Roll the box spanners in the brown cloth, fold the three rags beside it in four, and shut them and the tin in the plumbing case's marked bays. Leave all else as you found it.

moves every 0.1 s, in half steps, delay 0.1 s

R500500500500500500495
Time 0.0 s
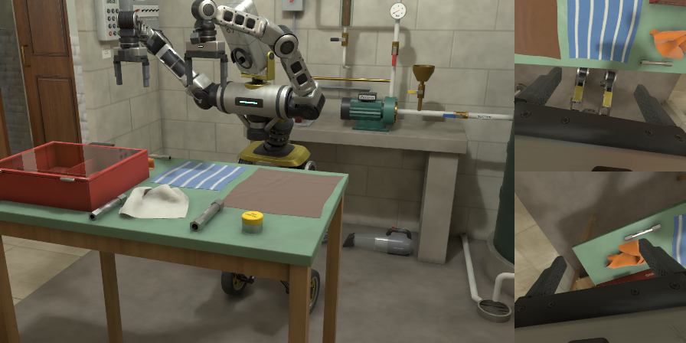C518 R390563687500600500589500454110e396529756 L461554628500600500411500545110e520524662

R500502500500502500500
R501504497500504500494
R504506494500506500500
R507510492500510500495
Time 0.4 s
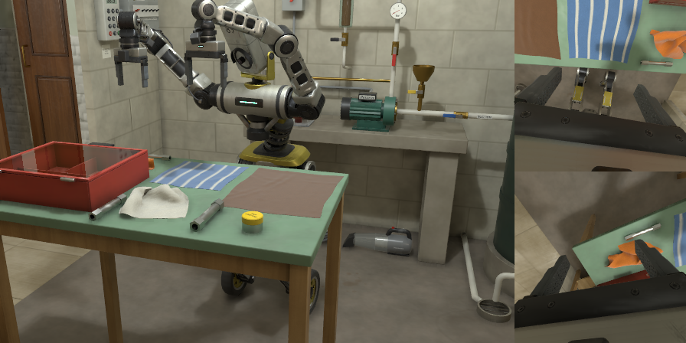C518 R390563687500600500588500453099e396529756 L461554628500600500411500545110e520524662

R508514489500514500500
R509518487500518500495
R512522483500522500500
R513524480500524500495
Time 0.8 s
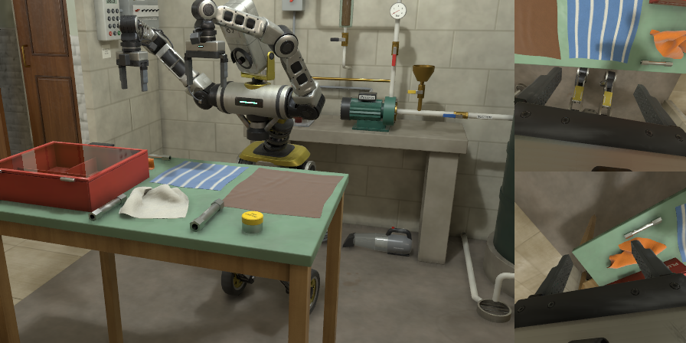C518 R392567684500600500582500443089e397528754 L461554628500600500411500545110e520524662

R514526478500528500500
R515528477500530500495e494506483
R517532476500530500500e486514480
R516534474500532500494e485514478
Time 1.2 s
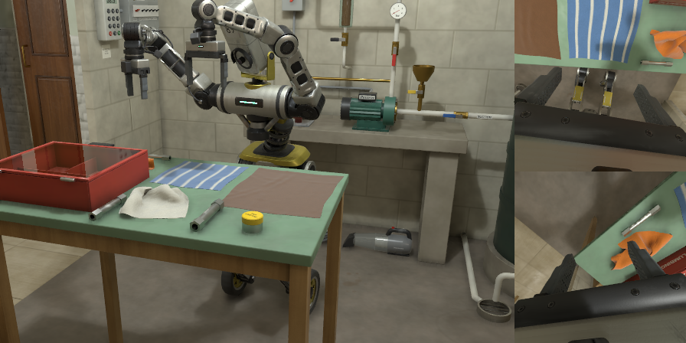C518 R396573679500600500568500427079e397528751 L461554628500600500411500545110e520524662

R518532473500534500500e489512477
R520534472498536501495e490512476
R519536471498536501500e490514474
R520536472499536498495e490514471
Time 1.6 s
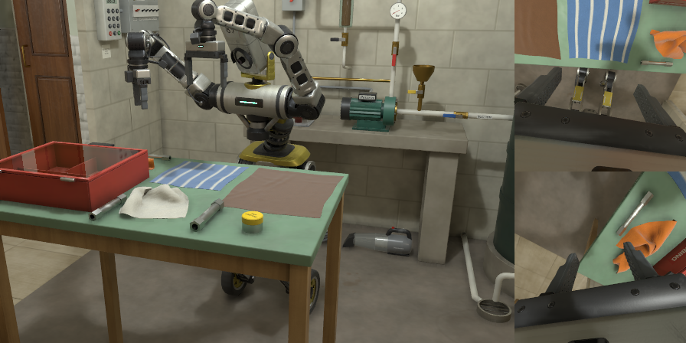C518 R400580673499600500546500411068e395531746 L461554628500600500411500545110e520524662

R520536472499538498500e492512470
R520536472500538500495e494512470
R520534472500536500500e494514470
R519534471500534500495e494518470
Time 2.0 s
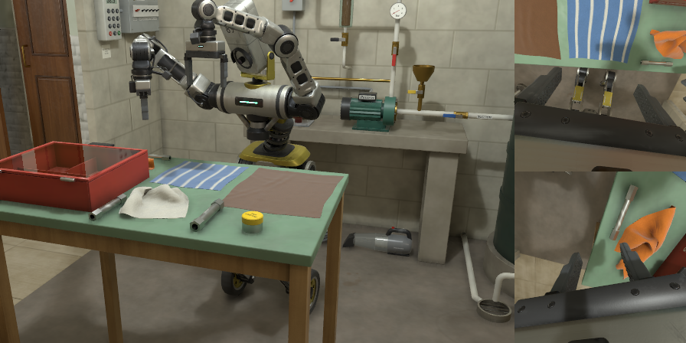C518 R404588667500600501520501402058e393533739 L461554628500600500411500545110e520524662

R518532473500534500500e494518470
R516530474498532501494e493518472
R515528477498530501500e497514475
R515528480500528500495e499512476
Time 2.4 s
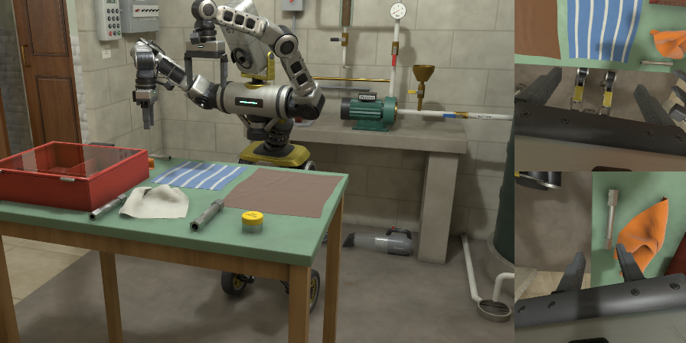C518 R408595661500600500495500400047e392537732 L461554628500600500411500545110e520524662

R513524480500524500500e500510478
R512522483500522500495
R511518486500518500500
R507516488499516498495e500508487
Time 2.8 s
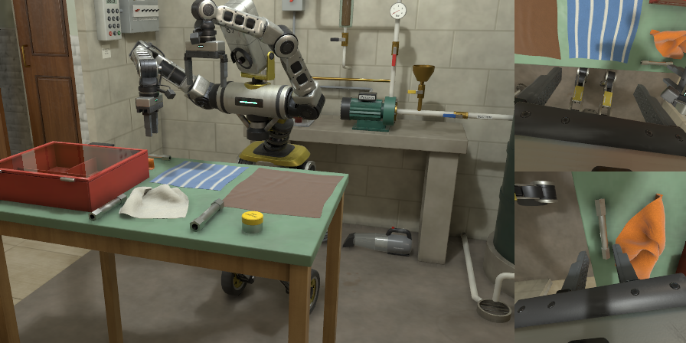C518 R411600658500600501477501403037e392539727 L461554628500600500411500545110e520524662

R505512491499512498500e497510490
R505506496500508500500e499504494
R504502498
hold
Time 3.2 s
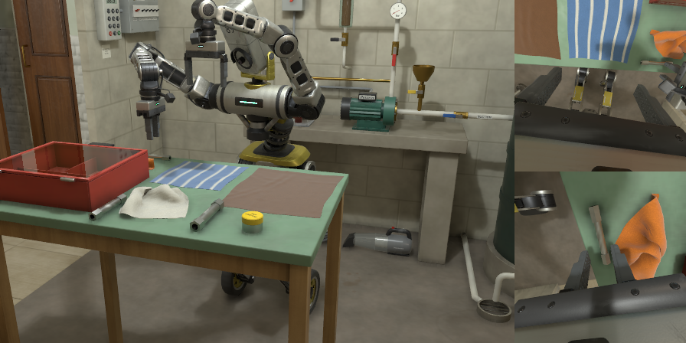C518 R412602656500600500470500405032e392540725 L461554628500600500411500545110e520524662

hold
hold
R500508500
R500516500
R500528500
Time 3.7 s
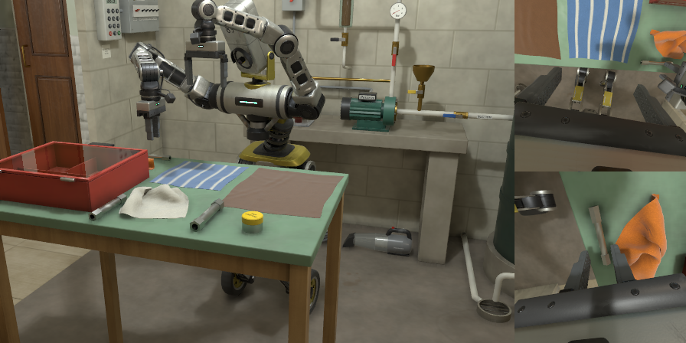C518 R412603656500600500470500405032e392540725 L461554628500600500411500545110e520524662

R500536500
R498544501
R498546501500500500497
R498544501
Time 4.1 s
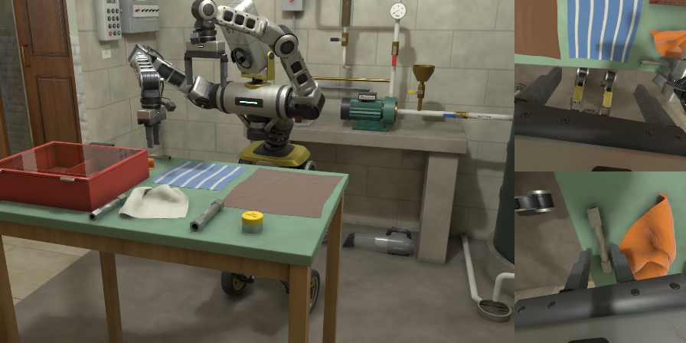C518 R412610656500600501470501405032e391543724 L461554628500600500411500545110e520524662

R500540500500500500497
R500532500
R500520500
R500510500
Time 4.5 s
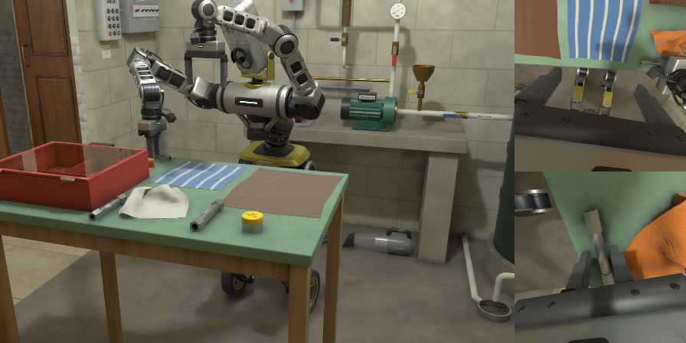C518 R412619656500600501470501405029e390545722 L461554628500600500411500545110e520524662

hold
hold
R500498500500500500491
hold
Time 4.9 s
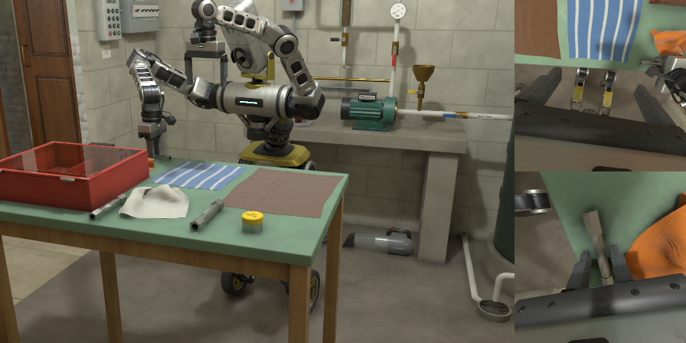C518 R412620656500600501470501405029e390546722 L461554628500600500411500545110e520524662

hold
hold
R500500500500500500490
hold
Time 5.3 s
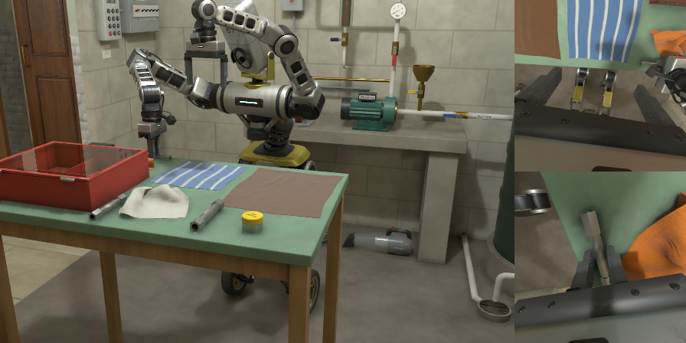C518 R412620656500600501470501405019e390546722 L461554628500600500411500545110e520524662

R500500500500500500490
R500500500500500500491
R500500500500500500491
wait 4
R500488500
R500476500
R500462500
R500454500e501490511
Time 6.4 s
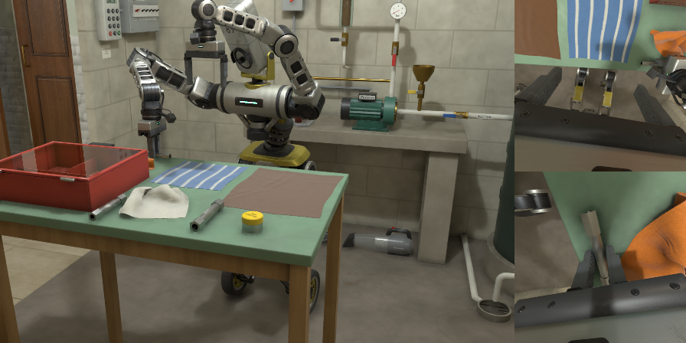C518 R412618656500600501470501405019e391545722 L461554628500600500411500545110e520524662

R502456499
R500470500
R500484500
hold
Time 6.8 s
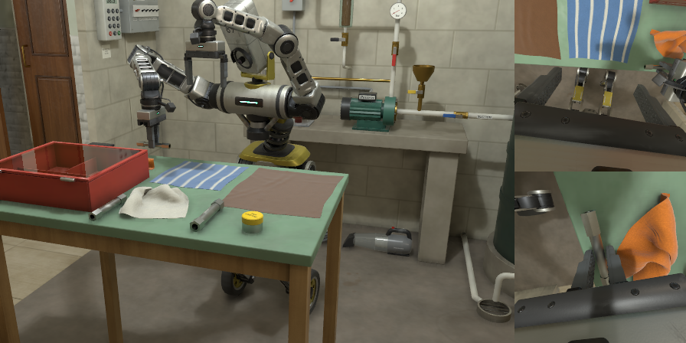C518 R412609656500600501470501405019e391542724 L461554628500600500411500545110e520523662

hold
hold
R500496500 L500496500
R500486500e499488503 L500486500e500488500
R500472500e499472503 L500474500e500472500
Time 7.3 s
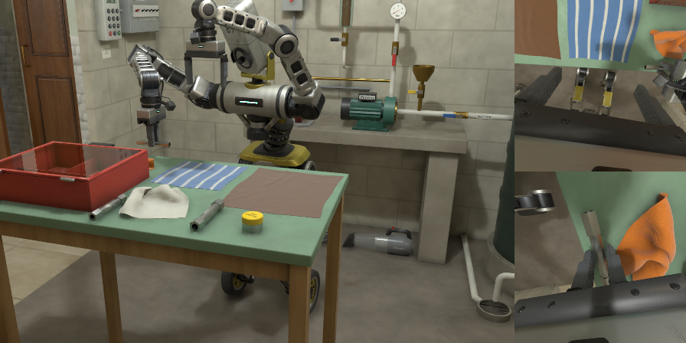C518 R412608656500600501470501405019e391542724 L461554628500600500411500545110e520523662

R500460500e499460503 L500460500e500462500
R500450500e501456502 L500450500e496460500
R500448500e501454502 L500448500e494460501
R500454500e501456502 L500454500e498460501
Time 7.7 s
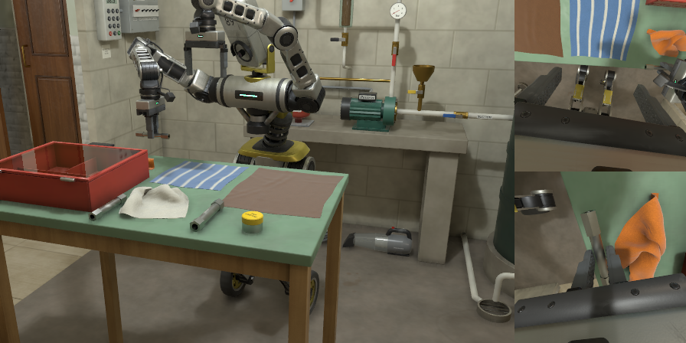C518 R412600656500600501470501405019e391534724 L461546628500600500411500545110e519516662

R500460500e500458500 L500460500e500460500
R500460500e500460500 L500462500e502458499
R500458500e500458500 L500458500e500458500
R500460500e498458501 L500458500e500458500
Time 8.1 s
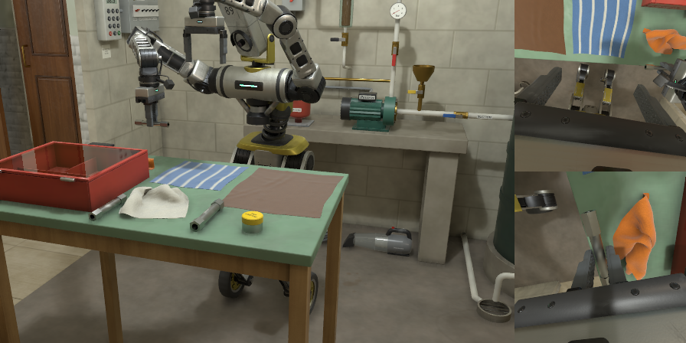C518 R412590656500600501470501405019e392525724 L461536628500600500411500545110e519507663

R500458500e500458500 L500458500e500458500
R500458500e500458500 L500460500e500458500
R502458499e500458500 L500460500e500458500
R500466500e498462501 L500466500e504456500
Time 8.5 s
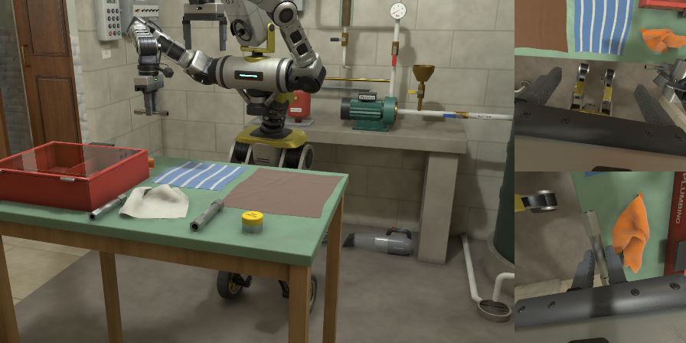C518 R412581656500600501470501405019e392516724 L461527628500600500411500545110e519498663

R500480500e497470499 L500478500e508462498
hold
hold
R500498500
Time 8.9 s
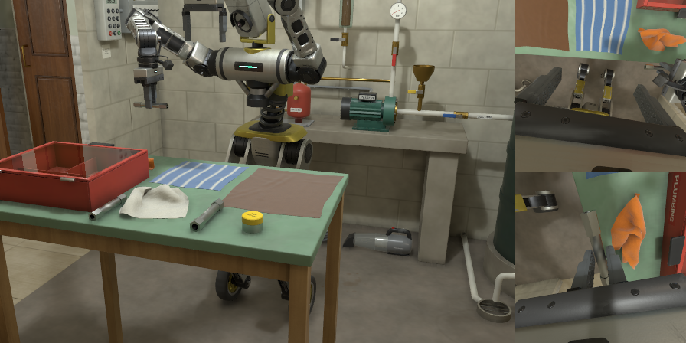C518 R412576656500600500470500405019e391510724 L461522628500600500411500545110e520491662

L500498500
hold
B502500502
B510500510
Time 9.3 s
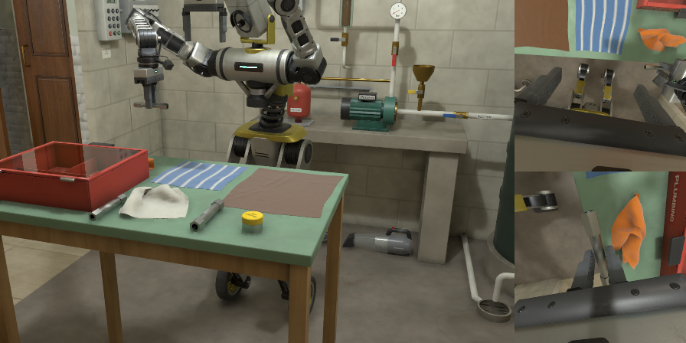C518 R412576656500600501470501405019e391510724 L461522628500600500411500545110e520491662

B523500523
R500502496500500500500 B537501537
R499502494 L501502493 B548502549
B556503557
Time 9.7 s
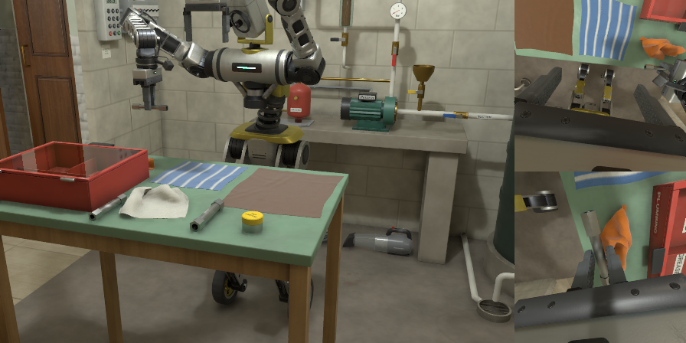C518 R413576643500600500476500403019e388510709 L464522618500600500408500540110e520491655

L504500498 B560504560
R502500499 B560503560
B555503556
B547502548
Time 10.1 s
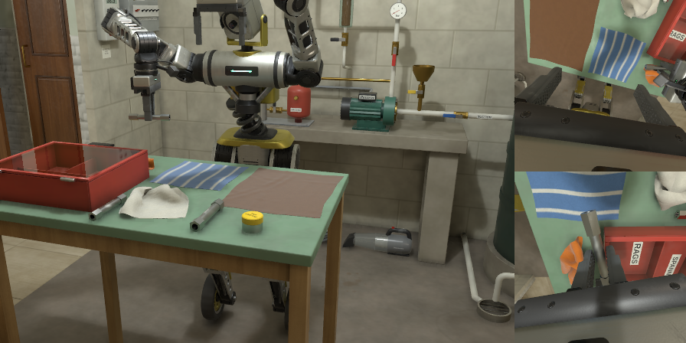C518 R422576604500600500493500400019e386510665 L477522588500600500403500523110e526491636

B537502537
B524501524
R497498504 L497498504 B509500510
hold
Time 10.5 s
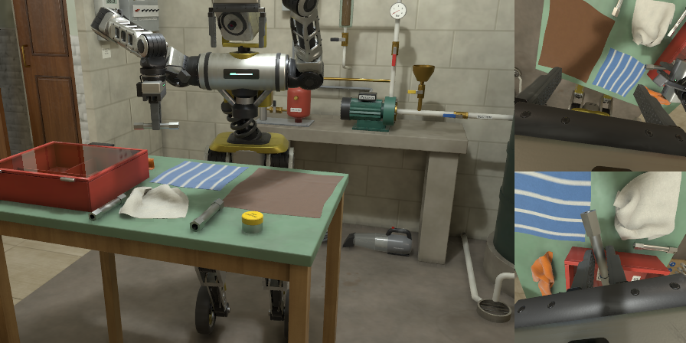C518 R432576579500600501505501400019e389510636 L488522570500600500401500511110e531491624

L496498506
hold
hold
hold
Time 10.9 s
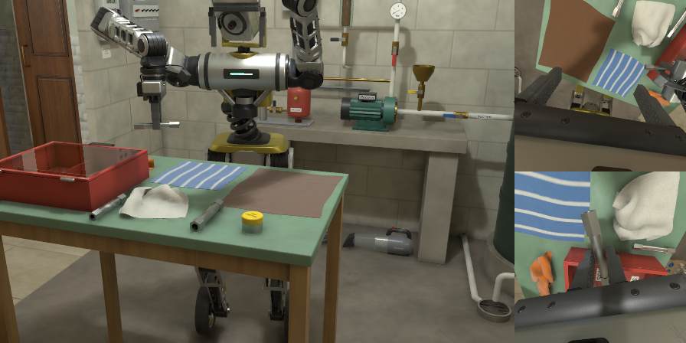C518 R432576580500600500505500400019e388510636 L487522571500600500401500511110e530491624

hold
hold
R506506499500502500500
R515512499500504500500
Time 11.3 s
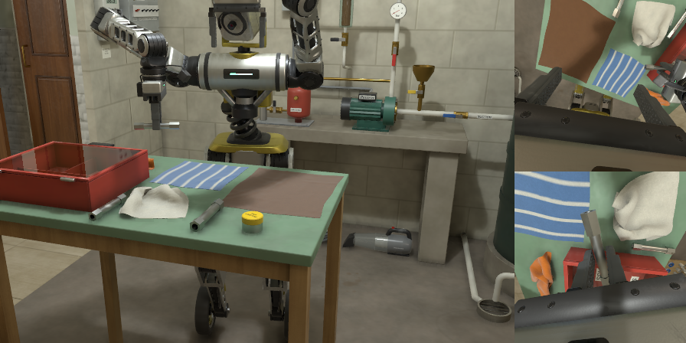C518 R432576580500600500505500400019e388510636 L487522571500600500401500511110e530491624

R530522497500508500500e510514480
R541532493500512500500e504538467
R551542491500514500500e499572452
R546540493499514498500e496582455
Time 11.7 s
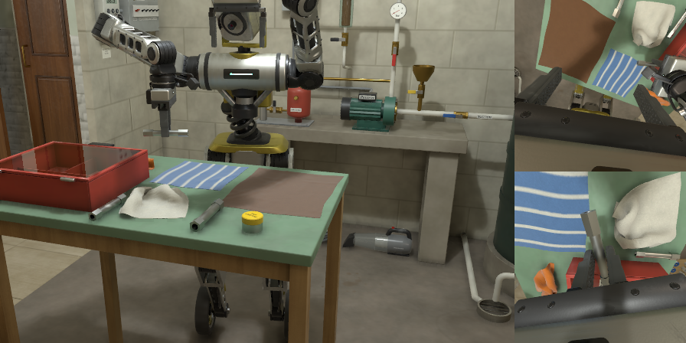C518 R439582579500600500498500400019e390514631 L487522571500600500401500511110e530491624

R526522498e498550477
Re499516494
hold
R500500500
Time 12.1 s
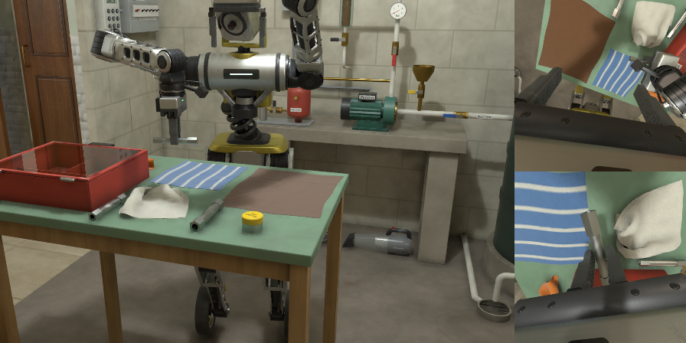C518 R444586578500600500493500400019e390525625 L487522571500600500401500511110e530491624

B499500501
B492500507
R500500500 B480500518
B467499532
B455498543
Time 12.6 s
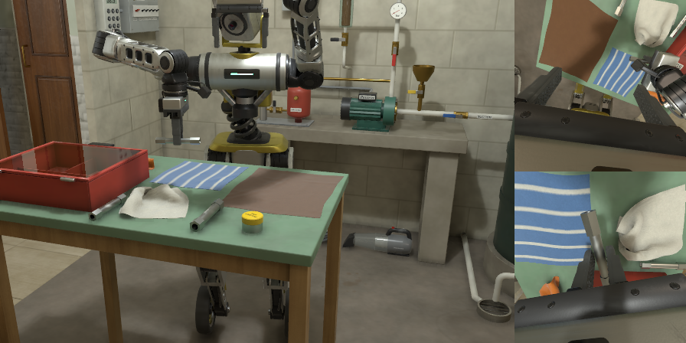C518 R447587580501600500496500400019e391525627 L490522574500600500400500508110e532491628

L504498503 B446498551
B440497556
R501498502 B439497558
B441497557
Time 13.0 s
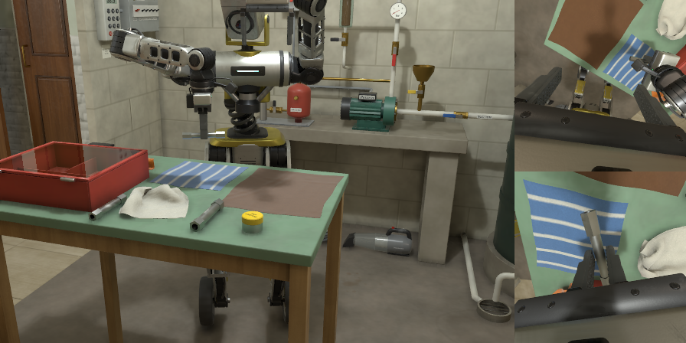C518 R464586598500600500511500401019e402525635 L509522598500600500400500494110e541491658

B447497551
B456498543
B468499532
L498502496 B481499519
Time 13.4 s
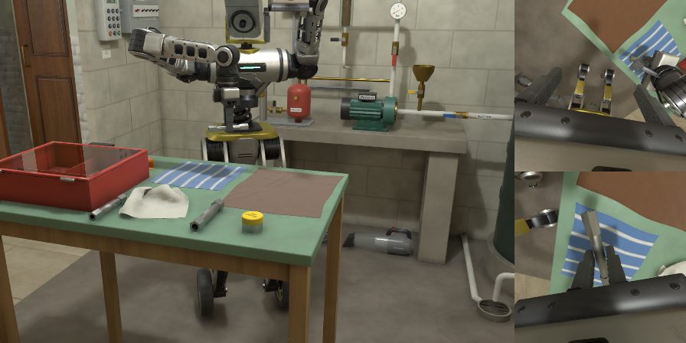C518 R479586619500600500526500403019e413525646 L523522626500600500402500478110e546491690

B494499508
L496502495 B508500510
B521501523
L505502497 B532501540
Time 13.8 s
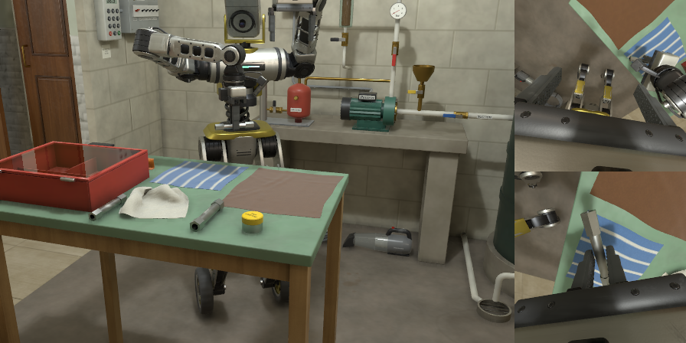C518 R483586622501600500530500405019e415525646 L526522632500600500404500474110e547491696

B540502553
L504500498 B547503562
B553504568
B555504571
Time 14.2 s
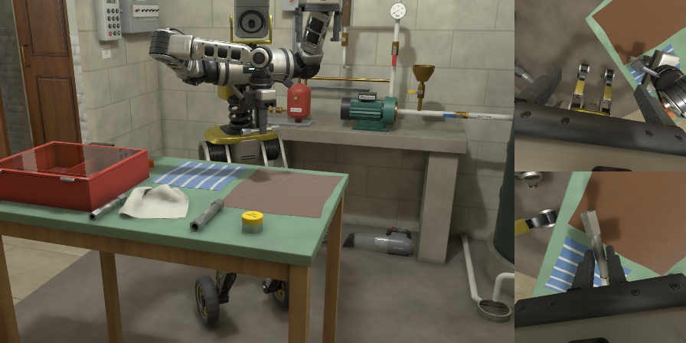C518 R506586607500600500544500410019e436525621 L548522623500600500408500460110e559491690

L503502501 B555503571
B551503567
B545503559
L498498501 B537502548
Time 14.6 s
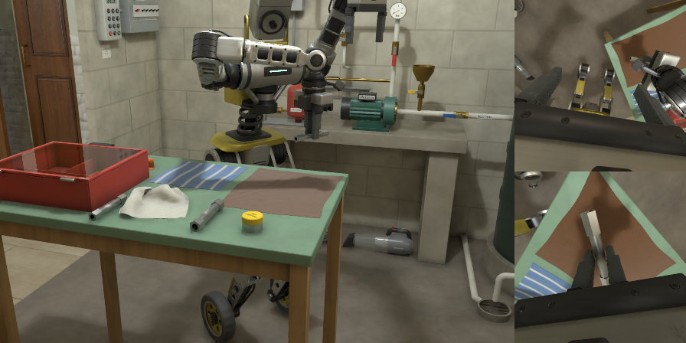C518 R543586592500600500562500422019e471525591 L580522616500600500419500441110e576491685

B527501535
B515500521
L496500500 B505500505
B501500489
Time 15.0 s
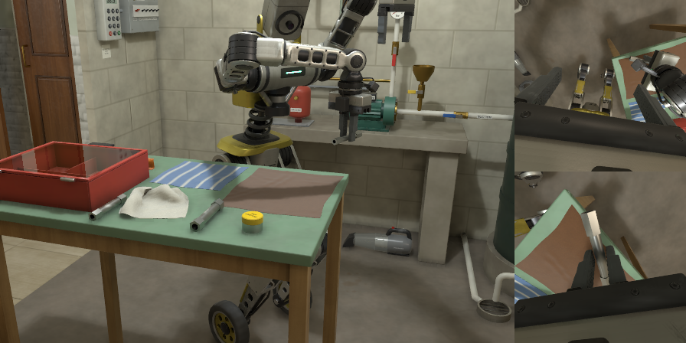C518 R564587588500600500571500429019e492525578 L598522616500600500426500432110e586491683

B503500473
R499500498500502500500 L498500496 B507500459
R498500496 L498500496 B509500447
B510499438
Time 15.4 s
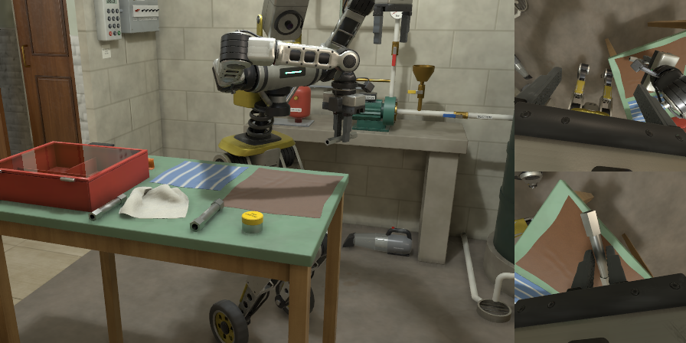C518 R556586584500600500565500424019e485525579 L593522609500600500422500438110e586492676

B511499432
R498500501 B512499429
B512500429
L500500500 B511500432
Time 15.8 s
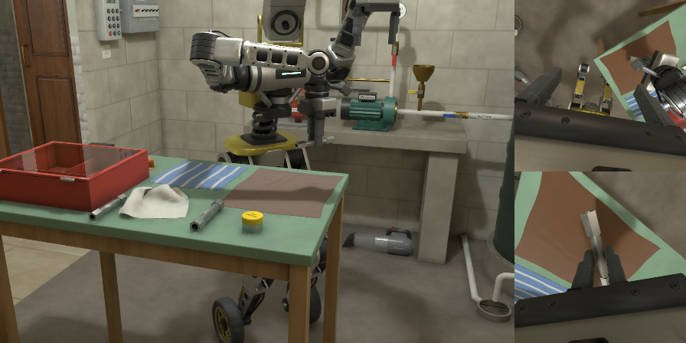C518 R536586573500600500548500412019e464525583 L576522590500600500411500455110e583492658

B510499439
B508499449
B506500461
R503498501 B503500475
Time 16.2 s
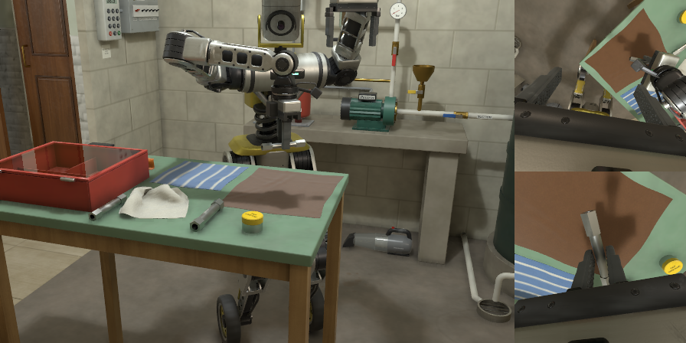C518 R515586567500600500531500405019e447525590 L558522576500600500404500472110e578492641

L504500503
B500500498
R502500499 L503498501 B501500499
R502500499 B501500497
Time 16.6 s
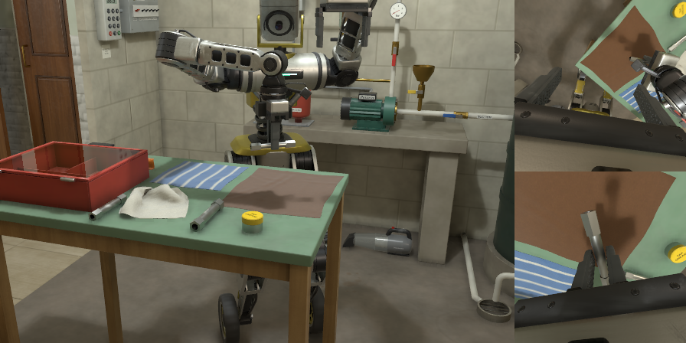C518 R510586566500600500527500404019e443525592 L554522574500600500403500477110e576491638

B501500495
B501500493
B501500492
B502500490
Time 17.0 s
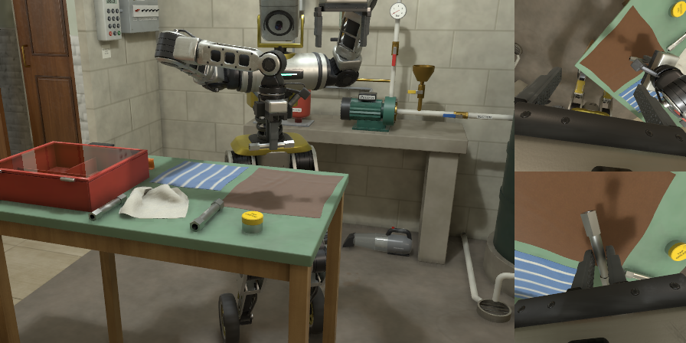C518 R509586566500600500525500403019e442525593 L552522573500600500402500478110e576491637

B502500489
B502500488
B502500487
B502500486
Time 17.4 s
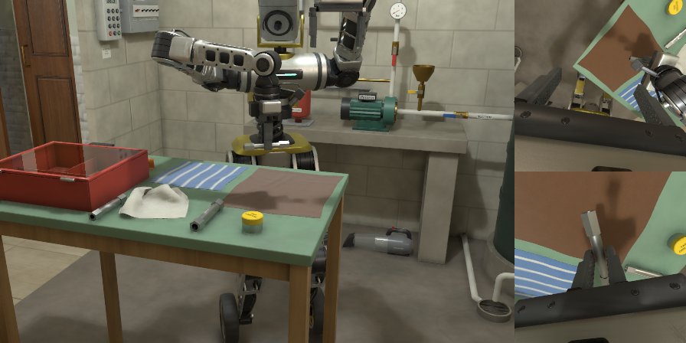C518 R505586565500600500522500403019e440525595 L549522571500600500402500481110e574491634

B502500485
B502500484
B503500484
B503500484
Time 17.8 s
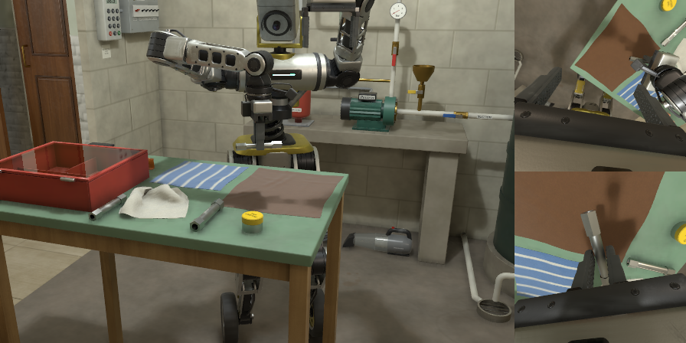C518 R500586565500600500518500402019e436525597 L544522569500600500401500486110e572491631

B503500483
B503500482
B503500482
B502500483
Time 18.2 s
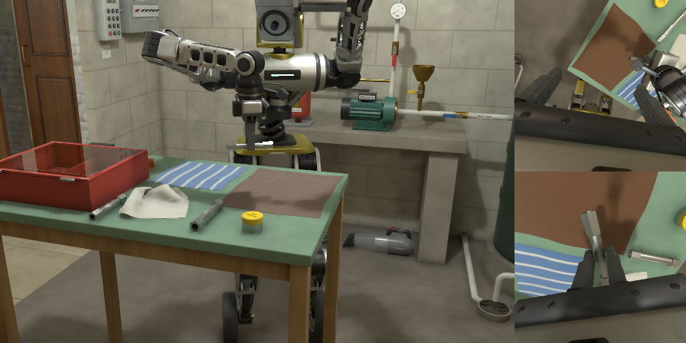C518 R494586565500600500513500401019e432525600 L538522566500600500400500491110e570491627

B502500483
B503500483
B503500483
B503500484
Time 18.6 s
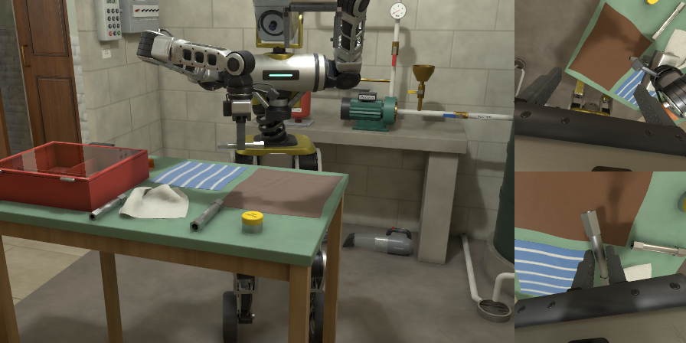C518 R488586565500600500507500400019e428525604 L532522565500600500400500496110e567491623

B502500484
B502500485
B502500486
B502500487
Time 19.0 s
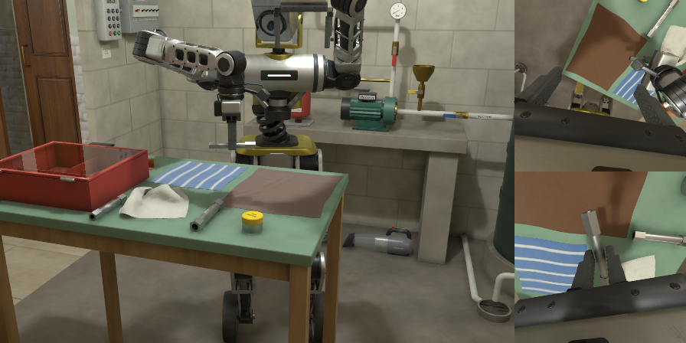C518 R483586566500600500503500400019e424525607 L527522563500600500400500501110e564491619

B502500489
B502500490
B502500491
B501500492
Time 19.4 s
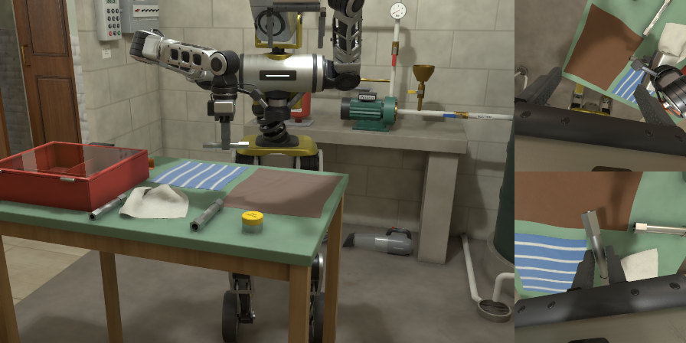C518 R479586566500600500499500400019e422525610 L523522562500600500400500504110e562491617

B501500494
B501500495
B501500496
hold
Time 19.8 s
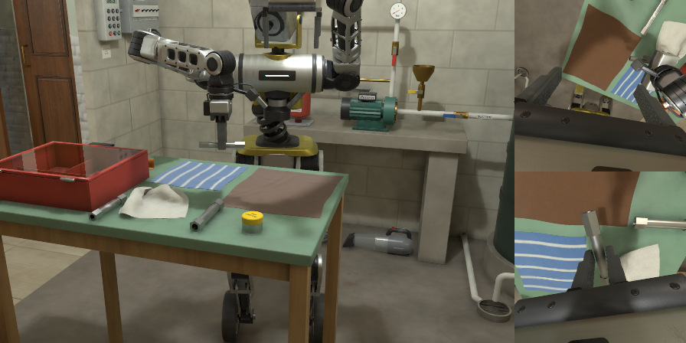C518 R476586566500600500497500400019e420525611 L520522561500600500400500506110e561491615

hold
hold
hold
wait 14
L506506499500500500493
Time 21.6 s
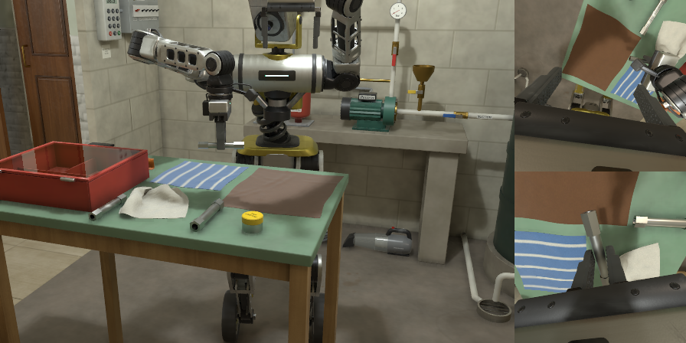C518 R476586566500600500497500400019e420525611 L520522561500600500400500507110e560491615

L514514497500502500487
L527526496500504500500e543500492
L537538493500506500493e561504488
L547550492500506500500e573510485
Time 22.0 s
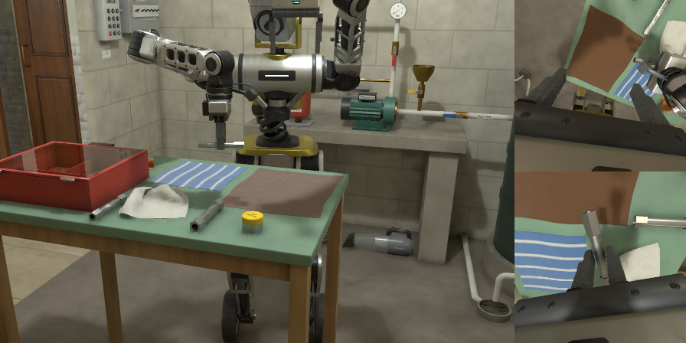C518 R476586566500600500497500400019e420525611 L524526560500600500400500509090e565491615

L554556492500508500493e574512488
L560562491500510500500e578520486
L566566490500510500494e580526486
L568570489500510500500e580536486
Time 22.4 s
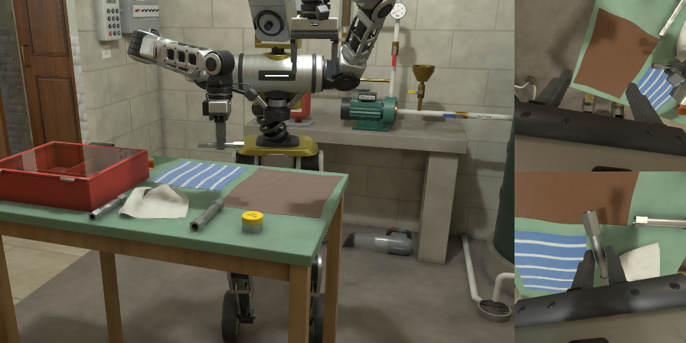C518 R476586566500600500497500400019e420524611 L536539558500600500401500515077e581494612

L570572488500510500493e576542487
L570572488500510500500e569542491
L566570490500510500493e565546493
L563564492500510500500e557544494
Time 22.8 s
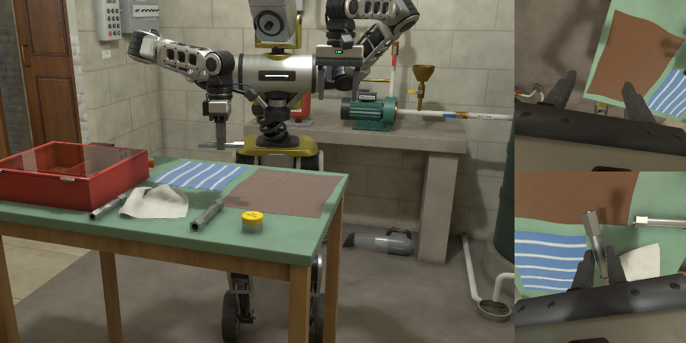C518 R476586566500600500497500400019e420525611 L551555556500600500403500523063e598502609

L558560492500508500494
L549552492500506500500e539536499
L541542493502506499493e534538497
L529528495e523528498
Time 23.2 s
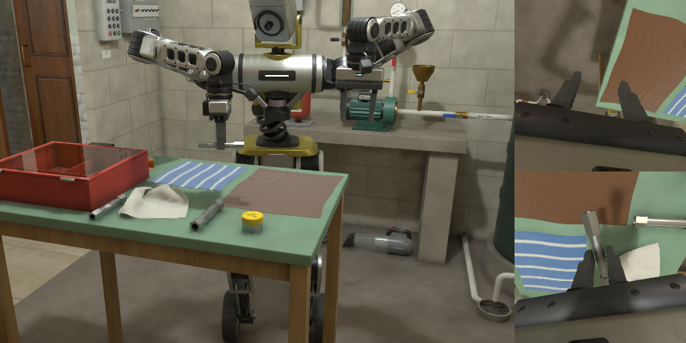C518 R476586566500600500497500400019e420525611 L563567554500600500404500529050e609511609

L519518498499502498500e513514500
L508508498e505504502
L502504499500502500500
L500500500
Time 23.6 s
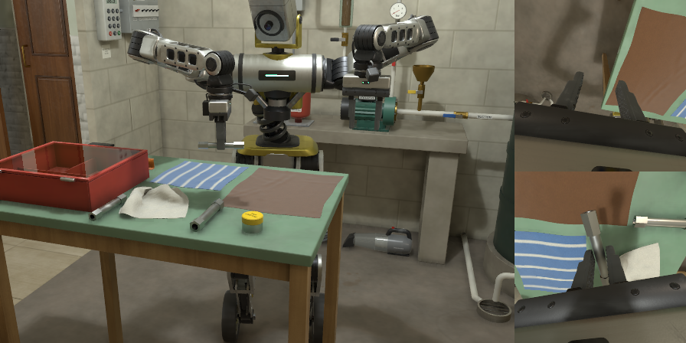C518 R476586566500600500497500400019e420524611 L567571554500600500405500530050e613515609

hold
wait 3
R497498499
R492496502
R486494503500502500500
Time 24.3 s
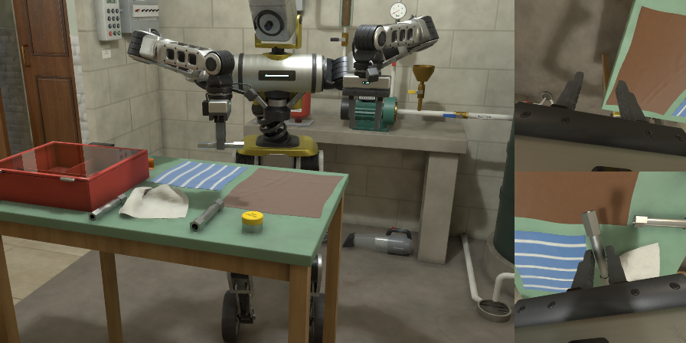C518 R476586566500600500497500400019e420524611 L567570554500600500405500531050e613515609

R479492502500504500500e491488513
R474490502500504500500e488484517
R470486503500506500500e485484520
R465484506500506500500e483482524
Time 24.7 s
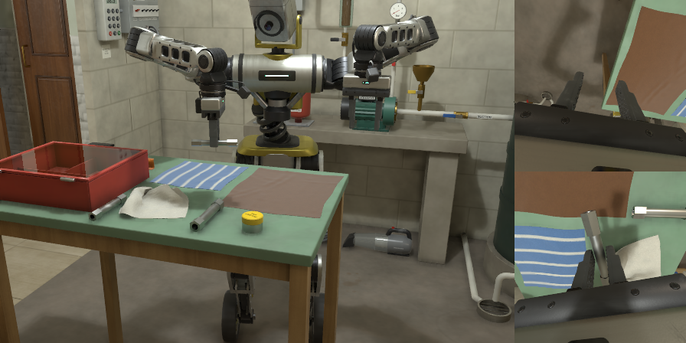C518 R471584567500600500494500400019e418522614 L567570554500600500405500531050e613516609

R459482507500506500500e480480528
R455480508500508500500e479480530
R452478510501510502500e479480535
R448476512501512502500e479478539
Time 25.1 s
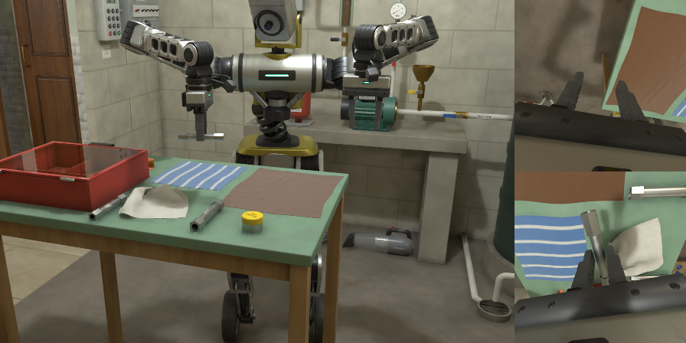C518 R462580568500600500488500401019e413518620 L566570554500600500405500531050e613515609

R444474514500512500500e478478542
R441472516500514500500e477480544
R438472519500516500500e478482546
R434470521501518502500e480480550
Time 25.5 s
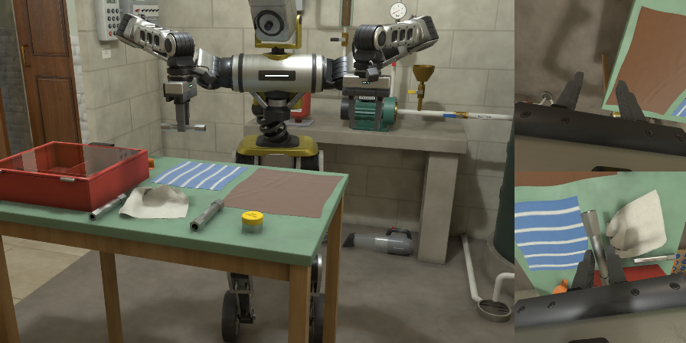C518 R449575571500600500478500402019e408514629 L566570554500600500405500531050e613515609

R434468523501518502500e481482552
R433468526500520500500e482484553
R431470532500522500500e482488555
R430470534500524500500e483490557
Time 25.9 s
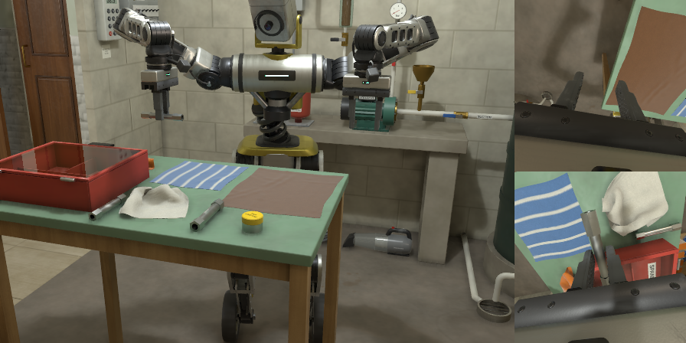C518 R434568577500600500464500407019e404510640 L567570554500600500405500531050e613515609

R431472536501524502500e485492556
R433476540501524502500e487496555
R432480544501526502500e486500558
R436484547500526500500e486504558
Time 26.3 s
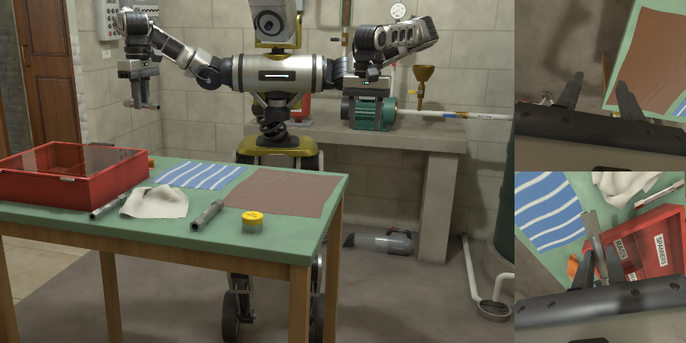C518 R419562585500600500448500415019e400509653 L567571554500600500405500531050e613516609

R441492549500524500500e487506555
R447500550501524502500e489510554
R453506550501522502500e490516552
R462516550503520501500e489522550
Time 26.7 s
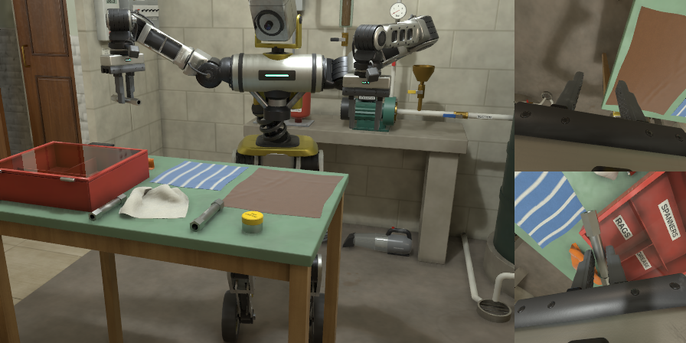C518 R407561596500600499433500426019e397511666 L567570554500600500405500531050e613515609

R472528547502520499500
R486538540500516500500e475556536
R503542530501508502500e467584518
R514536515e467598496
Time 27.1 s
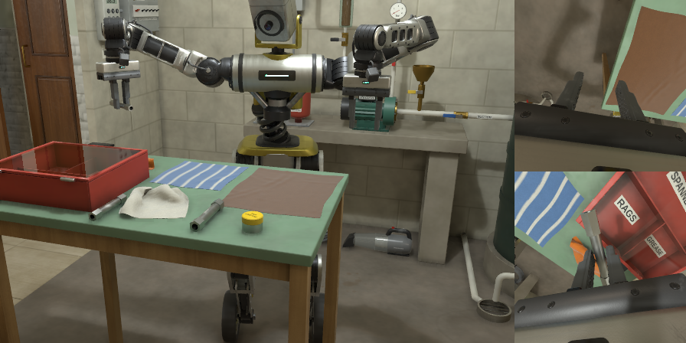C518 R402568605500600499424500435019e393520676 L566570554500600500405500531050e613515609

R516526506e473600477
R515516499e480598468
R513512498500498500500e488572470
R513512498500496500500e495542480
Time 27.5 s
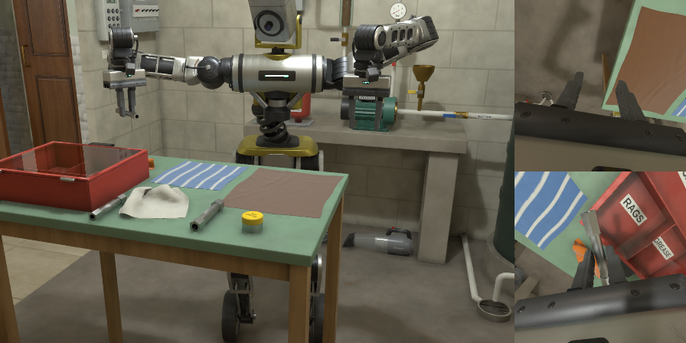C518 R405573606500600500424500435019e387541672 L566570554500600500405500531050e613516609

R517510498500496500500e498526487
R522512496500494500500e500520487
R525512492500494500500e500514482 Le500496500
R529512490502492499500e499510480 Le498498501
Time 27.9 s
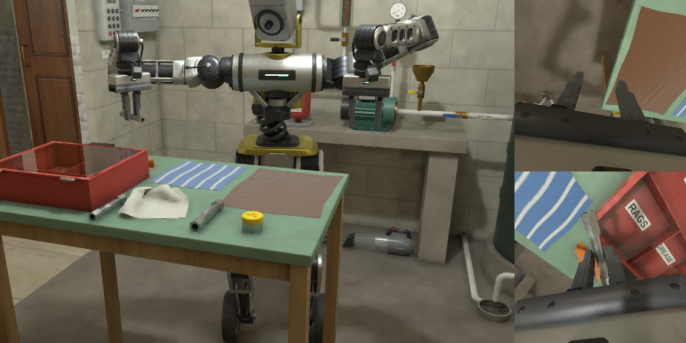C518 R409576605500600500426500432019e386548668 L566570554500600500405500531050e613515609

R536510487499490498500e500512473
R540508487499488498500e502508472 Le498500501
R540506487500486500500e499502470
R540502487500486500500e502500468
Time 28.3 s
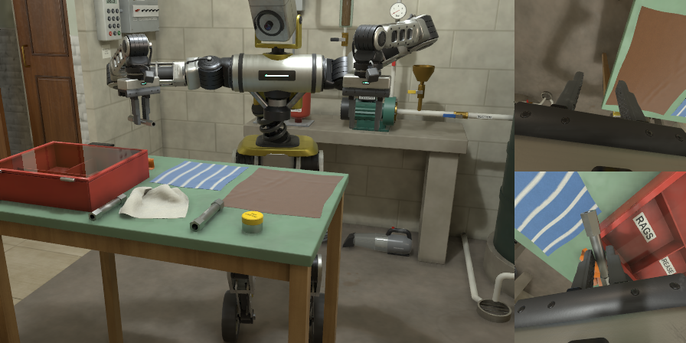C518 R417578603500600500432500427019e386551663 L567571554500600500405500531050e613515609

R542500486500484500500e504496467 Le498496501
R542498486499484498500e504492467
R540494487499484498500e505486469 Le502508499
R541494489500484500500e507482470
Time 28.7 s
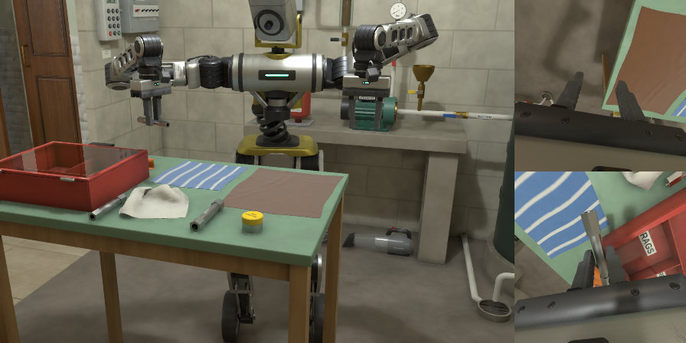C518 R426578600500600500441500419019e387550656 L566570554500600500405500531050e613514609

R539492490500484500500e507480470 Le500500500
R536490491500484500500e509474473
R532488493500484500500e506478479
R531488496499484498500e508478480
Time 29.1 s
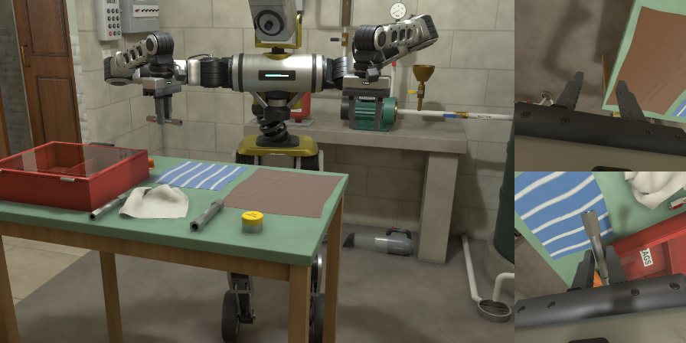C518 R434576598500600500451500413019e389545650 L567571554500600500405500531050e613515609

R528488498500486500500e506474486
R523488498500488500500e507472488
R521486498500490500500e506472490
R517488498500490500500e507474492
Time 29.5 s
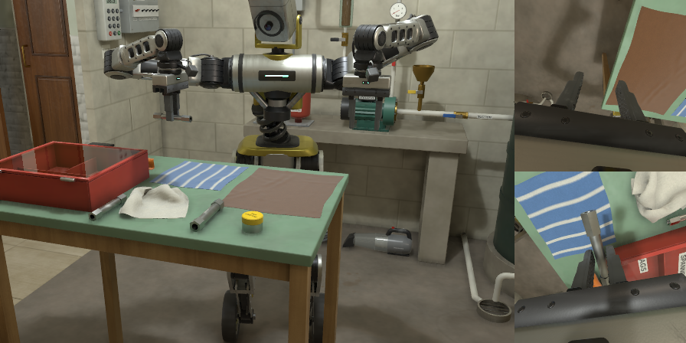C518 R440574597500600500460500408019e390540646 L567570554500600500405500531050e613515609

R515488499500492500500e505472497
R512488501500494500500e504476500
R510488502500494500500e504480500
R507490501500494500500e504482500
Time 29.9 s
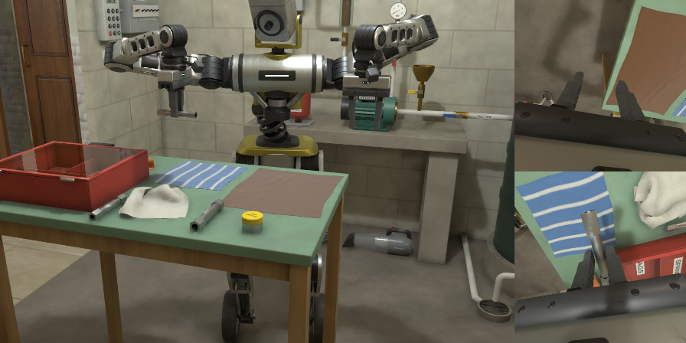C518 R443571597500600500466500406019e392534645 L567570554500600500405500531050e613515609

R504490500500496500500e503486501
R504490503e502486504
R502492504500498500500e503486505
R501494502e501488506
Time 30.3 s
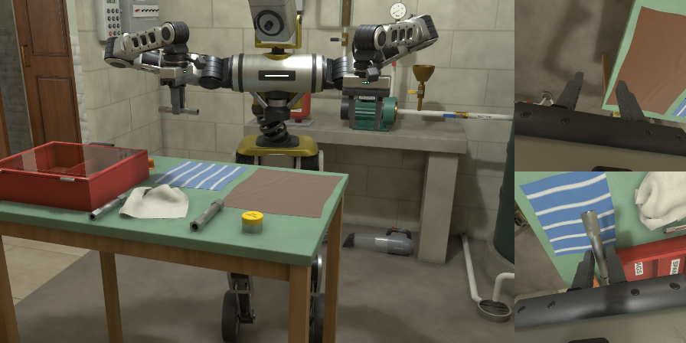C518 R444569598500600500468500405019e392531645 L566570554500600500405500531050e613515609

R500494500500498500500e502490504
R500496500e501494502
R501498502e501496502
R501498502
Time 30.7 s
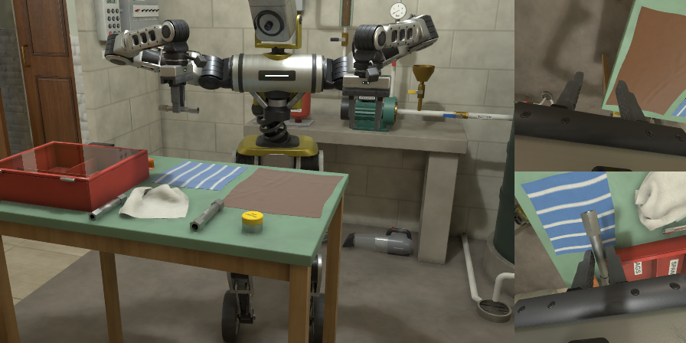C518 R444568598500600500469500405019e393529646 L567570554500600500405500531050e613515609

hold
hold
hold
R507502496
R514506493
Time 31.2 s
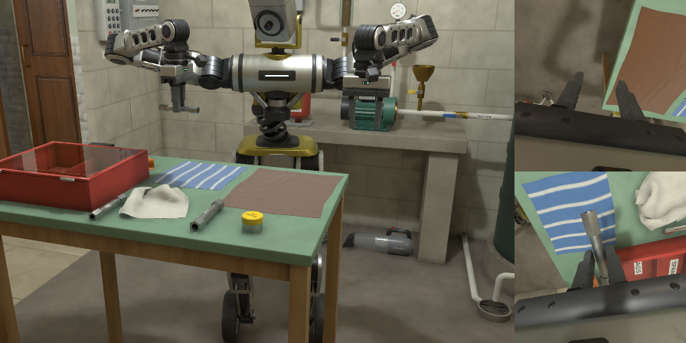C518 R444568598500600500469500405019e393528646 L567570554500600500405500531050e613515609

R525514488
R534520483
R545524478
R556528473
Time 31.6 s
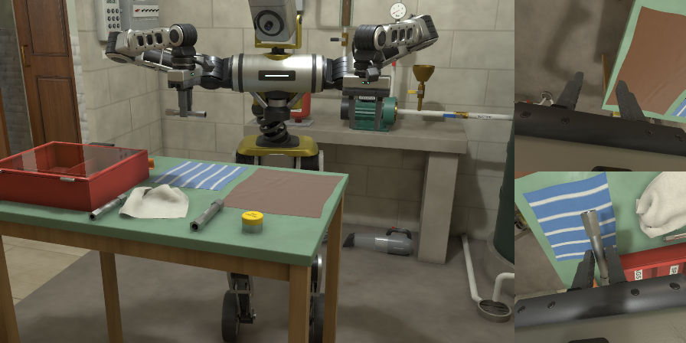C518 R450571595499600500469500405019e395527642 L567570554500600500405500531050e613515609

R566534470
R571538468499500498500e544484439
R574540464e551486435
R577544462e558492432
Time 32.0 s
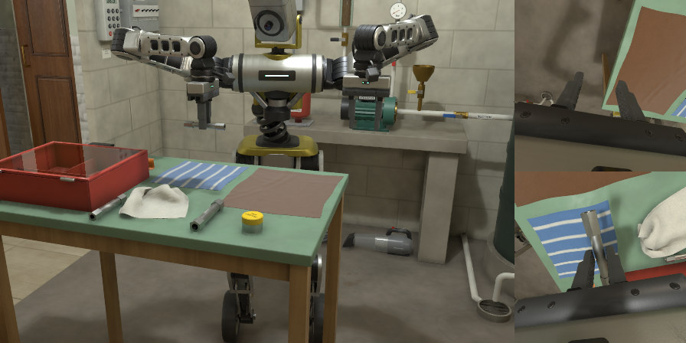C518 R465579588500600500469500405019e403523629 L567570554500600500405500531050e613515609

R582546462
R584548461
R584548461
R581548461
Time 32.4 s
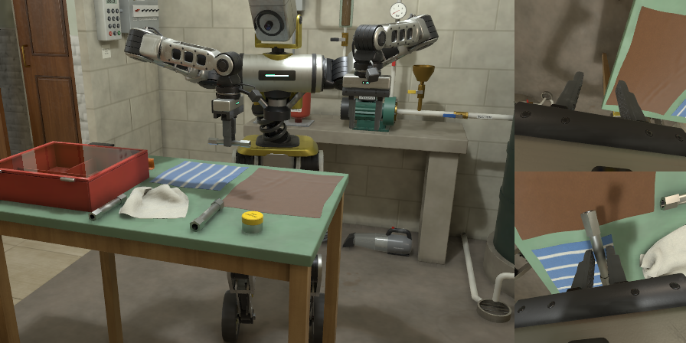C518 R483590580500600500469500405019e417523614 L567570554500600500405500531050e613515609

R577548462
R574548464
R568544467e572518465
R561542470e566520472
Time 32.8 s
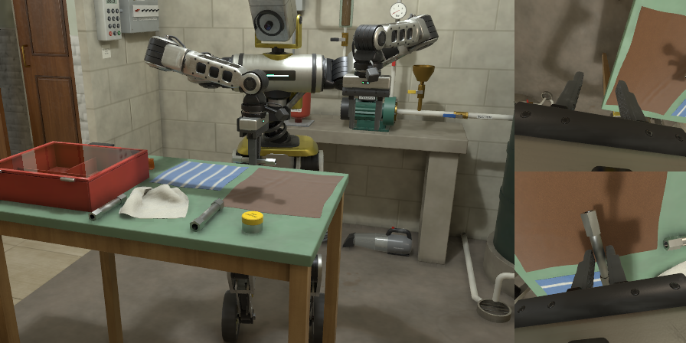C518 R500600573500600501469501405019e434528602 L567570554500600500405500531050e613515609

R552540475
R543538479
R532532484
R524528490
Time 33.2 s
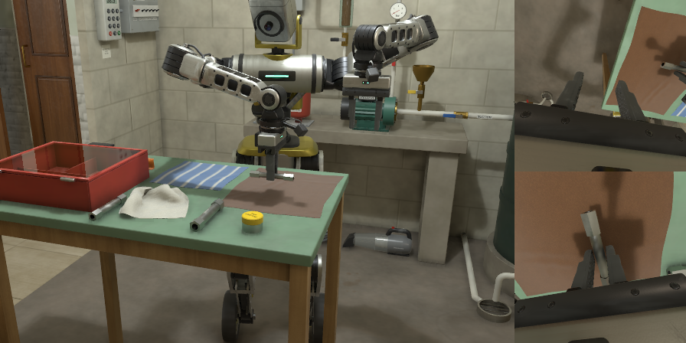C518 R511609568500600500469500405019e447534597 L567570554500600500405500531050e613515609

R514526493
R507524496
R504522498
R504522500
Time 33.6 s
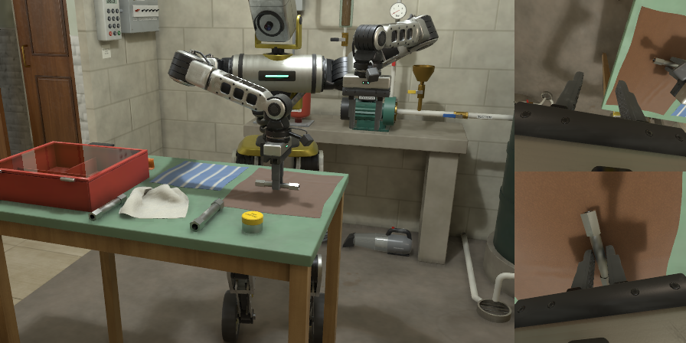C518 R514615566500600500469500405019e451538596 L567570554500600500405500531050e613515609

R504520498
R504518498
R502512499
R502506499
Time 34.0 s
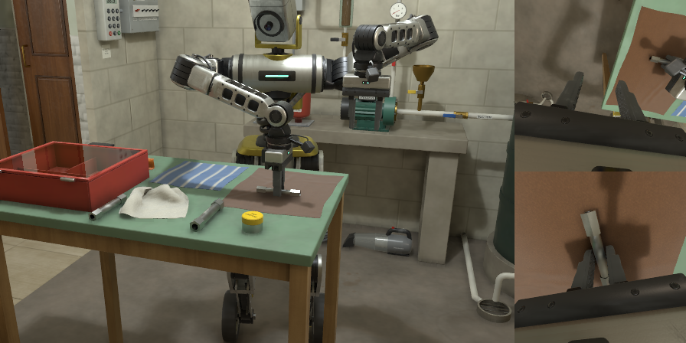C518 R514619566500600500469500405019e452540595 L567570554500600500405500531050e613515609

R500502500
hold
R500500500
hold
hold
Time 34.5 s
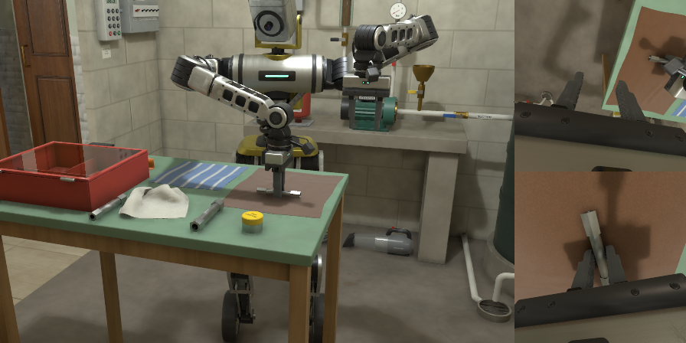C518 R515620566500600500469500405019e453541595 L567570554500600500405500531050e613515609

hold
R500500500500500500510
R500500500500500500507
hold
hold
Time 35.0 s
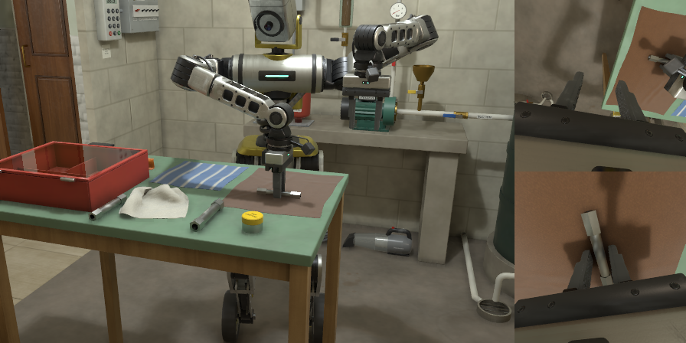C518 R515620566500600500469500405026e453541595 L567570554500600500405500531050e613515609

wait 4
R500490500
R498480501
R497468499
R497460499
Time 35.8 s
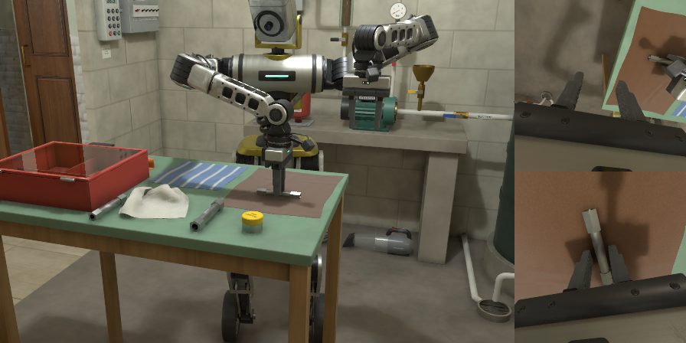C518 R514617566500600500469500405026e452540595 L567570554500600500405500531050e613515609

R496458500
R493460499
R490466498500498500500
R485470496500494500503
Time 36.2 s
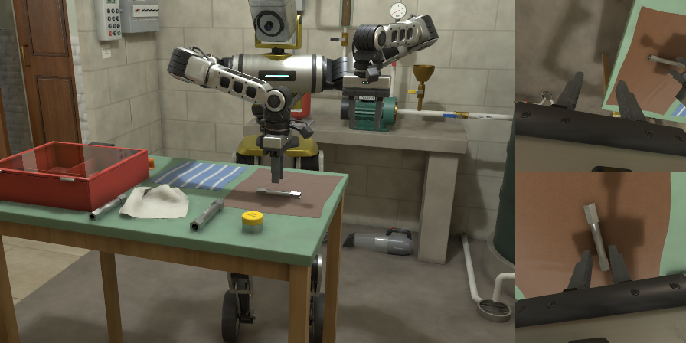C518 R513608566500600500470500405026e450535596 L567570554500600500405500531050e613515609

R475474494500490500500
R463476493501486502500
R454476491500482500500
R447476488500480500500
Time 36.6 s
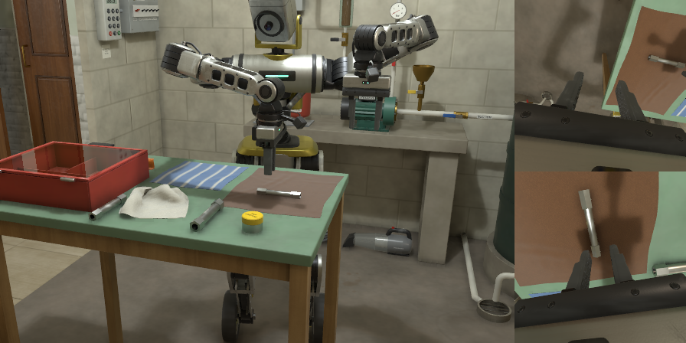C518 R507602565500600500478500402029e445532598 L567570554500600500405500531050e613515609

R442476486500476500500
R438476486500474500503
R433478486500472500500e454490520
R430480485501472502500
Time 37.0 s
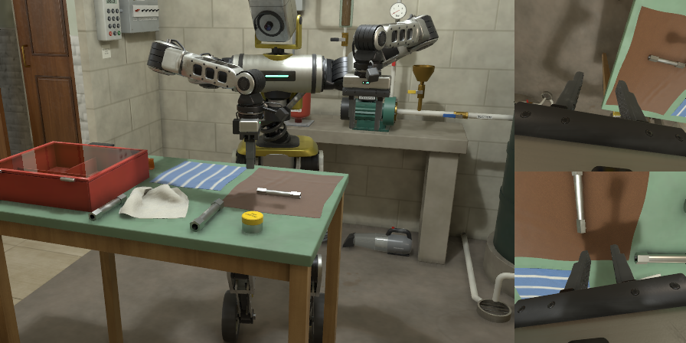C518 R494597561500600500496500400032e435531601 L567570554500600500405500531050e613515609

R428484484501470502500
R428484484500470500500
R428486484500470500500
R430490485500470500503
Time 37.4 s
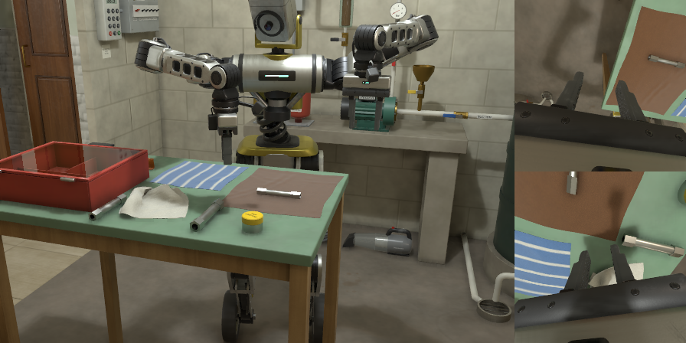C518 R478593558500600500519500402032e426531606 L567570554500600500405500531050e613515609

R435494485500472500500
R439496485501474502500
R442498486501476502500
R442502486501476502500
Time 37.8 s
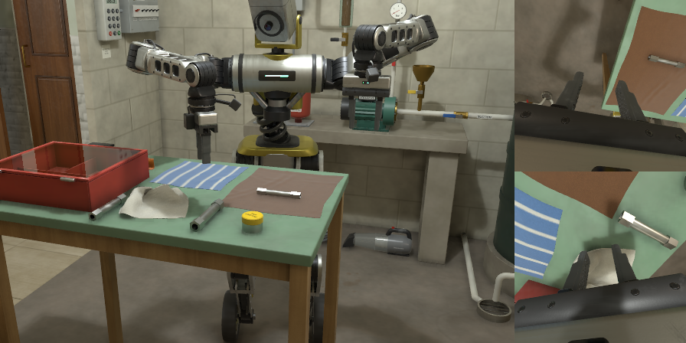C518 R464592555500600500539500408035e418532610 L567570554500600500405500531050e613515609

R438506486504474503500
R435508485504472503500
R433508486502470504500e486502511
R431508487502470504500
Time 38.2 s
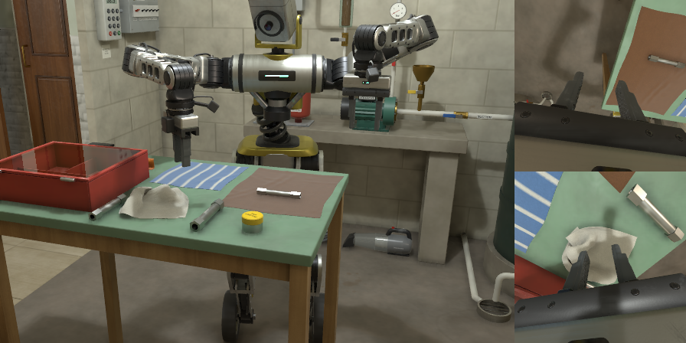C518 R450593551498600502556502417035e415534612 L567570554500600500405500531050e613515609

R430510485502470504500
R430514483504470503500
R431512482504470503500
R432512484502470504500
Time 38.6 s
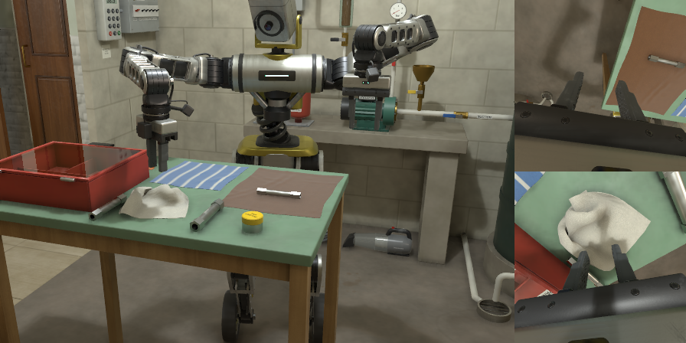C518 R435595548496600503573505432035e412536614 L567570554500600500405500531050e613515609

R435514485502470504500
R438514486502472504500
R442514486502474504500
R446512486501476502500
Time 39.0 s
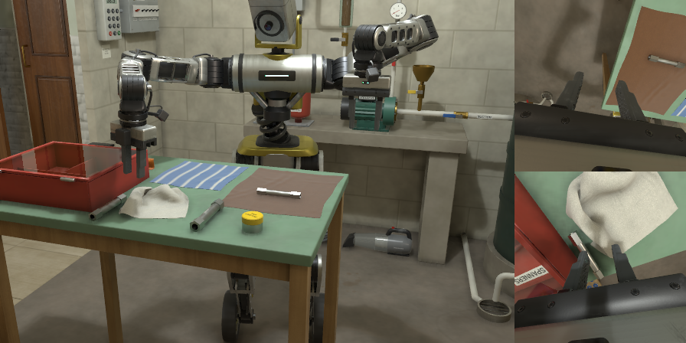C518 R421598545493600504586508449035e412539614 L567570554500600500405500531050e613515609

R452510488501478502500
R457510490502480504500
R464508491502484504500
R472508493501488502500
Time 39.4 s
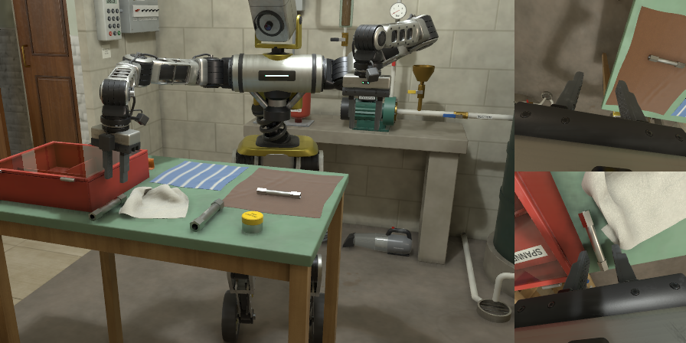C518 R411601542491600503593510464035e413541612 L567570554500600500405500531050e613515609

R480506496500490500500
R488502497500494500500
R495500498
hold
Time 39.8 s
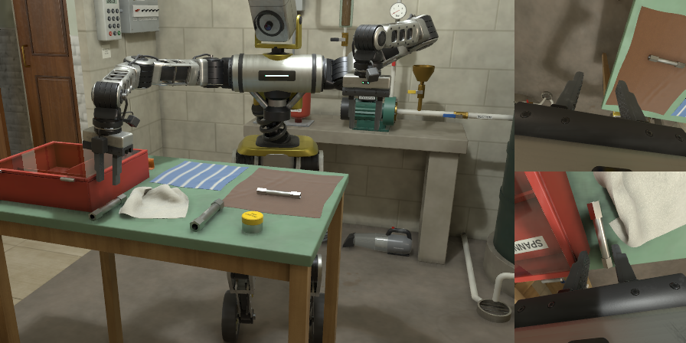C518 R407602541490599503595510470035e413542612 L567570554500600500405500531050e613515609

hold
R500508500
R499516498
R497528499
R497536499
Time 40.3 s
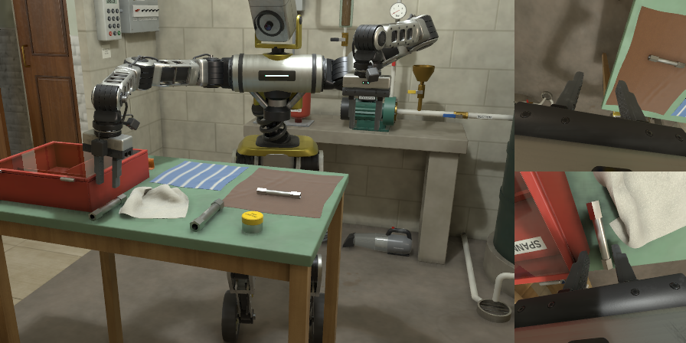C518 R407604541490599503595510470035e414543611 L567570554500600500405500531050e613515609

R496544500
R497548499
R497546499
R497540499
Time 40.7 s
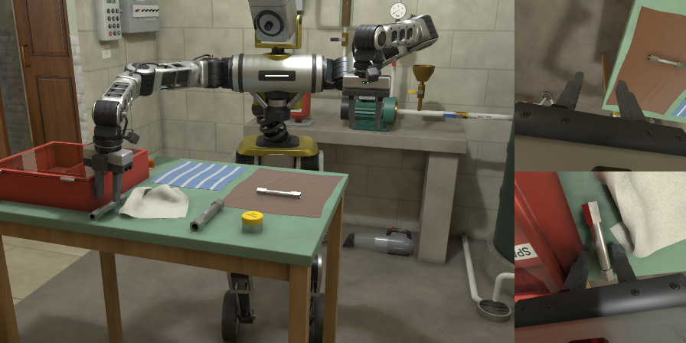C518 R406614541490599503595510469035e414547611 L567570554500600500405500531050e613515609

R497530499
R497520499
R500510500
hold
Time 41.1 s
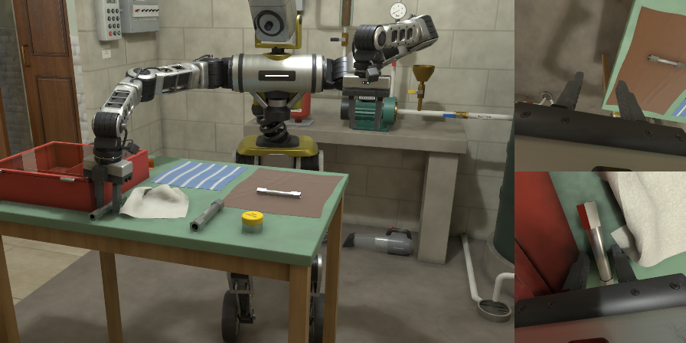C518 R405619541490599503595510469035e415551610 L567570554500600500405500531050e613515609

R500502500500500500488
hold
hold
R500502500500500500497
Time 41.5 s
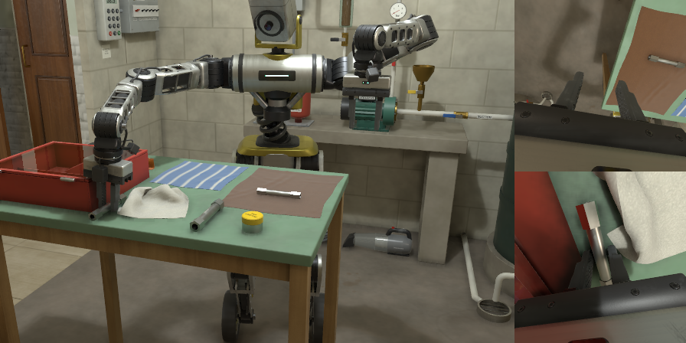C518 R406619541491599503595510470024e415551610 L567570554500600500405500531050e613515609

R500502500500500500490
R500502500500500500490
R500502500500500500490
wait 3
R502488499
R502472499
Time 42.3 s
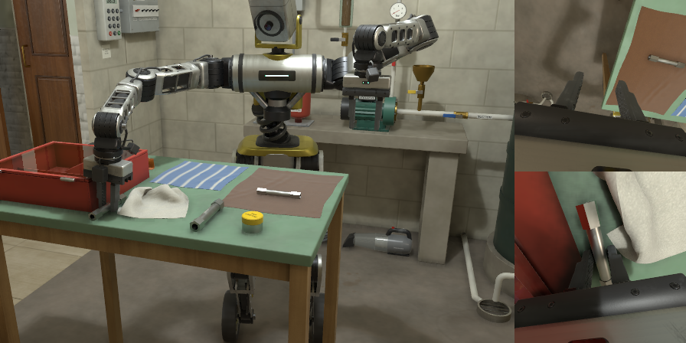C518 R406619541490599503595510470024e415551610 L567570554500600500405500531050e613515609

R504450500
R509440500
R509442500
R511452499e501472502
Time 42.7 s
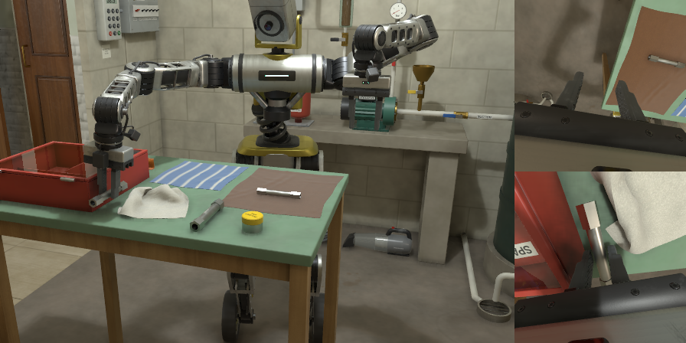C518 R407609541491600503595510470024e414547611 L567570554500600500405500531050e613515609

R515464499500502500500e503474501
R521476501500504500500
R529482504500508500500
R537482507499512498500
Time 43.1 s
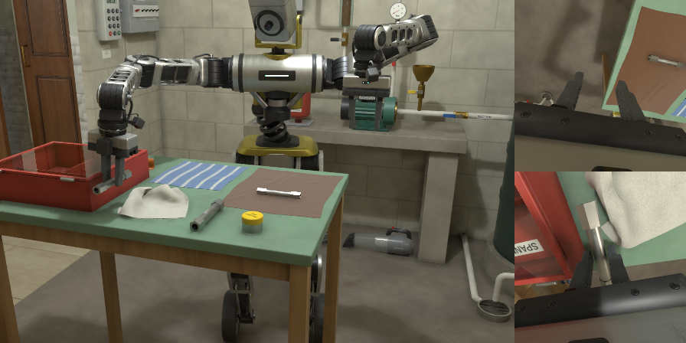C518 R411602541490599503594510467024e414542611 L567570554500600500405500531050e613515609

R545484509499516498500
R550486511499520498500
R557486512498522496500
R562486514498524496500
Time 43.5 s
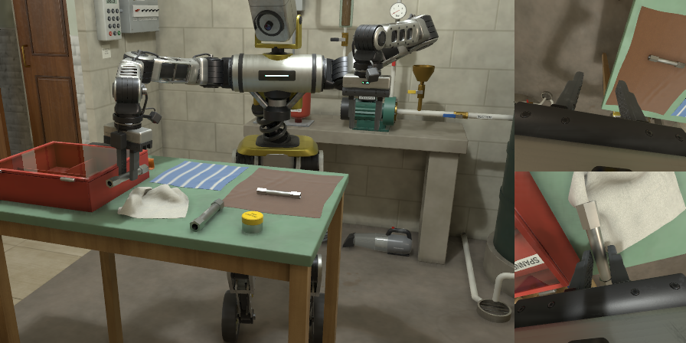C518 R421599543492600503589509455024e413539612 L566570554500600500405500531050e613515609

R566486517498526496500
R569488518496528497500
R570490517496530497500
R573490518498530496500
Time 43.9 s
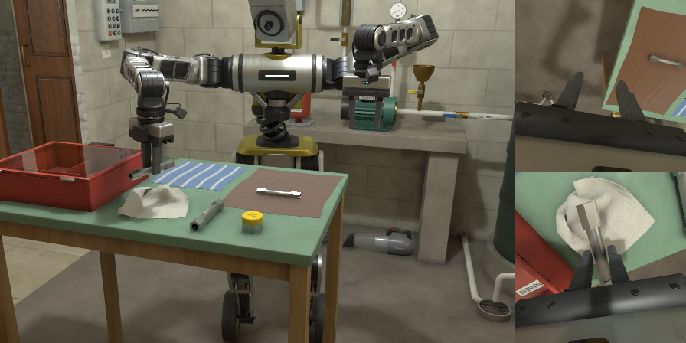C518 R435596547495600502578506438024e413537613 L567570554500600500405500531050e613515609

R573492518498530496500
R571494519498530496500
R570494519497530495500e511486495
R570494519496530497500
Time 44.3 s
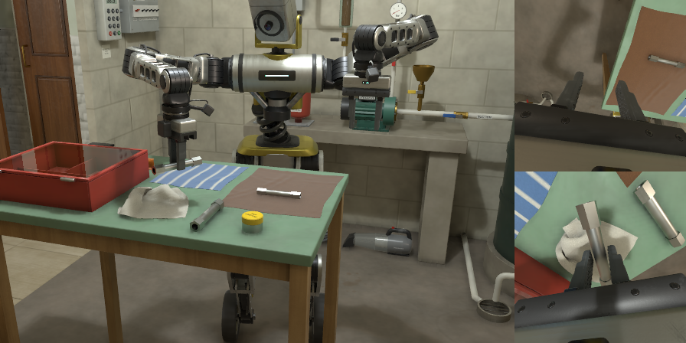C518 R451595551498600502562503422024e415536612 L567570554500600500405500531050e613515609

R565496519496528497500
R562498517498526496500
R560500518499524498500
R559502520500524500500
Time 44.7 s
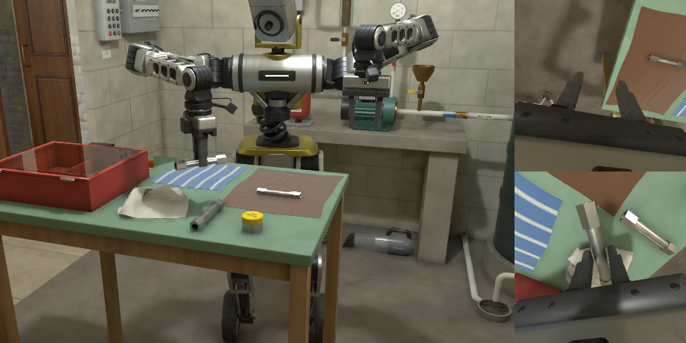C518 R465594555500600500545500411024e418533610 L566570554500600500405500531050e613515609

R562504521500526500500
R564508522499528498500
R567512523499530498500
R568512525500530500500
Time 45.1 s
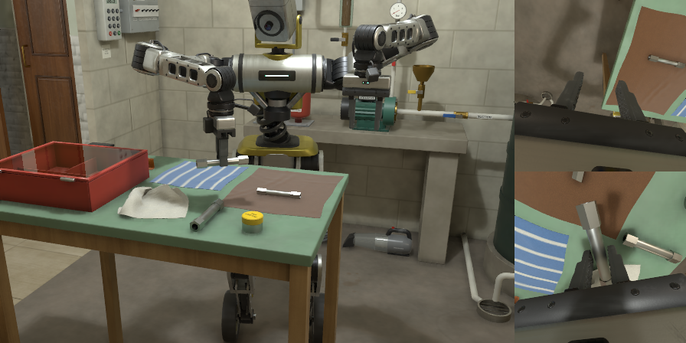C518 R479596560500600500526500404024e423532607 L567570554500600500405500531050e613515609

R569514527500530500500e541492480
R567516528500532500500e542492482
R564518527502530499500e542498482
R563518525501528497500e543498483
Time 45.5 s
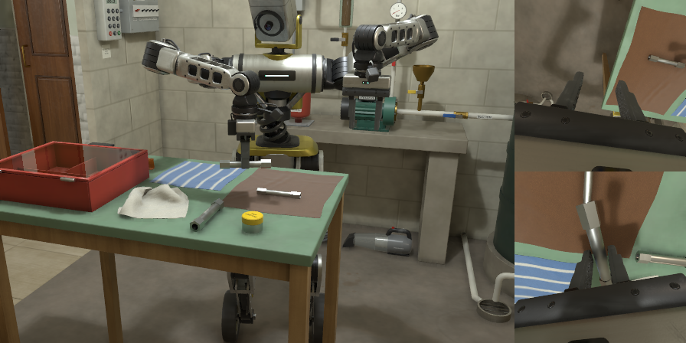C518 R493599566500600500503500400024e431531603 L567571554500600500405500531050e613515609

R562520523499528498500e543502483
R558520523500526500500
R553520521500522500500
R546520517500520500500
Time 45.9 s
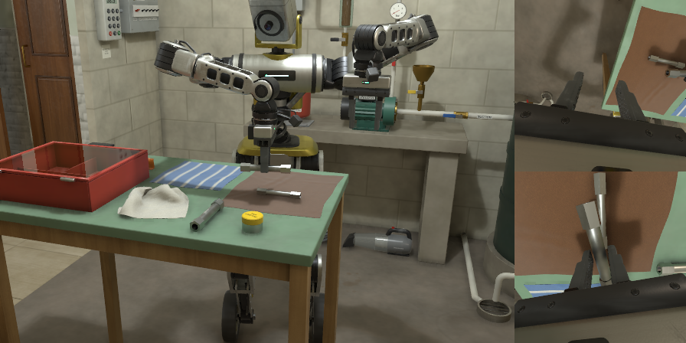C518 R507604571500600500484500401024e441532599 L567570554500600500405500531050e613515609

R538522515500518500500
R533522513500514500500
R524520508500510500500
R515518504500506500500
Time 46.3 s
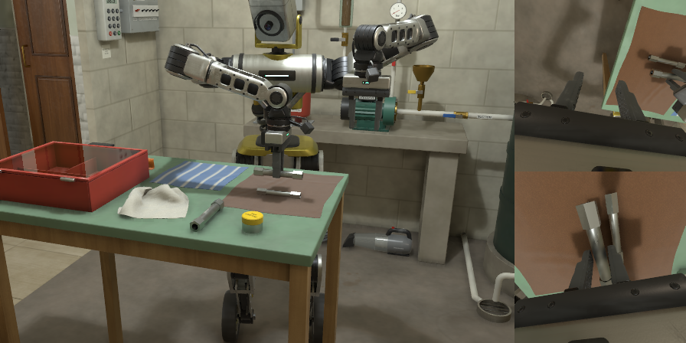C518 R515609574500600500472500404024e448533597 L567570554500600500405500531050e613515609

R510520502
R506522499
R504522498
R502524499
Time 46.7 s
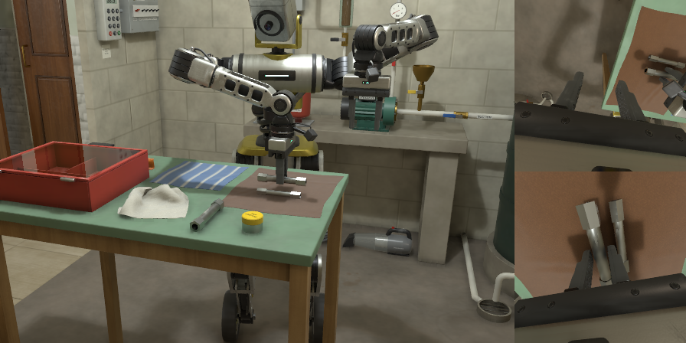C518 R517613574500600500470500405024e451536596 L567570554500600500405500531050e613515609

R502524499
R502520499
R502514499
R500510500
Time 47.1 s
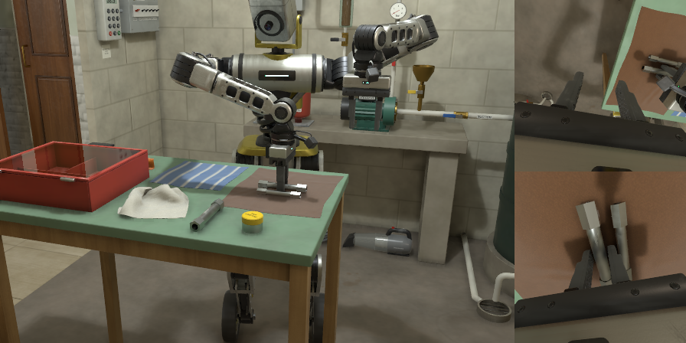C518 R517618574500600500470500405024e452539595 L567570554500600500405500531050e613515609

hold
hold
R500500500
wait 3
R500500500500500500510
R500500500500500500504
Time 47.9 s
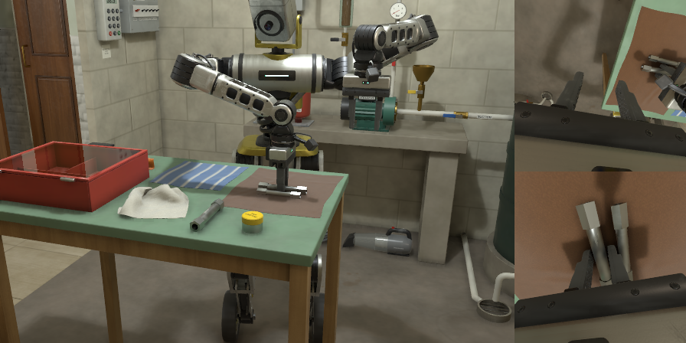C518 R517619574500600500470500405024e453540595 L567570554500600500405500531050e613515609

hold
hold
hold
hold
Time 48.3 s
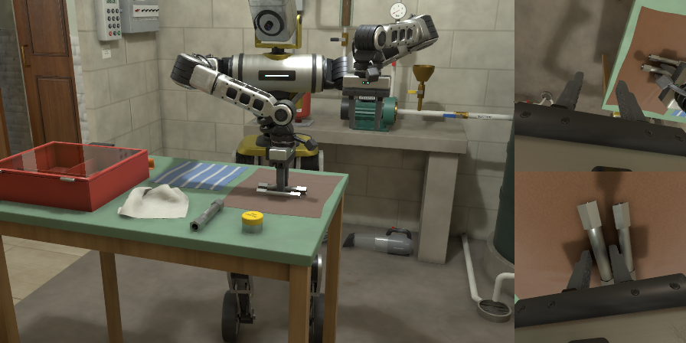C518 R517619574500600500470500405028e453540595 L567570554500600500405500531050e613515609

hold
hold
R500490500
R500478500
R499466498
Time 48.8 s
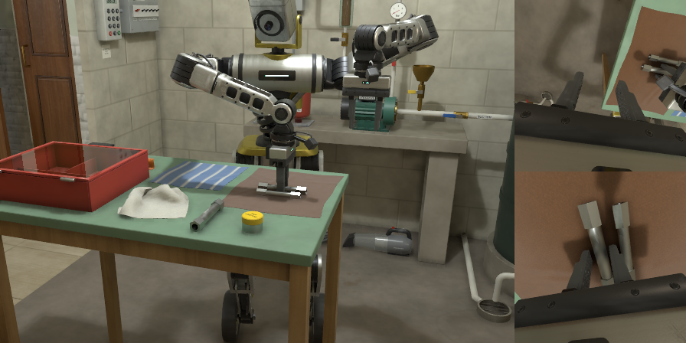C518 R517618574500600500470500405028e452539595 L567570554500600500405500531050e613515609

R497458499
R497458499
R497466499
R498476496
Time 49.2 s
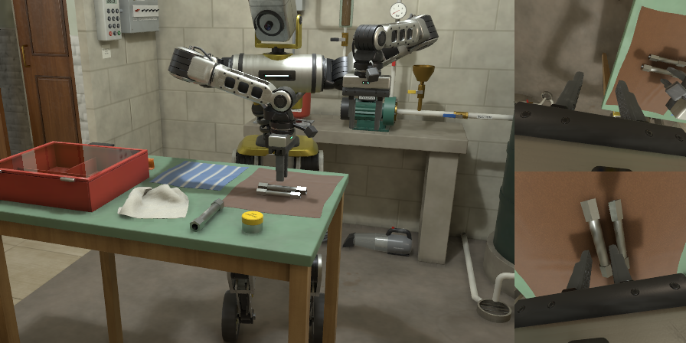C518 R517609574500600500470500405028e451535596 L567570554500600500405500531050e613515609

R495486494500496500504
R488488490500492500500
R485488487500490500504
R483490484500486500500
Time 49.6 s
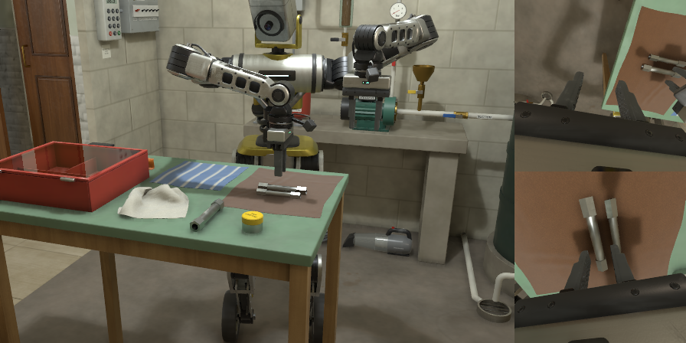C518 R515606572500600500474500404033e450533597 L567570554500600500405500531050e613515609

R480490481500482500500
R475490476500478500500
R473492476500476500504
R470492475500476500500
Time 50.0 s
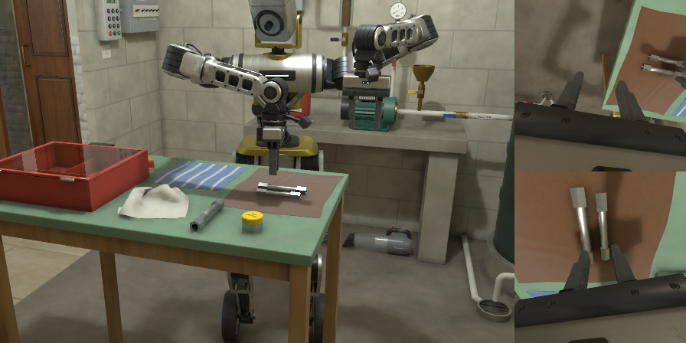C518 R510603568500600500488500401037e446533597 L567570554500600500405500531050e613515609

R468492471500474500500
R468494471500472500500
R467494469500472500504
R465494470498470501500
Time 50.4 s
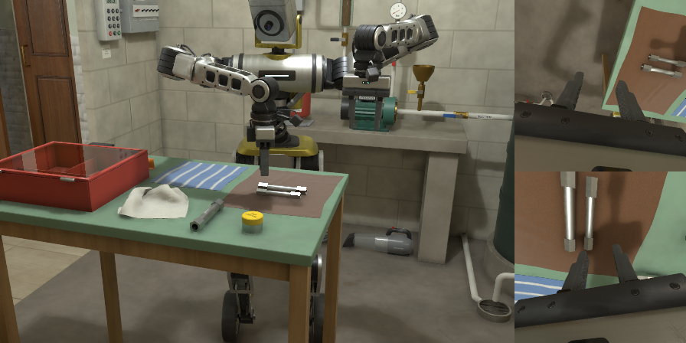C518 R503602561500600500508500400041e443534598 L567570554500600500405500531050e613515609

R465496468498470501500
R466496467500470500500
R467496469500470500503
R468496471500470500500
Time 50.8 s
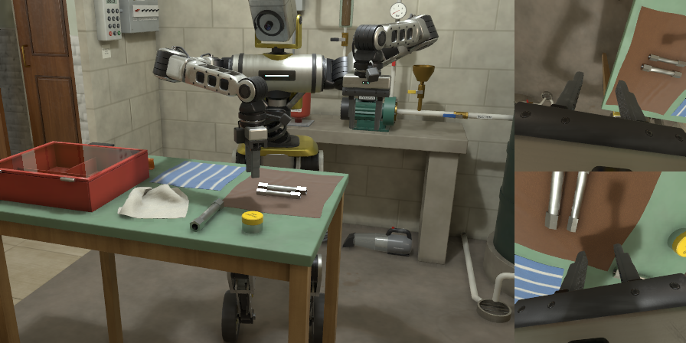C518 R496601554500600500530500405044e440536598 L567570554500600500405500531050e613515609

R470498470500472500500
R473500471500472500500
R474500475500474500500
R474500475500476500500
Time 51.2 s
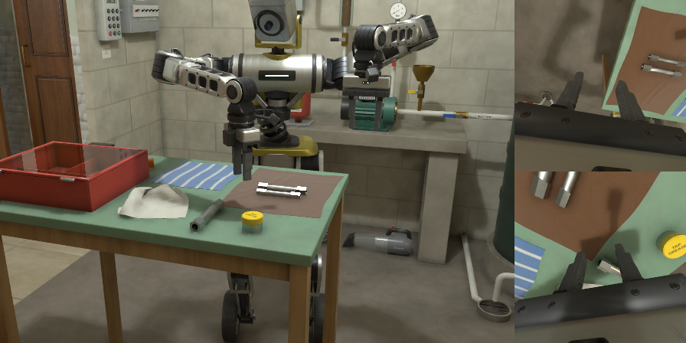C518 R490601548500600500550500413044e438537599 L567570554500600500405500531050e613515609

R474502475498474501503
R474504475498472501500
R473506473500472500500
R473510471500472500500
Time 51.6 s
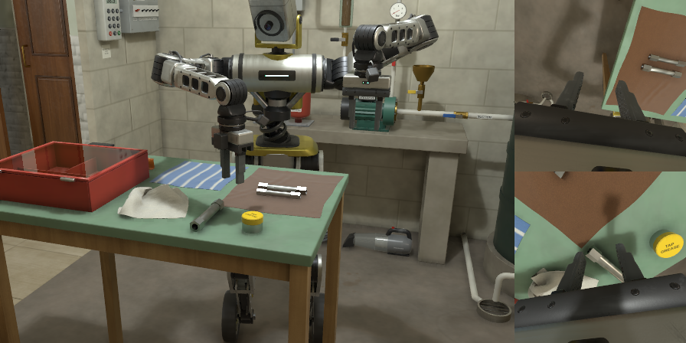C518 R484601543500600500566500425047e438539598 L567570554500600500405500531050e613515609

R473512471500470500500
R471512472501470502500
R473512471501470502500
R475512472498470501500
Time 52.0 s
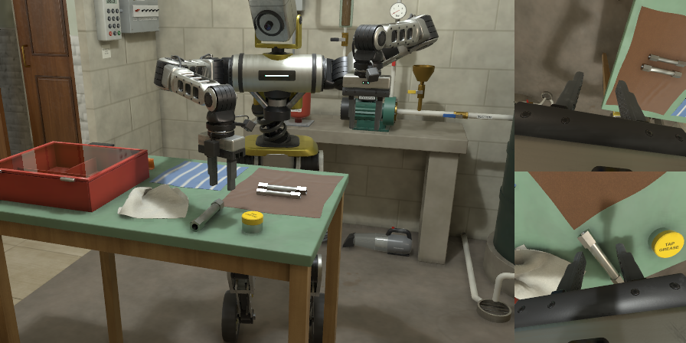C518 R478604536500600501581500442047e440542597 L567570554500600500405500531050e613515609

R476512474498472501500
R477512476500476500500
R481510478500478500500
R483510484500480500500
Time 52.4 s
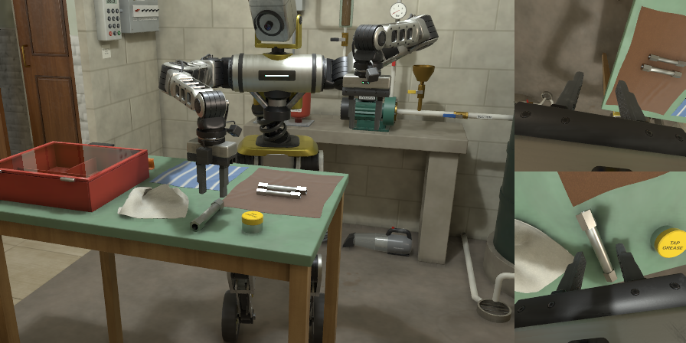C518 R473606531500600500591500459047e443545596 L567570554500600500405500531050e613515609

R487508486500484500500
R490506489500490500500
R494504492498494501500
hold
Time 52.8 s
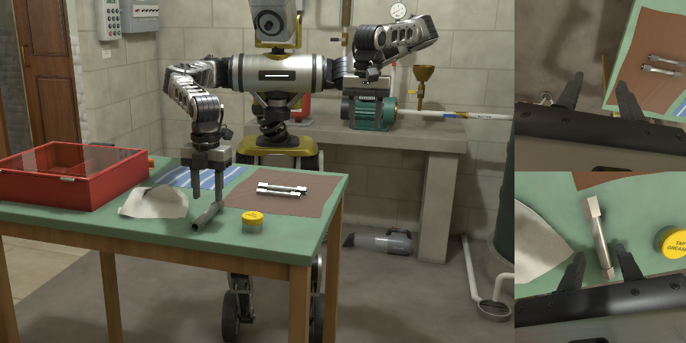C518 R470608528500600500595500469047e446547596 L567570554500600500405500531050e613515609

hold
R500500500500500500500
hold
R500500500
R500506500
R500516500
R500526500
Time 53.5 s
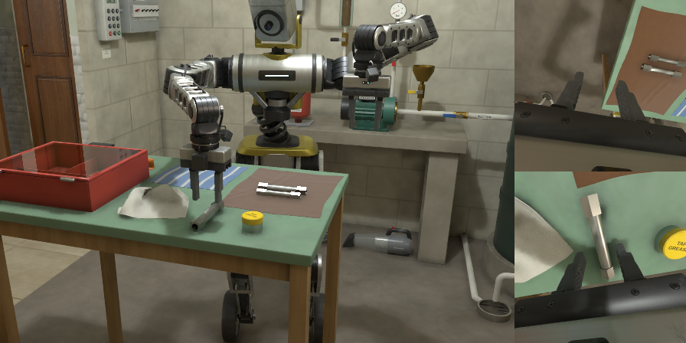C518 R470609528500600500595500470047e446547596 L567570554500600500405500531050e613515609

R501534497
R501536497
R502536499
R500530500
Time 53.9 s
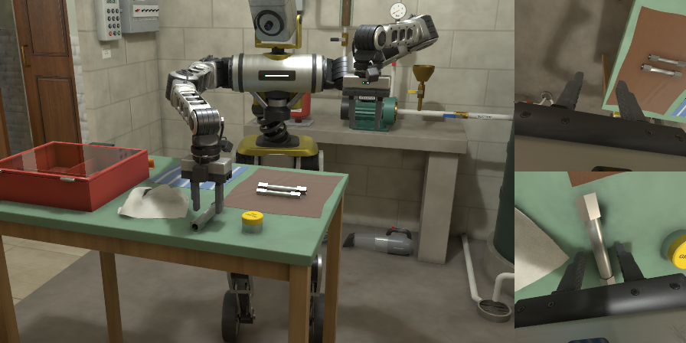C518 R470616527500600500595500469047e447551595 L567570554500600500405500531050e613515609

R502520499
R500510500
hold
hold
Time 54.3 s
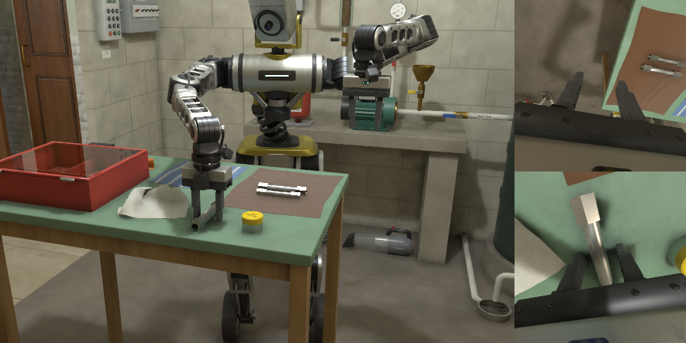C518 R470620527500600500595500470047e448554595 L567570554500600500405500531050e613515609

R500500500500500500488
hold
hold
hold
R500500500500500500488
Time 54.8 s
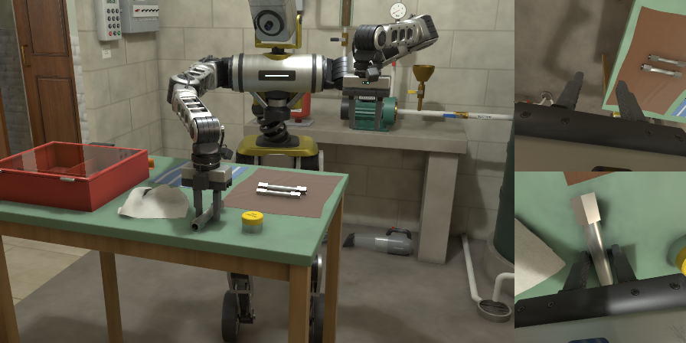C518 R470620527500600500595500470035e448554595 L567570554500600500405500531050e613515609

hold
hold
hold
R500498500500500500490
R500498500500500500490
R500498500500500500490
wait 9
R501488502
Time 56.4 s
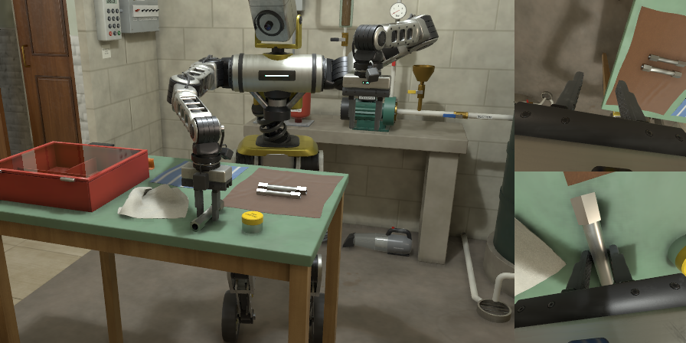C518 R470620527500600500595500470029e448554595 L567570554500600500405500531050e613515609

R502478504
R503466505
R504458509
R506458513
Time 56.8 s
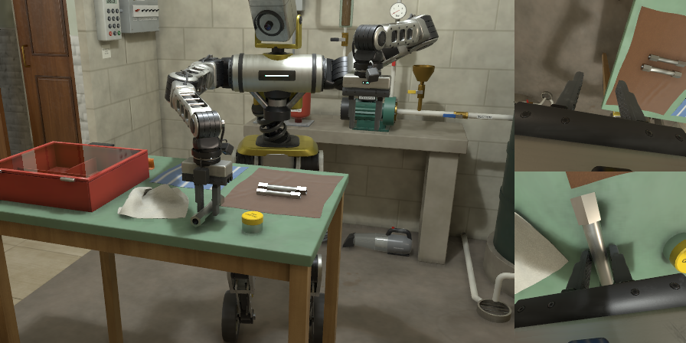C518 R470616528500600500595500470029e447551595 L567570554500600500405500531050e613515609

R507466514
R509476514502502499500
R510482515502506499500e490482503
R511486517500510500500e487480504
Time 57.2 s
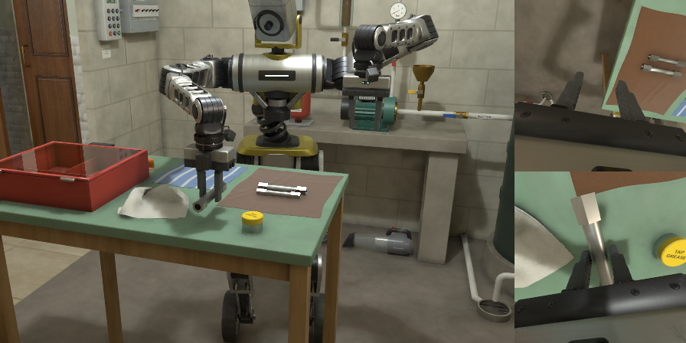C518 R472609531500600500595500469029e443547596 L566570554500600500405500531050e613515609

R513486518500512500500
R519486520500516500500
R522488523500520500500
R523490524500524500500
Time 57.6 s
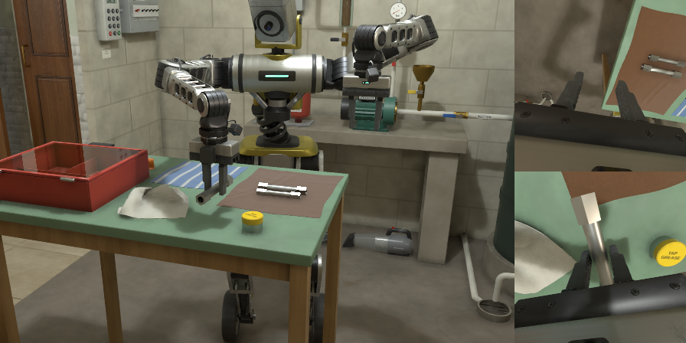C518 R475606535500600500592500460029e440543597 L567570554500600500405500531050e613515609

R524488526500526500500
R527488527500528500500
R527492527500530500500
R529492528500532500500
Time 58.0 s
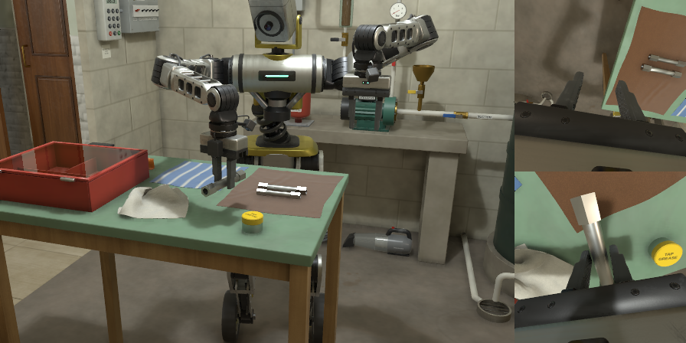C518 R480604540500600500582500443029e438540598 L567570554500600500405500531050e613515609

R530492530500532500500
R530492530499532498500
R530494530501532497500
R530494530502532499500
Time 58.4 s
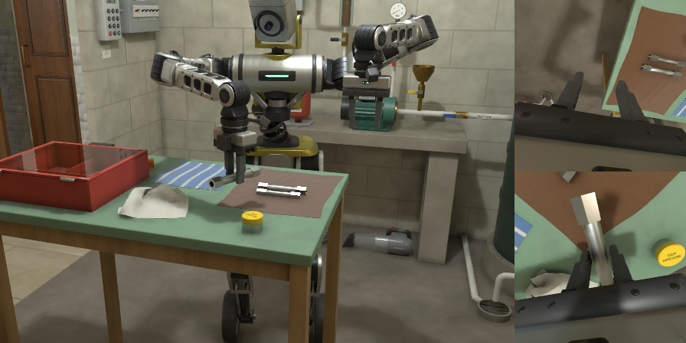C518 R487602547500600500566500425029e437538599 L567570554500600500405500531050e613515609

R530496530500530500500
R528496531500528500500
R527498529500528500500
R528500531500526500500
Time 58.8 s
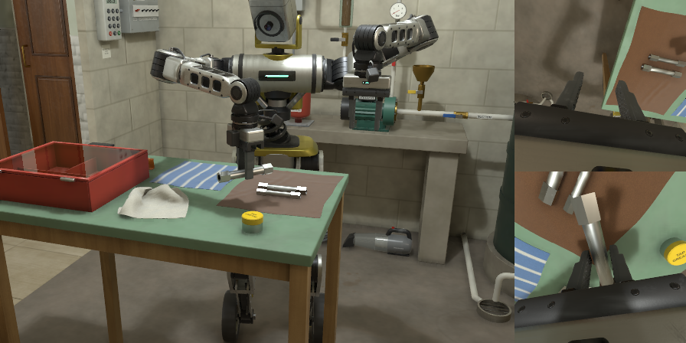C518 R493601553500600500547500412029e438536599 L567570554500600500405500531050e613515609

R529500532500526500500
R533500535500528500500
R534502537500530500500
R535504541500532500500
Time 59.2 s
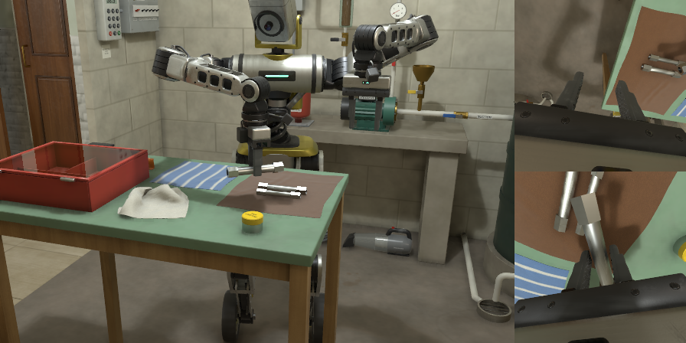C518 R499602560500600500528500404029e439535599 L566570554500600500405500531050e613515609

R536504542502532499500e517484498
R536506542502532499500e519486498
R535508541500532500500
R535508541500530500500
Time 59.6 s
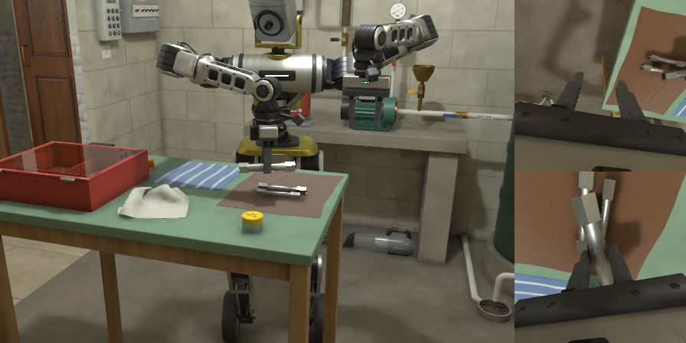C518 R507603569500600500505500400029e443532598 L567570554500600500405500531050e613515609

R534508539500528500500
R533510535500526500500
R528510531500524500500
R524510526500520500500
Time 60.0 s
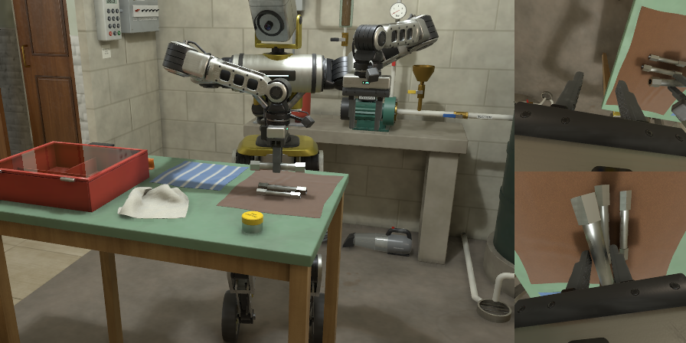C518 R515605578500600500483500401029e448532597 L567570554500600500405500531050e613515609

R519510522500516500500
R514512515500510500500
R509512509500506500500
R506516504
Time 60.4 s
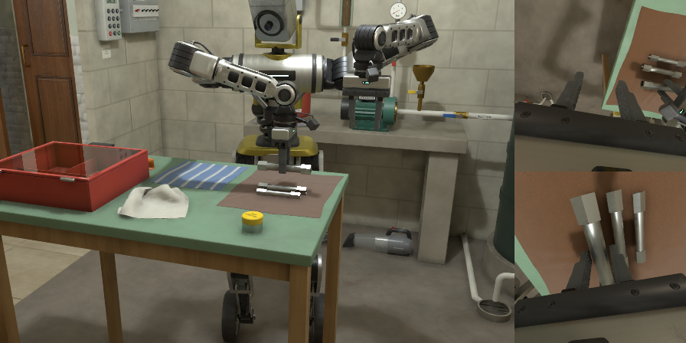C518 R519608583500600500471500404029e451532597 L567570554500600500405500531050e613515609

R503520501
R502524499
R502526499
R502528499
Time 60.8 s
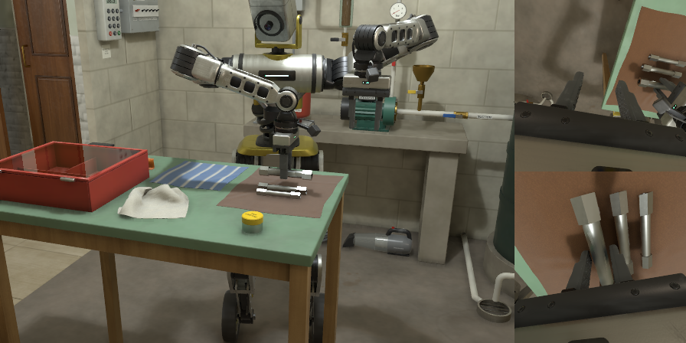C518 R520612583500600500470500405029e453534596 L567570554500600500405500531050e613515609

R500526500
R500520500
R500512500
R500506500
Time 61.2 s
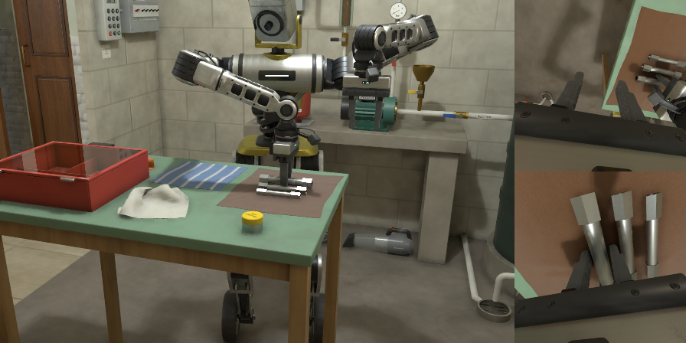C518 R520618583500600500470500405029e454538595 L567570554500600500405500531050e613515609

R500502500500502500510
R500500500500502500505
hold
hold
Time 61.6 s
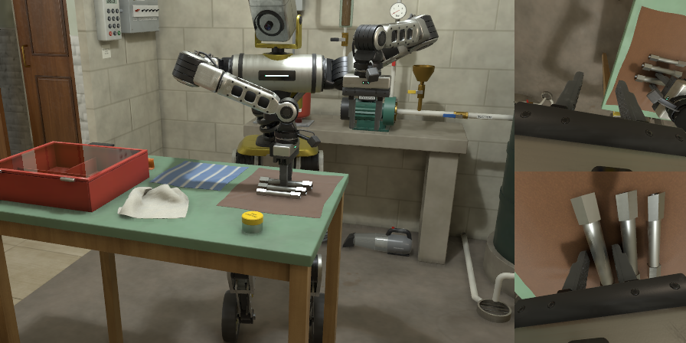C518 R520619583500600500469500405034e454538595 L567570554500600500405500531050e613515609

hold
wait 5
R500494500
R500484500
R500474500
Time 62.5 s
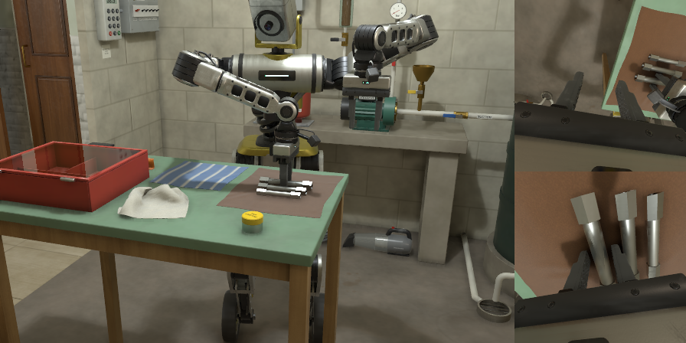C518 R520618583500600500469500405034e454538595 L567570554500600500405500531050e613515609

R500470500
R499474498
R498480496500498500525
R497490490
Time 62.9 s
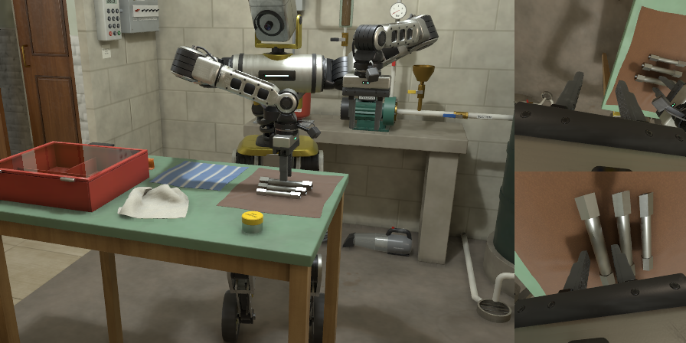C518 R520612583500600500469500405034e453535596 L567570554500600500405500531050e613515609

R496496482500500500540
R492500475500502500525
R490500471500500500530
R490500474
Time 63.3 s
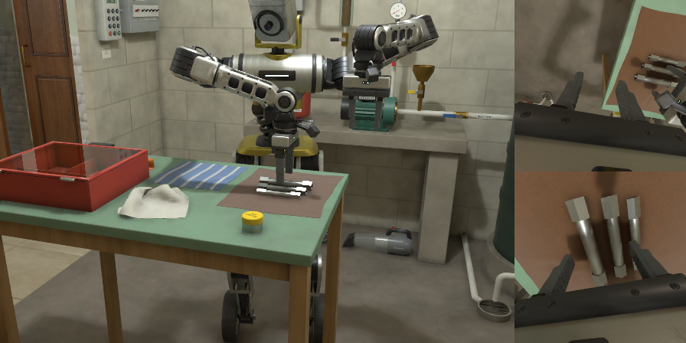C518 R519612578500600500469500405098e452535596 L567570554500600500405500531050e613515609

R493502481
R497508490
R500516496
R500524500
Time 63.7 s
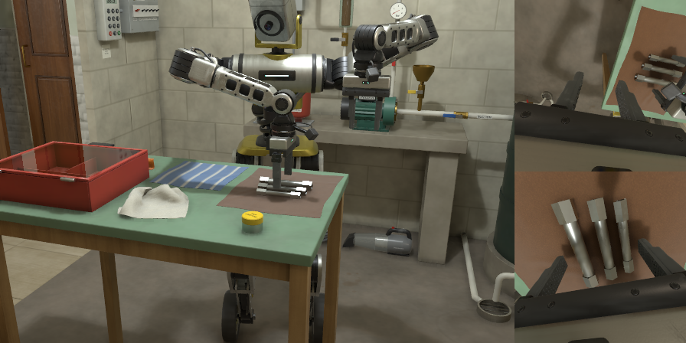C518 R517613575500600500470500405108e451536596 L567570554500600500405500531050e613515609

R500530500
R500526500
R500518500
R500510500
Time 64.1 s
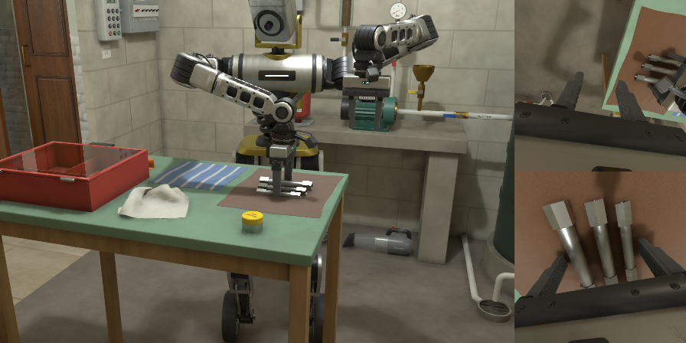C518 R517618575500600500470500405108e452539595 L567570554500600500405500531050e613515609

hold
hold
R500500500500500500494
hold
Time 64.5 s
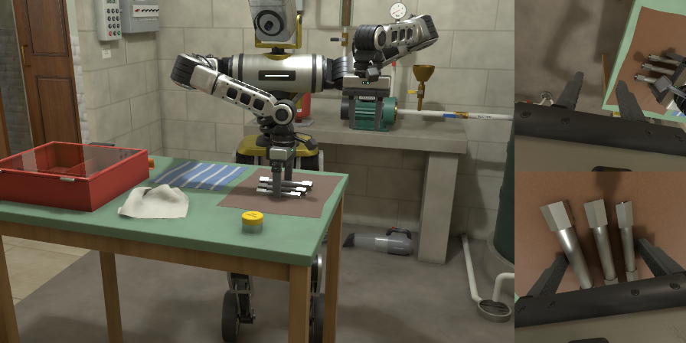C518 R517619575500600500470500405108e452540595 L567570554500600500405500531050e613515609

hold
hold
R500500500500500500494
hold
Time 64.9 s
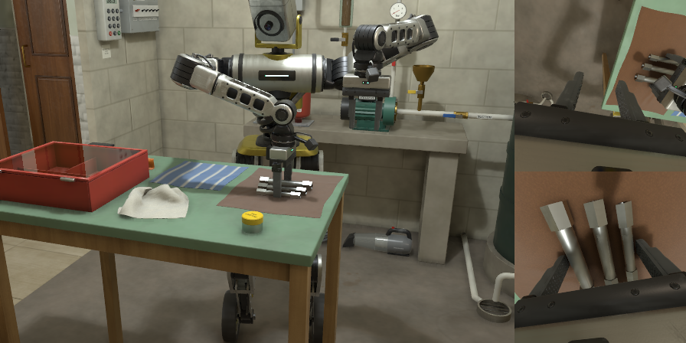C518 R517619575500600500470500405096e452540595 L567570554500600500405500531050e613515609

R500500500500500500494
hold
R500500500500500500494
hold
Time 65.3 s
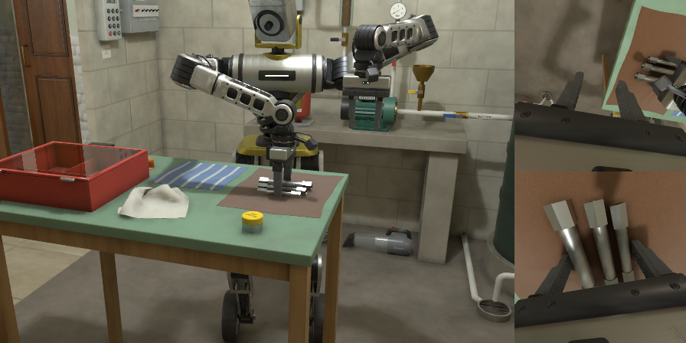C518 R517619575500600500470500405084e452540595 L567570554500600500405500531050e613515609

R500500500500500500494
hold
R500500500500500500494
hold
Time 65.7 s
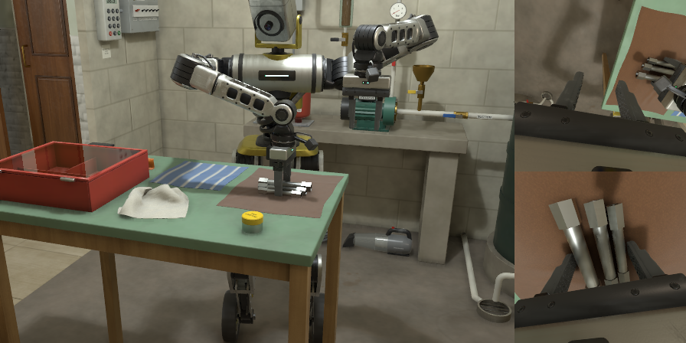C518 R517619575500600500470500405073e452540595 L567570554500600500405500531050e613515609

hold
hold
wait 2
R500490500500500500503
R500482500500500500504
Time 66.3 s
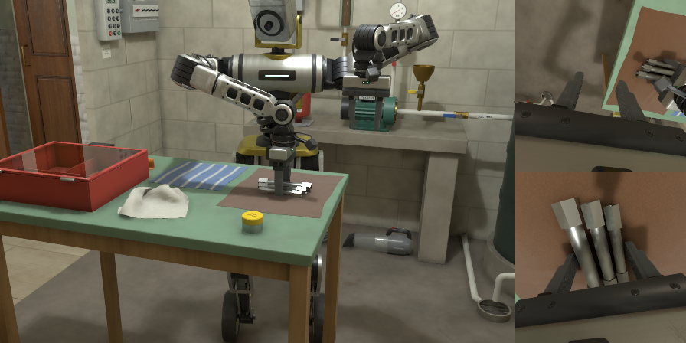C518 R517619575500600500470500405072e452540595 L567570554500600500405500531050e613515609

R500478500
R501482502
R502488508
R504496513e501490502
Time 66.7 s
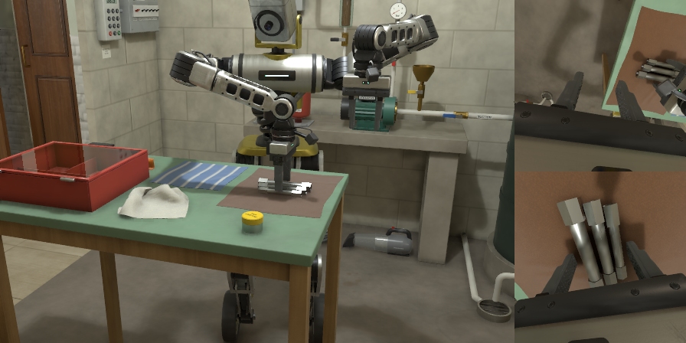C518 R517615575500600500470500405076e452538596 L567570554500600500405500531050e613515609

R506500517e507490501
R506502517
R503504510
R501506502
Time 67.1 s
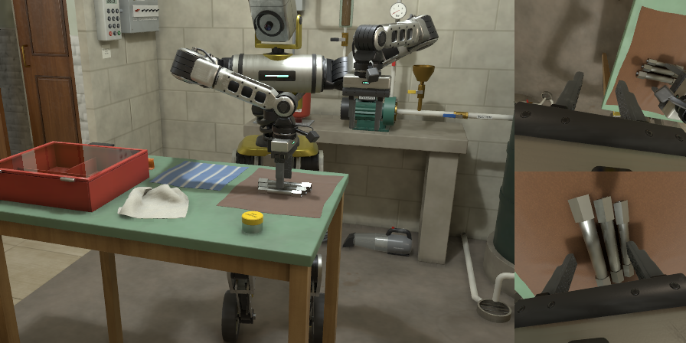C518 R519615578500600500470500405076e452536596 L567571554500600500405500531050e613515609

R501508502
R500506500
R500504500
hold
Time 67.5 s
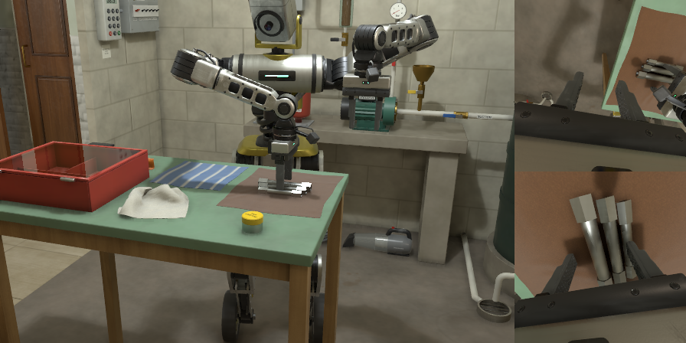C518 R519616579500600500470500405076e453537596 L567570554500600500405500531050e613515609

hold
hold
R500502500500500500508
hold
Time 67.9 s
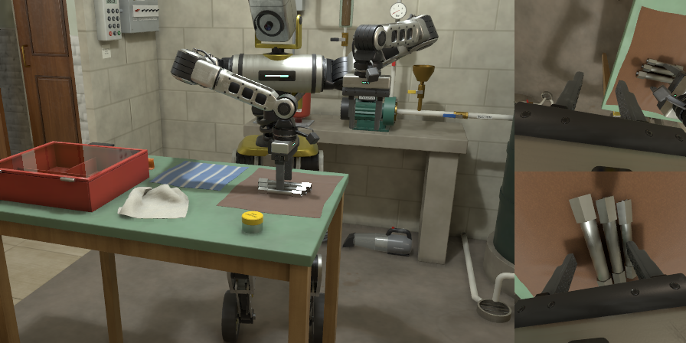C518 R519616579500600500470500405076e453537596 L567570554500600500405500531050e613515609

hold
hold
R500502500500500500509
hold
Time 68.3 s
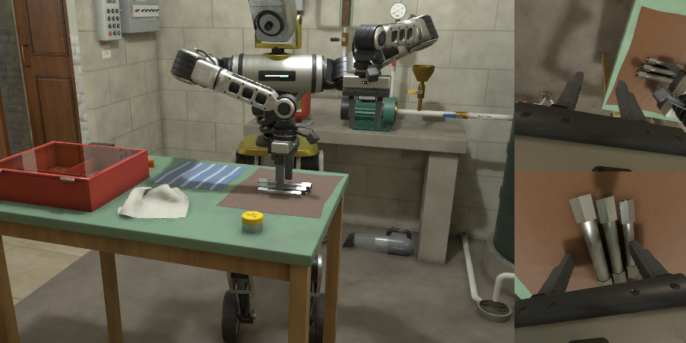C518 R519616579500600500470500405093e453537596 L567570554500600500405500531050e613515609

hold
hold
R500500500502500499509
hold
hold
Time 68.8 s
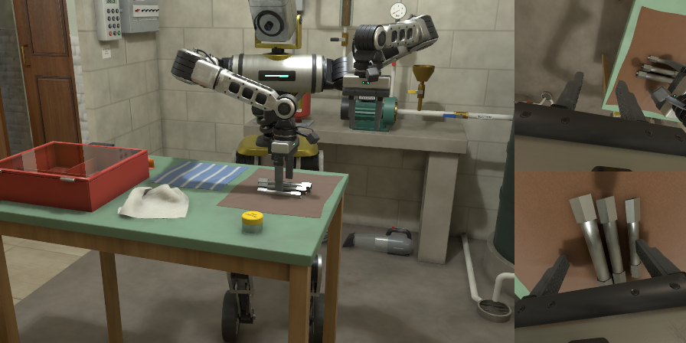C518 R519616579500600500470500405102e453537596 L567570554500600500405500531050e613515609

hold
R500502500500500500508
hold
hold
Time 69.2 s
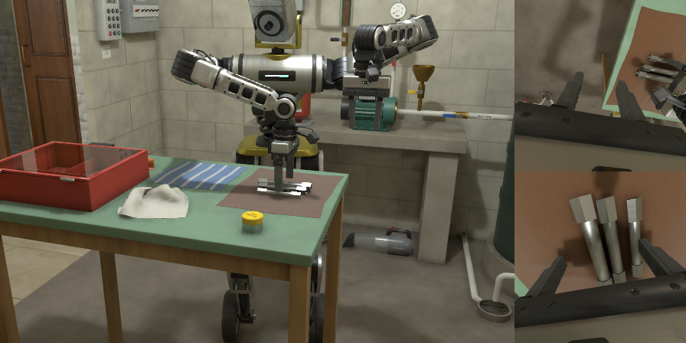C518 R519616579500600500470500405110e453537596 L567570554500600500405500531050e613515609

hold
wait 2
R500492500502500499495
R499484498502500499490
R498482496
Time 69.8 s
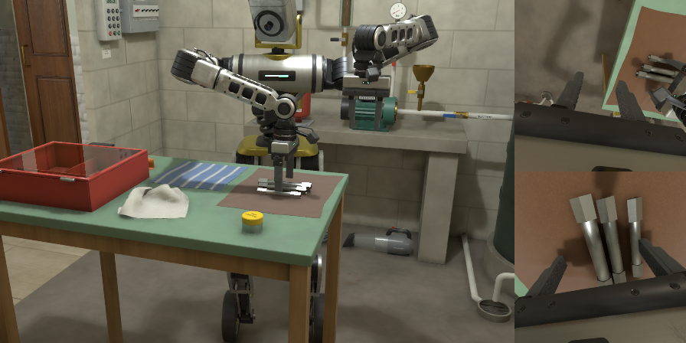C518 R519616579500600500470500405107e453536596 L567570554500600500405500531050e613515609

R498482496500500500481
R497488490
R493496481500500500481
R490502471
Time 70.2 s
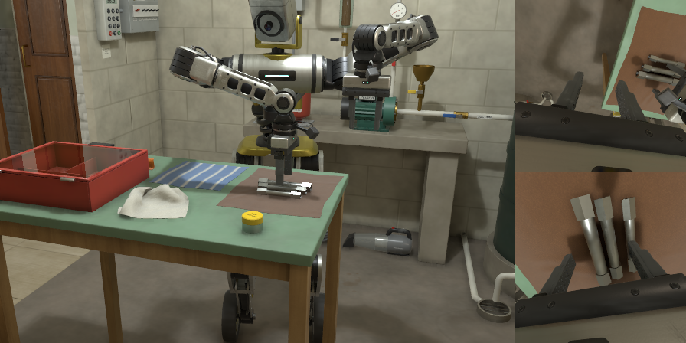C518 R518612578500600500470500405081e452535596 L567570554500600500405500531050e613515609

R488502466500502500480
R486502462
R487502464500500500481
R490502471
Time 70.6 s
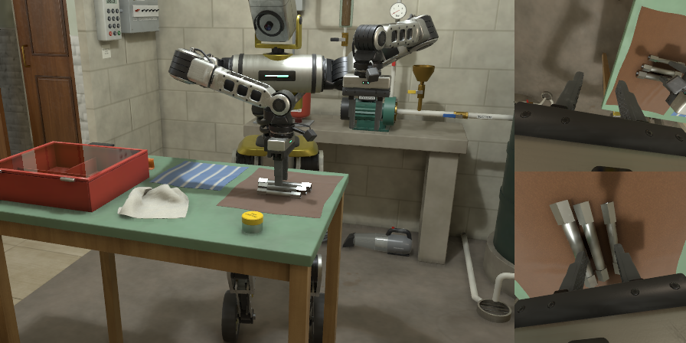C518 R516612570500600500469500405042e451537596 L567570554500600500405500531050e613515609

R495502480
R497504490
R498508496
R500514500
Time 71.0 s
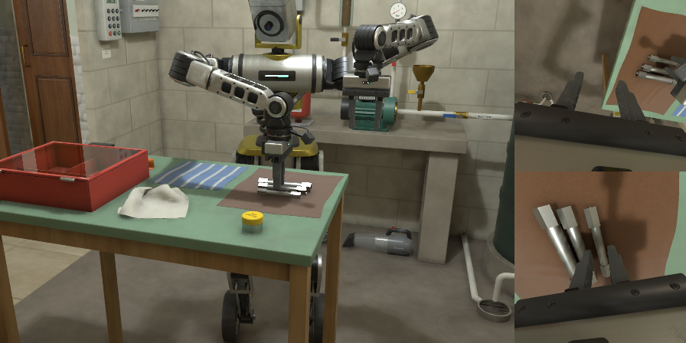C518 R514613566500600500469501405023e451538596 L567570554500600500405500531050e613515609

R500518500
R500520500
R500520500
R500516500
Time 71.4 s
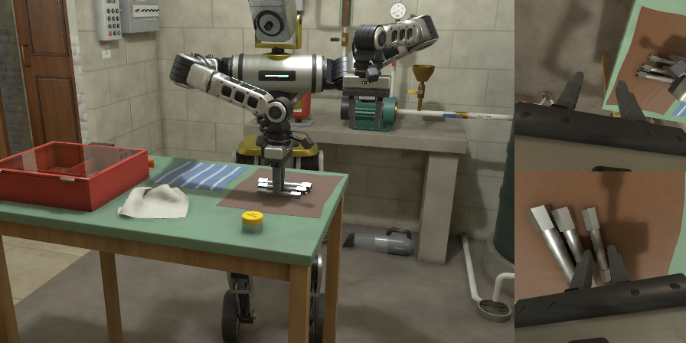C518 R514616566500600500469500405023e452540595 L567570554500600500405500531050e613515609

R500510500
R500506500
hold
hold
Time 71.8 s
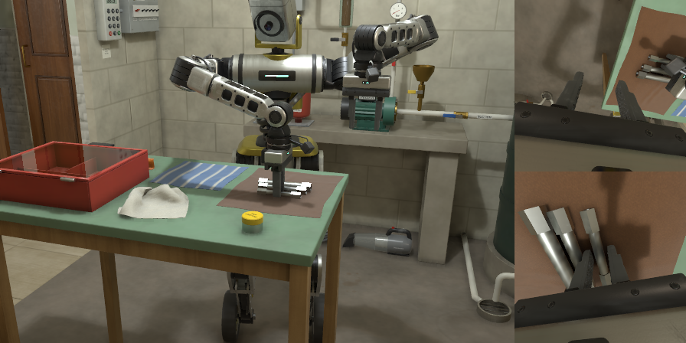C518 R514619566500600500469500405023e452541595 L567570554500600500405500531050e613515609

R500500500500500500492
hold
hold
hold
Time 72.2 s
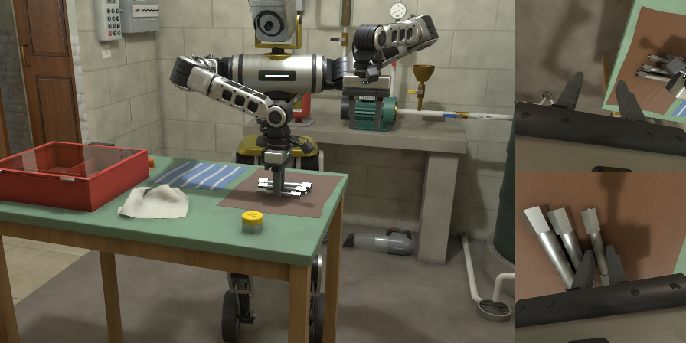C518 R514619566500600500469500405019e452541595 L567570554500600500405500531050e613515609

R500500500500500500490
hold
R500500500500500500491
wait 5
R500492500
R500484500
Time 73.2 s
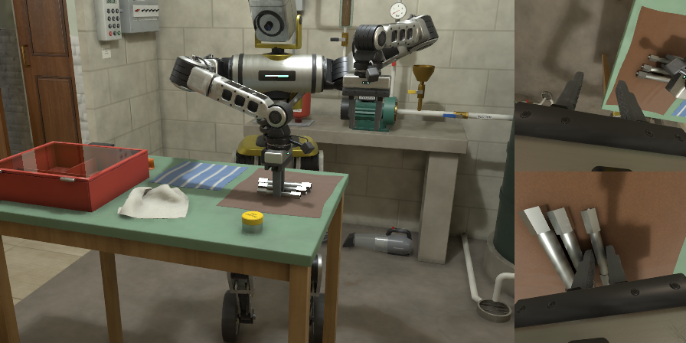C518 R514619566500600500469500405019e452541595 L567570554500600500405500531050e613515609

R501474502
R501468502
R501470502
R503478505
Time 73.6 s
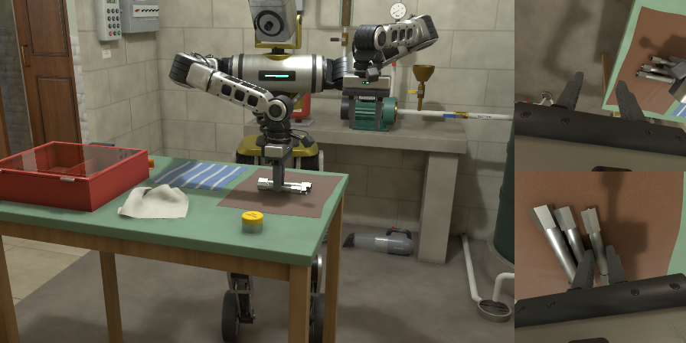C518 R514614566500600500469500405019e451539595 L567570554500600500405500531050e613515609

R506488517
R511496528
R511500532
R510500531
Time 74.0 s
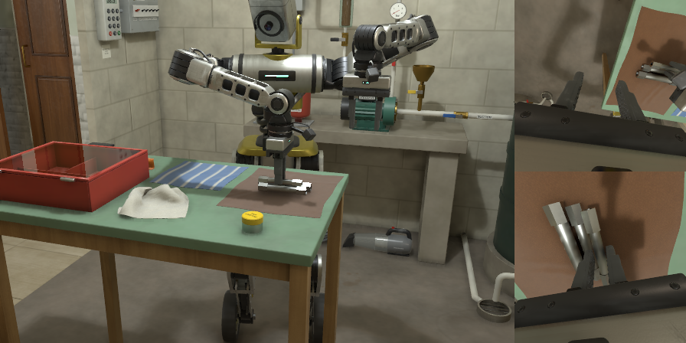C518 R515611569500600500469500405019e451537596 L567570554500600500405500531050e613515609

R507502519
R504506507
R501510502
R501508502
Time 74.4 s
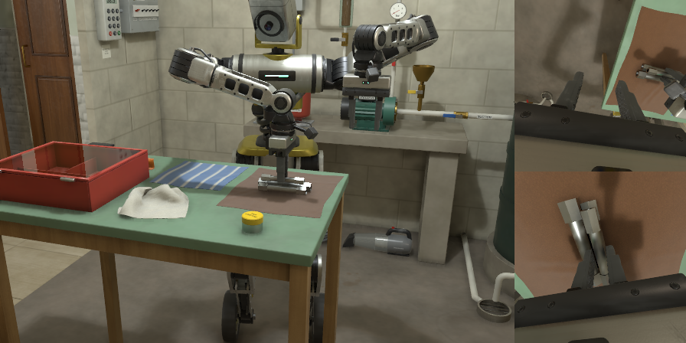C518 R517612574500600500469500405019e451536596 L567570554500600500405500531050e613515609

R502504504
R503502505
hold
hold
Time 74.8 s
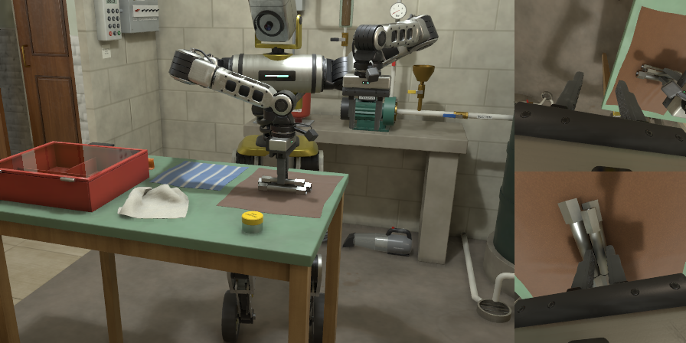C518 R517613575500600500469500405019e451537596 L567570554500600500405500531050e613515609

hold
R498500501500500500510
R498500501500500500504
R500500500500500500514
hold
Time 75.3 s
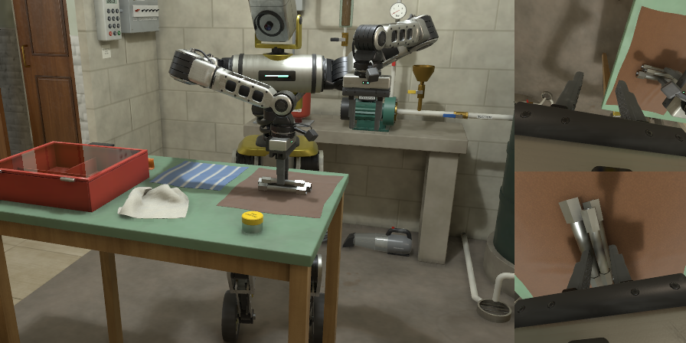C518 R517613575500600500469500405023e451537596 L567570554500600500405500531050e613515609

hold
hold
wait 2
R499486498 L497502499
R497472499 L496504497
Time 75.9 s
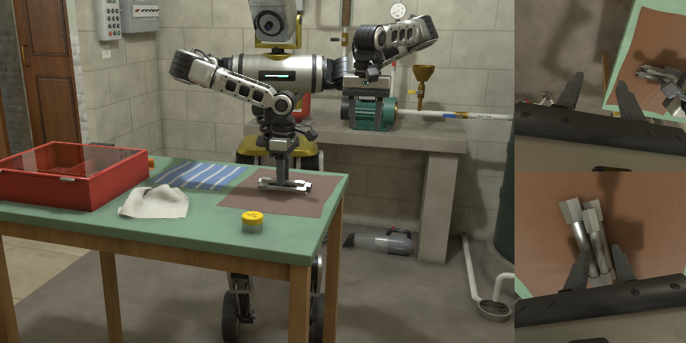C518 R517613575500600500469500405034e451537596 L567570554500600500405500531050e613515609

R496464497e496472506 L493506495
R494468496e498474505 L489510492500500500497
R490478494500498500500e493488504 L488514490
R489490492500496500500 L486516489
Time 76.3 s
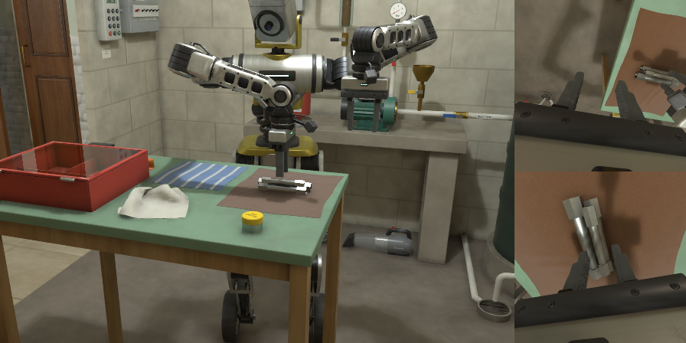C518 R517606574500600500470500405034e451532597 L565572553500600500405500531047e611515608

R486496489500492500500 L482518486
R483496488500488500500 L481518485
R480498485500484500500 L479522484
R479498484500480500503 L478524482500500500497
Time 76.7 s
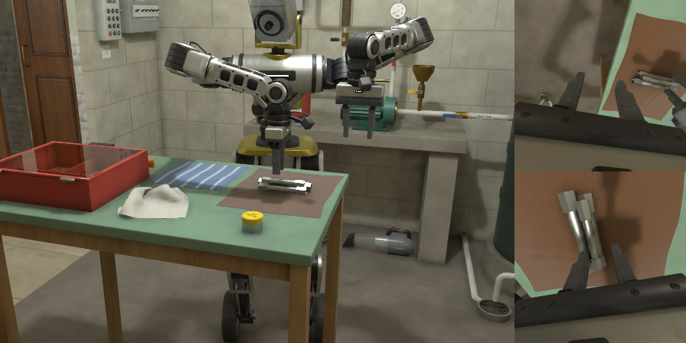C518 R514605572500600500475500403034e448532597 L562576550500600500405500531047e608517605

R476498483500478500500 L475526481
R476498483500476500500 L475526481
R473498482500474500500 L475526481
R472498480500472500500 L475528481
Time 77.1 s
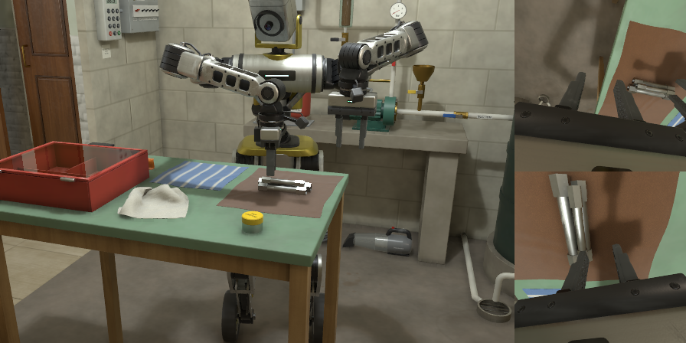C518 R508604568500600500491500400037e444533598 L556581546500600500405500531044e603519600

R472498480500470500500 L472528480
R472498480500470500500 L473528482
R472498480498470501500 L473528482
R472500480498470501503 L476528483498500501497
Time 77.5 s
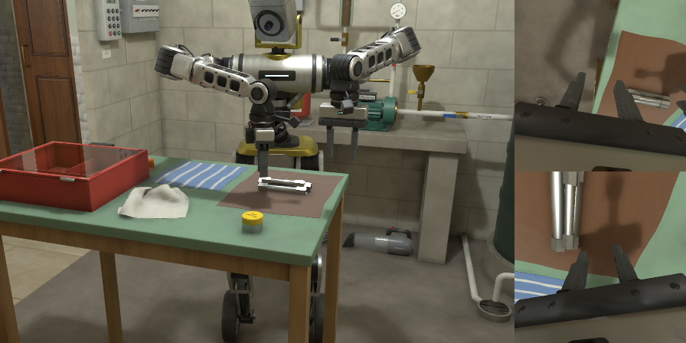C518 R503604564501600500514500401037e440534598 L551587541500600500405500531044e597523596

R474500484500470500500 L476528483
R477500485501472502500 L477526485
R479500484501474502500 L479526488
R481500485500474500500 L481524489
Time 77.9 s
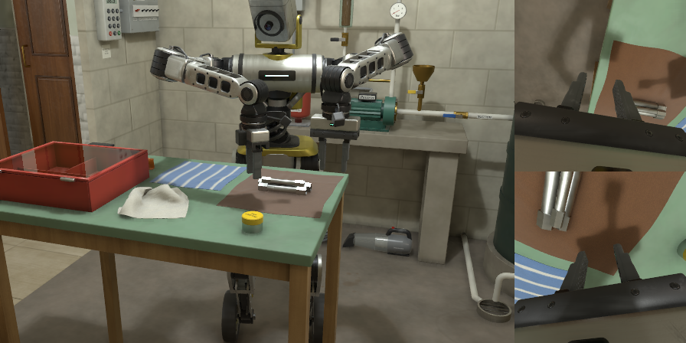C518 R497604560500600500535500406040e438536599 L545593538500600500405500531041e591527593

R483500488500474500500 L482522491
R483502488500476500500 L483520493
R483506488500474500500 L484520494
R483508488500472500500 L484520494
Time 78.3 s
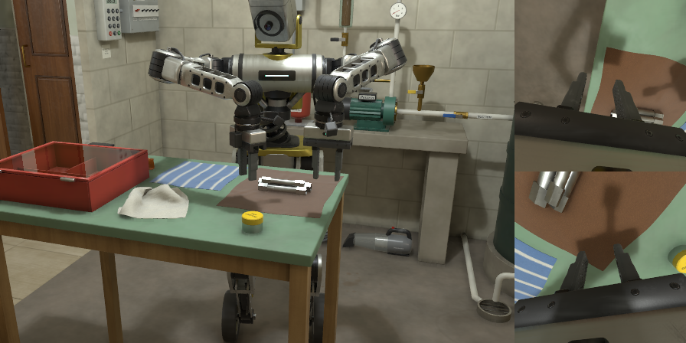C518 R493604557500600500553500415040e436537599 L541598536500600500405500531041e587530590

R483508488500472500500 L485520496
R483510488500470500500 L486522498
R483512488500470500500 L487522495
R483514488500470500500 L487522495
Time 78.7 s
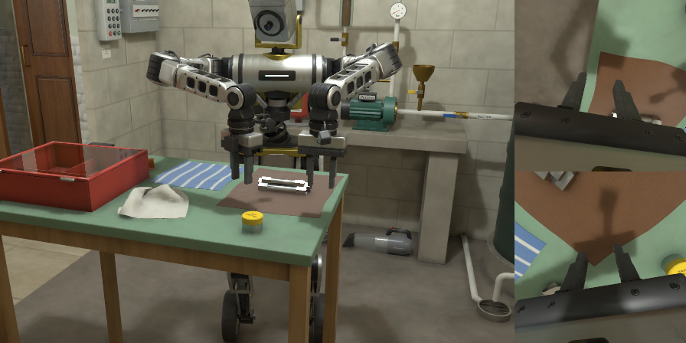C518 R489606554500600500570500429040e434539600 L538603535500600500405500531041e583533589

R484514490500470500500 L486522498
R486514489500472500500 L486520498
R487514491500474500500 L486520498
R488514493500474500500 L488520497
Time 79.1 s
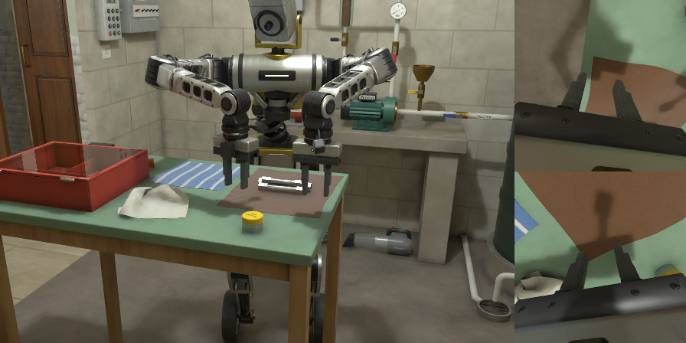C518 R486609552500600500584500446040e433541600 L535608534500600500405500531041e580536588

R489514492500476500500 L490518498
R489512492500480500500 L490516498e486504498
R493510495500484500500 L493512499
R494508496500486500500 L493508499
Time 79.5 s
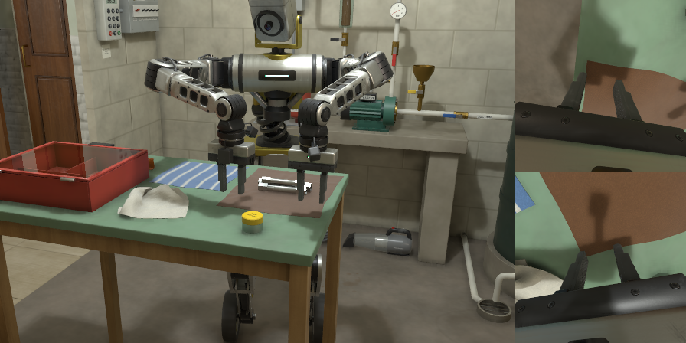C518 R483612550500600500592500462040e433543600 L533612534500600500405500531041e577538587

R495506498500490500500 L496506500
R496504497500494500500 L497504499
hold
hold
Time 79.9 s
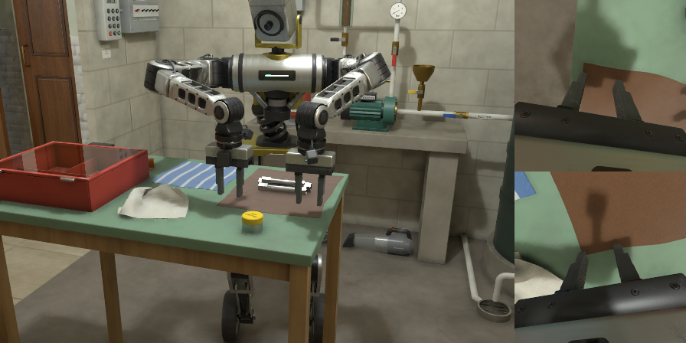C518 R482613550500600500595500469040e432544600 L532613534500600500405500531041e576539587

hold
R500506500 L500508500
R498512501 L500514500
R498522501 L500522500
R500526500 L500526500
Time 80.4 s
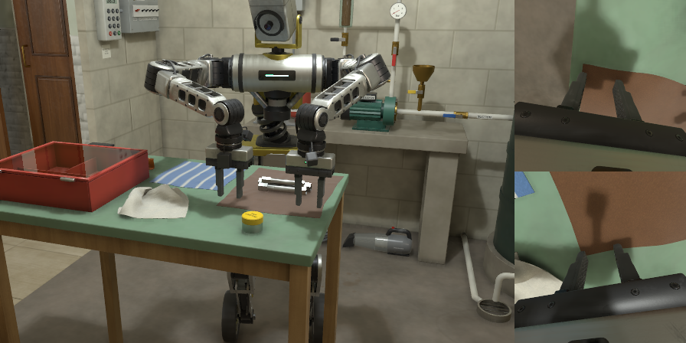C518 R482614550500600500595500469040e432545600 L531615533500600500405500531041e576540587

R500526500 L500526500
R500522500 L500520500
R500514500 L500514500
R500510500 L500510500
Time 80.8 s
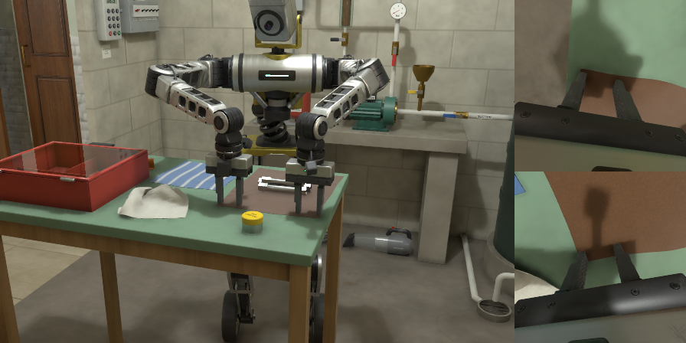C518 R482620550500600500595500469040e433548600 L531620534500600500405500531041e575543587

L500508500500500500497
R500508500 L500510500502500499508
L500510500502500499510
R500510500500500500500
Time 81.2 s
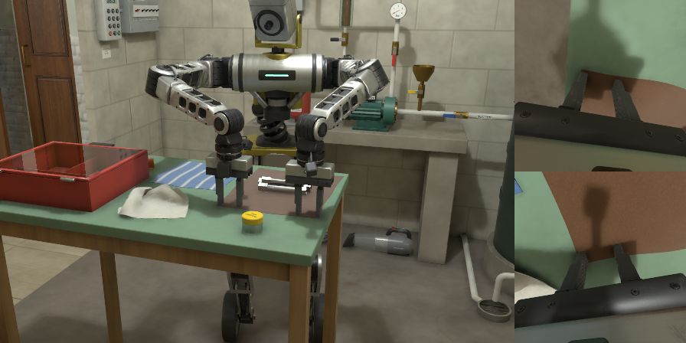C518 R482620550500600500595500469040e433548600 L531620533500600500405500531039e575543587

Re502496499 L500510500500500500490e500502500
L500510500500500500490
hold
hold
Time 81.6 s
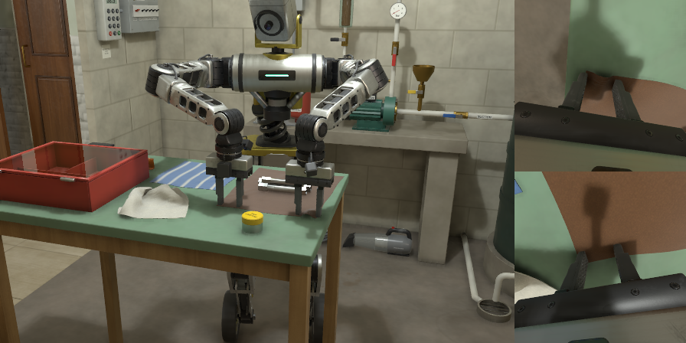C518 R482620550500600500595500469040e433547599 L531620533500600499405500531039e575543587

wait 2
R500506500 L501506502
R500504500500500500492 L501504502502500499494
hold
R502504499500500500496 L498504501502500499493
R504504498 L496504502
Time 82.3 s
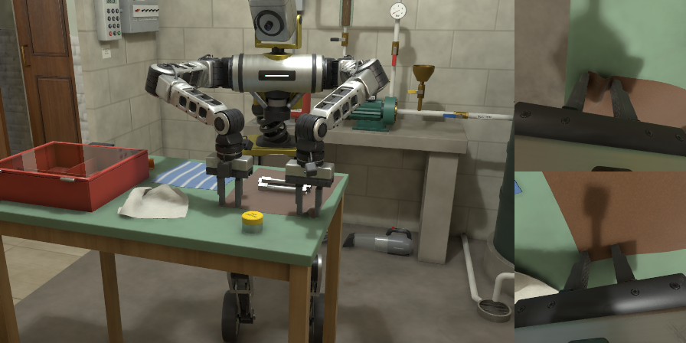C518 R482620550500600499595500469033e433547599 L531620533500600500405500531033e575543587

R505504497502500499495 L495504503500500500497
R505504497 L495504503
R506504499500500500496 L495504503500500500494
R506504499 L495504503
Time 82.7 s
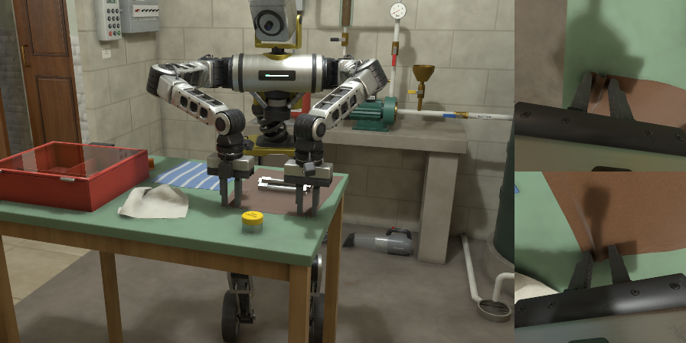C518 R483620549500600500595500469025e434547599 L531620534500600500405500531026e574543587

R504504500500500500495 L495504503500500500496
R504504498 L495504503
R505504497500500500495 L495504503502500499495
R506504499 L495504503
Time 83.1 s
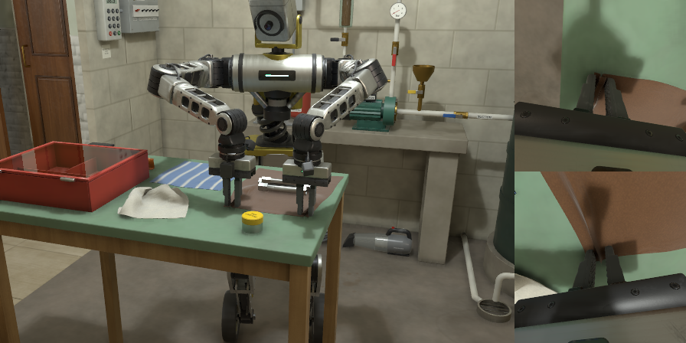C518 R484620549500600500595500469016e435547599 L530620534500600499405500530016e574543587

R506504499502500499497 L495504503500500500497
R506504499 L495504503
R505504497500500500497 L495504503500500500497
R505504497 L495504503
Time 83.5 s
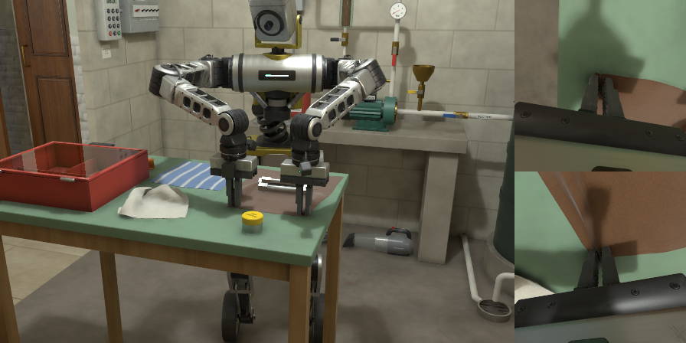C518 R485620549500600500595500469007e436547598 L528620534500600499405500530009e573543587

R504504498500500500505 L495504503
hold
hold
R501504502500500500495 L498504501
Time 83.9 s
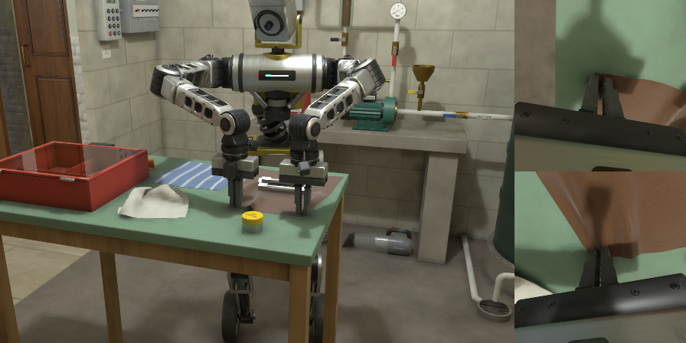C518 R486620548500600500595500469004e437548598 L528620535500600499405500530008e573543587

hold
R500504500
hold
hold
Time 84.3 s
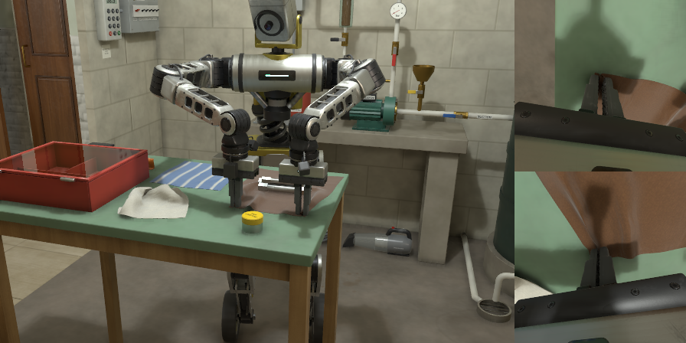C518 R486620548500600499595500469002e437547598 L528620535500600499405500530008e573543587

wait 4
R501496502 L501498502
R500488504498500501500 L502488504498500501500
R499476507496500502500 L503474505496500502500
R500466509495500503500 L504466507495500503500
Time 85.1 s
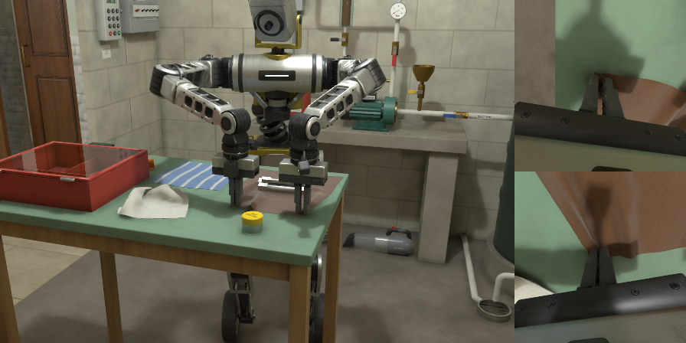C518 R486619549500600499595500469002e436547598 L528619535500600499405500531008e574542587

R502462508495500503500 L504464509495500503500
R501464506494500501500 L506464508495500503500
R499472507 L504470505496500502500
R500480504498500501500 L502480504498500501500
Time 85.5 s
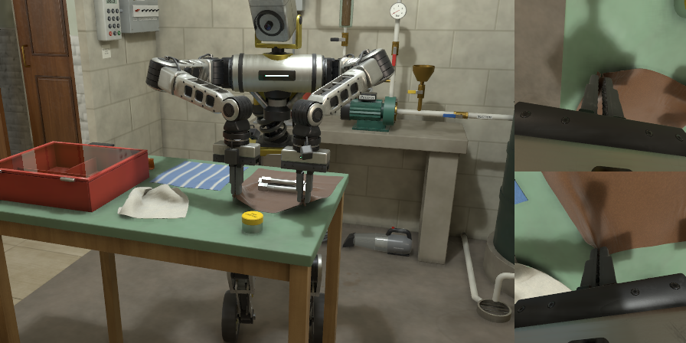C518 R486611550498600495595500469002e434542600 L529612537498600495405500531008e579536588

L501492502
R501498502
L500500500
hold
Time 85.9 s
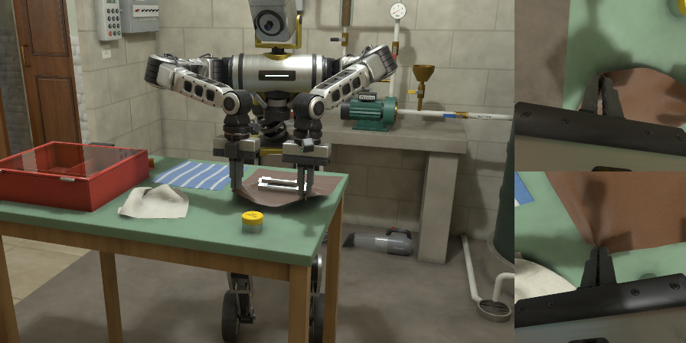C518 R486609551498600494595500469002e433540600 L529609537498600494405500531008e580534589

R499500498
hold
R503490505498500501500 L503490505496500500500
R507474519494500501500 L507474519492500502500
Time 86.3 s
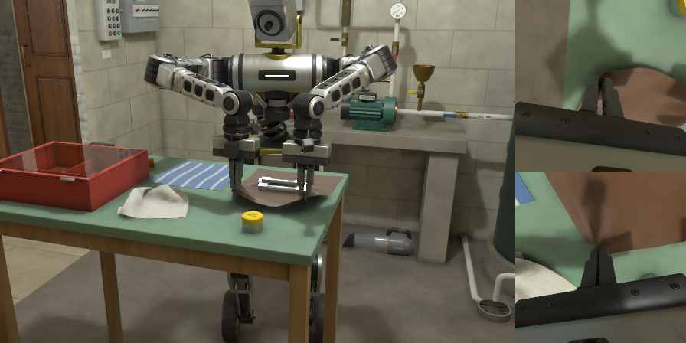C518 R486609551498600494595500469002e433540600 L529609537498600494405500531008e580534589

R511458532488500503500 L511458532490500503500
R515450544485500505500 L513448545487500504500e550442529
R516448550485500505500 L516450552485500505500
R517456554485500505500 L518456556485500505500
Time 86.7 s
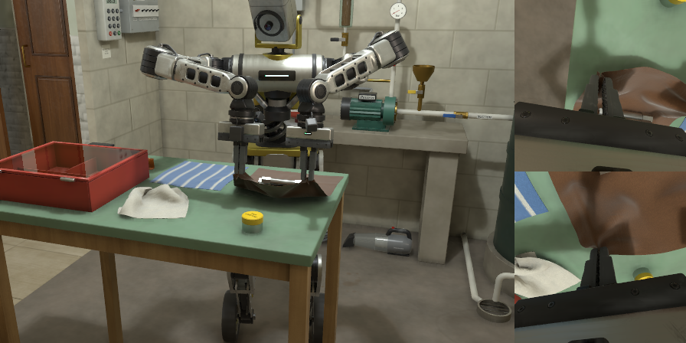C518 R489599559495599484595500469002e430534602 L531599545495599484405501531008e589525593

R517466554483500506500 L517466554483500506500
R517476554483500506500e504466509 L517476554483500506500
R518486556485500505500e510468506 L519486557483500506500
R519496557485500505500 L519496557483500506500
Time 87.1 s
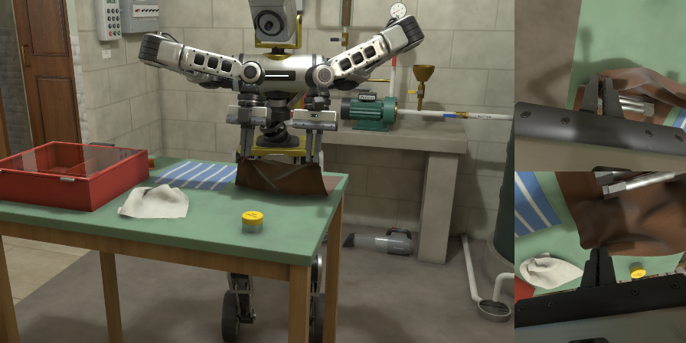C518 R492592571491595471595500469002e429527605 L535592557491595471405500531008e600516601

R518504556483500506500 L518506556485500505500
R516510552483500506500 L517510554485500505500e543512519
R517518549481500507500 L517518549481500507500e540524514
R517528548479500508500 L518530547478500506500e534530506
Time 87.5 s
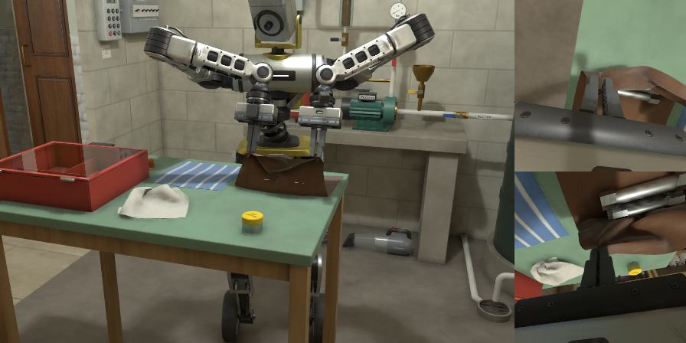C518 R496594583487590459595500469002e433522605 L539594569487590459405500531008e609514607

R514538542477500507500 L514540542478500506500e530550494
R512544534478500506500 L510544533479500508500e521560488
R510546524485500505500 L507544523483500506500e514560484
R505544515493500504500 L503540514490500503500e510560484
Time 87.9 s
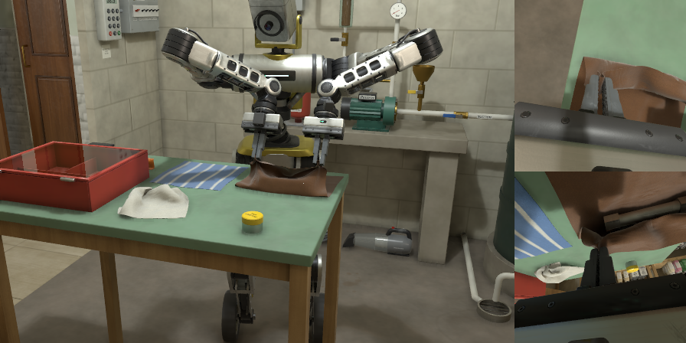C518 R499602591483582445595500470002e446523600 L542602578482582445405500530008e616524607

R503540510496500502500 L502540508495500503500e507554488
R501538506496500500500 L503538505496500502500e507548492
R502532504 L503532505e506544495
R502524504498500501500 L501524502498500501500e505534497
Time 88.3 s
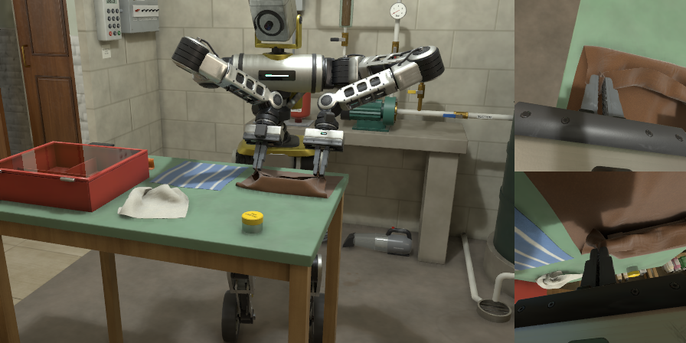C518 R500611593482579442595500470002e454529597 L543611580481579442405500530008e618536604

R501514502 L500514500e502520499
Le500508500
hold
L500500500
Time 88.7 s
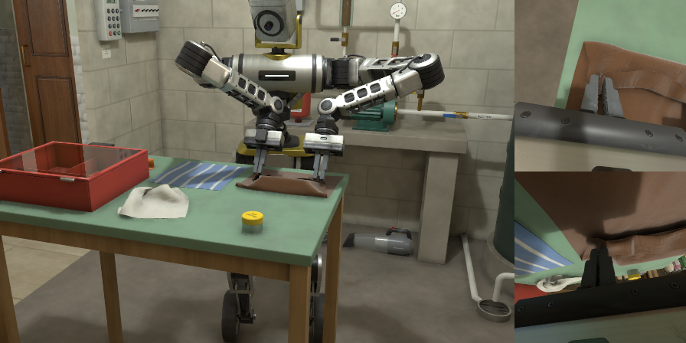C518 R500613593481579441595500470002e456532596 L543613580481579441405500530008e618541603

hold
R499502503504500498500 L504504503504500498500
R495508509507500496500 L507508505507500496500
R495508512510500497510 L510508506509500496504
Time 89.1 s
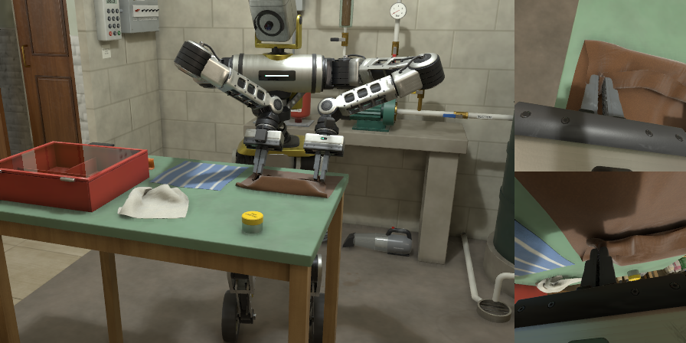C518 R500614594482580443595500470002e456532596 L543614580482580443405500530008e618541604

R494504510508500498500 L511504504508500498500
R495502507505500497517 L510500502506500499512
R496500506504500498500 L508500503504500498500
R497498508506500499504 L506498504505500497504
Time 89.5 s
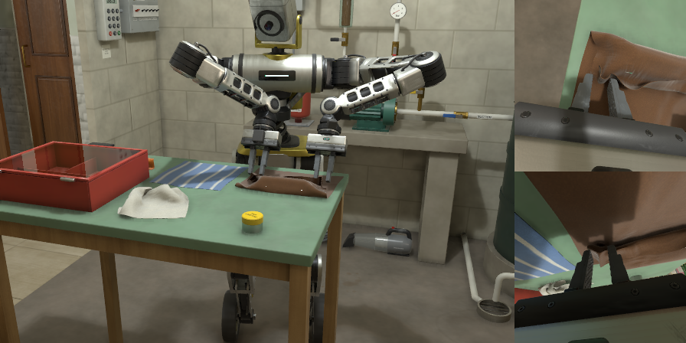C518 R498615596483583447595500470024e452532597 L545615581483583447405500530024e620539605

R500496509510500497500 L505496506510500497500
R501492511513500496504 L504492509513500496504
R503488514515500495500 L506488513515500495500
R503488516517500494504 L507486514517500494504
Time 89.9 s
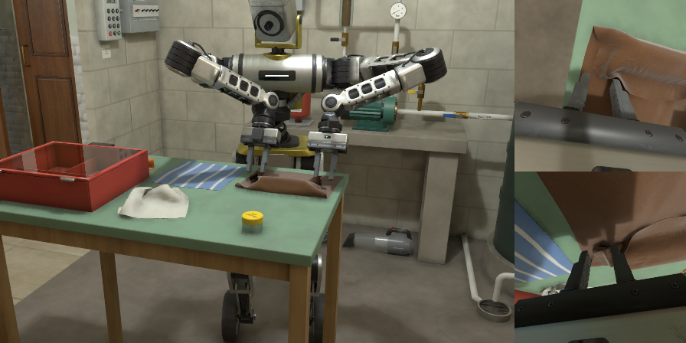C518 R498613598485588454595500470032e449531597 L546613583485588454405500530032e621537606

R504488518517500494500 L506488517519500493500
R505490520519500493500 L505490520519500493500
R507494523520500495500 L507494523517500494500
R511496528520500495503 L509496527520500495503
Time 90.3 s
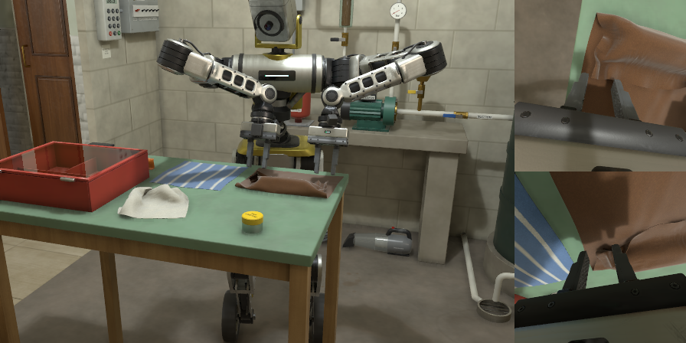C518 R499611602490594466595500470036e443530599 L548611587489594466405500530036e620532607

R511496532519500493500 L511496532522500494500
R511496537521500492500 L512494534521500492500
R513496540522500494500 L512496539521500492500
R516496541520500495503 L512496539520500495500
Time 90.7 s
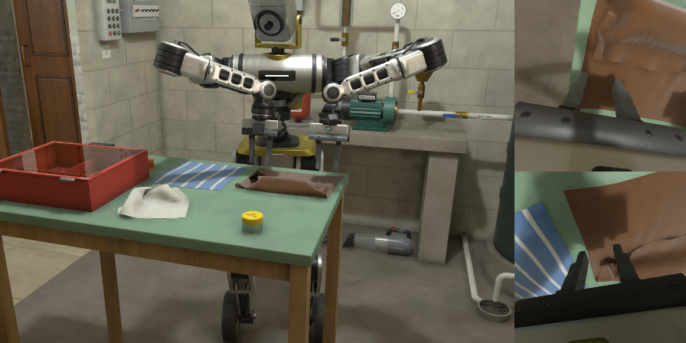C518 R502610610494598481595500470039e440532599 L550610594494598481405500530039e621530608

R515496540519500493500 L514496538519500493500
R511498537517500494500 L512498534517500494504
R509498531515500495500 L510498529515500495500e499492503
R509498527512500497500 L509498522512500497500
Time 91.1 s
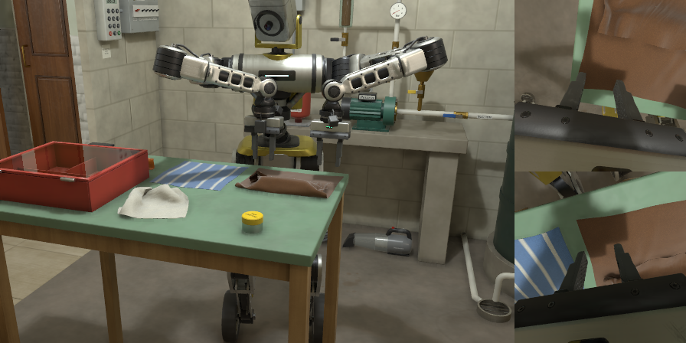C518 R504609618498600494595500470042e440534599 L553609602498600494405500530043e621529609

R506498517508500498500 L506498517508500498500
R503500510506500499503 L503500510505500497500
R502500504
hold
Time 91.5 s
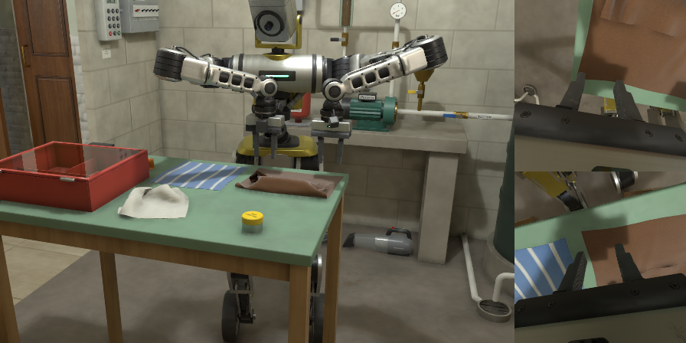C518 R506609622500600500595500470045e440536599 L554609605500600500405500531043e621529609

hold
hold
L500500500
hold
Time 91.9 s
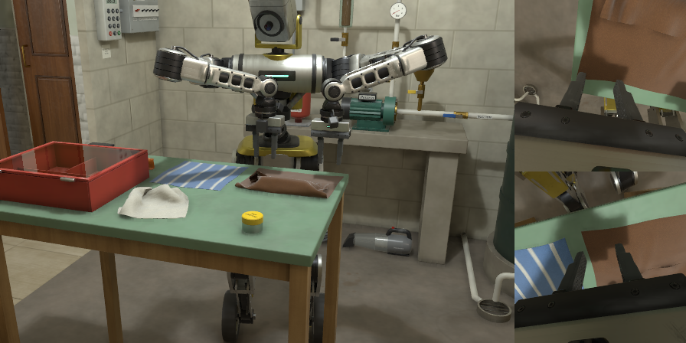C518 R506609621500600500595500470045e440536598 L554609605500600500405500531043e621529609

hold
hold
hold
hold
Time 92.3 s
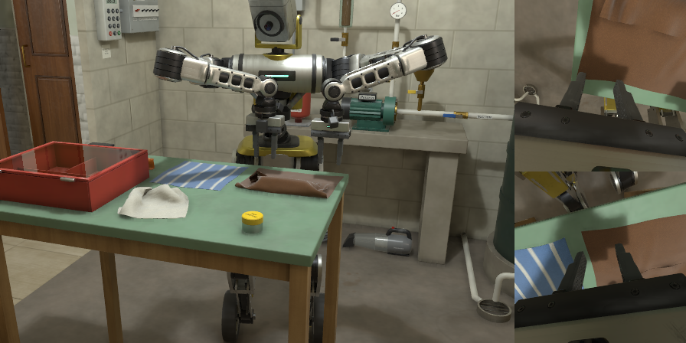C518 R506609621500600500595500470045e440536598 L554609605500600500405500531043e621529609

hold
R500508487500500500508 L491508491500500500510
R502516468500500500517 L482516477500500500518
R502526450e496512500 L472526465
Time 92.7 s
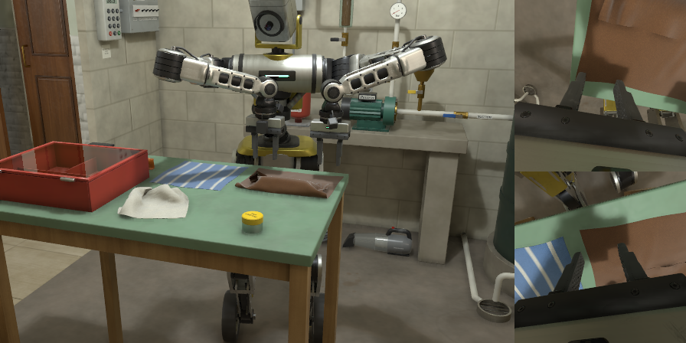C518 R506610620500600500595500470061e439536598 L553610604500600500405500531057e620529608

R504532440500500500508e495514498 L466530457500500500509
R503532443 L468532458
R500528453 L476528465
R499520470 L487522478
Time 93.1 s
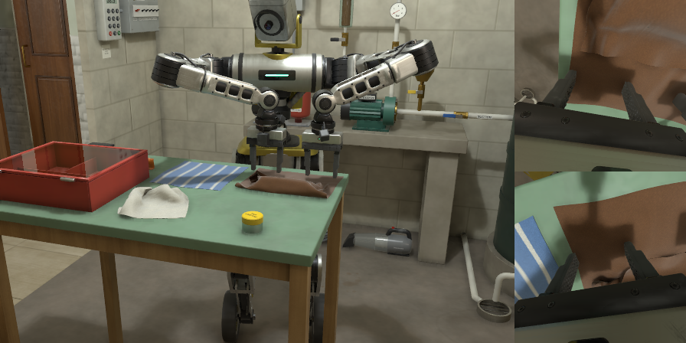C518 R506616608500600501595501470070e438539598 L546617595501600500405501531070e612531601

R498514483 L493514486
R497512490 L497510490
R498508492 L498508492
R497504490 L497504490
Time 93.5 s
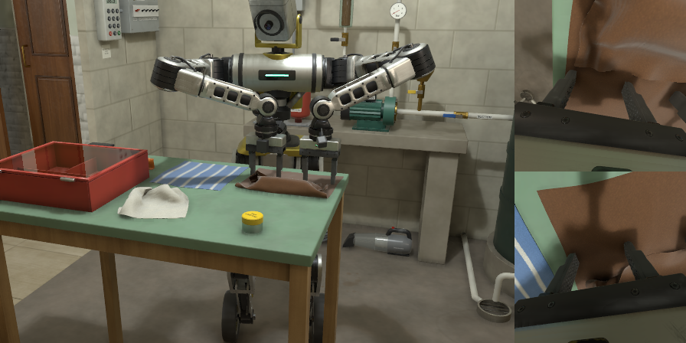C518 R506620604500600500595500470070e438542598 L545620592500600500405500531070e609533598

R497500488 L497500488
R495500485 L496500487
R494498483 L494500483
R494500483 L493500481
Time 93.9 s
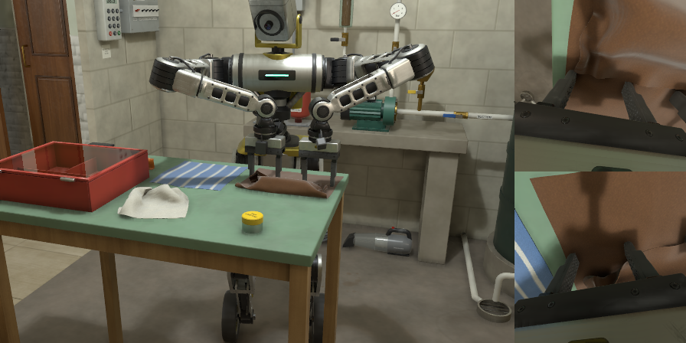C518 R505620601500600500595500470070e437542598 L544620589500600500405500530070e608534598

R494500483 L494500483
R494500483 L494500483
R494500483 L494500483
R495500485 L495500485
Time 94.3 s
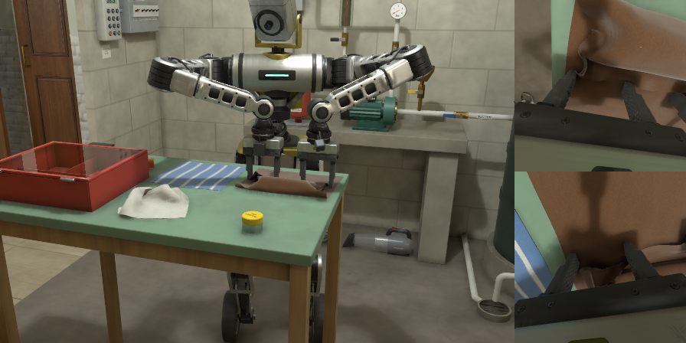C518 R504620597500600500595500469070e435542599 L542620585500600500405500531070e607534597

R497500488 L497500488
R497500490 L498500492
L499500494
R499500498 L498500496
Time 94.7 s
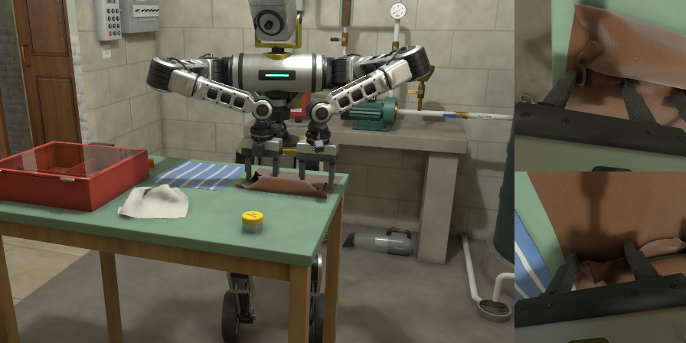C518 R503620595500600500595500470070e435543599 L542620583500600500405500531070e606535596

hold
hold
hold
hold
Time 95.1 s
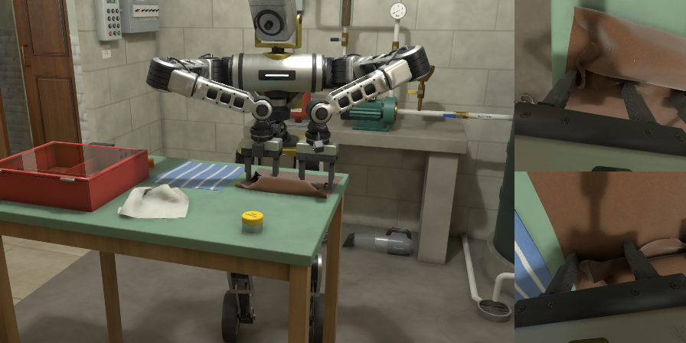C518 R503620595500600500595500470070e435543599 L541620582500600500405500531070e605535596

hold
hold
hold
hold
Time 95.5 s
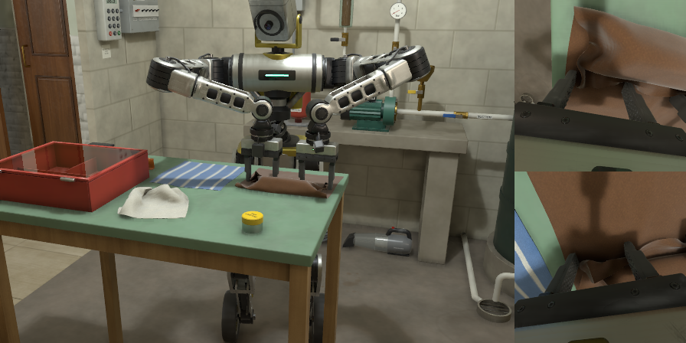C518 R503620595500600500595500470070e434543599 L541620582500600500405500531070e605535596

hold
hold
hold
hold
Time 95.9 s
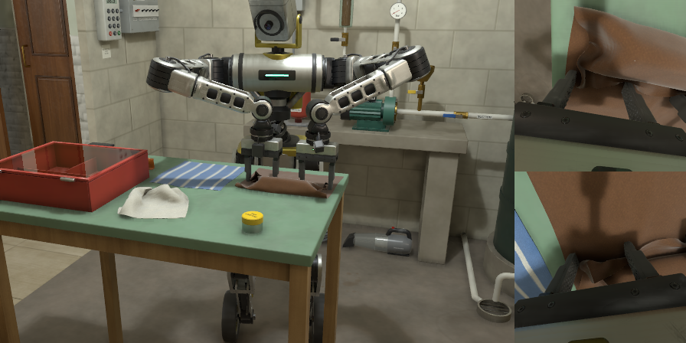C518 R503620595500600500595500470070e434543599 L541620582500600500405500531070e605535596

hold
R500498500500500500495 L501498502500500500495
R501494506 L503494505
R504488513500500500490 L506488513500500500492
R506486522 L508486521
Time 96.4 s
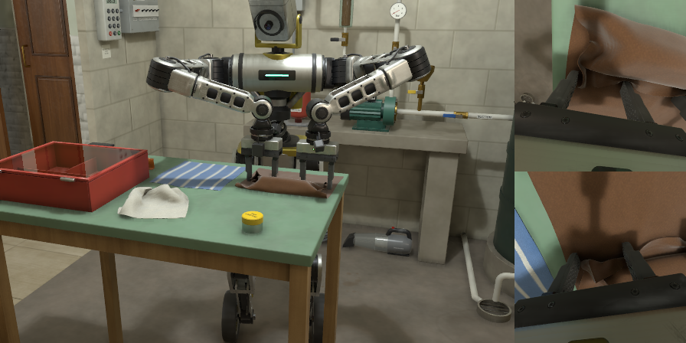C518 R503619595500600500595500470065e434542599 L542619583500600500405500531065e606534596

R508486530500500500496 L512486530
R508488543 L520488537e527486518
R508492554500500500496 L528492544500500500493e531488523
R511496564e518490496 L536496551e540494527
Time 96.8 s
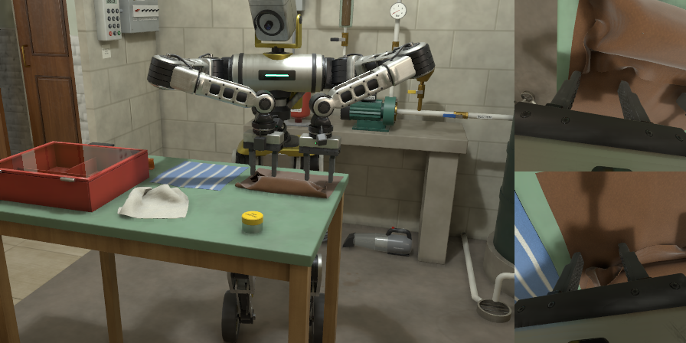C518 R504616602500600500595500470054e435541599 L545617589500600500405500531057e610532599

R513498567500500500496 L541498556500500500496e544498532
R511498564 L538498555e542500531
R511500555 L529500546e535502525
R509506540 L519506535e523506515
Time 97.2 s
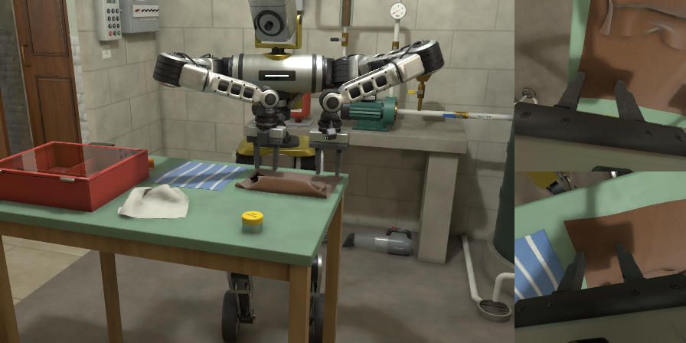C518 R507616616500600500595500470046e440539598 L553616601500600500405500530046e619532606

R508514530 L513514527e510510506
R505518520 L509518518e505514502
R503516512 L503516512e506520499
R501512506 L503512505e504522500
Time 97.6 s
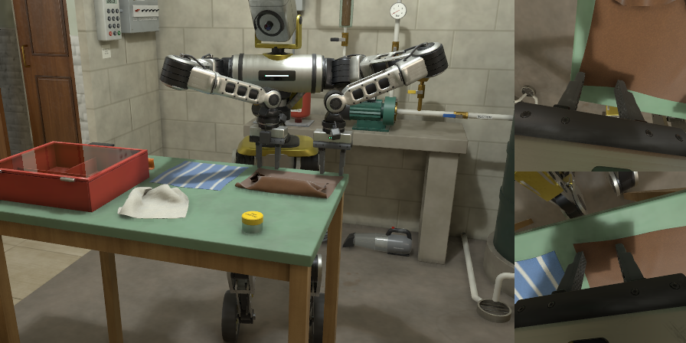C518 R508618623500600500595500470046e445541596 L556618607500600500405500530046e622534608

R501508502 L501508502e504516500
R500506500 L500506500
R500506500500500500494 L500506500500500500494
R502504499 L498504501
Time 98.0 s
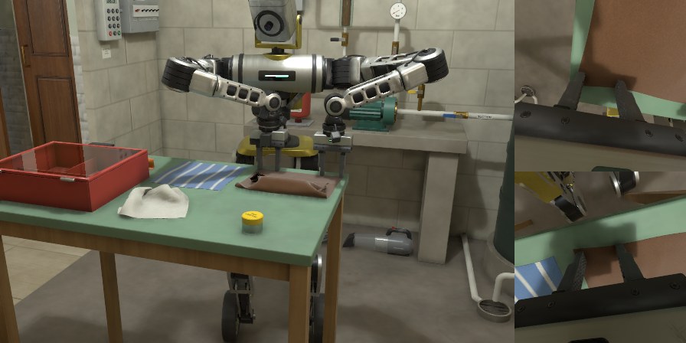C518 R509620623500600500595500470046e446542596 L556620608500600500405500531046e623537608

R504504498500500500492 L496504502500500500490
R504504498 L496504500
R504504498500500500495 L496504502500500500492
R505504497 L495504503
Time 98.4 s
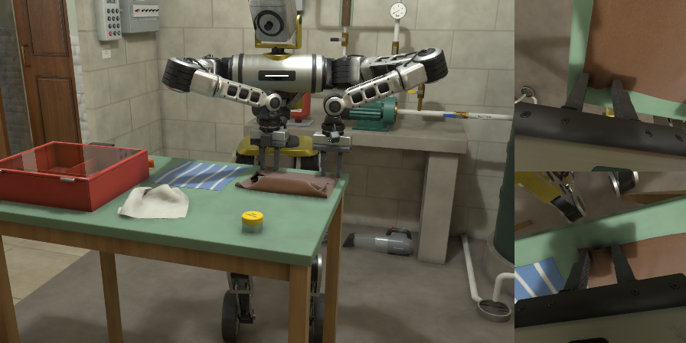C518 R509620623500600500595500470033e446542596 L555620608500600499405500531035e622537607

R505504497500500500494 L495504503502500499496
R505504497 L495504503
R505504497500500500495 L496504502500500500494
R507504496 L496504502
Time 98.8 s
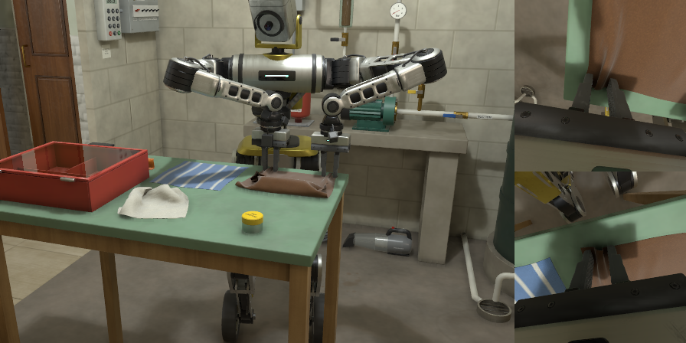C518 R510620623500600500595500469023e447542596 L554620608500600500405500531023e621537606

R505504497500500500494 L496504502500500500494
R505504497 L495504503
R505504497500500500496 L495504503502500499497
R505504497 L494504501
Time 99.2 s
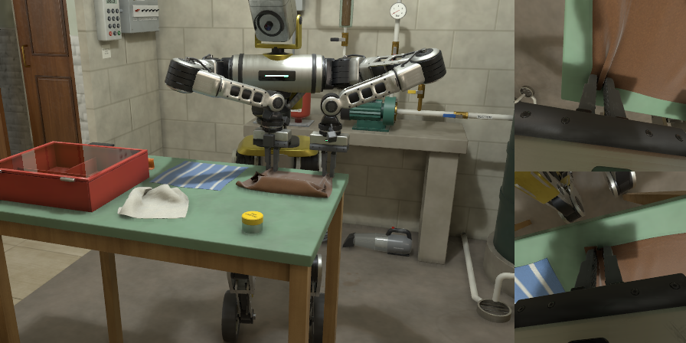C518 R511620623500600500595500469012e448543595 L553620608500600499405500531012e620537605

R505504497500500500497 L494504501500500500496
R505504497 L495504503
R505504497 L496504502
hold
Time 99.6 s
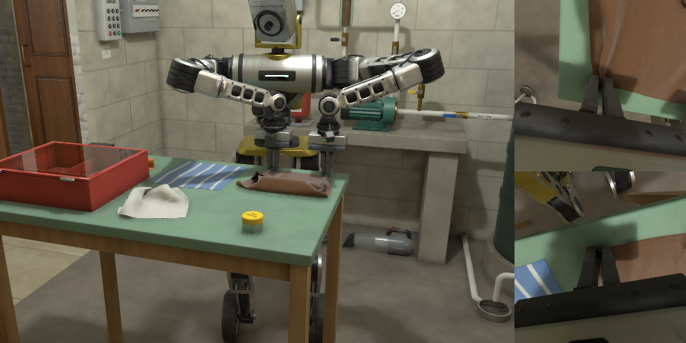C518 R512620622500600500595500469008e449543595 L552620609500600499405501531008e618537604

L498504501
R502504499
hold
hold
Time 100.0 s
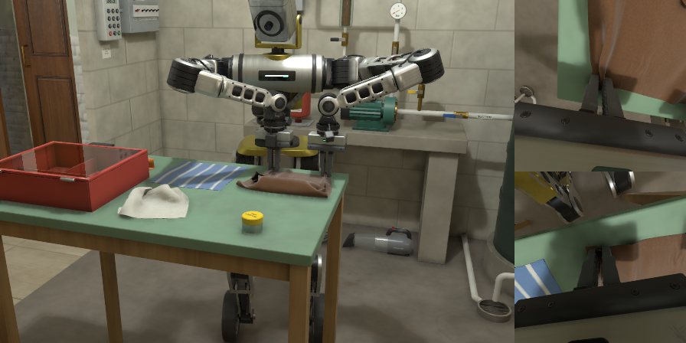C518 R513620622500600500595500469008e450543595 L552620609500600499405501531008e618537604

hold
hold
hold
hold
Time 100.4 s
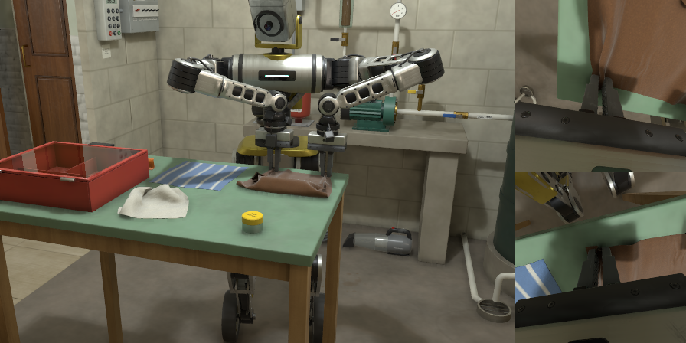C518 R513620622500600500595500469008e450543595 L552620609500600499405501531008e618537604

hold
hold
hold
hold
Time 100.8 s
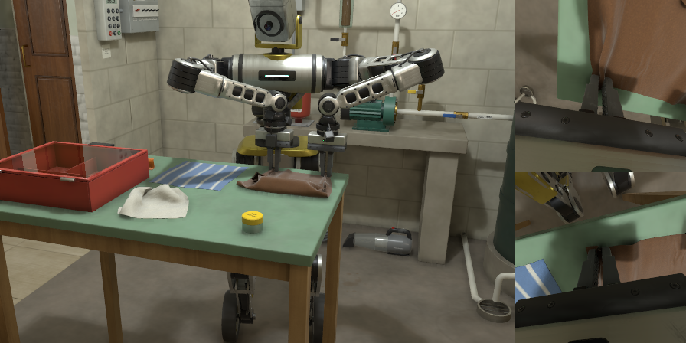C518 R513620622500600500595500469008e450543595 L552620609500600499405501531008e618537604

hold
hold
R498496496 L499496498
R496488493502500499500 L497488495503500501500
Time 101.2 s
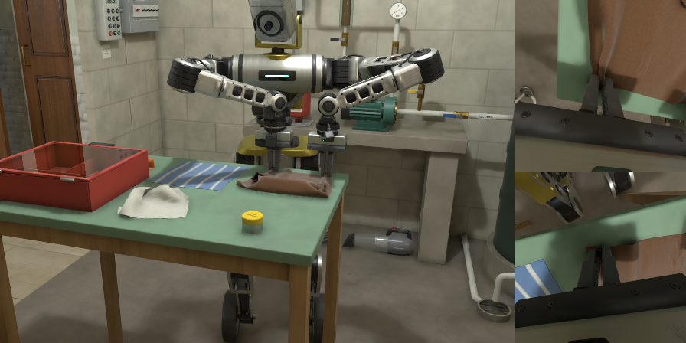C518 R513620622500600500595500469008e450543595 L552620609500600499405501531008e618537604

R494474487 L495474489
R492462484504500498500 L495462485504500498500
R490454480504500498500 L496456482
R490452476504500498500 L493454477504500498500
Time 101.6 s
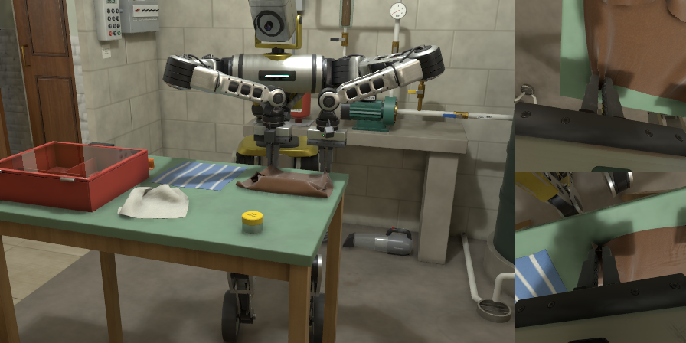C518 R512615620501600501595500469008e446540596 L551615607500600501405500531008e618534605

R488448470508500498500 L490448471507500496500
R486444462510500497500 L487444464512500497500
R483444455513500496500 L484444454513500496500
R480448450515500495500 L484446448513500496500e469474486
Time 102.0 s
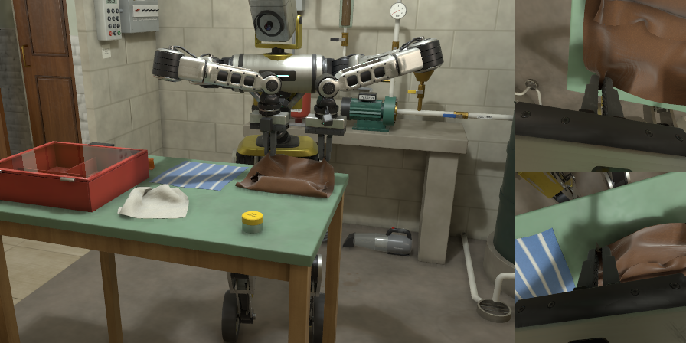C518 R509603613502600507595500469008e437535599 L549604601502600507405500530008e617529605

R479454443515500495500 L481452443515500495500
R479462439515500495500 L479460439517500494500
R477472435518500496500 L477472435517500494500
R475480434518500496500 L477482434517500494500
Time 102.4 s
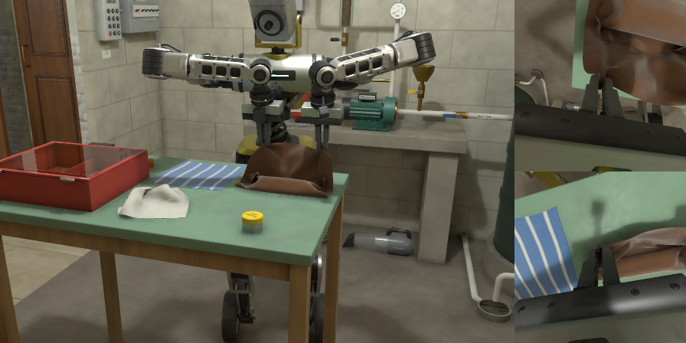C518 R505593601506598518595500469008e430535602 L545593588506598519405500531008e609525601

R476494436517500494500 L479494434517500494500
R478508437517500494500e505516496 L479506434517500494500
R479518439518500496500 L481518438517500494500e432522471
R480524445518500496500 L482526444517498494500
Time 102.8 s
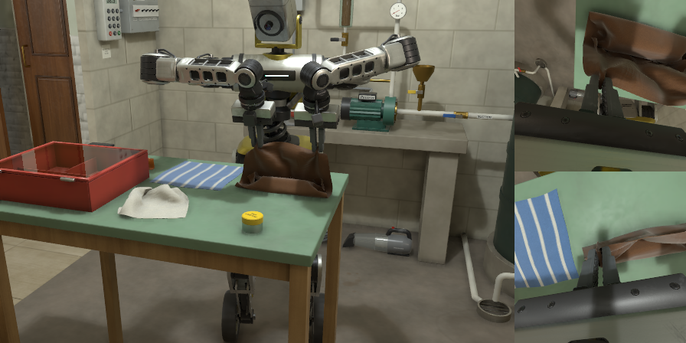C518 R499591587511594532595500469008e429539602 L540591574510594532405500531008e596529594

R481534452517500494500 L484534448517498494500
R483546457517500494500 L486546453517500494500
R487552464515500495500 L488552461515500495500
R490554471513500496500 L492554470513500496500
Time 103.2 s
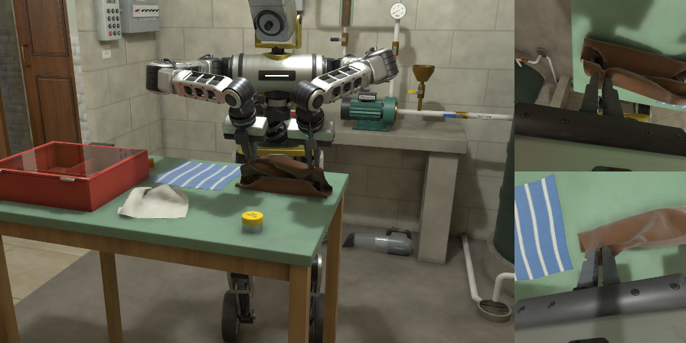C518 R495598576514588545595500469008e434546599 L537598563514588545405500531008e580537588

R494550483512500497500 L496550482511500495500
R497544490510500497500 L497544490509500496500
R497538495506500499500 L499540494505500497500
R498536496504500498500 L500536496505500497500
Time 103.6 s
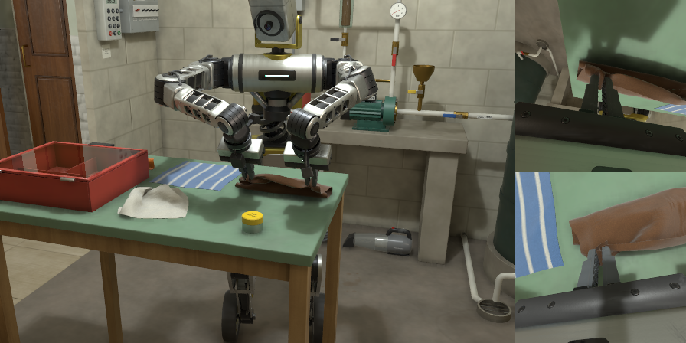C518 R494609572517583553595500469008e439554597 L535609559517583553405500531008e567548587

R501528497504500498500 L498528496
R499518498 L499518498502500499500
R500508500 L502508499
R500502500500500500500 L500502500
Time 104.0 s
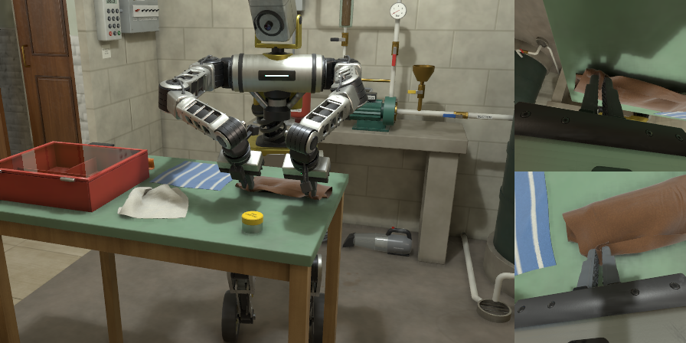C518 R494615571518581556595500469008e441557597 L535615558518581556405500531008e562554587

hold
R500500500
hold
R498500496 L500500496498500501500
R496500493498500501500 L498500492
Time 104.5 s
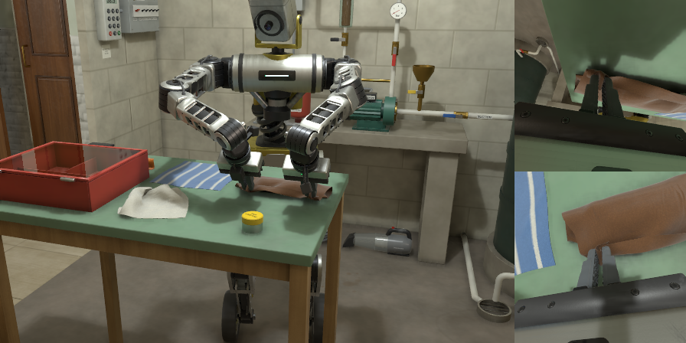C518 R494615571518581556595500469008e441558597 L535615558518581556405500531008e562554587

R496500491495500503500 L497500488494500501500
R494500487492500502500 L497500488492500502500
R494498487492500502500 L498498487493500504500
R494498487494500501504 L500500487495500503504
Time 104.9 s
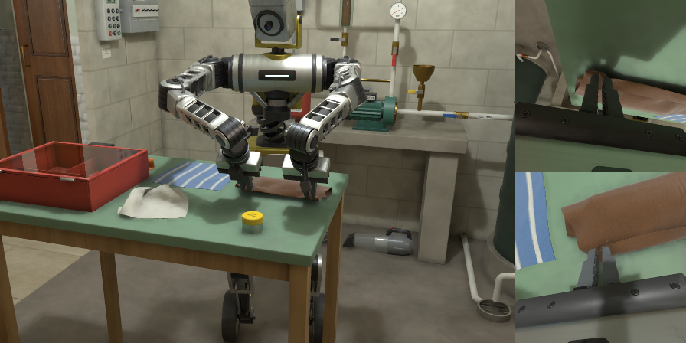C518 R493615569517583552595500469008e441557597 L535615555517584552405500531008e561554587

R494500492495500503500 L501500488494500501500
R491500495495500503512 L503500492496500500512
R490498498 L507498492496500502500
R489496496496500502503 L506496490495500503503
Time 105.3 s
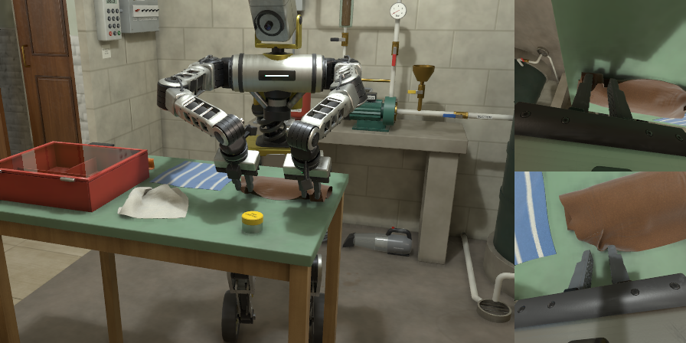C518 R491615567516586549595500469024e440556597 L535615553516586549405500531024e562553587

R489490487490500503500 L501490484490500503500
R489484481487500504503 L496484478487500504503
R489480478483500506500 L495480476483500506500
R491478478481500507500 L498478477481500507500
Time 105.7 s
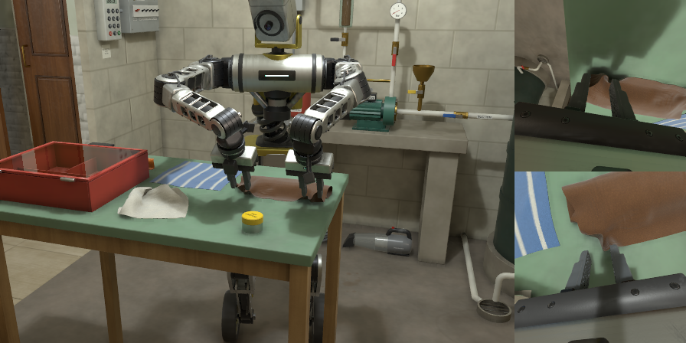C518 R489612564513590542595500469030e438553598 L535613549514590542405500531030e564550587

R495476485478500506500 L505476482479500508500
R496476493478500506504 L512476488478500506504
R498474496477500507500 L519474489477500507500e563454507
R498474496475500508500 L525474488476500510500e564454509
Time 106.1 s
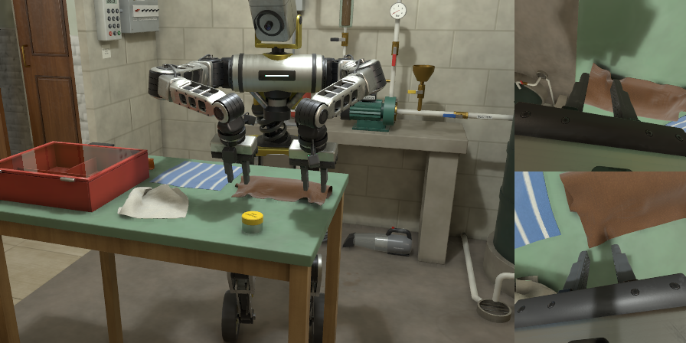C518 R488607561509596527595500469034e434548599 L537607546509596527405501531034e574543587

R499474498475500508500 L530474488476500510500e567462514
R499474498478500509504e486470509 L530476488477500507504
R498476496479500508500e492470506 L528476489478500506500
R498480496482500504500e490478507 L526480490481500507500
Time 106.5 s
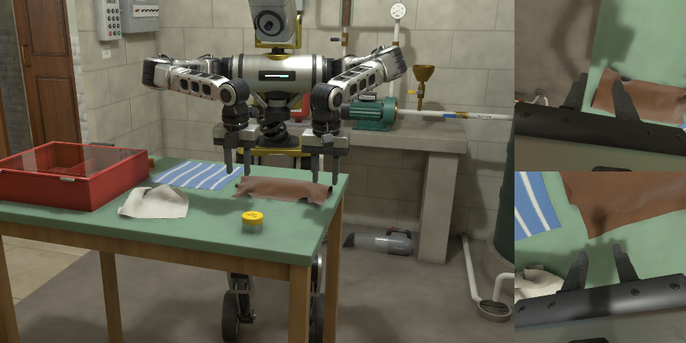C518 R487602561503600509595500470038e430542601 L543602543503600509405500531038e588534590

R499488498487500504500e494486505 L521486492487500506500
R502492499491500504500e497490504 L513490494493500504500
R502496499496500502500e499492503
R500498500500500500503e498500501 L502498499498500501503
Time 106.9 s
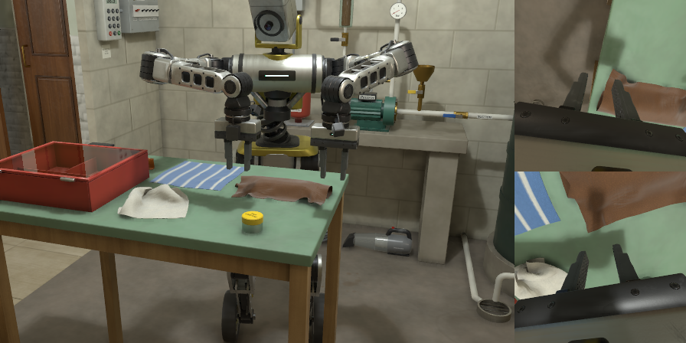C518 R487599560500600500595500469038e429538602 L547599541500600500405500531038e596531593

Re498500501 L500500500
hold
hold
hold
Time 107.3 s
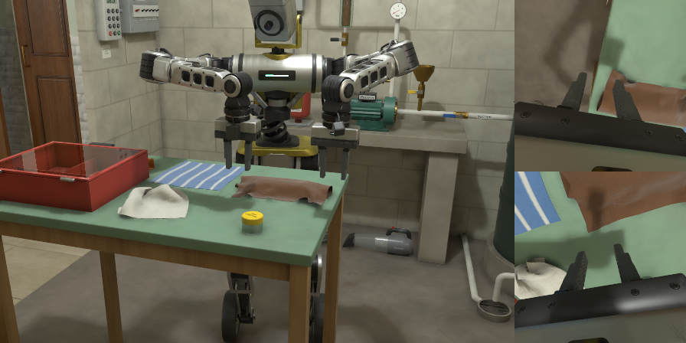C518 R487599560500600500595500469041e429537602 L547599542499600500405500531041e596531593

R501500502500502500500 L503500501
R503500501500504500506 L504500503
R505500502500508500500 L505498506499498498500
R506500504500510500504 L507496510
R510500506500514500500 L511496513500498500500
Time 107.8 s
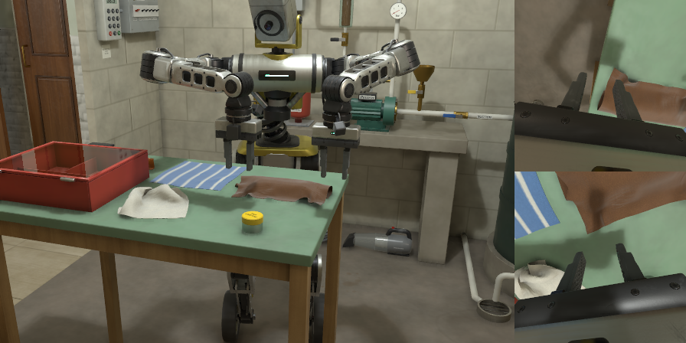C518 R488599561500600500594500465051e429537602 L548599543500600499405500530041e597531593

R512500507500518500504 L514496515
R513500509500520500500 L518496518502498499500
R513500509500522500504 L517494521502498499500
R516500510500526500500 L519494522500496500500
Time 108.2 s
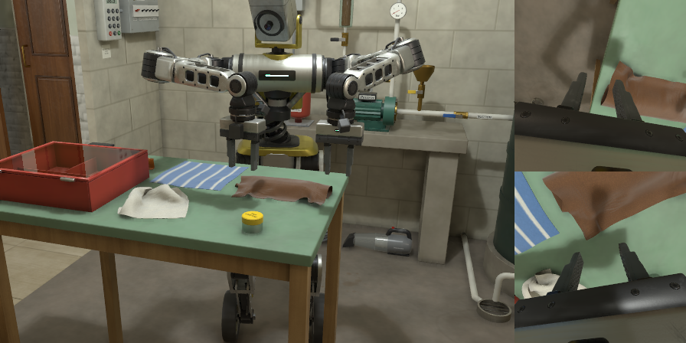C518 R491599563500600500588500453059e430537602 L551598546500600500404500529041e601530595

R519500511500528500503 L520492523
R520500510500530500500 L521492525500496500500
R521500512500530500504 L524492526
R521500512500532500500 L525492528500496500500
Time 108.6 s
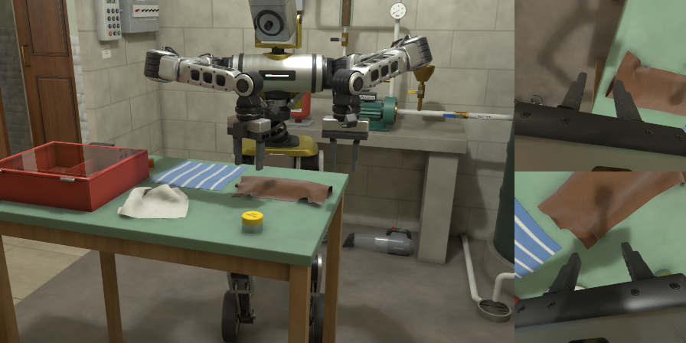C518 R495599565500600500576500435066e432536601 L555596551500600499403500526041e607528599

R522500514500534500504 L526492530
R522500514500534500500 L526492530500496500500
R522500514500536500504 L527492532502496499500
R522500514500536500500 L527492532502496499500
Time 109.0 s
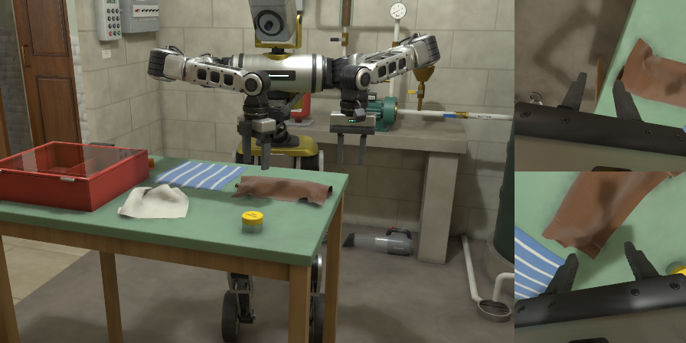C518 R499599568500600500557500418074e435536600 L561594558500600499403500523041e614527604

R525500515500536500503 L528490531500496500500
R524500513499536498500 L528490531501496502500
R522500514500536500504 L527492532500496500500
R522500514500536500500e517488498 L526492530500496500500e525496528
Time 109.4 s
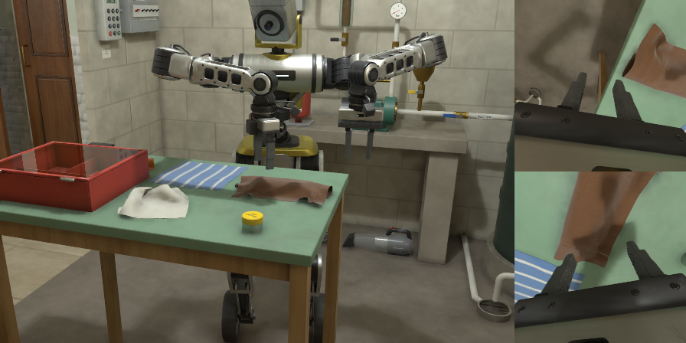C518 R505599571500600500532500405081e438535599 L567592565500600500402500520041e621527610

R522500514500534500504 L526492530502496499500
R522500514500532500500 L525490528502496499500
R521500512500532500504 L524492526500496500500
R520500510500530500500 L524494526500496500500
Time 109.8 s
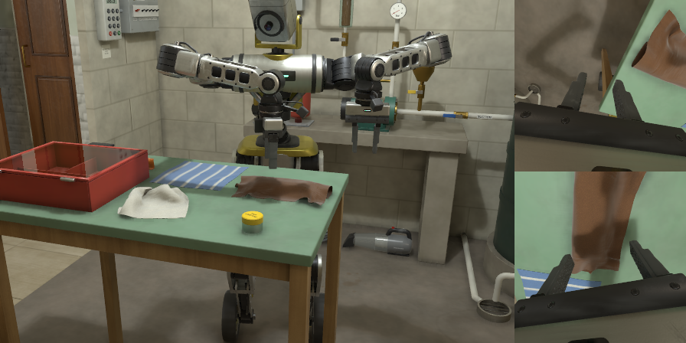C518 R509599574500600500507500400089e442533598 L572590571500600500402500518041e627527616

R519500511500528500504 L521492525500496500503
R516500510500526500500 L519492522
R516500510500524500503 L517494521500498500500
R515500508500522500500 L516496519
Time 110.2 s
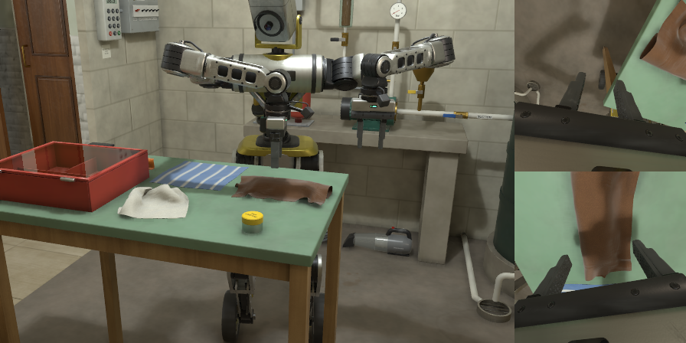C518 R513599576500600500486500401096e445532598 L577589576500600499401500515044e632529622

R512500507500520500504 L514496515502498499500
R509500505500516500500 L511496514
R506500504500512500504 L510496511500498500500
R506500504500508500500 L506498508
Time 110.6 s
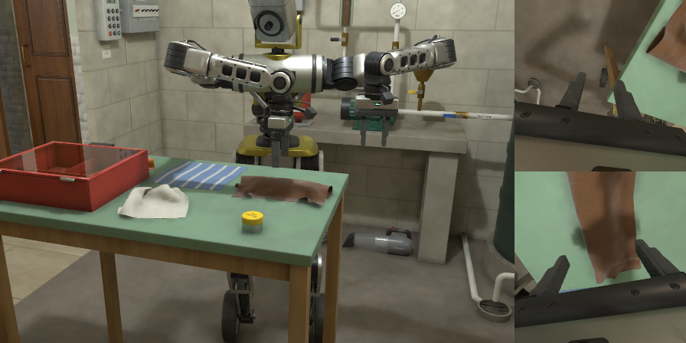C518 R516599577500600500472500404104e448531597 L580588580500600500401500514044e635530626

R504500503500504500500 L504498505
hold
L500500500
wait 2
R500508500
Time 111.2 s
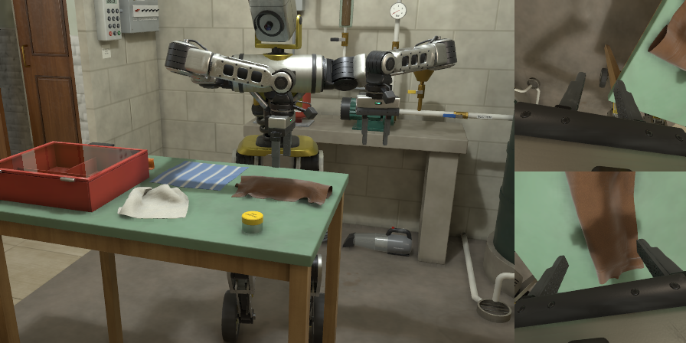C518 R516599578500600500470500405104e448531597 L580588581500600500401500513044e636531627

R502518499500500500497
R504532498
R503542496
R503550496
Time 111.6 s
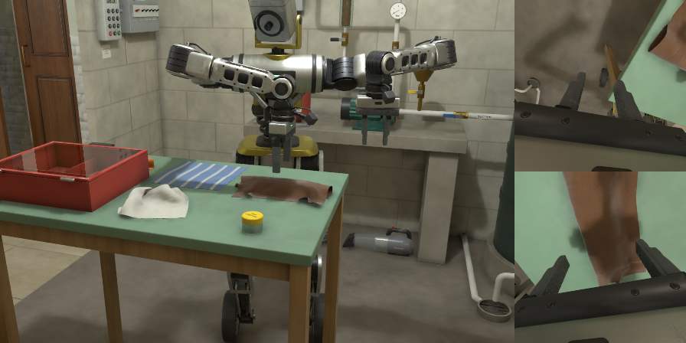C518 R517604578500600500470500405101e449533597 L580588581500600500401500513044e636531627

R503554496
R505552496
R503546496
R504534498
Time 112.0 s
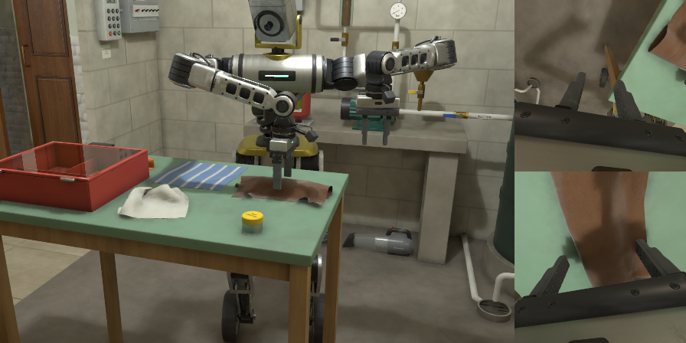C518 R518615577500600500470500405101e451539595 L580588581500600500401500513044e636531627

R501522497
R502512499
hold
hold
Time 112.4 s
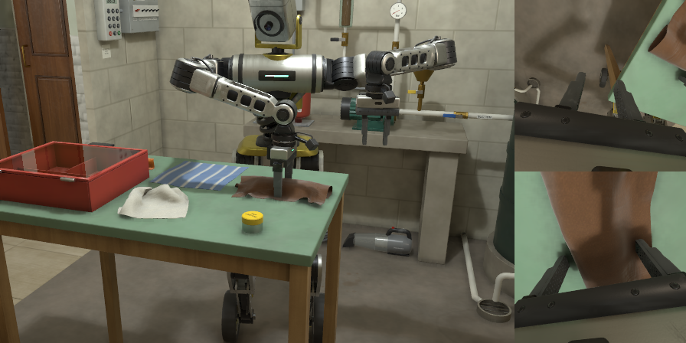C518 R518620577500600500470500405101e452542595 L580588581500600500401500513044e636531627

R499498498499500498491
hold
R500500500500500500500
hold
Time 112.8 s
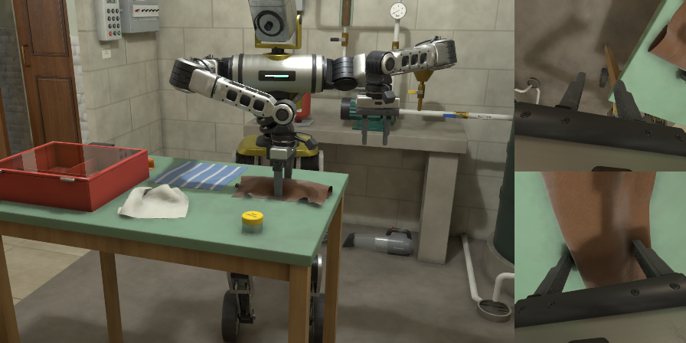C518 R518619576500600500470500405092e451542595 L580588581500600500401500513044e636531627

hold
R498500501500500500493
hold
hold
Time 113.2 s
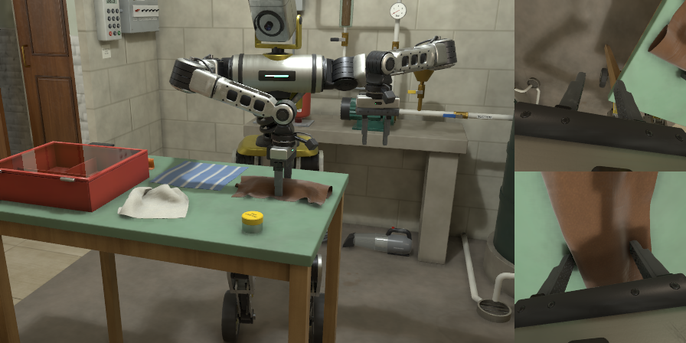C518 R518619577500600500470500405085e451543595 L580588581500600500401500513044e636531627

R500500500500500500492
hold
R500500500500500500493
hold
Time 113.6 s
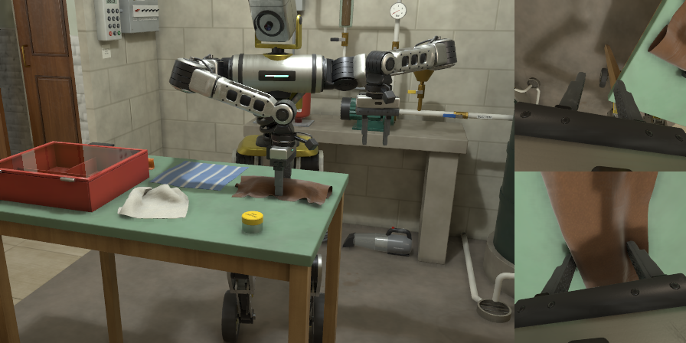C518 R518619577500600500470500405071e451542595 L580588581500600500401500513044e636531627

R500500500500500500490
R500500500500500500490
hold
hold
R500500500500500500490
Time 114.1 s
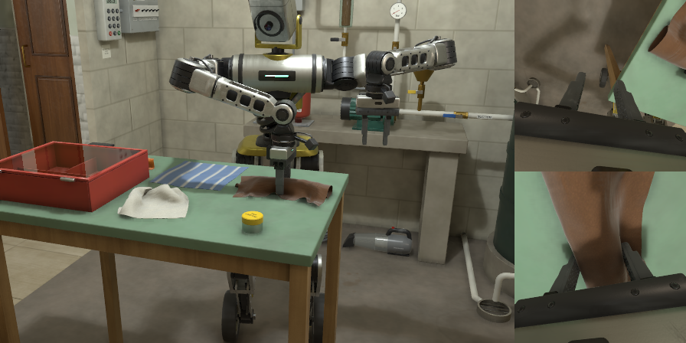C518 R518619577500600500470500405061e451542595 L580588581500600500401500513044e636531627

R500500500500500500490
hold
hold
R500500500500500500490
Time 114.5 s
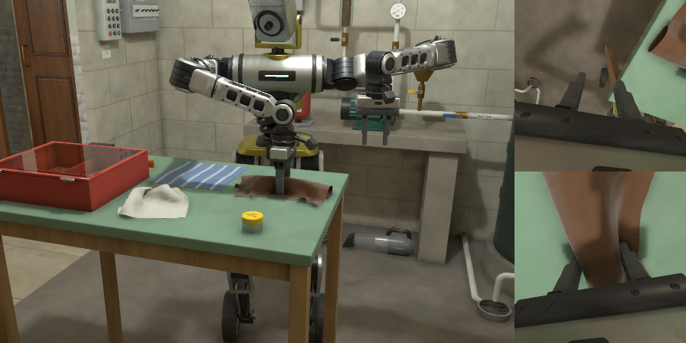C518 R518619577500600500470500405054e451542595 L580588581500600500401500513044e636531627

R500500500500500500490
R500502500500500500490
R500502500500500500490
R500502500500500500490
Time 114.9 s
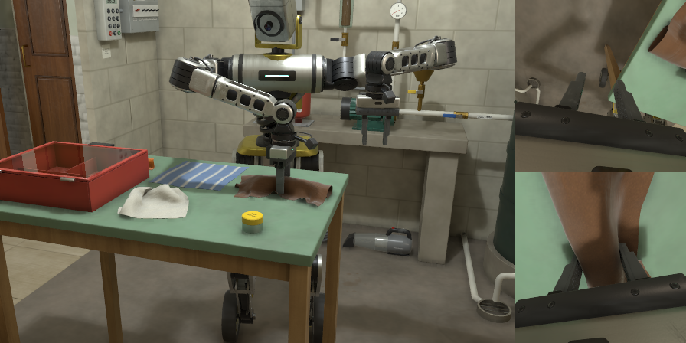C518 R518619577500600500470500405053e451542595 L580588581500600500401500513044e636531627

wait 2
R501494497
R501486497
R500476496500500500490
R497466495500500500490e499476503
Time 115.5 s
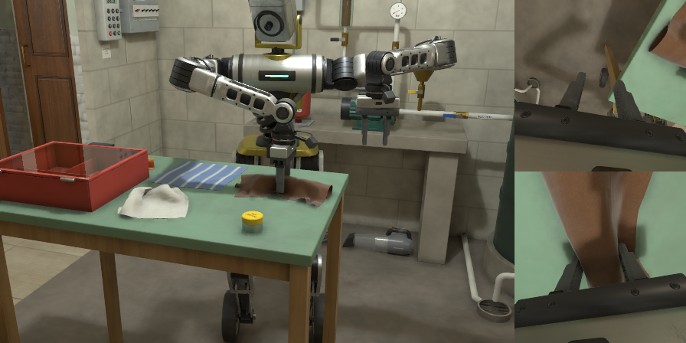C518 R518618576500600500470500405051e451542595 L580588581500600500401500513044e636531627

R498462492500500500490
R497460488
R493464481
R490468471
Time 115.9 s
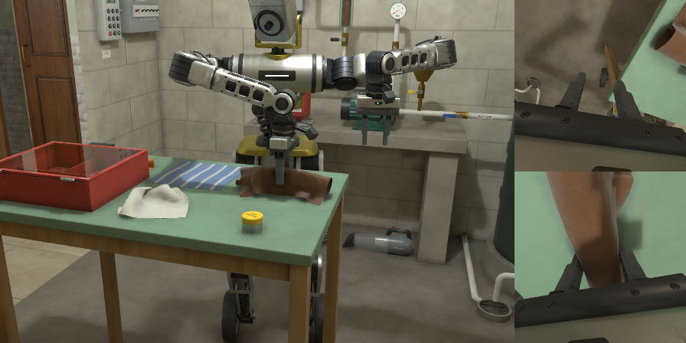C518 R517611575500600500470500405051e451537596 L580588581500600500401500513044e636531627

R488474461
R484476454
R487480460
R490486471
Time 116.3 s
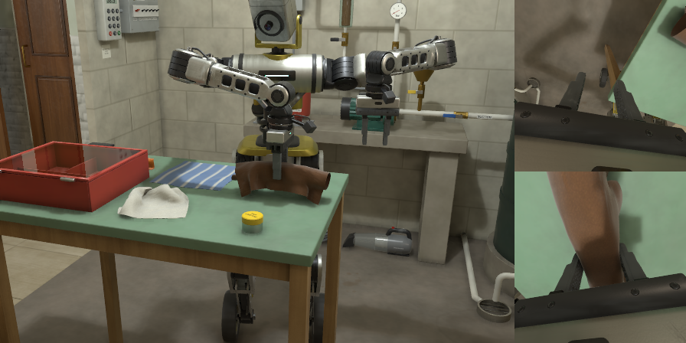C518 R515605567500600500470500405051e450536596 L580588581500600500401500513044e636531627

R496492487
R498496496
hold
hold
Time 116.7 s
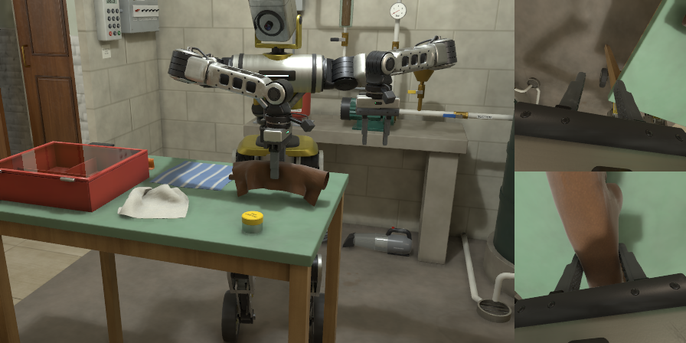C518 R513604563500600500470500405051e450536596 L580588581500600500401500513044e636531627

hold
hold
R501500502505500497500
R501502502512500497500
R501504502519500493500
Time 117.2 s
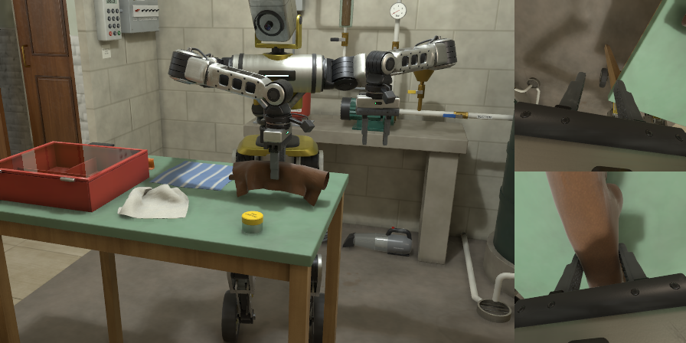C518 R513604563501600503470503405051e450537596 L580588581500600500401500513044e636531627

R502506504523500493500
R502508504527500491500
R502510504525500492500
R500512500521500492500
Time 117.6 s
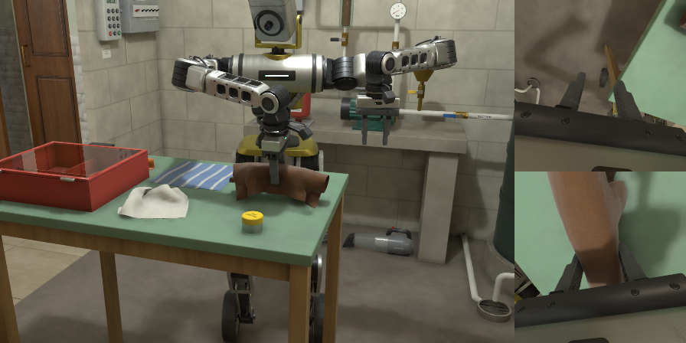C518 R514606563507598521470522407051e452542595 L580588581500600500401500513044e636531627

R498514496513500496500
R496516487
R493520477502500499500
R490522469
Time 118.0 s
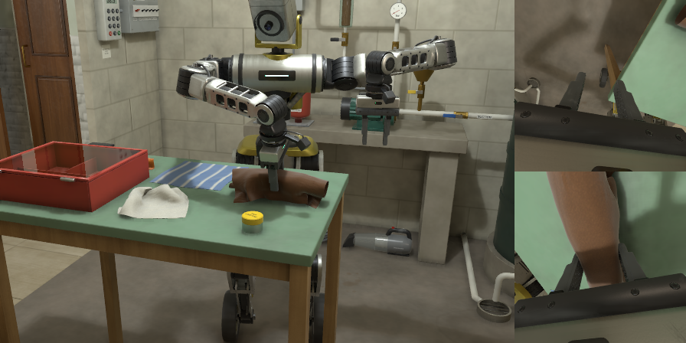C518 R513610561509595529471530409045e455547594 L580588581500600500401500513044e636531627

R487520464500500500490
R488516461495500503490
R489512463488500503490
R487514464483500506490
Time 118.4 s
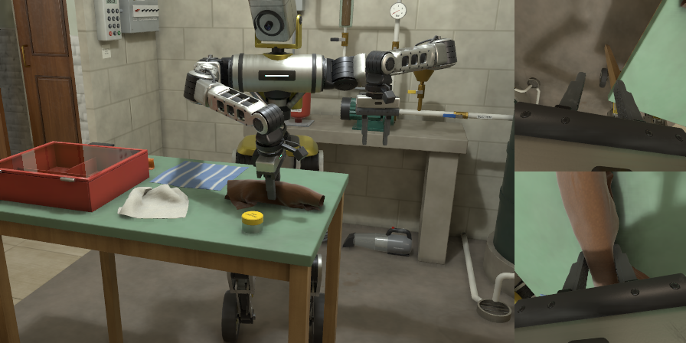C518 R511614554509596527471528409035e460550594 L580588581500600500401500513044e636531627

R485516460479500508490
R484520459479500508490
R484522459481502507490
R483526460481502507490
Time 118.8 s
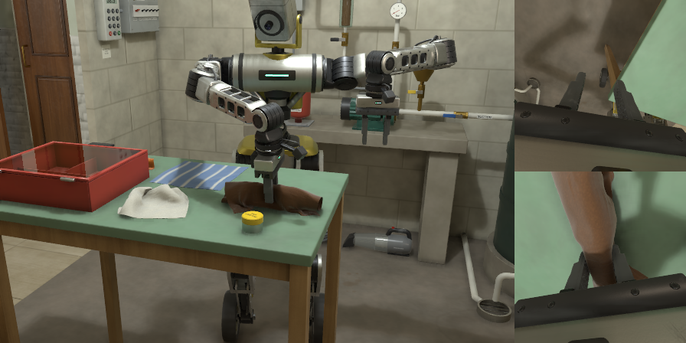C518 R509614546505599514470515406032e462549594 L580588581500600499401500513044e636531627

R483528461483500506500
R482530462487500506500
R483532466489500505500
R486534471491500504500
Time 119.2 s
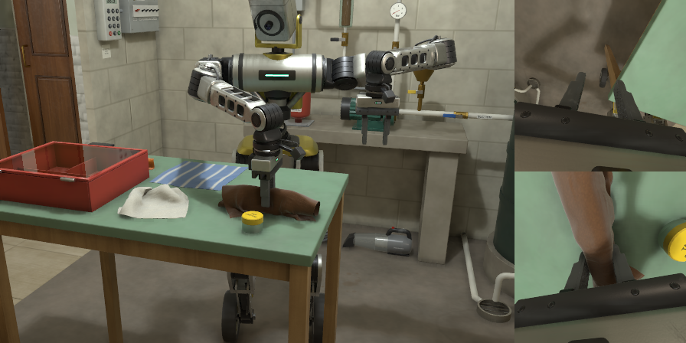C518 R506615539502600504470504405032e463549594 L580588581500600499401500513044e636531627

R488534479
R489532487497502504500
hold
hold
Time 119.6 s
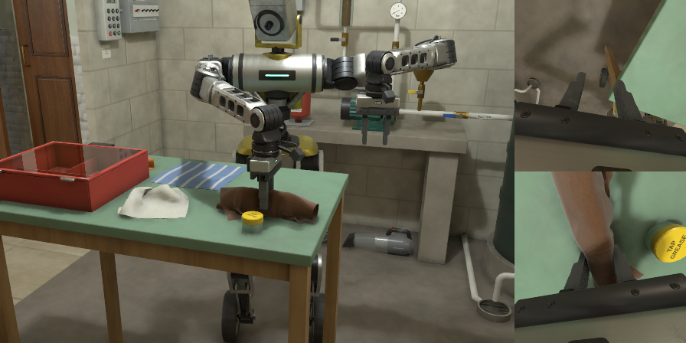C518 R506615536501600500469500405033e465550594 L580588581500600499401500513044e636531627

hold
R492516497
R493504499501500502506
R495502498
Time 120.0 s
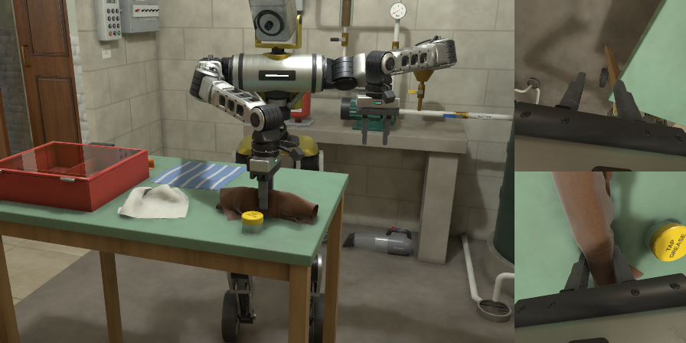C518 R505615535501600500469500405032e465549594 L580588581500600500401500513044e636531627

R497506499499500503510
R498506501498500501503
R500500500500500500500
hold
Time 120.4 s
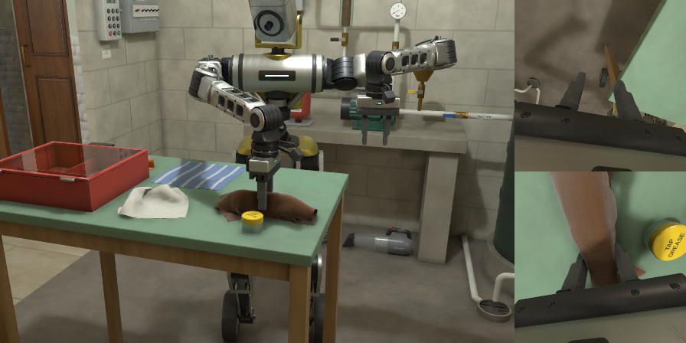C518 R505615535500600500469500405037e464549594 L580588581500600500401500513044e636531627

R500504500500500500504
hold
R500504500500500500506
hold
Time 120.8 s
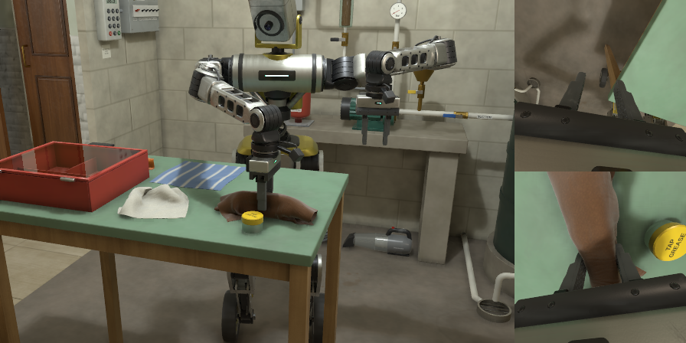C518 R505615535500600500469500405046e464549594 L580588581500600500401500513044e636531627

R500500500500500500505
hold
R500498500500500500505
R500500500
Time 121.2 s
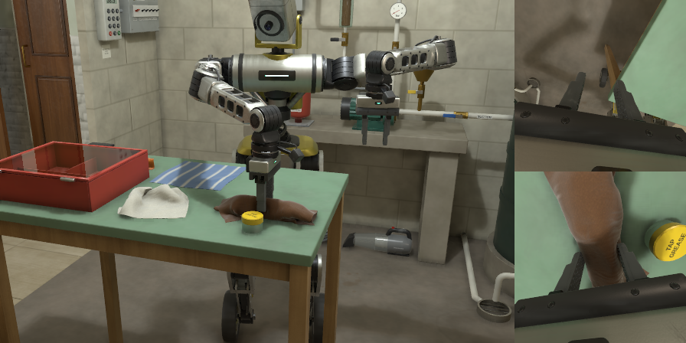C518 R505615535500600500469500405056e464549594 L580588581500600500401500513044e636531627

R500500500500500500506
hold
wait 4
R500500500500500500514
hold
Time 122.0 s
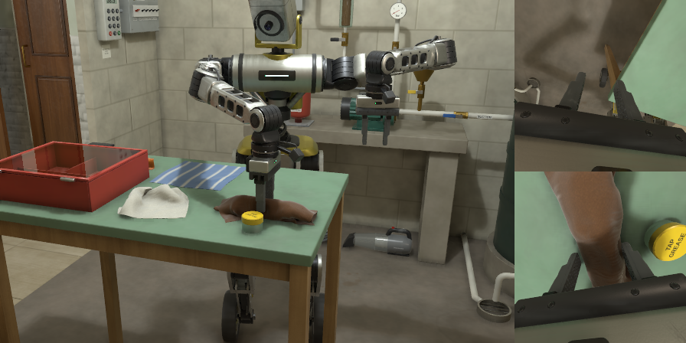C518 R505615535500600500469500405063e464549594 L580588581500600500401500513044e636531627

hold
hold
R500500500500500500514
hold
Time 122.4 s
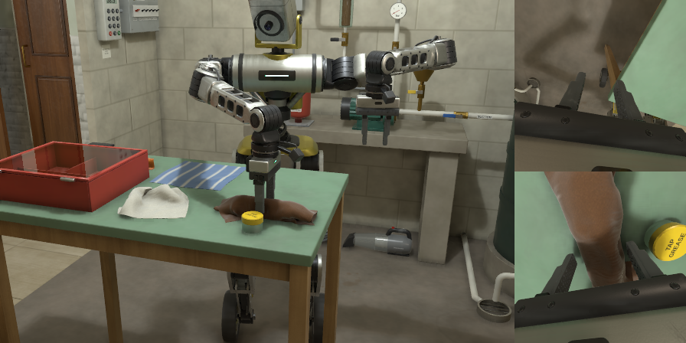C518 R505615535500600500469500405077e464549594 L580588581500600500401500513044e636531627

hold
hold
R498496501
R498486501
R497470504
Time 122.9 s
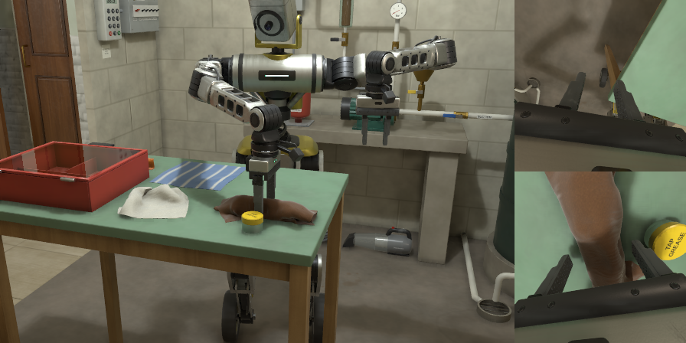C518 R505614535500600500469500405091e464549594 L580588581500600500401500513044e636531627

R498454505
R496446506
R495444504
R495452504
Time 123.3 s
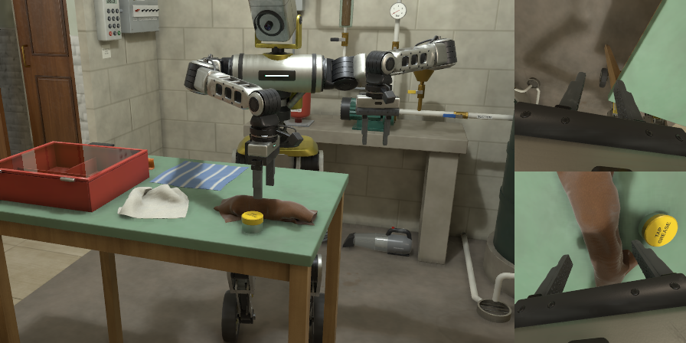C518 R504604536500600500469500405091e461544594 L580588581500600500401500513044e636531627

R498466505
R499480503
R500492500
hold
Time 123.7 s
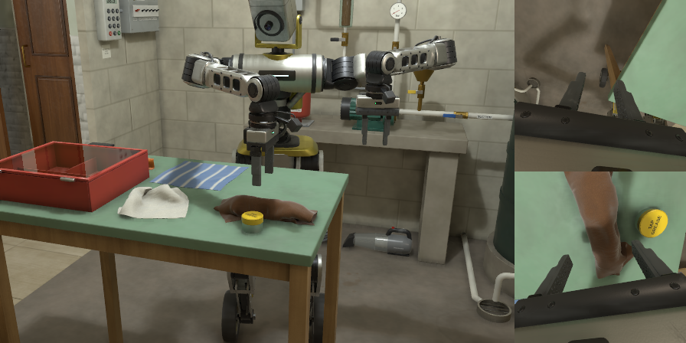C518 R503598537500600500469500405091e460539595 L580588581500600500401500513044e636531627

R500500500
hold
B500500496
B499500486
B497500471
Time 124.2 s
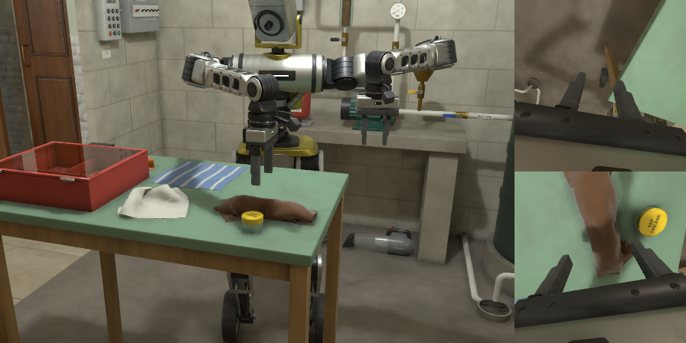C518 R502598537500600500469500405091e460539595 L580588580500600500401500514044e635531627

R497500499 L497500499 B496500457
B495500445
R498500501 B494500436
R498500501 B493501430
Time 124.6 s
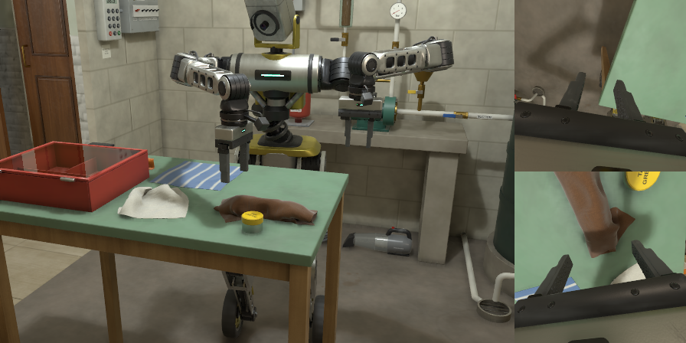C518 R483598542500600500456500410091e450539604 L565588574500600500404500528044e628531614

L498498501 B493501428
B494500431
B495500437
B495500445
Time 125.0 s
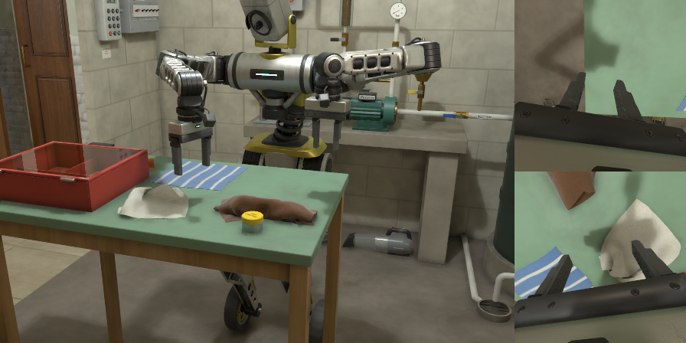C518 R455598556500600500438500422091e436539623 L543588569500600500412500548044e613531595

B496500456
L502500499 B497500470
R502500499 L502502499 B499500486
R504500498 L504502500
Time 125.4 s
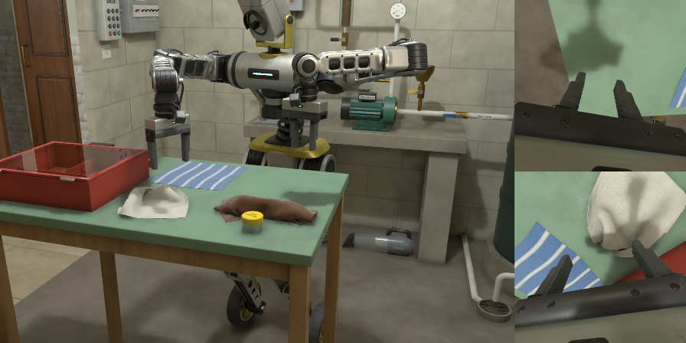C518 R441598565500600500429500430091e430539636 L530588568500600500418500558044e601531584

hold
hold
hold
R499500503500498500496 L498500501
R500500504500496500493 L497502504
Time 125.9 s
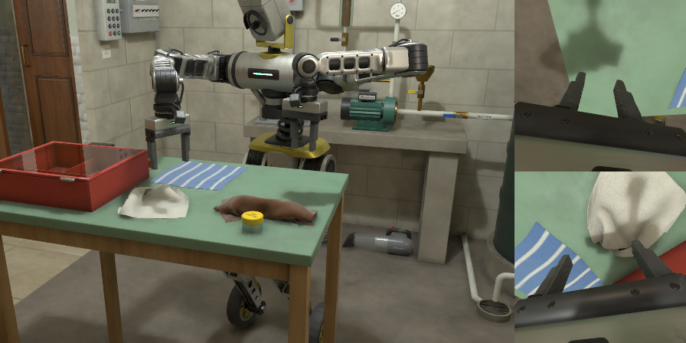C518 R442598565500600500429500430091e430539636 L530588568500600500418500558044e601531584

R498500510500494500500 L493502508500498500500
R498500514500490500497 L489502510
R498500519500486500500 L486502511500498500500
R498500523500484500496 L483504515500498500500
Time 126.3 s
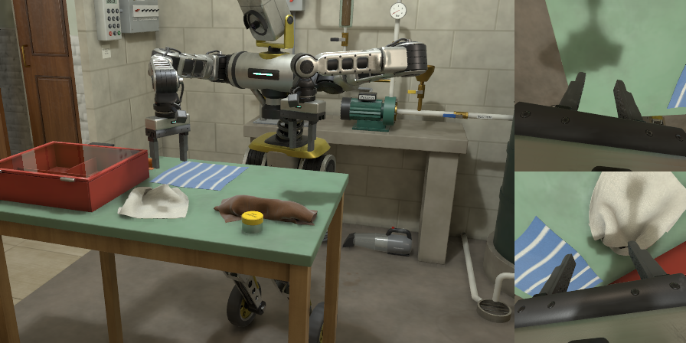C518 R442598567500600500432500426081e427539638 L529588570500600500418500557044e600531583

R500500527500482500500 L480504519500496500500
R500500531500480500497 L478506519500496500500
R497500535500478500500 L476506523500496500500
R496500538502476499497 L474506524500496500497
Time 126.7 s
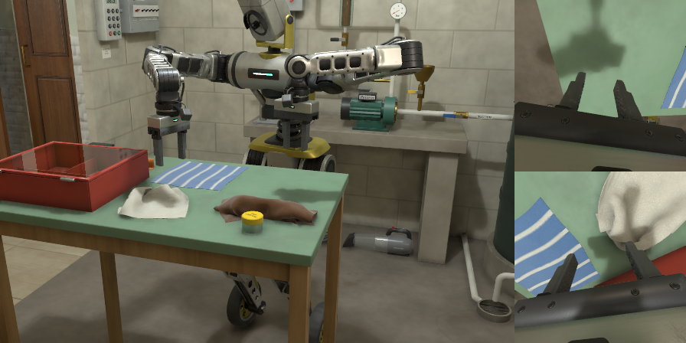C518 R441598573500600500443499418074e421537642 L525589573500600499416500555044e596529582

R497500539502472499500 L472506525500496500500
R498500541500470500496 L473508527500494500500
R499500543500470500500 L471508527501494502500e470484493
R499500543502470499497 L469506528501496502500
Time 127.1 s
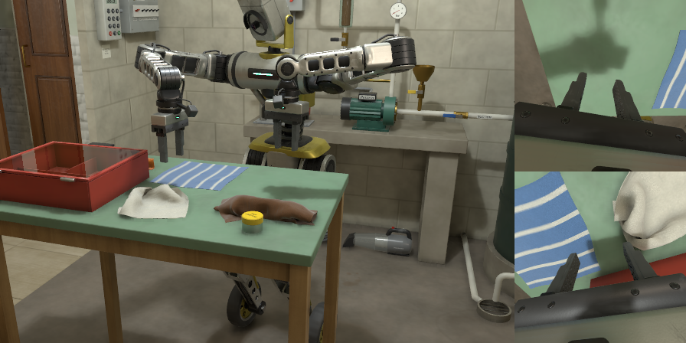C518 R441598581500600500461499408067e414536649 L519591579500600499414501552041e590527579

R497500544502470499500 L470506530500496500500
R497500544500470500497 L472508529500494500500
R500500545500470500500 L472510529500494500500
R500498545500468500496 L472508529500496500500
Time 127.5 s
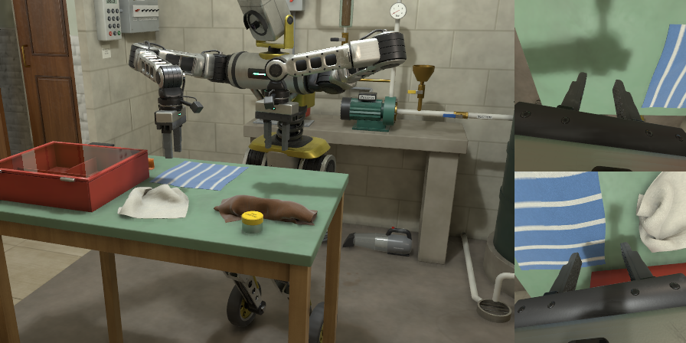C518 R440598591500600500483500401061e408536656 L512592585500600499413500548041e583524577

R500500545502468499500 L474508528500496500500
R499500543502470499497 L474508528501494502500
R500500542500470500500 L476508527
R500500540500470500497 L479508526500496500500
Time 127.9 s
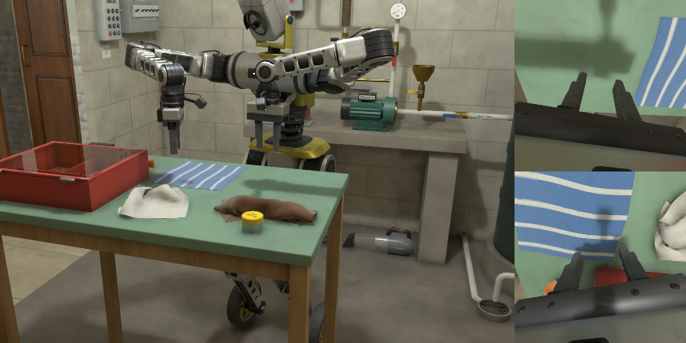C518 R440598601500600500507500400053e403536663 L506594591500600500411500545041e575523576

R501500538502472499500 L480510528500496500500e466488499
R502500537502474499500 L480510528500496500500
R504502536500474500500 L481510529500496500500
R503504534500474500500 L481512534500496500500
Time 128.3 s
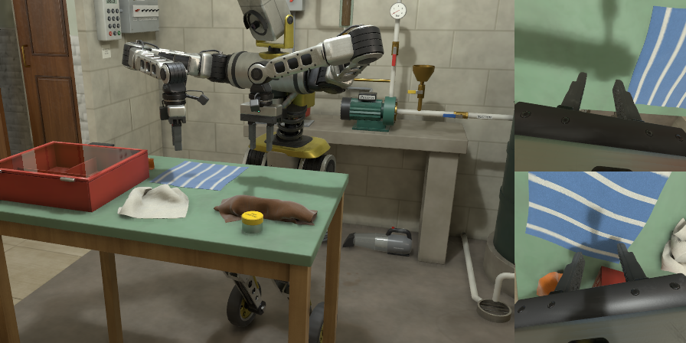C518 R440597609500600500528500404051e399536669 L502596597500600499409500542041e567521575

R504506536500472500500e490496525 L480514536502496499500
R504508540500470500497 L478516537502496499500
R504510540500468500500 L478516537501496502500
R504512540502468499496 L481516538501496502500
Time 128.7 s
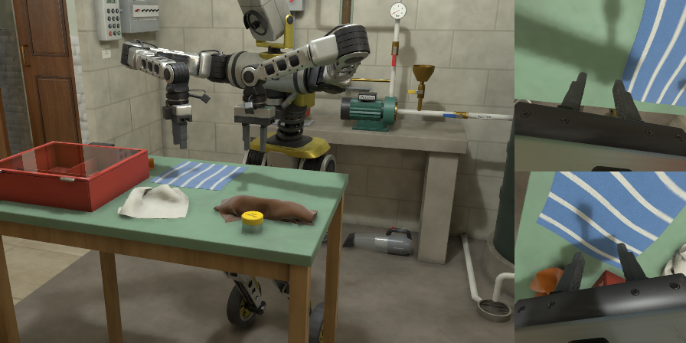C518 R441599617500600499548499412050e397536675 L497599605501600500408500539041e558520575

R505514542503468501500 L482516540500496500500
R506516544501468502500 L482516540500496500500
R507516541500468500500 L480516541500496500500e452496510
R506516539500468500500 L481516538500496500500e451496513
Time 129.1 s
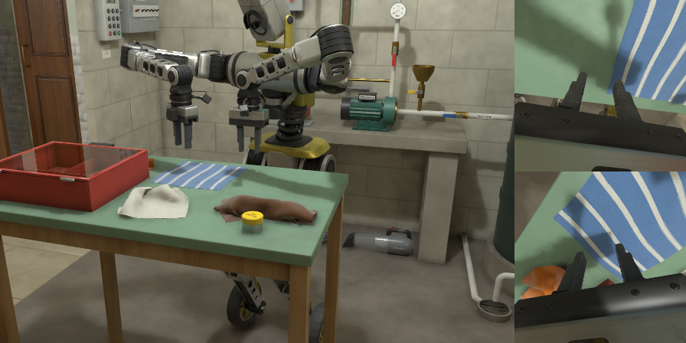C518 R442602627500600500568500427046e394538680 L493603614500600500407500537041e548521576

R506518539500468500500 L482516536500496500500
R508518539502470499497 L484516537501496502500
R506516535502472499500 L485514534500496500500
R504514531500474500500 L486514531500496500500
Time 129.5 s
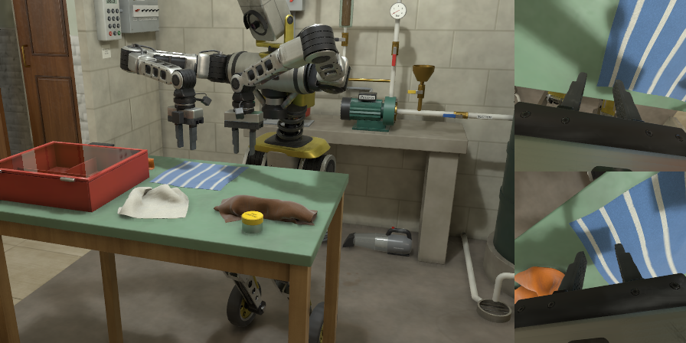C518 R443605635500600500584500445043e393540686 L489606622500600500406500534041e538521578

R503514530500476500500 L487512528
R504514527500478500500 L490510525500498500500
R504512522500482500500 L492510520500498500500
R502508517500486500497 L494508516
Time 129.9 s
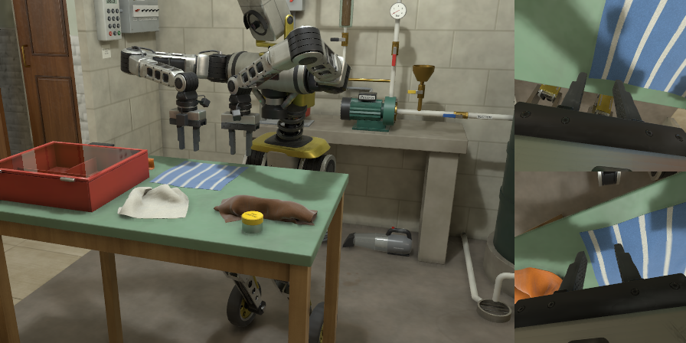C518 R444609642500600500592500462043e392542690 L486609628500600500405500531041e530522581

R502506513500490500500 L496504511
R502504508500494500500 L496502506
hold
hold
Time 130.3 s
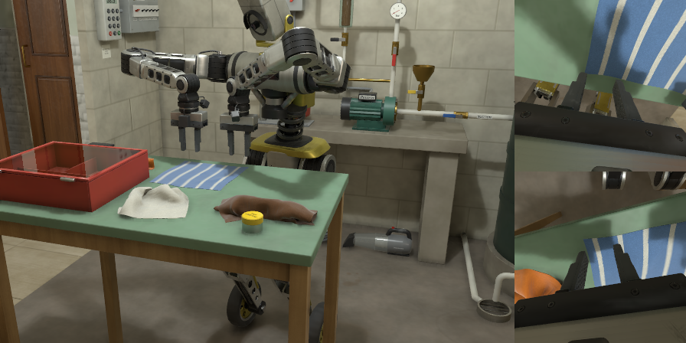C518 R444610645500600500595500469040e391543692 L485610631500600500405500531041e527522582

L500500500500498500500
hold
hold
R500510500 L500510500
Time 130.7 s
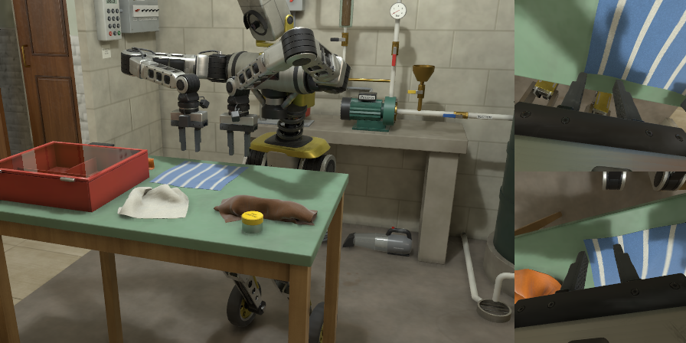C518 R445610645500600500595500470040e391543692 L485610631500600500405500530041e527522582

R500520500 L500520500
R500530500e501508493 L499530498
R499536498e502510490 L499536498
R499532498 L500532500
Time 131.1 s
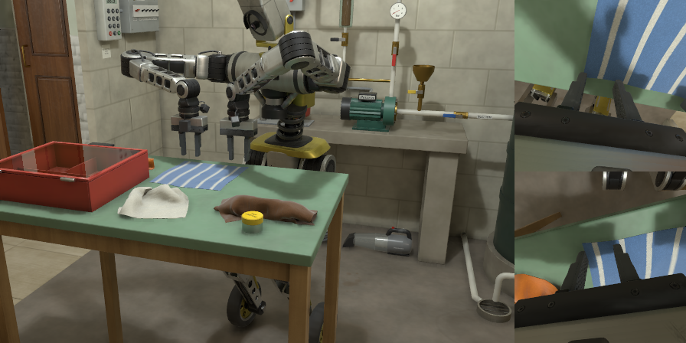C518 R444615645500600500595500470040e391544691 L485615631500600500405500530041e525525582

R500524500 L500524500
R500514500 L500516500
R500508500 L500508500
R500506500 L500506500
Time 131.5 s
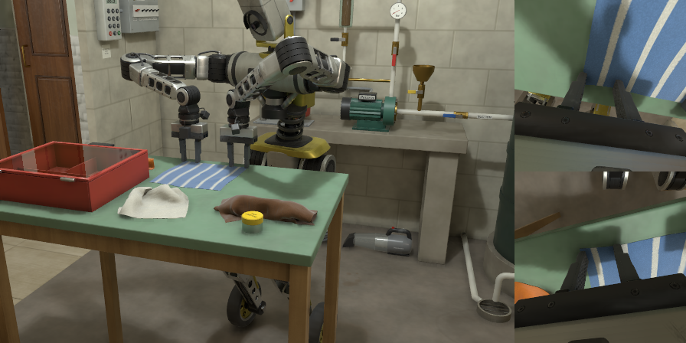C518 R444620644500600500595500470040e391547690 L485620631500600500405500530041e523528582

R500506500 L500506500500500500497
L502504499500500500490
L502504499500500500505
L502504499500500500509
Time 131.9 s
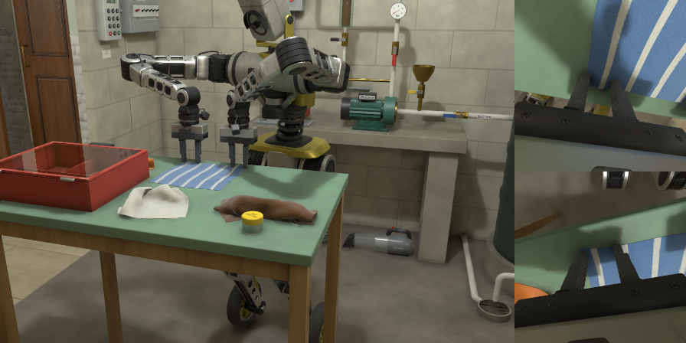C518 R444620644500600499595500470040e391547690 L485620631500600500405500530032e523528582

R500504500502500499494 L502504499500500500493
L500504500
R502504499
hold
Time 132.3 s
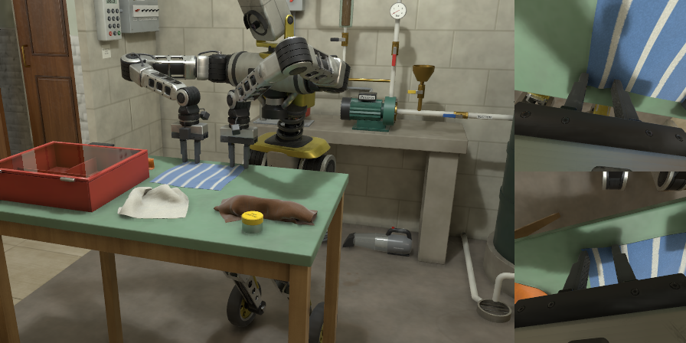C518 R445620644500600500595500470034e391547690 L485620631499600500405500530035e523528582

hold
R500504500500500500496 L499504498500500500493
L497504499
R500504500
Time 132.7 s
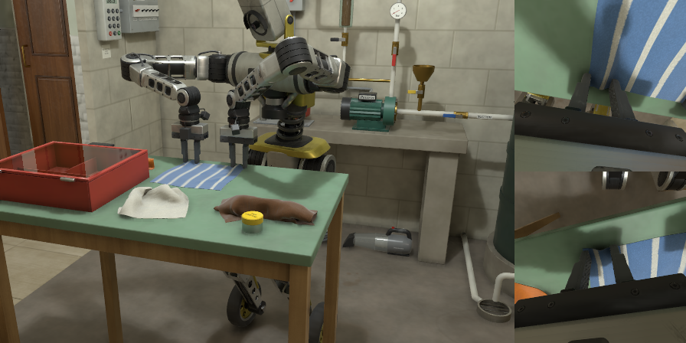C518 R445620644500600500595500470030e391547690 L485620631499600500405500530029e523528582

hold
R500504500500500500494 L500504500500500500496
R502504499 L498504501
hold
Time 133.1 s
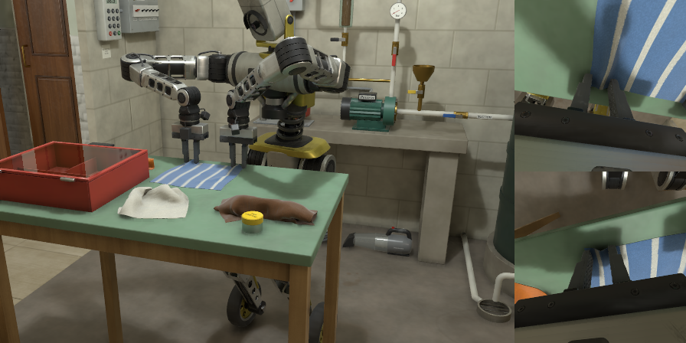C518 R445620644500600500595500470025e391547690 L484620631499600500405499530025e523528582

hold
R500504500500500500496 L500504500502500499495
hold
R500504500 L500504500
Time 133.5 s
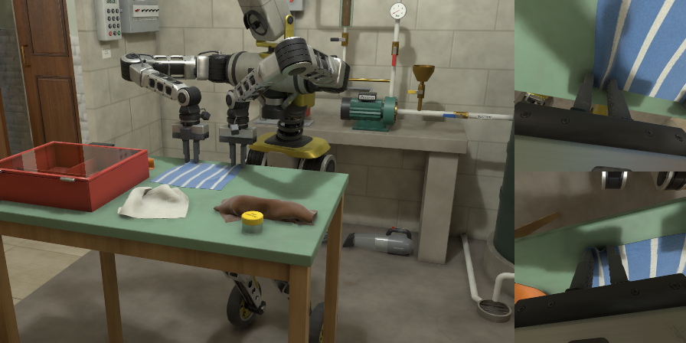C518 R445620644500600499595500470021e391547689 L484620631499600500405499530021e523529582

R500504500502500499494 L500504500499500498494
R500504500
R498504501 L502504499
R498504501501500502494 L502504499499500498495
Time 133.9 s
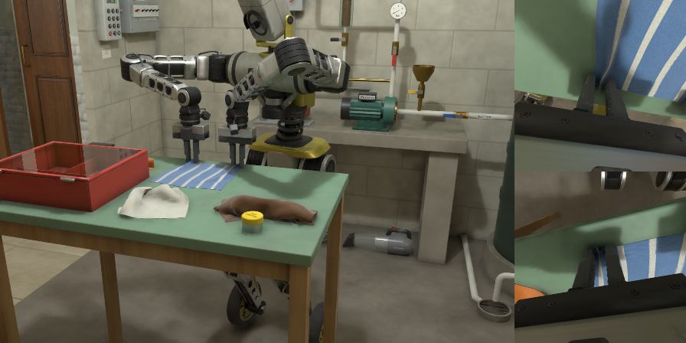C518 R446620644501600500595499470017e391547689 L484620631499600500405499530016e523529582

hold
R498504501
R498504501501502502496 L504506498499500498495
hold
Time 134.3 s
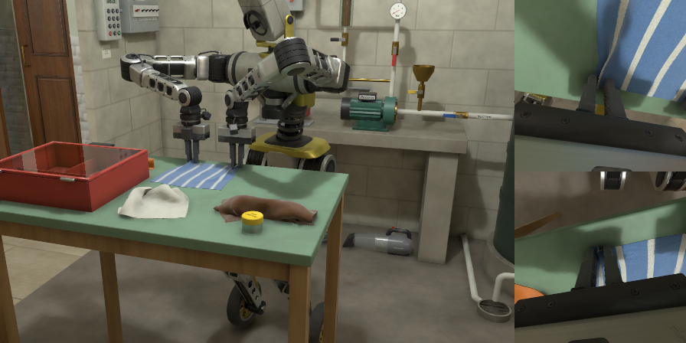C518 R446620644501600499595499470009e392547688 L483620631499600500405499530008e522529582

R496504502501500502497 L506504499501500497497
L504506500
R495504503
L508506498
hold
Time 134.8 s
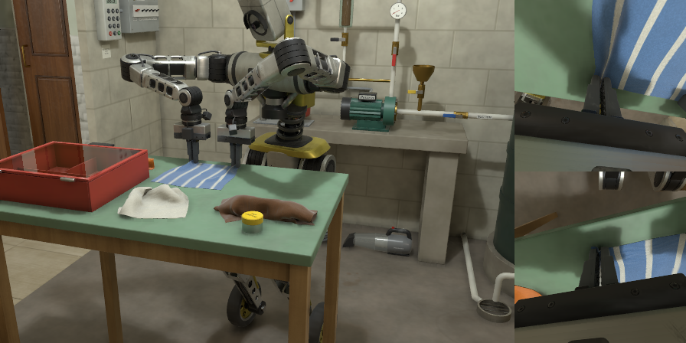C518 R447620643501600499595499470005e392547688 L482620631498600501405498531004e522529582

L508506498498500496500
hold
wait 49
R496504502502502499500 L504504500500500500500e499494503
R498502501500502496500 L500502500502500504500
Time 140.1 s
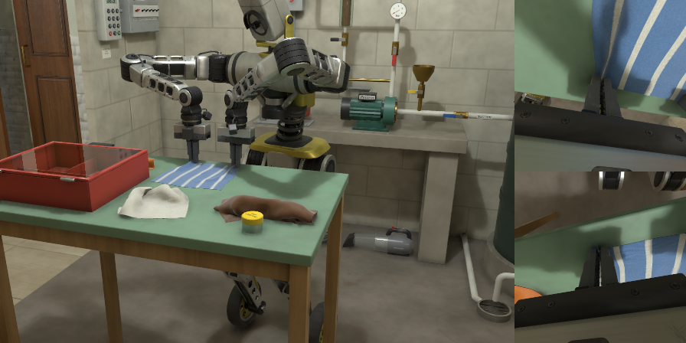C518 R447620643501600499595499470005e392547688 L482620632498600500405498531004e522529582

R500498500499500494500 L498498501503500505500
R504494498499500494500 L498494501503500505500
R502486499498500496500 L498486501
R501478502499500498500 L498478501
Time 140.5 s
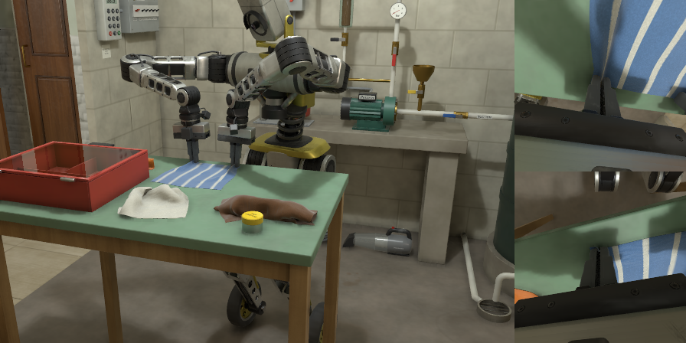C518 R448619643506600498595494470003e391548690 L482619632494600502405493531003e524528582

R503468501 L501468502
R502460499 L503460501
R501452502 L503452501
R501448502 L500448500
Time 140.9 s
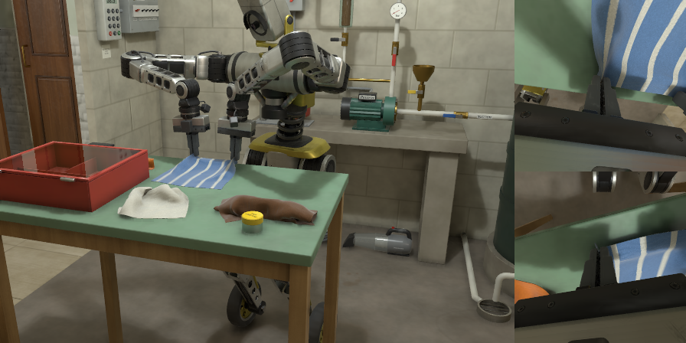C518 R448613643507600498595493470003e391545692 L482613632493600502405493531003e526524582

R501444502e504468505 L500444500
R502442499 L501444502
R501444502 L503446501
R501448502 L503448501
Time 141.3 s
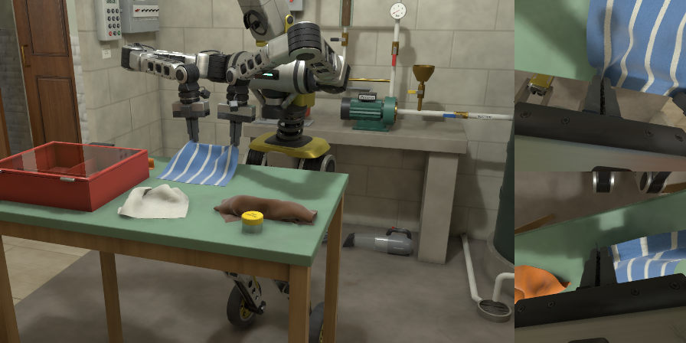C518 R448600644507600498595493470003e392539693 L482601632493600502405493531003e531518582

R500454500 L500454500
R500462500 L500462500e514480506
R500474500 L500472500
R500484500 L501482502
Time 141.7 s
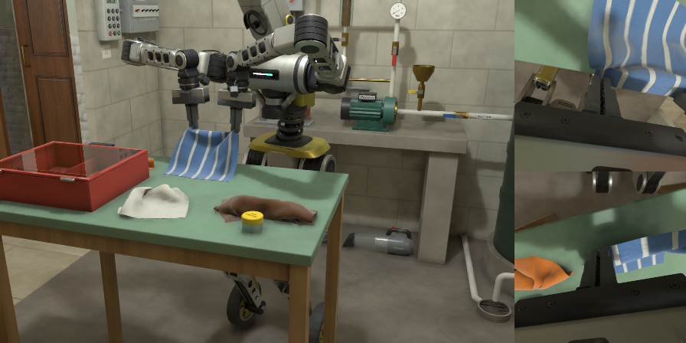C518 R448590644507600498595493470003e392535695 L482590632493600502405493531003e535514583

R500492500 L500492500
hold
hold
hold
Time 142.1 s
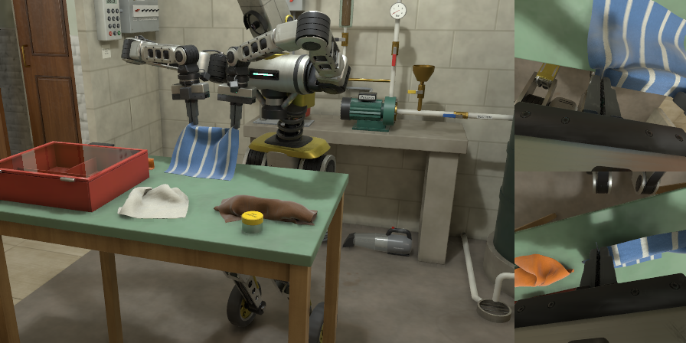C518 R448588644507600498595493470003e392534695 L482588632493600502405493531003e536513583

hold
R502494504 L501494506
R503488510 L503488510
R502486513 L502486513
R501490511 L501490511
R498500505502500499500 L498500505503500501500
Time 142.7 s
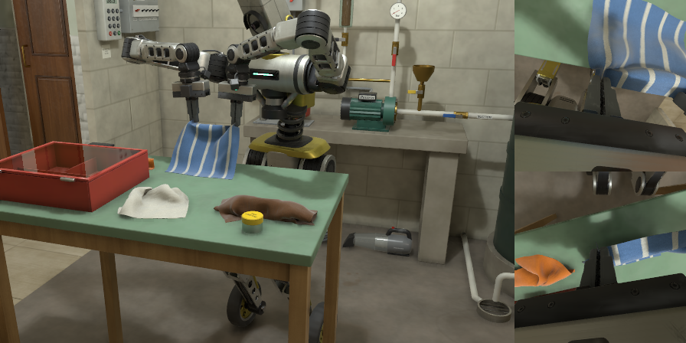C518 R449586646507600498595493470003e392533696 L482586634494600502405493531003e535512584

R498514501504500500500 L498514501
R496526497507500501500 L496526497506500499500
R496534497507500501500e501504484 L496534495509500500500
R497534495509500500500 L495534494510500502500
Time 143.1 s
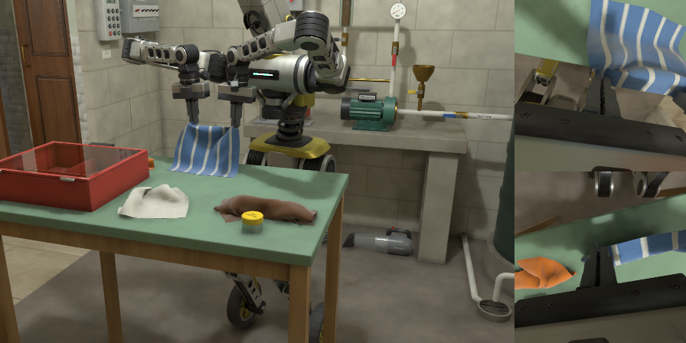C518 R448588646506600501595494470003e392534695 L482588635494600505405492531003e535514583

R496530493511500499500 L496530493510500502500
R495522489512502501500 L495522489513500500500
R493516486514502502500 L492514484515500499500
R490510480516500501500 L489512478516500501500
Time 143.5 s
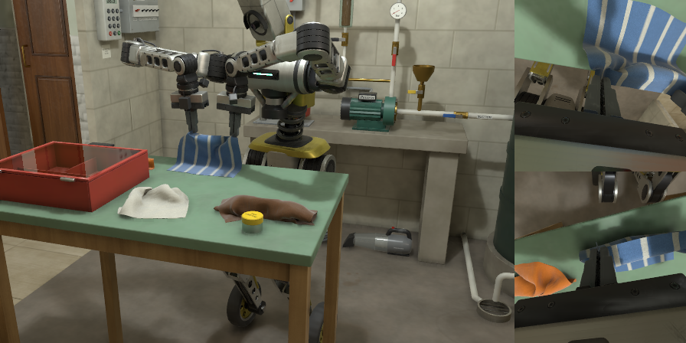C518 R447595645506599509595497469003e393535690 L481595633493599513405489530003e536520579

R488510475518500500500 L490510474519502502500
R487510473521502501500 L489510472521502501500
R490512474521502501500 L489512472519502502500
R490516476519502502500 L490516474519502502500
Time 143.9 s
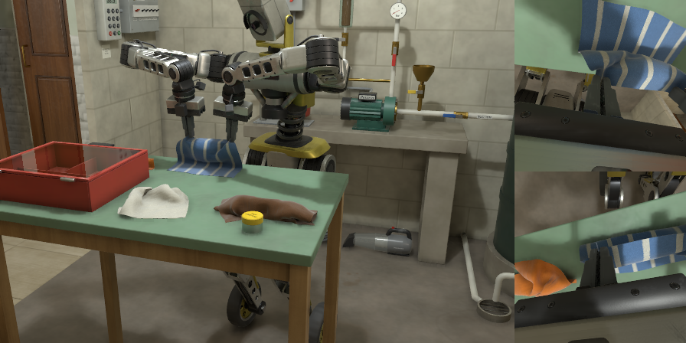C518 R445597639506597522595502468003e394536681 L479597628492596527406484529003e542529574

R489520477519502502500 L488520475520502499500
R489522477519502502500 L489522477520502499500
R489526478518502500500 L490526476519502502500
R492528479518502500500 L492528479517502503500
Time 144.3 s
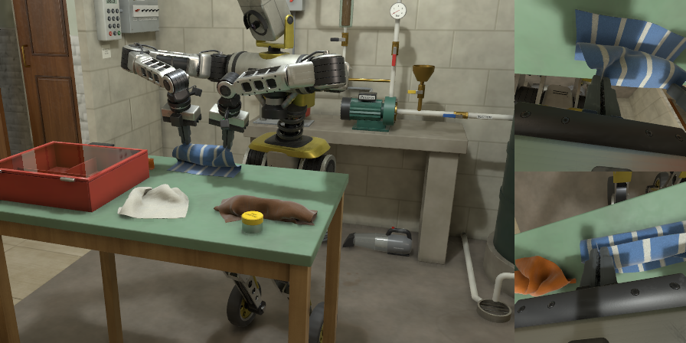C518 R443601634505593536594508467003e398538672 L476601622493591541406480528003e545538571

R493528481516502501500 L493528481516502501500e501534497
R493530486512502501500 L492530484513502500500e497526499
R494534487510502502500 L494534487509502500500e497530499
R497538488510502502500 L497536488509502500500e500534500
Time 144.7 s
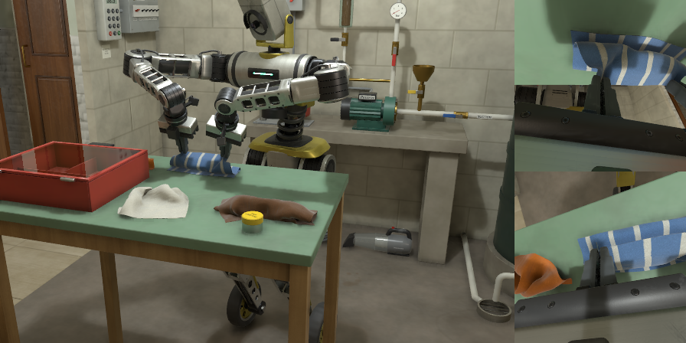C518 R441607630506588547594512467003e401543664 L474608618492585552407476526003e547546570

R497536488507502501500 L497534488509502500500
R496528493504502500500 L498528492507500501500
R497518495504500500500 L498520496
R499510498 L500510496500500500500
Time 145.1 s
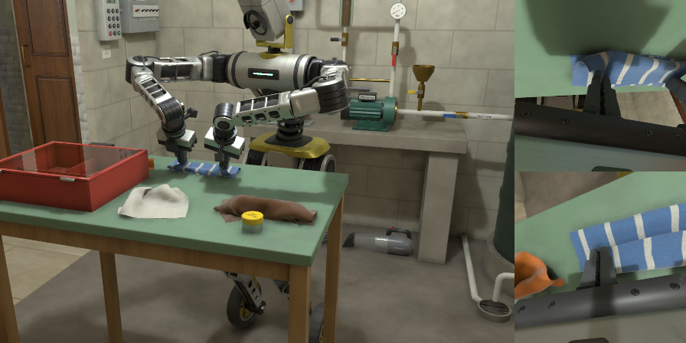C518 R440615628506585552593514466003e403547660 L474615616493582557407474526003e546553570

hold
R500500500 L500500500
hold
R500498500 L500498500
R501490502495500498500 L501490502495500498500
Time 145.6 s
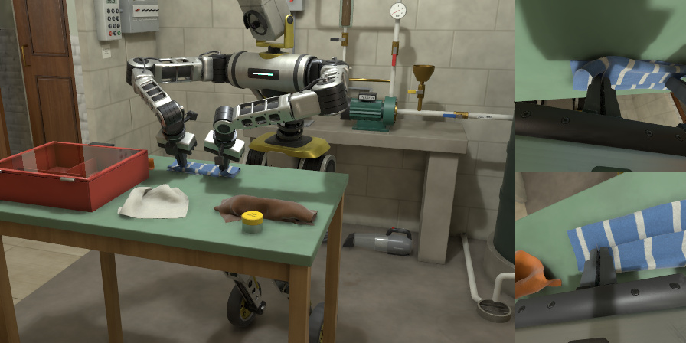C518 R440616628506584553593515467003e404548659 L474616615493582557407474526003e546554570

R502478504488500497500 L502478504489500496500
R504462505479498494500e481466534 L505462506481498494500
R505448506474498493500e474462551 L506448508474498493500
R506436508471498492500e472466561 L507438510470498493500
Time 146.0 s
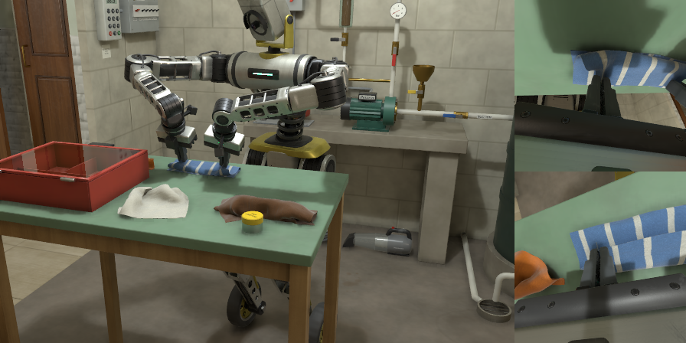C518 R441611628507589546594510466003e401544663 L474611616495586551406478527003e545548570

R507432510469498491500e475470563 L507432514469498491500
R508432512473498491500e482470558 L509432514471498492500
R508436512479498494500 L508436516478498495500
R507440514484498499500 L509440518486498498500
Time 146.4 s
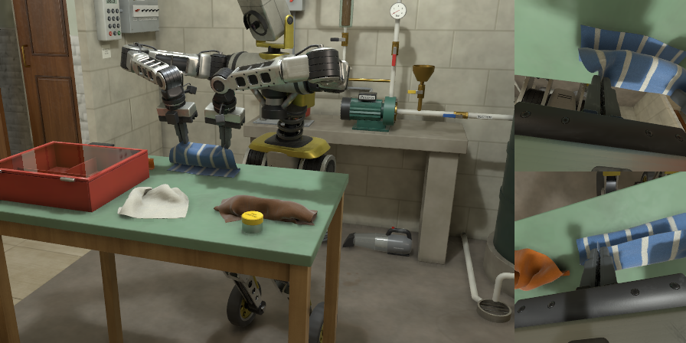C518 R442597630513596526594496467003e396537676 L476597618500595530405490529003e541532574

R507442519487500502500 L508442521489500501500e500450518
R508442525490500503500 L510440524490500503500
R511440528492500502500 L510438529490500503500
R511438528492500502500 L513440531492500502500
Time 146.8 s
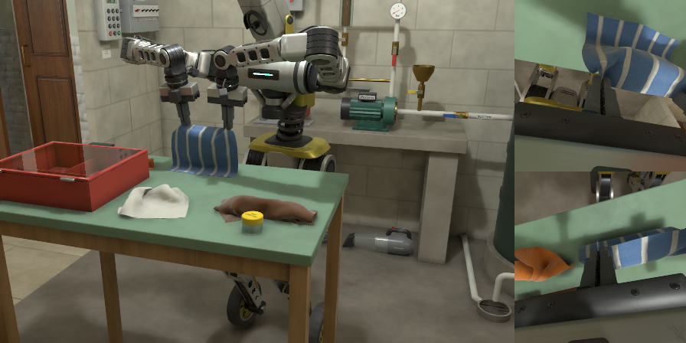C518 R444584635512598515595493468003e394532684 L478584623499598520405493529003e541520577

R511438528493500504500 L513440531492500502500
R512442530495500503500 L513442531494500501500
R511448528495500503500e505474524 L512446530495500503500e504460522
R510454524e504476522 L510454526495500503500
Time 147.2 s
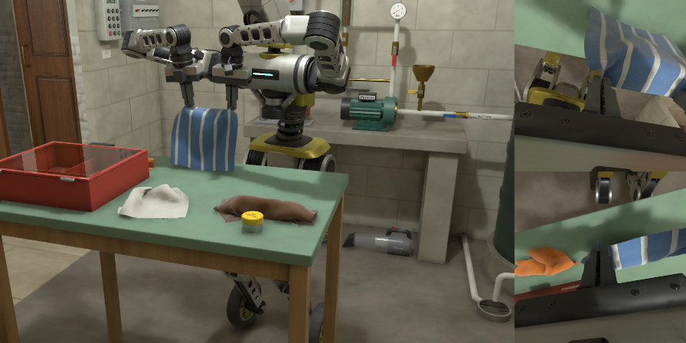C518 R446571641510599509595493469003e395527690 L480571630497599514405493529003e541512582

R511462522496500502500e504480518 L509462522
R507474514 L505474515498500501500
R503484510 L503482510
R502492504
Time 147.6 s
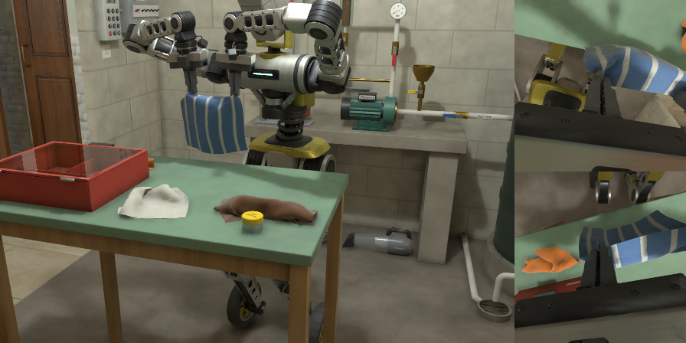C518 R448562645509599506595494469003e396523694 L482562635496599511405493530003e542505586

R500496500
L500500500
hold
hold
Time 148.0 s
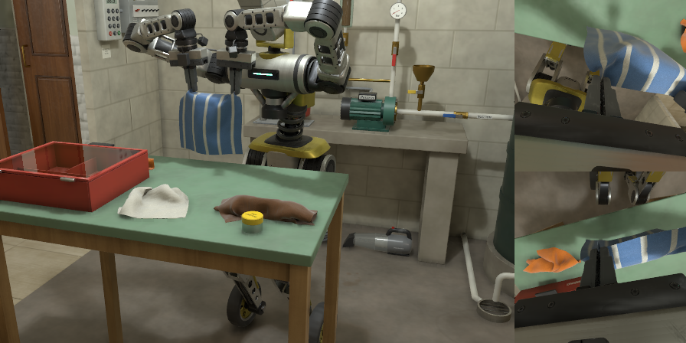C518 R448561646509599507595494469003e396522694 L482561635496599511405493530003e542505586

hold
hold
hold
hold
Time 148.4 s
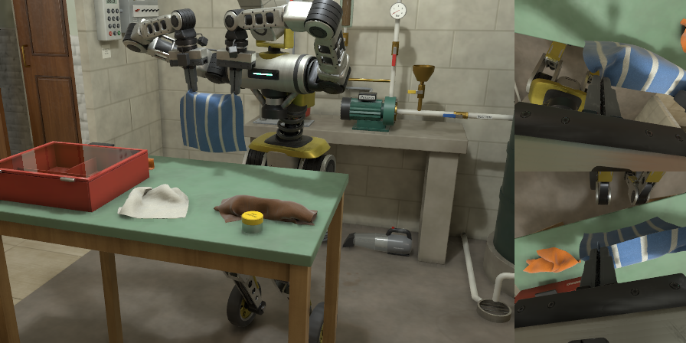C518 R448561646509599507595493469003e396522694 L482561635496599511405493530003e542505586

hold
hold
hold
hold
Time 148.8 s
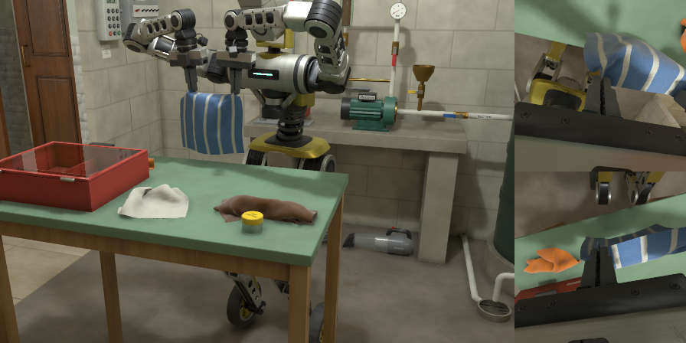C518 R448561646509599507595493469003e396522694 L482561635496599511405493530003e542505586

hold
R502512499494500501500 L502512499494500501500
R502526499490500503500 L501526497490500503500
R502540499488500503500 L502540499488500503500
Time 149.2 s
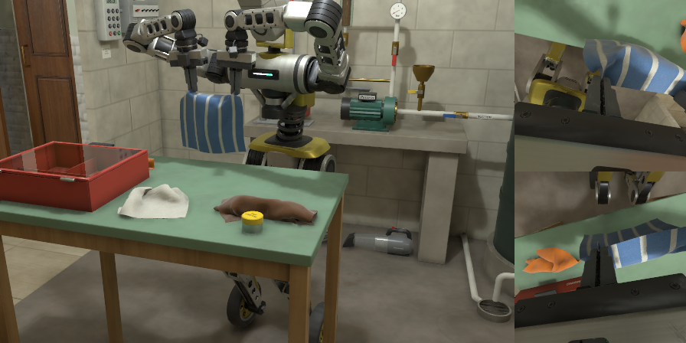C518 R449562646509599505595493469003e396523695 L483562635495599509405493530003e542505586

R501546497490500503500 L501546497490500503500
R497546490494500501500 L498546492
R495544480 L496544482498500501500e496512491
R490544469 L491544469e500518487
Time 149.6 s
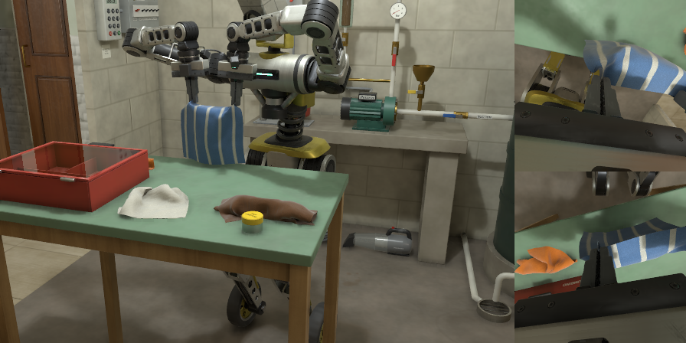C518 R449571645507600498595493469003e394527696 L482572634494600502405493530003e540506586

R488544461 L487544460e501524484
R486542458 L485542456
R486538458 L485538456
R486536458e503508474 L487534460
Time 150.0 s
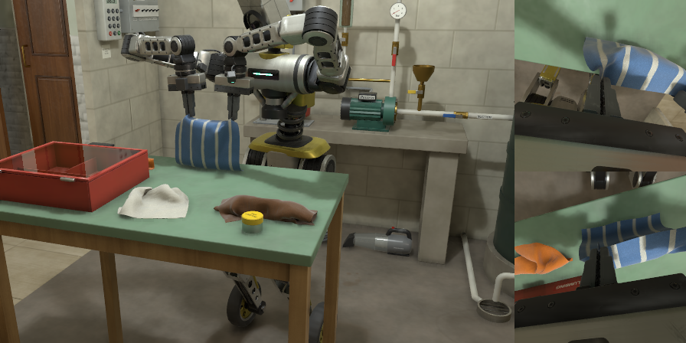C518 R446581637507600498595493469003e393531691 L480581626493600502405493530003e540511583

R487534460 L487534460
R487532460 L487532460
R486530458 L486530458
R486530458 L486530458
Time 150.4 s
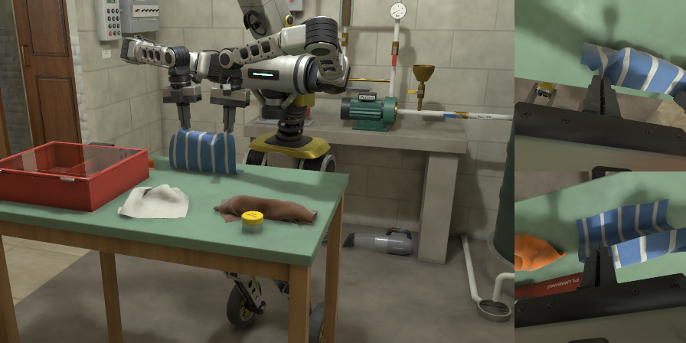C518 R443589628507600498595493469003e394533685 L477589617493600502405493530003e541516579

R487528460 L487528460
R487526464 L489526463
R490524469 L490524469
R491522478 L491522478e496508497
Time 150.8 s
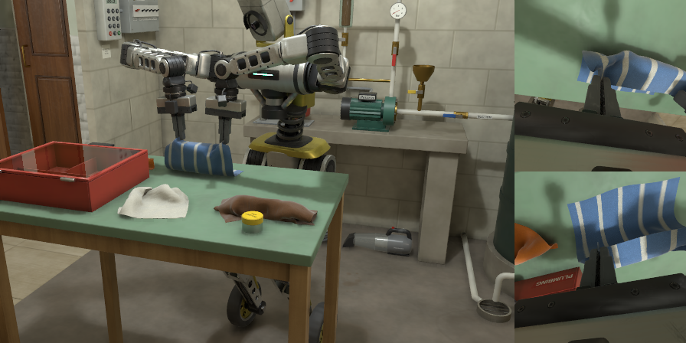C518 R441595619507600498595493469003e395536679 L474595609493600502405493530003e541522577

R496520487 L496520487
R500518500 L500516500
R503514512 L504514513
R508512525498500501500 L508514525
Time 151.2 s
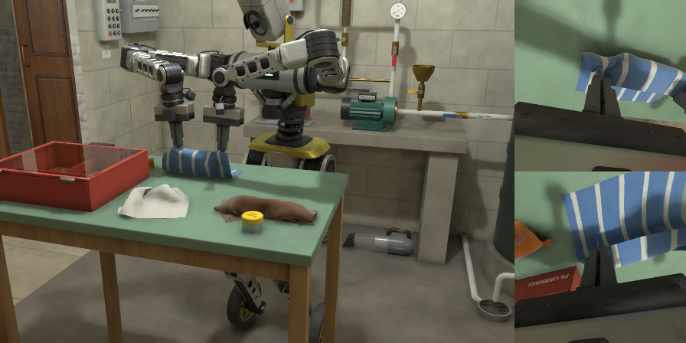C518 R440599616507600498595493470003e395538677 L473599605493600502405493530003e540523576

R511512532 L511512532
R511512532 L512512534
R511512532 L510512531
R510516531 L510518531
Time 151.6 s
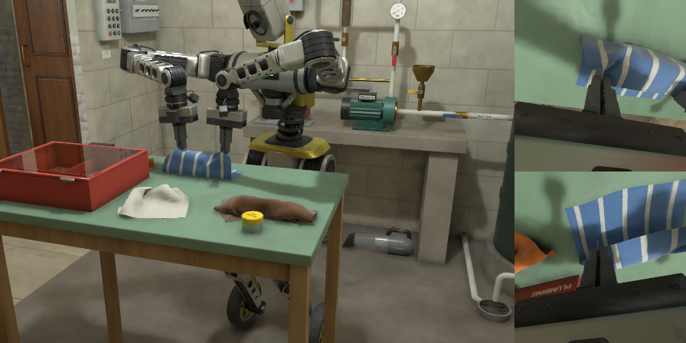C518 R441602622507600497595493470003e394540681 L475602612493600502405493530003e538524577

R508520530e496502515 L510520529
R507518523 L507518523
R505514515 L504514518
R503510510 L503508510
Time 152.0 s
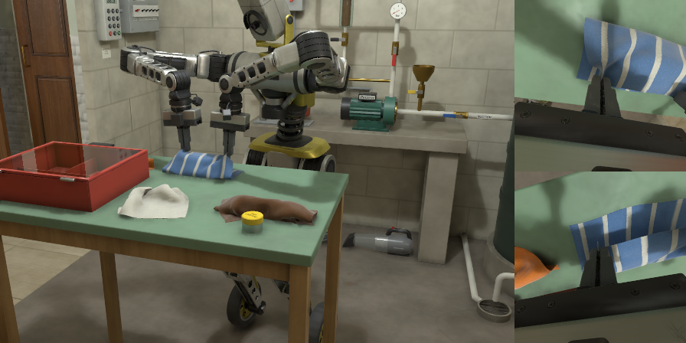C518 R443606628507600497595493470003e393541684 L477606618493600502405493530003e535524578

R502502504
hold
hold
hold
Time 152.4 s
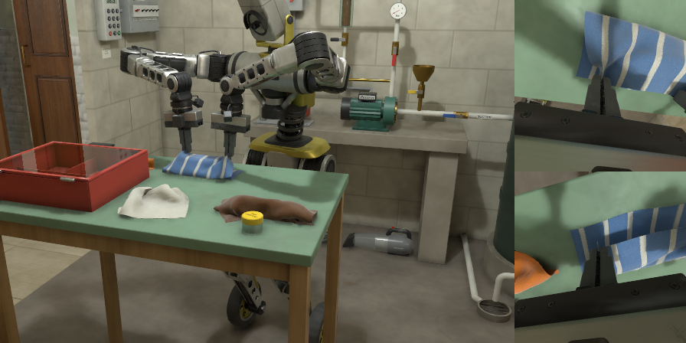C518 R444607630507600497595493470003e393541685 L478607619493600502405493530003e535525578

hold
R501512506 L500512504
R501526515 L501526511
R502536521 L501534515
R503538521 L502536517
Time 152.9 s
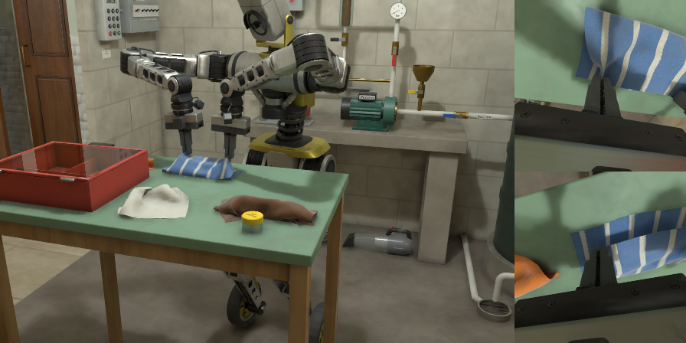C518 R444610631507600497595493470003e392542685 L478610620493600502405493530003e533526578

R503532514 L502532513e482510504
R502524508 L504526507
R502518504 L502518504
R501514502500500500507 L501514502500500500507
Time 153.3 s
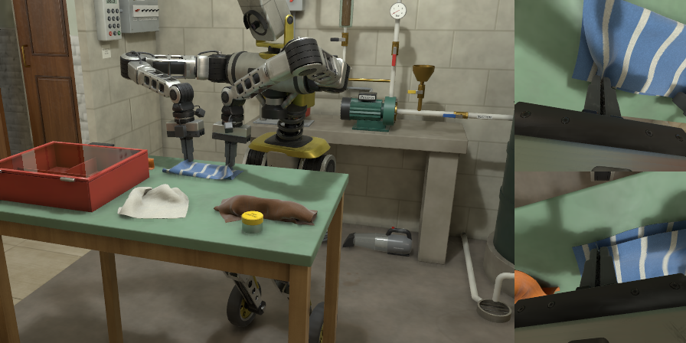C518 R444616634507600497595493470003e392546687 L478617623493600502405493530003e529529579

R496506502 L504508498
R493502504501500502511 L507502496500500500510
R490500503 L510498497499500498500
R488500503502500504510 L510498497498500496510
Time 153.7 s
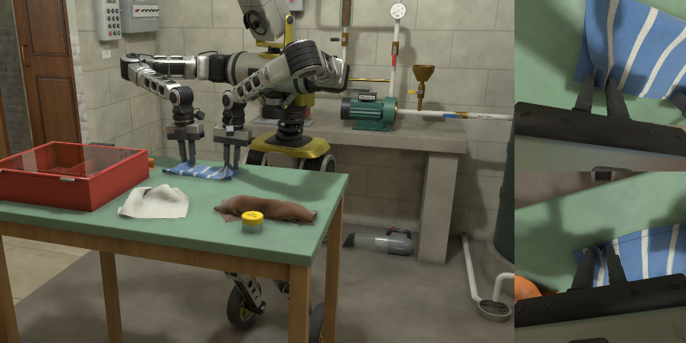C518 R444618635506600498595493469020e392547687 L479619623494600502405493530019e529530578

R487500504503500505500 L512500497497500495500
R487500504504500507510 L513500496498500492510
R490500503502500508500 L512500497498500492500
R494498501501500506500 L505498497
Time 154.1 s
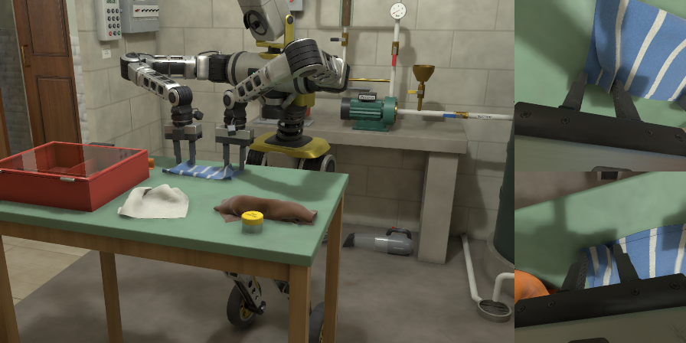C518 R441618636503600499595497470040e392546687 L482618622498600501405497530039e530529578

R496490502 L504490498499500498500
R499478503 L503480501
R502468504 L501468502
R502462504 L502462504
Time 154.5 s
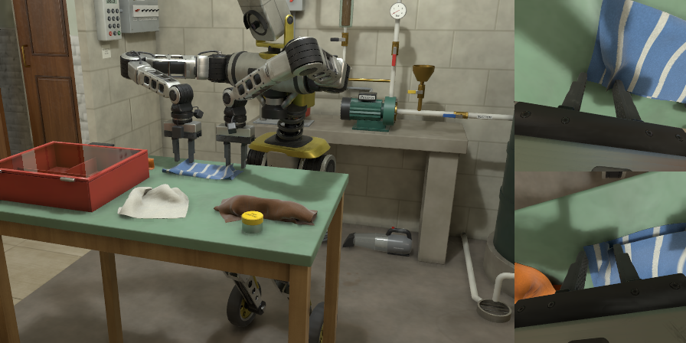C518 R440616636500600500595500470040e392545687 L483616622500600500405500530039e530528578

R501464502 L502466504
R501474502e503482501 L501474502
R501486502 L498486501
R500496500
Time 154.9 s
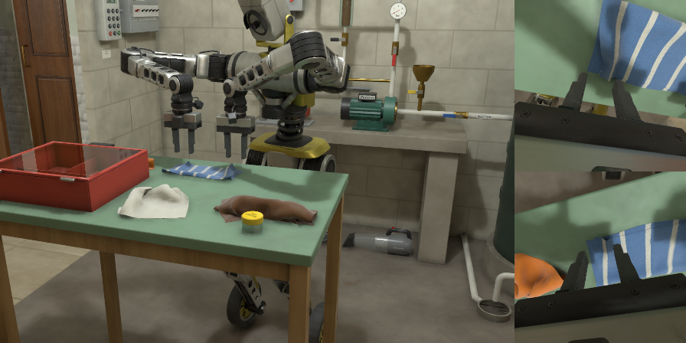C518 R440609637500600500595500469040e392541689 L483609622500600500405500530039e532524579

L500500500
hold
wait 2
R499506498 L501506497
R496512497 L502512495
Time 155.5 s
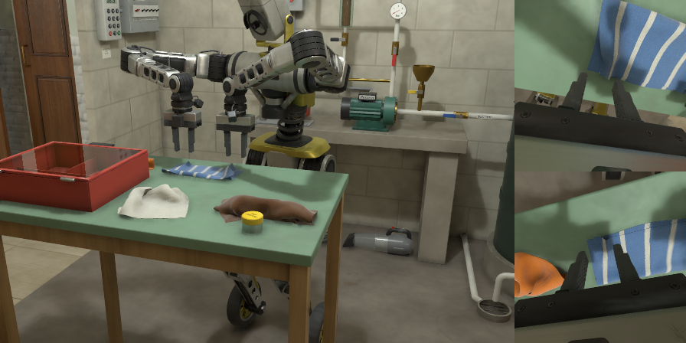C518 R440608637500600500595500470040e392541689 L483608622500600500405500530039e532524579

R494520496 L504520494
R490524498 L504524494
R490526498 L505526493
R490524498 L507524492
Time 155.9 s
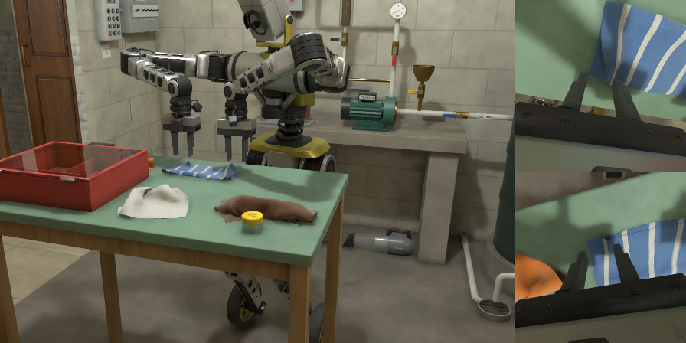C518 R439612636500600500595500470040e392543689 L484612621500600500405500530039e532526578

R491518500 L508518494e500502500
R490514503 L510516497
R488514503 L510512497
R488512503 L512512497
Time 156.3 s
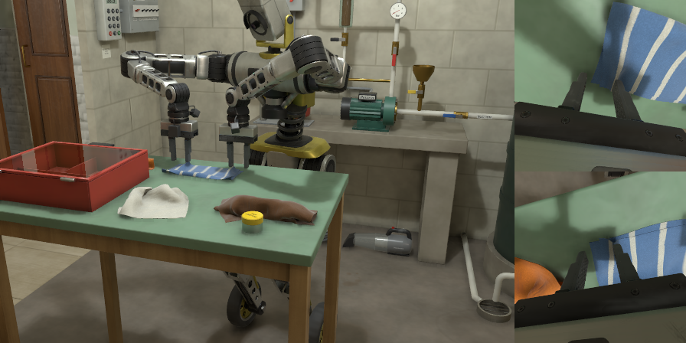C518 R437616636500600500595500470040e391545690 L485617620500600500405500530039e533527578

R488508503 L512510497
R488506503 L512506497
R487504504 L513502496
R485502505 L515502495
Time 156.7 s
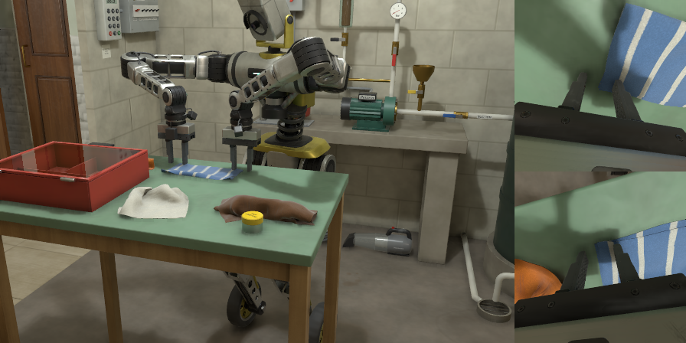C518 R435619637500600500595500470040e391546692 L488619619500600500405500530039e534528577

R486500507 L515500495
R489498505 L512498497
R492490502 L508490498
R494480501 L505480497
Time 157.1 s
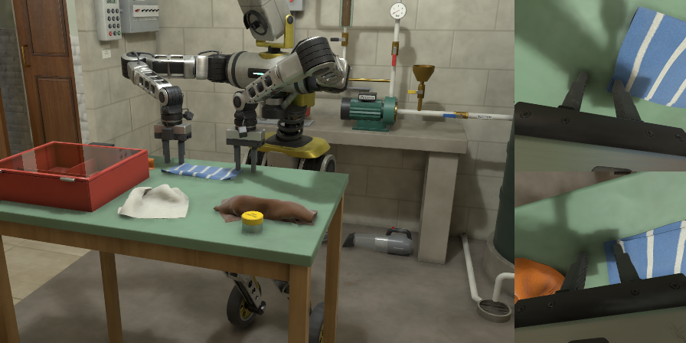C518 R432619638500600500595500470040e391546695 L491619618500600500405500530039e537528576

R496468502 L504468498
R496460502 L504462498
R498464501 L504464498
R498474501 L503474501
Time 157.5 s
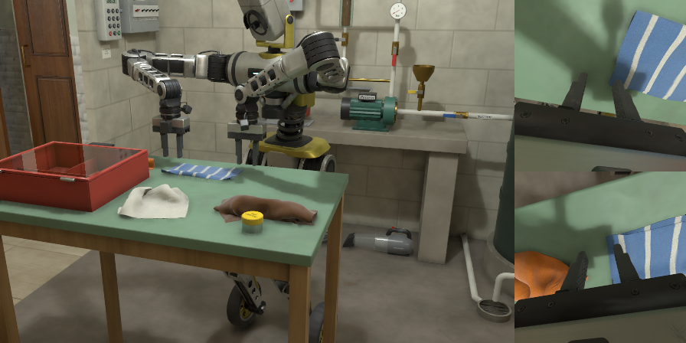C518 R431612638500600500595500470040e391544697 L492612618500600500405499530039e541524576

R500486500 L500486500
hold
hold
hold
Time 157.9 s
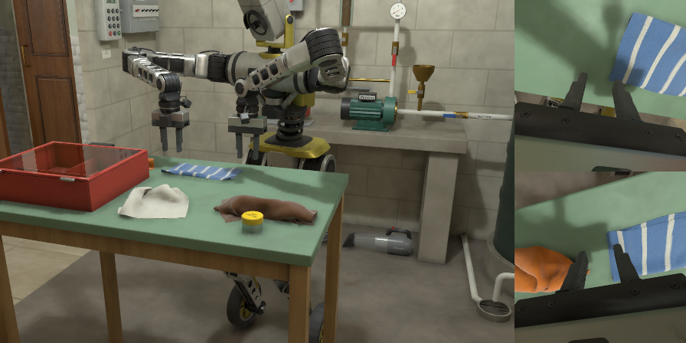C518 R430609638500600500595500470040e391543698 L492609618500600500405500530039e542523576

hold
L500500500500498500500
L497500499500494500500
L497500499500490500500
L497500499500488500500
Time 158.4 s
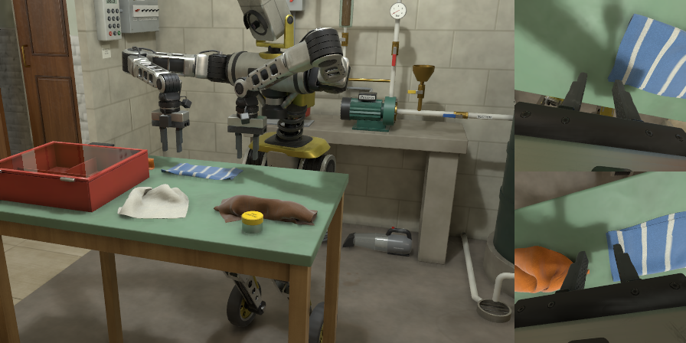C518 R430609638500600500595500470040e391543698 L492609617500600500404500527039e542523576

L496500497500486500503
L496498497500482500500
L496498497500480500500
L496498495500478500500e496490506
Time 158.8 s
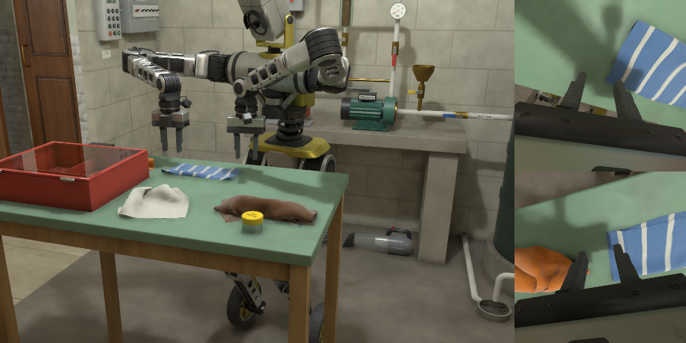C518 R430609638500600500595500470040e391543698 L491609617500600500401500516042e542522576

L494500496500476500500
L494500496500474500500
L494498496500474500500
L494498496500472500500
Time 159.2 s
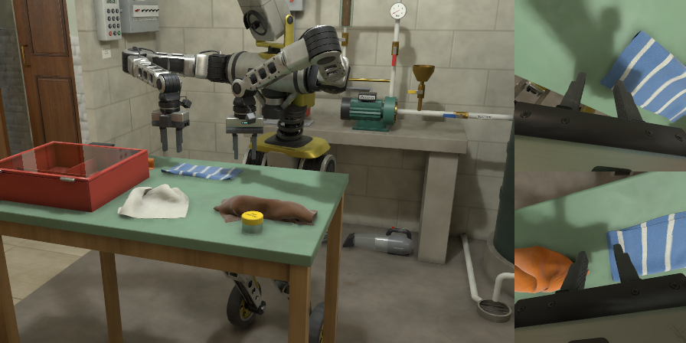C518 R430609638500600500595500470040e391543698 L490608616500600500400500497042e541521577

L494498496500470500500
L493500495500470500500
L493500495500470500500
L494498496500468500500
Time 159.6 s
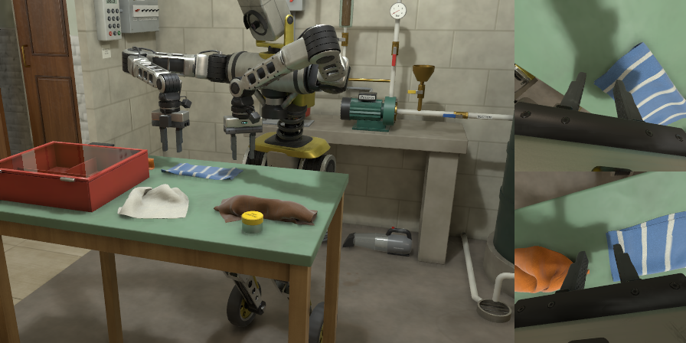C518 R430609638500600500595500470040e391543698 L488608615500600500403500475042e541521577

L494498496500468500500
L491498495500468500500
L491500495500468500500
L493500495500468500500e495488507
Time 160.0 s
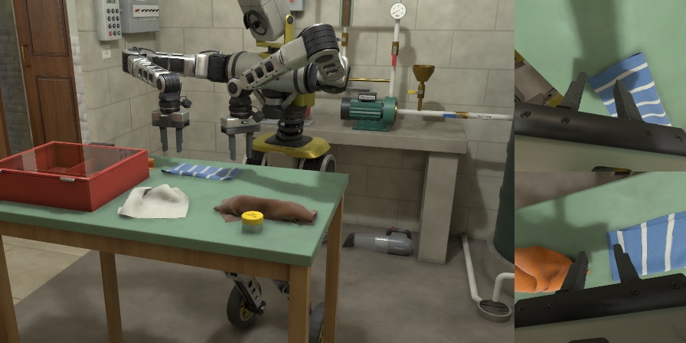C518 R430609638500600500595500470040e391543698 L487608614500600500412500452042e540520578

L494500496500468500503e495490507
Re500494500 L492498497500468500500
L491498495500470500500
L493500495500470500500
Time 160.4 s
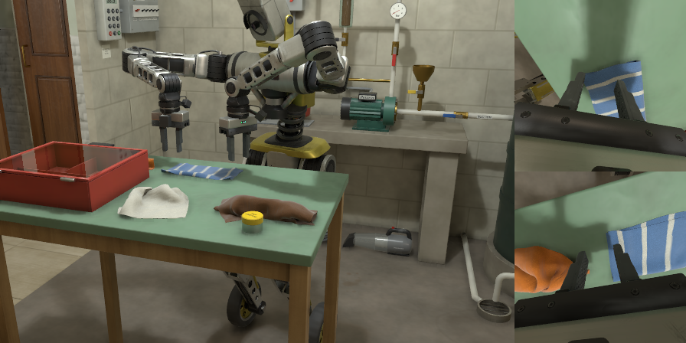C518 R430609638500600500595500470040e391542698 L485608613500600500427500432045e539519579

L494500496500472500500
L493498499500474500500
L493500499500474500500
L493510499500474500500
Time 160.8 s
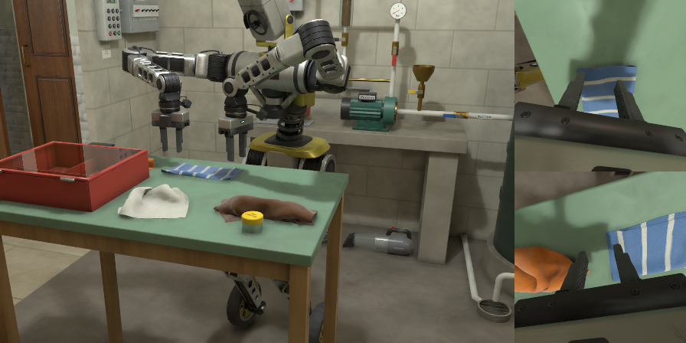C518 R430609638500600500595500470040e391542698 L484608613500600500442500418045e538518579

L493518499500472500500
L493530499500472500500
L492536497500474500500
L493536499500480500500
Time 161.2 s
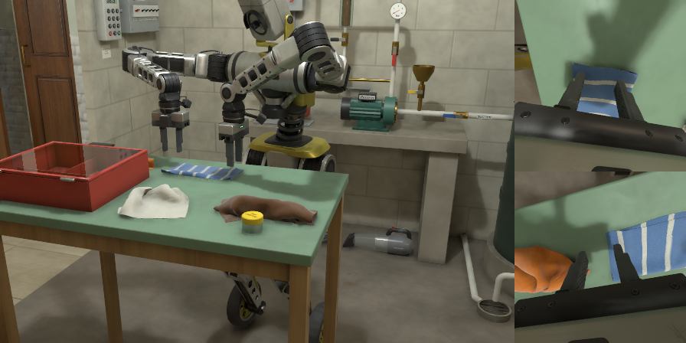C518 R430609638500600500595500470040e391542698 L482612612500600500461500408045e535519580

L497530499500486500500
L497524499500492500500
L500518500
L500510500
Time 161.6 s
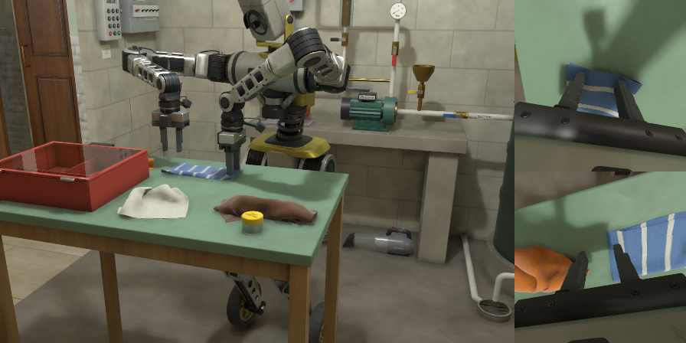C518 R430609638500600500595500470040e391542698 L481619612500600500470500405045e531523580

L500506500
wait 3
L500504500
L500506500
L500506500
L500506500500500500492
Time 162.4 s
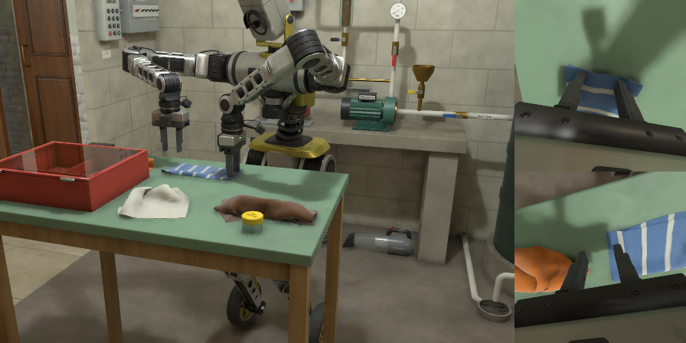C518 R430609638500600500595500470040e391542698 L481620612500600500469500405045e531524580

hold
hold
hold
L500506500500500500496
hold
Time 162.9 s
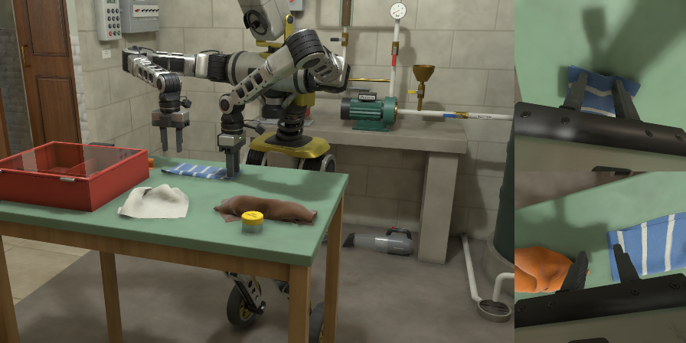C518 R430609638500600500595500470040e391542698 L481620612500600500470500405038e531524580

L500506500500500500493
hold
L502506499500500500495
hold
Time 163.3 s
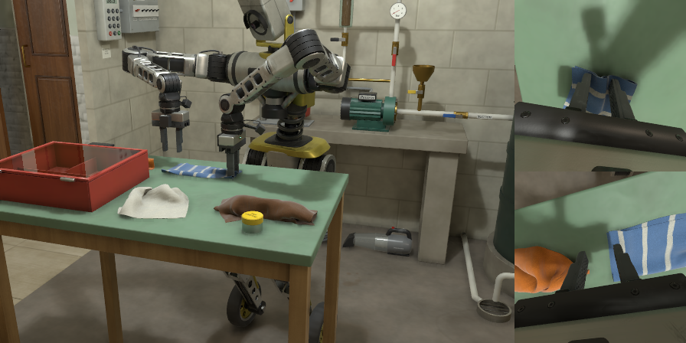C518 R430609638500600500595500470040e391542698 L481620612500600500470500405028e531524580

hold
L502506499500500500494
hold
hold
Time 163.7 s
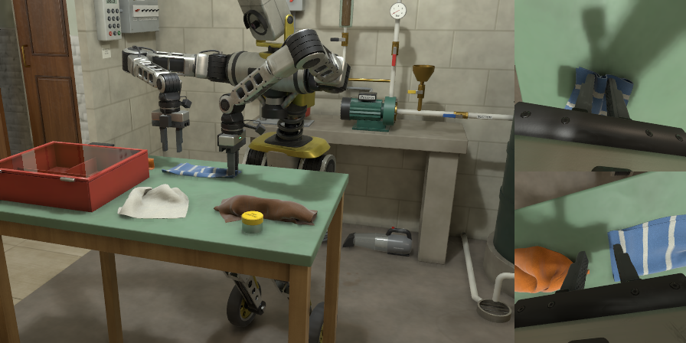C518 R430609638500600500595500470040e391542698 L481620612500600500470500405018e531524580

L502506499499500498494
hold
hold
L500506500500500500495
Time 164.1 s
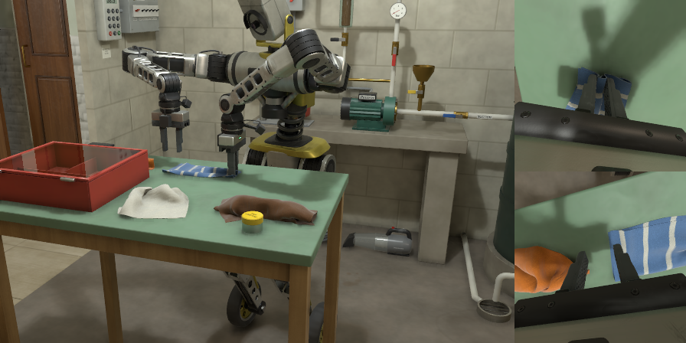C518 R430609638500600500595500470040e391542698 L481620612500600500470500405013e531524580

hold
hold
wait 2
L502506499500500500490
hold
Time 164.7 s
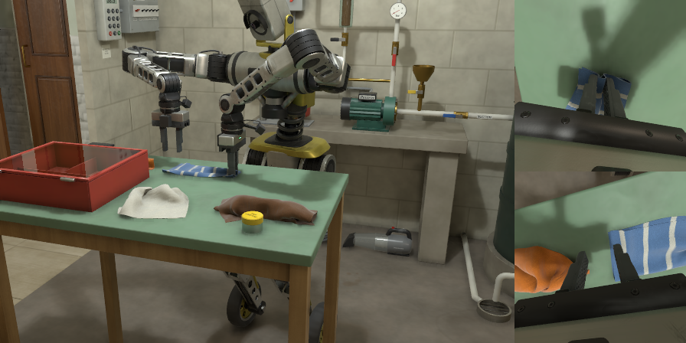C518 R430609638500600500595500470040e391542698 L481620612500600500470500405011e531524580

L502506499500500500495
L502506499500500500495
L500506500500500500495
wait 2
L500496500
L498484501
L496464500e508476507
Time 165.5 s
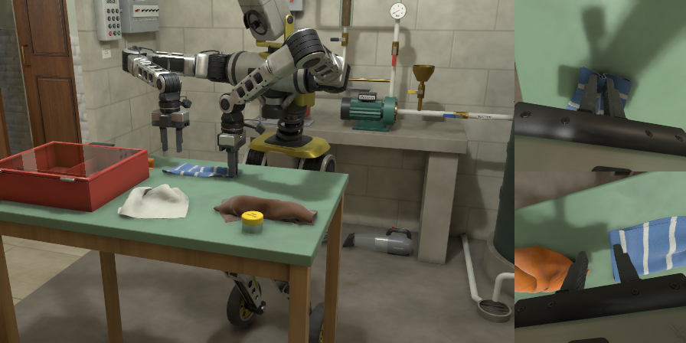C518 R430609638500600500595500470040e391542698 L481619612500600500470500405011e531524580

L494448501500498500500
L494438501
L492434502502498499500
L494434501500496500500
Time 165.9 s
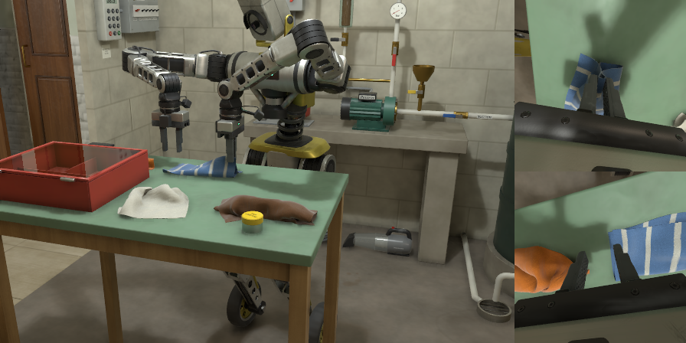C518 R430609638500600500595500470040e391542698 L480607612500600500471500404011e534518581

L497440499499496498500
L502444499499494498500
L506448495500492500500
L514448493500486500500
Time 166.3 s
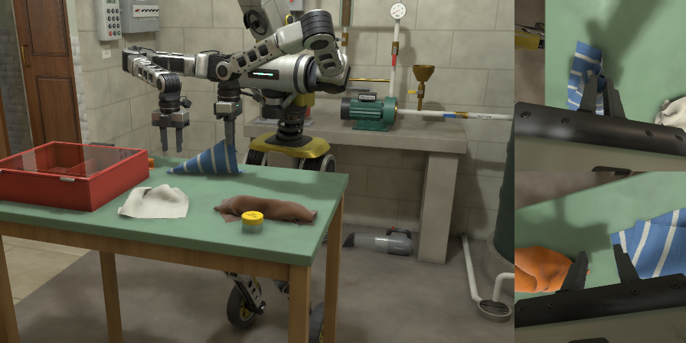C518 R430609638500600500595500470040e391542698 L479594612500600500475500403011e538512583

L522446491500482500500
L526444490500480500500e546470509
L531444487502478499500e550472511
L533444486502474499500
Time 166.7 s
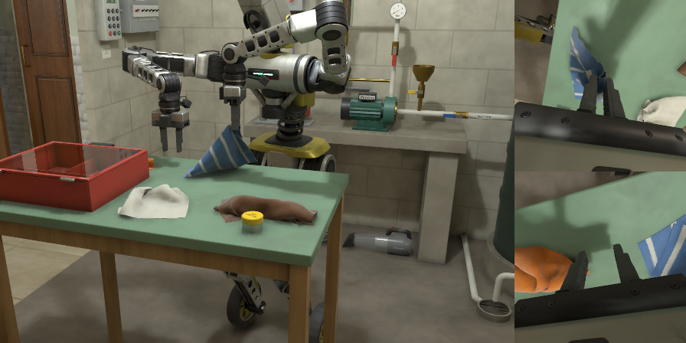C518 R430609638500600500595500470040e391542698 L484582610500600500488500401011e547506584

L535446485500472500500
L537448484499474498500
L537452484499474498500
L535456485500474500500
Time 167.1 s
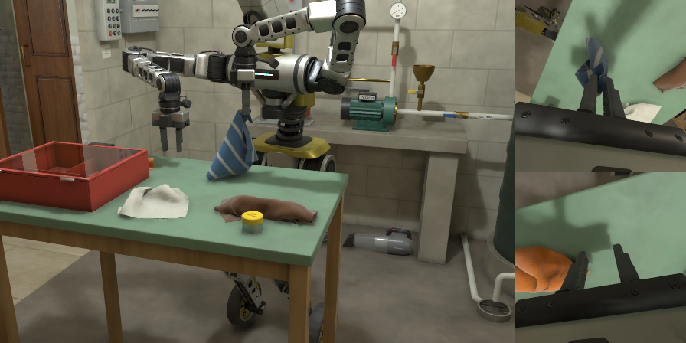C518 R430609638500600500595500470040e391542698 L492570607500600500508500400011e559502586

L534460488500478500500
L528468489500480500500
L522474491499484498500
L516482492499488498500
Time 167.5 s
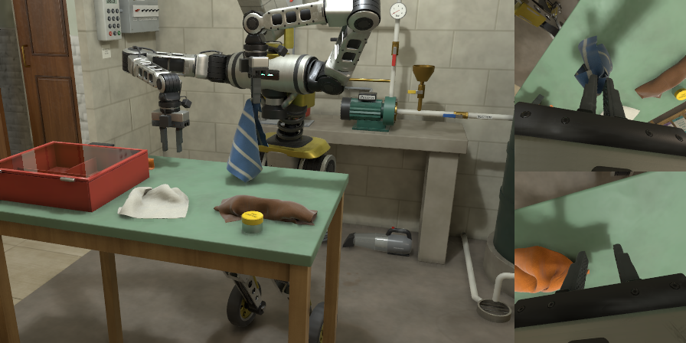C518 R430609638500600500595500470040e391542698 L499562604500600500525500403010e568500588

L511488495500492500500
L505494497
hold
hold
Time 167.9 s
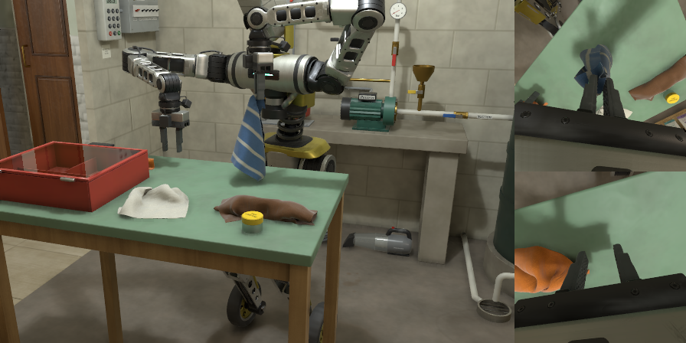C518 R430609638500600500595500470040e391542698 L501560604500600500530500404010e571500589

hold
hold
hold
hold
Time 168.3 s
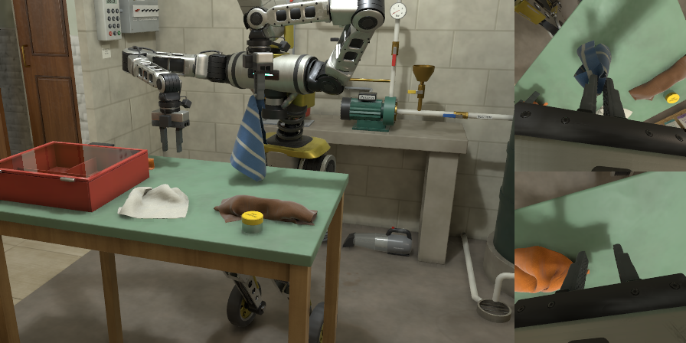C518 R430609638500600500595500470040e391542698 L501560604500600500529500404010e571500589

hold
hold
hold
hold
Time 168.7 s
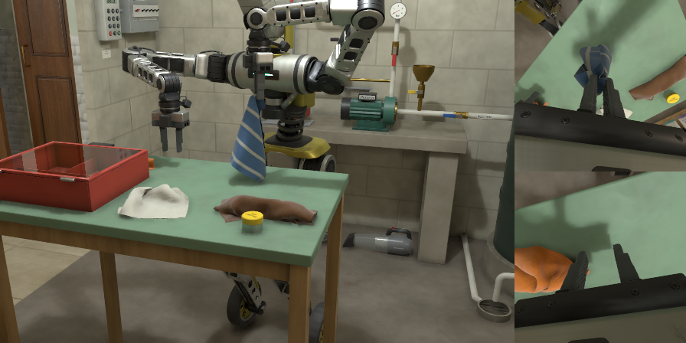C518 R430609638500600500595500470040e391542698 L501560604500600500529500404010e571500589

hold
hold
hold
hold
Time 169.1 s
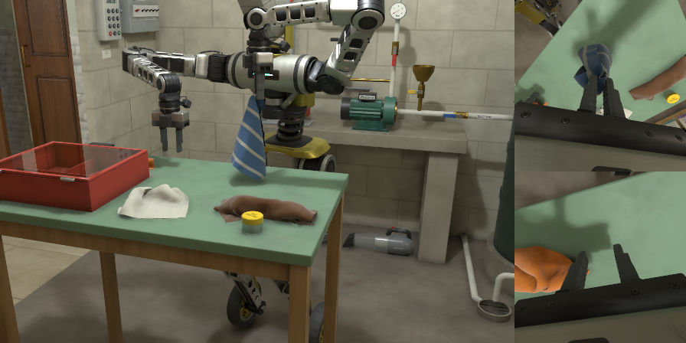C518 R430609638500600500595500470040e391542698 L501560604500600500529500404010e571500589

hold
hold
hold
hold
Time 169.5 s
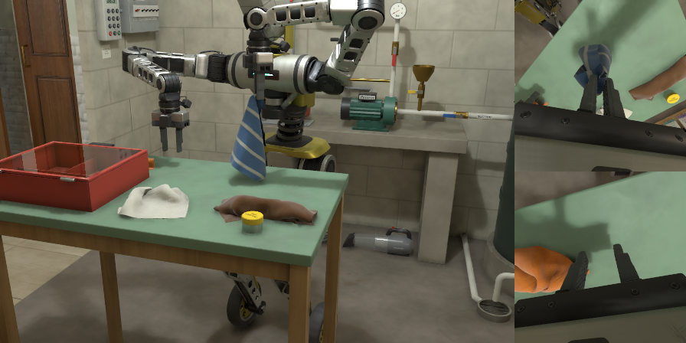C518 R430609638500600500595500470040e391542698 L501560604500600500529500404010e571500589

hold
hold
hold
hold
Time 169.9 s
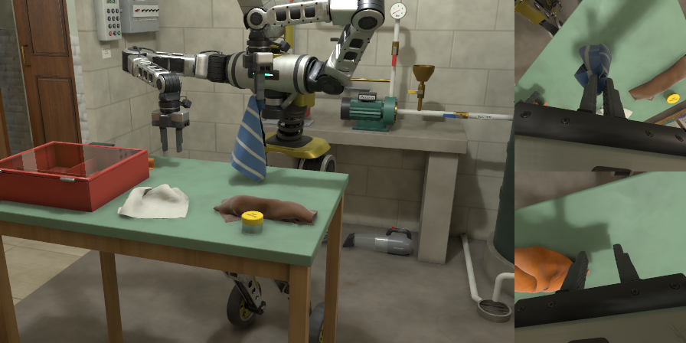C518 R430609638500600500595500470040e391542698 L501560604500600500529500404010e571500589

hold
hold
hold
hold
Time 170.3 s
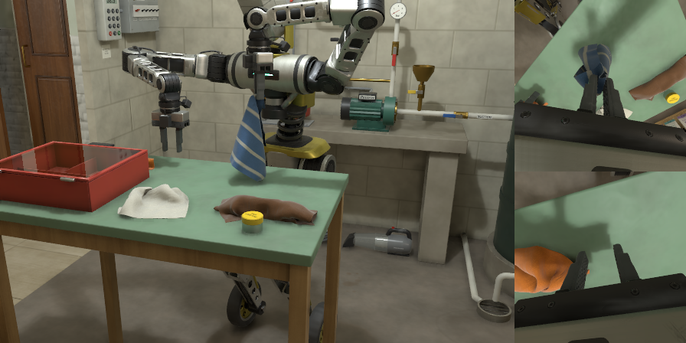C518 R430609638500600500595500470040e391542698 L501560604500600500529500404010e571500589

hold
hold
hold
hold
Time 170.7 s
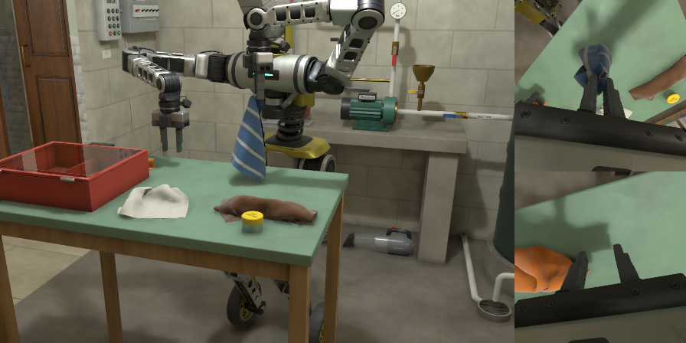C518 R430609638500600500595500470040e391542698 L501560604500600500529500404010e571500589

hold
R500498500502502499503 L500500500500502500500
R499498498501504497504 L498498501500504500500
R498494496500506496500 L496496502500508500500
R499492498500510496500 L494496501500512500500
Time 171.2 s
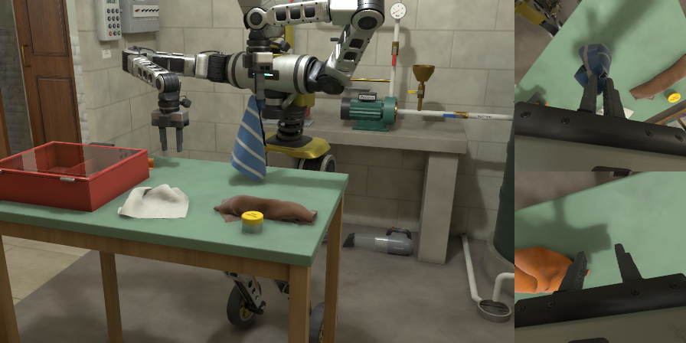C518 R430608638501600500595499468044e391542698 L501560604500600500527500404010e571500589

R499490498501514493500 L494496501500514500500
R498488496500516491504 L493494504500518500500e492496502
R498484496499518489500 L491492504500522500500e492496502
R499484494501520488500 L490490503500524500500
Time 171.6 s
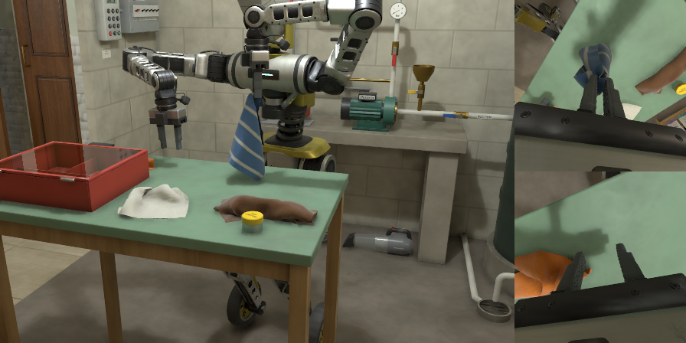C518 R430606637507600500590494458048e391542700 L499559604500600500515500401010e570500589

R499484494502522486500 L490490503500526500500
R499482494502524486504 L488490503500528500500
R499482494500524487500 L487490504500532500500
R499482494500526487500 L485490505500532500500
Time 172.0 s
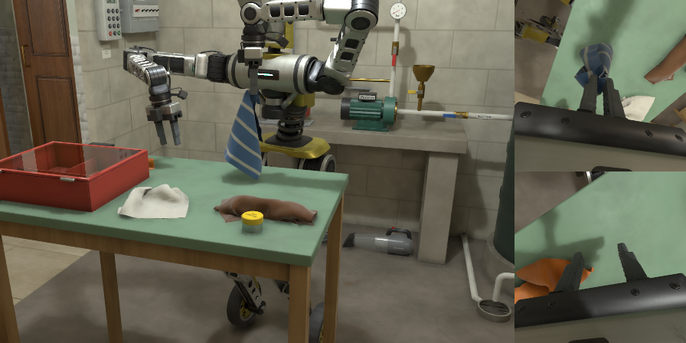C518 R430602636517599499581485443052e391542702 L497556605500600500495500400011e567500588

R499482494501526484500 L485490505500534500500
R498482492501526484504 L485488505500536500500
R499484494501526484500 L487486504500536500500
R499484494501526484500e501496515 L487486504500534500500e484498499
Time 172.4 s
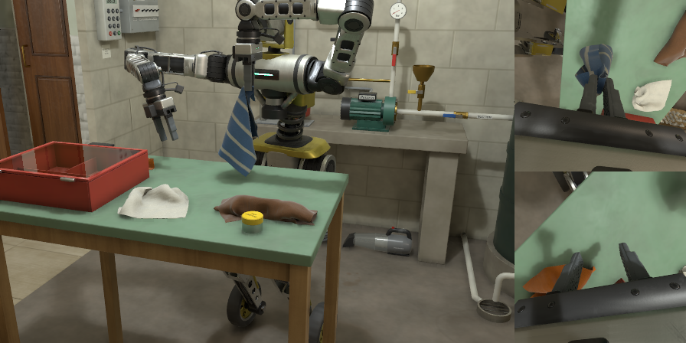C518 R430598635528596495566477428056e391543705 L494554606500600500469500405011e563501587

R499486494502526486500 L485488505500536500500e483498502
R501488493502526486504 L485488505500536500500
R501490493500524487500 L485488505500536500500
R502492495500522487500 L485488505500536500500
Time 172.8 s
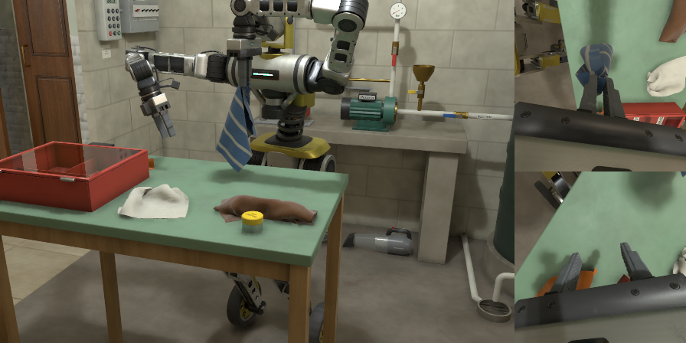C518 R430595633537592490547472417060e391543708 L490551607500600500444500417011e560501587

R503494496504518485500 L485488505500534500500
R505494497506514481500 L487488504500532500500
R507494496507512479500 L488490503500530500500
R507494496508512476500 L488490503500530500500
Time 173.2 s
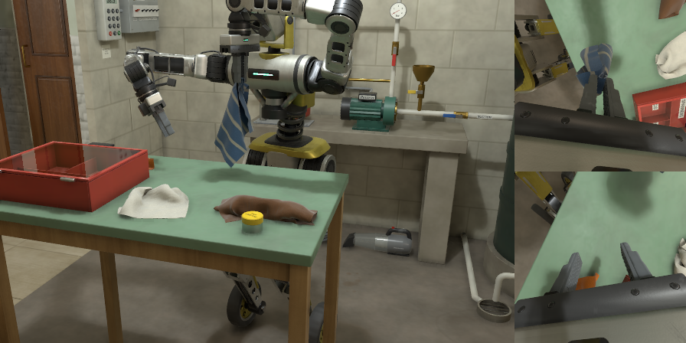C518 R431594632547587487532470410060e391544710 L487549608500600500425500434011e555502586

R509494496507512474500 L488490503500528500500
R511494495507512474500 L488492503500524500500
R513494494508514476500 L490492503500522500500e490496503
R514494493510514475500 L493492504500520500500
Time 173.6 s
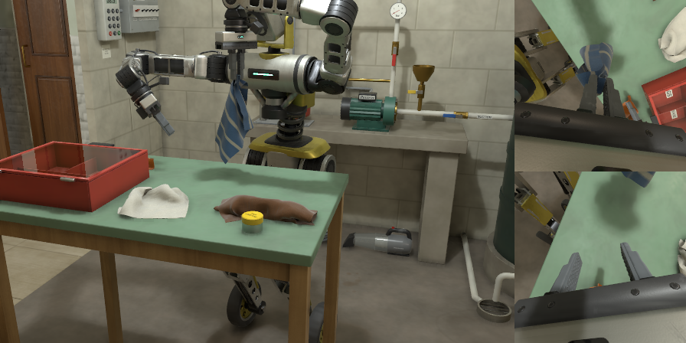C518 R433592631562578487518471406060e391546710 L485547609500600500413500450011e552503585

R515494495509514473500 L493494504500516500500
R514494493509514473500 L494496501500512500500
R514494493509514473500 L496498502500508500500
R516494492507514474500 L498498501500506500500
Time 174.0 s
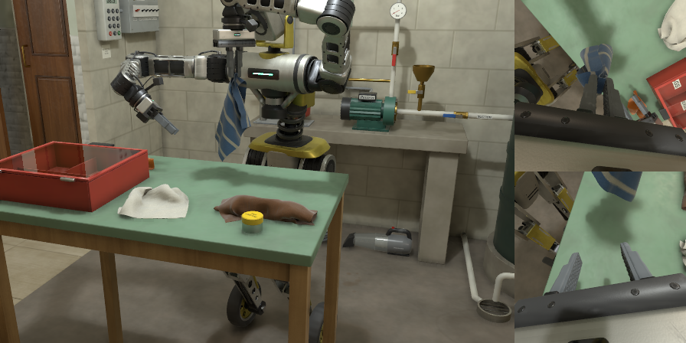C518 R436591630574565485502476403060e391547710 L483545609500600500408500460011e550503586

R514494493507514474500
R514492493508512476500
R514494493508512476500
R514494493506512477500
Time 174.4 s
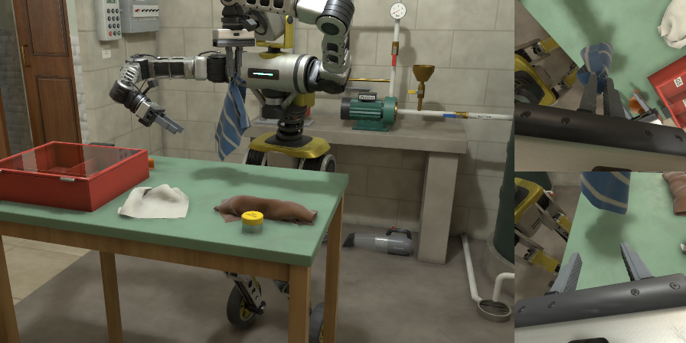C518 R439589628584551481489483402060e391550710 L483545609500600500407500462011e550503586

R513494494507512479500
R513494494508512480500
R513494494506510481500e499498498
R511496495505508482500
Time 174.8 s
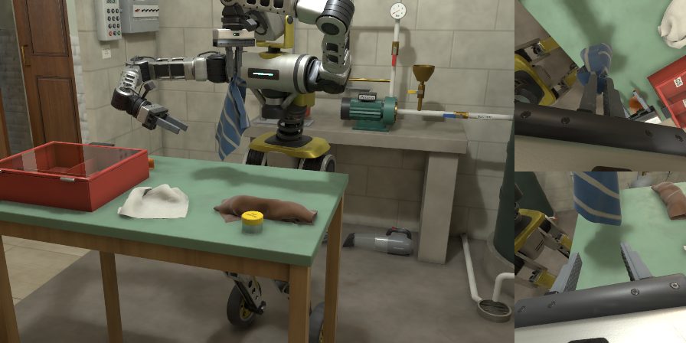C518 R442588627589539476478491403060e391552711 L483545609500600500407500462011e550503586

R508496494504508485500
R506498495505508487500
R507496496504506489500
R507498496503504492500
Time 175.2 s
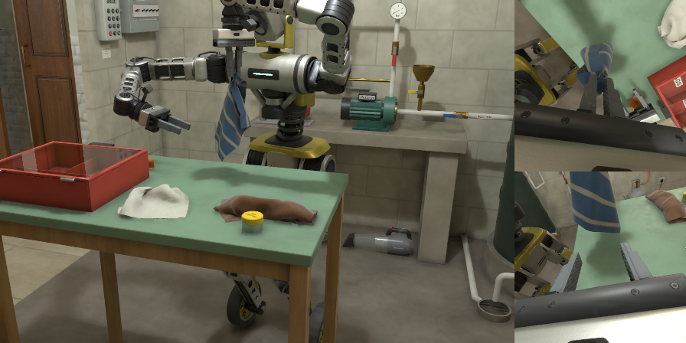C518 R444587626591529472472497404060e391552711 L483545609500600500407500462011e550503586

R504498498502504495500
R502498499500502496500
R502498499501500497500
hold
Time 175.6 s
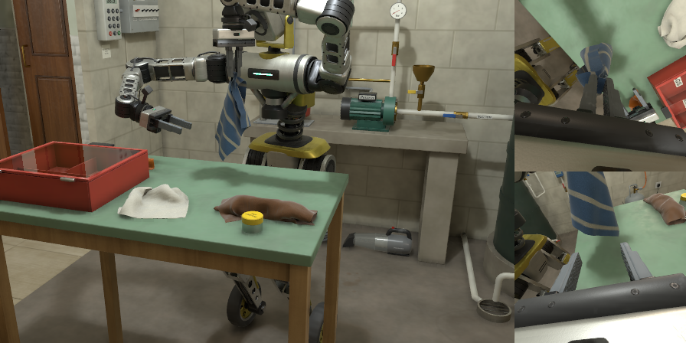C518 R445587625592526470469500405060e391553711 L483545609500600500407500462011e550503586

hold
hold
L500500500500502500500
L500500500500504500500
L500500500500508500500
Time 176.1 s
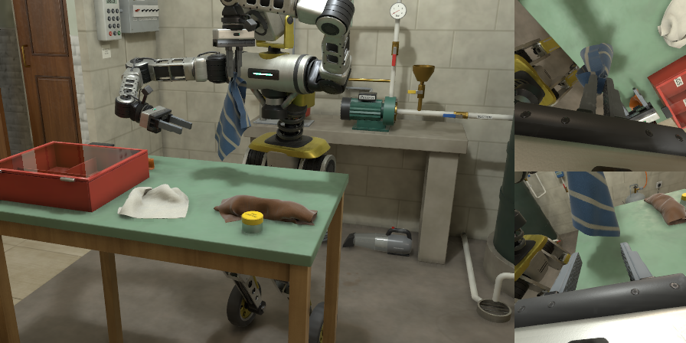C518 R445587625592526471470500405060e391553711 L483545609500600500407500463011e550503586

L500500500500512500500
L500500500500516500500
L500500500500520500500
L500500500500524500500
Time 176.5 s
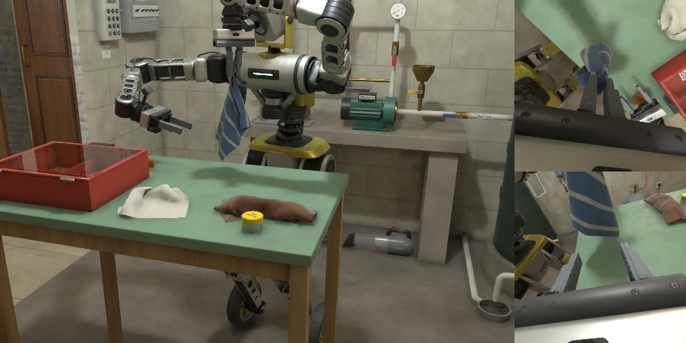C518 R445587625592526471470500405060e391553711 L483545609500600500404500473011e550504585

L500500500502526499500
L500500500502528499500
L500500500500530500500
L500500500500532500500e499504498
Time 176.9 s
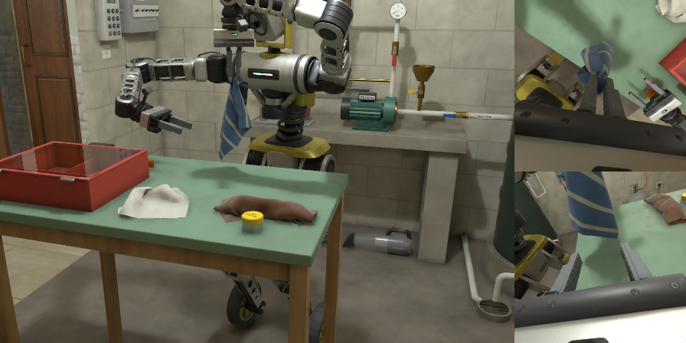C518 R445587625592526471470500405060e391553711 L483545609500600500400500493011e549506584

L500500500500534500500
L500500500500536500500
R502500499500500500497 L500500500500536500500
R505498496499500498500 L500500500500538500500
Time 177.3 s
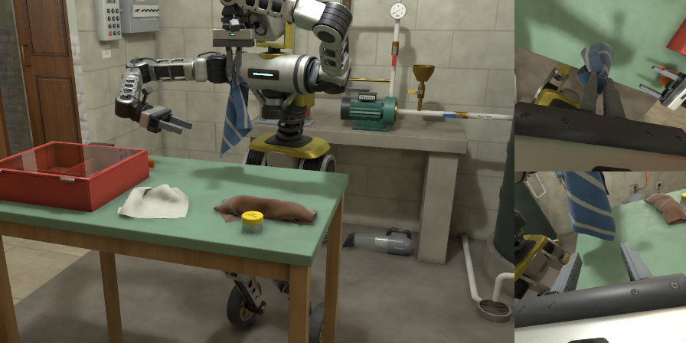C518 R445587625592526471470500405060e391553711 L483545609500600500402500519011e548508583

R508496494 L500500500500538500500
R511496490499500498500 L500500500500538500500e499500498
R513496489498500496500 L500500500500538500500e505488506
R514496489498500496500 L500500500500538500500
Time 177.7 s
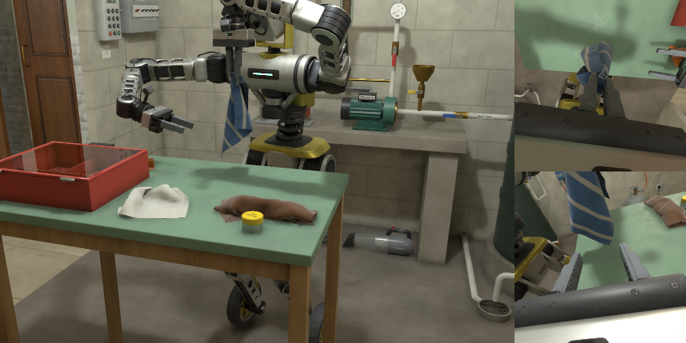C518 R447586624592524471470500405057e391553710 L483545609500600500411500546011e547510582

R514494487500500496497 L500500500500536500500
R517494485499500494500 L500500500500536500500
R517494485497500495500 L500500500500536500500e495504498
R519492484497500495500 L500500500500534500500e504494503
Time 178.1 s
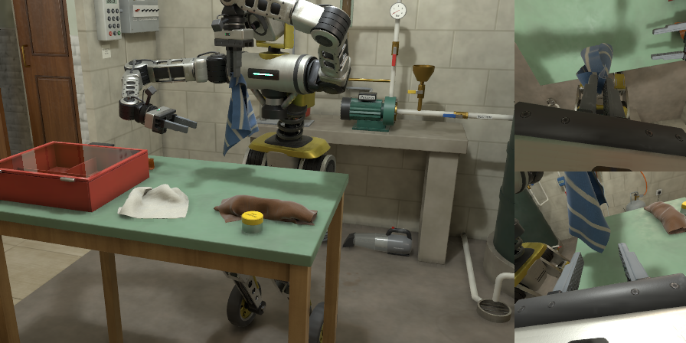C518 R450585621593520471470500405054e391554707 L483545609500600500428500569011e547510581

R518492482497500495500 L500500500500530500500e505488506
R518494482497500495500 L500500500500528500500
R518492482499502494496 L500500500500526500500
R521492483 L500500500500524500500
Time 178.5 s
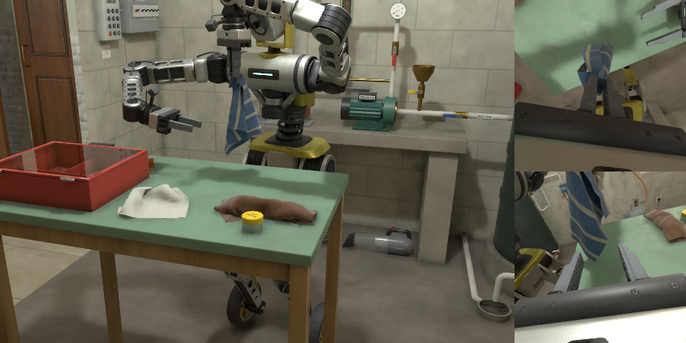C518 R454583617594516470470500405054e391555703 L483545609500600500446500584011e547509582

R519492484498500496500 L500500500500520500500
R518494482497500495500 L500500500500518500500
R516494483499500494500 L500500500500514500500e501498502
R515494486497500495500 L500500500500510500500
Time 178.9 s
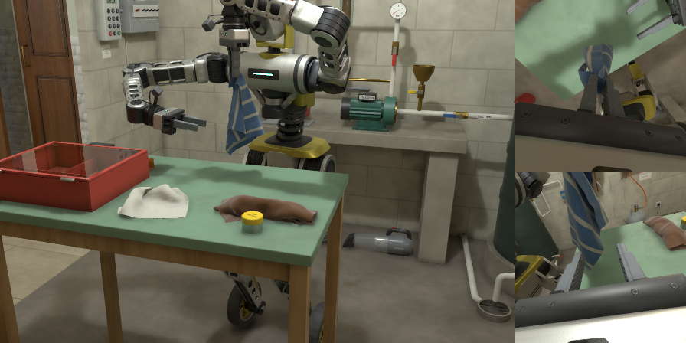C518 R458582613595512470469500405050e391557699 L483545609500600500459500591010e546511581

R515494486498500496497 Le505488506
R514494487498500496500 L500500500500502500500
R513494489498500496500
R509496491
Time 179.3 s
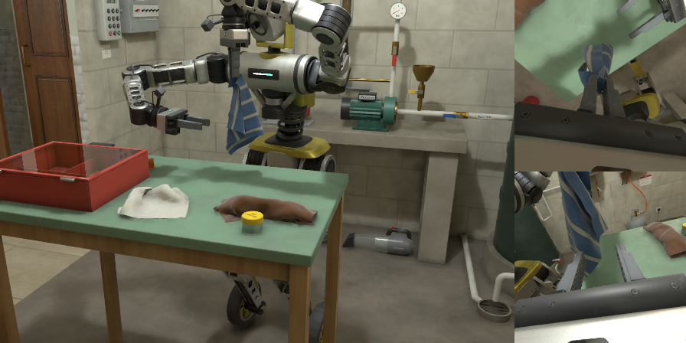C518 R462580610595509470470500405047e391558695 L483545609500600500462500593010e547509582

R507498492499500498497
R506498495
R504498498501500497500
R502498499
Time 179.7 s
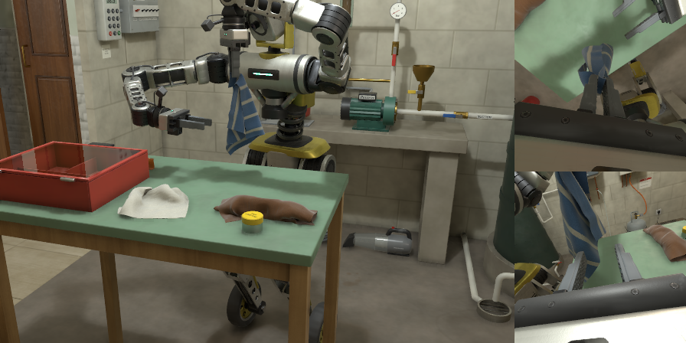C518 R463580609595508470470500405044e391559693 L483545609500600500462500593010e547509582

hold
hold
hold
R503500501500506500497
R505500502500512500495
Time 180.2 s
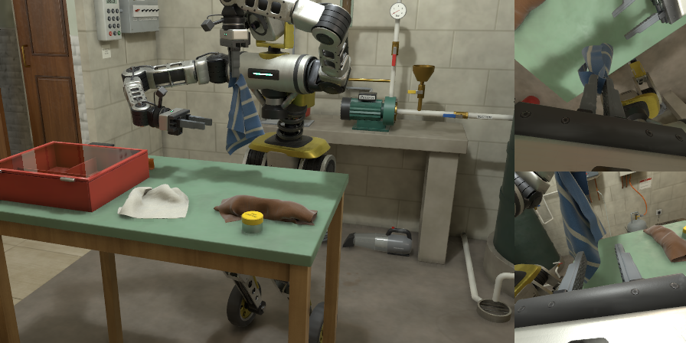C518 R463580609595507469469500405044e392559693 L483545609500600500462500593010e547509582

R508498503500518500500
R510496502500526500497
R514496502500532500500
R516496501498532501497
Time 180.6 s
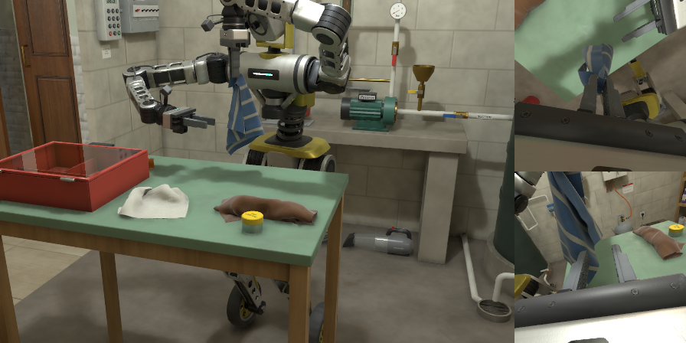C518 R465579609589507454454501411036e391559699 L483545609500600500462500593010e547509582

R516496501498530501500
R516496501500528500497
R518498500500522500500
R517500498500516500500
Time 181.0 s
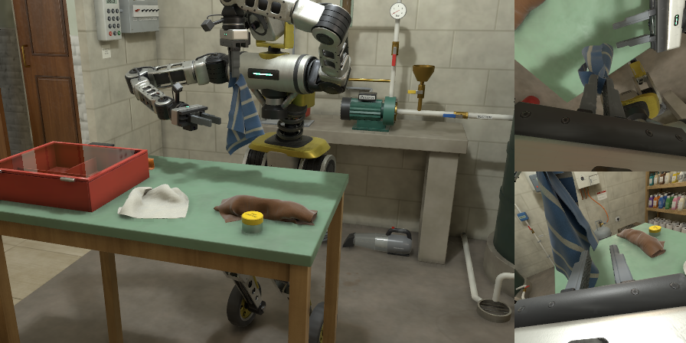C518 R469578610577507436436500423030e391561706 L483545609500600500462500593010e547509582

R517500494
R519498489
R523500482
R523500478
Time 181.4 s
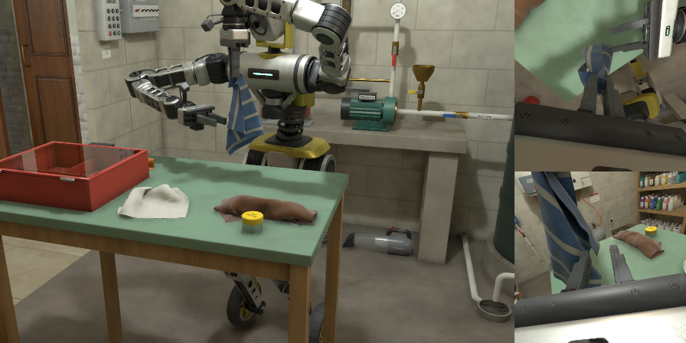C518 R473578608573507432432500427030e392564704 L483545609500600500462500593010e547509582

R521500479
R519500480
R514500484
R508500489
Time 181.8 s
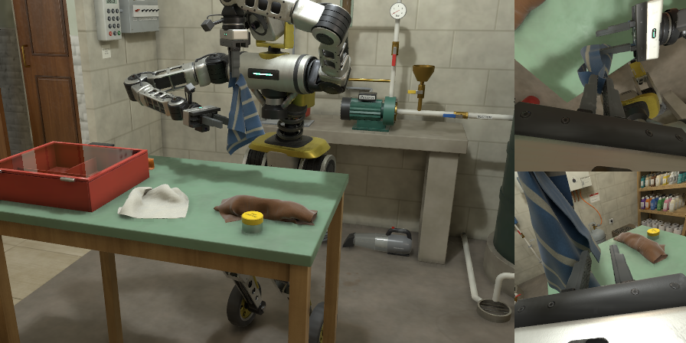C518 R478578603573507432432500426030e392566697 L483545609500600500462500593010e547509582

R504500494
hold
hold
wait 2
R500500500500500500490
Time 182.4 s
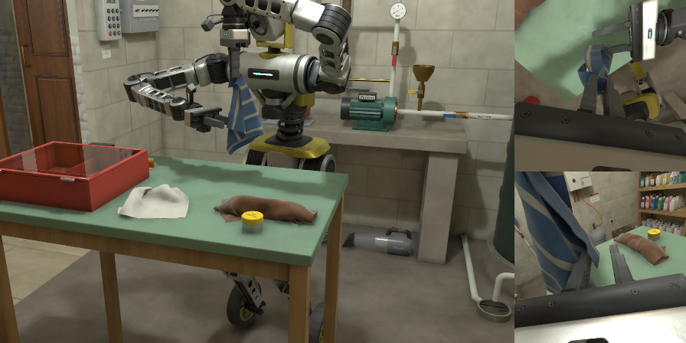C518 R479578602573507432432500427030e393566695 L483545609500600500462500593010e547509582

hold
hold
hold
R500500500500500500490
hold
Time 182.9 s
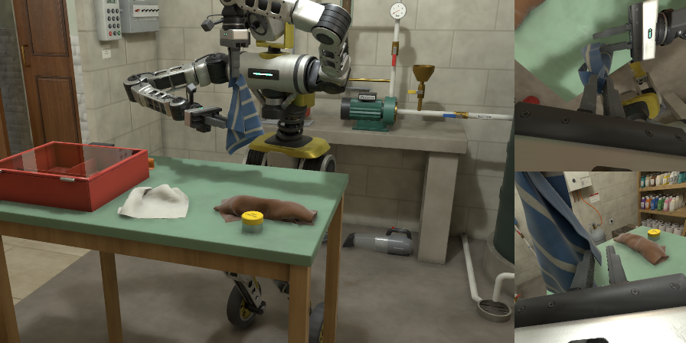C518 R479578602573507432432500427020e393566695 L483545609500600500462500593010e547509582

R500500500500500500495
R500500500500500500495
hold
hold
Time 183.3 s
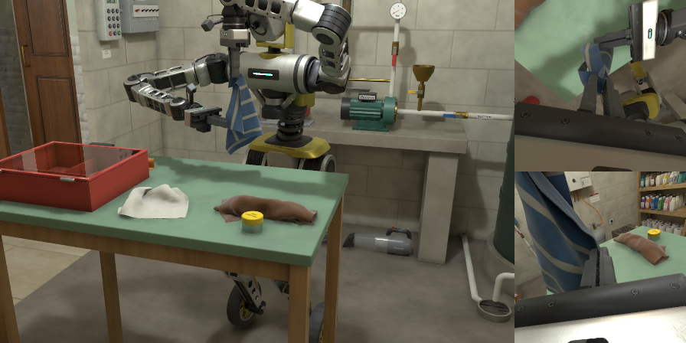C518 R479578602573507432432500427002e393566695 L483545609500600500462500593010e547509582

hold
hold
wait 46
R496500502502498504500 L500500500500498500500
R492500502504498507500 L501502497500494500500
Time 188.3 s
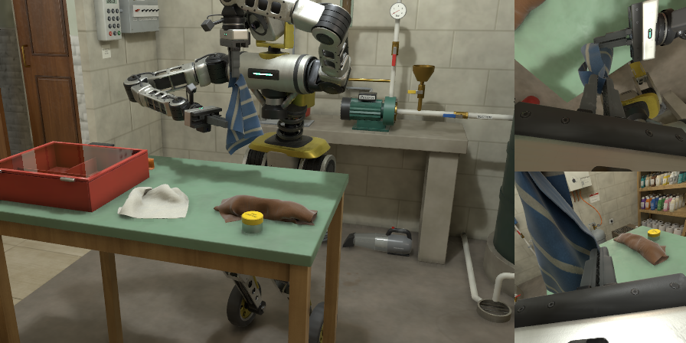C518 R479578602573507433432500426002e393566695 L483545609500600500462500593010e547509582

R487500502507496510500 L503504496500490500500
R486498503509494514500 L504506494500486500500
R479496503510492515500 L504508494500484500500
R478498504511492517500 L504508494500482500500
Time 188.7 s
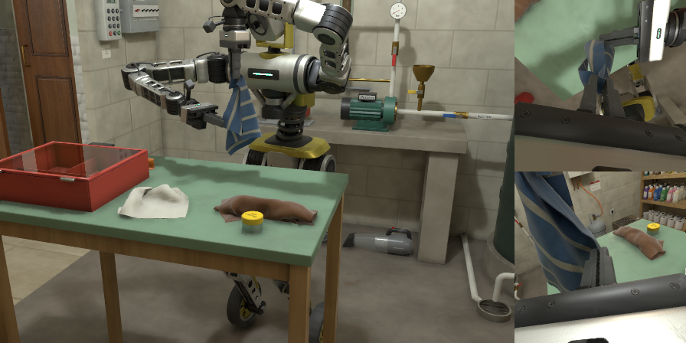C518 R476578603575517436435498424002e391556694 L484546608500600500454500589010e548509582

R478498504511492519500 L504508494500482500500
R478496504511492519500e507416496 L504508494500482500500
R478494506509492518500e512424497 L504508494500484500500
R478492506508492516500 L502506495500486500500
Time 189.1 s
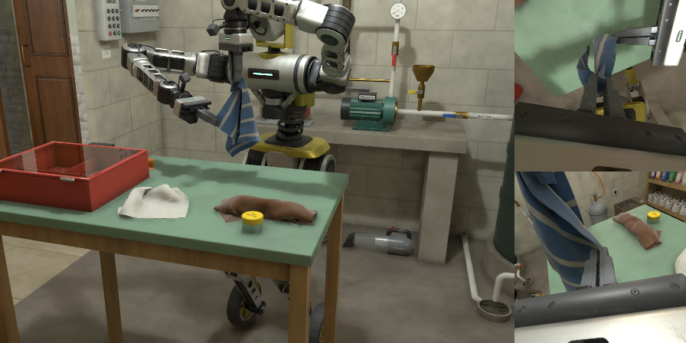C518 R470577604575532442440496420002e392538693 L484548607500600500443500582011e550509581

R478490506509492514500 L502506495500486500500
R477490507509494514500 L504506494500486500500
R477488507509494514500 L504506494500486500500
R478488506510494515500 L502506495500486500500
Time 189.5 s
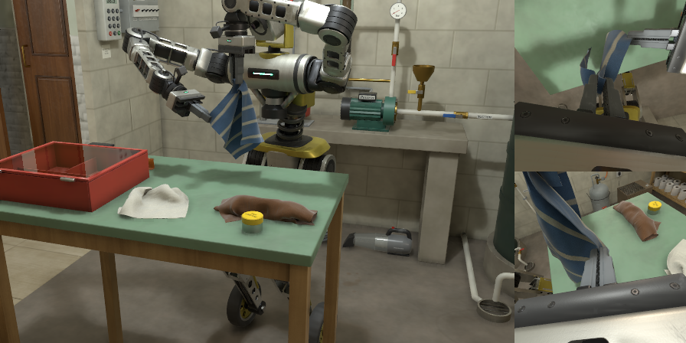C518 R466575605574543448445495417002e394526694 L485549606500600500434500575011e551509581

R481486507508494516500 L502506495500486500500
R483486506508492516500e513468505 L505506496500484500500
R484484508509492514500e512476503 L505506496500484500500
R486482507509494514500e514474502 L502506495500486500500
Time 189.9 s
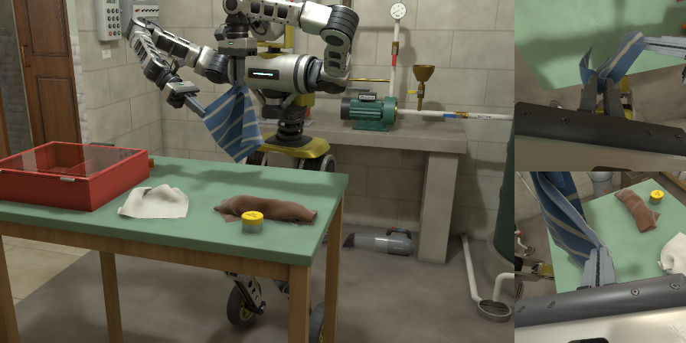C518 R461572607571555455450494414002e398517694 L486551605500600500426500567011e552510581

R487480506509494514500e515472499 L502506495500486500500
R487480506510494515500e515474499 L504506494500486500500
R487478506508492516500e514476497 L504506494500486500500
R489478505507492514500e513478498 L503506496500486500500
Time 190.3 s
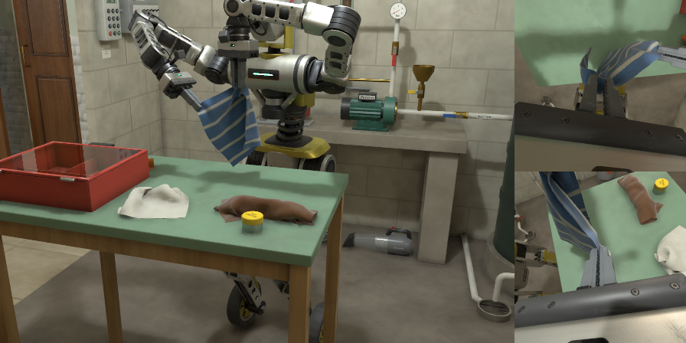C518 R458568608566565463455495411002e401512695 L486552603500600500419500559011e553510581

R492478506509494514500e513480496 L503506496500486500500
R494480505510494515500e514480493 L504508494500486500500
R496480502510492515500e512484488 L504508494500484500500
R498480501510492515500e512486483 L504506494500484500500
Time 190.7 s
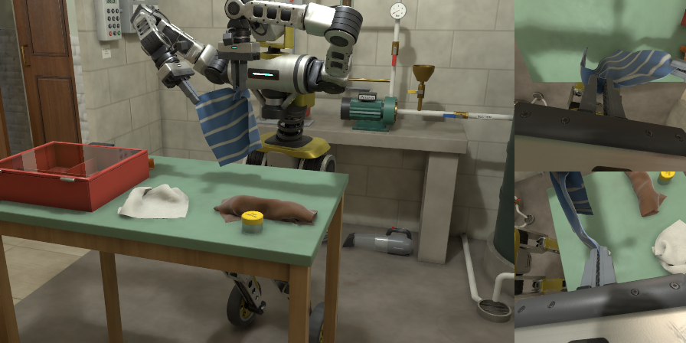C518 R456563609560575470460496408002e404507694 L487554602500600500413500550011e555510580

R497480504511492517500e511488481 L503508492500482500500
R497480504510492520500e513488480 L504508494500482500500
R498482501511492517500e516484479 L504508494500484500500
R498484501510492515500 L504506494500486500500
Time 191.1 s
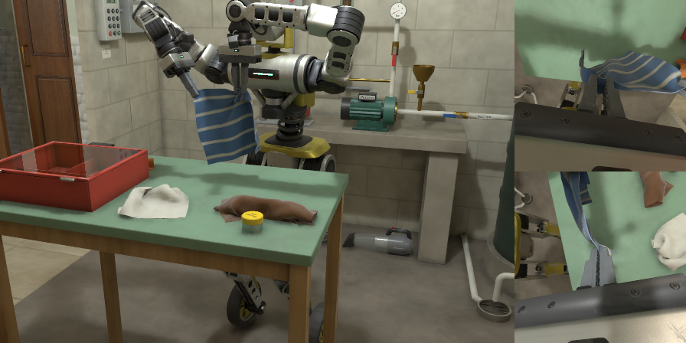C518 R456559610551584480466498406002e407504690 L488555601500600500408500538011e556510580

R498488501506494513500 L502504495500488500500
R498492501504498507500 L501502497500492500500
R498496501502498504500
hold
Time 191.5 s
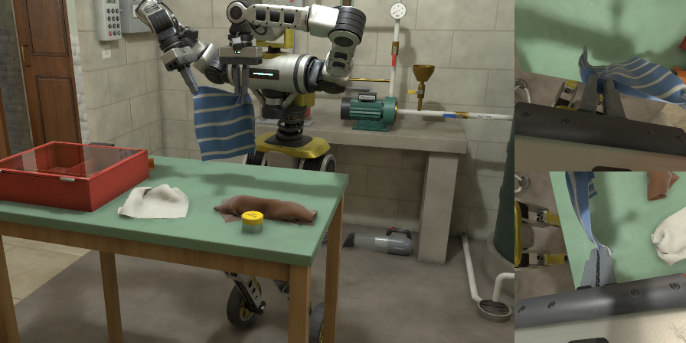C518 R456556610545588485469500405002e410501687 L488556600500600500405500531011e557510580

R500500500500500500500
hold
hold
hold
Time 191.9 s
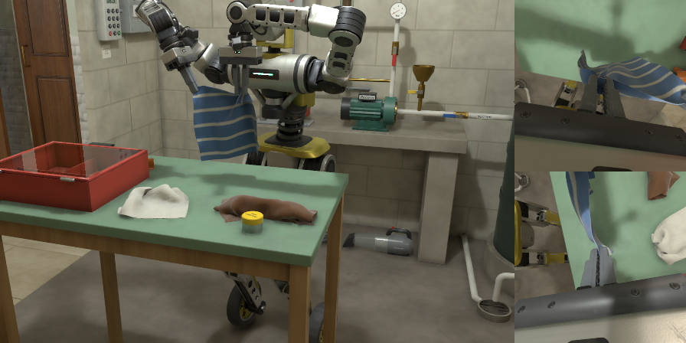C518 R456556610544588485470500405002e410501687 L488556600500600500405500531011e557510580

hold
hold
hold
hold
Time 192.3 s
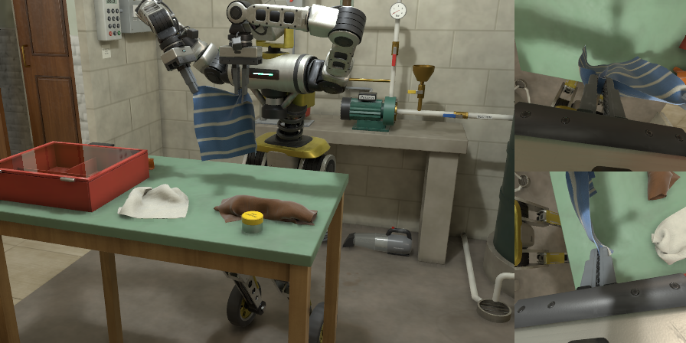C518 R456556610545588485470500405002e410501687 L488556600500600500405500531011e557510580

hold
R500496500501500502500 L498502501499498503500
R499488503503500505500 L495502503501498506500
R497480504504500509500 L491502504503500510500
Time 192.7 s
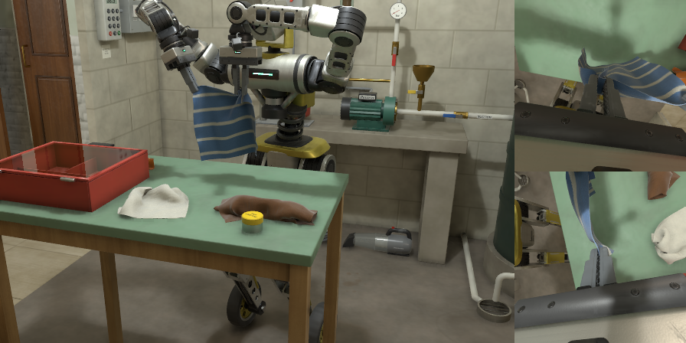C518 R455556610544589486469500405002e410500687 L488556600498600500405499530011e557510580

R495476504503500512500e509490500 L489504505504502513500
R495472507503500512500e504496500 L489504505505500515500
R495472507503500512500 L489504505505500515500e519506498
R495478504503500510500 L491504504505500511500
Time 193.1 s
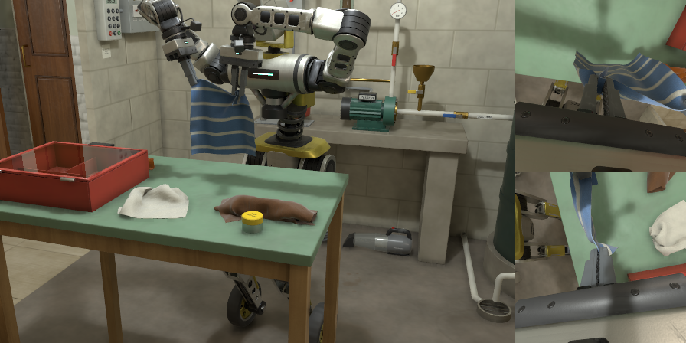C518 R454550611536593488469500405002e412498687 L485557601488599503405488530011e560512579

R497486504503500505500 L495502503504500507510
L496502502502500504507
hold
R500500500
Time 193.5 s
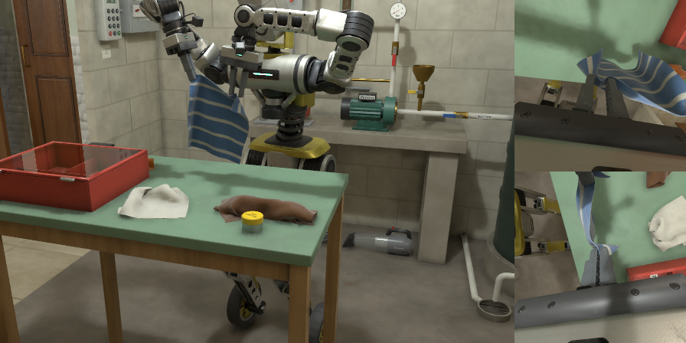C518 R454548612533594489469500405002e414497687 L484558602484599505406483530018e562513578

L500500500500500500518
hold
hold
hold
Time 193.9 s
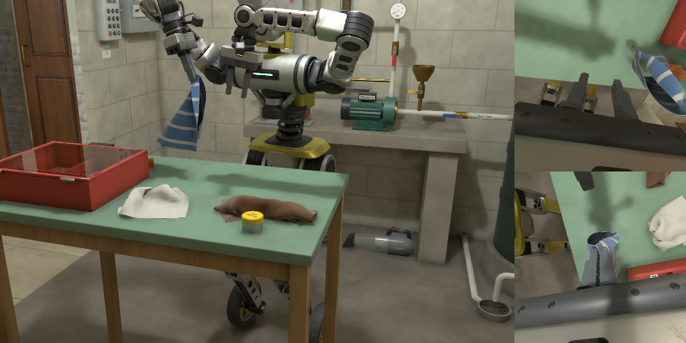C518 R454548612533594490469500405002e414497687 L484558602484599505406483530036e562513578

L500500500500500500503
L505498497501498502500
L513496496503494505503
R502498499501500502500 L523492493505490506500
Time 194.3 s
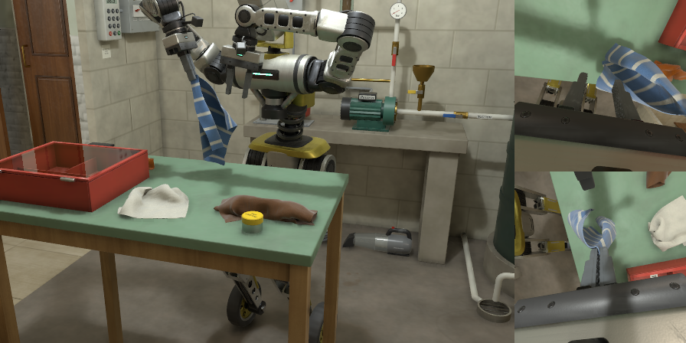C518 R454548612533594490469500405002e414497687 L485557601483598506406482529042e563513578

R504494500501500506500 L531490490509486509500
R507490501503500510500 L534488488510482511500
R510488502503500512500 L538488486511478513505
R510484502504500513500 L536488487511478514500
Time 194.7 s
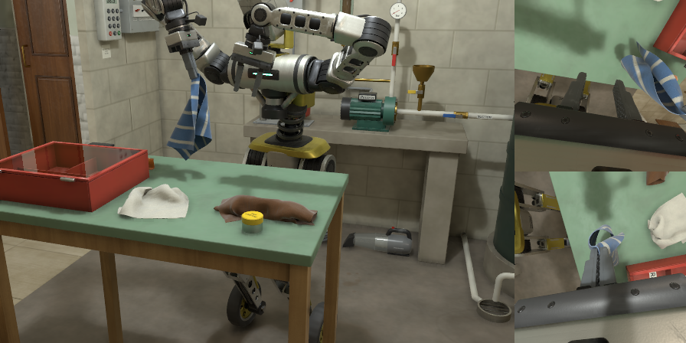C518 R455546612528596491469500405002e416495686 L492555599474596509405473516047e573516578

R510480502506500517500 L532488489513478514503
R512478501507500519500e529482482 L526490490513478514500
R514478502507500519500e525488479 L519494493513478514500
R514478502507500519500e529486482 L510498497514482511500
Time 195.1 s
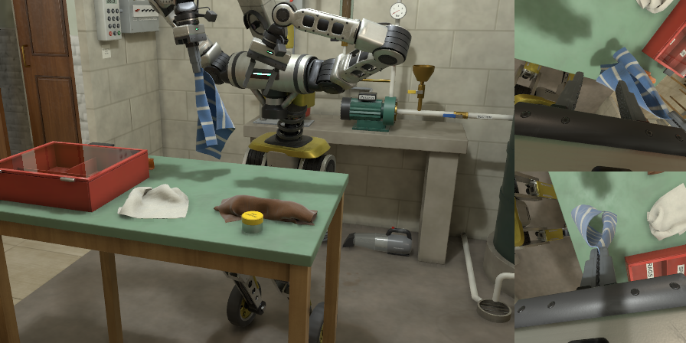C518 R457542612516599495469500405002e422491683 L498553597462592513408462497050e586521580

R514478502505498520500 L503500501518486509500
R514478502505500520500 L501504502521488507500
R512478503506500517500 L504508503522486509500
R510482502505500515500 L504512503522484509500
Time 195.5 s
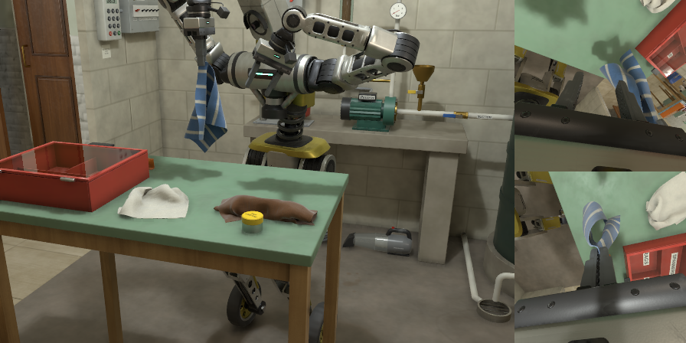C518 R460537613501600499469500405002e429487679 L499553597454586521412457481050e593526581

R509486500504500513500 L503514505524484508497
R506490499503500510500 L500516504525486510500
R503492501503500505500 L500518504525486510500
L502520504525484510500
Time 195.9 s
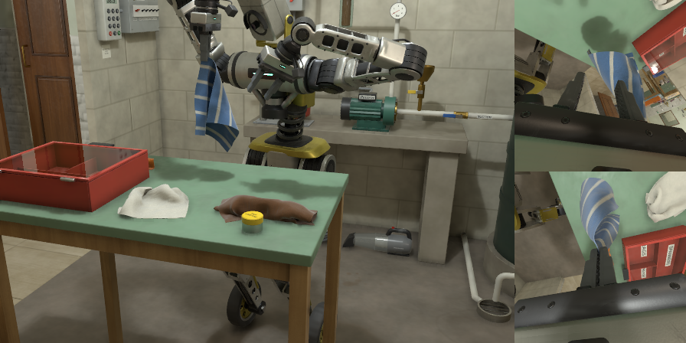C518 R462534613492600502469500405002e435485677 L500556598445578530418456463047e599532582

L502522504527482509500
L502524504528482511500
L500524504526484512500
L500526504525484510500
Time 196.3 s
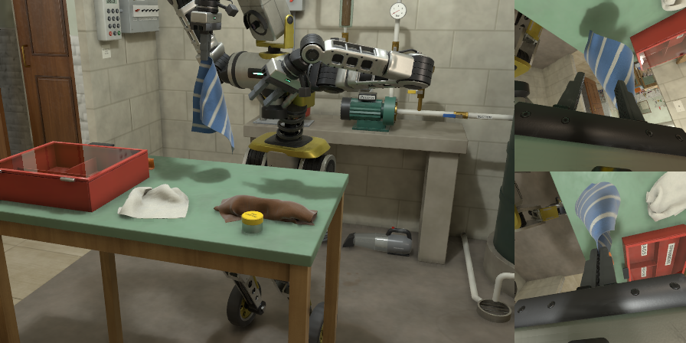C518 R462534613492600503469500405002e436485677 L500561599435566536428459444047e605539585

L501526506527484509497
L502526504528484511500
L502528504525484510500
L501528502525484510500
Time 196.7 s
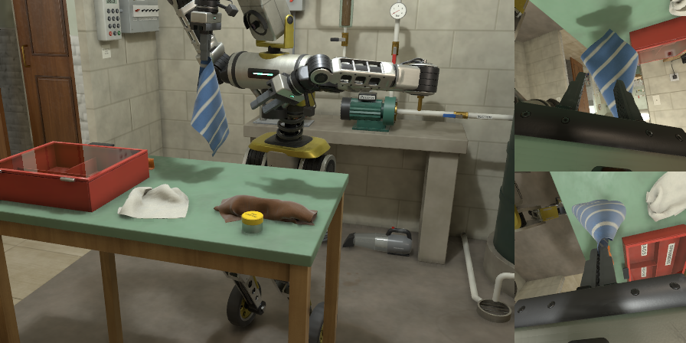C518 R462534613492600503469500405002e436485677 L500567600425553540438467429044e611544590

L500528504525484510500
L501528502522484509500
L501528502522486509500
L502526504522486509500
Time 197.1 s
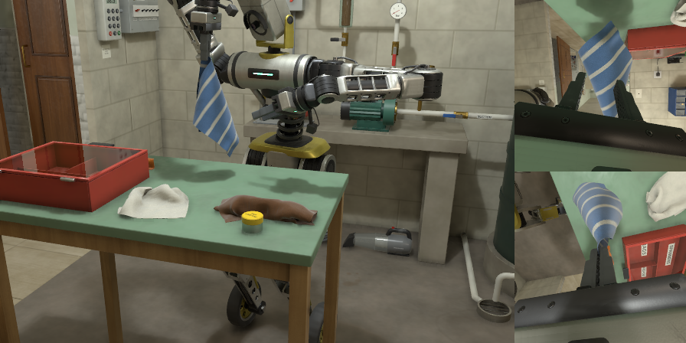C518 R462534613492600503469500405002e436485677 L500573600417540539450476417044e616548594

L501526502520486508500
L501524502519488506500
L501522502519490506497
L501522502517490507500
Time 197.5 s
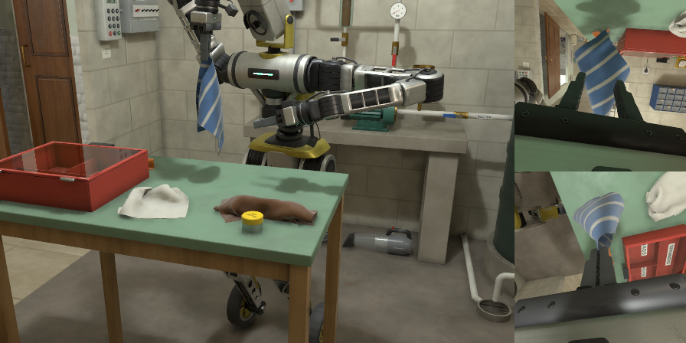C518 R462534613492600503469500405002e436485677 L500579601411529536459487410044e618550597

L501520502514490506500
L501516502513492505500
L500514500511494504500
L500514500509494505500
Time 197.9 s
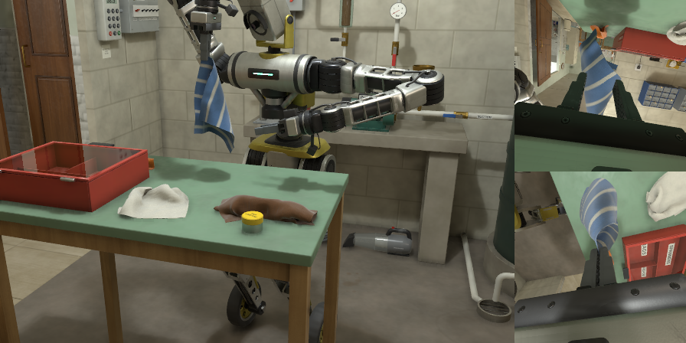C518 R462534613492600503469500405002e436485677 L500583601408521532466496406041e619551598

L501512502508494503500
L500508500505496502500
L500504500503498501500
hold
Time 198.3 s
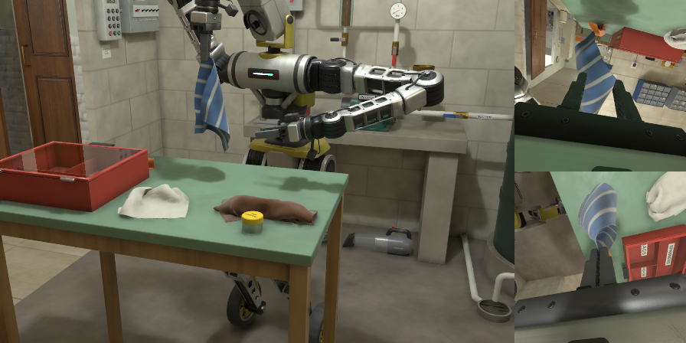C518 R462534613492600503469500405002e436485677 L500585601406518530470500405041e619552598

hold
hold
hold
hold
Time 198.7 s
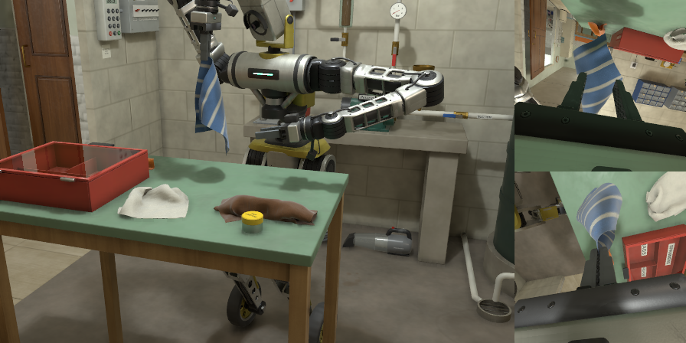C518 R462534613492600503469500405002e436485677 L500585601406518530470500405041e619552598

hold
hold
hold
hold
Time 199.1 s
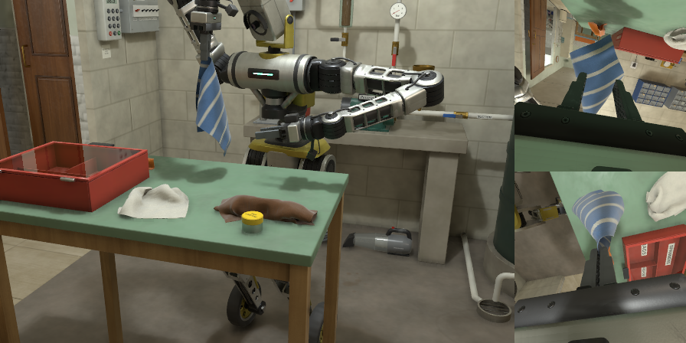C518 R462534613492600503469500405002e436485677 L500585601406518530470500405041e619552598

hold
hold
hold
hold
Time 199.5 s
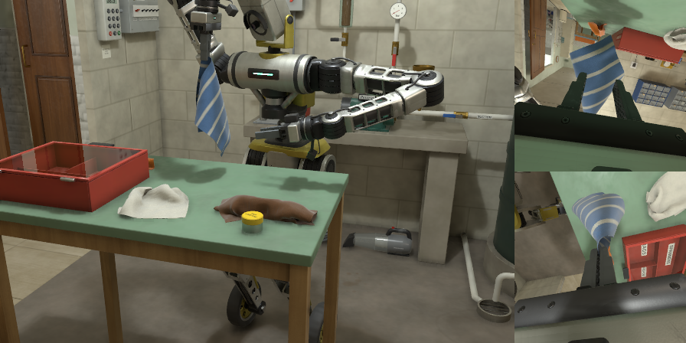C518 R462534613492600503469500405002e436485677 L500585601406518530470500405041e619552598

hold
hold
hold
hold
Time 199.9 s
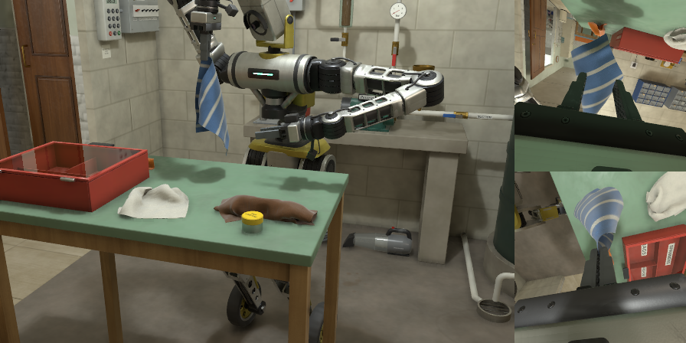C518 R462534613492600503469500405002e436485677 L500585601406518530470500405041e619552598

hold
hold
hold
hold
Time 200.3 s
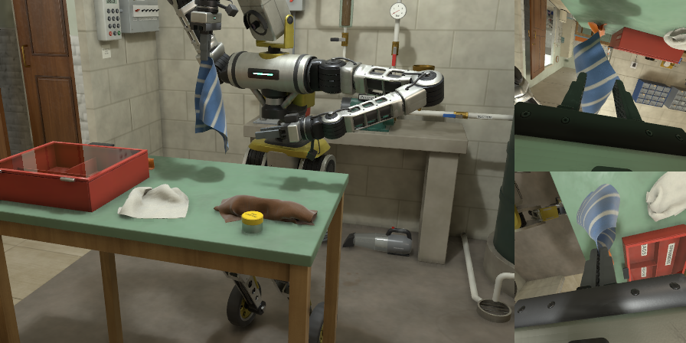C518 R462534613492600503469500405002e436485677 L500585601406518530470500405041e619552598

hold
hold
hold
hold
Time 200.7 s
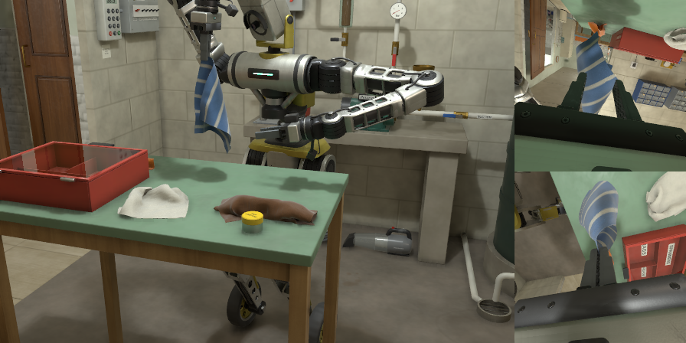C518 R462534613492600503469500405002e436485677 L500585601406518530470500405041e619552598

hold
hold
hold
hold
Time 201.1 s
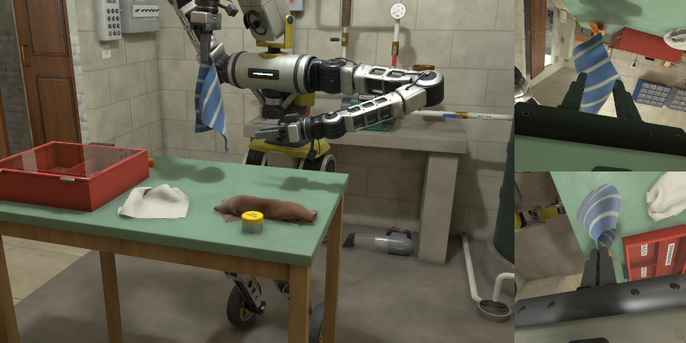C518 R462534613492600503469500405002e436485677 L500585601406518530470500405041e619552598

hold
hold
hold
hold
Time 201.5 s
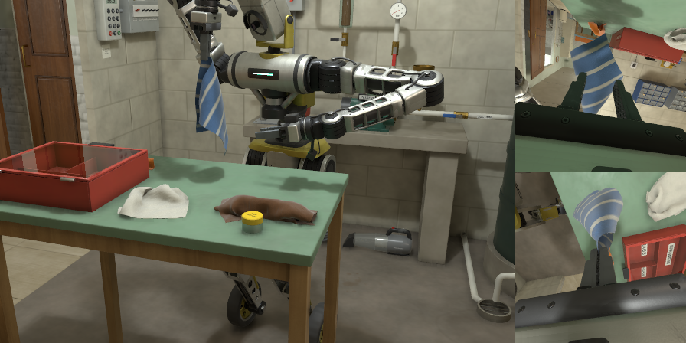C518 R462534613492600503469500405002e436485677 L500585601406518530470500405041e619552598

hold
hold
hold
hold
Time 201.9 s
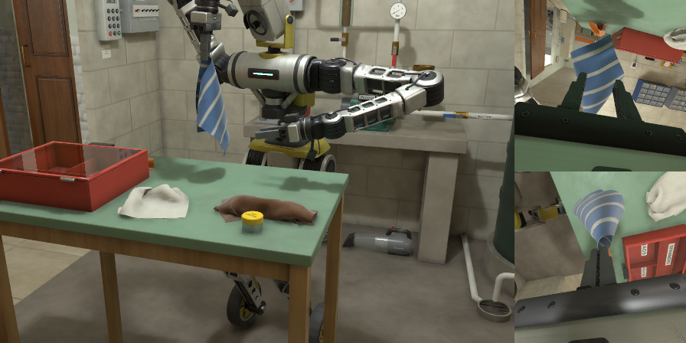C518 R462534613492600503469500405002e436485677 L500585601406518530470500405041e619552598

hold
hold
hold
hold
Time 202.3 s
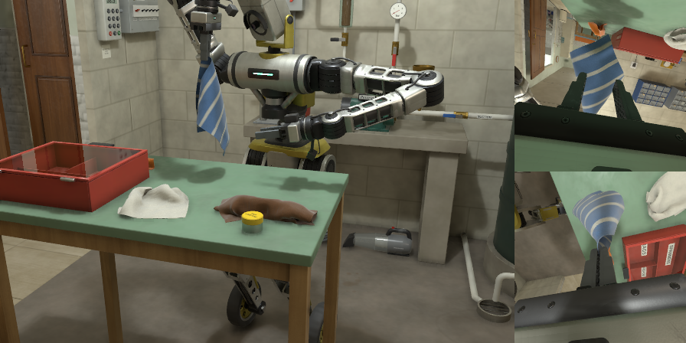C518 R462534613492600503469500405002e436485677 L500585601406518530470500405041e619552598

hold
hold
hold
hold
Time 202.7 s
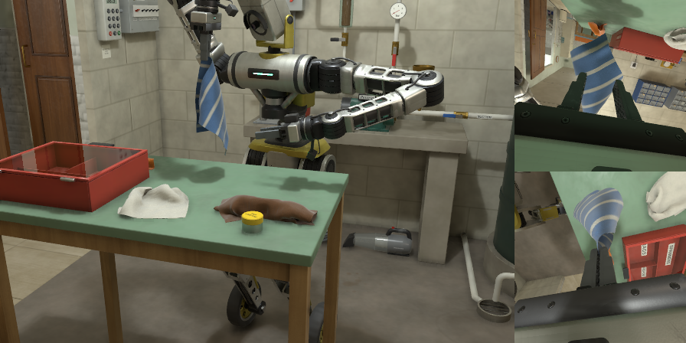C518 R462534613492600503469500405002e436485677 L500585601406518530470500405041e619552598

hold
hold
R500500500500502500500
R501500497500504500500
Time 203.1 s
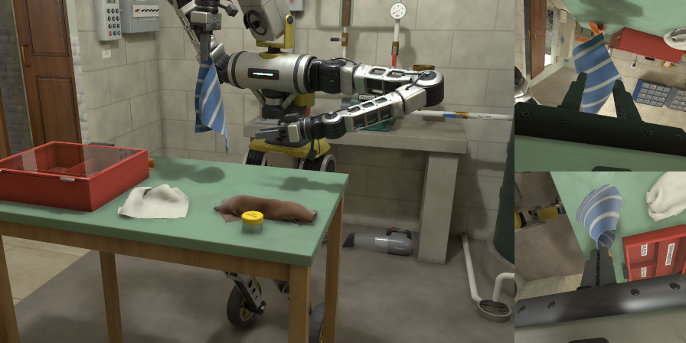C518 R462534613492600503469500405002e436485677 L500585601406518530470500405041e619552598

R501500497500508500500
R498500496500514500500 L497500499500498500500
R498500496500518500500
R499500494500520500500 L498498501500498500500
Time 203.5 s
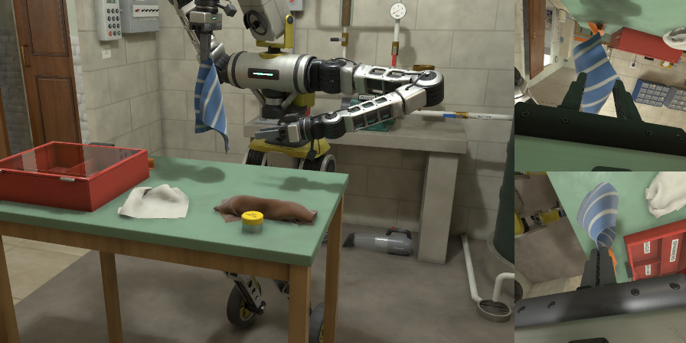C518 R462534613492600503462500408002e437485677 L500585601406518529470500404041e619552598

R499500494500524500500 L497498499
R499500494500528500500 L497500499500496500500
R496500493500530500500e499504489 L496500497500496500500
R498500492500532500500e499506489 L497500499500496500500
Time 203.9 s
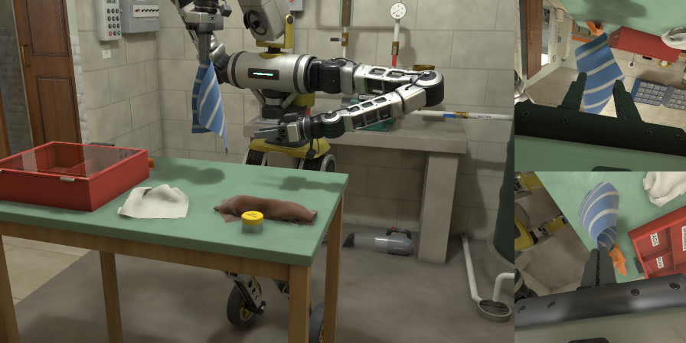C518 R462534611493600505445500417002e438485675 L500585601405518527472500404041e619552598

R497500490500534500500 L496500497500496500500
R497500490500536500500 L497500499500496500500
R497500490500536500500 L497498499500494500500
R497500490500538500500e505502491 L495498498500494500500
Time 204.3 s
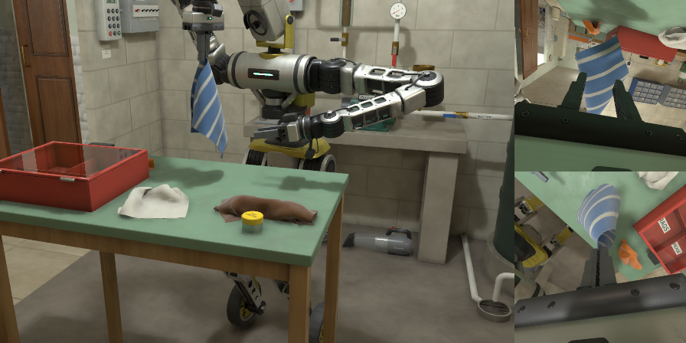C518 R461534609495600507425500434002e439485673 L499585601405518524475500403041e619552598

R497500490500538500500e498506487 L495500498500494500500
R497500490500538500500e499504489 L495500498500494500497
R497500490500538500500 L495500498500494500500
R499500489498538501500 L495500498500494500500
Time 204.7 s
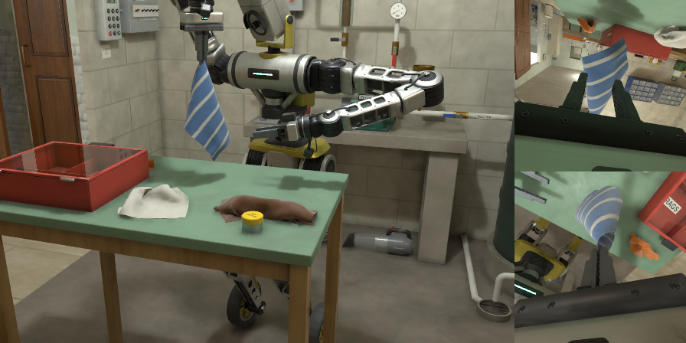C518 R461534607497600508409500458002e440486671 L498585600404518520480500402038e619552598

R499500489500538500500e505504491 L495498498500494500500
R498498492500536500500e497508488 L495498498500494500500
R498500492500532500500e496506491 L494498496500494500500
R498500492500532500500 L494498496500492500500
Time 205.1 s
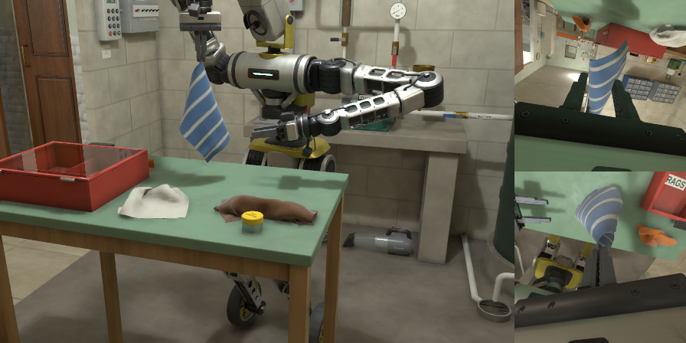C518 R460534605499600509401500485002e440487669 L497584600403518515485500401038e618553598

R498500492500530500500 L494498496500492500500
R498500492500530500500 L493498499500492500500
R498500492500530500500 L492498497500492500500
R498500492500528500500e494508492 L495500498500494500500
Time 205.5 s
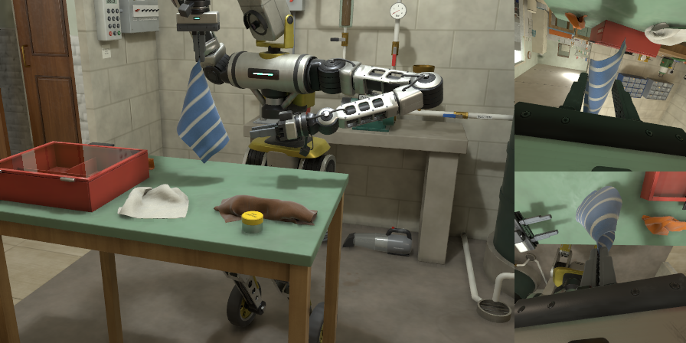C518 R460534603501600509400500508002e441487668 L495584599402518509491500400038e618553597

R499500494500522500500e490508494 L495500498500494500500
R497500495500518500500 L495500498
R498500496500516500500e502500499 L496500497500496500500e502518504
R500500496500520500500 Le502518508
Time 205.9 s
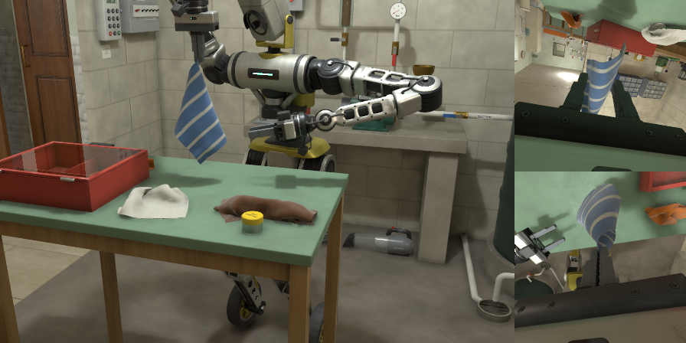C518 R460534602502600509403500525002e440488667 L494584599402518506494500400038e618555597

R499500494500524500500 L499500498500496500500
R498500492500528500500
R498500492500530500500e496500495 L499500498
R498500492500530500500e491502495 L498502496501498502500
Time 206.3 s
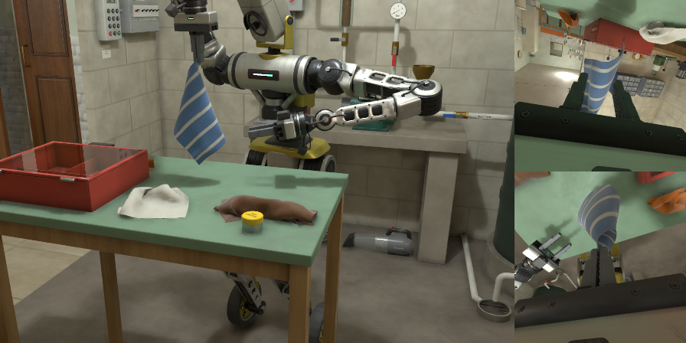C518 R459534600504600508410500543002e442489666 L494584598402518504496500400038e618558598

R496500493500528500500e496502495 L496502495501496502500
R498500492500528500500 L496502495
R499500494500530500500 L498500496500498500500
R498500492500530500500 L497500495500496500500
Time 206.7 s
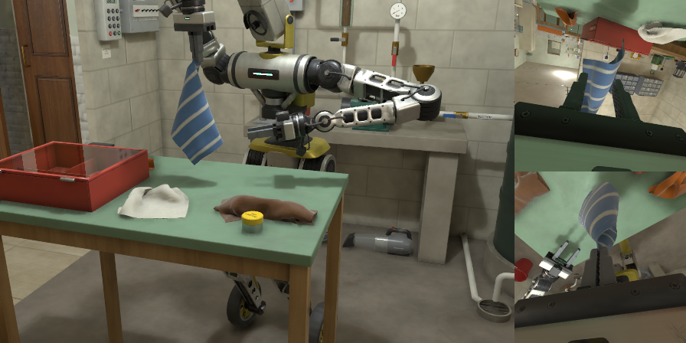C518 R459534599506600507421500561002e441489665 L493584598401517502498500400038e618562599

R498500492500528500500e496504495 L496500497
R498500492500528500500e493506495 L496500497500498500500
R496500493500530500500e498504496 L496500495500498500500
R499500494500530500500e504500498 L496502497500496500500
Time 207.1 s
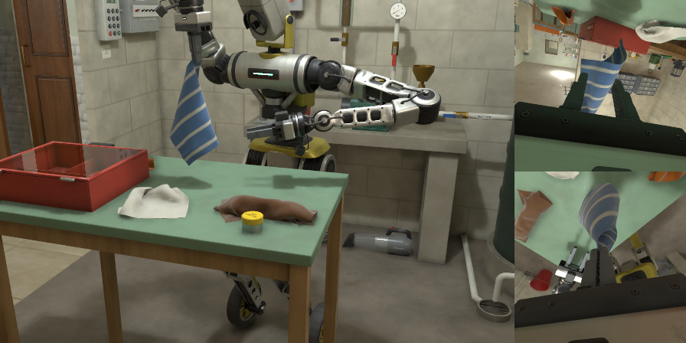C518 R458534597507600506437500577002e441489664 L492584597401517500500500400038e618565600

R499500494501528502500 L498502496e499526512
R498500492501528502500e496504495 L496500497500498500500e498524510
R498500492500528500500e491508495 L496500495500496500500e496520506
R496500493500528500500e496504497 L496502495e498520505
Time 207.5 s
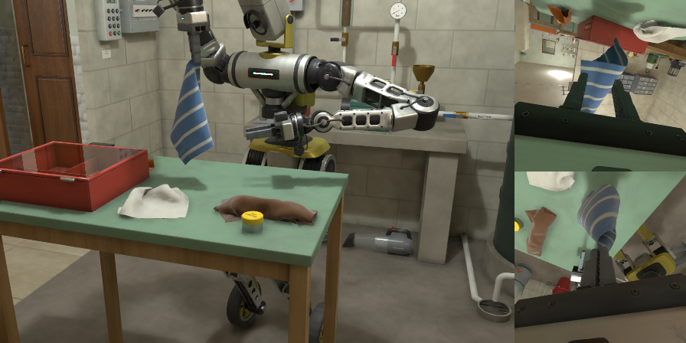C518 R458534595508600504455500589002e441490663 L491584596401517498502500400038e617570601

R498500492498528501500 L496502495501498502500e498520505
R500500491500530500500 L496500495501496502500e495520504
R498500492500532500500e496504497 L495502494500494500500
R498500492500534500500e492506497 L496500495
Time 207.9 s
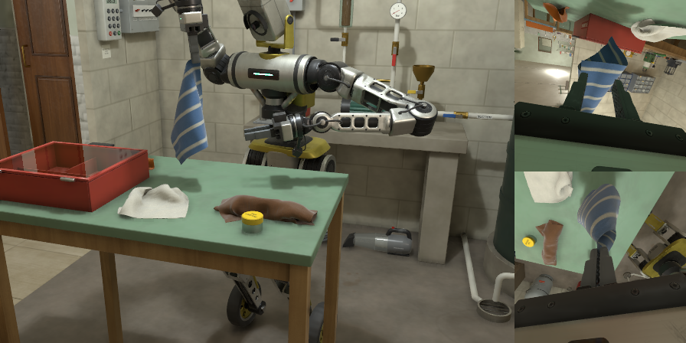C518 R458534594508600503476500597002e441490663 L490585595401516495505501400038e617574602

R497500490500534500500 L496500497500498500500
R497500490500534500500 L496500497500498500500
R497500490500536500500e496502497 L496500497500496500500
R498500492500536500500e494504496 L496500497
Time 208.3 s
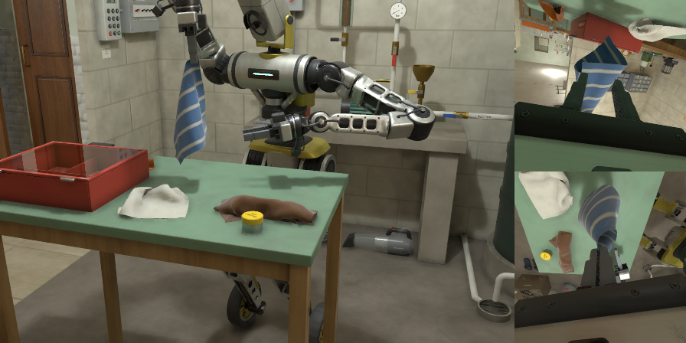C518 R457534592509600500502500600002e441491662 L490585594402516493507500400038e616577603

R497500490500536500500
R499500489500536500500 L498502496500498500500e498500496
R498498492500534500500 L498502496
R496498493498532501500e497502499 L496500497500498500500
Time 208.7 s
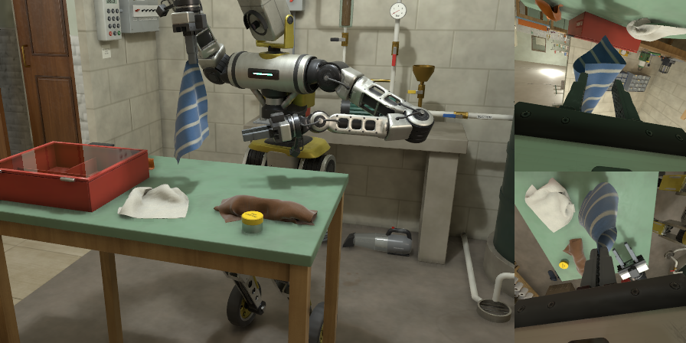C518 R457534590508600498529499596002e441491661 L489585594402516491509501400038e615579604

R498500492498532501500e494506496
R498502492500530500500e500504496 L499500498500498500500
R498500492500526500500e505498497 L499500498e499504503
R499500494500524500500 L497500499499498503500e498504501
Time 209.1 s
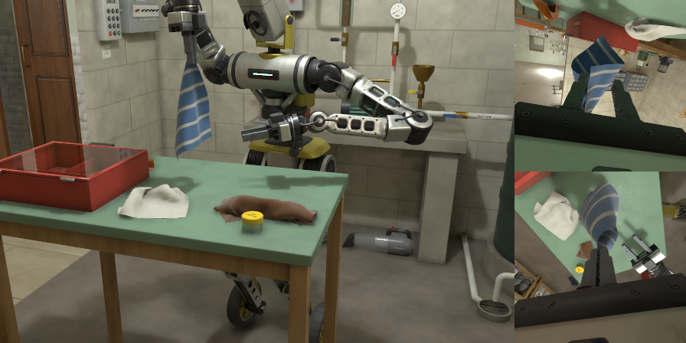C518 R456534588507600496551500586002e441492661 L489585593402517490510501401038e614581604

R499500494500522500500 L496502497e497504499
R499500494500520500500 L496502497500498500497e497504499
R498500496500516500500 L499500498502498499497e497500499
R499500498500512500500 L500500500500498500500e499498498
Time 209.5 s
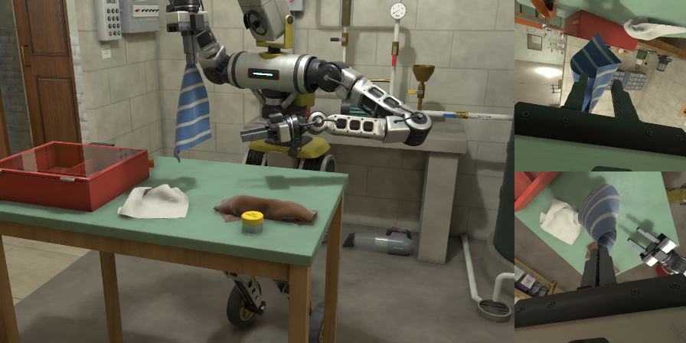C518 R456534586506600494564500577002e442491660 L488585593402516489511500401035e614581604

R499500498500508500500 Le500496496
hold
hold
hold
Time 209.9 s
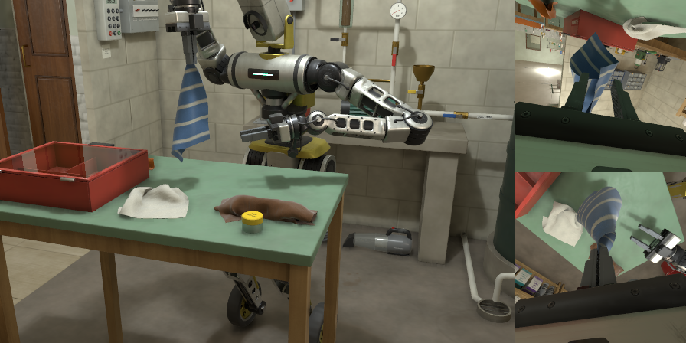C518 R456534586506600494568500574002e443492660 L488585593402516488512500401035e614581603

hold
hold
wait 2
L496498500
L490498498500502500500
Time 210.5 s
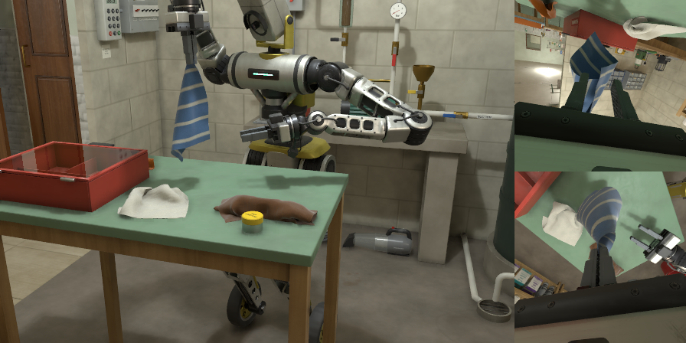C518 R456534586506600494567500574002e443492660 L488585593402516488512500401035e614581603

L482500495500504500500e484494477
L476502492500504500500e477490467
L471500490500506500500
L468500489500506500500
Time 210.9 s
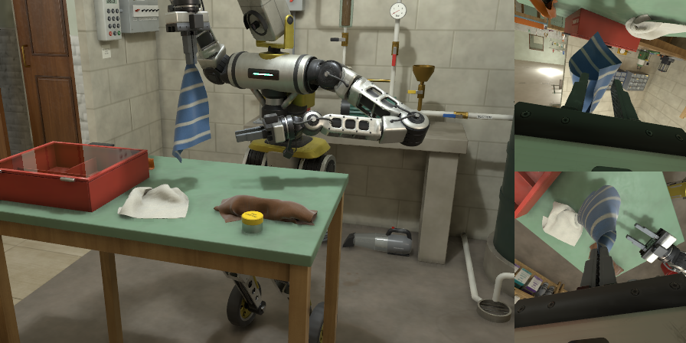C518 R456534586506600494567500574002e443491660 L483585591402516491510500400035e610580599

L471502490500506500500
L473502491500506500500e474486470
L480500492499504498500
L486500494
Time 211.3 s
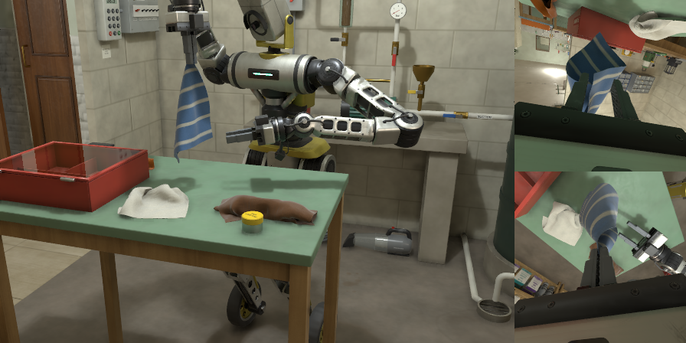C518 R456534586506600494567500574002e443491660 L477585589401516495505500400035e604579592

L495500498500502500500
hold
L500500500
hold
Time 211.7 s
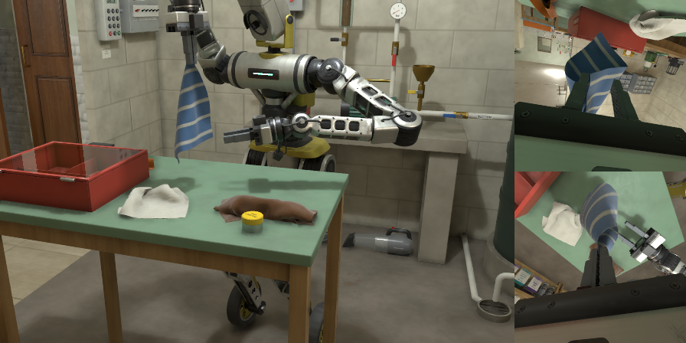C518 R456534586506600494567500574002e443491660 L476585589401516496504500400035e602578590

hold
hold
L500496500501500502500
L499492498502500504500
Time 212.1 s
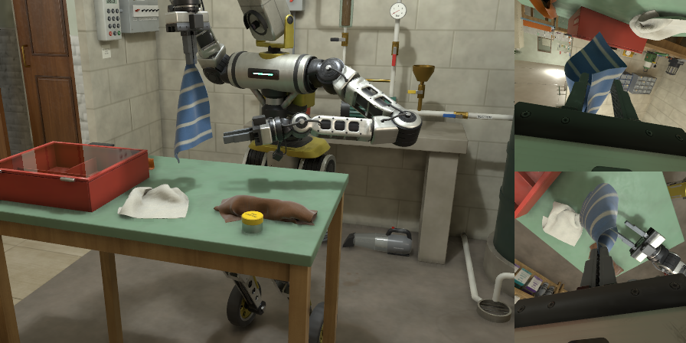C518 R456534586506600494567500574002e443491660 L476585589401516496504500400035e602578590

R500500500500502500500 L497488499500500504500e498496496
L498484501501500506500e498496496
L497482504500500509500e499498498
L497478504501500511500e499498498
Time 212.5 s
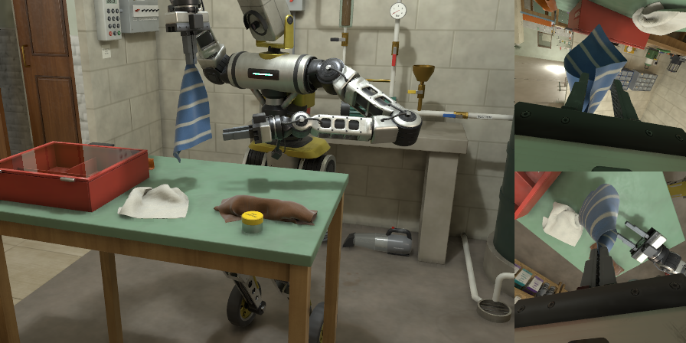C518 R456534586506600494568500573002e443491660 L476582589401512496504501400035e602578589

L495474504501502511500e496498497
L497472508501504511500e497500499
L496470511500504513500e497502499
L496470515500506513500e496500497
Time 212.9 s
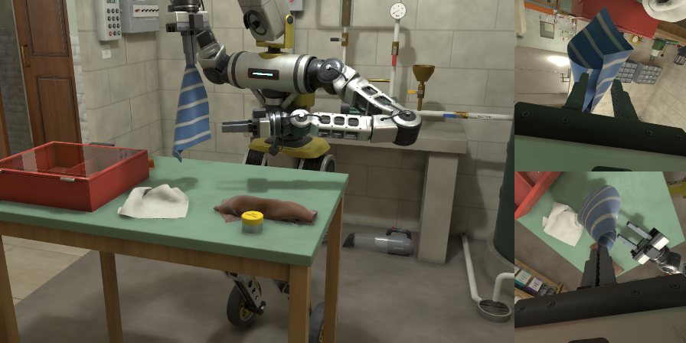C518 R456534586506600494568500573002e443491660 L475577590400503498502501400035e602578589

L499472521502510513500e496498497
L499472525502512513500e498498496
L501474529501514511500
L500478531501516506500
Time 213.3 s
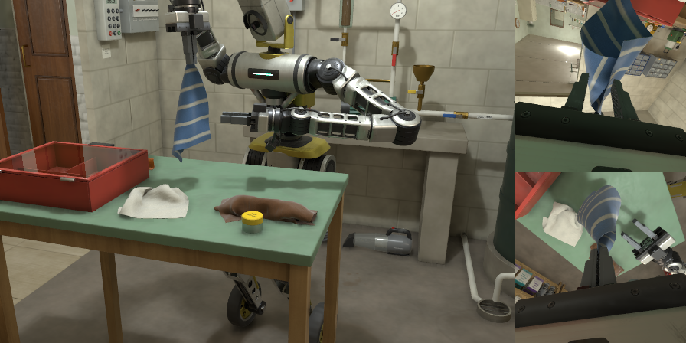C518 R456534586506600494568500573002e443491660 L474571595400494505495502400035e601577588

L501484533500516504500
L501490535499516503500e496500497
L504496536499518498500e497500499
L504504536497516495500e496498497
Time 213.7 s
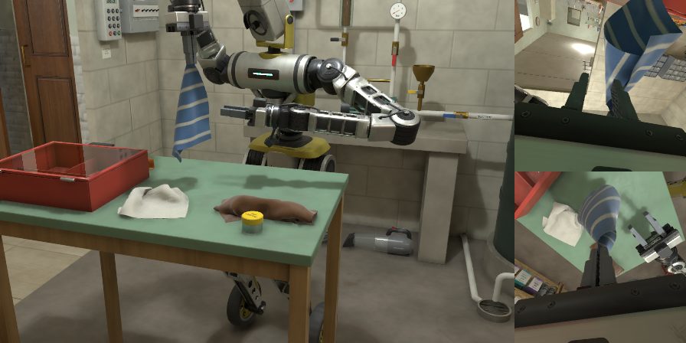C518 R456534586506600494568500573002e443491660 L475567602402491518482501402035e600577588

L502510532497514490500e496498495
L502516528498514487500e496498495
L502520519497510486500e496498497
L502524513497506484500e496498497
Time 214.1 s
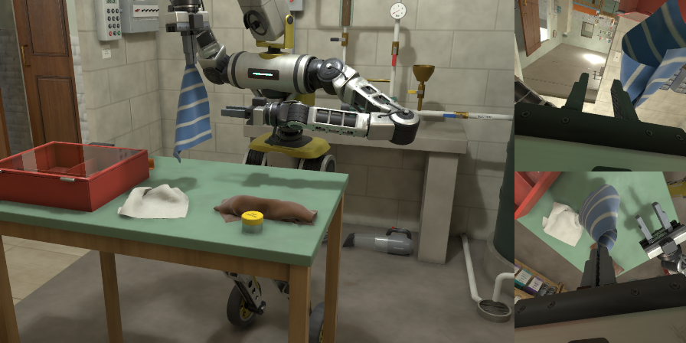C518 R456534586506600494568500573002e443491660 L475570609404499528472501404035e600576587

L502526508496502482500e496498497
L501528502495498480500e494496496
L498528492496496482500e496498495
L497526486497492484500e498498496
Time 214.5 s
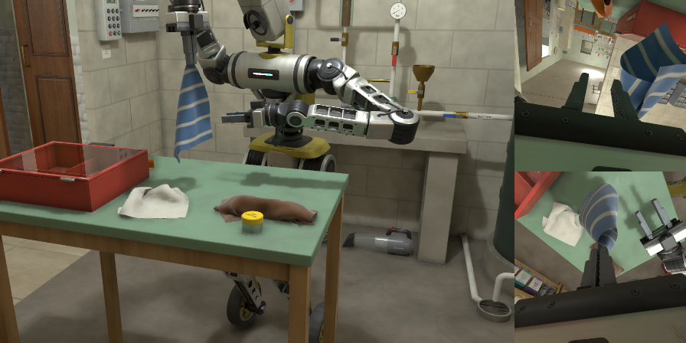C518 R456534586506600494568500573002e443491660 L475576610405513529471502404035e599576586

L497524479497488484500e496498497
L498520477496486487500e496498497
L497516470497482488500e496498497
L498512468497482490500e496498497
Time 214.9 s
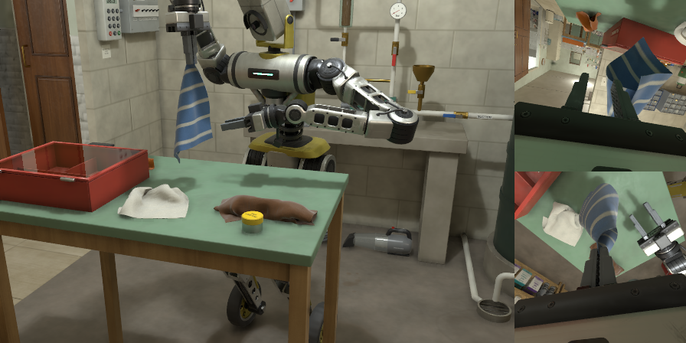C518 R456534586506600494568500573002e443491660 L475581605405524520480502402035e598576585

L496506469497482495500e496498497
L497504470498482496500e496498497
L498500472498482496500e496498497
L499498471499484498500e502500499
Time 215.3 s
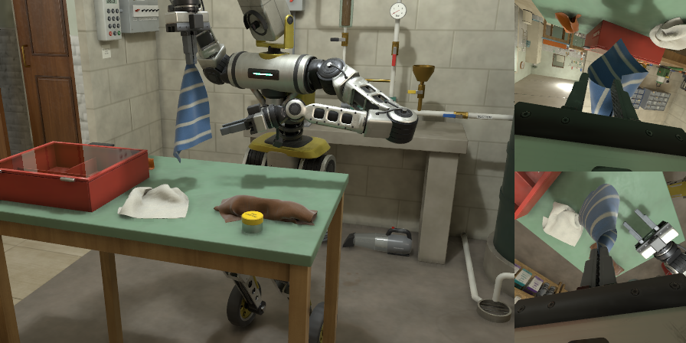C518 R456534586506600494568500573002e443491660 L474582599404528506494501400035e598575585

L498494474498486501500e499498498
L498496479498488501500e499500498
L499494485501490502500
L500496487501492502500
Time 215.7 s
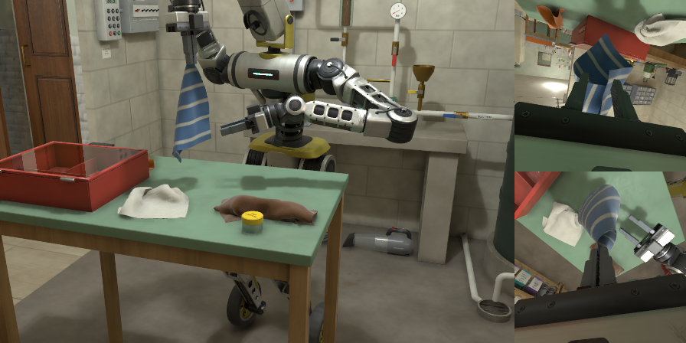C518 R456534586506600494568500573002e443491660 L474581593404528496504500400035e597575584

L500496491e499496498
L500498496500498500500e501494497
Le500498500
hold
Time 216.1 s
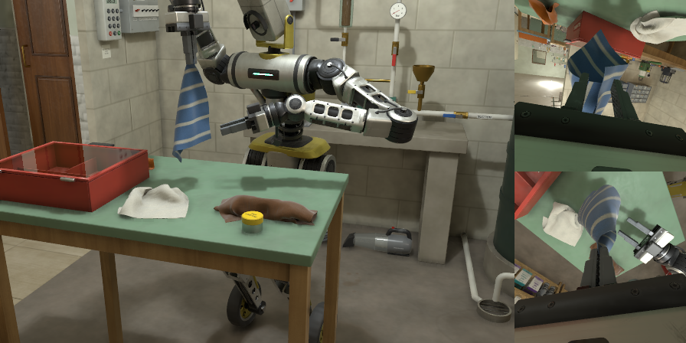C518 R456534586506600494568500573002e443491660 L474580592404528493507500400035e597575584

hold
L493502495
L484502490
L478504486
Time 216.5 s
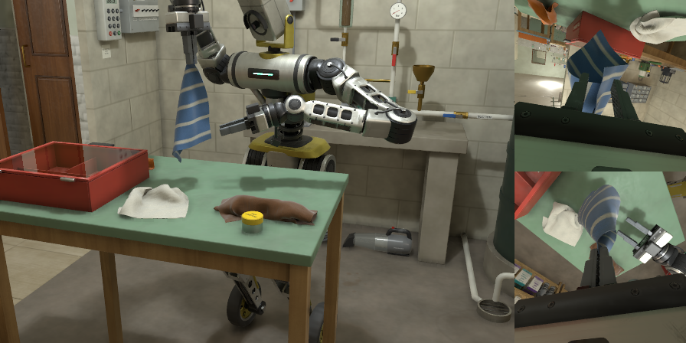C518 R456534586506600494568500573002e443491660 L473581591404528493507500400035e597575584

L474506488
L473506491
L475504494
L476506496
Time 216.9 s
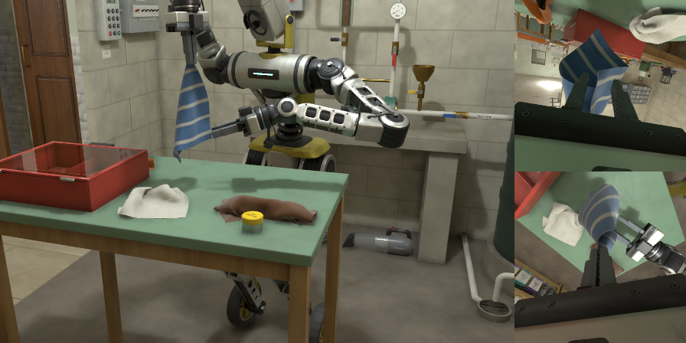C518 R456534586506600494568500573002e443491660 L467582589404528493507500400035e591578582

L476508501
L480506501
L487504500e487502495
hold
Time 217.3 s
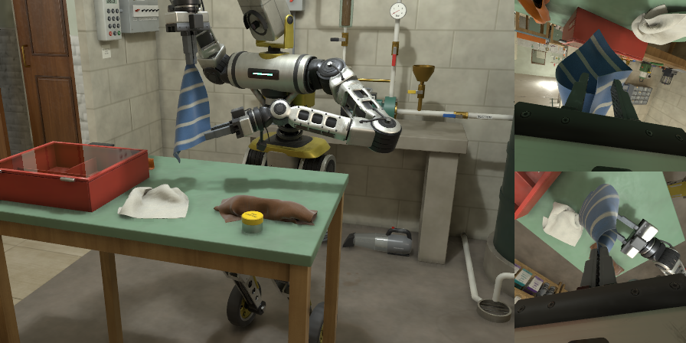C518 R456534586506600494568500573002e443491660 L463583589404528493507500400035e586581581

hold
hold
L500500500500500500493
hold
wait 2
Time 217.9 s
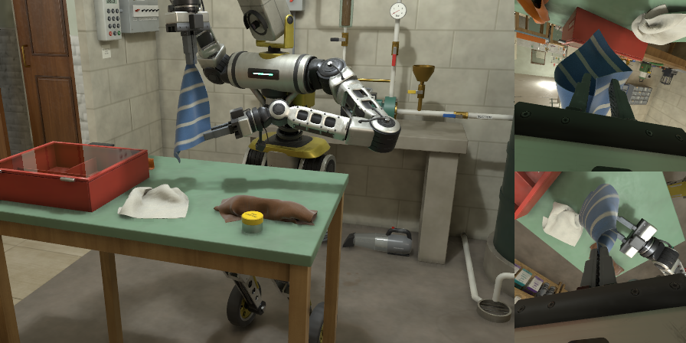C518 R456534586506600494568500573002e443491660 L462583589404528493507500400028e585580581

L500500500500500500492
hold
hold
hold
L500500500500500500492
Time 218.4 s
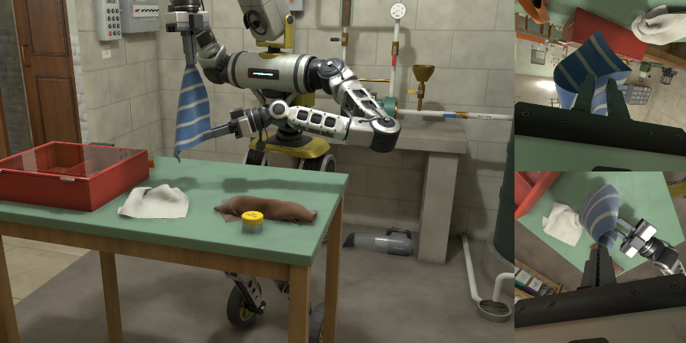C518 R456534586506600494568500573002e443491660 L462583588404528493507500400020e585580581

hold
hold
hold
L500500500500500500494
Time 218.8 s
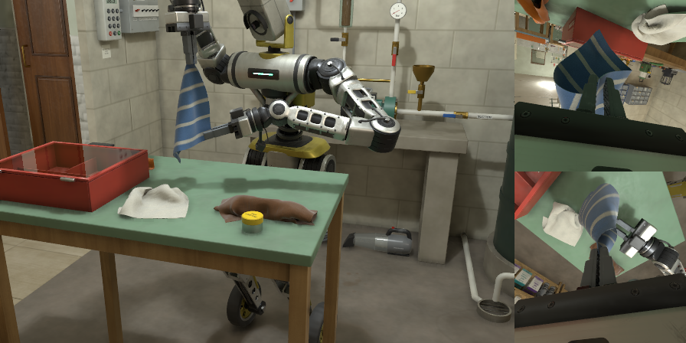C518 R456534586506600494568500573002e443491660 L462583588404528493507500400012e585580581

hold
L500500500500500500505
hold
L500500500500500500495
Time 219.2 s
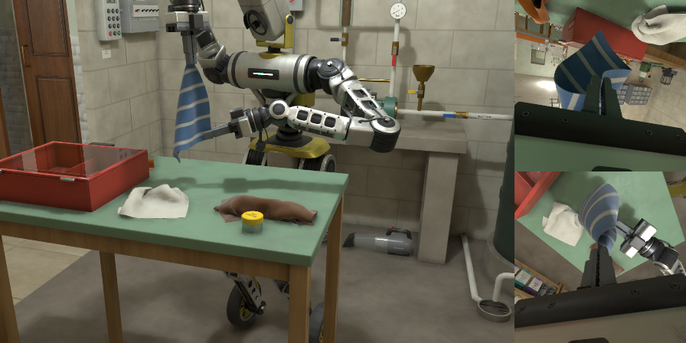C518 R456534586506600494568500573002e443491660 L462583588404528493507500400005e585580581

hold
hold
hold
hold
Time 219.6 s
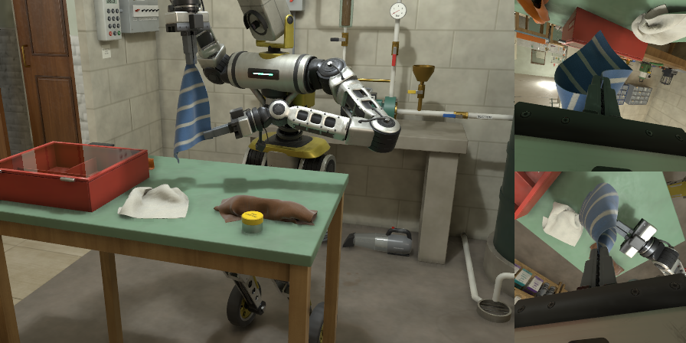C518 R456534586506600494568500573002e443491660 L462583589404528493507500400002e585580581

hold
R503498501499498498500 L508496498498500496500
R504498503498496496500 L519492498498502492500
R506498504497494495500 L531486496497504486500
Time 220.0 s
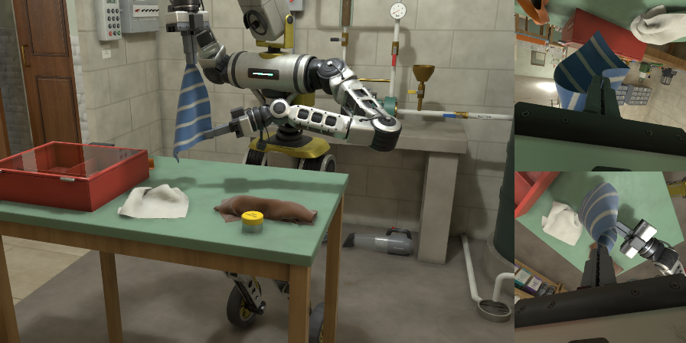C518 R456534586507600494567500574002e443491660 L463583588405529493507500400002e586580581

R507498505496494493500 L541482493497506479500
R511496508494492492500 L552480492497506475500
R512496510494492492500 L556478493498506472500
R512498510496492491500 L555476493498508472500
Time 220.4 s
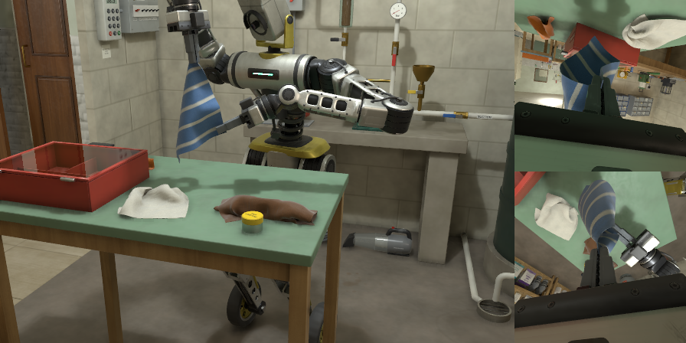C518 R458533588513599491563499578002e440491663 L473579587410544496503497400002e592567579

R510500506496492491500 L552478492497508475500
R510500506496492493500 L546480493498506477500
R510502506496492493500 L542482495498506477500
R512504505496492493500 L541482493498506479500
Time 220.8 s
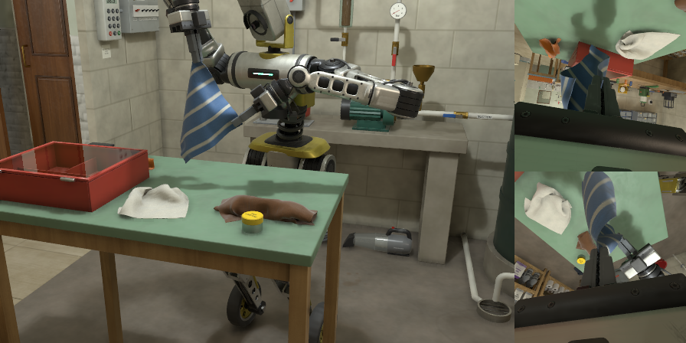C518 R461533589519597489558498581002e437490666 L484574586420560499497495400002e598558580

R512508505496494493500 L541484493498504479500
R512508505495494494500 L539484494498506479500
R512508505495492494500 L538482495497506479500
R512510505496492493500 L539484494497506479500
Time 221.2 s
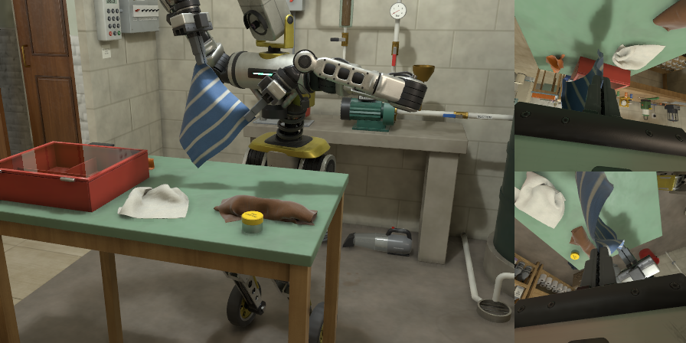C518 R463535591525596487554498584002e434490668 L493570584431572502492494401002e600553581

R514512506496494493500 L539484494498506477500
R513512505496494493500 L538486495498506477500
R513514505496492493500 L536486496497504479500e496480500
R516518506496492493500 L538486495497504479500e500480500
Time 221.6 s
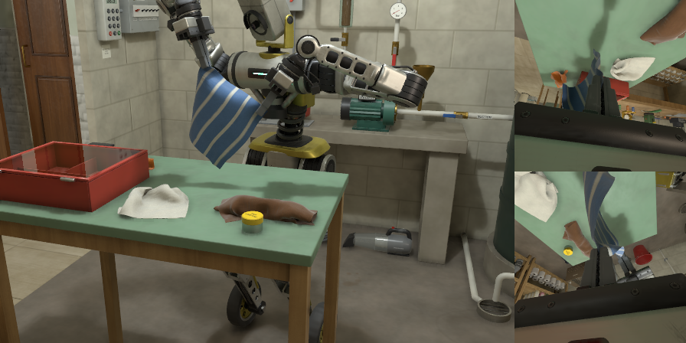C518 R466537592531594486549497587002e431491669 L502567583443582502487494401002e599550580

R516518506494494492500 L538488495498506479500
R516520506496494491500 L535488494498506479500
R516520506496492493500 L533486495497506479500
R517522503496492493500 L534488497496506478500
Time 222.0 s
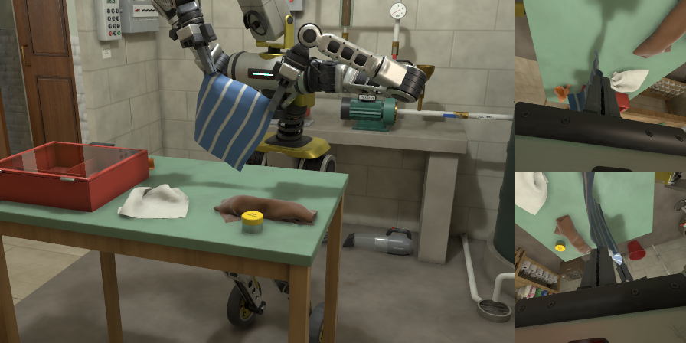C518 R470541593537591484544497590002e427493670 L510564582457590503482495402002e598546580

R520524504496492493500 L536488496498506477500
R520528504496492493500 L535488494498506477500
R522530505495492494500 L536488496497506475500
R525534506494492492500 L538488497496506473500
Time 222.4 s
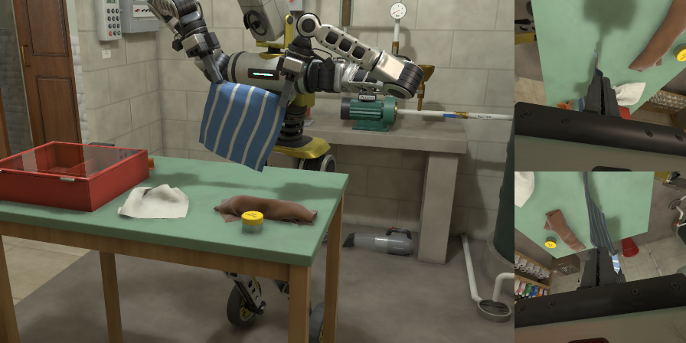C518 R474547594543589484539498592002e424495670 L517561581473596502477496403002e596543578

R527536505496492491500 L538488497496506473500e490474498
R526534503496492491500 L536488496497506475500e496470502
R523530502494492492500 L532488498498506477500e495470503
R517524503497494495500 L525492497498506481500e496480502
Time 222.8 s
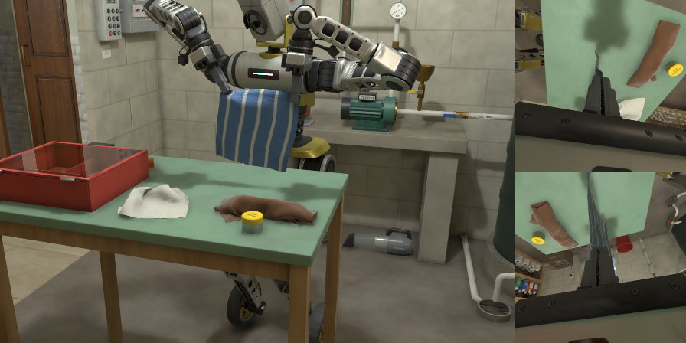C518 R480554595550585483533499594002e421498669 L525558581492600501472498404002e593538578

R512516501498496496500 L516496497498504487500e499484503
L508498498e501492502
R500502500 L503498501
hold
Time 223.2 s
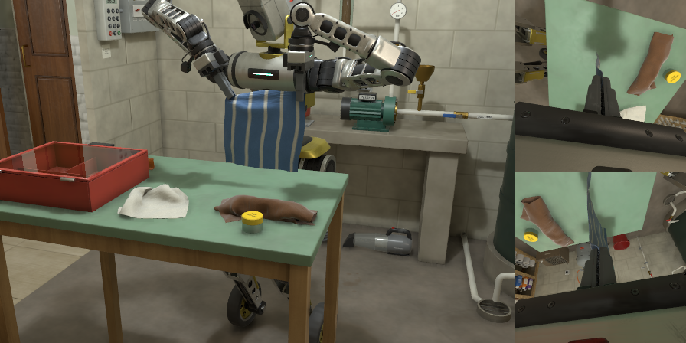C518 R482557595552584483530500595002e420501667 L528557580500600500469500405002e593535578

hold
R498500501
hold
hold
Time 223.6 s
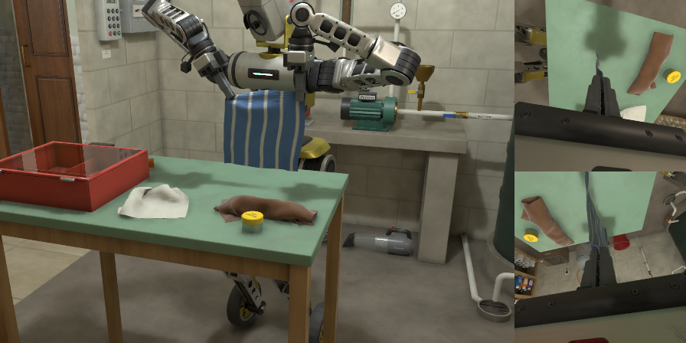C518 R482557595552584483530500595002e420501667 L528557580500600500469500405002e593535578

hold
hold
hold
hold
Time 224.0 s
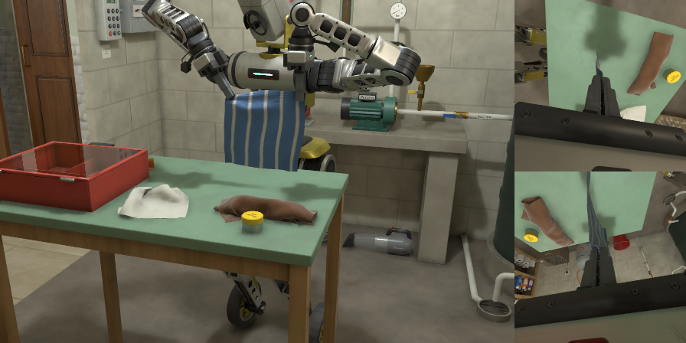C518 R482557595552584483530500595002e420501667 L528557580500600500469500405002e593535578

hold
R500508500 L502508499
R500518500 L500518500e506500504
R499532498 L499530498e512502505
R499540498 L499538498e512506505
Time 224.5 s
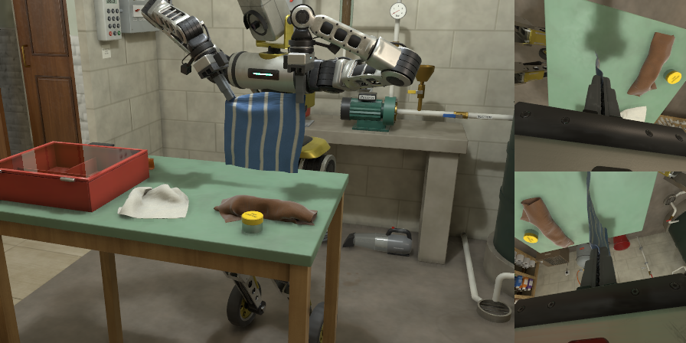C518 R482559595552584483530500595002e420501667 L528559580500600500469500405002e594535579

R500544500 L499544498
R498544496 L498544496
R497544490 L497544490
R494544483 L494542483
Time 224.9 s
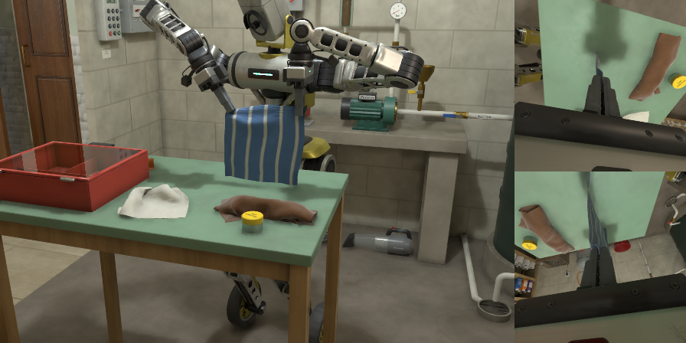C518 R482568594552584483530500595002e419504664 L528568580500600500469500405002e596537579

R490542474 L491542473
R488542466 L490544465
R487544460 L488544461
R486542458 L487542460
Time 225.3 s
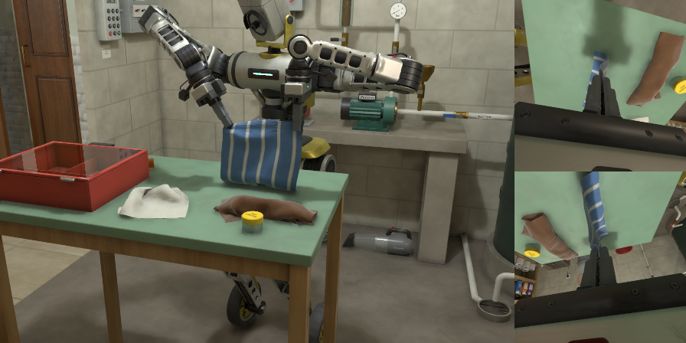C518 R480578589552584484530500595002e419510659 L526578574500600500469500405002e596541579

R486540458 L486540458
R485540456 L484538454
R483540452 L485538452
R482538449 L484538448
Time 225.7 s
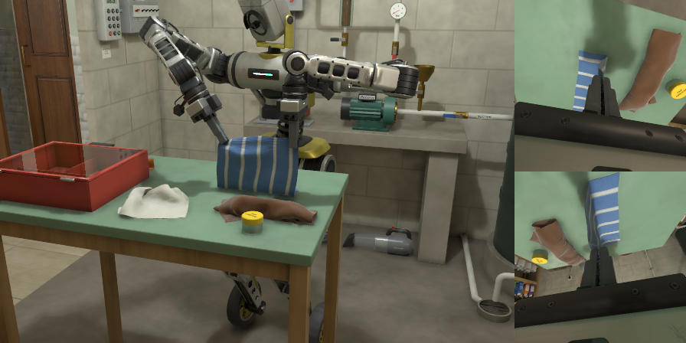C518 R477587580552584484530500595002e420518651 L523587565500600500469500405002e593545577

R483536451 L484536450e480506490
R485534456 L485536456e480502492
R489532468 L489532468e486508494
R493530481 L495528480e491514495
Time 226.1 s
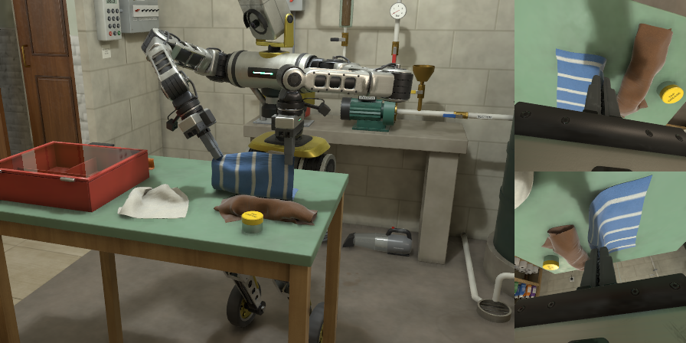C518 R474595569552584484530500595002e424527643 L520595554500600500469500405002e589546575

R499524503 L502522504e503508501
R507522523 L508522525e514506506
R512520539 L512520539
R512516543 L514518542
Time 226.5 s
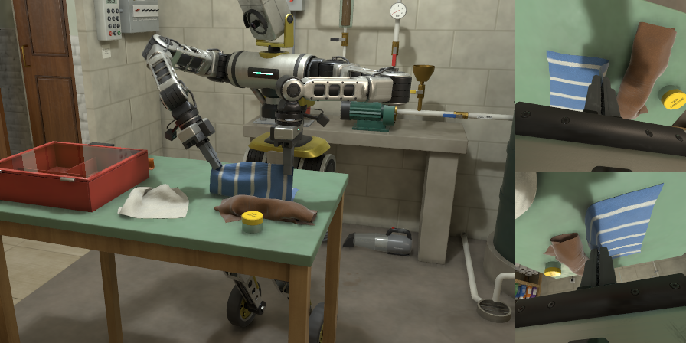C518 R474601569552584484530500595002e424530642 L520601554500600500469500405002e589548575

R513518540 L515520540
R510522533 L512520534
R508520525 L508518525
R504514518 L506514517
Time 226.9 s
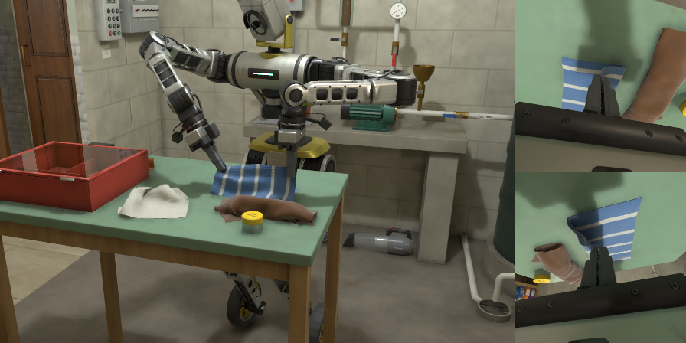C518 R477605577552584483530500595002e420528646 L522605563500600500469500405002e593550577

R503506510 L504508509
R502502504 L502502504
hold
hold
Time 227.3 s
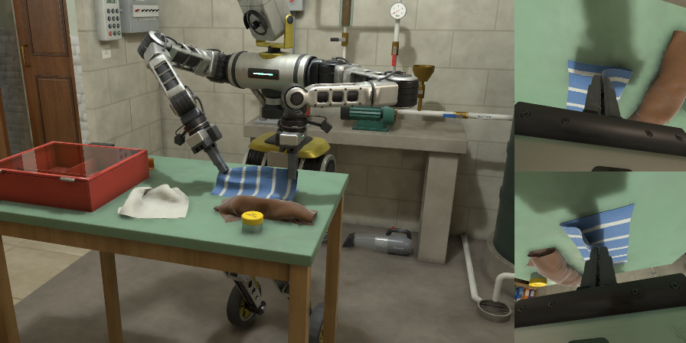C518 R477607580552584483530500595002e420528646 L523607565500600500469500405002e595551578

hold
R502510513 L502508513
R503520525 L504518527
R506526535 L508528534
R507528537 L509532536
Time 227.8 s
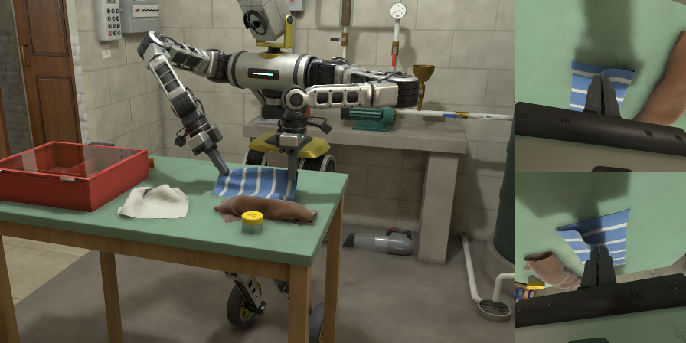C518 R478609583552584483530500595002e419528647 L524609568500600500469500405002e595551578

R506528530 L508532530
R506526522 L506530522
R505522515 L504524513
R503516510500500500510 L505518511500500500510
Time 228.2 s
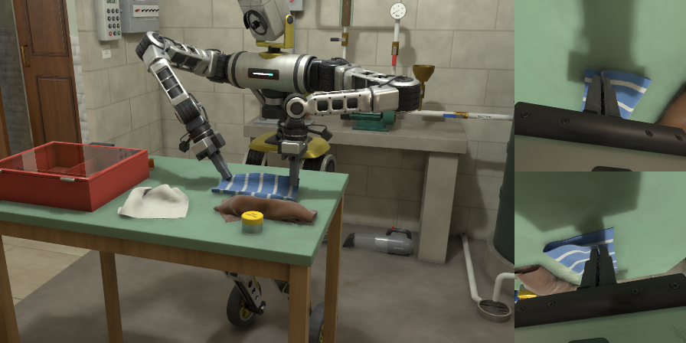C518 R479615589552584483530500595002e418528648 L525616574500600500469500405002e597554579

R502508508 L504508507
R503502505500500500512 L501502506500500500510
R502500504 L500500504
R501500506500500500509 L503500505502500499509
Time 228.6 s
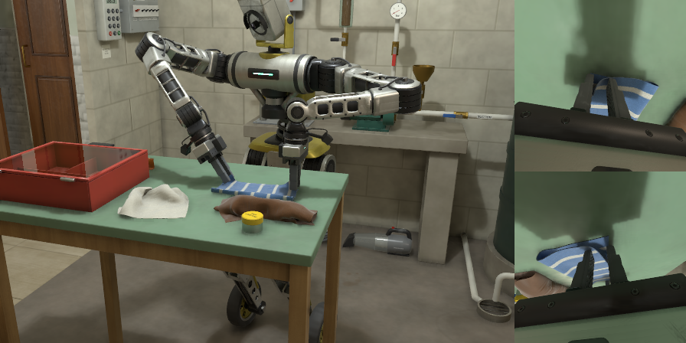C518 R480617591552584483531500595021e417529648 L526618576500600500469500405021e597554579

R502498508 L503500505
R504498507500500500510 L501498506500500500509
R503498505 L501498506
R500496504 L503494505
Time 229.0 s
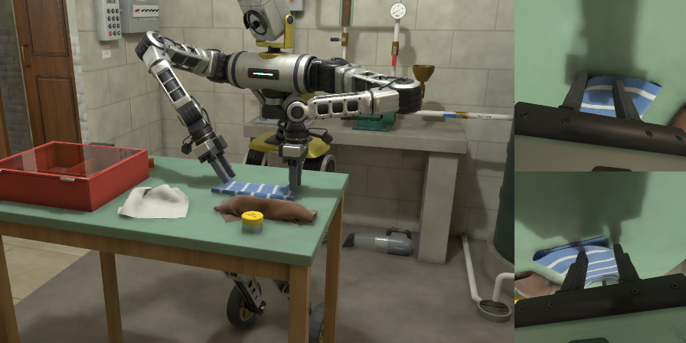C518 R480617592552584483531500595040e417528648 L526618578500600500469500405039e598554580

R497482504 L504482503
R497468504 L507468501
R494452505 L509454500
R491444504 L508444498
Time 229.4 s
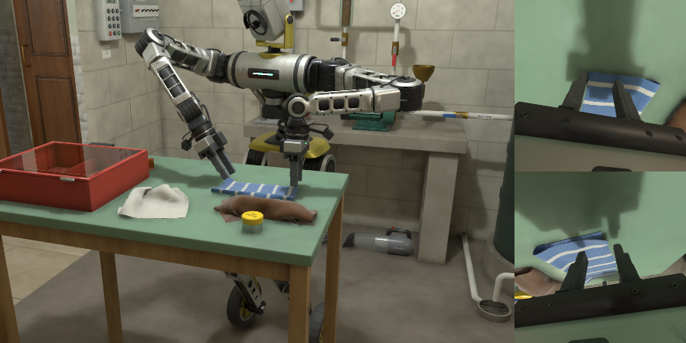C518 R480613593552584483531500595040e417525650 L527614578500600500469500405039e599553580

R493450504 L508450498
R495464503 L506464499
R496480502 L504482500
L502494499
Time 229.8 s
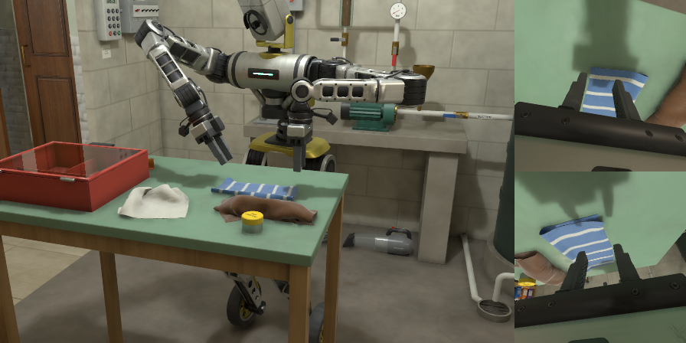C518 R478603594552584483531500595040e416519654 L529604578500600500469500405039e601550581

hold
hold
R497498499501498502500 L497498499500502500500
R495494498499494503500 L497496499500506500503
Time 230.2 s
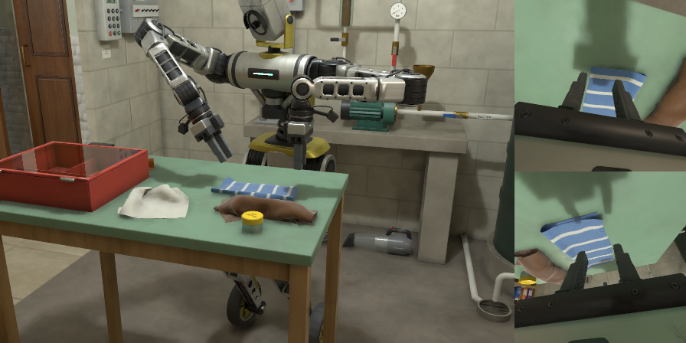C518 R478602594552584483530500595040e415519655 L529603578500600500469500405039e601550581

R488490499497490504500 L496494500500510500500
R485486501495486504500 L494492501500514500500
R480482501496482506500 L491492500500518500500
R475478499495480507500 L490490498500522500500
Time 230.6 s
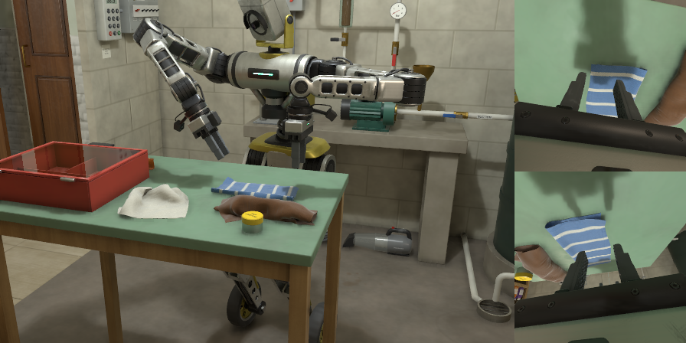C518 R475600594551585486522503598040e415518656 L528601578500600500461500408042e600550581

R470476499495476507500 L490490498500524500500
R470474499494474510500 L488492499500524500500
R468476498494472510500 L487494500500524500500
R468474498494470510500 L487496500500522500503
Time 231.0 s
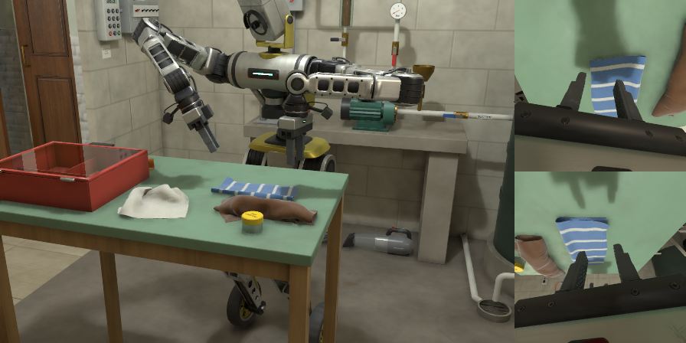C518 R469594594547588491503508600040e413518658 L525600578500600500445500416042e598549579

R466476499492470511500 L485498501500522500500
R466476499492470511500 L485500501500522500500
R467478496494470510500 L481502502500524500500
R469482495494470510500 L477502502500524500500
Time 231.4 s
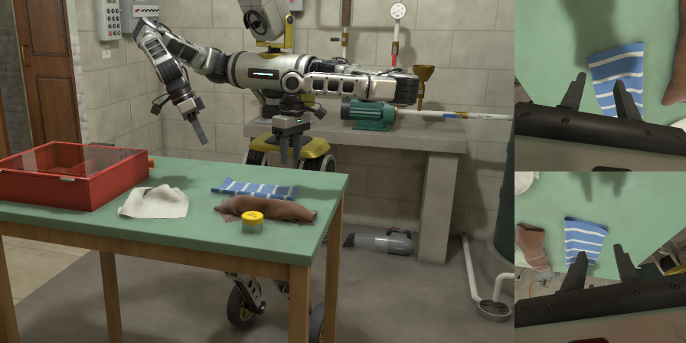C518 R462589593542591496480513597040e412518659 L522599578500600500432500427042e595549578

R471488496494472510500 L474502502500524500500
R474490497494474510500 L472500502500526500500
R476494496493476508500 L470500503500526500500
R477496494493476508500 L469502504500526500500e472496487
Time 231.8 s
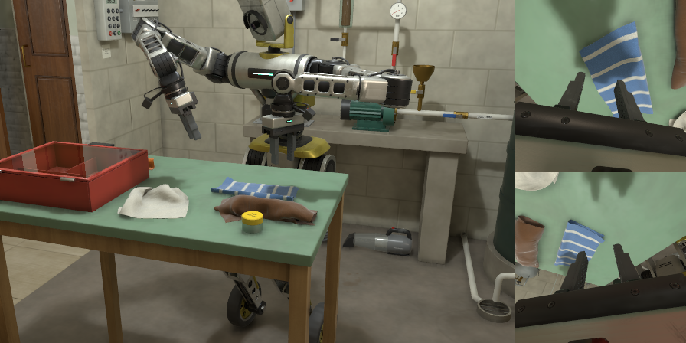C518 R455586592536593500459516590040e413518659 L516599578500600500419500441045e589550575

R476496492494474510500 L467504505501528502500e467494487
R477496494494474510500 L465502506501528502503
R476498492494474510500 L465502506500526500500
R475498490494472510500 L464502504500526500500
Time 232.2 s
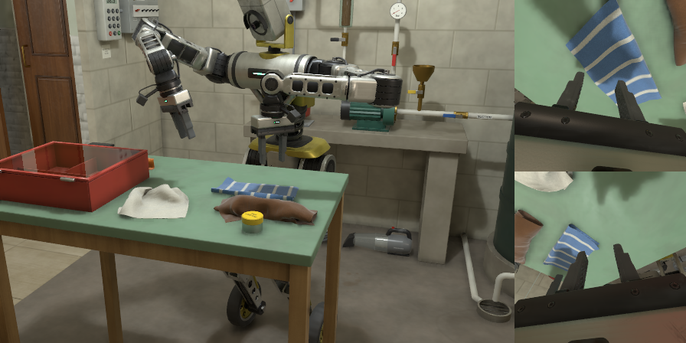C518 R450585591529596501441517579040e413518658 L509600579500600500409500459048e582549572

R475498490494470510500 L465504506500528500500
R475498490494470510500 L465504506500526500500
R474498488492470511500 L463504507498526501500
R474498488492470511500 L465504506498526501500
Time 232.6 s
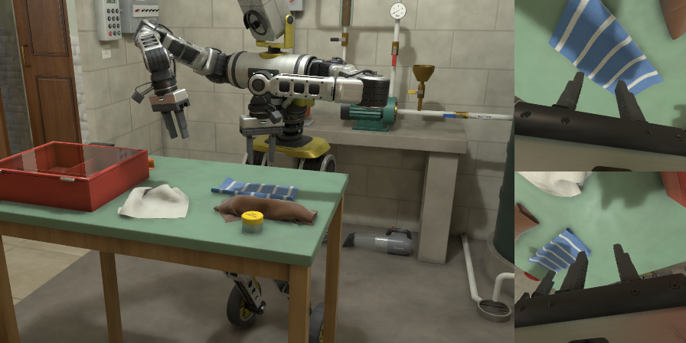C518 R445585589522598502424516563040e414519656 L501601581500600500402500478048e573550570

R474496488492470511500 L466504508500524500500
R474496488492470511500 L469506509502522499500
R474498488494470510500 L469508509501522497500
R476500487494470510500 L467512510499522494500
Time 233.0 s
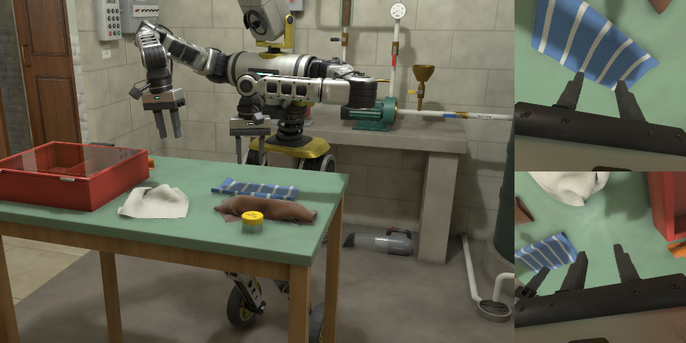C518 R439584586514599500411512543040e414520655 L494602582501600500400501497048e565550569

R476498487492472511500e505496497 L465516510497524490500
R476498487492472511500e505494497 L462520509497524490500
R478498486494472510500 L462520509498524492500
R480498487493474508500 L465522510498522492500
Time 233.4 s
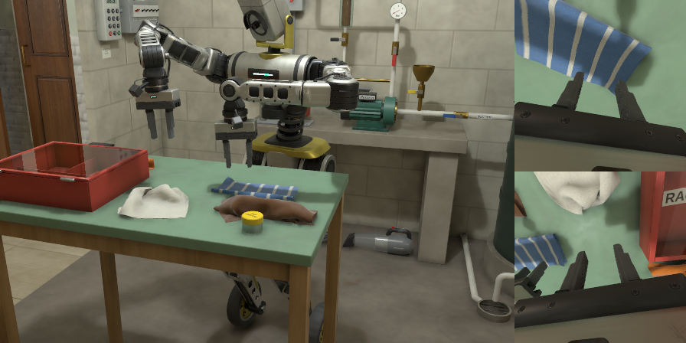C518 R434584583507600497403507522040e415519655 L486606584508600498401508514048e554551569

R480498487493474508500 L469522509498520492500
R480498490493476508500 L472518507499516494500
R481498489495478507500 L480514505500512496500
R484498490495478507500 L487510504499508498500
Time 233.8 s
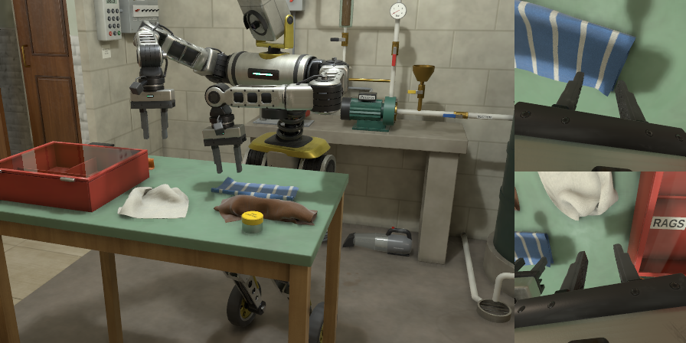C518 R429583580502600493400502503040e415520655 L479610586513599496405513528048e543553571

R486500489495480507500
R485500492496482506500
R488498493496484506500 L500500500
R489498492496488506500
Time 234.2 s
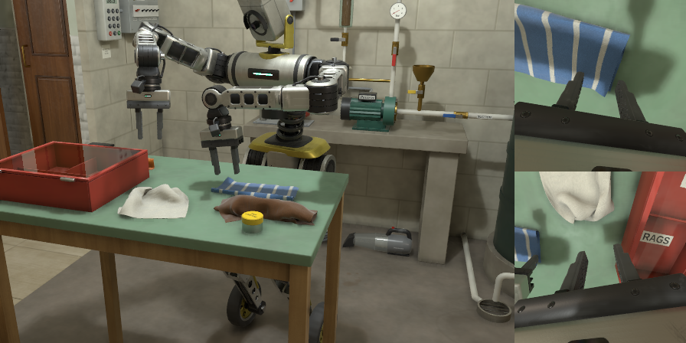C518 R426583578498599490401497488040e414521655 L478611586513599496406514530048e541553571

R492498493497490504500
R494500496499490503500
R496500497498494501500
R497500499498496501500
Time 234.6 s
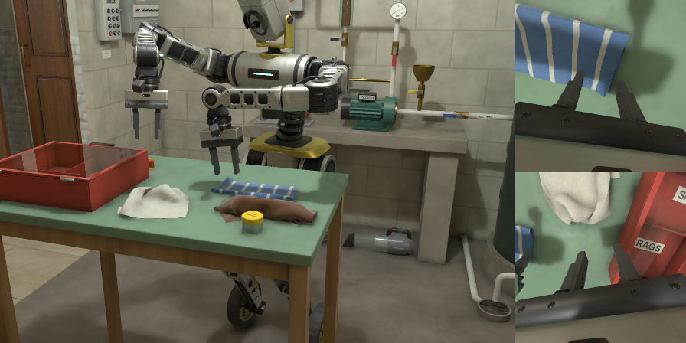C518 R425583577496599488402494480040e414521655 L478611586513599496406514530048e541553571

hold
R500500500
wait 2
L500508500
L500516500
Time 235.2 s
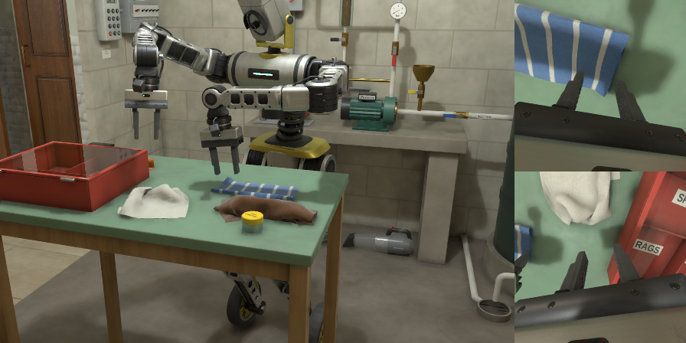C518 R424583577496599487403493479040e414521655 L478611586513599496406514530048e541553571

L498524501
L497528499
L497528499
L498524501
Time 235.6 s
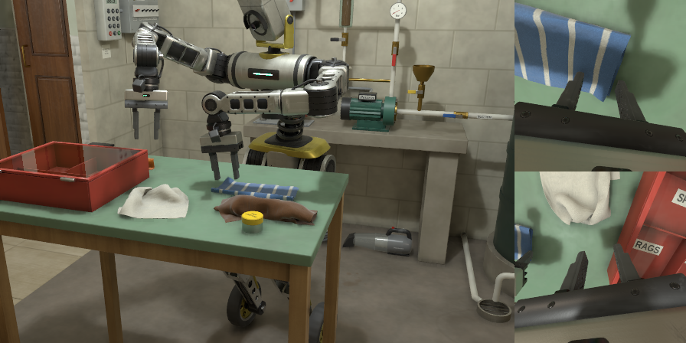C518 R424583577496599487402493479040e414521655 L478616586513599496406514530048e541555572

L499518503
L500512500
L500506500
L500506500500500500503
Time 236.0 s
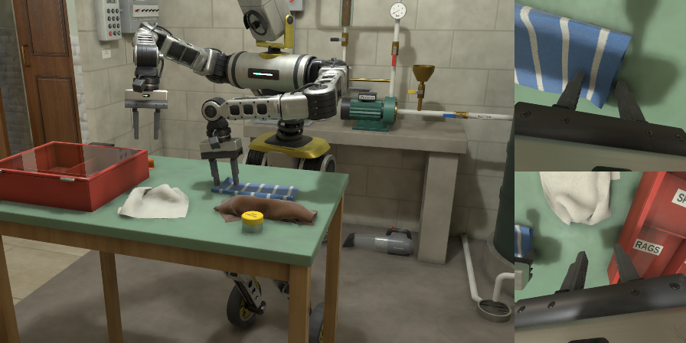C518 R424583577496599487403493479040e414521655 L478619587513599496406514530048e540557572

L500506500500500500503
hold
hold
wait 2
L498508501502500504500
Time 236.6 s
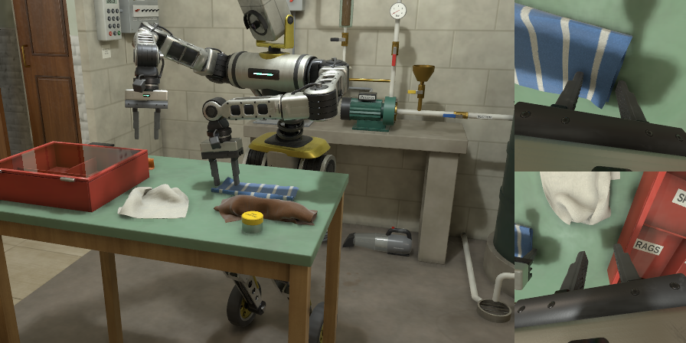C518 R425583577496599487403493479040e414521655 L478619586513599496406513530050e541557572

L498508501504500509500
R499500498 L498510501503500512500
L498508501503500512500
hold
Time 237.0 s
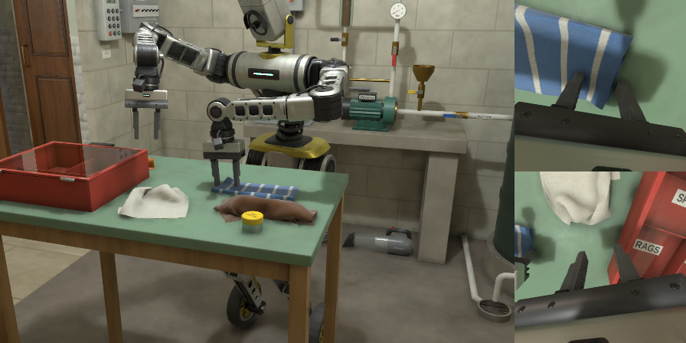C518 R424583577496599487403493479040e414521655 L478620586506600498405506531050e544558571

L498506501501500502494
L500504500
L505504497499500498490
L507504496499500498490
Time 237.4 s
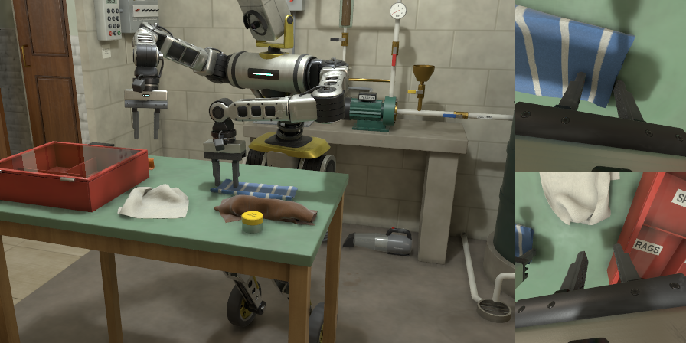C518 R424583577496599487402493479040e414521655 L478620586504600499405504531035e546559571

L507504496499500498496
L509504496
L510504497499500498492
L512504497
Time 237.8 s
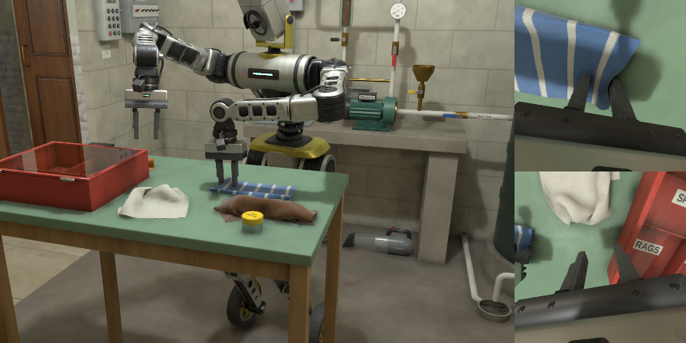C518 R424583577496599487402493479040e414521655 L479620586505600498405505531023e546559571

L507504496501500497503
L505504497
L504504498499500498500
hold
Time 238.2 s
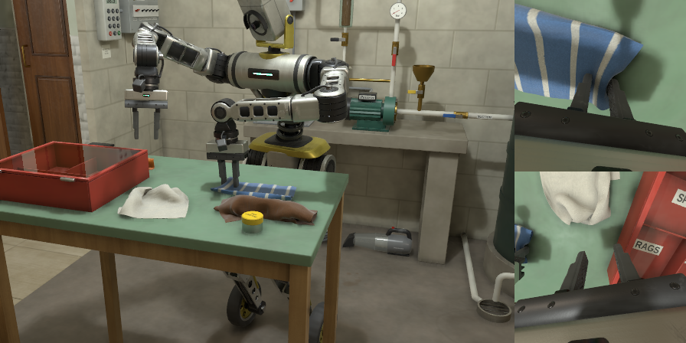C518 R424583577496599487403493479040e414521655 L480620586506600499405506531026e547559571

hold
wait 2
L505504497499500498490
L507504496498500496490
L507504496498500496495
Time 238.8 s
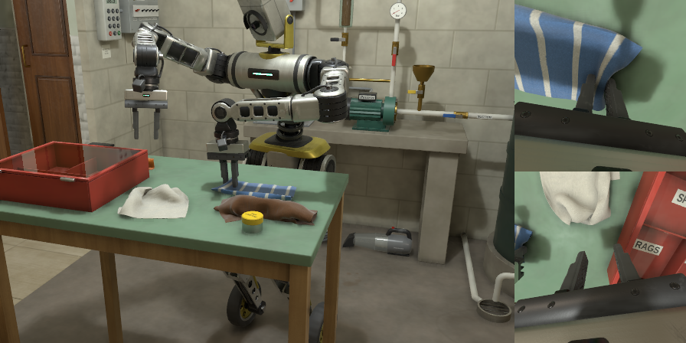C518 R424583577496599487403493479040e414521655 L481620586506600498405507531016e547558571

L507504496499500494492
L510504497
L510506497
L510506497
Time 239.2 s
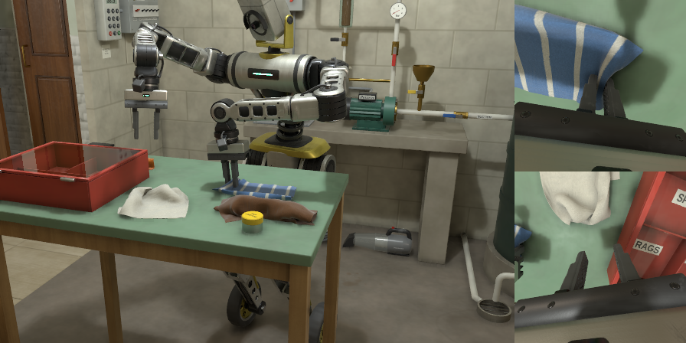C518 R424583577496599487402493479040e414521655 L482620585509600497405509531011e547558571

L510506497499500498494
L510506497
L507506496500500500495
L507506496500500500495
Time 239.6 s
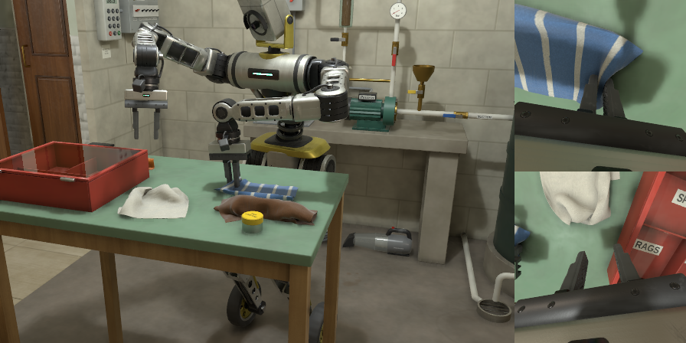C518 R424583577496599487402493479040e414521655 L483620585509600497405509531010e548558570

L505504497500500500495
L506494499501500502500
L508482498503500505500
L507472496504500507500
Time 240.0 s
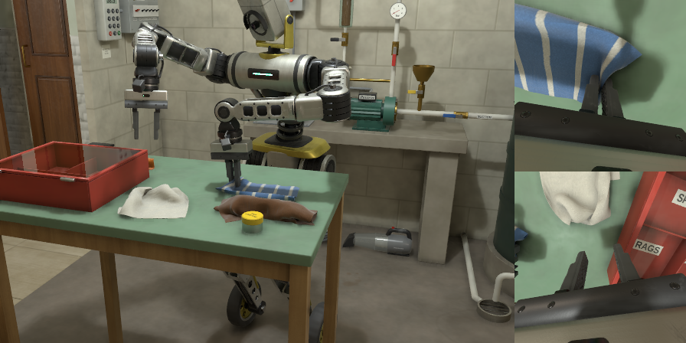C518 R424583577496599487402493479040e414521655 L484619585507600498405508531007e549558570

L507470496504500507500
L506470499502500508500
L505472497502500508500
L504482498
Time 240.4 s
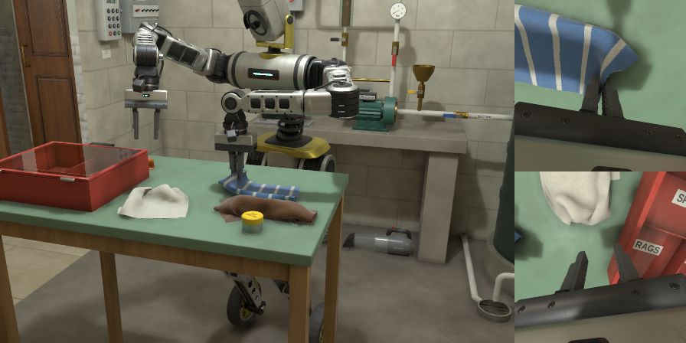C518 R424583577496599487402493479040e414521655 L485613584501600499405501531007e555556569

hold
hold
hold
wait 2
L508490498501500502500
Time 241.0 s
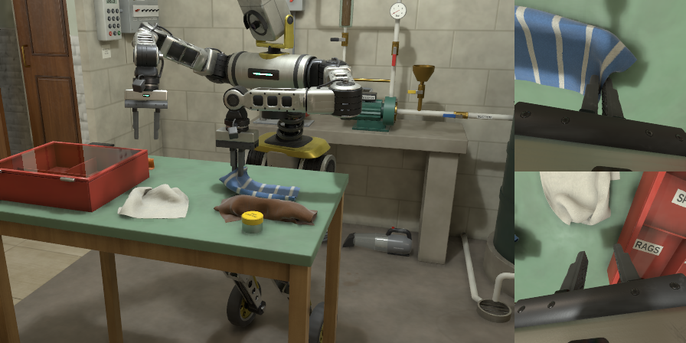C518 R424583577496599487402493479040e414521655 L486611584500600500405500531007e556555569

L517478494503500505500
L524472490503498510500
L531472490503500512500
L531476491503500512500
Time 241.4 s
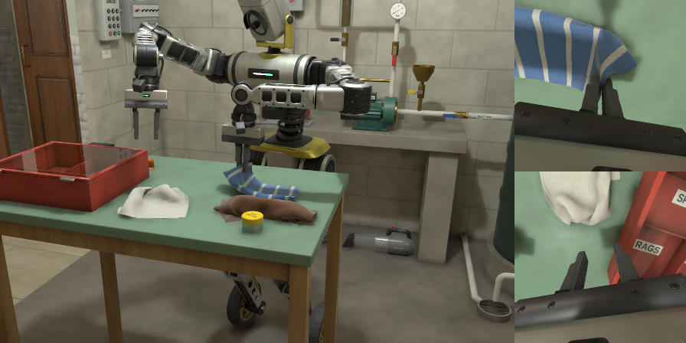C518 R424583577496599487403493479040e414521655 L490607583495600502405495530007e562554569

L531482491503500512500
L529486490504500513500
L529490490507500514500
L530492492507500514500
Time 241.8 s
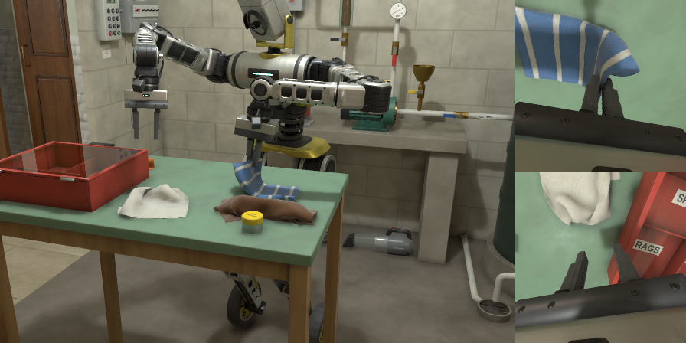C518 R424583577496599487402493479040e414521655 L496603581485599505406484530007e575553571

L530496492505500515500
L529500490505500515500
L527504491505500515500
L527510491505500515500
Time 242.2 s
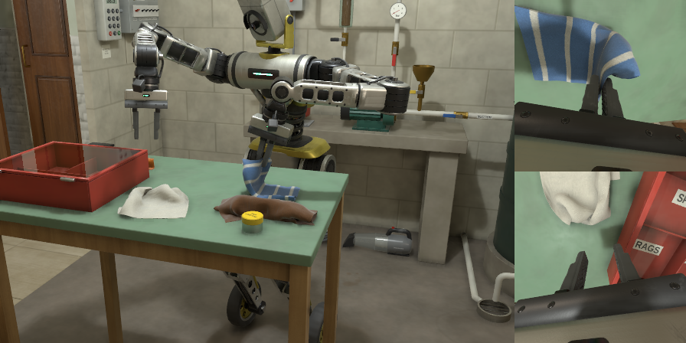C518 R424583577496599487402493479040e414521655 L503602579473596509409472529007e588554575

L527512491505500515500
L527514491505500515500
L528518493505500515500
L528522493504500518500
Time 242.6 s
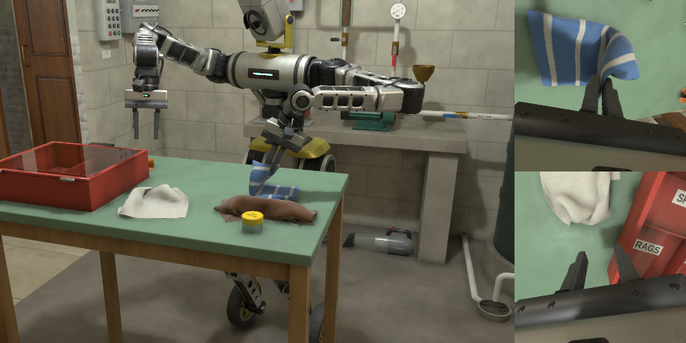C518 R424583577496599487402493479040e414521655 L509605577462592512413460528007e599555581

L528526493505500520500
L525528492506500517500
L522530494505500515500
L517528494503500512500
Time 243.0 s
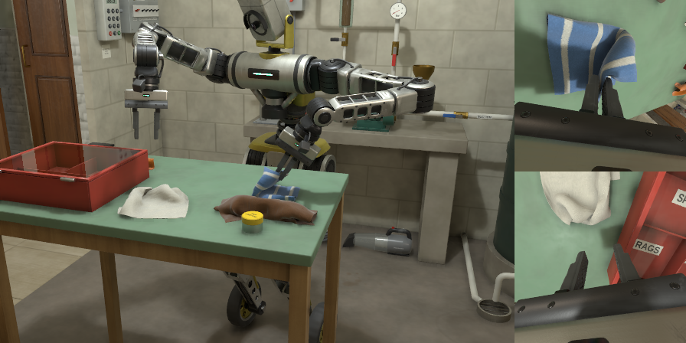C518 R424583577496599487402493479040e414521655 L514611575450585516419448526007e609556588

L513526496504500507500
L508522498502500504500
L504516500501500502505
L500506500501500502500
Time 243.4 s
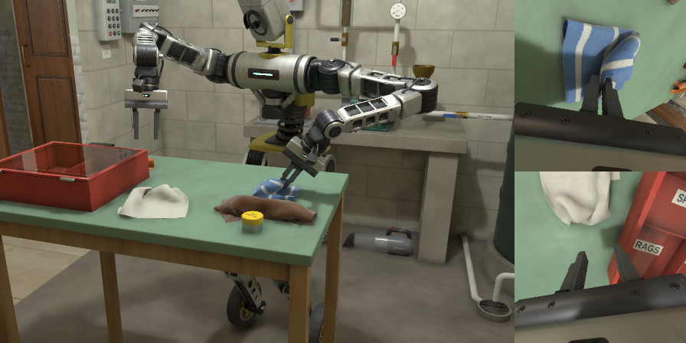C518 R424583577496599487402493479040e414521655 L517616575446582517422443525007e612556591

L498500501501500502510
L494496501
L492494502500500500510
L490492503
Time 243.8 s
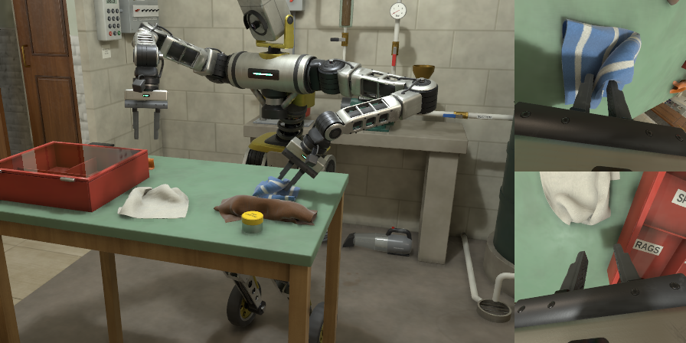C518 R424583577496599487402493479040e414521655 L516616575445582518422442525031e612556591

L491492504500500500510
L491494504
L492494502
hold
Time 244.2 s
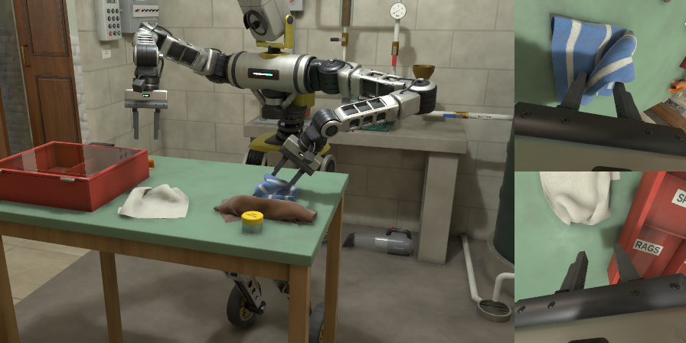C518 R424583577496599487403493479040e414521655 L514614576445582518422442525042e611557590

L498498501
hold
hold
L501500497497500495500
L505502496497500488500
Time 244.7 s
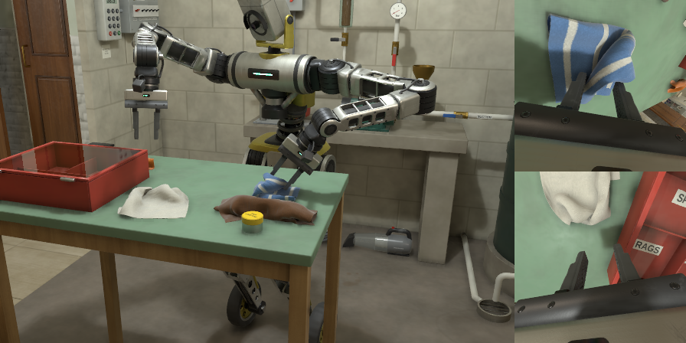C518 R424583577496599487403493479040e414521655 L514614576445582518422442525042e611557590

L507502496495500480500
L510502493492500475500e480494481
L512502492490500474500
L514502491490500474500
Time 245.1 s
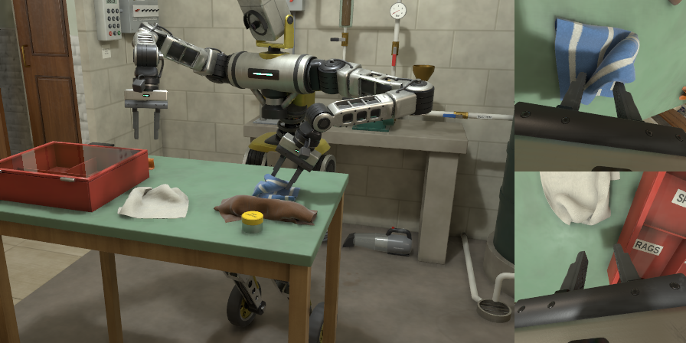C518 R424583577496599487403493479040e414521655 L515614575457589514415454527042e608556587

L514502491492500475500
L514502489493500477500
L514506489493500477500
L514506489494500478500
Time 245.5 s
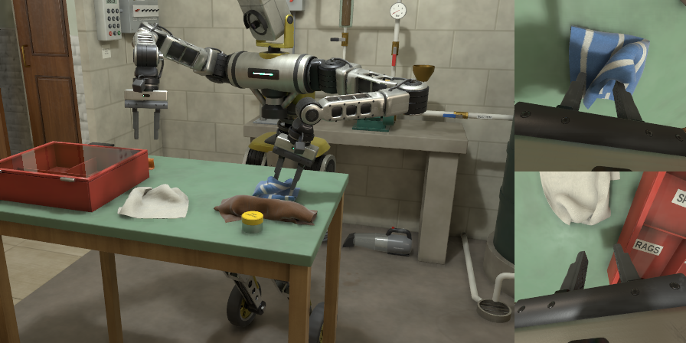C518 R424583577496599487403493479040e414521655 L518615573474596508408473529042e603556583

L516506488495500480500
L517504489494500483500
L515504490495500485500
L515502490496500487500
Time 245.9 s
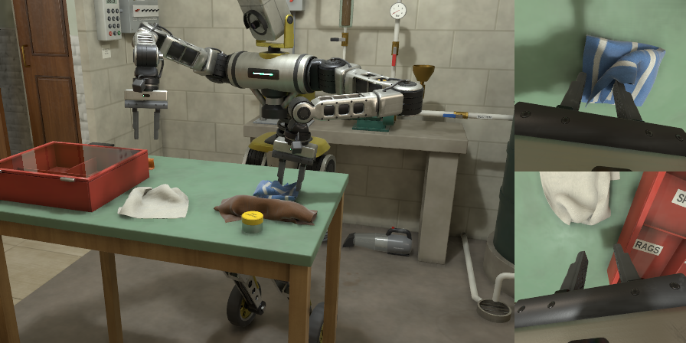C518 R424583577496599487403493479040e414521655 L522616570489599504405488530042e599556580

L517502489497500488500
L520502490496500491500
L518502491496500493500
L519502493499500494500
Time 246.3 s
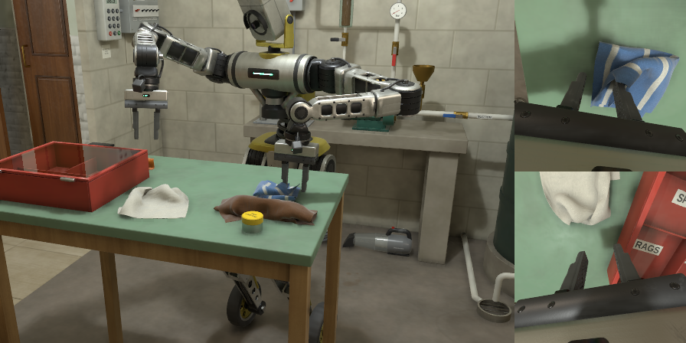C518 R424583577496599487402493479040e414521655 L525616568497600501405497530042e598556580

L519500493
L521496492
L517492494
L514488497
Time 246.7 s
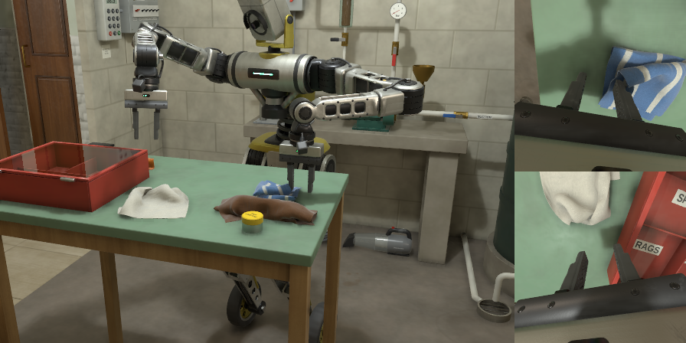C518 R424583577496599487402493479040e414521655 L530616566500600500405500530042e600555581

L511478499
L508466498
L504456500
L504450505
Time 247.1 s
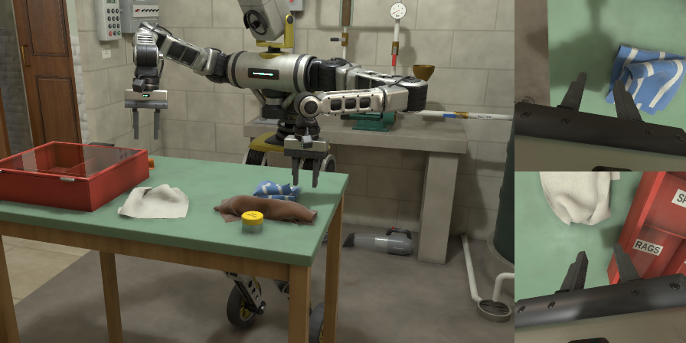C518 R424583577496599487402493479040e414521655 L532611566500600500405500530042e602554582

L504456503
L503468501
L500484500
hold
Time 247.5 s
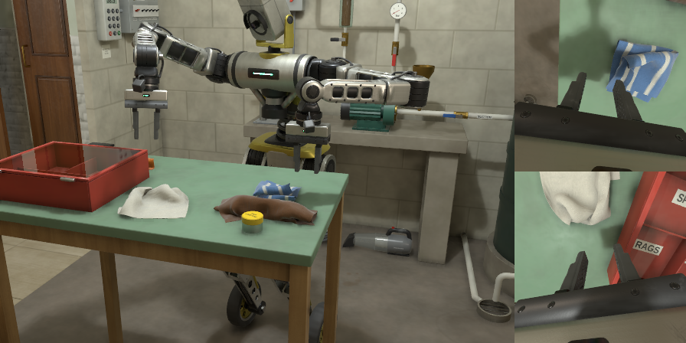C518 R424583577496599487402493479040e414521655 L533602566500600500405500531042e603552583

hold
R503502501499498503497
R503504501497496504500
R505508502496492506500
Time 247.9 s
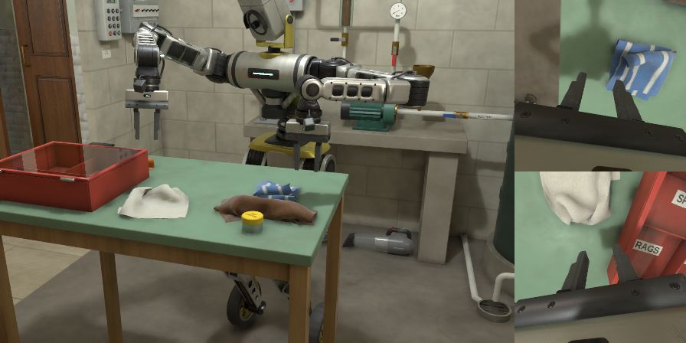C518 R425583577495599486403492478037e414521655 L533602566500600500405500530042e603551583

R510512502494488510496
R515516504493486512500
R517518503491484513500
R517520503490480516500
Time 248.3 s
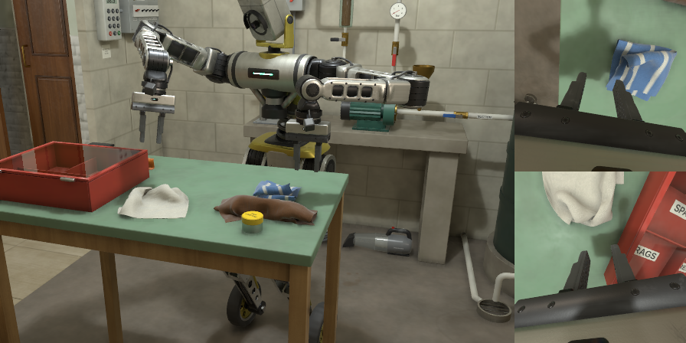C518 R427586578489598481406483470033e414520656 L533602566500600500405500530042e603551583

R519522502489478519495
R521524501487478520500
R522524500487476520500
R521524501489476519500
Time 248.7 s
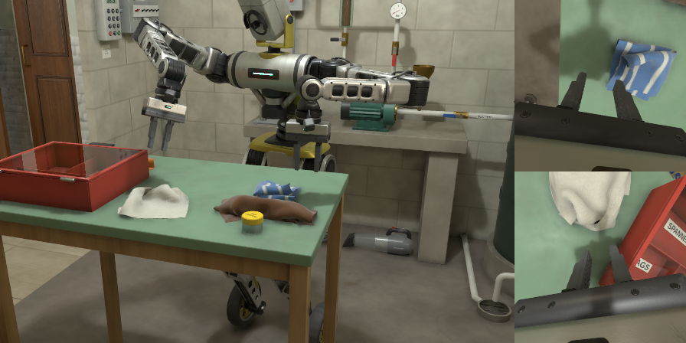C518 R431591578479593470416467457028e414518657 L533602566500600500405500530042e603551583

R520522499489478519496e514488493
R521522497488480517500
R521520497490480516500
R518520496490480516500
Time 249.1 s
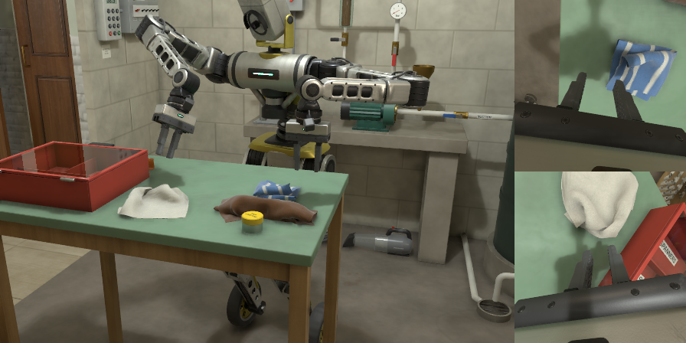C518 R436596578473587458429453448024e416516656 L533602566500600500405500530042e603552583

R516518492490480516500e502512490
R518518491491480518500e496528487
R520518490489480519497e492530488
R522516489488478517500e500522487
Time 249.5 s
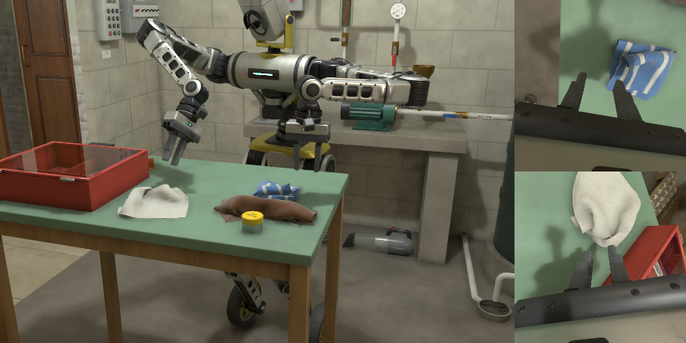C518 R440600576470579447445440442024e417519653 L533602566500600500405500530042e603552583

R520516490489478519497
R521518492491480518500
R521518492490482516500
R517518494491484513500
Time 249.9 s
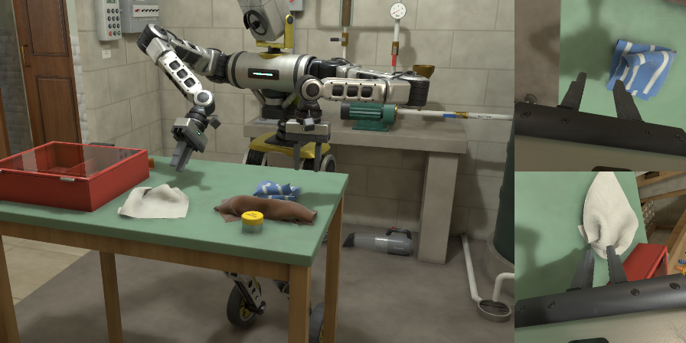C518 R444604574469571436463429440020e418523650 L533602566500600500405500530042e603552583

R513520494492486511500
R509520496495490507497
R507522496498492505500
R502526495499496503500
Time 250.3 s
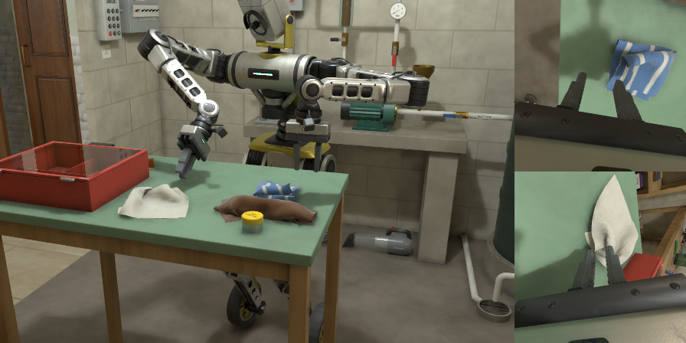C518 R447608573470565430474424441017e419527647 L533602566500600500405500530042e603552583

R498530492
R496526493
R496520493
hold
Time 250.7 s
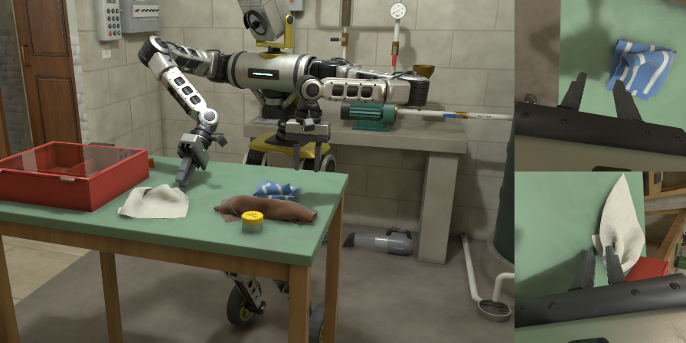C518 R447614571471564429475424441017e420531645 L533602566500600500405500530042e603552583

R499504498
hold
R500500500
hold
R496500493
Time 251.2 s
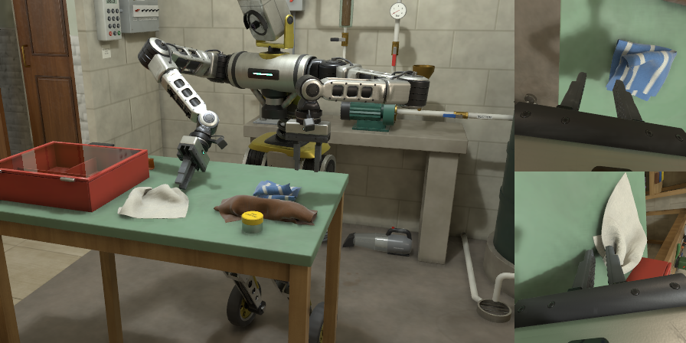C518 R447615571471564429475424441017e420533644 L533602566500600500405500530042e603552583

R493500486
R492502484
R492502484
R494502483
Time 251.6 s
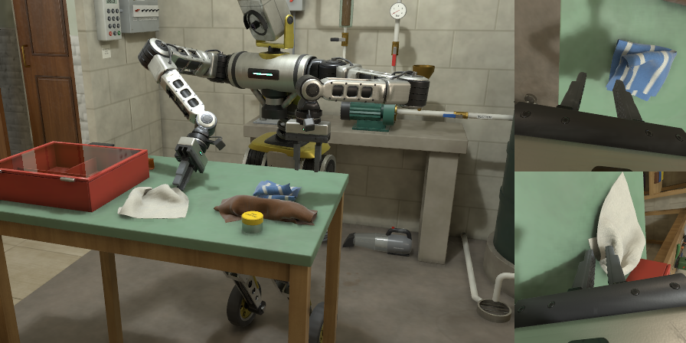C518 R445615568471564429475424441017e420533644 L533602566500600500405500530042e603552583

R493502481
R493502481
R492500484500500500493
R496502491
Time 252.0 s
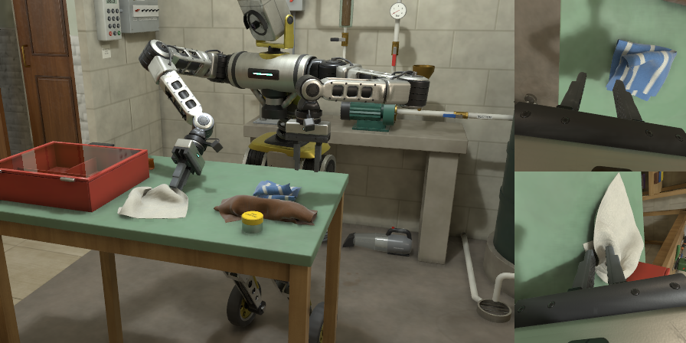C518 R444615564471565430475424440017e421534643 L533602566500600500405500530042e603552583

R500504500500500500496
R502506504
R502506504
hold
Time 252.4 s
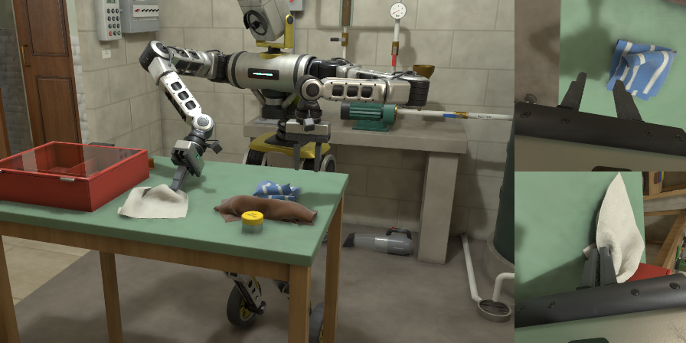C518 R444616564471565430475424440003e421535643 L533602566500600500405500530042e603552583

hold
R501500502500500500495
hold
hold
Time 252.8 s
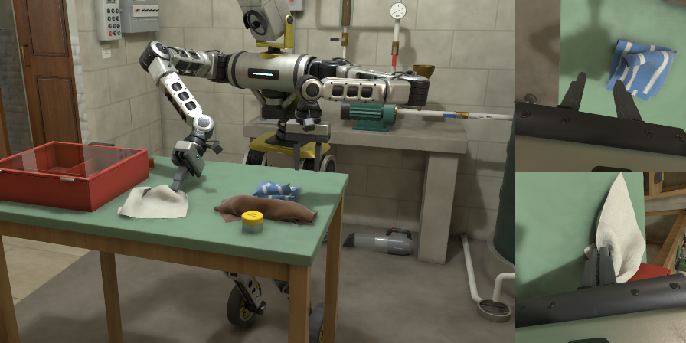C518 R444616564471565430475424440002e421535643 L533602566500600500405500530042e603552583

R498502501
hold
R501502502
hold
hold
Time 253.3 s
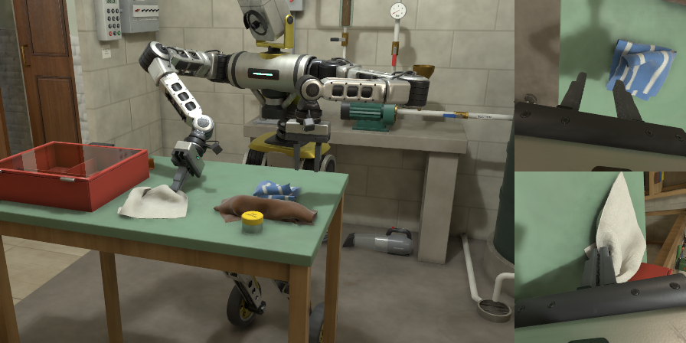C518 R444617564470565430475424440002e421536643 L533602566500600500405500530042e603552583

hold
R501496506500504500500 L498498501500498500500
R503492514502508499500 L496496500500496500500
R504486522504512498500 L490492498500492500500e495490494
R506484530504516498500 L488490497500486500500
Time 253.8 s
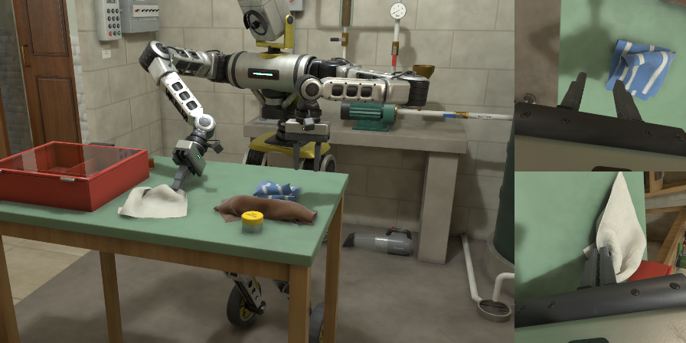C518 R444616566469565431473424441002e421535643 L532601566500600500404500529042e602552582

R506484535505518497500 L485488496500482500500
R505488538505520497500 L482486495500480500500
R504492536505522497500 L478484495498476501500
R505496538505522496500 L476484496500474500500
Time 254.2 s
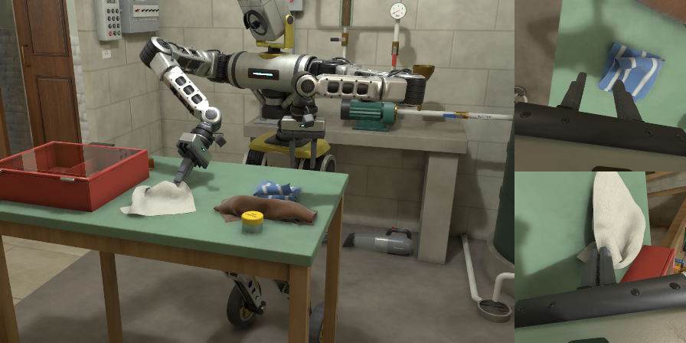C518 R445613573461568438464427442002e422532644 L529599566500600500401500517042e599550580

R506498539505524496500 L476484496500472500500
R504498540505526496500 L473484495500470500500
R503500543505526496500 L472484493500470500500
R503500543505524496500 L471484494500470500500
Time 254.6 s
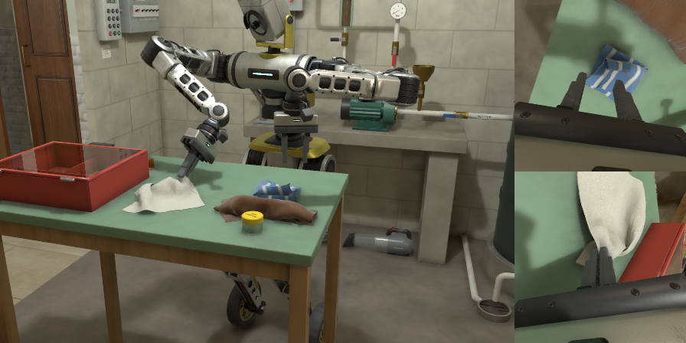C518 R446612582453571448452430447002e423531643 L524595565500600500400500496042e594549577

R502500541505522497500 L471486494500470500500
R504500540504520498500 L472490493500472500500
R505500542503518496500 L472494493500474500500
R505502542503518496500e502498499 L473496495500474500500
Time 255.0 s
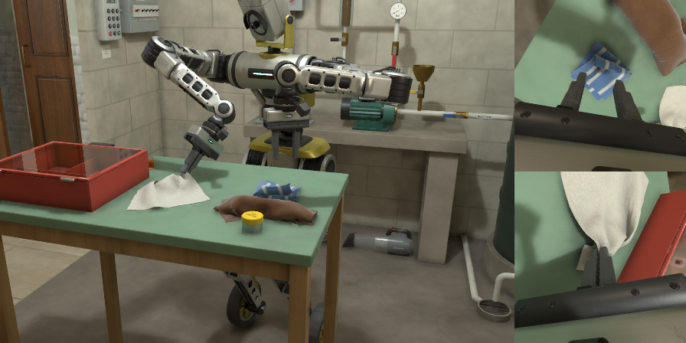C518 R447612591447574458442433454002e423531643 L517592563500600500404500473042e588548574

R503504543503516496500e502498499 L473498495498474501500
R503504543502514499500 L472500493498474501500
R503504543501514497500 L470500493500472500500
R504504536501512497500 L467502492500472500497
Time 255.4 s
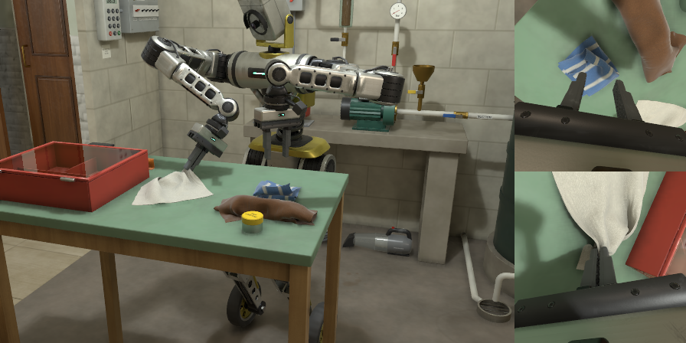C518 R448612601444576466435435461002e423531643 L511592562500600500411500455042e582548572

R504502527502508499500 L465502492500470500500
R502502517502506499500 L463500492500468500500
R500502509 L463500492500468500500
L460502491500468500500
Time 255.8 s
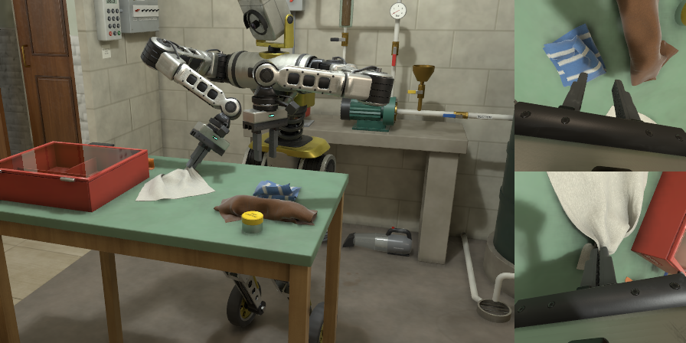C518 R448613607443577471432436465002e422532643 L504592560500600500424500435039e574548570

L460502491498468501500
L460502491498468501500
L460500491500468500500
L460500491500468500500
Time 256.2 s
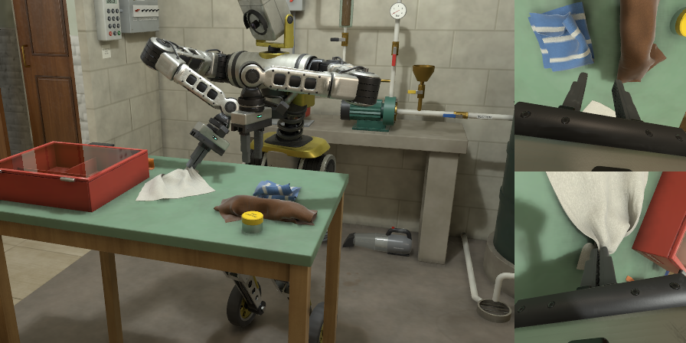C518 R448613607443577471432436465002e422532643 L495592558500600500442500419039e566548569

L460502491500470500500
L462502490499470503500
L464502491499472503500
L465500492500472500500
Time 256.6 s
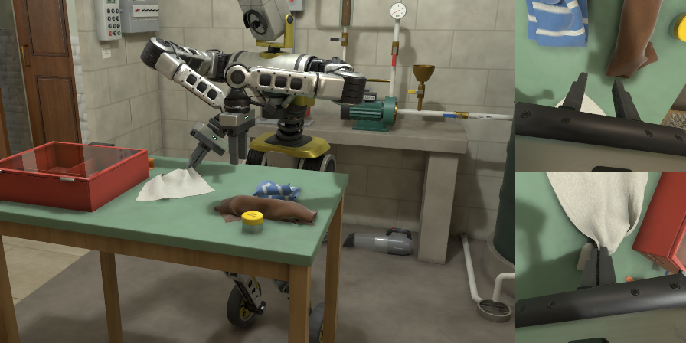C518 R448613607443577471432436465002e422532643 L486593556500600500462500407039e557547569

L468500493500474500500
L470502493500478500500
L474502493500480500500
L478500495500482500500
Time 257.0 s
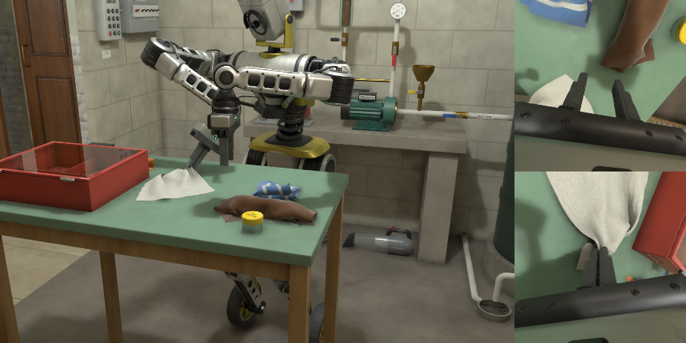C518 R448613607443577471432436465002e422532643 L479593554500600501481500402039e549547570

L480500496498486501500
L485500496498488501500
L489500496500492500500
L493500499500496500500
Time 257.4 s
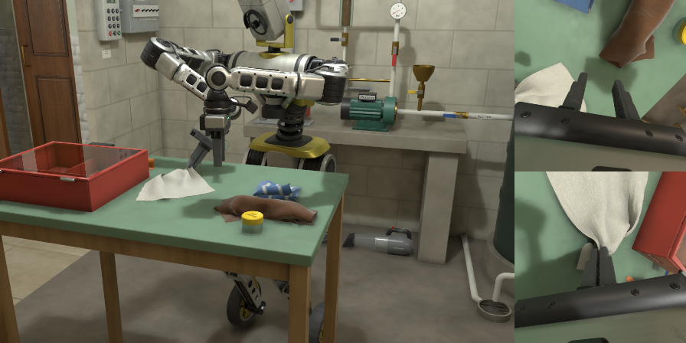C518 R448613607443577471432436465002e422532643 L475593553500600500493500400039e545547571

L497500499500498500500
hold
L500500500
hold
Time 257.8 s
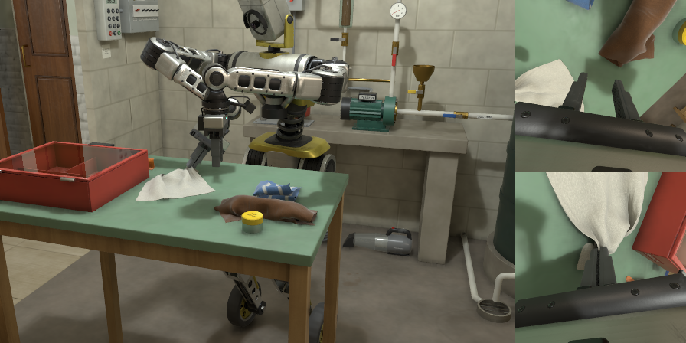C518 R448613607443577471432436465002e422532643 L474593553500600500495500400039e544547571

hold
R500500500500498500500 L499502503500498500500
R500500500500494500500 L500502504500496500497
R500500500500488500500 L499504507500494500500
R498500501500482500500 L498508510500492500500
R498500501500478500500 L497510512500488500500
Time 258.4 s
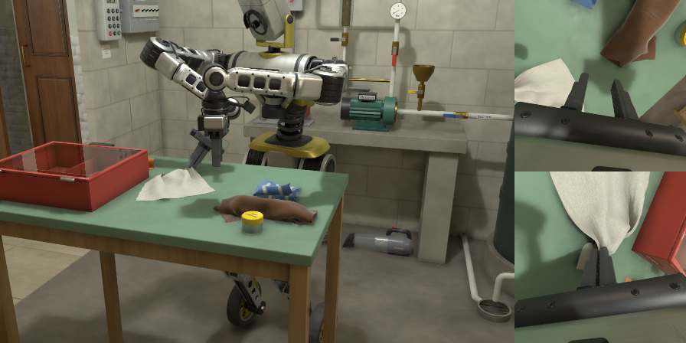C518 R448613607444577468434436461002e421532644 L474593554500600500498500400036e544547571

R498500501500474500500 L497510517500486500500
R498500501500470500500 L498510519500486500500
R498500501499468498500 L496512520500486500500e500500500
R496500502499466498500 L496512520500486500500e500498500
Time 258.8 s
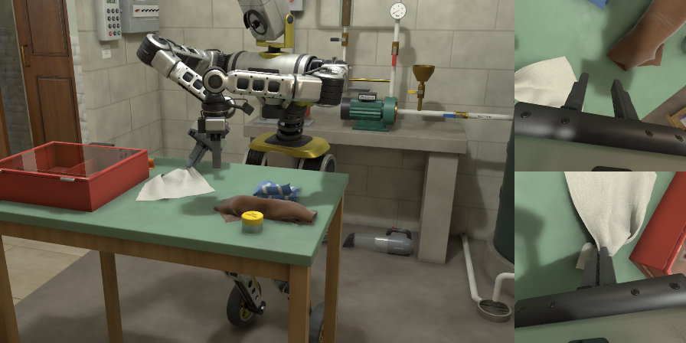C518 R448613607451577458443436449002e418530647 L473596557500600500507500400036e544548571

R496500502500464500500e479484530 L496512520500486500500
R498500501500464500500 L495512518500486500500
R499500503500464500500 L495512518500486500500
R500500504500466500500e466502539 L494514521500488500500
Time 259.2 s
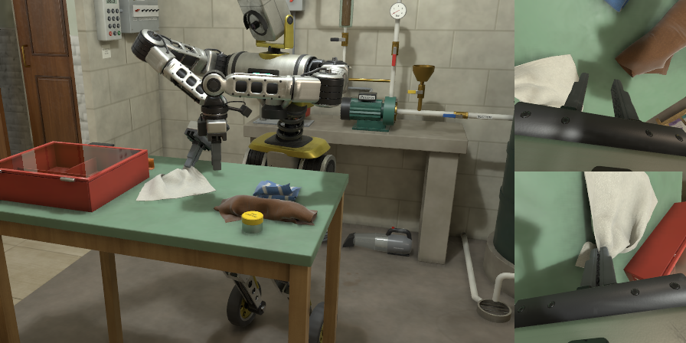C518 R447613607464577446457436436002e412526654 L473598561500600500518500402036e544548571

R500500504500468500500e461514543 L493514521500490500500
R499500503500470500500e459522549 L491516522500490500500
R499500503500472500500e462524550 L491516522500488500500
R499500503500476500500e468524544 L490518525500488500500
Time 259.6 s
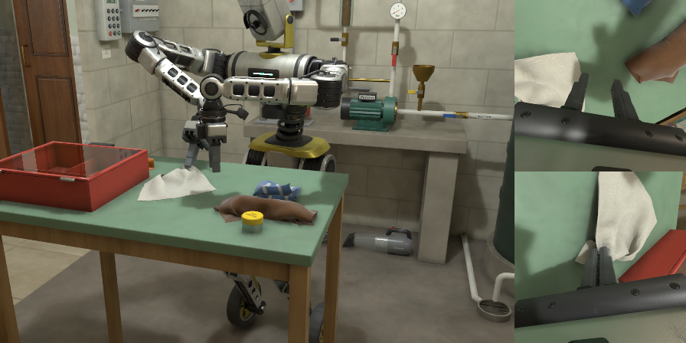C518 R447613608479577439474436428002e404529663 L471601566500600500527500404036e543550571

R499500503500480500500e473522540 L488518526500488500500
R500500500500486500500e479520530 L488520526500488500500
R500500500500492500500 L490518525500488500500
R500500500500496500500 L491516522500490500500
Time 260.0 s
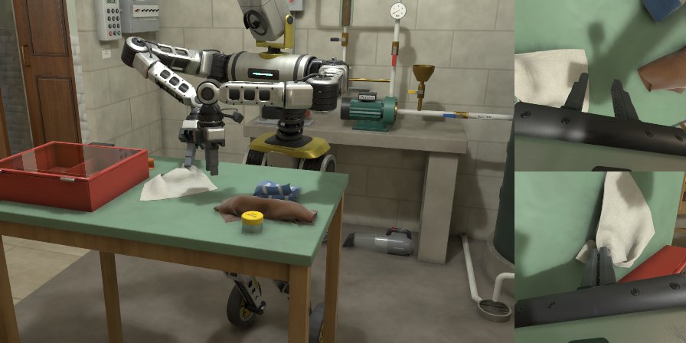C518 R447613609488577437486436425002e399534672 L468605571500600500535500406036e541552571

L491516522500492500500
L492514520501492502500
L492512515501494502500
L494508510500496500500
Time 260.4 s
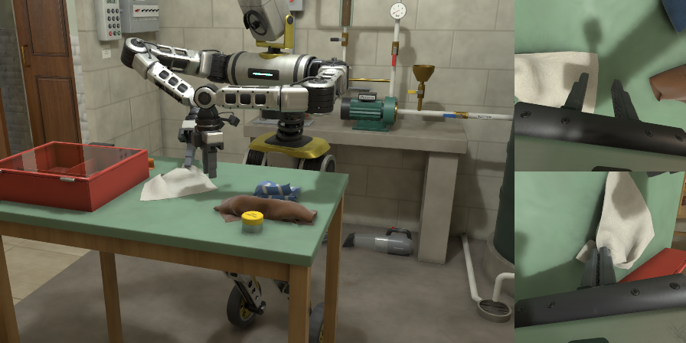C518 R447613609489577437487436425002e398534672 L466609576500600500542500409036e539554572

L496504506
L499502503500498500500
hold
hold
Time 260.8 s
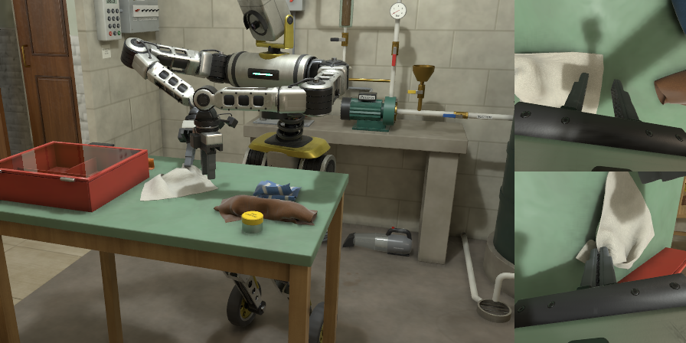C518 R447613609489577437487436425002e398534672 L466610578500600500544500410036e538555572

hold
L502504504
L502510508
L503518514
L502522519500502500500
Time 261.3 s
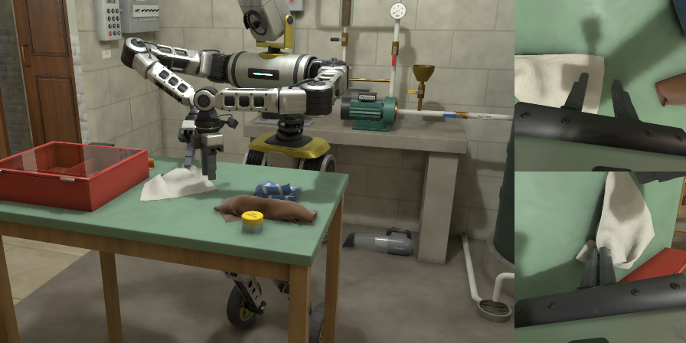C518 R447613609489577437487436425002e398534672 L466611578500600500544500410036e538555572

L503526521
L502524519500502500500
L503518514
L503514510
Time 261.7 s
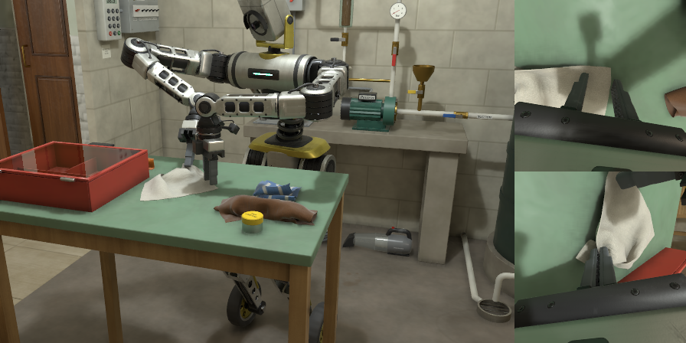C518 R447613609489577437487436425002e398534672 L466616583500600500543500410036e538558573

L501512506
L501512502
L500512500
L499510498500500500497
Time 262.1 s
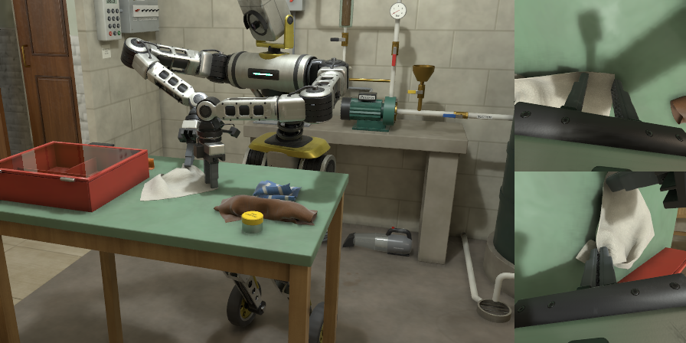C518 R447613609489577437487436425002e398534672 L467619584500600500543500410036e538559573

L498506501
L499504503500500500492
L498504505
L500504504500500500497
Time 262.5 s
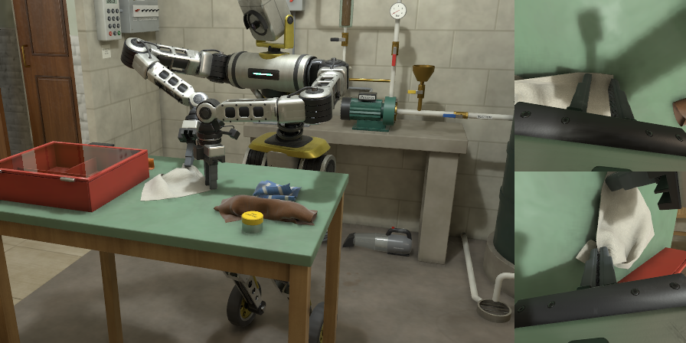C518 R447613609489576437487436425002e398534672 L466620584499600500543500410026e538560573

L498504505
L500504504501500497495
L498504505
L498504505500500500495
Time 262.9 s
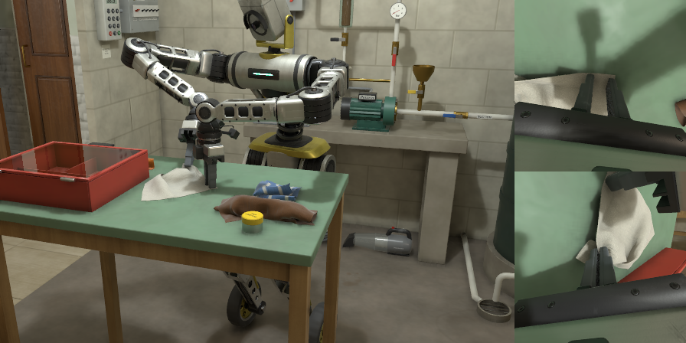C518 R447613609489577437487436425002e398534672 L466620585500600500543500410019e537560573

L498504505
L500504504500500500496
L501504506
L500504504502500499497
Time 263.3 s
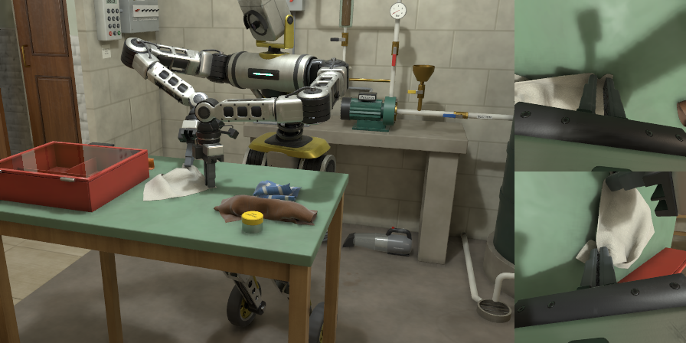C518 R447613609489577437487436425002e398534672 L465620586500600500543500410011e537560573

L498504505
L498504505500500500497
L498504505
L500504504500500500507
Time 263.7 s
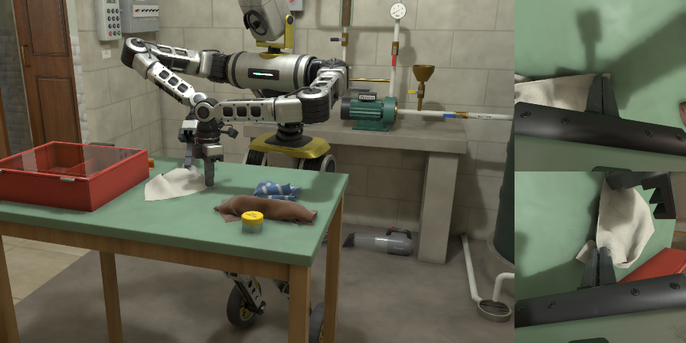C518 R447613609489577437487436425002e398534672 L465620587500600500543500410000e536560574

L500504504
hold
hold
L501504502501500497495
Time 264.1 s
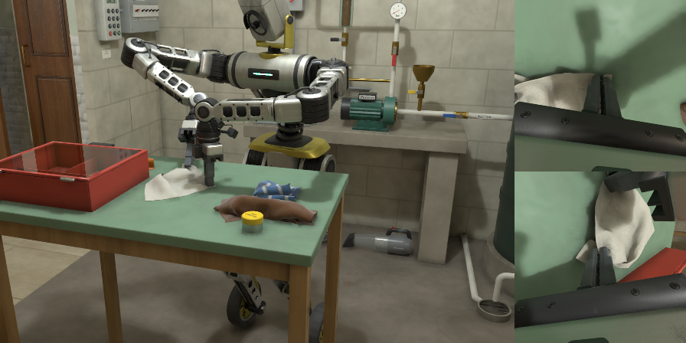C518 R447613609489577437487436425002e398534672 L465620588499600500543500410004e536560574

hold
L500504500500500500500
hold
hold
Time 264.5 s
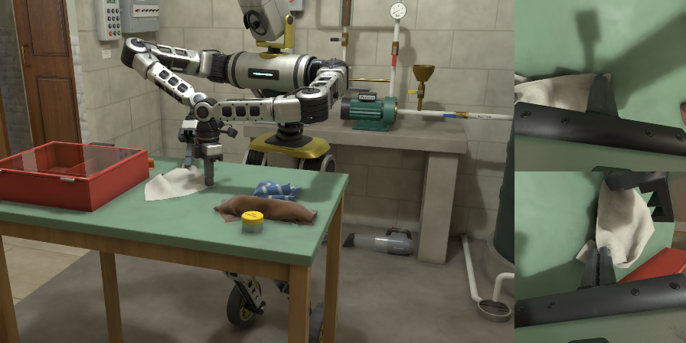C518 R447613609489577437487436425002e398534672 L465620588500600500543500410000e536560574

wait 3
L500494500
L501486502500500500515
L500482500
L500486500500500500516
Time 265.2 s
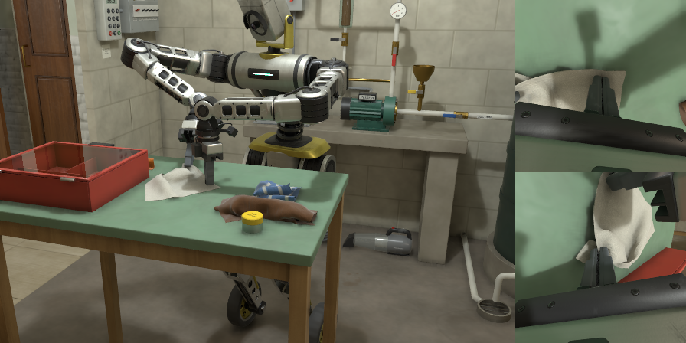C518 R447613609489577437487436425002e398534672 L465619588500600500543500410013e536559574

L499490503
L497492504500500500514
L499492503
L501496502
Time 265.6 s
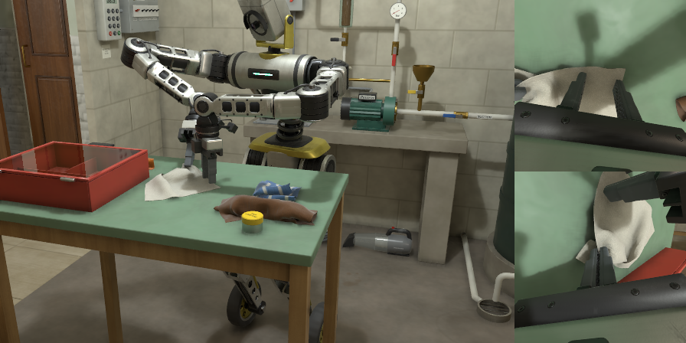C518 R447613609489577437487436425002e398534672 L465616588500600500543500410043e535558574

hold
hold
L506506495502494499500
L512510488503488501503
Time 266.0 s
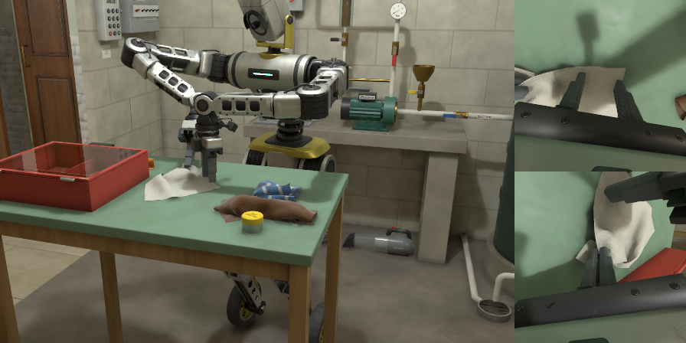C518 R447613609489577437487436425002e398534672 L465616588500600500543500410043e535558574

L515512486503484501500
L514512487503484501500
L507514492
L503514496
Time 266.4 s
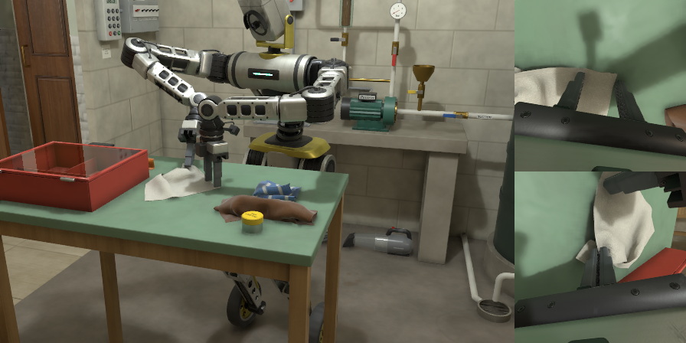C518 R447613609489577437487436425002e398534672 L468618585499600502553502415046e539560573

L502514499
L500512500
L500508500
L500508500500498500494
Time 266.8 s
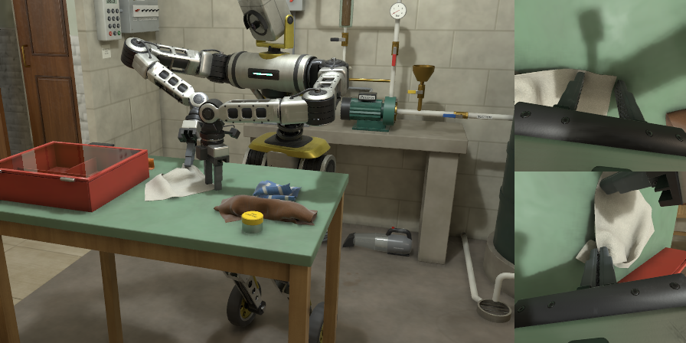C518 R447613609489576437487436425002e398534672 L468620585499600502553502415046e540561573

L498508501
L497508504499500498490
L496508506500500500490
L498508505500500500496
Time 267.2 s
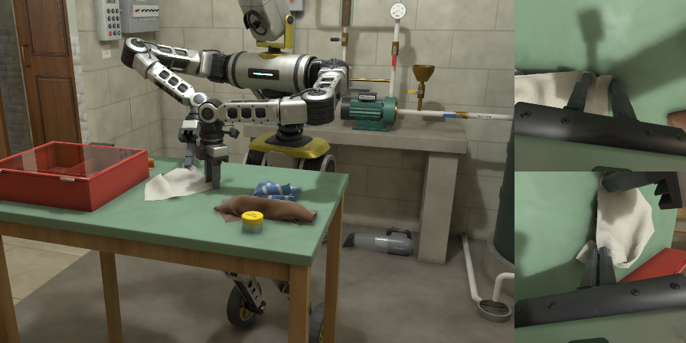C518 R447613609489576437487436425002e398534672 L467620586499600502553503416031e539561573

L498508505
L498508505499500498493
L497508508500500500500
L498508505
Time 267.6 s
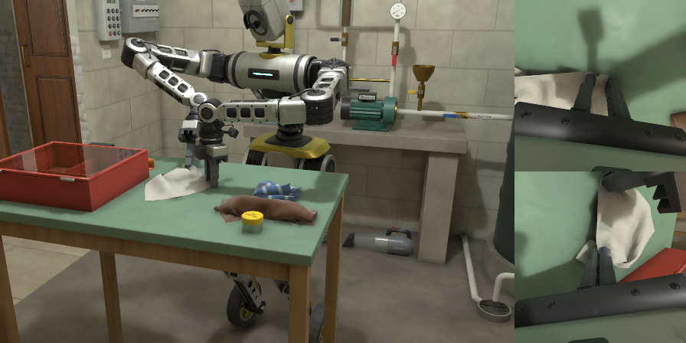C518 R447613609489576437487436425002e398534672 L467620587498600503554503416020e539561573

L498508505
hold
hold
L501508502502502499503
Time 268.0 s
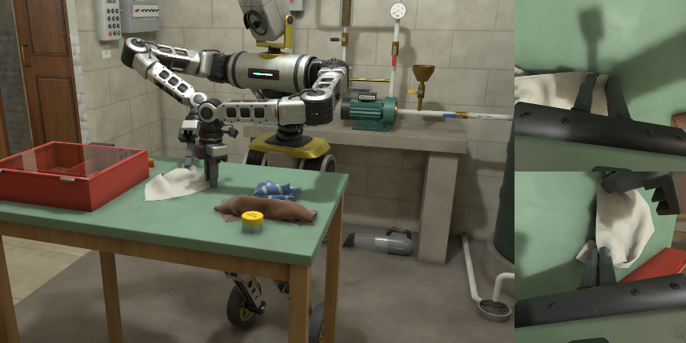C518 R447613609489577437487436425002e398534672 L466620588498600503554503416020e538561573

hold
hold
L498508505500500500490
L497506508500500500490
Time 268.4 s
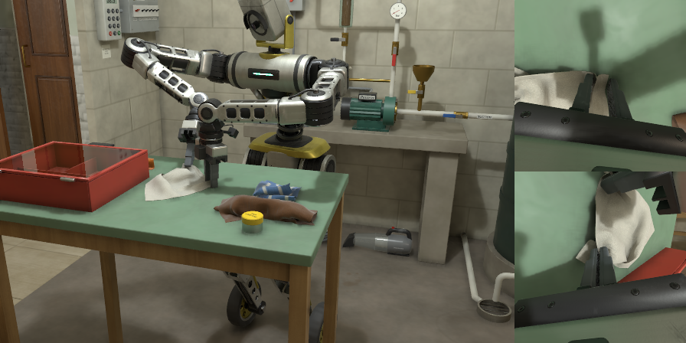C518 R447613609489577437487436425002e398534672 L466620588498600503553504415022e538561573

L496506506502500499494
L496506506
L497506508
L497506508501500502494
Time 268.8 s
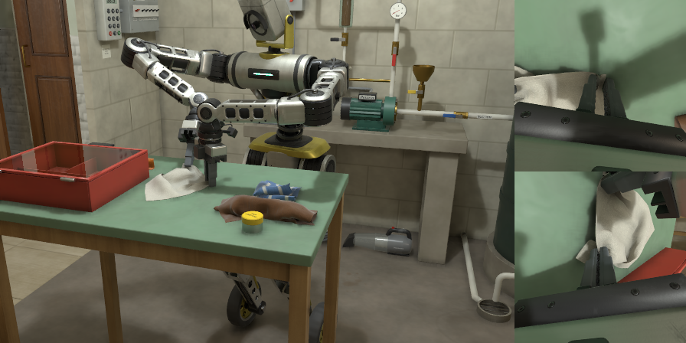C518 R447613609489577437487436425002e398534672 L466620589498600504553505416012e538561573

L497506508
L498508505500500500494
L498508505502500499494
L497508504
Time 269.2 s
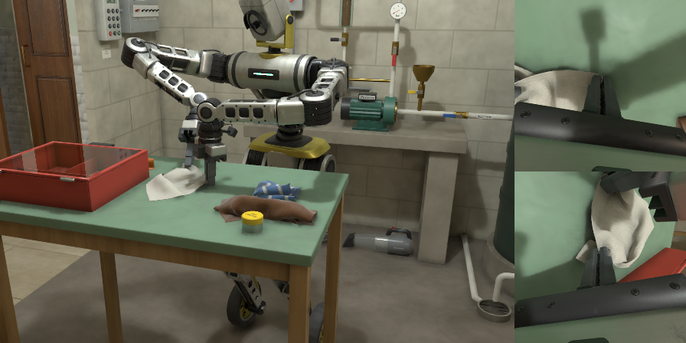C518 R447613609489576437487436425002e398534672 L465620590497600504553505416003e538562573

hold
hold
hold
R499496498499500498500e494510510 L502498499500500500500
R498490496497500495500e488514521 L505486497498500501500
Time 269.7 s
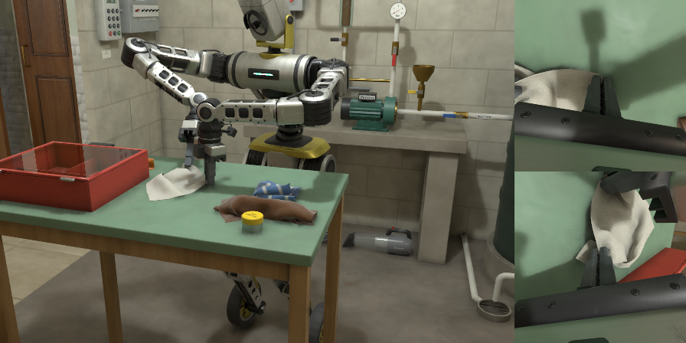C518 R447613609489576436487436425002e398534672 L465620590497600505554506416003e537562573

R498480496496502491500e484516532 L510468493498498501500
R500472496495502489500e484518537 L514454491498496501500
R499468494495502489500e484518539 L515448490496494502500
R496466493495502489500e488504535 L514446489496492502500
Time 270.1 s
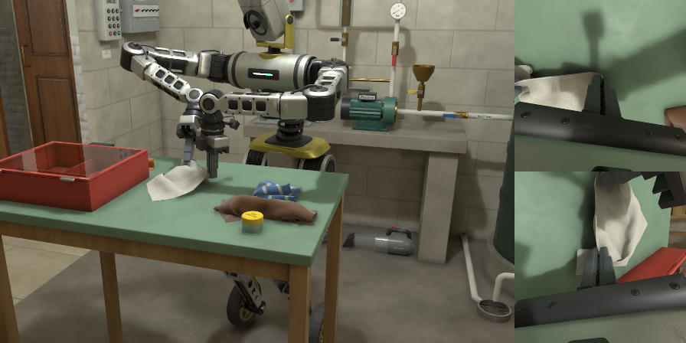C518 R447608608493575434481434427002e395537679 L467613589496600503555505417003e540559572

R497464495495502489500e493488530 L516446492499490503500
R497460495495502489500 L517448494502488504500
R497454495496502491500 L521448497504484505500
R496448493496502491500 L521446497504480505500
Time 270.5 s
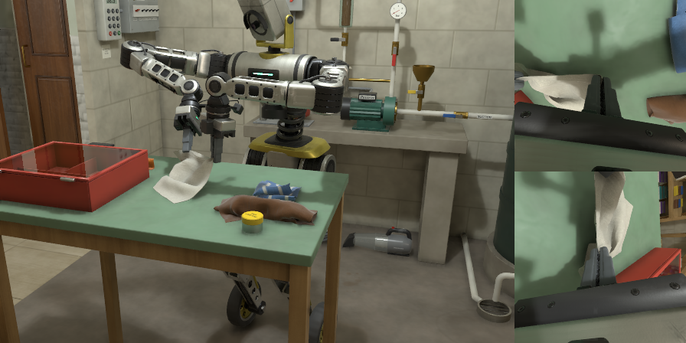C518 R447600606499573431475433430002e393536685 L470601588492600503562507422003e544553571

R495446494496502493500 L521444497505478506500
R494446496496502493500 L519444498504478507500
R494446496e504468522 L520446499503478505500
R493448499499504498500e507466519 L519448502504478503500
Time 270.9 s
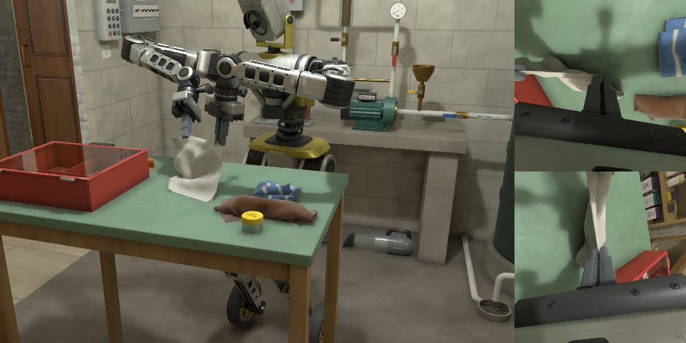C518 R447588605504570429471433432002e393532690 L473588588485599505573515433003e550549570

R492448502 L519448502505478502500
R493446504 L518448505504478500500
R494444505 L520446508504478498500
R494444505 L520444510505476497500
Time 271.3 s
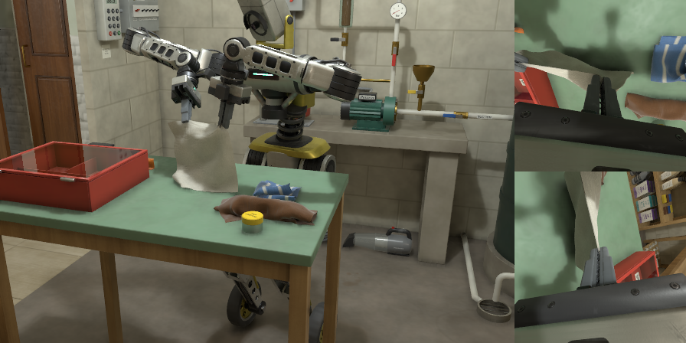C518 R448576605505570429470433432002e395526694 L476576590480598507582520446004e554544569

R493444508 L520446513506476499490
R495446507e509472518 L520448513504478500500
R495452507e510474515 L519454511504480498500
R494460505e507480514 L516460510503482496500
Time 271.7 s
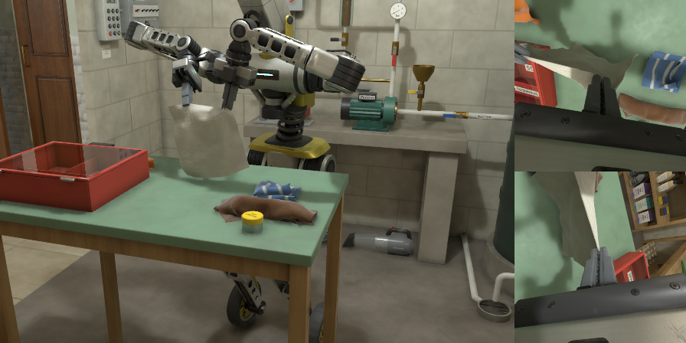C518 R449565606505570429470433432002e396520697 L478564594476597507589525462003e555539570

R491470504 L512472507503488496500
R491480504 L512484505503492496500
L511492499
hold
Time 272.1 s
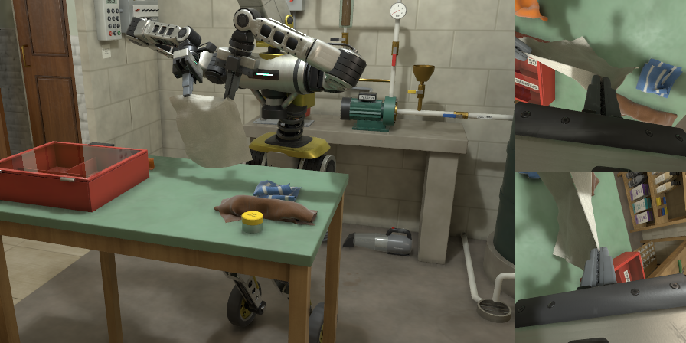C518 R449559607505570429470433432002e398517698 L480559596475596508592526470003e556535570

R489500501 L507502496
hold
hold
hold
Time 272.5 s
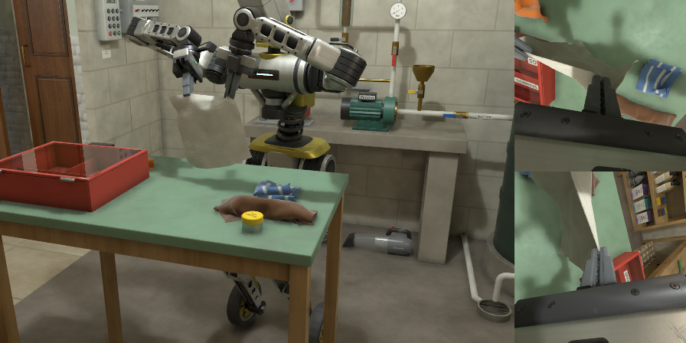C518 R449559607505570429470433432002e398517699 L480559596475596508592526471003e556535570

hold
hold
hold
hold
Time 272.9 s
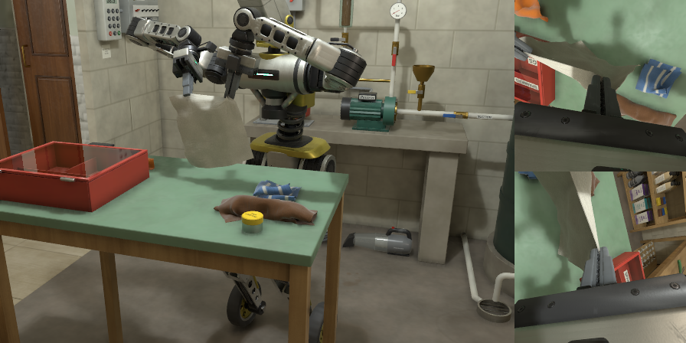C518 R449559606505570429470433432002e398517699 L480559596475596508592526471003e556535570

hold
hold
hold
hold
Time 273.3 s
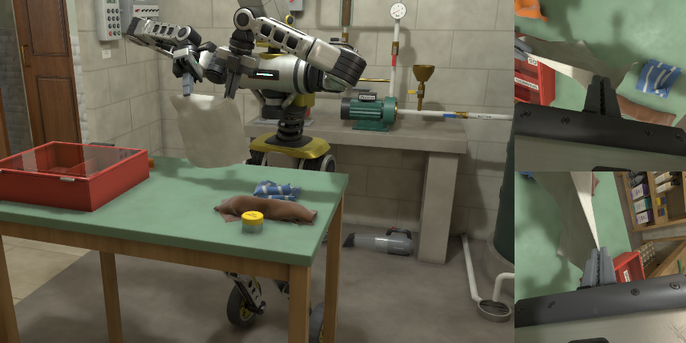C518 R449559606505570429470433432002e398517699 L480559596475596508592526471003e556535570

hold
hold
hold
hold
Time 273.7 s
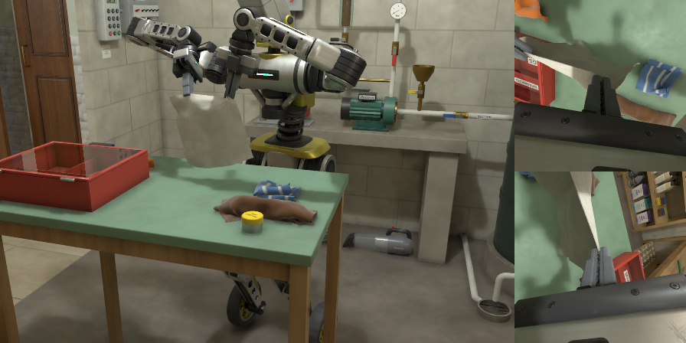C518 R449559606505570429470433432002e398517699 L480559596475596508592526471003e556535570

hold
hold
hold
hold
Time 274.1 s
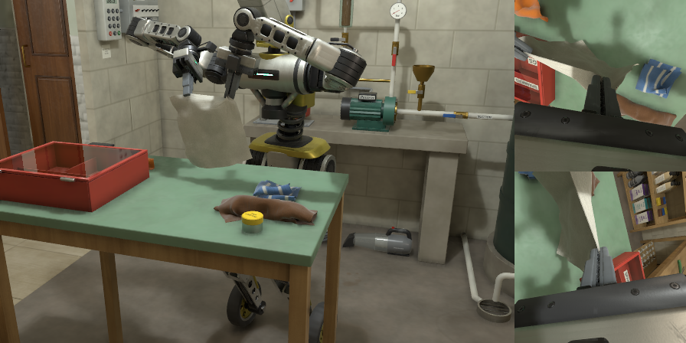C518 R449559606505570429470433432002e398517699 L480559596475596508592526471003e556535570

hold
hold
hold
hold
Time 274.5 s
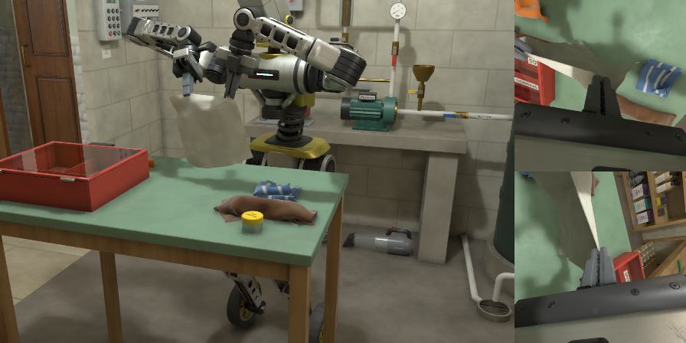C518 R449559606505570429470433432002e398517699 L480559596475596508592526471003e556535570

hold
hold
hold
hold
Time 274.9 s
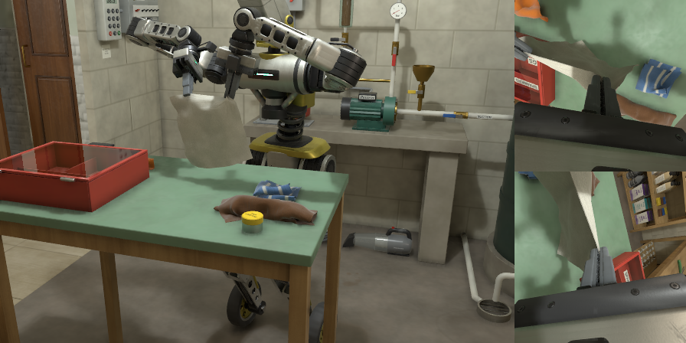C518 R449559606505570429470433432002e398517699 L480559596475596508592526471003e556535570

hold
hold
hold
hold
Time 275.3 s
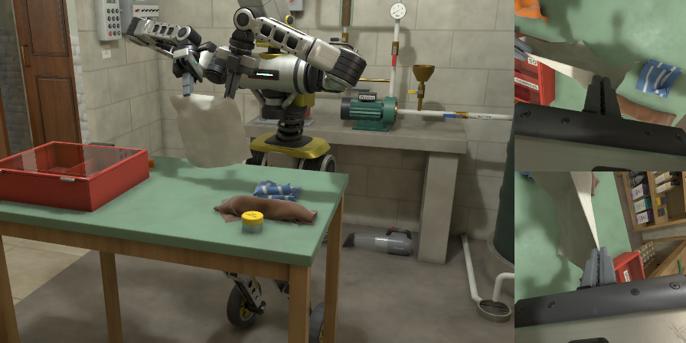C518 R449559606505570429470433432002e398517699 L480559596475596508592526471003e556535570

hold
hold
hold
R493502499501500502500 L505504497498500496500
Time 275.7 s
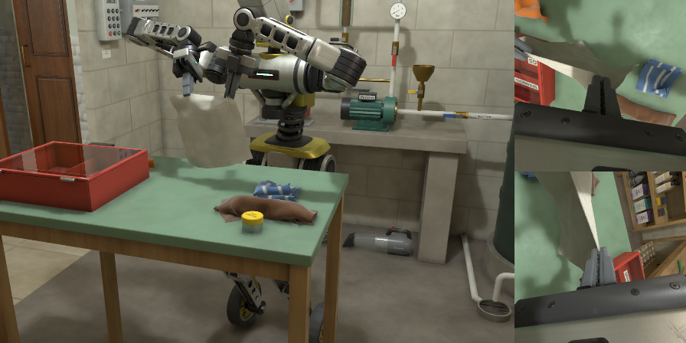C518 R449559606505570429470433432002e398517699 L480559596475596508592526471003e556535570

R496502500499496503500 L502504499499500498500
R497504499499494503500 L499506503500500500500
R499504498499494503500 L497504504501500502500
R499502498498496501500
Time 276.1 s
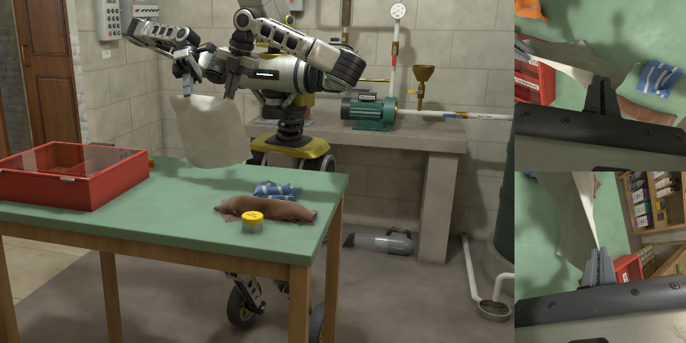C518 R450559606507570429473432431002e397518699 L479559596474596508592527471003e556535570

hold
L500502500
hold
R500500500
hold
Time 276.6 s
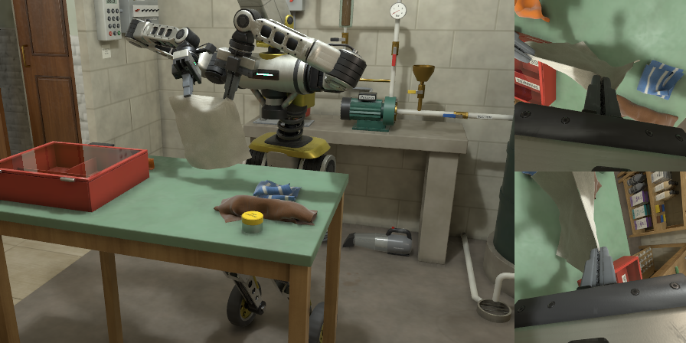C518 R450559606508569428474432432002e397519699 L479559596474596508592527471003e556535570

hold
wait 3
R499506498 L499506498
R499512498 L501512497
R498522496 L500522496
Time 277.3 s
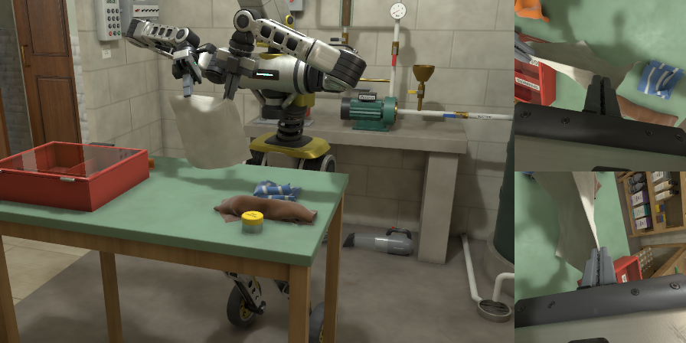C518 R450560606508569428474432432002e397519699 L479560596474596508592527471003e556536570

R497528495 L499528494
R496534493 L498532492
R496536491 L499534489
R496538487e498508483 L497538486
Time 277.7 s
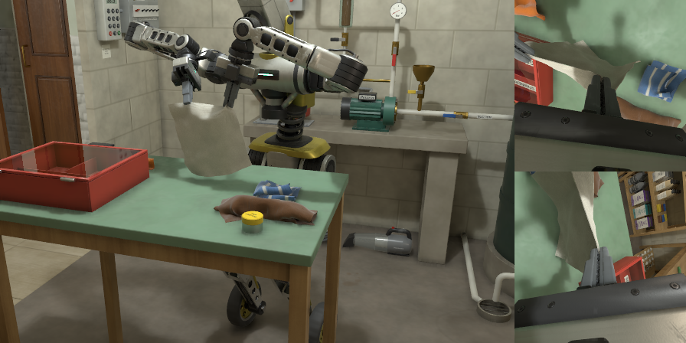C518 R449566605508569428474432432002e396521697 L479565595474596508592527471003e557539570

R492540479 L494540478
R490542469 L491544469
R487546464 L488546461
R485546460 L487546460
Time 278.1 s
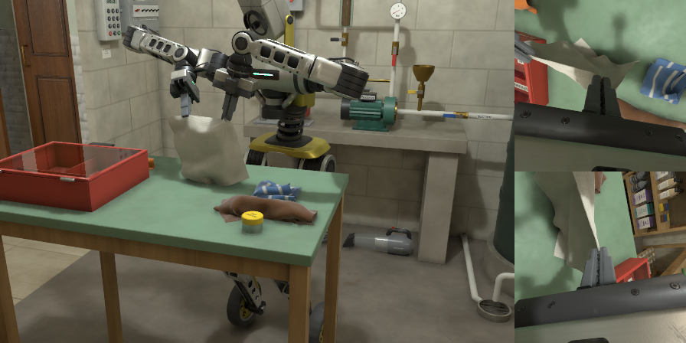C518 R448574600508569428474432432002e395524692 L477574590474596508592527471003e558544569

R484544459 L486544458
R485544456 L486546453
R483546452e505516460 L485546452
R481546447 L484546448
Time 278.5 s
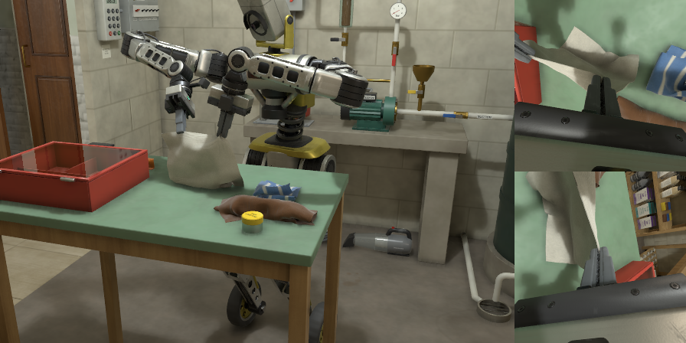C518 R445584591508569428474432431002e395529684 L474584581474596509592527471003e558549569

R480544445 L483548446
R482544449 L483544446
R483538455 L485538452
R487526464 L489528463
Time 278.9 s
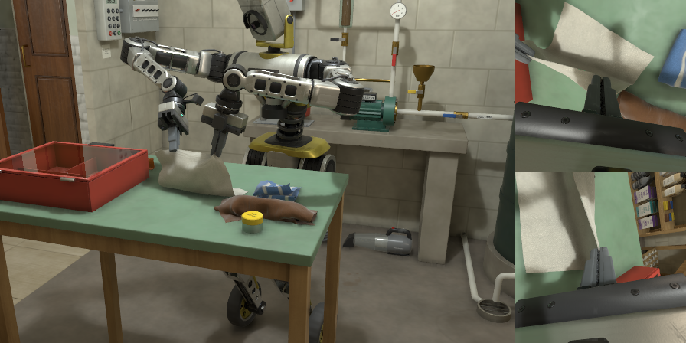C518 R442594580508569428474432431002e397534675 L471594570474596509592527471003e556553569

R490516476 L492518475
R494508487 L497508486
hold
hold
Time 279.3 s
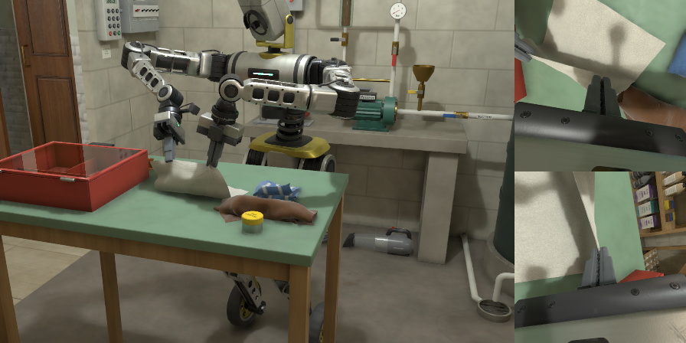C518 R440599574508569428474432432002e398537671 L469599564474596508592527471003e554555569

hold
L500500500
R501500502 L501500502500502500500
R505502506501504502500 L505502502500504500500
R511506514501508502500 L510506506500508500500
R519510520500512500500 L516510510500512500500
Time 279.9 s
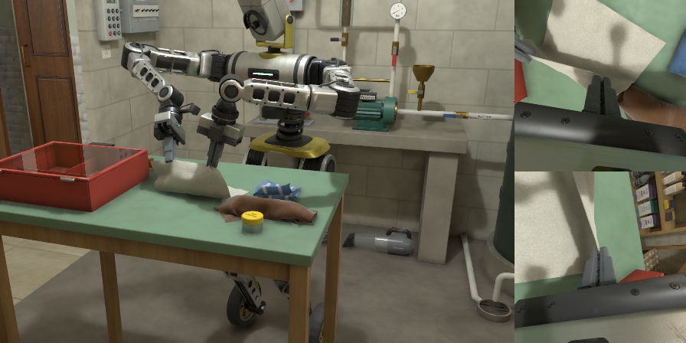C518 R440599575507569428474432432002e398537671 L469599565474596509591528469003e555556569

R523512524500516500500 L519512511500514500500
R526514525500516500500e502512490 L519514511500514500500
R523514524500514500500e506510486 L519514511500514500500
R521514521500512500500 L517514512500512500500
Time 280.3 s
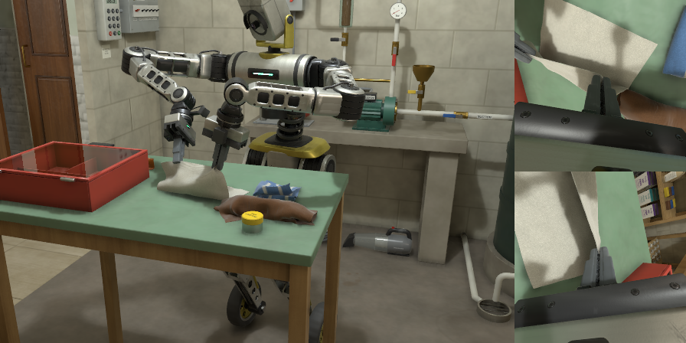C518 R445601580499569428467432435002e398540669 L473601567474596511588528461003e558557569

R520514517500510500500 L514514511500510500500
R518516518500508500500 L513516509499510498500
R518518518500508500500 L515518508500508500500
R517518516500508500500 L513518509502506499500
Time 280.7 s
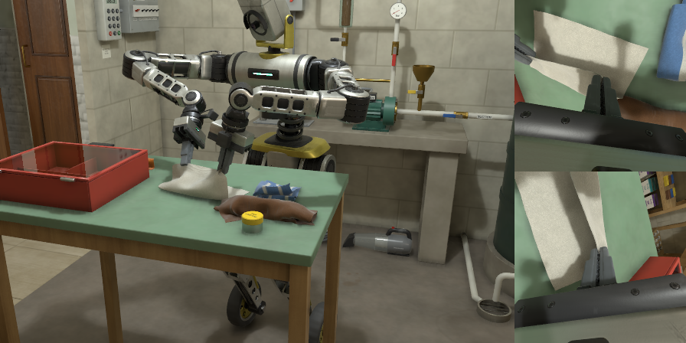C518 R449605584494569428462432438002e399543666 L476605569476596513584528453003e561559570

R516518514500506500500 L513518509500506500500
R514520515500504500500 L514520511500504500500
R516522514 L514522511500504500500
R516524514500502500500 L514522511
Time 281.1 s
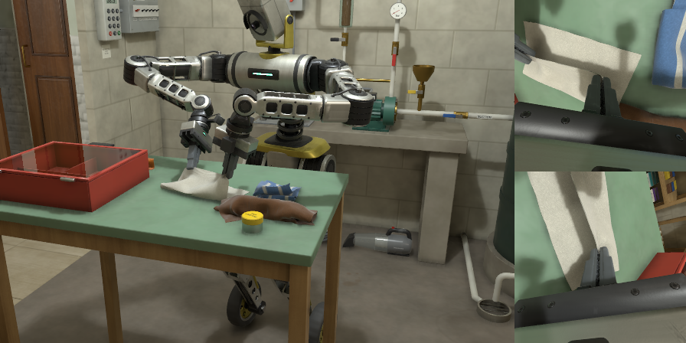C518 R453609587491569428459432440002e401547664 L479609571476596514582528450003e564561570

R512522512500504500500 L513520509500502500500
R509516509 L510516506500502500500
R505510506 L506510504
hold
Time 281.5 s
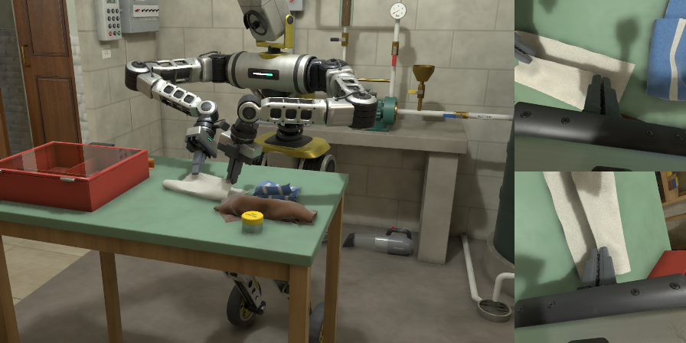C518 R456613590489569428458432440002e402551662 L482613573476596515581528449003e567563571

R501500502
L500500500
hold
hold
R500502500 L501502502499500498500
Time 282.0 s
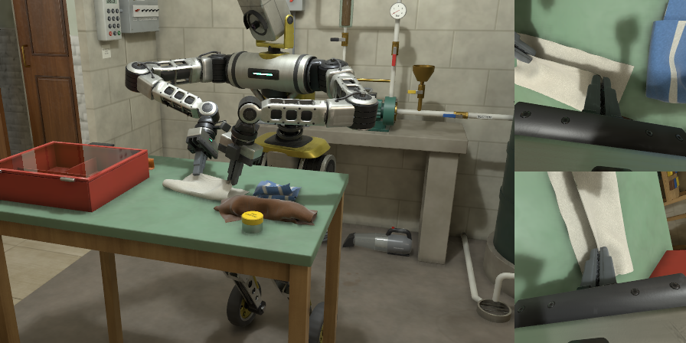C518 R456614590489569428458432440002e402552662 L482614574476596515581528449003e567563571

R503506501e504496494 L504506503498500496500
R506510504e504502494 L506512504497500495500
R509512505e505508493 L509516505494502492500
R509514505 L509518505493502490500
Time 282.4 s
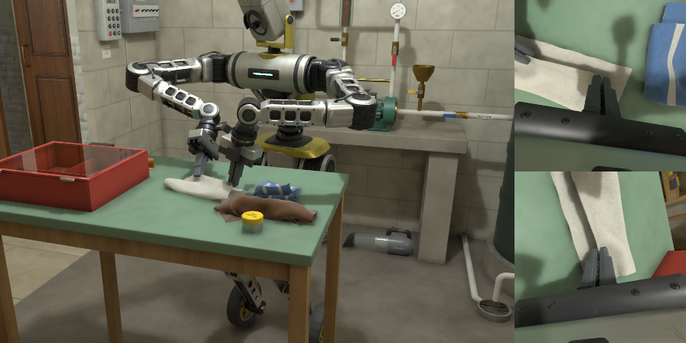C518 R457615591489569428458432440002e402552661 L483615574479597513582525448003e566563571

R506512504502500499510 L508514503493500490510
R503504501 L508510498494500492509
R499496498500500500514 L508506498496500491511
R497496495 L509502496496500491500
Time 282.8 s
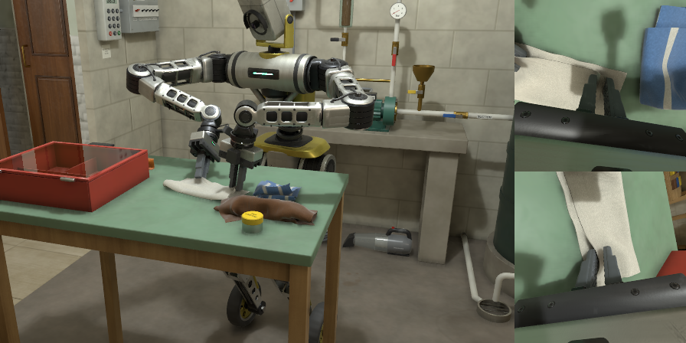C518 R458616591489569429458432440017e403553660 L485618575486599509583516447012e565563570

R496498495500500500507 L510500493493500490524
R496496495 L512500492493500490500
R498498496 L510500493494500492514
R500496500 L512498492496500493500
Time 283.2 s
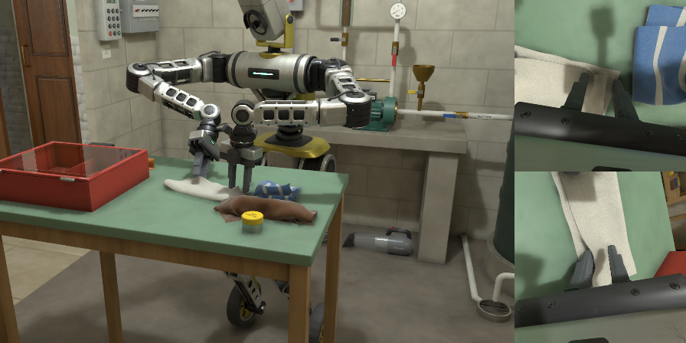C518 R457616590489569429458432440024e403552660 L487618573493600504584508446048e563562570

R503496505 L514498491497500495500
R508496512 L510494493497500495500
R513498518 L505486497
R515498522 L500474500496500497500
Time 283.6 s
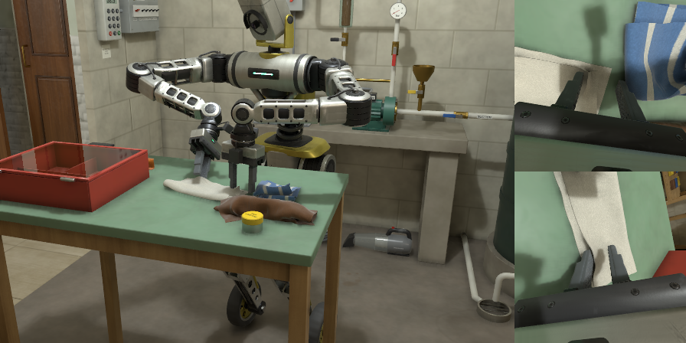C518 R458615592489569429458432440024e403552660 L489617572498600502584503446050e563561570

R513496522 L500466500
R511490519 L498460501499500498500e494472496
R512482516 L500460500e492476497
R509470514 L500466500499500498500e495480498
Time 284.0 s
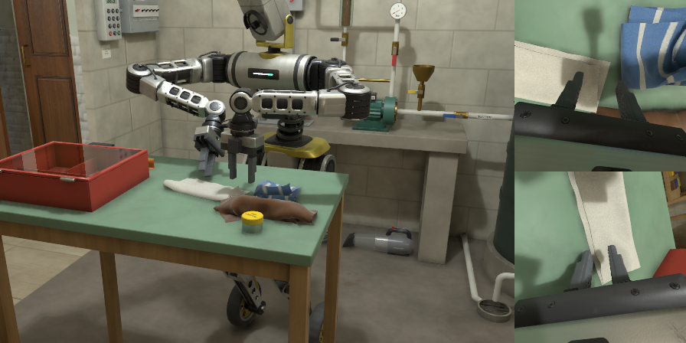C518 R461613596489569429458432440024e403553660 L489610572499600500584501446050e562557569

R509460514 L500476500499500498500e497488499
R505462511 L500486500
R505470506
R504482503 L500500500
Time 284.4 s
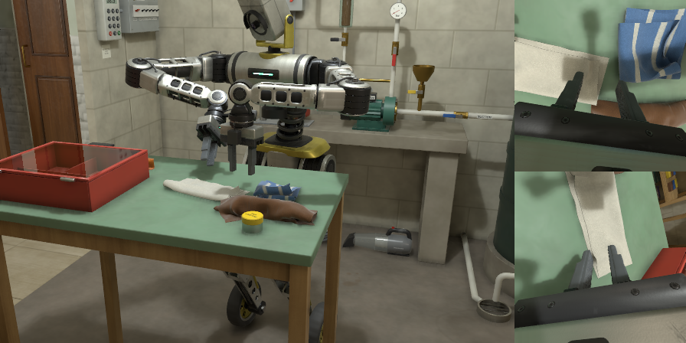C518 R463606599489569429458432440024e403549660 L489605572500600500584500446050e561554569

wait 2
R500500500 L500500500
hold
L502498499
R502498499503498501500 L506494499500504500500
R504494498503494501503 L514490497500508500497
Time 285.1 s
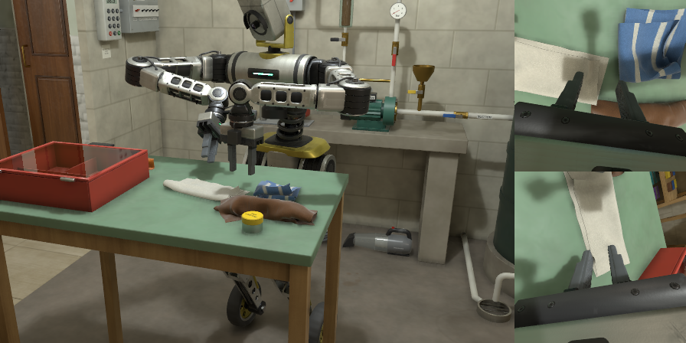C518 R463604599489569429458432440024e403547660 L489605572500600500584500446050e561554569

R505490496506490504500 L526484494500514500500
R505488496509486505504e504468500 L537476493500520500500
R509486496510482506500 L543470492500526500500
R511484495511478508500 L547468492500528500500
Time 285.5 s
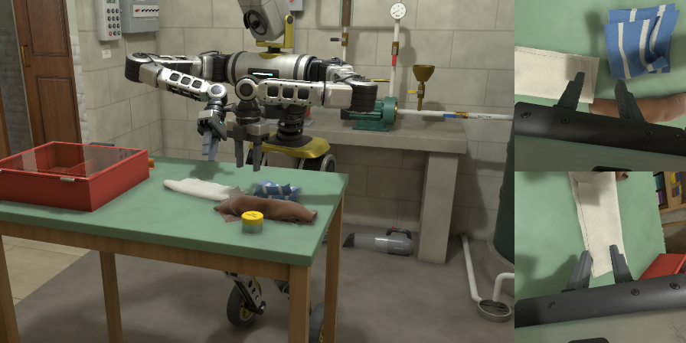C518 R464602598492572431464434434029e403543661 L495602571500600500578500438047e567552569

R512484492513476509500 L552470492500530500500
R511482490515474508503 L552470492500530500497
R514482491515474508500 L547472492500528500500
R514482491516472510500 L543478497501526497500
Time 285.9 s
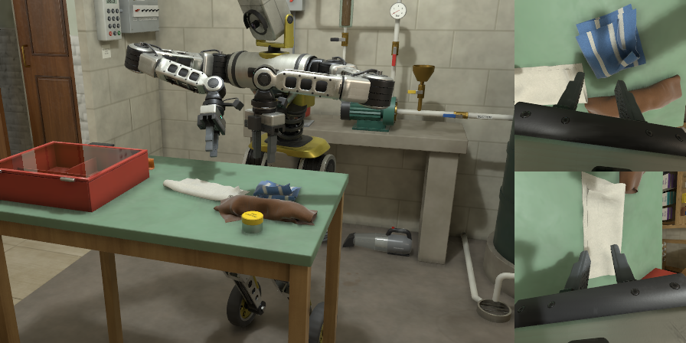C518 R466599597499578438481439423032e404536661 L505595569499600500563500422046e577549571

R514486491516472510500 L540482500501526497500
R513488489513474509504 L538484501500526500500
R511492490513474509500 L540486505500528500500
R511494490513476509500 L542486508500528500500
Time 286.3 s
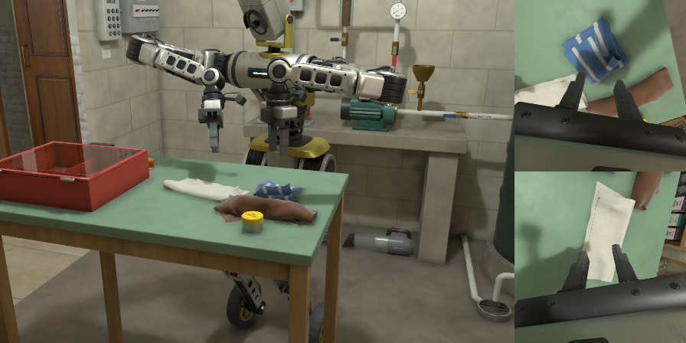C518 R469595595505585447502447415036e407530659 L514590569500600500546500411044e585548574

R511498490512478507500 L543486510500528500500
R511502490512478507503 L544486512500530500500
R512504488512478507500 L545488514500530500500
R512504488512478507500 L543488515502530499497
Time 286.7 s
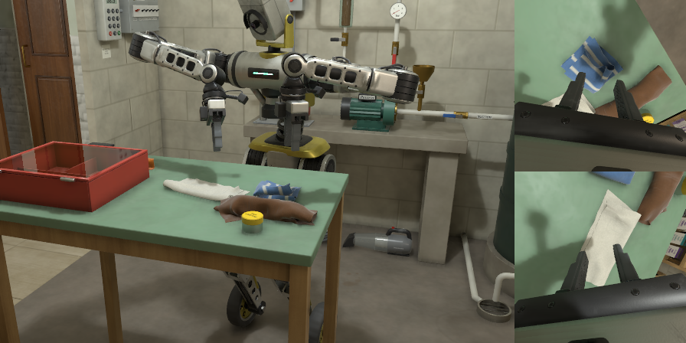C518 R472595593508590457520456412039e410528656 L524587571500600500525500403044e594547578

R514506487511478508500 L541490516502528499500
R513506485512478510503 L538490515500526500500
R512506483513478509500 L536490514500524500500
R512506483512478507500 L531492514499522498500
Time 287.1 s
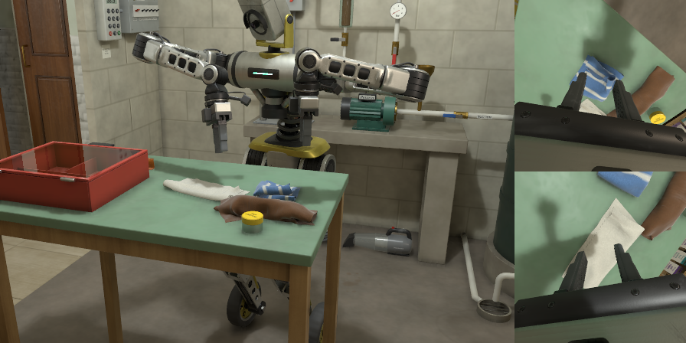C518 R475596590509594467537466413042e414528651 L533585575499600500504500400041e603547583

R511508481512478507500 L526494512499518498500
R513508480511478508503 L520494510500514500500
R513508480511478508500 L514496506502510499500
R511508481511480508500 L510498502502506499500
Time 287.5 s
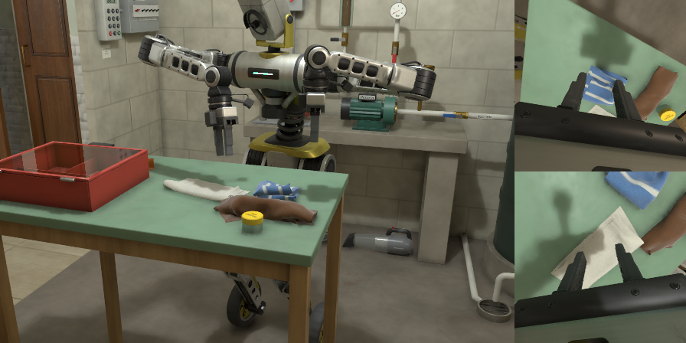C518 R477598586508597477553477418045e420530645 L539583577500600500489500401041e608547587

R510508480512480507500 L504500500
R512510479512480505503
R511510477510482506500
R509510478508482507500
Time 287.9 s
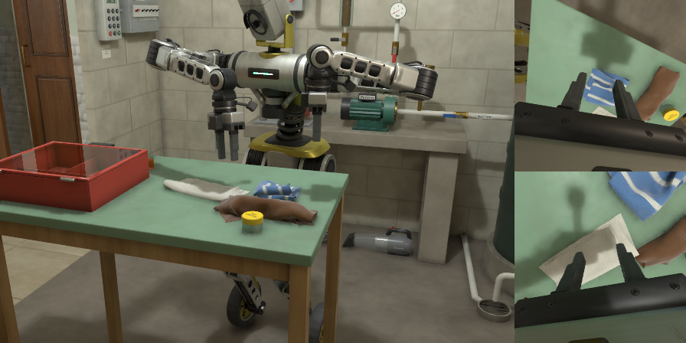C518 R480599581505599487566487426048e427533639 L540583578500600500486500401041e609547587

R509510478508484507500
R508512476508484507500
R507518474510484506500
R507526470509484505503
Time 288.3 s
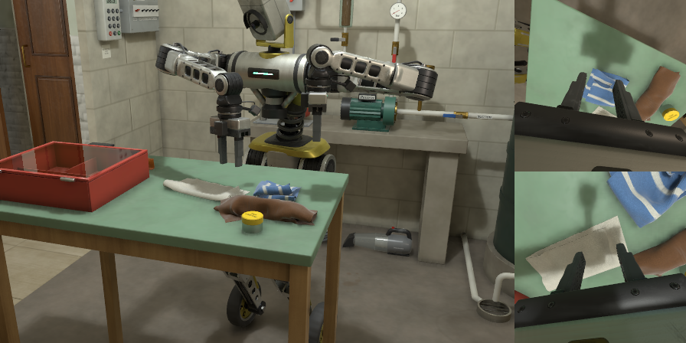C518 R482602576501600494576495435048e435536634 L540583578500600500487500401041e609547587

R508530467507486505500
R507532468507486505500
R506526475504490505500
R503518483504494503500
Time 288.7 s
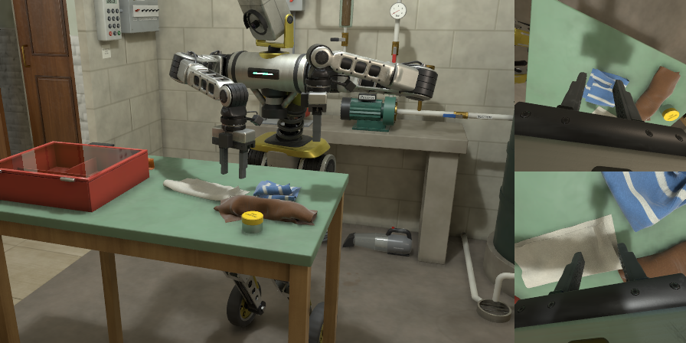C518 R484608570498600501583503444051e447542630 L540583578500600500487500401041e609547587

R500508491501496502500
hold
R500500500
hold
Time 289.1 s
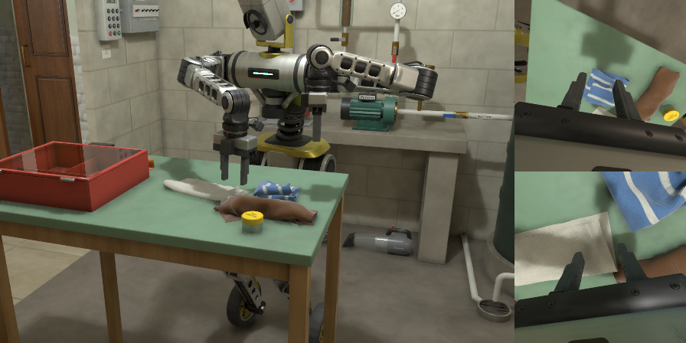C518 R484610567496600502585505447051e451545628 L540583578500600500487500401041e609547587

R499502498
R498512496
R498520496
R498524496
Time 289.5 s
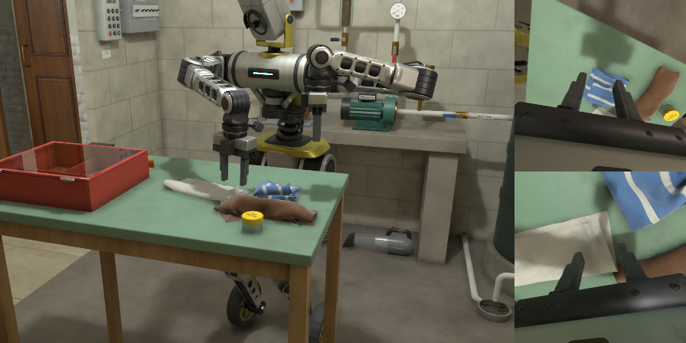C518 R484611567496600502584504447051e451545628 L540583578500600500487500401041e609547587

R499524494
R499524494
R498524496
R499520498
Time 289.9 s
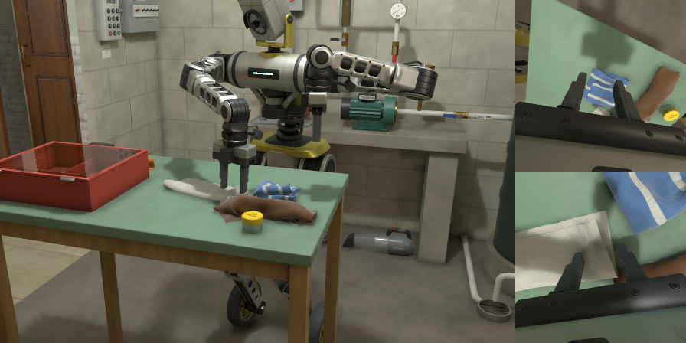C518 R484617566496600502584504447051e453549628 L540583578500600500487500401041e609547587

R499514498
R500512500499500498500
R500512500
hold
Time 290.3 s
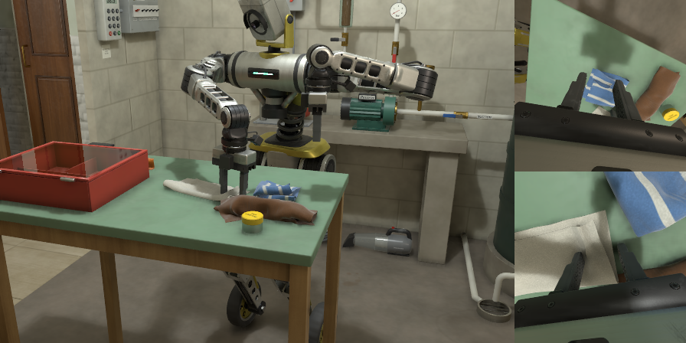C518 R483620566497600502584504447051e454551628 L540583578500600500487500401041e609547587

R498508501501500502493
R496508502
R493508504501500502487
R490508507
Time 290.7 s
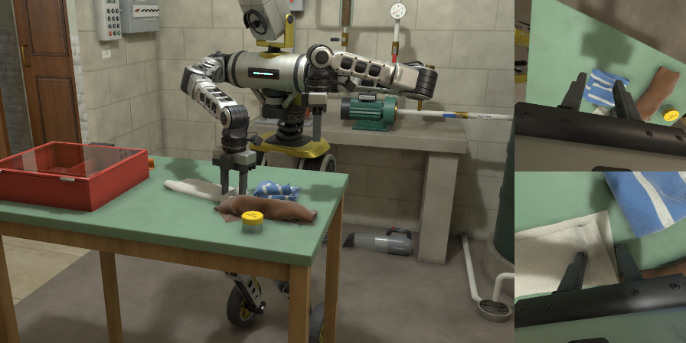C518 R484620565497600501585503447045e453551628 L540583578500600500487500401041e609547587

R490508507504500503490
R490508507504500503490
R494508505501500502495
R490508507502500504500
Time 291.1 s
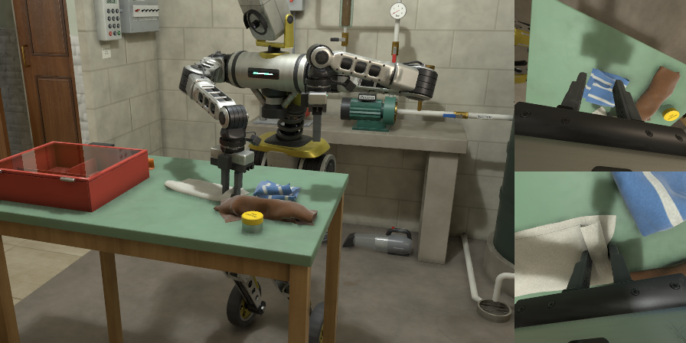C518 R482620566496600502584505447028e452551628 L540583578500600500487500401041e609547587

R491508504
R493508504
hold
hold
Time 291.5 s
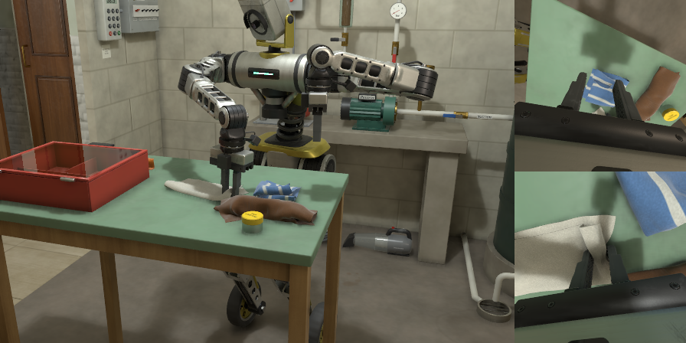C518 R481620567495600503584505447023e451550628 L540583578500600500487500401041e609547587

R493506504504500503492
R491506504504500505490
R489506505503500505500
R492506506503500505493
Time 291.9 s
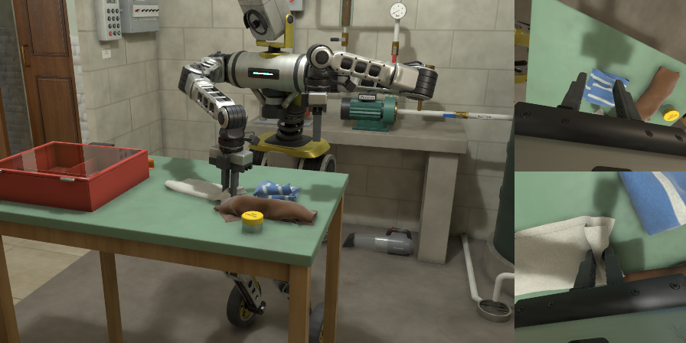C518 R481620567494600504584507447015e452551628 L540583578500600500487500401041e609547587

R490506507
R492506506
R493506504
R493508504501500502494
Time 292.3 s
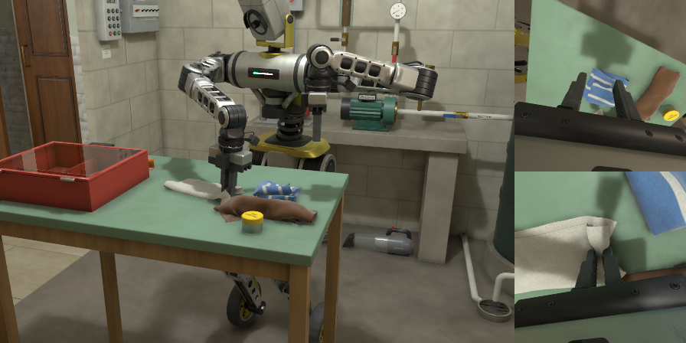C518 R479620568492600505584509447011e451550628 L540583578500600500487500401041e609547587

R493510504
R493512504
hold
R495510503
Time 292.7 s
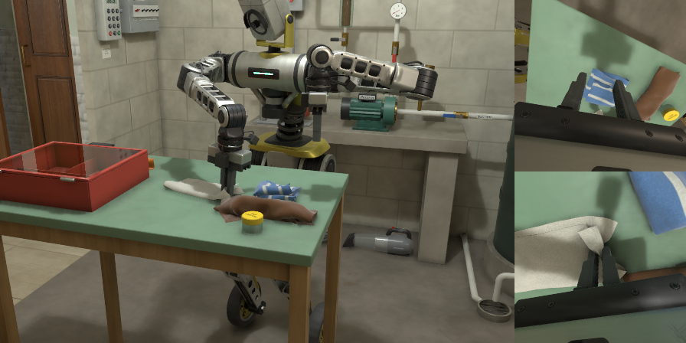C518 R479619569492600505584509447008e451550628 L540583578500600500487500401041e609547587

R493500504498500496500
R491488504497500495500
R492476506496500493500
R495468504495500494500
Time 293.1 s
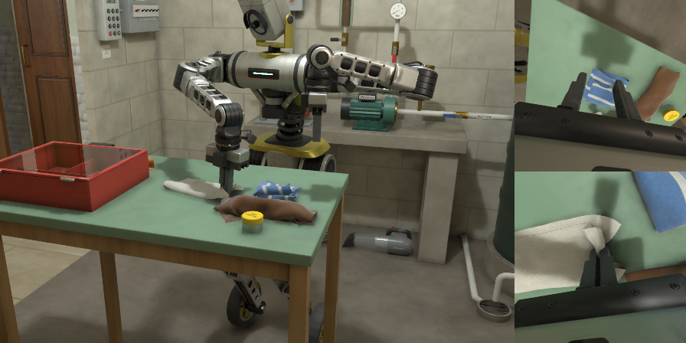C518 R478619569494600504584507447004e447549629 L540583578500600500487500401041e609547587

R493470504495500494500
R495472503496500493500
R496482502
R498494501499500498500
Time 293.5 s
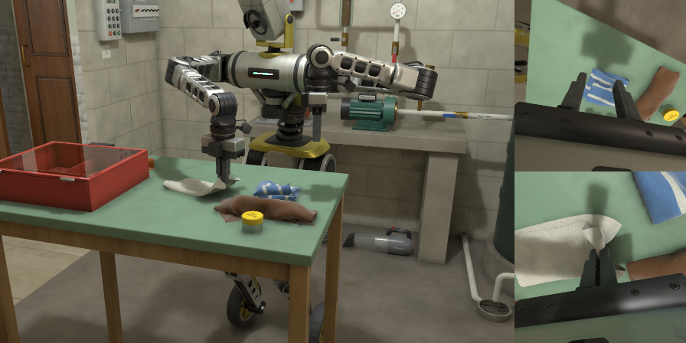C518 R476612570499600500585501447004e441544631 L540583578500600500487500401041e609547587

hold
hold
R493490504499500498500
R484480508498500496500
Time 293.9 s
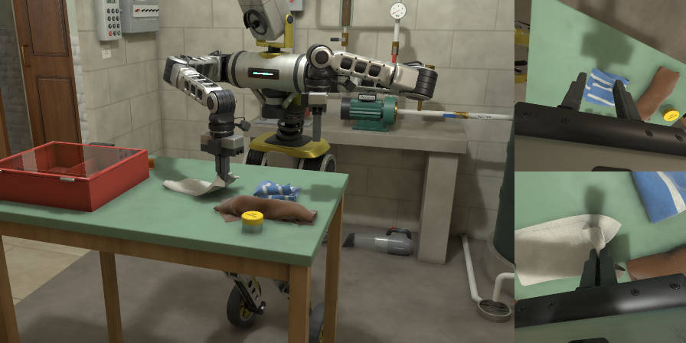C518 R476611570500600500585500447004e440544631 L540583578500600500487500401041e609547587

R475472512497500495500
R472470516496500493500e458474523
R472476516494500492500
R474484515494500492500
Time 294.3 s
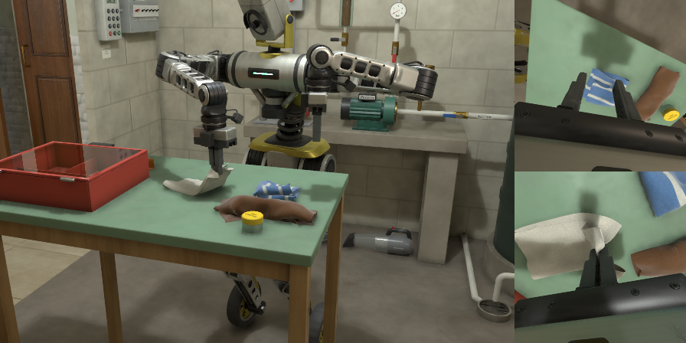C518 R471606573504600498584496447004e433540635 L540583578500600500487500401041e609547587

R475486517495500489500
R475488517495500489500
R475492517495500489500
R475496517492500488500
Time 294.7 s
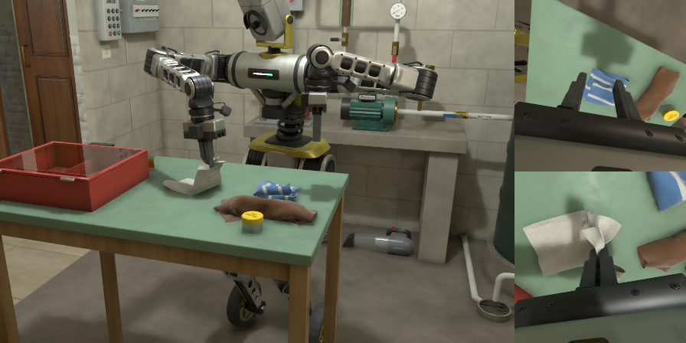C518 R466602576511599493584487447004e423538641 L540583578500600500487500401041e609547587

R475502517492500488500
R477506516494500487500
R477510516494500487500
R476512514492500488500
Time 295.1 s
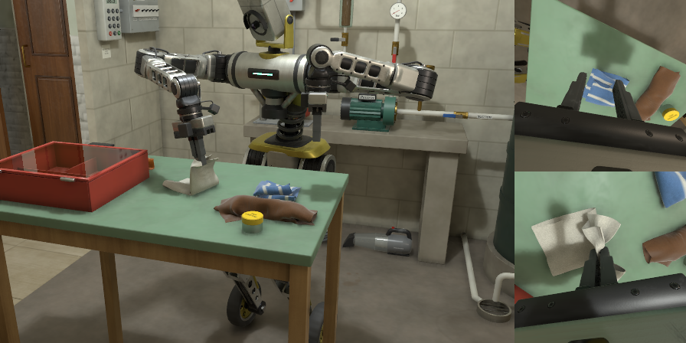C518 R460602580520597488582477448004e413540648 L540583578500600500487500401041e609547587

R478514513492500488500
R478518513492500488500
R477524516492500488500
R477528516491500486500
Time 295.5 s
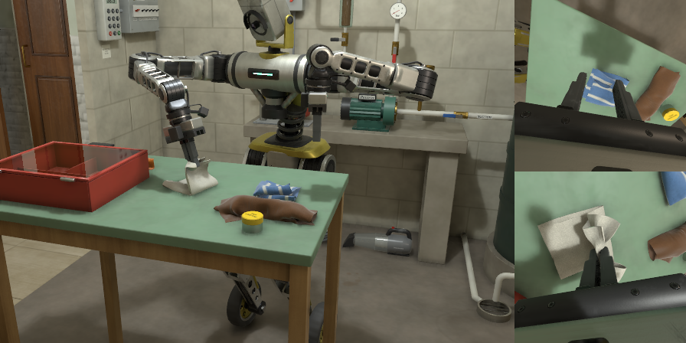C518 R455606583528594482580466450004e406544656 L540583578500600500487500401041e609547587

R480526514494500487500
R485522510496500491500
R493514504496500495500
hold
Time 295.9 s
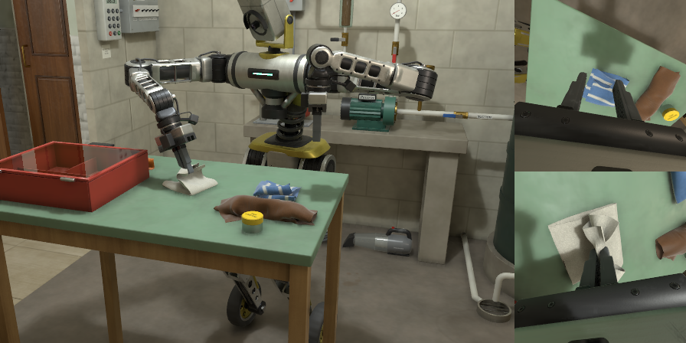C518 R451611585536590477576457452004e401550663 L540583578500600500487500401041e609547587

hold
hold
hold
R495510503
R492520506
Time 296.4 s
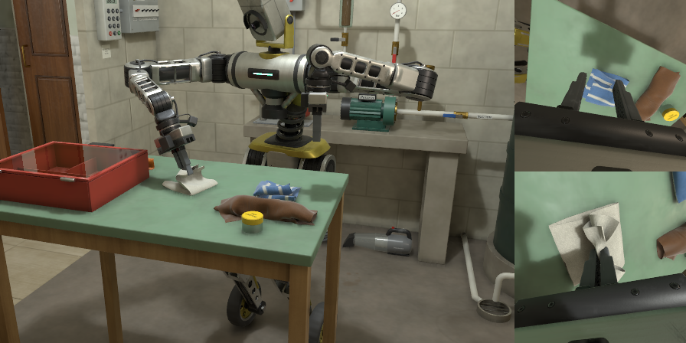C518 R451612586537590476576456452004e401551664 L540583578500600500487500401041e609547587

R488526508
R492524506500500500508
hold
R504502498500500500517
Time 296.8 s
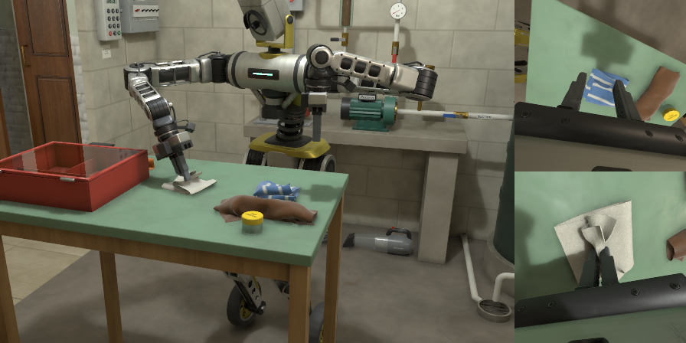C518 R449617587537590476576456452012e400553665 L540583578500600500487500401041e609547587

R508496494
R510494493500500500510
R508494494
R508494494500500500510
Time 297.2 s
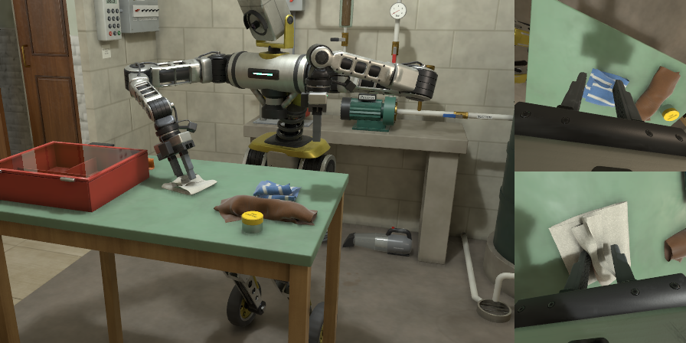C518 R450616586537590476576456452033e401553664 L540583578500600500487500401041e609547587

R509494496
R509496496
R505498497
hold
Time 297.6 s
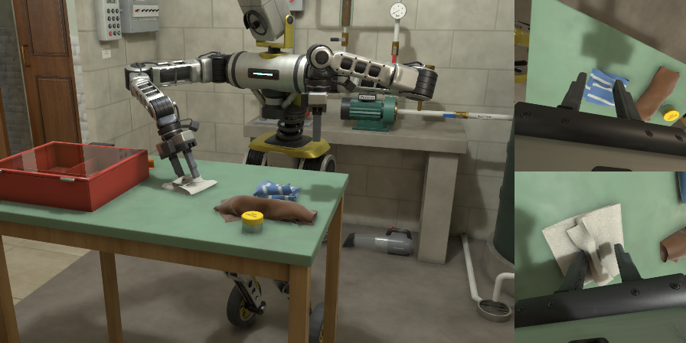C518 R452615585537590476576456452043e402553662 L540583578500600500487500401041e609547587

hold
R500500500504500505500
R500502500508500512500
R502506499512500521500 L500500500
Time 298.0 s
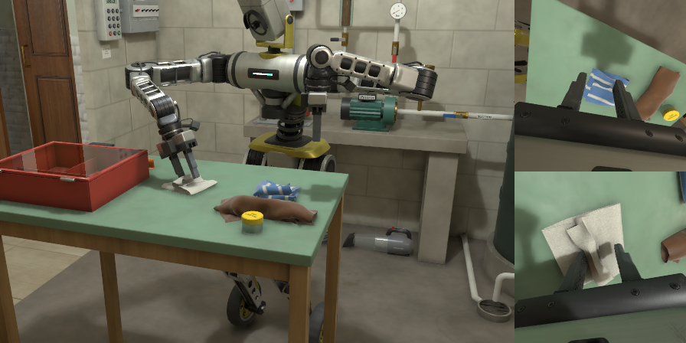C518 R452615585535591478577459451043e402552662 L540583578500600500487500401041e609547587

R500508500517500525500
R498506501518500527500e534468457
R498506501518500529500
R500506500518500529500
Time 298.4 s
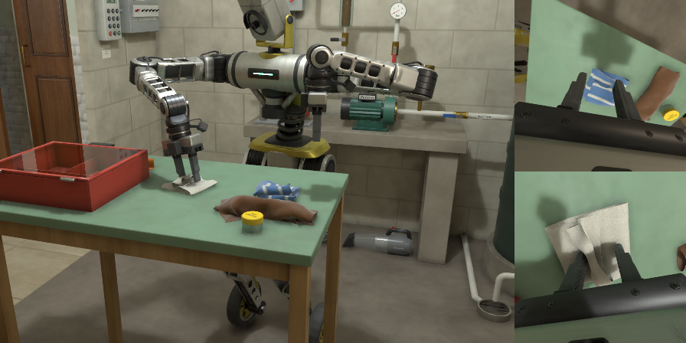C518 R452617585517598489583480448043e408547654 L540583578500600500487500401041e609547587

R500508500518500529500
R498506501514500524500
R498504501511500519500
R495504503508500512500
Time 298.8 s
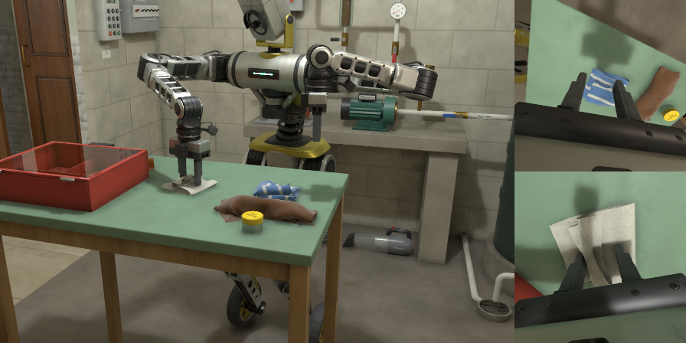C518 R452618585497600501585503447043e417543645 L540583578500600500487500401041e609547587

R491502504
R484500508501500502500
R481500511
R480500514
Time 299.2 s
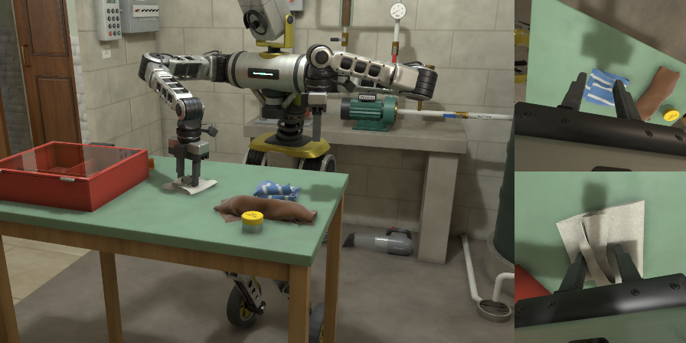C518 R449618586493600504584508447043e419543643 L540583578500600500487500401041e609547587

R477500516
R476500514
R478500511501500502497
R482500509
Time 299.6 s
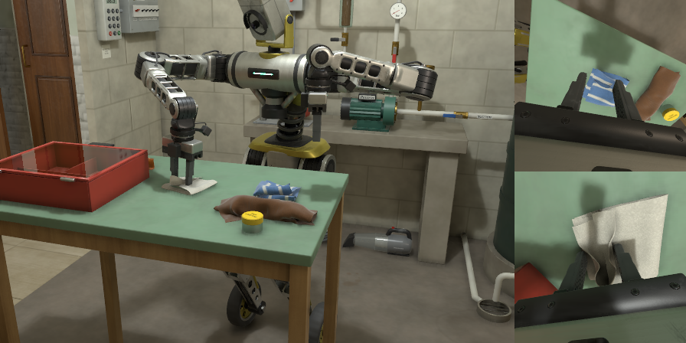C518 R444618589493600504584508447043e415542647 L540583578500600500487500401041e609547587

R484498508501500502495
R485498510
R486500509
R486502507
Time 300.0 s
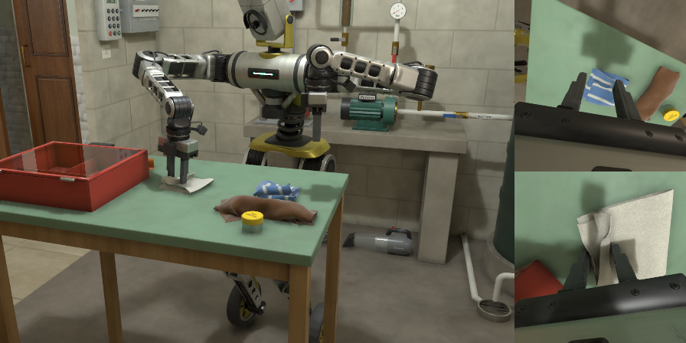C518 R441618591492600505584509447036e413542649 L540583578500600500487500401041e609547587

R486500507501500502495
R486500507
R487500506
R488496508
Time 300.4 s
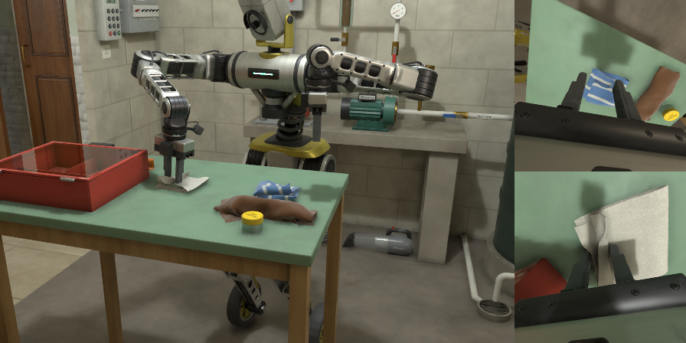C518 R438618593491599505584510447031e411542651 L540583578500600500487500401041e609547587

R488492508
R490488507
R494482505
R499468503
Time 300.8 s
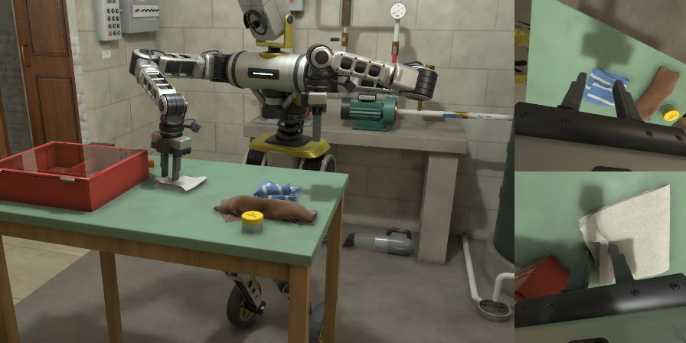C518 R436616594491599505584510447031e409541653 L540583578500600500487500401041e609547587

R504456500499500498500
R506444499497500495500
R508440498497502495500
R508448498497500495500
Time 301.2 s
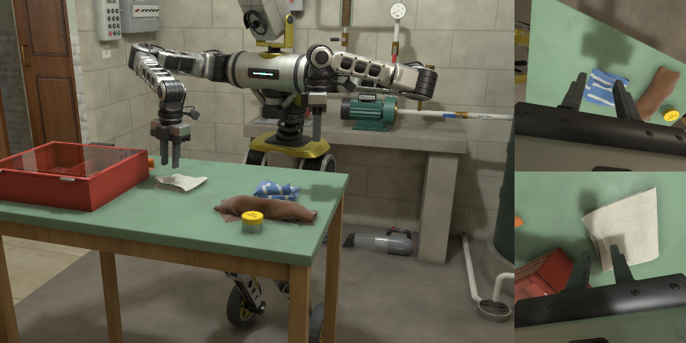C518 R436606594493600503584507447031e408537655 L540583578500600500487500401041e609547587

R506464499498500496500e501478506
R503482501
R502494499
hold
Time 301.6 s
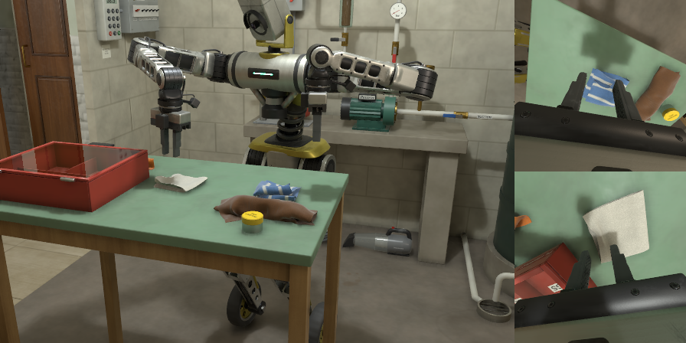C518 R437599594495600503584505446031e408532656 L540583578500600500487500401041e609547587

R500500500
R499500503500500500503
R494496510500498500500 L496500502
R485492519499498498500 L489500505499500503500
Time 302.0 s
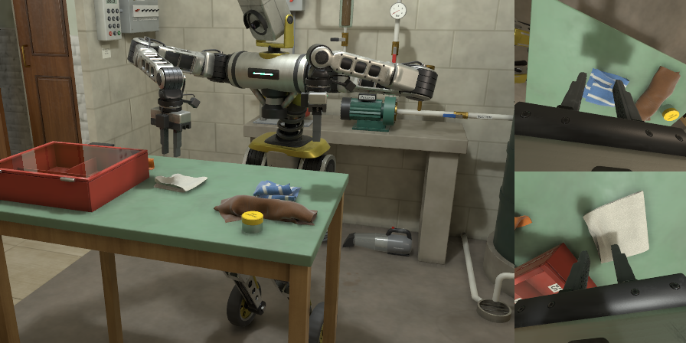C518 R437599595495600503584505447034e408532657 L540583578500600500487500401041e609547587

R474486533498496496500 L479500508500500504500
R465484546498494496504 L471502510502500504500
R456482557498494496500 L462502514503500505500
R453482563498494496500 L457502517504500507503
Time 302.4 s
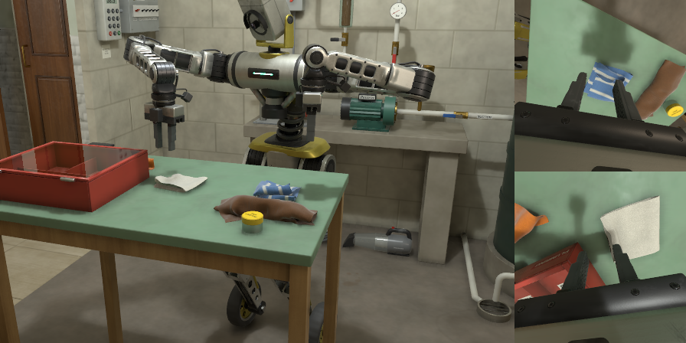C518 R431596603497600501586503450038e403531665 L535583580498600501487501401041e606547585

R454484565498494496500 L450502520502500508500
R455490562498494496504 L443502521503500510500e464494477
R453498559501494497500 L440502523503500510500
R453502559502494499500 L438502524503500510500
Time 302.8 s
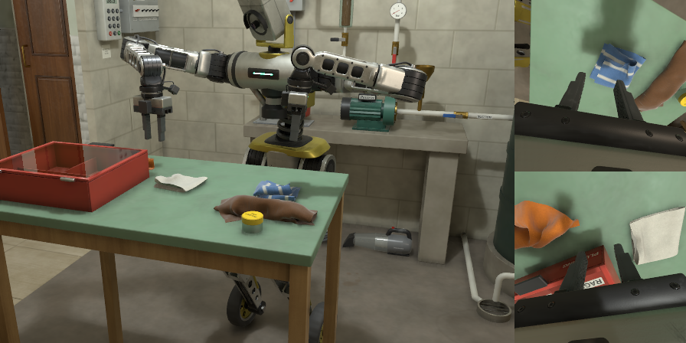C518 R421593616500600499589499454042e395532682 L524584584491600503486502401044e599547580

R451506559501494502500e488508571 L436504524503500512500
R450508562501494502503e491508573 L434504525503500512500
R450510562500494500500 L433504526503500512500
R449512560500494500500 L434504525503500512503
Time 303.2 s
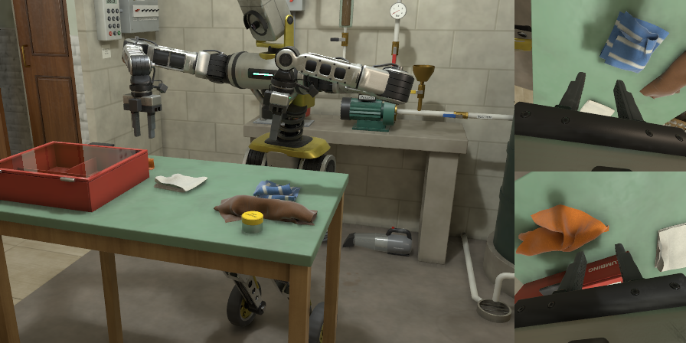C518 R410594629500600500591500458045e392534697 L509584589483598505486503401044e589547575

R453516559502494499500 L437504526505500511500
R457516554502494499503 L439504525503500512500e454500487
R461516548 L441504524502500513500e459502489
R467518543500496500500 L441504524500500513500e462502490
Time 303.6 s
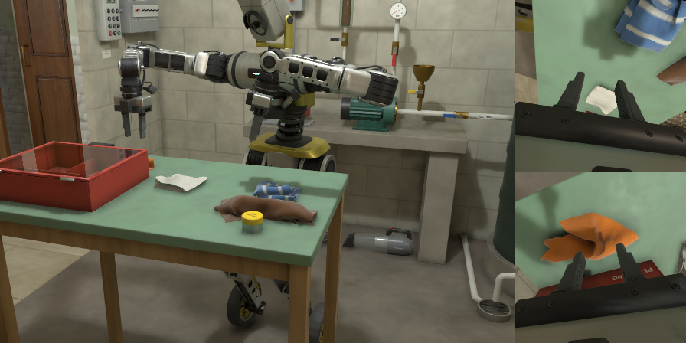C518 R400598642500600500592499462048e392539712 L495585595475597508486504401047e578548571

R472522538500496500500 L440508527501500515500
R476528534500496500500 L438510528502500517500
R481536529499496498500 L437512531502500519500
R484536526499496498500 L435514532501498520503
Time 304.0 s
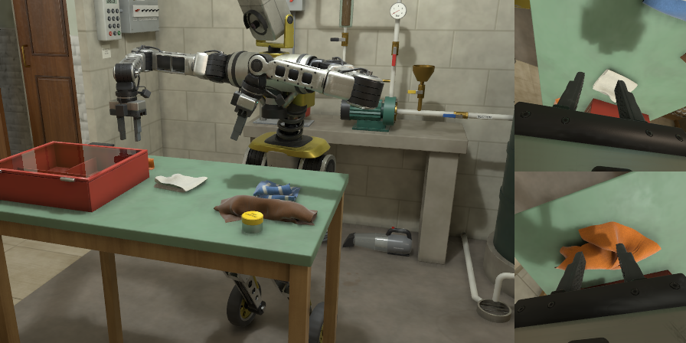C518 R394603650501600499594499465048e393543721 L482587601464593508485503401047e568549569

R485530520 L433514532501498520500
R491522513500498500500 L434514534501500520500
R496512506 L434514534501500520500
L434516534501500520500
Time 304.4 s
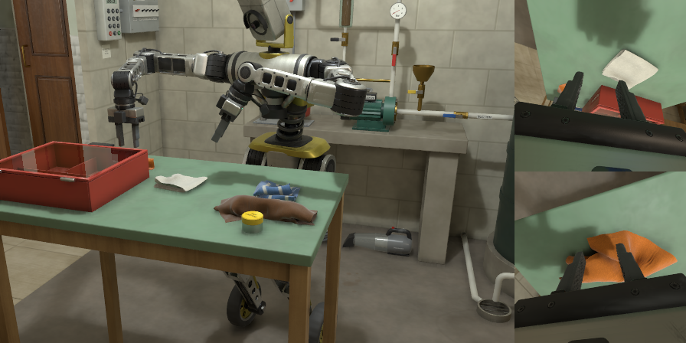C518 R391609654502600499594498466048e394546726 L467590608451587509486502401050e558554569

L436516533500500518500
R500500500 L438518532501498515500
L438516532500498513500
L440516532501500511503e447518515
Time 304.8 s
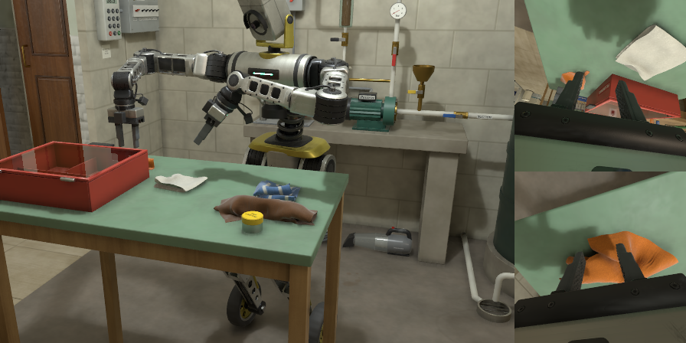C518 R391609654502600499594498466048e394546726 L453594615441580509486501401050e547560571

L442516528502500508500e450512516
L446516526501500506500
L446516526
L443518525
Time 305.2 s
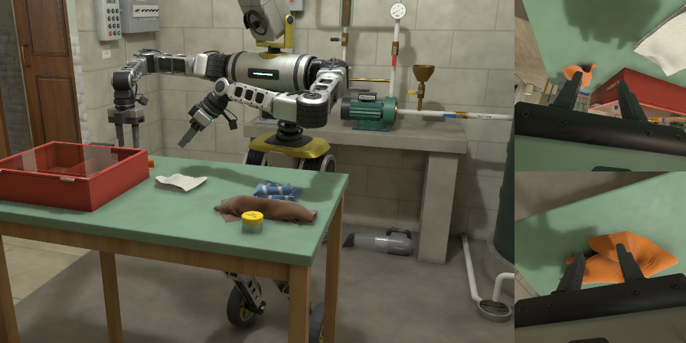C518 R391609654502600499594498466048e395546726 L441598621437577509486500401053e536563574

L441520524
L441520524
L443518524
L444518523
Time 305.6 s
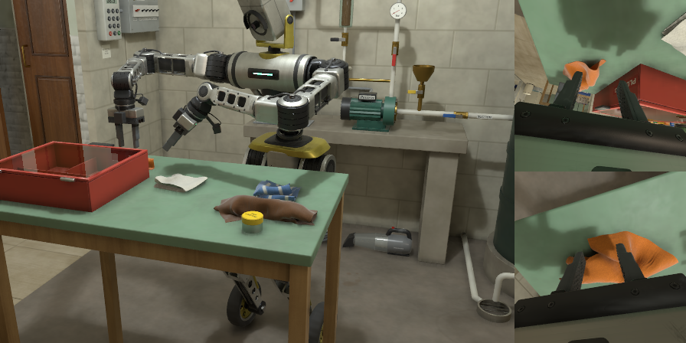C518 R391609654502600499594498466048e394546726 L428602627437577509486500401053e523566580

L452516521
L460514517
L470510512
L481506507
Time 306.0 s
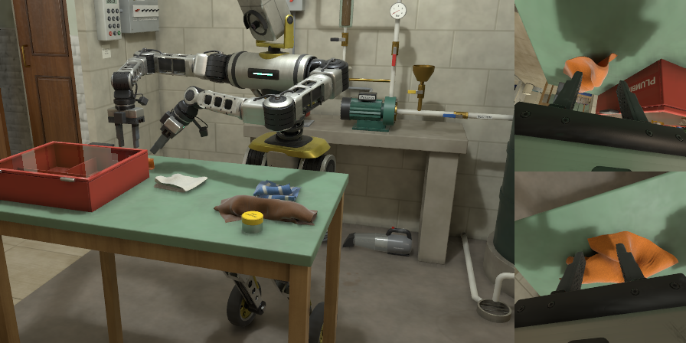C518 R391609654502600499594498466048e394546726 L418605631437577509486500401053e514567587

L490502503
hold
L500500500
hold
R500502500
R501510502
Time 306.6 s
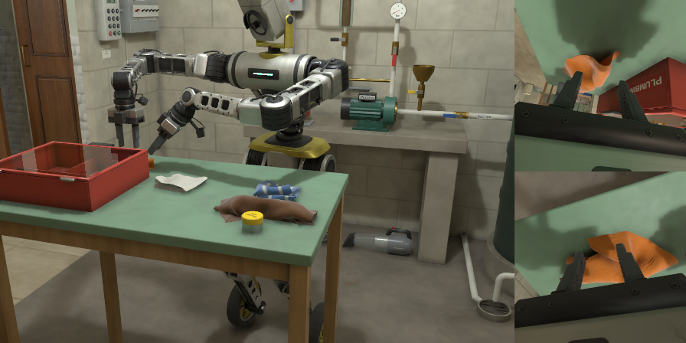C518 R391609654502600499594498466048e394546726 L416606632436577509486500401053e512567589

R502520504
R500526504
R502528504500500500503
R502526504
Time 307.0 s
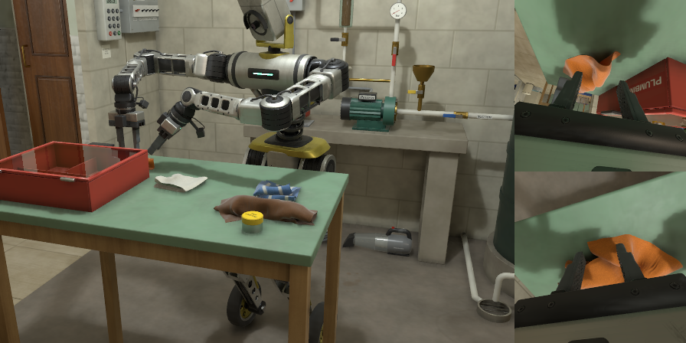C518 R391613654502600499594498466048e395547726 L416606632436577509486500401053e512567589

R502524504
R499518503
R500514500
R500512500
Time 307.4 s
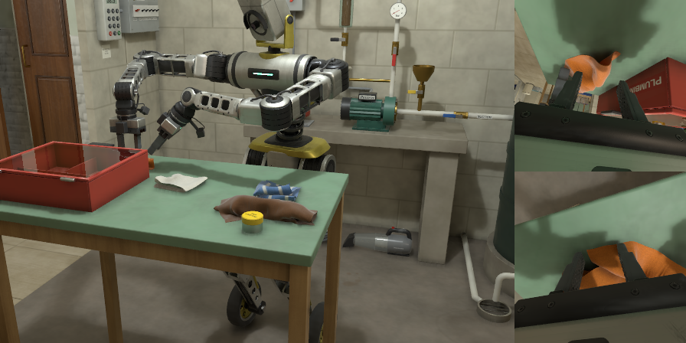C518 R392618655502600499594498466051e394548726 L416606632436577509486500401053e512567589

R500510500
R500510500
R500510500
hold
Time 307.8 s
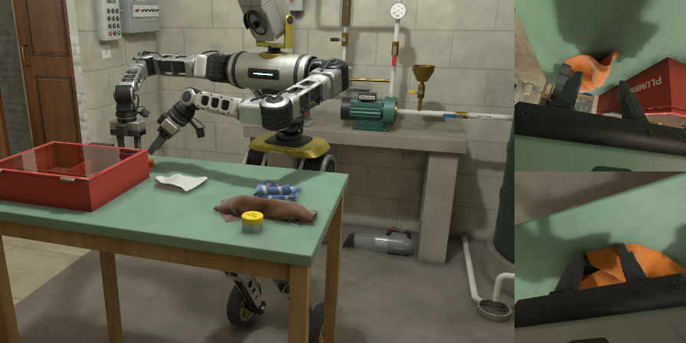C518 R392620655502600499594498467050e394548725 L416606632436577509486500401053e512567589

R500508500502500499493
R503508501
R504508500500500500491
R506508499
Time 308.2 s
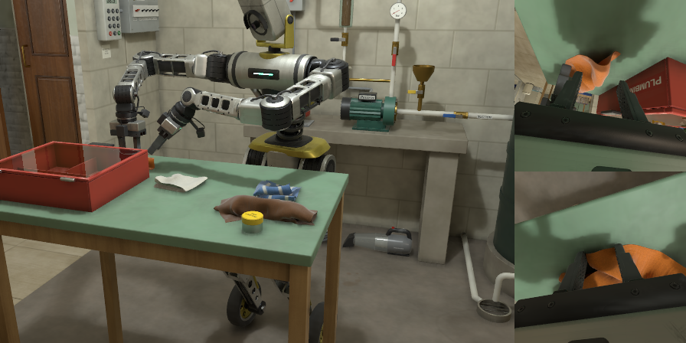C518 R392620654502600499594498467043e394548725 L416606632436577509486500401053e512567589

R506508499503502501490
R508508498502500499490
R506508499502500499495
R509508500
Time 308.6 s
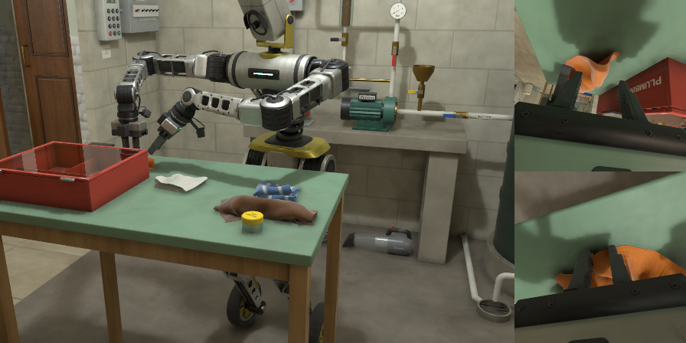C518 R393620654502600499594497466025e394548725 L416606632436577509486500401053e512568589

R507508501
hold
R503508501
hold
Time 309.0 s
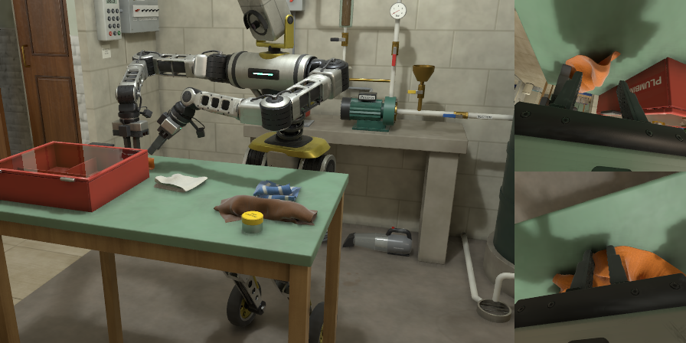C518 R394620653502600499594497466021e394548724 L416606632436577509486500401053e512568589

R503508501499500498503
hold
R502508504502500499500
hold
hold
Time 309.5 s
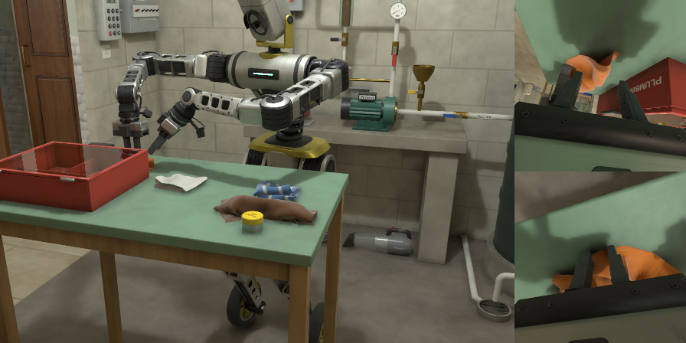C518 R395620653503600498594497466023e394548725 L416606632436577509486500401053e512567589

R505508502502500499490 L498506501
R507506501501500497490 L496512500
R509506500501500497490 L492520502
R505506502501500497493 L490526503
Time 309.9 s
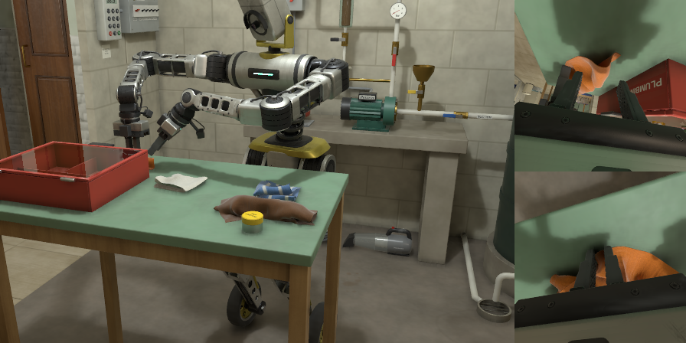C518 R396620653504600498594496467013e394548724 L416607632436577509486500401053e512568589

R507506501501500497494 L489528501
R506508499501500497497 L491526500
R506508499 L492522502
R504508500 L492520502
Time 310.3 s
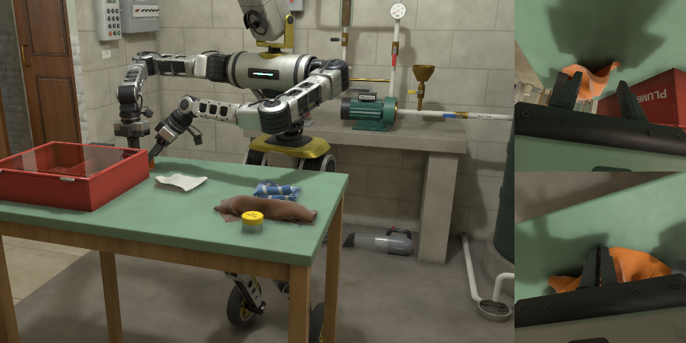C518 R396620653505600498594495467003e394548724 L414613632436577509486500401053e511571591

R505508502 L494516501
R507508501 L496510500
L497506499
hold
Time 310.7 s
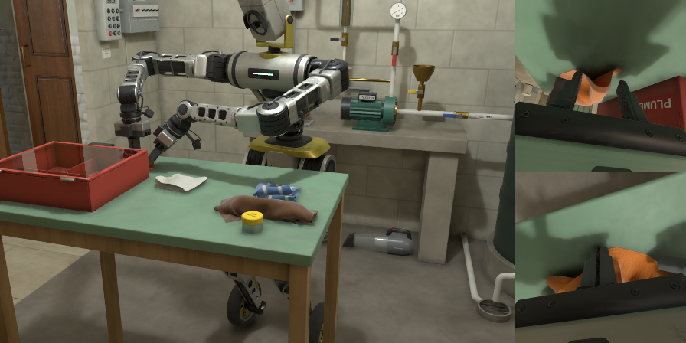C518 R397620653505600498594495467003e394548724 L412616632436577509486500401053e510572593

hold
hold
R503506501 L496500500500500500493
R503504501 L491498500500500500486
R503502501
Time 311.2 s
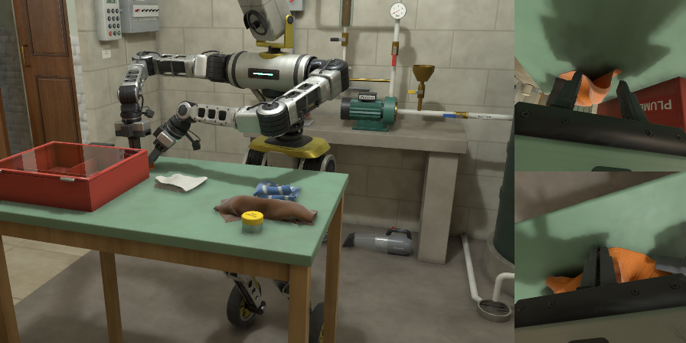C518 R397620653505600498594495467003e394548724 L412616632436577509486500401049e510573593

R501500502500500500500
hold
hold
L500500500500500500493
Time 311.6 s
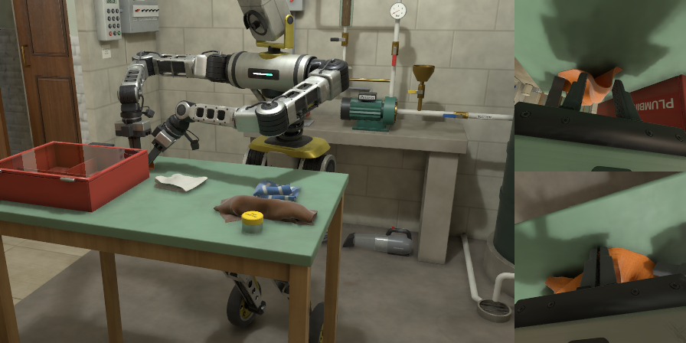C518 R397620653505600498594495467003e394548724 L411616632436577509486500401039e510572593

hold
hold
hold
L500502500500500500490
L500502500500500500490
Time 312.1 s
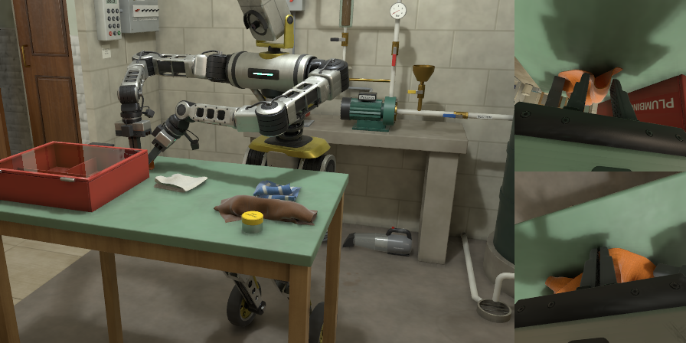C518 R397620653505600498594495467003e394548724 L411616632436577509486500401032e510572593

L500500500500500500503
hold
L500500500500500500490
L500500500500500500490
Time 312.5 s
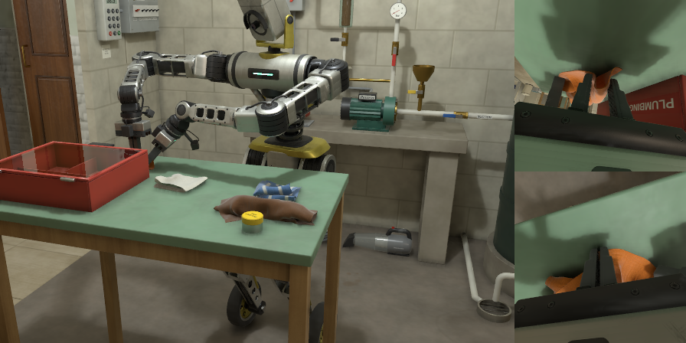C518 R397620653505600498594495467003e394548724 L411616632436577509486500401025e510572593

L500500500500500500490
L500500500500500500503
L500500500500500500494
L500500500500500500491
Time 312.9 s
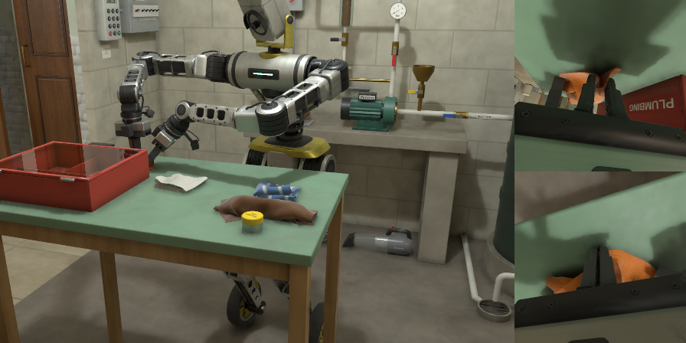C518 R397620653505600498594495467003e394548724 L411616632436577509486500401018e510572593

hold
L500500500500500500503
L500502500500500500497
L500502500500500500494
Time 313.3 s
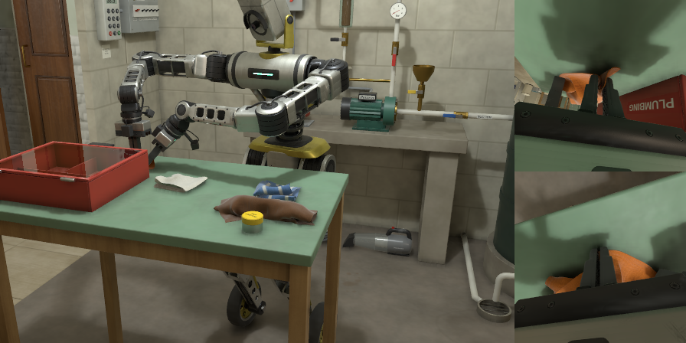C518 R397620653505600498594495467003e394548724 L411616632436577509486500401011e510572593

L500500500500500500495
L500500500500500500504
L500500500500500500495
hold
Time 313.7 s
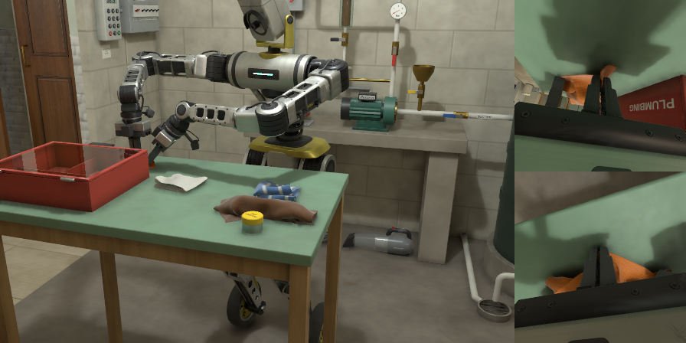C518 R397620653505600498594495467003e394548724 L411616632436577509486500401003e510572593

hold
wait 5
R500496500502500499500 L500496500500498500500
R500492500501500497500 L502492499502494499500
R499484498502500495500 L503484501504492498500
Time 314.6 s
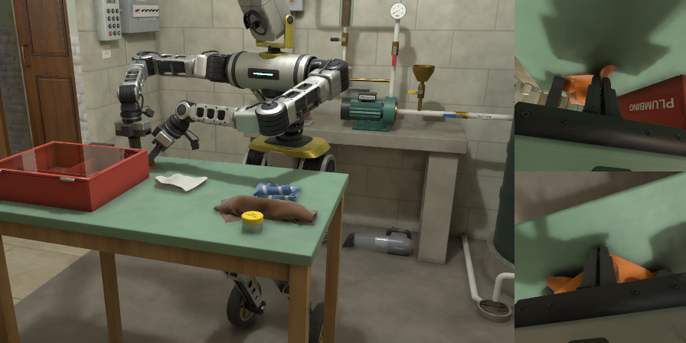C518 R398619653506600498594494467003e394548724 L411616632436577508487500401002e510572593

R499478498501498493500 L503478501505490497500
R499472498503498492500 L504474500505486497500
R499470498502498490500 L505470502508484498500
R501468497502498490500 L508468503508484498500
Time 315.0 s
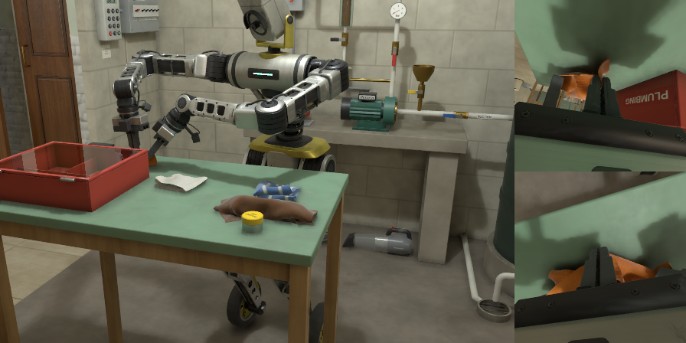C518 R397614652511599500594489467003e394547724 L412611632437577506496505400002e509571593

R501468497502498490500e499486494 L507468501507482496500e496482497
R503466496503498492500 L510468502507482496500
R504464498503498492500 L511466504510482497500
R508462498503498492500 L514464502510480497500
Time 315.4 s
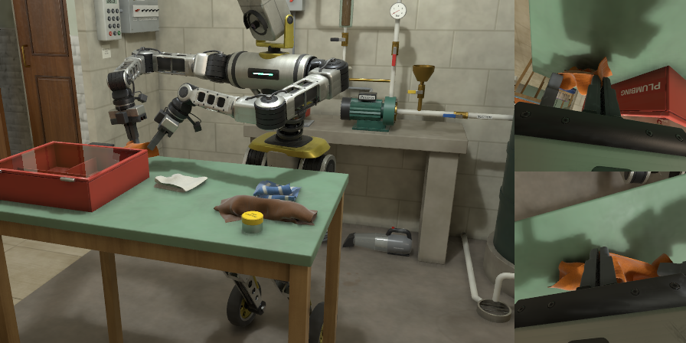C518 R398607652518598502594484469003e394545723 L414604633438578503509511401002e508568593

R510458497503498492500 L516462501509478496500
R513456494503498492500 L519458502512476497500
R514456493502498490500 L524458504512474497500
R517454494500498491500 L526456503511474495500
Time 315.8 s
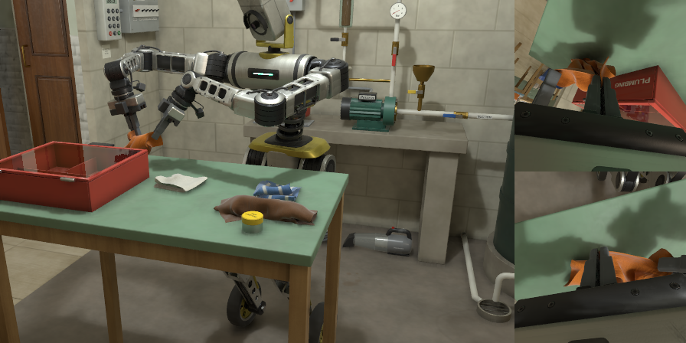C518 R400598651524597504593478470003e393543721 L418595633439580499527519405002e508565592

R518452496501500493500 L524456504512476497500
R518454496503500492500 L526458503512476497500
R519454493503498492500 L528456502512474497500
R522452494501498493500 L530454503513476494500
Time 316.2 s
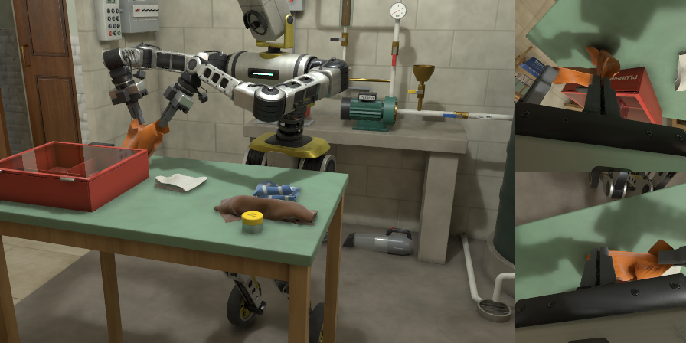C518 R404587650530595505592473470003e393541719 L424585634442581494544525414002e507562592

R526452494501498493500 L533454504513476494500
R530450494502498490500 L538452504512474497500
R534448492502498490500e501476484 L542450504512474497500e502464495
R537448493503498492500 L544450503512474497500e510442484
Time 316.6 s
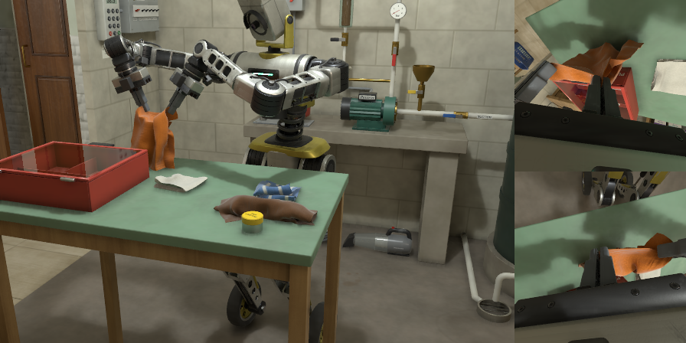C518 R410577649535593507590468471003e393538716 L431575635446584491561531427002e507558592

R539448494501498493500e500486491 L546452502511474495500e514430484
R541452493501500493500e501484484 L547456501511476495500e519430484
R543458492502500495500e503480483 L548460503512478497500e520444486
R543464492502498495500e501480484 L547468501512480497500e523454489
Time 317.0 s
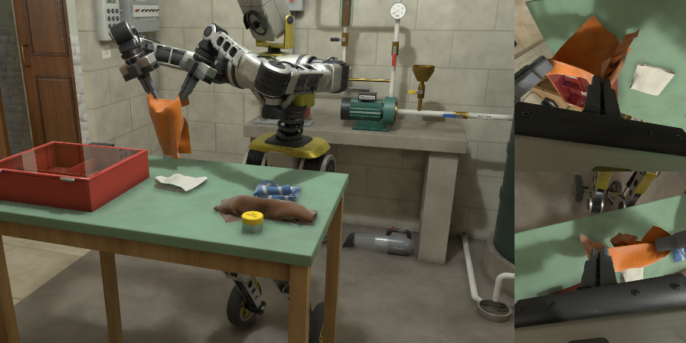C518 R419566647540592508589464471003e393534713 L441565636450586489574535442002e510544589

R541472493 L545476500509482496500e522458489
R541480493 L545482500507484496500e520470490
R543484492 L548486499507484496500e528472484
R547486492 L553488499507486496500e532468484
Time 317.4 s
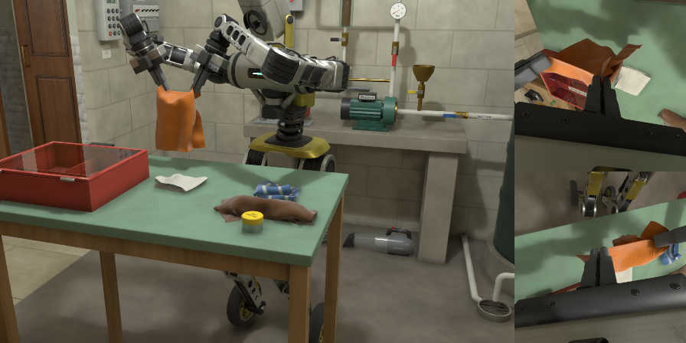C518 R428560646541591509588463472003e393530710 L452560636454588488581537455002e514535586

R552488492 L555490498505488497500e532474484
R552490492 L553490499505488497500e535472485
R549490492 L552492497505488497500e538470486
R544492494 L546494498505490497500e532478489
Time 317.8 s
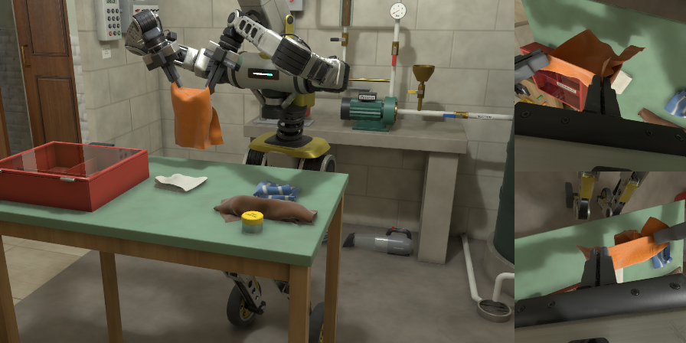C518 R439558644541591509589463472003e394526706 L463557635456589488586537465002e522529583

R538494495 L539494499504492498500
R529496495 L529496499504494498500
R518496496 L519498498502496499500
R508498498
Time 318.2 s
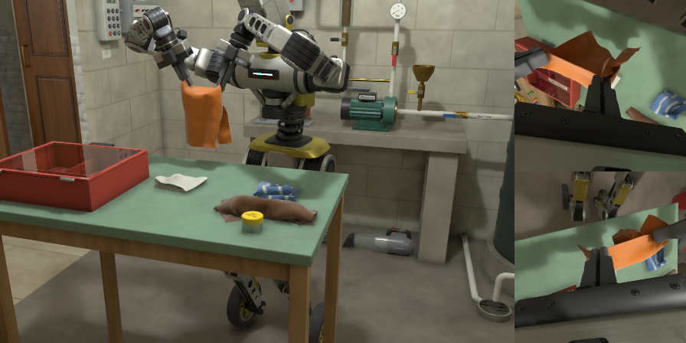C518 R446556643541591509589463472003e395524702 L471556635458590488588538471002e527526581

hold
hold
L500500500
hold
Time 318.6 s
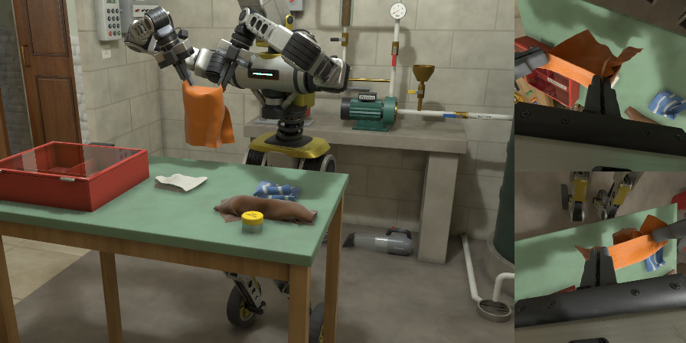C518 R447556643541591509588463472003e395523702 L472556635458590488588537471002e528526580

hold
hold
hold
hold
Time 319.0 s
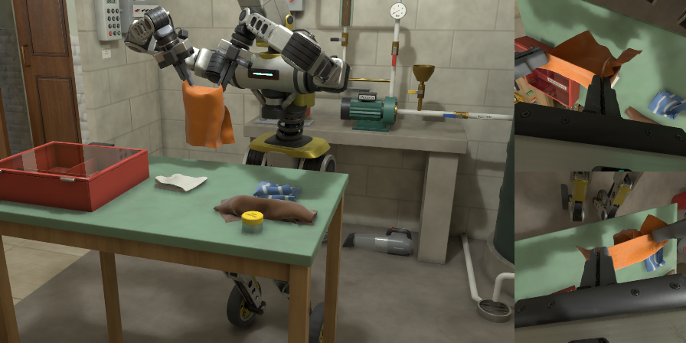C518 R447556643541591509588463472003e395523702 L472556635458590488588537471002e528526580

hold
hold
hold
hold
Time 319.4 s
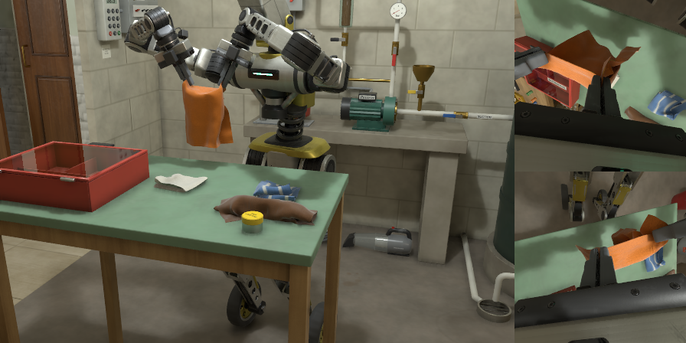C518 R447556643541591509588463472003e395523702 L472556635458590488588537471002e528526580

hold
hold
hold
hold
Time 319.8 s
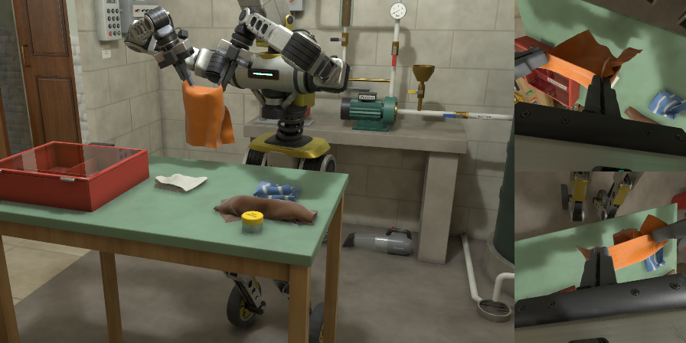C518 R447556643541591509588463472003e395523702 L472556635458590488588537471002e528526580

hold
hold
hold
hold
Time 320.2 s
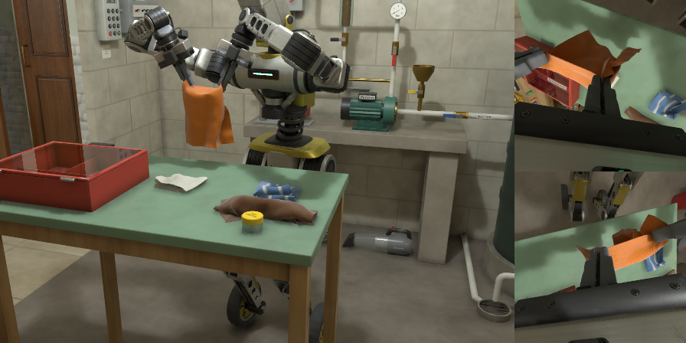C518 R447556643541591509588463472003e395523702 L472556635458590488588537471002e528526580

hold
hold
R502506504 L502506504
R504514507 L502514508
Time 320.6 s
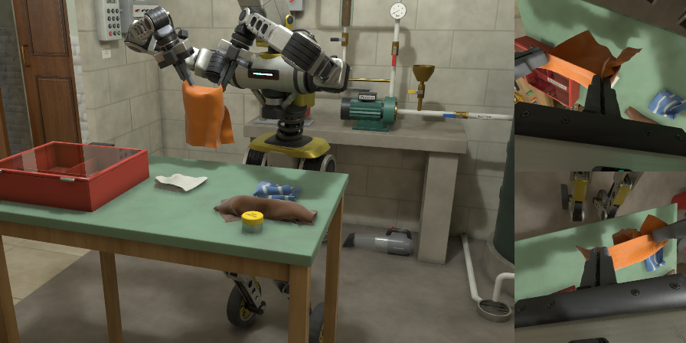C518 R447556643541591509588463472003e395523702 L472556635458590488588537471002e528526580

R503526512 L503526512
R503536516 L505536515
R504542518 L506542517
R506546517 L506546517
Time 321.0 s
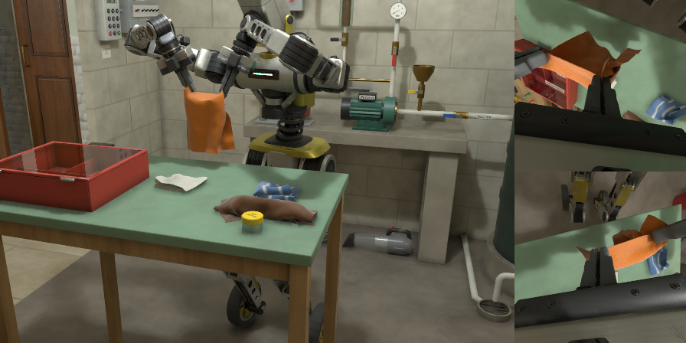C518 R448563646541591509588463472003e394526704 L473563638458590488588537471002e526527581

R504546513 L506546513
R502544508e497512512 L504544507
R498542496 L499542498
R496542487 L497542488
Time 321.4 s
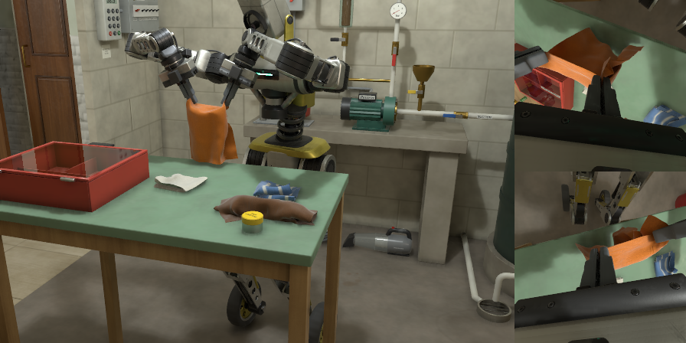C518 R449572648541591509588462472003e393530707 L473572640458590488588537471002e524531581

R492544475 L492542475
R488542466 L490542465
R486540462 L488542461
R488538461 L487540460
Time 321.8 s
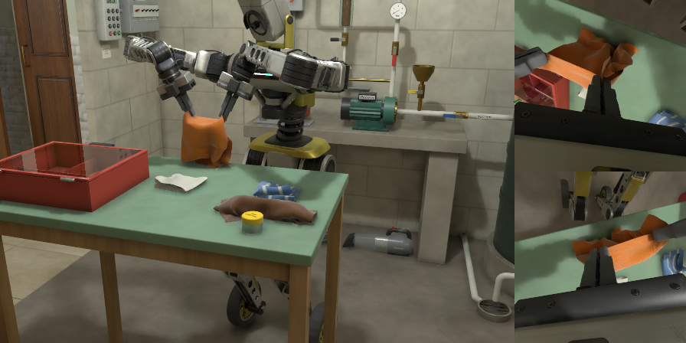C518 R447582642541591509588462472003e392532703 L472582634458590488588537471002e527538578

R487538460 L487536460
R487536460e501502466 L487534460
R487534460 L487534460
R486532458 L489532459
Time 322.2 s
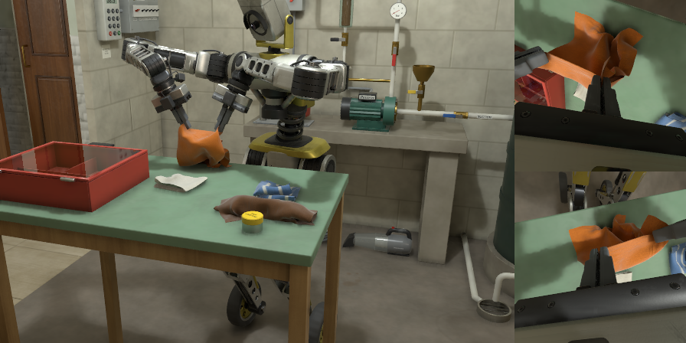C518 R444590634541591509588462472003e392534695 L469590625458590488588537471002e533544574

R485528460 L487528460
R486524462 L488524461
R489520463 L489520463
R490516465 L490516465
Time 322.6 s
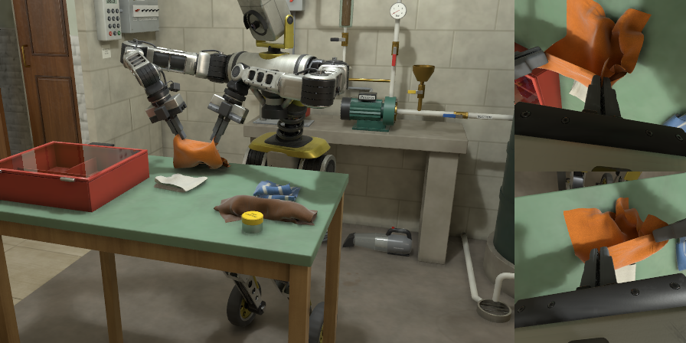C518 R441596625541591509588462472003e393536688 L466596617458590488588537471002e539549572

R489514468 L489514468
R490512469 L490512471
R491510478 L493510477
R495506485e504496489 L497506484
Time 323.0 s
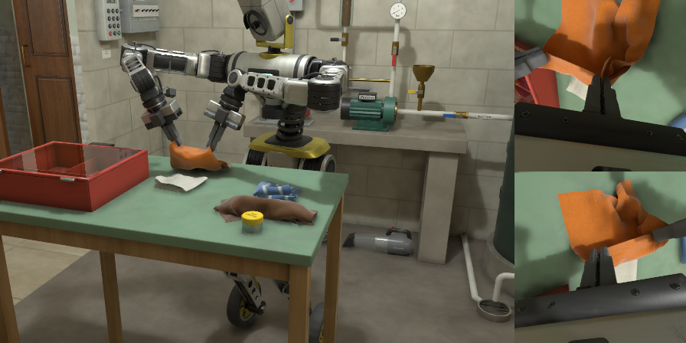C518 R439599618541591509588462472003e394537681 L464599610458590488588537471002e542552571

L498502492
R499500498
hold
L500500500
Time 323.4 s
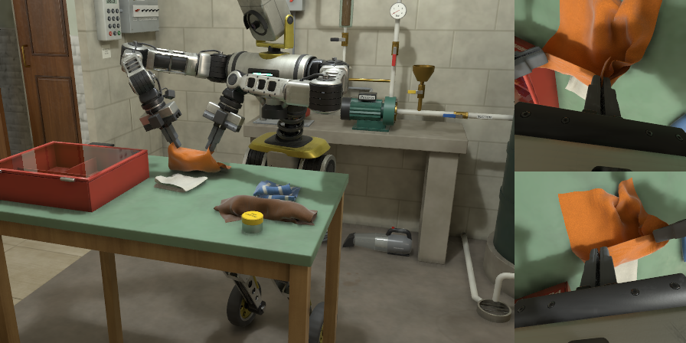C518 R439599617541591509588463472003e395537680 L463599608458590488588537471002e543552571

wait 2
L500500500500500500510
hold
L502500499
L502500499502498499497
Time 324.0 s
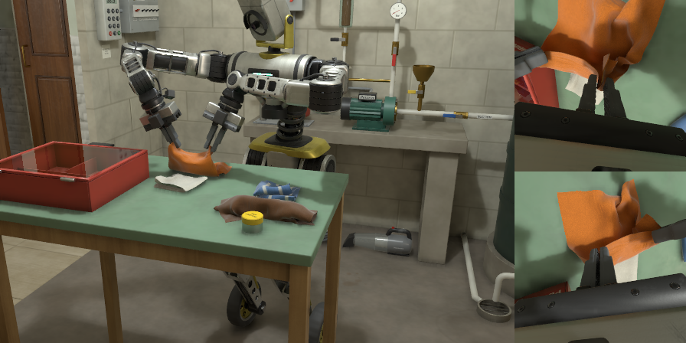C518 R438599617541591509588463472003e395537680 L463599608458590488588537471012e544552571

hold
L498500501500500500503
L501500502500500500515
L504500500500500500500
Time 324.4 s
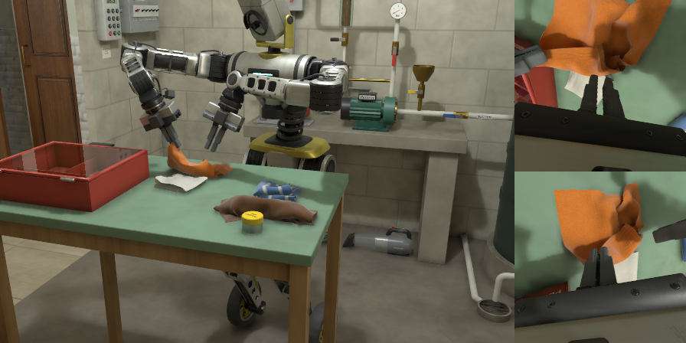C518 R438599617541591509588463472003e395537680 L464599608458590488588537472012e544552571

L505500497500500500512
L505500497
L510496497
L522490494
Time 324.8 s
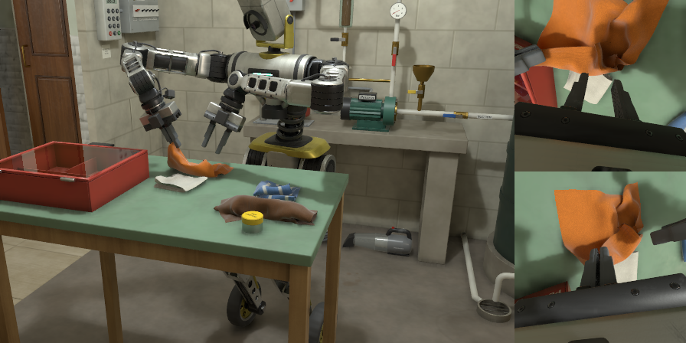C518 R438599617541591509588463472003e395537680 L465599608458590488588537472036e545552571

Re500500500 L532480489e537482493
L542472486
L542472486
L534476488
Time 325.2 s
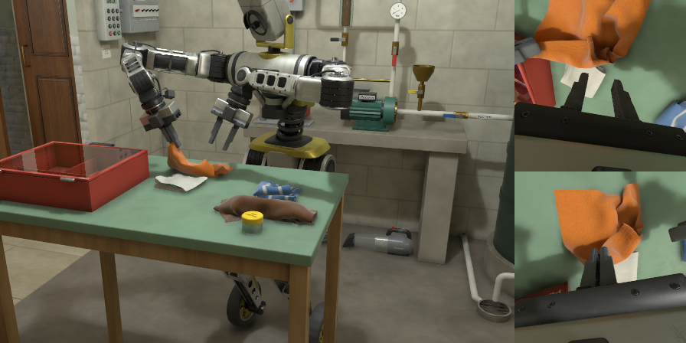C518 R438599617541591509588462472003e395537680 L471595606458590488588538472036e552549569

L523484493
L512494497
hold
hold
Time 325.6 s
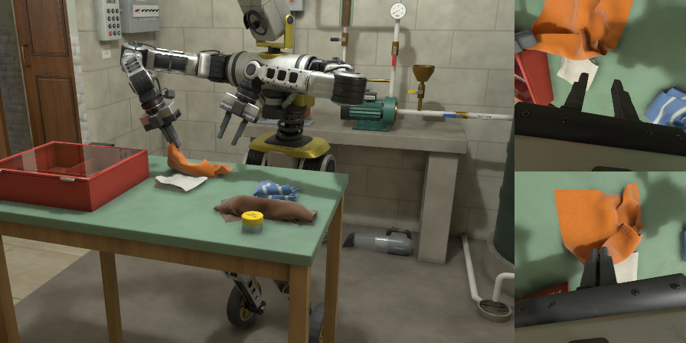C518 R438599617541591509588463472003e395537680 L477592604458590488588538472036e558548569

R500494500499504503500 L500500500498502501500
R501486502500510504500 L501498497498504501500
R502476504500516509500 L503496496497508504500
R504468503500522513500 L504494494496510506500
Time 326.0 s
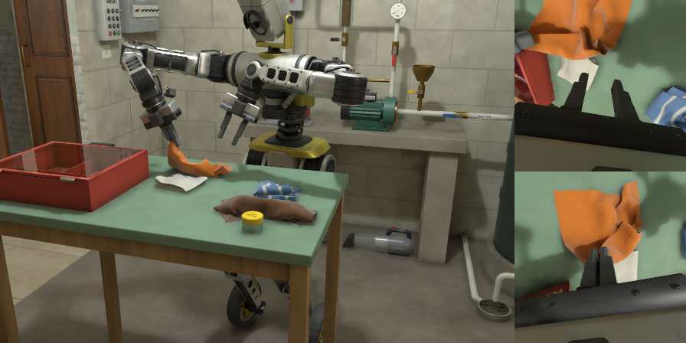C518 R439598617540591507588464469003e395536681 L477592604458590488588538470036e559548569

R504460505500526518500 L505494493496514506500
R503454505501530520500 L505494491495516507500
R503450505501532520500 L505492491494518510500
R504448503501532520500e514452506 L506490490494520510500
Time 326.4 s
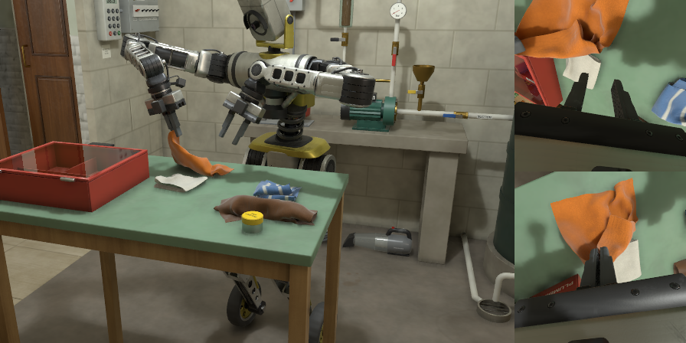C518 R439590618529596500584475453003e395529684 L478590603452587490582540461036e564548569

R505450502502530519500e519448502 L505490488494524510500
R504452500502530517500e519456498 L505490488493524512500
R504450498502528513500e516466497 L505490488493524512500
R506448495504526507500e517468494 L505488488493526512500
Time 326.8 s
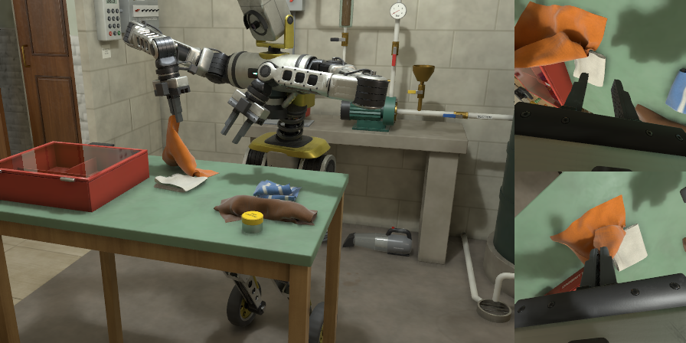C518 R440579618514599496574487434003e399519684 L479588600444583494571544445036e573550570

R507448492504526505500e521466492 L505488488491526513500
R508444489504524505500 L505490488491526513500
R507442488505524506500 L504490489492526511500
R508442485504524507500 L502490490492526511500
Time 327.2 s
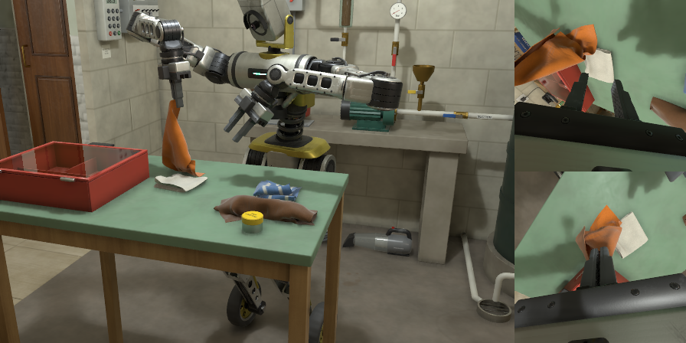C518 R442567617509600496560492420003e403512683 L480586598436577501554546430036e583551573

R509444482503524505500 L499492494493524512500
R510444484503524505500 L499492494491522513500
R508448485503522505500 L496492491486516513500
R507454483504520505500e532470484 L493492490481510516500
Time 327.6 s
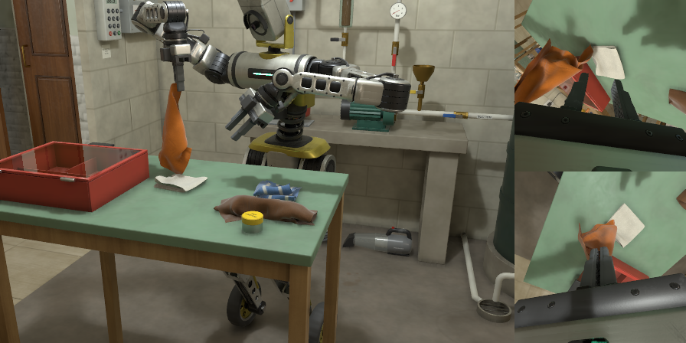C518 R443554613504600498545496411003e409505679 L480584596430571508536546419036e589552575

R506462484504520505500 L491492491477506518500
R507470483502520504500 L491492491477506520500
R507476483501518502500 L487492491477506520500
R506478484500516500500 L487492491475506521500e512506505
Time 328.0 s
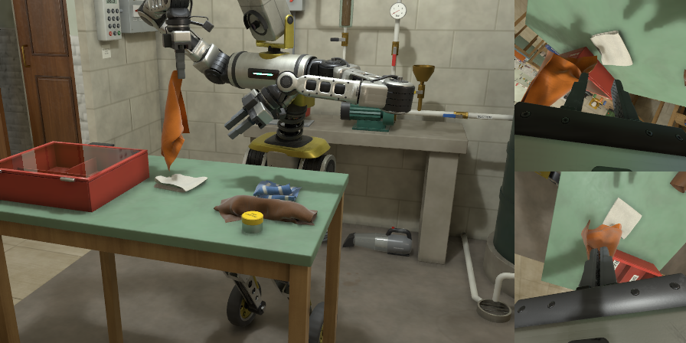C518 R445546610500600500531500405003e416500675 L478582594422562502526536410036e592554576

R505482482500518500500 L487492491476506523500
R506482479498518501500 L488490493476508523500
R506482477498518501500 L488490493475508521500
R506484477500518500500 L488490493477506520500
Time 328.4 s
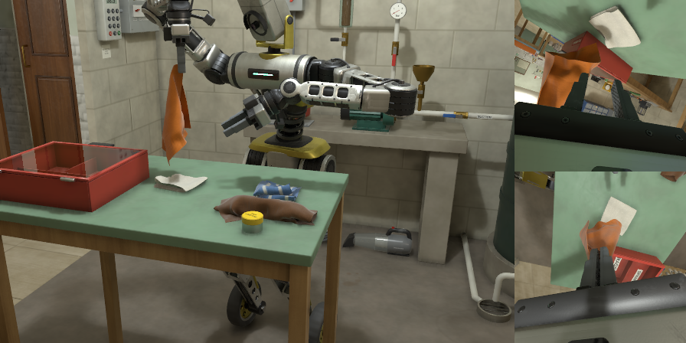C518 R446541606500600500518500402003e420498672 L475580592412548496516522404036e594557578

R506486479500516500500 L488492495480504519500
R506488479500514500500 L488494495481504516500
R504488480500514500500 L489494496483504515500
R502490481500514500500 L492494497486504513500
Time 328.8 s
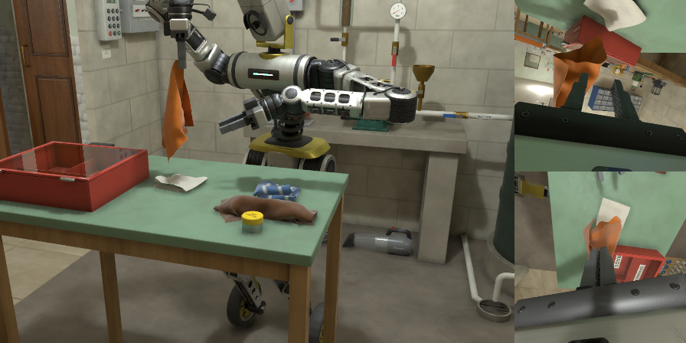C518 R448538601500600500506500400003e424497668 L473579591407535493510507401036e595561579

R501492484500512500500 L495496498491504509500
R502494486500508500500 L496498497495502504500
R502496490500506500500 L499500498498500501500
R502498495
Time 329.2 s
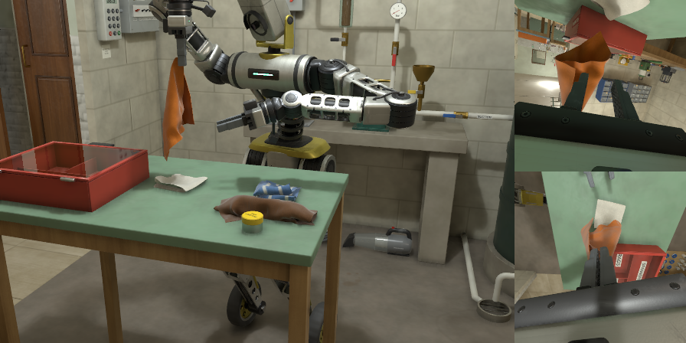C518 R448536597500600500497500400003e427497665 L472578590404528493507500400036e595564579

R499498498500502500500
hold
R500500500
hold
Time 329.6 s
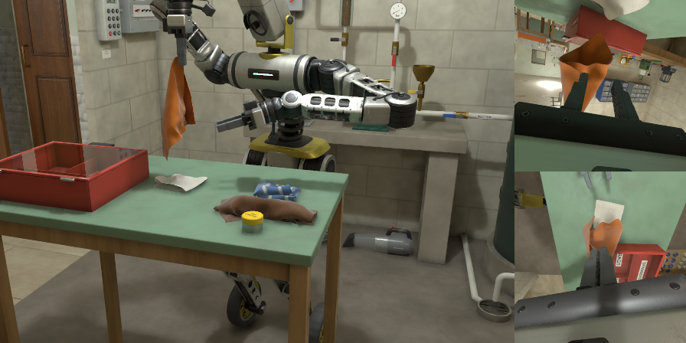C518 R448536597500600500495500400003e428497664 L472578590404528493507500400036e595564579

hold
hold
hold
hold
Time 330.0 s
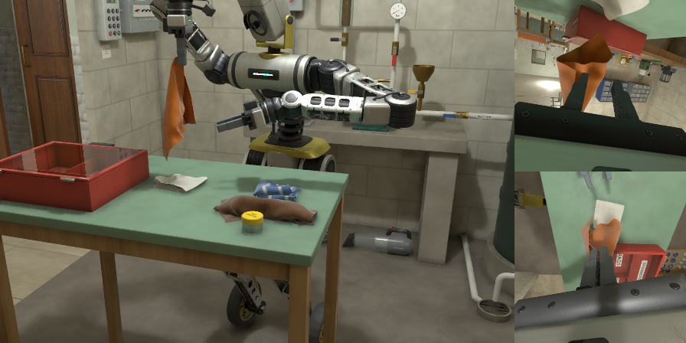C518 R448536597500600500495500400003e428497664 L472578590404528493507500400036e595564579

hold
hold
hold
hold
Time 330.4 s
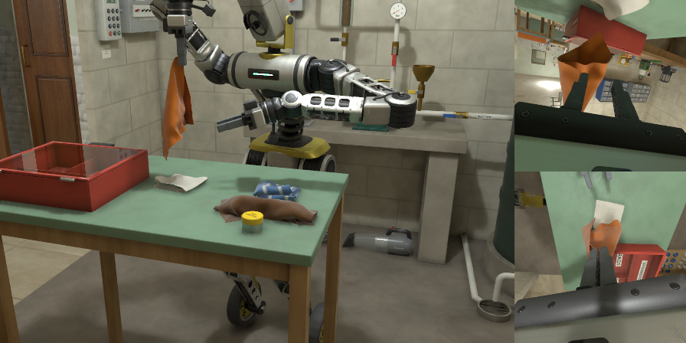C518 R448536597500600500495500400003e428497664 L472578590404528493507500400036e595564579

hold
hold
hold
hold
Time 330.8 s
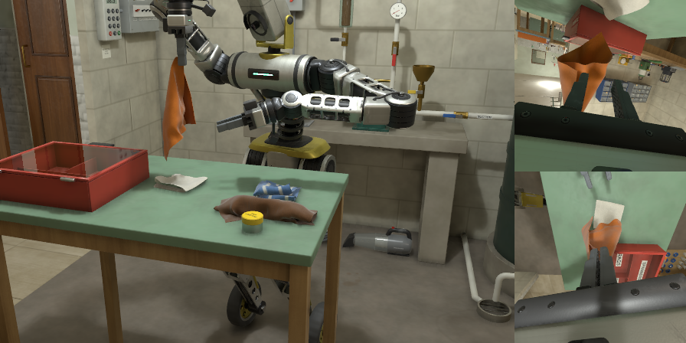C518 R448536597500600500495500400003e428497664 L472578590404528493507500400036e595564579

hold
hold
hold
hold
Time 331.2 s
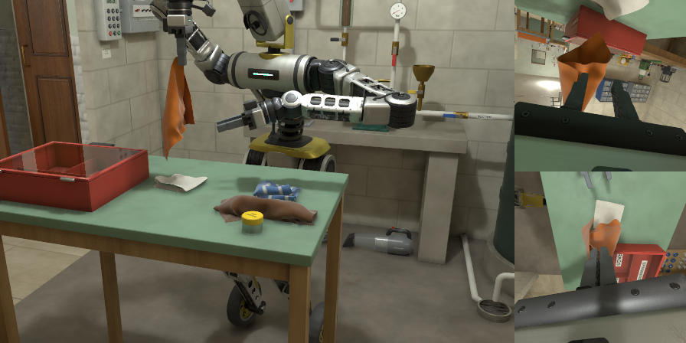C518 R448536597500600500495500400003e428497664 L472578590404528493507500400036e595564579

hold
hold
hold
hold
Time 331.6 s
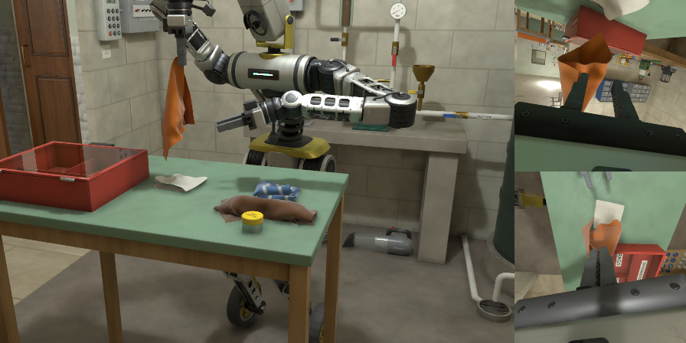C518 R448536597500600500495500400003e428497664 L472578590404528493507500400036e595564579

hold
hold
L498498501500502500500
L495498503501506502497
L490498507501512502500
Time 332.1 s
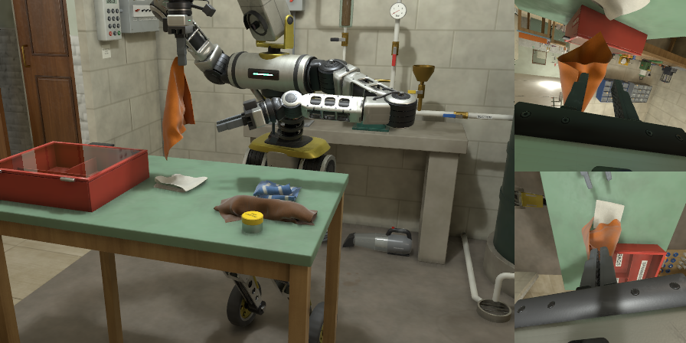C518 R448536597500600500495500400003e428497664 L471577590404528494506500400035e595564579

L488496508499516503500
L485492510500522504500
L482492513502524504500
L483492511502524504500
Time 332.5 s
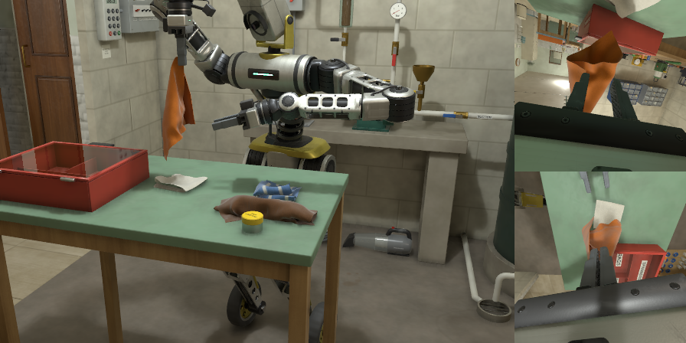C518 R448536597500600500495500400003e428497664 L468576592404525508492500400033e593559578

L483492511500524504500
L482490509501522506497e449392487
L482492509502524504500e441398493
L485494510502526504500e439416498
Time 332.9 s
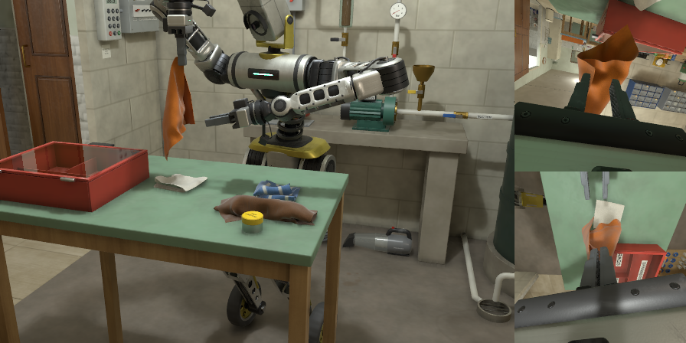C518 R448536597500600500495500400003e428497664 L464574594405521525475501403030e585541574

L485494510500526504500e445438500
L485494510500524504500e451462500
L487494511501522502500e460478500
L491496509501518502497e469486500
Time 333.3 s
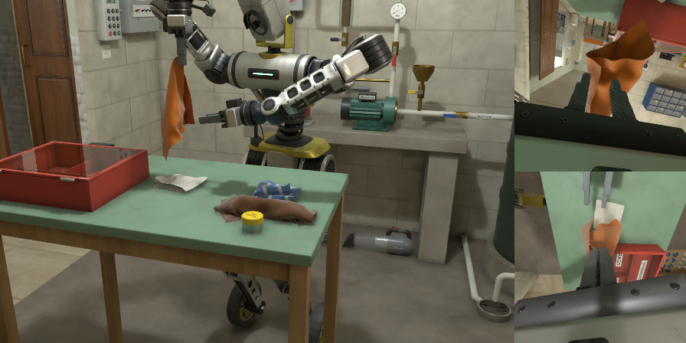C518 R448536597500600500495500400003e428497664 L461573596411518542457500410030e573527574

L494498505501512502500
L496498502
L498498501500502500500
L500500500
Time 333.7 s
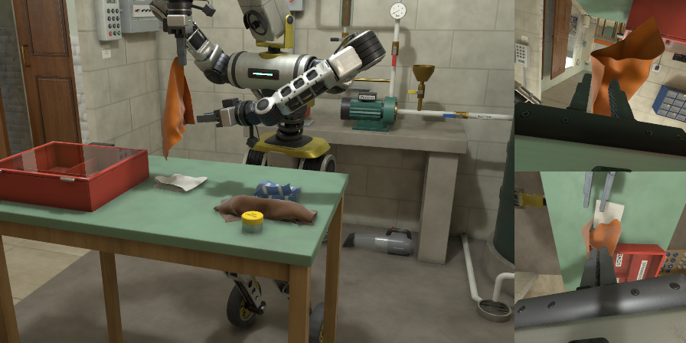C518 R448536597500600500495500400003e428497664 L460572597414518549450500413027e568524574

L500500500
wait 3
L495502503
L489502505
L481504511
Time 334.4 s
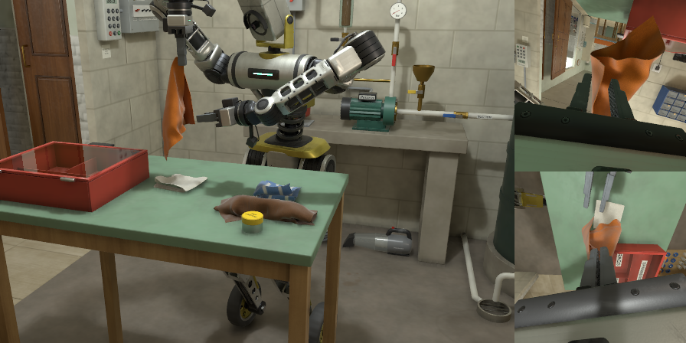C518 R448536597500600500495500400003e428497664 L459572598415518549450500413027e567524574

L476504514
L474506515
L476506514
L481504511
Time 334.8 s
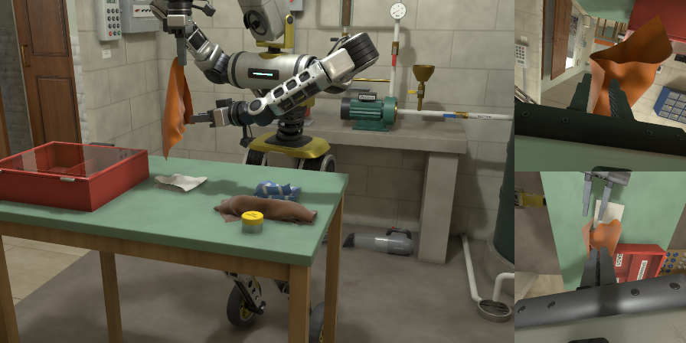C518 R448536597500600500495500400003e428497664 L455573600415518549450500413027e563526573

L486502509
hold
L498500501
hold
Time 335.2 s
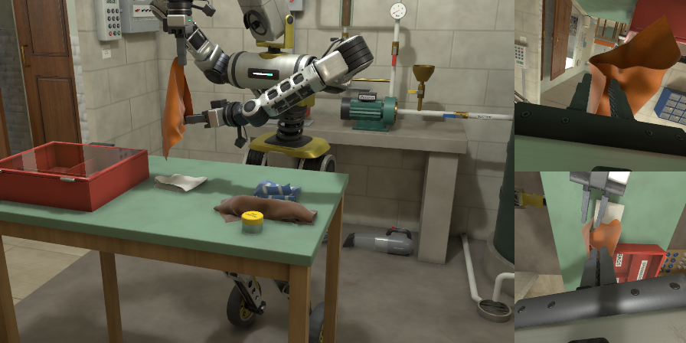C518 R448536597500600500495500400003e428497664 L452574602415518549450500413027e560527572

L500500500500500500493
hold
hold
hold
L500500500500500500492
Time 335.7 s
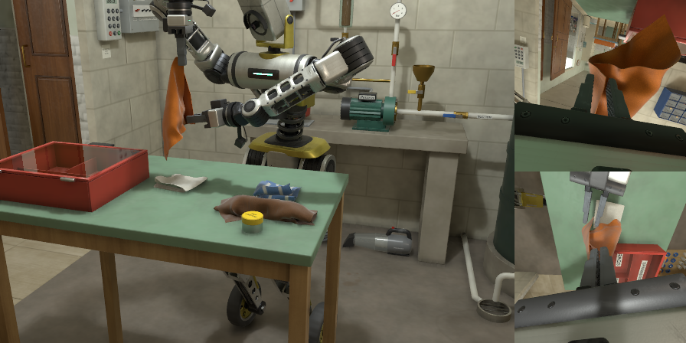C518 R448536597500600500495500400003e428497664 L451574602415518549450500413020e560527572

hold
hold
hold
L500500500500500500495
hold
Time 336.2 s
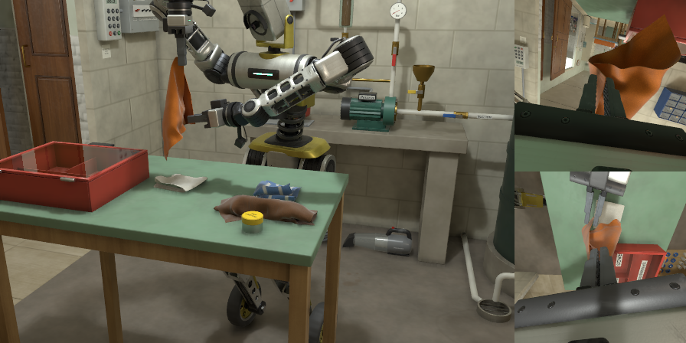C518 R448536597500600500495500400003e428497664 L451574602415518549450500413012e560527572

hold
hold
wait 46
L500500500500500500495
hold
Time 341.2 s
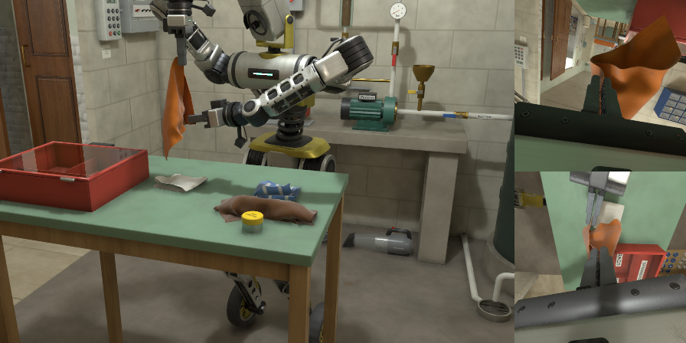C518 R448536597500600500495500400003e428497664 L451574602415518549450500413004e560527572

hold
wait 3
R500500500500502500500 L500498500500498500500
R500500500500506500500
R498498501500512500500 L503500501499494498500
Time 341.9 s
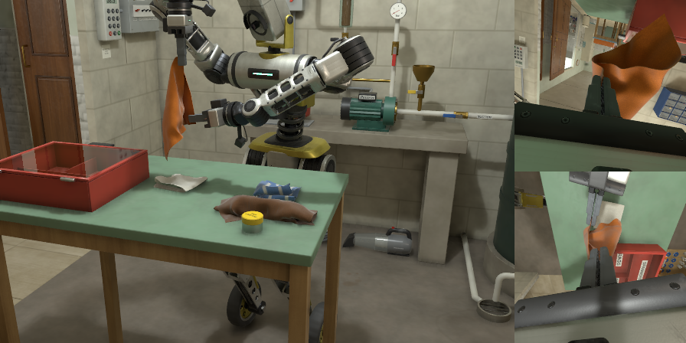C518 R448536597500600500494500400003e428497664 L451574602414518548451500413002e561528572

R498498501500516500500 L503500501498492496500
R499498503500522500500 L504498500499490494500
R497498504500526500500 L504496500499488494500
R495498504500528500500e506490508 L504496500497486495500
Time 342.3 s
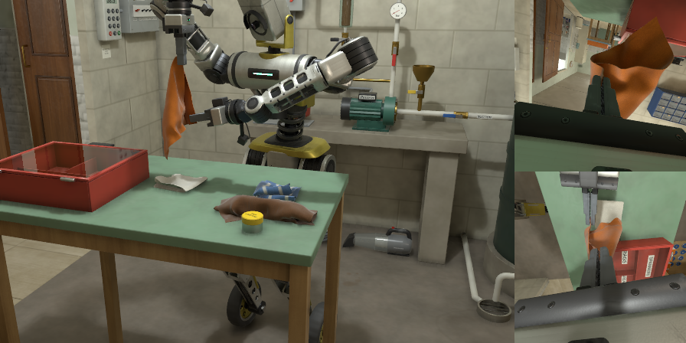C518 R448535597500600500480500402003e428496664 L452574602412521542457501410002e563528572

R495498503500530500500 L505498502499486494500
R496496502499534498500 L505496502498486492500
R495498503499536498500 L505496502498484492500
R494498505500536500500 L506496504498484492500
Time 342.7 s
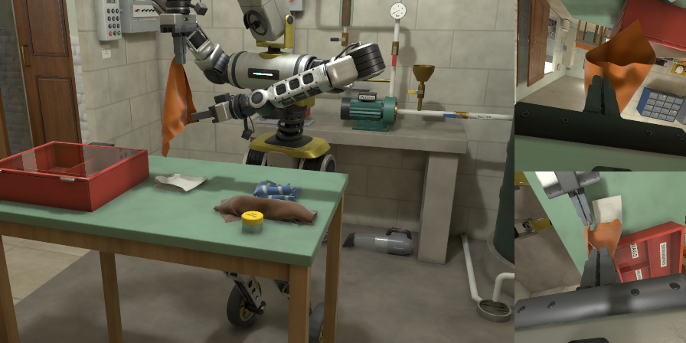C518 R447535598501600500458500409003e429495666 L453573603409526532467501406002e568531572

R495498504502536499500 L509496500498486492500
R495498504499536498500 L510496497498486492500
R494498505499536498500 L508496498496486493500e511554499
R494498505500536500500 L508496498498490492500
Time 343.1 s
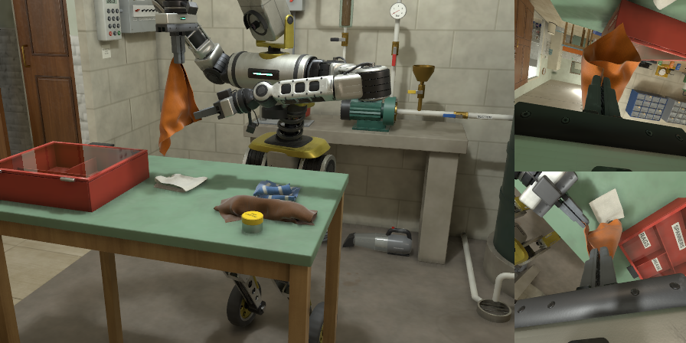C518 R446535599502600499435501424003e429494668 L455572603408532522477502403002e574544571

R495498504502534499500e509492509 L508496498499496489500
R494500505502530499500 L507494501498500487500
R494500505501530497500 L508494503497502486500
R492500506499530498500 L510492502497500486500
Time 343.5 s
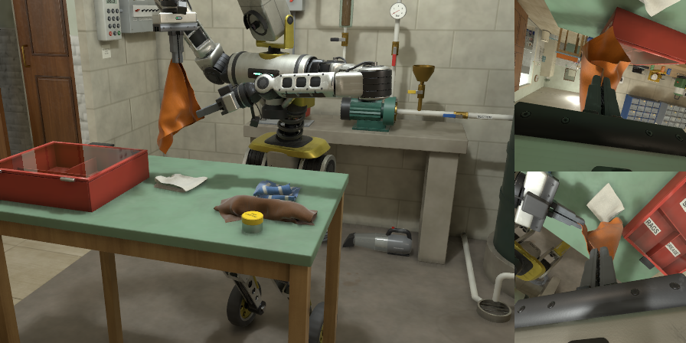C518 R444534600502600500418502443003e430492669 L457571603410540519480502402002e575544571

R493500508499530498500 L512490501497500486500e498462505
R491502509501530497500 L512490501497500486500e503460505
R490502507502532499500 L511490499497500486500e501464506
R488500508502532499500 L511490499497500486500
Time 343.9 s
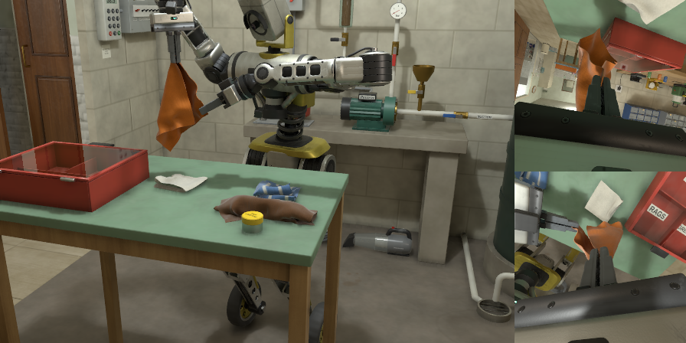C518 R443535601504600499407503463003e429491672 L459569603415550518480502402002e575536572

R489500510501532497500 L512490501497500486500
R490502512501532497500e484504512 L512490501497500486500
R489502510501532497500 L512490501497500486500
R489502510501532497500 L509490500499500485500
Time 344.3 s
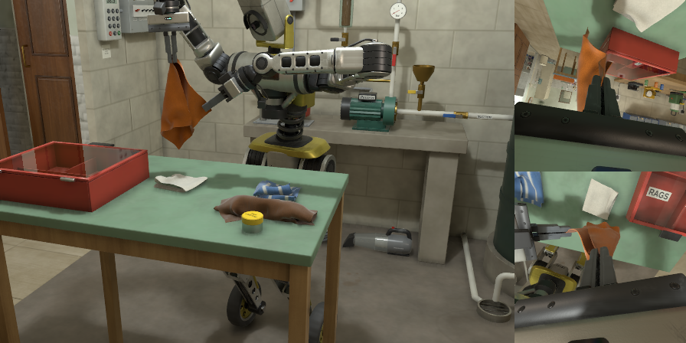C518 R440535604505600499401505487003e428491674 L462567603421559517480503402002e574530573

R491502509501532497500e490502512 L509490500499500485500
R491502509502534499500e485506510 L510490502497500484500
R489502510502534499500e486506511 L510490502495502485500
R490502512501534497500e486506511 L510490502495504485500
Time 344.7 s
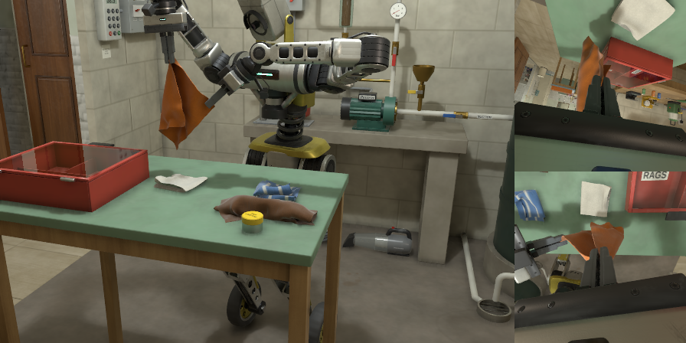C518 R438535605506600498401507513003e425491677 L464564603429568516480503402002e573526574

R492504511503534496500e483508511 L510490502497504484500
R492508511503534496500 L512490501496504482500
R492512511503536496500 L512490501495504480500
R490512512503538496500e486508511 L510490502496502482500
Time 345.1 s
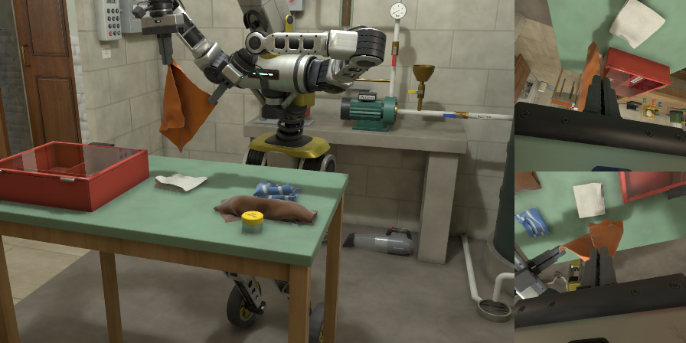C518 R436537608508600498408508538003e422493679 L467562604439577516477503403002e570522575

R490512512503536496500e481512511 L510490502496502482500
R490514512503536496500 L509490500496504482500
R492516511504538498500e486508513 L509490500496504482500
R492518511504538498500e481512511 L509490500496504482500
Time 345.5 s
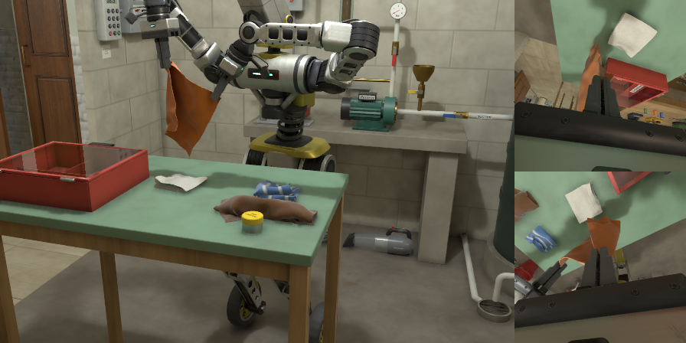C518 R434539610510599497422510562003e419494682 L469560604450585515475503403002e566518576

R492520511503536496500e484510512 L507492501494504483500
R492518511503536496500e485510514 L505492502494502483500
R495516512503534496500e481514511 L506492504497502484500
R495516509503534496500 L505492502495502485500
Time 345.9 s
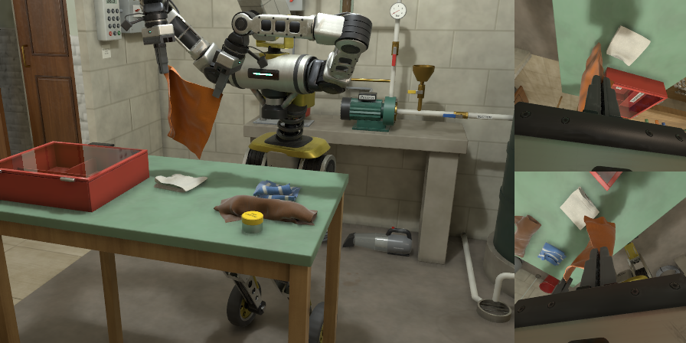C518 R432543613511599497442509581003e415496685 L470558604462592513474502404002e561514578

R495516509503534496500 L505494502495502485500
R498516510504532498500e490508512 L504494503495502485500
R497518508505532496500e484514508 L504492503495502485500
R495520509505534496500e488512508 L503492501493502486500
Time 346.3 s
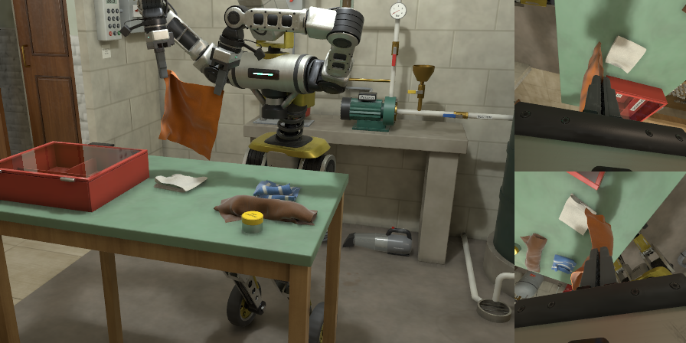C518 R432547615513599496464508593003e412498688 L471556605473596510472502404002e556511580

R498520510505536496500e492506511 L503492501493502486500
R498520510505538497500e486512509 L504492503495502485500
R497522508505538497500e484516508 L504494503495502485500
R497524508505536496500 L503496501494502487500
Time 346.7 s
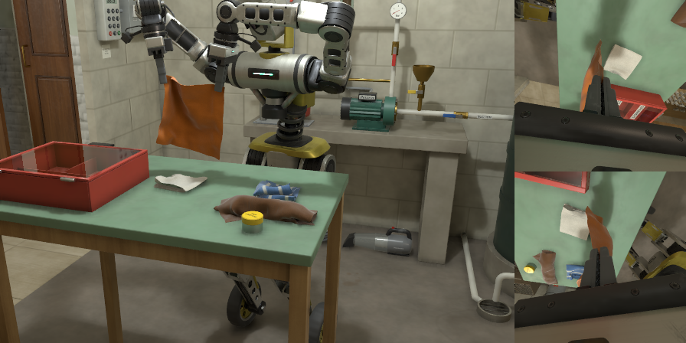C518 R431552617514599496492505600003e409501690 L472555605484599506471501404002e550507582

R500520509505534496500e489512510 L503494501495502489500
R500518509504530498500e486516509 L503494501496500491500
R499518507504528498500 L501496502497500490500
R498516505503524496500 L501498502
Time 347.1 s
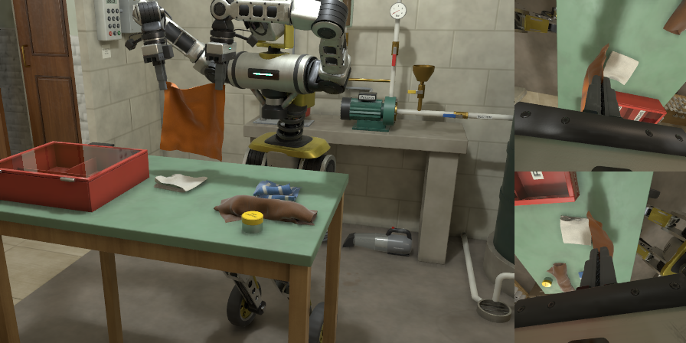C518 R431556618515599495516502599003e407504691 L472554606492600502470500405002e546505585

R500512504503520496500 L501500502498502496500
R499508503502514499500 L502500499
R499506503502508499500
hold
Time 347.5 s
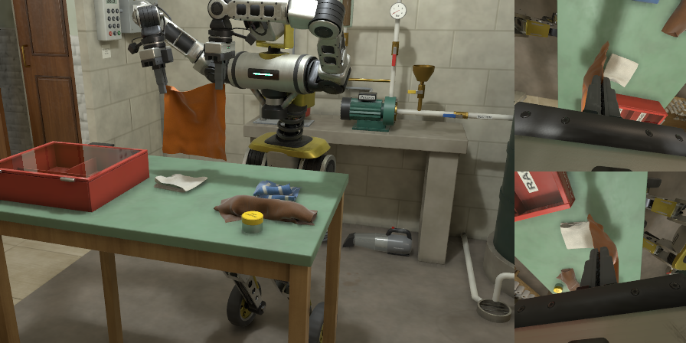C518 R430559619516598495529500596003e406505693 L473553606495600502469500405002e544505586

R500500500500502500500
hold
R500500500
hold
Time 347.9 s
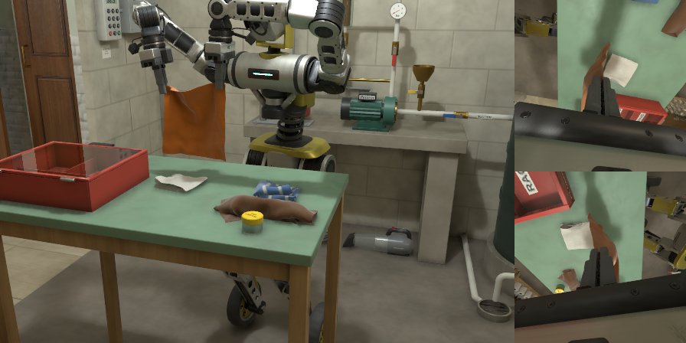C518 R430559619517598494531500595003e406505693 L473553606495600502469500405002e545505586

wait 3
R498506501 L502506499
R498512501 L504512500
R496520502 L506518499
R495522504 L507520501
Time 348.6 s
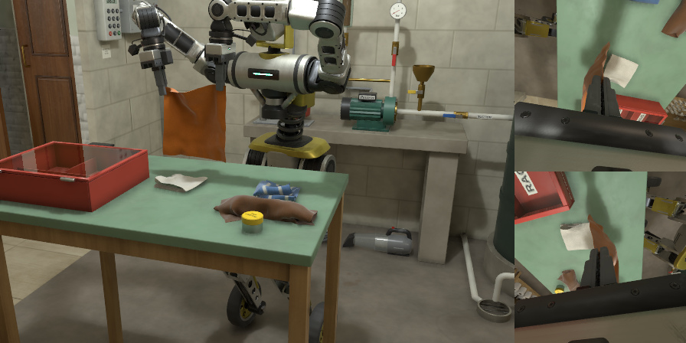C518 R430560620517598495530500595003e405505693 L473555606495600502469500405002e545505585

R495520504 L507520501
R496516502e491512500 L504514500
R498508501e493510499 L502508499
hold
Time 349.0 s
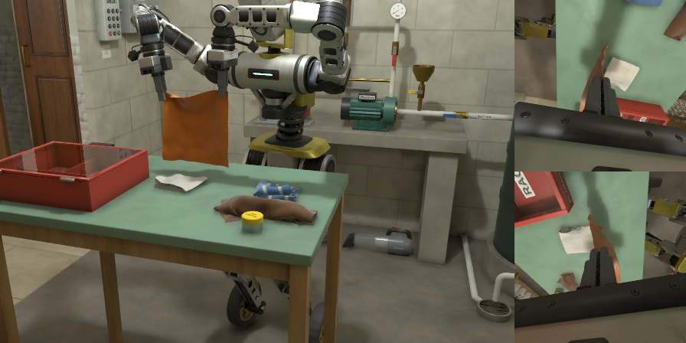C518 R429564620517598494531500595003e404507694 L475559606495600502469500405002e546507584

hold
R500500500
hold
hold
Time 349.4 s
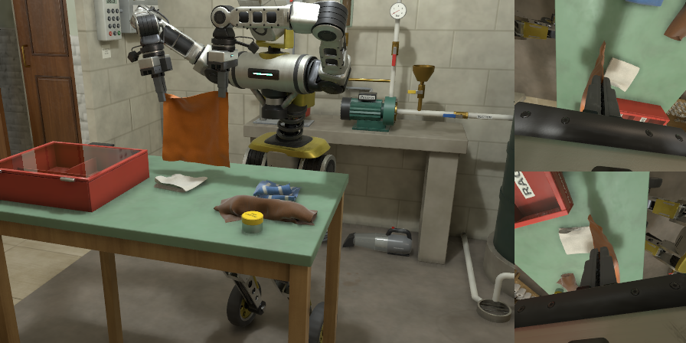C518 R429565620517598494530500595003e403508694 L475559606495600502469500405002e546507584

hold
hold
hold
hold
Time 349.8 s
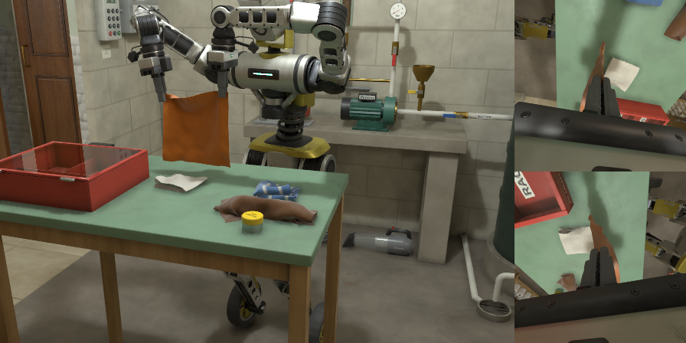C518 R429565620517598494531500595003e403508694 L475559606495600502469500405002e546507584

R501518502 L500514500
R499536503 L503530501e501504497
R500552504e481530498 L504546503
R502560508e478538500 L503552505
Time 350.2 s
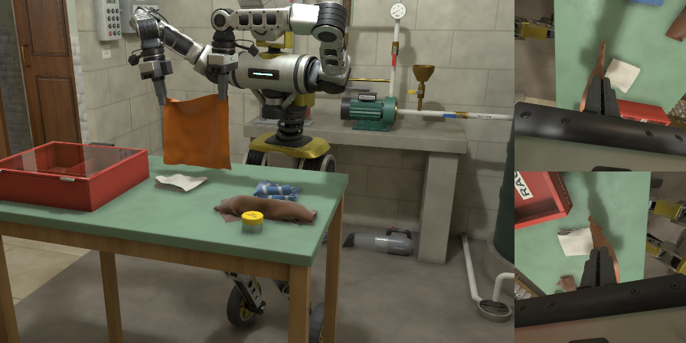C518 R429569621517598495530500595003e403509694 L475562606495600502469500405002e546507583

R504556513 L503550510
R505548520 L506544517
R509542527e486526516 L510542526
R511540532e481536520 L511542532
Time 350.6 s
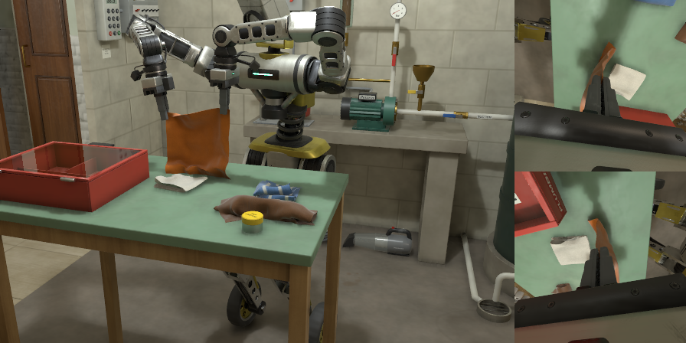C518 R430580623517598494530500595003e399515694 L476573608495600502469500405002e545510582

R512538534e485530523 L511542537
R511538537e490520525 L512540539
R512540539e492522524 L512540539
R513542540e487534528 L514540542
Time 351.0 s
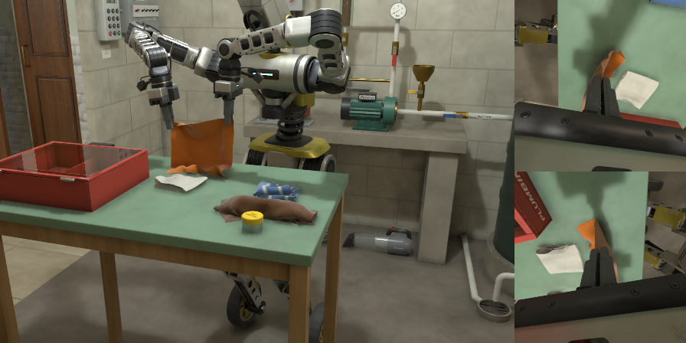C518 R432589631517598494531500595003e396522699 L478582616495600501469500405002e543511582

R515542544e488538530 L514538547
R514542547 L515538548
R515540544e493532530 L516538546
R514536538e493536526 L515536540
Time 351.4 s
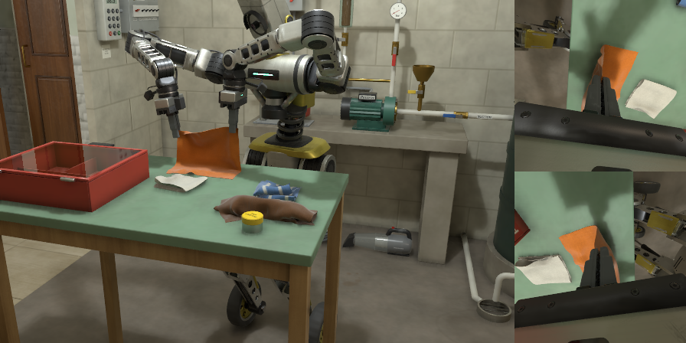C518 R435598640516598494531500595003e393529706 L481591626495600501469500405002e538512583

R510532529 L510532531
R505526520 L505528520
R501518502 L499526498
R496512487 L494522478
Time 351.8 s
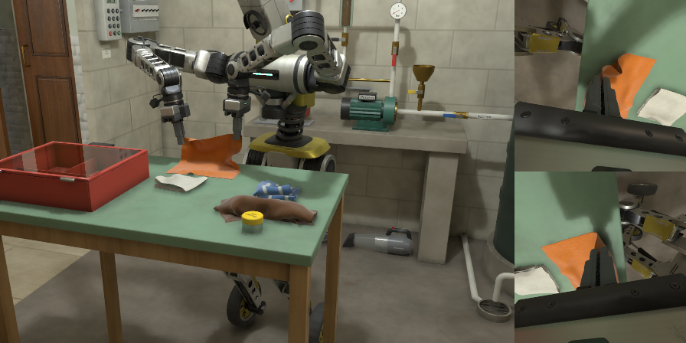C518 R438605647517598494531500595003e392535710 L483598632495600501469500405002e532513585

R491508478 L489520463
R491508473 L486518458
R491510473 L487518460
R493510477 L490520465
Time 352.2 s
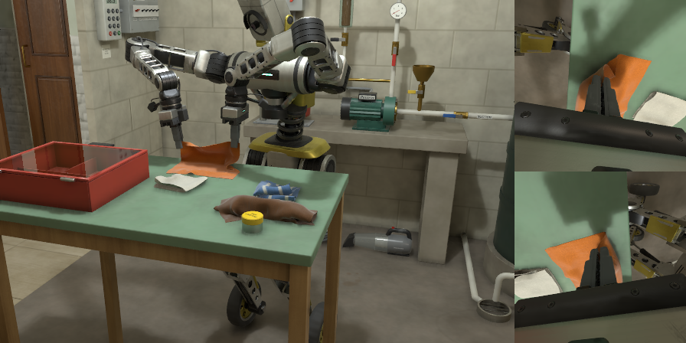C518 R436608643517598495531500595003e392534706 L481602626495600502469500405002e533517582

R493508481 L491518473
R496506487 L493512481
R498504492 L497508490
R499502498 Le499494503
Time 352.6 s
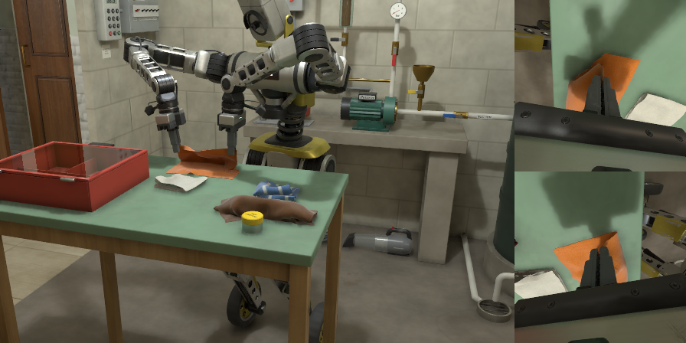C518 R435610639517598495531500595003e392534702 L479606620495600502469500405002e534520580

hold
hold
hold
R503492501 L501488502
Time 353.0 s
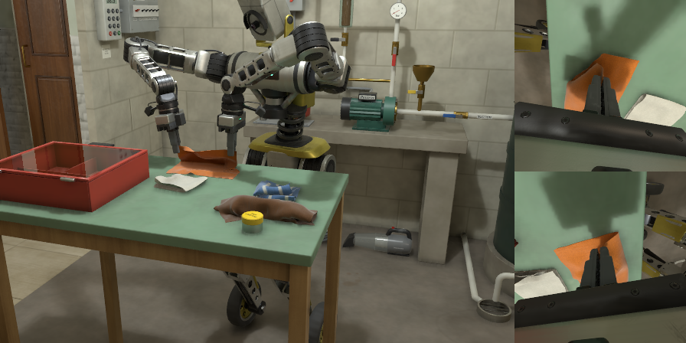C518 R435610638517598494531500595003e392534702 L479607619495600502469500405002e534519580

R504484500 L504476505
R507472501 L510462506
R511464504 L514450506
R512460505 L516444510
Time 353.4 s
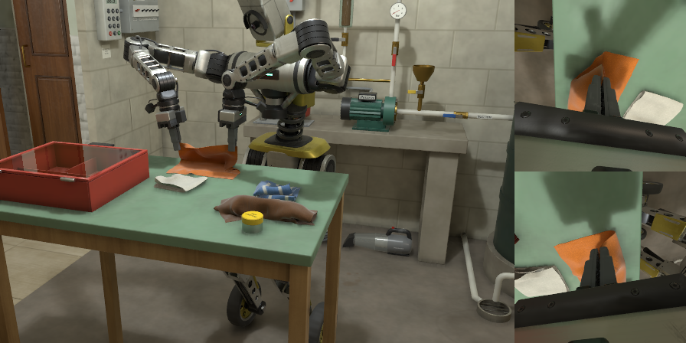C518 R436606638517598494531500595003e392533702 L480602620495600502469500405002e536517581

R512462505 L515448513
R510470506 L513460514
R507482510 L513472514
R506496513 L511490519
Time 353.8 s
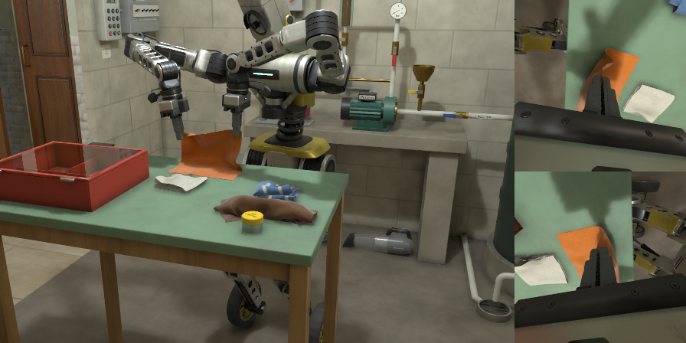C518 R438599640516598494531500595003e393531704 L484591623495600502469500405002e541512582

R508508516 L510508526
R509518522 L511522532
R508526525 L512530534
R509528527e499510516 L512534534
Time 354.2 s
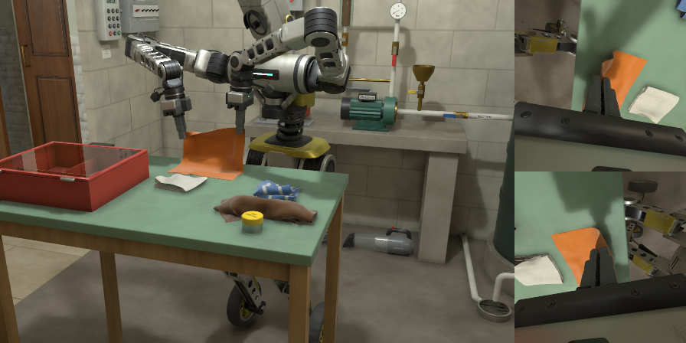C518 R440600643516598494531500595003e393532706 L486592628495600501469500405002e540510583

R508528525e500508513 L510532531
R506522517 L510524524
R503516512 L506516517e485496510
R501506506 L502508508
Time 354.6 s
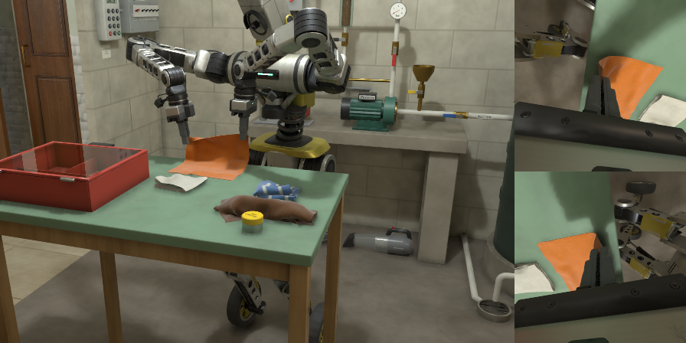C518 R441605648517598494531500595003e392534709 L489598634495600501469500405002e534511585

hold
R500500500
hold
hold
R502502499 L502506499
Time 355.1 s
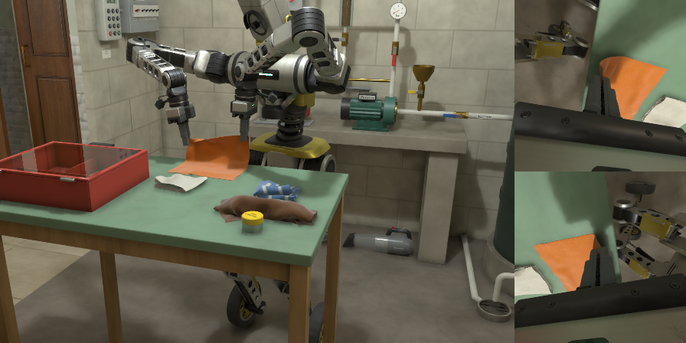C518 R441606649517598494531500595003e392535710 L489599635495600502469500405002e533510586

R502506499 L502512499
R502508499 L501514497
R502506499 L499512494
R499500494e499506494 L497504486
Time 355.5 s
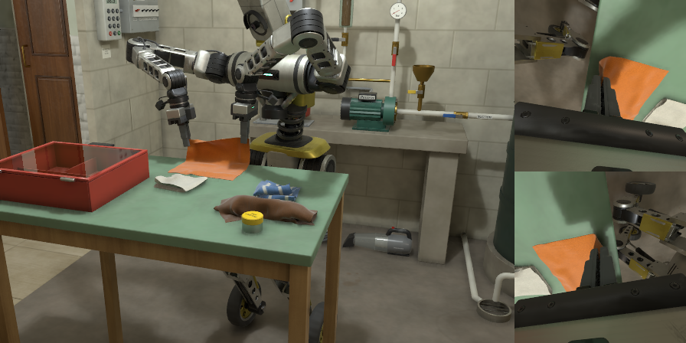C518 R442607649517598494531500595003e392535709 L489601635495600502469500405002e532511586

R496496487e499508489 L493496477
R494494478e497502486 L490492467
R492494475 L488492461
R491496473 L487496460
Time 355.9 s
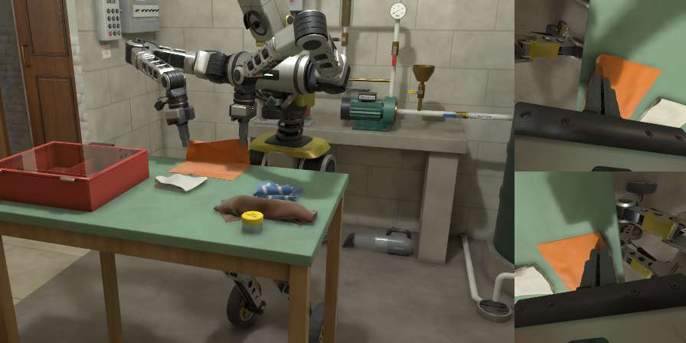C518 R441607646517598494531500595003e392536707 L488601630495600502469500405002e535512584

R491500473 L487502460
R491504473 L488508461
R491504473 L487510464
R492506475 L488512466
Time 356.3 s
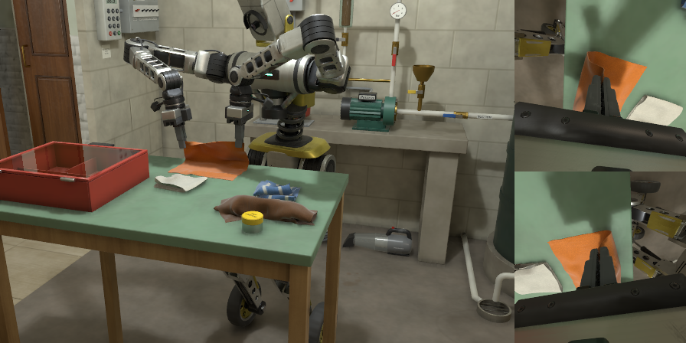C518 R439607641517598495531500595003e392535702 L485601622495600502469500405002e539515581

R491510478 L489516468
R492514479 L490520469
R493514481 L492520475
R495512485 L494516478
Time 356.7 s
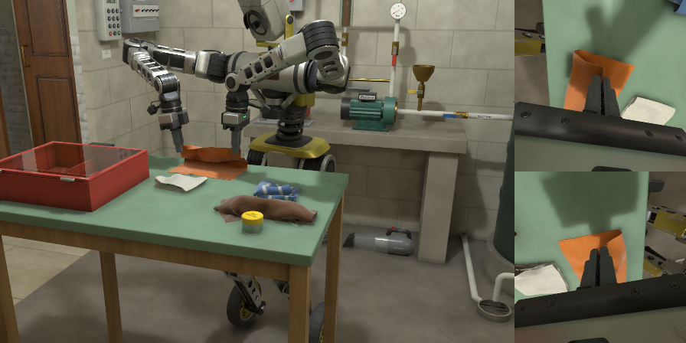C518 R438609635517598494531500595003e392535698 L483605615495600502469500405002e540519578

R497508488 L496510487
L497504495
R499502498 L499502498
hold
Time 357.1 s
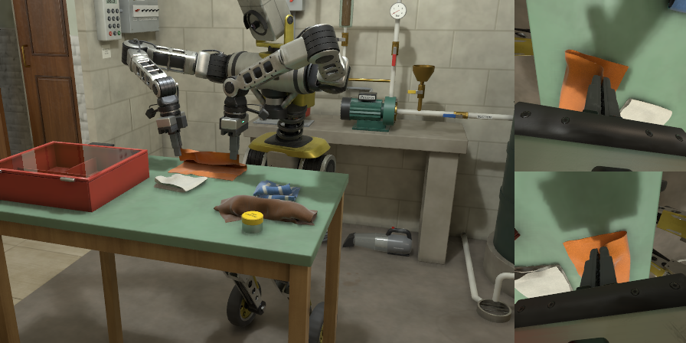C518 R437611633517598494531500595003e392536695 L482607611495600502469500405002e540521578

hold
hold
R498506496502500504500 L497508495
R497512490504500507500 L496518487
R495518485503500512500 L493528481e492512497
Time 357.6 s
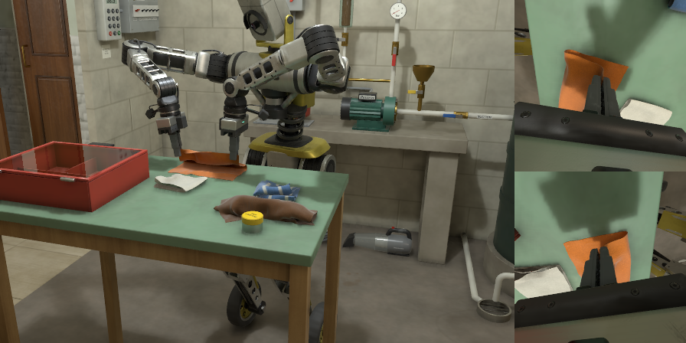C518 R437611633516599495530500595003e392536694 L481608611495600502469500405002e540521577

R494520483503500512500 L493532481
R496522487504500513500 L493530486
R497522490504500513500 L494526487
R499518494503500512500 L496522491
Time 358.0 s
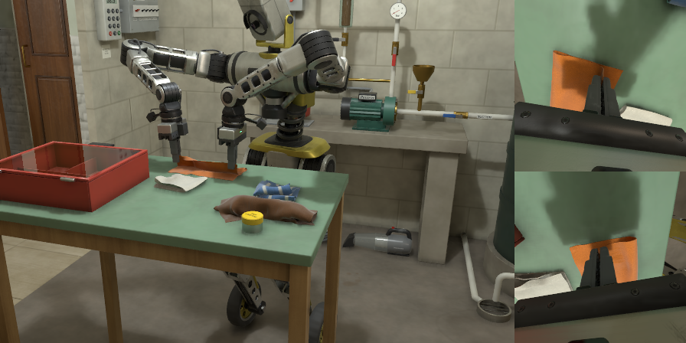C518 R436616629507600498530500595003e393535686 L480614607495600502469500405002e538524576

R497512495502500508510 L496518493500500500510
R496506493 L497510495
R495502489501500502512 L497502495500500500510
R497500488 L497498495
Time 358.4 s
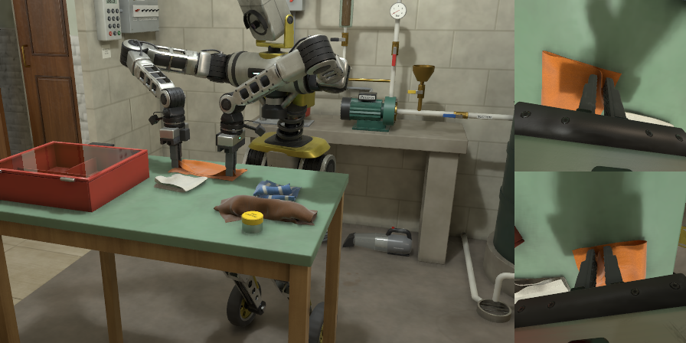C518 R435618628501600500530500595013e395535681 L479618606495600502469500405012e537527576

R497500488500500500514 L499498494500498500509
R496500487 L499498494
R497500484500500500514e506494486 L497498495500500500509
R497500484 L497498495
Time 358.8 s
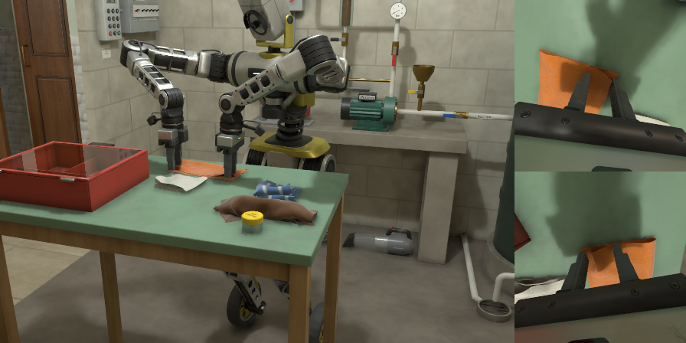C518 R434619625500600500530500595038e395535679 L479618604495600502470500405030e538527576

R496498487 L497496495
R496490491 L500488496
R497480495 L503480496
R499466498 L505468497
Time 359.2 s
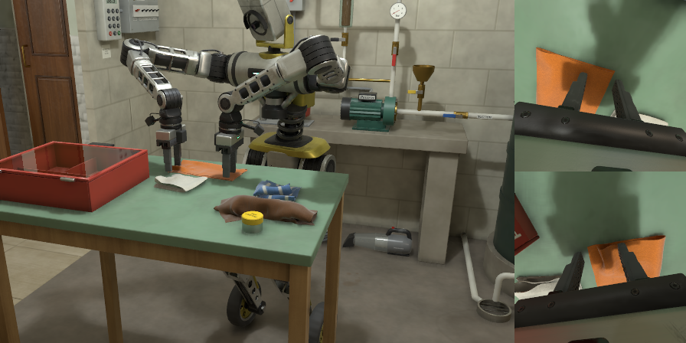C518 R433618622500600500530500595052e396534677 L478616603495600502469500405039e538527576

R497456499 L507460496
R498450501 L507454496
R498452501 L508456498
R498462501 L505466497
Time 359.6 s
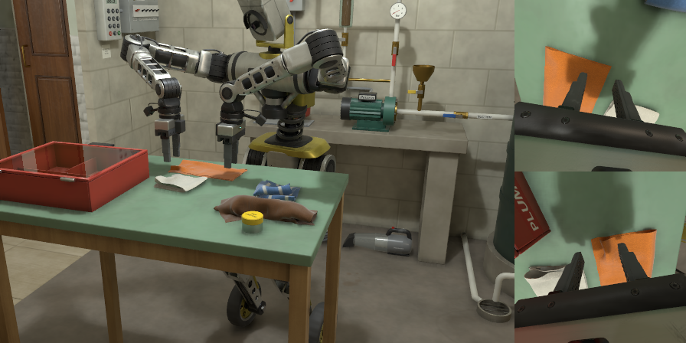C518 R433609622500600500530500595052e396531680 L480608602495600502469500405039e543523576

R500474500 L504478498
R499488498 L502488499
hold
R500500500 L500500500
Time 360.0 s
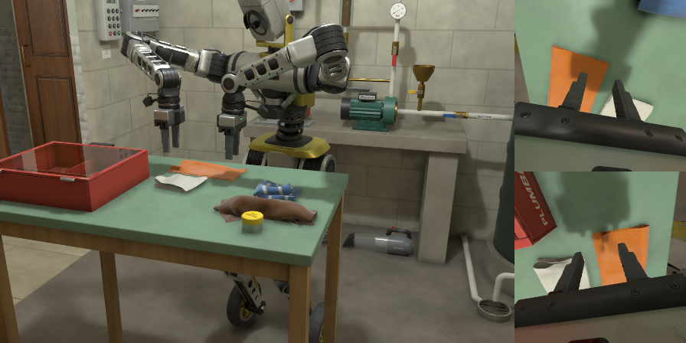C518 R433603622500600500530500595052e396528681 L481603602495600502469500405039e545520576

hold
R500500500500500500503
R495496503498498501500 L498498501500504500500
R489492505498494501503 L497496504500508500503
R481486511496488502500 L495494509499514498500e491494504
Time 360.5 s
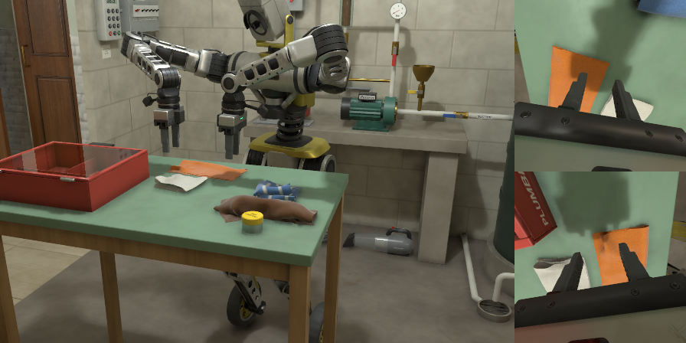C518 R432602622500600499530500595055e396528682 L481603602495600502468500405039e545520576

R475482517495484504503 L495492512499518498503e488490508
R468476520494478505500 L493488512496524497500
R461472521494476505503 L493488512496528497500
R458472523493474504500e493500559 L491488513498528496500
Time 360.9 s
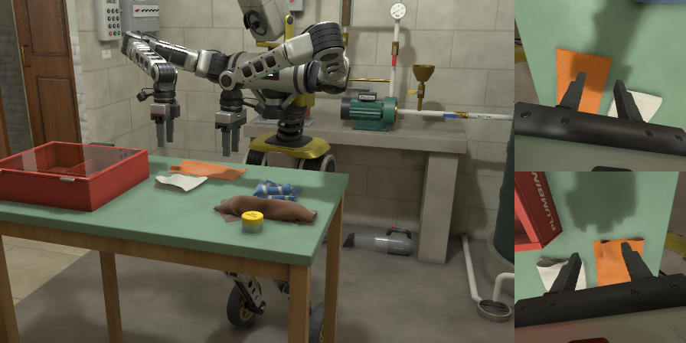C518 R427599625498600496518504598061e394528690 L480601604497600501456500410043e543519578

R458472523493470504503 L490490516501530497500
R458474523492470506500 L489492514498530496503
R458476523492470506503 L488494512498528496500
R461482521492472506500 L486498513499524498500
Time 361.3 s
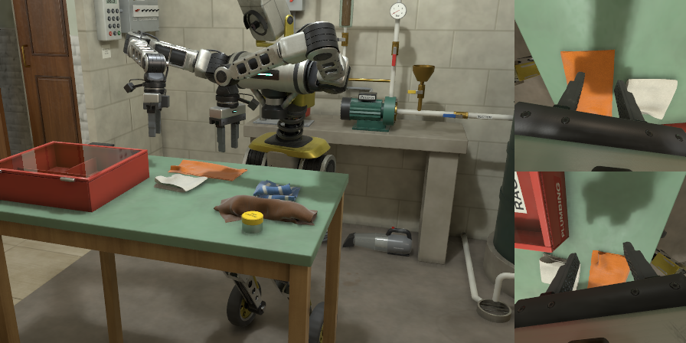C518 R418592630496599489496511599067e393530703 L477598607499600500437500422046e539519579

R466486517492472506500 L485500514500524500500
R470492512493474508500 L485502514500524500500
R469494510495476512505 L483502515500524500500
R469496510494474514500 L480502514500524500500
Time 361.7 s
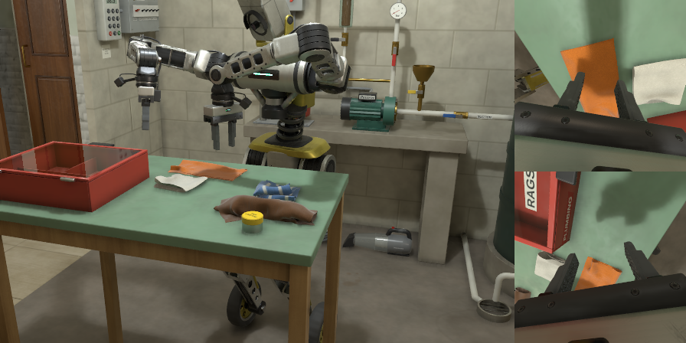C518 R410589634494598482475516596070e393534713 L474598610500600500424500436046e535520580

R469496510494474514503 L480502514500526500500
R469496509494472514500 L478502515500526500500
R470496508492470515503 L476502514501526502500
R471496510493470517500 L474502515501524502500
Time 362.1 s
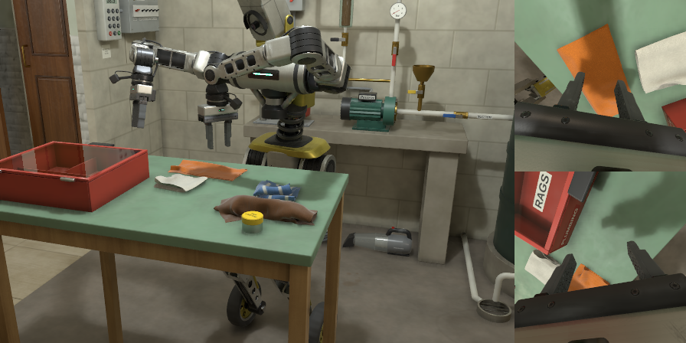C518 R403588636488596476455517588078e394537720 L470599614501600500413501451046e530522581

R471496510493470517500 L475504517500524500503
R470496508492470515500 L475504517500526500500
R470496508492470515505 L474504515500526500500
R473496509493470517500 L474504515500524500500
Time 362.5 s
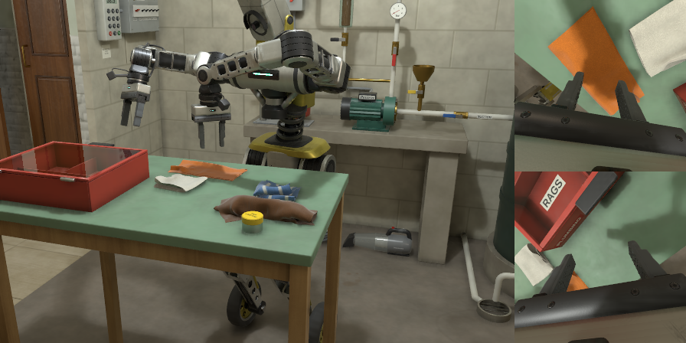C518 R397587638483593466434515574081e395542728 L464599617500600500405500469049e524524583

R475496508493470517503 L472504516500524500500
R477496507492472515500 L472504516500524500500
R478498506493474512503 L472506516500524500500
R478498506493474512500 L472506516500524500500
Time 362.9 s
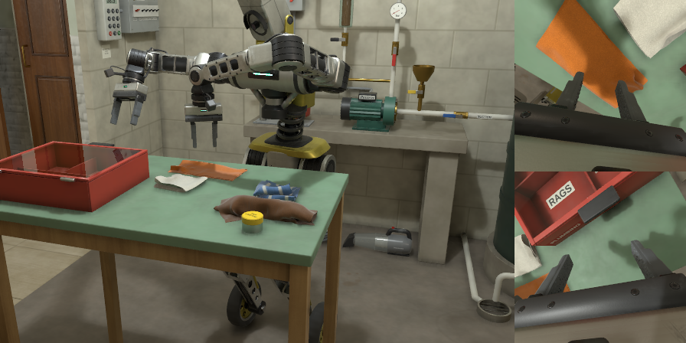C518 R391586640481588457418510556089e398547735 L458600620501600500401501487049e518527586

R480498505495476512500 L472506516499522503500e476502519
R482498504495480512500 L474506515499522503500
R487498504496482511505 L473506513500522500500
R488498503497484508500 L471510514501522497500
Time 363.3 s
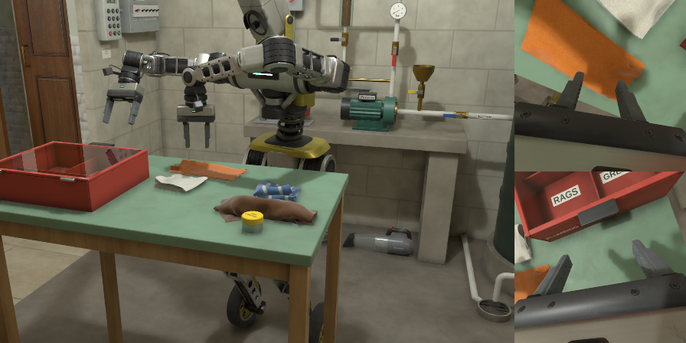C518 R387586641482584450409504540092e401551740 L452602624500600500400500505049e513528589

R490498503496488506503 L470514517499522498500
R494498501497492504500 L469520518499522498500
R498500501499494503500 L468524516498522496500
R498500501 L469526515498522496500
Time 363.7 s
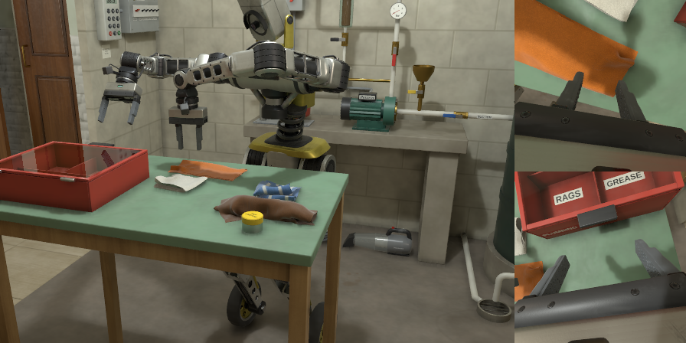C518 R385585641483582446405500531100e402552742 L446605627502600499402502522049e506532594

L471524514499520498500
L478520511500514500500
L486512507500508500500
L493506504500504500500
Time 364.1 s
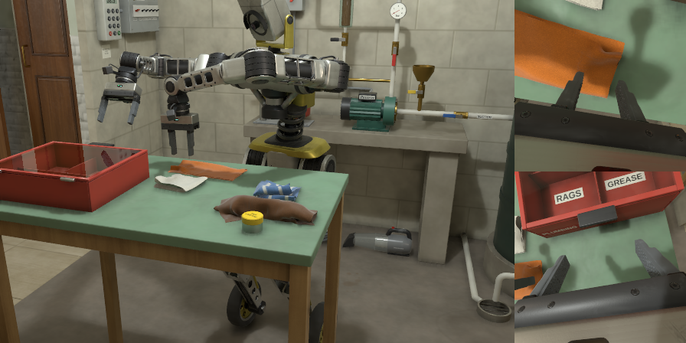C518 R385585642483582446405500530100e402553742 L440610630504600498407504535049e501538600

hold
hold
hold
L500510500
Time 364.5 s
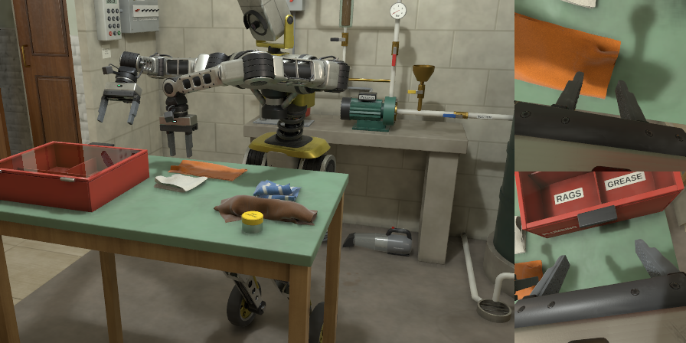C518 R385585641483582446405500530100e402553742 L439611630504600498407504537049e500538601

L500520500
L500524500
L503524501
L503524501
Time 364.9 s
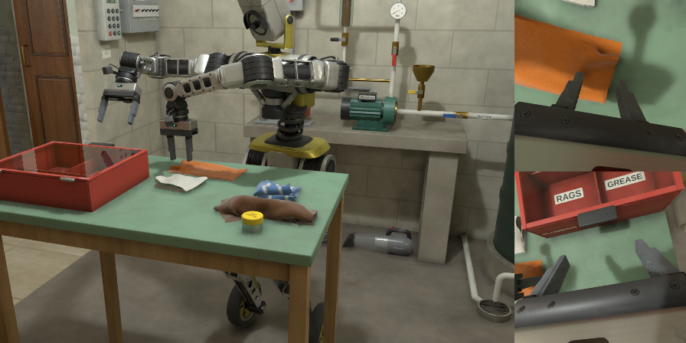C518 R385585641483582446405500530100e402553742 L439615630504600498407504537049e499540601

L500522500
L500518500
L500516500
L500514500
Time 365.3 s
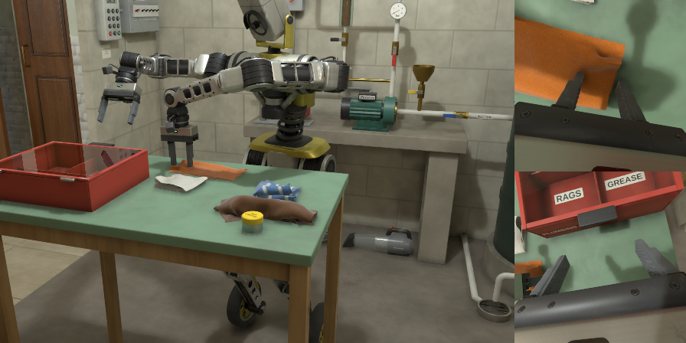C518 R385585641483582446405500530100e402553742 L439619630504600498407504537049e499543601

L500512500
hold
L500508500499500498494
L504508498
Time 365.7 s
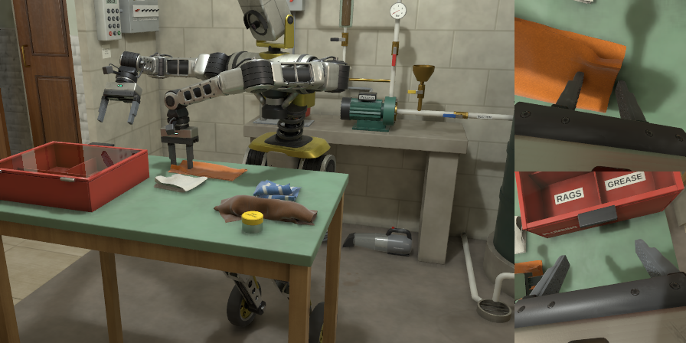C518 R385585641483582446405500530100e402553742 L439620630503600498407503537049e499544601

L508508498499500498488
L512508497
L512508497498500496490
L511508495500500496490
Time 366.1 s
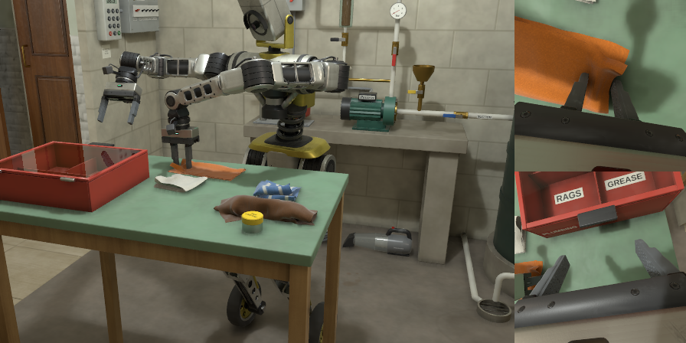C518 R385585642483582446405500530100e402553742 L440620630504600498407504537027e499543600

L509508496501500497495
L511508495498500496500
L509508496
hold
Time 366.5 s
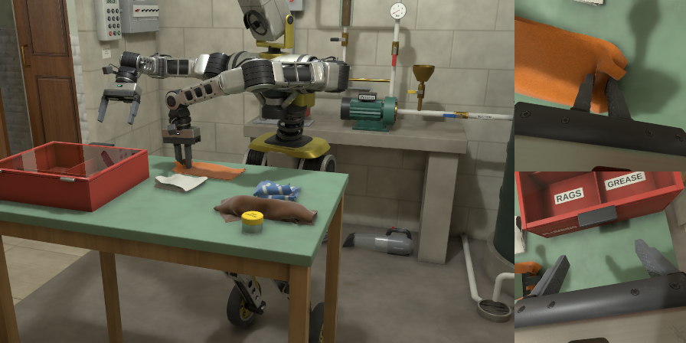C518 R385585642483582446405500530100e402553742 L441620630505600497407506537021e500543600

hold
L507506496498500496493
L509506496499500494490
L507506496499500494493
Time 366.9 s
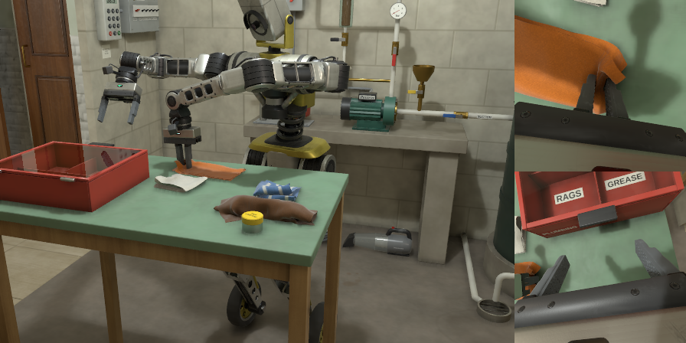C518 R385585642483582446405500530100e402553742 L442620629506600497407507537014e500543600

L509506496
L511508495498500496500
L513508494498500496493
hold
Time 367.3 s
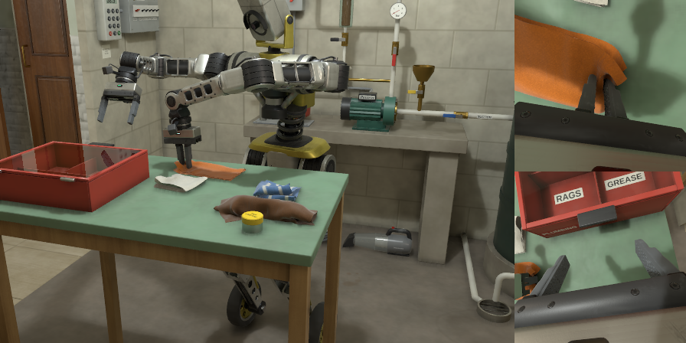C518 R385585642483582446405500530100e402553742 L443620629508600497407508537012e500543600

L509508496499500498494
L509508496499500498494
L509508496499500498494
hold
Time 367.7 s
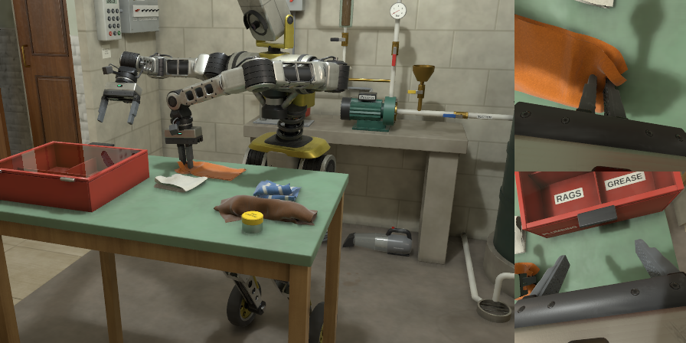C518 R385585642483582446405500530100e402553742 L444620629508600497407509537012e500543599

L505506497
L507496496500500500500
L509484496502500504500
L511478495504500507500
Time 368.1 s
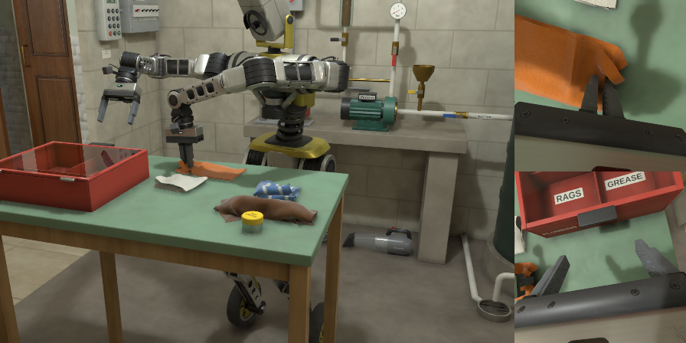C518 R385585642483582446405500530100e402553742 L444619628507600497407508537006e501542598

L509472496504500507500
R500500500 L507468496504500507500
L505472497504500507500
L504484498
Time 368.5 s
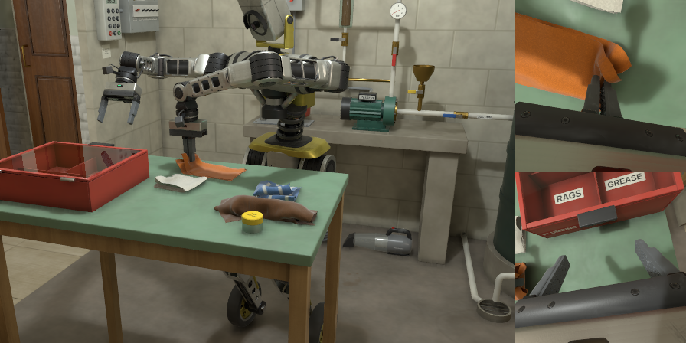C518 R385585641483582446405500530100e402553742 L446613627501600499407502537004e505538594

L502494499
hold
hold
hold
L507490496502500504500
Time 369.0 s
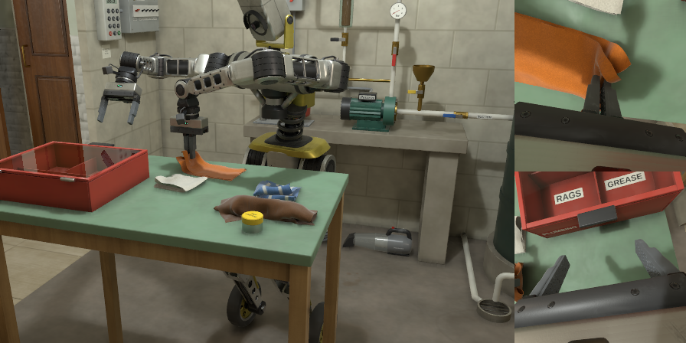C518 R385585641483582446405500530100e402553742 L447611627500600500407500537004e507537593

L514480491503500505500
L522472485504500507500
L526470485504500509500
L528476484503500512500
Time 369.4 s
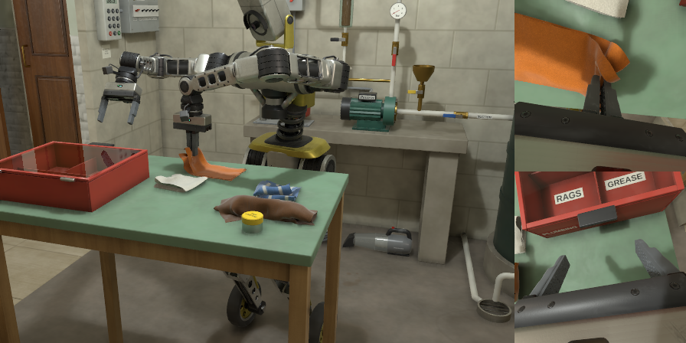C518 R385586641483582446405500530100e402553742 L449608626497600501407496537004e511534589

L527482487503500512500
L526486490506500513500e545486474
L528490489506500513500
L528494489506500513500
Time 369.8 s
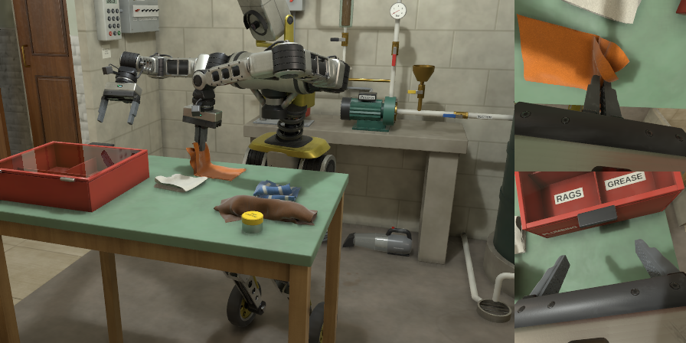C518 R385586641483582446405500530100e402553742 L455603623487599505408487537004e521531582

L528494489506500513500
L528500489506500513500
L526504490505500515500
L526510490505500515500
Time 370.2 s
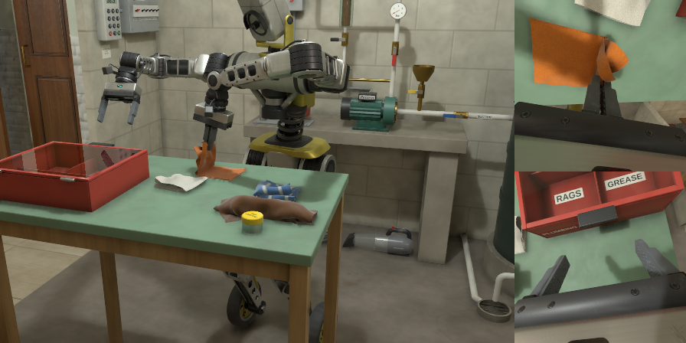C518 R385585641483582446405500530100e402553742 L462602620478597509410476536004e532531577

L526514490505500515500
L523516489507500514500
L523518489508500516500
L526522490506500517500
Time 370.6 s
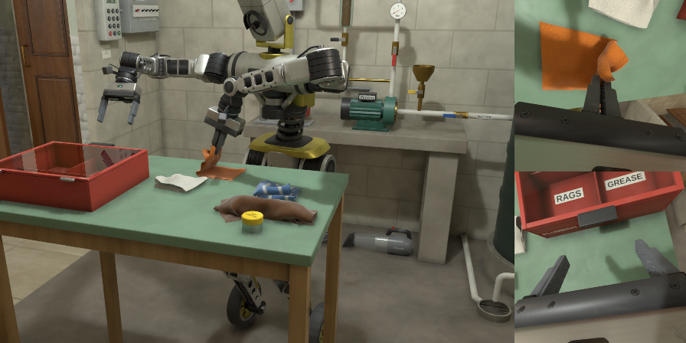C518 R385585641483582446405500530100e402553742 L467605618466593513413464534004e544534572

L526524490506500517500
L522526491507500514500
L519528493506500513500
L517530494504500507500
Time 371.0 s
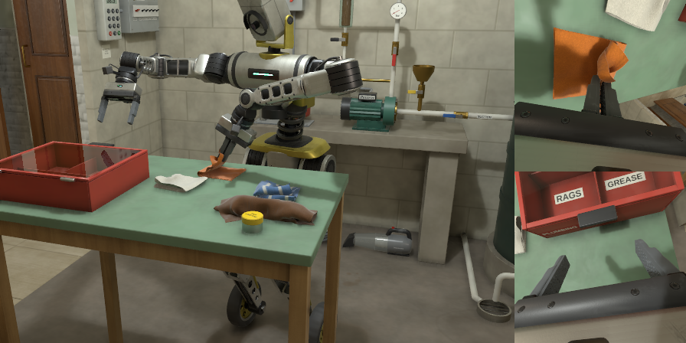C518 R385585641483582446405500530100e402553742 L472610616455587518419451532004e556541570

L513530496502500504500
L509524496
L505518497501500502508
L500508500
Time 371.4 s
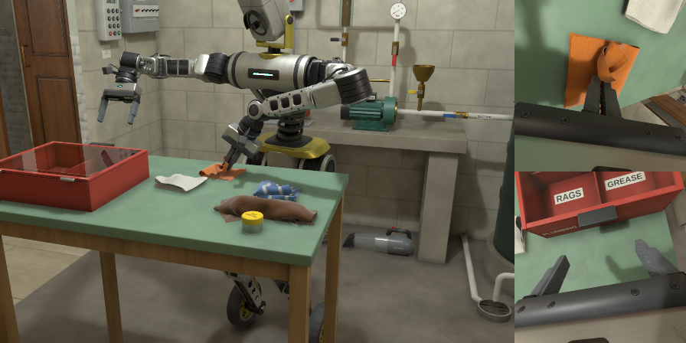C518 R385586641483582446405500530100e402553742 L475616615451585520421448531004e561546569

L496500502500500500514e494494501
L492494502
L491494504500500500510
L491492504
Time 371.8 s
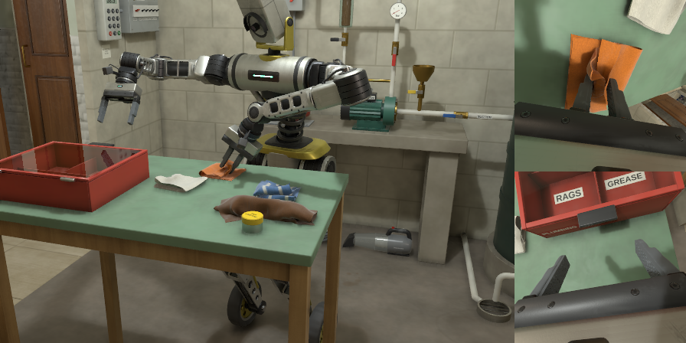C518 R385586642483582446405500530100e402554742 L475617615451585520421447531022e560546569

L491494504500500500510
L490494503
L490494503
hold
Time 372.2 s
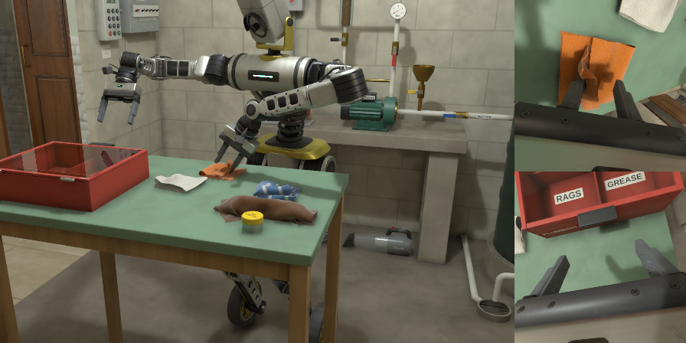C518 R385585641483582446405500530100e402554742 L473615616451585520421447531042e558546569

hold
hold
hold
L500502500497500495500
L498502501495500489500
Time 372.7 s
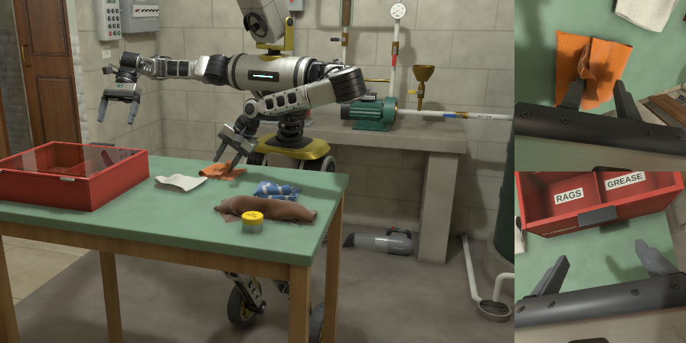C518 R385586641483582446405500530100e402554742 L472615616451585520421447531042e557545569

L496502502492500484500
L498504501491500478500
L498506501489500472500
L496506502488500470500
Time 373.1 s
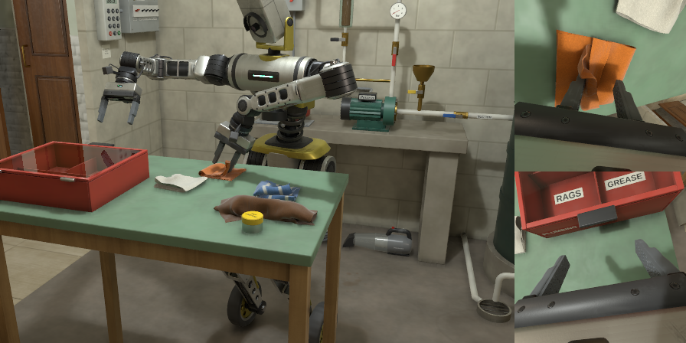C518 R385586641483582446405500530100e402554742 L472615616462591515415459534042e550542570

L498506501489500472500
L500504500490500474500
L500504500490500474500
L498504501490500474500
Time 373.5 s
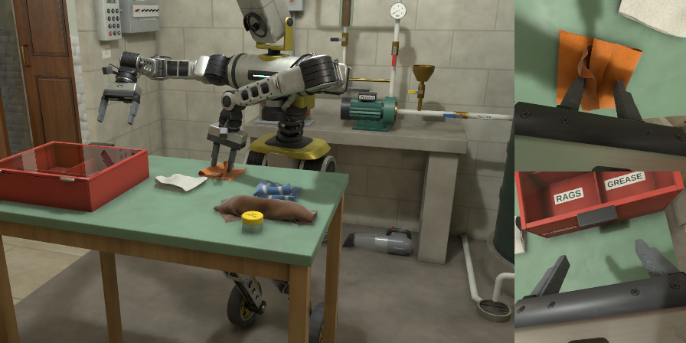C518 R385586641483582446405500530100e402554742 L471617616482598507409480536042e537538574

L500506500490500476500
L502506499491500478500
L502506499491500482500
L502504499494500487500
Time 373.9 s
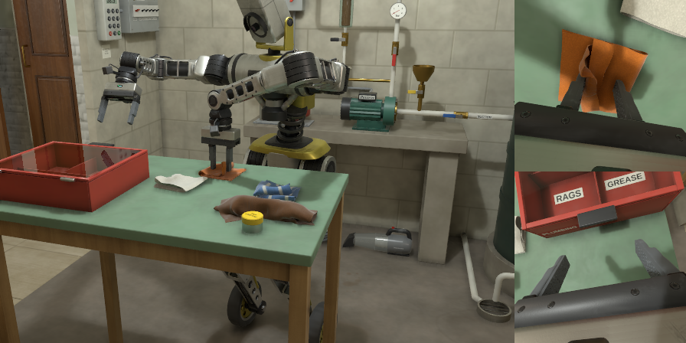C518 R385586641483582446405500530100e402554742 L471618616500600500407500537042e527537578

L504502498496500493500
L510500497
L515500495499500498500
L521500492e512490497
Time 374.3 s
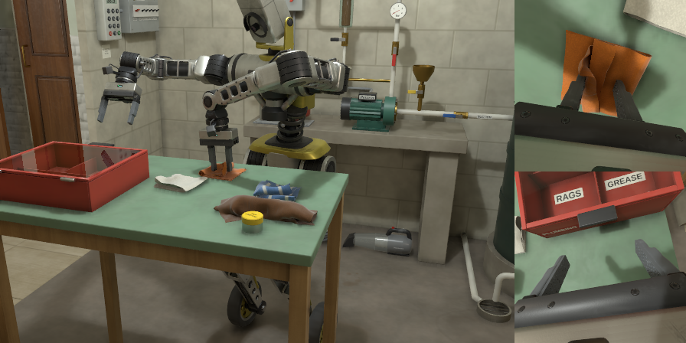C518 R385586641483582446405500530100e402554742 L472618616507600497407508537042e524536580

L524500490
L527500491
L527500491
L524500490499500498495
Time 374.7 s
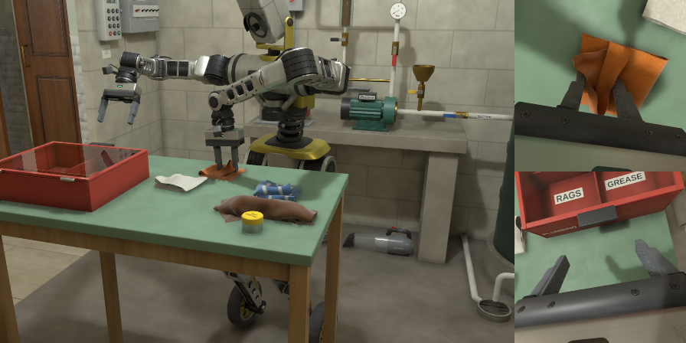C518 R385586641483582446405500530100e402554742 L478618614507600497407508537042e528535578

L521500492
L519500493499500498497
L520502495
L519502493499500498500
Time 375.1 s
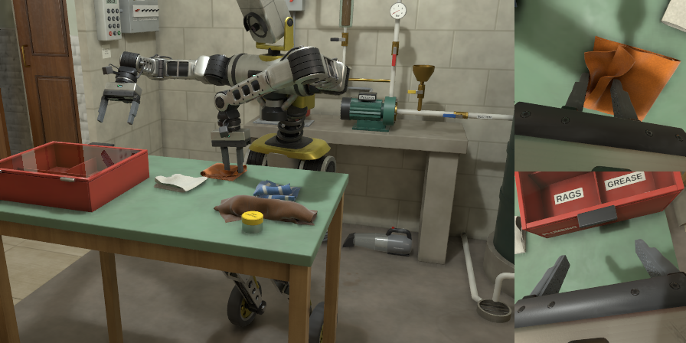C518 R385586641483582446405500530100e402554742 L482618613508600496407509537034e532534577

L519500493
L517500494499500498496
L514500493
L514498493
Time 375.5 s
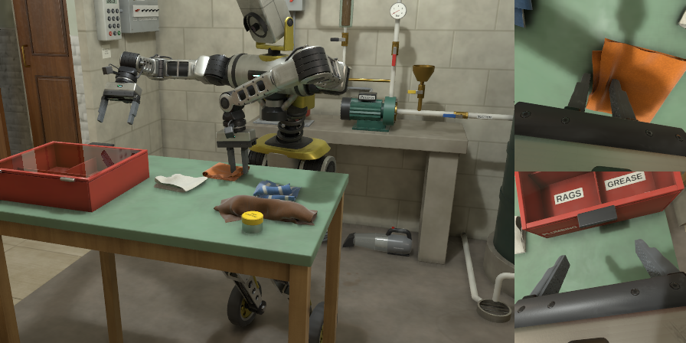C518 R385586641483582446405500530100e402554742 L486618611509599496408510537030e535533575

L513496496
L513492496
L511488495
L509482496
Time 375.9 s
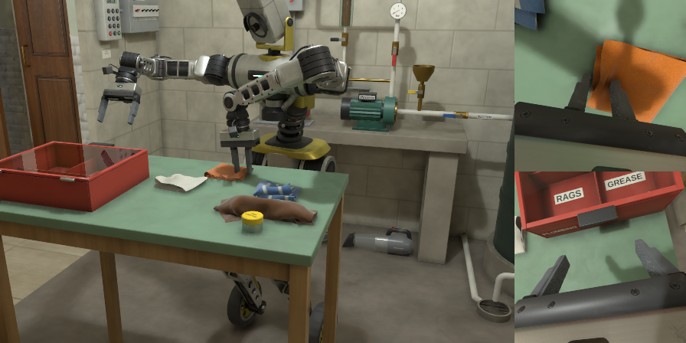C518 R385586641483582446405500530100e402554742 L489617610509599496408510537030e538533575

L509470496
L507456496501500502500
L506444495503500505500
L506440495503500505500e538468501
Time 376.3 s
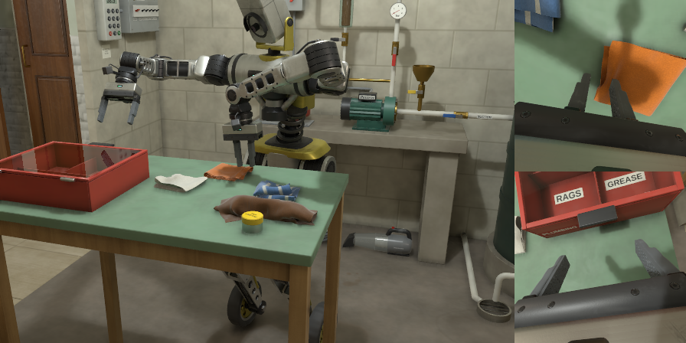C518 R385586641483582446405500530100e402554742 L491611609509600496408510537030e542529574

L505450496502500504500e529472504
L501464497502500504500e521482503
L499480498
hold
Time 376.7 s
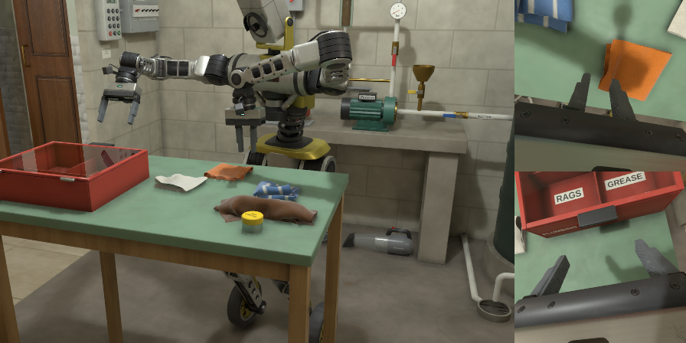C518 R385586641483582446405500530100e402554742 L492600608505600497407506537030e549524575

L500500500
hold
Re502490504 L502502499500500500493e498494496
L506502490500496500500
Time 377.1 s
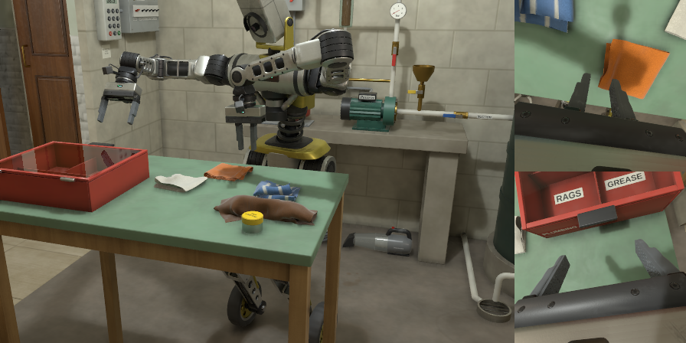C518 R385586641483582446405500530100e402554742 L492599608505600498407505537028e550523575

L514506478501488502494
L525510464501480502500
L534510450502472504493
L541514442500468504500
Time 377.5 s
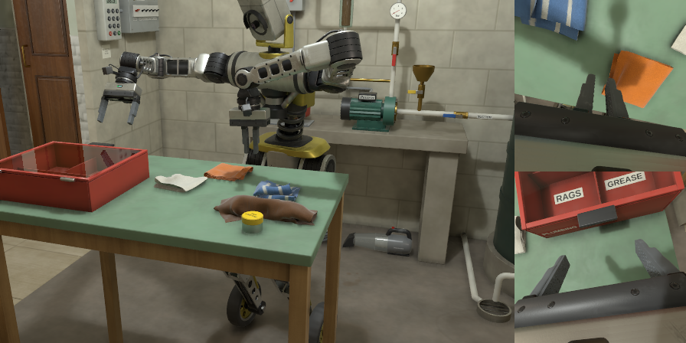C518 R385586641483582446405500530100e402553742 L496601602504600499404504527010e555524573

L544518439500466504497
L538518441502466504500
L534520446501468502500e551512504
L531524454498470501500
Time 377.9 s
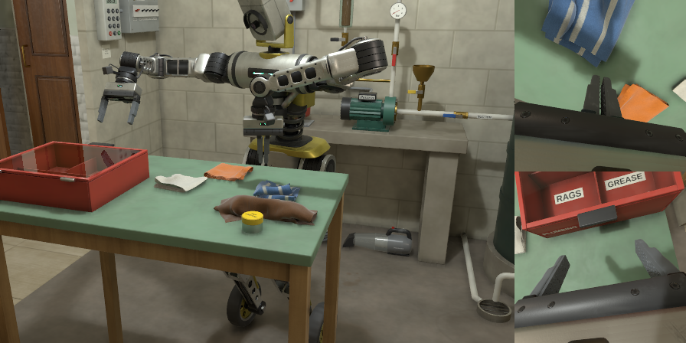C518 R385586641483582446405500530100e402553742 L505604589501600500400501501004e570528573

L525526459498470501495
L522532463500472500500
L521536465500474500500
L517534472500478500500
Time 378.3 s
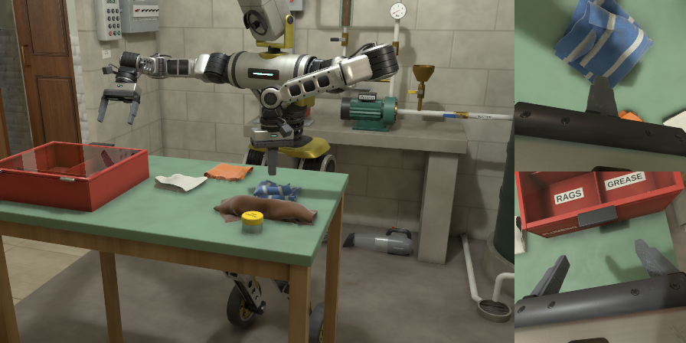C518 R385585641483582446405500530100e402553742 L510611581500600500402500480000e578532573

L512530479500486500500
L506524486500494500500
L505518491
L504512494
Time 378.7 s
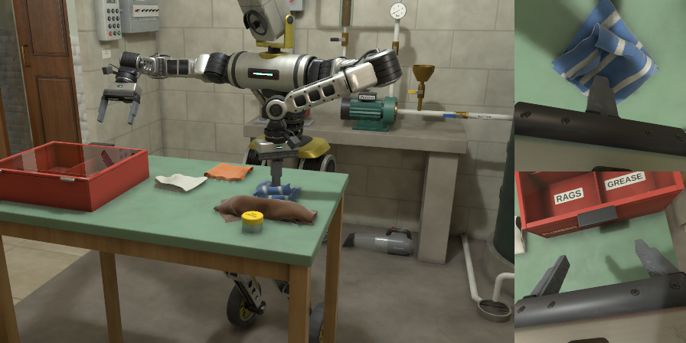C518 R385586641483582446405500530100e402553742 L513617576500600500404500471000e580535573

L504508494
L505504491
L505502488
L506500486
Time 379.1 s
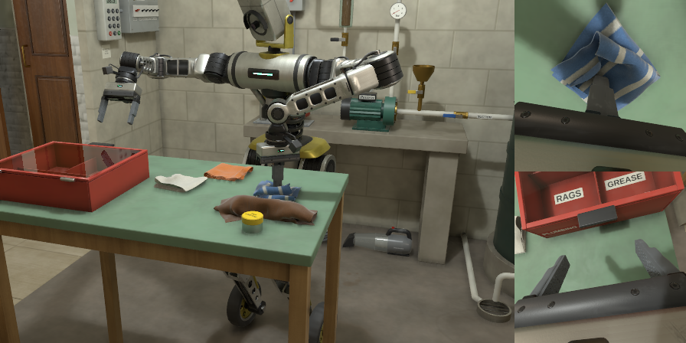C518 R385586641483582446405500530100e402553742 L514618575500600500404500471000e580536573

L509500482
L510500480
L512500479
L512500479
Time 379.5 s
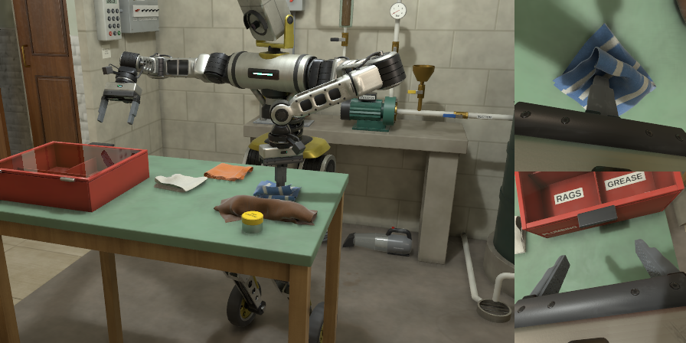C518 R385586641483582446405500530100e402553742 L516619571500600500404500471000e582537574

L510500480
L510498480
L510498480e504494503
L509498478
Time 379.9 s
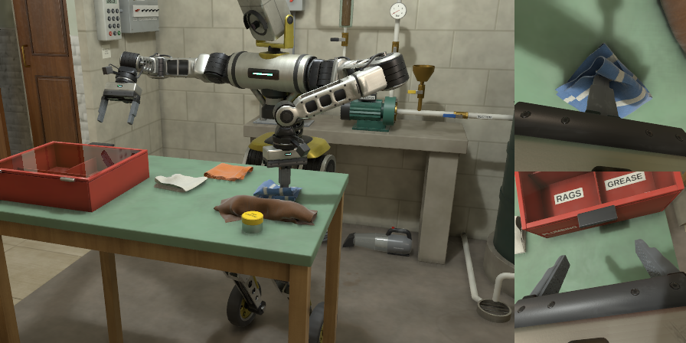C518 R385586641483582446405500530100e402553742 L518618566500600501404500471000e585538574

L508498476
L511498477
L512498479
L511498481
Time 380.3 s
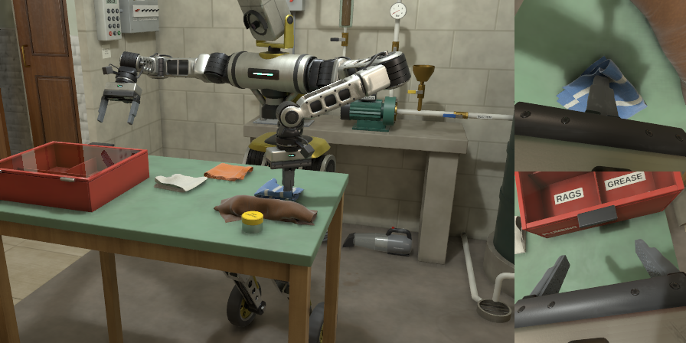C518 R385586641483582446405500530100e402553742 L520618561500600500404500471000e586537575

L509496482
L508490485
L506484486
L507480488
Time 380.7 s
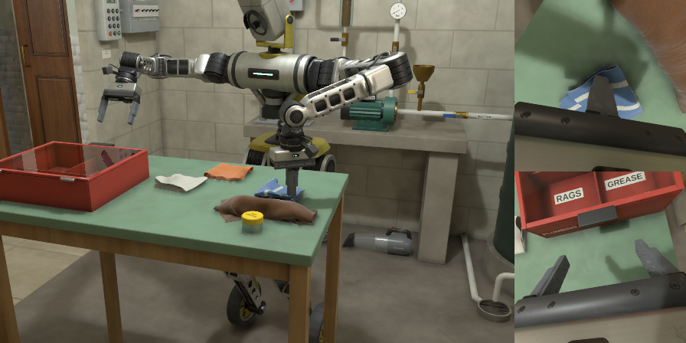C518 R385586641483582446405500530100e402553742 L523616558500600500404500471000e588537575

L509474491500498500500
L515466499500494500500
L520458508500490500500
L523448515500484500500
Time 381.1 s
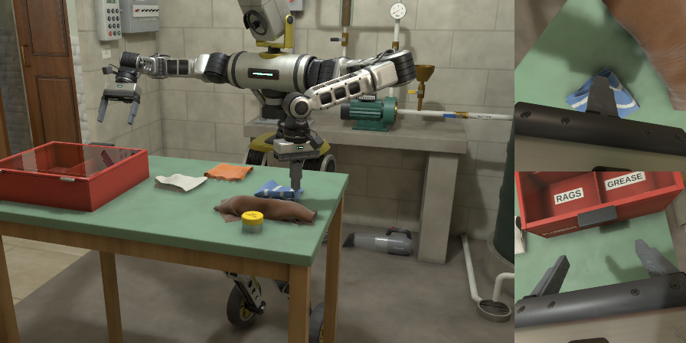C518 R385586641483582446405500530100e402553742 L525610556500600500405500468000e591536577

L527442523500480500500
L527442524500476500500
L526448525499476498500
L519460522499482498500e521490516
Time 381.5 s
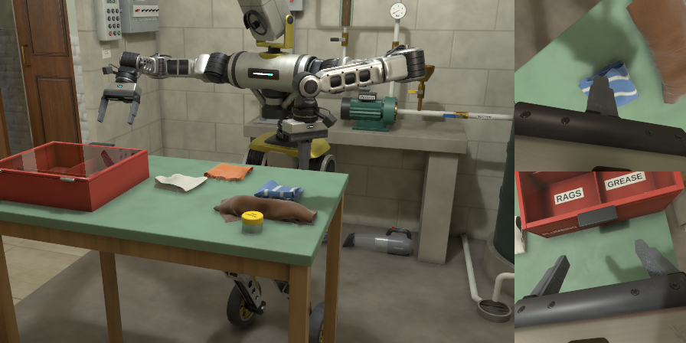C518 R385586641483582446405500530100e402553742 L531598561500600500412500453000e599534582

L513472514500488500500e515490513
L507486505
L502498504502498499500
hold
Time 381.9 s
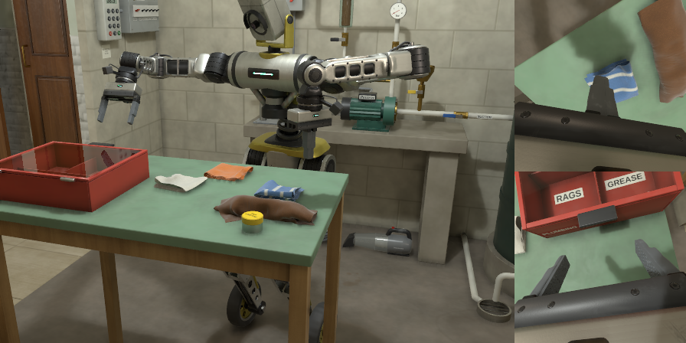C518 R385586641483582446405500530100e402553742 L533593564500600500415500447000e602533585

hold
R498506492496500502500
R495514485490500503500
R491522473487500504500 L499500498
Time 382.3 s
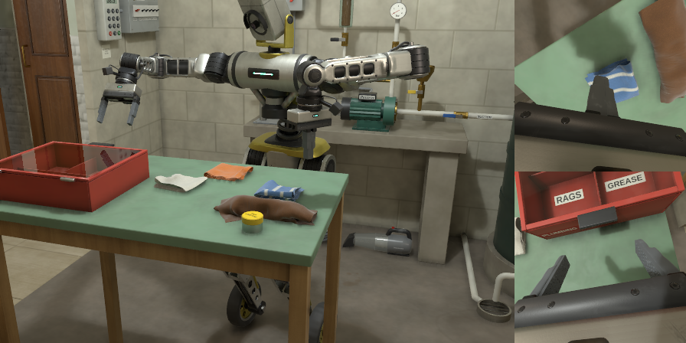C518 R384586640482581444405500530100e402553742 L533593564500600500415500447000e602533584

R488528466483500506500
R487534460481500507500
R486536458480500505500
R487532460484500503500
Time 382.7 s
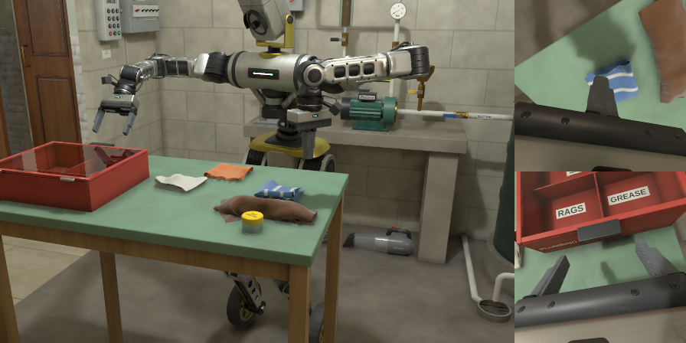C518 R382593633479572434405500530100e402552741 L533593564500600500415500447000e602533584

R490528465488500503500
R490524469
R492518475
R495514480
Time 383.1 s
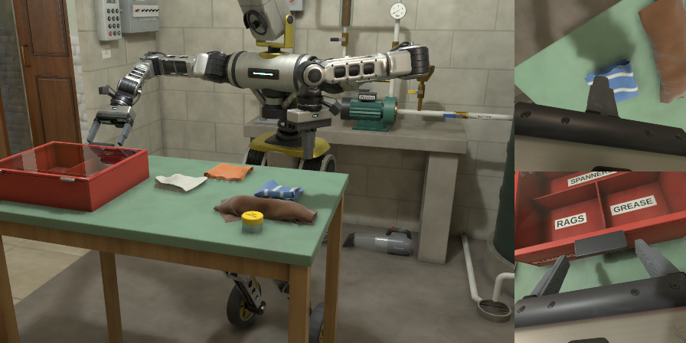C518 R379599625478567429405500530100e399550736 L533593564500600500415500447000e602533584

R495510485
hold
hold
R500500500
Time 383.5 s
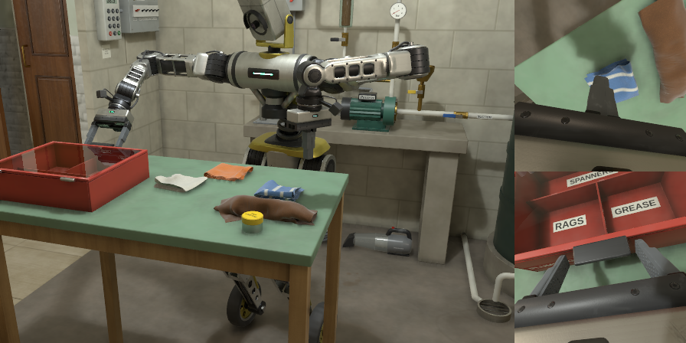C518 R379601622478567429405500530100e397548731 L533593564500600500415500447000e602533584

hold
R500500500500500500491
hold
hold
hold
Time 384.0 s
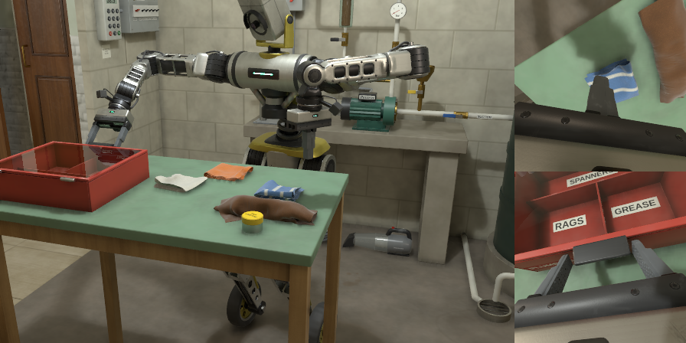C518 R379601622478567429405500530091e397548731 L533593564500600500415500447000e602533584

R500500500500500500491
hold
R500500500500500500493
hold
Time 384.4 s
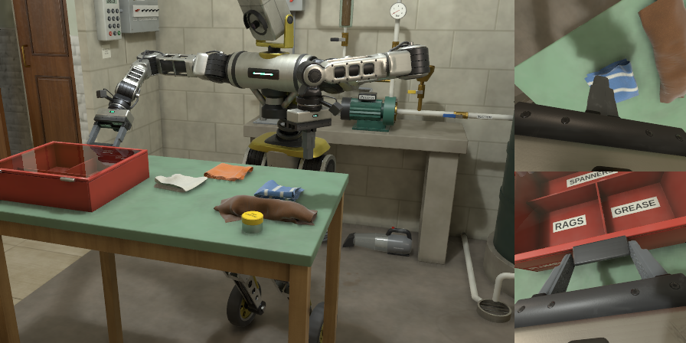C518 R378601622478567429405500530080e397548731 L533593564500600500415500447000e602533584

R502500499500500500490
R500500500500500500490
R500500500500500500490
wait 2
R500494500
R500490500
R500484500498500501500
R502480499
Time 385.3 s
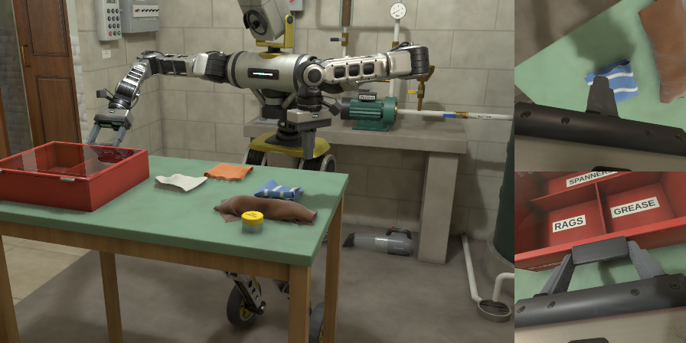C518 R378601623478568430405500530080e397548732 L533593564500600500415500447000e602533584

R501478497
R500480500
hold
hold
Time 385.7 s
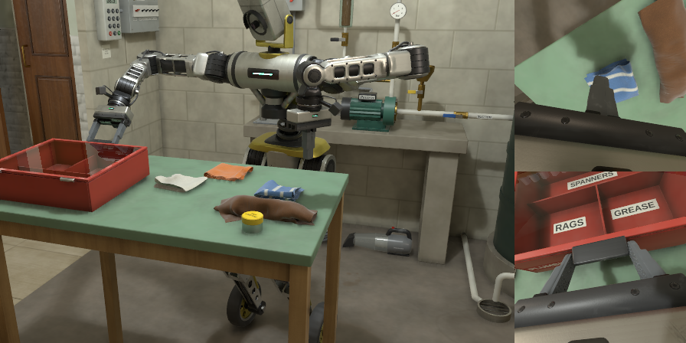C518 R378598622478568430405500530080e397548732 L533593564500600500415500447000e602533584

hold
R500496500 L497500504501498502500
R500498500 L493498508502496504500
R501504502 L485496514501492506500
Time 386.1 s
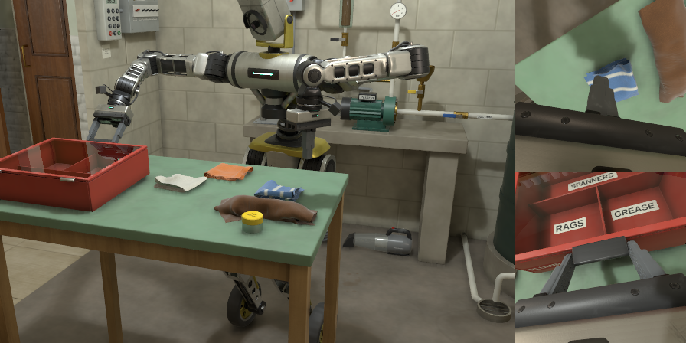C518 R378597622478567430405500530080e397548732 L532593564499600501416500446000e602533584

R501508502 L476496519503488510500
R500508500 L468494525506484513500
R502508499 L462492527507482514500
R502508499 L455492531505480515500
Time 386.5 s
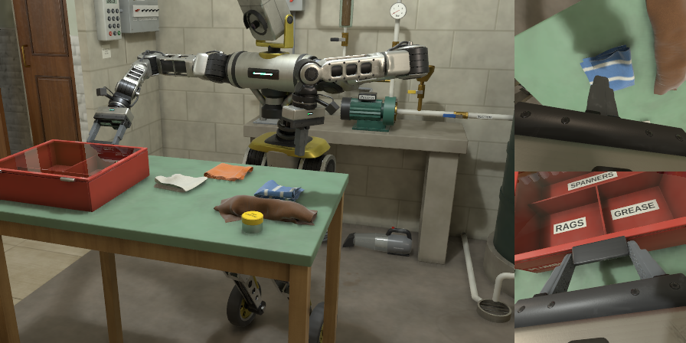C518 R378599622477566429405500530080e397548732 L527591569492600503422495438000e601533584

R500506500 L450492535506476517500
R500502500 L445490538507474519500
L441490540508474521500e488492495
L438490541509474522500e484486494
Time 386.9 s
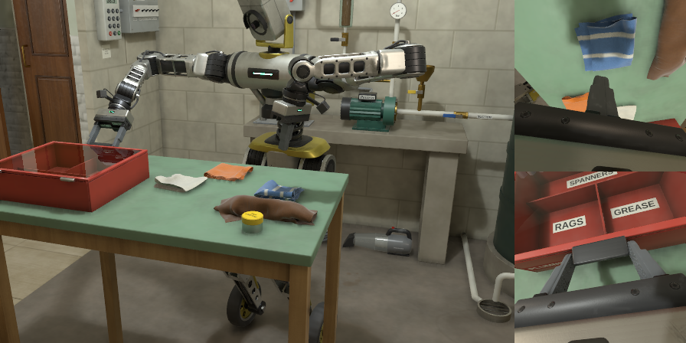C518 R378601622477567429405500530080e397548732 L515589576478597505436489424000e599532583

L437490540509472522500
L435490540509472522500
L433490541509472522500
L434492539508474521500
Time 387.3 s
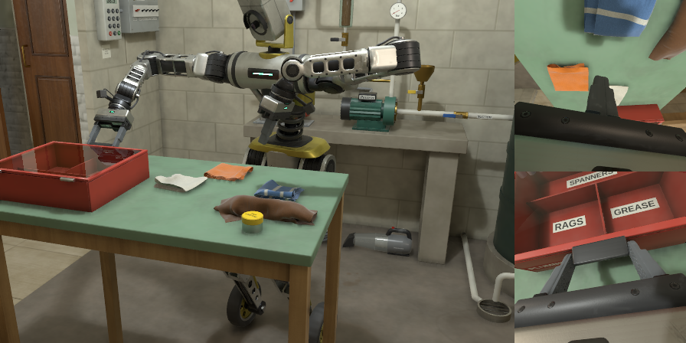C518 R378601622477567429405500530080e397548732 L501587585461592504455485412000e595529581

L435494536507476519500e458480487
L436494533507476519500e450478489
L437494531506478517500e447480488
L436498529508480516500e443484488
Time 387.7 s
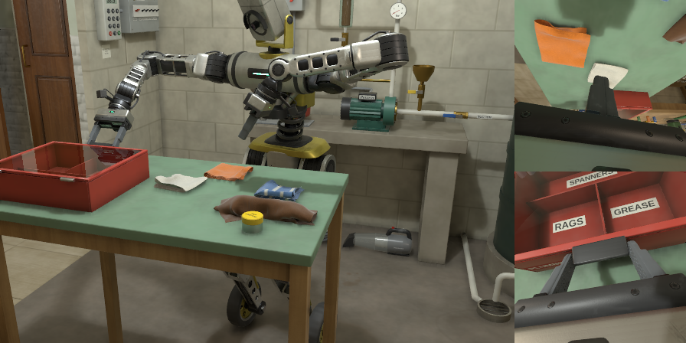C518 R378601622477567429405500530080e397548732 L487586593449586500474485405000e585525578

L435500527507480514500
L433504526505480515500
L427506529506480517500
L424508531506478517500
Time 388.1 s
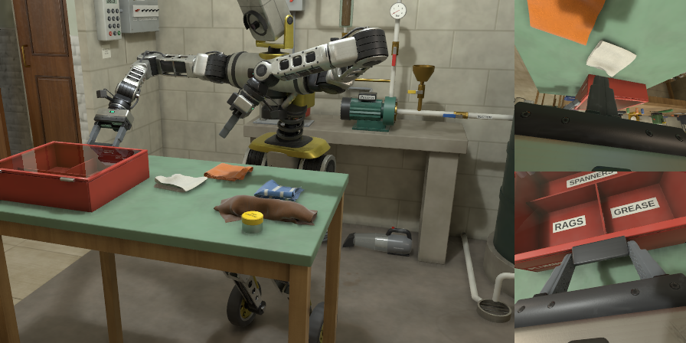C518 R379601622477567429405500530080e397549732 L472586599440580496490487401000e571522575

L422510531506478517500
L420510532506478517500e405524497
L419512530508478516500
L421514530505480515500
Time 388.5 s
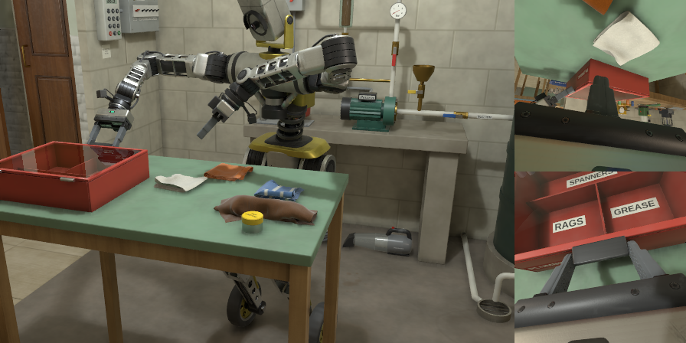C518 R379601622477567429405500531080e397548732 L454589606432572489507491401000e551526573

L423516529505482515500
L425516528504484513500e417540521
L428518526505484511500e422532527
L434518523504488509500
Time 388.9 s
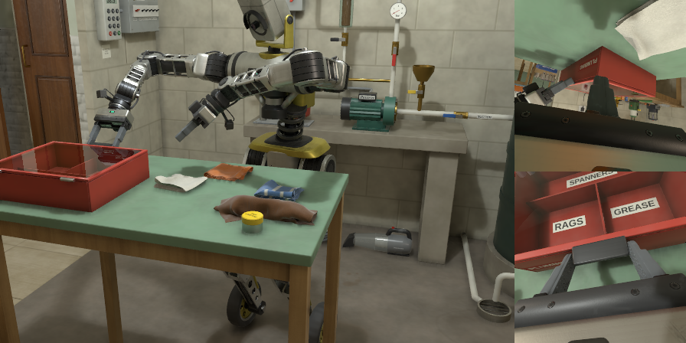C518 R379601622477567429405500531080e397548732 L437592612427566482521496402000e532536576

L437518522502490508500
L445518520501492506500
L451518517502496504500
L454520511e465516524
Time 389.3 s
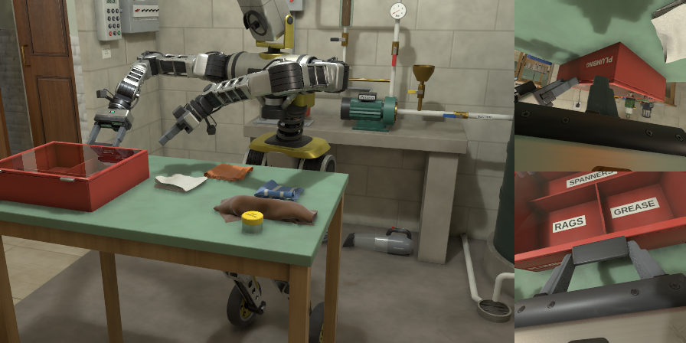C518 R378601622477567429405500530080e397548732 L424597617425562478528500404000e518543582

L456522510e466514526
L456524506e471516523
L456524501
L459524498
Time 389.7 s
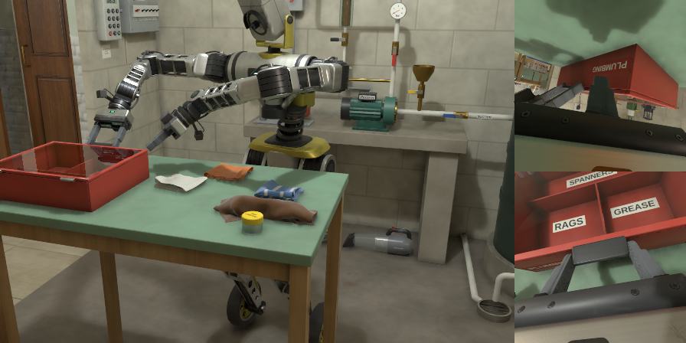C518 R378601622477567429405500530080e397548732 L414602618425562478528500404000e511547587

L461526497
L466524494
L471520494
L479512497
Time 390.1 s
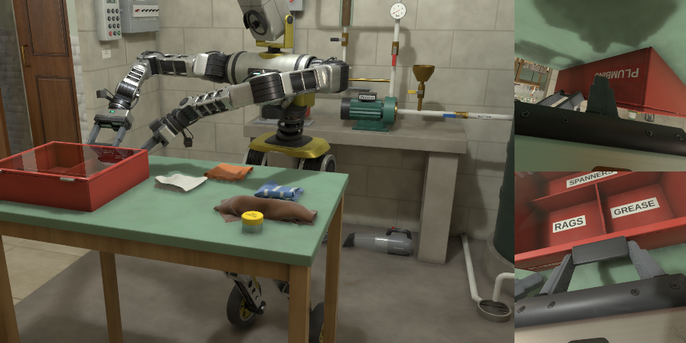C518 R378601622477567429405500530080e397548732 L406607617425562478528500404000e506551592

L488508497
hold
hold
L500500500
hold
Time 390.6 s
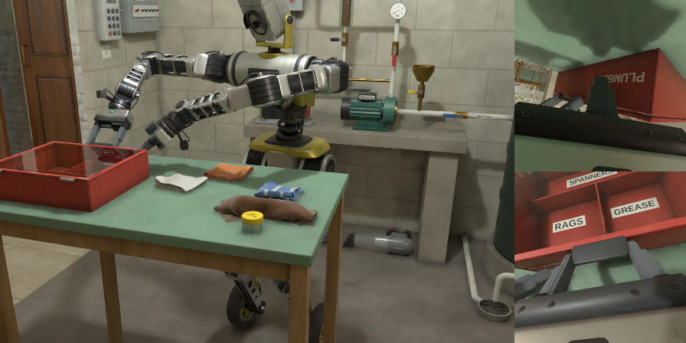C518 R378601622477567429405500530080e397548732 L403609617425562478528500404000e504553594

hold
R500498500500500500500 L500500496
L498500492
L497500488
L497500490
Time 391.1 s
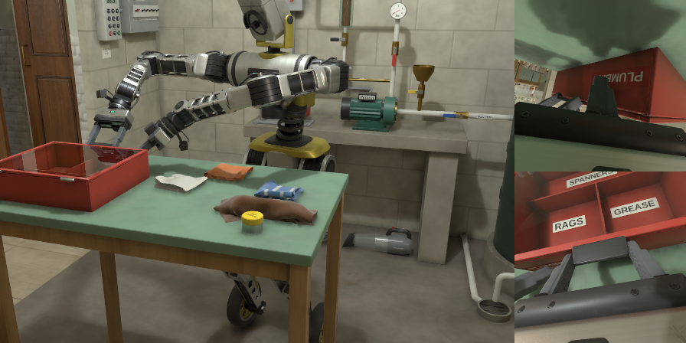C518 R378601622477567429405500530080e397548732 L403609616425562478528500404000e504553594

L498498492
R501498502 L497498495
L497498495
L499500494
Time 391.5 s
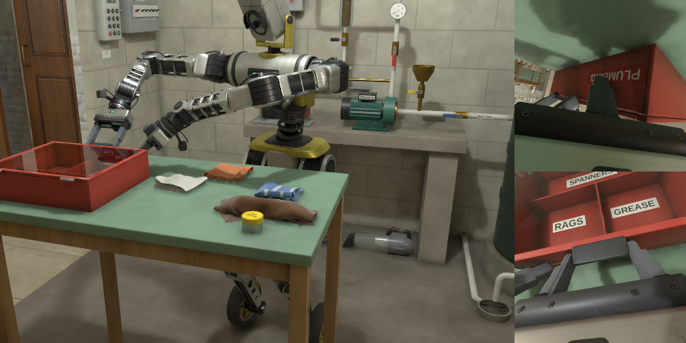C518 R378601622477567429405500530080e397548732 L402609614425562478528500404000e505553594

R502498504 L497500490
L497500488
L497502488498498501500
hold
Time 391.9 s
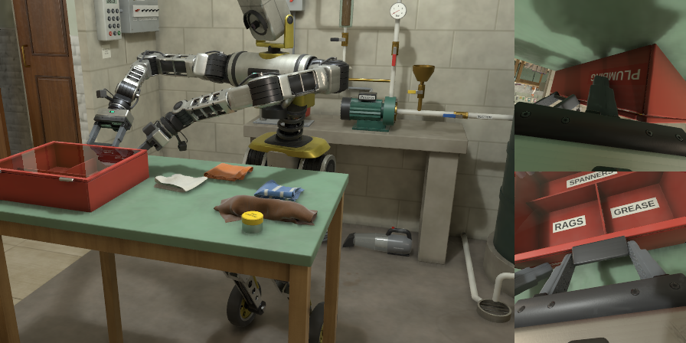C518 R378601622477567429405500531080e397548732 L402609614425562479527501404000e505553593

R504496505 L499504489
L498506487
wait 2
R504494505 L497508488
R504492505 L495508489
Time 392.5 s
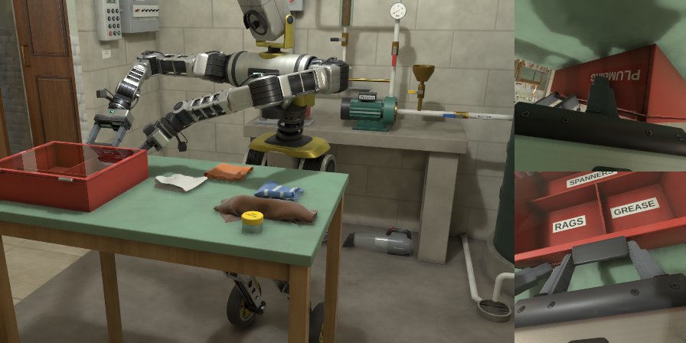C518 R378601622477567429405500531080e397548732 L402609614424562479527500404000e505554593

R505490506 L495510489
L495510489
hold
R508490503
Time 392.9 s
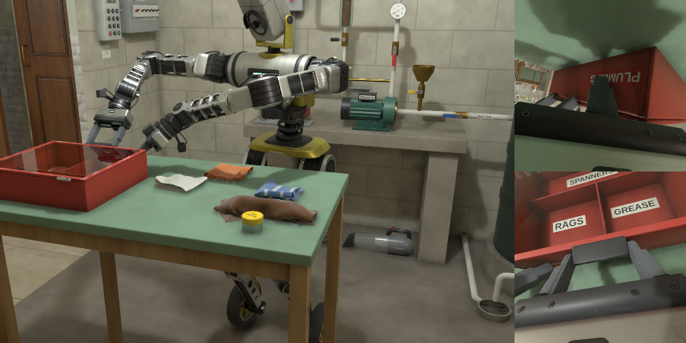C518 R378600623476567430405500532080e397548732 L401609614424562479527500404000e504554594

L497506488
hold
hold
R508488503
L497506488
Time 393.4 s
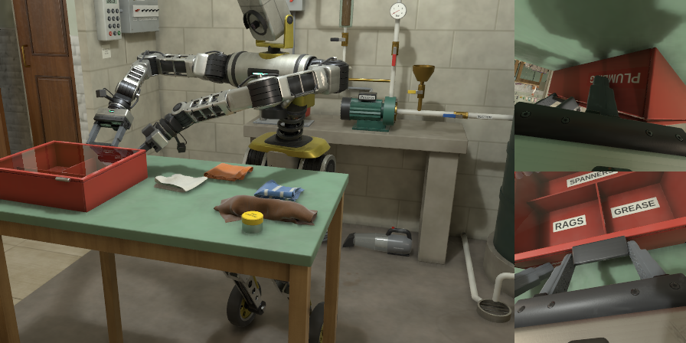C518 R378600623476567430406500533080e397548732 L401610614424562479527500404000e504554594

R508486503 L497508488
hold
R510486502
L497508486
hold
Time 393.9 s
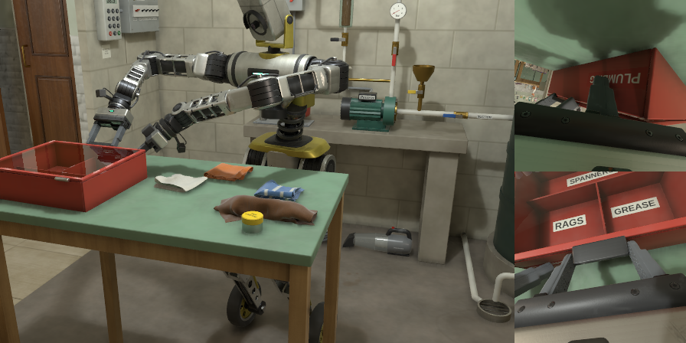C518 R378600623476568431406500533080e397548732 L401610614424562479527500404000e504554594

hold
hold
R510484502 L497510486
hold
L497510486
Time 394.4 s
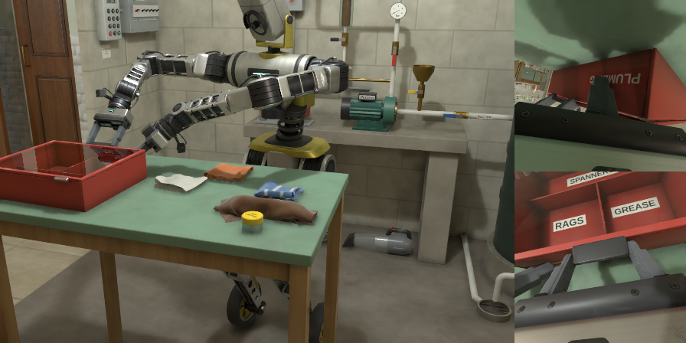C518 R378600623476568431406500533080e397548732 L401610614424561479526500404000e504555594

hold
hold
R510492502
hold
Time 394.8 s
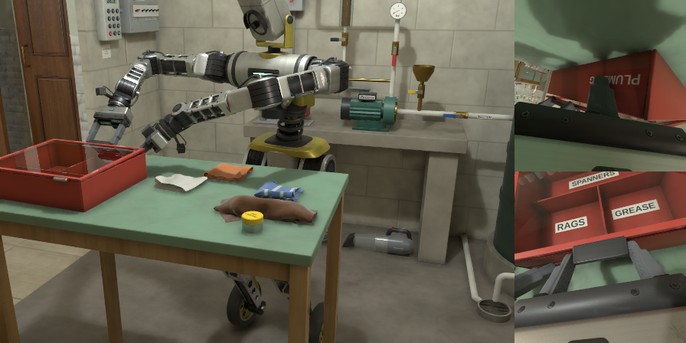C518 R378598623476567430406501533080e397548733 L401610614424561479527500404000e504555594

hold
L499506494e495494504
L502506499
L508504507
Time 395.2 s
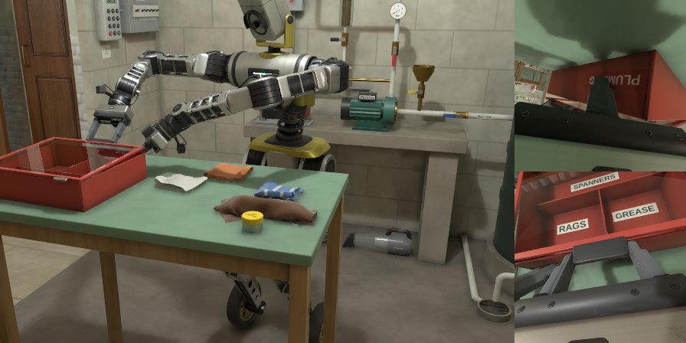C518 R378597623476566429406501533080e397548733 L401610614424561479527500404000e504554594

L511498514500500500510
L518488518500500500507
L523484515500498500508
L533476513
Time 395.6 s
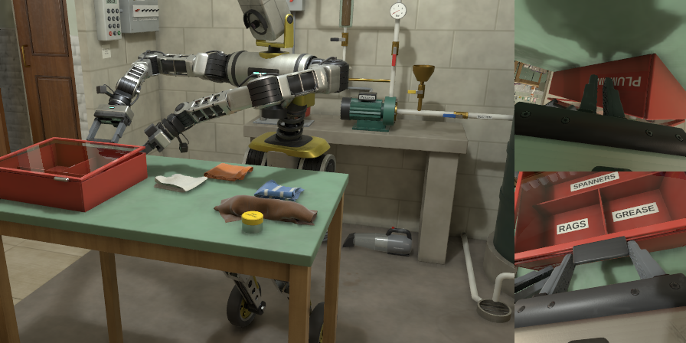C518 R378597623476566429406500533080e397548733 L403610616424562478528500404005e504554594

L543470510500500500505
R507506501 L550464507
L554464505500500500505e532470471
L554466501e532466473
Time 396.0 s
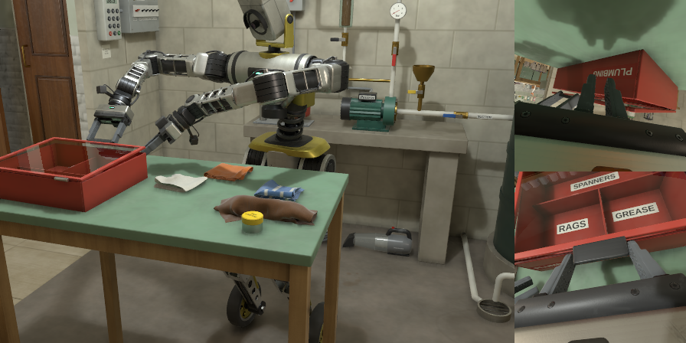C518 R378597623476566429405500533080e397548733 L412603619424561478528500404015e509550589

L554468496502500499505
L554472492501502497500
L556476491500502496505
L557476490500504491500
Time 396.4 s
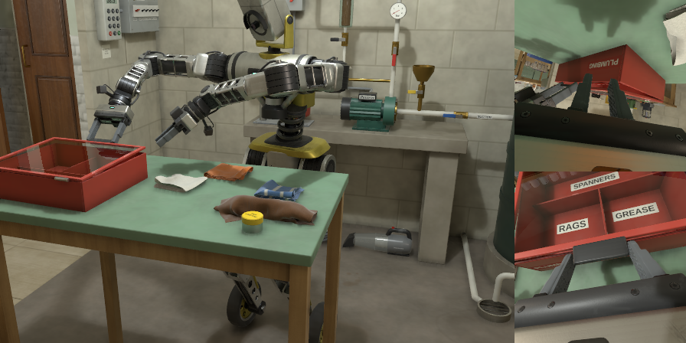C518 R378597623476566429405500532080e398549733 L424596618425562479527500404025e517543583

L561478488500506487505e549458476
L565478486501508484500e554454478
L569480486500510482505e557456481
L573482485499510480500e561458484
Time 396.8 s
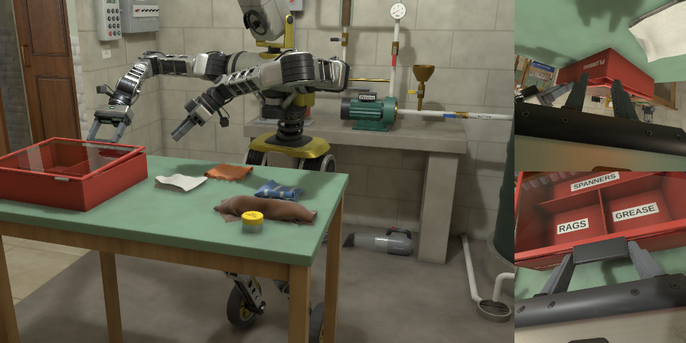C518 R378597623476566429405501532080e398549733 L438591616429568482523498403035e527535578

L573482485500510478505e563458487
L574482484501512475500e564460491
L576482483501512475505e566464494
L576484483501512475500e566474494
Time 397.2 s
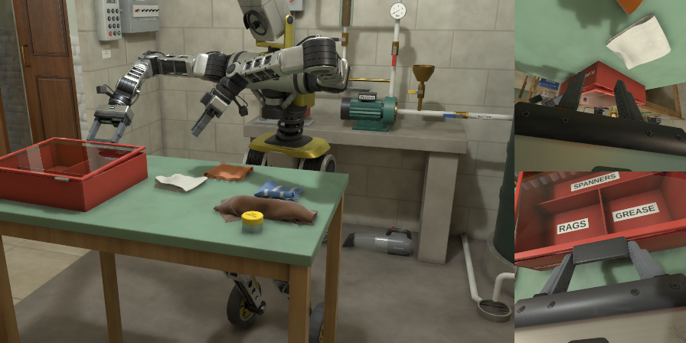C518 R378597623476566429405501532080e398549733 L454587612440579487515495401045e541526575

L575488481501512475505e565480497
L574490479499512476500e564484498
L573490480500512478505e562492499
L571490481501510479500e560498500
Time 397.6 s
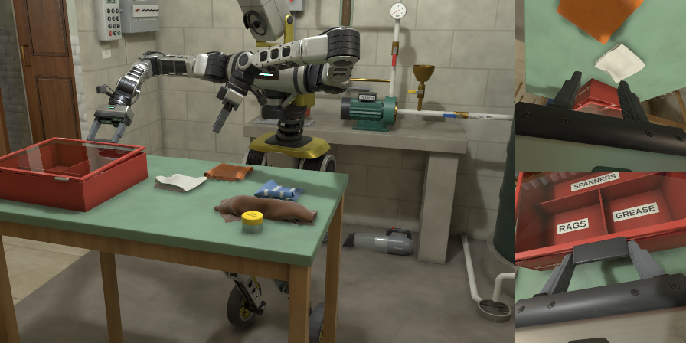C518 R378597623476566429405501532080e398549733 L471584608454588493504494400055e556522574

L570494479500508482503e558502501
L570496479501508484500e562504503
L569498477501508484503
L571498477499506485500
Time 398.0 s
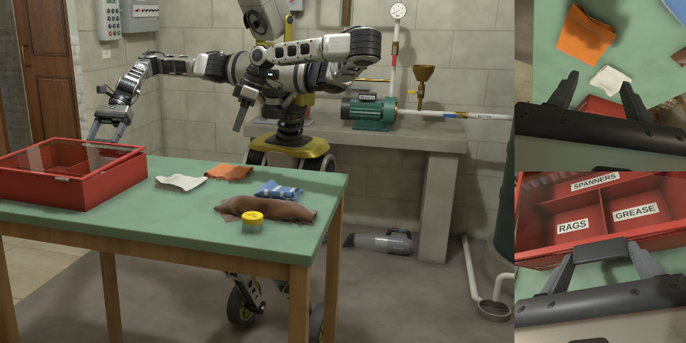C518 R378597623476566429405501532080e398549733 L486582604466594496497495400063e569522575

L574496475499506485504
L579498475499508485500
L579498475501508484503
L579498475501506484500
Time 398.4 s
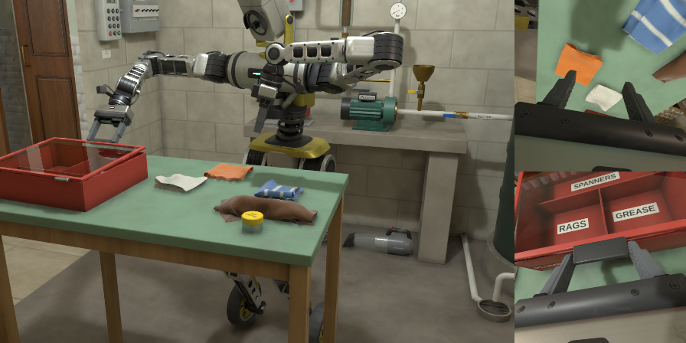C518 R378597623476566429405501532080e398549733 L502582599476597498490495401070e584526577

L579498475500506487503e564520527
L578498473500506487500e563520529
L574498475500506487504e556522528
L570498475500506487500
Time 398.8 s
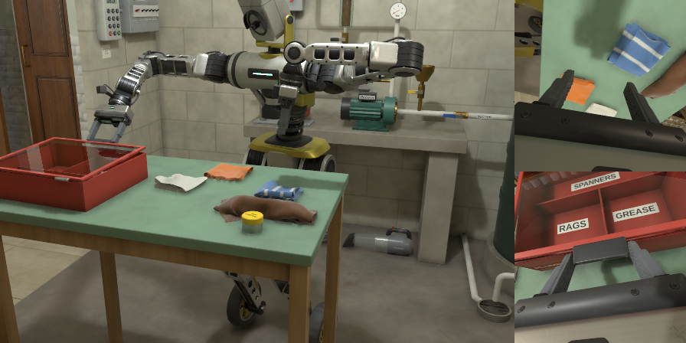C518 R378597623476566429405501532080e398549733 L520581594486599500485497401076e599531583

L565498477500506487503
L559498480499506489500
L553498481500504491503
L543500483500502491500
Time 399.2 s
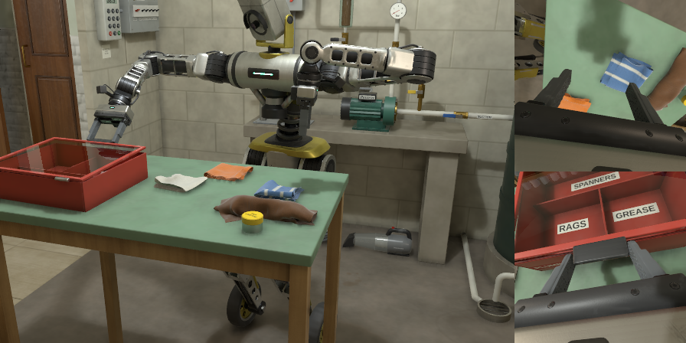C518 R378597623476566429405501532080e398549733 L534581589495600500480499402083e608536589

L534500488499502494504
L525500492500502496500
L517500494
L507500496499502498500
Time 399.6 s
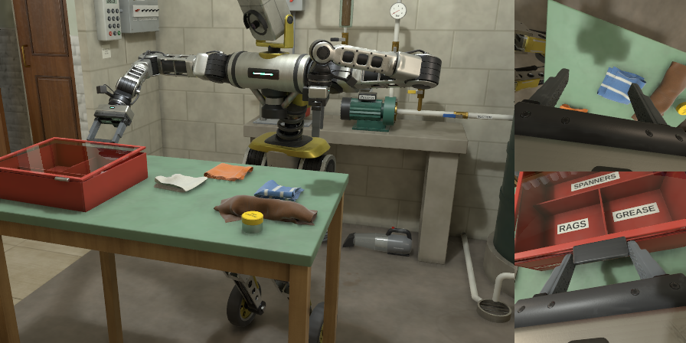C518 R378597623476566429405501532080e398549733 L542581586499600500478500402090e613540592

hold
hold
R503496501503500501500
R500484500501504502500
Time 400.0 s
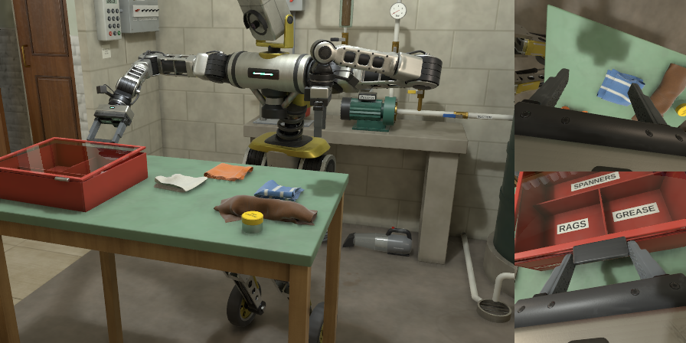C518 R378597623476566429405501532080e398549733 L543581586500600500477500403090e613540593

R499472498
R500462496
R499456494
R498450492498500501500
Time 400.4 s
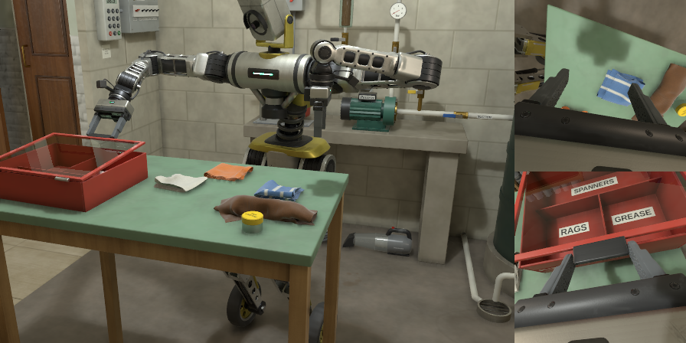C518 R378592623475567430406500534080e398548733 L543581586500600500477500403090e613540593

R497442488496500502500
R495440485
R494438483
R492438479496500502500
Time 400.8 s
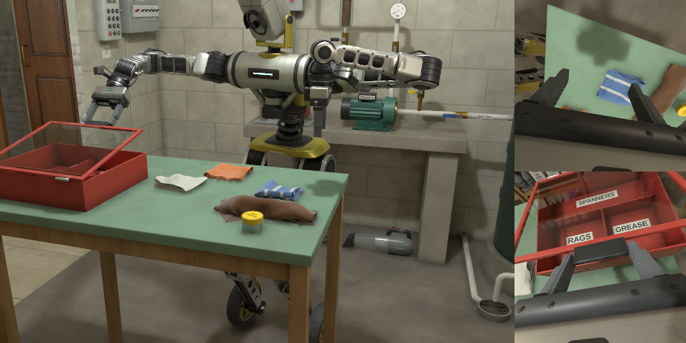C518 R378581621474567430406500535080e397546732 L543581586500600500477500403090e613540592

R491440478
R490440476496500502500
R489442472495500503500
R488444470495500503500
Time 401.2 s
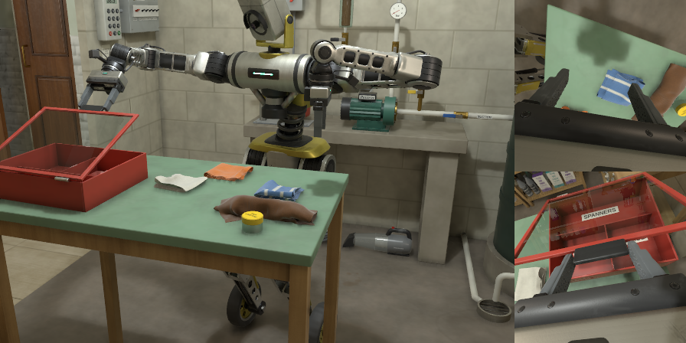C518 R376568617474566429406500534080e395542727 L543581586500600500477500403090e613540592

R489444468493500504500
R488446466493500504500
R487448464491500504500
R487452464491500504500
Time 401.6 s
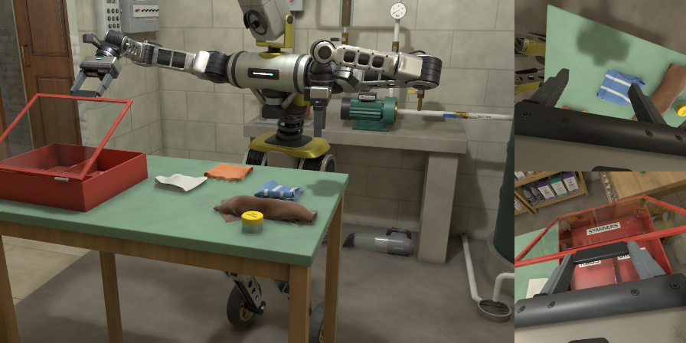C518 R374556611473563427406500534080e394538721 L543581586500600500477500403090e613540593

R487460469493500504500
R490470474495500503500
R493480481495500503500e501486488
R494488487
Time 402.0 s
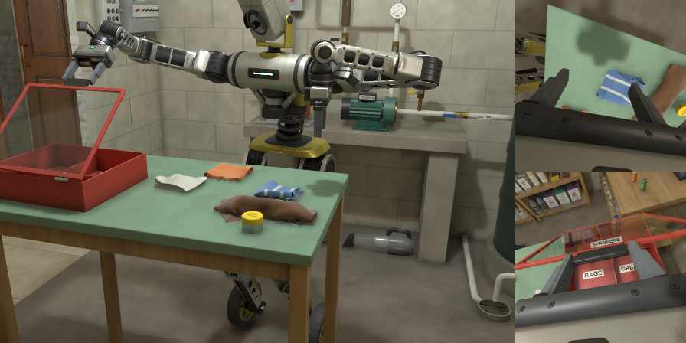C518 R371547604472559424406500534080e393534715 L543581586500600500477500403090e613540593

hold
hold
hold
R496494493498500501500
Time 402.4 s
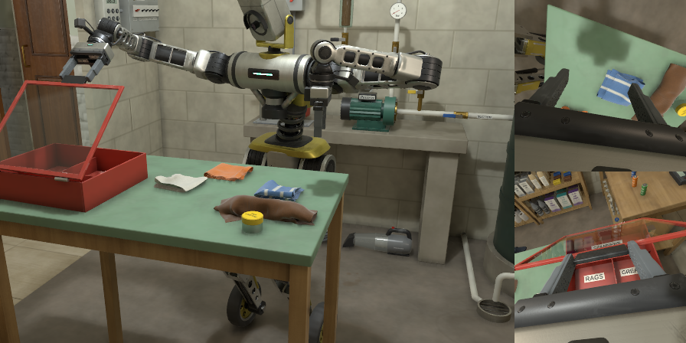C518 R371546603472558423406500534080e393533714 L543581586500600500477500403090e613540592

R494484483496500502500
R487472469493500504500
R484466459493500504500
R482464453493500504500
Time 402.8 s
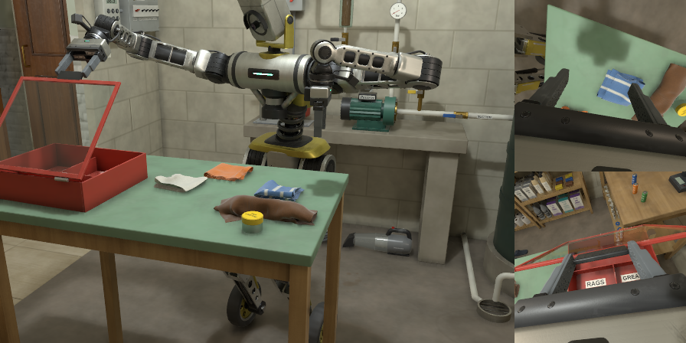C518 R369541598472555422406500534080e393531711 L543581586500600500477500403090e613540592

R483464451491500504500
R482466449491500504500
R481470447491500504500
R481472447489500505500
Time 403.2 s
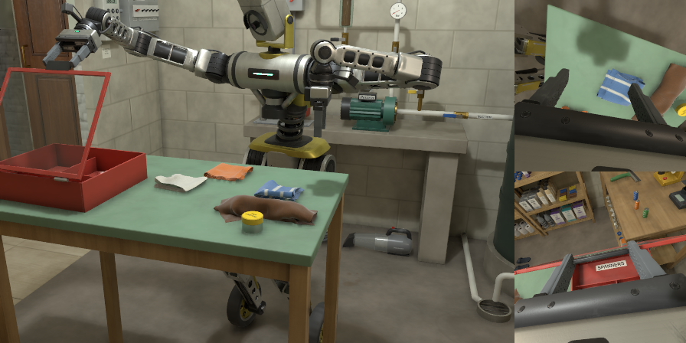C518 R365533588471551419406500534080e394527701 L543581586500600500477500403090e613540592

R480474445487500504500
R479478443487500504500
R479480443487500506500e510492453
R481484447489500505500
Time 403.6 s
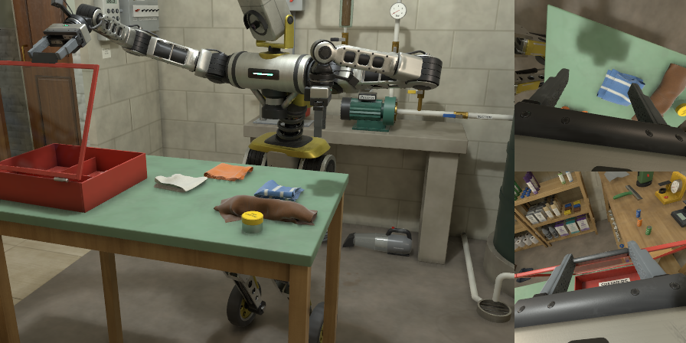C518 R361527576469542415406500534080e395526691 L543581586500600500477500403090e613540592

R481488452491500504500
R483492457491500504500
R487496464493500504500
R490500474495500503500
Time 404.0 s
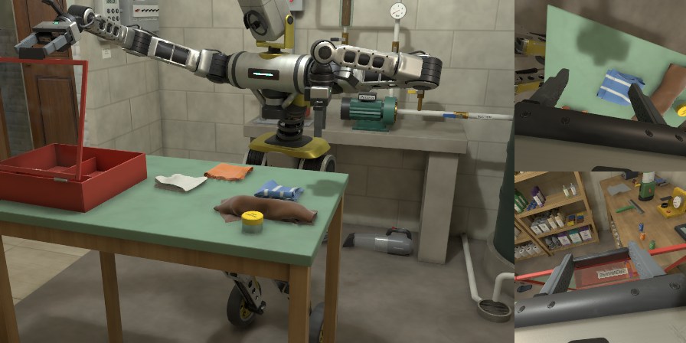C518 R358524567468535412406500534080e397525681 L543581586500600500477500403090e613540593

R492502484
R496504491
hold
hold
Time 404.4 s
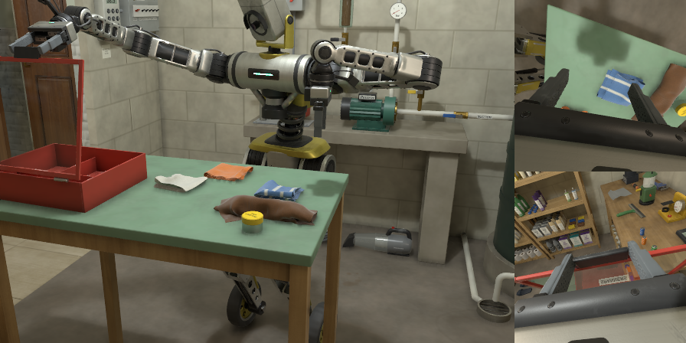C518 R357523564468533411406500534080e399526677 L543581586500600500477500403090e613540593

hold
R496506502 B500500501
L502500499500498500500 B500500503
R495506504500502500500 L504500500 B500500505
R495506504 L504500500 B500500506
R495506507 L504500500500498500500 B500500508
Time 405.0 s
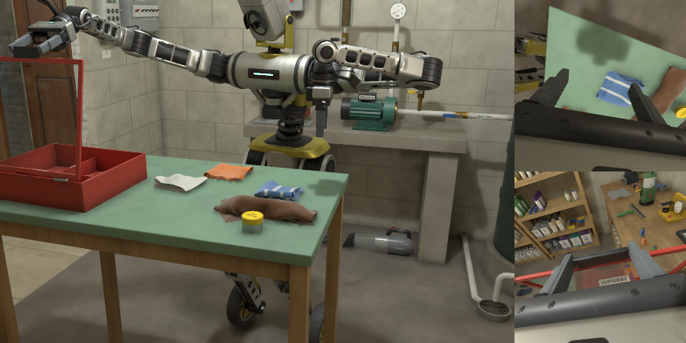C518 R357523563468533411406500534080e398526677 L544581586500600500479500402090e614541594

R494508510500502500500 L506500499 B500500510
R494508514 L507500501 B500500512
R491508518502502499500 L505500502500498500500 B500500514
R488508521502504499500 L504500500 B500500515
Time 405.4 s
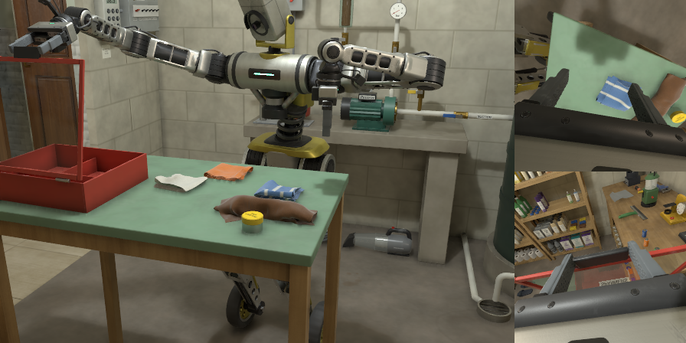C518 R358523561469532411406500533080e397526676 L549581588500600500483500401090e618541597

R485508525502504499500 L504500500 B500500516
R483508528504504498500 L504502500 B500500517
R480508532504504498500 L504502500500498500500 B500500519
R477508536502506499500 L504500500 B500500520
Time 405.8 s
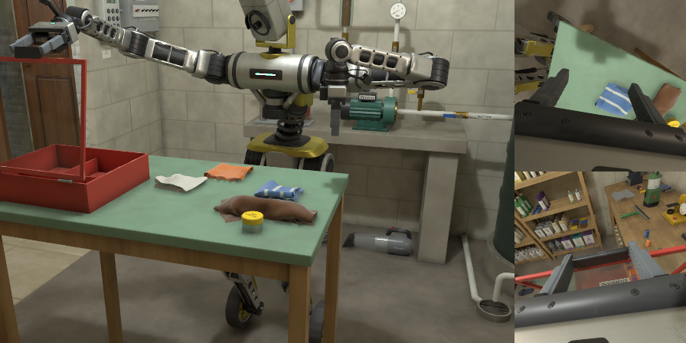C518 R359523560470532410405500532080e396526675 L554581589500600500489500401090e623542603

R475508539502506499500 L504500500 B500500521
R473508540502506499500 B500500522
R470508544502506499500 L503502501 B500500523
R468508544502508499500 L503500501502498499500 B500500523
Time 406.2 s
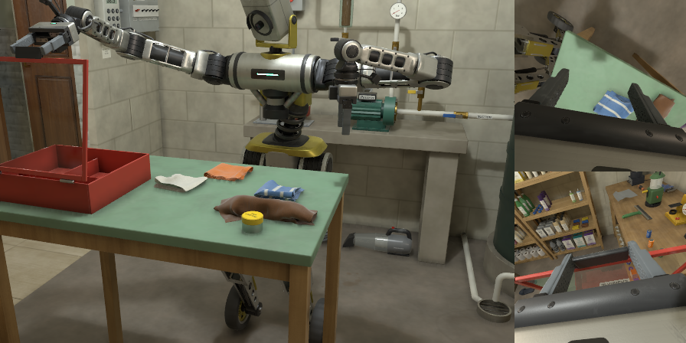C518 R360523558470532410405500531080e394527674 L561581592500600500497500400090e628543611

R467508547502508499500 L503500501 B500500523
R464508549502508499500 B500500524
R465508551502508499500e490500538 B500500525
R465508551502508499500e490506543 L502500499 B500500524
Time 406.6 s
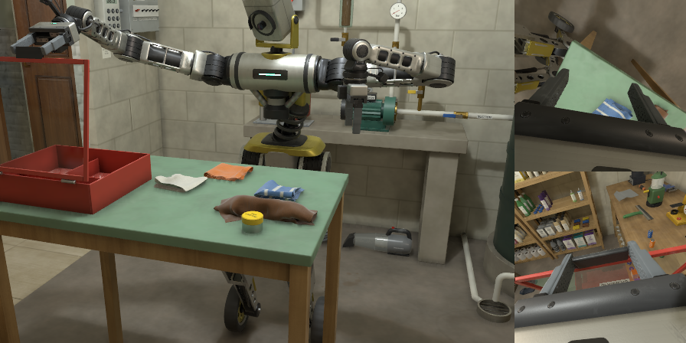C518 R361523557471532410405500531080e392529673 L568581596500600500505500400090e633543619

R465508551502508499500e490508538 B500500524
R463508552502508499500e490512538 B500500524
R463508552502508499500 B500500523
R465508551502508499500 L499502498 B500500523
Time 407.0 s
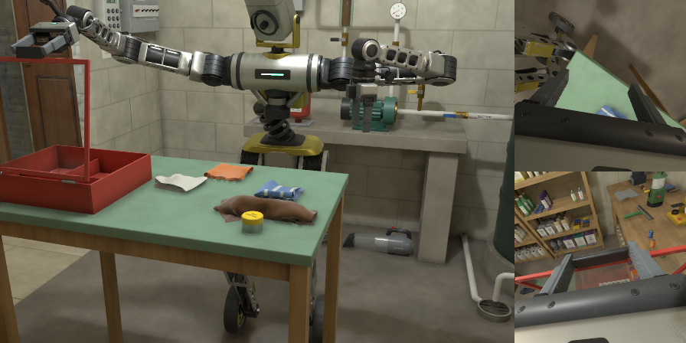C518 R361523557471532410405500531080e391531673 L575580600500600500512500401090e638543628

R465508551502508499500 L499502498 B500500522
R464508549502508499500 L499500498 B500500521
R464508549502508499500 L496500497 B500500520
R465508546502508499500 L496500497500502500500 B500500519
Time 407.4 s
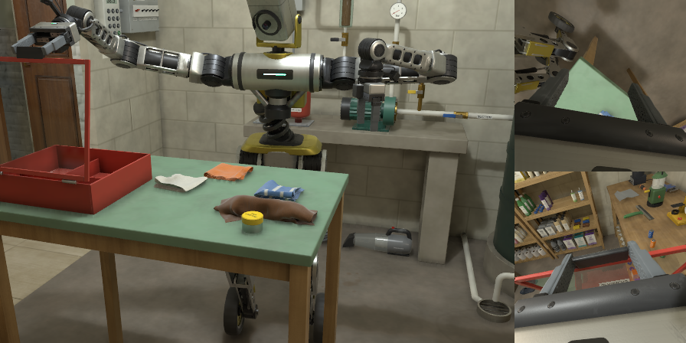C518 R361523557471532410405500531080e389534672 L580581604500600500519500402090e641543636

R465508546502508499500 L496500497 B500500518
R466508543502508499500 L496500497 B500500517
R465506542502508499500 L496500497 B500500515
R466506541502508499500 L496500497 B500500514
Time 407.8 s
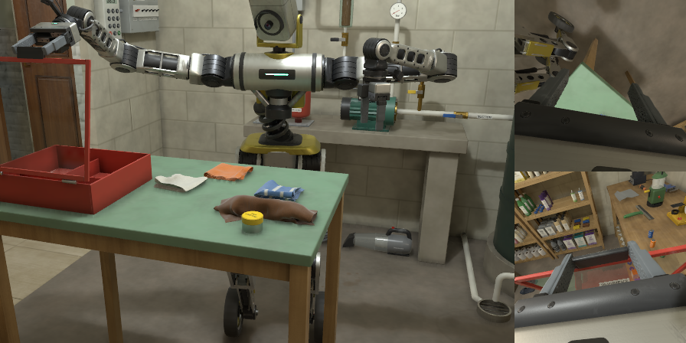C518 R361523558471532410405500531080e389537671 L584581606500600500523500403090e643542642

R466506541502508499500 L496500495500502500500 B500500512
R469506537502506499500 L494500496 B500500510
R471506532502506499500 L494500496500502500500 B500500509
R474506528502506499500 L495498498 B500500507
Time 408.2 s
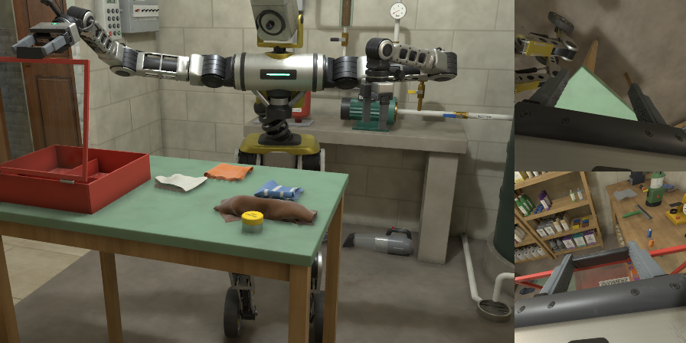C518 R360523559470532410405500531080e389540671 L585581608500600500526501403090e644541646

R476504525 L496498497 B500500505
R480504523502504499500 L496500495499502498500 B500500503
R483504520502506499500 L494500496
R486502516 L494500496500502500500
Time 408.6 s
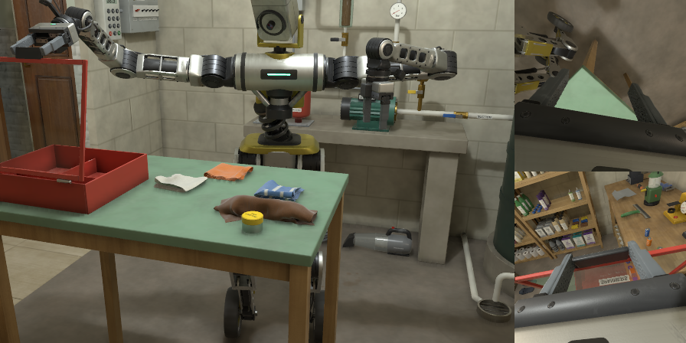C518 R359523561470533410405500532080e388542671 L586581608500600500526500403090e645541646

R488502512 L496500497
R489500510 L497500499
R493500508
hold
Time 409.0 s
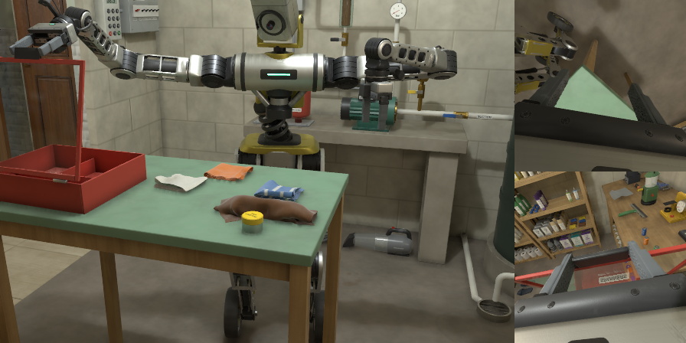C518 R357524563469533411406500533080e388543672 L585581607500600500525500403090e644540645

hold
R496496487498500501500
R490492474
R489492468495500503500
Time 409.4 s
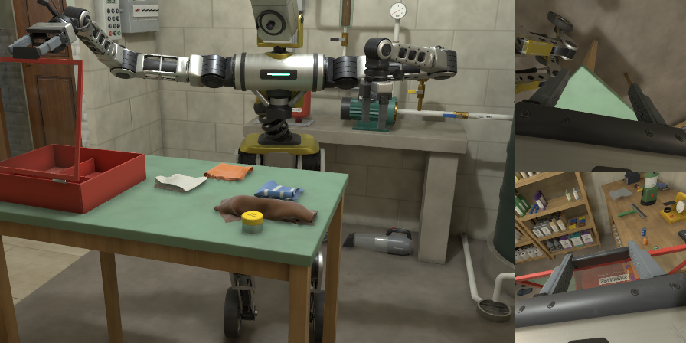C518 R356523561468533411406500534080e388542671 L585581608500600500525500403090e644540645

R489492468493500504500
R489494468491500504500
R489494468491500504500
R489496468493500504500
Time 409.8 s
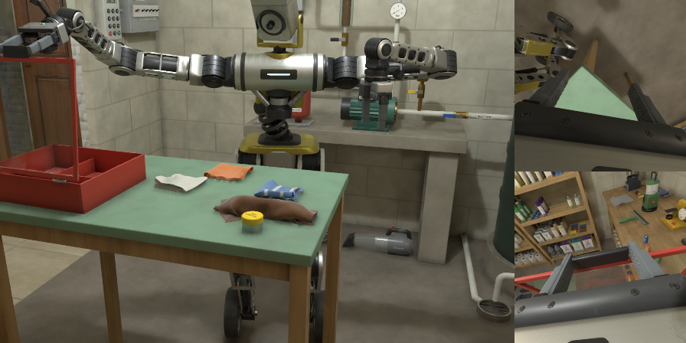C518 R354522554468529410406500534080e389539666 L585581608500600500525500403090e644540645

R488498466493500504500
R488498466493500504500
R489500468493500504500
R489502468495500503500
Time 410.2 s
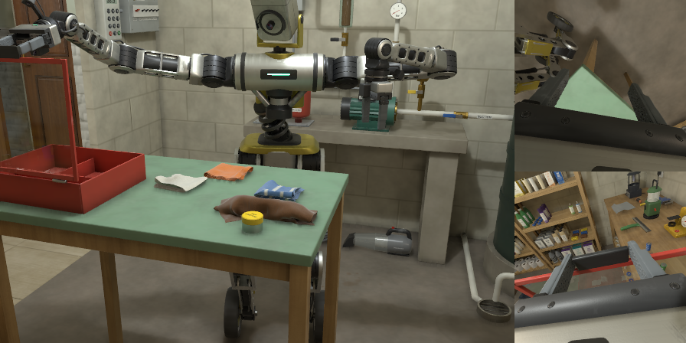C518 R351521547467524408406500534080e390537660 L585581608500600500525500403090e644540645

R489502468495500503500
R488504466495500503500
R489504468495500503500
R493504481
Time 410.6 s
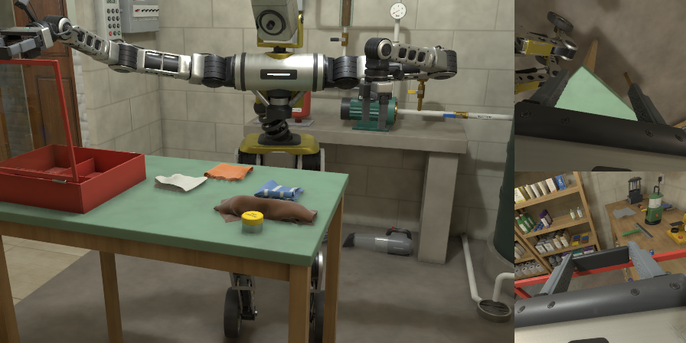C518 R349522540467520408406500533080e392536654 L585581608500600500525500403090e644540645

hold
hold
R495504485498500501500
R490504469496500502500
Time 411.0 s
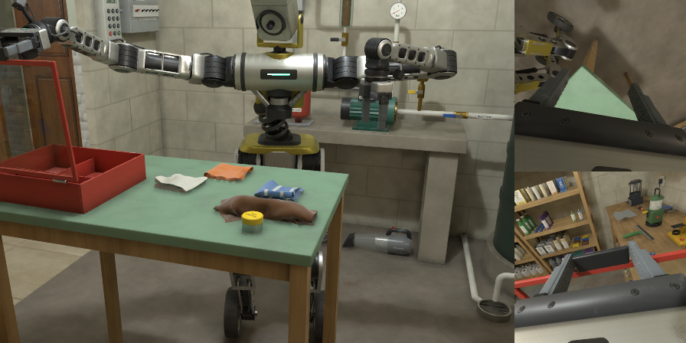C518 R348522538467519407406500533080e393536652 L585581608500600500525500403090e644540645

R487506464495500503500
R490506469495500503500
R490506476495500503500
R492506479
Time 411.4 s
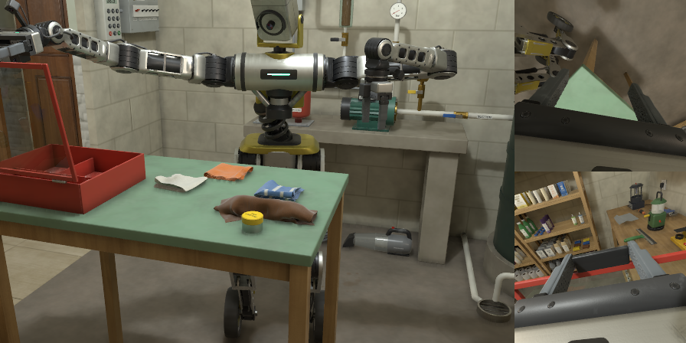C518 R346523531467515407406500533080e396535644 L585581608500600500525500403090e644540645

R493508481
R495508485498500501500
hold
R497506495
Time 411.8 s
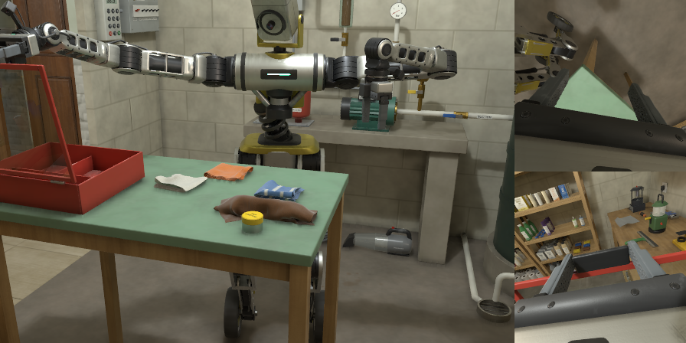C518 R345523529467513406406500533080e398536640 L585581608500600500525500403090e644540645

hold
R498506496
hold
R501500502
R503496510502500499500
R504494513504500498500
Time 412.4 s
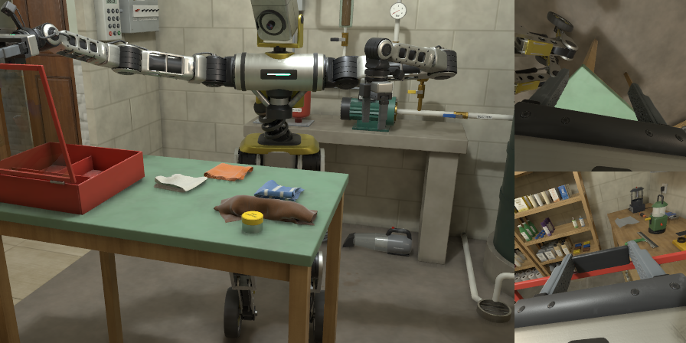C518 R345523529467513406406500533080e398536640 L585581608500600500525500403090e644540645

R505494515504500498500
R504496509
R502496504502500499510
R502498504502500499504
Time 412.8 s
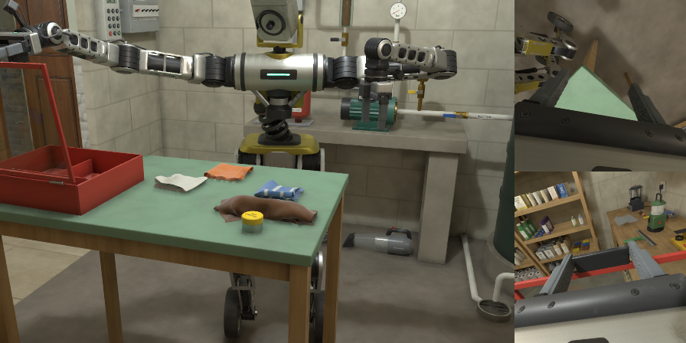C518 R345523531467515407406500534080e396535643 L585581607500600500525500403090e644540645

R501498502
hold
hold
hold
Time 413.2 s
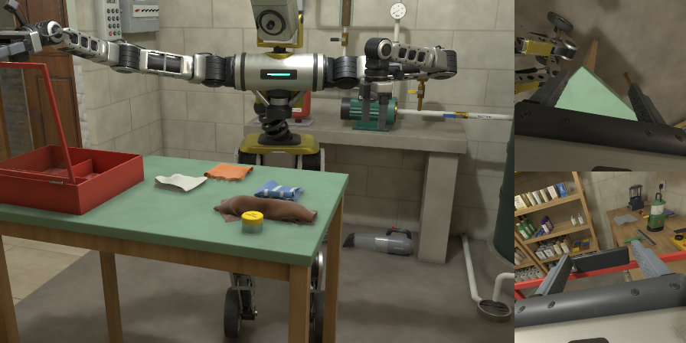C518 R346522531467515407406500534090e397535643 L585581608500600500525500403090e644540645

R500500500500500500516
hold
hold
hold
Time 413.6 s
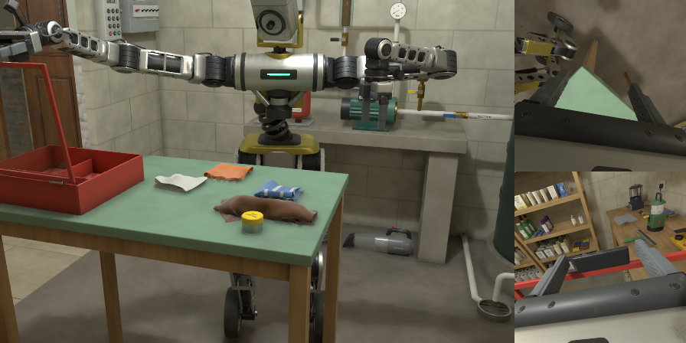C518 R346522531467515407406500534100e397535643 L585581608500600500525500403090e644540645

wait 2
R505498511
R510496524
R514492542e478500555
R519490553e477504567
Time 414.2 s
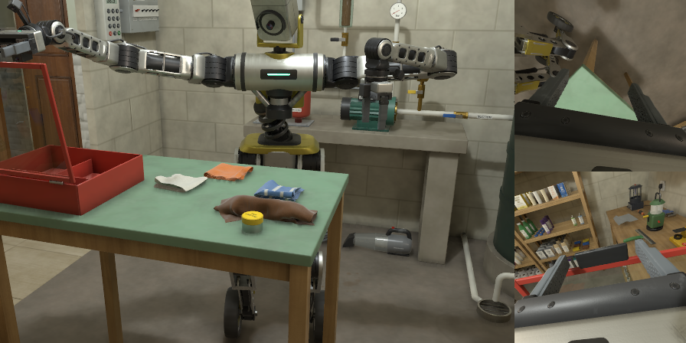C518 R347522535467515407406500534100e395535647 L585581608500600500525500403090e644540645

R521492557
R521494552500498500497
R520500546502500499500
R525504541505500497496
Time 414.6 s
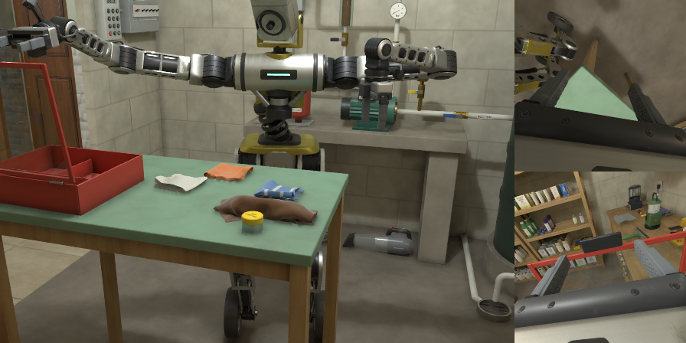C518 R351520547467515407406500534097e390538660 L585581608500600500525500403090e644540645

R529512537510500497500
R535518534513502496497
R539524530517502494500
R545528529521502492496
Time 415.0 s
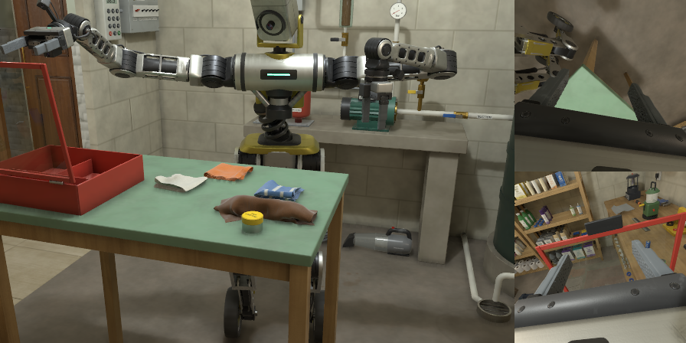C518 R358523555466524409406500535091e389541668 L585581608500600500525500403090e644540645

R551534526524502490500
R553538527526502490497
R555538526526502490500
R559540525528504489497
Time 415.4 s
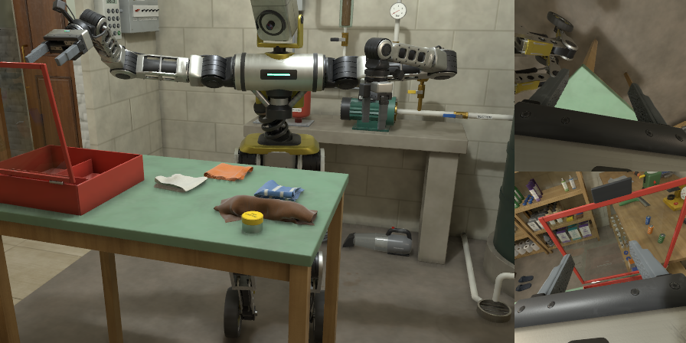C518 R369531561467542415407500536084e388543671 L585581608500600500525500403090e644540645

R560542522530504488500
R560544522531504490497
R560544522531502490500
R560544522528502489497
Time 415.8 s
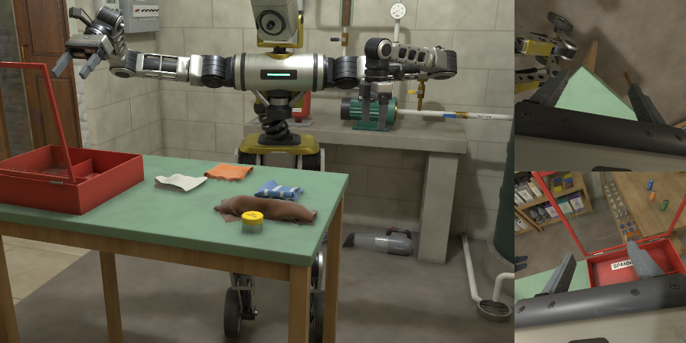C518 R382540566468561428408499539078e389541669 L585581608500600500525500403090e644540645

R559544520526502490500
R555542522524504490497e504482489
R555540522522504491500e505480487
R557540521522502491500e505486482
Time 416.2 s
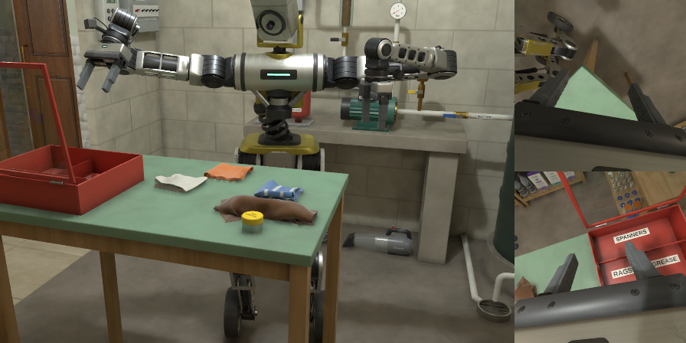C518 R394549571472576442409498541072e389538666 L585581607500600500525500403090e644540645

R561546519524502490500
R563546520526502490495
R566546521526502490500
R568548520526504490497
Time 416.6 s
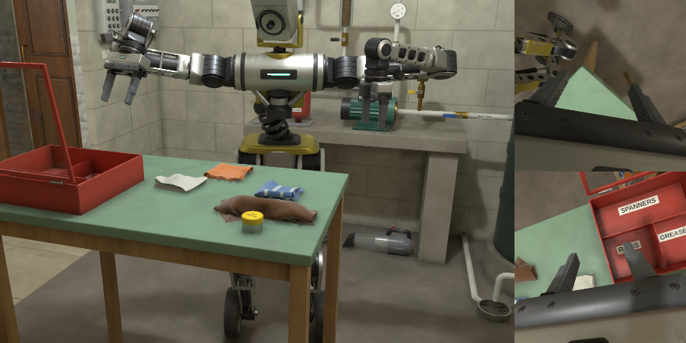C518 R408559576477587457409496542067e390536661 L585581608500600500525500403090e644540645

R569550518526504490500
R569552518526502490497
R569552518524502490500
R569552518524504490497
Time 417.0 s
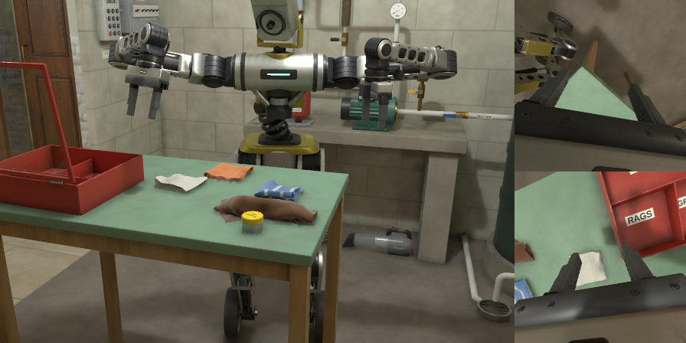C518 R423570580482595475410495544061e393533653 L585581608500600500525500403090e644540645

R565552515522502491500e518490460
R561552515521502492500
R558552514519502493500
R554552511518502491495
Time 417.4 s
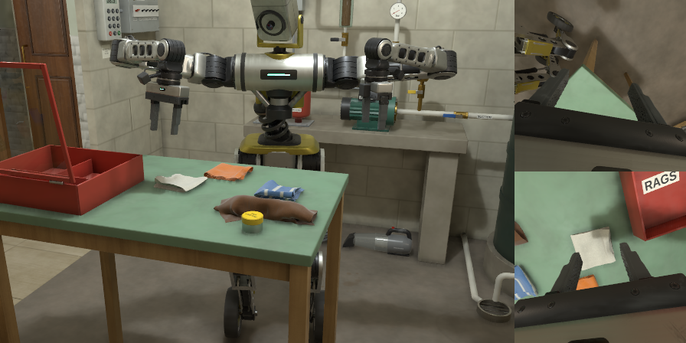C518 R437581584487599492411492545058e397531644 L585581608500600500525500403090e644540645

R546550509514502493500
R539550508511502495497
R534550506507500496500
R527548505505500497500
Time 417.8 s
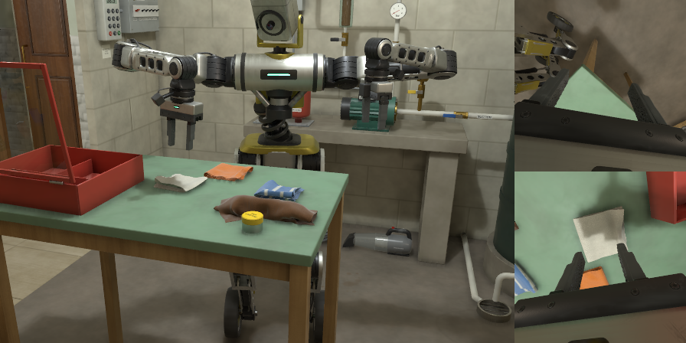C518 R447592586492600502411492545050e400533637 L585581608500600500525500403090e644540645

R520550504
R514554502e508512485
R512556501
R511552499
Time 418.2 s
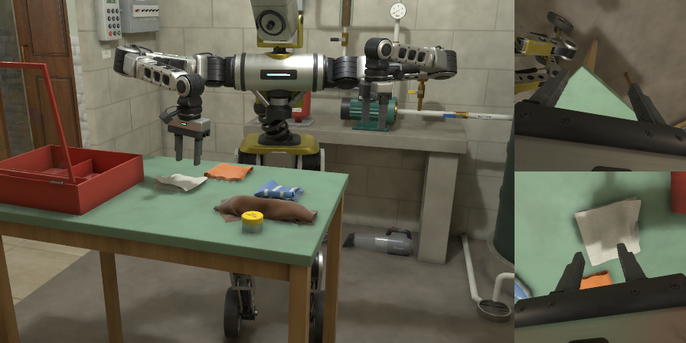C518 R451604586492600504411491545050e402536633 L585581608500600500525500403090e644540645

R509542500
R504528500
R503514501
R500504500
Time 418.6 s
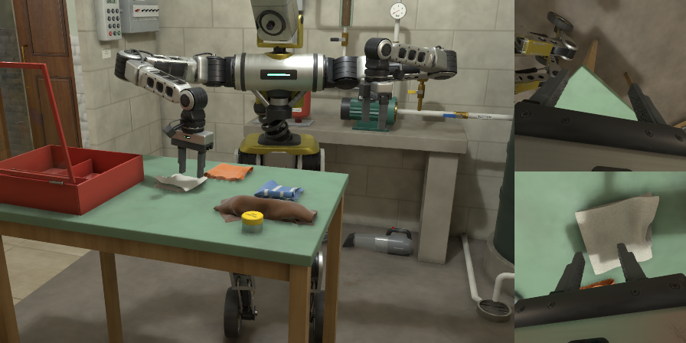C518 R452612586493600504411492545050e404540630 L585581608500600500525500403090e644540645

hold
hold
R500512500
R502524499
R502528499499500498500
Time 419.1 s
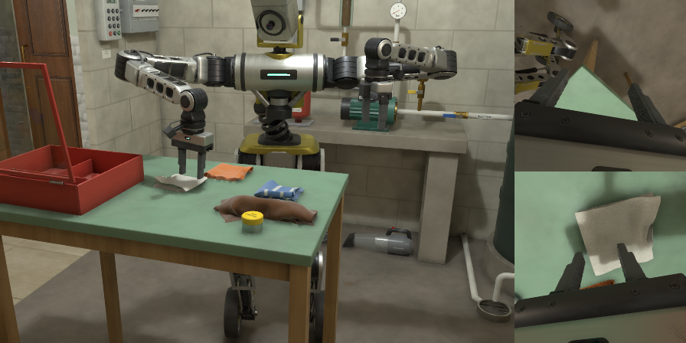C518 R452613586493600504411492545050e404540630 L585581608500600500525500403090e644540645

R502524499
R502520499
R502514499
R500512500
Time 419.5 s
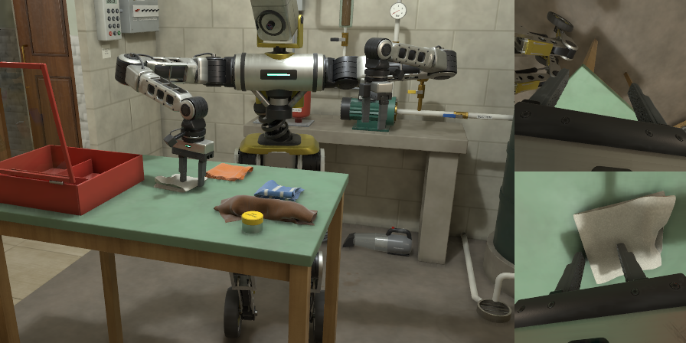C518 R453618586493600503411493545050e404543629 L585581608500600500525500403090e644540645

R498512501500500500496
hold
R495506503501500502494
R493506504
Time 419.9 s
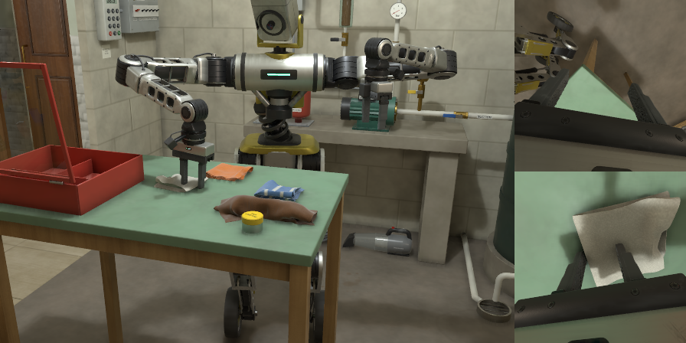C518 R453620586494600503411493545046e404543629 L585581608500600500525500403090e644540645

R491506504502500504493
R491506504
R491506504502500504496
R489506505
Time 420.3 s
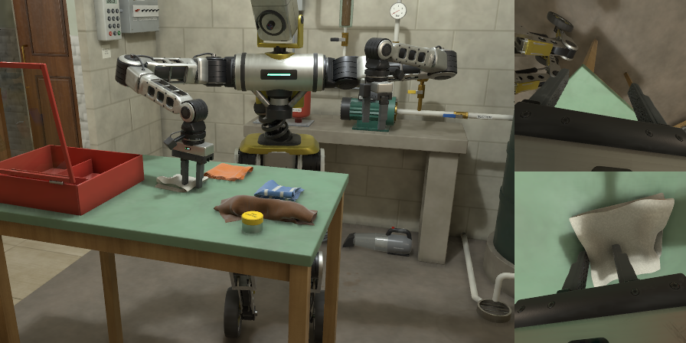C518 R453620586493600503411493545037e404543629 L585581608500600500525500403090e644540645

R489506505504500503495
R489506505504500505500
R493506504503500505495
R491506504503500505500
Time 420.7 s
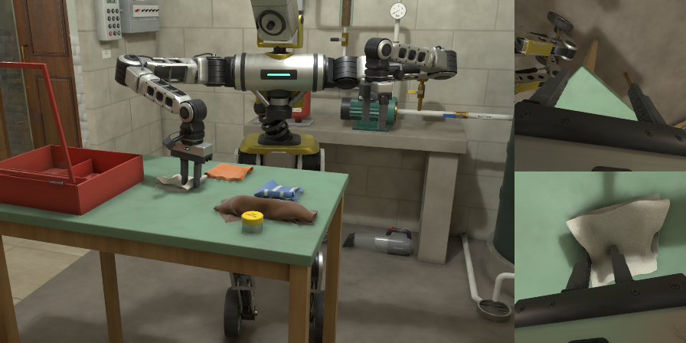C518 R451620587492600504411491544029e404543629 L585581608500600500525500403090e644540645

R492506506503500505495
R490506507
R490506507503500505494
R489506505505500506500
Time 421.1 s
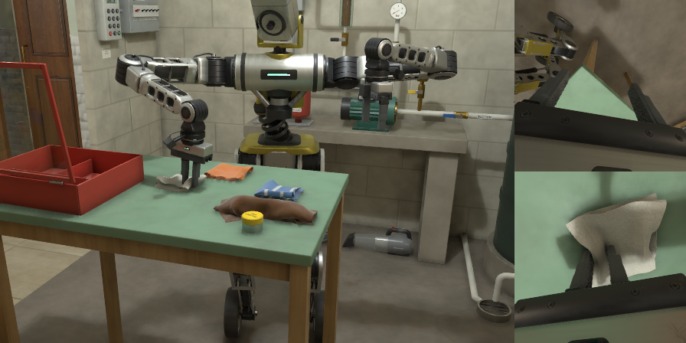C518 R451620587490599505411489544022e404543629 L585581608500600500525500403090e644540645

R491506504505500506495
R491506504
R492506506502502504493
R490508507501502502493
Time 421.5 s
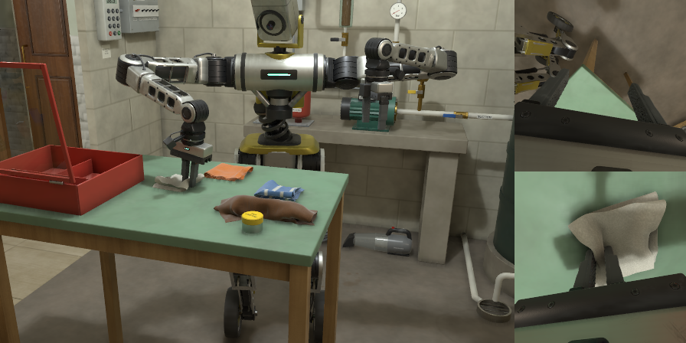C518 R450620587487599506411486544015e405543628 L585581608500600500525500403090e644540645

R489508505501500502500
R489508505
R489508505503500501494
R488508508
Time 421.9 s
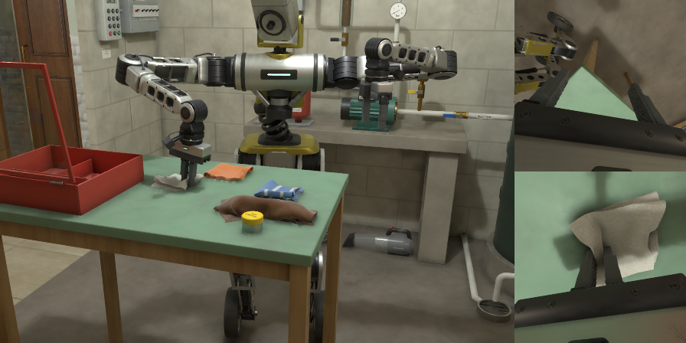C518 R449620588487599506412486545013e404543629 L585581608500600500525500403090e644540645

R490508507501500502500
hold
hold
hold
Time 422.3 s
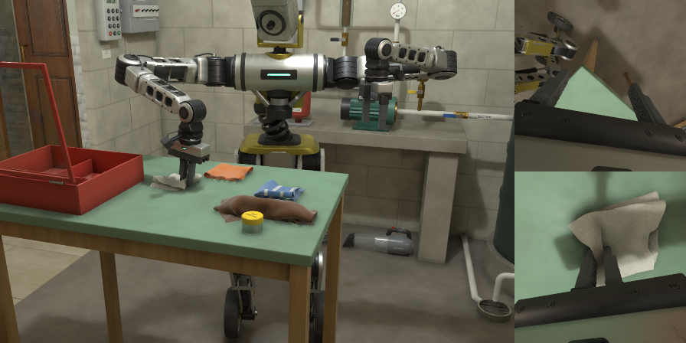C518 R448620588487599506412486545012e403543630 L585581608500600500525500403090e644540645

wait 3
R495502503502500499500
R495494503500500496500
R498480501496500493500
R500468500493500490500e484486526
R502464499494500487500e483484528
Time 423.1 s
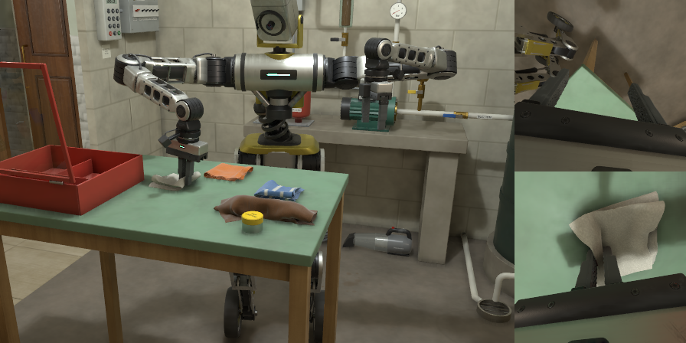C518 R447618589490599505411489545011e402543632 L585581608500600500525500403090e644540645

R502466499494500487500
R502474499495500489500
R500482500496500493500
R500490500
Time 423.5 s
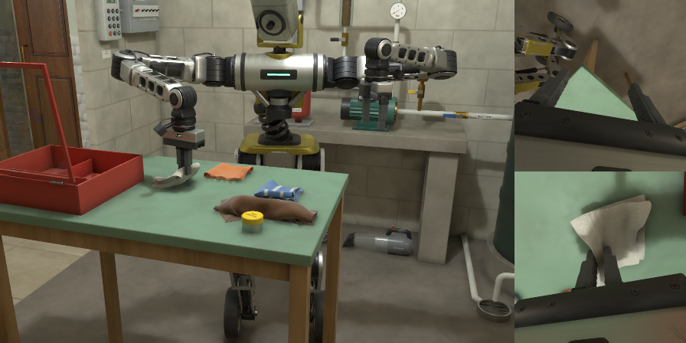C518 R448611589499600501411499545011e398541638 L585581608500600500525500403090e644540645

hold
hold
hold
R497492499
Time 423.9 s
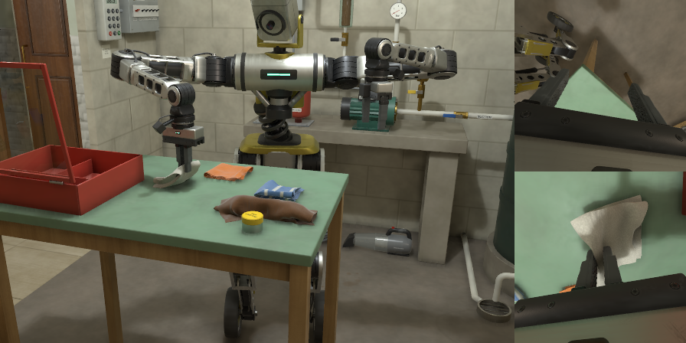C518 R448610589500600500411500545011e398540639 L585581608500600500525500403090e644540645

R497480499
R495464498
R491452500
R488442499
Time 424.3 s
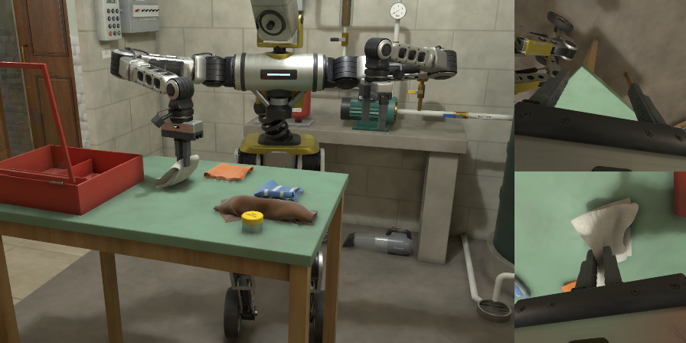C518 R447604588500600500411500545011e397539640 L585581608500600500525500403090e644540645

R487440500
R486444498
R483450497
R474456497
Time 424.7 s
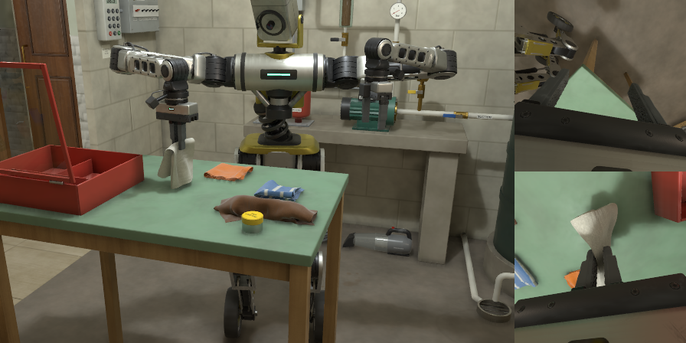C518 R444591588500600500411500545011e397536643 L585581608500600500525500403090e644540645

R466462499500498500500
R453462499500496500500
R441464498500496500500e491494527
R434468497500494500500
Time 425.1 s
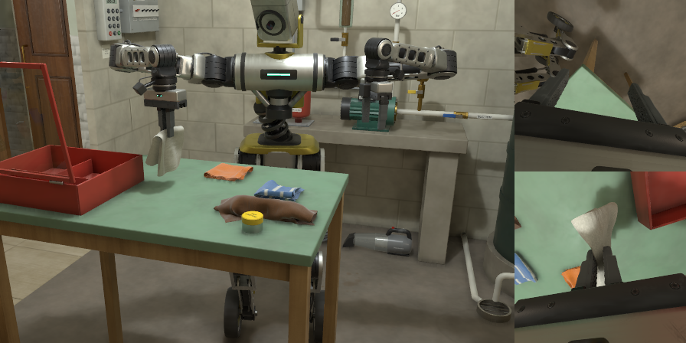C518 R435583588500600500410500543011e395535647 L585581608500600500525500403090e644540645

R430472498500494500500
R430480498501494502500
R433486499501496502500
R434496501500496500500
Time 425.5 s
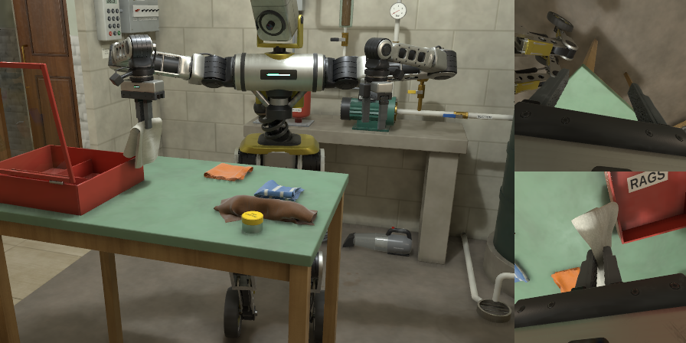C518 R420577587500600500408500539011e393535652 L585581608500600500525500403090e644540645

R433504504500496500500
R431510505500496500500
R428514504
R429516506501498502500
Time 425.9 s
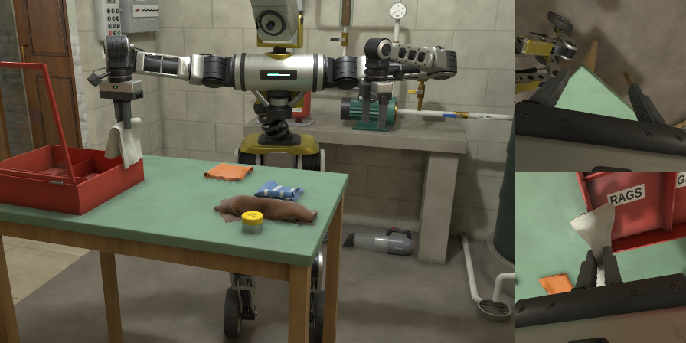C518 R405578588501600500407501537011e391538656 L585581608500600500525500403090e644540645

R434516506501496502500
R440516505
R448514503498498501500
R462510503498498501500
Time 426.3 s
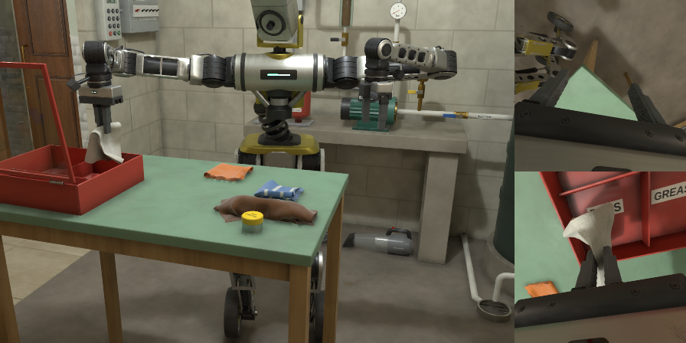C518 R391582589500600501406500535011e390540659 L585581608500600500525500403090e644540645

R477508502
R489504501
hold
hold
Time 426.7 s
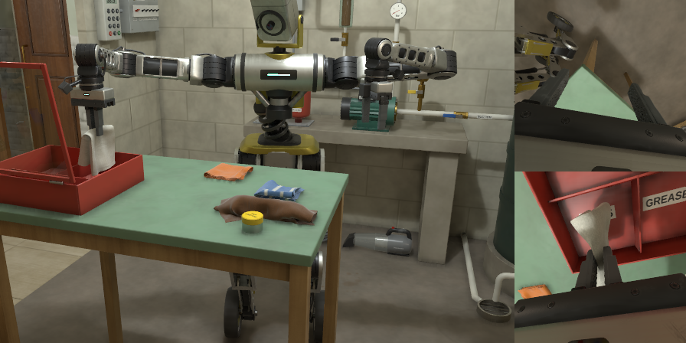C518 R387583589500600500406500534011e390541660 L585581608500600500525500403090e644540645

hold
hold
hold
hold
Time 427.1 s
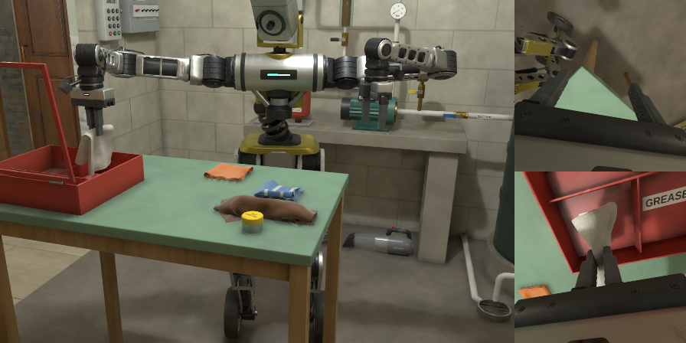C518 R387583589500600500406500534011e390541660 L585581608500600500525500403090e644540645

hold
hold
hold
hold
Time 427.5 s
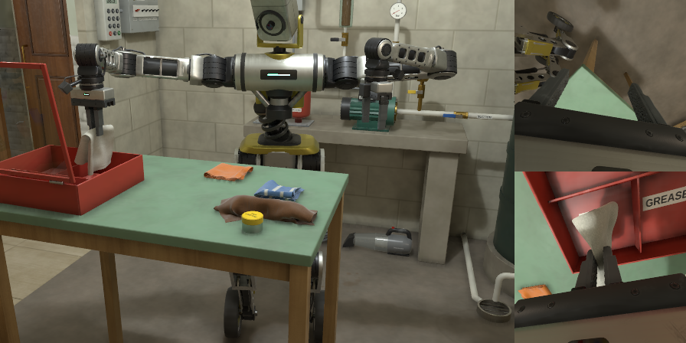C518 R387583589500600500406500534011e390541660 L585581608500600500525500403090e644540645

hold
hold
hold
hold
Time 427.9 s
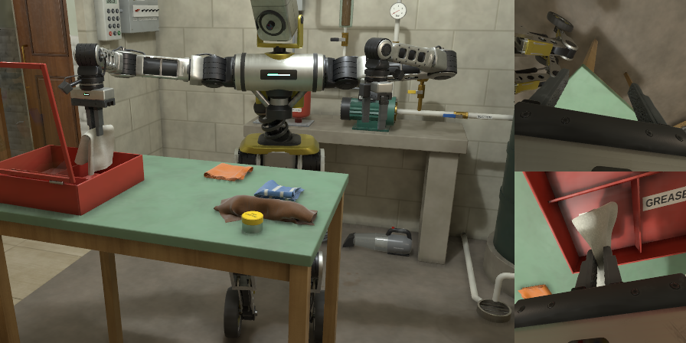C518 R387583589500600500406500534011e390541660 L585581608500600500525500403090e644540645

hold
hold
hold
hold
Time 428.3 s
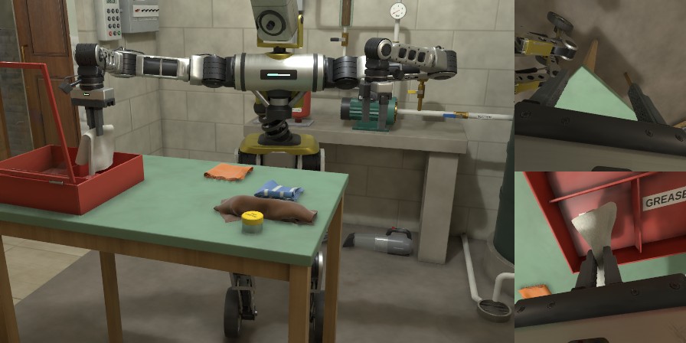C518 R387583589500600500406500534011e390541660 L585581608500600500525500403090e644540645

hold
hold
hold
hold
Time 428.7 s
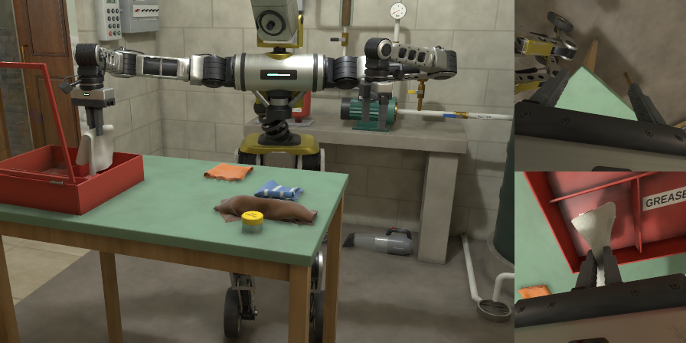C518 R387583589500600500406500534011e390541660 L585581608500600500525500403090e644540645

hold
R491506504
R481514507
R471526510
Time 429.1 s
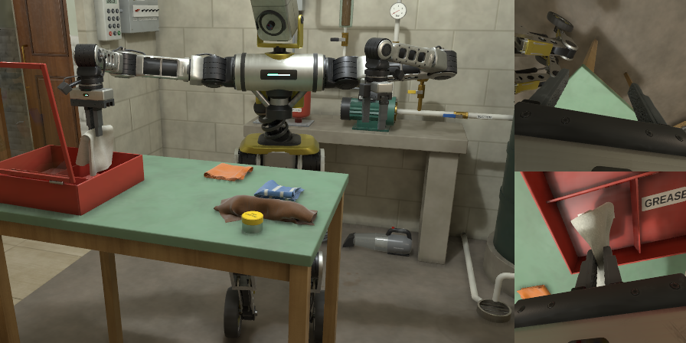C518 R385584590500600500406500534011e390542660 L585581608500600500525500403090e644540645

R465532510
R468536511
R475536508e499502512
R485534505
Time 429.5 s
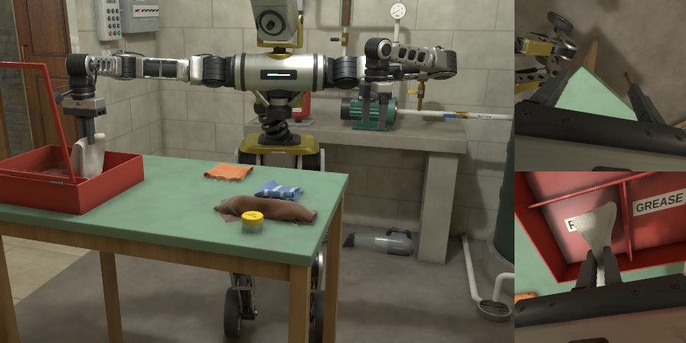C518 R379591592500600500406500534011e389544663 L585581608500600500525500403090e644540645

R494532501
R498532501
R500530500
R504524500
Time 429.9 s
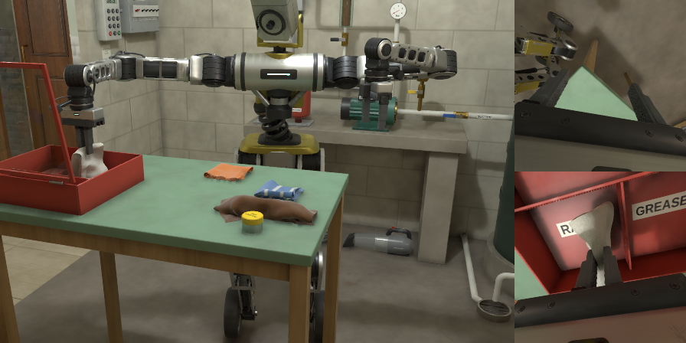C518 R377598592500600500406500534011e389544663 L585581608500600500525500403090e644540645

R512520497
R519516493
R524514490
R524518490
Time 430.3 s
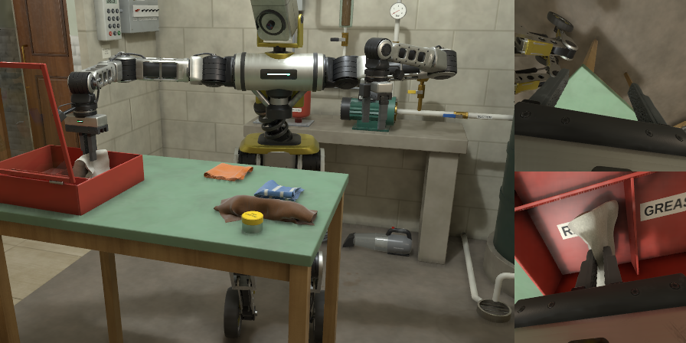C518 R380602591500600500406500534011e389545663 L585581608500600500525500403090e644540645

R525520492
R525522492
R522524491
R521526492
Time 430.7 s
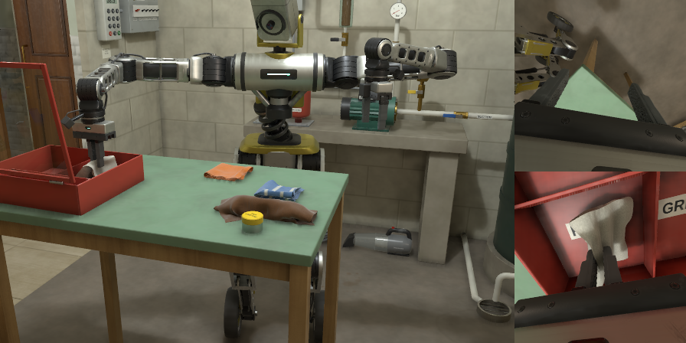C518 R386607589500600500406500534011e389545662 L585581608500600500525500403090e644540645

R519526493
R517524494
R513524496
R510522497
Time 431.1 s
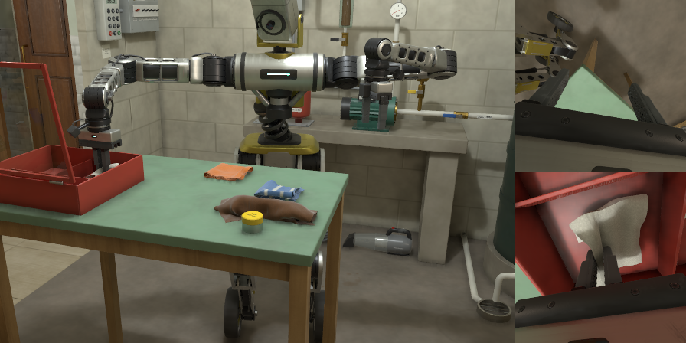C518 R390612588500600500406500534011e390546659 L585581608500600500525500403090e644540645

R507520496
R505516497
R504516498
R504512498
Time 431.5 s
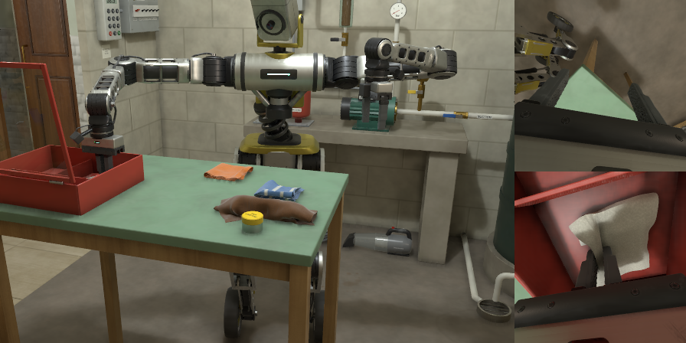C518 R391616587500600500406500534011e390547658 L585581608500600500525500403090e644540645

R502508499
R502506499
hold
hold
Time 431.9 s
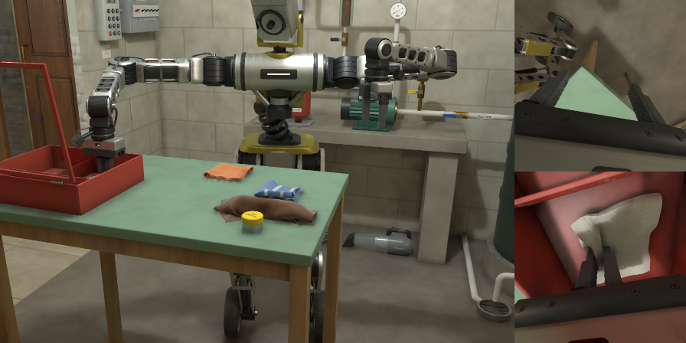C518 R392618587500600500406500534011e390547658 L585581608500600500525500403090e644540645

hold
R500504500500500500510
R502504499
R505504497
R508502498500498500509
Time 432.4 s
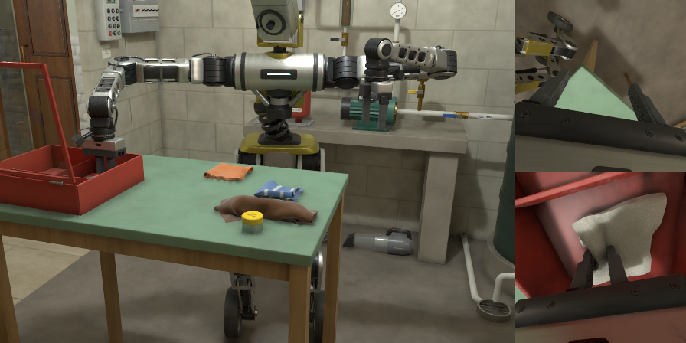C518 R392618587500600500406500534021e390547657 L585581608500600500525500403090e644540645

R510502497
R508502498500500500508
R509502496
R507502496502500499507
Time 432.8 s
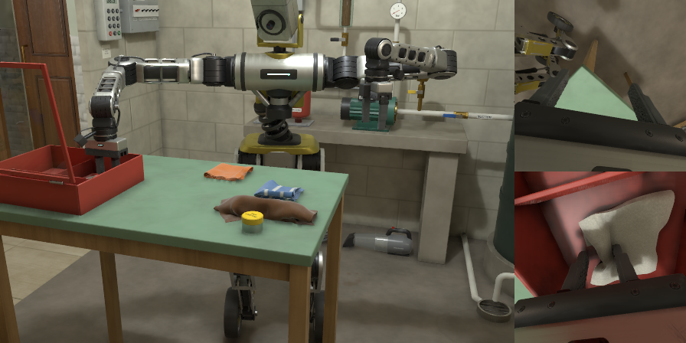C518 R394618586500600500406500534038e390547657 L585581608500600500525500403090e644540645

R509500496
R508500498499500498500
hold
hold
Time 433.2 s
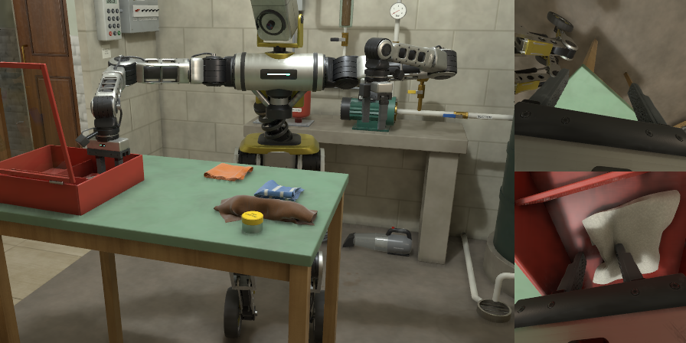C518 R395618586500600500406500534045e390547656 L585581608500600500525500403090e644540645

R500500500
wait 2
R505500497500500500488
R511496495500500500476
R513492496
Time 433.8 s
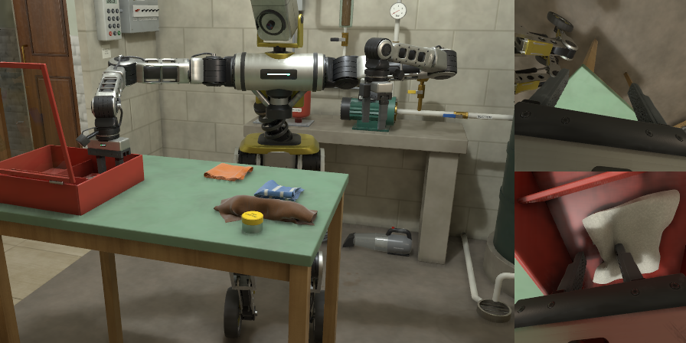C518 R396617586500600500406500534045e390547656 L585581608500600500525500403090e644540645

R513488496
R509474496e502486499
R504458498500500500504
R503444501
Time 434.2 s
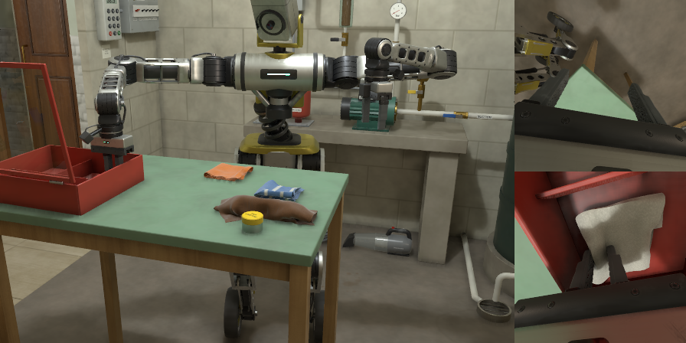C518 R398614585500600500406500534021e391545655 L585581608500600500525500403090e644540645

R500438504500500500505
R501432506
R505434511500500500505
R515454513
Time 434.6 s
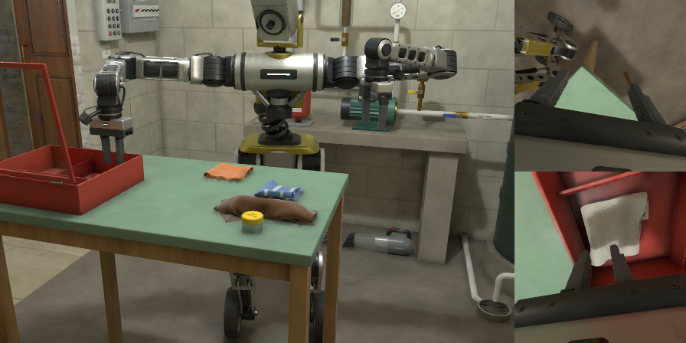C518 R399601585500600500406500534030e390543657 L585581608500600500525500403090e644540645

R528476515502500499505
R546486517
R564488518500500500505
R577492520
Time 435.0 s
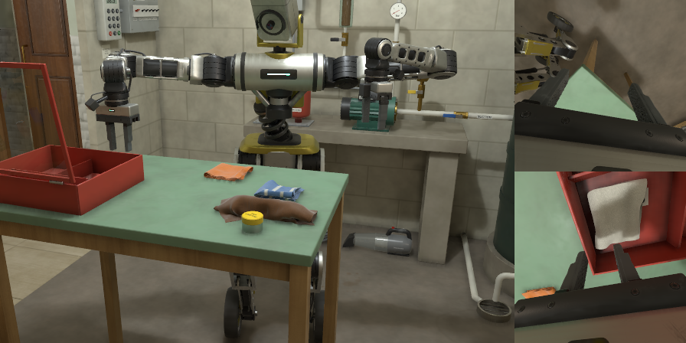C518 R405594589500600500406500534040e390542659 L585581608500600500525500403090e644540645

R582494522500500500505
R580496523
R577498525e503486492
R574502524501500497500
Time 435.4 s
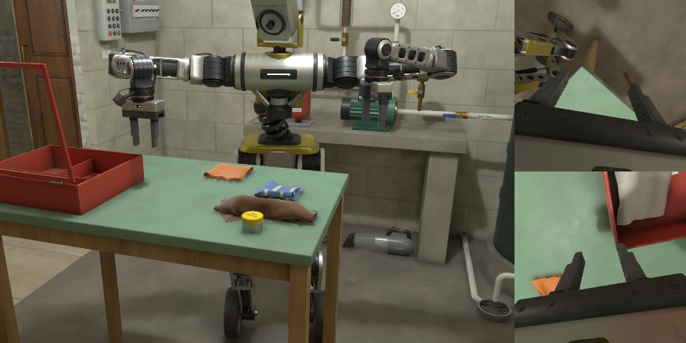C518 R422592594500600500406500534050e390542659 L585581608500600500525500403090e644540645

R572506525
R571514528500500496500
R573518527497502495500
R573522527496502493500
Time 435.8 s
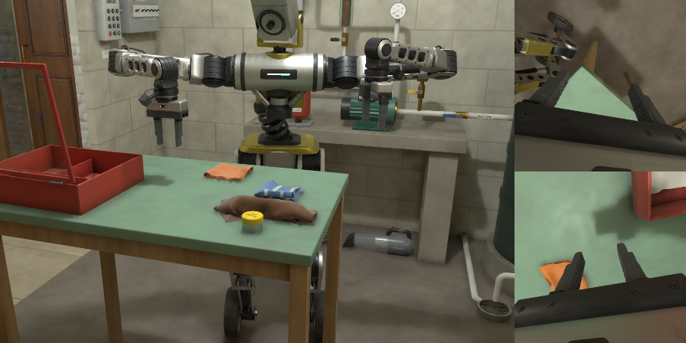C518 R438593599501600500406501534050e391539655 L585581608500600500525500403090e644540645

R571526528498500492500
R567530528499500494500
R561530528499502494500
R552528528
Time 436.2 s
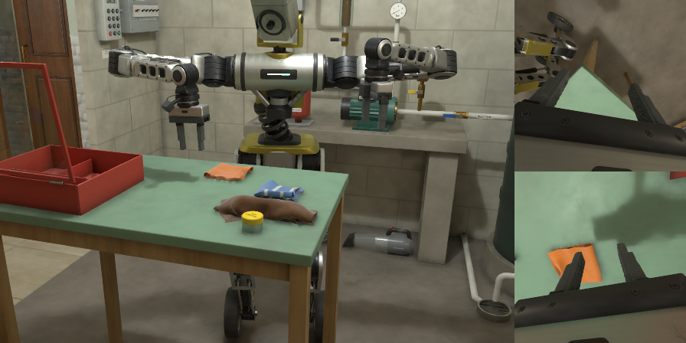C518 R453599606506600498406506535050e393540650 L585581608500600500525500403090e644540645

R543528528498500496500e506496481
R534530528
R527532529
R524534531
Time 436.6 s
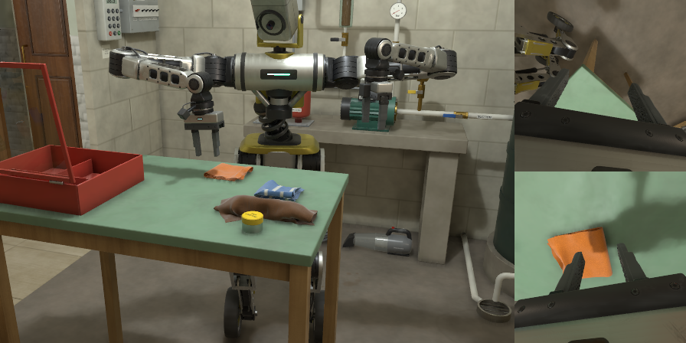C518 R463605612508600497407509535050e395539646 L585581608500600500525500403090e644540645

R520532528
R515526522
R510520515
hold
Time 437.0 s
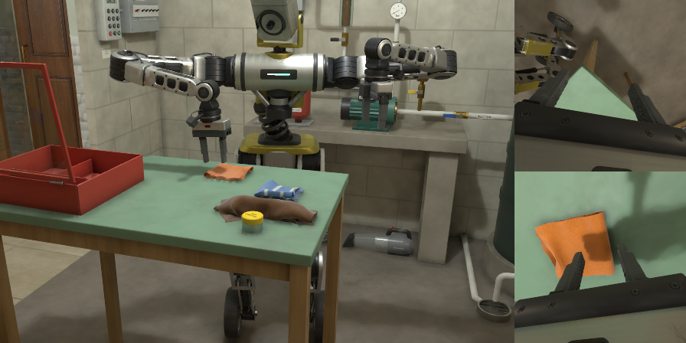C518 R467612618508600497407509535050e396542642 L585581608500600500525500403090e644540645

R503502501
hold
hold
R500510500
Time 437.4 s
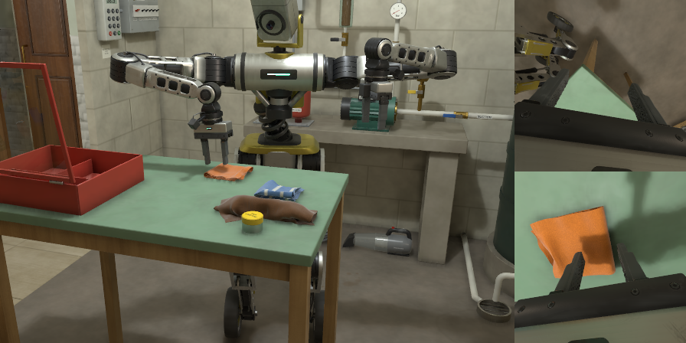C518 R468613619508600497407509535050e396542641 L585581608500600500525500403090e644540645

R501518497501500502500
R501522497
R502520499501500502500
R502518499
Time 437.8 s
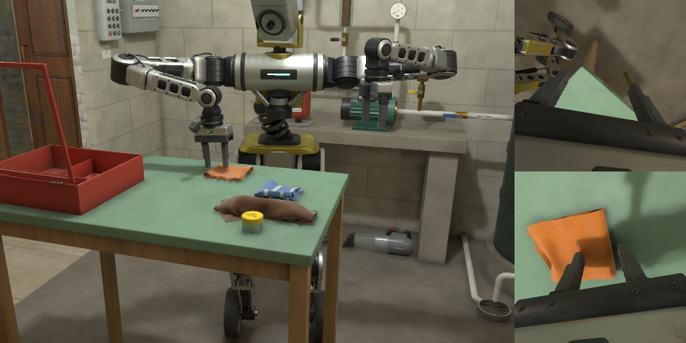C518 R468617618508600497407508535050e397544640 L585581608500600500525500403090e644540645

R502514499
R500512500
R500510500500500500496
hold
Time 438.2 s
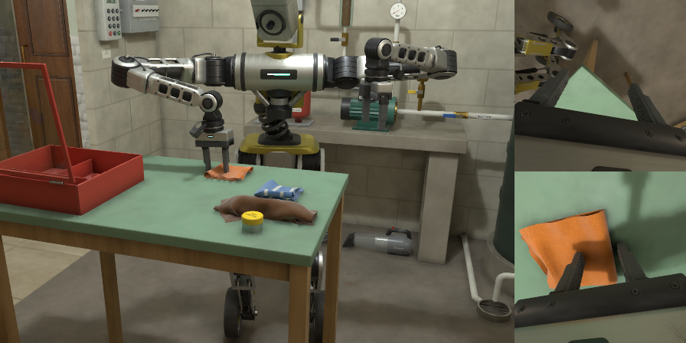C518 R469620618507600497407507535050e398545638 L585581608500600500525500403090e644540645

R504506498499500498493
R507506496498500496500
R509506496498500496494
R511506495499500494500
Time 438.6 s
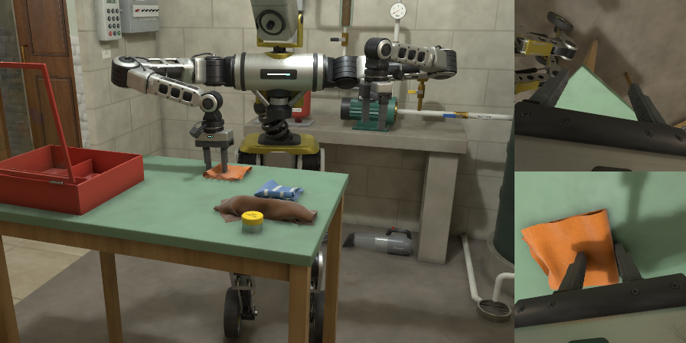C518 R468620618506600498407507535044e398545638 L585581608500600500525500403090e644540645

R509506496499500494492
R511506495497500495500
R509506496498500496496
R511506495497500495500
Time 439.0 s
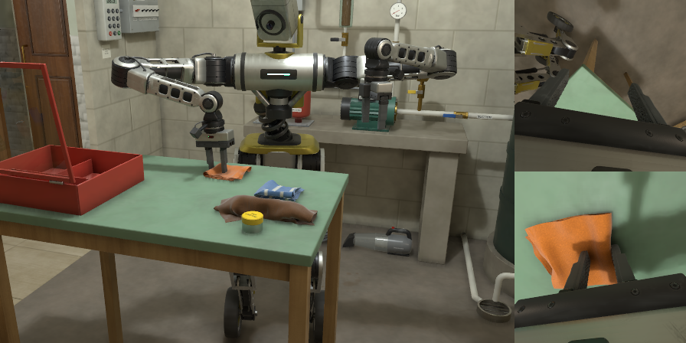C518 R469620618508600497407508535033e398545638 L585581608500600500525500403090e644540645

R509506496497500495494
R509506496
R507506496499500494494
R509506496498500492500
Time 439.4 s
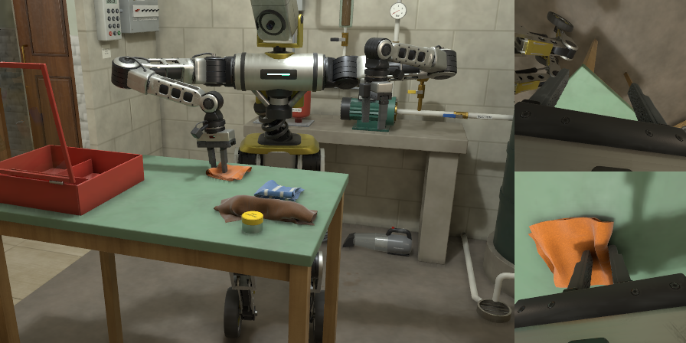C518 R470620618509600496407510535026e398545637 L585581608500600500525500403090e644540645

R507506496497500495496
R509506496
R508508498498500496494
R510508497e505496493
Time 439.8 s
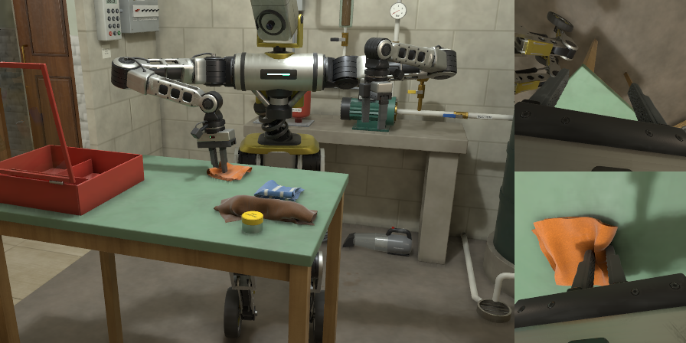C518 R471620617512599495407512535018e398546638 L585581608500600500525500403090e644540645

R508508498501500497493e506494490
R510508497501500497493e506500490
R505508497e505504493
R505508497e504506494
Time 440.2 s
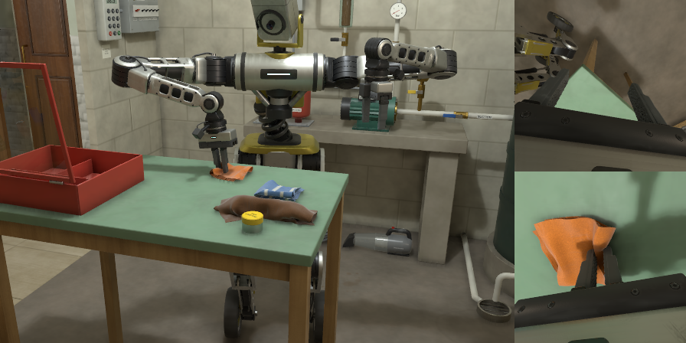C518 R473620617513599495407514535012e399545637 L585581608500600500525500403090e644540645

R507508496500500500494
R507508496
R505510497
hold
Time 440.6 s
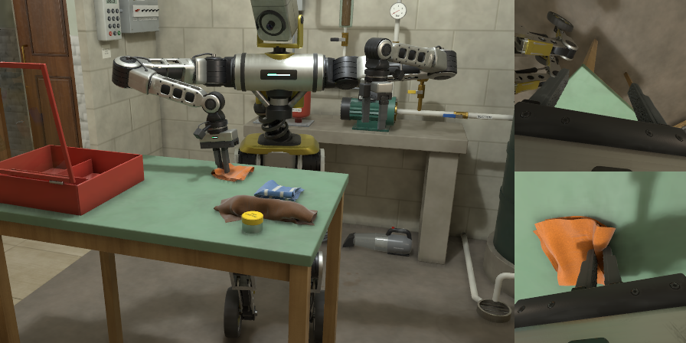C518 R474620616513599495407514535011e399545635 L585581608500600500525500403090e644540645

hold
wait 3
R502502499501500502500
R501494497503500505500
R500482496504500509500
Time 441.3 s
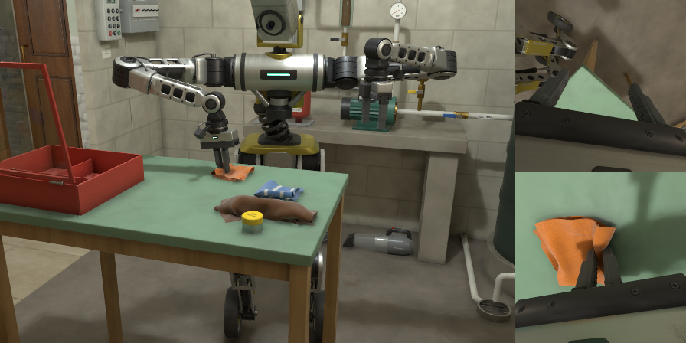C518 R474620616513599495407514535011e400545635 L585581608500600500525500403090e644540645

R497470495505500511500
R497464495503500512500
R497466495503500512500
R497474495504500509500
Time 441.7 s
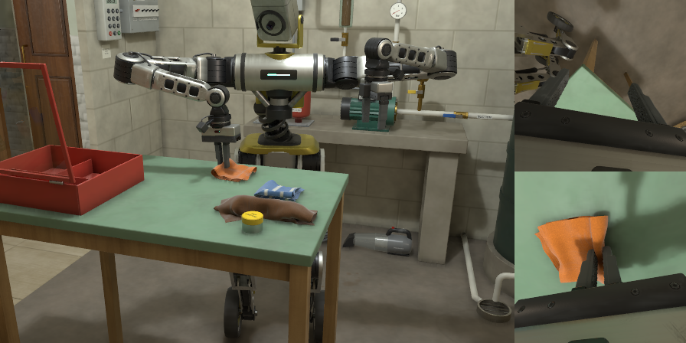C518 R474614615505600498407506535011e403541631 L585581608500600500525500403090e644540645

R498482496503500505500
R499490498
hold
hold
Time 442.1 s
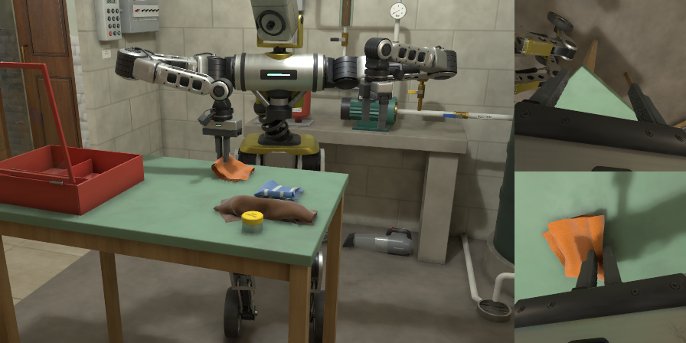C518 R473610614500600500406501535011e404538629 L585581608500600500525500403090e644540645

hold
R497486495
R494470487
R489450478
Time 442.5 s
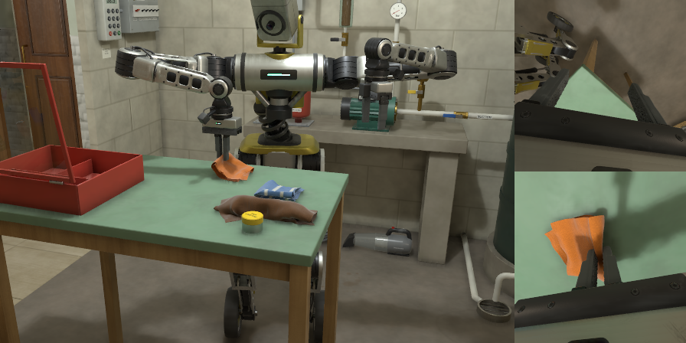C518 R473608613501600500406501535011e404538630 L585581608500600500525500403090e644540645

R485438474e495470518
R482434471501500502500
R480440468
R473450468
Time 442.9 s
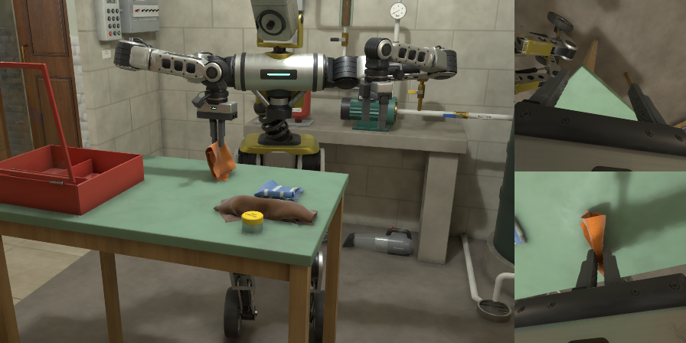C518 R470594608500600500406500535011e403532633 L585581608500600500525500403090e644540645

R465458468
R450464471
R439464470
R429466472
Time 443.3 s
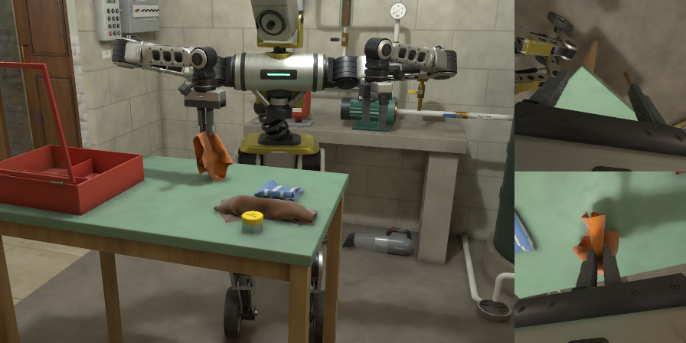C518 R461585601500600500406500535011e400531638 L585581608500600500525500403090e644540645

R422470473
R418474473
R417478476e484506535
R419484480e488502530
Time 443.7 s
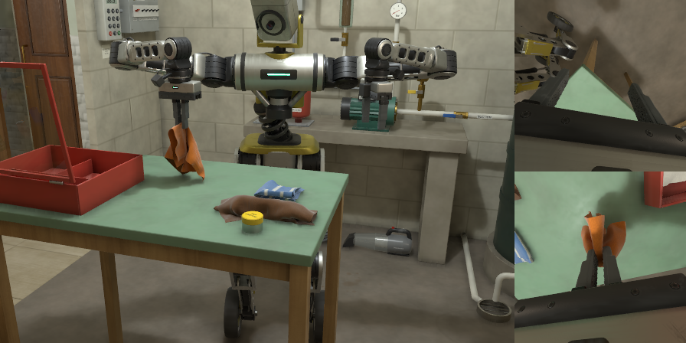C518 R444579595500600500406500535011e395533646 L585581608500600500525500403090e644540645

R422490482e490508525
R424498481
R423504484
R420508486
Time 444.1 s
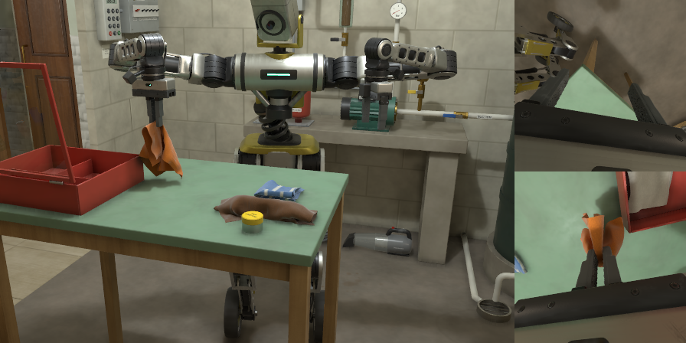C518 R427577591500600500406500535011e393535652 L585581608500600500525500403090e644540645

R414510488
R414512488500498500500
R420514490
R427512491
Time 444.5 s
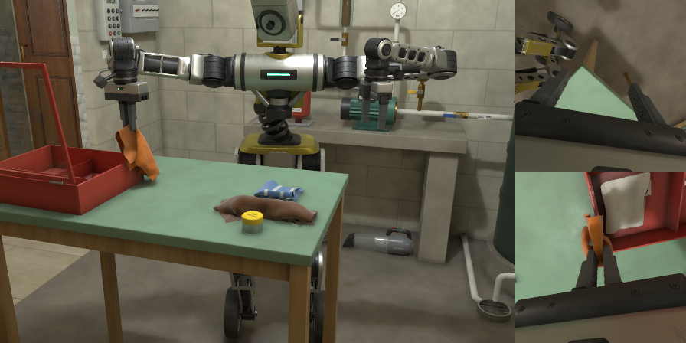C518 R408579588501600500406501534011e391538656 L585581608500600500525500403090e644540645

R437510493
R455508495
R472506498
R486502498
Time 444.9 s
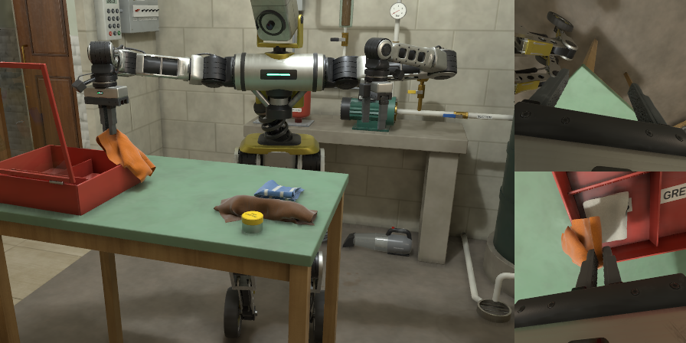C518 R396582587501600500406501534011e391540657 L585581608500600500525500403090e644540645

hold
hold
hold
R500500500500498500500
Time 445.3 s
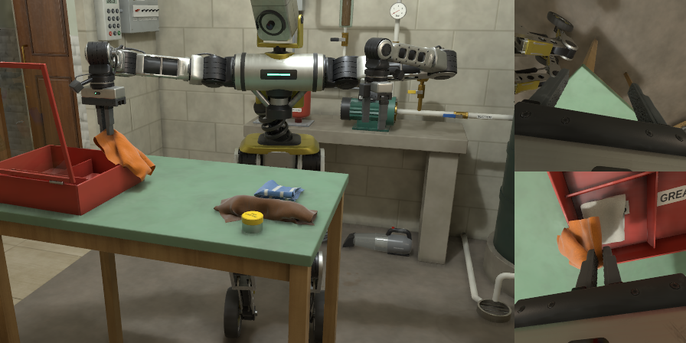C518 R395582586500600500406500534011e391540657 L585581608500600500525500403090e644540645

hold
hold
hold
hold
R511494499
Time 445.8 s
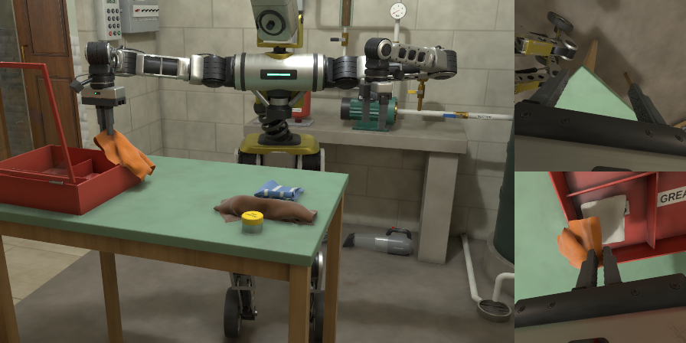C518 R395582586500600500406500533011e391540657 L585581608500600500525500403090e644540645

R523484498
R538476497e505484491
R549472496
R556472495
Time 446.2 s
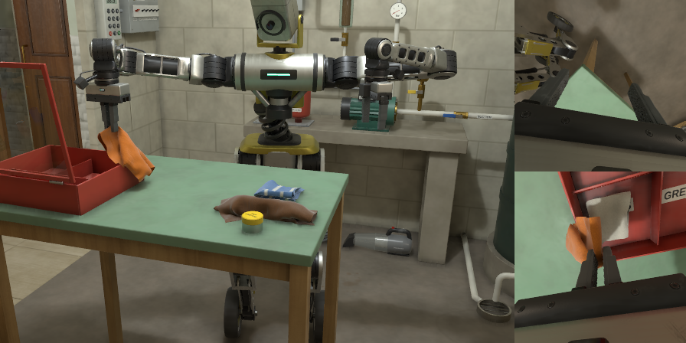C518 R400579586500600500406500533011e391538656 L585581608500600500525500403090e644540645

R556478497
R555488500
R555494502
R560498504
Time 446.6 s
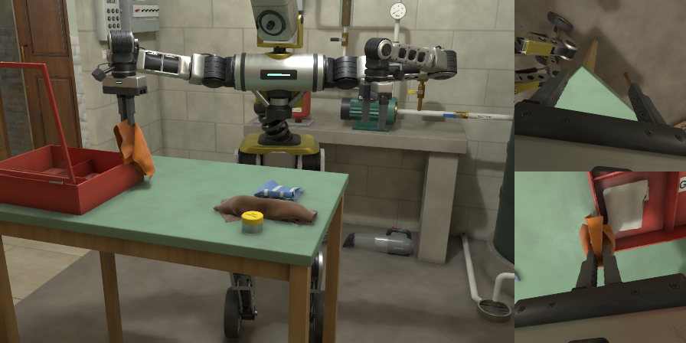C518 R412574586500600500406500534011e392536653 L585581608500600500525500403090e644540645

R564498504
R566498508
R569498509
R567498510e511482481
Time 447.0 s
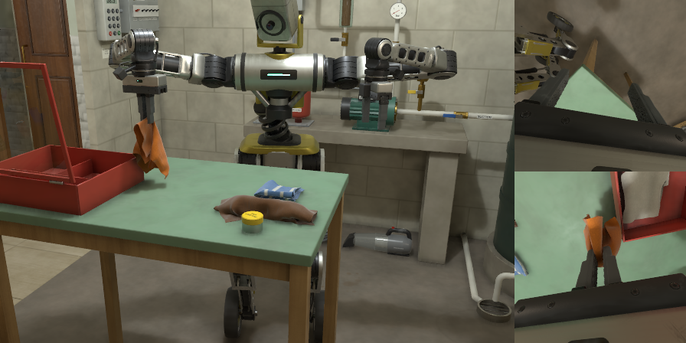C518 R425574587500600500406500534011e394534650 L585581608500600500525500403090e644540645

R565498510
R561498510
R558500510
R549500509
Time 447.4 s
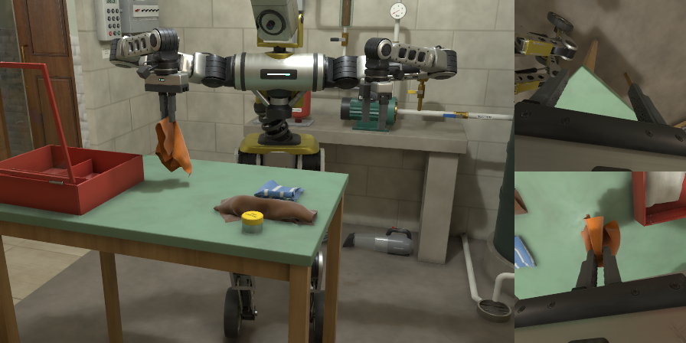C518 R440573589500600500406500534011e396531646 L585581608500600500525500403090e644540645

R539498508
R529498506
R517500503
R507500501
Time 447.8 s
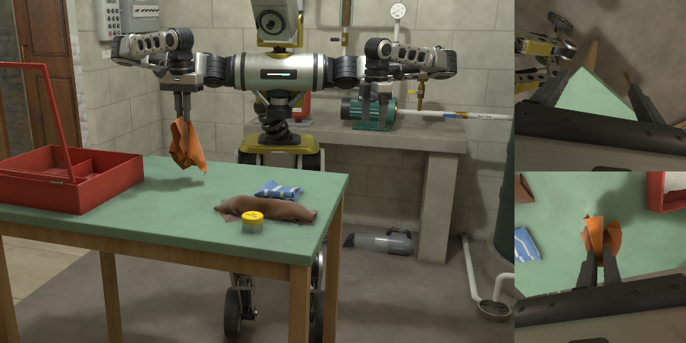C518 R449573591500600500406500534011e399529642 L585581608500600500525500403090e644540645

hold
R500500500
hold
hold
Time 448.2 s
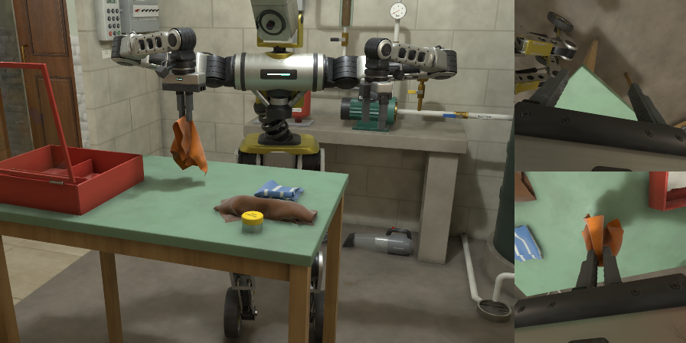C518 R450573591500600500406500534011e399529641 L585581608500600500525500403090e644540645

hold
hold
hold
hold
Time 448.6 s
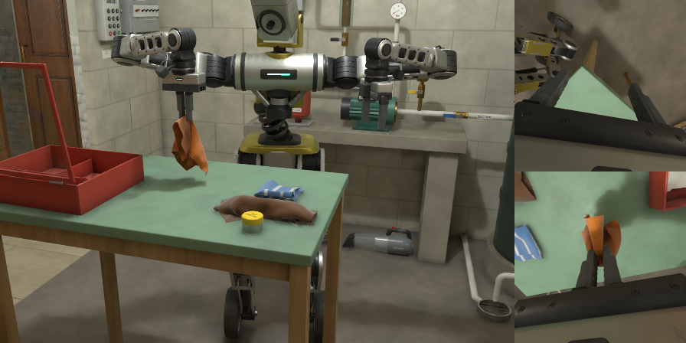C518 R450573591500600500406500533011e399529641 L585581608500600500525500403090e644540645

hold
hold
hold
hold
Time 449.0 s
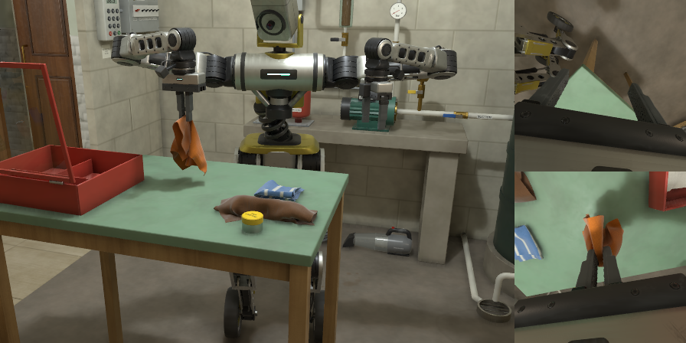C518 R450573591500600500406500533011e399529641 L585581608500600500525500403090e644540645

hold
hold
hold
hold
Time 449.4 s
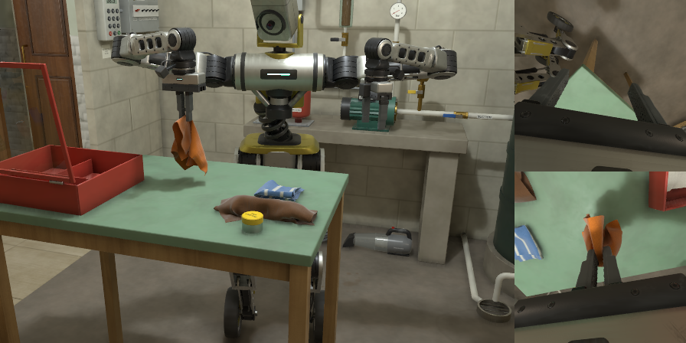C518 R450573591500600500406500534011e399529641 L585581608500600500525500403090e644540645

hold
hold
hold
hold
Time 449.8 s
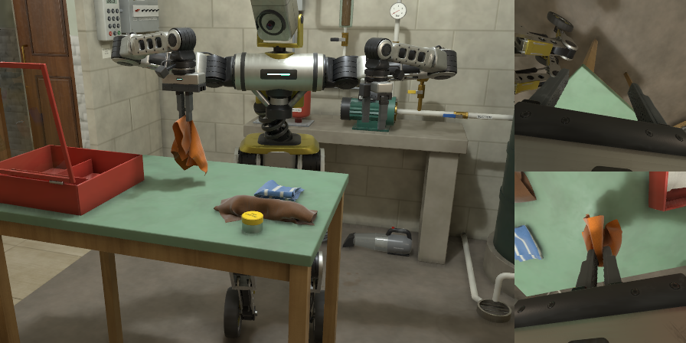C518 R450573591500600500406500534011e399529641 L585581608500600500525500403090e644540645

hold
hold
hold
hold
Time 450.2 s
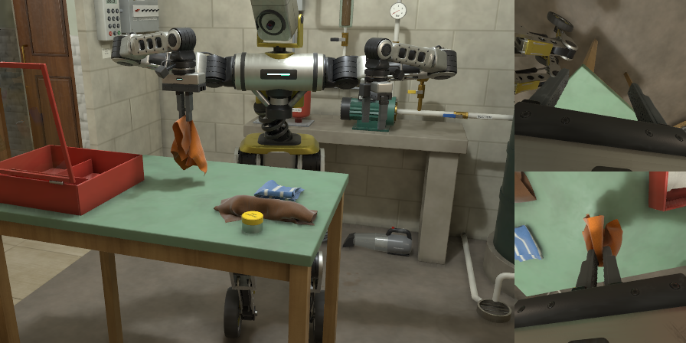C518 R450573591500600500406500534011e399529641 L585581608500600500525500403090e644540645

R501496502496500502500
R504492505493500504500
R506486508487500504500
R507480510481498507500
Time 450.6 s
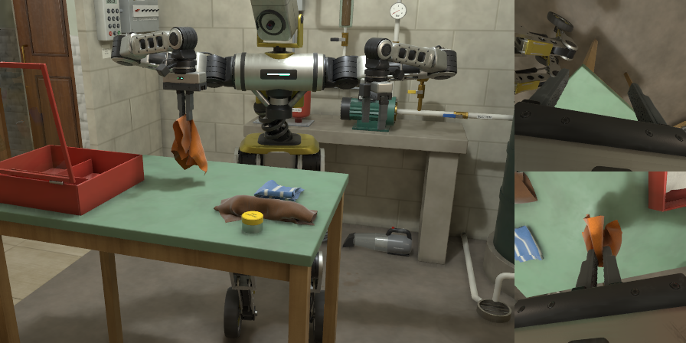C518 R450572591499600497406500533011e399529642 L585581608500600500525500403090e644540645

R509474514477498507500
R511472514475498508500
R510472515475498508500
R510472515476498510500
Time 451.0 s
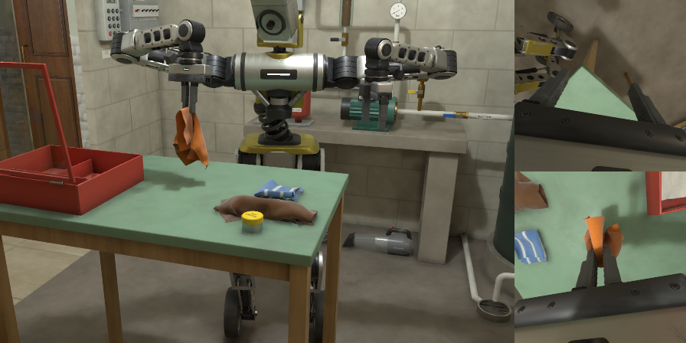C518 R452567594494598481405501532011e397527646 L585581608500600500525500403090e644540645

R511474513478498509500e499482516
R510476511481498507500
R507482510487498504500
R504488507490500503500
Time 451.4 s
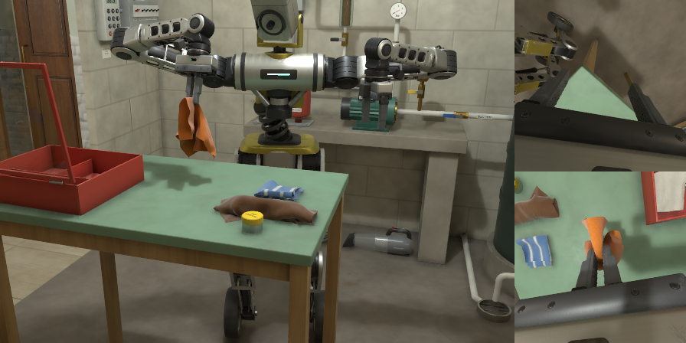C518 R454561597489593464405500531011e397524649 L585581608500600500525500403090e644540645

hold
R500498500498500501500
hold
hold
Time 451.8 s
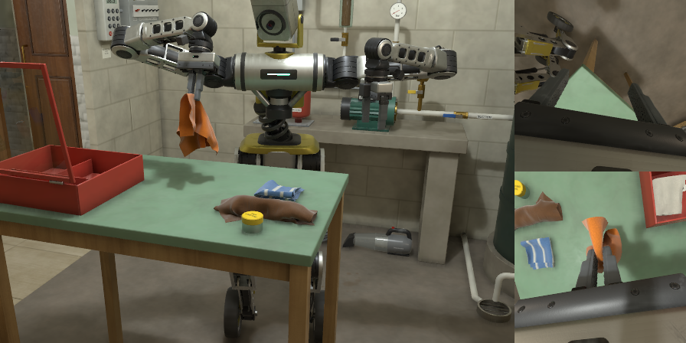C518 R454560598487591460405500531011e397524650 L585581608500600500525500403090e644540645

hold
hold
hold
hold
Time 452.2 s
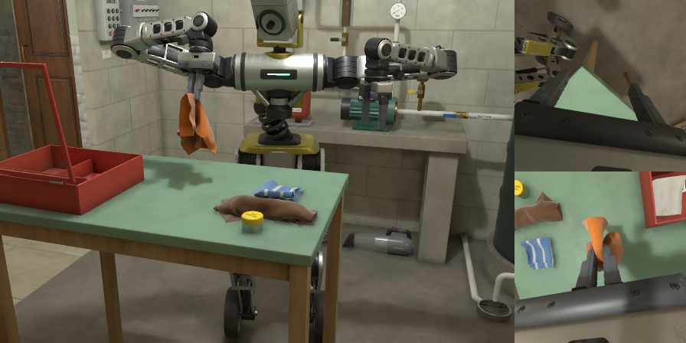C518 R454560598487591460405500530011e397524650 L585581608500600500525500403090e644540645

hold
hold
hold
hold
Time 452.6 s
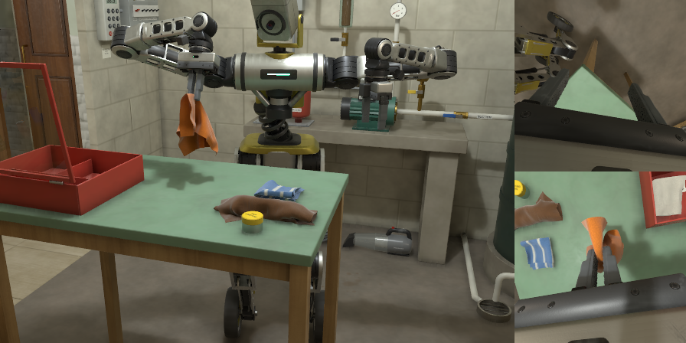C518 R454560598487591460405500530011e397524650 L585581608500600500525500403090e644540645

hold
hold
hold
hold
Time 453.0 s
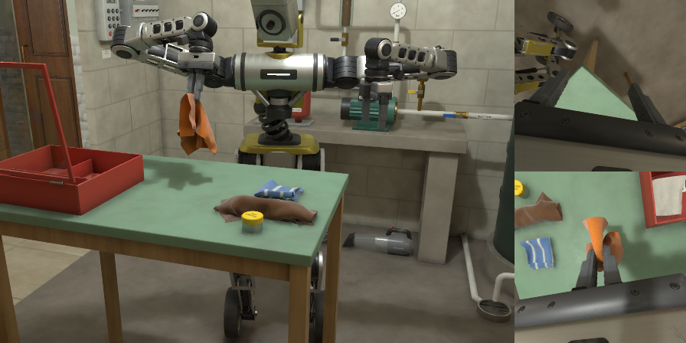C518 R454560598487591460405500530011e397524650 L585581608500600500525500403090e644540645

hold
hold
hold
hold
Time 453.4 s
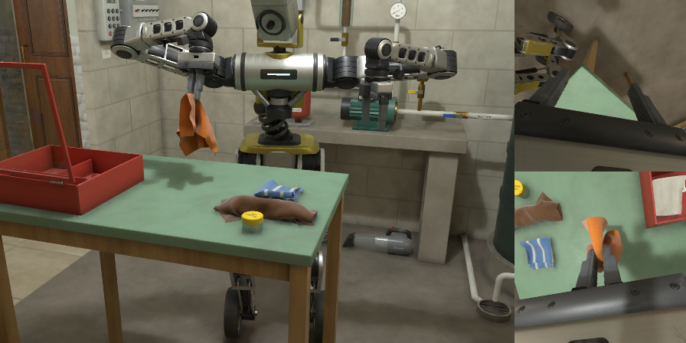C518 R454560598487591460405500530011e397524650 L585581608500600500525500403090e644540645

hold
hold
hold
hold
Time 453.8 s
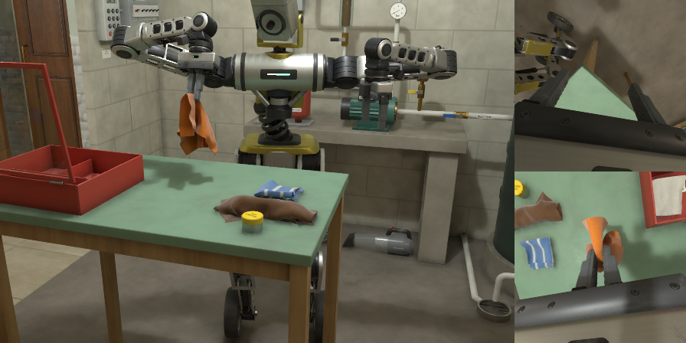C518 R454560598487591460405500530011e397524650 L585581608500600500525500403090e644540645

hold
hold
hold
hold
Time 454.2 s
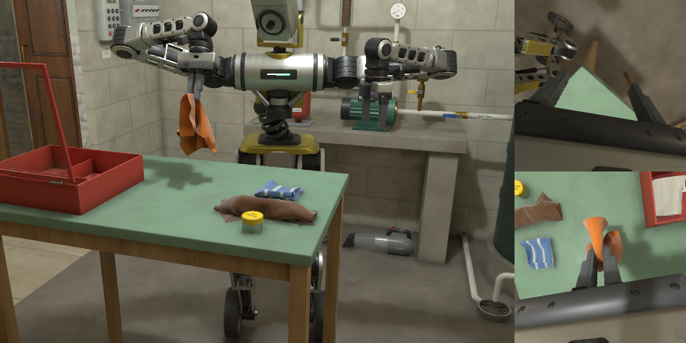C518 R454560598487591460405500530011e397524650 L585581608500600500525500403090e644540645

hold
hold
hold
hold
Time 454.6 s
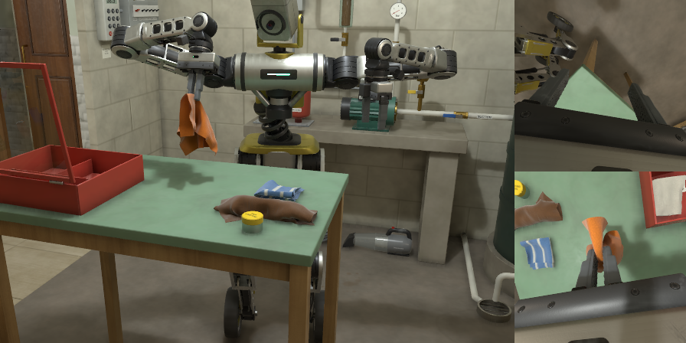C518 R454560598487591460405500530011e397524650 L585581608500600500525500403090e644540645

R510502506505500497500
R521502516513500496500
R536504529522500494500
R548506539529500490500
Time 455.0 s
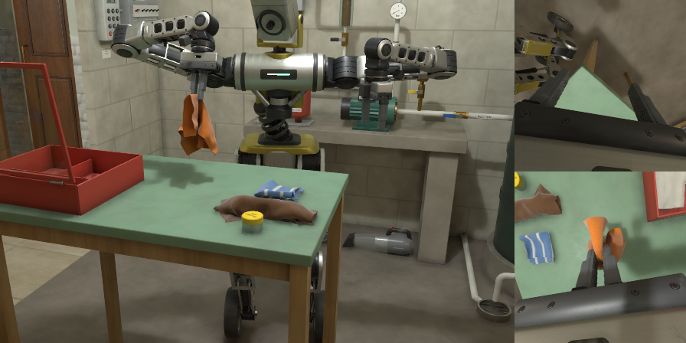C518 R458560600489593466405500530011e398523648 L585581608500600500525500403090e644540645

R554508547534500488500
R556508551537500489500
R550508547533500490500
R541506542529500490500
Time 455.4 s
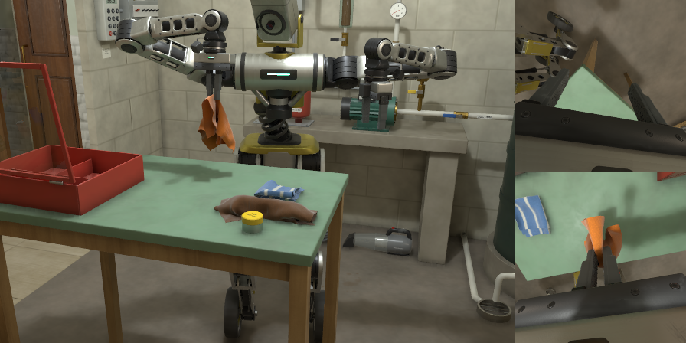C518 R469562611496599490405500531011e403519641 L585581608500600500525500403090e644540645

R532508538521500492500
R525512532514500493500
R520516532513500494500e505500496
R517518530512500497500e505498496
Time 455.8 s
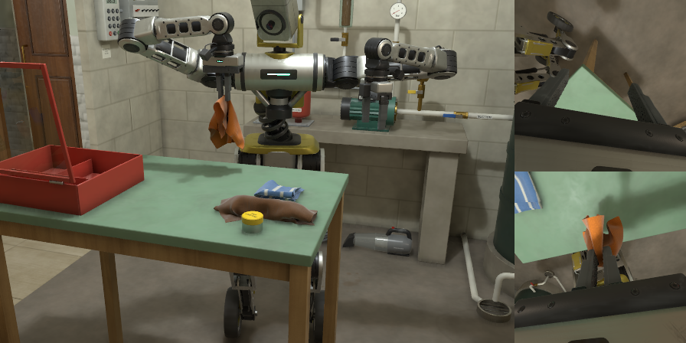C518 R476564619502600505405500531011e406518637 L585581608500600500525500403090e644540645

R518520527510500497500e505500493
R514524524510500497500
R509524518512500497500
R505522511509500496500
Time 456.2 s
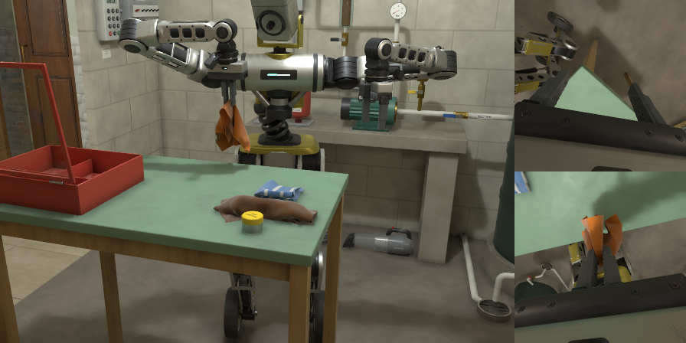C518 R479569624504599513405500531011e407518636 L585581608500600500525500403090e644540645

R502522499502500499500
R497524490494500501500
R495524480490500503500
R492524475488500503500
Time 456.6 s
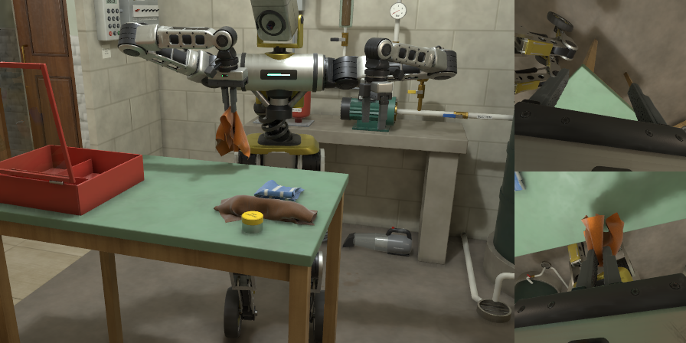C518 R479574624505599513405501531011e407521635 L585581608500600500525500403090e644540645

R490526471488500503500
R490526469488500503500
R489526468487500504500
R490526467485500505500
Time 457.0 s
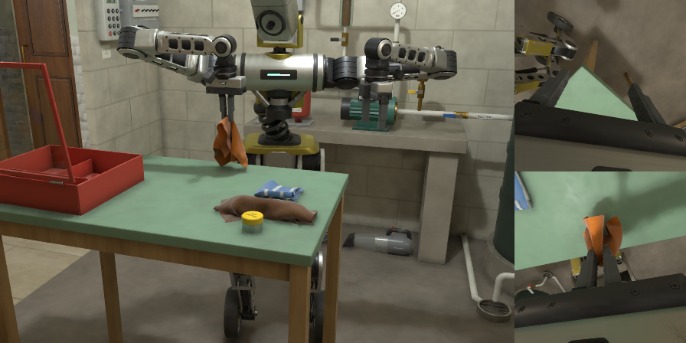C518 R477580617502600505405500531011e406523634 L585581608500600500525500403090e644540645

R490528465481500507500
R488528461479500508500
R486526462478500506500e502500499
R487524464480500505500
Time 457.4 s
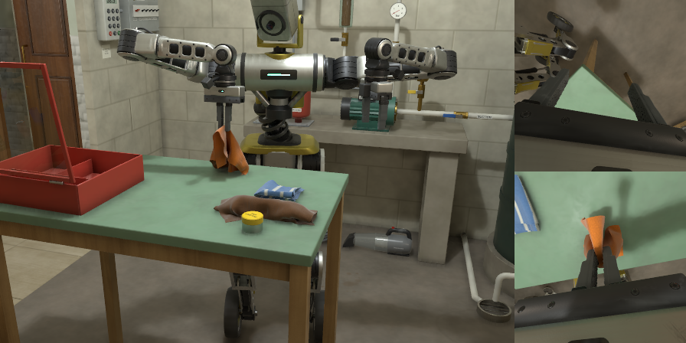C518 R475586609497600491405500531011e406524632 L585581608500600500525500403090e644540645

R489522463478500506500
R488524461479500508500
R488524461479500508500
R489522463478500506500
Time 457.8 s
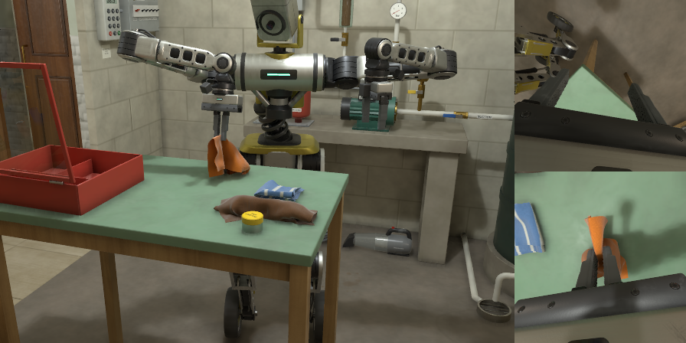C518 R472591601492597476405500530011e407525631 L585581608500600500525500403090e644540645

R490516471483500506500
R493510481488500503500
R496506491
R499502498498500501500
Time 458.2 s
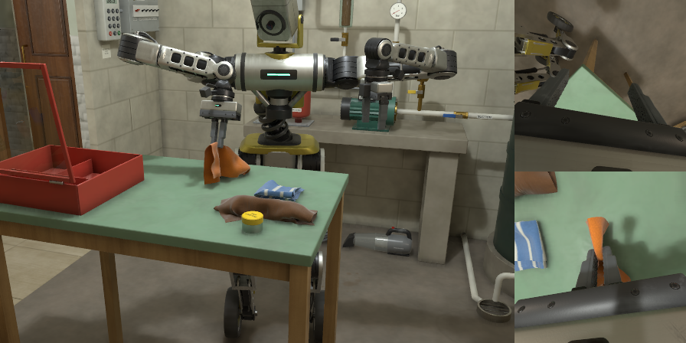C518 R470594596489593465405500530011e407527630 L585581608500600500525500403090e644540645

R500500500
hold
hold
hold
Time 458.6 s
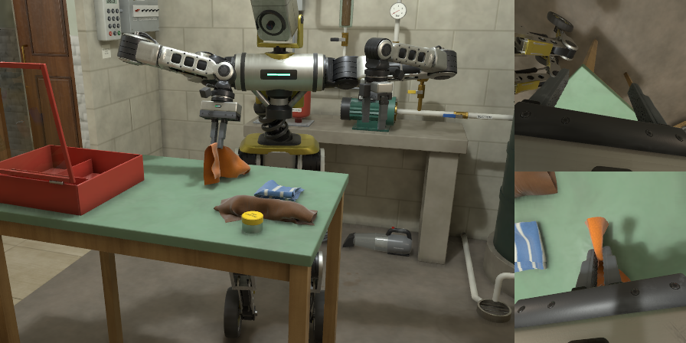C518 R470594596489593465405500530011e407527630 L585581608500600500525500403090e644540645

hold
hold
hold
R495500489
R489500478
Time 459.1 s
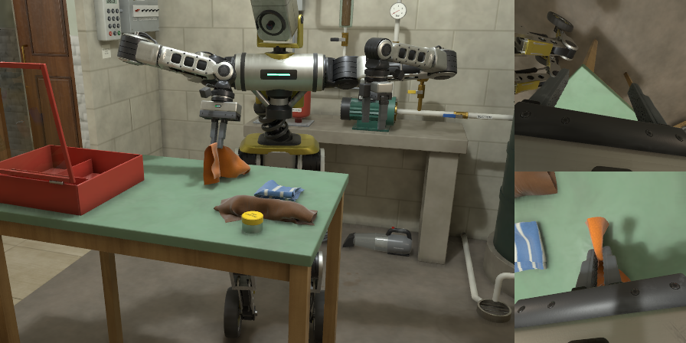C518 R470594595489593465405500530011e407527630 L585581608500600500525500403090e644540645

R483502466
R481502456
R479500452e497502504
R479500452e499498503
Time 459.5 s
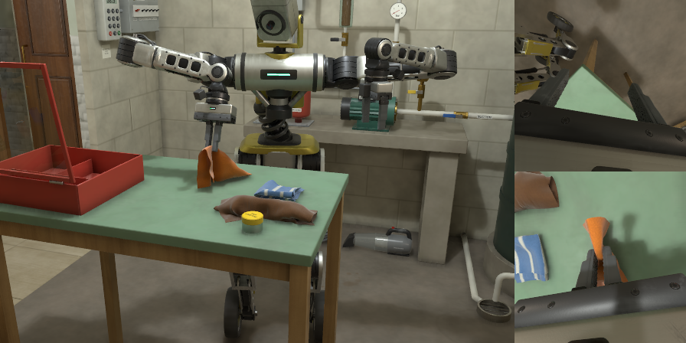C518 R466595587489593465405500530011e406529631 L585581608500600500525500403090e644540645

R479504457
R482508462
R483512466
R484516468
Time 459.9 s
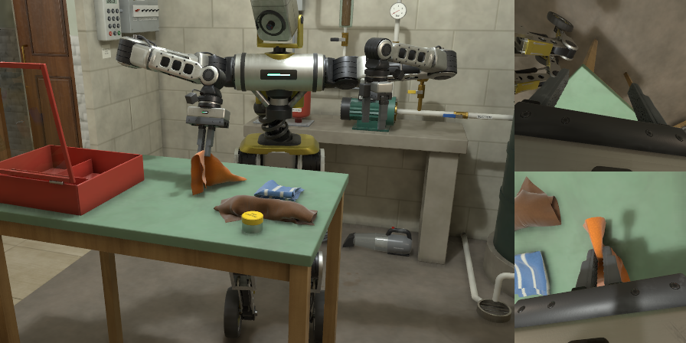C518 R462596578489593465405500530011e406530631 L585581608500600500525500403090e644540645

R486524471
R485530474502500499500
R489534477504500498500
R490536480504500498500
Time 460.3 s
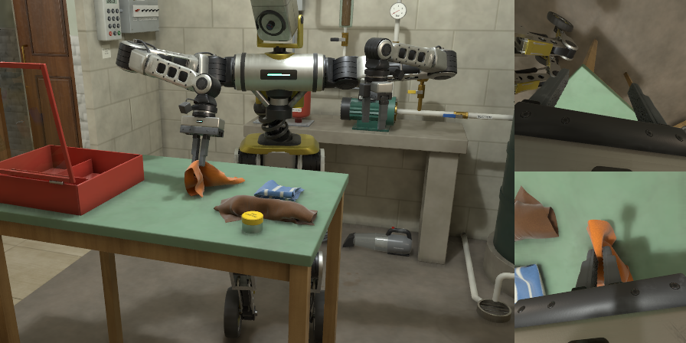C518 R459601572489593466405500530011e406533629 L585581608500600500525500403090e644540645

R494536483505500497500
R496532487510500497500
R497530490512500497500
R498530492512500497500
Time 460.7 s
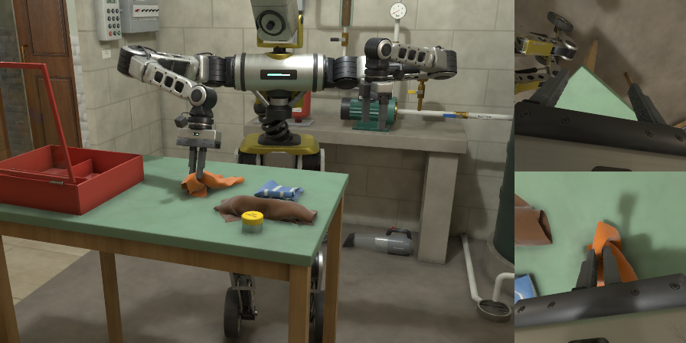C518 R458609568491595471405500530011e407536627 L585581608500600500525500403090e644540645

R497526495512500497500
R498524496513500496500e508504489
R499520498511500495500
R500516500507500496510
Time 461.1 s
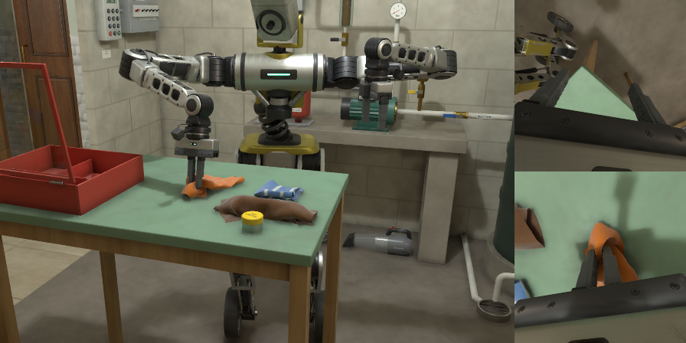C518 R457615567494598481405500530011e409539624 L585581608500600500525500403090e644540645

R500508500504500498505
hold
R500500500500500500497
R500500500
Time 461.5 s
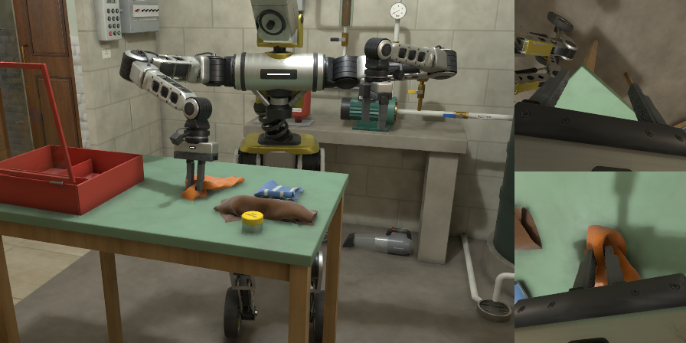C518 R457616567495598483405501530014e410539623 L585581608500600500525500403090e644540645

hold
R500500500500500500516
hold
hold
hold
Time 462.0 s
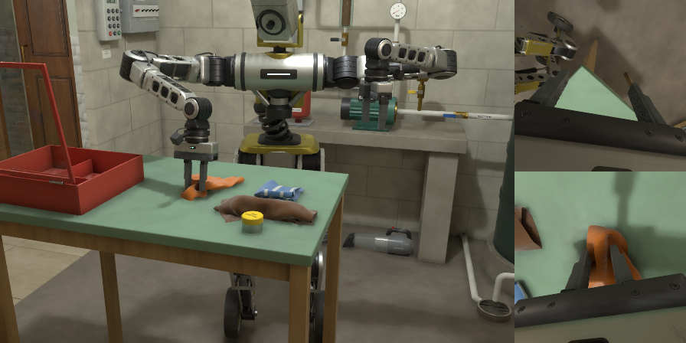C518 R457616567495598483405501530030e410539623 L585581608500600500525500403090e644540645

R500498500500500500520
R502486504
R501476506
R500480504
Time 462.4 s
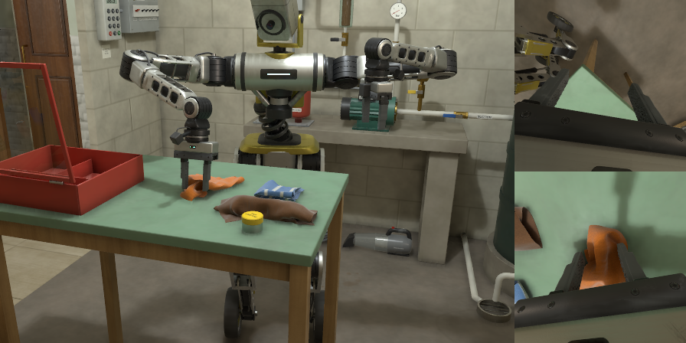C518 R457615567495598483405501530050e409539623 L585581607500600500525500403090e644540645

hold
hold
hold
R506480499501500502503
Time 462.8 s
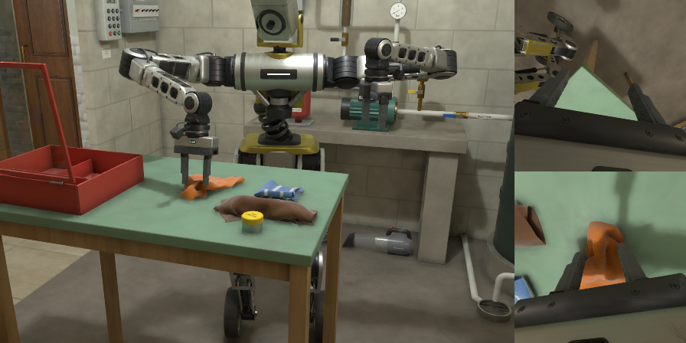C518 R457613568495598483405501530050e409538624 L585581608500600500525500403090e644540645

R513458500501500502505
R521448503500500500500
R527454505
R539472503503502496500
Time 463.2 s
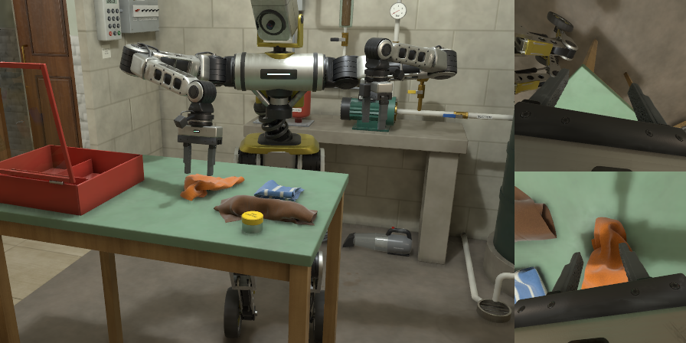C518 R461604568495598483405500530055e410535624 L585581608500600500525500403090e644540645

R553492503506502495503
R567500505509504491500e536494469
R579502506510506488500
R584502508512506488500
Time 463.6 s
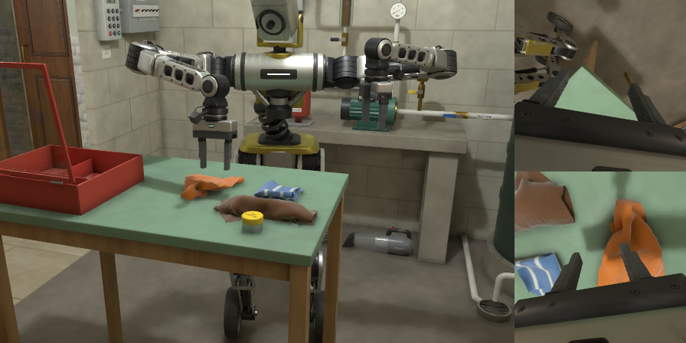C518 R473602569499599488406503533058e416533619 L585581608500600500525500403090e644540645

R586502507512504488504
R579500506510504488500
R568500507507504492500
R557508508
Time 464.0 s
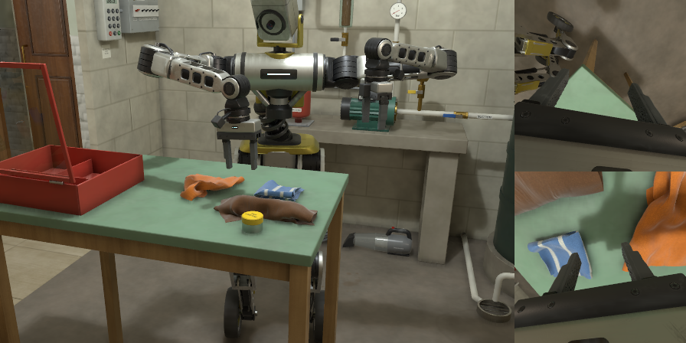C518 R491602571507600496407508537062e426534612 L585581608500600500525500403090e644540645

R551516509
R545526509
R538532510
R529528508
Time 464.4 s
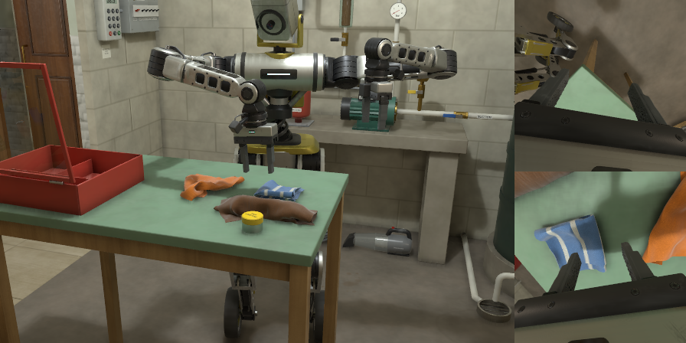C518 R502606573508600497408508537062e434536607 L585581608500600500525500403090e644540645

R521522506
hold
R503504501
hold
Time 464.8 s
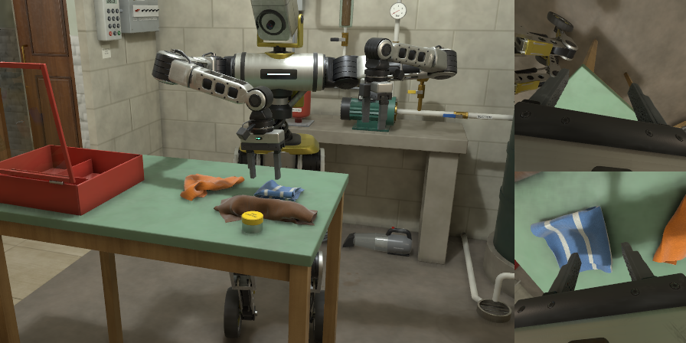C518 R505610574508600497408509537062e437538606 L585581608500600500525500403090e644540645

hold
R503514492
R506530484501500502497
R506538481
R507534483501500502500
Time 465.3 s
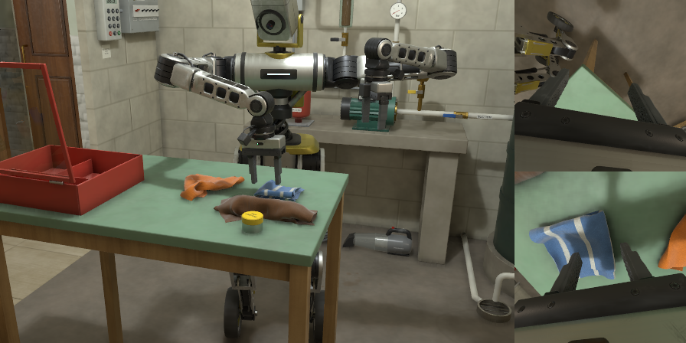C518 R506614572507600497407508537059e439540605 L585581608500600500525500403090e644540645

R504526489501500502500
R501516497e512500497
R498514501e502500499
R500512500500500500496
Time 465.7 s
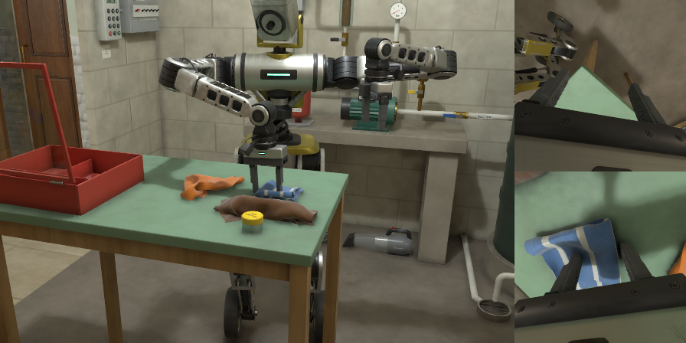C518 R507619570506600498407506537059e442543603 L585581608500600500525500403090e644540645

R502508499
R505508497499500498495
hold
R509506496498498496490
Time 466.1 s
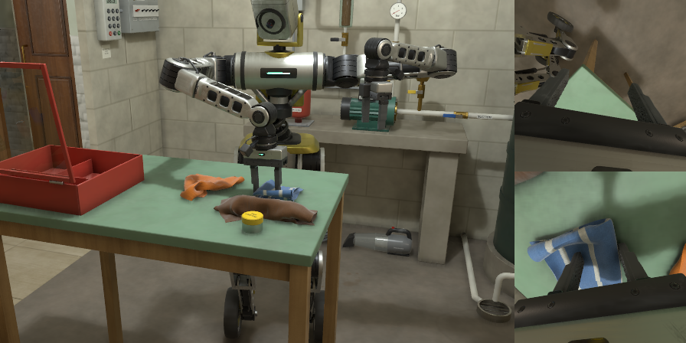C518 R507620570505600498408506538053e443543603 L585581608500600500525500403090e644540645

R511506495498498496490
R510506497
R510506497498500496500
R510506497498500496492
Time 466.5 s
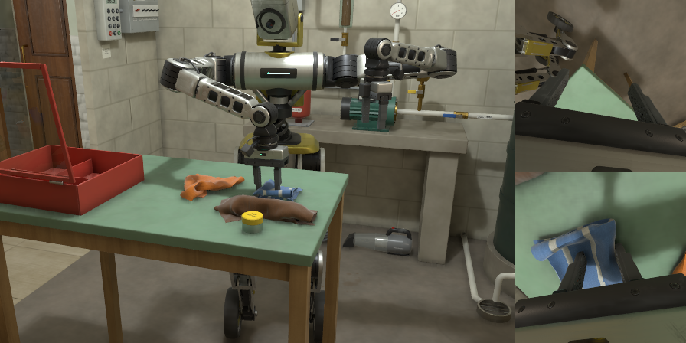C518 R507620570506600498407506537044e443543603 L585581608500600500525500403090e644540646

R512506497
R510506497498500496496
R510506497497500495500
R508506498499500494494
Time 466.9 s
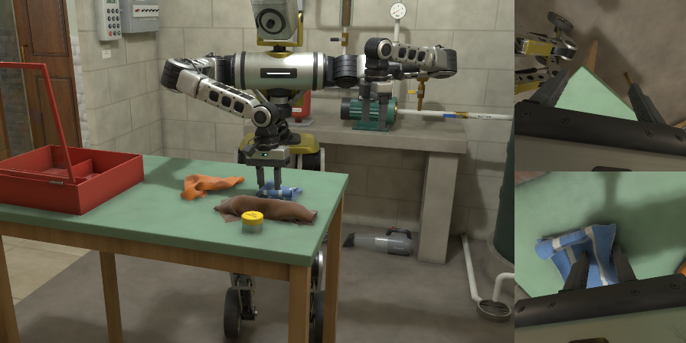C518 R509620570507600497407508537035e444544603 L585581608500600500525500403090e644540646

R510508497
R510508497498500496500
hold
R510508497
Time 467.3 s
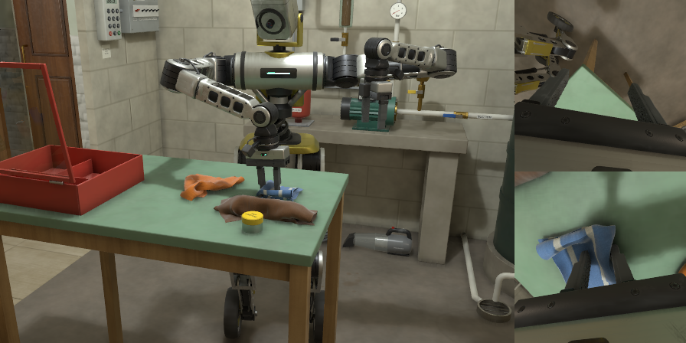C518 R509620569508600496408509537031e443544603 L585581608500600500525500403090e644540646

hold
hold
hold
R510506497497500495494
R512506497496500493490
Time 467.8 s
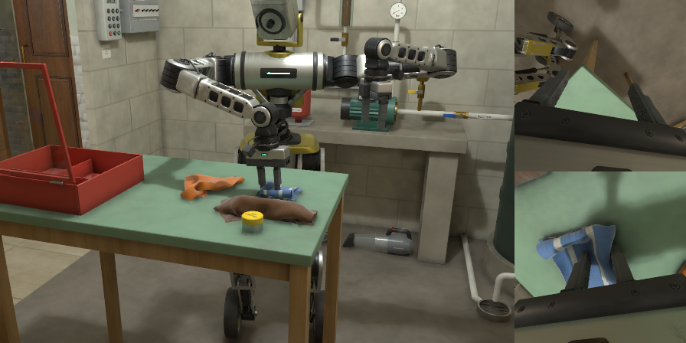C518 R509620569508600497408509537031e444544603 L585581608500600500525500403090e644540645

R510506497
R510506497499500494495
R510508497498500492500
R507506496497500495495
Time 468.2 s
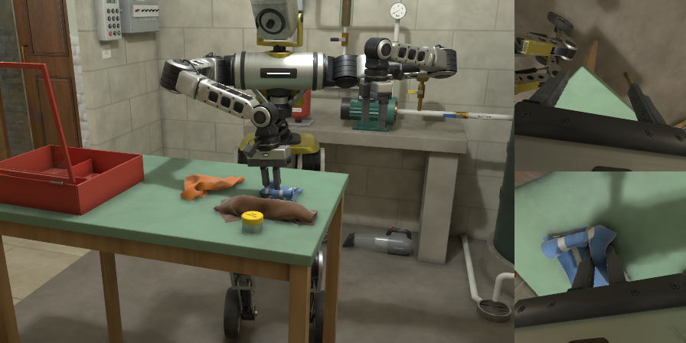C518 R511620569511599495408512537018e443544603 L585581608500600500525500403090e644540646

R510508497497498495500
R510508497498498496493
R508508498
R507508496
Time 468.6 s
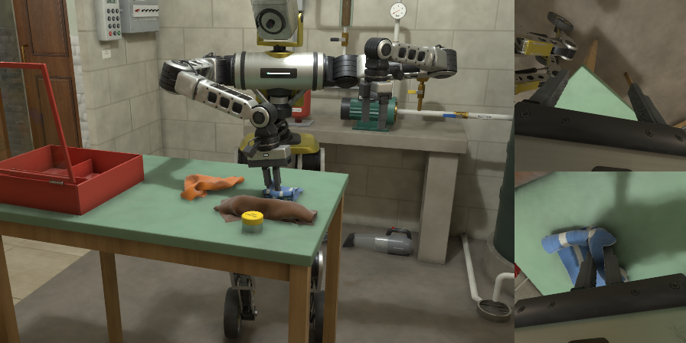C518 R512620568514599494408515536013e442545603 L585581608500600500525500403090e644540646

R507508496
R507510496500500500494
R508510498
R508510498500500500495
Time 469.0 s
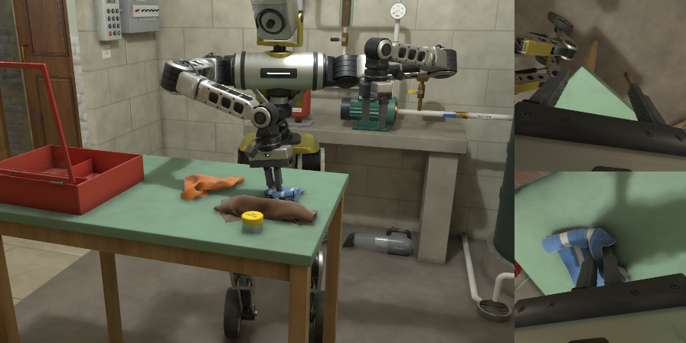C518 R513620568514599494408516536011e443545603 L585581608500600500525500403090e644540646

R504510500502500499495
R502510499502500499495
R500510500
hold
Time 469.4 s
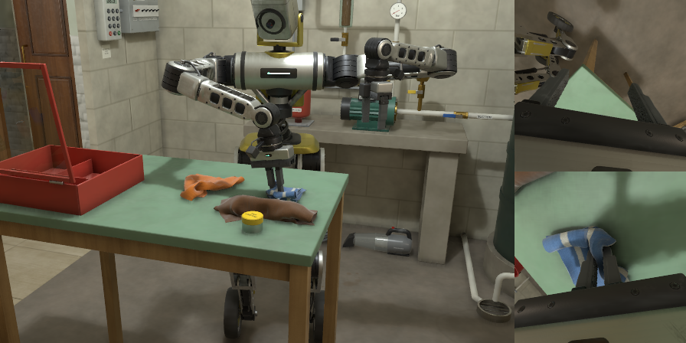C518 R514620567515599494408516536010e444545603 L585581608500600500525500403090e644540646

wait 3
R498506501501500502500
R498498501502500504500
R499488503504500507500
R499478503504502509500
R500470500503500512500
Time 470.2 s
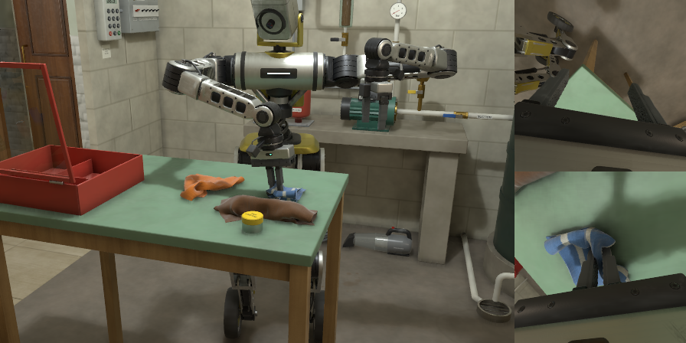C518 R514619568512599495408513536009e445544602 L585581608500600500525500403090e644540646

R500466500503500512500
R498468501505500511500
R498472501504500509500
R497480499504500507500
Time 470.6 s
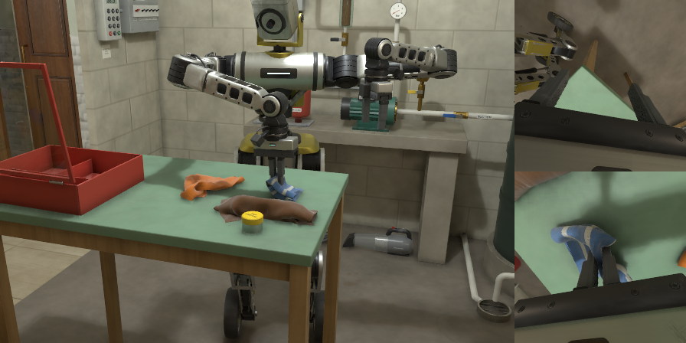C518 R513612568504600498407504537008e449540602 L585581608500600500525500403090e644540645

R500486500503500505500
hold
R500498500
hold
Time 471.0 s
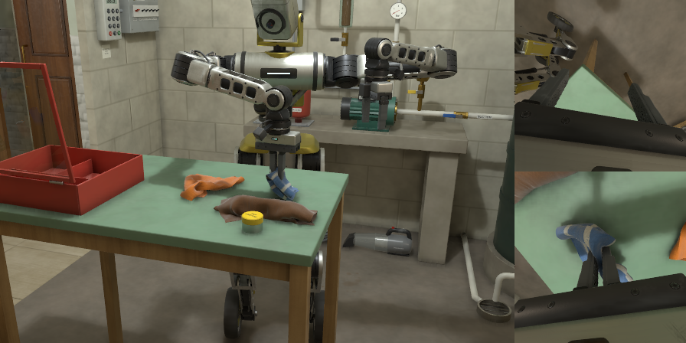C518 R513609568500600500407500537008e451538602 L585581608500600500525500403090e644540645

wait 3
R497492499
R496480500
R492468502
R487460502
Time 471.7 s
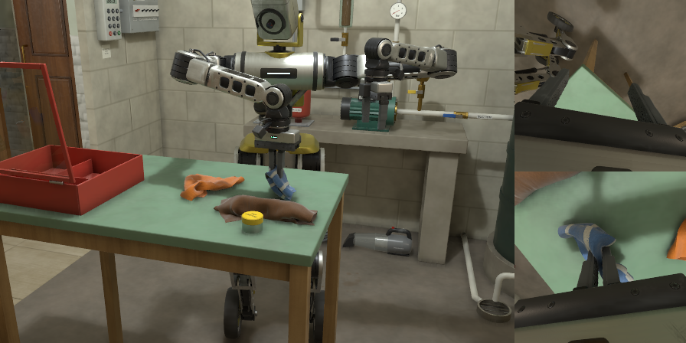C518 R513607568500600500407500537008e451537602 L585581608500600500525500403090e644540645

R485456501
R483458502
R477462502
R469466504
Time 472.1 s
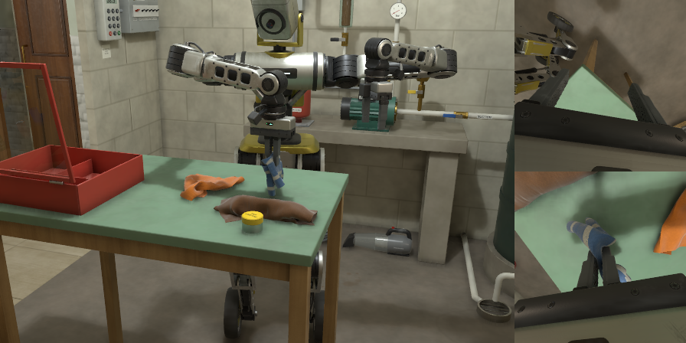C518 R510598568500600500407500537008e447533604 L585581608500600500525500403090e644540646

R459468507
R448468508500498500500
R442468508
R442470508
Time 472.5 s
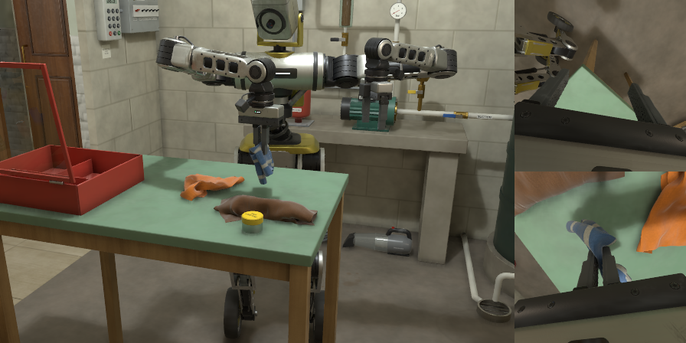C518 R501590569500600500407500536008e439529607 L585581608500600500525500403090e644540646

R444474509
R453478508500498500500
R463486507
R476492505
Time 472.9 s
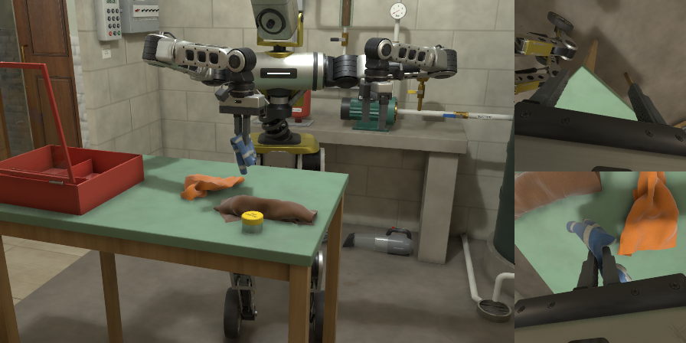C518 R489584571501600500407501536008e429527612 L585581608500600500525500403090e644540646

R489494501
R497498499
Re504494503
hold
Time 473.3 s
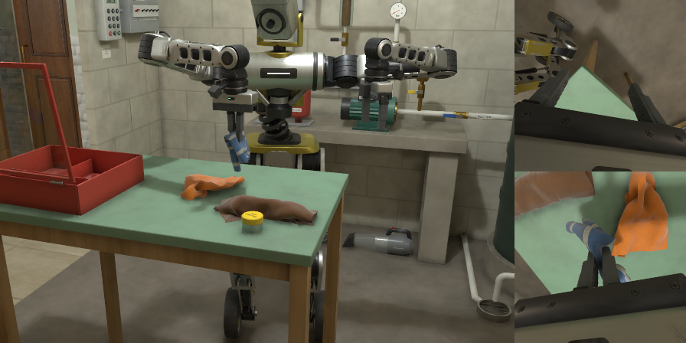C518 R486583572500600500406501535008e426527613 L585581608500600500525500403090e644540646

hold
hold
hold
hold
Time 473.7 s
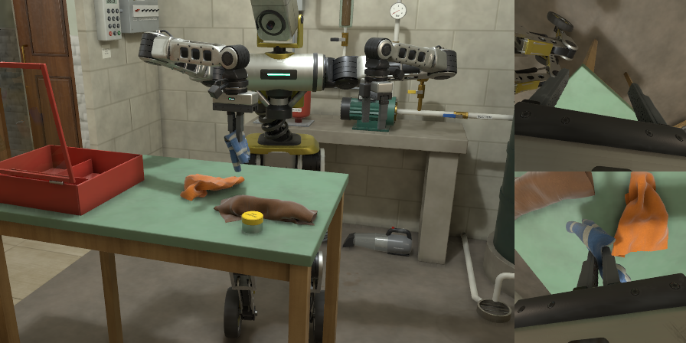C518 R486583572500600500406500535008e427526614 L585581608500600500525500403090e644540645

hold
hold
hold
hold
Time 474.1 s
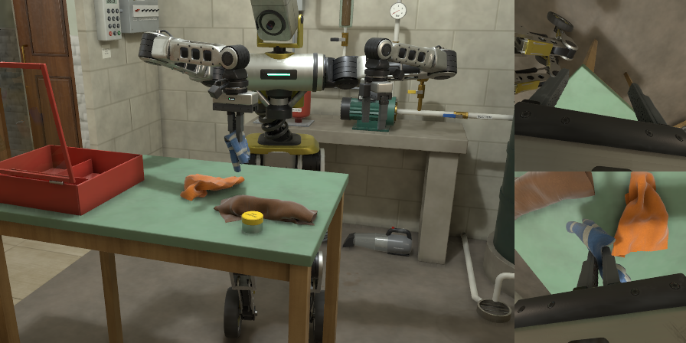C518 R486583572500600500406500535008e427526614 L585581608500600500525500403090e644540645

hold
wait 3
R486494503
R469488504
R448482508
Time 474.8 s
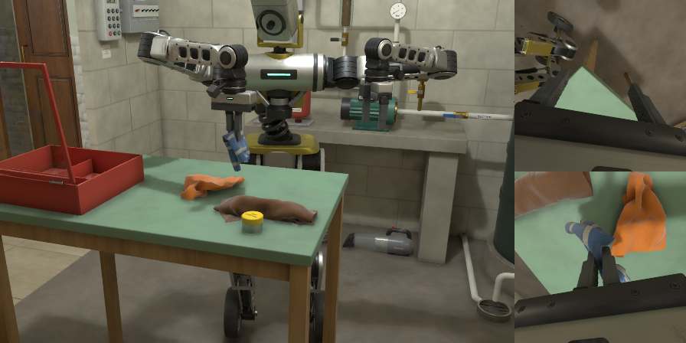C518 R483582572500600500406500535008e426526614 L585581608500600500525500403090e644540645

R431478509
R414474511
R406472512
R404478513
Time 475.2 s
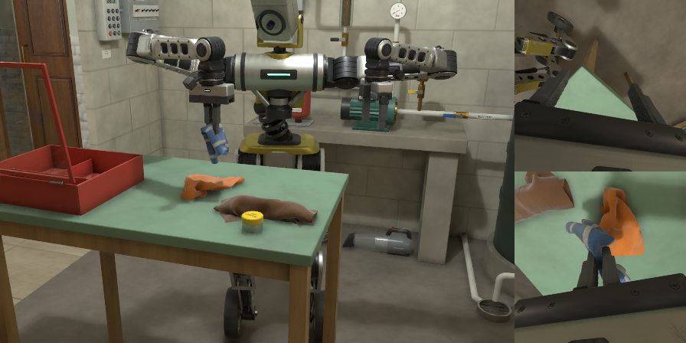C518 R467577574500600500406501535008e416526622 L585581608500600500525500403090e644540645

R408484512
R411488510
R412492507e466506543
R410496508
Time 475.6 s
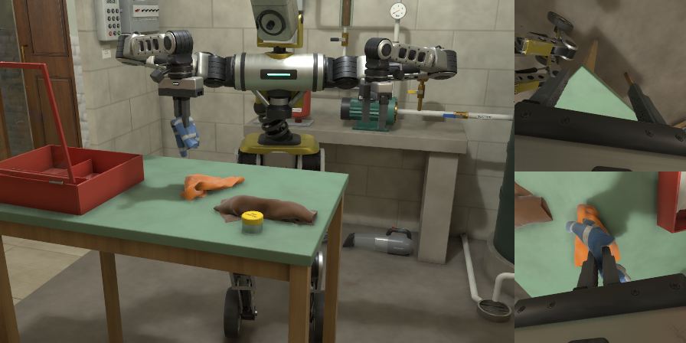C518 R447574576501600500406501535008e405528632 L585581608500600500525500403090e644540645

R409498509501498502500
R409498509
R411498510500498500500
R415498513
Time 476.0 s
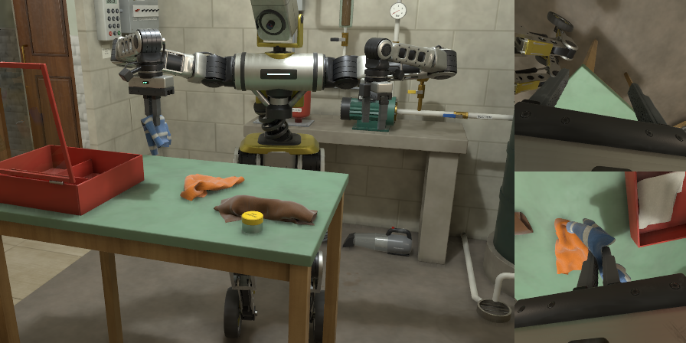C518 R427573578500600500406500534008e398531641 L585581608500600500525500403090e644540645

R418500515
R423504520
R424510522
R426516523
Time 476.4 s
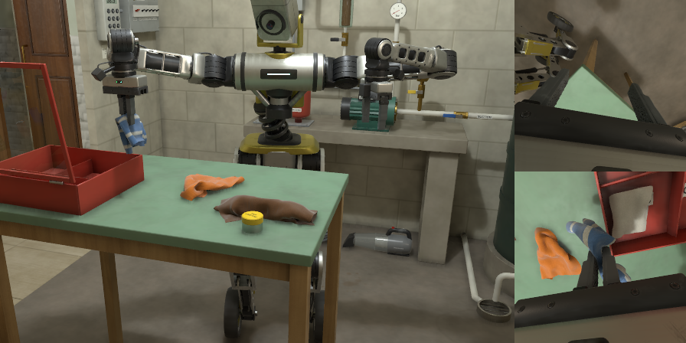C518 R410574582501600500406501534008e394534649 L585581608500600500525500403090e644540645

R430520521
R445518516
R463514511
R483508506
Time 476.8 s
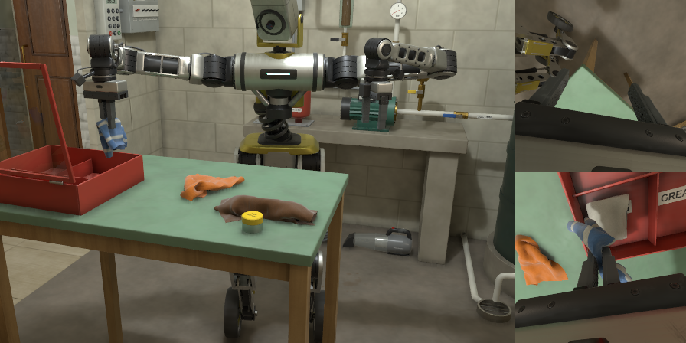C518 R396578585501600500406501534008e391538655 L585581608500600500525500403090e644540645

hold
hold
hold
hold
hold
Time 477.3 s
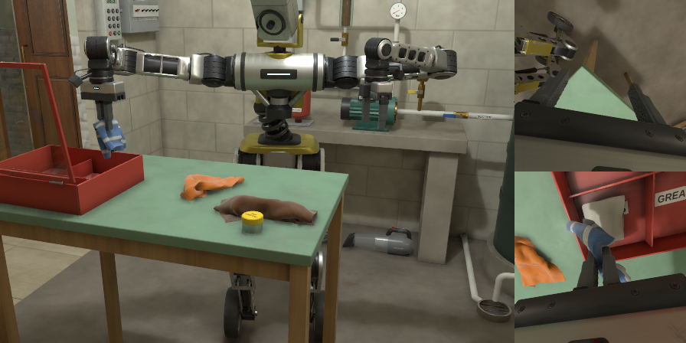C518 R395578586500600500406500534008e391539656 L585581608500600500525500403090e644540645

hold
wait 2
R496508497499500498500
R496516495497500495500
R492528493497500490500
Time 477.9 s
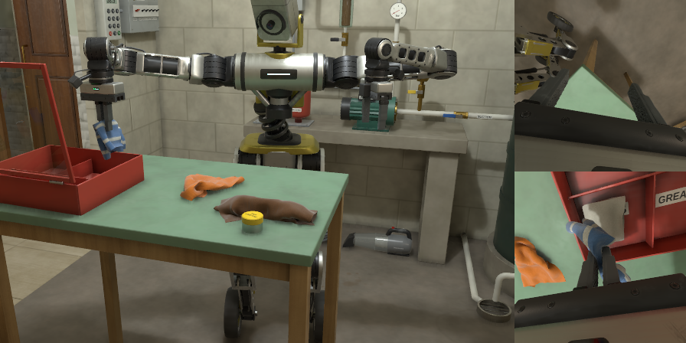C518 R395579586501600500406501534008e391539656 L585581608500600500525500403090e644540645

R491538491496500487500
R491542491495500485500
R492542493495500485500
R496540495495500485500
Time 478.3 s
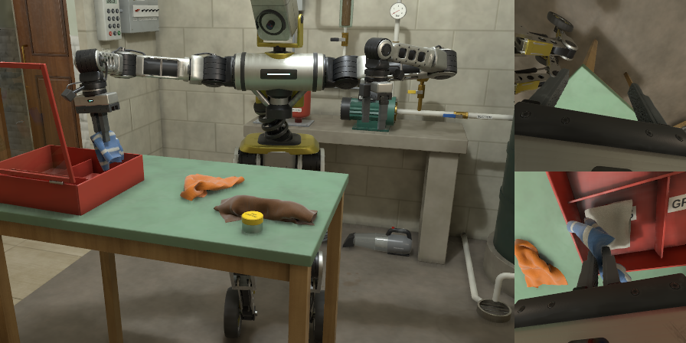C518 R393587584511599497407512534008e391541657 L585581608500600500525500403090e644540645

R498536496494500483500e498508510
R501534497495500485500e499502507
R499530498494500487500
R494526501496500493500
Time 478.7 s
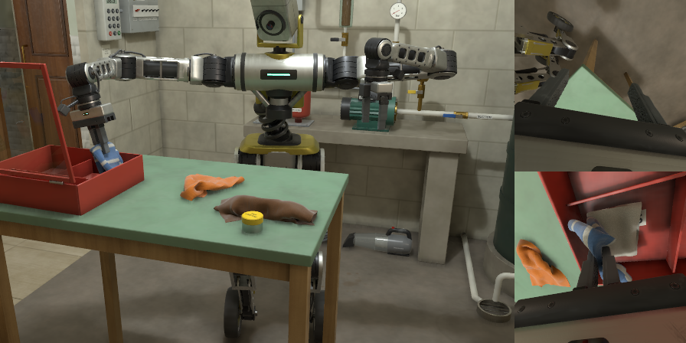C518 R393596583523597493409524533008e390543658 L585581608500600500525500403090e644540645

R487522504
R483518506
R481518507
R479520508501500502500
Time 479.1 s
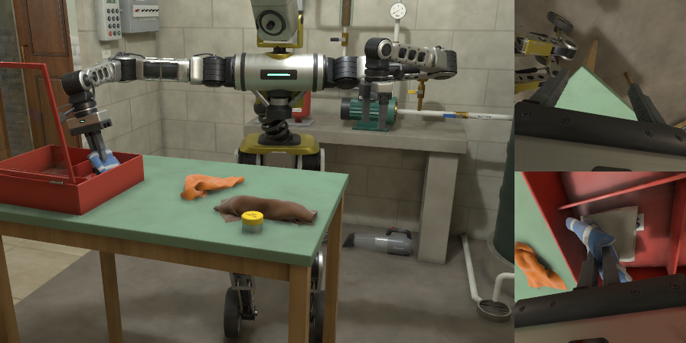C518 R390600584525597492409526533008e390544659 L585581608500600500525500403090e644540645

R478522509502500504500
R477522507501500506500
R478524506502500508500
R481526507503500512500
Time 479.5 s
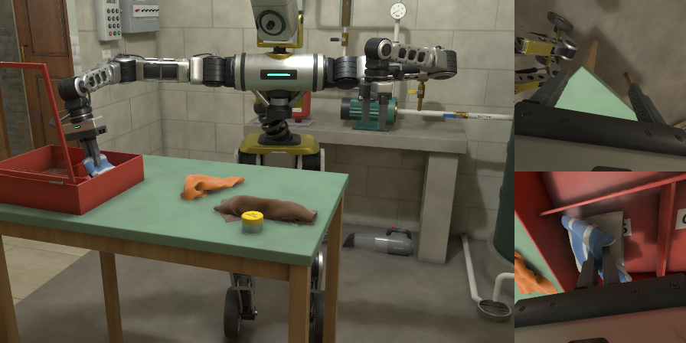C518 R385605585522597493408523533008e390545659 L585581608500600500525500403090e644540645

R483526506504500513500
R485524505504500513500
R487524504504500513500
R491522504504500513500
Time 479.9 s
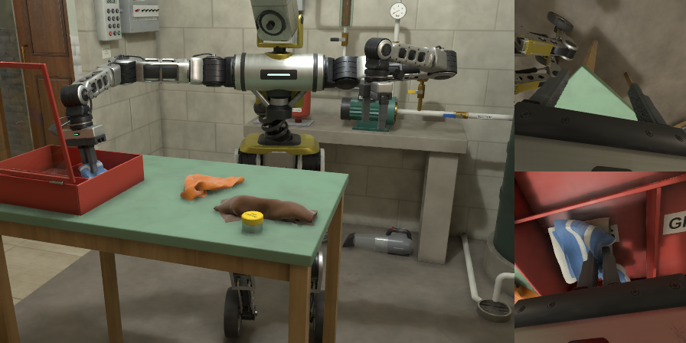C518 R381611587512599496407513534008e390546659 L585581608500600500525500403090e644540645

R495520503503500512500
R496518502503500510500
R496518502504500509500
R498514501504500507500
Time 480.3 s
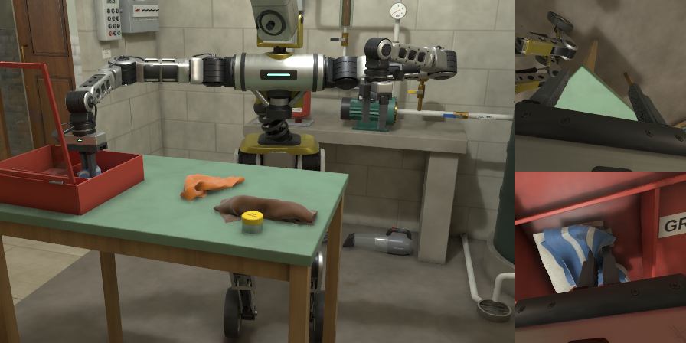C518 R380615587504600499406504534008e390547658 L585581608500600500525500403090e644540645

R498510501503500505500
hold
hold
hold
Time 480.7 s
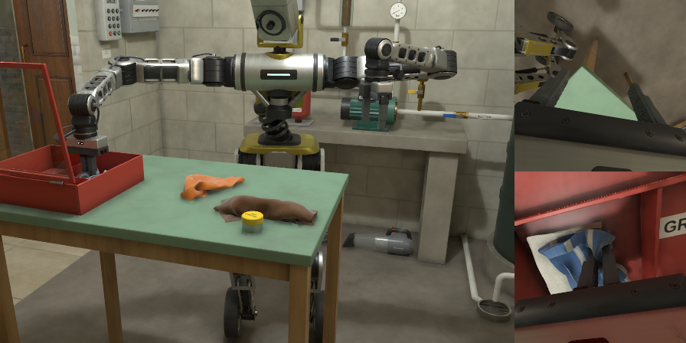C518 R380616587500600500406500534008e390547657 L585581608500600500525500403090e644540645

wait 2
R496502500500500500506
R494504501500500500514
R493504504
R493500504500500500508
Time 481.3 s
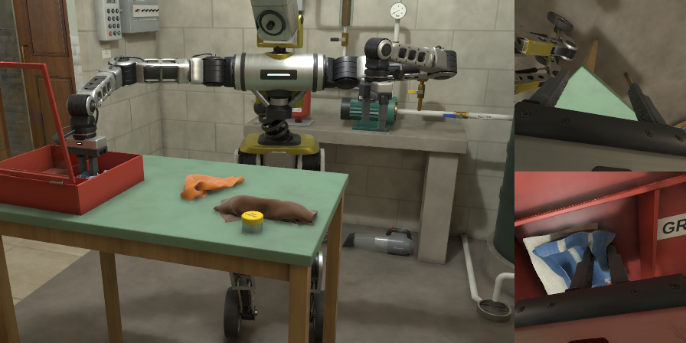C518 R379617588500600500406500534022e390547657 L585581608500600500525500403090e644540645

R490500503
R490500503500500500506
R492500502
R495500503500500500504
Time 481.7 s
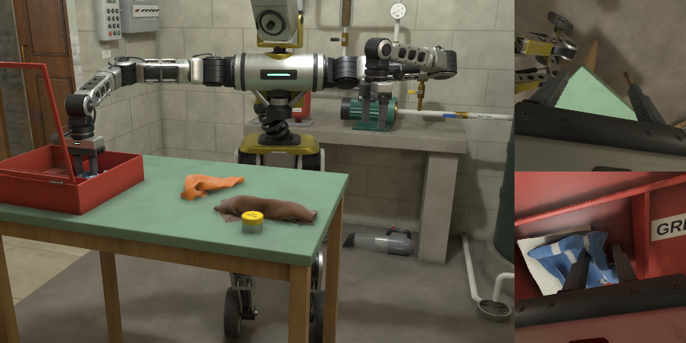C518 R377617588501600500406500534036e390547658 L585581608500600500525500403090e644540645

R495500503
hold
R498500501
R498500501
hold
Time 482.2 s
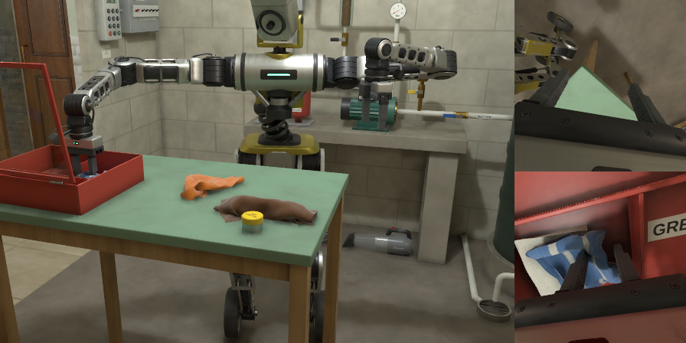C518 R376617589501600500406500534040e390547658 L585581608500600500525500403090e644540645

hold
hold
R497494499498500501494
R494490501498500501482
R491488504500500500500
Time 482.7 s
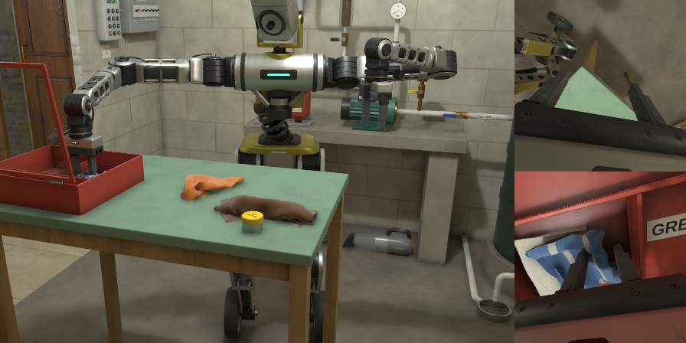C518 R376616589500600500406500534040e390547658 L585581608500600500525500403090e644540645

R489488505502500499480
R490482503
R496474500
R500460500498500501497
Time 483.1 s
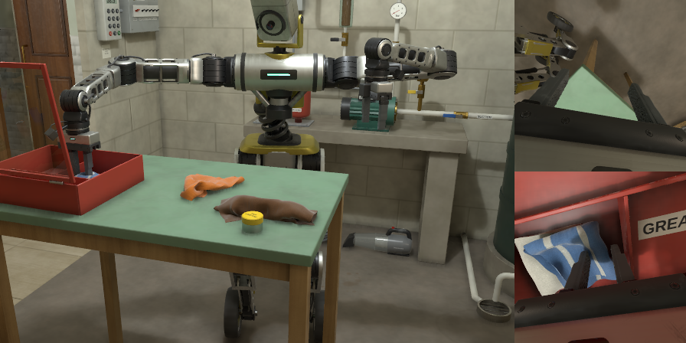C518 R373613590501600500406501534021e390547659 L585581608500600500525500403090e644540645

R502452499500500500505
R505448497
R510448493500500500508
R517446489
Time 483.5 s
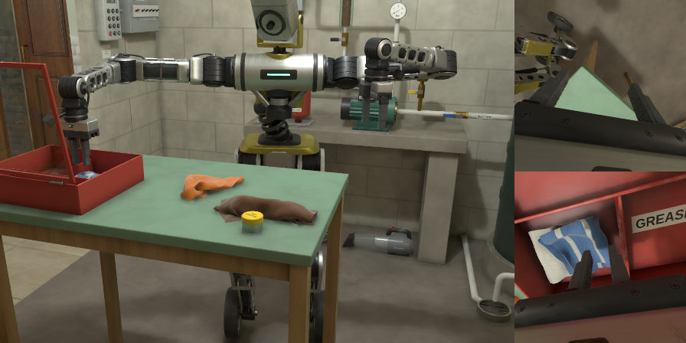C518 R374603589501600500406501534025e390545660 L585581608500600500525500403090e644540645

R524446486501500502507
R533458482500498500500
R540476478497496499506e504486485
R550486471496494500500e505488487
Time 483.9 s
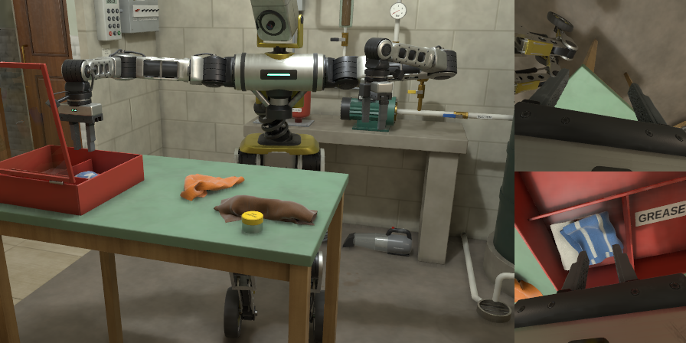C518 R379593586500600499406500533037e390543658 L585581608500600500525500403090e644540645

R559488467494492501507e506488484
R569490460492490502500
R576490456491490500506
R584490453488488499500
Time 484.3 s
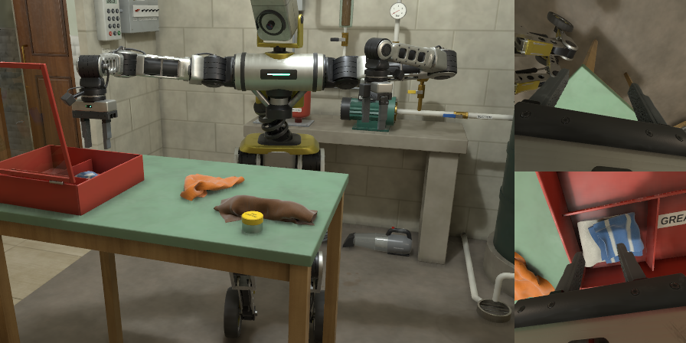C518 R392590579499600495404501528050e392540654 L585581608500600500525500403090e644540645

R587492451488486499507
R588492448487484502500
R590494447487484502506
R590494447487486500500e525482455
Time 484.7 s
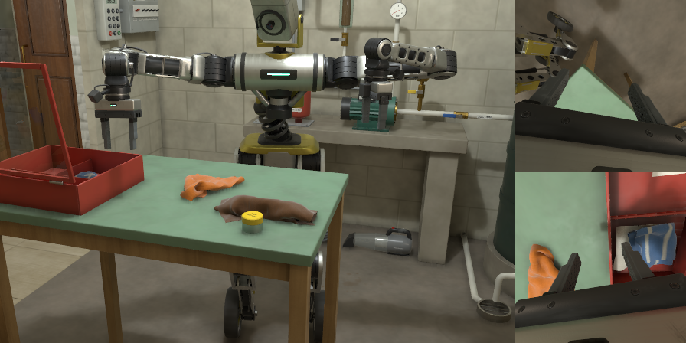C518 R410588569500599487402502518063e395538646 L585581608500600500525500403090e644540645

R590496447488486499506
R585496452489486501500
R582498453489488501500
R580500454489488501500
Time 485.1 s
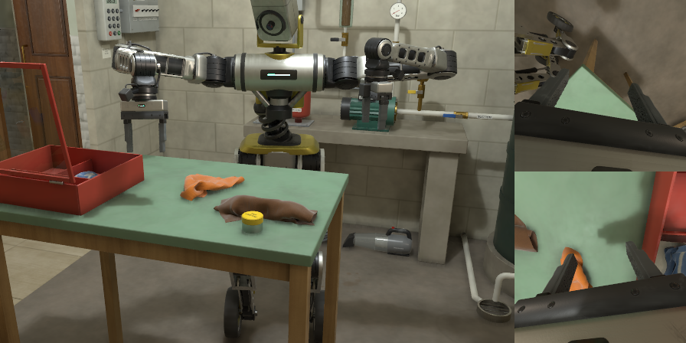C518 R430587557502598478400503507075e401535636 L585581608500600500525500403090e644540645

R580502454489488501500
R580506454489488501500
R582508453488488499500
R586510453488488499500
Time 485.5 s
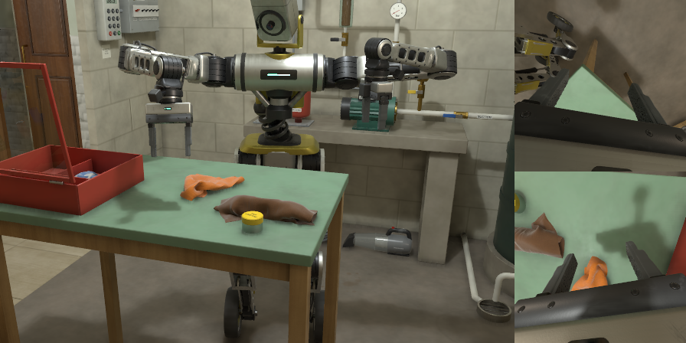C518 R448587548503596471400502497075e409534625 L585581608500600500525500403090e644540645

R586514453489488501500
R585516454491488500500e558498454
R582518453491490500500e559502458
R578518455489490501500
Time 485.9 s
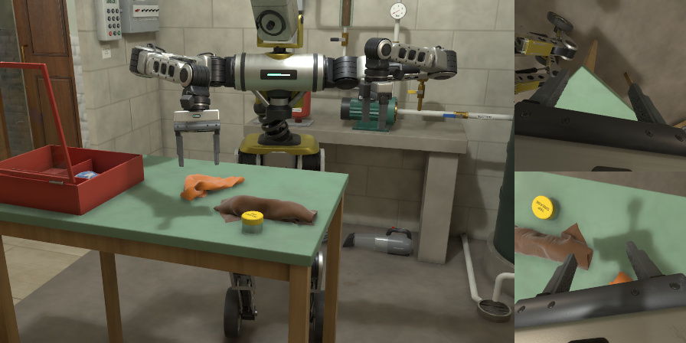C518 R467590538506593465401502488075e420535615 L585581608500600500525500403090e644540645

R573520458491490500500
R567520460493492499500
R560522464494494501500
R551522468494494501500
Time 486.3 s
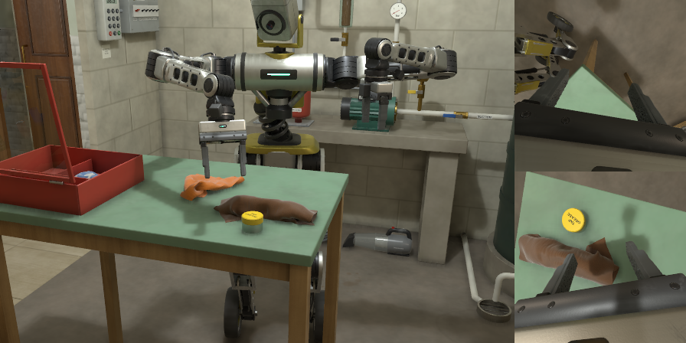C518 R483595528509591459402501481075e434538607 L585581608500600500525500403090e644540645

R541524471
R533528473
R528532475
R521530479
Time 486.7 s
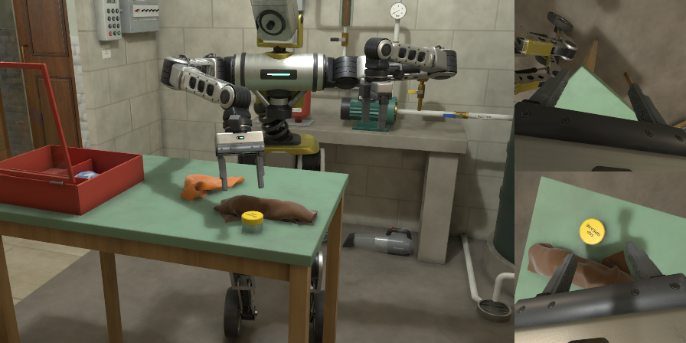C518 R493600522509590458402500479075e445543603 L585581608500600500525500403090e644540645

R514526484
R506514490
R501504497
hold
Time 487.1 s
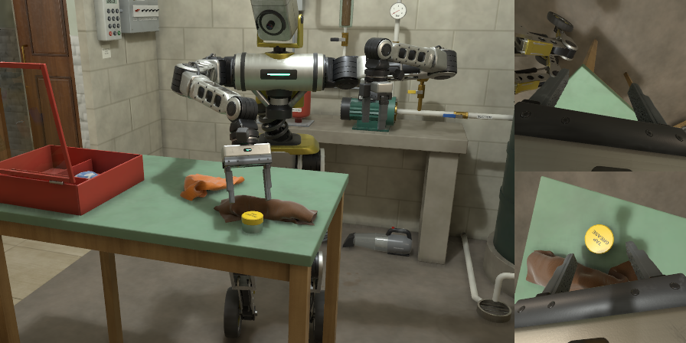C518 R496606518510590457402500479075e451547601 L585581608500600500525500403090e644540645

hold
R503514492498500501497
R505530482497500499495
R506542479
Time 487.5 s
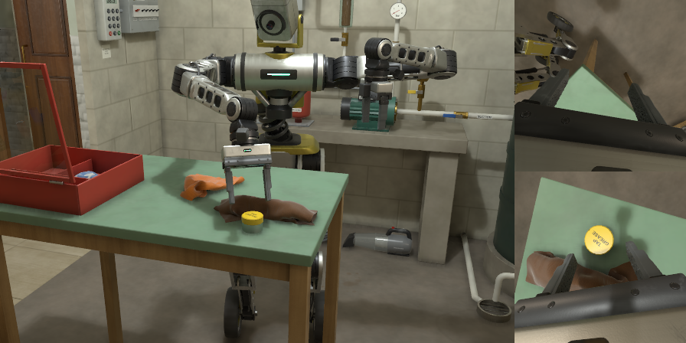C518 R496607518509590457402500479072e452547601 L585581608500600500525500403090e644540645

R506542477
R506536479498500501500
R504528485
R502518490
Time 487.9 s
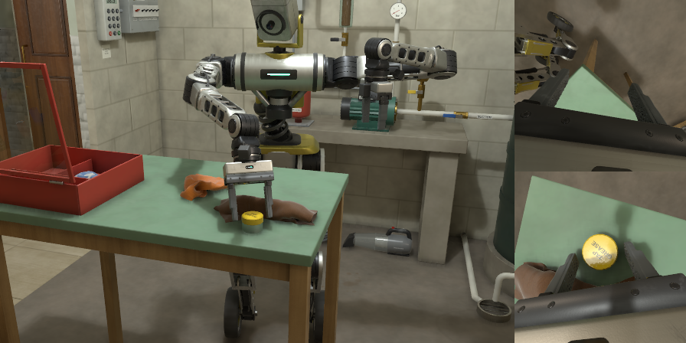C518 R497615513510589456402500479070e460554601 L585581608500600500525500403090e644540645

R502514495
hold
hold
hold
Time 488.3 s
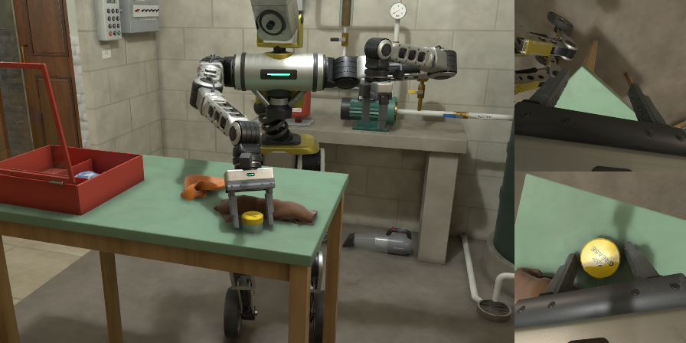C518 R498618512510589456402500479070e463557601 L585581608500600500525500403090e644540645

R499500498500500500486
hold
hold
R501500502
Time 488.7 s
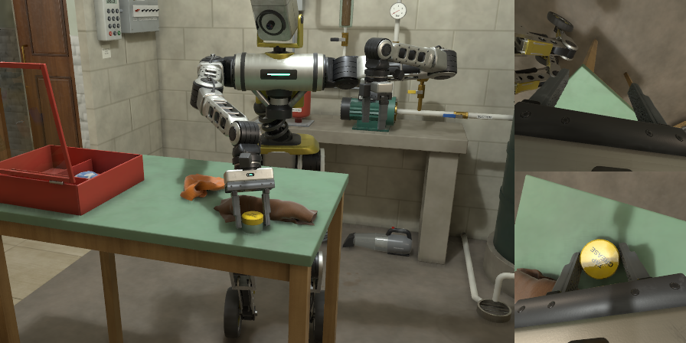C518 R498618511510589456402500479056e464557601 L585581608500600500525500403090e644540645

R501500502500500500494
hold
hold
hold
R499500498500500500494
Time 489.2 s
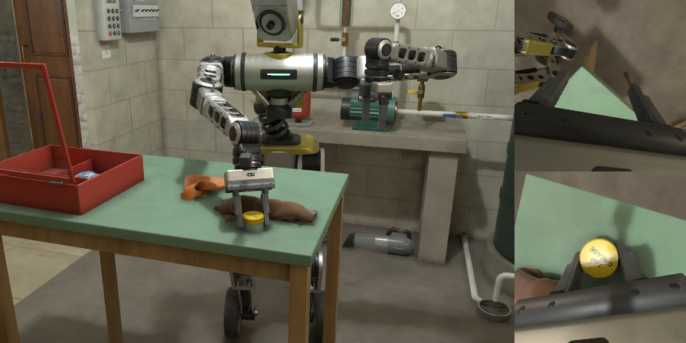C518 R498618512510589456402500479050e463557601 L585581608500600500525500403090e644540645

hold
R501500502
R501500502
hold
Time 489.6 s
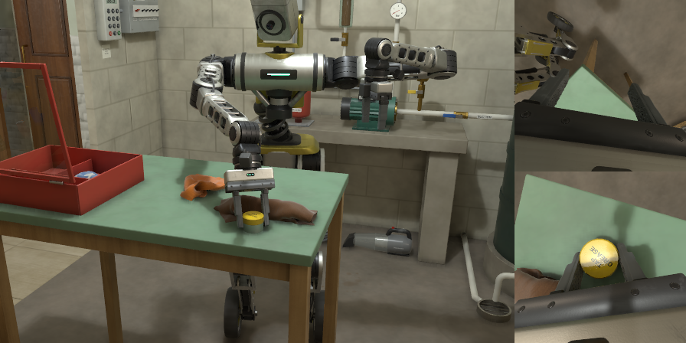C518 R498618512510589456402500479049e463557601 L585581608500600500525500403090e644540645

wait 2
R500492500
R499482503
R498470505
R499462507
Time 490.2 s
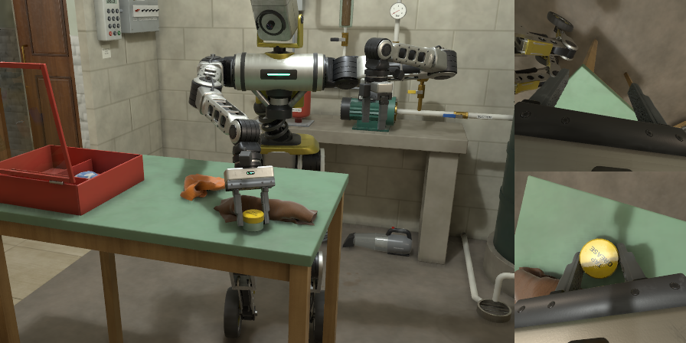C518 R498617512510589456402500479049e462556601 L585581607500600500525500403090e644540645

R497458508
R495456512
R488458517
R478458524
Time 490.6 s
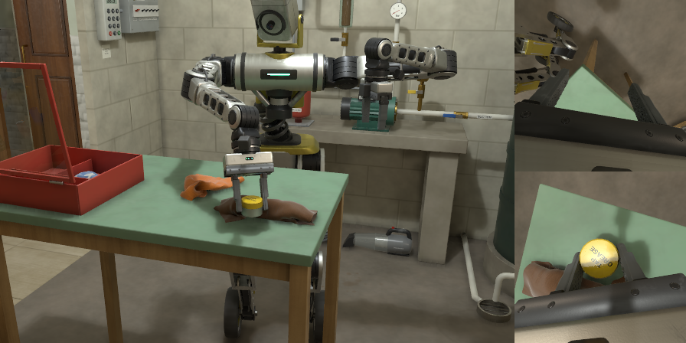C518 R497608514510589456402500479049e457550601 L585581608500600500525500403090e644540645

R462458536
R449456545
R436458551
R431462554
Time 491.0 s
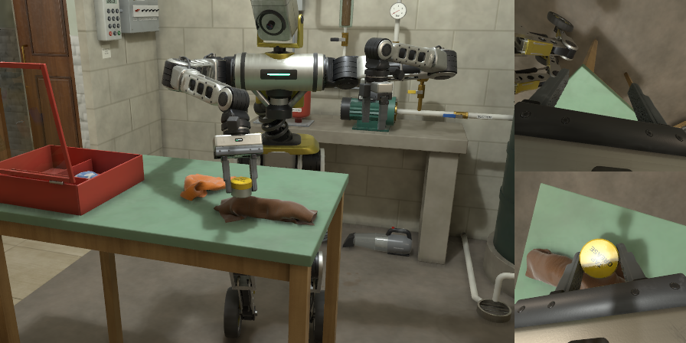C518 R489599521510589455402500479049e442542604 L585581608500600500525500403090e644540645

R429470555
R427476551e424478546
R427482547502502499500e431482549
R428488544502504499500
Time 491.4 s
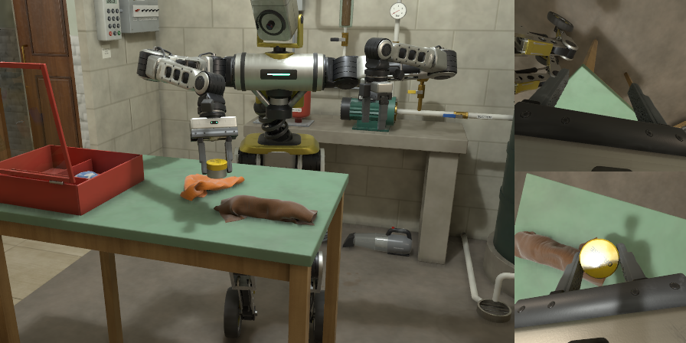C518 R474592532510589455402500479049e423536613 L585581608500600500525500403090e644540645

R425492543500508500500
R421490543500510500500
R417492545501514502500
R415492544501516502500
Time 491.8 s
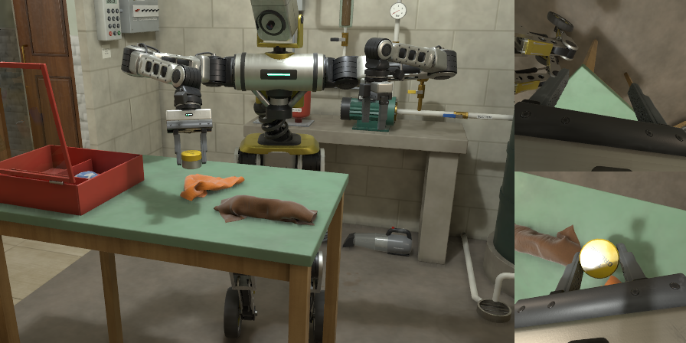C518 R457589542508589455401500484049e410535624 L585581608500600500525500403090e644540645

R412492543502518499500
R410494544502518499500
R410494544500520500500e463502565
R410494544500520500500
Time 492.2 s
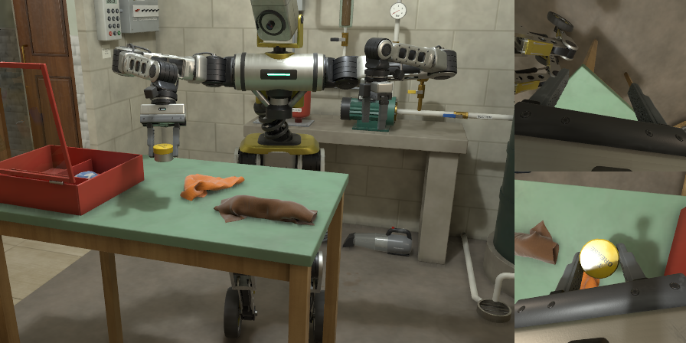C518 R438588551502589455400501497049e399537638 L585581608500600500525500403090e644540645

R410496544500520500500
R411496541501520502500
R413496540501518502500
R415498539500516500500
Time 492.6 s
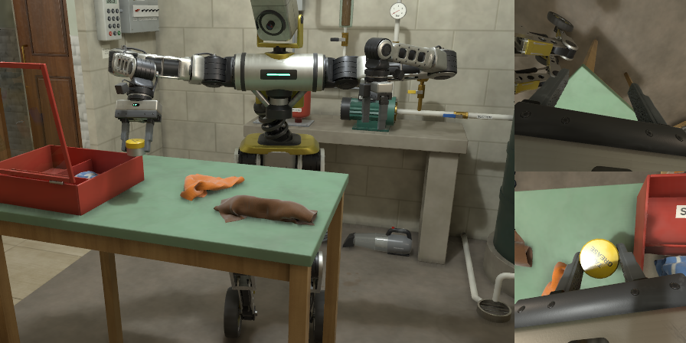C518 R418587561495589455401500512049e392539652 L585581608500600500525500403090e644540645

R416498539500514500500
R419498535500512500500
R421500534500508500500
R417502536500506500500
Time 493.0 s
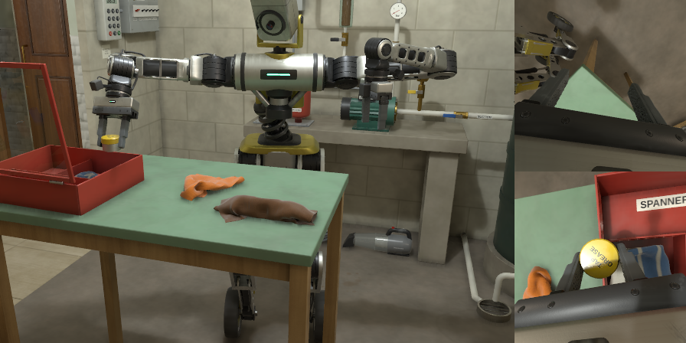C518 R400586569490589455403500522049e389544663 L585581608500600500525500403090e644540645

R413504536500506500500
R411504537501506502500
R409504538501506502500
R408506536500506500500
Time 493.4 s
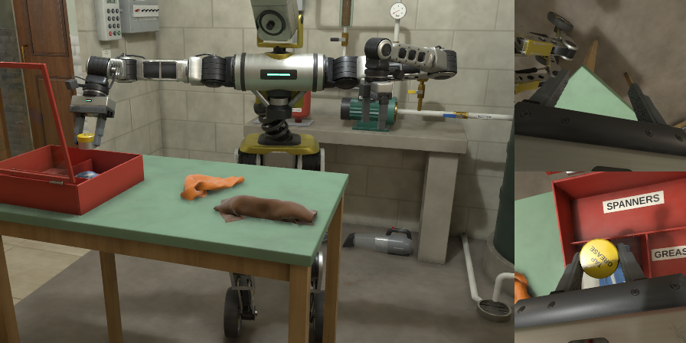C518 R381587577488589456404500527049e388547672 L585581608500600500525500403090e644540645

R412508534500506500500
R416510534500506500500
R422510531
R427510529501504502500
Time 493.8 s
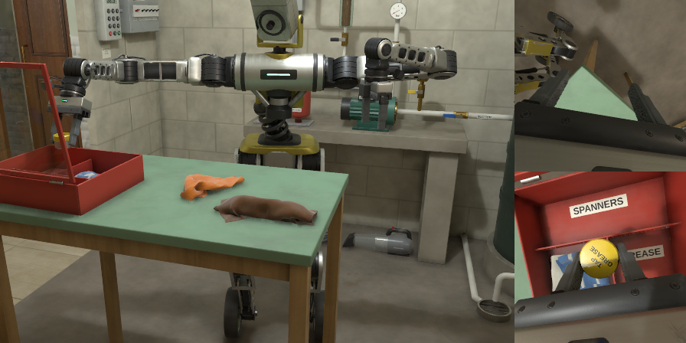C518 R362589584487589457405501531049e388549677 L585581608500600500525500403090e644540645

R441512524501504502500
R452514519
R465516515500502500500
R478518511
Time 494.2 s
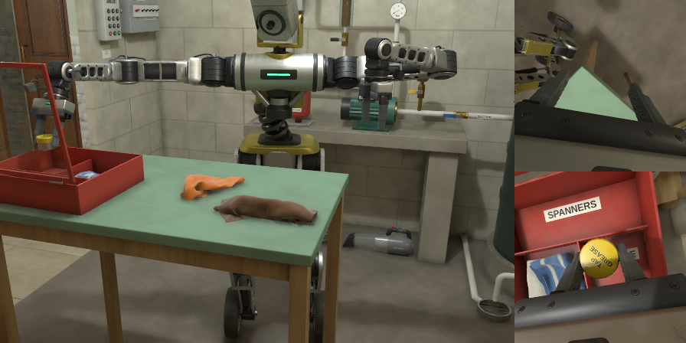C518 R348591590485589457406500533049e388549678 L585581608500600500525500403090e644540645

R492528506
R497538504
R501552502
R501560502
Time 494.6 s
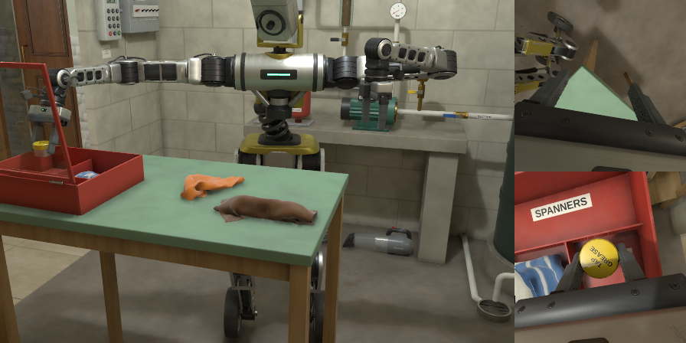C518 R345597591485589458406500533049e388550678 L585581608500600500525500403090e644540645

R501558502
R500550500
R500540500
R500530500
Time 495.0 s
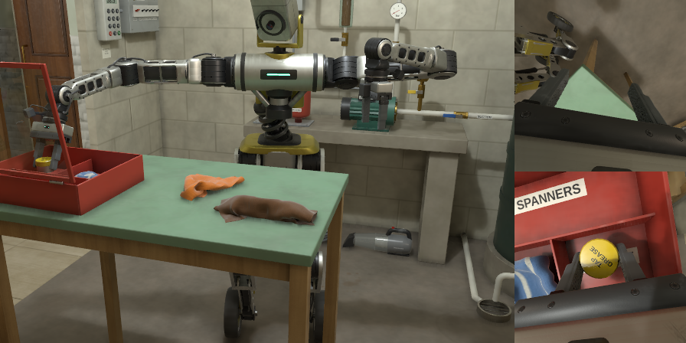C518 R345610591485589458406500533049e388550677 L585581608500600500525500403090e644540645

R501524502
R503520501
R500516500
R500510500
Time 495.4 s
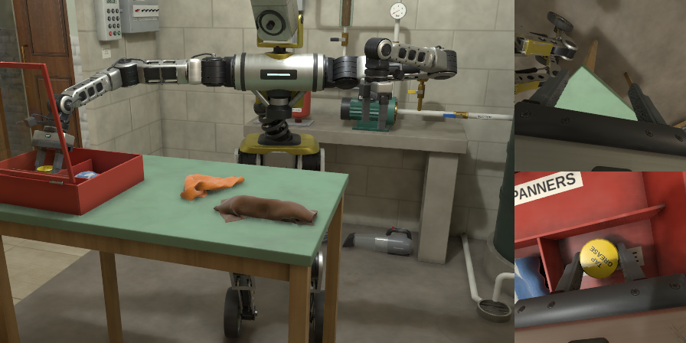C518 R346616592485589458406500534049e388550676 L585581608500600500525500403090e644540645

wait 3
R500502500
R500504500
hold
R500506500500500500510
R500506500500500500509
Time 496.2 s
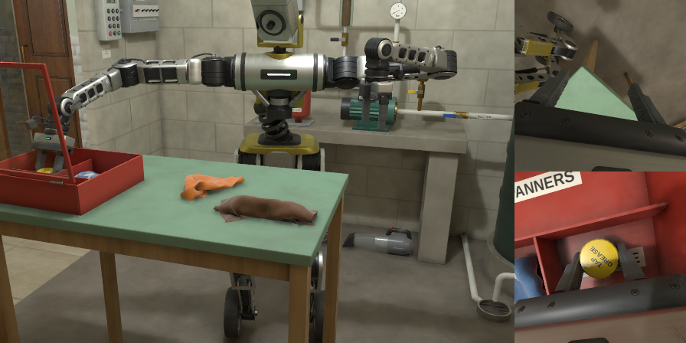C518 R345617591485589457406500533049e388550676 L585581608500600500525500403090e644540645

hold
hold
R500498500500500500510
hold
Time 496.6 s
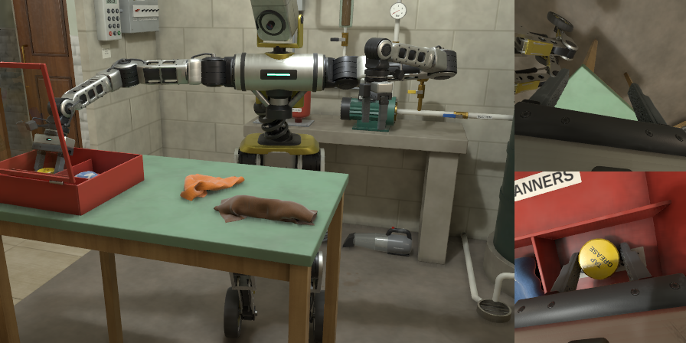C518 R345618591485589457406500533058e388550676 L585581608500600500525500403090e644540645

hold
hold
R500498500
R501484502
R503468505
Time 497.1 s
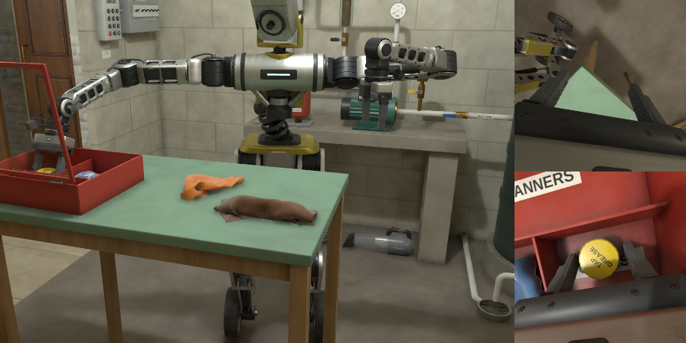C518 R345617592485589458406500533068e388550676 L585581608500600500525500403090e644540645

R503450505
R502440504500500500505
R506436499
R513436496500500500505
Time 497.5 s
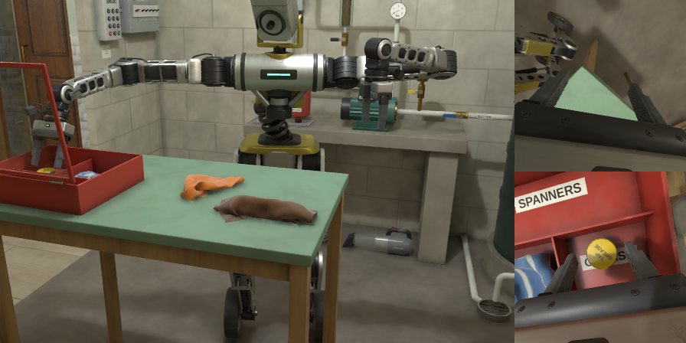C518 R346606592485589457406500533073e388550679 L585581608500600500525500403090e644540645

R522436491
R531438485500500500504
R536450482
R537464484
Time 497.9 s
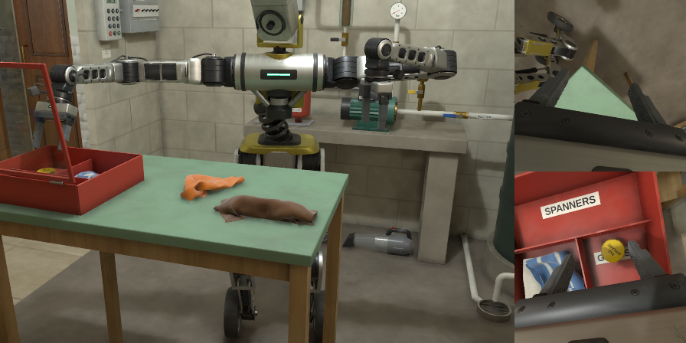C518 R351592590485589457406500533081e388550680 L585581608500600500525500403090e644540645

R524482490
R509494496
hold
hold
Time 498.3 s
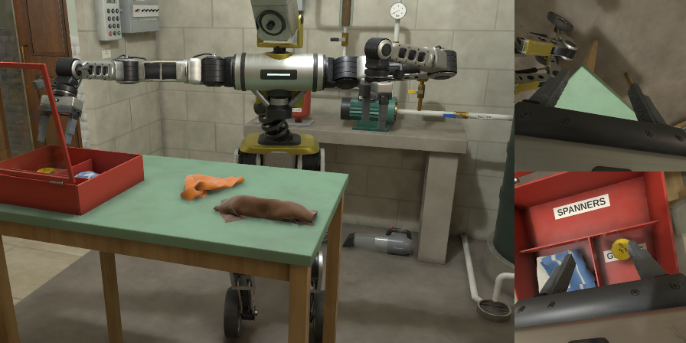C518 R356589588485589457406500533081e388549679 L585581608500600500525500403090e644540645

R521498492500498500500
R541494484500496500503
R554492478503492501500
R561494475504486505504
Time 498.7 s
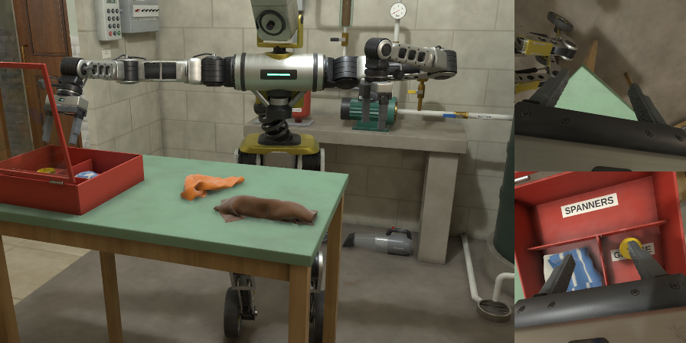C518 R362588586485589457405500531083e388549679 L585581608500600500525500403090e644540645

R569496473505482506500
R574494473505480506500
R577494471505476506500
R583496469505474506503
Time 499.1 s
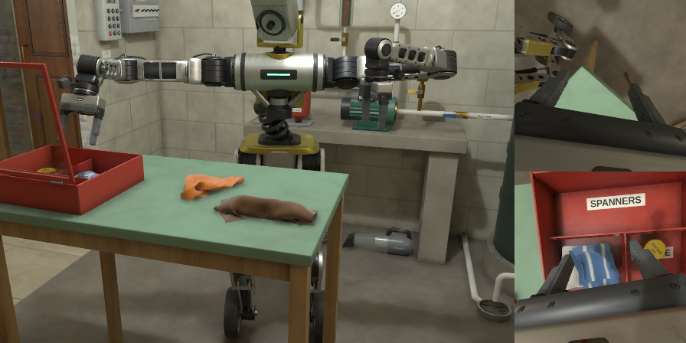C518 R377586581487590459402494518085e388548675 L585581608500600500525500403090e644540645

R585496470508472507500
R587498469508470507500
R589498468506468508500e508484452
R591498467506468508503e509478451
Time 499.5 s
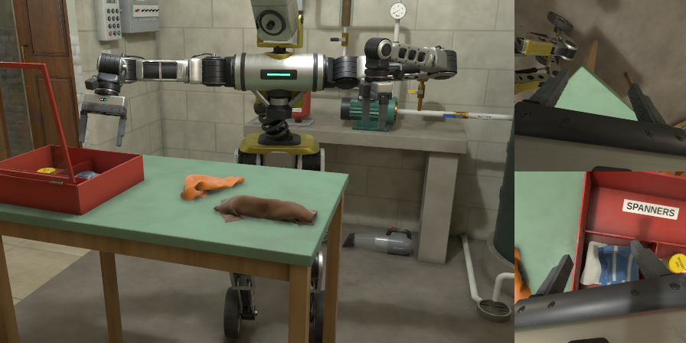C518 R396586574491592461401488496088e388547667 L585581608500600500525500403090e644540645

R591496467509468509500e512478443
R589498468509468509500e516486437
R587500469508468507500e519490438
R586500471508470507504e523486438
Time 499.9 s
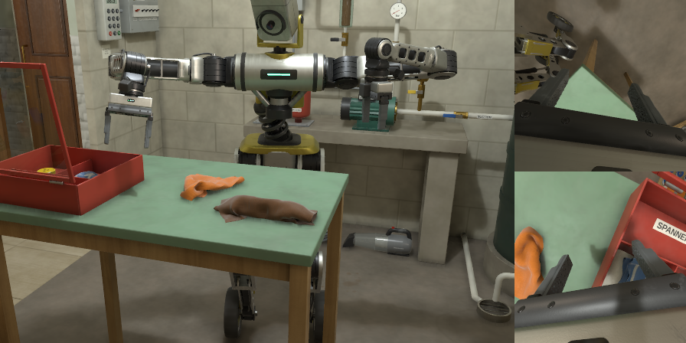C518 R415585567493593465406482471091e391543654 L585581607500600500525500403090e644540645

R582500471506472508500
R580498472506474508500
R576500474505474506500
R576502474505474506500
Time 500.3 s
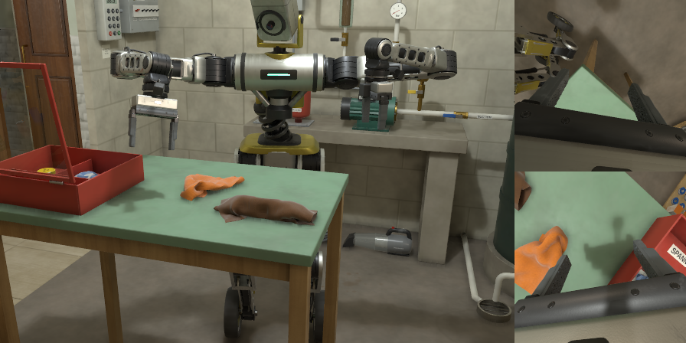C518 R433585561494595468416479451095e397540641 L585581608500600500525500403090e644540645

R576502474505472506500
R578502473506472508500
R578504473508472507500e552486441
R581506474508470507500e555486444
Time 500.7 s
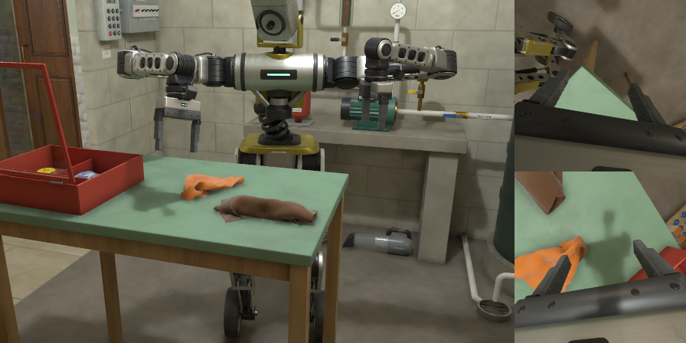C518 R450586555495596472429477434095e406538628 L585581608500600500525500403090e644540645

R579506475506470508500
R576506474506470508500
R576508474506472508500
R574508475506474508500
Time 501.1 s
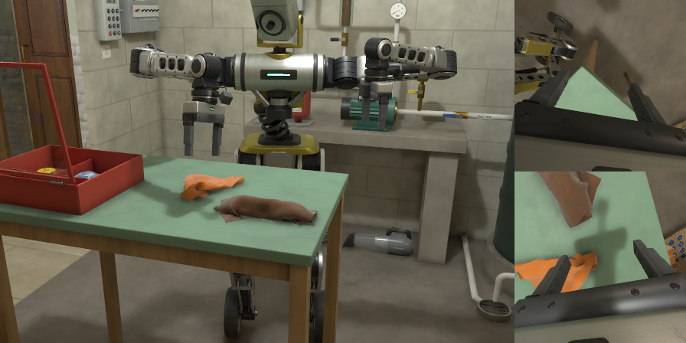C518 R467587550495597476447477418095e418536616 L585581608500600500525500403090e644540645

R571508477505476506500
R566510477504480505500
R563510478503482505500
R559510480502484504500
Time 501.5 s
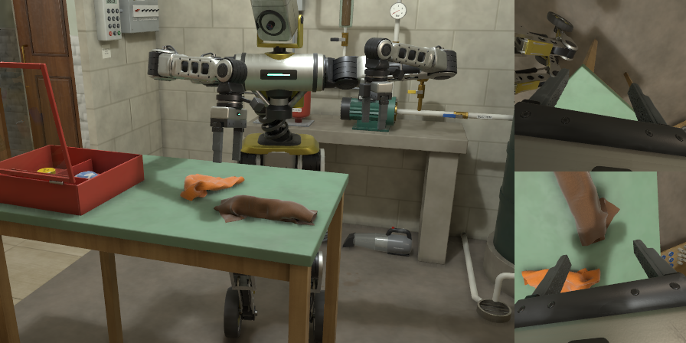C518 R483589545494598480463479410095e433537608 L585581608500600500525500403090e644540645

R553512481501490502500
R548514481501494502500
R544520481
R541526480
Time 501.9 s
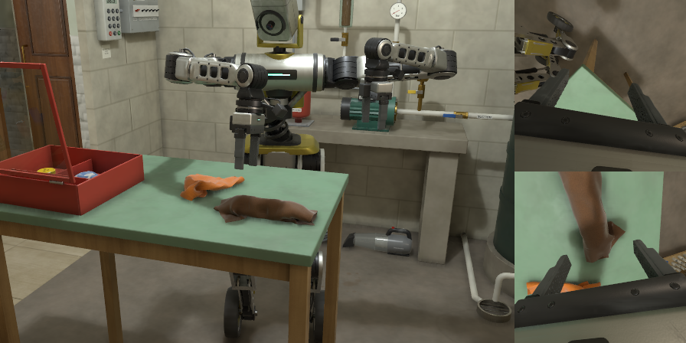C518 R494592540494598481470480407095e446538603 L585581608500600500525500403090e644540645

R537534480
R534538483
R527534487
R517524489
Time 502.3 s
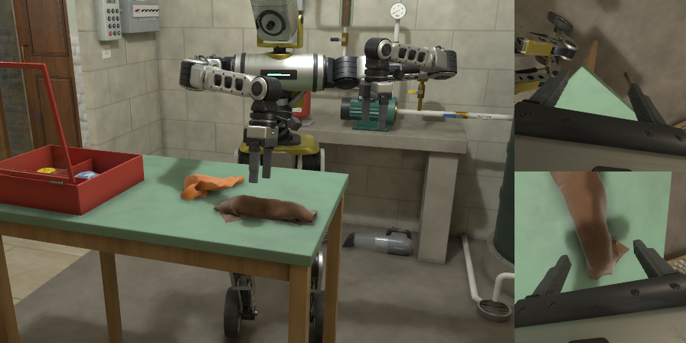C518 R502600537494598481470480407095e456543601 L585581608500600500525500403090e644540645

R508512494
hold
hold
R500508500504500498497
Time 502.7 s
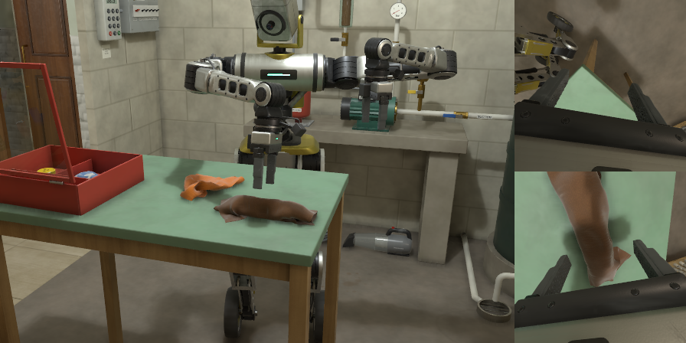C518 R504602536494598480470479407095e460545601 L585581608500600500525500403090e644540645

R500518500507500496495
R503528501512500497500
R502534499513500496500
R502536499512500497500
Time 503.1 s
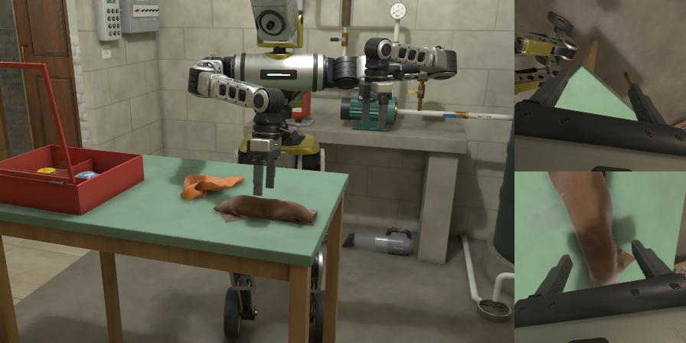C518 R504606536496599487470486406090e462547600 L585581608500600500525500403090e644540645

R502536499508500498496
R503532501
R500528500
R497528499
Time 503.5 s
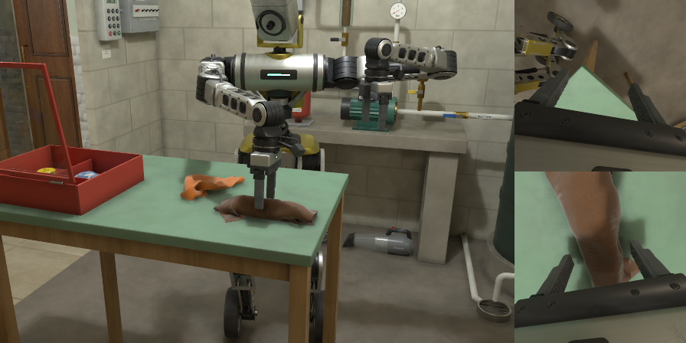C518 R504614535497600492470491405086e467552601 L585581608500600500525500403090e644540645

R500526500
R500518500
R500512500500500500497
hold
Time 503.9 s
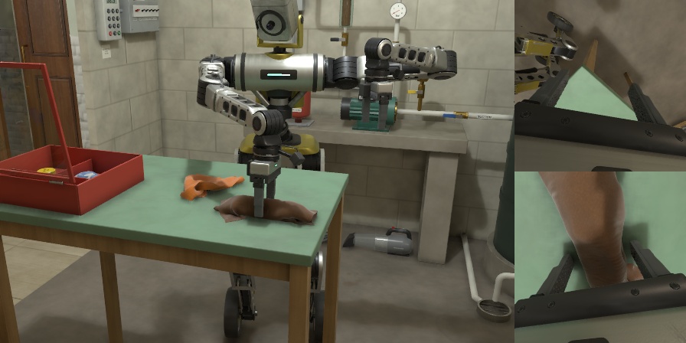C518 R504619535497600492470491405085e468555601 L585581608500600500525500403090e644540645

R500502500
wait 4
R500500500500500500495
hold
hold
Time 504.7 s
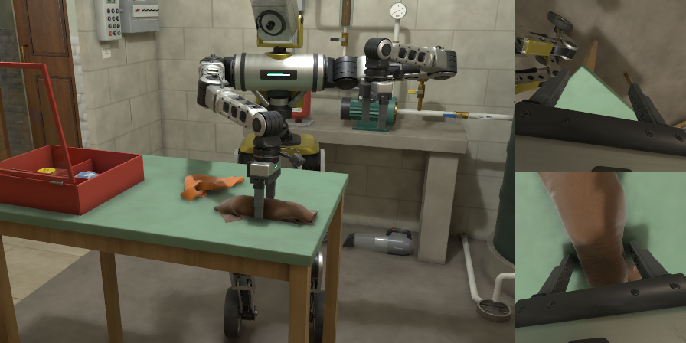C518 R504619535497600492470491405083e468555601 L585581608500600500525500403090e644540645

R500500500500500500495
hold
R500500500500500500497
R500500500500500500495
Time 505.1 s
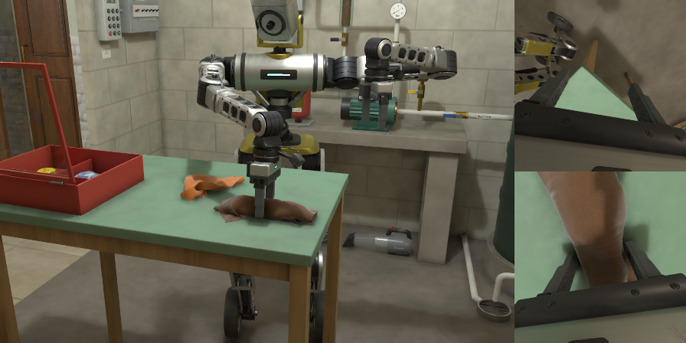C518 R504619535497600492470491405073e468555601 L585581608500600500525500403090e644540645

R500502500500500500495
R500502500500500500495
R500502500500500500495
R500500500500500500495
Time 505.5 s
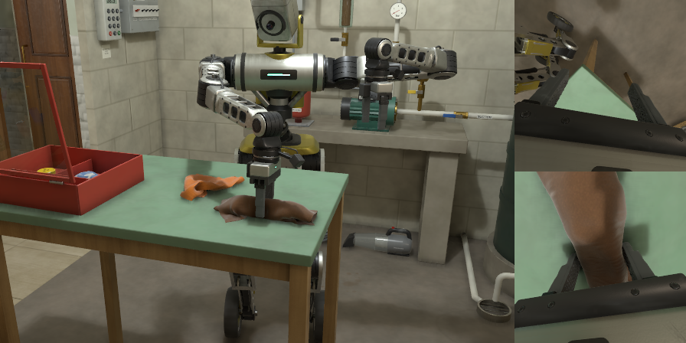C518 R504619535497600492470491405063e468555601 L585581608500600500525500403090e644540645

R500500500500500500495
R500500500500500500495
R502500499500500500495
hold
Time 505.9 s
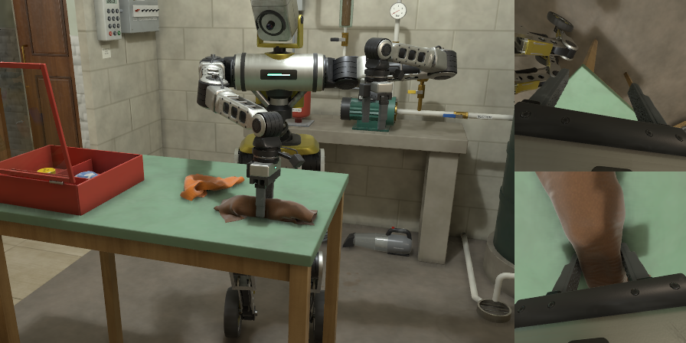C518 R504620535497600492470491405055e468555601 L585581608500600500525500403090e644540645

R501500502502500499495
hold
hold
hold
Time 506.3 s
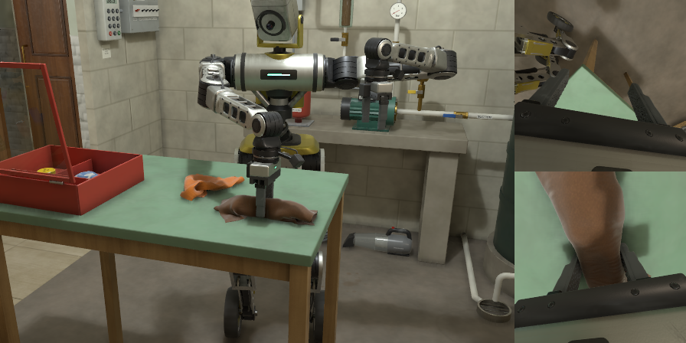C518 R504619535497600492469492405054e469555601 L585581608500600500525500403090e644540645

hold
hold
hold
hold
R500500500
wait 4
R500496500
R500492500
R498484501500500500505
R498476501
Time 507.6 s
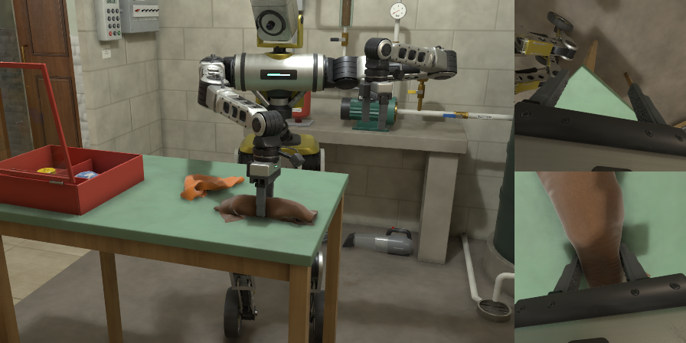C518 R504619535497600492470492405052e469555601 L585581608500600500525500403090e644540645

R496472502500500500505
R496474502500500500505
R496474500500500500505
R498478501500500500505
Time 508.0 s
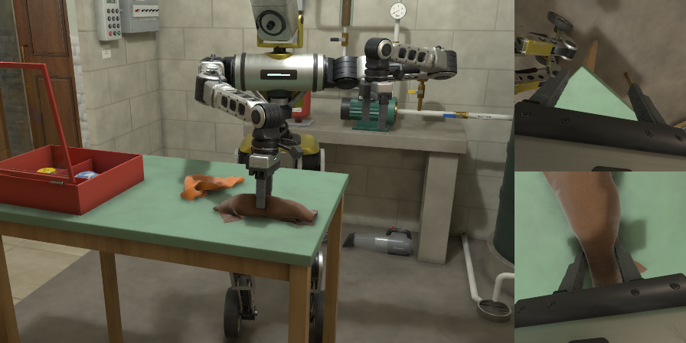C518 R504613536497600492470492405043e466552600 L585581608500600500525500403090e644540645

R498484501500500500505
R500490500500500500505
R499496498500500500505
R500500500500500500505
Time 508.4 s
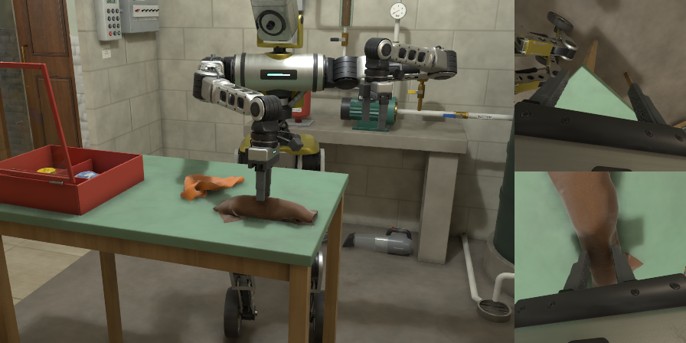C518 R503610536497600492470492405033e465550600 L585581608500600500525500403090e644540645

R500502500500500500505
R500500500500500500505
R500500500500500500505
R500500500500500500505
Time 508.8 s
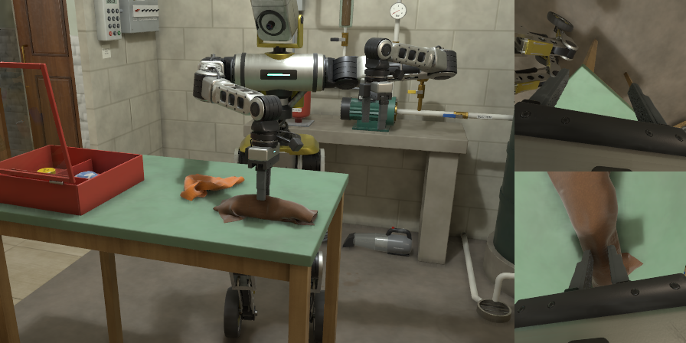C518 R503610536497600492470492405023e466550600 L585581608500600500525500403090e644540645

R500500500500500500505
R500500500500500500505
R500500500500500500505
R500500500500500500505
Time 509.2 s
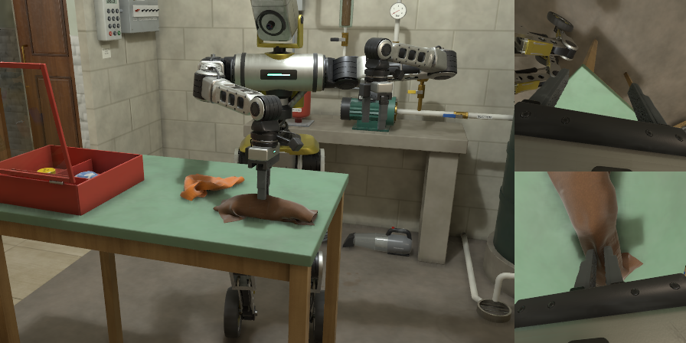C518 R503610536497600492470492405013e466550600 L585581608500600500525500403090e644540645

R500500500500500500505
R500500500500500500505
R500500500500500500505
R500500500500500500505
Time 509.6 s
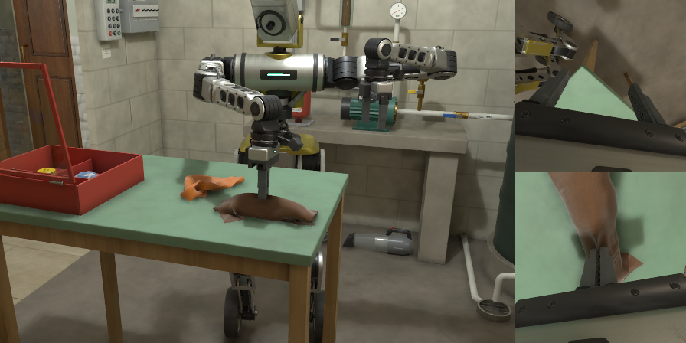C518 R503610536497600492470492405003e466550600 L585581608500600500525500403090e644540645

R500500500500500500505
hold
hold
hold
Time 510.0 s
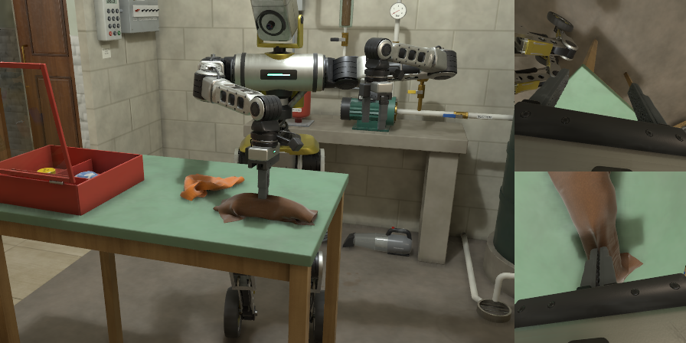C518 R503610536497600492470492405002e466550600 L585581608500600500525500403090e644540645

hold
hold
hold
hold
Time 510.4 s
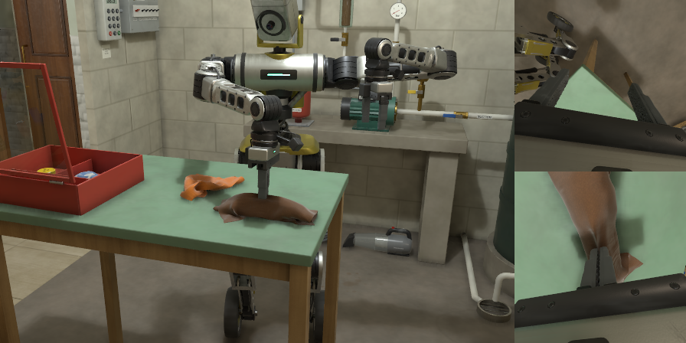C518 R503610536497600492470492405002e466550600 L585581608500600500525500403090e644540645

hold
hold
hold
hold
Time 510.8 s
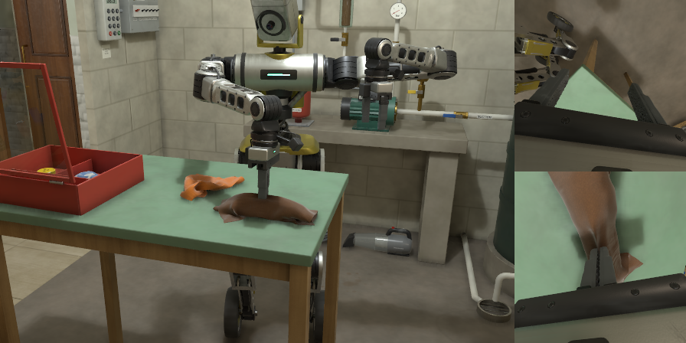C518 R503610536497600492470492405002e466550600 L585581608500600500525500403090e644540645

hold
hold
hold
hold
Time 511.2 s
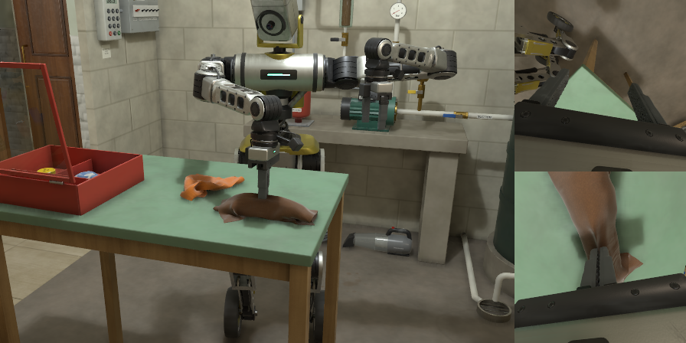C518 R503610536497600492470492405002e466550600 L585581608500600500525500403090e644540645

hold
hold
hold
hold
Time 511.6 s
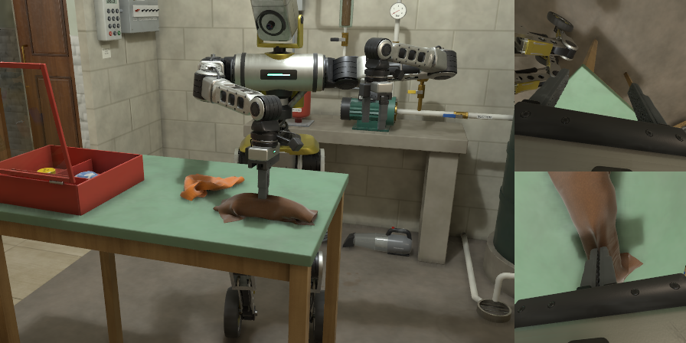C518 R503610536497600492470492405002e466550600 L585581608500600500525500403090e644540645

hold
hold
hold
hold
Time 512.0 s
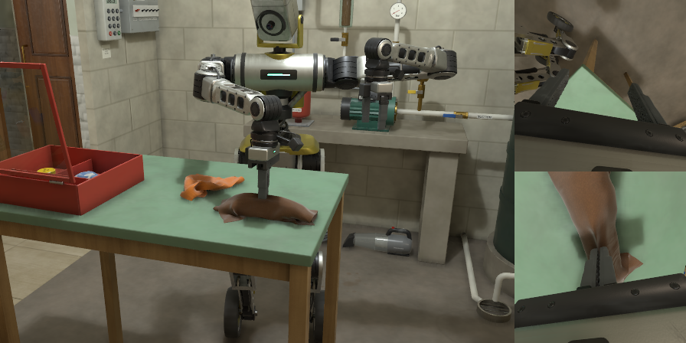C518 R503610536497600492470492405002e466550600 L585581608500600500525500403090e644540645

R500500500500500500540
R500500500500500500540
R500500500500500500535
hold
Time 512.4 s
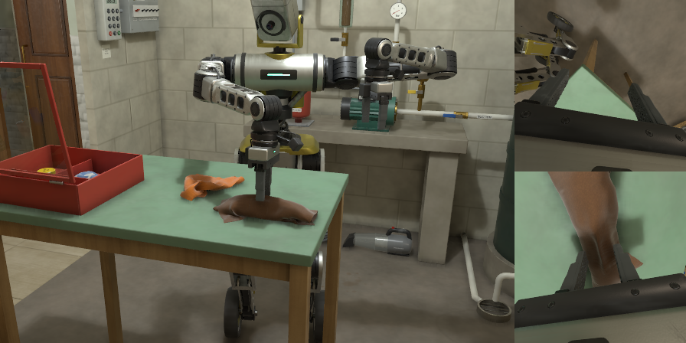C518 R503610536497600492470492405042e466550600 L585581608500600500525500403090e644540645

R500500500501500497524
R503500501505500493500
R503500501508500489521
R504502500508500489500
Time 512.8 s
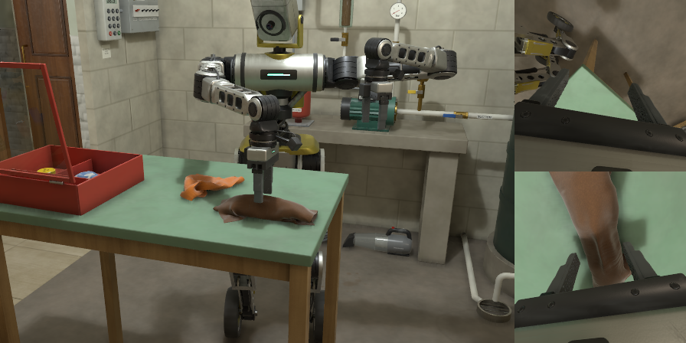C518 R504610536501600495469495405081e466550600 L585581608500600500525500403090e644540645

R504504500506500490500
R503508501
R500510500
hold
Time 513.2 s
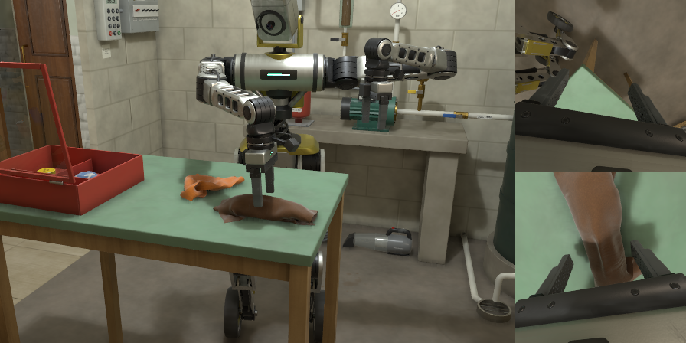C518 R504611536506600498469500405088e467552601 L585581608500600500525500403090e644540645

hold
hold
hold
hold
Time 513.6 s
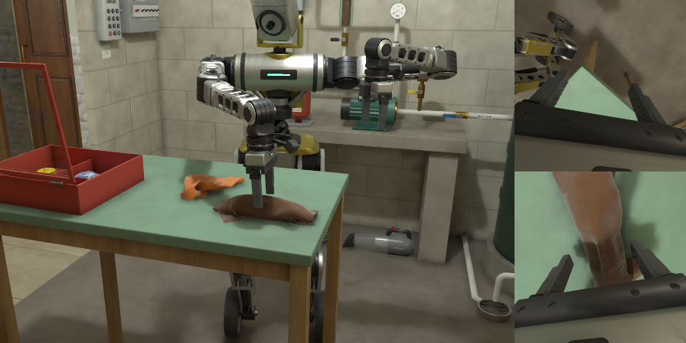C518 R504611536506600498469500405088e468552601 L585581608500600500525500403090e644540645

hold
hold
hold
hold
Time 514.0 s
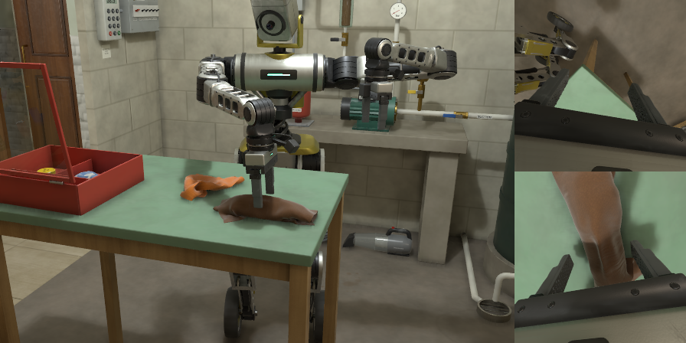C518 R504611536506600498469500405088e468552601 L585581608500600500525500403090e644540645

hold
hold
hold
hold
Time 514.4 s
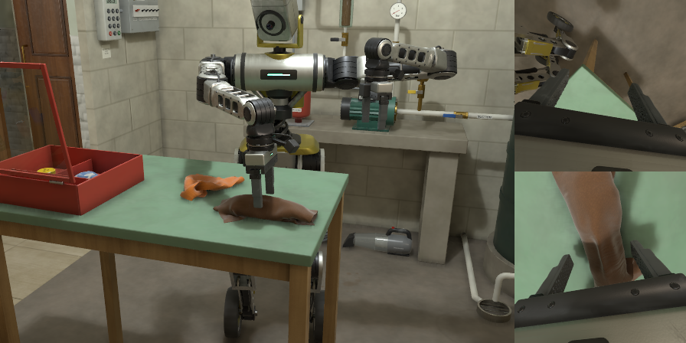C518 R504611536506600498469500405088e467552601 L585581608500600500525500403090e644540645

hold
hold
hold
hold
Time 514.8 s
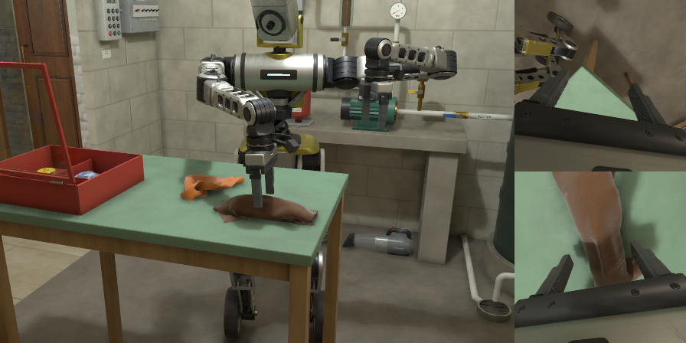C518 R504611536506600498469500405088e467552601 L585581608500600500525500403090e644540645

hold
hold
hold
hold
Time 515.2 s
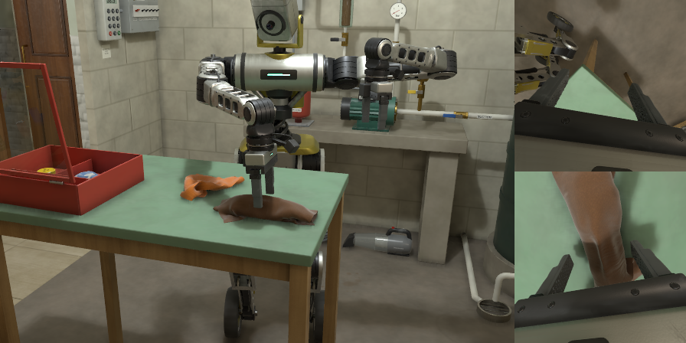C518 R504611536506600498469500405088e467552601 L585581608500600500525500403090e644540645

hold
hold
hold
hold
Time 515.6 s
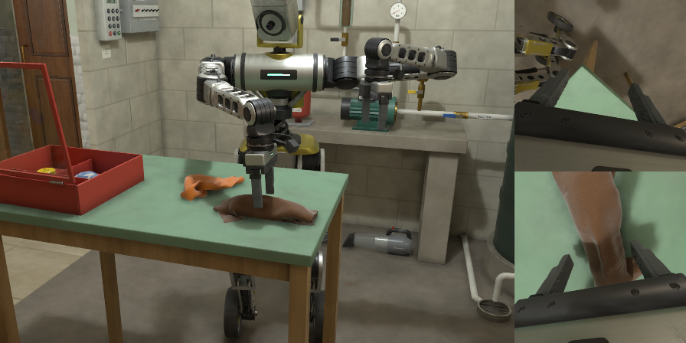C518 R504611536506600498469500405088e467552601 L585581608500600500525500403090e644540645

hold
hold
hold
hold
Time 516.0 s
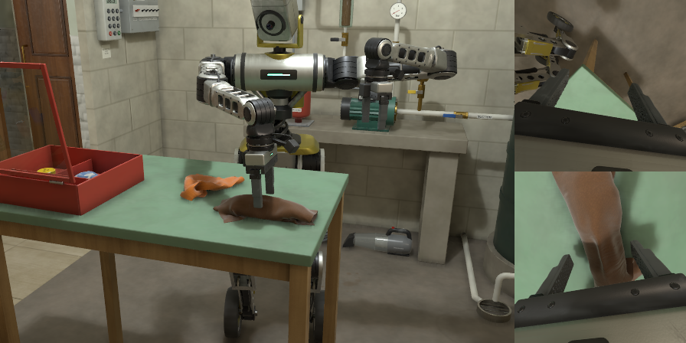C518 R504611536506600498469500405088e467552601 L585581608500600500525500403090e644540645

hold
hold
R500514500
R499526498499500498496
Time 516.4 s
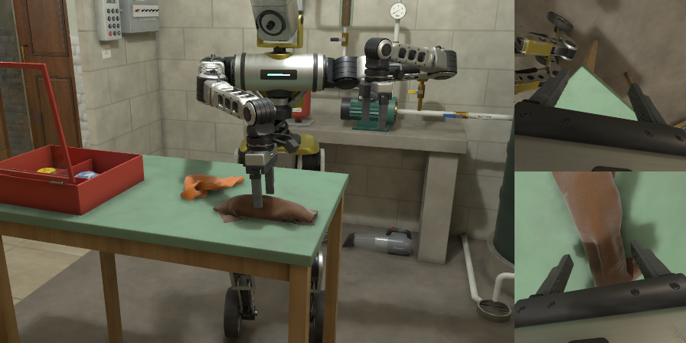C518 R504611536506600498469500405088e467552601 L585581608500600500525500403090e644540645

R498532496498500496500
R498530496498500496500
R499524498
R500514500500500500496
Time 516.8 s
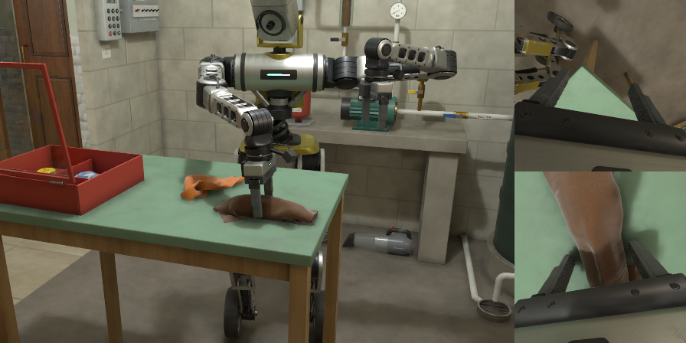C518 R504618535508600497469500405084e467555601 L585581608500600500525500403090e644540645

R500510500
R500508500
hold
hold
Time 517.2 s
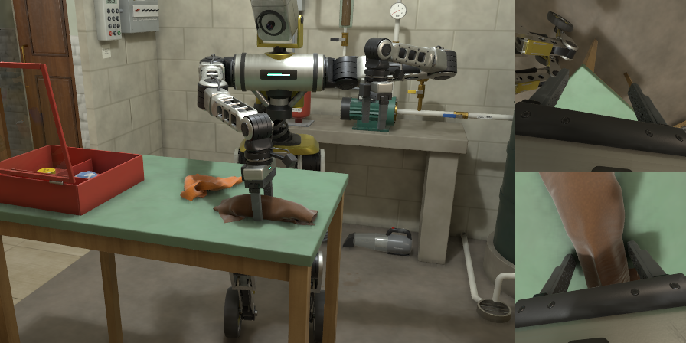C518 R504620535508600497469500405080e468557601 L585581608500600500525500403090e644540645

R500500500500500500495
hold
R500500500500500500495
hold
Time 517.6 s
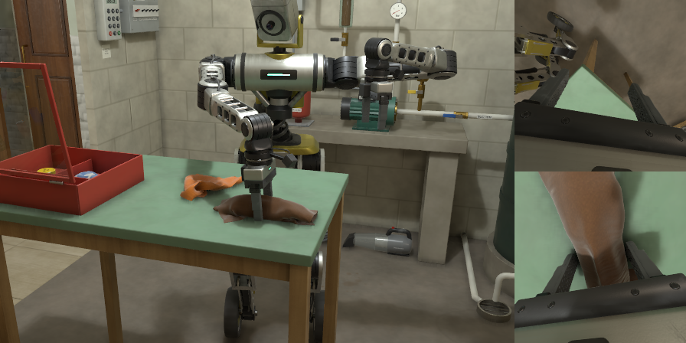C518 R504620535508600497469500405070e468557601 L585581608500600500525500403090e644540645

R500500500500500500494
hold
R500500500500500500495
hold
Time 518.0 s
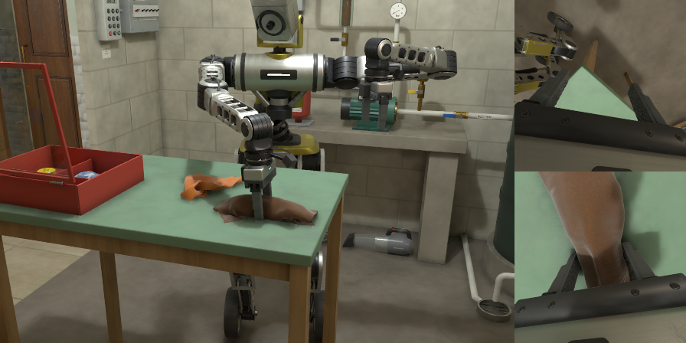C518 R504620535508600497469500405059e468557601 L585581608500600500525500403090e644540645

hold
hold
hold
hold
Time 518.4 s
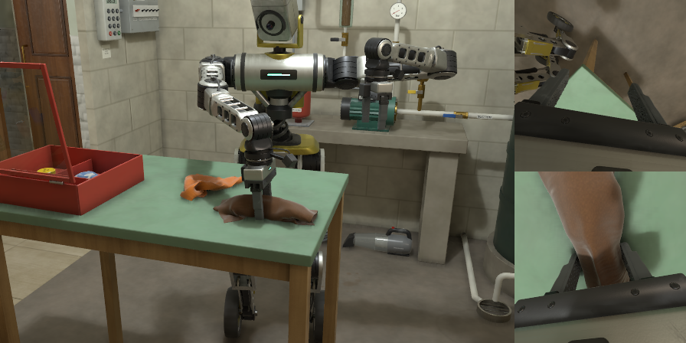C518 R504620535508600497469500405059e468557601 L585581608500600500525500403090e644540645

hold
hold
hold
hold
hold
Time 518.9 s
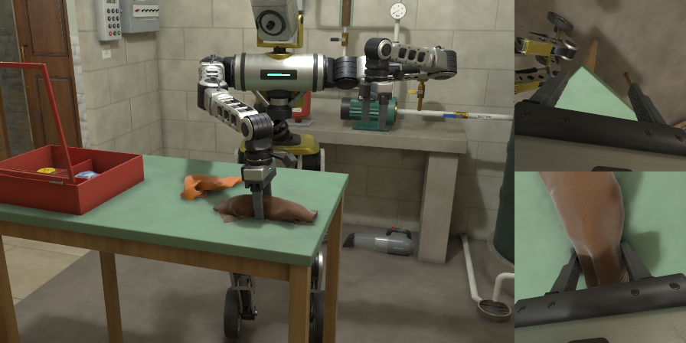C518 R504620535508600497469500405059e468557601 L585581608500600500525500403090e644540645

hold
hold
hold
hold
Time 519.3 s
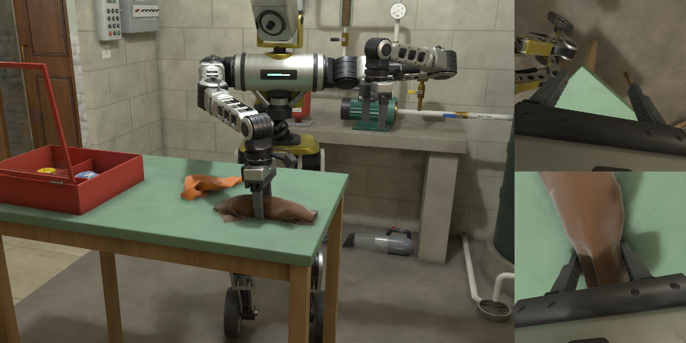C518 R504620535508600497469500405059e468557601 L585581608500600500525500403090e644540645

hold
hold
hold
hold
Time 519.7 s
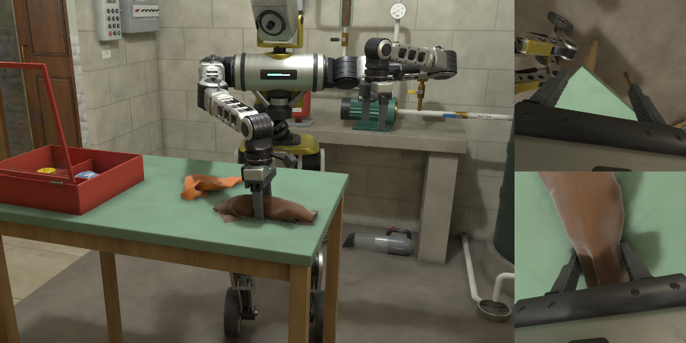C518 R504620535508600497469500405059e468557601 L585581608500600500525500403090e644540645

hold
hold
hold
hold
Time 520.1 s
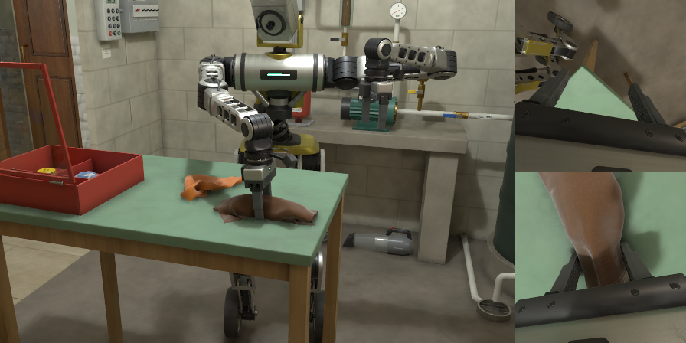C518 R504620535508600497469500405059e468557601 L585581608500600500525500403090e644540645

hold
hold
hold
hold
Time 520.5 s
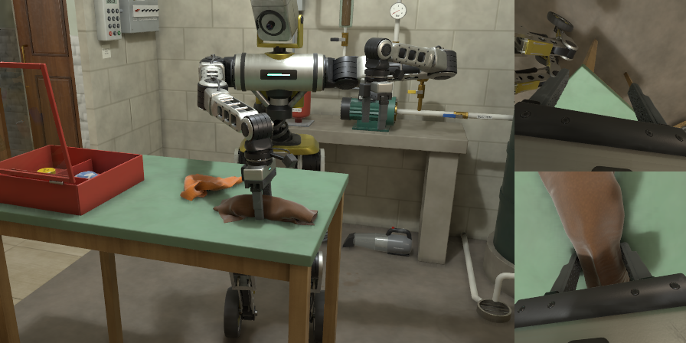C518 R504620535508600497469500405059e468557601 L585581608500600500525500403090e644540645

hold
hold
hold
hold
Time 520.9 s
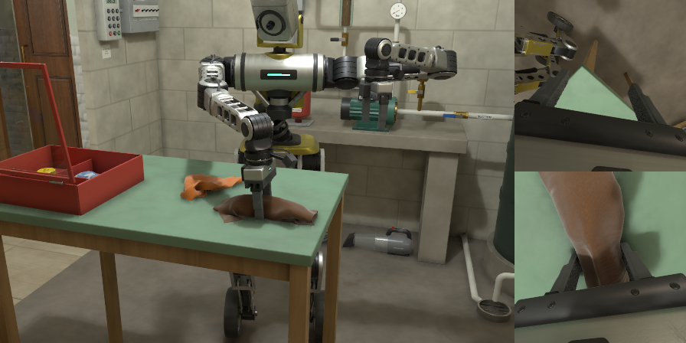C518 R504620535508600497469500405059e468557601 L585581608500600500525500403090e644540645

hold
hold
hold
hold
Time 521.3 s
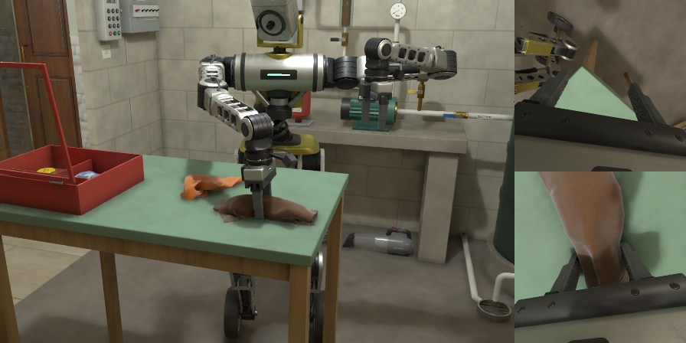C518 R504620535508600497469500405059e468557601 L585581608500600500525500403090e644540645

hold
hold
hold
hold
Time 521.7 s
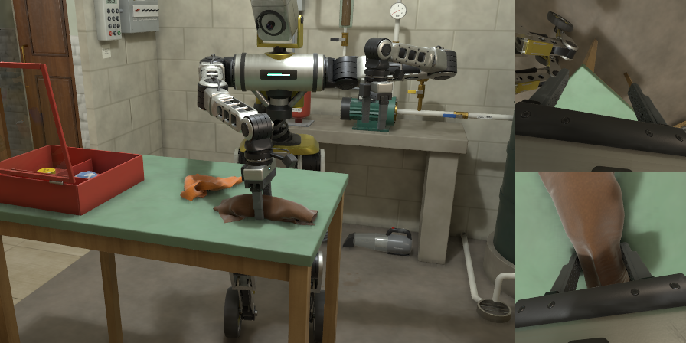C518 R504620535508600497469500405059e468557601 L585581608500600500525500403090e644540645

hold
hold
hold
hold
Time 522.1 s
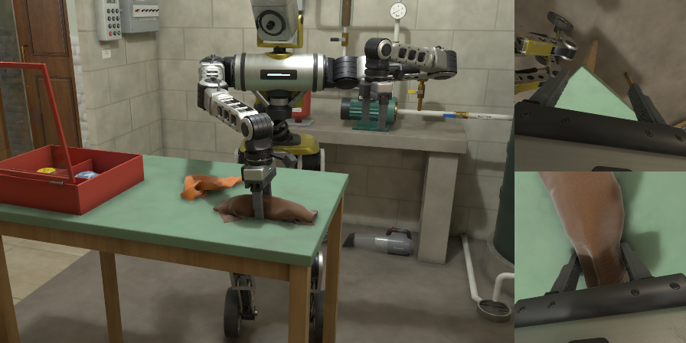C518 R504620535508600497469500405059e468557601 L585581608500600500525500403090e644540645

hold
hold
hold
hold
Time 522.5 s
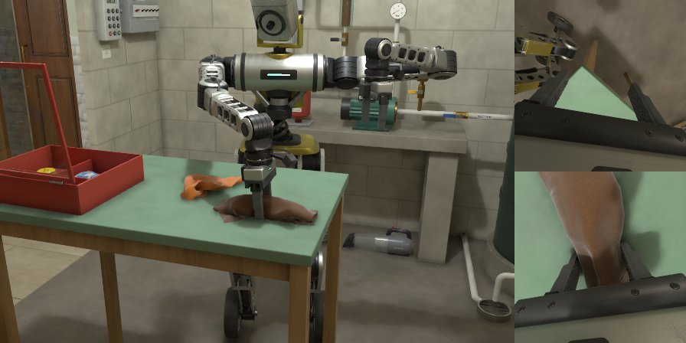C518 R504620535508600497469500405059e468557601 L585581608500600500525500403090e644540645

hold
hold
hold
R500500500500500500490
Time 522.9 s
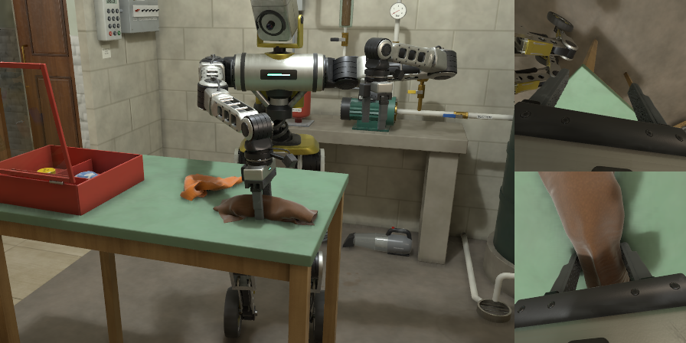C518 R504620535508600497469500405059e468557601 L585581608500600500525500403090e644540645

R500500500500500500490
R501500502500500500497
hold
R500500500
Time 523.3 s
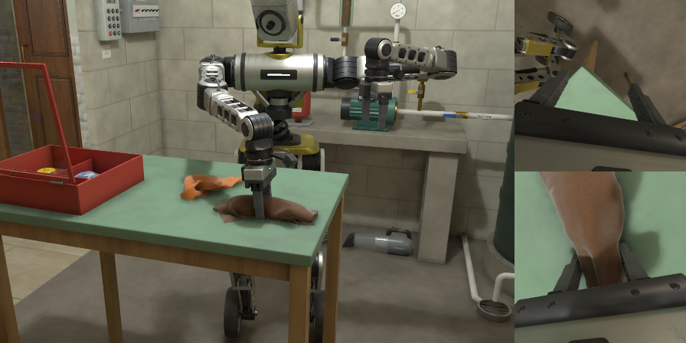C518 R504620535508600497469500405053e468557601 L585581608500600500525500403090e644540645

hold
R500500500502500499492
R500500500502500499490
hold
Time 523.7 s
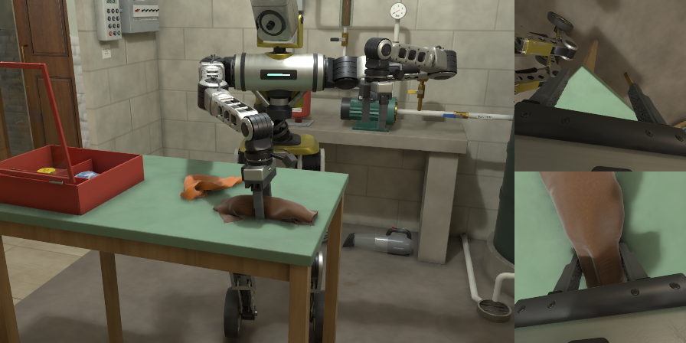C518 R504620535508600498469500405052e468557601 L585581608500600500525500403090e644540645

R500500500500500500494
R500500500500500500490
R500500500500500500490
R500500500500500500490
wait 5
R500498500
R500494500
R500492500
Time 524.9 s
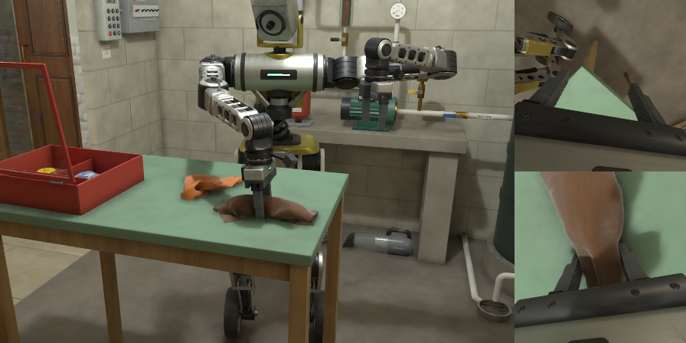C518 R504620535508600498469500405052e468557601 L585581608500600500525500403090e644540645

R500490500
R498492501500500500490
R498490501500500500490
R500488500500500500490
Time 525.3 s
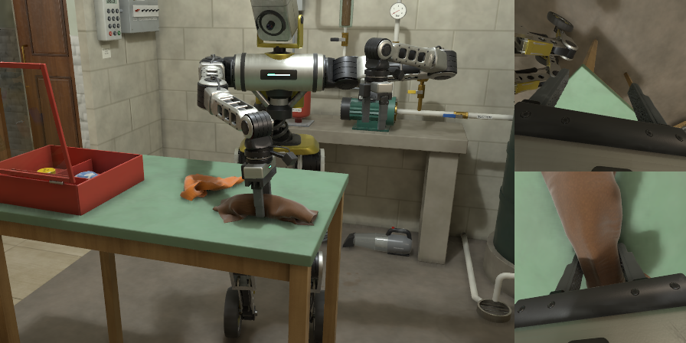C518 R504619535508600498469501405049e468556601 L585581607500600500525500403090e644540645

R500488500
R500490500
R500488500
R500490500
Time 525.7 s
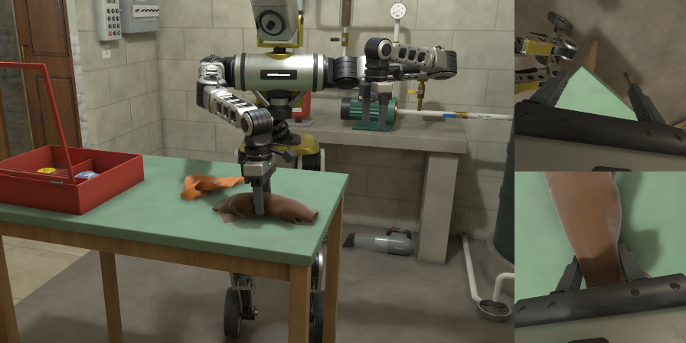C518 R504617535508600498469501405049e467555601 L585581607500600500525500403090e644540645

hold
R500496500
hold
hold
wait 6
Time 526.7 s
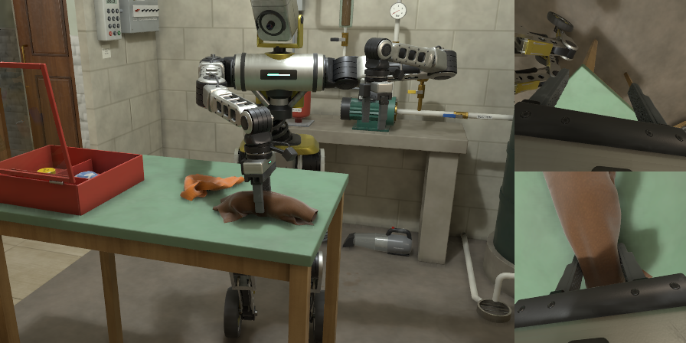C518 R504616535508600498469501405049e467555601 L585581607500600500525500403090e644540645

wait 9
R500494500
R500492500
R500490500
R500490500
R500490500
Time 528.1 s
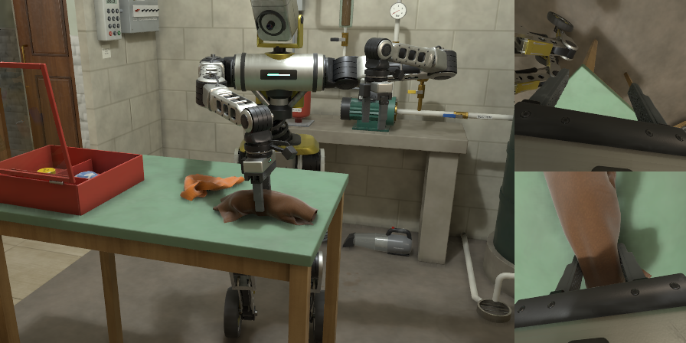C518 R504615535508600498469501405049e467554601 L585581607500600500525500403090e644540645

R500492500
hold
R501496502
R501496502
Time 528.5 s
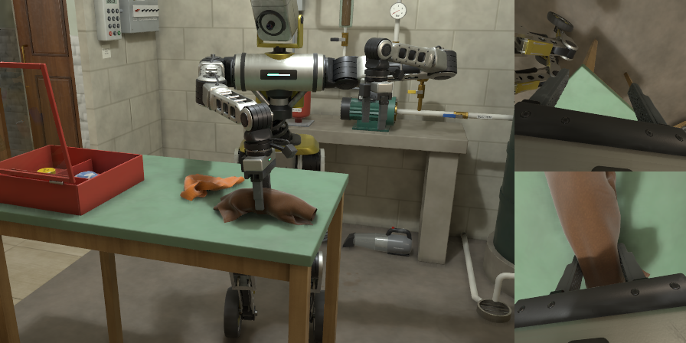C518 R504614535508600498469501405049e467554601 L585581607500600500525500403090e644540645

hold
hold
R497494499497500499500
R496492500
R494488501496500502500
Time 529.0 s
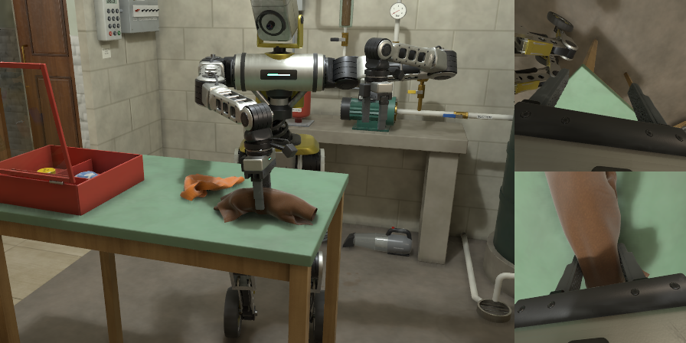C518 R504614535508600497469500405049e466554601 L585581607500600500525500403090e644540645

R494486501495500503500
R491484500493500504500
R487482500493502504500
R486482503493502504500
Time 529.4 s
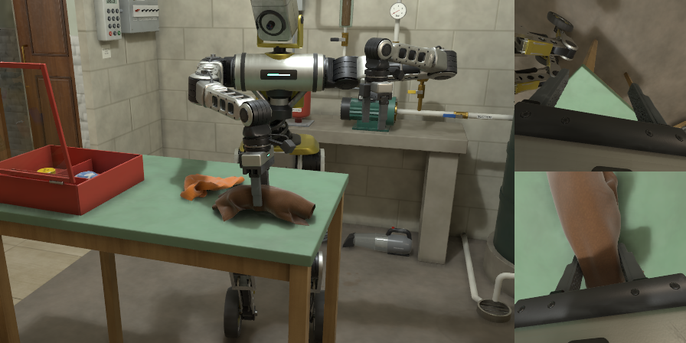C518 R502612535507600493469496405049e461552600 L585581607500600500525500403090e644540645

R486484503493502504500
R483484502491502504500
R480484501491502504500
R475484503491500504500
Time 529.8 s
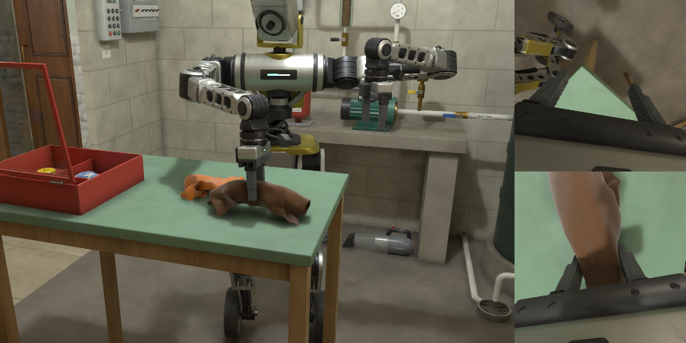C518 R499609535503599487468489406049e455550601 L585581607500600500525500403090e644540645

R470484503489500505500
R468484502489502505500
R469486504489502505500
R470488503491502504500
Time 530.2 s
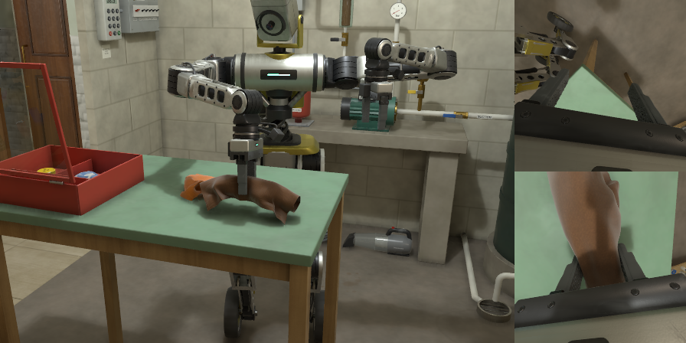C518 R493606536499598480468481407049e446547602 L585581607500600500525500403090e644540645

R475488503491502504500
R483490502
R489492501496500502500
R494494501
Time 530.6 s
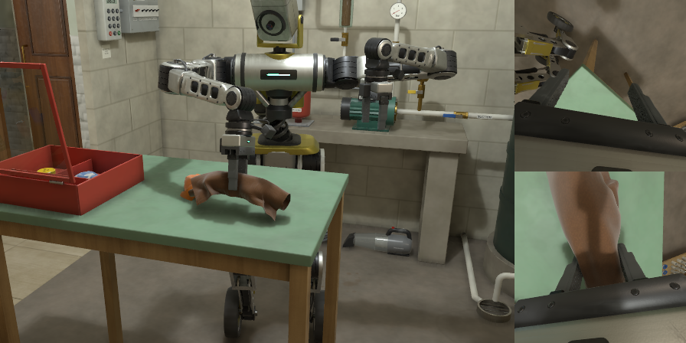C518 R487604536496596474467474409049e440545604 L585581607500600500525500403090e644540645

R498496501498500501500
hold
hold
hold
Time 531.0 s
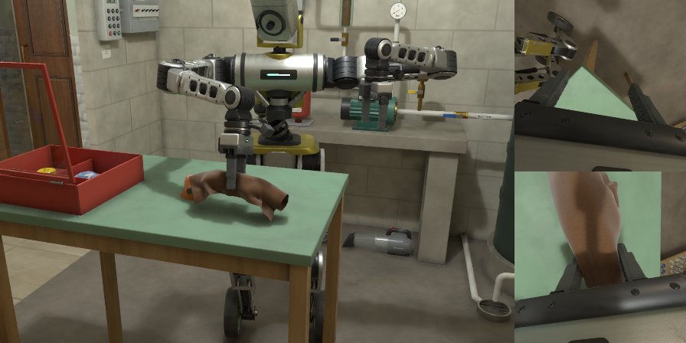C518 R487604536496596473468473409049e440545604 L585581607500600500525500403090e644540645

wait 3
R494492501
R486484503
R473472504
R463462507
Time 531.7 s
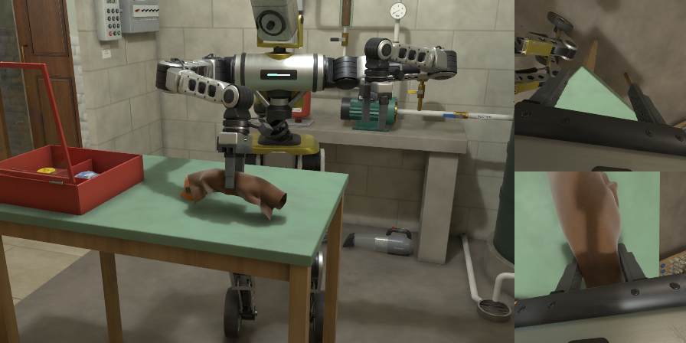C518 R485603537496596473468473409049e438544605 L585581607500600500525500403090e644540645

R453456509
R447456510
R443454510
R441456511
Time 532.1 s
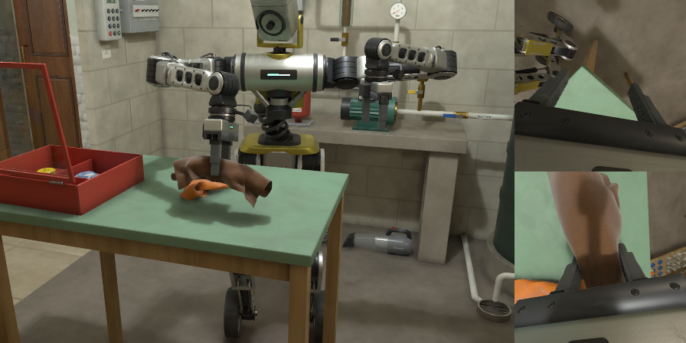C518 R475594538496596472468473409049e431540608 L585581607500600500525500403090e644540645

R441462511
R444472512
R445478511
R447482510
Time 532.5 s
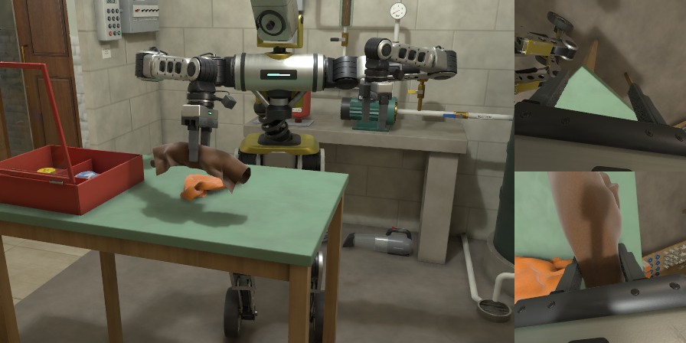C518 R463587540496596473468473409049e422538613 L585581607500600500525500403090e644540645

R445486511
R444486512
R442486513
R442486513
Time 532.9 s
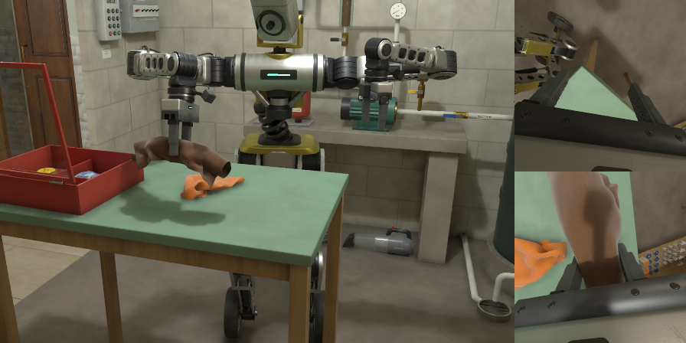C518 R450584543496596473468473409049e415537619 L585581607500600500525500403090e644540645

R440488514
R440488514
R440490514
R438490515e475498530
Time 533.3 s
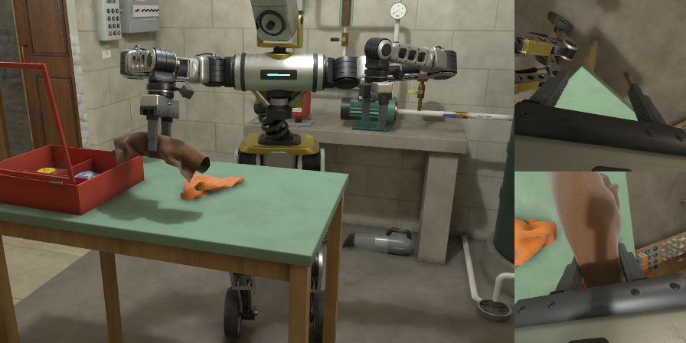C518 R437582545496596473468473409049e408538625 L585581607500600500525500403090e644540645

R438492515e476498529
R439494516e478500528
R441496516e480502528
R441494516
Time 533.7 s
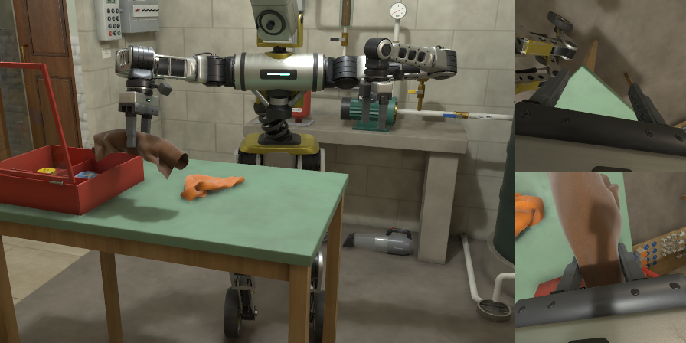C518 R424581548496596473468473409049e403538631 L585581608500600500525500403090e644540645

R439494516
R435496518
R434498519
R432498520
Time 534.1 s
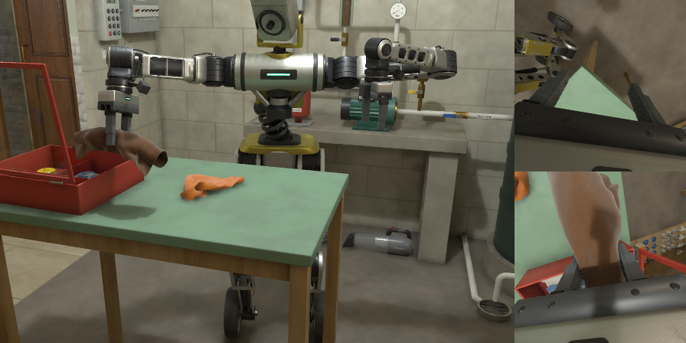C518 R410581552496596473468473409049e399539637 L585581607500600500525500403090e644540645

R430498521
R428498522
R426498523
R428500522
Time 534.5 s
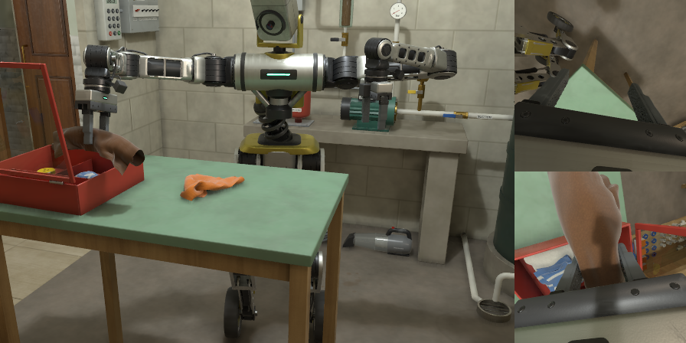C518 R395581556496596472468473409049e396540642 L585581607500600500525500403090e644540645

R433500522
R434500521
R438498519
R443500519
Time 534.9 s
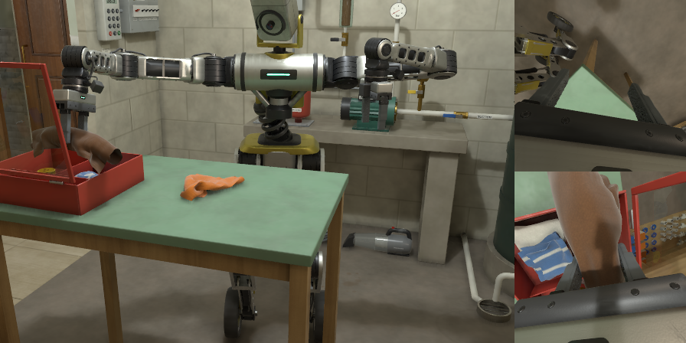C518 R379582560496596472468473409049e394542646 L585581607500600500525500403090e644540645

R450500516
R458500514
R467500510
R473502509
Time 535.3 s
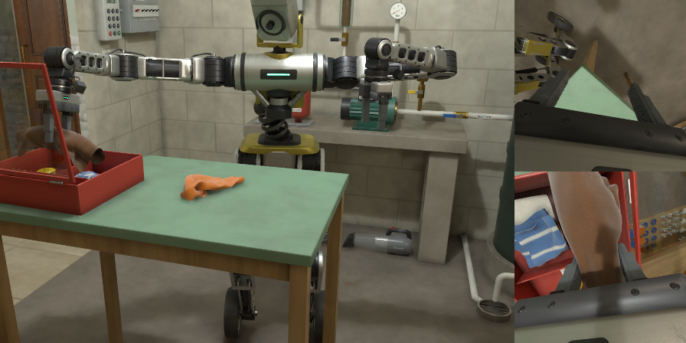C518 R368582564496596473468473409049e394542646 L585581607500600500525500403090e644540645

R481506507
R486514507
R487522506
R489530505
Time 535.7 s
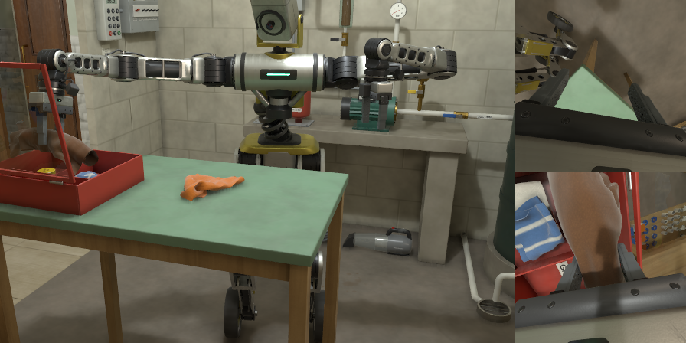C518 R363585565496596473468473409049e394543646 L585581607500600500525500403090e644540645

R493532504
R493530504
R495522503
R497514504
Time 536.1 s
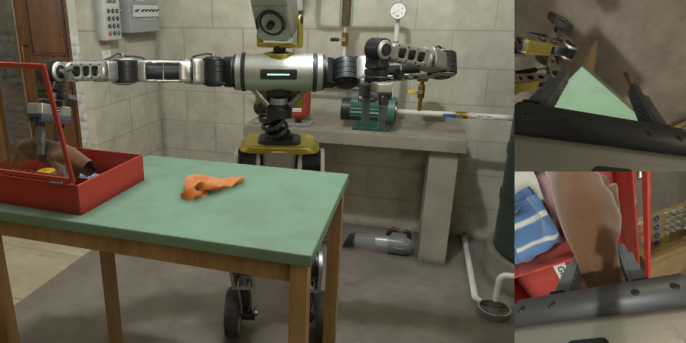C518 R361592566496596473468473409049e394545647 L585581607500600500525500403090e644540645

R501506502
hold
R500496500
hold
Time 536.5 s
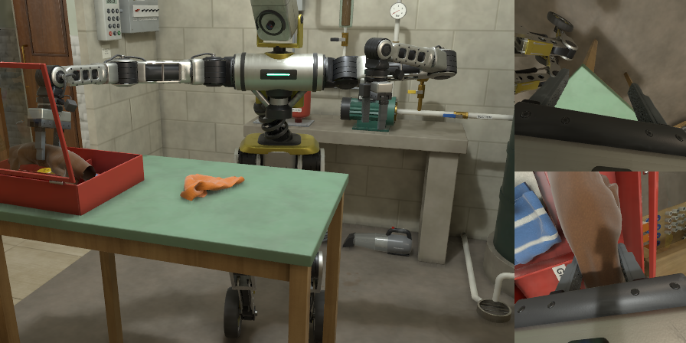C518 R361595566496596473468473409049e393546647 L585581607500600500525500403090e644540645

hold
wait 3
R500508500
R500522500
R497532499
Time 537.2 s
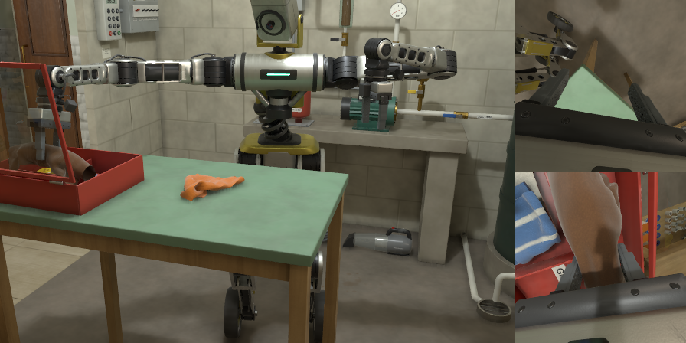C518 R360595566496596472468473409049e393546647 L585581608500600500525500403090e644540645

R497534499
R496526497
R495518494
R496514491
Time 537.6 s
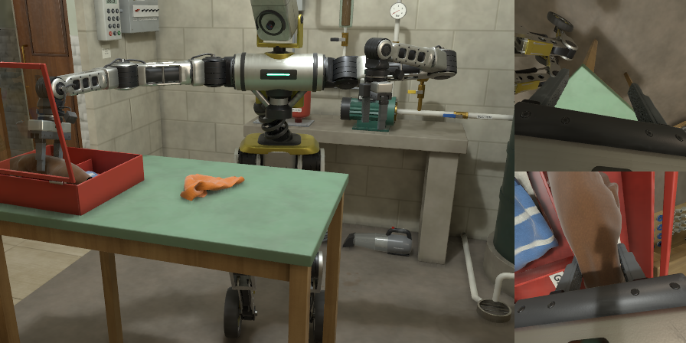C518 R360603566496596473468473409049e394549646 L585581607500600500525500403090e644540645

R497514488
R497512488
R497510488
R496512491
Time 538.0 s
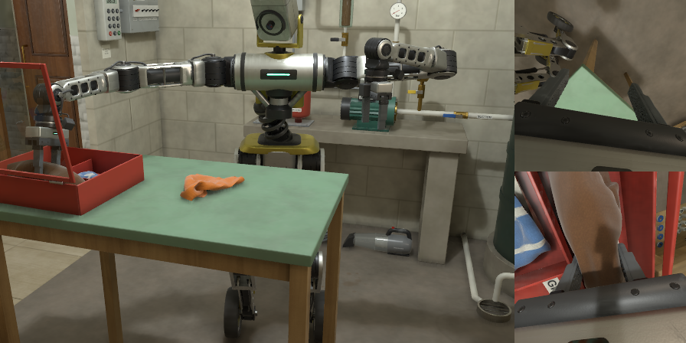C518 R359606563496596473468473409049e396550642 L585581607500600500525500403090e644540645

R496512493
R497512495
R497512495
R497510495
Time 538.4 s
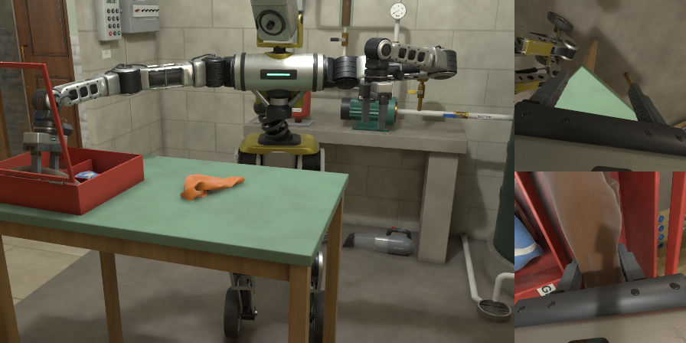C518 R358610562496596473468473409049e397552639 L585581607500600500525500403090e644540645

R498510496
R499510498
R500510500
R500510500
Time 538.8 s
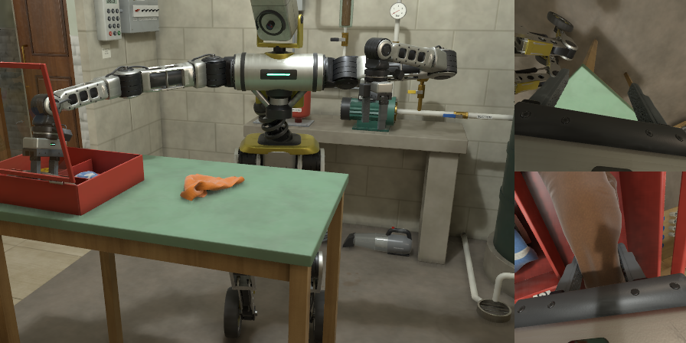C518 R357613561496596473468473409049e399553636 L585581607500600500525500403090e644540645

R500508500
R500506500
R500504500
hold
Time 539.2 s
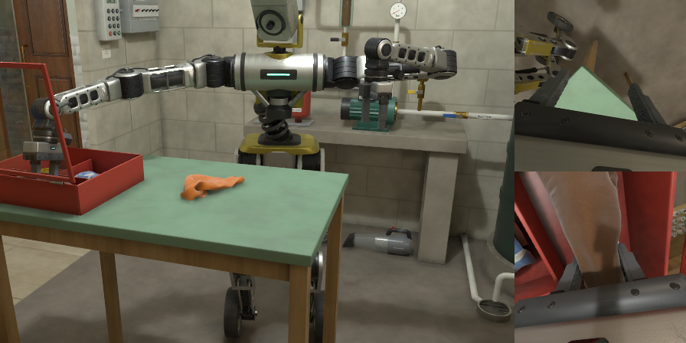C518 R357615561496596472468473409049e399555636 L585581607500600500525500403090e644540645

hold
hold
R500498500
R500500500500500500505
hold
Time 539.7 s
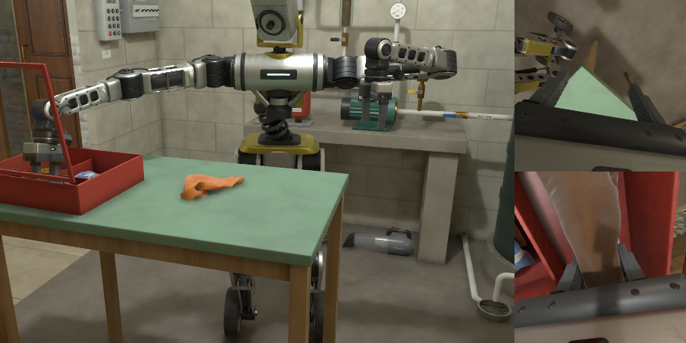C518 R357616561496596472468473409049e400555635 L585581607500600500525500403090e644540645

R500502500500500500510
R500500500500500500503
hold
R501498502
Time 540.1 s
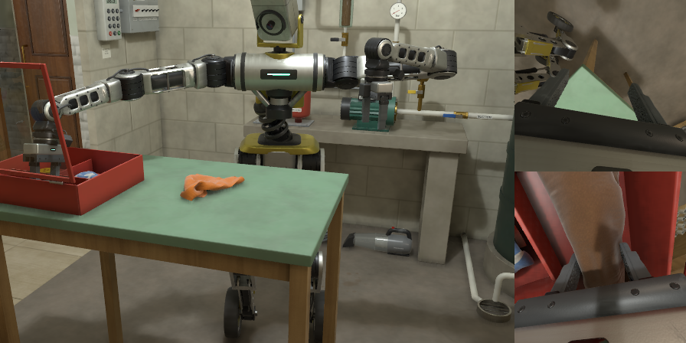C518 R357616561496596472468473409053e400555635 L585581608500600500525500403090e644540645

R501500502500500500506
hold
hold
hold
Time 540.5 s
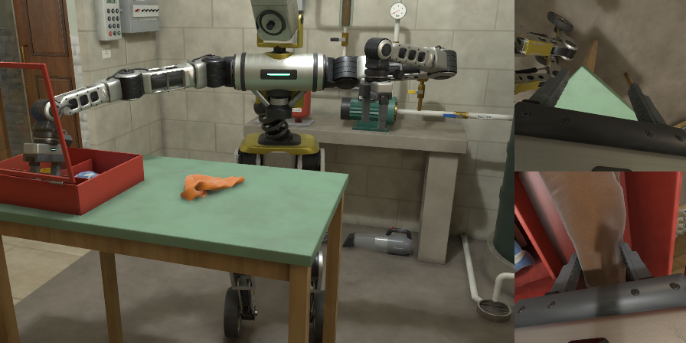C518 R357616561496596472468473409059e399555636 L585581608500600500525500403090e644540645

R500500500500500500506
R500498500
R500498500
hold
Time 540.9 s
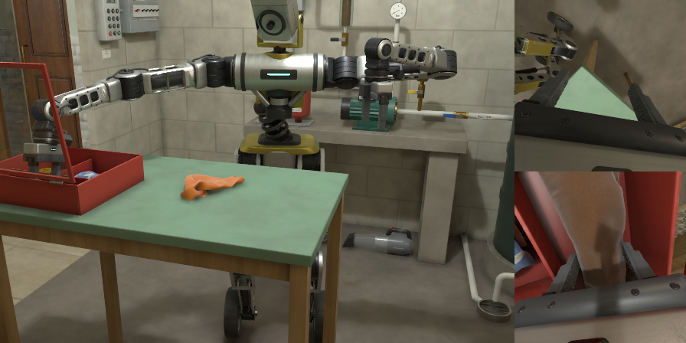C518 R357616561496596473468473409065e400555635 L585581608500600500525500403090e644540645

R500496500
R500490500
R500482500500500500503
R500474500
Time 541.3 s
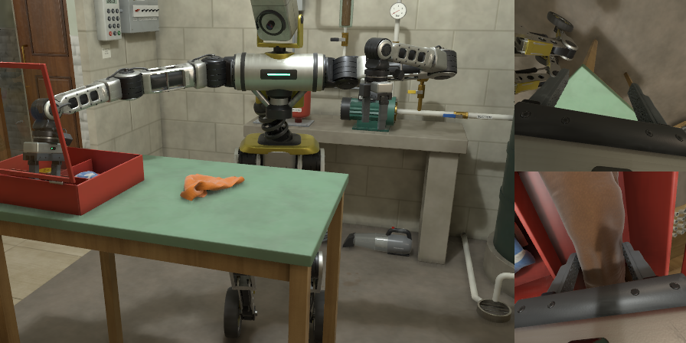C518 R357615561496596472468473409065e399554636 L585581608500600500525500403090e644540645

R501464502
R504454503e490472512
R504446503
R505438502
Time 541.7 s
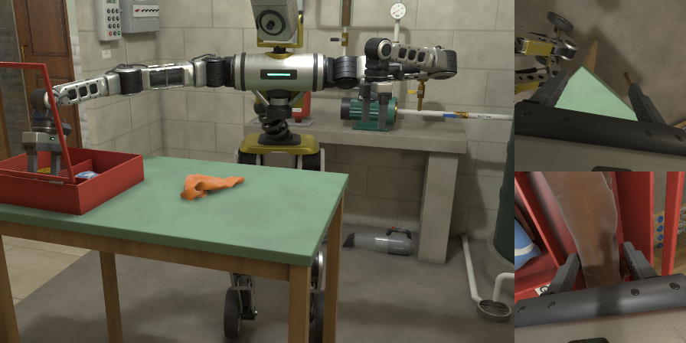C518 R358607561496596472468473409068e398551637 L585581608500600500525500403090e644540645

R506436504
R504446505
R504462503
R502482499
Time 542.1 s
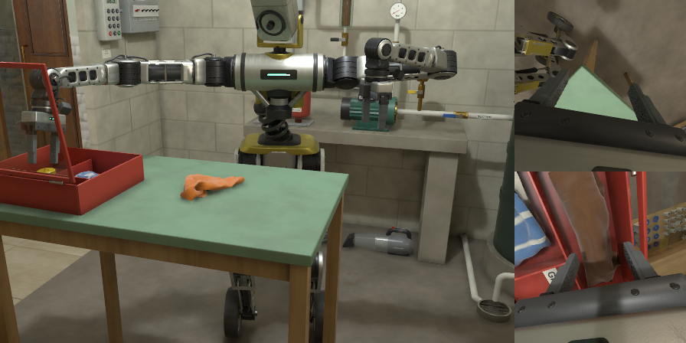C518 R359594562496596472468473409068e397545639 L585581608500600500525500403090e644540645

hold
R500500500
hold
hold
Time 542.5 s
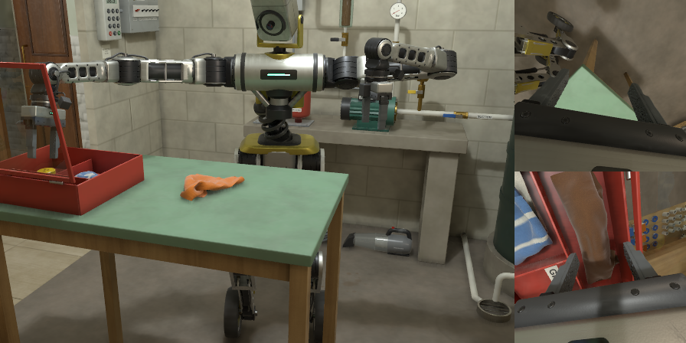C518 R359592562496596472468473409068e397544639 L585581608500600500525500403090e644540645

hold
hold
hold
hold
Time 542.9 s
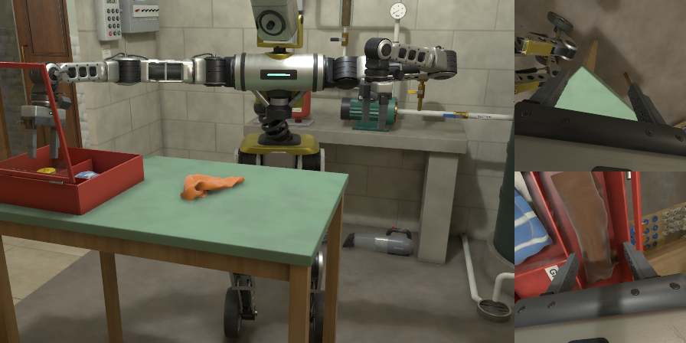C518 R359592562496596472468473409068e397544639 L585581608500600500525500403090e644540645

hold
hold
R509498505500500500497 L493502499500502500495
R520496510502500499500 L484502499500504500490
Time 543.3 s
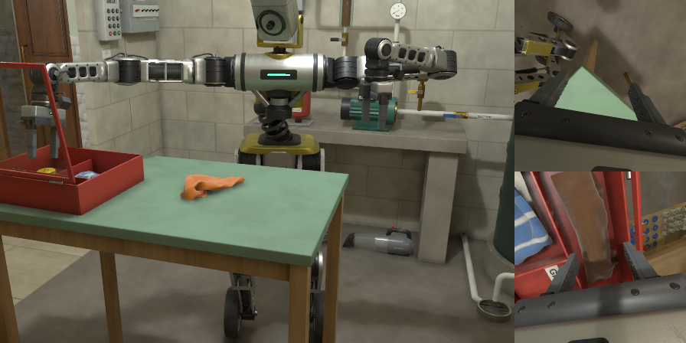C518 R359592562496596472468473409068e397544639 L585581608500600500525500403090e644540645

R537492517504502500500 L472504498500506500500
R553488526506502499495 L460506495500508500495
R565486533506500499500 L448508494500510500500
R573486536507500496500 L441510493500512500495
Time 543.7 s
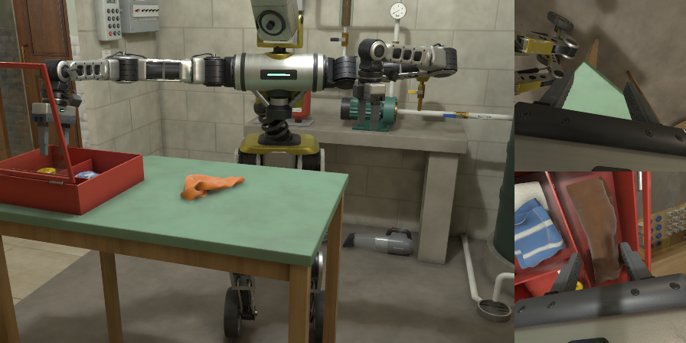C518 R367590565496597475467475409060e394544647 L579582607500600500521500402075e642537640

R581488538507502496500 L437510493500512500500
R584488539508502498495 L434510492499514503495
R582490540508500498500 L432512493499514503500e452472443
R578494537508500498500 L434512492500514500495
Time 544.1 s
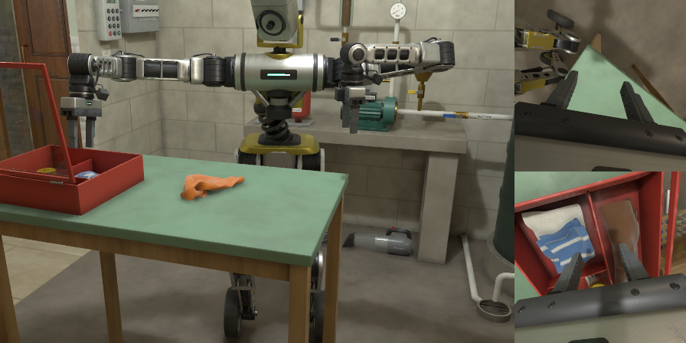C518 R383587574496598480466480408055e391544656 L565584605500600500511500401065e634532627

R577500534507502496500 L440512491500514500500
R577504534509502496497 L445512491499512503500
R579508535510500497500 L447512492500510504500
R582512536508500498500 L449514491500512504496
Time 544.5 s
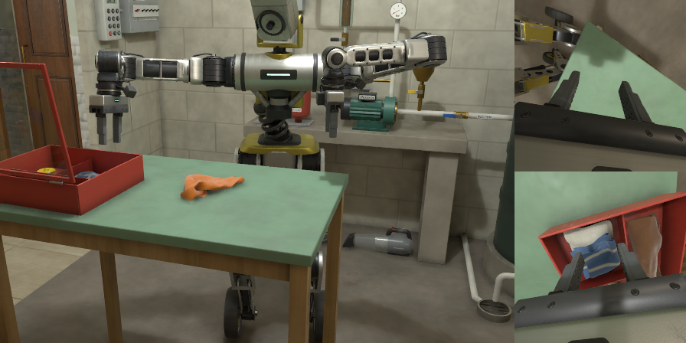C518 R400587582497599486465486408052e390544660 L552587603500600500501500400060e623528615

R584516535508502498500 L448514490501512506500
R584518535510502497497e503492492 L446516491501512506500
R582522536510500497500 L446518491501512506500e457500472
R579522535507500496500 L446518491501512506497
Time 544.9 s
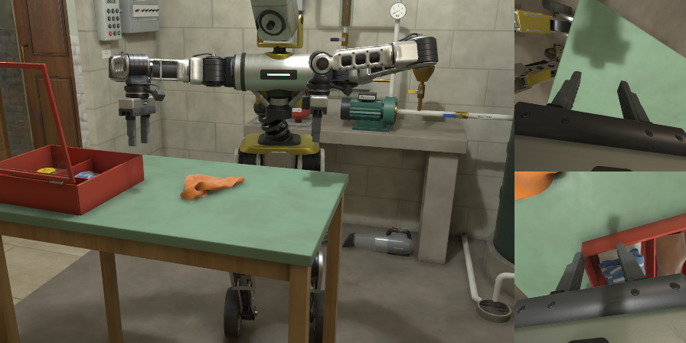C518 R418590590498600492464492407049e390544660 L540590601496600501493501400056e614528608

R577526534505502497500 L446518491501512506500
R573526531505502497497 L446518491501510506500
R566526530 L450518489501510506500
R559528529504500498500 L454518491501512506496
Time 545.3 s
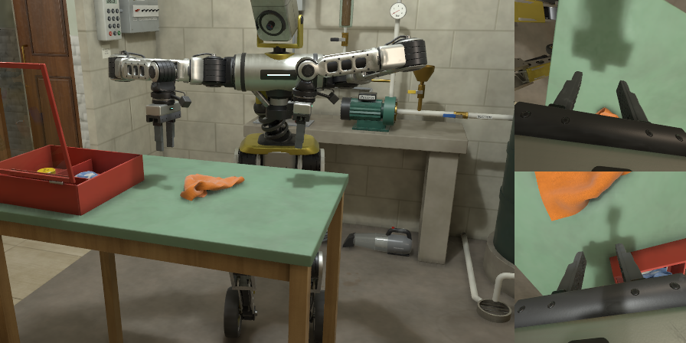C518 R435596597499600497463496407046e391544656 L529594599492600502484501401053e604530602

R553536527 L456516492501510506500
R549546527 L461514492500508504500
R546554526 L468512493500506504500
R541554525 L475510494500506504497
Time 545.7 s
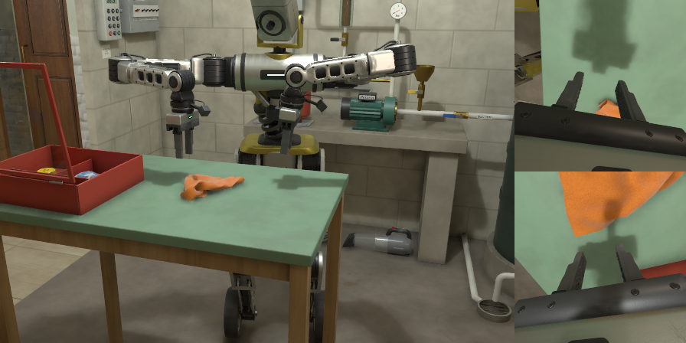C518 R447604604499600498463498407046e392545651 L519597597489599504476501403049e597533598

R531546518 L482506495
R521532512 L489504496499502503500
R510518506 L496502500500502500500
hold
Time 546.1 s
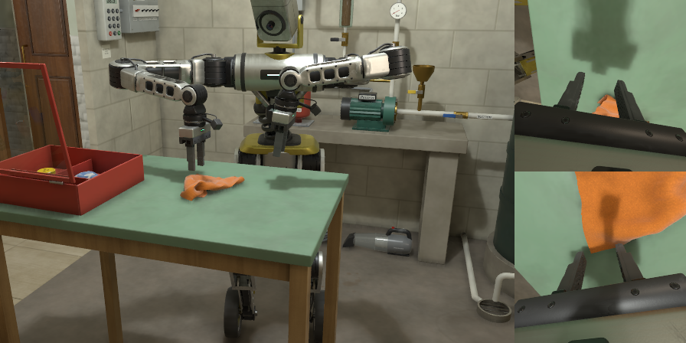C518 R454614608500600498463498407046e394548647 L515599596487599504473500404046e594534596

hold
hold
R501508502498496501500
R501516502498494501496
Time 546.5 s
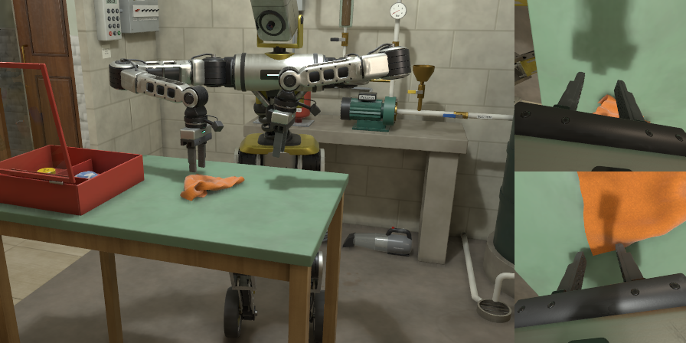C518 R454614608500600498463498407046e394548646 L515599597487599504473501404046e593534596

R501520502500494500500
R501520502500494500500
R501516502
R501512502
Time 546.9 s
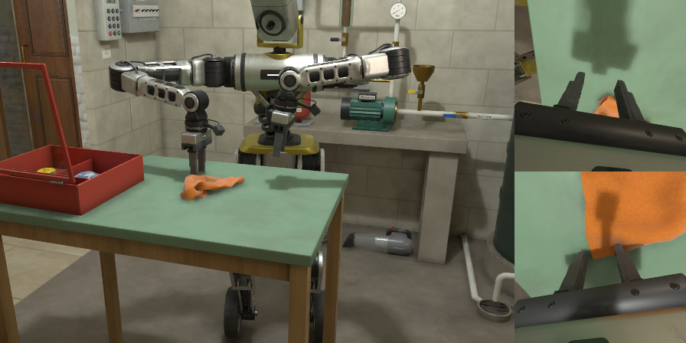C518 R454618609499600497467497406042e394550646 L515599596487599504473501404046e593534596

R500510500
R500510500e502496495
hold
R500506500500500500495
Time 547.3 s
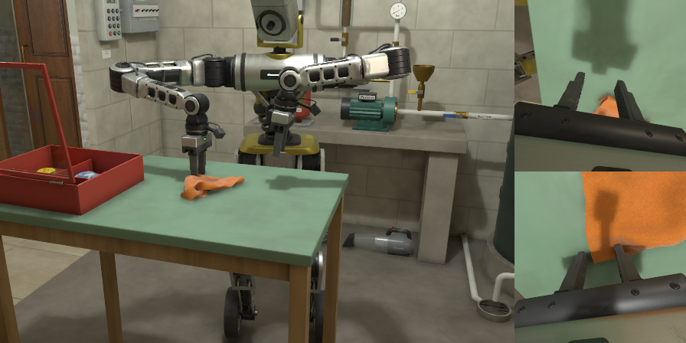C518 R455620609499600497468497405042e394550646 L515599597487599504473501404046e593534596

R499506498
R497506495500500500494
R496506493
R497506495500500500493
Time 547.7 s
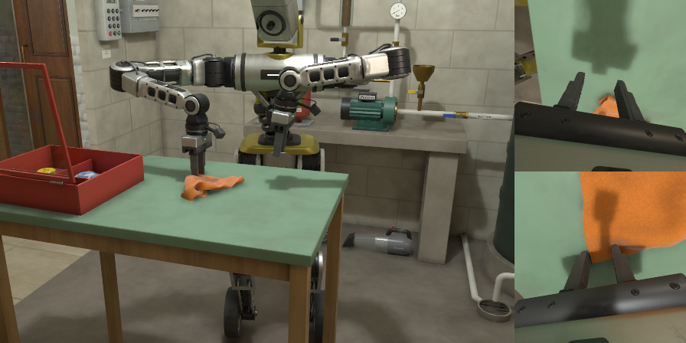C518 R454620608499600497468497405032e394550645 L515599597487599504473501404046e593534596

R496506493
R497506495500500500496
R497506495498500501500
R497506495498500501495
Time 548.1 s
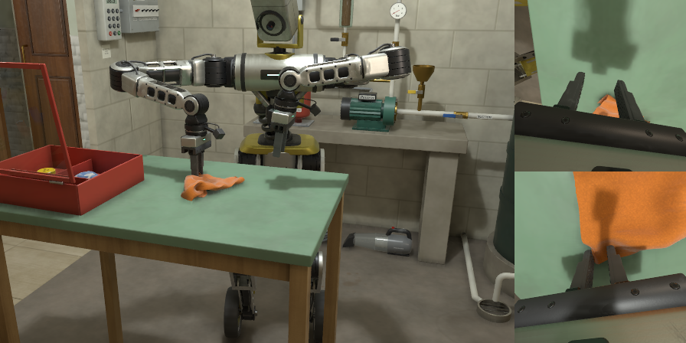C518 R454620607499600496468496405021e394550645 L515599597487599504473501404046e593534596

R496506493
R496506493500500500493
R497506495
R497508495500500500497
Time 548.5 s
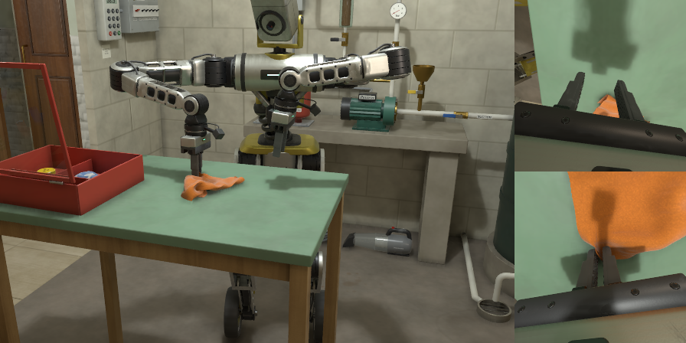C518 R454620606498600495468494405008e394550645 L515599597487599504473501404046e593534596

R496508493
R497508495500502500504
R496508495
R496508495500500500495
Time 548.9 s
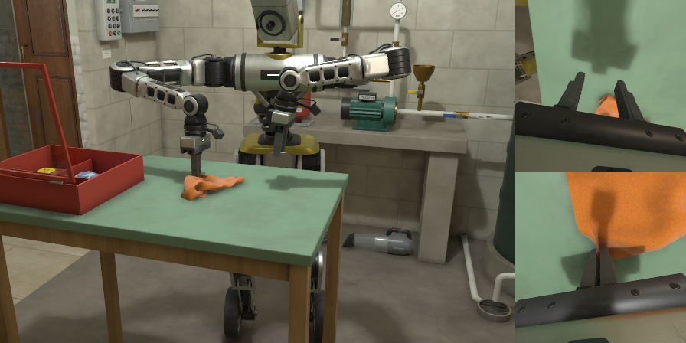C518 R453620605498600494468494405003e394550645 L515599597487599504473501404046e593534596

R496508495
R496508495
hold
hold
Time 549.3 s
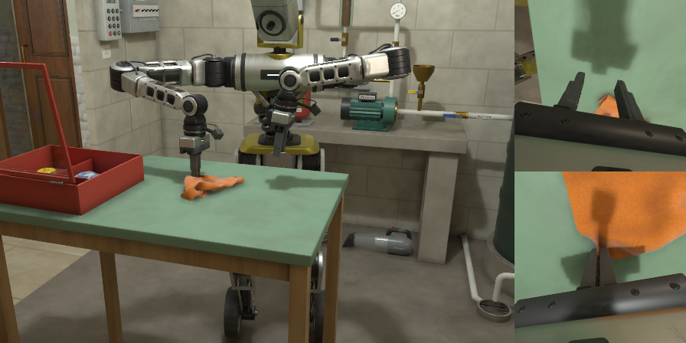C518 R453620604498600494468494405002e394550645 L515599597487599504473501404046e593534596

hold
R496500502502500499500
R492490506503500496500
R488478508504498494500
R489468510505498491500
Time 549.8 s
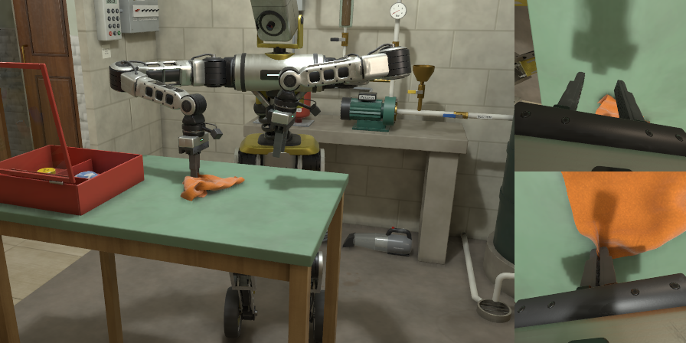C518 R452619604500600495468495405002e394549646 L515599596487599504473501404046e593534596

R490470507505498493500
R492478506504498494500
R495490504
hold
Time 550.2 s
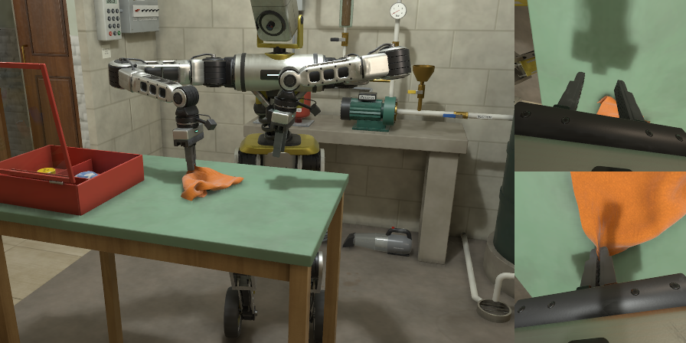C518 R450613606505600498470500405002e392548652 L515599596487599504473501404046e593534596

R500500500
hold
hold
R496500502
R491500504
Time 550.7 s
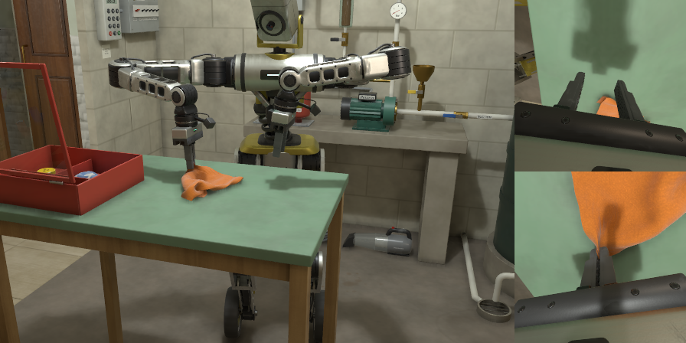C518 R450613606505600498470500405002e391548652 L515599596487599504473501404046e593534596

R482498509499500498500
R476498510498500496500
R470498512499500494500
R466498517499500494500
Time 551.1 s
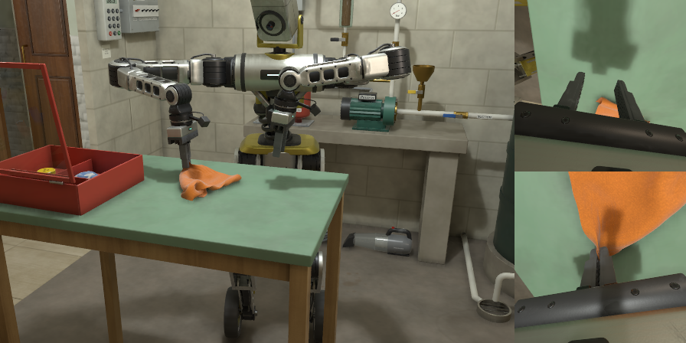C518 R446613608507600498470500405002e390549658 L515599597487599504473501404046e593534596

R462496518497500495500
R462496518497500495500
R464496518499500494500
R465496515499500494500
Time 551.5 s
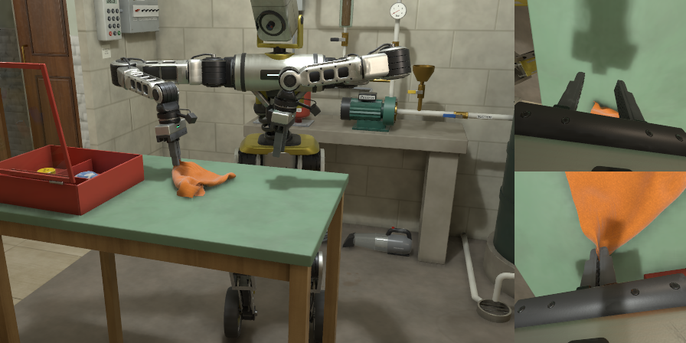C518 R437612612512599496470500405002e388550670 L515599597487599504473501404046e593534596

R469498513499500494500
R473498513
R480498510499500498500
R487498506499500498500
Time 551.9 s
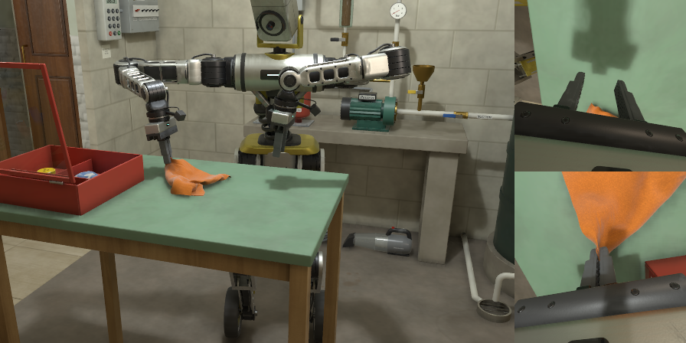C518 R431611615516599495470500405002e388550680 L515599597487599504473501404046e593534596

hold
hold
hold
R500500500499500498500 L489502501
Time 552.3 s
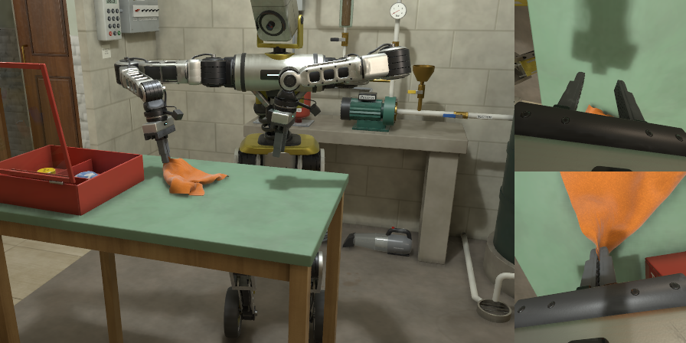C518 R430611615517598495470500405002e388551682 L515599596487599504473501404046e593534596

R500498500 L476502505499502498500
R498496501498500496500 L460504509498504496500
R498494501498500492500 L447504510498506496500e437492490
R499494503497500490500 L439506512498506496500
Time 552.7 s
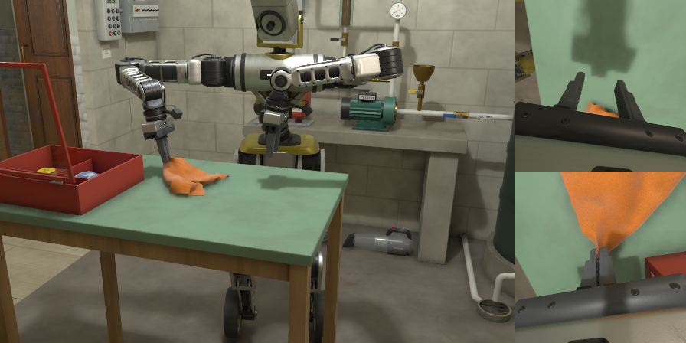C518 R430610615519598494470500405002e388551683 L508600598489599504471501404046e587534595

R499492503497500490500 L435508512497506495497
R501490502497500488500 L435508514497504495500
R499490503496500487500 L441508516496504497500
R499488503496500487500 L447510515496504497500
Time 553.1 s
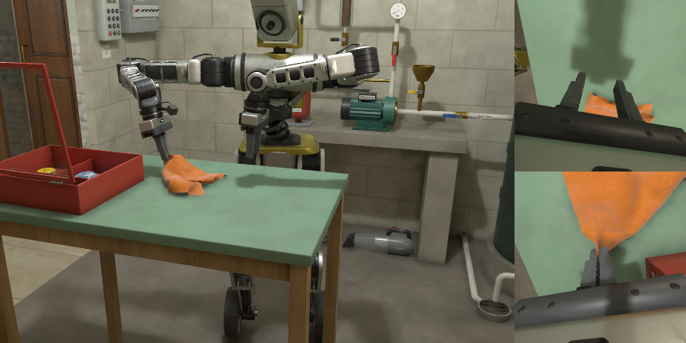C518 R430608616527596492470500405002e389551687 L495601600493600503467500406043e571534594

R499488503497500488500 L452512515496504497500
R499490503497500488500 L452514515496502497500
R499490503496500487500 L450516516496502497500
R499490503497500488500 L452518515496502495500
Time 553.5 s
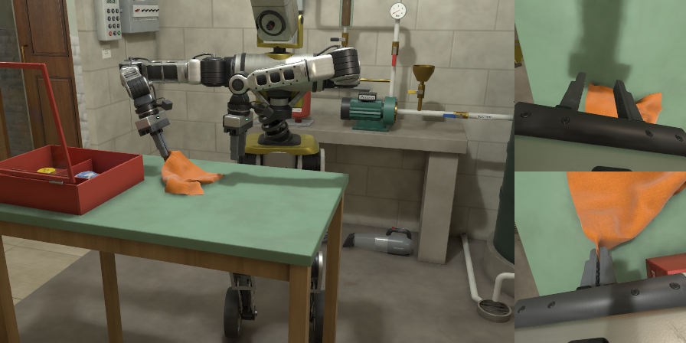C518 R429606616536593489470500405002e390551691 L484604604495600500465499406043e558535595

R499490503497500490500e504510518 L455518513
R499492503496500491500 L461516512498502496500
R499494503496500493500 L466514512
R499496503499500494500 L475512508497502499500
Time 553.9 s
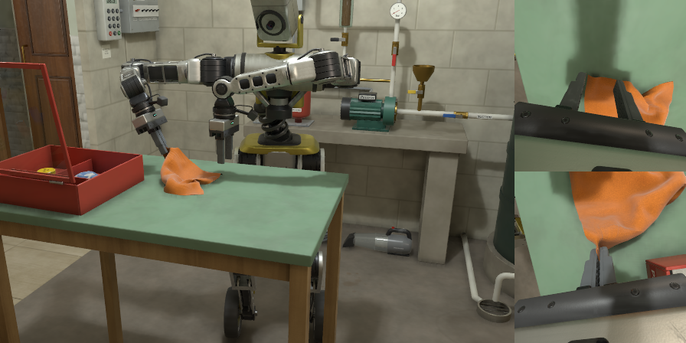C518 R429604617543589486470500405002e391553695 L474608607499600499464498407043e546537598

R500496500 L484508503
hold
L498500501
L500500500
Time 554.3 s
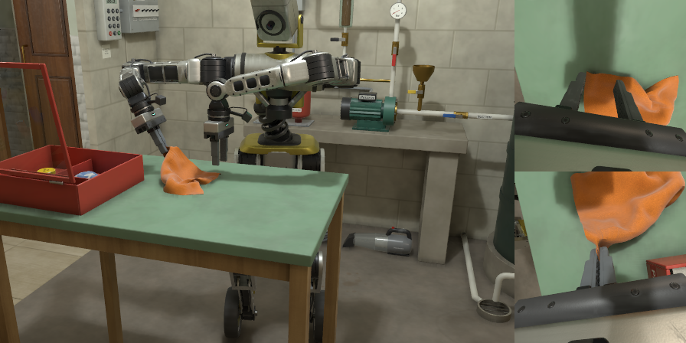C518 R429603617545588486470500405002e391553696 L471609607499600497463497407043e542539600

hold
L498502501
L490508507503498505500
L480514514505494511500
L475518517506494513500
L472518516504494513500
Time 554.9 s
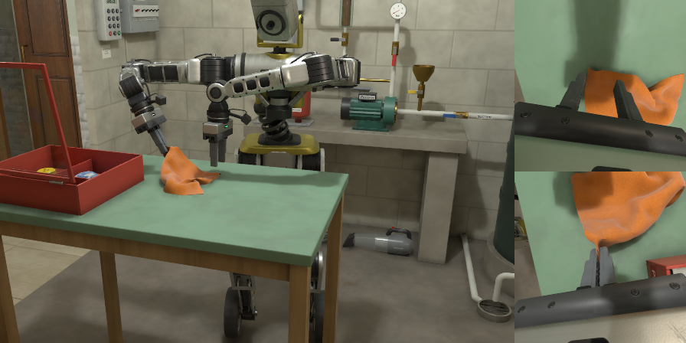C518 R429603617545588486470500405002e391553696 L469611609495600499465498406043e542540600

L472518516504494513500
L475518517503494512500
L479524512504496507500
L486528507
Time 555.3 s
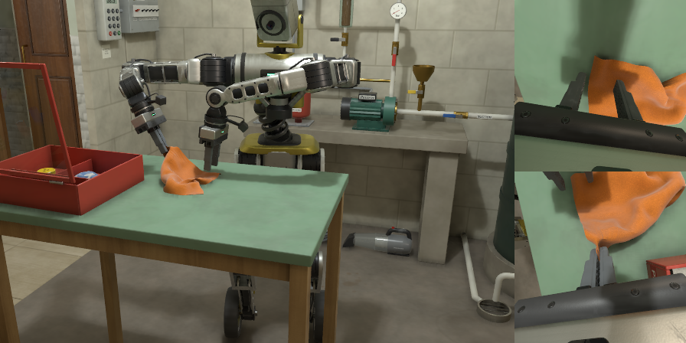C518 R429603617545588486470500405002e391553696 L463615612486599502469498405043e540544600

L492522502
L498514501
L500510500
L500508500
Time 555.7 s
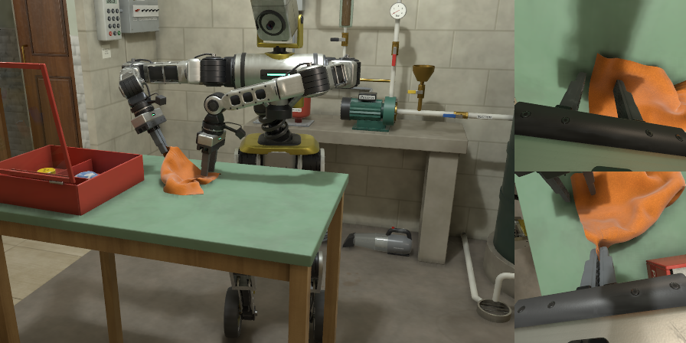C518 R429603617545588486470500405002e391553696 L461620613484599503470498405043e539547601

L500506500
L500506500500500500496
L499506498
L500506496500500500493
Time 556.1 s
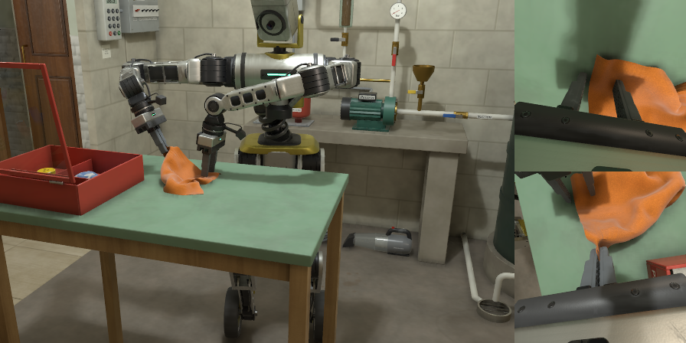C518 R429603617545588486470500405002e391553696 L461620613484599502470497405040e539547601

L499506494
L499506494500500500490
L498506492500500500490
L499506494500500500497
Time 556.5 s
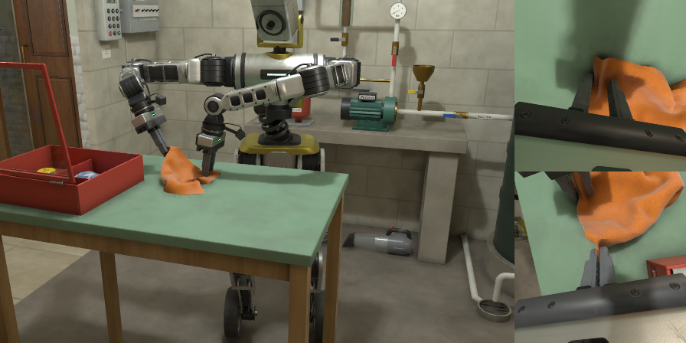C518 R429603617545588486470500405002e391553696 L461620612484599502470497405023e539547601

L498506492
L498506492497500499494
L498506492
L499506494498500501495
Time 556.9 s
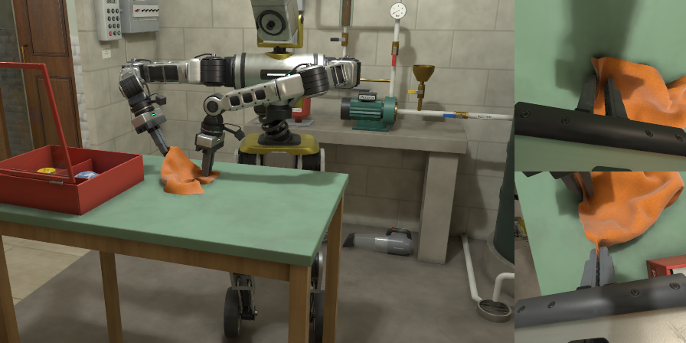C518 R429603617545588486470500405002e391553696 L460620611484599500470496405014e538547601

L499506494
L499506494498500501497
L498506492
L498508492500500500497
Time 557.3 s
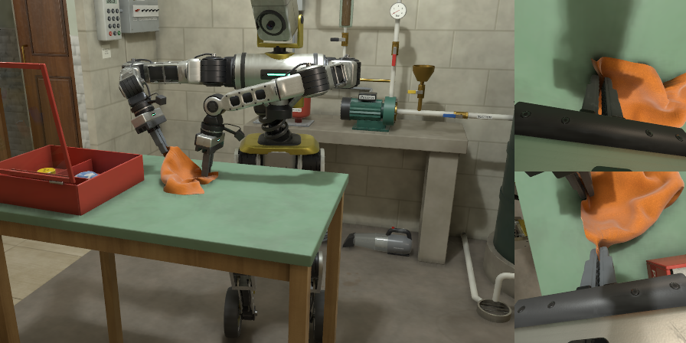C518 R429603617545588486470500405002e391553696 L460620610483599499470494405006e538547601

L499508494
L499508494
hold
L502508495
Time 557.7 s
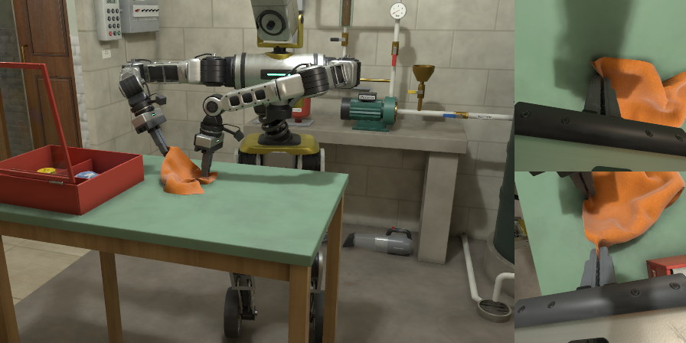C518 R429603617545588486470500405002e391553696 L459620609483599499470494405003e538547601

L502508495499500498490
hold
L501508497
hold
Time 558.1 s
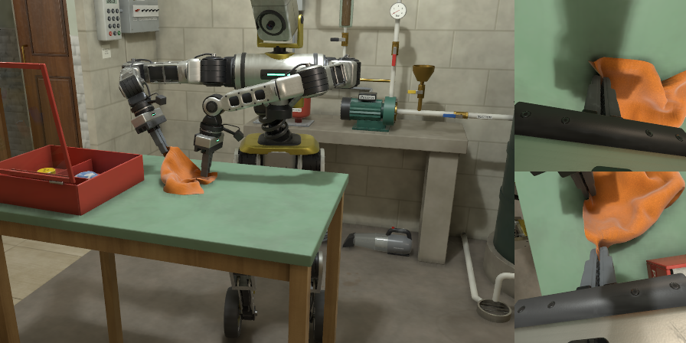C518 R429603617545588486470500405002e391553696 L459620608483599499470494405002e538547601

hold
R500498500 L505500496501500502500
R502494499 L507490496504500503500
R505490497 L511476495506500504500
R505488497 L516462497509502505500
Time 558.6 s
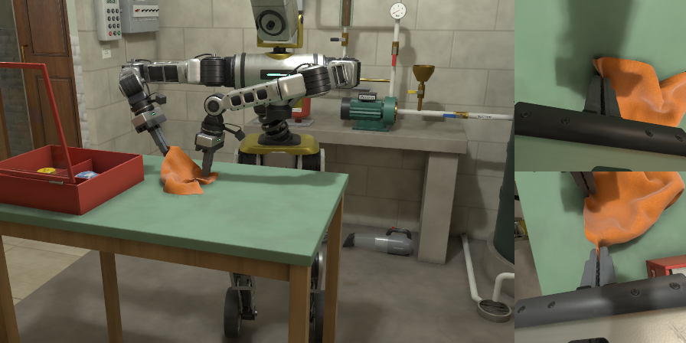C518 R430603617545588486470500405002e391553696 L460618608482598501470495405002e539547600

R505484497 L519456493509502505500
R508482498 L522454494509500505500
R514478497 L522452494504500505500
R518472496 L526450494502500504500
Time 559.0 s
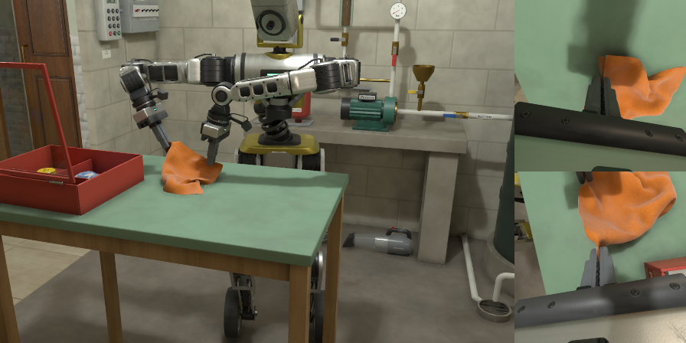C518 R431599617545588486470500405002e391553695 L465609607478597507470500405002e547544597

R524466495501500502500 L530446492502500504500
R530462494502500504500 L533440490502500504500
R534458492502500504500 L538438491502500504500
R539454492502500504500 L539438492502500504500
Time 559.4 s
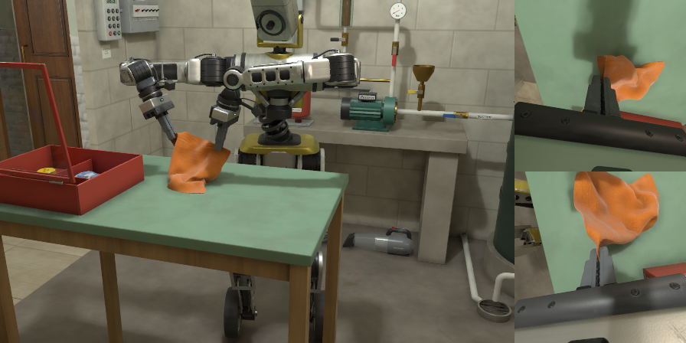C518 R437591615543589487470500405002e390552691 L471596605475597507470499405002e555538595

R541454493502500504500 L540440491
R543456492502500504500 L542442491502500504500e547472500
R543462492502500504500 L542450491e547474501
R543466492 L542458491
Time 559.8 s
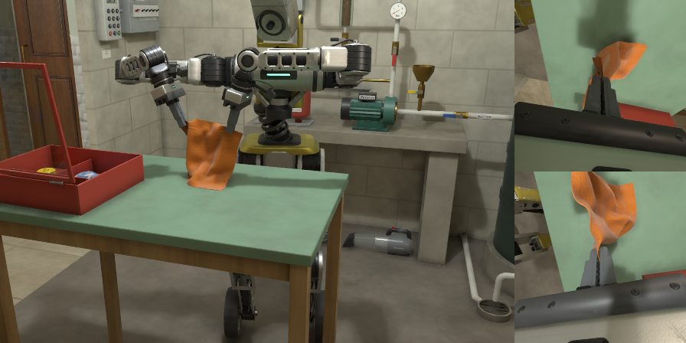C518 R446581614540591488470501405002e388550682 L480583603472596508470499405002e566532594

R543470492501500502500 L545466492503502501500
R546472493501500502500 L547470492
R552474492502500504500 L553472490501500502500
R556476491 L556472491
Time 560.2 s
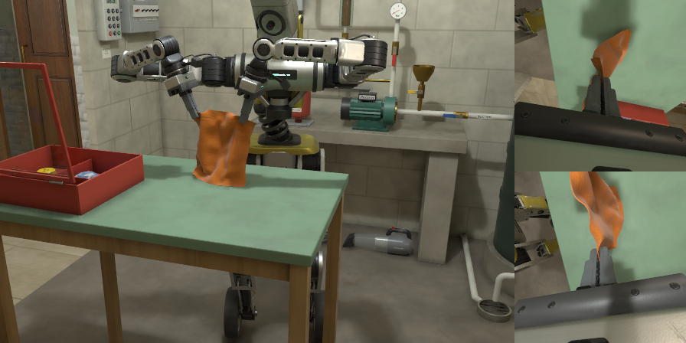C518 R456575612538592488470500405002e388546671 L490576601472595509469500405002e577529595

R560476491499500503500 L560472491501500502500
R560476491e517464438 L561474493
R560478491501500502500 L561476493
R558478492 L558478492500500500500
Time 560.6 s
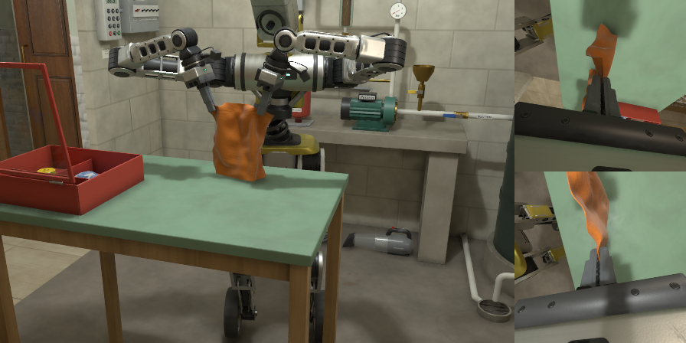C518 R469570610536593488469500405002e391539657 L504570599470595509470500405002e590528597

R555480493501500502500 L554480492501500502500
R550482493 L550484493
R544486494 L545486496
R536488496500500500500 L536488496
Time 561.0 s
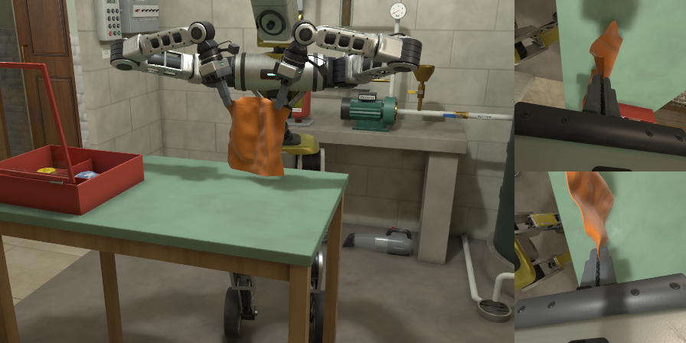C518 R480565609535593489469500405002e396532645 L515566598469595510470500405002e601529600

R525492497 L525492497
R516496497 L517496498
R508498498
hold
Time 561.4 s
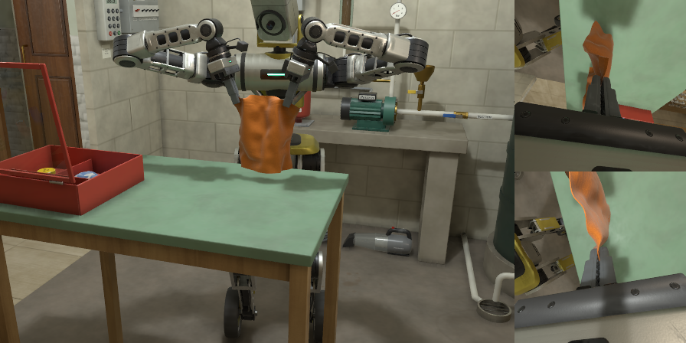C518 R485564608534593489469500405002e400529639 L520564597469595510470500405002e606529603

hold
hold
hold
hold
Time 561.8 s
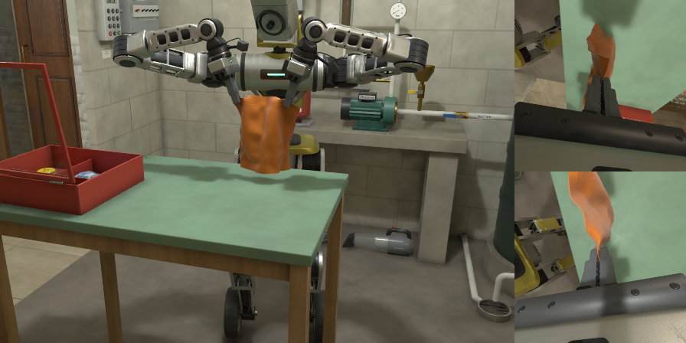C518 R486564608535593489469500405002e400529639 L520564597469595510470500405002e606529603

hold
L500498500
hold
hold
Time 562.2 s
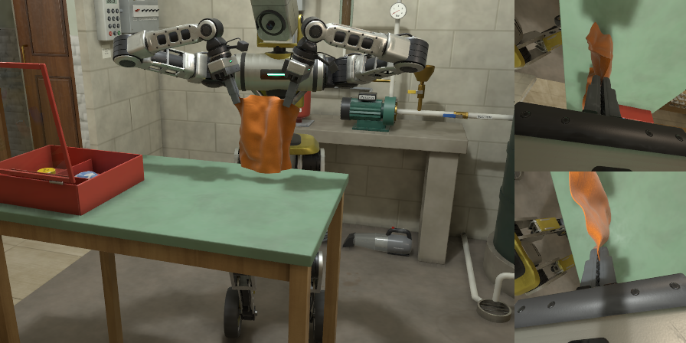C518 R486564608535593489469500405002e400529639 L520564597469595510470500405002e606529603

hold
hold
hold
hold
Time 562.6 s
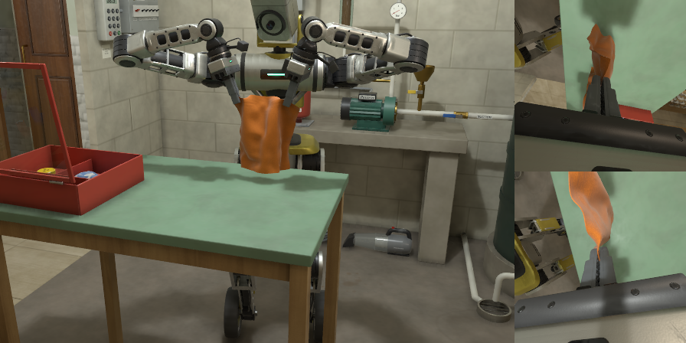C518 R486564608535593489469500405002e400529639 L520564597469595510470500405002e606529603

hold
hold
hold
hold
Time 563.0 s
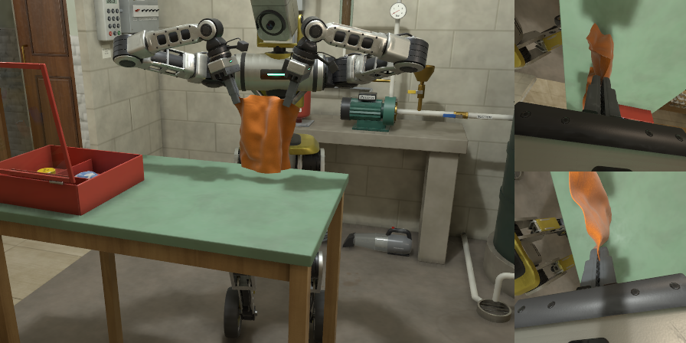C518 R486564608535593489469500405002e400529639 L520564597469595510470500405002e606529603

hold
hold
hold
hold
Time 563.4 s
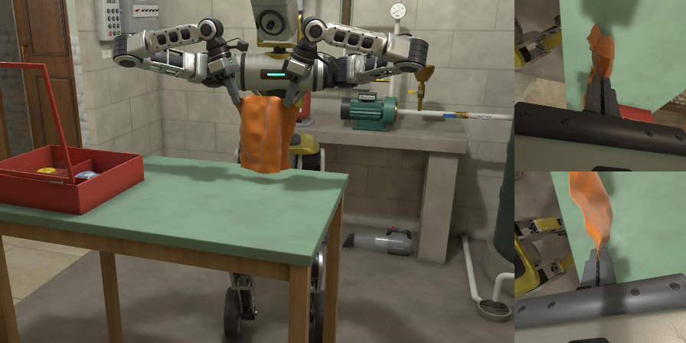C518 R486564608535593489469500405002e400529639 L520564597469595510470500405002e606529603

hold
hold
hold
hold
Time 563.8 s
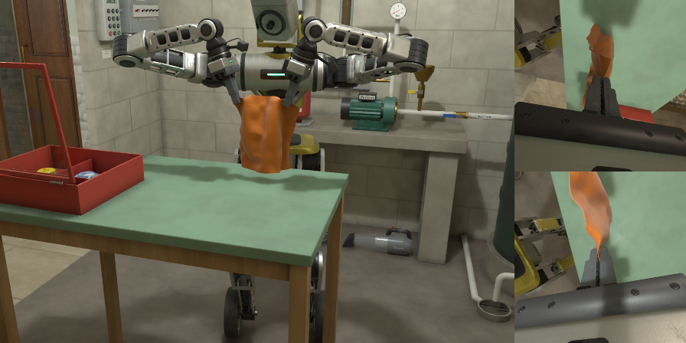C518 R486564608535593489469500405002e400529639 L520564597469595510470500405002e606529603

hold
hold
hold
hold
R498500501502500504500 L503500501
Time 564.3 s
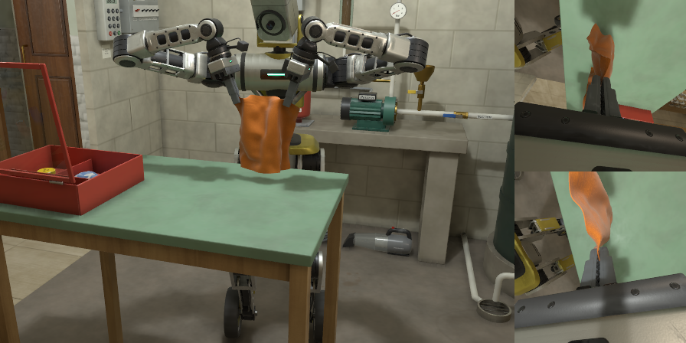C518 R486564608535593489469500405002e400529639 L520564597469595510470500405002e606529603

R499500503503500505500 L505502502499500498500
R499502507503500510500e510484493 L508502503499500494500
R500502509504500513500 L511502504497500490500
R500500509504500513500 L513500505497500490500
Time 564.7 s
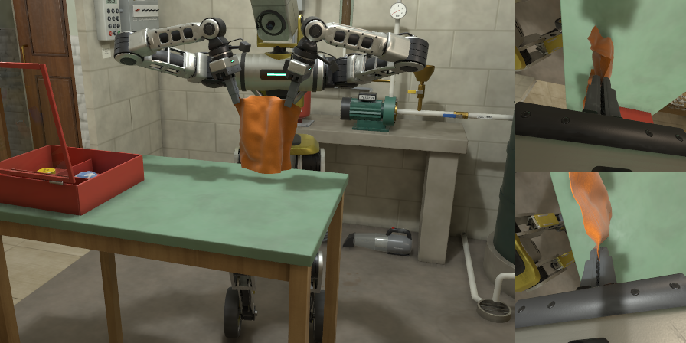C518 R485564609529595491469500405002e402527637 L522564598472596509470500405002e606529603

R498502510504500513500 L513500505496500491500e498484505
R499502507503500510500 L510502506496500493500e500486504
R499502507504500507500 L507504505
R501506506 L504508505501500497500
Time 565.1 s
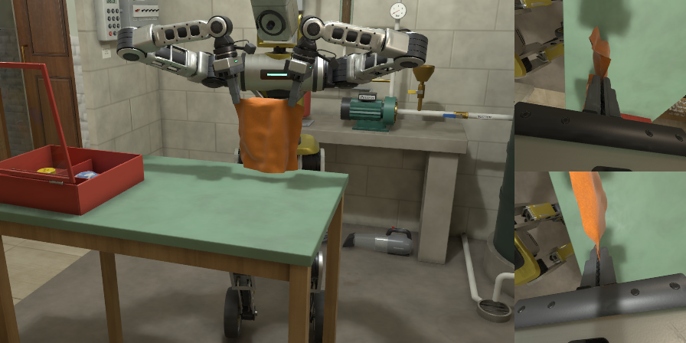C518 R485564611521598493469500405002e405524635 L524564599478597506470499405002e606526604

R503514505 L503514505
R503520505 L501520506
R502524504 L501524502
R497526495 L499526494
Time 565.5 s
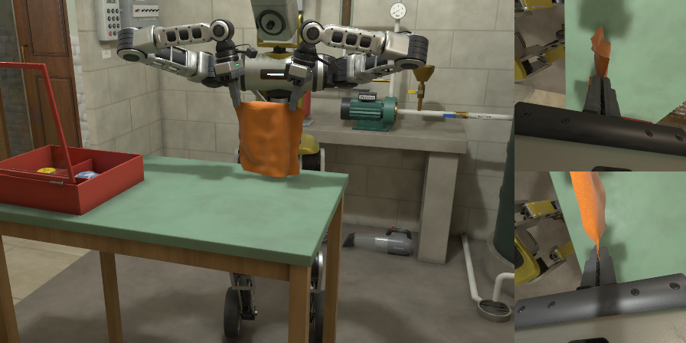C518 R486568612520598494469500405002e405524634 L525568600479597507470500405002e607527603

R493528486 L496528487
R492532475 L490530476
R490532467 L489532468
R487532464 L489534463
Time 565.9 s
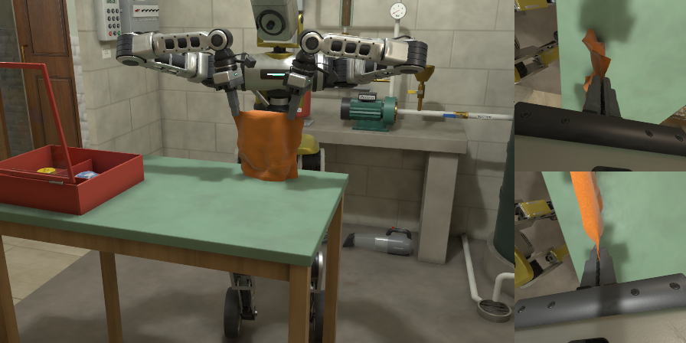C518 R484574609520598494469501405002e405528633 L523574596479597507470500405002e606531602

R487532464 L489532463
R488532466 L488530466
R490530467e500512496 L489532468
R490530467e499506498 L490532467
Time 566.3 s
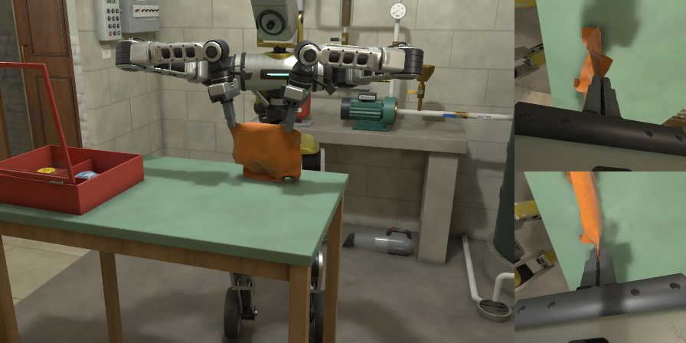C518 R482581601520598494469501405002e404532632 L521581588479597507470500405002e603535600

R489530468e500512496 L490530467
R489530468 L489530468
R489530468 L489528468
R490528467 L489528468
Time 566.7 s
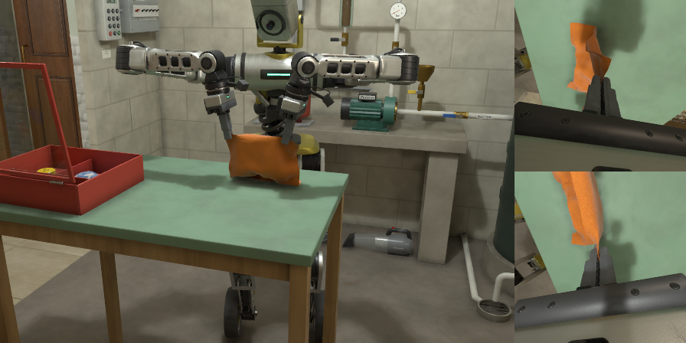C518 R479588594520598494469501405002e404535631 L518588581479597507470501405002e600538598

R490526467 L490526467
R488524466 L490524465
R487524464 L489522463
R488522461 L486522462
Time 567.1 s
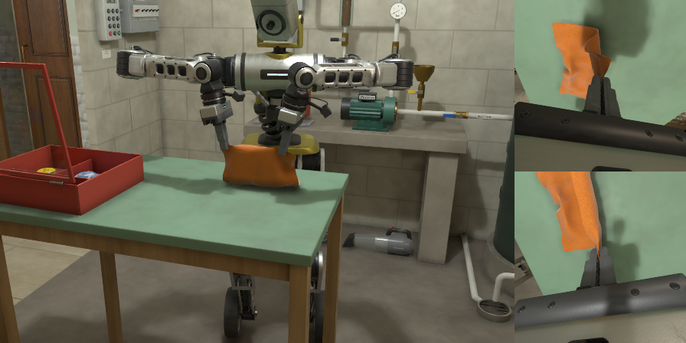C518 R477594586520598494469501405002e405538629 L516594574479597507470500405002e596542596

R489520463 L487522464
R490516471 L490516471
R493512481 L495510480
R497504490498500501500 L497506490
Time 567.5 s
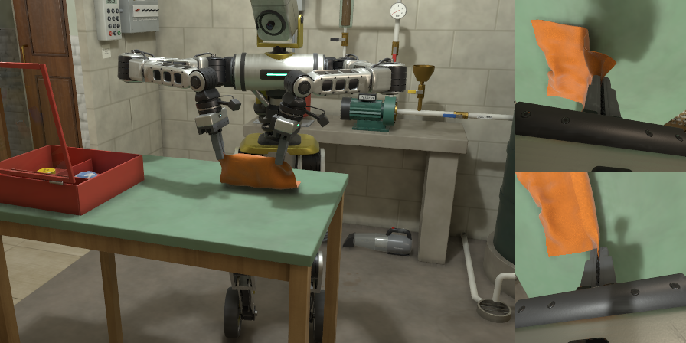C518 R475598579520598494469501405002e406541627 L514598567479597507470500405002e591544594

hold
hold
hold
R497500495 L499500494
R496502487 L496500487
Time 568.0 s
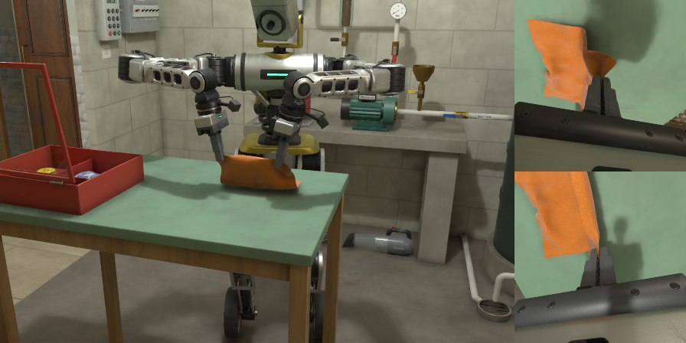C518 R475598578520598494469500405002e407541626 L514598566479597507470500405002e590545594

R492504479 L491502478
R490504474 L491504473
R490504469 L492504470
R490502471 L492502470
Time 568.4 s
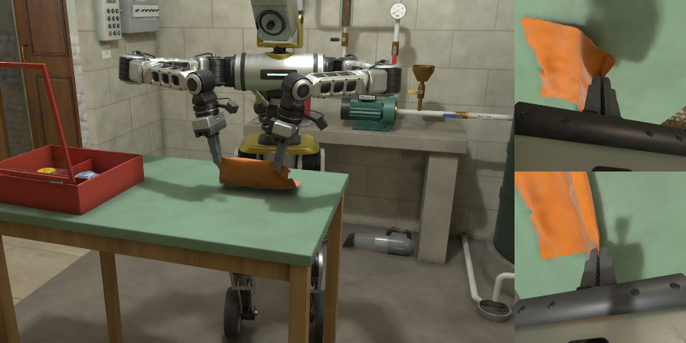C518 R473599574520598494469500405002e408541625 L512599561479597507470500405002e587545593

R491502473 L491502473
R490500474e509496491 L490500476
R492500475e511492490 L492500475
R492500475 L492500475
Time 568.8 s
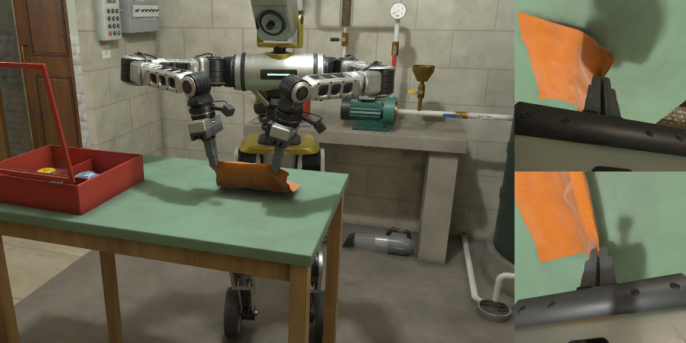C518 R471599568520598494469500405002e410542623 L511599555479597507470500405002e582546593

R491500478 L493500477
R493500481 L492500479
R495500485 L495500485
R497500490 L496500491
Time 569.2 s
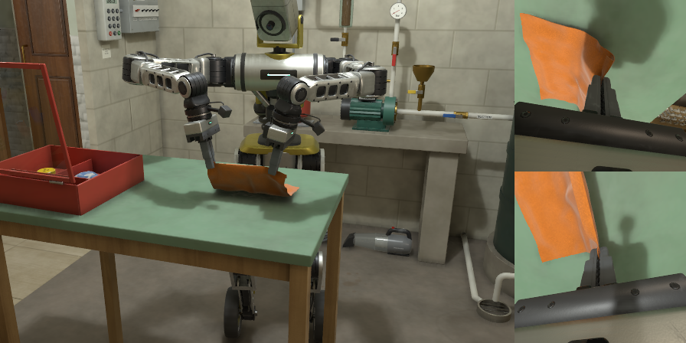C518 R469599563520598494469500405002e411541621 L509599550479597507470500405002e577546592

R500500496
R499500498
hold
hold
R502498508 L504498507
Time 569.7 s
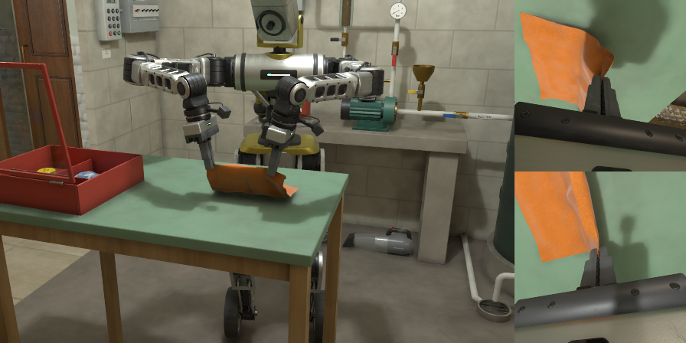C518 R469599562520598494469500405002e412541621 L508599549479597507470500405002e575546592

R506496517 L506496517
R510494529 L510494529e533488504
R512494539 L511494537
R511496541 L513494540
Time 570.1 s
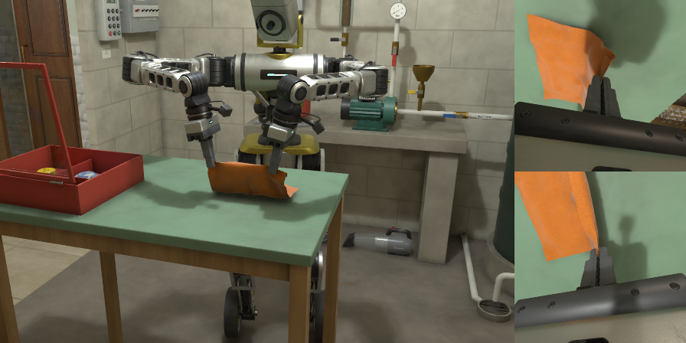C518 R470598565520598493469500405002e411541622 L510598553479597507470500405002e579545592

R510496539 L513498540
R511500537 L511502537
R511504532 L510504533
R510510531 L509508531
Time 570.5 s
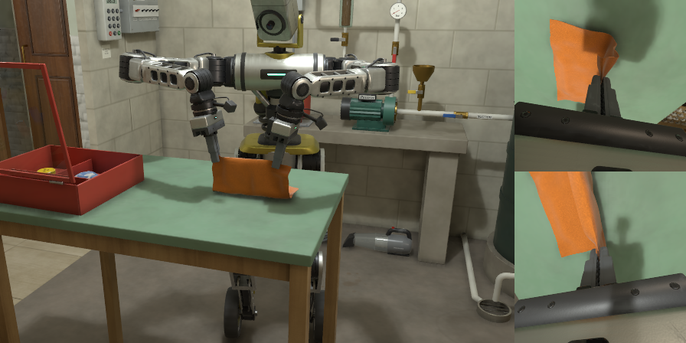C518 R472598574520598493469500405002e408540625 L512598561479597507470500405002e587544593

R509514531 L508514530
R509516531 L508518530
R510518531 L510518531
R510522531 L510520533
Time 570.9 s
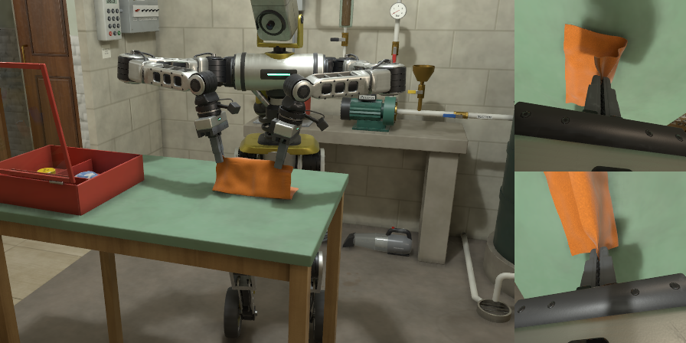C518 R475600581520598493469500405002e406541627 L514601568479597507470500405002e591545594

R510524533 L510524533
R509526531 L509528531
R507528528 L509528527
R506530522 L506528522
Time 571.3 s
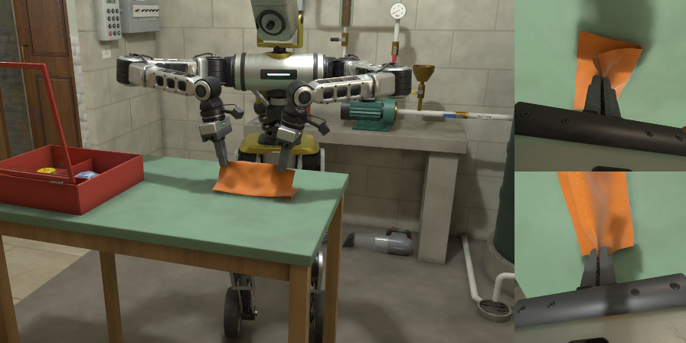C518 R477605588520598493469500405002e404543628 L516606575479597507470500405002e595547595

R506528517 L503528516
R504526513 L504526513
R503524510 L504524509
R501520506 L501520506
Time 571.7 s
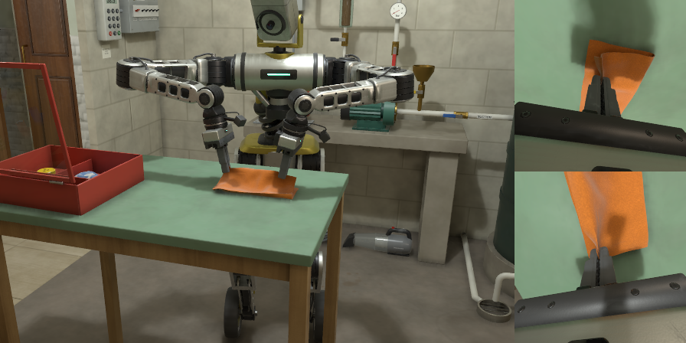C518 R478612592520598494469500405002e404546629 L517612579479597507470500405002e597550596

R500518504e500502500 L500518504
R501518502e503498496 L501518502e500504500
R502514499e501504497 L501516502
R500512500e503504496 L500510500
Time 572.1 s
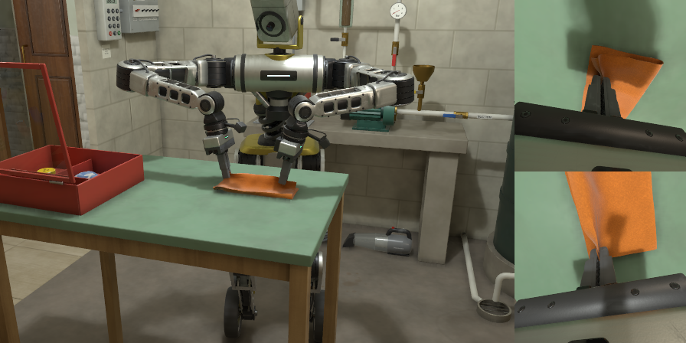C518 R478616593520598494469500405002e404547628 L517616580479597507470500405002e598552596

R501510502500500500510e498504501 L501510502500500500510
R502504504 L502504504
R502500508500500500510 L504502507500500500515
R503498510 L503496510
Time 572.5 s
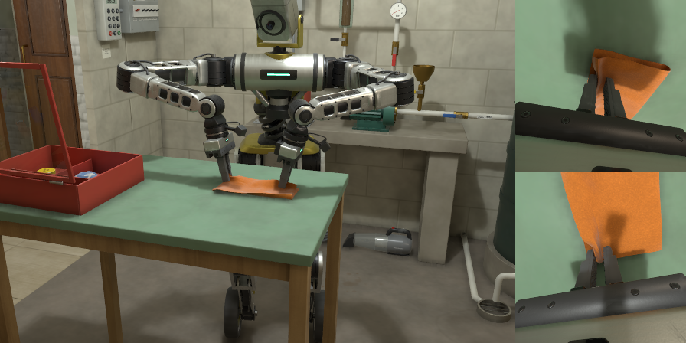C518 R478618593520598494469500405012e404548628 L518618581479597507470500405012e598553596

R503500512500500500510 L503500512500500500510
R503500512 L503500512
R503498512500500500510 L503500510500500500510
R503498512 L503498510
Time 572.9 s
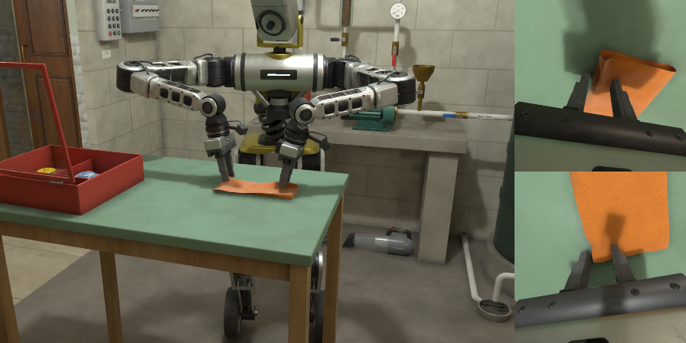C518 R479618595520598493469500405032e404548629 L518618583479597507470500405032e599552597

R503500510 L504498509
R503500505 L504500507
hold
hold
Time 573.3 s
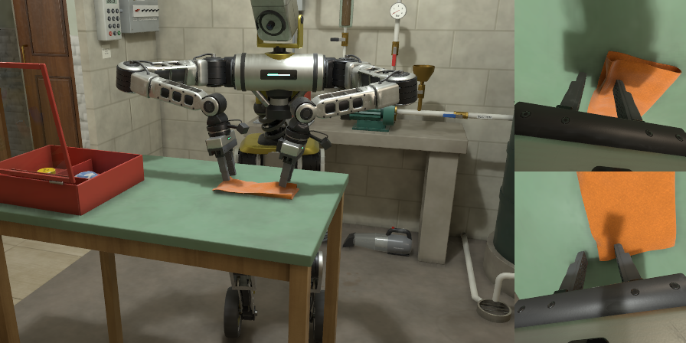C518 R479618597520598493469500405042e404548629 L519618585479597507470500405042e600552597

hold
R498488501500500500503 L500490500
R497476504500500500504 L503478501500500500504
R498468505 L505468502
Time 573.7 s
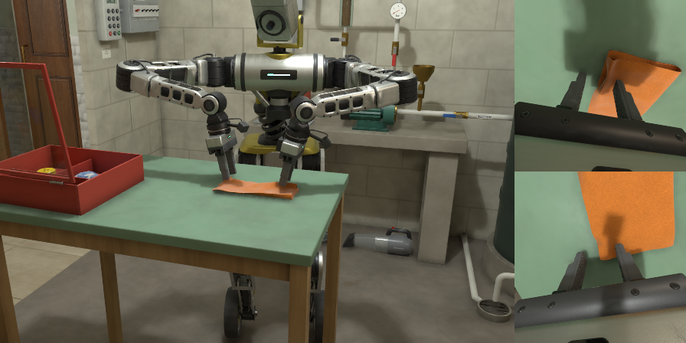C518 R479616597520598493469500405046e404547629 L519616585479597507470500405042e600552597

R498466505 L508464503500500500503
R498472501502502499500 L515464504500498500500
R499482498503506501500 L523468506501496497500
R500486496503512501500 L533470508500494496500
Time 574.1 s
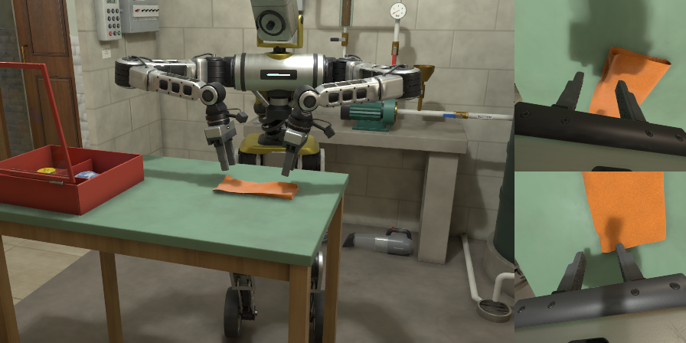C518 R479609598520598494468501405046e403545631 L522609586479598506471500404049e603548598

R499488494503516501500 L544472512499492494505
R497488495504522503500 L554472516499490494500
R497488495505526502503 L559472516501486493503e544474527
R498490492505528502500 L562474519500486491500
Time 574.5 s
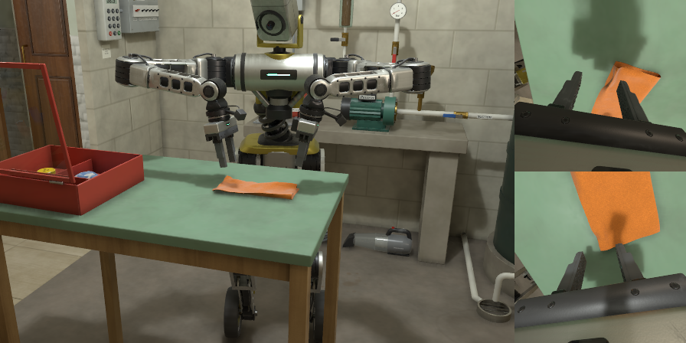C518 R479607597518598494455502411046e403543630 L532602588482598505477501403057e610544602

R497492490506530504500 L563474520500486491503
R497492490506532504500 L562474519500486491500
R497492490506534504500 L562474517500488491500
R496494493506534504500e511488490 L561474519500488491500
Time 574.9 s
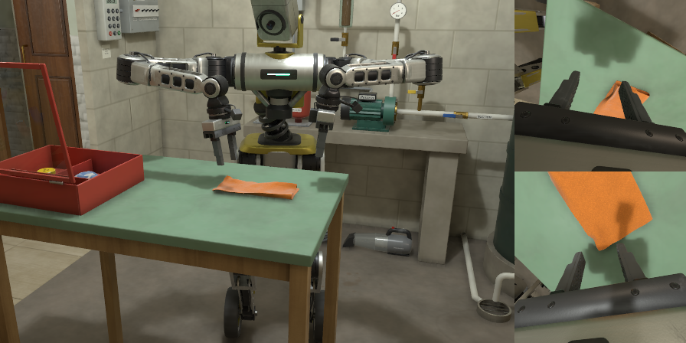C518 R478605595514599494435505424049e405542628 L545597593488599503488501401060e620540609

R496496493506534504500e511488490 L562472521501486493504
R497496490506532504500e507492492 L566472526499486494500
R497498490505530502500e509498491 L569472527498484492500
R497500490505528502500e509498491 L569472527500484491500
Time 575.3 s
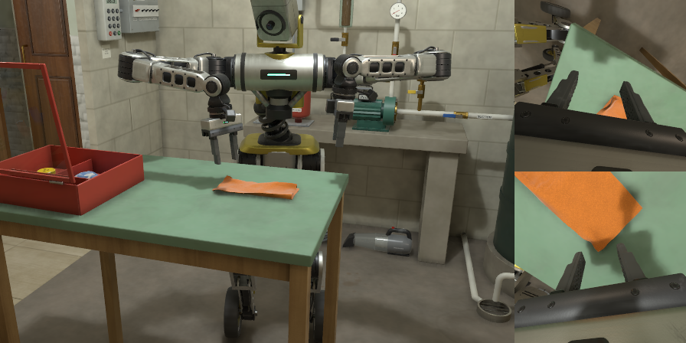C518 R477604593510599496418506442049e407540626 L560591598493600501498501400064e630539619

R497502490504528503500e509498491 L566472526499486494504
R497504490502530504500e511498490 L559476525499488494500
R498504487502530504500e509496491 L551480522499490494500
R497506486504530503500 L537484516500492496500
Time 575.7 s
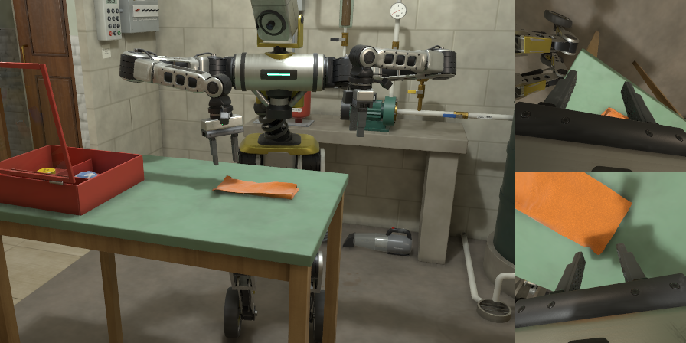C518 R477604591507600497408506462049e408540625 L573585603498600500509500400068e639539632

R497506486504530503500 L524490508501494497500
R497506486502530504500 L512496503
R499508485502530504500 L503500501499500498503
R500508487502530504500 L500500500
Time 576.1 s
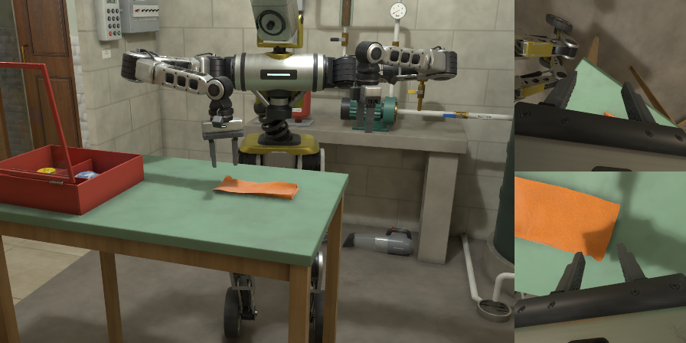C518 R476606588504600497401504485049e410539622 L578583605500600500513500401068e641540637

R499508489504528503500
R497508490504526503500
R498510492502524504500
R499508494502522504500
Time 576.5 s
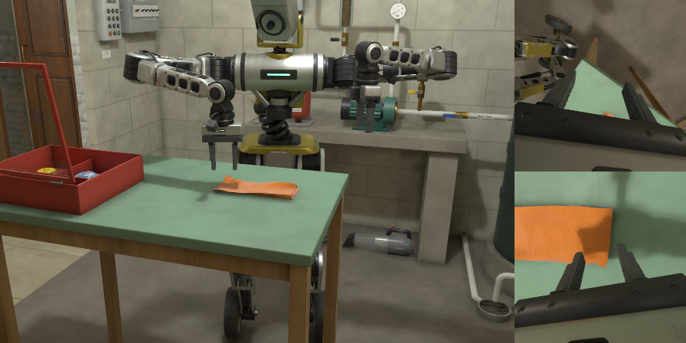C518 R476607585502600499400502506049e413540620 L578583605500600499512499401071e641540637

R501508497501520502500
R499508498500518500500
R500508500501516497500
R502508499500516496500
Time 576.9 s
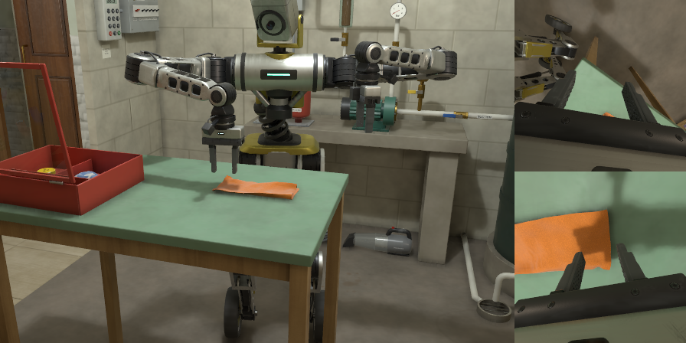C518 R476609585501600500402501520049e414541619 L578583605500600499512499401071e641540637

R502508499498514496500
R500508500498510496500
R500506500499508498500
hold
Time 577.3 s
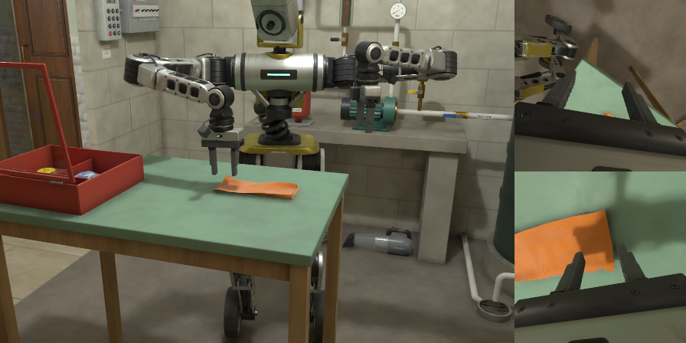C518 R476611585504600499405504529049e413542620 L578583605500600499512499401071e641540637

hold
hold
R501512502
R502526504e503506496
R503532505e503508496
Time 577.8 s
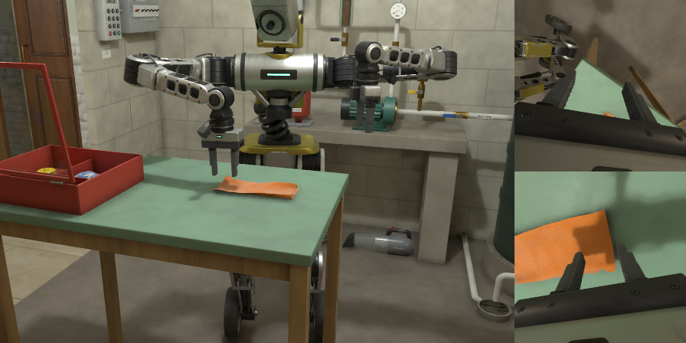C518 R477612585503600499405504531049e413542620 L578583605500600499512499401071e641540637

R501530506e503512496
R502524504e501510497
R501516502
R500514500
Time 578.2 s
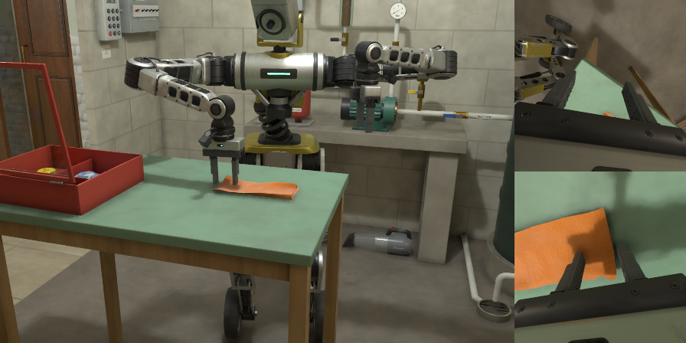C518 R477618586503600499405504530049e414544619 L578583605500600499512499401071e641539637

R500512500
R500508500
R500506500500500500494
R502506499
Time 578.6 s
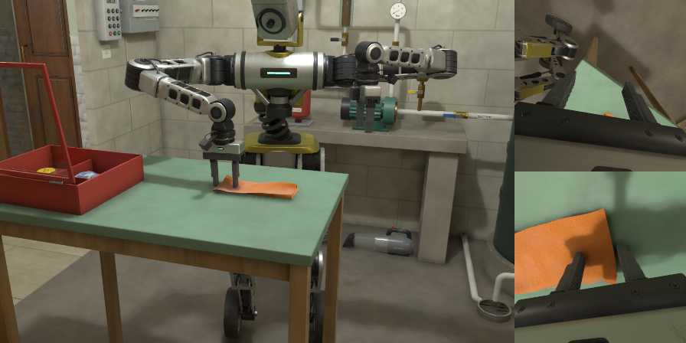C518 R477620586503600499405504530049e414545619 L578583605500600499512499401071e641539637

R505506497499500498488
R508506498
R508506498501500497490
R512506497500500496490
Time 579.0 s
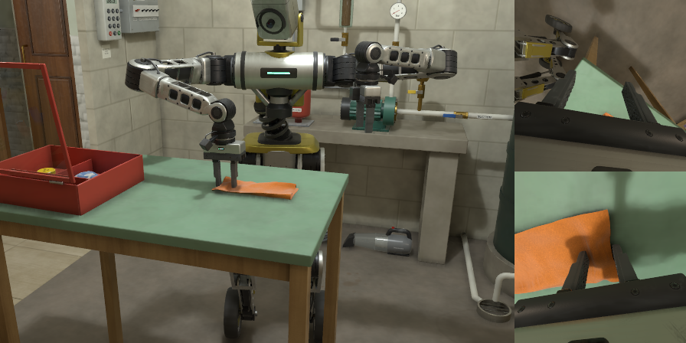C518 R478620585504600498405504530037e414545618 L578583605500600499512499401071e641539637

R508506498498500496494
R510506497
R510506497501500497493
R510506497500500496500
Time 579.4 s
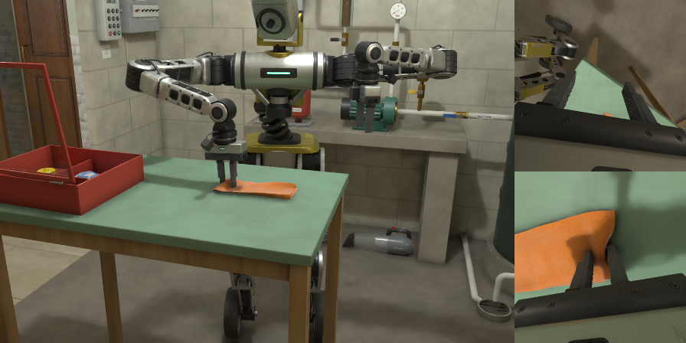C518 R479620585505600498405506530022e414546618 L578583605500600499512499401071e641539637

R504504500498500496495
R504504500498500496500
R508506498500500496494
R508506498501500497494
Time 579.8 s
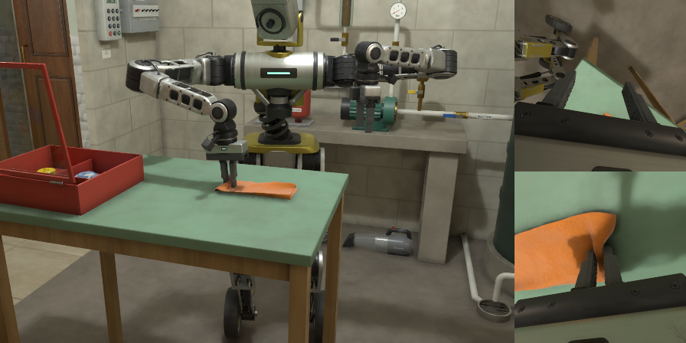C518 R480620584508600497405508531012e414546618 L578583605500600499512499401071e641539637

R506506499
R506506499
R506506499
hold
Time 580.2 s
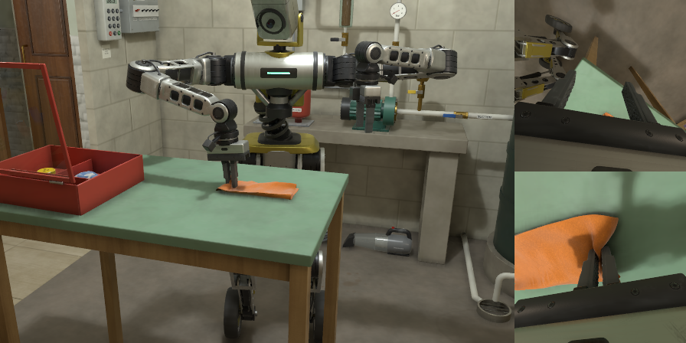C518 R482620584509600497405509531008e415546618 L578583605500600499512499401071e641539637

R504506500
hold
R502504499
R502494499502500504500
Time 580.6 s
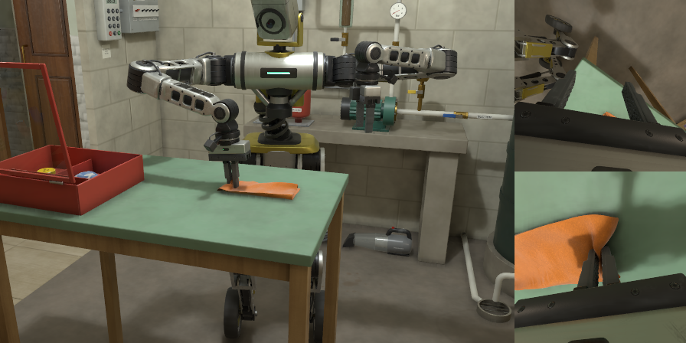C518 R483620584509600497405509531008e416546617 L578583605500600499512499401071e641539637

R506482499501500506500
R508472498502500508500 L500500500
R508470498504500507500
R507470496504500507500
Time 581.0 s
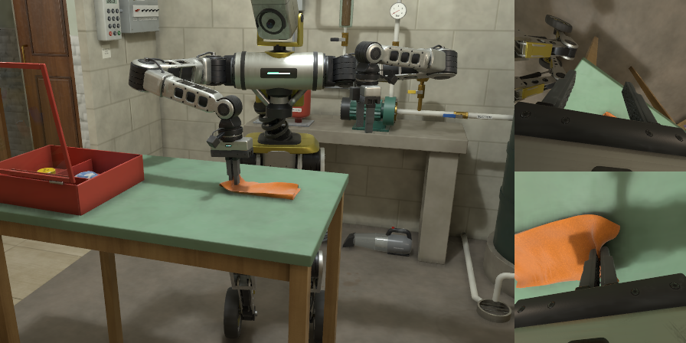C518 R484617584505600498405505531004e418544615 L578583605500600500512500401071e641539637

R507472496502498508500
R504482498
R500494500501500502500
hold
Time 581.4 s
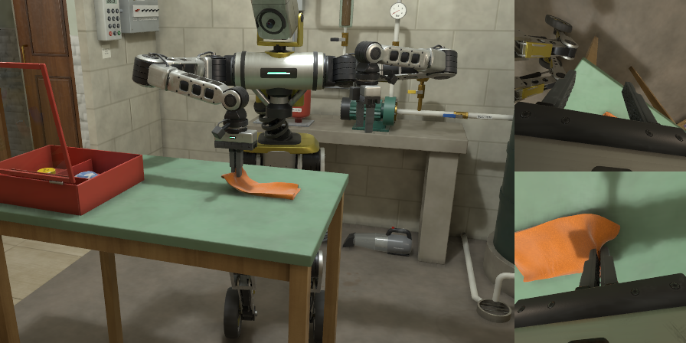C518 R485611583500600499405500530004e421541613 L578583605500600499512499401071e641539637

hold
R515490495501500502500
R529478490503500505500
R542472486503500510500
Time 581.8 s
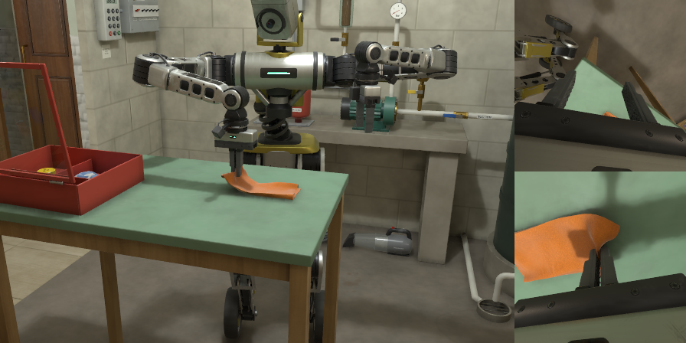C518 R486610583500600500405500530004e422541613 L578583605500600499512499401071e641539637

R546470484503500510500
R542474486503500512500
R535482490503500512500
R529488490503500512500
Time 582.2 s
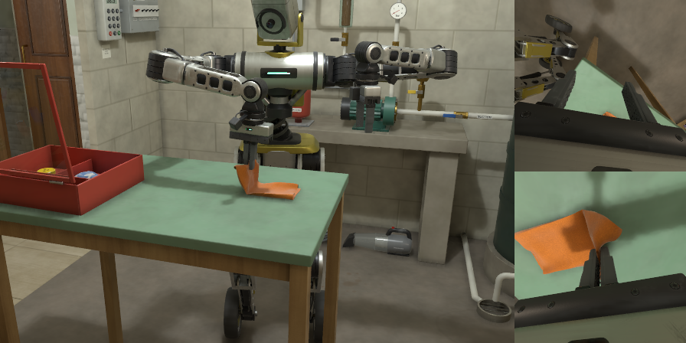C518 R495604580492600503405491530004e434537607 L578583605500600499512499401071e641539637

R526490490504500513500
R527492491504500513500
R527496491504500513500
R527500491503500514500
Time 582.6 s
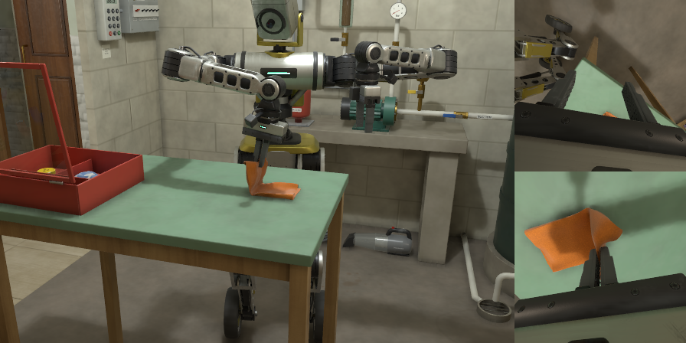C518 R501602578482598506406481530004e446536603 L578583605500600499512499401071e641539637

R527504491503500516500
R527508491505500515500
R527512491505500515500
R525516492505500515500
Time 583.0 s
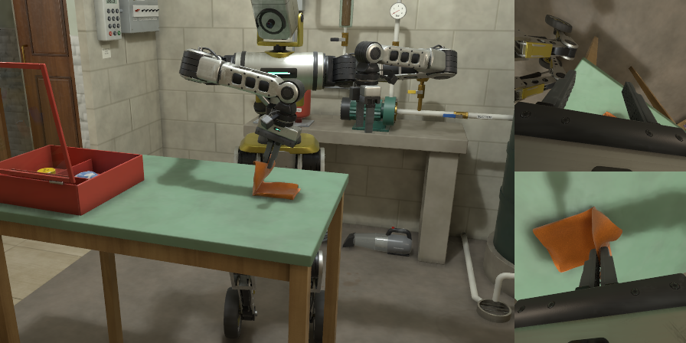C518 R507603576471595509409470529004e459537601 L578583605500600499512499401071e641539637

R525518492506500517500
R524522490504500518500
R524526490504500518500
R523526493505500515500
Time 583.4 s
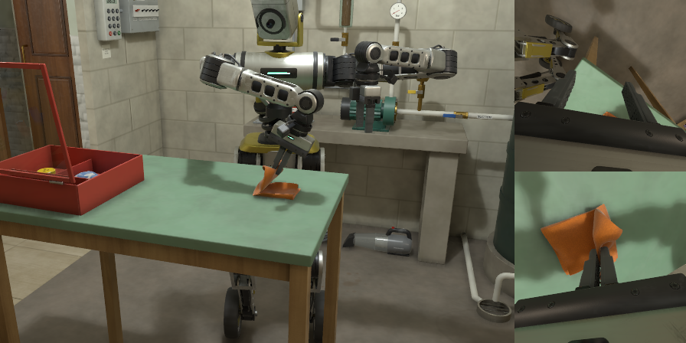C518 R513607574459590513414457528004e474541601 L578583605500600499512499401071e641539637

R522528494503500512500
R517530494502498508500
R513530496500498504500
R510524497499500503500
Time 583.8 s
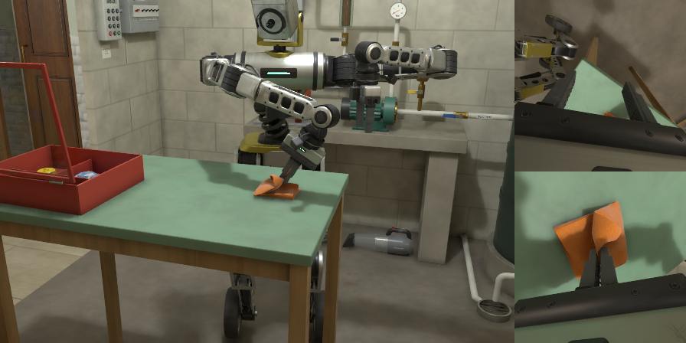C518 R517613573451586516418448526004e487549604 L578583605500600499512499401071e641539637

R505518497501500502508
R500508500
R494500501500500500512
R492494502
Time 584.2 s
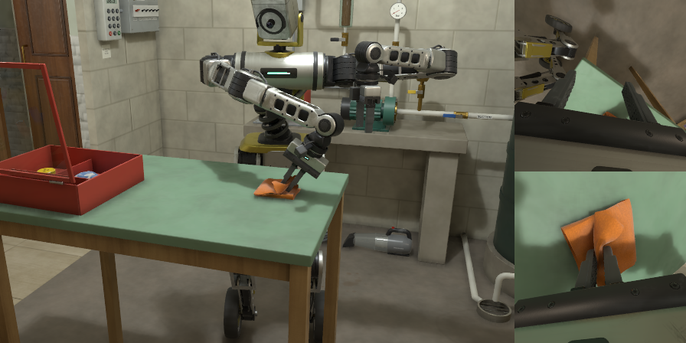C518 R518617572449585516419447526012e491552606 L578583605500600499512499401071e641539637

R490494503500500500510
R490494503
R492494502500500500510
R493494504
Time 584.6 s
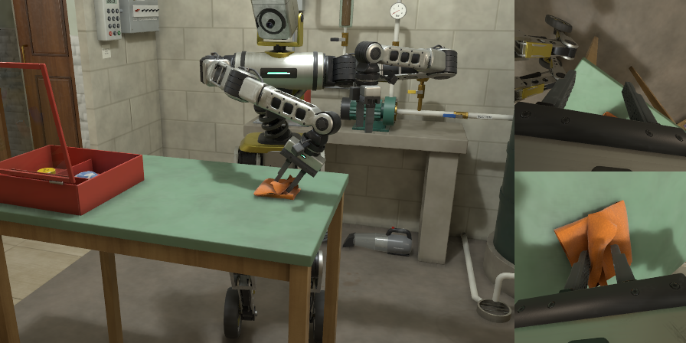C518 R516616573449585516419447526033e488550605 L578583605500600500512499401071e641539637

R491494504
hold
hold
hold
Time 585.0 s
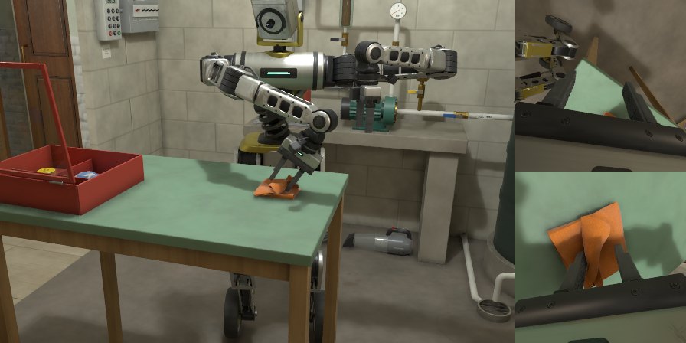C518 R515614573449585516419447526043e485549604 L578583605500600500512499401071e641539637

hold
R500502500497500495500
R498502501497500488500
R496502500494500483500
R497504499493500477500
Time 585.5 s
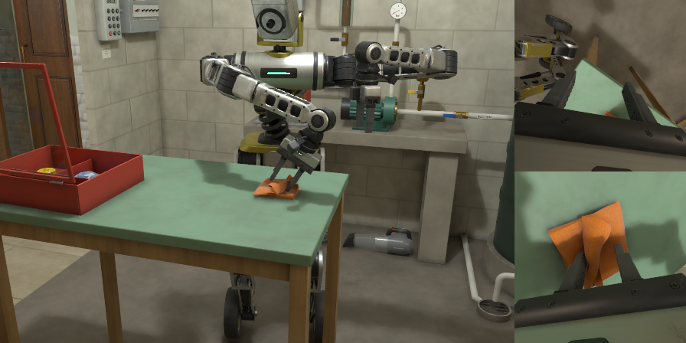C518 R515615574453587515417451526043e482548603 L578583605500600500512499401071e641539637

R498506501491500473500
R496506502490500469500
R498506501491500469500
R500504500492500470500
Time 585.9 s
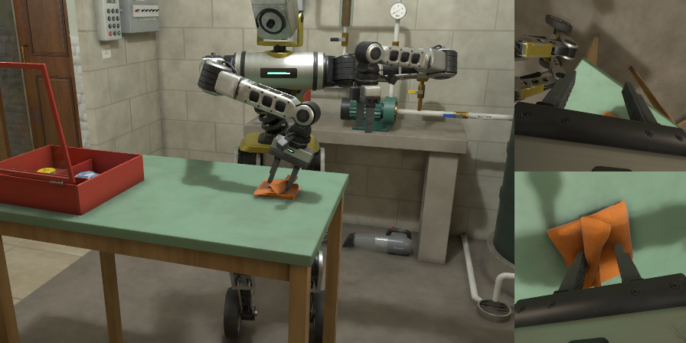C518 R514616574471595509409470529043e468545601 L578583605500600500512500401071e641539637

R500504500491500473500
R500506500492500475500
R500506500493500477500
R502506499493502477500
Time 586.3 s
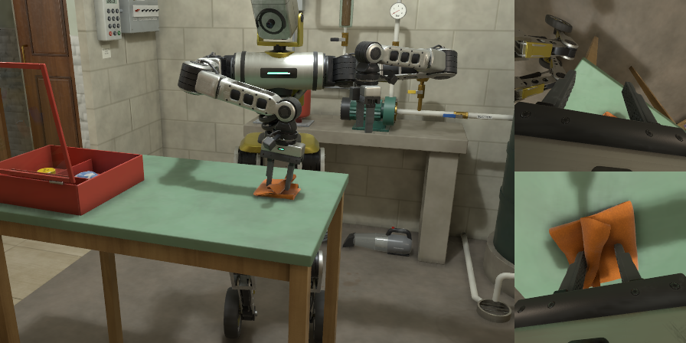C518 R514617574491600502405491530043e455545601 L578583605500600499512499401071e641539637

R500506500493500481500
R500504500496500487500
R505502497498500492500
R509502496
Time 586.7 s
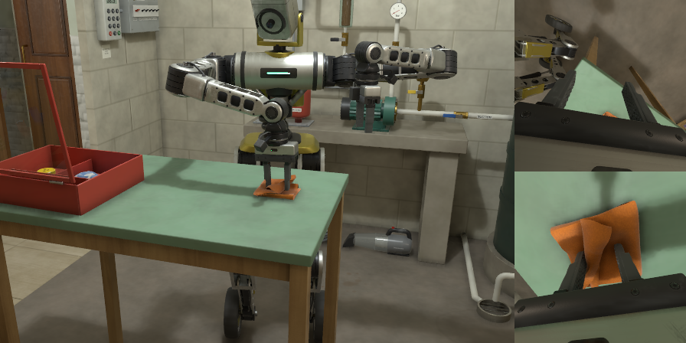C518 R514618574506600498405506530043e446547602 L578583605500600500512499401071e641539637

R515500495
R521500492499500498500
R525500492
R526500490
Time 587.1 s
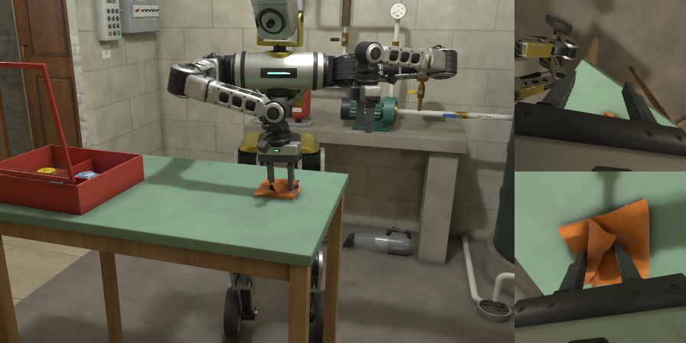C518 R517618572508600497405508530043e448548602 L578583605500600499512499401071e641539637

R526500490
R524500490500500500497
R521500492499500498500
R519500493499500498494
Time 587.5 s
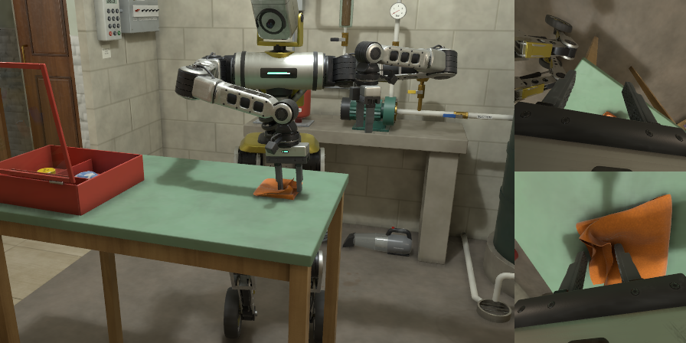C518 R523618570508600497405508530042e454548601 L578583605500600499512499401071e641539637

R519500493
R519500493499500498500
R519500493
R517500494499500498494
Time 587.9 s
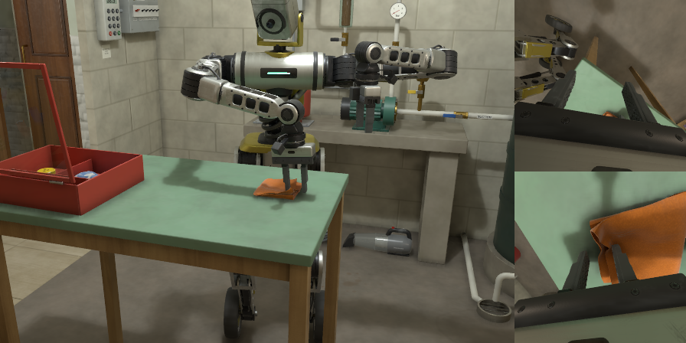C518 R527618569509600497405510530036e458549600 L578583605500600499512499401071e641539637

R515500495
R515500495
R515496495
R513492496
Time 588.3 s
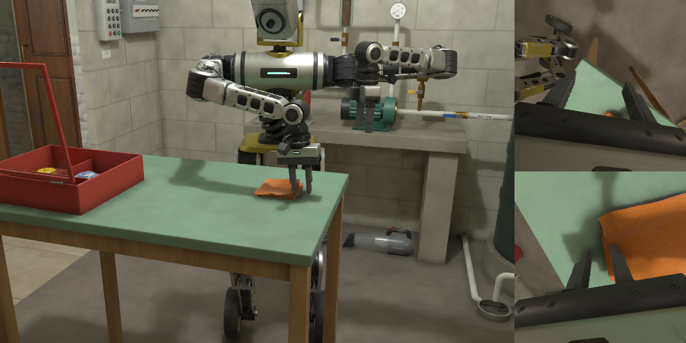C518 R531618568510599497405510530030e461550600 L578583605500600499512499401071e641539637

R512486497
R507482496500500500503
R504472500501500502500
R502464504502500504504
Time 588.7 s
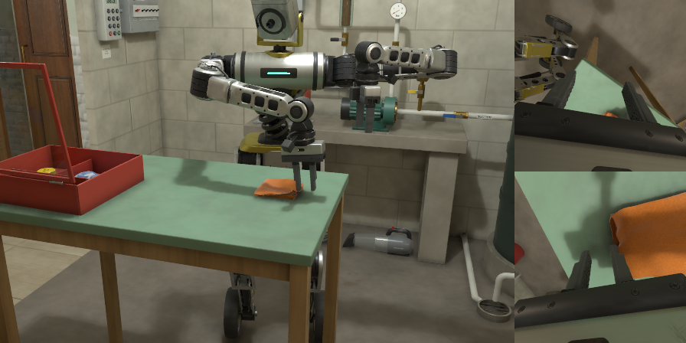C518 R533615567510599497405510530033e464549600 L578583605500600499512499401071e641539637

R498464505501500506500
R494470505502500508505
R483484506502500504500
R466496508499500498506
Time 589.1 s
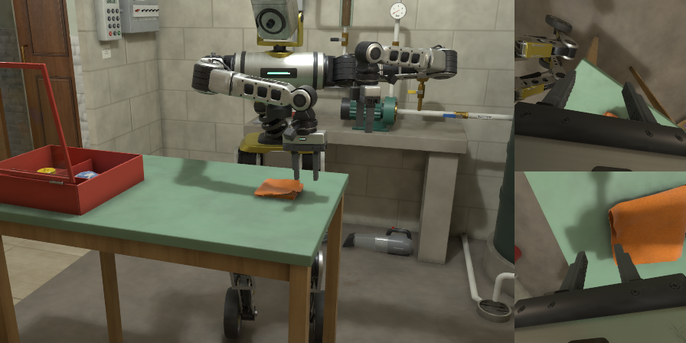C518 R533608568506600498405506530042e465544601 L578583605500600499512499401071e641539637

R444504512
R426506518501500497506
R421506521501500497500e413492513
R423506520499500498505e422488518
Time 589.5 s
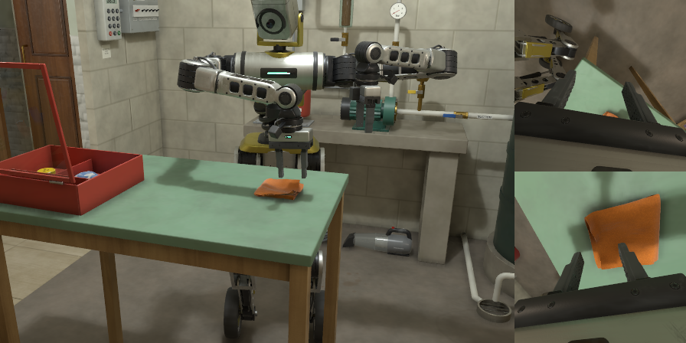C518 R522608570507600497405508530054e453543601 L578583605500600500512500401071e641539637

R438504515e437496517
R458502509e461500512
R480500505
hold
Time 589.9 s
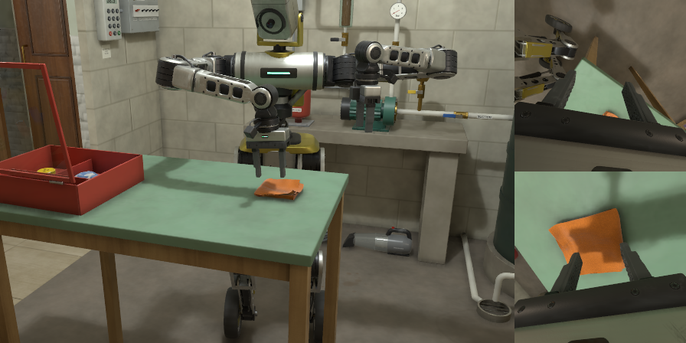C518 R508609573508600497405509530059e439542605 L578583605500600499512499401071e641539637

hold
R500500500
R499502498500500500503
R496516497
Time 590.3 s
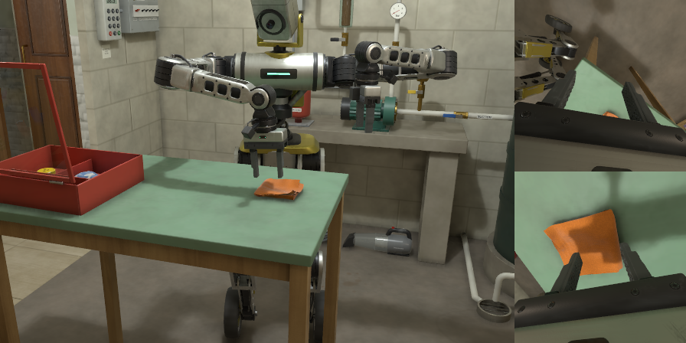C518 R507609574508600497405508530059e438542605 L578583605500600499512499401071e641539637

R494532496501500502500
R493540495502500504500
R495538494502500504500
R498530496
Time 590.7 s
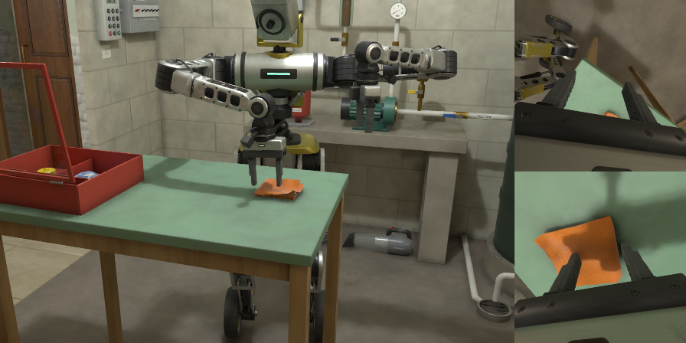C518 R506616573506600498405507530062e439545604 L578583605500600499512499401071e641539637

R499518498
R500514500
R500512500500500500497
R503508501
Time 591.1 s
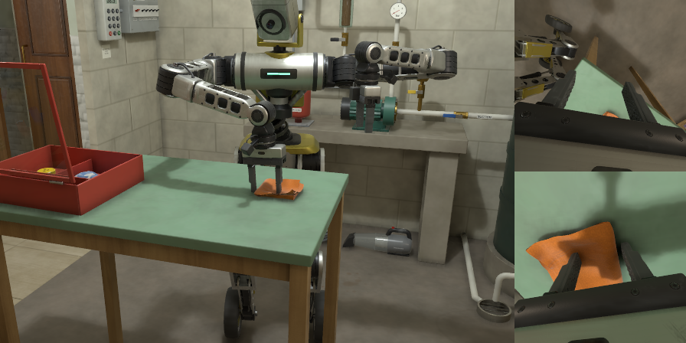C518 R506620572506600498405506530062e440547604 L578583605500600499512499401071e641539637

R504506500499500498496
R506506499
R508506498499500498494
R510506497
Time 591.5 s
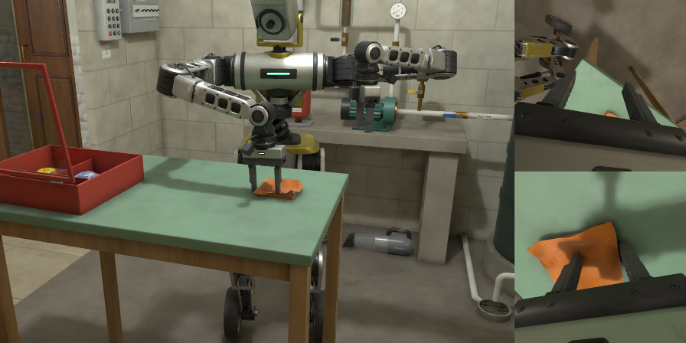C518 R506620572505600498405506530053e440547604 L577583605500600499512499401071e641539637

R510506497500500496492
hold
R506506499498500496497
R508506498
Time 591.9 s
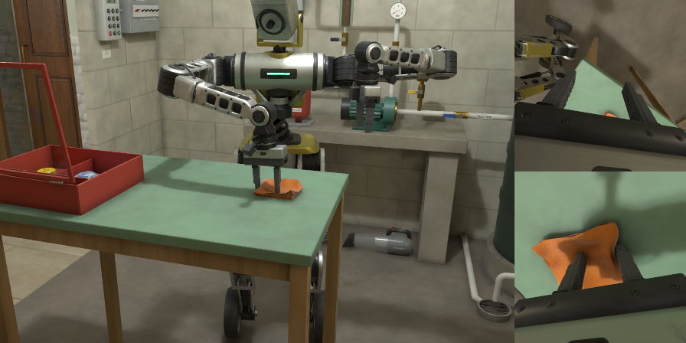C518 R507620572506600498405507530044e441548604 L578583605500600499512499401071e641539637

R510506497498500496493
R512506497
R510506497500500496495
R510506497
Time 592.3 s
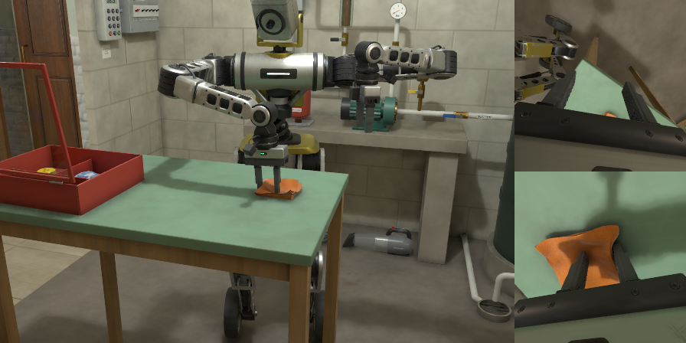C518 R508620572507600497405508530035e441548604 L578583605500600499512499401071e641539637

R508506498498500496494
R510506497498500496500
R508506498500500496496
R510506497499500494500
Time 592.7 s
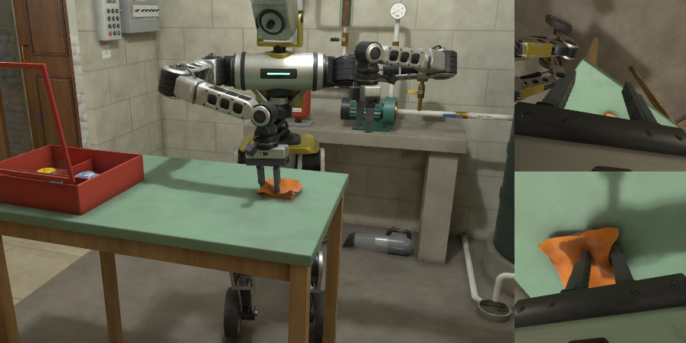C518 R509620571509600497405509530027e441548604 L578583605500600499512499401071e641539637

R510506497497500495494
R510506497497500495500
R510506497499500494495
R510506497499500494500
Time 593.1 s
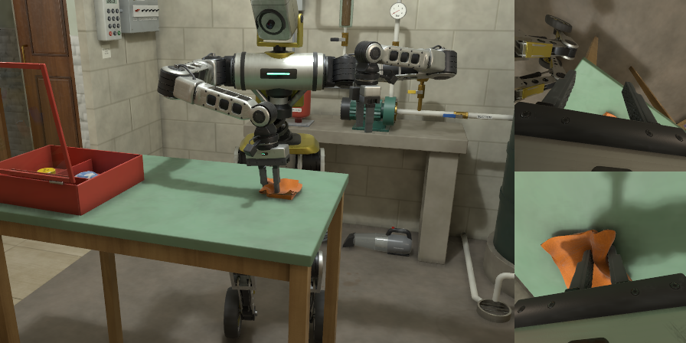C518 R510620571511599496405512530019e441549604 L578583605500600499512499401071e641539637

R510506497497500495494
R510506497497500495500
R508506498498500496494
R508506498
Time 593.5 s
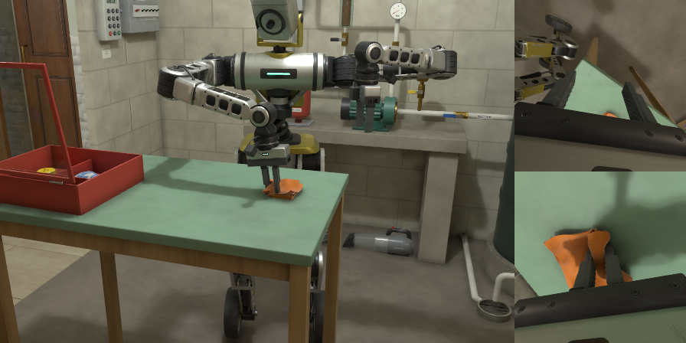C518 R511620571514599495406515530013e440549604 L578583605500600499512499401071e641539637

R510506497
R510508497
R510508497501500497494
R510508497
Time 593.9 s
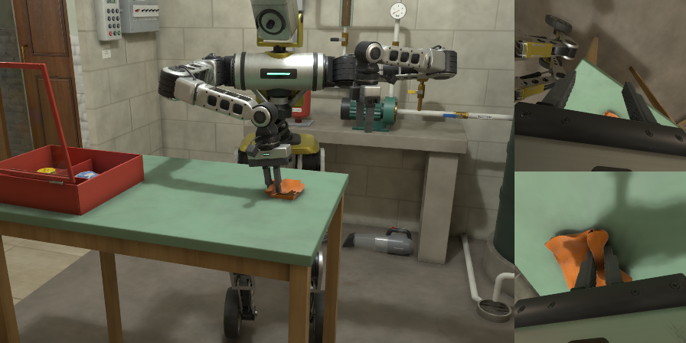C518 R512620571514599495406515530012e441549604 L578583605500600499512499401071e641539637

R510508497
hold
hold
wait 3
R504504500500500500500
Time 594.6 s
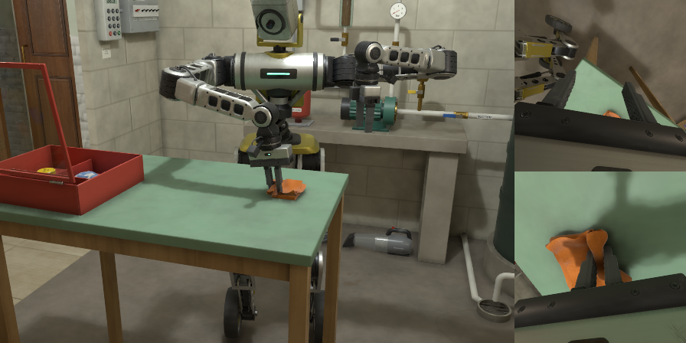C518 R513620570514599495406515530012e442550603 L578583605500600499512499401071e641539637

R504498500501500502500
R503488501501500506500
R500478500503500510500
R498472501503500512500
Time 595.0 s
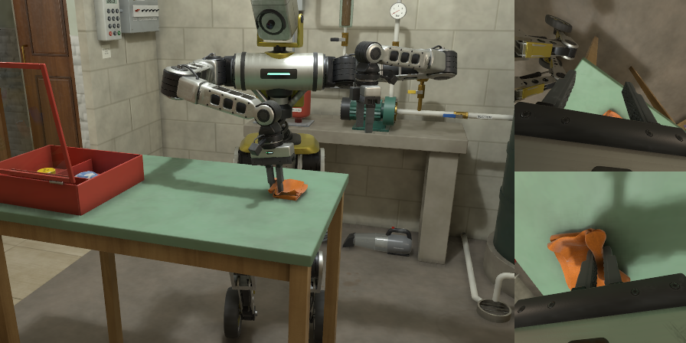C518 R513618570511599496405512530011e443549603 L578583605500600500512500401071e641539637

R498470501503500512500
R498472501505500511500
R500474500504500509500
R500480500502500508500
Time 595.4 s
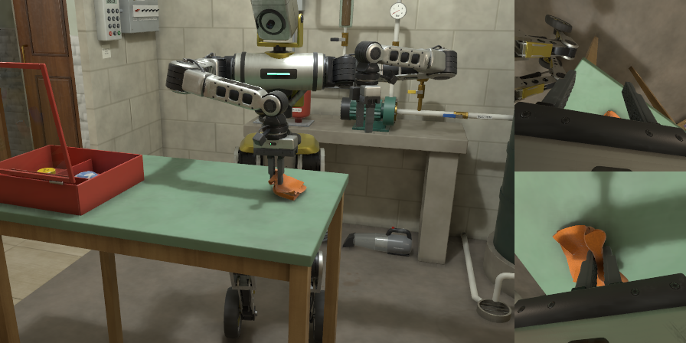C518 R513612570503600499405503530011e447544602 L578583605500600499512499401071e641539637

R500488500
R499494498501500502500
hold
R500500500
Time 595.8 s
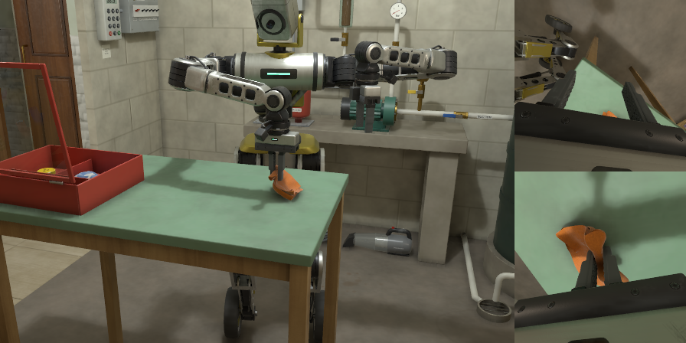C518 R513610570500600500405500530011e449543602 L578583605500600499512499401071e641539637

hold
R498500501
R496494500
R493484499500502500500
R488472499
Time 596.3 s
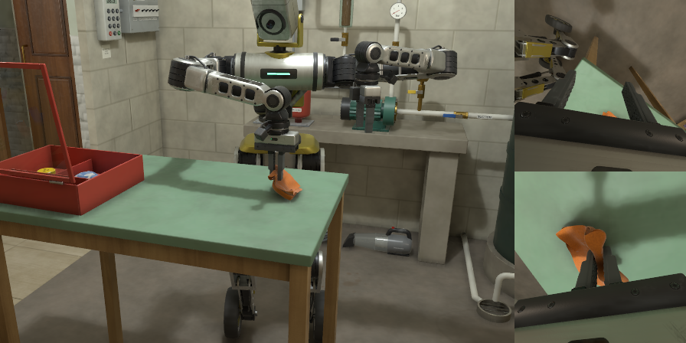C518 R513609570500600500405500530011e448542602 L578583605500600500512499401071e641539637

R485462501
R483458502
R482462500500502500500
R487470500
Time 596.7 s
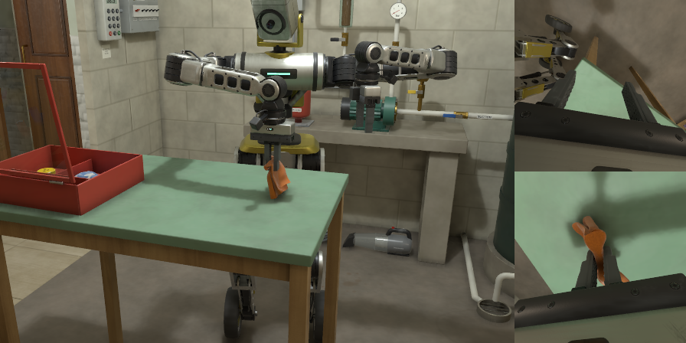C518 R509602570500600500405500531011e445538603 L578583605500600500512499401071e641539637

R491478500
hold
hold
R500500500
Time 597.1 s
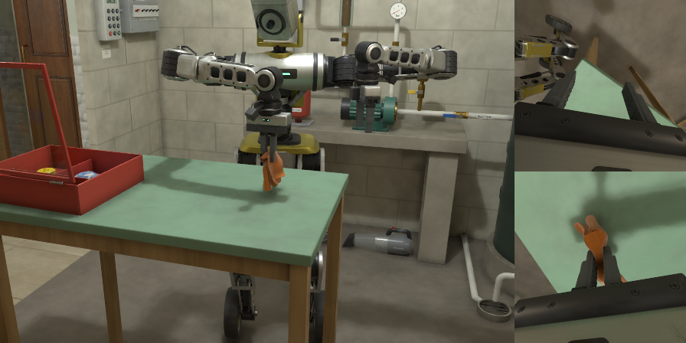C518 R507597570500600500405500532011e443536604 L578583605500600500512499401071e641539637

hold
hold
hold
hold
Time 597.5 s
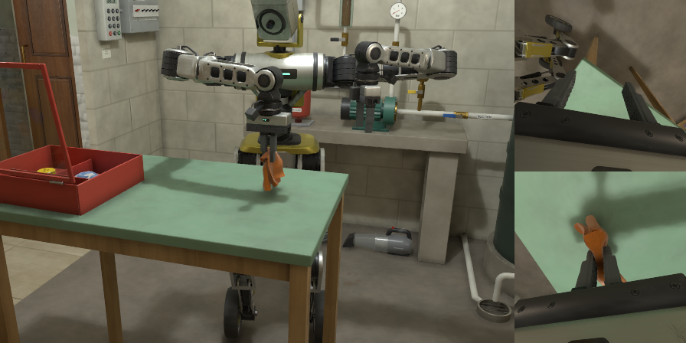C518 R507597570500600500405500532011e443536604 L578583605500600500512499401071e641539637

hold
hold
hold
hold
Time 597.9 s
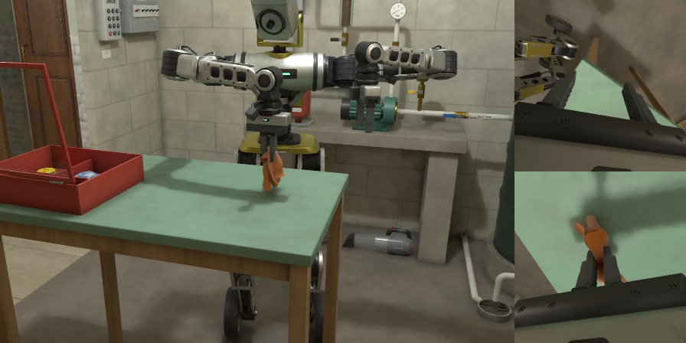C518 R507597570500600500405500532011e443536604 L578583605500600499512499401071e641539637

R491492500
R482484500500502500500
R468472502
R455462504
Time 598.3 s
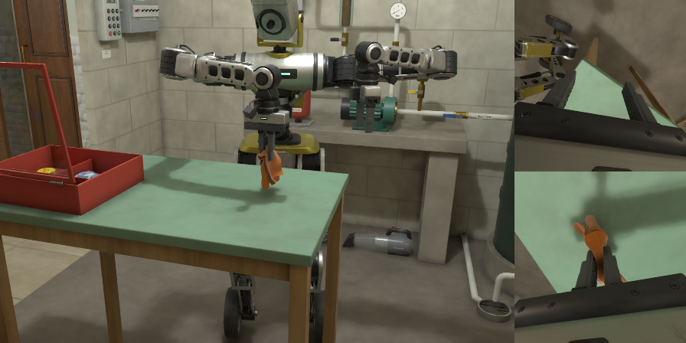C518 R505595570500600500405500532011e442535605 L578583605500600500512499401071e641539637

R444454503
R437452504501502502500
R436456505
R434460506
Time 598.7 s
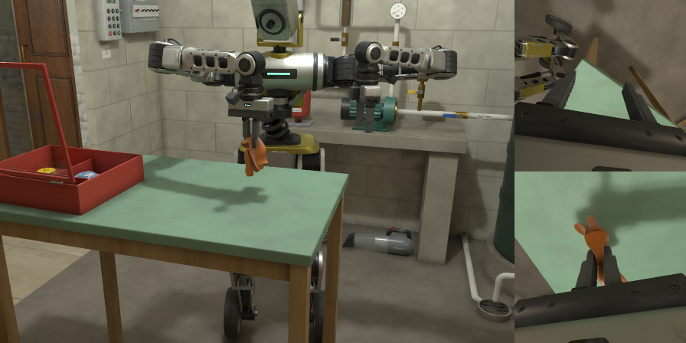C518 R494586571500600500406500533011e432531609 L578583605500600500512500401071e641539637

R429464506e450482533
R426468507
R420472510
R414474511
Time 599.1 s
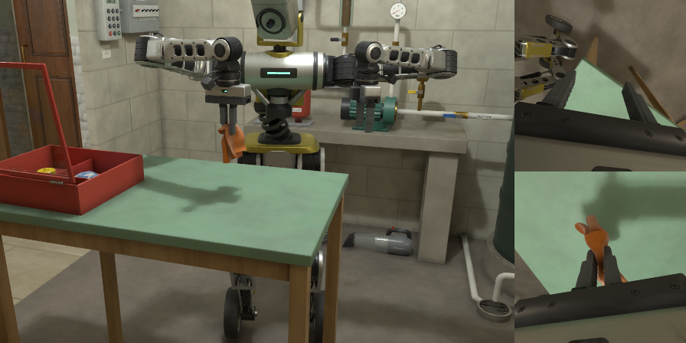C518 R479577572500600500406500534011e421528616 L578583605500600499512499401071e641539637

R410474511
R408476512
R408482512
R410488511
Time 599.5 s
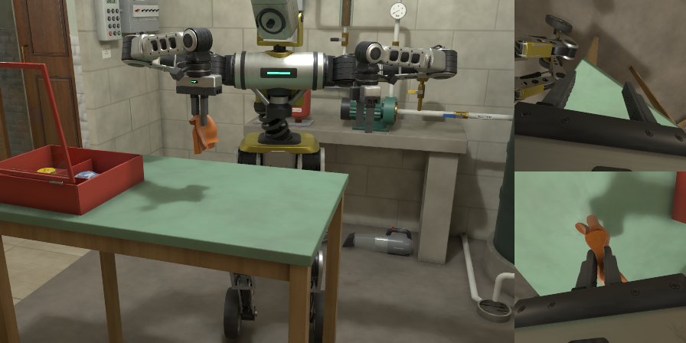C518 R459572575500600500406500533011e410528626 L578583605500600500512500401071e641539637

R410494508499500498500
R412496507
R412498507500500496500
R412500507499500494500e473510544
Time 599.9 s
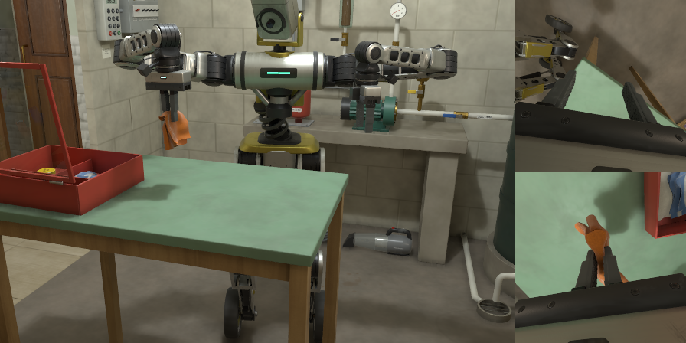C518 R439570576501600499406501533011e401531636 L578583605500600500512500401071e641539637

R413500509497502495500
R417498507496502493500
R423498506496500493500
R427502509498500492500
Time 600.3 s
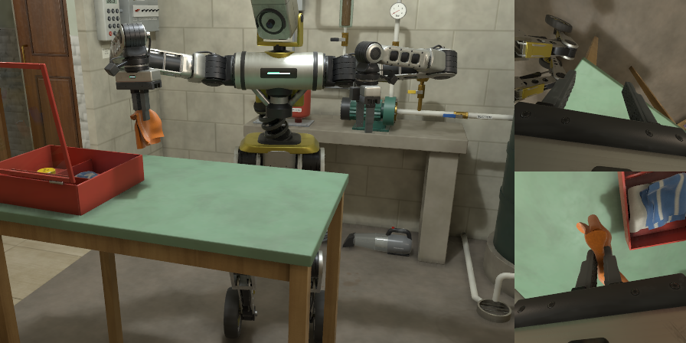C518 R421570578506600498406507534011e395534645 L578583605500600499512499401071e641539637

R429508510497500490500
R432514511497500488500
R434522510496500487500
R438526510494500487500
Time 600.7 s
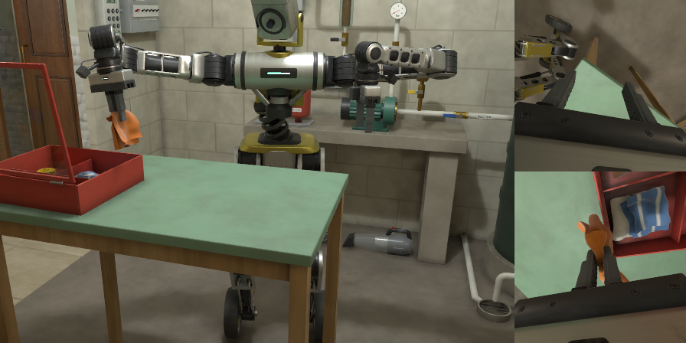C518 R405571580514599496407515534011e393538651 L578583605500600499512499401071e641539637

R453524509495500489500
R468518507496500493500
R484510503
hold
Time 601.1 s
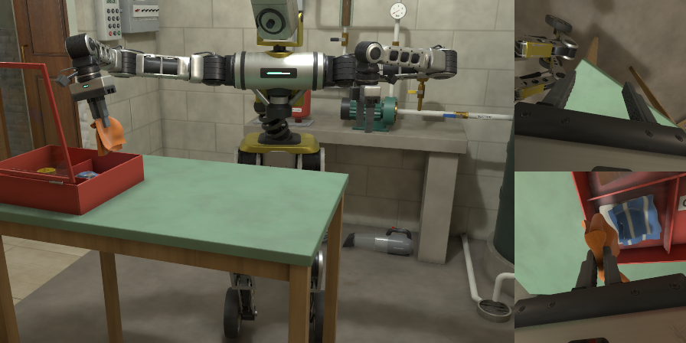C518 R394576582523597492409524533011e391541656 L578583605500600499512499401071e641539637

R502498499500500500500
hold
hold
R500500500
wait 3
R500516500
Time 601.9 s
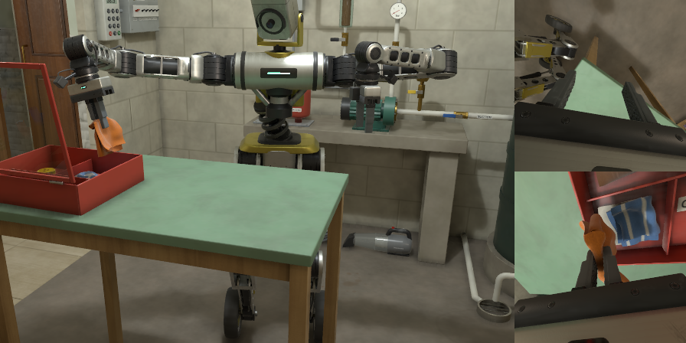C518 R394577582523597492409524533011e391541656 L578583605500600500512499401071e641539637

R498532501
R496546502
R496550502
R498546501
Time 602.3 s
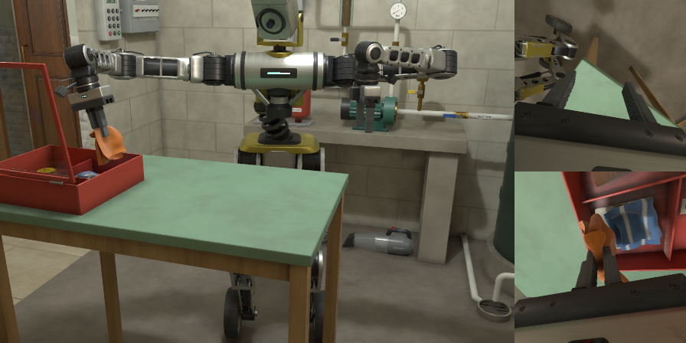C518 R393584582523597493409524533011e390542657 L578583605500600499512499401071e641539637

R500538500499500498500
R502530499
R500528500498500496500
R495524503499500494500
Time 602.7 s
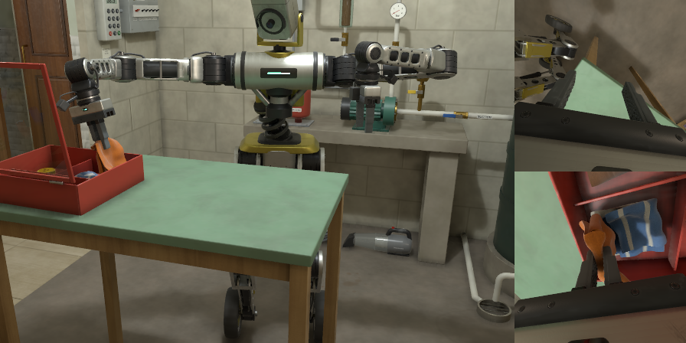C518 R393592582524597492409525533011e390544658 L578583605500600499512499401071e641539637

R487522504497500490500
R483518506495500489500
R478518506496500491500
R477520507
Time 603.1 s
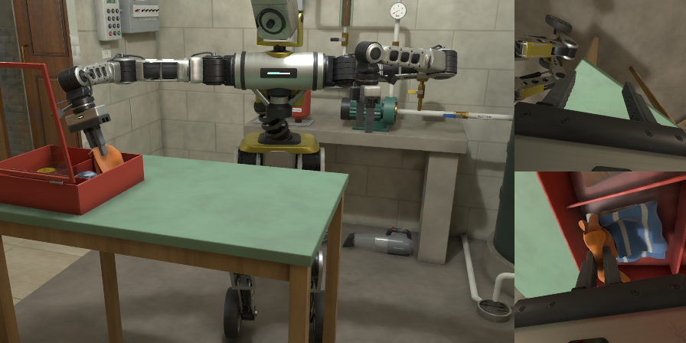C518 R390597583531595490411532532011e390546659 L578583605500600499512499401071e641539637

R478524509
R476526510502502504500
R477526507504502507500
R479526508505500511500
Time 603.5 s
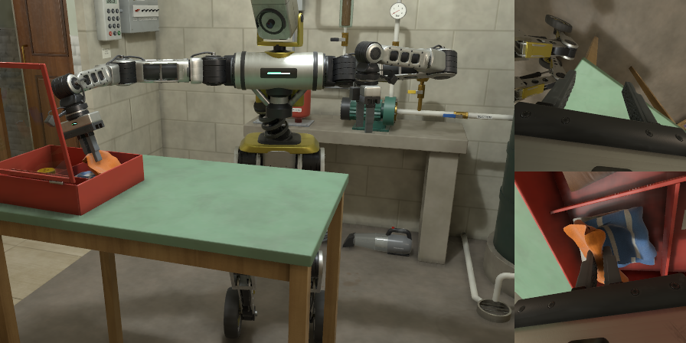C518 R385602585530595490411532533011e390547659 L578583605500600499512499401071e641539637

R481526507504498513500
R483526506503500516500e500494500 Le500500500
R487526504505500520500
R492522502505500520500
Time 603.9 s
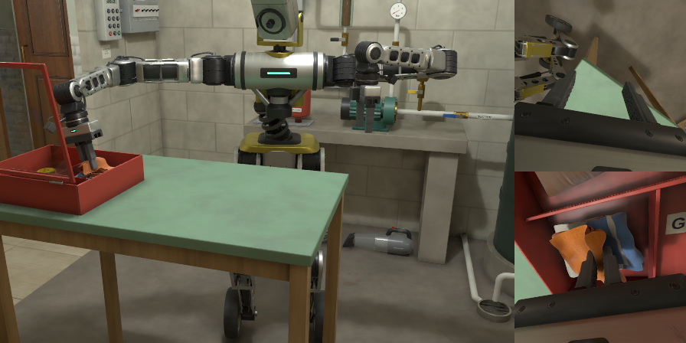C518 R381608586520598493408521533011e390547659 L578583605500600499512499401071e641539637

R496522502507500519500
R498522501506500517500
R503520501506500517500
R503514501504500513500
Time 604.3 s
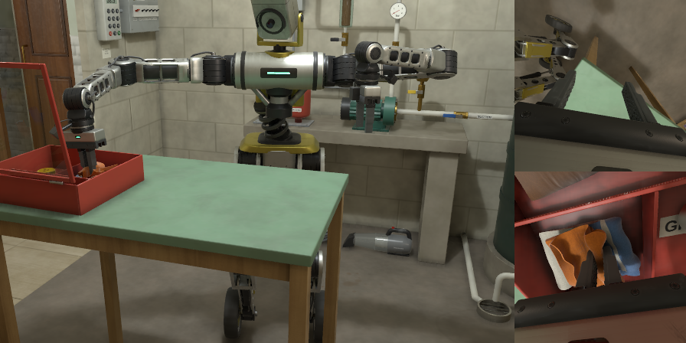C518 R380613586506600498406506534011e390547658 L578583605500600499512499401071e641539637

R500508500503500510500
R500506500
hold
hold
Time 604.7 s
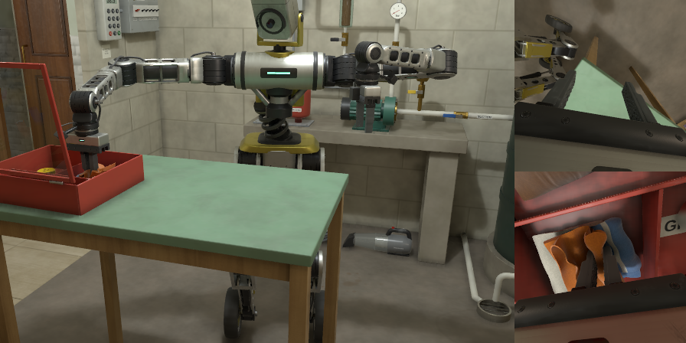C518 R381614587500600500406500534011e390547657 L578583605500600499512499401071e641539637

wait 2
R498500501500500500510
R495500503500500500513
R492500502
R492500502500500500508
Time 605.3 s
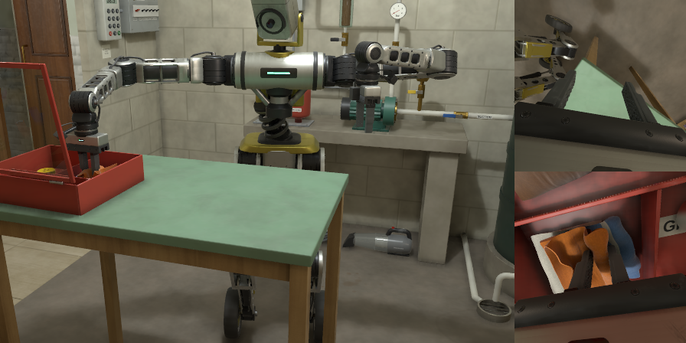C518 R380614587500600500406500534024e390547658 L578583605500600500512499401071e641539637

R493498504
R491498504500500500508
R490498503
R490498503500500500506
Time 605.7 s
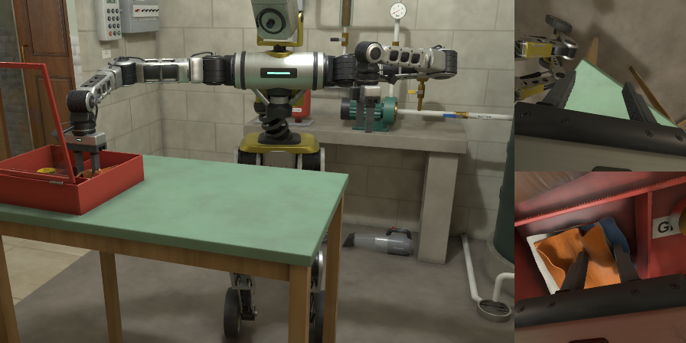C518 R378614587500600499406500534040e390547658 L578583605500600499512499401071e641539637

R493498504
R493498504
R496498502
R498498501
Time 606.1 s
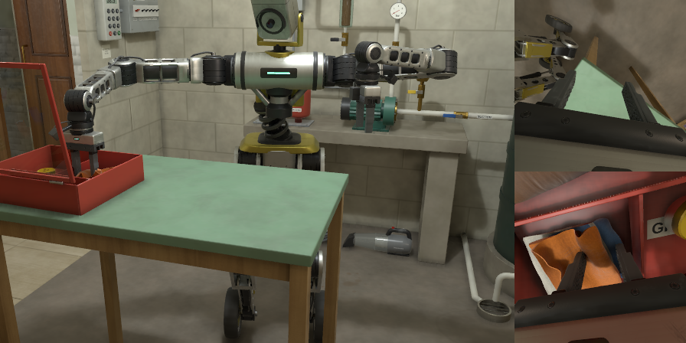C518 R377614588500600499406500534046e390547658 L578583605500600499512499401071e641539637

R500498500
hold
hold
R498496501500500500494
R495490503500500500482
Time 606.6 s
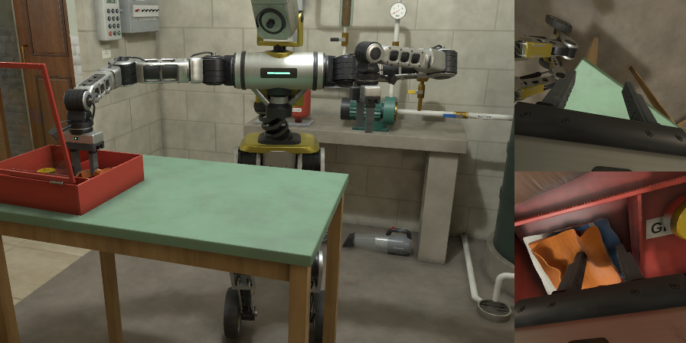C518 R377613588500600499406500534046e390547658 L578583605500600499512499401071e641539637

R490488503
R488488503500500500497
R492482502
R496474502
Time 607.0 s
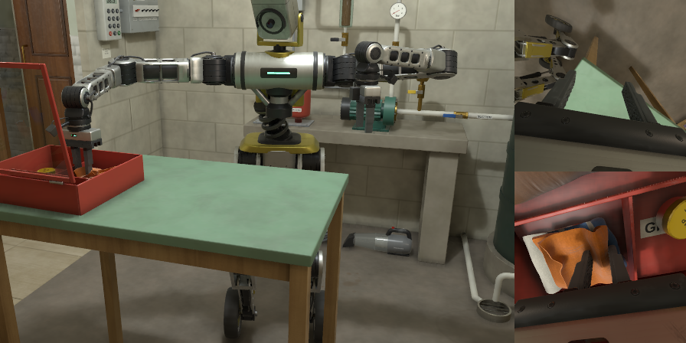C518 R375611589500600499406500534025e390547659 L578583605500600500512499401071e641539637

R498462501
R500454500500500500511
R498454496496500502500
R497458490490500503509
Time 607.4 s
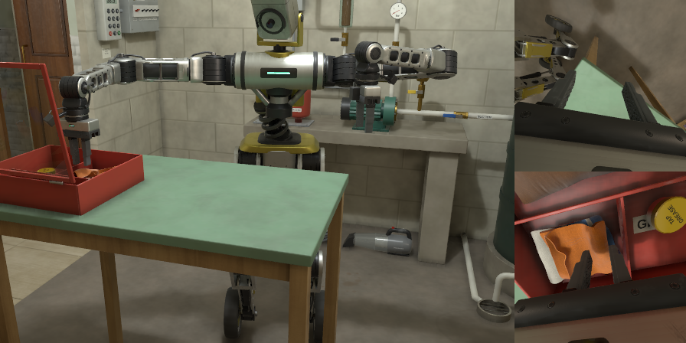C518 R374603589500600499406500534036e390546660 L578583605500600500512499401071e641539637

R496454487485500505500
R494446483479500508512
R491444482477500507500
R489446483475500508512
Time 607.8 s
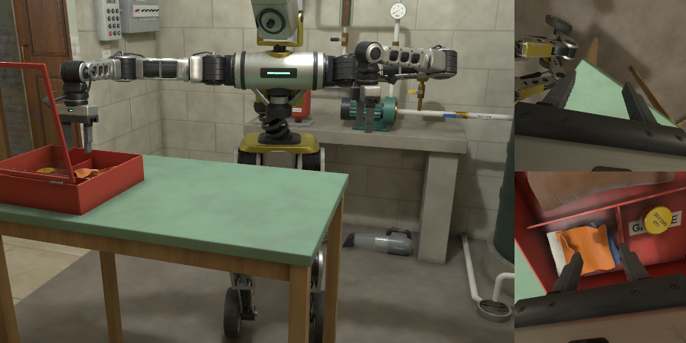C518 R373593586496599488406500533057e389545663 L578583605500600500512500401071e641539637

R487446482475500508500
R489450481477500507511
R489460483481500507500
R492472488487500504500
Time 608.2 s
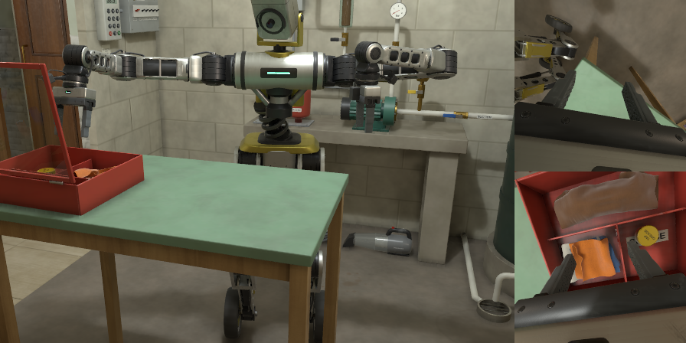C518 R371581582491595470406501533080e388545668 L578583605500600500512499401071e641539637

R496486495492500502500
hold
hold
hold
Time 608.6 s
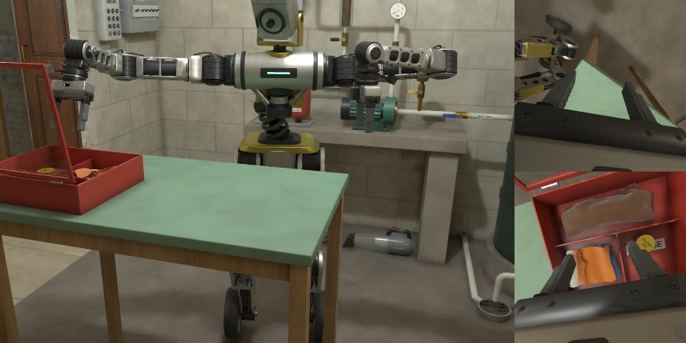C518 R370577581489593464406502533080e388545669 L578583605500600500512499401071e641539637

hold
R504510500508500498480
R510524502513500496460
R517540503523500493500
R521552507531500490470
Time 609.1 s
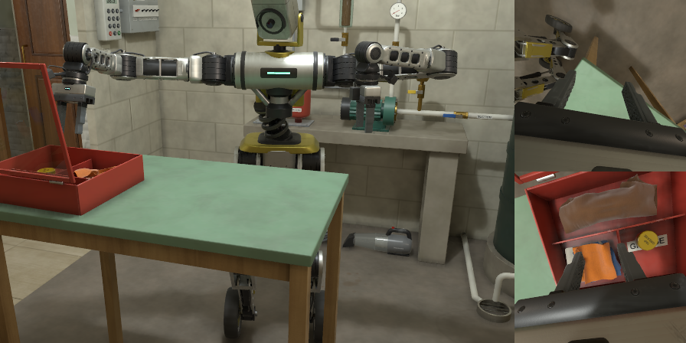C518 R371581581491595471406501533040e388544667 L578583605500600499512499401071e641539637

R526558507532500489500
R526562507531500491480e510494457
R522560505525500492500
R516552501517500494500
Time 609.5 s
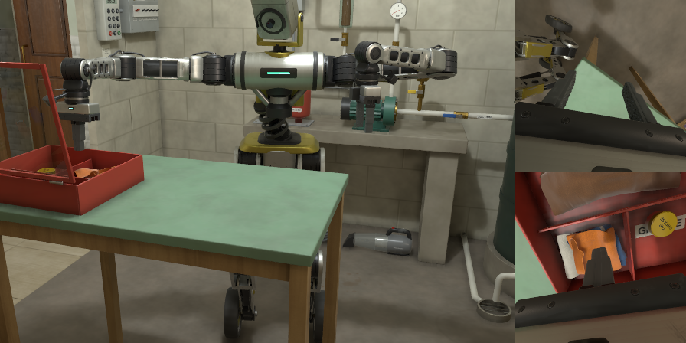C518 R377594582498600494406500533000e390544658 L578583605500600499512499401071e641539637

R510550502510500497500
R506546499
R504542498
R504540498
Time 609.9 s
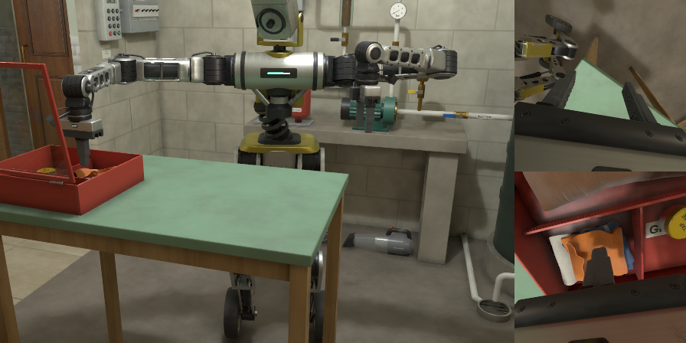C518 R379604583500600500406500533000e391545654 L578583605500600499512499401071e641539637

R504532500
R506522499
R512512497
R521506492
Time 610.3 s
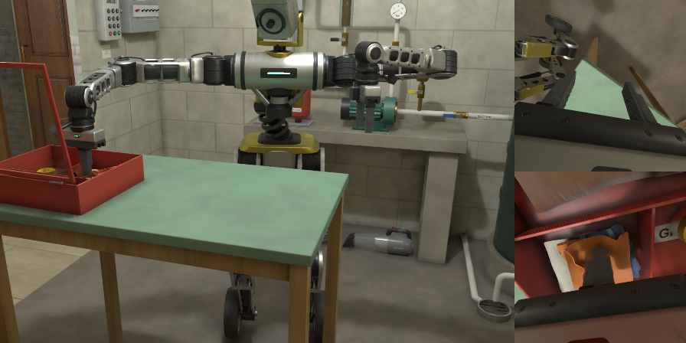C518 R380611582500600500406500534000e391547653 L578583605500600499512499401071e641539637

R526502490
R529500490
R529500490
R527502491
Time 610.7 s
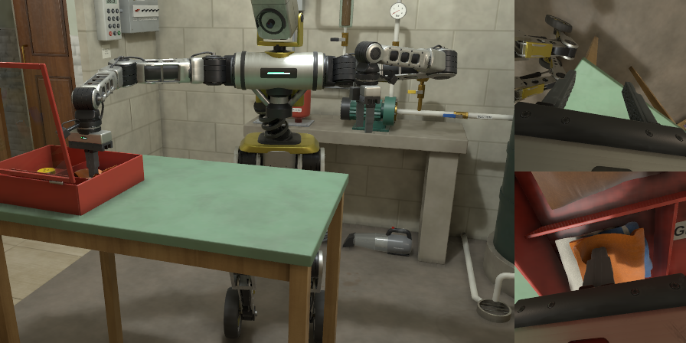C518 R386611580500600500406500534000e392547652 L578583605500600500512499401071e641539637

R523502493
R522500494
R519488493
R513476496500500500510
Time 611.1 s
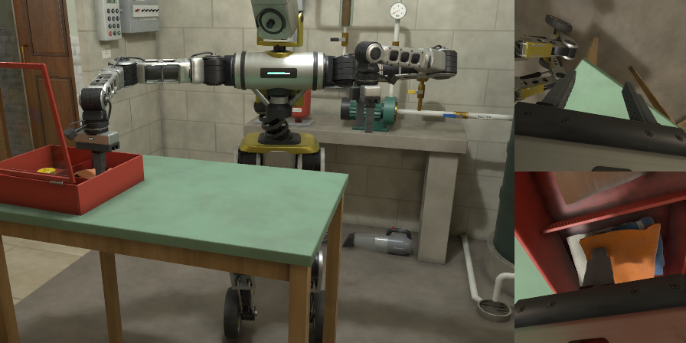C518 R391611579500600500406500534000e392547651 L578583605500600499512499401071e641539637

R504464498500500500508
R492454502500500500513
R483446502
R477440502500500500510
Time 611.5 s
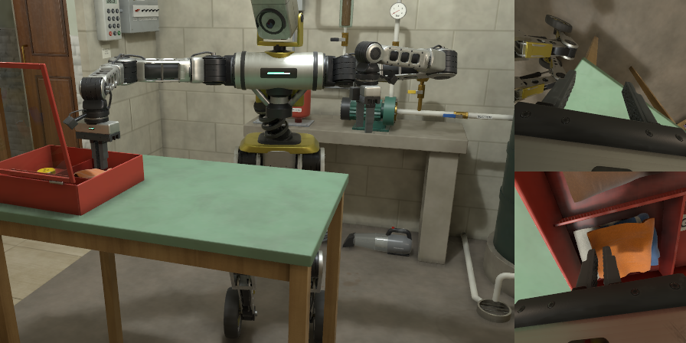C518 R391602579500600500406500533013e392545651 L578583605500600500512499401071e641539637

R474442506e501478502
R471446505500502500515
R468450502494500501500
R462454499487500504515
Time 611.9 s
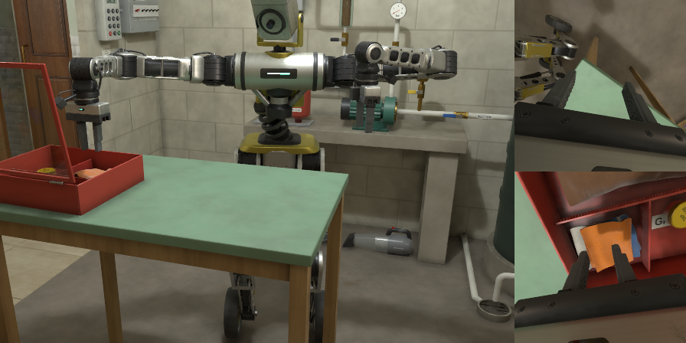C518 R385590579500600499406500534035e392541651 L578583605500600500512500401071e641539637

R454454498478500509500
R451456495471500510515
R450458493467500510500
R454464491468500511515
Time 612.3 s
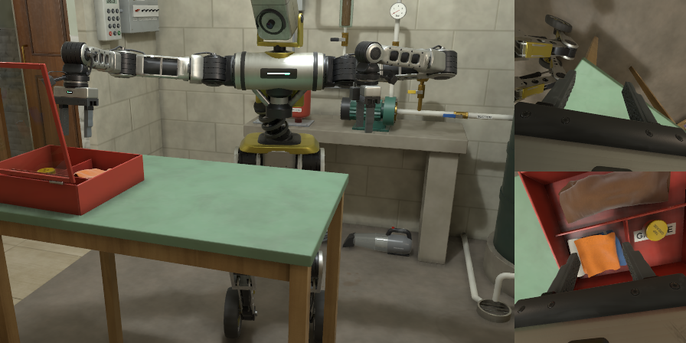C518 R375580579494598481406501534065e390541657 L578583605500600499512499401071e641539637

R464474495476500510500
R478482495483500506500
R489490496490500503500
hold
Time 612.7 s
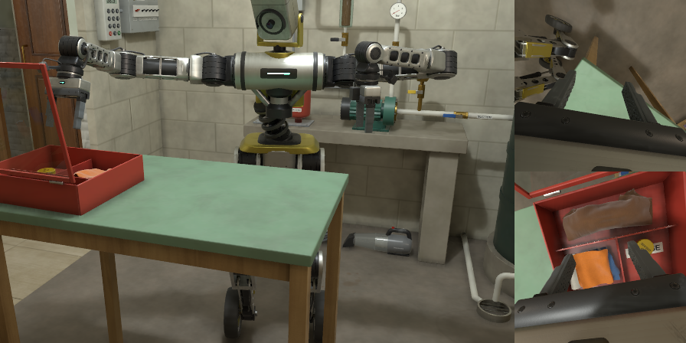C518 R368575577489593465406501534080e389543665 L578583605500600500512500401071e641539637

R500500500
hold
R500500500500500500504
R499496498496500502500
R497490495493500504503
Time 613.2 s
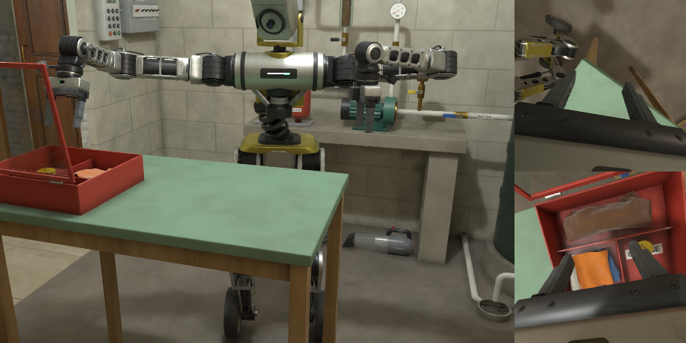C518 R368575577489593464406501533084e389543665 L578583605500600500512499401071e641539637

R493480490488500503500
R489472486483500506503
R487462482478500509500
R488456479476500510504
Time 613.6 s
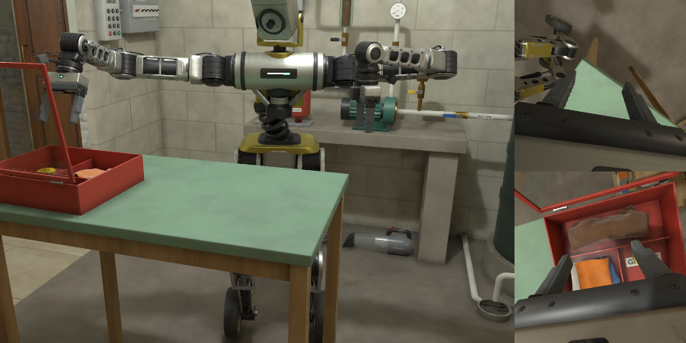C518 R366570575485588454406501533090e389543667 L578583605500600500512500401071e641539637

R486450476472500511500
R482446473469502510503
R482444473469502510500
R484444472469500510503
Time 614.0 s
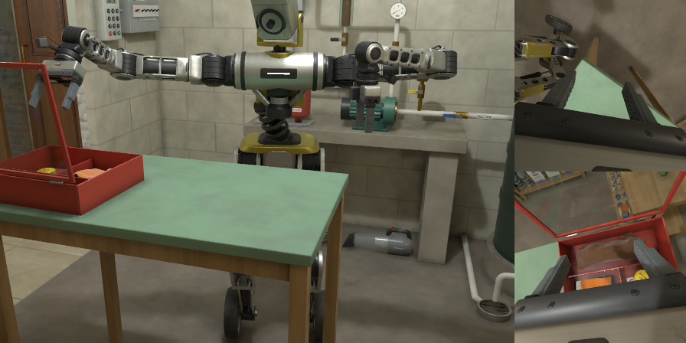C518 R363558569478575437406501534097e388544670 L578583605500600499512499401071e641539637

R484446472470500512500
R482448473472500511500
R483448470474500510500
R482446469474500510500
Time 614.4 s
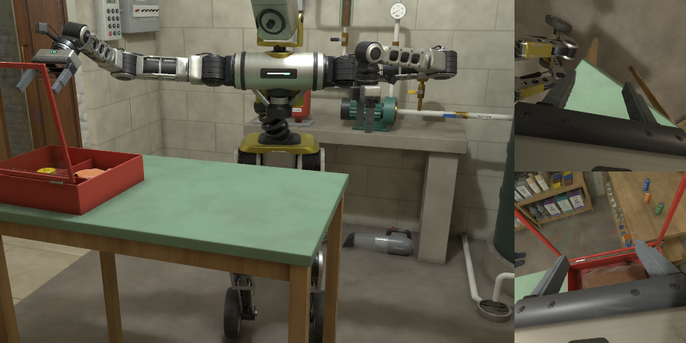C518 R359547563473557423406501533100e388544671 L578583605500600499512499401071e641539637

R482442464471500510500
R482436462469500510500
R481434460470500512500
R480438459472500511500e505484478
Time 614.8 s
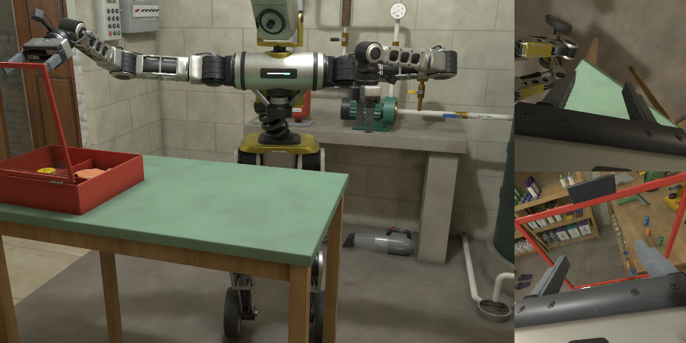C518 R355533555469537412406500533100e389543668 L578583605500600499512499401071e641539637

R480444459474500510500
R482450462478502509500
R484466463485502505500
R486478462488500503500
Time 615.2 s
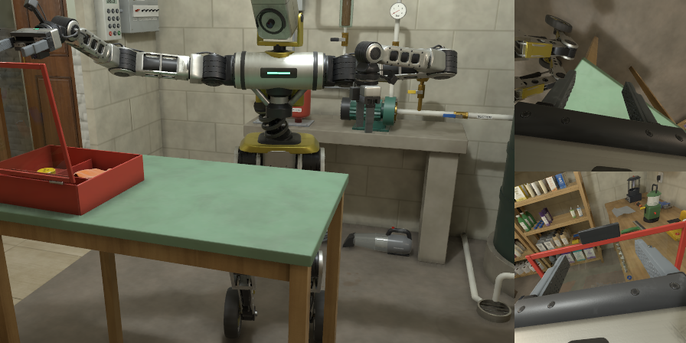C518 R351522547467519408406500534100e390540662 L578583605500600499512499401071e641539637

R484490463
R485500465
R490506469
R493506477
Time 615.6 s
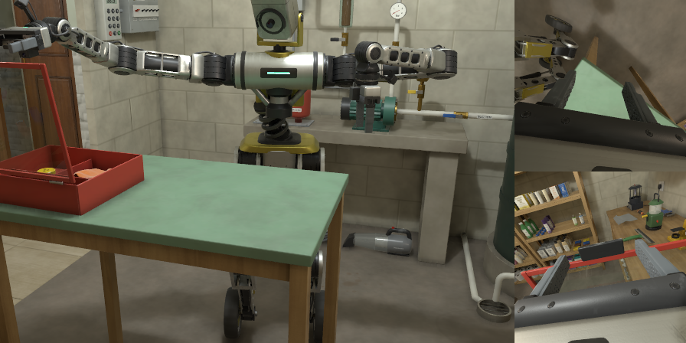C518 R348520539467515407406500533100e392537653 L578583605500600499512499401071e641539637

R495502489
R498500496
R500500500
hold
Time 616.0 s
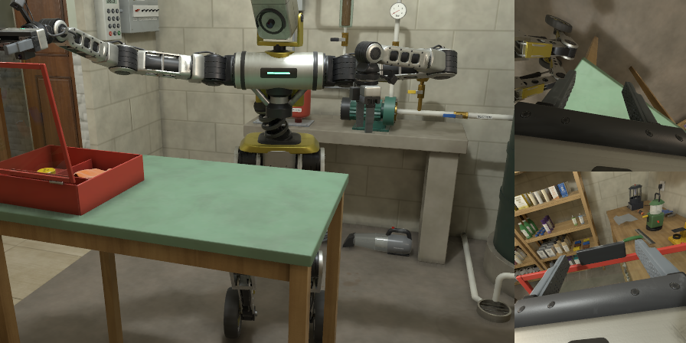C518 R347521536467515407406500534100e393537650 L578583605500600499512499401071e641539637

R499500498
R496502491
R493502481
R490504476
R493504477
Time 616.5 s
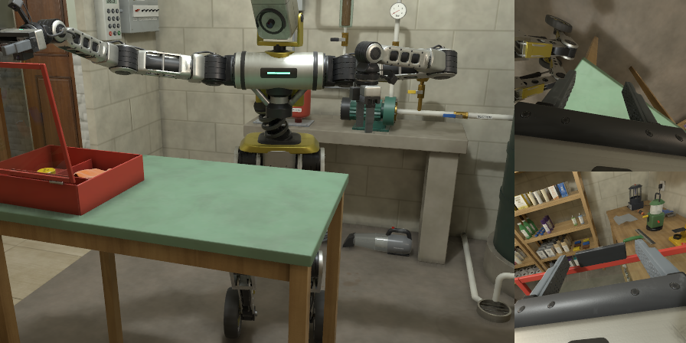C518 R346521534467515407406500534100e394536647 L578583605500600499512499401071e641539637

R496504487
R498500496
hold
R500498500500500500484
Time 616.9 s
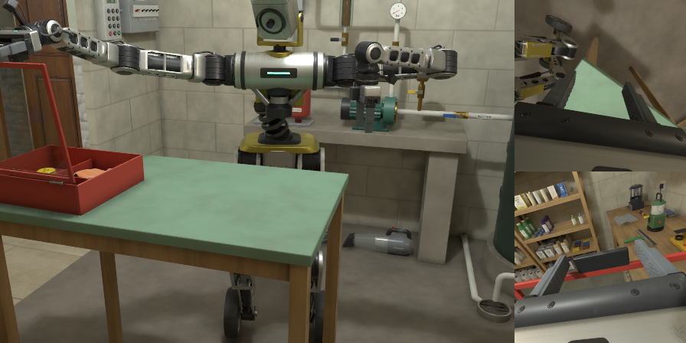C518 R345522531467515407406500534100e396536642 L578583605500600499512499401071e641539637

R500500500
hold
hold
R500500500500500500484
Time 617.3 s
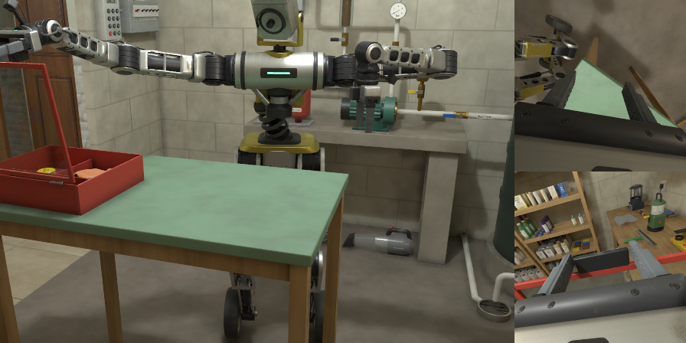C518 R345522531467515407406500533084e396536642 L578583605500600499512499401071e641539637

hold
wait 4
R501498506
R504498513502500499500
R507496523504500498500
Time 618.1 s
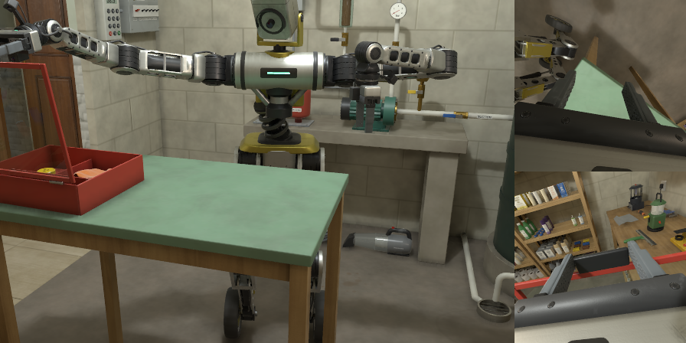C518 R346522531467515407406500534080e396536643 L578583605500600500512500401071e641539637

R510496529505500497500
R514494538505500497500
R516494546507500496500
R519496553510500497500
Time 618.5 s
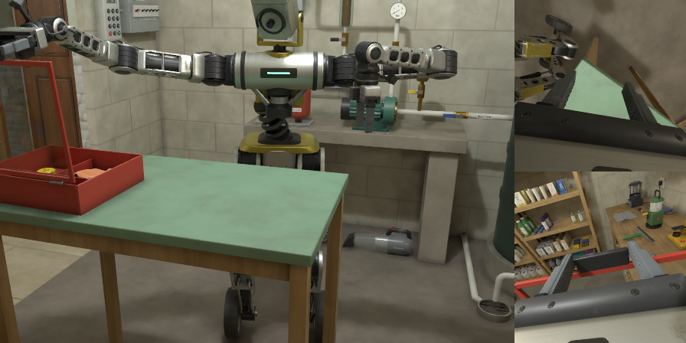C518 R348521537467518407406500534080e393536650 L578583605500600500512500401071e641539637

R521498557510500497500
R523500560510500497500
R523502565512500497500
R523504566513500496500
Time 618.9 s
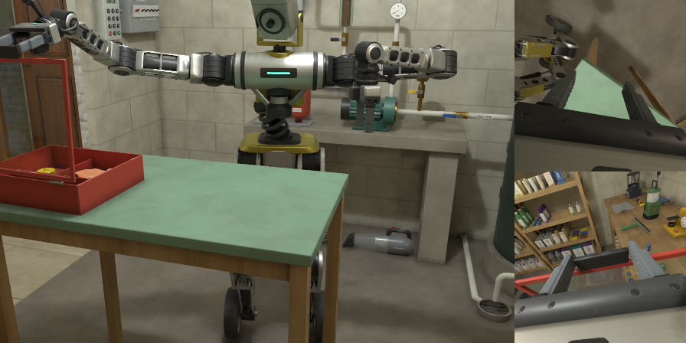C518 R352521549467525409406500534080e390539661 L578583605500600500512500401071e641539637

R523508565513500496500
R524510562513500496500
R524512564513500496500
R524516564512500497500
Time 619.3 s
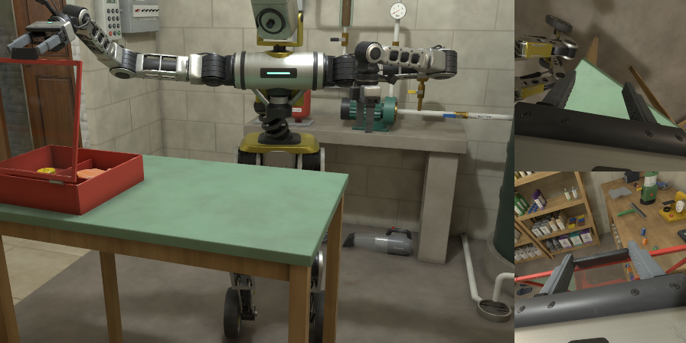C518 R357523563468536412406500534080e388542671 L578583605500600500512500401071e641539637

R524518562512500497500
R523522560513500496500
R523524560513500496500
R523528560513500496500e503526534
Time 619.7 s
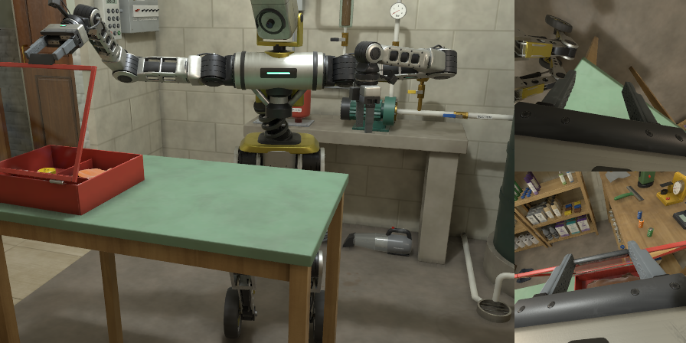C518 R361528576470545416406500534080e388547680 L578583605500600500512500401071e641539637

R522532558513498496500e504528531 Le502506499
R519534553512500497500
R519534548512500497500
R517536545512500497500
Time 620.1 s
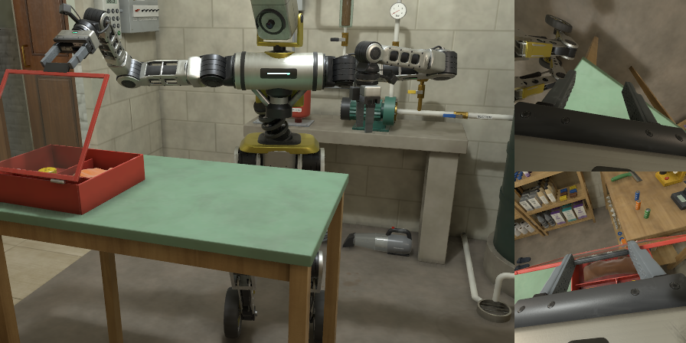C518 R366535588471552420406500534080e389553688 L578583605500600500512500401071e641540637

R514532538510500497500
R512526530507500496500
R508518521507500496500
R505508511
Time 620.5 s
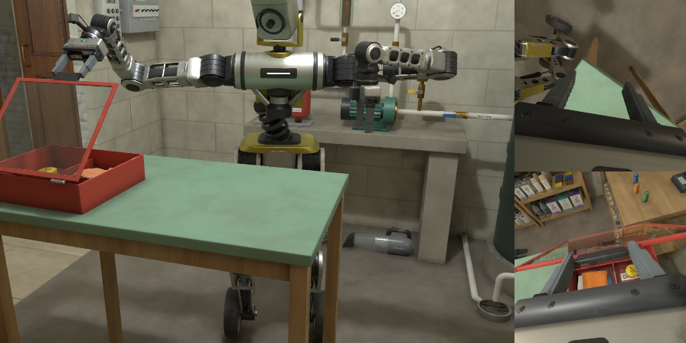C518 R369543596472558423406500534080e391556694 L578583605500600500512500401071e641540637

R503502505502500499500
R501500502
hold
R501500502
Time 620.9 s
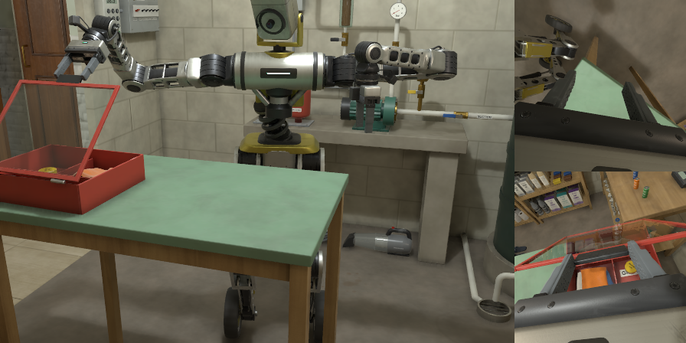C518 R369544598473559424406500534080e391557695 L578583605500600500512500401071e641540637

R505508511504500498500
R508520521
R510528526505500497500e509520518
R512534530509500496500
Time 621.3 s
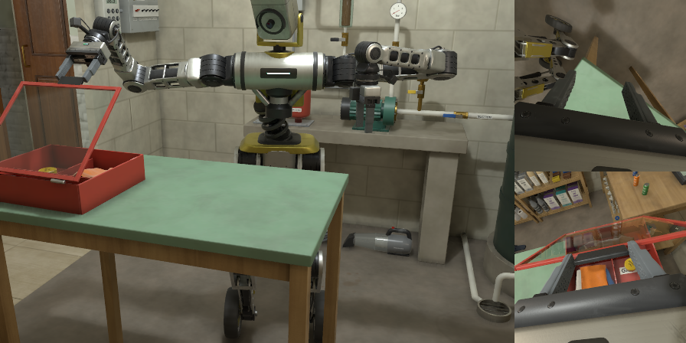C518 R370546600473560425406500534080e392558697 L578583605500600500512500401071e641540637

R511540532512500497500
R513548536512500497500
R513552536511500495500
R512556534512500497500e519522531
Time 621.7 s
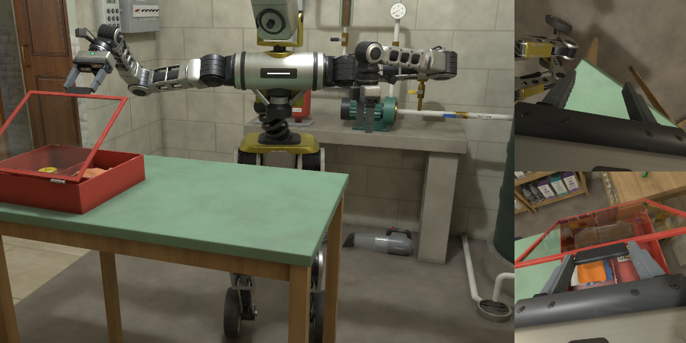C518 R372555606474566429406500534080e395562703 L578583605500600500512500401071e641540637

R511558532509500496500e522526532
R512560530507500496500e525526532
R510560526507500496500
R509558522505500497500
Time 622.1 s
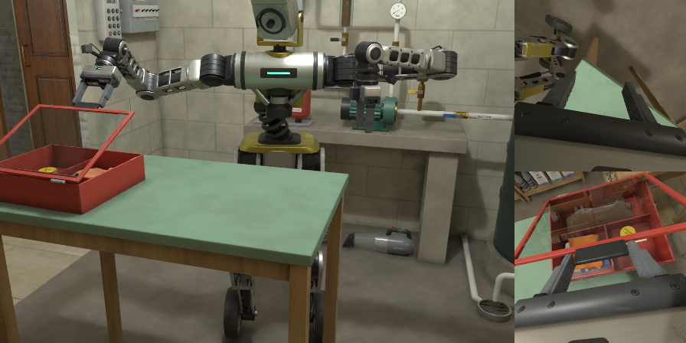C518 R375568613476570433406500534080e400568710 L578583605500600500512500401071e641540637

R507558519505500497500
R505558515505500497500
R504554513505500497500e517512516
R504550509505500497500e513510514
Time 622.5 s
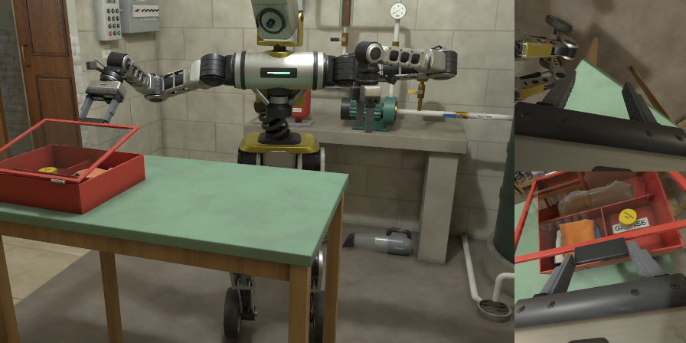C518 R376580617477572435406500534080e405571717 L578583605500600499512499401071e641540637

R503544505e510508506
R502538504504500498500
R501534502504500498500
R501532502
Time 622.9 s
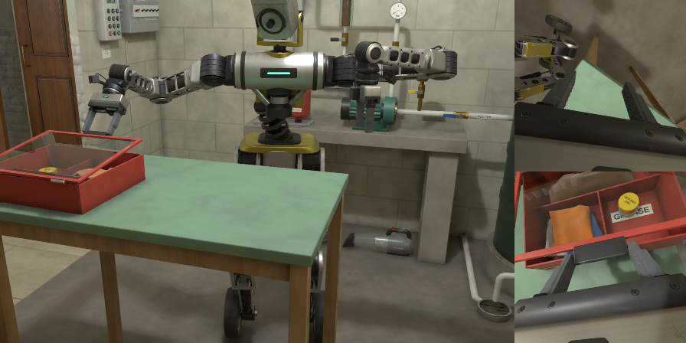C518 R377590619477574437406500534080e408573719 L578583605500600499512499401071e641540637

R500524500504500498500
R500520500
hold
hold
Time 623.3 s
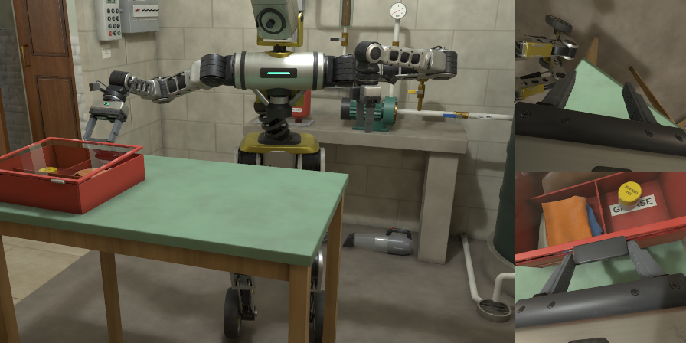C518 R377596619478575438406500534080e409573720 L578583605500600499512499401071e641540637

hold
hold
R499506498
R499512498
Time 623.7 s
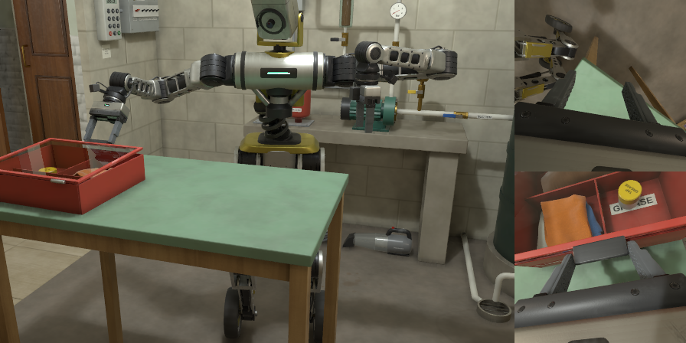C518 R377596619478575438406500534080e409573720 L578583605500600499512499401071e641540637

R499516498
R499518498e501506497
R499518498e501508497
R499520498
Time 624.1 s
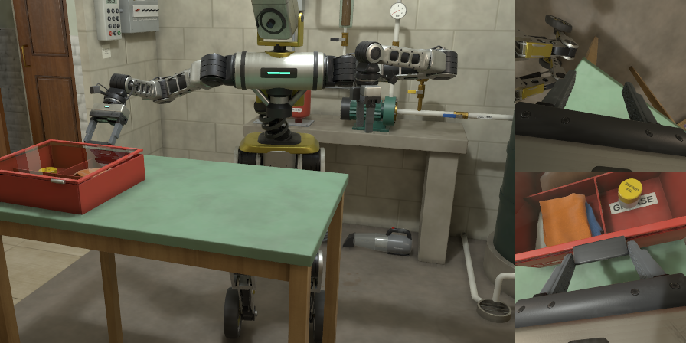C518 R377598620477575438406500534080e410574721 L578583605500600499512499401071e641540637

R499506498
R500508500
R499512498
R500514500
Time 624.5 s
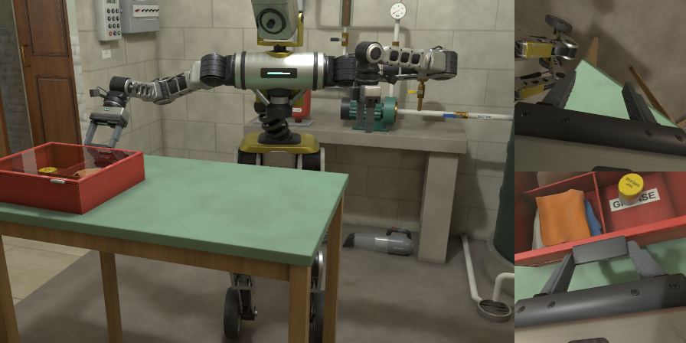C518 R377600619478576438406500534080e410574721 L578583605500600499512499401071e641540637

hold
hold
hold
R500516500
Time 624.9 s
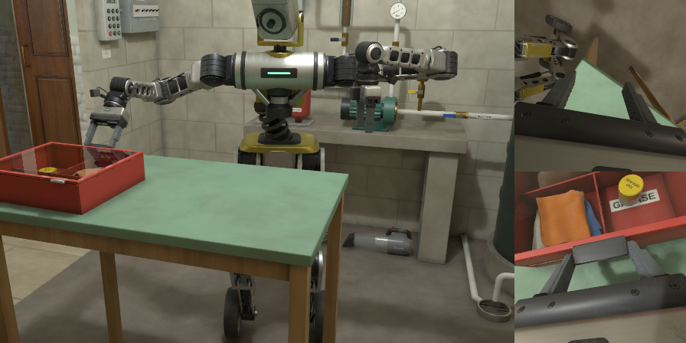C518 R377600619478575438406500534080e410574721 L578583605500600499512499401071e641540637

R500518500
hold
R500520500
hold
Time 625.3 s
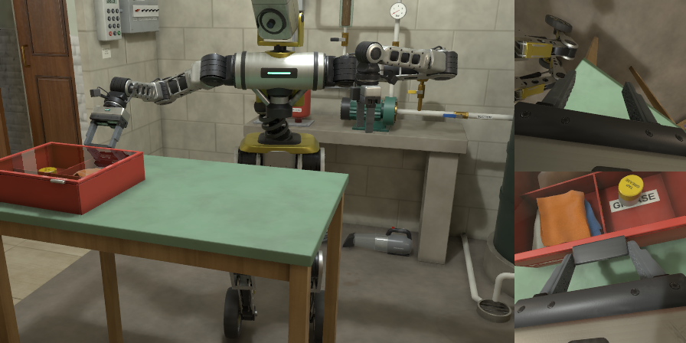C518 R377600619477575437406500534080e410574721 L578583605500600499512499401071e641540637

hold
hold
R500516500
R500510500
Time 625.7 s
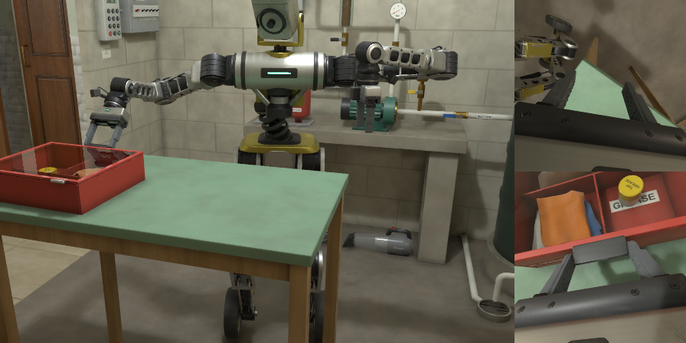C518 R377600619477574437406500534080e410574721 L578583605500600499512499401071e641540637

R500504500
R500498500
R500496500
R500494500
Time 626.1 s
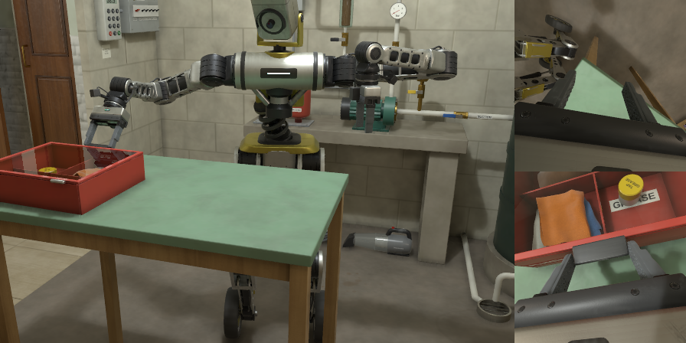C518 R377600619478575438406500534080e410574721 L578583605500600500512500401071e641540637

R500490500
hold
R500490500
hold
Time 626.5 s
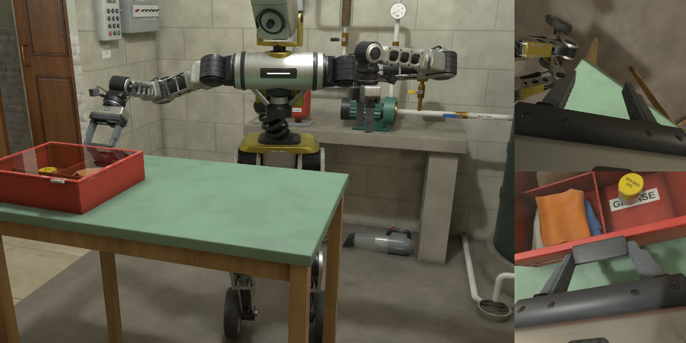C518 R377599619478576439406500534080e409573720 L578583605500600500512500401071e641540637

hold
hold
R500492500
R500490500
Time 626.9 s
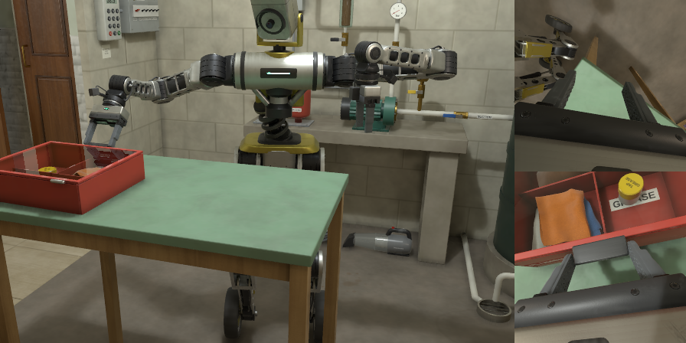C518 R377599619478577439406500534080e409573720 L578583605500600500512499401071e641540637

R500488500
hold
R501492502
hold
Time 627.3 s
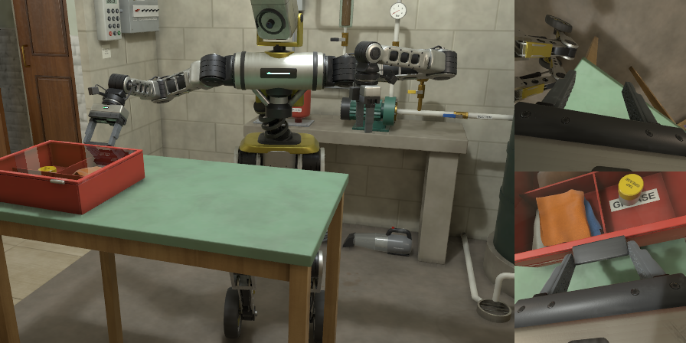C518 R377598619478577440406500534080e408572720 L577583605500600500512500401071e641540637

hold
R501496502498500501500
R501500502
R501504502e505508502
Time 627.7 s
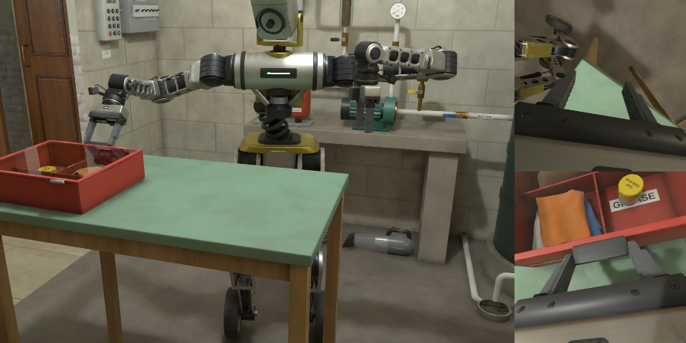C518 R377598619478577439406500534080e408572720 L578583605500600500512500401071e641540637

R501506502e505510502
hold
R502502499
hold
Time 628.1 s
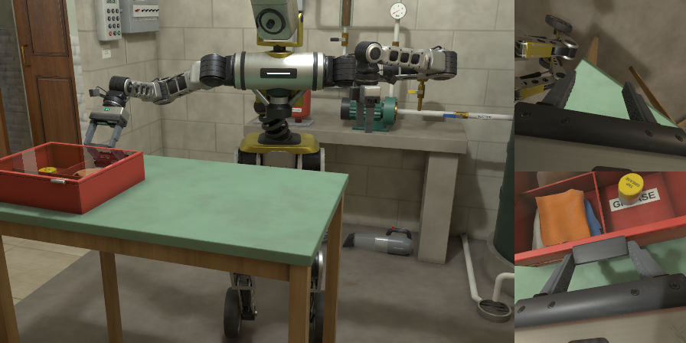C518 R377600620478576439406500534080e409574721 L578583605500600500512500401071e641540637

R502502499
hold
R502500499
hold
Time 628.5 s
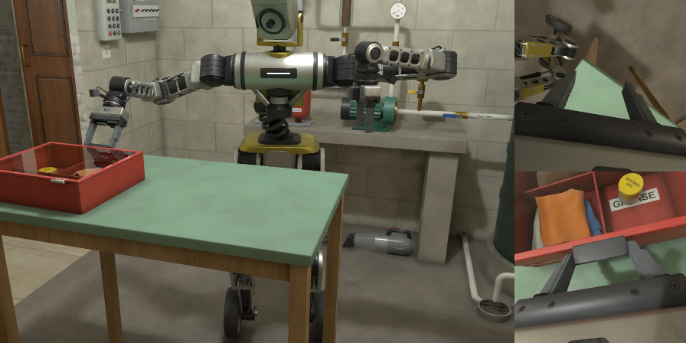C518 R377600620478576439406500534080e409574721 L578583605500600499512499401071e641540637

hold
hold
R501502497500500500510
R501502497500500500504
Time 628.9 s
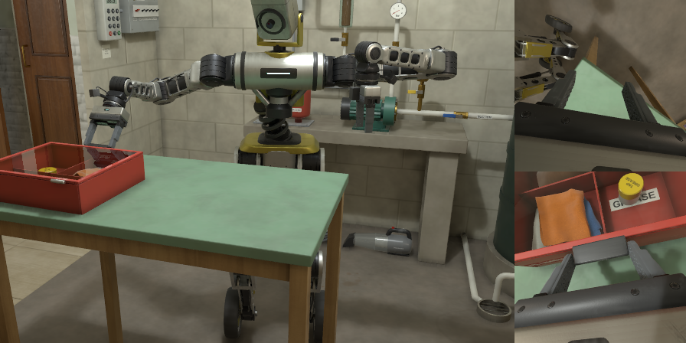C518 R377600620478576439406500534080e409574721 L578583605500600499512499401071e641540637

hold
hold
R501502502502500499516
hold
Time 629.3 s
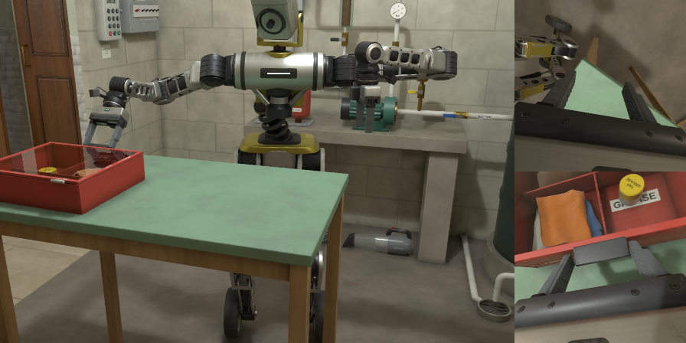C518 R377600619478576439406500534084e409574720 L578583605500600499512499401071e641540637

R498500501500500500500
hold
hold
hold
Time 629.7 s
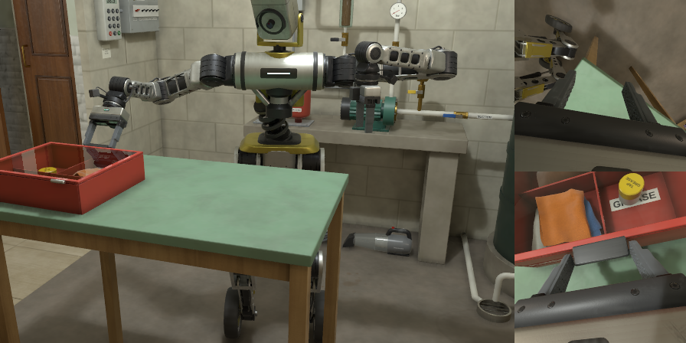C518 R377600619478576439406500534088e409574720 L578583605500600500512499401071e641540637

R502498504
R505488511
R509478518
R510470524
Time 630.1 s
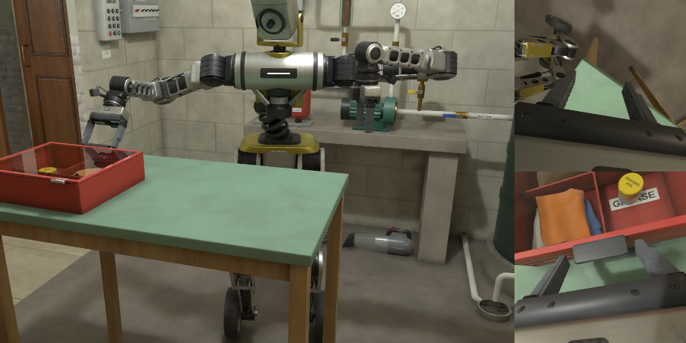C518 R377599620478576439406500534100e410574721 L578583605500600500512500401071e641540637

R509464527502500499500
R509464527505500497500e505496506
R508466525510500497500e495490498
R505464524517500494500e480478492
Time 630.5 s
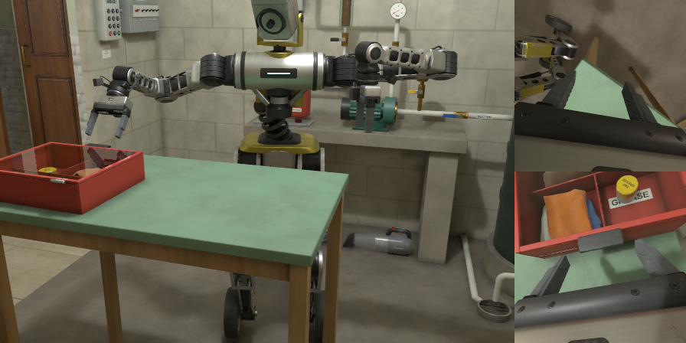C518 R379592626479577440406500534100e412573724 L578583605500600499512499401071e641540637

R506464526522500491500
R506464526526500490500
R506466526529500490500
R504470522527500491500
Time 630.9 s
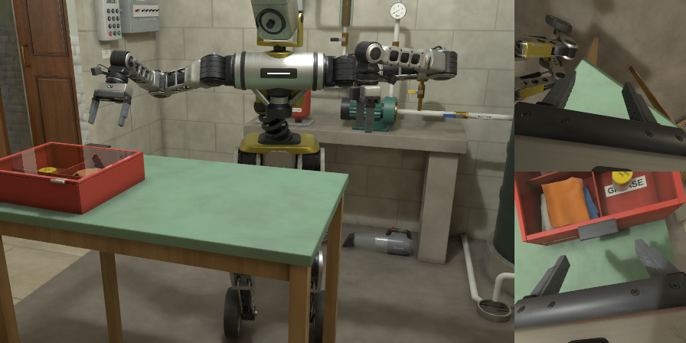C518 R380584632483587453406500534100e407566721 L578583605500600499512499401071e641540637

R502476519522500491500
R503482514517500494500
R502488508512500497500
R502494504505500497500
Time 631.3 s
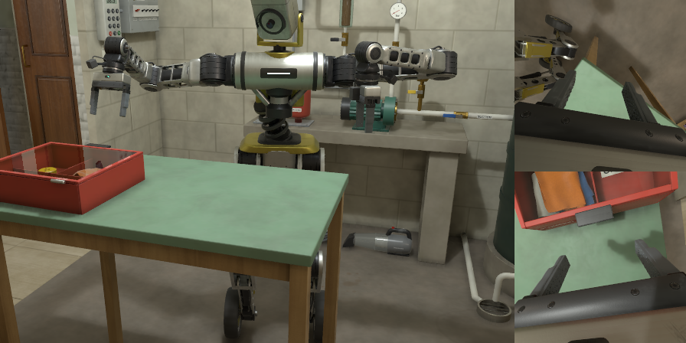C518 R381578636489594468406500534100e401560716 L578583605500600499512499401071e641540637

hold
hold
hold
hold
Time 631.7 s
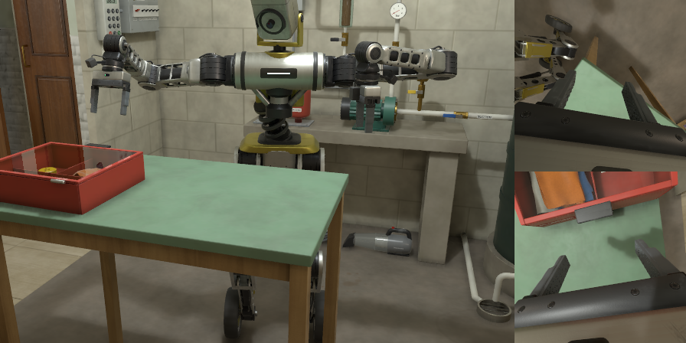C518 R382577636490595471406500534100e401559715 L578583605500600499512499401071e641540637

hold
hold
hold
hold
hold
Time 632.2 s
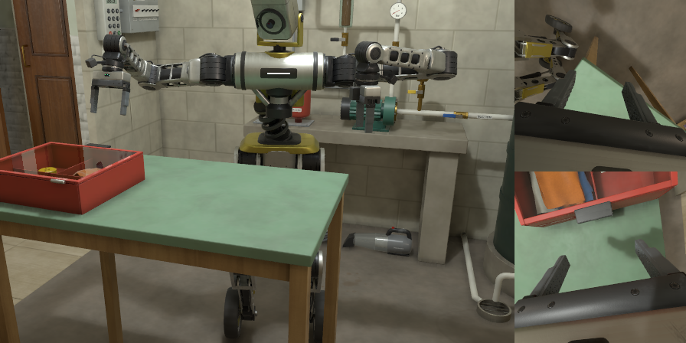C518 R382577636490595471406500534100e401559715 L578583605500600500512499401071e641540637

hold
hold
hold
hold
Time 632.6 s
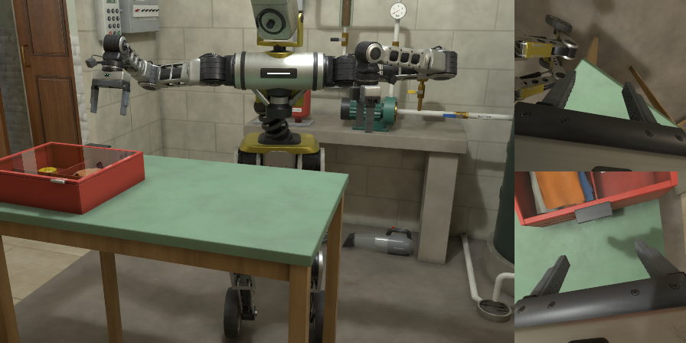C518 R382577636490595471406500534100e401559715 L578583605500600499512499401071e641540637

hold
hold
hold
hold
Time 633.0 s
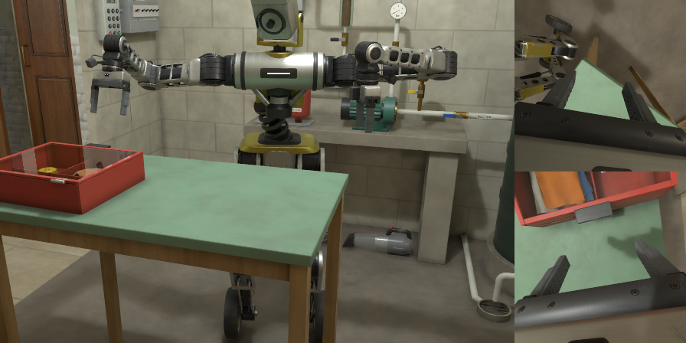C518 R382577636490595471406500534100e401559715 L578583605500600499512499401071e641540637

hold
hold
hold
hold
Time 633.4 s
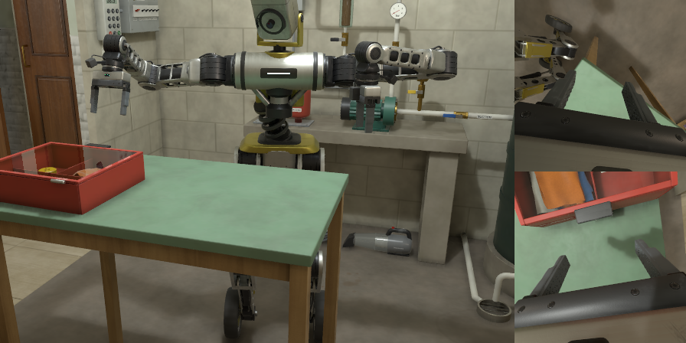C518 R382577636490595471406500534100e401559715 L578583605500600499512499401071e641540637

hold
hold
hold
hold
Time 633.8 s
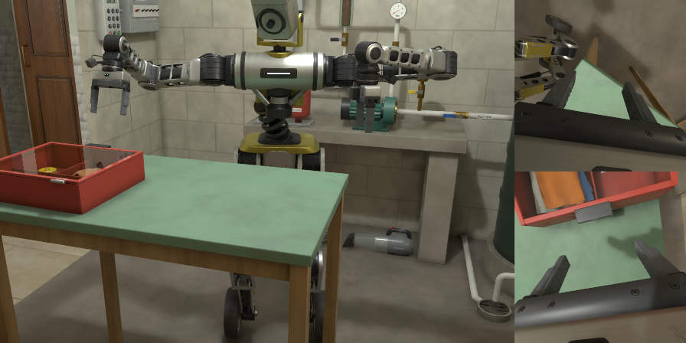C518 R382577636490595471406500534100e401559715 L578583605500600499512499401071e641540637

done
